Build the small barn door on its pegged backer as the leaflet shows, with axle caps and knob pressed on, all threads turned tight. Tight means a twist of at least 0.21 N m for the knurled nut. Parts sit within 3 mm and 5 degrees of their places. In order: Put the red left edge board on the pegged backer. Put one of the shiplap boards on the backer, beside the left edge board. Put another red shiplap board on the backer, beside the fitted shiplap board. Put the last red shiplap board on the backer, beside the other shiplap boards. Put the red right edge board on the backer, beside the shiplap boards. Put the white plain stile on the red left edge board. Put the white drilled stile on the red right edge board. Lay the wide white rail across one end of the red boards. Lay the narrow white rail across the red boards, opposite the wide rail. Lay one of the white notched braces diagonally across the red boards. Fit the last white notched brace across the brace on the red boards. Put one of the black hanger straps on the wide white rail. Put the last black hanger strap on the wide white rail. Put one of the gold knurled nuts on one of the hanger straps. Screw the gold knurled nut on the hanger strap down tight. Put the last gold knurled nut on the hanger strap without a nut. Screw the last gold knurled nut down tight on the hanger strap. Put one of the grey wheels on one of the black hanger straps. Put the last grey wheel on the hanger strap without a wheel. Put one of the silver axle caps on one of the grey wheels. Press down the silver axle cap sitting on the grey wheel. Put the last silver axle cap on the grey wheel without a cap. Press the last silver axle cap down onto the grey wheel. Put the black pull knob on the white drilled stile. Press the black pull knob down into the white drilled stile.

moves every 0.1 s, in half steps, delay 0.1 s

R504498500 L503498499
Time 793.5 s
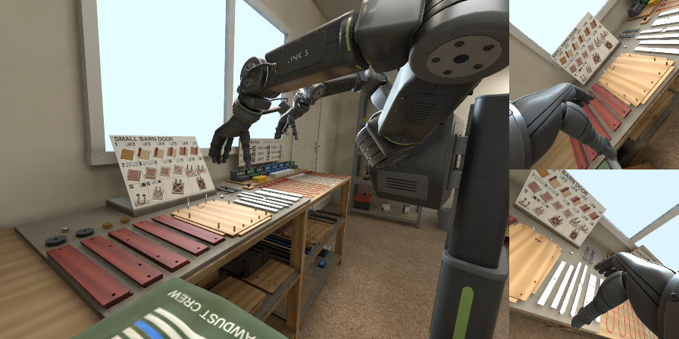C509 R530503478500600500431500572081t513490603i518589604m503590605r489590602l476588586e616445491 L488519386500600500569500428080t513510603i518411604m503410605r489410602l476412586e555470316

hold
Li501500500r500509501l500502501
Lm501500500r500536496l502520506
Li502500500m502500500r502554473l505545497
L504498502r502546457l506552474
Lr502523461l504535460
Lr501504479
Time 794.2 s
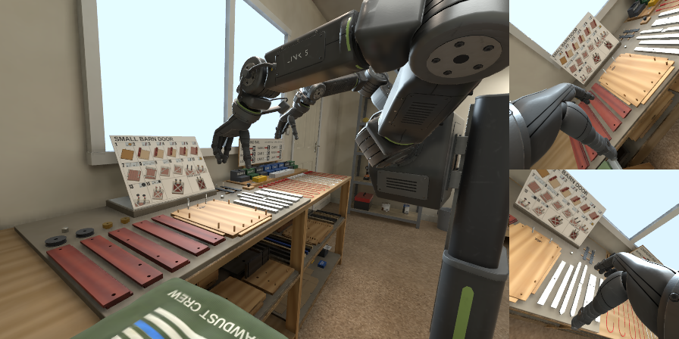C509 R530503478500600500431500572081t513490603i518589604m503590605r489590602l476588586e616445491 L488519386500600500569500428080t513510603i519411604m505410605r490456590l479444590e555470316

Ll500501486
Lr500500496l501500496
Lr500500496l500500498 B500502495
Lr500499497 B500506481
Lr500500499 B500511463
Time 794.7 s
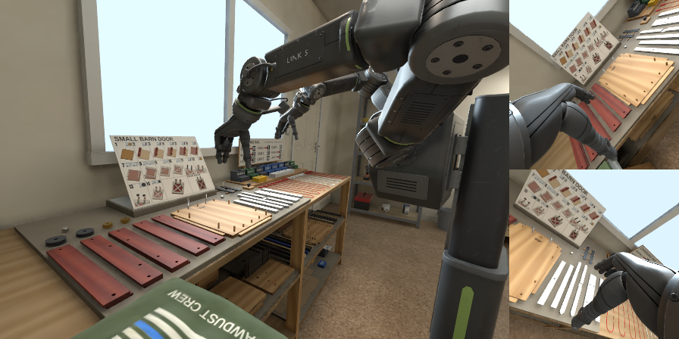C509 R530503478500600500431500572081t513490603i518589604m503590605r489590602l476588586e616445491 L488519386500600500569500428080t513511603i520411604m505410605r492467558l482468552e555470316

R500500500 B500516448
B500519438
B501521433
B501520435
B501517444
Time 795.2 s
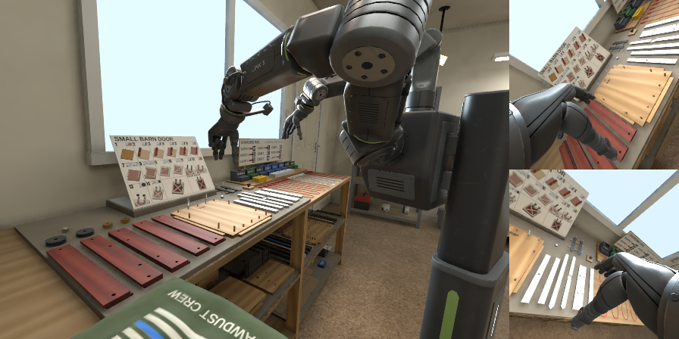C509 R539503489500600500446500584081t513490603i518589604m503590605r489590602l476588586e625445486 L480519407500600500554500416080t513511603i520411604m505410605r492467556l482468550e533470325

B500513458
B500507476
hold
hold
hold
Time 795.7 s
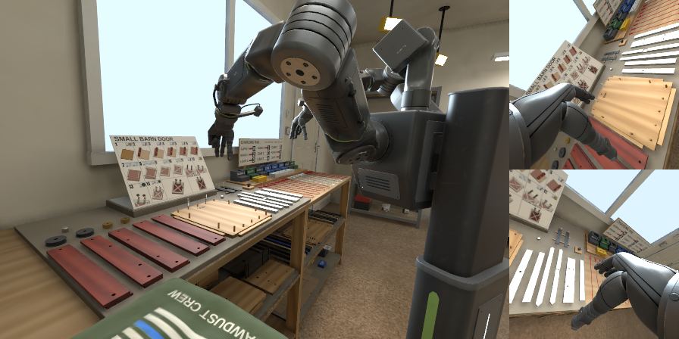C509 R546503495500600500457500590081t513490603i518589604m503590605r489590602l476588586e632445481 L477519422500600500543499410080t513511603i520411604m505410605r492467556l482468550e519470334

hold
hold
R501504513500496500500 L495496496500494500500t500495501i500508501m500506500
R502512531500492500500 L489494491500482500500t500489501i500514501m500511500
R500526565500482500500 L471508481500460500500t500489501m500512500
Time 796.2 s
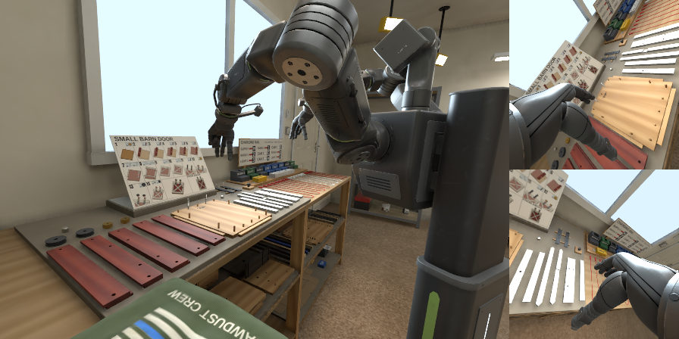C509 R546503496500600500457500590081t513490603i518589604m503590605r489590602l476588586e631445482 L477519422500600500544500410080t513510603i520413605m505411605r492467556l482468550e519470334

R496540594500474500500 L451528472500436500500t500494500i500504500m500505500e508470512
R494552619500468500500 L433550462500418500500t500495500i500502500m500505500e494484515
R492558634501464503500 L422560458499406502500t500489501i500506500m500505500r500499499l501500499e479488524
R491560640501462503500 L417566455499400502500t500497500i500501500m500502500e468488534
R492562643501462503500 L415566454499398502500t500490500i500504500m500504500
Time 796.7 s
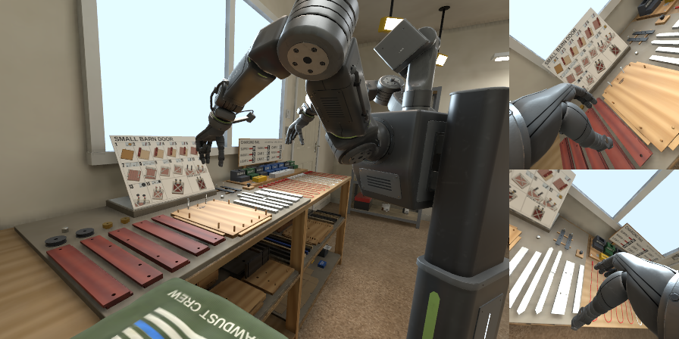C509 R544511513501600499442501582081t513490603i518589604m503590605r489590602l476588586e633454492 L467524416501600500575499434059t513497605i520425605m505424605r492467556l482468550e520466336

R494562644502462501500e494594559 L415566454500398504500t500503499i500497500m500499500
R493560641502464501500 L416568453500398504500
R494554628504466502500 L416568453498396504500m500499500r500500501
R495548611504470502500 L414570452498396504500t500503500i500499500e422538560
R498536584503478503500 L416570453498396504500e420548563
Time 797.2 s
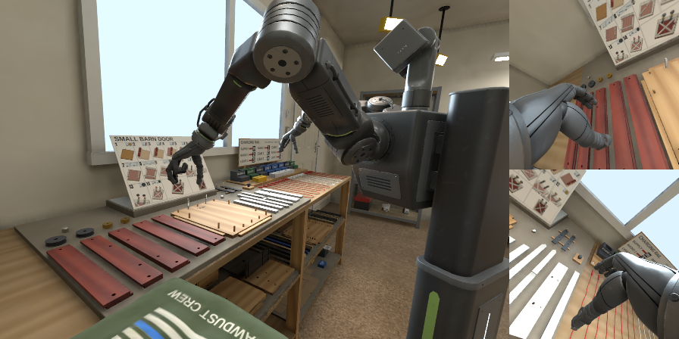C509 R542522540501600499424501565081t513490603i518589604m503590605r489590602l476588586e632472504 L451538408501600500600499496057t513495604i520425605m505425605r492466555l483467550e510466345

R500526559501486503500 L416570453498396504500e422548573
R503514534501492503500 L416570453499398502500e427544584
L420572454499400502500e429552589
L431574459499412502500e438556582
L447576466499428502500e448560569
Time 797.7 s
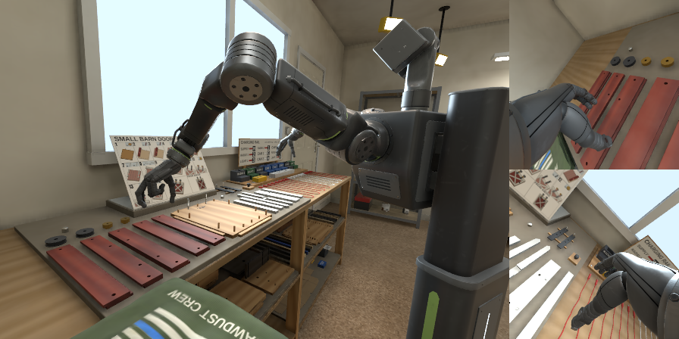C509 R541528552500600500417500556081t513490603i518589604m503590605r489590602l476588586e629482506 L433551399501600501580499560059t513496604i520425605m505425605r492466556l483467550e495474359

L467566475499454502500e462550551
R503498497 L486552483499474502500e477534534
L498530490e488518519
hold
L503504497
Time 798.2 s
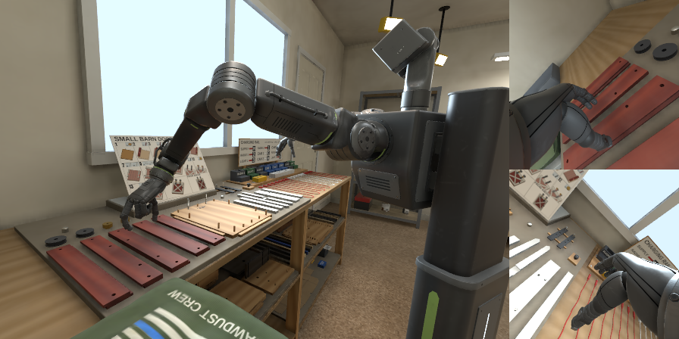C509 R541528552500600500417500556081t513490603i518589604m503590605r489590602l476588586e629482506 L426563395500600500557500582059t513497604i520425605m505425605r492466556l483467550e488482368

hold
hold
hold
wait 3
R505498498 L505494498
R508496497
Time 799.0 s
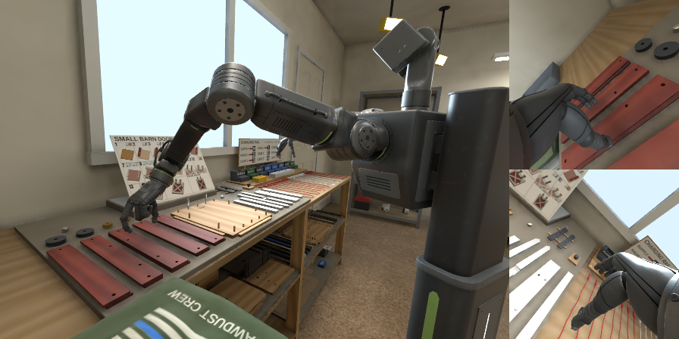C509 R541528552500600500417500556081t513490603i518589604m503590605r489590602l476588586e629482506 L426564395500600500556500583059t513497604i520425605m505425605r492466556l483467550e488482369

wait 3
R503500499
hold
L504498500
L508506497
L511518496e497504507
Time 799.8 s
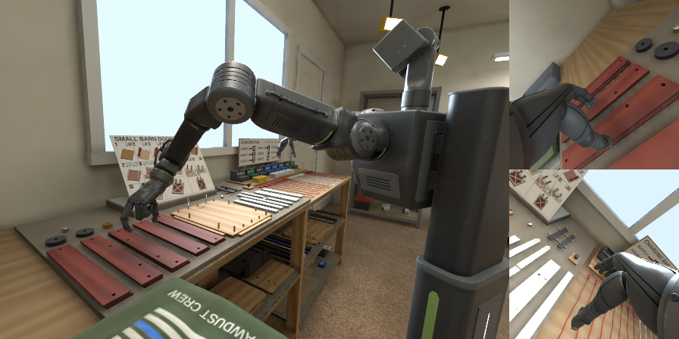C509 R542528552500600500417500556081t513490603i518589604m503590605r489590602l476588586e629482506 L426564395500600500556500583059t513497604i520425605m505425605r492466556l483467550e488482368

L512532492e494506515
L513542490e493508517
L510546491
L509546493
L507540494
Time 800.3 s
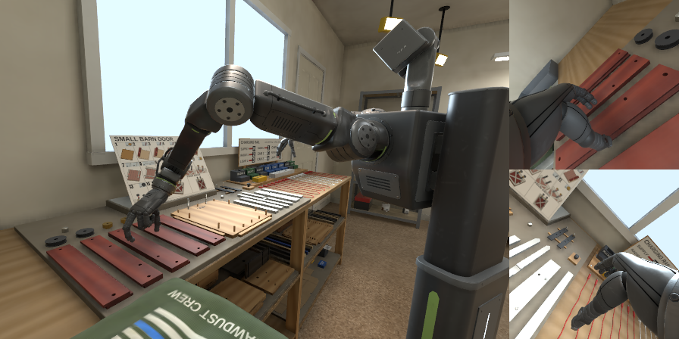C509 R542528552500600500417500556081t513490603i518589604m503590605r489590602l476588586e629482506 L428571394500600500556500583059t513497604i520425605m505425605r492466556l483467550e487482370

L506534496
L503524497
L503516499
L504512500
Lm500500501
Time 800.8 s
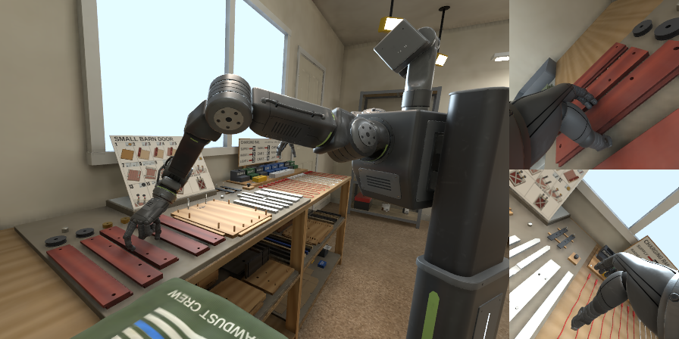C509 R542527552500600500417500556081t513490603i518589604m503590605r489590602l476588586e629482506 L428576393500600500556501583059t513497604i520425605m505425605r492466556l483467550e486487370

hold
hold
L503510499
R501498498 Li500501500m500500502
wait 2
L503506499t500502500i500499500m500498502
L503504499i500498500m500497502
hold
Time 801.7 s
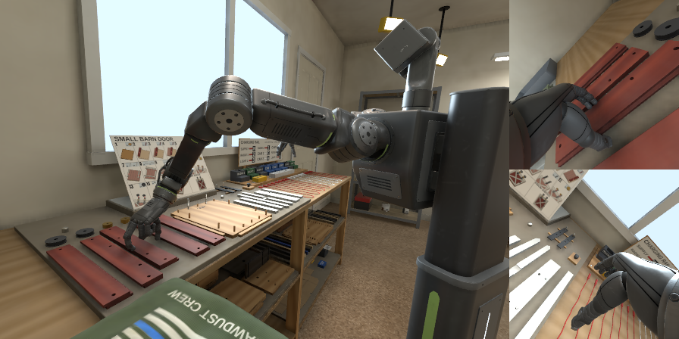C509 R542527552500600500417500556081t513490603i518589604m503590605r489590602l476588586e629482506 L428576393499600499556502583059t513497604i520425605m505425605r492466556l483467550e486488370

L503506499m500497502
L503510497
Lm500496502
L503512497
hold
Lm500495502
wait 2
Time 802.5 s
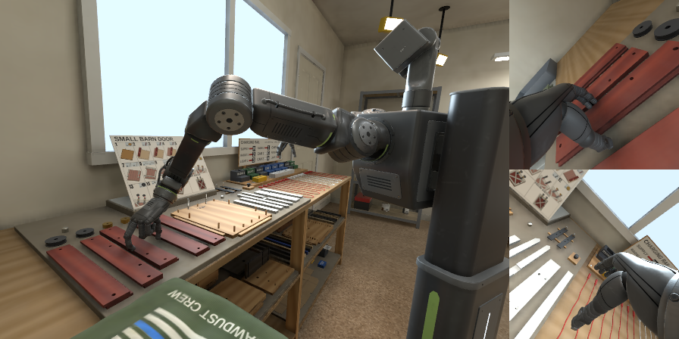C509 R542527552500600500417500556081t513490603i518589604m503590605r489590602l476588586e629482506 L428575393499600499556502583062t513498604i520423605m505424605r492466556l483467550e486488370

L503492499m500495501
L503474499
L503452499i500501500
L503438499m500502499
L505438498500500500500m500503499
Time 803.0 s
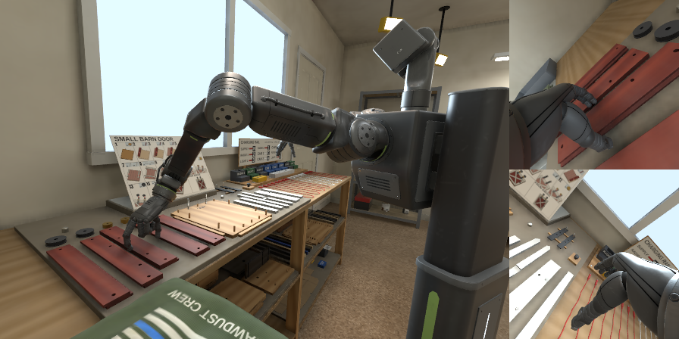C509 R541528552500600500417500556081t513490603i518589604m503590605r489590602l476588586e629482506 L428573393500600500556500583064t513498604i520423605m505419606r492466556l483467550e487485370

L505448498m500503499
L503466497
hold
hold
hold
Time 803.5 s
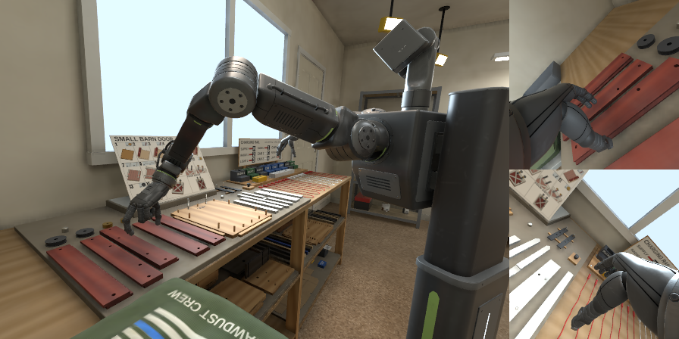C509 R542527552500600500417500556081t513490603i518589604m503590605r489590602l476588586e629482506 L428565393500600500556500583063t513498604i520423605m505423605r492466556l483467550e489478370

L503496499
hold
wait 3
L503496497t500498500i500502500m500503500
Lt500492501i500504501m500504500r500500499
Lt500498500i500502500m500502500
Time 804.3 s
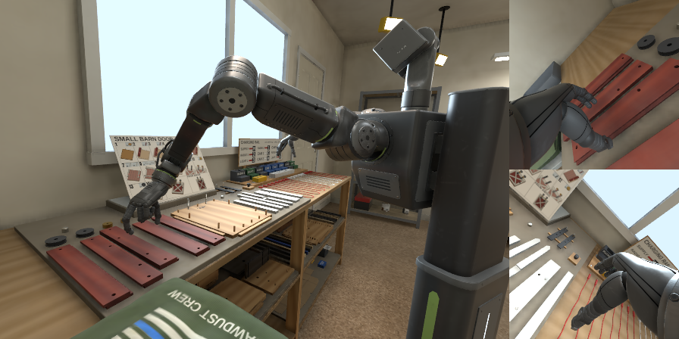C509 R542527552500600500417500556081t513490603i518589604m503590605r489590602l476588586e629482506 L428564393500600500556500583062t513498604i520424605m505423605r492466556l483467550e489478370

hold
hold
Li500499500l500500501
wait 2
L502480496
L501460494500506500500
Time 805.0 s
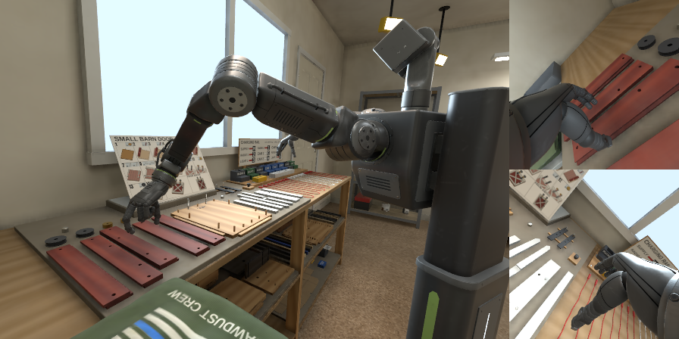C509 R542527552500600500417500556081t513490603i518589604m503590605r489590602l476588586e629482506 L428564393500600500556500583058t513496604i520425605m505425605r492466555l482468550e489478370

L495430481500530500500e530440487
L491408466500558500500r500500501e551418468
L486394448500584500500e571410448
L483392438500598500500e580422430
L481394433500606500500
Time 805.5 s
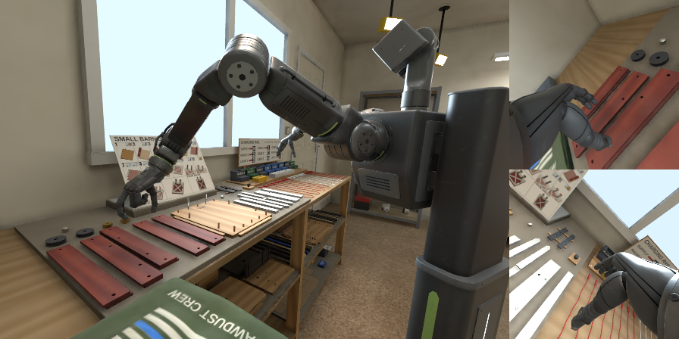C509 R542528552500600500417500556081t513490603i518589604m503590605r489590602l476588586e629482506 L426552389500600500574500567058t513496604i520425605m505425605r492466556l482468550e496467366

L481398433500606500500
L481408437499600502500
L485420445500588504500
L488440458500568504500
L492456473499548502500
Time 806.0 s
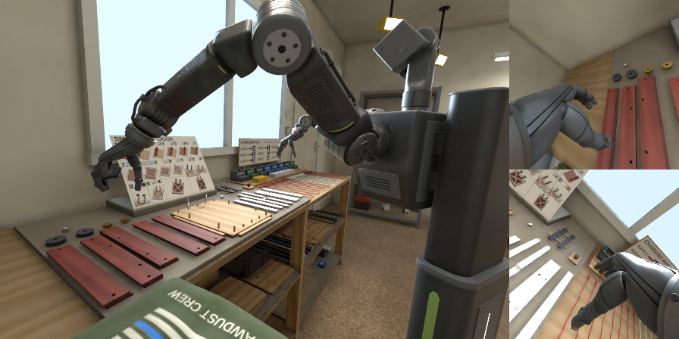C509 R542527552500600500417500556081t513490603i518589604m503590605r489590602l476588586e629482506 L423533378501600500600499505058t513496604i520425605m505425605r492466556l482468551e510462348

hold
L501488494
hold
L503496497500502500500
hold
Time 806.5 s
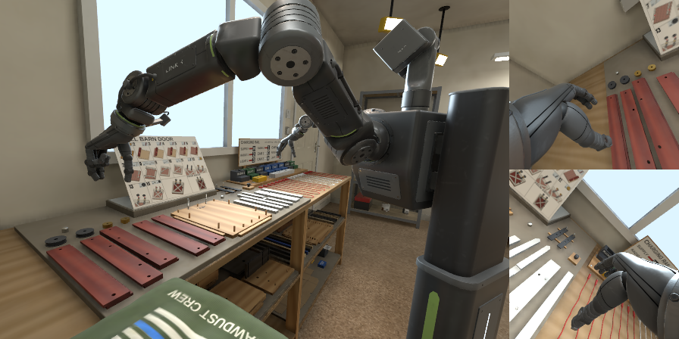C509 R542528552500600500417500556081t513490603i518589604m503590605r489590602l476588586e629482506 L421528374500600500599500484058t513496604i520425605m505425605r492466556l482468551e512467342

hold
hold
hold
L493490506500504500500
L481486514500512500500
L450486535500532500500
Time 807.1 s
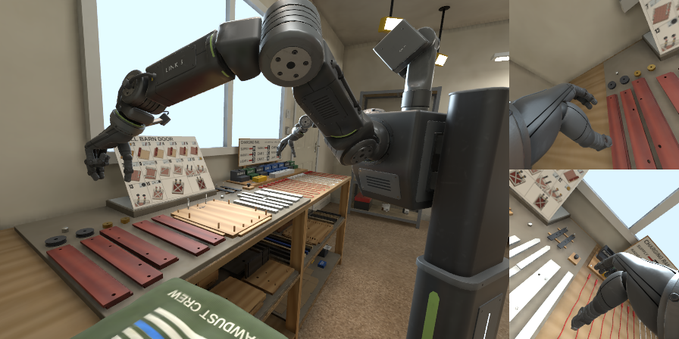C509 R542527552500600500417500556081t513490603i518589604m503590605r489590602l476588586e629482506 L421528374500600500599500484058t513496604i520425605m505425605r492466556l482468551e512468341

L422494553499548502500
L407502564499558502500
L409508565499556502500
L429508552501546503500
L453508534502532501500
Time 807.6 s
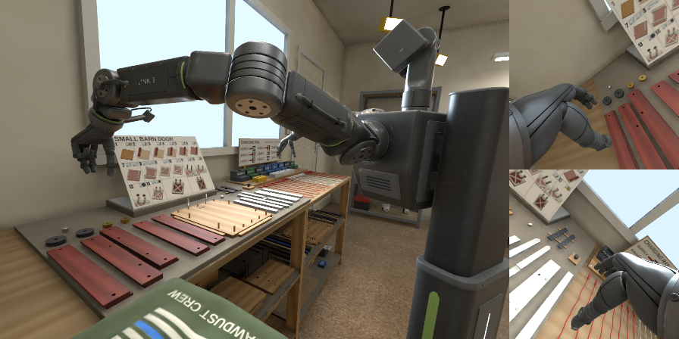C509 R542528552500600500417500556081t513490603i518589604m503590605r489590602l476588586e629482506 L407526383500600499590499457058t513496604i520425605m505425605r492466556l482468551e498483348

L478506516502518501500
L491504505
hold
hold
hold
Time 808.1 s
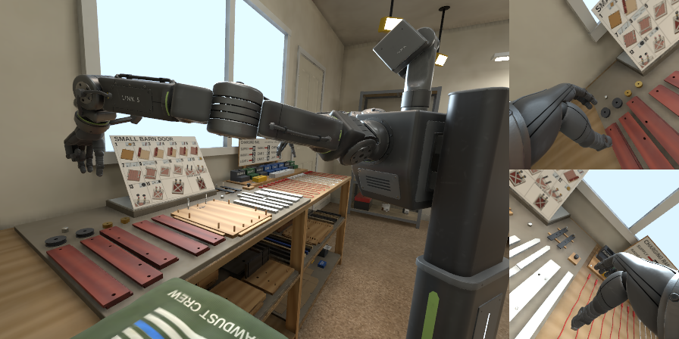C509 R542527552500600500417500556081t513490603i518589604m503590605r489590602l476588586e629482506 L401528388500600500583500444058t513496604i520425605m505425605r492466556l482468551e491492357

hold
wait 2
L507494499500494500500t500496500i500501500m500502500
L513494501500482500500t501485499i500506500m500507499r500500498l500500498
L522510505500458500500t500496500i500501500m500502500r500500499l500500499
L535532509500436500500t500502500i500501500
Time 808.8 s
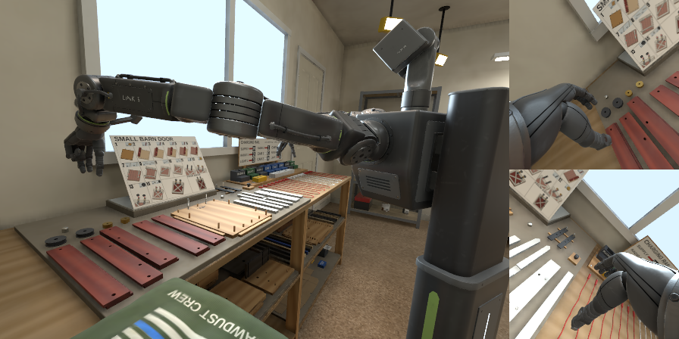C509 R542528552500600500417500556081t513490603i518589604m503590605r489590602l476588586e629482506 L400528388500600500584500445056t513495604i520426605m505426605r492466556l482468550e491491356

L545552513500416500500r500500501l500500501e531422485
L548564514502406501500
L550570515502400501500
L549572517502398501500
L549572517501396503500
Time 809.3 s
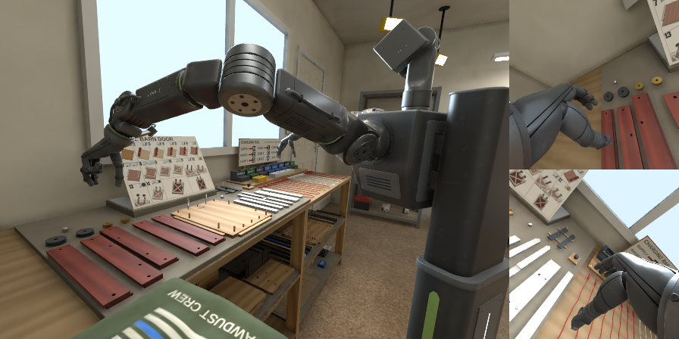C509 R542527552500600500417500556081t513490603i518589604m503590605r489590602l476588586e629482506 L407535390501600499599499489053t513494604i520427606m505428605r492466555l482468550e496478354

L547570516501396503500
L548570514501396503500e464538548
L546572514501400503500e461546555
L541574511499412502500e463544560
L534576508500428500500e468534563
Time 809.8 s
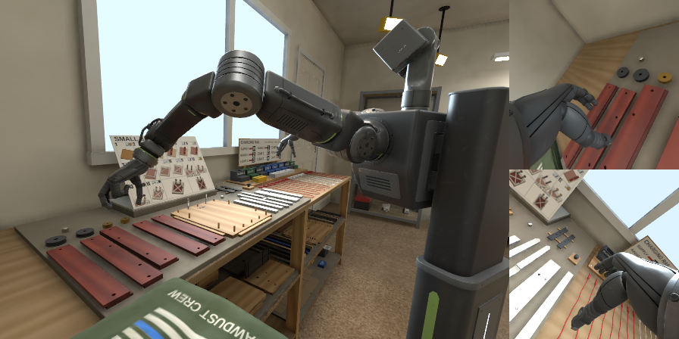C509 R542527552500600500417500556081t513490603i518589604m503590605r489590602l476588586e629482506 L416551394500600500580500560054t513494604i520427606m505428605r492466556l482467550e491480363

L524566504500452500500e476528551
L515550500e485518535
L510530498
hold
hold
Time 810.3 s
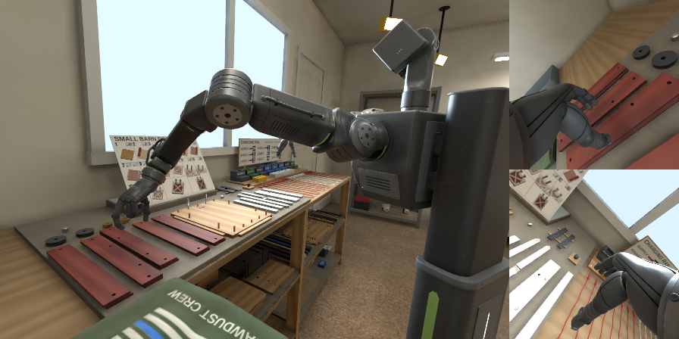C509 R542528552500600500417500556081t513490603i518589604m503590605r489590602l476588586e629482506 L420563395500600500556500583054t513494604i520427606m505428605r492466556l482467550e487484371

hold
hold
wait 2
L503508499e495504511
L504518502e494508515
L503532503e492510523
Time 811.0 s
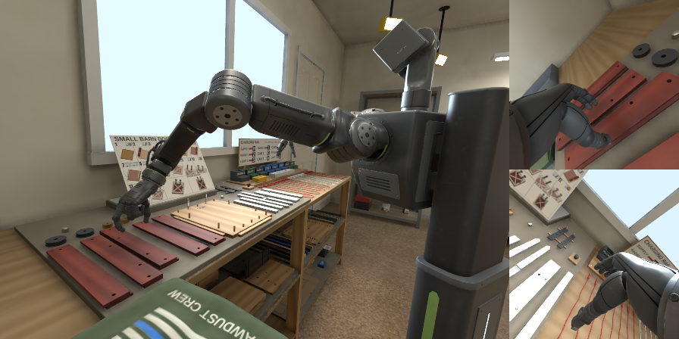C509 R542527552500600500417500556081t513490603i518589604m503590605r489590602l476588586e629482506 L421564395500600500556500583054t513494604i520427606m505428605r492466556l482467550e487485372

L505542504e490518522
L503546503e489526519
L504544502e491528516
L504538500e493526512
L503530497e493522512
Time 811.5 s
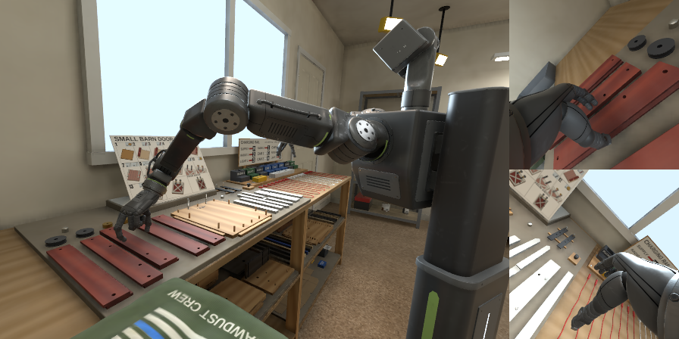C509 R542528552500600500417500556081t513490603i518589604m503590605r489590602l476588586e629482506 L421572396500600500556500583054t513494604i520427606m505428605r492466556l482467550e485488375

L503522499
L503514499
hold
hold
Lm500499500
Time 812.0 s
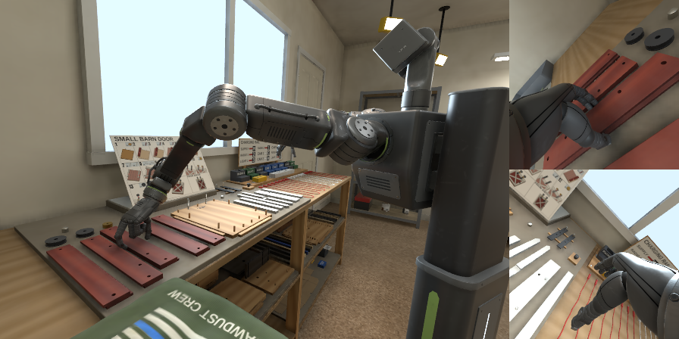C509 R542527552500600500417500556081t513490603i518589604m503590605r489590602l476588586e629482506 L421577396500600500556500583053t513494604i520427606m505428605r492466556l482467550e484490377

L503500497
Lm500498500
hold
Lm500498501
Lm500498501
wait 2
Lt500494500i500505500m500506500
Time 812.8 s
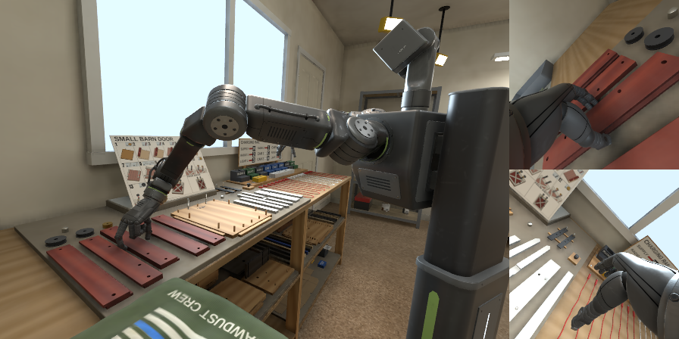C509 R542528552500600500417500556081t513490603i518589604m503590605r489590602l476588586e629482506 L421577396500600500556500583054t513494604i520427606m505427606r492466556l482467550e484491377

Lt500488500i500511500m500512500
Li500511500
Lt500496500i500499500m500500499l500500499
Lt501493499i500500499m500500498r500500498l500500498
Lt501492499l501500498
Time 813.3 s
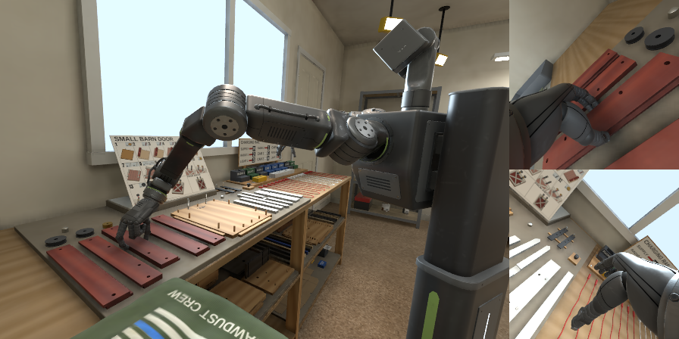C509 R542527552500600500417500556081t513490603i518589604m503590605r489590602l476588586e629482506 L421577396500600500556500583045t512490605i520432606m505432606r492466556l482467550e484491376

Lt501488499i499507499m500507499r500500497l501500498
L503492497t501488499i499508500m500508499l501499498
L503486497t501487499i499509500m500509499r500500498
L503476497t501485497r500500498l500500498
L503464499t501483497r500500498l500500498
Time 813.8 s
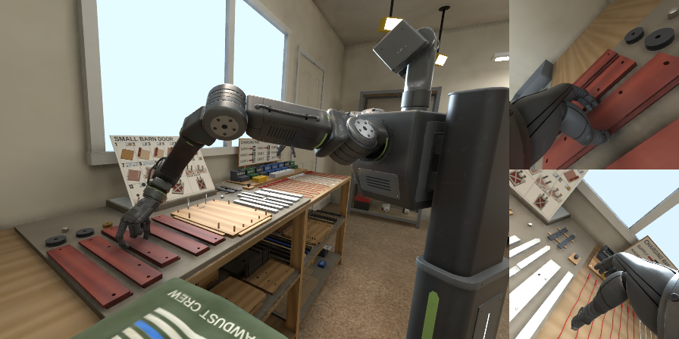C509 R542528552500600500417500556081t513490603i518589604m503590605r489590602l476588586e629482506 L421577396500600500556500583043t513489605i520433606m505433605r492466552l483467547e484490376

L503452499r500500498
L503450499i500508499r500500498l500500498
L503452497
L503464497r500499498l500499498
hold
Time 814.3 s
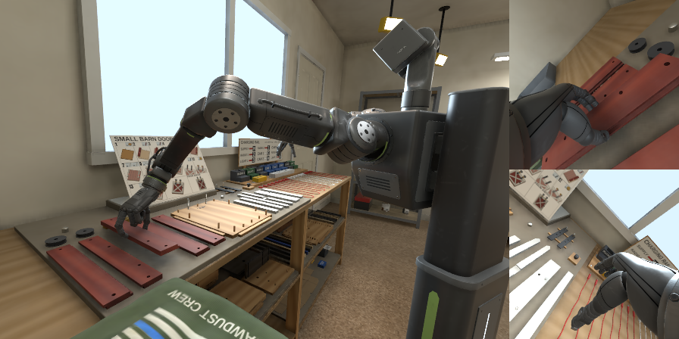C509 R542527552500600500417500556081t513490603i518589604m503590605r489590602l476588586e629482506 L421569396500600500556500583042t513488604i520433606m506433605r492466550l482467544e485486374

hold
hold
Lr499499499l500499499
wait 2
L504480500e502482512
L507464503e507462518
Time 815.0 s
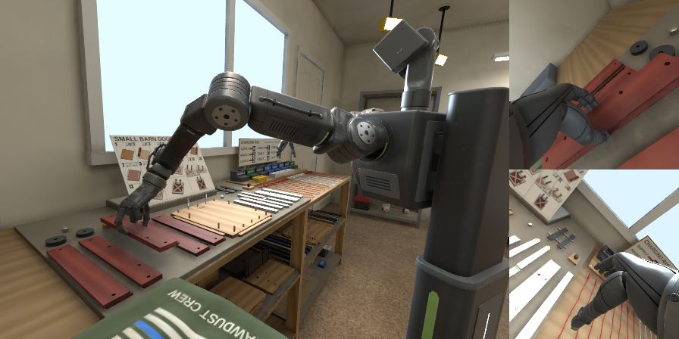C509 R542528552500600500417500556081t513490603i518589604m503590605r489590602l476588586e629482506 L421567396500600500556500583042t513488604i520433606m506433605r491465547l482465542e486485374

L522442518e513444521
L542432540e520430530
L565442565e521426548
L584462587e522426575
L598482601e518440584
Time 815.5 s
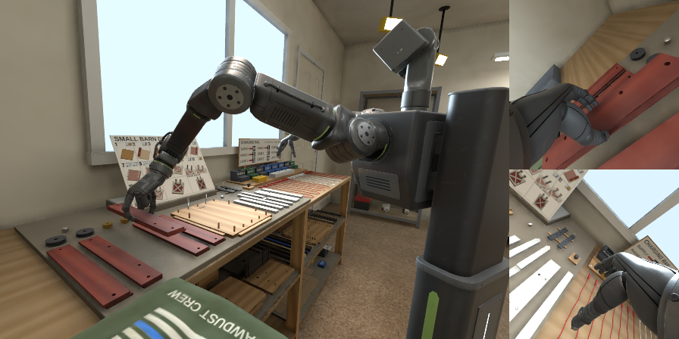C509 R542527552500600500417500556081t513490603i518589604m503590605r489590602l476588586e629482506 L425558401499600500556500583042t513488604i520433606m506433605r491465547l482465542e489474378

L603494608e516456583
L605498611500498500500
L605502609
L605506611
L601516605
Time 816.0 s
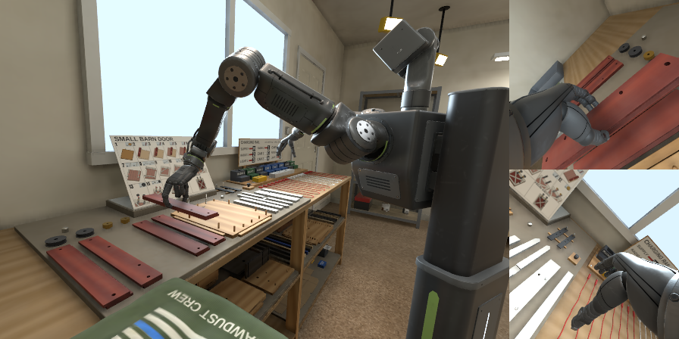C509 R542528552500600500417500556081t513490603i518589604m503590605r489590602l476588586e629482506 L443556422498600500555501583042t513488604i520433606m506433605r491465547l482465542e492465393

L582536583
L560556559
L534558532
L518548514
L507528503
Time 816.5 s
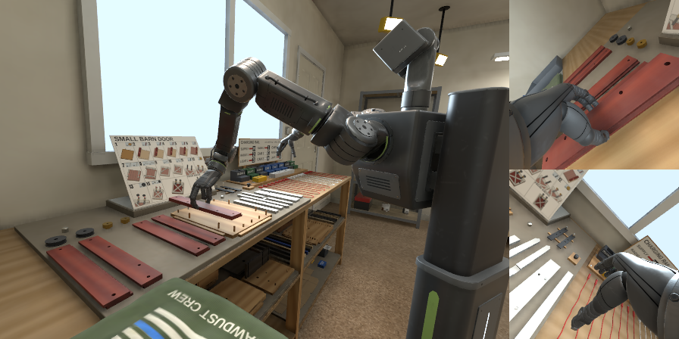C509 R542528552500600500417500556081t513490603i518589604m503590605r489590602l476588586e629482506 L457563437498600499555502583042t513488604i520433606m506433605r491465547l482465542e493467407

L504514500
hold
hold
hold
hold
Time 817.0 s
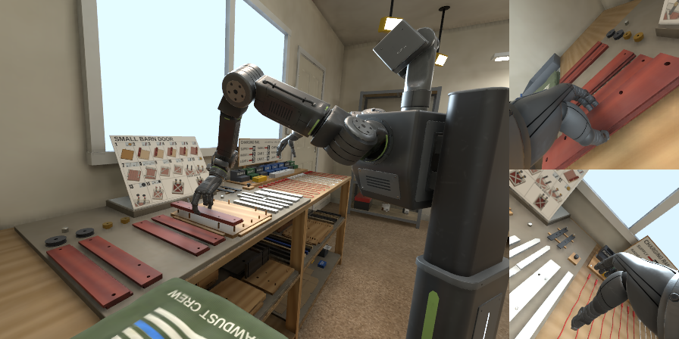C509 R542528552500600500417500556081t513490603i518589604m503590605r489590602l476588586e629482506 L458567438499600500555501583042t513488604i520433606m506433605r491465547l482465542e492469409

hold
L504498500
L504500500
L504506500
L503510499
L503510499
L503508499
hold
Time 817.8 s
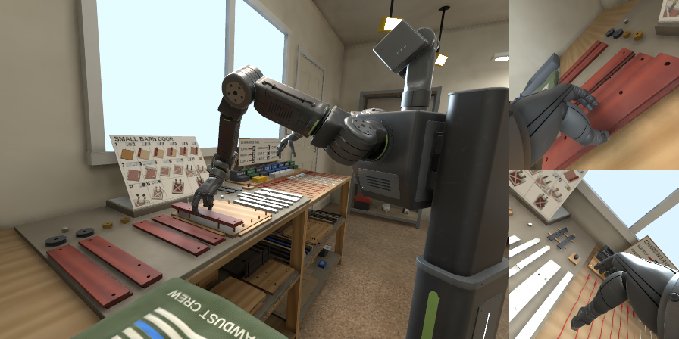C509 R542527552500600500417500556081t513490603i518589604m503590605r489590602l476588586e629482506 L458569438499600500555501583042t513488604i520433606m506433605r491465547l482465542e492470409

L502500496
L503498499
L503498499
L504500502
hold
hold
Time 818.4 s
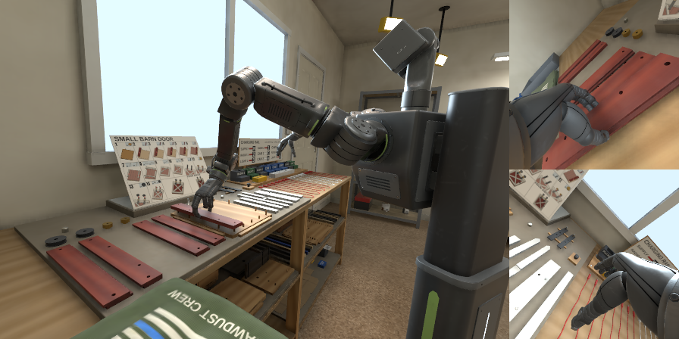C509 R542527552500600500417500556081t513490603i518589604m503590605r489590602l476588586e629482506 L458570438499600500555501583042t513488604i520433606m506433605r491465547l482465542e491471410

L503500499
hold
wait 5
L503498499
L503500499
L503504499
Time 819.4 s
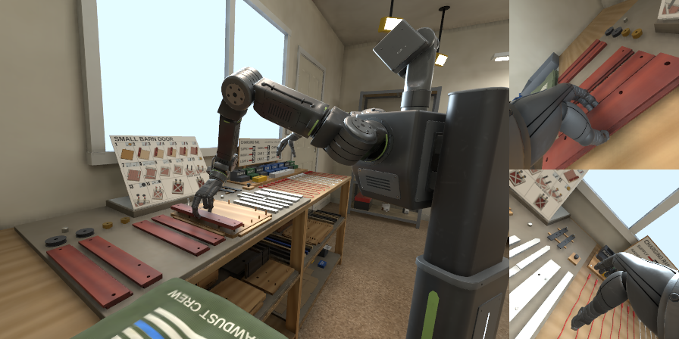C509 R542527552500600500417500556081t513490603i518589604m503590605r489590602l476588586e629482506 L458570438499600500555501583042t513488604i520433606m506433605r491465547l482465542e491471410

L503506499
L503506499
L503508499
L503510499
L503512499
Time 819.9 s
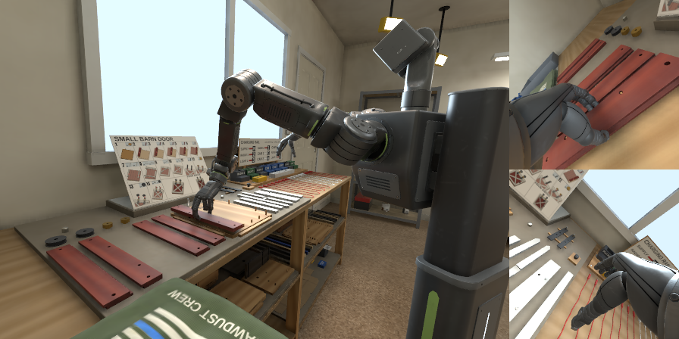C509 R542527552500600500417500556081t513490603i518589604m503590605r489590602l476588586e629482506 L458572438499600500555501583042t513488604i520433606m506433605r491465547l482465542e491472411

L503510499
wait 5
Lt501492499i499504499m500504499
Lt501500500i500501500m500501500
Lt500501500i500499500m500499500
Lt500502500i500498500m500498500
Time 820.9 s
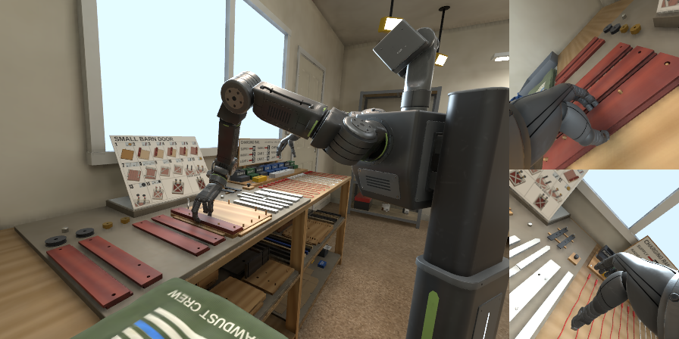C509 R542527552500600500417500556081t513490603i518589604m503590605r489590602l476588586e629482506 L458574438499600500555501583043t513489604i520433605m506432605r491465547l482465542e491473411

Lt500502500i500498500m500498500
Lt500503500i500497500m500497500
Lt500507500i500494500m500494500r500500501l500501503
Lt500506500r500501505
Lt500504500l501502505
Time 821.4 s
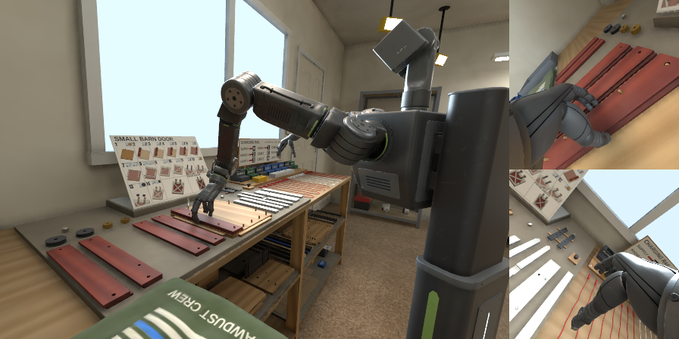C509 R542527552500600500417500556081t513490603i518589604m503590605r489590602l476588586e629482506 L458574438499600500555501583051t513493604i520428606m506428606r491465547l482465543e491473411

Lr500501503l500501502
L503496499r500500502l500500501
L503492499r500500502l500500501
L503484499
L503474499r500500502
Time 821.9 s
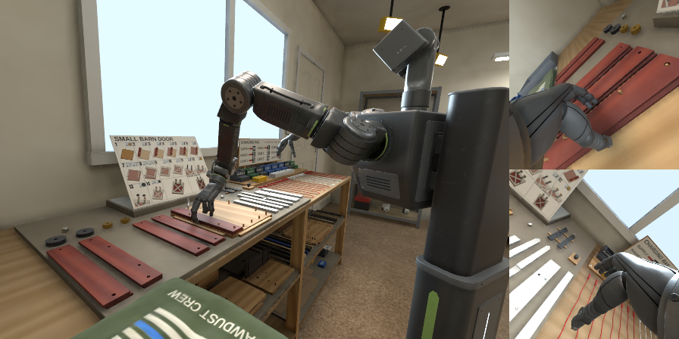C509 R542527552500600500417500556081t513490603i518589604m503590605r489590602l476588586e629482506 L458574438499600500555501583059t513497604i520425606m506425605r491466553l481467547e491473411

L503466499l500500501
L503462499499498502500l500500501
L503466499r500500501l500500501
L503476499l501500501
L503484499l501500501
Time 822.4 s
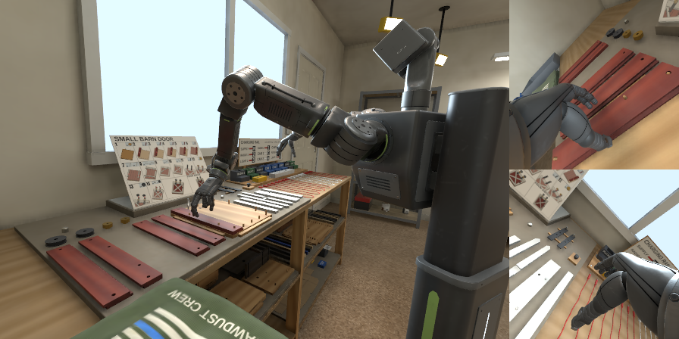C509 R542527552500600500417500556081t513490603i518589604m503590605r489590602l476588586e629482506 L458568438499600500555501584059t513497604i520425606m506425605r491466555l481467549e492470409

hold
Ll500500501
hold
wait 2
L503482499t500497500i500501500m499501500
L502464496500506500500t500492500i499503500m499504499r500500499l501500499
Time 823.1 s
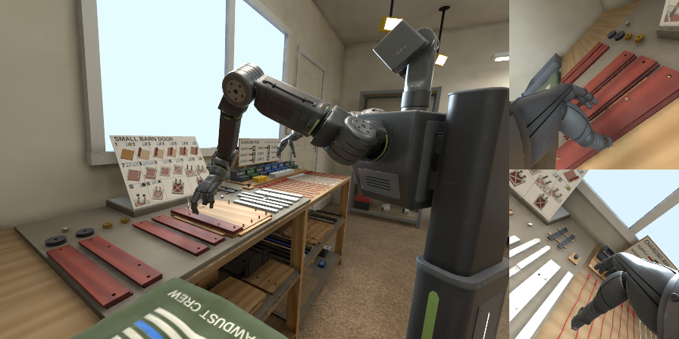C509 R542527552500600500417500556081t513490603i518589604m503590605r489590602l476588586e629482506 L458566438498600499555501584059t513497604i520425606m506425605r491466555l482467550e492469409

L496450489500528500500t500497500i500501500m500502500r500501500l501500500
L491446481500556500500t500501500m501500500
L484458471500582500500t500504500i500499500m500498500l500500501
L481476468500598500500
L480490465500608500500e509480399
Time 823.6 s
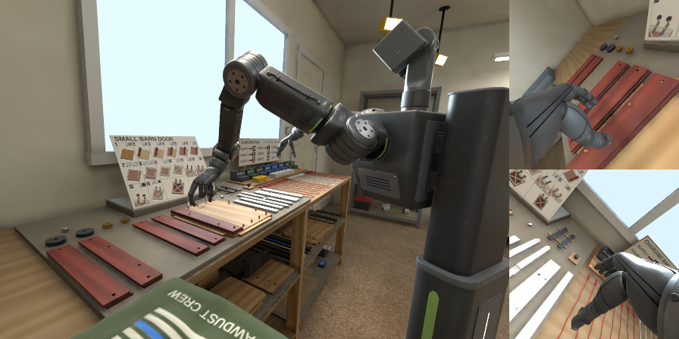C509 R542528552500600500417500556081t513490603i518589604m503590605r489590602l476588586e629482506 L456559436499600500572501569055t513494605i520426606m506426605r491467555l482467550e493463400

L480496465500610500500e513486401
L480498465498612499500e517486405
L480498465500612500500e520488413
L479498463499612502500e522488424
L479498463500612500500
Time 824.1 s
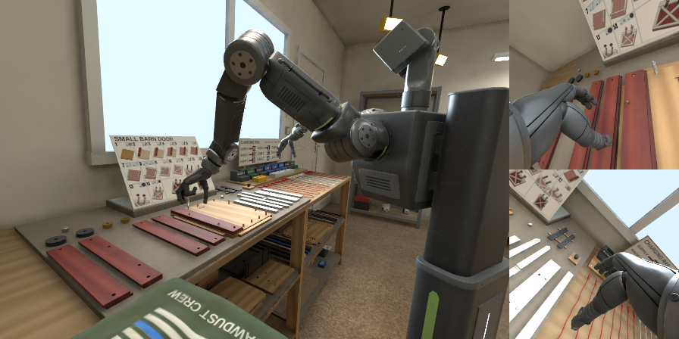C509 R542527552500600500417500556081t513490603i518589604m503590605r489590602l476588586e629482506 L451557430500600501600500503057t513495605i520426606m505425605r491467555l482467550e496460380

L479498463499612502500
L479498463500612500500
L479498463500612500500
L479498463500612500500
L479498463500612500500
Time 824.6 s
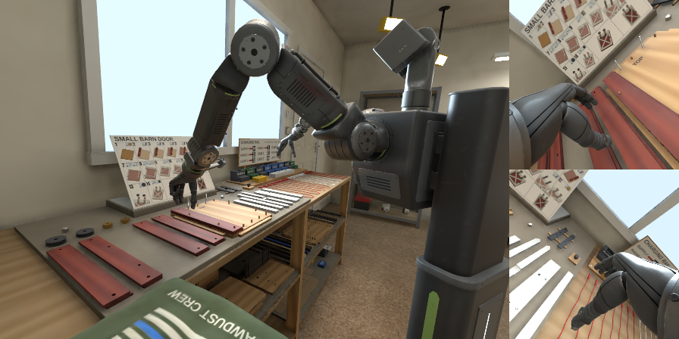C509 R542527552500600500417500556081t513490603i518589604m503590605r489590602l476588586e629482506 L446558423500600501574500433057t513495605i520426606m505425605r491467555l482467550e499458372

L479498463500612500500
L478498460500612500500
L478498460498612499500
L479498463498612499500
L479502463498608499500
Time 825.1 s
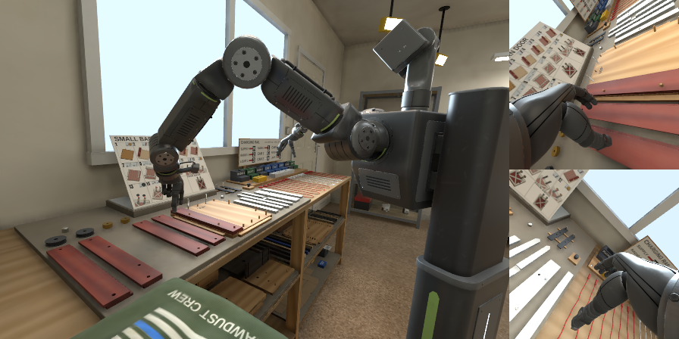C509 R542527552500600500417500556081t513490603i518589604m503590605r489590602l476588586e629482506 L441558416500600500508500400057t513495605i520426606m505425605r491467555l482467550e494466372

L482512466500596500500
L485524469500580500500
L492532477500552500500
L498534484
L501524492
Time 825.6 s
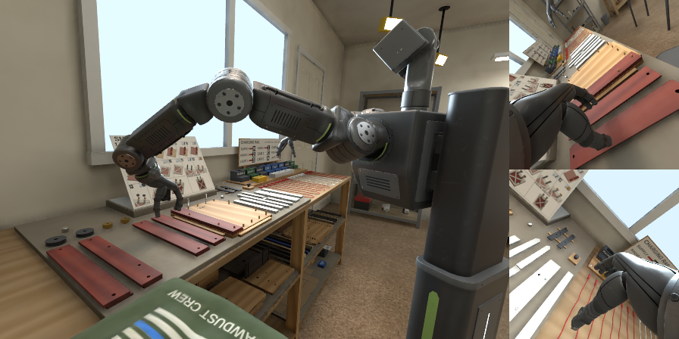C509 R542528552500600500417500556081t513490603i518589604m503590605r489590602l476588586e629482506 L437561411500600500448500415057t513495605i520426606m505425605r491467555l482467550e486483375

L504512495500504500500
hold
hold
L504498500
hold
hold
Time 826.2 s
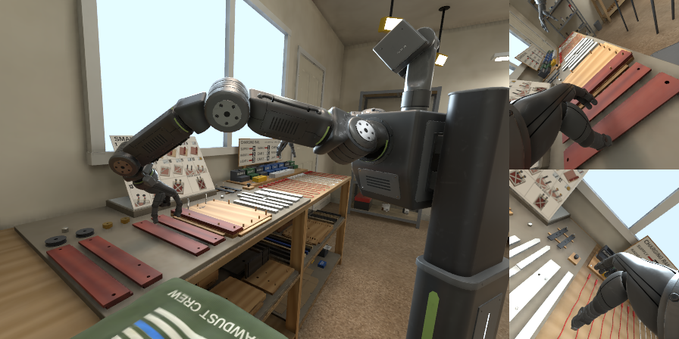C509 R542527552500600500417500556081t513490603i518589604m503590605r489590602l476588586e629482506 L437564410500600500444500417057t513495605i520426606m505425605r491467555l482467550e485486376

hold
L502508501
L502518501
L502532501
L502542501
L503546499
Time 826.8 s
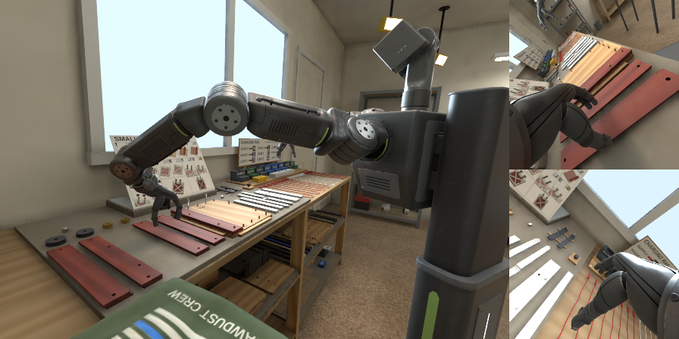C509 R542527552500600500417500556081t513490603i518589604m503590605r489590602l476588586e629482506 L437567410500600500444500417057t513495605i520426606m505425605r491467555l482467550e485488376

L503544499
L503538497
L503530497
L505520498
L504514500
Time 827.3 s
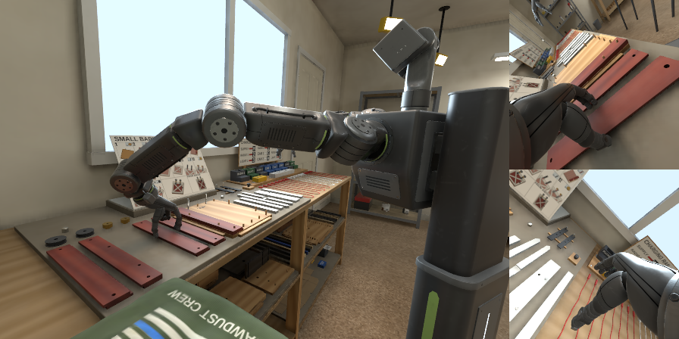C509 R542527552500600500417500556081t513490603i518589604m503590605r489590602l476588586e629482506 L437576410500600500444500417057t513495605i520426606m505425605r491467555l482467550e483495377

L504506500
hold
hold
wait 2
Lt500494500i500505500m500506500
Lt500489500i500510500m500511500
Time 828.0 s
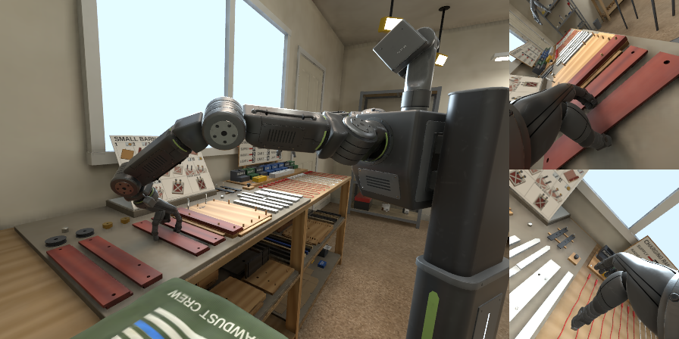C509 R542527552500600500417500556081t513490603i518589604m503590605r489590602l476588586e629482506 L437577410500600500444500417057t513495605i520426606m505426605r491467555l482467550e483496378

Lt500488500i500511500m500512500
Lt500500499i500499500m500499500
Lt500495500i500499500m500500499r500499499l500500499
Lt501491499i500499500m500502499r500500498l500500498
Lt501488499i500505499m500506499r500500497
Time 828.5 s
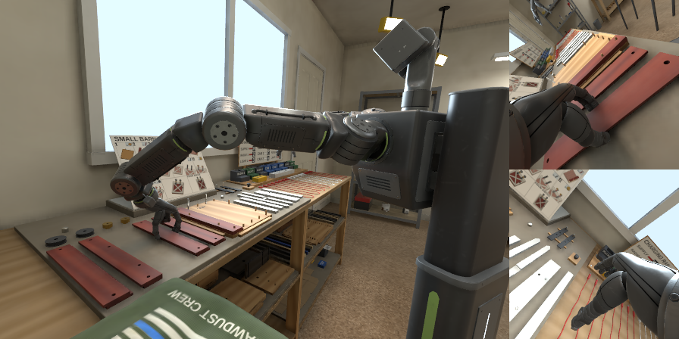C509 R542527552500600500417500556081t513490603i518589604m503590605r489590602l476588586e629482506 L437577410500600500444500417046t513490604i520432606m505431605r491466555l482467550e483496378

L504492500t501487498i500506499m500508499l501500498
L504486500t501486498i499507499m500509499r500500498l501500498
L504476500t501485498m500510499r500500498
L504464500t501485498i499507499m500510498r500500498l500500498
L505454498r500500498l500500498
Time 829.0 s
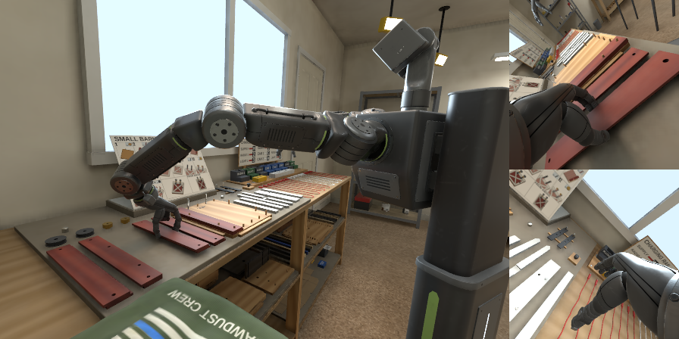C509 R542528552500600500417500556081t513490603i518589604m503590605r489590602l476588586e629482506 L437576410500600500444500417044t513488604i520433605m505431606r492467552l482467547e483495377

L503450497
L505452498r500500498l500499498
L503462497
hold
L505488498t500484498r500499499l500499499
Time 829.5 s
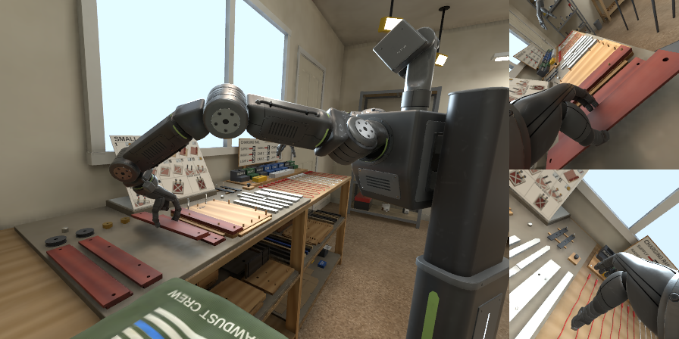C509 R542527552500600500417500556081t513490603i518589604m503590605r489590602l476588586e629482506 L437568410500600500444500417044t513489604i520433605m505431606r492467549l482466544e484490376

hold
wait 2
Lr500499499l500500499
hold
L504488500
L504474500
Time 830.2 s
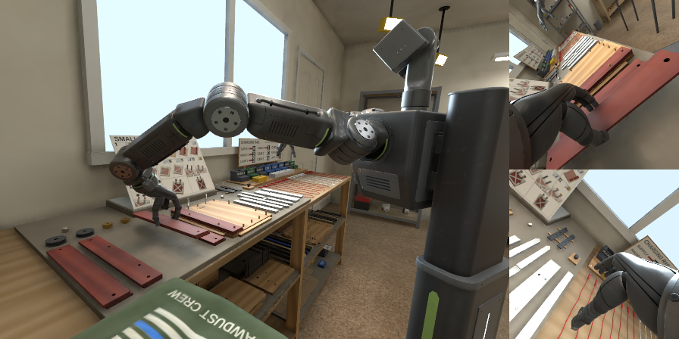C509 R542527552500600500417500556081t513490603i518589604m503590605r489590602l476588586e629482506 L437567410500600500444500417043t512489604i519433605m505431606r492465547l481465543e485489376

L511452509t502484498r500499499
L524428526
L545426552502500501500
L568442580504500500500
L583466599506500501500
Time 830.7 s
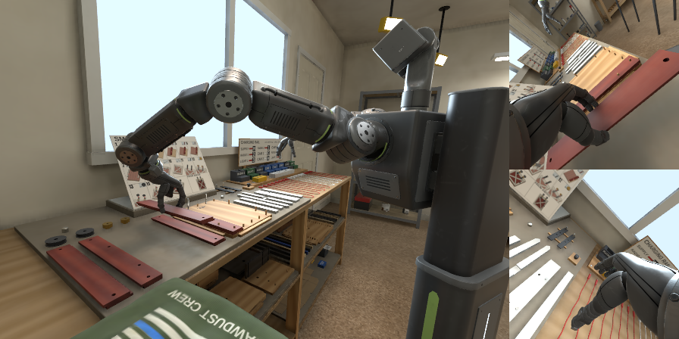C509 R542527552500600500417500556081t513490603i518589604m503590605r489590602l476588586e629482506 L440557415499600500444500417043t512489605i520433605m505431606r492464547l481465543e487481375

L593482612507500499500e516448522
L595492618507500499500e513458530
L597498618507500499500e508468536
L588508608507500499500
L575524589
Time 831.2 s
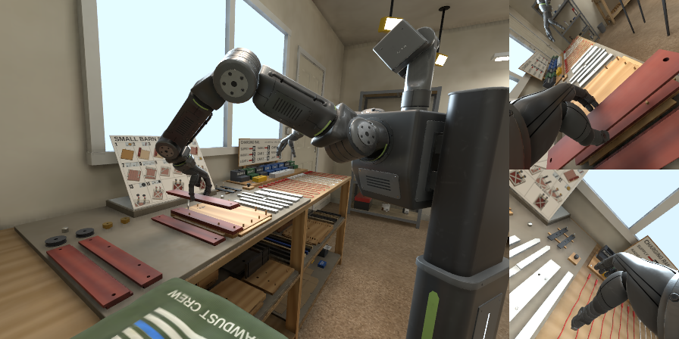C509 R542528552500600500417500556081t513490603i518589604m503590605r489590602l476588586e629482506 L455554435500600504444503417043t513489605i520433605m505431606r492464547l481465543e490470379

L554536563
L532540536504500500500
L517532516
hold
L504508500
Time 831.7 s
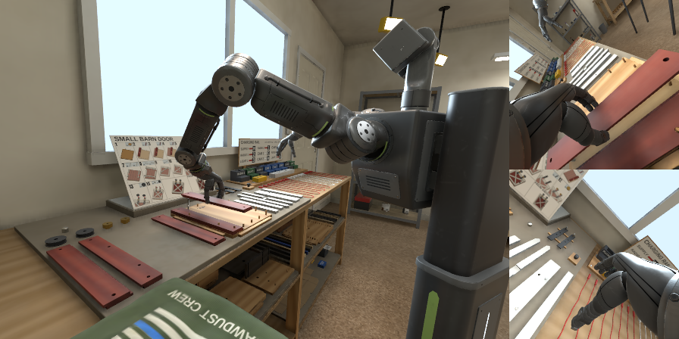C509 R542528552500600500417500556081t513490603i518589604m503590605r489590602l476588586e629482506 L465561447500600506444505417043t513489605i520433605m505431606r492464547l481465543e489472384

hold
L503498499
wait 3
L502498501
L498502504502500501500
L498506504
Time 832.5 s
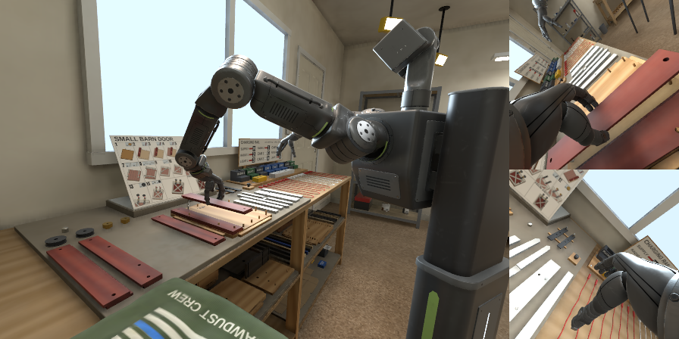C509 R542528552500600500417500556081t513490603i518589604m503590605r489590602l476588586e629482506 L465562447500600507444506417043t513489605i520433605m505431606r492464547l481465543e488473384

L499510502
L503510499
L503508499
L503506499
L503506499
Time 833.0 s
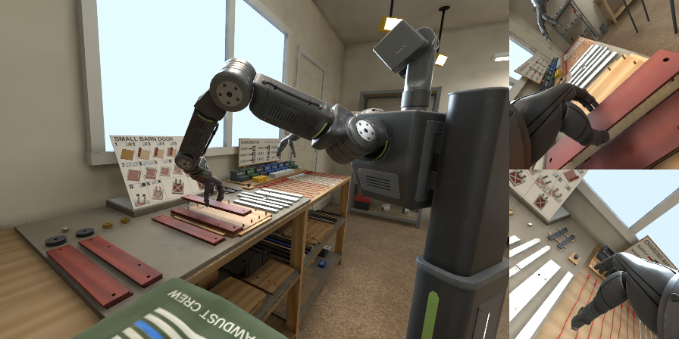C509 R542528552500600500417500556081t513490603i518589604m503590605r489590602l476588586e629482506 L464564448500600507444506418043t513489605i520433605m505431606r492464547l481465543e488474384

hold
hold
hold
hold
hold
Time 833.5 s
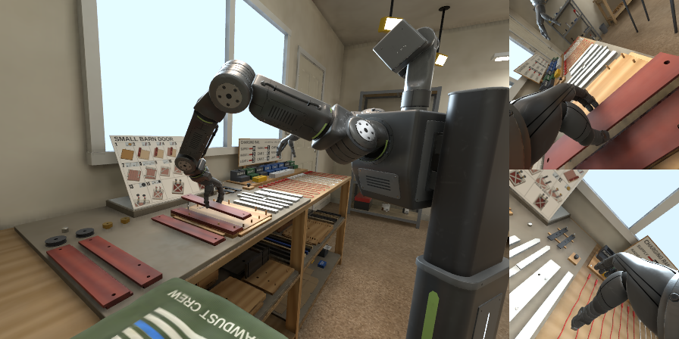C509 R542528552500600500417500556081t513490603i518589604m503590605r489590602l476588586e629482506 L464565448500600507444506418043t513489605i520433605m505431606r492464547l481465543e487475384

L503496499499500497500
L502496501496500494500i500506500m500511497
hold
hold
L503498499
hold
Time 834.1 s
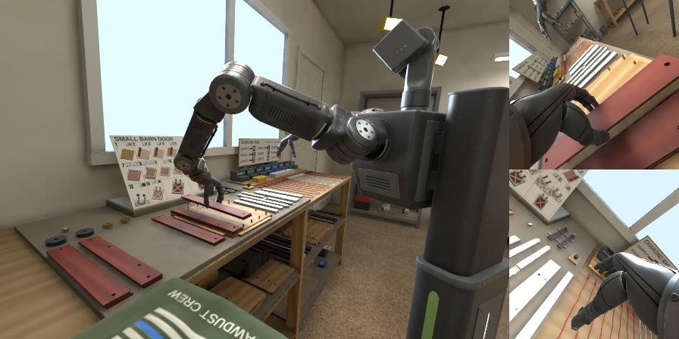C509 R542528552500600500417500556081t513490603i518589604m503590605r489590602l476588586e629482506 L464565448502600506444506417043t513489605i520433605m505431606r492464547l481465543e487475386

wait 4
L503492499497500497500
L502488501496500494500
L502488501496500494500
L500492500
L499498497499500497500
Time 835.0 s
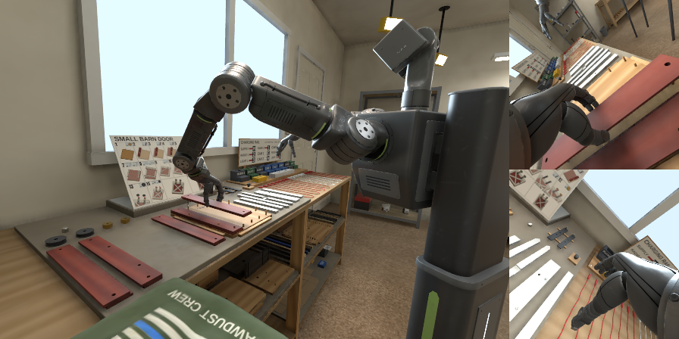C509 R542528552500600500417500556081t513490603i518589604m503590605r489590602l476588586e629482506 L464564449505600504444506417043t513489605i520433606m505432606r492464547l481465543e487475387

L501498494
L502500494
L506498496
hold
L507498499
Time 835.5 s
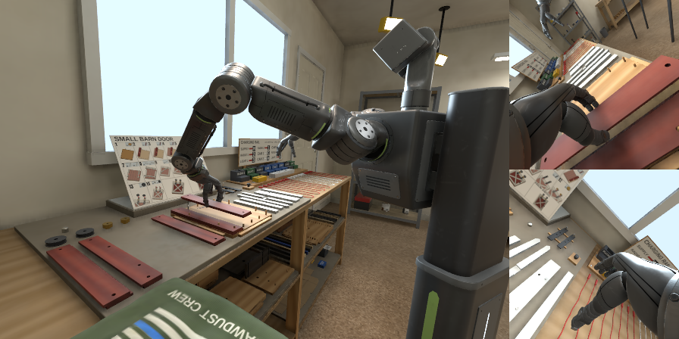C509 R542527552500600500417500556081t513490603i518589604m503590605r489590602l476588586e629482506 L464564448506600504444507417043t513489605i520433606m505432606r492464547l481465543e487476387

L506500501
L504500502
hold
L500500500
hold
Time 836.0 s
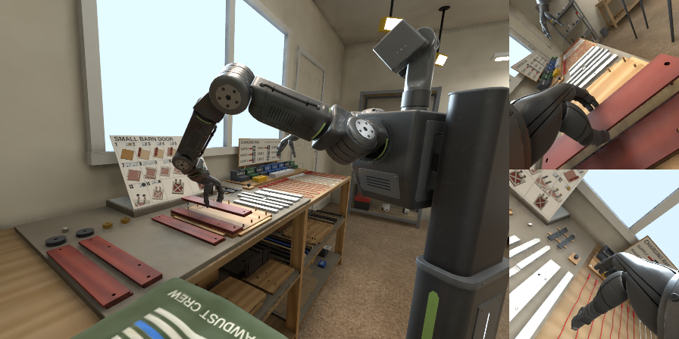C509 R542527552500600500417500556081t513490603i518589604m503590605r489590602l476588586e629482506 L464564448506600504444507417043t513489605i520433606m505432606r492464547l481465543e487476387

L502500496
hold
hold
L503498499
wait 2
L503500499
L503502499
L503510499500498500500
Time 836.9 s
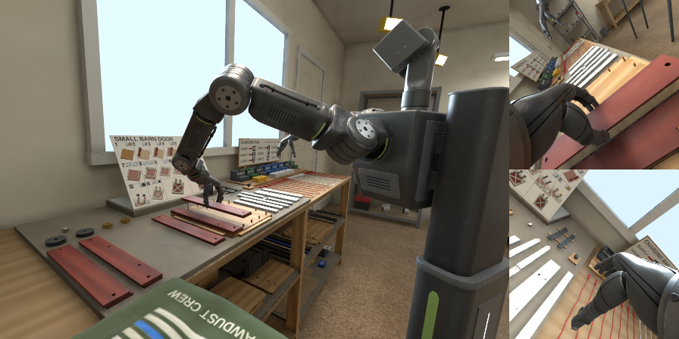C509 R542527552500600500417500556081t513490603i518589604m503590605r489590602l476588586e629482506 L464565448506600504444507417043t513489605i520433606m505431606r492464547l481465543e487476387

L503516499
L503522499
L503524499
L503522499
L503516499
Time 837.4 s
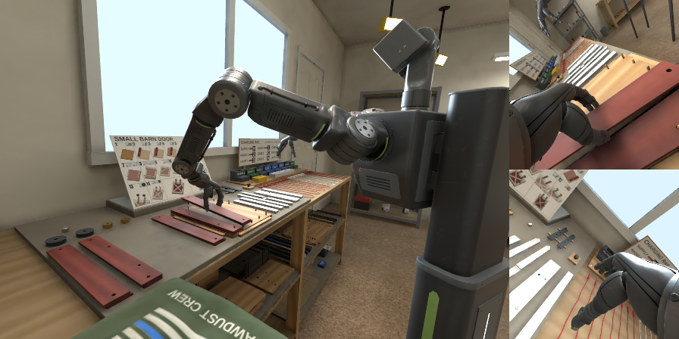C509 R542527552500600500417500556081t513490603i518589604m503590605r489590602l476588586e629482506 L464568448506600504445507417043t513489605i520434606m505431606r492464547l481465543e486478388

L503510499498500504500
L504508500497500507500
L504506500496500509500
L504506500496500509500
L504504500t501484497i499507499m500507499
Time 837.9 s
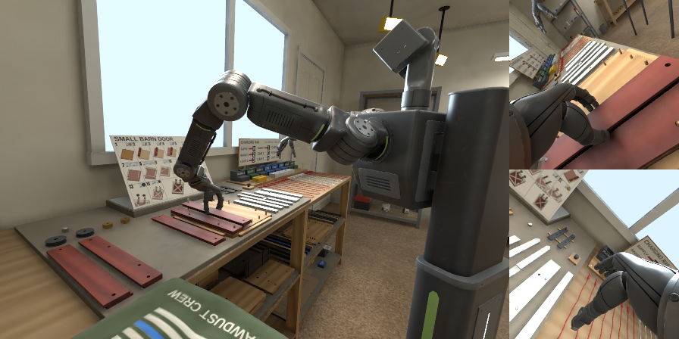C509 R542527552500600500417500556081t513490603i518589604m503590605r489590602l476588586e629482506 L464571448504600503445505417043t513488605i520433606m505433605r492464547l481465543e485479389

Lt501484497i499509499m500502501
L504504500497500501500m500501501
L504504500t501483497
Lm500500501
hold
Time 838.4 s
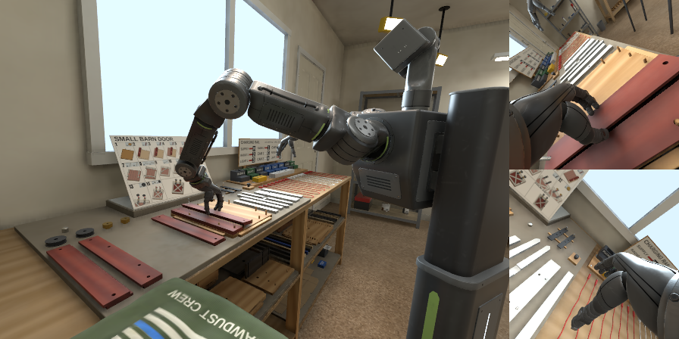C509 R542527552500600500417500556081t513490603i518589604m503590605r489590602l476588586e629482506 L464571448501600501445502417034t513486605i520436606m505442603r492464547l481465543e486478389

hold
L504488500t500491499i500504500
L504470500t501500500i501500500m500501500
L504454500t500501500i500499500m500499500
L504444500t500503500i500499500m500498500
L505440498t500504500i499497500m500494501r500501501l500500501
L503442497t500508500i500492500m500488502r500503503
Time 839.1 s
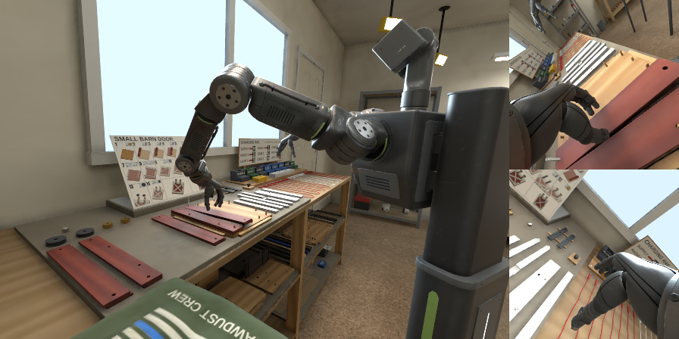C509 R542528552500600500417500556081t513490603i518589604m503590605r489590602l476588586e629482506 L464566449501600501444501417036t513486605i520435606m505441603r492464547l481465543e487475389

L503448499t500509499i500491499m500486501r500500504l500501503
L503458499t500507500r500501504l501502505
L503472499m500494500r500499504
Lr500501504l500500503
Lr500500504l500500501
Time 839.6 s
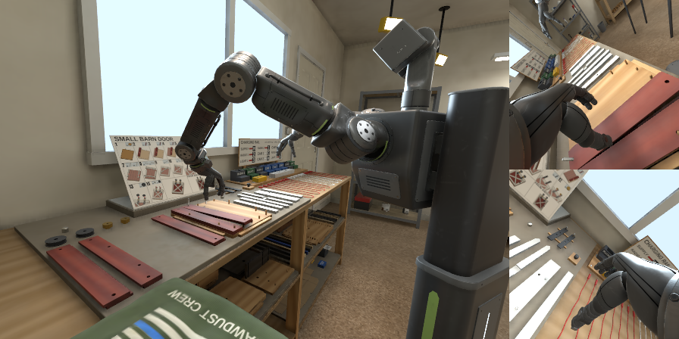C509 R542528552500600500417500556081t513490603i518589604m503590605r489590602l476588586e629482506 L465557448501600501445501417058t513496605i520426605m505426605r492466551l482467547e490469387

Lr500501502l500500501
Lr500500502l501501502
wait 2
L509500495t500501499i500498500m500498500
L517502490
L529508482t500501500
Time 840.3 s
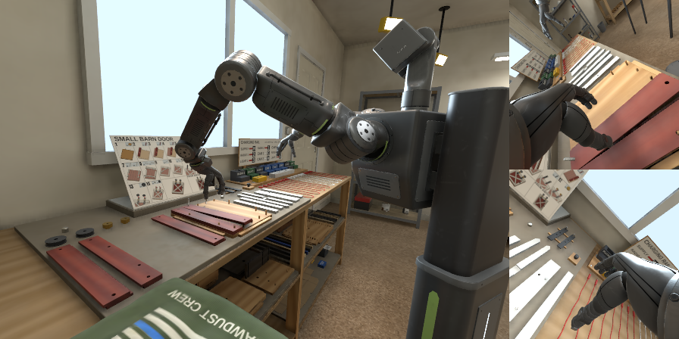C509 R542527552500600500417500556081t513490603i518589604m503590605r489590602l476588586e629482506 L465556448501600501445501417059t513497605i520425605m505425605r492466556l482468550e490468387

L542514474
L550520470499500502500
L556522466
L559522465
L559522465
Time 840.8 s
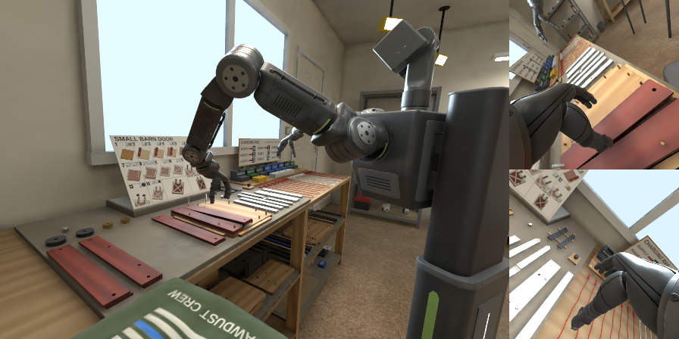C509 R542527552500600500417500556081t513490603i518589604m503590605r489590602l476588586e629482506 L472560444500600501445501417061t513498605i520423605m505423605r492466556l482468550e491467383

L559524465500502500500
L556524466
L551524468
L542524473
L529522482497500501500
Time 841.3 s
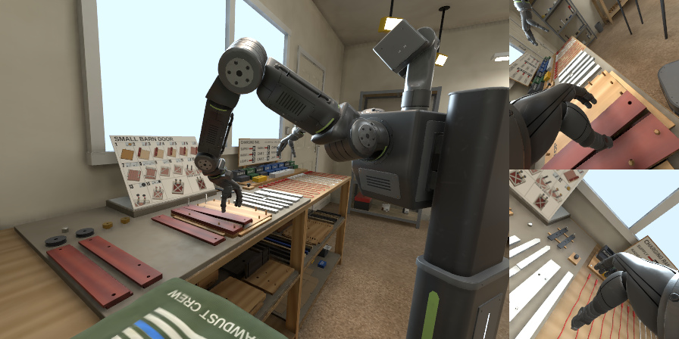C509 R542527552500600500417500556081t513490603i518589604m503590605r489590602l476588586e629482506 L482565437500600501444501417061t513498605i520423605m505423605r492466556l482468550e493466377

L517520490
L508518497
L505520498500500500500
L503518499
L501514498
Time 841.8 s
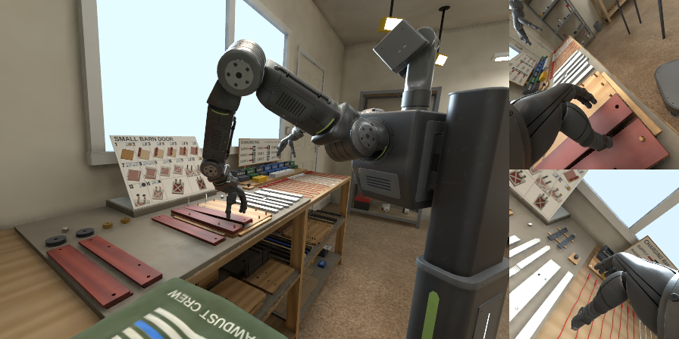C509 R542528552500600500417500556081t513490603i518589604m503590605r489590602l476588586e629482506 L486568435500600499444499417061t513498605i520423605m505423605r492466556l482468550e492467377

L500508496
L499504493
L496500489
L497498488
L495498487
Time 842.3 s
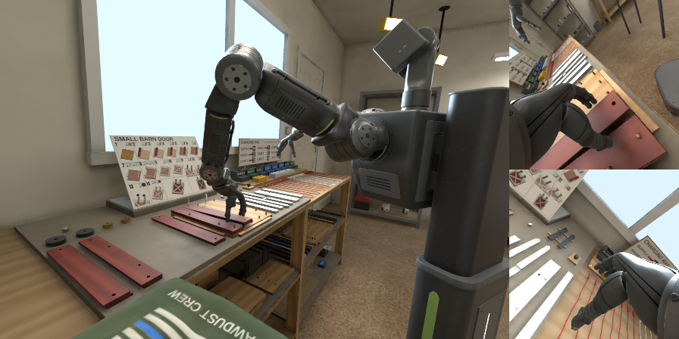C509 R542527552500600500417500556081t513490603i518589604m503590605r489590602l476588586e629482506 L485571435500600500444500417061t513498605i520423605m505423605r492466556l482468550e491469376

L495498487
hold
L497498492
L500498496
hold
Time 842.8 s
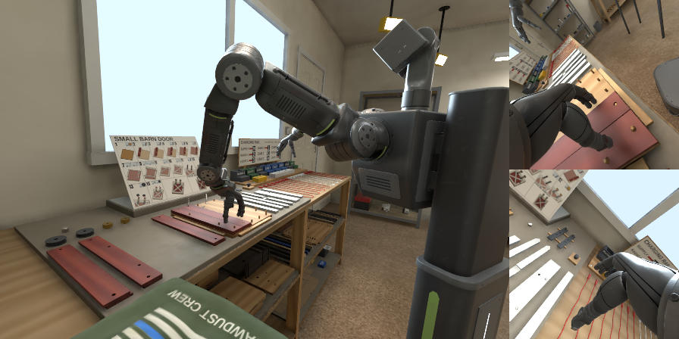C509 R542527552500600500417500556081t513490603i518589604m503590605r489590602l476588586e629482506 L484571433500600500444500417062t513498605i520423605m505423605r492466556l482468550e492469375

L504494500
L506488502
L506476502
L506464502
L504458500
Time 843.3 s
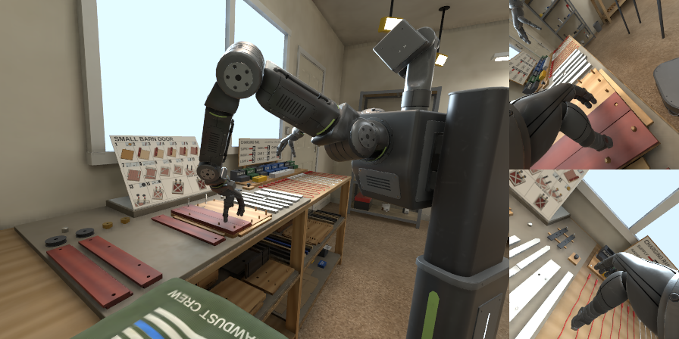C509 R542528552500600500417500556081t513490603i518589604m503590605r489590602l476588586e629482506 L484570433500600500444500417062t513498605i520423605m505423605r492466556l482468550e492468375

L503458499
L503470499
L503482499
hold
hold
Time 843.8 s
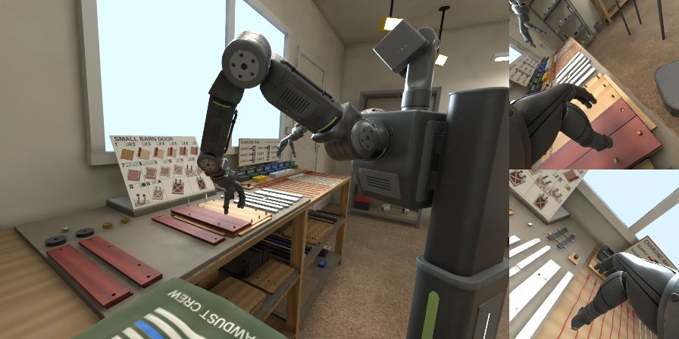C509 R542527552500600500417500556081t513490603i518589604m503590605r489590602l476588586e629482506 L484563433500600500444500417062t513498605i520423605m505423605r492466556l482468550e495463375

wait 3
L504504500
L506514502
L507524503
L507532505
L507530503
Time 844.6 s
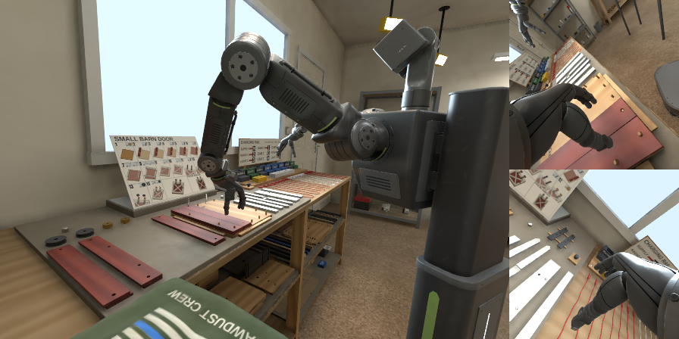C509 R542527552500600500417500556081t513490603i518589604m503590605r489590602l476588586e629482506 L484565433500600500444500417062t513498605i520423605m505423605r492466556l482468550e494464375

L506526502
L504522500
L503520499
L503518499
L503516499
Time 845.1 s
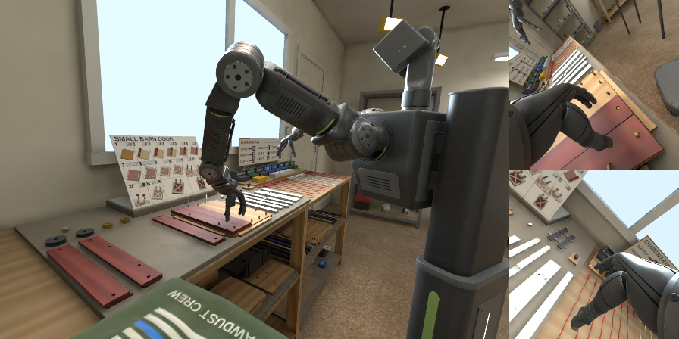C509 R542527552500600500417500556081t513490603i518589604m503590605r489590602l476588586e629482506 L485570434500600500444500417062t513498605i520423605m505423605r492466556l482468550e492468376

L506508502
L508504506
L510500507
L508500506
L507500505t500498500
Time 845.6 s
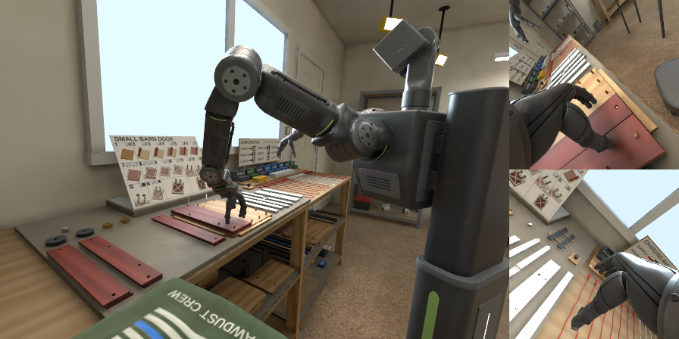C509 R542527552500600500417500556081t513490603i518589604m503590605r489590602l476588586e629482506 L485572434500600500444500417063t513499604i520423605m505423605r492466556l482468550e491470376

hold
L503500503t500497500
L503500503t500496500
hold
L503500499t499496500
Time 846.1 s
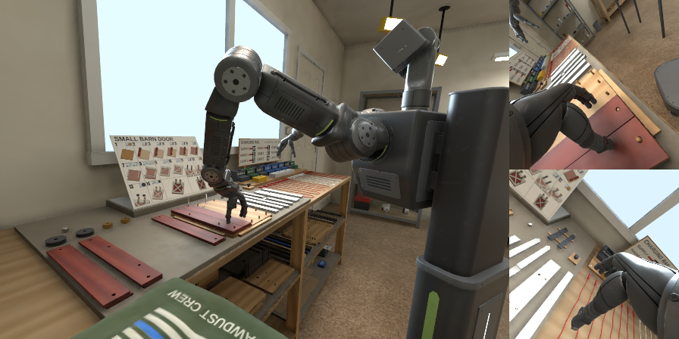C509 R542527552500600500417500556081t513490603i518589604m503590605r489590602l476588586e629482506 L486573436500600500444499417064t513500604i520423605m505423605r492466556l482468550e491470377

L497500488
L490500478t499496500
L488500477t500496501
L490500483t500499501
Lt500501501
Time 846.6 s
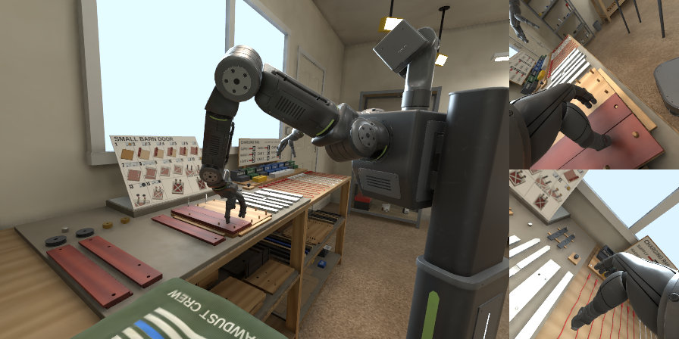C509 R542528552500600500417500556081t513490603i518589604m503590605r489590602l476588586e629482506 L485572434500600500444499417058t512494604i520423605m505423605r492466556l482468550e491470376

L497502492t500504500
L499502493t500506500
L499502493t500507499
Lt500507499
Lt500508499
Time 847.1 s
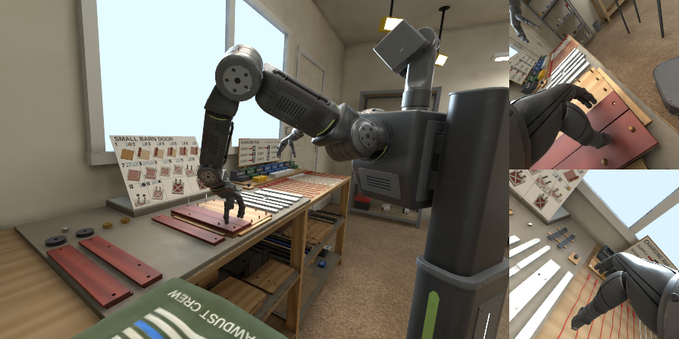C509 R542528552500600500417500556081t513490603i518589604m503590605r489590602l476588586e629482506 L484572433500600500444499417057t512493605i520423605m505423605r492466556l482468550e491470375

L503498499t500509499
L504492500t500510499
L504478502
L504464502t500500501
L504456500t500496501
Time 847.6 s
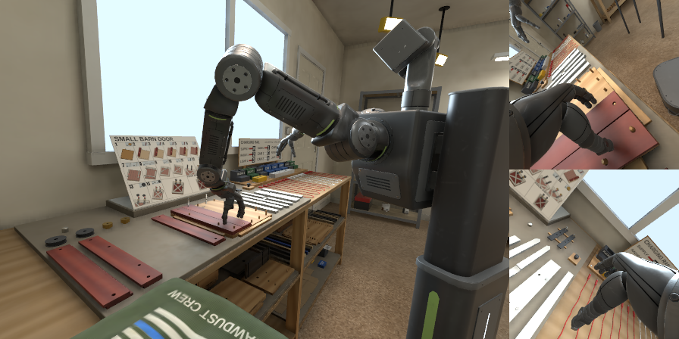C509 R542527552500600500417500556081t513490603i518589604m503590605r489590602l476588586e629482506 L484572432500600500444500417066t512502604i520423605m505423605r492466556l482468550e491469375

L504458500
L503470497
L503482499
hold
L503496499
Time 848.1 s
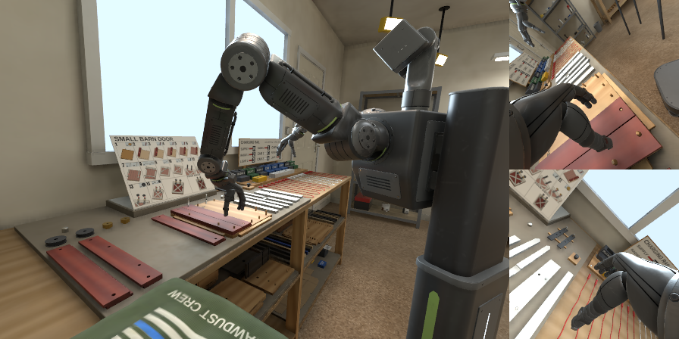C509 R542527552500600500417500556081t513490603i518589604m503590605r489590602l476588586e629482506 L484565433500600500444500417062t512498605i520423605m505423605r492466556l482468550e494464374

hold
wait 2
L503484499t500496500i500505500m500505500
L494468498
L465458491t500496500
L428458484t500497500i500503500r500500499
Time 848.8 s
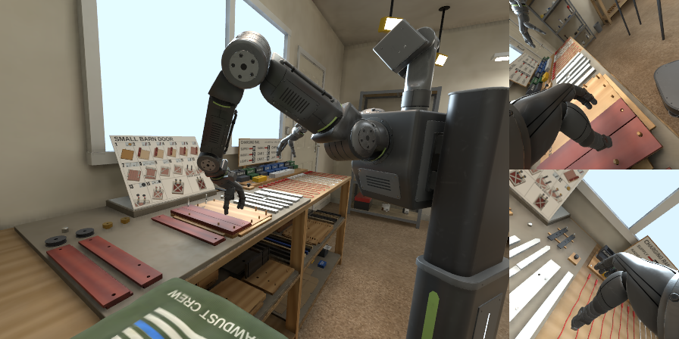C509 R542528552500600500417500556081t513490603i518589604m503590605r489590602l476588586e629482506 L484564433500600500444500417059t512497605i520425605m505425605r492466556l482468550e495463374

L393470475t501492500i500505501m500503500r500500498l500499499
L371482470t500499500i500501500m500501500r499500500l500499500
L361494468i500499500
L360500470m500499500r500500501e459570524
L379514473e459574528
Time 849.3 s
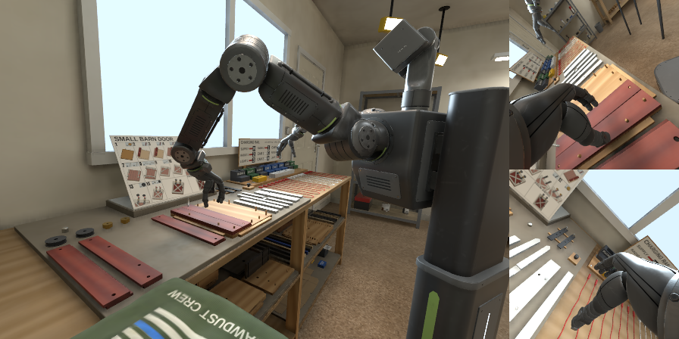C509 R542527552500600500417500556081t513490603i518589604m503590605r489590602l476588586e629482506 L465558429500600500444500417049t513492605i520430605m505429605r491466555l482467550e493466375

L403526477
L437534484
L468534488
L490524493
hold
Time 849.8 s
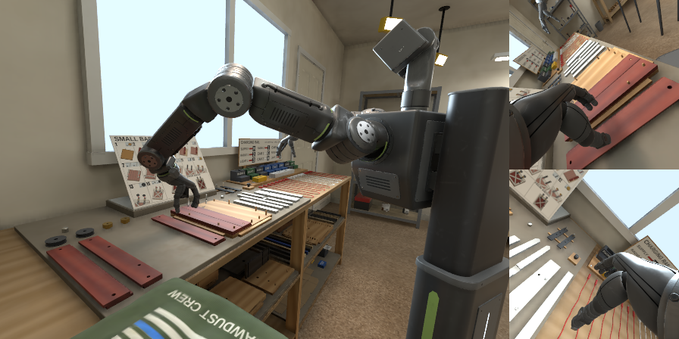C509 R542528552500600500417500556081t513490603i518589604m503590605r489590602l476588586e629482506 L446562425501600500444500417052t512493605i520429605m505429605r492466556l482467550e487479379

hold
hold
hold
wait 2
L501506498
L500516496
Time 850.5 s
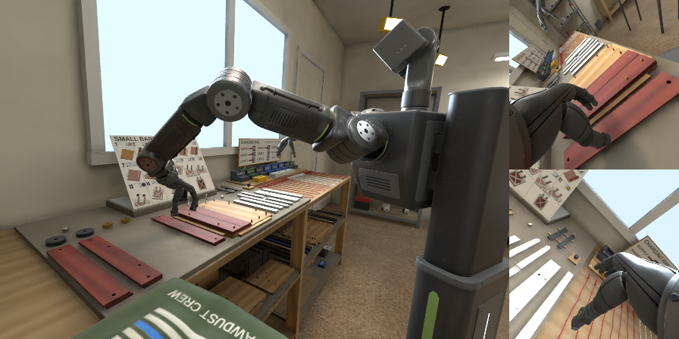C509 R542528552500600500417500556081t513490603i518589604m503590605r489590602l476588586e629482506 L446564425500600500444500417052t512493605i520429605m505429605r492466556l482467550e486480379

L500530496500502500500
L500538496
L500542496
L502540496
L501534498
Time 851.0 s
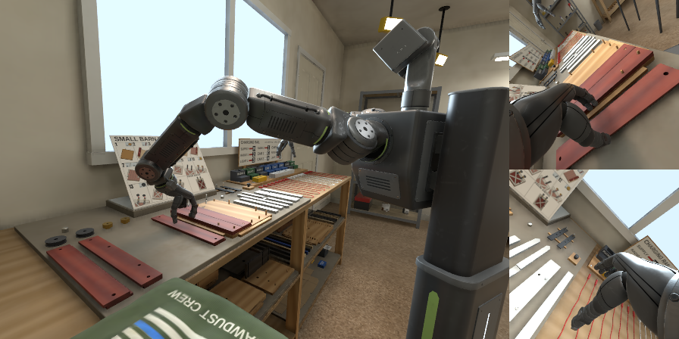C509 R542527552500600500417500556081t513490603i518589604m503590605r489590602l476588586e629482506 L445570424500600500443500418052t512493605i520429605m505429605r492466556l482467550e485485379

L503526499
L503520499
L504512500
L503506497
hold
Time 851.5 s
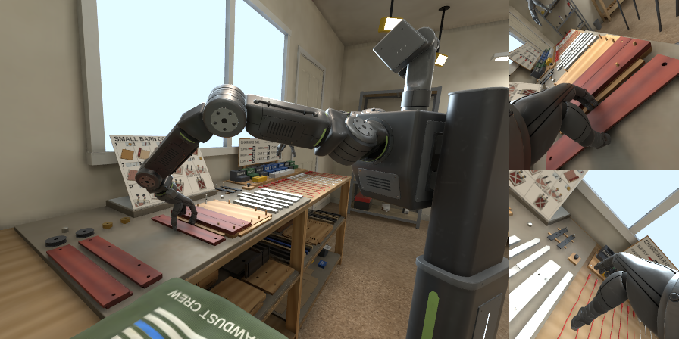C509 R542527552500600500417500556081t513490603i518589604m503590605r489590602l476588586e629482506 L445576424500600500443500418052t512493605i520429605m505429605r492466556l482467550e484489380

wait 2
Lt500502500i500498500m500498500
L504498500
Lm500498500
hold
L504498500
hold
L504498500
L504500500
L504502500
L504502500
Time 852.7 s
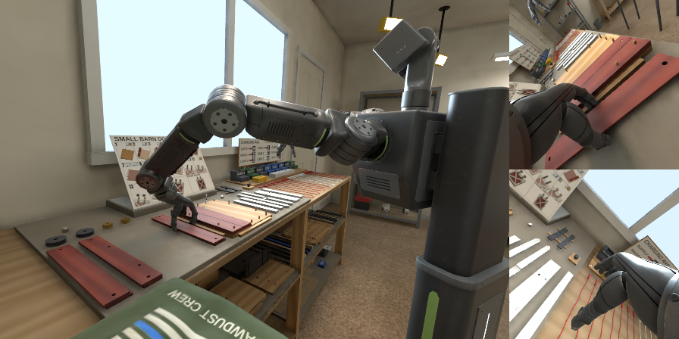C509 R542527552500600500417500556081t513490603i518589604m503590605r489590602l476588586e629482506 L445576424500600500443500418055t512495605i520427605m505427605r492466556l482467550e484489380

L504502500
L504502500
L504502500500500500500i500498501m500498501
hold
L503502499m500497501
Li501496500
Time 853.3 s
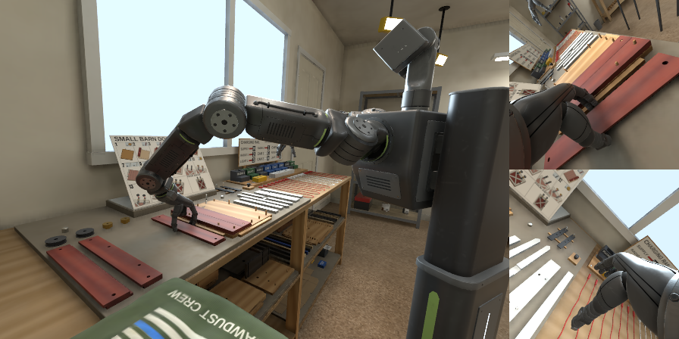C509 R542527552500600500417500556081t513490603i518589604m503590605r489590602l476588586e629482506 L445577424500600500443500418054t512495605i520428606m505428605r492466556l482467550e484490380

Lm501496501
Li501495499
hold
Lm500495501
Li500495499m500495500
Lt500498500i500501500m500501500
Lt500492500i500508500m500508500
L504500500t500489500i500512500m500512500
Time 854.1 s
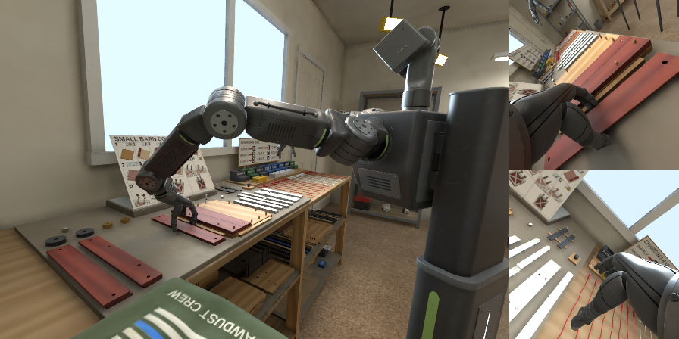C509 R542527552500600500417500556081t513490603i518589604m503590605r489590602l476588586e629482506 L445577424500600501443501418053t512494605i520428605m506428605r492466556l482467550e484490380

L504494500t500489500m500507500
L503488497t500497500i500499500m500501500
L503480497t501490499i499499500m499502499r500500498l500500498
L503470497t501489499i499500500m499503499
L505458498t501487498i499506499m499508498r500500497
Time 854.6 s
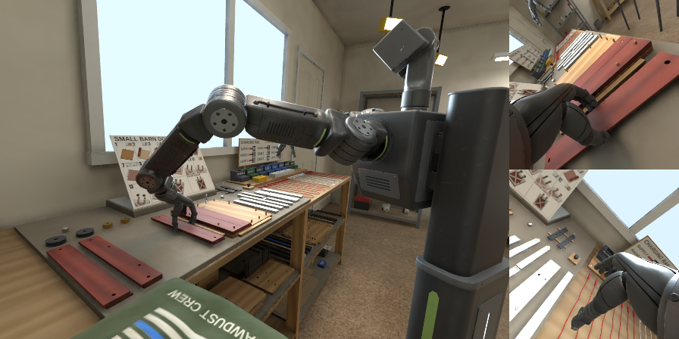C509 R542527552500600500417500556081t513490603i518589604m503590605r489590602l476588586e629482506 L445576424500600500443500418045t512490605i520433606m506432606r492466555l482467550e484489380

L504450500t501487498i500509499m500510498l501500498
L503452499t501486498m500511498r500500498
L503458497t501485498r500500498l501500498
L503472497r500500498l500500498
hold
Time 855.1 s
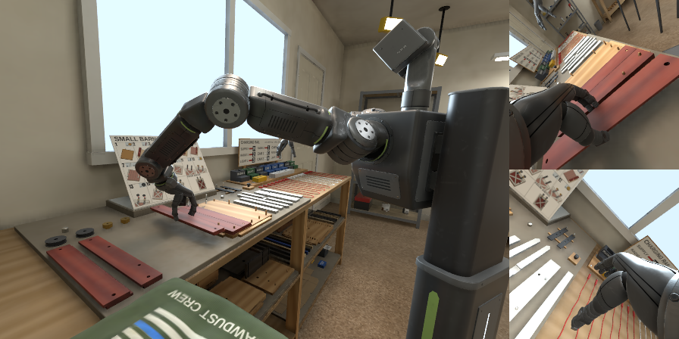C509 R542527552500600500417500556081t513490603i518589604m503590605r489590602l476588586e629482506 L445568424500600500443500418043t512489605i520434605m505432606r492466552l483467546e485484379

Lm500510497r500500498l500500498
hold
hold
L504480500t501484498i499507499r500499498l500499499
L507464503
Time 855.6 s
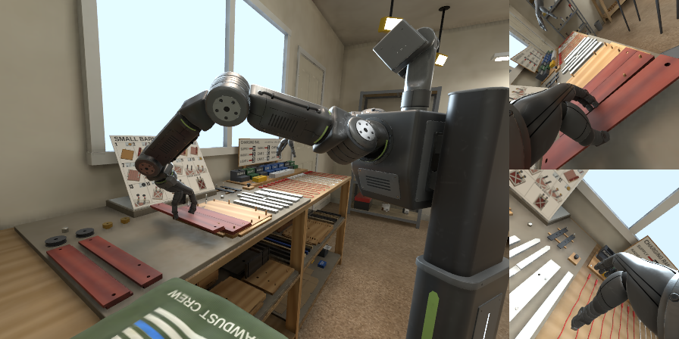C509 R542528552500600500417500556081t513490603i518589604m503590605r489590602l476588586e629482506 L445567424500600500443500418043t512489605i520434605m505432606r492466549l482467544e485483379

L520440520
L538430543497500501500
L560440572496500500500r499499499l500499499
L579460595493500501500
L591480612
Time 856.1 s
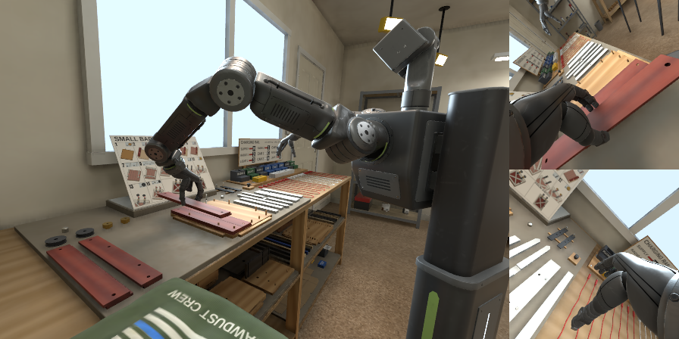C509 R542527552500600500417500556081t513490603i518589604m503590605r489590602l476588586e629482506 L449557430500600499444499417043t512489605i520434605m505432606r492465548l482465543e488475380

L595494618493500501500
L597510618
L592528610495502502500
L571552583
L545570552
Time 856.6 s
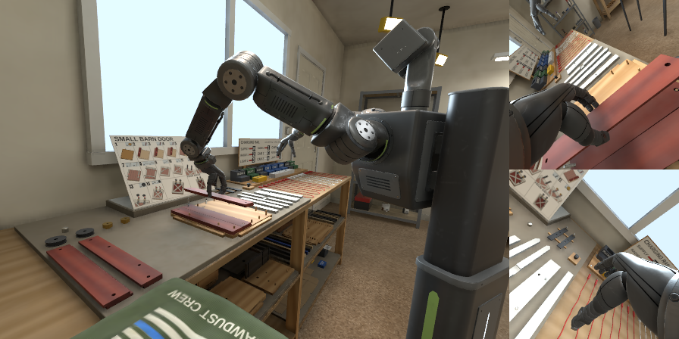C509 R542527552500600500417500556081t513490603i518589604m503590605r489590602l476588586e629482506 L468558454498600494443494418043t512489605i520434605m505432606r491465547l482465543e491467392

L525570524
L510556507
L504534500
hold
hold
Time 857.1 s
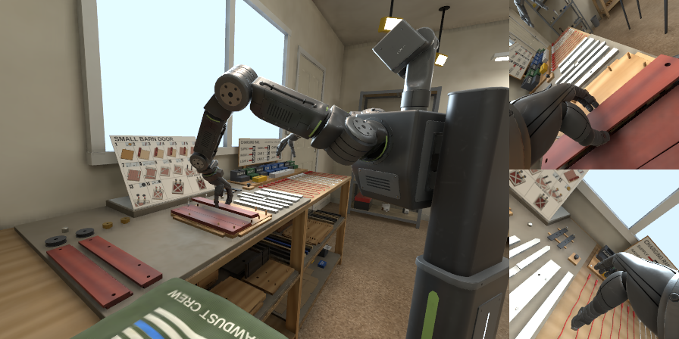C509 R542527552500600500417500556081t513490603i518589604m503590605r489590602l476588586e629482506 L471569458498600493443494418043t512489605i520434605m505432606r491465547l482465543e488473399

hold
L503498499
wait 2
L503498499498498499500
L502502501
L502506501
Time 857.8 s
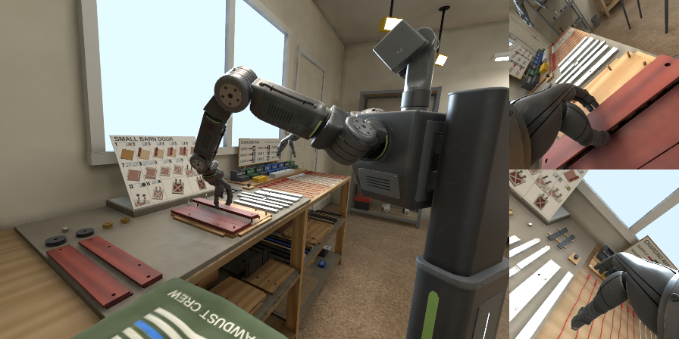C509 R542527552500600500417500556081t513490603i518589604m503590605r489590602l476588586e629482506 L471569458498600494443494418043t512489605i520434605m505432606r491465547l482465543e488474399

L502510501
L503510499
L503508499
hold
L502500496
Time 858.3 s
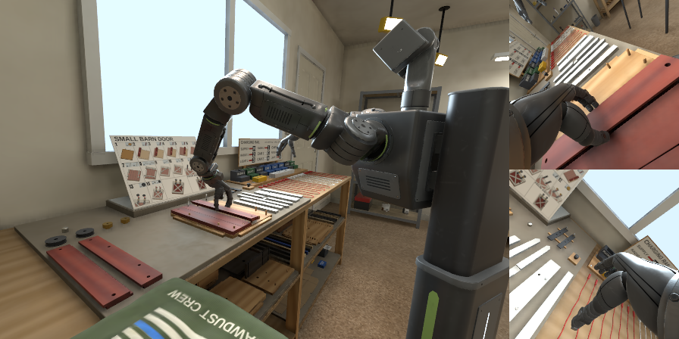C509 R542528552500600500417500556081t513490603i518589604m503590605r489590602l476588586e629482506 L471571459499600493443493418043t512489605i520434605m505432606r491465547l482465543e488475400

L503500499
hold
L504500502
L504500502t500484497r500499500
hold
L503500499
hold
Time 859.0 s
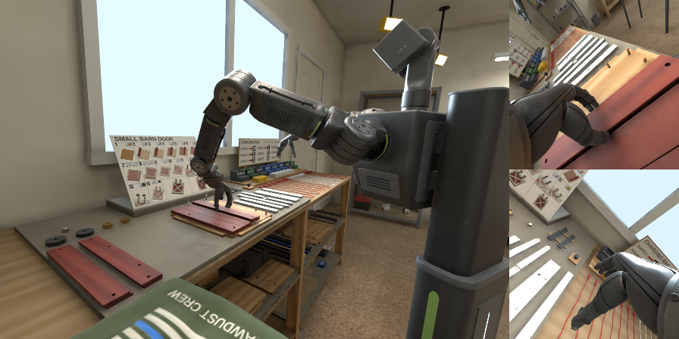C509 R542527552500600500417500556081t513490603i518589604m503590605r489590602l476588586e629482506 L471572459499600493444493418043t512489604i520434605m505432605r491464547l482465543e488475401

hold
L503500499
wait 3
Lt500488499i500505500m500508498
Lt500496500i500502500m500503500
Lt500501500i500499500m500499500
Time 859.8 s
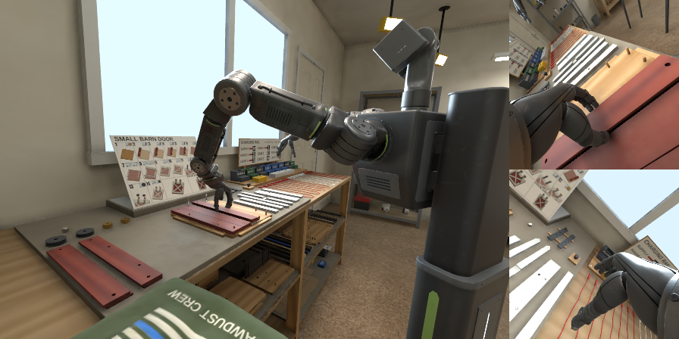C509 R542527552500600500417500556081t513490603i518589604m503590605r489590602l476588586e629482506 L471572459499600493444493418044t512490604i520434605m505432605r491464547l482465543e487476400

Lt500501500i500499500m500498500
Lt500502500i500498500m500497500
Lt500503500i500496500m500496500r500500501l500500501
Lt500506500i500492500m500494500r500502503l500502502
Ll500501502
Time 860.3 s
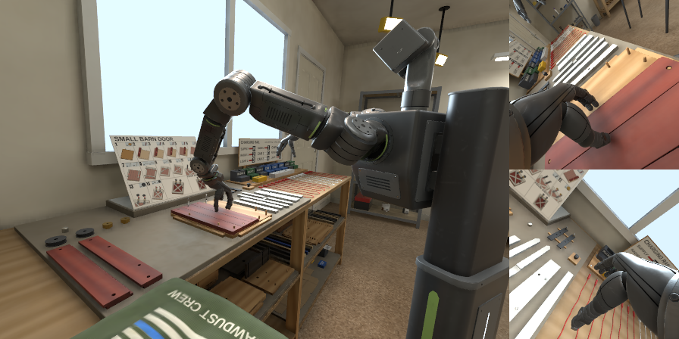C509 R542528552500600500417500556081t513490603i518589604m503590605r489590602l476588586e629482506 L471572459499600493444493418050t512493604i520431605m505429606r491464548l482465543e487476401

Lr500502504l501502505
Lr500501505l500500503
Ll500501502
L503494499r500499503l500500501
L503488499r500500502l500500501
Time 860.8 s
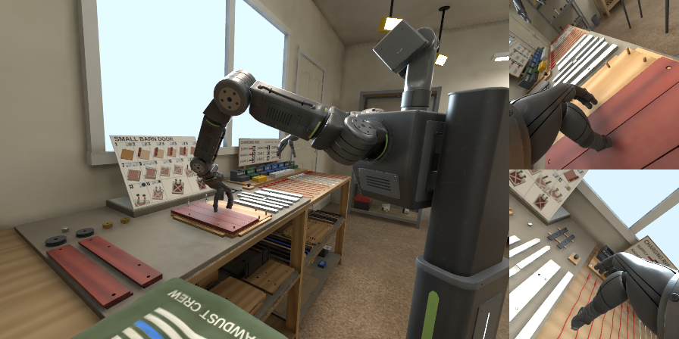C509 R542527552500600500417500556081t513490603i518589604m503590605r489590602l476588586e629482506 L471572459499600493444493418059t512497604i520425605m506425605r492467554l482467548e487476400

L503478499
L503470499l500500501
L501464498
L503464499l501500501
L503470499
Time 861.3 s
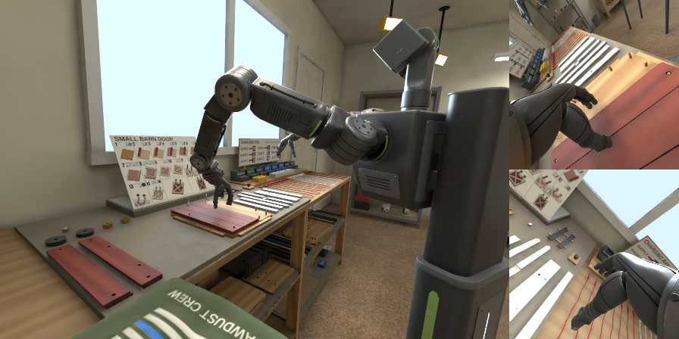C509 R542527552500600500417500556081t513490603i518589604m503590605r489590602l476588586e629482506 L471568459499600493444494418059t512497604i520425605m506425605r492467555l482467549e488473400

L503480497
L503488499
hold
L503496499
hold
hold
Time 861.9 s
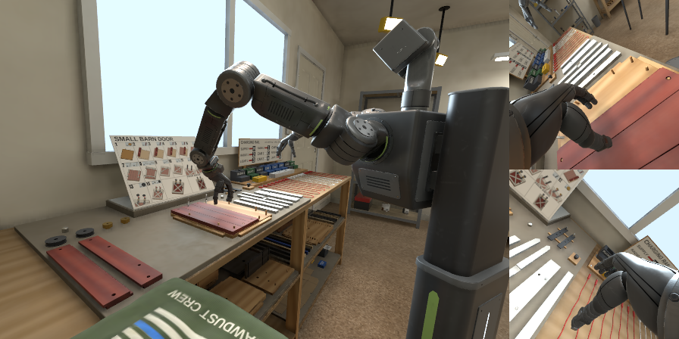C509 R542528552500600500417500556081t513490603i518589604m503590605r489590602l476588586e629482506 L471565459499600493444493418059t512497604i520425605m505425605r492467556l482467549e489471399

L503486499t500499500
L503474499
L503458499
L503448497
L503450497
L503460499
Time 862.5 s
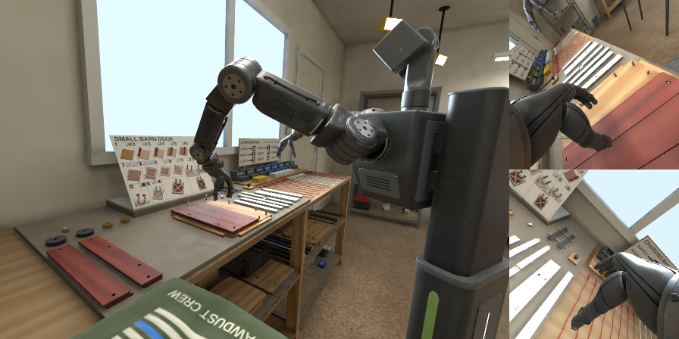C509 R542528552500600500417500556081t513490603i518589604m503590605r489590602l476588586e629482506 L471560459499600493444494418059t512496604i520425605m505425605r492467556l482467549e491468398

L503474499
hold
hold
hold
L503498499
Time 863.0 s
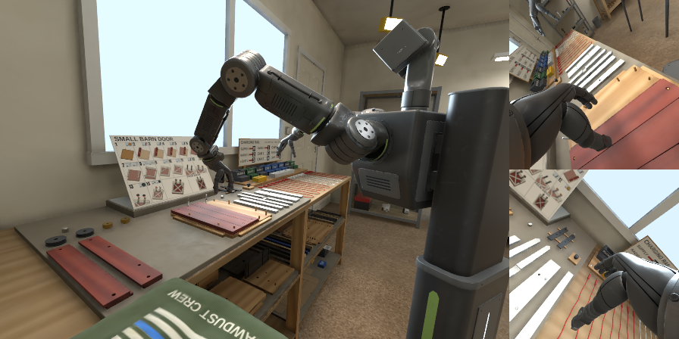C509 R542528552500600500417500556081t513490603i518589604m503590605r489590602l476588586e629482506 L471555459499600493444493418059t512496604i520425605m505425605r492467556l482467549e492465397

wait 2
B500507500
B499518500
B498531500
Lm500501500 B497541500
B497550500
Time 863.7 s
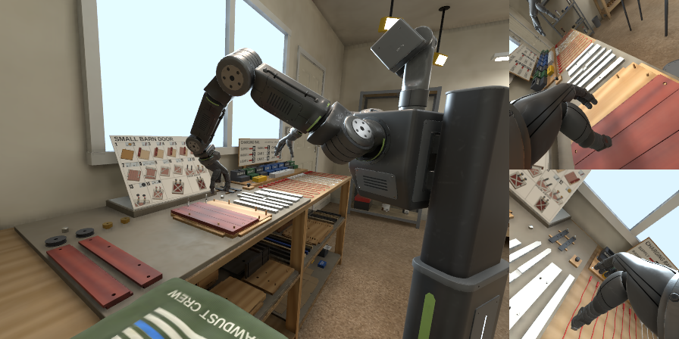C509 R539528551499600500417499556081t513490603i518589604m503590605r489590602l476588586e624482503 L468555457498600493444493418059t512496604i520425605m505425605r492467556l482467549e486465394

B497556500
B497558500
B497556500
B497552500
B497545500
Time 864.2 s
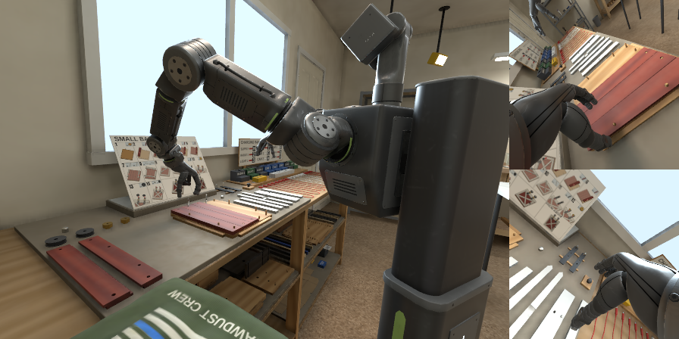C509 R514527537500600500417500556081t513490603i518589604m503590605r489590602l476588586e599482490 L443555443499600493444494418058t512496604i520425605m505426606r492467556l482467549e462465381

B498535500
B499522500
B500510500
hold
hold
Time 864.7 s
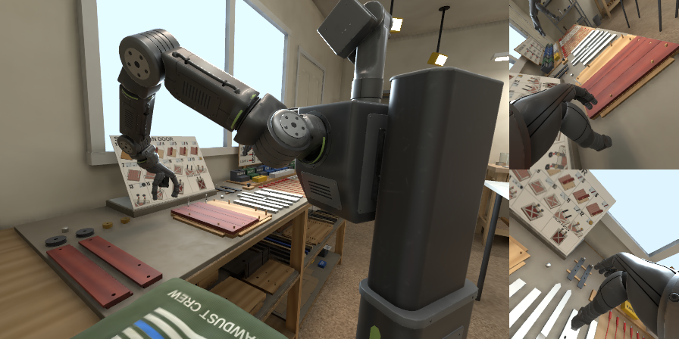C509 R497527527500600500417500556081t513490603i518589604m503590605r489590602l476588586e586482482 L427555434499600493444494418058t512496604i520425605m505426606r492467556l482467549e448464373

hold
hold
hold
hold
hold
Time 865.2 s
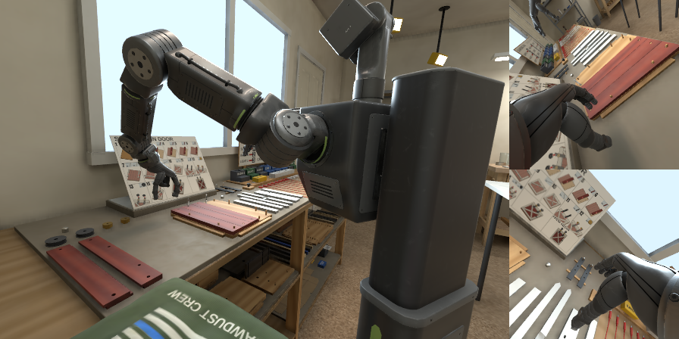C509 R497527528500600500417500556081t513490603i518589604m503590605r489590602l476588586e585482482 L427555434499600493444494418058t512496604i520425605m505426606r492467556l482467549e448465373

hold
hold
hold
L499490487
L495484472
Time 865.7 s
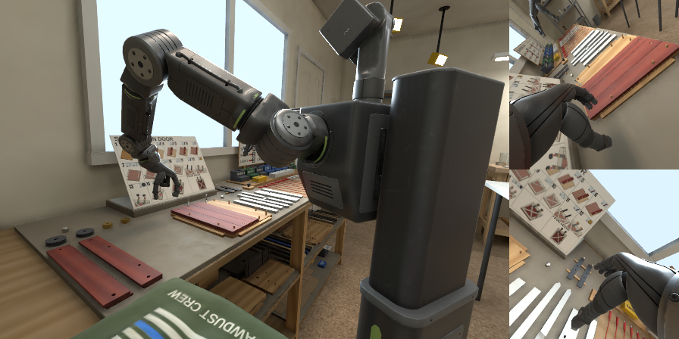C509 R498527528500600500417500556081t513490603i518589604m503590605r489590602l476588586e585482482 L427555435499600493443493418058t512496604i520425605m505426606r492467556l482467549e448465373

L487484435502500501500
L477492398503500499500
L469502366504500500500
L463508349504500500500
L462512342
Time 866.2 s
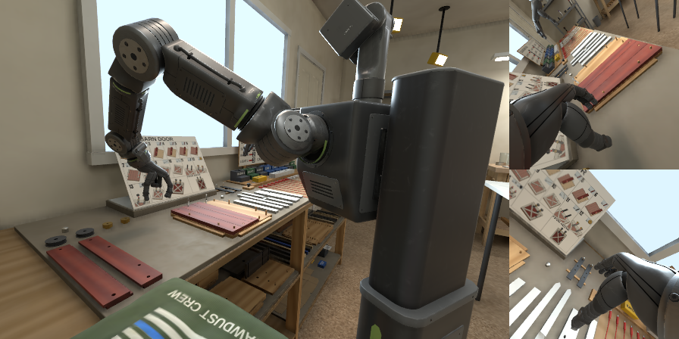C509 R498527528500600500417500556081t513490603i518589604m503590605r489590602l476588586e585482482 L424553422499600495444495418058t512496604i520425605m505426606r492467556l482467549e449464362

L461512339503500499500
L462512337503500499500
L462512337503500497500
L462514337
L462516342503500499500
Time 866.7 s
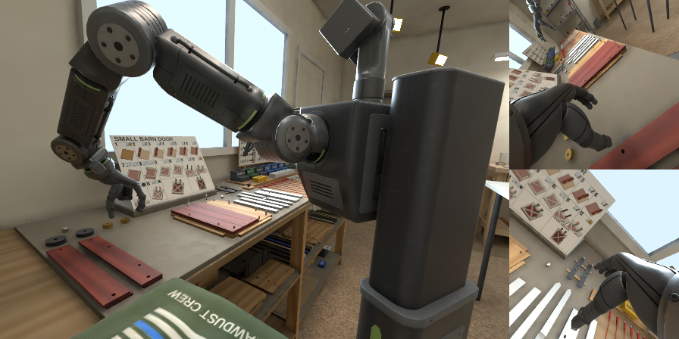C509 R498528528500600500417500556081t513490603i518589604m503590605r489590602l476588586e585482482 L416556391499600498444498417058t512496604i520425605m505426606r492467556l482467549e451466344

L467524359
L474532384
L483538423500502500500
L492536457
L499528482
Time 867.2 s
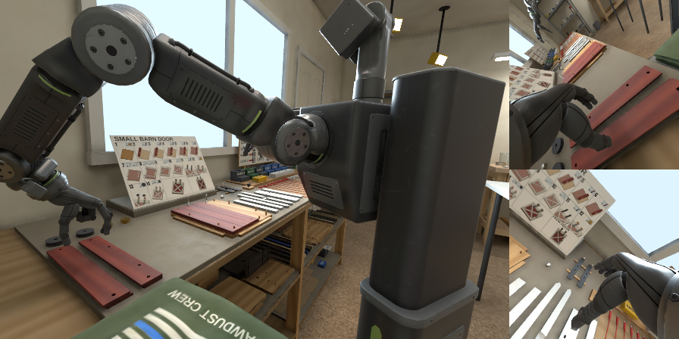C509 R498527528500600500417500556081t513490603i518589604m503590605r489590602l476588586e585482482 L409561366500600500444500417058t512496604i520425605m505426606r492467556l482467549e451472336

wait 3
L503498499
hold
hold
L503508499
L501518498
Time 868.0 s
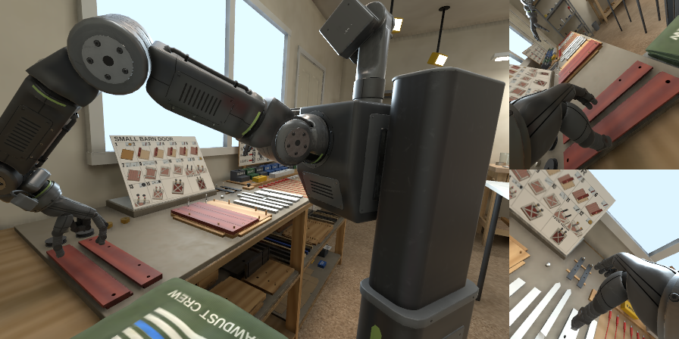C509 R498527528500600500417500556081t513490603i518589604m503590605r489590602l476588586e585482482 L409564364500600500443500418058t512496604i520425605m505426606r492467556l482467549e450475336

L501532498500498500500
L499540497
L501544498
L501544498
L503538499
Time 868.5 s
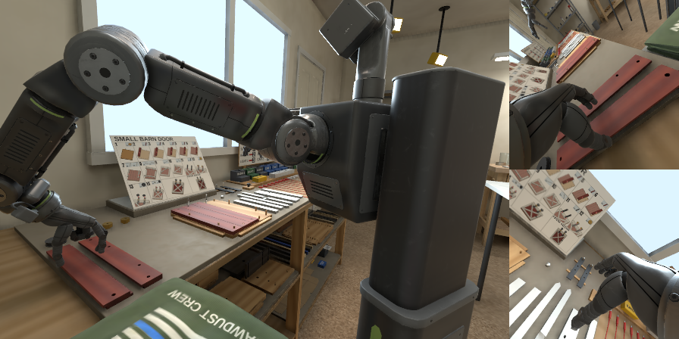C509 R498527528500600500417500556081t513490603i518589604m503590605r489590602l476588586e585482482 L408569364500600500444500417058t512496604i520425605m505426606r492467556l482467549e448479336

L503530499
L504522500
L503514499
L503508499
hold
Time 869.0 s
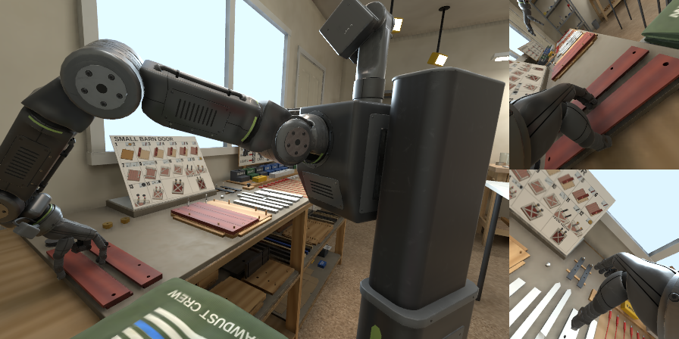C509 R498527528500600500417500556081t513490603i518589604m503590605r489590602l476588586e585482482 L408576364500600500444500417058t512496604i520425605m505426606r492467556l482467549e447484336

hold
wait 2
Lt500493500i500505500m500506500
Lt500488500i500511500m500511500
Lt500488500i500511500m500512500
Lt500498500i500504500m500500499
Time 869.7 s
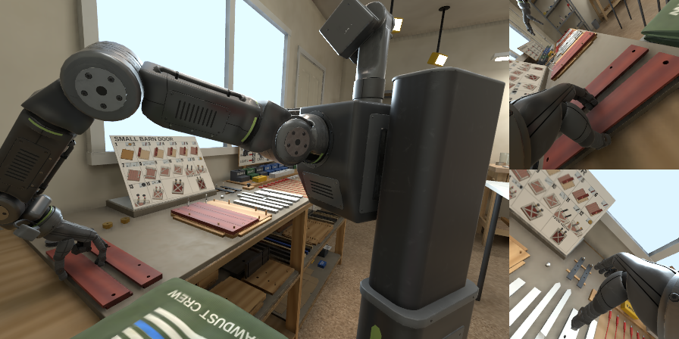C509 R498527528500600500417500556081t513490603i518589604m503590605r489590602l476588586e585482482 L408577364500600500444500417053t512493604i520427605m505428606r492467556l482467549e447484336

L503500499t501495500i499499500m500501499r500500499
Lt501490499i499500499m500503498r500500498l500500498
L503498499t501489499i499501500r500500497
L503494499t501487499i500505500m500508499
L504486500t501486498i500507500m500509499r500500498l500500498
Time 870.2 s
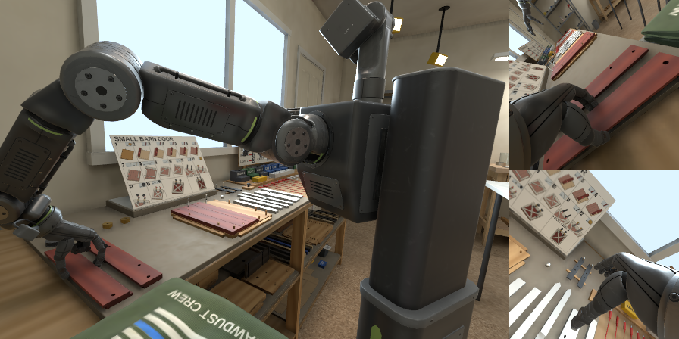C509 R498527528500600500417500556081t513490603i518589604m503590605r489590602l476588586e585482482 L408577364500600500444500417045t513489604i520432605m506431605r492467554l482467548e447484336

L503476499t500486498i500508499m500511498r500500498
L503464499t500485498r500500498l501500498
L503456499r500500498l501499498
L504452500
L504456500t502484498m499511498r500500498l500500498
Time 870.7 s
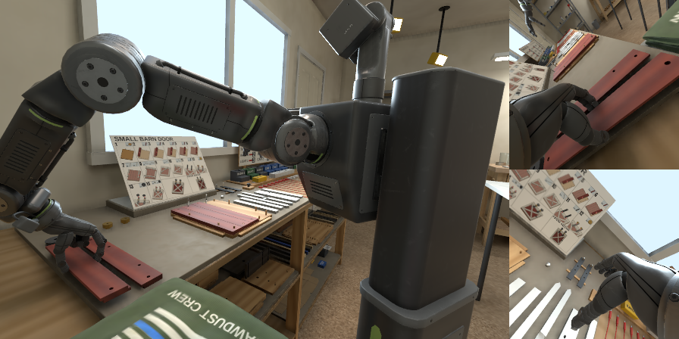C509 R498527528500600500417500556081t513490603i518589604m503590605r489590602l476588586e585482482 L408573364500600500444500417044t512488604i520433605m506431606r492467551l482466545e448481336

L503464499
hold
Lr500499499l500499499
hold
hold
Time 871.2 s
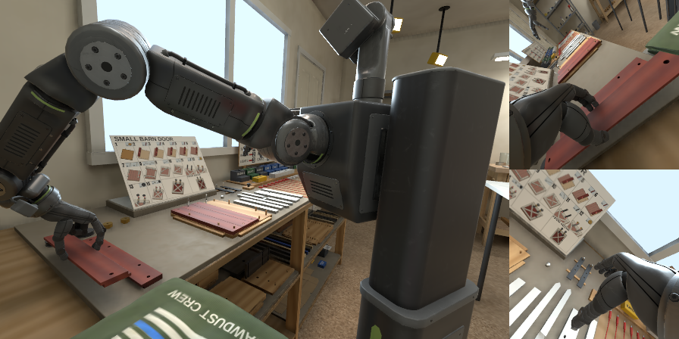C509 R498527528500600500417500556081t513490603i518589604m503590605r489590602l476588586e585482482 L408567364500600500444500417044t512489605i520433605m506431606r492467549l482466544e449477336

L503480499
L506464502r500499499
L518440523
L538430549
L560440583e526434520
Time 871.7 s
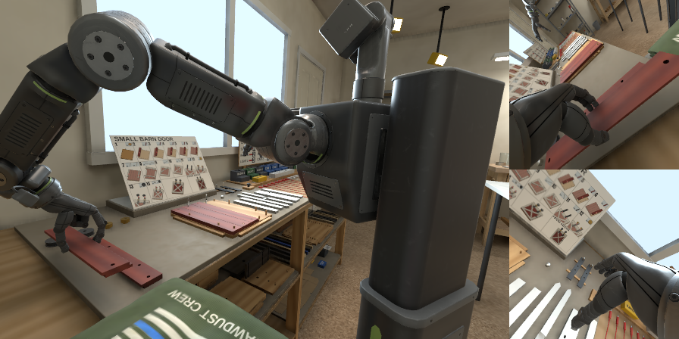C509 R498527528500600500417500556081t513490603i518589604m503590605r489590602l476588586e585482482 L409561365500600500444500417044t512489605i520433605m505431606r492465548l482465543e450474336

L576460605e522442525
L587480621503500499500r499499499e513456530
L590490629
L594494630
L595496633
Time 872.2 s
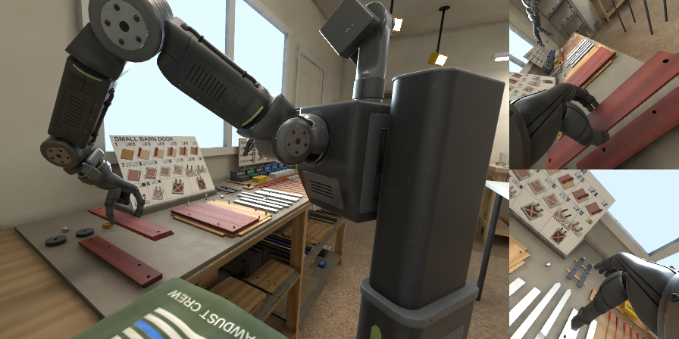C509 R498528528500600500417500556081t513490603i518589604m503590605r489590602l476588586e585482482 L423555386500600500444500417043t512489605i520433605m505432606r491464547l482465543e455462340

L596496631503500499500
L596496631
L596496631504500500500t501490497i499507499m500506499r500499500
L594496630t499508502i500500501m500498502r500502506l501502505
L573498599505500498500
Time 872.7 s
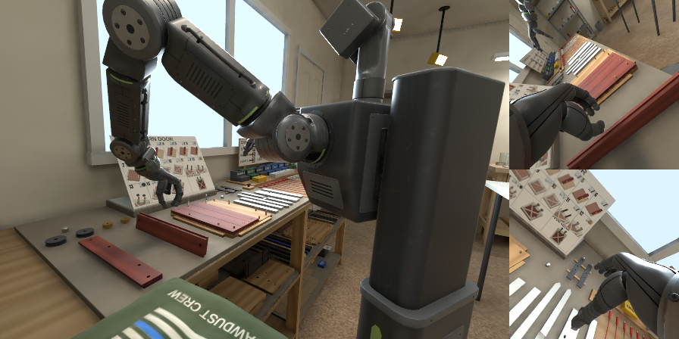C509 R498527528500600500417500556081t513490603i518589604m503590605r489590602l476588586e585482482 L441555412500600500444500417015t514471602i519442604m505444603r491464547l482465543e454458350

hold
L522498525r500500502l500500502
Lr500500502
Ll500500502
Lr500500502
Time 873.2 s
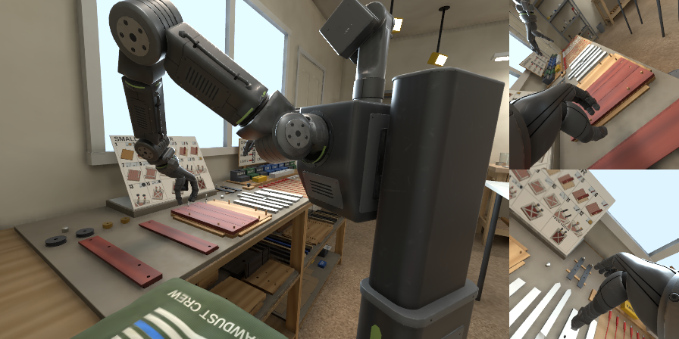C509 R498527528500600500417500556081t513490603i518589604m503590605r489590602l476588586e585482482 L448555422501600502444502417029t512482605i520440605m505440606r491466554l482467548e453458356

Lt500499500i500501500
L503492499t500505500i500495500m500495500
L503482499t500511500i500489500m500489500
L503480497t500514500i500486500m500486500
L503484497
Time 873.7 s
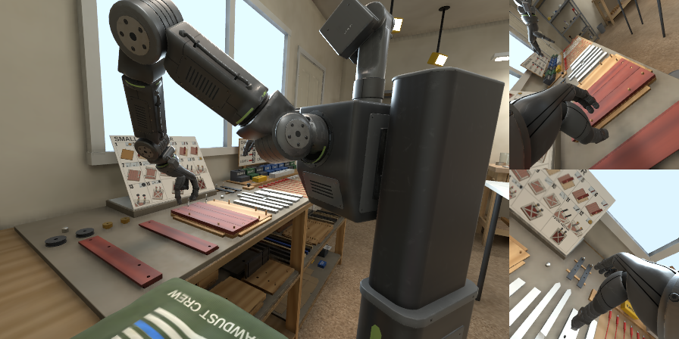C509 R498528528500600500417500556081t513490603i518589604m503590605r489590602l476588586e585482482 L448554422501600503444503417042t512488605i520433606m505433606r491466555l482467550e453458355

hold
hold
Li500499500
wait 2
B501499500
B504492500
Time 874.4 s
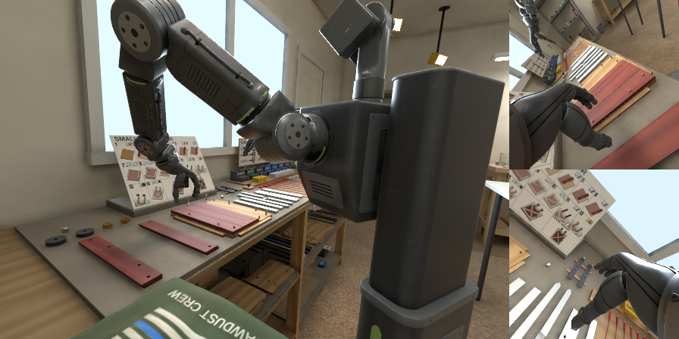C509 R498528528500600500417500556081t513490603i518589604m503590605r489590602l476588586e585482482 L448552422501600503444503417058t512496605i520425606m505425606r491466555l482467550e454457355

B511480501
B518466501
B524456501
B528449501
B530447502
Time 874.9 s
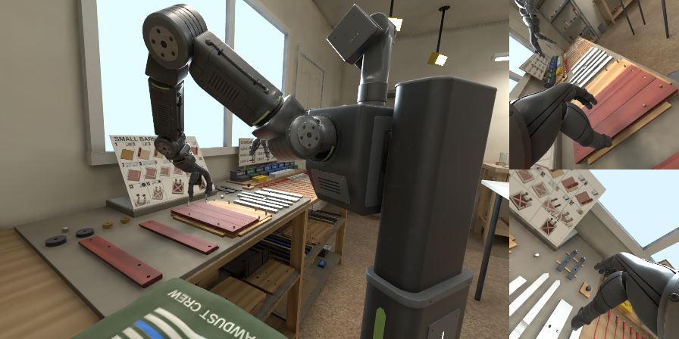C509 R508528542500600500417500556081t513490603i518589604m503590605r489590602l476588586e593482494 L458552436501600502444502417058t512496605i520425606m505425606r491466555l482467550e462457367

B528449502
B525455501
B519464501
B513477501
hold
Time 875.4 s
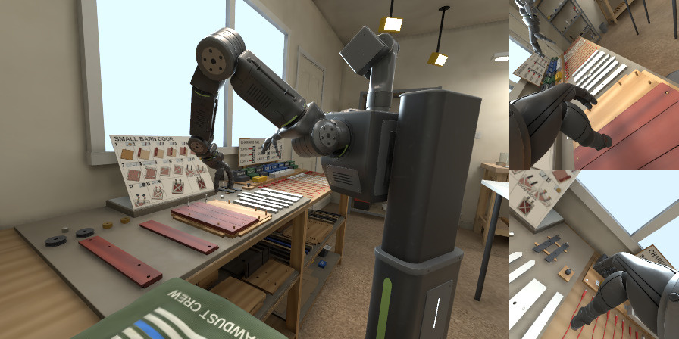C509 R522528563499600500417500555081t513490603i518589604m503590605r489590602l476588586e609482516 L473552457501600502445502417058t512496605i520425606m505425606r491466555l482467550e479457388

hold
hold
hold
hold
hold
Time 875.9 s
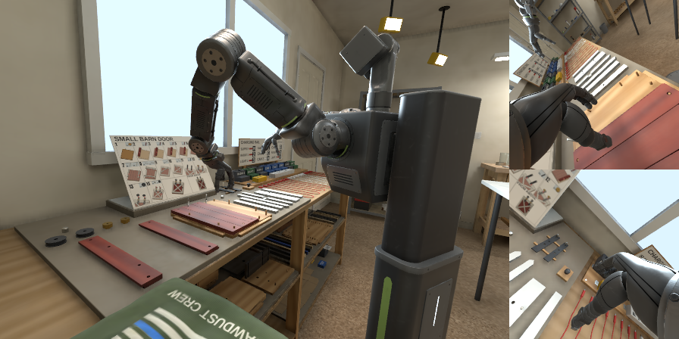C509 R522527563500600500417500555081t513490603i518589604m503590605r489590602l476588586e610482519 L473552457501600503445503417058t512496605i520425606m505425606r491466555l482467550e480457390

hold
hold
hold
L501490494500492500500
L498484490500482500500
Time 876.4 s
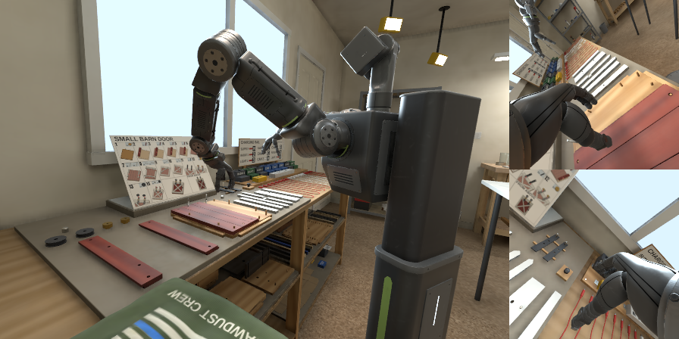C509 R522527563500600500417500555081t513490603i518589604m503590605r489590602l476588586e610482519 L473552457501600503445503417058t512496605i520425606m505425606r491466555l482467550e480457390

L490486478500456500500
L480492465500432500500
L472500453500410500500
L467504446497398501500
L466506444498394499500
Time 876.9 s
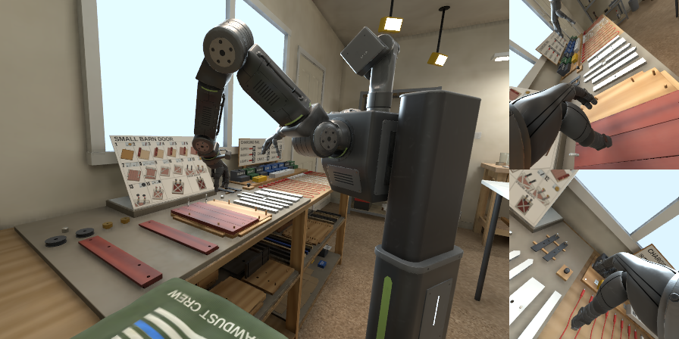C509 R522527563500600500417500555081t513490603i518589604m503590605r489590602l476588586e610482519 L470551452500600503479503402058t512496605i520425606m505425606r491466555l482467550e484454384

L466508444497392501500
L466508444497390501500
L466508444498390499500
L466508444498390499500e506510472
L466508444498390499500e499512482
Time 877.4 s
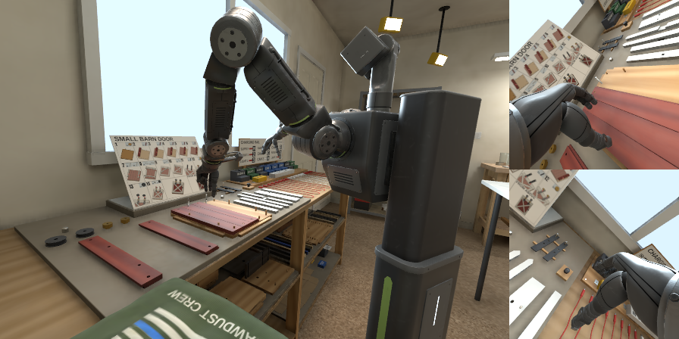C509 R522527564500600500417500555081t513490603i518589604m503590605r489590602l476588586e610482519 L462552442499600502550502413058t512496605i520425606m505425606r491466555l482467550e489453374

L466510444497390501500e490514493
L466508444497390501500e483516504
L466508444497392501500e477518512
L466508444498390499500e472518519
L466508444498390499500e469522521
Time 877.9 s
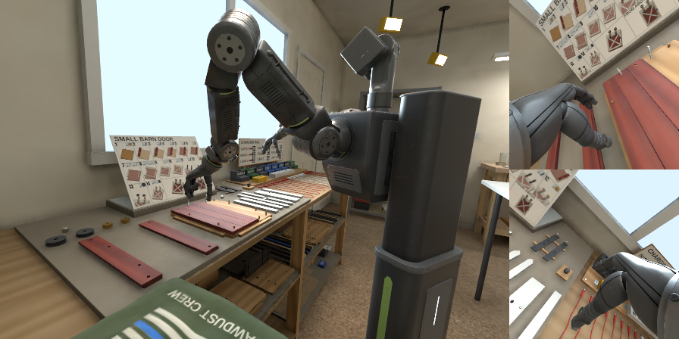C509 R522527564500600500417500555081t513490603i518589604m503590605r489590602l476588586e610482519 L455554431499600501595501469058t512496605i520425606m505425606r491466555l482467550e488456371

L466508444498390499500e465526524
L465508445498390499500e465530524
L465508445499390502500e465530526
L465510445499390502500e470516544
L467512446499394502500e476502561
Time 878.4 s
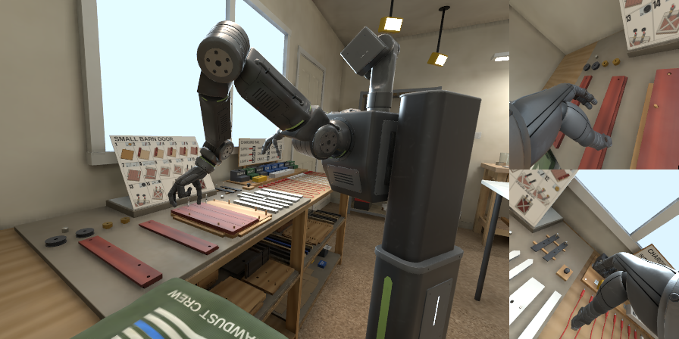C509 R522528564500600500417500555081t513490603i518589604m503590605r489590602l476588586e610482519 L448556420500600500591500541058t512496605i520425606m505425606r491466555l482467550e483460375

L471520452500404500500e475500568
L476530461500420500500e475504568
L484536476500448500500e476514551
L491536485
L498524495
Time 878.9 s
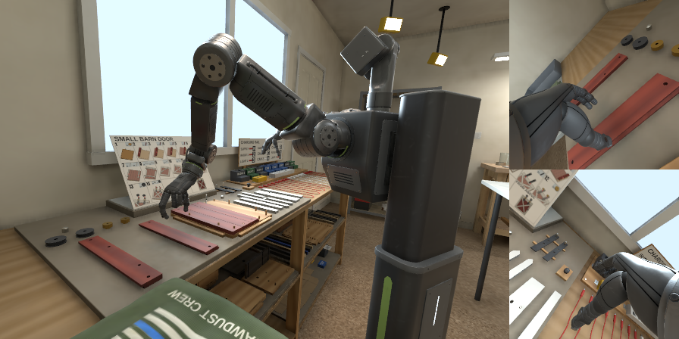C509 R522528564500600500417500555081t513490603i518589604m503590605r489590602l476588586e610482519 L442562412500600500556500583058t512496605i520425606m505425606r491466555l482467550e478461386

L502512496499496502500
hold
hold
L503498499500500500500
hold
L503498499
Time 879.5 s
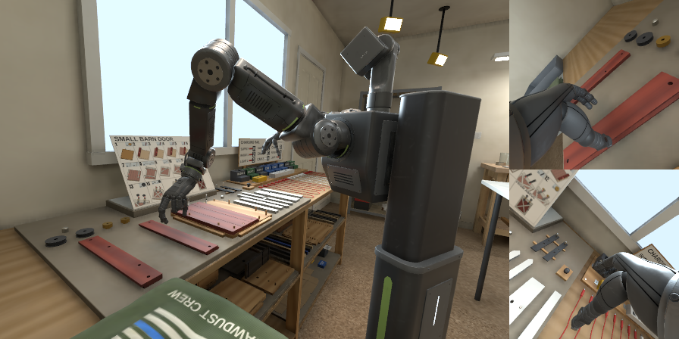C509 R522527564500600500417500555081t513490603i518589604m503590605r489590602l476588586e610482519 L442564412500600500553500585058t512496605i520425606m505425606r491466555l482467550e476463388

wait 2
L503508499
L502520496500502500500
L502534494
L502542494
L502544496
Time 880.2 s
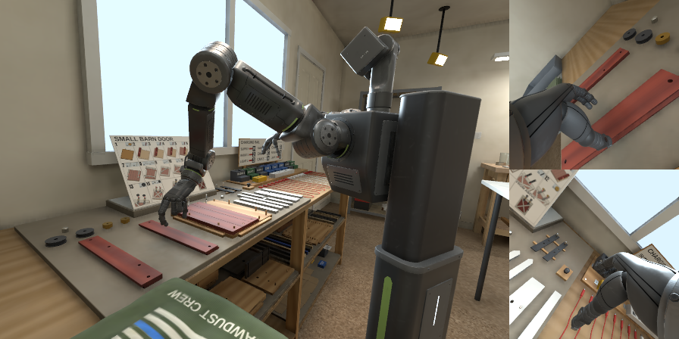C509 R522527564500600500417500555081t513490603i518589604m503590605r489590602l476588586e610482519 L442567412500600500554500584058t512496605i520425606m505425606r491466555l482467550e475465388

L502544496
L502538496
L503532497
L503522499
L503514499
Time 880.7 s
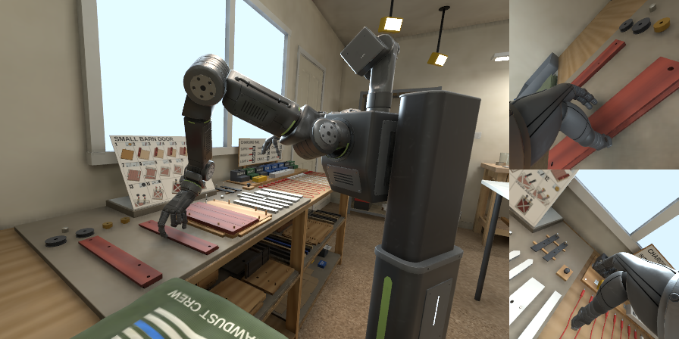C509 R522527564500600500417500555081t513490603i518589604m503590605r489590602l476588586e610482519 L442575411500600500554500584058t512496605i520425606m505425606r491466555l482467550e472472388

hold
hold
hold
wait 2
Lt500496500i500505500m500506500
Lt500491500i500510500m500511500
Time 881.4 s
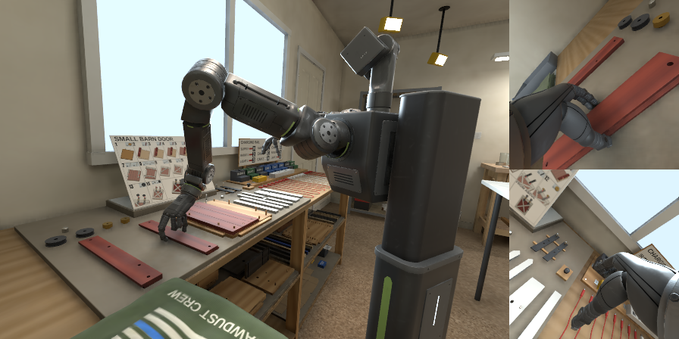C509 R522527564500600500417500555081t513490603i518589604m503590605r489590602l476588586e610482519 L442577411500600500554500584058t512496605i520425606m505425606r491466555l482467550e471474388

Lt500490500i500511500m500512500
Lt500502500i500510500m500506500
Lt500499500i500500499m500501499
Lt501492499i500501499m500503498r500500498l500500499
L503498499t501488499i500499500l500500498
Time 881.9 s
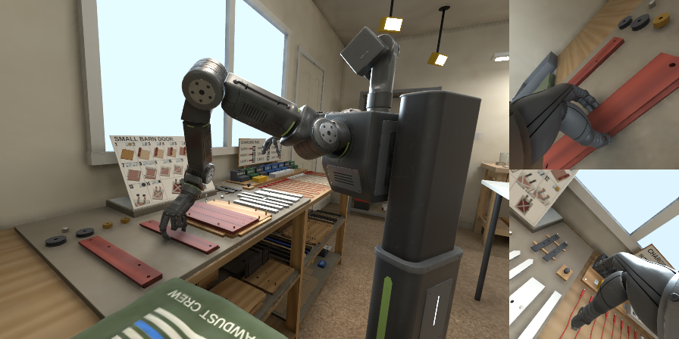C509 R522527563500600500417500555081t513490603i518589604m503590605r489590602l476588586e610482519 L442577411500600500554500584046t512493605i520434605m505434606r491466555l482467550e471474388

L503494499t501487499i500505500m500506499r500500497
L503486499t501487499i499508500m500508499l501500498
L503476499t501486498i499509498m500510498r500500498l501499498
L503466499t501484498i499509499m500510498r500500498e513470506
L503456499r500500498l500500498
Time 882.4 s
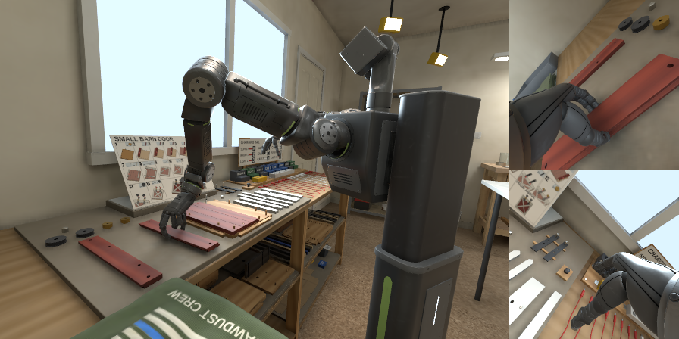C509 R522528563500600500417500555081t513490603i518589604m503590605r489590602l476588586e610482519 L442575411500600500554500584042t513490605i520435605m505435605r491466552l483467547e471473388

L503452499r500500498l500500498
L503454499
L503464497r500499498l500500498
hold
hold
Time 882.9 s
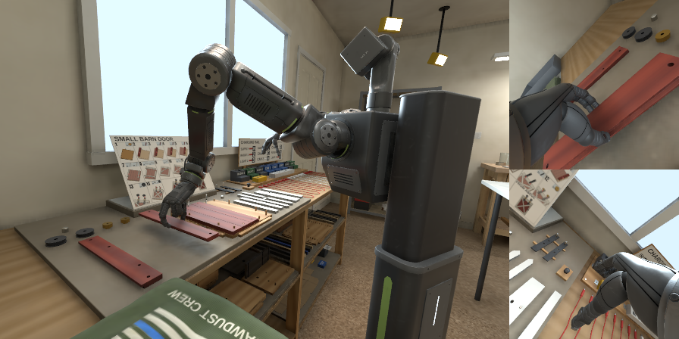C509 R522527564500600500417500555081t513490603i518589604m503590605r489590602l476588586e610482519 L442568411500600500554500584042t513490605i520435605m505435605r492466549l482467544e475466388

L503494499
Lr500499499l500499499
hold
hold
L503482499
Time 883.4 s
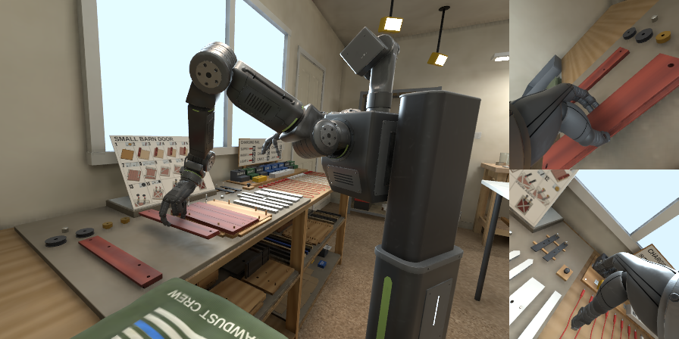C509 R522528564500600500417500555081t513490603i518589604m503590605r489590602l476588586e610482519 L442567411500600500554500584042t513490605i520435605m505435605r492465548l482466543e476465388

L504464502500504500500
L510442511500522500500
L519432526500544500500
L530442541502568501500
L539462552500586500500e528472471
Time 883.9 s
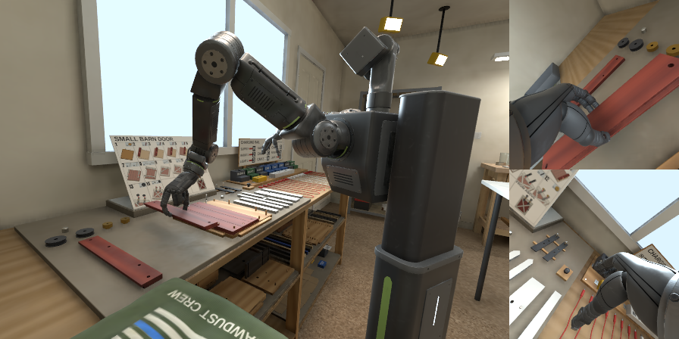C509 R522528564500600500417500555081t513490603i518589604m503590605r489590602l476588586e610482519 L443560413500600500561500579042t513490605i520435605m505435605r492465548l482466543e479459387

L543480558500598500500e519488467
L545490563502604501500e514494467
L544496565502606501500e514494473
L546496566502606501500e514494478
L547496566502606501500e513494480
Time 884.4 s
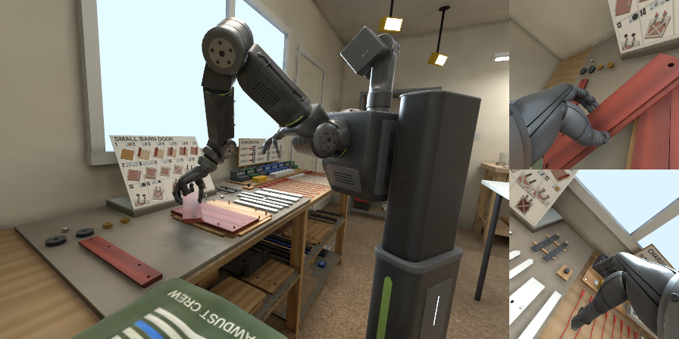C509 R522528563500600500417500555081t513490603i518589604m503590605r489590602l476588586e610482519 L451555425500600500598500521042t513490605i520435605m505435605r492465548l482466543e484455381

L546496564502606501500e512496481
L546496564503606499500
L546496564501606498500
L546496564501606498500
L545496563502606501500t500483497r500499499l500499500
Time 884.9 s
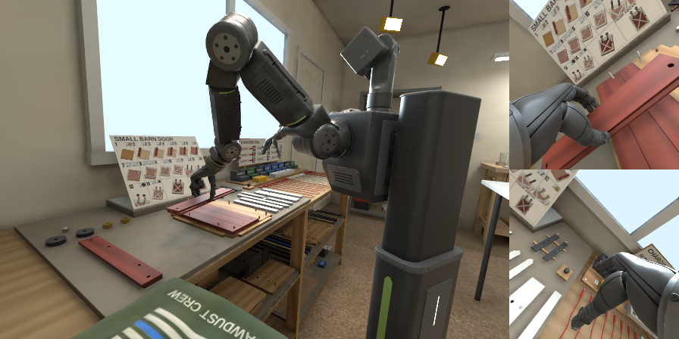C509 R522527563500600500417500555081t513490603i518589604m503590605r489590602l476588586e610482519 L459555438500600500588500452042t513490605i520435605m505435605r492465548l482466543e487454378

L545496563503606499500
L545496563503606499500
L545496563503606499500
L545496563503606499500
L545496563501606498500
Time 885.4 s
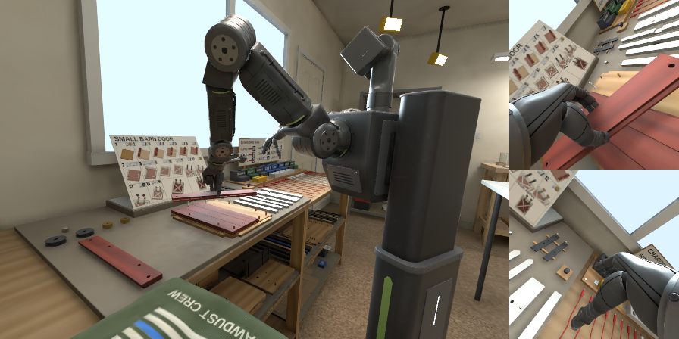C509 R522527563500600500417500555081t513490603i518589604m503590605r489590602l476588586e610482519 L467555451501600500535500406042t512490604i520435605m505435605r492464547l481465543e486454381

L545496563501606498500e469514565
L545498563501606498500e466522568
L541502561501602498500
L536518553501590498500
L530532541501572498500
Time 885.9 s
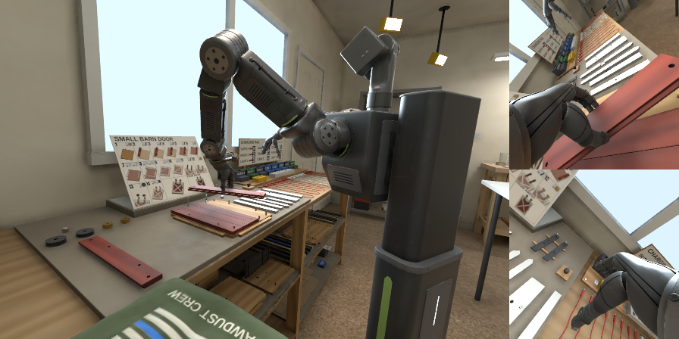C509 R522528564500600500417500555081t513490603i518589604m503590605r489590602l476588586e610482519 L475554462501600499473500404042t512490604i520435605m505435605r492464547l481465543e481456393

L521540527501546498500
L511536514
L507524505
L504512500
hold
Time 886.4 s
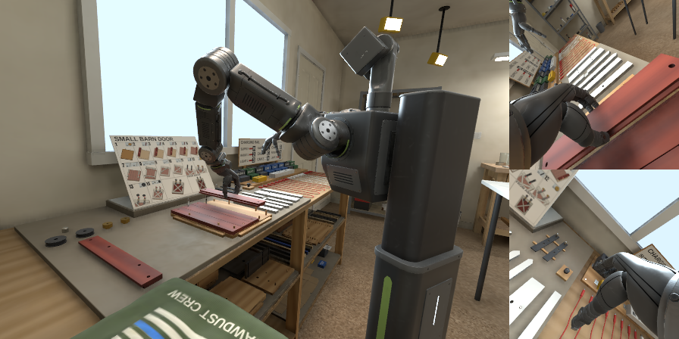C509 R522528564500600500417500555081t513490603i518589604m503590605r489590602l476588586e610482519 L478561468502600499443500418042t512490604i520435605m505435605r492464547l481465543e475463402

hold
hold
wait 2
L502500501502500501500
L501502503503498499500
L501506503t502483498
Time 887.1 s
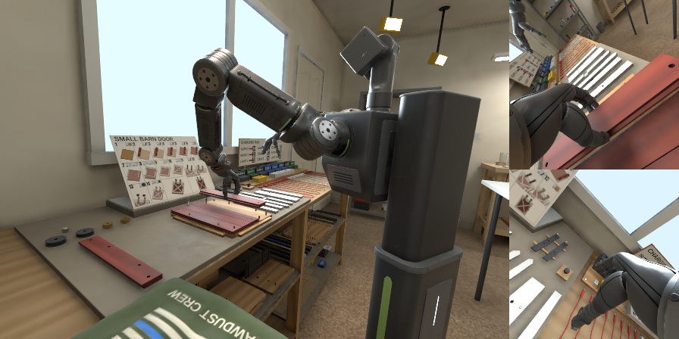C509 R522527564500600500417500555081t513490603i518589604m503590605r489590602l476588586e610482519 L478562468502600500443501418042t512490604i520435605m505435605r492464547l481465543e474464402

L500508500
L501510498502500501500
L503508499
L503508499
L503506499
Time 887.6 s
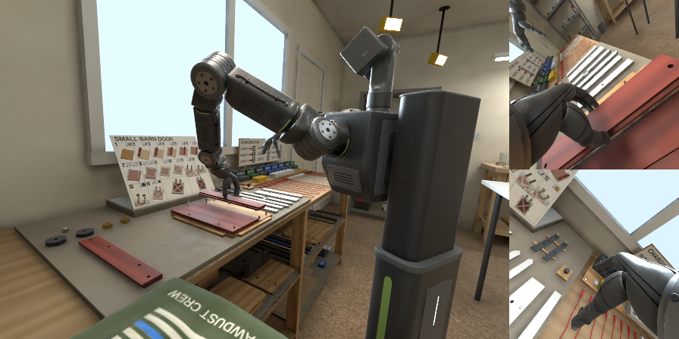C509 R522528564500600500417500555081t513490603i518589604m503590605r489590602l476588586e610482519 L478564468502600501444502417042t513490604i520435605m505435605r492464547l481465543e473466401

hold
hold
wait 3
L503490499499500497500
L503482499497502497500
L503478499496502494500
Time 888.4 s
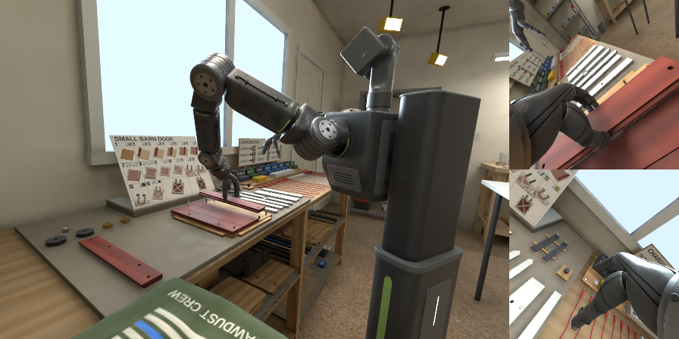C509 R522527564500600500417500555081t513490603i518589604m503590605r489590602l476588586e610482519 L478565468502600501444502417042t513490604i520435606m505435605r492464547l481465543e473466401

L503480499496502494500
L503488499
hold
L503500499
hold
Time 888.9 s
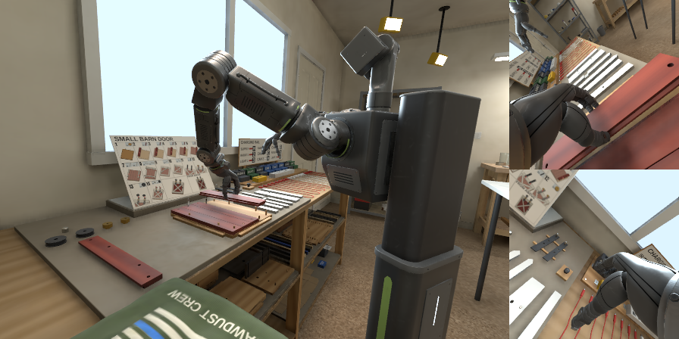C509 R522527564500600500417500555081t513490603i518589604m503590605r489590602l476588586e610482519 L478562468506600499443502418042t513490604i520435606m505435605r492464547l481465543e474465402

hold
hold
hold
L503496497502500505500
L503496497505500509500
hold
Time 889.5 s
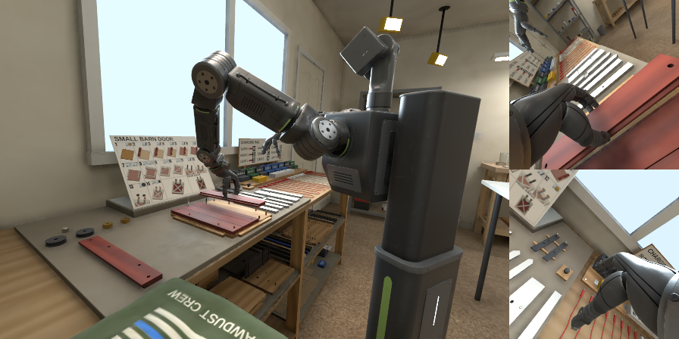C509 R522528564500600500417500555081t513490603i518589604m503590605r489590602l476588586e610482519 L478562468505600499443502418042t513490604i520435606m505435605r492464547l481465543e473465402

L503500497
hold
L503502499
hold
hold
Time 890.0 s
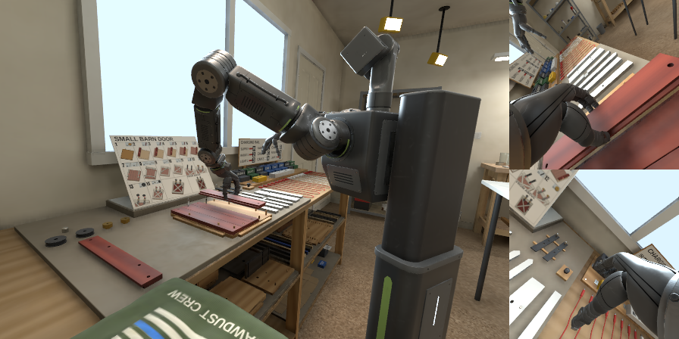C509 R522528564500600500417500555081t513490603i518589604m503590605r489590602l476588586e610482519 L478562468502600501443502418042t513490604i520435606m505435605r492464547l481465543e474465401

Lt500483498i500508498
hold
hold
hold
hold
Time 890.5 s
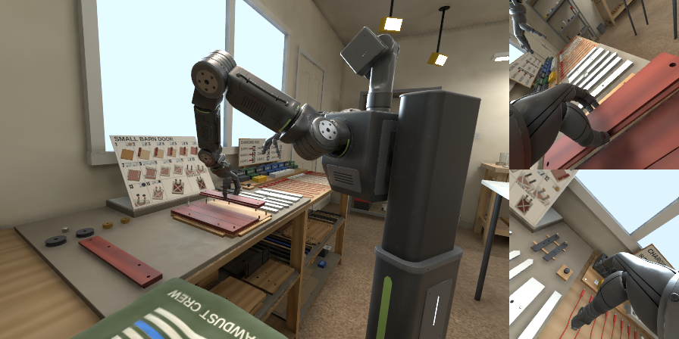C509 R522527564500600500417500555081t513490603i518589604m503590605r489590602l476588586e610482519 L478563468502600501443502418042t512490604i520436605m505435605r492464547l481465543e474465401

L503500499
L503504499
L503506499
L503506499
L503506499
L503506497
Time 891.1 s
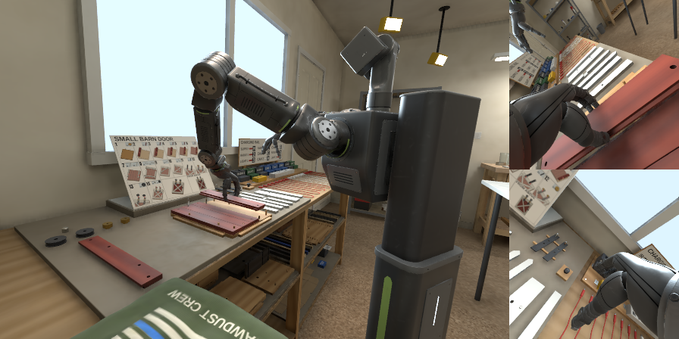C509 R522527564500600500417500555081t513490603i518589604m503590605r489590602l476588586e610482519 L478564468502600501443502418042t512490604i520436605m505435605r492464547l481465543e473466401

hold
Lt502483498m499508499
hold
L503498499
hold
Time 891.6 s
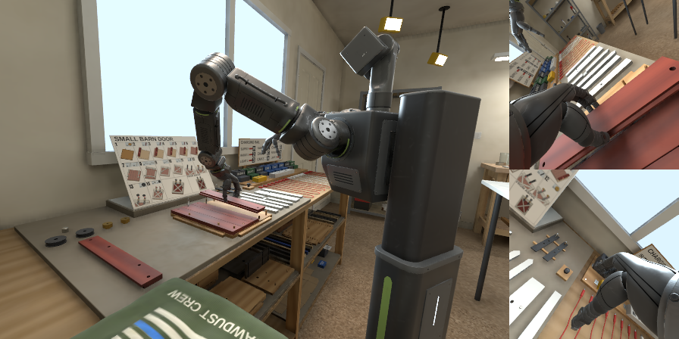C509 R522527564500600500417500555081t513490603i518589604m503590605r489590602l476588586e610482519 L478565468502600501443502418042t512490604i520436605m505435606r492464547l481465543e473466401

hold
L503494503497496497500
L502490505494494493500
L500490504
L497492501
L498496495498498499500
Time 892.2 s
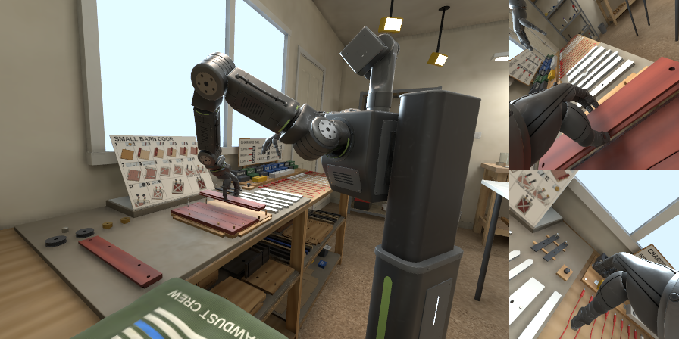C509 R522527564500600500417500555081t513490603i518589604m503590605r489590602l476588586e610482519 L478564469504600499444502417042t512491604i520436605m505436606r492464547l481465543e473466403

L499498493
L503500493
L507500494
L508500497
L509500500
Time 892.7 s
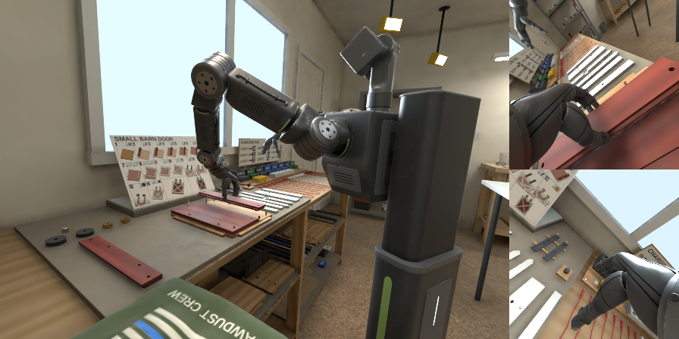C509 R522527563500600500417500555081t513490603i518589604m503590605r489590602l476588586e610482519 L478564468505600498445501416042t512491604i520436605m505436606r492464547l481465543e473465402

hold
L506500502
L503498503
L498500504
L500500500
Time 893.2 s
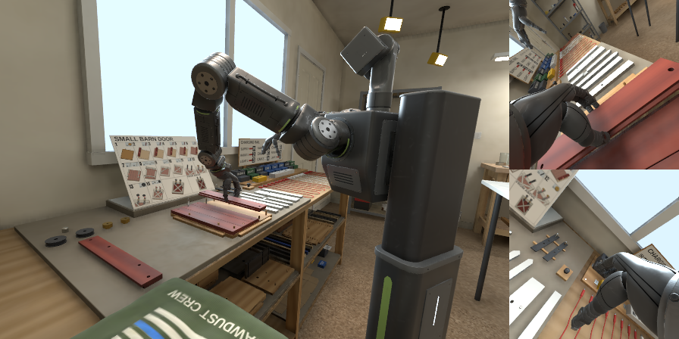C509 R522527564500600500417500555081t513490603i518589604m503590605r489590602l476588586e610482519 L479564468505600498445501416042t513491604i520436605m505436606r492464547l481465543e473466403

hold
L502500496
hold
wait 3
L503490499499502497500
L503482499498502495500
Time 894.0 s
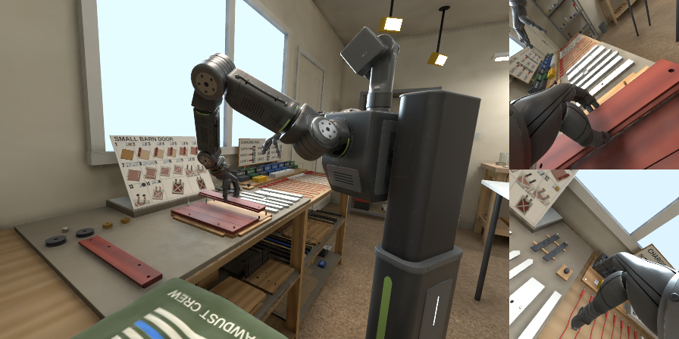C509 R522527564500600500417500555081t513490603i518589604m503590605r489590602l476588586e610482519 L478565468505600498445501416042t512491604i520436605m505436606r492464547l481465543e473466403

L503478499498504495500
L503480499498502495500
L503488499
L503494499499502497500
L503500499
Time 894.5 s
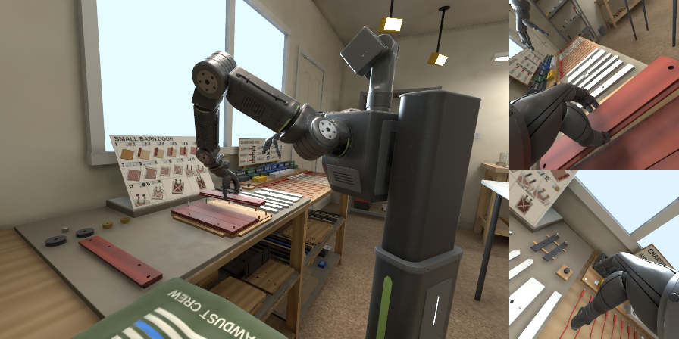C509 R522527564500600500417500555081t513490603i518589604m503590605r489590602l476588586e610482519 L478562468508600497444502417042t513491604i520436605m505436606r492464547l481465543e474465403

hold
hold
hold
hold
L503498497503500503500
L503496497506500507500
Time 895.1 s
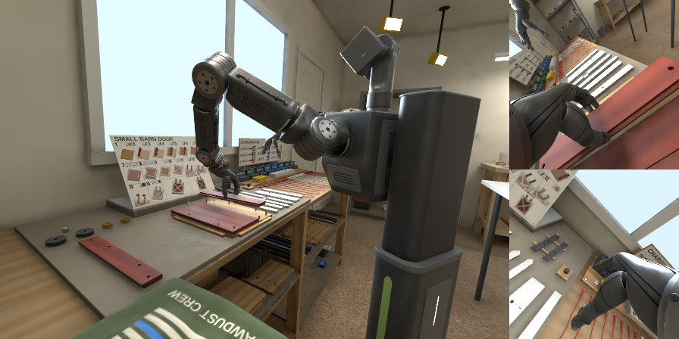C509 R522527564500600500417500555081t513490603i518589604m503590605r489590602l476588586e610482519 L478562468509600497443502418042t513491604i520436605m505436606r492464547l481465543e473465403

L503498497506500507500
hold
L503502499
L503502499
hold
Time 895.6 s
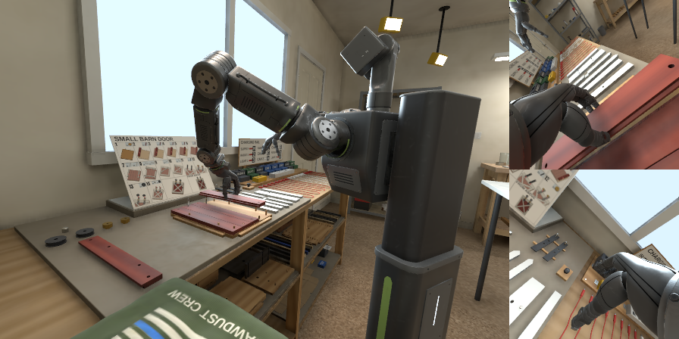C509 R522527564500600500417500555081t513490603i518589604m503590605r489590602l476588586e610482519 L478562468505600499443502418042t513491604i520436605m505436606r492464547l481465543e473465402

hold
hold
L503498497503500503500
L505500498502500505500
L505502498502500505500
L503504499
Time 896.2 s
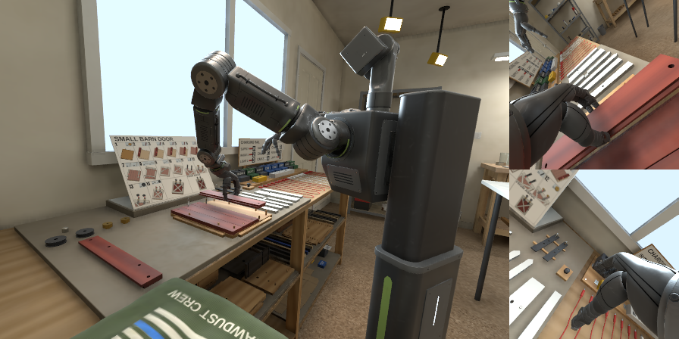C509 R522528564500600500417500555081t513490603i518589604m503590605r489590602l476588586e610482519 L478563468504600500443502418042t512491604i520436605m505436606r492464547l481465543e473465401

L503506499
L503506499i498508499m501508497
L503508499
L503506499
hold
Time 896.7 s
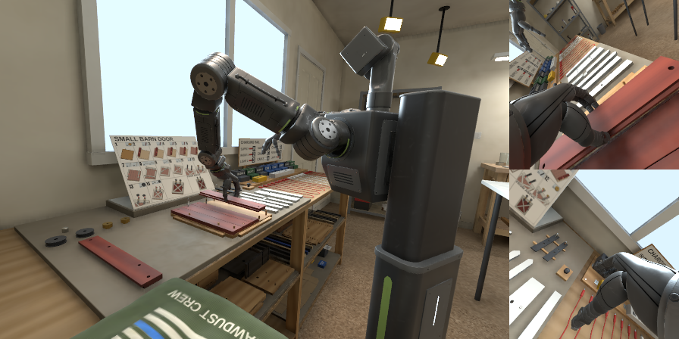C509 R522528564500600500417500555081t513490603i518589604m503590605r489590602l476588586e610482519 L478564468503600500443502418042t513491604i520436605m506436605r492464547l481465543e473466402

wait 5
L503498499
hold
hold
L502494501497500497500
L501488503494500493500
hold
L500494500495502496500
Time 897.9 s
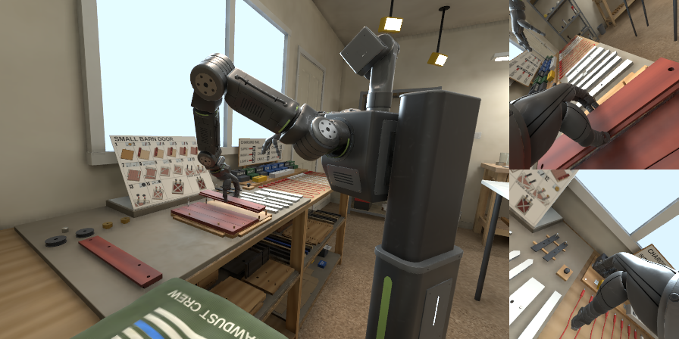C509 R522527564500600500417500555081t513490603i518589604m503590605r489590602l476588586e610482519 L478564468504600499443502418042t513491604i519436605m506436605r492464547l481465543e473466402

L499498497
L500500496
L502498494500500500500
L504500495
L506498496
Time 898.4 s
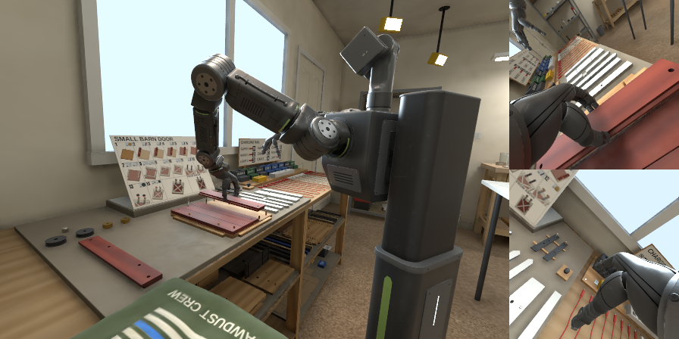C509 R522528564500600500417500555081t513490603i518589604m503590605r489590602l476588586e610482519 L478564468506600497443501418042t513491604i519436605m506436605r492464547l481465543e473466403

L507500499
L506500501
L504500502
hold
L499500502
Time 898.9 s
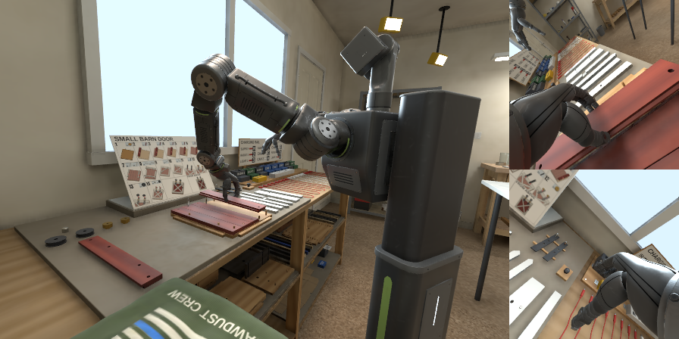C509 R522527564500600500417500555081t513490603i518589604m503590605r489590602l476588586e610482519 L479564468506600497443501418042t513491604i519436605m506436605r492464547l481465543e473466403

L500500500
L501500498
L503500497
hold
hold
hold
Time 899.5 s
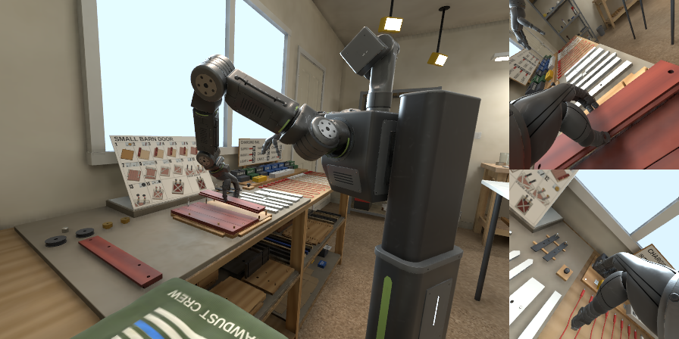C509 R522528564500600500417500555081t513490603i518589604m503590605r489590602l476588586e610482519 L478565468506600497443501418042t513491604i519436605m506436605r492464547l481465543e473467404

L504494502497500497500
L503488503496500494500t500483498i500508499m499508499
L500490504496500494500
L497492501
L497498497499500497500
L499498493
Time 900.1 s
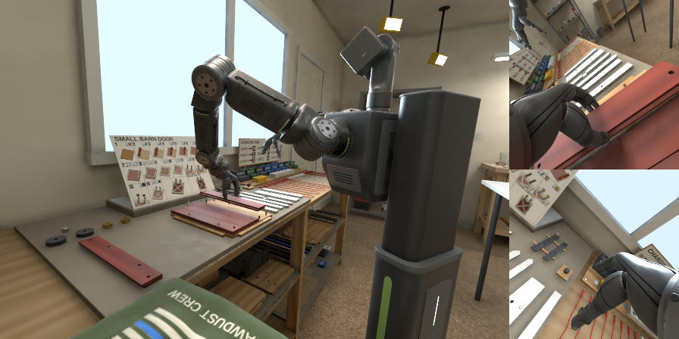C509 R522527564500600500417500555081t513490603i518589604m503590605r489590602l476588586e610482519 L478564469509600496443502418042t512491604i520436605m505436606r492464547l481465543e473466405

L503500493
L505500493
L509500495
L509500500t502483498
hold
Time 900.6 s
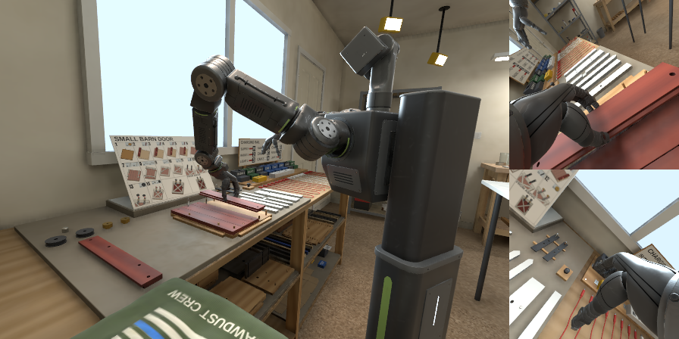C509 R522527564500600500417500555081t513490603i518589604m503590605r489590602l476588586e610482519 L478564468510599495443502418042t511491604i520436605m505435606r492464547l481465543e473467404

L505500504
hold
L498500504
L500500500
L499500497
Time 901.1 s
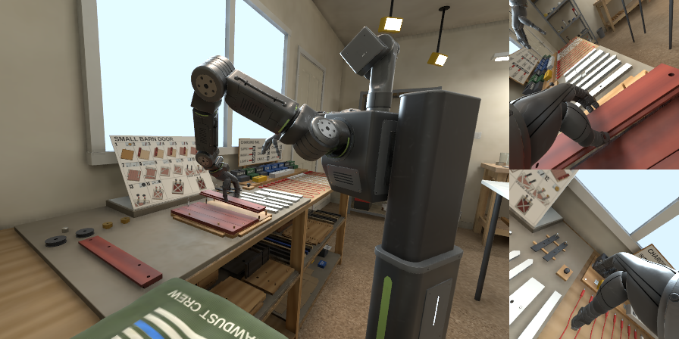C509 R522528564500600500417500555081t513490603i518589604m503590605r489590602l476588586e610482519 L479565469510599495443502418042t512490604i520436605m505435606r492464547l481465543e472467405

L502500496t501486497i500506499m500509497
Lt499505501i501497501m500497501r500503509l501502507
Lt499508502
hold
Lr500500502l500501502
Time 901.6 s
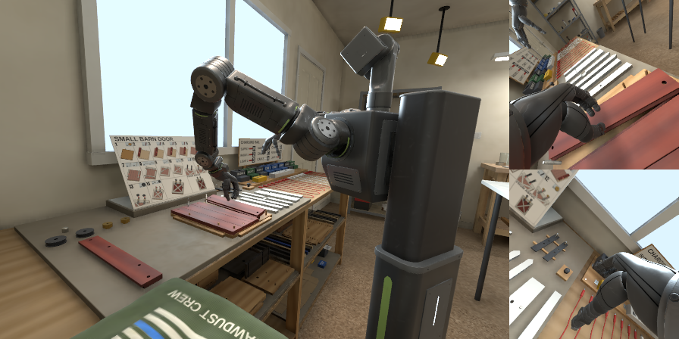C509 R522527564500600500417500555081t513490603i518589604m503590605r489590602l476588586e610482519 L478565468510599495443502418024t513478604i520442605m505441605r492466553l482467547e472467405

Li500499500l500500501
L503484499t500506500i500494500m500494500
L503464499t500512500i500488500m500488500
L503450499t500514500i500486500m500486500
L503450497
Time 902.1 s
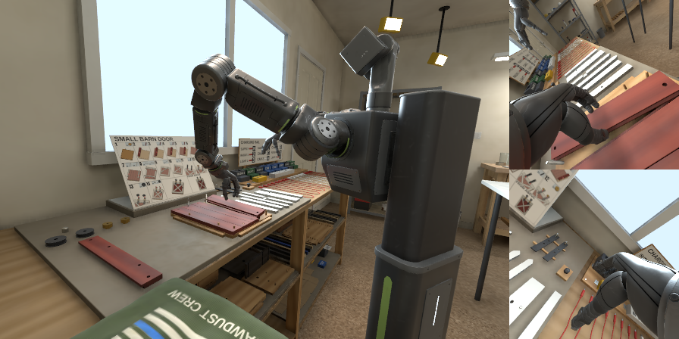C509 R522528564500600500417500555081t513490603i518589604m503590605r489590602l476588586e610482519 L478562468510599495443502418044t512489605i520432605m505432605r492466555l482467550e473466404

L503462497
hold
hold
hold
hold
hold
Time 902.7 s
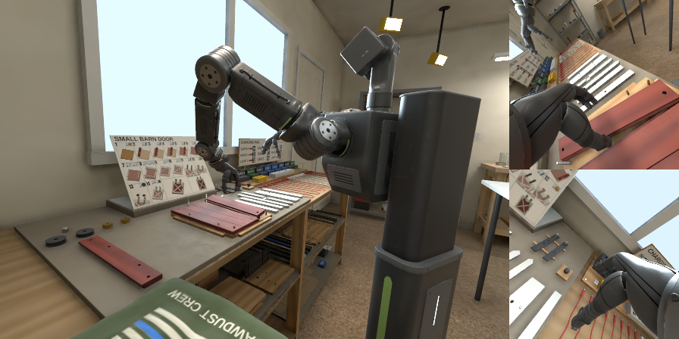C509 R522528564500600500417500555081t513490603i518589604m503590605r489590602l476588586e610482519 L478557468510599495443502418059t512497604i520425605m505425605r492466555l482467550e476461403

L503498499
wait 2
L503496508501508507500
L504492517502514512500
L504490521502520516500
L504490521502518516500
L504492515502514512500
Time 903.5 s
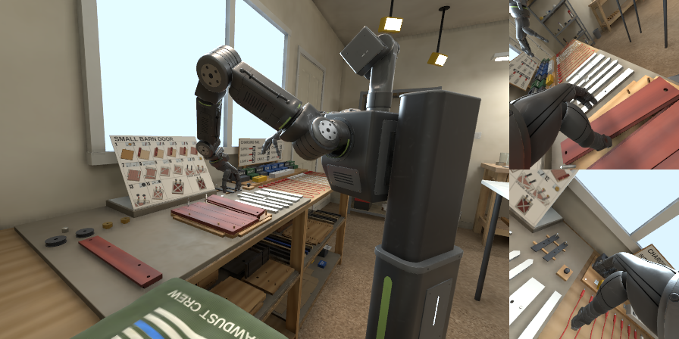C509 R522527563500600500417500555081t513490603i518589604m503590605r489590602l476588586e610482519 L478556470505600495438500421059t512497604i520425605m505425605r492466555l482467550e476460405

hold
hold
hold
hold
hold
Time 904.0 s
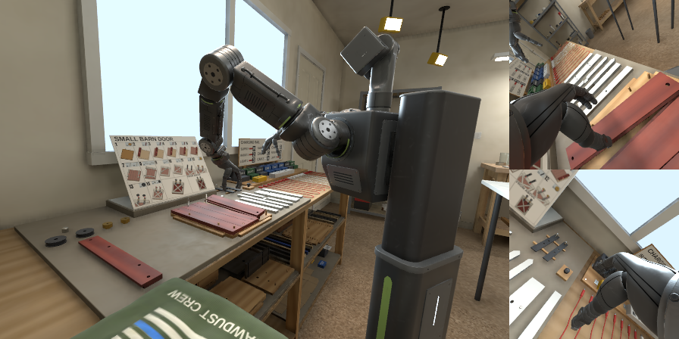C509 R522527564500600500417500555081t513490603i518589604m503590605r489590602l476588586e610482519 L478555472500600496434497425059t512497604i520425605m505425605r492466555l482467550e477459408

hold
L502508501498500504500
L499518502496500505500
L498532504492500508500
L498540504492500508500
L499542502
L500540500496500505500
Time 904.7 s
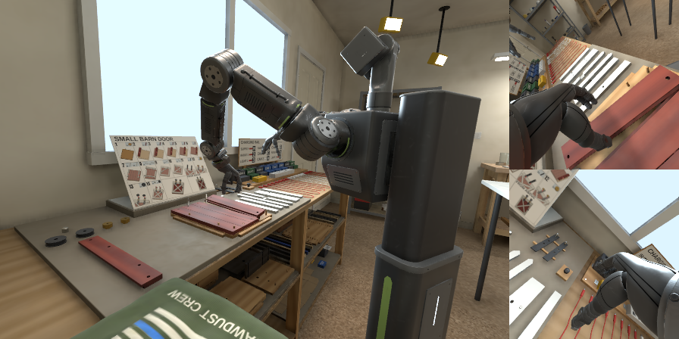C509 R522528564500600500417500555081t513490603i518589604m503590605r489590602l476588586e610482519 L478560473497600492434492426059t512497604i520425605m505425605r492466555l482467550e477460411

L501534498
L503528499
L503522499
L503514499
L503508499
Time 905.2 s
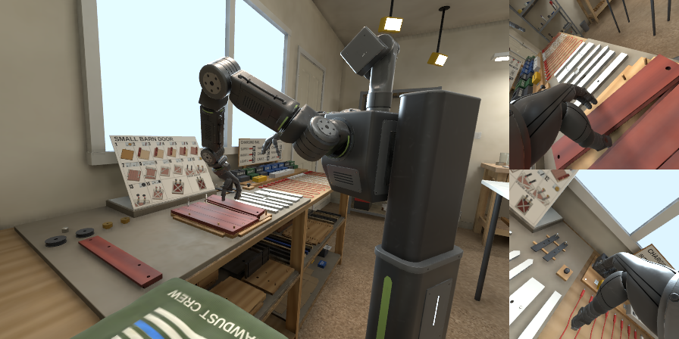C509 R522527564500600500417500555081t513490603i518589604m503590605r489590602l476588586e610482519 L477567473495599491434490426059t512497604i520425605m505425605r492466555l482467550e475464415

hold
hold
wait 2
Lt500494500i500506500m500506500
Lt500488500i500512500m500511500
Lt500488500i500513500m500512500
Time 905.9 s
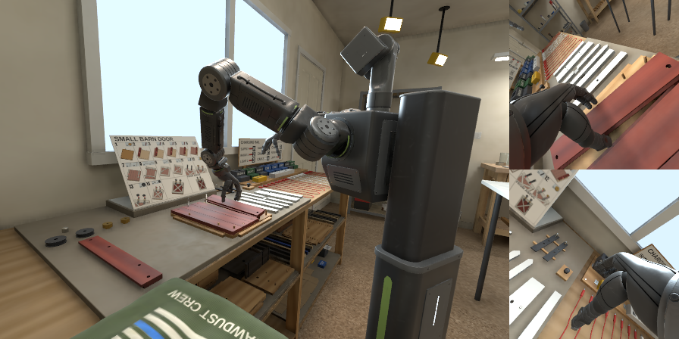C509 R522527564500600500417500555081t513490603i518589604m503590605r489590602l476588586e610482519 L477568473495599491434490426057t512496605i520426605m505426605r492466555l482467550e475465415

Lt500499500i500501500m500502500
Lt501496500i499501500m500502499l500500499
Lt501492499i499502500m500504499r500500498l500500498
Lt501484497i499509499m500509498
Lt501486497i500509499m500508499r500500497l501500498
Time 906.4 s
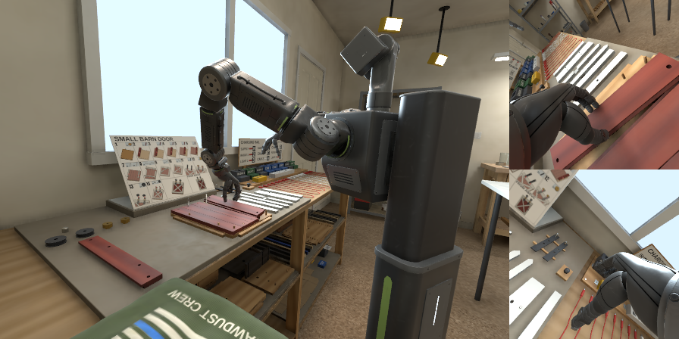C509 R522528564500600500417500555081t513490603i518589604m503590605r489590602l476588586e610482519 L477568473495599491434490426040t513487605i520434605m505434605r492466555l482467550e475465415

Lt499502501i501501500m500502501r500500502l500500502
Lr500500502l500500502
L503496499i500497501r500500502
L503492499
L503484499
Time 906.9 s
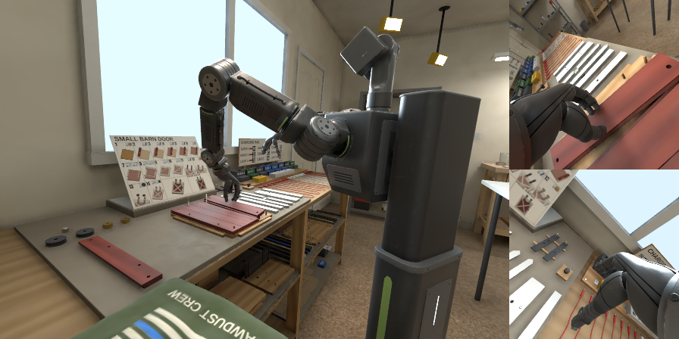C509 R522527564500600500417500555081t513490603i518589604m503590605r489590602l476588586e610482519 L477567473495599491434490426028t512481605i520439605m505439605r492467555l482467550e475465415

L503476499
L503466499
L503456499e508482482
L503454499e506484476
L503456499e504486476
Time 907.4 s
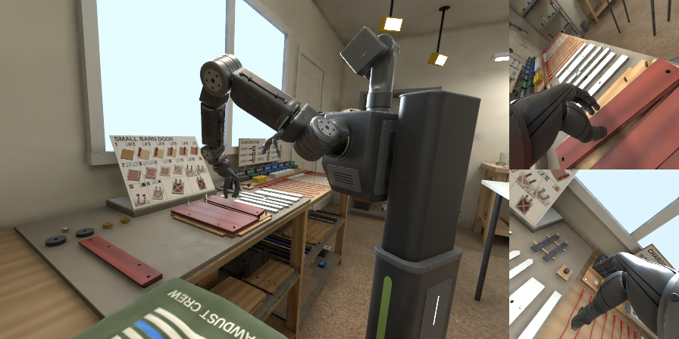C509 R522528564500600500417500555081t513490603i518589604m503590605r489590602l476588586e610482519 L477564473495599491434490426029t512482605i520439606m505439606r492467555l482467550e476462414

L503466499
L503478499
hold
hold
hold
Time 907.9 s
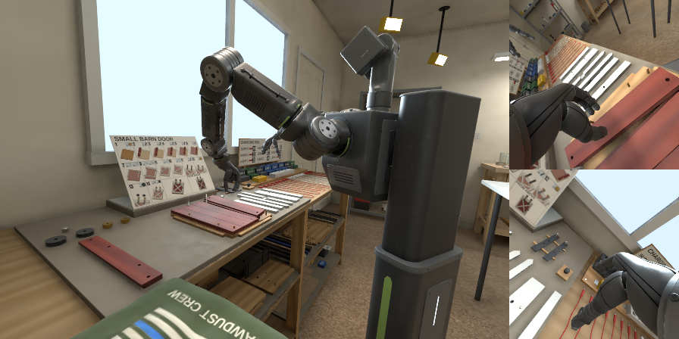C509 R522527564500600500417500555081t513490603i518589604m503590605r489590602l476588586e610482519 L477557473495599491434490426029t512482605i520439606m505439606r492467555l482467550e477459410

hold
L503490499506500496500t500504500i500496500m500496500
L505484498511500494500t500510500i500490500m500490500
L505484498509500493500t500514500i500486500m500486500
hold
L503494499503500497500
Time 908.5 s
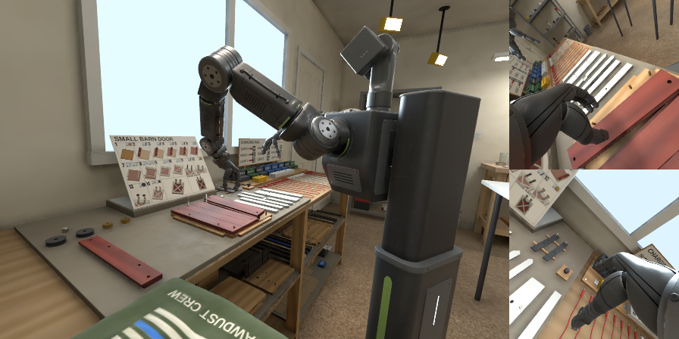C509 R522528564500600500417500555081t513490603i518589604m503590605r489590602l476588586e610482519 L478555473497600495434494425046t512489605i520431606m505431606r492467555l482467550e476460407

hold
hold
hold
hold
hold
hold
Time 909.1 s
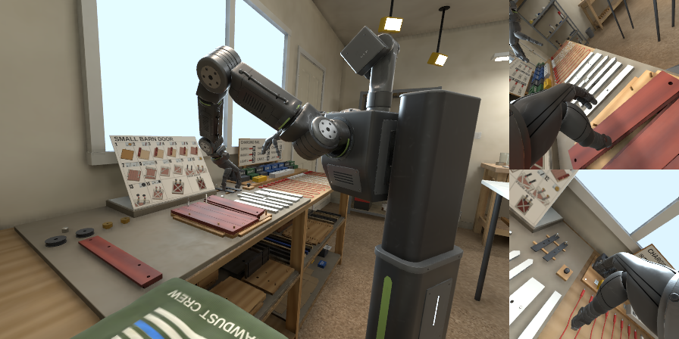C509 R522527564500600500417500555081t513490603i518589604m503590605r489590602l476588586e610482519 L478555473499600496434496425058t512496605i520425606m505425606r492467555l482467550e476461406

L503500497
L502500496
hold
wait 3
L501508498494498504500
L498518499490498509500
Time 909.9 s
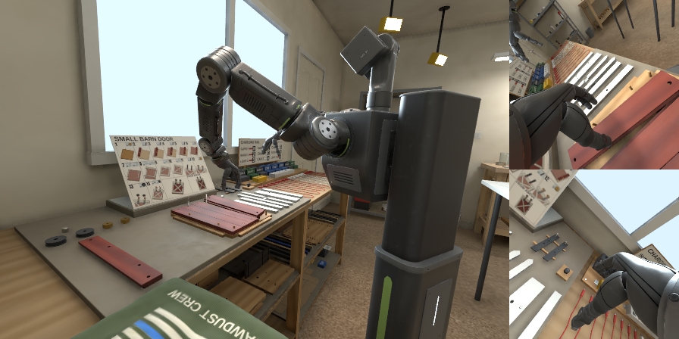C509 R522527564500600500417500555081t513490603i518589604m503590605r489590602l476588586e610482519 L477555473499600496434496425058t512496605i520425606m505425606r492467555l482467550e476461405

L496530498486496511500
L496538498485496513500e504504545
L496540498e495516533
L499540497493498506500e490524524
L501534498e488524517
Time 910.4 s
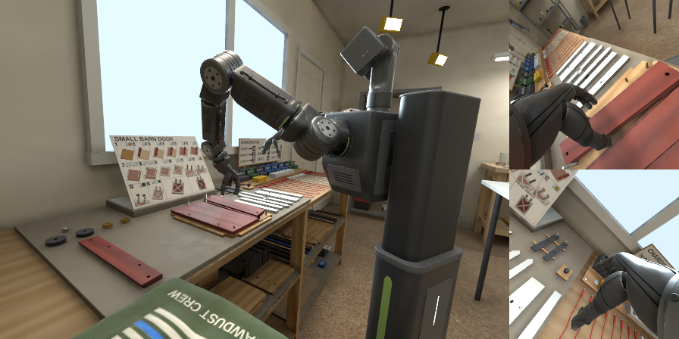C509 R522528564500600500417500555081t513490603i518589604m503590605r489590602l476588586e610482519 L476561472493599488436486425058t512496605i520425606m505425606r492467555l482467550e477461412

L501528498e489522515
L503520499499500502500e493516512
L503514499
hold
hold
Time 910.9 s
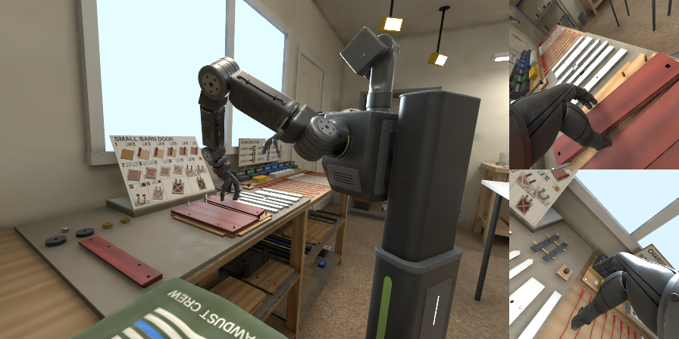C509 R522527564500600500417500555081t513490603i518589604m503590605r489590602l476588586e610482519 L476567472492599486436484425058t512496605i520425606m505425606r492467555l482467550e475464414

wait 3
Lt501496500i500504500m500506500
Lt501490500i500510500m500511500
Lt500490500i500511500m500512500
Lt500490500i500511500m500500499
Lt500501500i500498500m500501499
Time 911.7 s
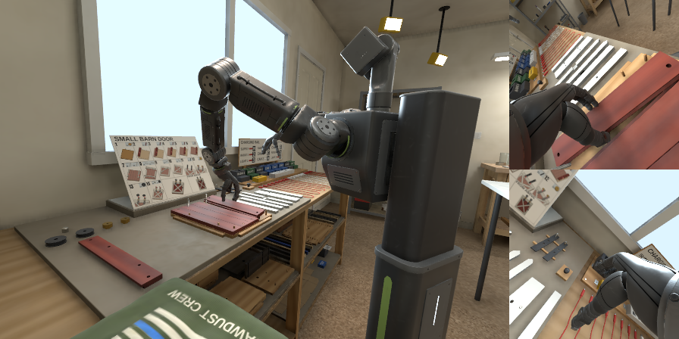C509 R522528564500600500417500555081t513490603i518589604m503590605r489590602l476588586e610482519 L476567472492599487436484425045t513489605i520433606m505428606r492467555l482467550e475465414

Lt500498499i500498499m500503498r500499499l500500499
Lm500504499r500500498l500500498
L503498499r500500498
Lr500500498l501500498
Lr500500498l501500498
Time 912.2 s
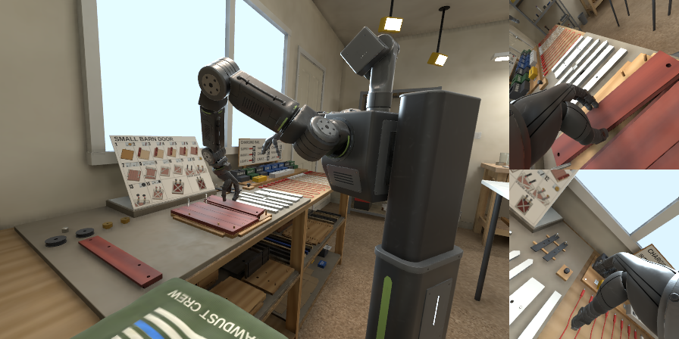C509 R522527564500600500417500555081t513490603i518589604m503590605r489590602l476588586e610482519 L476567472492599487436484425041t513485604i520434605m505428605r492466553l482467548e475465414

Lr500499498
Ll500499499
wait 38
L503496499
L503492499
L501486498
L501478498
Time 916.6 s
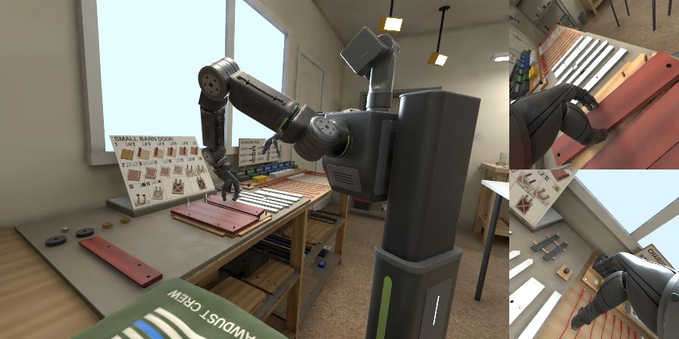C509 R522528564500600500417500555081t513490603i518589604m503590605r489590602l476588586e610482519 L476567472492599487436484425040t513484604i520434605m505429605r492465551l482466546e475464414

L503466499
L503456499t500495500i500505500m500507500
L503452499t501494500r499500499l500500499
L503456499t500498501i500504501m500503501r500501504l500501504
L503466497t500502501i500500501m500501501e506488487
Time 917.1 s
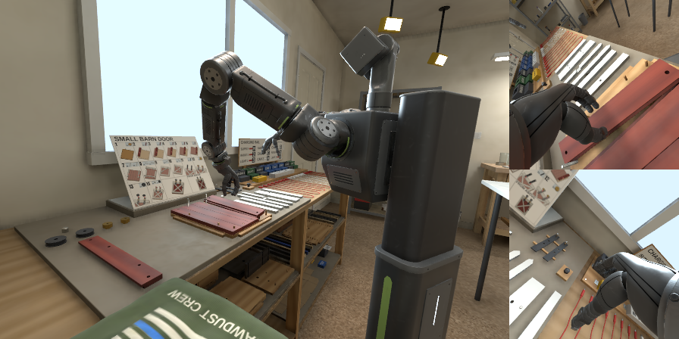C509 R522527564500600500417500555081t513490603i518589604m503590605r489590602l476588586e610482519 L476561472492599487436484425032t513481604i520437605m505436605r492465551l482466546e477461412

Lt500497500i500502500m500502500l500501503
Lt500501500i500501500l500500501
Lm500503500
hold
hold
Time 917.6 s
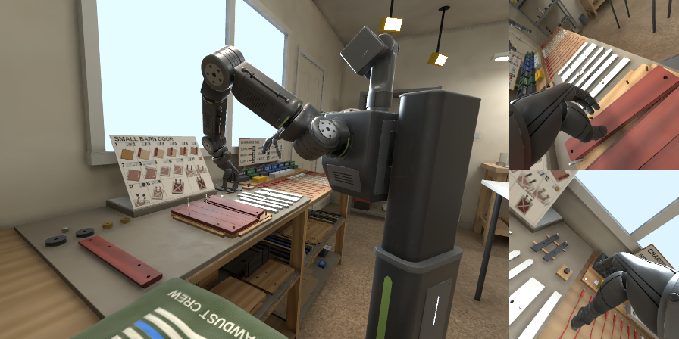C509 R522527564500600500417500555081t513490603i518589604m503590605r489590602l476588586e610482519 L476557472492599487436484425029t513480604i520439605m505438605r492466555l482467550e478459410

L504490500503500497500t500506500i500495500m500494500
L504484500507500494500t500511500i500489500m500489500
Lt500514500i500487500m500486500
L503490499i500490500
hold
hold
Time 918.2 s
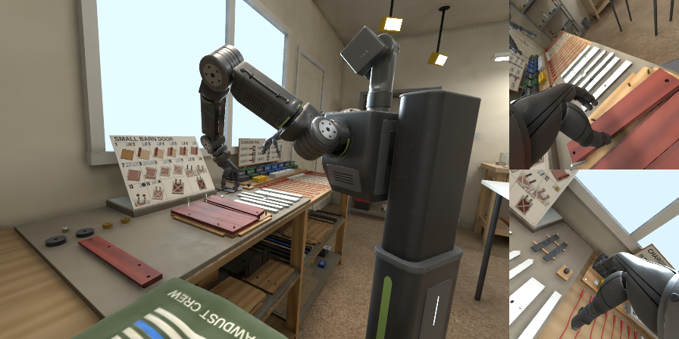C509 R522527563500600500417500555081t513490603i518589604m503590605r489590602l476588586e610482519 L476555472494599489436488424055t513494605i520427606m505426605r492466555l482467550e477459408

hold
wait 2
L503508499499502502500
L503518499496502505500
L504532502493502506500
L504542502493502506500
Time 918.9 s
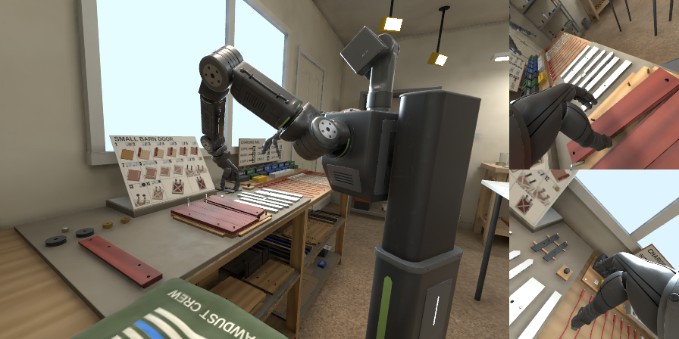C509 R522527563500600500417500555081t513490603i518589604m503590605r489590602l476588586e610482519 L476556472494599489435487425059t513497605i520425606m505425605r492466555l482467550e477460408

L504544502494500504500
L503544499497500503500
L503538499
L503530499499500502500
L503522499
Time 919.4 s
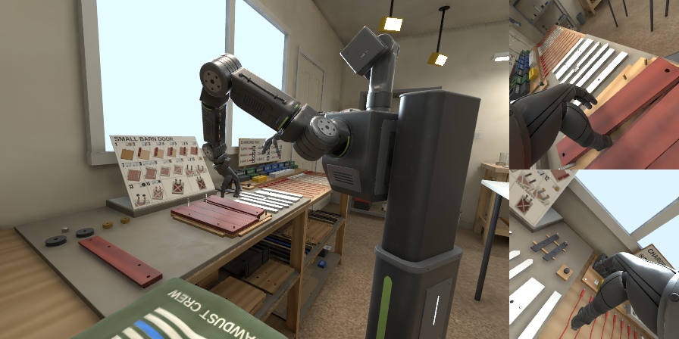C509 R522528564500600500417500555081t513490603i518589604m503590605r489590602l476588586e610482519 L476564473491598485435483426059t513497605i520425606m505425605r492466555l482467550e476463414

L503514499
L503508499
hold
hold
hold
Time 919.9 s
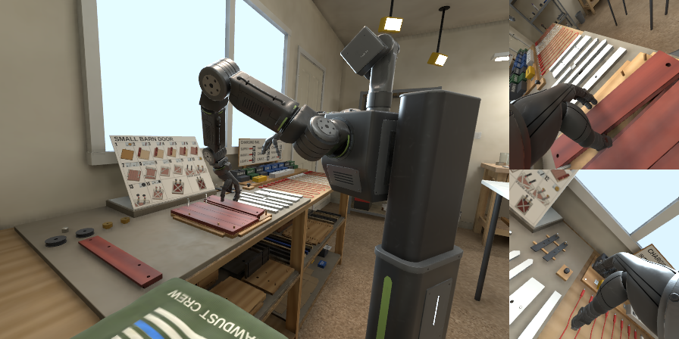C509 R522527564500600500417500555081t513490603i518589604m503590605r489590602l476588586e610482519 L476568473491598485436482426059t513497605i520425606m505425605r492466555l482467550e475465416

hold
Lt500494500i500505500m500506500
Lt500489500i500510500m500511500
Lt500488500i500511500m500512500
Lt500493500i500499500m501500500
Lt500498500i500499500m500503499
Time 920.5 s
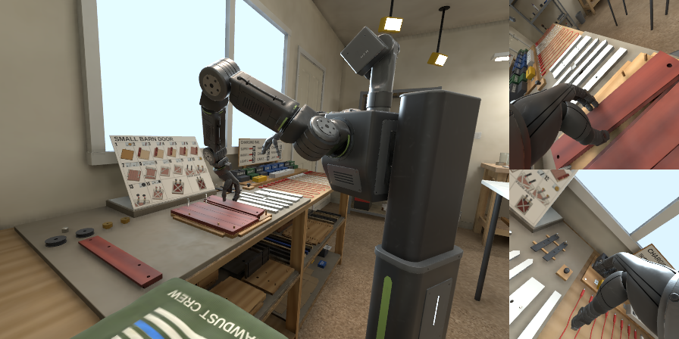C509 R522528564500600500417500556081t513490603i518589604m503590605r489590602l476588586e610482519 L477567473491598485436483426043t513487605i520432606m505430606r492466555l482467550e475465416

Lt500497500i500501500m500503499r500499498l500500498
Lt500497499m500505499r500500498
Lt500495499i500503500m500506499r500500497l501500498
Lt500496499i500504500m500507499l501500498
L502500496t500496500r500500498
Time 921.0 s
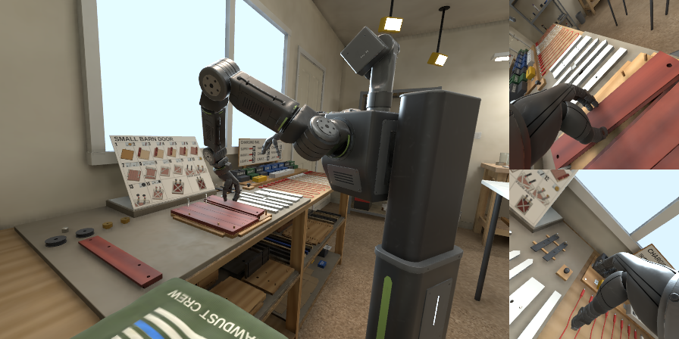C509 R522528564500600500417500555081t513490603i518589604m503590605r489590602l476588586e610482519 L477567473491598485436483426039t513482604i520432606m505430605r492466553l482467548e475465416

Lt500496500i499504500m500507499r500500498l500500498
Lt501495499i499505499r500500498l500500498
Lm500508498r500500498
Lr500500498l500499498
Lm500507499
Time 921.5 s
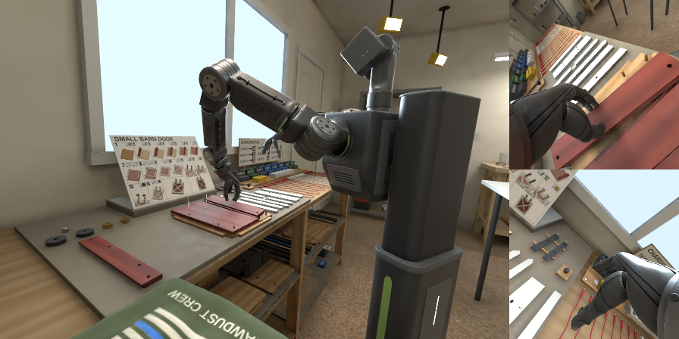C509 R522528564500600500417500555081t513490603i518589604m503590605r489590602l476588586e610482519 L477567473491598485436483426031t514476603i519433605m505431605r492466550l482467545e475465416

Lt500504501i500502500m500504500r499499499
Lt499508501i500499500m500502500
Lr499499501l500500501
Lt500504500i500501500m500504499r500499501
Lt500499500i500502500
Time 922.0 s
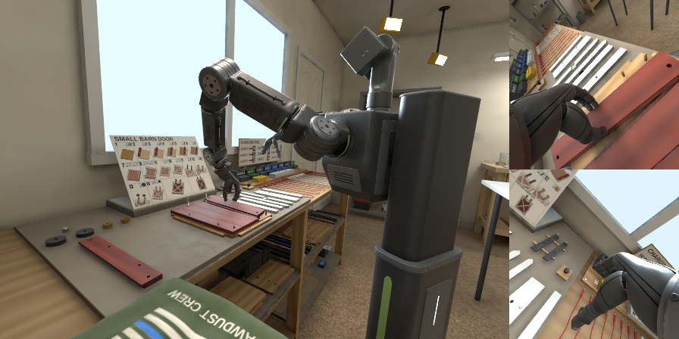C509 R522527564500600500417500555081t513490603i518589604m503590605r489590602l476588586e610482519 L477567473491598485436483426038t513482604i519432605m505430605r491466549l482466544e475465416

Lt500497500i500503500m500506499
Lt500496500r500499499l500500499
Lt500496499i500504500m500507499
Lt500503500i500501500m500504499
Lm500503500r500500501l501500500
Lt500505501r500501501l501500501
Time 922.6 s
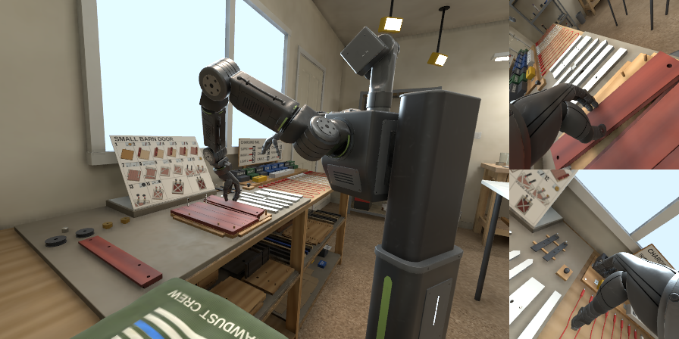C509 R522528564500600500417500555081t513490603i518589604m503590605r489590602l476588586e610482519 L477567473491598485436483426034t513479603i519433605m505431605r492464549l482466544e475465416

hold
Lt500499500m500504499l500500501
Lt500497500i500502500m500505499
hold
Lt500501500i500501500m500504500
hold
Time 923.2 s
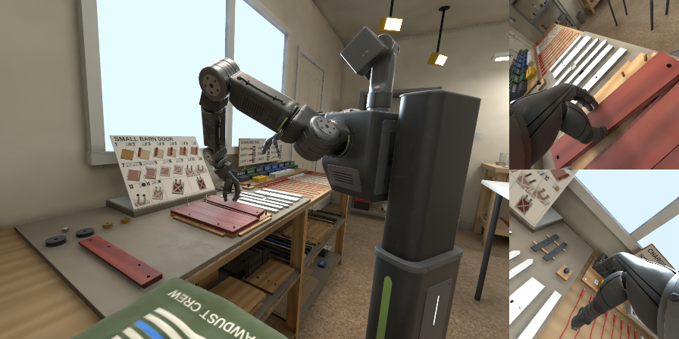C509 R522528564500600500417500555081t513490603i518589604m503590605r489590602l476588586e610482519 L477567473491598485436483426037t513481604i519432605m505430605r492465550l482466545e475465416

Lr500500501
Lt501500500
Lt500498500i500502500m500505499r500499500
Lt500497500i500503500r500500499
Lt500497499m500506499r500500498l500500499
Lt500502500i500501500m500503500r500500499
Lr500500501l501500500
hold
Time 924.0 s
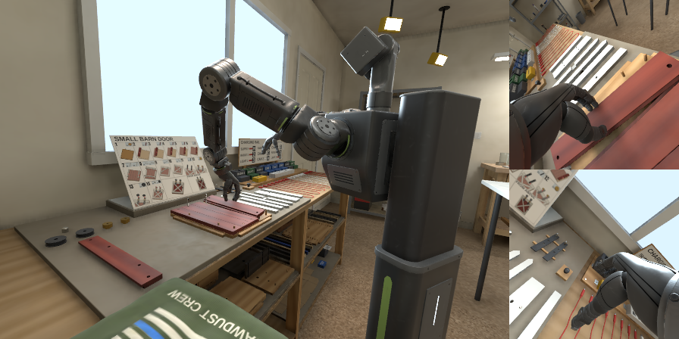C509 R522528564500600500417500555081t513490603i518589604m503590605r489590602l476588586e610482519 L477567473491598485436483426036t513480604i519432605m505431605r492465549l482466545e475465416

Lt500501500m500504499l500500501
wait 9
L502498496
L502494496
L502488496
L502478496
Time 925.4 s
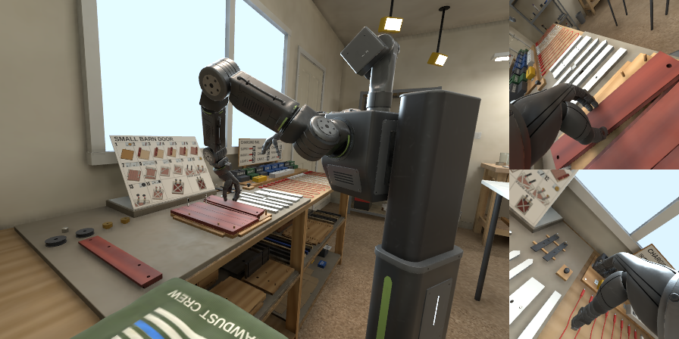C509 R522528564500600500417500555081t513490603i518589604m503590605r489590602l476588586e610482519 L477567473491598485436483426039t513483604i519432605m505430605r492465551l482466546e475465415

L501466498m500503500
L501456498
L503452499t500495500i500505500m500506500e510482482
L503456499t500493499i500506499e507486479
L503466499t499500501i501504500m501503501r500501505l501501504e504492482
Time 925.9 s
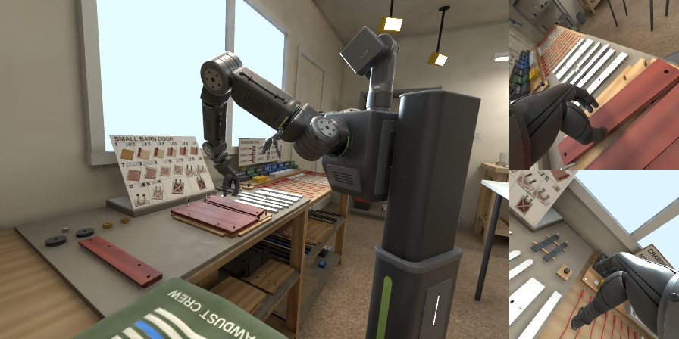C509 R522527563500600500417500555081t513490603i518589604m503590605r489590602l476588586e610482519 L476561472491598485436482426035t513482604i519434605m505435605r492465551l482466546e477461413

Lt499500500m501500500
L503490499t500495499i500503500m500503499r500501502l500501502
Lt500501500i500500501m500501500r500500501l500500502
Lt501495500i500503500m500503500l500499500
Lt500505501i500500501m500499501r500500501l500500501
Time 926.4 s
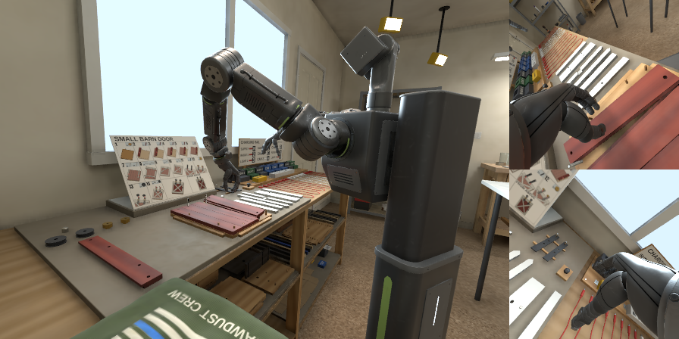C509 R522527564500600500417500555081t513490603i518589604m503590605r489590602l476588586e610482519 L476557473491598485436482426024t513477603i520439605m505440604r492466554l482467549e477460411

Li500501500
L501492498502500501500t500510501i500494500m500494501
L498484499504498500500t500513500i500489499m500489500
L498480499t500515500i500486500m500486500
Li500490500
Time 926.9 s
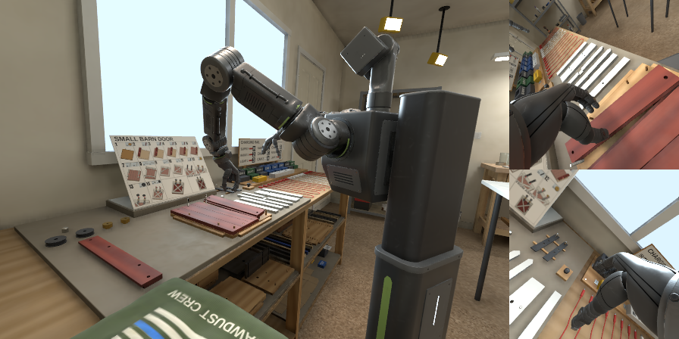C509 R522528564500600500417500555081t513490603i518589604m503590605r489590602l476588586e610482519 L476556473491599486436483425042t513488605i520433605m505433606r492466555l482467550e477459410

hold
hold
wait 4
L503506499
L504518500497500503500
L504530500494500504500
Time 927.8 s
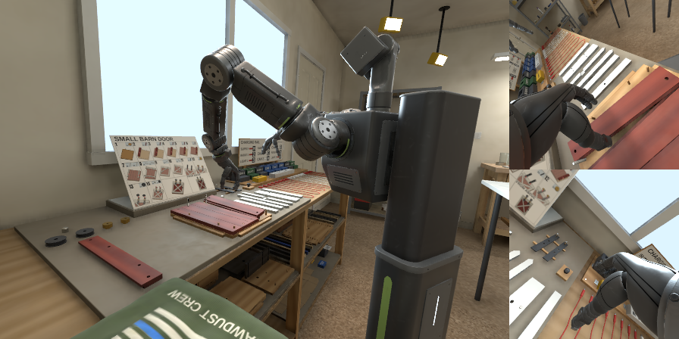C509 R522527564500600500417500555081t513490603i518589604m503590605r489590602l476588586e610482519 L476555473491599487436484425059t513496604i520425606m505425605r492466555l482467550e478459409

L506540501492500503500
L504542500494500504500
L505542498
L503536497
L503530497
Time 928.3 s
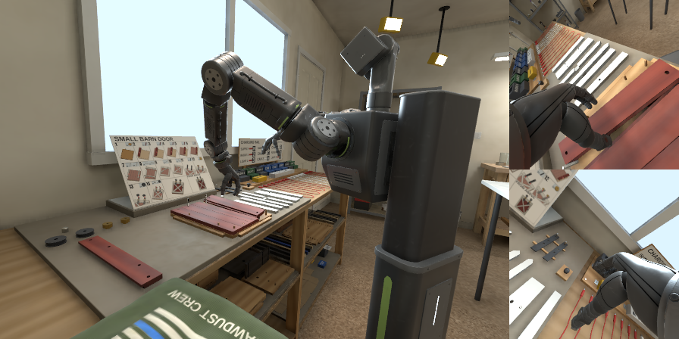C509 R522528564500600500417500555081t513490603i518589604m503590605r489590602l476588586e610482519 L476562473489598483436480426059t513496604i520425606m505425605r492466555l482467550e477461414

L503522499
L503514499
L503508499
hold
hold
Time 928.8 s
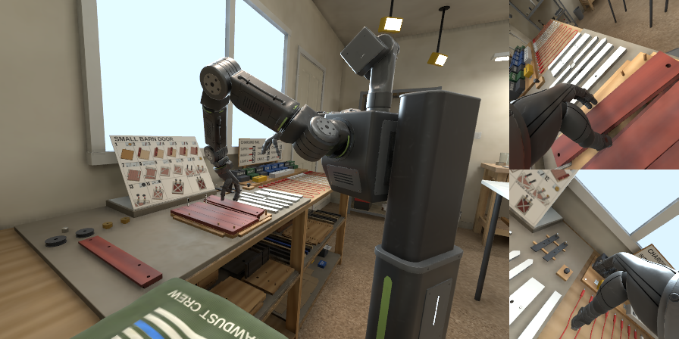C509 R522527564500600500417500555081t513490603i518589604m503590605r489590602l476588586e610482519 L476567473489598483437479426059t513496604i520425606m505425605r492466555l482467550e475464416

hold
hold
Lt500493500i500504500m500506500
Lt500488500i500510500m500511500
Lt500487500i500511500m500512500
Lt500498500i500501500m500502500
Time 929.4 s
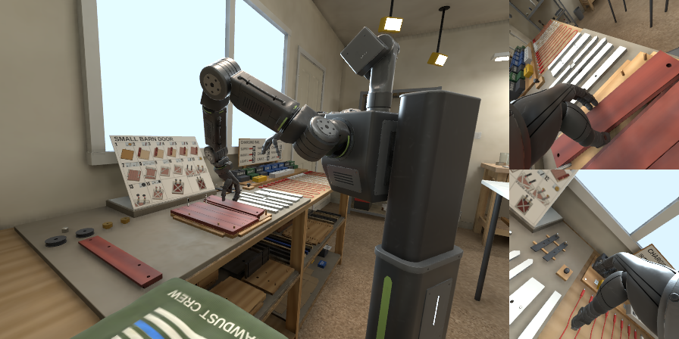C509 R522527564500600500417500555081t513490603i518589604m503590605r489590602l476588586e610482519 L476567473489598483437479425046t513489604i520430606m505429606r492466555l482467550e475464416

Lt500497500i500499500m500503499r500500499l500500499
Li500499500r500500498l501500498
hold
Lr500500498l501500498
Lr500500498
Ll500499499
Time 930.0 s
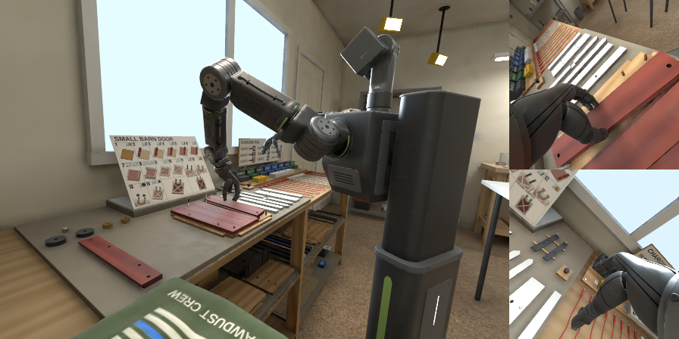C509 R522527564500600500417500555081t513490603i518589604m503590605r489590602l476588586e610482519 L476567473489598483437480425042t513484605i520431606m505429605r492466553l483467548e475464416

Lr500499498l500499499
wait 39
L501498498
L501494498
L501486498
L501476498
L503466499
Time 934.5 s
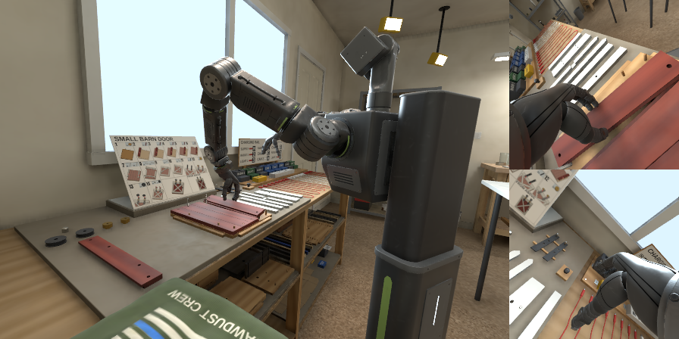C509 R522528564500600500417500555081t513490603i518589604m503590605r489590602l476588586e610482519 L476566473489598483437479425041t513484605i520431606m505430605r492465551l482466546e476464416

L503456499t500494499i500505499m500507499e504486480
L503452499t500493498i499506499l500500499e504486476
L503456499t500499500i500502500m500501501r500501505l500501504
L503466499i500504500m500503501l500501504
Lt500499500i500501500m500501500r500501504l500501503
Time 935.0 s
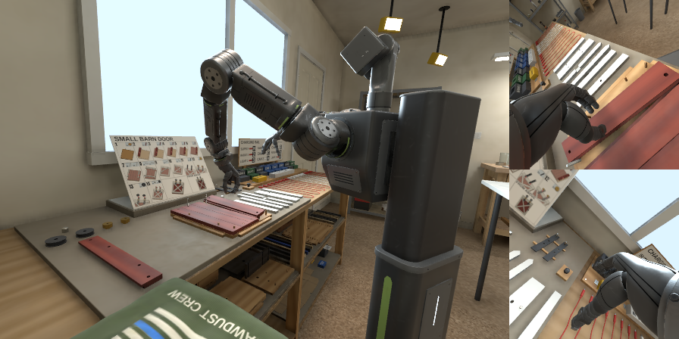C509 R522527563500600500417500555081t513490603i518589604m503590605r489590602l476588586e610482519 L476558473489598483437480425031t513480604i520435605m505436605r492466553l482467548e477460412

Lt500501501i500502500m500502500l500500501
Lt500499500i500501500m500501500
Lt500494499i500504499m500504499r500500499l500500499
Lt500499500i500501500m500501500r499500500l501500500
Lt500502500i500501500m500501500l500500501
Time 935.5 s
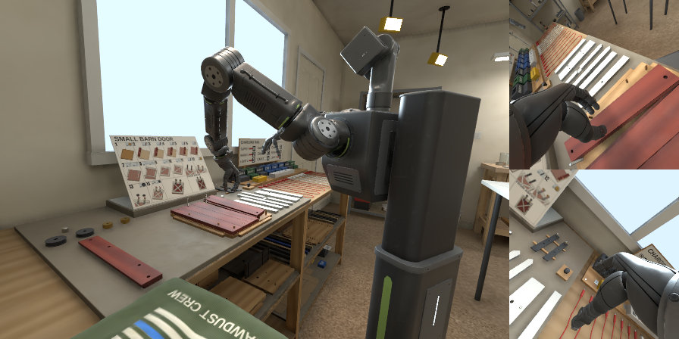C509 R522528564500600500417500555081t513490603i518589604m503590605r489590602l476588586e610482519 L476557473489598483437479426026t513478604i520439605m505440605r492466555l482467550e477459411

Ll500500501
hold
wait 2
L503500497503500499500t500507500i500494500m500494500
L503502497506500496500t500512500i500489500m500488500
L506506496509500493500t500513500i500487500m500487500
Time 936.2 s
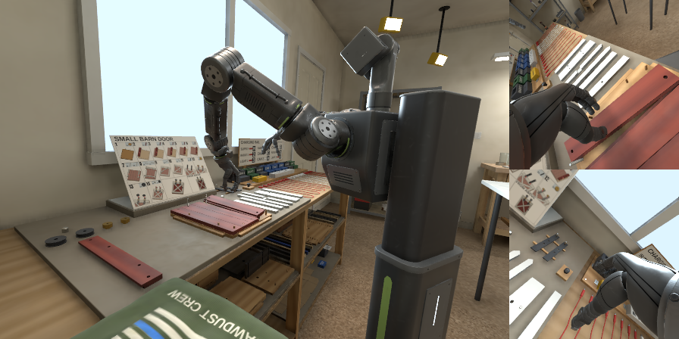C509 R522527564500600500417500555081t513490603i518589604m503590605r489590602l476588586e610482519 L476557473489598483437479426029t513482604i520439605m505440605r491467555l482467550e477459411

L506510496514500489500
L507514494516500487500t500505500
L507518494520500485500
L509518493522500485500
L509520493522498485500
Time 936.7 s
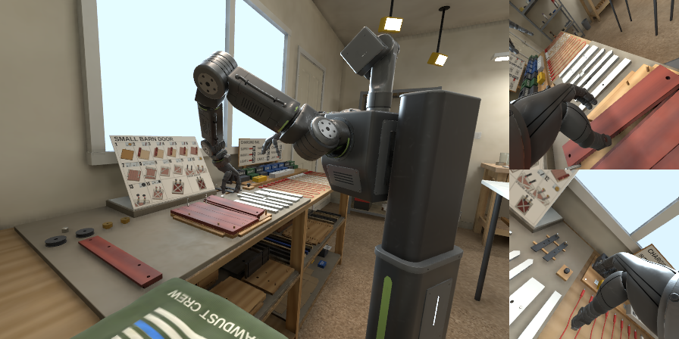C509 R522527564500600500417500555081t513490603i518589604m503590605r489590602l476588586e610482519 L477559472495600491435491424057t513496604i520426605m505426605r491467555l482467550e473465405

L509518493522498485500
L509518493522498485500
L507516494519500486500
L507514494516500487500
L504512495513500490500
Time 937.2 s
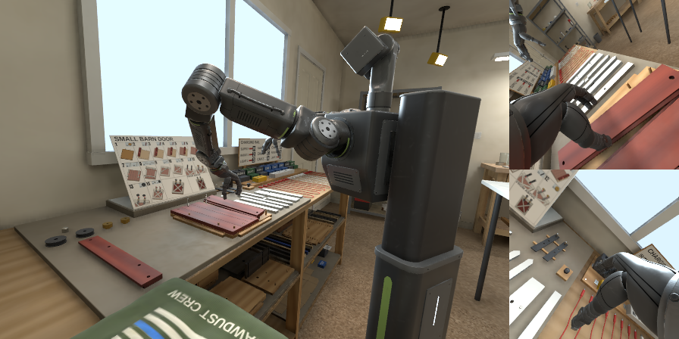C509 R522527564500600500417500555081t513490603i518589604m503590605r489590602l476588586e610482519 L479563472505600506436508424057t512496604i520426605m505426605r491467555l482467550e468477395

L506508496
L505512498
L505518498503500499500
L503524499
L501528498
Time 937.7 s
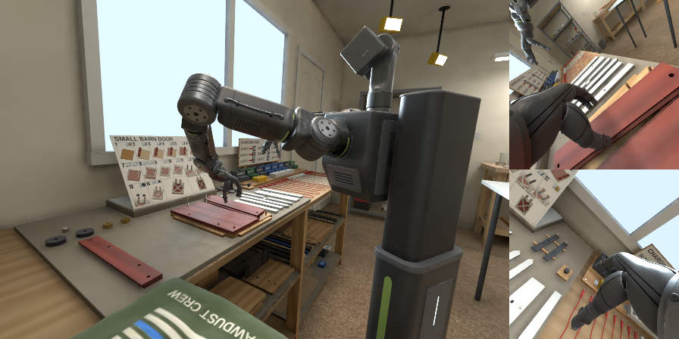C509 R522527564500600500417500555081t513490603i518589604m503590605r489590602l476588586e610482519 L479566472510599512436515424057t512496604i520426605m505426605r491467555l482467550e467483391

L501526498
L503524499
L503518499
L503512499
L503506499
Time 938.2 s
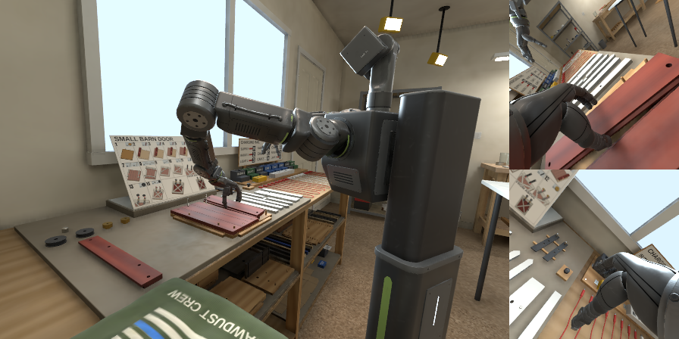C509 R522527564500600500417500555081t513490603i518589604m503590605r489590602l476588586e610482519 L479571472510599512437516424057t512496604i520426605m505426605r491467555l482467550e466486392

L503504497
hold
hold
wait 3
Lt501493500i500507500m500506500
L503500499t500488500i500512500m500511500
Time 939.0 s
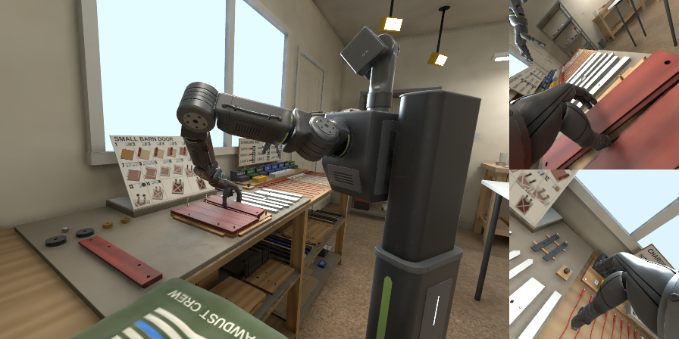C509 R522527564500600500417500555081t513490603i518589604m503590605r489590602l476588586e610482519 L479572472510599512437515424057t512495604i520426605m505426605r491467555l482467550e466487393

Lt500487500i500513500m500512500
Lt500497500i500501500m500501500
Lt501494500i499500500m500499500r500499498l500500498
Lt501488499i499503500m500501499r501500497l501500498
Lm500504499
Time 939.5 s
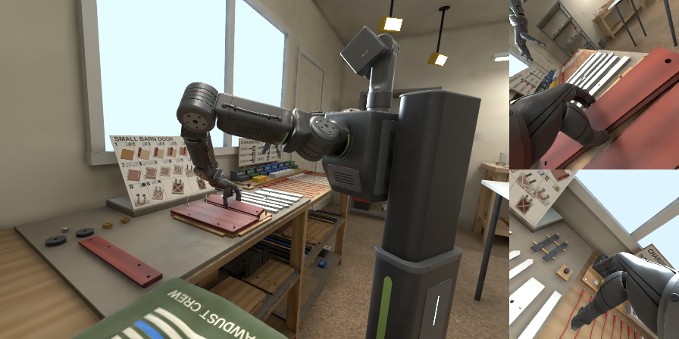C509 R522527564500600500417500555081t513490603i518589604m503590605r489590602l476588586e610482519 L479573472510599512437515424042t512488604i520433605m505433605r491466555l482467550e466487393

Lt501485497i500510498m500508498r500500498l501499498
Li500511498m500508498r500500498l501500498
Lt501485497r500500498
L503496499i499508499r500500498l500500498
L503492499t501490498i499507500m500505500r500500498l500500498
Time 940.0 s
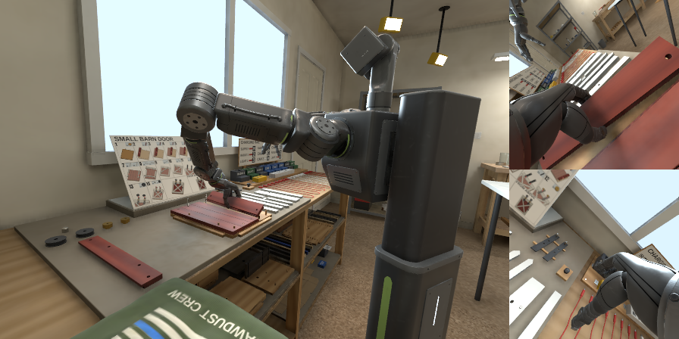C509 R522528564500600500417500555081t513490603i518589604m503590605r489590602l476588586e610482519 L479573472510599512437515424027t512479603i520440604m505440603r492466552l483467547e466487393

L503486497r500500498
L503480497t501491498i500508499r500500498l500500498
L504474500497500503500i500506499m500502500
L506468502493500506500t501494499i500503499m500500501r499499499l500499499
L506464502488500512500t500497500i500501500m500498501
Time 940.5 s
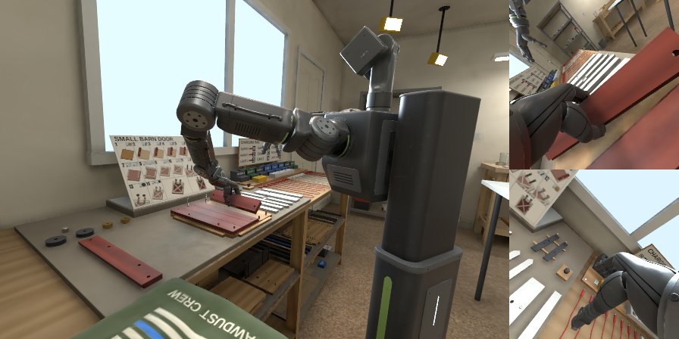C509 R522527564500600500417500555081t513490603i518589604m503590605r489590602l476588586e610482519 L479570472510599512437515424021t512478604i520443604m505445603r492467549l482467544e466485392

L507460503485500515500t500499500m500497501r499498500l500499500
L507460503484500517500t500500501i500500501r500499501l500500501
L507462503485500515500t500501500i500498500m500498500r500499502l500500502
L507468503488502512500t500505501i500496501m500497501r500501504l500501504
L506476502490502509500
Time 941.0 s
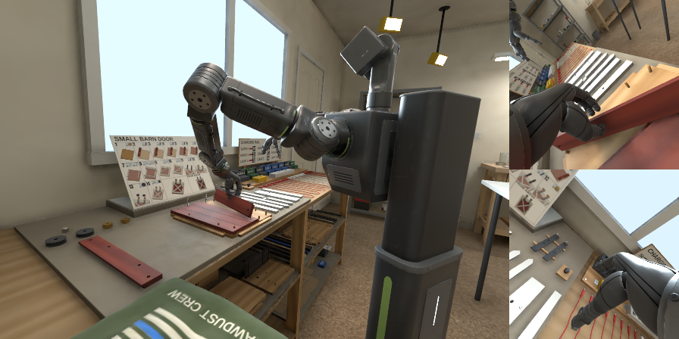C509 R522527564500600500417500555081t513490603i518589604m503590605r489590602l476588586e610482519 L480564472501600503436503423022t512477604i520443605m505442605r491465549l482466545e470473398

hold
L503492499497500503500r500500502l500500501
L503496499l500500501
Lr500500502
Lr500500502l501500501
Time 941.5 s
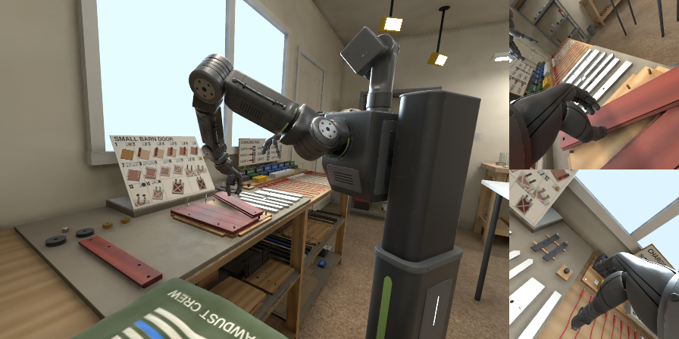C509 R522528564500600500417500555081t513490603i518589604m503590605r489590602l476588586e610482519 L480561473497600498435497424029t512482605i520439606m506440605r491466553l482467548e472468401

Ll501500501
hold
Ll500500501
Lt500504500i500496500m500496500
L502500501503504499500t500510500i500490500m500490500
L502502505503508499500t500515500i500485500m500485500
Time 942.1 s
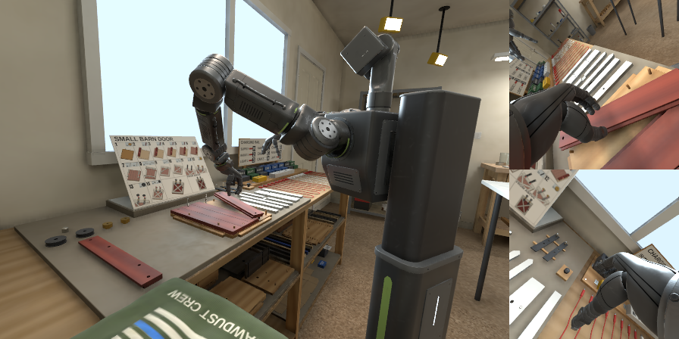C509 R522527564500600500417500555081t513490603i518589604m503590605r489590602l476588586e610482519 L480561473497600498435497424030t512482605i520439606m506440605r491466555l482467550e472468401

L502504510506516496500t500514500i500487500m500487500
L503506514509520495500
L503506514509524493500
L502506516509526493500
L501506513509524495500
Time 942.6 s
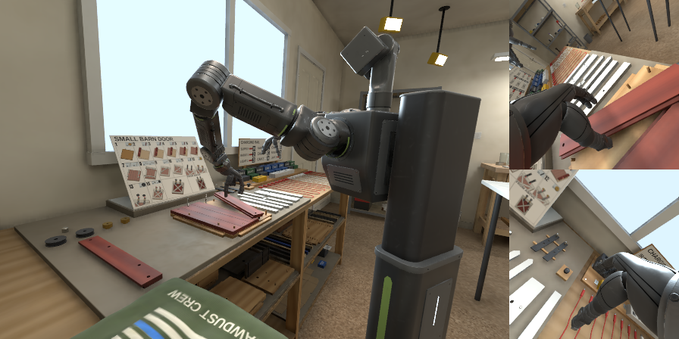C509 R522527564500600500417500555081t513490603i518589604m503590605r489590602l476588586e610482519 L480562474499600502429500429062t512498605i520423606m506424606r491466555l482467550e470472402

L502506512509520495500
L502504510506514496500
L502506505
L504512502
L503520499
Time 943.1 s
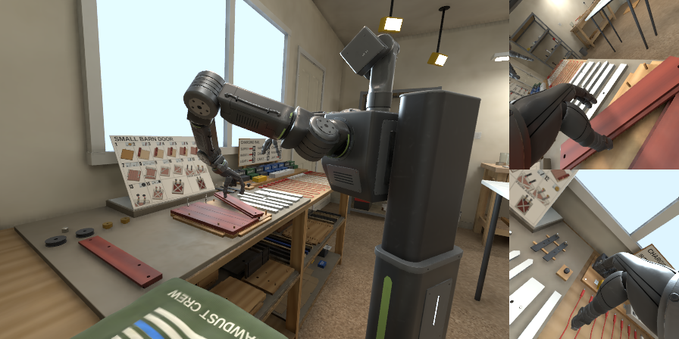C509 R522527564500600500417500555081t513490603i518589604m503590605r489590602l476588586e610482519 L480563477503600507420507440063t512499605i520423606m506423606r491466555l482467550e468478403

L503526499
L503528499
L503526499
L503522499
L503518499
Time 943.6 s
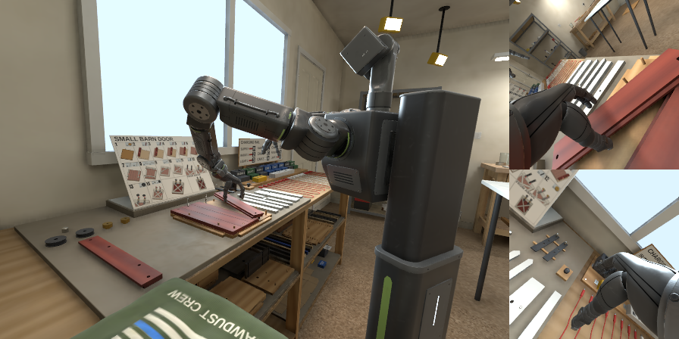C509 R522527564500600500417500555081t513490603i518589604m503590605r489590602l476588586e610482519 L480568478504600507420507441063t512499605i520423606m506423606r491466555l482467550e467481405

L503514497
hold
L503504499
hold
hold
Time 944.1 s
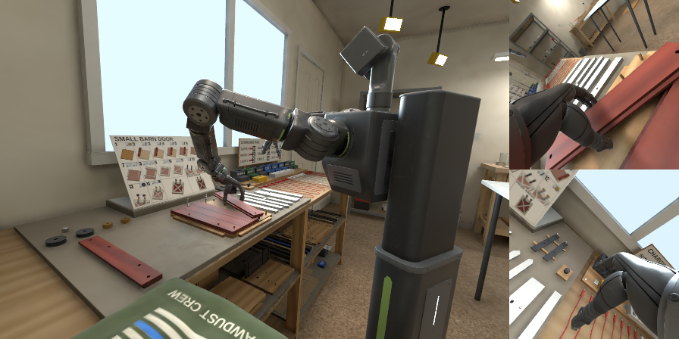C509 R522527564500600500417500555081t513490603i518589604m503590605r489590602l476588586e610482519 L480571477504600507420507441063t512499605i520423606m506423606r491466555l482467550e466482406

hold
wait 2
Lt500496500i500503500m500505500
L504498500t500491500i500509500m500510500
Lt500490500i500510500m500512500
Lt500490500i500510500m500505500
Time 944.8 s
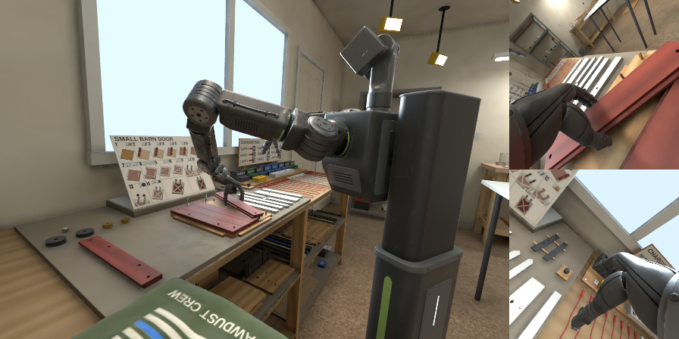C509 R522527564500600500417500555081t513490603i518589604m503590605r489590602l476588586e610482519 L480571478504600507420507441052t512494605i520428606m506429606r491466555l482467550e466482406

Lt500499500i500498500
Lt501491500i499500500m500504499r500500499l501500499
Lt501484499i499504500m499507498r500500497l501500498
Lt501482498i499507499m499508498
L503494499t501482498i500508499m500510498l501500498
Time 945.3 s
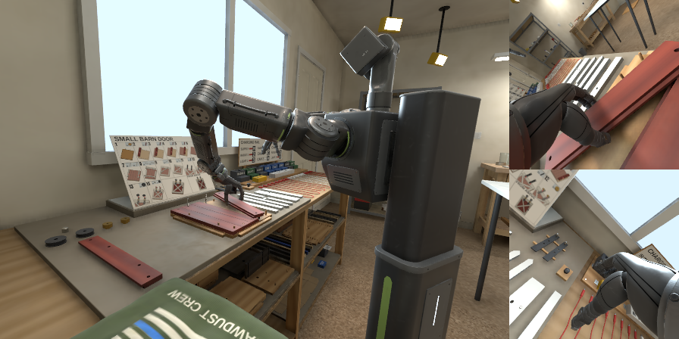C509 R522527564500600500417500555081t513490603i518589604m503590605r489590602l476588586e610482519 L480571478504600507420507441047t513491605i519430606m505432605r492466554l482467549e466482406

L503490499t501484497i500513498m500511498r500500498l500500498
L503484499t501486497i500513498m500509498r500500498
L503480499t500490498i499509499m500507499r500500498l500500498
L503472499t500494499i500504500m500503501r500500498
L503466497t500497499i500501501m500500501r500500498l500499498
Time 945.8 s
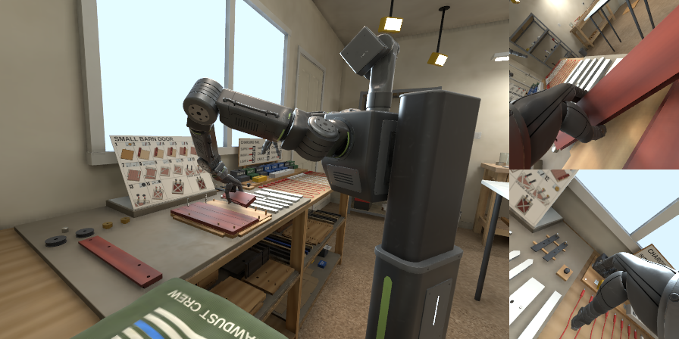C509 R522527564500600500417500555081t513490603i518589604m503590605r489590602l476588586e610482519 L480569478504600507420507441023t513479604i519442604m505445603r492466551l482467546e467481406

L503460497t500498500i500500501m500499501r500499498
L503456499t500499500i500499501r500499499
L503458499t500499500m500498501r500499500l500500501
L503462499t500500499r500500502
L503470499500502500500t500502500i500499500m500495501r500501507l500501506
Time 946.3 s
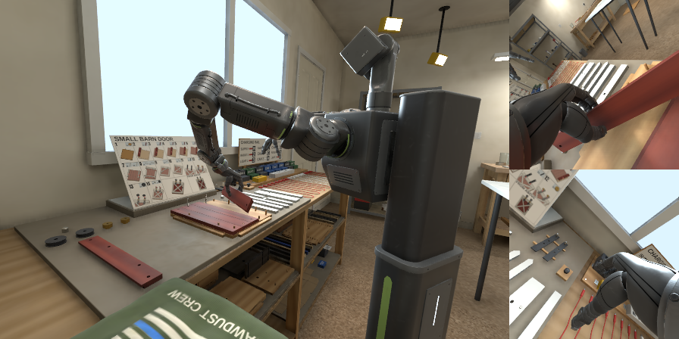C509 R522527564500600500417500555081t513490603i518589604m503590605r489590602l476588586e610482519 L480562478504600507420507441025t512480604i520440605m505444605r492465549l482466545e468477403

L503478499t500505501i500496500m500493501
Lt500504501m500494500
hold
hold
hold
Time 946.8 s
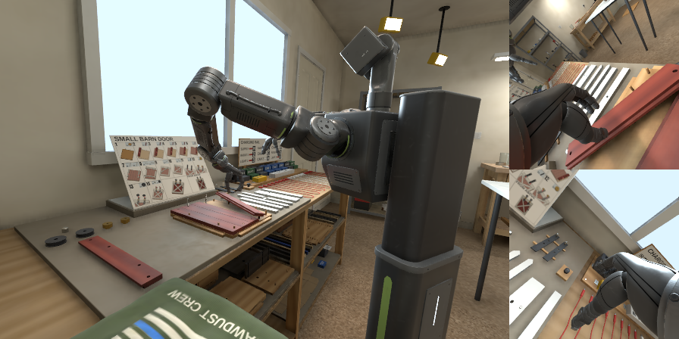C509 R522528564500600500417500555081t513490603i518589604m503590605r489590602l476588586e610482519 L480559478504600507419507441035t512484605i520436606m505437605r492466556l482467550e468476402

hold
hold
L504502500499500502500
L506504501498500504500t500506500i500495500m500494500
L507510503497500507500t500512500i500489500m500488500
L509516504494500508500t500512500i500488500m500488500
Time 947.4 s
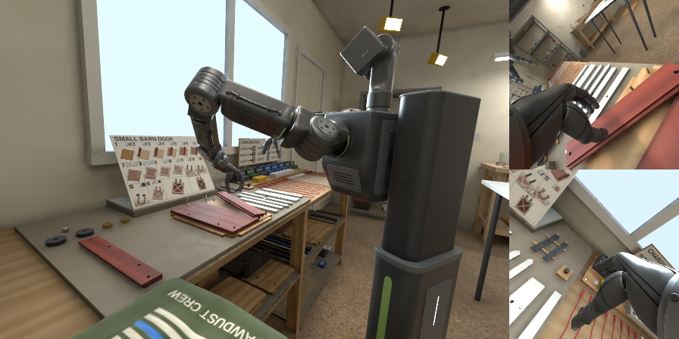C509 R522527564500600500417500555081t513490603i518589604m503590605r489590602l476588586e610482519 L481559478503600507419507441037t512485605i520436606m505436605r492466556l482467550e469475403

L511518505494500508500
L511516505494502508500
L509512504495502507500
L508510501
L504512500498500504500
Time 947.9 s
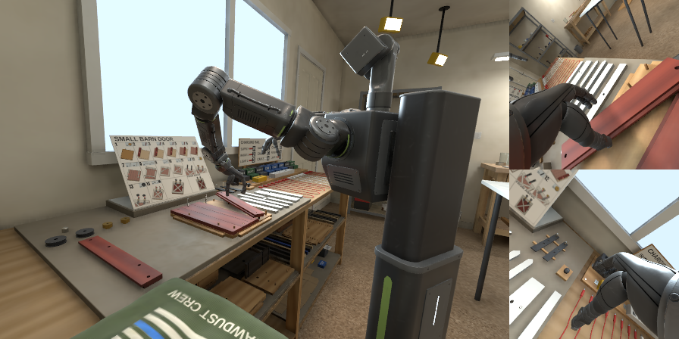C509 R522528564500600500417500555081t513490603i518589604m503590605r489590602l476588586e610482519 L482563479498600503419500442060t512497605i520424606m505424605r492466556l482467550e469473408

L503518499
L503524499
L503528499
L503528499
L503526499
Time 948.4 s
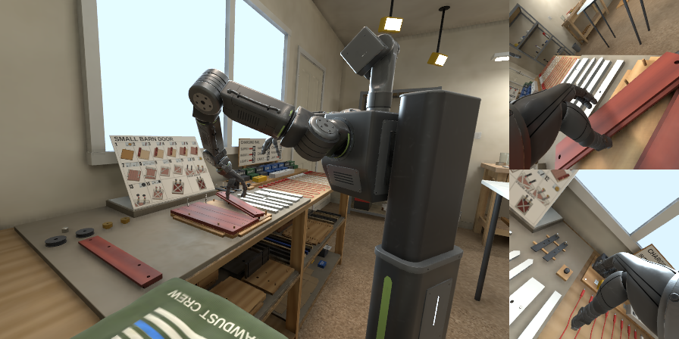C509 R522527564500600500417500555081t513490603i518589604m503590605r489590602l476588586e610482519 L482567479497600502419498442061t512497605i520424606m505424605r492466556l482467550e469475410

L503520499
L503516499
hold
L503506499
hold
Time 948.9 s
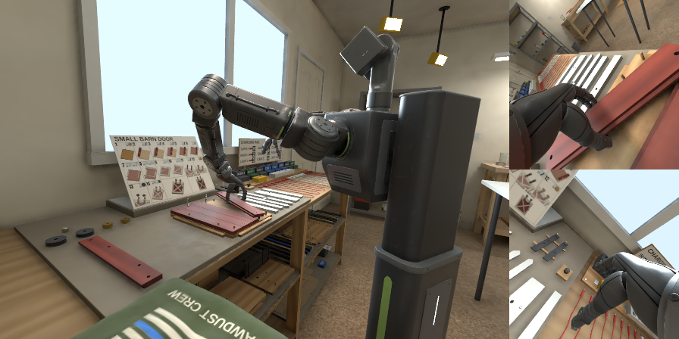C509 R522527564500600500417500555081t513490603i518589604m503590605r489590602l476588586e610482519 L482571479497600502419499442061t512497605i520424606m505424605r492466556l482467550e468477411

hold
hold
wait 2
Lt500496500i500505500m500506500
Lt500491500i500510500m500511500
Lt500490500i500511500m500512500
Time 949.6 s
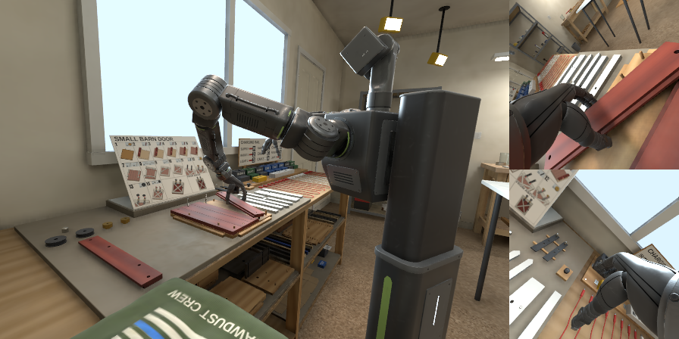C509 R522527564500600500417500555081t513490603i518589604m503590605r489590602l476588586e610482519 L482571479497600502419499442059t512497605i520424606m505425605r492466556l482467550e468478412

Lt500491500i500504500m500502500
Lt501495500m500502500
Lt501481498i499507499m500508498r500500498l501500498
Lt503469493i499516498m500516496
Lt503466491i498518497m499517495r500500497
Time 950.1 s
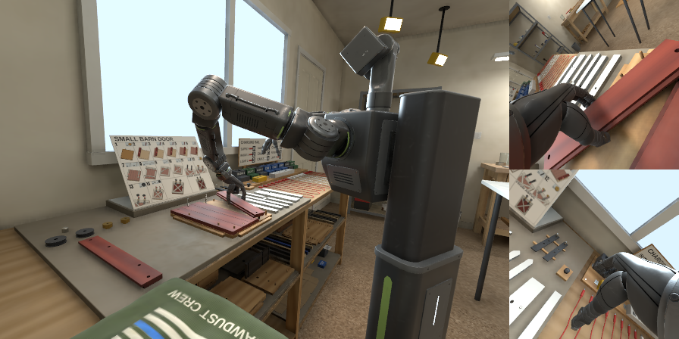C509 R522527564500600500417500555081t513490603i518589604m503590605r489590602l476588586e610482519 L482571479497600502419499442041t513487605i520433605m505435605r492466555l482467549e468478412

Lt503470489i498522495m499515496l501500498
Lt502479493i499515497m500510498r500500498
Lt501487496i500509499m500503501r500500498l500500498
Lt500490498i500504501m500499502r500500498l500500498
Lt500493499i500501501m500497502r500500498l500500498
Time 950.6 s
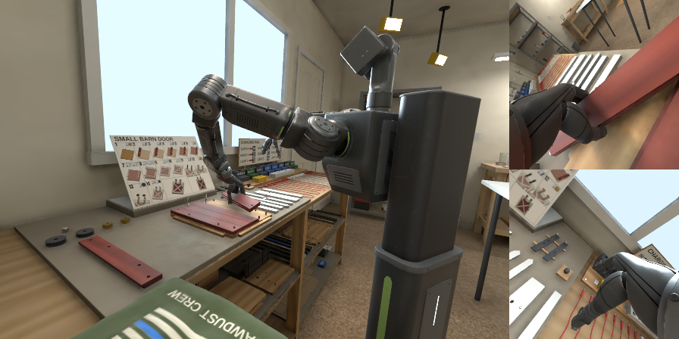C509 R522527564500600500417500555081t513490603i518589604m503590605r489590602l476588586e610482519 L482571479496600502419498442024t512481604i520442604m505446603r492467551l483467547e468478411

Lt500495499i500501500m500497501r500500498l500500498
L503496499t501497500i500501500m500497501r499499499
L503492499t501498500l500499499
L503488499t501499500i500501500r499498501l500499501
L503486499t501500500i500501500r500499502
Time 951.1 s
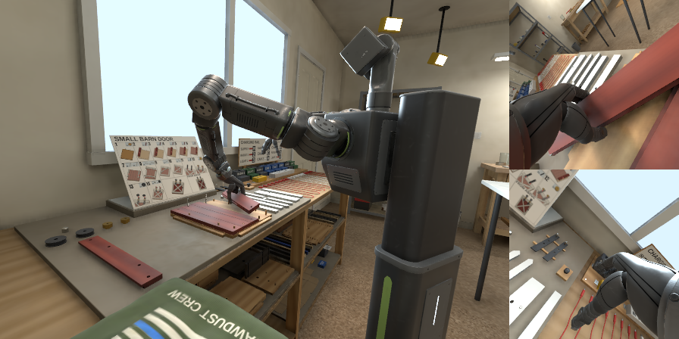C509 R522528564500600500417500555081t513490603i518589604m503590605r489590602l476588586e610482519 L482571479497600502419499442029t512483605i520440605m505442605r492466549l482466544e468478411

L503486499m500499500l500500502
L503488499r500500502l500501502
L503490499t500498500i500502500m500501500r500500502l500501502
Lr500500502
Ll501500501
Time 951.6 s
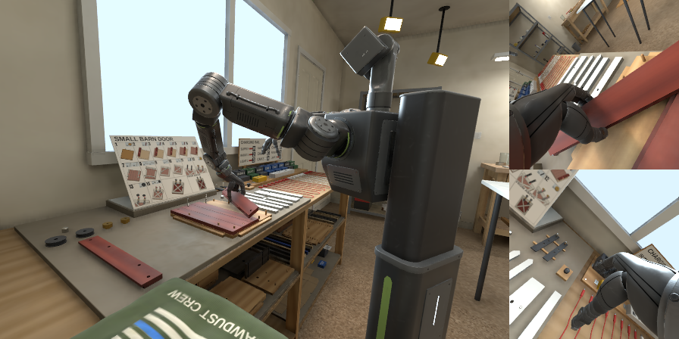C509 R522527564500600500417500555081t513490603i518589604m503590605r489590602l476588586e610482519 L482569479497600502419499442030t513484605i520440605m505441605r492466552l482467547e469476411

Lt500499500r500500501l501500501
Lr500500501
Ll500500501
hold
Lr500500501
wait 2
L498496495500510500500t501494499i499503500m500502500
L492496492500518500500t501485496i499507498m500506498r500500499l500500499
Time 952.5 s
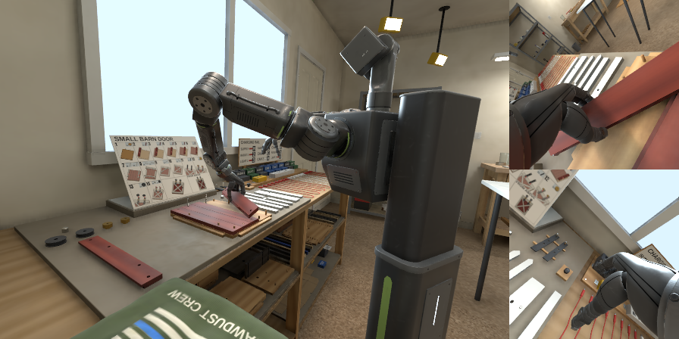C509 R522527564500600500417500555081t513490603i518589604m503590605r489590602l476588586e610482519 L482569479497600502419499442029t512483605i520441605m505443605r492466554l482467549e469476411

L487496490500524500500t502477493i498511497m500510496r500500498l500500498
L486496492500524500500t502479493i499512496m500510496r500500498l501500498
L486498492500520500500t502483495i499513497m500511496r500500498l501499498
L488498493500514500500t502487496i499512497m499512495r500500498l501499498
L492500492t501488497m499512495r500500498
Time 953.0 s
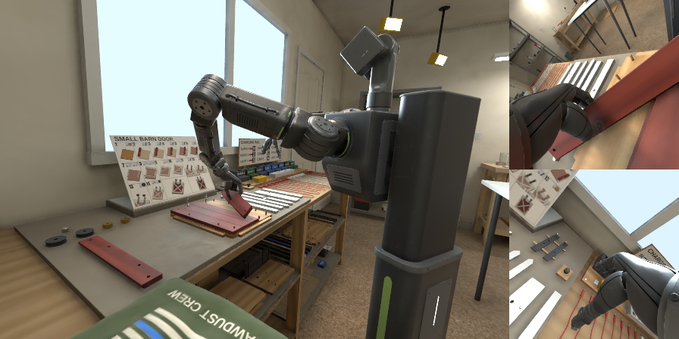C509 R522527563500600500417500555081t513490603i518589604m503590605r489590602l476588586e610482519 L479568478497600503412499453011t513471602i520447604m506447604r492466551l482467547e468478411

L495496496t500486496i499509498m499509497r500500498l500500498
Lt500485495i499508498m500507498r499499498
L501496498t500483494i499508498m500507498l500500498
Lt500482493i498509497m500508497
hold
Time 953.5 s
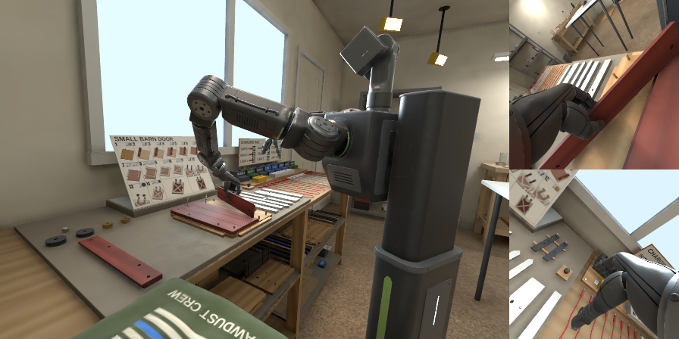C509 R522527564500600500417500555081t513490603i518589604m503590605r489590602l476588586e610482519 L478568477497600503410499456007t514471603i520451604m505452604r492466548l482466544e468478411

Lt500481493i499510497m499510496r500499499l500499499
hold
hold
hold
hold
L503494499
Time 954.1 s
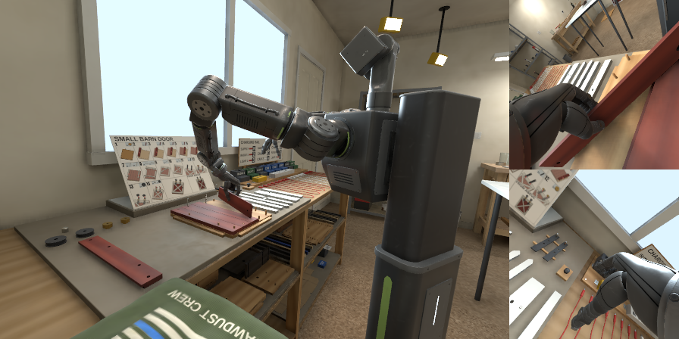C509 R522527564500600500417500555081t513490603i518589604m503590605r489590602l476588586e610482519 L478568477497600503410499456007t513472604i520452604m505453604r492465547l482465543e468478411

L503490499
L503480499
L503472497
L503460497
L503452499
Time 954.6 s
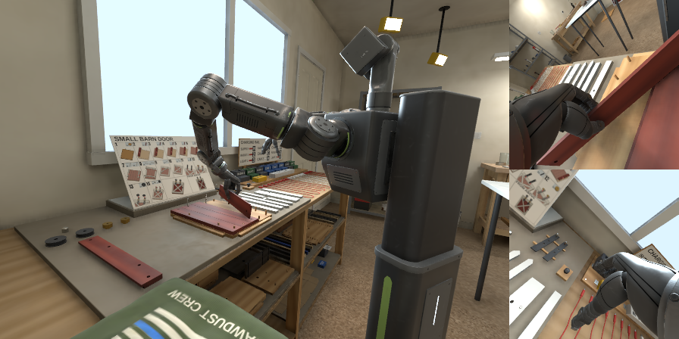C509 R522528564500600500417500555081t513490603i518589604m503590605r489590602l476588586e610482519 L478567477497600503410499456007t513472604i520452604m505453604r492465547l482465543e468477410

L503450499
L503454499t500480491i498508497r500499499
L503466499
hold
hold
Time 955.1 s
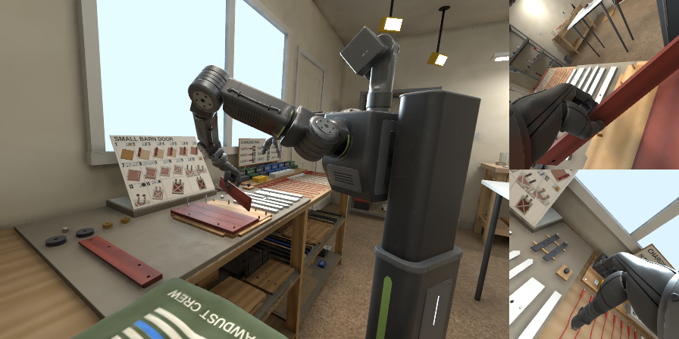C509 R522527564500600500417500555081t513490603i518589604m503590605r489590602l476588586e610482519 L478558477497600503410499456007t512472604i520452605m505453604r492464547l482465543e470473407

hold
hold
hold
L503498497
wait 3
L503480499
L500464496500496500500
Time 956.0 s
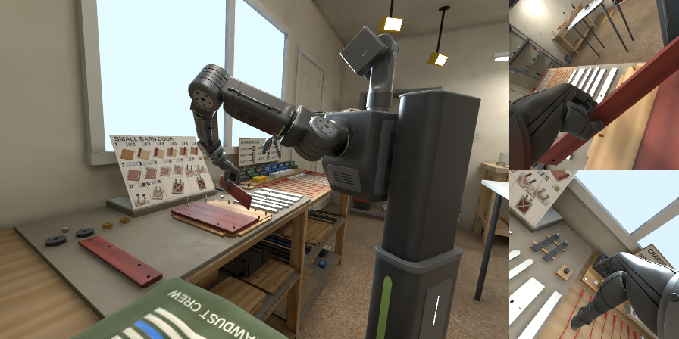C509 R522527564500600500417500555081t513490603i518589604m503590605r489590602l476588586e610482519 L478557477497600503410499456007t512472603i520452605m505452604r492464547l482465543e470472407

L486454481500470500500
L471458461501440498500
L457470444502414496500
L450484435503400493500
L447494431505392493500
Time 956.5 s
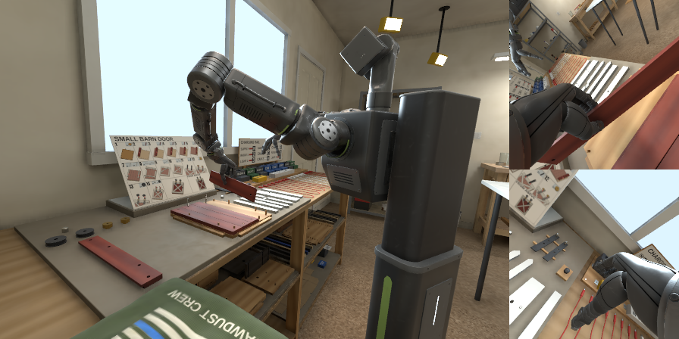C509 R522527564500600500417500555081t513490603i518589604m503590605r489590602l476588586e610482519 L473550471497600503428500431007t512472603i520452605m505452604r492464547l482465543e472468397

L445500430505390493500
L443502430504388495500t501481493m500511495
L443502430505388498500
L442502427505386498500
L442502427506386501500
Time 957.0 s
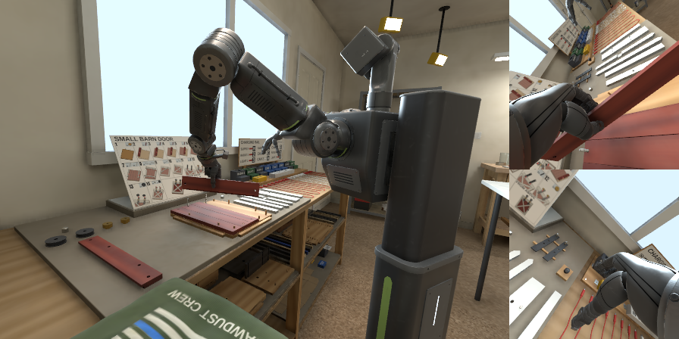C509 R522528564500600500417500555081t513490603i518589604m503590605r489590602l476588586e610482519 L462551459499600506493506400007t512472604i520453604m507452605r492464547l482465543e479461381

L444502423506386501500
L447502422506386502500t502480492m498511494e535454515
L455500417503388503500e531454524
L464500412503388503500e526460531
L474500408504388506500e517478512
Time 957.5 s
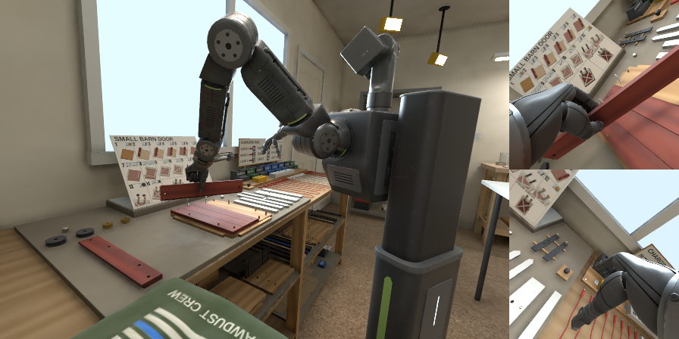C509 R522527563500600500417500555081t513490603i518589604m503590605r489590602l476588586e610482519 L452551444494600508563510423007t512472604i520453604m507453604r492464547l482465543e487453379

L481502402504386506500e505504483
L486502398501386507500e494518473
L488504397499386506500e487520484
L490504398498388506500e482520496
L491504400498388506500t503479492i498506498m497511494e479522504
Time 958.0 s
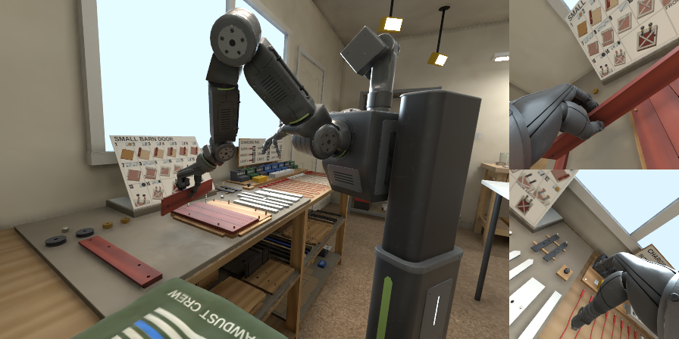C509 R522527563500600500417500555081t513490603i518589604m503590605r489590602l476588586e610482519 L447552426486599504598514488007t512472604i520453604m507453604r492464547l482465543e489452376

L491502400498388506500e476526509
L489504399495388507500e474520519
L489510399495388507500i499508497e471512542
L489520406493392506500e467508566
L491546426496414505500e457522573
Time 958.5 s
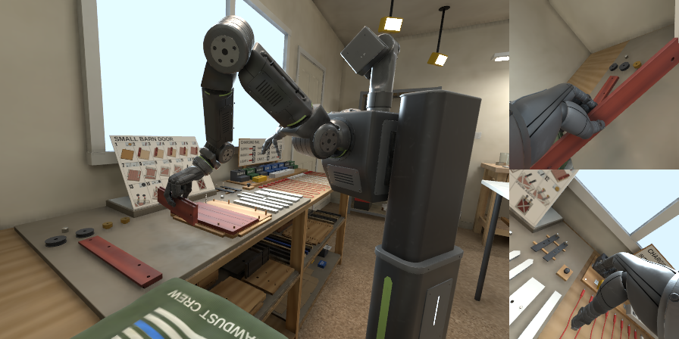C509 R522527563500600500417500555081t513490603i518589604m503590605r489590602l476588586e610482519 L444553406484598492580518558007t514472604i519452605m506453604r492464547l482465543e485456378

L495568452496440505500e450538574
L498570475e454546556
L501558487e463542536
L502534494t500480492m499510495
L504516495500498500500
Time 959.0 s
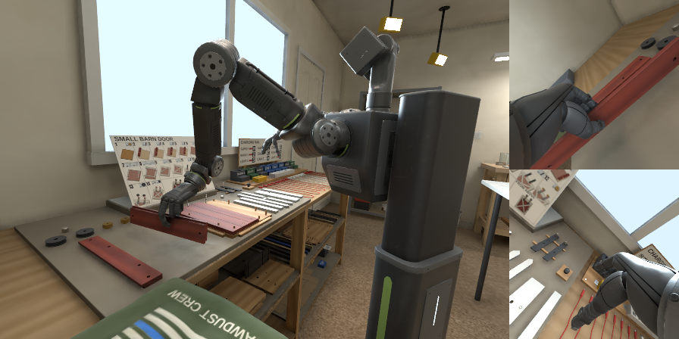C509 R522528564500600500417500555081t513490603i518589604m503590605r489590602l476588586e610482519 L443565398486598484556521580007t514472604i520452605m506453604r492464547l482465543e477461389

hold
hold
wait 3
L503506499
L502514501
L502524501
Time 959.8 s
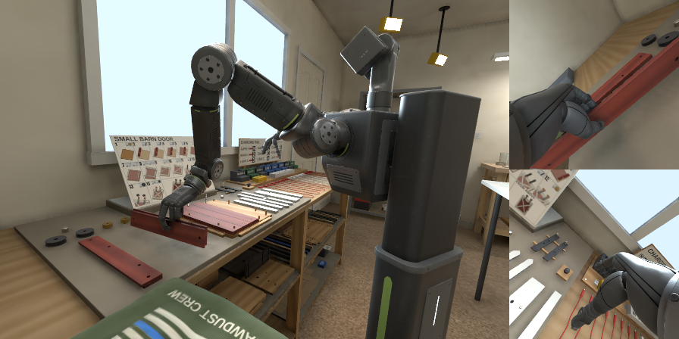C509 R522528564500600500417500555081t513490603i518589604m503590605r489590602l476588586e610482519 L443567398487598484556520581007t513472604i520452605m506453604r492464547l482465543e476463390

L503528499
L503528499
L503524499
L503518499
L503514499
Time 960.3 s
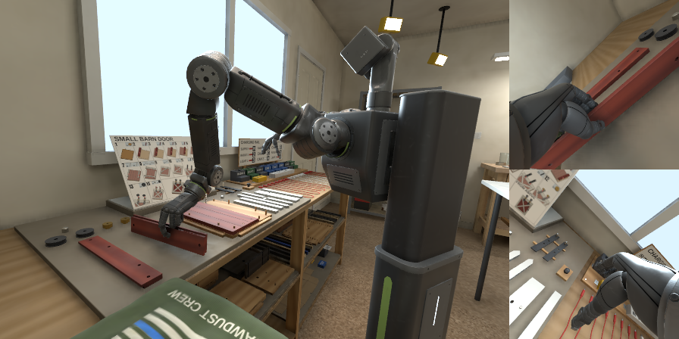C509 R522528564500600500417500555081t513490603i518589604m503590605r489590602l476588586e610482519 L443572398487598484556520581007t513472604i520452605m506453604r492464547l482465543e473468390

hold
L503504499t499480492
hold
hold
Lt499485495i499506498m499507497
Lt500495498i500502499m499503499
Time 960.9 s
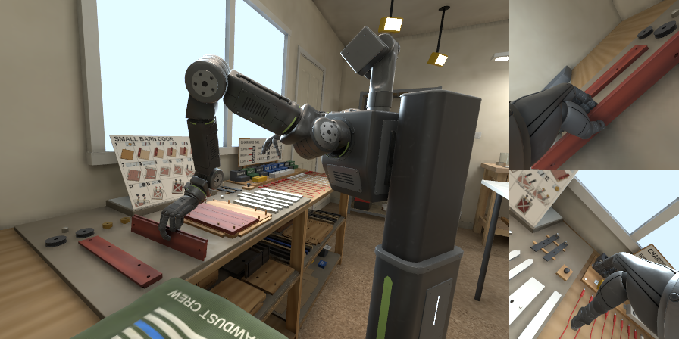C509 R522527564500600500417500555081t513490603i518589604m503590605r489590602l476588586e610482519 L443574398487598484556521581006t513472604i520452605m506453604r492464547l482465543e472470389

Lt500501500i500499500m500499500
Lt500501500
Lt500501500i500498500m501498500
Lt500502500i500497500m500498500
Lt500505500i500493500m500493500r500501501l500500501
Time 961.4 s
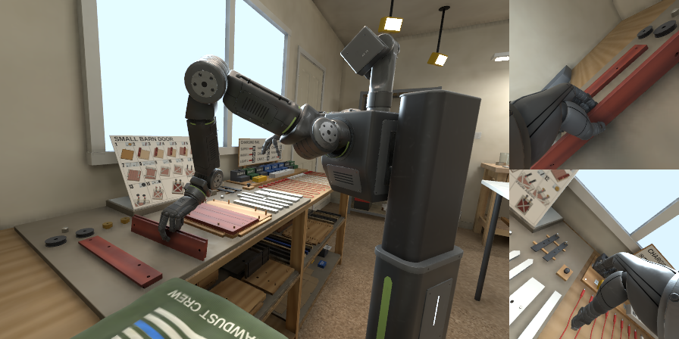C509 R522528564500600500417500555081t513490603i518589604m503590605r489590602l476588586e610482519 L443574398487598484556520581010t513474604i520451605m506452604r492464547l482465543e472471389

L503498499t500511500i500488500m500487500
Lt500515500i500484500m500483501r500502505l500502505
Lt500517500i500482500m500481501r500501504l500501503
Lt500515500i500485500m499485501l501502505
Lt500509500r500500505
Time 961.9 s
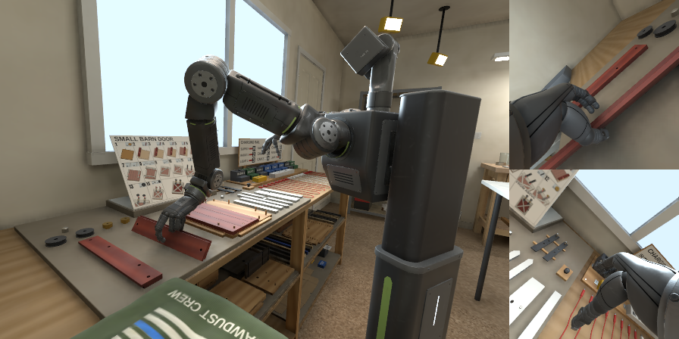C509 R522527564500600500417500555081t513490603i518589604m503590605r489590602l476588586e610482519 L443574398487598484556520581042t513489604i520433605m506434605r492466551l482466546e472471389

Ll501501503
Lt499500500r500501503
Lt500499500r500500501
hold
L504498502
L505500504
L507500505
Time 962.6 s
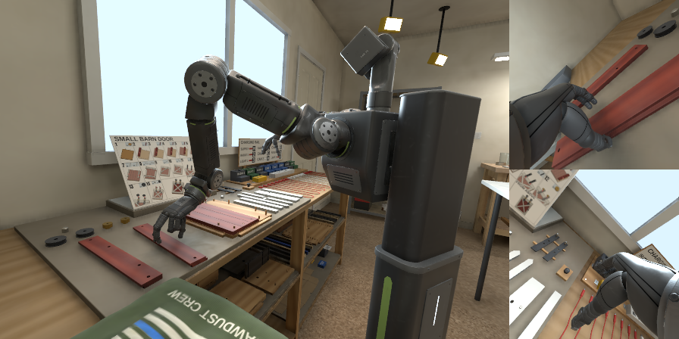C509 R522527564500600500417500555081t513490603i518589604m503590605r489590602l476588586e610482519 L443574398487598484556520581060t513497604i520424605m505425605r492466555l482468550e472471389

L508500506e498500510
L508500506e498496519
L509498508e500494526
L509500508e499494528
L511500509
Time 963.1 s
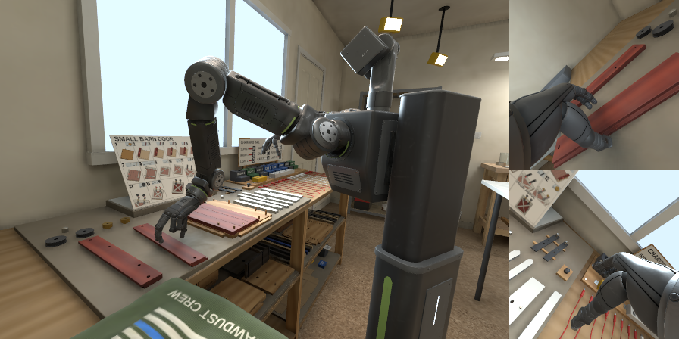C509 R522527564500600500417500555081t513490603i518589604m503590605r489590602l476588586e610482519 L444574400487598484556521580060t513497604i520424605m505425605r492466555l482468550e472470392

L509500508
L509500508
L509500510
L510500511e497502512
L510500511e498498521
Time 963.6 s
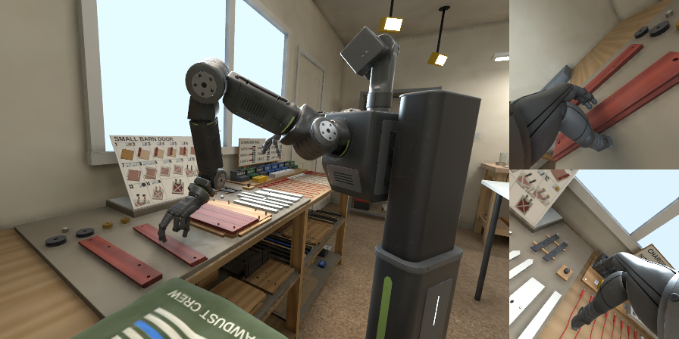C509 R522527564500600500417500555081t513490603i518589604m503590605r489590602l476588586e610482519 L446575402487598484556520581060t513497604i520424605m505425605r492466555l482468550e471470394

L510498511e500496526
L511500509e501494529
hold
L506498502
L504490500
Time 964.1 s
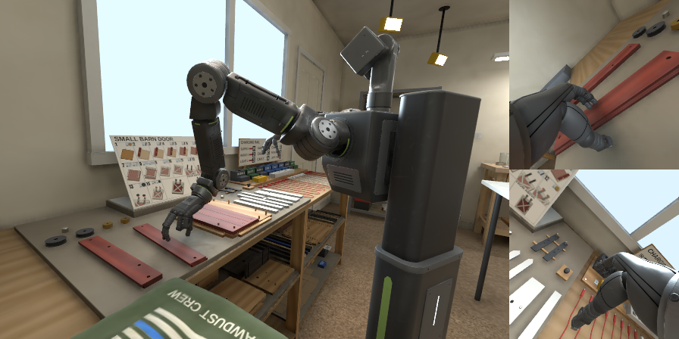C509 R522528564500600500417500555081t513490603i518589604m503590605r489590602l476588586e610482519 L447575404487598484556521581060t513497604i520424605m505425605r492466555l482468550e471470398

L503482499
L503468499
L503456499
L503444499
L503442499
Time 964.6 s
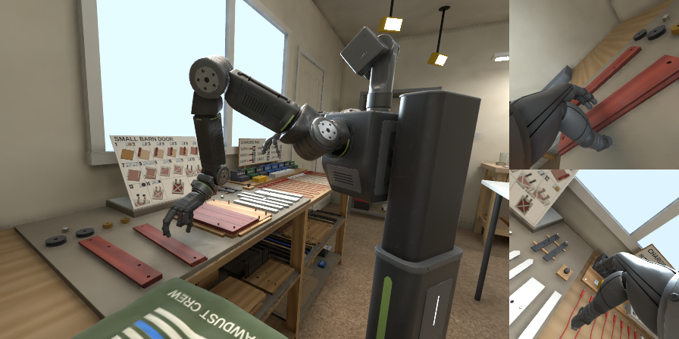C509 R522527563500600500417500555081t513490603i518589604m503590605r489590602l476588586e610482519 L447572404487598485556520580060t513497604i520424605m505425605r492466555l482468550e473466398

L503454499
hold
hold
hold
hold
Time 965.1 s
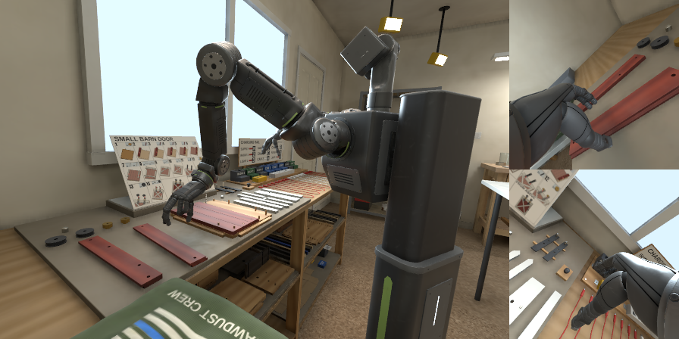C509 R522527564500600500417500555081t513490603i518589604m503590605r489590602l476588586e610482519 L447564404487598485556520581060t513497604i520424605m505425605r492466555l482468550e477460397

hold
hold
L493498495506502496500i500501500e503494497
L482498490510506491500e508490482
L466500483518510484500e513492451
L457500479522512479500e513500429
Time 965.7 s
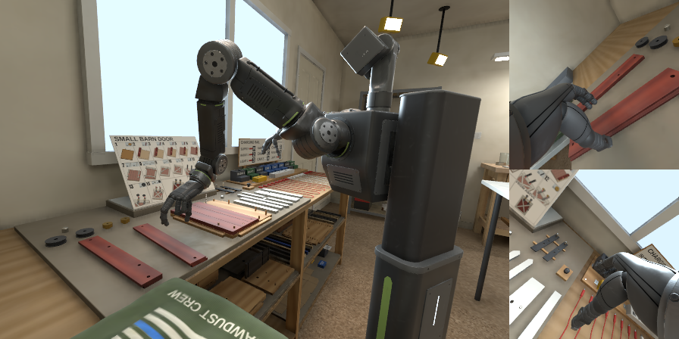C509 R522528564500600500417500555081t513490603i518589604m503590605r489590602l476588586e610482519 L446564403489599488557516580059t513497604i520425605m505425605r492466555l482468550e478459396

L459500480521512481500e512504433
L467500486517510486500
hold
L493498497
L498498499503500499500
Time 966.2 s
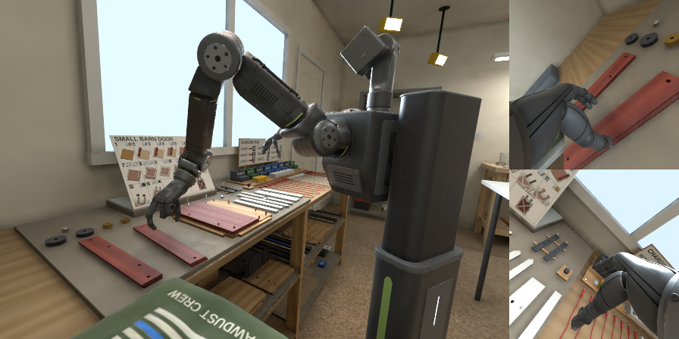C509 R522527563500600500417500555081t513490603i518589604m503590605r489590602l476588586e610482519 L439564401500600500563501577059t513497604i520425605m505425605r492466555l482468550e480458386

hold
hold
hold
hold
L504508500
L505518498
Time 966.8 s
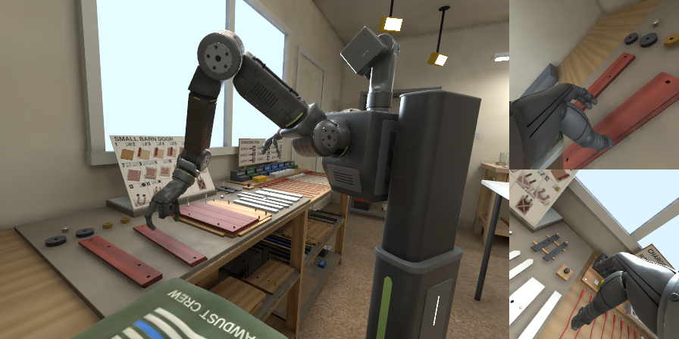C509 R522527563500600500417500555081t513490603i518589604m503590605r489590602l476588586e610482519 L439564401500600500563500577059t513497604i520425605m505425605r492466555l482468550e480458385

L505532498
L503542497
L503544499
L503544499
L503538499500500500500
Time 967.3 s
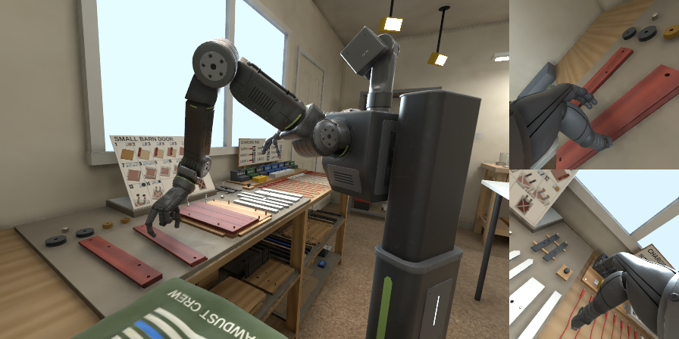C509 R522527564500600500417500555081t513490603i518589604m503590605r489590602l476588586e610482519 L439569401500600500563500577059t513497604i520425605m505425605r492466555l482468550e477463385

L503532499
L504522500
L503514499
L503508499
hold
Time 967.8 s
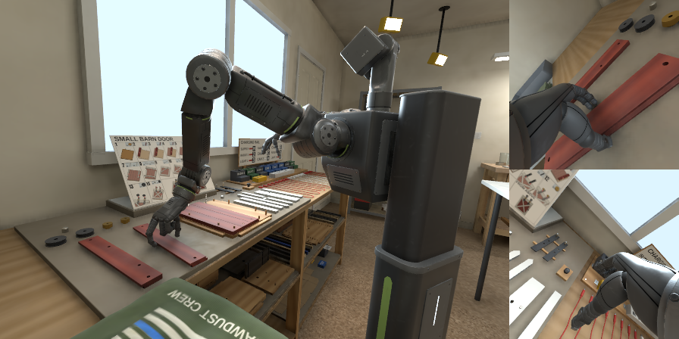C509 R522527564500600500417500555081t513490603i518589604m503590605r489590602l476588586e610482519 L439577401500600500563500578059t513497604i520425605m505425605r492466555l482468550e474469384

L503500499
hold
hold
Lt500494500i500507500m500506500
Lt500488500i500512500m500511500
Lt500487500i500513500m500512500
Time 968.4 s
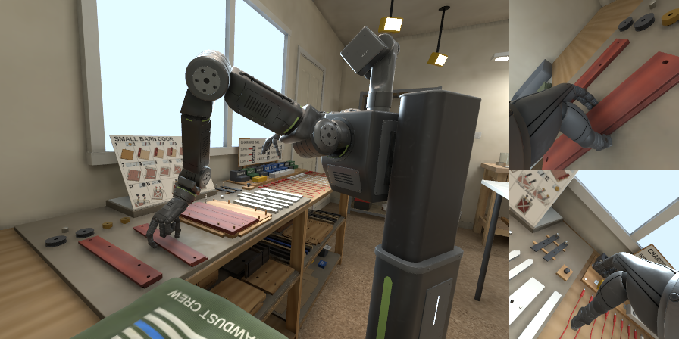C509 R522527564500600500417500555081t513490603i518589604m503590605r489590602l476588586e610482519 L439577401500600500563500578054t513495604i520428605m505427606r492466555l482468550e474470384

Lt500499500i500501500m500502500
Lt500496500i500501500m500500499r500500499
Lt500492500i499502500m500501499r500500497l500500498
L503498499t501488499i499507500m500505499
L503494499t501488499m500507499
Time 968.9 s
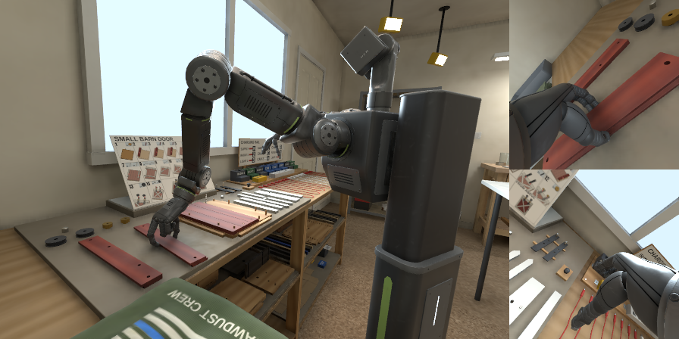C509 R522527564500600500417500555081t513490603i518589604m503590605r489590602l476588586e610482519 L439577401500600500563500578045t513490605i520432605m505432605r492466554l482468549e474469384

L503486497t501487498i500509499m500508499r500500498l501500498
L503476497t501485497i500510498m500508498r500500498
L503464499t501484497m500508498r500500498l501499498
L503454499r500500498l500500498e519464506
L503452499e521460511
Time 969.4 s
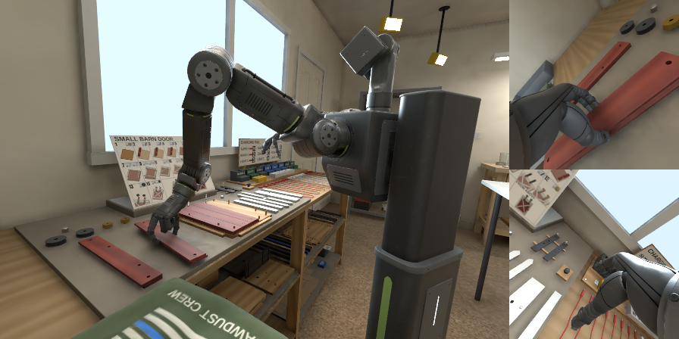C509 R522528563500600500417500555081t513490603i518589604m503590605r489590602l476588586e610482519 L439575401500600500563500577042t513489604i520434605m505434605r492466551l483467546e475467384

L503456499i499508499r500500498l500500498e520464509
L503466499
L503478499
Lr500499499l500499499
hold
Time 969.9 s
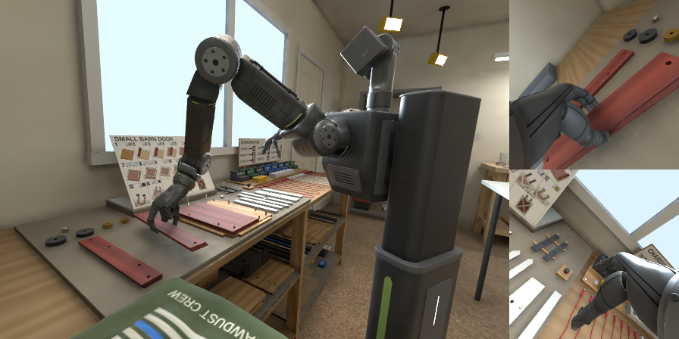C509 R522528564500600500417500555081t513490603i518589604m503590605r489590602l476588586e610482519 L439567401500600500563500577042t513489604i520434605m505434605r492466549l482467544e479460385

hold
hold
R517496492500498500500 L503484499r499499499l500499500
R533496484500492500500 L503468499
R568500469500484500500 L503446499
R601506452500476500500 L504432500e533464484
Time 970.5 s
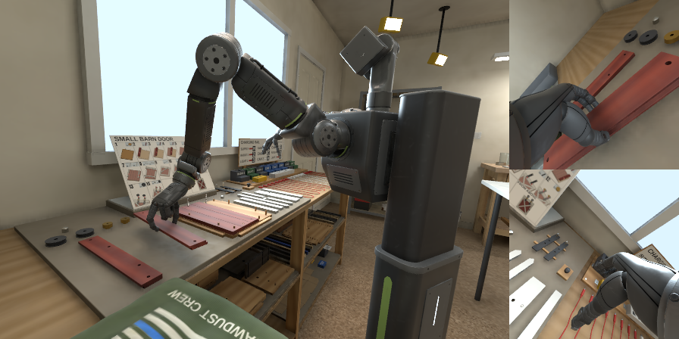C509 R523527563500600500416500555081t513490603i518589604m503590605r489590602l476588586e612481519 L439565401500600500563500578042t513489604i520434605m505434605r491465547l482465543e480459385

R628512440500470500500 L503436499e530472476
R641518432500466500500 L503450499e523484473
R647522428498464499500 L503470497e512496481
R647522427498464499500
R648522425496464498500e654526477
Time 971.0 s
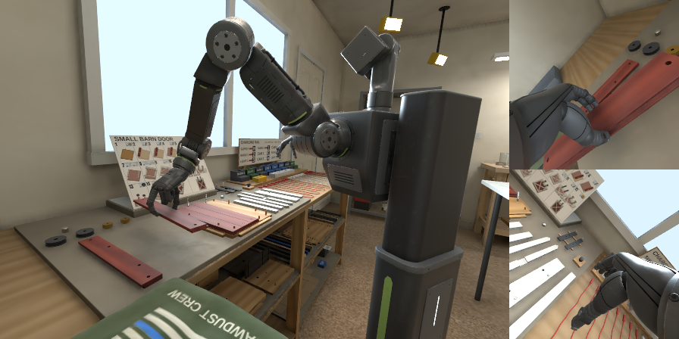C509 R546530553499600501408499538081t513490603i518589604m503590605r489590602l476588586e639479522 L439555401500600500563500578042t513489604i520434605m505434605r491465547l482465543e485453381

R650522426498464499500e650532467
R650522426498462499500e645538456
R652524426499462497500e641546446
R650522426497462497500e635550436
R649522427497464497500e629554425
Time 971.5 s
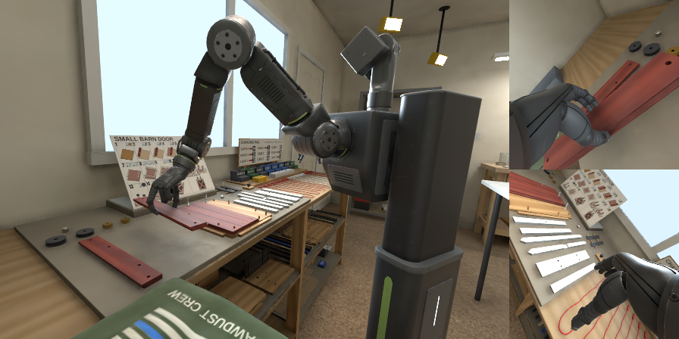C509 R574534539499600501401499515081t513490603i518589604m503590605r489590602l476588586e669486516 L439554401500600500563500578042t513489604i520434605m505434605r491465547l482465543e486453381

R647522427496464498500e620556415
R645524428498464499500
R633520434498466499500
R615518441498470499500
R587514455499476497500 Lt502483498m499506499r500499499
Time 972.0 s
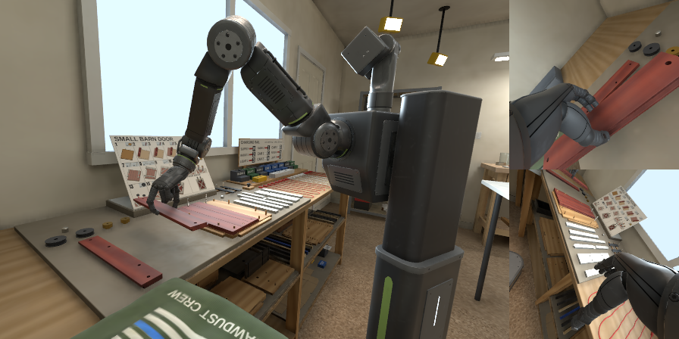C509 R602539525499600501400499492081t513490603i518589604m503590605r489590602l476588586e693497499 L440554401500600500563500578042t513489604i520434605m505434605r491465547l482465543e486453381

R561510470499484497500
R536504483
hold
R509500495498498499500
hold
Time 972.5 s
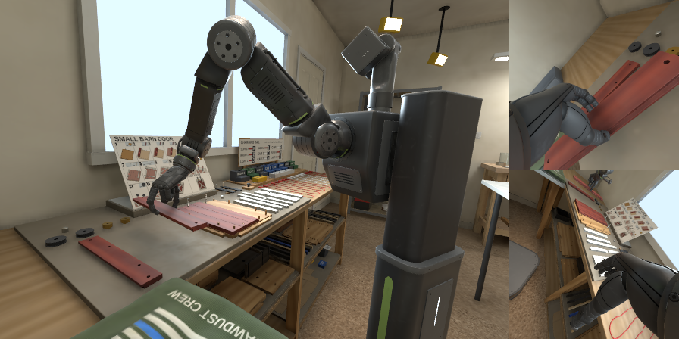C509 R614541520500600501402500481081t513490603i518589604m503590605r489590602l476588586e700502490 L440554401500600500563500578042t513489605i520434605m505434605r491464547l482465543e486453381

hold
hold
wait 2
R498500499
hold
hold
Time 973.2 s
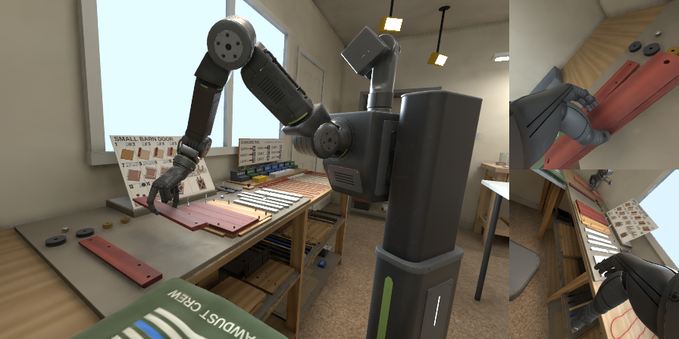C509 R614541519500600500402500481081t513490603i518589604m503590605r489590602l476588586e700502490 L440554401500600500563500578042t513489605i520434605m505434605r491464547l482465543e486453381

hold
hold
B502497500
B507488500
B515475500
B522463500
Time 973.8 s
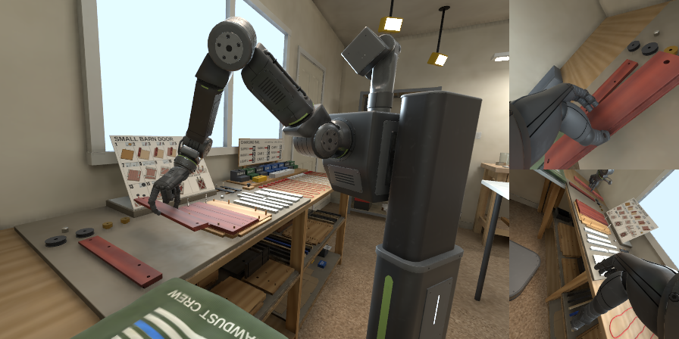C509 R614540520500600500402500481081t513490603i518589604m503590605r489590602l476588586e701502492 L440555402500600500563499577042t513489605i520434605m505434605r491464547l482465543e487453383

B527454499
B530448499
Lt500484497i499509499m500507499 B531447499
B529451500
L498500495500500500500 B524459500
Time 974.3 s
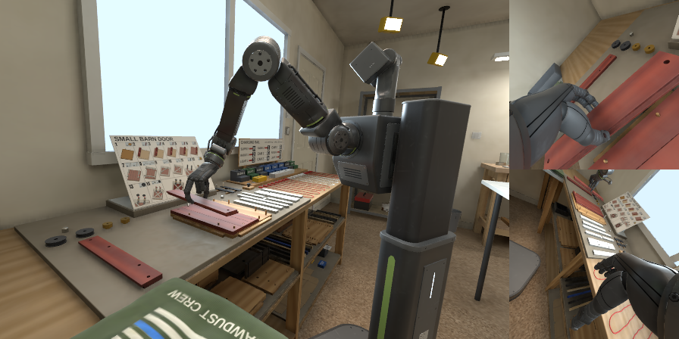C509 R632541547500600500402500481081t513490603i518589604m503590605r489590602l476588586e716502514 L458554428500600500563500577042t513489605i520434605m505434605r491464547l482465543e502453405

B518469500
B511482499
hold
hold
hold
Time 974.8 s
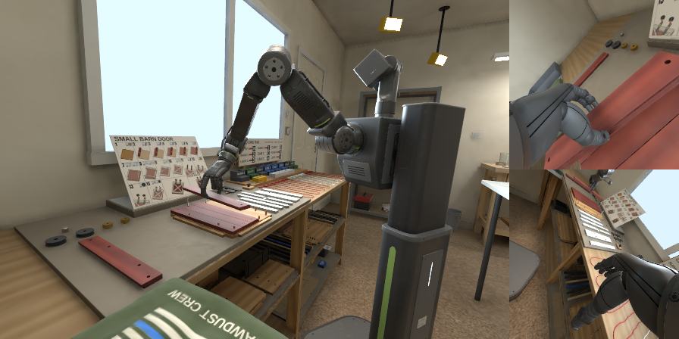C509 R640541557500600500402500481081t513490603i518589604m503590605r489590602l476588586e725502527 L465554439500600500563500577042t512489604i520434605m505433606r491464547l482465543e511453419

hold
hold
hold
hold
hold
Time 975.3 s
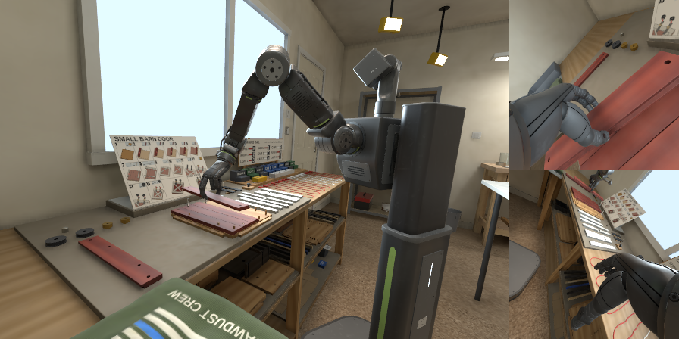C509 R639541557500600500402500481081t513490603i518589604m503590605r489590602l476588586e725502527 L464554439500600500564500577042t512489604i520434605m505433606r491464547l482465543e510453419

hold
hold
hold
L508498512500498500500
L516498529
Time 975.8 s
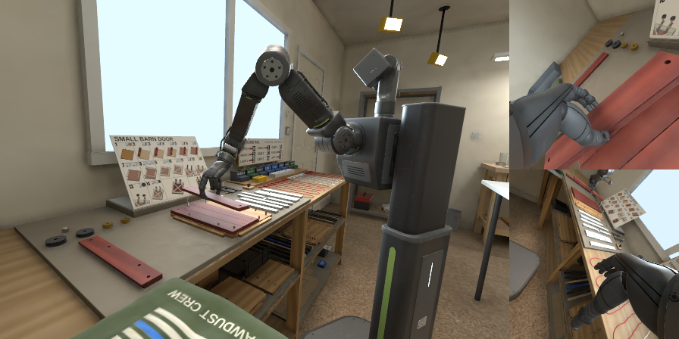C509 R639541557500600500402500481081t513490603i518589604m503590605r489590602l476588586e725502527 L464554439500600500563500577042t512489604i520434605m505433606r491464547l482465543e511453419

L532500562500494500500
L545500592503490499500
L555500615503488499500e467520560
L560504624503486499500e472510590
L554520611503488499500e472514599
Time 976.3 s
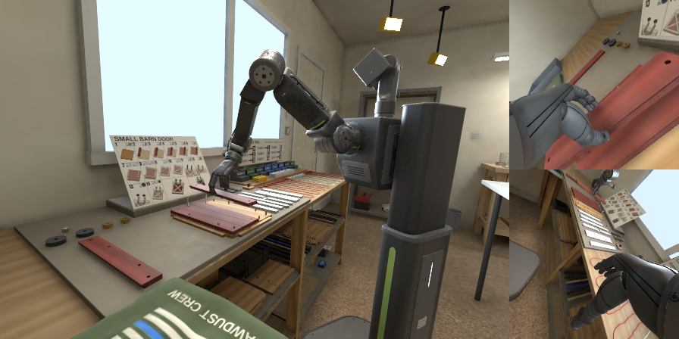C509 R639541557500600500402500481081t513490603i518589604m503590605r489590602l476588586e725502527 L471554454500600500559500581042t512489604i520434605m505433606r491464547l482465543e507456424

L544534589e474522591
L529542554
L517538527503498499500
L508526508
L502514501
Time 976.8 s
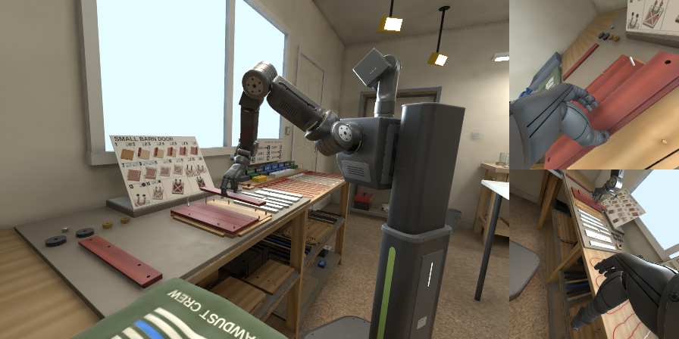C509 R639541557500600500402500481081t513490603i518589604m503590605r489590602l476588586e725502527 L478561468500600501555499583042t512489604i520434605m505433606r491464547l482465543e502459439

hold
hold
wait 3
Lt502484498
hold
L503500499496500498500
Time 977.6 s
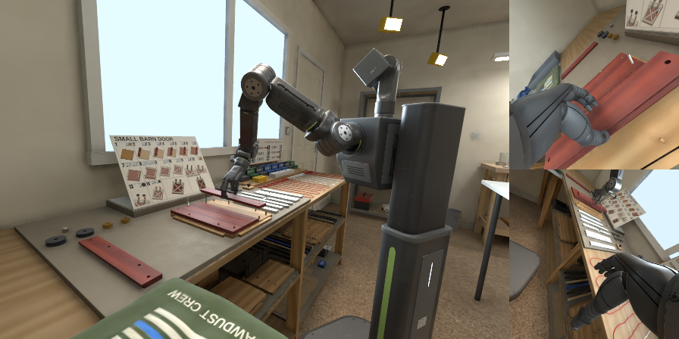C509 R639541557500600500402500481081t513490603i518589604m503590605r489590602l476588586e725502527 L478562468500600501555499583042t512489604i520434605m505433606r491464547l482465543e501460440

L503502497494500498500
L503506497
L503508497
L502510496
L501510498
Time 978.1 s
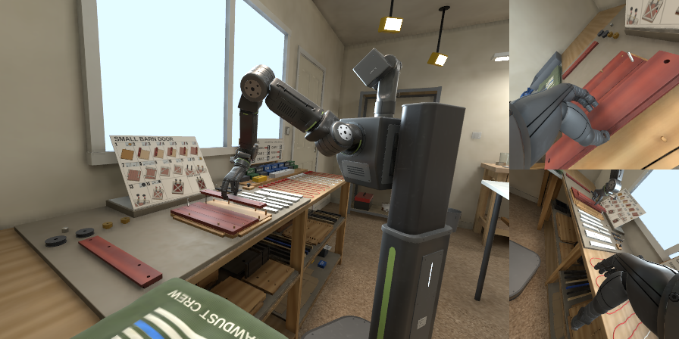C509 R639541557500600500402500481081t513490603i518589604m503590605r489590602l476588586e725502527 L478563468501600499555500583042t513489604i520434605m505434606r491464547l482465543e501461441

L501508498
L501506498
L501504498
hold
hold
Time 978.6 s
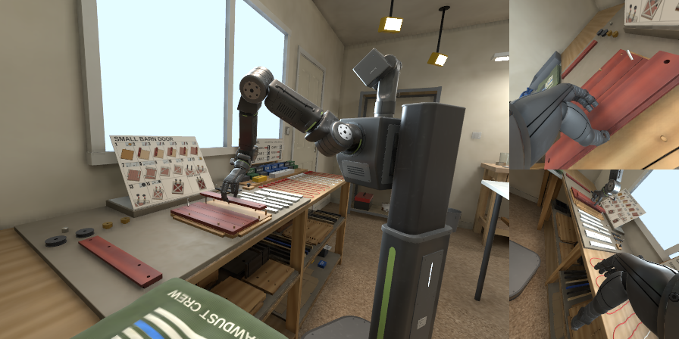C509 R639541557500600500402500481081t513490603i518589604m503590605r489590602l476588586e725502527 L478565468501600499555500583042t513489604i520434605m505434606r491464547l482465543e500462442

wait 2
L501500498
L500504496501502498500
L500510496
L500518496
L501524498
L501526498
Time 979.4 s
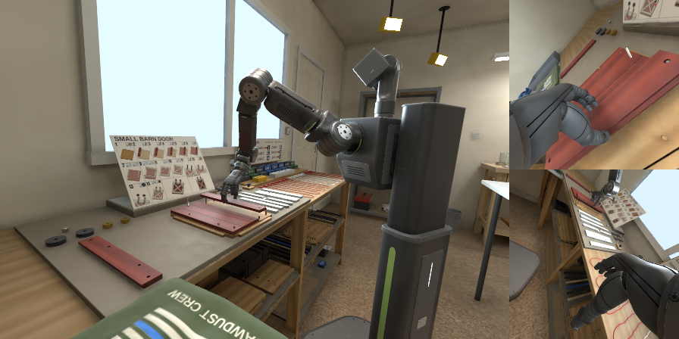C509 R639541557500600500402500481081t513490603i518589604m503590605r489590602l476588586e725502527 L478567467502600499556500583042t513489604i520434605m505434606r491464547l482465543e499463442

L500522500
L501516498
L503510499498500504500
L503508499498500506500
L503508499496500509500
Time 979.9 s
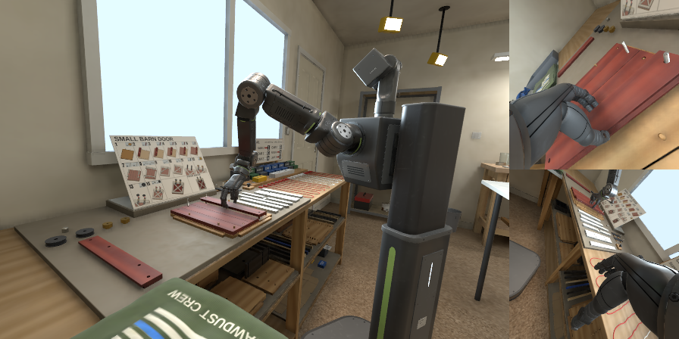C509 R639541557500600500402500481081t513490603i518589604m503590605r489590602l476588586e725502527 L478571467502600498556500583042t513489604i520434605m505434606r491464547l482465543e498466444

L503508499496500509500
L503506499
L503504499
Lt500483498m501506499
hold
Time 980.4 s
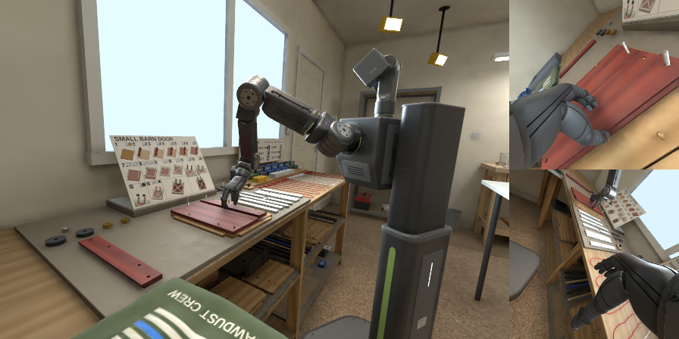C509 R639541557500600500402500481081t513490603i518589604m503590605r489590602l476588586e725502527 L478572467497600496556505583042t513489604i520434605m505434606r491464547l482465543e497467447

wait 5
L499500497
hold
hold
Lt500492499i500505499m500503499
Lt500499500i500499500m500500501
Lt500501500m500499500
Lt500501500i500498500m500498500
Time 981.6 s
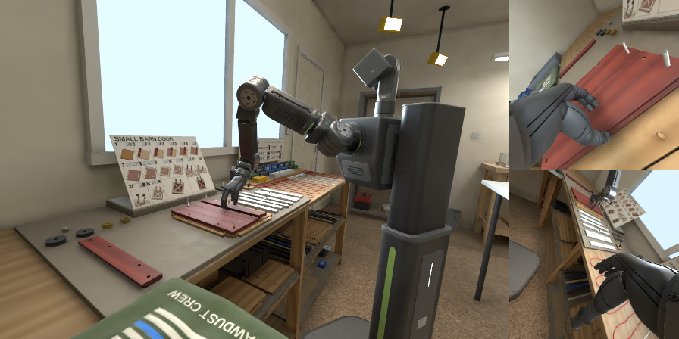C509 R639541557500600500402500481081t513490603i518589604m503590605r489590602l476588586e725502527 L478572467497600496556505583044t513490605i520433605m506434606r491464547l482465543e497468447

Lt500501500i500498500m500497500
Lt500502500i500497500m500496500
Lt500506500i500493500m500491500r500501503l500500501
Lm500490500l500502505
Lr500502506l500501504
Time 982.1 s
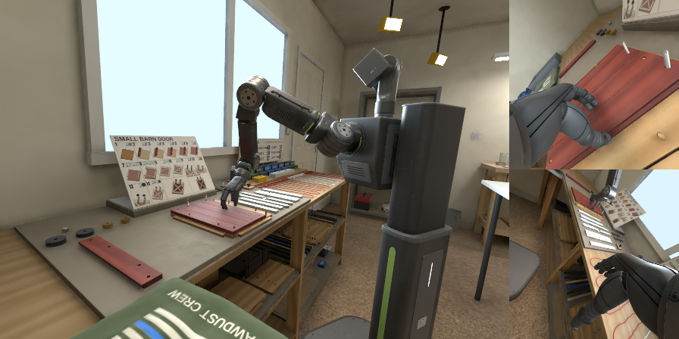C509 R639541557500600500402500481081t513490603i518589604m503590605r489590602l476588586e725502527 L478572467497600496556505583054t513494605i520428605m506427606r491464548l482465544e497468447

Lm499498500r500500504l500501502
L501496498m499502500r500500503l501501502
L501492498r500500502l501501502
L501484498
L501476498r500500502
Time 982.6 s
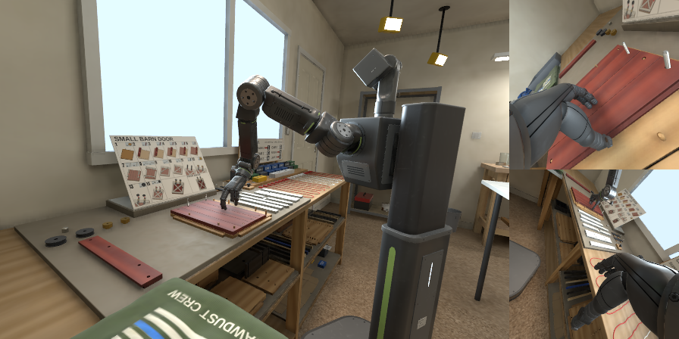C509 R639541557500600500402500481081t513490603i518589604m503590605r489590602l476588586e725502527 L478572467497600496556505583059t513497605i520425605m505424606r492465553l482468548e497467447

L501468498r500500501l500500501
L501464498
L501468498r500501501
L501476498
L501486498
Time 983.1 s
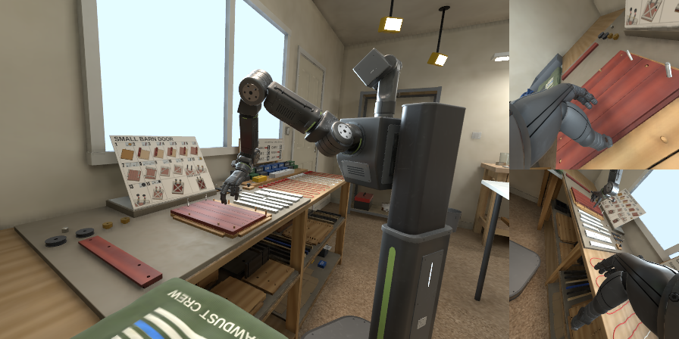C509 R639541557500600500402500481081t513490603i518589604m503590605r489590602l476588586e725502527 L478566467497600497556504583059t513497605i520425605m505424606r492466555l482468550e499464444

hold
hold
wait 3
L501482498t500499500i500501500m500501500
L497466492t500494500i499504500m500503499r500500499
L477456464t500499500i500501500m500501500r500500499e521468461
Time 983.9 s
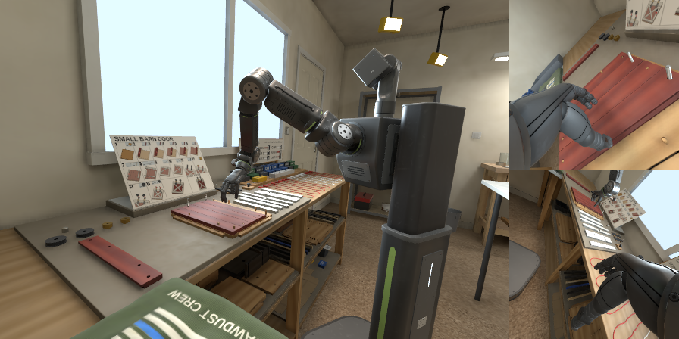C509 R639541557500600500402500481081t513490603i518589604m503590605r489590602l476588586e725502527 L478565467497600496556505583059t513497605i520425605m505425606r492466556l482468550e500463444

L453458427i500499500r500500501e524468439
L431472394r500500501e522474424
L417484375501500498500e521484422
L410494365e518492429
L407498362e514498438
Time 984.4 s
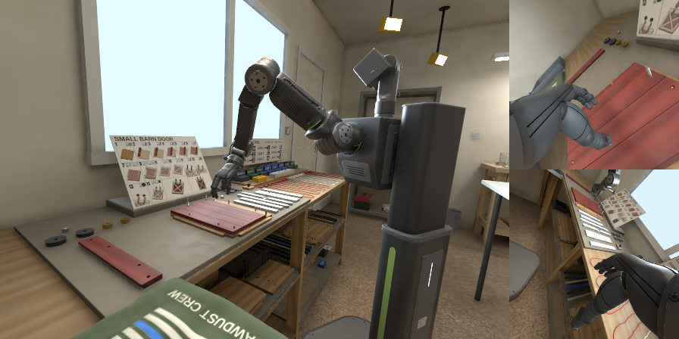C509 R639541557500600500402500481081t513490603i518589604m503590605r489590602l476588586e725502527 L469558454498600497556504583057t513495605i520426605m505426606r492466556l482468550e504457432

L408500360500500500500e511502446
L408500360e505508452
L409500358e502516455
L407500357500500500500e497524457
L407500357e492532459
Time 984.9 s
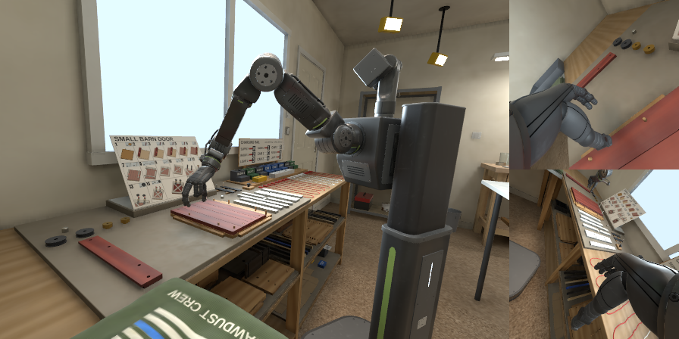C509 R639541557500600500402500481081t513490603i518589604m503590605r489590602l476588586e725502527 L451558428499600498556502583057t513496605i520425605m505426606r492466556l482468550e506458421

L406498359502500501500
L408498360
L408498360
L408500360499500502500
L411504363
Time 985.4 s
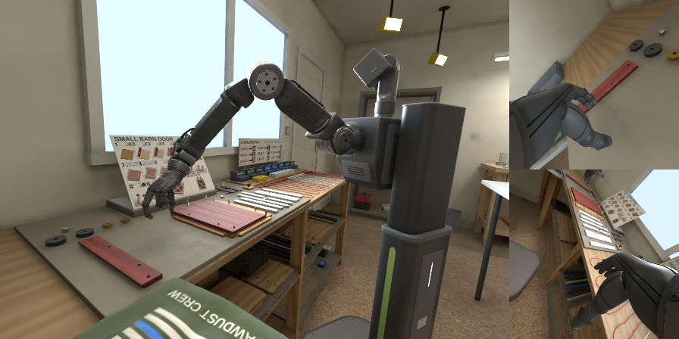C509 R639541557500600500402500481081t513490603i518589604m503590605r489590602l476588586e725502527 L435558404500600500556500583057t513496605i520425605m505426606r492466556l482468550e504466412

L422514379499498502500
L436526402499500502500
L458534436
L478536466
L493524486
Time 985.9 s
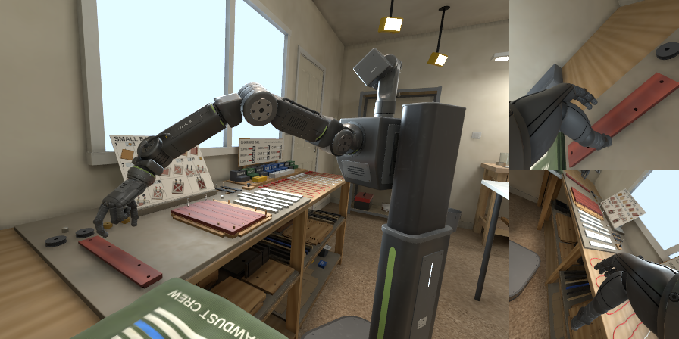C509 R639541557500600500402500481081t513490603i518589604m503590605r489590602l476588586e725502527 L419561380501600501555499583057t513496605i520425605m505426606r492466556l482468550e499483405

hold
L502504496
hold
hold
hold
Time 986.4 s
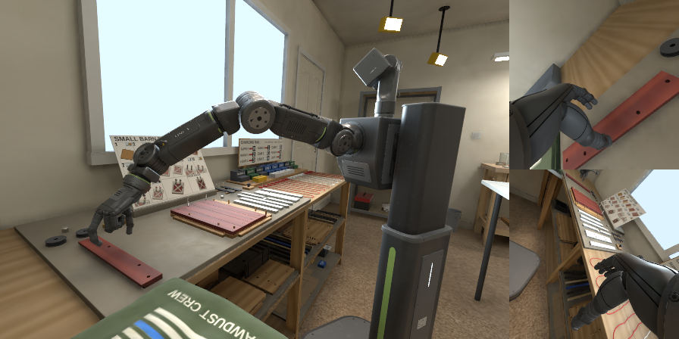C509 R639541557500600500402500481081t513490603i518589604m503590605r489590602l476588586e725502527 L418565378500600500556500583057t513496605i520425605m505426606r492466556l482468550e498487406

hold
hold
hold
L504498502
L504496502
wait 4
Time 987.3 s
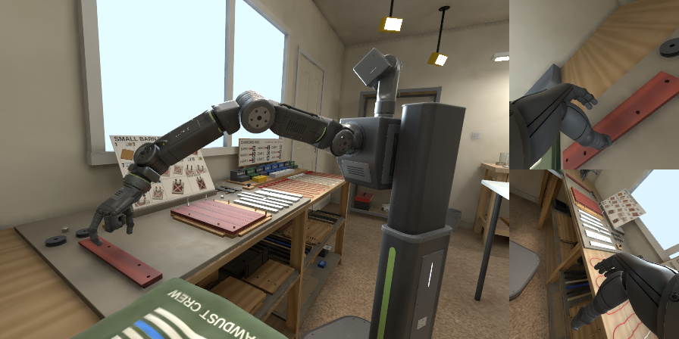C509 R639541557500600500402500481081t513490603i518589604m503590605r489590602l476588586e725502527 L418565378500600500556500583057t513496605i520425605m505426606r492466556l482468550e498487406

L503508499
L503520497
L505534498
L505542498500498500500
L504544500
L503544499
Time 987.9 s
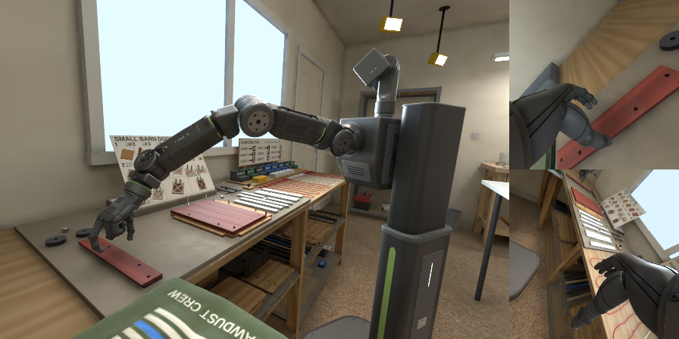C509 R639541557500600500402500481081t513490603i518589604m503590605r489590602l476588586e725502527 L418570378500600500555500583057t513496605i520425605m505426606r492466556l482468550e498489406

L503538499
L503532499
L503522499
L503514499
hold
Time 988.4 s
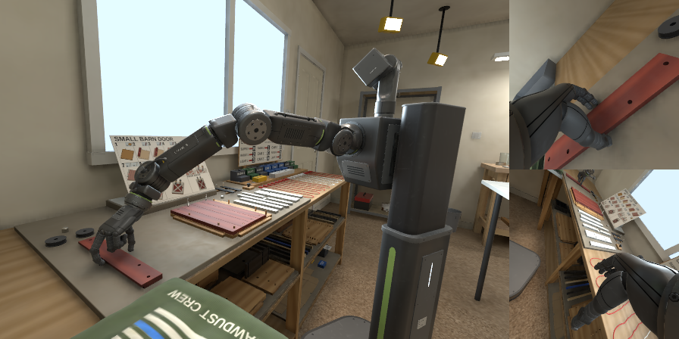C509 R639541557500600500402500481081t513490603i518589604m503590605r489590602l476588586e725502527 L418577378500600500555500584057t513496605i520425605m505426606r492466556l482468550e496495407

hold
hold
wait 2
Lt500496500i500506500m500506500
Lt500490500i500511500m500511500
Lt500489500i500512500m500512500
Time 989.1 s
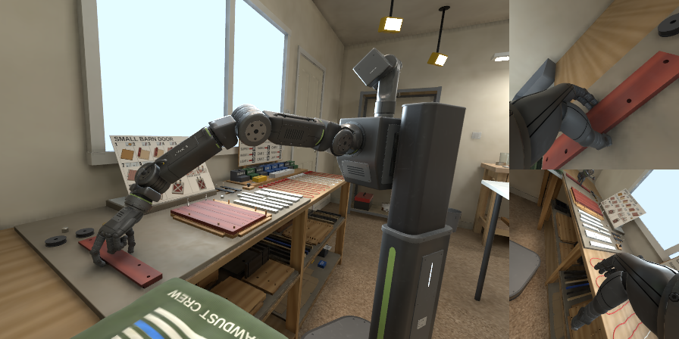C509 R639541557500600500402500481081t513490603i518589604m503590605r489590602l476588586e725502527 L418577378500600500555500584053t513494605i520428605m505428606r492466556l482468550e496496407

Lt500490500i500510500m500507500
Lt500498500i499500500m500501499
Lt501491499i499502499m500503498r500500498l500499499
Lt501485498i499505499m500506498l501500498
Lt501484498i500507499r500500497
L501496498t501484497i500509499m500509498l501499498
L503492499r500500498l501500498
L503484499i499509499r500500498
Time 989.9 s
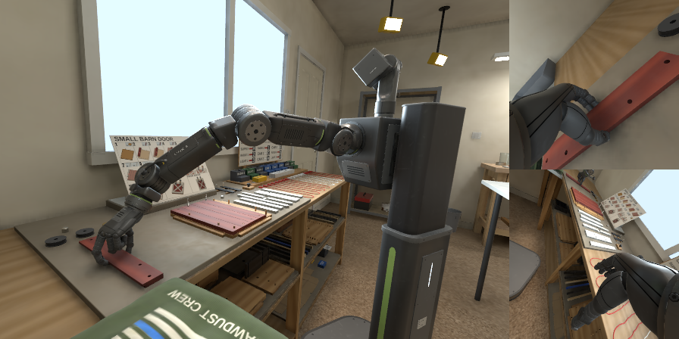C509 R639541557500600500402500481081t513490603i518589604m503590605r489590602l476588586e725502527 L418577378500600500555500584043t513489605i520433605m505433605r492466553l482467548e496496407

L503476499r500500498l500500498
L503464499
L503454499r500500498l500500498
L503452499
L503454499
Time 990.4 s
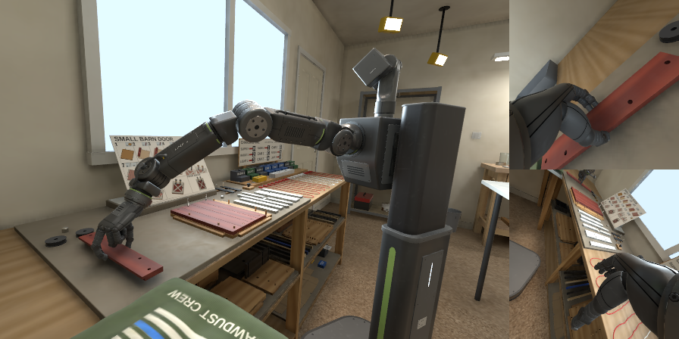C509 R639541557500600500402500481081t513490603i518589604m503590605r489590602l476588586e725502527 L418573378500600500555500584043t513489604i520434605m505434605r492466551l482467545e497492406

L503464499t500484498r500499498l500499499
hold
hold
hold
hold
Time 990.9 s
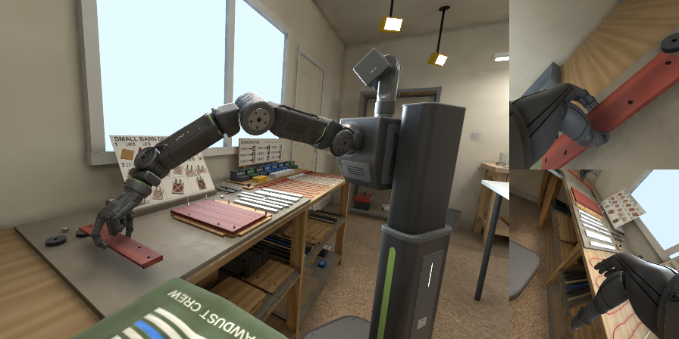C509 R639541557500600500402500481081t513490603i518589604m503590605r489590602l476588586e725502527 L418567378500600500555500584043t512490604i520434605m505434605r492466548l482466543e498488406

L500480500t501484498r500499499l500499499
L505462504
L522442529
L544436560e527404514
L568448595
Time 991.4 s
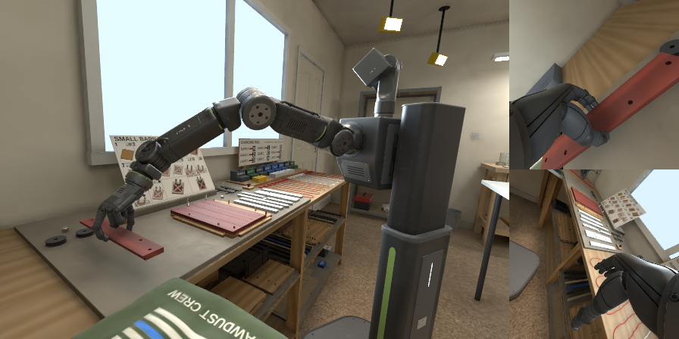C509 R639541557500600500402500481081t513490603i518589604m503590605r489590602l476588586e725502527 L419563379500600500555500584043t512490604i520434605m505434605r492465547l482465543e499484405

L585468620
L596486635
L600496642
L599498643503502499500
L599500643e518446549
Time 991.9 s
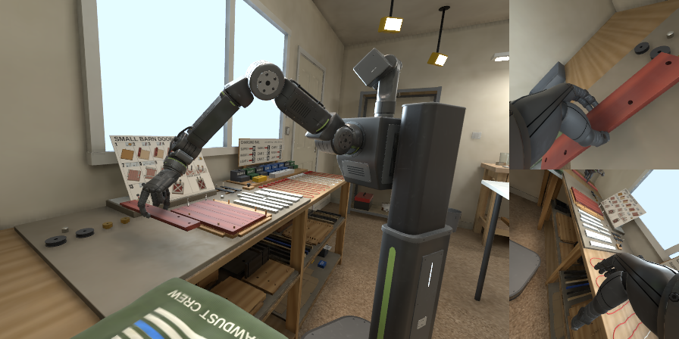C509 R639541557500600500402500481081t513490603i518589604m503590605r489590602l476588586e725502527 L435557403499600499555501584043t512490604i520434605m505434605r492465547l482465543e504465412

L602500642e515456550
L602500642e509466550
L602500642e505474548
L600500642
L600500642e492498538
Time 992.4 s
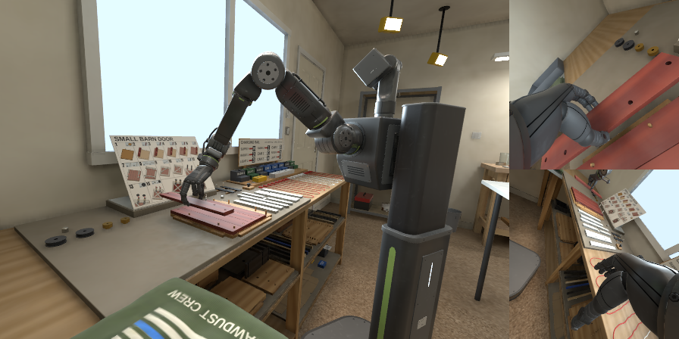C509 R639541557500600500402500481081t513490603i518589604m503590605r489590602l476588586e725502527 L453557431499600500555501583043t512490604i520434605m505434605r492465547l482465543e507456422

L600500642e484508541
L600500642
L599500639
L599504639e479518584
L595512633
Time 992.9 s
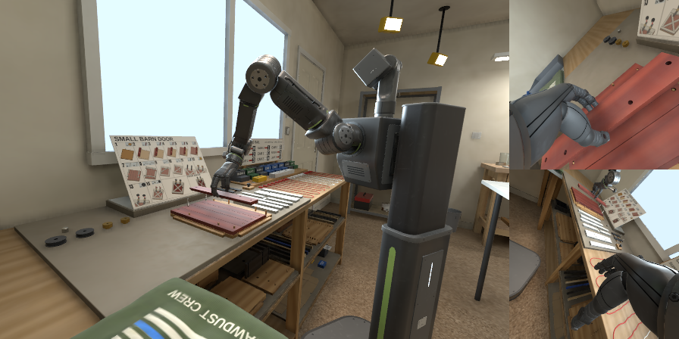C509 R639541557500600500402500481081t513490603i518589604m503590605r489590602l476588586e725502527 L470557456499600500556501583043t512490604i520434605m505434605r492465547l482465543e505456432

L579534610
L557556579503500499500
L536562544t502484498r499499499
L517554521503500499500
L507534505
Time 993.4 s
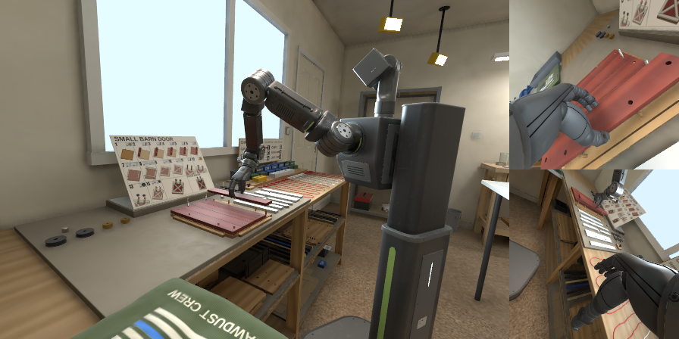C509 R639541557500600500402500481081t513490603i518589604m503590605r489590602l476588586e725502527 L484565477498600499556501583043t513490604i520434605m505434605r492464547l482465543e501462450

hold
hold
hold
L501500498
hold
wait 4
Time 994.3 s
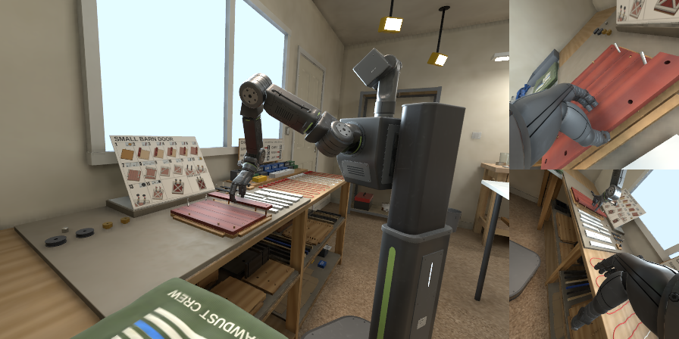C509 R639541557500600500402500481081t513490603i518589604m503590605r489590602l476588586e725502527 L485568477499600500556500583043t513490604i520434605m505434605r491464547l482465542e499465452

L499500497
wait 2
L501500498
L501502498500502500500
L501506498
L501510498
L501510498
L501508498
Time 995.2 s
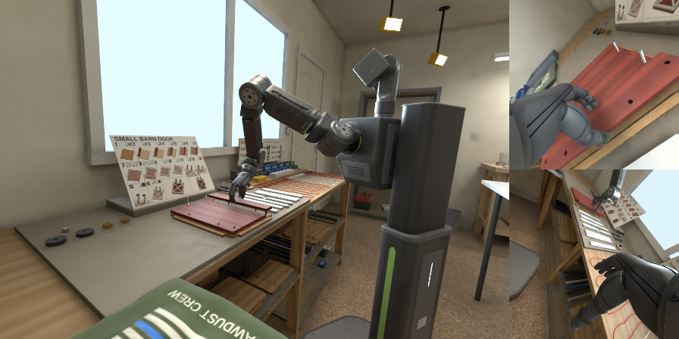C509 R639541557500600500402500481081t513490603i518589604m503590605r489590602l476588586e725502527 L484569477499600500556500583043t513490604i520434605m505434605r491464547l482465542e499466452

L499504497
L500502496
hold
L501500498
L502500501t500484498i500507499m500507499
hold
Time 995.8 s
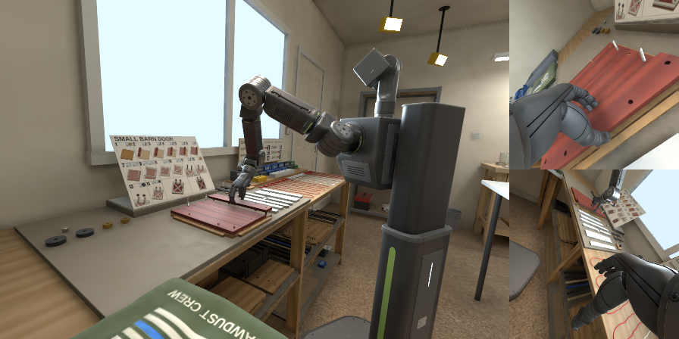C509 R639541557500600500402500481081t513490603i518589604m503590605r489590602l476588586e725502527 L484570477499600500556500583043t513490604i520434605m505434605r491464547l482465542e499466453

L500500500
L501502498
L499502497
hold
hold
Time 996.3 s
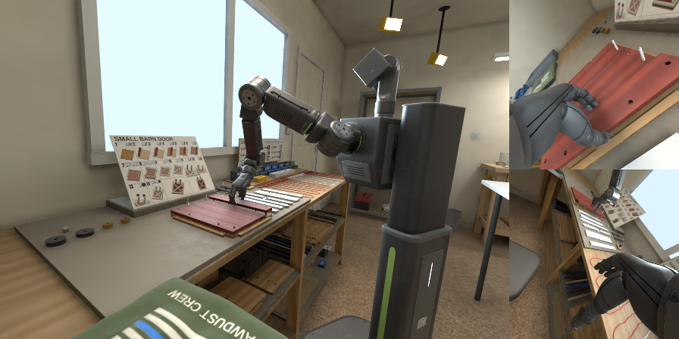C509 R639541557500600500402500481081t513490603i518589604m503590605r489590602l476588586e725502527 L485571477499600500556500583043t513490604i520434605m505434605r491464547l482465542e499467453

L501500498
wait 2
L501502498497500503500
L501506498493500506500
L500508500491500505500
L502508501489500504500
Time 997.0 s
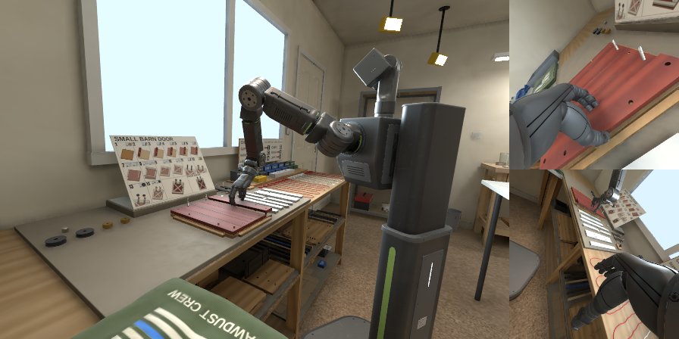C509 R639541557500600500402500481081t513490603i518589604m503590605r489590602l476588586e725502527 L484571477498600499556502583043t513490604i520434605m505434605r491464547l482465542e499467455

hold
hold
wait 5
Lt500492499i500504499m500504499
Lt500499500i500501500m500501500
Lt500501500i500499500m500499500
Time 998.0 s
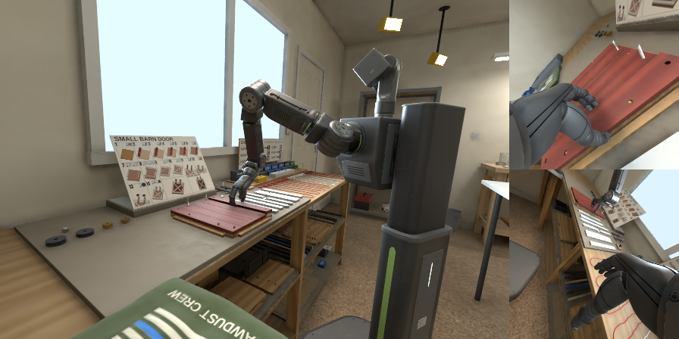C509 R639541557500600500402500481081t513490603i518589604m503590605r489590602l476588586e725502527 L485572477496600494556507583043t513490604i521434605m505434605r491464547l482465542e499468459

Lt500501500i500498500m500498500
Lt500502500i500497500m500497500
Lt500502500i500497500m500496500
Lt500505500i500493500m500491500r500501503l500501503
L499500497t500504500m500491500
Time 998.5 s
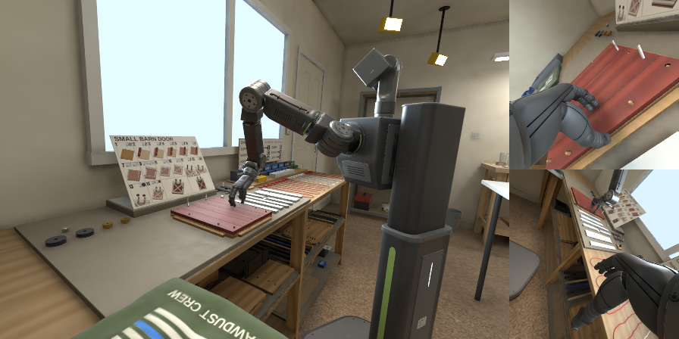C509 R639541557500600500402500481081t513490603i518589604m503590605r489590602l476588586e725502527 L485573477496600494556507582050t513493604i521431605m505431605r491464547l482465542e499468459

Lm500492500r500502506l500502505
Lt500501500i499499500m500499500l500501503
L501498498r500500503
L501494498m500503500r500500502l501500501
L501484498l501500501
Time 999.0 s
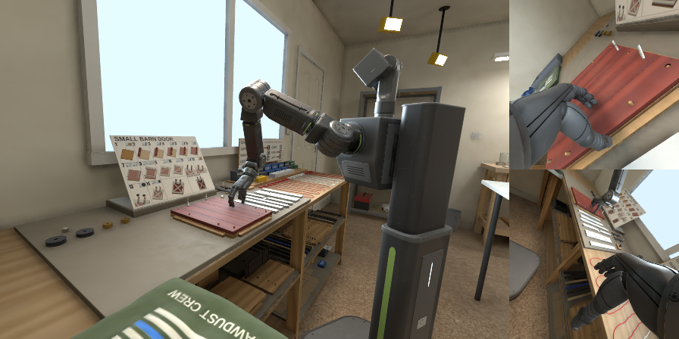C509 R639541557500600500402500481081t513490603i518589604m503590605r489590602l476588586e725502527 L484573477496600494556507582059t513497604i520426605m505424605r491466553l481467547e499468459

L501474498m500501500r500500502l501500501
L501468498l500500501
L501464498l500500501
L501470498l500500501
L501476498
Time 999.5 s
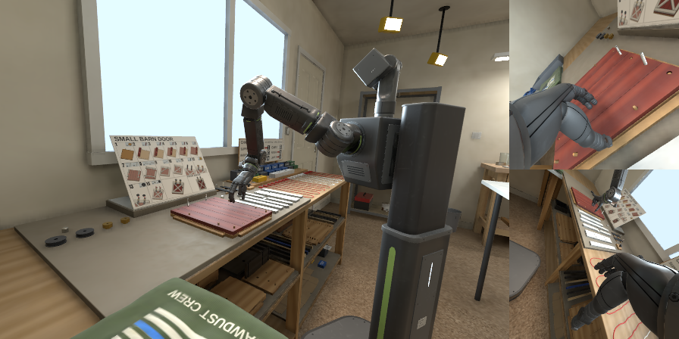C509 R639541557500600500402500481081t513490603i518589604m503590605r489590602l476588586e725502527 L485567477496600494556507582058t513497604i520426605m505425605r491466555l482467549e500465456

hold
hold
hold
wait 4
Ri501500500r500493501l500499501
Rm501500500r500468497l501483506
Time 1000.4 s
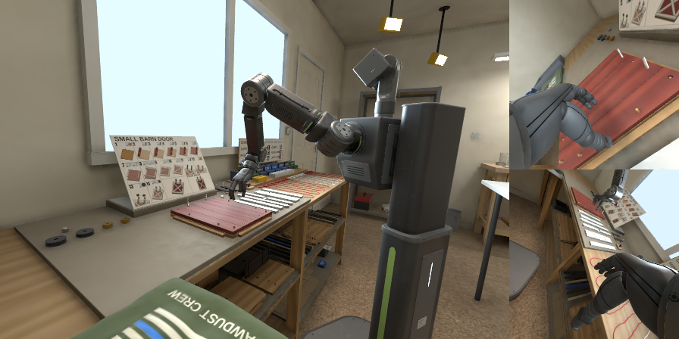C509 R639541557500600500402500481081t513490603i518589604m503590605r489590602l476588586e725502527 L485565477496600494556507582058t513497604i520426605m505425605r491466555l482467549e501464455

Ri502500500m502500500r501447476l505456499
Rr502453458l506447476
Rr502474460l504463460
Rr500495476
Rr500499493l500500484
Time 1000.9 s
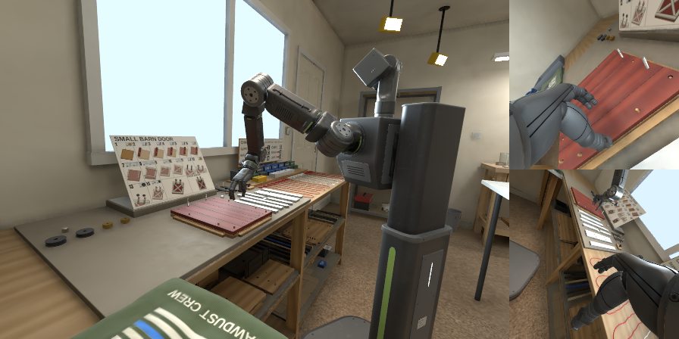C509 R639541557500600500402500481081t513490603i520589604m505590605r491534566l482533568e725502527 L485565477496600494556507582058t513497604i520426605m505425605r491466555l482467549e501464455

Rr500500495l501501495
Rr501500498 L501490498
L501474498
Rr500500499 L499458506500514500500
L500446520500540500500e524458480
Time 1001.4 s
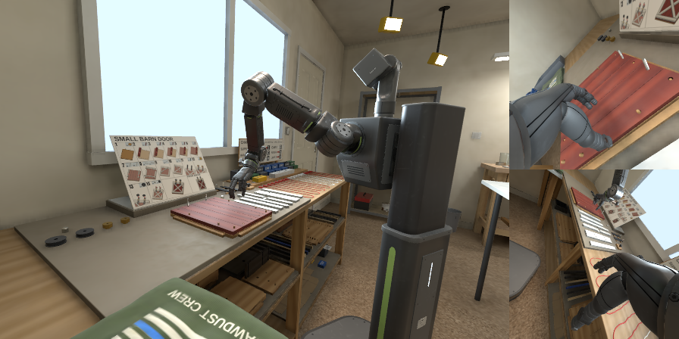C509 R639541557500600500402500481081t513489603i520589604m505590605r492534557l483533551e725502527 L484563477496600494556507582058t513497604i520426605m505425605r491466555l482467549e501463454

L501446533501568498500e527456477
L501456544503588499500e524462471
L500468550501598498500e504486450
L499476552501602498500e497498442
L498478554501604498500e483516423
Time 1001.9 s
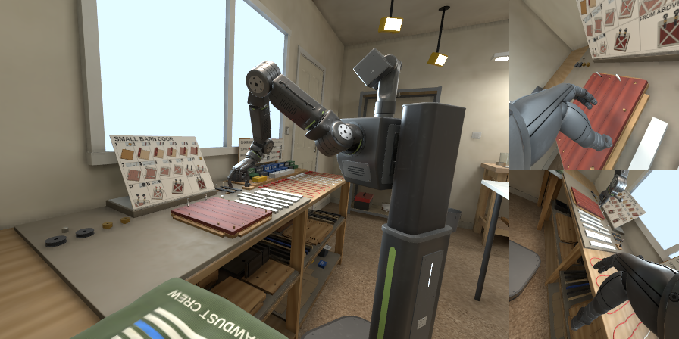C509 R639541557500600500402500481081t513489603i520589604m505590605r492533556l482533550e725502527 L484555485495600497588506547058t513497604i520426605m505425605r491466555l482467549e505456448

L498478554503606499500e485518419
L498478554503606499500
L501480553503606499500
L504480550501606498500
L513480545501606498500e513494449
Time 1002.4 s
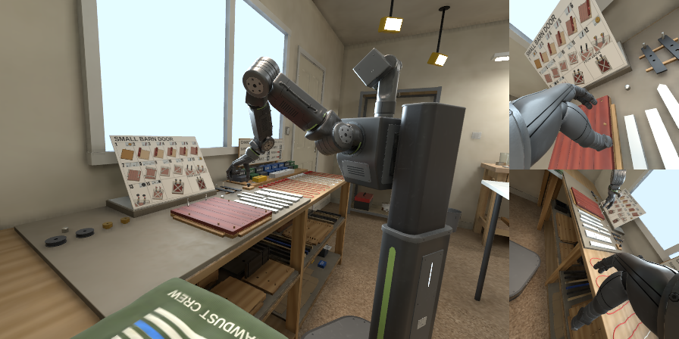C509 R639541557500600500402500481081t513489603i520589604m505590605r492533556l482533550e725502527 L484551496496600500598504479058t513497604i520426605m505425605r491466555l482467549e503458434

L521478537501606498500e521482461
L530478531501606498500e528470475
L539478526501606498500e535460495
L544478524501606498500
L547478523500606500500
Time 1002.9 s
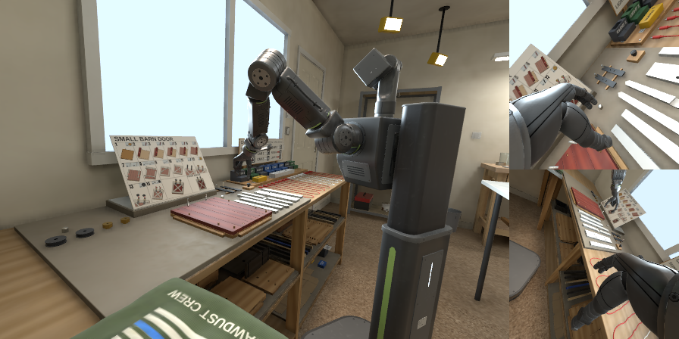C509 R639541557500600500402500481081t513489603i520589604m505590605r492533556l482533550e725502527 L489547503498600501560502420058t513497604i520426605m505425605r491466555l482467549e507455427

L548476521498606499500
L548478521498606499500e540454574
L548478521499606497500e519478556
L547480518497600497500e496502533
L541484511496588498500e484514517
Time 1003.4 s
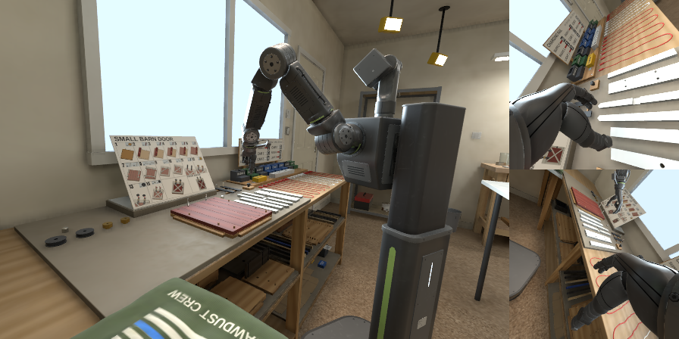C509 R639541557500600500402500481081t513489603i520589604m505590605r492533556l482533550e725502527 L498543508499600502493502400058t513497604i520426605m505425605r491466555l482467549e515445438

L532488507496572498500e479518508
L523492503496552498500e479518504
L514494504498534499500e484516502
hold
hold
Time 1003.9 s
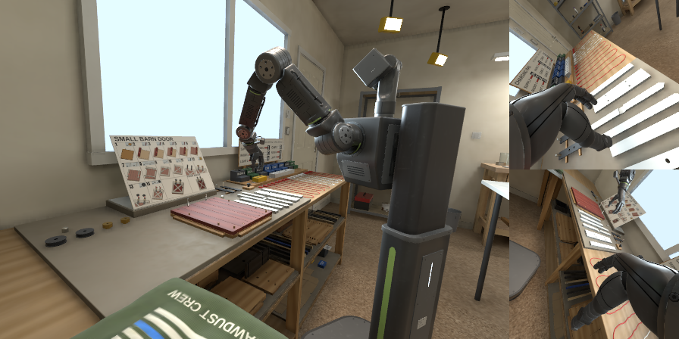C509 R639541557500600500402500481081t513489603i520589604m505590605r492533556l482533550e725502527 L503541510500600500455500411058t513497604i520426605m505425605r491466555l482467549e512447440

hold
hold
hold
B499504504
B495514514
B490529529
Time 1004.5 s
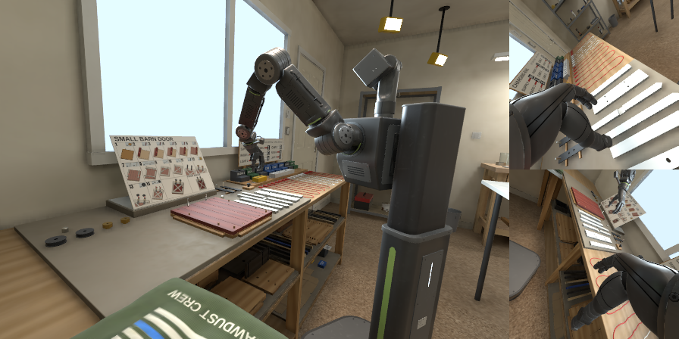C509 R639541557500600500402500481081t513489603i520589604m505590605r492533556l482533550e725502527 L503541510500600500452500412058t513497604i520426605m505425605r491466555l482467549e511448439

B485542543
B481551552
B479554555
B480552553
B483544546
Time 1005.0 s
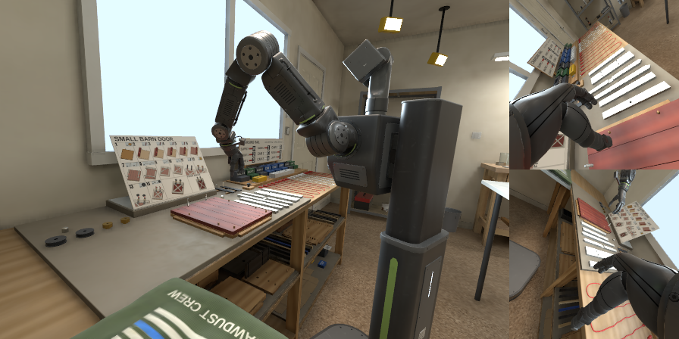C509 R606541541500600500406500466081t513489603i520589604m505590605r492533556l482533550e696502525 L479541474500600500466500406058t513497604i520426605m505425605r491466555l482467549e499448406

B488533534
B494518519
B499510511
B502516516
B504530531
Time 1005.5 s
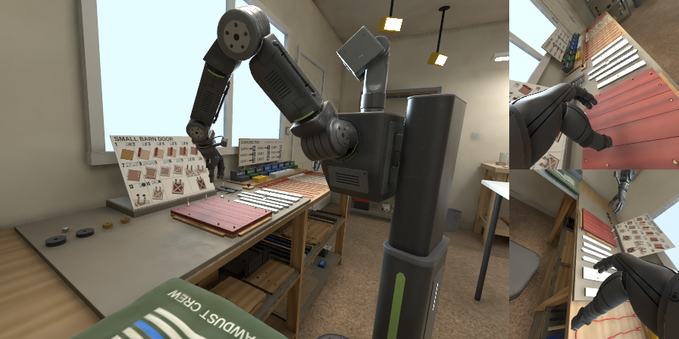C509 R585541528500600500410500456081t513489603i520589604m505590605r492533556l482533550e676502521 L467541447500600500476500403058t513497604i520426605m505425605r491466555l482467549e493448382

B505544545
B505554554
B505558557
B505555555
B504546547
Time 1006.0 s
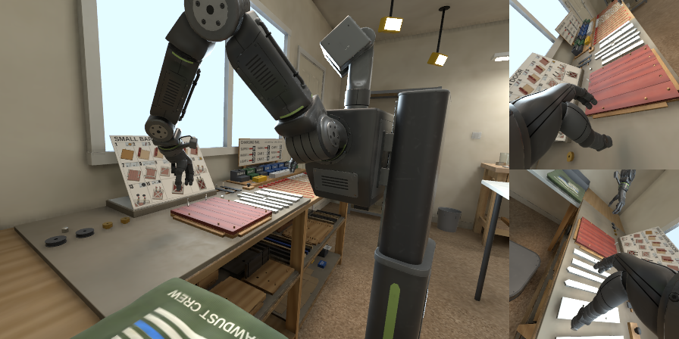C509 R549541511500600500418500442081t513489603i520589604m505590605r492533556l482533550e641502519 L445542412500600500492500400058t513497604i520426605m505425605r491466555l482467549e482448352

B503532534
B502517518
hold
hold
hold
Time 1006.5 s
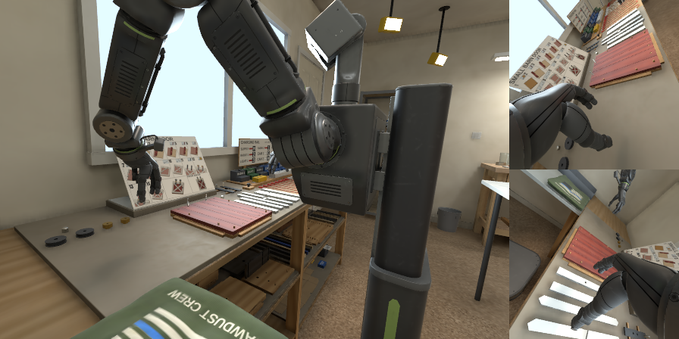C509 R528541497500600500425500434081t513489603i520589604m505590605r492533556l482533550e619503514 L435541388500600500502500400058t513497604i520426605m505425605r491466555l482467549e477448332

hold
hold
L500500496
hold
hold
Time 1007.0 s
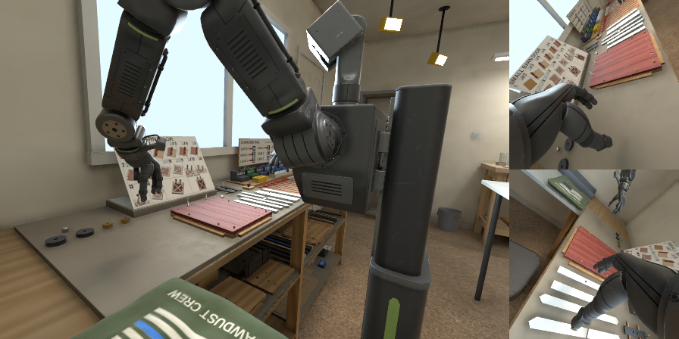C509 R529541497500600500425500434081t513489603i520589604m505590605r492533556l482533550e618502515 L435541389500600500502500400058t513497604i520426605m505425605r491466555l482467549e477448332

R494498499500498500500t500504501i500493501m500496500
R482502501500492500500t500509501i500488501m500491500
R455526502500484500500t500511501i500486501m500488500
R432554505500474500500t500513500i500488500m500488500
R414580506500468500500t500512500i500489500m500488500
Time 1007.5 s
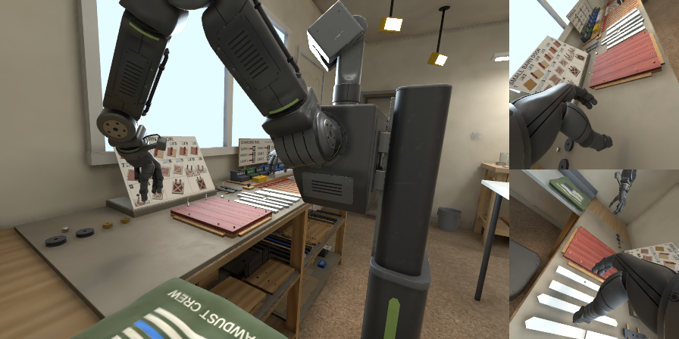C509 R526541498500600500427500432070t513497605i520578605m505582605r492533556l482533550e615501516 L435541389500600500502500400058t513497604i520426605m505425605r491466555l482467549e477448332

R410594507502466501500t500512500i500489500m500488500
R423596506501472503500t500513500i500490500m500488500
R442592503501478503500t500505500i500495500m500493500
R467574501t500504500i500496500m500495500e441508509
R485554500t500503500m500496500e467510505
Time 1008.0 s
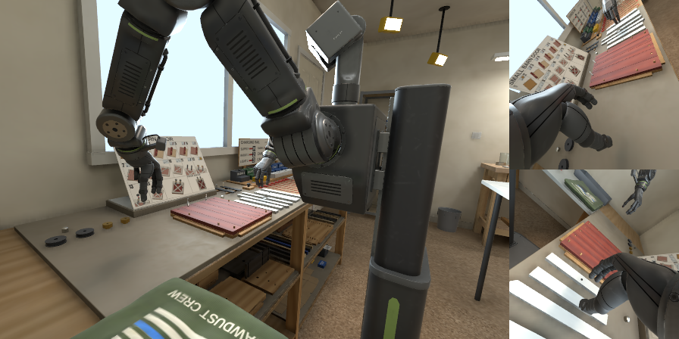C509 R511558499501600499442500419037t513514605i520563606m505564605r492533556l482533550e595499523 L435541389500600500502500400058t513497604i520426605m505425605r491466555l482467549e477448332

R496532498m500497500e484502502
Rt500510499i500494499m500495499r500501499l500500499e493506501
Rt500501500i500500499m500499500r500500499
Ri500501500
Rt500497500m500502500l500499500
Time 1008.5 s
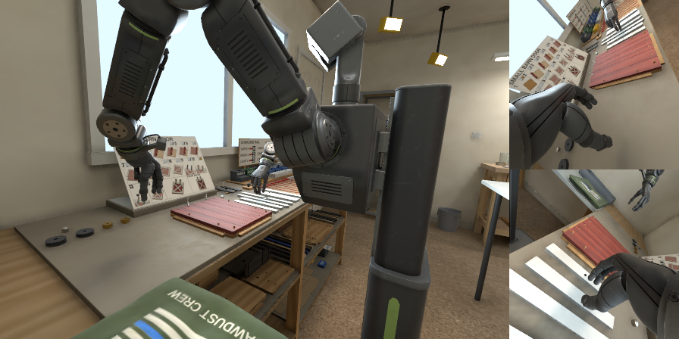C509 R509565499500600500444500417026t513520604i520558605m505560605r492534556l482533550e590501523 L435541389500600500502500400058t513497604i520426605m505425605r491466555l482467549e477448332

hold
Rm500501500
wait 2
R503508499
R503520499
R501534498
R501542498
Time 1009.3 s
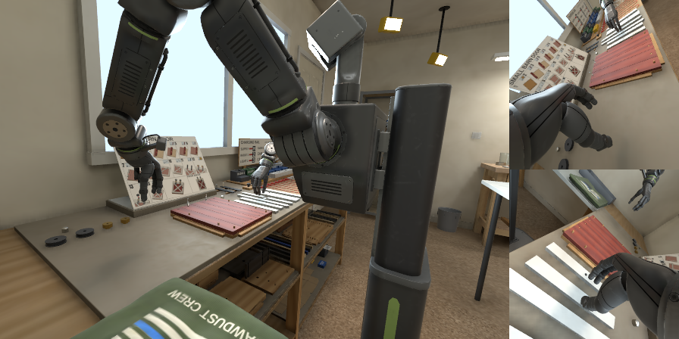C509 R509566499500600500444500417030t513518604i520561605m505561605r492533555l482532550e590501523 L435541389500600500502500400058t513497604i520426605m505425605r491466555l482467549e477448332

R501546498
R501544498
R503538497
R503532499
R503522499
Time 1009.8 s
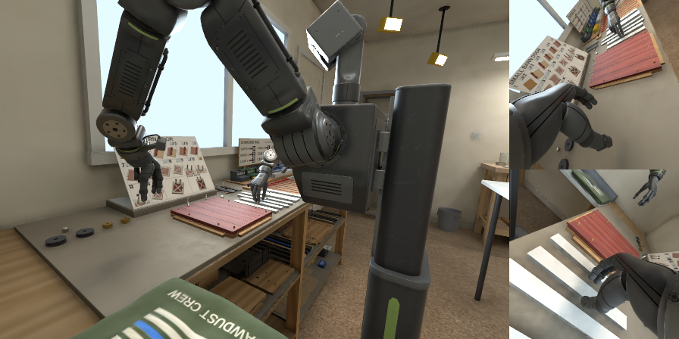C509 R509575499500600500444500417030t513518604i520561605m505561605r492533555l482532550e588504524 L435541389500600500502500400058t513497604i520426605m505425605r491466555l482467549e477448332

R503516499
hold
hold
R501500498
hold
hold
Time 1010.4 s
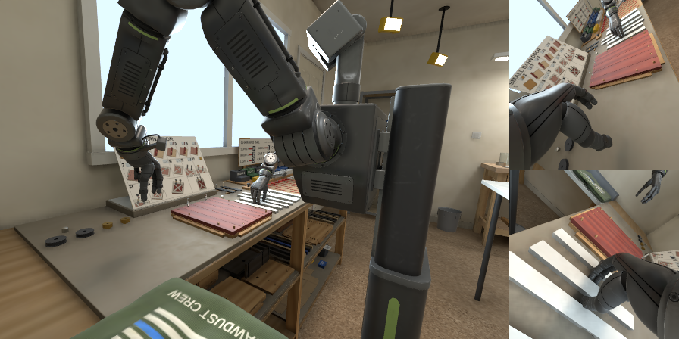C509 R509578499500600500444500417030t513518604i520561605m505561605r492533555l482532550e588505524 L435541389500600500502500400058t513497604i520426605m505425605r491466555l482467549e477448332

Rt500505500i500494500m500495500
Rt500510500i500489500m500489500
Rt500503500i500498500m500499500
Rt500507499i500496499m500497499r500501498l500501499
Rt501511497i499496498m500497498r500500497l501500498
Rt501510497
R501498498t501510498i499494499m500495499r500500498l501500498
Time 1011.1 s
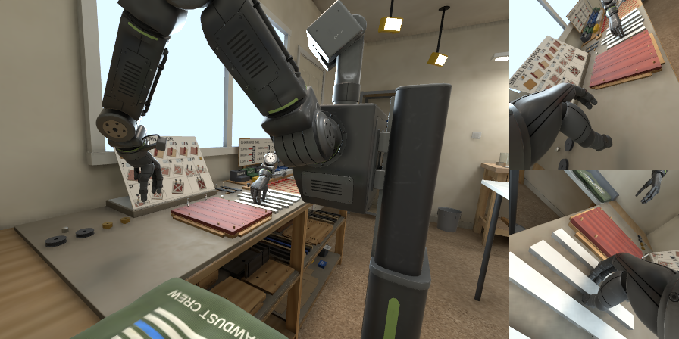C509 R509578499500600500444500417021t513523604i520556605m505556605r492534554l482533549e588505524 L435541389500600500502500400058t513497604i520426605m505425605r491466555l482467549e477448332

R501494498r500500498l501500498
R501486498r500500498
R503478499r500500498l500500498e499486502
R503466499
R503456499t501510497r500500498l500500498
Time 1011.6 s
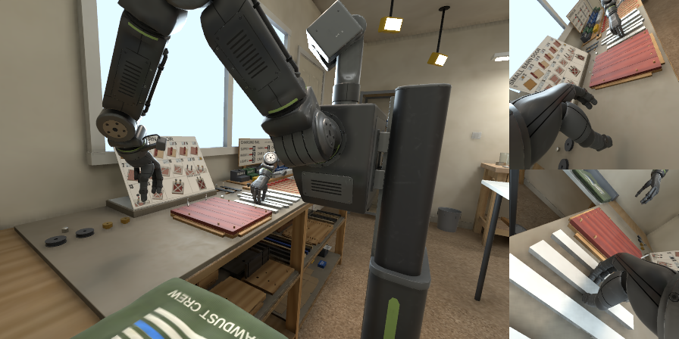C509 R509577499500600500444500417020t513523604i520556606m505556605r492533551l483533546e588505524 L435541389500600500502500400058t513497604i520426605m505425605r491466555l482467549e477448332

R502454501
R502456501501498498500
R501468498
R501478498r500501499l500501499
R501490498500500500500
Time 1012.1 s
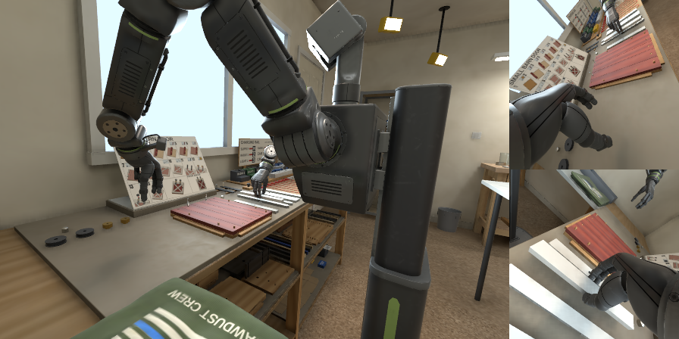C509 R509570499500600500444500417020t513523604i520556606m505556605r492533549l482533544e590502523 L435541389500600500502500400058t513497604i520426605m505425605r491466555l482467549e477448332

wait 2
Rr499501499l500501499
hold
R501490498
R501474498
R491456485m499495498r500501500
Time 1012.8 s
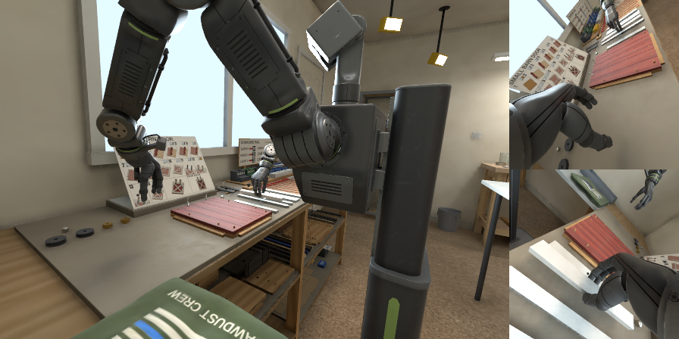C509 R509568499500600500444500417020t513523604i520556606m505556605r491535547l482535543e590501523 L435541389500600500502500400058t513497604i520426605m505425605r491466555l482467549e477448332

R474440465
R452442435e447468501
R431458407
R417476390
R411490378
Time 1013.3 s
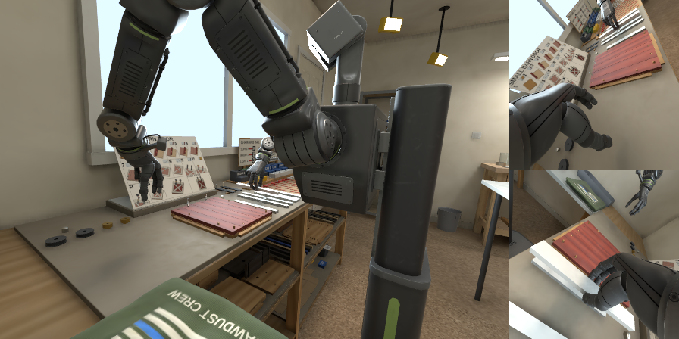C509 R503559492500600500444500417020t513523604i520556606m505556605r491536547l482535543e584497524 L435541389500600500502500400058t513497604i520426605m505425605r491466555l482467549e477448332

R408496375497502501500e371480481
R408498375e367476470
R408500375e363474458
R408500375
R406500374
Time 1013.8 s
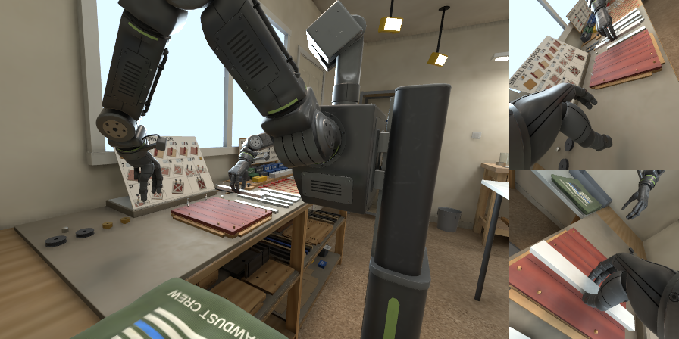C509 R487557471501600500444501417020t513523604i520556606m505556605r491536547l482535543e560492520 L435541389500600500502500400058t513497604i520426605m505425605r491466555l482467549e477448332

R407498372
R408502375e376496420
R408508375e381502411
R421524391e399514417
R442548418e422532433
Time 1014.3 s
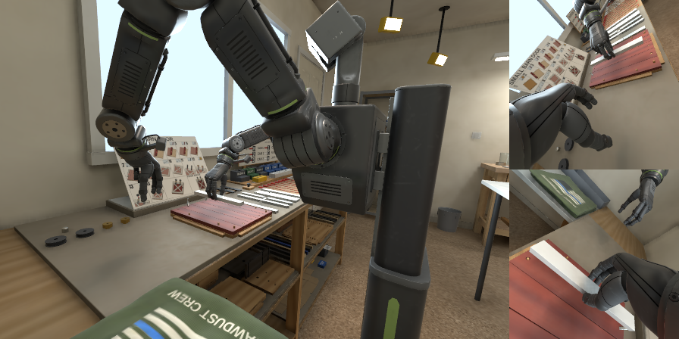C509 R467558445501600500444501417020t513523604i520556606m505556605r491536547l482535543e535490506 L435541389500600500502500400058t513497604i520426605m505425605r491466555l482467549e478448332

R465560450498502504500e449540456
R484556476e473536477
R495542491e487528490 L504498502
Re493516495
hold
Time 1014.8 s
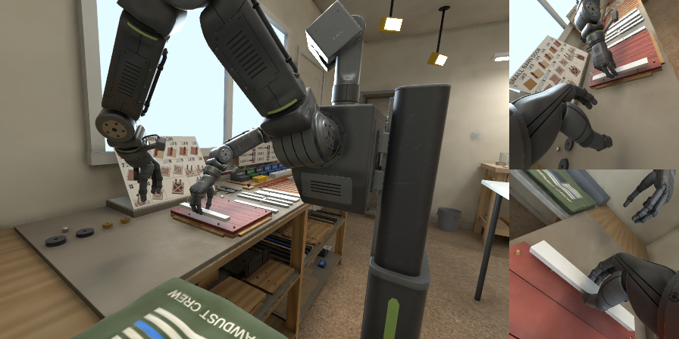C509 R459566434501600499443500418020t513523604i520556606m505556605r491536547l482535543e524496497 L435541389500600500502500400058t513497604i520426605m505425605r491466555l482467549e478448332

hold
hold
hold
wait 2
R506500501500496500500
R506502501499494497500
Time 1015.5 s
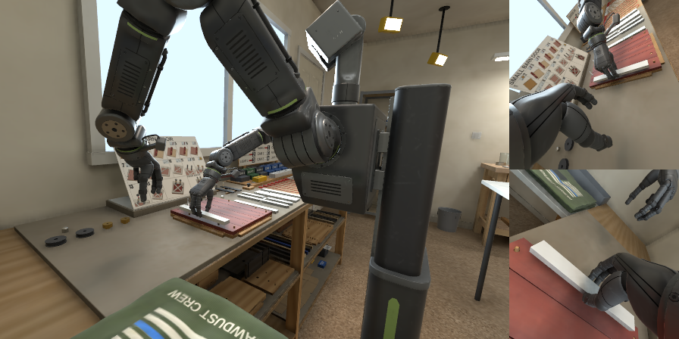C509 R458569434500600499443499418020t513523604i520556606m505556605r491536547l482535543e524496497 L435541389500600500502500400058t513497604i520426605m505425605r491466555l482467549e477448332

R506506501
R504508502
R504508502
R504506502
R503504499t500510497m501496498
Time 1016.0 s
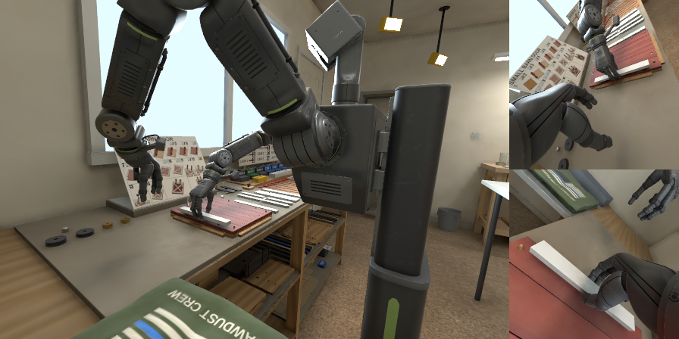C509 R459570434501600499445499416020t513523604i520556606m505556605r491536547l482535543e524499497 L435541389500600500502500400058t513497604i520426605m505425605r491466555l482467549e477448332

hold
hold
R504500502
R505500504
hold
R504502502
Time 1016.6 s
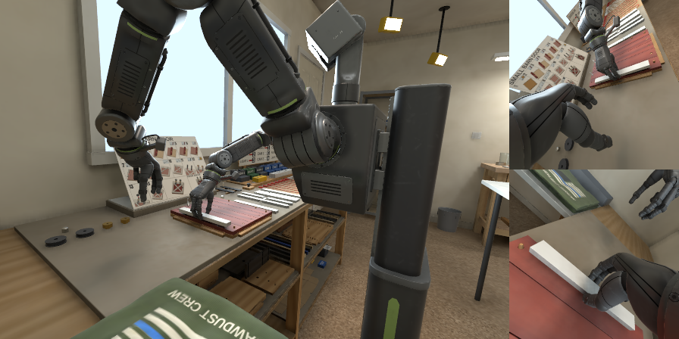C509 R459571434501600499445499416020t513523604i520556606m506556605r491536547l482535543e524499497 L435541389500600500502500400058t513497604i520426605m505425605r491466555l482467549e477448332

hold
R503504499
R503506499
hold
hold
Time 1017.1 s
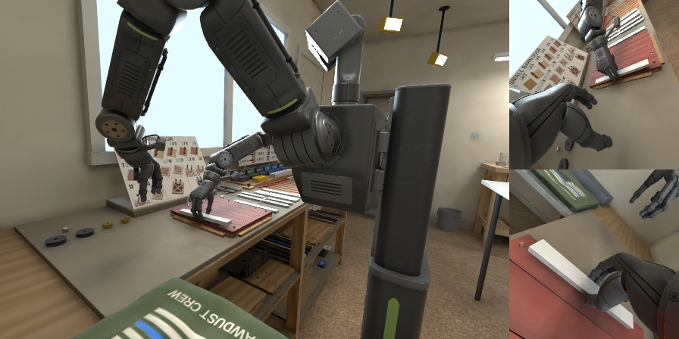C509 R459571434501600499445499416020t512523604i520555606m506556605r491536547l482535543e524499497 L435541389500600500502500400058t513497604i520426605m505425605r491466555l482467549e477448332

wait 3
R501500498500502500500
R501498498500506500500
R500496496
R502498496502506501500
R502498496501504503500
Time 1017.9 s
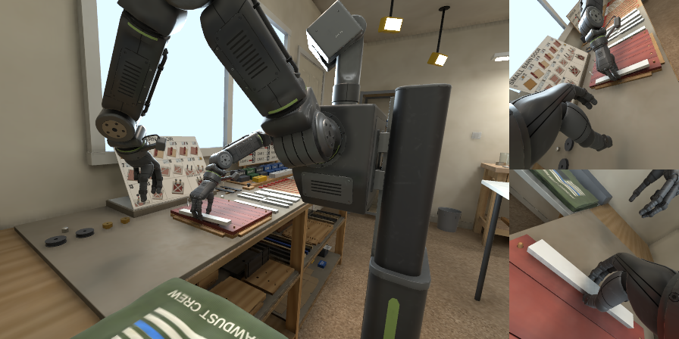C509 R459571434501600499444500417020t512523604i520555606m506556604r491536547l482535543e524499497 L435541389500600500502500400058t513497604i520426605m505425605r491466555l482467549e477448332

Rt502510498m499496499
R503500499501500503500
R504500500
R504500502502496501500
R504500502
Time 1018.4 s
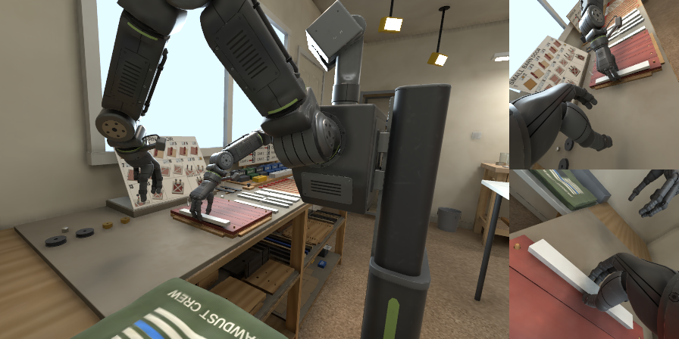C509 R459571434500600500442500418020t512523604i520555606m505556605r491536547l482535543e523497496 L435541389500600500502500400058t513497604i520426605m505425605r491466555l482467549e477448332

R504500502499496502500
R504500502
R504502500501500503500
hold
R503504499
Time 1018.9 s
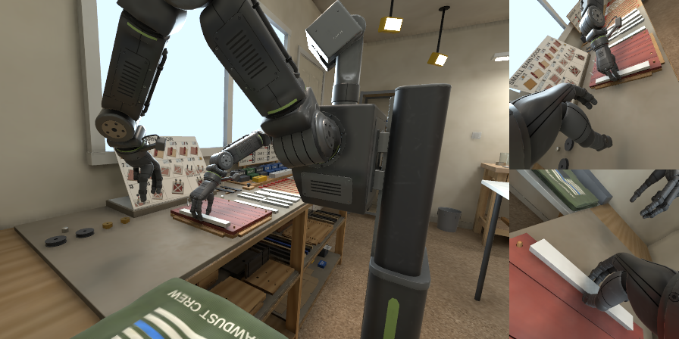C509 R459572434499600500444499417020t513523604i520555606m505556605r491536547l482535543e524498497 L435541389500600500502500400058t513497604i520426605m505425605r491466555l482467549e477448332

R503504499501502503500
hold
hold
hold
hold
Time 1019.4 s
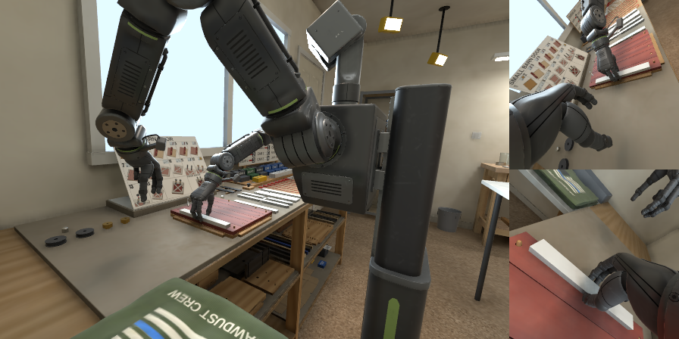C509 R459572434498600501443499418020t513523604i520555606m505556605r491536547l482535543e523497496 L435541389500600500502500400058t513497604i520426605m505425605r491466555l482467549e477448332

hold
Rt501505499i500498499m500498500
Rt501500500i500499500m500499500
Rt500499500i500501500m500501500
Rt500498500i500502500m500502500
Rt500497500i500502500m500503500
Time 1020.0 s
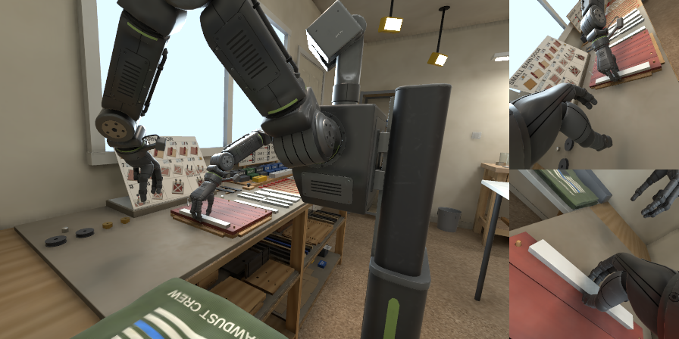C509 R459572434498600501443499418021t513522604i520556606m505556605r491536547l482535543e523497496 L435541389500600500502500400058t513497604i520426605m505425605r491466555l482467549e477448332

Rt500496500i500503500m500503500
Rt500493501i500506500m500504500r500500501l500500502
Rt500492501r500498505l500499503
Rt500491501i500503500m500503500l501498505
Rt500491501r500499503l500499503
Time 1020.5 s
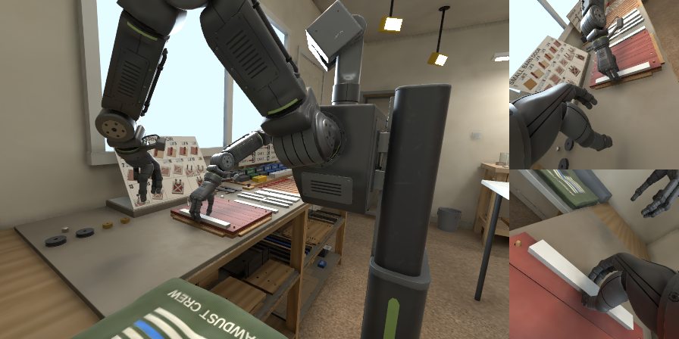C509 R459572433498600501443499418030t512519604i520563606m505561605r491534550l482534545e523497496 L435541389500600500502500400058t513497604i520426605m505425605r491466555l482467549e477448332

Rr500500502
Rt500493500r500500502l500500501
R504500502
R504496502r500500502l501500501
R504488502r500500502l500500501e499488497
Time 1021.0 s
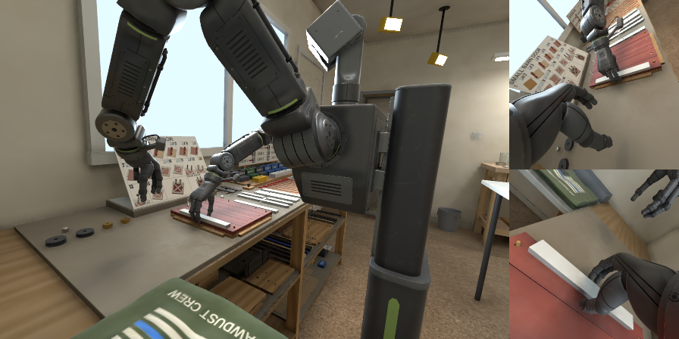C509 R459572433498600501443500418037t512513604i520563606m505563605r492534554l482533548e523497496 L435541389500600500502500400058t513497604i520426605m505425605r491466555l482467549e477448332

R502476501l500500501e501482498
R503468499t500504500l500500501e501480498
R503464499t500505500l501500501
R504466500
R504476502t500503500l500500501
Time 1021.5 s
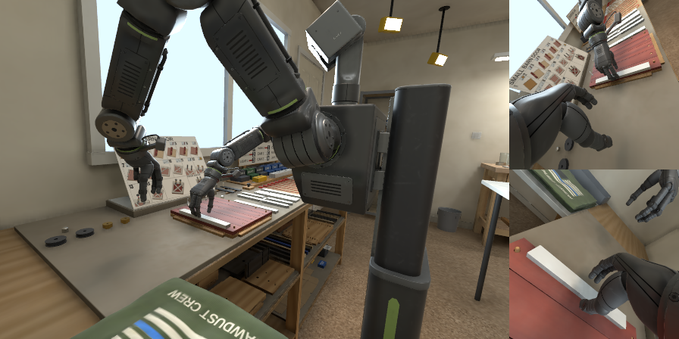C509 R459568433498600501443499418036t512514604i520563606m505563605r492534555l482533549e524494496 L435541389500600500502500400058t513497604i520426605m505425605r491466555l482467549e478448332

R502484501l500500501
R502492501
hold
hold
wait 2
R504482502t500501500m500499500
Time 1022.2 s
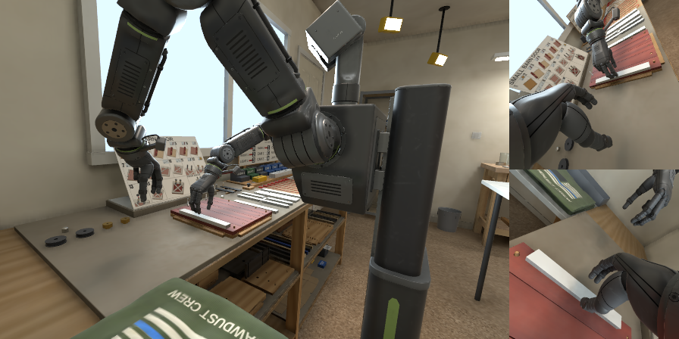C509 R459565434498600501443499418034t513516604i520563606m505563605r492534555l482533550e524492497 L435541389500600500502500400058t513497604i520426605m505425605r491466555l482467549e477448332

R508466508
R531456535
R557458569e566478559
R583470599501498498500e596486581
R599482619e618498590
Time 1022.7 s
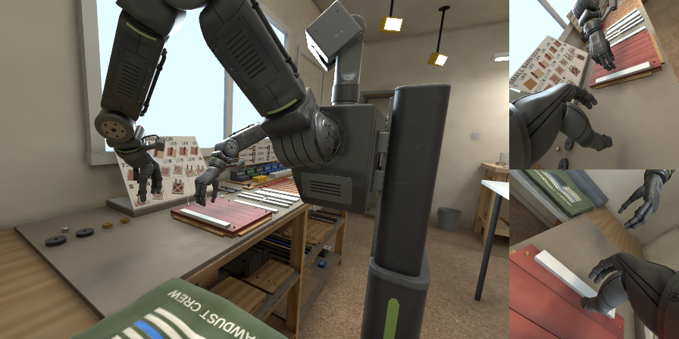C509 R462560438498600501443499418033t513517604i520563606m505562605r492534555l482533550e529490501 L435541389500600500502500400058t513497604i520426605m505425605r491466555l482467549e477448332

R608492628499498497500e630510587
R609496630e640520580
R611500631e645522567
R611500631e648528556
R611502631500500496500e649528543
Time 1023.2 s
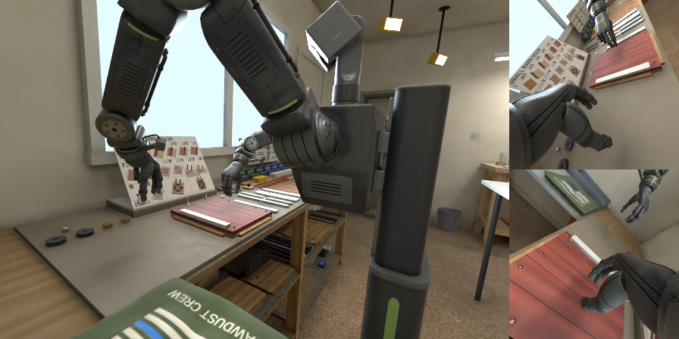C509 R483558464498600500443499418033t513517604i520563606m505562605r492534555l482533550e554490517 L435541389500600500502500400058t513497604i520426605m505425605r491466555l482467549e477448332

R608506628e644532530
R594520610500498496500e617532518
R575534587e586530509
R550542556
R527540529
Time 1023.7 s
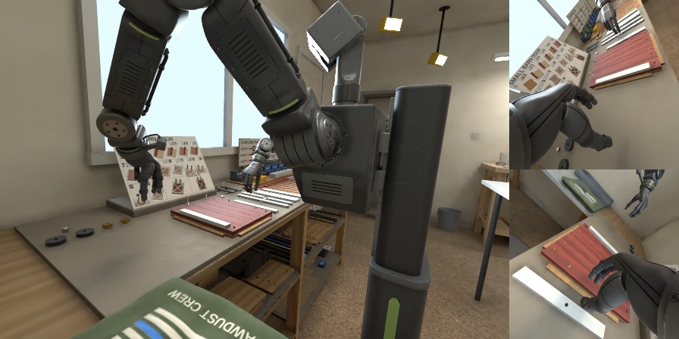C509 R501561486499600500444499417033t513517604i520563606m505562605r492534555l482533550e580496523 L435541389500600500502500400058t513497604i520426605m505425605r491466555l482467549e477448332

R512528512
hold
R503506499
hold
hold
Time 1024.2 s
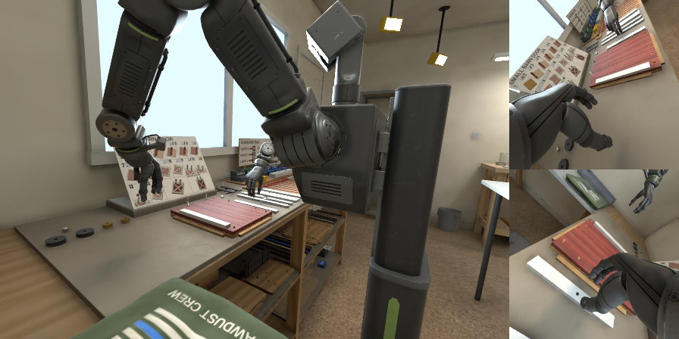C509 R503565488500600500444500417033t513517604i520563606m505562605r492534555l482533550e583499524 L435541389500600500502500400058t513497604i520426605m505425605r491466555l482467549e477448332

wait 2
R503508499
R503520499
R503534499
R500542500
R500546500
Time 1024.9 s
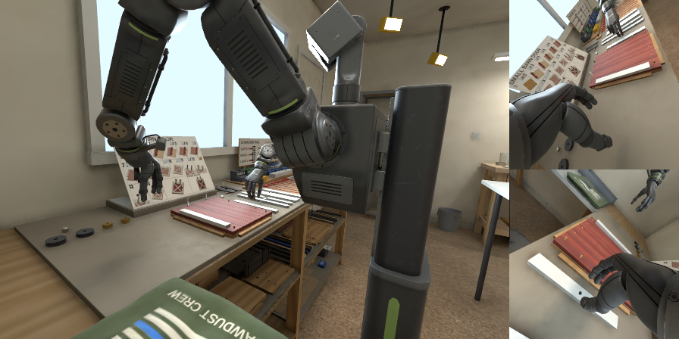C509 R503569488500600500444500417033t513517604i520563606m505562605r492534555l482533550e582500524 L435541389500600500502500400058t513497604i520426605m505425605r491466555l482467549e477448332

R500544500
R503538499
R503532499
R503524499
R501516498
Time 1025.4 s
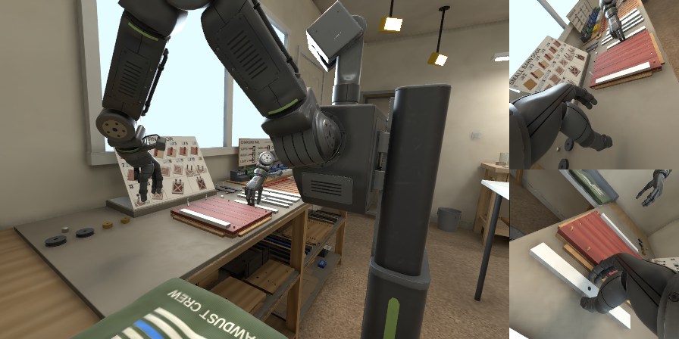C509 R503577489500600500444500417033t513517604i520563606m505562605r492534555l482533550e580503524 L435541389500600500502500400058t513497604i520426605m505425605r491466555l482467549e477448332

hold
hold
Ri500499499
hold
hold
R503500499
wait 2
Rt500505500i500496500m500495500
Rt500511500i500490500m500489500
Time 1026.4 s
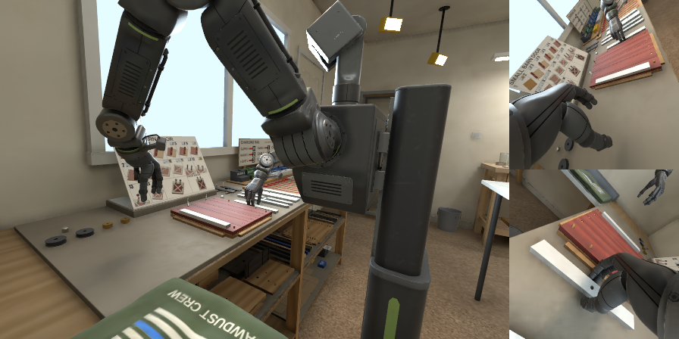C509 R503578488500600500444500417032t513517604i520561605m505562605r492534555l482533550e580504524 L435541389500600500502500400058t513497604i520426605m505425605r491466555l482467549e477448332

Rt500511500i500490500m500488500
Rt500502500i500501501m500499500
Rt501506498i499501499m500499498r500500499l500500499
Rt501511497i499499499m500498498r500500497l501500498
R502500501i499497499m500496498
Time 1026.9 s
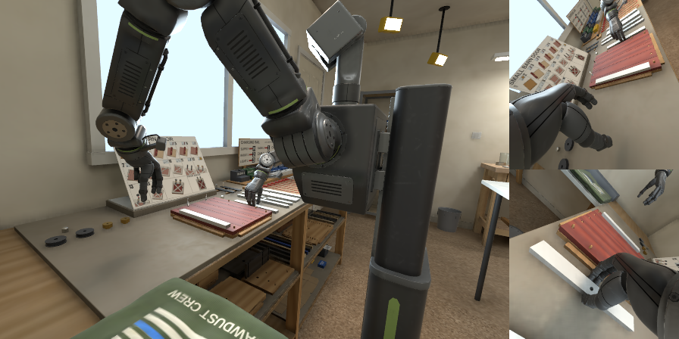C509 R503578488500600500444500417022t512521605i520557605m505556605r492534555l482533550e580504524 L435541389500600500502500400058t513497604i520426605m505425605r491466555l482467549e477448332

R503494499i500495499m500494498l501500498
R501486498r500500498l500500498
R501476498r500500498
R501466498r500500498l500500498e503482499
R503458499e504480500
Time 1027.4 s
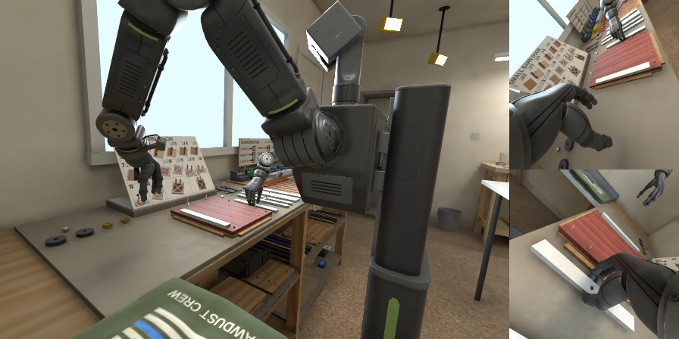C509 R503577488500600500444500417020t513523604i520556605m506556605r492534552l482533547e580504524 L435541389500600500502500400058t513497604i520426605m505425605r491466555l482467549e477448332

R503454499r500500498l500501498e509478500
R503456499e509482500
R503466499
Rr500501498l500501498
R502490501
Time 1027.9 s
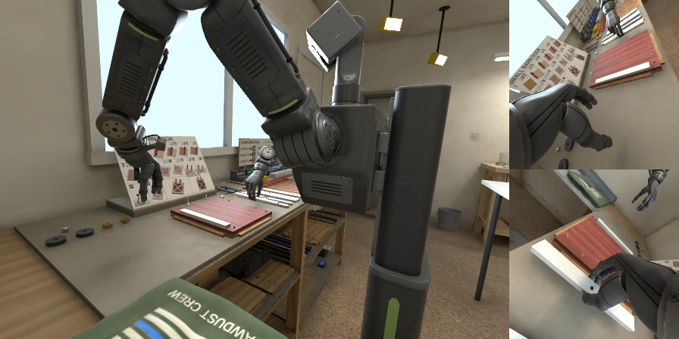C509 R503569488500600500444500417020t513523604i520556605m506556605r492533549l482534545e582500524 L435541389500600500502500400058t513497604i520426605m505425605r491466555l482467549e477448332

R500496500
hold
hold
Rr500501499
R503492499
R503478499
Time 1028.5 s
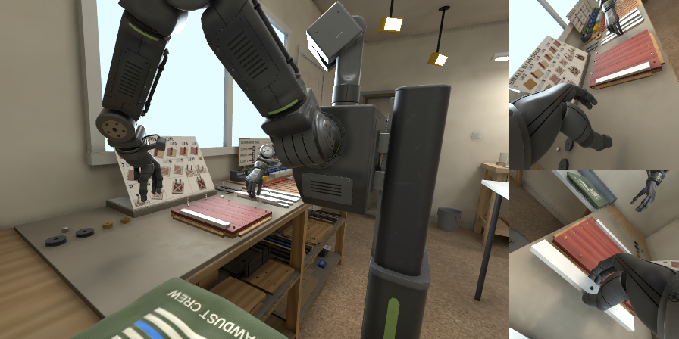C509 R503568488500600500444500417020t513523604i520556605m506556605r492535548l482535543e582500524 L435541389500600500502500400058t513497604i520426605m505425605r491466555l482467549e478448332

R492460492
R476440481
R451444463501498498500
R427468447503496497500e408472491
R426506444503496497500e394488487
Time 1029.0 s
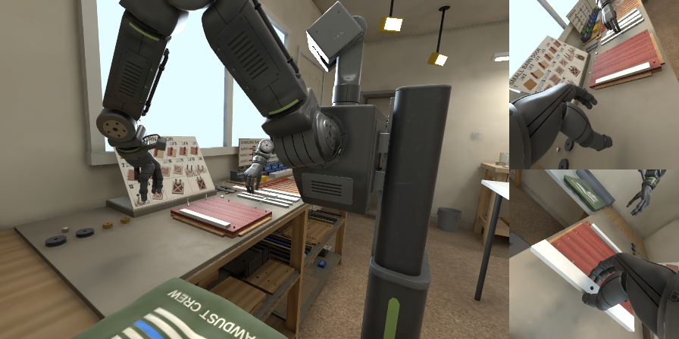C509 R500561486500600500444500417020t513523604i520556605m506556605r492535547l482535543e580497523 L435541389500600500502500400058t513497604i520426605m505425605r491466555l482467549e478448332

R443542456e412506488
R468558473e447518492
R488554488
R498538495
hold
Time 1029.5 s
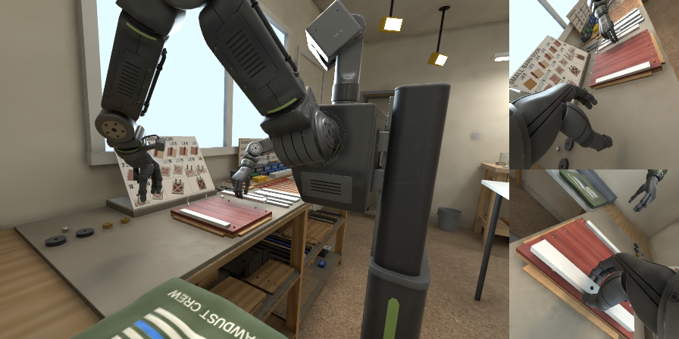C509 R489566479502600502446502416020t513523604i520556605m506556605r492535547l482535543e565497522 L435541389500600500502500400058t513497604i520426605m505425605r491466555l482467549e477448332

R503510499
hold
hold
hold
hold
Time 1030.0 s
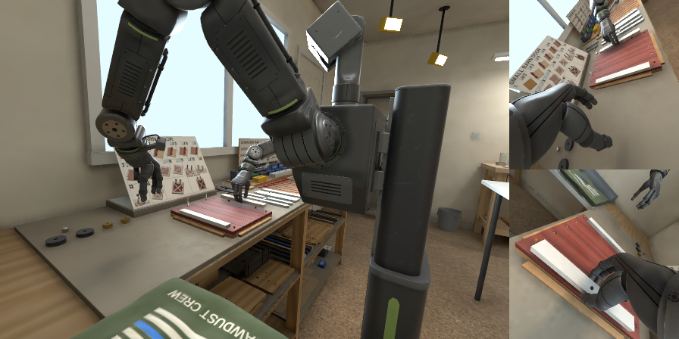C509 R489569479501600502446502416020t513523604i520556605m506556605r492535547l482535543e565498522 L435541389500600500502500400058t513497604i520426605m505425605r491466555l482467549e477448332

hold
R500500500
R500502500
R500504500
R500506500
R500506500
R500506500
R501504498
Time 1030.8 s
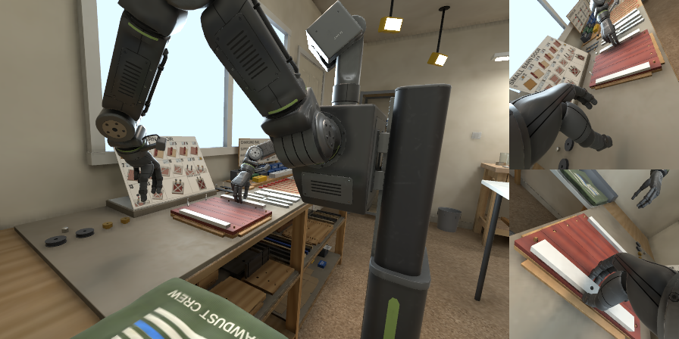C509 R489570479501600502446502416020t513523604i520556605m506556605r492535547l482535543e564499521 L435541389500600500502500400058t513497604i520426605m505425605r491466555l482467549e477448332

R502504496
R503502497
R504502500
R504500502
R503500503
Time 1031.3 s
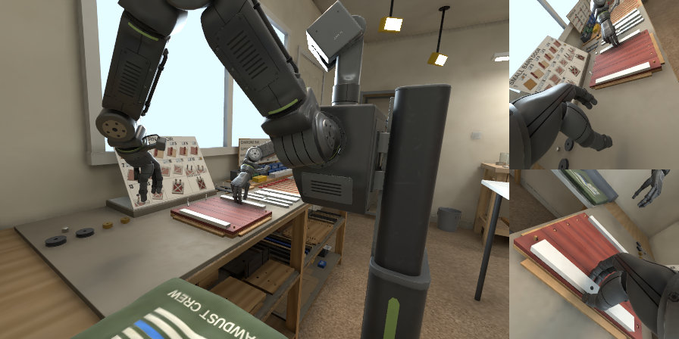C509 R489571479501600502446502416020t513523604i520556605m506556605r492535547l482535543e564499521 L435541389500600500502500400058t513497604i520426605m505425605r491466555l482467549e477448332

R504500502
R502502501
R502504501
R502506501
R503506499
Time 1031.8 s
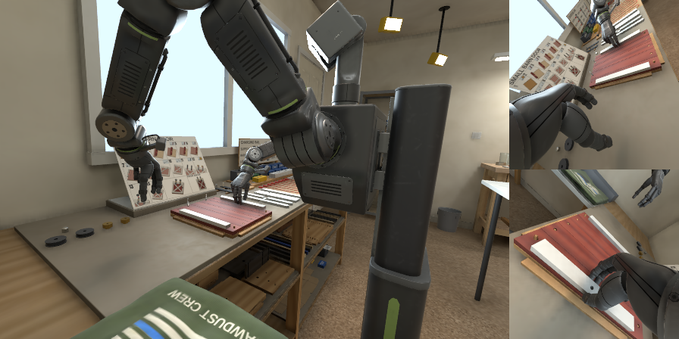C509 R489571479501600502446502416020t513523604i520556605m506556605r492535547l482535543e564500521 L435541389500600500502500400058t513497604i520426605m505425605r491466555l482467549e477448332

hold
hold
hold
hold
Rt500505499i500498500m500497500
Rt501500500i500499500m500499500
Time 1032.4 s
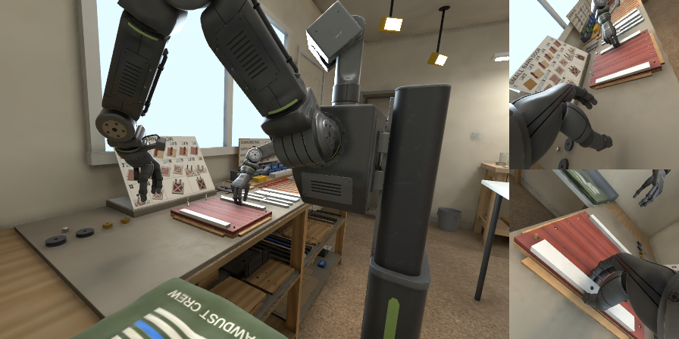C509 R489572479501600502446502416020t513523604i520556605m506556605r492535547l482535543e564500521 L435541389500600500502500400058t513497604i520426605m505425605r491466555l482467549e477448332

Rt500499500i500501500m500501500
Rt500498500i500502500m500502500
Rt500498500i500503500m500503500
Rt500497500i500503500m500503500
Rt500495500i500505500m500506500r500499503l500500502
Rm500506500l500499503
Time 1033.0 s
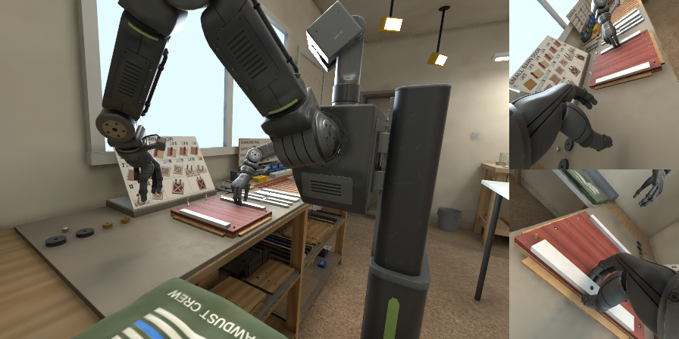C509 R489572479501600502446502416026t513520605i520559605m506558605r492535547l482535543e564500521 L435541389500600500502500400058t513497604i520426605m505425605r491466555l482467549e477448332

Rm500505500r500499506l500498505
Rm499504500
R502496501r500499503l500500503
R502492501m499501500r500500502l501500501
R502484501m500499500r500500502l501500501
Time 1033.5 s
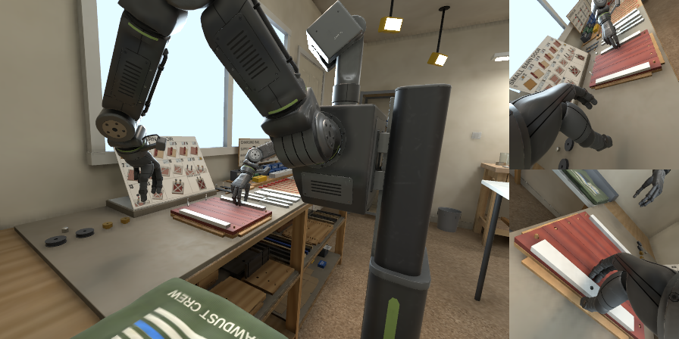C509 R489572479501600502446502416035t513516604i520563605m505565605r492534553l482533548e564500521 L435541389500600500502500400058t513497604i520426605m505425605r491466555l482467549e477448332

R503476499i500499500m500498500
R503468499m501498500l500500501
R503464499l500500501
R503468499m500499500
R502476501m500499500
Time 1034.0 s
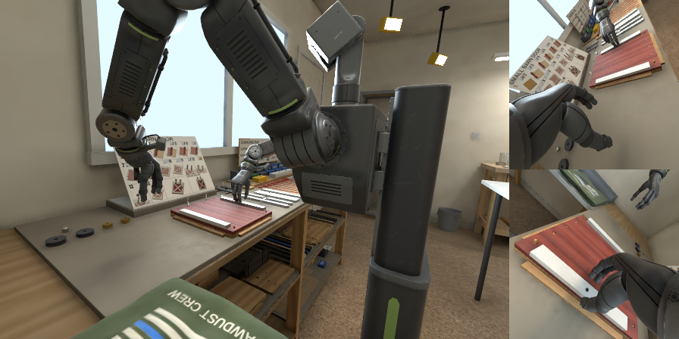C509 R489568479501600502446502416034t513516604i520562605m505563605r492534555l482533549e565498522 L435541389500600500502500400058t513497604i520426605m505425605r491466555l482467549e477448332

R500484500
hold
hold
R503498499
hold
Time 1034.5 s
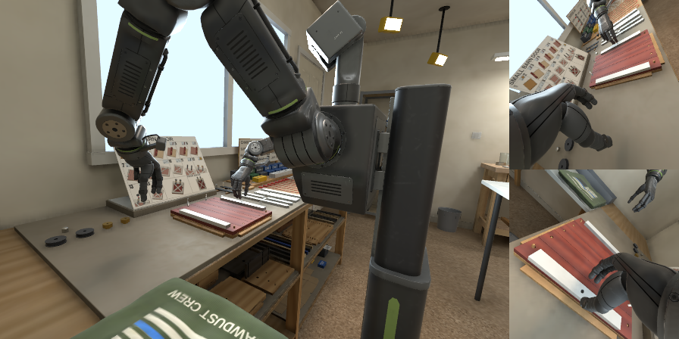C509 R489564479501600502446502416034t513516604i520562605m505563605r492534555l482533550e565497522 L435541389500600500502500400058t513497604i520426605m505425605r491466555l482467549e477448332

hold
R503484499t500494500i500506500m500506500
R507468505t500489500i500512500m500511500e511480500
R529460534t500487500i500513500m500512500
R554460567t500491500i500508500
R577472599m500504500
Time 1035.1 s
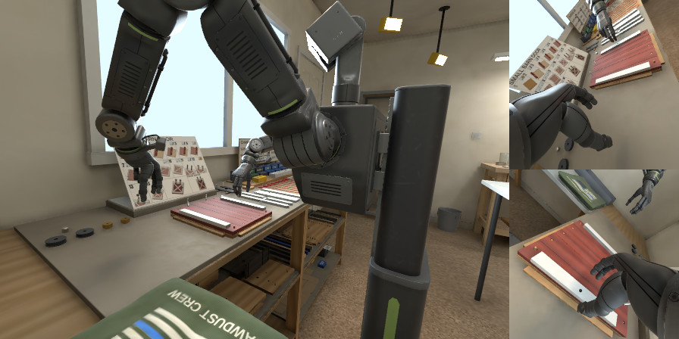C509 R491560481501600502446502416055t513506605i520574605m505573605r492534555l482533550e567495522 L435541389500600500502500400058t513497604i520426605m505425605r491466555l482467549e478448332

R591484618e610514508
R599496628498502499500e610516502
R601500629
R601500629497502501500
R601500629
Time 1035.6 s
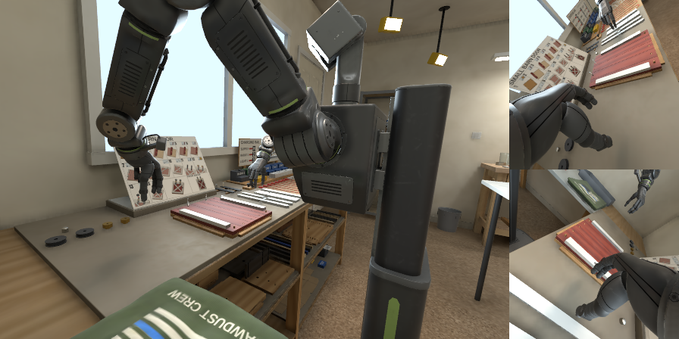C509 R506558502501600501445501416060t513503605i520575605m505576605r492534555l482533550e588497523 L435541389500600500502500400058t513497604i520426605m505425605r491466555l482467549e477448332

R601502629
R600506626
R586518609
R569532587
R543540556e505504498 Le499500502
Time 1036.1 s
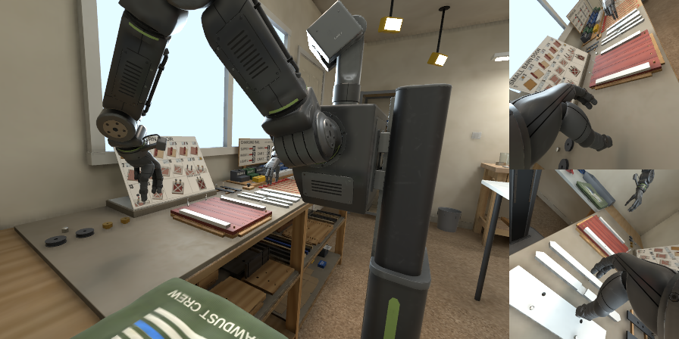C509 R524559526499600500445499417060t513503605i520575605m505576605r492534555l482533550e602501521 L435541389500600500502500400058t513497604i520426605m505425605r491466555l482467549e477448332

R524540530
R510526511
R506514502
hold
hold
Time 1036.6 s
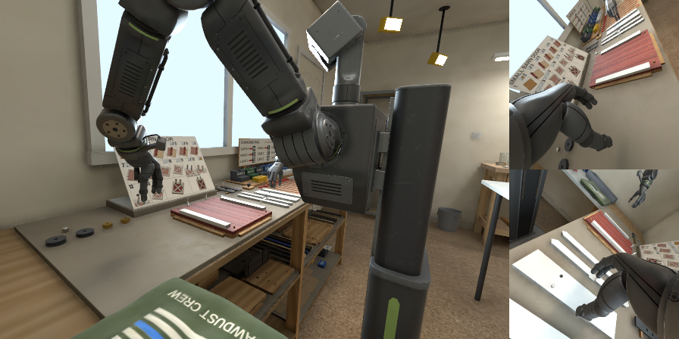C509 R530565533500600500445500417060t513503605i520575605m505576605r492534555l482533550e603502521 L435541389500600500502500400058t513497604i520426605m505425605r491466555l482467549e477448332

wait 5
R499498497
hold
hold
hold
R502508496499502502500
R503520497
R503534497
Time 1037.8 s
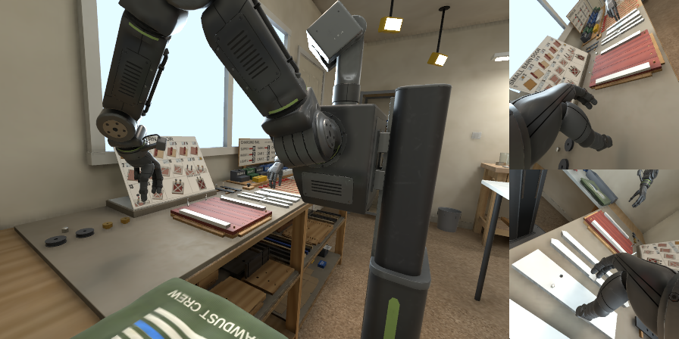C509 R529565533500600500445500417060t513503605i520575605m505576605r492534555l482533550e603502521 L435541389500600500502500400058t513497604i520426605m505425605r491466555l482467549e477448332

R503542499
R503546499
R503544499
R501538498
R501530498
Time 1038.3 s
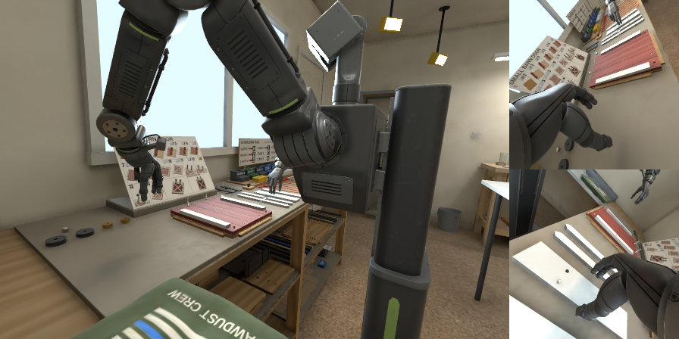C509 R530573533500600499444499417060t513503605i520575605m505576605r492534555l482533550e601504521 L435541389500600500502500400058t513497604i520426605m505425605r491466555l482467549e477448332

R501522498
R501514498
R501508498
hold
hold
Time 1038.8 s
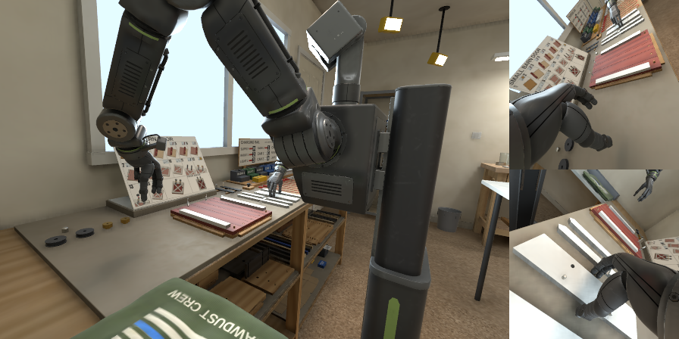C509 R530578533500600500444499417060t513503605i520575605m505576605r492534555l482533550e600506522 L435541389500600500502500400058t513497604i520426605m505425605r491466555l482467549e477448332

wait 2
Rt500505500i500494500m500494500
Rt500511500i500489500m500489500
Rt500512500i500488500m500488500
Rt500502500i499500500m500499500
Rt500504500i499500500m500500499
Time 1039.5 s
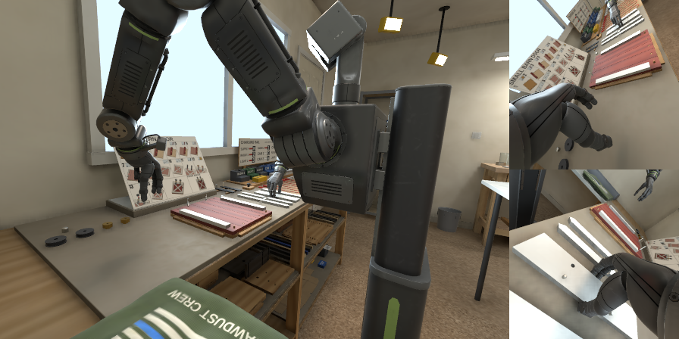C509 R530578533500600500444499417048t513508605i520568605m505569605r492534555l482533550e600506522 L435541389500600500502500400058t513497604i520426605m505425605r491466555l482467549e477448332

Rt500509499i499498499m500498499r500500498l500500498
Rt501512499i500495499m500495499
Rr500500497l501500498
R501496498t501512499i500492500m500493499l501500498
R501494498r500500498
R503486499r500500498l500500498
R503476499r500500498l500500498
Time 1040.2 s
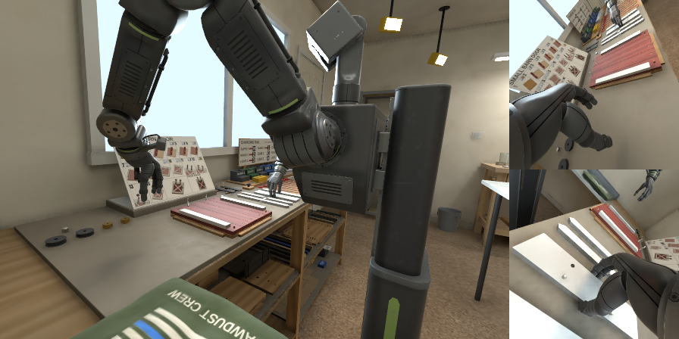C509 R530578533500600500444500417046t513510605i520568606m506568605r492534552l483533547e600506522 L435541389500600500502500400058t513497604i520426605m505425605r491466555l482467549e477448332

R503466499
R501456498t501513498m499494499r500500498l500500498
R501452498
R501454498
R501466498t501513499r499501499l500501499
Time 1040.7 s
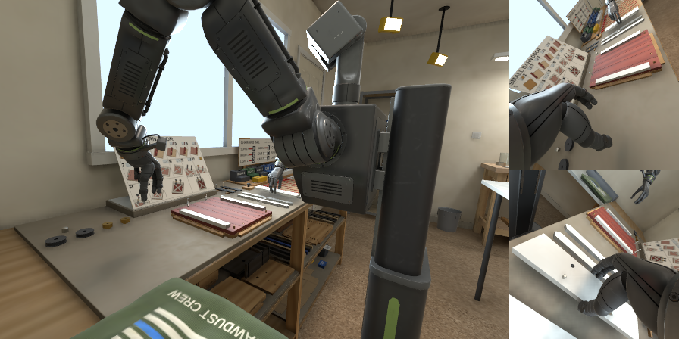C509 R530571533499600500444500417046t513510604i520568606m505568605r492534549l482533544e602504521 L435541389500600500502500400058t513497604i520426605m505425605r491466555l482467549e477448332

hold
R501490498
hold
Rr500501499l500501499
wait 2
R502482496
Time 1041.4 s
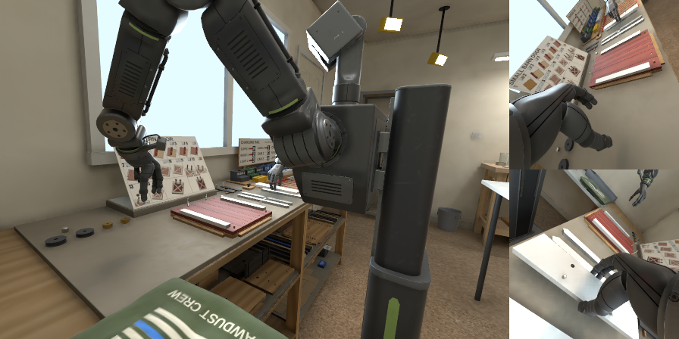C509 R530568533500600500444499417046t513509604i520568606m505568605r491535547l482535543e603504521 L435541389500600500502500400058t513497604i520426605m505425605r491466555l482467549e477448332

R498464495500502500500
R476444481500514500500e503482499 Le497502501
R447434462500528500500
R415444439500546500500
R390464422500558500500
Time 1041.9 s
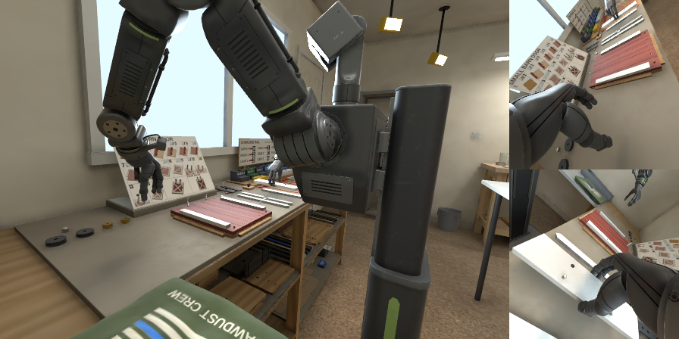C509 R527561531500600500439500420046t513509605i520567606m505568605r491535547l482535542e604502521 L435541389500600500502500400058t513497604i520426605m505425605r491466555l482467549e477448332

R376480414500568500500
R370490408499570502500e433476513
R367492405498572504500e416464512
R367492405498572504500e398452508
R366492402498572504500
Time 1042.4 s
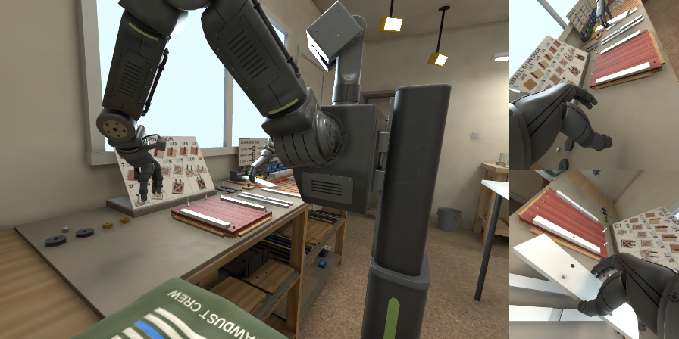C509 R506557518502600500414502449046t513509605i520567606m505568605r491535547l482535542e595498523 L435541389500600500502500400058t513497604i520426605m505425605r491466555l482467549e477448332

R368494403498572504500
R366494402498572504500
R366494402500570504500
R365494404500572504500
R365494404499572506500e326490438
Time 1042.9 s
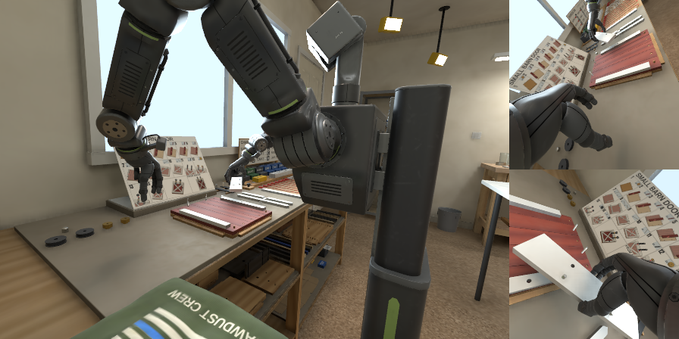C509 R478556498502600499400502499046t513509605i520567606m505568605r491535547l482535542e568488521 L435541389500600500502500400058t513497604i520426605m505425605r491466555l482467549e478448332

R364496406499572506500
R370500408500570504500
R387514418500562504500
R413530434501550503500
R445538456501532503500t500513498r500501499
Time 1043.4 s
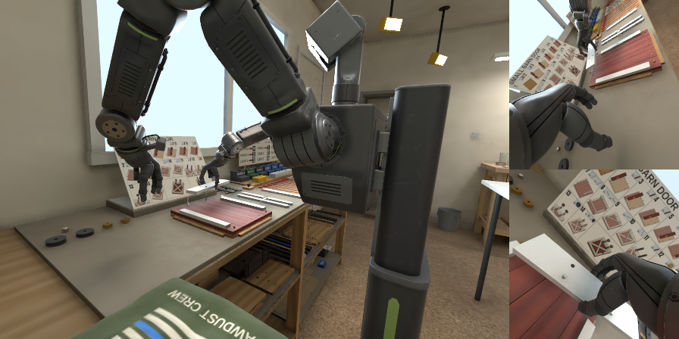C509 R452556481501600498410501544046t513509605i520567606m505568605r491535547l482535542e537488507 L435541389500600500502500400058t513497604i520426605m505425605r491466555l482467549e478448332

R473538477e455526463
R491528492
hold
hold
hold
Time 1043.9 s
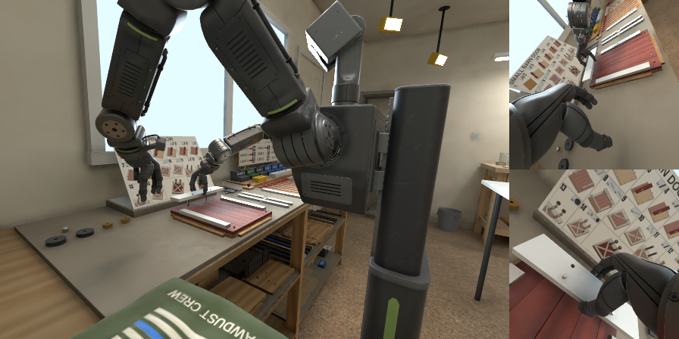C509 R445562475499600499417500556045t512510604i520567606m505568605r492536547l482535542e527492499 L435541389500600500502500400058t513497604i520426605m505425605r491466555l482467549e478448332

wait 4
R504498502
R506498502
hold
R506498502
hold
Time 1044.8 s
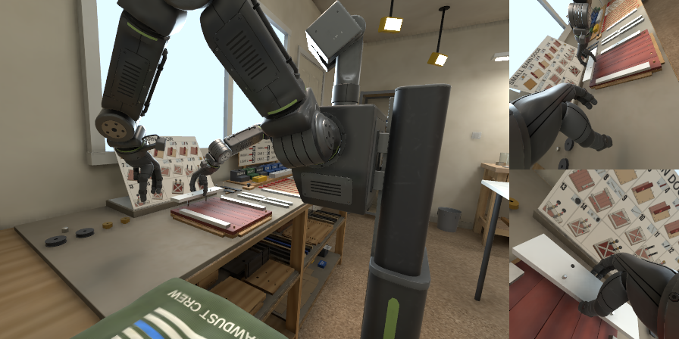C509 R445563476499600499417500556045t512510604i520567606m505568605r492536547l482535542e527492499 L435541389500600500502500400058t513497604i520426605m505425605r491466555l482467549e478448332

hold
hold
R502500501501500503500
R503502499501502503500
R503506499
R503508499
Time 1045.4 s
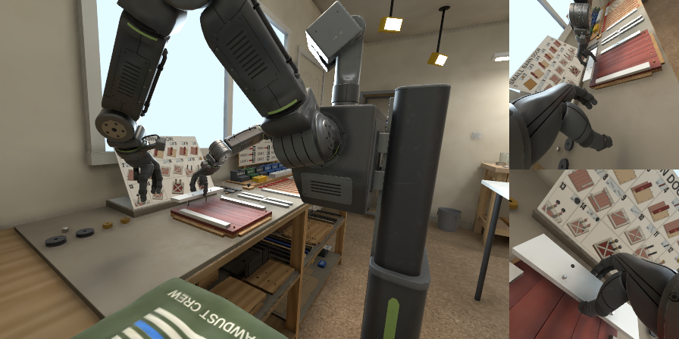C509 R445563476498600499417499556045t512510604i520567606m505568605r492536547l482535542e527492500 L435541389500600500502500400058t513497604i520426605m505425605r491466555l482467549e478448332

R502510501
R502510501
R502508501
R504506500
hold
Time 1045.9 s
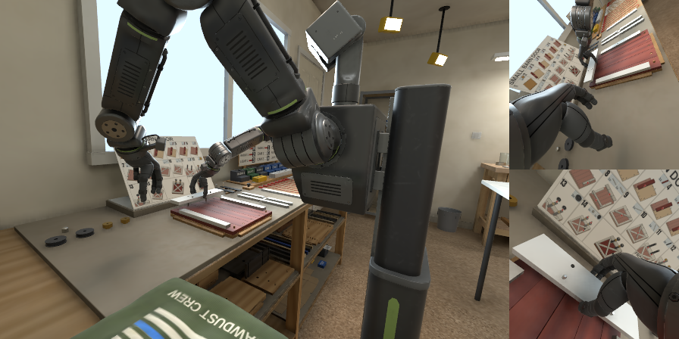C509 R445565476498600499418499557046t512509604i520567606m505568605r492536547l482535542e527494499 L435541389500600500502500400058t513497604i520426605m505425605r491466555l482467549e478448332

hold
R502500501
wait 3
R504500502502500501500
R502502501
R502510501
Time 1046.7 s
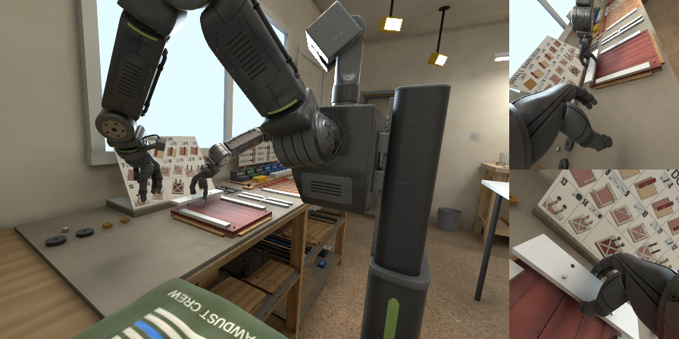C509 R445566476498600499418499557046t512509604i520567606m505568605r492536547l482535542e527494499 L435541389500600500502500400058t513497604i520426605m505425605r491466555l482467549e478448332

R502516501
R504518502
R504514502
R504510502
R503508499
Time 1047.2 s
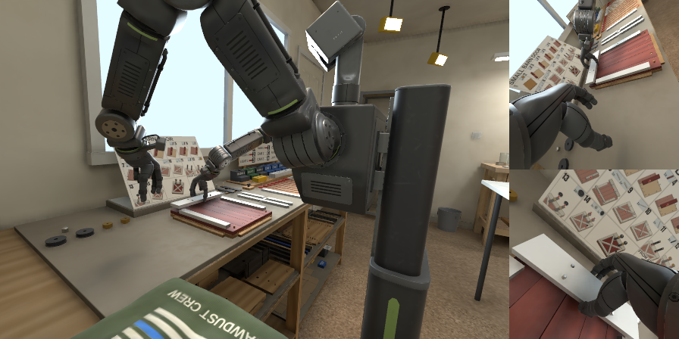C509 R445569476498600500418499557046t512509604i520567606m505568605r492536547l482535542e526496499 L435541389500600500502500400058t513497604i520426605m505425605r491466555l482467549e478448332

R503510499
R502514501
R504514502
R504512502
hold
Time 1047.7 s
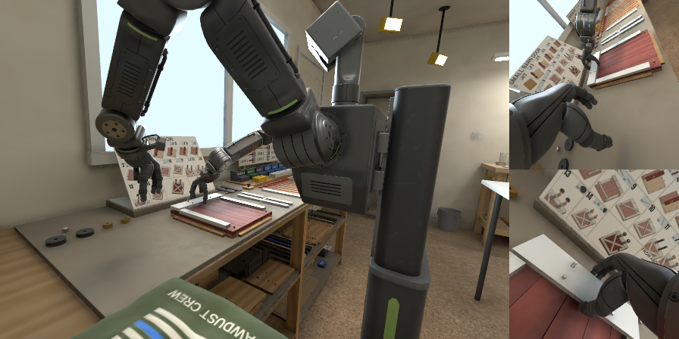C509 R445571476498600500418498557046t512509604i520567606m505568605r492536547l482535542e526497499 L435541389500600500502500400058t513497604i520426605m505425605r491466555l482467549e478448332

hold
Rt502513499i499493499
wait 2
Rt500507500i500497500m500497500
Rt499500500i501500500m500501500
Rt500499500i500501500
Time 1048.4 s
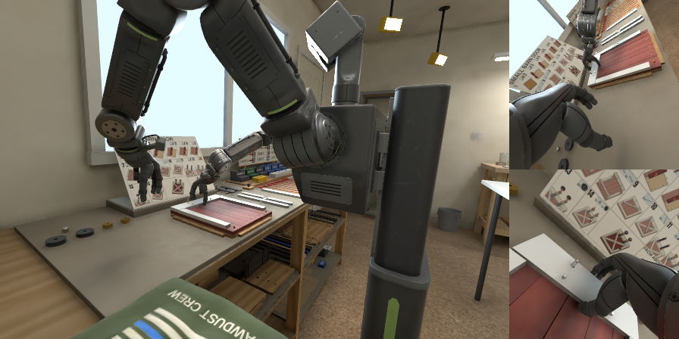C509 R445572476498600500418499557046t513509604i520567606m505568605r492536547l482535542e526498499 L435541389500600500502500400058t513497604i520426605m505425605r491466555l482467549e478448332

Rt500499500i500502500m500502500
Rt500498500i500502500m500502500
Rt500498500i500503500m500503500
Rt500495500i500507500m500506500r500499503l500498502
Rt500496500i500506500l500498505
Rr500498506l500499503
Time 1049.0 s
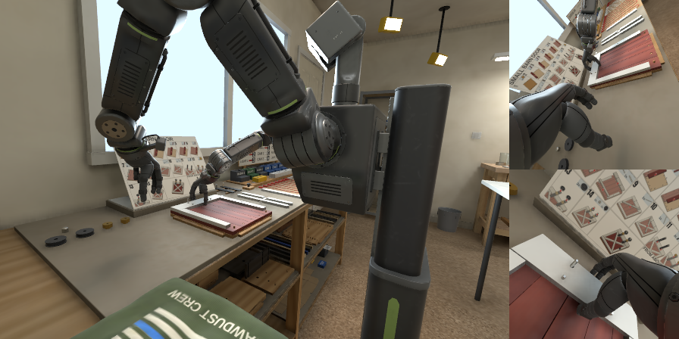C509 R445572476498600500418498557056t513504604i520573606m505573605r492535548l482534543e526498499 L435541389500600500502500400058t513497604i520426605m505425605r491466555l482467549e478448332

Rt500499500r500499503l500501504
R503496499l501500503
R503492499r500500502l501499503
R503484499l501499502
R502474501t500501500e499482497
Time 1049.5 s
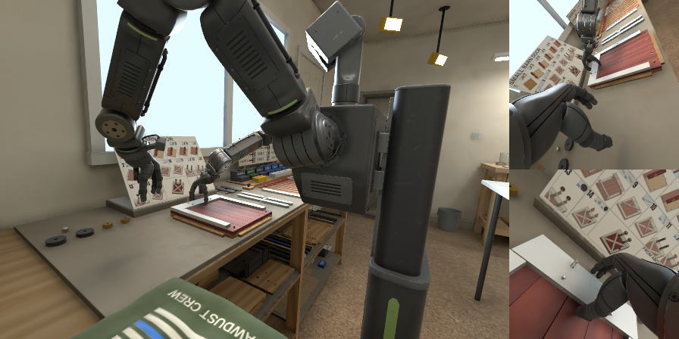C509 R445572476498600500418498557061t513502604i520576606m505575605r492534552l482533548e526498499 L435541389500600500502500400058t513497604i520426605m505425605r491466555l482467549e478448332

R504468502r500500502l500500501
R504464500
R504468500r500500502
R502474501
hold
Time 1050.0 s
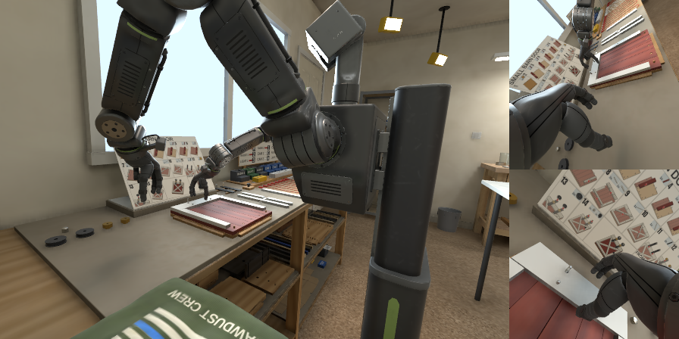C509 R445566476498600500418498557060t513503604i520576606m505575605r492534555l482533550e527494499 L435541389500600500502500400058t513497604i520426605m505425605r491466555l482467549e477448332

hold
hold
hold
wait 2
R504482500t500506500i500495500m500494500
R509466504500496500500t500511500i500490500m500489500
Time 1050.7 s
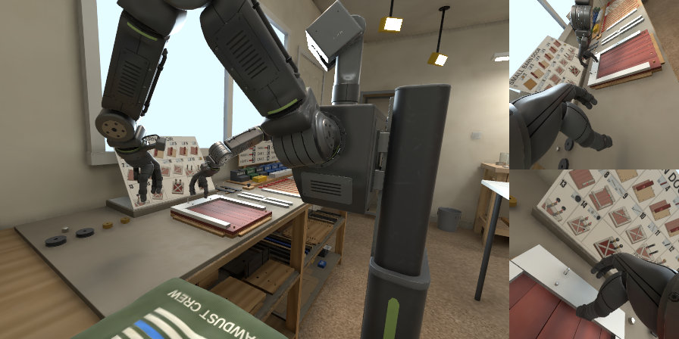C509 R445564476498600500418499557060t513503604i520576606m505575605r492534556l482533550e527493499 L435541389500600500502500400058t513497604i520426605m505425605r491466555l482467549e477448332

R538458527503484499500t500503500i499500500m500499500
R571460553503468497500t500507500i499498500m500498500r500500499l500500499e581468564
R601472579503454497500t500502500i500497500m500497500r499500500l501500500e618468584
R619484593503444497500t500504500i500496500m500495500r499500500l501500500e641476587
R629494600506438496500i500496500m500496500r500500501l500500501e657484581
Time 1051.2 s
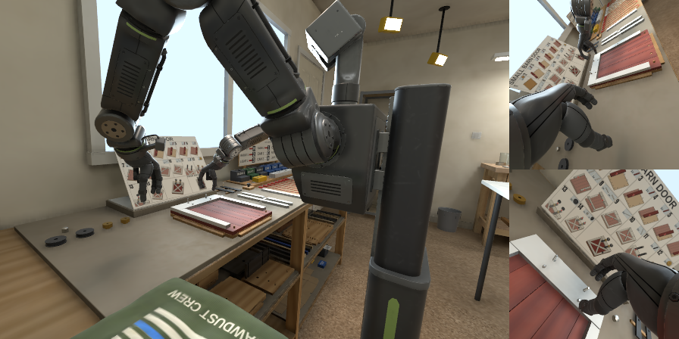C509 R455558484499600502409498542043t513512604i520569606m505568605r491534555l482533550e537488507 L435541389500600500502500400058t513497604i520426605m505425605r491466555l482467549e477448332

R633498599506436496500i500499500m500499500e662492568
R633500599508436497500t500507499i500497499m500497499r501500499l500500499e669512558
R633500599507438499500t500501500i500499500m500499500r500500499l501500500e668530545
R633500599507438499500t500505499i500496499m500497499l500500499e667546531
R633500601506438501500t500497500i500499500m500501500l500500501e663552516
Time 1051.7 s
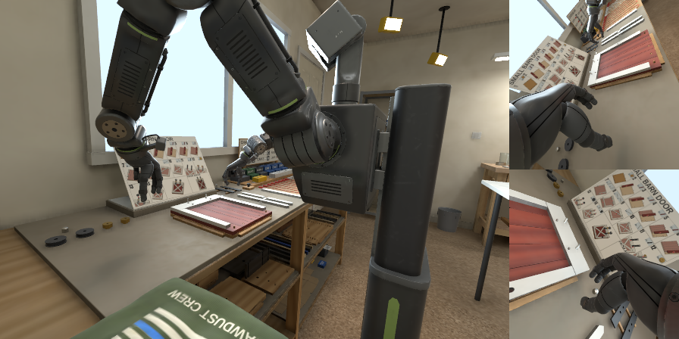C509 R480558503499600506400499502036t513517604i520565605m505564605r492534555l482533550e568488521 L435541389500600500502500400058t513497604i520426605m505425605r491466555l482467549e477448332

R633500601506436501500e652552503
R633500601506436501500e632548492
R631500600506436501500e616542485
R631500600506436502500e596534481
R631500600506436502500e578528481
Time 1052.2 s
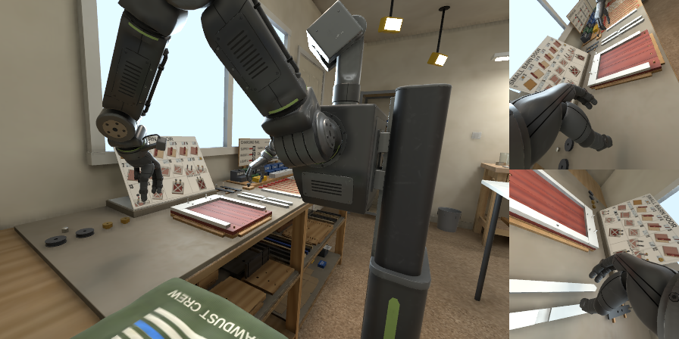C509 R502558521496599510406500465038t513514604i520564605m505565605r492534555l482533550e597497522 L435541389500600500502500400058t513497604i520426605m505425605r491466555l482467549e477448332

R633500601507436505500e558520482
R633500599507436505500
R629504595505438504500
R612516584505446504500
R589530567503458503500
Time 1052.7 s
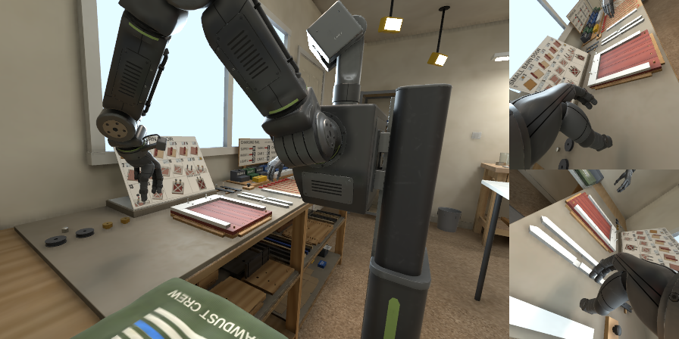C509 R530558543488599511432500427038t513514604i520564605m505565605r492534555l482533551e610502519 L435541389500600500502500400058t513497604i520426605m505425605r491466555l482467549e477448332

R558540543502472501500
R532540522
R514528508
hold
hold
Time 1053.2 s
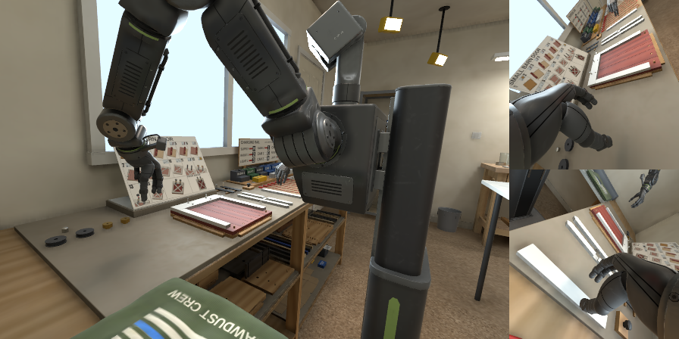C509 R539565550485598509444500417038t513514604i520564605m505565605r492534555l482533551e609503519 L435541389500600500502500400058t513497604i520426605m505425605r491466555l482467549e477448332

hold
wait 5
R498498495
hold
hold
hold
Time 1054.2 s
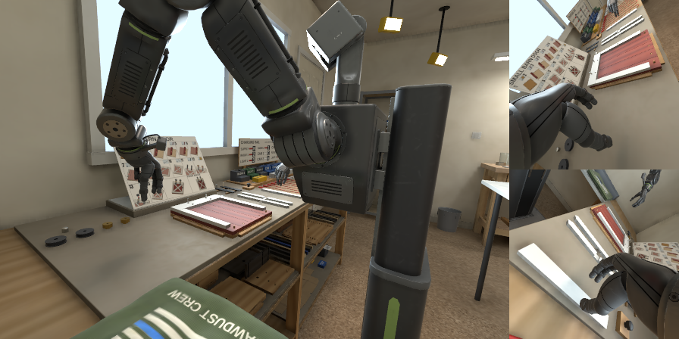C509 R538565550486599510444500417038t513514604i520564605m505565605r492534555l482533551e608503519 L435541389500600500502500400058t513497604i520426605m505425605r491466555l482467549e477448332

hold
R501508498
R502518496
R502532496
R502540496
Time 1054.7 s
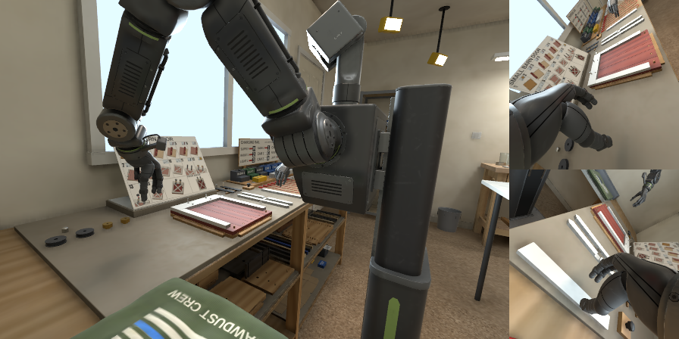C509 R538567549486599510444500417038t513514604i520564605m505565605r492534555l482533551e608504519 L435541389500600500502500400058t513497604i520426605m505425605r491466555l482467549e477448332

R501544498
R501542498
R503538499
R501532498
R501522498
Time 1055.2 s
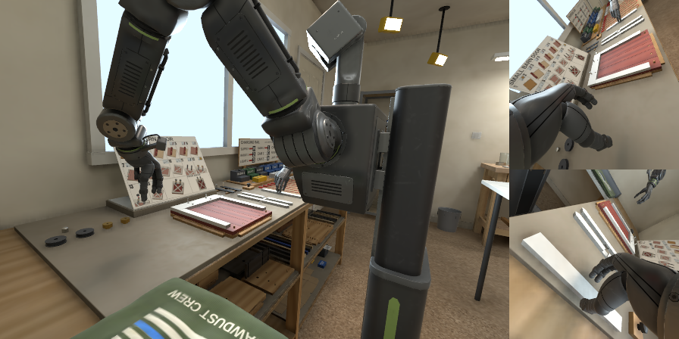C509 R538575549486599509444500417038t513514604i520564605m505565605r492534555l482533551e606505520 L435541389500600500502500400058t513497604i520426605m505425605r491466555l482467549e477448332

R501516498
hold
hold
hold
hold
hold
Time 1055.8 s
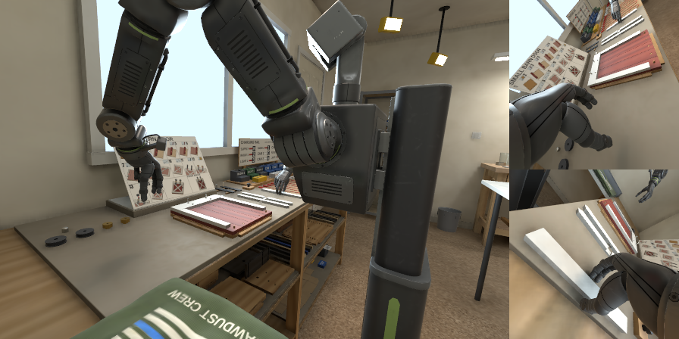C509 R538578549486599509444500417038t513514604i520564605m505565605r492534555l482533551e605506520 L435541389500600500502500400058t513497604i520426605m505425605r491466555l482467549e477448332

Rt500505500i500495500m500495500
Rt500511500i500490500m500490500
R501500498t500511500i500489500m500489500
Rt500503500i500496500m500498500
Rt500503499m500499499l500500499
Rt501509498i500499499m500498498r500500497l501500498
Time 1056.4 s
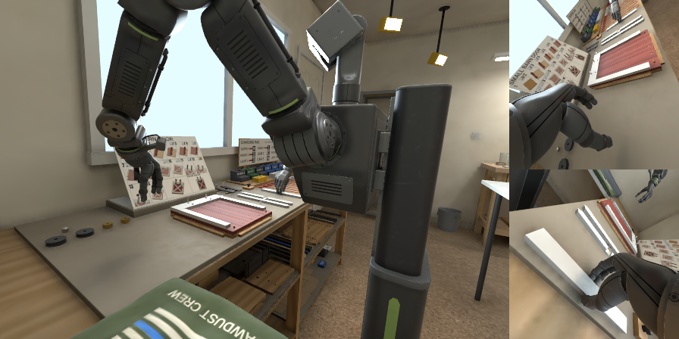C509 R538578549486599509444500417026t512520605i520558606m505558605r492534555l482533551e605506520 L435541389500600500502500400058t513497604i520426605m505425605r491466555l482467549e477448332

R502498501t501509498m500496499
R503494499t501510498i500496499m500494499l501500498
R503488499i500495499r500500498l501500498
R503478499r500500498
R501466498r500500498l500500498
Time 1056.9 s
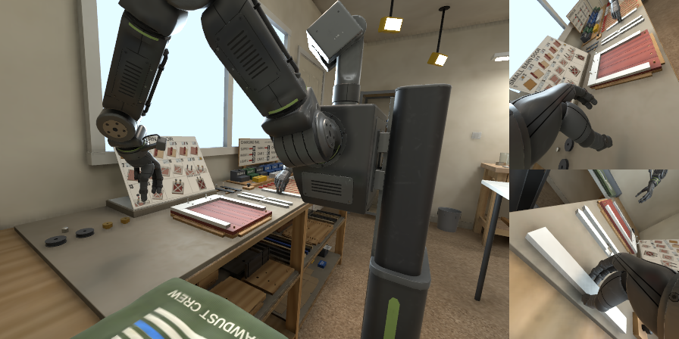C509 R538577549486599509444500417024t513522604i520559605m506558605r492534552l483533547e605506520 L435541389500600500502500400058t513497604i520426605m505425605r491466555l482467549e477448332

R501456498r500500498l500500498
R501452498
R501454498r500500498l500500498
R501464498
hold
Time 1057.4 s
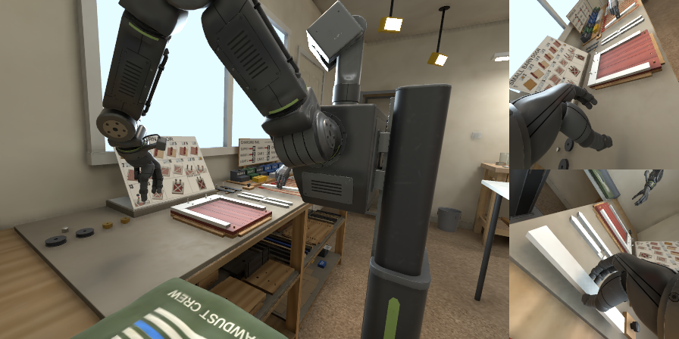C509 R538570549486598510444500417024t513522604i520558605m506558605r492533550l482533545e608505519 L435541389500600500502500400058t513497604i520426605m505425605r491466555l482467549e477448332

hold
hold
Rr500501499l500501499
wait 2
R501482498
R499462493499498502500
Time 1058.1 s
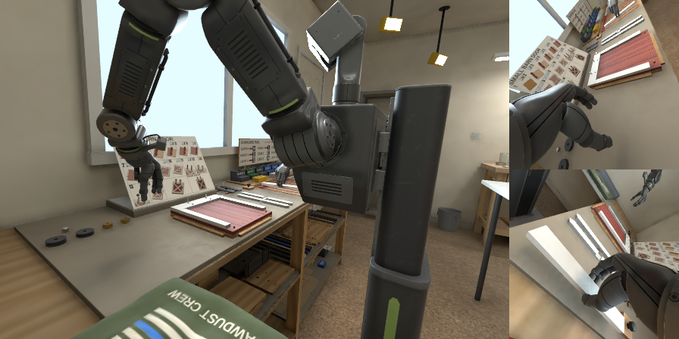C509 R538567549486599510444500417024t513522604i520558605m506558605r492534548l482534543e608504519 L435541389500600500502500400058t513497604i520426605m505425605r491466555l482467549e477448332

R492440468499488502500m499494498r500501499l500501499
R481428437501476503500
R468442399502460501500e503484499 Le499500502
R456462370502448501500
R449484351500438500500
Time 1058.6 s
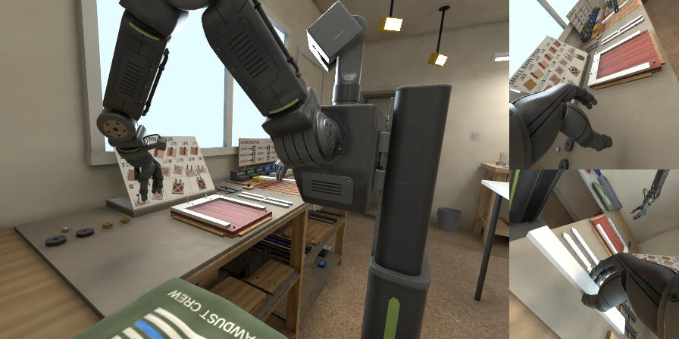C509 R535557540484598508456500410024t513522604i520558605m505558605r492535547l482535543e611503518 L435541389500600500502500400058t513497604i520426605m505425605r491466555l482467549e477448332

R446494343500434500500
R447500340499434502500
R446500337499432502500e433482519
R446500337499432502500e412482521
R446500337497432501500e394474519
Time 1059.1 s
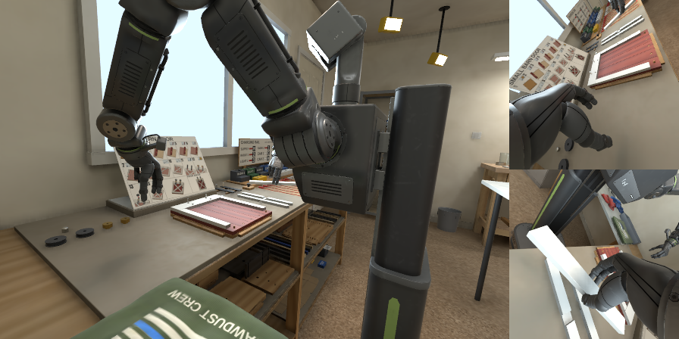C509 R524556510481598502497501400024t513522604i520558605m505558605r492535547l482535542e603500521 L435541389500600500502500400058t513497604i520426605m505425605r491466555l482467549e477448332

R446502339497434501500
R446502339497434503500
R446502337497434503500
R446500337497432503500e340488487
R446500337497432503500e329488472
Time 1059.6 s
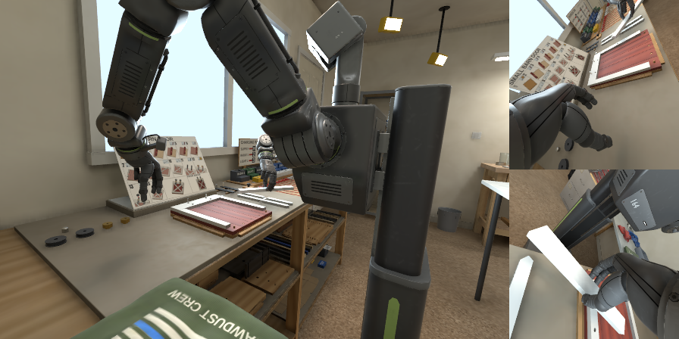C509 R513557479482598493541501409024t513522604i520558605m505558605r492535547l482535542e581496523 L435541389500600500502500400058t513497604i520426605m505425605r491466555l482467549e477448332

R446500337498432504500e320490452
R446506337499434502500e319496435
R449512342497436501500e327506421
R459532369497448501500
R471552402497462503500
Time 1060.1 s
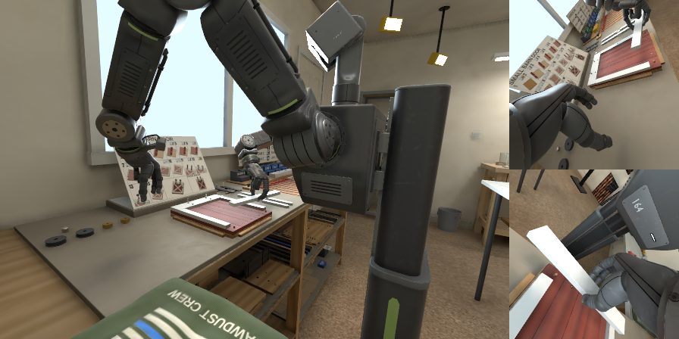C509 R504557452486598486573501432024t513522604i520558605m505558605r492535547l482535542e547495515 L435541389500600500502500400058t513497604i520426605m505425605r491466555l482467549e477448332

R483558443497478503500
R495550472
R500532489
R502516496499498502500
R503506499
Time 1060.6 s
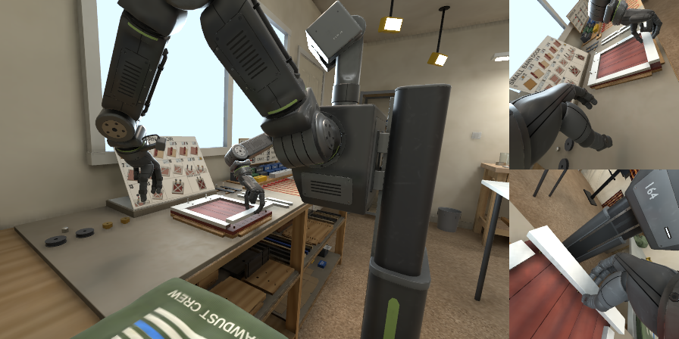C509 R500567439488598482584500445024t513522604i520558605m505558605r492535547l482535542e534501506 L435541389500600500502500400058t513497604i520426605m505425605r491466555l482467549e478448332

hold
Rt499509498r499501500
hold
hold
Ri499496500
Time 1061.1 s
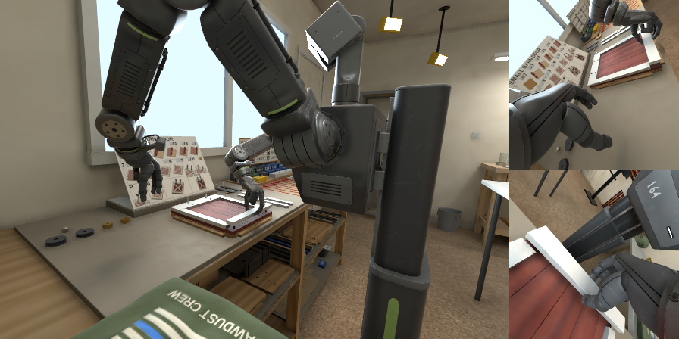C509 R500567439488598482584501446024t512521604i520558605m505558605r491536547l481535542e533501506 L435541389500600500502500400058t513497604i520426605m505425605r491466555l482467549e478448332

hold
R504500502
Ri499496499m501493497
hold
hold
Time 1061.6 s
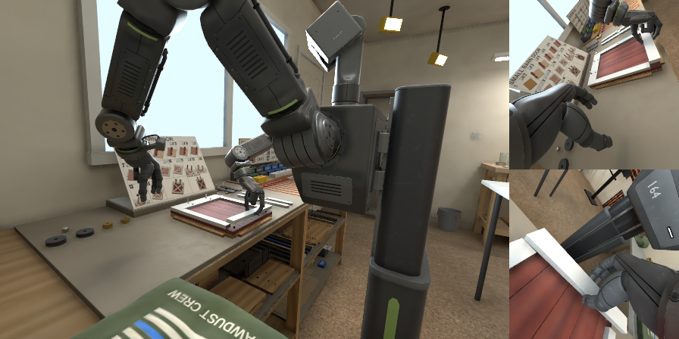C509 R500567439488598482584501446024t512521604i519558606m505557605r491536547l481535542e533501506 L435541389500600500502500400058t513497604i520426605m505425605r491466555l482467549e478448332

R502498501506500496500
R502498501509502493500
R502498501509502493500
R502502501t501510497i500497499m499495498
hold
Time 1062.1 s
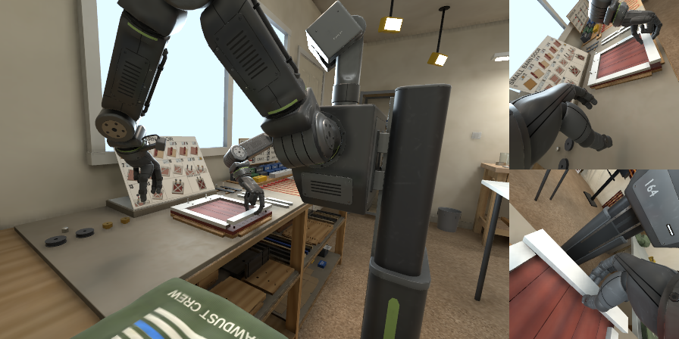C509 R500567439490598486584500445024t512521604i519558605m506557605r491536547l481535542e532501505 L435541389500600500502500400058t513497604i520426605m505425605r491466555l482467549e478448332

R502504501
hold
hold
hold
hold
R505500498501498503500
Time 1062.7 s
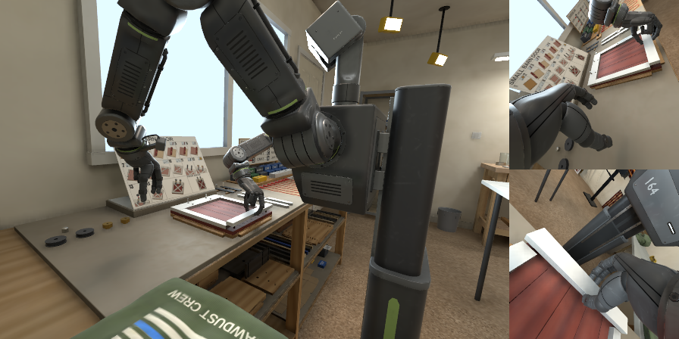C509 R500568439491599487584500445024t512521604i519558605m505558605r491536547l481535542e532501505 L435541389500600500502500400058t513497604i520426605m505425605r491466555l482467549e478448332

R506500496503498503500
R506502496e495494496
R505506498e495496496
R502506501
R499506502
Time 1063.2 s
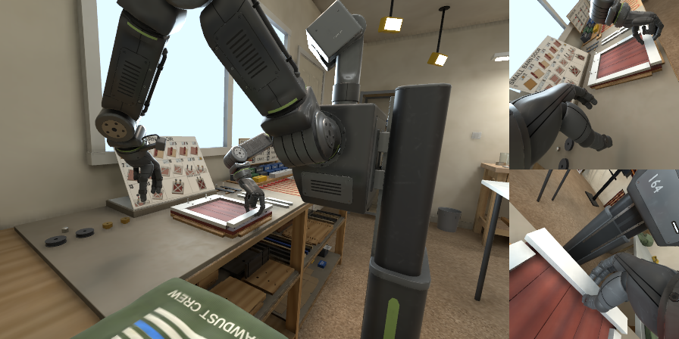C509 R500569439490599488584502446024t512521604i519558605m505558605r491536547l481535542e531500504 L435541389500600500502500400058t513497604i520426605m505425605r491466555l482467549e477448332

R498504504
R498502504
R501502503
R502502501
R502504501
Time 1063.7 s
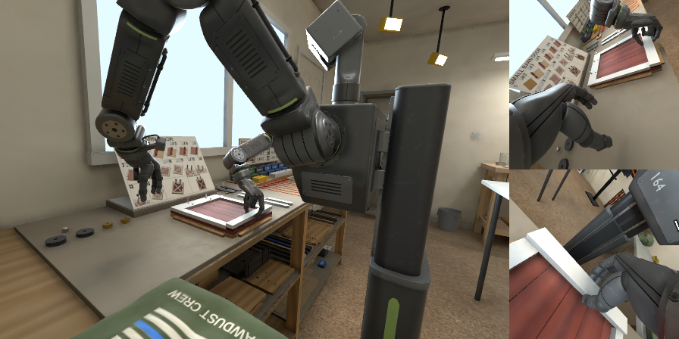C509 R500569439490599488584502446024t512521604i519558605m505558605r491536547l481535542e531501504 L435541389500600500502500400058t513497604i520426605m505425605r491466555l482467549e477448332

R504506500
R504508500
R504510500
hold
hold
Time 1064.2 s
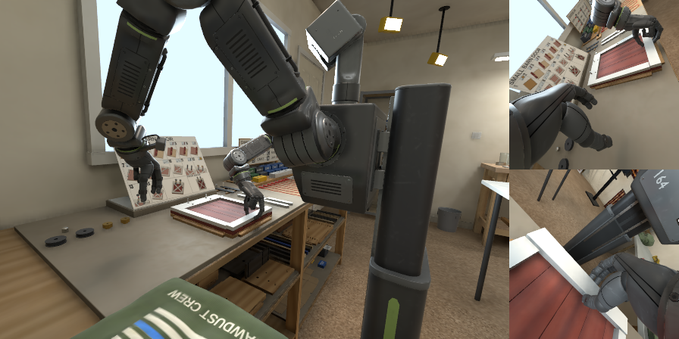C509 R500571439490599488584502446024t512521604i519558605m505558605r491536547l481535542e531502504 L435541389500600500502500400058t513497604i520426605m505425605r491466555l482467549e477448332

hold
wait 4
Rt501505499i500498500m500497499
Rt501500500i500499500m500499500
Rt500499500i500501500m500501500
Rt499498500i500502500m500502500
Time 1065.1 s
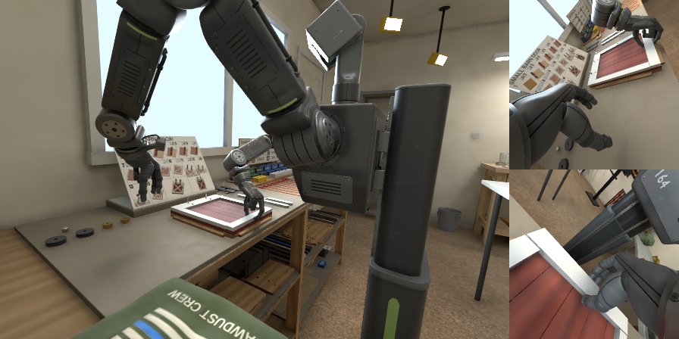C509 R500571439490599488584502446025t513521604i520559605m505558605r491536547l481535542e531502504 L435541389500600500502500400058t513497604i520426605m505425605r491466555l482467549e477448332

Rt499498500i500503500m500503500
Rt500498500i500503500m500503500
Rt500495500i500505500m500505500r500499503l500499503
hold
Rm500503500r500499506l501498505
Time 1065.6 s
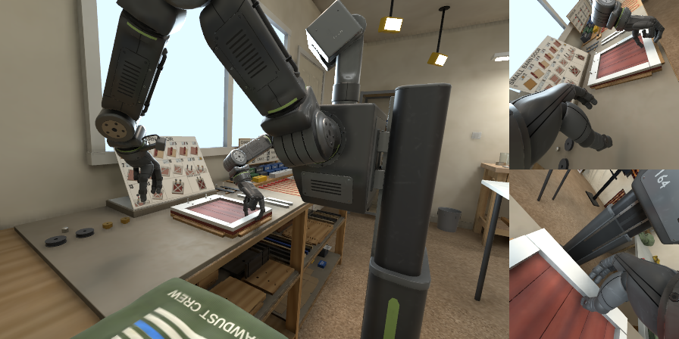C509 R500571439490599488584502446034t512517604i520563605m505563605r491535548l481534544e531502504 L435541389500600500502500400058t513497604i520426605m505425605r491466555l482467549e477448332

Rt500498500r500499504l501499503
R502498501r500500503
R502494501r500500502l500500501
R502484501l500500501
R503474499r500500502l500500501
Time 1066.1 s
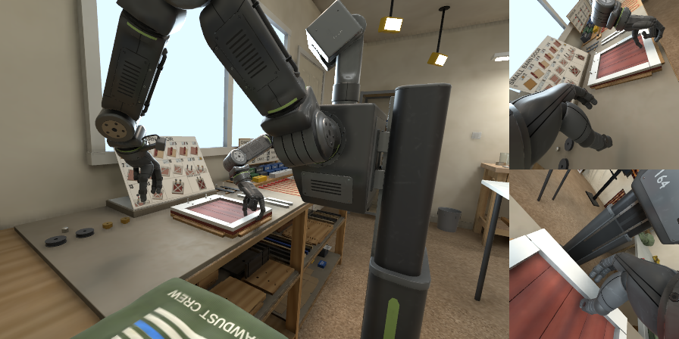C509 R500571439490599488584502446039t512514604i520565605m505565605r491534553l482533548e531502504 L435541389500600500502500400058t513497604i520426605m505425605r491466555l482467549e477448332

R504468500l500500501
R504464500m500501500l501500501
R504468502r500499501l501500501e504478502
R502476501
R502486501l500500501
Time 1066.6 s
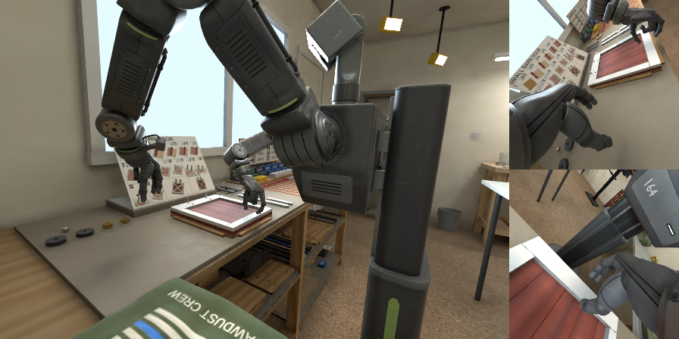C509 R500565439490599488584502446039t512514604i520565605m505566605r491534555l482533549e532499505 L435541389500600500502500400058t513497604i520426605m505425605r491466555l482467549e477448332

hold
hold
hold
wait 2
R504482502t500504500i500495500m500495500e501480498
R504466511500506500500e508464501
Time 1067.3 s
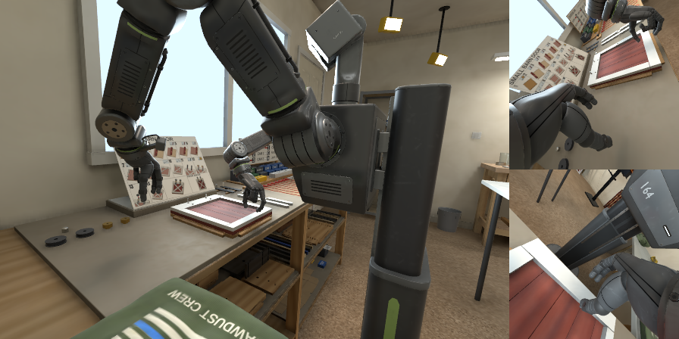C509 R500564439490599488584502446039t512514604i520565605m505566605r491533556l482533550e532497505 L435541389500600500502500400058t513497604i520426605m505425605r491466555l482467549e477448332

R509460550503526499500i500496500e545454528
R516464594503550497500t500504500m500499500r500500499e585460555
R522476634505572493500t500500501m500499500r500501500e624478576
R526486655503584493500t500502500i500498500m500499500e645496578
R529496665504590491500t500499500i501500500
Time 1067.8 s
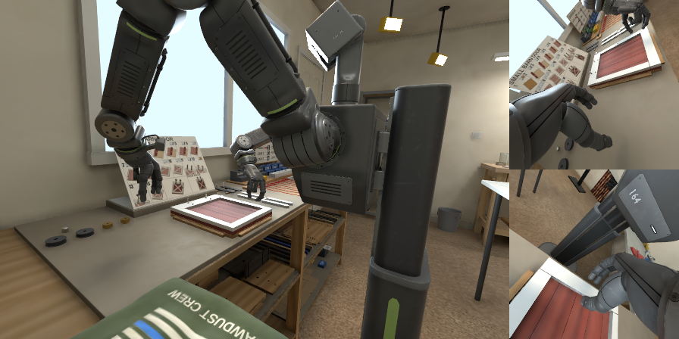C509 R501558450489599492571502430030t512519604i520561605m505561605r491534555l482533550e542490511 L435541389500600500502500400058t513497604i520426605m505425605r491466555l482467549e477448332

R527498669504590491500
R527500669502592490500i500501500
R527500669502592490500m500501500r500499500e630510526
R526500671500592489500e617514516
R526500671500592491500e599512508
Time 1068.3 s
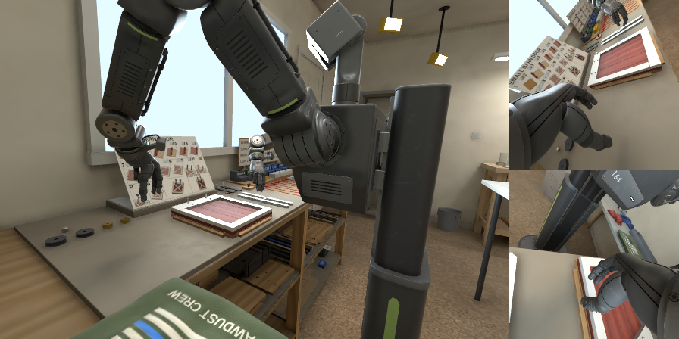C509 R506558483492600499518500402030t512518604i520560605m505560605r491534556l482533550e571493522 L435541389500600500502500400058t513497604i520426605m505425605r491466555l482467549e477448332

R525502672500590491500e586510503
R525504668500588491500
R524518646499578493500
R519532617498564495500
R513540575500542496500
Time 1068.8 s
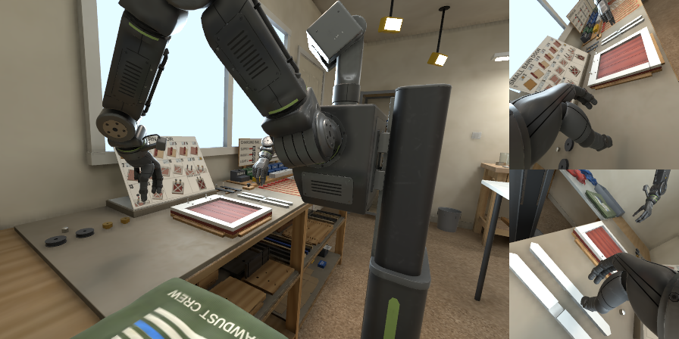C509 R511559517498600500456499410031t512518604i520560605m505561605r491533556l482533550e587495523 L435541389500600500502500400058t513497604i520426605m505425605r491466555l482467549e477448332

R507540540
R503528514
hold
hold
hold
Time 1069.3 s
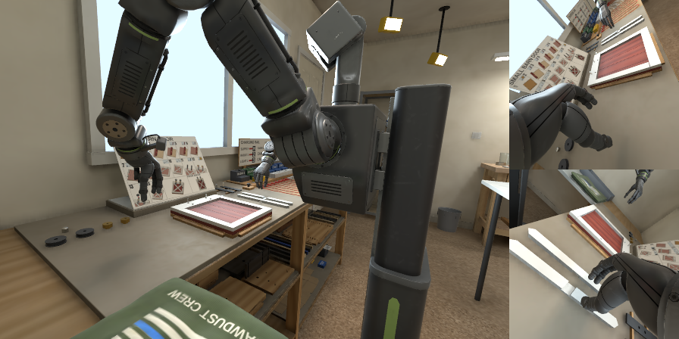C509 R512565525500600500444500417031t512518604i520560605m505561605r491533556l482533550e589498523 L435541389500600500502500400058t513497604i520426605m505425605r491466555l482467549e477448332

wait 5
R499498497
hold
hold
hold
R501508498
R501520498
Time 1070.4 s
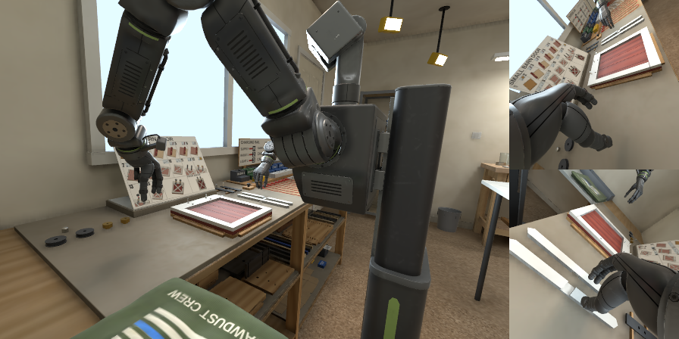C509 R512565525500600500444500417031t512518604i520560605m505561605r491533556l482533550e589498523 L435541389500600500502500400058t513497604i520426605m505425605r491466555l482467549e477448332

R501534498
R502542496
R501546498
R502544496
R501538498499500502500
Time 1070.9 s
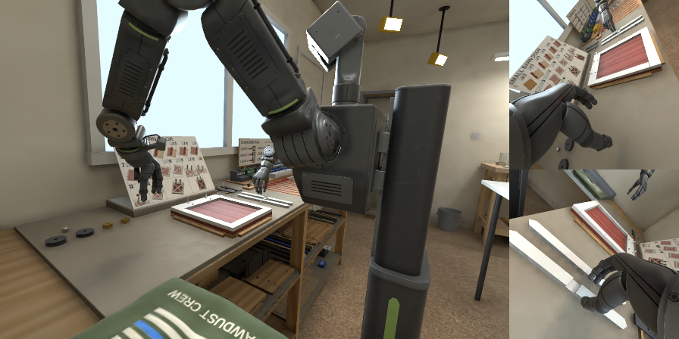C509 R511571524500600500444500417031t512518604i520560605m505561605r491533556l482533550e587501524 L435541389500600500502500400058t513497604i520426605m505425605r491466555l482467549e477448332

R501532498
R503522499
R503514499e497516501 Le497502501
R501508498
hold
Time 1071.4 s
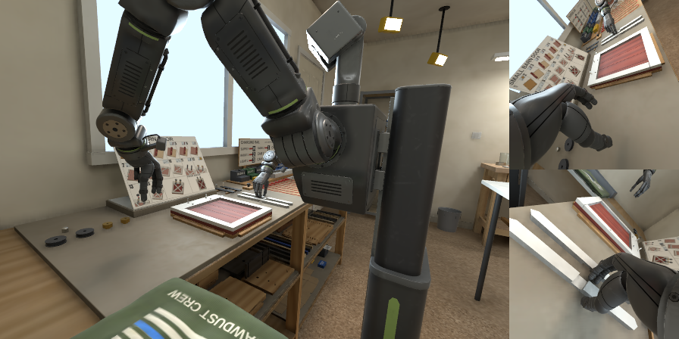C509 R511578524500600499444499417031t512518604i520560605m505561605r491533556l482533550e586503524 L435541389500600500502500400058t513497604i520426605m505425605r491466555l482467549e477448332

hold
hold
Rm500500501
hold
Rt500501500
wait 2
Rt500504500i500495500m500494500
hold
Rt500504500i500495500
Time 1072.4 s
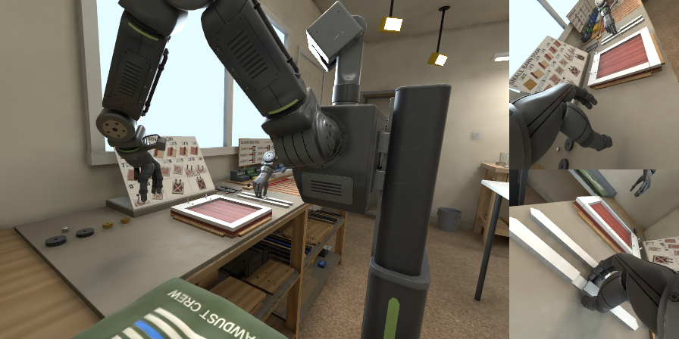C509 R511578524499600500444499417026t513520604i520558605m505559606r491533556l482533550e586505524 L435541389500600500502500400058t513497604i520426605m505425605r491466555l482467549e477448332

Rt500504501i500495500m500494500
Rt500503500i500495500m500494500
Rt500504500i500495500m500494500
Rt500500499i500494500m500499500
Rt500507498i500498499m500497498
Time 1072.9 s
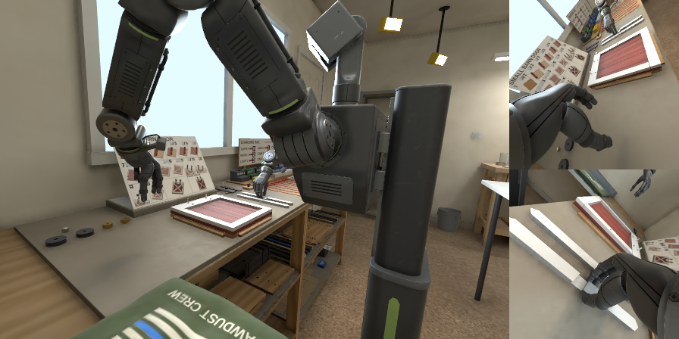C509 R511578524499600500444499417017t513522605i520552606m506552606r491533556l482533550e586504524 L435541389500600500502500400058t513497604i520426605m505425605r491466555l482467549e477448332

Rt501513497i499496498m499495497r500500498l500500498
Rt502518496i499495498m499493497l501500498
R503498499t502516496i499494498r500500497
R503494499l501501498
R503486499t501514496r500500498l501500498
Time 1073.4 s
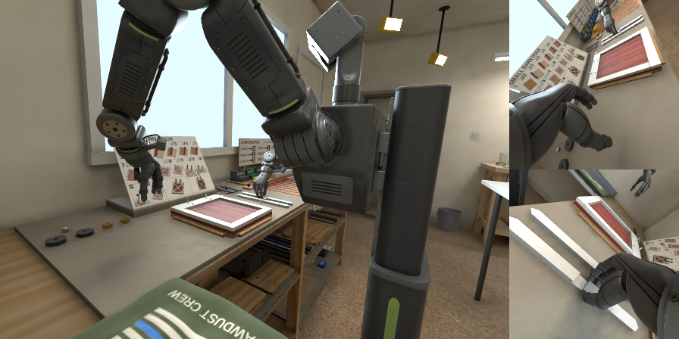C509 R511578524500600500444499417015t513524605i520552606m505552606r492533553l482533548e586504524 L435541389500600500502500400058t513497604i520426605m505425605r491466555l482467549e477448332

R501476498r500500498
R501466498r500500498l500500498
R501456498
R501452498r500500498l500500498
R501456498
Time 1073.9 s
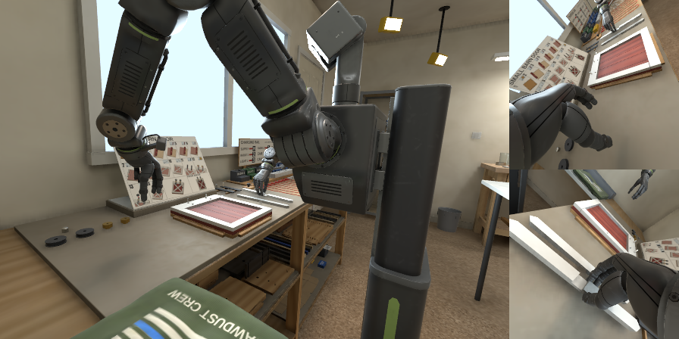C509 R511573524499600500444499417015t513524605i520552606m505552606r492533551l482533545e588503524 L435541389500600500502500400058t513497604i520426605m505425605r491466555l482467549e477448332

R503466499r500501498l500501498
hold
hold
R501496498
Rm500493497r500501499l500501499
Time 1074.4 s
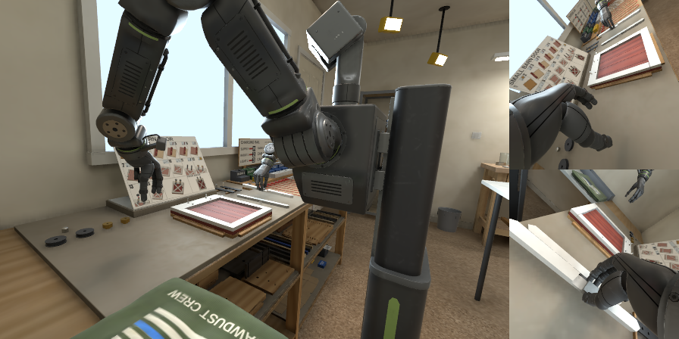C509 R512568524499600500444499417015t513524605i520552606m505552606r492534549l482534543e589502523 L435541389500600500502500400058t513497604i520426605m505425605r491466555l482467549e477448332

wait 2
R501482498
R498464495i499493497r500501499
R485442474500508500500
R468432447501516498500e501470498
R449444412501528498500e492468499
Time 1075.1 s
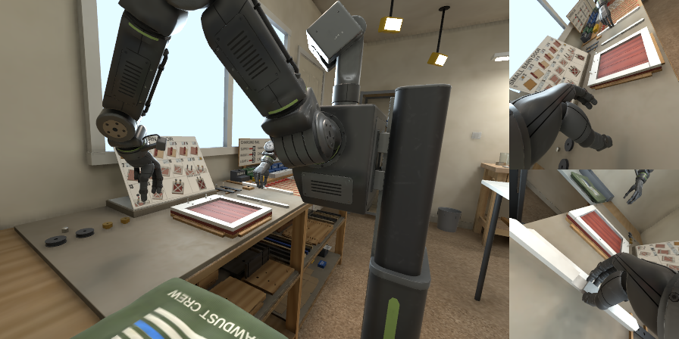C509 R511564524499600500443499418015t513524605i520552605m505552606r492536547l482535543e590500523 L435541389500600500502500400058t513497604i520426605m505425605r491466555l482467549e477448332

R431464387499536497500e470468500
R421486372498540499500e454468500
R416496363497542501500
R415500360497544501500
R415500359497544501500
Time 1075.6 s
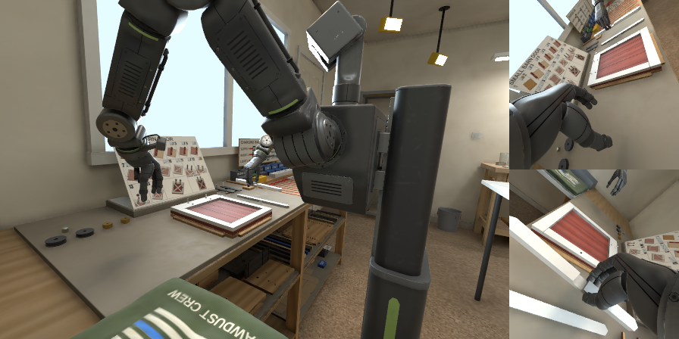C509 R498557504502600500427501432015t513524605i520552605m505552605r492536547l482535543e584494523 L435541389500600500502500400058t513497604i520426605m505425605r491466555l482467549e477448332

R415500359497544501500e387452479
R417500359497542503500e378460471
R415504359497542503500e370474463
R419510365497540503500
R434530386497534503500
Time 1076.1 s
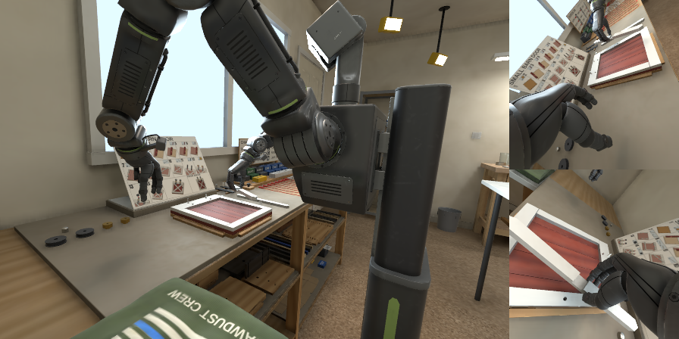C509 R481557478502600499410502456015t513524605i520552605m505552605r492536547l482535543e563485519 L435541389500600500502500400058t513497604i520426605m505425605r491466555l482467549e477448332

R452548416497526503500
R471556450
R487550475
R497532492
hold
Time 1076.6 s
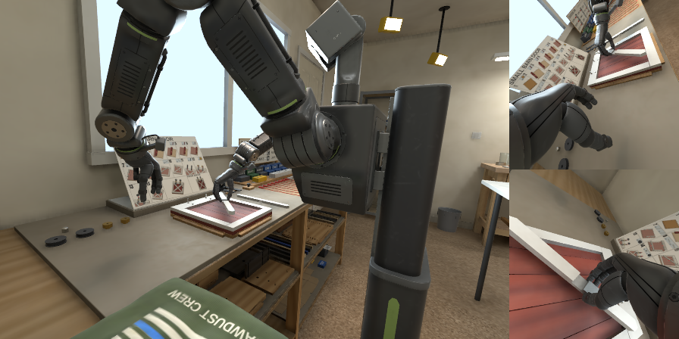C509 R472564462502600497404501471015t513524605i520552605m505552605r492536547l482535543e546490514 L435541389500600500502500400058t513497604i520426605m505425605r491466555l482467549e478448332

hold
hold
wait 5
R504500502
hold
hold
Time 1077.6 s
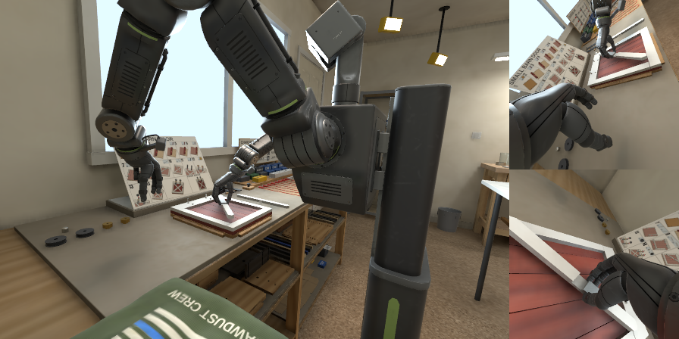C509 R472567461501600497404500472015t513524605i520552605m505552605r492536547l482535543e546492514 L435541389500600500502500400058t513497604i520426605m505425605r491466555l482467549e477448332

hold
hold
R503498499504502500500
R503498499509504500500
R503500499
R503502499
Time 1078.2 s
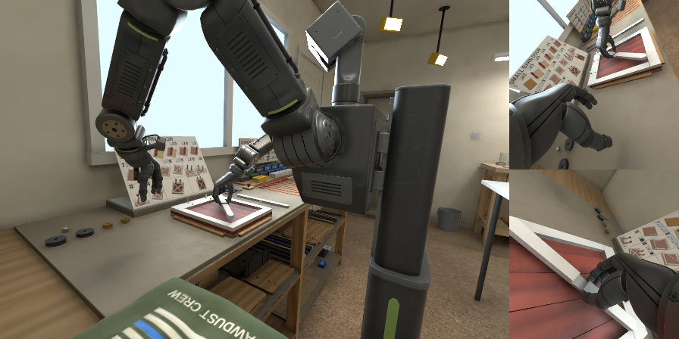C509 R472568462501600499404501472015t513524605i520552605m505552605r492536547l482535543e545492513 L435541389500600500502500400058t513497604i520426605m505425605r491466555l482467549e477448332

hold
R503502499
hold
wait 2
R503500497498498499500
R505500493494498498500
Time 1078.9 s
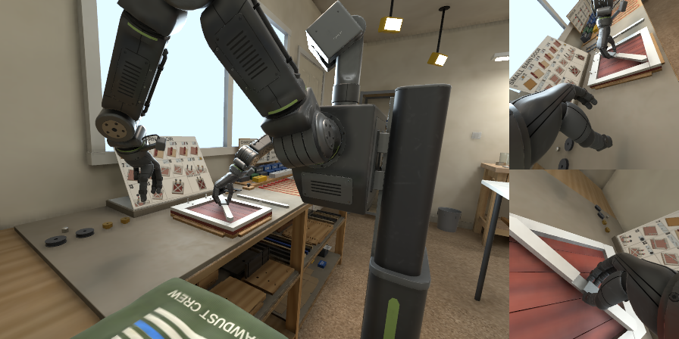C509 R472568461501600501404502474015t513524605i520552605m505552605r492536547l482535543e545492513 L435541389500600500502500400058t513497604i520426605m505425605r491466555l482467549e477448332

R502502494493498497500
R502504496491500496500
R502508501
R503510503e498498499
R501510507e498500499
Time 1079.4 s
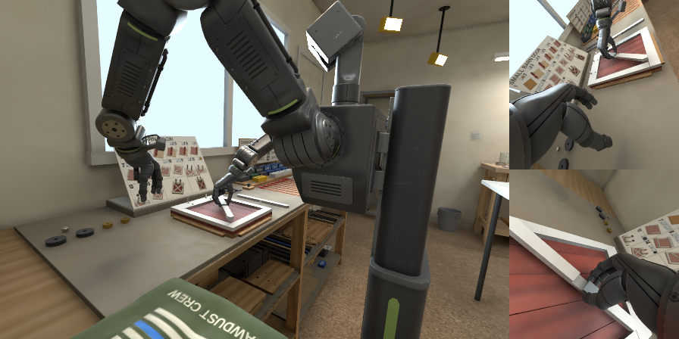C509 R472569461503600497404502473015t513524605i520552605m505552605r492536547l482535543e545493513 L435541389500600500502500400058t513497604i520426605m505425605r491466555l482467549e477448332

R500508509
R501508507
R502506505502500501500
R501504503
R501502503504500502500
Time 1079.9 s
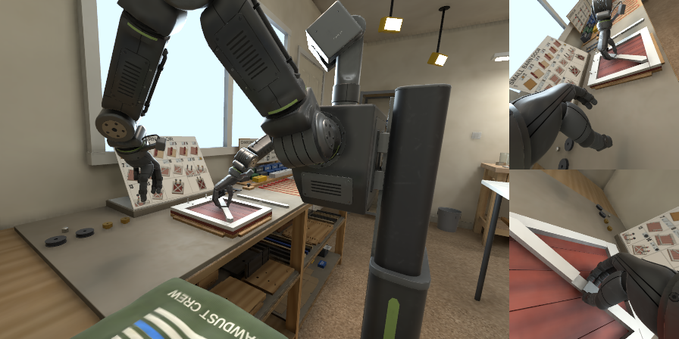C509 R472571462504600496404503473015t513524605i520552605m505552605r492536547l482535543e544493513 L435541389500600500502500400058t513497604i520426605m505425605r491466555l482467549e477448332

R500502500
R500502500504502502500
Rt499515495i498493498
R504500502502500501500
R506500502500496500500
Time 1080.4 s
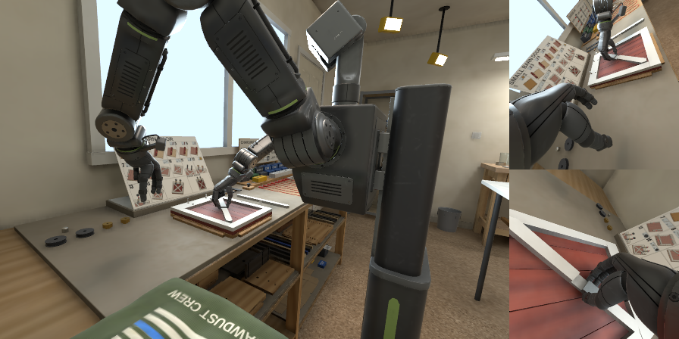C509 R471571462503600498404502474015t513524605i520552605m505552605r492536547l482535543e544494513 L435541389500600500502500400058t513497604i520426605m505425605r491466555l482467549e477448332

R506500502500496500500
R504502502502498501500
R503502499
R503502497504502502500
R503502497504502502500
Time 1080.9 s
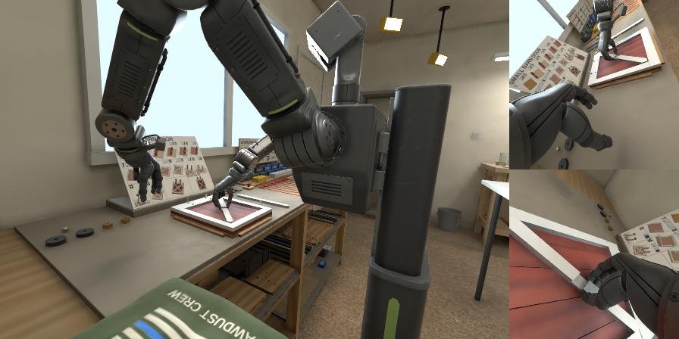C509 R472572462503600499404502472015t513524604i519552605m505552605r492536547l482535543e544494513 L435541389500600500502500400058t513497604i520426605m505425605r491466555l482467549e477448332

R503502497504502502500
hold
R503500499
hold
hold
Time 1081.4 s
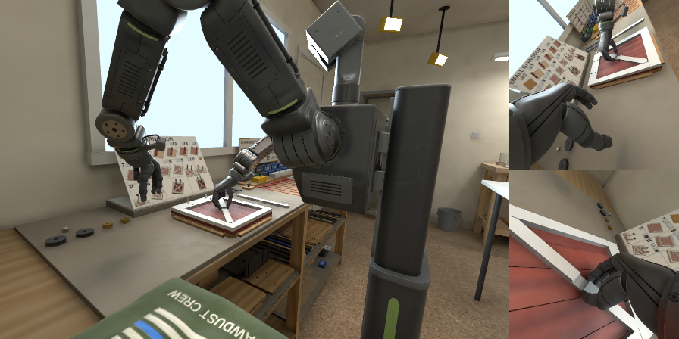C509 R472572462502600501404502473015t512524604i519552605m505552605r492536547l482535543e544494513 L435541389500600500502500400058t513497604i520426605m505425605r491466555l482467549e477448332

Rt500507498i500497499m500497499
Rt500501500i500500501m500499500
Rt500499500i500501500m500501500
Rt500499500i500502500m500502500
Rt500499500i500503500m500503500
Rt500498500i500504500m500504500
Rt500495500i500508500m500509500r500500502l500499503
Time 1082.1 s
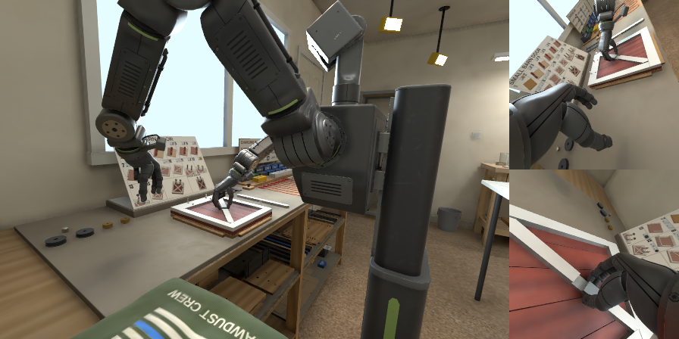C509 R472572462502600501404502473020t512521605i519553605m505553605r492536547l482535543e544494513 L435541389500600500502500400058t513497604i520426605m505425605r491466555l482467549e477448332

Rt501496500i500510500m500510500r500499503
Rt501498500i501509500m500509500r500498506l500498505
Ri501507500l500499502
R503498499r500500503
R503494499r500500503l501500501
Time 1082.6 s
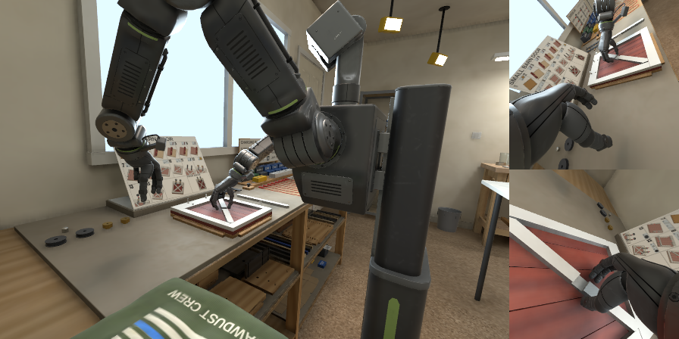C509 R472572462502600501404502473033t512518605i520563605m505564605r492534552l482533547e544494513 L435541389500600500502500400058t513497604i520426605m505425605r491466555l482467549e477448332

R503486499i500500501m500500501r500500502l501499502
R503474499i500497501m500497501
R503468499i500496500m500496500r500500501
R503464499i500496500l500500501
R502468501
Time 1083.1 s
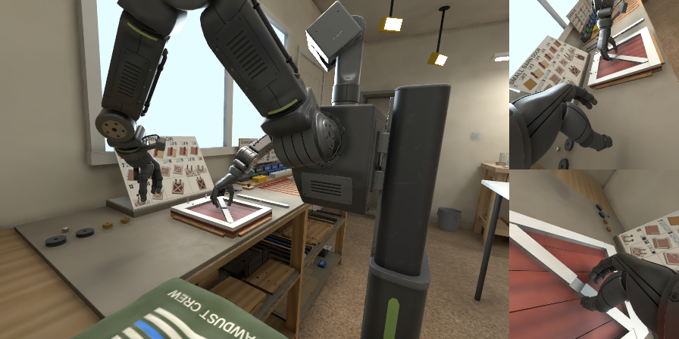C509 R472569461502600501404502473032t512518605i520562605m505562606r492534555l482532549e544493513 L435541389500600500502500400058t513497604i520426605m505425605r491466555l482467549e477448332

R502476501
R502484501l500500501
hold
hold
hold
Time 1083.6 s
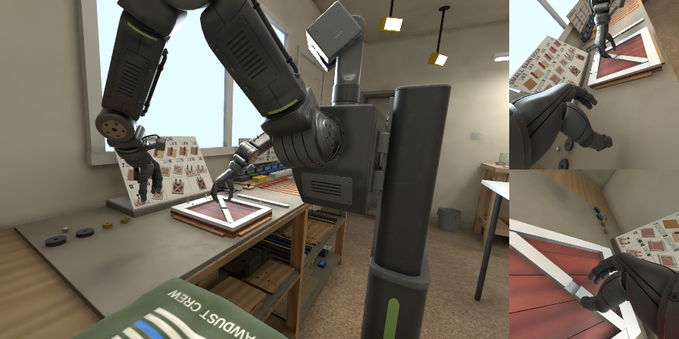C509 R472565461502600501404502473031t512518605i520561606m505561605r492534555l482532550e545490513 L435541389500600500502500400058t513497604i520426605m505425605r491466555l482467549e477448332

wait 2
R503484499
R507468505500498500500e511474500
R522458534500486500500e539462510
R543458567500474500500e574462526
R563468597499464502500e605482539
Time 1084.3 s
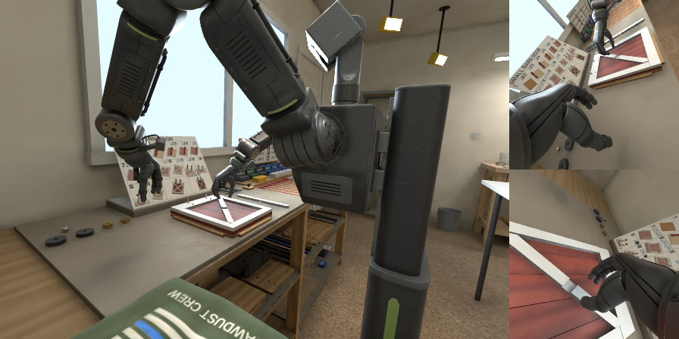C509 R473561464502600501405503470030t512518605i520561606m505561605r492534555l482532550e547487513 L435541389500600500502500400058t513497604i520426605m505425605r491466555l482467549e477448332

R573482617499456502500e622512546
R580492626499452502500e629540545
R581498631497450501500e621560537
R583498630497450501500e613562527
R583500630497450501500e595558517
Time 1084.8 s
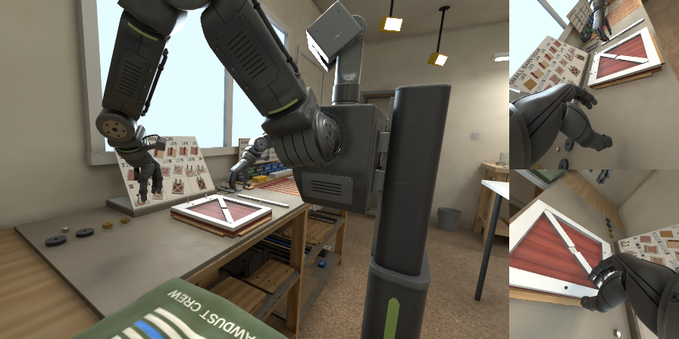C509 R487558486501600502417502444030t512518605i520561606m505561605r492534555l482532550e569488521 L435541389500600500502500400058t513497604i520426605m505425605r491466555l482467549e477448332

R583500630497450501500e577546509
R580506626497452501500e557540505
R570520609497458501500e536534503
R557534586497466501500e514528502
R538540553
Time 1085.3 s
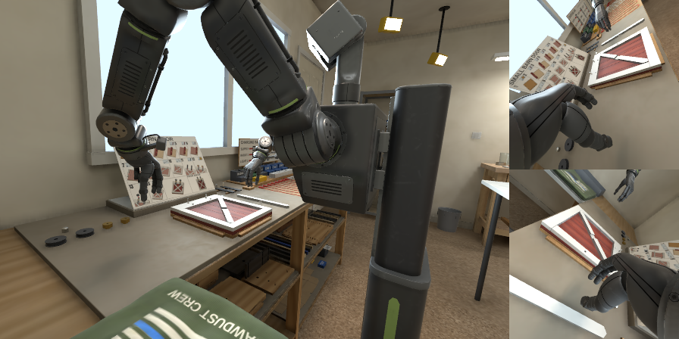C509 R500559508500600500436500423030t512518605i520561606m505561605r492534555l482532550e585498524 L435541389500600500502500400058t513497604i520426605m505425605r491466555l482467549e477448332

R521538527500488500500
R509526510
R504514502
hold
hold
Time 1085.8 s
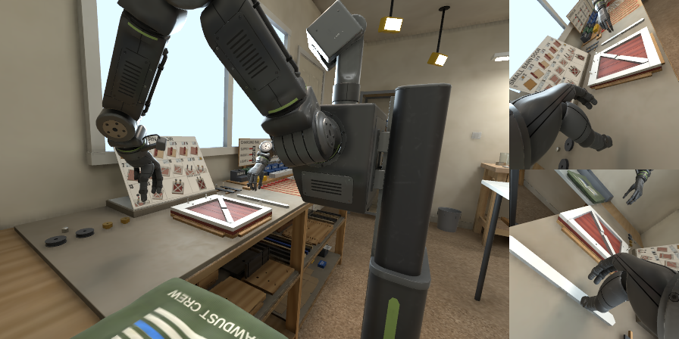C509 R505565515499600500444499417030t512518605i520561606m505561605r492534555l482532550e585501524 L435541389500600500502500400058t513497604i520426605m505425605r491466555l482467549e477448332

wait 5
R501498498
hold
hold
R500508496
R500520496501500498500
R500534496
R500542496
R502546496
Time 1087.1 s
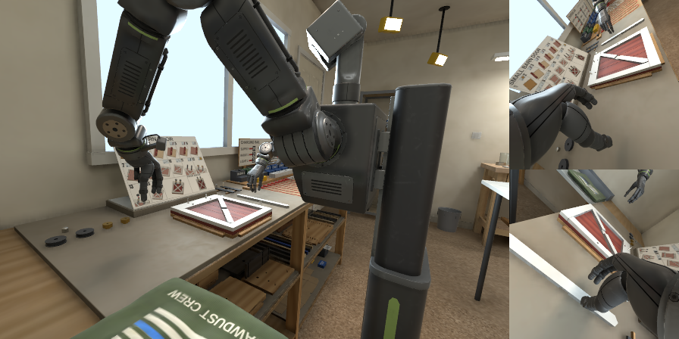C509 R504568515500600500444500417030t512518605i520561606m505561605r492534555l482532550e584502524 L435541389500600500502500400058t513497604i520426605m505425605r491466555l482467549e477448332

R502544496
R503538497
R502532496
R501522498
R501516498
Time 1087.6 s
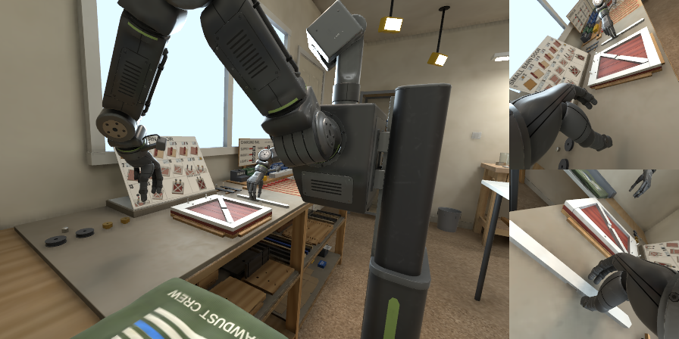C509 R504576514500600500444500417030t512518605i520561606m505561605r492534555l482532550e583505524 L435541389500600500502500400058t513497604i520426605m505425605r491466555l482467549e477448332

hold
hold
hold
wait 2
Rt500506500i500494500m500495500
hold
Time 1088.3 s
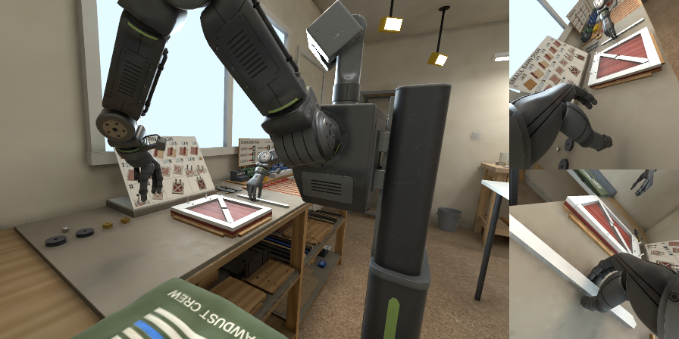C509 R504578514500600500444500417030t512518605i520561606m505561605r492534555l482532550e582506524 L435541389500600500502500400058t513497604i520426605m505425605r491466555l482467549e477448332

Ri500494500m500495500
Rt500505500i500493500m500495500
Rt500505500i500494500m500495500
Rt500503500i500497500m500495500
Rt500504499i499496499m500499499
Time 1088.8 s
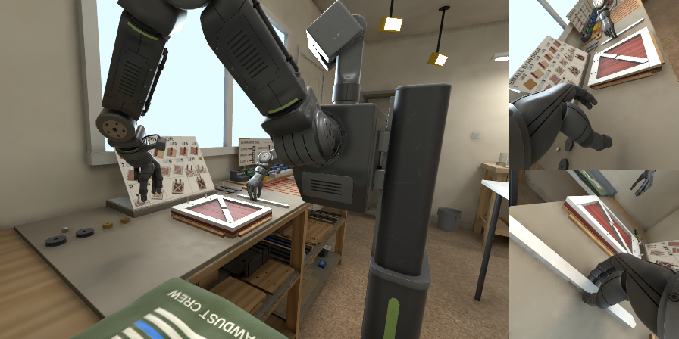C509 R504578514500600500444500417017t513523605i521553606m505553606r492534555l482532550e582506524 L435541389500600500502500400058t513497604i520426605m505425605r491466555l482467549e477448332

Rt501509497i499494498m500497498r500500499l500501499
Rt501514495i499492497m500495497r500500497l501500498
Rt501516495i499491497m500494498
R502498501l501500498
R503494499r500500498l500500498
R503486499t502515496r500500498
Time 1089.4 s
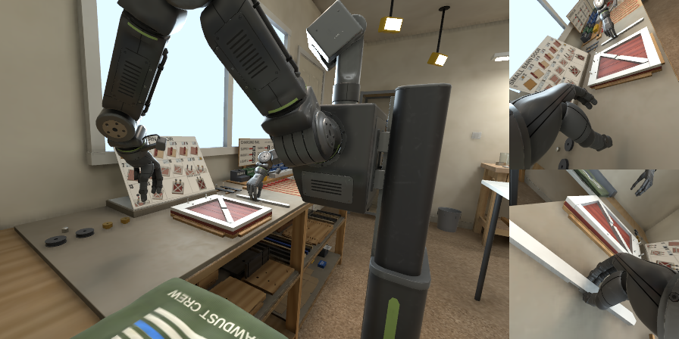C509 R504578514500600500444500417015t512525604i521552606m505553605r492534553l483533548e582506524 L435541389500600500502500400058t513497604i520426605m505425605r491466555l482467549e477448332

R501476498500498500500r500500498l500500498
R501466498e502484501
R501456498m499493497r500500498l500501498e506480502
R503454499e503478499
R503456499
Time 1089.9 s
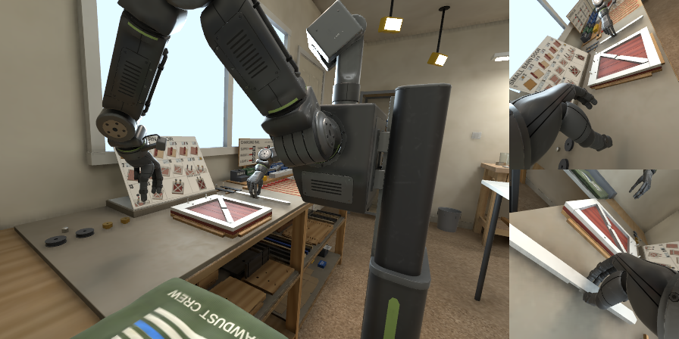C509 R504575514500600500445500417015t512525605i521552606m505553605r492534551l482533546e583504524 L435541389500600500502500400058t513497604i520426605m505425605r491466555l482467549e477448332

R503466499t503515495r499501498l500501499
hold
hold
hold
Ri498491497m500494498r500501499l500501499
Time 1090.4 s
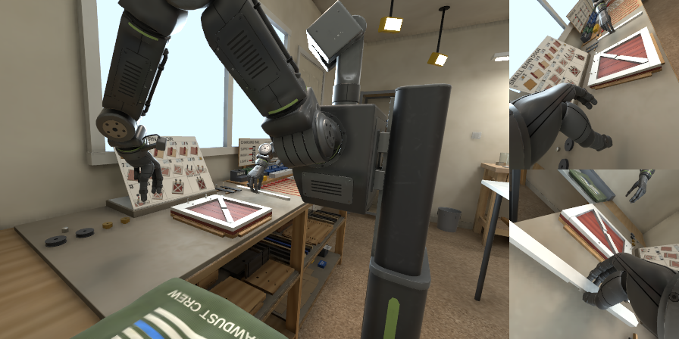C509 R504568514500600500445500417015t513525604i521552606m505553605r491535548l482534544e584502524 L435541389500600500502500400058t513497604i520426605m505425605r491466555l482467549e477448332

hold
hold
R501482498
R498464495
R486442477500494500500
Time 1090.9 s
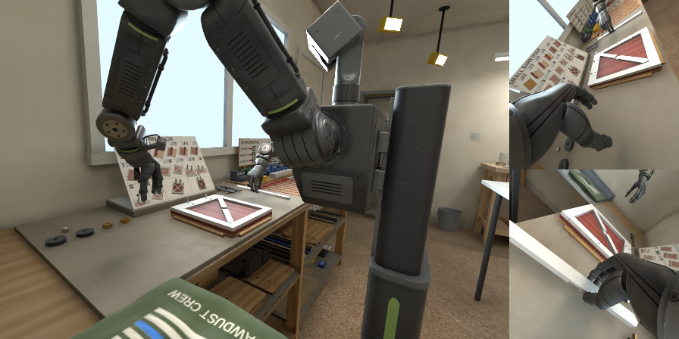C509 R504567514500600500445500417015t513525604i521552606m505553605r491536547l482535543e584502524 L435541389500600500502500400058t513497604i520426605m505425605r491466555l482467549e477448332

R473432451500486500500
R453446418500474500500
R436466396498466499500e411480494
R426486379498460499500e387484488
R422494373498458499500
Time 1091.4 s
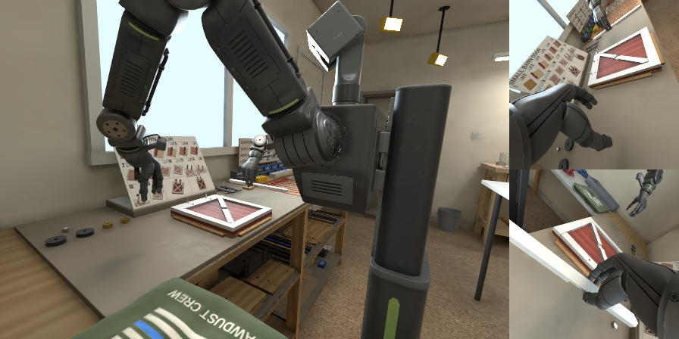C509 R497557502501600500456500410015t513525604i521552606m505553605r491536547l482535543e578498524 L435541389500600500502500400058t513497604i520426605m505425605r491466555l482467549e477448332

R422498368498458499500
R422500368498456499500
R422502368498456499500e368504452
R422502368498458499500e367504440
R422506368498458499500e366508427
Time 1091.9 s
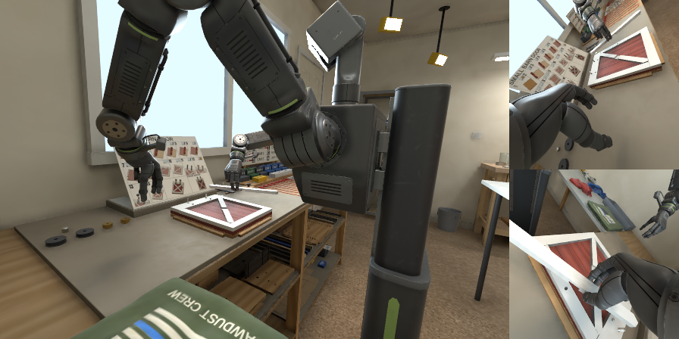C509 R481557477502600499484500401015t513525604i521552606m505553605r491536547l482535543e554497518 L435541389500600500502500400058t513497604i520426605m505425605r491466555l482467549e477448332

R426512374498460499500
R440532398497468501500
R458550425497476501500
R479554458
R491546481
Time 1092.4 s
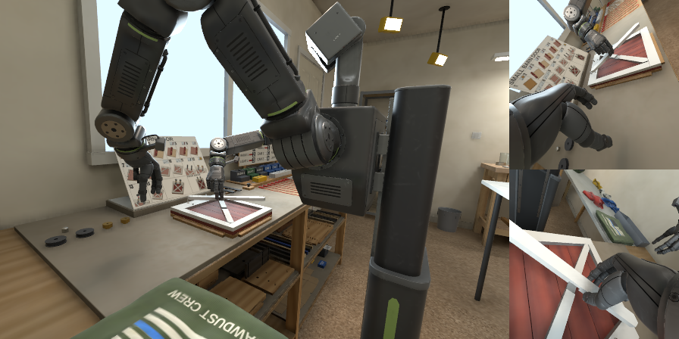C509 R468562457504600499507499400015t513525604i521552606m505553605r491536547l482535543e531501504 L435541389500600500502500400058t513497604i520426605m505425605r491466555l482467549e478448332

R498528495
hold
hold
hold
R504500500
hold
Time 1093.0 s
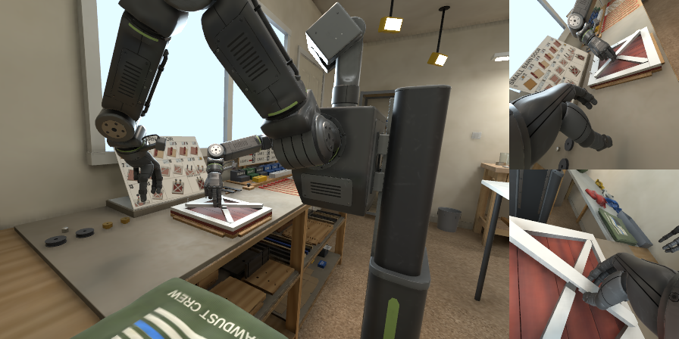C509 R467567455503600499509498400015t513525604i521552606m505553605r491536547l482535543e529506502 L435541389500600500502500400058t513497604i520426605m505425605r491466555l482467549e478448332

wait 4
R504498502
hold
hold
R507500505501500498500
R508502506502500496500
R508506506501500494500
R507508503501500492500
R504510500e490500489
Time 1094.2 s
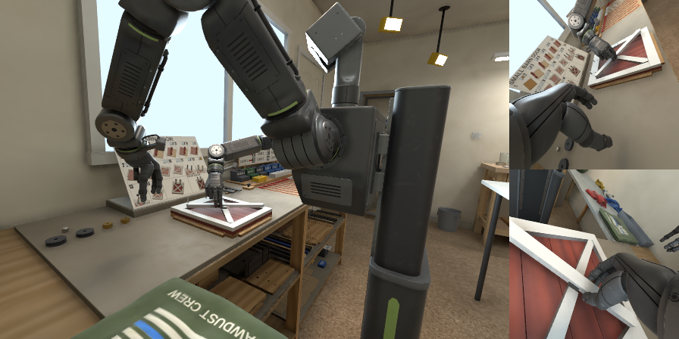C509 R468568456505600499509499400015t513525604i521552606m505553605r491536547l482535543e529506502 L435541389500600500502500400058t513497604i520426605m505425605r491466555l482467549e478448332

R503510499
hold
R503504497500502500500
R504502500
R504500502500500500500
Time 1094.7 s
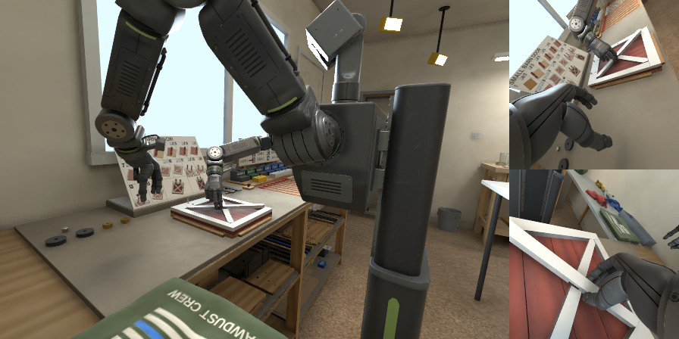C509 R468570456507600499509499400015t513525604i521552606m505553605r491536547l482535543e528506501 L435541389500600500502500400058t513497604i520426605m505425605r491466555l482467549e477448332

R503500503500498500500
R501500503500496500500
R502502501
R503502499499500502500
R503504499
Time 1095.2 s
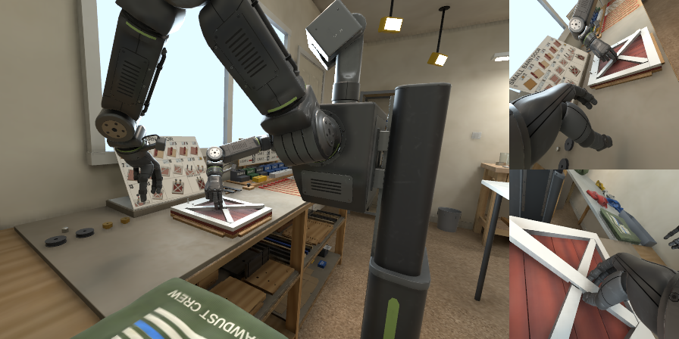C509 R468570456508600499509499400015t513525604i521552606m505553605r491536547l482535543e528506501 L435541389500600500502500400058t513497604i520426605m505425605r491466555l482467549e477448332

R503504499
R501504498499502502500
R498502499
R498502499501500503500
R497502501
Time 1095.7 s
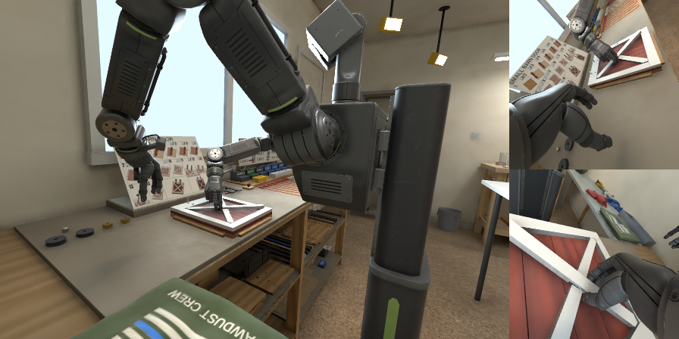C509 R468571456507600499508498400015t513525604i521552606m505553605r491536547l482535543e528507501 L435541389500600500502500400058t513497604i520426605m505425605r491466555l482467549e477448332

R497502501
R498502499499500502500
R497502501t502514496r500501500
R497502501
R499502502
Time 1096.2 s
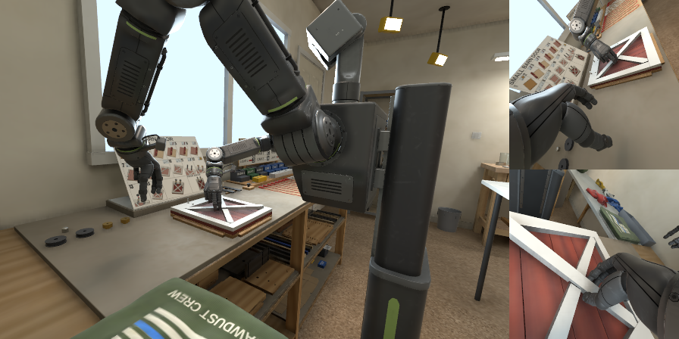C509 R467571456506600499509499400015t513525604i521552606m505553605r491536547l482535543e527507501 L435541389500600500502500400058t513497604i520426605m505425605r491466555l482467549e477448332

R502502501
R504502502499500502500
R506504502
R507504503500500504500
R508504501
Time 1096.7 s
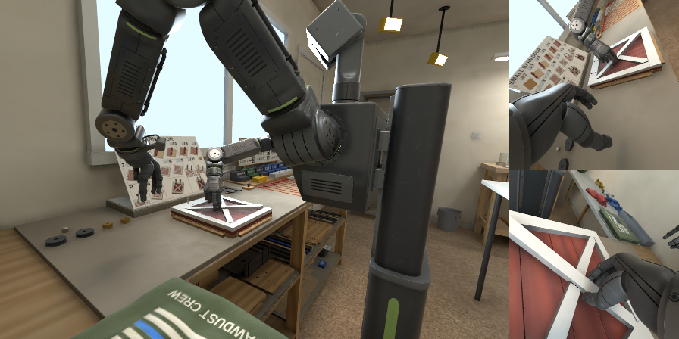C509 R467571456505600499509498400015t513525604i521552606m505553605r492536547l482535543e528507501 L435541389500600500502500400058t513497604i520426605m505425605r491466555l482467549e477448332

R506506501500500504500
R504506502
hold
hold
hold
R508490501500500504500
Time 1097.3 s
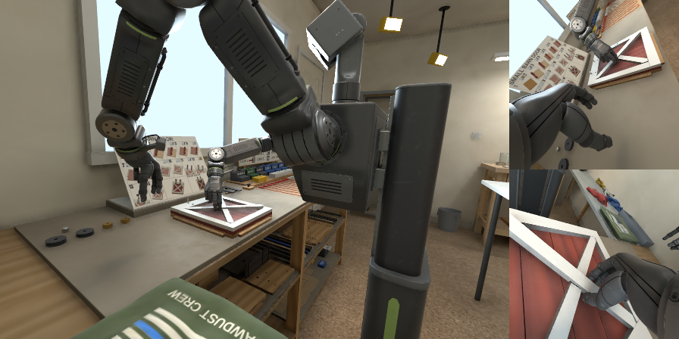C509 R468571456503600499509498400015t513525604i520552606m505553605r492536547l482535543e529507502 L435541389500600500502500400058t513497604i520426605m505425605r491466555l482467549e477448332

R512478503499500506500
R512478503500500504500
R508486501500498500500
R504500500
R503508499500500496500
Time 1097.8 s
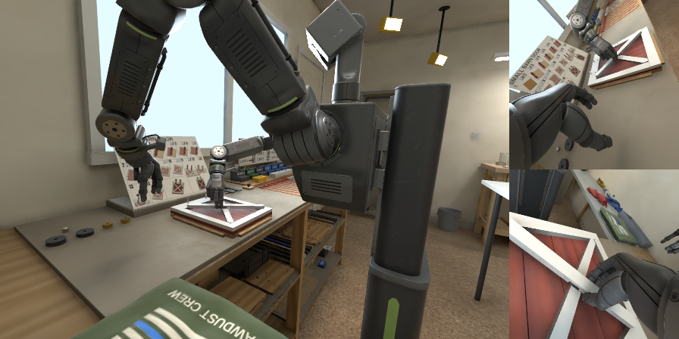C509 R469569456501600499509499400015t513524605i520552606m505553605r492536547l482535543e530506504 L435541389500600500502500400058t513497604i520426605m505425605r491466555l482467549e477448332

R503508499499502497500
R503504497501504498500
R503502499500502500500
R504500502500498500500
R503500503500496500500
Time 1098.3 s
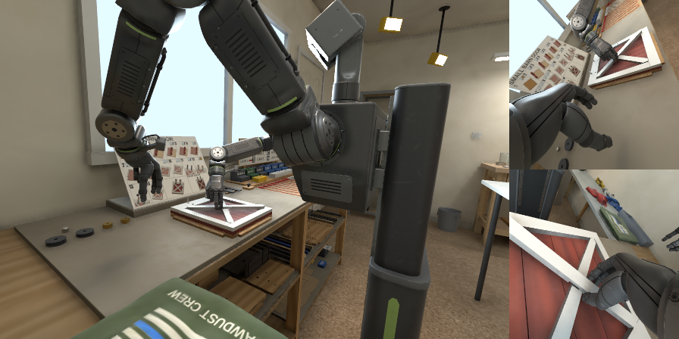C509 R469570456502600499508499400015t513524605i520552606m505553605r492536547l482535543e530507503 L435541389500600500502500400058t513497604i520426605m505425605r491466555l482467549e477448332

R502500505500494500500
R501502503499498502500t501514496
R502502501e498498499
R501504498501502503500
R501504498501502503500
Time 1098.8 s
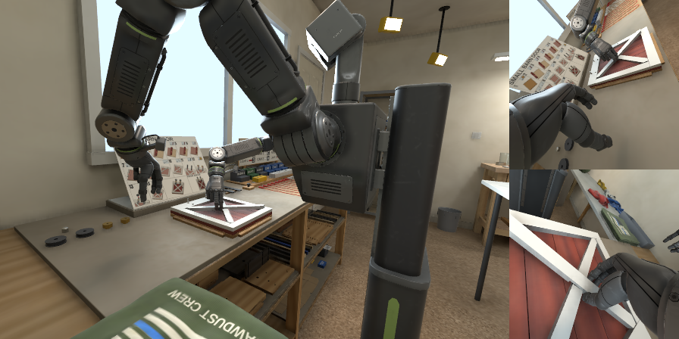C509 R469571456502600498510498401015t513524604i520552606m505553605r492536547l482535543e530507503 L435541389500600500502500400058t513497604i520426605m505425605r491466555l482467549e477448332

R499502497
R499502497499502502500
R498502499499500502500
R497502501
R497502501499500502500
R496502498499502502500
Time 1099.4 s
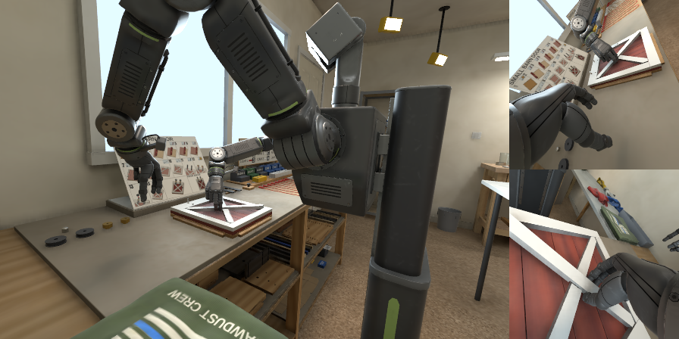C509 R468571456501600499509498400015t513524604i520552606m505553605r492536547l482535543e529507503 L435541389500600500502500400058t513497604i520426605m505425605r491466555l482467549e478449332

R496502500499500502500
R495502502
R499502502
R504502500500502500500
R508504501501500503500
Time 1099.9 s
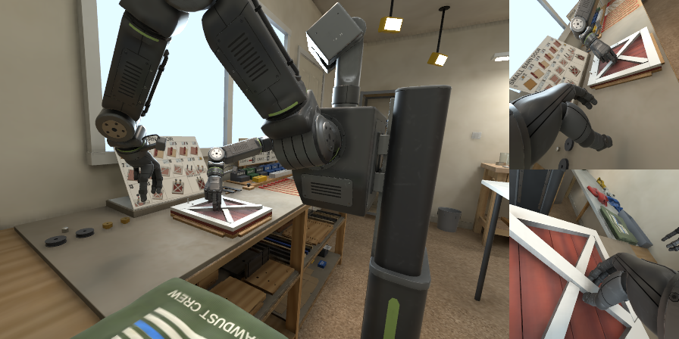C509 R467571456500600498509498400015t513524604i520552606m505553605r492536547l482535543e529507502 L435541389500600500502500400058t513497604i520426605m505425605r491466555l482467549e478449332

R510504502
hold
R508504501499500502500
R506506501498500504500
hold
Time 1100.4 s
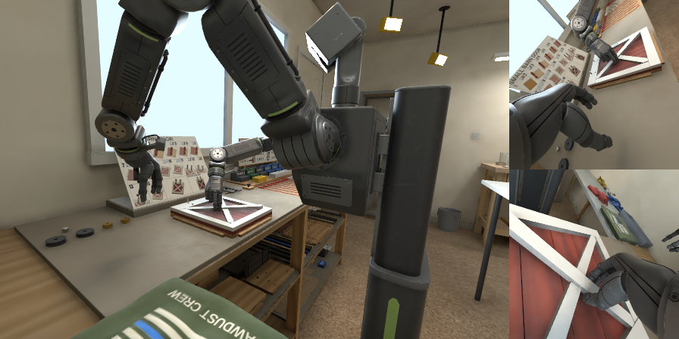C509 R467571456499600498509499400015t512525604i520552606m505553605r492536547l482535543e530507503 L435541389500600500502500400058t513497604i520426605m505425605r491466555l482467549e478449332

hold
hold
hold
R507490503497500503500
R512478503495502502500
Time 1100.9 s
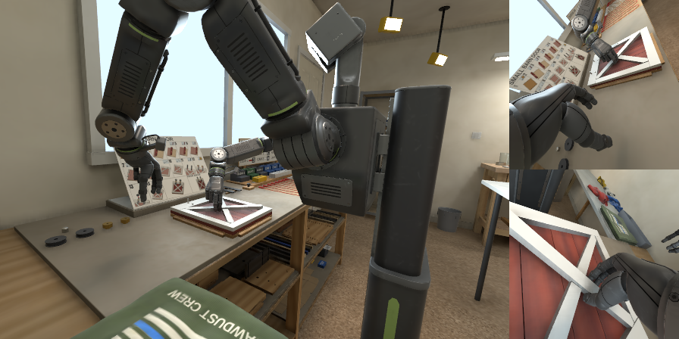C509 R467571456497600498509498400015t512524604i520552605m505553605r492536547l482535543e530507504 L435541389500600500502500400058t513497604i520426605m505425605r491466555l482467549e478449332

R511478505496502500500
R510486502497502497500
R504498502
R503506499
R502508496499502497500
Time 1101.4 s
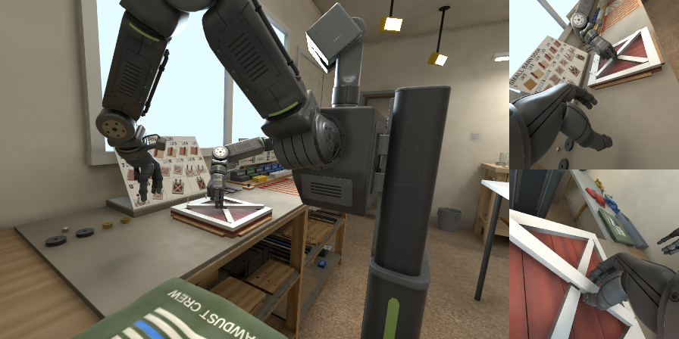C509 R469569456498600496508496400015t512524604i520552606m505553605r492536547l482535543e532507505 L435541389500600500502500400058t513497604i520426605m505425605r491466555l482467549e478448332

R504506495498504499500
R503502499500502500500
R503500503500498500500
R501500507500494500500
R501500507500492500500
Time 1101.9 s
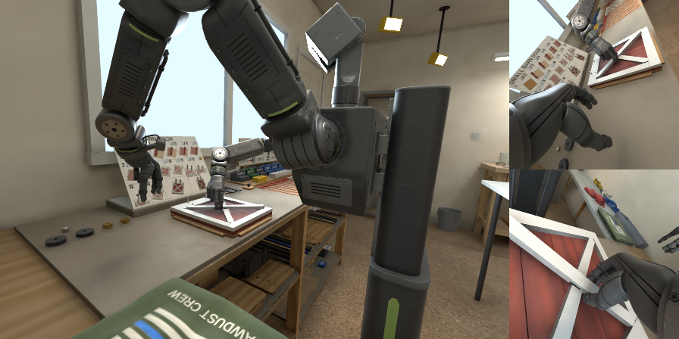C509 R469570456499600495507495400015t512524604i520552606m505553605r492536547l482535543e532508505 L435541389500600500502500400058t513497604i520426605m505425605r491466555l482467549e478449332

R503502503500496500500
R503504499501502503500
R503506499
R501506498
R501504498499502502500
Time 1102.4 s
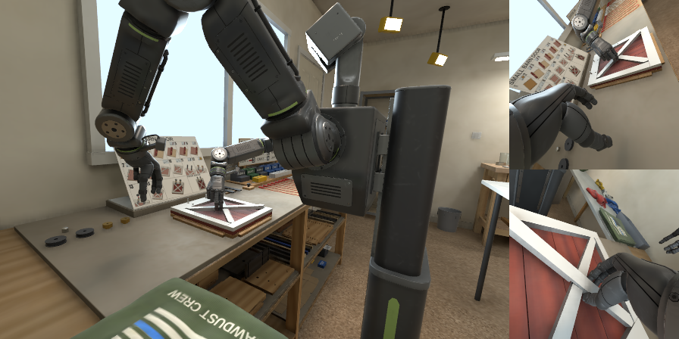C509 R468571456498600495508496400015t512524604i520552606m505553605r492536547l482535543e532508505 L435541389500600500502500400058t513497604i520426605m505425605r491466555l482467549e478449332

R499502497499502502500
R498502499499500502500
R497502501499498502500
R496502500
R494502498499502502500
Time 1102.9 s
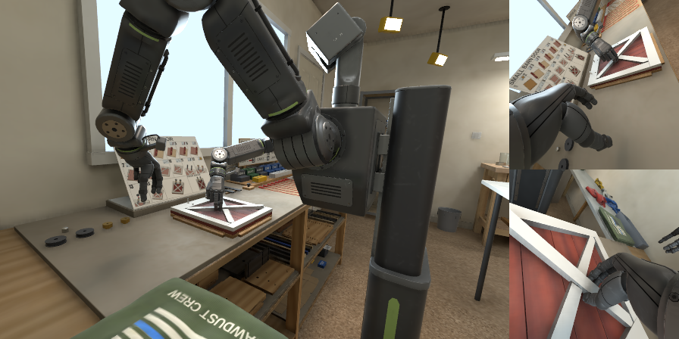C509 R468571456497600495508495400015t512524604i520552606m505553605r492536547l482535543e531509505 L435541389500600500502500400058t513497604i520426605m505425605r491466555l482467549e478449332

R494502499499500502500
R493502501499498502500
R497502501501498503500
R503502497501502503500
R508502501
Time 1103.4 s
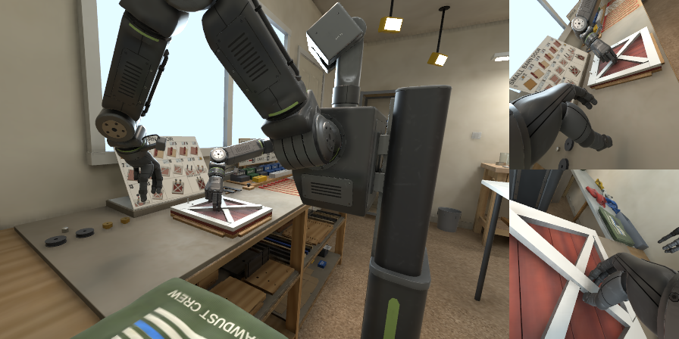C509 R467571456496600495509495401015t513524604i521552606m505553605r492536547l482535543e531510504 L435541389500600500502500400058t513497604i520426605m505425605r491466555l482467549e478449332

R509504504499500502500e505494504
R509504504t503514496m500494497e503498503
R510504502499498502500
R508506501499500502500
R506504501498500504500
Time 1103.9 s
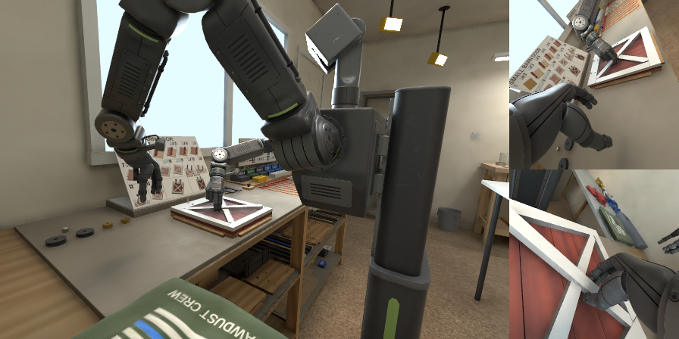C509 R467572456495600495509495400015t512524604i520552606m505553605r492536547l482535543e532509505 L435541389500600500502500400058t513497604i520426605m505425605r491466555l482467549e478449332

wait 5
Rt502507498i499496499m500497499
Rt501500500i500499500m500499500
Rt500499500i500501500m500501500
Rt500499500i500502500m500502500
Rt500498500i500502500m500503500
Rt500497500i500503500m500503500
Rt500493500i500508499m500506500r500498502l500498502
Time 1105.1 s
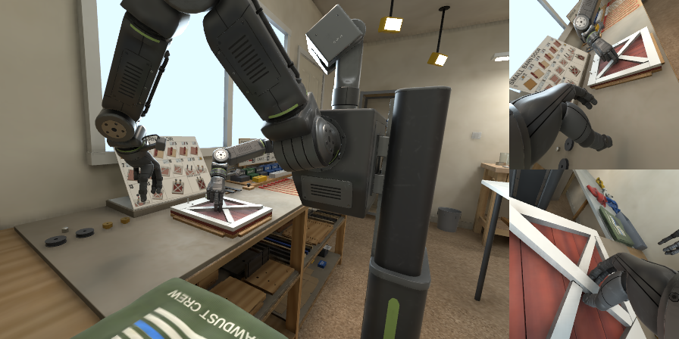C509 R468572456494600494509495401019t512523604i520554606m505555605r492536547l482535543e532509505 L435541389500600500502500400058t513497604i520426605m505425605r491466555l482467549e479449332

Rt501492500i500506499m500504500r500499503l500499502
Rt501491500m500503500r500498506l501498505
Rt501492500l500499503
Rt501493501r500500503
R502496501r500500502l500500501
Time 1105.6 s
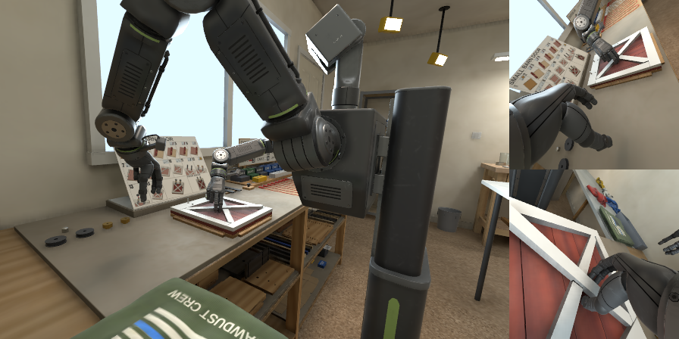C509 R468572456494600494509495401030t512518604i520561605m505560605r492534552l482533547e532509505 L435541389500600500502500400058t513497604i520426605m505425605r491466555l482467549e479449332

R502486501r500500502l501500501
R502476501
R504468502t500502500l500500501
R504464502t500505500r500500501l500500501
R504466502l500500502
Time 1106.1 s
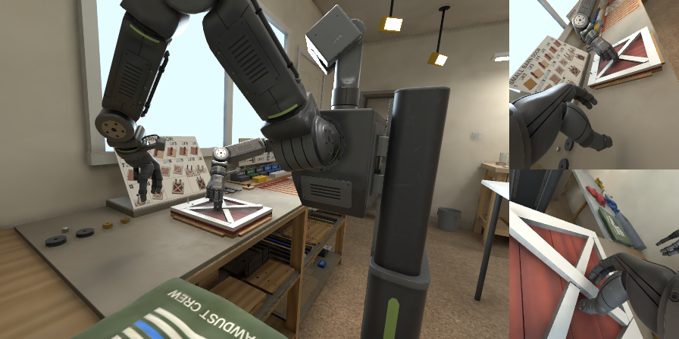C509 R468569456494600494508495400035t513513605i521561605m505560605r492534555l482533548e533508506 L435541389500600500502500400058t513497604i520426605m505425605r491466555l482467549e479449332

R503476499
R503484499
Rt499501500
hold
R502498501
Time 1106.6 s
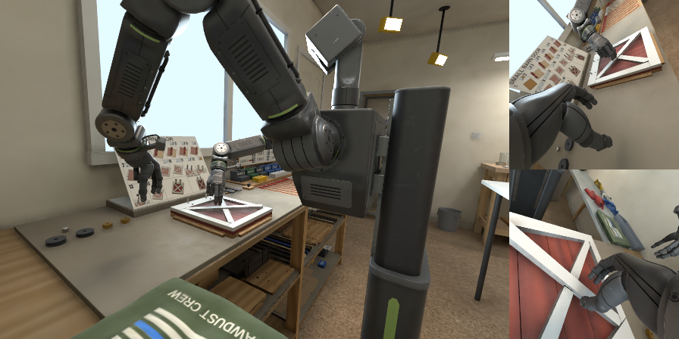C509 R468565456494600494509495401030t513517605i521561605m505560605r492534555l482533550e533506506 L435541389500600500502500400058t513497604i520426605m505425605r491466555l482467549e479449332

hold
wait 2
R503498503502510501500t500498500i499502501m500502501
R506498507503524499500e514488513
R507498514503548499500m500502500e531476524 Le493496501
R511498520502568496500e544462530
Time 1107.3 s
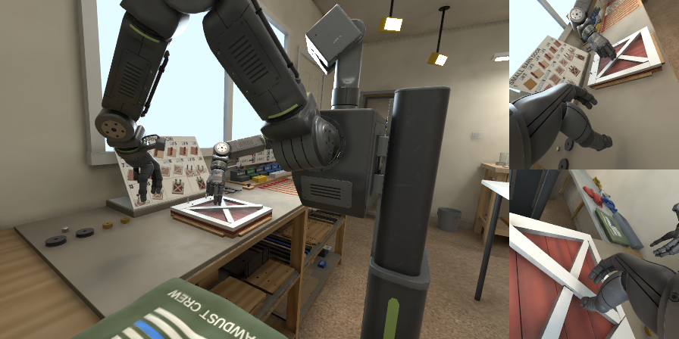C509 R468565456494600495504495400033t512517605i520562606m505562606r492534555l482533550e534505507 L435541389500600500502500400058t513497604i520426605m505425605r491466555l482467549e479449332

R511498524502586496500
R512496527500596496500
R512494527500600496500
R512496527498600495500
R512496523498590495500e507394479
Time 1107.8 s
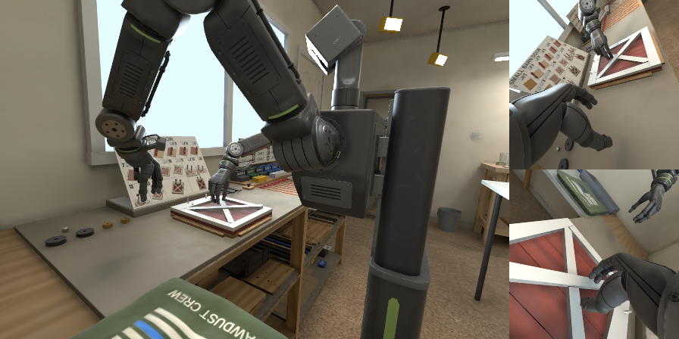C509 R469565461495600501452498412034t512516605i520563606m505563605r492534555l482533550e543495512 L435541389500600500502500400058t513497604i520426605m505425605r491466555l482467549e479449332

R509496519497580497500e491390461
R508496517497570497500e476392444
R511500516497566497500e485426459
R511500516495564496500e508490501
R509504515496552498500e520534528
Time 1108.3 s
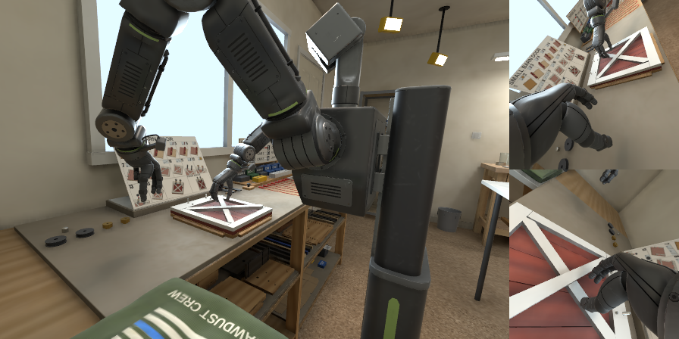C509 R471565465499600501413500450034t512516605i520563606m505563605r492534555l482533550e542475505 L435541389500600500502500400058t513497604i520426605m505425605r491466555l482467549e478449332

R503508512497538501500e520550535
R500508509e513540525
hold
hold
hold
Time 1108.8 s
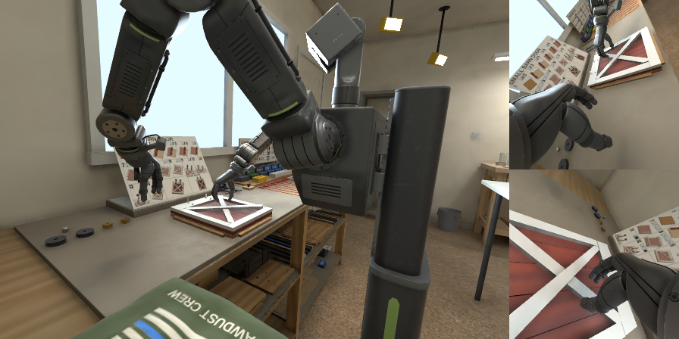C509 R471566467500600500404500472034t512516605i520563606m505563605r492534555l482533550e545481510 L435541389500600500502500400058t513497604i520426605m505425605r491466555l482467549e478449332

hold
hold
hold
R504510500
R505520498e497528507
R505528498e496538509
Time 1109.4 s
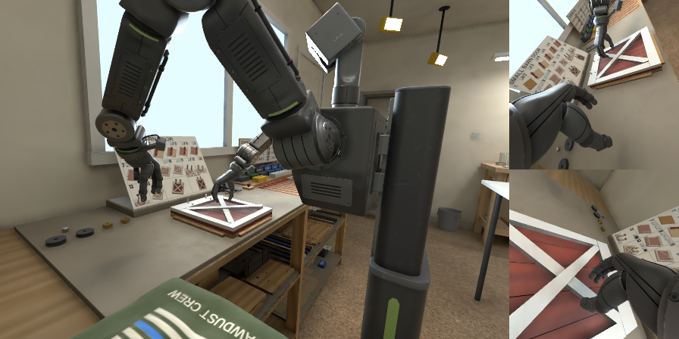C509 R471566467500600500404500473034t512516605i520563606m505563605r492534555l482533550e545482510 L435541389500600500502500400058t513497604i520426605m505425605r491466555l482467549e478449332

R504528500e498538510
R504522502e500532509
R504516502e501524507
hold
R503504499
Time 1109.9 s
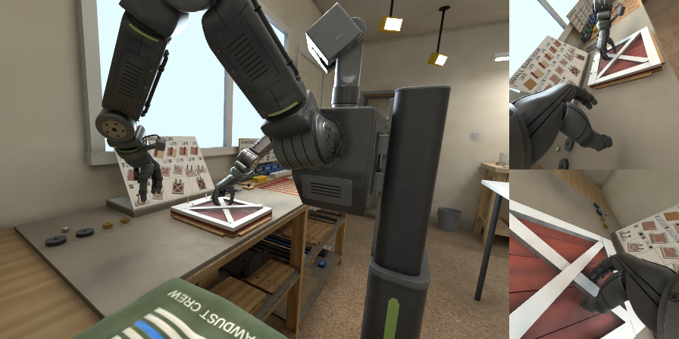C509 R472571467500600500404500473034t512516605i520563606m505563605r492534555l482533550e545488512 L435541389500600500502500400058t513497604i520426605m505425605r491466555l482467549e478449332

hold
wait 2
Rt500504500i500495499m500497500
Rt500506500i500493499m500495500
hold
Rt500505500i500496500m500495500
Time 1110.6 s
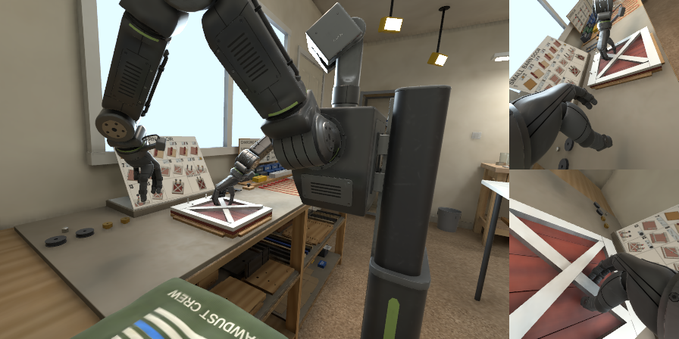C509 R472572467500600500404500473028t512519605i520559605m505560605r492534555l482533550e545489513 L435541389500600500502500400058t513497604i520426605m505425605r491466555l482467549e478448332

Rt500505500i500496500m500495500
Ri500501500m500495500
Rt500504500m499500500
Rt500505500m500501500
Rt500503499i500498500m500497499
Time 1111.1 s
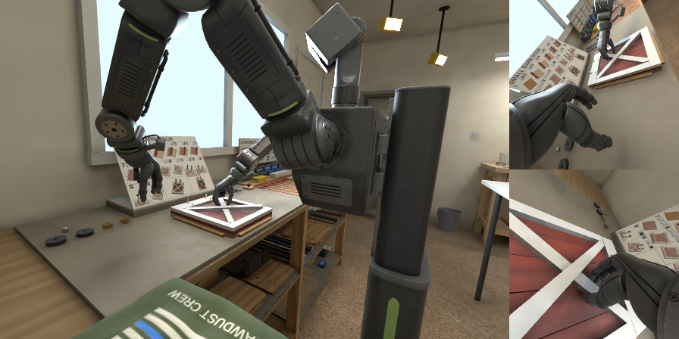C509 R472572467500600500404500473019t512526605i520557605m505556606r492534555l482533550e545489513 L435541389500600500502500400058t513497604i520426605m505425605r491466555l482467549e478448332

R502500501t501506498i500495499m500494498r500500498l500500498
Rt501509497i500493499m500491497
Rm500493498r500500497l501500498
Rt501510497i499496499l501501498
Rr500500498
Rr500500498l500500498
Rr500500498l500500498
R501498498
Rr500500498l500500498
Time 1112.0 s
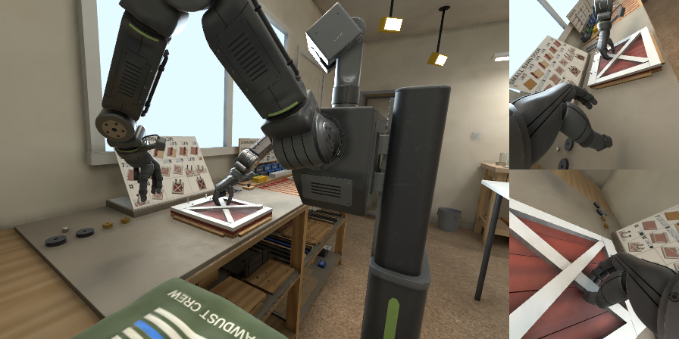C509 R472572467500600500404500473016t513527604i519555605m506555605r492534551l482534546e545489513 L435541389500600500502500400058t513497604i520426605m505425605r491466555l482467549e478448332

R499498497
hold
R501500498r500501498l500501499
hold
hold
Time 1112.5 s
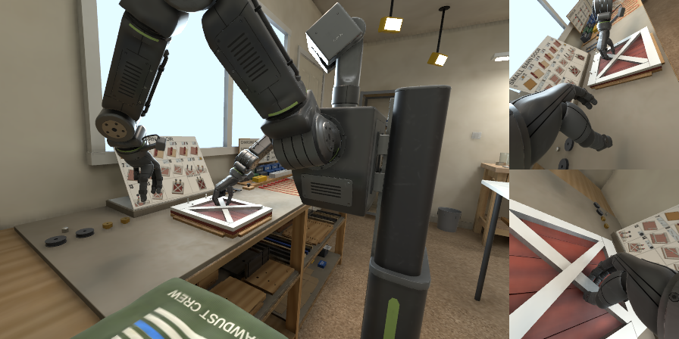C509 R471572467500600500404500473016t513526604i519555605m506555605r492534549l482534544e545489512 L435541389500600500502500400058t513497604i520426605m505425605r491466555l482467549e478448332

hold
hold
R501498498r500501499l500501499
hold
R500498500
hold
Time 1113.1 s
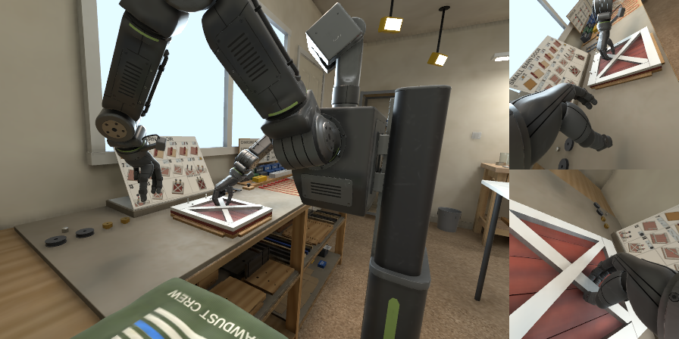C509 R471572466500600500404500473016t513526604i519555605m506555605r492536547l482535543e545489512 L435541389500600500502500400058t513497604i520426605m505425605r491466555l482467549e478448332

hold
R504500502
hold
R504500500
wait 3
R504498500
hold
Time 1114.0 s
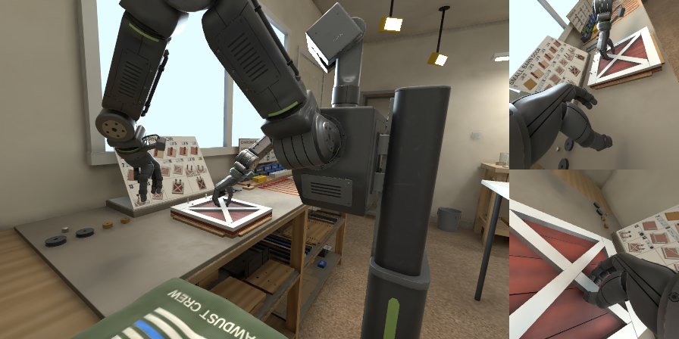C509 R471572467500600500404500473016t513526604i519555605m506555605r492536547l482536543e545489512 L435541389500600500502500400058t513497604i520426605m505425605r491466555l482467549e478448332

hold
R504500500
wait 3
Rt500505499i500498500m500497499
Rt500499500i500499500m500499500
Ri500501500m500501500
Rt500498500i500502500m500502500
Rt500498500i500503500m500503500
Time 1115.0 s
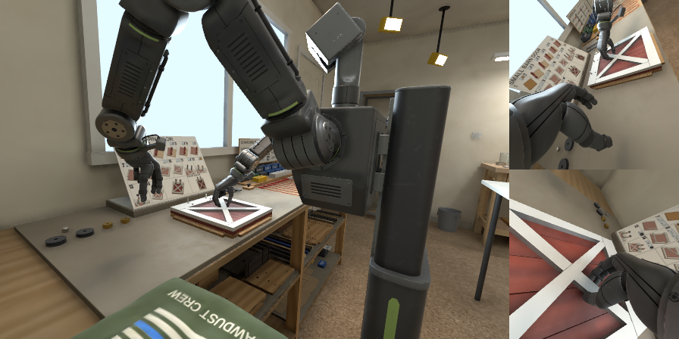C509 R471572467500600500404500473019t513525605i520556605m506556606r492536547l482536543e545489512 L435541389500600500502500400058t513497604i520426605m505425605r491466555l482467549e478448332

Rt500497500i500503500m500503500
Rt500493500i500504500m500505500r500500502l500499503
Rt500492500i500502500r500499503
Rt500493500r500499506l500499503
Rm500501500r500499505l501499504
Rt500501500m499500500l500499503
hold
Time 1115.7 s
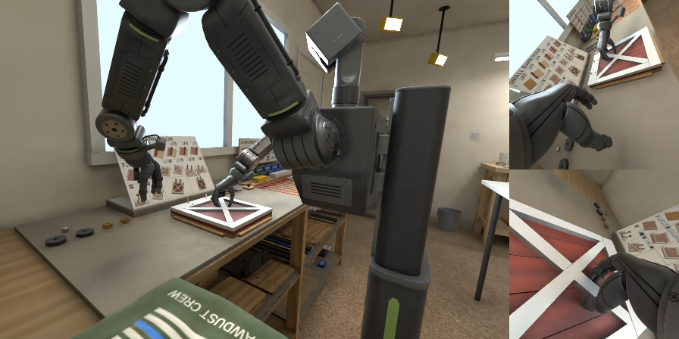C509 R472572467500600500404500473032t513516604i520560605m506561605r492535551l481534546e545489512 L435541389500600500502500400058t513497604i520426605m505425605r491466555l482467549e478449332

R502496501r500500502l500500501
R502490501r500499502l501499502
R503480499
R503470499e508490501
R503460499e512488503
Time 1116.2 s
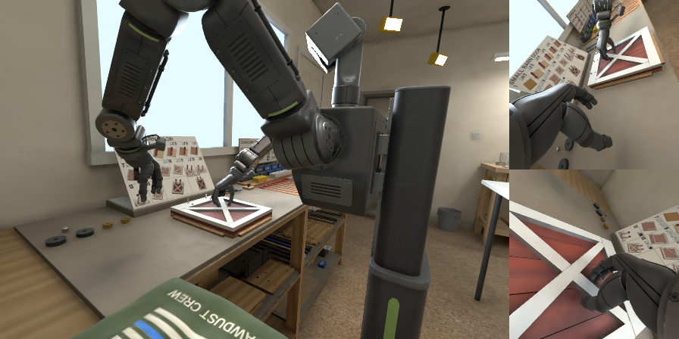C509 R472570467500600500404500473030t513518604i520560605m505561605r492534555l482533550e545488512 L435541389500600500502500400058t513497604i520426605m505425605r491466555l482467549e478448332

R503454499e515486505
R503460499
R503472499
R502486501
hold
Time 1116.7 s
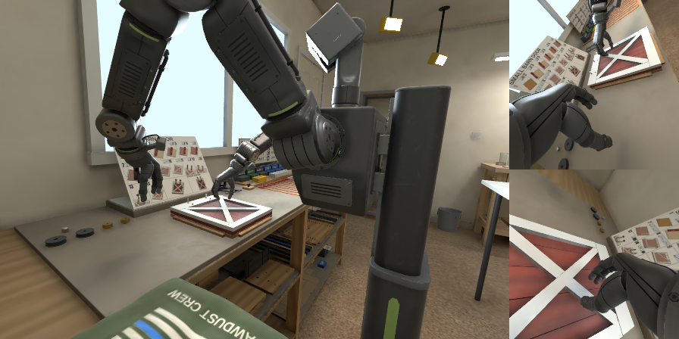C509 R472563466500600500404500473030t513518604i520560605m505561605r492533556l482532550e548486513 L435541389500600500502500400058t513497604i520426605m505425605r491466555l482467549e478449332

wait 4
Rt500499500i500502500m500499500
Rt500493501i499509502m500492495
Rt500483501i497519501m499479480
Rt500476500i495524499m500478468
R503498499t500478498i495520497m499486467
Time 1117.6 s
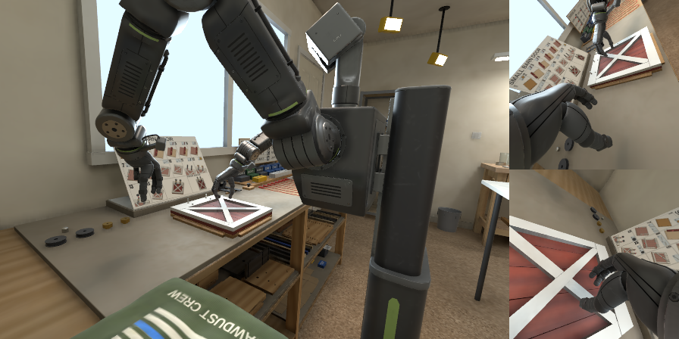C509 R471563467500600500404500473036t513512605i519569607m506552599r492533556l482532550e548485513 L435541389500600500502500400058t513497604i520426605m505425605r491466555l482467549e478449332

Rm500494478
Rt500494498i497504498m501499488
Rm501499494
hold
hold
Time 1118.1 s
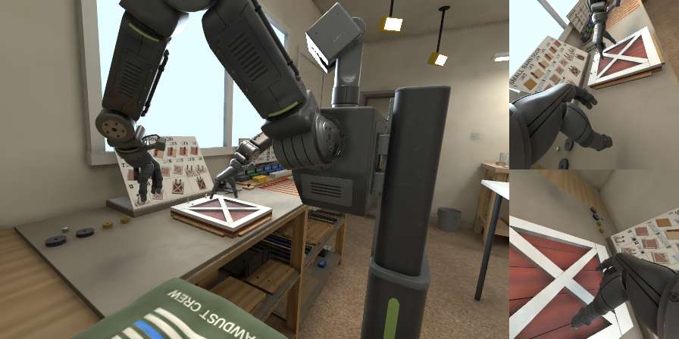C509 R471563467500600500404500473060t513490603i513588604m505537565r492533556l482532550e548485513 L435541389500600500502500400058t513497604i520426605m505425605r491466555l482467549e478449332

hold
R503484503t500503501i500497501
R502470512504498500500t500512502i500487502
R496464549512488503500t500517501i500482501e524480506
R490468587519478506500i500485501e537496516
R487480625524468510500t500510500i500489500e547508523
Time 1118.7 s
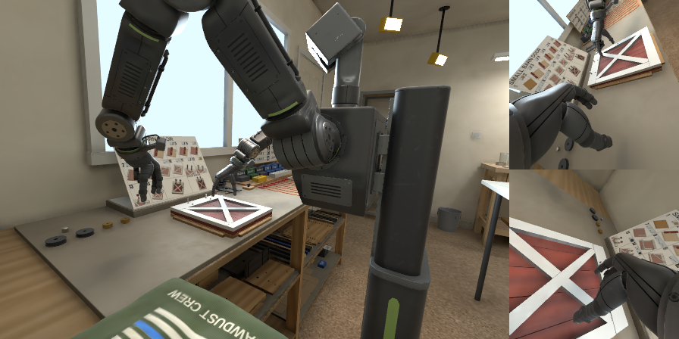C509 R471561468500600501404500472050t513496605i513581605m505536563r492533556l482532550e549483513 L435541389500600500502500400058t513497604i520426605m505425605r491466555l482467549e478448332

R484490648528464512500t500510500e548520525
R483496659530462515500i500495500
R485498661531460518500t500505500i500495500
R485500661531460520500t500503500
R486502662531460520500t500501500i500498500
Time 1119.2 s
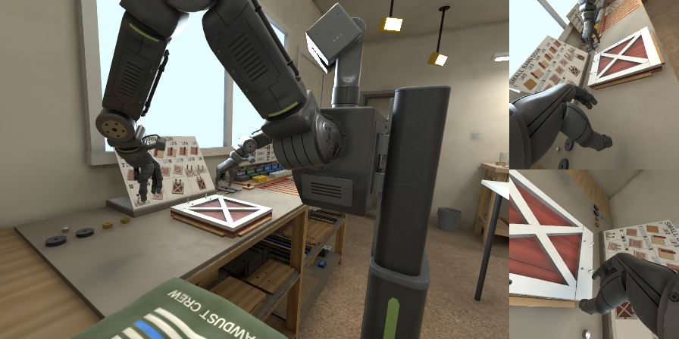C509 R467558496489598518413500450025t513514605i513565605m505536563r492533556l482532550e558487518 L435541389500600500502500400058t513497604i520426605m505425605r491466555l482467549e478449332

R486502662530460522500t500506499i500494499m500500499r500500499l500500499
R487502665529460524500t500501500i500498500m499500500r499500500l500501500
R486502662528460525500t500501500i499500500
R487506660526462526500i500502500l500500501e470572494
R489514641522466525500e456564485
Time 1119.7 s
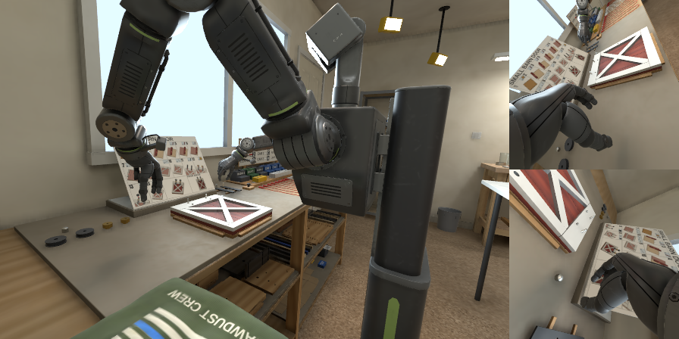C509 R463558528470591530430500429020t513517604i513561605m505536562r491533555l482533550e563503521 L435541389500600500502500400058t513497604i520426605m505425605r491466555l482467549e478449332

R491526616517472521500i500501500e442558477
R494534574513480516500e452546479
R498534539
R501526513
hold
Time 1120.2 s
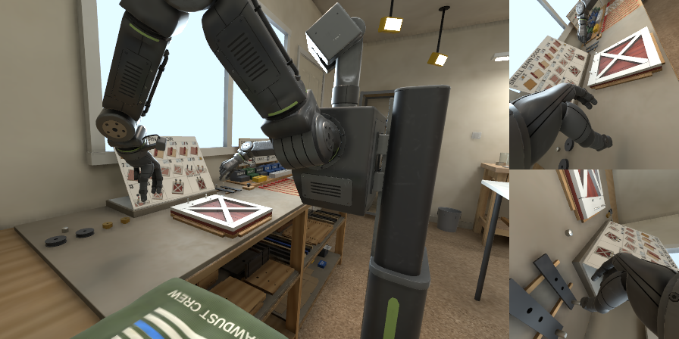C509 R461561549454583531443499418021t513516605i513563605m505536562r491533556l482533550e555513518 L435541389500600500502500400058t513497604i520426605m505425605r491466555l482467549e478448332

hold
hold
hold
hold
hold
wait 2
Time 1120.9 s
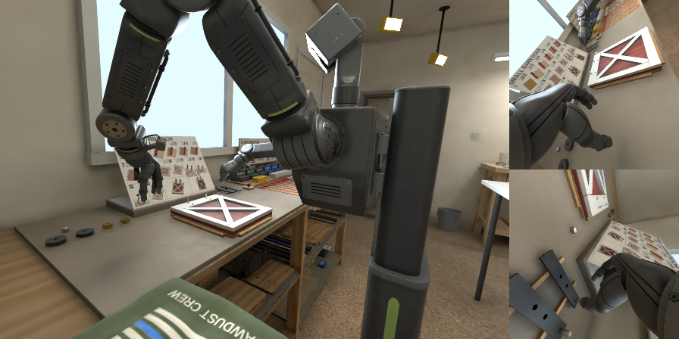C509 R461564550452582532444500417021t513516605i513563605m505536562r491533556l482533550e555514518 L435541389500600500502500400058t513497604i520426605m505425605r491466555l482467549e478449332

R502496496
hold
hold
R502498496
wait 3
R503508499
R505520498
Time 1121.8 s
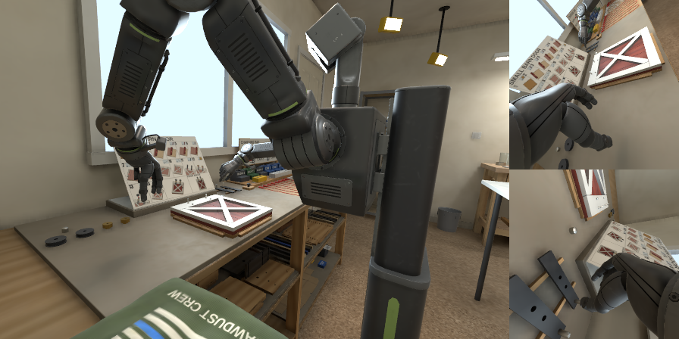C509 R460564549452582532444500417021t513516605i513563605m505536562r491533556l482533550e555514518 L435541389500600500502500400058t513497604i520426605m505425605r491466555l482467549e478449332

R505534498501500498500
R505544498
R503546497
R503544497
R503538497
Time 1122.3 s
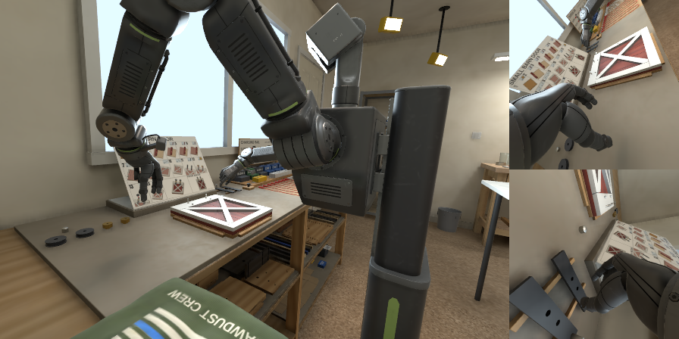C509 R461571549453582532444500417021t513516605i513563605m505536562r491533556l482533550e554517517 L435541389500600500502500400058t513497604i520426605m505425605r491466555l482467549e478449332

R503532497
R503524499
R503516499
R503508499
hold
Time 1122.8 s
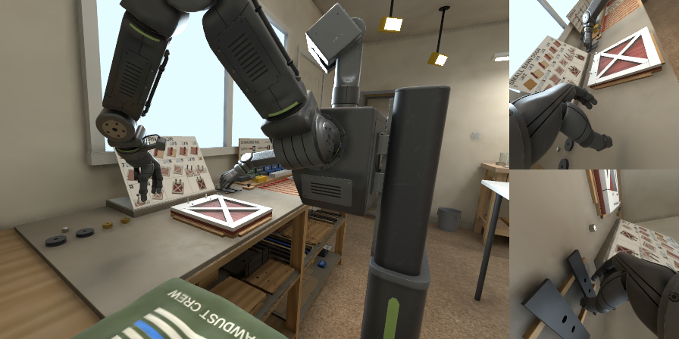C509 R461577549453582532444500417021t513516605i513563605m505536562r491533556l482533550e552521516 L435541389500600500502500400058t513497604i520426605m505425605r491466555l482467549e478449332

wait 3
Rt500506500i500495500m501500500
Rt500512500i500489500
Rt500512500i500488500
Rt500503499i500497499
Rt501506498i501494498m500500498r500501498l500500498
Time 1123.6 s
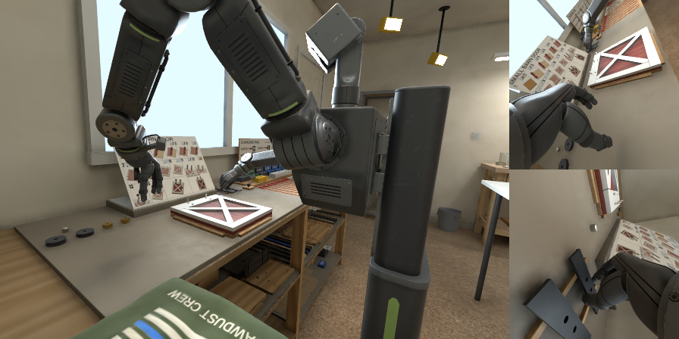C509 R461577549453582532444500417011t513523605i513556606m506536562r491533556l482533550e552521516 L435541389500600500502500400058t513497604i520426605m505425605r491466555l482467549e478449332

Rt501509497i502491497m500500497r501500497l501500498
R503496499
R503492499t500510498i501490498m500500497r500500498l501501498
R503484499m500500497r500500498l501500498
R503476497r500500498
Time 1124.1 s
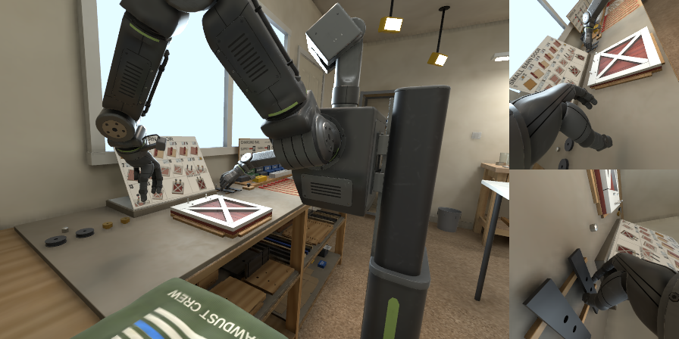C509 R461577549453582532444500417010t513524604i513556605m506536559r492534553l483533548e552521516 L435541389500600500502500400058t513497604i520426605m505425605r491466555l482467549e478449332

R503466497t501509497m500500497r500500498l500500498
R503456497
R501452498m500500497r500500498l500500498
R501454498
R503466499r500501498l500500498
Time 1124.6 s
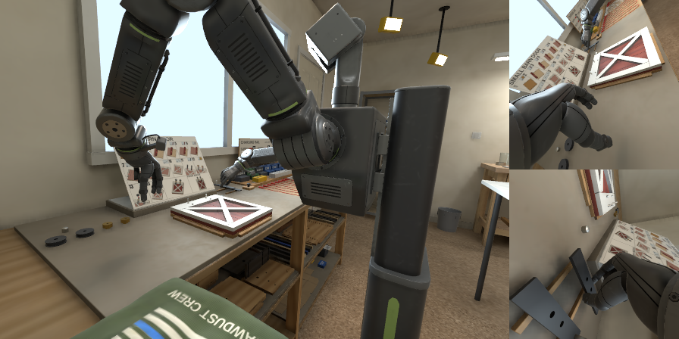C509 R461571549453582532444501417010t513524604i513556606m506537555r492534550l482533545e554518517 L435541389500600500502500400058t513497604i520426605m505425605r491466555l482467549e478449332

Rm500501499
hold
hold
Rm500501499r499501499l500501499
hold
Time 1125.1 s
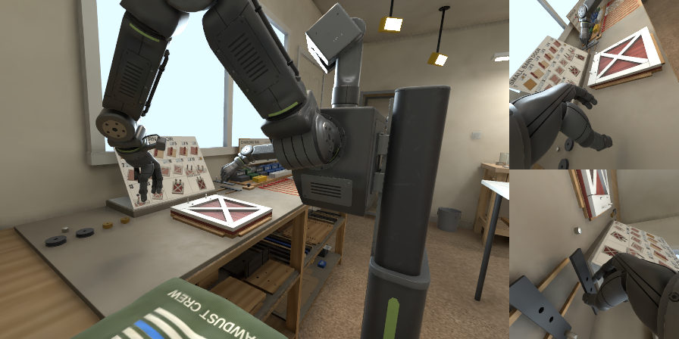C509 R461567549453582532444500417010t513524604i513556606m506538553r492535548l482533543e555516518 L435541389500600500502500400058t513497604i520426605m505425605r491466555l482467549e478449332

hold
R501480498e496486500
R507464494e510476507
R530450476e547464523
R553448449e589460530
R553460408e599462528
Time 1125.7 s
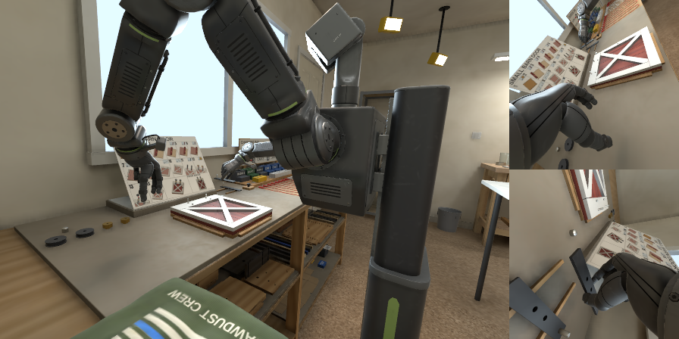C509 R462563549453582532444501417011t513524604i513556606m506538553r491535547l482534543e557513519 L435541389500600500502500400058t513497604i520426605m505425605r491466555l482467549e478449332

R535476374e577466518
R504488349497498501500e535468509
R479494338e499468502
R464496336e472462494
R460494336e452460490
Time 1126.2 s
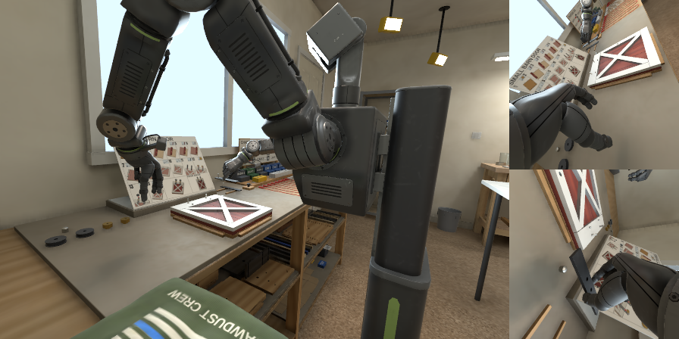C509 R466558524453582533444501417011t513524604i513556606m506538552r491535547l482534543e570506523 L435541389500600500502500400058t513497604i520426605m505425605r491466555l482467549e478449332

R462494337e437450484
R462492337497496501500e423442475
R460494336e414440467
R459494338e411460464
R459494338e410486461
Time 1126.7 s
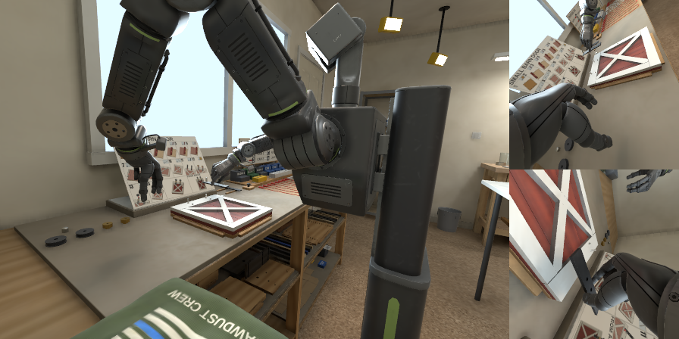C509 R458557496452582532445500417011t513524604i513556606m506538552r491535547l482534543e558496519 L435541389500600500502500400058t513497604i520426605m505425605r491466555l482467549e478448332

R457494344e411510459
R441494365498500504500e404518450
R424498395
R420514443
R430530485
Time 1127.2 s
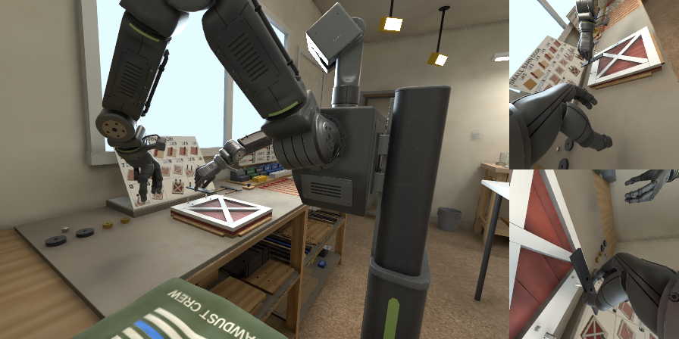C509 R448557468452582531445500416011t513524604i513556606m506538552r491535547l482534543e540495511 L435541389500600500502500400058t513497604i520426605m505425605r491466555l482467549e478448332

R455540509
R477538514
R494526508
R500514504
hold
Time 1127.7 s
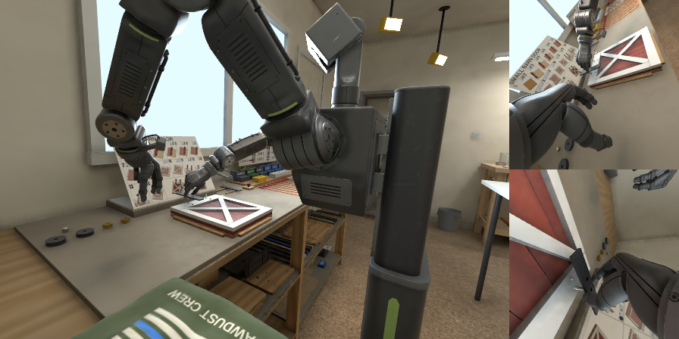C509 R438563466451582531445499416011t513524604i513556606m506538552r491535547l482534543e532500505 L435541389500600500502500400058t513497604i520426605m505425605r491466555l482467549e478448332

hold
hold
hold
Rt500508498i502490497r500501499l500501500
hold
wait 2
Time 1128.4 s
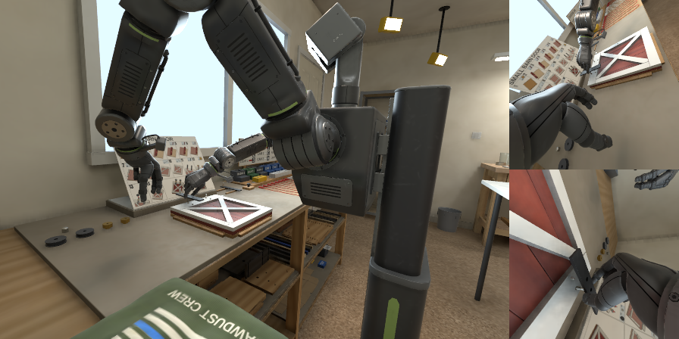C509 R438564466451582531445499416011t513524604i513556605m506538552r491536547l482535543e532500505 L435541389500600500502500400058t513497604i520426605m505425605r491466555l482467549e478449332

hold
R504498502
hold
hold
R504500502
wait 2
R503500499497502501500
R503502499495504502500
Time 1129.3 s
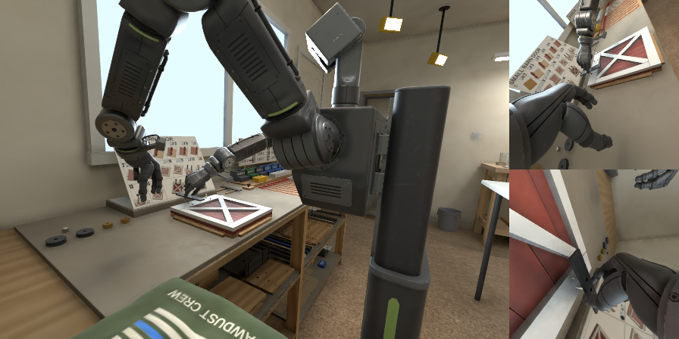C509 R438564466451582531445499416011t512523604i514555605m506538552r491536547l481535543e532500505 L435541389500600500502500400058t513497604i520426605m505425605r491466555l482467549e478448332

R503506499
R502510501497504503500
R502510501t501510498
R504510500
R504510500
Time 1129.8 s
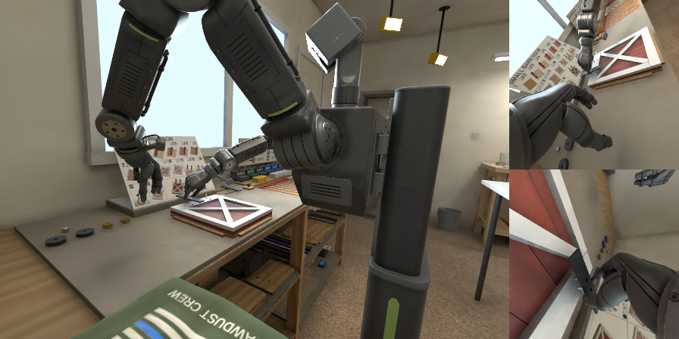C509 R438566466451582530443496418011t512523604i514555605m506538552r491536547l481535543e533503506 L435541389500600500502500400058t513497604i520426605m505425605r491466555l482467549e478449332

R504510500
hold
hold
hold
hold
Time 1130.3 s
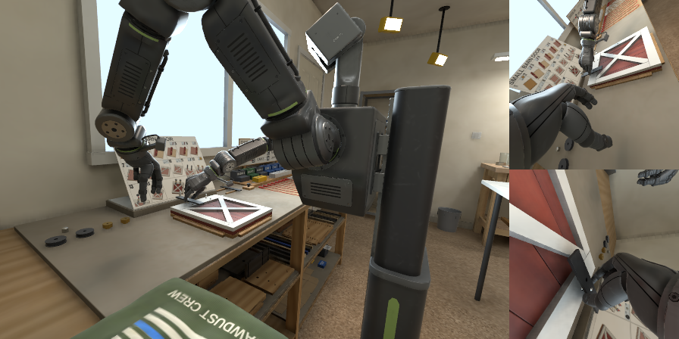C509 R438567466451582530443496418011t512523604i514555605m506538552r491536547l481535543e533505506 L435541389500600500502500400058t513497604i520426605m505425605r491466555l482467549e478449332

hold
R502502501502500496500
R502504501501502494500
R502506501t502509498i500491497
R504508500
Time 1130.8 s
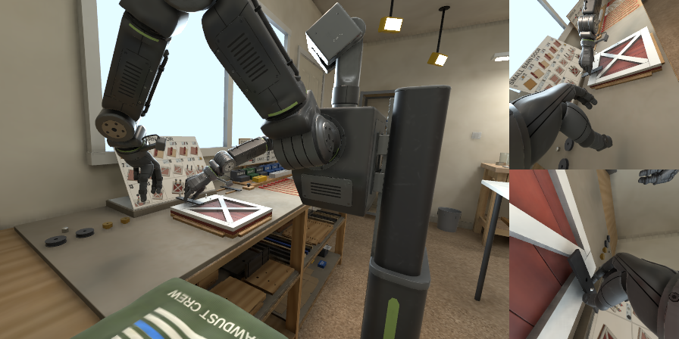C509 R438568466452583530443497418011t512523604i514555605m506538552r491536547l481535543e532504505 L435541389500600500502500400058t513497604i520426605m505425605r491466555l482467549e478448332

R504508500
R504508500
hold
hold
hold
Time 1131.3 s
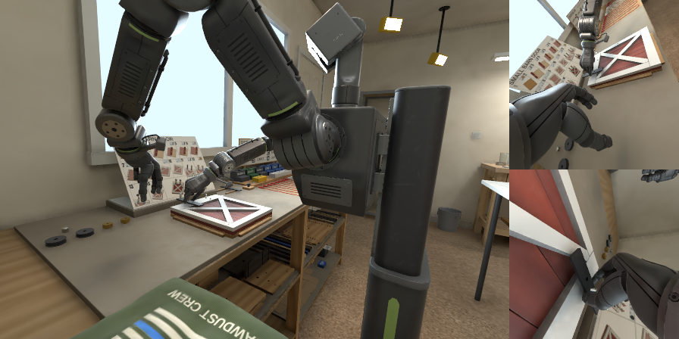C509 R438569466453583531443498418011t513524604i512556605m506538552r491536547l481535543e532505505 L435541389500600500502500400058t513497604i520426605m505425605r491466555l482467549e478448332

R502502501
hold
hold
Rt501507498i501493498
Rt500502500i500498500
Rt500499500i500501500
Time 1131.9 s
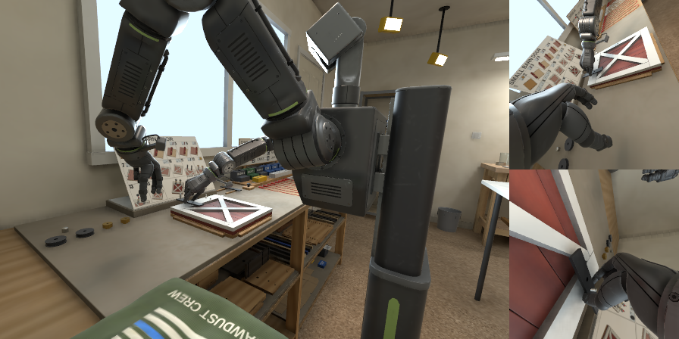C509 R438569466453583531442498418011t513524604i512556605m506538552r491536547l481535543e532505505 L435541389500600500502500400058t513497604i520426605m505425605r491466555l482467549e478449332

Rt500498500i500501500
Rt501498500i500501500
Rt501497500i500502500
Rt501495500i500503500
Rt501494501i500503500
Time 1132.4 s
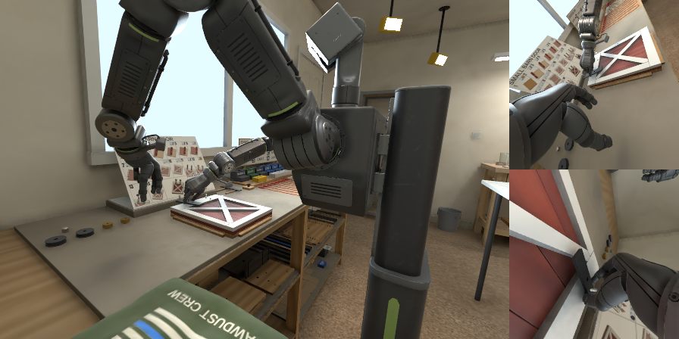C509 R438569466453583531442498418013t512523604i512559605m506538552r491536547l481535543e532505505 L435541389500600500502500400058t513497604i520426605m505425605r491466555l482467549e478449332

Rt501494501i500501500
Rt502495501
Rt502495500
R504496502t503496500
R504490502
R504480502
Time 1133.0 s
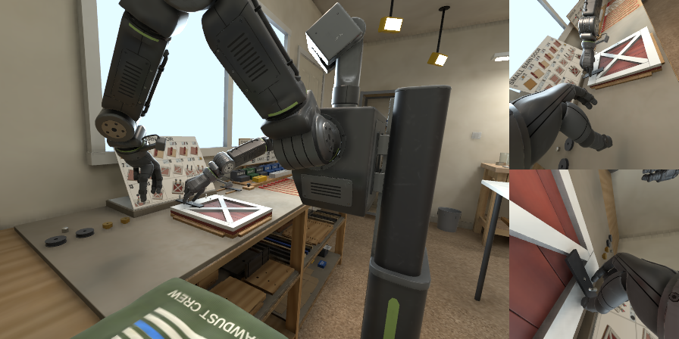C509 R438569466453583531443498418020t512517604i512561605m506538552r491536547l481535543e532505505 L435541389500600500502500400058t513497604i520426605m505425605r491466555l482467549e478449332

R503470499t501500500e499472497
R503464499t499501500m500499504r500499504l500499503e497468497
R503464499i500501500m500499505r500499503e499468497
R503470499t499501500r500498506l501498505e501476498
R504480500m499500505r500500503l500500503e500490500
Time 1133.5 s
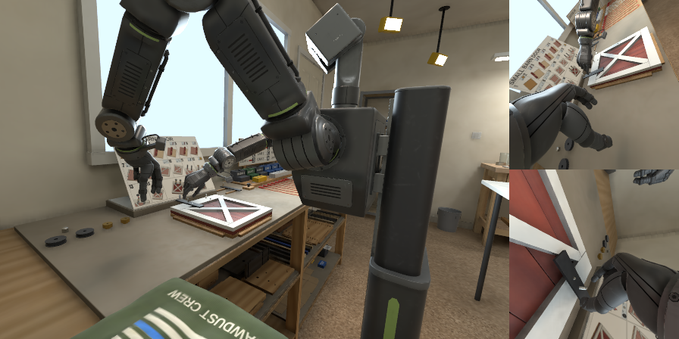C509 R438564466453583531443498418020t513516604i512561605m506537556r491535550l481534545e532500505 L435541389500600500502500400058t513497604i520426605m505425605r491466555l482467549e478449332

Rm499500505r500501503e500496500
Rr500500502l500500501
Rm500500503r500500502l500500501
hold
Rr500500501l501500501
Rr500499501
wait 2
R504486506i500501500l500499501
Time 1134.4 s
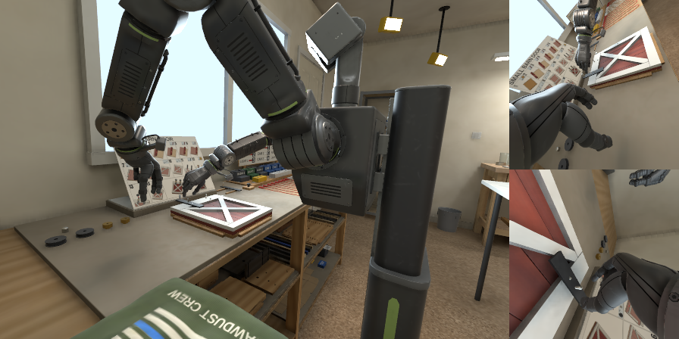C509 R438562466453583531443498418020t513516604i512562605m505537562r491534555l482534549e532499505 L435541389500600500502500400058t513497604i520426605m505425605r491466555l482467549e478448332

R509474519
R522472555501500503500
R536478594503498503500
R546488629505498504500
R552494647505498504500
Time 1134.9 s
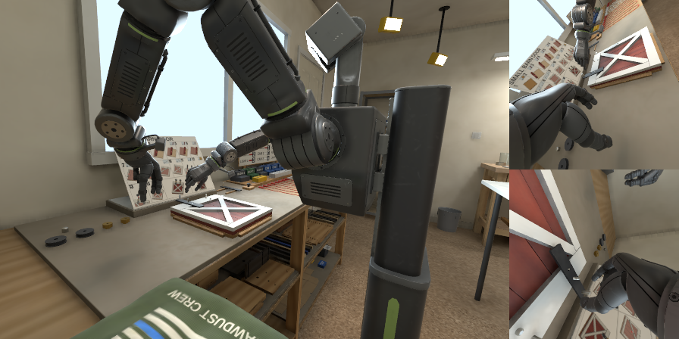C509 R439559470453583531443498418021t513516604i512563605m505537562r491534555l482533550e536496508 L435541389500600500502500400058t513497604i520426605m505425605r491466555l482467549e478448332

R555498655505500504500
R556500657504500506500
R556500657504500506500e588550538
R558500658507500505500
R558500658507500505500
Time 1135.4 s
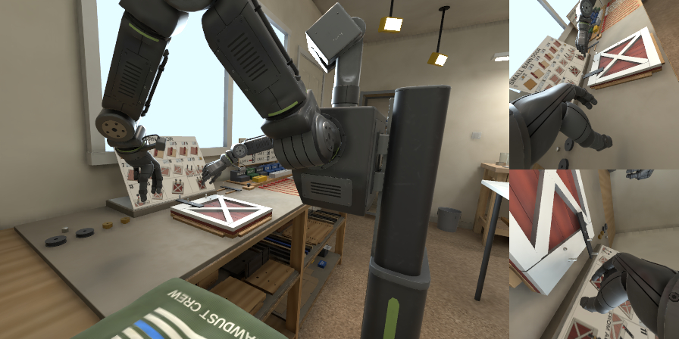C509 R450558502450580533443498418021t513516604i512563605m505537562r491534555l482533550e554501518 L435541389500600500502500400058t513497604i520426605m505425605r491466555l482467549e478448332

R558500658507498505500
R558502658507498505500
R555502659e532536503
R556502657506500507500e514530502
R554502652
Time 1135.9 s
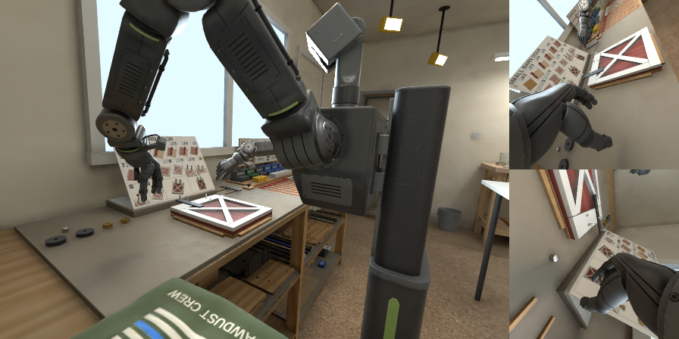C509 R459558530447578535444499417021t513516604i512563605m505537562r491534555l482533550e566511522 L435541389500600500502500400058t513497604i520426605m505425605r491466555l482467549e478448332

R548512634504500506500
R540520613505500504500
R527530573
R516534539
hold
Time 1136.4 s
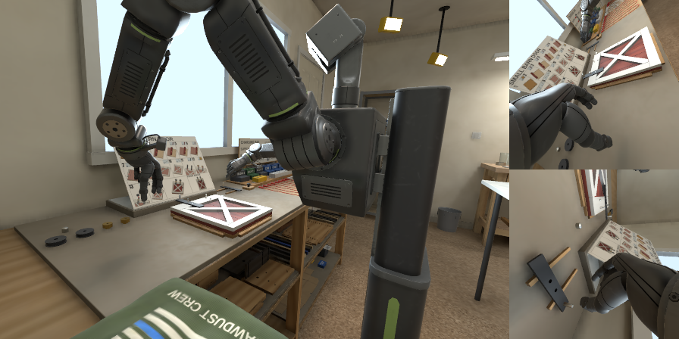C509 R469561559444575536444499417021t513516604i512563605m505537562r491534555l482533550e563516521 L435541389500600500502500400058t513497604i520426605m505425605r491466555l482467549e478449332

R504514502
hold
hold
hold
hold
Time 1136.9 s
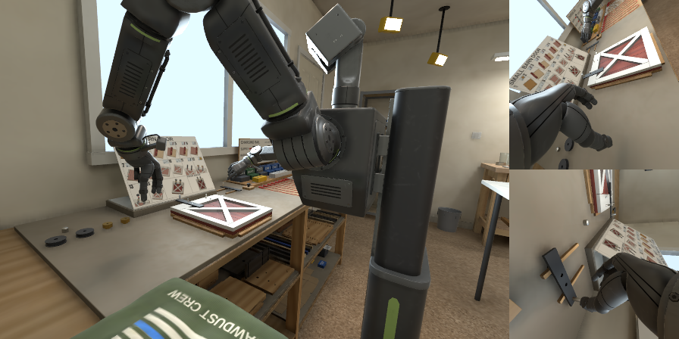C509 R469564561445574537444500417021t513516604i512563605m505537562r491534555l482533550e562518520 L435541389500600500502500400058t513497604i520426605m505425605r491466555l482467549e478449332

hold
hold
hold
R499496497
hold
hold
R502498496
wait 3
R503508499e491500496 Le488496502
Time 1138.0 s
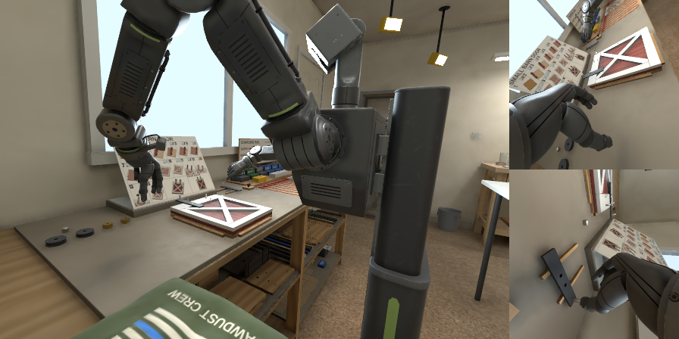C509 R469564560445574537444500417021t513516604i512563605m505537562r491534555l482533550e562518520 L435541389500600500502500400058t513497604i520426605m505425605r491466555l482467549e478449332

R503520499
R503534499
R503544499
R503546499
R503544499
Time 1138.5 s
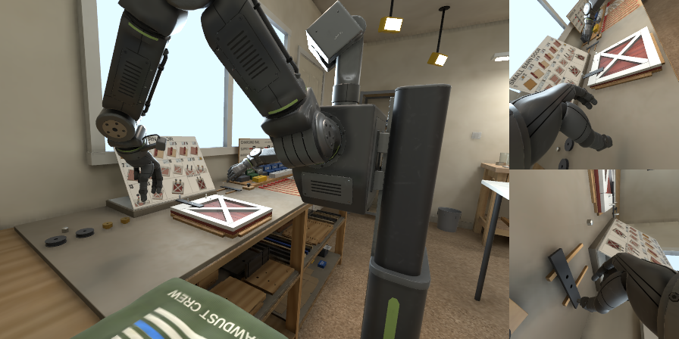C509 R469568560445575537444500417021t513516604i512563605m505537562r491534555l482533550e561520519 L435541389500600500502500400058t513497604i520426605m505425605r491466555l482467549e478448332

R503538497
R503532497
R502522496
R502516496
hold
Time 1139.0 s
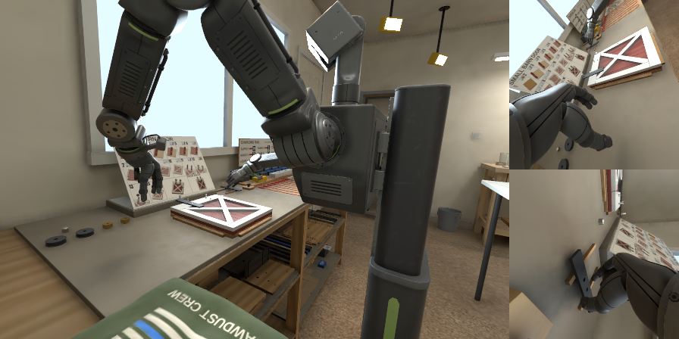C509 R469576560445574537444500417021t513516604i512563605m505537562r491534555l482533550e558524517 L435541389500600500502500400058t513497604i520426605m505425605r491466555l482467549e478448332

hold
hold
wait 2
Rt499506500i500494500
Rt500511500i501489500
Rt500512500i501488500
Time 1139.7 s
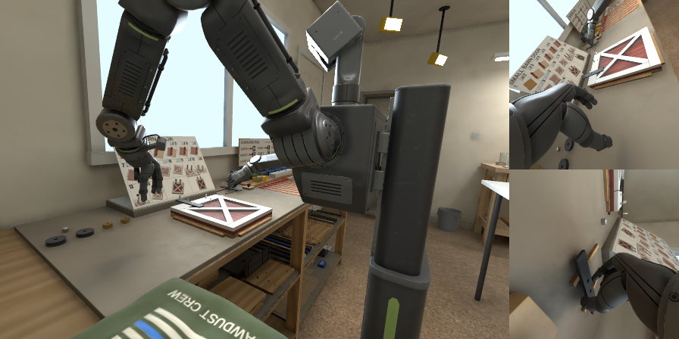C509 R469577560445574537444500417017t513519604i513561605m505537562r491534555l482533550e558524517 L435541389500600500502500400058t513497604i520426605m505425605r491466555l482467549e478448332

Rt500503499i500497499
Rt501506498i501493498m500500498r500500498l500500499
Rt501509497i501491497m500500497l501500498
R501496498r500500497
R501492498i501491498m500500497l501501498
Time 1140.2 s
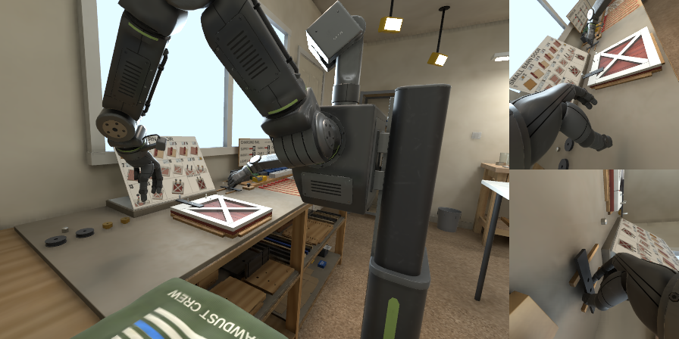C509 R469577560445574537444500417010t513523604i513556605m505537560r491534554l482533549e558524517 L435541389500600500502500400058t513497604i520426605m505425605r491466555l482467549e478448332

R503484499t500509498m500500497r500500498l501500498
R503476497r500500498
R503466497m500500497r500500498l500500498
R503456497
R501452498m500500498r500500498l500500498
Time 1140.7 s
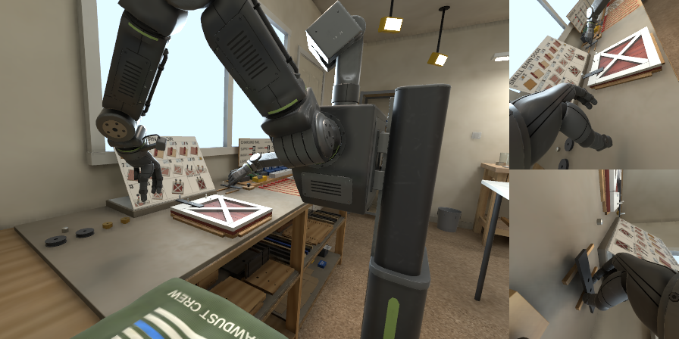C509 R469574560445574537444500417010t512523604i513556605m505537556r492534551l482533546e559523518 L435541389500600500502500400058t513497604i520426605m505425605r491466555l482467549e478448332

R503456499t501509498m500500498r500500498l500500498
R501466498
R503478497
Rm500501498r500501499l500501499
hold
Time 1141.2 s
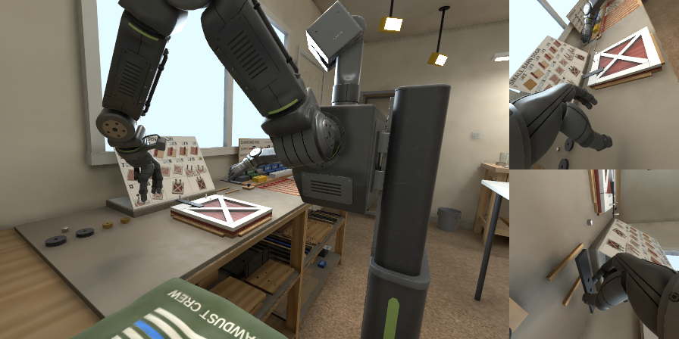C509 R469567560445575537444500417010t513524604i513556605m505537554r492534549l482533544e561520519 L435541389500600500502500400058t513497604i520426605m505425605r491466555l482467549e478448332

hold
R501498498
Rr500501499l500501500
hold
hold
R503482499e499486502
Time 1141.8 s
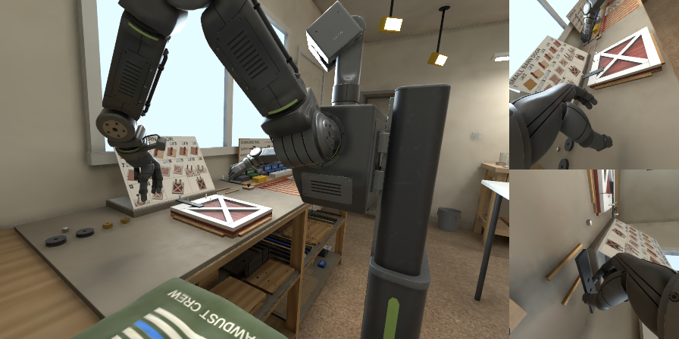C509 R469567560445574537444500417011t513524604i513556605m505538552r492535547l482535543e561519519 L435541389500600500502500400058t513497604i520426605m505425605r491466555l482467549e478448332

R501464492e508478506
R503450462e539468515
R504448421e564466519
R508458381e579466519
R509472354499498502500e574466515
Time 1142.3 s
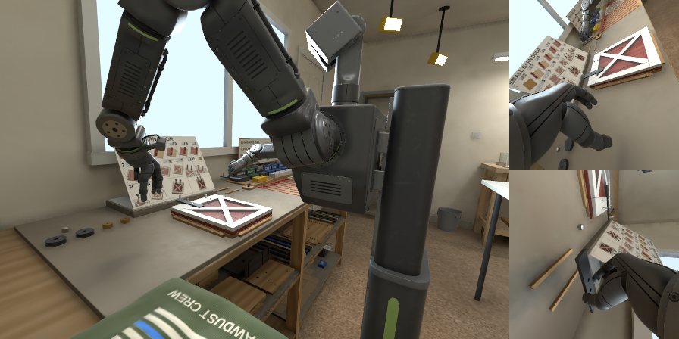C509 R469561556445574538444500417011t513524604i513556605m505538552r492535547l482535543e566515521 L435541389500600500502500400058t513497604i520426605m505425605r491466555l482467549e478448332

R509486338499498502500
R504492334
R494494334
R482494335e480456502
R461494339e447456497
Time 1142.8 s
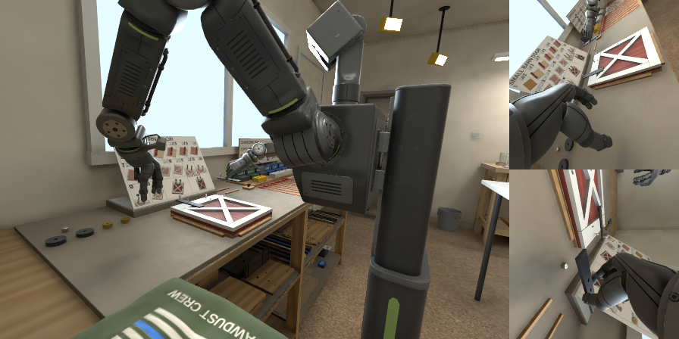C509 R470558528445574538444501417011t513524604i513556605m505538552r492535547l482535543e578508523 L435541389500600500502500400058t513497604i520426605m505425605r491466555l482467549e477448332

R445494345499498502500e421468492
R432494351e404488485
R424498358e398510478 Le497500503
R433512379e405526474
R446528404
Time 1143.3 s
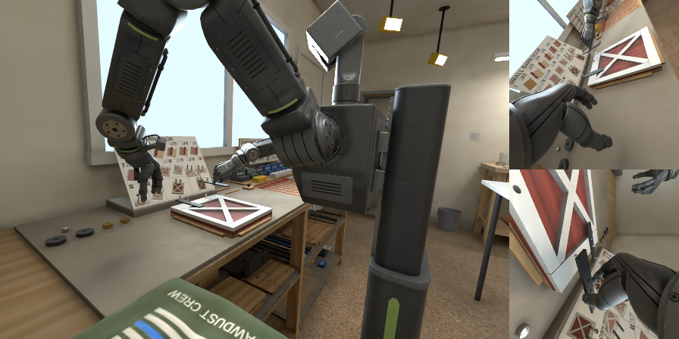C509 R458557496444574538444501417011t513524604i513556605m505538552r492535547l482535543e564503522 L435541389500600500502500400058t513497604i520426605m505425605r491466555l482467549e477448332

R465536439498500504500
R483536469
R497526488
R502514496
hold
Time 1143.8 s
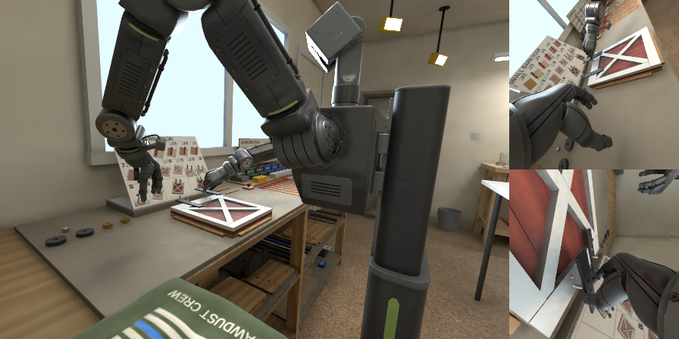C509 R452563486443573537444499417011t513524604i513556605m505538552r492535547l482535543e554510518 L435541389500600500502500400058t513497604i520426605m505425605r491466555l482467549e478448332

hold
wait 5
R504500502
hold
hold
hold
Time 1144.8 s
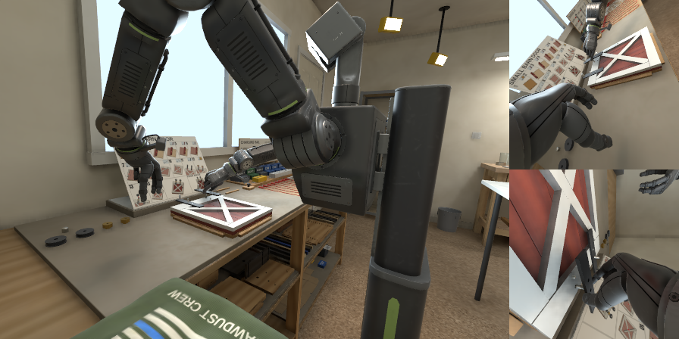C509 R452564486443573537444499417011t513524604i513556605m505538552r492535547l482535543e554511518 L435541389500600500502500400058t513497604i520426605m505425605r491466555l482467549e478448332

hold
R503500499
R503502499
R503506499
R503510499
R502510501
R502510501
R502510501
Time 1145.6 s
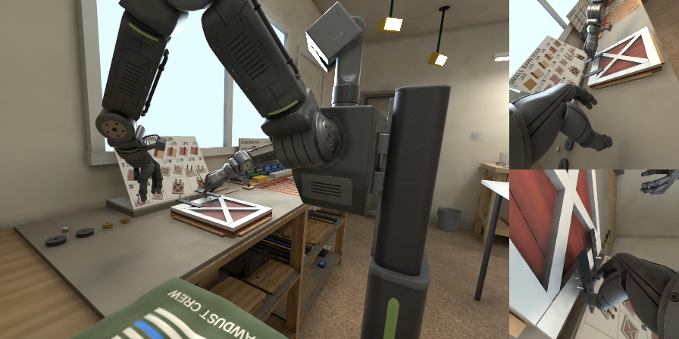C509 R452565486443573537444499417011t513524604i513556605m505538552r492535547l482535543e554512518 L435541389500600500502500400058t513497604i520426605m505425605r491466555l482467549e478448332

R503510499
hold
hold
hold
hold
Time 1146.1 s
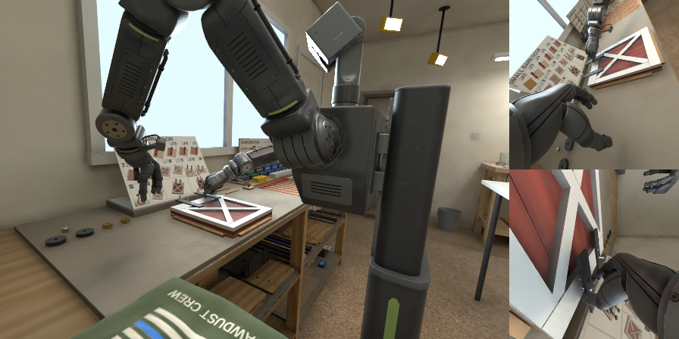C509 R452567486443573537444499417011t513524604i513556605m505538552r492535547l482535543e554513518 L435541389500600500502500400058t513497604i520426605m505425605r491466555l482467549e478448332

hold
R503502499500500504500
R503504499501500507500
R504508500501500507500
R503510499502500505500
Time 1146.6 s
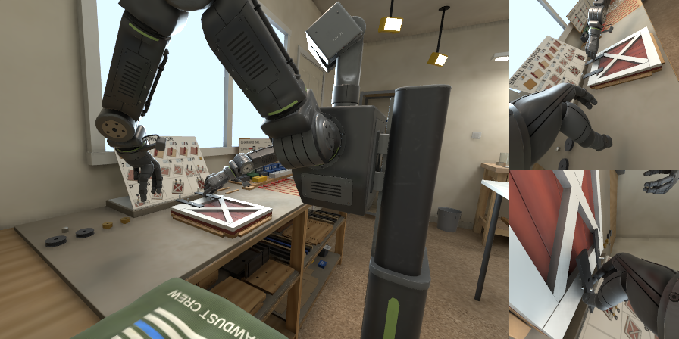C509 R452567486442572537444499417011t513524604i513556605m505538552r492535547l482535543e554514518 L435541389500600500502500400058t513497604i520426605m505425605r491466555l482467549e478448332

R503510499
R502508501
hold
R503502499
hold
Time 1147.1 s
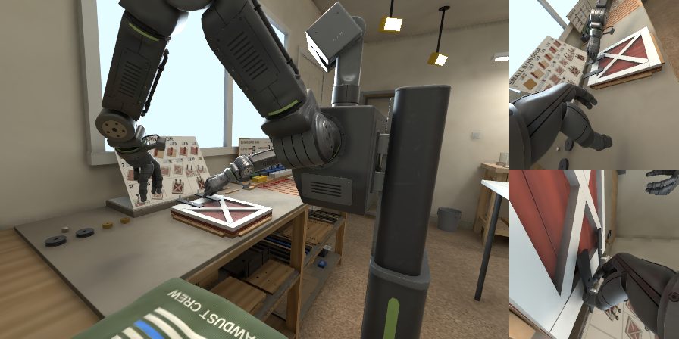C509 R452569486441571538444498417011t513524604i513556605m505538552r492535547l482535543e555517518 L435541389500600500502500400058t513497604i520426605m505425605r491466555l482467549e478448332

hold
hold
Rt501507498i501493498r500501500
Rt500502499i500497499r500501500
Rt500499500i500501500r500499500
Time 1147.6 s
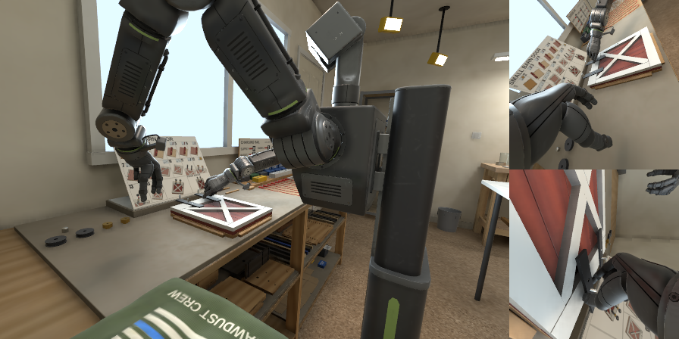C509 R452569486441571538444498417011t513524604i513556605m505538552r492535547l482535543e555517518 L435541389500600500502500400058t513497604i520426605m505425605r491466555l482467549e478448332

Rt500499500i500501500r500499500
Rt500498500i500502500
Rt500497500i500502500
Rt500495500i500504500m500499501r500500501l500499501
Rm500499505l500499503
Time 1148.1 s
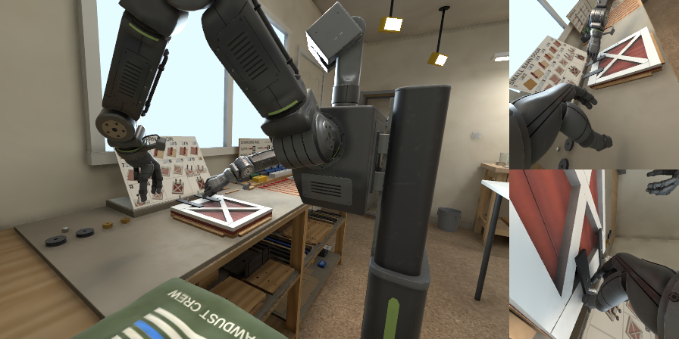C509 R452569486441571538444498417014t512521604i513558605m505538552r492535547l482535543e555517518 L435541389500600500502500400058t513497604i520426605m505425605r491466555l482467549e478448332

Rr500499505
Rm500500506r500499504l501498503
Rm500500505l501499504
R502494501m500500504r500500502
R502490501m500500503
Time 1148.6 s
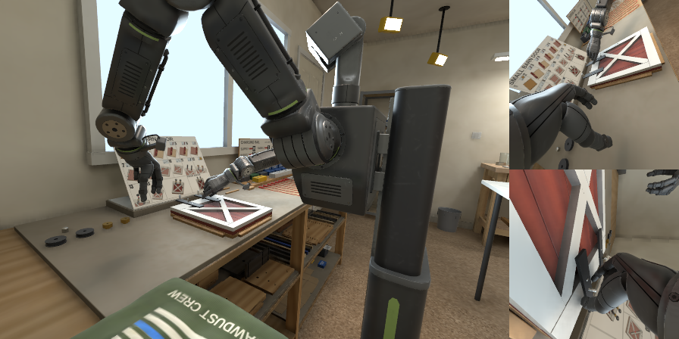C509 R452569486441571538444498417019t512517604i513562605m505537559r492534552l482533547e555517518 L435541389500600500502500400058t513497604i520426605m505425605r491466555l482467549e478448332

R503480499r500500502
R503472499l500500501
R503464499r500500502
R503464499
R503472499
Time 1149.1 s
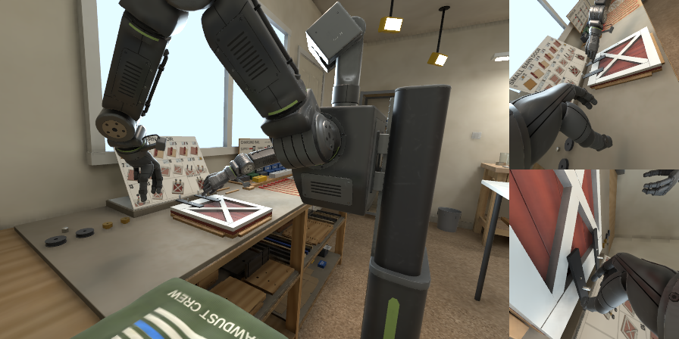C509 R452566486440571538444498417019t512517604i513562605m505537562r492534554l482533550e555515518 L435541389500600500502500400058t513497604i520426605m505425605r491466555l482467549e478448332

R502480501
R502488501
hold
hold
hold
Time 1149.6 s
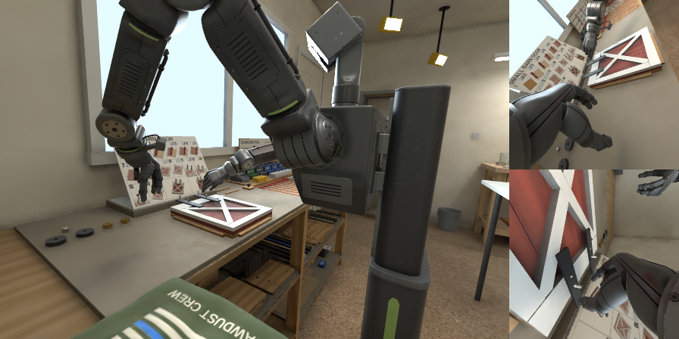C509 R452562486441571538444498417019t512517604i513562605m505537562r492534555l482533550e555512519 L435541389500600500502500400058t513497604i520426605m505425605r491466555l482467549e478448332

hold
R503480499
R503458499
R503426499
R503406499
R503410499e503440503
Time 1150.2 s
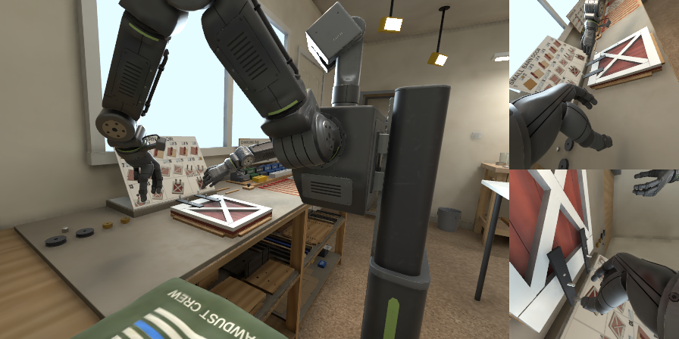C509 R452557486441571538444498417019t512517604i513562605m505537562r492534555l482533550e556509519 L435541389500600500502500400058t513497604i520426605m505425605r491466555l482467549e478448332

R503428499e502448501 Le494500499
R503456499
hold
hold
hold
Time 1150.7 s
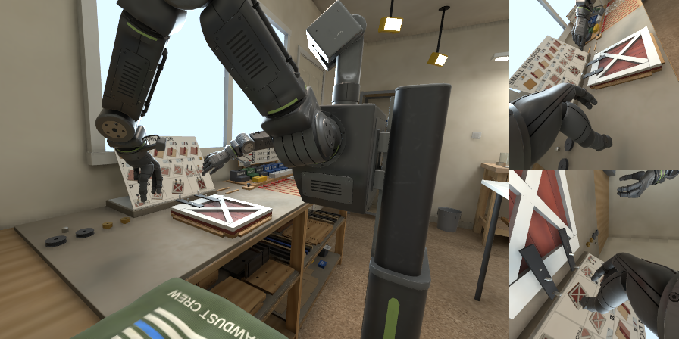C509 R452544486441571538444498417019t512517604i513562605m505537562r492534555l482533550e556500519 L435541389500600500502500400058t513497604i520426605m505425605r491466555l482467549e477448332

hold
hold
B499500493
B496499480
B494499464
B491498451
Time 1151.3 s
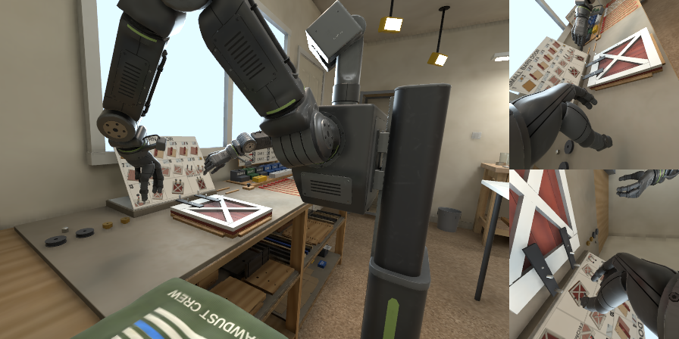C509 R453544487441571539443498418019t512517604i513562605m505537562r492534555l482533550e560500519 L435541390500600500501500400058t513497604i520426605m505425605r491466555l482467549e477448334

B489498440
B488497431
B487498425
B487498423
B487498425
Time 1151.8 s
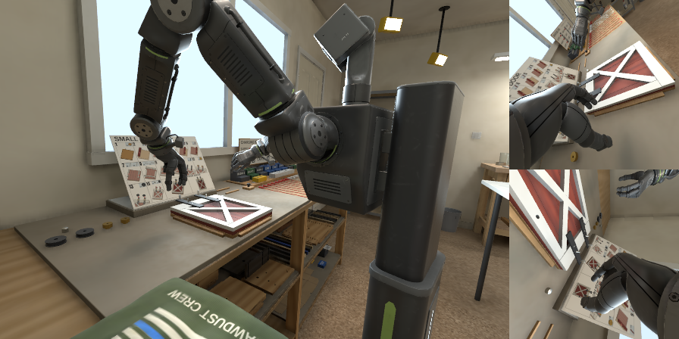C509 R483544508452571551426498433019t512517604i513562605m505537562r492534555l482533550e593500515 L444541418500600500478500402058t513497604i520426605m505425605r491466555l482467549e471448353

B488497429
B489497437
B490498447
B493499459
B495499473
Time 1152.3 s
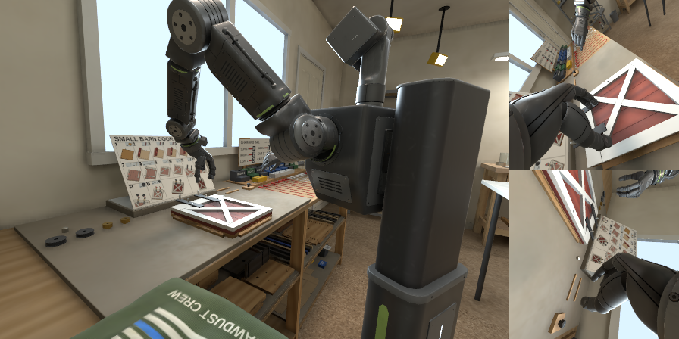C509 R519544523465571561412498452019t512517604i513562605m505537562r492534555l482533550e627500503 L459541445500600500455500411058t513497604i520426605m505425605r491466555l482467549e469448374

hold
hold
hold
L492494494500496500500t500495500i500505500m500505500e497502492 B500500499
L476488490500488500500e494506480
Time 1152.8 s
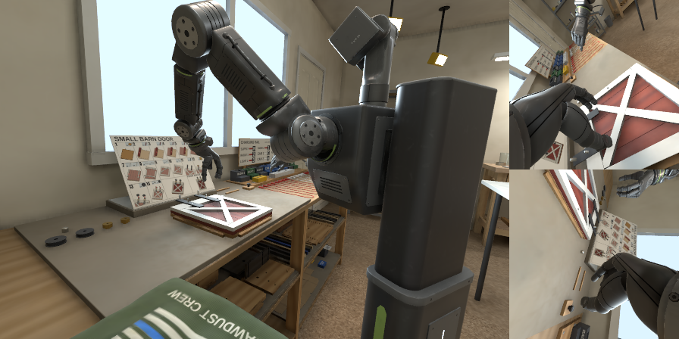C509 R526544524468571563410498457019t512517604i513562605m505537562r492534555l482533550e633500499 L462541449500600500451500413058t513497604i520426605m505425605r491466555l482467549e470448379

L442496477500472500500t500495500i500505500m500505500e485518465
L406510466500454500500t500495500i500505500m500505500e480524461
L375524457500440500500t500495500
L359532452500432500500i500502500m500502500
L352536449499430502500t500499500i500501500m500501500
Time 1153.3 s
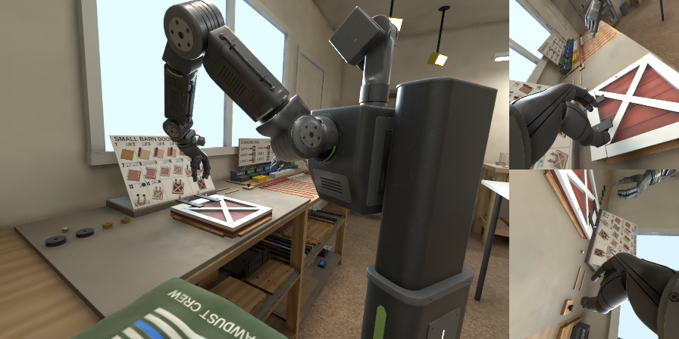C509 R527544524468571563410498457019t512517604i513562605m505537562r492534555l482533550e633500499 L450542445500600500469500405044t513490604i520433605m505433605r491466555l482467549e467451373

L351536446499428502500t500497500i500502500m500502500
L351536446499428502500t500499500i500501500m500501500
L349536445499428502500
L349538445499428502500t500501500i500499500
L348536447499428502500
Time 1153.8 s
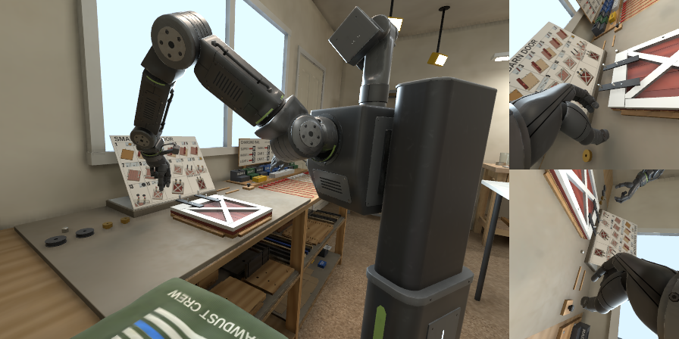C509 R526544524468571563410498457019t512517604i513562605m505537562r492534555l482533550e633500499 L424548437501600500511500401039t513487604i520435605m505434605r491466555l482467549e462457371

L349538445498428504500
L355538448498430504500
L374544454500438504500
L400550463501450503500
L436550477501468503500
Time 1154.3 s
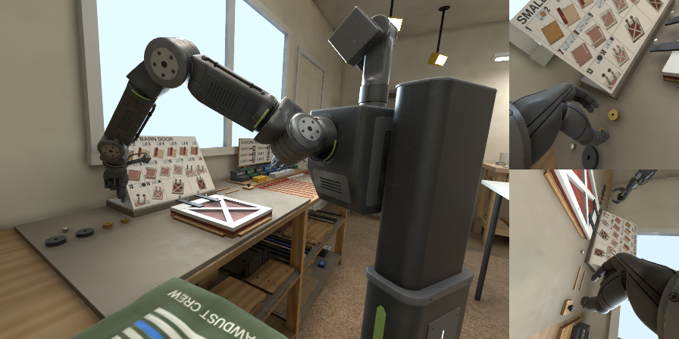C509 R526544524468571563410498457019t512517604i513562605m505537562r492534555l482533550e633500499 L393557426502600500558499419041t513488604i520434605m505434605r491466555l482467549e456467378

L466542487
L489528495
hold
L503504499499498502500
hold
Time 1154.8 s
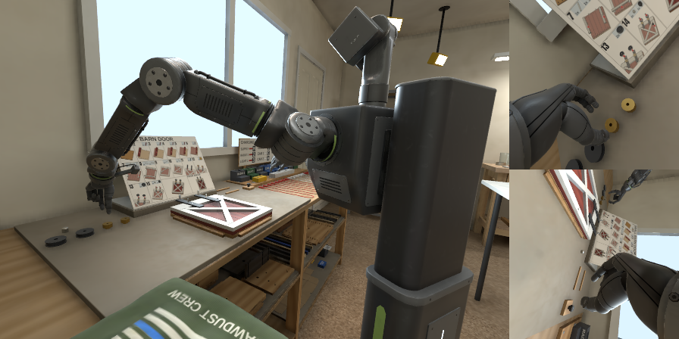C509 R526544524468571563410498457019t512517604i513562605m505537562r492534555l482533550e634500499 L385564423501600500569500427041t513488604i520434605m505434605r491466555l482467549e452474380

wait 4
L503496499
L504496500
hold
L505496498
hold
hold
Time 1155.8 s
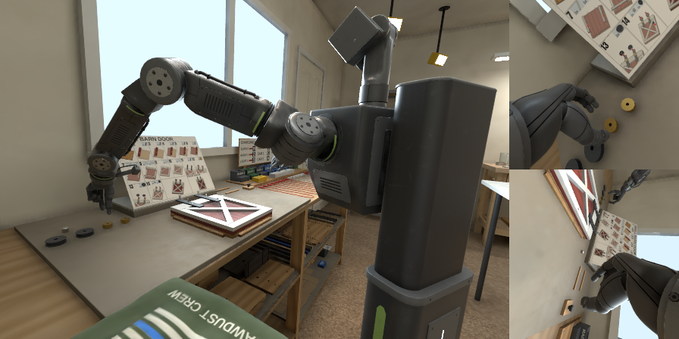C509 R526544524468571563410498457019t512517604i513562605m505537562r492534555l482533550e633500499 L385565423500600500569500428041t513488604i520434605m505434605r491466555l482467549e452474381

hold
L503508499
L503518499
L501532498
L501540498501500503500
L501542498
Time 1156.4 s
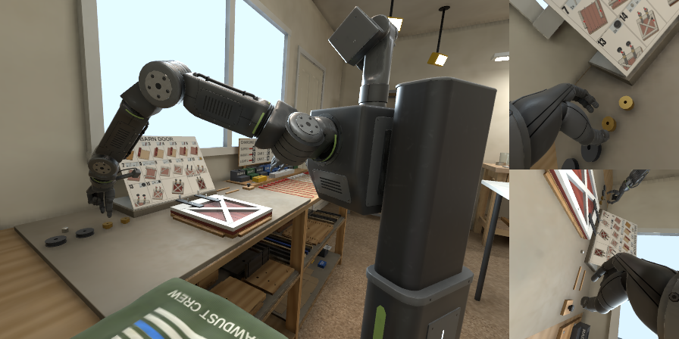C509 R526544524468571563410498457019t512517604i513562605m505537562r492534555l482533550e633500499 L385568423501600500569499428041t513488604i520434605m505434605r491466555l482467549e451476380

L503542497
L503536499
L503530499
L503522499
L503514499
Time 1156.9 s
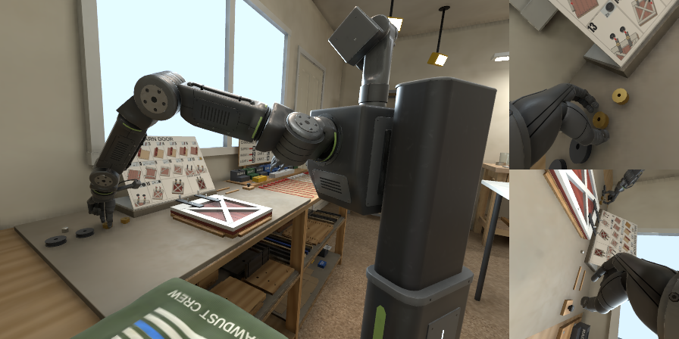C509 R526544524468571563410498457019t512517604i513562605m505537562r492534555l482533550e633500499 L385576423500600500569500428041t513488604i520434605m505434605r491466555l482467549e449482379

hold
L503502499
hold
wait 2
Lt500494500i500505500m500506500
Lt500489500i500511500m500511500
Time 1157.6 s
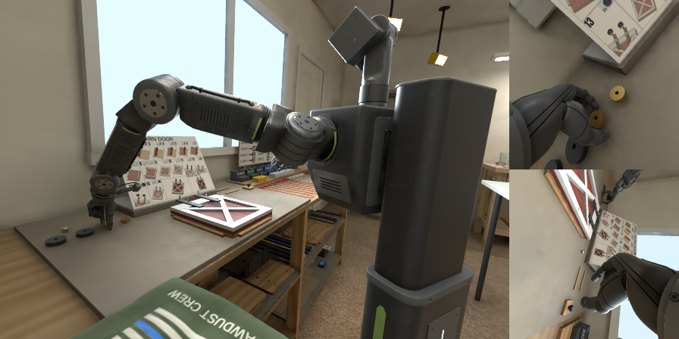C509 R526544524468571563410498457019t512517604i513562605m505537562r492534555l482533550e633500499 L385577423500600500569501428041t513488604i520434605m505434605r491466555l482467549e449484379

Lt500488500i500512500m500512500
Lt500498500i500501500m500501500
Lt500495499i500502500m500502499r500500499
Lt501490497i500503499m500504498r500500498l501500498
Lt501487497i499507499m500507498
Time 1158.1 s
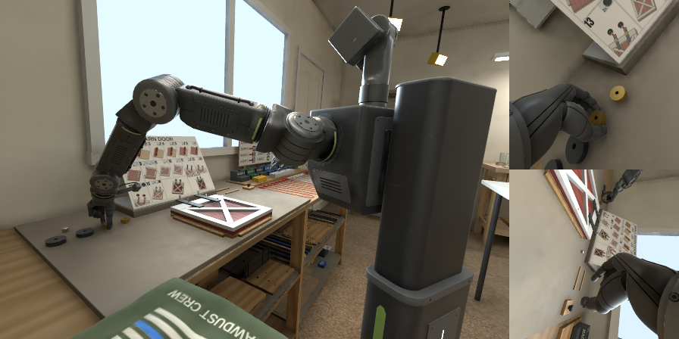C509 R526544524468571563410498457019t512517604i513562605m505537562r492534555l482533550e633500499 L385577423500600500569501428024t513480605i520442605m505443606r491466555l482467549e449484379

Li499506498m500507498r500500498
Lr500500498l501500498
Li500506498r500500498
L503494499r500500498l500500498
L503492499r500500498l500500498
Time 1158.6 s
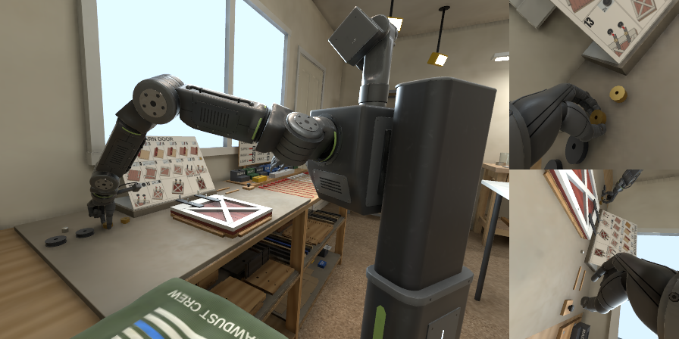C509 R526544524468571563410498457019t512517604i513562605m505537562r492534555l482533550e633500499 L385577423500600500569501428020t513477604i520444605m505444605r491466552l483467547e449484379

L503484499
L504476500i499505499r500500498l500499498
L503464499
L503454497
L503450497r500499498l500499499
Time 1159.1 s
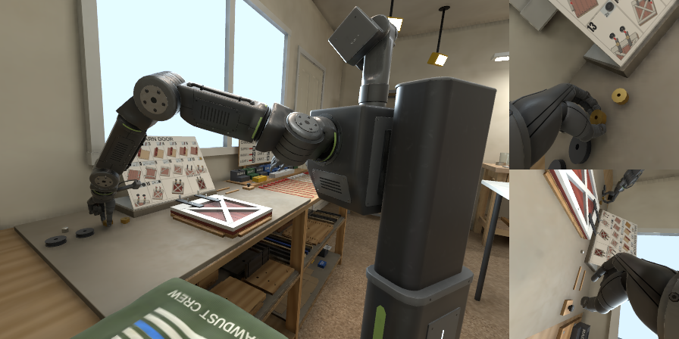C509 R526544524468571563410498457019t512517604i513562605m505537562r492534555l482533550e634500499 L385575423499600500569501428020t513477604i520444605m506444605r492466549l482466544e449482379

L503454497
L503464499
hold
L503488499
hold
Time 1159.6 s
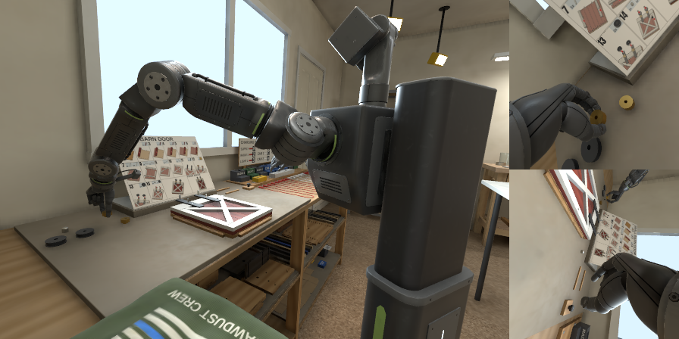C509 R526544524468571563410498457019t512517604i513562605m505537562r492534555l482533550e633500499 L385567423499600500569501428020t513477604i520444605m506444605r492465547l482465543e451476379

hold
hold
L503480499
L507462503
L530444522
L558436547
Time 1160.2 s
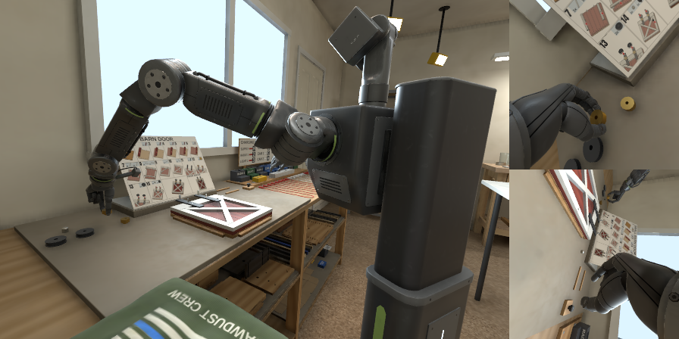C509 R526544524468571563410498457019t512517604i513562605m505537562r492534555l482533550e633500499 L385566423500600500569501428020t513477604i520444605m506444605r492465547l482465543e452474380

L591446572
L613462591
L626480601
L627488603499500497500
L615492591
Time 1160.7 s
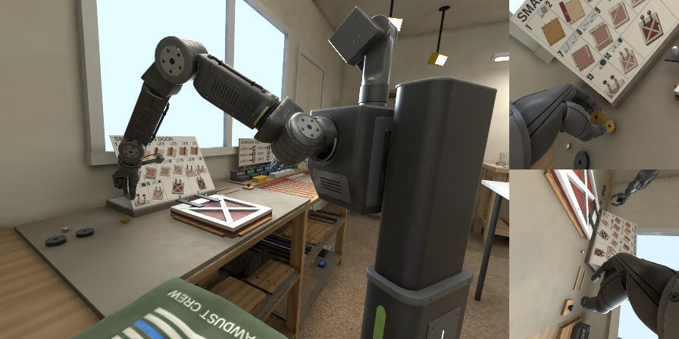C509 R526544524468571563410498457019t512517604i513562605m505537562r492534555l482533550e633500499 L400556436499600500569501428020t513477604i520444605m506444605r492465547l482465543e459461386

L601494579
L588494569
L590494574e521488537
L603496584e511498529
L605508585e491518516
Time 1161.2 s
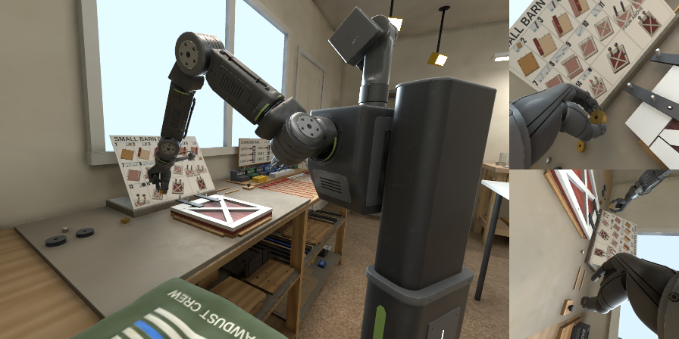C509 R526544524468571563410498457019t512517604i513562605m505537562r492534555l482533550e633500499 L420555453500600500569500428020t513477604i520444605m506444605r492465547l482465543e466455397

L597524573e472540510
L571534553e460552502
L542538529e459554495
L519530512
hold
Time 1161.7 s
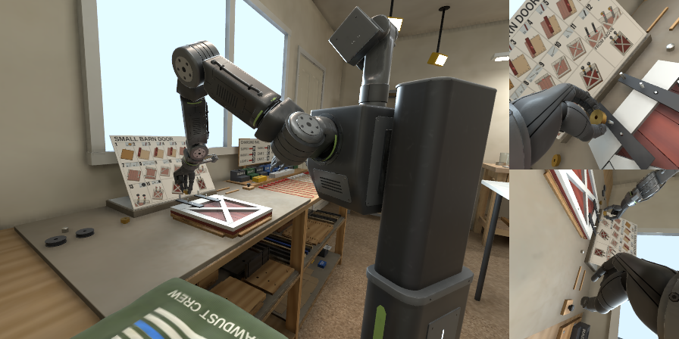C509 R527544524468571563410498457019t512517604i513562605m505537562r492534555l482533550e633500499 L436559466500600499570500428020t513477604i520444605m506445605r492465547l482465543e462461398

L503506499
hold
hold
hold
hold
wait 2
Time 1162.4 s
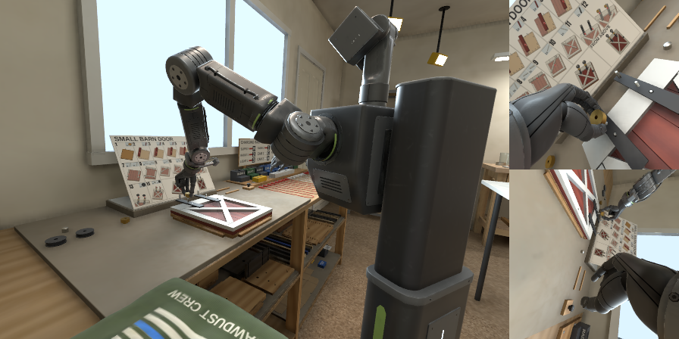C509 R526544524468571563410498457019t512517604i513562605m505537562r492534555l482533550e633500499 L437562467500600500569500428020t513477604i520444605m506445605r492465547l482465543e459464397

L501498498
L501500498
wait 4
L499500497
L497502497e492512494
L497506497e487520490
L499508497e483524488
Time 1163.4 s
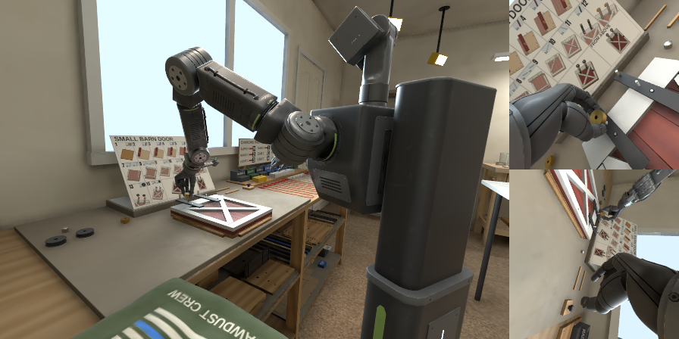C509 R526544524468571563410498457019t512517604i513562605m505537562r492534555l482533550e633500499 L436563467500600500569500428020t513477604i520444605m506445605r492465547l482465543e459465397

L501510498e485524489
L503508499e485524489
L503508497e487522490
L503508497500502500500e489518491
Le491516496
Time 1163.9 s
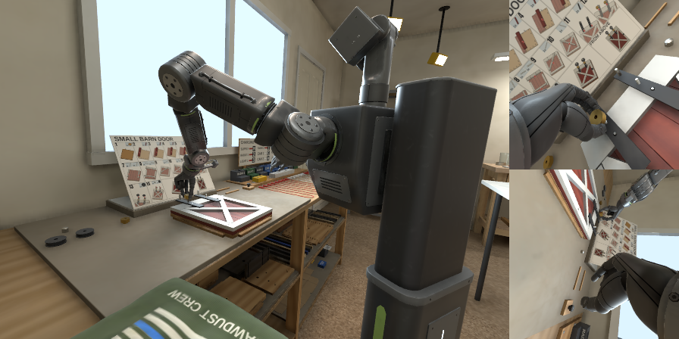C509 R526544524468571563410498457019t512517604i513562605m505537562r492534555l482533550e633500499 L436564467500600500569500428020t513477604i520444605m506444605r492465547l482465543e456469394

hold
hold
hold
hold
hold
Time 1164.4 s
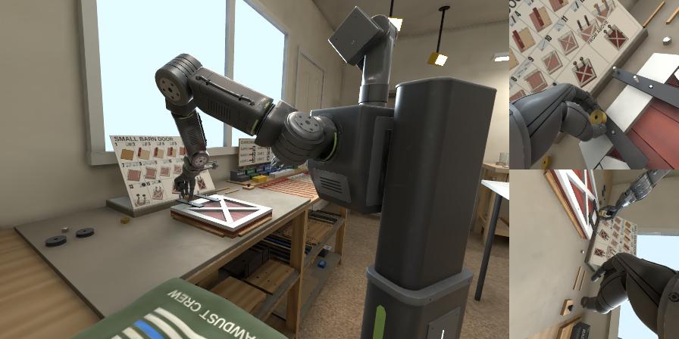C509 R526544524468571563410498457019t512517604i513562605m505537562r492534555l482533550e633500499 L436565467500600500569500427020t513477604i520444605m506445605r492465547l482465543e455471393

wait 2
L501502498
L501504498
L501508498
L503508499
hold
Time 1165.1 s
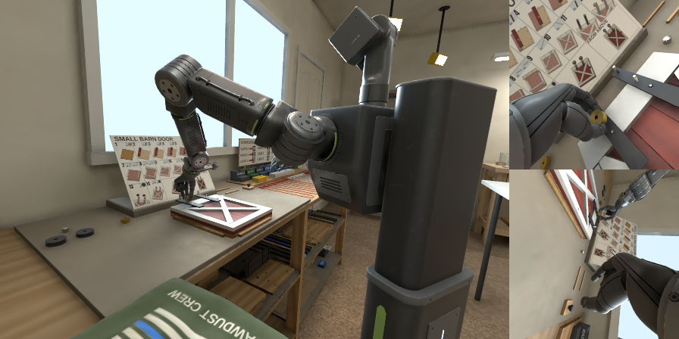C509 R527544524468571563410498457019t512517604i513562605m505537562r492534555l482533550e633500499 L436566467500600500569500427020t513478604i520444605m505445605r492465547l482465543e455472393

hold
L501502498
hold
Lt501488497r500499499
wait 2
Lt502486496i499506499
L501502498500506500500t502485495m500506498
L501502498500538500500
L500504500500574500500i499506498
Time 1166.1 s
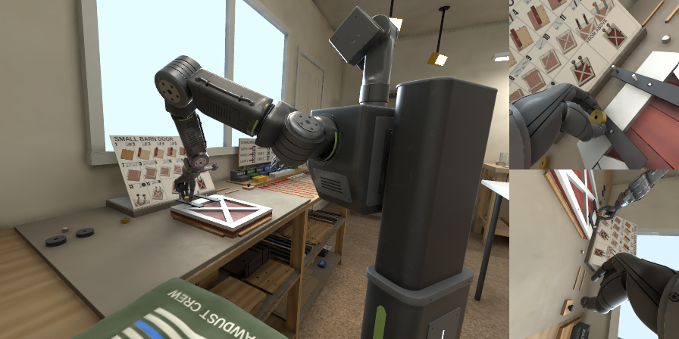C509 R527544524468571563410498457019t512517604i513562605m505537562r492534555l482533550e633500499 L436567466500600500568500426020t513477604i520444605m506445605r492464547l482465543e454472393

L502502501500604500500t501485496
L500502500502618501500e536466568
L502500501502624501500e524490565
L503500499502628501500e501524542
L504502495497628501500e482552522
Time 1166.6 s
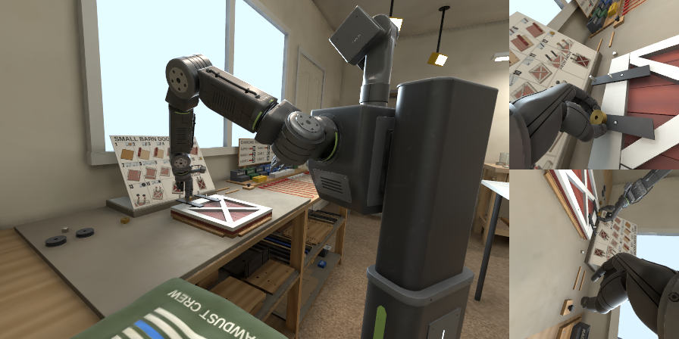C509 R527544524468571563410498457019t512517604i513562605m505537562r492534555l482533550e633500499 L436567467500600501506501400020t514478604i520445605m506447604r492464547l482465543e458467399

L503502493497628501500t500484496m500503499e470572513
L501502492497628501500e475580526
L501502492497620501500e486578542
L501502492497590501500
hold
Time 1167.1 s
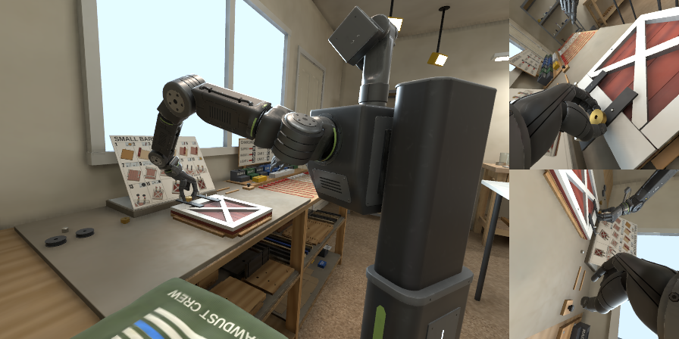C509 R526544524468571563410498457019t512517604i513562605m505537562r492534555l482533550e633500499 L436567467500600501430500429020t514477604i520444605m506445605r492464547l482465543e455478404

Lt500486496m500506498
hold
hold
hold
Lt501490497i499505499m500505498
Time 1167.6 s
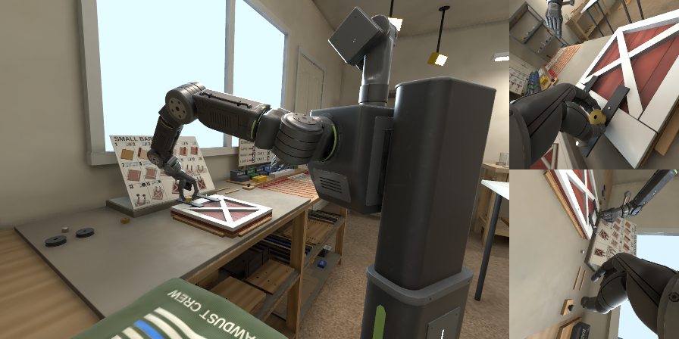C509 R527544524468571563410498457019t512517604i513562605m505537562r492534555l482533550e634500499 L436567467500600500420500441020t512476604i520444605m506444605r492464547l482465543e455482407

Lt500497499i500502499m500502499
Lt500501500i500499500m500499500
L502500496t500501500i500499500m500499500
Lt500502500i500498500m500498500
Lt500503500i500498500m500498500
Lt501506500i500495500m500495500r500501501l500500501
Li500495500m500495500r500502503l501502502
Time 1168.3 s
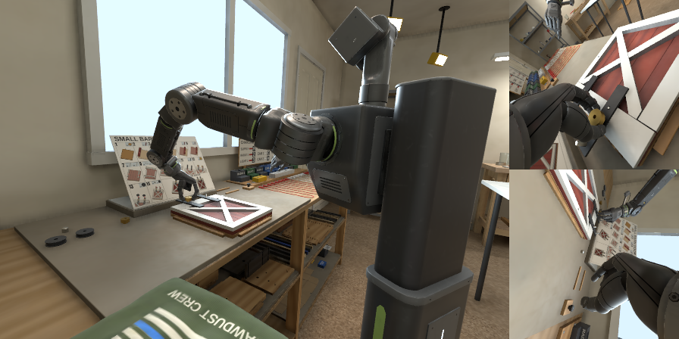C509 R526544524468571563410498457019t512517604i513562605m505537562r492534555l482533550e634500499 L436567467500600500420500441025t512479604i520441605m505441605r492464547l482465543e455482407

Li500497500r500501505l500502504
Ll500501503
Lm499500500r500500502l500500502
L503496499m500501500r500500503l501500501
L503494499500496500500l500500501
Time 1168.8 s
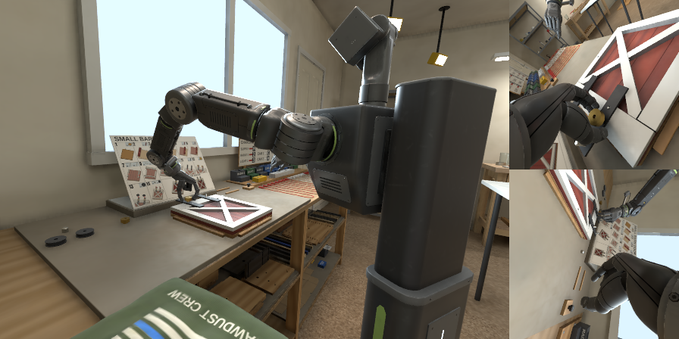C509 R526544524468571563410498457019t512517604i513562605m505537562r492534555l482533550e633500499 L436567467500600500419500441035t513484604i520437605m505436605r492466552l482467547e455482407

L503494499500472500500l500500501
L503496499500448500500r500500502l500500501
L503498499501448498500l500500501
Ll500500501
Ll500500501
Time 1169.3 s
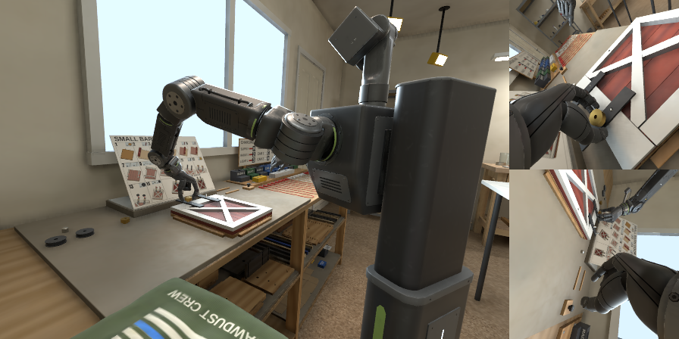C509 R526544524468571563410498457019t512517604i513562605m505537562r492534555l482533550e634500499 L436567467500600500432500426034t513484604i520437605m505437605r492466555l482467548e455479404

L503498499l501500501
hold
Ll501500501
Ll500500501
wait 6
L503498497499492502500
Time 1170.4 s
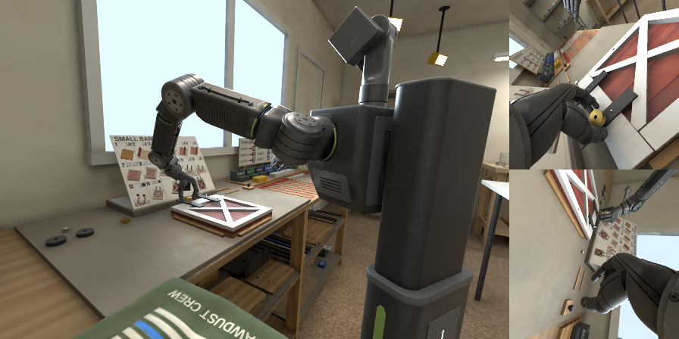C509 R526544524468571563410498457019t512517604i513562605m505537562r492534555l482533550e633500499 L436567467501600500437501422034t513484604i520437605m505437605r492466555l482467550e454478403

L503498499499456502500
L503496499499412502500
L503496499500376500500
L503496497500360500500
L502498494500352500500
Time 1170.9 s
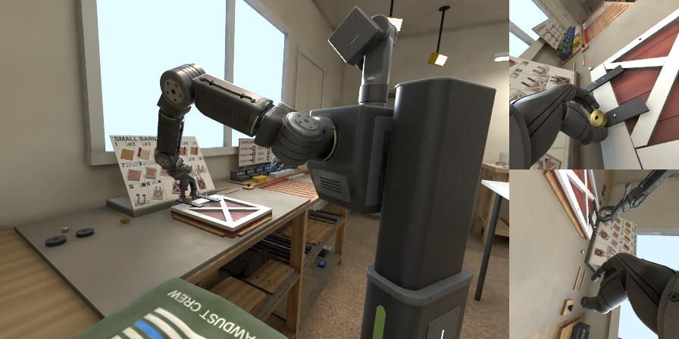C509 R526544524468571563410498457019t512517604i513562605m505537562r492534555l482533550e633500499 L436566467500600500468500405034t513484604i520437605m505437605r492466555l482467550e455473399

L501498494500350500500
L500498496500350500500e516482518
L500498496499350502500e496514514
L503500493497352501500e479548513
L505500489496358498500e483552530
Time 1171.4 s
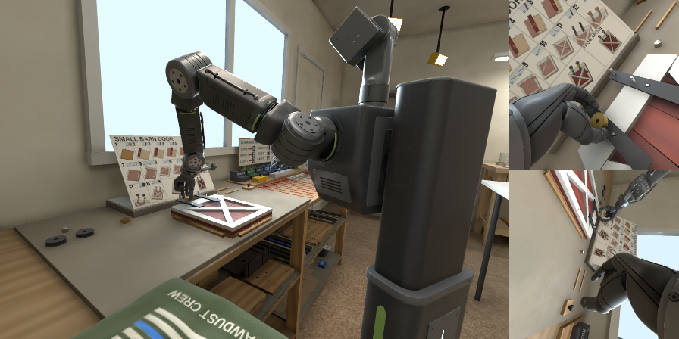C509 R527544524468571563410498457019t512517604i513562605m505537562r492534555l482533550e633500499 L436566468500600502562501421035t513484604i520437605m505437605r492466555l482467550e459467399

L507500490496396498500e492540534
L507500494498438499500
hold
hold
hold
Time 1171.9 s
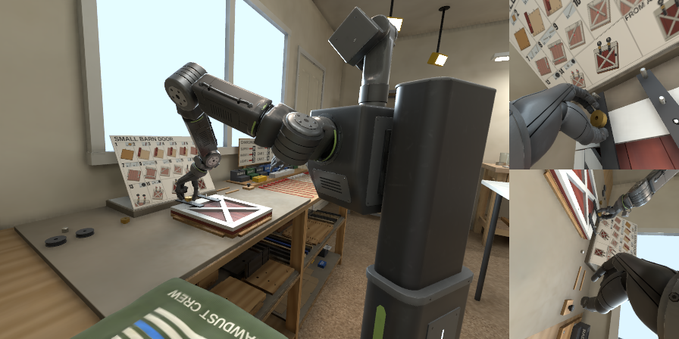C509 R526544524468571563410498457019t512517604i513562605m505537562r492534555l482533550e633500499 L436566467500600501597500475035t513484604i520437605m505437605r492466555l482467550e457473402

hold
L501494498
L501490498
hold
hold
hold
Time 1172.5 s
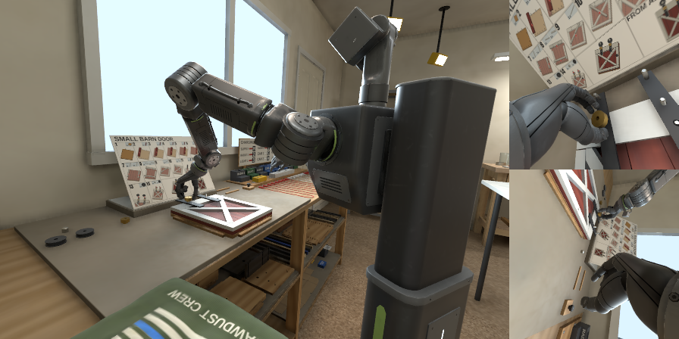C509 R526544524468571563410498457019t512517604i513562605m505537562r492534555l482533550e633500499 L436566467500600500597500476035t513484604i520437605m505437605r492466555l482467550e457473402

hold
Lt500498500i500502500m500503500
Lt500492500i500508500m500508500
Lt500497500i500504500m500503500
Lt500495500m500502500r500500499l500500499
Lt501491498i499503499m500503498r500500497l500500498
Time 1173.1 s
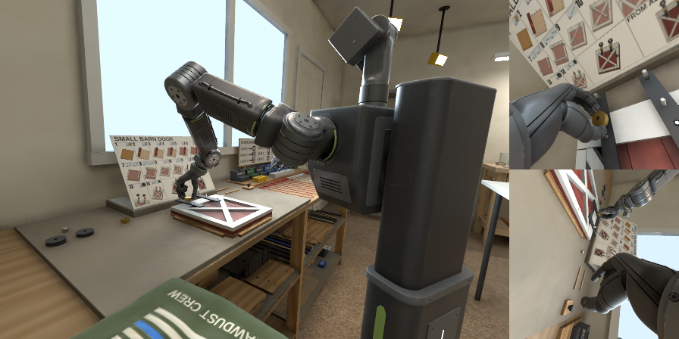C509 R526544524468571563410498457019t512517604i513562605m505537562r492534555l482533550e633500499 L436565467500600500597500476025t513480604i520442605m505443605r492466555l482467550e457473402

Lt501490498i499504499m500505498l501500498
Ll501500498
Lt501491498i500503500r500500498l501499498
Lr500500498l500500498
Lr500500498l500500498
L501498498500504500500t501490498i500504499r500500498l500500498
L501496498500522500500r500500498
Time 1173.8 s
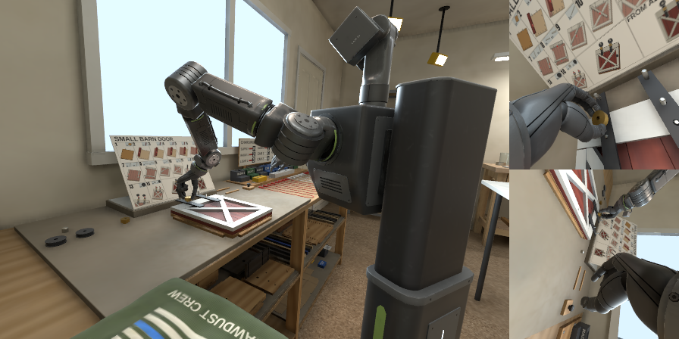C509 R527544524468571563410498457019t512517604i513562605m505537562r492534555l482533550e633500499 L436565467500600500597500476021t513478604i520443605m506445604r492466551l482467546e457473402

L501496498500544500500r500500498l500500498
L501496498500566500500l500499498
L501498498500580500500m500503500r499499498
L503500499500590500500
L503502499502592501500e492500459
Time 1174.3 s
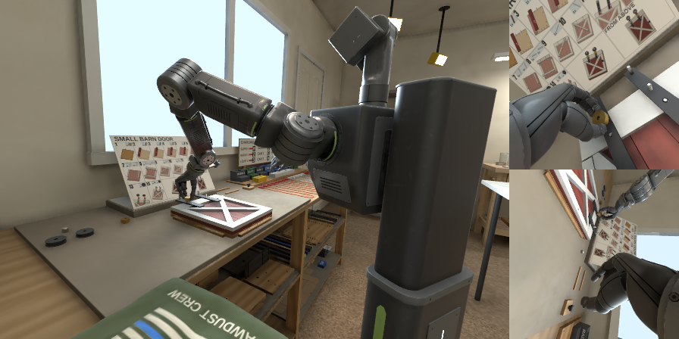C509 R526544524468571563410498457019t512517604i513562605m505537562r492534555l482533550e633500499 L436565467501600500583499445021t513477604i520443605m506445604r492466548l482466543e455473396

L503502499502594501500
L503504499502594501500
L503506499502592501500
L500504500502588501500e548454586
L501502498500564500500
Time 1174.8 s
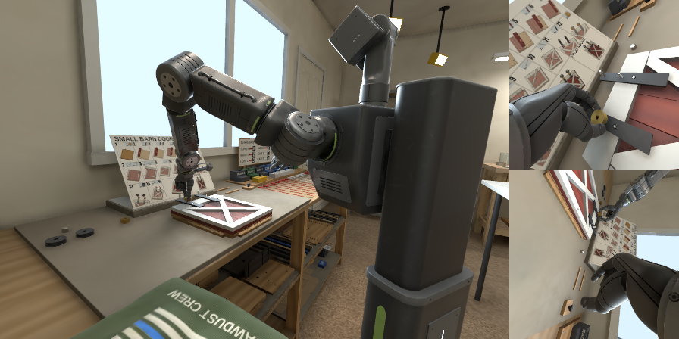C509 R526544524468571563410498457019t512517604i513562605m505537562r492534555l482533550e633500499 L436566467500600500540500409020t513477604i520443605m505444605r491465547l482466543e456469393

L503502499500538500500
L503502497
hold
hold
hold
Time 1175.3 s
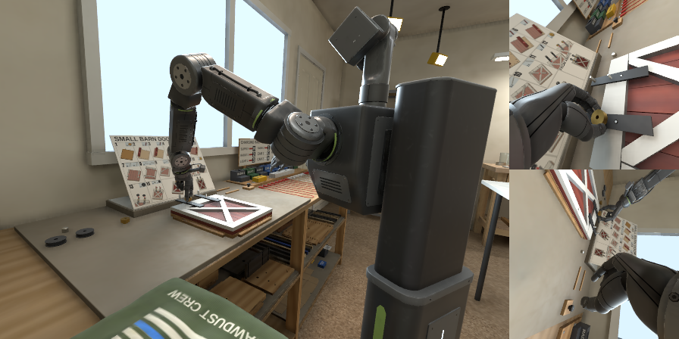C509 R526544524468571563410498457019t512517604i513562605m505537562r492534555l482533550e633500499 L436566467500600501513501401020t513476604i520443605m506444605r491465547l482466543e460465401

L503502499t500494498i499504499m500503499r500499500l500499500
Lt500498500i500501500m500501500l500499500
Lt500501500i500499500m500499500r500501500l500501500
Lt500501500r500501500l500501500
Lt500502500i500498500m500498500
Lt500502500i500497500m500497500
Lt500505500i500495500m500494500r500500501l501500501
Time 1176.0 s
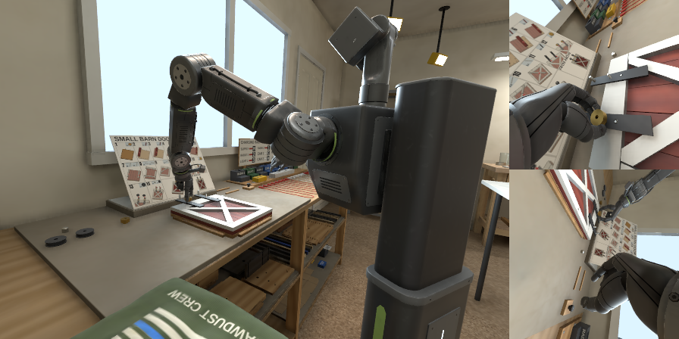C509 R526544524468571563410498457019t512517604i513562605m505537562r492534555l482533550e633500499 L436566467500600500513500401024t513479604i520441605m505442605r491466547l481466543e460465401

Lt500505500i500497500r500501502
Lr500501505l501501504
Lr500500504l500501503
Lr500500503
Lr500500502l500500501
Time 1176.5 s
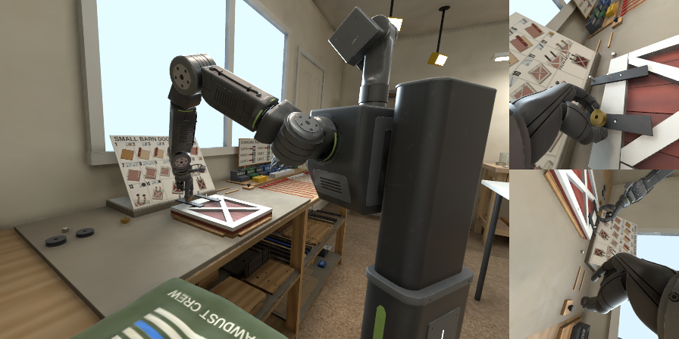C509 R526544524468571563410498457019t512517604i513562605m505537562r492534555l482533550e633500499 L436566467500600500513500401034t512484604i520437605m506437605r492467551l482467546e460465401

L503498499500506500500l500500501e498504504
L503498499500542500500r500500502l500500501e492516508
L503498499500574500500t500501500r500500502l500500501e484532506
L502500496498572499500l500500501
L501502494497548501500l501500501
Ll501500501
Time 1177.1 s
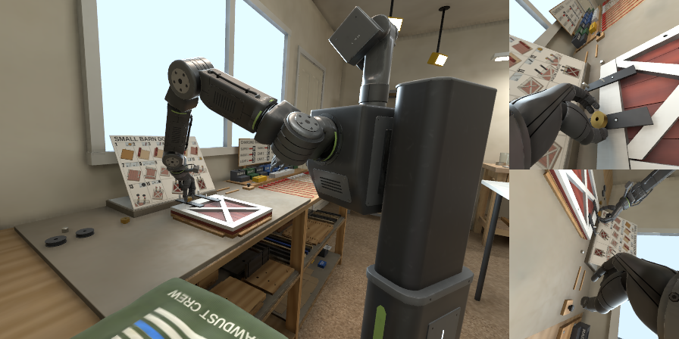C509 R526544524468571563410498457019t512517604i513562605m505537562r492534555l482533550e633500499 L436566467500600501485501401034t512484604i520437605m505437605r492467555l482467548e459468402

Ll501500501
Ll500500501
Ll500500501
hold
hold
hold
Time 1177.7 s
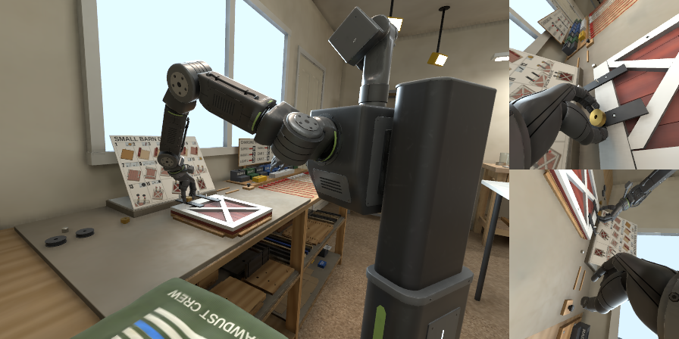C509 R526544524468571563410498457019t512517604i513562605m505537562r492534555l482533550e633500499 L436566467500600500476500403035t512485604i520437605m505437605r492467555l482467550e458470402

hold
L502498501
L499500506e495510502
L493500517e493518506
L485500524e492526509
L485498530e495526517
L490498533e498522521
L503496534e499518522
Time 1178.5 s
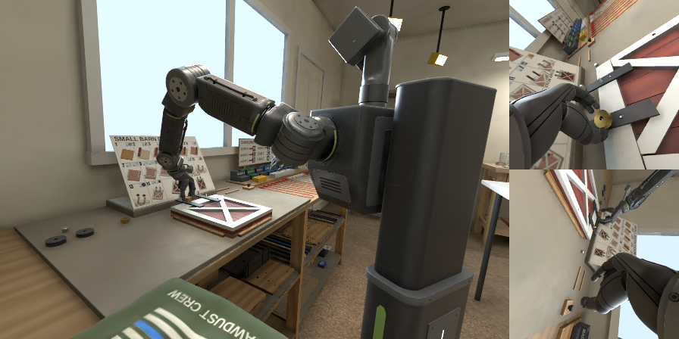C509 R526544524468571563410498457019t512517604i513562605m505537562r492534555l482533550e633500499 L434567470500600500476500403035t512485604i520437605m505437605r492467555l482467550e457472403

L513498530
L522498525t501498500
L530498515
L537498505t504495500
L539496495t507495501
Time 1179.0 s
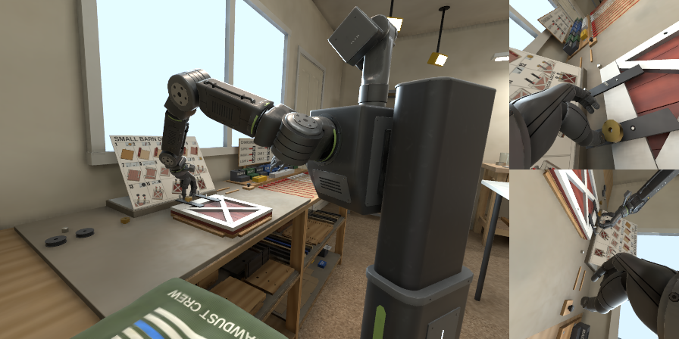C509 R526544524468571563410498457019t512517604i513562605m505537562r492534555l482533550e633500499 L435567475500600500476500403038t507488604i520437605m505437605r492467555l482467550e458474406

L537498481t510495501
L530498472t514498501
L517500461t515503501
L500502459t511509502
L485502465t506511502
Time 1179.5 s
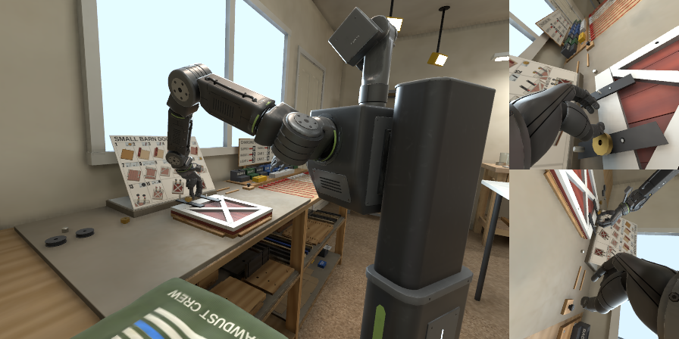C509 R527544524468571563410498457019t512517604i513562605m505537562r492534555l482533550e634500499 L441566474500600500476500403025t515475603i520437605m505437605r492467555l482467550e458471403

L474502474t500511501
L471500487t497506500
L470498500t496504500
L474498510t494500500
L478498521t493498500
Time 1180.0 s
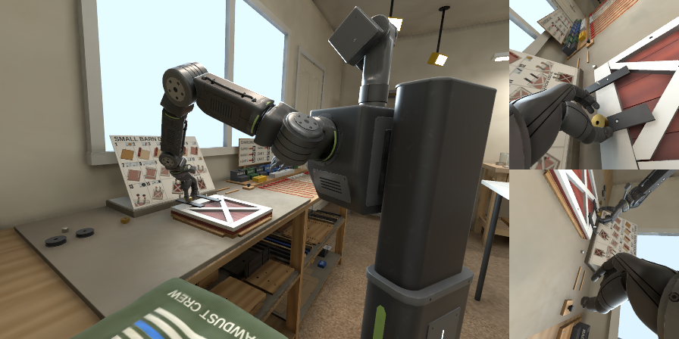C509 R526544524468571563410498457019t512517604i513562605m505537562r492534555l482533550e633500499 L437567469500600500476500403038t520488605i520437605m505437605r492467555l482467550e456472400

L490500528t493496500
L499498532t494495499e502516525
L514498528e501512518
L523498523t499496499e502508512
L530498511t501498500e501500503
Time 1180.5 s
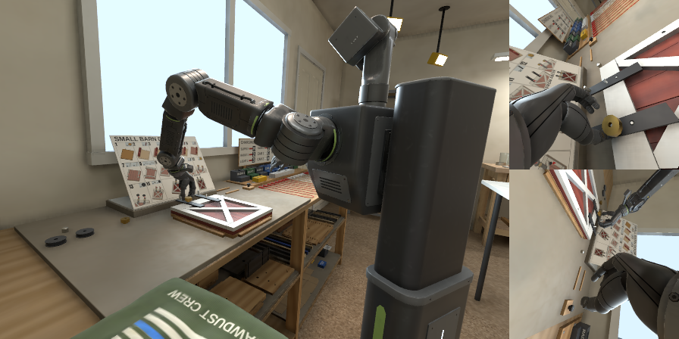C509 R526544524468571563410498457019t512517604i513562605m505537562r492534555l482533550e633500499 L434567474500600500476500403035t510485604i520437605m505437605r492467555l482467550e457475405

L533498504t503499500e500498496
L534498491t506499501e498492488
L535498480t509500501
L526498470t511503502
L514500463t512508502
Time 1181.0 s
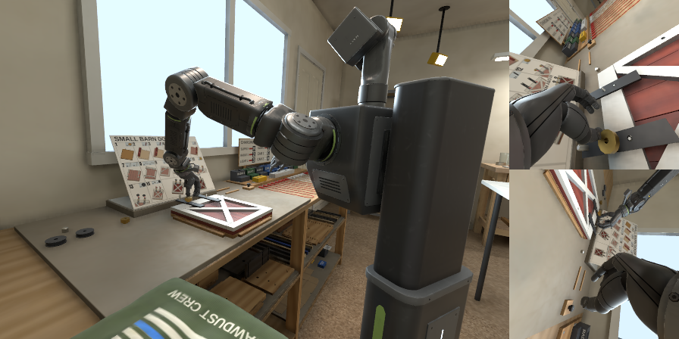C509 R526544524468571563410498457019t512517604i513562605m505537562r492534555l482533550e634500499 L438567476500600500476500403029t505479603i520437605m505437605r492467555l482467550e457473403

L498502460t509512502
L483502464t504514501
L472502475t500513501
L466500487t497509500
L470500500t496504500
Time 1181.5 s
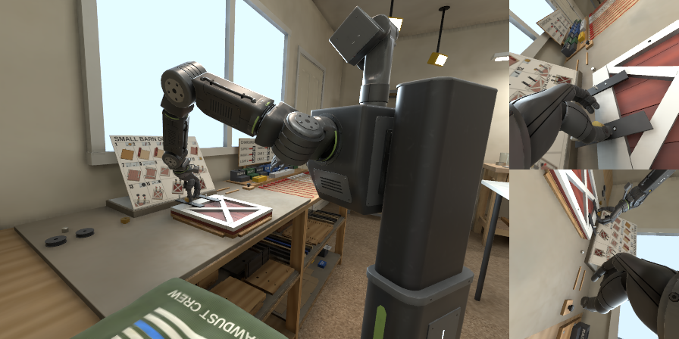C509 R526544524468571563410498457019t512517604i513562605m505537562r492534555l482533550e633500499 L439567469500600500476500403037t519487605i520437605m505437605r492467555l482467550e456473398

L473498512t495498500
L482498521t496495500
L490498528t497494500
L504498530
L515498531t499494499
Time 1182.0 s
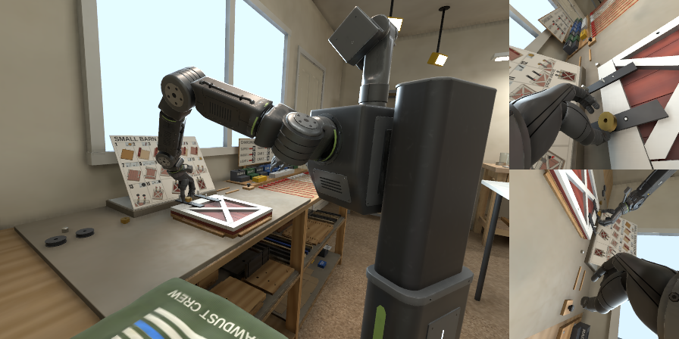C509 R526544524468571563410498457019t512517604i513562605m505537562r492534555l482533550e633500499 L434567471500600500476500403039t513489605i520437605m505437605r492467555l482467550e455475401

L525498522
L533498514t502495499
L536496503t504495500
L537496490t507496500
L532498477t510498501
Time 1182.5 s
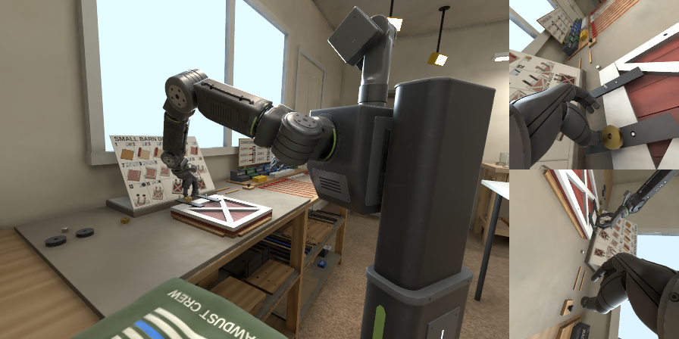C509 R526544524468571563410498457019t512517604i513562605m505537562r492534555l482533550e633500499 L437567476500600500476500403033t506483603i520437605m505437605r492467555l482467550e457475404

L525498467t510502501
L510500463t509507502
L495502461t506511502
L481502468t502512502
L473502477t498513502
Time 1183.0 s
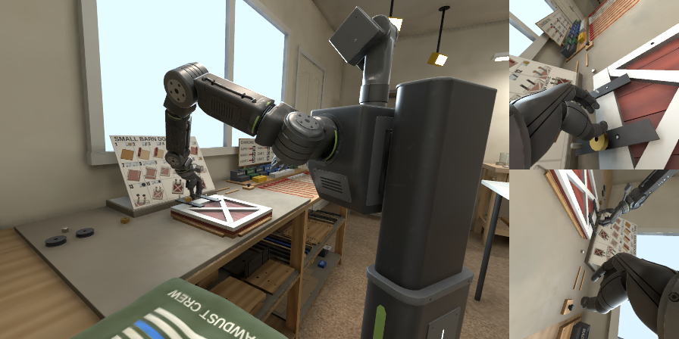C509 R527544524468571563410498457019t512517604i513562605m505537562r492534555l482533550e634500499 L441566472500600500476500403026t517476603i520437605m505437605r492467555l482467550e456472400

L468502488t495510501
L469500502t494506500
L474498515t494502500
L482498522t496497499
L492498529t498494499
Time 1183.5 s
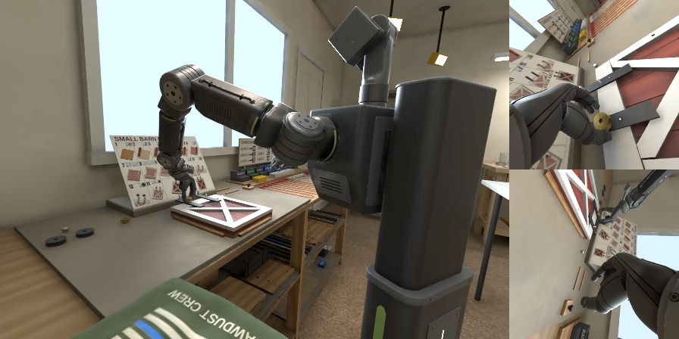C509 R526544524468571563410498457019t512517604i513562605m505537562r492534555l482533550e633500499 L435567470500600500476500403041t515491605i520437605m505437605r492467555l482467550e455474399

L504498530
L517498527t500495500
L524498521t501495500
L522498514t502495500
Lt505494500
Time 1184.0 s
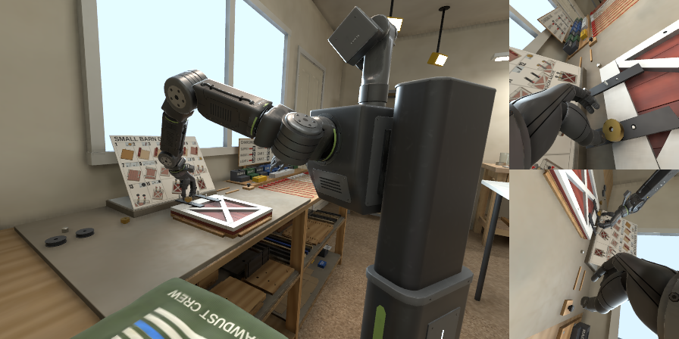C509 R526544524468571563410498457019t512517604i513562605m505537562r492534555l482533550e633500499 L435567475500600500476500403038t509487604i520437605m505437605r492467555l482467550e456475404

hold
Lt507497500
Lt507499500
Lt508500501
Lt507502501
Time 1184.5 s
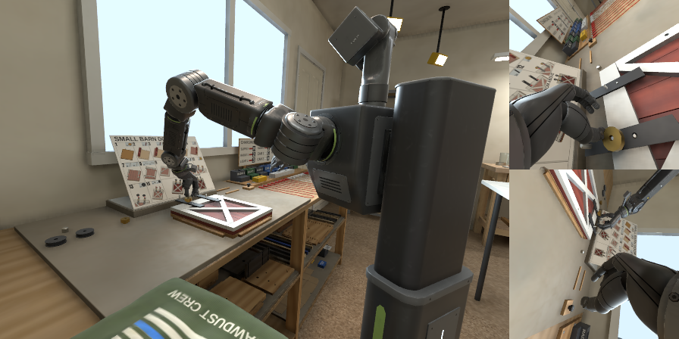C509 R526544524468571563410498457019t512517604i513562605m505537562r492534555l482533550e634500499 L436567477500600500476500403031t510481604i520437605m505437605r492467555l482467550e457475405

L509498495t507503501
L518498493t506504501
L527498488t506505501
L530498480t506507501
L525500472t506509501
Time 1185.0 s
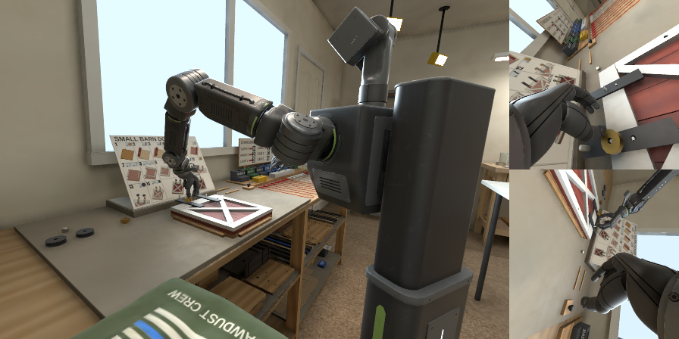C509 R526544524468571563410498457019t512517604i513562605m505537562r492534555l482533550e634500499 L438567477500600500476500403028t512478604i520437605m505437605r492467555l482467550e457474404

L516500463t505512501
L502502461t502512500
L489502465t499512500
L478500471t496510500
L473500482t495503500
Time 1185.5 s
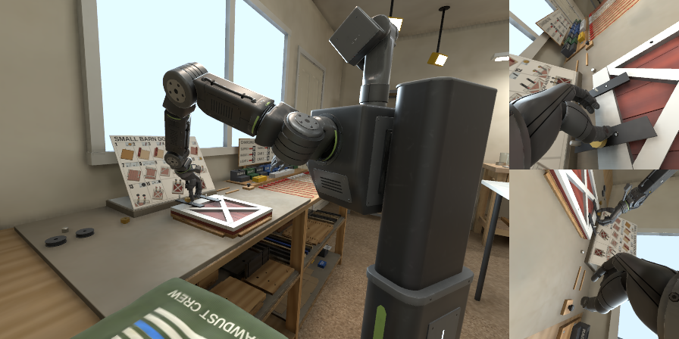C509 R527544524468571563410498457019t512517604i513562605m505537562r492534555l482533550e634500499 L440567471500600500476500403038t519487605i520437605m505437605r492467555l482467550e456472400

L470498494t495496500
L473498508t496494500
L478498516t498494500
L486498527t499495500
L495498531t499495500
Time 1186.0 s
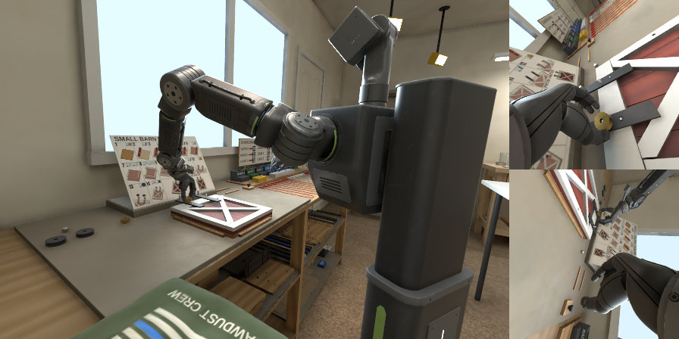C509 R526544524468571563410498457019t512517604i513562605m505537562r492534555l482533550e633500499 L435567470500600500476500403038t513488605i520437605m505437605r492467555l482467550e455474400

L508498532
L519498526t500495499
L530498517t502496499
L536498507
L537498496t504498500
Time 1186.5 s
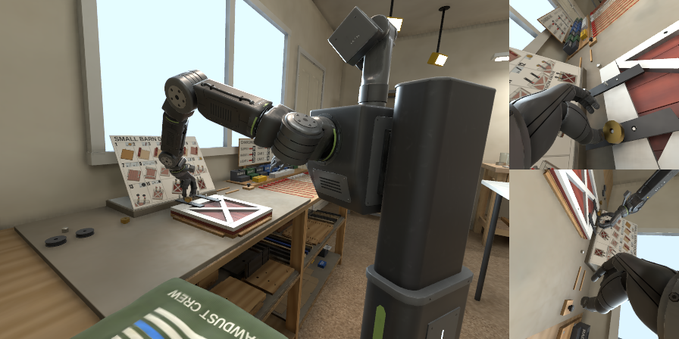C509 R526544524468571563410498457019t512517604i513562605m505537562r492534555l482533550e633500499 L435567475500600500476500403034t509484604i520437605m505437605r492467555l482467550e456475404

L535498485t507500501
L527498473t509503501
L518500464t509507502
L502502460t507510502
L490502463t504512502
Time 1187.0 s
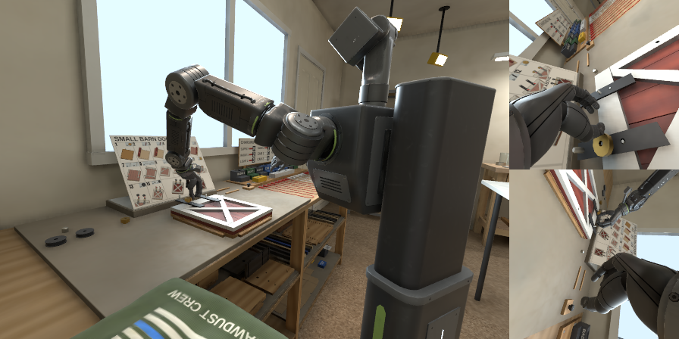C509 R527544524468571563410498457019t512517604i513562605m505537562r492534555l482533550e634500499 L441567475500600500476500403025t512475603i520437605m505437605r492467555l482467550e457473402

L475502472t499513501
L469502482t496511501
L467500495t494507500
L471498507t494503500
L479498519t496497500
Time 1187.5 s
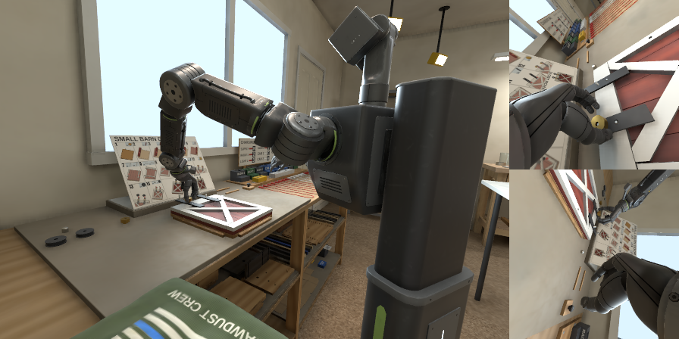C509 R526544524468571563410498457019t512517604i513562605m505537562r492534555l482533550e633500499 L437567469500600500476500403040t517490605i520437605m505437605r492467555l482467550e455473399

L486498527t498495500
L498498530t499494500
L509498530
L522498525t501495499
L530498517t502496499
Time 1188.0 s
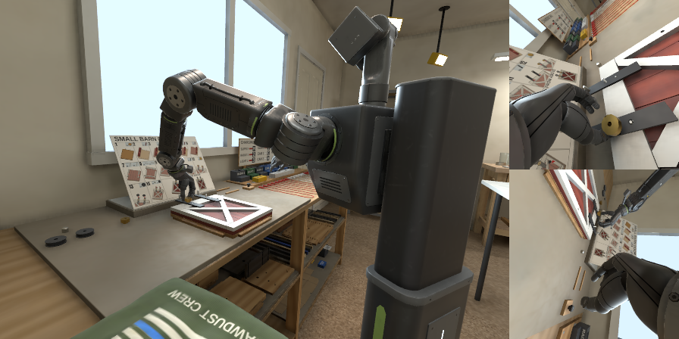C509 R526544524468571563410498457019t512517604i513562605m505537562r492534555l482533550e633500499 L434567474500600500476500403037t511487605i520437605m505437605r492467555l482467550e456476403

L536496507t503495499
L537496494t506495500
L536496483t508497501
L528498471t510501501
L516500463t510506502
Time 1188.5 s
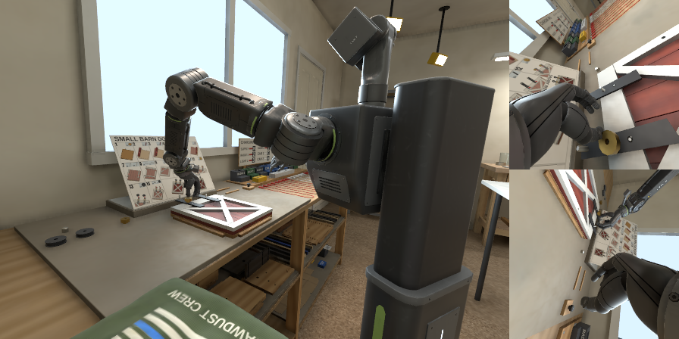C509 R526544524468571563410498457019t512517604i513562605m505537562r492534555l482533550e634500499 L439567476500600500476500403027t508477603i520437605m505437605r492467555l482467550e457474404

L502502461t507510502
L487502464t503512502
L475502472t499512501
L468502484t496510501
L467500496t495506500
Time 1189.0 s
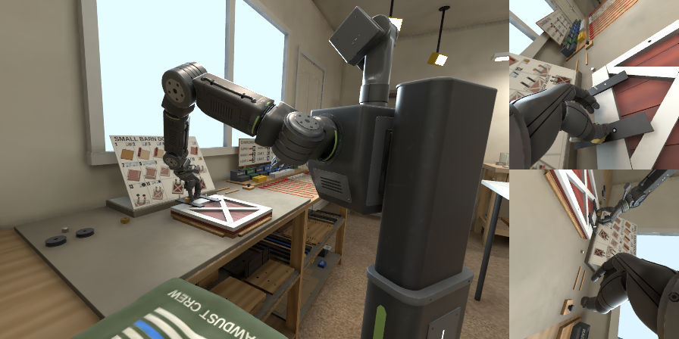C509 R527544524468571563410498457019t512517604i513562605m505537562r492534555l482533550e634500499 L440567470500600500476500403032t520482605i520437605m505437605r492467555l482467550e456473399

L472498510t494503500
L479498519t495498499
L488498528t497495499
L500498530
L511498529t500495500
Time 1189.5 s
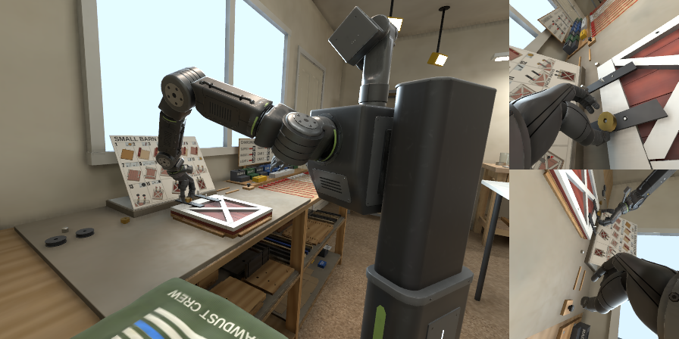C509 R526544524468571563410498457019t512517604i513562605m505537562r492534555l482533550e633500499 L434567471500600500476500403039t513489604i520437605m505437605r492467555l482467550e455475401

L522498525
L530498515t502495500
L537498505
L538496493t506495500
L535498480t508497501
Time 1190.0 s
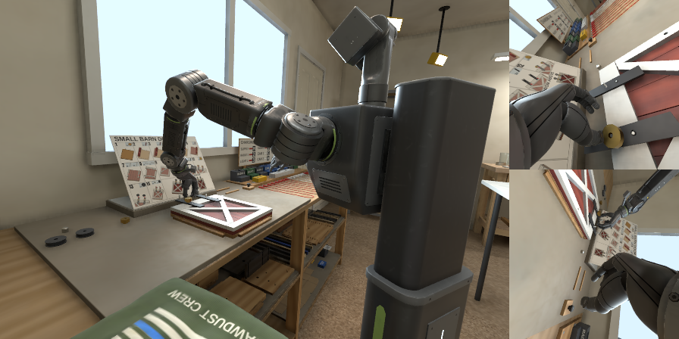C509 R526544524468571563410498457019t512517604i513562605m505537562r492534555l482533550e633500499 L436567476500600500476500403036t507486604i520437605m505437605r492467555l482467550e457475405

L526498470t510502501
L512500462t509506502
L499502458t507510502
L486502461t503512502
L473502467t499512501
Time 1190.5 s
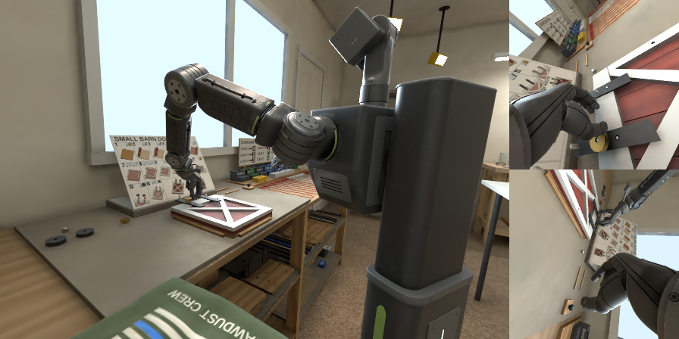C509 R527544524468571563410498457019t512517604i513562605m505537562r492534555l482533550e634500499 L441567473500600500476500403026t517476603i520437605m505437605r492467555l482467550e456472401

L468502473t496510500
L475500483t495503500
L487498490t495498499
hold
Lt498497499
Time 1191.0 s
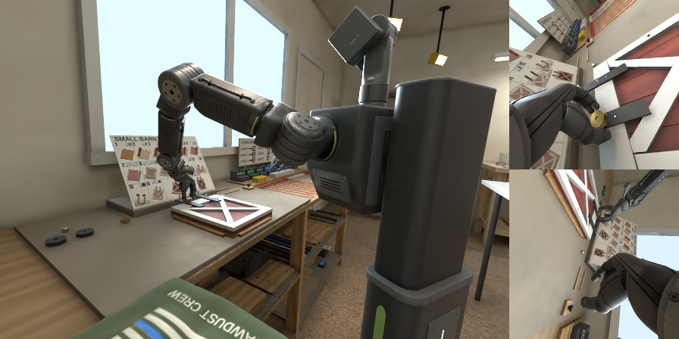C509 R526544524468571563410498457019t512517604i513562605m505537562r492534555l482533550e633500499 L436568467500600500476500403038t515488605i520437605m505437605r492467555l482467550e455473397

Lt499498500
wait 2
L503498497
L503498497500488500500
L503498497500448500500
L503498499500406500500
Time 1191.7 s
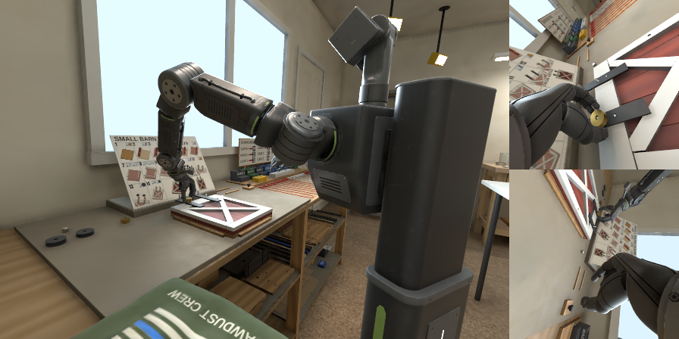C509 R526544524468571563410498457019t512517604i513562605m505537562r492534555l482533550e633500499 L436567467500600500479500402034t513484604i520437605m505437605r492467555l482467550e455473397

L503498497500374500500
L502496496500360500500
L502496496500356500500e526476540
L502498496499354502500e509506534
L502500494497354501500e488538523
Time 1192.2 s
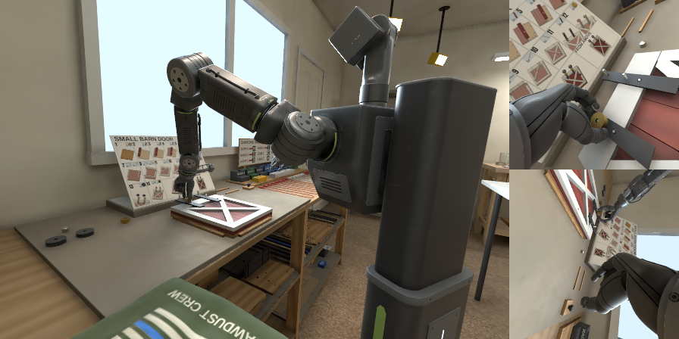C509 R527544524468571563410498457019t512517604i513562605m505537562r492534555l482533550e633500499 L436567468501600501558501419035t513485604i520437605m505437605r492467555l482467550e459466400

L504502491496366500500e478558521
L505502489496406498500e480550515
Le489532510
L504498495498478499500
L503498497
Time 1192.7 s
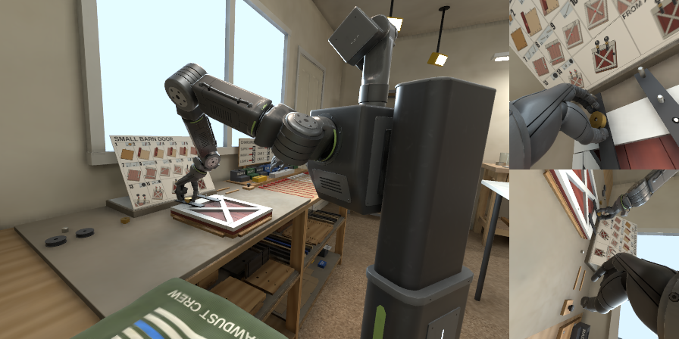C509 R526544524468571563410498457019t512517604i513562605m505537562r492534555l482533550e633500499 L436567467500600500597500474035t512485604i520437605m505437605r492467555l482467550e457473403

hold
hold
hold
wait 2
Lt500495500i500505500m500505500
Lt500489500i500510500m500510500
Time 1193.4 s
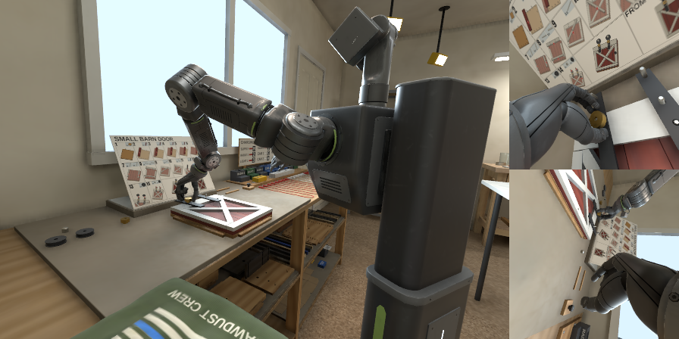C509 R526544524468571563410498457019t512517604i513562605m505537562r492534555l482533550e633500499 L436567467501600500597499476035t512485604i520437605m505437605r492467555l482467550e457474403

Lt501494499i499502500m500502500
Lt500501500i500501500m500501500
Li500503500m500504500
Lt501492498i500505499m500505499
Lt502481495i499509498m499509497r500499498l500500498
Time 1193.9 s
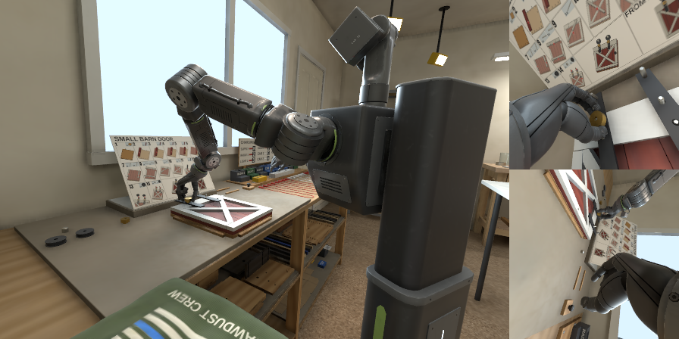C509 R526544524468571563410498457019t512517604i513562605m505537562r492534555l482533550e634500499 L436567467501600500597499476024t512481604i520444605m506444605r492467555l482467550e457474403

Lt503472490i498511496m499511495r500500497
Lt502474491l501500498
Li498511496m500511495r500500498l501499498
L499498497502522501500t502475491m500512495r500500498
L499498497502562501500r500500498l500500498
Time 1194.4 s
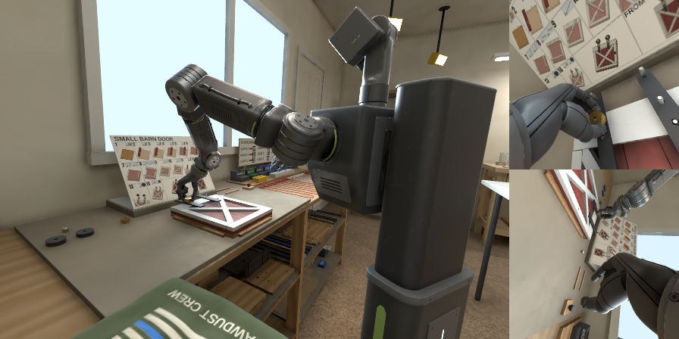C509 R527544524468571563410498457019t512517604i513562605m505537562r492534555l482533550e634500499 L436567467501600500597499476019t513478604i520447604m505446605r492466552l482466547e457474403

L499498497502602501500r500500498l500500498
L501498498500628500500
L501498498500638500500i499510497m499510496r500500498l500500498e498482460
L501500498502642501500
L498496499504642502500e546448570
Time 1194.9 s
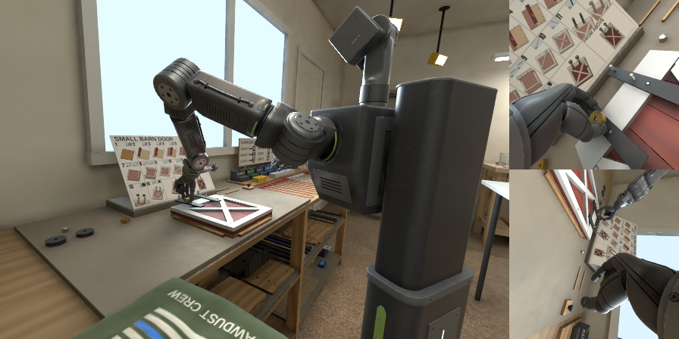C509 R527544524468571563410498457019t512517604i513562605m505537562r492534555l482533550e634500499 L436568467501600499567498426019t514478604i520447604m505446604r492466550l482466545e454474393

L498494499506642502500t499475491r500499499l500499499e536474579
L501496498502642501500e510514557
L502496496500644500500e484552528
L501498494497642501500t497473490r500499499l500499499e471578518
L497498492497642501500
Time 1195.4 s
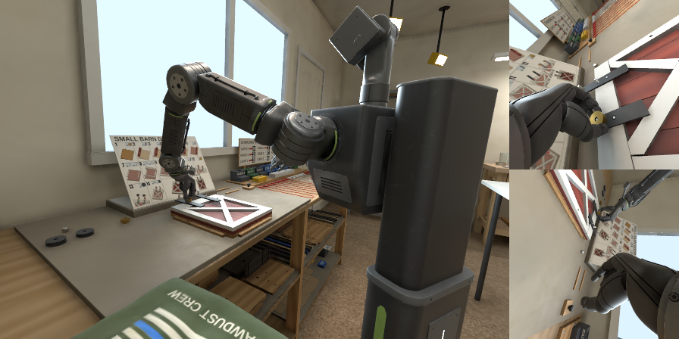C509 R526544524468571563410498457019t512517604i513562605m505537562r492534555l482533550e633500499 L437567468500600502469502405018t515479604i520448605m504448604r492466548l482465543e458470402

L497498492497618501500
L498498495497578501500
Lt497476490i498511496r499499499
hold
L499498497
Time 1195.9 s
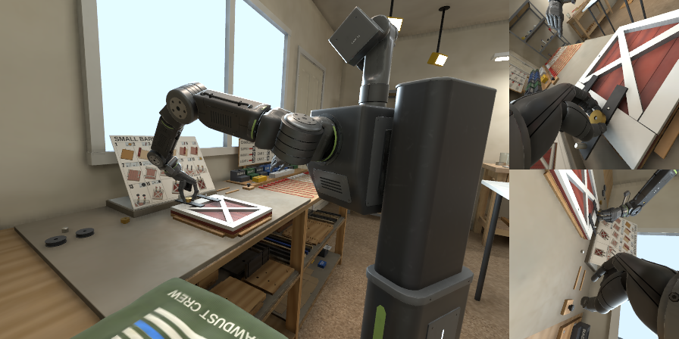C509 R527544524468571563410498457019t512517604i513562605m505537562r492534555l482533550e633500499 L436567467500600500420500440018t514477604i520446605m504445605r492465547l482465543e455482408

Lt497477491i498512496m501512495
hold
Lt498488496i499506498m500507497
Lt501500500i499500500m499501500
Lt501501500i500499500m499500500
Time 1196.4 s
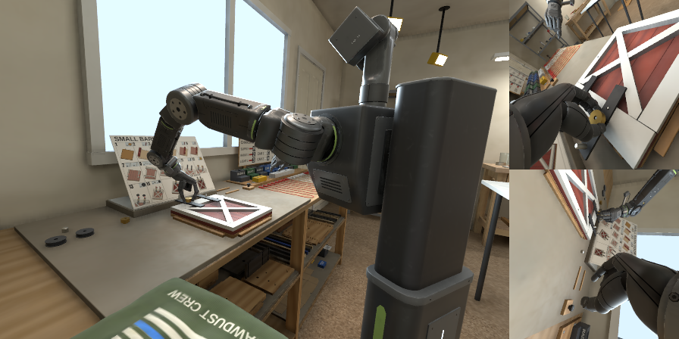C509 R527544524468571563410498457019t512517604i513562605m505537562r492534555l482533550e633500499 L436567467500600500420500441019t513477604i520445605m505444605r491464547l481465542e455483408

Lt500502500i500499500m499499500
L501498498t500502500i500498500m499498500
Lt500502500i500498500m499498500
Lt499506500i499493500m500494500r500501503l500501503
Li499493500m501495500
Li500496500m501497500r500502506l501502505
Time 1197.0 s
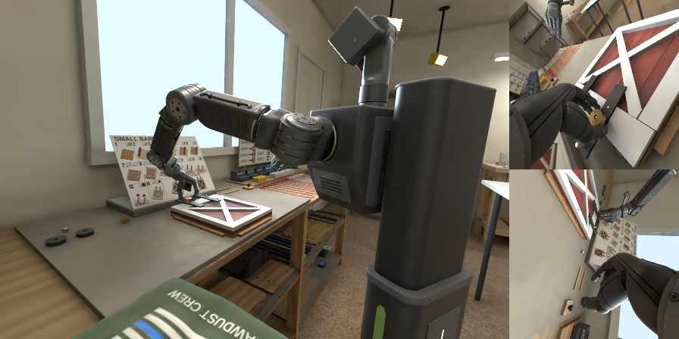C509 R526544524468571563410498457019t512517604i513562605m505537562r492534555l482533550e633500499 L436567467500600500419500441030t513481604i520439605m504439606r491465548l481465544e455483408

Lr500501503l500501502
Li500501500
L503496497r500500502l500500501
L503496497500478500500
L503496499500438500500
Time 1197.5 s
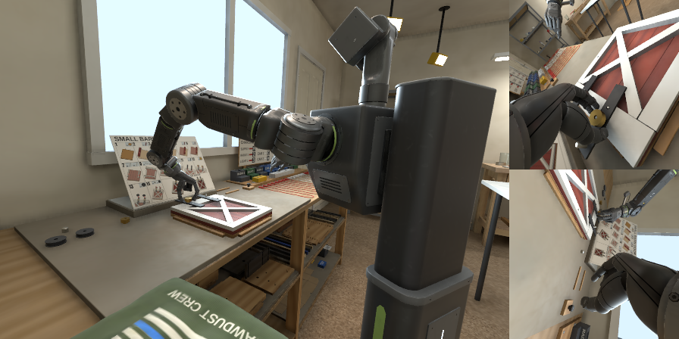C509 R526544524468571563410498457019t512517604i513562605m505537562r492534555l482533550e633500499 L436567467500600500420500441035t513484604i520437605m505437606r491466552l481467547e455483408

L503498499500400500500r500500502l501500501
L503496499502374501500l501500501
L503496497502364501500r500500502l500500501
L503496497500360500500l500500501
L502498494500360500500l500500501
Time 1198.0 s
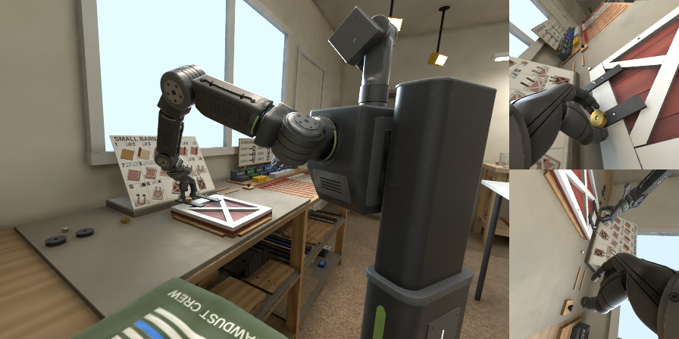C509 R526544524468571563410498457019t512517604i513562605m505537562r492534555l482533550e634500499 L436567467500600500476500403035t513485604i520437605m505437606r491466555l482467549e455474399

L502498496500358500500
L502498496500358500500e514482513
L502498496499360502500e498510510
L502498494497360501500e484536511
L503500493496360498500e481552524
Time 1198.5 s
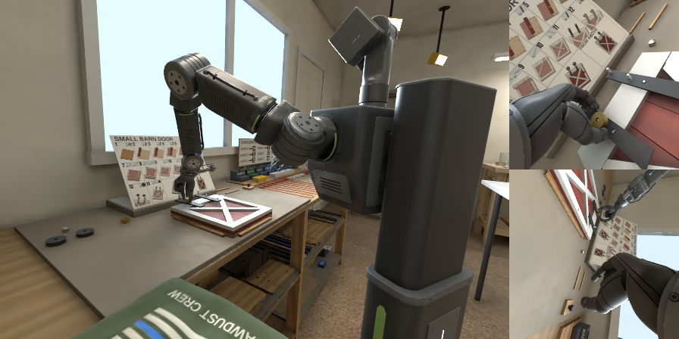C509 R527544524468571563410498457019t512517604i513562605m505537562r492534555l482533550e633500499 L436567468500600502558501418035t513485604i520437605m505437606r491466556l482467550e458468398

L506500492496382498500e490544537
L507500494498422499500e498528534
Le503512523
hold
hold
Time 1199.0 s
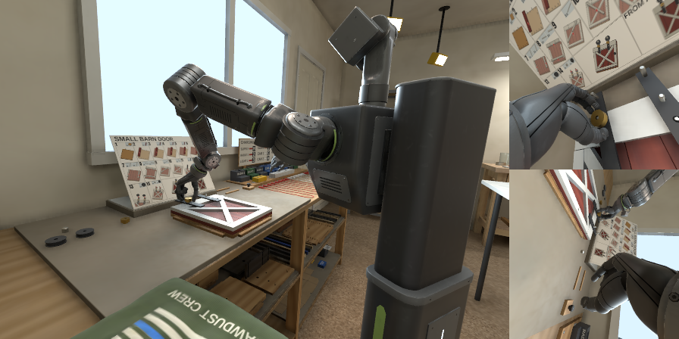C509 R526544524468571563410498457019t512517604i513562605m505537562r492534555l482533550e633500499 L436567467500600500597500476035t513485604i520437605m505437606r491466556l482467550e456474402

hold
hold
Lt500495501i500506500m500506500
Lt500489501i500511500
Li500505500
Lt500495500i500506500m501506500
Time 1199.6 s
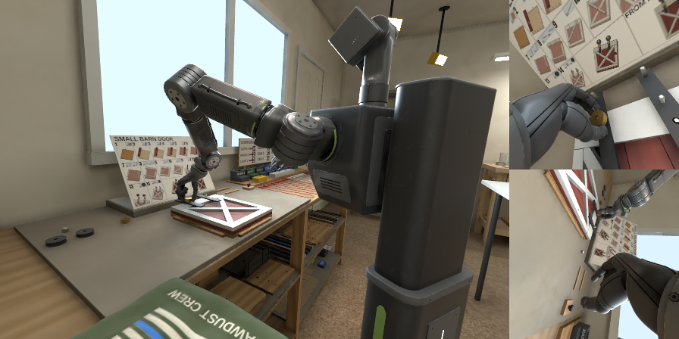C509 R526544524468571563410498457019t512517604i513562605m505537562r492534555l482533550e633500499 L436567467500600500597500476024t513479605i520443606m505442606r491466556l482467550e456474402

L501498498t500494498i499504499m500503499
Lt501484495i499509497m500507497r500500498l501500499
Lt502474490i498513495m499511495l501500498
Lt503473489i498513495r500500497
Lt503475491i498513496l501500498
Lt504474490i498514496m500511496r500500498l500500498
L501496498500522500500t505473489i498515495m500511495r500500498
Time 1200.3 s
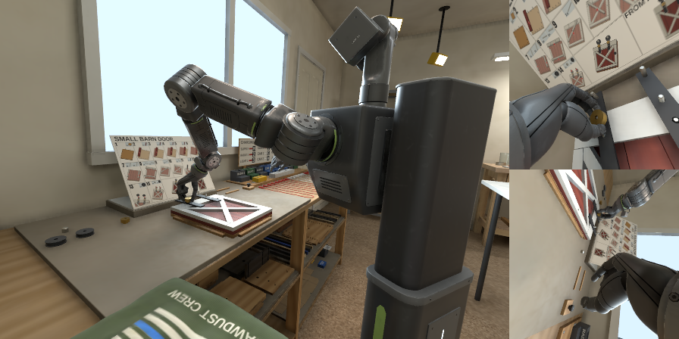C509 R527544524468571563410498457019t512517604i513562605m505537562r492534555l482533550e633500499 L436567467500600500597500476019t512477604i520445605m504445605r491466553l482467548e456474402

L501498498500562500500r500500498l500500498
L501498498500600500500t504476491i498513496m500509496r500500498
L501498498500626500500t503479493i499512496m500508497r500500498l500499498
L503498499500638500500t501477492i499513496r500500498e499482458
L503500499502642501500t500474490i499515495m500509497r500499498l500499498
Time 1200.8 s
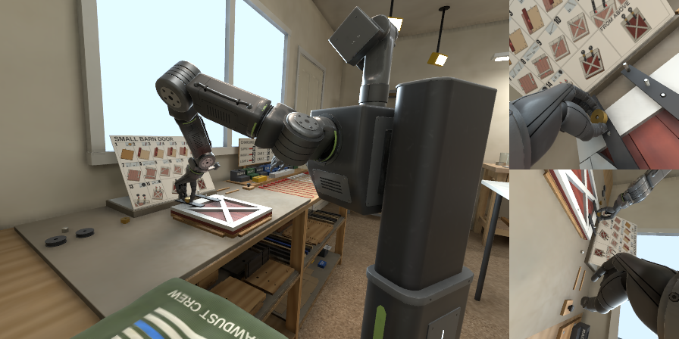C509 R526544524468571563410498457019t512517604i513562605m505537562r492534555l482533550e633500499 L436567467501600500585499447019t514477605i519444605m505447604r492467551l482467545e454475394

L502496501504640502500m500509496r500499498e549442578
L504494502506640502500i498516494l500499499e541468587
L506494501502640501500t500474490i497516495r500499499e512512562
L508496497498642499500e485552530
L507496494496642498500t498472489i498514495m500506498r500499499e469580515
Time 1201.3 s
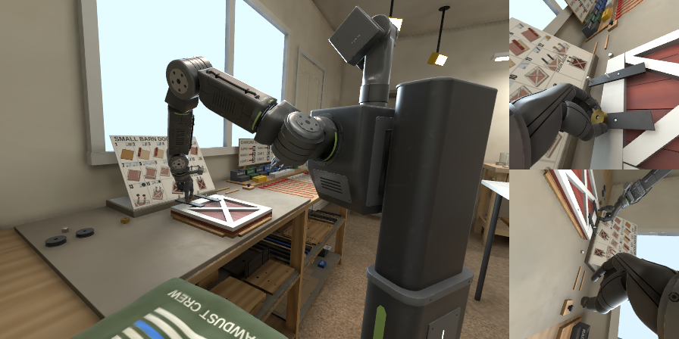C509 R526544524468571563410498457019t512517604i513562605m505537562r492534555l482533550e633500499 L436567467499600502498502400018t516478605i520446605m504449604r492466548l482465543e459468401

L506496492496642500500e473592527
L504496491497618501500t496474490i499513495m501503498r500499499
L504496491497576501500t495476491m501502499
Lt493478492i498514496
L505496493500516500500t492479492i498516495
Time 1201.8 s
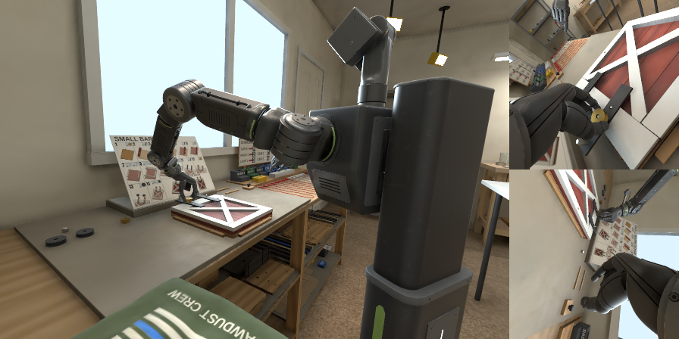C509 R526544524469571563410498457019t512517604i513562605m505537562r492534555l482533550e634500499 L436567468500600500426501433017t518476604i520443606m504449604r492464547l481465543e455482406

L505496493500506500500t491479492i497517495m501505498
hold
hold
Lt495490497i499509498m501503499
Lt501500500i501500500m501500500
Lt500501500i501499500m500499500
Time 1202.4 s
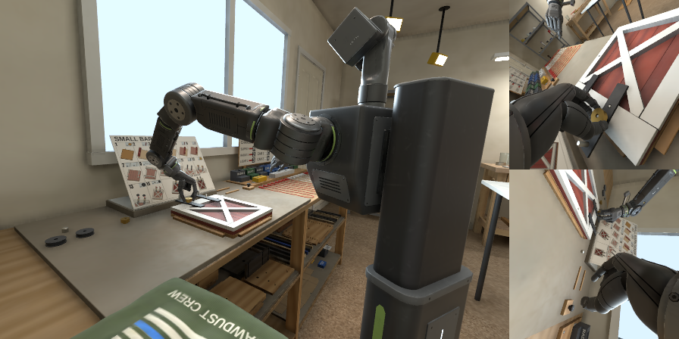C509 R526544524468571563410498457019t512517604i513562605m505537562r492534555l482533550e634500499 L436567467500600500420501440018t518475604i520442606m503448605r492464547l481465543e454483407

Lt500502500i500499500m500498500
Lt499502500i500499500m500498500
Lt500503500i500498500m501497500
Lt498507500i500494499m501491500r500501503l500502502
Lt496507500i499496499m502490499l500501502
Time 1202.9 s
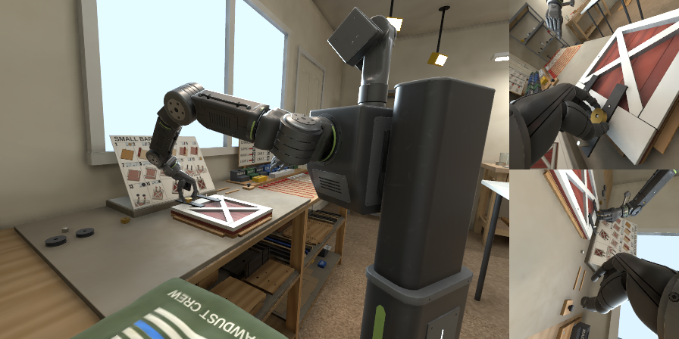C509 R526544524468571563410498457019t512517604i513562605m505537562r492534555l482533550e634500499 L436567467500600500419501441024t518478604i521439606m502444605r492464547l481465543e454483407

Lt495505500i499499499m503491499r500502506l501502505
Lm502497500r500500504l501501503
Lm501501501r500500502
L502500501r500500502l500500501
L502498501500480500500t499500500l500500501
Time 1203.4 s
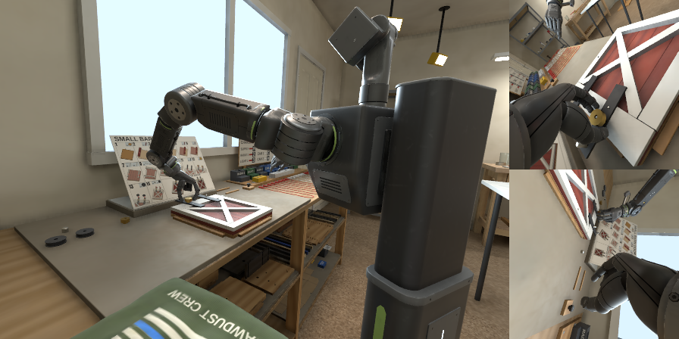C509 R526544524468571563410498457019t512517604i513562605m505537562r492534555l482533550e633500499 L436567467501600500419500441035t513484604i520437605m505436605r492465552l482467547e454483407

L503498499500442500500
L503498499500406500500r500500502l500500501
L503498497500384500500l500500501
L503496497500374500500l500500501
L503496497500372500500l500500501
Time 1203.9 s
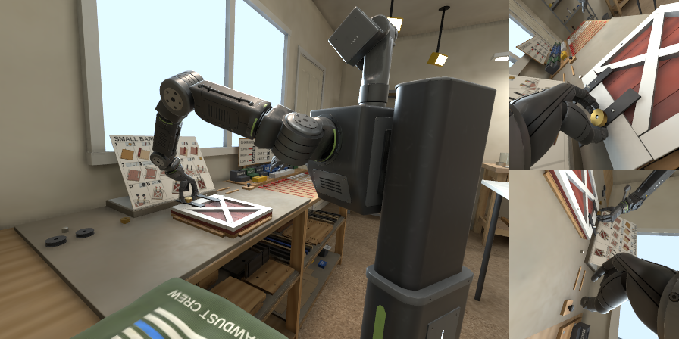C509 R526544524468571563410498457019t512517604i513562605m505537562r492534555l482533550e634500499 L436567467500600500455500411035t513484604i520437605m505437605r492466555l482467549e454477401

L502496496500390500500
L502498494499428502500
hold
hold
hold
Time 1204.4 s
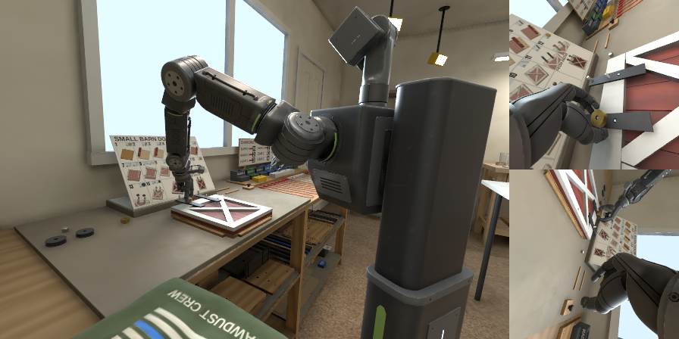C509 R526544524468571563410498457019t512517604i513562605m505537562r492534555l482533550e633500499 L436567467500600500510500401035t513484604i520437605m505437605r492466555l482467550e457469397

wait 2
Lt500495500i500505500m500506500
Lt500489500i500511500m500512500
Lt500489500i500512500
Lt501492498i500504499m500504498
Lt502481493i498508497m500508495r500500498l501500498
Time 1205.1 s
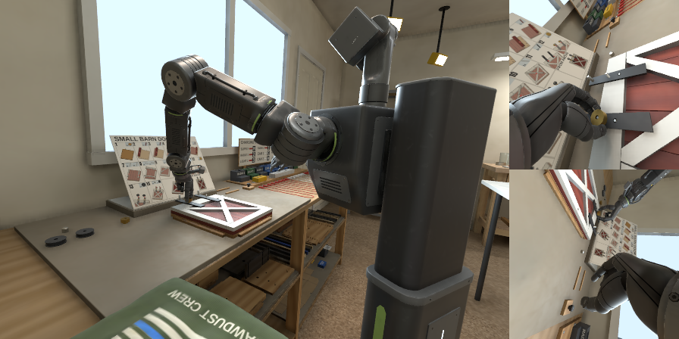C509 R526544524468571563410498457019t512517604i513562605m505537562r492534555l482533550e633500499 L436567467500600500511500401022t513478605i520443606m505444606r492466555l482467550e457469397

Lt504468485i497514494m499514492
Lt504467484i498517494m499515492r500500497
Lt504467484i498520493m499517492l501500498
L502496501500516500500m500516493r500500498
L501496503500548500500r500500498l500500498
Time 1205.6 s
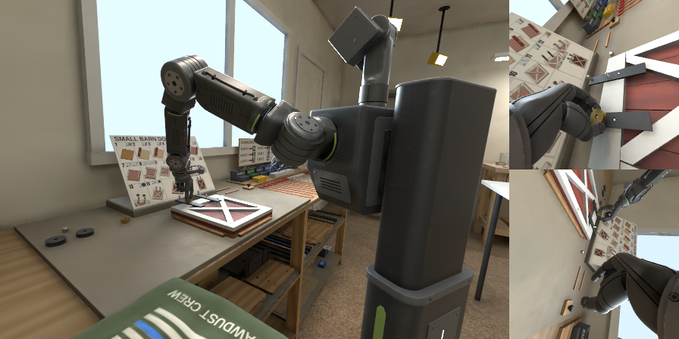C509 R526544524468571563410498457019t512517604i513562605m505537562r492534555l482533550e633500499 L436567466500600500511500401018t513475604i520443605m504446604r492466553l482467548e457469397

L502496501500578500500t503467483r500500498l500500498
L502496501500598500500
L504496500500606500500m500513494r500500498l500500498
L505496498502608501500
L506496496500592500500t493467484m501510495r500500498l500499499
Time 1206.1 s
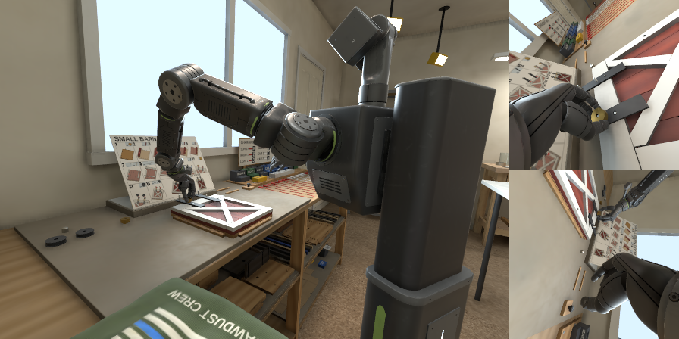C509 R526544524468571563410498457019t512517604i513562605m505537562r492534555l482533550e633500499 L435567467500600500465500406016t521475603i521443605m503449604r492466550l483467545e455474399

L507496494500562500500
L507496494500532500500t487469484i497521492r499499499
hold
Lt485469484m501511495l500499499
hold
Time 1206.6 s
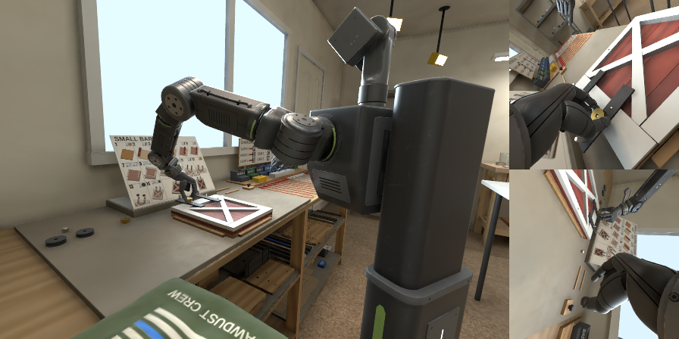C509 R526544524468571563410498457019t512517604i513562605m505537562r492534555l482533550e634500499 L436567467500600500432500427014t525473603i518443605m503449604r492465548l482466544e454480403

Lt484469484r500499499
Lt492484494i500511497m501506497
Lt501500500i501500500m500501500r500501500l500501501
Lt501501500i500499500m500499500r500501501
Lt500502500i500499500m500499500
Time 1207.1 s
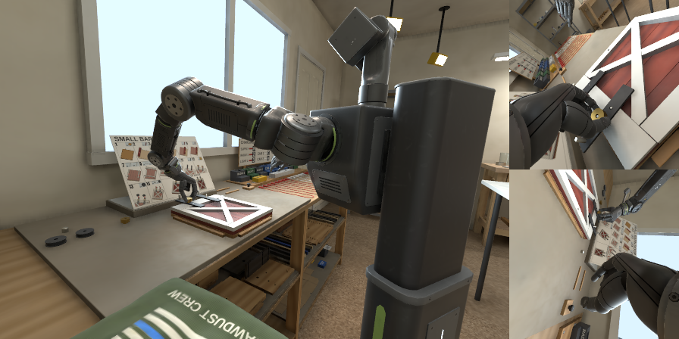C509 R526544524468571563410498457019t512517604i513562605m505537562r492534555l482533550e634500499 L436567467500600500431500427016t526474603i518441605m503448604r491465548l482466543e454480403

Lt499502500i499499500m500498500
Lt499503500i500498500m500498500
Lt495510501i500491500m501490500r500500502l500500501
Lt492510501i502491499m501488499r500500503l501501503
Lt490508501i502495500m502488500
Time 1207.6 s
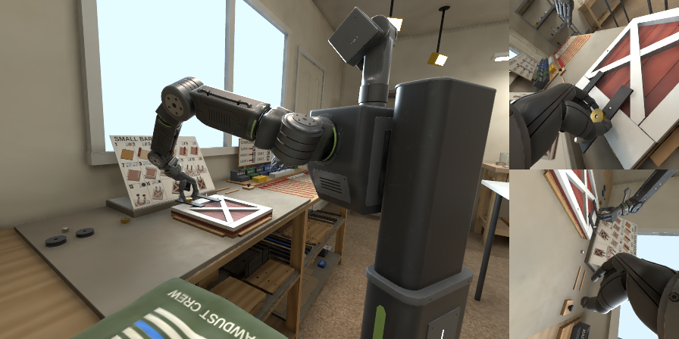C509 R526544524468571563410498457019t512517604i513562605m505537562r492534555l482533550e634500499 L436567467500600500431500428029t523480604i518435606m503441605r491466549l482466544e454480403

Li502501500m502496501l501502503
L502496501t495501500i501504500m502501501r500500502l500500503
L503492499
L503484499r500500502l500499502
L503474499r500500502
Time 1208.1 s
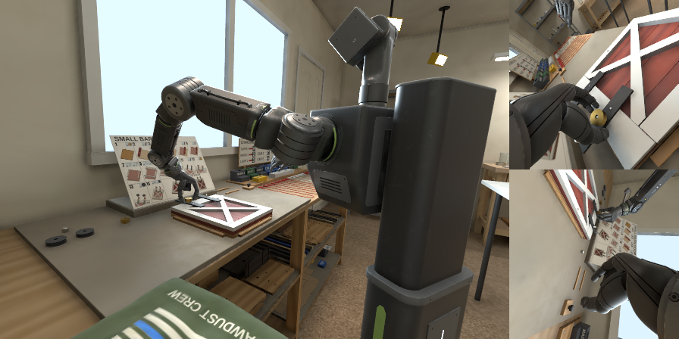C509 R526544524468571563410498457019t512517604i513562605m505537562r492534555l482533550e633500499 L436567467500600500431500428038t514485604i520435605m505435605r492466553l482467549e454480403

L503466499t499501500l500500501
L503462499
L503466499r500500501
L501474498
L501484498
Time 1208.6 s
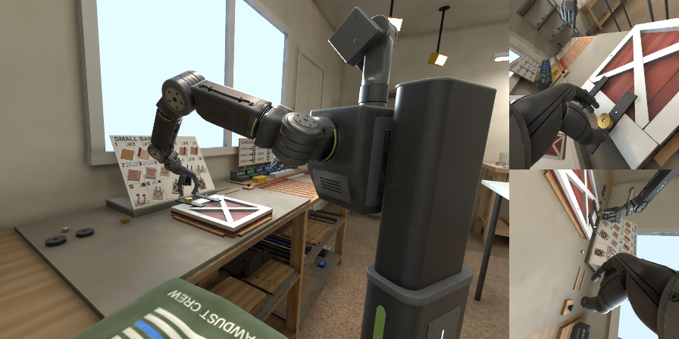C509 R526544524468571563410498457019t512517604i513562605m505537562r492534555l482533550e633500499 L436561467500600500431500428038t513486604i520435605m505435605r492466555l482467550e455477402

hold
hold
hold
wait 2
L512490492500496500500t500501500i500499500m500499500
L524486484500490500500
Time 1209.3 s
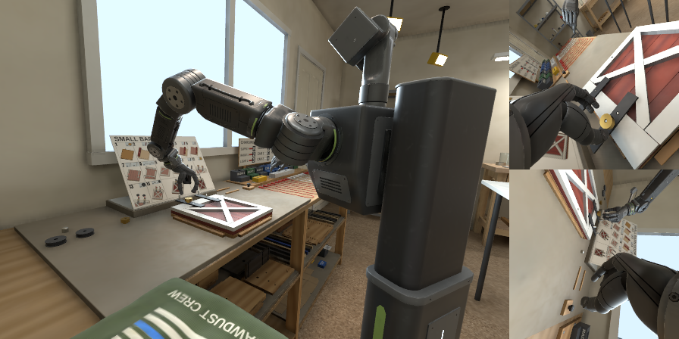C509 R526544524468571563410498457019t512517604i513562605m505537562r492534555l482533550e633500499 L436560467500600500431500428038t513486604i520435605m505435605r492466555l482467550e455476402

L548494471500480500500
L566508459500472500500
L565520461500474500500
L550522470500480500500
L529516482
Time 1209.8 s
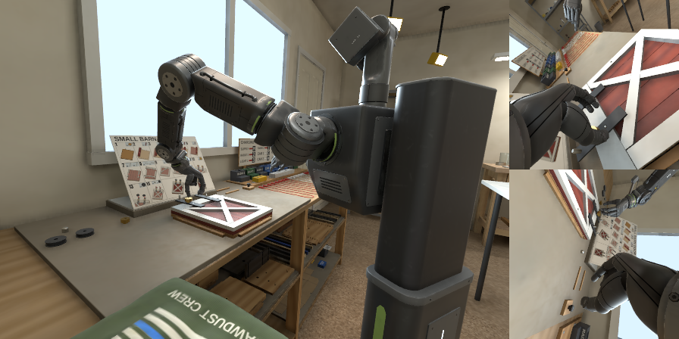C509 R526544524468571563410498457019t512517604i513562605m505537562r492534555l482533550e634500499 L444560462500600500440500420040t513487604i520435605m506434605r492466555l482467550e456469394

hold
hold
hold
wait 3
L503508499
L501520498
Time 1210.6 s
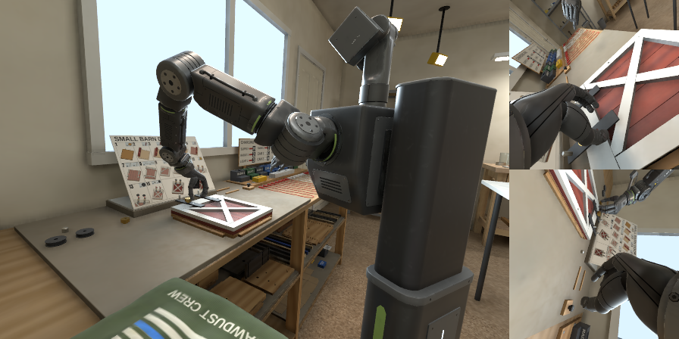C509 R526544524468571563410498457019t512517604i513562605m505537562r492534555l482533550e633500499 L447562460500600500444500417040t513487604i520435605m506434605r492466555l482467550e456469392

L501528498
L501532498
L501528498
L503524497
hold
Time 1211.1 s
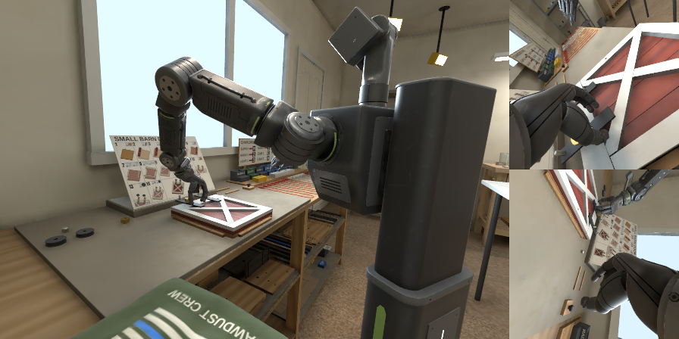C509 R526544524468571563410498457019t512517604i513562605m505537562r492534555l482533550e633500499 L447567460500600500444500417040t513487604i520435605m506434605r492466555l482467550e454472393

hold
L503502499
hold
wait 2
Lt500494500i500505500m500506499
Lt500489500i500511500m500512500
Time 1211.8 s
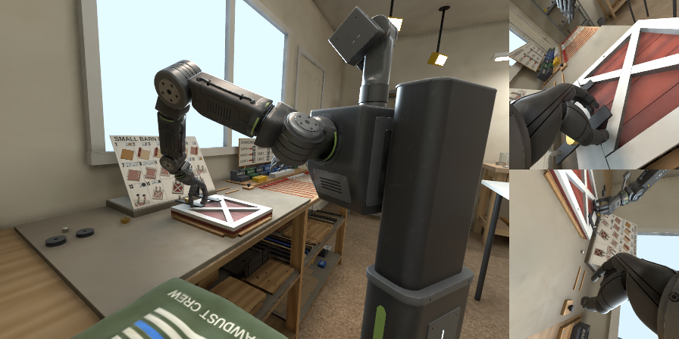C509 R526544524468571563410498457019t512517604i513562605m505537562r492534555l482533550e633500499 L447569460500600500444500417040t513487604i520435605m506434605r492466555l482467550e454473394

Lt500488500i500512500m500512500
Lt500489500i500507500m500505500
Lt500501500i499500500m500500499
Lt500499499i499501499m500502498r500500498l501500499
Lt500497498i499503498l501500498
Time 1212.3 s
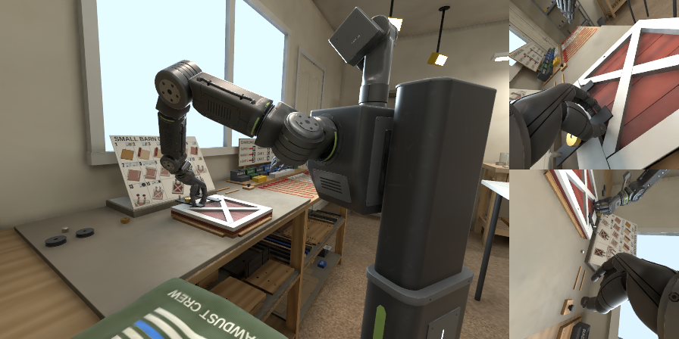C509 R527544524468571563410498457019t512517604i513562605m505537562r492534555l482533550e633500499 L448569460500600500444500417020t513476604i520443606m506443606r492466555l482467550e454473394

Lt501494499i500506499m499506499r500500498
Lr500500498l501500498
Lt500496499r500500498l501500498
Lt500497499r500500498
Lr500500498l500500498
Lr500500498
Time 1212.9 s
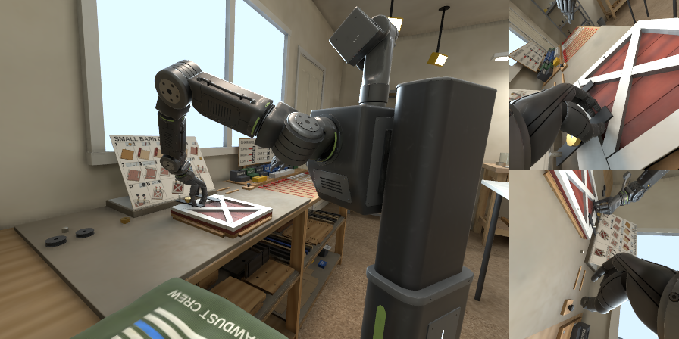C509 R527544524468571563410498457019t512517604i513562605m505537562r492534555l482533550e633500499 L448569460500600500444500417018t513475603i520443606m505444605r492466551l483467546e454473394

hold
Lr500499499l500499499
Lr500499499
hold
Lt500499500i499502499m500502499
Lt500501500i500501500m500501500r500501500l500501500
Li500499500m500499500
Lt500502500i500498500m500498500
Lt500503500i500498500m500498500
Lt500503500i500497500m500498500
Lt500506501i500495500m500494500r500500502l500500501
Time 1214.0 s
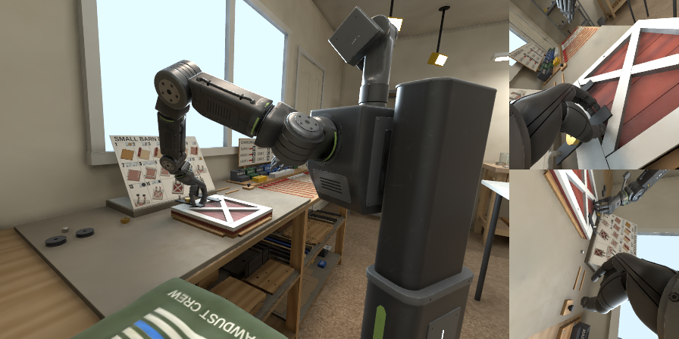C509 R526544524468571563410498457019t512517604i513562605m505537562r492534555l482533550e633500499 L448569460500600500444500417023t513477603i520440606m505441606r492466549l482467545e454474394

Lt500506501m500493500
Lt500507501i500498500m500496500r500499504l500499503
Lt500507501r500500504l500500503
hold
Lt500505501
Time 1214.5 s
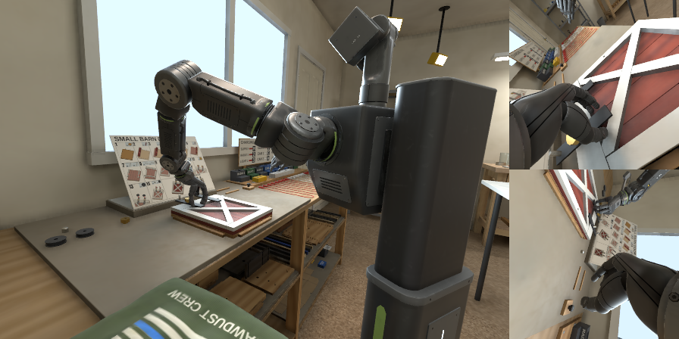C509 R526544524468571563410498457019t512517604i513562605m505537562r492534555l482533550e633500499 L448569460500600500444500417035t513483604i520436606m505435606r492466553l482467547e454473394

L501496498t500504500r500500501l500500501
L501488498l501500502
L501476498
L503460499t500498500
L503452497t500497500
L503448499
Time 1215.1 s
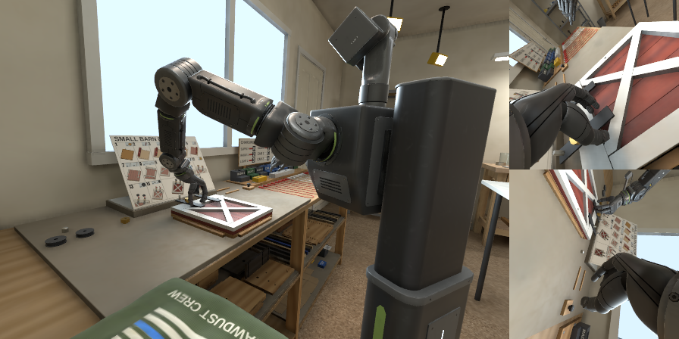C509 R526544524468571563410498457019t512517604i513562605m505537562r492534555l482533550e633500499 L447567460500600500444500417039t513488605i520436606m505436606r492466555l482467550e455472393

L503458499
L503472499
hold
hold
hold
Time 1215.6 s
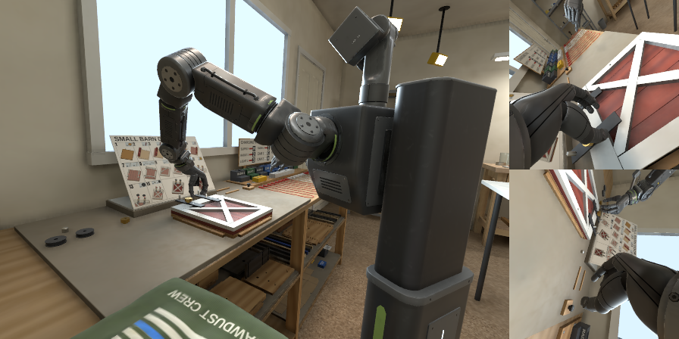C509 R526544524468571563410498457019t512517604i513562605m505537562r492534555l482533550e633500499 L448559460500600500444500417037t513485605i520436606m505436606r492466555l483467550e457467392

L501498498
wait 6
L503508499
L503520497
L502528496
L502532496
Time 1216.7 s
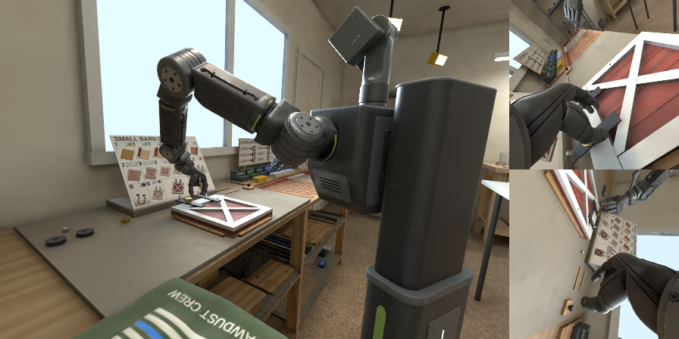C509 R526544524468571563410498457019t512517604i513562605m505537562r492534555l482533550e633500499 L447560460500600500444500417037t513485605i520436606m505436606r492466555l483467550e456468392

L501534498
L501534498
L502530496
L502524496
hold
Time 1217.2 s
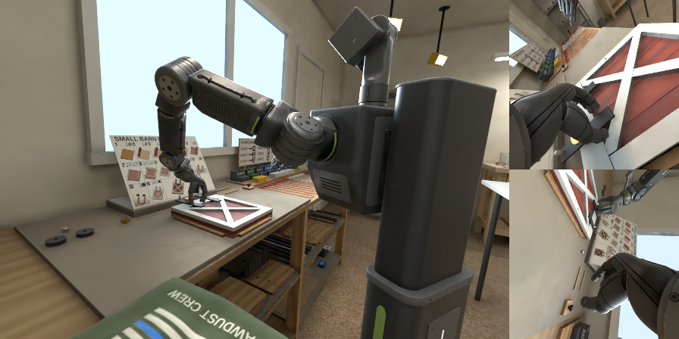C509 R526544524468571563410498457019t512517604i513562605m505537562r492534555l482533550e633500499 L447567459500600500444500417037t513485605i520436606m505436606r492466555l483467550e454472393

hold
L501502498
hold
hold
Lt500497500i500504500m500504500
Lt500492500i500509500m500509500
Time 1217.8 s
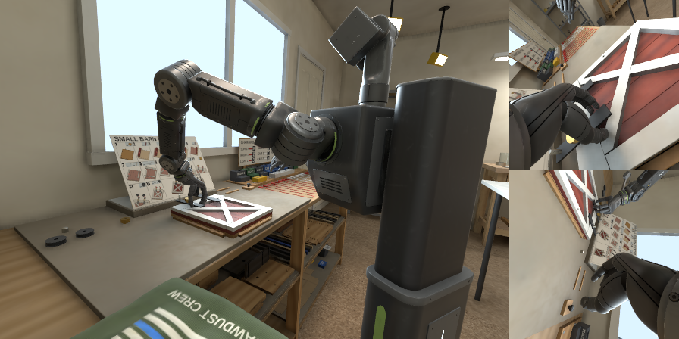C509 R526544524468571563410498457019t512517604i513562605m505537562r492534555l482533550e633500499 L447569459500600500444500417036t513485605i520436606m505436606r492466555l483467550e454473393

Lt500488500i500512500m500512500
Lt500496499i499502499m500501499l500500499
Lt500496498i499503498m500501498r500500498l500500498
hold
Lt500493499i499508499m500506499r500500497l501500498
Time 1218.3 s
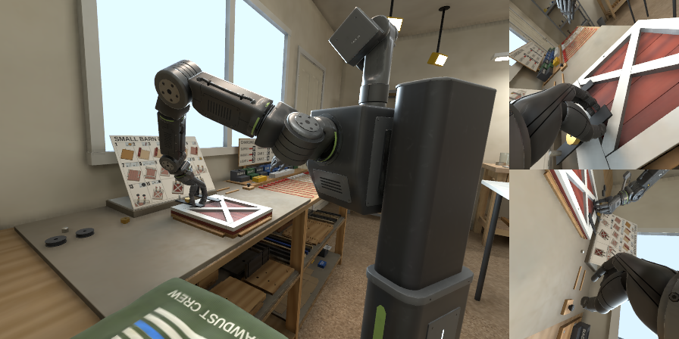C509 R527544524468571563410498457019t512517604i513562605m505537562r492534555l482533550e634500499 L447569460500600500444500417024t513477604i520440605m505441605r492466554l482467549e454473393

Lt500494499m500507499l501500498
Lr500500498
Lr500500498l500500498
Lt500499500i500506499m500504499r500500498l500500498
Lr500500498
Lr499499498l500499499
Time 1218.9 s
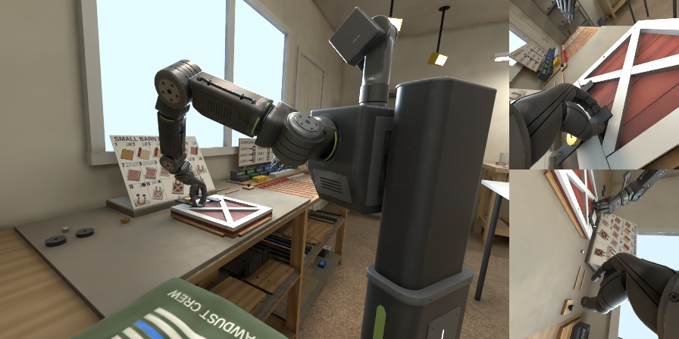C509 R527544524468571563410498457019t512517604i513562605m505537562r492534555l482533550e634500499 L447569460500600500444500417017t513472603i520442606m505443605r492466551l483467546e454473393

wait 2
Lt501500500i499504499m500502499r500499500
Lt500505501i499500499m500499500r500500503l500500501
Lt500510501i500496499m500494500l501502503
Lt499512501i500495499m500494500l500501504
Li500495500m500494500r500500502
Lt500506500m500497500r500500502l500500502
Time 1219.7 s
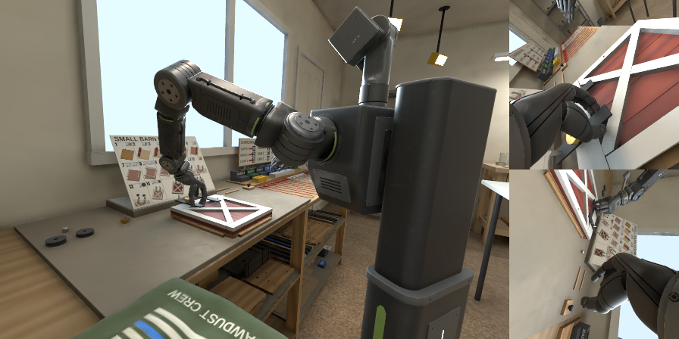C509 R526544524468571563410498457019t512517604i513562605m505537562r492534555l482533550e633500499 L447569459500600500444500417028t513480604i520439605m505439605r492466552l482467547e454473393

Lt500504500i500499500m500499500
Lt500503501r500500502l500500501
L503494499
L503486499
L503474499r500500501
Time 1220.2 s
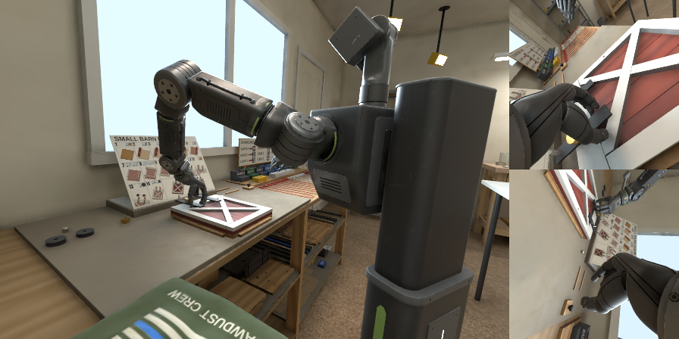C509 R526544524468571563410498457019t512517604i513562605m505537562r492534555l482533550e633500499 L447569459500600500444500417037t512486605i520436605m505436605r492466555l482467550e454473393

L503460499t500499500
L503452499
L503450499
L501458498
hold
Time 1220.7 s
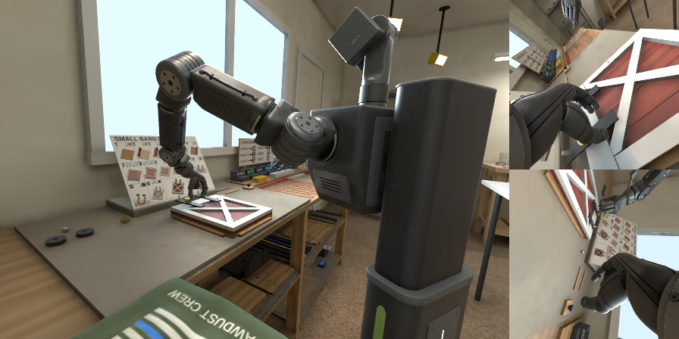C509 R526544524468571563410498457019t512517604i513562605m505537562r492534555l482533550e633500499 L447562459500600500444500417037t512486605i520436605m505436605r492466555l482467550e456469392

hold
L503494499
hold
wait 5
L503502497499500502500
L505508498497500503500
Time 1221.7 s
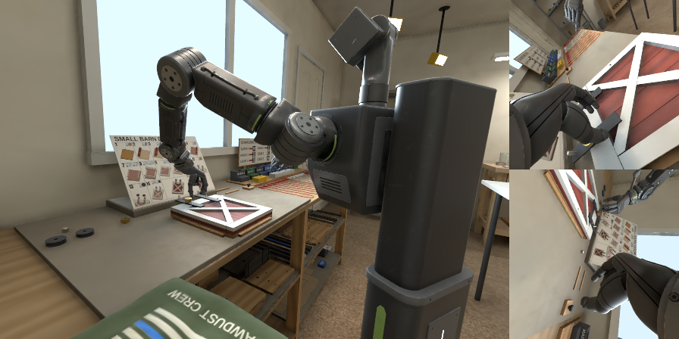C509 R526544524468571563410498457019t512517604i513562605m505537562r492534555l482533550e633500499 L447559459500600500444500417037t512486605i520436605m505436605r492466555l482467550e457467391

L509518495491500507500
L512526497487500510500
L512532497487500510500e504506530
L512536497487500510500e498514525
L508534497e492522514
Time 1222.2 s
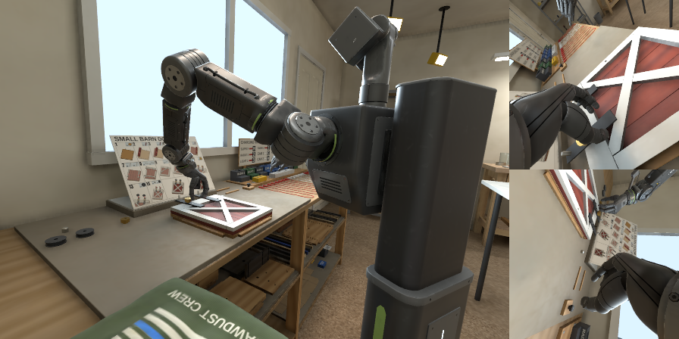C509 R526544524468571563410498457019t512517604i513562605m505537562r492534555l482533550e633500499 L448563459496600494444493417037t512486605i520436605m505436605r492466555l482467550e458466395

L505530498e490524509
L503522499e491520505
L501516498e492516503
L500508496
L499502493
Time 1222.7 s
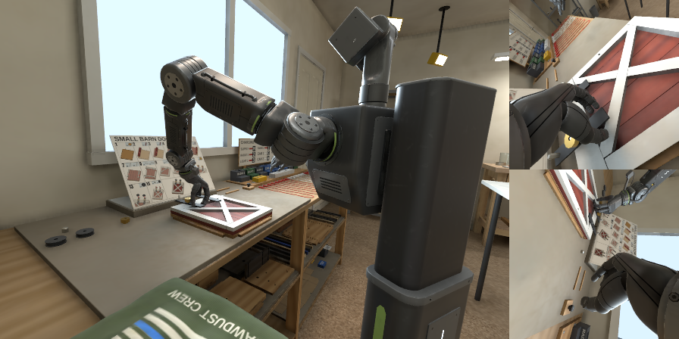C509 R526544524468571563410498457019t512517604i513562605m505537562r492534555l482533550e633500499 L449569458494599490444488418037t512486605i520436605m505436605r492466555l482467550e456470397

L499500493
L497498492
L499498493
L499498493
hold
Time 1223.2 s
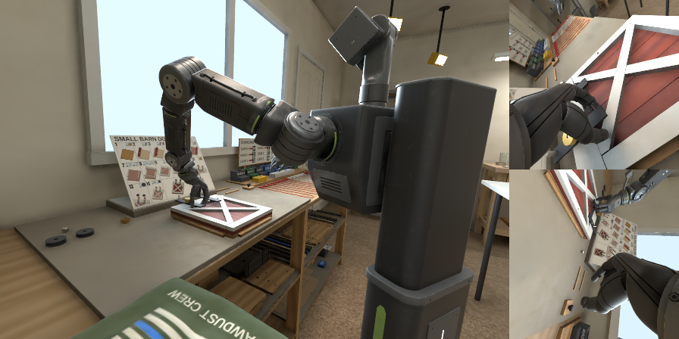C509 R526544524468571563410498457019t512517604i513562605m505537562r492534555l482533550e633500499 L448569458493599491444488418038t512486605i520435605m505436605r492466555l482467550e456470396

Li500502501
Li500503501m500502500
hold
Li499504500
L500500496i499505499m500503499
hold
Li500505499m500503499
Li500506499
Lm500504499
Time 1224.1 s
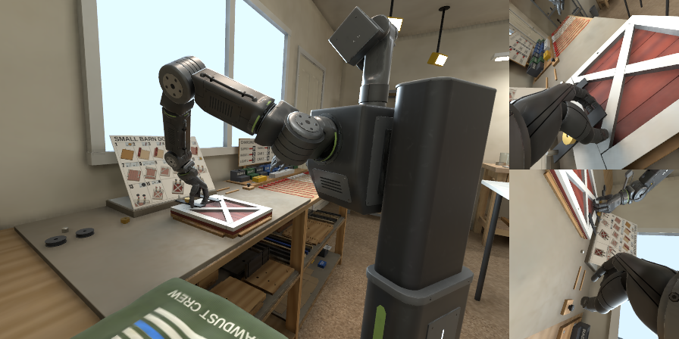C509 R527544524468571563410498457019t512517604i513562605m505537562r492534555l482533550e634500499 L448569457493599491444489418038t512486605i520435606m505435605r492466555l482467550e456470395

hold
L504498502i499506499
L507498505i499507499
L508492508
L508482508
L505474504
L503468503m500499500
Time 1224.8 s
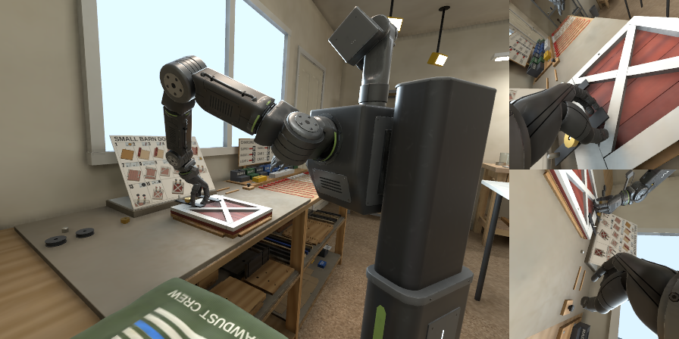C509 R526544524468571563410498457019t512517604i513562605m505537562r492534555l482533550e633500499 L449568458493599491445488418034t512486605i519440605m505439604r492466555l482467550e456470396

L494458504501500498500i501498501m500498501
L482450512503500497500i501496501
L462458523509500495500i501495501
L447472532512500492500i500497500m500499500
L439488535513500490500
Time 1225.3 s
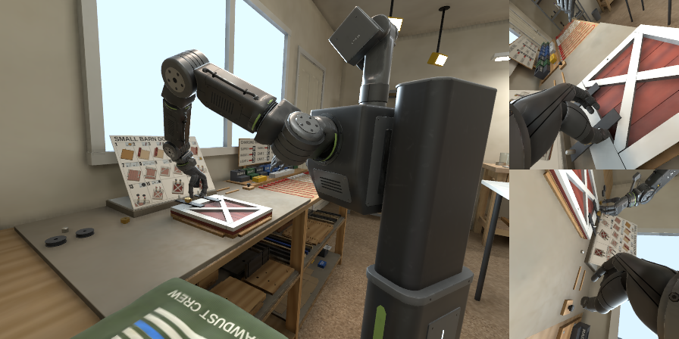C509 R527544524468571563410498457019t512517604i513562605m505537562r492534555l482533550e633500499 L446561461495600493444491417036t512486605i520437606m505437605r492466555l482467550e458467395

L443498532513500490500
L459504524
L477508514
hold
hold
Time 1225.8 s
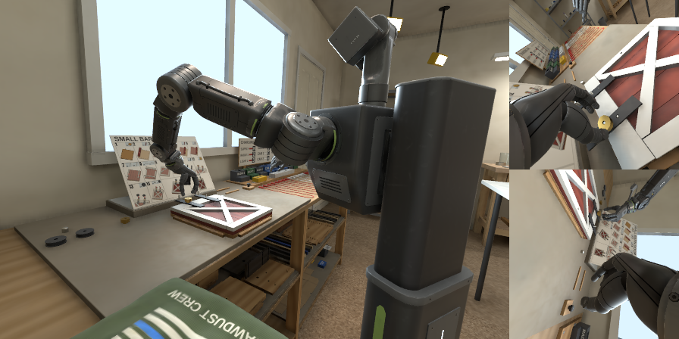C509 R526544524468571563410498457019t512517604i513562605m505537562r492534555l482533550e633500499 L437561466500600499444499417036t512486605i520436605m505436605r492466555l482467550e454475397

hold
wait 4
L503506499
L503516499
L501524498
L501526498
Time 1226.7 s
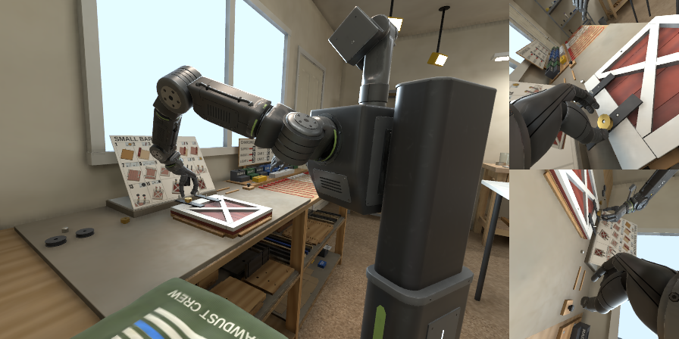C509 R526544524468571563410498457019t512517604i513562605m505537562r492534555l482533550e633500499 L437562467500600499444500417036t512486605i520436605m505436605r492466555l482467550e454476397

L501524498
L503520499
L503512499
L503506499502500501500
hold
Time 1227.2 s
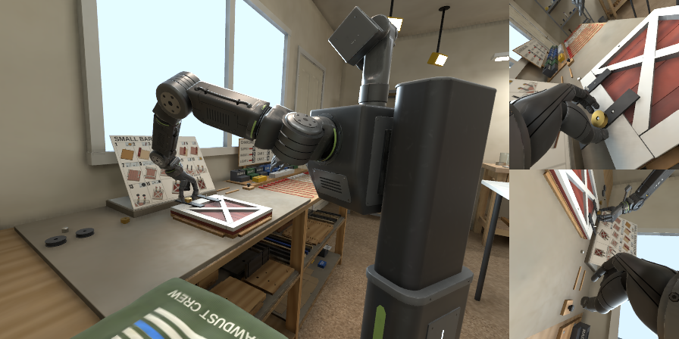C509 R526544524468571563410498457019t512517604i513562605m505537562r492534555l482533550e633500499 L436567467500600499444500417036t512486605i520436605m505436605r492466555l482467550e453479398

hold
hold
Lt500496500i500503500m500503500
Lt500490500i500509500m500508500
Lt500487500i500512500m500512500
Lt501489498i500505499m500505499r500500499
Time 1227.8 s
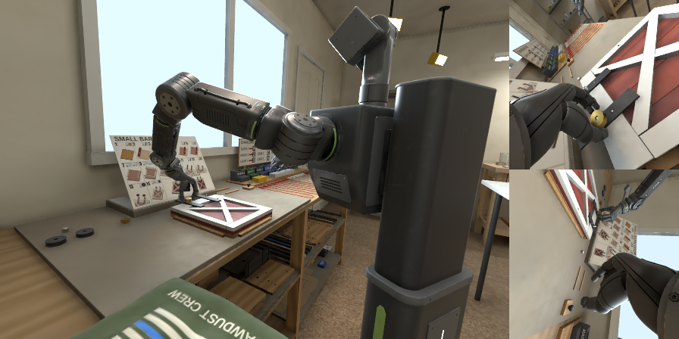C509 R526544524468571563410498457019t512517604i513562605m505537562r492534555l482533550e633500499 L436567467500600500444500417030t512482605i520439606m505439605r492466555l482467550e453479398

Lt502477492i499510497m499509496r500500498l501500498
Lt505464482i497517493m499514492
Lt505462480i497519492m499516492r500500498
Lt505462480i497522492m500517493r500500498l501500498
Lt505463480r500500498
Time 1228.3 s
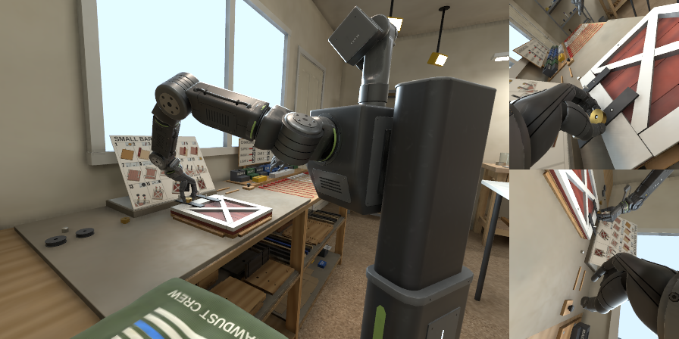C509 R526544524468571563410498457019t512517604i513562605m505537562r492534555l482533550e633500499 L436567467500600500444500417018t512475604i519443605m504446604r492466553l483467548e453480398

Lm500516493r500500498l500500498
L504496500500494500500r500500498l500500498
L505496498500468500500
L506496501500436500500t504465482i496520492m499514493r500500498l500500498
L506496501500410500500t504466483i496519493m499514494r500500498
L504496500500396500500t506468484i496517493m499513494l500499498
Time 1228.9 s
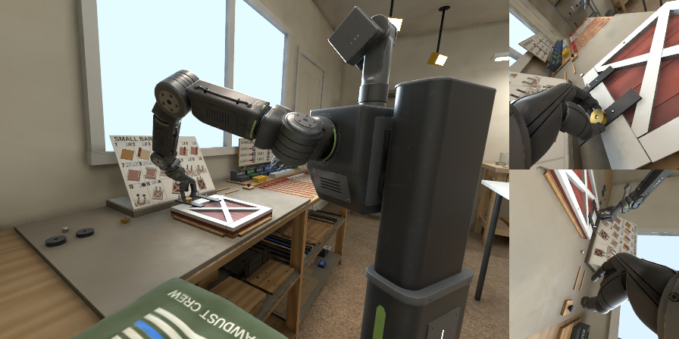C509 R526544524468571563410498457019t512517604i513562605m505537562r492534555l482533550e633500499 L436567467500600500455500411017t511475604i521445605m505446604r492466550l482467545e453478397

L502496501500390500500t510469485i497516494r500499498
L500496500500388500500t514470486i498514495
L499496497500388500500t517469486i498513495l500499499
L500494496500388500500t519470486r499499499
L502494496499388502500t520472488m501511495e537470555
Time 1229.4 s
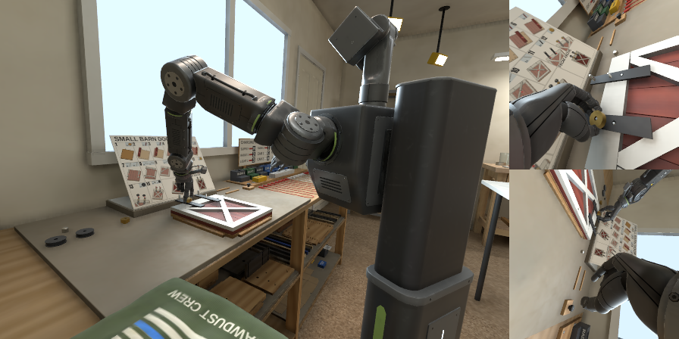C509 R526544524468571563410498457019t512517604i513562605m505537562r492534555l482533550e633500499 L436568467501600500517500401014t502474603i521448605m504447604r492465548l482466543e457468397

L507494499499394502500t512476490i497512496m501507497l500499500e526486546
L512494498497422501500t512476490i497515495m500508497r500499500
Lt511480492m500504499
Lt510488496i498512496m500503499
L514496502498494499500t510495499i498509497m500501500
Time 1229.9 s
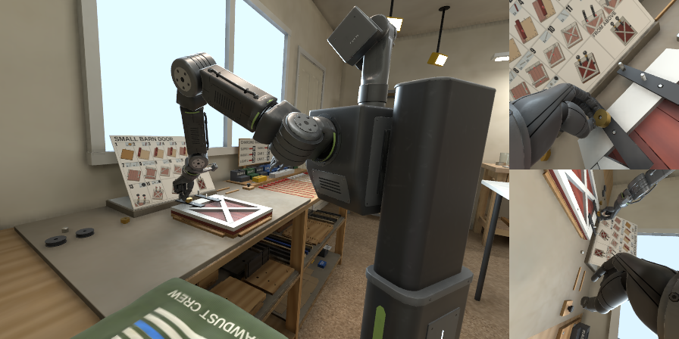C509 R526544524468571563410498457019t512517604i513562605m505537562r492534555l482533550e633500499 L435567466500600501575501434000t504461599i520448605m505455601r491464547l482465543e461465404

Lt510499501i498507498m500500501
Lt510502503i498506499m500498502
Lt510504503i499505499
Lt510506503i499504499m500497501r500500501l500501501
Lt511507503r500501502l501501502
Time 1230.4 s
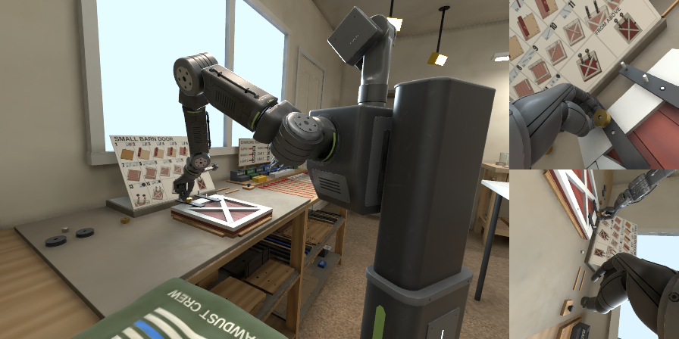C509 R526544524468571563410498457019t512517604i513562605m505537562r492534555l482533550e634500499 L435567466500600500578500438000t502461600i520446606m505452604r491464547l482465543e462464405

Lt510508504i499504499m500498501r500501503l501501503
Li499503499m500498501r500501503l501501503
Lt510508504r500501503l500501503
hold
Lt511509504r500500502
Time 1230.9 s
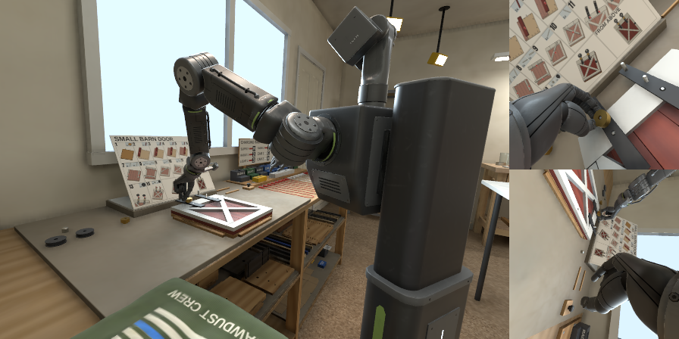C509 R526544524468571563410498457019t512517604i513562605m505537562r492534555l482533550e634500499 L435567466500600500578500438002t502462600i520446606m505449605r492465551l482466546e462464405

Lr500500502l500500501
hold
Lt509509504i500502500l501500501e494508499
Lt509512504i500499500m500496500
Lt508518504i500494500m500491500r500500501l500500501e490512493
Lt508522504i500490499m500488500l500500502
Lt509524504r500500501
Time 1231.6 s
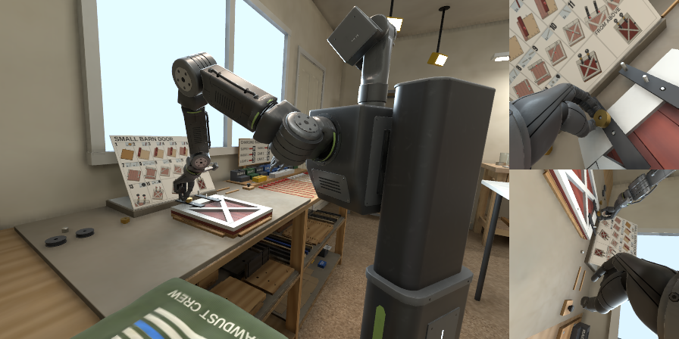C509 R526544524468571563410498457019t512517604i513562605m505537562r492534555l482533550e634500499 L435567466500600500578500438005t502462600i520445606m505445605r492466554l482467548e462465404

L514498504t511528504
Lt514531504i500498500r500500501
Lt517531503m500497500
Lt507508500m500499500
Lt499495500
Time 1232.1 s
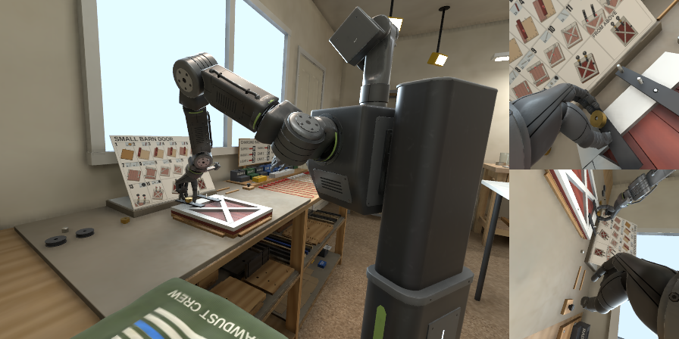C509 R527544524468571563410498457019t512517604i513562605m505537562r492534555l482533550e634500499 L437567467500600500578500437047t516495604i520436605m505436605r492466555l482467550e461465404

L499500497t496490501
hold
Lt498496500
Lt499498500
hold
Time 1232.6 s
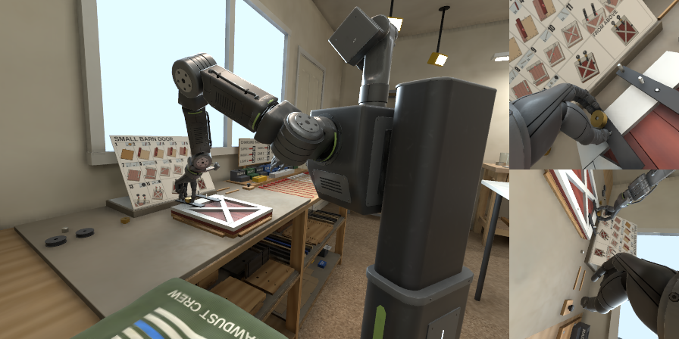C509 R527544524468571563410498457019t512517604i513562605m505537562r492534555l482533550e633500499 L437567467500600500578499437037t513486604i520436605m505436605r492466555l482467550e461465403

hold
Le492510494
hold
L501498498502506501500
L501498498502536501500e494502489
L501498498502570501500
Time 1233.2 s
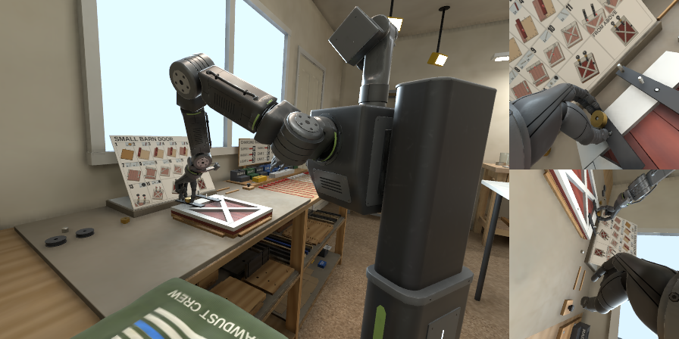C509 R526544524468571563410498457019t512517604i513562605m505537562r492534555l482533550e633500499 L436567467500600500577500436037t512486604i520436605m505436605r492466555l482467550e460466402

L503498499500598500500
L503500497500612500500
L502500496500618500500
L502498494500614500500
L505498493500584500500
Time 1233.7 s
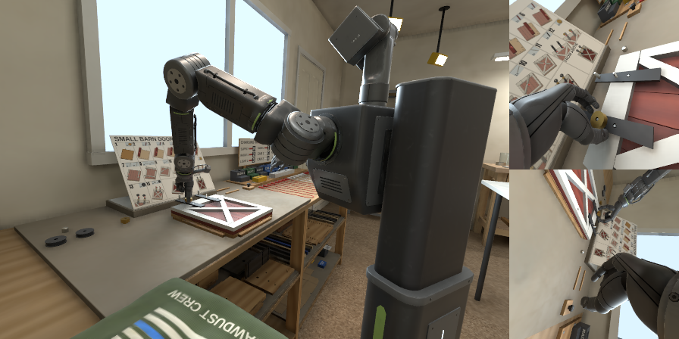C509 R526544524468571563410498457019t512517604i513562605m505537562r492534555l482533550e633500499 L436567467500600500522500402037t512486604i520436605m505436605r492466555l482467550e458467398

L508498492500550500500
L509498495
hold
hold
hold
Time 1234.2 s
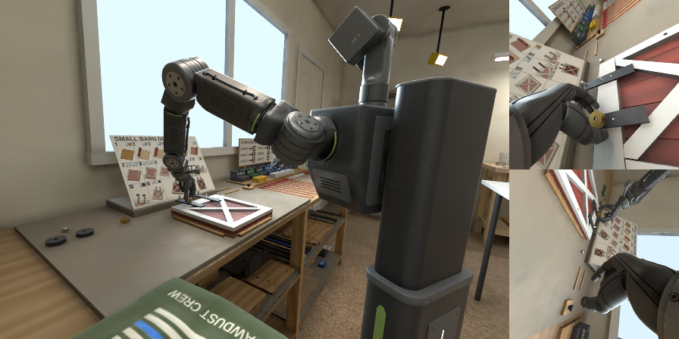C509 R526544524468571563410498457019t512517604i513562605m505537562r492534555l482533550e633500499 L437567467500600500493500400037t512486604i520436605m505436605r492466555l482467550e457469398

hold
L502498501t500497500i500502500m500502500
L504498500t500492500i500508500m500508500
Lt500488500i500511500m500511500
L504498500t500489500i500511500m500511500
Lt500496499i499502499m500502499
Lt502480493i498507497m500508496r500500498l500500498
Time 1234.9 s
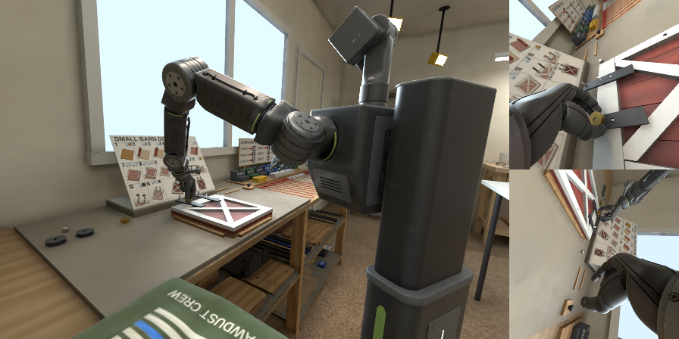C509 R526544524468571563410498457019t512517604i513562605m505537562r492534555l482533550e633500499 L438567467500600500493500400021t512478605i520446605m505444606r492466555l482467550e457469398

Lt505465482i497513494m499516491
L503498499500498500500t506459476i498518492m499520489r500500497
L502498501500484500500t505461477i498517493l501500498
L501496503500468500500t505461477i498519492m501522489r500500498
L499496502500454500500t506461477i497517493r500500498l501500498
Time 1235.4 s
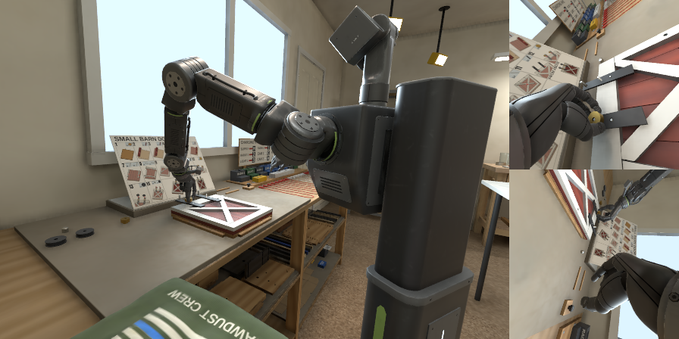C509 R526544524468571563410498457019t512517604i513562605m505537562r492534555l482533550e633500499 L438567467500600500494500400016t512475604i520448604m500444604r492466553l482467548e457469398

L499496502500446500500r500500498l500500498
L502496501500442500500
L502498501499444502500t508460476i496515494r500500498l500500498
L500498500499458502500
Lt513460476m497524488r500500498l500499498
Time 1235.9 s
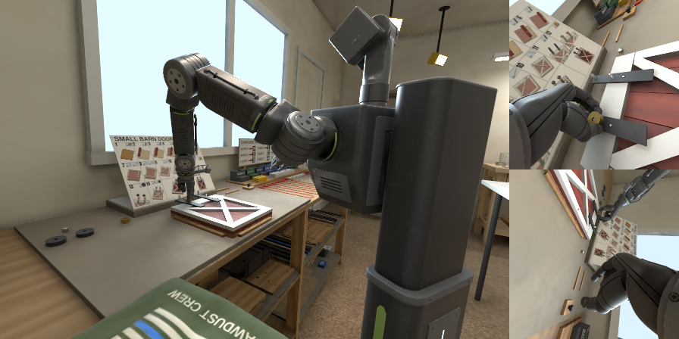C509 R527544524468571563410498457019t512517604i513562605m505537562r492534555l482533550e633500499 L438567467501600500530500405015t506475603i521451603m507443605r492466550l482467545e458467397

hold
hold
Lt516460476m497525487r500499499l500499499
hold
Lt517460475
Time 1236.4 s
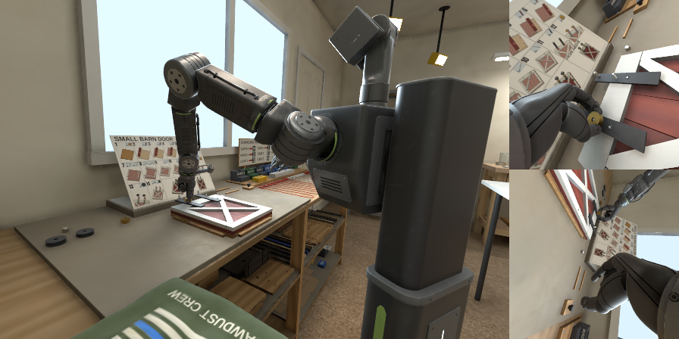C509 R527544524468571563410498457019t512517604i513562605m505537562r492534555l482533550e633500499 L438567467500600500537500407015t505475603i521452603m506442605r492466548l482465543e458467397

hold
Lt518459474i497512494r499499499
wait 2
L498498499500486500500t519459474
L498498499500474500500
L497498501500462500500
L498498499500456500500e499504506
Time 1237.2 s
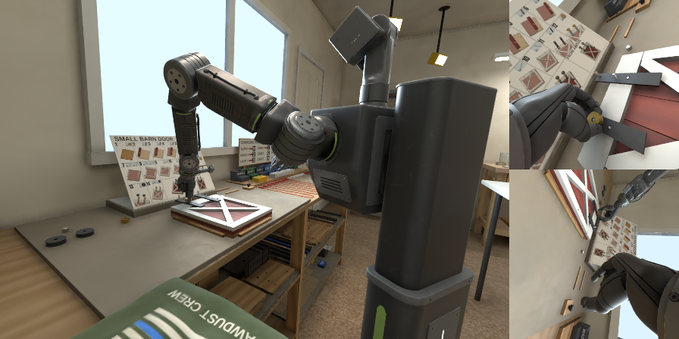C509 R527544524468571563410498457019t512517604i513562605m505537562r492534555l482533550e633500499 L438567467500600500538500408015t506475603i520452603m504442605r491464547l482465543e458467397

L500498500500452500500t516459473i496515493e496510500
L500498500500454500500e491516496
L503498499500466500500t509461475i496518492m501523487
Lt503463477i498520491m502520489
Lt497466480i500522490
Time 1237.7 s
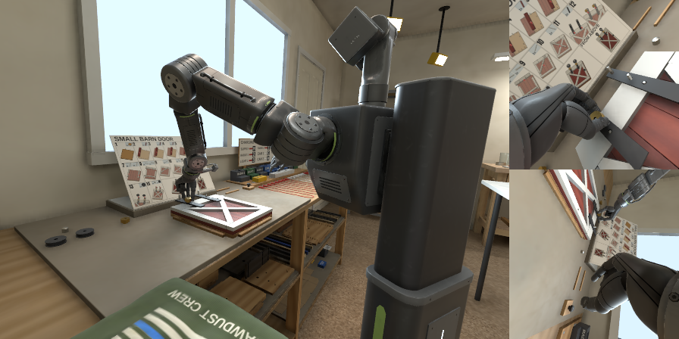C509 R526544524468571563410498457019t512517604i513562605m505537562r492534555l482533550e633500499 L437567468500600500562500422013t523472603i518447605m502447604r491464547l482465543e457469397

Lt492479486i503519492m502515492
Lt493499503i502519493m502514493
hold
Lt493499502i500520491m503514492
Lt491498501i497520491m500516491r500499500
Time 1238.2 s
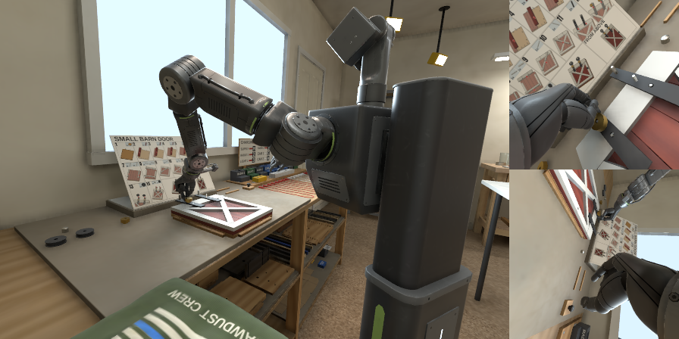C509 R526544524469571563410498457019t512517604i513562605m505537562r492534555l482533550e634500499 L436567468500600500567500426000t526443588i518450604m503453603r491464547l482465543e456469397

Lt488525514i500500501m501498502r500502506l501502505
Lt488526514m501497502
Lt489526514i501498501m501497502
Lt488520509r500500502
Lt487520507i500502499m501504499r500500502l500500501
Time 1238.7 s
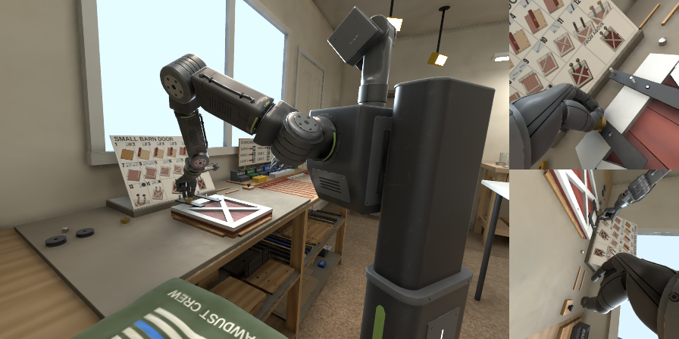C509 R527544524468571563410498457019t512517604i513562605m505537562r492534555l482533550e634500499 L437567468500600501567500426000t524455598i520449606m505446607r491466552l482467547e457469397

Lt484521506m501506498l500500501
Lt484523506m501507498r500500502l500500501
Lt482524505i500501500m500507498l500500502
Lt481525504m499507497
Lt480526503m499507497
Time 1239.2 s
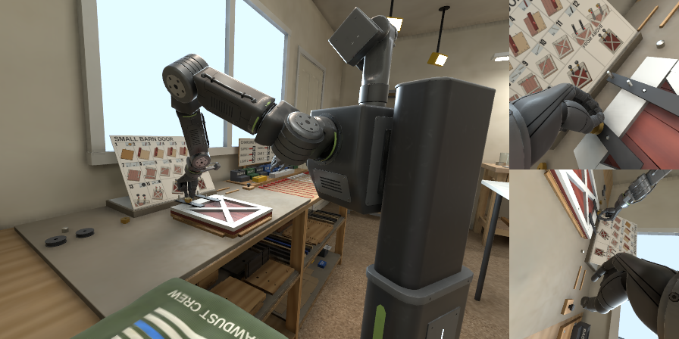C509 R527544525468571563410498457019t512517604i513562605m505537562r492534555l482533550e634500499 L438566469500600501567500426000t519462602i520450605m507447607r491466555l482467549e457469397

L497506486t480526502
Lt480527501m499507497
L498500495500500500500t480527500
Lt480527500m498507496
Lt480526499m498507496
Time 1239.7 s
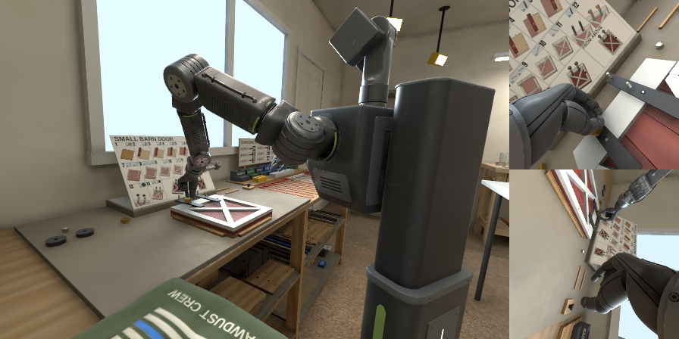C509 R527544525468571563410498457019t512517604i513562605m505537562r492534555l482533550e634500499 L438566470500600501567500426005t515468604i520451605m506449606r491466555l482467550e457469398

Lt480525499
hold
L500500485
L500496485m500503499
L498490484t481521498e497500492
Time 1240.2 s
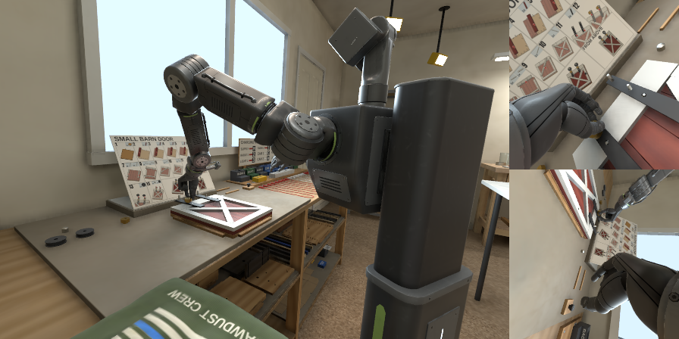C509 R527544525468571563410498457019t512517604i513562605m505537562r492534555l482533550e634500499 L438566471500600501567500426008t513473604i520451605m505452604r491466555l482467550e457469398

L498482484e497498486
L497472486m500502499e499494482
L501468494t507491501e502490486
L501466498500500500500t516481502e504486486
L502472501t516480501m500499501e503490493
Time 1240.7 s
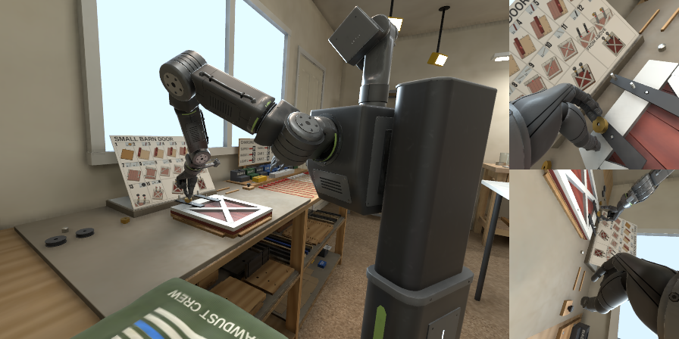C509 R526544524468571563410498457019t512517604i513562605m505537562r492534555l482533550e633500499 L438562468500600501567500426027t496491603i520451605m505453604r491466555l482467550e457468394

Lt510487500m500497502
hold
hold
hold
L503498499
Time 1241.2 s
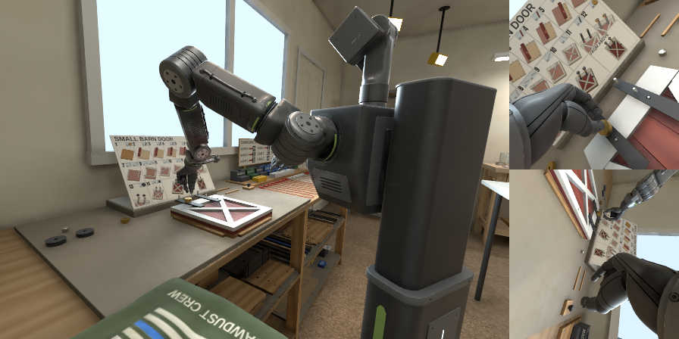C509 R526544524468571563410498457019t512517604i513562605m505537562r492534555l482533550e633500499 L438559469500600501567500426008t512471605i520451605m505451605r491466555l482467550e457466393

hold
hold
L504498500
L504498502
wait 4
L506498496500510500500t500504500i500495500m500495500e495506491
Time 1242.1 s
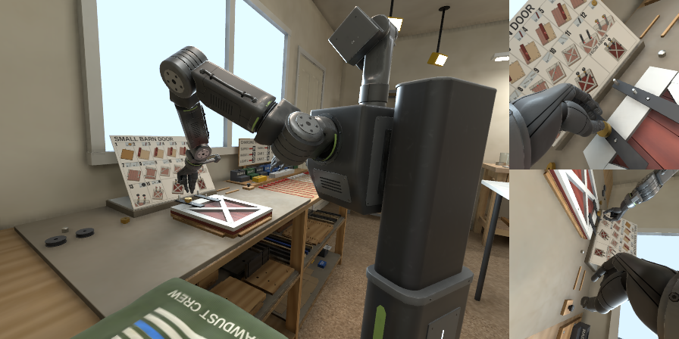C509 R526544524468571563410498457019t512517604i513562605m505537562r492534555l482533550e633500499 L438559469500600501567500426008t512471605i520451605m505451605r491466555l482467550e457466394

L508498491498524499500t500510500i500490500m500490500e491510481
L516500483494548498500t500513500i500486500m500486500e492506473
L522500475493570497500e497498472
L525500474493580497500e496500474
L523498477494580498500e479530454
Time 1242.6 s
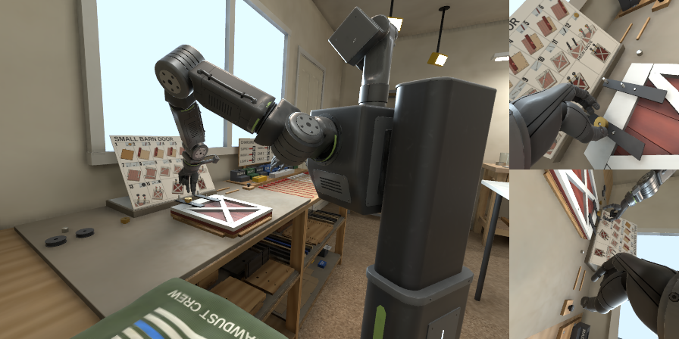C509 R526544524468571563410498457019t512517604i513562605m505537562r492534555l482533550e633500499 L440560467502600497546496411034t512483605i520437605m505437606r491466555l482467550e456467390

L522496479496580500500
L528498475496588500500
L531498470494598499500
L532498466491604500500
L532500466493600501500
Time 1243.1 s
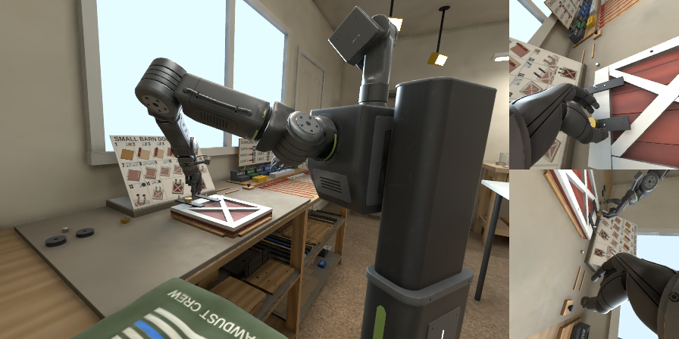C509 R526544524468571563410498457019t512517604i513562605m505537562r492534555l482533550e633500499 L445560463499600492497492400036t512485605i520436605m505436606r491466555l482467550e450479378

L528510471495586502500
L522520479496566500500
L515524487497540501500
L508522492
hold
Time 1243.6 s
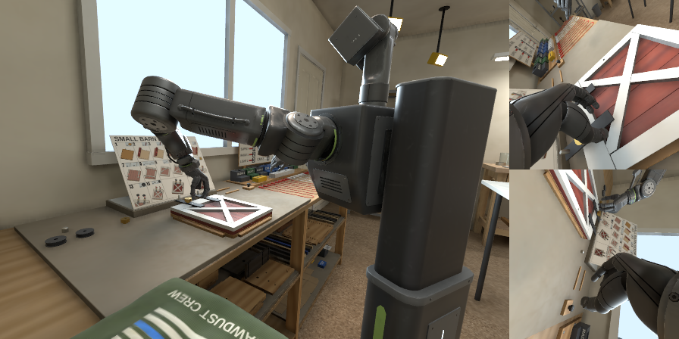C509 R526544524468571563410498457019t512517604i513562605m505537562r492534555l482533550e633500499 L449563458493599490445488417036t512485605i520436605m505436606r491466555l482467550e448488376

hold
hold
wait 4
L502504496
L502510496
L502514496
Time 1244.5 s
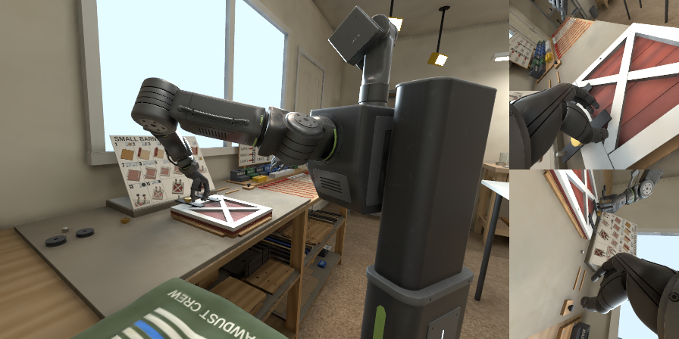C509 R526544524468571563410498457019t512517604i513562605m505537562r492534555l482533550e633500499 L449564457493599490444488418036t512485605i520436605m505436606r491466555l482467550e448489376

L502512496
hold
L503504499
L503500499
hold
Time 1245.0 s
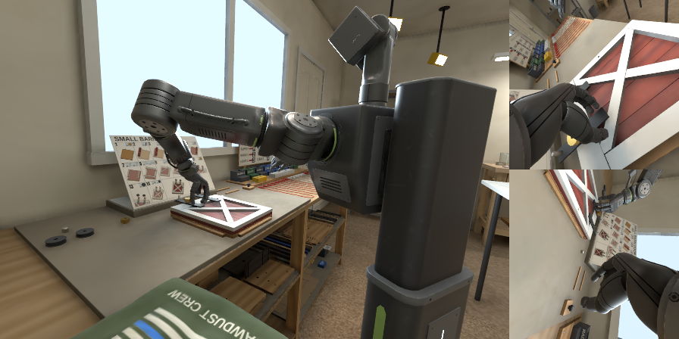C509 R526544524468571563410498457019t512517604i513562605m505537562r492534555l482533550e633500499 L449566457493599490444488418036t512485605i520436605m505436606r491466555l482467550e448490377

hold
L503500503
L503504508
L503508508498498499500
L504512506e502492520
L504512502e502490520
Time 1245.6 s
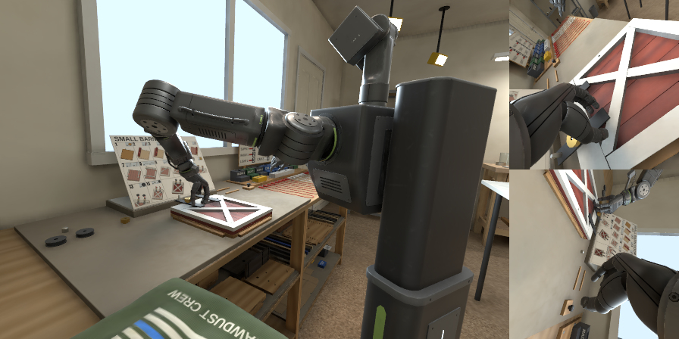C509 R526544524468571563410498457019t512517604i513562605m505537562r492534555l482533550e633500499 L449567458493599490444488418036t512485605i520436605m505436606r491466555l482467550e448490378

L503510499e502492516
L499504497e502490510
L498502495e501496503
L497500492
L498498490
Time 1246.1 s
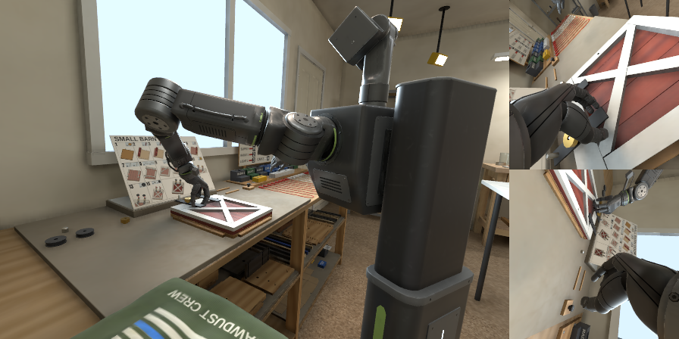C509 R526544524468571563410498457019t512517604i513562605m505537562r492534555l482533550e633500499 L449569458494599489445488418036t512485605i520436605m505436606r491466555l482467550e448488380

L498498490
L498498490i500501500
L498498490
L497498492i499503500m500502500
Li499504500m501503499
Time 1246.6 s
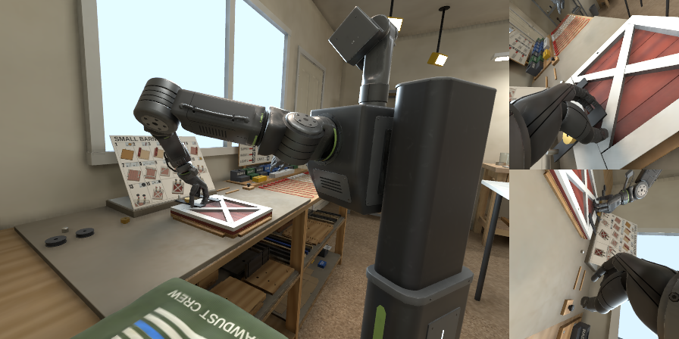C509 R527544524468571563410498457019t512517604i513562605m505537562r492534555l482533550e633500499 L448569457494599489445488418039t512485605i520433606m505434606r491466555l482467550e448488379

Li499506500
Lm500505499
Li500507499
Li500508499m500506499
Li500509499
L499500493i499509499m500507499
Lm500507498
Li499510498
Lm500508498
Li499511498
Lm499508498
L496498489i499511499
Li499512499m499508498
L495500487m500509498
L495500487i499513498
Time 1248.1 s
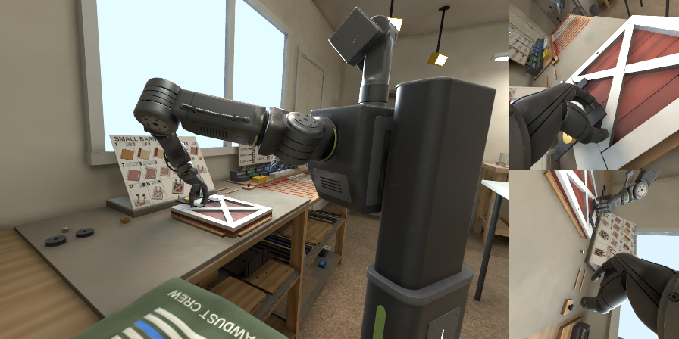C509 R527544525468571563410498457019t512517604i513562605m505537562r492534555l482533550e634500499 L448569457494599490445488418038t512485605i520433606m505434605r491466555l482467550e448489378

L493500486i499514498
Li499515497m500511497
Li498516497
Lm500512497
Li498517497m500513497
Li499518496
Li499519496m499514496
hold
Li498520496m499515496
hold
L499500493i498521495
L501500498m500516496
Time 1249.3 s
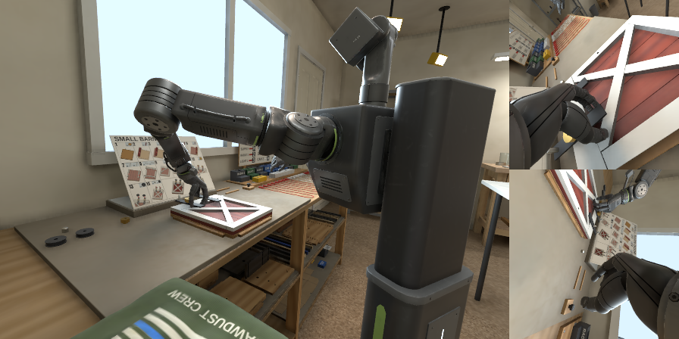C509 R527544525468571563410498457019t512517604i513562605m505537562r492534555l482533550e634500499 L448569457494599490445488418039t512485605i520433606m505434606r491466555l482467550e448489378

L505500504i498521495m500516495
L507500505i498520495
L507494505
L504488502m500510496
L501482498i499513496m500507497
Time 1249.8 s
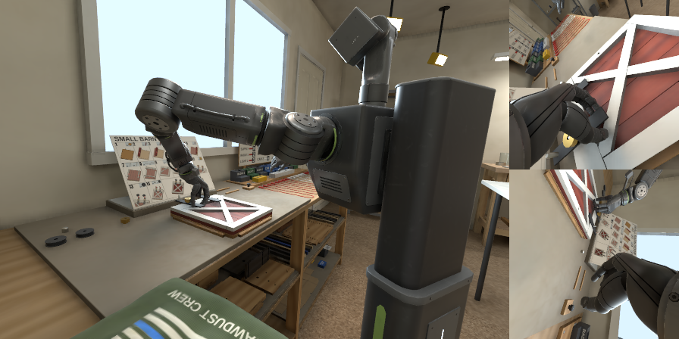C509 R527544524468571563410498457019t512517604i513562605m505537562r492534555l482533550e634500499 L449569458493599489445487418031t512485605i520441605m505442604r491466555l482467550e448488380

L500480496i499508498m500503499
Li499506498m500496502
Li501492503m500490504
Li501486504m500490503
Li501487503
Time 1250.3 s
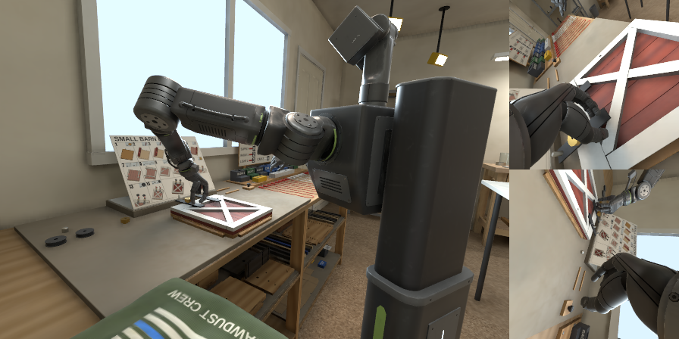C509 R526544524468571563410498457019t512517604i513562605m505537562r492534555l482533550e633500499 L449567458494599489445488417023t512485605i518452602m505445603r491466555l482467550e448487379

Li501492501
hold
hold
hold
L503482499
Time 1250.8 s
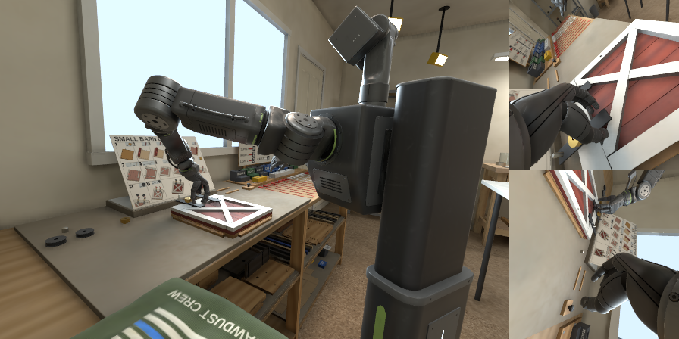C509 R526544524468571563410498457019t512517604i513562605m505537562r492534555l482533550e633500499 L449566458493599489445487418035t512485605i520437605m505437605r491466555l482467550e448487380

L503466499
L503446499
L503436497
L503448497
hold
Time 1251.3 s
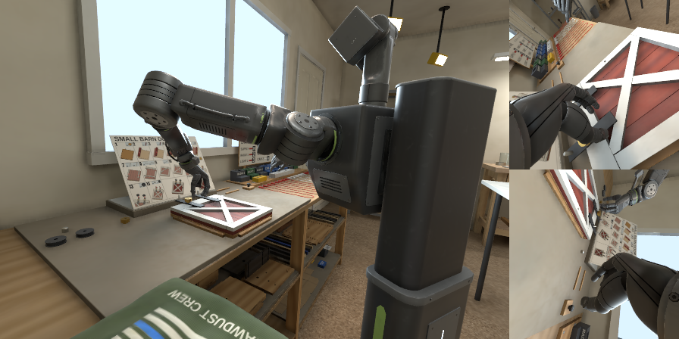C509 R526544524468571563410498457019t512517604i513562605m505537562r492534555l482533550e633500499 L449560458493599490445488418035t512485605i520437605m505437605r491466555l482467550e448485378

L503486499
hold
hold
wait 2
Rt500497501i500504501m500500504
Rt500489502i502513502m499502518
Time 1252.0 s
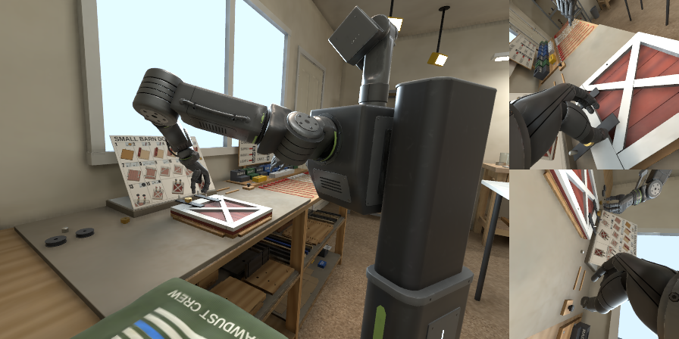C509 R526544524468571563410498457019t512517604i513562605m505537562r492534555l482533550e633500499 L449556458494599489445488418035t512485605i520437605m505437605r491466555l482467550e449484377

Rt500479501i505521500m498521536
Rt501476498i505520498m500546538
Ri505515497m501546525
Rm502536508
Rt500496499i502504499
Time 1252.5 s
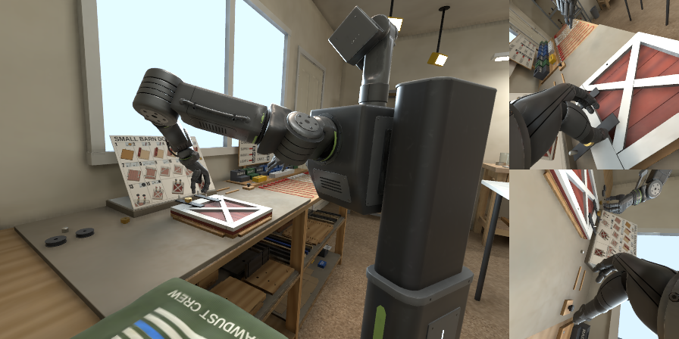C509 R526544524468571563410498457073t513493604i518585605m504573605r492534555l482533550e633500499 L449556458494599489445487418035t512485605i520437605m505437605r491466555l482467550e449484377

Rm500507500
hold
hold
L503484499
L503466499
L503442499
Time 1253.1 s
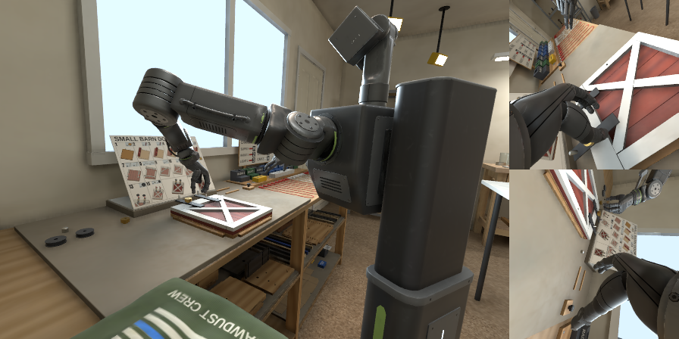C509 R526544524468571563410498457081t513489603i520589604m505590605r492534555l482533550e633500499 L449556458494599489445487418035t512485605i520437605m505437605r491466555l482467550e449484377

L503428499
L503430499
L503446499
L501466498
hold
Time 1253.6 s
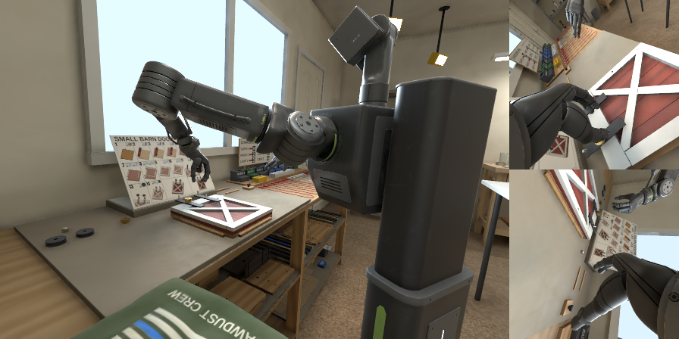C509 R526544524468571563410498457081t513489603i520589604m505590605r492534555l482533550e633500499 L449545459493599490445488418035t512485605i520437605m505437605r491466555l482467550e450481374

hold
hold
hold
hold
B501500507
B503501520
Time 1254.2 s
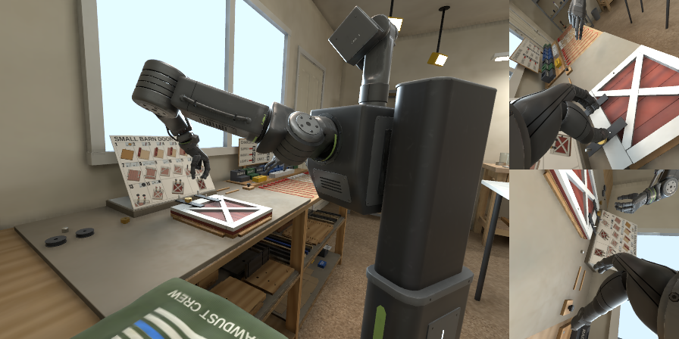C509 R526544524468571563410498457081t513489603i520589604m505590605r492534555l482533550e633500499 L449543458493599489445488418035t512485605i520437605m505437605r491466555l482467550e450481374

B506502536
L501500498 B508503549
B509504561
B510504569
B511505574
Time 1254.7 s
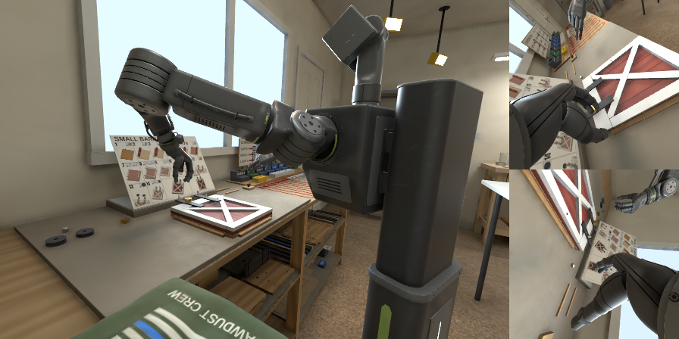C509 R502544517459571557418498443081t513489603i520589604m505590605r492534555l482533550e615500508 L436543439495599488459487410035t512485605i520437605m505437605r491466555l482467550e450481359

B512505576
B511505576
B510504571
B509504563
B508503552
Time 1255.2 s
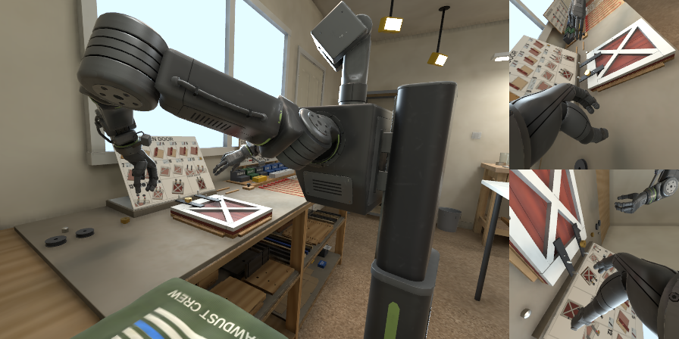C509 R465544495445571544436498423081t513489603i520589604m505590605r492534555l482533550e576500517 L422543404499599488484488402035t512485605i520437605m505437605r491466555l482467550e457481329

B506502540
B504501525
B502501511
hold
hold
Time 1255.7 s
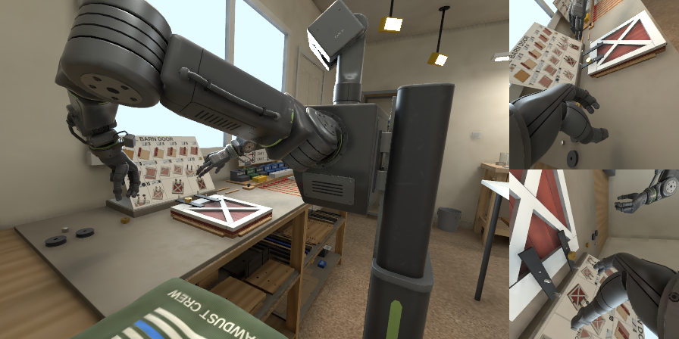C509 R453544485441571538444498417081t513489603i520589604m505590605r492534555l482533550e558500518 L419543389500599488494488401035t512485605i520437605m505437605r491466555l482467550e463481317

L503498499
hold
hold
R498502495497510497500t500503501i500494501m500497500
R492506488491520490500t500509501i500488501m500491500
R480514476483540479500t500511501i500486501m500488500
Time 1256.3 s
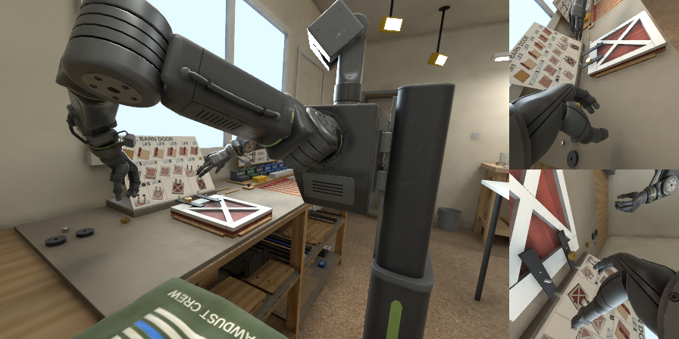C509 R453544485442572539442498418081t513491604i520586605m505588605r492534555l482533550e557500518 L419543389500599487494487401035t512485605i520437605m505437605r491466555l482467550e463481317

R469520467473560471500t500512500i500488500m500488500
R459526458464574467500t500511500i500489500m500488500
R454528456457584468500t500512500i500490500m500488500
R455530454451588472500t500507500i500496500m500489500e403518438
R456532455449590478500t500506500i500496500m500495500
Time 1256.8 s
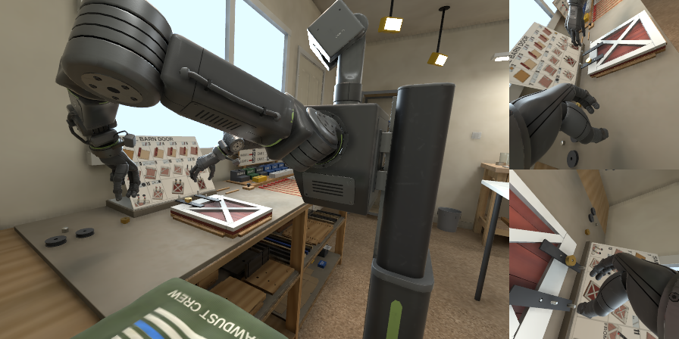C509 R446550478475588540414499449047t513509605i520567606m505569605r492534555l482533550e544503511 L419543389500599487494487401035t512485605i520437605m505437605r491466555l482467550e463481317

R457532458445590485500t500504500m500496500
R461534459445588491500t500504500
R463532464449580497500i500498500m500497500
R470532469456570501500i500499500m500499500
R479530478469550502500
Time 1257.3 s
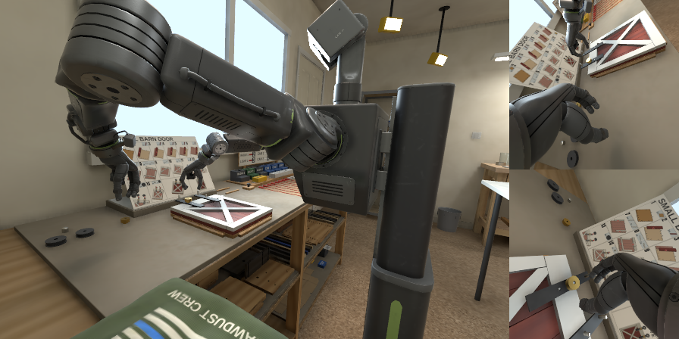C509 R439557469500599512400499506037t513514605i520564606m505563605r492534555l482533550e530508500 L419543389500599487494487401035t512485605i520437605m505437605r491466555l482467550e463481317

R489528484480532502500m500501500
R497520492
hold
R502504501499502502500
hold
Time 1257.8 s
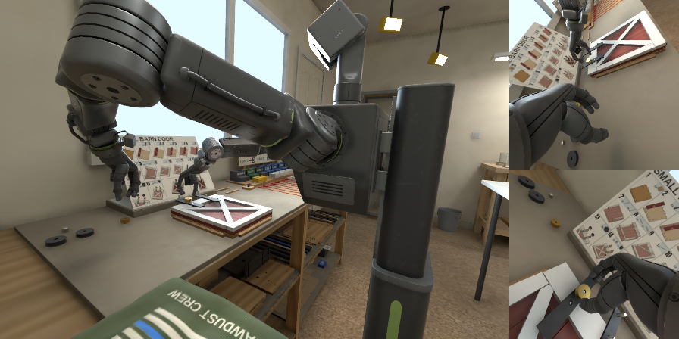C509 R437561467501600500403501524037t513514605i520564606m505564605r492534555l482533550e527513497 L419543389500599488494488401035t512485605i520437605m505437605r491466555l482467550e463481317

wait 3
R504504500
R504510502
R504516502
R504520502e499504497
R504520500
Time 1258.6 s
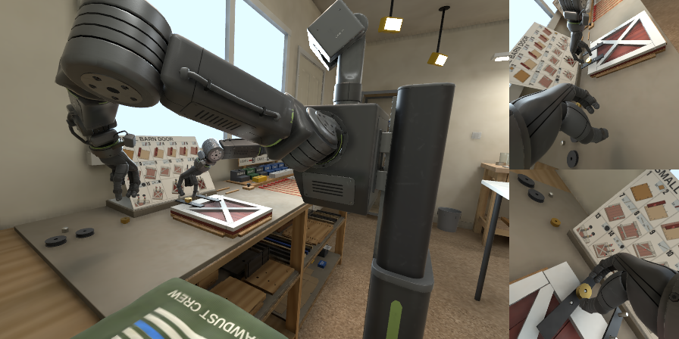C509 R437563467500600500403500524037t513514605i520564606m505564605r492534555l482533550e527514497 L419543389500599488494488401035t512485605i520437605m505437605r491466555l482467550e463481317

R504520500
R504518500
R504516502
hold
hold
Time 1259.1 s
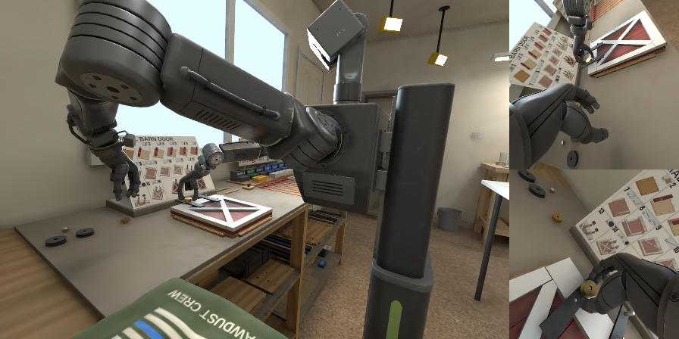C509 R437567467500600500403500524037t513514605i520564606m505564605r492534555l482533550e527515496 L419543389500599488494488401035t512485605i520437605m505437605r491466555l482467550e463480317

hold
hold
Rt500503500i500497500m500497500
Rt500508500i500491500m500491500
Rt500512500i500488500m500488500
Rt500504500i500498500m500497500
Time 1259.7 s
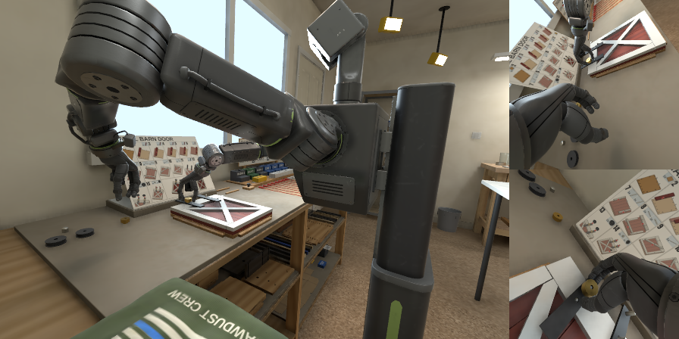C509 R437567467500600500403500524028t513519605i520559606m505559606r492534555l482533550e527516496 L419543389500599488494488401035t512485605i520437605m505437605r491466555l482467550e463480317

Rt500511497i499495498m500496498r500500499l500500499
Rt502526490i498487495m500489494r500500498l500500498
Rt505539479i497479491m499481490
Rt505539478i497478491m499481490r500500498l501500498
Rt505539478i497477491m499479490r500500498l501501498
Rm501481491r500500498
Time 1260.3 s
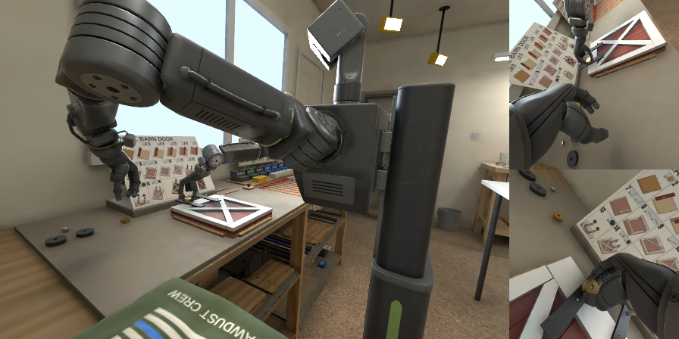C509 R437567467500600500403500524018t513524604i519556605m503555604r492534553l482533548e527516496 L419543389500599488494488401035t512485605i520437605m505437605r491466555l482467550e463480317

Rr500500498l500500498
R503498499t504537480i501478491m497481491r500500498l500500498
R503498499500496500500t503530486i501483494m497485494r499500498
R503498499500468500500t503531486i500482494r499500498l500500498
R503498499500436500500t503533484m499484493r500500498
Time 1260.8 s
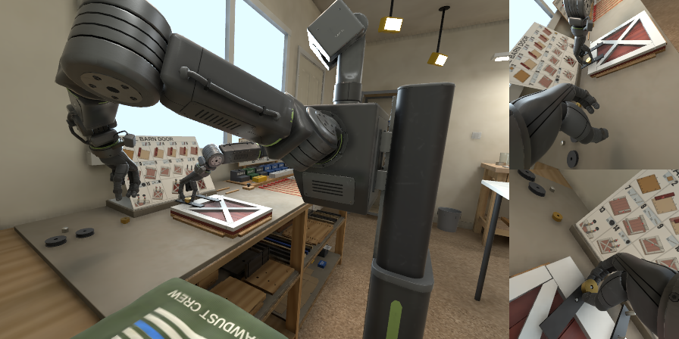C509 R437567467500600500403500524019t513524604i521555605m505555605r492534550l482533545e527516496 L419543389500599488494488401035t512485605i520437605m505437605r491466555l482467550e463480317

R503498499500410500500t503535482i497481493m499483492r500501498l500501498
R502498501499398502500
R502498501499394502500t500535482i497481492
R502498501498398504500t499537479i497478491m502483491r500501499
R503496499498422504500t496537479i497477490l500501500
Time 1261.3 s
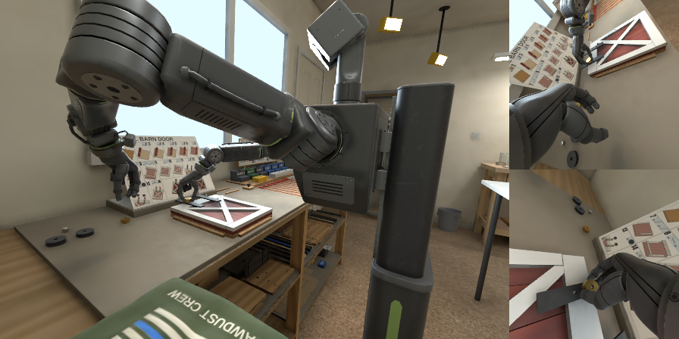C509 R437567467501600500402501478016t519525604i520555605m502553604r492535548l482534543e529517498 L419543389500599487494487401035t512485605i520437605m505437605r491466555l482467550e463480317

Rt493536479i497476490r500501499
Rt492536479i492480491m500485492
Rt490534481i493485493m500486493
Rt491533482i497483493
Rt492533482m498481491
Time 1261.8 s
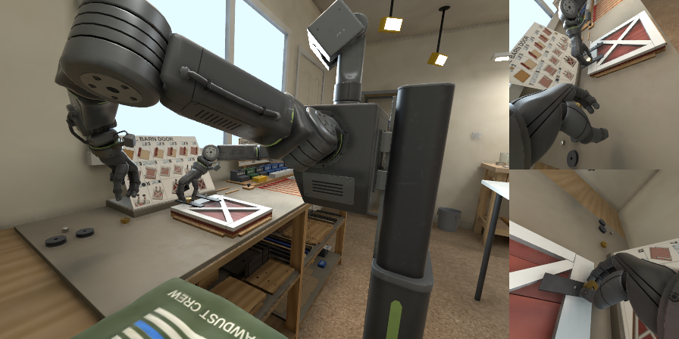C509 R437567466500600500419500442015t521526603i519553605m505554604r492536547l482535543e527520496 L419543389500599488494488401035t512485605i520437605m505437605r491466555l482467550e463480317

Rt494532482i498489496
Rt493531483i498491497
Rt501531483i498491496m505484492
Rt501528485m506484493
Rt500526486i499494497m505485493
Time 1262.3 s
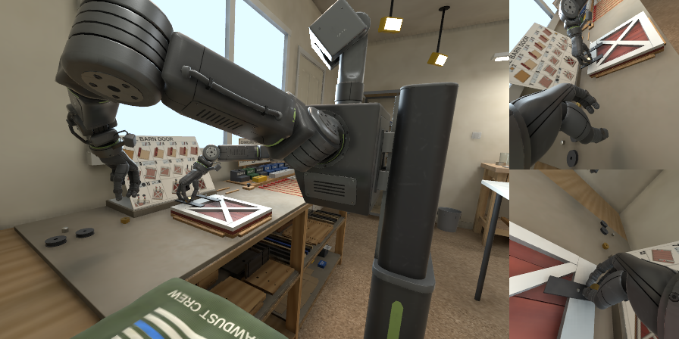C509 R438567465500600500420500440007t517530603i519544602m499554605r492536547l482535543e527520496 L420542389500599488494488401035t512485605i520437605m505437605r491466555l482467550e463480317

Rt497522488i499495497m502485493
Rt496518491i498492497m500483493
Rt494509497i498492498m500486495
Rt493507498i498492498m500488496
Rt495506498i499492497
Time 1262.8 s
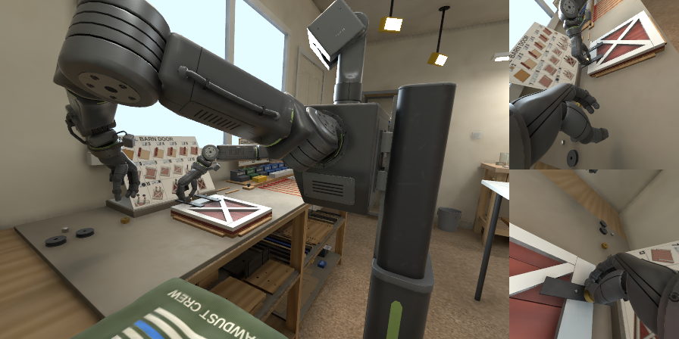C509 R437567465500600499420500441000t523542598i519547603m504551605r492536547l482535543e527520495 L419543389500599488494488401035t512485605i520437605m505437605r491466555l482467550e463480317

Rt494498501i500498499m500494497r500500501l500500501
Rt491484505i500508501m501504499r500499505l500499502
Rt490474506i500516501m501512500l501498506
Rt489470506i501515501m501513500r500499507l500498504
Rt487467504i500510500
Rt485466503i500504500m500504500r500499503l500500501
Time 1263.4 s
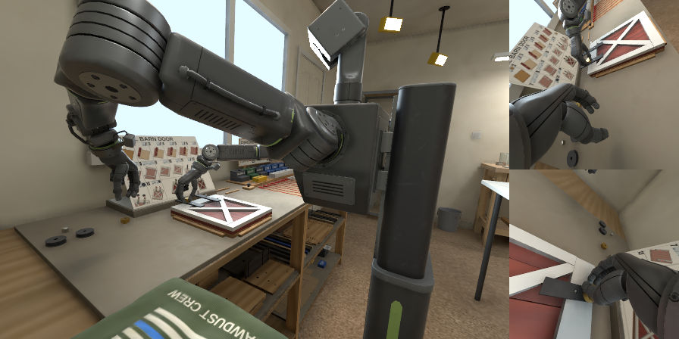C509 R437567465500600499419499441008t524537600i520557605m505558605r492535551l482534546e527519496 L419543389500599488494488401035t512485605i520437605m505437605r491466555l482467550e463480317

Rt484463502l500500501
Rt482462502m500499500
Rt480461500l501499502
Rt482474497
Rt501507501
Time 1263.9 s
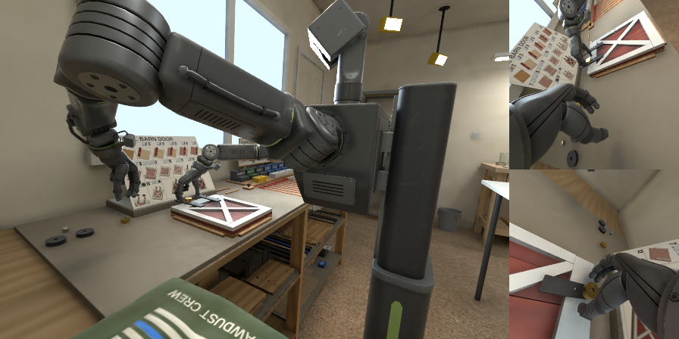C509 R437567467500600500419500441051t508501603i520564605m506564605r492534555l482533549e528519496 L420543389500599487494487401035t512485605i520437605m505437605r491466555l482467550e463480317

Rt508518503
Rt509519503
R504498500500506500500t505511501
R503500503500532500500t502505500
R503500503500564500500
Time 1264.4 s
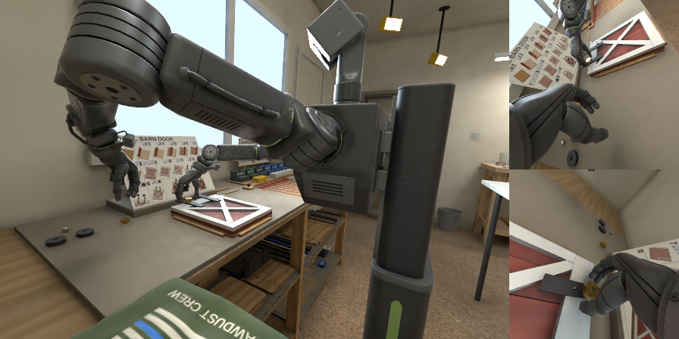C509 R437567467500600500419500442039t511512605i520564605m506564605r492534555l483532550e527519496 L419543389500599488494488401035t512485605i520437605m505437605r491466555l482467550e463480317

R504498502500588500500e509468519
R503498497500600500500
R503496497499606502500
R503498499499604502500
R500496500498578504500
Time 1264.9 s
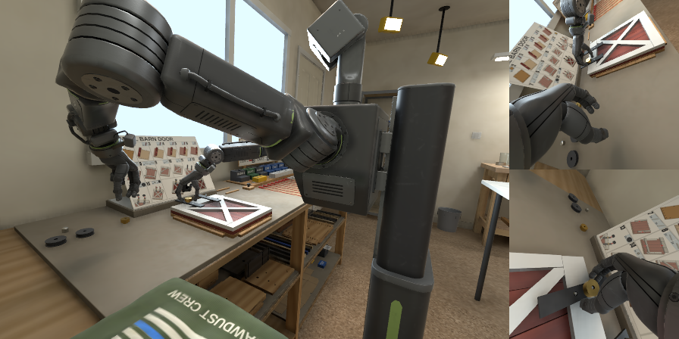C509 R437567467501600501401501483037t512514605i520564605m506564605r492534555l482532550e529515498 L419543389500599488494488401035t512485605i520437605m505437605r491466555l482467550e463481317

hold
hold
hold
hold
hold
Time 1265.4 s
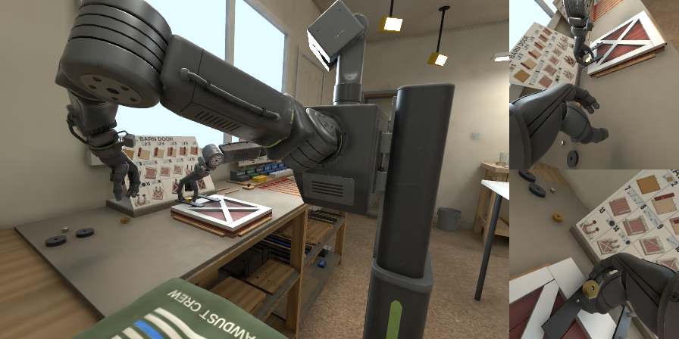C509 R437567467500600500403500524037t512514605i520564605m506564605r492534555l482532550e527514496 L419543389500599488494488401035t512485605i520437605m505437605r491466555l482467550e463481317

hold
R504500502
hold
R506500502
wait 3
Rt501503500i500497500m500497500
Rt501508500i500492500m500492500
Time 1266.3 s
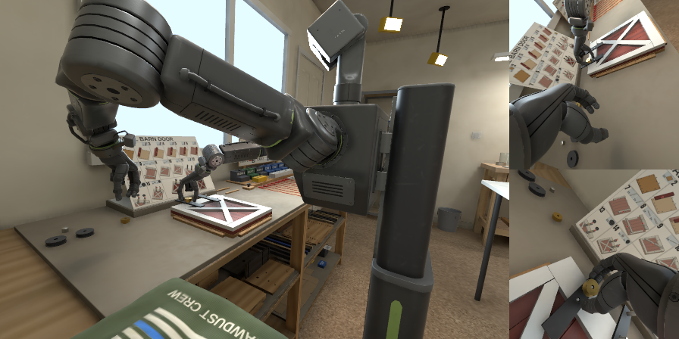C509 R437567467500600500403500524037t512514605i520564605m506564605r492534555l482532550e527514497 L419543389500599488494488401035t512485605i520437605m505437605r491466555l482467550e463481317

Rt500504500i500495500m500496500
Rt501509498i500496499m500496499r500500499l500501499
Rt500501500i500498500m500498500r499500500l500501500
Rt500504500i500496500m500495500
Rt500498500m500498500r500500501l500500501
Rt500502500i500499500
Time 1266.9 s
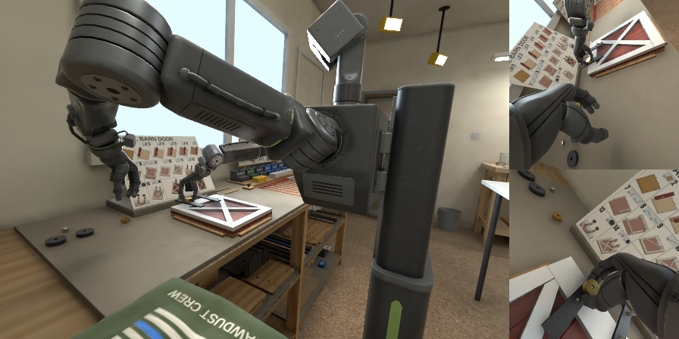C509 R437567467500600500403500524023t513521605i520557605m506557606r491534555l482533550e527514497 L419543389500599488494488401035t512485605i520437605m505437605r491466555l482467550e463481317

Rt501514496i499494498m499494497r500500499l500500499
Rt502525491i498489496m499489495r500500497l500500498
Rt503528488i498487495m499487494l501500498
Rt501519493i499491497m500490496l501500498
R502498501500496500500t501517494m500491497r500500498l501500498
R502498501500472500500r500500498
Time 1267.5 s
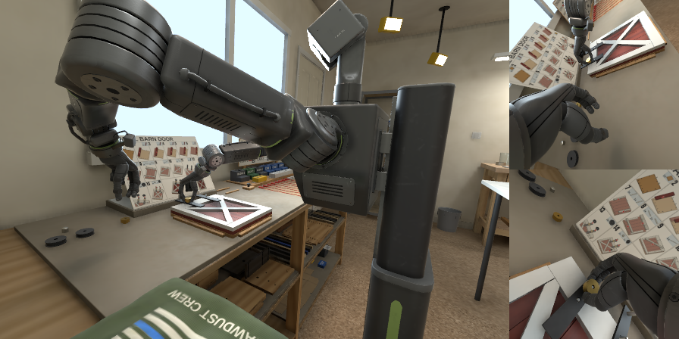C509 R437568467500600500403500524019t514524604i520556605m505556604r492533553l483533548e527515497 L419543389500599488494488401035t512485605i520437605m505437605r491466555l482467550e463481317

R502498501500442500500t500517494r500500498l500500498
R504498502500420500500
R503498499500408500500t498518494m500492497r500500498l500500498
R503498499499404502500t498521493i499490497m500491497r500500498
R503498499499402502500t497519494r500500498l500501498
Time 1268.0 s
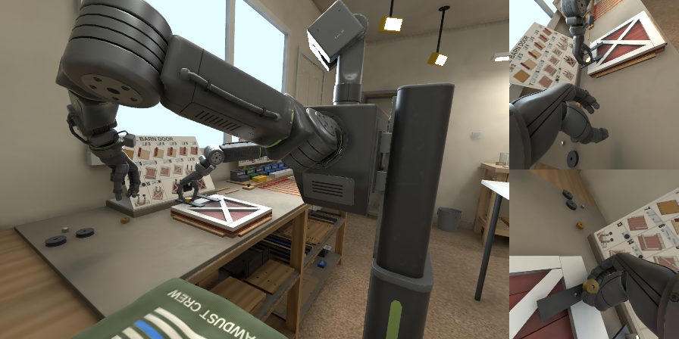C509 R437568467501600500401501483019t516524604i520556605m505555604r492533550l482533545e529515499 L419543389500599487494487401035t512485605i520437605m505437605r491466555l482467550e463481317

R503498499498402504500t497518494i499491497m500492497r500501498
R502498501499402502500t497519494m500491497
R502498501499402502500t498522492i498489497m500490496l500501499
R503498499499406502500t499525490m500489495r500501499
R503498499499430502500t499526489i498488496m500488495
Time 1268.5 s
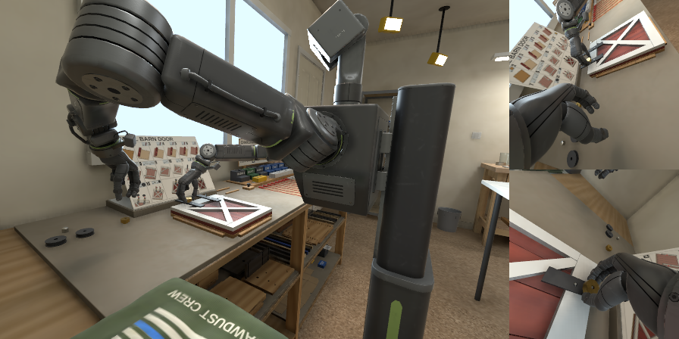C509 R437567467501600501432501427019t514523604i520555605m505555605r492534548l482535543e525519493 L419543389500599488494488401035t512485605i520437605m505437605r491466555l482467550e463481317

R503498497499458502500
Rr499501500
hold
R503498499
hold
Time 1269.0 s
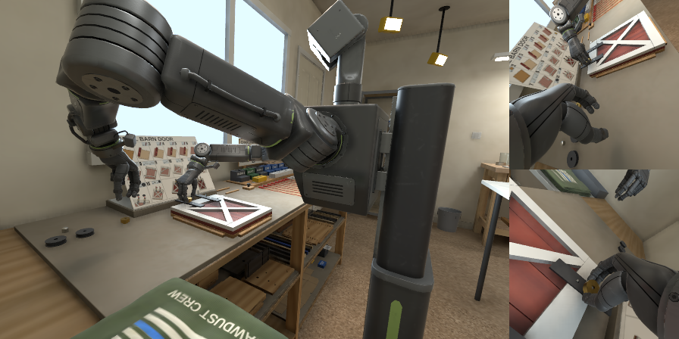C509 R437567467500600500451500413019t513523604i520554604m505555604r491535547l482535543e520519486 L419543389500599487494487401035t512485605i520437605m505437605r491466555l482467550e463481317

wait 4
Rt499514496i499494499m500494498
Rt500501500i500499500m500499500
Rt500499500i500501500m500501500
Rt500499500i500502500m500502500
Rt500499500i500503500m500503500
Rt500499500i500503500m500503500
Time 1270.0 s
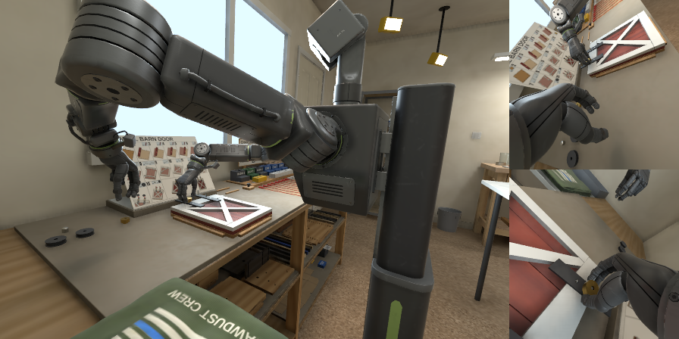C509 R437567467500600500451500413024t513520604i520556605m505557605r491535547l482535543e519519486 L419543389500599488494488401035t512485605i520437605m505437605r491466555l482467550e463481317

Rt499492499i500508500m500508500r500500501l500500501
Rt499491499r500499505l500498505
Rt499493500i500506500l500499504
Rt500498500r500499503l500499502
Rt500501501r500500502l501499502
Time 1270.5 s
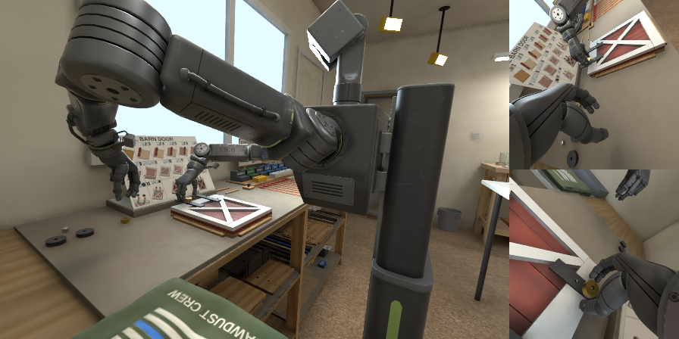C509 R437567467500600500451500413040t512512604i520564605m505565605r491534552l481534547e519519486 L419543389500599488494488401035t512485605i520437605m505437605r491466555l482467550e463481317

Rl501499502
R504496500r500500502
R504490500r500500502
R504482500l500500501
R504474500l500500501
R504470500r500500501
R504468500
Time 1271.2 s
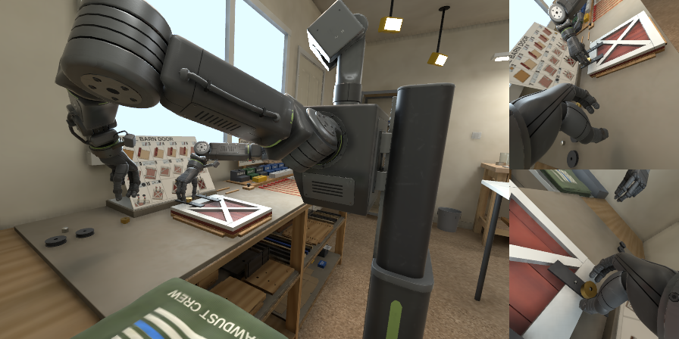C509 R437566467500600500451500413039t512513605i520565605m505565605r491534554l482533549e520518486 L419543389500599488494488401035t512485605i520437605m505437605r491466555l482467550e463481317

R504474502e496478500
R504482502e496484498
hold
R504496500
hold
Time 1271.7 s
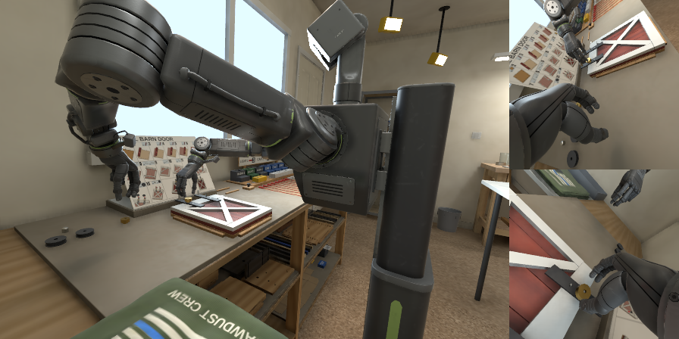C509 R437561467500600500451500413039t512513605i520565605m505565605r491534555l482533550e520515487 L419543389500599488494488401035t512485605i520437605m505437605r491466555l482467550e463481317

hold
R511490494500502500500
R523484486500504500500
R544488473500508500500
R563500460499512502500
R563512460497512501500
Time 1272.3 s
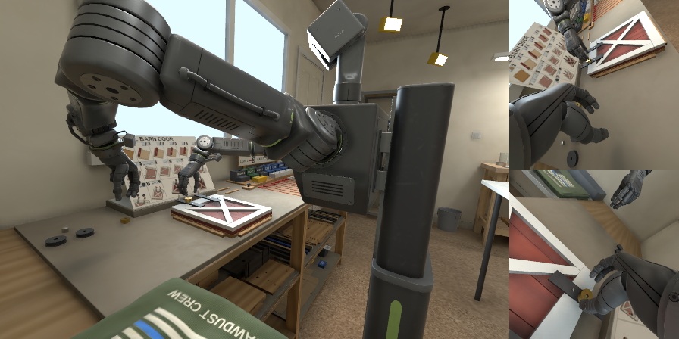C509 R440560465500600501449501414039t512513605i520565605m505565605r491534555l482533550e522515491 L419543389500599488494488401035t512485605i520437605m505437605r491466555l482467550e463481317

R550518470497510501500
R530514480
hold
hold
hold
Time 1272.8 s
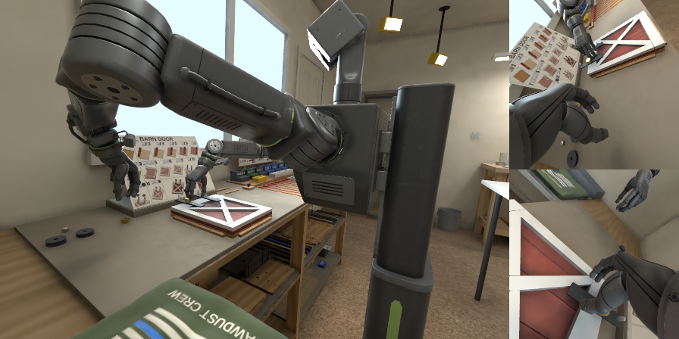C509 R447562460499600500445500417039t512513605i520565605m505565605r491534555l482533550e530518499 L419543389500599488494488401035t512485605i520437605m505437605r491466555l482467550e463481317

hold
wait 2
R504510502
R504520502
R504530502501500498500
R504532502
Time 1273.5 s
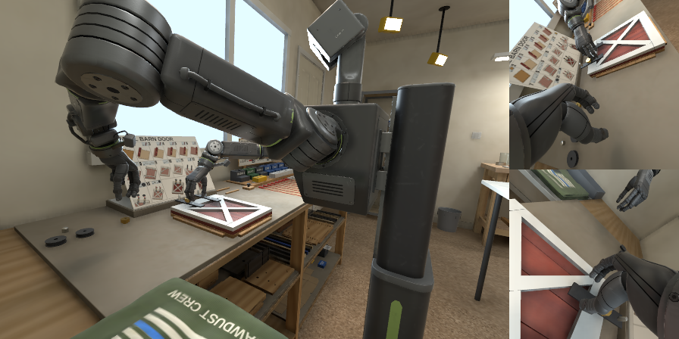C509 R447564460500600500445500417039t512513605i520565605m505565605r491534555l482533550e530519499 L419543389500599488494488401035t512485605i520437605m505437605r491466555l482467550e463481317

R502528501
R504524502
hold
R504508502
hold
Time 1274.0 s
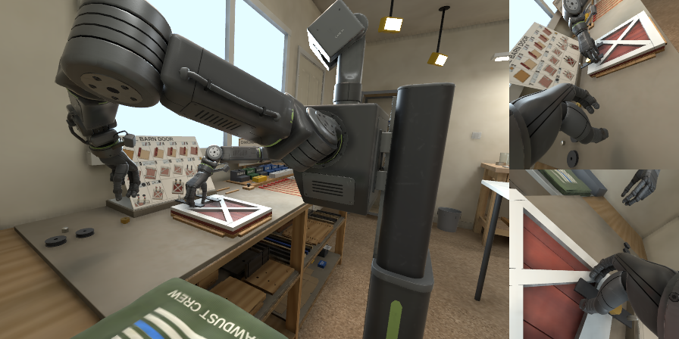C509 R448569460501600500445501417039t512513605i520565605m505565605r491534555l482533550e530522498 L419543389500599488494488401035t512485605i520437605m505437605r491466555l482467550e463481317

hold
Rt500503500i500498501m500498501
Rt500509500i500492501m500492501
Rt500512500i500489501m500489501
Rt500511500i500488500m500488500
Rt500504499i500497499m500499499
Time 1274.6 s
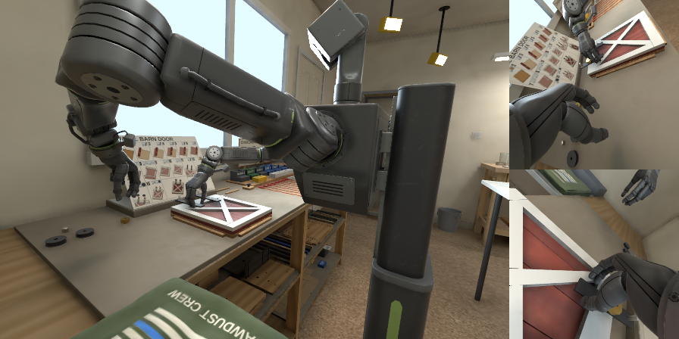C509 R447569460500600500445500417032t513518605i520563606m505561606r491534555l482533550e530522498 L419543389500599488494488401035t512485605i520437605m505437605r491466555l482467550e463481317

Rt501506498i499498498m500501498r500500498l501501498
Ri500501499
Rt501510498i499495499m500496499r500500498
Rr500500498l500500498
Rr500500498l500500498
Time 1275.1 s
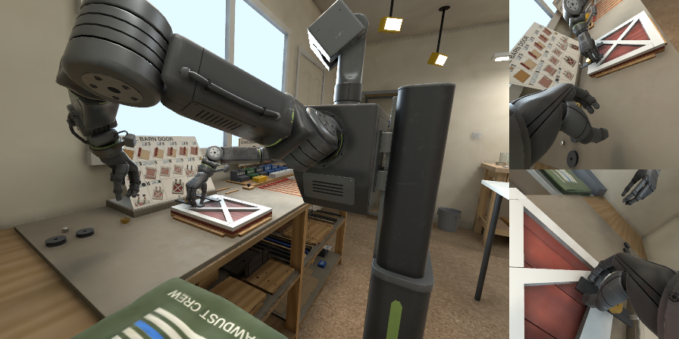C509 R448569460501600500445500417021t513523604i520557605m505556604r491534553l482533548e530522498 L419543389500599487494487401035t512485605i520437605m505437605r491466555l482467550e463481317

Rr500500498
hold
Ri500498500r500501498l500501498
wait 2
Rt500504499i500499500m500498500l501500500
Rt500499500i500500499m499500500r500499501l500500501
Ri500501500m500501500
Rt500499500i500502500m500502500l500499501
Rt500498500i500503500m500503500
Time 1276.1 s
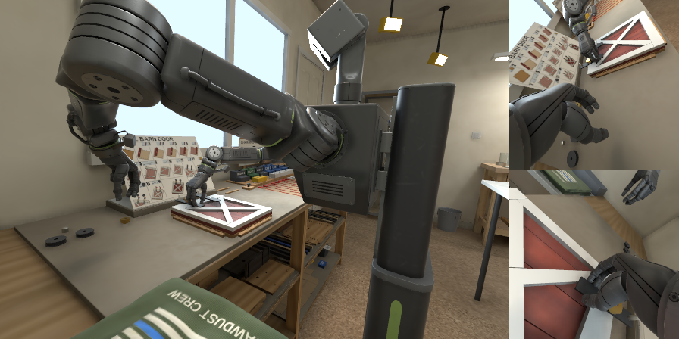C509 R448569460501600500445501417021t513522605i519555605m505555605r492535550l482534545e530522498 L419543389500599488494488401035t512485605i520437605m505437605r491466555l482467550e463481317

Rt500498500i500505500m500503500
Rt500493500i500510501m500506500r500500502l500500501
Rt500495500i500511501r500500503l500500503
Ri501511501r500500504
Ri501510501r500500502l501499502
Rr500500502l500500501
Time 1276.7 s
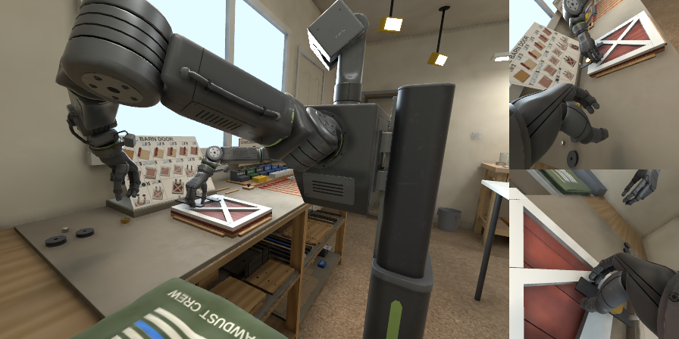C509 R448569460501600500445500417034t512515605i519561605m505562605r492534553l482533548e530522498 L419543389500599488494488401035t512485605i520437605m505437605r491466555l482467550e463481317

Rl500500501
R503496499m500501500l500500501
R503490499
R503476499i500502500e497482503
R502460501i500497500
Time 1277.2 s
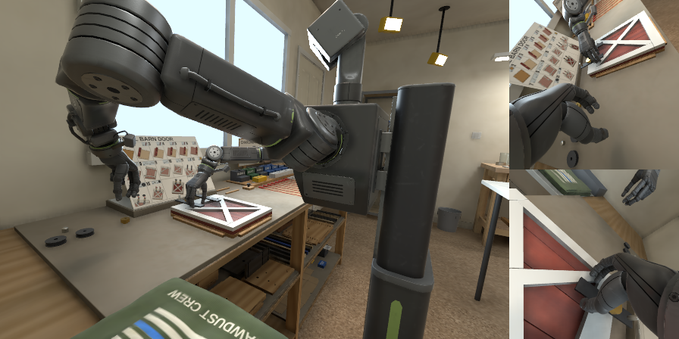C509 R448569460501600500445500417039t512515605i520569606m505564605r492534555l482533550e530522498 L419543389500599488494488401035t512485605i520437605m505437605r491466555l482467550e463481317

R502450501i500495500
R504450500i500495500
R503458499
hold
R502486501
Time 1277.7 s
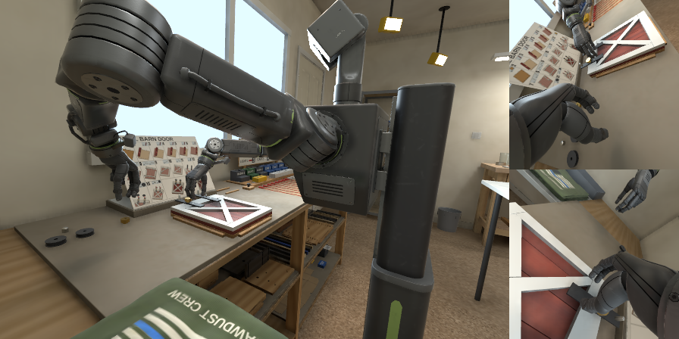C509 R448560460501600500445501417037t512515605i520564606m505564605r492534555l482533550e530517499 L419543389500599488494488401035t512485605i520437605m505437605r491466555l482467550e463481317

hold
hold
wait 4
R504502500497500501500
R507508499494500504500
R511516496491500507500
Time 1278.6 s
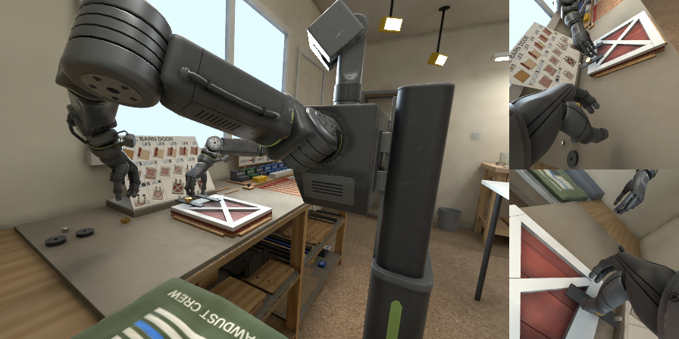C509 R447560460501600500445500417037t512515605i520564606m505564605r492534555l482533550e530517499 L419543389500599488494488401035t512485605i520437605m505437605r491466555l482467550e463481317

R513524495487500510500
R515532496486500511500
R515536496487502510500
R512536497491502507500
R508532497
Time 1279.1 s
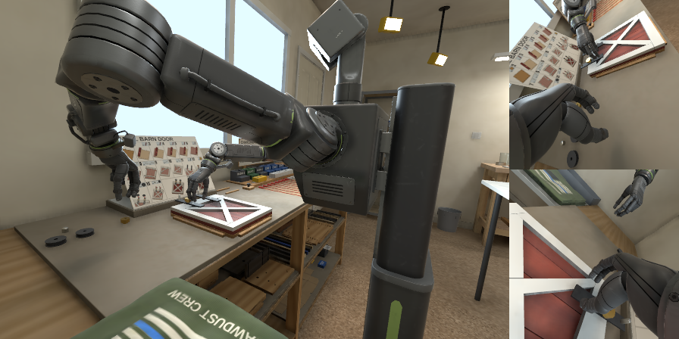C509 R449564459496600493445492417037t512515605i520564606m505564605r492534555l482533550e534522501 L419543389500599488494488401035t512485605i520437605m505437605r491466555l482467550e463481317

R505524498497500503500
R503516499
R501508498
R500502496
R499500493
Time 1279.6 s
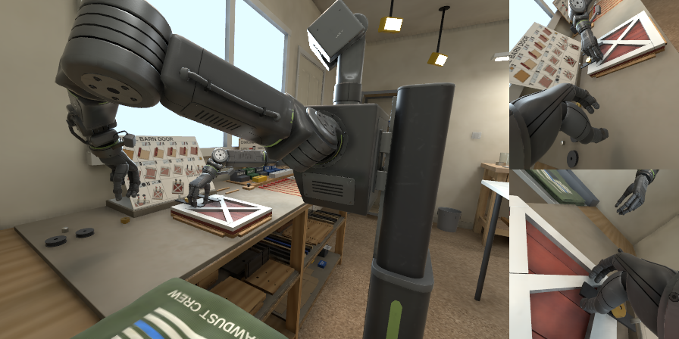C509 R450569458493599490445488418037t512515605i520564606m505564605r492534555l482533550e535526501 L419543389500599488494488401035t512485605i520437605m505437605r491466555l482467550e463481317

R499498493
hold
R500498496
hold
Rt501502500
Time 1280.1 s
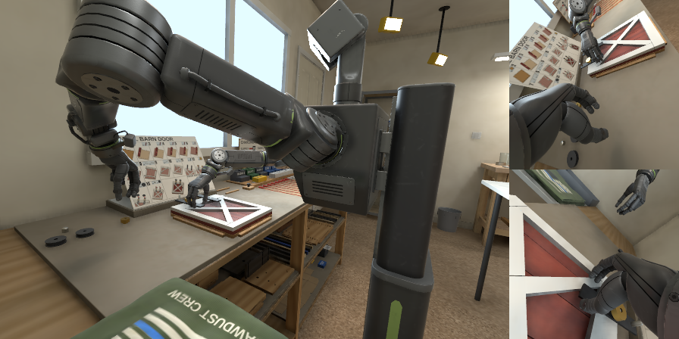C509 R449569457493599490445488418038t512513605i520564606m505564605r492534555l482533550e535526500 L419543389500599488494488401035t512485605i520437605m505437605r491466555l482467550e463481317

Rt501503500
hold
Rt500504499
Rt500505499
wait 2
R501498498t500505500
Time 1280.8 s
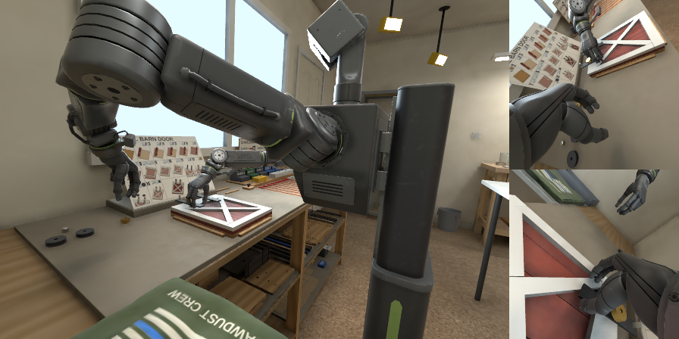C509 R449569457493599490445488418038t513514604i520564606m505564605r492534555l482533550e534526500 L419543389500599487494488401035t512485605i520437605m505437605r491466555l482467550e463481317

hold
R500498496
Rt500506499
hold
hold
Rt501507499
hold
Rt501508499
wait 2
R500498496t500509499
R499498493
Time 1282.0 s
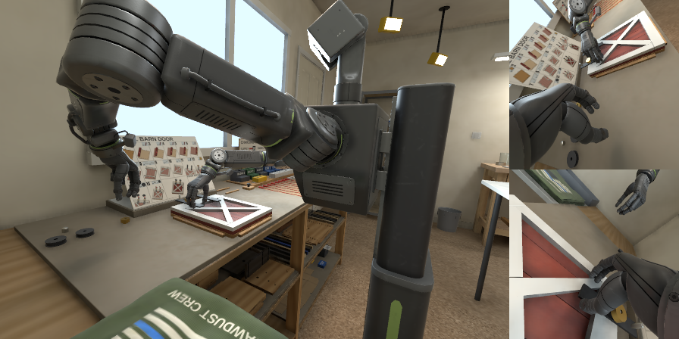C509 R449569457493599490445488418038t513513604i520564606m505564605r492534555l482533550e534526500 L419543389500599487494487401035t512485605i520437605m505437605r491466555l482467550e463481317

hold
R499498493
Rt500510499
hold
hold
R500498496t500511499
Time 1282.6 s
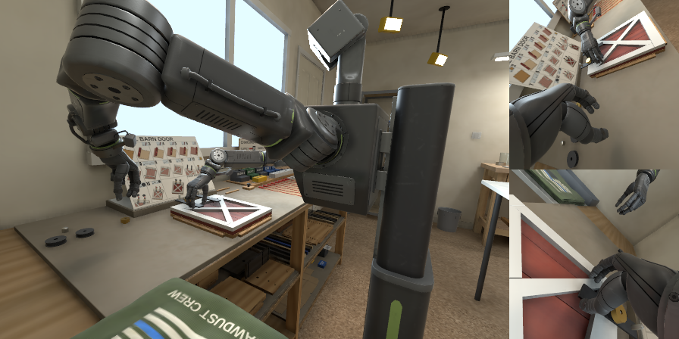C509 R448569456493599490445488418038t513514605i520564606m505564605r492534555l482533550e534526500 L419543389500599487494487401035t512485605i520437605m505437605r491466555l482467550e463481317

R499498493
hold
Rt500512499
R502498501
R507498505e502494505
R508492508t500513498
R508484508
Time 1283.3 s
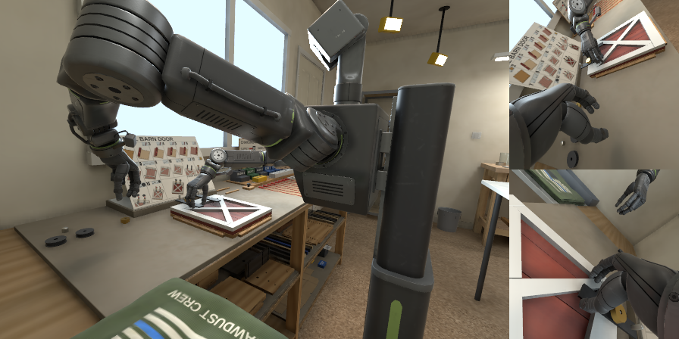C509 R448569456493599490445488418037t513514605i520564606m505564605r492534555l482533550e534526500 L419543389500599487494487401035t512485605i520437605m505437605r491466555l482467550e463481317

R507474505
R503468503t500508498
R494462508503498499500t500499500
R481456518504496495500t500492501
R463464530509492493500t500491501
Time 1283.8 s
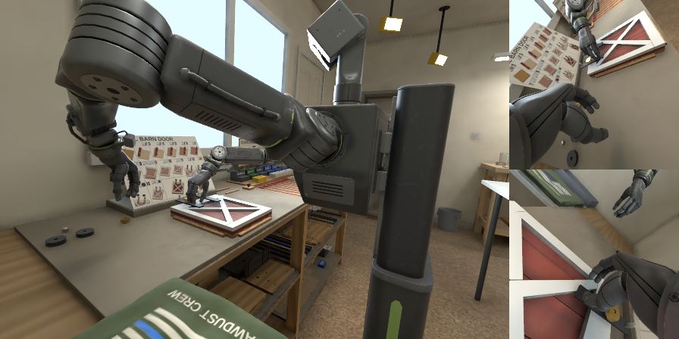C509 R449565458493599490445488418026t513525603i520564606m505564605r492534555l482533550e534523501 L419543389500599488494488401035t512485605i520437605m505437605r491466555l482467550e463481317

R448476539512490492500t500493501
R445488541514488493500
R451494538514490493500
R466500529511492496500t500499500
R481502518508496497500
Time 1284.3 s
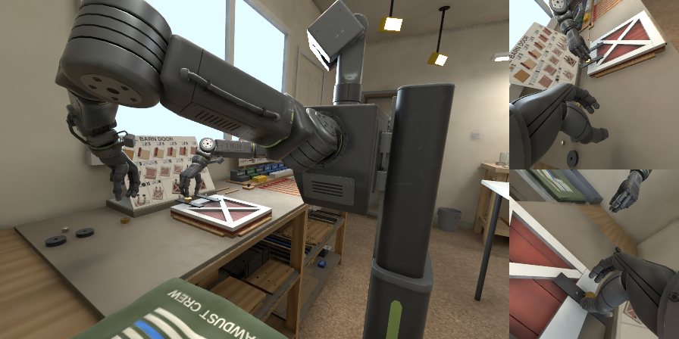C509 R440561464498600496449495414035t513516604i520564606m505564605r492534555l482533550e524518492 L419543389500599487494487401035t512485605i520437605m505437605r491466555l482467550e463481317

R492504509
hold
hold
hold
R504498500
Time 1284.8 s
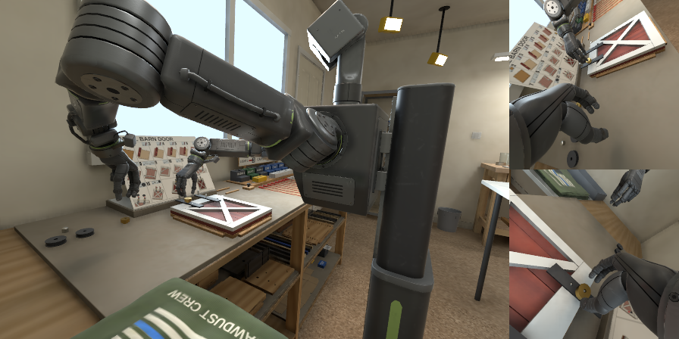C509 R436561467500600500451500413036t512515604i520564606m505564605r492534555l482533550e519516487 L419543389500599488494488401035t512485605i520437605m505437605r491466555l482467550e463481317

hold
hold
hold
R504508500
R504516500
R504524500
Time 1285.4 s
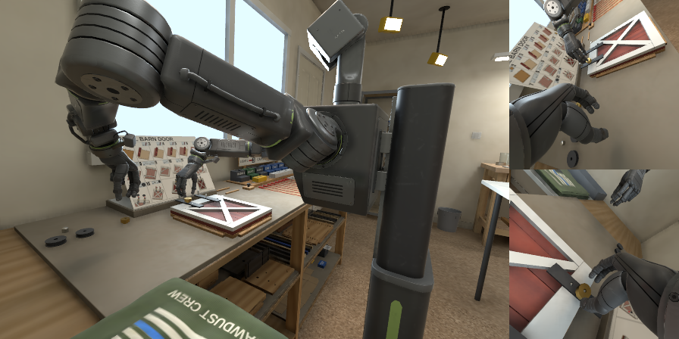C509 R437562467500600500451500413036t512515604i520564606m505564605r492534555l482533550e520516487 L419543389500599488494488401035t512485605i520437605m505437605r491466555l482467550e463481317

R504524500
R504522502
R504518502
R504512500
hold
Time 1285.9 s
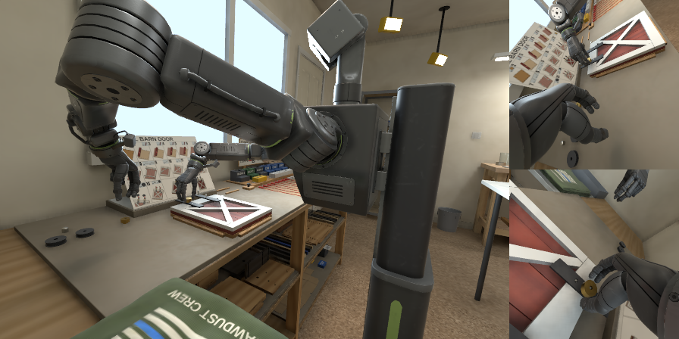C509 R437566467500600500451500413036t512515604i520564606m505564605r492534555l482533550e520518486 L419543389500599488494488401035t512485605i520437605m505437605r491466555l482467550e463481317

hold
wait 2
Rt500505500i500493500m500495500
Rt500511500i500489500m500489500
Rt500504500i500497500m500498500
Rt501513497i499494498m500495498r500500498l501500499
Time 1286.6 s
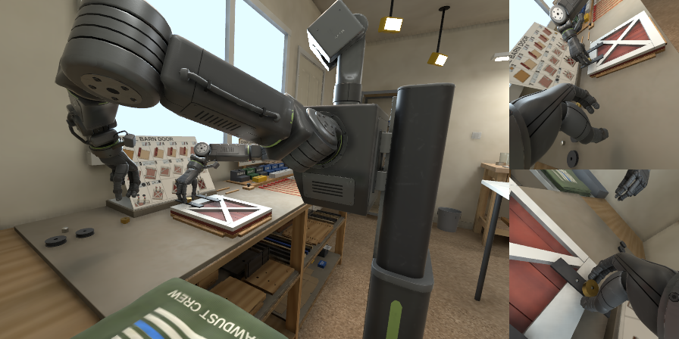C509 R437567467500600500451500413027t513519604i520558606m505560605r492534555l482533550e520519486 L419543389500599488494488401035t512485605i520437605m505437605r491466555l482467550e463481317

Rt500504499i499496499m500498499r500500499l501500500
Rt501514496i499490498m500492498r500500498l500500499
R503498499t501517495i499489498m500491498r500500498l500500498
Rt501518494
Rt501518494r500500498l501500498
Rr500500498l501501498
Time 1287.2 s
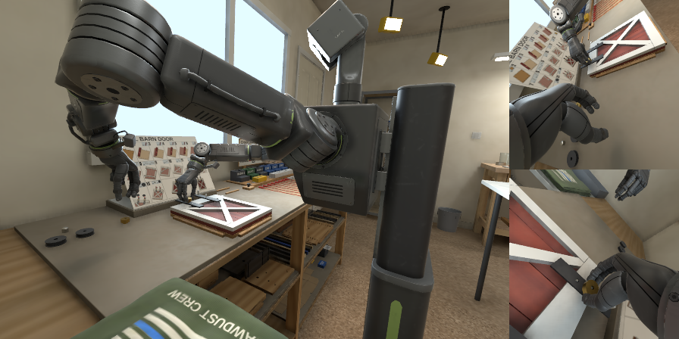C509 R437567467500600500451500413020t513523604i520554605m505556605r492534553l482533548e520519486 L419543389500599488494488401035t512485605i520437605m505437605r491466555l482467550e463481317

R502498501500522500500i498490497r500500498
R502498501500562500500r500500498l500500498e540498554
R504498502500602500500t501519494m500492497r500500498l500500498
R504498502500626500500t501522492i498488496m499491496r500500498
R504500500499636502500t502524491i498487495m499489496r500501498l500501498
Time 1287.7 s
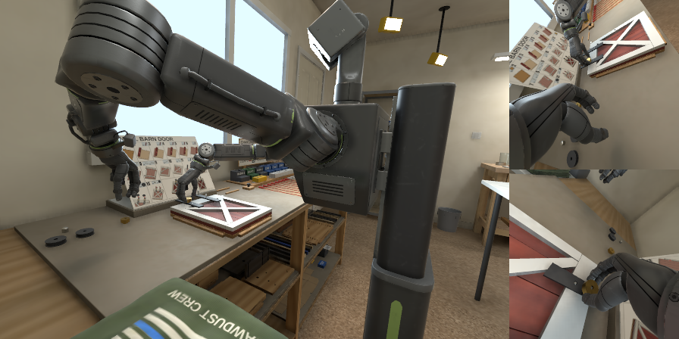C509 R437567467501600501432502427020t513523604i520554606m506556605r492534550l482533545e524519492 L419543389500599488494488401035t512485605i520437605m505437605r491466555l482467550e463481317

R504498500498638504500t502525490i498486495
R504498500498640506500
R504498502498642506500r500501499l500501499e474482475
R503498503500642504500t505524491m500487495
R504498502501642503500e439480430
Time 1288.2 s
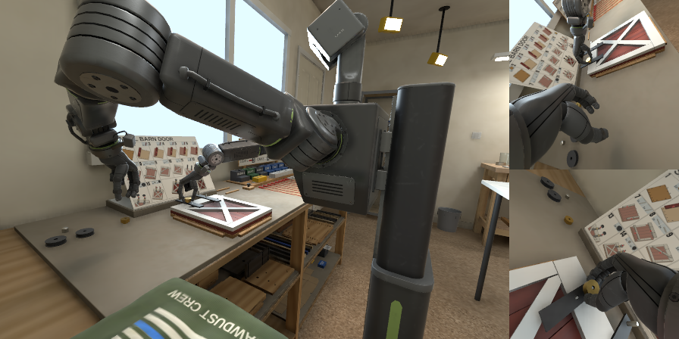C509 R437567467502600499402502519018t510524604i521554605m505557605r492535548l482535543e527513497 L419543389500599487494488401035t512485605i520437605m505437605r491466555l482467550e463480317

R504498502504642502500e429454408
R504500502504644502500e420434382
R506498502504622502500e431434383 Le499500502
R506496502504582502500t509524491i497488496m498486494r499501499
R507496503
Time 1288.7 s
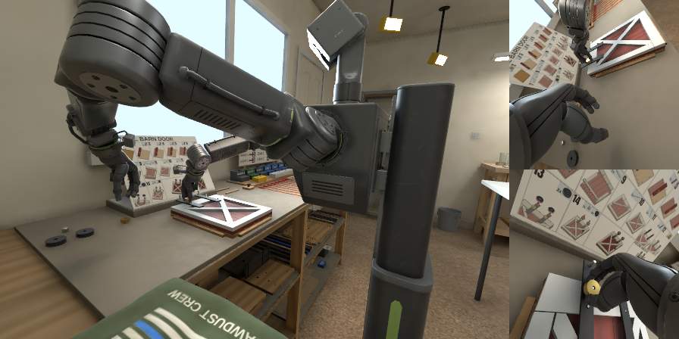C509 R436567467500600499453501588018t508525603i521552605m507557605r492535547l482535543e515504481 L419543389500599488494488401035t512485605i520437605m505437605r491466555l482467550e463480317

Rt512524491m498485494
hold
hold
hold
Rt506513496i498494498m499492497
Rt499500500i500499500m500499500
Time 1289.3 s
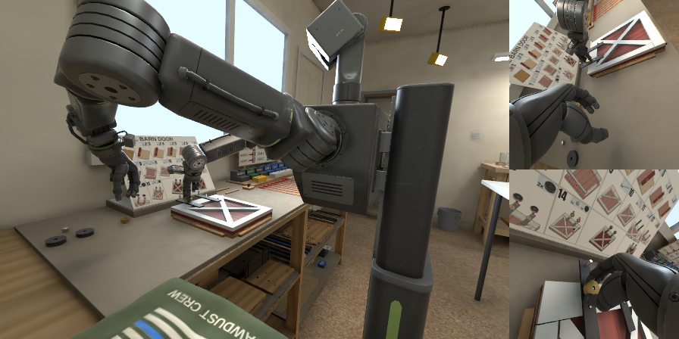C509 R436567467499600500464500593018t510524604i521552605m506557605r491536547l482535542e512501476 L419543389500599488494488401035t512485605i520437605m505437605r491466555l482467550e463480317

Rt499499500i500501500m500501500
Rt500499500i500502500m500502500
Rt500499500i500502500m500502500
Rt500498500i500502500m500503500
Rt501493500i499508500m500506500r500499503l500499503
Rt502494500i499509499m500504500
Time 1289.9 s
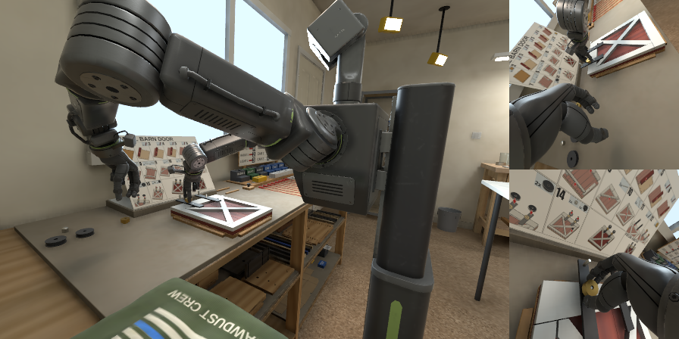C509 R437567467499600500464500593025t509521604i522556606m506560605r491536547l482535542e512501476 L419543389500599488494488401035t512485605i520437605m505437605r491466555l482467550e463480317

Rt503495500i498508499m500501500r500498506l501498505
Ri499502500l500499502
Rt501500500r500500503
Rr500500502l500500501
R504500502500480500500i500499500
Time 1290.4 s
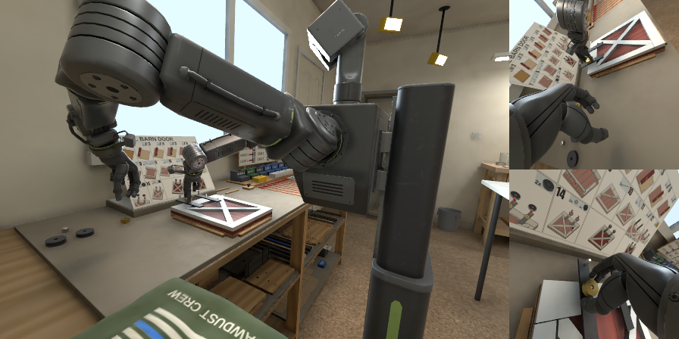C509 R437567467500600500464500593036t512515604i520564605m506563605r491534553l481533547e512501476 L419543389500599488494488401035t512485605i520437605m505437605r491466555l482467550e463480317

R502498501500442500500r500500502e522504549
R504498502500406500500l501500501
R504498502500384500500l501500501
R504498502500374500500l500500501e554492582
R504496500499370502500l500500501
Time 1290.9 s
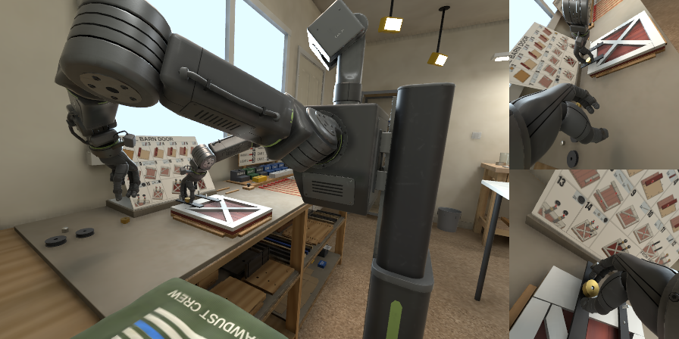C509 R437567467501600500426500567035t512516604i520563605m506563605r491534555l482533549e517501485 L419543389500599488494488401035t512485605i520437605m505437605r491466555l482467550e463480317

R504496500497368501500l500500501
R504496500497368501500
R504496502498390504500e527522533
R501496503498428506500
hold
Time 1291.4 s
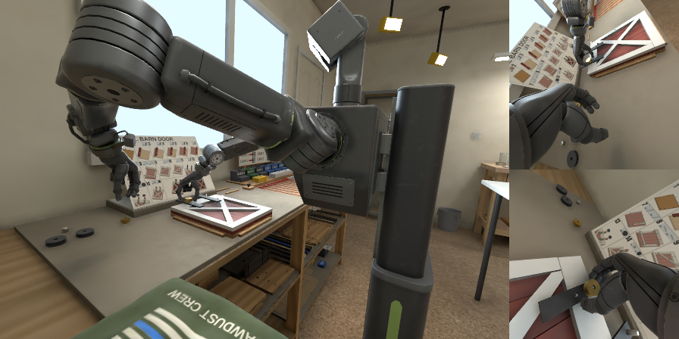C509 R437568467502600500400502497035t512516604i520563605m506563605r491534555l482533549e526502497 L419543389500599488494488401035t512485605i520437605m505437605r491466555l482467550e463481317

hold
R502498501
hold
hold
hold
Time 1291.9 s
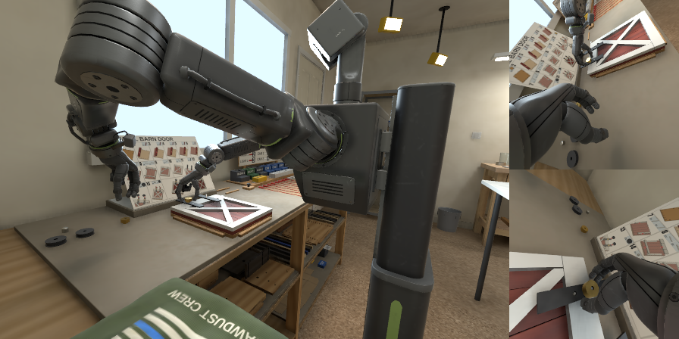C509 R437567467500600500402500481035t512516604i520563605m506563605r491534555l482533550e527503498 L419543389500599488494488401035t512485605i520437605m505437605r491466555l482467550e463480317

Rt501505500i500495500m500494500
Rt501510500i500489500m500490500
Rt501506499i500497499m499497499
Rt500499500i500499500m499499500
Rt500499500i500499500m500499500
Rt501510498i499493499m500493498r500500499
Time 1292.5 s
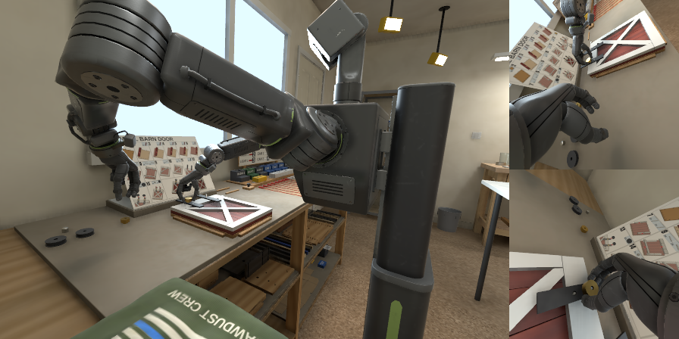C509 R437567467500600500402500481026t513520604i520558605m505558605r491534555l482533550e527503498 L419543389500599488494488401035t512485605i520437605m505437605r491466555l482467550e463480317

Rt502521494i499488497m500489496r500500497l501500498
Rt502519495
hold
Rr500500498l501500498
R504498500500520500500r500500498
R504498500501558498500r500500498l500500498
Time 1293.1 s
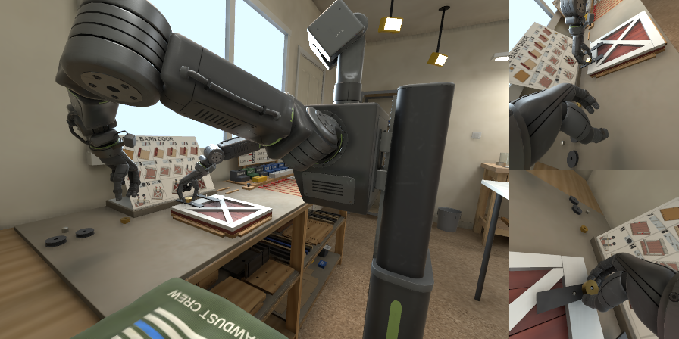C509 R437567467500600500402500481020t513522604i520554605m505555605r491534552l483533547e527503498 L419543389500599488494488401035t512485605i520437605m505437605r491466555l482467550e463480317

R504498500500594500500
R503498499502616501500r500500498l500500498e464478456
R502498501501626503500t506519494i498491497m499489496
R503498503503630503500t506521493i498491497m499486495r500501498l500501498e447494427
R504496506504632502500t507522492i498491497m499484494r500501498
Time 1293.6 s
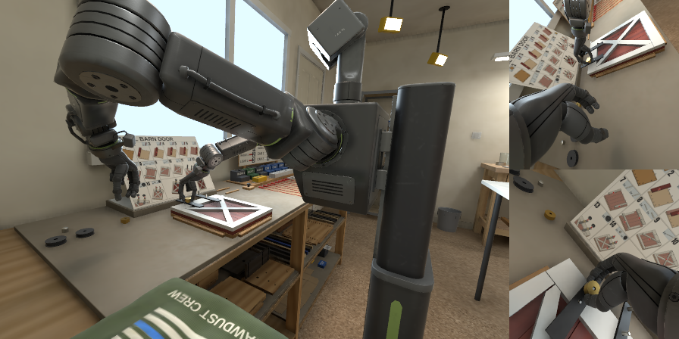C509 R437567466501600499406502535018t510524604i520552604m506557605r492534549l482533545e523500493 L419543389500599488494488401035t512485605i520437605m505437605r491466555l482467550e463480317

R504498506504632502500
R507498505502612501500t510523492m498483493r500501499l500501499e449516406 Le499500502
R509498504502576501500t512523491i498493498e463508429
hold
Rt515523491i498494498m497482492r500501499
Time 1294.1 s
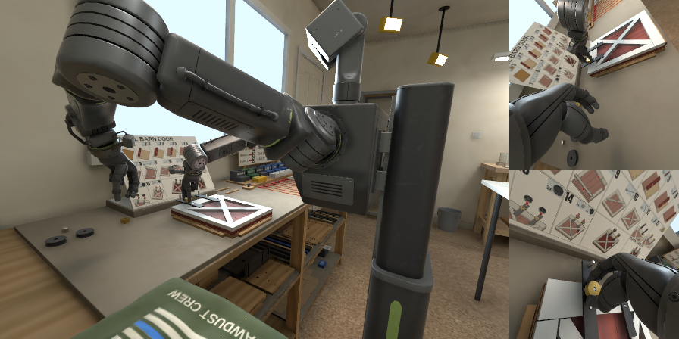C509 R436567466500600499457500591017t506524603i520550604m507558605r492535547l482535543e513501477 L419543389500599488494488401035t512485605i520437605m505437605r491466555l482467550e463480317

hold
Rt516523491
hold
Rt509512497i499497499m498490497
Rt499500500i500499500m500499500
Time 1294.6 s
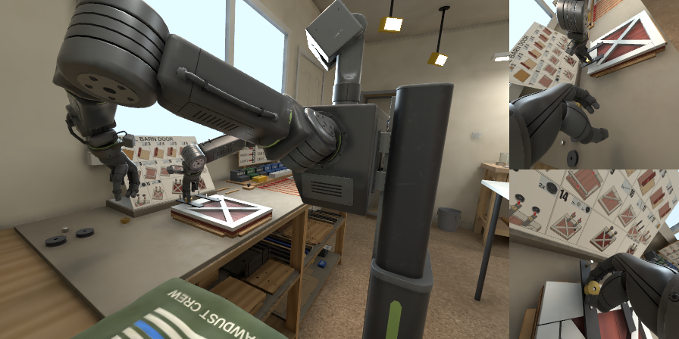C509 R436567466499600500463500593018t508524603i521550604m507558606r492536547l482535543e512501475 L419543389500599488494488401035t512485605i520437605m505437605r491466555l482467550e463480317

Rt499499500i500501500m500501500
R509498504t499499500i499501500m501501500
R507498503t499499499i499501499m500502499
Rt499498499i499501499m500502499
Rt502493500i499507499m499506499r500499503l500499503
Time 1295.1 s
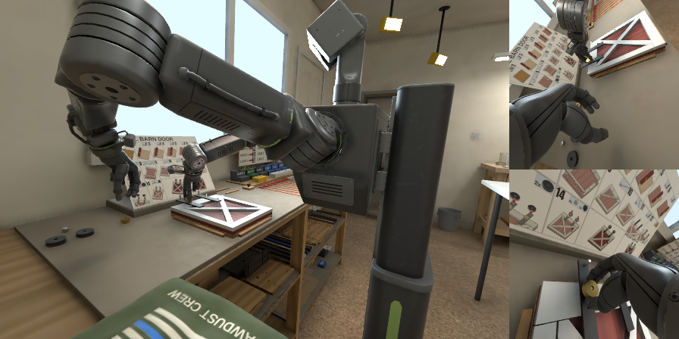C509 R437567467499600500465500593024t506521603i521555605m507560606r492536547l482535543e512501475 L419543389500599488494488401035t512485605i520437605m505437605r491466555l482467550e463480317

Rt504494501i499509500m499503500
Rt505496501i498510500r500498506l501498505
Rt504499501i499504501m499499500l500500503
Ri500500501r500500503l500500503
Rr500500502l500500502
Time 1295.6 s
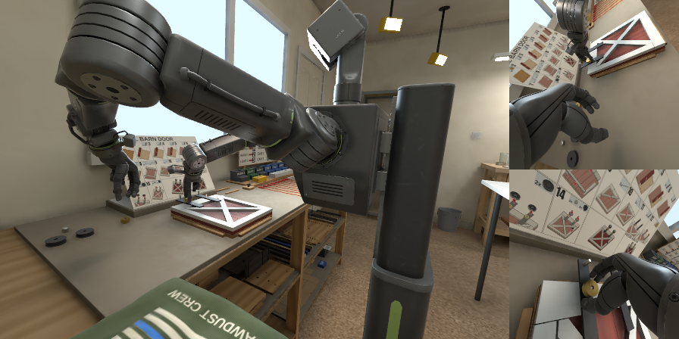C509 R437567467500600500464500593036t511515604i520565605m506563605r492534553l482533547e512501475 L419543389500599488494488401035t512485605i520437605m505437605r491466555l482467550e463480317

R504500500500480500500t501500500r500500502e509506519
R504500502500442500500
R504498502500406500500l500500501
R504498502500384500500r500500501
R504496500500374500500
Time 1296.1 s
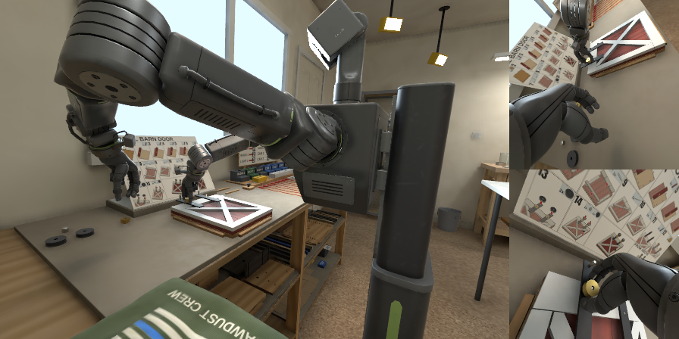C509 R437567467500600500438500579035t512516604i520563605m505563605r492534555l482533549e515501481 L419543389500599488494488401035t512485605i520437605m505437605r491466555l482467550e463480317

R504498500499370502500
R503496499499390502500l501500500
R502496501498426504500
hold
hold
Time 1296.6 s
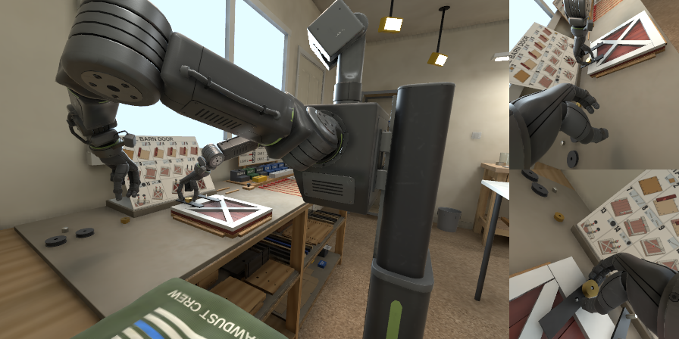C509 R437567467500600501402500519035t512516604i520563605m505563605r492534555l482533550e524501495 L419543389500599488494488401035t512485605i520437605m505437605r491466555l482467550e463480317

hold
hold
hold
Rt500505500i500494500m500495500
Rt500511500i500488500m500489500
Rt500511500m500489500
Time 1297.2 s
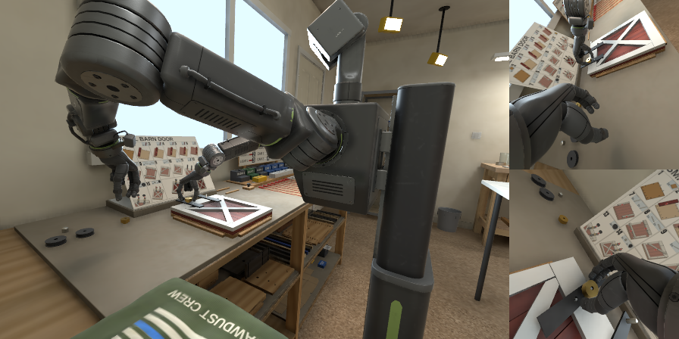C509 R437567467500600500401500516035t512516604i520563605m505563605r492534555l482533550e525501496 L419543389500599488494488401035t512485605i520437605m505437605r491466555l482467550e463480317

Rt501508499i499495499m500496499
Rt502520493i498492496m499492496r500500498l500500498
Rt504533485i497486494m499486492
Rt504535483i498484493m499485492r500500497
Rt505535483i497482493m500483492l500500498
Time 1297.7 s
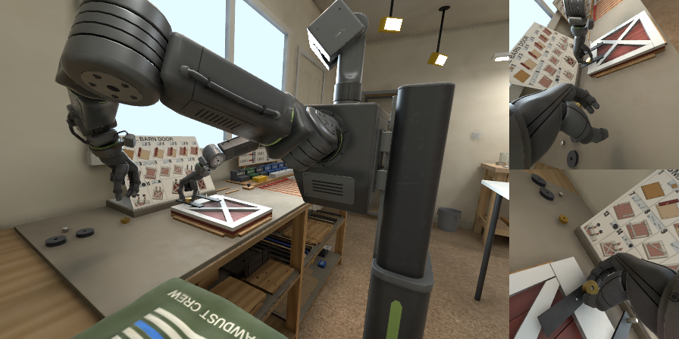C509 R437567467500600500401500516019t512523604i520555605m505555605r492534554l482533548e525501496 L419543389500599488494488401035t512485605i520437605m505437605r491466555l482467550e463480317

R502498501500518500500r500500498e493494491
R502498501500548500500r500500498l501500498
R503498499500578500500r500500498l501501498
R503498499500596500500e459496445
R503498499500606500500m497482492r500500498l500500498
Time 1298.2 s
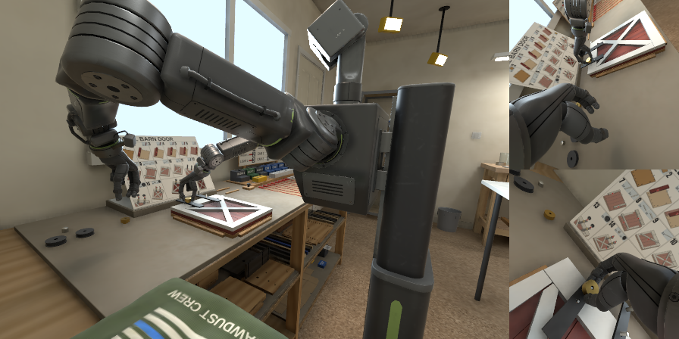C509 R437567467500600499408500540019t509524604i519554605m507556605r492534551l483534545e523501494 L419543389500599487494488401035t512485605i520437605m505437605r491466555l482467550e463480317

R504498502502608501500t511535483r500500498l500500498
R506496502502592501500
R506496502502562501500t518534483i498484494r499501498l500501499
hold
Rt523533483m499481491
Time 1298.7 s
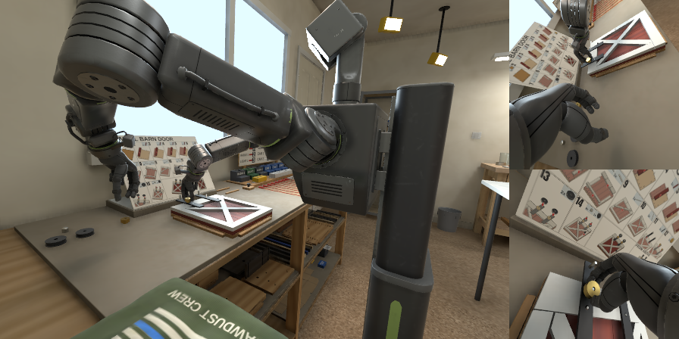C509 R436567467499600500445500584015t499526602i520551604m505556605r492534548l482534543e516502482 L419543389500599487494488401035t512485605i520437605m505437605r491466555l482467550e463480317

hold
Rt524533483i497484493m501484492r500501499l500501499
Rt523531484i496483493m503488494
Rt513517495i497491497m502494497
Rt498500500i499500500m499499500r500499501l500499501
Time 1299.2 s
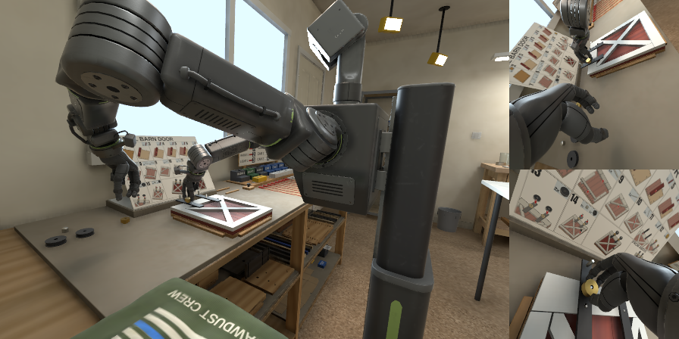C509 R437567467499600500448500585013t503527602i522553605m503552604r491535547l482536542e515502481 L419543389500599488494488401035t512485605i520437605m505437605r491466555l482467550e463480317

Rt498499500i499501500m499500500r500499501l500499501
Rt500499500i499502500m499501500
Rt501499500i499502500m499502500
Rt501498500i499502500m499502500
Rt506490501i499508500m500510500r500500502l501499502
Rt510487501i499511499m502510500r500501504l500499503
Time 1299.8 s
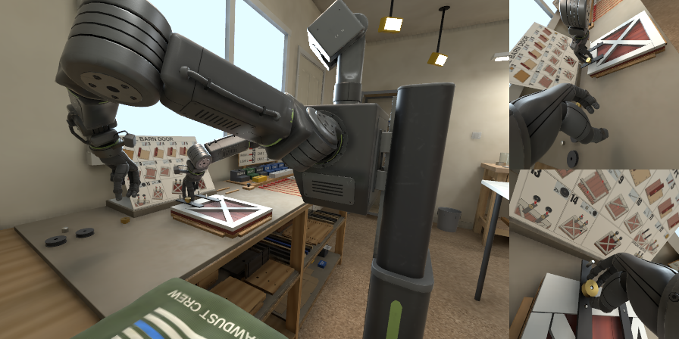C509 R437567467500600500449500586019t500524602i521557605m501555605r492534548l482535543e515502481 L419543389500599488494488401035t512485605i520437605m505437605r491466555l482467550e463480317

Rt510490502i499507500m502507501r500499505
Rt507496501i499502500m503503501r500500503l500499505
Rt503500501
Rm502500500r500500502
Rt501501500
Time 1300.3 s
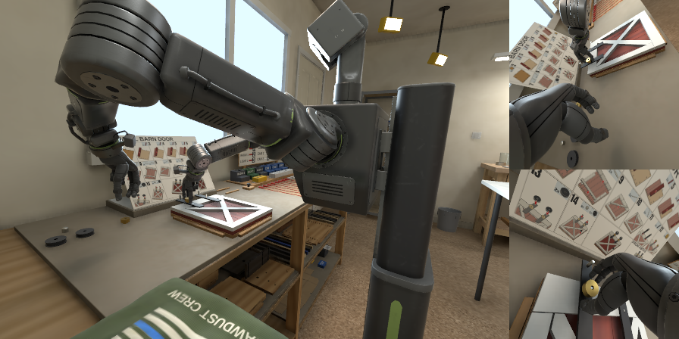C509 R437567467500600500449500586039t512513604i520565605m504565606r492534553l482533549e515502481 L419543389500599488494488401035t512485605i520437605m505437605r491466555l482467550e463480317

hold
R504496500r500500502
R504492500
R503484499r500500501
R502474501
R502466501
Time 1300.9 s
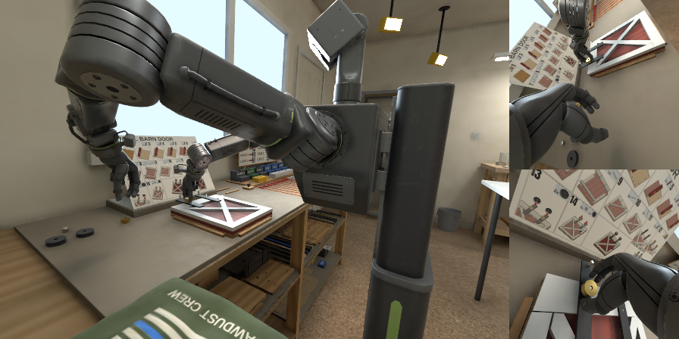C509 R437566467500600500449500586038t512514604i520565605m505564605r492534556l482533550e515502481 L419543389500599488494488401035t512485605i520437605m505437605r491466555l482467550e463480317

R504464502
R504468502
R504476502
hold
hold
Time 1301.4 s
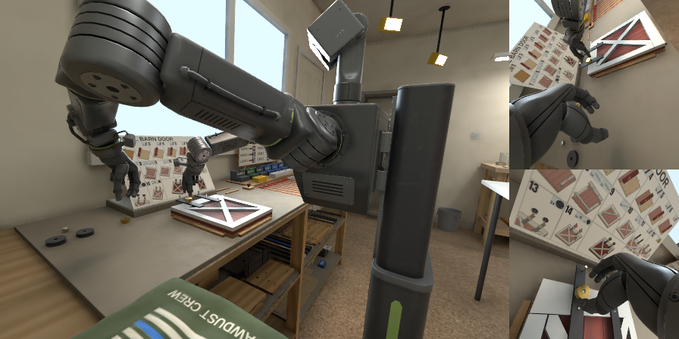C509 R437560467500600500449500586038t512514604i520565605m505564605r492534556l482533550e515499482 L419543389500599488494488401035t512485605i520437605m505437605r491466555l482467550e463480317

hold
hold
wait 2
R503480499e496474489
R503460499e498456488
R503432499e500444489
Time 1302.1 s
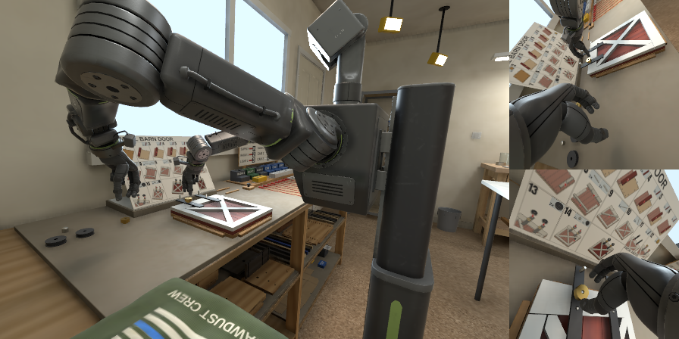C509 R437559467500600500449500586038t512514604i520565605m505564605r492534556l482533550e515498482 L419543389500599487494488401035t512485605i520437605m505437605r491466555l482467550e463480317

R504416500e506438492
R504420502e506446492
R504436502e505462493
R504462502
hold
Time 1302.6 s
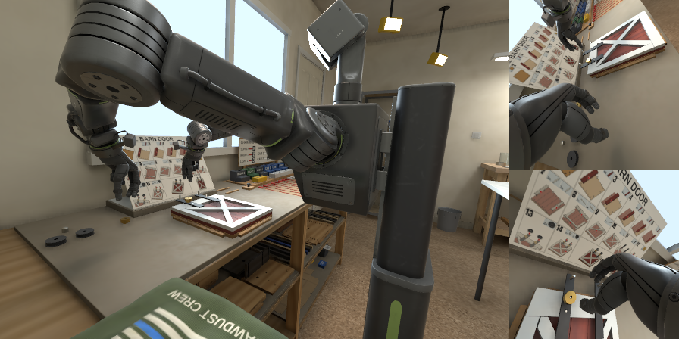C509 R437545467500600500449500586038t512514604i520565605m505564605r492534556l482533550e517487480 L419543389500599488494488401035t512485605i520437605m505437605r491466555l482467550e463480317

R504492502
hold
hold
hold
B500500499
B498500491
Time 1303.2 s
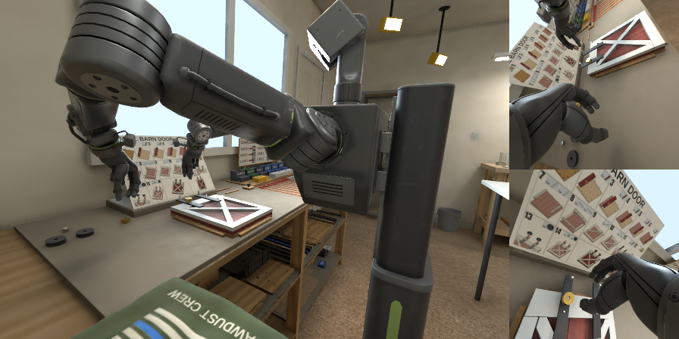C509 R437544467500600500449500586038t512514604i520565605m505564605r492534556l482533550e517486480 L419543389500599488494488401035t512485605i520437605m505437605r491466555l482467550e463480317

B495499477
R504498500500500500500 B492499460
B489498446
B487498435
B486498430
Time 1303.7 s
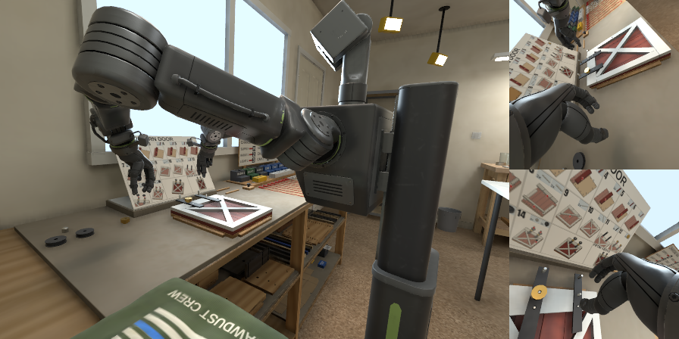C509 R451544481500600500460500592038t512514604i520565605m505564605r492534556l482533550e529486484 L423543406498599488482488402035t512485605i520437605m505437605r491466555l482467550e459480327

B486499430
B487499434
B489499443
B491499456
B494499473
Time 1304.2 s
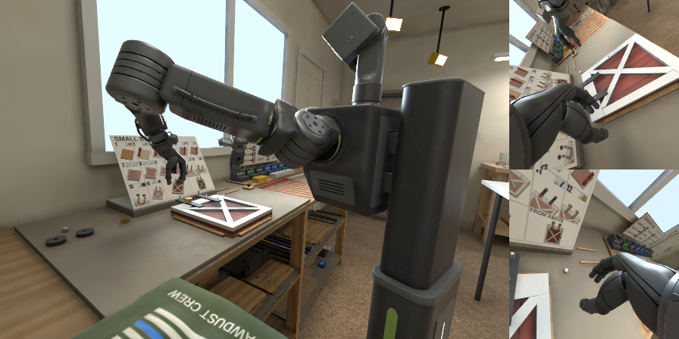C509 R480544502500600500482500598038t512514604i520565605m505564605r492534556l482533550e557486487 L436543435495599488460487409035t512485605i520437605m505437605r491466555l482467550e452480351

B498499487
B499499487
R502500501 B499499474
B498499457
B497499443
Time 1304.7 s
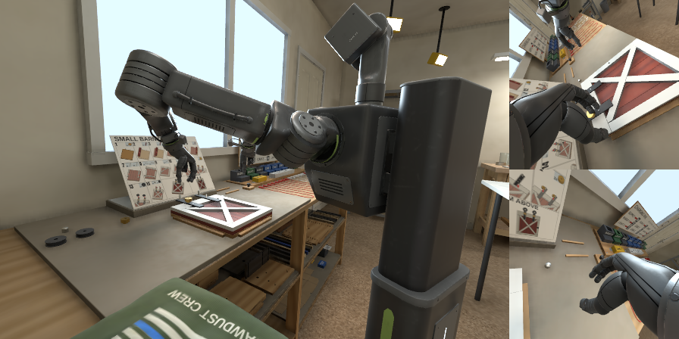C509 R490544509500600500490500600038t512514604i520565605m505564605r492534556l482533550e567486487 L441543446495599489452488413035t512485605i520437605m505437605r491466555l482467550e451481360

B496498434
B496498430
B496498430
B496498436
B497498446
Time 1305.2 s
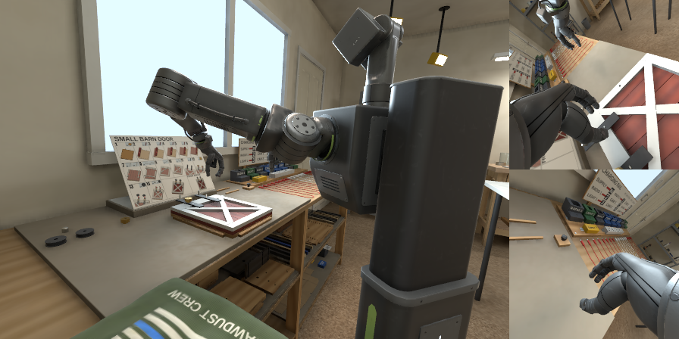C509 R525544525500600500514500599038t512514604i520565605m505564605r492534556l482533550e593486485 L462543475492599490433487427035t512485605i520437605m505437605r491466555l482467550e450480389

B498499461
B499499478
hold
hold
hold
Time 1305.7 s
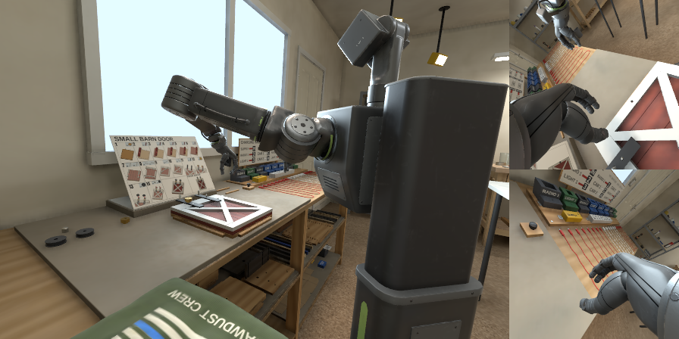C509 R539544529500600500524500597038t512514604i520565605m505564605r492534556l482533550e606486482 L472543486491599491426487434035t512485605i520437605m505437605r491466555l482467550e453481404

hold
hold
L494492493500498500500t500501500i500498500m500498500
L479488482500494500500t500503500i500497500m500497500
L447492462503484499500
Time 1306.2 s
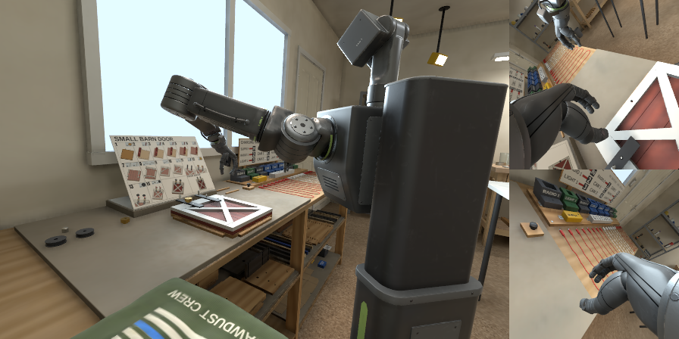C509 R539544529500600500524500597038t512514604i520565605m505564605r492534556l482533550e606486482 L472543485491599491426487433036t512485605i520436605m505437605r491466555l482467550e453480403

L414502441503474497500
L388514425505466498500
L377522416503464497500
L372528414503462497500
L372532414503462497500e505656428
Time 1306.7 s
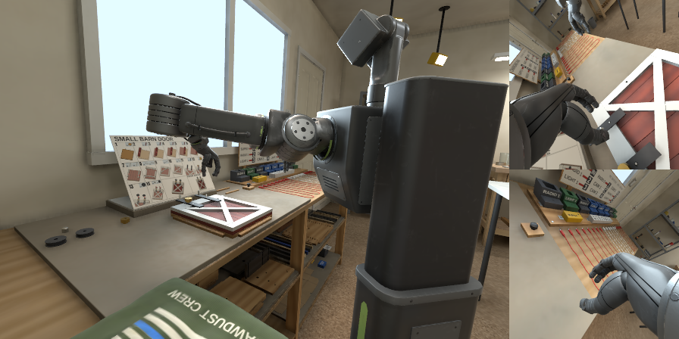C509 R539544529500600500524500597038t512514604i520565605m505564605r492534556l482533550e606486482 L456543475494600493438491422041t512488605i520434605m505434605r491466555l482467550e449493388

L373534412503460497500e514626437
L370534408503460499500e517574442
L367530405503460499500e515534445
L364528406504460502500e511510455
L364526406504460502500e511510465
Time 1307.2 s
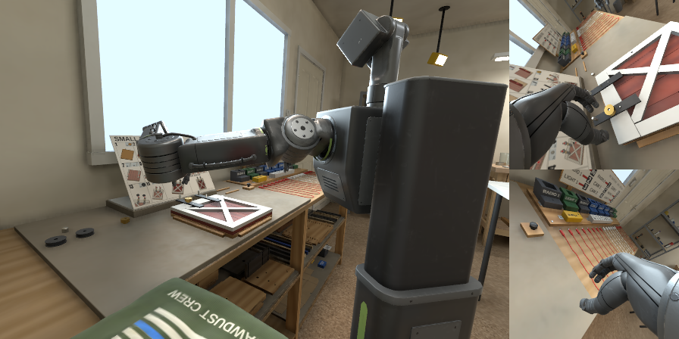C509 R539544529500600500524500597038t512514604i520565605m505564605r492534556l482533550e606486482 L428550457499600496462496408041t512488605i520434605m505434605r491466555l482467550e451516374

L365526409504458502500e508508477
L365528409504458502500e506508487
L371530411504460502500e501500498
L388538421504466502500
L410544437504474502500
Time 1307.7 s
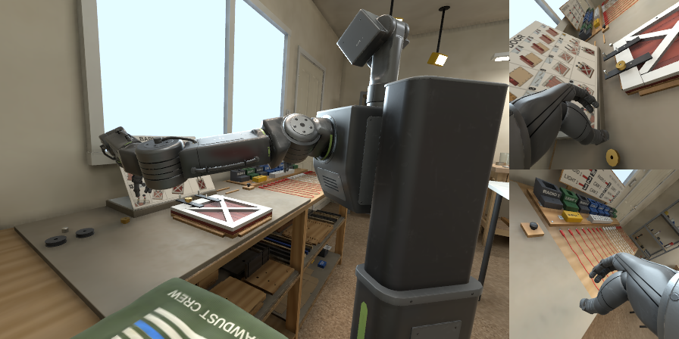C509 R539544529500600500524500597038t512514604i520565605m505564605r492534556l482533550e606486482 L402556440501600499488499401041t512488605i520434605m505434605r491466555l482467550e452518369

L442546457501482503500
L468540478
L490526489
hold
hold
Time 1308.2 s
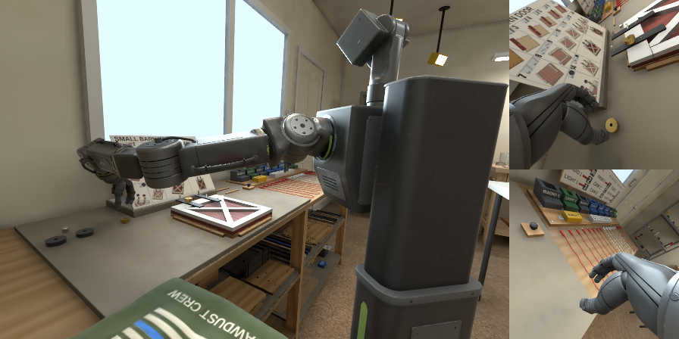C509 R539544529500600500524500597038t512514604i520565605m505564605r492534556l482533550e606486482 L393564434500600500498500400041t512488605i520434605m505434605r491466555l482467550e452518371

hold
L503498499
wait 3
L503506497
L503518499
L503532499502500501500
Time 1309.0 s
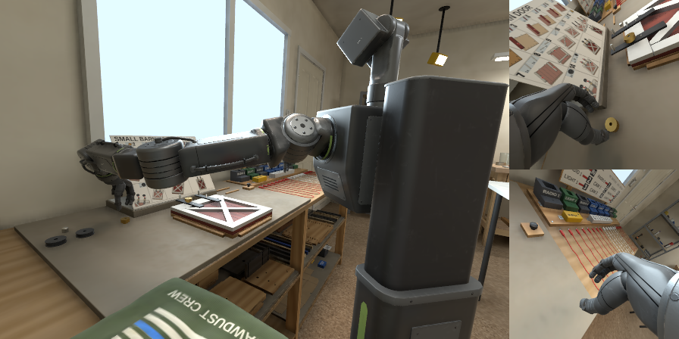C509 R539544529500600500524500597038t512514604i520565605m505564605r492534556l482533550e606486482 L392565434500600500498500400041t512488605i520434605m505434605r491466555l482467550e452518371

L503542499
L503546499
L503544497e499502508
L503536497e496498509
L503530497500500500500e498500510
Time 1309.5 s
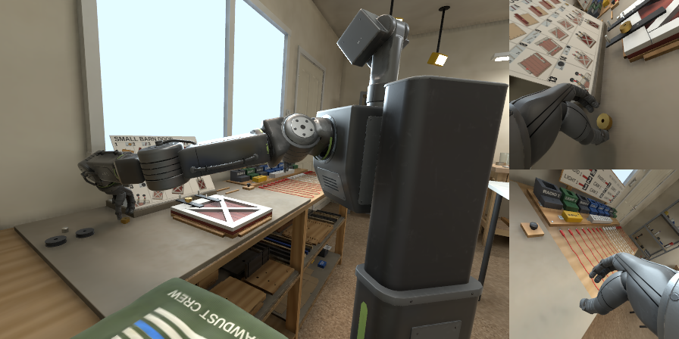C509 R539544529500600500524500597038t512514604i520565605m505564605r492534556l482533550e606486482 L392573434500600500498500400041t512488605i520434605m505434605r491466555l482467550e452520372

L505520498
L504514500
hold
hold
hold
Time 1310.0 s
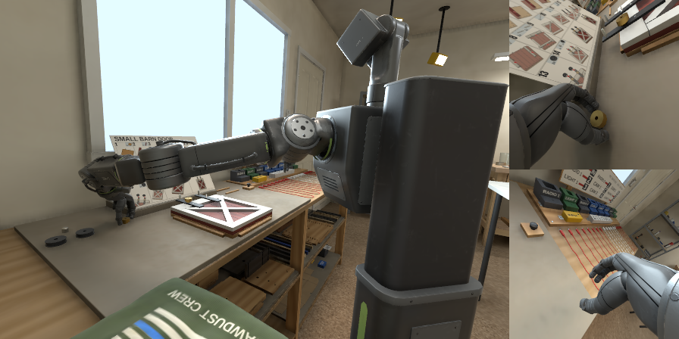C509 R539544529500600500524500597038t512514604i520565605m505564605r492534556l482533550e606486482 L392577434500600500498500400041t512488605i520434605m505434605r491466555l482467550e452520373

hold
hold
hold
hold
L504496495
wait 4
Lt500493500i500506500m500505500
Lt500487500i500511500m500511500
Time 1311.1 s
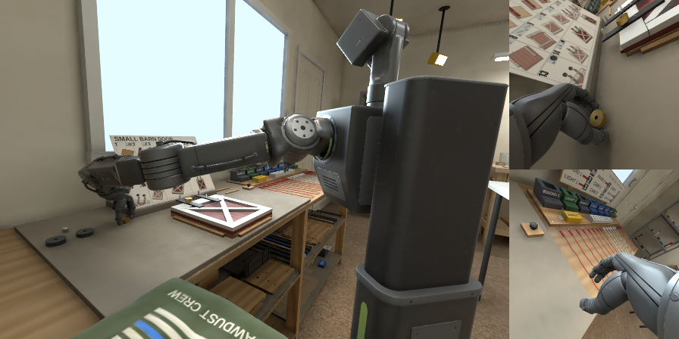C509 R539544529500600500524500597038t512514604i520565605m505564605r492534556l482533550e606486482 L392577434500600500498500400041t512488605i520434605m505434605r491466555l482467550e452520373

Lt500487500i500512500m500512500
Lt501496499i500502500m500501500
Lt501493498i499503499m500502499r500500499l500500499
Lt501488496i499505498m500504498r500500497l501500498
Li499507498
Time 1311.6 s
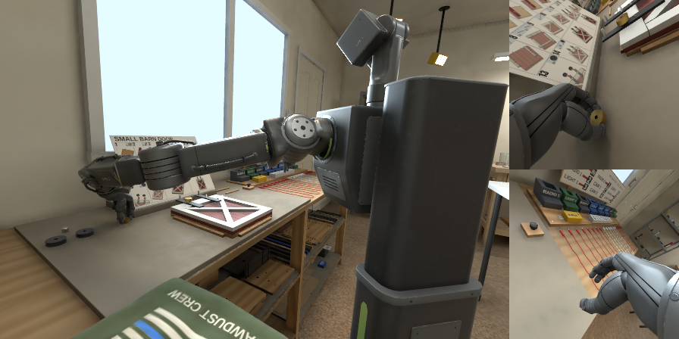C509 R539544529500600500524500597038t512514604i520565605m505564605r492534556l482533550e606486482 L392577434500600500498500400022t513477604i520442605m505442605r491466555l482467550e452520373

Ll501500498
L505496498i499507498m500505498r500500498l501500498
Lr500500498
L505494498r500500498l500500498
L503490497
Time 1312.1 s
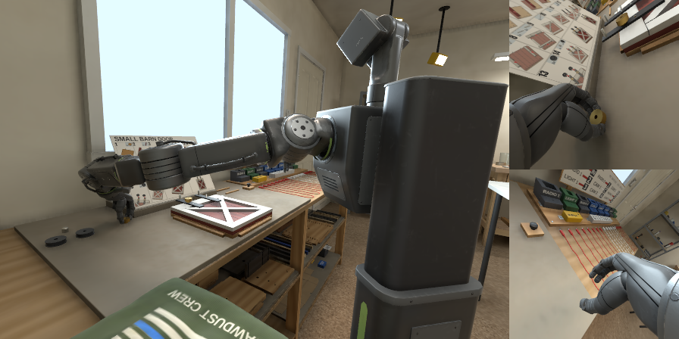C509 R539544529500600500524500597038t512514604i520565605m505564605r492534556l482533550e606486482 L392577434500600500498500400020t512476604i520443605m506443604r492466551l483467547e452520373

L503484497i499506499r500500498l500500498
L503474497
L505464498
L505454498r500499498l500499499
L505452498
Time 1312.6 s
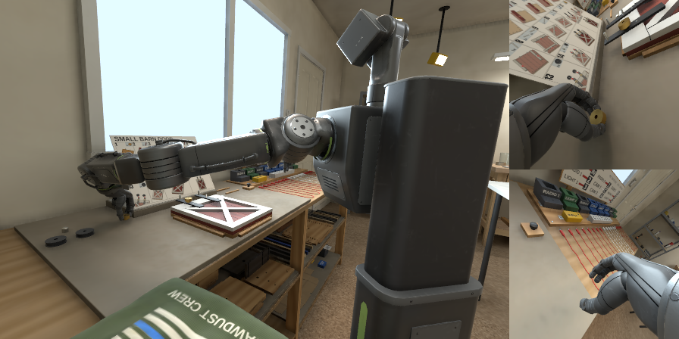C509 R539544529500600500524500597038t512514604i520565605m505564605r492534556l482533550e606486482 L392574434500600500498500400020t512476604i520443605m506443604r492466549l482467545e452520372

L505454498
L505464498
Lm499504499r500499499l500499499
L503488497
hold
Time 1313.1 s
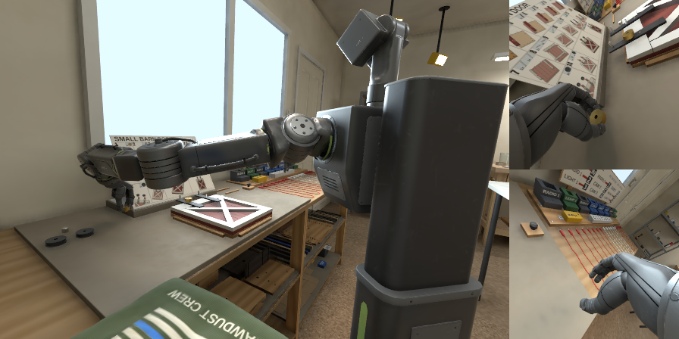C509 R539544529500600500524500597038t512514604i520565605m505564605r492534556l482533550e606486482 L392567434500600500498500400020t512476604i520443605m505443605r492465547l482466543e452519371

hold
L503480499
L508462501
L528442521
L555436544
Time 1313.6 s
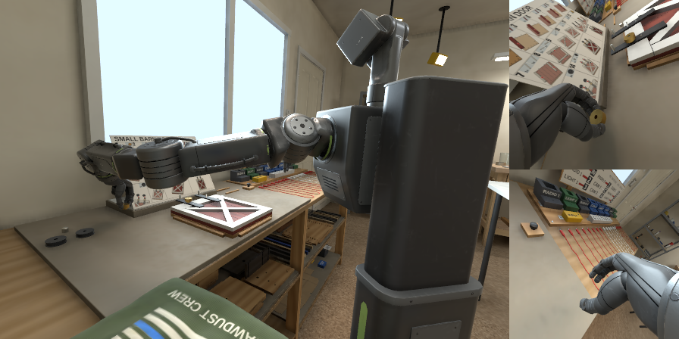C509 R539544529500600500524500597038t512514604i520565605m505564605r492534556l482533550e606486482 L393564434500600500498500400020t512476604i520443605m505443605r492465547l482465543e452518371

L583446569e505498483
L603464588
L618480599
L624488606
L626492607
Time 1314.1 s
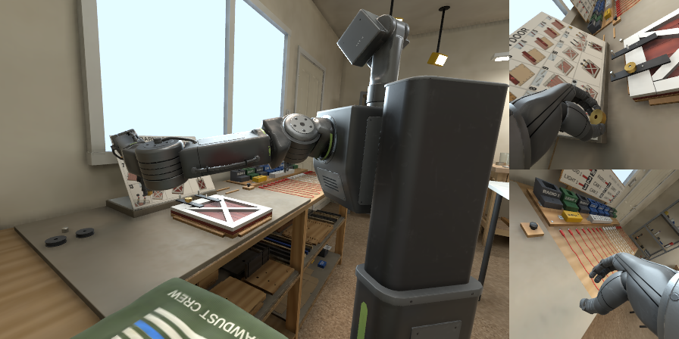C509 R539544529500600500524500597038t512514604i520565605m505564605r492534556l482533550e606486482 L409556449499600500498500400020t512476604i520443605m505443605r492465547l482465543e453518368

L628494608
L628494608
L628494608
L626496607
L623500604
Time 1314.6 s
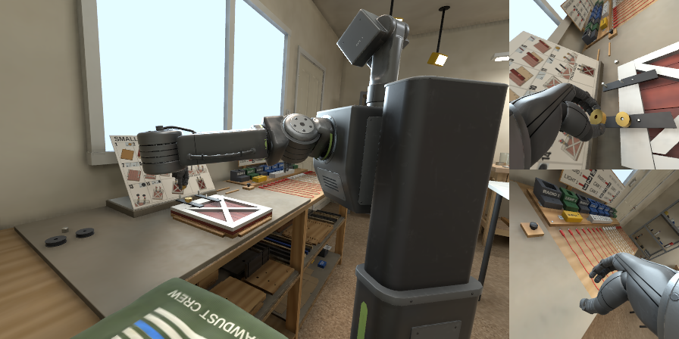C509 R539544529500600500524500597038t512514604i520565605m505564605r492534556l482533550e606486482 L430555468499600500498500400020t512476604i520443605m505443605r492465547l482465543e450512374

L608514588
L585530570
L556540542
L530538522
L513526506
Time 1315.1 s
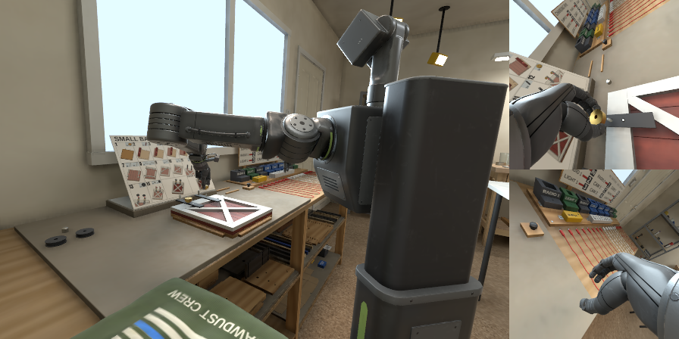C509 R539544529500600500524500597038t512514604i520565605m505564605r492534556l482533550e606486482 L449558485499600500498500400020t512476604i520443605m505443605r492465547l482465543e448499389

hold
hold
hold
L503498499
hold
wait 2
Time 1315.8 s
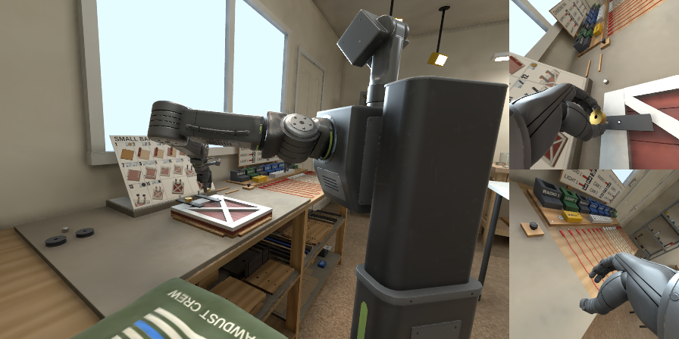C509 R539544529500600500524500597038t512514604i520565605m505564605r492534556l482533550e606486482 L450562486500600500498500400020t512476604i520443605m505443605r492465547l482465543e448498391

hold
hold
L501498498
hold
Lt500491498i499507498r500499500
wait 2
L501500498
L501502498
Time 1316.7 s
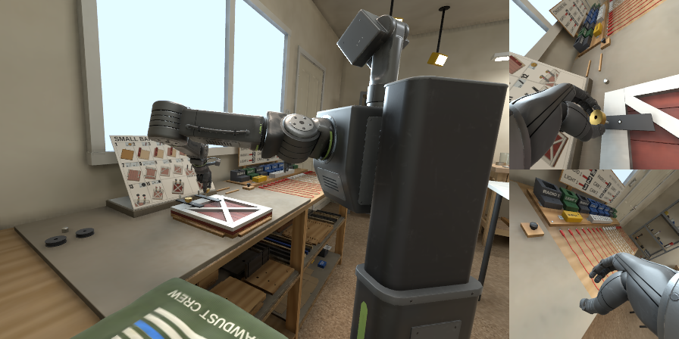C509 R539544529500600500524500597038t512514604i520565605m505564605r492534556l482533550e606486482 L450562486500600500498500400020t511477604i520444605m505444605r492464547l482465543e448497391

L501506498
L501510498
L501510498t502490498
L502510496
L503506497
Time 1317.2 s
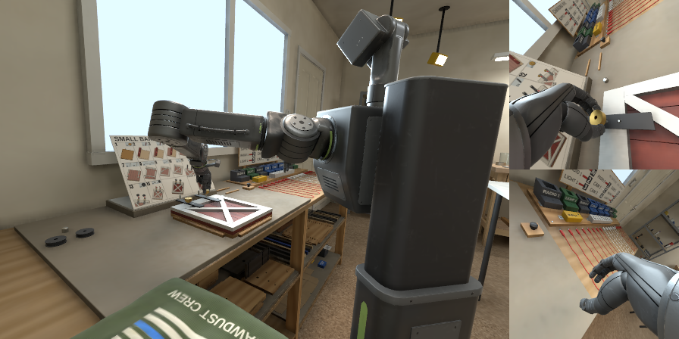C509 R539544529500600500524500597038t512514604i520565605m505564605r492534556l482533550e606486482 L450564486500600500498500400020t511477604i520444605m505444605r492464547l482465543e448497392

L503506497
hold
hold
hold
hold
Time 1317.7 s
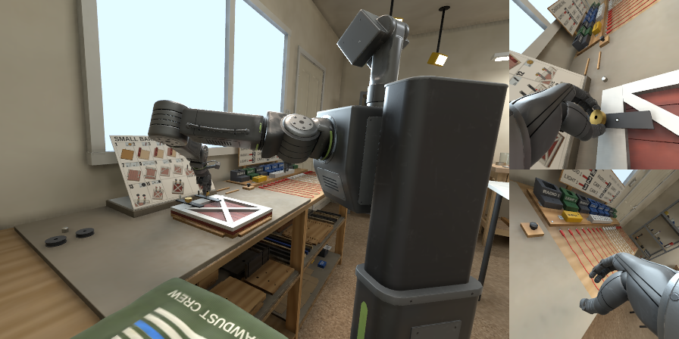C509 R539544529500600500524500597038t512514604i520565605m505564605r492534556l482533550e606486482 L450565486500600500498500400020t512477604i520444605m505444605r492464547l482465543e448497392

hold
L503500499499500502500
L503504497
L503506497
L503506497
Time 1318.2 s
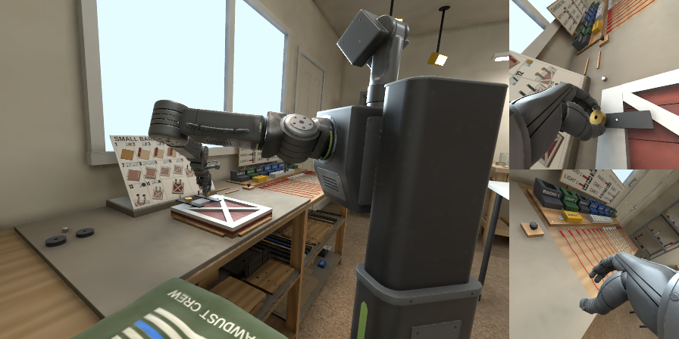C509 R539544529500600500524500597038t512514604i520565605m505564605r492534556l482533550e606486482 L450566486499600500498500400020t512477604i520444605m505444605r492464547l482465543e448497392

hold
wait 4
Lt502488497i499508498m500505499
L501500498499506502500m500505498
L502500496499534502500t502487496
L502500496497568501500
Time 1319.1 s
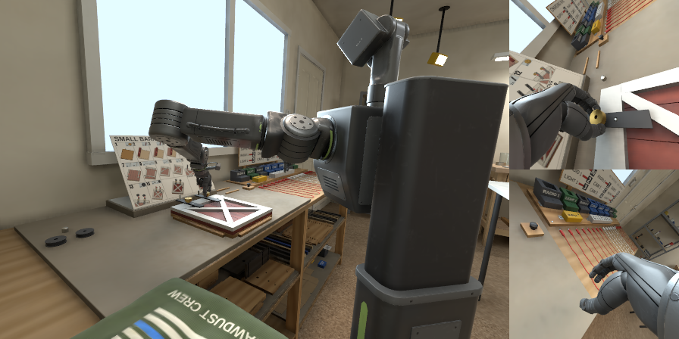C509 R539544529500600500524500597038t512514604i520565605m505564605r492534556l482533550e606486482 L450566486499600500497500400020t512476604i520443605m505444605r492464547l482465543e448497393

L502500496497600501500i499509498e506486553
L502500496498618499500t500489497e510482576
L503498499501628498500
L504498500502632496500e527486619
L504498500502608496500e530486607
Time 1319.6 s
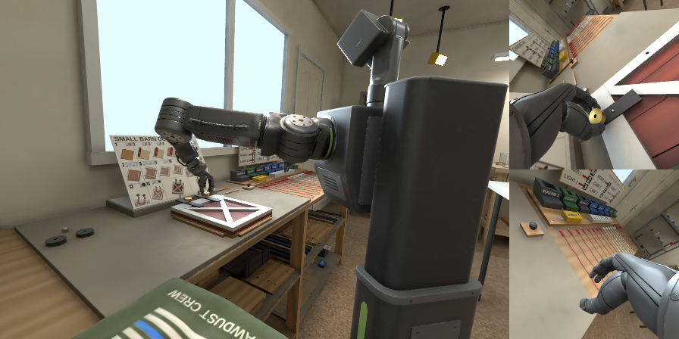C509 R539544529500600500524500597038t512514604i520565605m505564605r492534556l482533550e606486482 L449566486497600498442496419019t512475604i520442605m505443604r492464547l482465543e449495402

hold
L504498500503534499500
L503498497
L503498497500504500500
hold
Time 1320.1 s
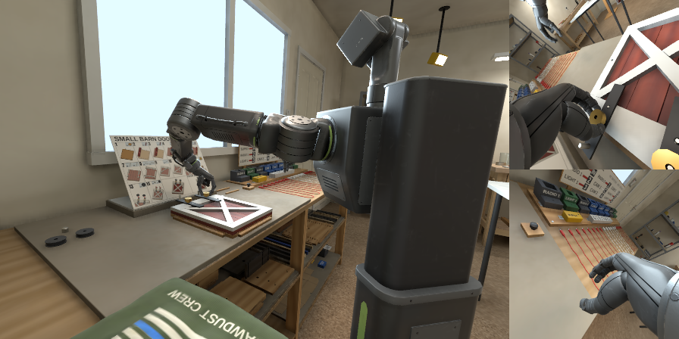C509 R539544529500600500524500597038t512514604i520565605m505564605r492534556l482533550e606486482 L450566486499600500411499454020t511476604i520443605m505444604r492464547l482465543e453493414

Lt502489497i499508498
Lt501495499i499504499m500502500
Lt500499500i500499500m500499500
Lt500501500
Lt500501500i500498500m500498500
Lt500502500i500498500m500497500
Lt500504500i500496500m500496500
Lt501506500i500496500m500494500r500502502l500500501
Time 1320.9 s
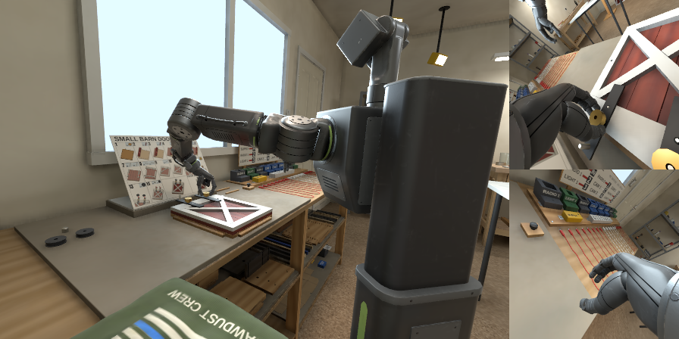C509 R539544529500600500524500597038t512514604i520565605m505564605r492534556l482533550e606486482 L450566486499600500411499454024t511478604i520441605m504442604r492464547l482465543e453493415

Lm501497501r500502505l501502504
Li500498500r500501504l500501503
Lr500500503l501502504
Lt501501500r500500502
L503494499501500498500l501501502
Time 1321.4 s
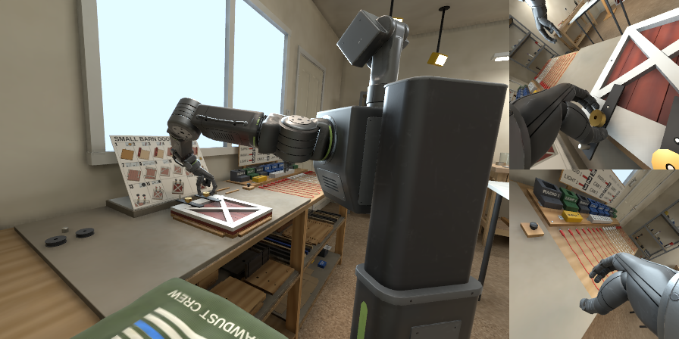C509 R539544529500600500524500597038t512514604i520565605m505564605r492534556l482533550e606486482 L450566486499600500411499454034t512484604i520437605m505437605r492466551l482467546e453493415

L503494499501494498500m500499500r500500502
L503494499501484498500l500500501
L503496499501482498500r500500502l500500501
Ll500500501
Ll500500501
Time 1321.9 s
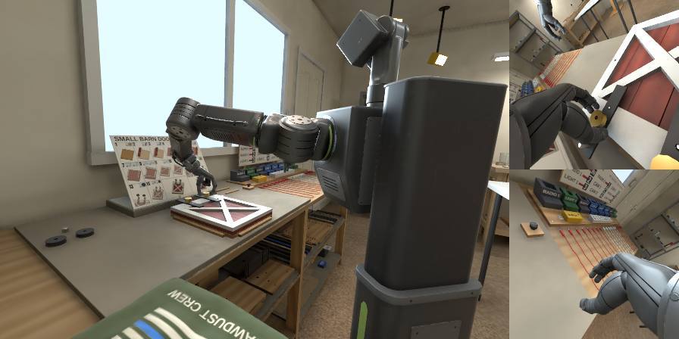C509 R539544529500600500524500597038t512514604i520565605m505564605r492534556l482533550e606486482 L450566487500600500414500449035t513485604i520437605m505437605r492466554l482468549e452493413

Lr500500501
hold
hold
L502498496
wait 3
L506500501
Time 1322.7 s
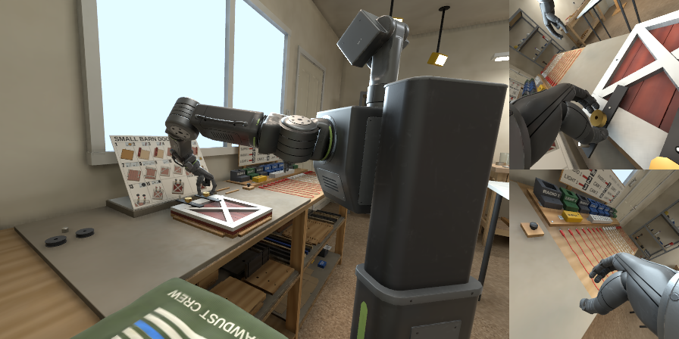C509 R539544529500600500524500597038t512514604i520565605m505564605r492534556l482533550e606486482 L450566487500600500415500447035t513485604i520437605m505436605r492466555l482468550e452493413

L509500504
L509500515e510494526
L509498526e516492539
L512498532e518492545
L518498529e517492540
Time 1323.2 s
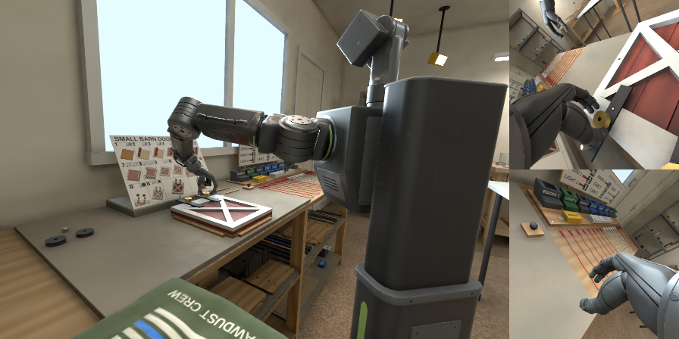C509 R539544529500600500524500597038t512514604i520565605m505564605r492534556l482533550e606486482 L451566489500600500415500447035t513485604i520437605m505436605r492466555l482468550e453492415

L527498523
L533498514t500496500
L536498503t501495500
L538496493t503493500
L533496479t506492500
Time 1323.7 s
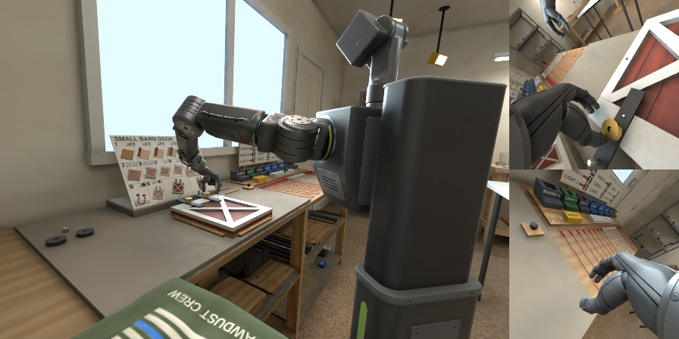C509 R539544529500600500524500597038t512514604i520565605m505564605r492534556l482533550e606486482 L455567493500600500415500447040t507489604i520437605m505436605r492466555l482468550e455490420

L526496470t509492500
L514498463t512494500
L500500459t512499500
L485502465t510504501
L474502474t506507501
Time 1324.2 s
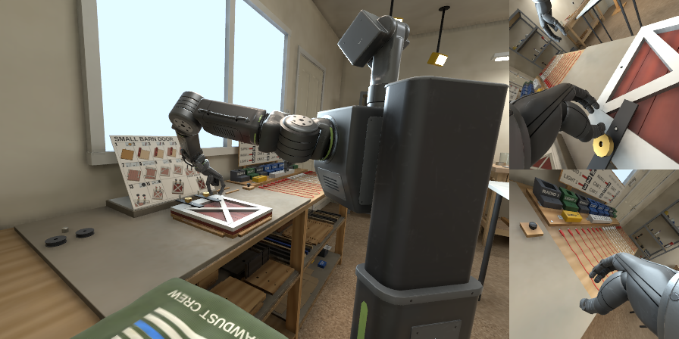C509 R540544529500600500524500597038t512514604i520565605m505564605r492534556l482533550e606486482 L458566488500600501415500447026t515475603i520437605m505436605r492466555l482468550e453489415

L469502486t503509502
L468500497t499510502
L474498510t497507501
L480496520t495505500
L491498526t494503500
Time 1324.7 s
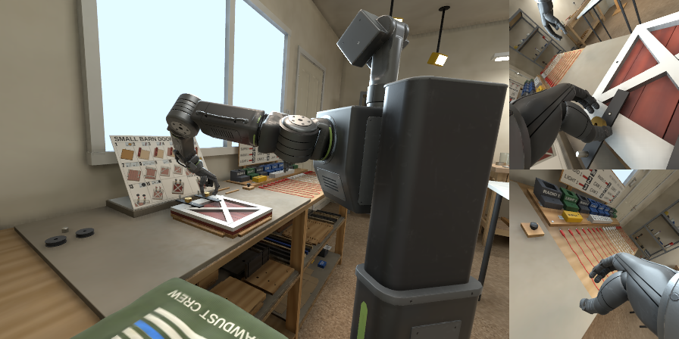C509 R539544529500600500524500597038t512514604i520565605m505564605r492534556l482533550e606486482 L452567487500600500415500447037t519486605i520437605m505436605r492466555l482468550e453490413

L502496531t494501500
L514498528t495498500
L525498524t496497499
L531498514t498495499
L534498502t500494499
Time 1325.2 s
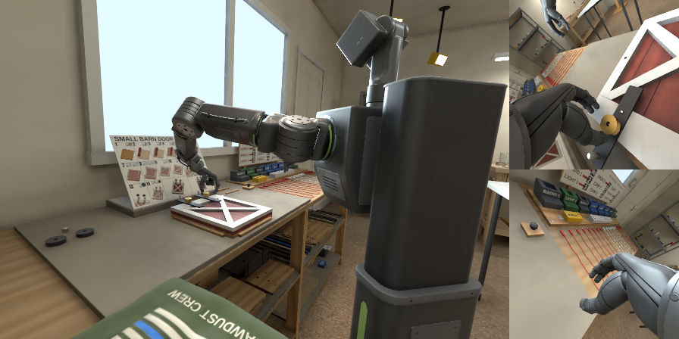C509 R539544529500600500524500597038t512514604i520565605m505564605r492534556l482533550e606486482 L453567493500600500415500447040t510490605i520437605m505436605r492466555l482468550e455491419

L533496488t502493500
L532498477t505494500
L522498468t506495500
L512498462t509497501e492490473
L497498462t510501501
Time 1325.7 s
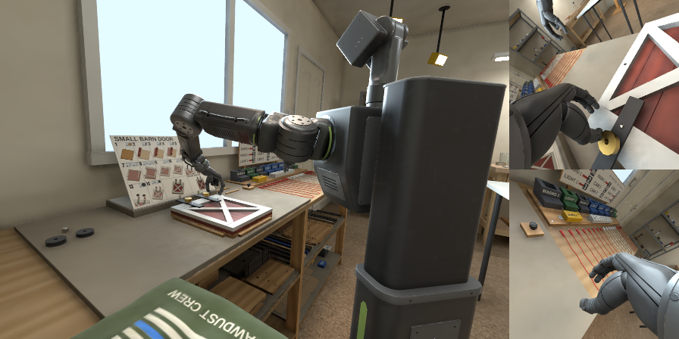C509 R539544529500600500524500597038t512514604i520565605m505564605r492534556l482533550e606486482 L458566491500600500415500448029t507479603i520437605m505436605r492466555l482468550e454490417

L485500465t509506502
L474502475t507509502
L467502486t503511502
L467502501t499511501
L471498511t496508500
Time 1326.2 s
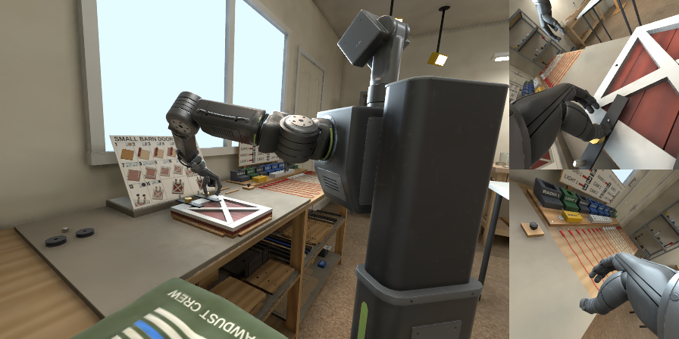C509 R539544529500600500524500597038t512514604i520565605m505564605r492534556l482533550e606486482 L455567486500600500415500447034t519483605i520437605m505436605r492466555l482468550e453489413

L482498522t496505500
L493496527t495500500
L504498530t497497500
L516498529t497495500
L526498520t498494499
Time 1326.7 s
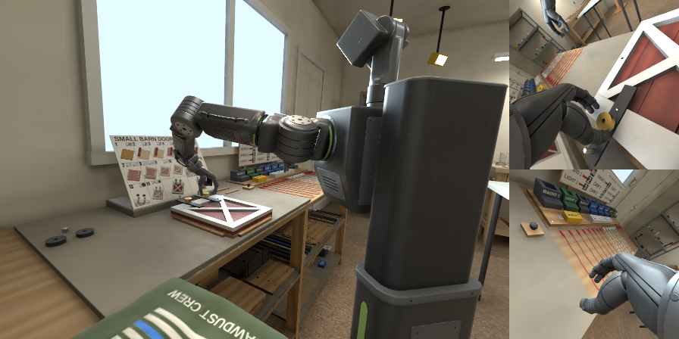C509 R539544529500600500524500597038t512514604i520565605m505564605r492534556l482533550e606486482 L451567491500600500415500447040t513489605i520437605m505436605r492466555l482468550e454491418

L532496512
L537496501t500491499
L535496489t503491499
L530496476t506492500
L521498466t508494500
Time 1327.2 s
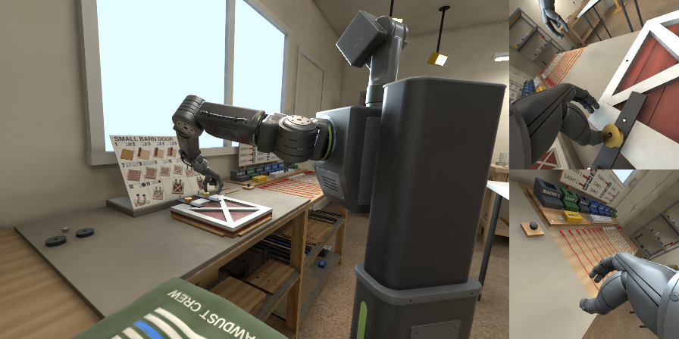C509 R539544529500600500524500597038t512514604i520565605m505564605r492534556l482533550e606486482 L456567493500600500415500447036t506485604i520437605m505436605r492466555l482468550e455490419

L509500460t509498501
L497500462t509503501
L483502469t507507501
L473502477t504510501
L469500491t501511502
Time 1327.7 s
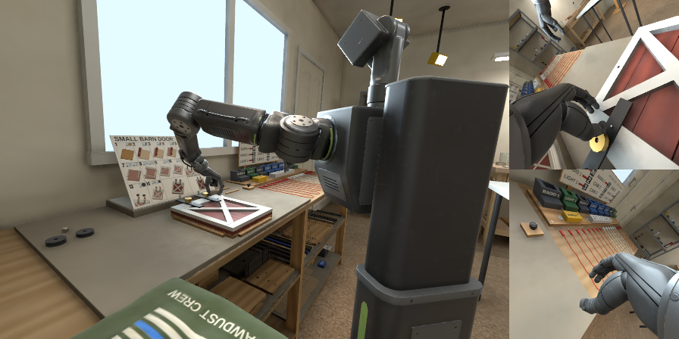C509 R539544529500600500524500597038t512514604i520565605m505564605r492534556l482533550e606486482 L457566487500600500415500447026t518475603i520437605m505436605r492466555l482468550e453489413

L469500502t497512502
L472498514t495510501
L482498522t494506500
L494498528t494502500
L505498528t497498500
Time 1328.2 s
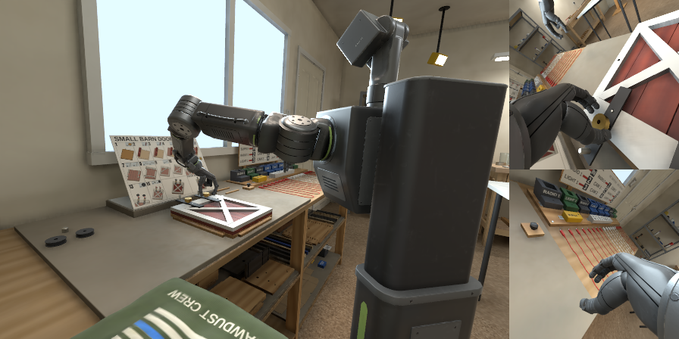C509 R539544529500600500524500597038t512514604i520565605m505564605r492534556l482533550e606486482 L452567488500600500415500447039t516489605i520437605m505436605r492466555l482468550e453491415

L517498527t498495500
L526498520e512494527
L533498510t500494499
L535498500t501492499
L530496496t504491499
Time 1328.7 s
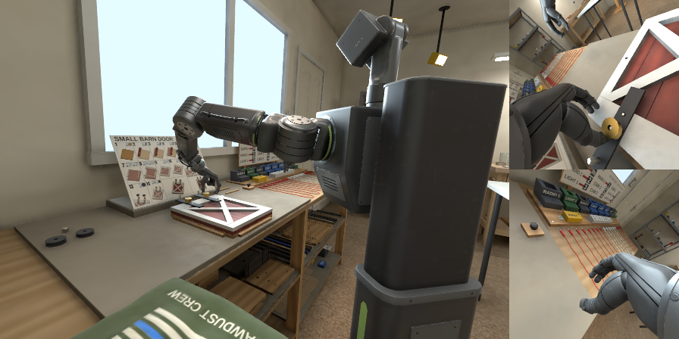C509 R539544529500600500524500597038t512514604i520565605m505564605r492534556l482533550e606486482 L454567493500600500415500447040t509489604i520437605m505436605r492466555l482468550e455491420

Lt506492500
Lt508494500
Lt508497500
Lt508500500
hold
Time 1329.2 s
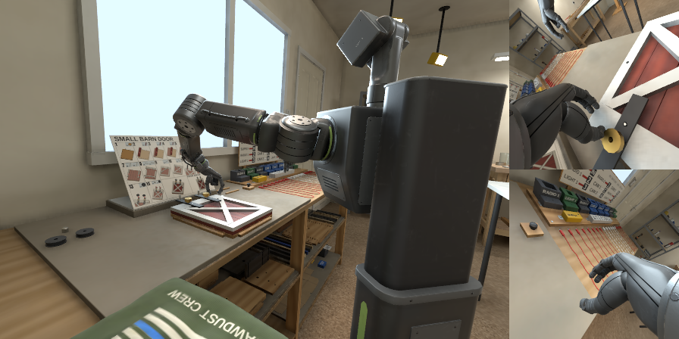C509 R539544529500600500524500597038t512514604i520565605m505564605r492534556l482533550e606486482 L457567493500600500415500447029t511479603i520437605m505436605r492466555l482468550e455489420

Lt506504501
L503500493t505505501
L506500485t504507502
L510500476t504508502
L508500466t504509502
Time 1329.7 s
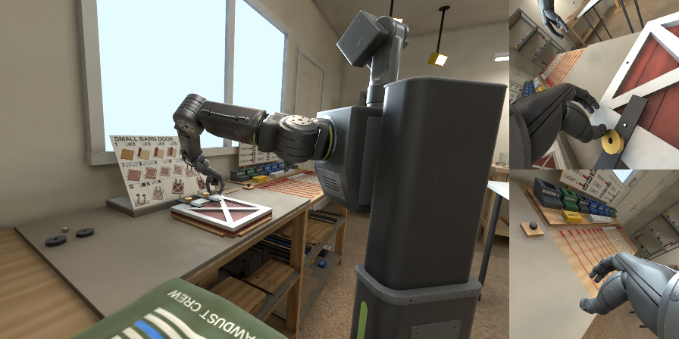C509 R539544529500600500524500597038t512514604i520565605m505564605r492534556l482533550e606486482 L458567493500600500415500447029t514478604i520437605m505436605r492466555l482468550e455489419

L502500461t503510501
L491500461t503512501
L479502467t501513500
L472502479t498513500
L468500493t495510500
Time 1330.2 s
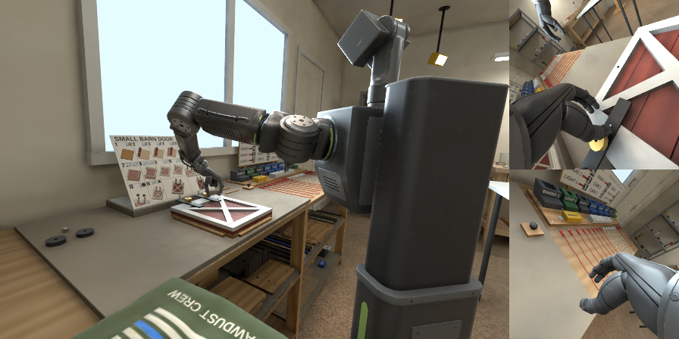C509 R539544529500600500524500597038t512514604i520565605m505564605r492534556l482533550e606486482 L457566487500600500415500447033t519483605i520437605m505436605r492466555l482468550e453489413

L472498505t495502500
L477498514t496495500
L485496524t498493500
L494498528
L507498529t499495500
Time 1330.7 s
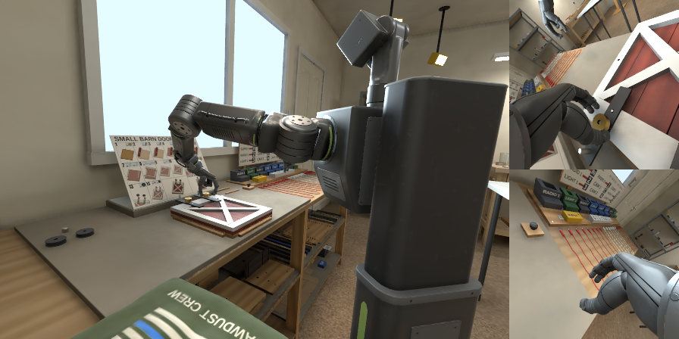C509 R539544529500600500524500597038t512514604i520565605m505564605r492534556l482533550e606486482 L451567489500600500415500447039t513488605i520437605m505436605r492466555l482468550e453491416

L519498528
L529498519t500494499
L535496509
L537496496t502492499
L535496485t504492499
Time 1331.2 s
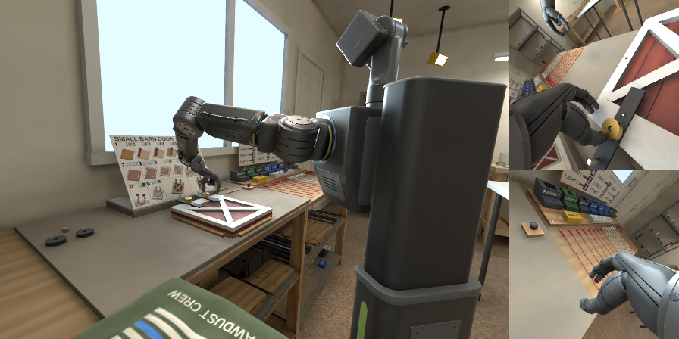C509 R539544529500600500524500597038t512514604i520565605m505564605r492534556l482533550e606486482 L454567493500600500415500447038t509487604i520437605m505436605r492466555l482468550e455491420

L527496473t506493500
L518498464t508496500
L504500460t508501501
L492502464t508505501e492498477
L480502470t506508502
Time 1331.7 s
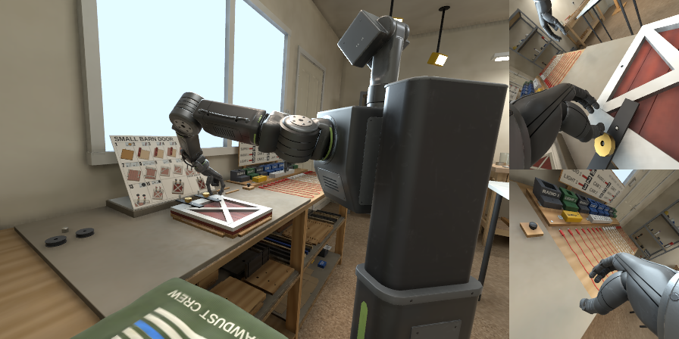C509 R540544529500600500524500597038t512514604i520565605m505564605r492534556l482533550e606486482 L458566489500600501415500447026t513475603i520437605m505436605r492466555l482468550e454489415

L472502479t503511502
L468500493t500512502
L467500505t496511501
L475498517t495508500
L484498526t494504500
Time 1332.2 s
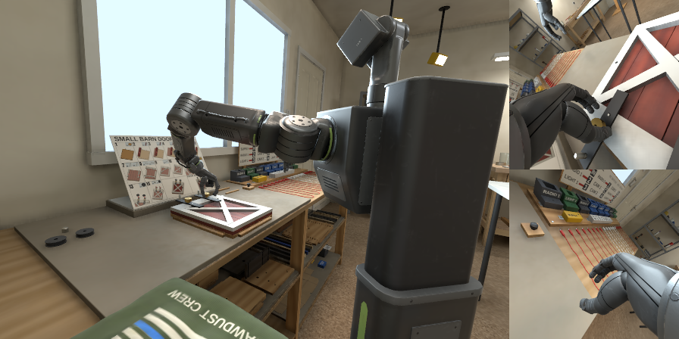C509 R539544529500600500524500597038t512514604i520565605m505564605r492534556l482533550e606486482 L453567486500600500415500447036t518486605i520437605m505436605r492466555l482468550e453490414

L499498528t496500500
L510498528t498496500
L520498524
L528498516t500495500
L536496507t500493499
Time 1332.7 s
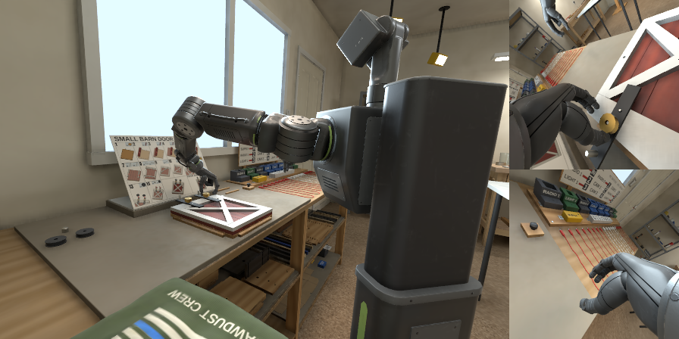C509 R539544529500600500524500597038t512514604i520565605m505564605r492534556l482533550e606486482 L452567492500600500415500447040t512490605i520437605m505436605r492466555l482468550e455491419

L538496497t501492499
L536496483t504491499
L527498473t507492500
L516498463t509494500
L502500460500498500500t510500501
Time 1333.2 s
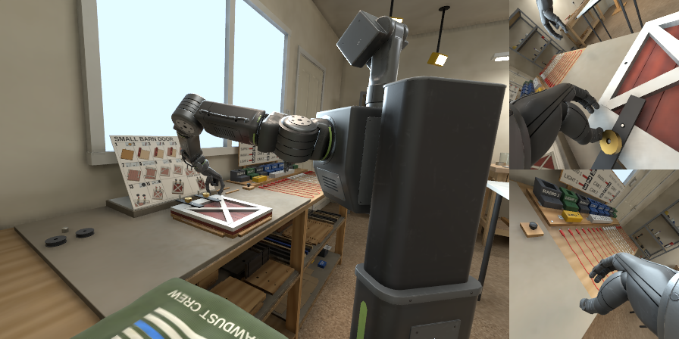C509 R539544529500600500524500597038t512514604i520565605m505564605r492534556l482533550e606486482 L458567492500600500415500448031t507480603i520437605m505436605r492466555l482468550e455489418

L487500464t508504501
L478502471t506508502
L470502483t502510502
L468500493t499511502
L471500507t496511501
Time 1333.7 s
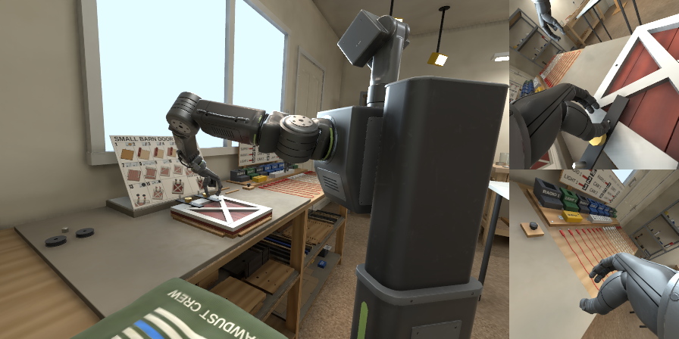C509 R539544529500600500524500597038t512514604i520565605m505564605r492534556l482533550e606486482 L455567486500600500415500447030t520480604i520437605m505436605r492466555l482468550e453490413

L477498518t494507500
L486498527t494504500
L498496530t495500500
L511498529t497497500e516500539
L523498523t499496500
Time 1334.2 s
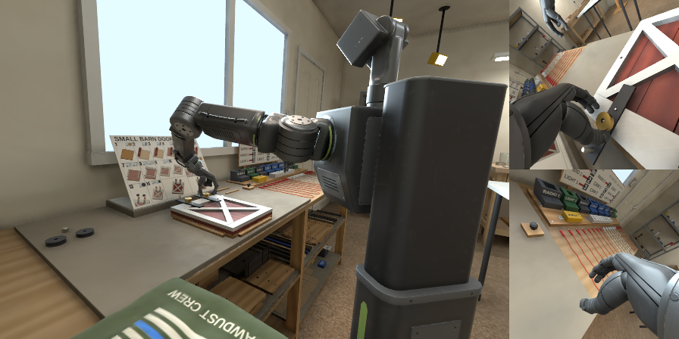C509 R539544529500600500524500597038t512514604i520565605m505564605r492534556l482533550e606486482 L451567490500600500415500447039t513489605i520437605m505436605r492466555l482468550e454491417

L529498515t500495499
L534496506t501493499
L535496494t503492499
L534496482t505491500
L526496470
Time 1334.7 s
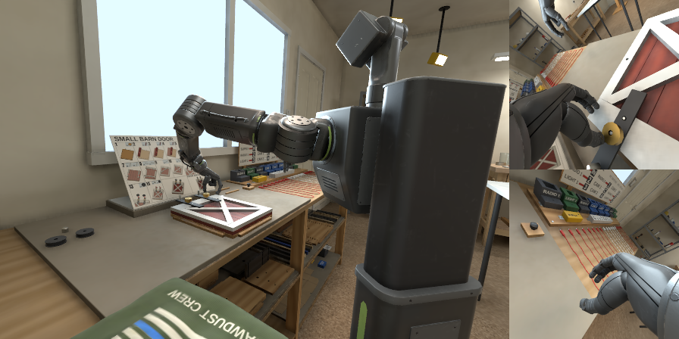C509 R539544529500600500524500597038t512514604i520565605m505564605r492534556l482533550e606486482 L456567493500600500415500447038t506487604i520437605m505436605r492466555l482468550e455490420

L517498461t510495500
L502500460t510500500
L488502462t509505501
L475502472t506508502
L469502480t503510502
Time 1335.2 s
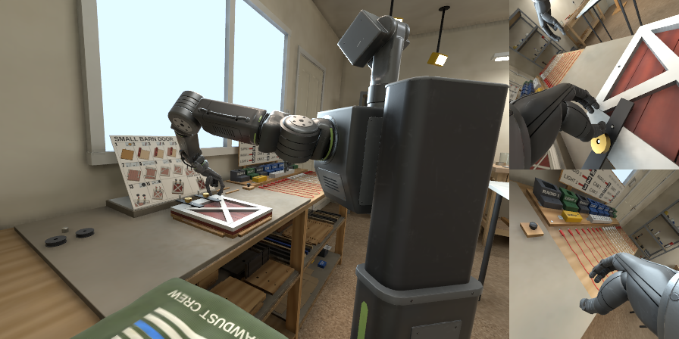C509 R539544529500600500524500597038t512514604i520565605m505564605r492534556l482533550e606486482 L458567487500600500415500447025t517475603i520437605m505436605r492466555l482468550e453489414

L462500492t499510502
L462498501t496507501
L472498503t495503500
Lt496500500
Lt497498499
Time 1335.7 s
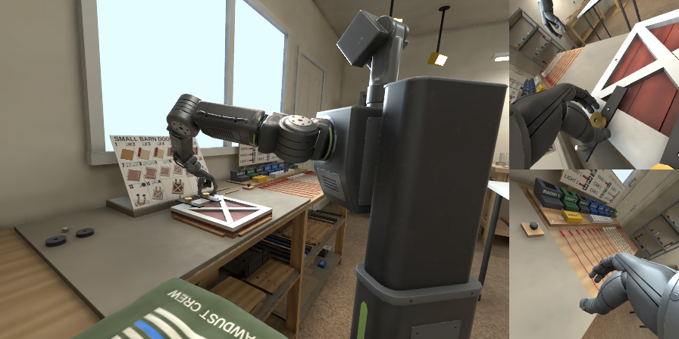C509 R539544529500600500524500597038t512514604i520565605m505564605r492534556l482533550e606486482 L451567486500600500415500447037t515487605i520437605m505436605r492466555l482468550e453491414

hold
hold
L501496498
L501496498500492500500
L499498497499456502500
L500498496499412502500e482490431
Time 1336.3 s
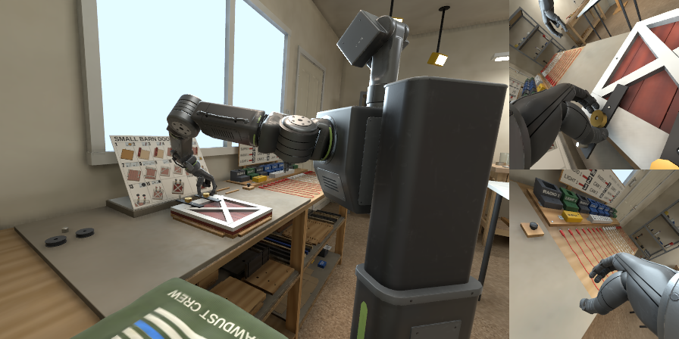C509 R539544529500600500524500597038t512514604i520565605m505564605r492534556l482533550e606486482 L450567487500600500416500445035t513485604i520437605m505436605r492466555l482468550e453491414

L502498496500376500500
L507496499503360499500e502440446
L512496503504354500500
L510494502505356498500
L503490497504366500500
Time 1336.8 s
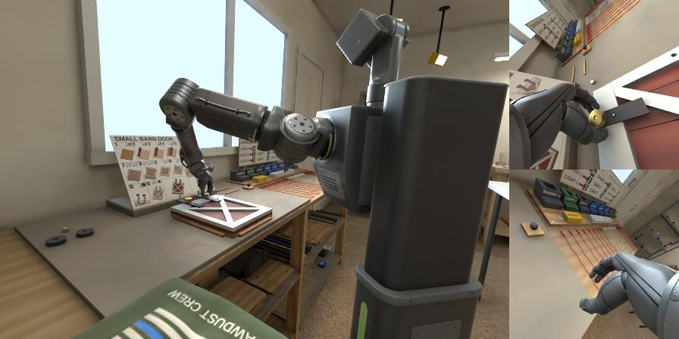C509 R539544528500600500524500597038t512514604i520565605m505564605r492534556l482533550e606486482 L450568487500600498483498401035t513485604i520437605m505436605r492466555l482468550e452482405

L494490493506392501500e634386643
L490490493505430504500e594440595
hold
hold
hold
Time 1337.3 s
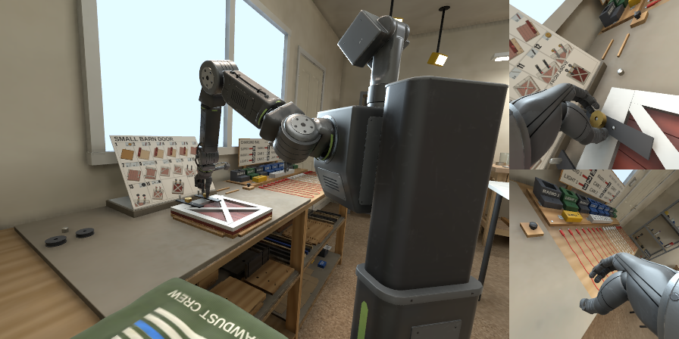C509 R539544529500600500524500597038t512514604i520565605m505564605r492534556l482533550e606486482 L450567487501600501539501408035t513485604i520437605m505436605r492466555l482468550e472461426

hold
hold
hold
hold
hold
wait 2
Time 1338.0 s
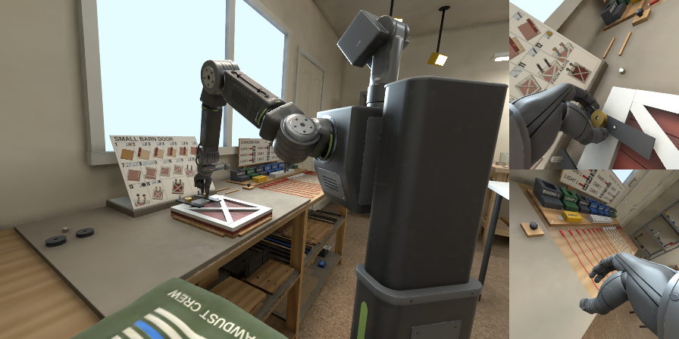C509 R539544529500600500524500597038t512514604i520565605m505564605r492534556l482533550e606486482 L449567487500600501540501408035t513485604i520437605m505436605r492466555l482468550e473460427

L503498497498500499500
hold
L503498497
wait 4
L504498500
hold
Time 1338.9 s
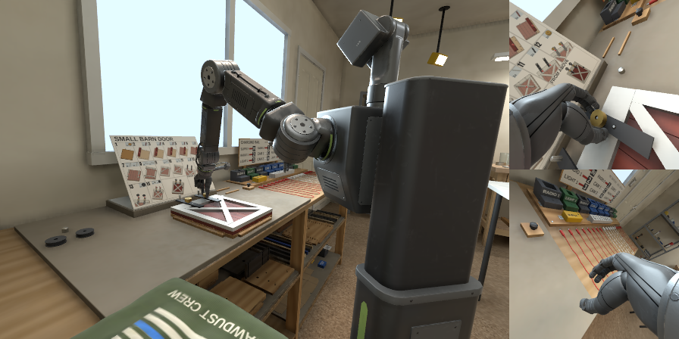C509 R539544529500600500524500597038t512514604i520565605m505564605r492534556l482533550e606486482 L450567486500600500540500408035t513485604i520437605m505436605r492466555l482468550e473460428

hold
hold
hold
Lt500495500i500506500m500506500
Lt500489500i500511500m500511500
Lt500494499i500503499m500503499
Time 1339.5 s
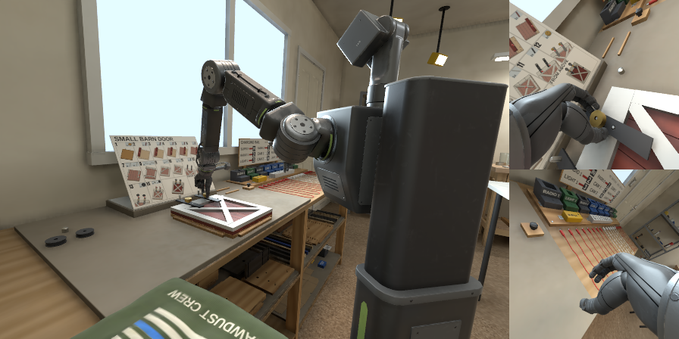C509 R539544529500600500524500597038t512514604i520565605m505564605r492534556l482533550e606486482 L450567487500600500540500408031t513483604i520439605m505439605r492466555l482468550e473460428

Lt499500500i500502500m500501500
Lt500496499i499503499m500503499
Lt501486497i499510499m499509498r500500498l500499499
Lt502476492i498514496m499513495l501500498
Lt502474491i498514496m499513495r500500497
Lt502474490l501500498
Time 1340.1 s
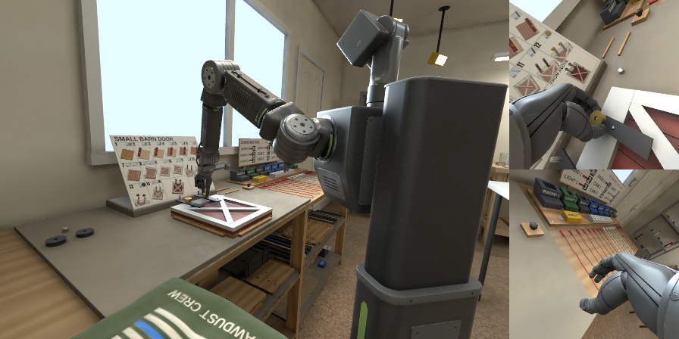C509 R539544529500600500524500597038t512514604i520565605m505564605r492534556l482533550e606486482 L450567487500600500540500408019t513477604i520446605m505445605r492466554l482467549e473460428

Lm500513495r500500498l500500498
L503496499500522500500r500500498l500500498
L506498501500562500500r500500498l500500498
L508498501500602500500e361620348
L506498501500626500500r500500498l500499498e355680332
L495496496502634501500
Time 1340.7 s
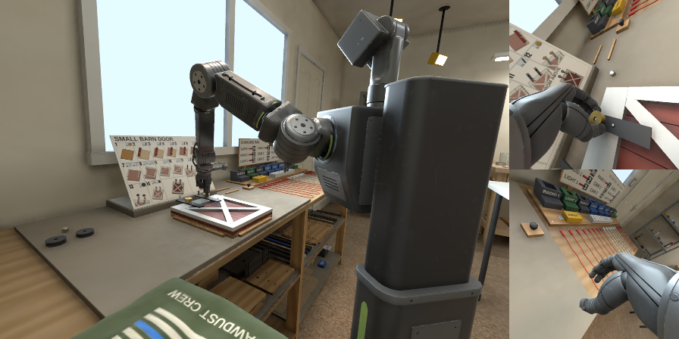C509 R539544529500600500524500597038t512514604i520565605m505564605r492534556l482533550e605486482 L451567487501600499524499403018t512477604i519446605m505445605r492466551l482467546e464466418

L488494493504636502500i499508497r499500498e441656446
L488492493504638500500e481600518
L493494495503642497500e510552576
L499494497505620493500t494476491i498511496r500499499l500499499e524520595
L503494499505580493500t491478491
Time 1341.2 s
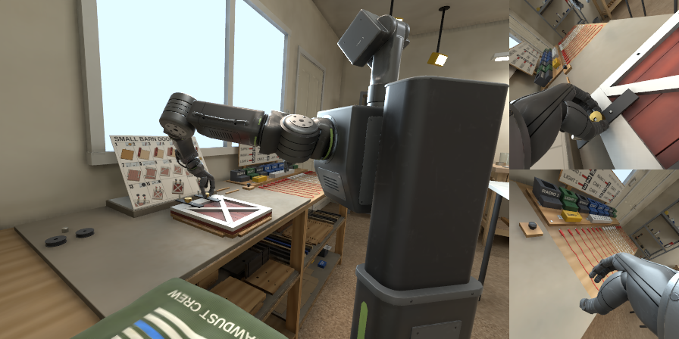C509 R540544529500600500524500597038t512514604i520565605m505564605r492534556l482533550e606486482 L450568487498600497432496426016t521475604i520447605m504446605r491466548l482466544e451492407

Lt488481492i499512496m500514494
L503494503503516499500t487484493i499511496m500513494r500499499
Lt494484493i499510496m500511495
Lt494485494i498509497r500499499
Li499508497
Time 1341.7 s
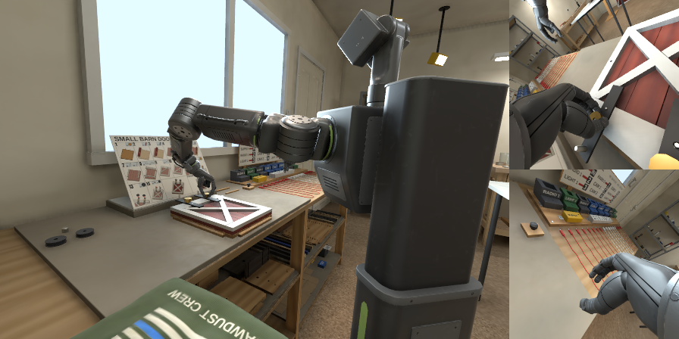C509 R539544529500600500524500597038t512514604i520565605m505564605r492534556l482533550e606486482 L450568486500600500411500454012t522472603i520448605m505446605r492465547l482465543e453493416

Lt495488496i499507498m500508497r500499500
Lt494498499i500500499m500501498r500500501l501501502
Lt492509502i500492501m501494500r500501505l501501505
Lt492513501i500489500m501491500r500502507l500501506
Lt490513502i500489501m501492501l500501505
Lt491509500i500494500r500501504
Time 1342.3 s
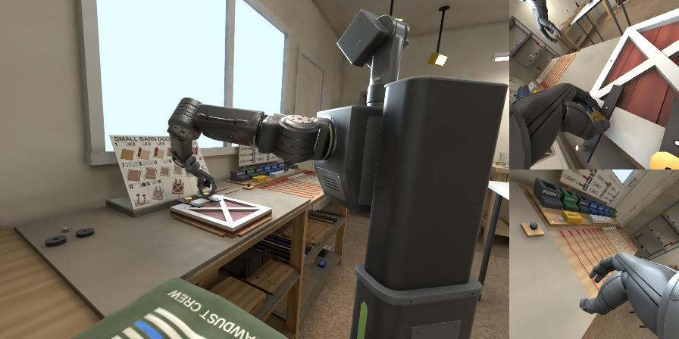C509 R539544529500600500524500597038t512514604i520565605m505564605r492534556l482533550e606486482 L450567486500600500411500454020t522476604i520444605m505443605r492465550l483466546e453493416

Lt496503500i500499500m500499500
Lt499500500
Lt501498500
hold
L503498497500480500500
L503498497500442500500
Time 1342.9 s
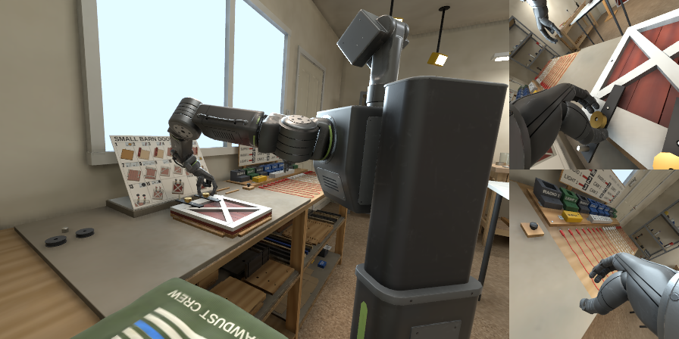C509 R539544529500600500524500597038t512514604i520565605m505564605r492534556l482533550e606486482 L450567487500600500411500454035t512485605i520437605m506437605r492466555l482467550e453493416

L502498496499408502500
L502496496500384500500
L505496498502374501500e495456437
L509496500503372499500
L508494501504392500500
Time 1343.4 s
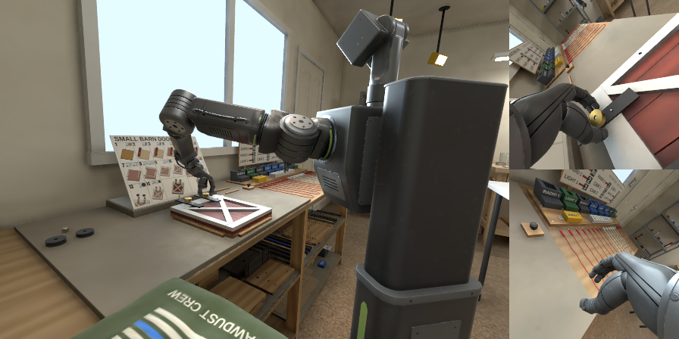C509 R539544529500600500524500597038t512514604i520565605m505564605r492534556l482533550e606486482 L449568486499600498449498414035t512484605i520437605m506437605r492466555l482467550e451488405

L504492500505430498500
L502492496504464500500
hold
L500498496
hold
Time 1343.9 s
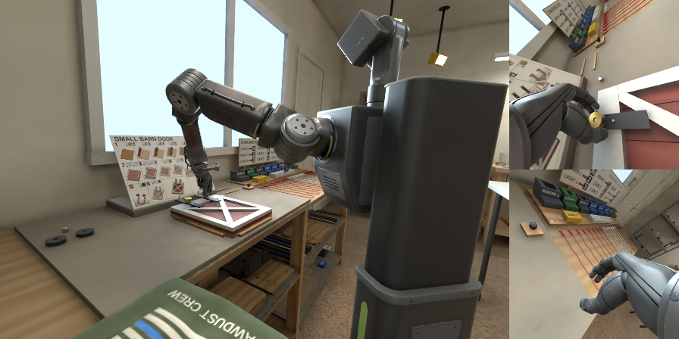C509 R539544529500600500524500597038t512514604i520565605m505564605r492534556l482533550e606486482 L450567487500600500495500400035t512484605i520437605m506437605r492466555l482467550e455475407

hold
Lt500494500i500505500m500506500
Lt500489500i500511500m500511500
Lt500495500i500502500m500502500
Lt502483495i499508498m499507497r500500499l500500499
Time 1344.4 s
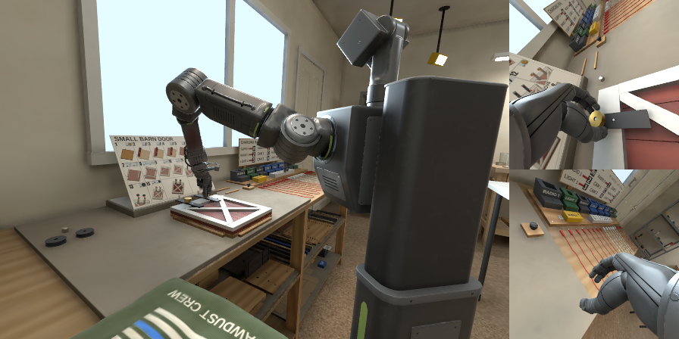C509 R539544529500600500524500597038t512514604i520565605m505564605r492534556l482533550e606486482 L450567487500600500495500400026t512480605i520441605m506442605r492466555l482467550e456475407

Lt503472489i498512496m499513494r500500497l500500498
Lt504465483i498517494m499518492l501500498
Lt504467484l501500498
Lt504466483i498516494m499519492r500500498l501499498
L504496502500518500500r500500498l500500498
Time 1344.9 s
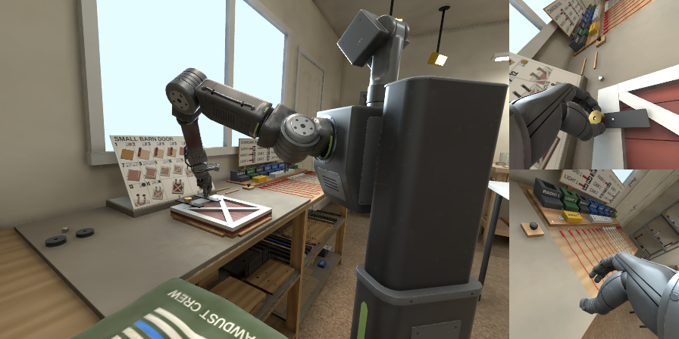C509 R539544529500600500524500597038t512514604i520565605m505564605r492534556l482533550e606486482 L450567486500600500495500400018t513475604i520446604m505443605r492466552l483467547e455475407

L504498502498548499500r500500498l500500498e468576464
L502498501500578500500r500500498l500500498
L499496497500596500500
L497496497503604499500i497513495r500499498l500499498
L500496496503608499500
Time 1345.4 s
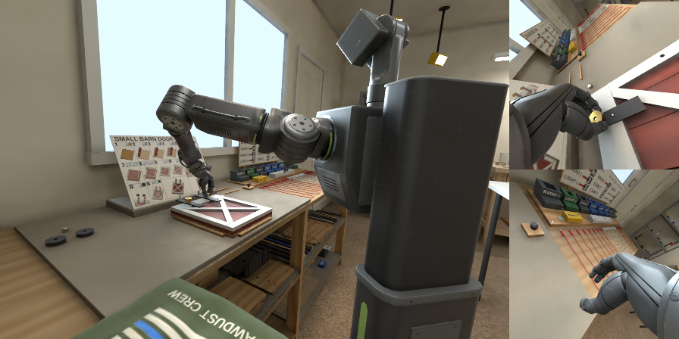C509 R539544529500600500524500597038t512514604i520565605m505564605r492534556l482533550e606486482 L450567487500600498458498409016t518475604i520447604m504446604r492466549l482467545e451487403

L503496497503592497500t496467483i497516494m501514493
L506496496503562497500t492468483i498518493r499499499l500499499
Lt489472486i499517494m501512494
Lt489469484i499518493m501513494
Lt488468483r500499499
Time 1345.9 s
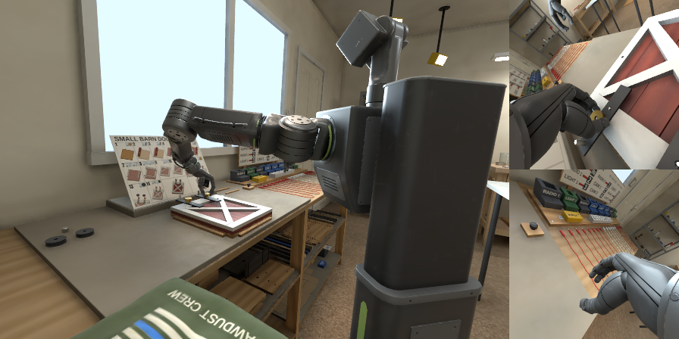C509 R539544529500600500524500597038t512514604i520565605m505564605r492534556l482533550e606486482 L450567487501600500421500439014t522473603i519445605m504447604r491465548l482465543e451494410

hold
L503496497t487468483
hold
Lt494482494i500509498m500508497
Lt501500500i500501500m500501500
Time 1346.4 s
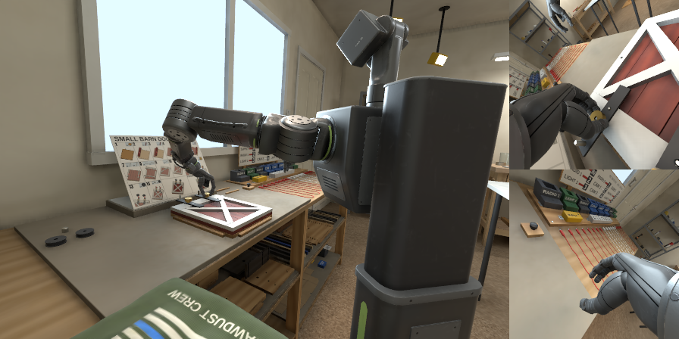C509 R539544529500600500524500597038t512514604i520565605m505564605r492534556l482533550e606486482 L450567487501600500421500439016t520474604i518445605m505446605r492464547l482465543e451494410

Lt501501500i500499500m500499500
Lt500501500i499498500
Lt499501500i500498500m500498500
Lt499502500i500497500m500498500
Lt496510500i501491500m500491500r500501503l500500502
Lt493510500m500489500l500501503
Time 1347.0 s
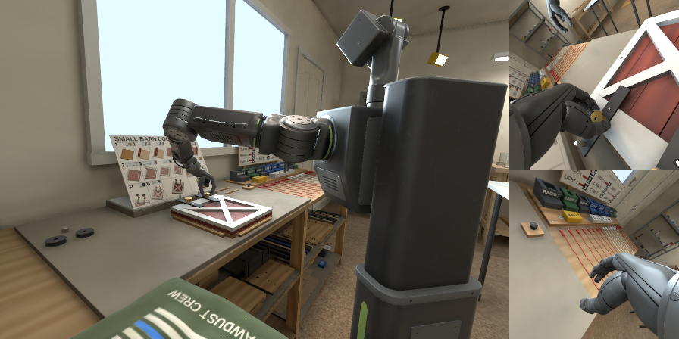C509 R539544529500600500524500597038t512514604i520565605m505564605r492534556l482533550e606486482 L450567487500600500420500440021t522477604i518442605m505443605r492464547l482465543e451494410

Lt493507500i501495500m500492500r500502504l500502505
Lt494503500m500498500r500501504
L503496497r500500503l500500503
L502492496r500500503l501500501
L502484496m500501500l501500501
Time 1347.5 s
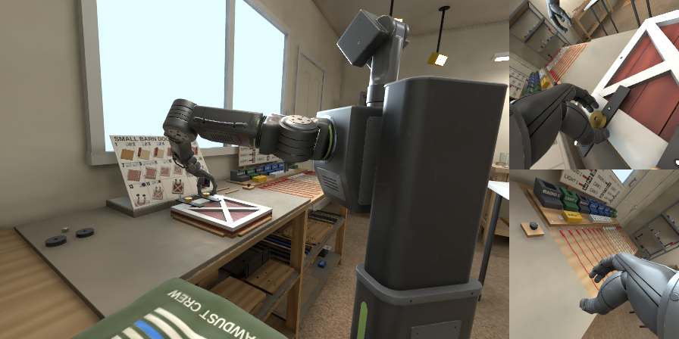C509 R539544529500600500524500597038t512514604i520565605m505564605r492534556l482533550e606486482 L450567487500600500420500440039t514486604i519435605m505434605r492466552l482467548e451494410

L501474498r500500502l500500501
L503466499l500500501
L503462497r500500501l500500501
L503466497
L503474497
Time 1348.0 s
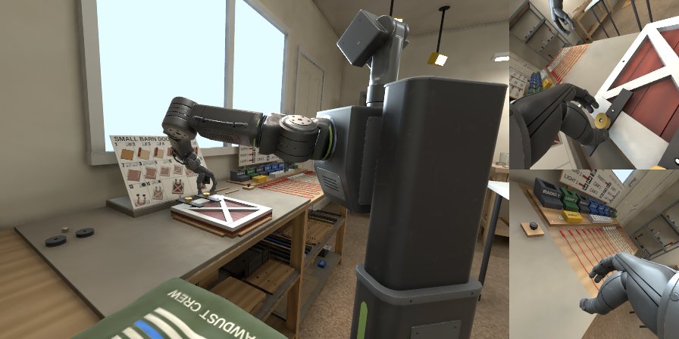C509 R539544529500600500524500597038t512514604i520565605m505564605r492534556l482533550e606486482 L450563487500600500420500440038t513486604i520435605m505435605r492466555l482467549e451493409

hold
L503490499
hold
L503496499
hold
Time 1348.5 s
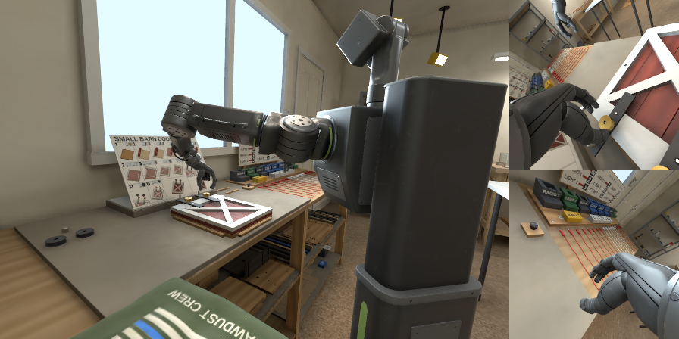C509 R539544529500600500524500597038t512514604i520565605m505564605r492534556l482533550e606486482 L450560487500600500420500440038t513486604i520435605m505435605r492466555l482467550e451492408

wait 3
L502498496
hold
hold
L502498496500490500500
L503498499500476500500
L503500499499450502500e495490467
L503502499499426502500
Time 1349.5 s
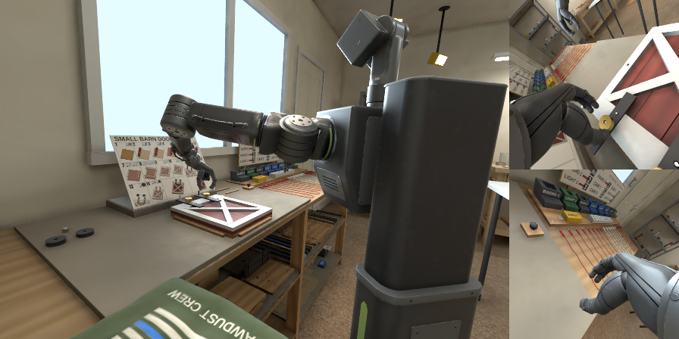C509 R539544529500600500524500597038t512514604i520565605m505564605r492534556l482533550e606486482 L450560487500600500425500434038t513486604i520435605m505435605r492466555l482467550e451492407

L503502497499408502500
L503502497502398501500e503456462
L506502501503392499500
L506502501503392499500
L505504498503394499500
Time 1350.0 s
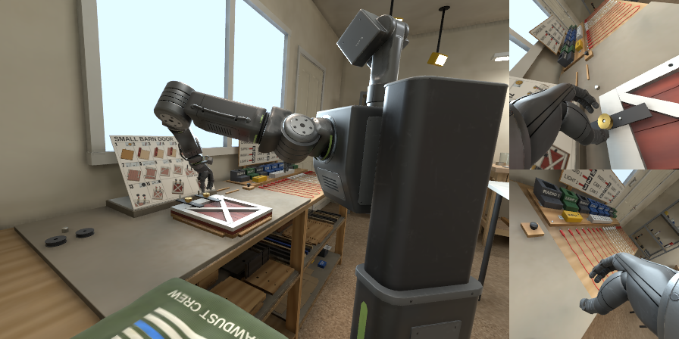C509 R539544529500600500524500597038t512514604i520565605m505564605r492534556l482533550e606486482 L450561487499600498470498404038t513486604i520435605m505435605r492466555l482467550e451485399

L502506494503400499500e649332674
L499514493502422501500e636390659
L495522496501448503500e590456615
L494526498e541498566
L497524497501488503500e515512537
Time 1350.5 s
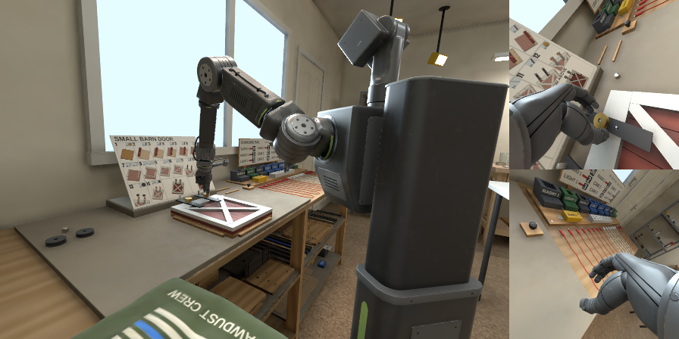C509 R540544529500600500524500597038t512514604i520565605m505564605r492534556l482533550e606486482 L450564487501600499531499405038t513486604i520435605m505435605r492466555l482467550e471459423

L499516497
hold
hold
hold
hold
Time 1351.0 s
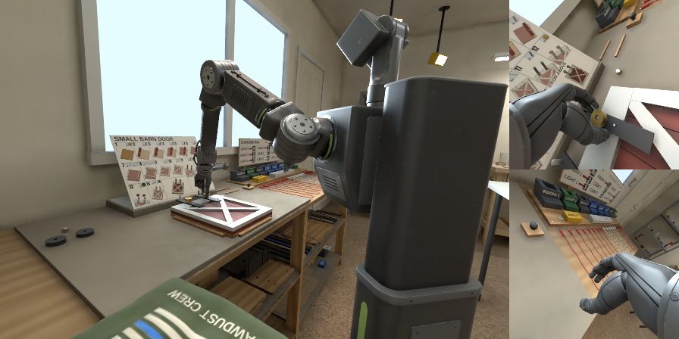C509 R539544529500600500524500597038t512514604i520565605m505564605r492534556l482533550e606486482 L450567487500600500535500406038t513486604i520435605m505435605r492466555l482467550e473460427

hold
Lt499496500i500504500m500504500
Lt499490500i500509500m500510500
Lt500488500i500511500m500512500
Lt500498500i500501500m500501500
Lt501491498i500504499m500503498r500500499l500500499
L503498497t502481493i499509497m500508496r500500497l500500498
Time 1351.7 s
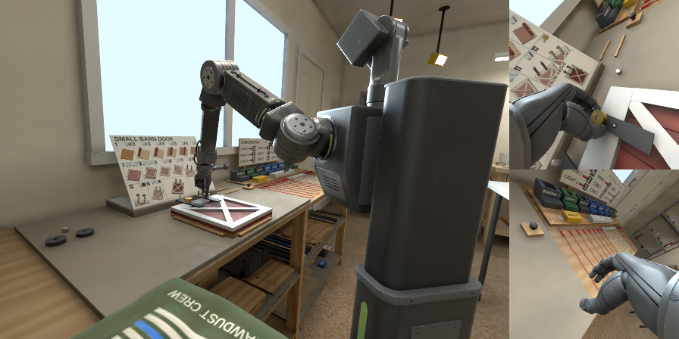C509 R539544529500600500524500597038t512514604i520565605m505564605r492534556l482533550e606486482 L450567487500600500535500406024t512479605i520442605m505443606r492466555l482467550e473460427

Lt503473490i498514496m500513495l501500498
Li498513496l501499498
Lt502474490i498515496m499514495r500500498l501499498
Lr500500498
L503498499500514500500r500500498l500500498
L505498498498548499500t503474489m500512495r500500498l500500498
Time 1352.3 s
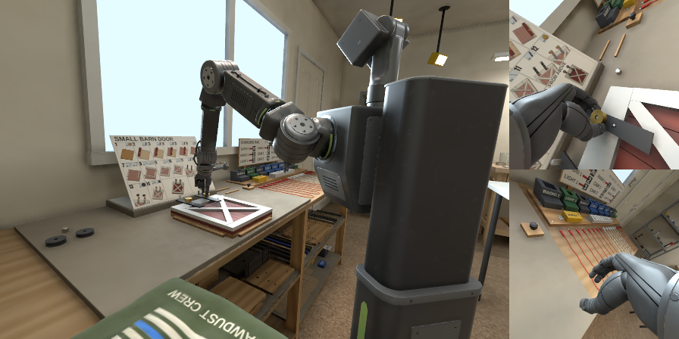C509 R539544529500600500524500597038t512514604i520565605m505564605r492534556l482533550e606486482 L450567487500600500534500406019t513476604i520444605m504445605r492466551l482466546e473460427

L506500501498582499500
L506498501500606500500r500500498l500500498e355678328
L498496499502616501500
L493494495504620502500t501474489i499510496m501513494r500499498l500499499
L492492494504622500500
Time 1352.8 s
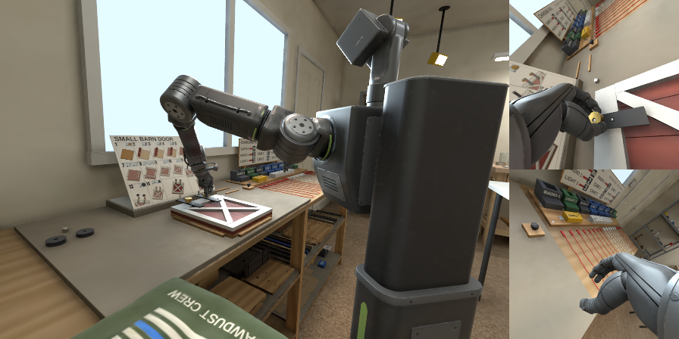C509 R539544528500600500523500597038t512514604i520565605m505564605r492534556l482533550e606486482 L451568487500600497478497402016t518476604i520448604m504445604r492466548l482466544e453480405

L493494495505622498500t494474489i499507497m501512495l500499499
L495494496505610493500e513526571
L498494499505576493500t494479491i498510497r500499499
L500494500504542495500
hold
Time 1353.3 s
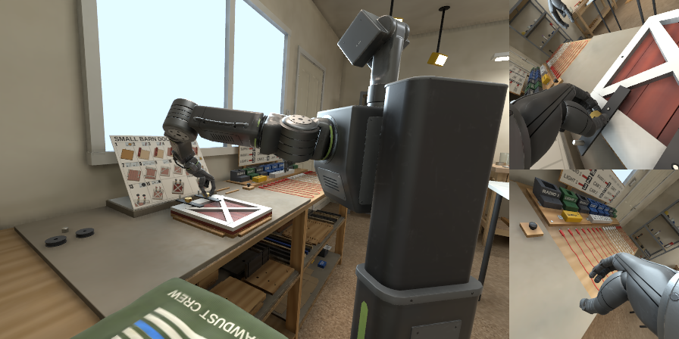C509 R540544529500600500524500597038t512514604i520565605m505564605r492534556l482533550e606486482 L450568486500600498423499436010t525468602i520446604m505445604r492465547l482465543e451494409

hold
hold
Lt490491496r499499500
hold
hold
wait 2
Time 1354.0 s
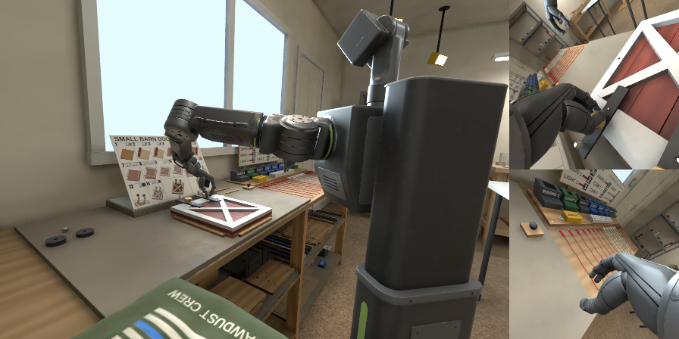C509 R539544529500600500524500597038t512514604i520565605m505564605r492534556l482533550e606486482 L450567487500600500418500442002t527461599i519447605m505446604r491464547l482465543e451494411

Lt492493497i499509497m500509496
Lt490503501i500503498m500503498r500500501l500500502
Lt488517505i501494500m501494500r500502505l500501503
Lt487524506i501490501m501490501l501502506
L498496499t486526505i501490501m501491501l500501503
Lt484529505i500494501
Lt482531503m500498500r500500502l500500501
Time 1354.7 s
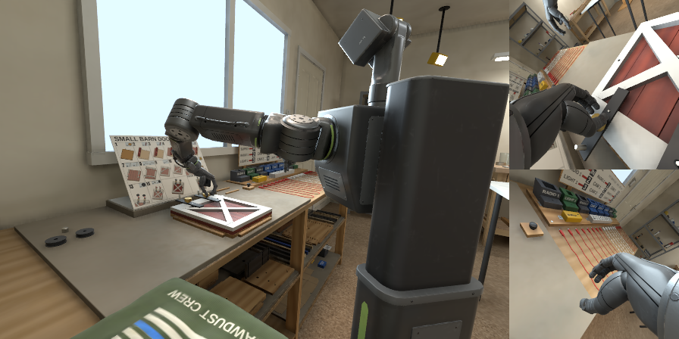C509 R540544529500600500524500597038t512514604i520565605m505564605r492534556l482533550e605486482 L451567486500600500418500442017t525467601i520437605m505437605r491466552l482467547e451494411

Lt480533502
Lt477535501
Lt475536499r500500502l501500501
Lt478526497
Lt502494500l500500501
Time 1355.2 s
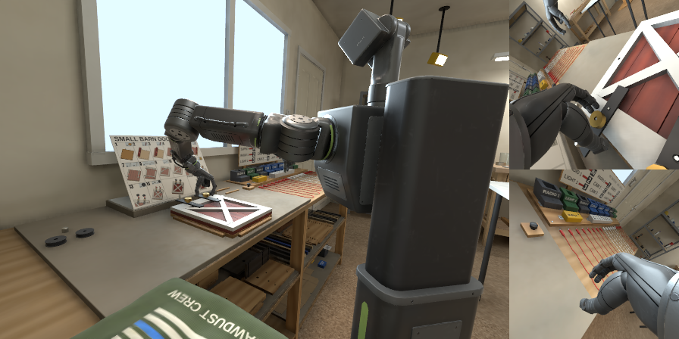C509 R539544529500600500523500597038t512514604i520565605m505564605r492534556l482533550e605486482 L449567486501600499419500442052t503501603i520436606m505436605r491466554l482467549e451494411

Lt510483503l500500501
Lt512483503
Lt507490501
hold
L503500499500488500500
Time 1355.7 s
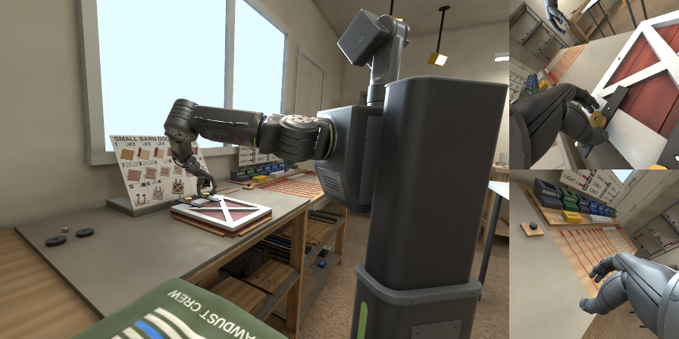C509 R539544529500600500524500597038t512514604i520565605m505564605r492534556l482533550e606486482 L450567487500600500418500442038t512486605i520436606m505436605r491466555l482467550e451494411

L503498499499454502500
L503496497499420502500
L503496497499396502500e492468438
L505496498502386501500
L508498501503384499500e525400507
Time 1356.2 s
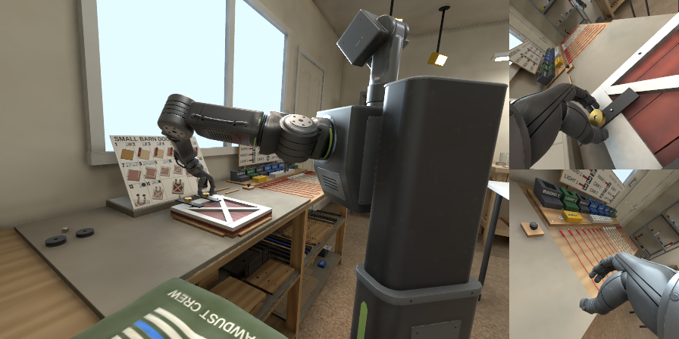C509 R539544529500600500524500597038t512514604i520565605m505564605r492534556l482533550e606486482 L449567486499600498441498419037t513486605i520436606m505436605r491466555l482467550e450492404

L507496499504396500500
L502492496504428500500
hold
hold
hold
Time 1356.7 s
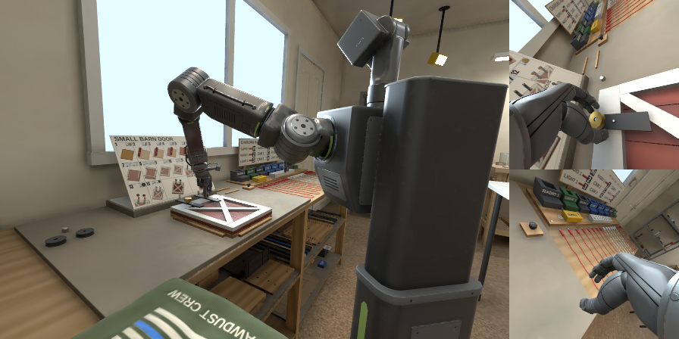C509 R540544529500600500524500597038t512514604i520565605m505564605r492534556l482533550e606486482 L450567487500600499498499400037t513486605i520436606m505436605r491466555l482467550e456474408

hold
hold
hold
hold
L501498498t500499500i500503500m500501500
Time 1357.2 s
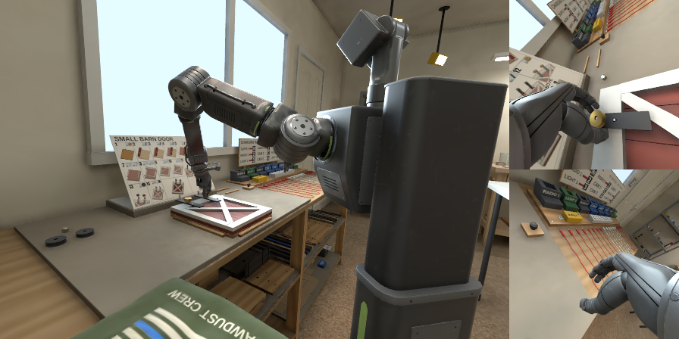C509 R539544529500600500524500597038t512514604i520565605m505564605r492534556l482533550e606486482 L450567487500600500500500400037t513486605i520436606m505436605r491466555l482467550e457473409

L498498499t500493500i500508500m500507500
Lt500489500i500513500m500512500
Lt500488500i500507500m500512500
L503498499t500495500i500507500m500505500
Lt501493498i499507498m500503499
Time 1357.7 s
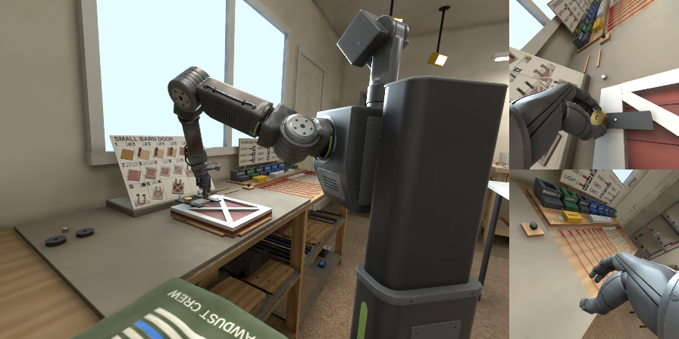C509 R539544529500600500524500597038t512514604i520565605m505564605r492534556l482533550e606486482 L449567487500600500500500400022t512479605i520444606m505445606r491466555l482467550e456473409

Lt503476491i498515495m499510495r500500499l501500499
L503500499500504500500t505462481i496521491m499517491r500500498l501500498
L504498500500522500500t506459477i496523489m499519489
L504498500500546500500t507459477i496525489m500519490r500500498l500500498
L503498499500564500500r500500498l500500498
L502496496500572500500m501517492r500500498
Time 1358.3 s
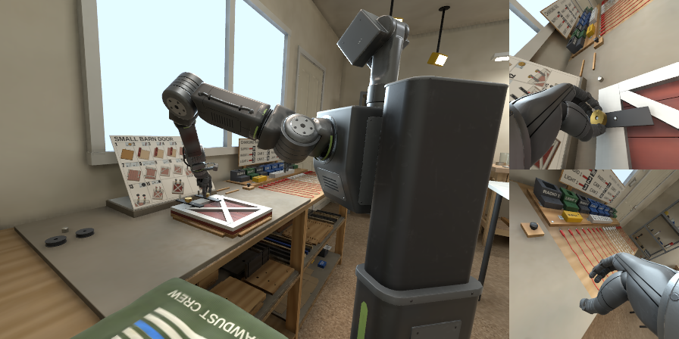C509 R539544529500600500524500597038t512514604i520565605m505564605r492534556l482533550e606486482 L450567487500600499487499401016t512477604i522447606m501449604r491466553l482467547e454478405

L499496497500576500500t505460479i494523490m505513494r500500498l501500498
L501496498503574499500t503464482i493521491r500500498
L503496497503556499500t498468485i493520492m499512494r500500498l500499498
L506496496503534499500t494473489i493518493m499508496r500499498l500500498
Lt491477492i492515495m499505498r500499498
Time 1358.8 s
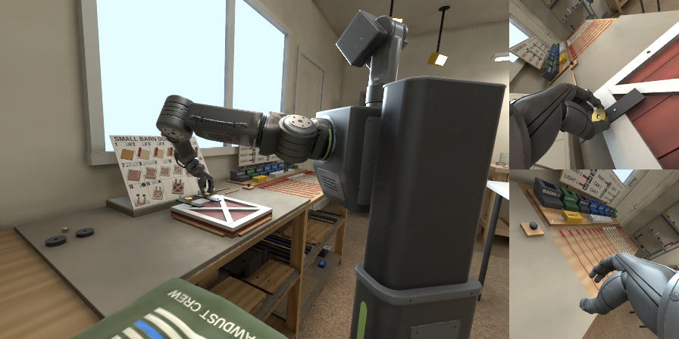C509 R539544529500600500524500597038t512514604i520565605m505564605r492534556l482533550e606486482 L449567488500600499447499415015t521477604i526447606m506450604r492466550l482466545e450493403

Lt490481493i495514495m500503498r500499498l500499499
Lt490480493i496515495m501504498l500499499
Lt490479493i496517494r500499499
Lt491473489i496521492m501509496r500499499
Lt492469486i495523491m501511495
Lt497476491i496517494m501508496
Lt497492498i498506499m500503499
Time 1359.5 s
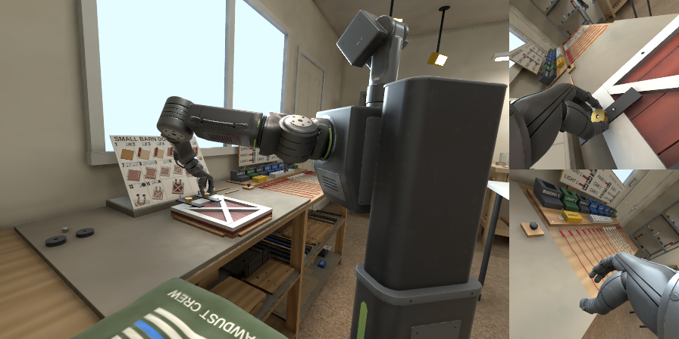C509 R539544529500600500524500597038t512514604i520565605m505564605r492534556l482533550e606486482 L449567487500600499442500419016t519476604i523445606m504449604r492464547l482465543e450494404

Lt500501500i501500500m500499500
Lt499502500i500499500m500498500
Lt499502500i500498500m500497500
Lt499502500i500498500m500497500
Lt498505500i500493499m500494500r500501501l500500501
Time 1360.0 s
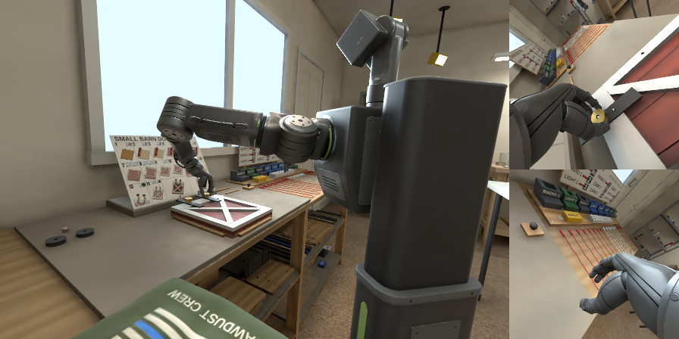C509 R539544529500600500524500597038t512514604i520565605m505564605r492534556l482533550e606486482 L449567487500600499442500419020t520478605i522443607m503448605r492464547l482465543e450494404

Lt496509500i499491499m501488500r500502503l501502502
Lt495507500i499494499m502487500r500502506l500501504
Lt496504500m502493501l500501503
Lt497500500i499500500r500500503
Li499501500m500502500r500500502l500500501
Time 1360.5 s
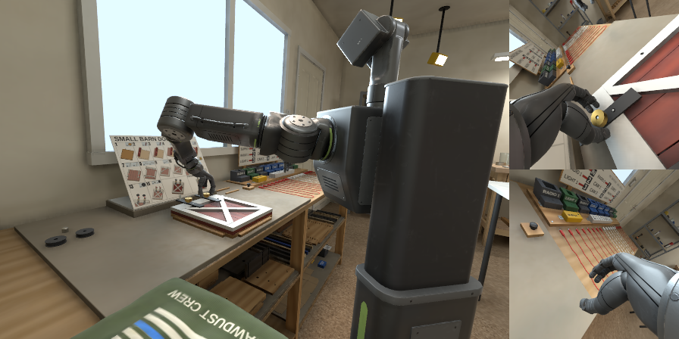C509 R539544529500600500524500597038t512514604i520565605m505564605r492534556l482533550e606486482 L450567487500600499441500419039t515486605i521435606m505434605r492466552l482467546e450494404

Lr500500502l500500501
Lm500501500
Lr500500502l500500501
L503494497r500500501l500500501
L503488497l501500501
L502478496l501500502
L502468496
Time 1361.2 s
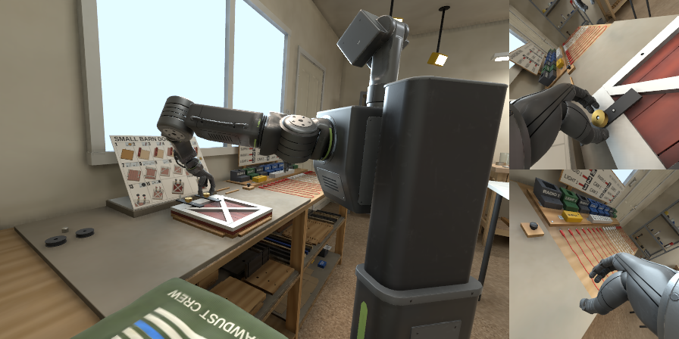C509 R539544529500600500524500597038t512514604i520565605m505564605r492534556l482533550e606486482 L450566487500600499441500419038t513486605i520435606m505435605r492466555l482467548e450494404

L502464496
L503464497
L503472499
L503478499
hold
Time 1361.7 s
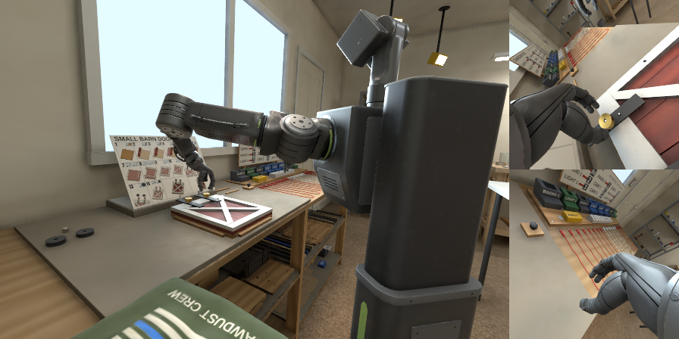C509 R539544529500600500524500597038t512514604i520565605m505564605r492534556l482533550e606486482 L450561487500600499441500419038t513486605i520435606m505436605r492466556l482467550e450492402

hold
hold
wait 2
L496490489500496500500t499505500i500495500m500495500
L485482478500492500500t499509500i500492500m500491500
L458480451500482500500i500492500
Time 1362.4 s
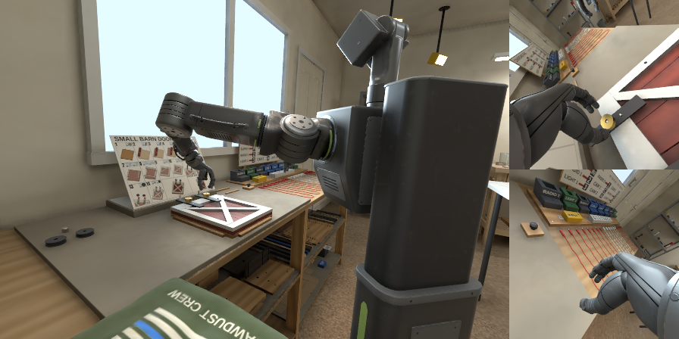C509 R539544529500600500524500597038t512514604i520565605m505564605r492534556l482533550e606486482 L449559487500600499442499419039t513486605i520435606m505435605r492466556l482467550e450492401

L432484425500470500500
L412490401500460500500
L404496391500456500500
L401500387500454500500
L397504386499452502500
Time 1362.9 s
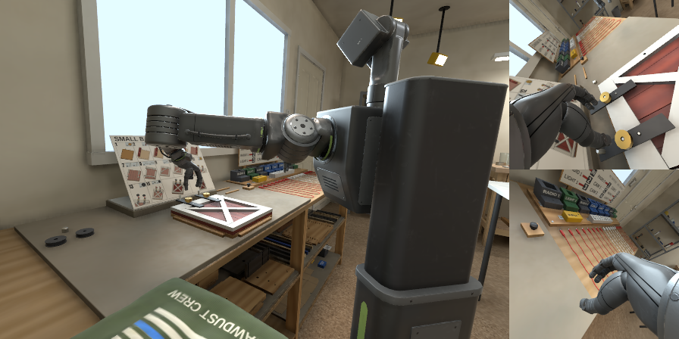C509 R539544529500600500524500597038t512514604i520565605m505564605r492534556l482533550e606486482 L436556473500600500458500409055t512495605i520427606m505427605r492466556l482467550e448503384

L394504382497450501500
L392504381497448501500e530572441
L391502379497450501500e523536447
L390502378497450501500e519514452
L390498378497450501500
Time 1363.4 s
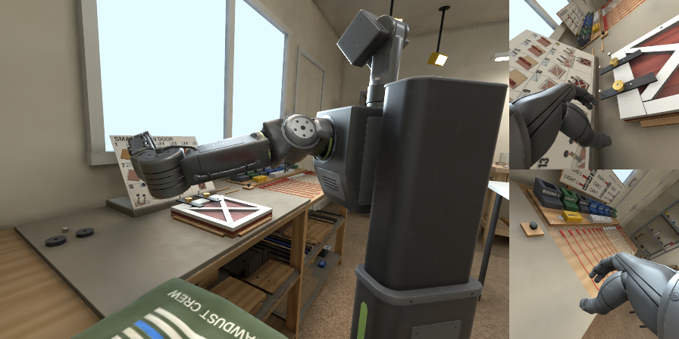C509 R539544529500600500524500597038t512514604i520565605m505564605r492534556l482533550e606486482 L416557452501600501489501401055t512495605i520427606m505427605r492466556l482467550e454524369

L391498379497450501500e512500468
L391498379497450501500e507490475
L391498380497450501500e504484482
L391500380497450501500e499482493
L395502385498452504500e493484501
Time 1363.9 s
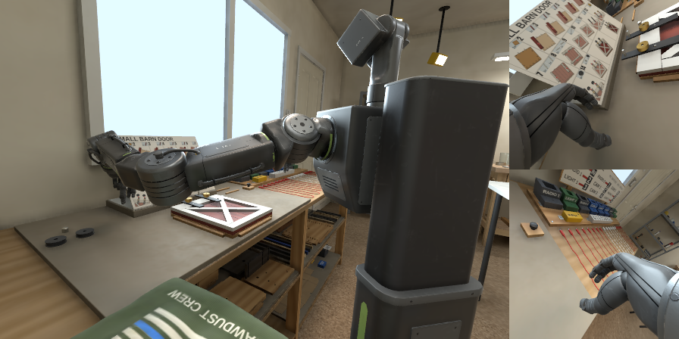C509 R539544529500600500524500597038t512514604i520565605m505564605r492534556l482533550e606486482 L397558431501600500519500402055t512495605i520427606m505427605r492466556l482467550e456524362

L409516399498458504500
L428528419498468504500
L454536445497478501500
L476534470
hold
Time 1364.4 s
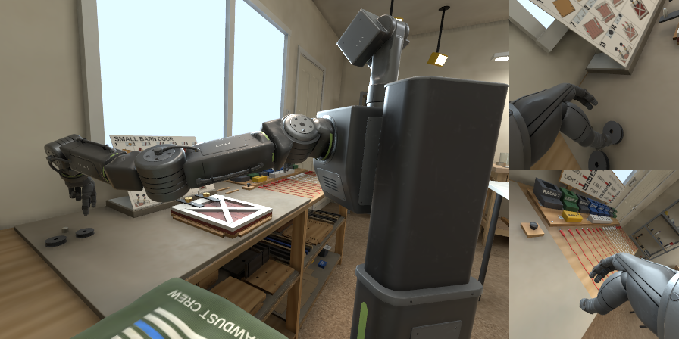C509 R539544529500600500524500597038t512514604i520565605m505564605r492534556l482533550e606486482 L379561412501600500545500411055t512495605i520427606m505427605r492466556l482467550e455522363

L498510495499498502500
hold
L503500497
hold
hold
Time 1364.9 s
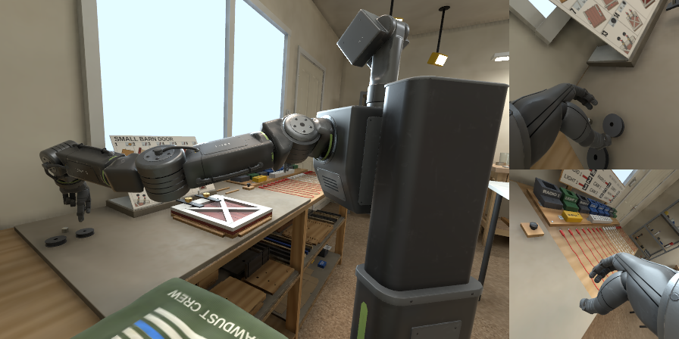C509 R539544529500600500524500597038t512514604i520565605m505564605r492534556l482533550e606486482 L376565409501600500548499412055t512495605i520427606m505427605r492466556l482467550e455523364

hold
L504508500
L504518500
L504532500501500503500
L504542500
L503544499
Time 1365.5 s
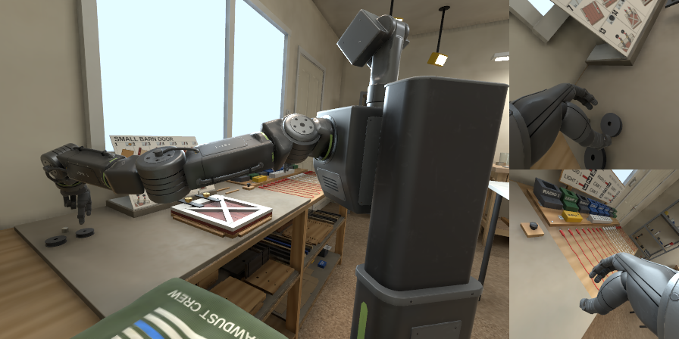C509 R539544529500600500524500597038t512514604i520565605m505564605r492534556l482533550e606486482 L376566409501600499548499412055t512495605i520427606m505427605r492466556l482467550e455524364

L503544497
L503538497
L503530497
L504522500
L503514497
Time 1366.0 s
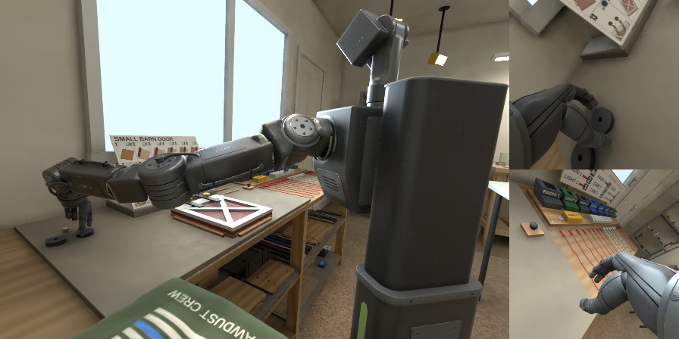C509 R539544529500600500524500597038t512514604i520565605m505564605r492534556l482533550e606486482 L376576409500600500548500412055t512495605i520427606m505427605r492466556l482467550e456527365

hold
hold
hold
L504498500
hold
hold
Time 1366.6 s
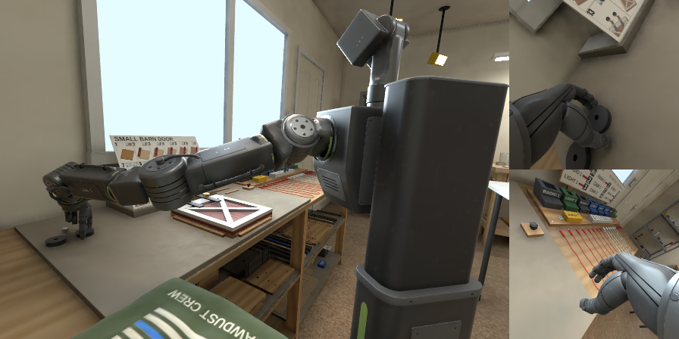C509 R539544529500600500524500597038t512514604i520565605m505564605r492534556l482533550e606486482 L376578409499600500548500412055t512495605i520427606m505427605r492466556l482467550e456528365

hold
Lt500498500i500502500m500503500
Lt500492500i500507500m500508500
Lt500489500i500511500m500512500
Lt500489500i500511500m500512500
Lt500495500i500505500m500506500
Lt500501500m500501500
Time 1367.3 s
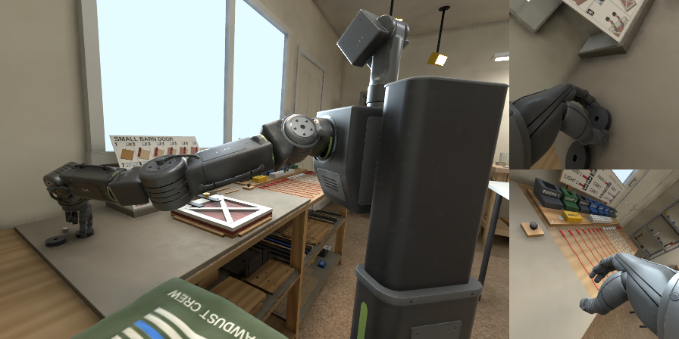C509 R539544529500600500524500597038t512514604i520565605m505564605r492534556l482533550e606486482 L377578409499600500548500412037t512486605i520436606m505437606r492466556l482467550e456528365

Lt501495499i500502499m500502499r500500499
Lt501490498i499505499m500504498r500500497l500500498
Lt501489498
Lt501489498i499506499m500506498
Lr500500498l501500498
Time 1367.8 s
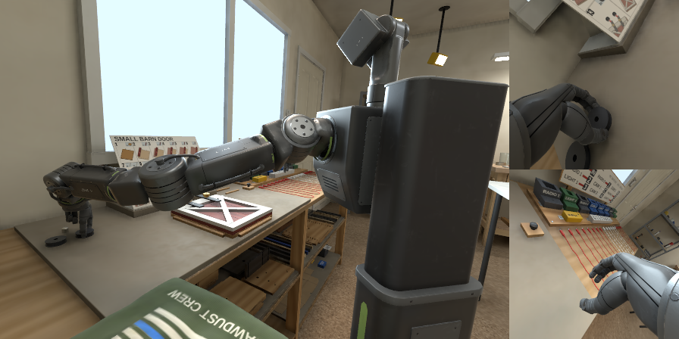C509 R539544529500600500524500597038t512514604i520565605m505564605r492534556l482533550e606486482 L376578409499600500548500412034t513485604i520437605m505438605r492466553l482467548e456528365

Li500507499r500500498
Lt500490498r500500498l501500498
L503494499
L503488499t500489498i499505499r500500498l500500498
L503478499
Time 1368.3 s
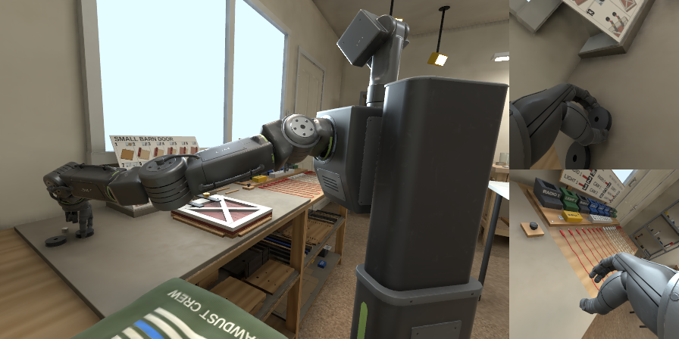C509 R539544529500600500524500597038t512514604i520565605m505564605r492534556l482533550e606486482 L376578409499600500548500412034t513485604i521439605m505439605r492467551l483467546e456528365

L503470499
L503460497r500499498l500499498
L503452497e497478492
L504452500
L504458500
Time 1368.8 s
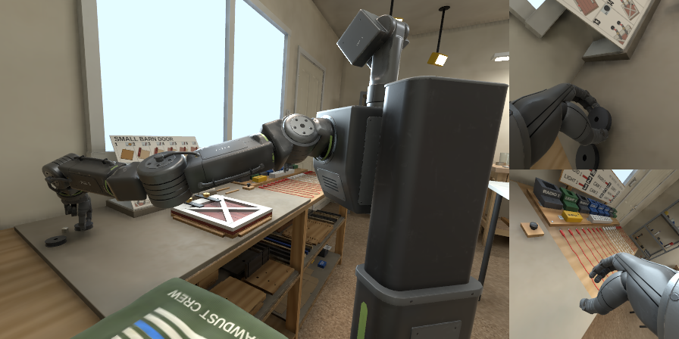C509 R539544529500600500524500597038t512514604i520565605m505564605r492534556l482533550e606486482 L376571409499600500548500412034t512485604i520439605m505439605r492466548l482466543e456526364

L504472500r499499499l500499500
hold
hold
hold
hold
L503480497
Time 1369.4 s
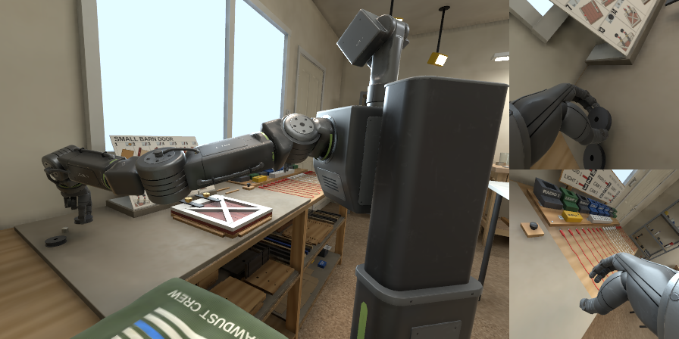C509 R539544529500600500524500597038t512514604i520565605m505564605r492534556l482533550e606486482 L376567410499600500548500412034t512485604i520439605m505439605r491465547l482465543e456524363

L507462503
L526442526500504500500
L548434556500508500500
L573446588500512500500
L589464611500512500500
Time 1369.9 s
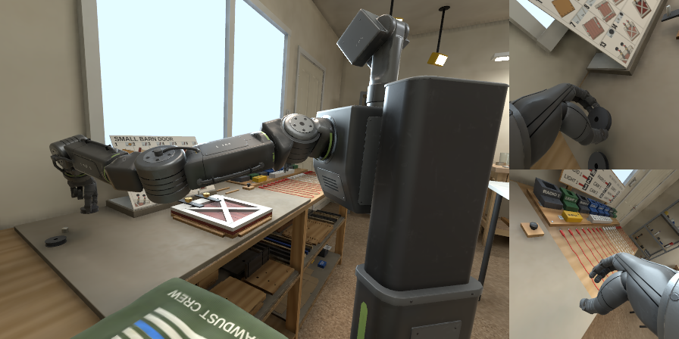C509 R539544529500600500524500597038t512514604i520565605m505564605r492534556l482533550e606486482 L380559414499600500546500411034t512485604i520439605m505439605r491465547l482465543e456523362

L603480625501514498500e498494499
L607486631501516498500
L610488633501516498500
L610490633501516498500
L610490633501516498500
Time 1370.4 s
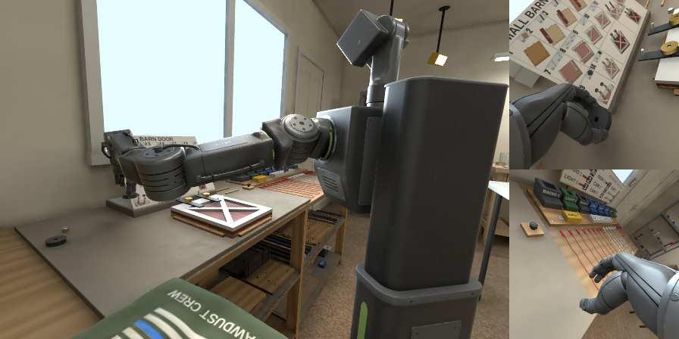C509 R539544529500600500524500597038t512514604i520565605m505564605r492534556l482533550e606486482 L399555439499600499538499407034t512485604i520439605m505439605r491465547l482465543e456522362

L610492633502518496500
L608492632501518498500
L605496629503516499500
L594510610503514499500
L575526587503510499500
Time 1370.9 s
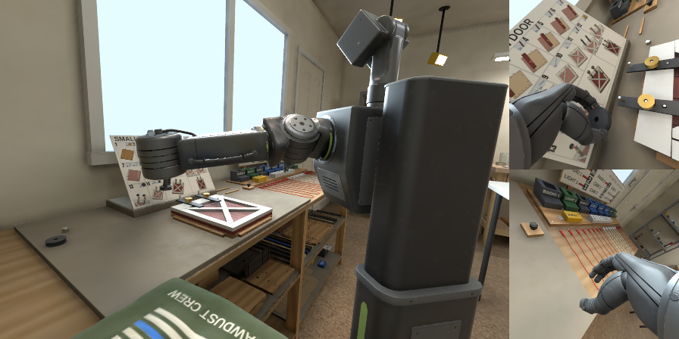C509 R539544529500600500524500597038t512514604i520565605m505564605r492534556l482533550e606486482 L419554465500600499528499404034t512485604i520439605m505439605r491465547l482465543e451514371

L550536555
L527536527
L513526510
hold
hold
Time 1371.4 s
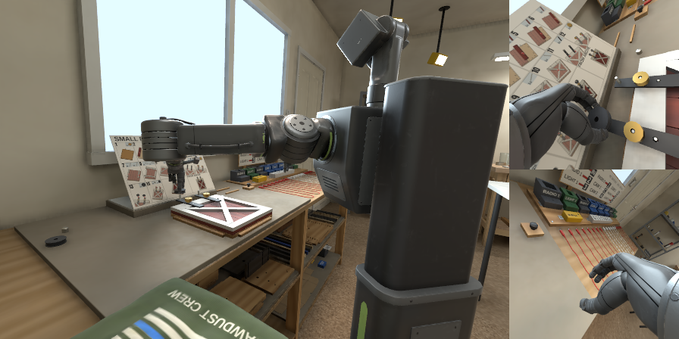C509 R539544529500600500524500597038t512514604i520565605m505564605r492534556l482533550e606486482 L426561474500600499524499403034t512485604i520439605m505439605r491465547l482465543e449508379

hold
hold
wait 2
L502500496500502500500
L502502496
L502506496
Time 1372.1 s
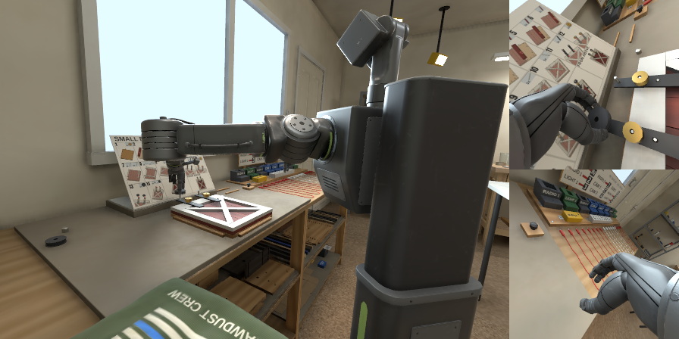C509 R539544529500600500524500597038t512514604i520565605m505564605r492534556l482533550e606486482 L426561474500600500524500403034t512485604i520439605m505439605r491465547l482465543e449507379

L501508498
L501508498
L503508499
L503506499
L503506497
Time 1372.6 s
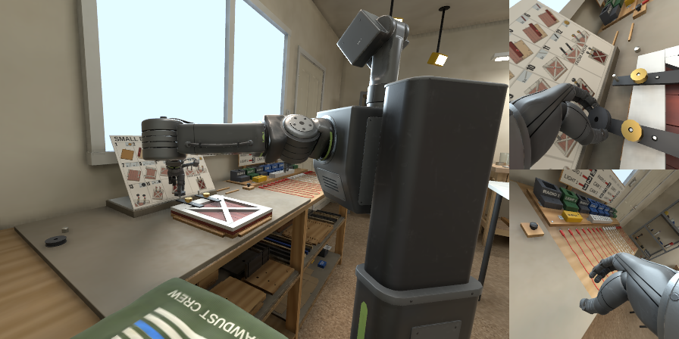C509 R539544529500600500524500597038t512514604i520565605m505564605r492534556l482533550e606486482 L426563474500600499523499403034t512485604i520439605m505439605r491465547l482465543e449507380

hold
L503502499
hold
hold
hold
L501500498
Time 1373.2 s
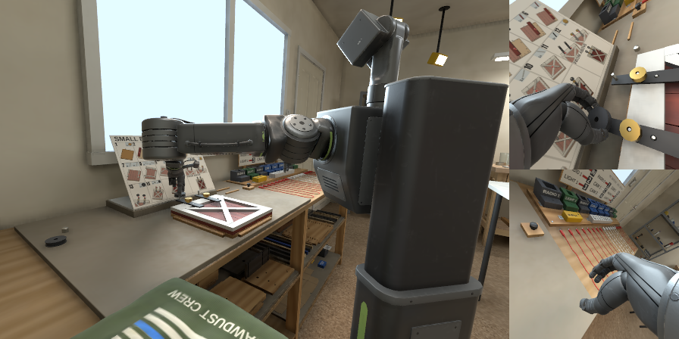C509 R539544529500600500524500597038t512514604i520565605m505564605r492534556l482533550e606486482 L426564474500600499523499403034t512485604i520439605m505439605r491465547l482465543e449507380

hold
L502504496
L503506497
L503508497
L503508499
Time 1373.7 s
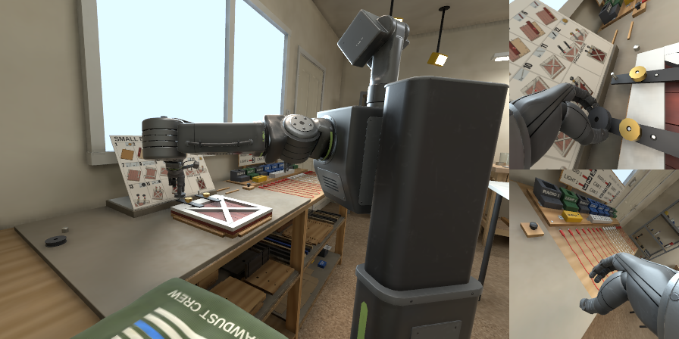C509 R539544529500600500524500597038t512514604i520565605m505564605r492534556l482533550e606486482 L426565474500600500523499403034t513485604i520439605m505439605r491465547l482465543e449507380

L503508499
L501510498
L502510496
L503508499
L503506499
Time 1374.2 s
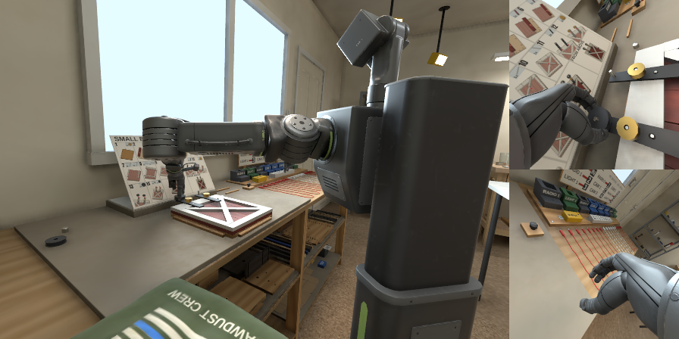C509 R539544529500600500524500597038t512514604i520565605m505564605r492534556l482533550e606486482 L426567474500600499523499403034t513485604i520439605m505439605r491465547l482465543e449507381

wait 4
Lt500495500i500503500m500502500
Lt500501500i500501500m500501500
Li500499500m500499500
Lt500501500i500498500m500498500
Lt500501500i500497500m500497500
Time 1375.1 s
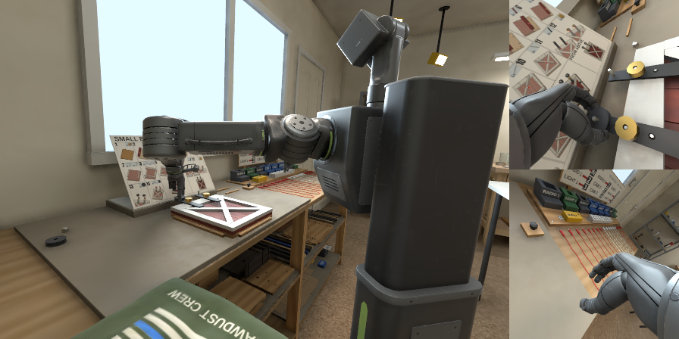C509 R539544529500600500524500597038t512514604i520565605m505564605r492534556l482533550e606486482 L426568474500600500523500403037t513488604i520438605m505438605r491465547l482465543e449507381

Lt500502500i500497500m500497500
Lt500507500i500492500m500492500r500501503l500501502
Lt500506500
Lt500503500m500494500r500501506l501502505
Ll500501503
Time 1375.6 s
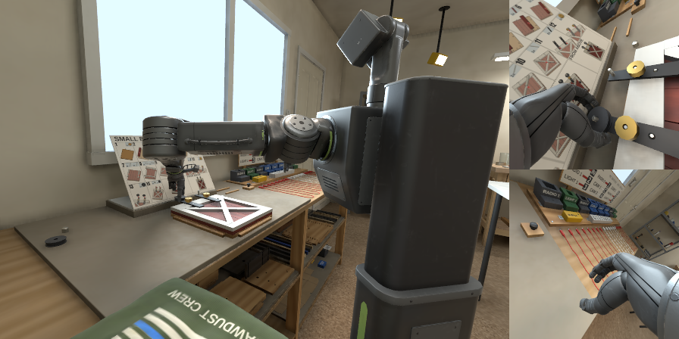C509 R539544529500600500524500597038t512514604i520565605m505564605r492534556l482533550e606486482 L426568474500600499523499403050t513493604i521430605m505430605r491466550l482466545e449507381

L503494497l500500503
L503490497r500500502l500500501
L503482497r500500502l500500501
L502474496l500500501
L502466496
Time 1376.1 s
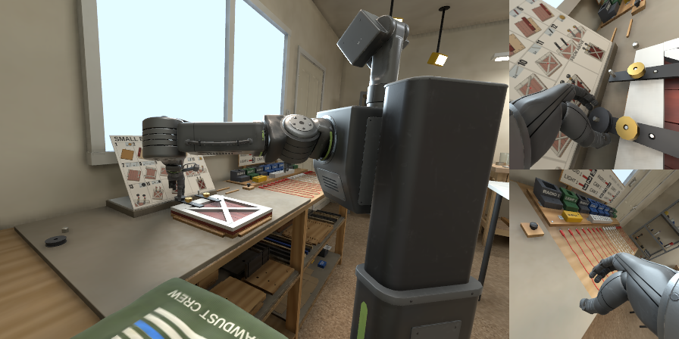C509 R539544529500600500524500597038t512514604i520565605m505564605r492534556l482533550e606486482 L426567474500600500523499403051t513493604i521429605m506428605r491466555l482467549e449507380

L503462499
L503466499l501500501
L503474499
hold
Ll500501500
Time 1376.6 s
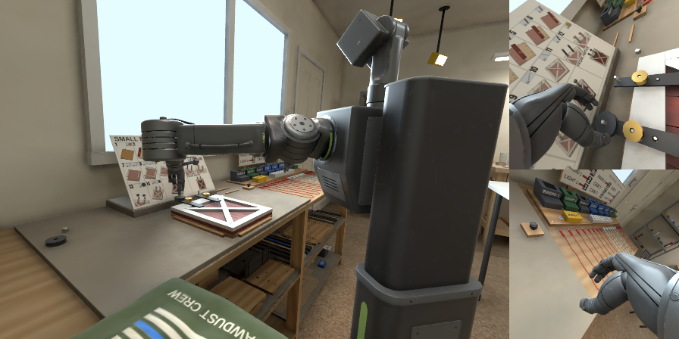C509 R539544529500600500524500597038t512514604i520565605m505564605r492534556l482533550e606486482 L426561474500600500523500403051t513493604i521429605m506428605r491466555l482467550e449508379

hold
hold
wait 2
L496488489502498501500t500502500i499498500m500498500
L486480477502494501500
L463480445500484500500
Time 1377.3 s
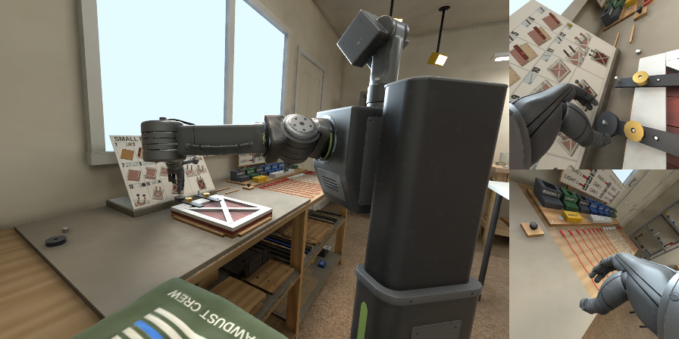C509 R539544529500600500524500597038t512514604i520565605m505564605r492534556l482533550e606486482 L426560474500600500524500403053t513493604i520428605m506428605r491466555l482467550e449508379

L441484415500476500500
L421492390500468500500
L410496376500464500500
L405498367497462501500
L401498366497462501500
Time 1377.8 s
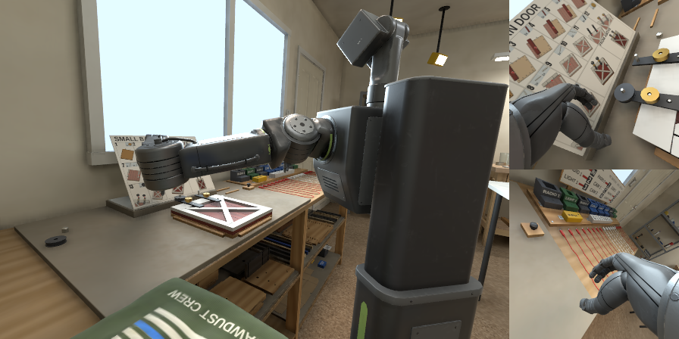C509 R539544529500600500524500597038t512514604i520565605m505564605r492534556l482533550e606486482 L415558459500600501538501407055t513494604i520427605m506427605r491466555l482467550e453519369

L402498364497462501500
L402498364497462501500
L402500364497460501500
L402500364497460501500
L402498364499460502500
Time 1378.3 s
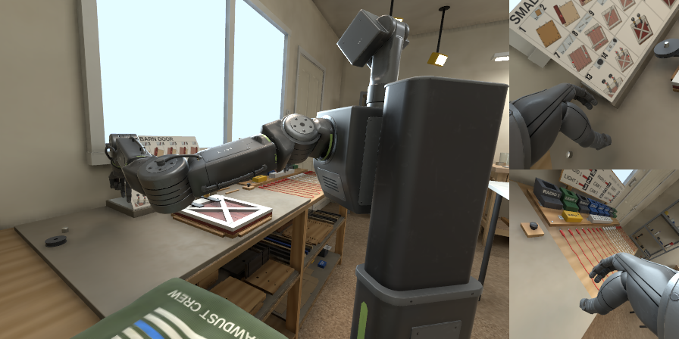C509 R539544529500600500524500597038t512514604i520565605m505564605r492534556l482533550e606486482 L393558431500600500562500422055t513494604i520427605m506427605r491466555l482467550e458527360

L402498364499460502500e499490493
L402498364499462502500
L405502367497462501500
L417514385497466501500
L433528408497472501500
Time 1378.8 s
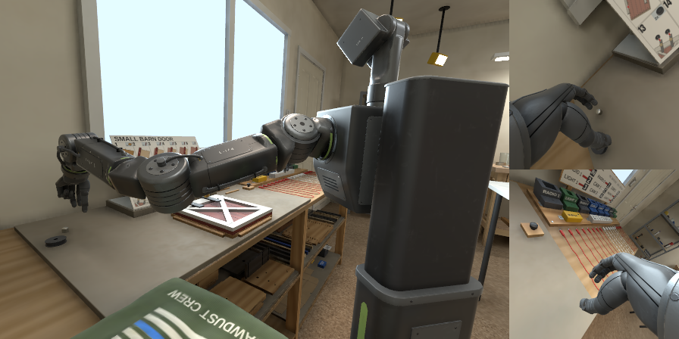C509 R539544529500600500524500597038t512514604i520565605m505564605r492534556l482533550e606486482 L374558405501600500580500440055t513494604i520427605m506427605r491466555l482467550e459526359

L459536439
L478534466
L493524486
hold
hold
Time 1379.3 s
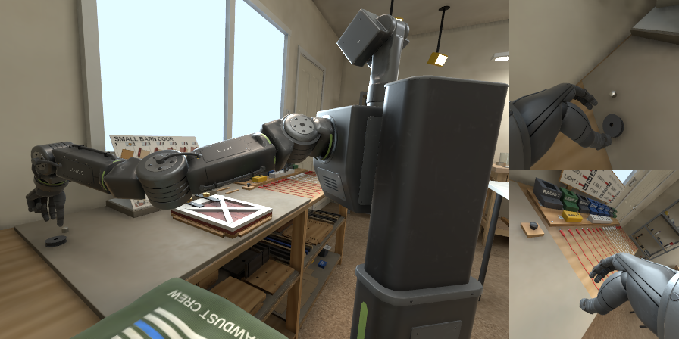C509 R539544529500600500524500597038t512514604i520565605m505564605r492534556l482533550e606486482 L367564396501600500585499448055t513494604i520427605m506427605r491466555l482467550e457525361

hold
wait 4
L503508499
L501520498502500501500
L501534498
L501542498
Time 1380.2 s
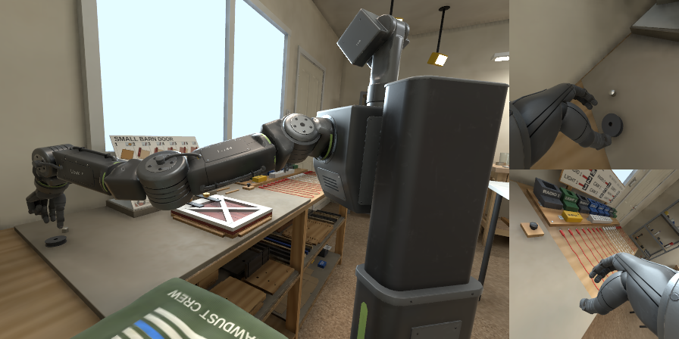C509 R539544529500600500524500597038t512514604i520565605m505564605r492534556l482533550e606486482 L367565396500600499585499448055t513494604i520427605m506427605r491466555l482467550e457526362

L501546498
L503544499
L503538497
L503530497
L503522497
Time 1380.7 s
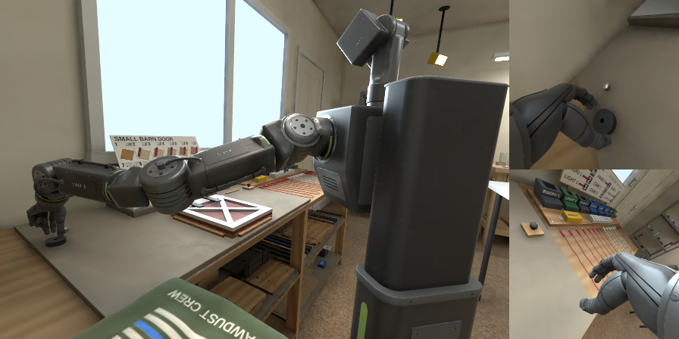C509 R539544529500600500524500597038t512514604i520565605m505564605r492534556l482533550e606486482 L367574396500600500585500448055t513494604i520427605m506427605r491466555l482467550e458529363

L503514499
hold
hold
hold
hold
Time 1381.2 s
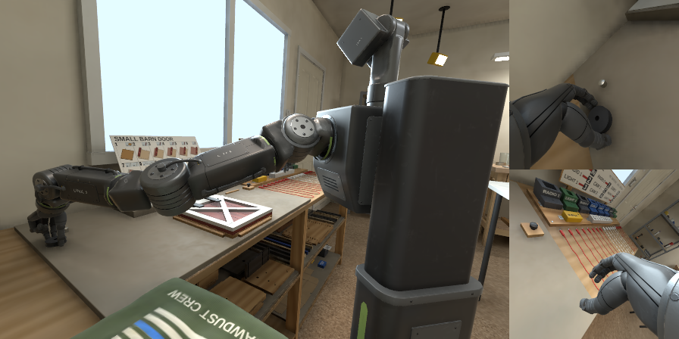C509 R539544529500600500524500597038t512514604i520565605m505564605r492534556l482533550e606486482 L367578396500600500585500448055t513494604i520427605m506427605r491466555l482467550e458530364

L503498497
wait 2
Lt500494500i500505500m500506500
Lt500488500i500511500m500511500
Lt500488500i500512500m500512500
Lt500499500i500501500m500501500
Lt500495499i500502499m500501499r500500499
Lt501490498i500503499m500503499r500500497l501500498
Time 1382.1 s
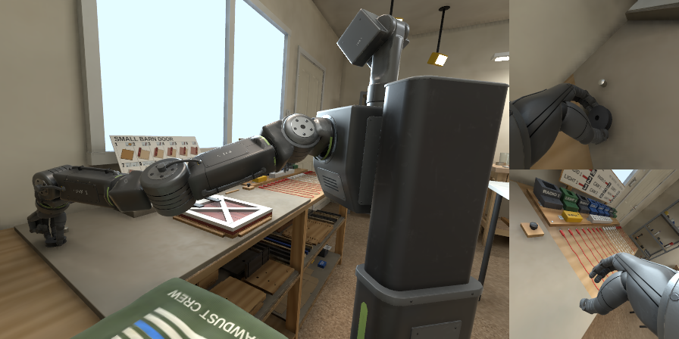C509 R539544529500600500524500597038t512514604i520565605m505564605r492534556l482533550e606486482 L367578395500600500585500448037t512486605i520436606m506436605r491466555l482467550e458530364

Lt501489498i500505499m500505499
Li500505500m500505500
Lt501491499i499506500m500506499r500500498l501500498
Lr500500498
L504496500i499506499r500500498l500500498
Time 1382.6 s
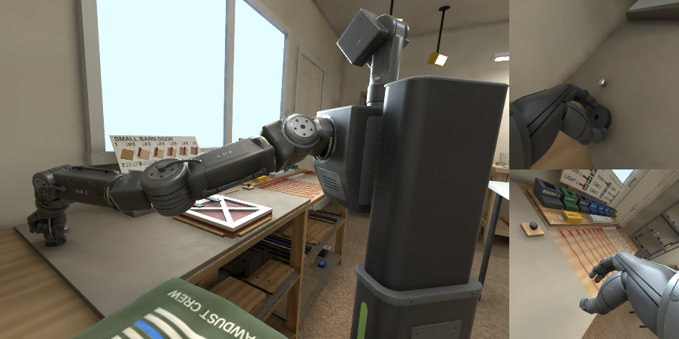C509 R539544529500600500524500597038t512514604i520565605m505564605r492534556l482533550e606486482 L367578395500600500585500448035t513484604i520436605m506436605r492466552l483467548e458530364

L504492500
L503484499t500490498r500500498l500500498
L503474499
L503464499
L504456500r500499498l500499499
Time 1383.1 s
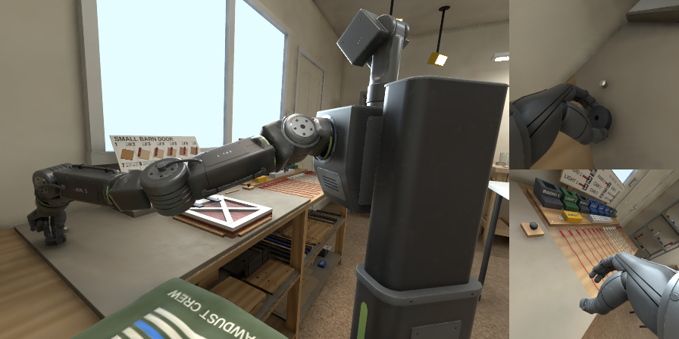C509 R539544529500600500524500597038t512514604i520565605m505564605r492534556l482533550e606486482 L367576395500600500585500448035t512485604i520437605m506437605r492467550l482467545e458529364

L503452499
L504456500e497480492
L503464499
hold
hold
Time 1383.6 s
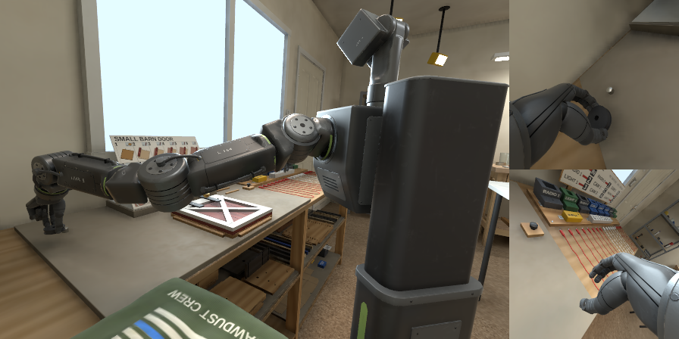C509 R539544529500600500524500597038t512514604i520565605m505564605r492534556l482533550e606486482 L367569396500600500585500448035t512485604i520437605m506437605r492466548l482466544e457527362

hold
hold
hold
L503480497
L507462503
L525442528499506502500
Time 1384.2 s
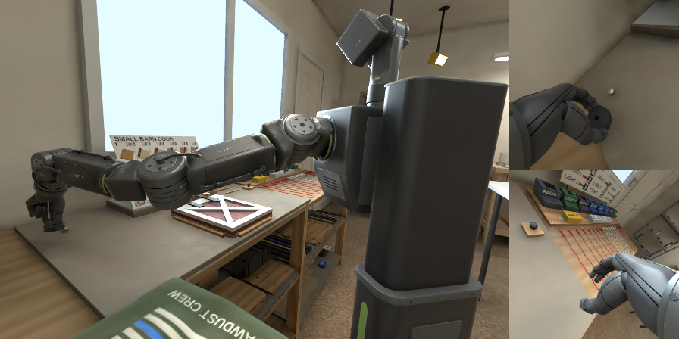C509 R539544529500600500524500597038t512514604i520565605m505564605r492534556l482533550e606486482 L367567396500600500585500448035t512485604i520437605m506437605r492466548l482466544e457526362

L549436558499512502500t502489499r500499499l500499499
L574448591500522500500
L590466613500526500500
L602482627501530498500
L606490633501532498500e502504501
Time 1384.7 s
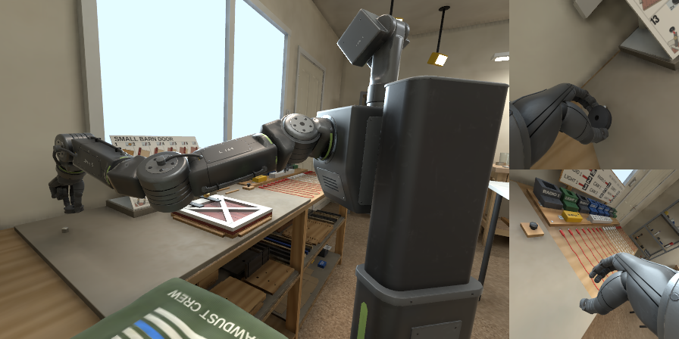C509 R539544529500600500524500597038t512514604i520565605m505564605r492534556l482533550e606486482 L375557407499600500581500441035t513484605i520437605m506437605r492465547l482465543e459526359

L609492637501534498500e494494508
L609494637501534498500e488488517
L609494637501532498500e483482525
L609494637503532497500e479478534
L609492637503532497500e473466543
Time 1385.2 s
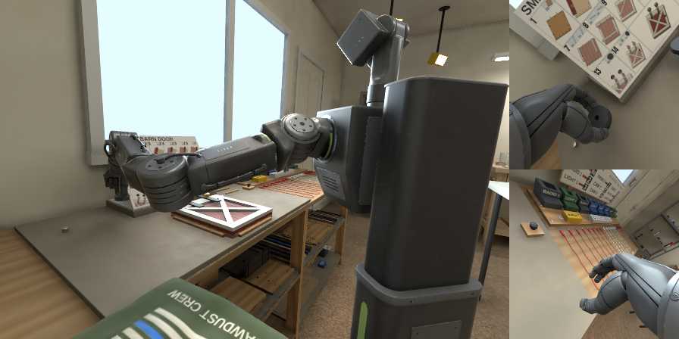C509 R539544529500600500524500597038t512514604i520565605m505564605r492534556l482533550e606486482 L395556433499600499566500425035t513484605i520437605m506437605r492465547l482465543e458526360

L609492635502534496500
L609492635501534498500t500490498r499499500
L609494635501532498500
L609494635501532498500
L609492635501532498500
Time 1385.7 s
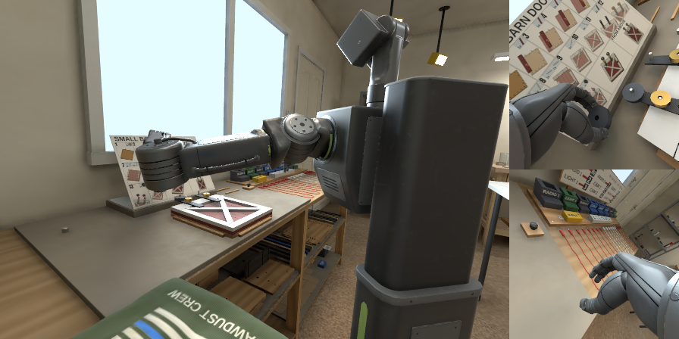C509 R539544529500600500524500597038t512514604i520565605m505564605r492534556l482533550e606486482 L415555460500600499549499413035t513484605i520437605m506437605r491464547l482465543e452517370

L606494633501532498500
L603498630503530499500
L591512612503526499500
L574528591503522499500
L549538558
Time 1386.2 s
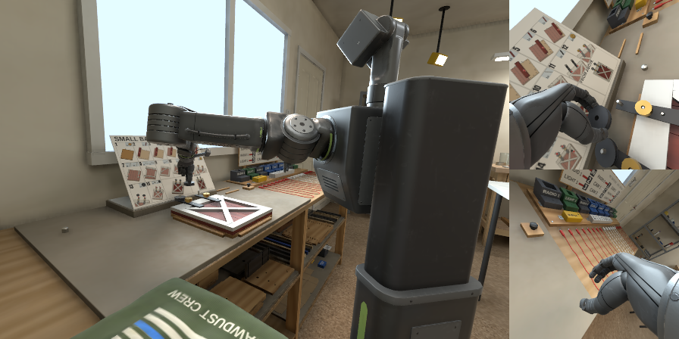C509 R539544529500600500524500597038t512514604i520565605m505564605r492534556l482533550e606486482 L434555486500600499530499405035t513484604i520437605m506437605r491464547l482465543e448497390

L528538530
L513526510
hold
hold
hold
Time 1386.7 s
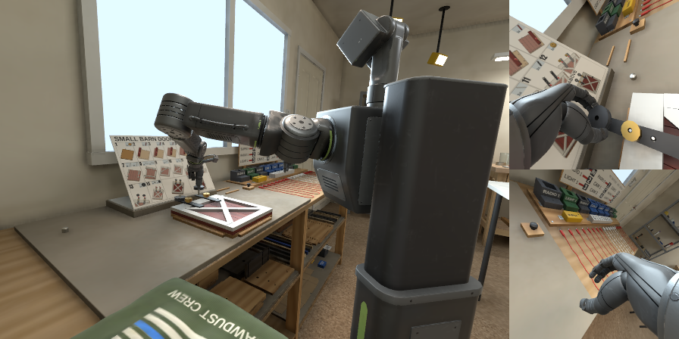C509 R539544529500600500524500597038t512514604i520565605m505564605r492534556l482533550e606486482 L440561493500600499524499403035t513484604i520437605m506437605r491464547l482465543e449492400

hold
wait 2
L501500498
L498502499501502503500
L498504499e503492514
L501506498e503488512
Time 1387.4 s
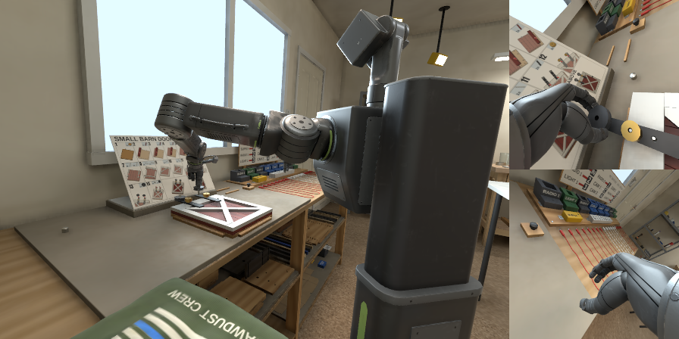C509 R539544529500600500524500597038t512514604i520565605m505564605r492534556l482533550e606486482 L440562494500600500524500403035t513484604i520437605m506437605r491464547l482465543e449492400

L503506499e504486515
L503506499e504488515
L503508497
L503510497
hold
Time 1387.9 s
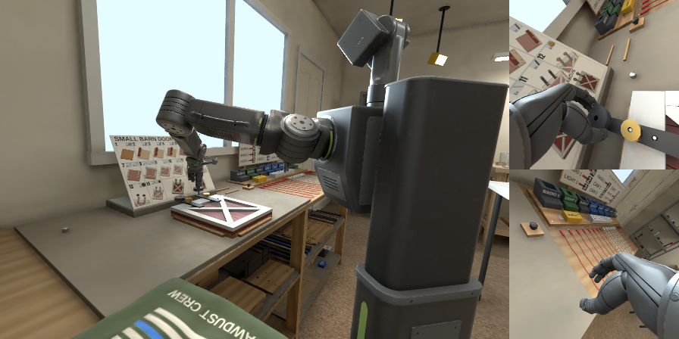C509 R539544529500600500524500597038t512514604i520565605m505564605r492534556l482533550e606486482 L440563494499600500523500403034t512484604i520437605m506437605r491464547l482465543e450490402

hold
L501502498
hold
hold
L503500497501500507500
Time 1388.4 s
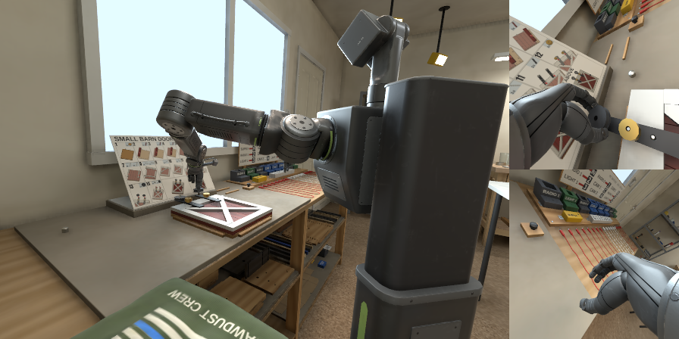C509 R539544529500600500524500597038t512514604i520565605m505564605r492534556l482533550e606486482 L440564494499600500523500403034t513484604i520437605m506437605r491464547l482465543e450490402

L505502498503500514500
L505504498503500514500
L503506497t498490499i500504500
L503508497500500504500
L501510498
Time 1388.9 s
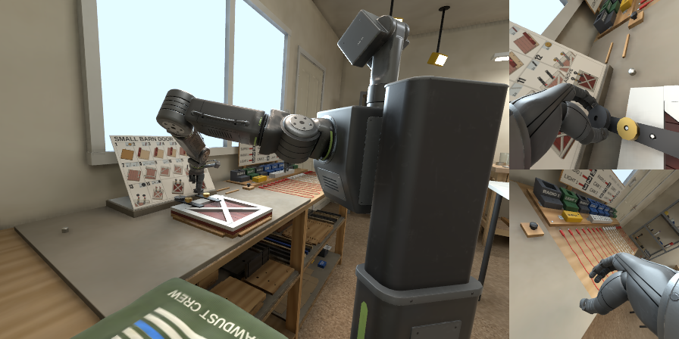C509 R539544529500600500524500597038t512514604i520565605m505564605r492534556l482533550e606486482 L440565494493600501523503403034t513485604i520437605m506437605r491464547l482465543e450490402

L501510498
L501512498
L501512498t500489498
L501510498
L501506498
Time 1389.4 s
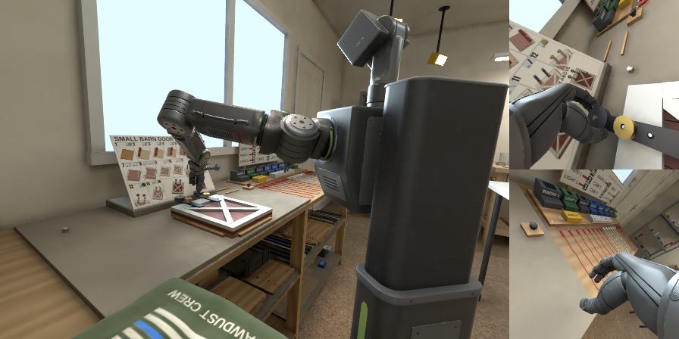C509 R539544529500600500524500597038t512514604i520565605m505564605r492534556l482533550e606486482 L440567494493600501523503403034t512485605i520438605m506437605r491464547l482465543e450490403

hold
hold
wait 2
Lt500495499i499502499m500502499
Lt499500500i500501500m500501500
Lt500501500i500499500m500499500
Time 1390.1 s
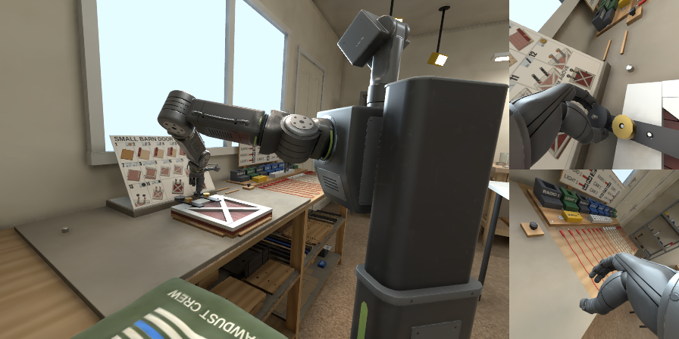C509 R539544529500600500524500597038t512514604i520565605m505564605r492534556l482533550e606486482 L440568494493600501523503403035t513485605i520438605m506437605r491464547l482465543e450490404

Lt500501500i500498500m500498500
Lt500502500i500497500m500497500
L503498497t500502500i500497500m500497500
Lt500507500i500493500m500493500r500500501l500500502
Lr500502505l500501503
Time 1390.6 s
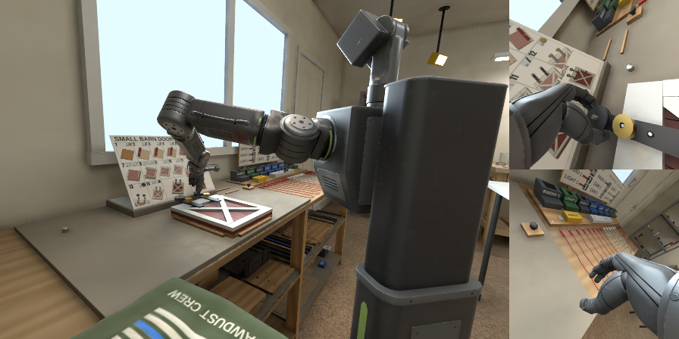C509 R539544529500600500524500597038t512514604i520565605m505564605r492534556l482533550e606486482 L440568494493600501523502403041t513488605i521434605m506434605r491464547l482465543e450490404

Lr500501504l501501505
Lt500502500l501501504
L503496497i499499500r501501503l500500503
L503492497m499500500
L503484499r500501503l500500501
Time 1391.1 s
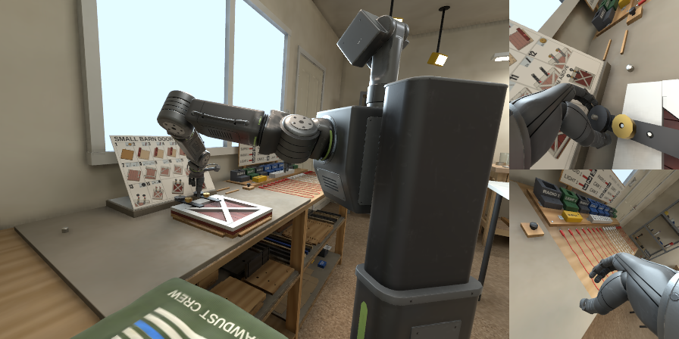C509 R539544529500600500524500597038t512514604i520565605m505564605r492534556l482533550e606486482 L440568494493600501523503403052t513494605i520428605m506428605r492466553l482467548e450490403

L503474499t500499500r500500502l501501502
L503466499
L503462497
L502466496
L501474498
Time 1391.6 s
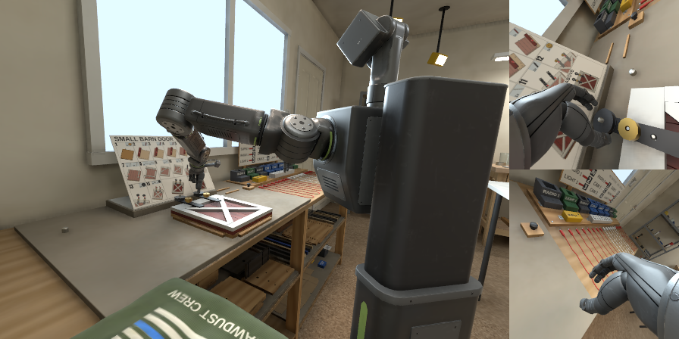C509 R539544529500600500524500597038t512514604i520565605m505564605r492534556l482533550e606486482 L440563494493600501523503403052t513493605i520428605m505428605r492466555l482467550e450489402

L503482499
L503490499
hold
hold
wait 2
L498488490500496500500t500496500i500506500m500505500
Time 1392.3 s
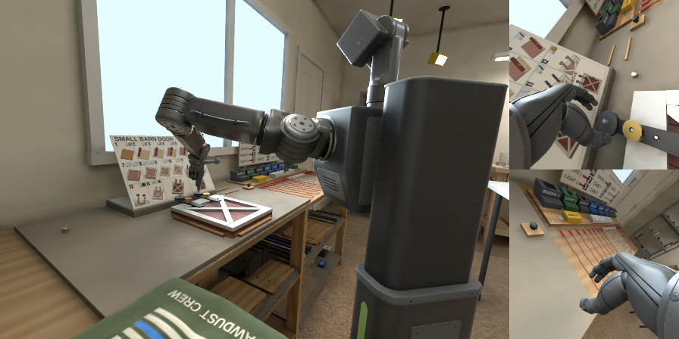C509 R539544529500600500524500597038t512514604i520565605m505564605r492534556l482533550e606486482 L440561494493600501523502403052t513493605i520428605m505428605r492466555l482467550e450489401

L490480478500490500500t500490500i500511500m500511500
L468478447502476496500t500489500i500511500
L449482412501462494500t500497500i500501500m500501500
L433490388503450493500t500492498i500504499m500503499r500499498l500500498
L426496374504442491500t500498500i500502500m500502500r500500501l500499500e508666377
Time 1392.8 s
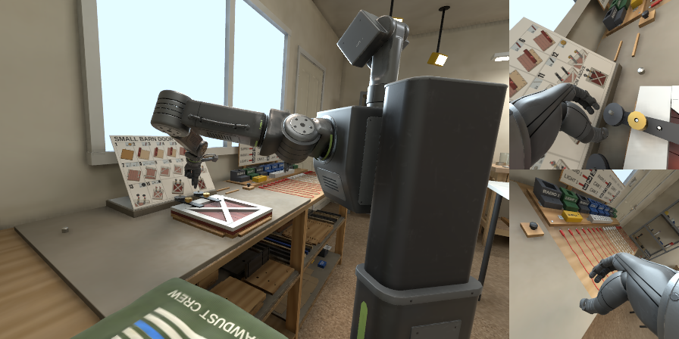C509 R539544529500600500524500597038t512514604i520565605m505564605r492534556l482533550e606486482 L436558488494600501533503406033t513484605i520438605m505438605r492466555l482467550e449493393

L426500370505438489500t500496499r499500500
L421502365505436489500t500501501m500500501r500500501l500500501
L416502361504436491500t500498500i500501500m500501500
L413502360503436493500t500501500i501500500e542574429
L407502362503436493500m500501500e532532436
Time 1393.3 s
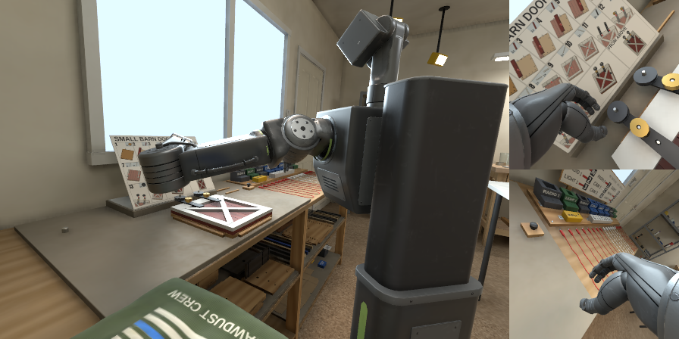C509 R539544529500600500524500597038t512514604i520565605m505564605r492534556l482533550e606486482 L421557464501600504567503425029t513481605i520440605m505439605r492466555l482467550e453524371

L400500369505436493500i500499500e521504446
L390498382507436494500e513498464
L381498392506438496500e505496483
L375498400508440497500
L372498403508440497500
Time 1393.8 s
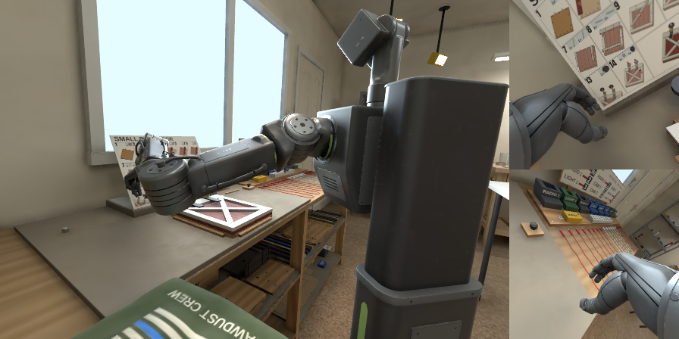C509 R539544529500600500524500597038t512514604i520565605m505564605r492534556l482533550e606486482 L402558440503600509591501459029t513482604i520440605m505440605r492466555l482467550e458528361

L371498405509440500500
L371498405509440500500
L371498405508440501500e476468535
L376502409508442501500e470456544
L391514420507448503500e473460547
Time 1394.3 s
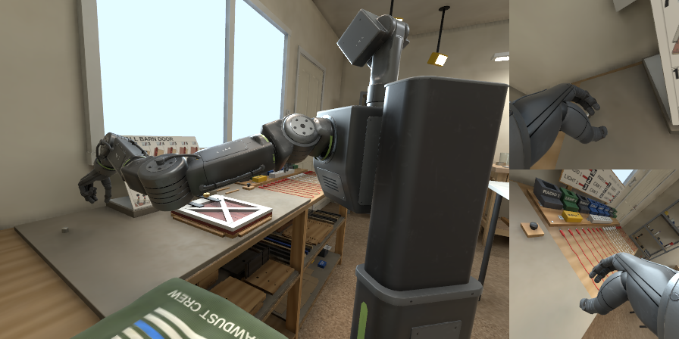C509 R539544529500600500524500597038t512514604i520565605m505564605r492534556l482533550e606486482 L379558424502599516600499493029t513482604i520439605m505440605r492466555l482467550e456527365

L412526436506458502500e479468548
L445532456503472503500e484482537
L472530475e493492521
L490520487e498498510
Le500498504
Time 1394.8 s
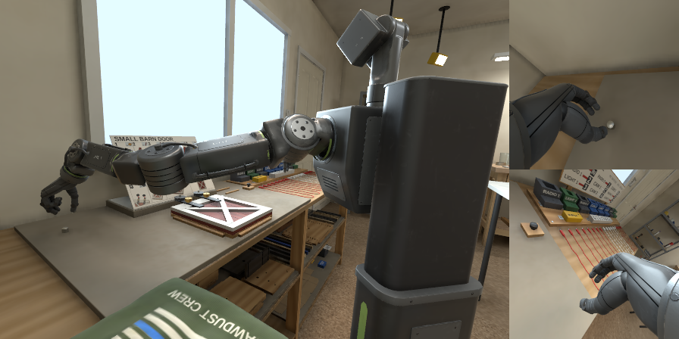C509 R539544529500600500524500597038t512514604i520565605m505564605r492534556l482533550e606486482 L360563411497598520597499523029t513482604i520439605m505440605r492466555l482467550e452521372

hold
hold
L503498497
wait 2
L502508501
L500518504502500501500
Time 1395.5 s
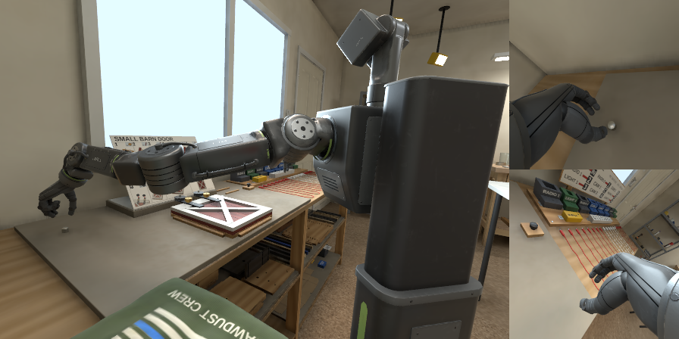C509 R539544529500600500524500597038t512514604i520565605m505564605r492534556l482533550e606486482 L360565411495598519597500524029t513482604i520439605m505440605r492466555l482467550e452521372

L500532509
L500540511
L501544507
L501542503
L503536499
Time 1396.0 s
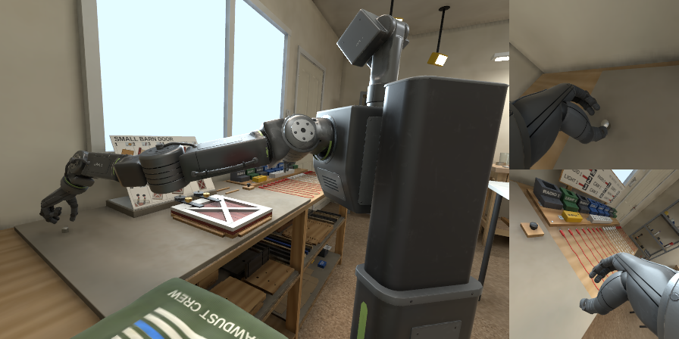C509 R539544529500600500524500597038t512514604i520565605m505564605r492534556l482533550e606486482 L359571412495598520597500524029t513482604i520439605m505440605r492466555l482467550e452522375

L503530497
L505522498
L505514498
hold
hold
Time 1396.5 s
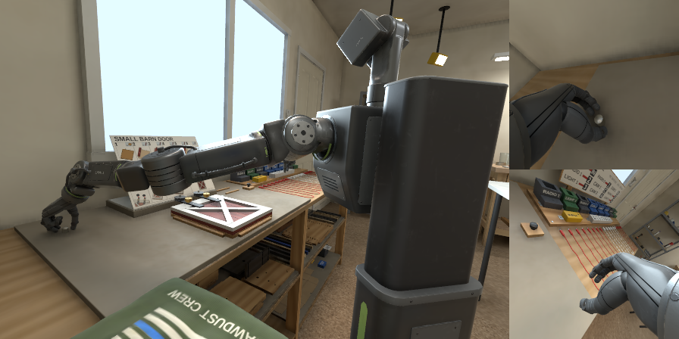C509 R539544529500600500524500597038t512514604i520565605m505564605r492534556l482533550e606486482 L359577413495598520597500524029t513482604i520439605m505440605r492466555l482467550e452524377

hold
L505498498
Lm501499500
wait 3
Lt500498500i500503500m500502500
Lt500496500i500505500m500505500
hold
Lt500496500i500505500m499505500
Lt500497500i500505500m499505500
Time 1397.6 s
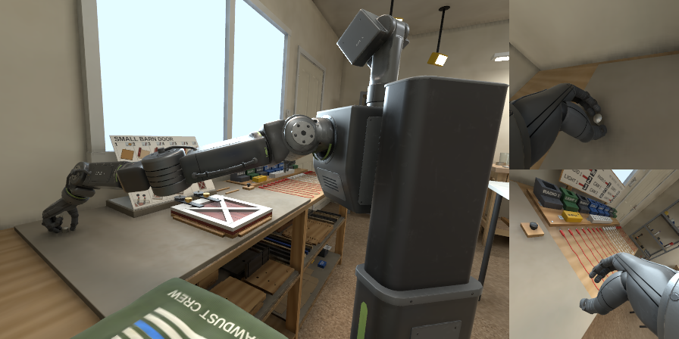C509 R539544529500600500524500597038t512514604i520565605m505564605r492534556l482533550e606486482 L359578413495598520597500524022t513479604i520443605m506443605r492466555l482467550e452524377

Lt500497500i500505500m500505500
Lt500497500i500505500m500504500
Lt500497500i500505500m500505500
Lt499496500i500504500m500505500
Lt499500500i500502500m500502500
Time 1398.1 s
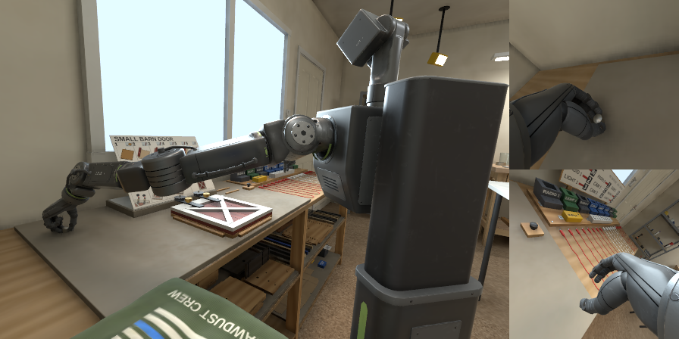C509 R539544529500600500524500597038t512514604i520565605m505564605r492534556l482533550e606486482 L359578413495598520597500524012t513475604i520450606m505450605r492466555l482467550e452524377

Lt500495499i500502499l500500499
Lt501491497i499504498m500502498r500500498l500500498
Lt502487496i499505498m500504498l501500498
Lr500500497l501500498
Lt501489497i499506498m499506498l501500498
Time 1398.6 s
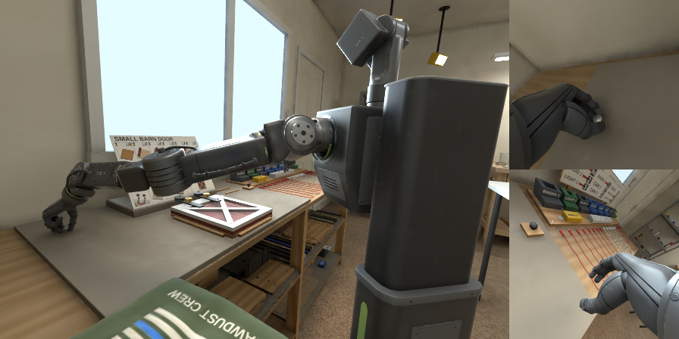C509 R539544529500600500524500597038t512514604i520565605m505564605r492534556l482533550e606486482 L359578413495598520597500524009t513473604i520452605m506451605r492466554l482467549e452524377

Lr500500498
Lr500500498l500500498
L503494497r500500498l500500498
L503488497
L503480497r500500498l500500498
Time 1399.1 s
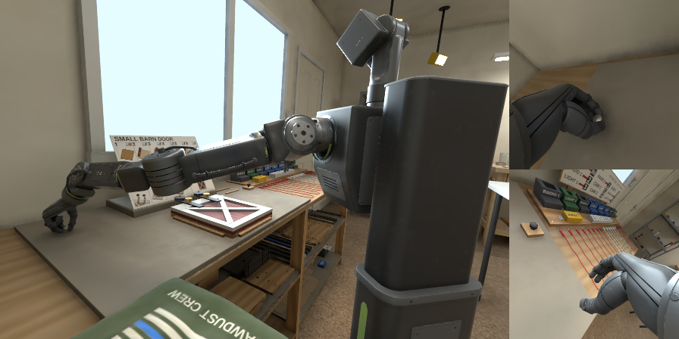C509 R539544529500600500524500597038t512514604i520565605m505564605r492534556l482533550e606486482 L359578413495598520597500524008t513473604i520452605m505451605r492466551l482467546e452524377

L504470500
L505460498
L505452498r499499498l500499499
L505452498
L505458498
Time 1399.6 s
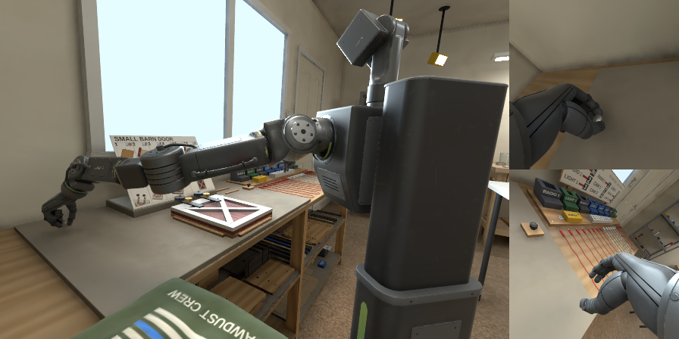C509 R539544529500600500524500597038t512514604i520565605m505564605r492534556l482533550e606486482 L359573413495598520597500524008t513473604i520452605m505451605r492466549l482467544e452522375

L505470498
hold
hold
hold
hold
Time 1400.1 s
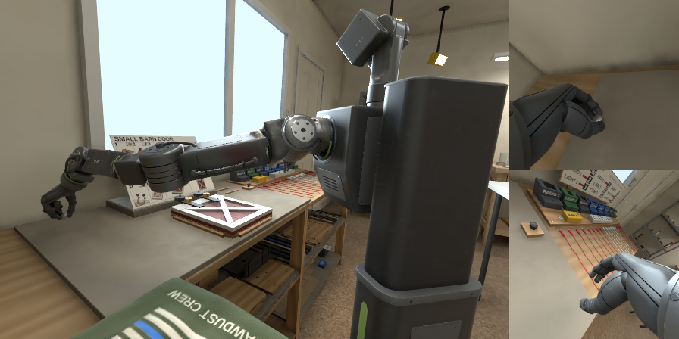C509 R539544529500600500524500597038t512514604i520565605m505564605r492534556l482533550e606486482 L359567413495598520597500524008t513473604i520452605m505451605r491465548l482466543e452521374

hold
L503498497e504512506
Le507532514
Le511550524
Le513558534
Le513558545
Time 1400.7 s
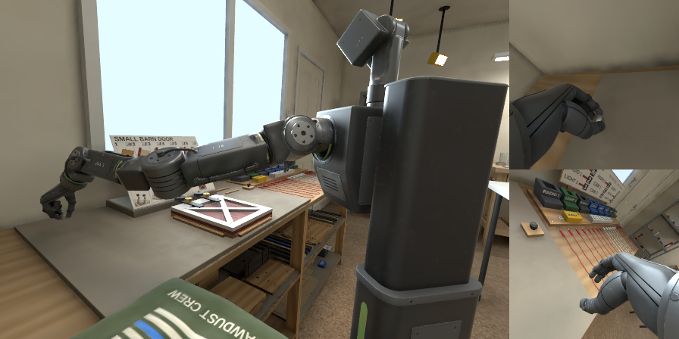C509 R539544529500600500524500597038t512514604i520565605m505564605r492534556l482533550e606486482 L359567412495598520597500524008t513473604i520452605m505451605r491465548l482466543e452525376

L504498500e514554552
Le513548560
Le515542565
Le514534569
Le514526574
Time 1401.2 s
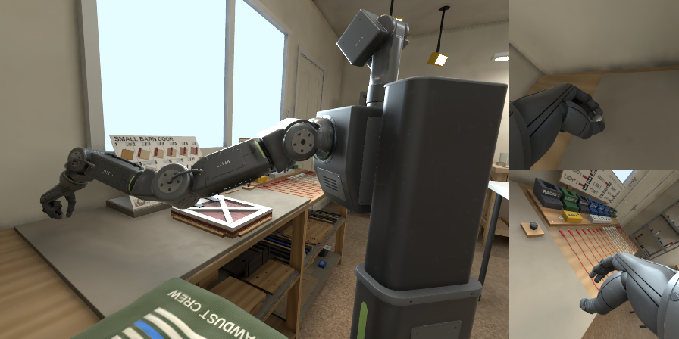C509 R539544529500600500524500597038t512514604i520565605m505564605r492534556l482533550e606486482 L359567413495598521597500523008t513473604i520452605m505451605r491465548l482466543e455535385

L503498497e512516577
L503498497499500502500e510510578
Le510500578
Le508490578
Le506480577
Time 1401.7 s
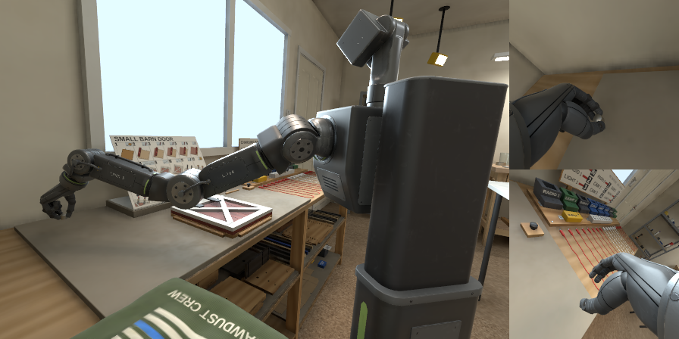C509 R539544529500600500524500597038t512514604i520565605m505564605r492534556l482533550e606486482 L359567412495598521597500523008t513473604i520452605m505451605r491465548l482466543e457539399

Le503470573
Le501462568
Le499454563
L503484499
L506466501
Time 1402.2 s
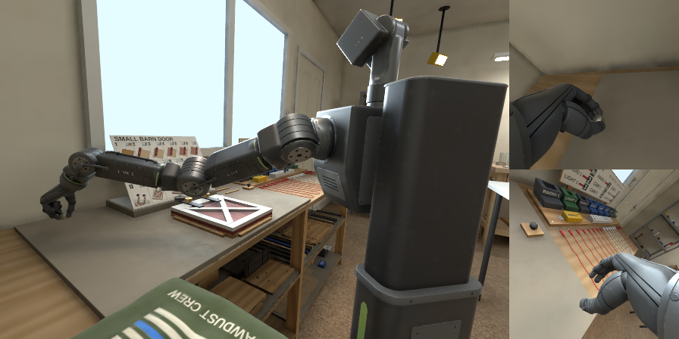C509 R539544529500600500524500597038t512514604i520565605m505564605r492534556l482533550e606486482 L359567413495598521597500523008t513473604i520452605m505451605r491465548l482466543e458534413

L525444517t499491497i499505498r500499499l500499499
L549432539498498499500t499493498i499504499m501504498e530498566
L578440567t499492498e556508596
L601458588t500490498i499504499r500499500e579502624
L616476600t501489496i499505498m499505497e599488639
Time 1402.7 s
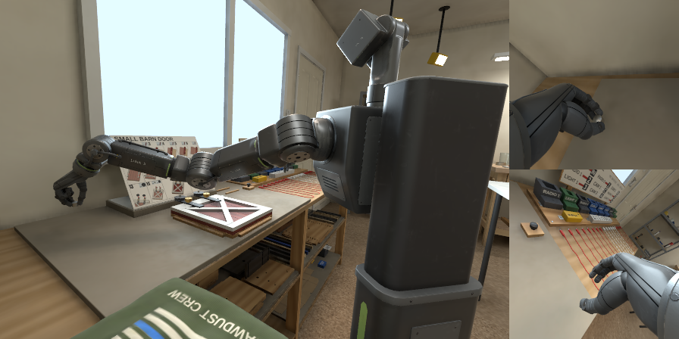C509 R539544529500600500524500597038t512514604i520565605m505564605r492534556l482533550e606486482 L366558419495598520597500524009t512474604i520452605m506451605r491465547l482465542e462531424

L622486605t501488496m499506497e613472641
L626488607e620472624
L626490607e624486602
L626490607e626500581
L626490607e626506566
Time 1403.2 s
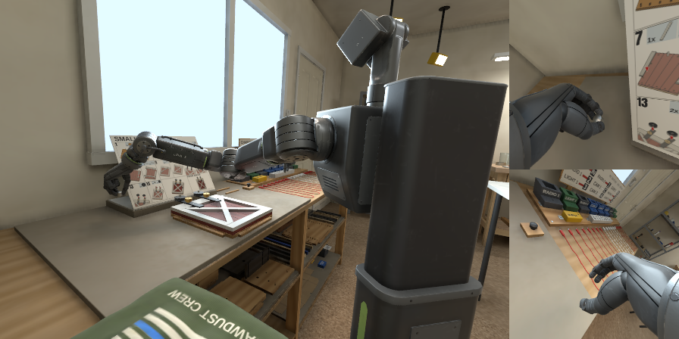C509 R539544529500600500524500597038t512514604i520565605m505564605r492534556l482533550e606486482 L389555440494598520597501524008t512473604i520453605m505451605r491464547l482465542e483529449

L625490609e626510552
L625490609e619538528
L625492609t502489496e606566502
L622496605e589586480
L608514593e568588469
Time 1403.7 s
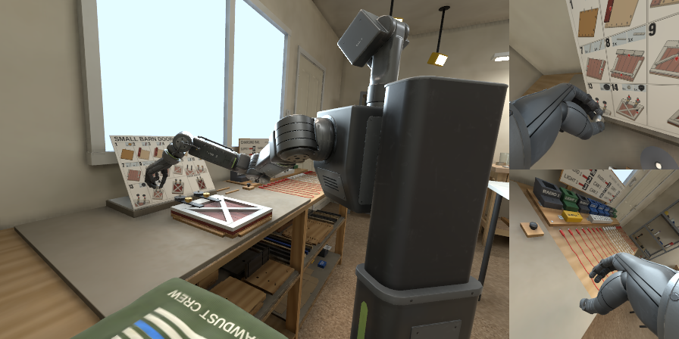C509 R539544529500600500524500597038t512514604i520565605m505564605r492534556l482533550e606486482 L412553461494598520597501524008t512473604i520452605m505451605r491464547l482465542e506533459

L589532576e554576467
L559542550e535558469
L535540526e518542473
L516530509
Lt501493499i499504499m500504498
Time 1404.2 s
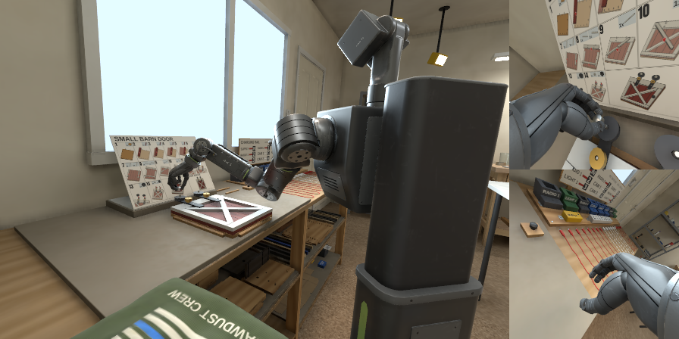C509 R539544529500600500524500597038t512514604i520565605m505564605r492534556l482533550e605486482 L426559473495598519597500524008t513473604i520452605m505451605r491464547l482465542e517547453

hold
L503500499
Lt501492498
hold
hold
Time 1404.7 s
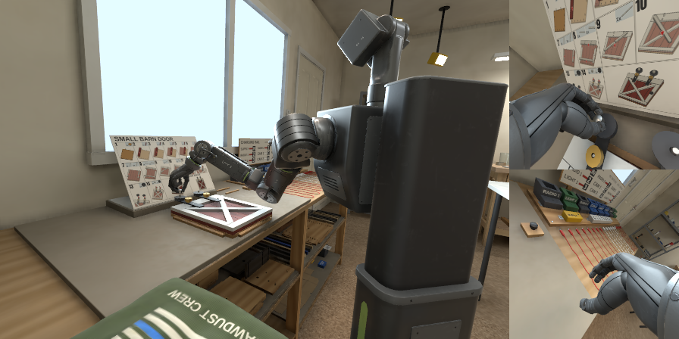C509 R539544529500600500524500597038t512514604i520565605m505564605r492534556l482533550e605486482 L426560473495598520597500524009t513474604i520452605m506451604r491464547l482465542e517549452

L503500499
L504502502
L504506502e497510492
L504508500e496514489
L503510499
L502510496
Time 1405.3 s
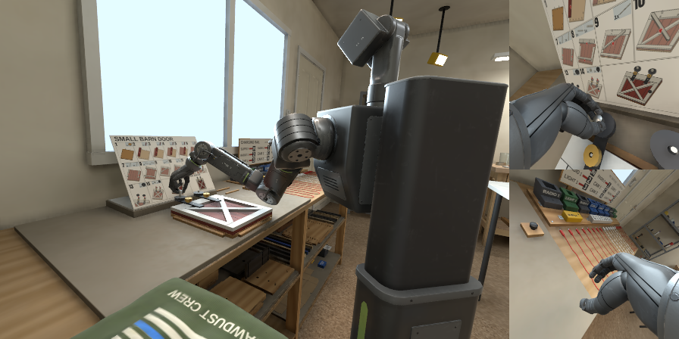C509 R539544529500600500524500597038t512514604i520565605m505564605r492534556l482533550e605486482 L426562474495598520597500524009t513474604i520452605m506451604r491464547l482465542e517550451

hold
L503504499
hold
L503500499
hold
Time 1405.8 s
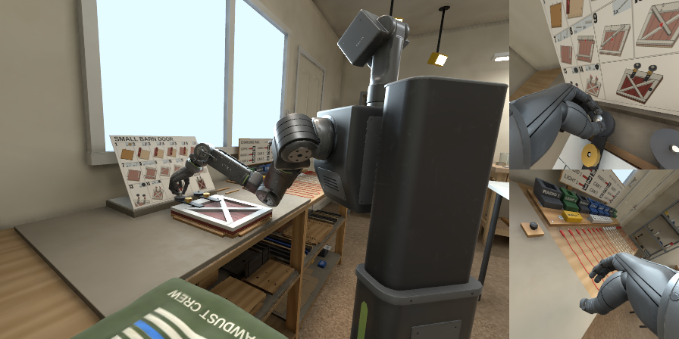C509 R539544529500600500524500597038t512514604i520565605m505564605r492534556l482533550e605486482 L426563474495598520597500524009t513474604i520452605m506451604r491464547l482465542e517551450

hold
hold
L503500499
L503502499
hold
L503502499e496506494
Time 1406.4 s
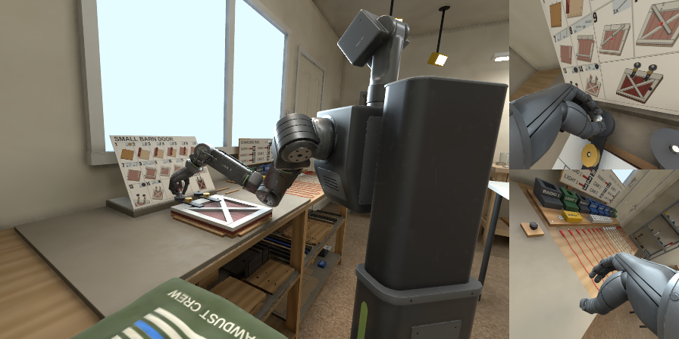C509 R539544529500600500524500597038t512514604i520565605m505564605r492534556l482533550e605486482 L426563474495598520597500524009t513474604i520452605m506451604r491464547l482465542e517551450

hold
hold
hold
hold
Lt500496499i499502500m500502500
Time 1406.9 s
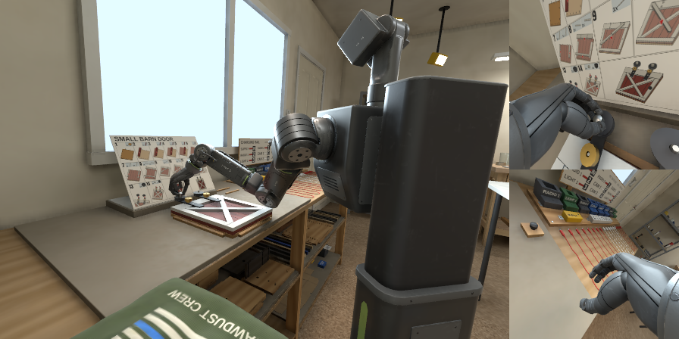C509 R539544529500600500524500597038t512514604i520565605m505564605r492534556l482533550e605486482 L426564474495598520597500524009t513474604i520452605m506451604r491464547l482465542e517552449

Lt500499500i500501500m500501500
Lt500501500i500499500m500499500
Lt500502500i500498499m500498499
Lt500502500i500497500
Lt500503500i500497500m500497500
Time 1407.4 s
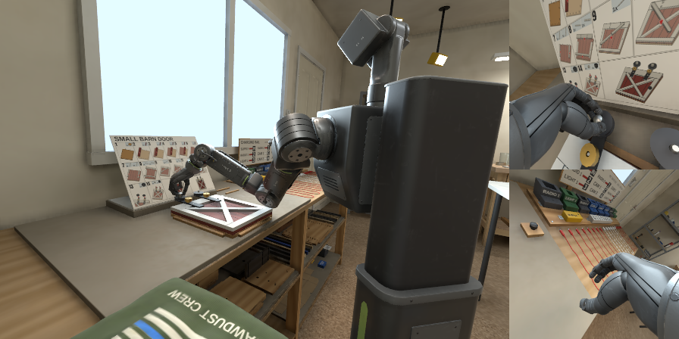C509 R539544529500600500524500597038t512514604i520565605m505564605r492534556l482533550e605486482 L426564474495598520597500524012t513475605i520451606m506450605r491464547l482465542e517552449

Lt500506500i500491500m500493501r500501503l500501503
Lt500504500
Lr500502506l501502505
Lm500498500l500501503
Lr500500503
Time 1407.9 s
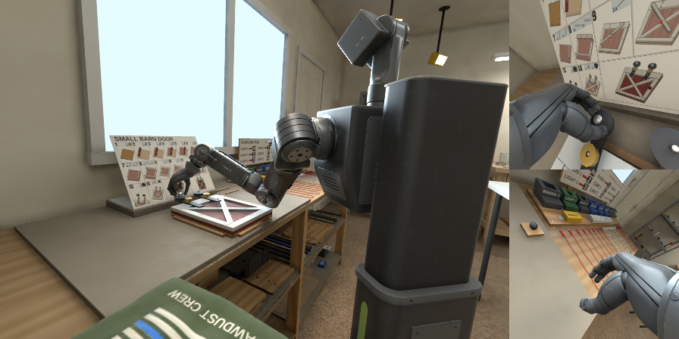C509 R539544529500600500524500597038t512514604i520565605m505564605r492534556l482533550e605486482 L426564474495598520597500524025t513480605i520442605m506443605r492465550l482466546e517552449

Lr500500502l500500501
L501496498r500500502l501500502
L501492498
L501488498
L503480497r500500501l500500501e503486514
L503476497e504480517
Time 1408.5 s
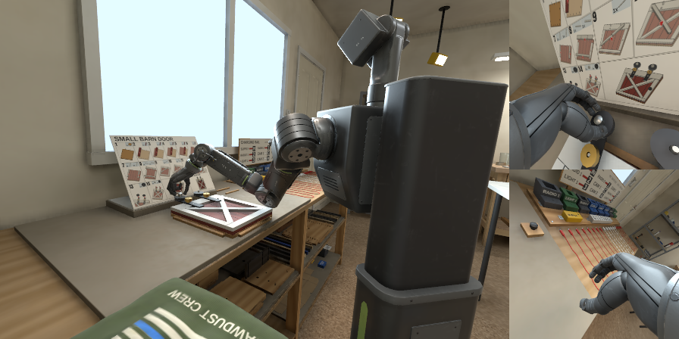C509 R539544529500600500524500597038t512514604i520565605m505564605r492534556l482533550e605486482 L426564474495598520597500524026t513480605i520441605m506442605r492466555l482467549e517552449

L503472499e505476519
L503476499e502480516
L501482498e502484512
hold
hold
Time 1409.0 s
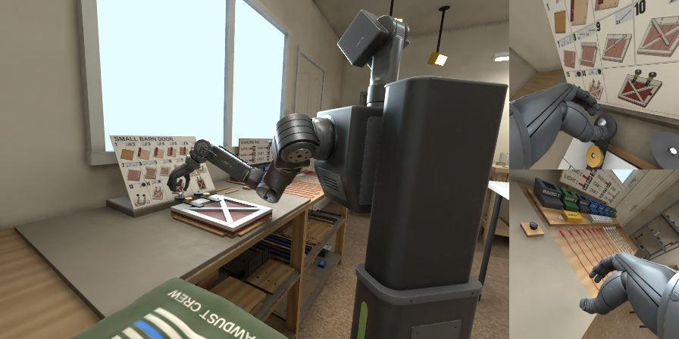C509 R539544529500600500524500597038t512514604i520565605m505564605r492534556l482533550e605486482 L426559474495598520597500524026t513480605i520441605m506442605r492466556l482467550e517548452

L503496499
hold
L503496499
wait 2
L503498499498500499500t500494500i500505500m500505500
L503498499494500499500
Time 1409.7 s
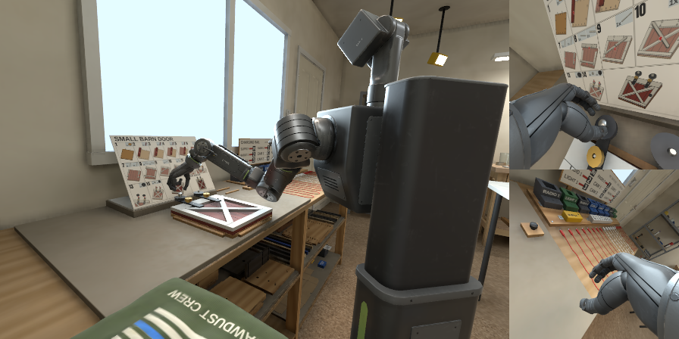C509 R539544529500600500524500597038t512514604i520565605m505564605r492534556l482533550e605486482 L426559474495598520597500524026t513480605i520441605m506442605r492466556l482467550e517548453

L503498499490500498500i500505500m500505500e499488508
L503498499488500497500t500495500i500505500m500505500
L502500501486500496500t500495500i500505500m500505500
L504500502486500496500t500495500i500505500m500505500e498486510
L502500501486500496500t499495500i500506500m500505500
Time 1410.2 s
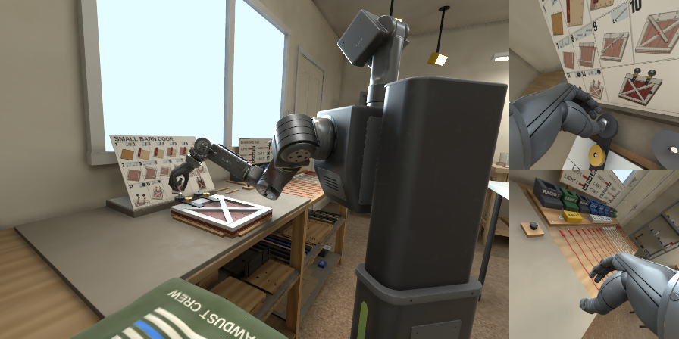C509 R539544529500600500524500597038t512514604i520565605m505564605r492534556l482533550e605486482 L426559474497599514597500524011t513473605i520449605m506449605r492466556l482467550e517546454

L504500502488500497500t499495500i500506500m500505500e500484511
L503500499488500497500t500495500i500506500m500505500
L503500499487500499500t500494500i500505500m500505500e500486509
L503500499487500499500t501495499i499503499m499503499r500500499
L502500501488500497500t501490497i498506498m499505498r500500497l500500498
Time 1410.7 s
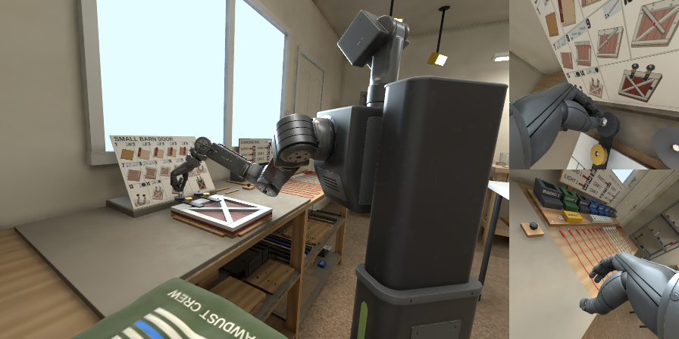C509 R539544529500600500524500597038t512514604i520565605m505564605r492534556l482533550e606486482 L426559474499600504597500524000t513465605i521457606m506457606r492466556l482467550e516544456

L503504499490500498500t500495498i499503499m499503499
L503506499t500495498m500503499
L503510499r500500499l501499499
L503514499
L503518499
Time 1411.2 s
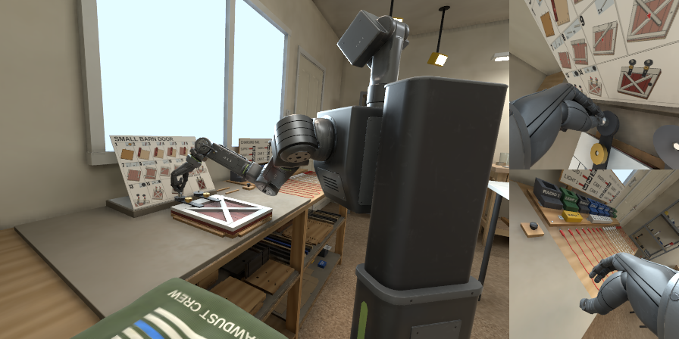C509 R539544529500600500524500597038t512514604i520565605m505564605r492534556l482533550e605486482 L426561474500600499597500524000t512464604i520458606m505458606r492466553l482467548e516543456

L503522497e498516488
L503524499t501493498i499503499m500502500e498518488
L503526499t501491497i499505498m500503499r500499498l500500499e497520488
L502526501l500500498
Lr500500498
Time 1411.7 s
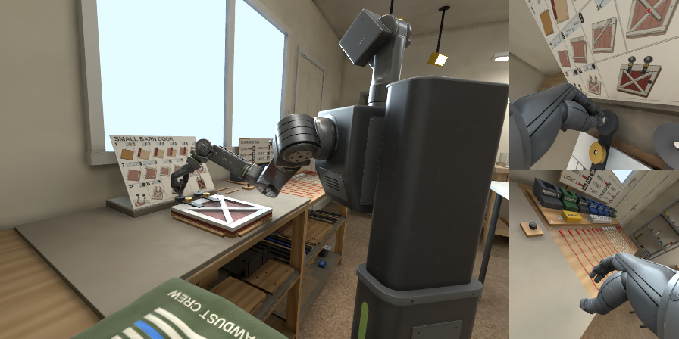C509 R540544529500600500524500597038t512514604i520565605m505564605r492534556l482533550e605486482 L427562473499600500597501524000t513464605i520458606m505459604r492465552l482466547e516545455

Lr500500498l500500498
hold
hold
L499510502t500493498i498503499m499501500e503496503
L499496502t500502499i500497500m500494500r500500502l500500501e504484511
L499490502t499511500i500488501m501486501r500501504l500501503e506480511
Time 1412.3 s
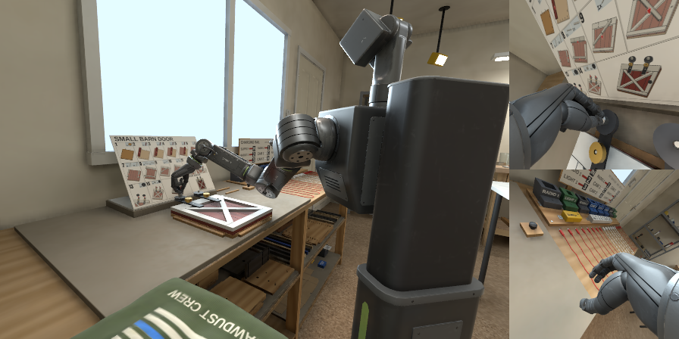C509 R540544529500600500524500597038t512514604i520565605m505564605r492534556l482533550e605486482 L427562474499600500597501524000t513464604i520457606m505459604r492465549l482466545e515545454

L500486500t500515500i500486500m500484501r500501503e504482511
Lt500516501i500487500m500484502r500500502
L504486495t500509500i499493499m500493500r500500502l500500501
Lt500503500m500498500l500500501
L503496497r500500502l500500501
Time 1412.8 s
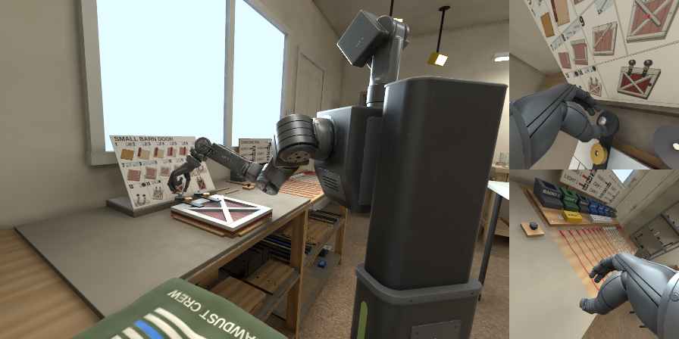C509 R539544529500600500524500597038t512514604i520565605m505564605r492534556l482533550e606486482 L427560474500600499597500524025t513480604i520443605m505441605r492466554l482467548e516542456

L503508499l500500501
L503516499l501500501
L503520499l501500501e497518488
L503520499e495520487
L501516498l500500501
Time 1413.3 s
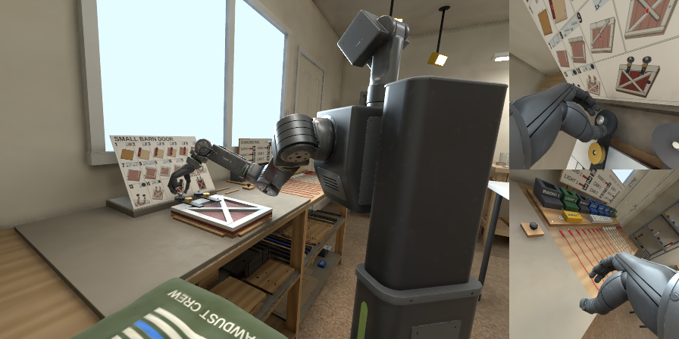C509 R539544529500600500524500597038t512514604i520565605m505564605r492534556l482533550e606486482 L427562474500600499597500524025t513479604i520442605m505442605r492466555l482467549e517543456

L501512498
hold
hold
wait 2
Lt500494500i500505500m500505500
Lt500490500i500510500
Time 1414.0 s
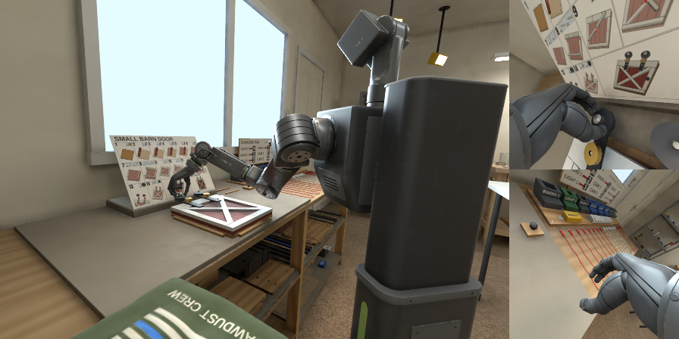C509 R539544529500600500524500597038t512514604i520565605m505564605r492534556l482533550e606486482 L426565474500600499597500524025t513479604i520442605m505442605r492466555l482467550e516545454

Lt500495500i500505500m500505500
Lt500496500i500505500m500505500
Lt500501500i500503500m500505500
Lt500495498i500502499m500501499
Lt501493498i500503499m500501499r500500498l500500498
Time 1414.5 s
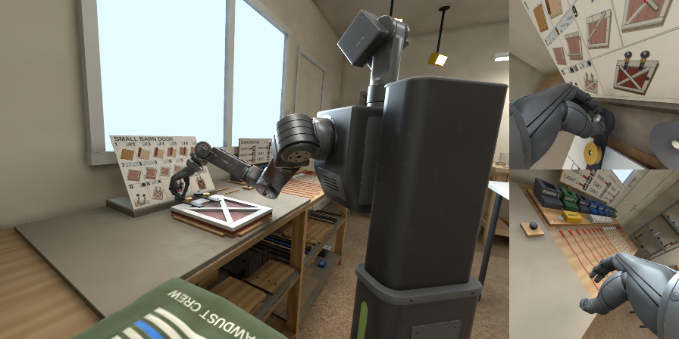C509 R539544529500600500524500597038t512514604i520565605m505564605r492534556l482533550e605486482 L427565474500600499597500524012t513474605i520449605m505448605r492466555l482467550e516545454

Lt501492498i500502499m500500499
Lt500492498i499503499m500502499r500500497l501500498
Ll501500498
Lr500500498
L502496496r500500498l500500498
L502492496r500500498l500500498
Lr500500498
L502490496t501491498i500504499m500503499l500499498
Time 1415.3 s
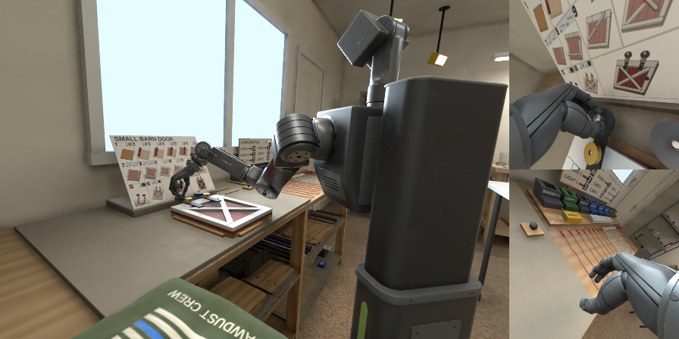C509 R539544529500600500524500597038t512514604i520565605m505564605r492534556l482533550e606486482 L427565474500600499597500524010t513472604i520450605m505449605r492466551l482467546e516545454

Lr500499498
hold
Ll500499499
Lr499499499
hold
hold
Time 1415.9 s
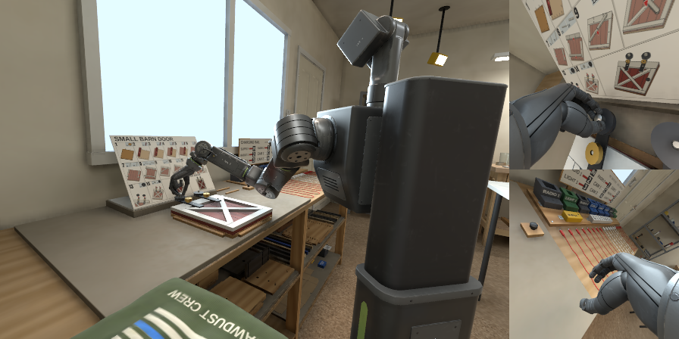C509 R539544529500600500524500597038t512514604i520565605m505564605r492534556l482533550e606486482 L427564474500600499597500524009t513472605i520451605m506450605r492465548l482466544e516545454

L503488499
L503482499t500490497r500499499l500499499e500486509
L503474499e501480513
L503472499e501478513
L501474498t500497499i499502500l500501500e502480512
L501478498t500499500m500501500e500482511
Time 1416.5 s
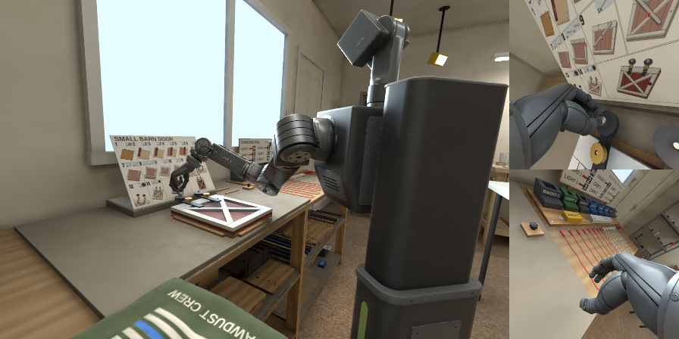C509 R539544529500600500524500597038t512514604i520565605m505564605r492534556l482533550e606486482 L427561474500600499597500524000t513464602i520454604m505452604r491464547l482464543e516543456

L503482499t499505502i500499501m500499501r500502508l501503507
Lt500502502i501503501m500502502
Lt500501502r500502507
Lt500498501i500504500m500504501
Lm500502499r500500501
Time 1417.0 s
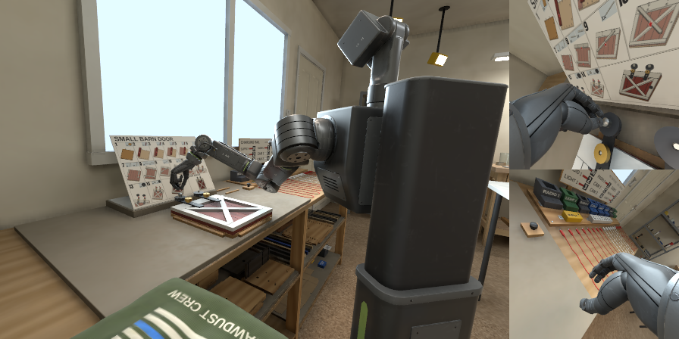C509 R539544529500600500524500597038t512514604i520565605m505564605r492534556l482533550e605486482 L427558474500600499597500524000t513466604i520456606m506454606r492466555l482468549e516541457

Lt501495498i499504499m500504498
Lt501490496i499506498m499505497r500500498l500500498
Lm499505498l501500498
L503496499t501493497i499504498m499503499
L501492498t501500499i500498500m500498500l501500500
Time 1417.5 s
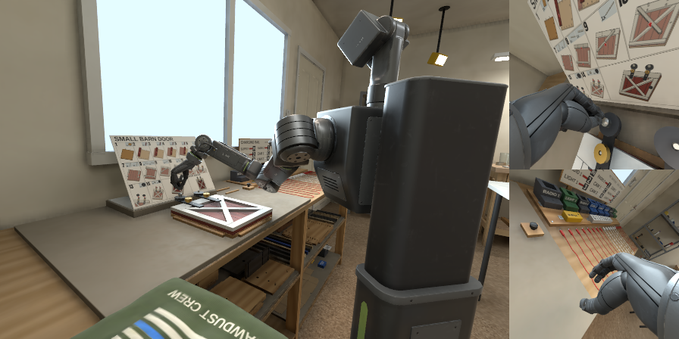C509 R539544529500600500524500597038t512514604i520565605m505564605r492534556l482533550e605486482 L427558474500600499597500524000t512463604i520459605m505457604r492466554l482468548e516540457

L501488498502502501500t500509501i501489501m501490501r500500502l500500501
L501488498t500514501i500486501m501487501
L502490496t500513501i500487500l500500501
L503492497500500500500i499493499m500494500l500500501
hold
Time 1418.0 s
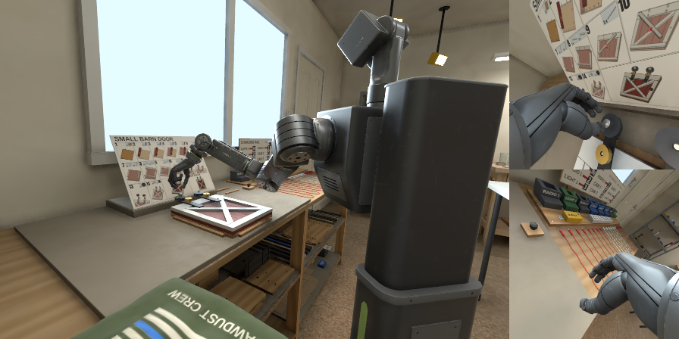C509 R539544529500600500524500597038t512514604i520565605m505564605r492534556l482533550e606486482 L426557474500600500597500523018t512476604i520445606m506445605r492467555l482468549e516540458

L503496499
hold
hold
Le506488507
L502498496e522454525
Le535418539
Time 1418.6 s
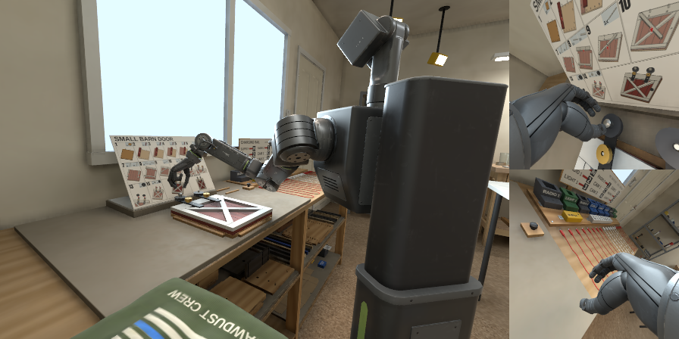C509 R539544529500600500524500597038t512514604i520565605m505564605r492534556l482533550e606486482 L426556474500600500597500524021t513478604i520444605m505444605r492466555l482468550e516539458

Le539390545
Le536374542
Le527370533
Le516366524
Le504366517
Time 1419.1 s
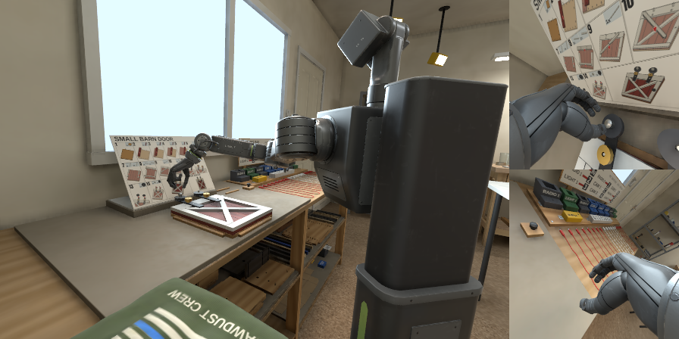C509 R539544529500600500524500597038t512514604i520565605m505564605r492534556l482533550e605486482 L426556473500600500597500524021t513478604i520444605m505444605r492466555l482468550e523520465

Re497506501 Le493368506
L508494501500506500500e490380498
L516488503500516500500e497396492
L532482503500536500500e506394485
L550478500500560500500e509376474
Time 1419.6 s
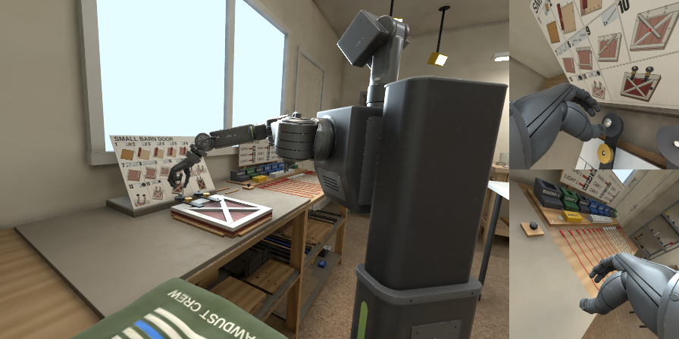C509 R539544529500600500524500597038t512514604i520565605m505564605r492534556l482533550e606486482 L427556474500600500598500520021t513478604i520444605m505444605r492466555l482468550e522495467

L566476498500580500500
L576478496500590500500
L581478494498596499500e489374445
L581478494497602501500e487400449
L581478494499604502500e477412447
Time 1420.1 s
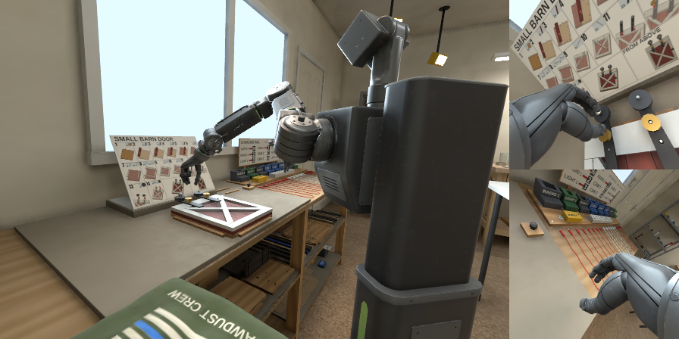C509 R539544529500600500524500597038t512514604i520565605m505564605r492534556l482533550e606486482 L440552474501600500594499467021t513478604i520444605m505444605r492466555l482468550e523470459

L582478496499606502500e462412438
L582478496502606501500e440406422
L581476498502608501500e429412412
L581476498503608499500e437432425
L583476499501608498500e453454443
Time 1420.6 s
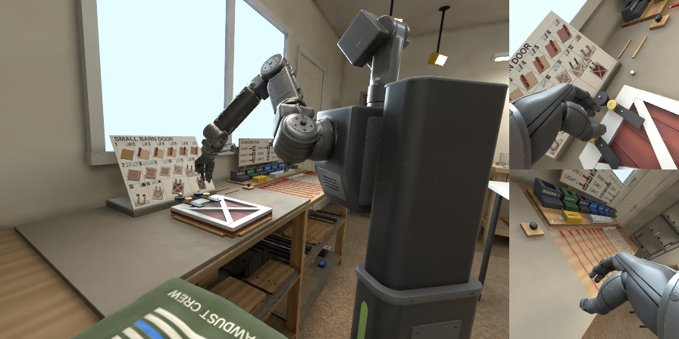C509 R539544529500600500524500597038t512514604i520565605m505564605r492534556l482533550e606486482 L455548474499600499551500414021t513478604i520444605m505444605r492466555l482468550e517452447

L584478497501608498500e469472460
L584478497501608498500e479482473
L582478496499606497500e487490484
L581478494499606497500
L577480494499600497500
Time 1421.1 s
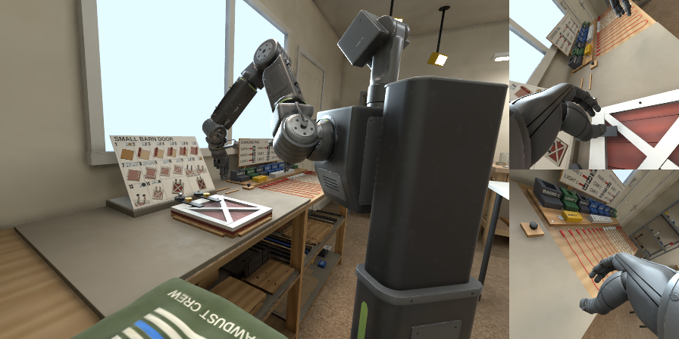C509 R539544529500600500524500597038t512514604i520565605m505564605r492534556l482533550e606486482 L471544474498600500481500402021t513478604i520444605m505444605r492466555l482468550e511444438

L570482495499590497500
L557486494499574497500
L542490494497554497500
L527494494497534497500
hold
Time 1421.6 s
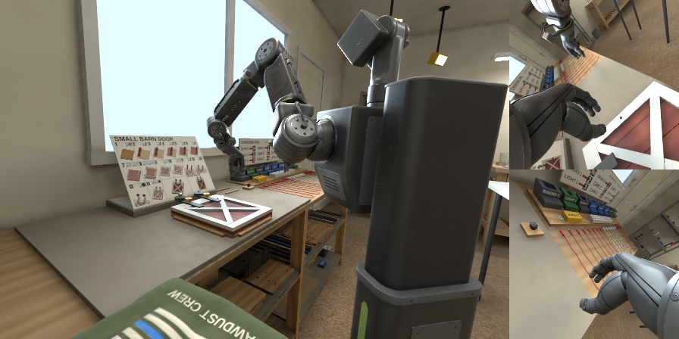C509 R539544529500600500524500597038t512514604i520565605m505564605r492534556l482533550e606486482 L483541474499600500435500424021t513478604i520444605m505444605r492466555l482468550e512444437

hold
L503498497500504500500
hold
hold
hold
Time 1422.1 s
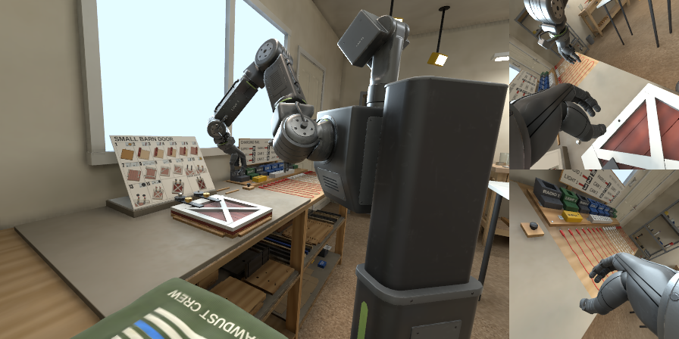C509 R539544529500600500524500597038t512514604i520565605m505564605r492534556l482533550e606486482 L484541474500600500430500428021t513478604i520444605m505444605r492466555l482468550e512444438

B500500504
B501501516
B502501532
L499500497 B503502548
B504502561
B505502569
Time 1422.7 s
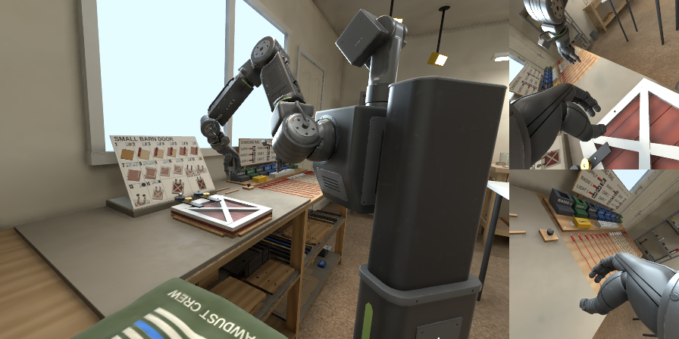C509 R527544526500600500516500599038t512514604i520565605m505564605r492534556l482533550e597486484 L476540466500600500436500423021t513478604i520444605m505444605r492466555l482468550e508444433

B505502572
B504503569
B503503562
B503502551
B502501536
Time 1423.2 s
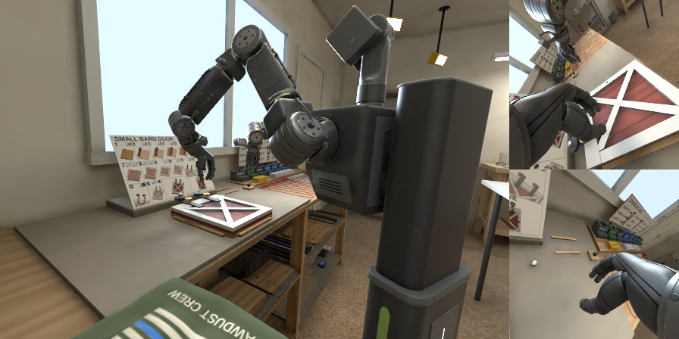C509 R492544510500600500491500600038t512514604i520565605m505564605r492534556l482533550e570486487 L457541440500600500457500410021t513478604i520444605m505444605r492466555l482468550e496444415

B501500519
B502500511
B504501518
B508502535
B511502551
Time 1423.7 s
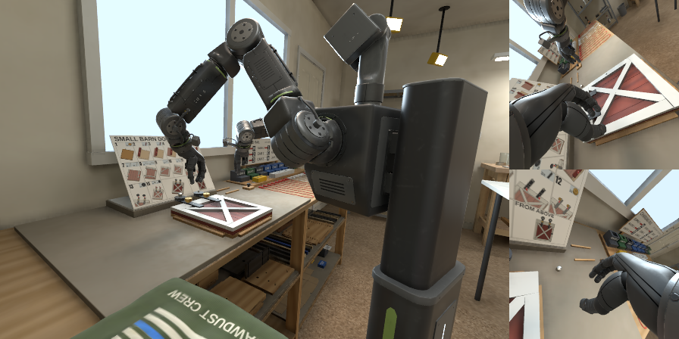C509 R481544503500600500482500598038t512514604i520565605m505564605r492534556l482533550e560486487 L453540430500600500465500406021t513478604i520444605m505444605r492466555l482468550e493444409

B513502562
B514503568
B515503570
B514503567
B512503559
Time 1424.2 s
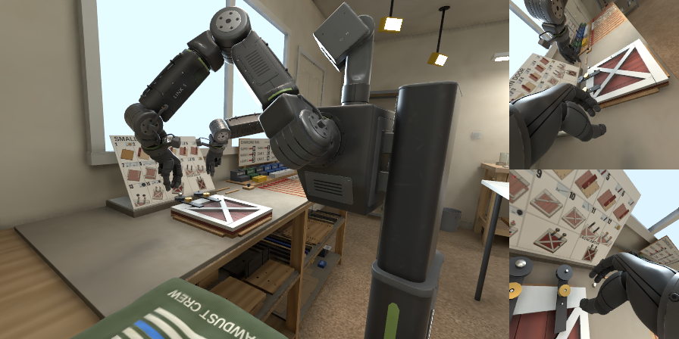C509 R452544484500600500461500592038t512514604i520565605m505564605r492534556l482533550e533486486 L440541406500600500486500401021t513478604i520444605m505444605r492466555l482468550e485444395

B509502547
B506501531
B503501514
hold
hold
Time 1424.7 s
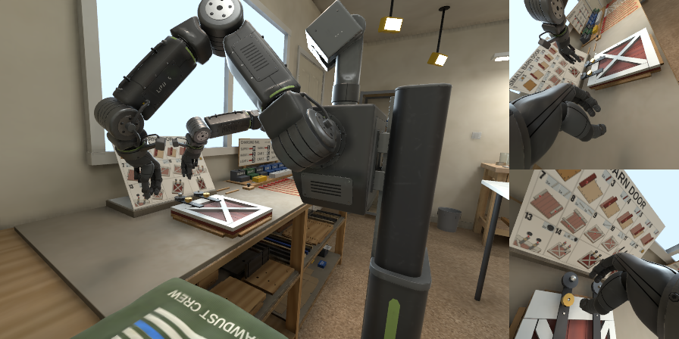C509 R436544467500600500448500586038t512514604i520565605m505564605r492534556l482533550e516486481 L435541389500600500501500400021t513478604i520444605m505444605r492466555l482468550e481444384

hold
hold
R507494509t500503500i500498500m500497500e505492504
R517490525500496500500t500504500m500498500e515484520
R535500559500492500500t501516497i499493499m500492498r500500498l501500499e535484550
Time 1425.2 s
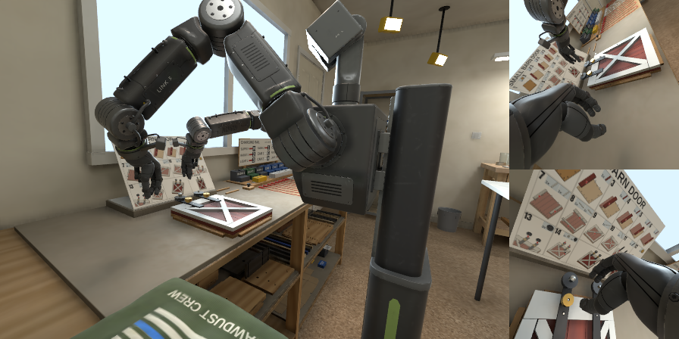C509 R436544468500600500448500586038t512514604i520565605m505564605r492534556l482533550e516486481 L435541389500600500501500400021t513478604i520444605m505444605r492466555l482468550e481444384

R552514592500488500500t500503500i500497500m500498500r500499500l501500500e554494580
R566530620500486500500t501512497i500493499m500493498r500500499l500500499e573502599
R573538634500484500500t500494502i501501501m500501501r500500501l500500501e584510604
R577544640500484500500t500495501e591516601
R578544641500482500500m500503501e596522594
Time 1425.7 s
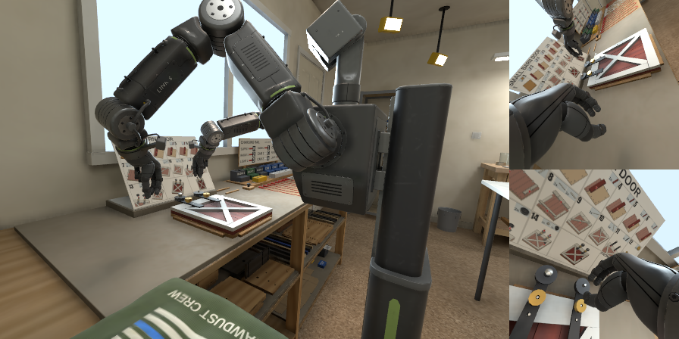C509 R445547485500600500442500582019t513526603i520557605m505557604r492534555l482533549e527484495 L435541389500600500501500400021t513478604i520444605m505444605r492466555l482468550e481444384

R578546641500482500500i500501500e599524584
R578548636501484498500e595526572
R567554616500486500500e576532555
R553558593500488500500e557536540
R534554558500492500500e532532522
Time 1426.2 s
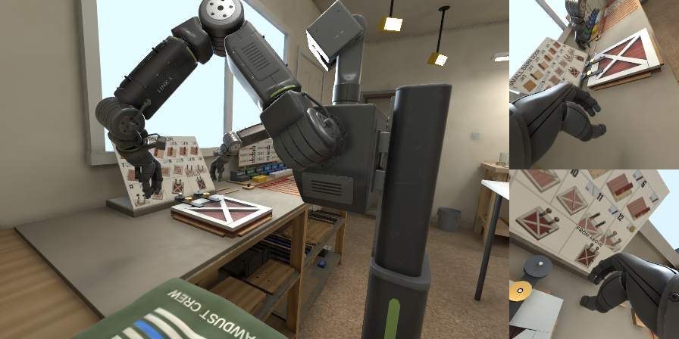C509 R459556511500600500433500574029t513519604i520560605m505560605r492534555l482533550e545488512 L436540389500600500501500400021t513478604i520444605m505444605r492466555l482468550e481444384

R520546530e513524510
R509530510
hold
hold
hold
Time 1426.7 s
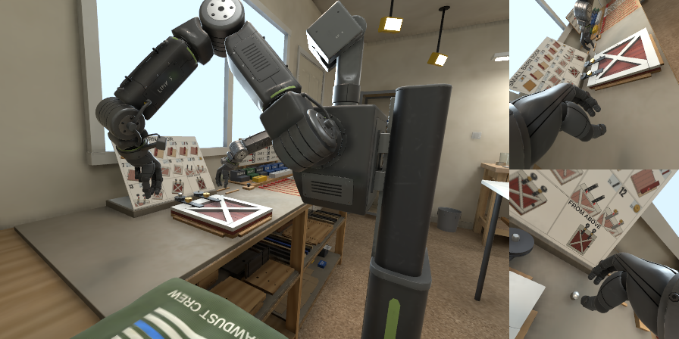C509 R463564519500600500431500572029t513519604i520560605m505560605r492534555l482533550e549492515 L436541389500600500501500400021t513478604i520444605m505444605r492466555l482468550e481444384

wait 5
R501498498
hold
hold
R501508498
R502520496
R502534496
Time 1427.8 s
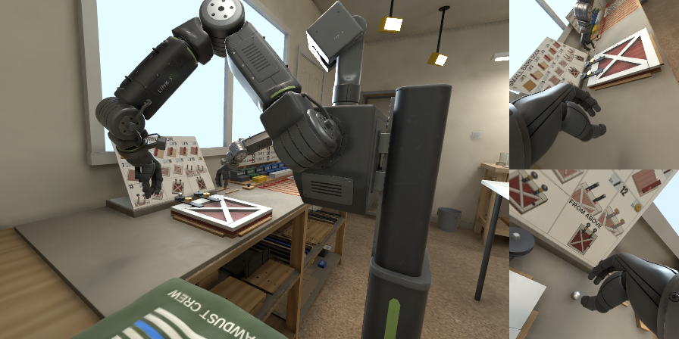C509 R463565519500600500431500572029t513519604i520560605m505560605r492534555l482533550e549493515 L436541389500600500501500400021t513478604i520444605m505444605r492466555l482468550e481444384

R502542496
R503544499
R503544499
R503538499
R503532499
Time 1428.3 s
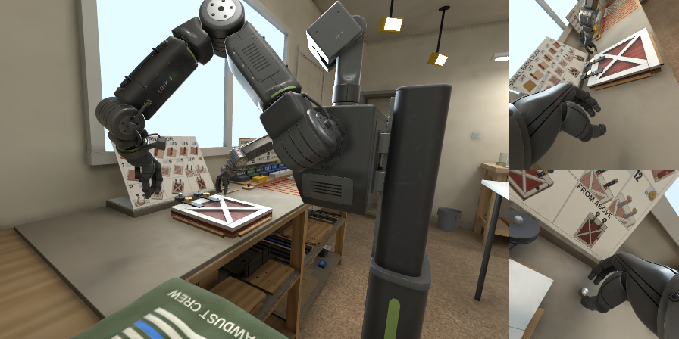C509 R463573519500600500431500572029t513519604i520560605m505560605r492534555l482533550e548497515 L436541389500600500501500400021t513478604i520444605m505444605r492466555l482468550e481444384

R503522499
R503516499
hold
hold
hold
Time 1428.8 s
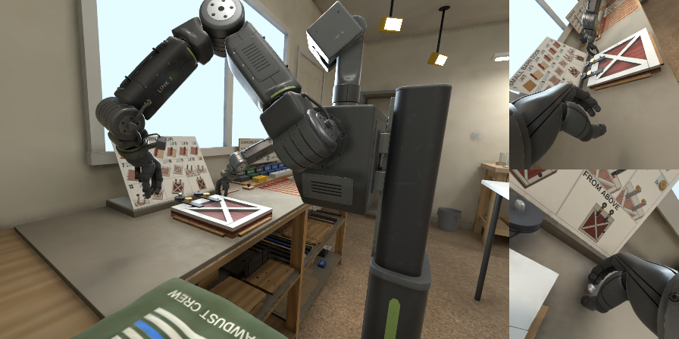C509 R463578519500600500431500572029t513519604i520560605m505560605r492534555l482533550e547500514 L436541389500600500501500400021t513478604i520444605m505444605r492466555l482468550e481444384

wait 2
Rt500505500i500495500m500495500
hold
Rt500505500i500495500
Rt500504500i500495500m500495500
Rt500504500i500495500m500495500
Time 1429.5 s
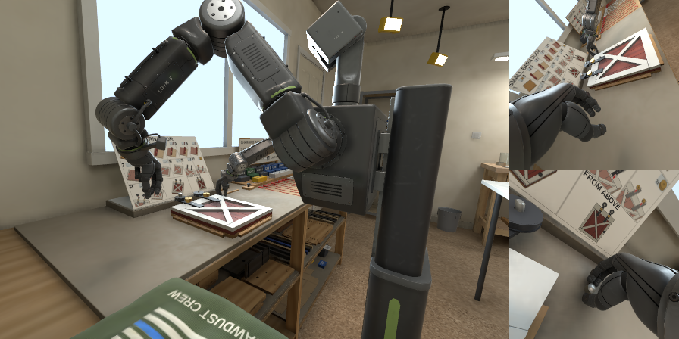C509 R463578519500600500431500572019t513523604i520555605m505555605r492534555l482533550e547500514 L436541389500600500501500400021t513478604i520444605m505444605r492466555l482468550e481444384

Ri500495500m500495500
Rt500504500i500494500m500495500
Rt500504500m500495500
Rt500504499i499499499m500498499
Rt500508497i499498498m500497497r500500498l500500498
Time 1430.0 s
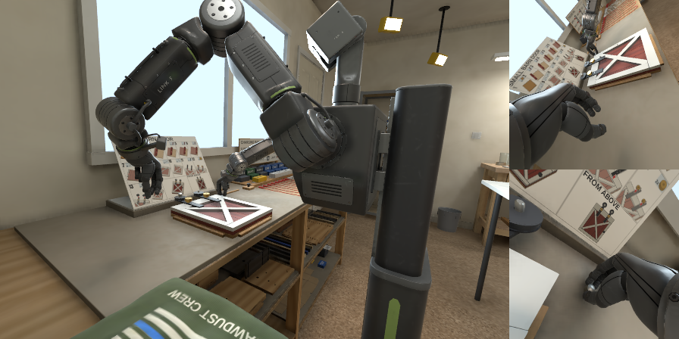C509 R463578519500600500431500572011t513526605i520549606m505550606r492534555l482533550e547500514 L436541389500600500501500400021t513478604i520444605m505444605r492466555l482468550e481444384

Rt501511496i499497498m500496497l501500498
Rr500500497
Rt500510497i499495499m500494498l501500498
Rr500500498
Rr500500498l500500498
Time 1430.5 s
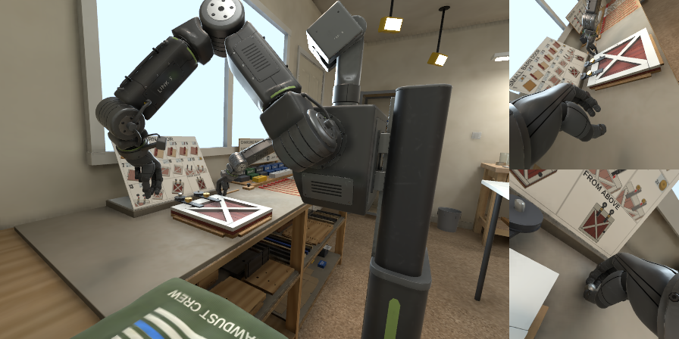C509 R463578519500600500431500572008t513528604i520549605m505550605r492534553l483533548e547500514 L436541389500600500501500400021t513478604i520444605m505444605r492466555l482468550e481444384

Rt500510497r500500498l500500498
Rr500500498
R501494498r500500498l500500498
R501486498
R501476498m500493497r500501498l500501498
R503466499e504476500
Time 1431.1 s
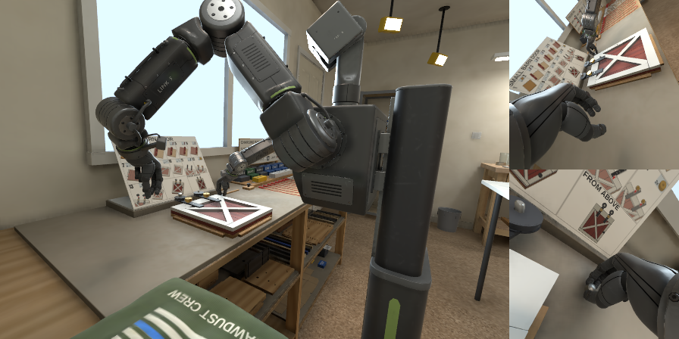C509 R463577518500600500431500572008t513528604i520548605m505550605r492533550l482533545e547500514 L436541389500600500501500400021t513478604i520444605m505444605r492466555l482468550e481444384

R503456499
R503454499
R501454498r499501499l500501499
R503466499
hold
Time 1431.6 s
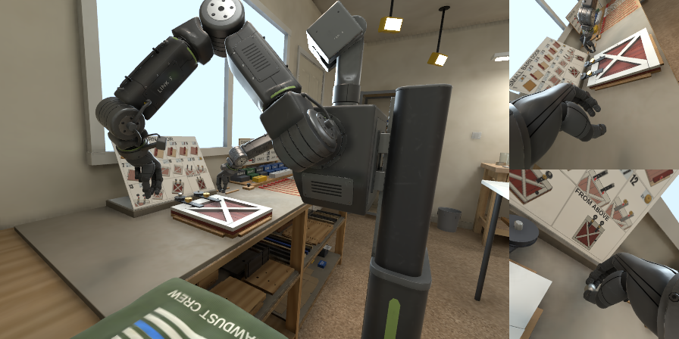C509 R463570518500600500431500572009t513528604i520548605m506550605r492535548l482534543e548495515 L436541389500600500501500400021t513478604i520444605m505444605r492466555l482468550e481444384

R503490499
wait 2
R501498498
hold
R501490498
R503476499
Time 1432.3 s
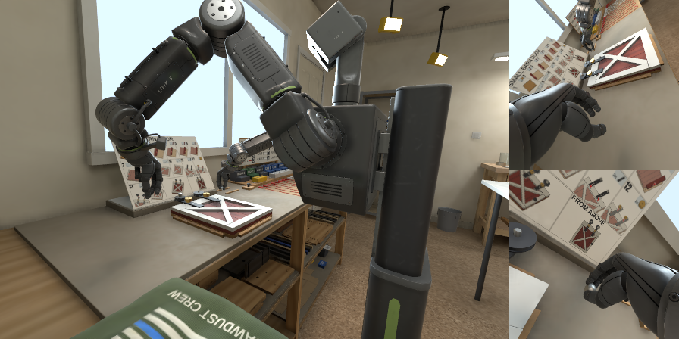C509 R463567519500600500431500572009t513528604i520548605m506550605r491535547l482535543e549494515 L436541389500600500501500400021t513478604i520444605m505444605r492466555l482468550e481444384

R491458490
R476438470
R454436445e454472471
R432446420e430474454
R419462406e412488442
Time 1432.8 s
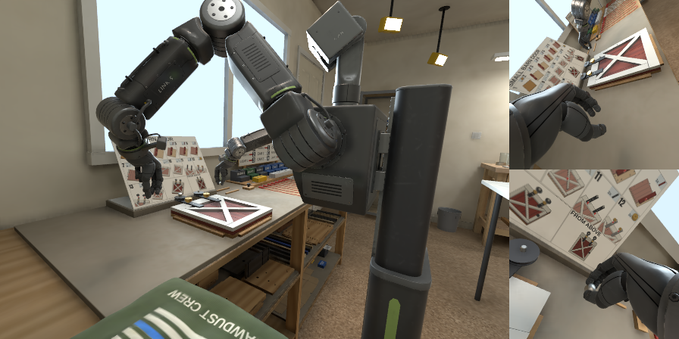C509 R460560515500600500431500572009t513528604i520548605m506550605r491535547l482535543e547491513 L436540389500600500501500400021t513478604i520444605m505444605r492466555l482468550e481444384

R409476397e404496430
R416494402
R431514418
R453528443
R475534467
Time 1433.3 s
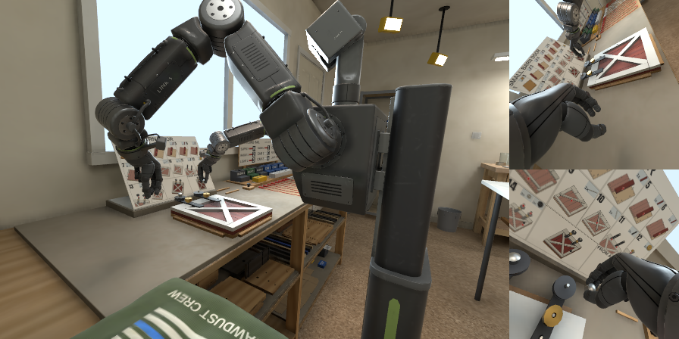C509 R444556498501600500431500572008t513528604i520548605m506550605r491535547l482535543e531490501 L435541389500600500501500400021t513478604i520444605m505444605r492466555l482468550e481444384

R491530485
hold
hold
hold
hold
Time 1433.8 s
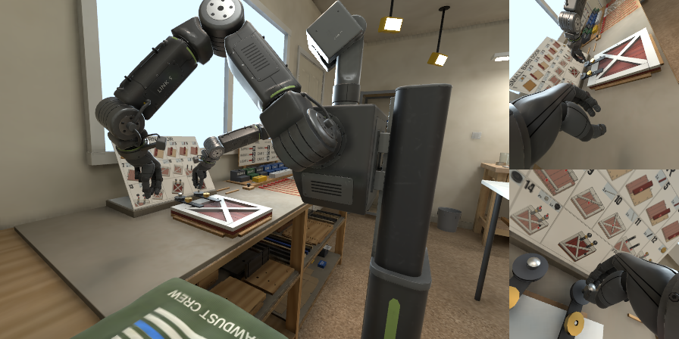C509 R440561493500600500431500572008t513528604i520548605m506550605r491535547l482535543e526493498 L436541389500600500501500400021t513478604i520444605m505444605r492466555l482468550e481444384

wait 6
R504498502
Rt501511497i500497499m499493497r500501499
hold
hold
hold
R502500501
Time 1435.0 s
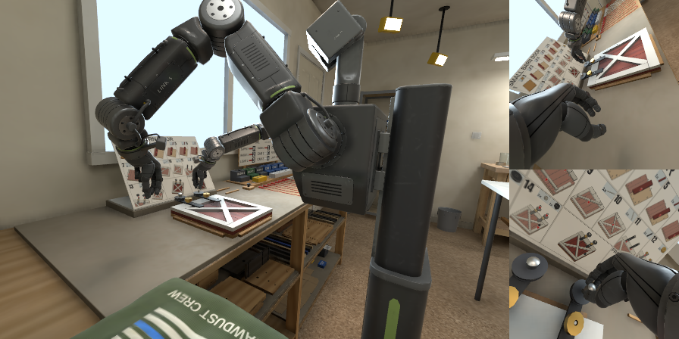C509 R441561494500600500431500572008t513528604i520548605m505550605r491536547l482535542e527493498 L436541389500600500501500400021t513478604i520444605m505444605r492466555l482468550e481444384

R502502501
R502506501
R502508501
R502508501
R502508501
R503506499
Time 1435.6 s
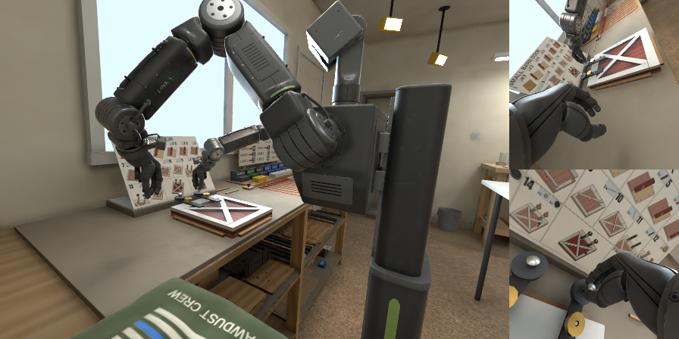C509 R440562494500600500431500572008t513529604i520549605m505550605r491536547l482535542e526494498 L435541389500600500501500400021t513478604i520444605m505444605r492466555l482468550e481444384

R503506499
hold
hold
hold
hold
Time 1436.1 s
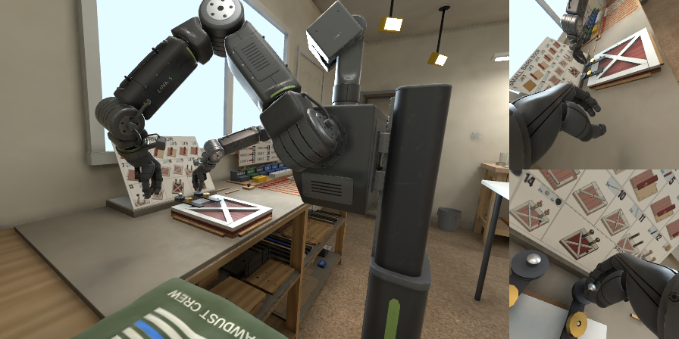C509 R440563494500600500431500572008t513528604i520549605m505550605r491536547l482535542e526495498 L436541389500600500501500400021t513478604i520444605m505444605r492466555l482468550e481444384

hold
hold
R503500499
R503502499
hold
hold
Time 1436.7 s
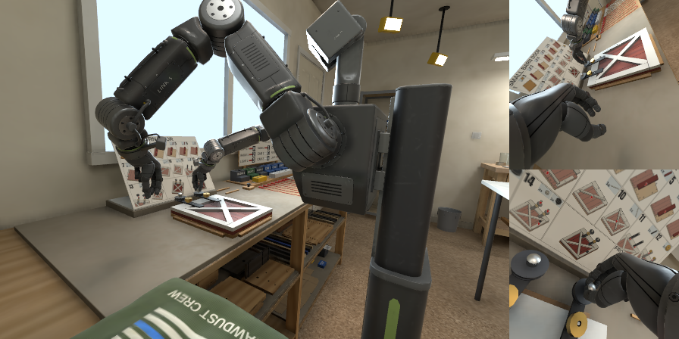C509 R440564494500600500431500572008t513528604i520549605m505550605r491536547l482535542e526495498 L435541389500600500501500400021t513478604i520444605m505444605r492466555l482468550e481444384

hold
hold
Rt500505498i500498499m500496498
Rt500499500i500499500m500499500
Ri500501500m500501500
Rt500499500i500502500m500502500
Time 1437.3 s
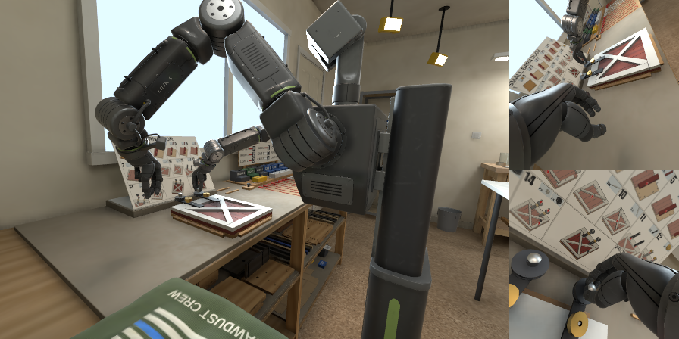C509 R440564494500600500431500572009t513527604i521548605m505550605r491536547l482535542e526495498 L435541389500600500501500400021t513478604i520444605m505444605r492466555l482468550e481444384

Rt500499500i500503500m500503500
Rt500498500i500504500m500503500
Rt500493500i500508500m500507500r500499503l500499502
Rt500495500l500498504
Ri499505500r500498506l500499503
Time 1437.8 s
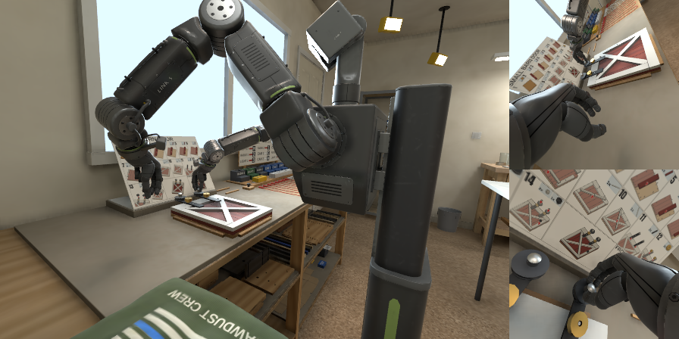C509 R440564494500600500431500572017t513524604i521553605m505554605r491536547l482535543e526495498 L436541389500600500501500400021t513478604i520444605m505444605r492466555l482468550e481444384

Rr500500504l501499505
Rr500500502
Rr500500502
Rt499499500
R502494501r500500502l500500501
R502488501l500500501
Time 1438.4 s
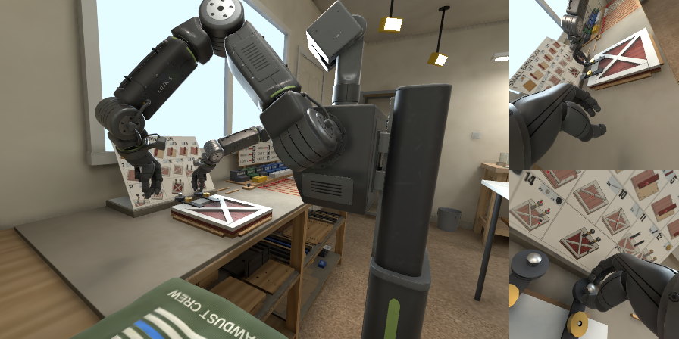C509 R440564494500600500431500572025t513521604i520558605m505559605r491534553l482533549e526495498 L435541389500600500501500400021t513478604i520444605m505444605r492466555l482468550e481444384

R503482499r500500501
R503476499
R503474499r500499501
R503476499
R503482499
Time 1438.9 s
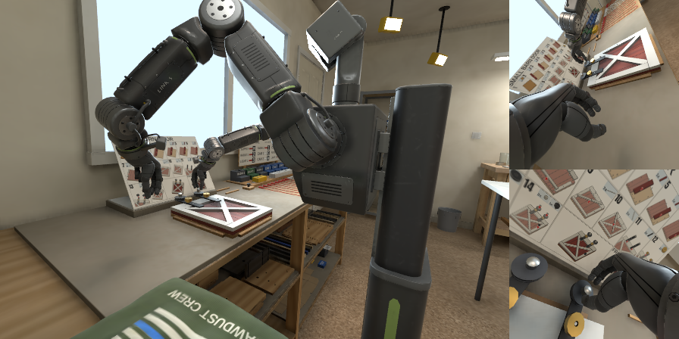C509 R440561494500600500431500572026t512520604i520558605m505559605r492534555l482533550e527494498 L436541389500600500501500400021t513478604i520444605m505444605r492466555l482468550e481444384

hold
hold
hold
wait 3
Rt500505500i500496500m500495500
hold
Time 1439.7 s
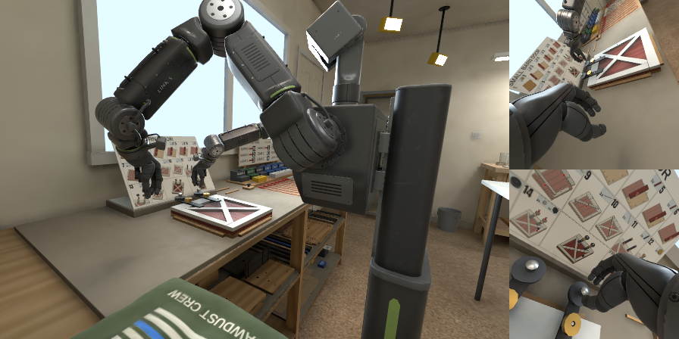C509 R440559494500600500431500572026t512520604i520558605m505559605r492533555l482533550e527493498 L435541389500600500501500400021t513478604i520444605m505444605r492466555l482468550e481444384

Ri500495500m500495500
Rt500504500i500495500m500495500
Rt500504500i500495500m500495500
Rt500504500i500495500m500495500
Rt500504500i500495500m500495500
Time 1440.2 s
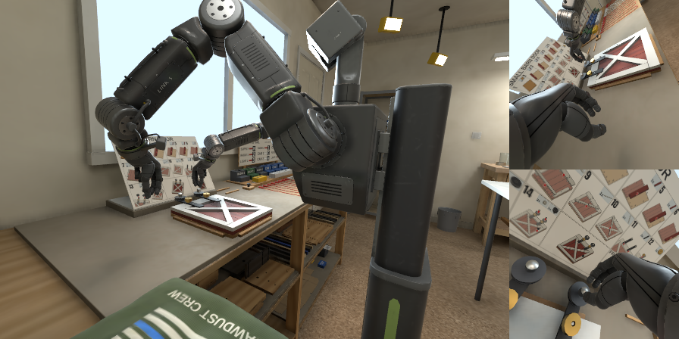C509 R440559494500600500431500572013t512526604i520551605m505551605r492533555l482533550e527493498 L435541389500600500501500400021t513478604i520444605m505444605r492466555l482468550e481444384

Rt500504500i500495500m500495500
Rt500504500i500495500m500495500
Rt500504500i500495500m500495500
Rt500504500i500496500
Rt500504500
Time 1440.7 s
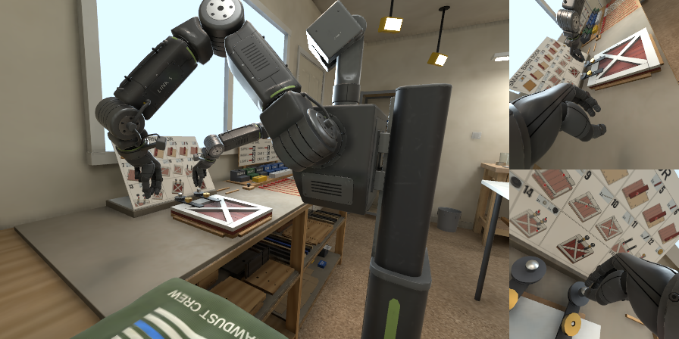C509 R440559494500600500431500572001t513531604i520545606m505545606r492533555l482533550e527493498 L435541389500600500501500400021t513478604i520444605m505444605r492466555l482468550e481444384

R504500502t500502499i500498499m500498499
Rt501507498i499496498m500496498r500500499l500500499e495498496
Rt501509497i499495498m500495498r500500497l501500498
Rt500505499i499498499m500498499
R503500499l501500498
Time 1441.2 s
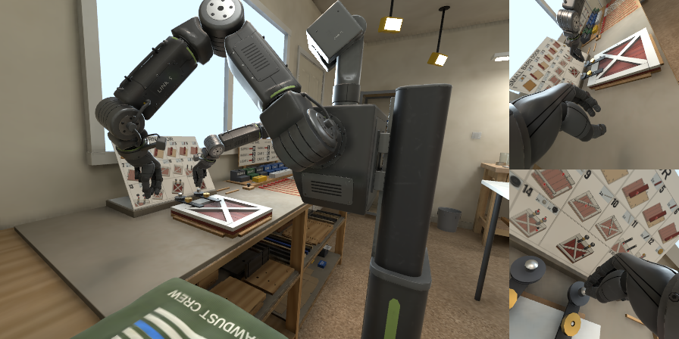C509 R440559494500600500431500572000t513535604i520542605m505542605r492533555l482533549e527492498 L436541389500600500501500400021t513478604i520444605m505444605r492466555l482468550e481444384

Rr500500498l500500498
Rr500501498
R502500501l500501499
hold
R504502502
R504504500
R504506500
R503510499
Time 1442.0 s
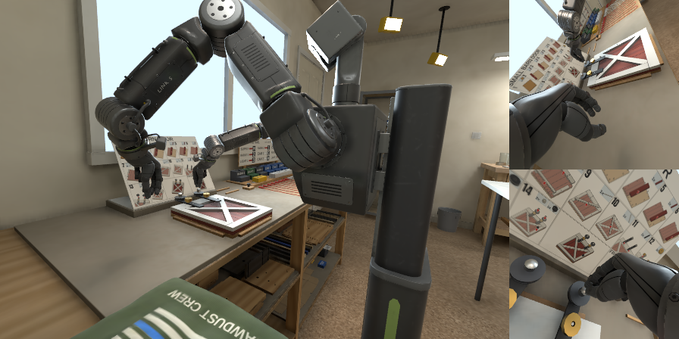C509 R440559494500600500431500572000t513535604i520542605m506542605r492534551l482534546e527492498 L435541389500600500501500400021t513478604i520444605m505444605r492466555l482468550e481444384

R503514499
R503516499
R503518499
R503522499t501508497i499495499m499497499
R502526501m499497499r500501498l500500498
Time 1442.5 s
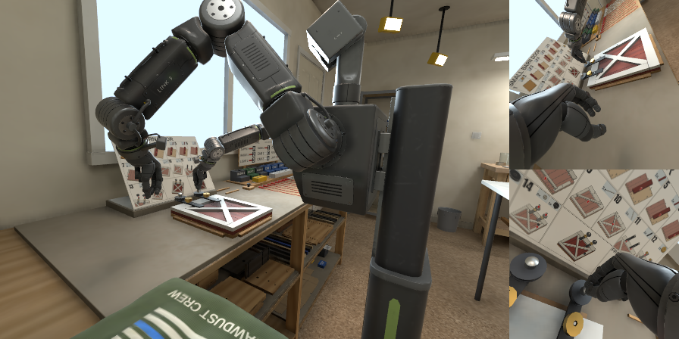C509 R441561494500600500431500572000t513535605i520542605m505541604r492534551l482534546e527494498 L436540389500600500501500400021t513478604i520444605m505444605r492466555l482468550e481444384

R502528501t501508497
Rt501506497
Rt501506498l500501499
hold
hold
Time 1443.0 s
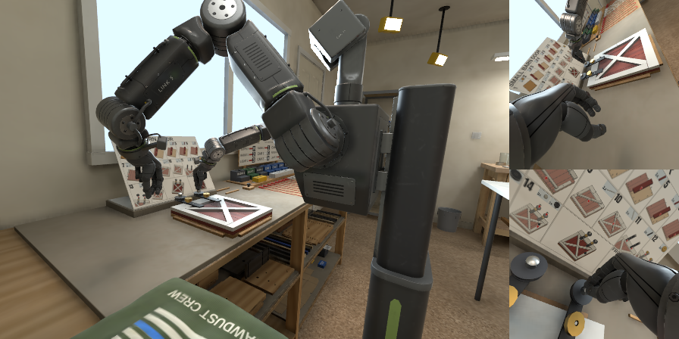C509 R441562494499600500431499572000t513536604i520542605m504540604r492535549l482534544e526495498 L436540389500600500501500400021t513478604i520444605m505444605r492466555l482468550e481444384

hold
R502528501
R502530501
R502532501
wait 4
R502512501t501504499i499497499m500499500l500500501
R502496501t500497500i500505500m501507501r500499502l501499503
R502490501t500488501i500513501m501515502r500498503l500499503
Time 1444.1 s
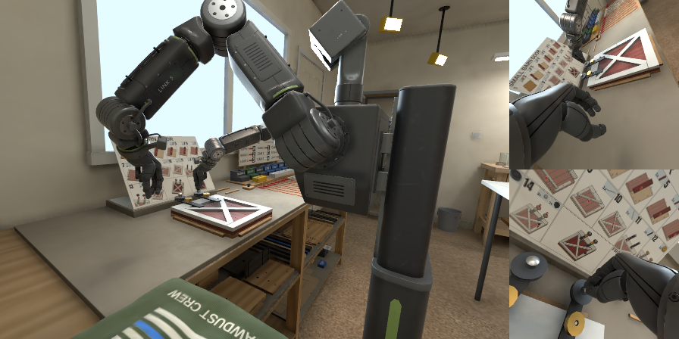C509 R441562494499600500431499572000t513536604i520542605m504540604r492535549l482535544e526495498 L436540389500600500501500400021t513478604i520444605m505444605r492466555l482468550e481445384

R502486501t500486500i500513500m501517501r500498504l500499503
Rt500484501i500514500m501515501r500498503l500500503
R505486498t500492500i500508499m500506500r500500502l500500501
Rt500497500r500500502l500500501
R503498499l500500501
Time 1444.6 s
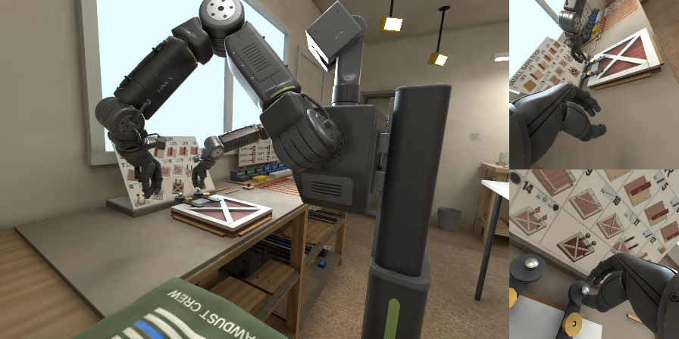C509 R440560494500600500431500572025t513520604i520557606m505558605r492533554l482534548e527493499 L436540389500600500501500400021t513478604i520444605m505444605r492466555l482468550e481444384

R502508501t500501500e493502495
R503518499r500501501l501499501e493506495
R503522499
R503522499
R502516501
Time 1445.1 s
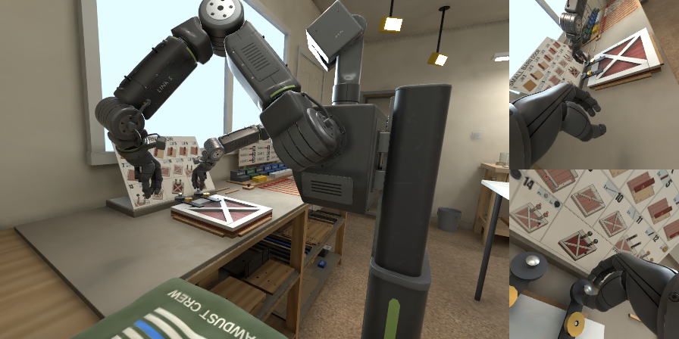C509 R440562494500600500431500572024t513521604i520558605m505558605r492534555l482533550e526494498 L435540389500600500501500400021t513478604i520444605m505444605r492466555l482468550e481444384

R502512501
hold
hold
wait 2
Rt500505500i500495500m500495500
hold
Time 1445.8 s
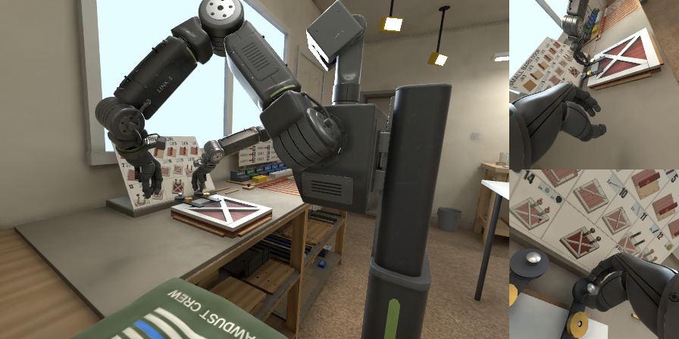C509 R440564494500600500431500572024t513521604i520558605m505558605r492534555l482533550e526495498 L436541389500600500501500400021t513478604i520444605m505444605r492466555l482468550e481444384

Ri500494500m500495500
Rt500504500i500494500m500495500
Rt500504500i500495500m500495500
Rt500501500i500498500m500498500
Rt500504499i499498499m500499499r500500499
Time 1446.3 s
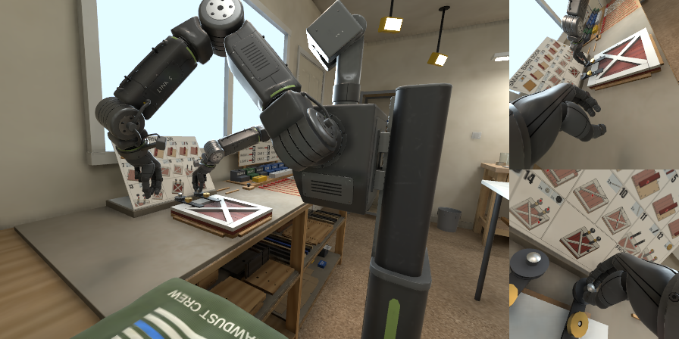C509 R440564494500600500431500572012t513526605i520550606m505550605r492534555l482533550e526495498 L436541389500600500501500400021t513478604i520444605m505444605r492466555l482468550e481444384

Rt501508497i499496498m500498498r500500497l500500498
hold
Rt501509498i499495499m500496499
Rt500509498r500500498l501500498
R504496500r500500498
R504494500r500500498l501500498
hold
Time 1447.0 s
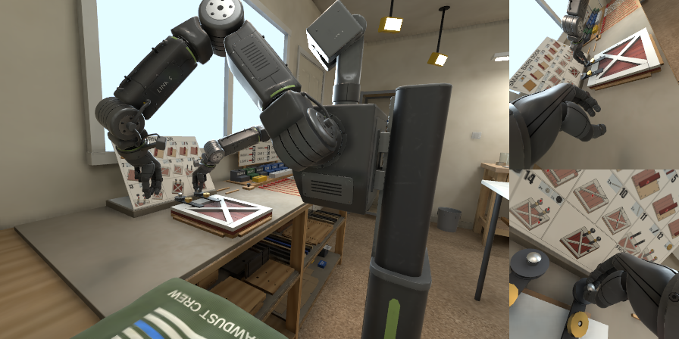C509 R440564494500600500431500572009t513527604i520550606m505550605r492534551l483533547e526495498 L435541389500600500501500400021t513478604i520444605m505444605r492466555l482468550e481444384

R502492501r500500498l500500498
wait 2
Rr500501498l500501499
hold
R504494500
hold
Rr499501499l500501499
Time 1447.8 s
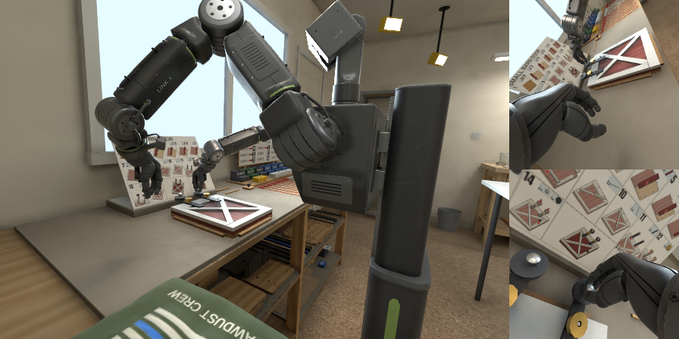C509 R440564494500600500431500572010t513527605i520549606m505549605r492534548l482534544e526495498 L435541389500600500501500400021t513478604i520444605m505444605r492466555l482468550e481444384

hold
Rt500504499i500497499m500498499
R503496499t500499500i500499500m500499500r501499501l500499501
Ri500501500m500501500l500499501
R503496499t500498500i499502500m500502500
R503492499t500498500i499503500m500503500
R503482499t500497500i500503500m500503500
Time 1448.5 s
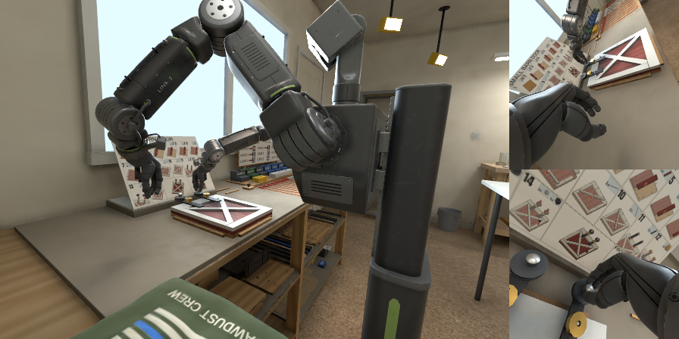C509 R440563494500600500431500572014t513525605i520551606m505551606r493534548l482534544e526495498 L436541389500600500501500400021t513478604i520444605m505444605r492466555l482468550e481444384

R503474499t500496500i500506500m500505500r500500502l500500501
R503466499t500498500r499501504l500500503
R503466499i500503500r499500504
R503468499r499499503l501498503
R504478500r500499503l501499503
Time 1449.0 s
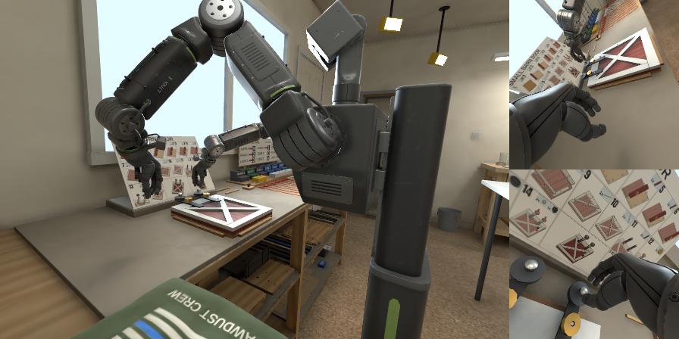C509 R440558494500600500431500572022t513522605i519557606m505556606r492534552l482534547e527492498 L436541389500600500501500400021t513478604i520444605m505444605r492466555l482468550e481444384

Rr500500502
R502494501i500500499r500500502l500501502
R502496501l500500501
Rr500500501l500500501
hold
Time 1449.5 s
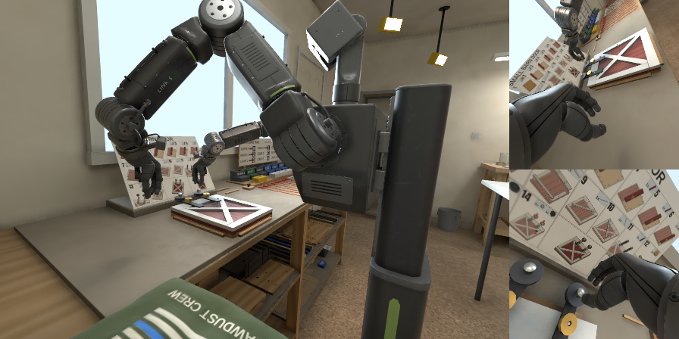C509 R440556494500600500431500572022t513522605i519557605m505556606r492533555l482533550e527491499 L436541389500600500501500400021t513478604i520444605m505444605r492466555l482468550e481444384

R503498499
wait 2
R508490508t500495500i500505500m500505500
R518484519500498500500t500494500i500506500m500507500
R538482549500492500500e541486535
R560488578500484500500e567486555
R577494603500478500500e590492570
R589500617500476500500e602500572
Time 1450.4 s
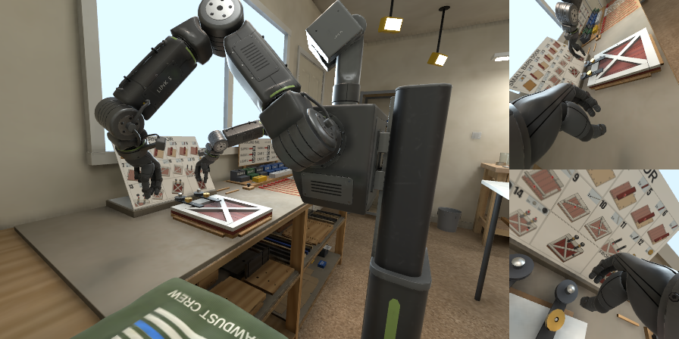C509 R444554500500600500428500570034t513516605i519563605m506563606r492534555l482533550e533489503 L435541389500600500501500400021t513478604i520444605m505444605r492466555l482468550e481444384

R593502623500476500500e610504568
R594504624500476500500e612508559
R594504624500476500500
R593502621498476499500
R594502624500476500500
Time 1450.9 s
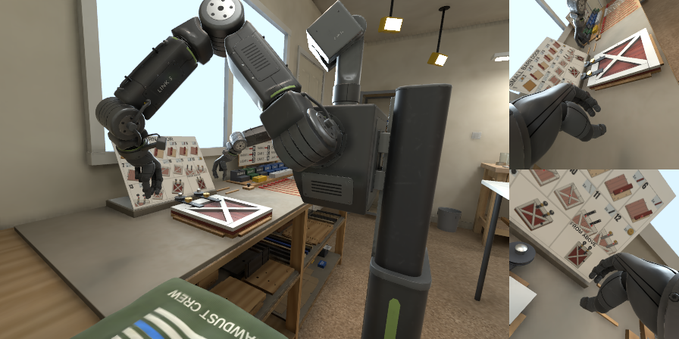C509 R461555523500600500418500557034t513516605i519563605m506563606r492534555l482533550e554490516 L436541389500600500501500400021t513478604i520444605m505444605r492466555l482468550e481444384

R593502623500476500500
R593502623500474500500e581526520
R593502623500474500500e568526514
R593502623500474500500e557526509
R592504620502476501500
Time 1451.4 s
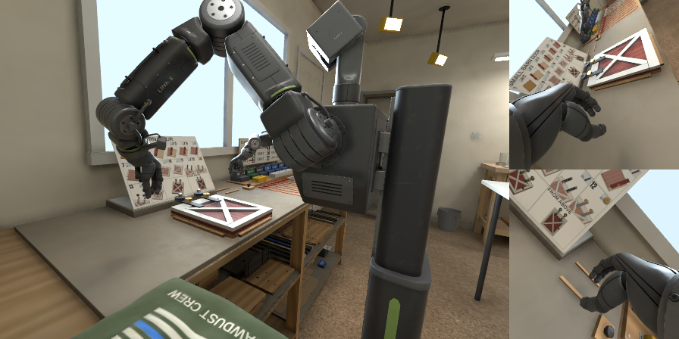C509 R479556547500600499409500543034t513516605i519563605m506563606r492534555l482533550e572494522 L436540389500600500501500400021t513478604i520444605m505444605r492466555l482468550e481444384

R584506608502478501500
R571512592502482501500
R549518563503486499500
R529522534
R513518515
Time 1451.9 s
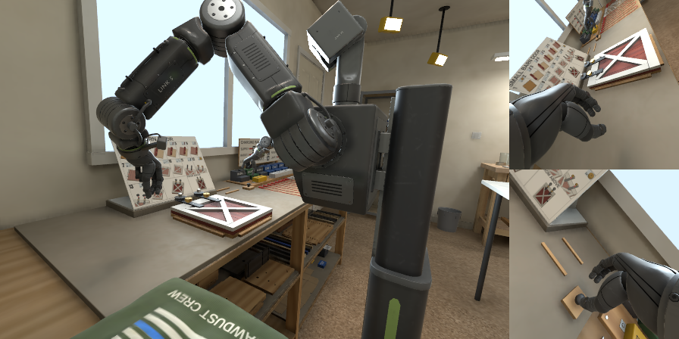C509 R494557568500600499404500530034t513516605i519563605m506563606r492534555l482533550e578501523 L436540390500600500501500400021t513478604i520444605m505444605r492466555l482468550e481444384

hold
hold
hold
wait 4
R500498496
R498498495
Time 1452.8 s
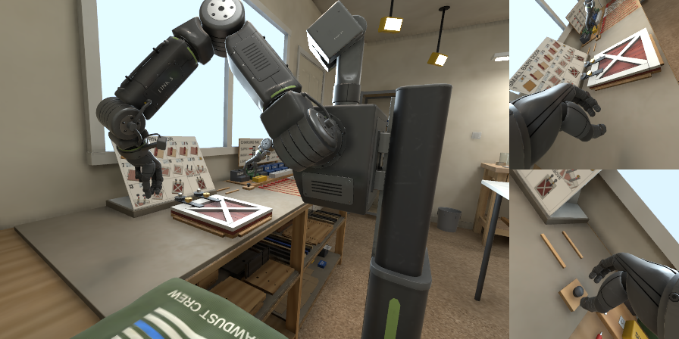C509 R496560570500600500404500528034t513516605i519563605m506563606r492534555l482533550e578502523 L436540390500600500501500400021t513478604i520444605m505444605r492466555l482468550e481444384

hold
R498496495
hold
hold
R502498496
hold
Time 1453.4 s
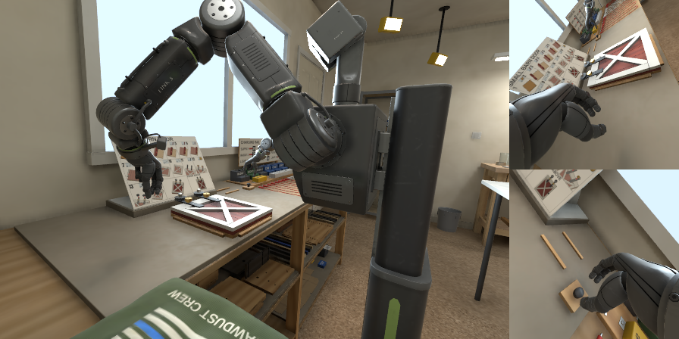C509 R495560570500600500404500528034t513516605i519563605m506563606r492534555l482533550e578502523 L436540389500600500501500400021t513478604i520444605m505444605r492466555l482468550e481444384

R502500496
R498508499
R495520502
R493534506499500502500
R493542506
R494546504
R496544500
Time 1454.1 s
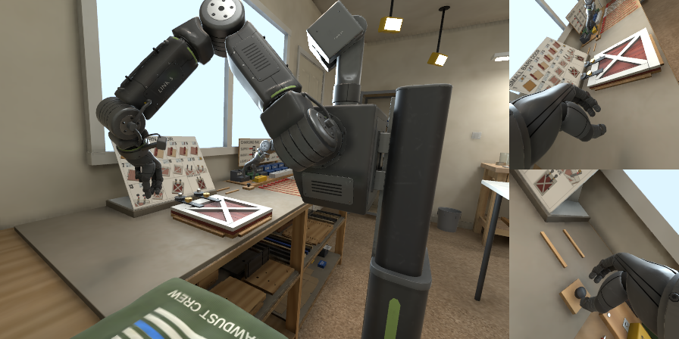C509 R494563570500600500404500528034t513516605i519563605m506563606r492534555l482533550e576505523 L436540389500600500501500400021t513478604i520444605m505444605r492466555l482468550e481444384

R498538499
R501532498
R501522498
R501516498
hold
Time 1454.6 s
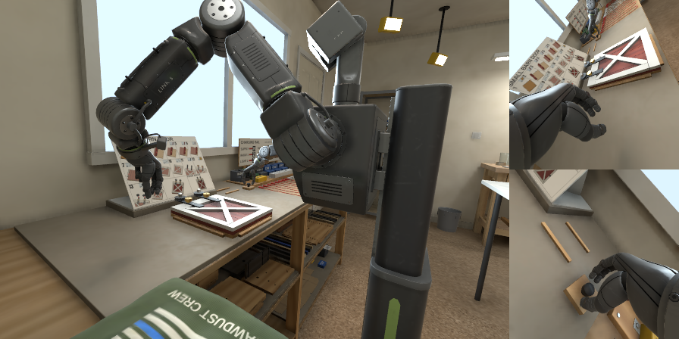C509 R494571571500600500404500528034t513516605i519563605m506563606r492534555l482533550e573509522 L436540389500600500501500400021t513478604i520444605m505444605r492466555l482468550e481444384

hold
hold
R502498496
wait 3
Rt500507500i500495500m500494500
Rt500513500i500489500m500488500
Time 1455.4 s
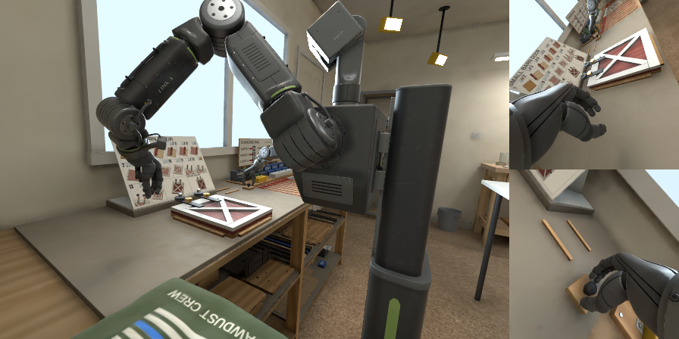C509 R494573571500600500404500528034t513516605i519563605m506563606r492534555l482533550e573509522 L436540389500600500501500400021t513478604i520444605m505444605r492466555l482468550e481444384

Ri500489501m500487500
Rt500505499i500490500m500494499
Rt500500499m500499499
Rt500507498i500498499m500496498
Rt501513496i500499498m500495498r500500498l500500498
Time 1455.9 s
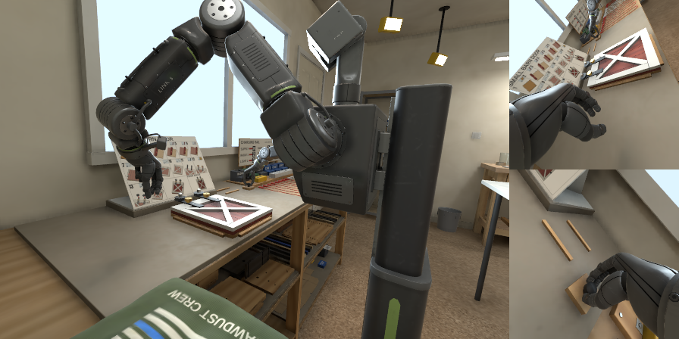C509 R494573571500600500404500528017t512523605i520552606m506554605r492534555l482533550e573509522 L436540389500600500501500400021t513478604i520444605m505444605r492466555l482468550e481444384

Rt501512497i500499499
Rr500500497l501500498
Rt501509498i499496499l501500498
Rr500500498
hold
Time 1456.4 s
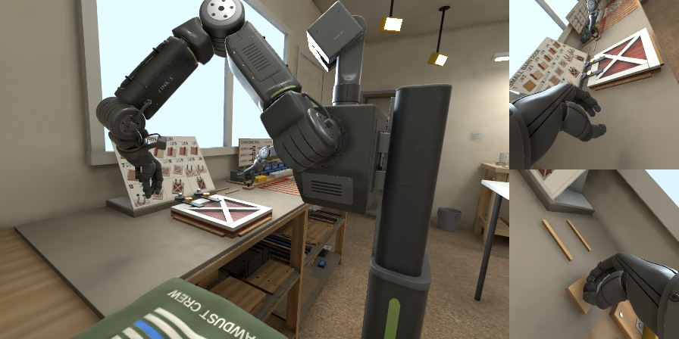C509 R494573571500600500404500528015t513526604i520554606m506554605r492534553l483533548e573509522 L436540389500600500501500400021t513478604i520444605m505444605r492466555l482468550e481444384

R502494496r500500498l500500498
R502492496
R501484498
R501476498r500501498l500501499
R501464498e497480503
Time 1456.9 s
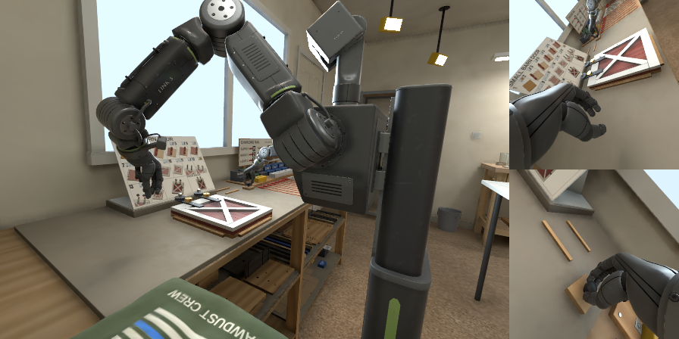C509 R494572571500600500404500528015t513525605i520553605m506554605r492533550l482533545e573509522 L436540390500600500501500400021t513478604i520444605m505444605r492466555l482468550e481444384

R502454496
R502452496
R502454496r499501499l500501499
R502466496
R501478498
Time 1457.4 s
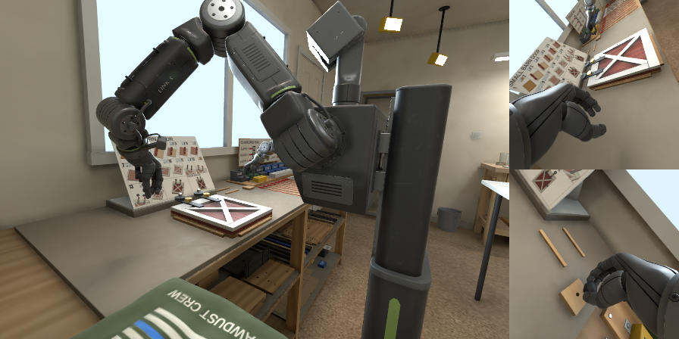C509 R494564571500600500404500528015t513525605i520553605m506554605r492535549l482534544e575505523 L436540389500600500501500400021t513478604i520444605m505444605r492466555l482468550e481444384

hold
hold
hold
hold
R502480496
R500464489
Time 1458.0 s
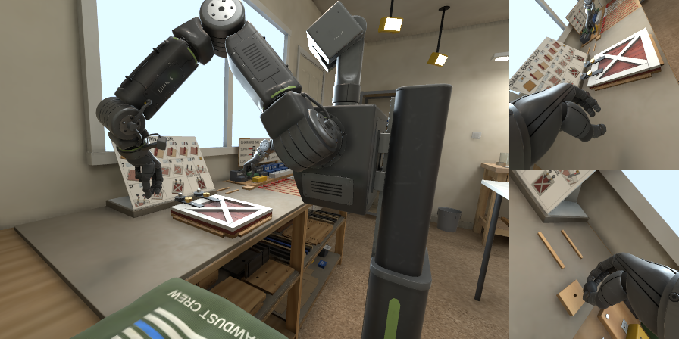C509 R494563571500600500404500528015t513525605i520553605m506554605r491535548l482535544e575504523 L436540390500600500501500400021t513478604i520444605m505444605r492466555l482468550e481444384

R499448458500494500500
R498444420500488500500
R496456378500480500500t502510498i499495499r500501499e552468501
R495472352500476500500t502511497m499494498l500500499e553474499
R493488336498474499500t502512497i499494498e540476498
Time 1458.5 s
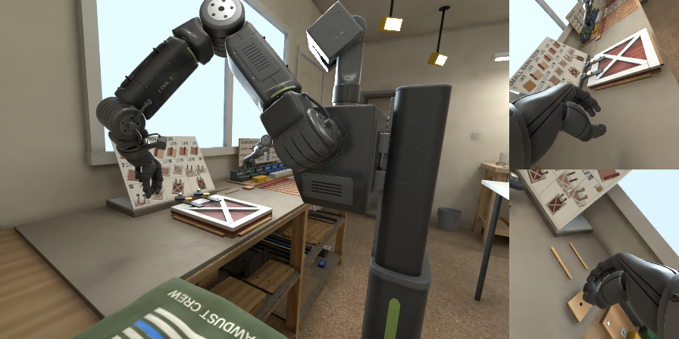C509 R493554559500600500402500522015t513526605i520553605m506554605r491535548l482535544e581500523 L436540390500600500501500400021t513478604i520444605m505444605r492466555l482468550e481444384

R493494329498472499500
R494498327498472499500
R495498326498472499500
R495500326498472499500
R493500325498472499500
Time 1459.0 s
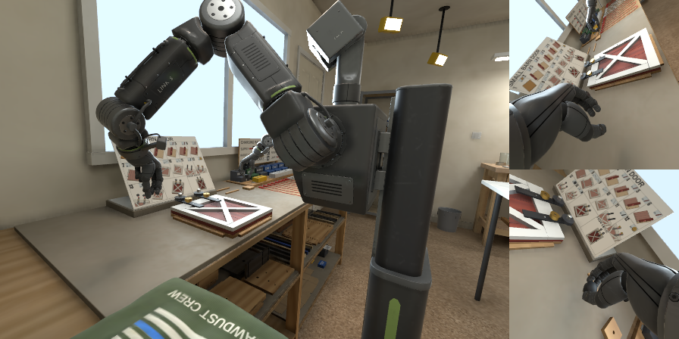C509 R491553527500600501400500504015t514526605i520553605m505553605r491536547l482535543e588496523 L436540389500600500501500400021t513478604i520444605m505444605r492466555l482468550e481444384

R493500325498470499500e470486500
R492500327498470499500e459482500
R494502327498472499500
R496510335498472499500
R497530361498478499500t500512496
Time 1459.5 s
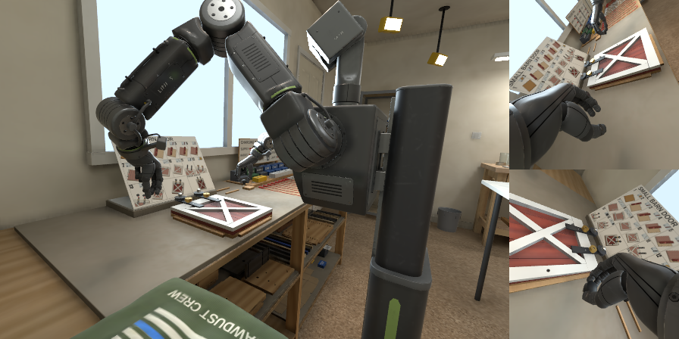C509 R490554495500600501401500486015t514526605i520553605m505553605r491536547l482535543e583494523 L436541389500600500501500400021t513478604i520444605m505444605r492466555l482468550e481444384

R497550396498482499500
R499558436
R501550468
R502532486t500510498i499495499m500495499
Rt500508498i499496499m500496499
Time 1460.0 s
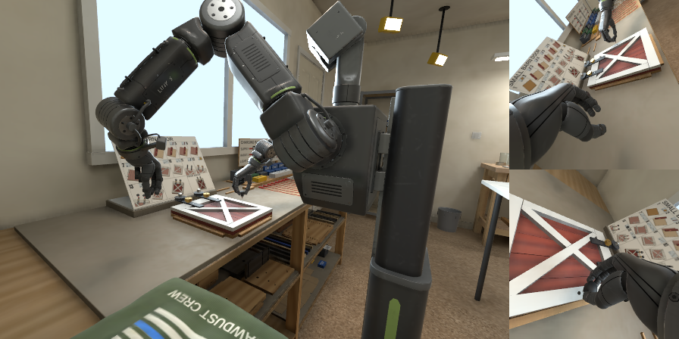C509 R489562479501600500403501476015t513526604i520553605m505553606r491536547l482535543e573496522 L436541389500600500501500400021t513478604i520444605m505444605r492466555l482468550e481444384

hold
R503500499l500500501
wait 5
R502500501
hold
hold
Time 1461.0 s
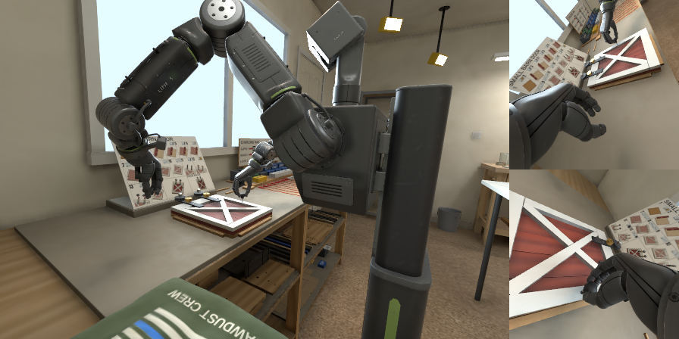C509 R489564478501600500403501476015t513525605i520553605m505554606r491536547l481535544e573498522 L436541389500600500501500400021t513478604i520444605m505444605r492466555l482468550e481444384

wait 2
R501500498501500503500
R501502498
R501506498
R501510498
R501510498
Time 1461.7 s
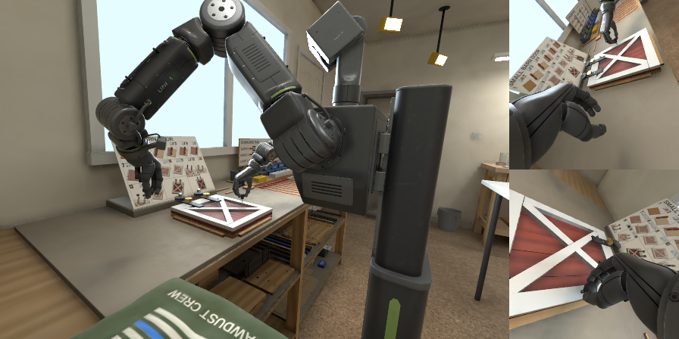C509 R489564479500600500403500476015t513525605i520553605m505554606r491536547l481535544e573498522 L436541389500600500501500400021t513478604i520444605m505444605r492466555l482468550e481444384

R501510498
R501508498
R503506499
hold
hold
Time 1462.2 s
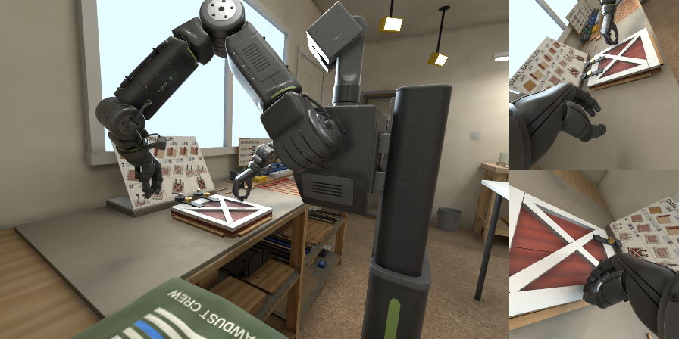C509 R489566479500600500403500476015t513525605i520553605m505554606r491536547l481535544e572499522 L436541389500600500501500400021t513478604i520444605m505444605r492466555l482468550e481444384

R501500498
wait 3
R501502498
R501504498
R501506498
hold
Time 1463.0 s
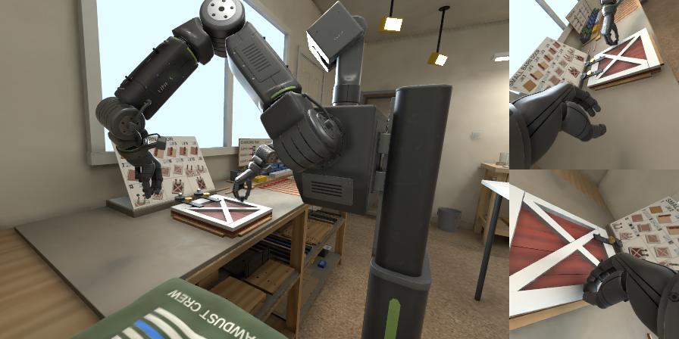C509 R489567479500600500403500476015t513525605i520553605m505554606r491536547l481535544e572500522 L436541389500600500501500400021t513478604i520444605m505444605r492466555l482468550e481444384

hold
hold
hold
hold
hold
Rt500504499i500498499m500498499
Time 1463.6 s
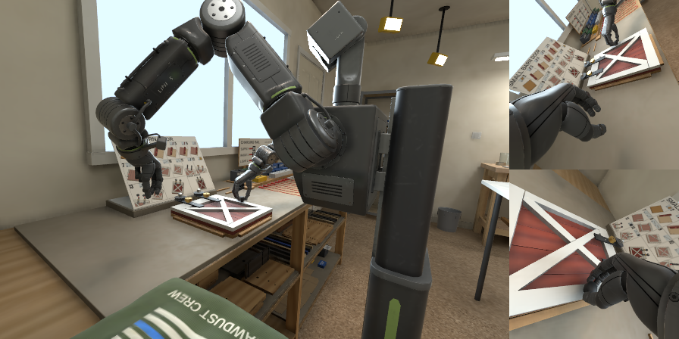C509 R489568479499600500403500476015t513525605i520553605m505553606r491536547l481535544e572500522 L436540389500600500501500400021t513478604i520444605m505444605r492466555l482468550e481444384

Rt500501500i500500501m500500501
Rt500499500i500501500m500501500
Rt500499500i500502500m500502500
Rt500498499i500503499m500503499
Rt500497500i500503500m500503500
Rt500492500i500507500m500507500r500500501l500500501
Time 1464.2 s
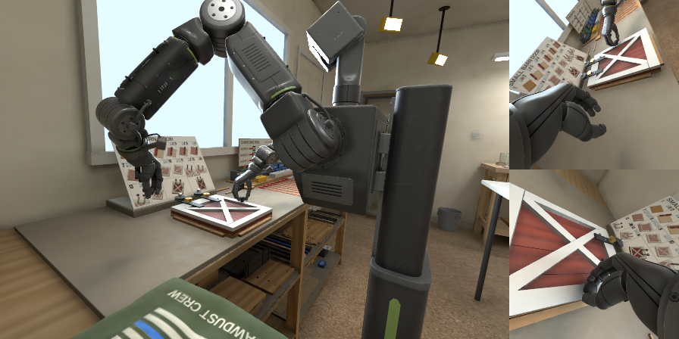C509 R489568479500600500403500476020t512523605i520555605m505555606r491536547l481535544e572500522 L436541389500600500501500400021t513478604i520444605m505444605r492466555l482468550e481444384

Rt500494500r500497503l501498503
Ri500504500r500498505
Rt500499500r500499503l500499502
Rr500500502l500500501
Rr500500502l500500501
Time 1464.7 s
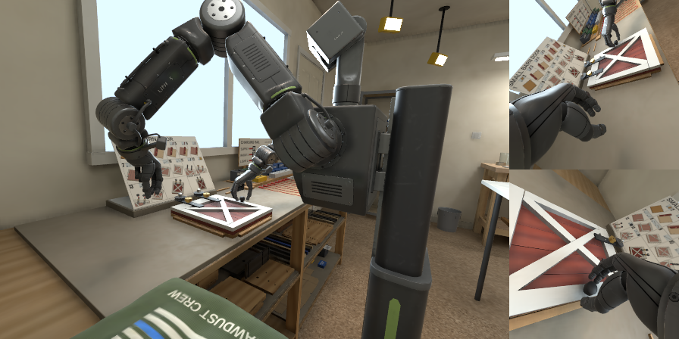C509 R489568479500600500403500476033t512516605i520561605m505562606r491534552l481533547e572500522 L436540389500600500501500400021t513478604i520444605m505444605r492466555l482468550e481444384

R503498499
R503494499l501500501
R503488499r500500502l501500501
R501480498l501500501e500482500
R501474498r500500502l500500501
R501472498l500500502
R501476498
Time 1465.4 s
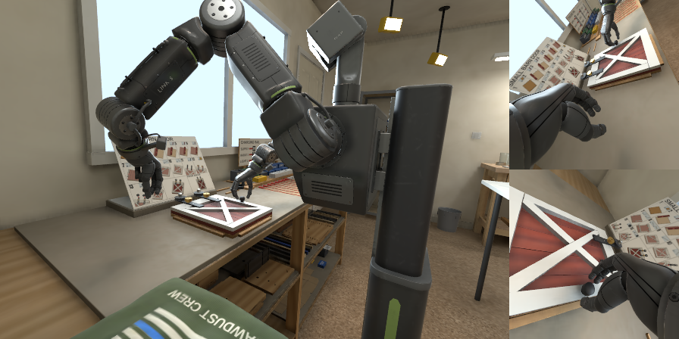C509 R489566479499600500403500476033t512516605i520561605m505562606r491534555l482533548e572498522 L436540389500600500501500400021t513478604i520444605m505444605r492466555l482468550e481444384

R501482498
R501488498
hold
R503496499
hold
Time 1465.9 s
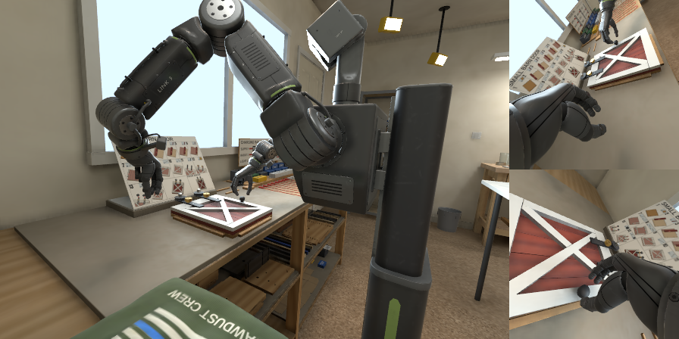C509 R489562479499600500403500476033t512516605i520561605m505562606r491534556l482533550e573496522 L436541389500600500501500400021t513478604i520444605m505444605r492466555l482468550e481444384

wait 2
Rt500506500i500495500m500494500
R501500498
Rt500506500i500495500m500494500
Rt500506500i500495500m500494500
Rt500505500i500495500m500494500
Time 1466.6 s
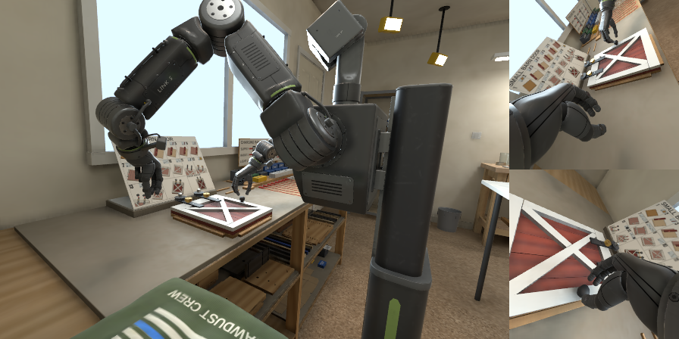C509 R489562479500600500403500476022t512522605i520557605m505557606r491534556l482533550e573496522 L436541389500600500501500400021t513478604i520444605m505444605r492466555l482468550e481444384

R503500499t500505500i500495500m500494500
R503502499t500506500i500495500m500494500
Rt500506500i500495500m500494500
Rt500506500i500495500m500494499
Rt500506500i500494500m500494499
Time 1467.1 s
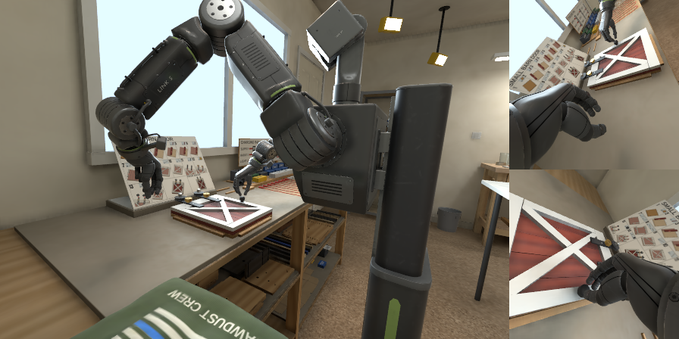C509 R489562479500600500403500476007t513530605i520550606m505548606r491534556l482533550e573496522 L436541389500600500501500400021t513478604i520444605m505444605r492466555l482468550e481444384

R501500498t500506500i500494500
Rt500503499i500497500m500499500
Rt501508497i499496498m500496498r500500499l500500499
R501502498t501509497i499496498m500495498r500500498l500500498
R503504499t500507498i499497499m500496499r500500497l501500498
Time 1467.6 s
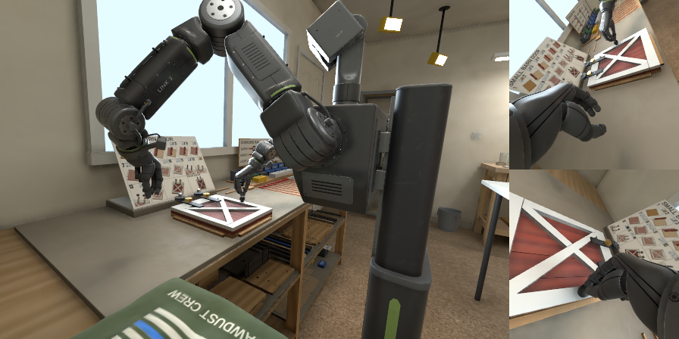C509 R489563479500600500403500476000t513535605i520543606m505543605r491534556l482533550e573497522 L436541389500600500501500400021t513478604i520444605m505444605r492466555l482468550e481444384

R503508499t500505498l501500498
R503512499t500505499i500498500r500500498l501500498
R501516498t500504499i500498499m499498499r500501498l500501499
R501520498r500501499
R503526499499500497500t500507498i500498499m500497499
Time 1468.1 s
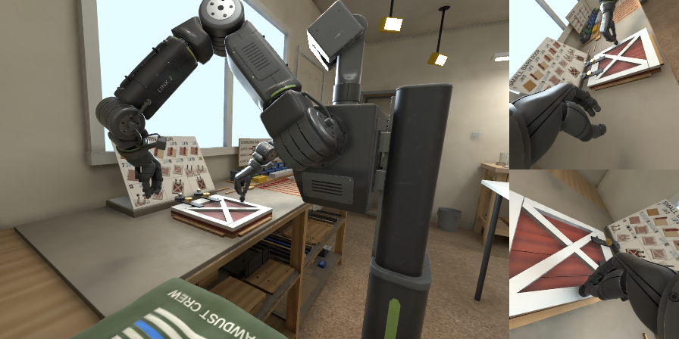C509 R489564479499600500403499476000t513535605i520542605m505542605r492534552l482533547e573497522 L436540389500600500501500400021t513478604i520444605m505444605r492466555l482468550e481444384

R502530501t501510497i499497499m500496499
R502534501m500496498r500500498l500500499
Rl500500498
hold
hold
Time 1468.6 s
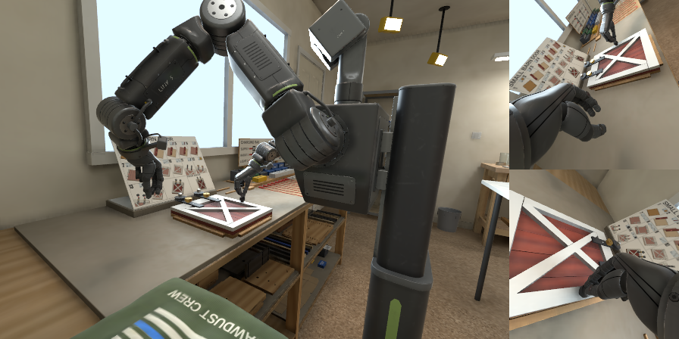C509 R489564478499600500403499476000t512535605i519542605m505540605r492534551l482534546e572498522 L436540389500600500501500400021t513478604i520444605m505444605r492466555l482468550e480444384

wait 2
R502518501t501508497i500499499m500499499r500501500
R502504501t501498499i501507501m500508501r500500501l500500501
R502498501t501486500i501516501m501516501r500500504l500500503
R502494501t501483500m501519501l500499503
R502492501t500481500i501518501m500518501l500500502
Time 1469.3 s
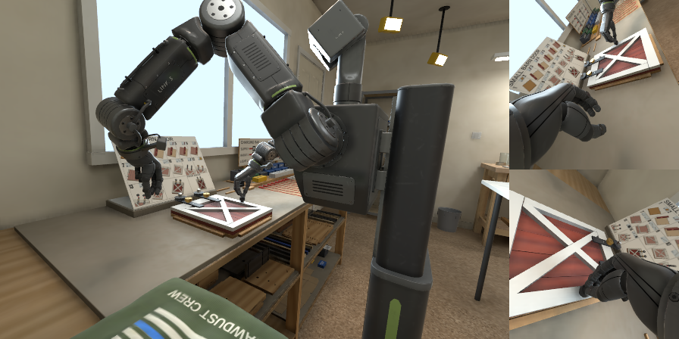C509 R489564478500600500403500476000t512535605i520543604m505543605r492535550l482534546e572498522 L436541389500600500501500400021t513478604i520444605m505444605r492466555l482468550e481444384

R503490497t500490499i500509500m499510500r500500502l500500501
R503492497t500496500i499504500m499503500l500500501
Rt500501500l501499502
Rt500501500m500499500r500500501l501500501
R501502498l501500501
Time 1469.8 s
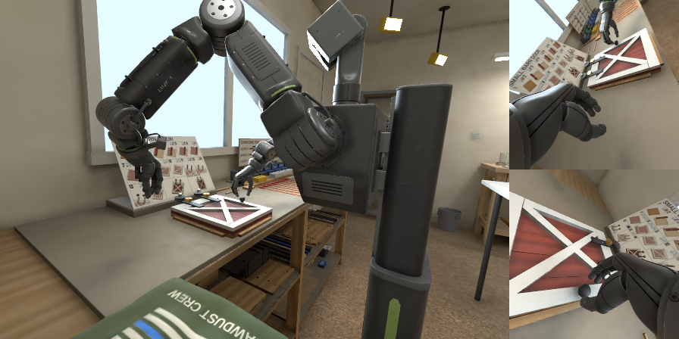C509 R489563479500600500403500476032t513517605i520561606m505562605r492534555l482533549e573497522 L436540389500600500501500400021t513478604i520444605m505444605r492466555l482468550e481444384

R501508498
R503514499
R503520499
R503524499
R501520498
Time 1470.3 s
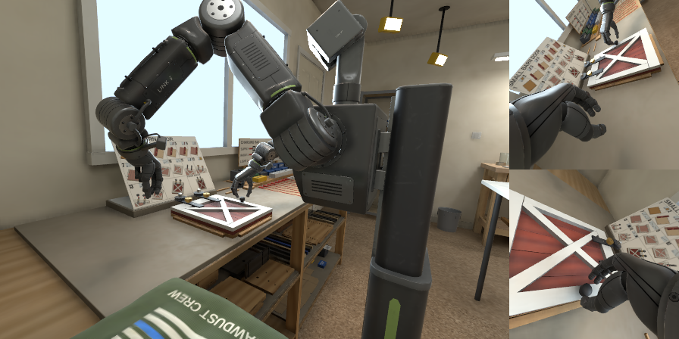C509 R489565479500600500403500476031t513518604i519561606m505561605r492534555l482533550e573498522 L436540389500600500501500400021t513478604i520444605m505444605r492466555l482468550e481444384

R501514498
R501508498
hold
hold
hold
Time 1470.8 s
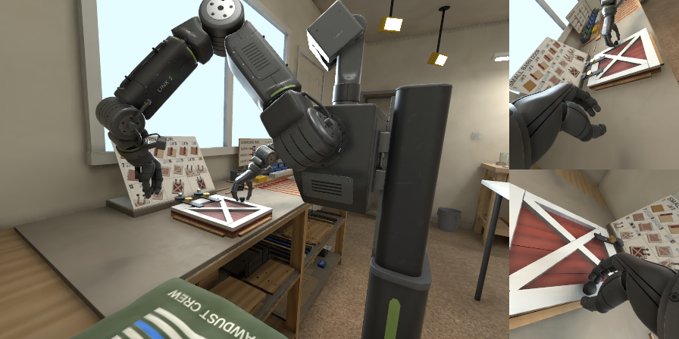C509 R489568479500600500403500476031t513518604i519561606m505561605r492534555l482533550e572500522 L436540389500600500501500400021t513478604i520444605m505444605r492466555l482468550e481444384

hold
Rt500505500i500494500m500494500
Rt500511500m500489500
Ri500493500
Rt500504500i500493500m500494500
Rt500501499i500497499m500498499
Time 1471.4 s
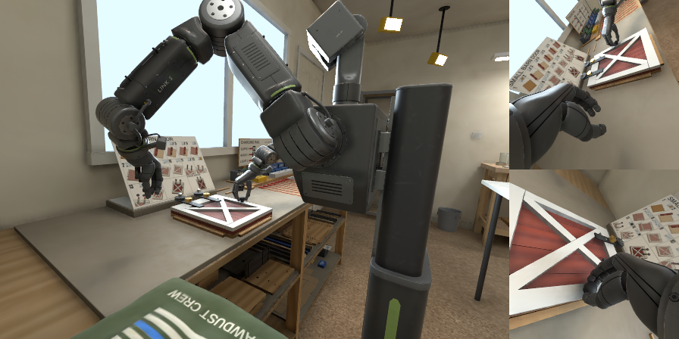C509 R489568479500600500403500476017t513524605i519555606m505553606r492534555l482533550e572500522 L436540389500600500501500400021t513478604i520444605m505444605r492466555l482468550e481444384

Rt501506498i500497499m500496498r500500499l500500499
Rt501508498r500500497l500500498
Rt501507498m500497498
Ri500497499l500500498
Rr500500498l500500498
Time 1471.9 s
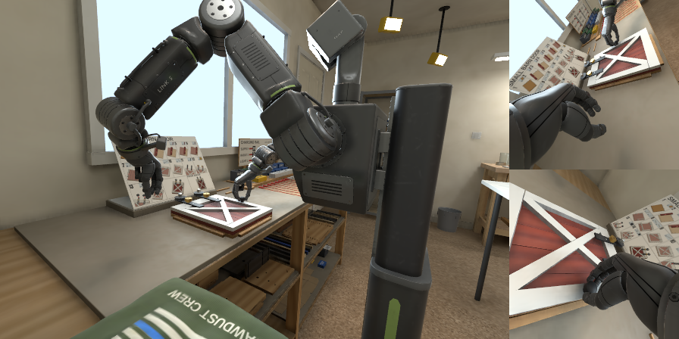C509 R489568479500600500403500476016t513525604i520554606m505553605r492534553l482533548e572500522 L436540389500600500501500400021t513478604i520444605m505444605r492466555l482468550e481444384

Rm500496499r500500498
hold
Rr500500498l500501498
hold
hold
R503496499
R503494499r500501499
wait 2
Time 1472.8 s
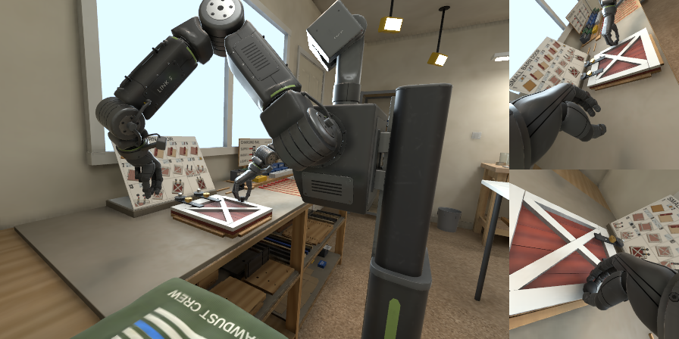C509 R489568479500600500403500476016t513525604i520553605m505553605r492534550l482534545e572500522 L436541389500600500501500400021t513478604i520444605m505444605r492466555l482468550e481444384

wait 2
R501502498t500503499i500499499m500498499
R501504498t500501500i500500501m500499500
Rt500499500i500501500m500501500
Rt500498500i500502500m500502500
R503498499t500498500i500503500m500503500
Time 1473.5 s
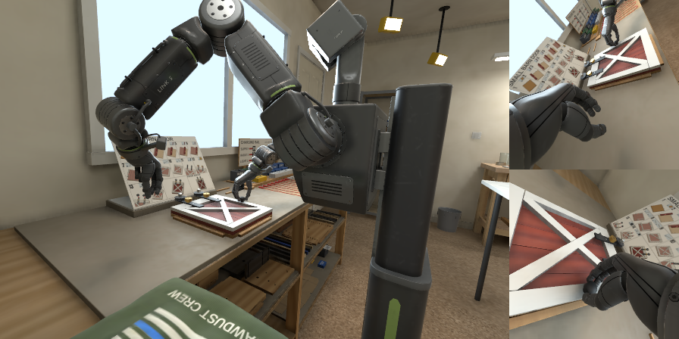C509 R489568479500600500403500476018t513523604i520554606m505554606r492535549l482534545e572500522 L436541389500600500501500400021t513478604i520444605m505444605r492466555l482468550e481444384

R503492499t500497500i500503500m500503500e498488499
R503484499t500494500i500507500m500508500r500500502l500500501
R501474498t500495500r500499504l501498502
R501464498m500505500r500500503l501498503
R501456498r500500503
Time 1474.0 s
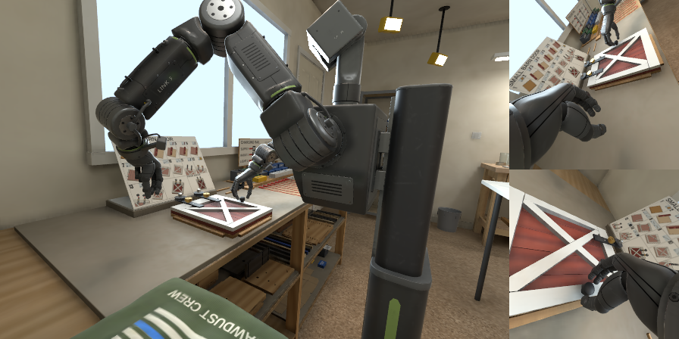C509 R489566479500600500403500476030t513518604i520560605m505561606r492535551l482534546e572498522 L436541389500600500501500400021t513478604i520444605m505444605r492466555l482468550e481444384

R501458498r500500502
R503464497l500500501
R501476498r500500502l500500501
Rl500500501
Rr500500501l500500501
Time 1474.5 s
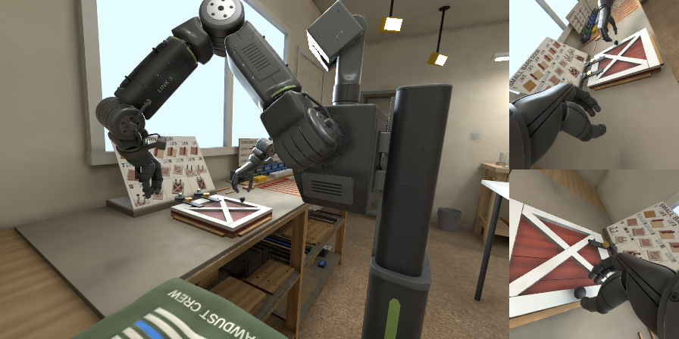C509 R489559479500600500403500476033t513517604i520562605m505562606r492534554l482532548e574495522 L436540389500600500501500400021t513478604i520444605m505444605r492466555l482468550e481444384

hold
hold
Rl500501501
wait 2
R503508497
R503518497
R503528497
R503532499
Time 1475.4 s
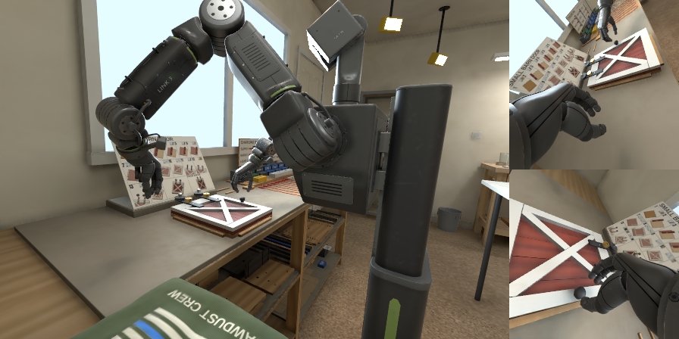C509 R489559479500600500403500476033t513517604i520562605m505562606r492534555l482533550e573495522 L436540389500600500501500400021t513478604i520444605m505444605r492466555l482468550e481444384

R501534498
R501532498
R501528498
R503522499
hold
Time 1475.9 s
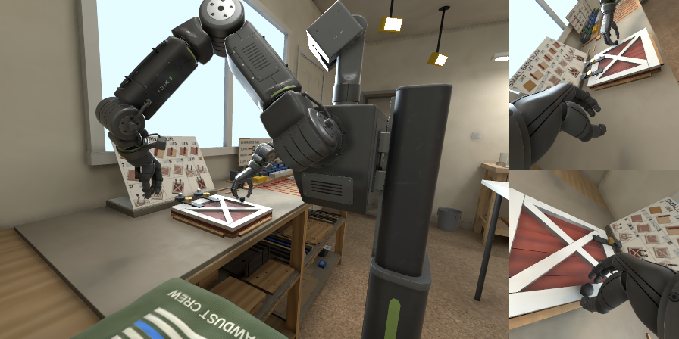C509 R489565479500600500403500476033t513517604i520562605m505562606r492534555l482533550e572498522 L436541389500600500501500400021t513478604i520444605m505444605r492466555l482468550e481444384

hold
hold
R501500498
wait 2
Rt500505500i499494500m500494500
Rt500511500i499488500m500488500
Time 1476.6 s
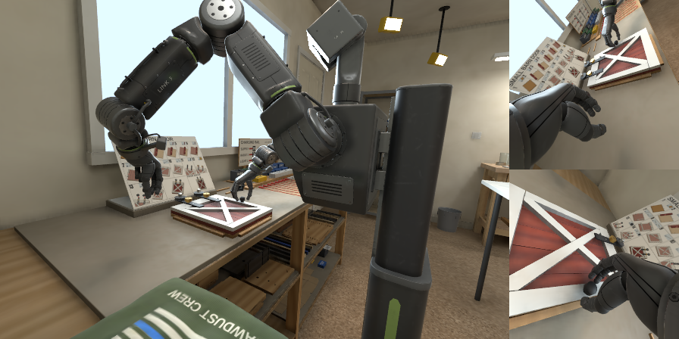C509 R489568479500600500403500476033t513517604i520562605m505562606r492534555l482533550e572500522 L436541389500600500501500400021t513478604i520444605m505444605r492466555l482468550e481444384

Rt500502500i500499500m500498499
Rt500507499i500497499m500497499r500500499l500500499
Rt500498500i500496500m500499500r500499500l500499500
Rt500503500i500495500m500496500l500499500
Rt501506499i499494499m500494499r500500498l500500498
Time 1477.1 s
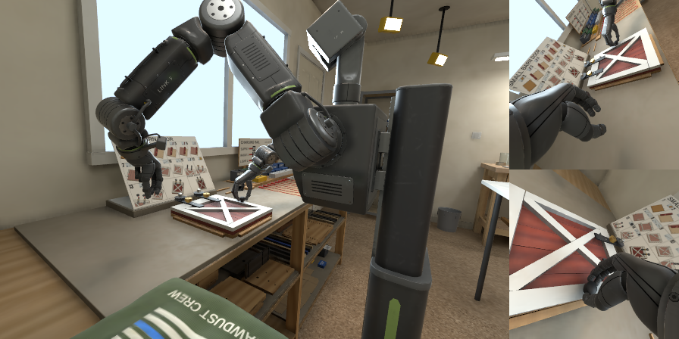C509 R489568479500600500403500476019t513524604i520555605m505555605r492534555l482533550e572500522 L436541389500600500501500400021t513478604i520444605m505444605r492466555l482468550e481444384

Rt501508498l501500498
Rt501509498i499495498m500494498
Rr500500498l501501498
Rr500500498l501500498
Rt500508498r499500498
Rr499500498l500500498
hold
Rr500500498l500500498
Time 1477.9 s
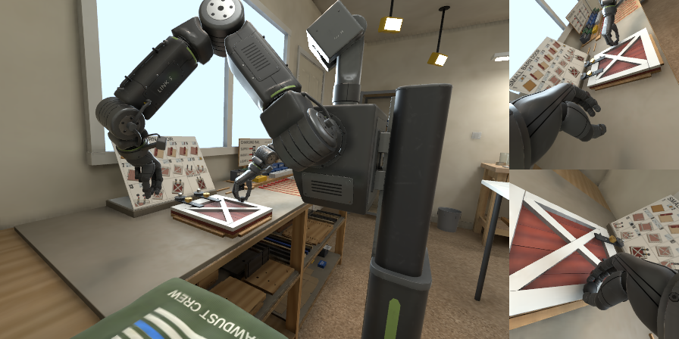C509 R489568479500600500403500476015t513525604i520552605m506553605r491534550l482533545e572500522 L436541389500600500501500400021t513478604i520444605m505444605r492466555l482468550e481444384

hold
hold
R503496499r500501498l500501499
R503494499
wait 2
R501496498
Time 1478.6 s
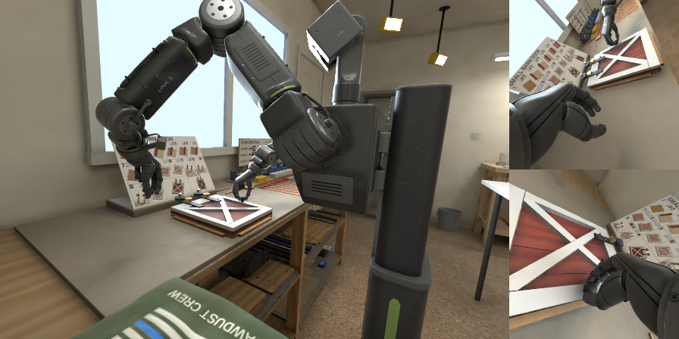C509 R489567479500600500403500476015t513524604i520552605m506553605r492535548l482534543e572499522 L436541389500600500501500400021t513478604i520444605m505444605r492466555l482468550e481444384

hold
hold
R501500498
R503504499
R503506499
R503506499
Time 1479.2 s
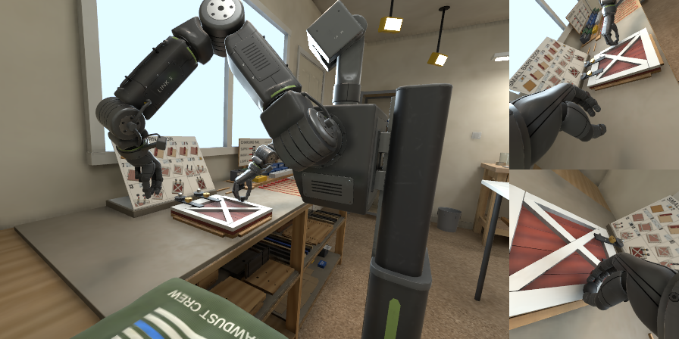C509 R489567479500600500403500476015t513524604i520552605m506553605r492535547l482534543e572499522 L436540389500600500501500400021t513478604i520444605m505444605r492466555l482468550e481444384

hold
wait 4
Rt500504499i500498500m500497499r500501500
R503500499t500499500i500499500m500499500r500500499
Ri500501500m500501500r500499500
R503498499t500498500i500502500m500502500r500499500
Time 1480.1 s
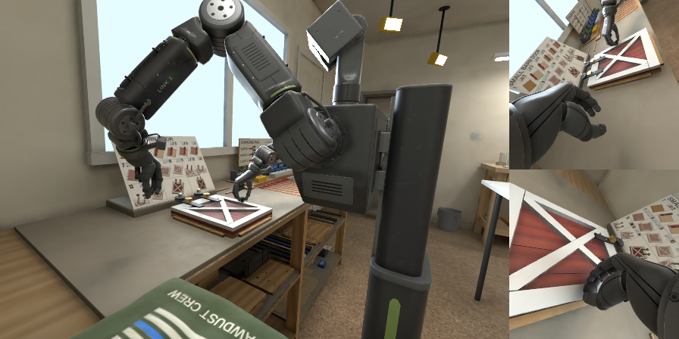C509 R489568479500600500403500476016t513524604i520553605m506553605r492535547l482534543e572500522 L436541389500600500501500400021t513478604i520444605m505444605r492466555l482468550e481444384

R503496499t500498500i500503500m500503500
R501492498t500497500i500503500m500503500
R501482498t500494500i500507500m500508500r500500502l500500502
R501474498m500506500r500500504l500499503e501482498
R501462498e503476499
R501456498l500499504e503470497
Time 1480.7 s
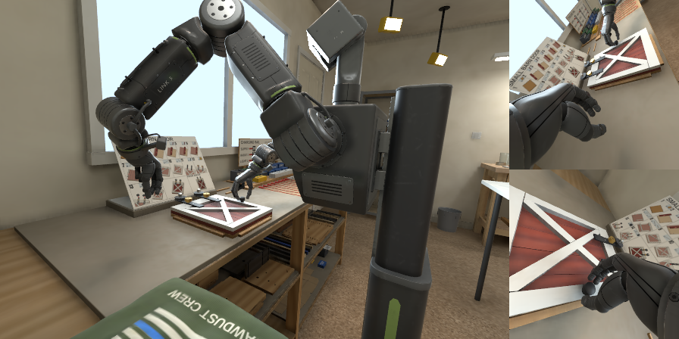C509 R489566479500600500403500476030t512518604i520560605m506561605r492534549l482533545e572499522 L436541389500600500501500400021t513478604i520444605m505444605r492466555l482468550e481444384

R501458498i500501500r500501503e506476501
R503466497l500500503e505482498
R503476499r500500503
hold
R501494498
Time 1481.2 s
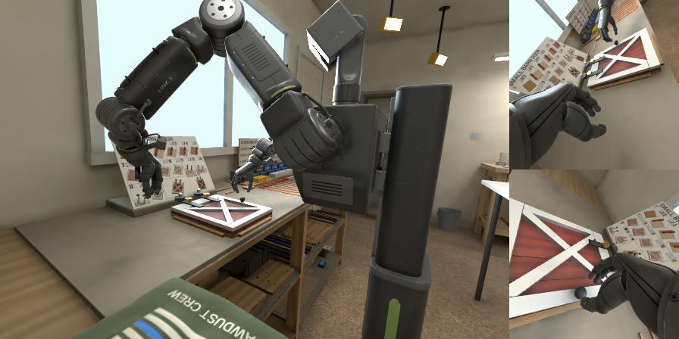C509 R489559479500600500403500476033t512517604i520562605m506562606r492535554l482533549e574494522 L436541389500600500501500400021t513478604i520444605m505444605r492466555l482468550e481444384

R501498498
Rr500500501
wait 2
R503488499t500496500i500504500m500504500
R507476499
R523458501i500503500
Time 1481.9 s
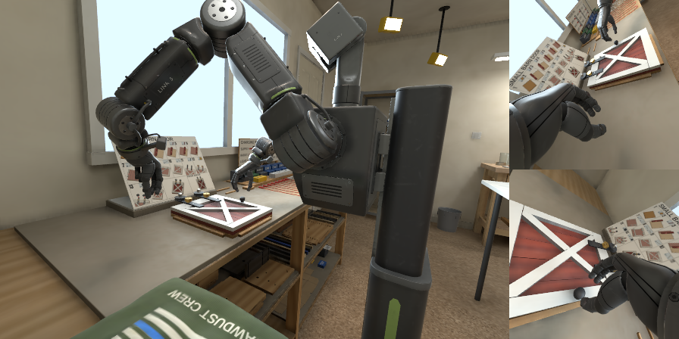C509 R489558479500600500403500476036t512515604i520564605m506564606r492534556l482533550e574494522 L436541389500600500501500400021t513478604i520444605m505444605r492466555l482468550e481445384

R543444506
R561436509
R573432512
R571438511
R565446511
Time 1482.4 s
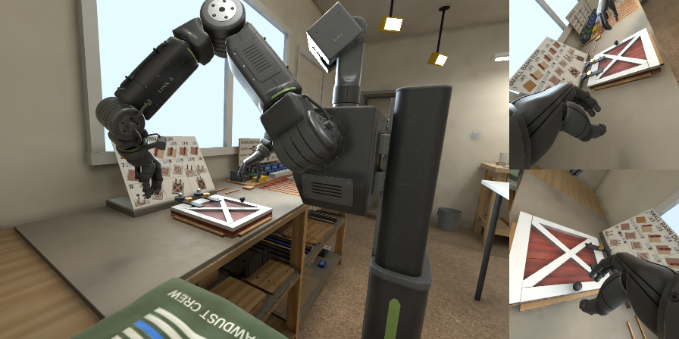C509 R499547480500600500403500476041t512513604i520566605m506566606r492534556l482533550e584492522 L436540389500600500501500400021t513478604i520444605m505444605r492466555l482468550e481445384

R550460506
R535472504
hold
hold
hold
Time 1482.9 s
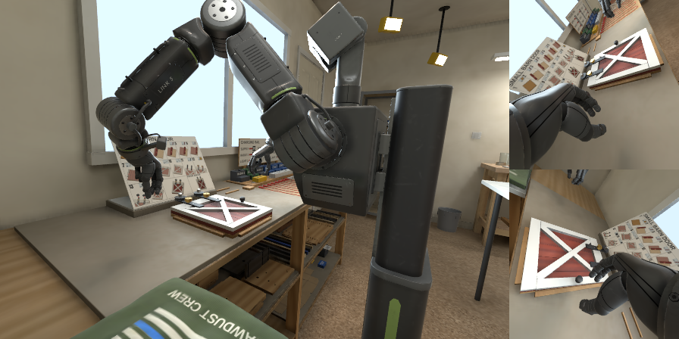C509 R506541482500600500403500476041t512513604i520566605m506566606r492534556l482533550e596492521 L436540389500600500501500400021t513478604i520444605m505444605r492466555l482468550e481445384

R503496499
hold
hold
hold
hold
hold
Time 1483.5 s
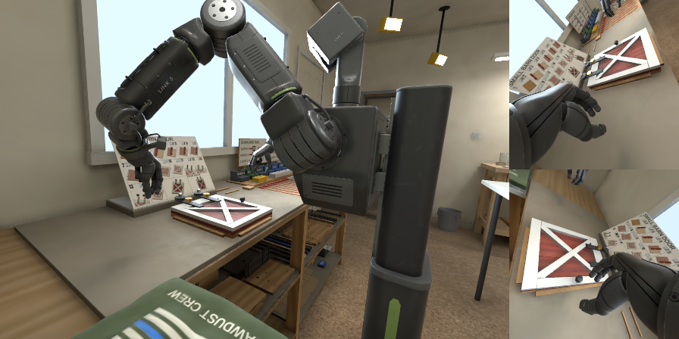C509 R507540482500600500403500476041t512513604i520566605m506566606r492534556l482533550e596492521 L436540389500600500501500400021t513478604i520444605m505444605r492466555l482468550e481445384

hold
hold
hold
hold
hold
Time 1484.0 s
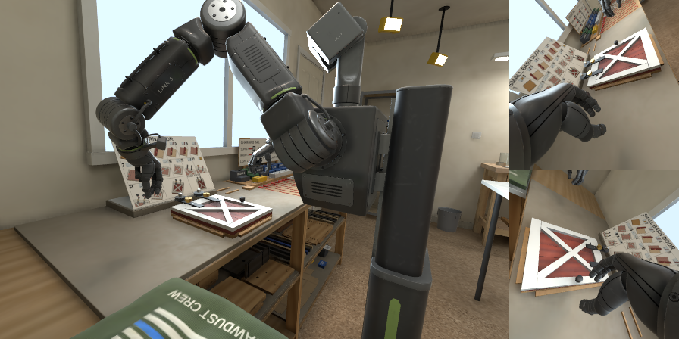C509 R507540482500600500403500476041t512513604i520566605m506566606r492534556l482533550e596492521 L436540389500600500501500400021t513478604i520444605m505444605r492466555l482468550e481445384

done
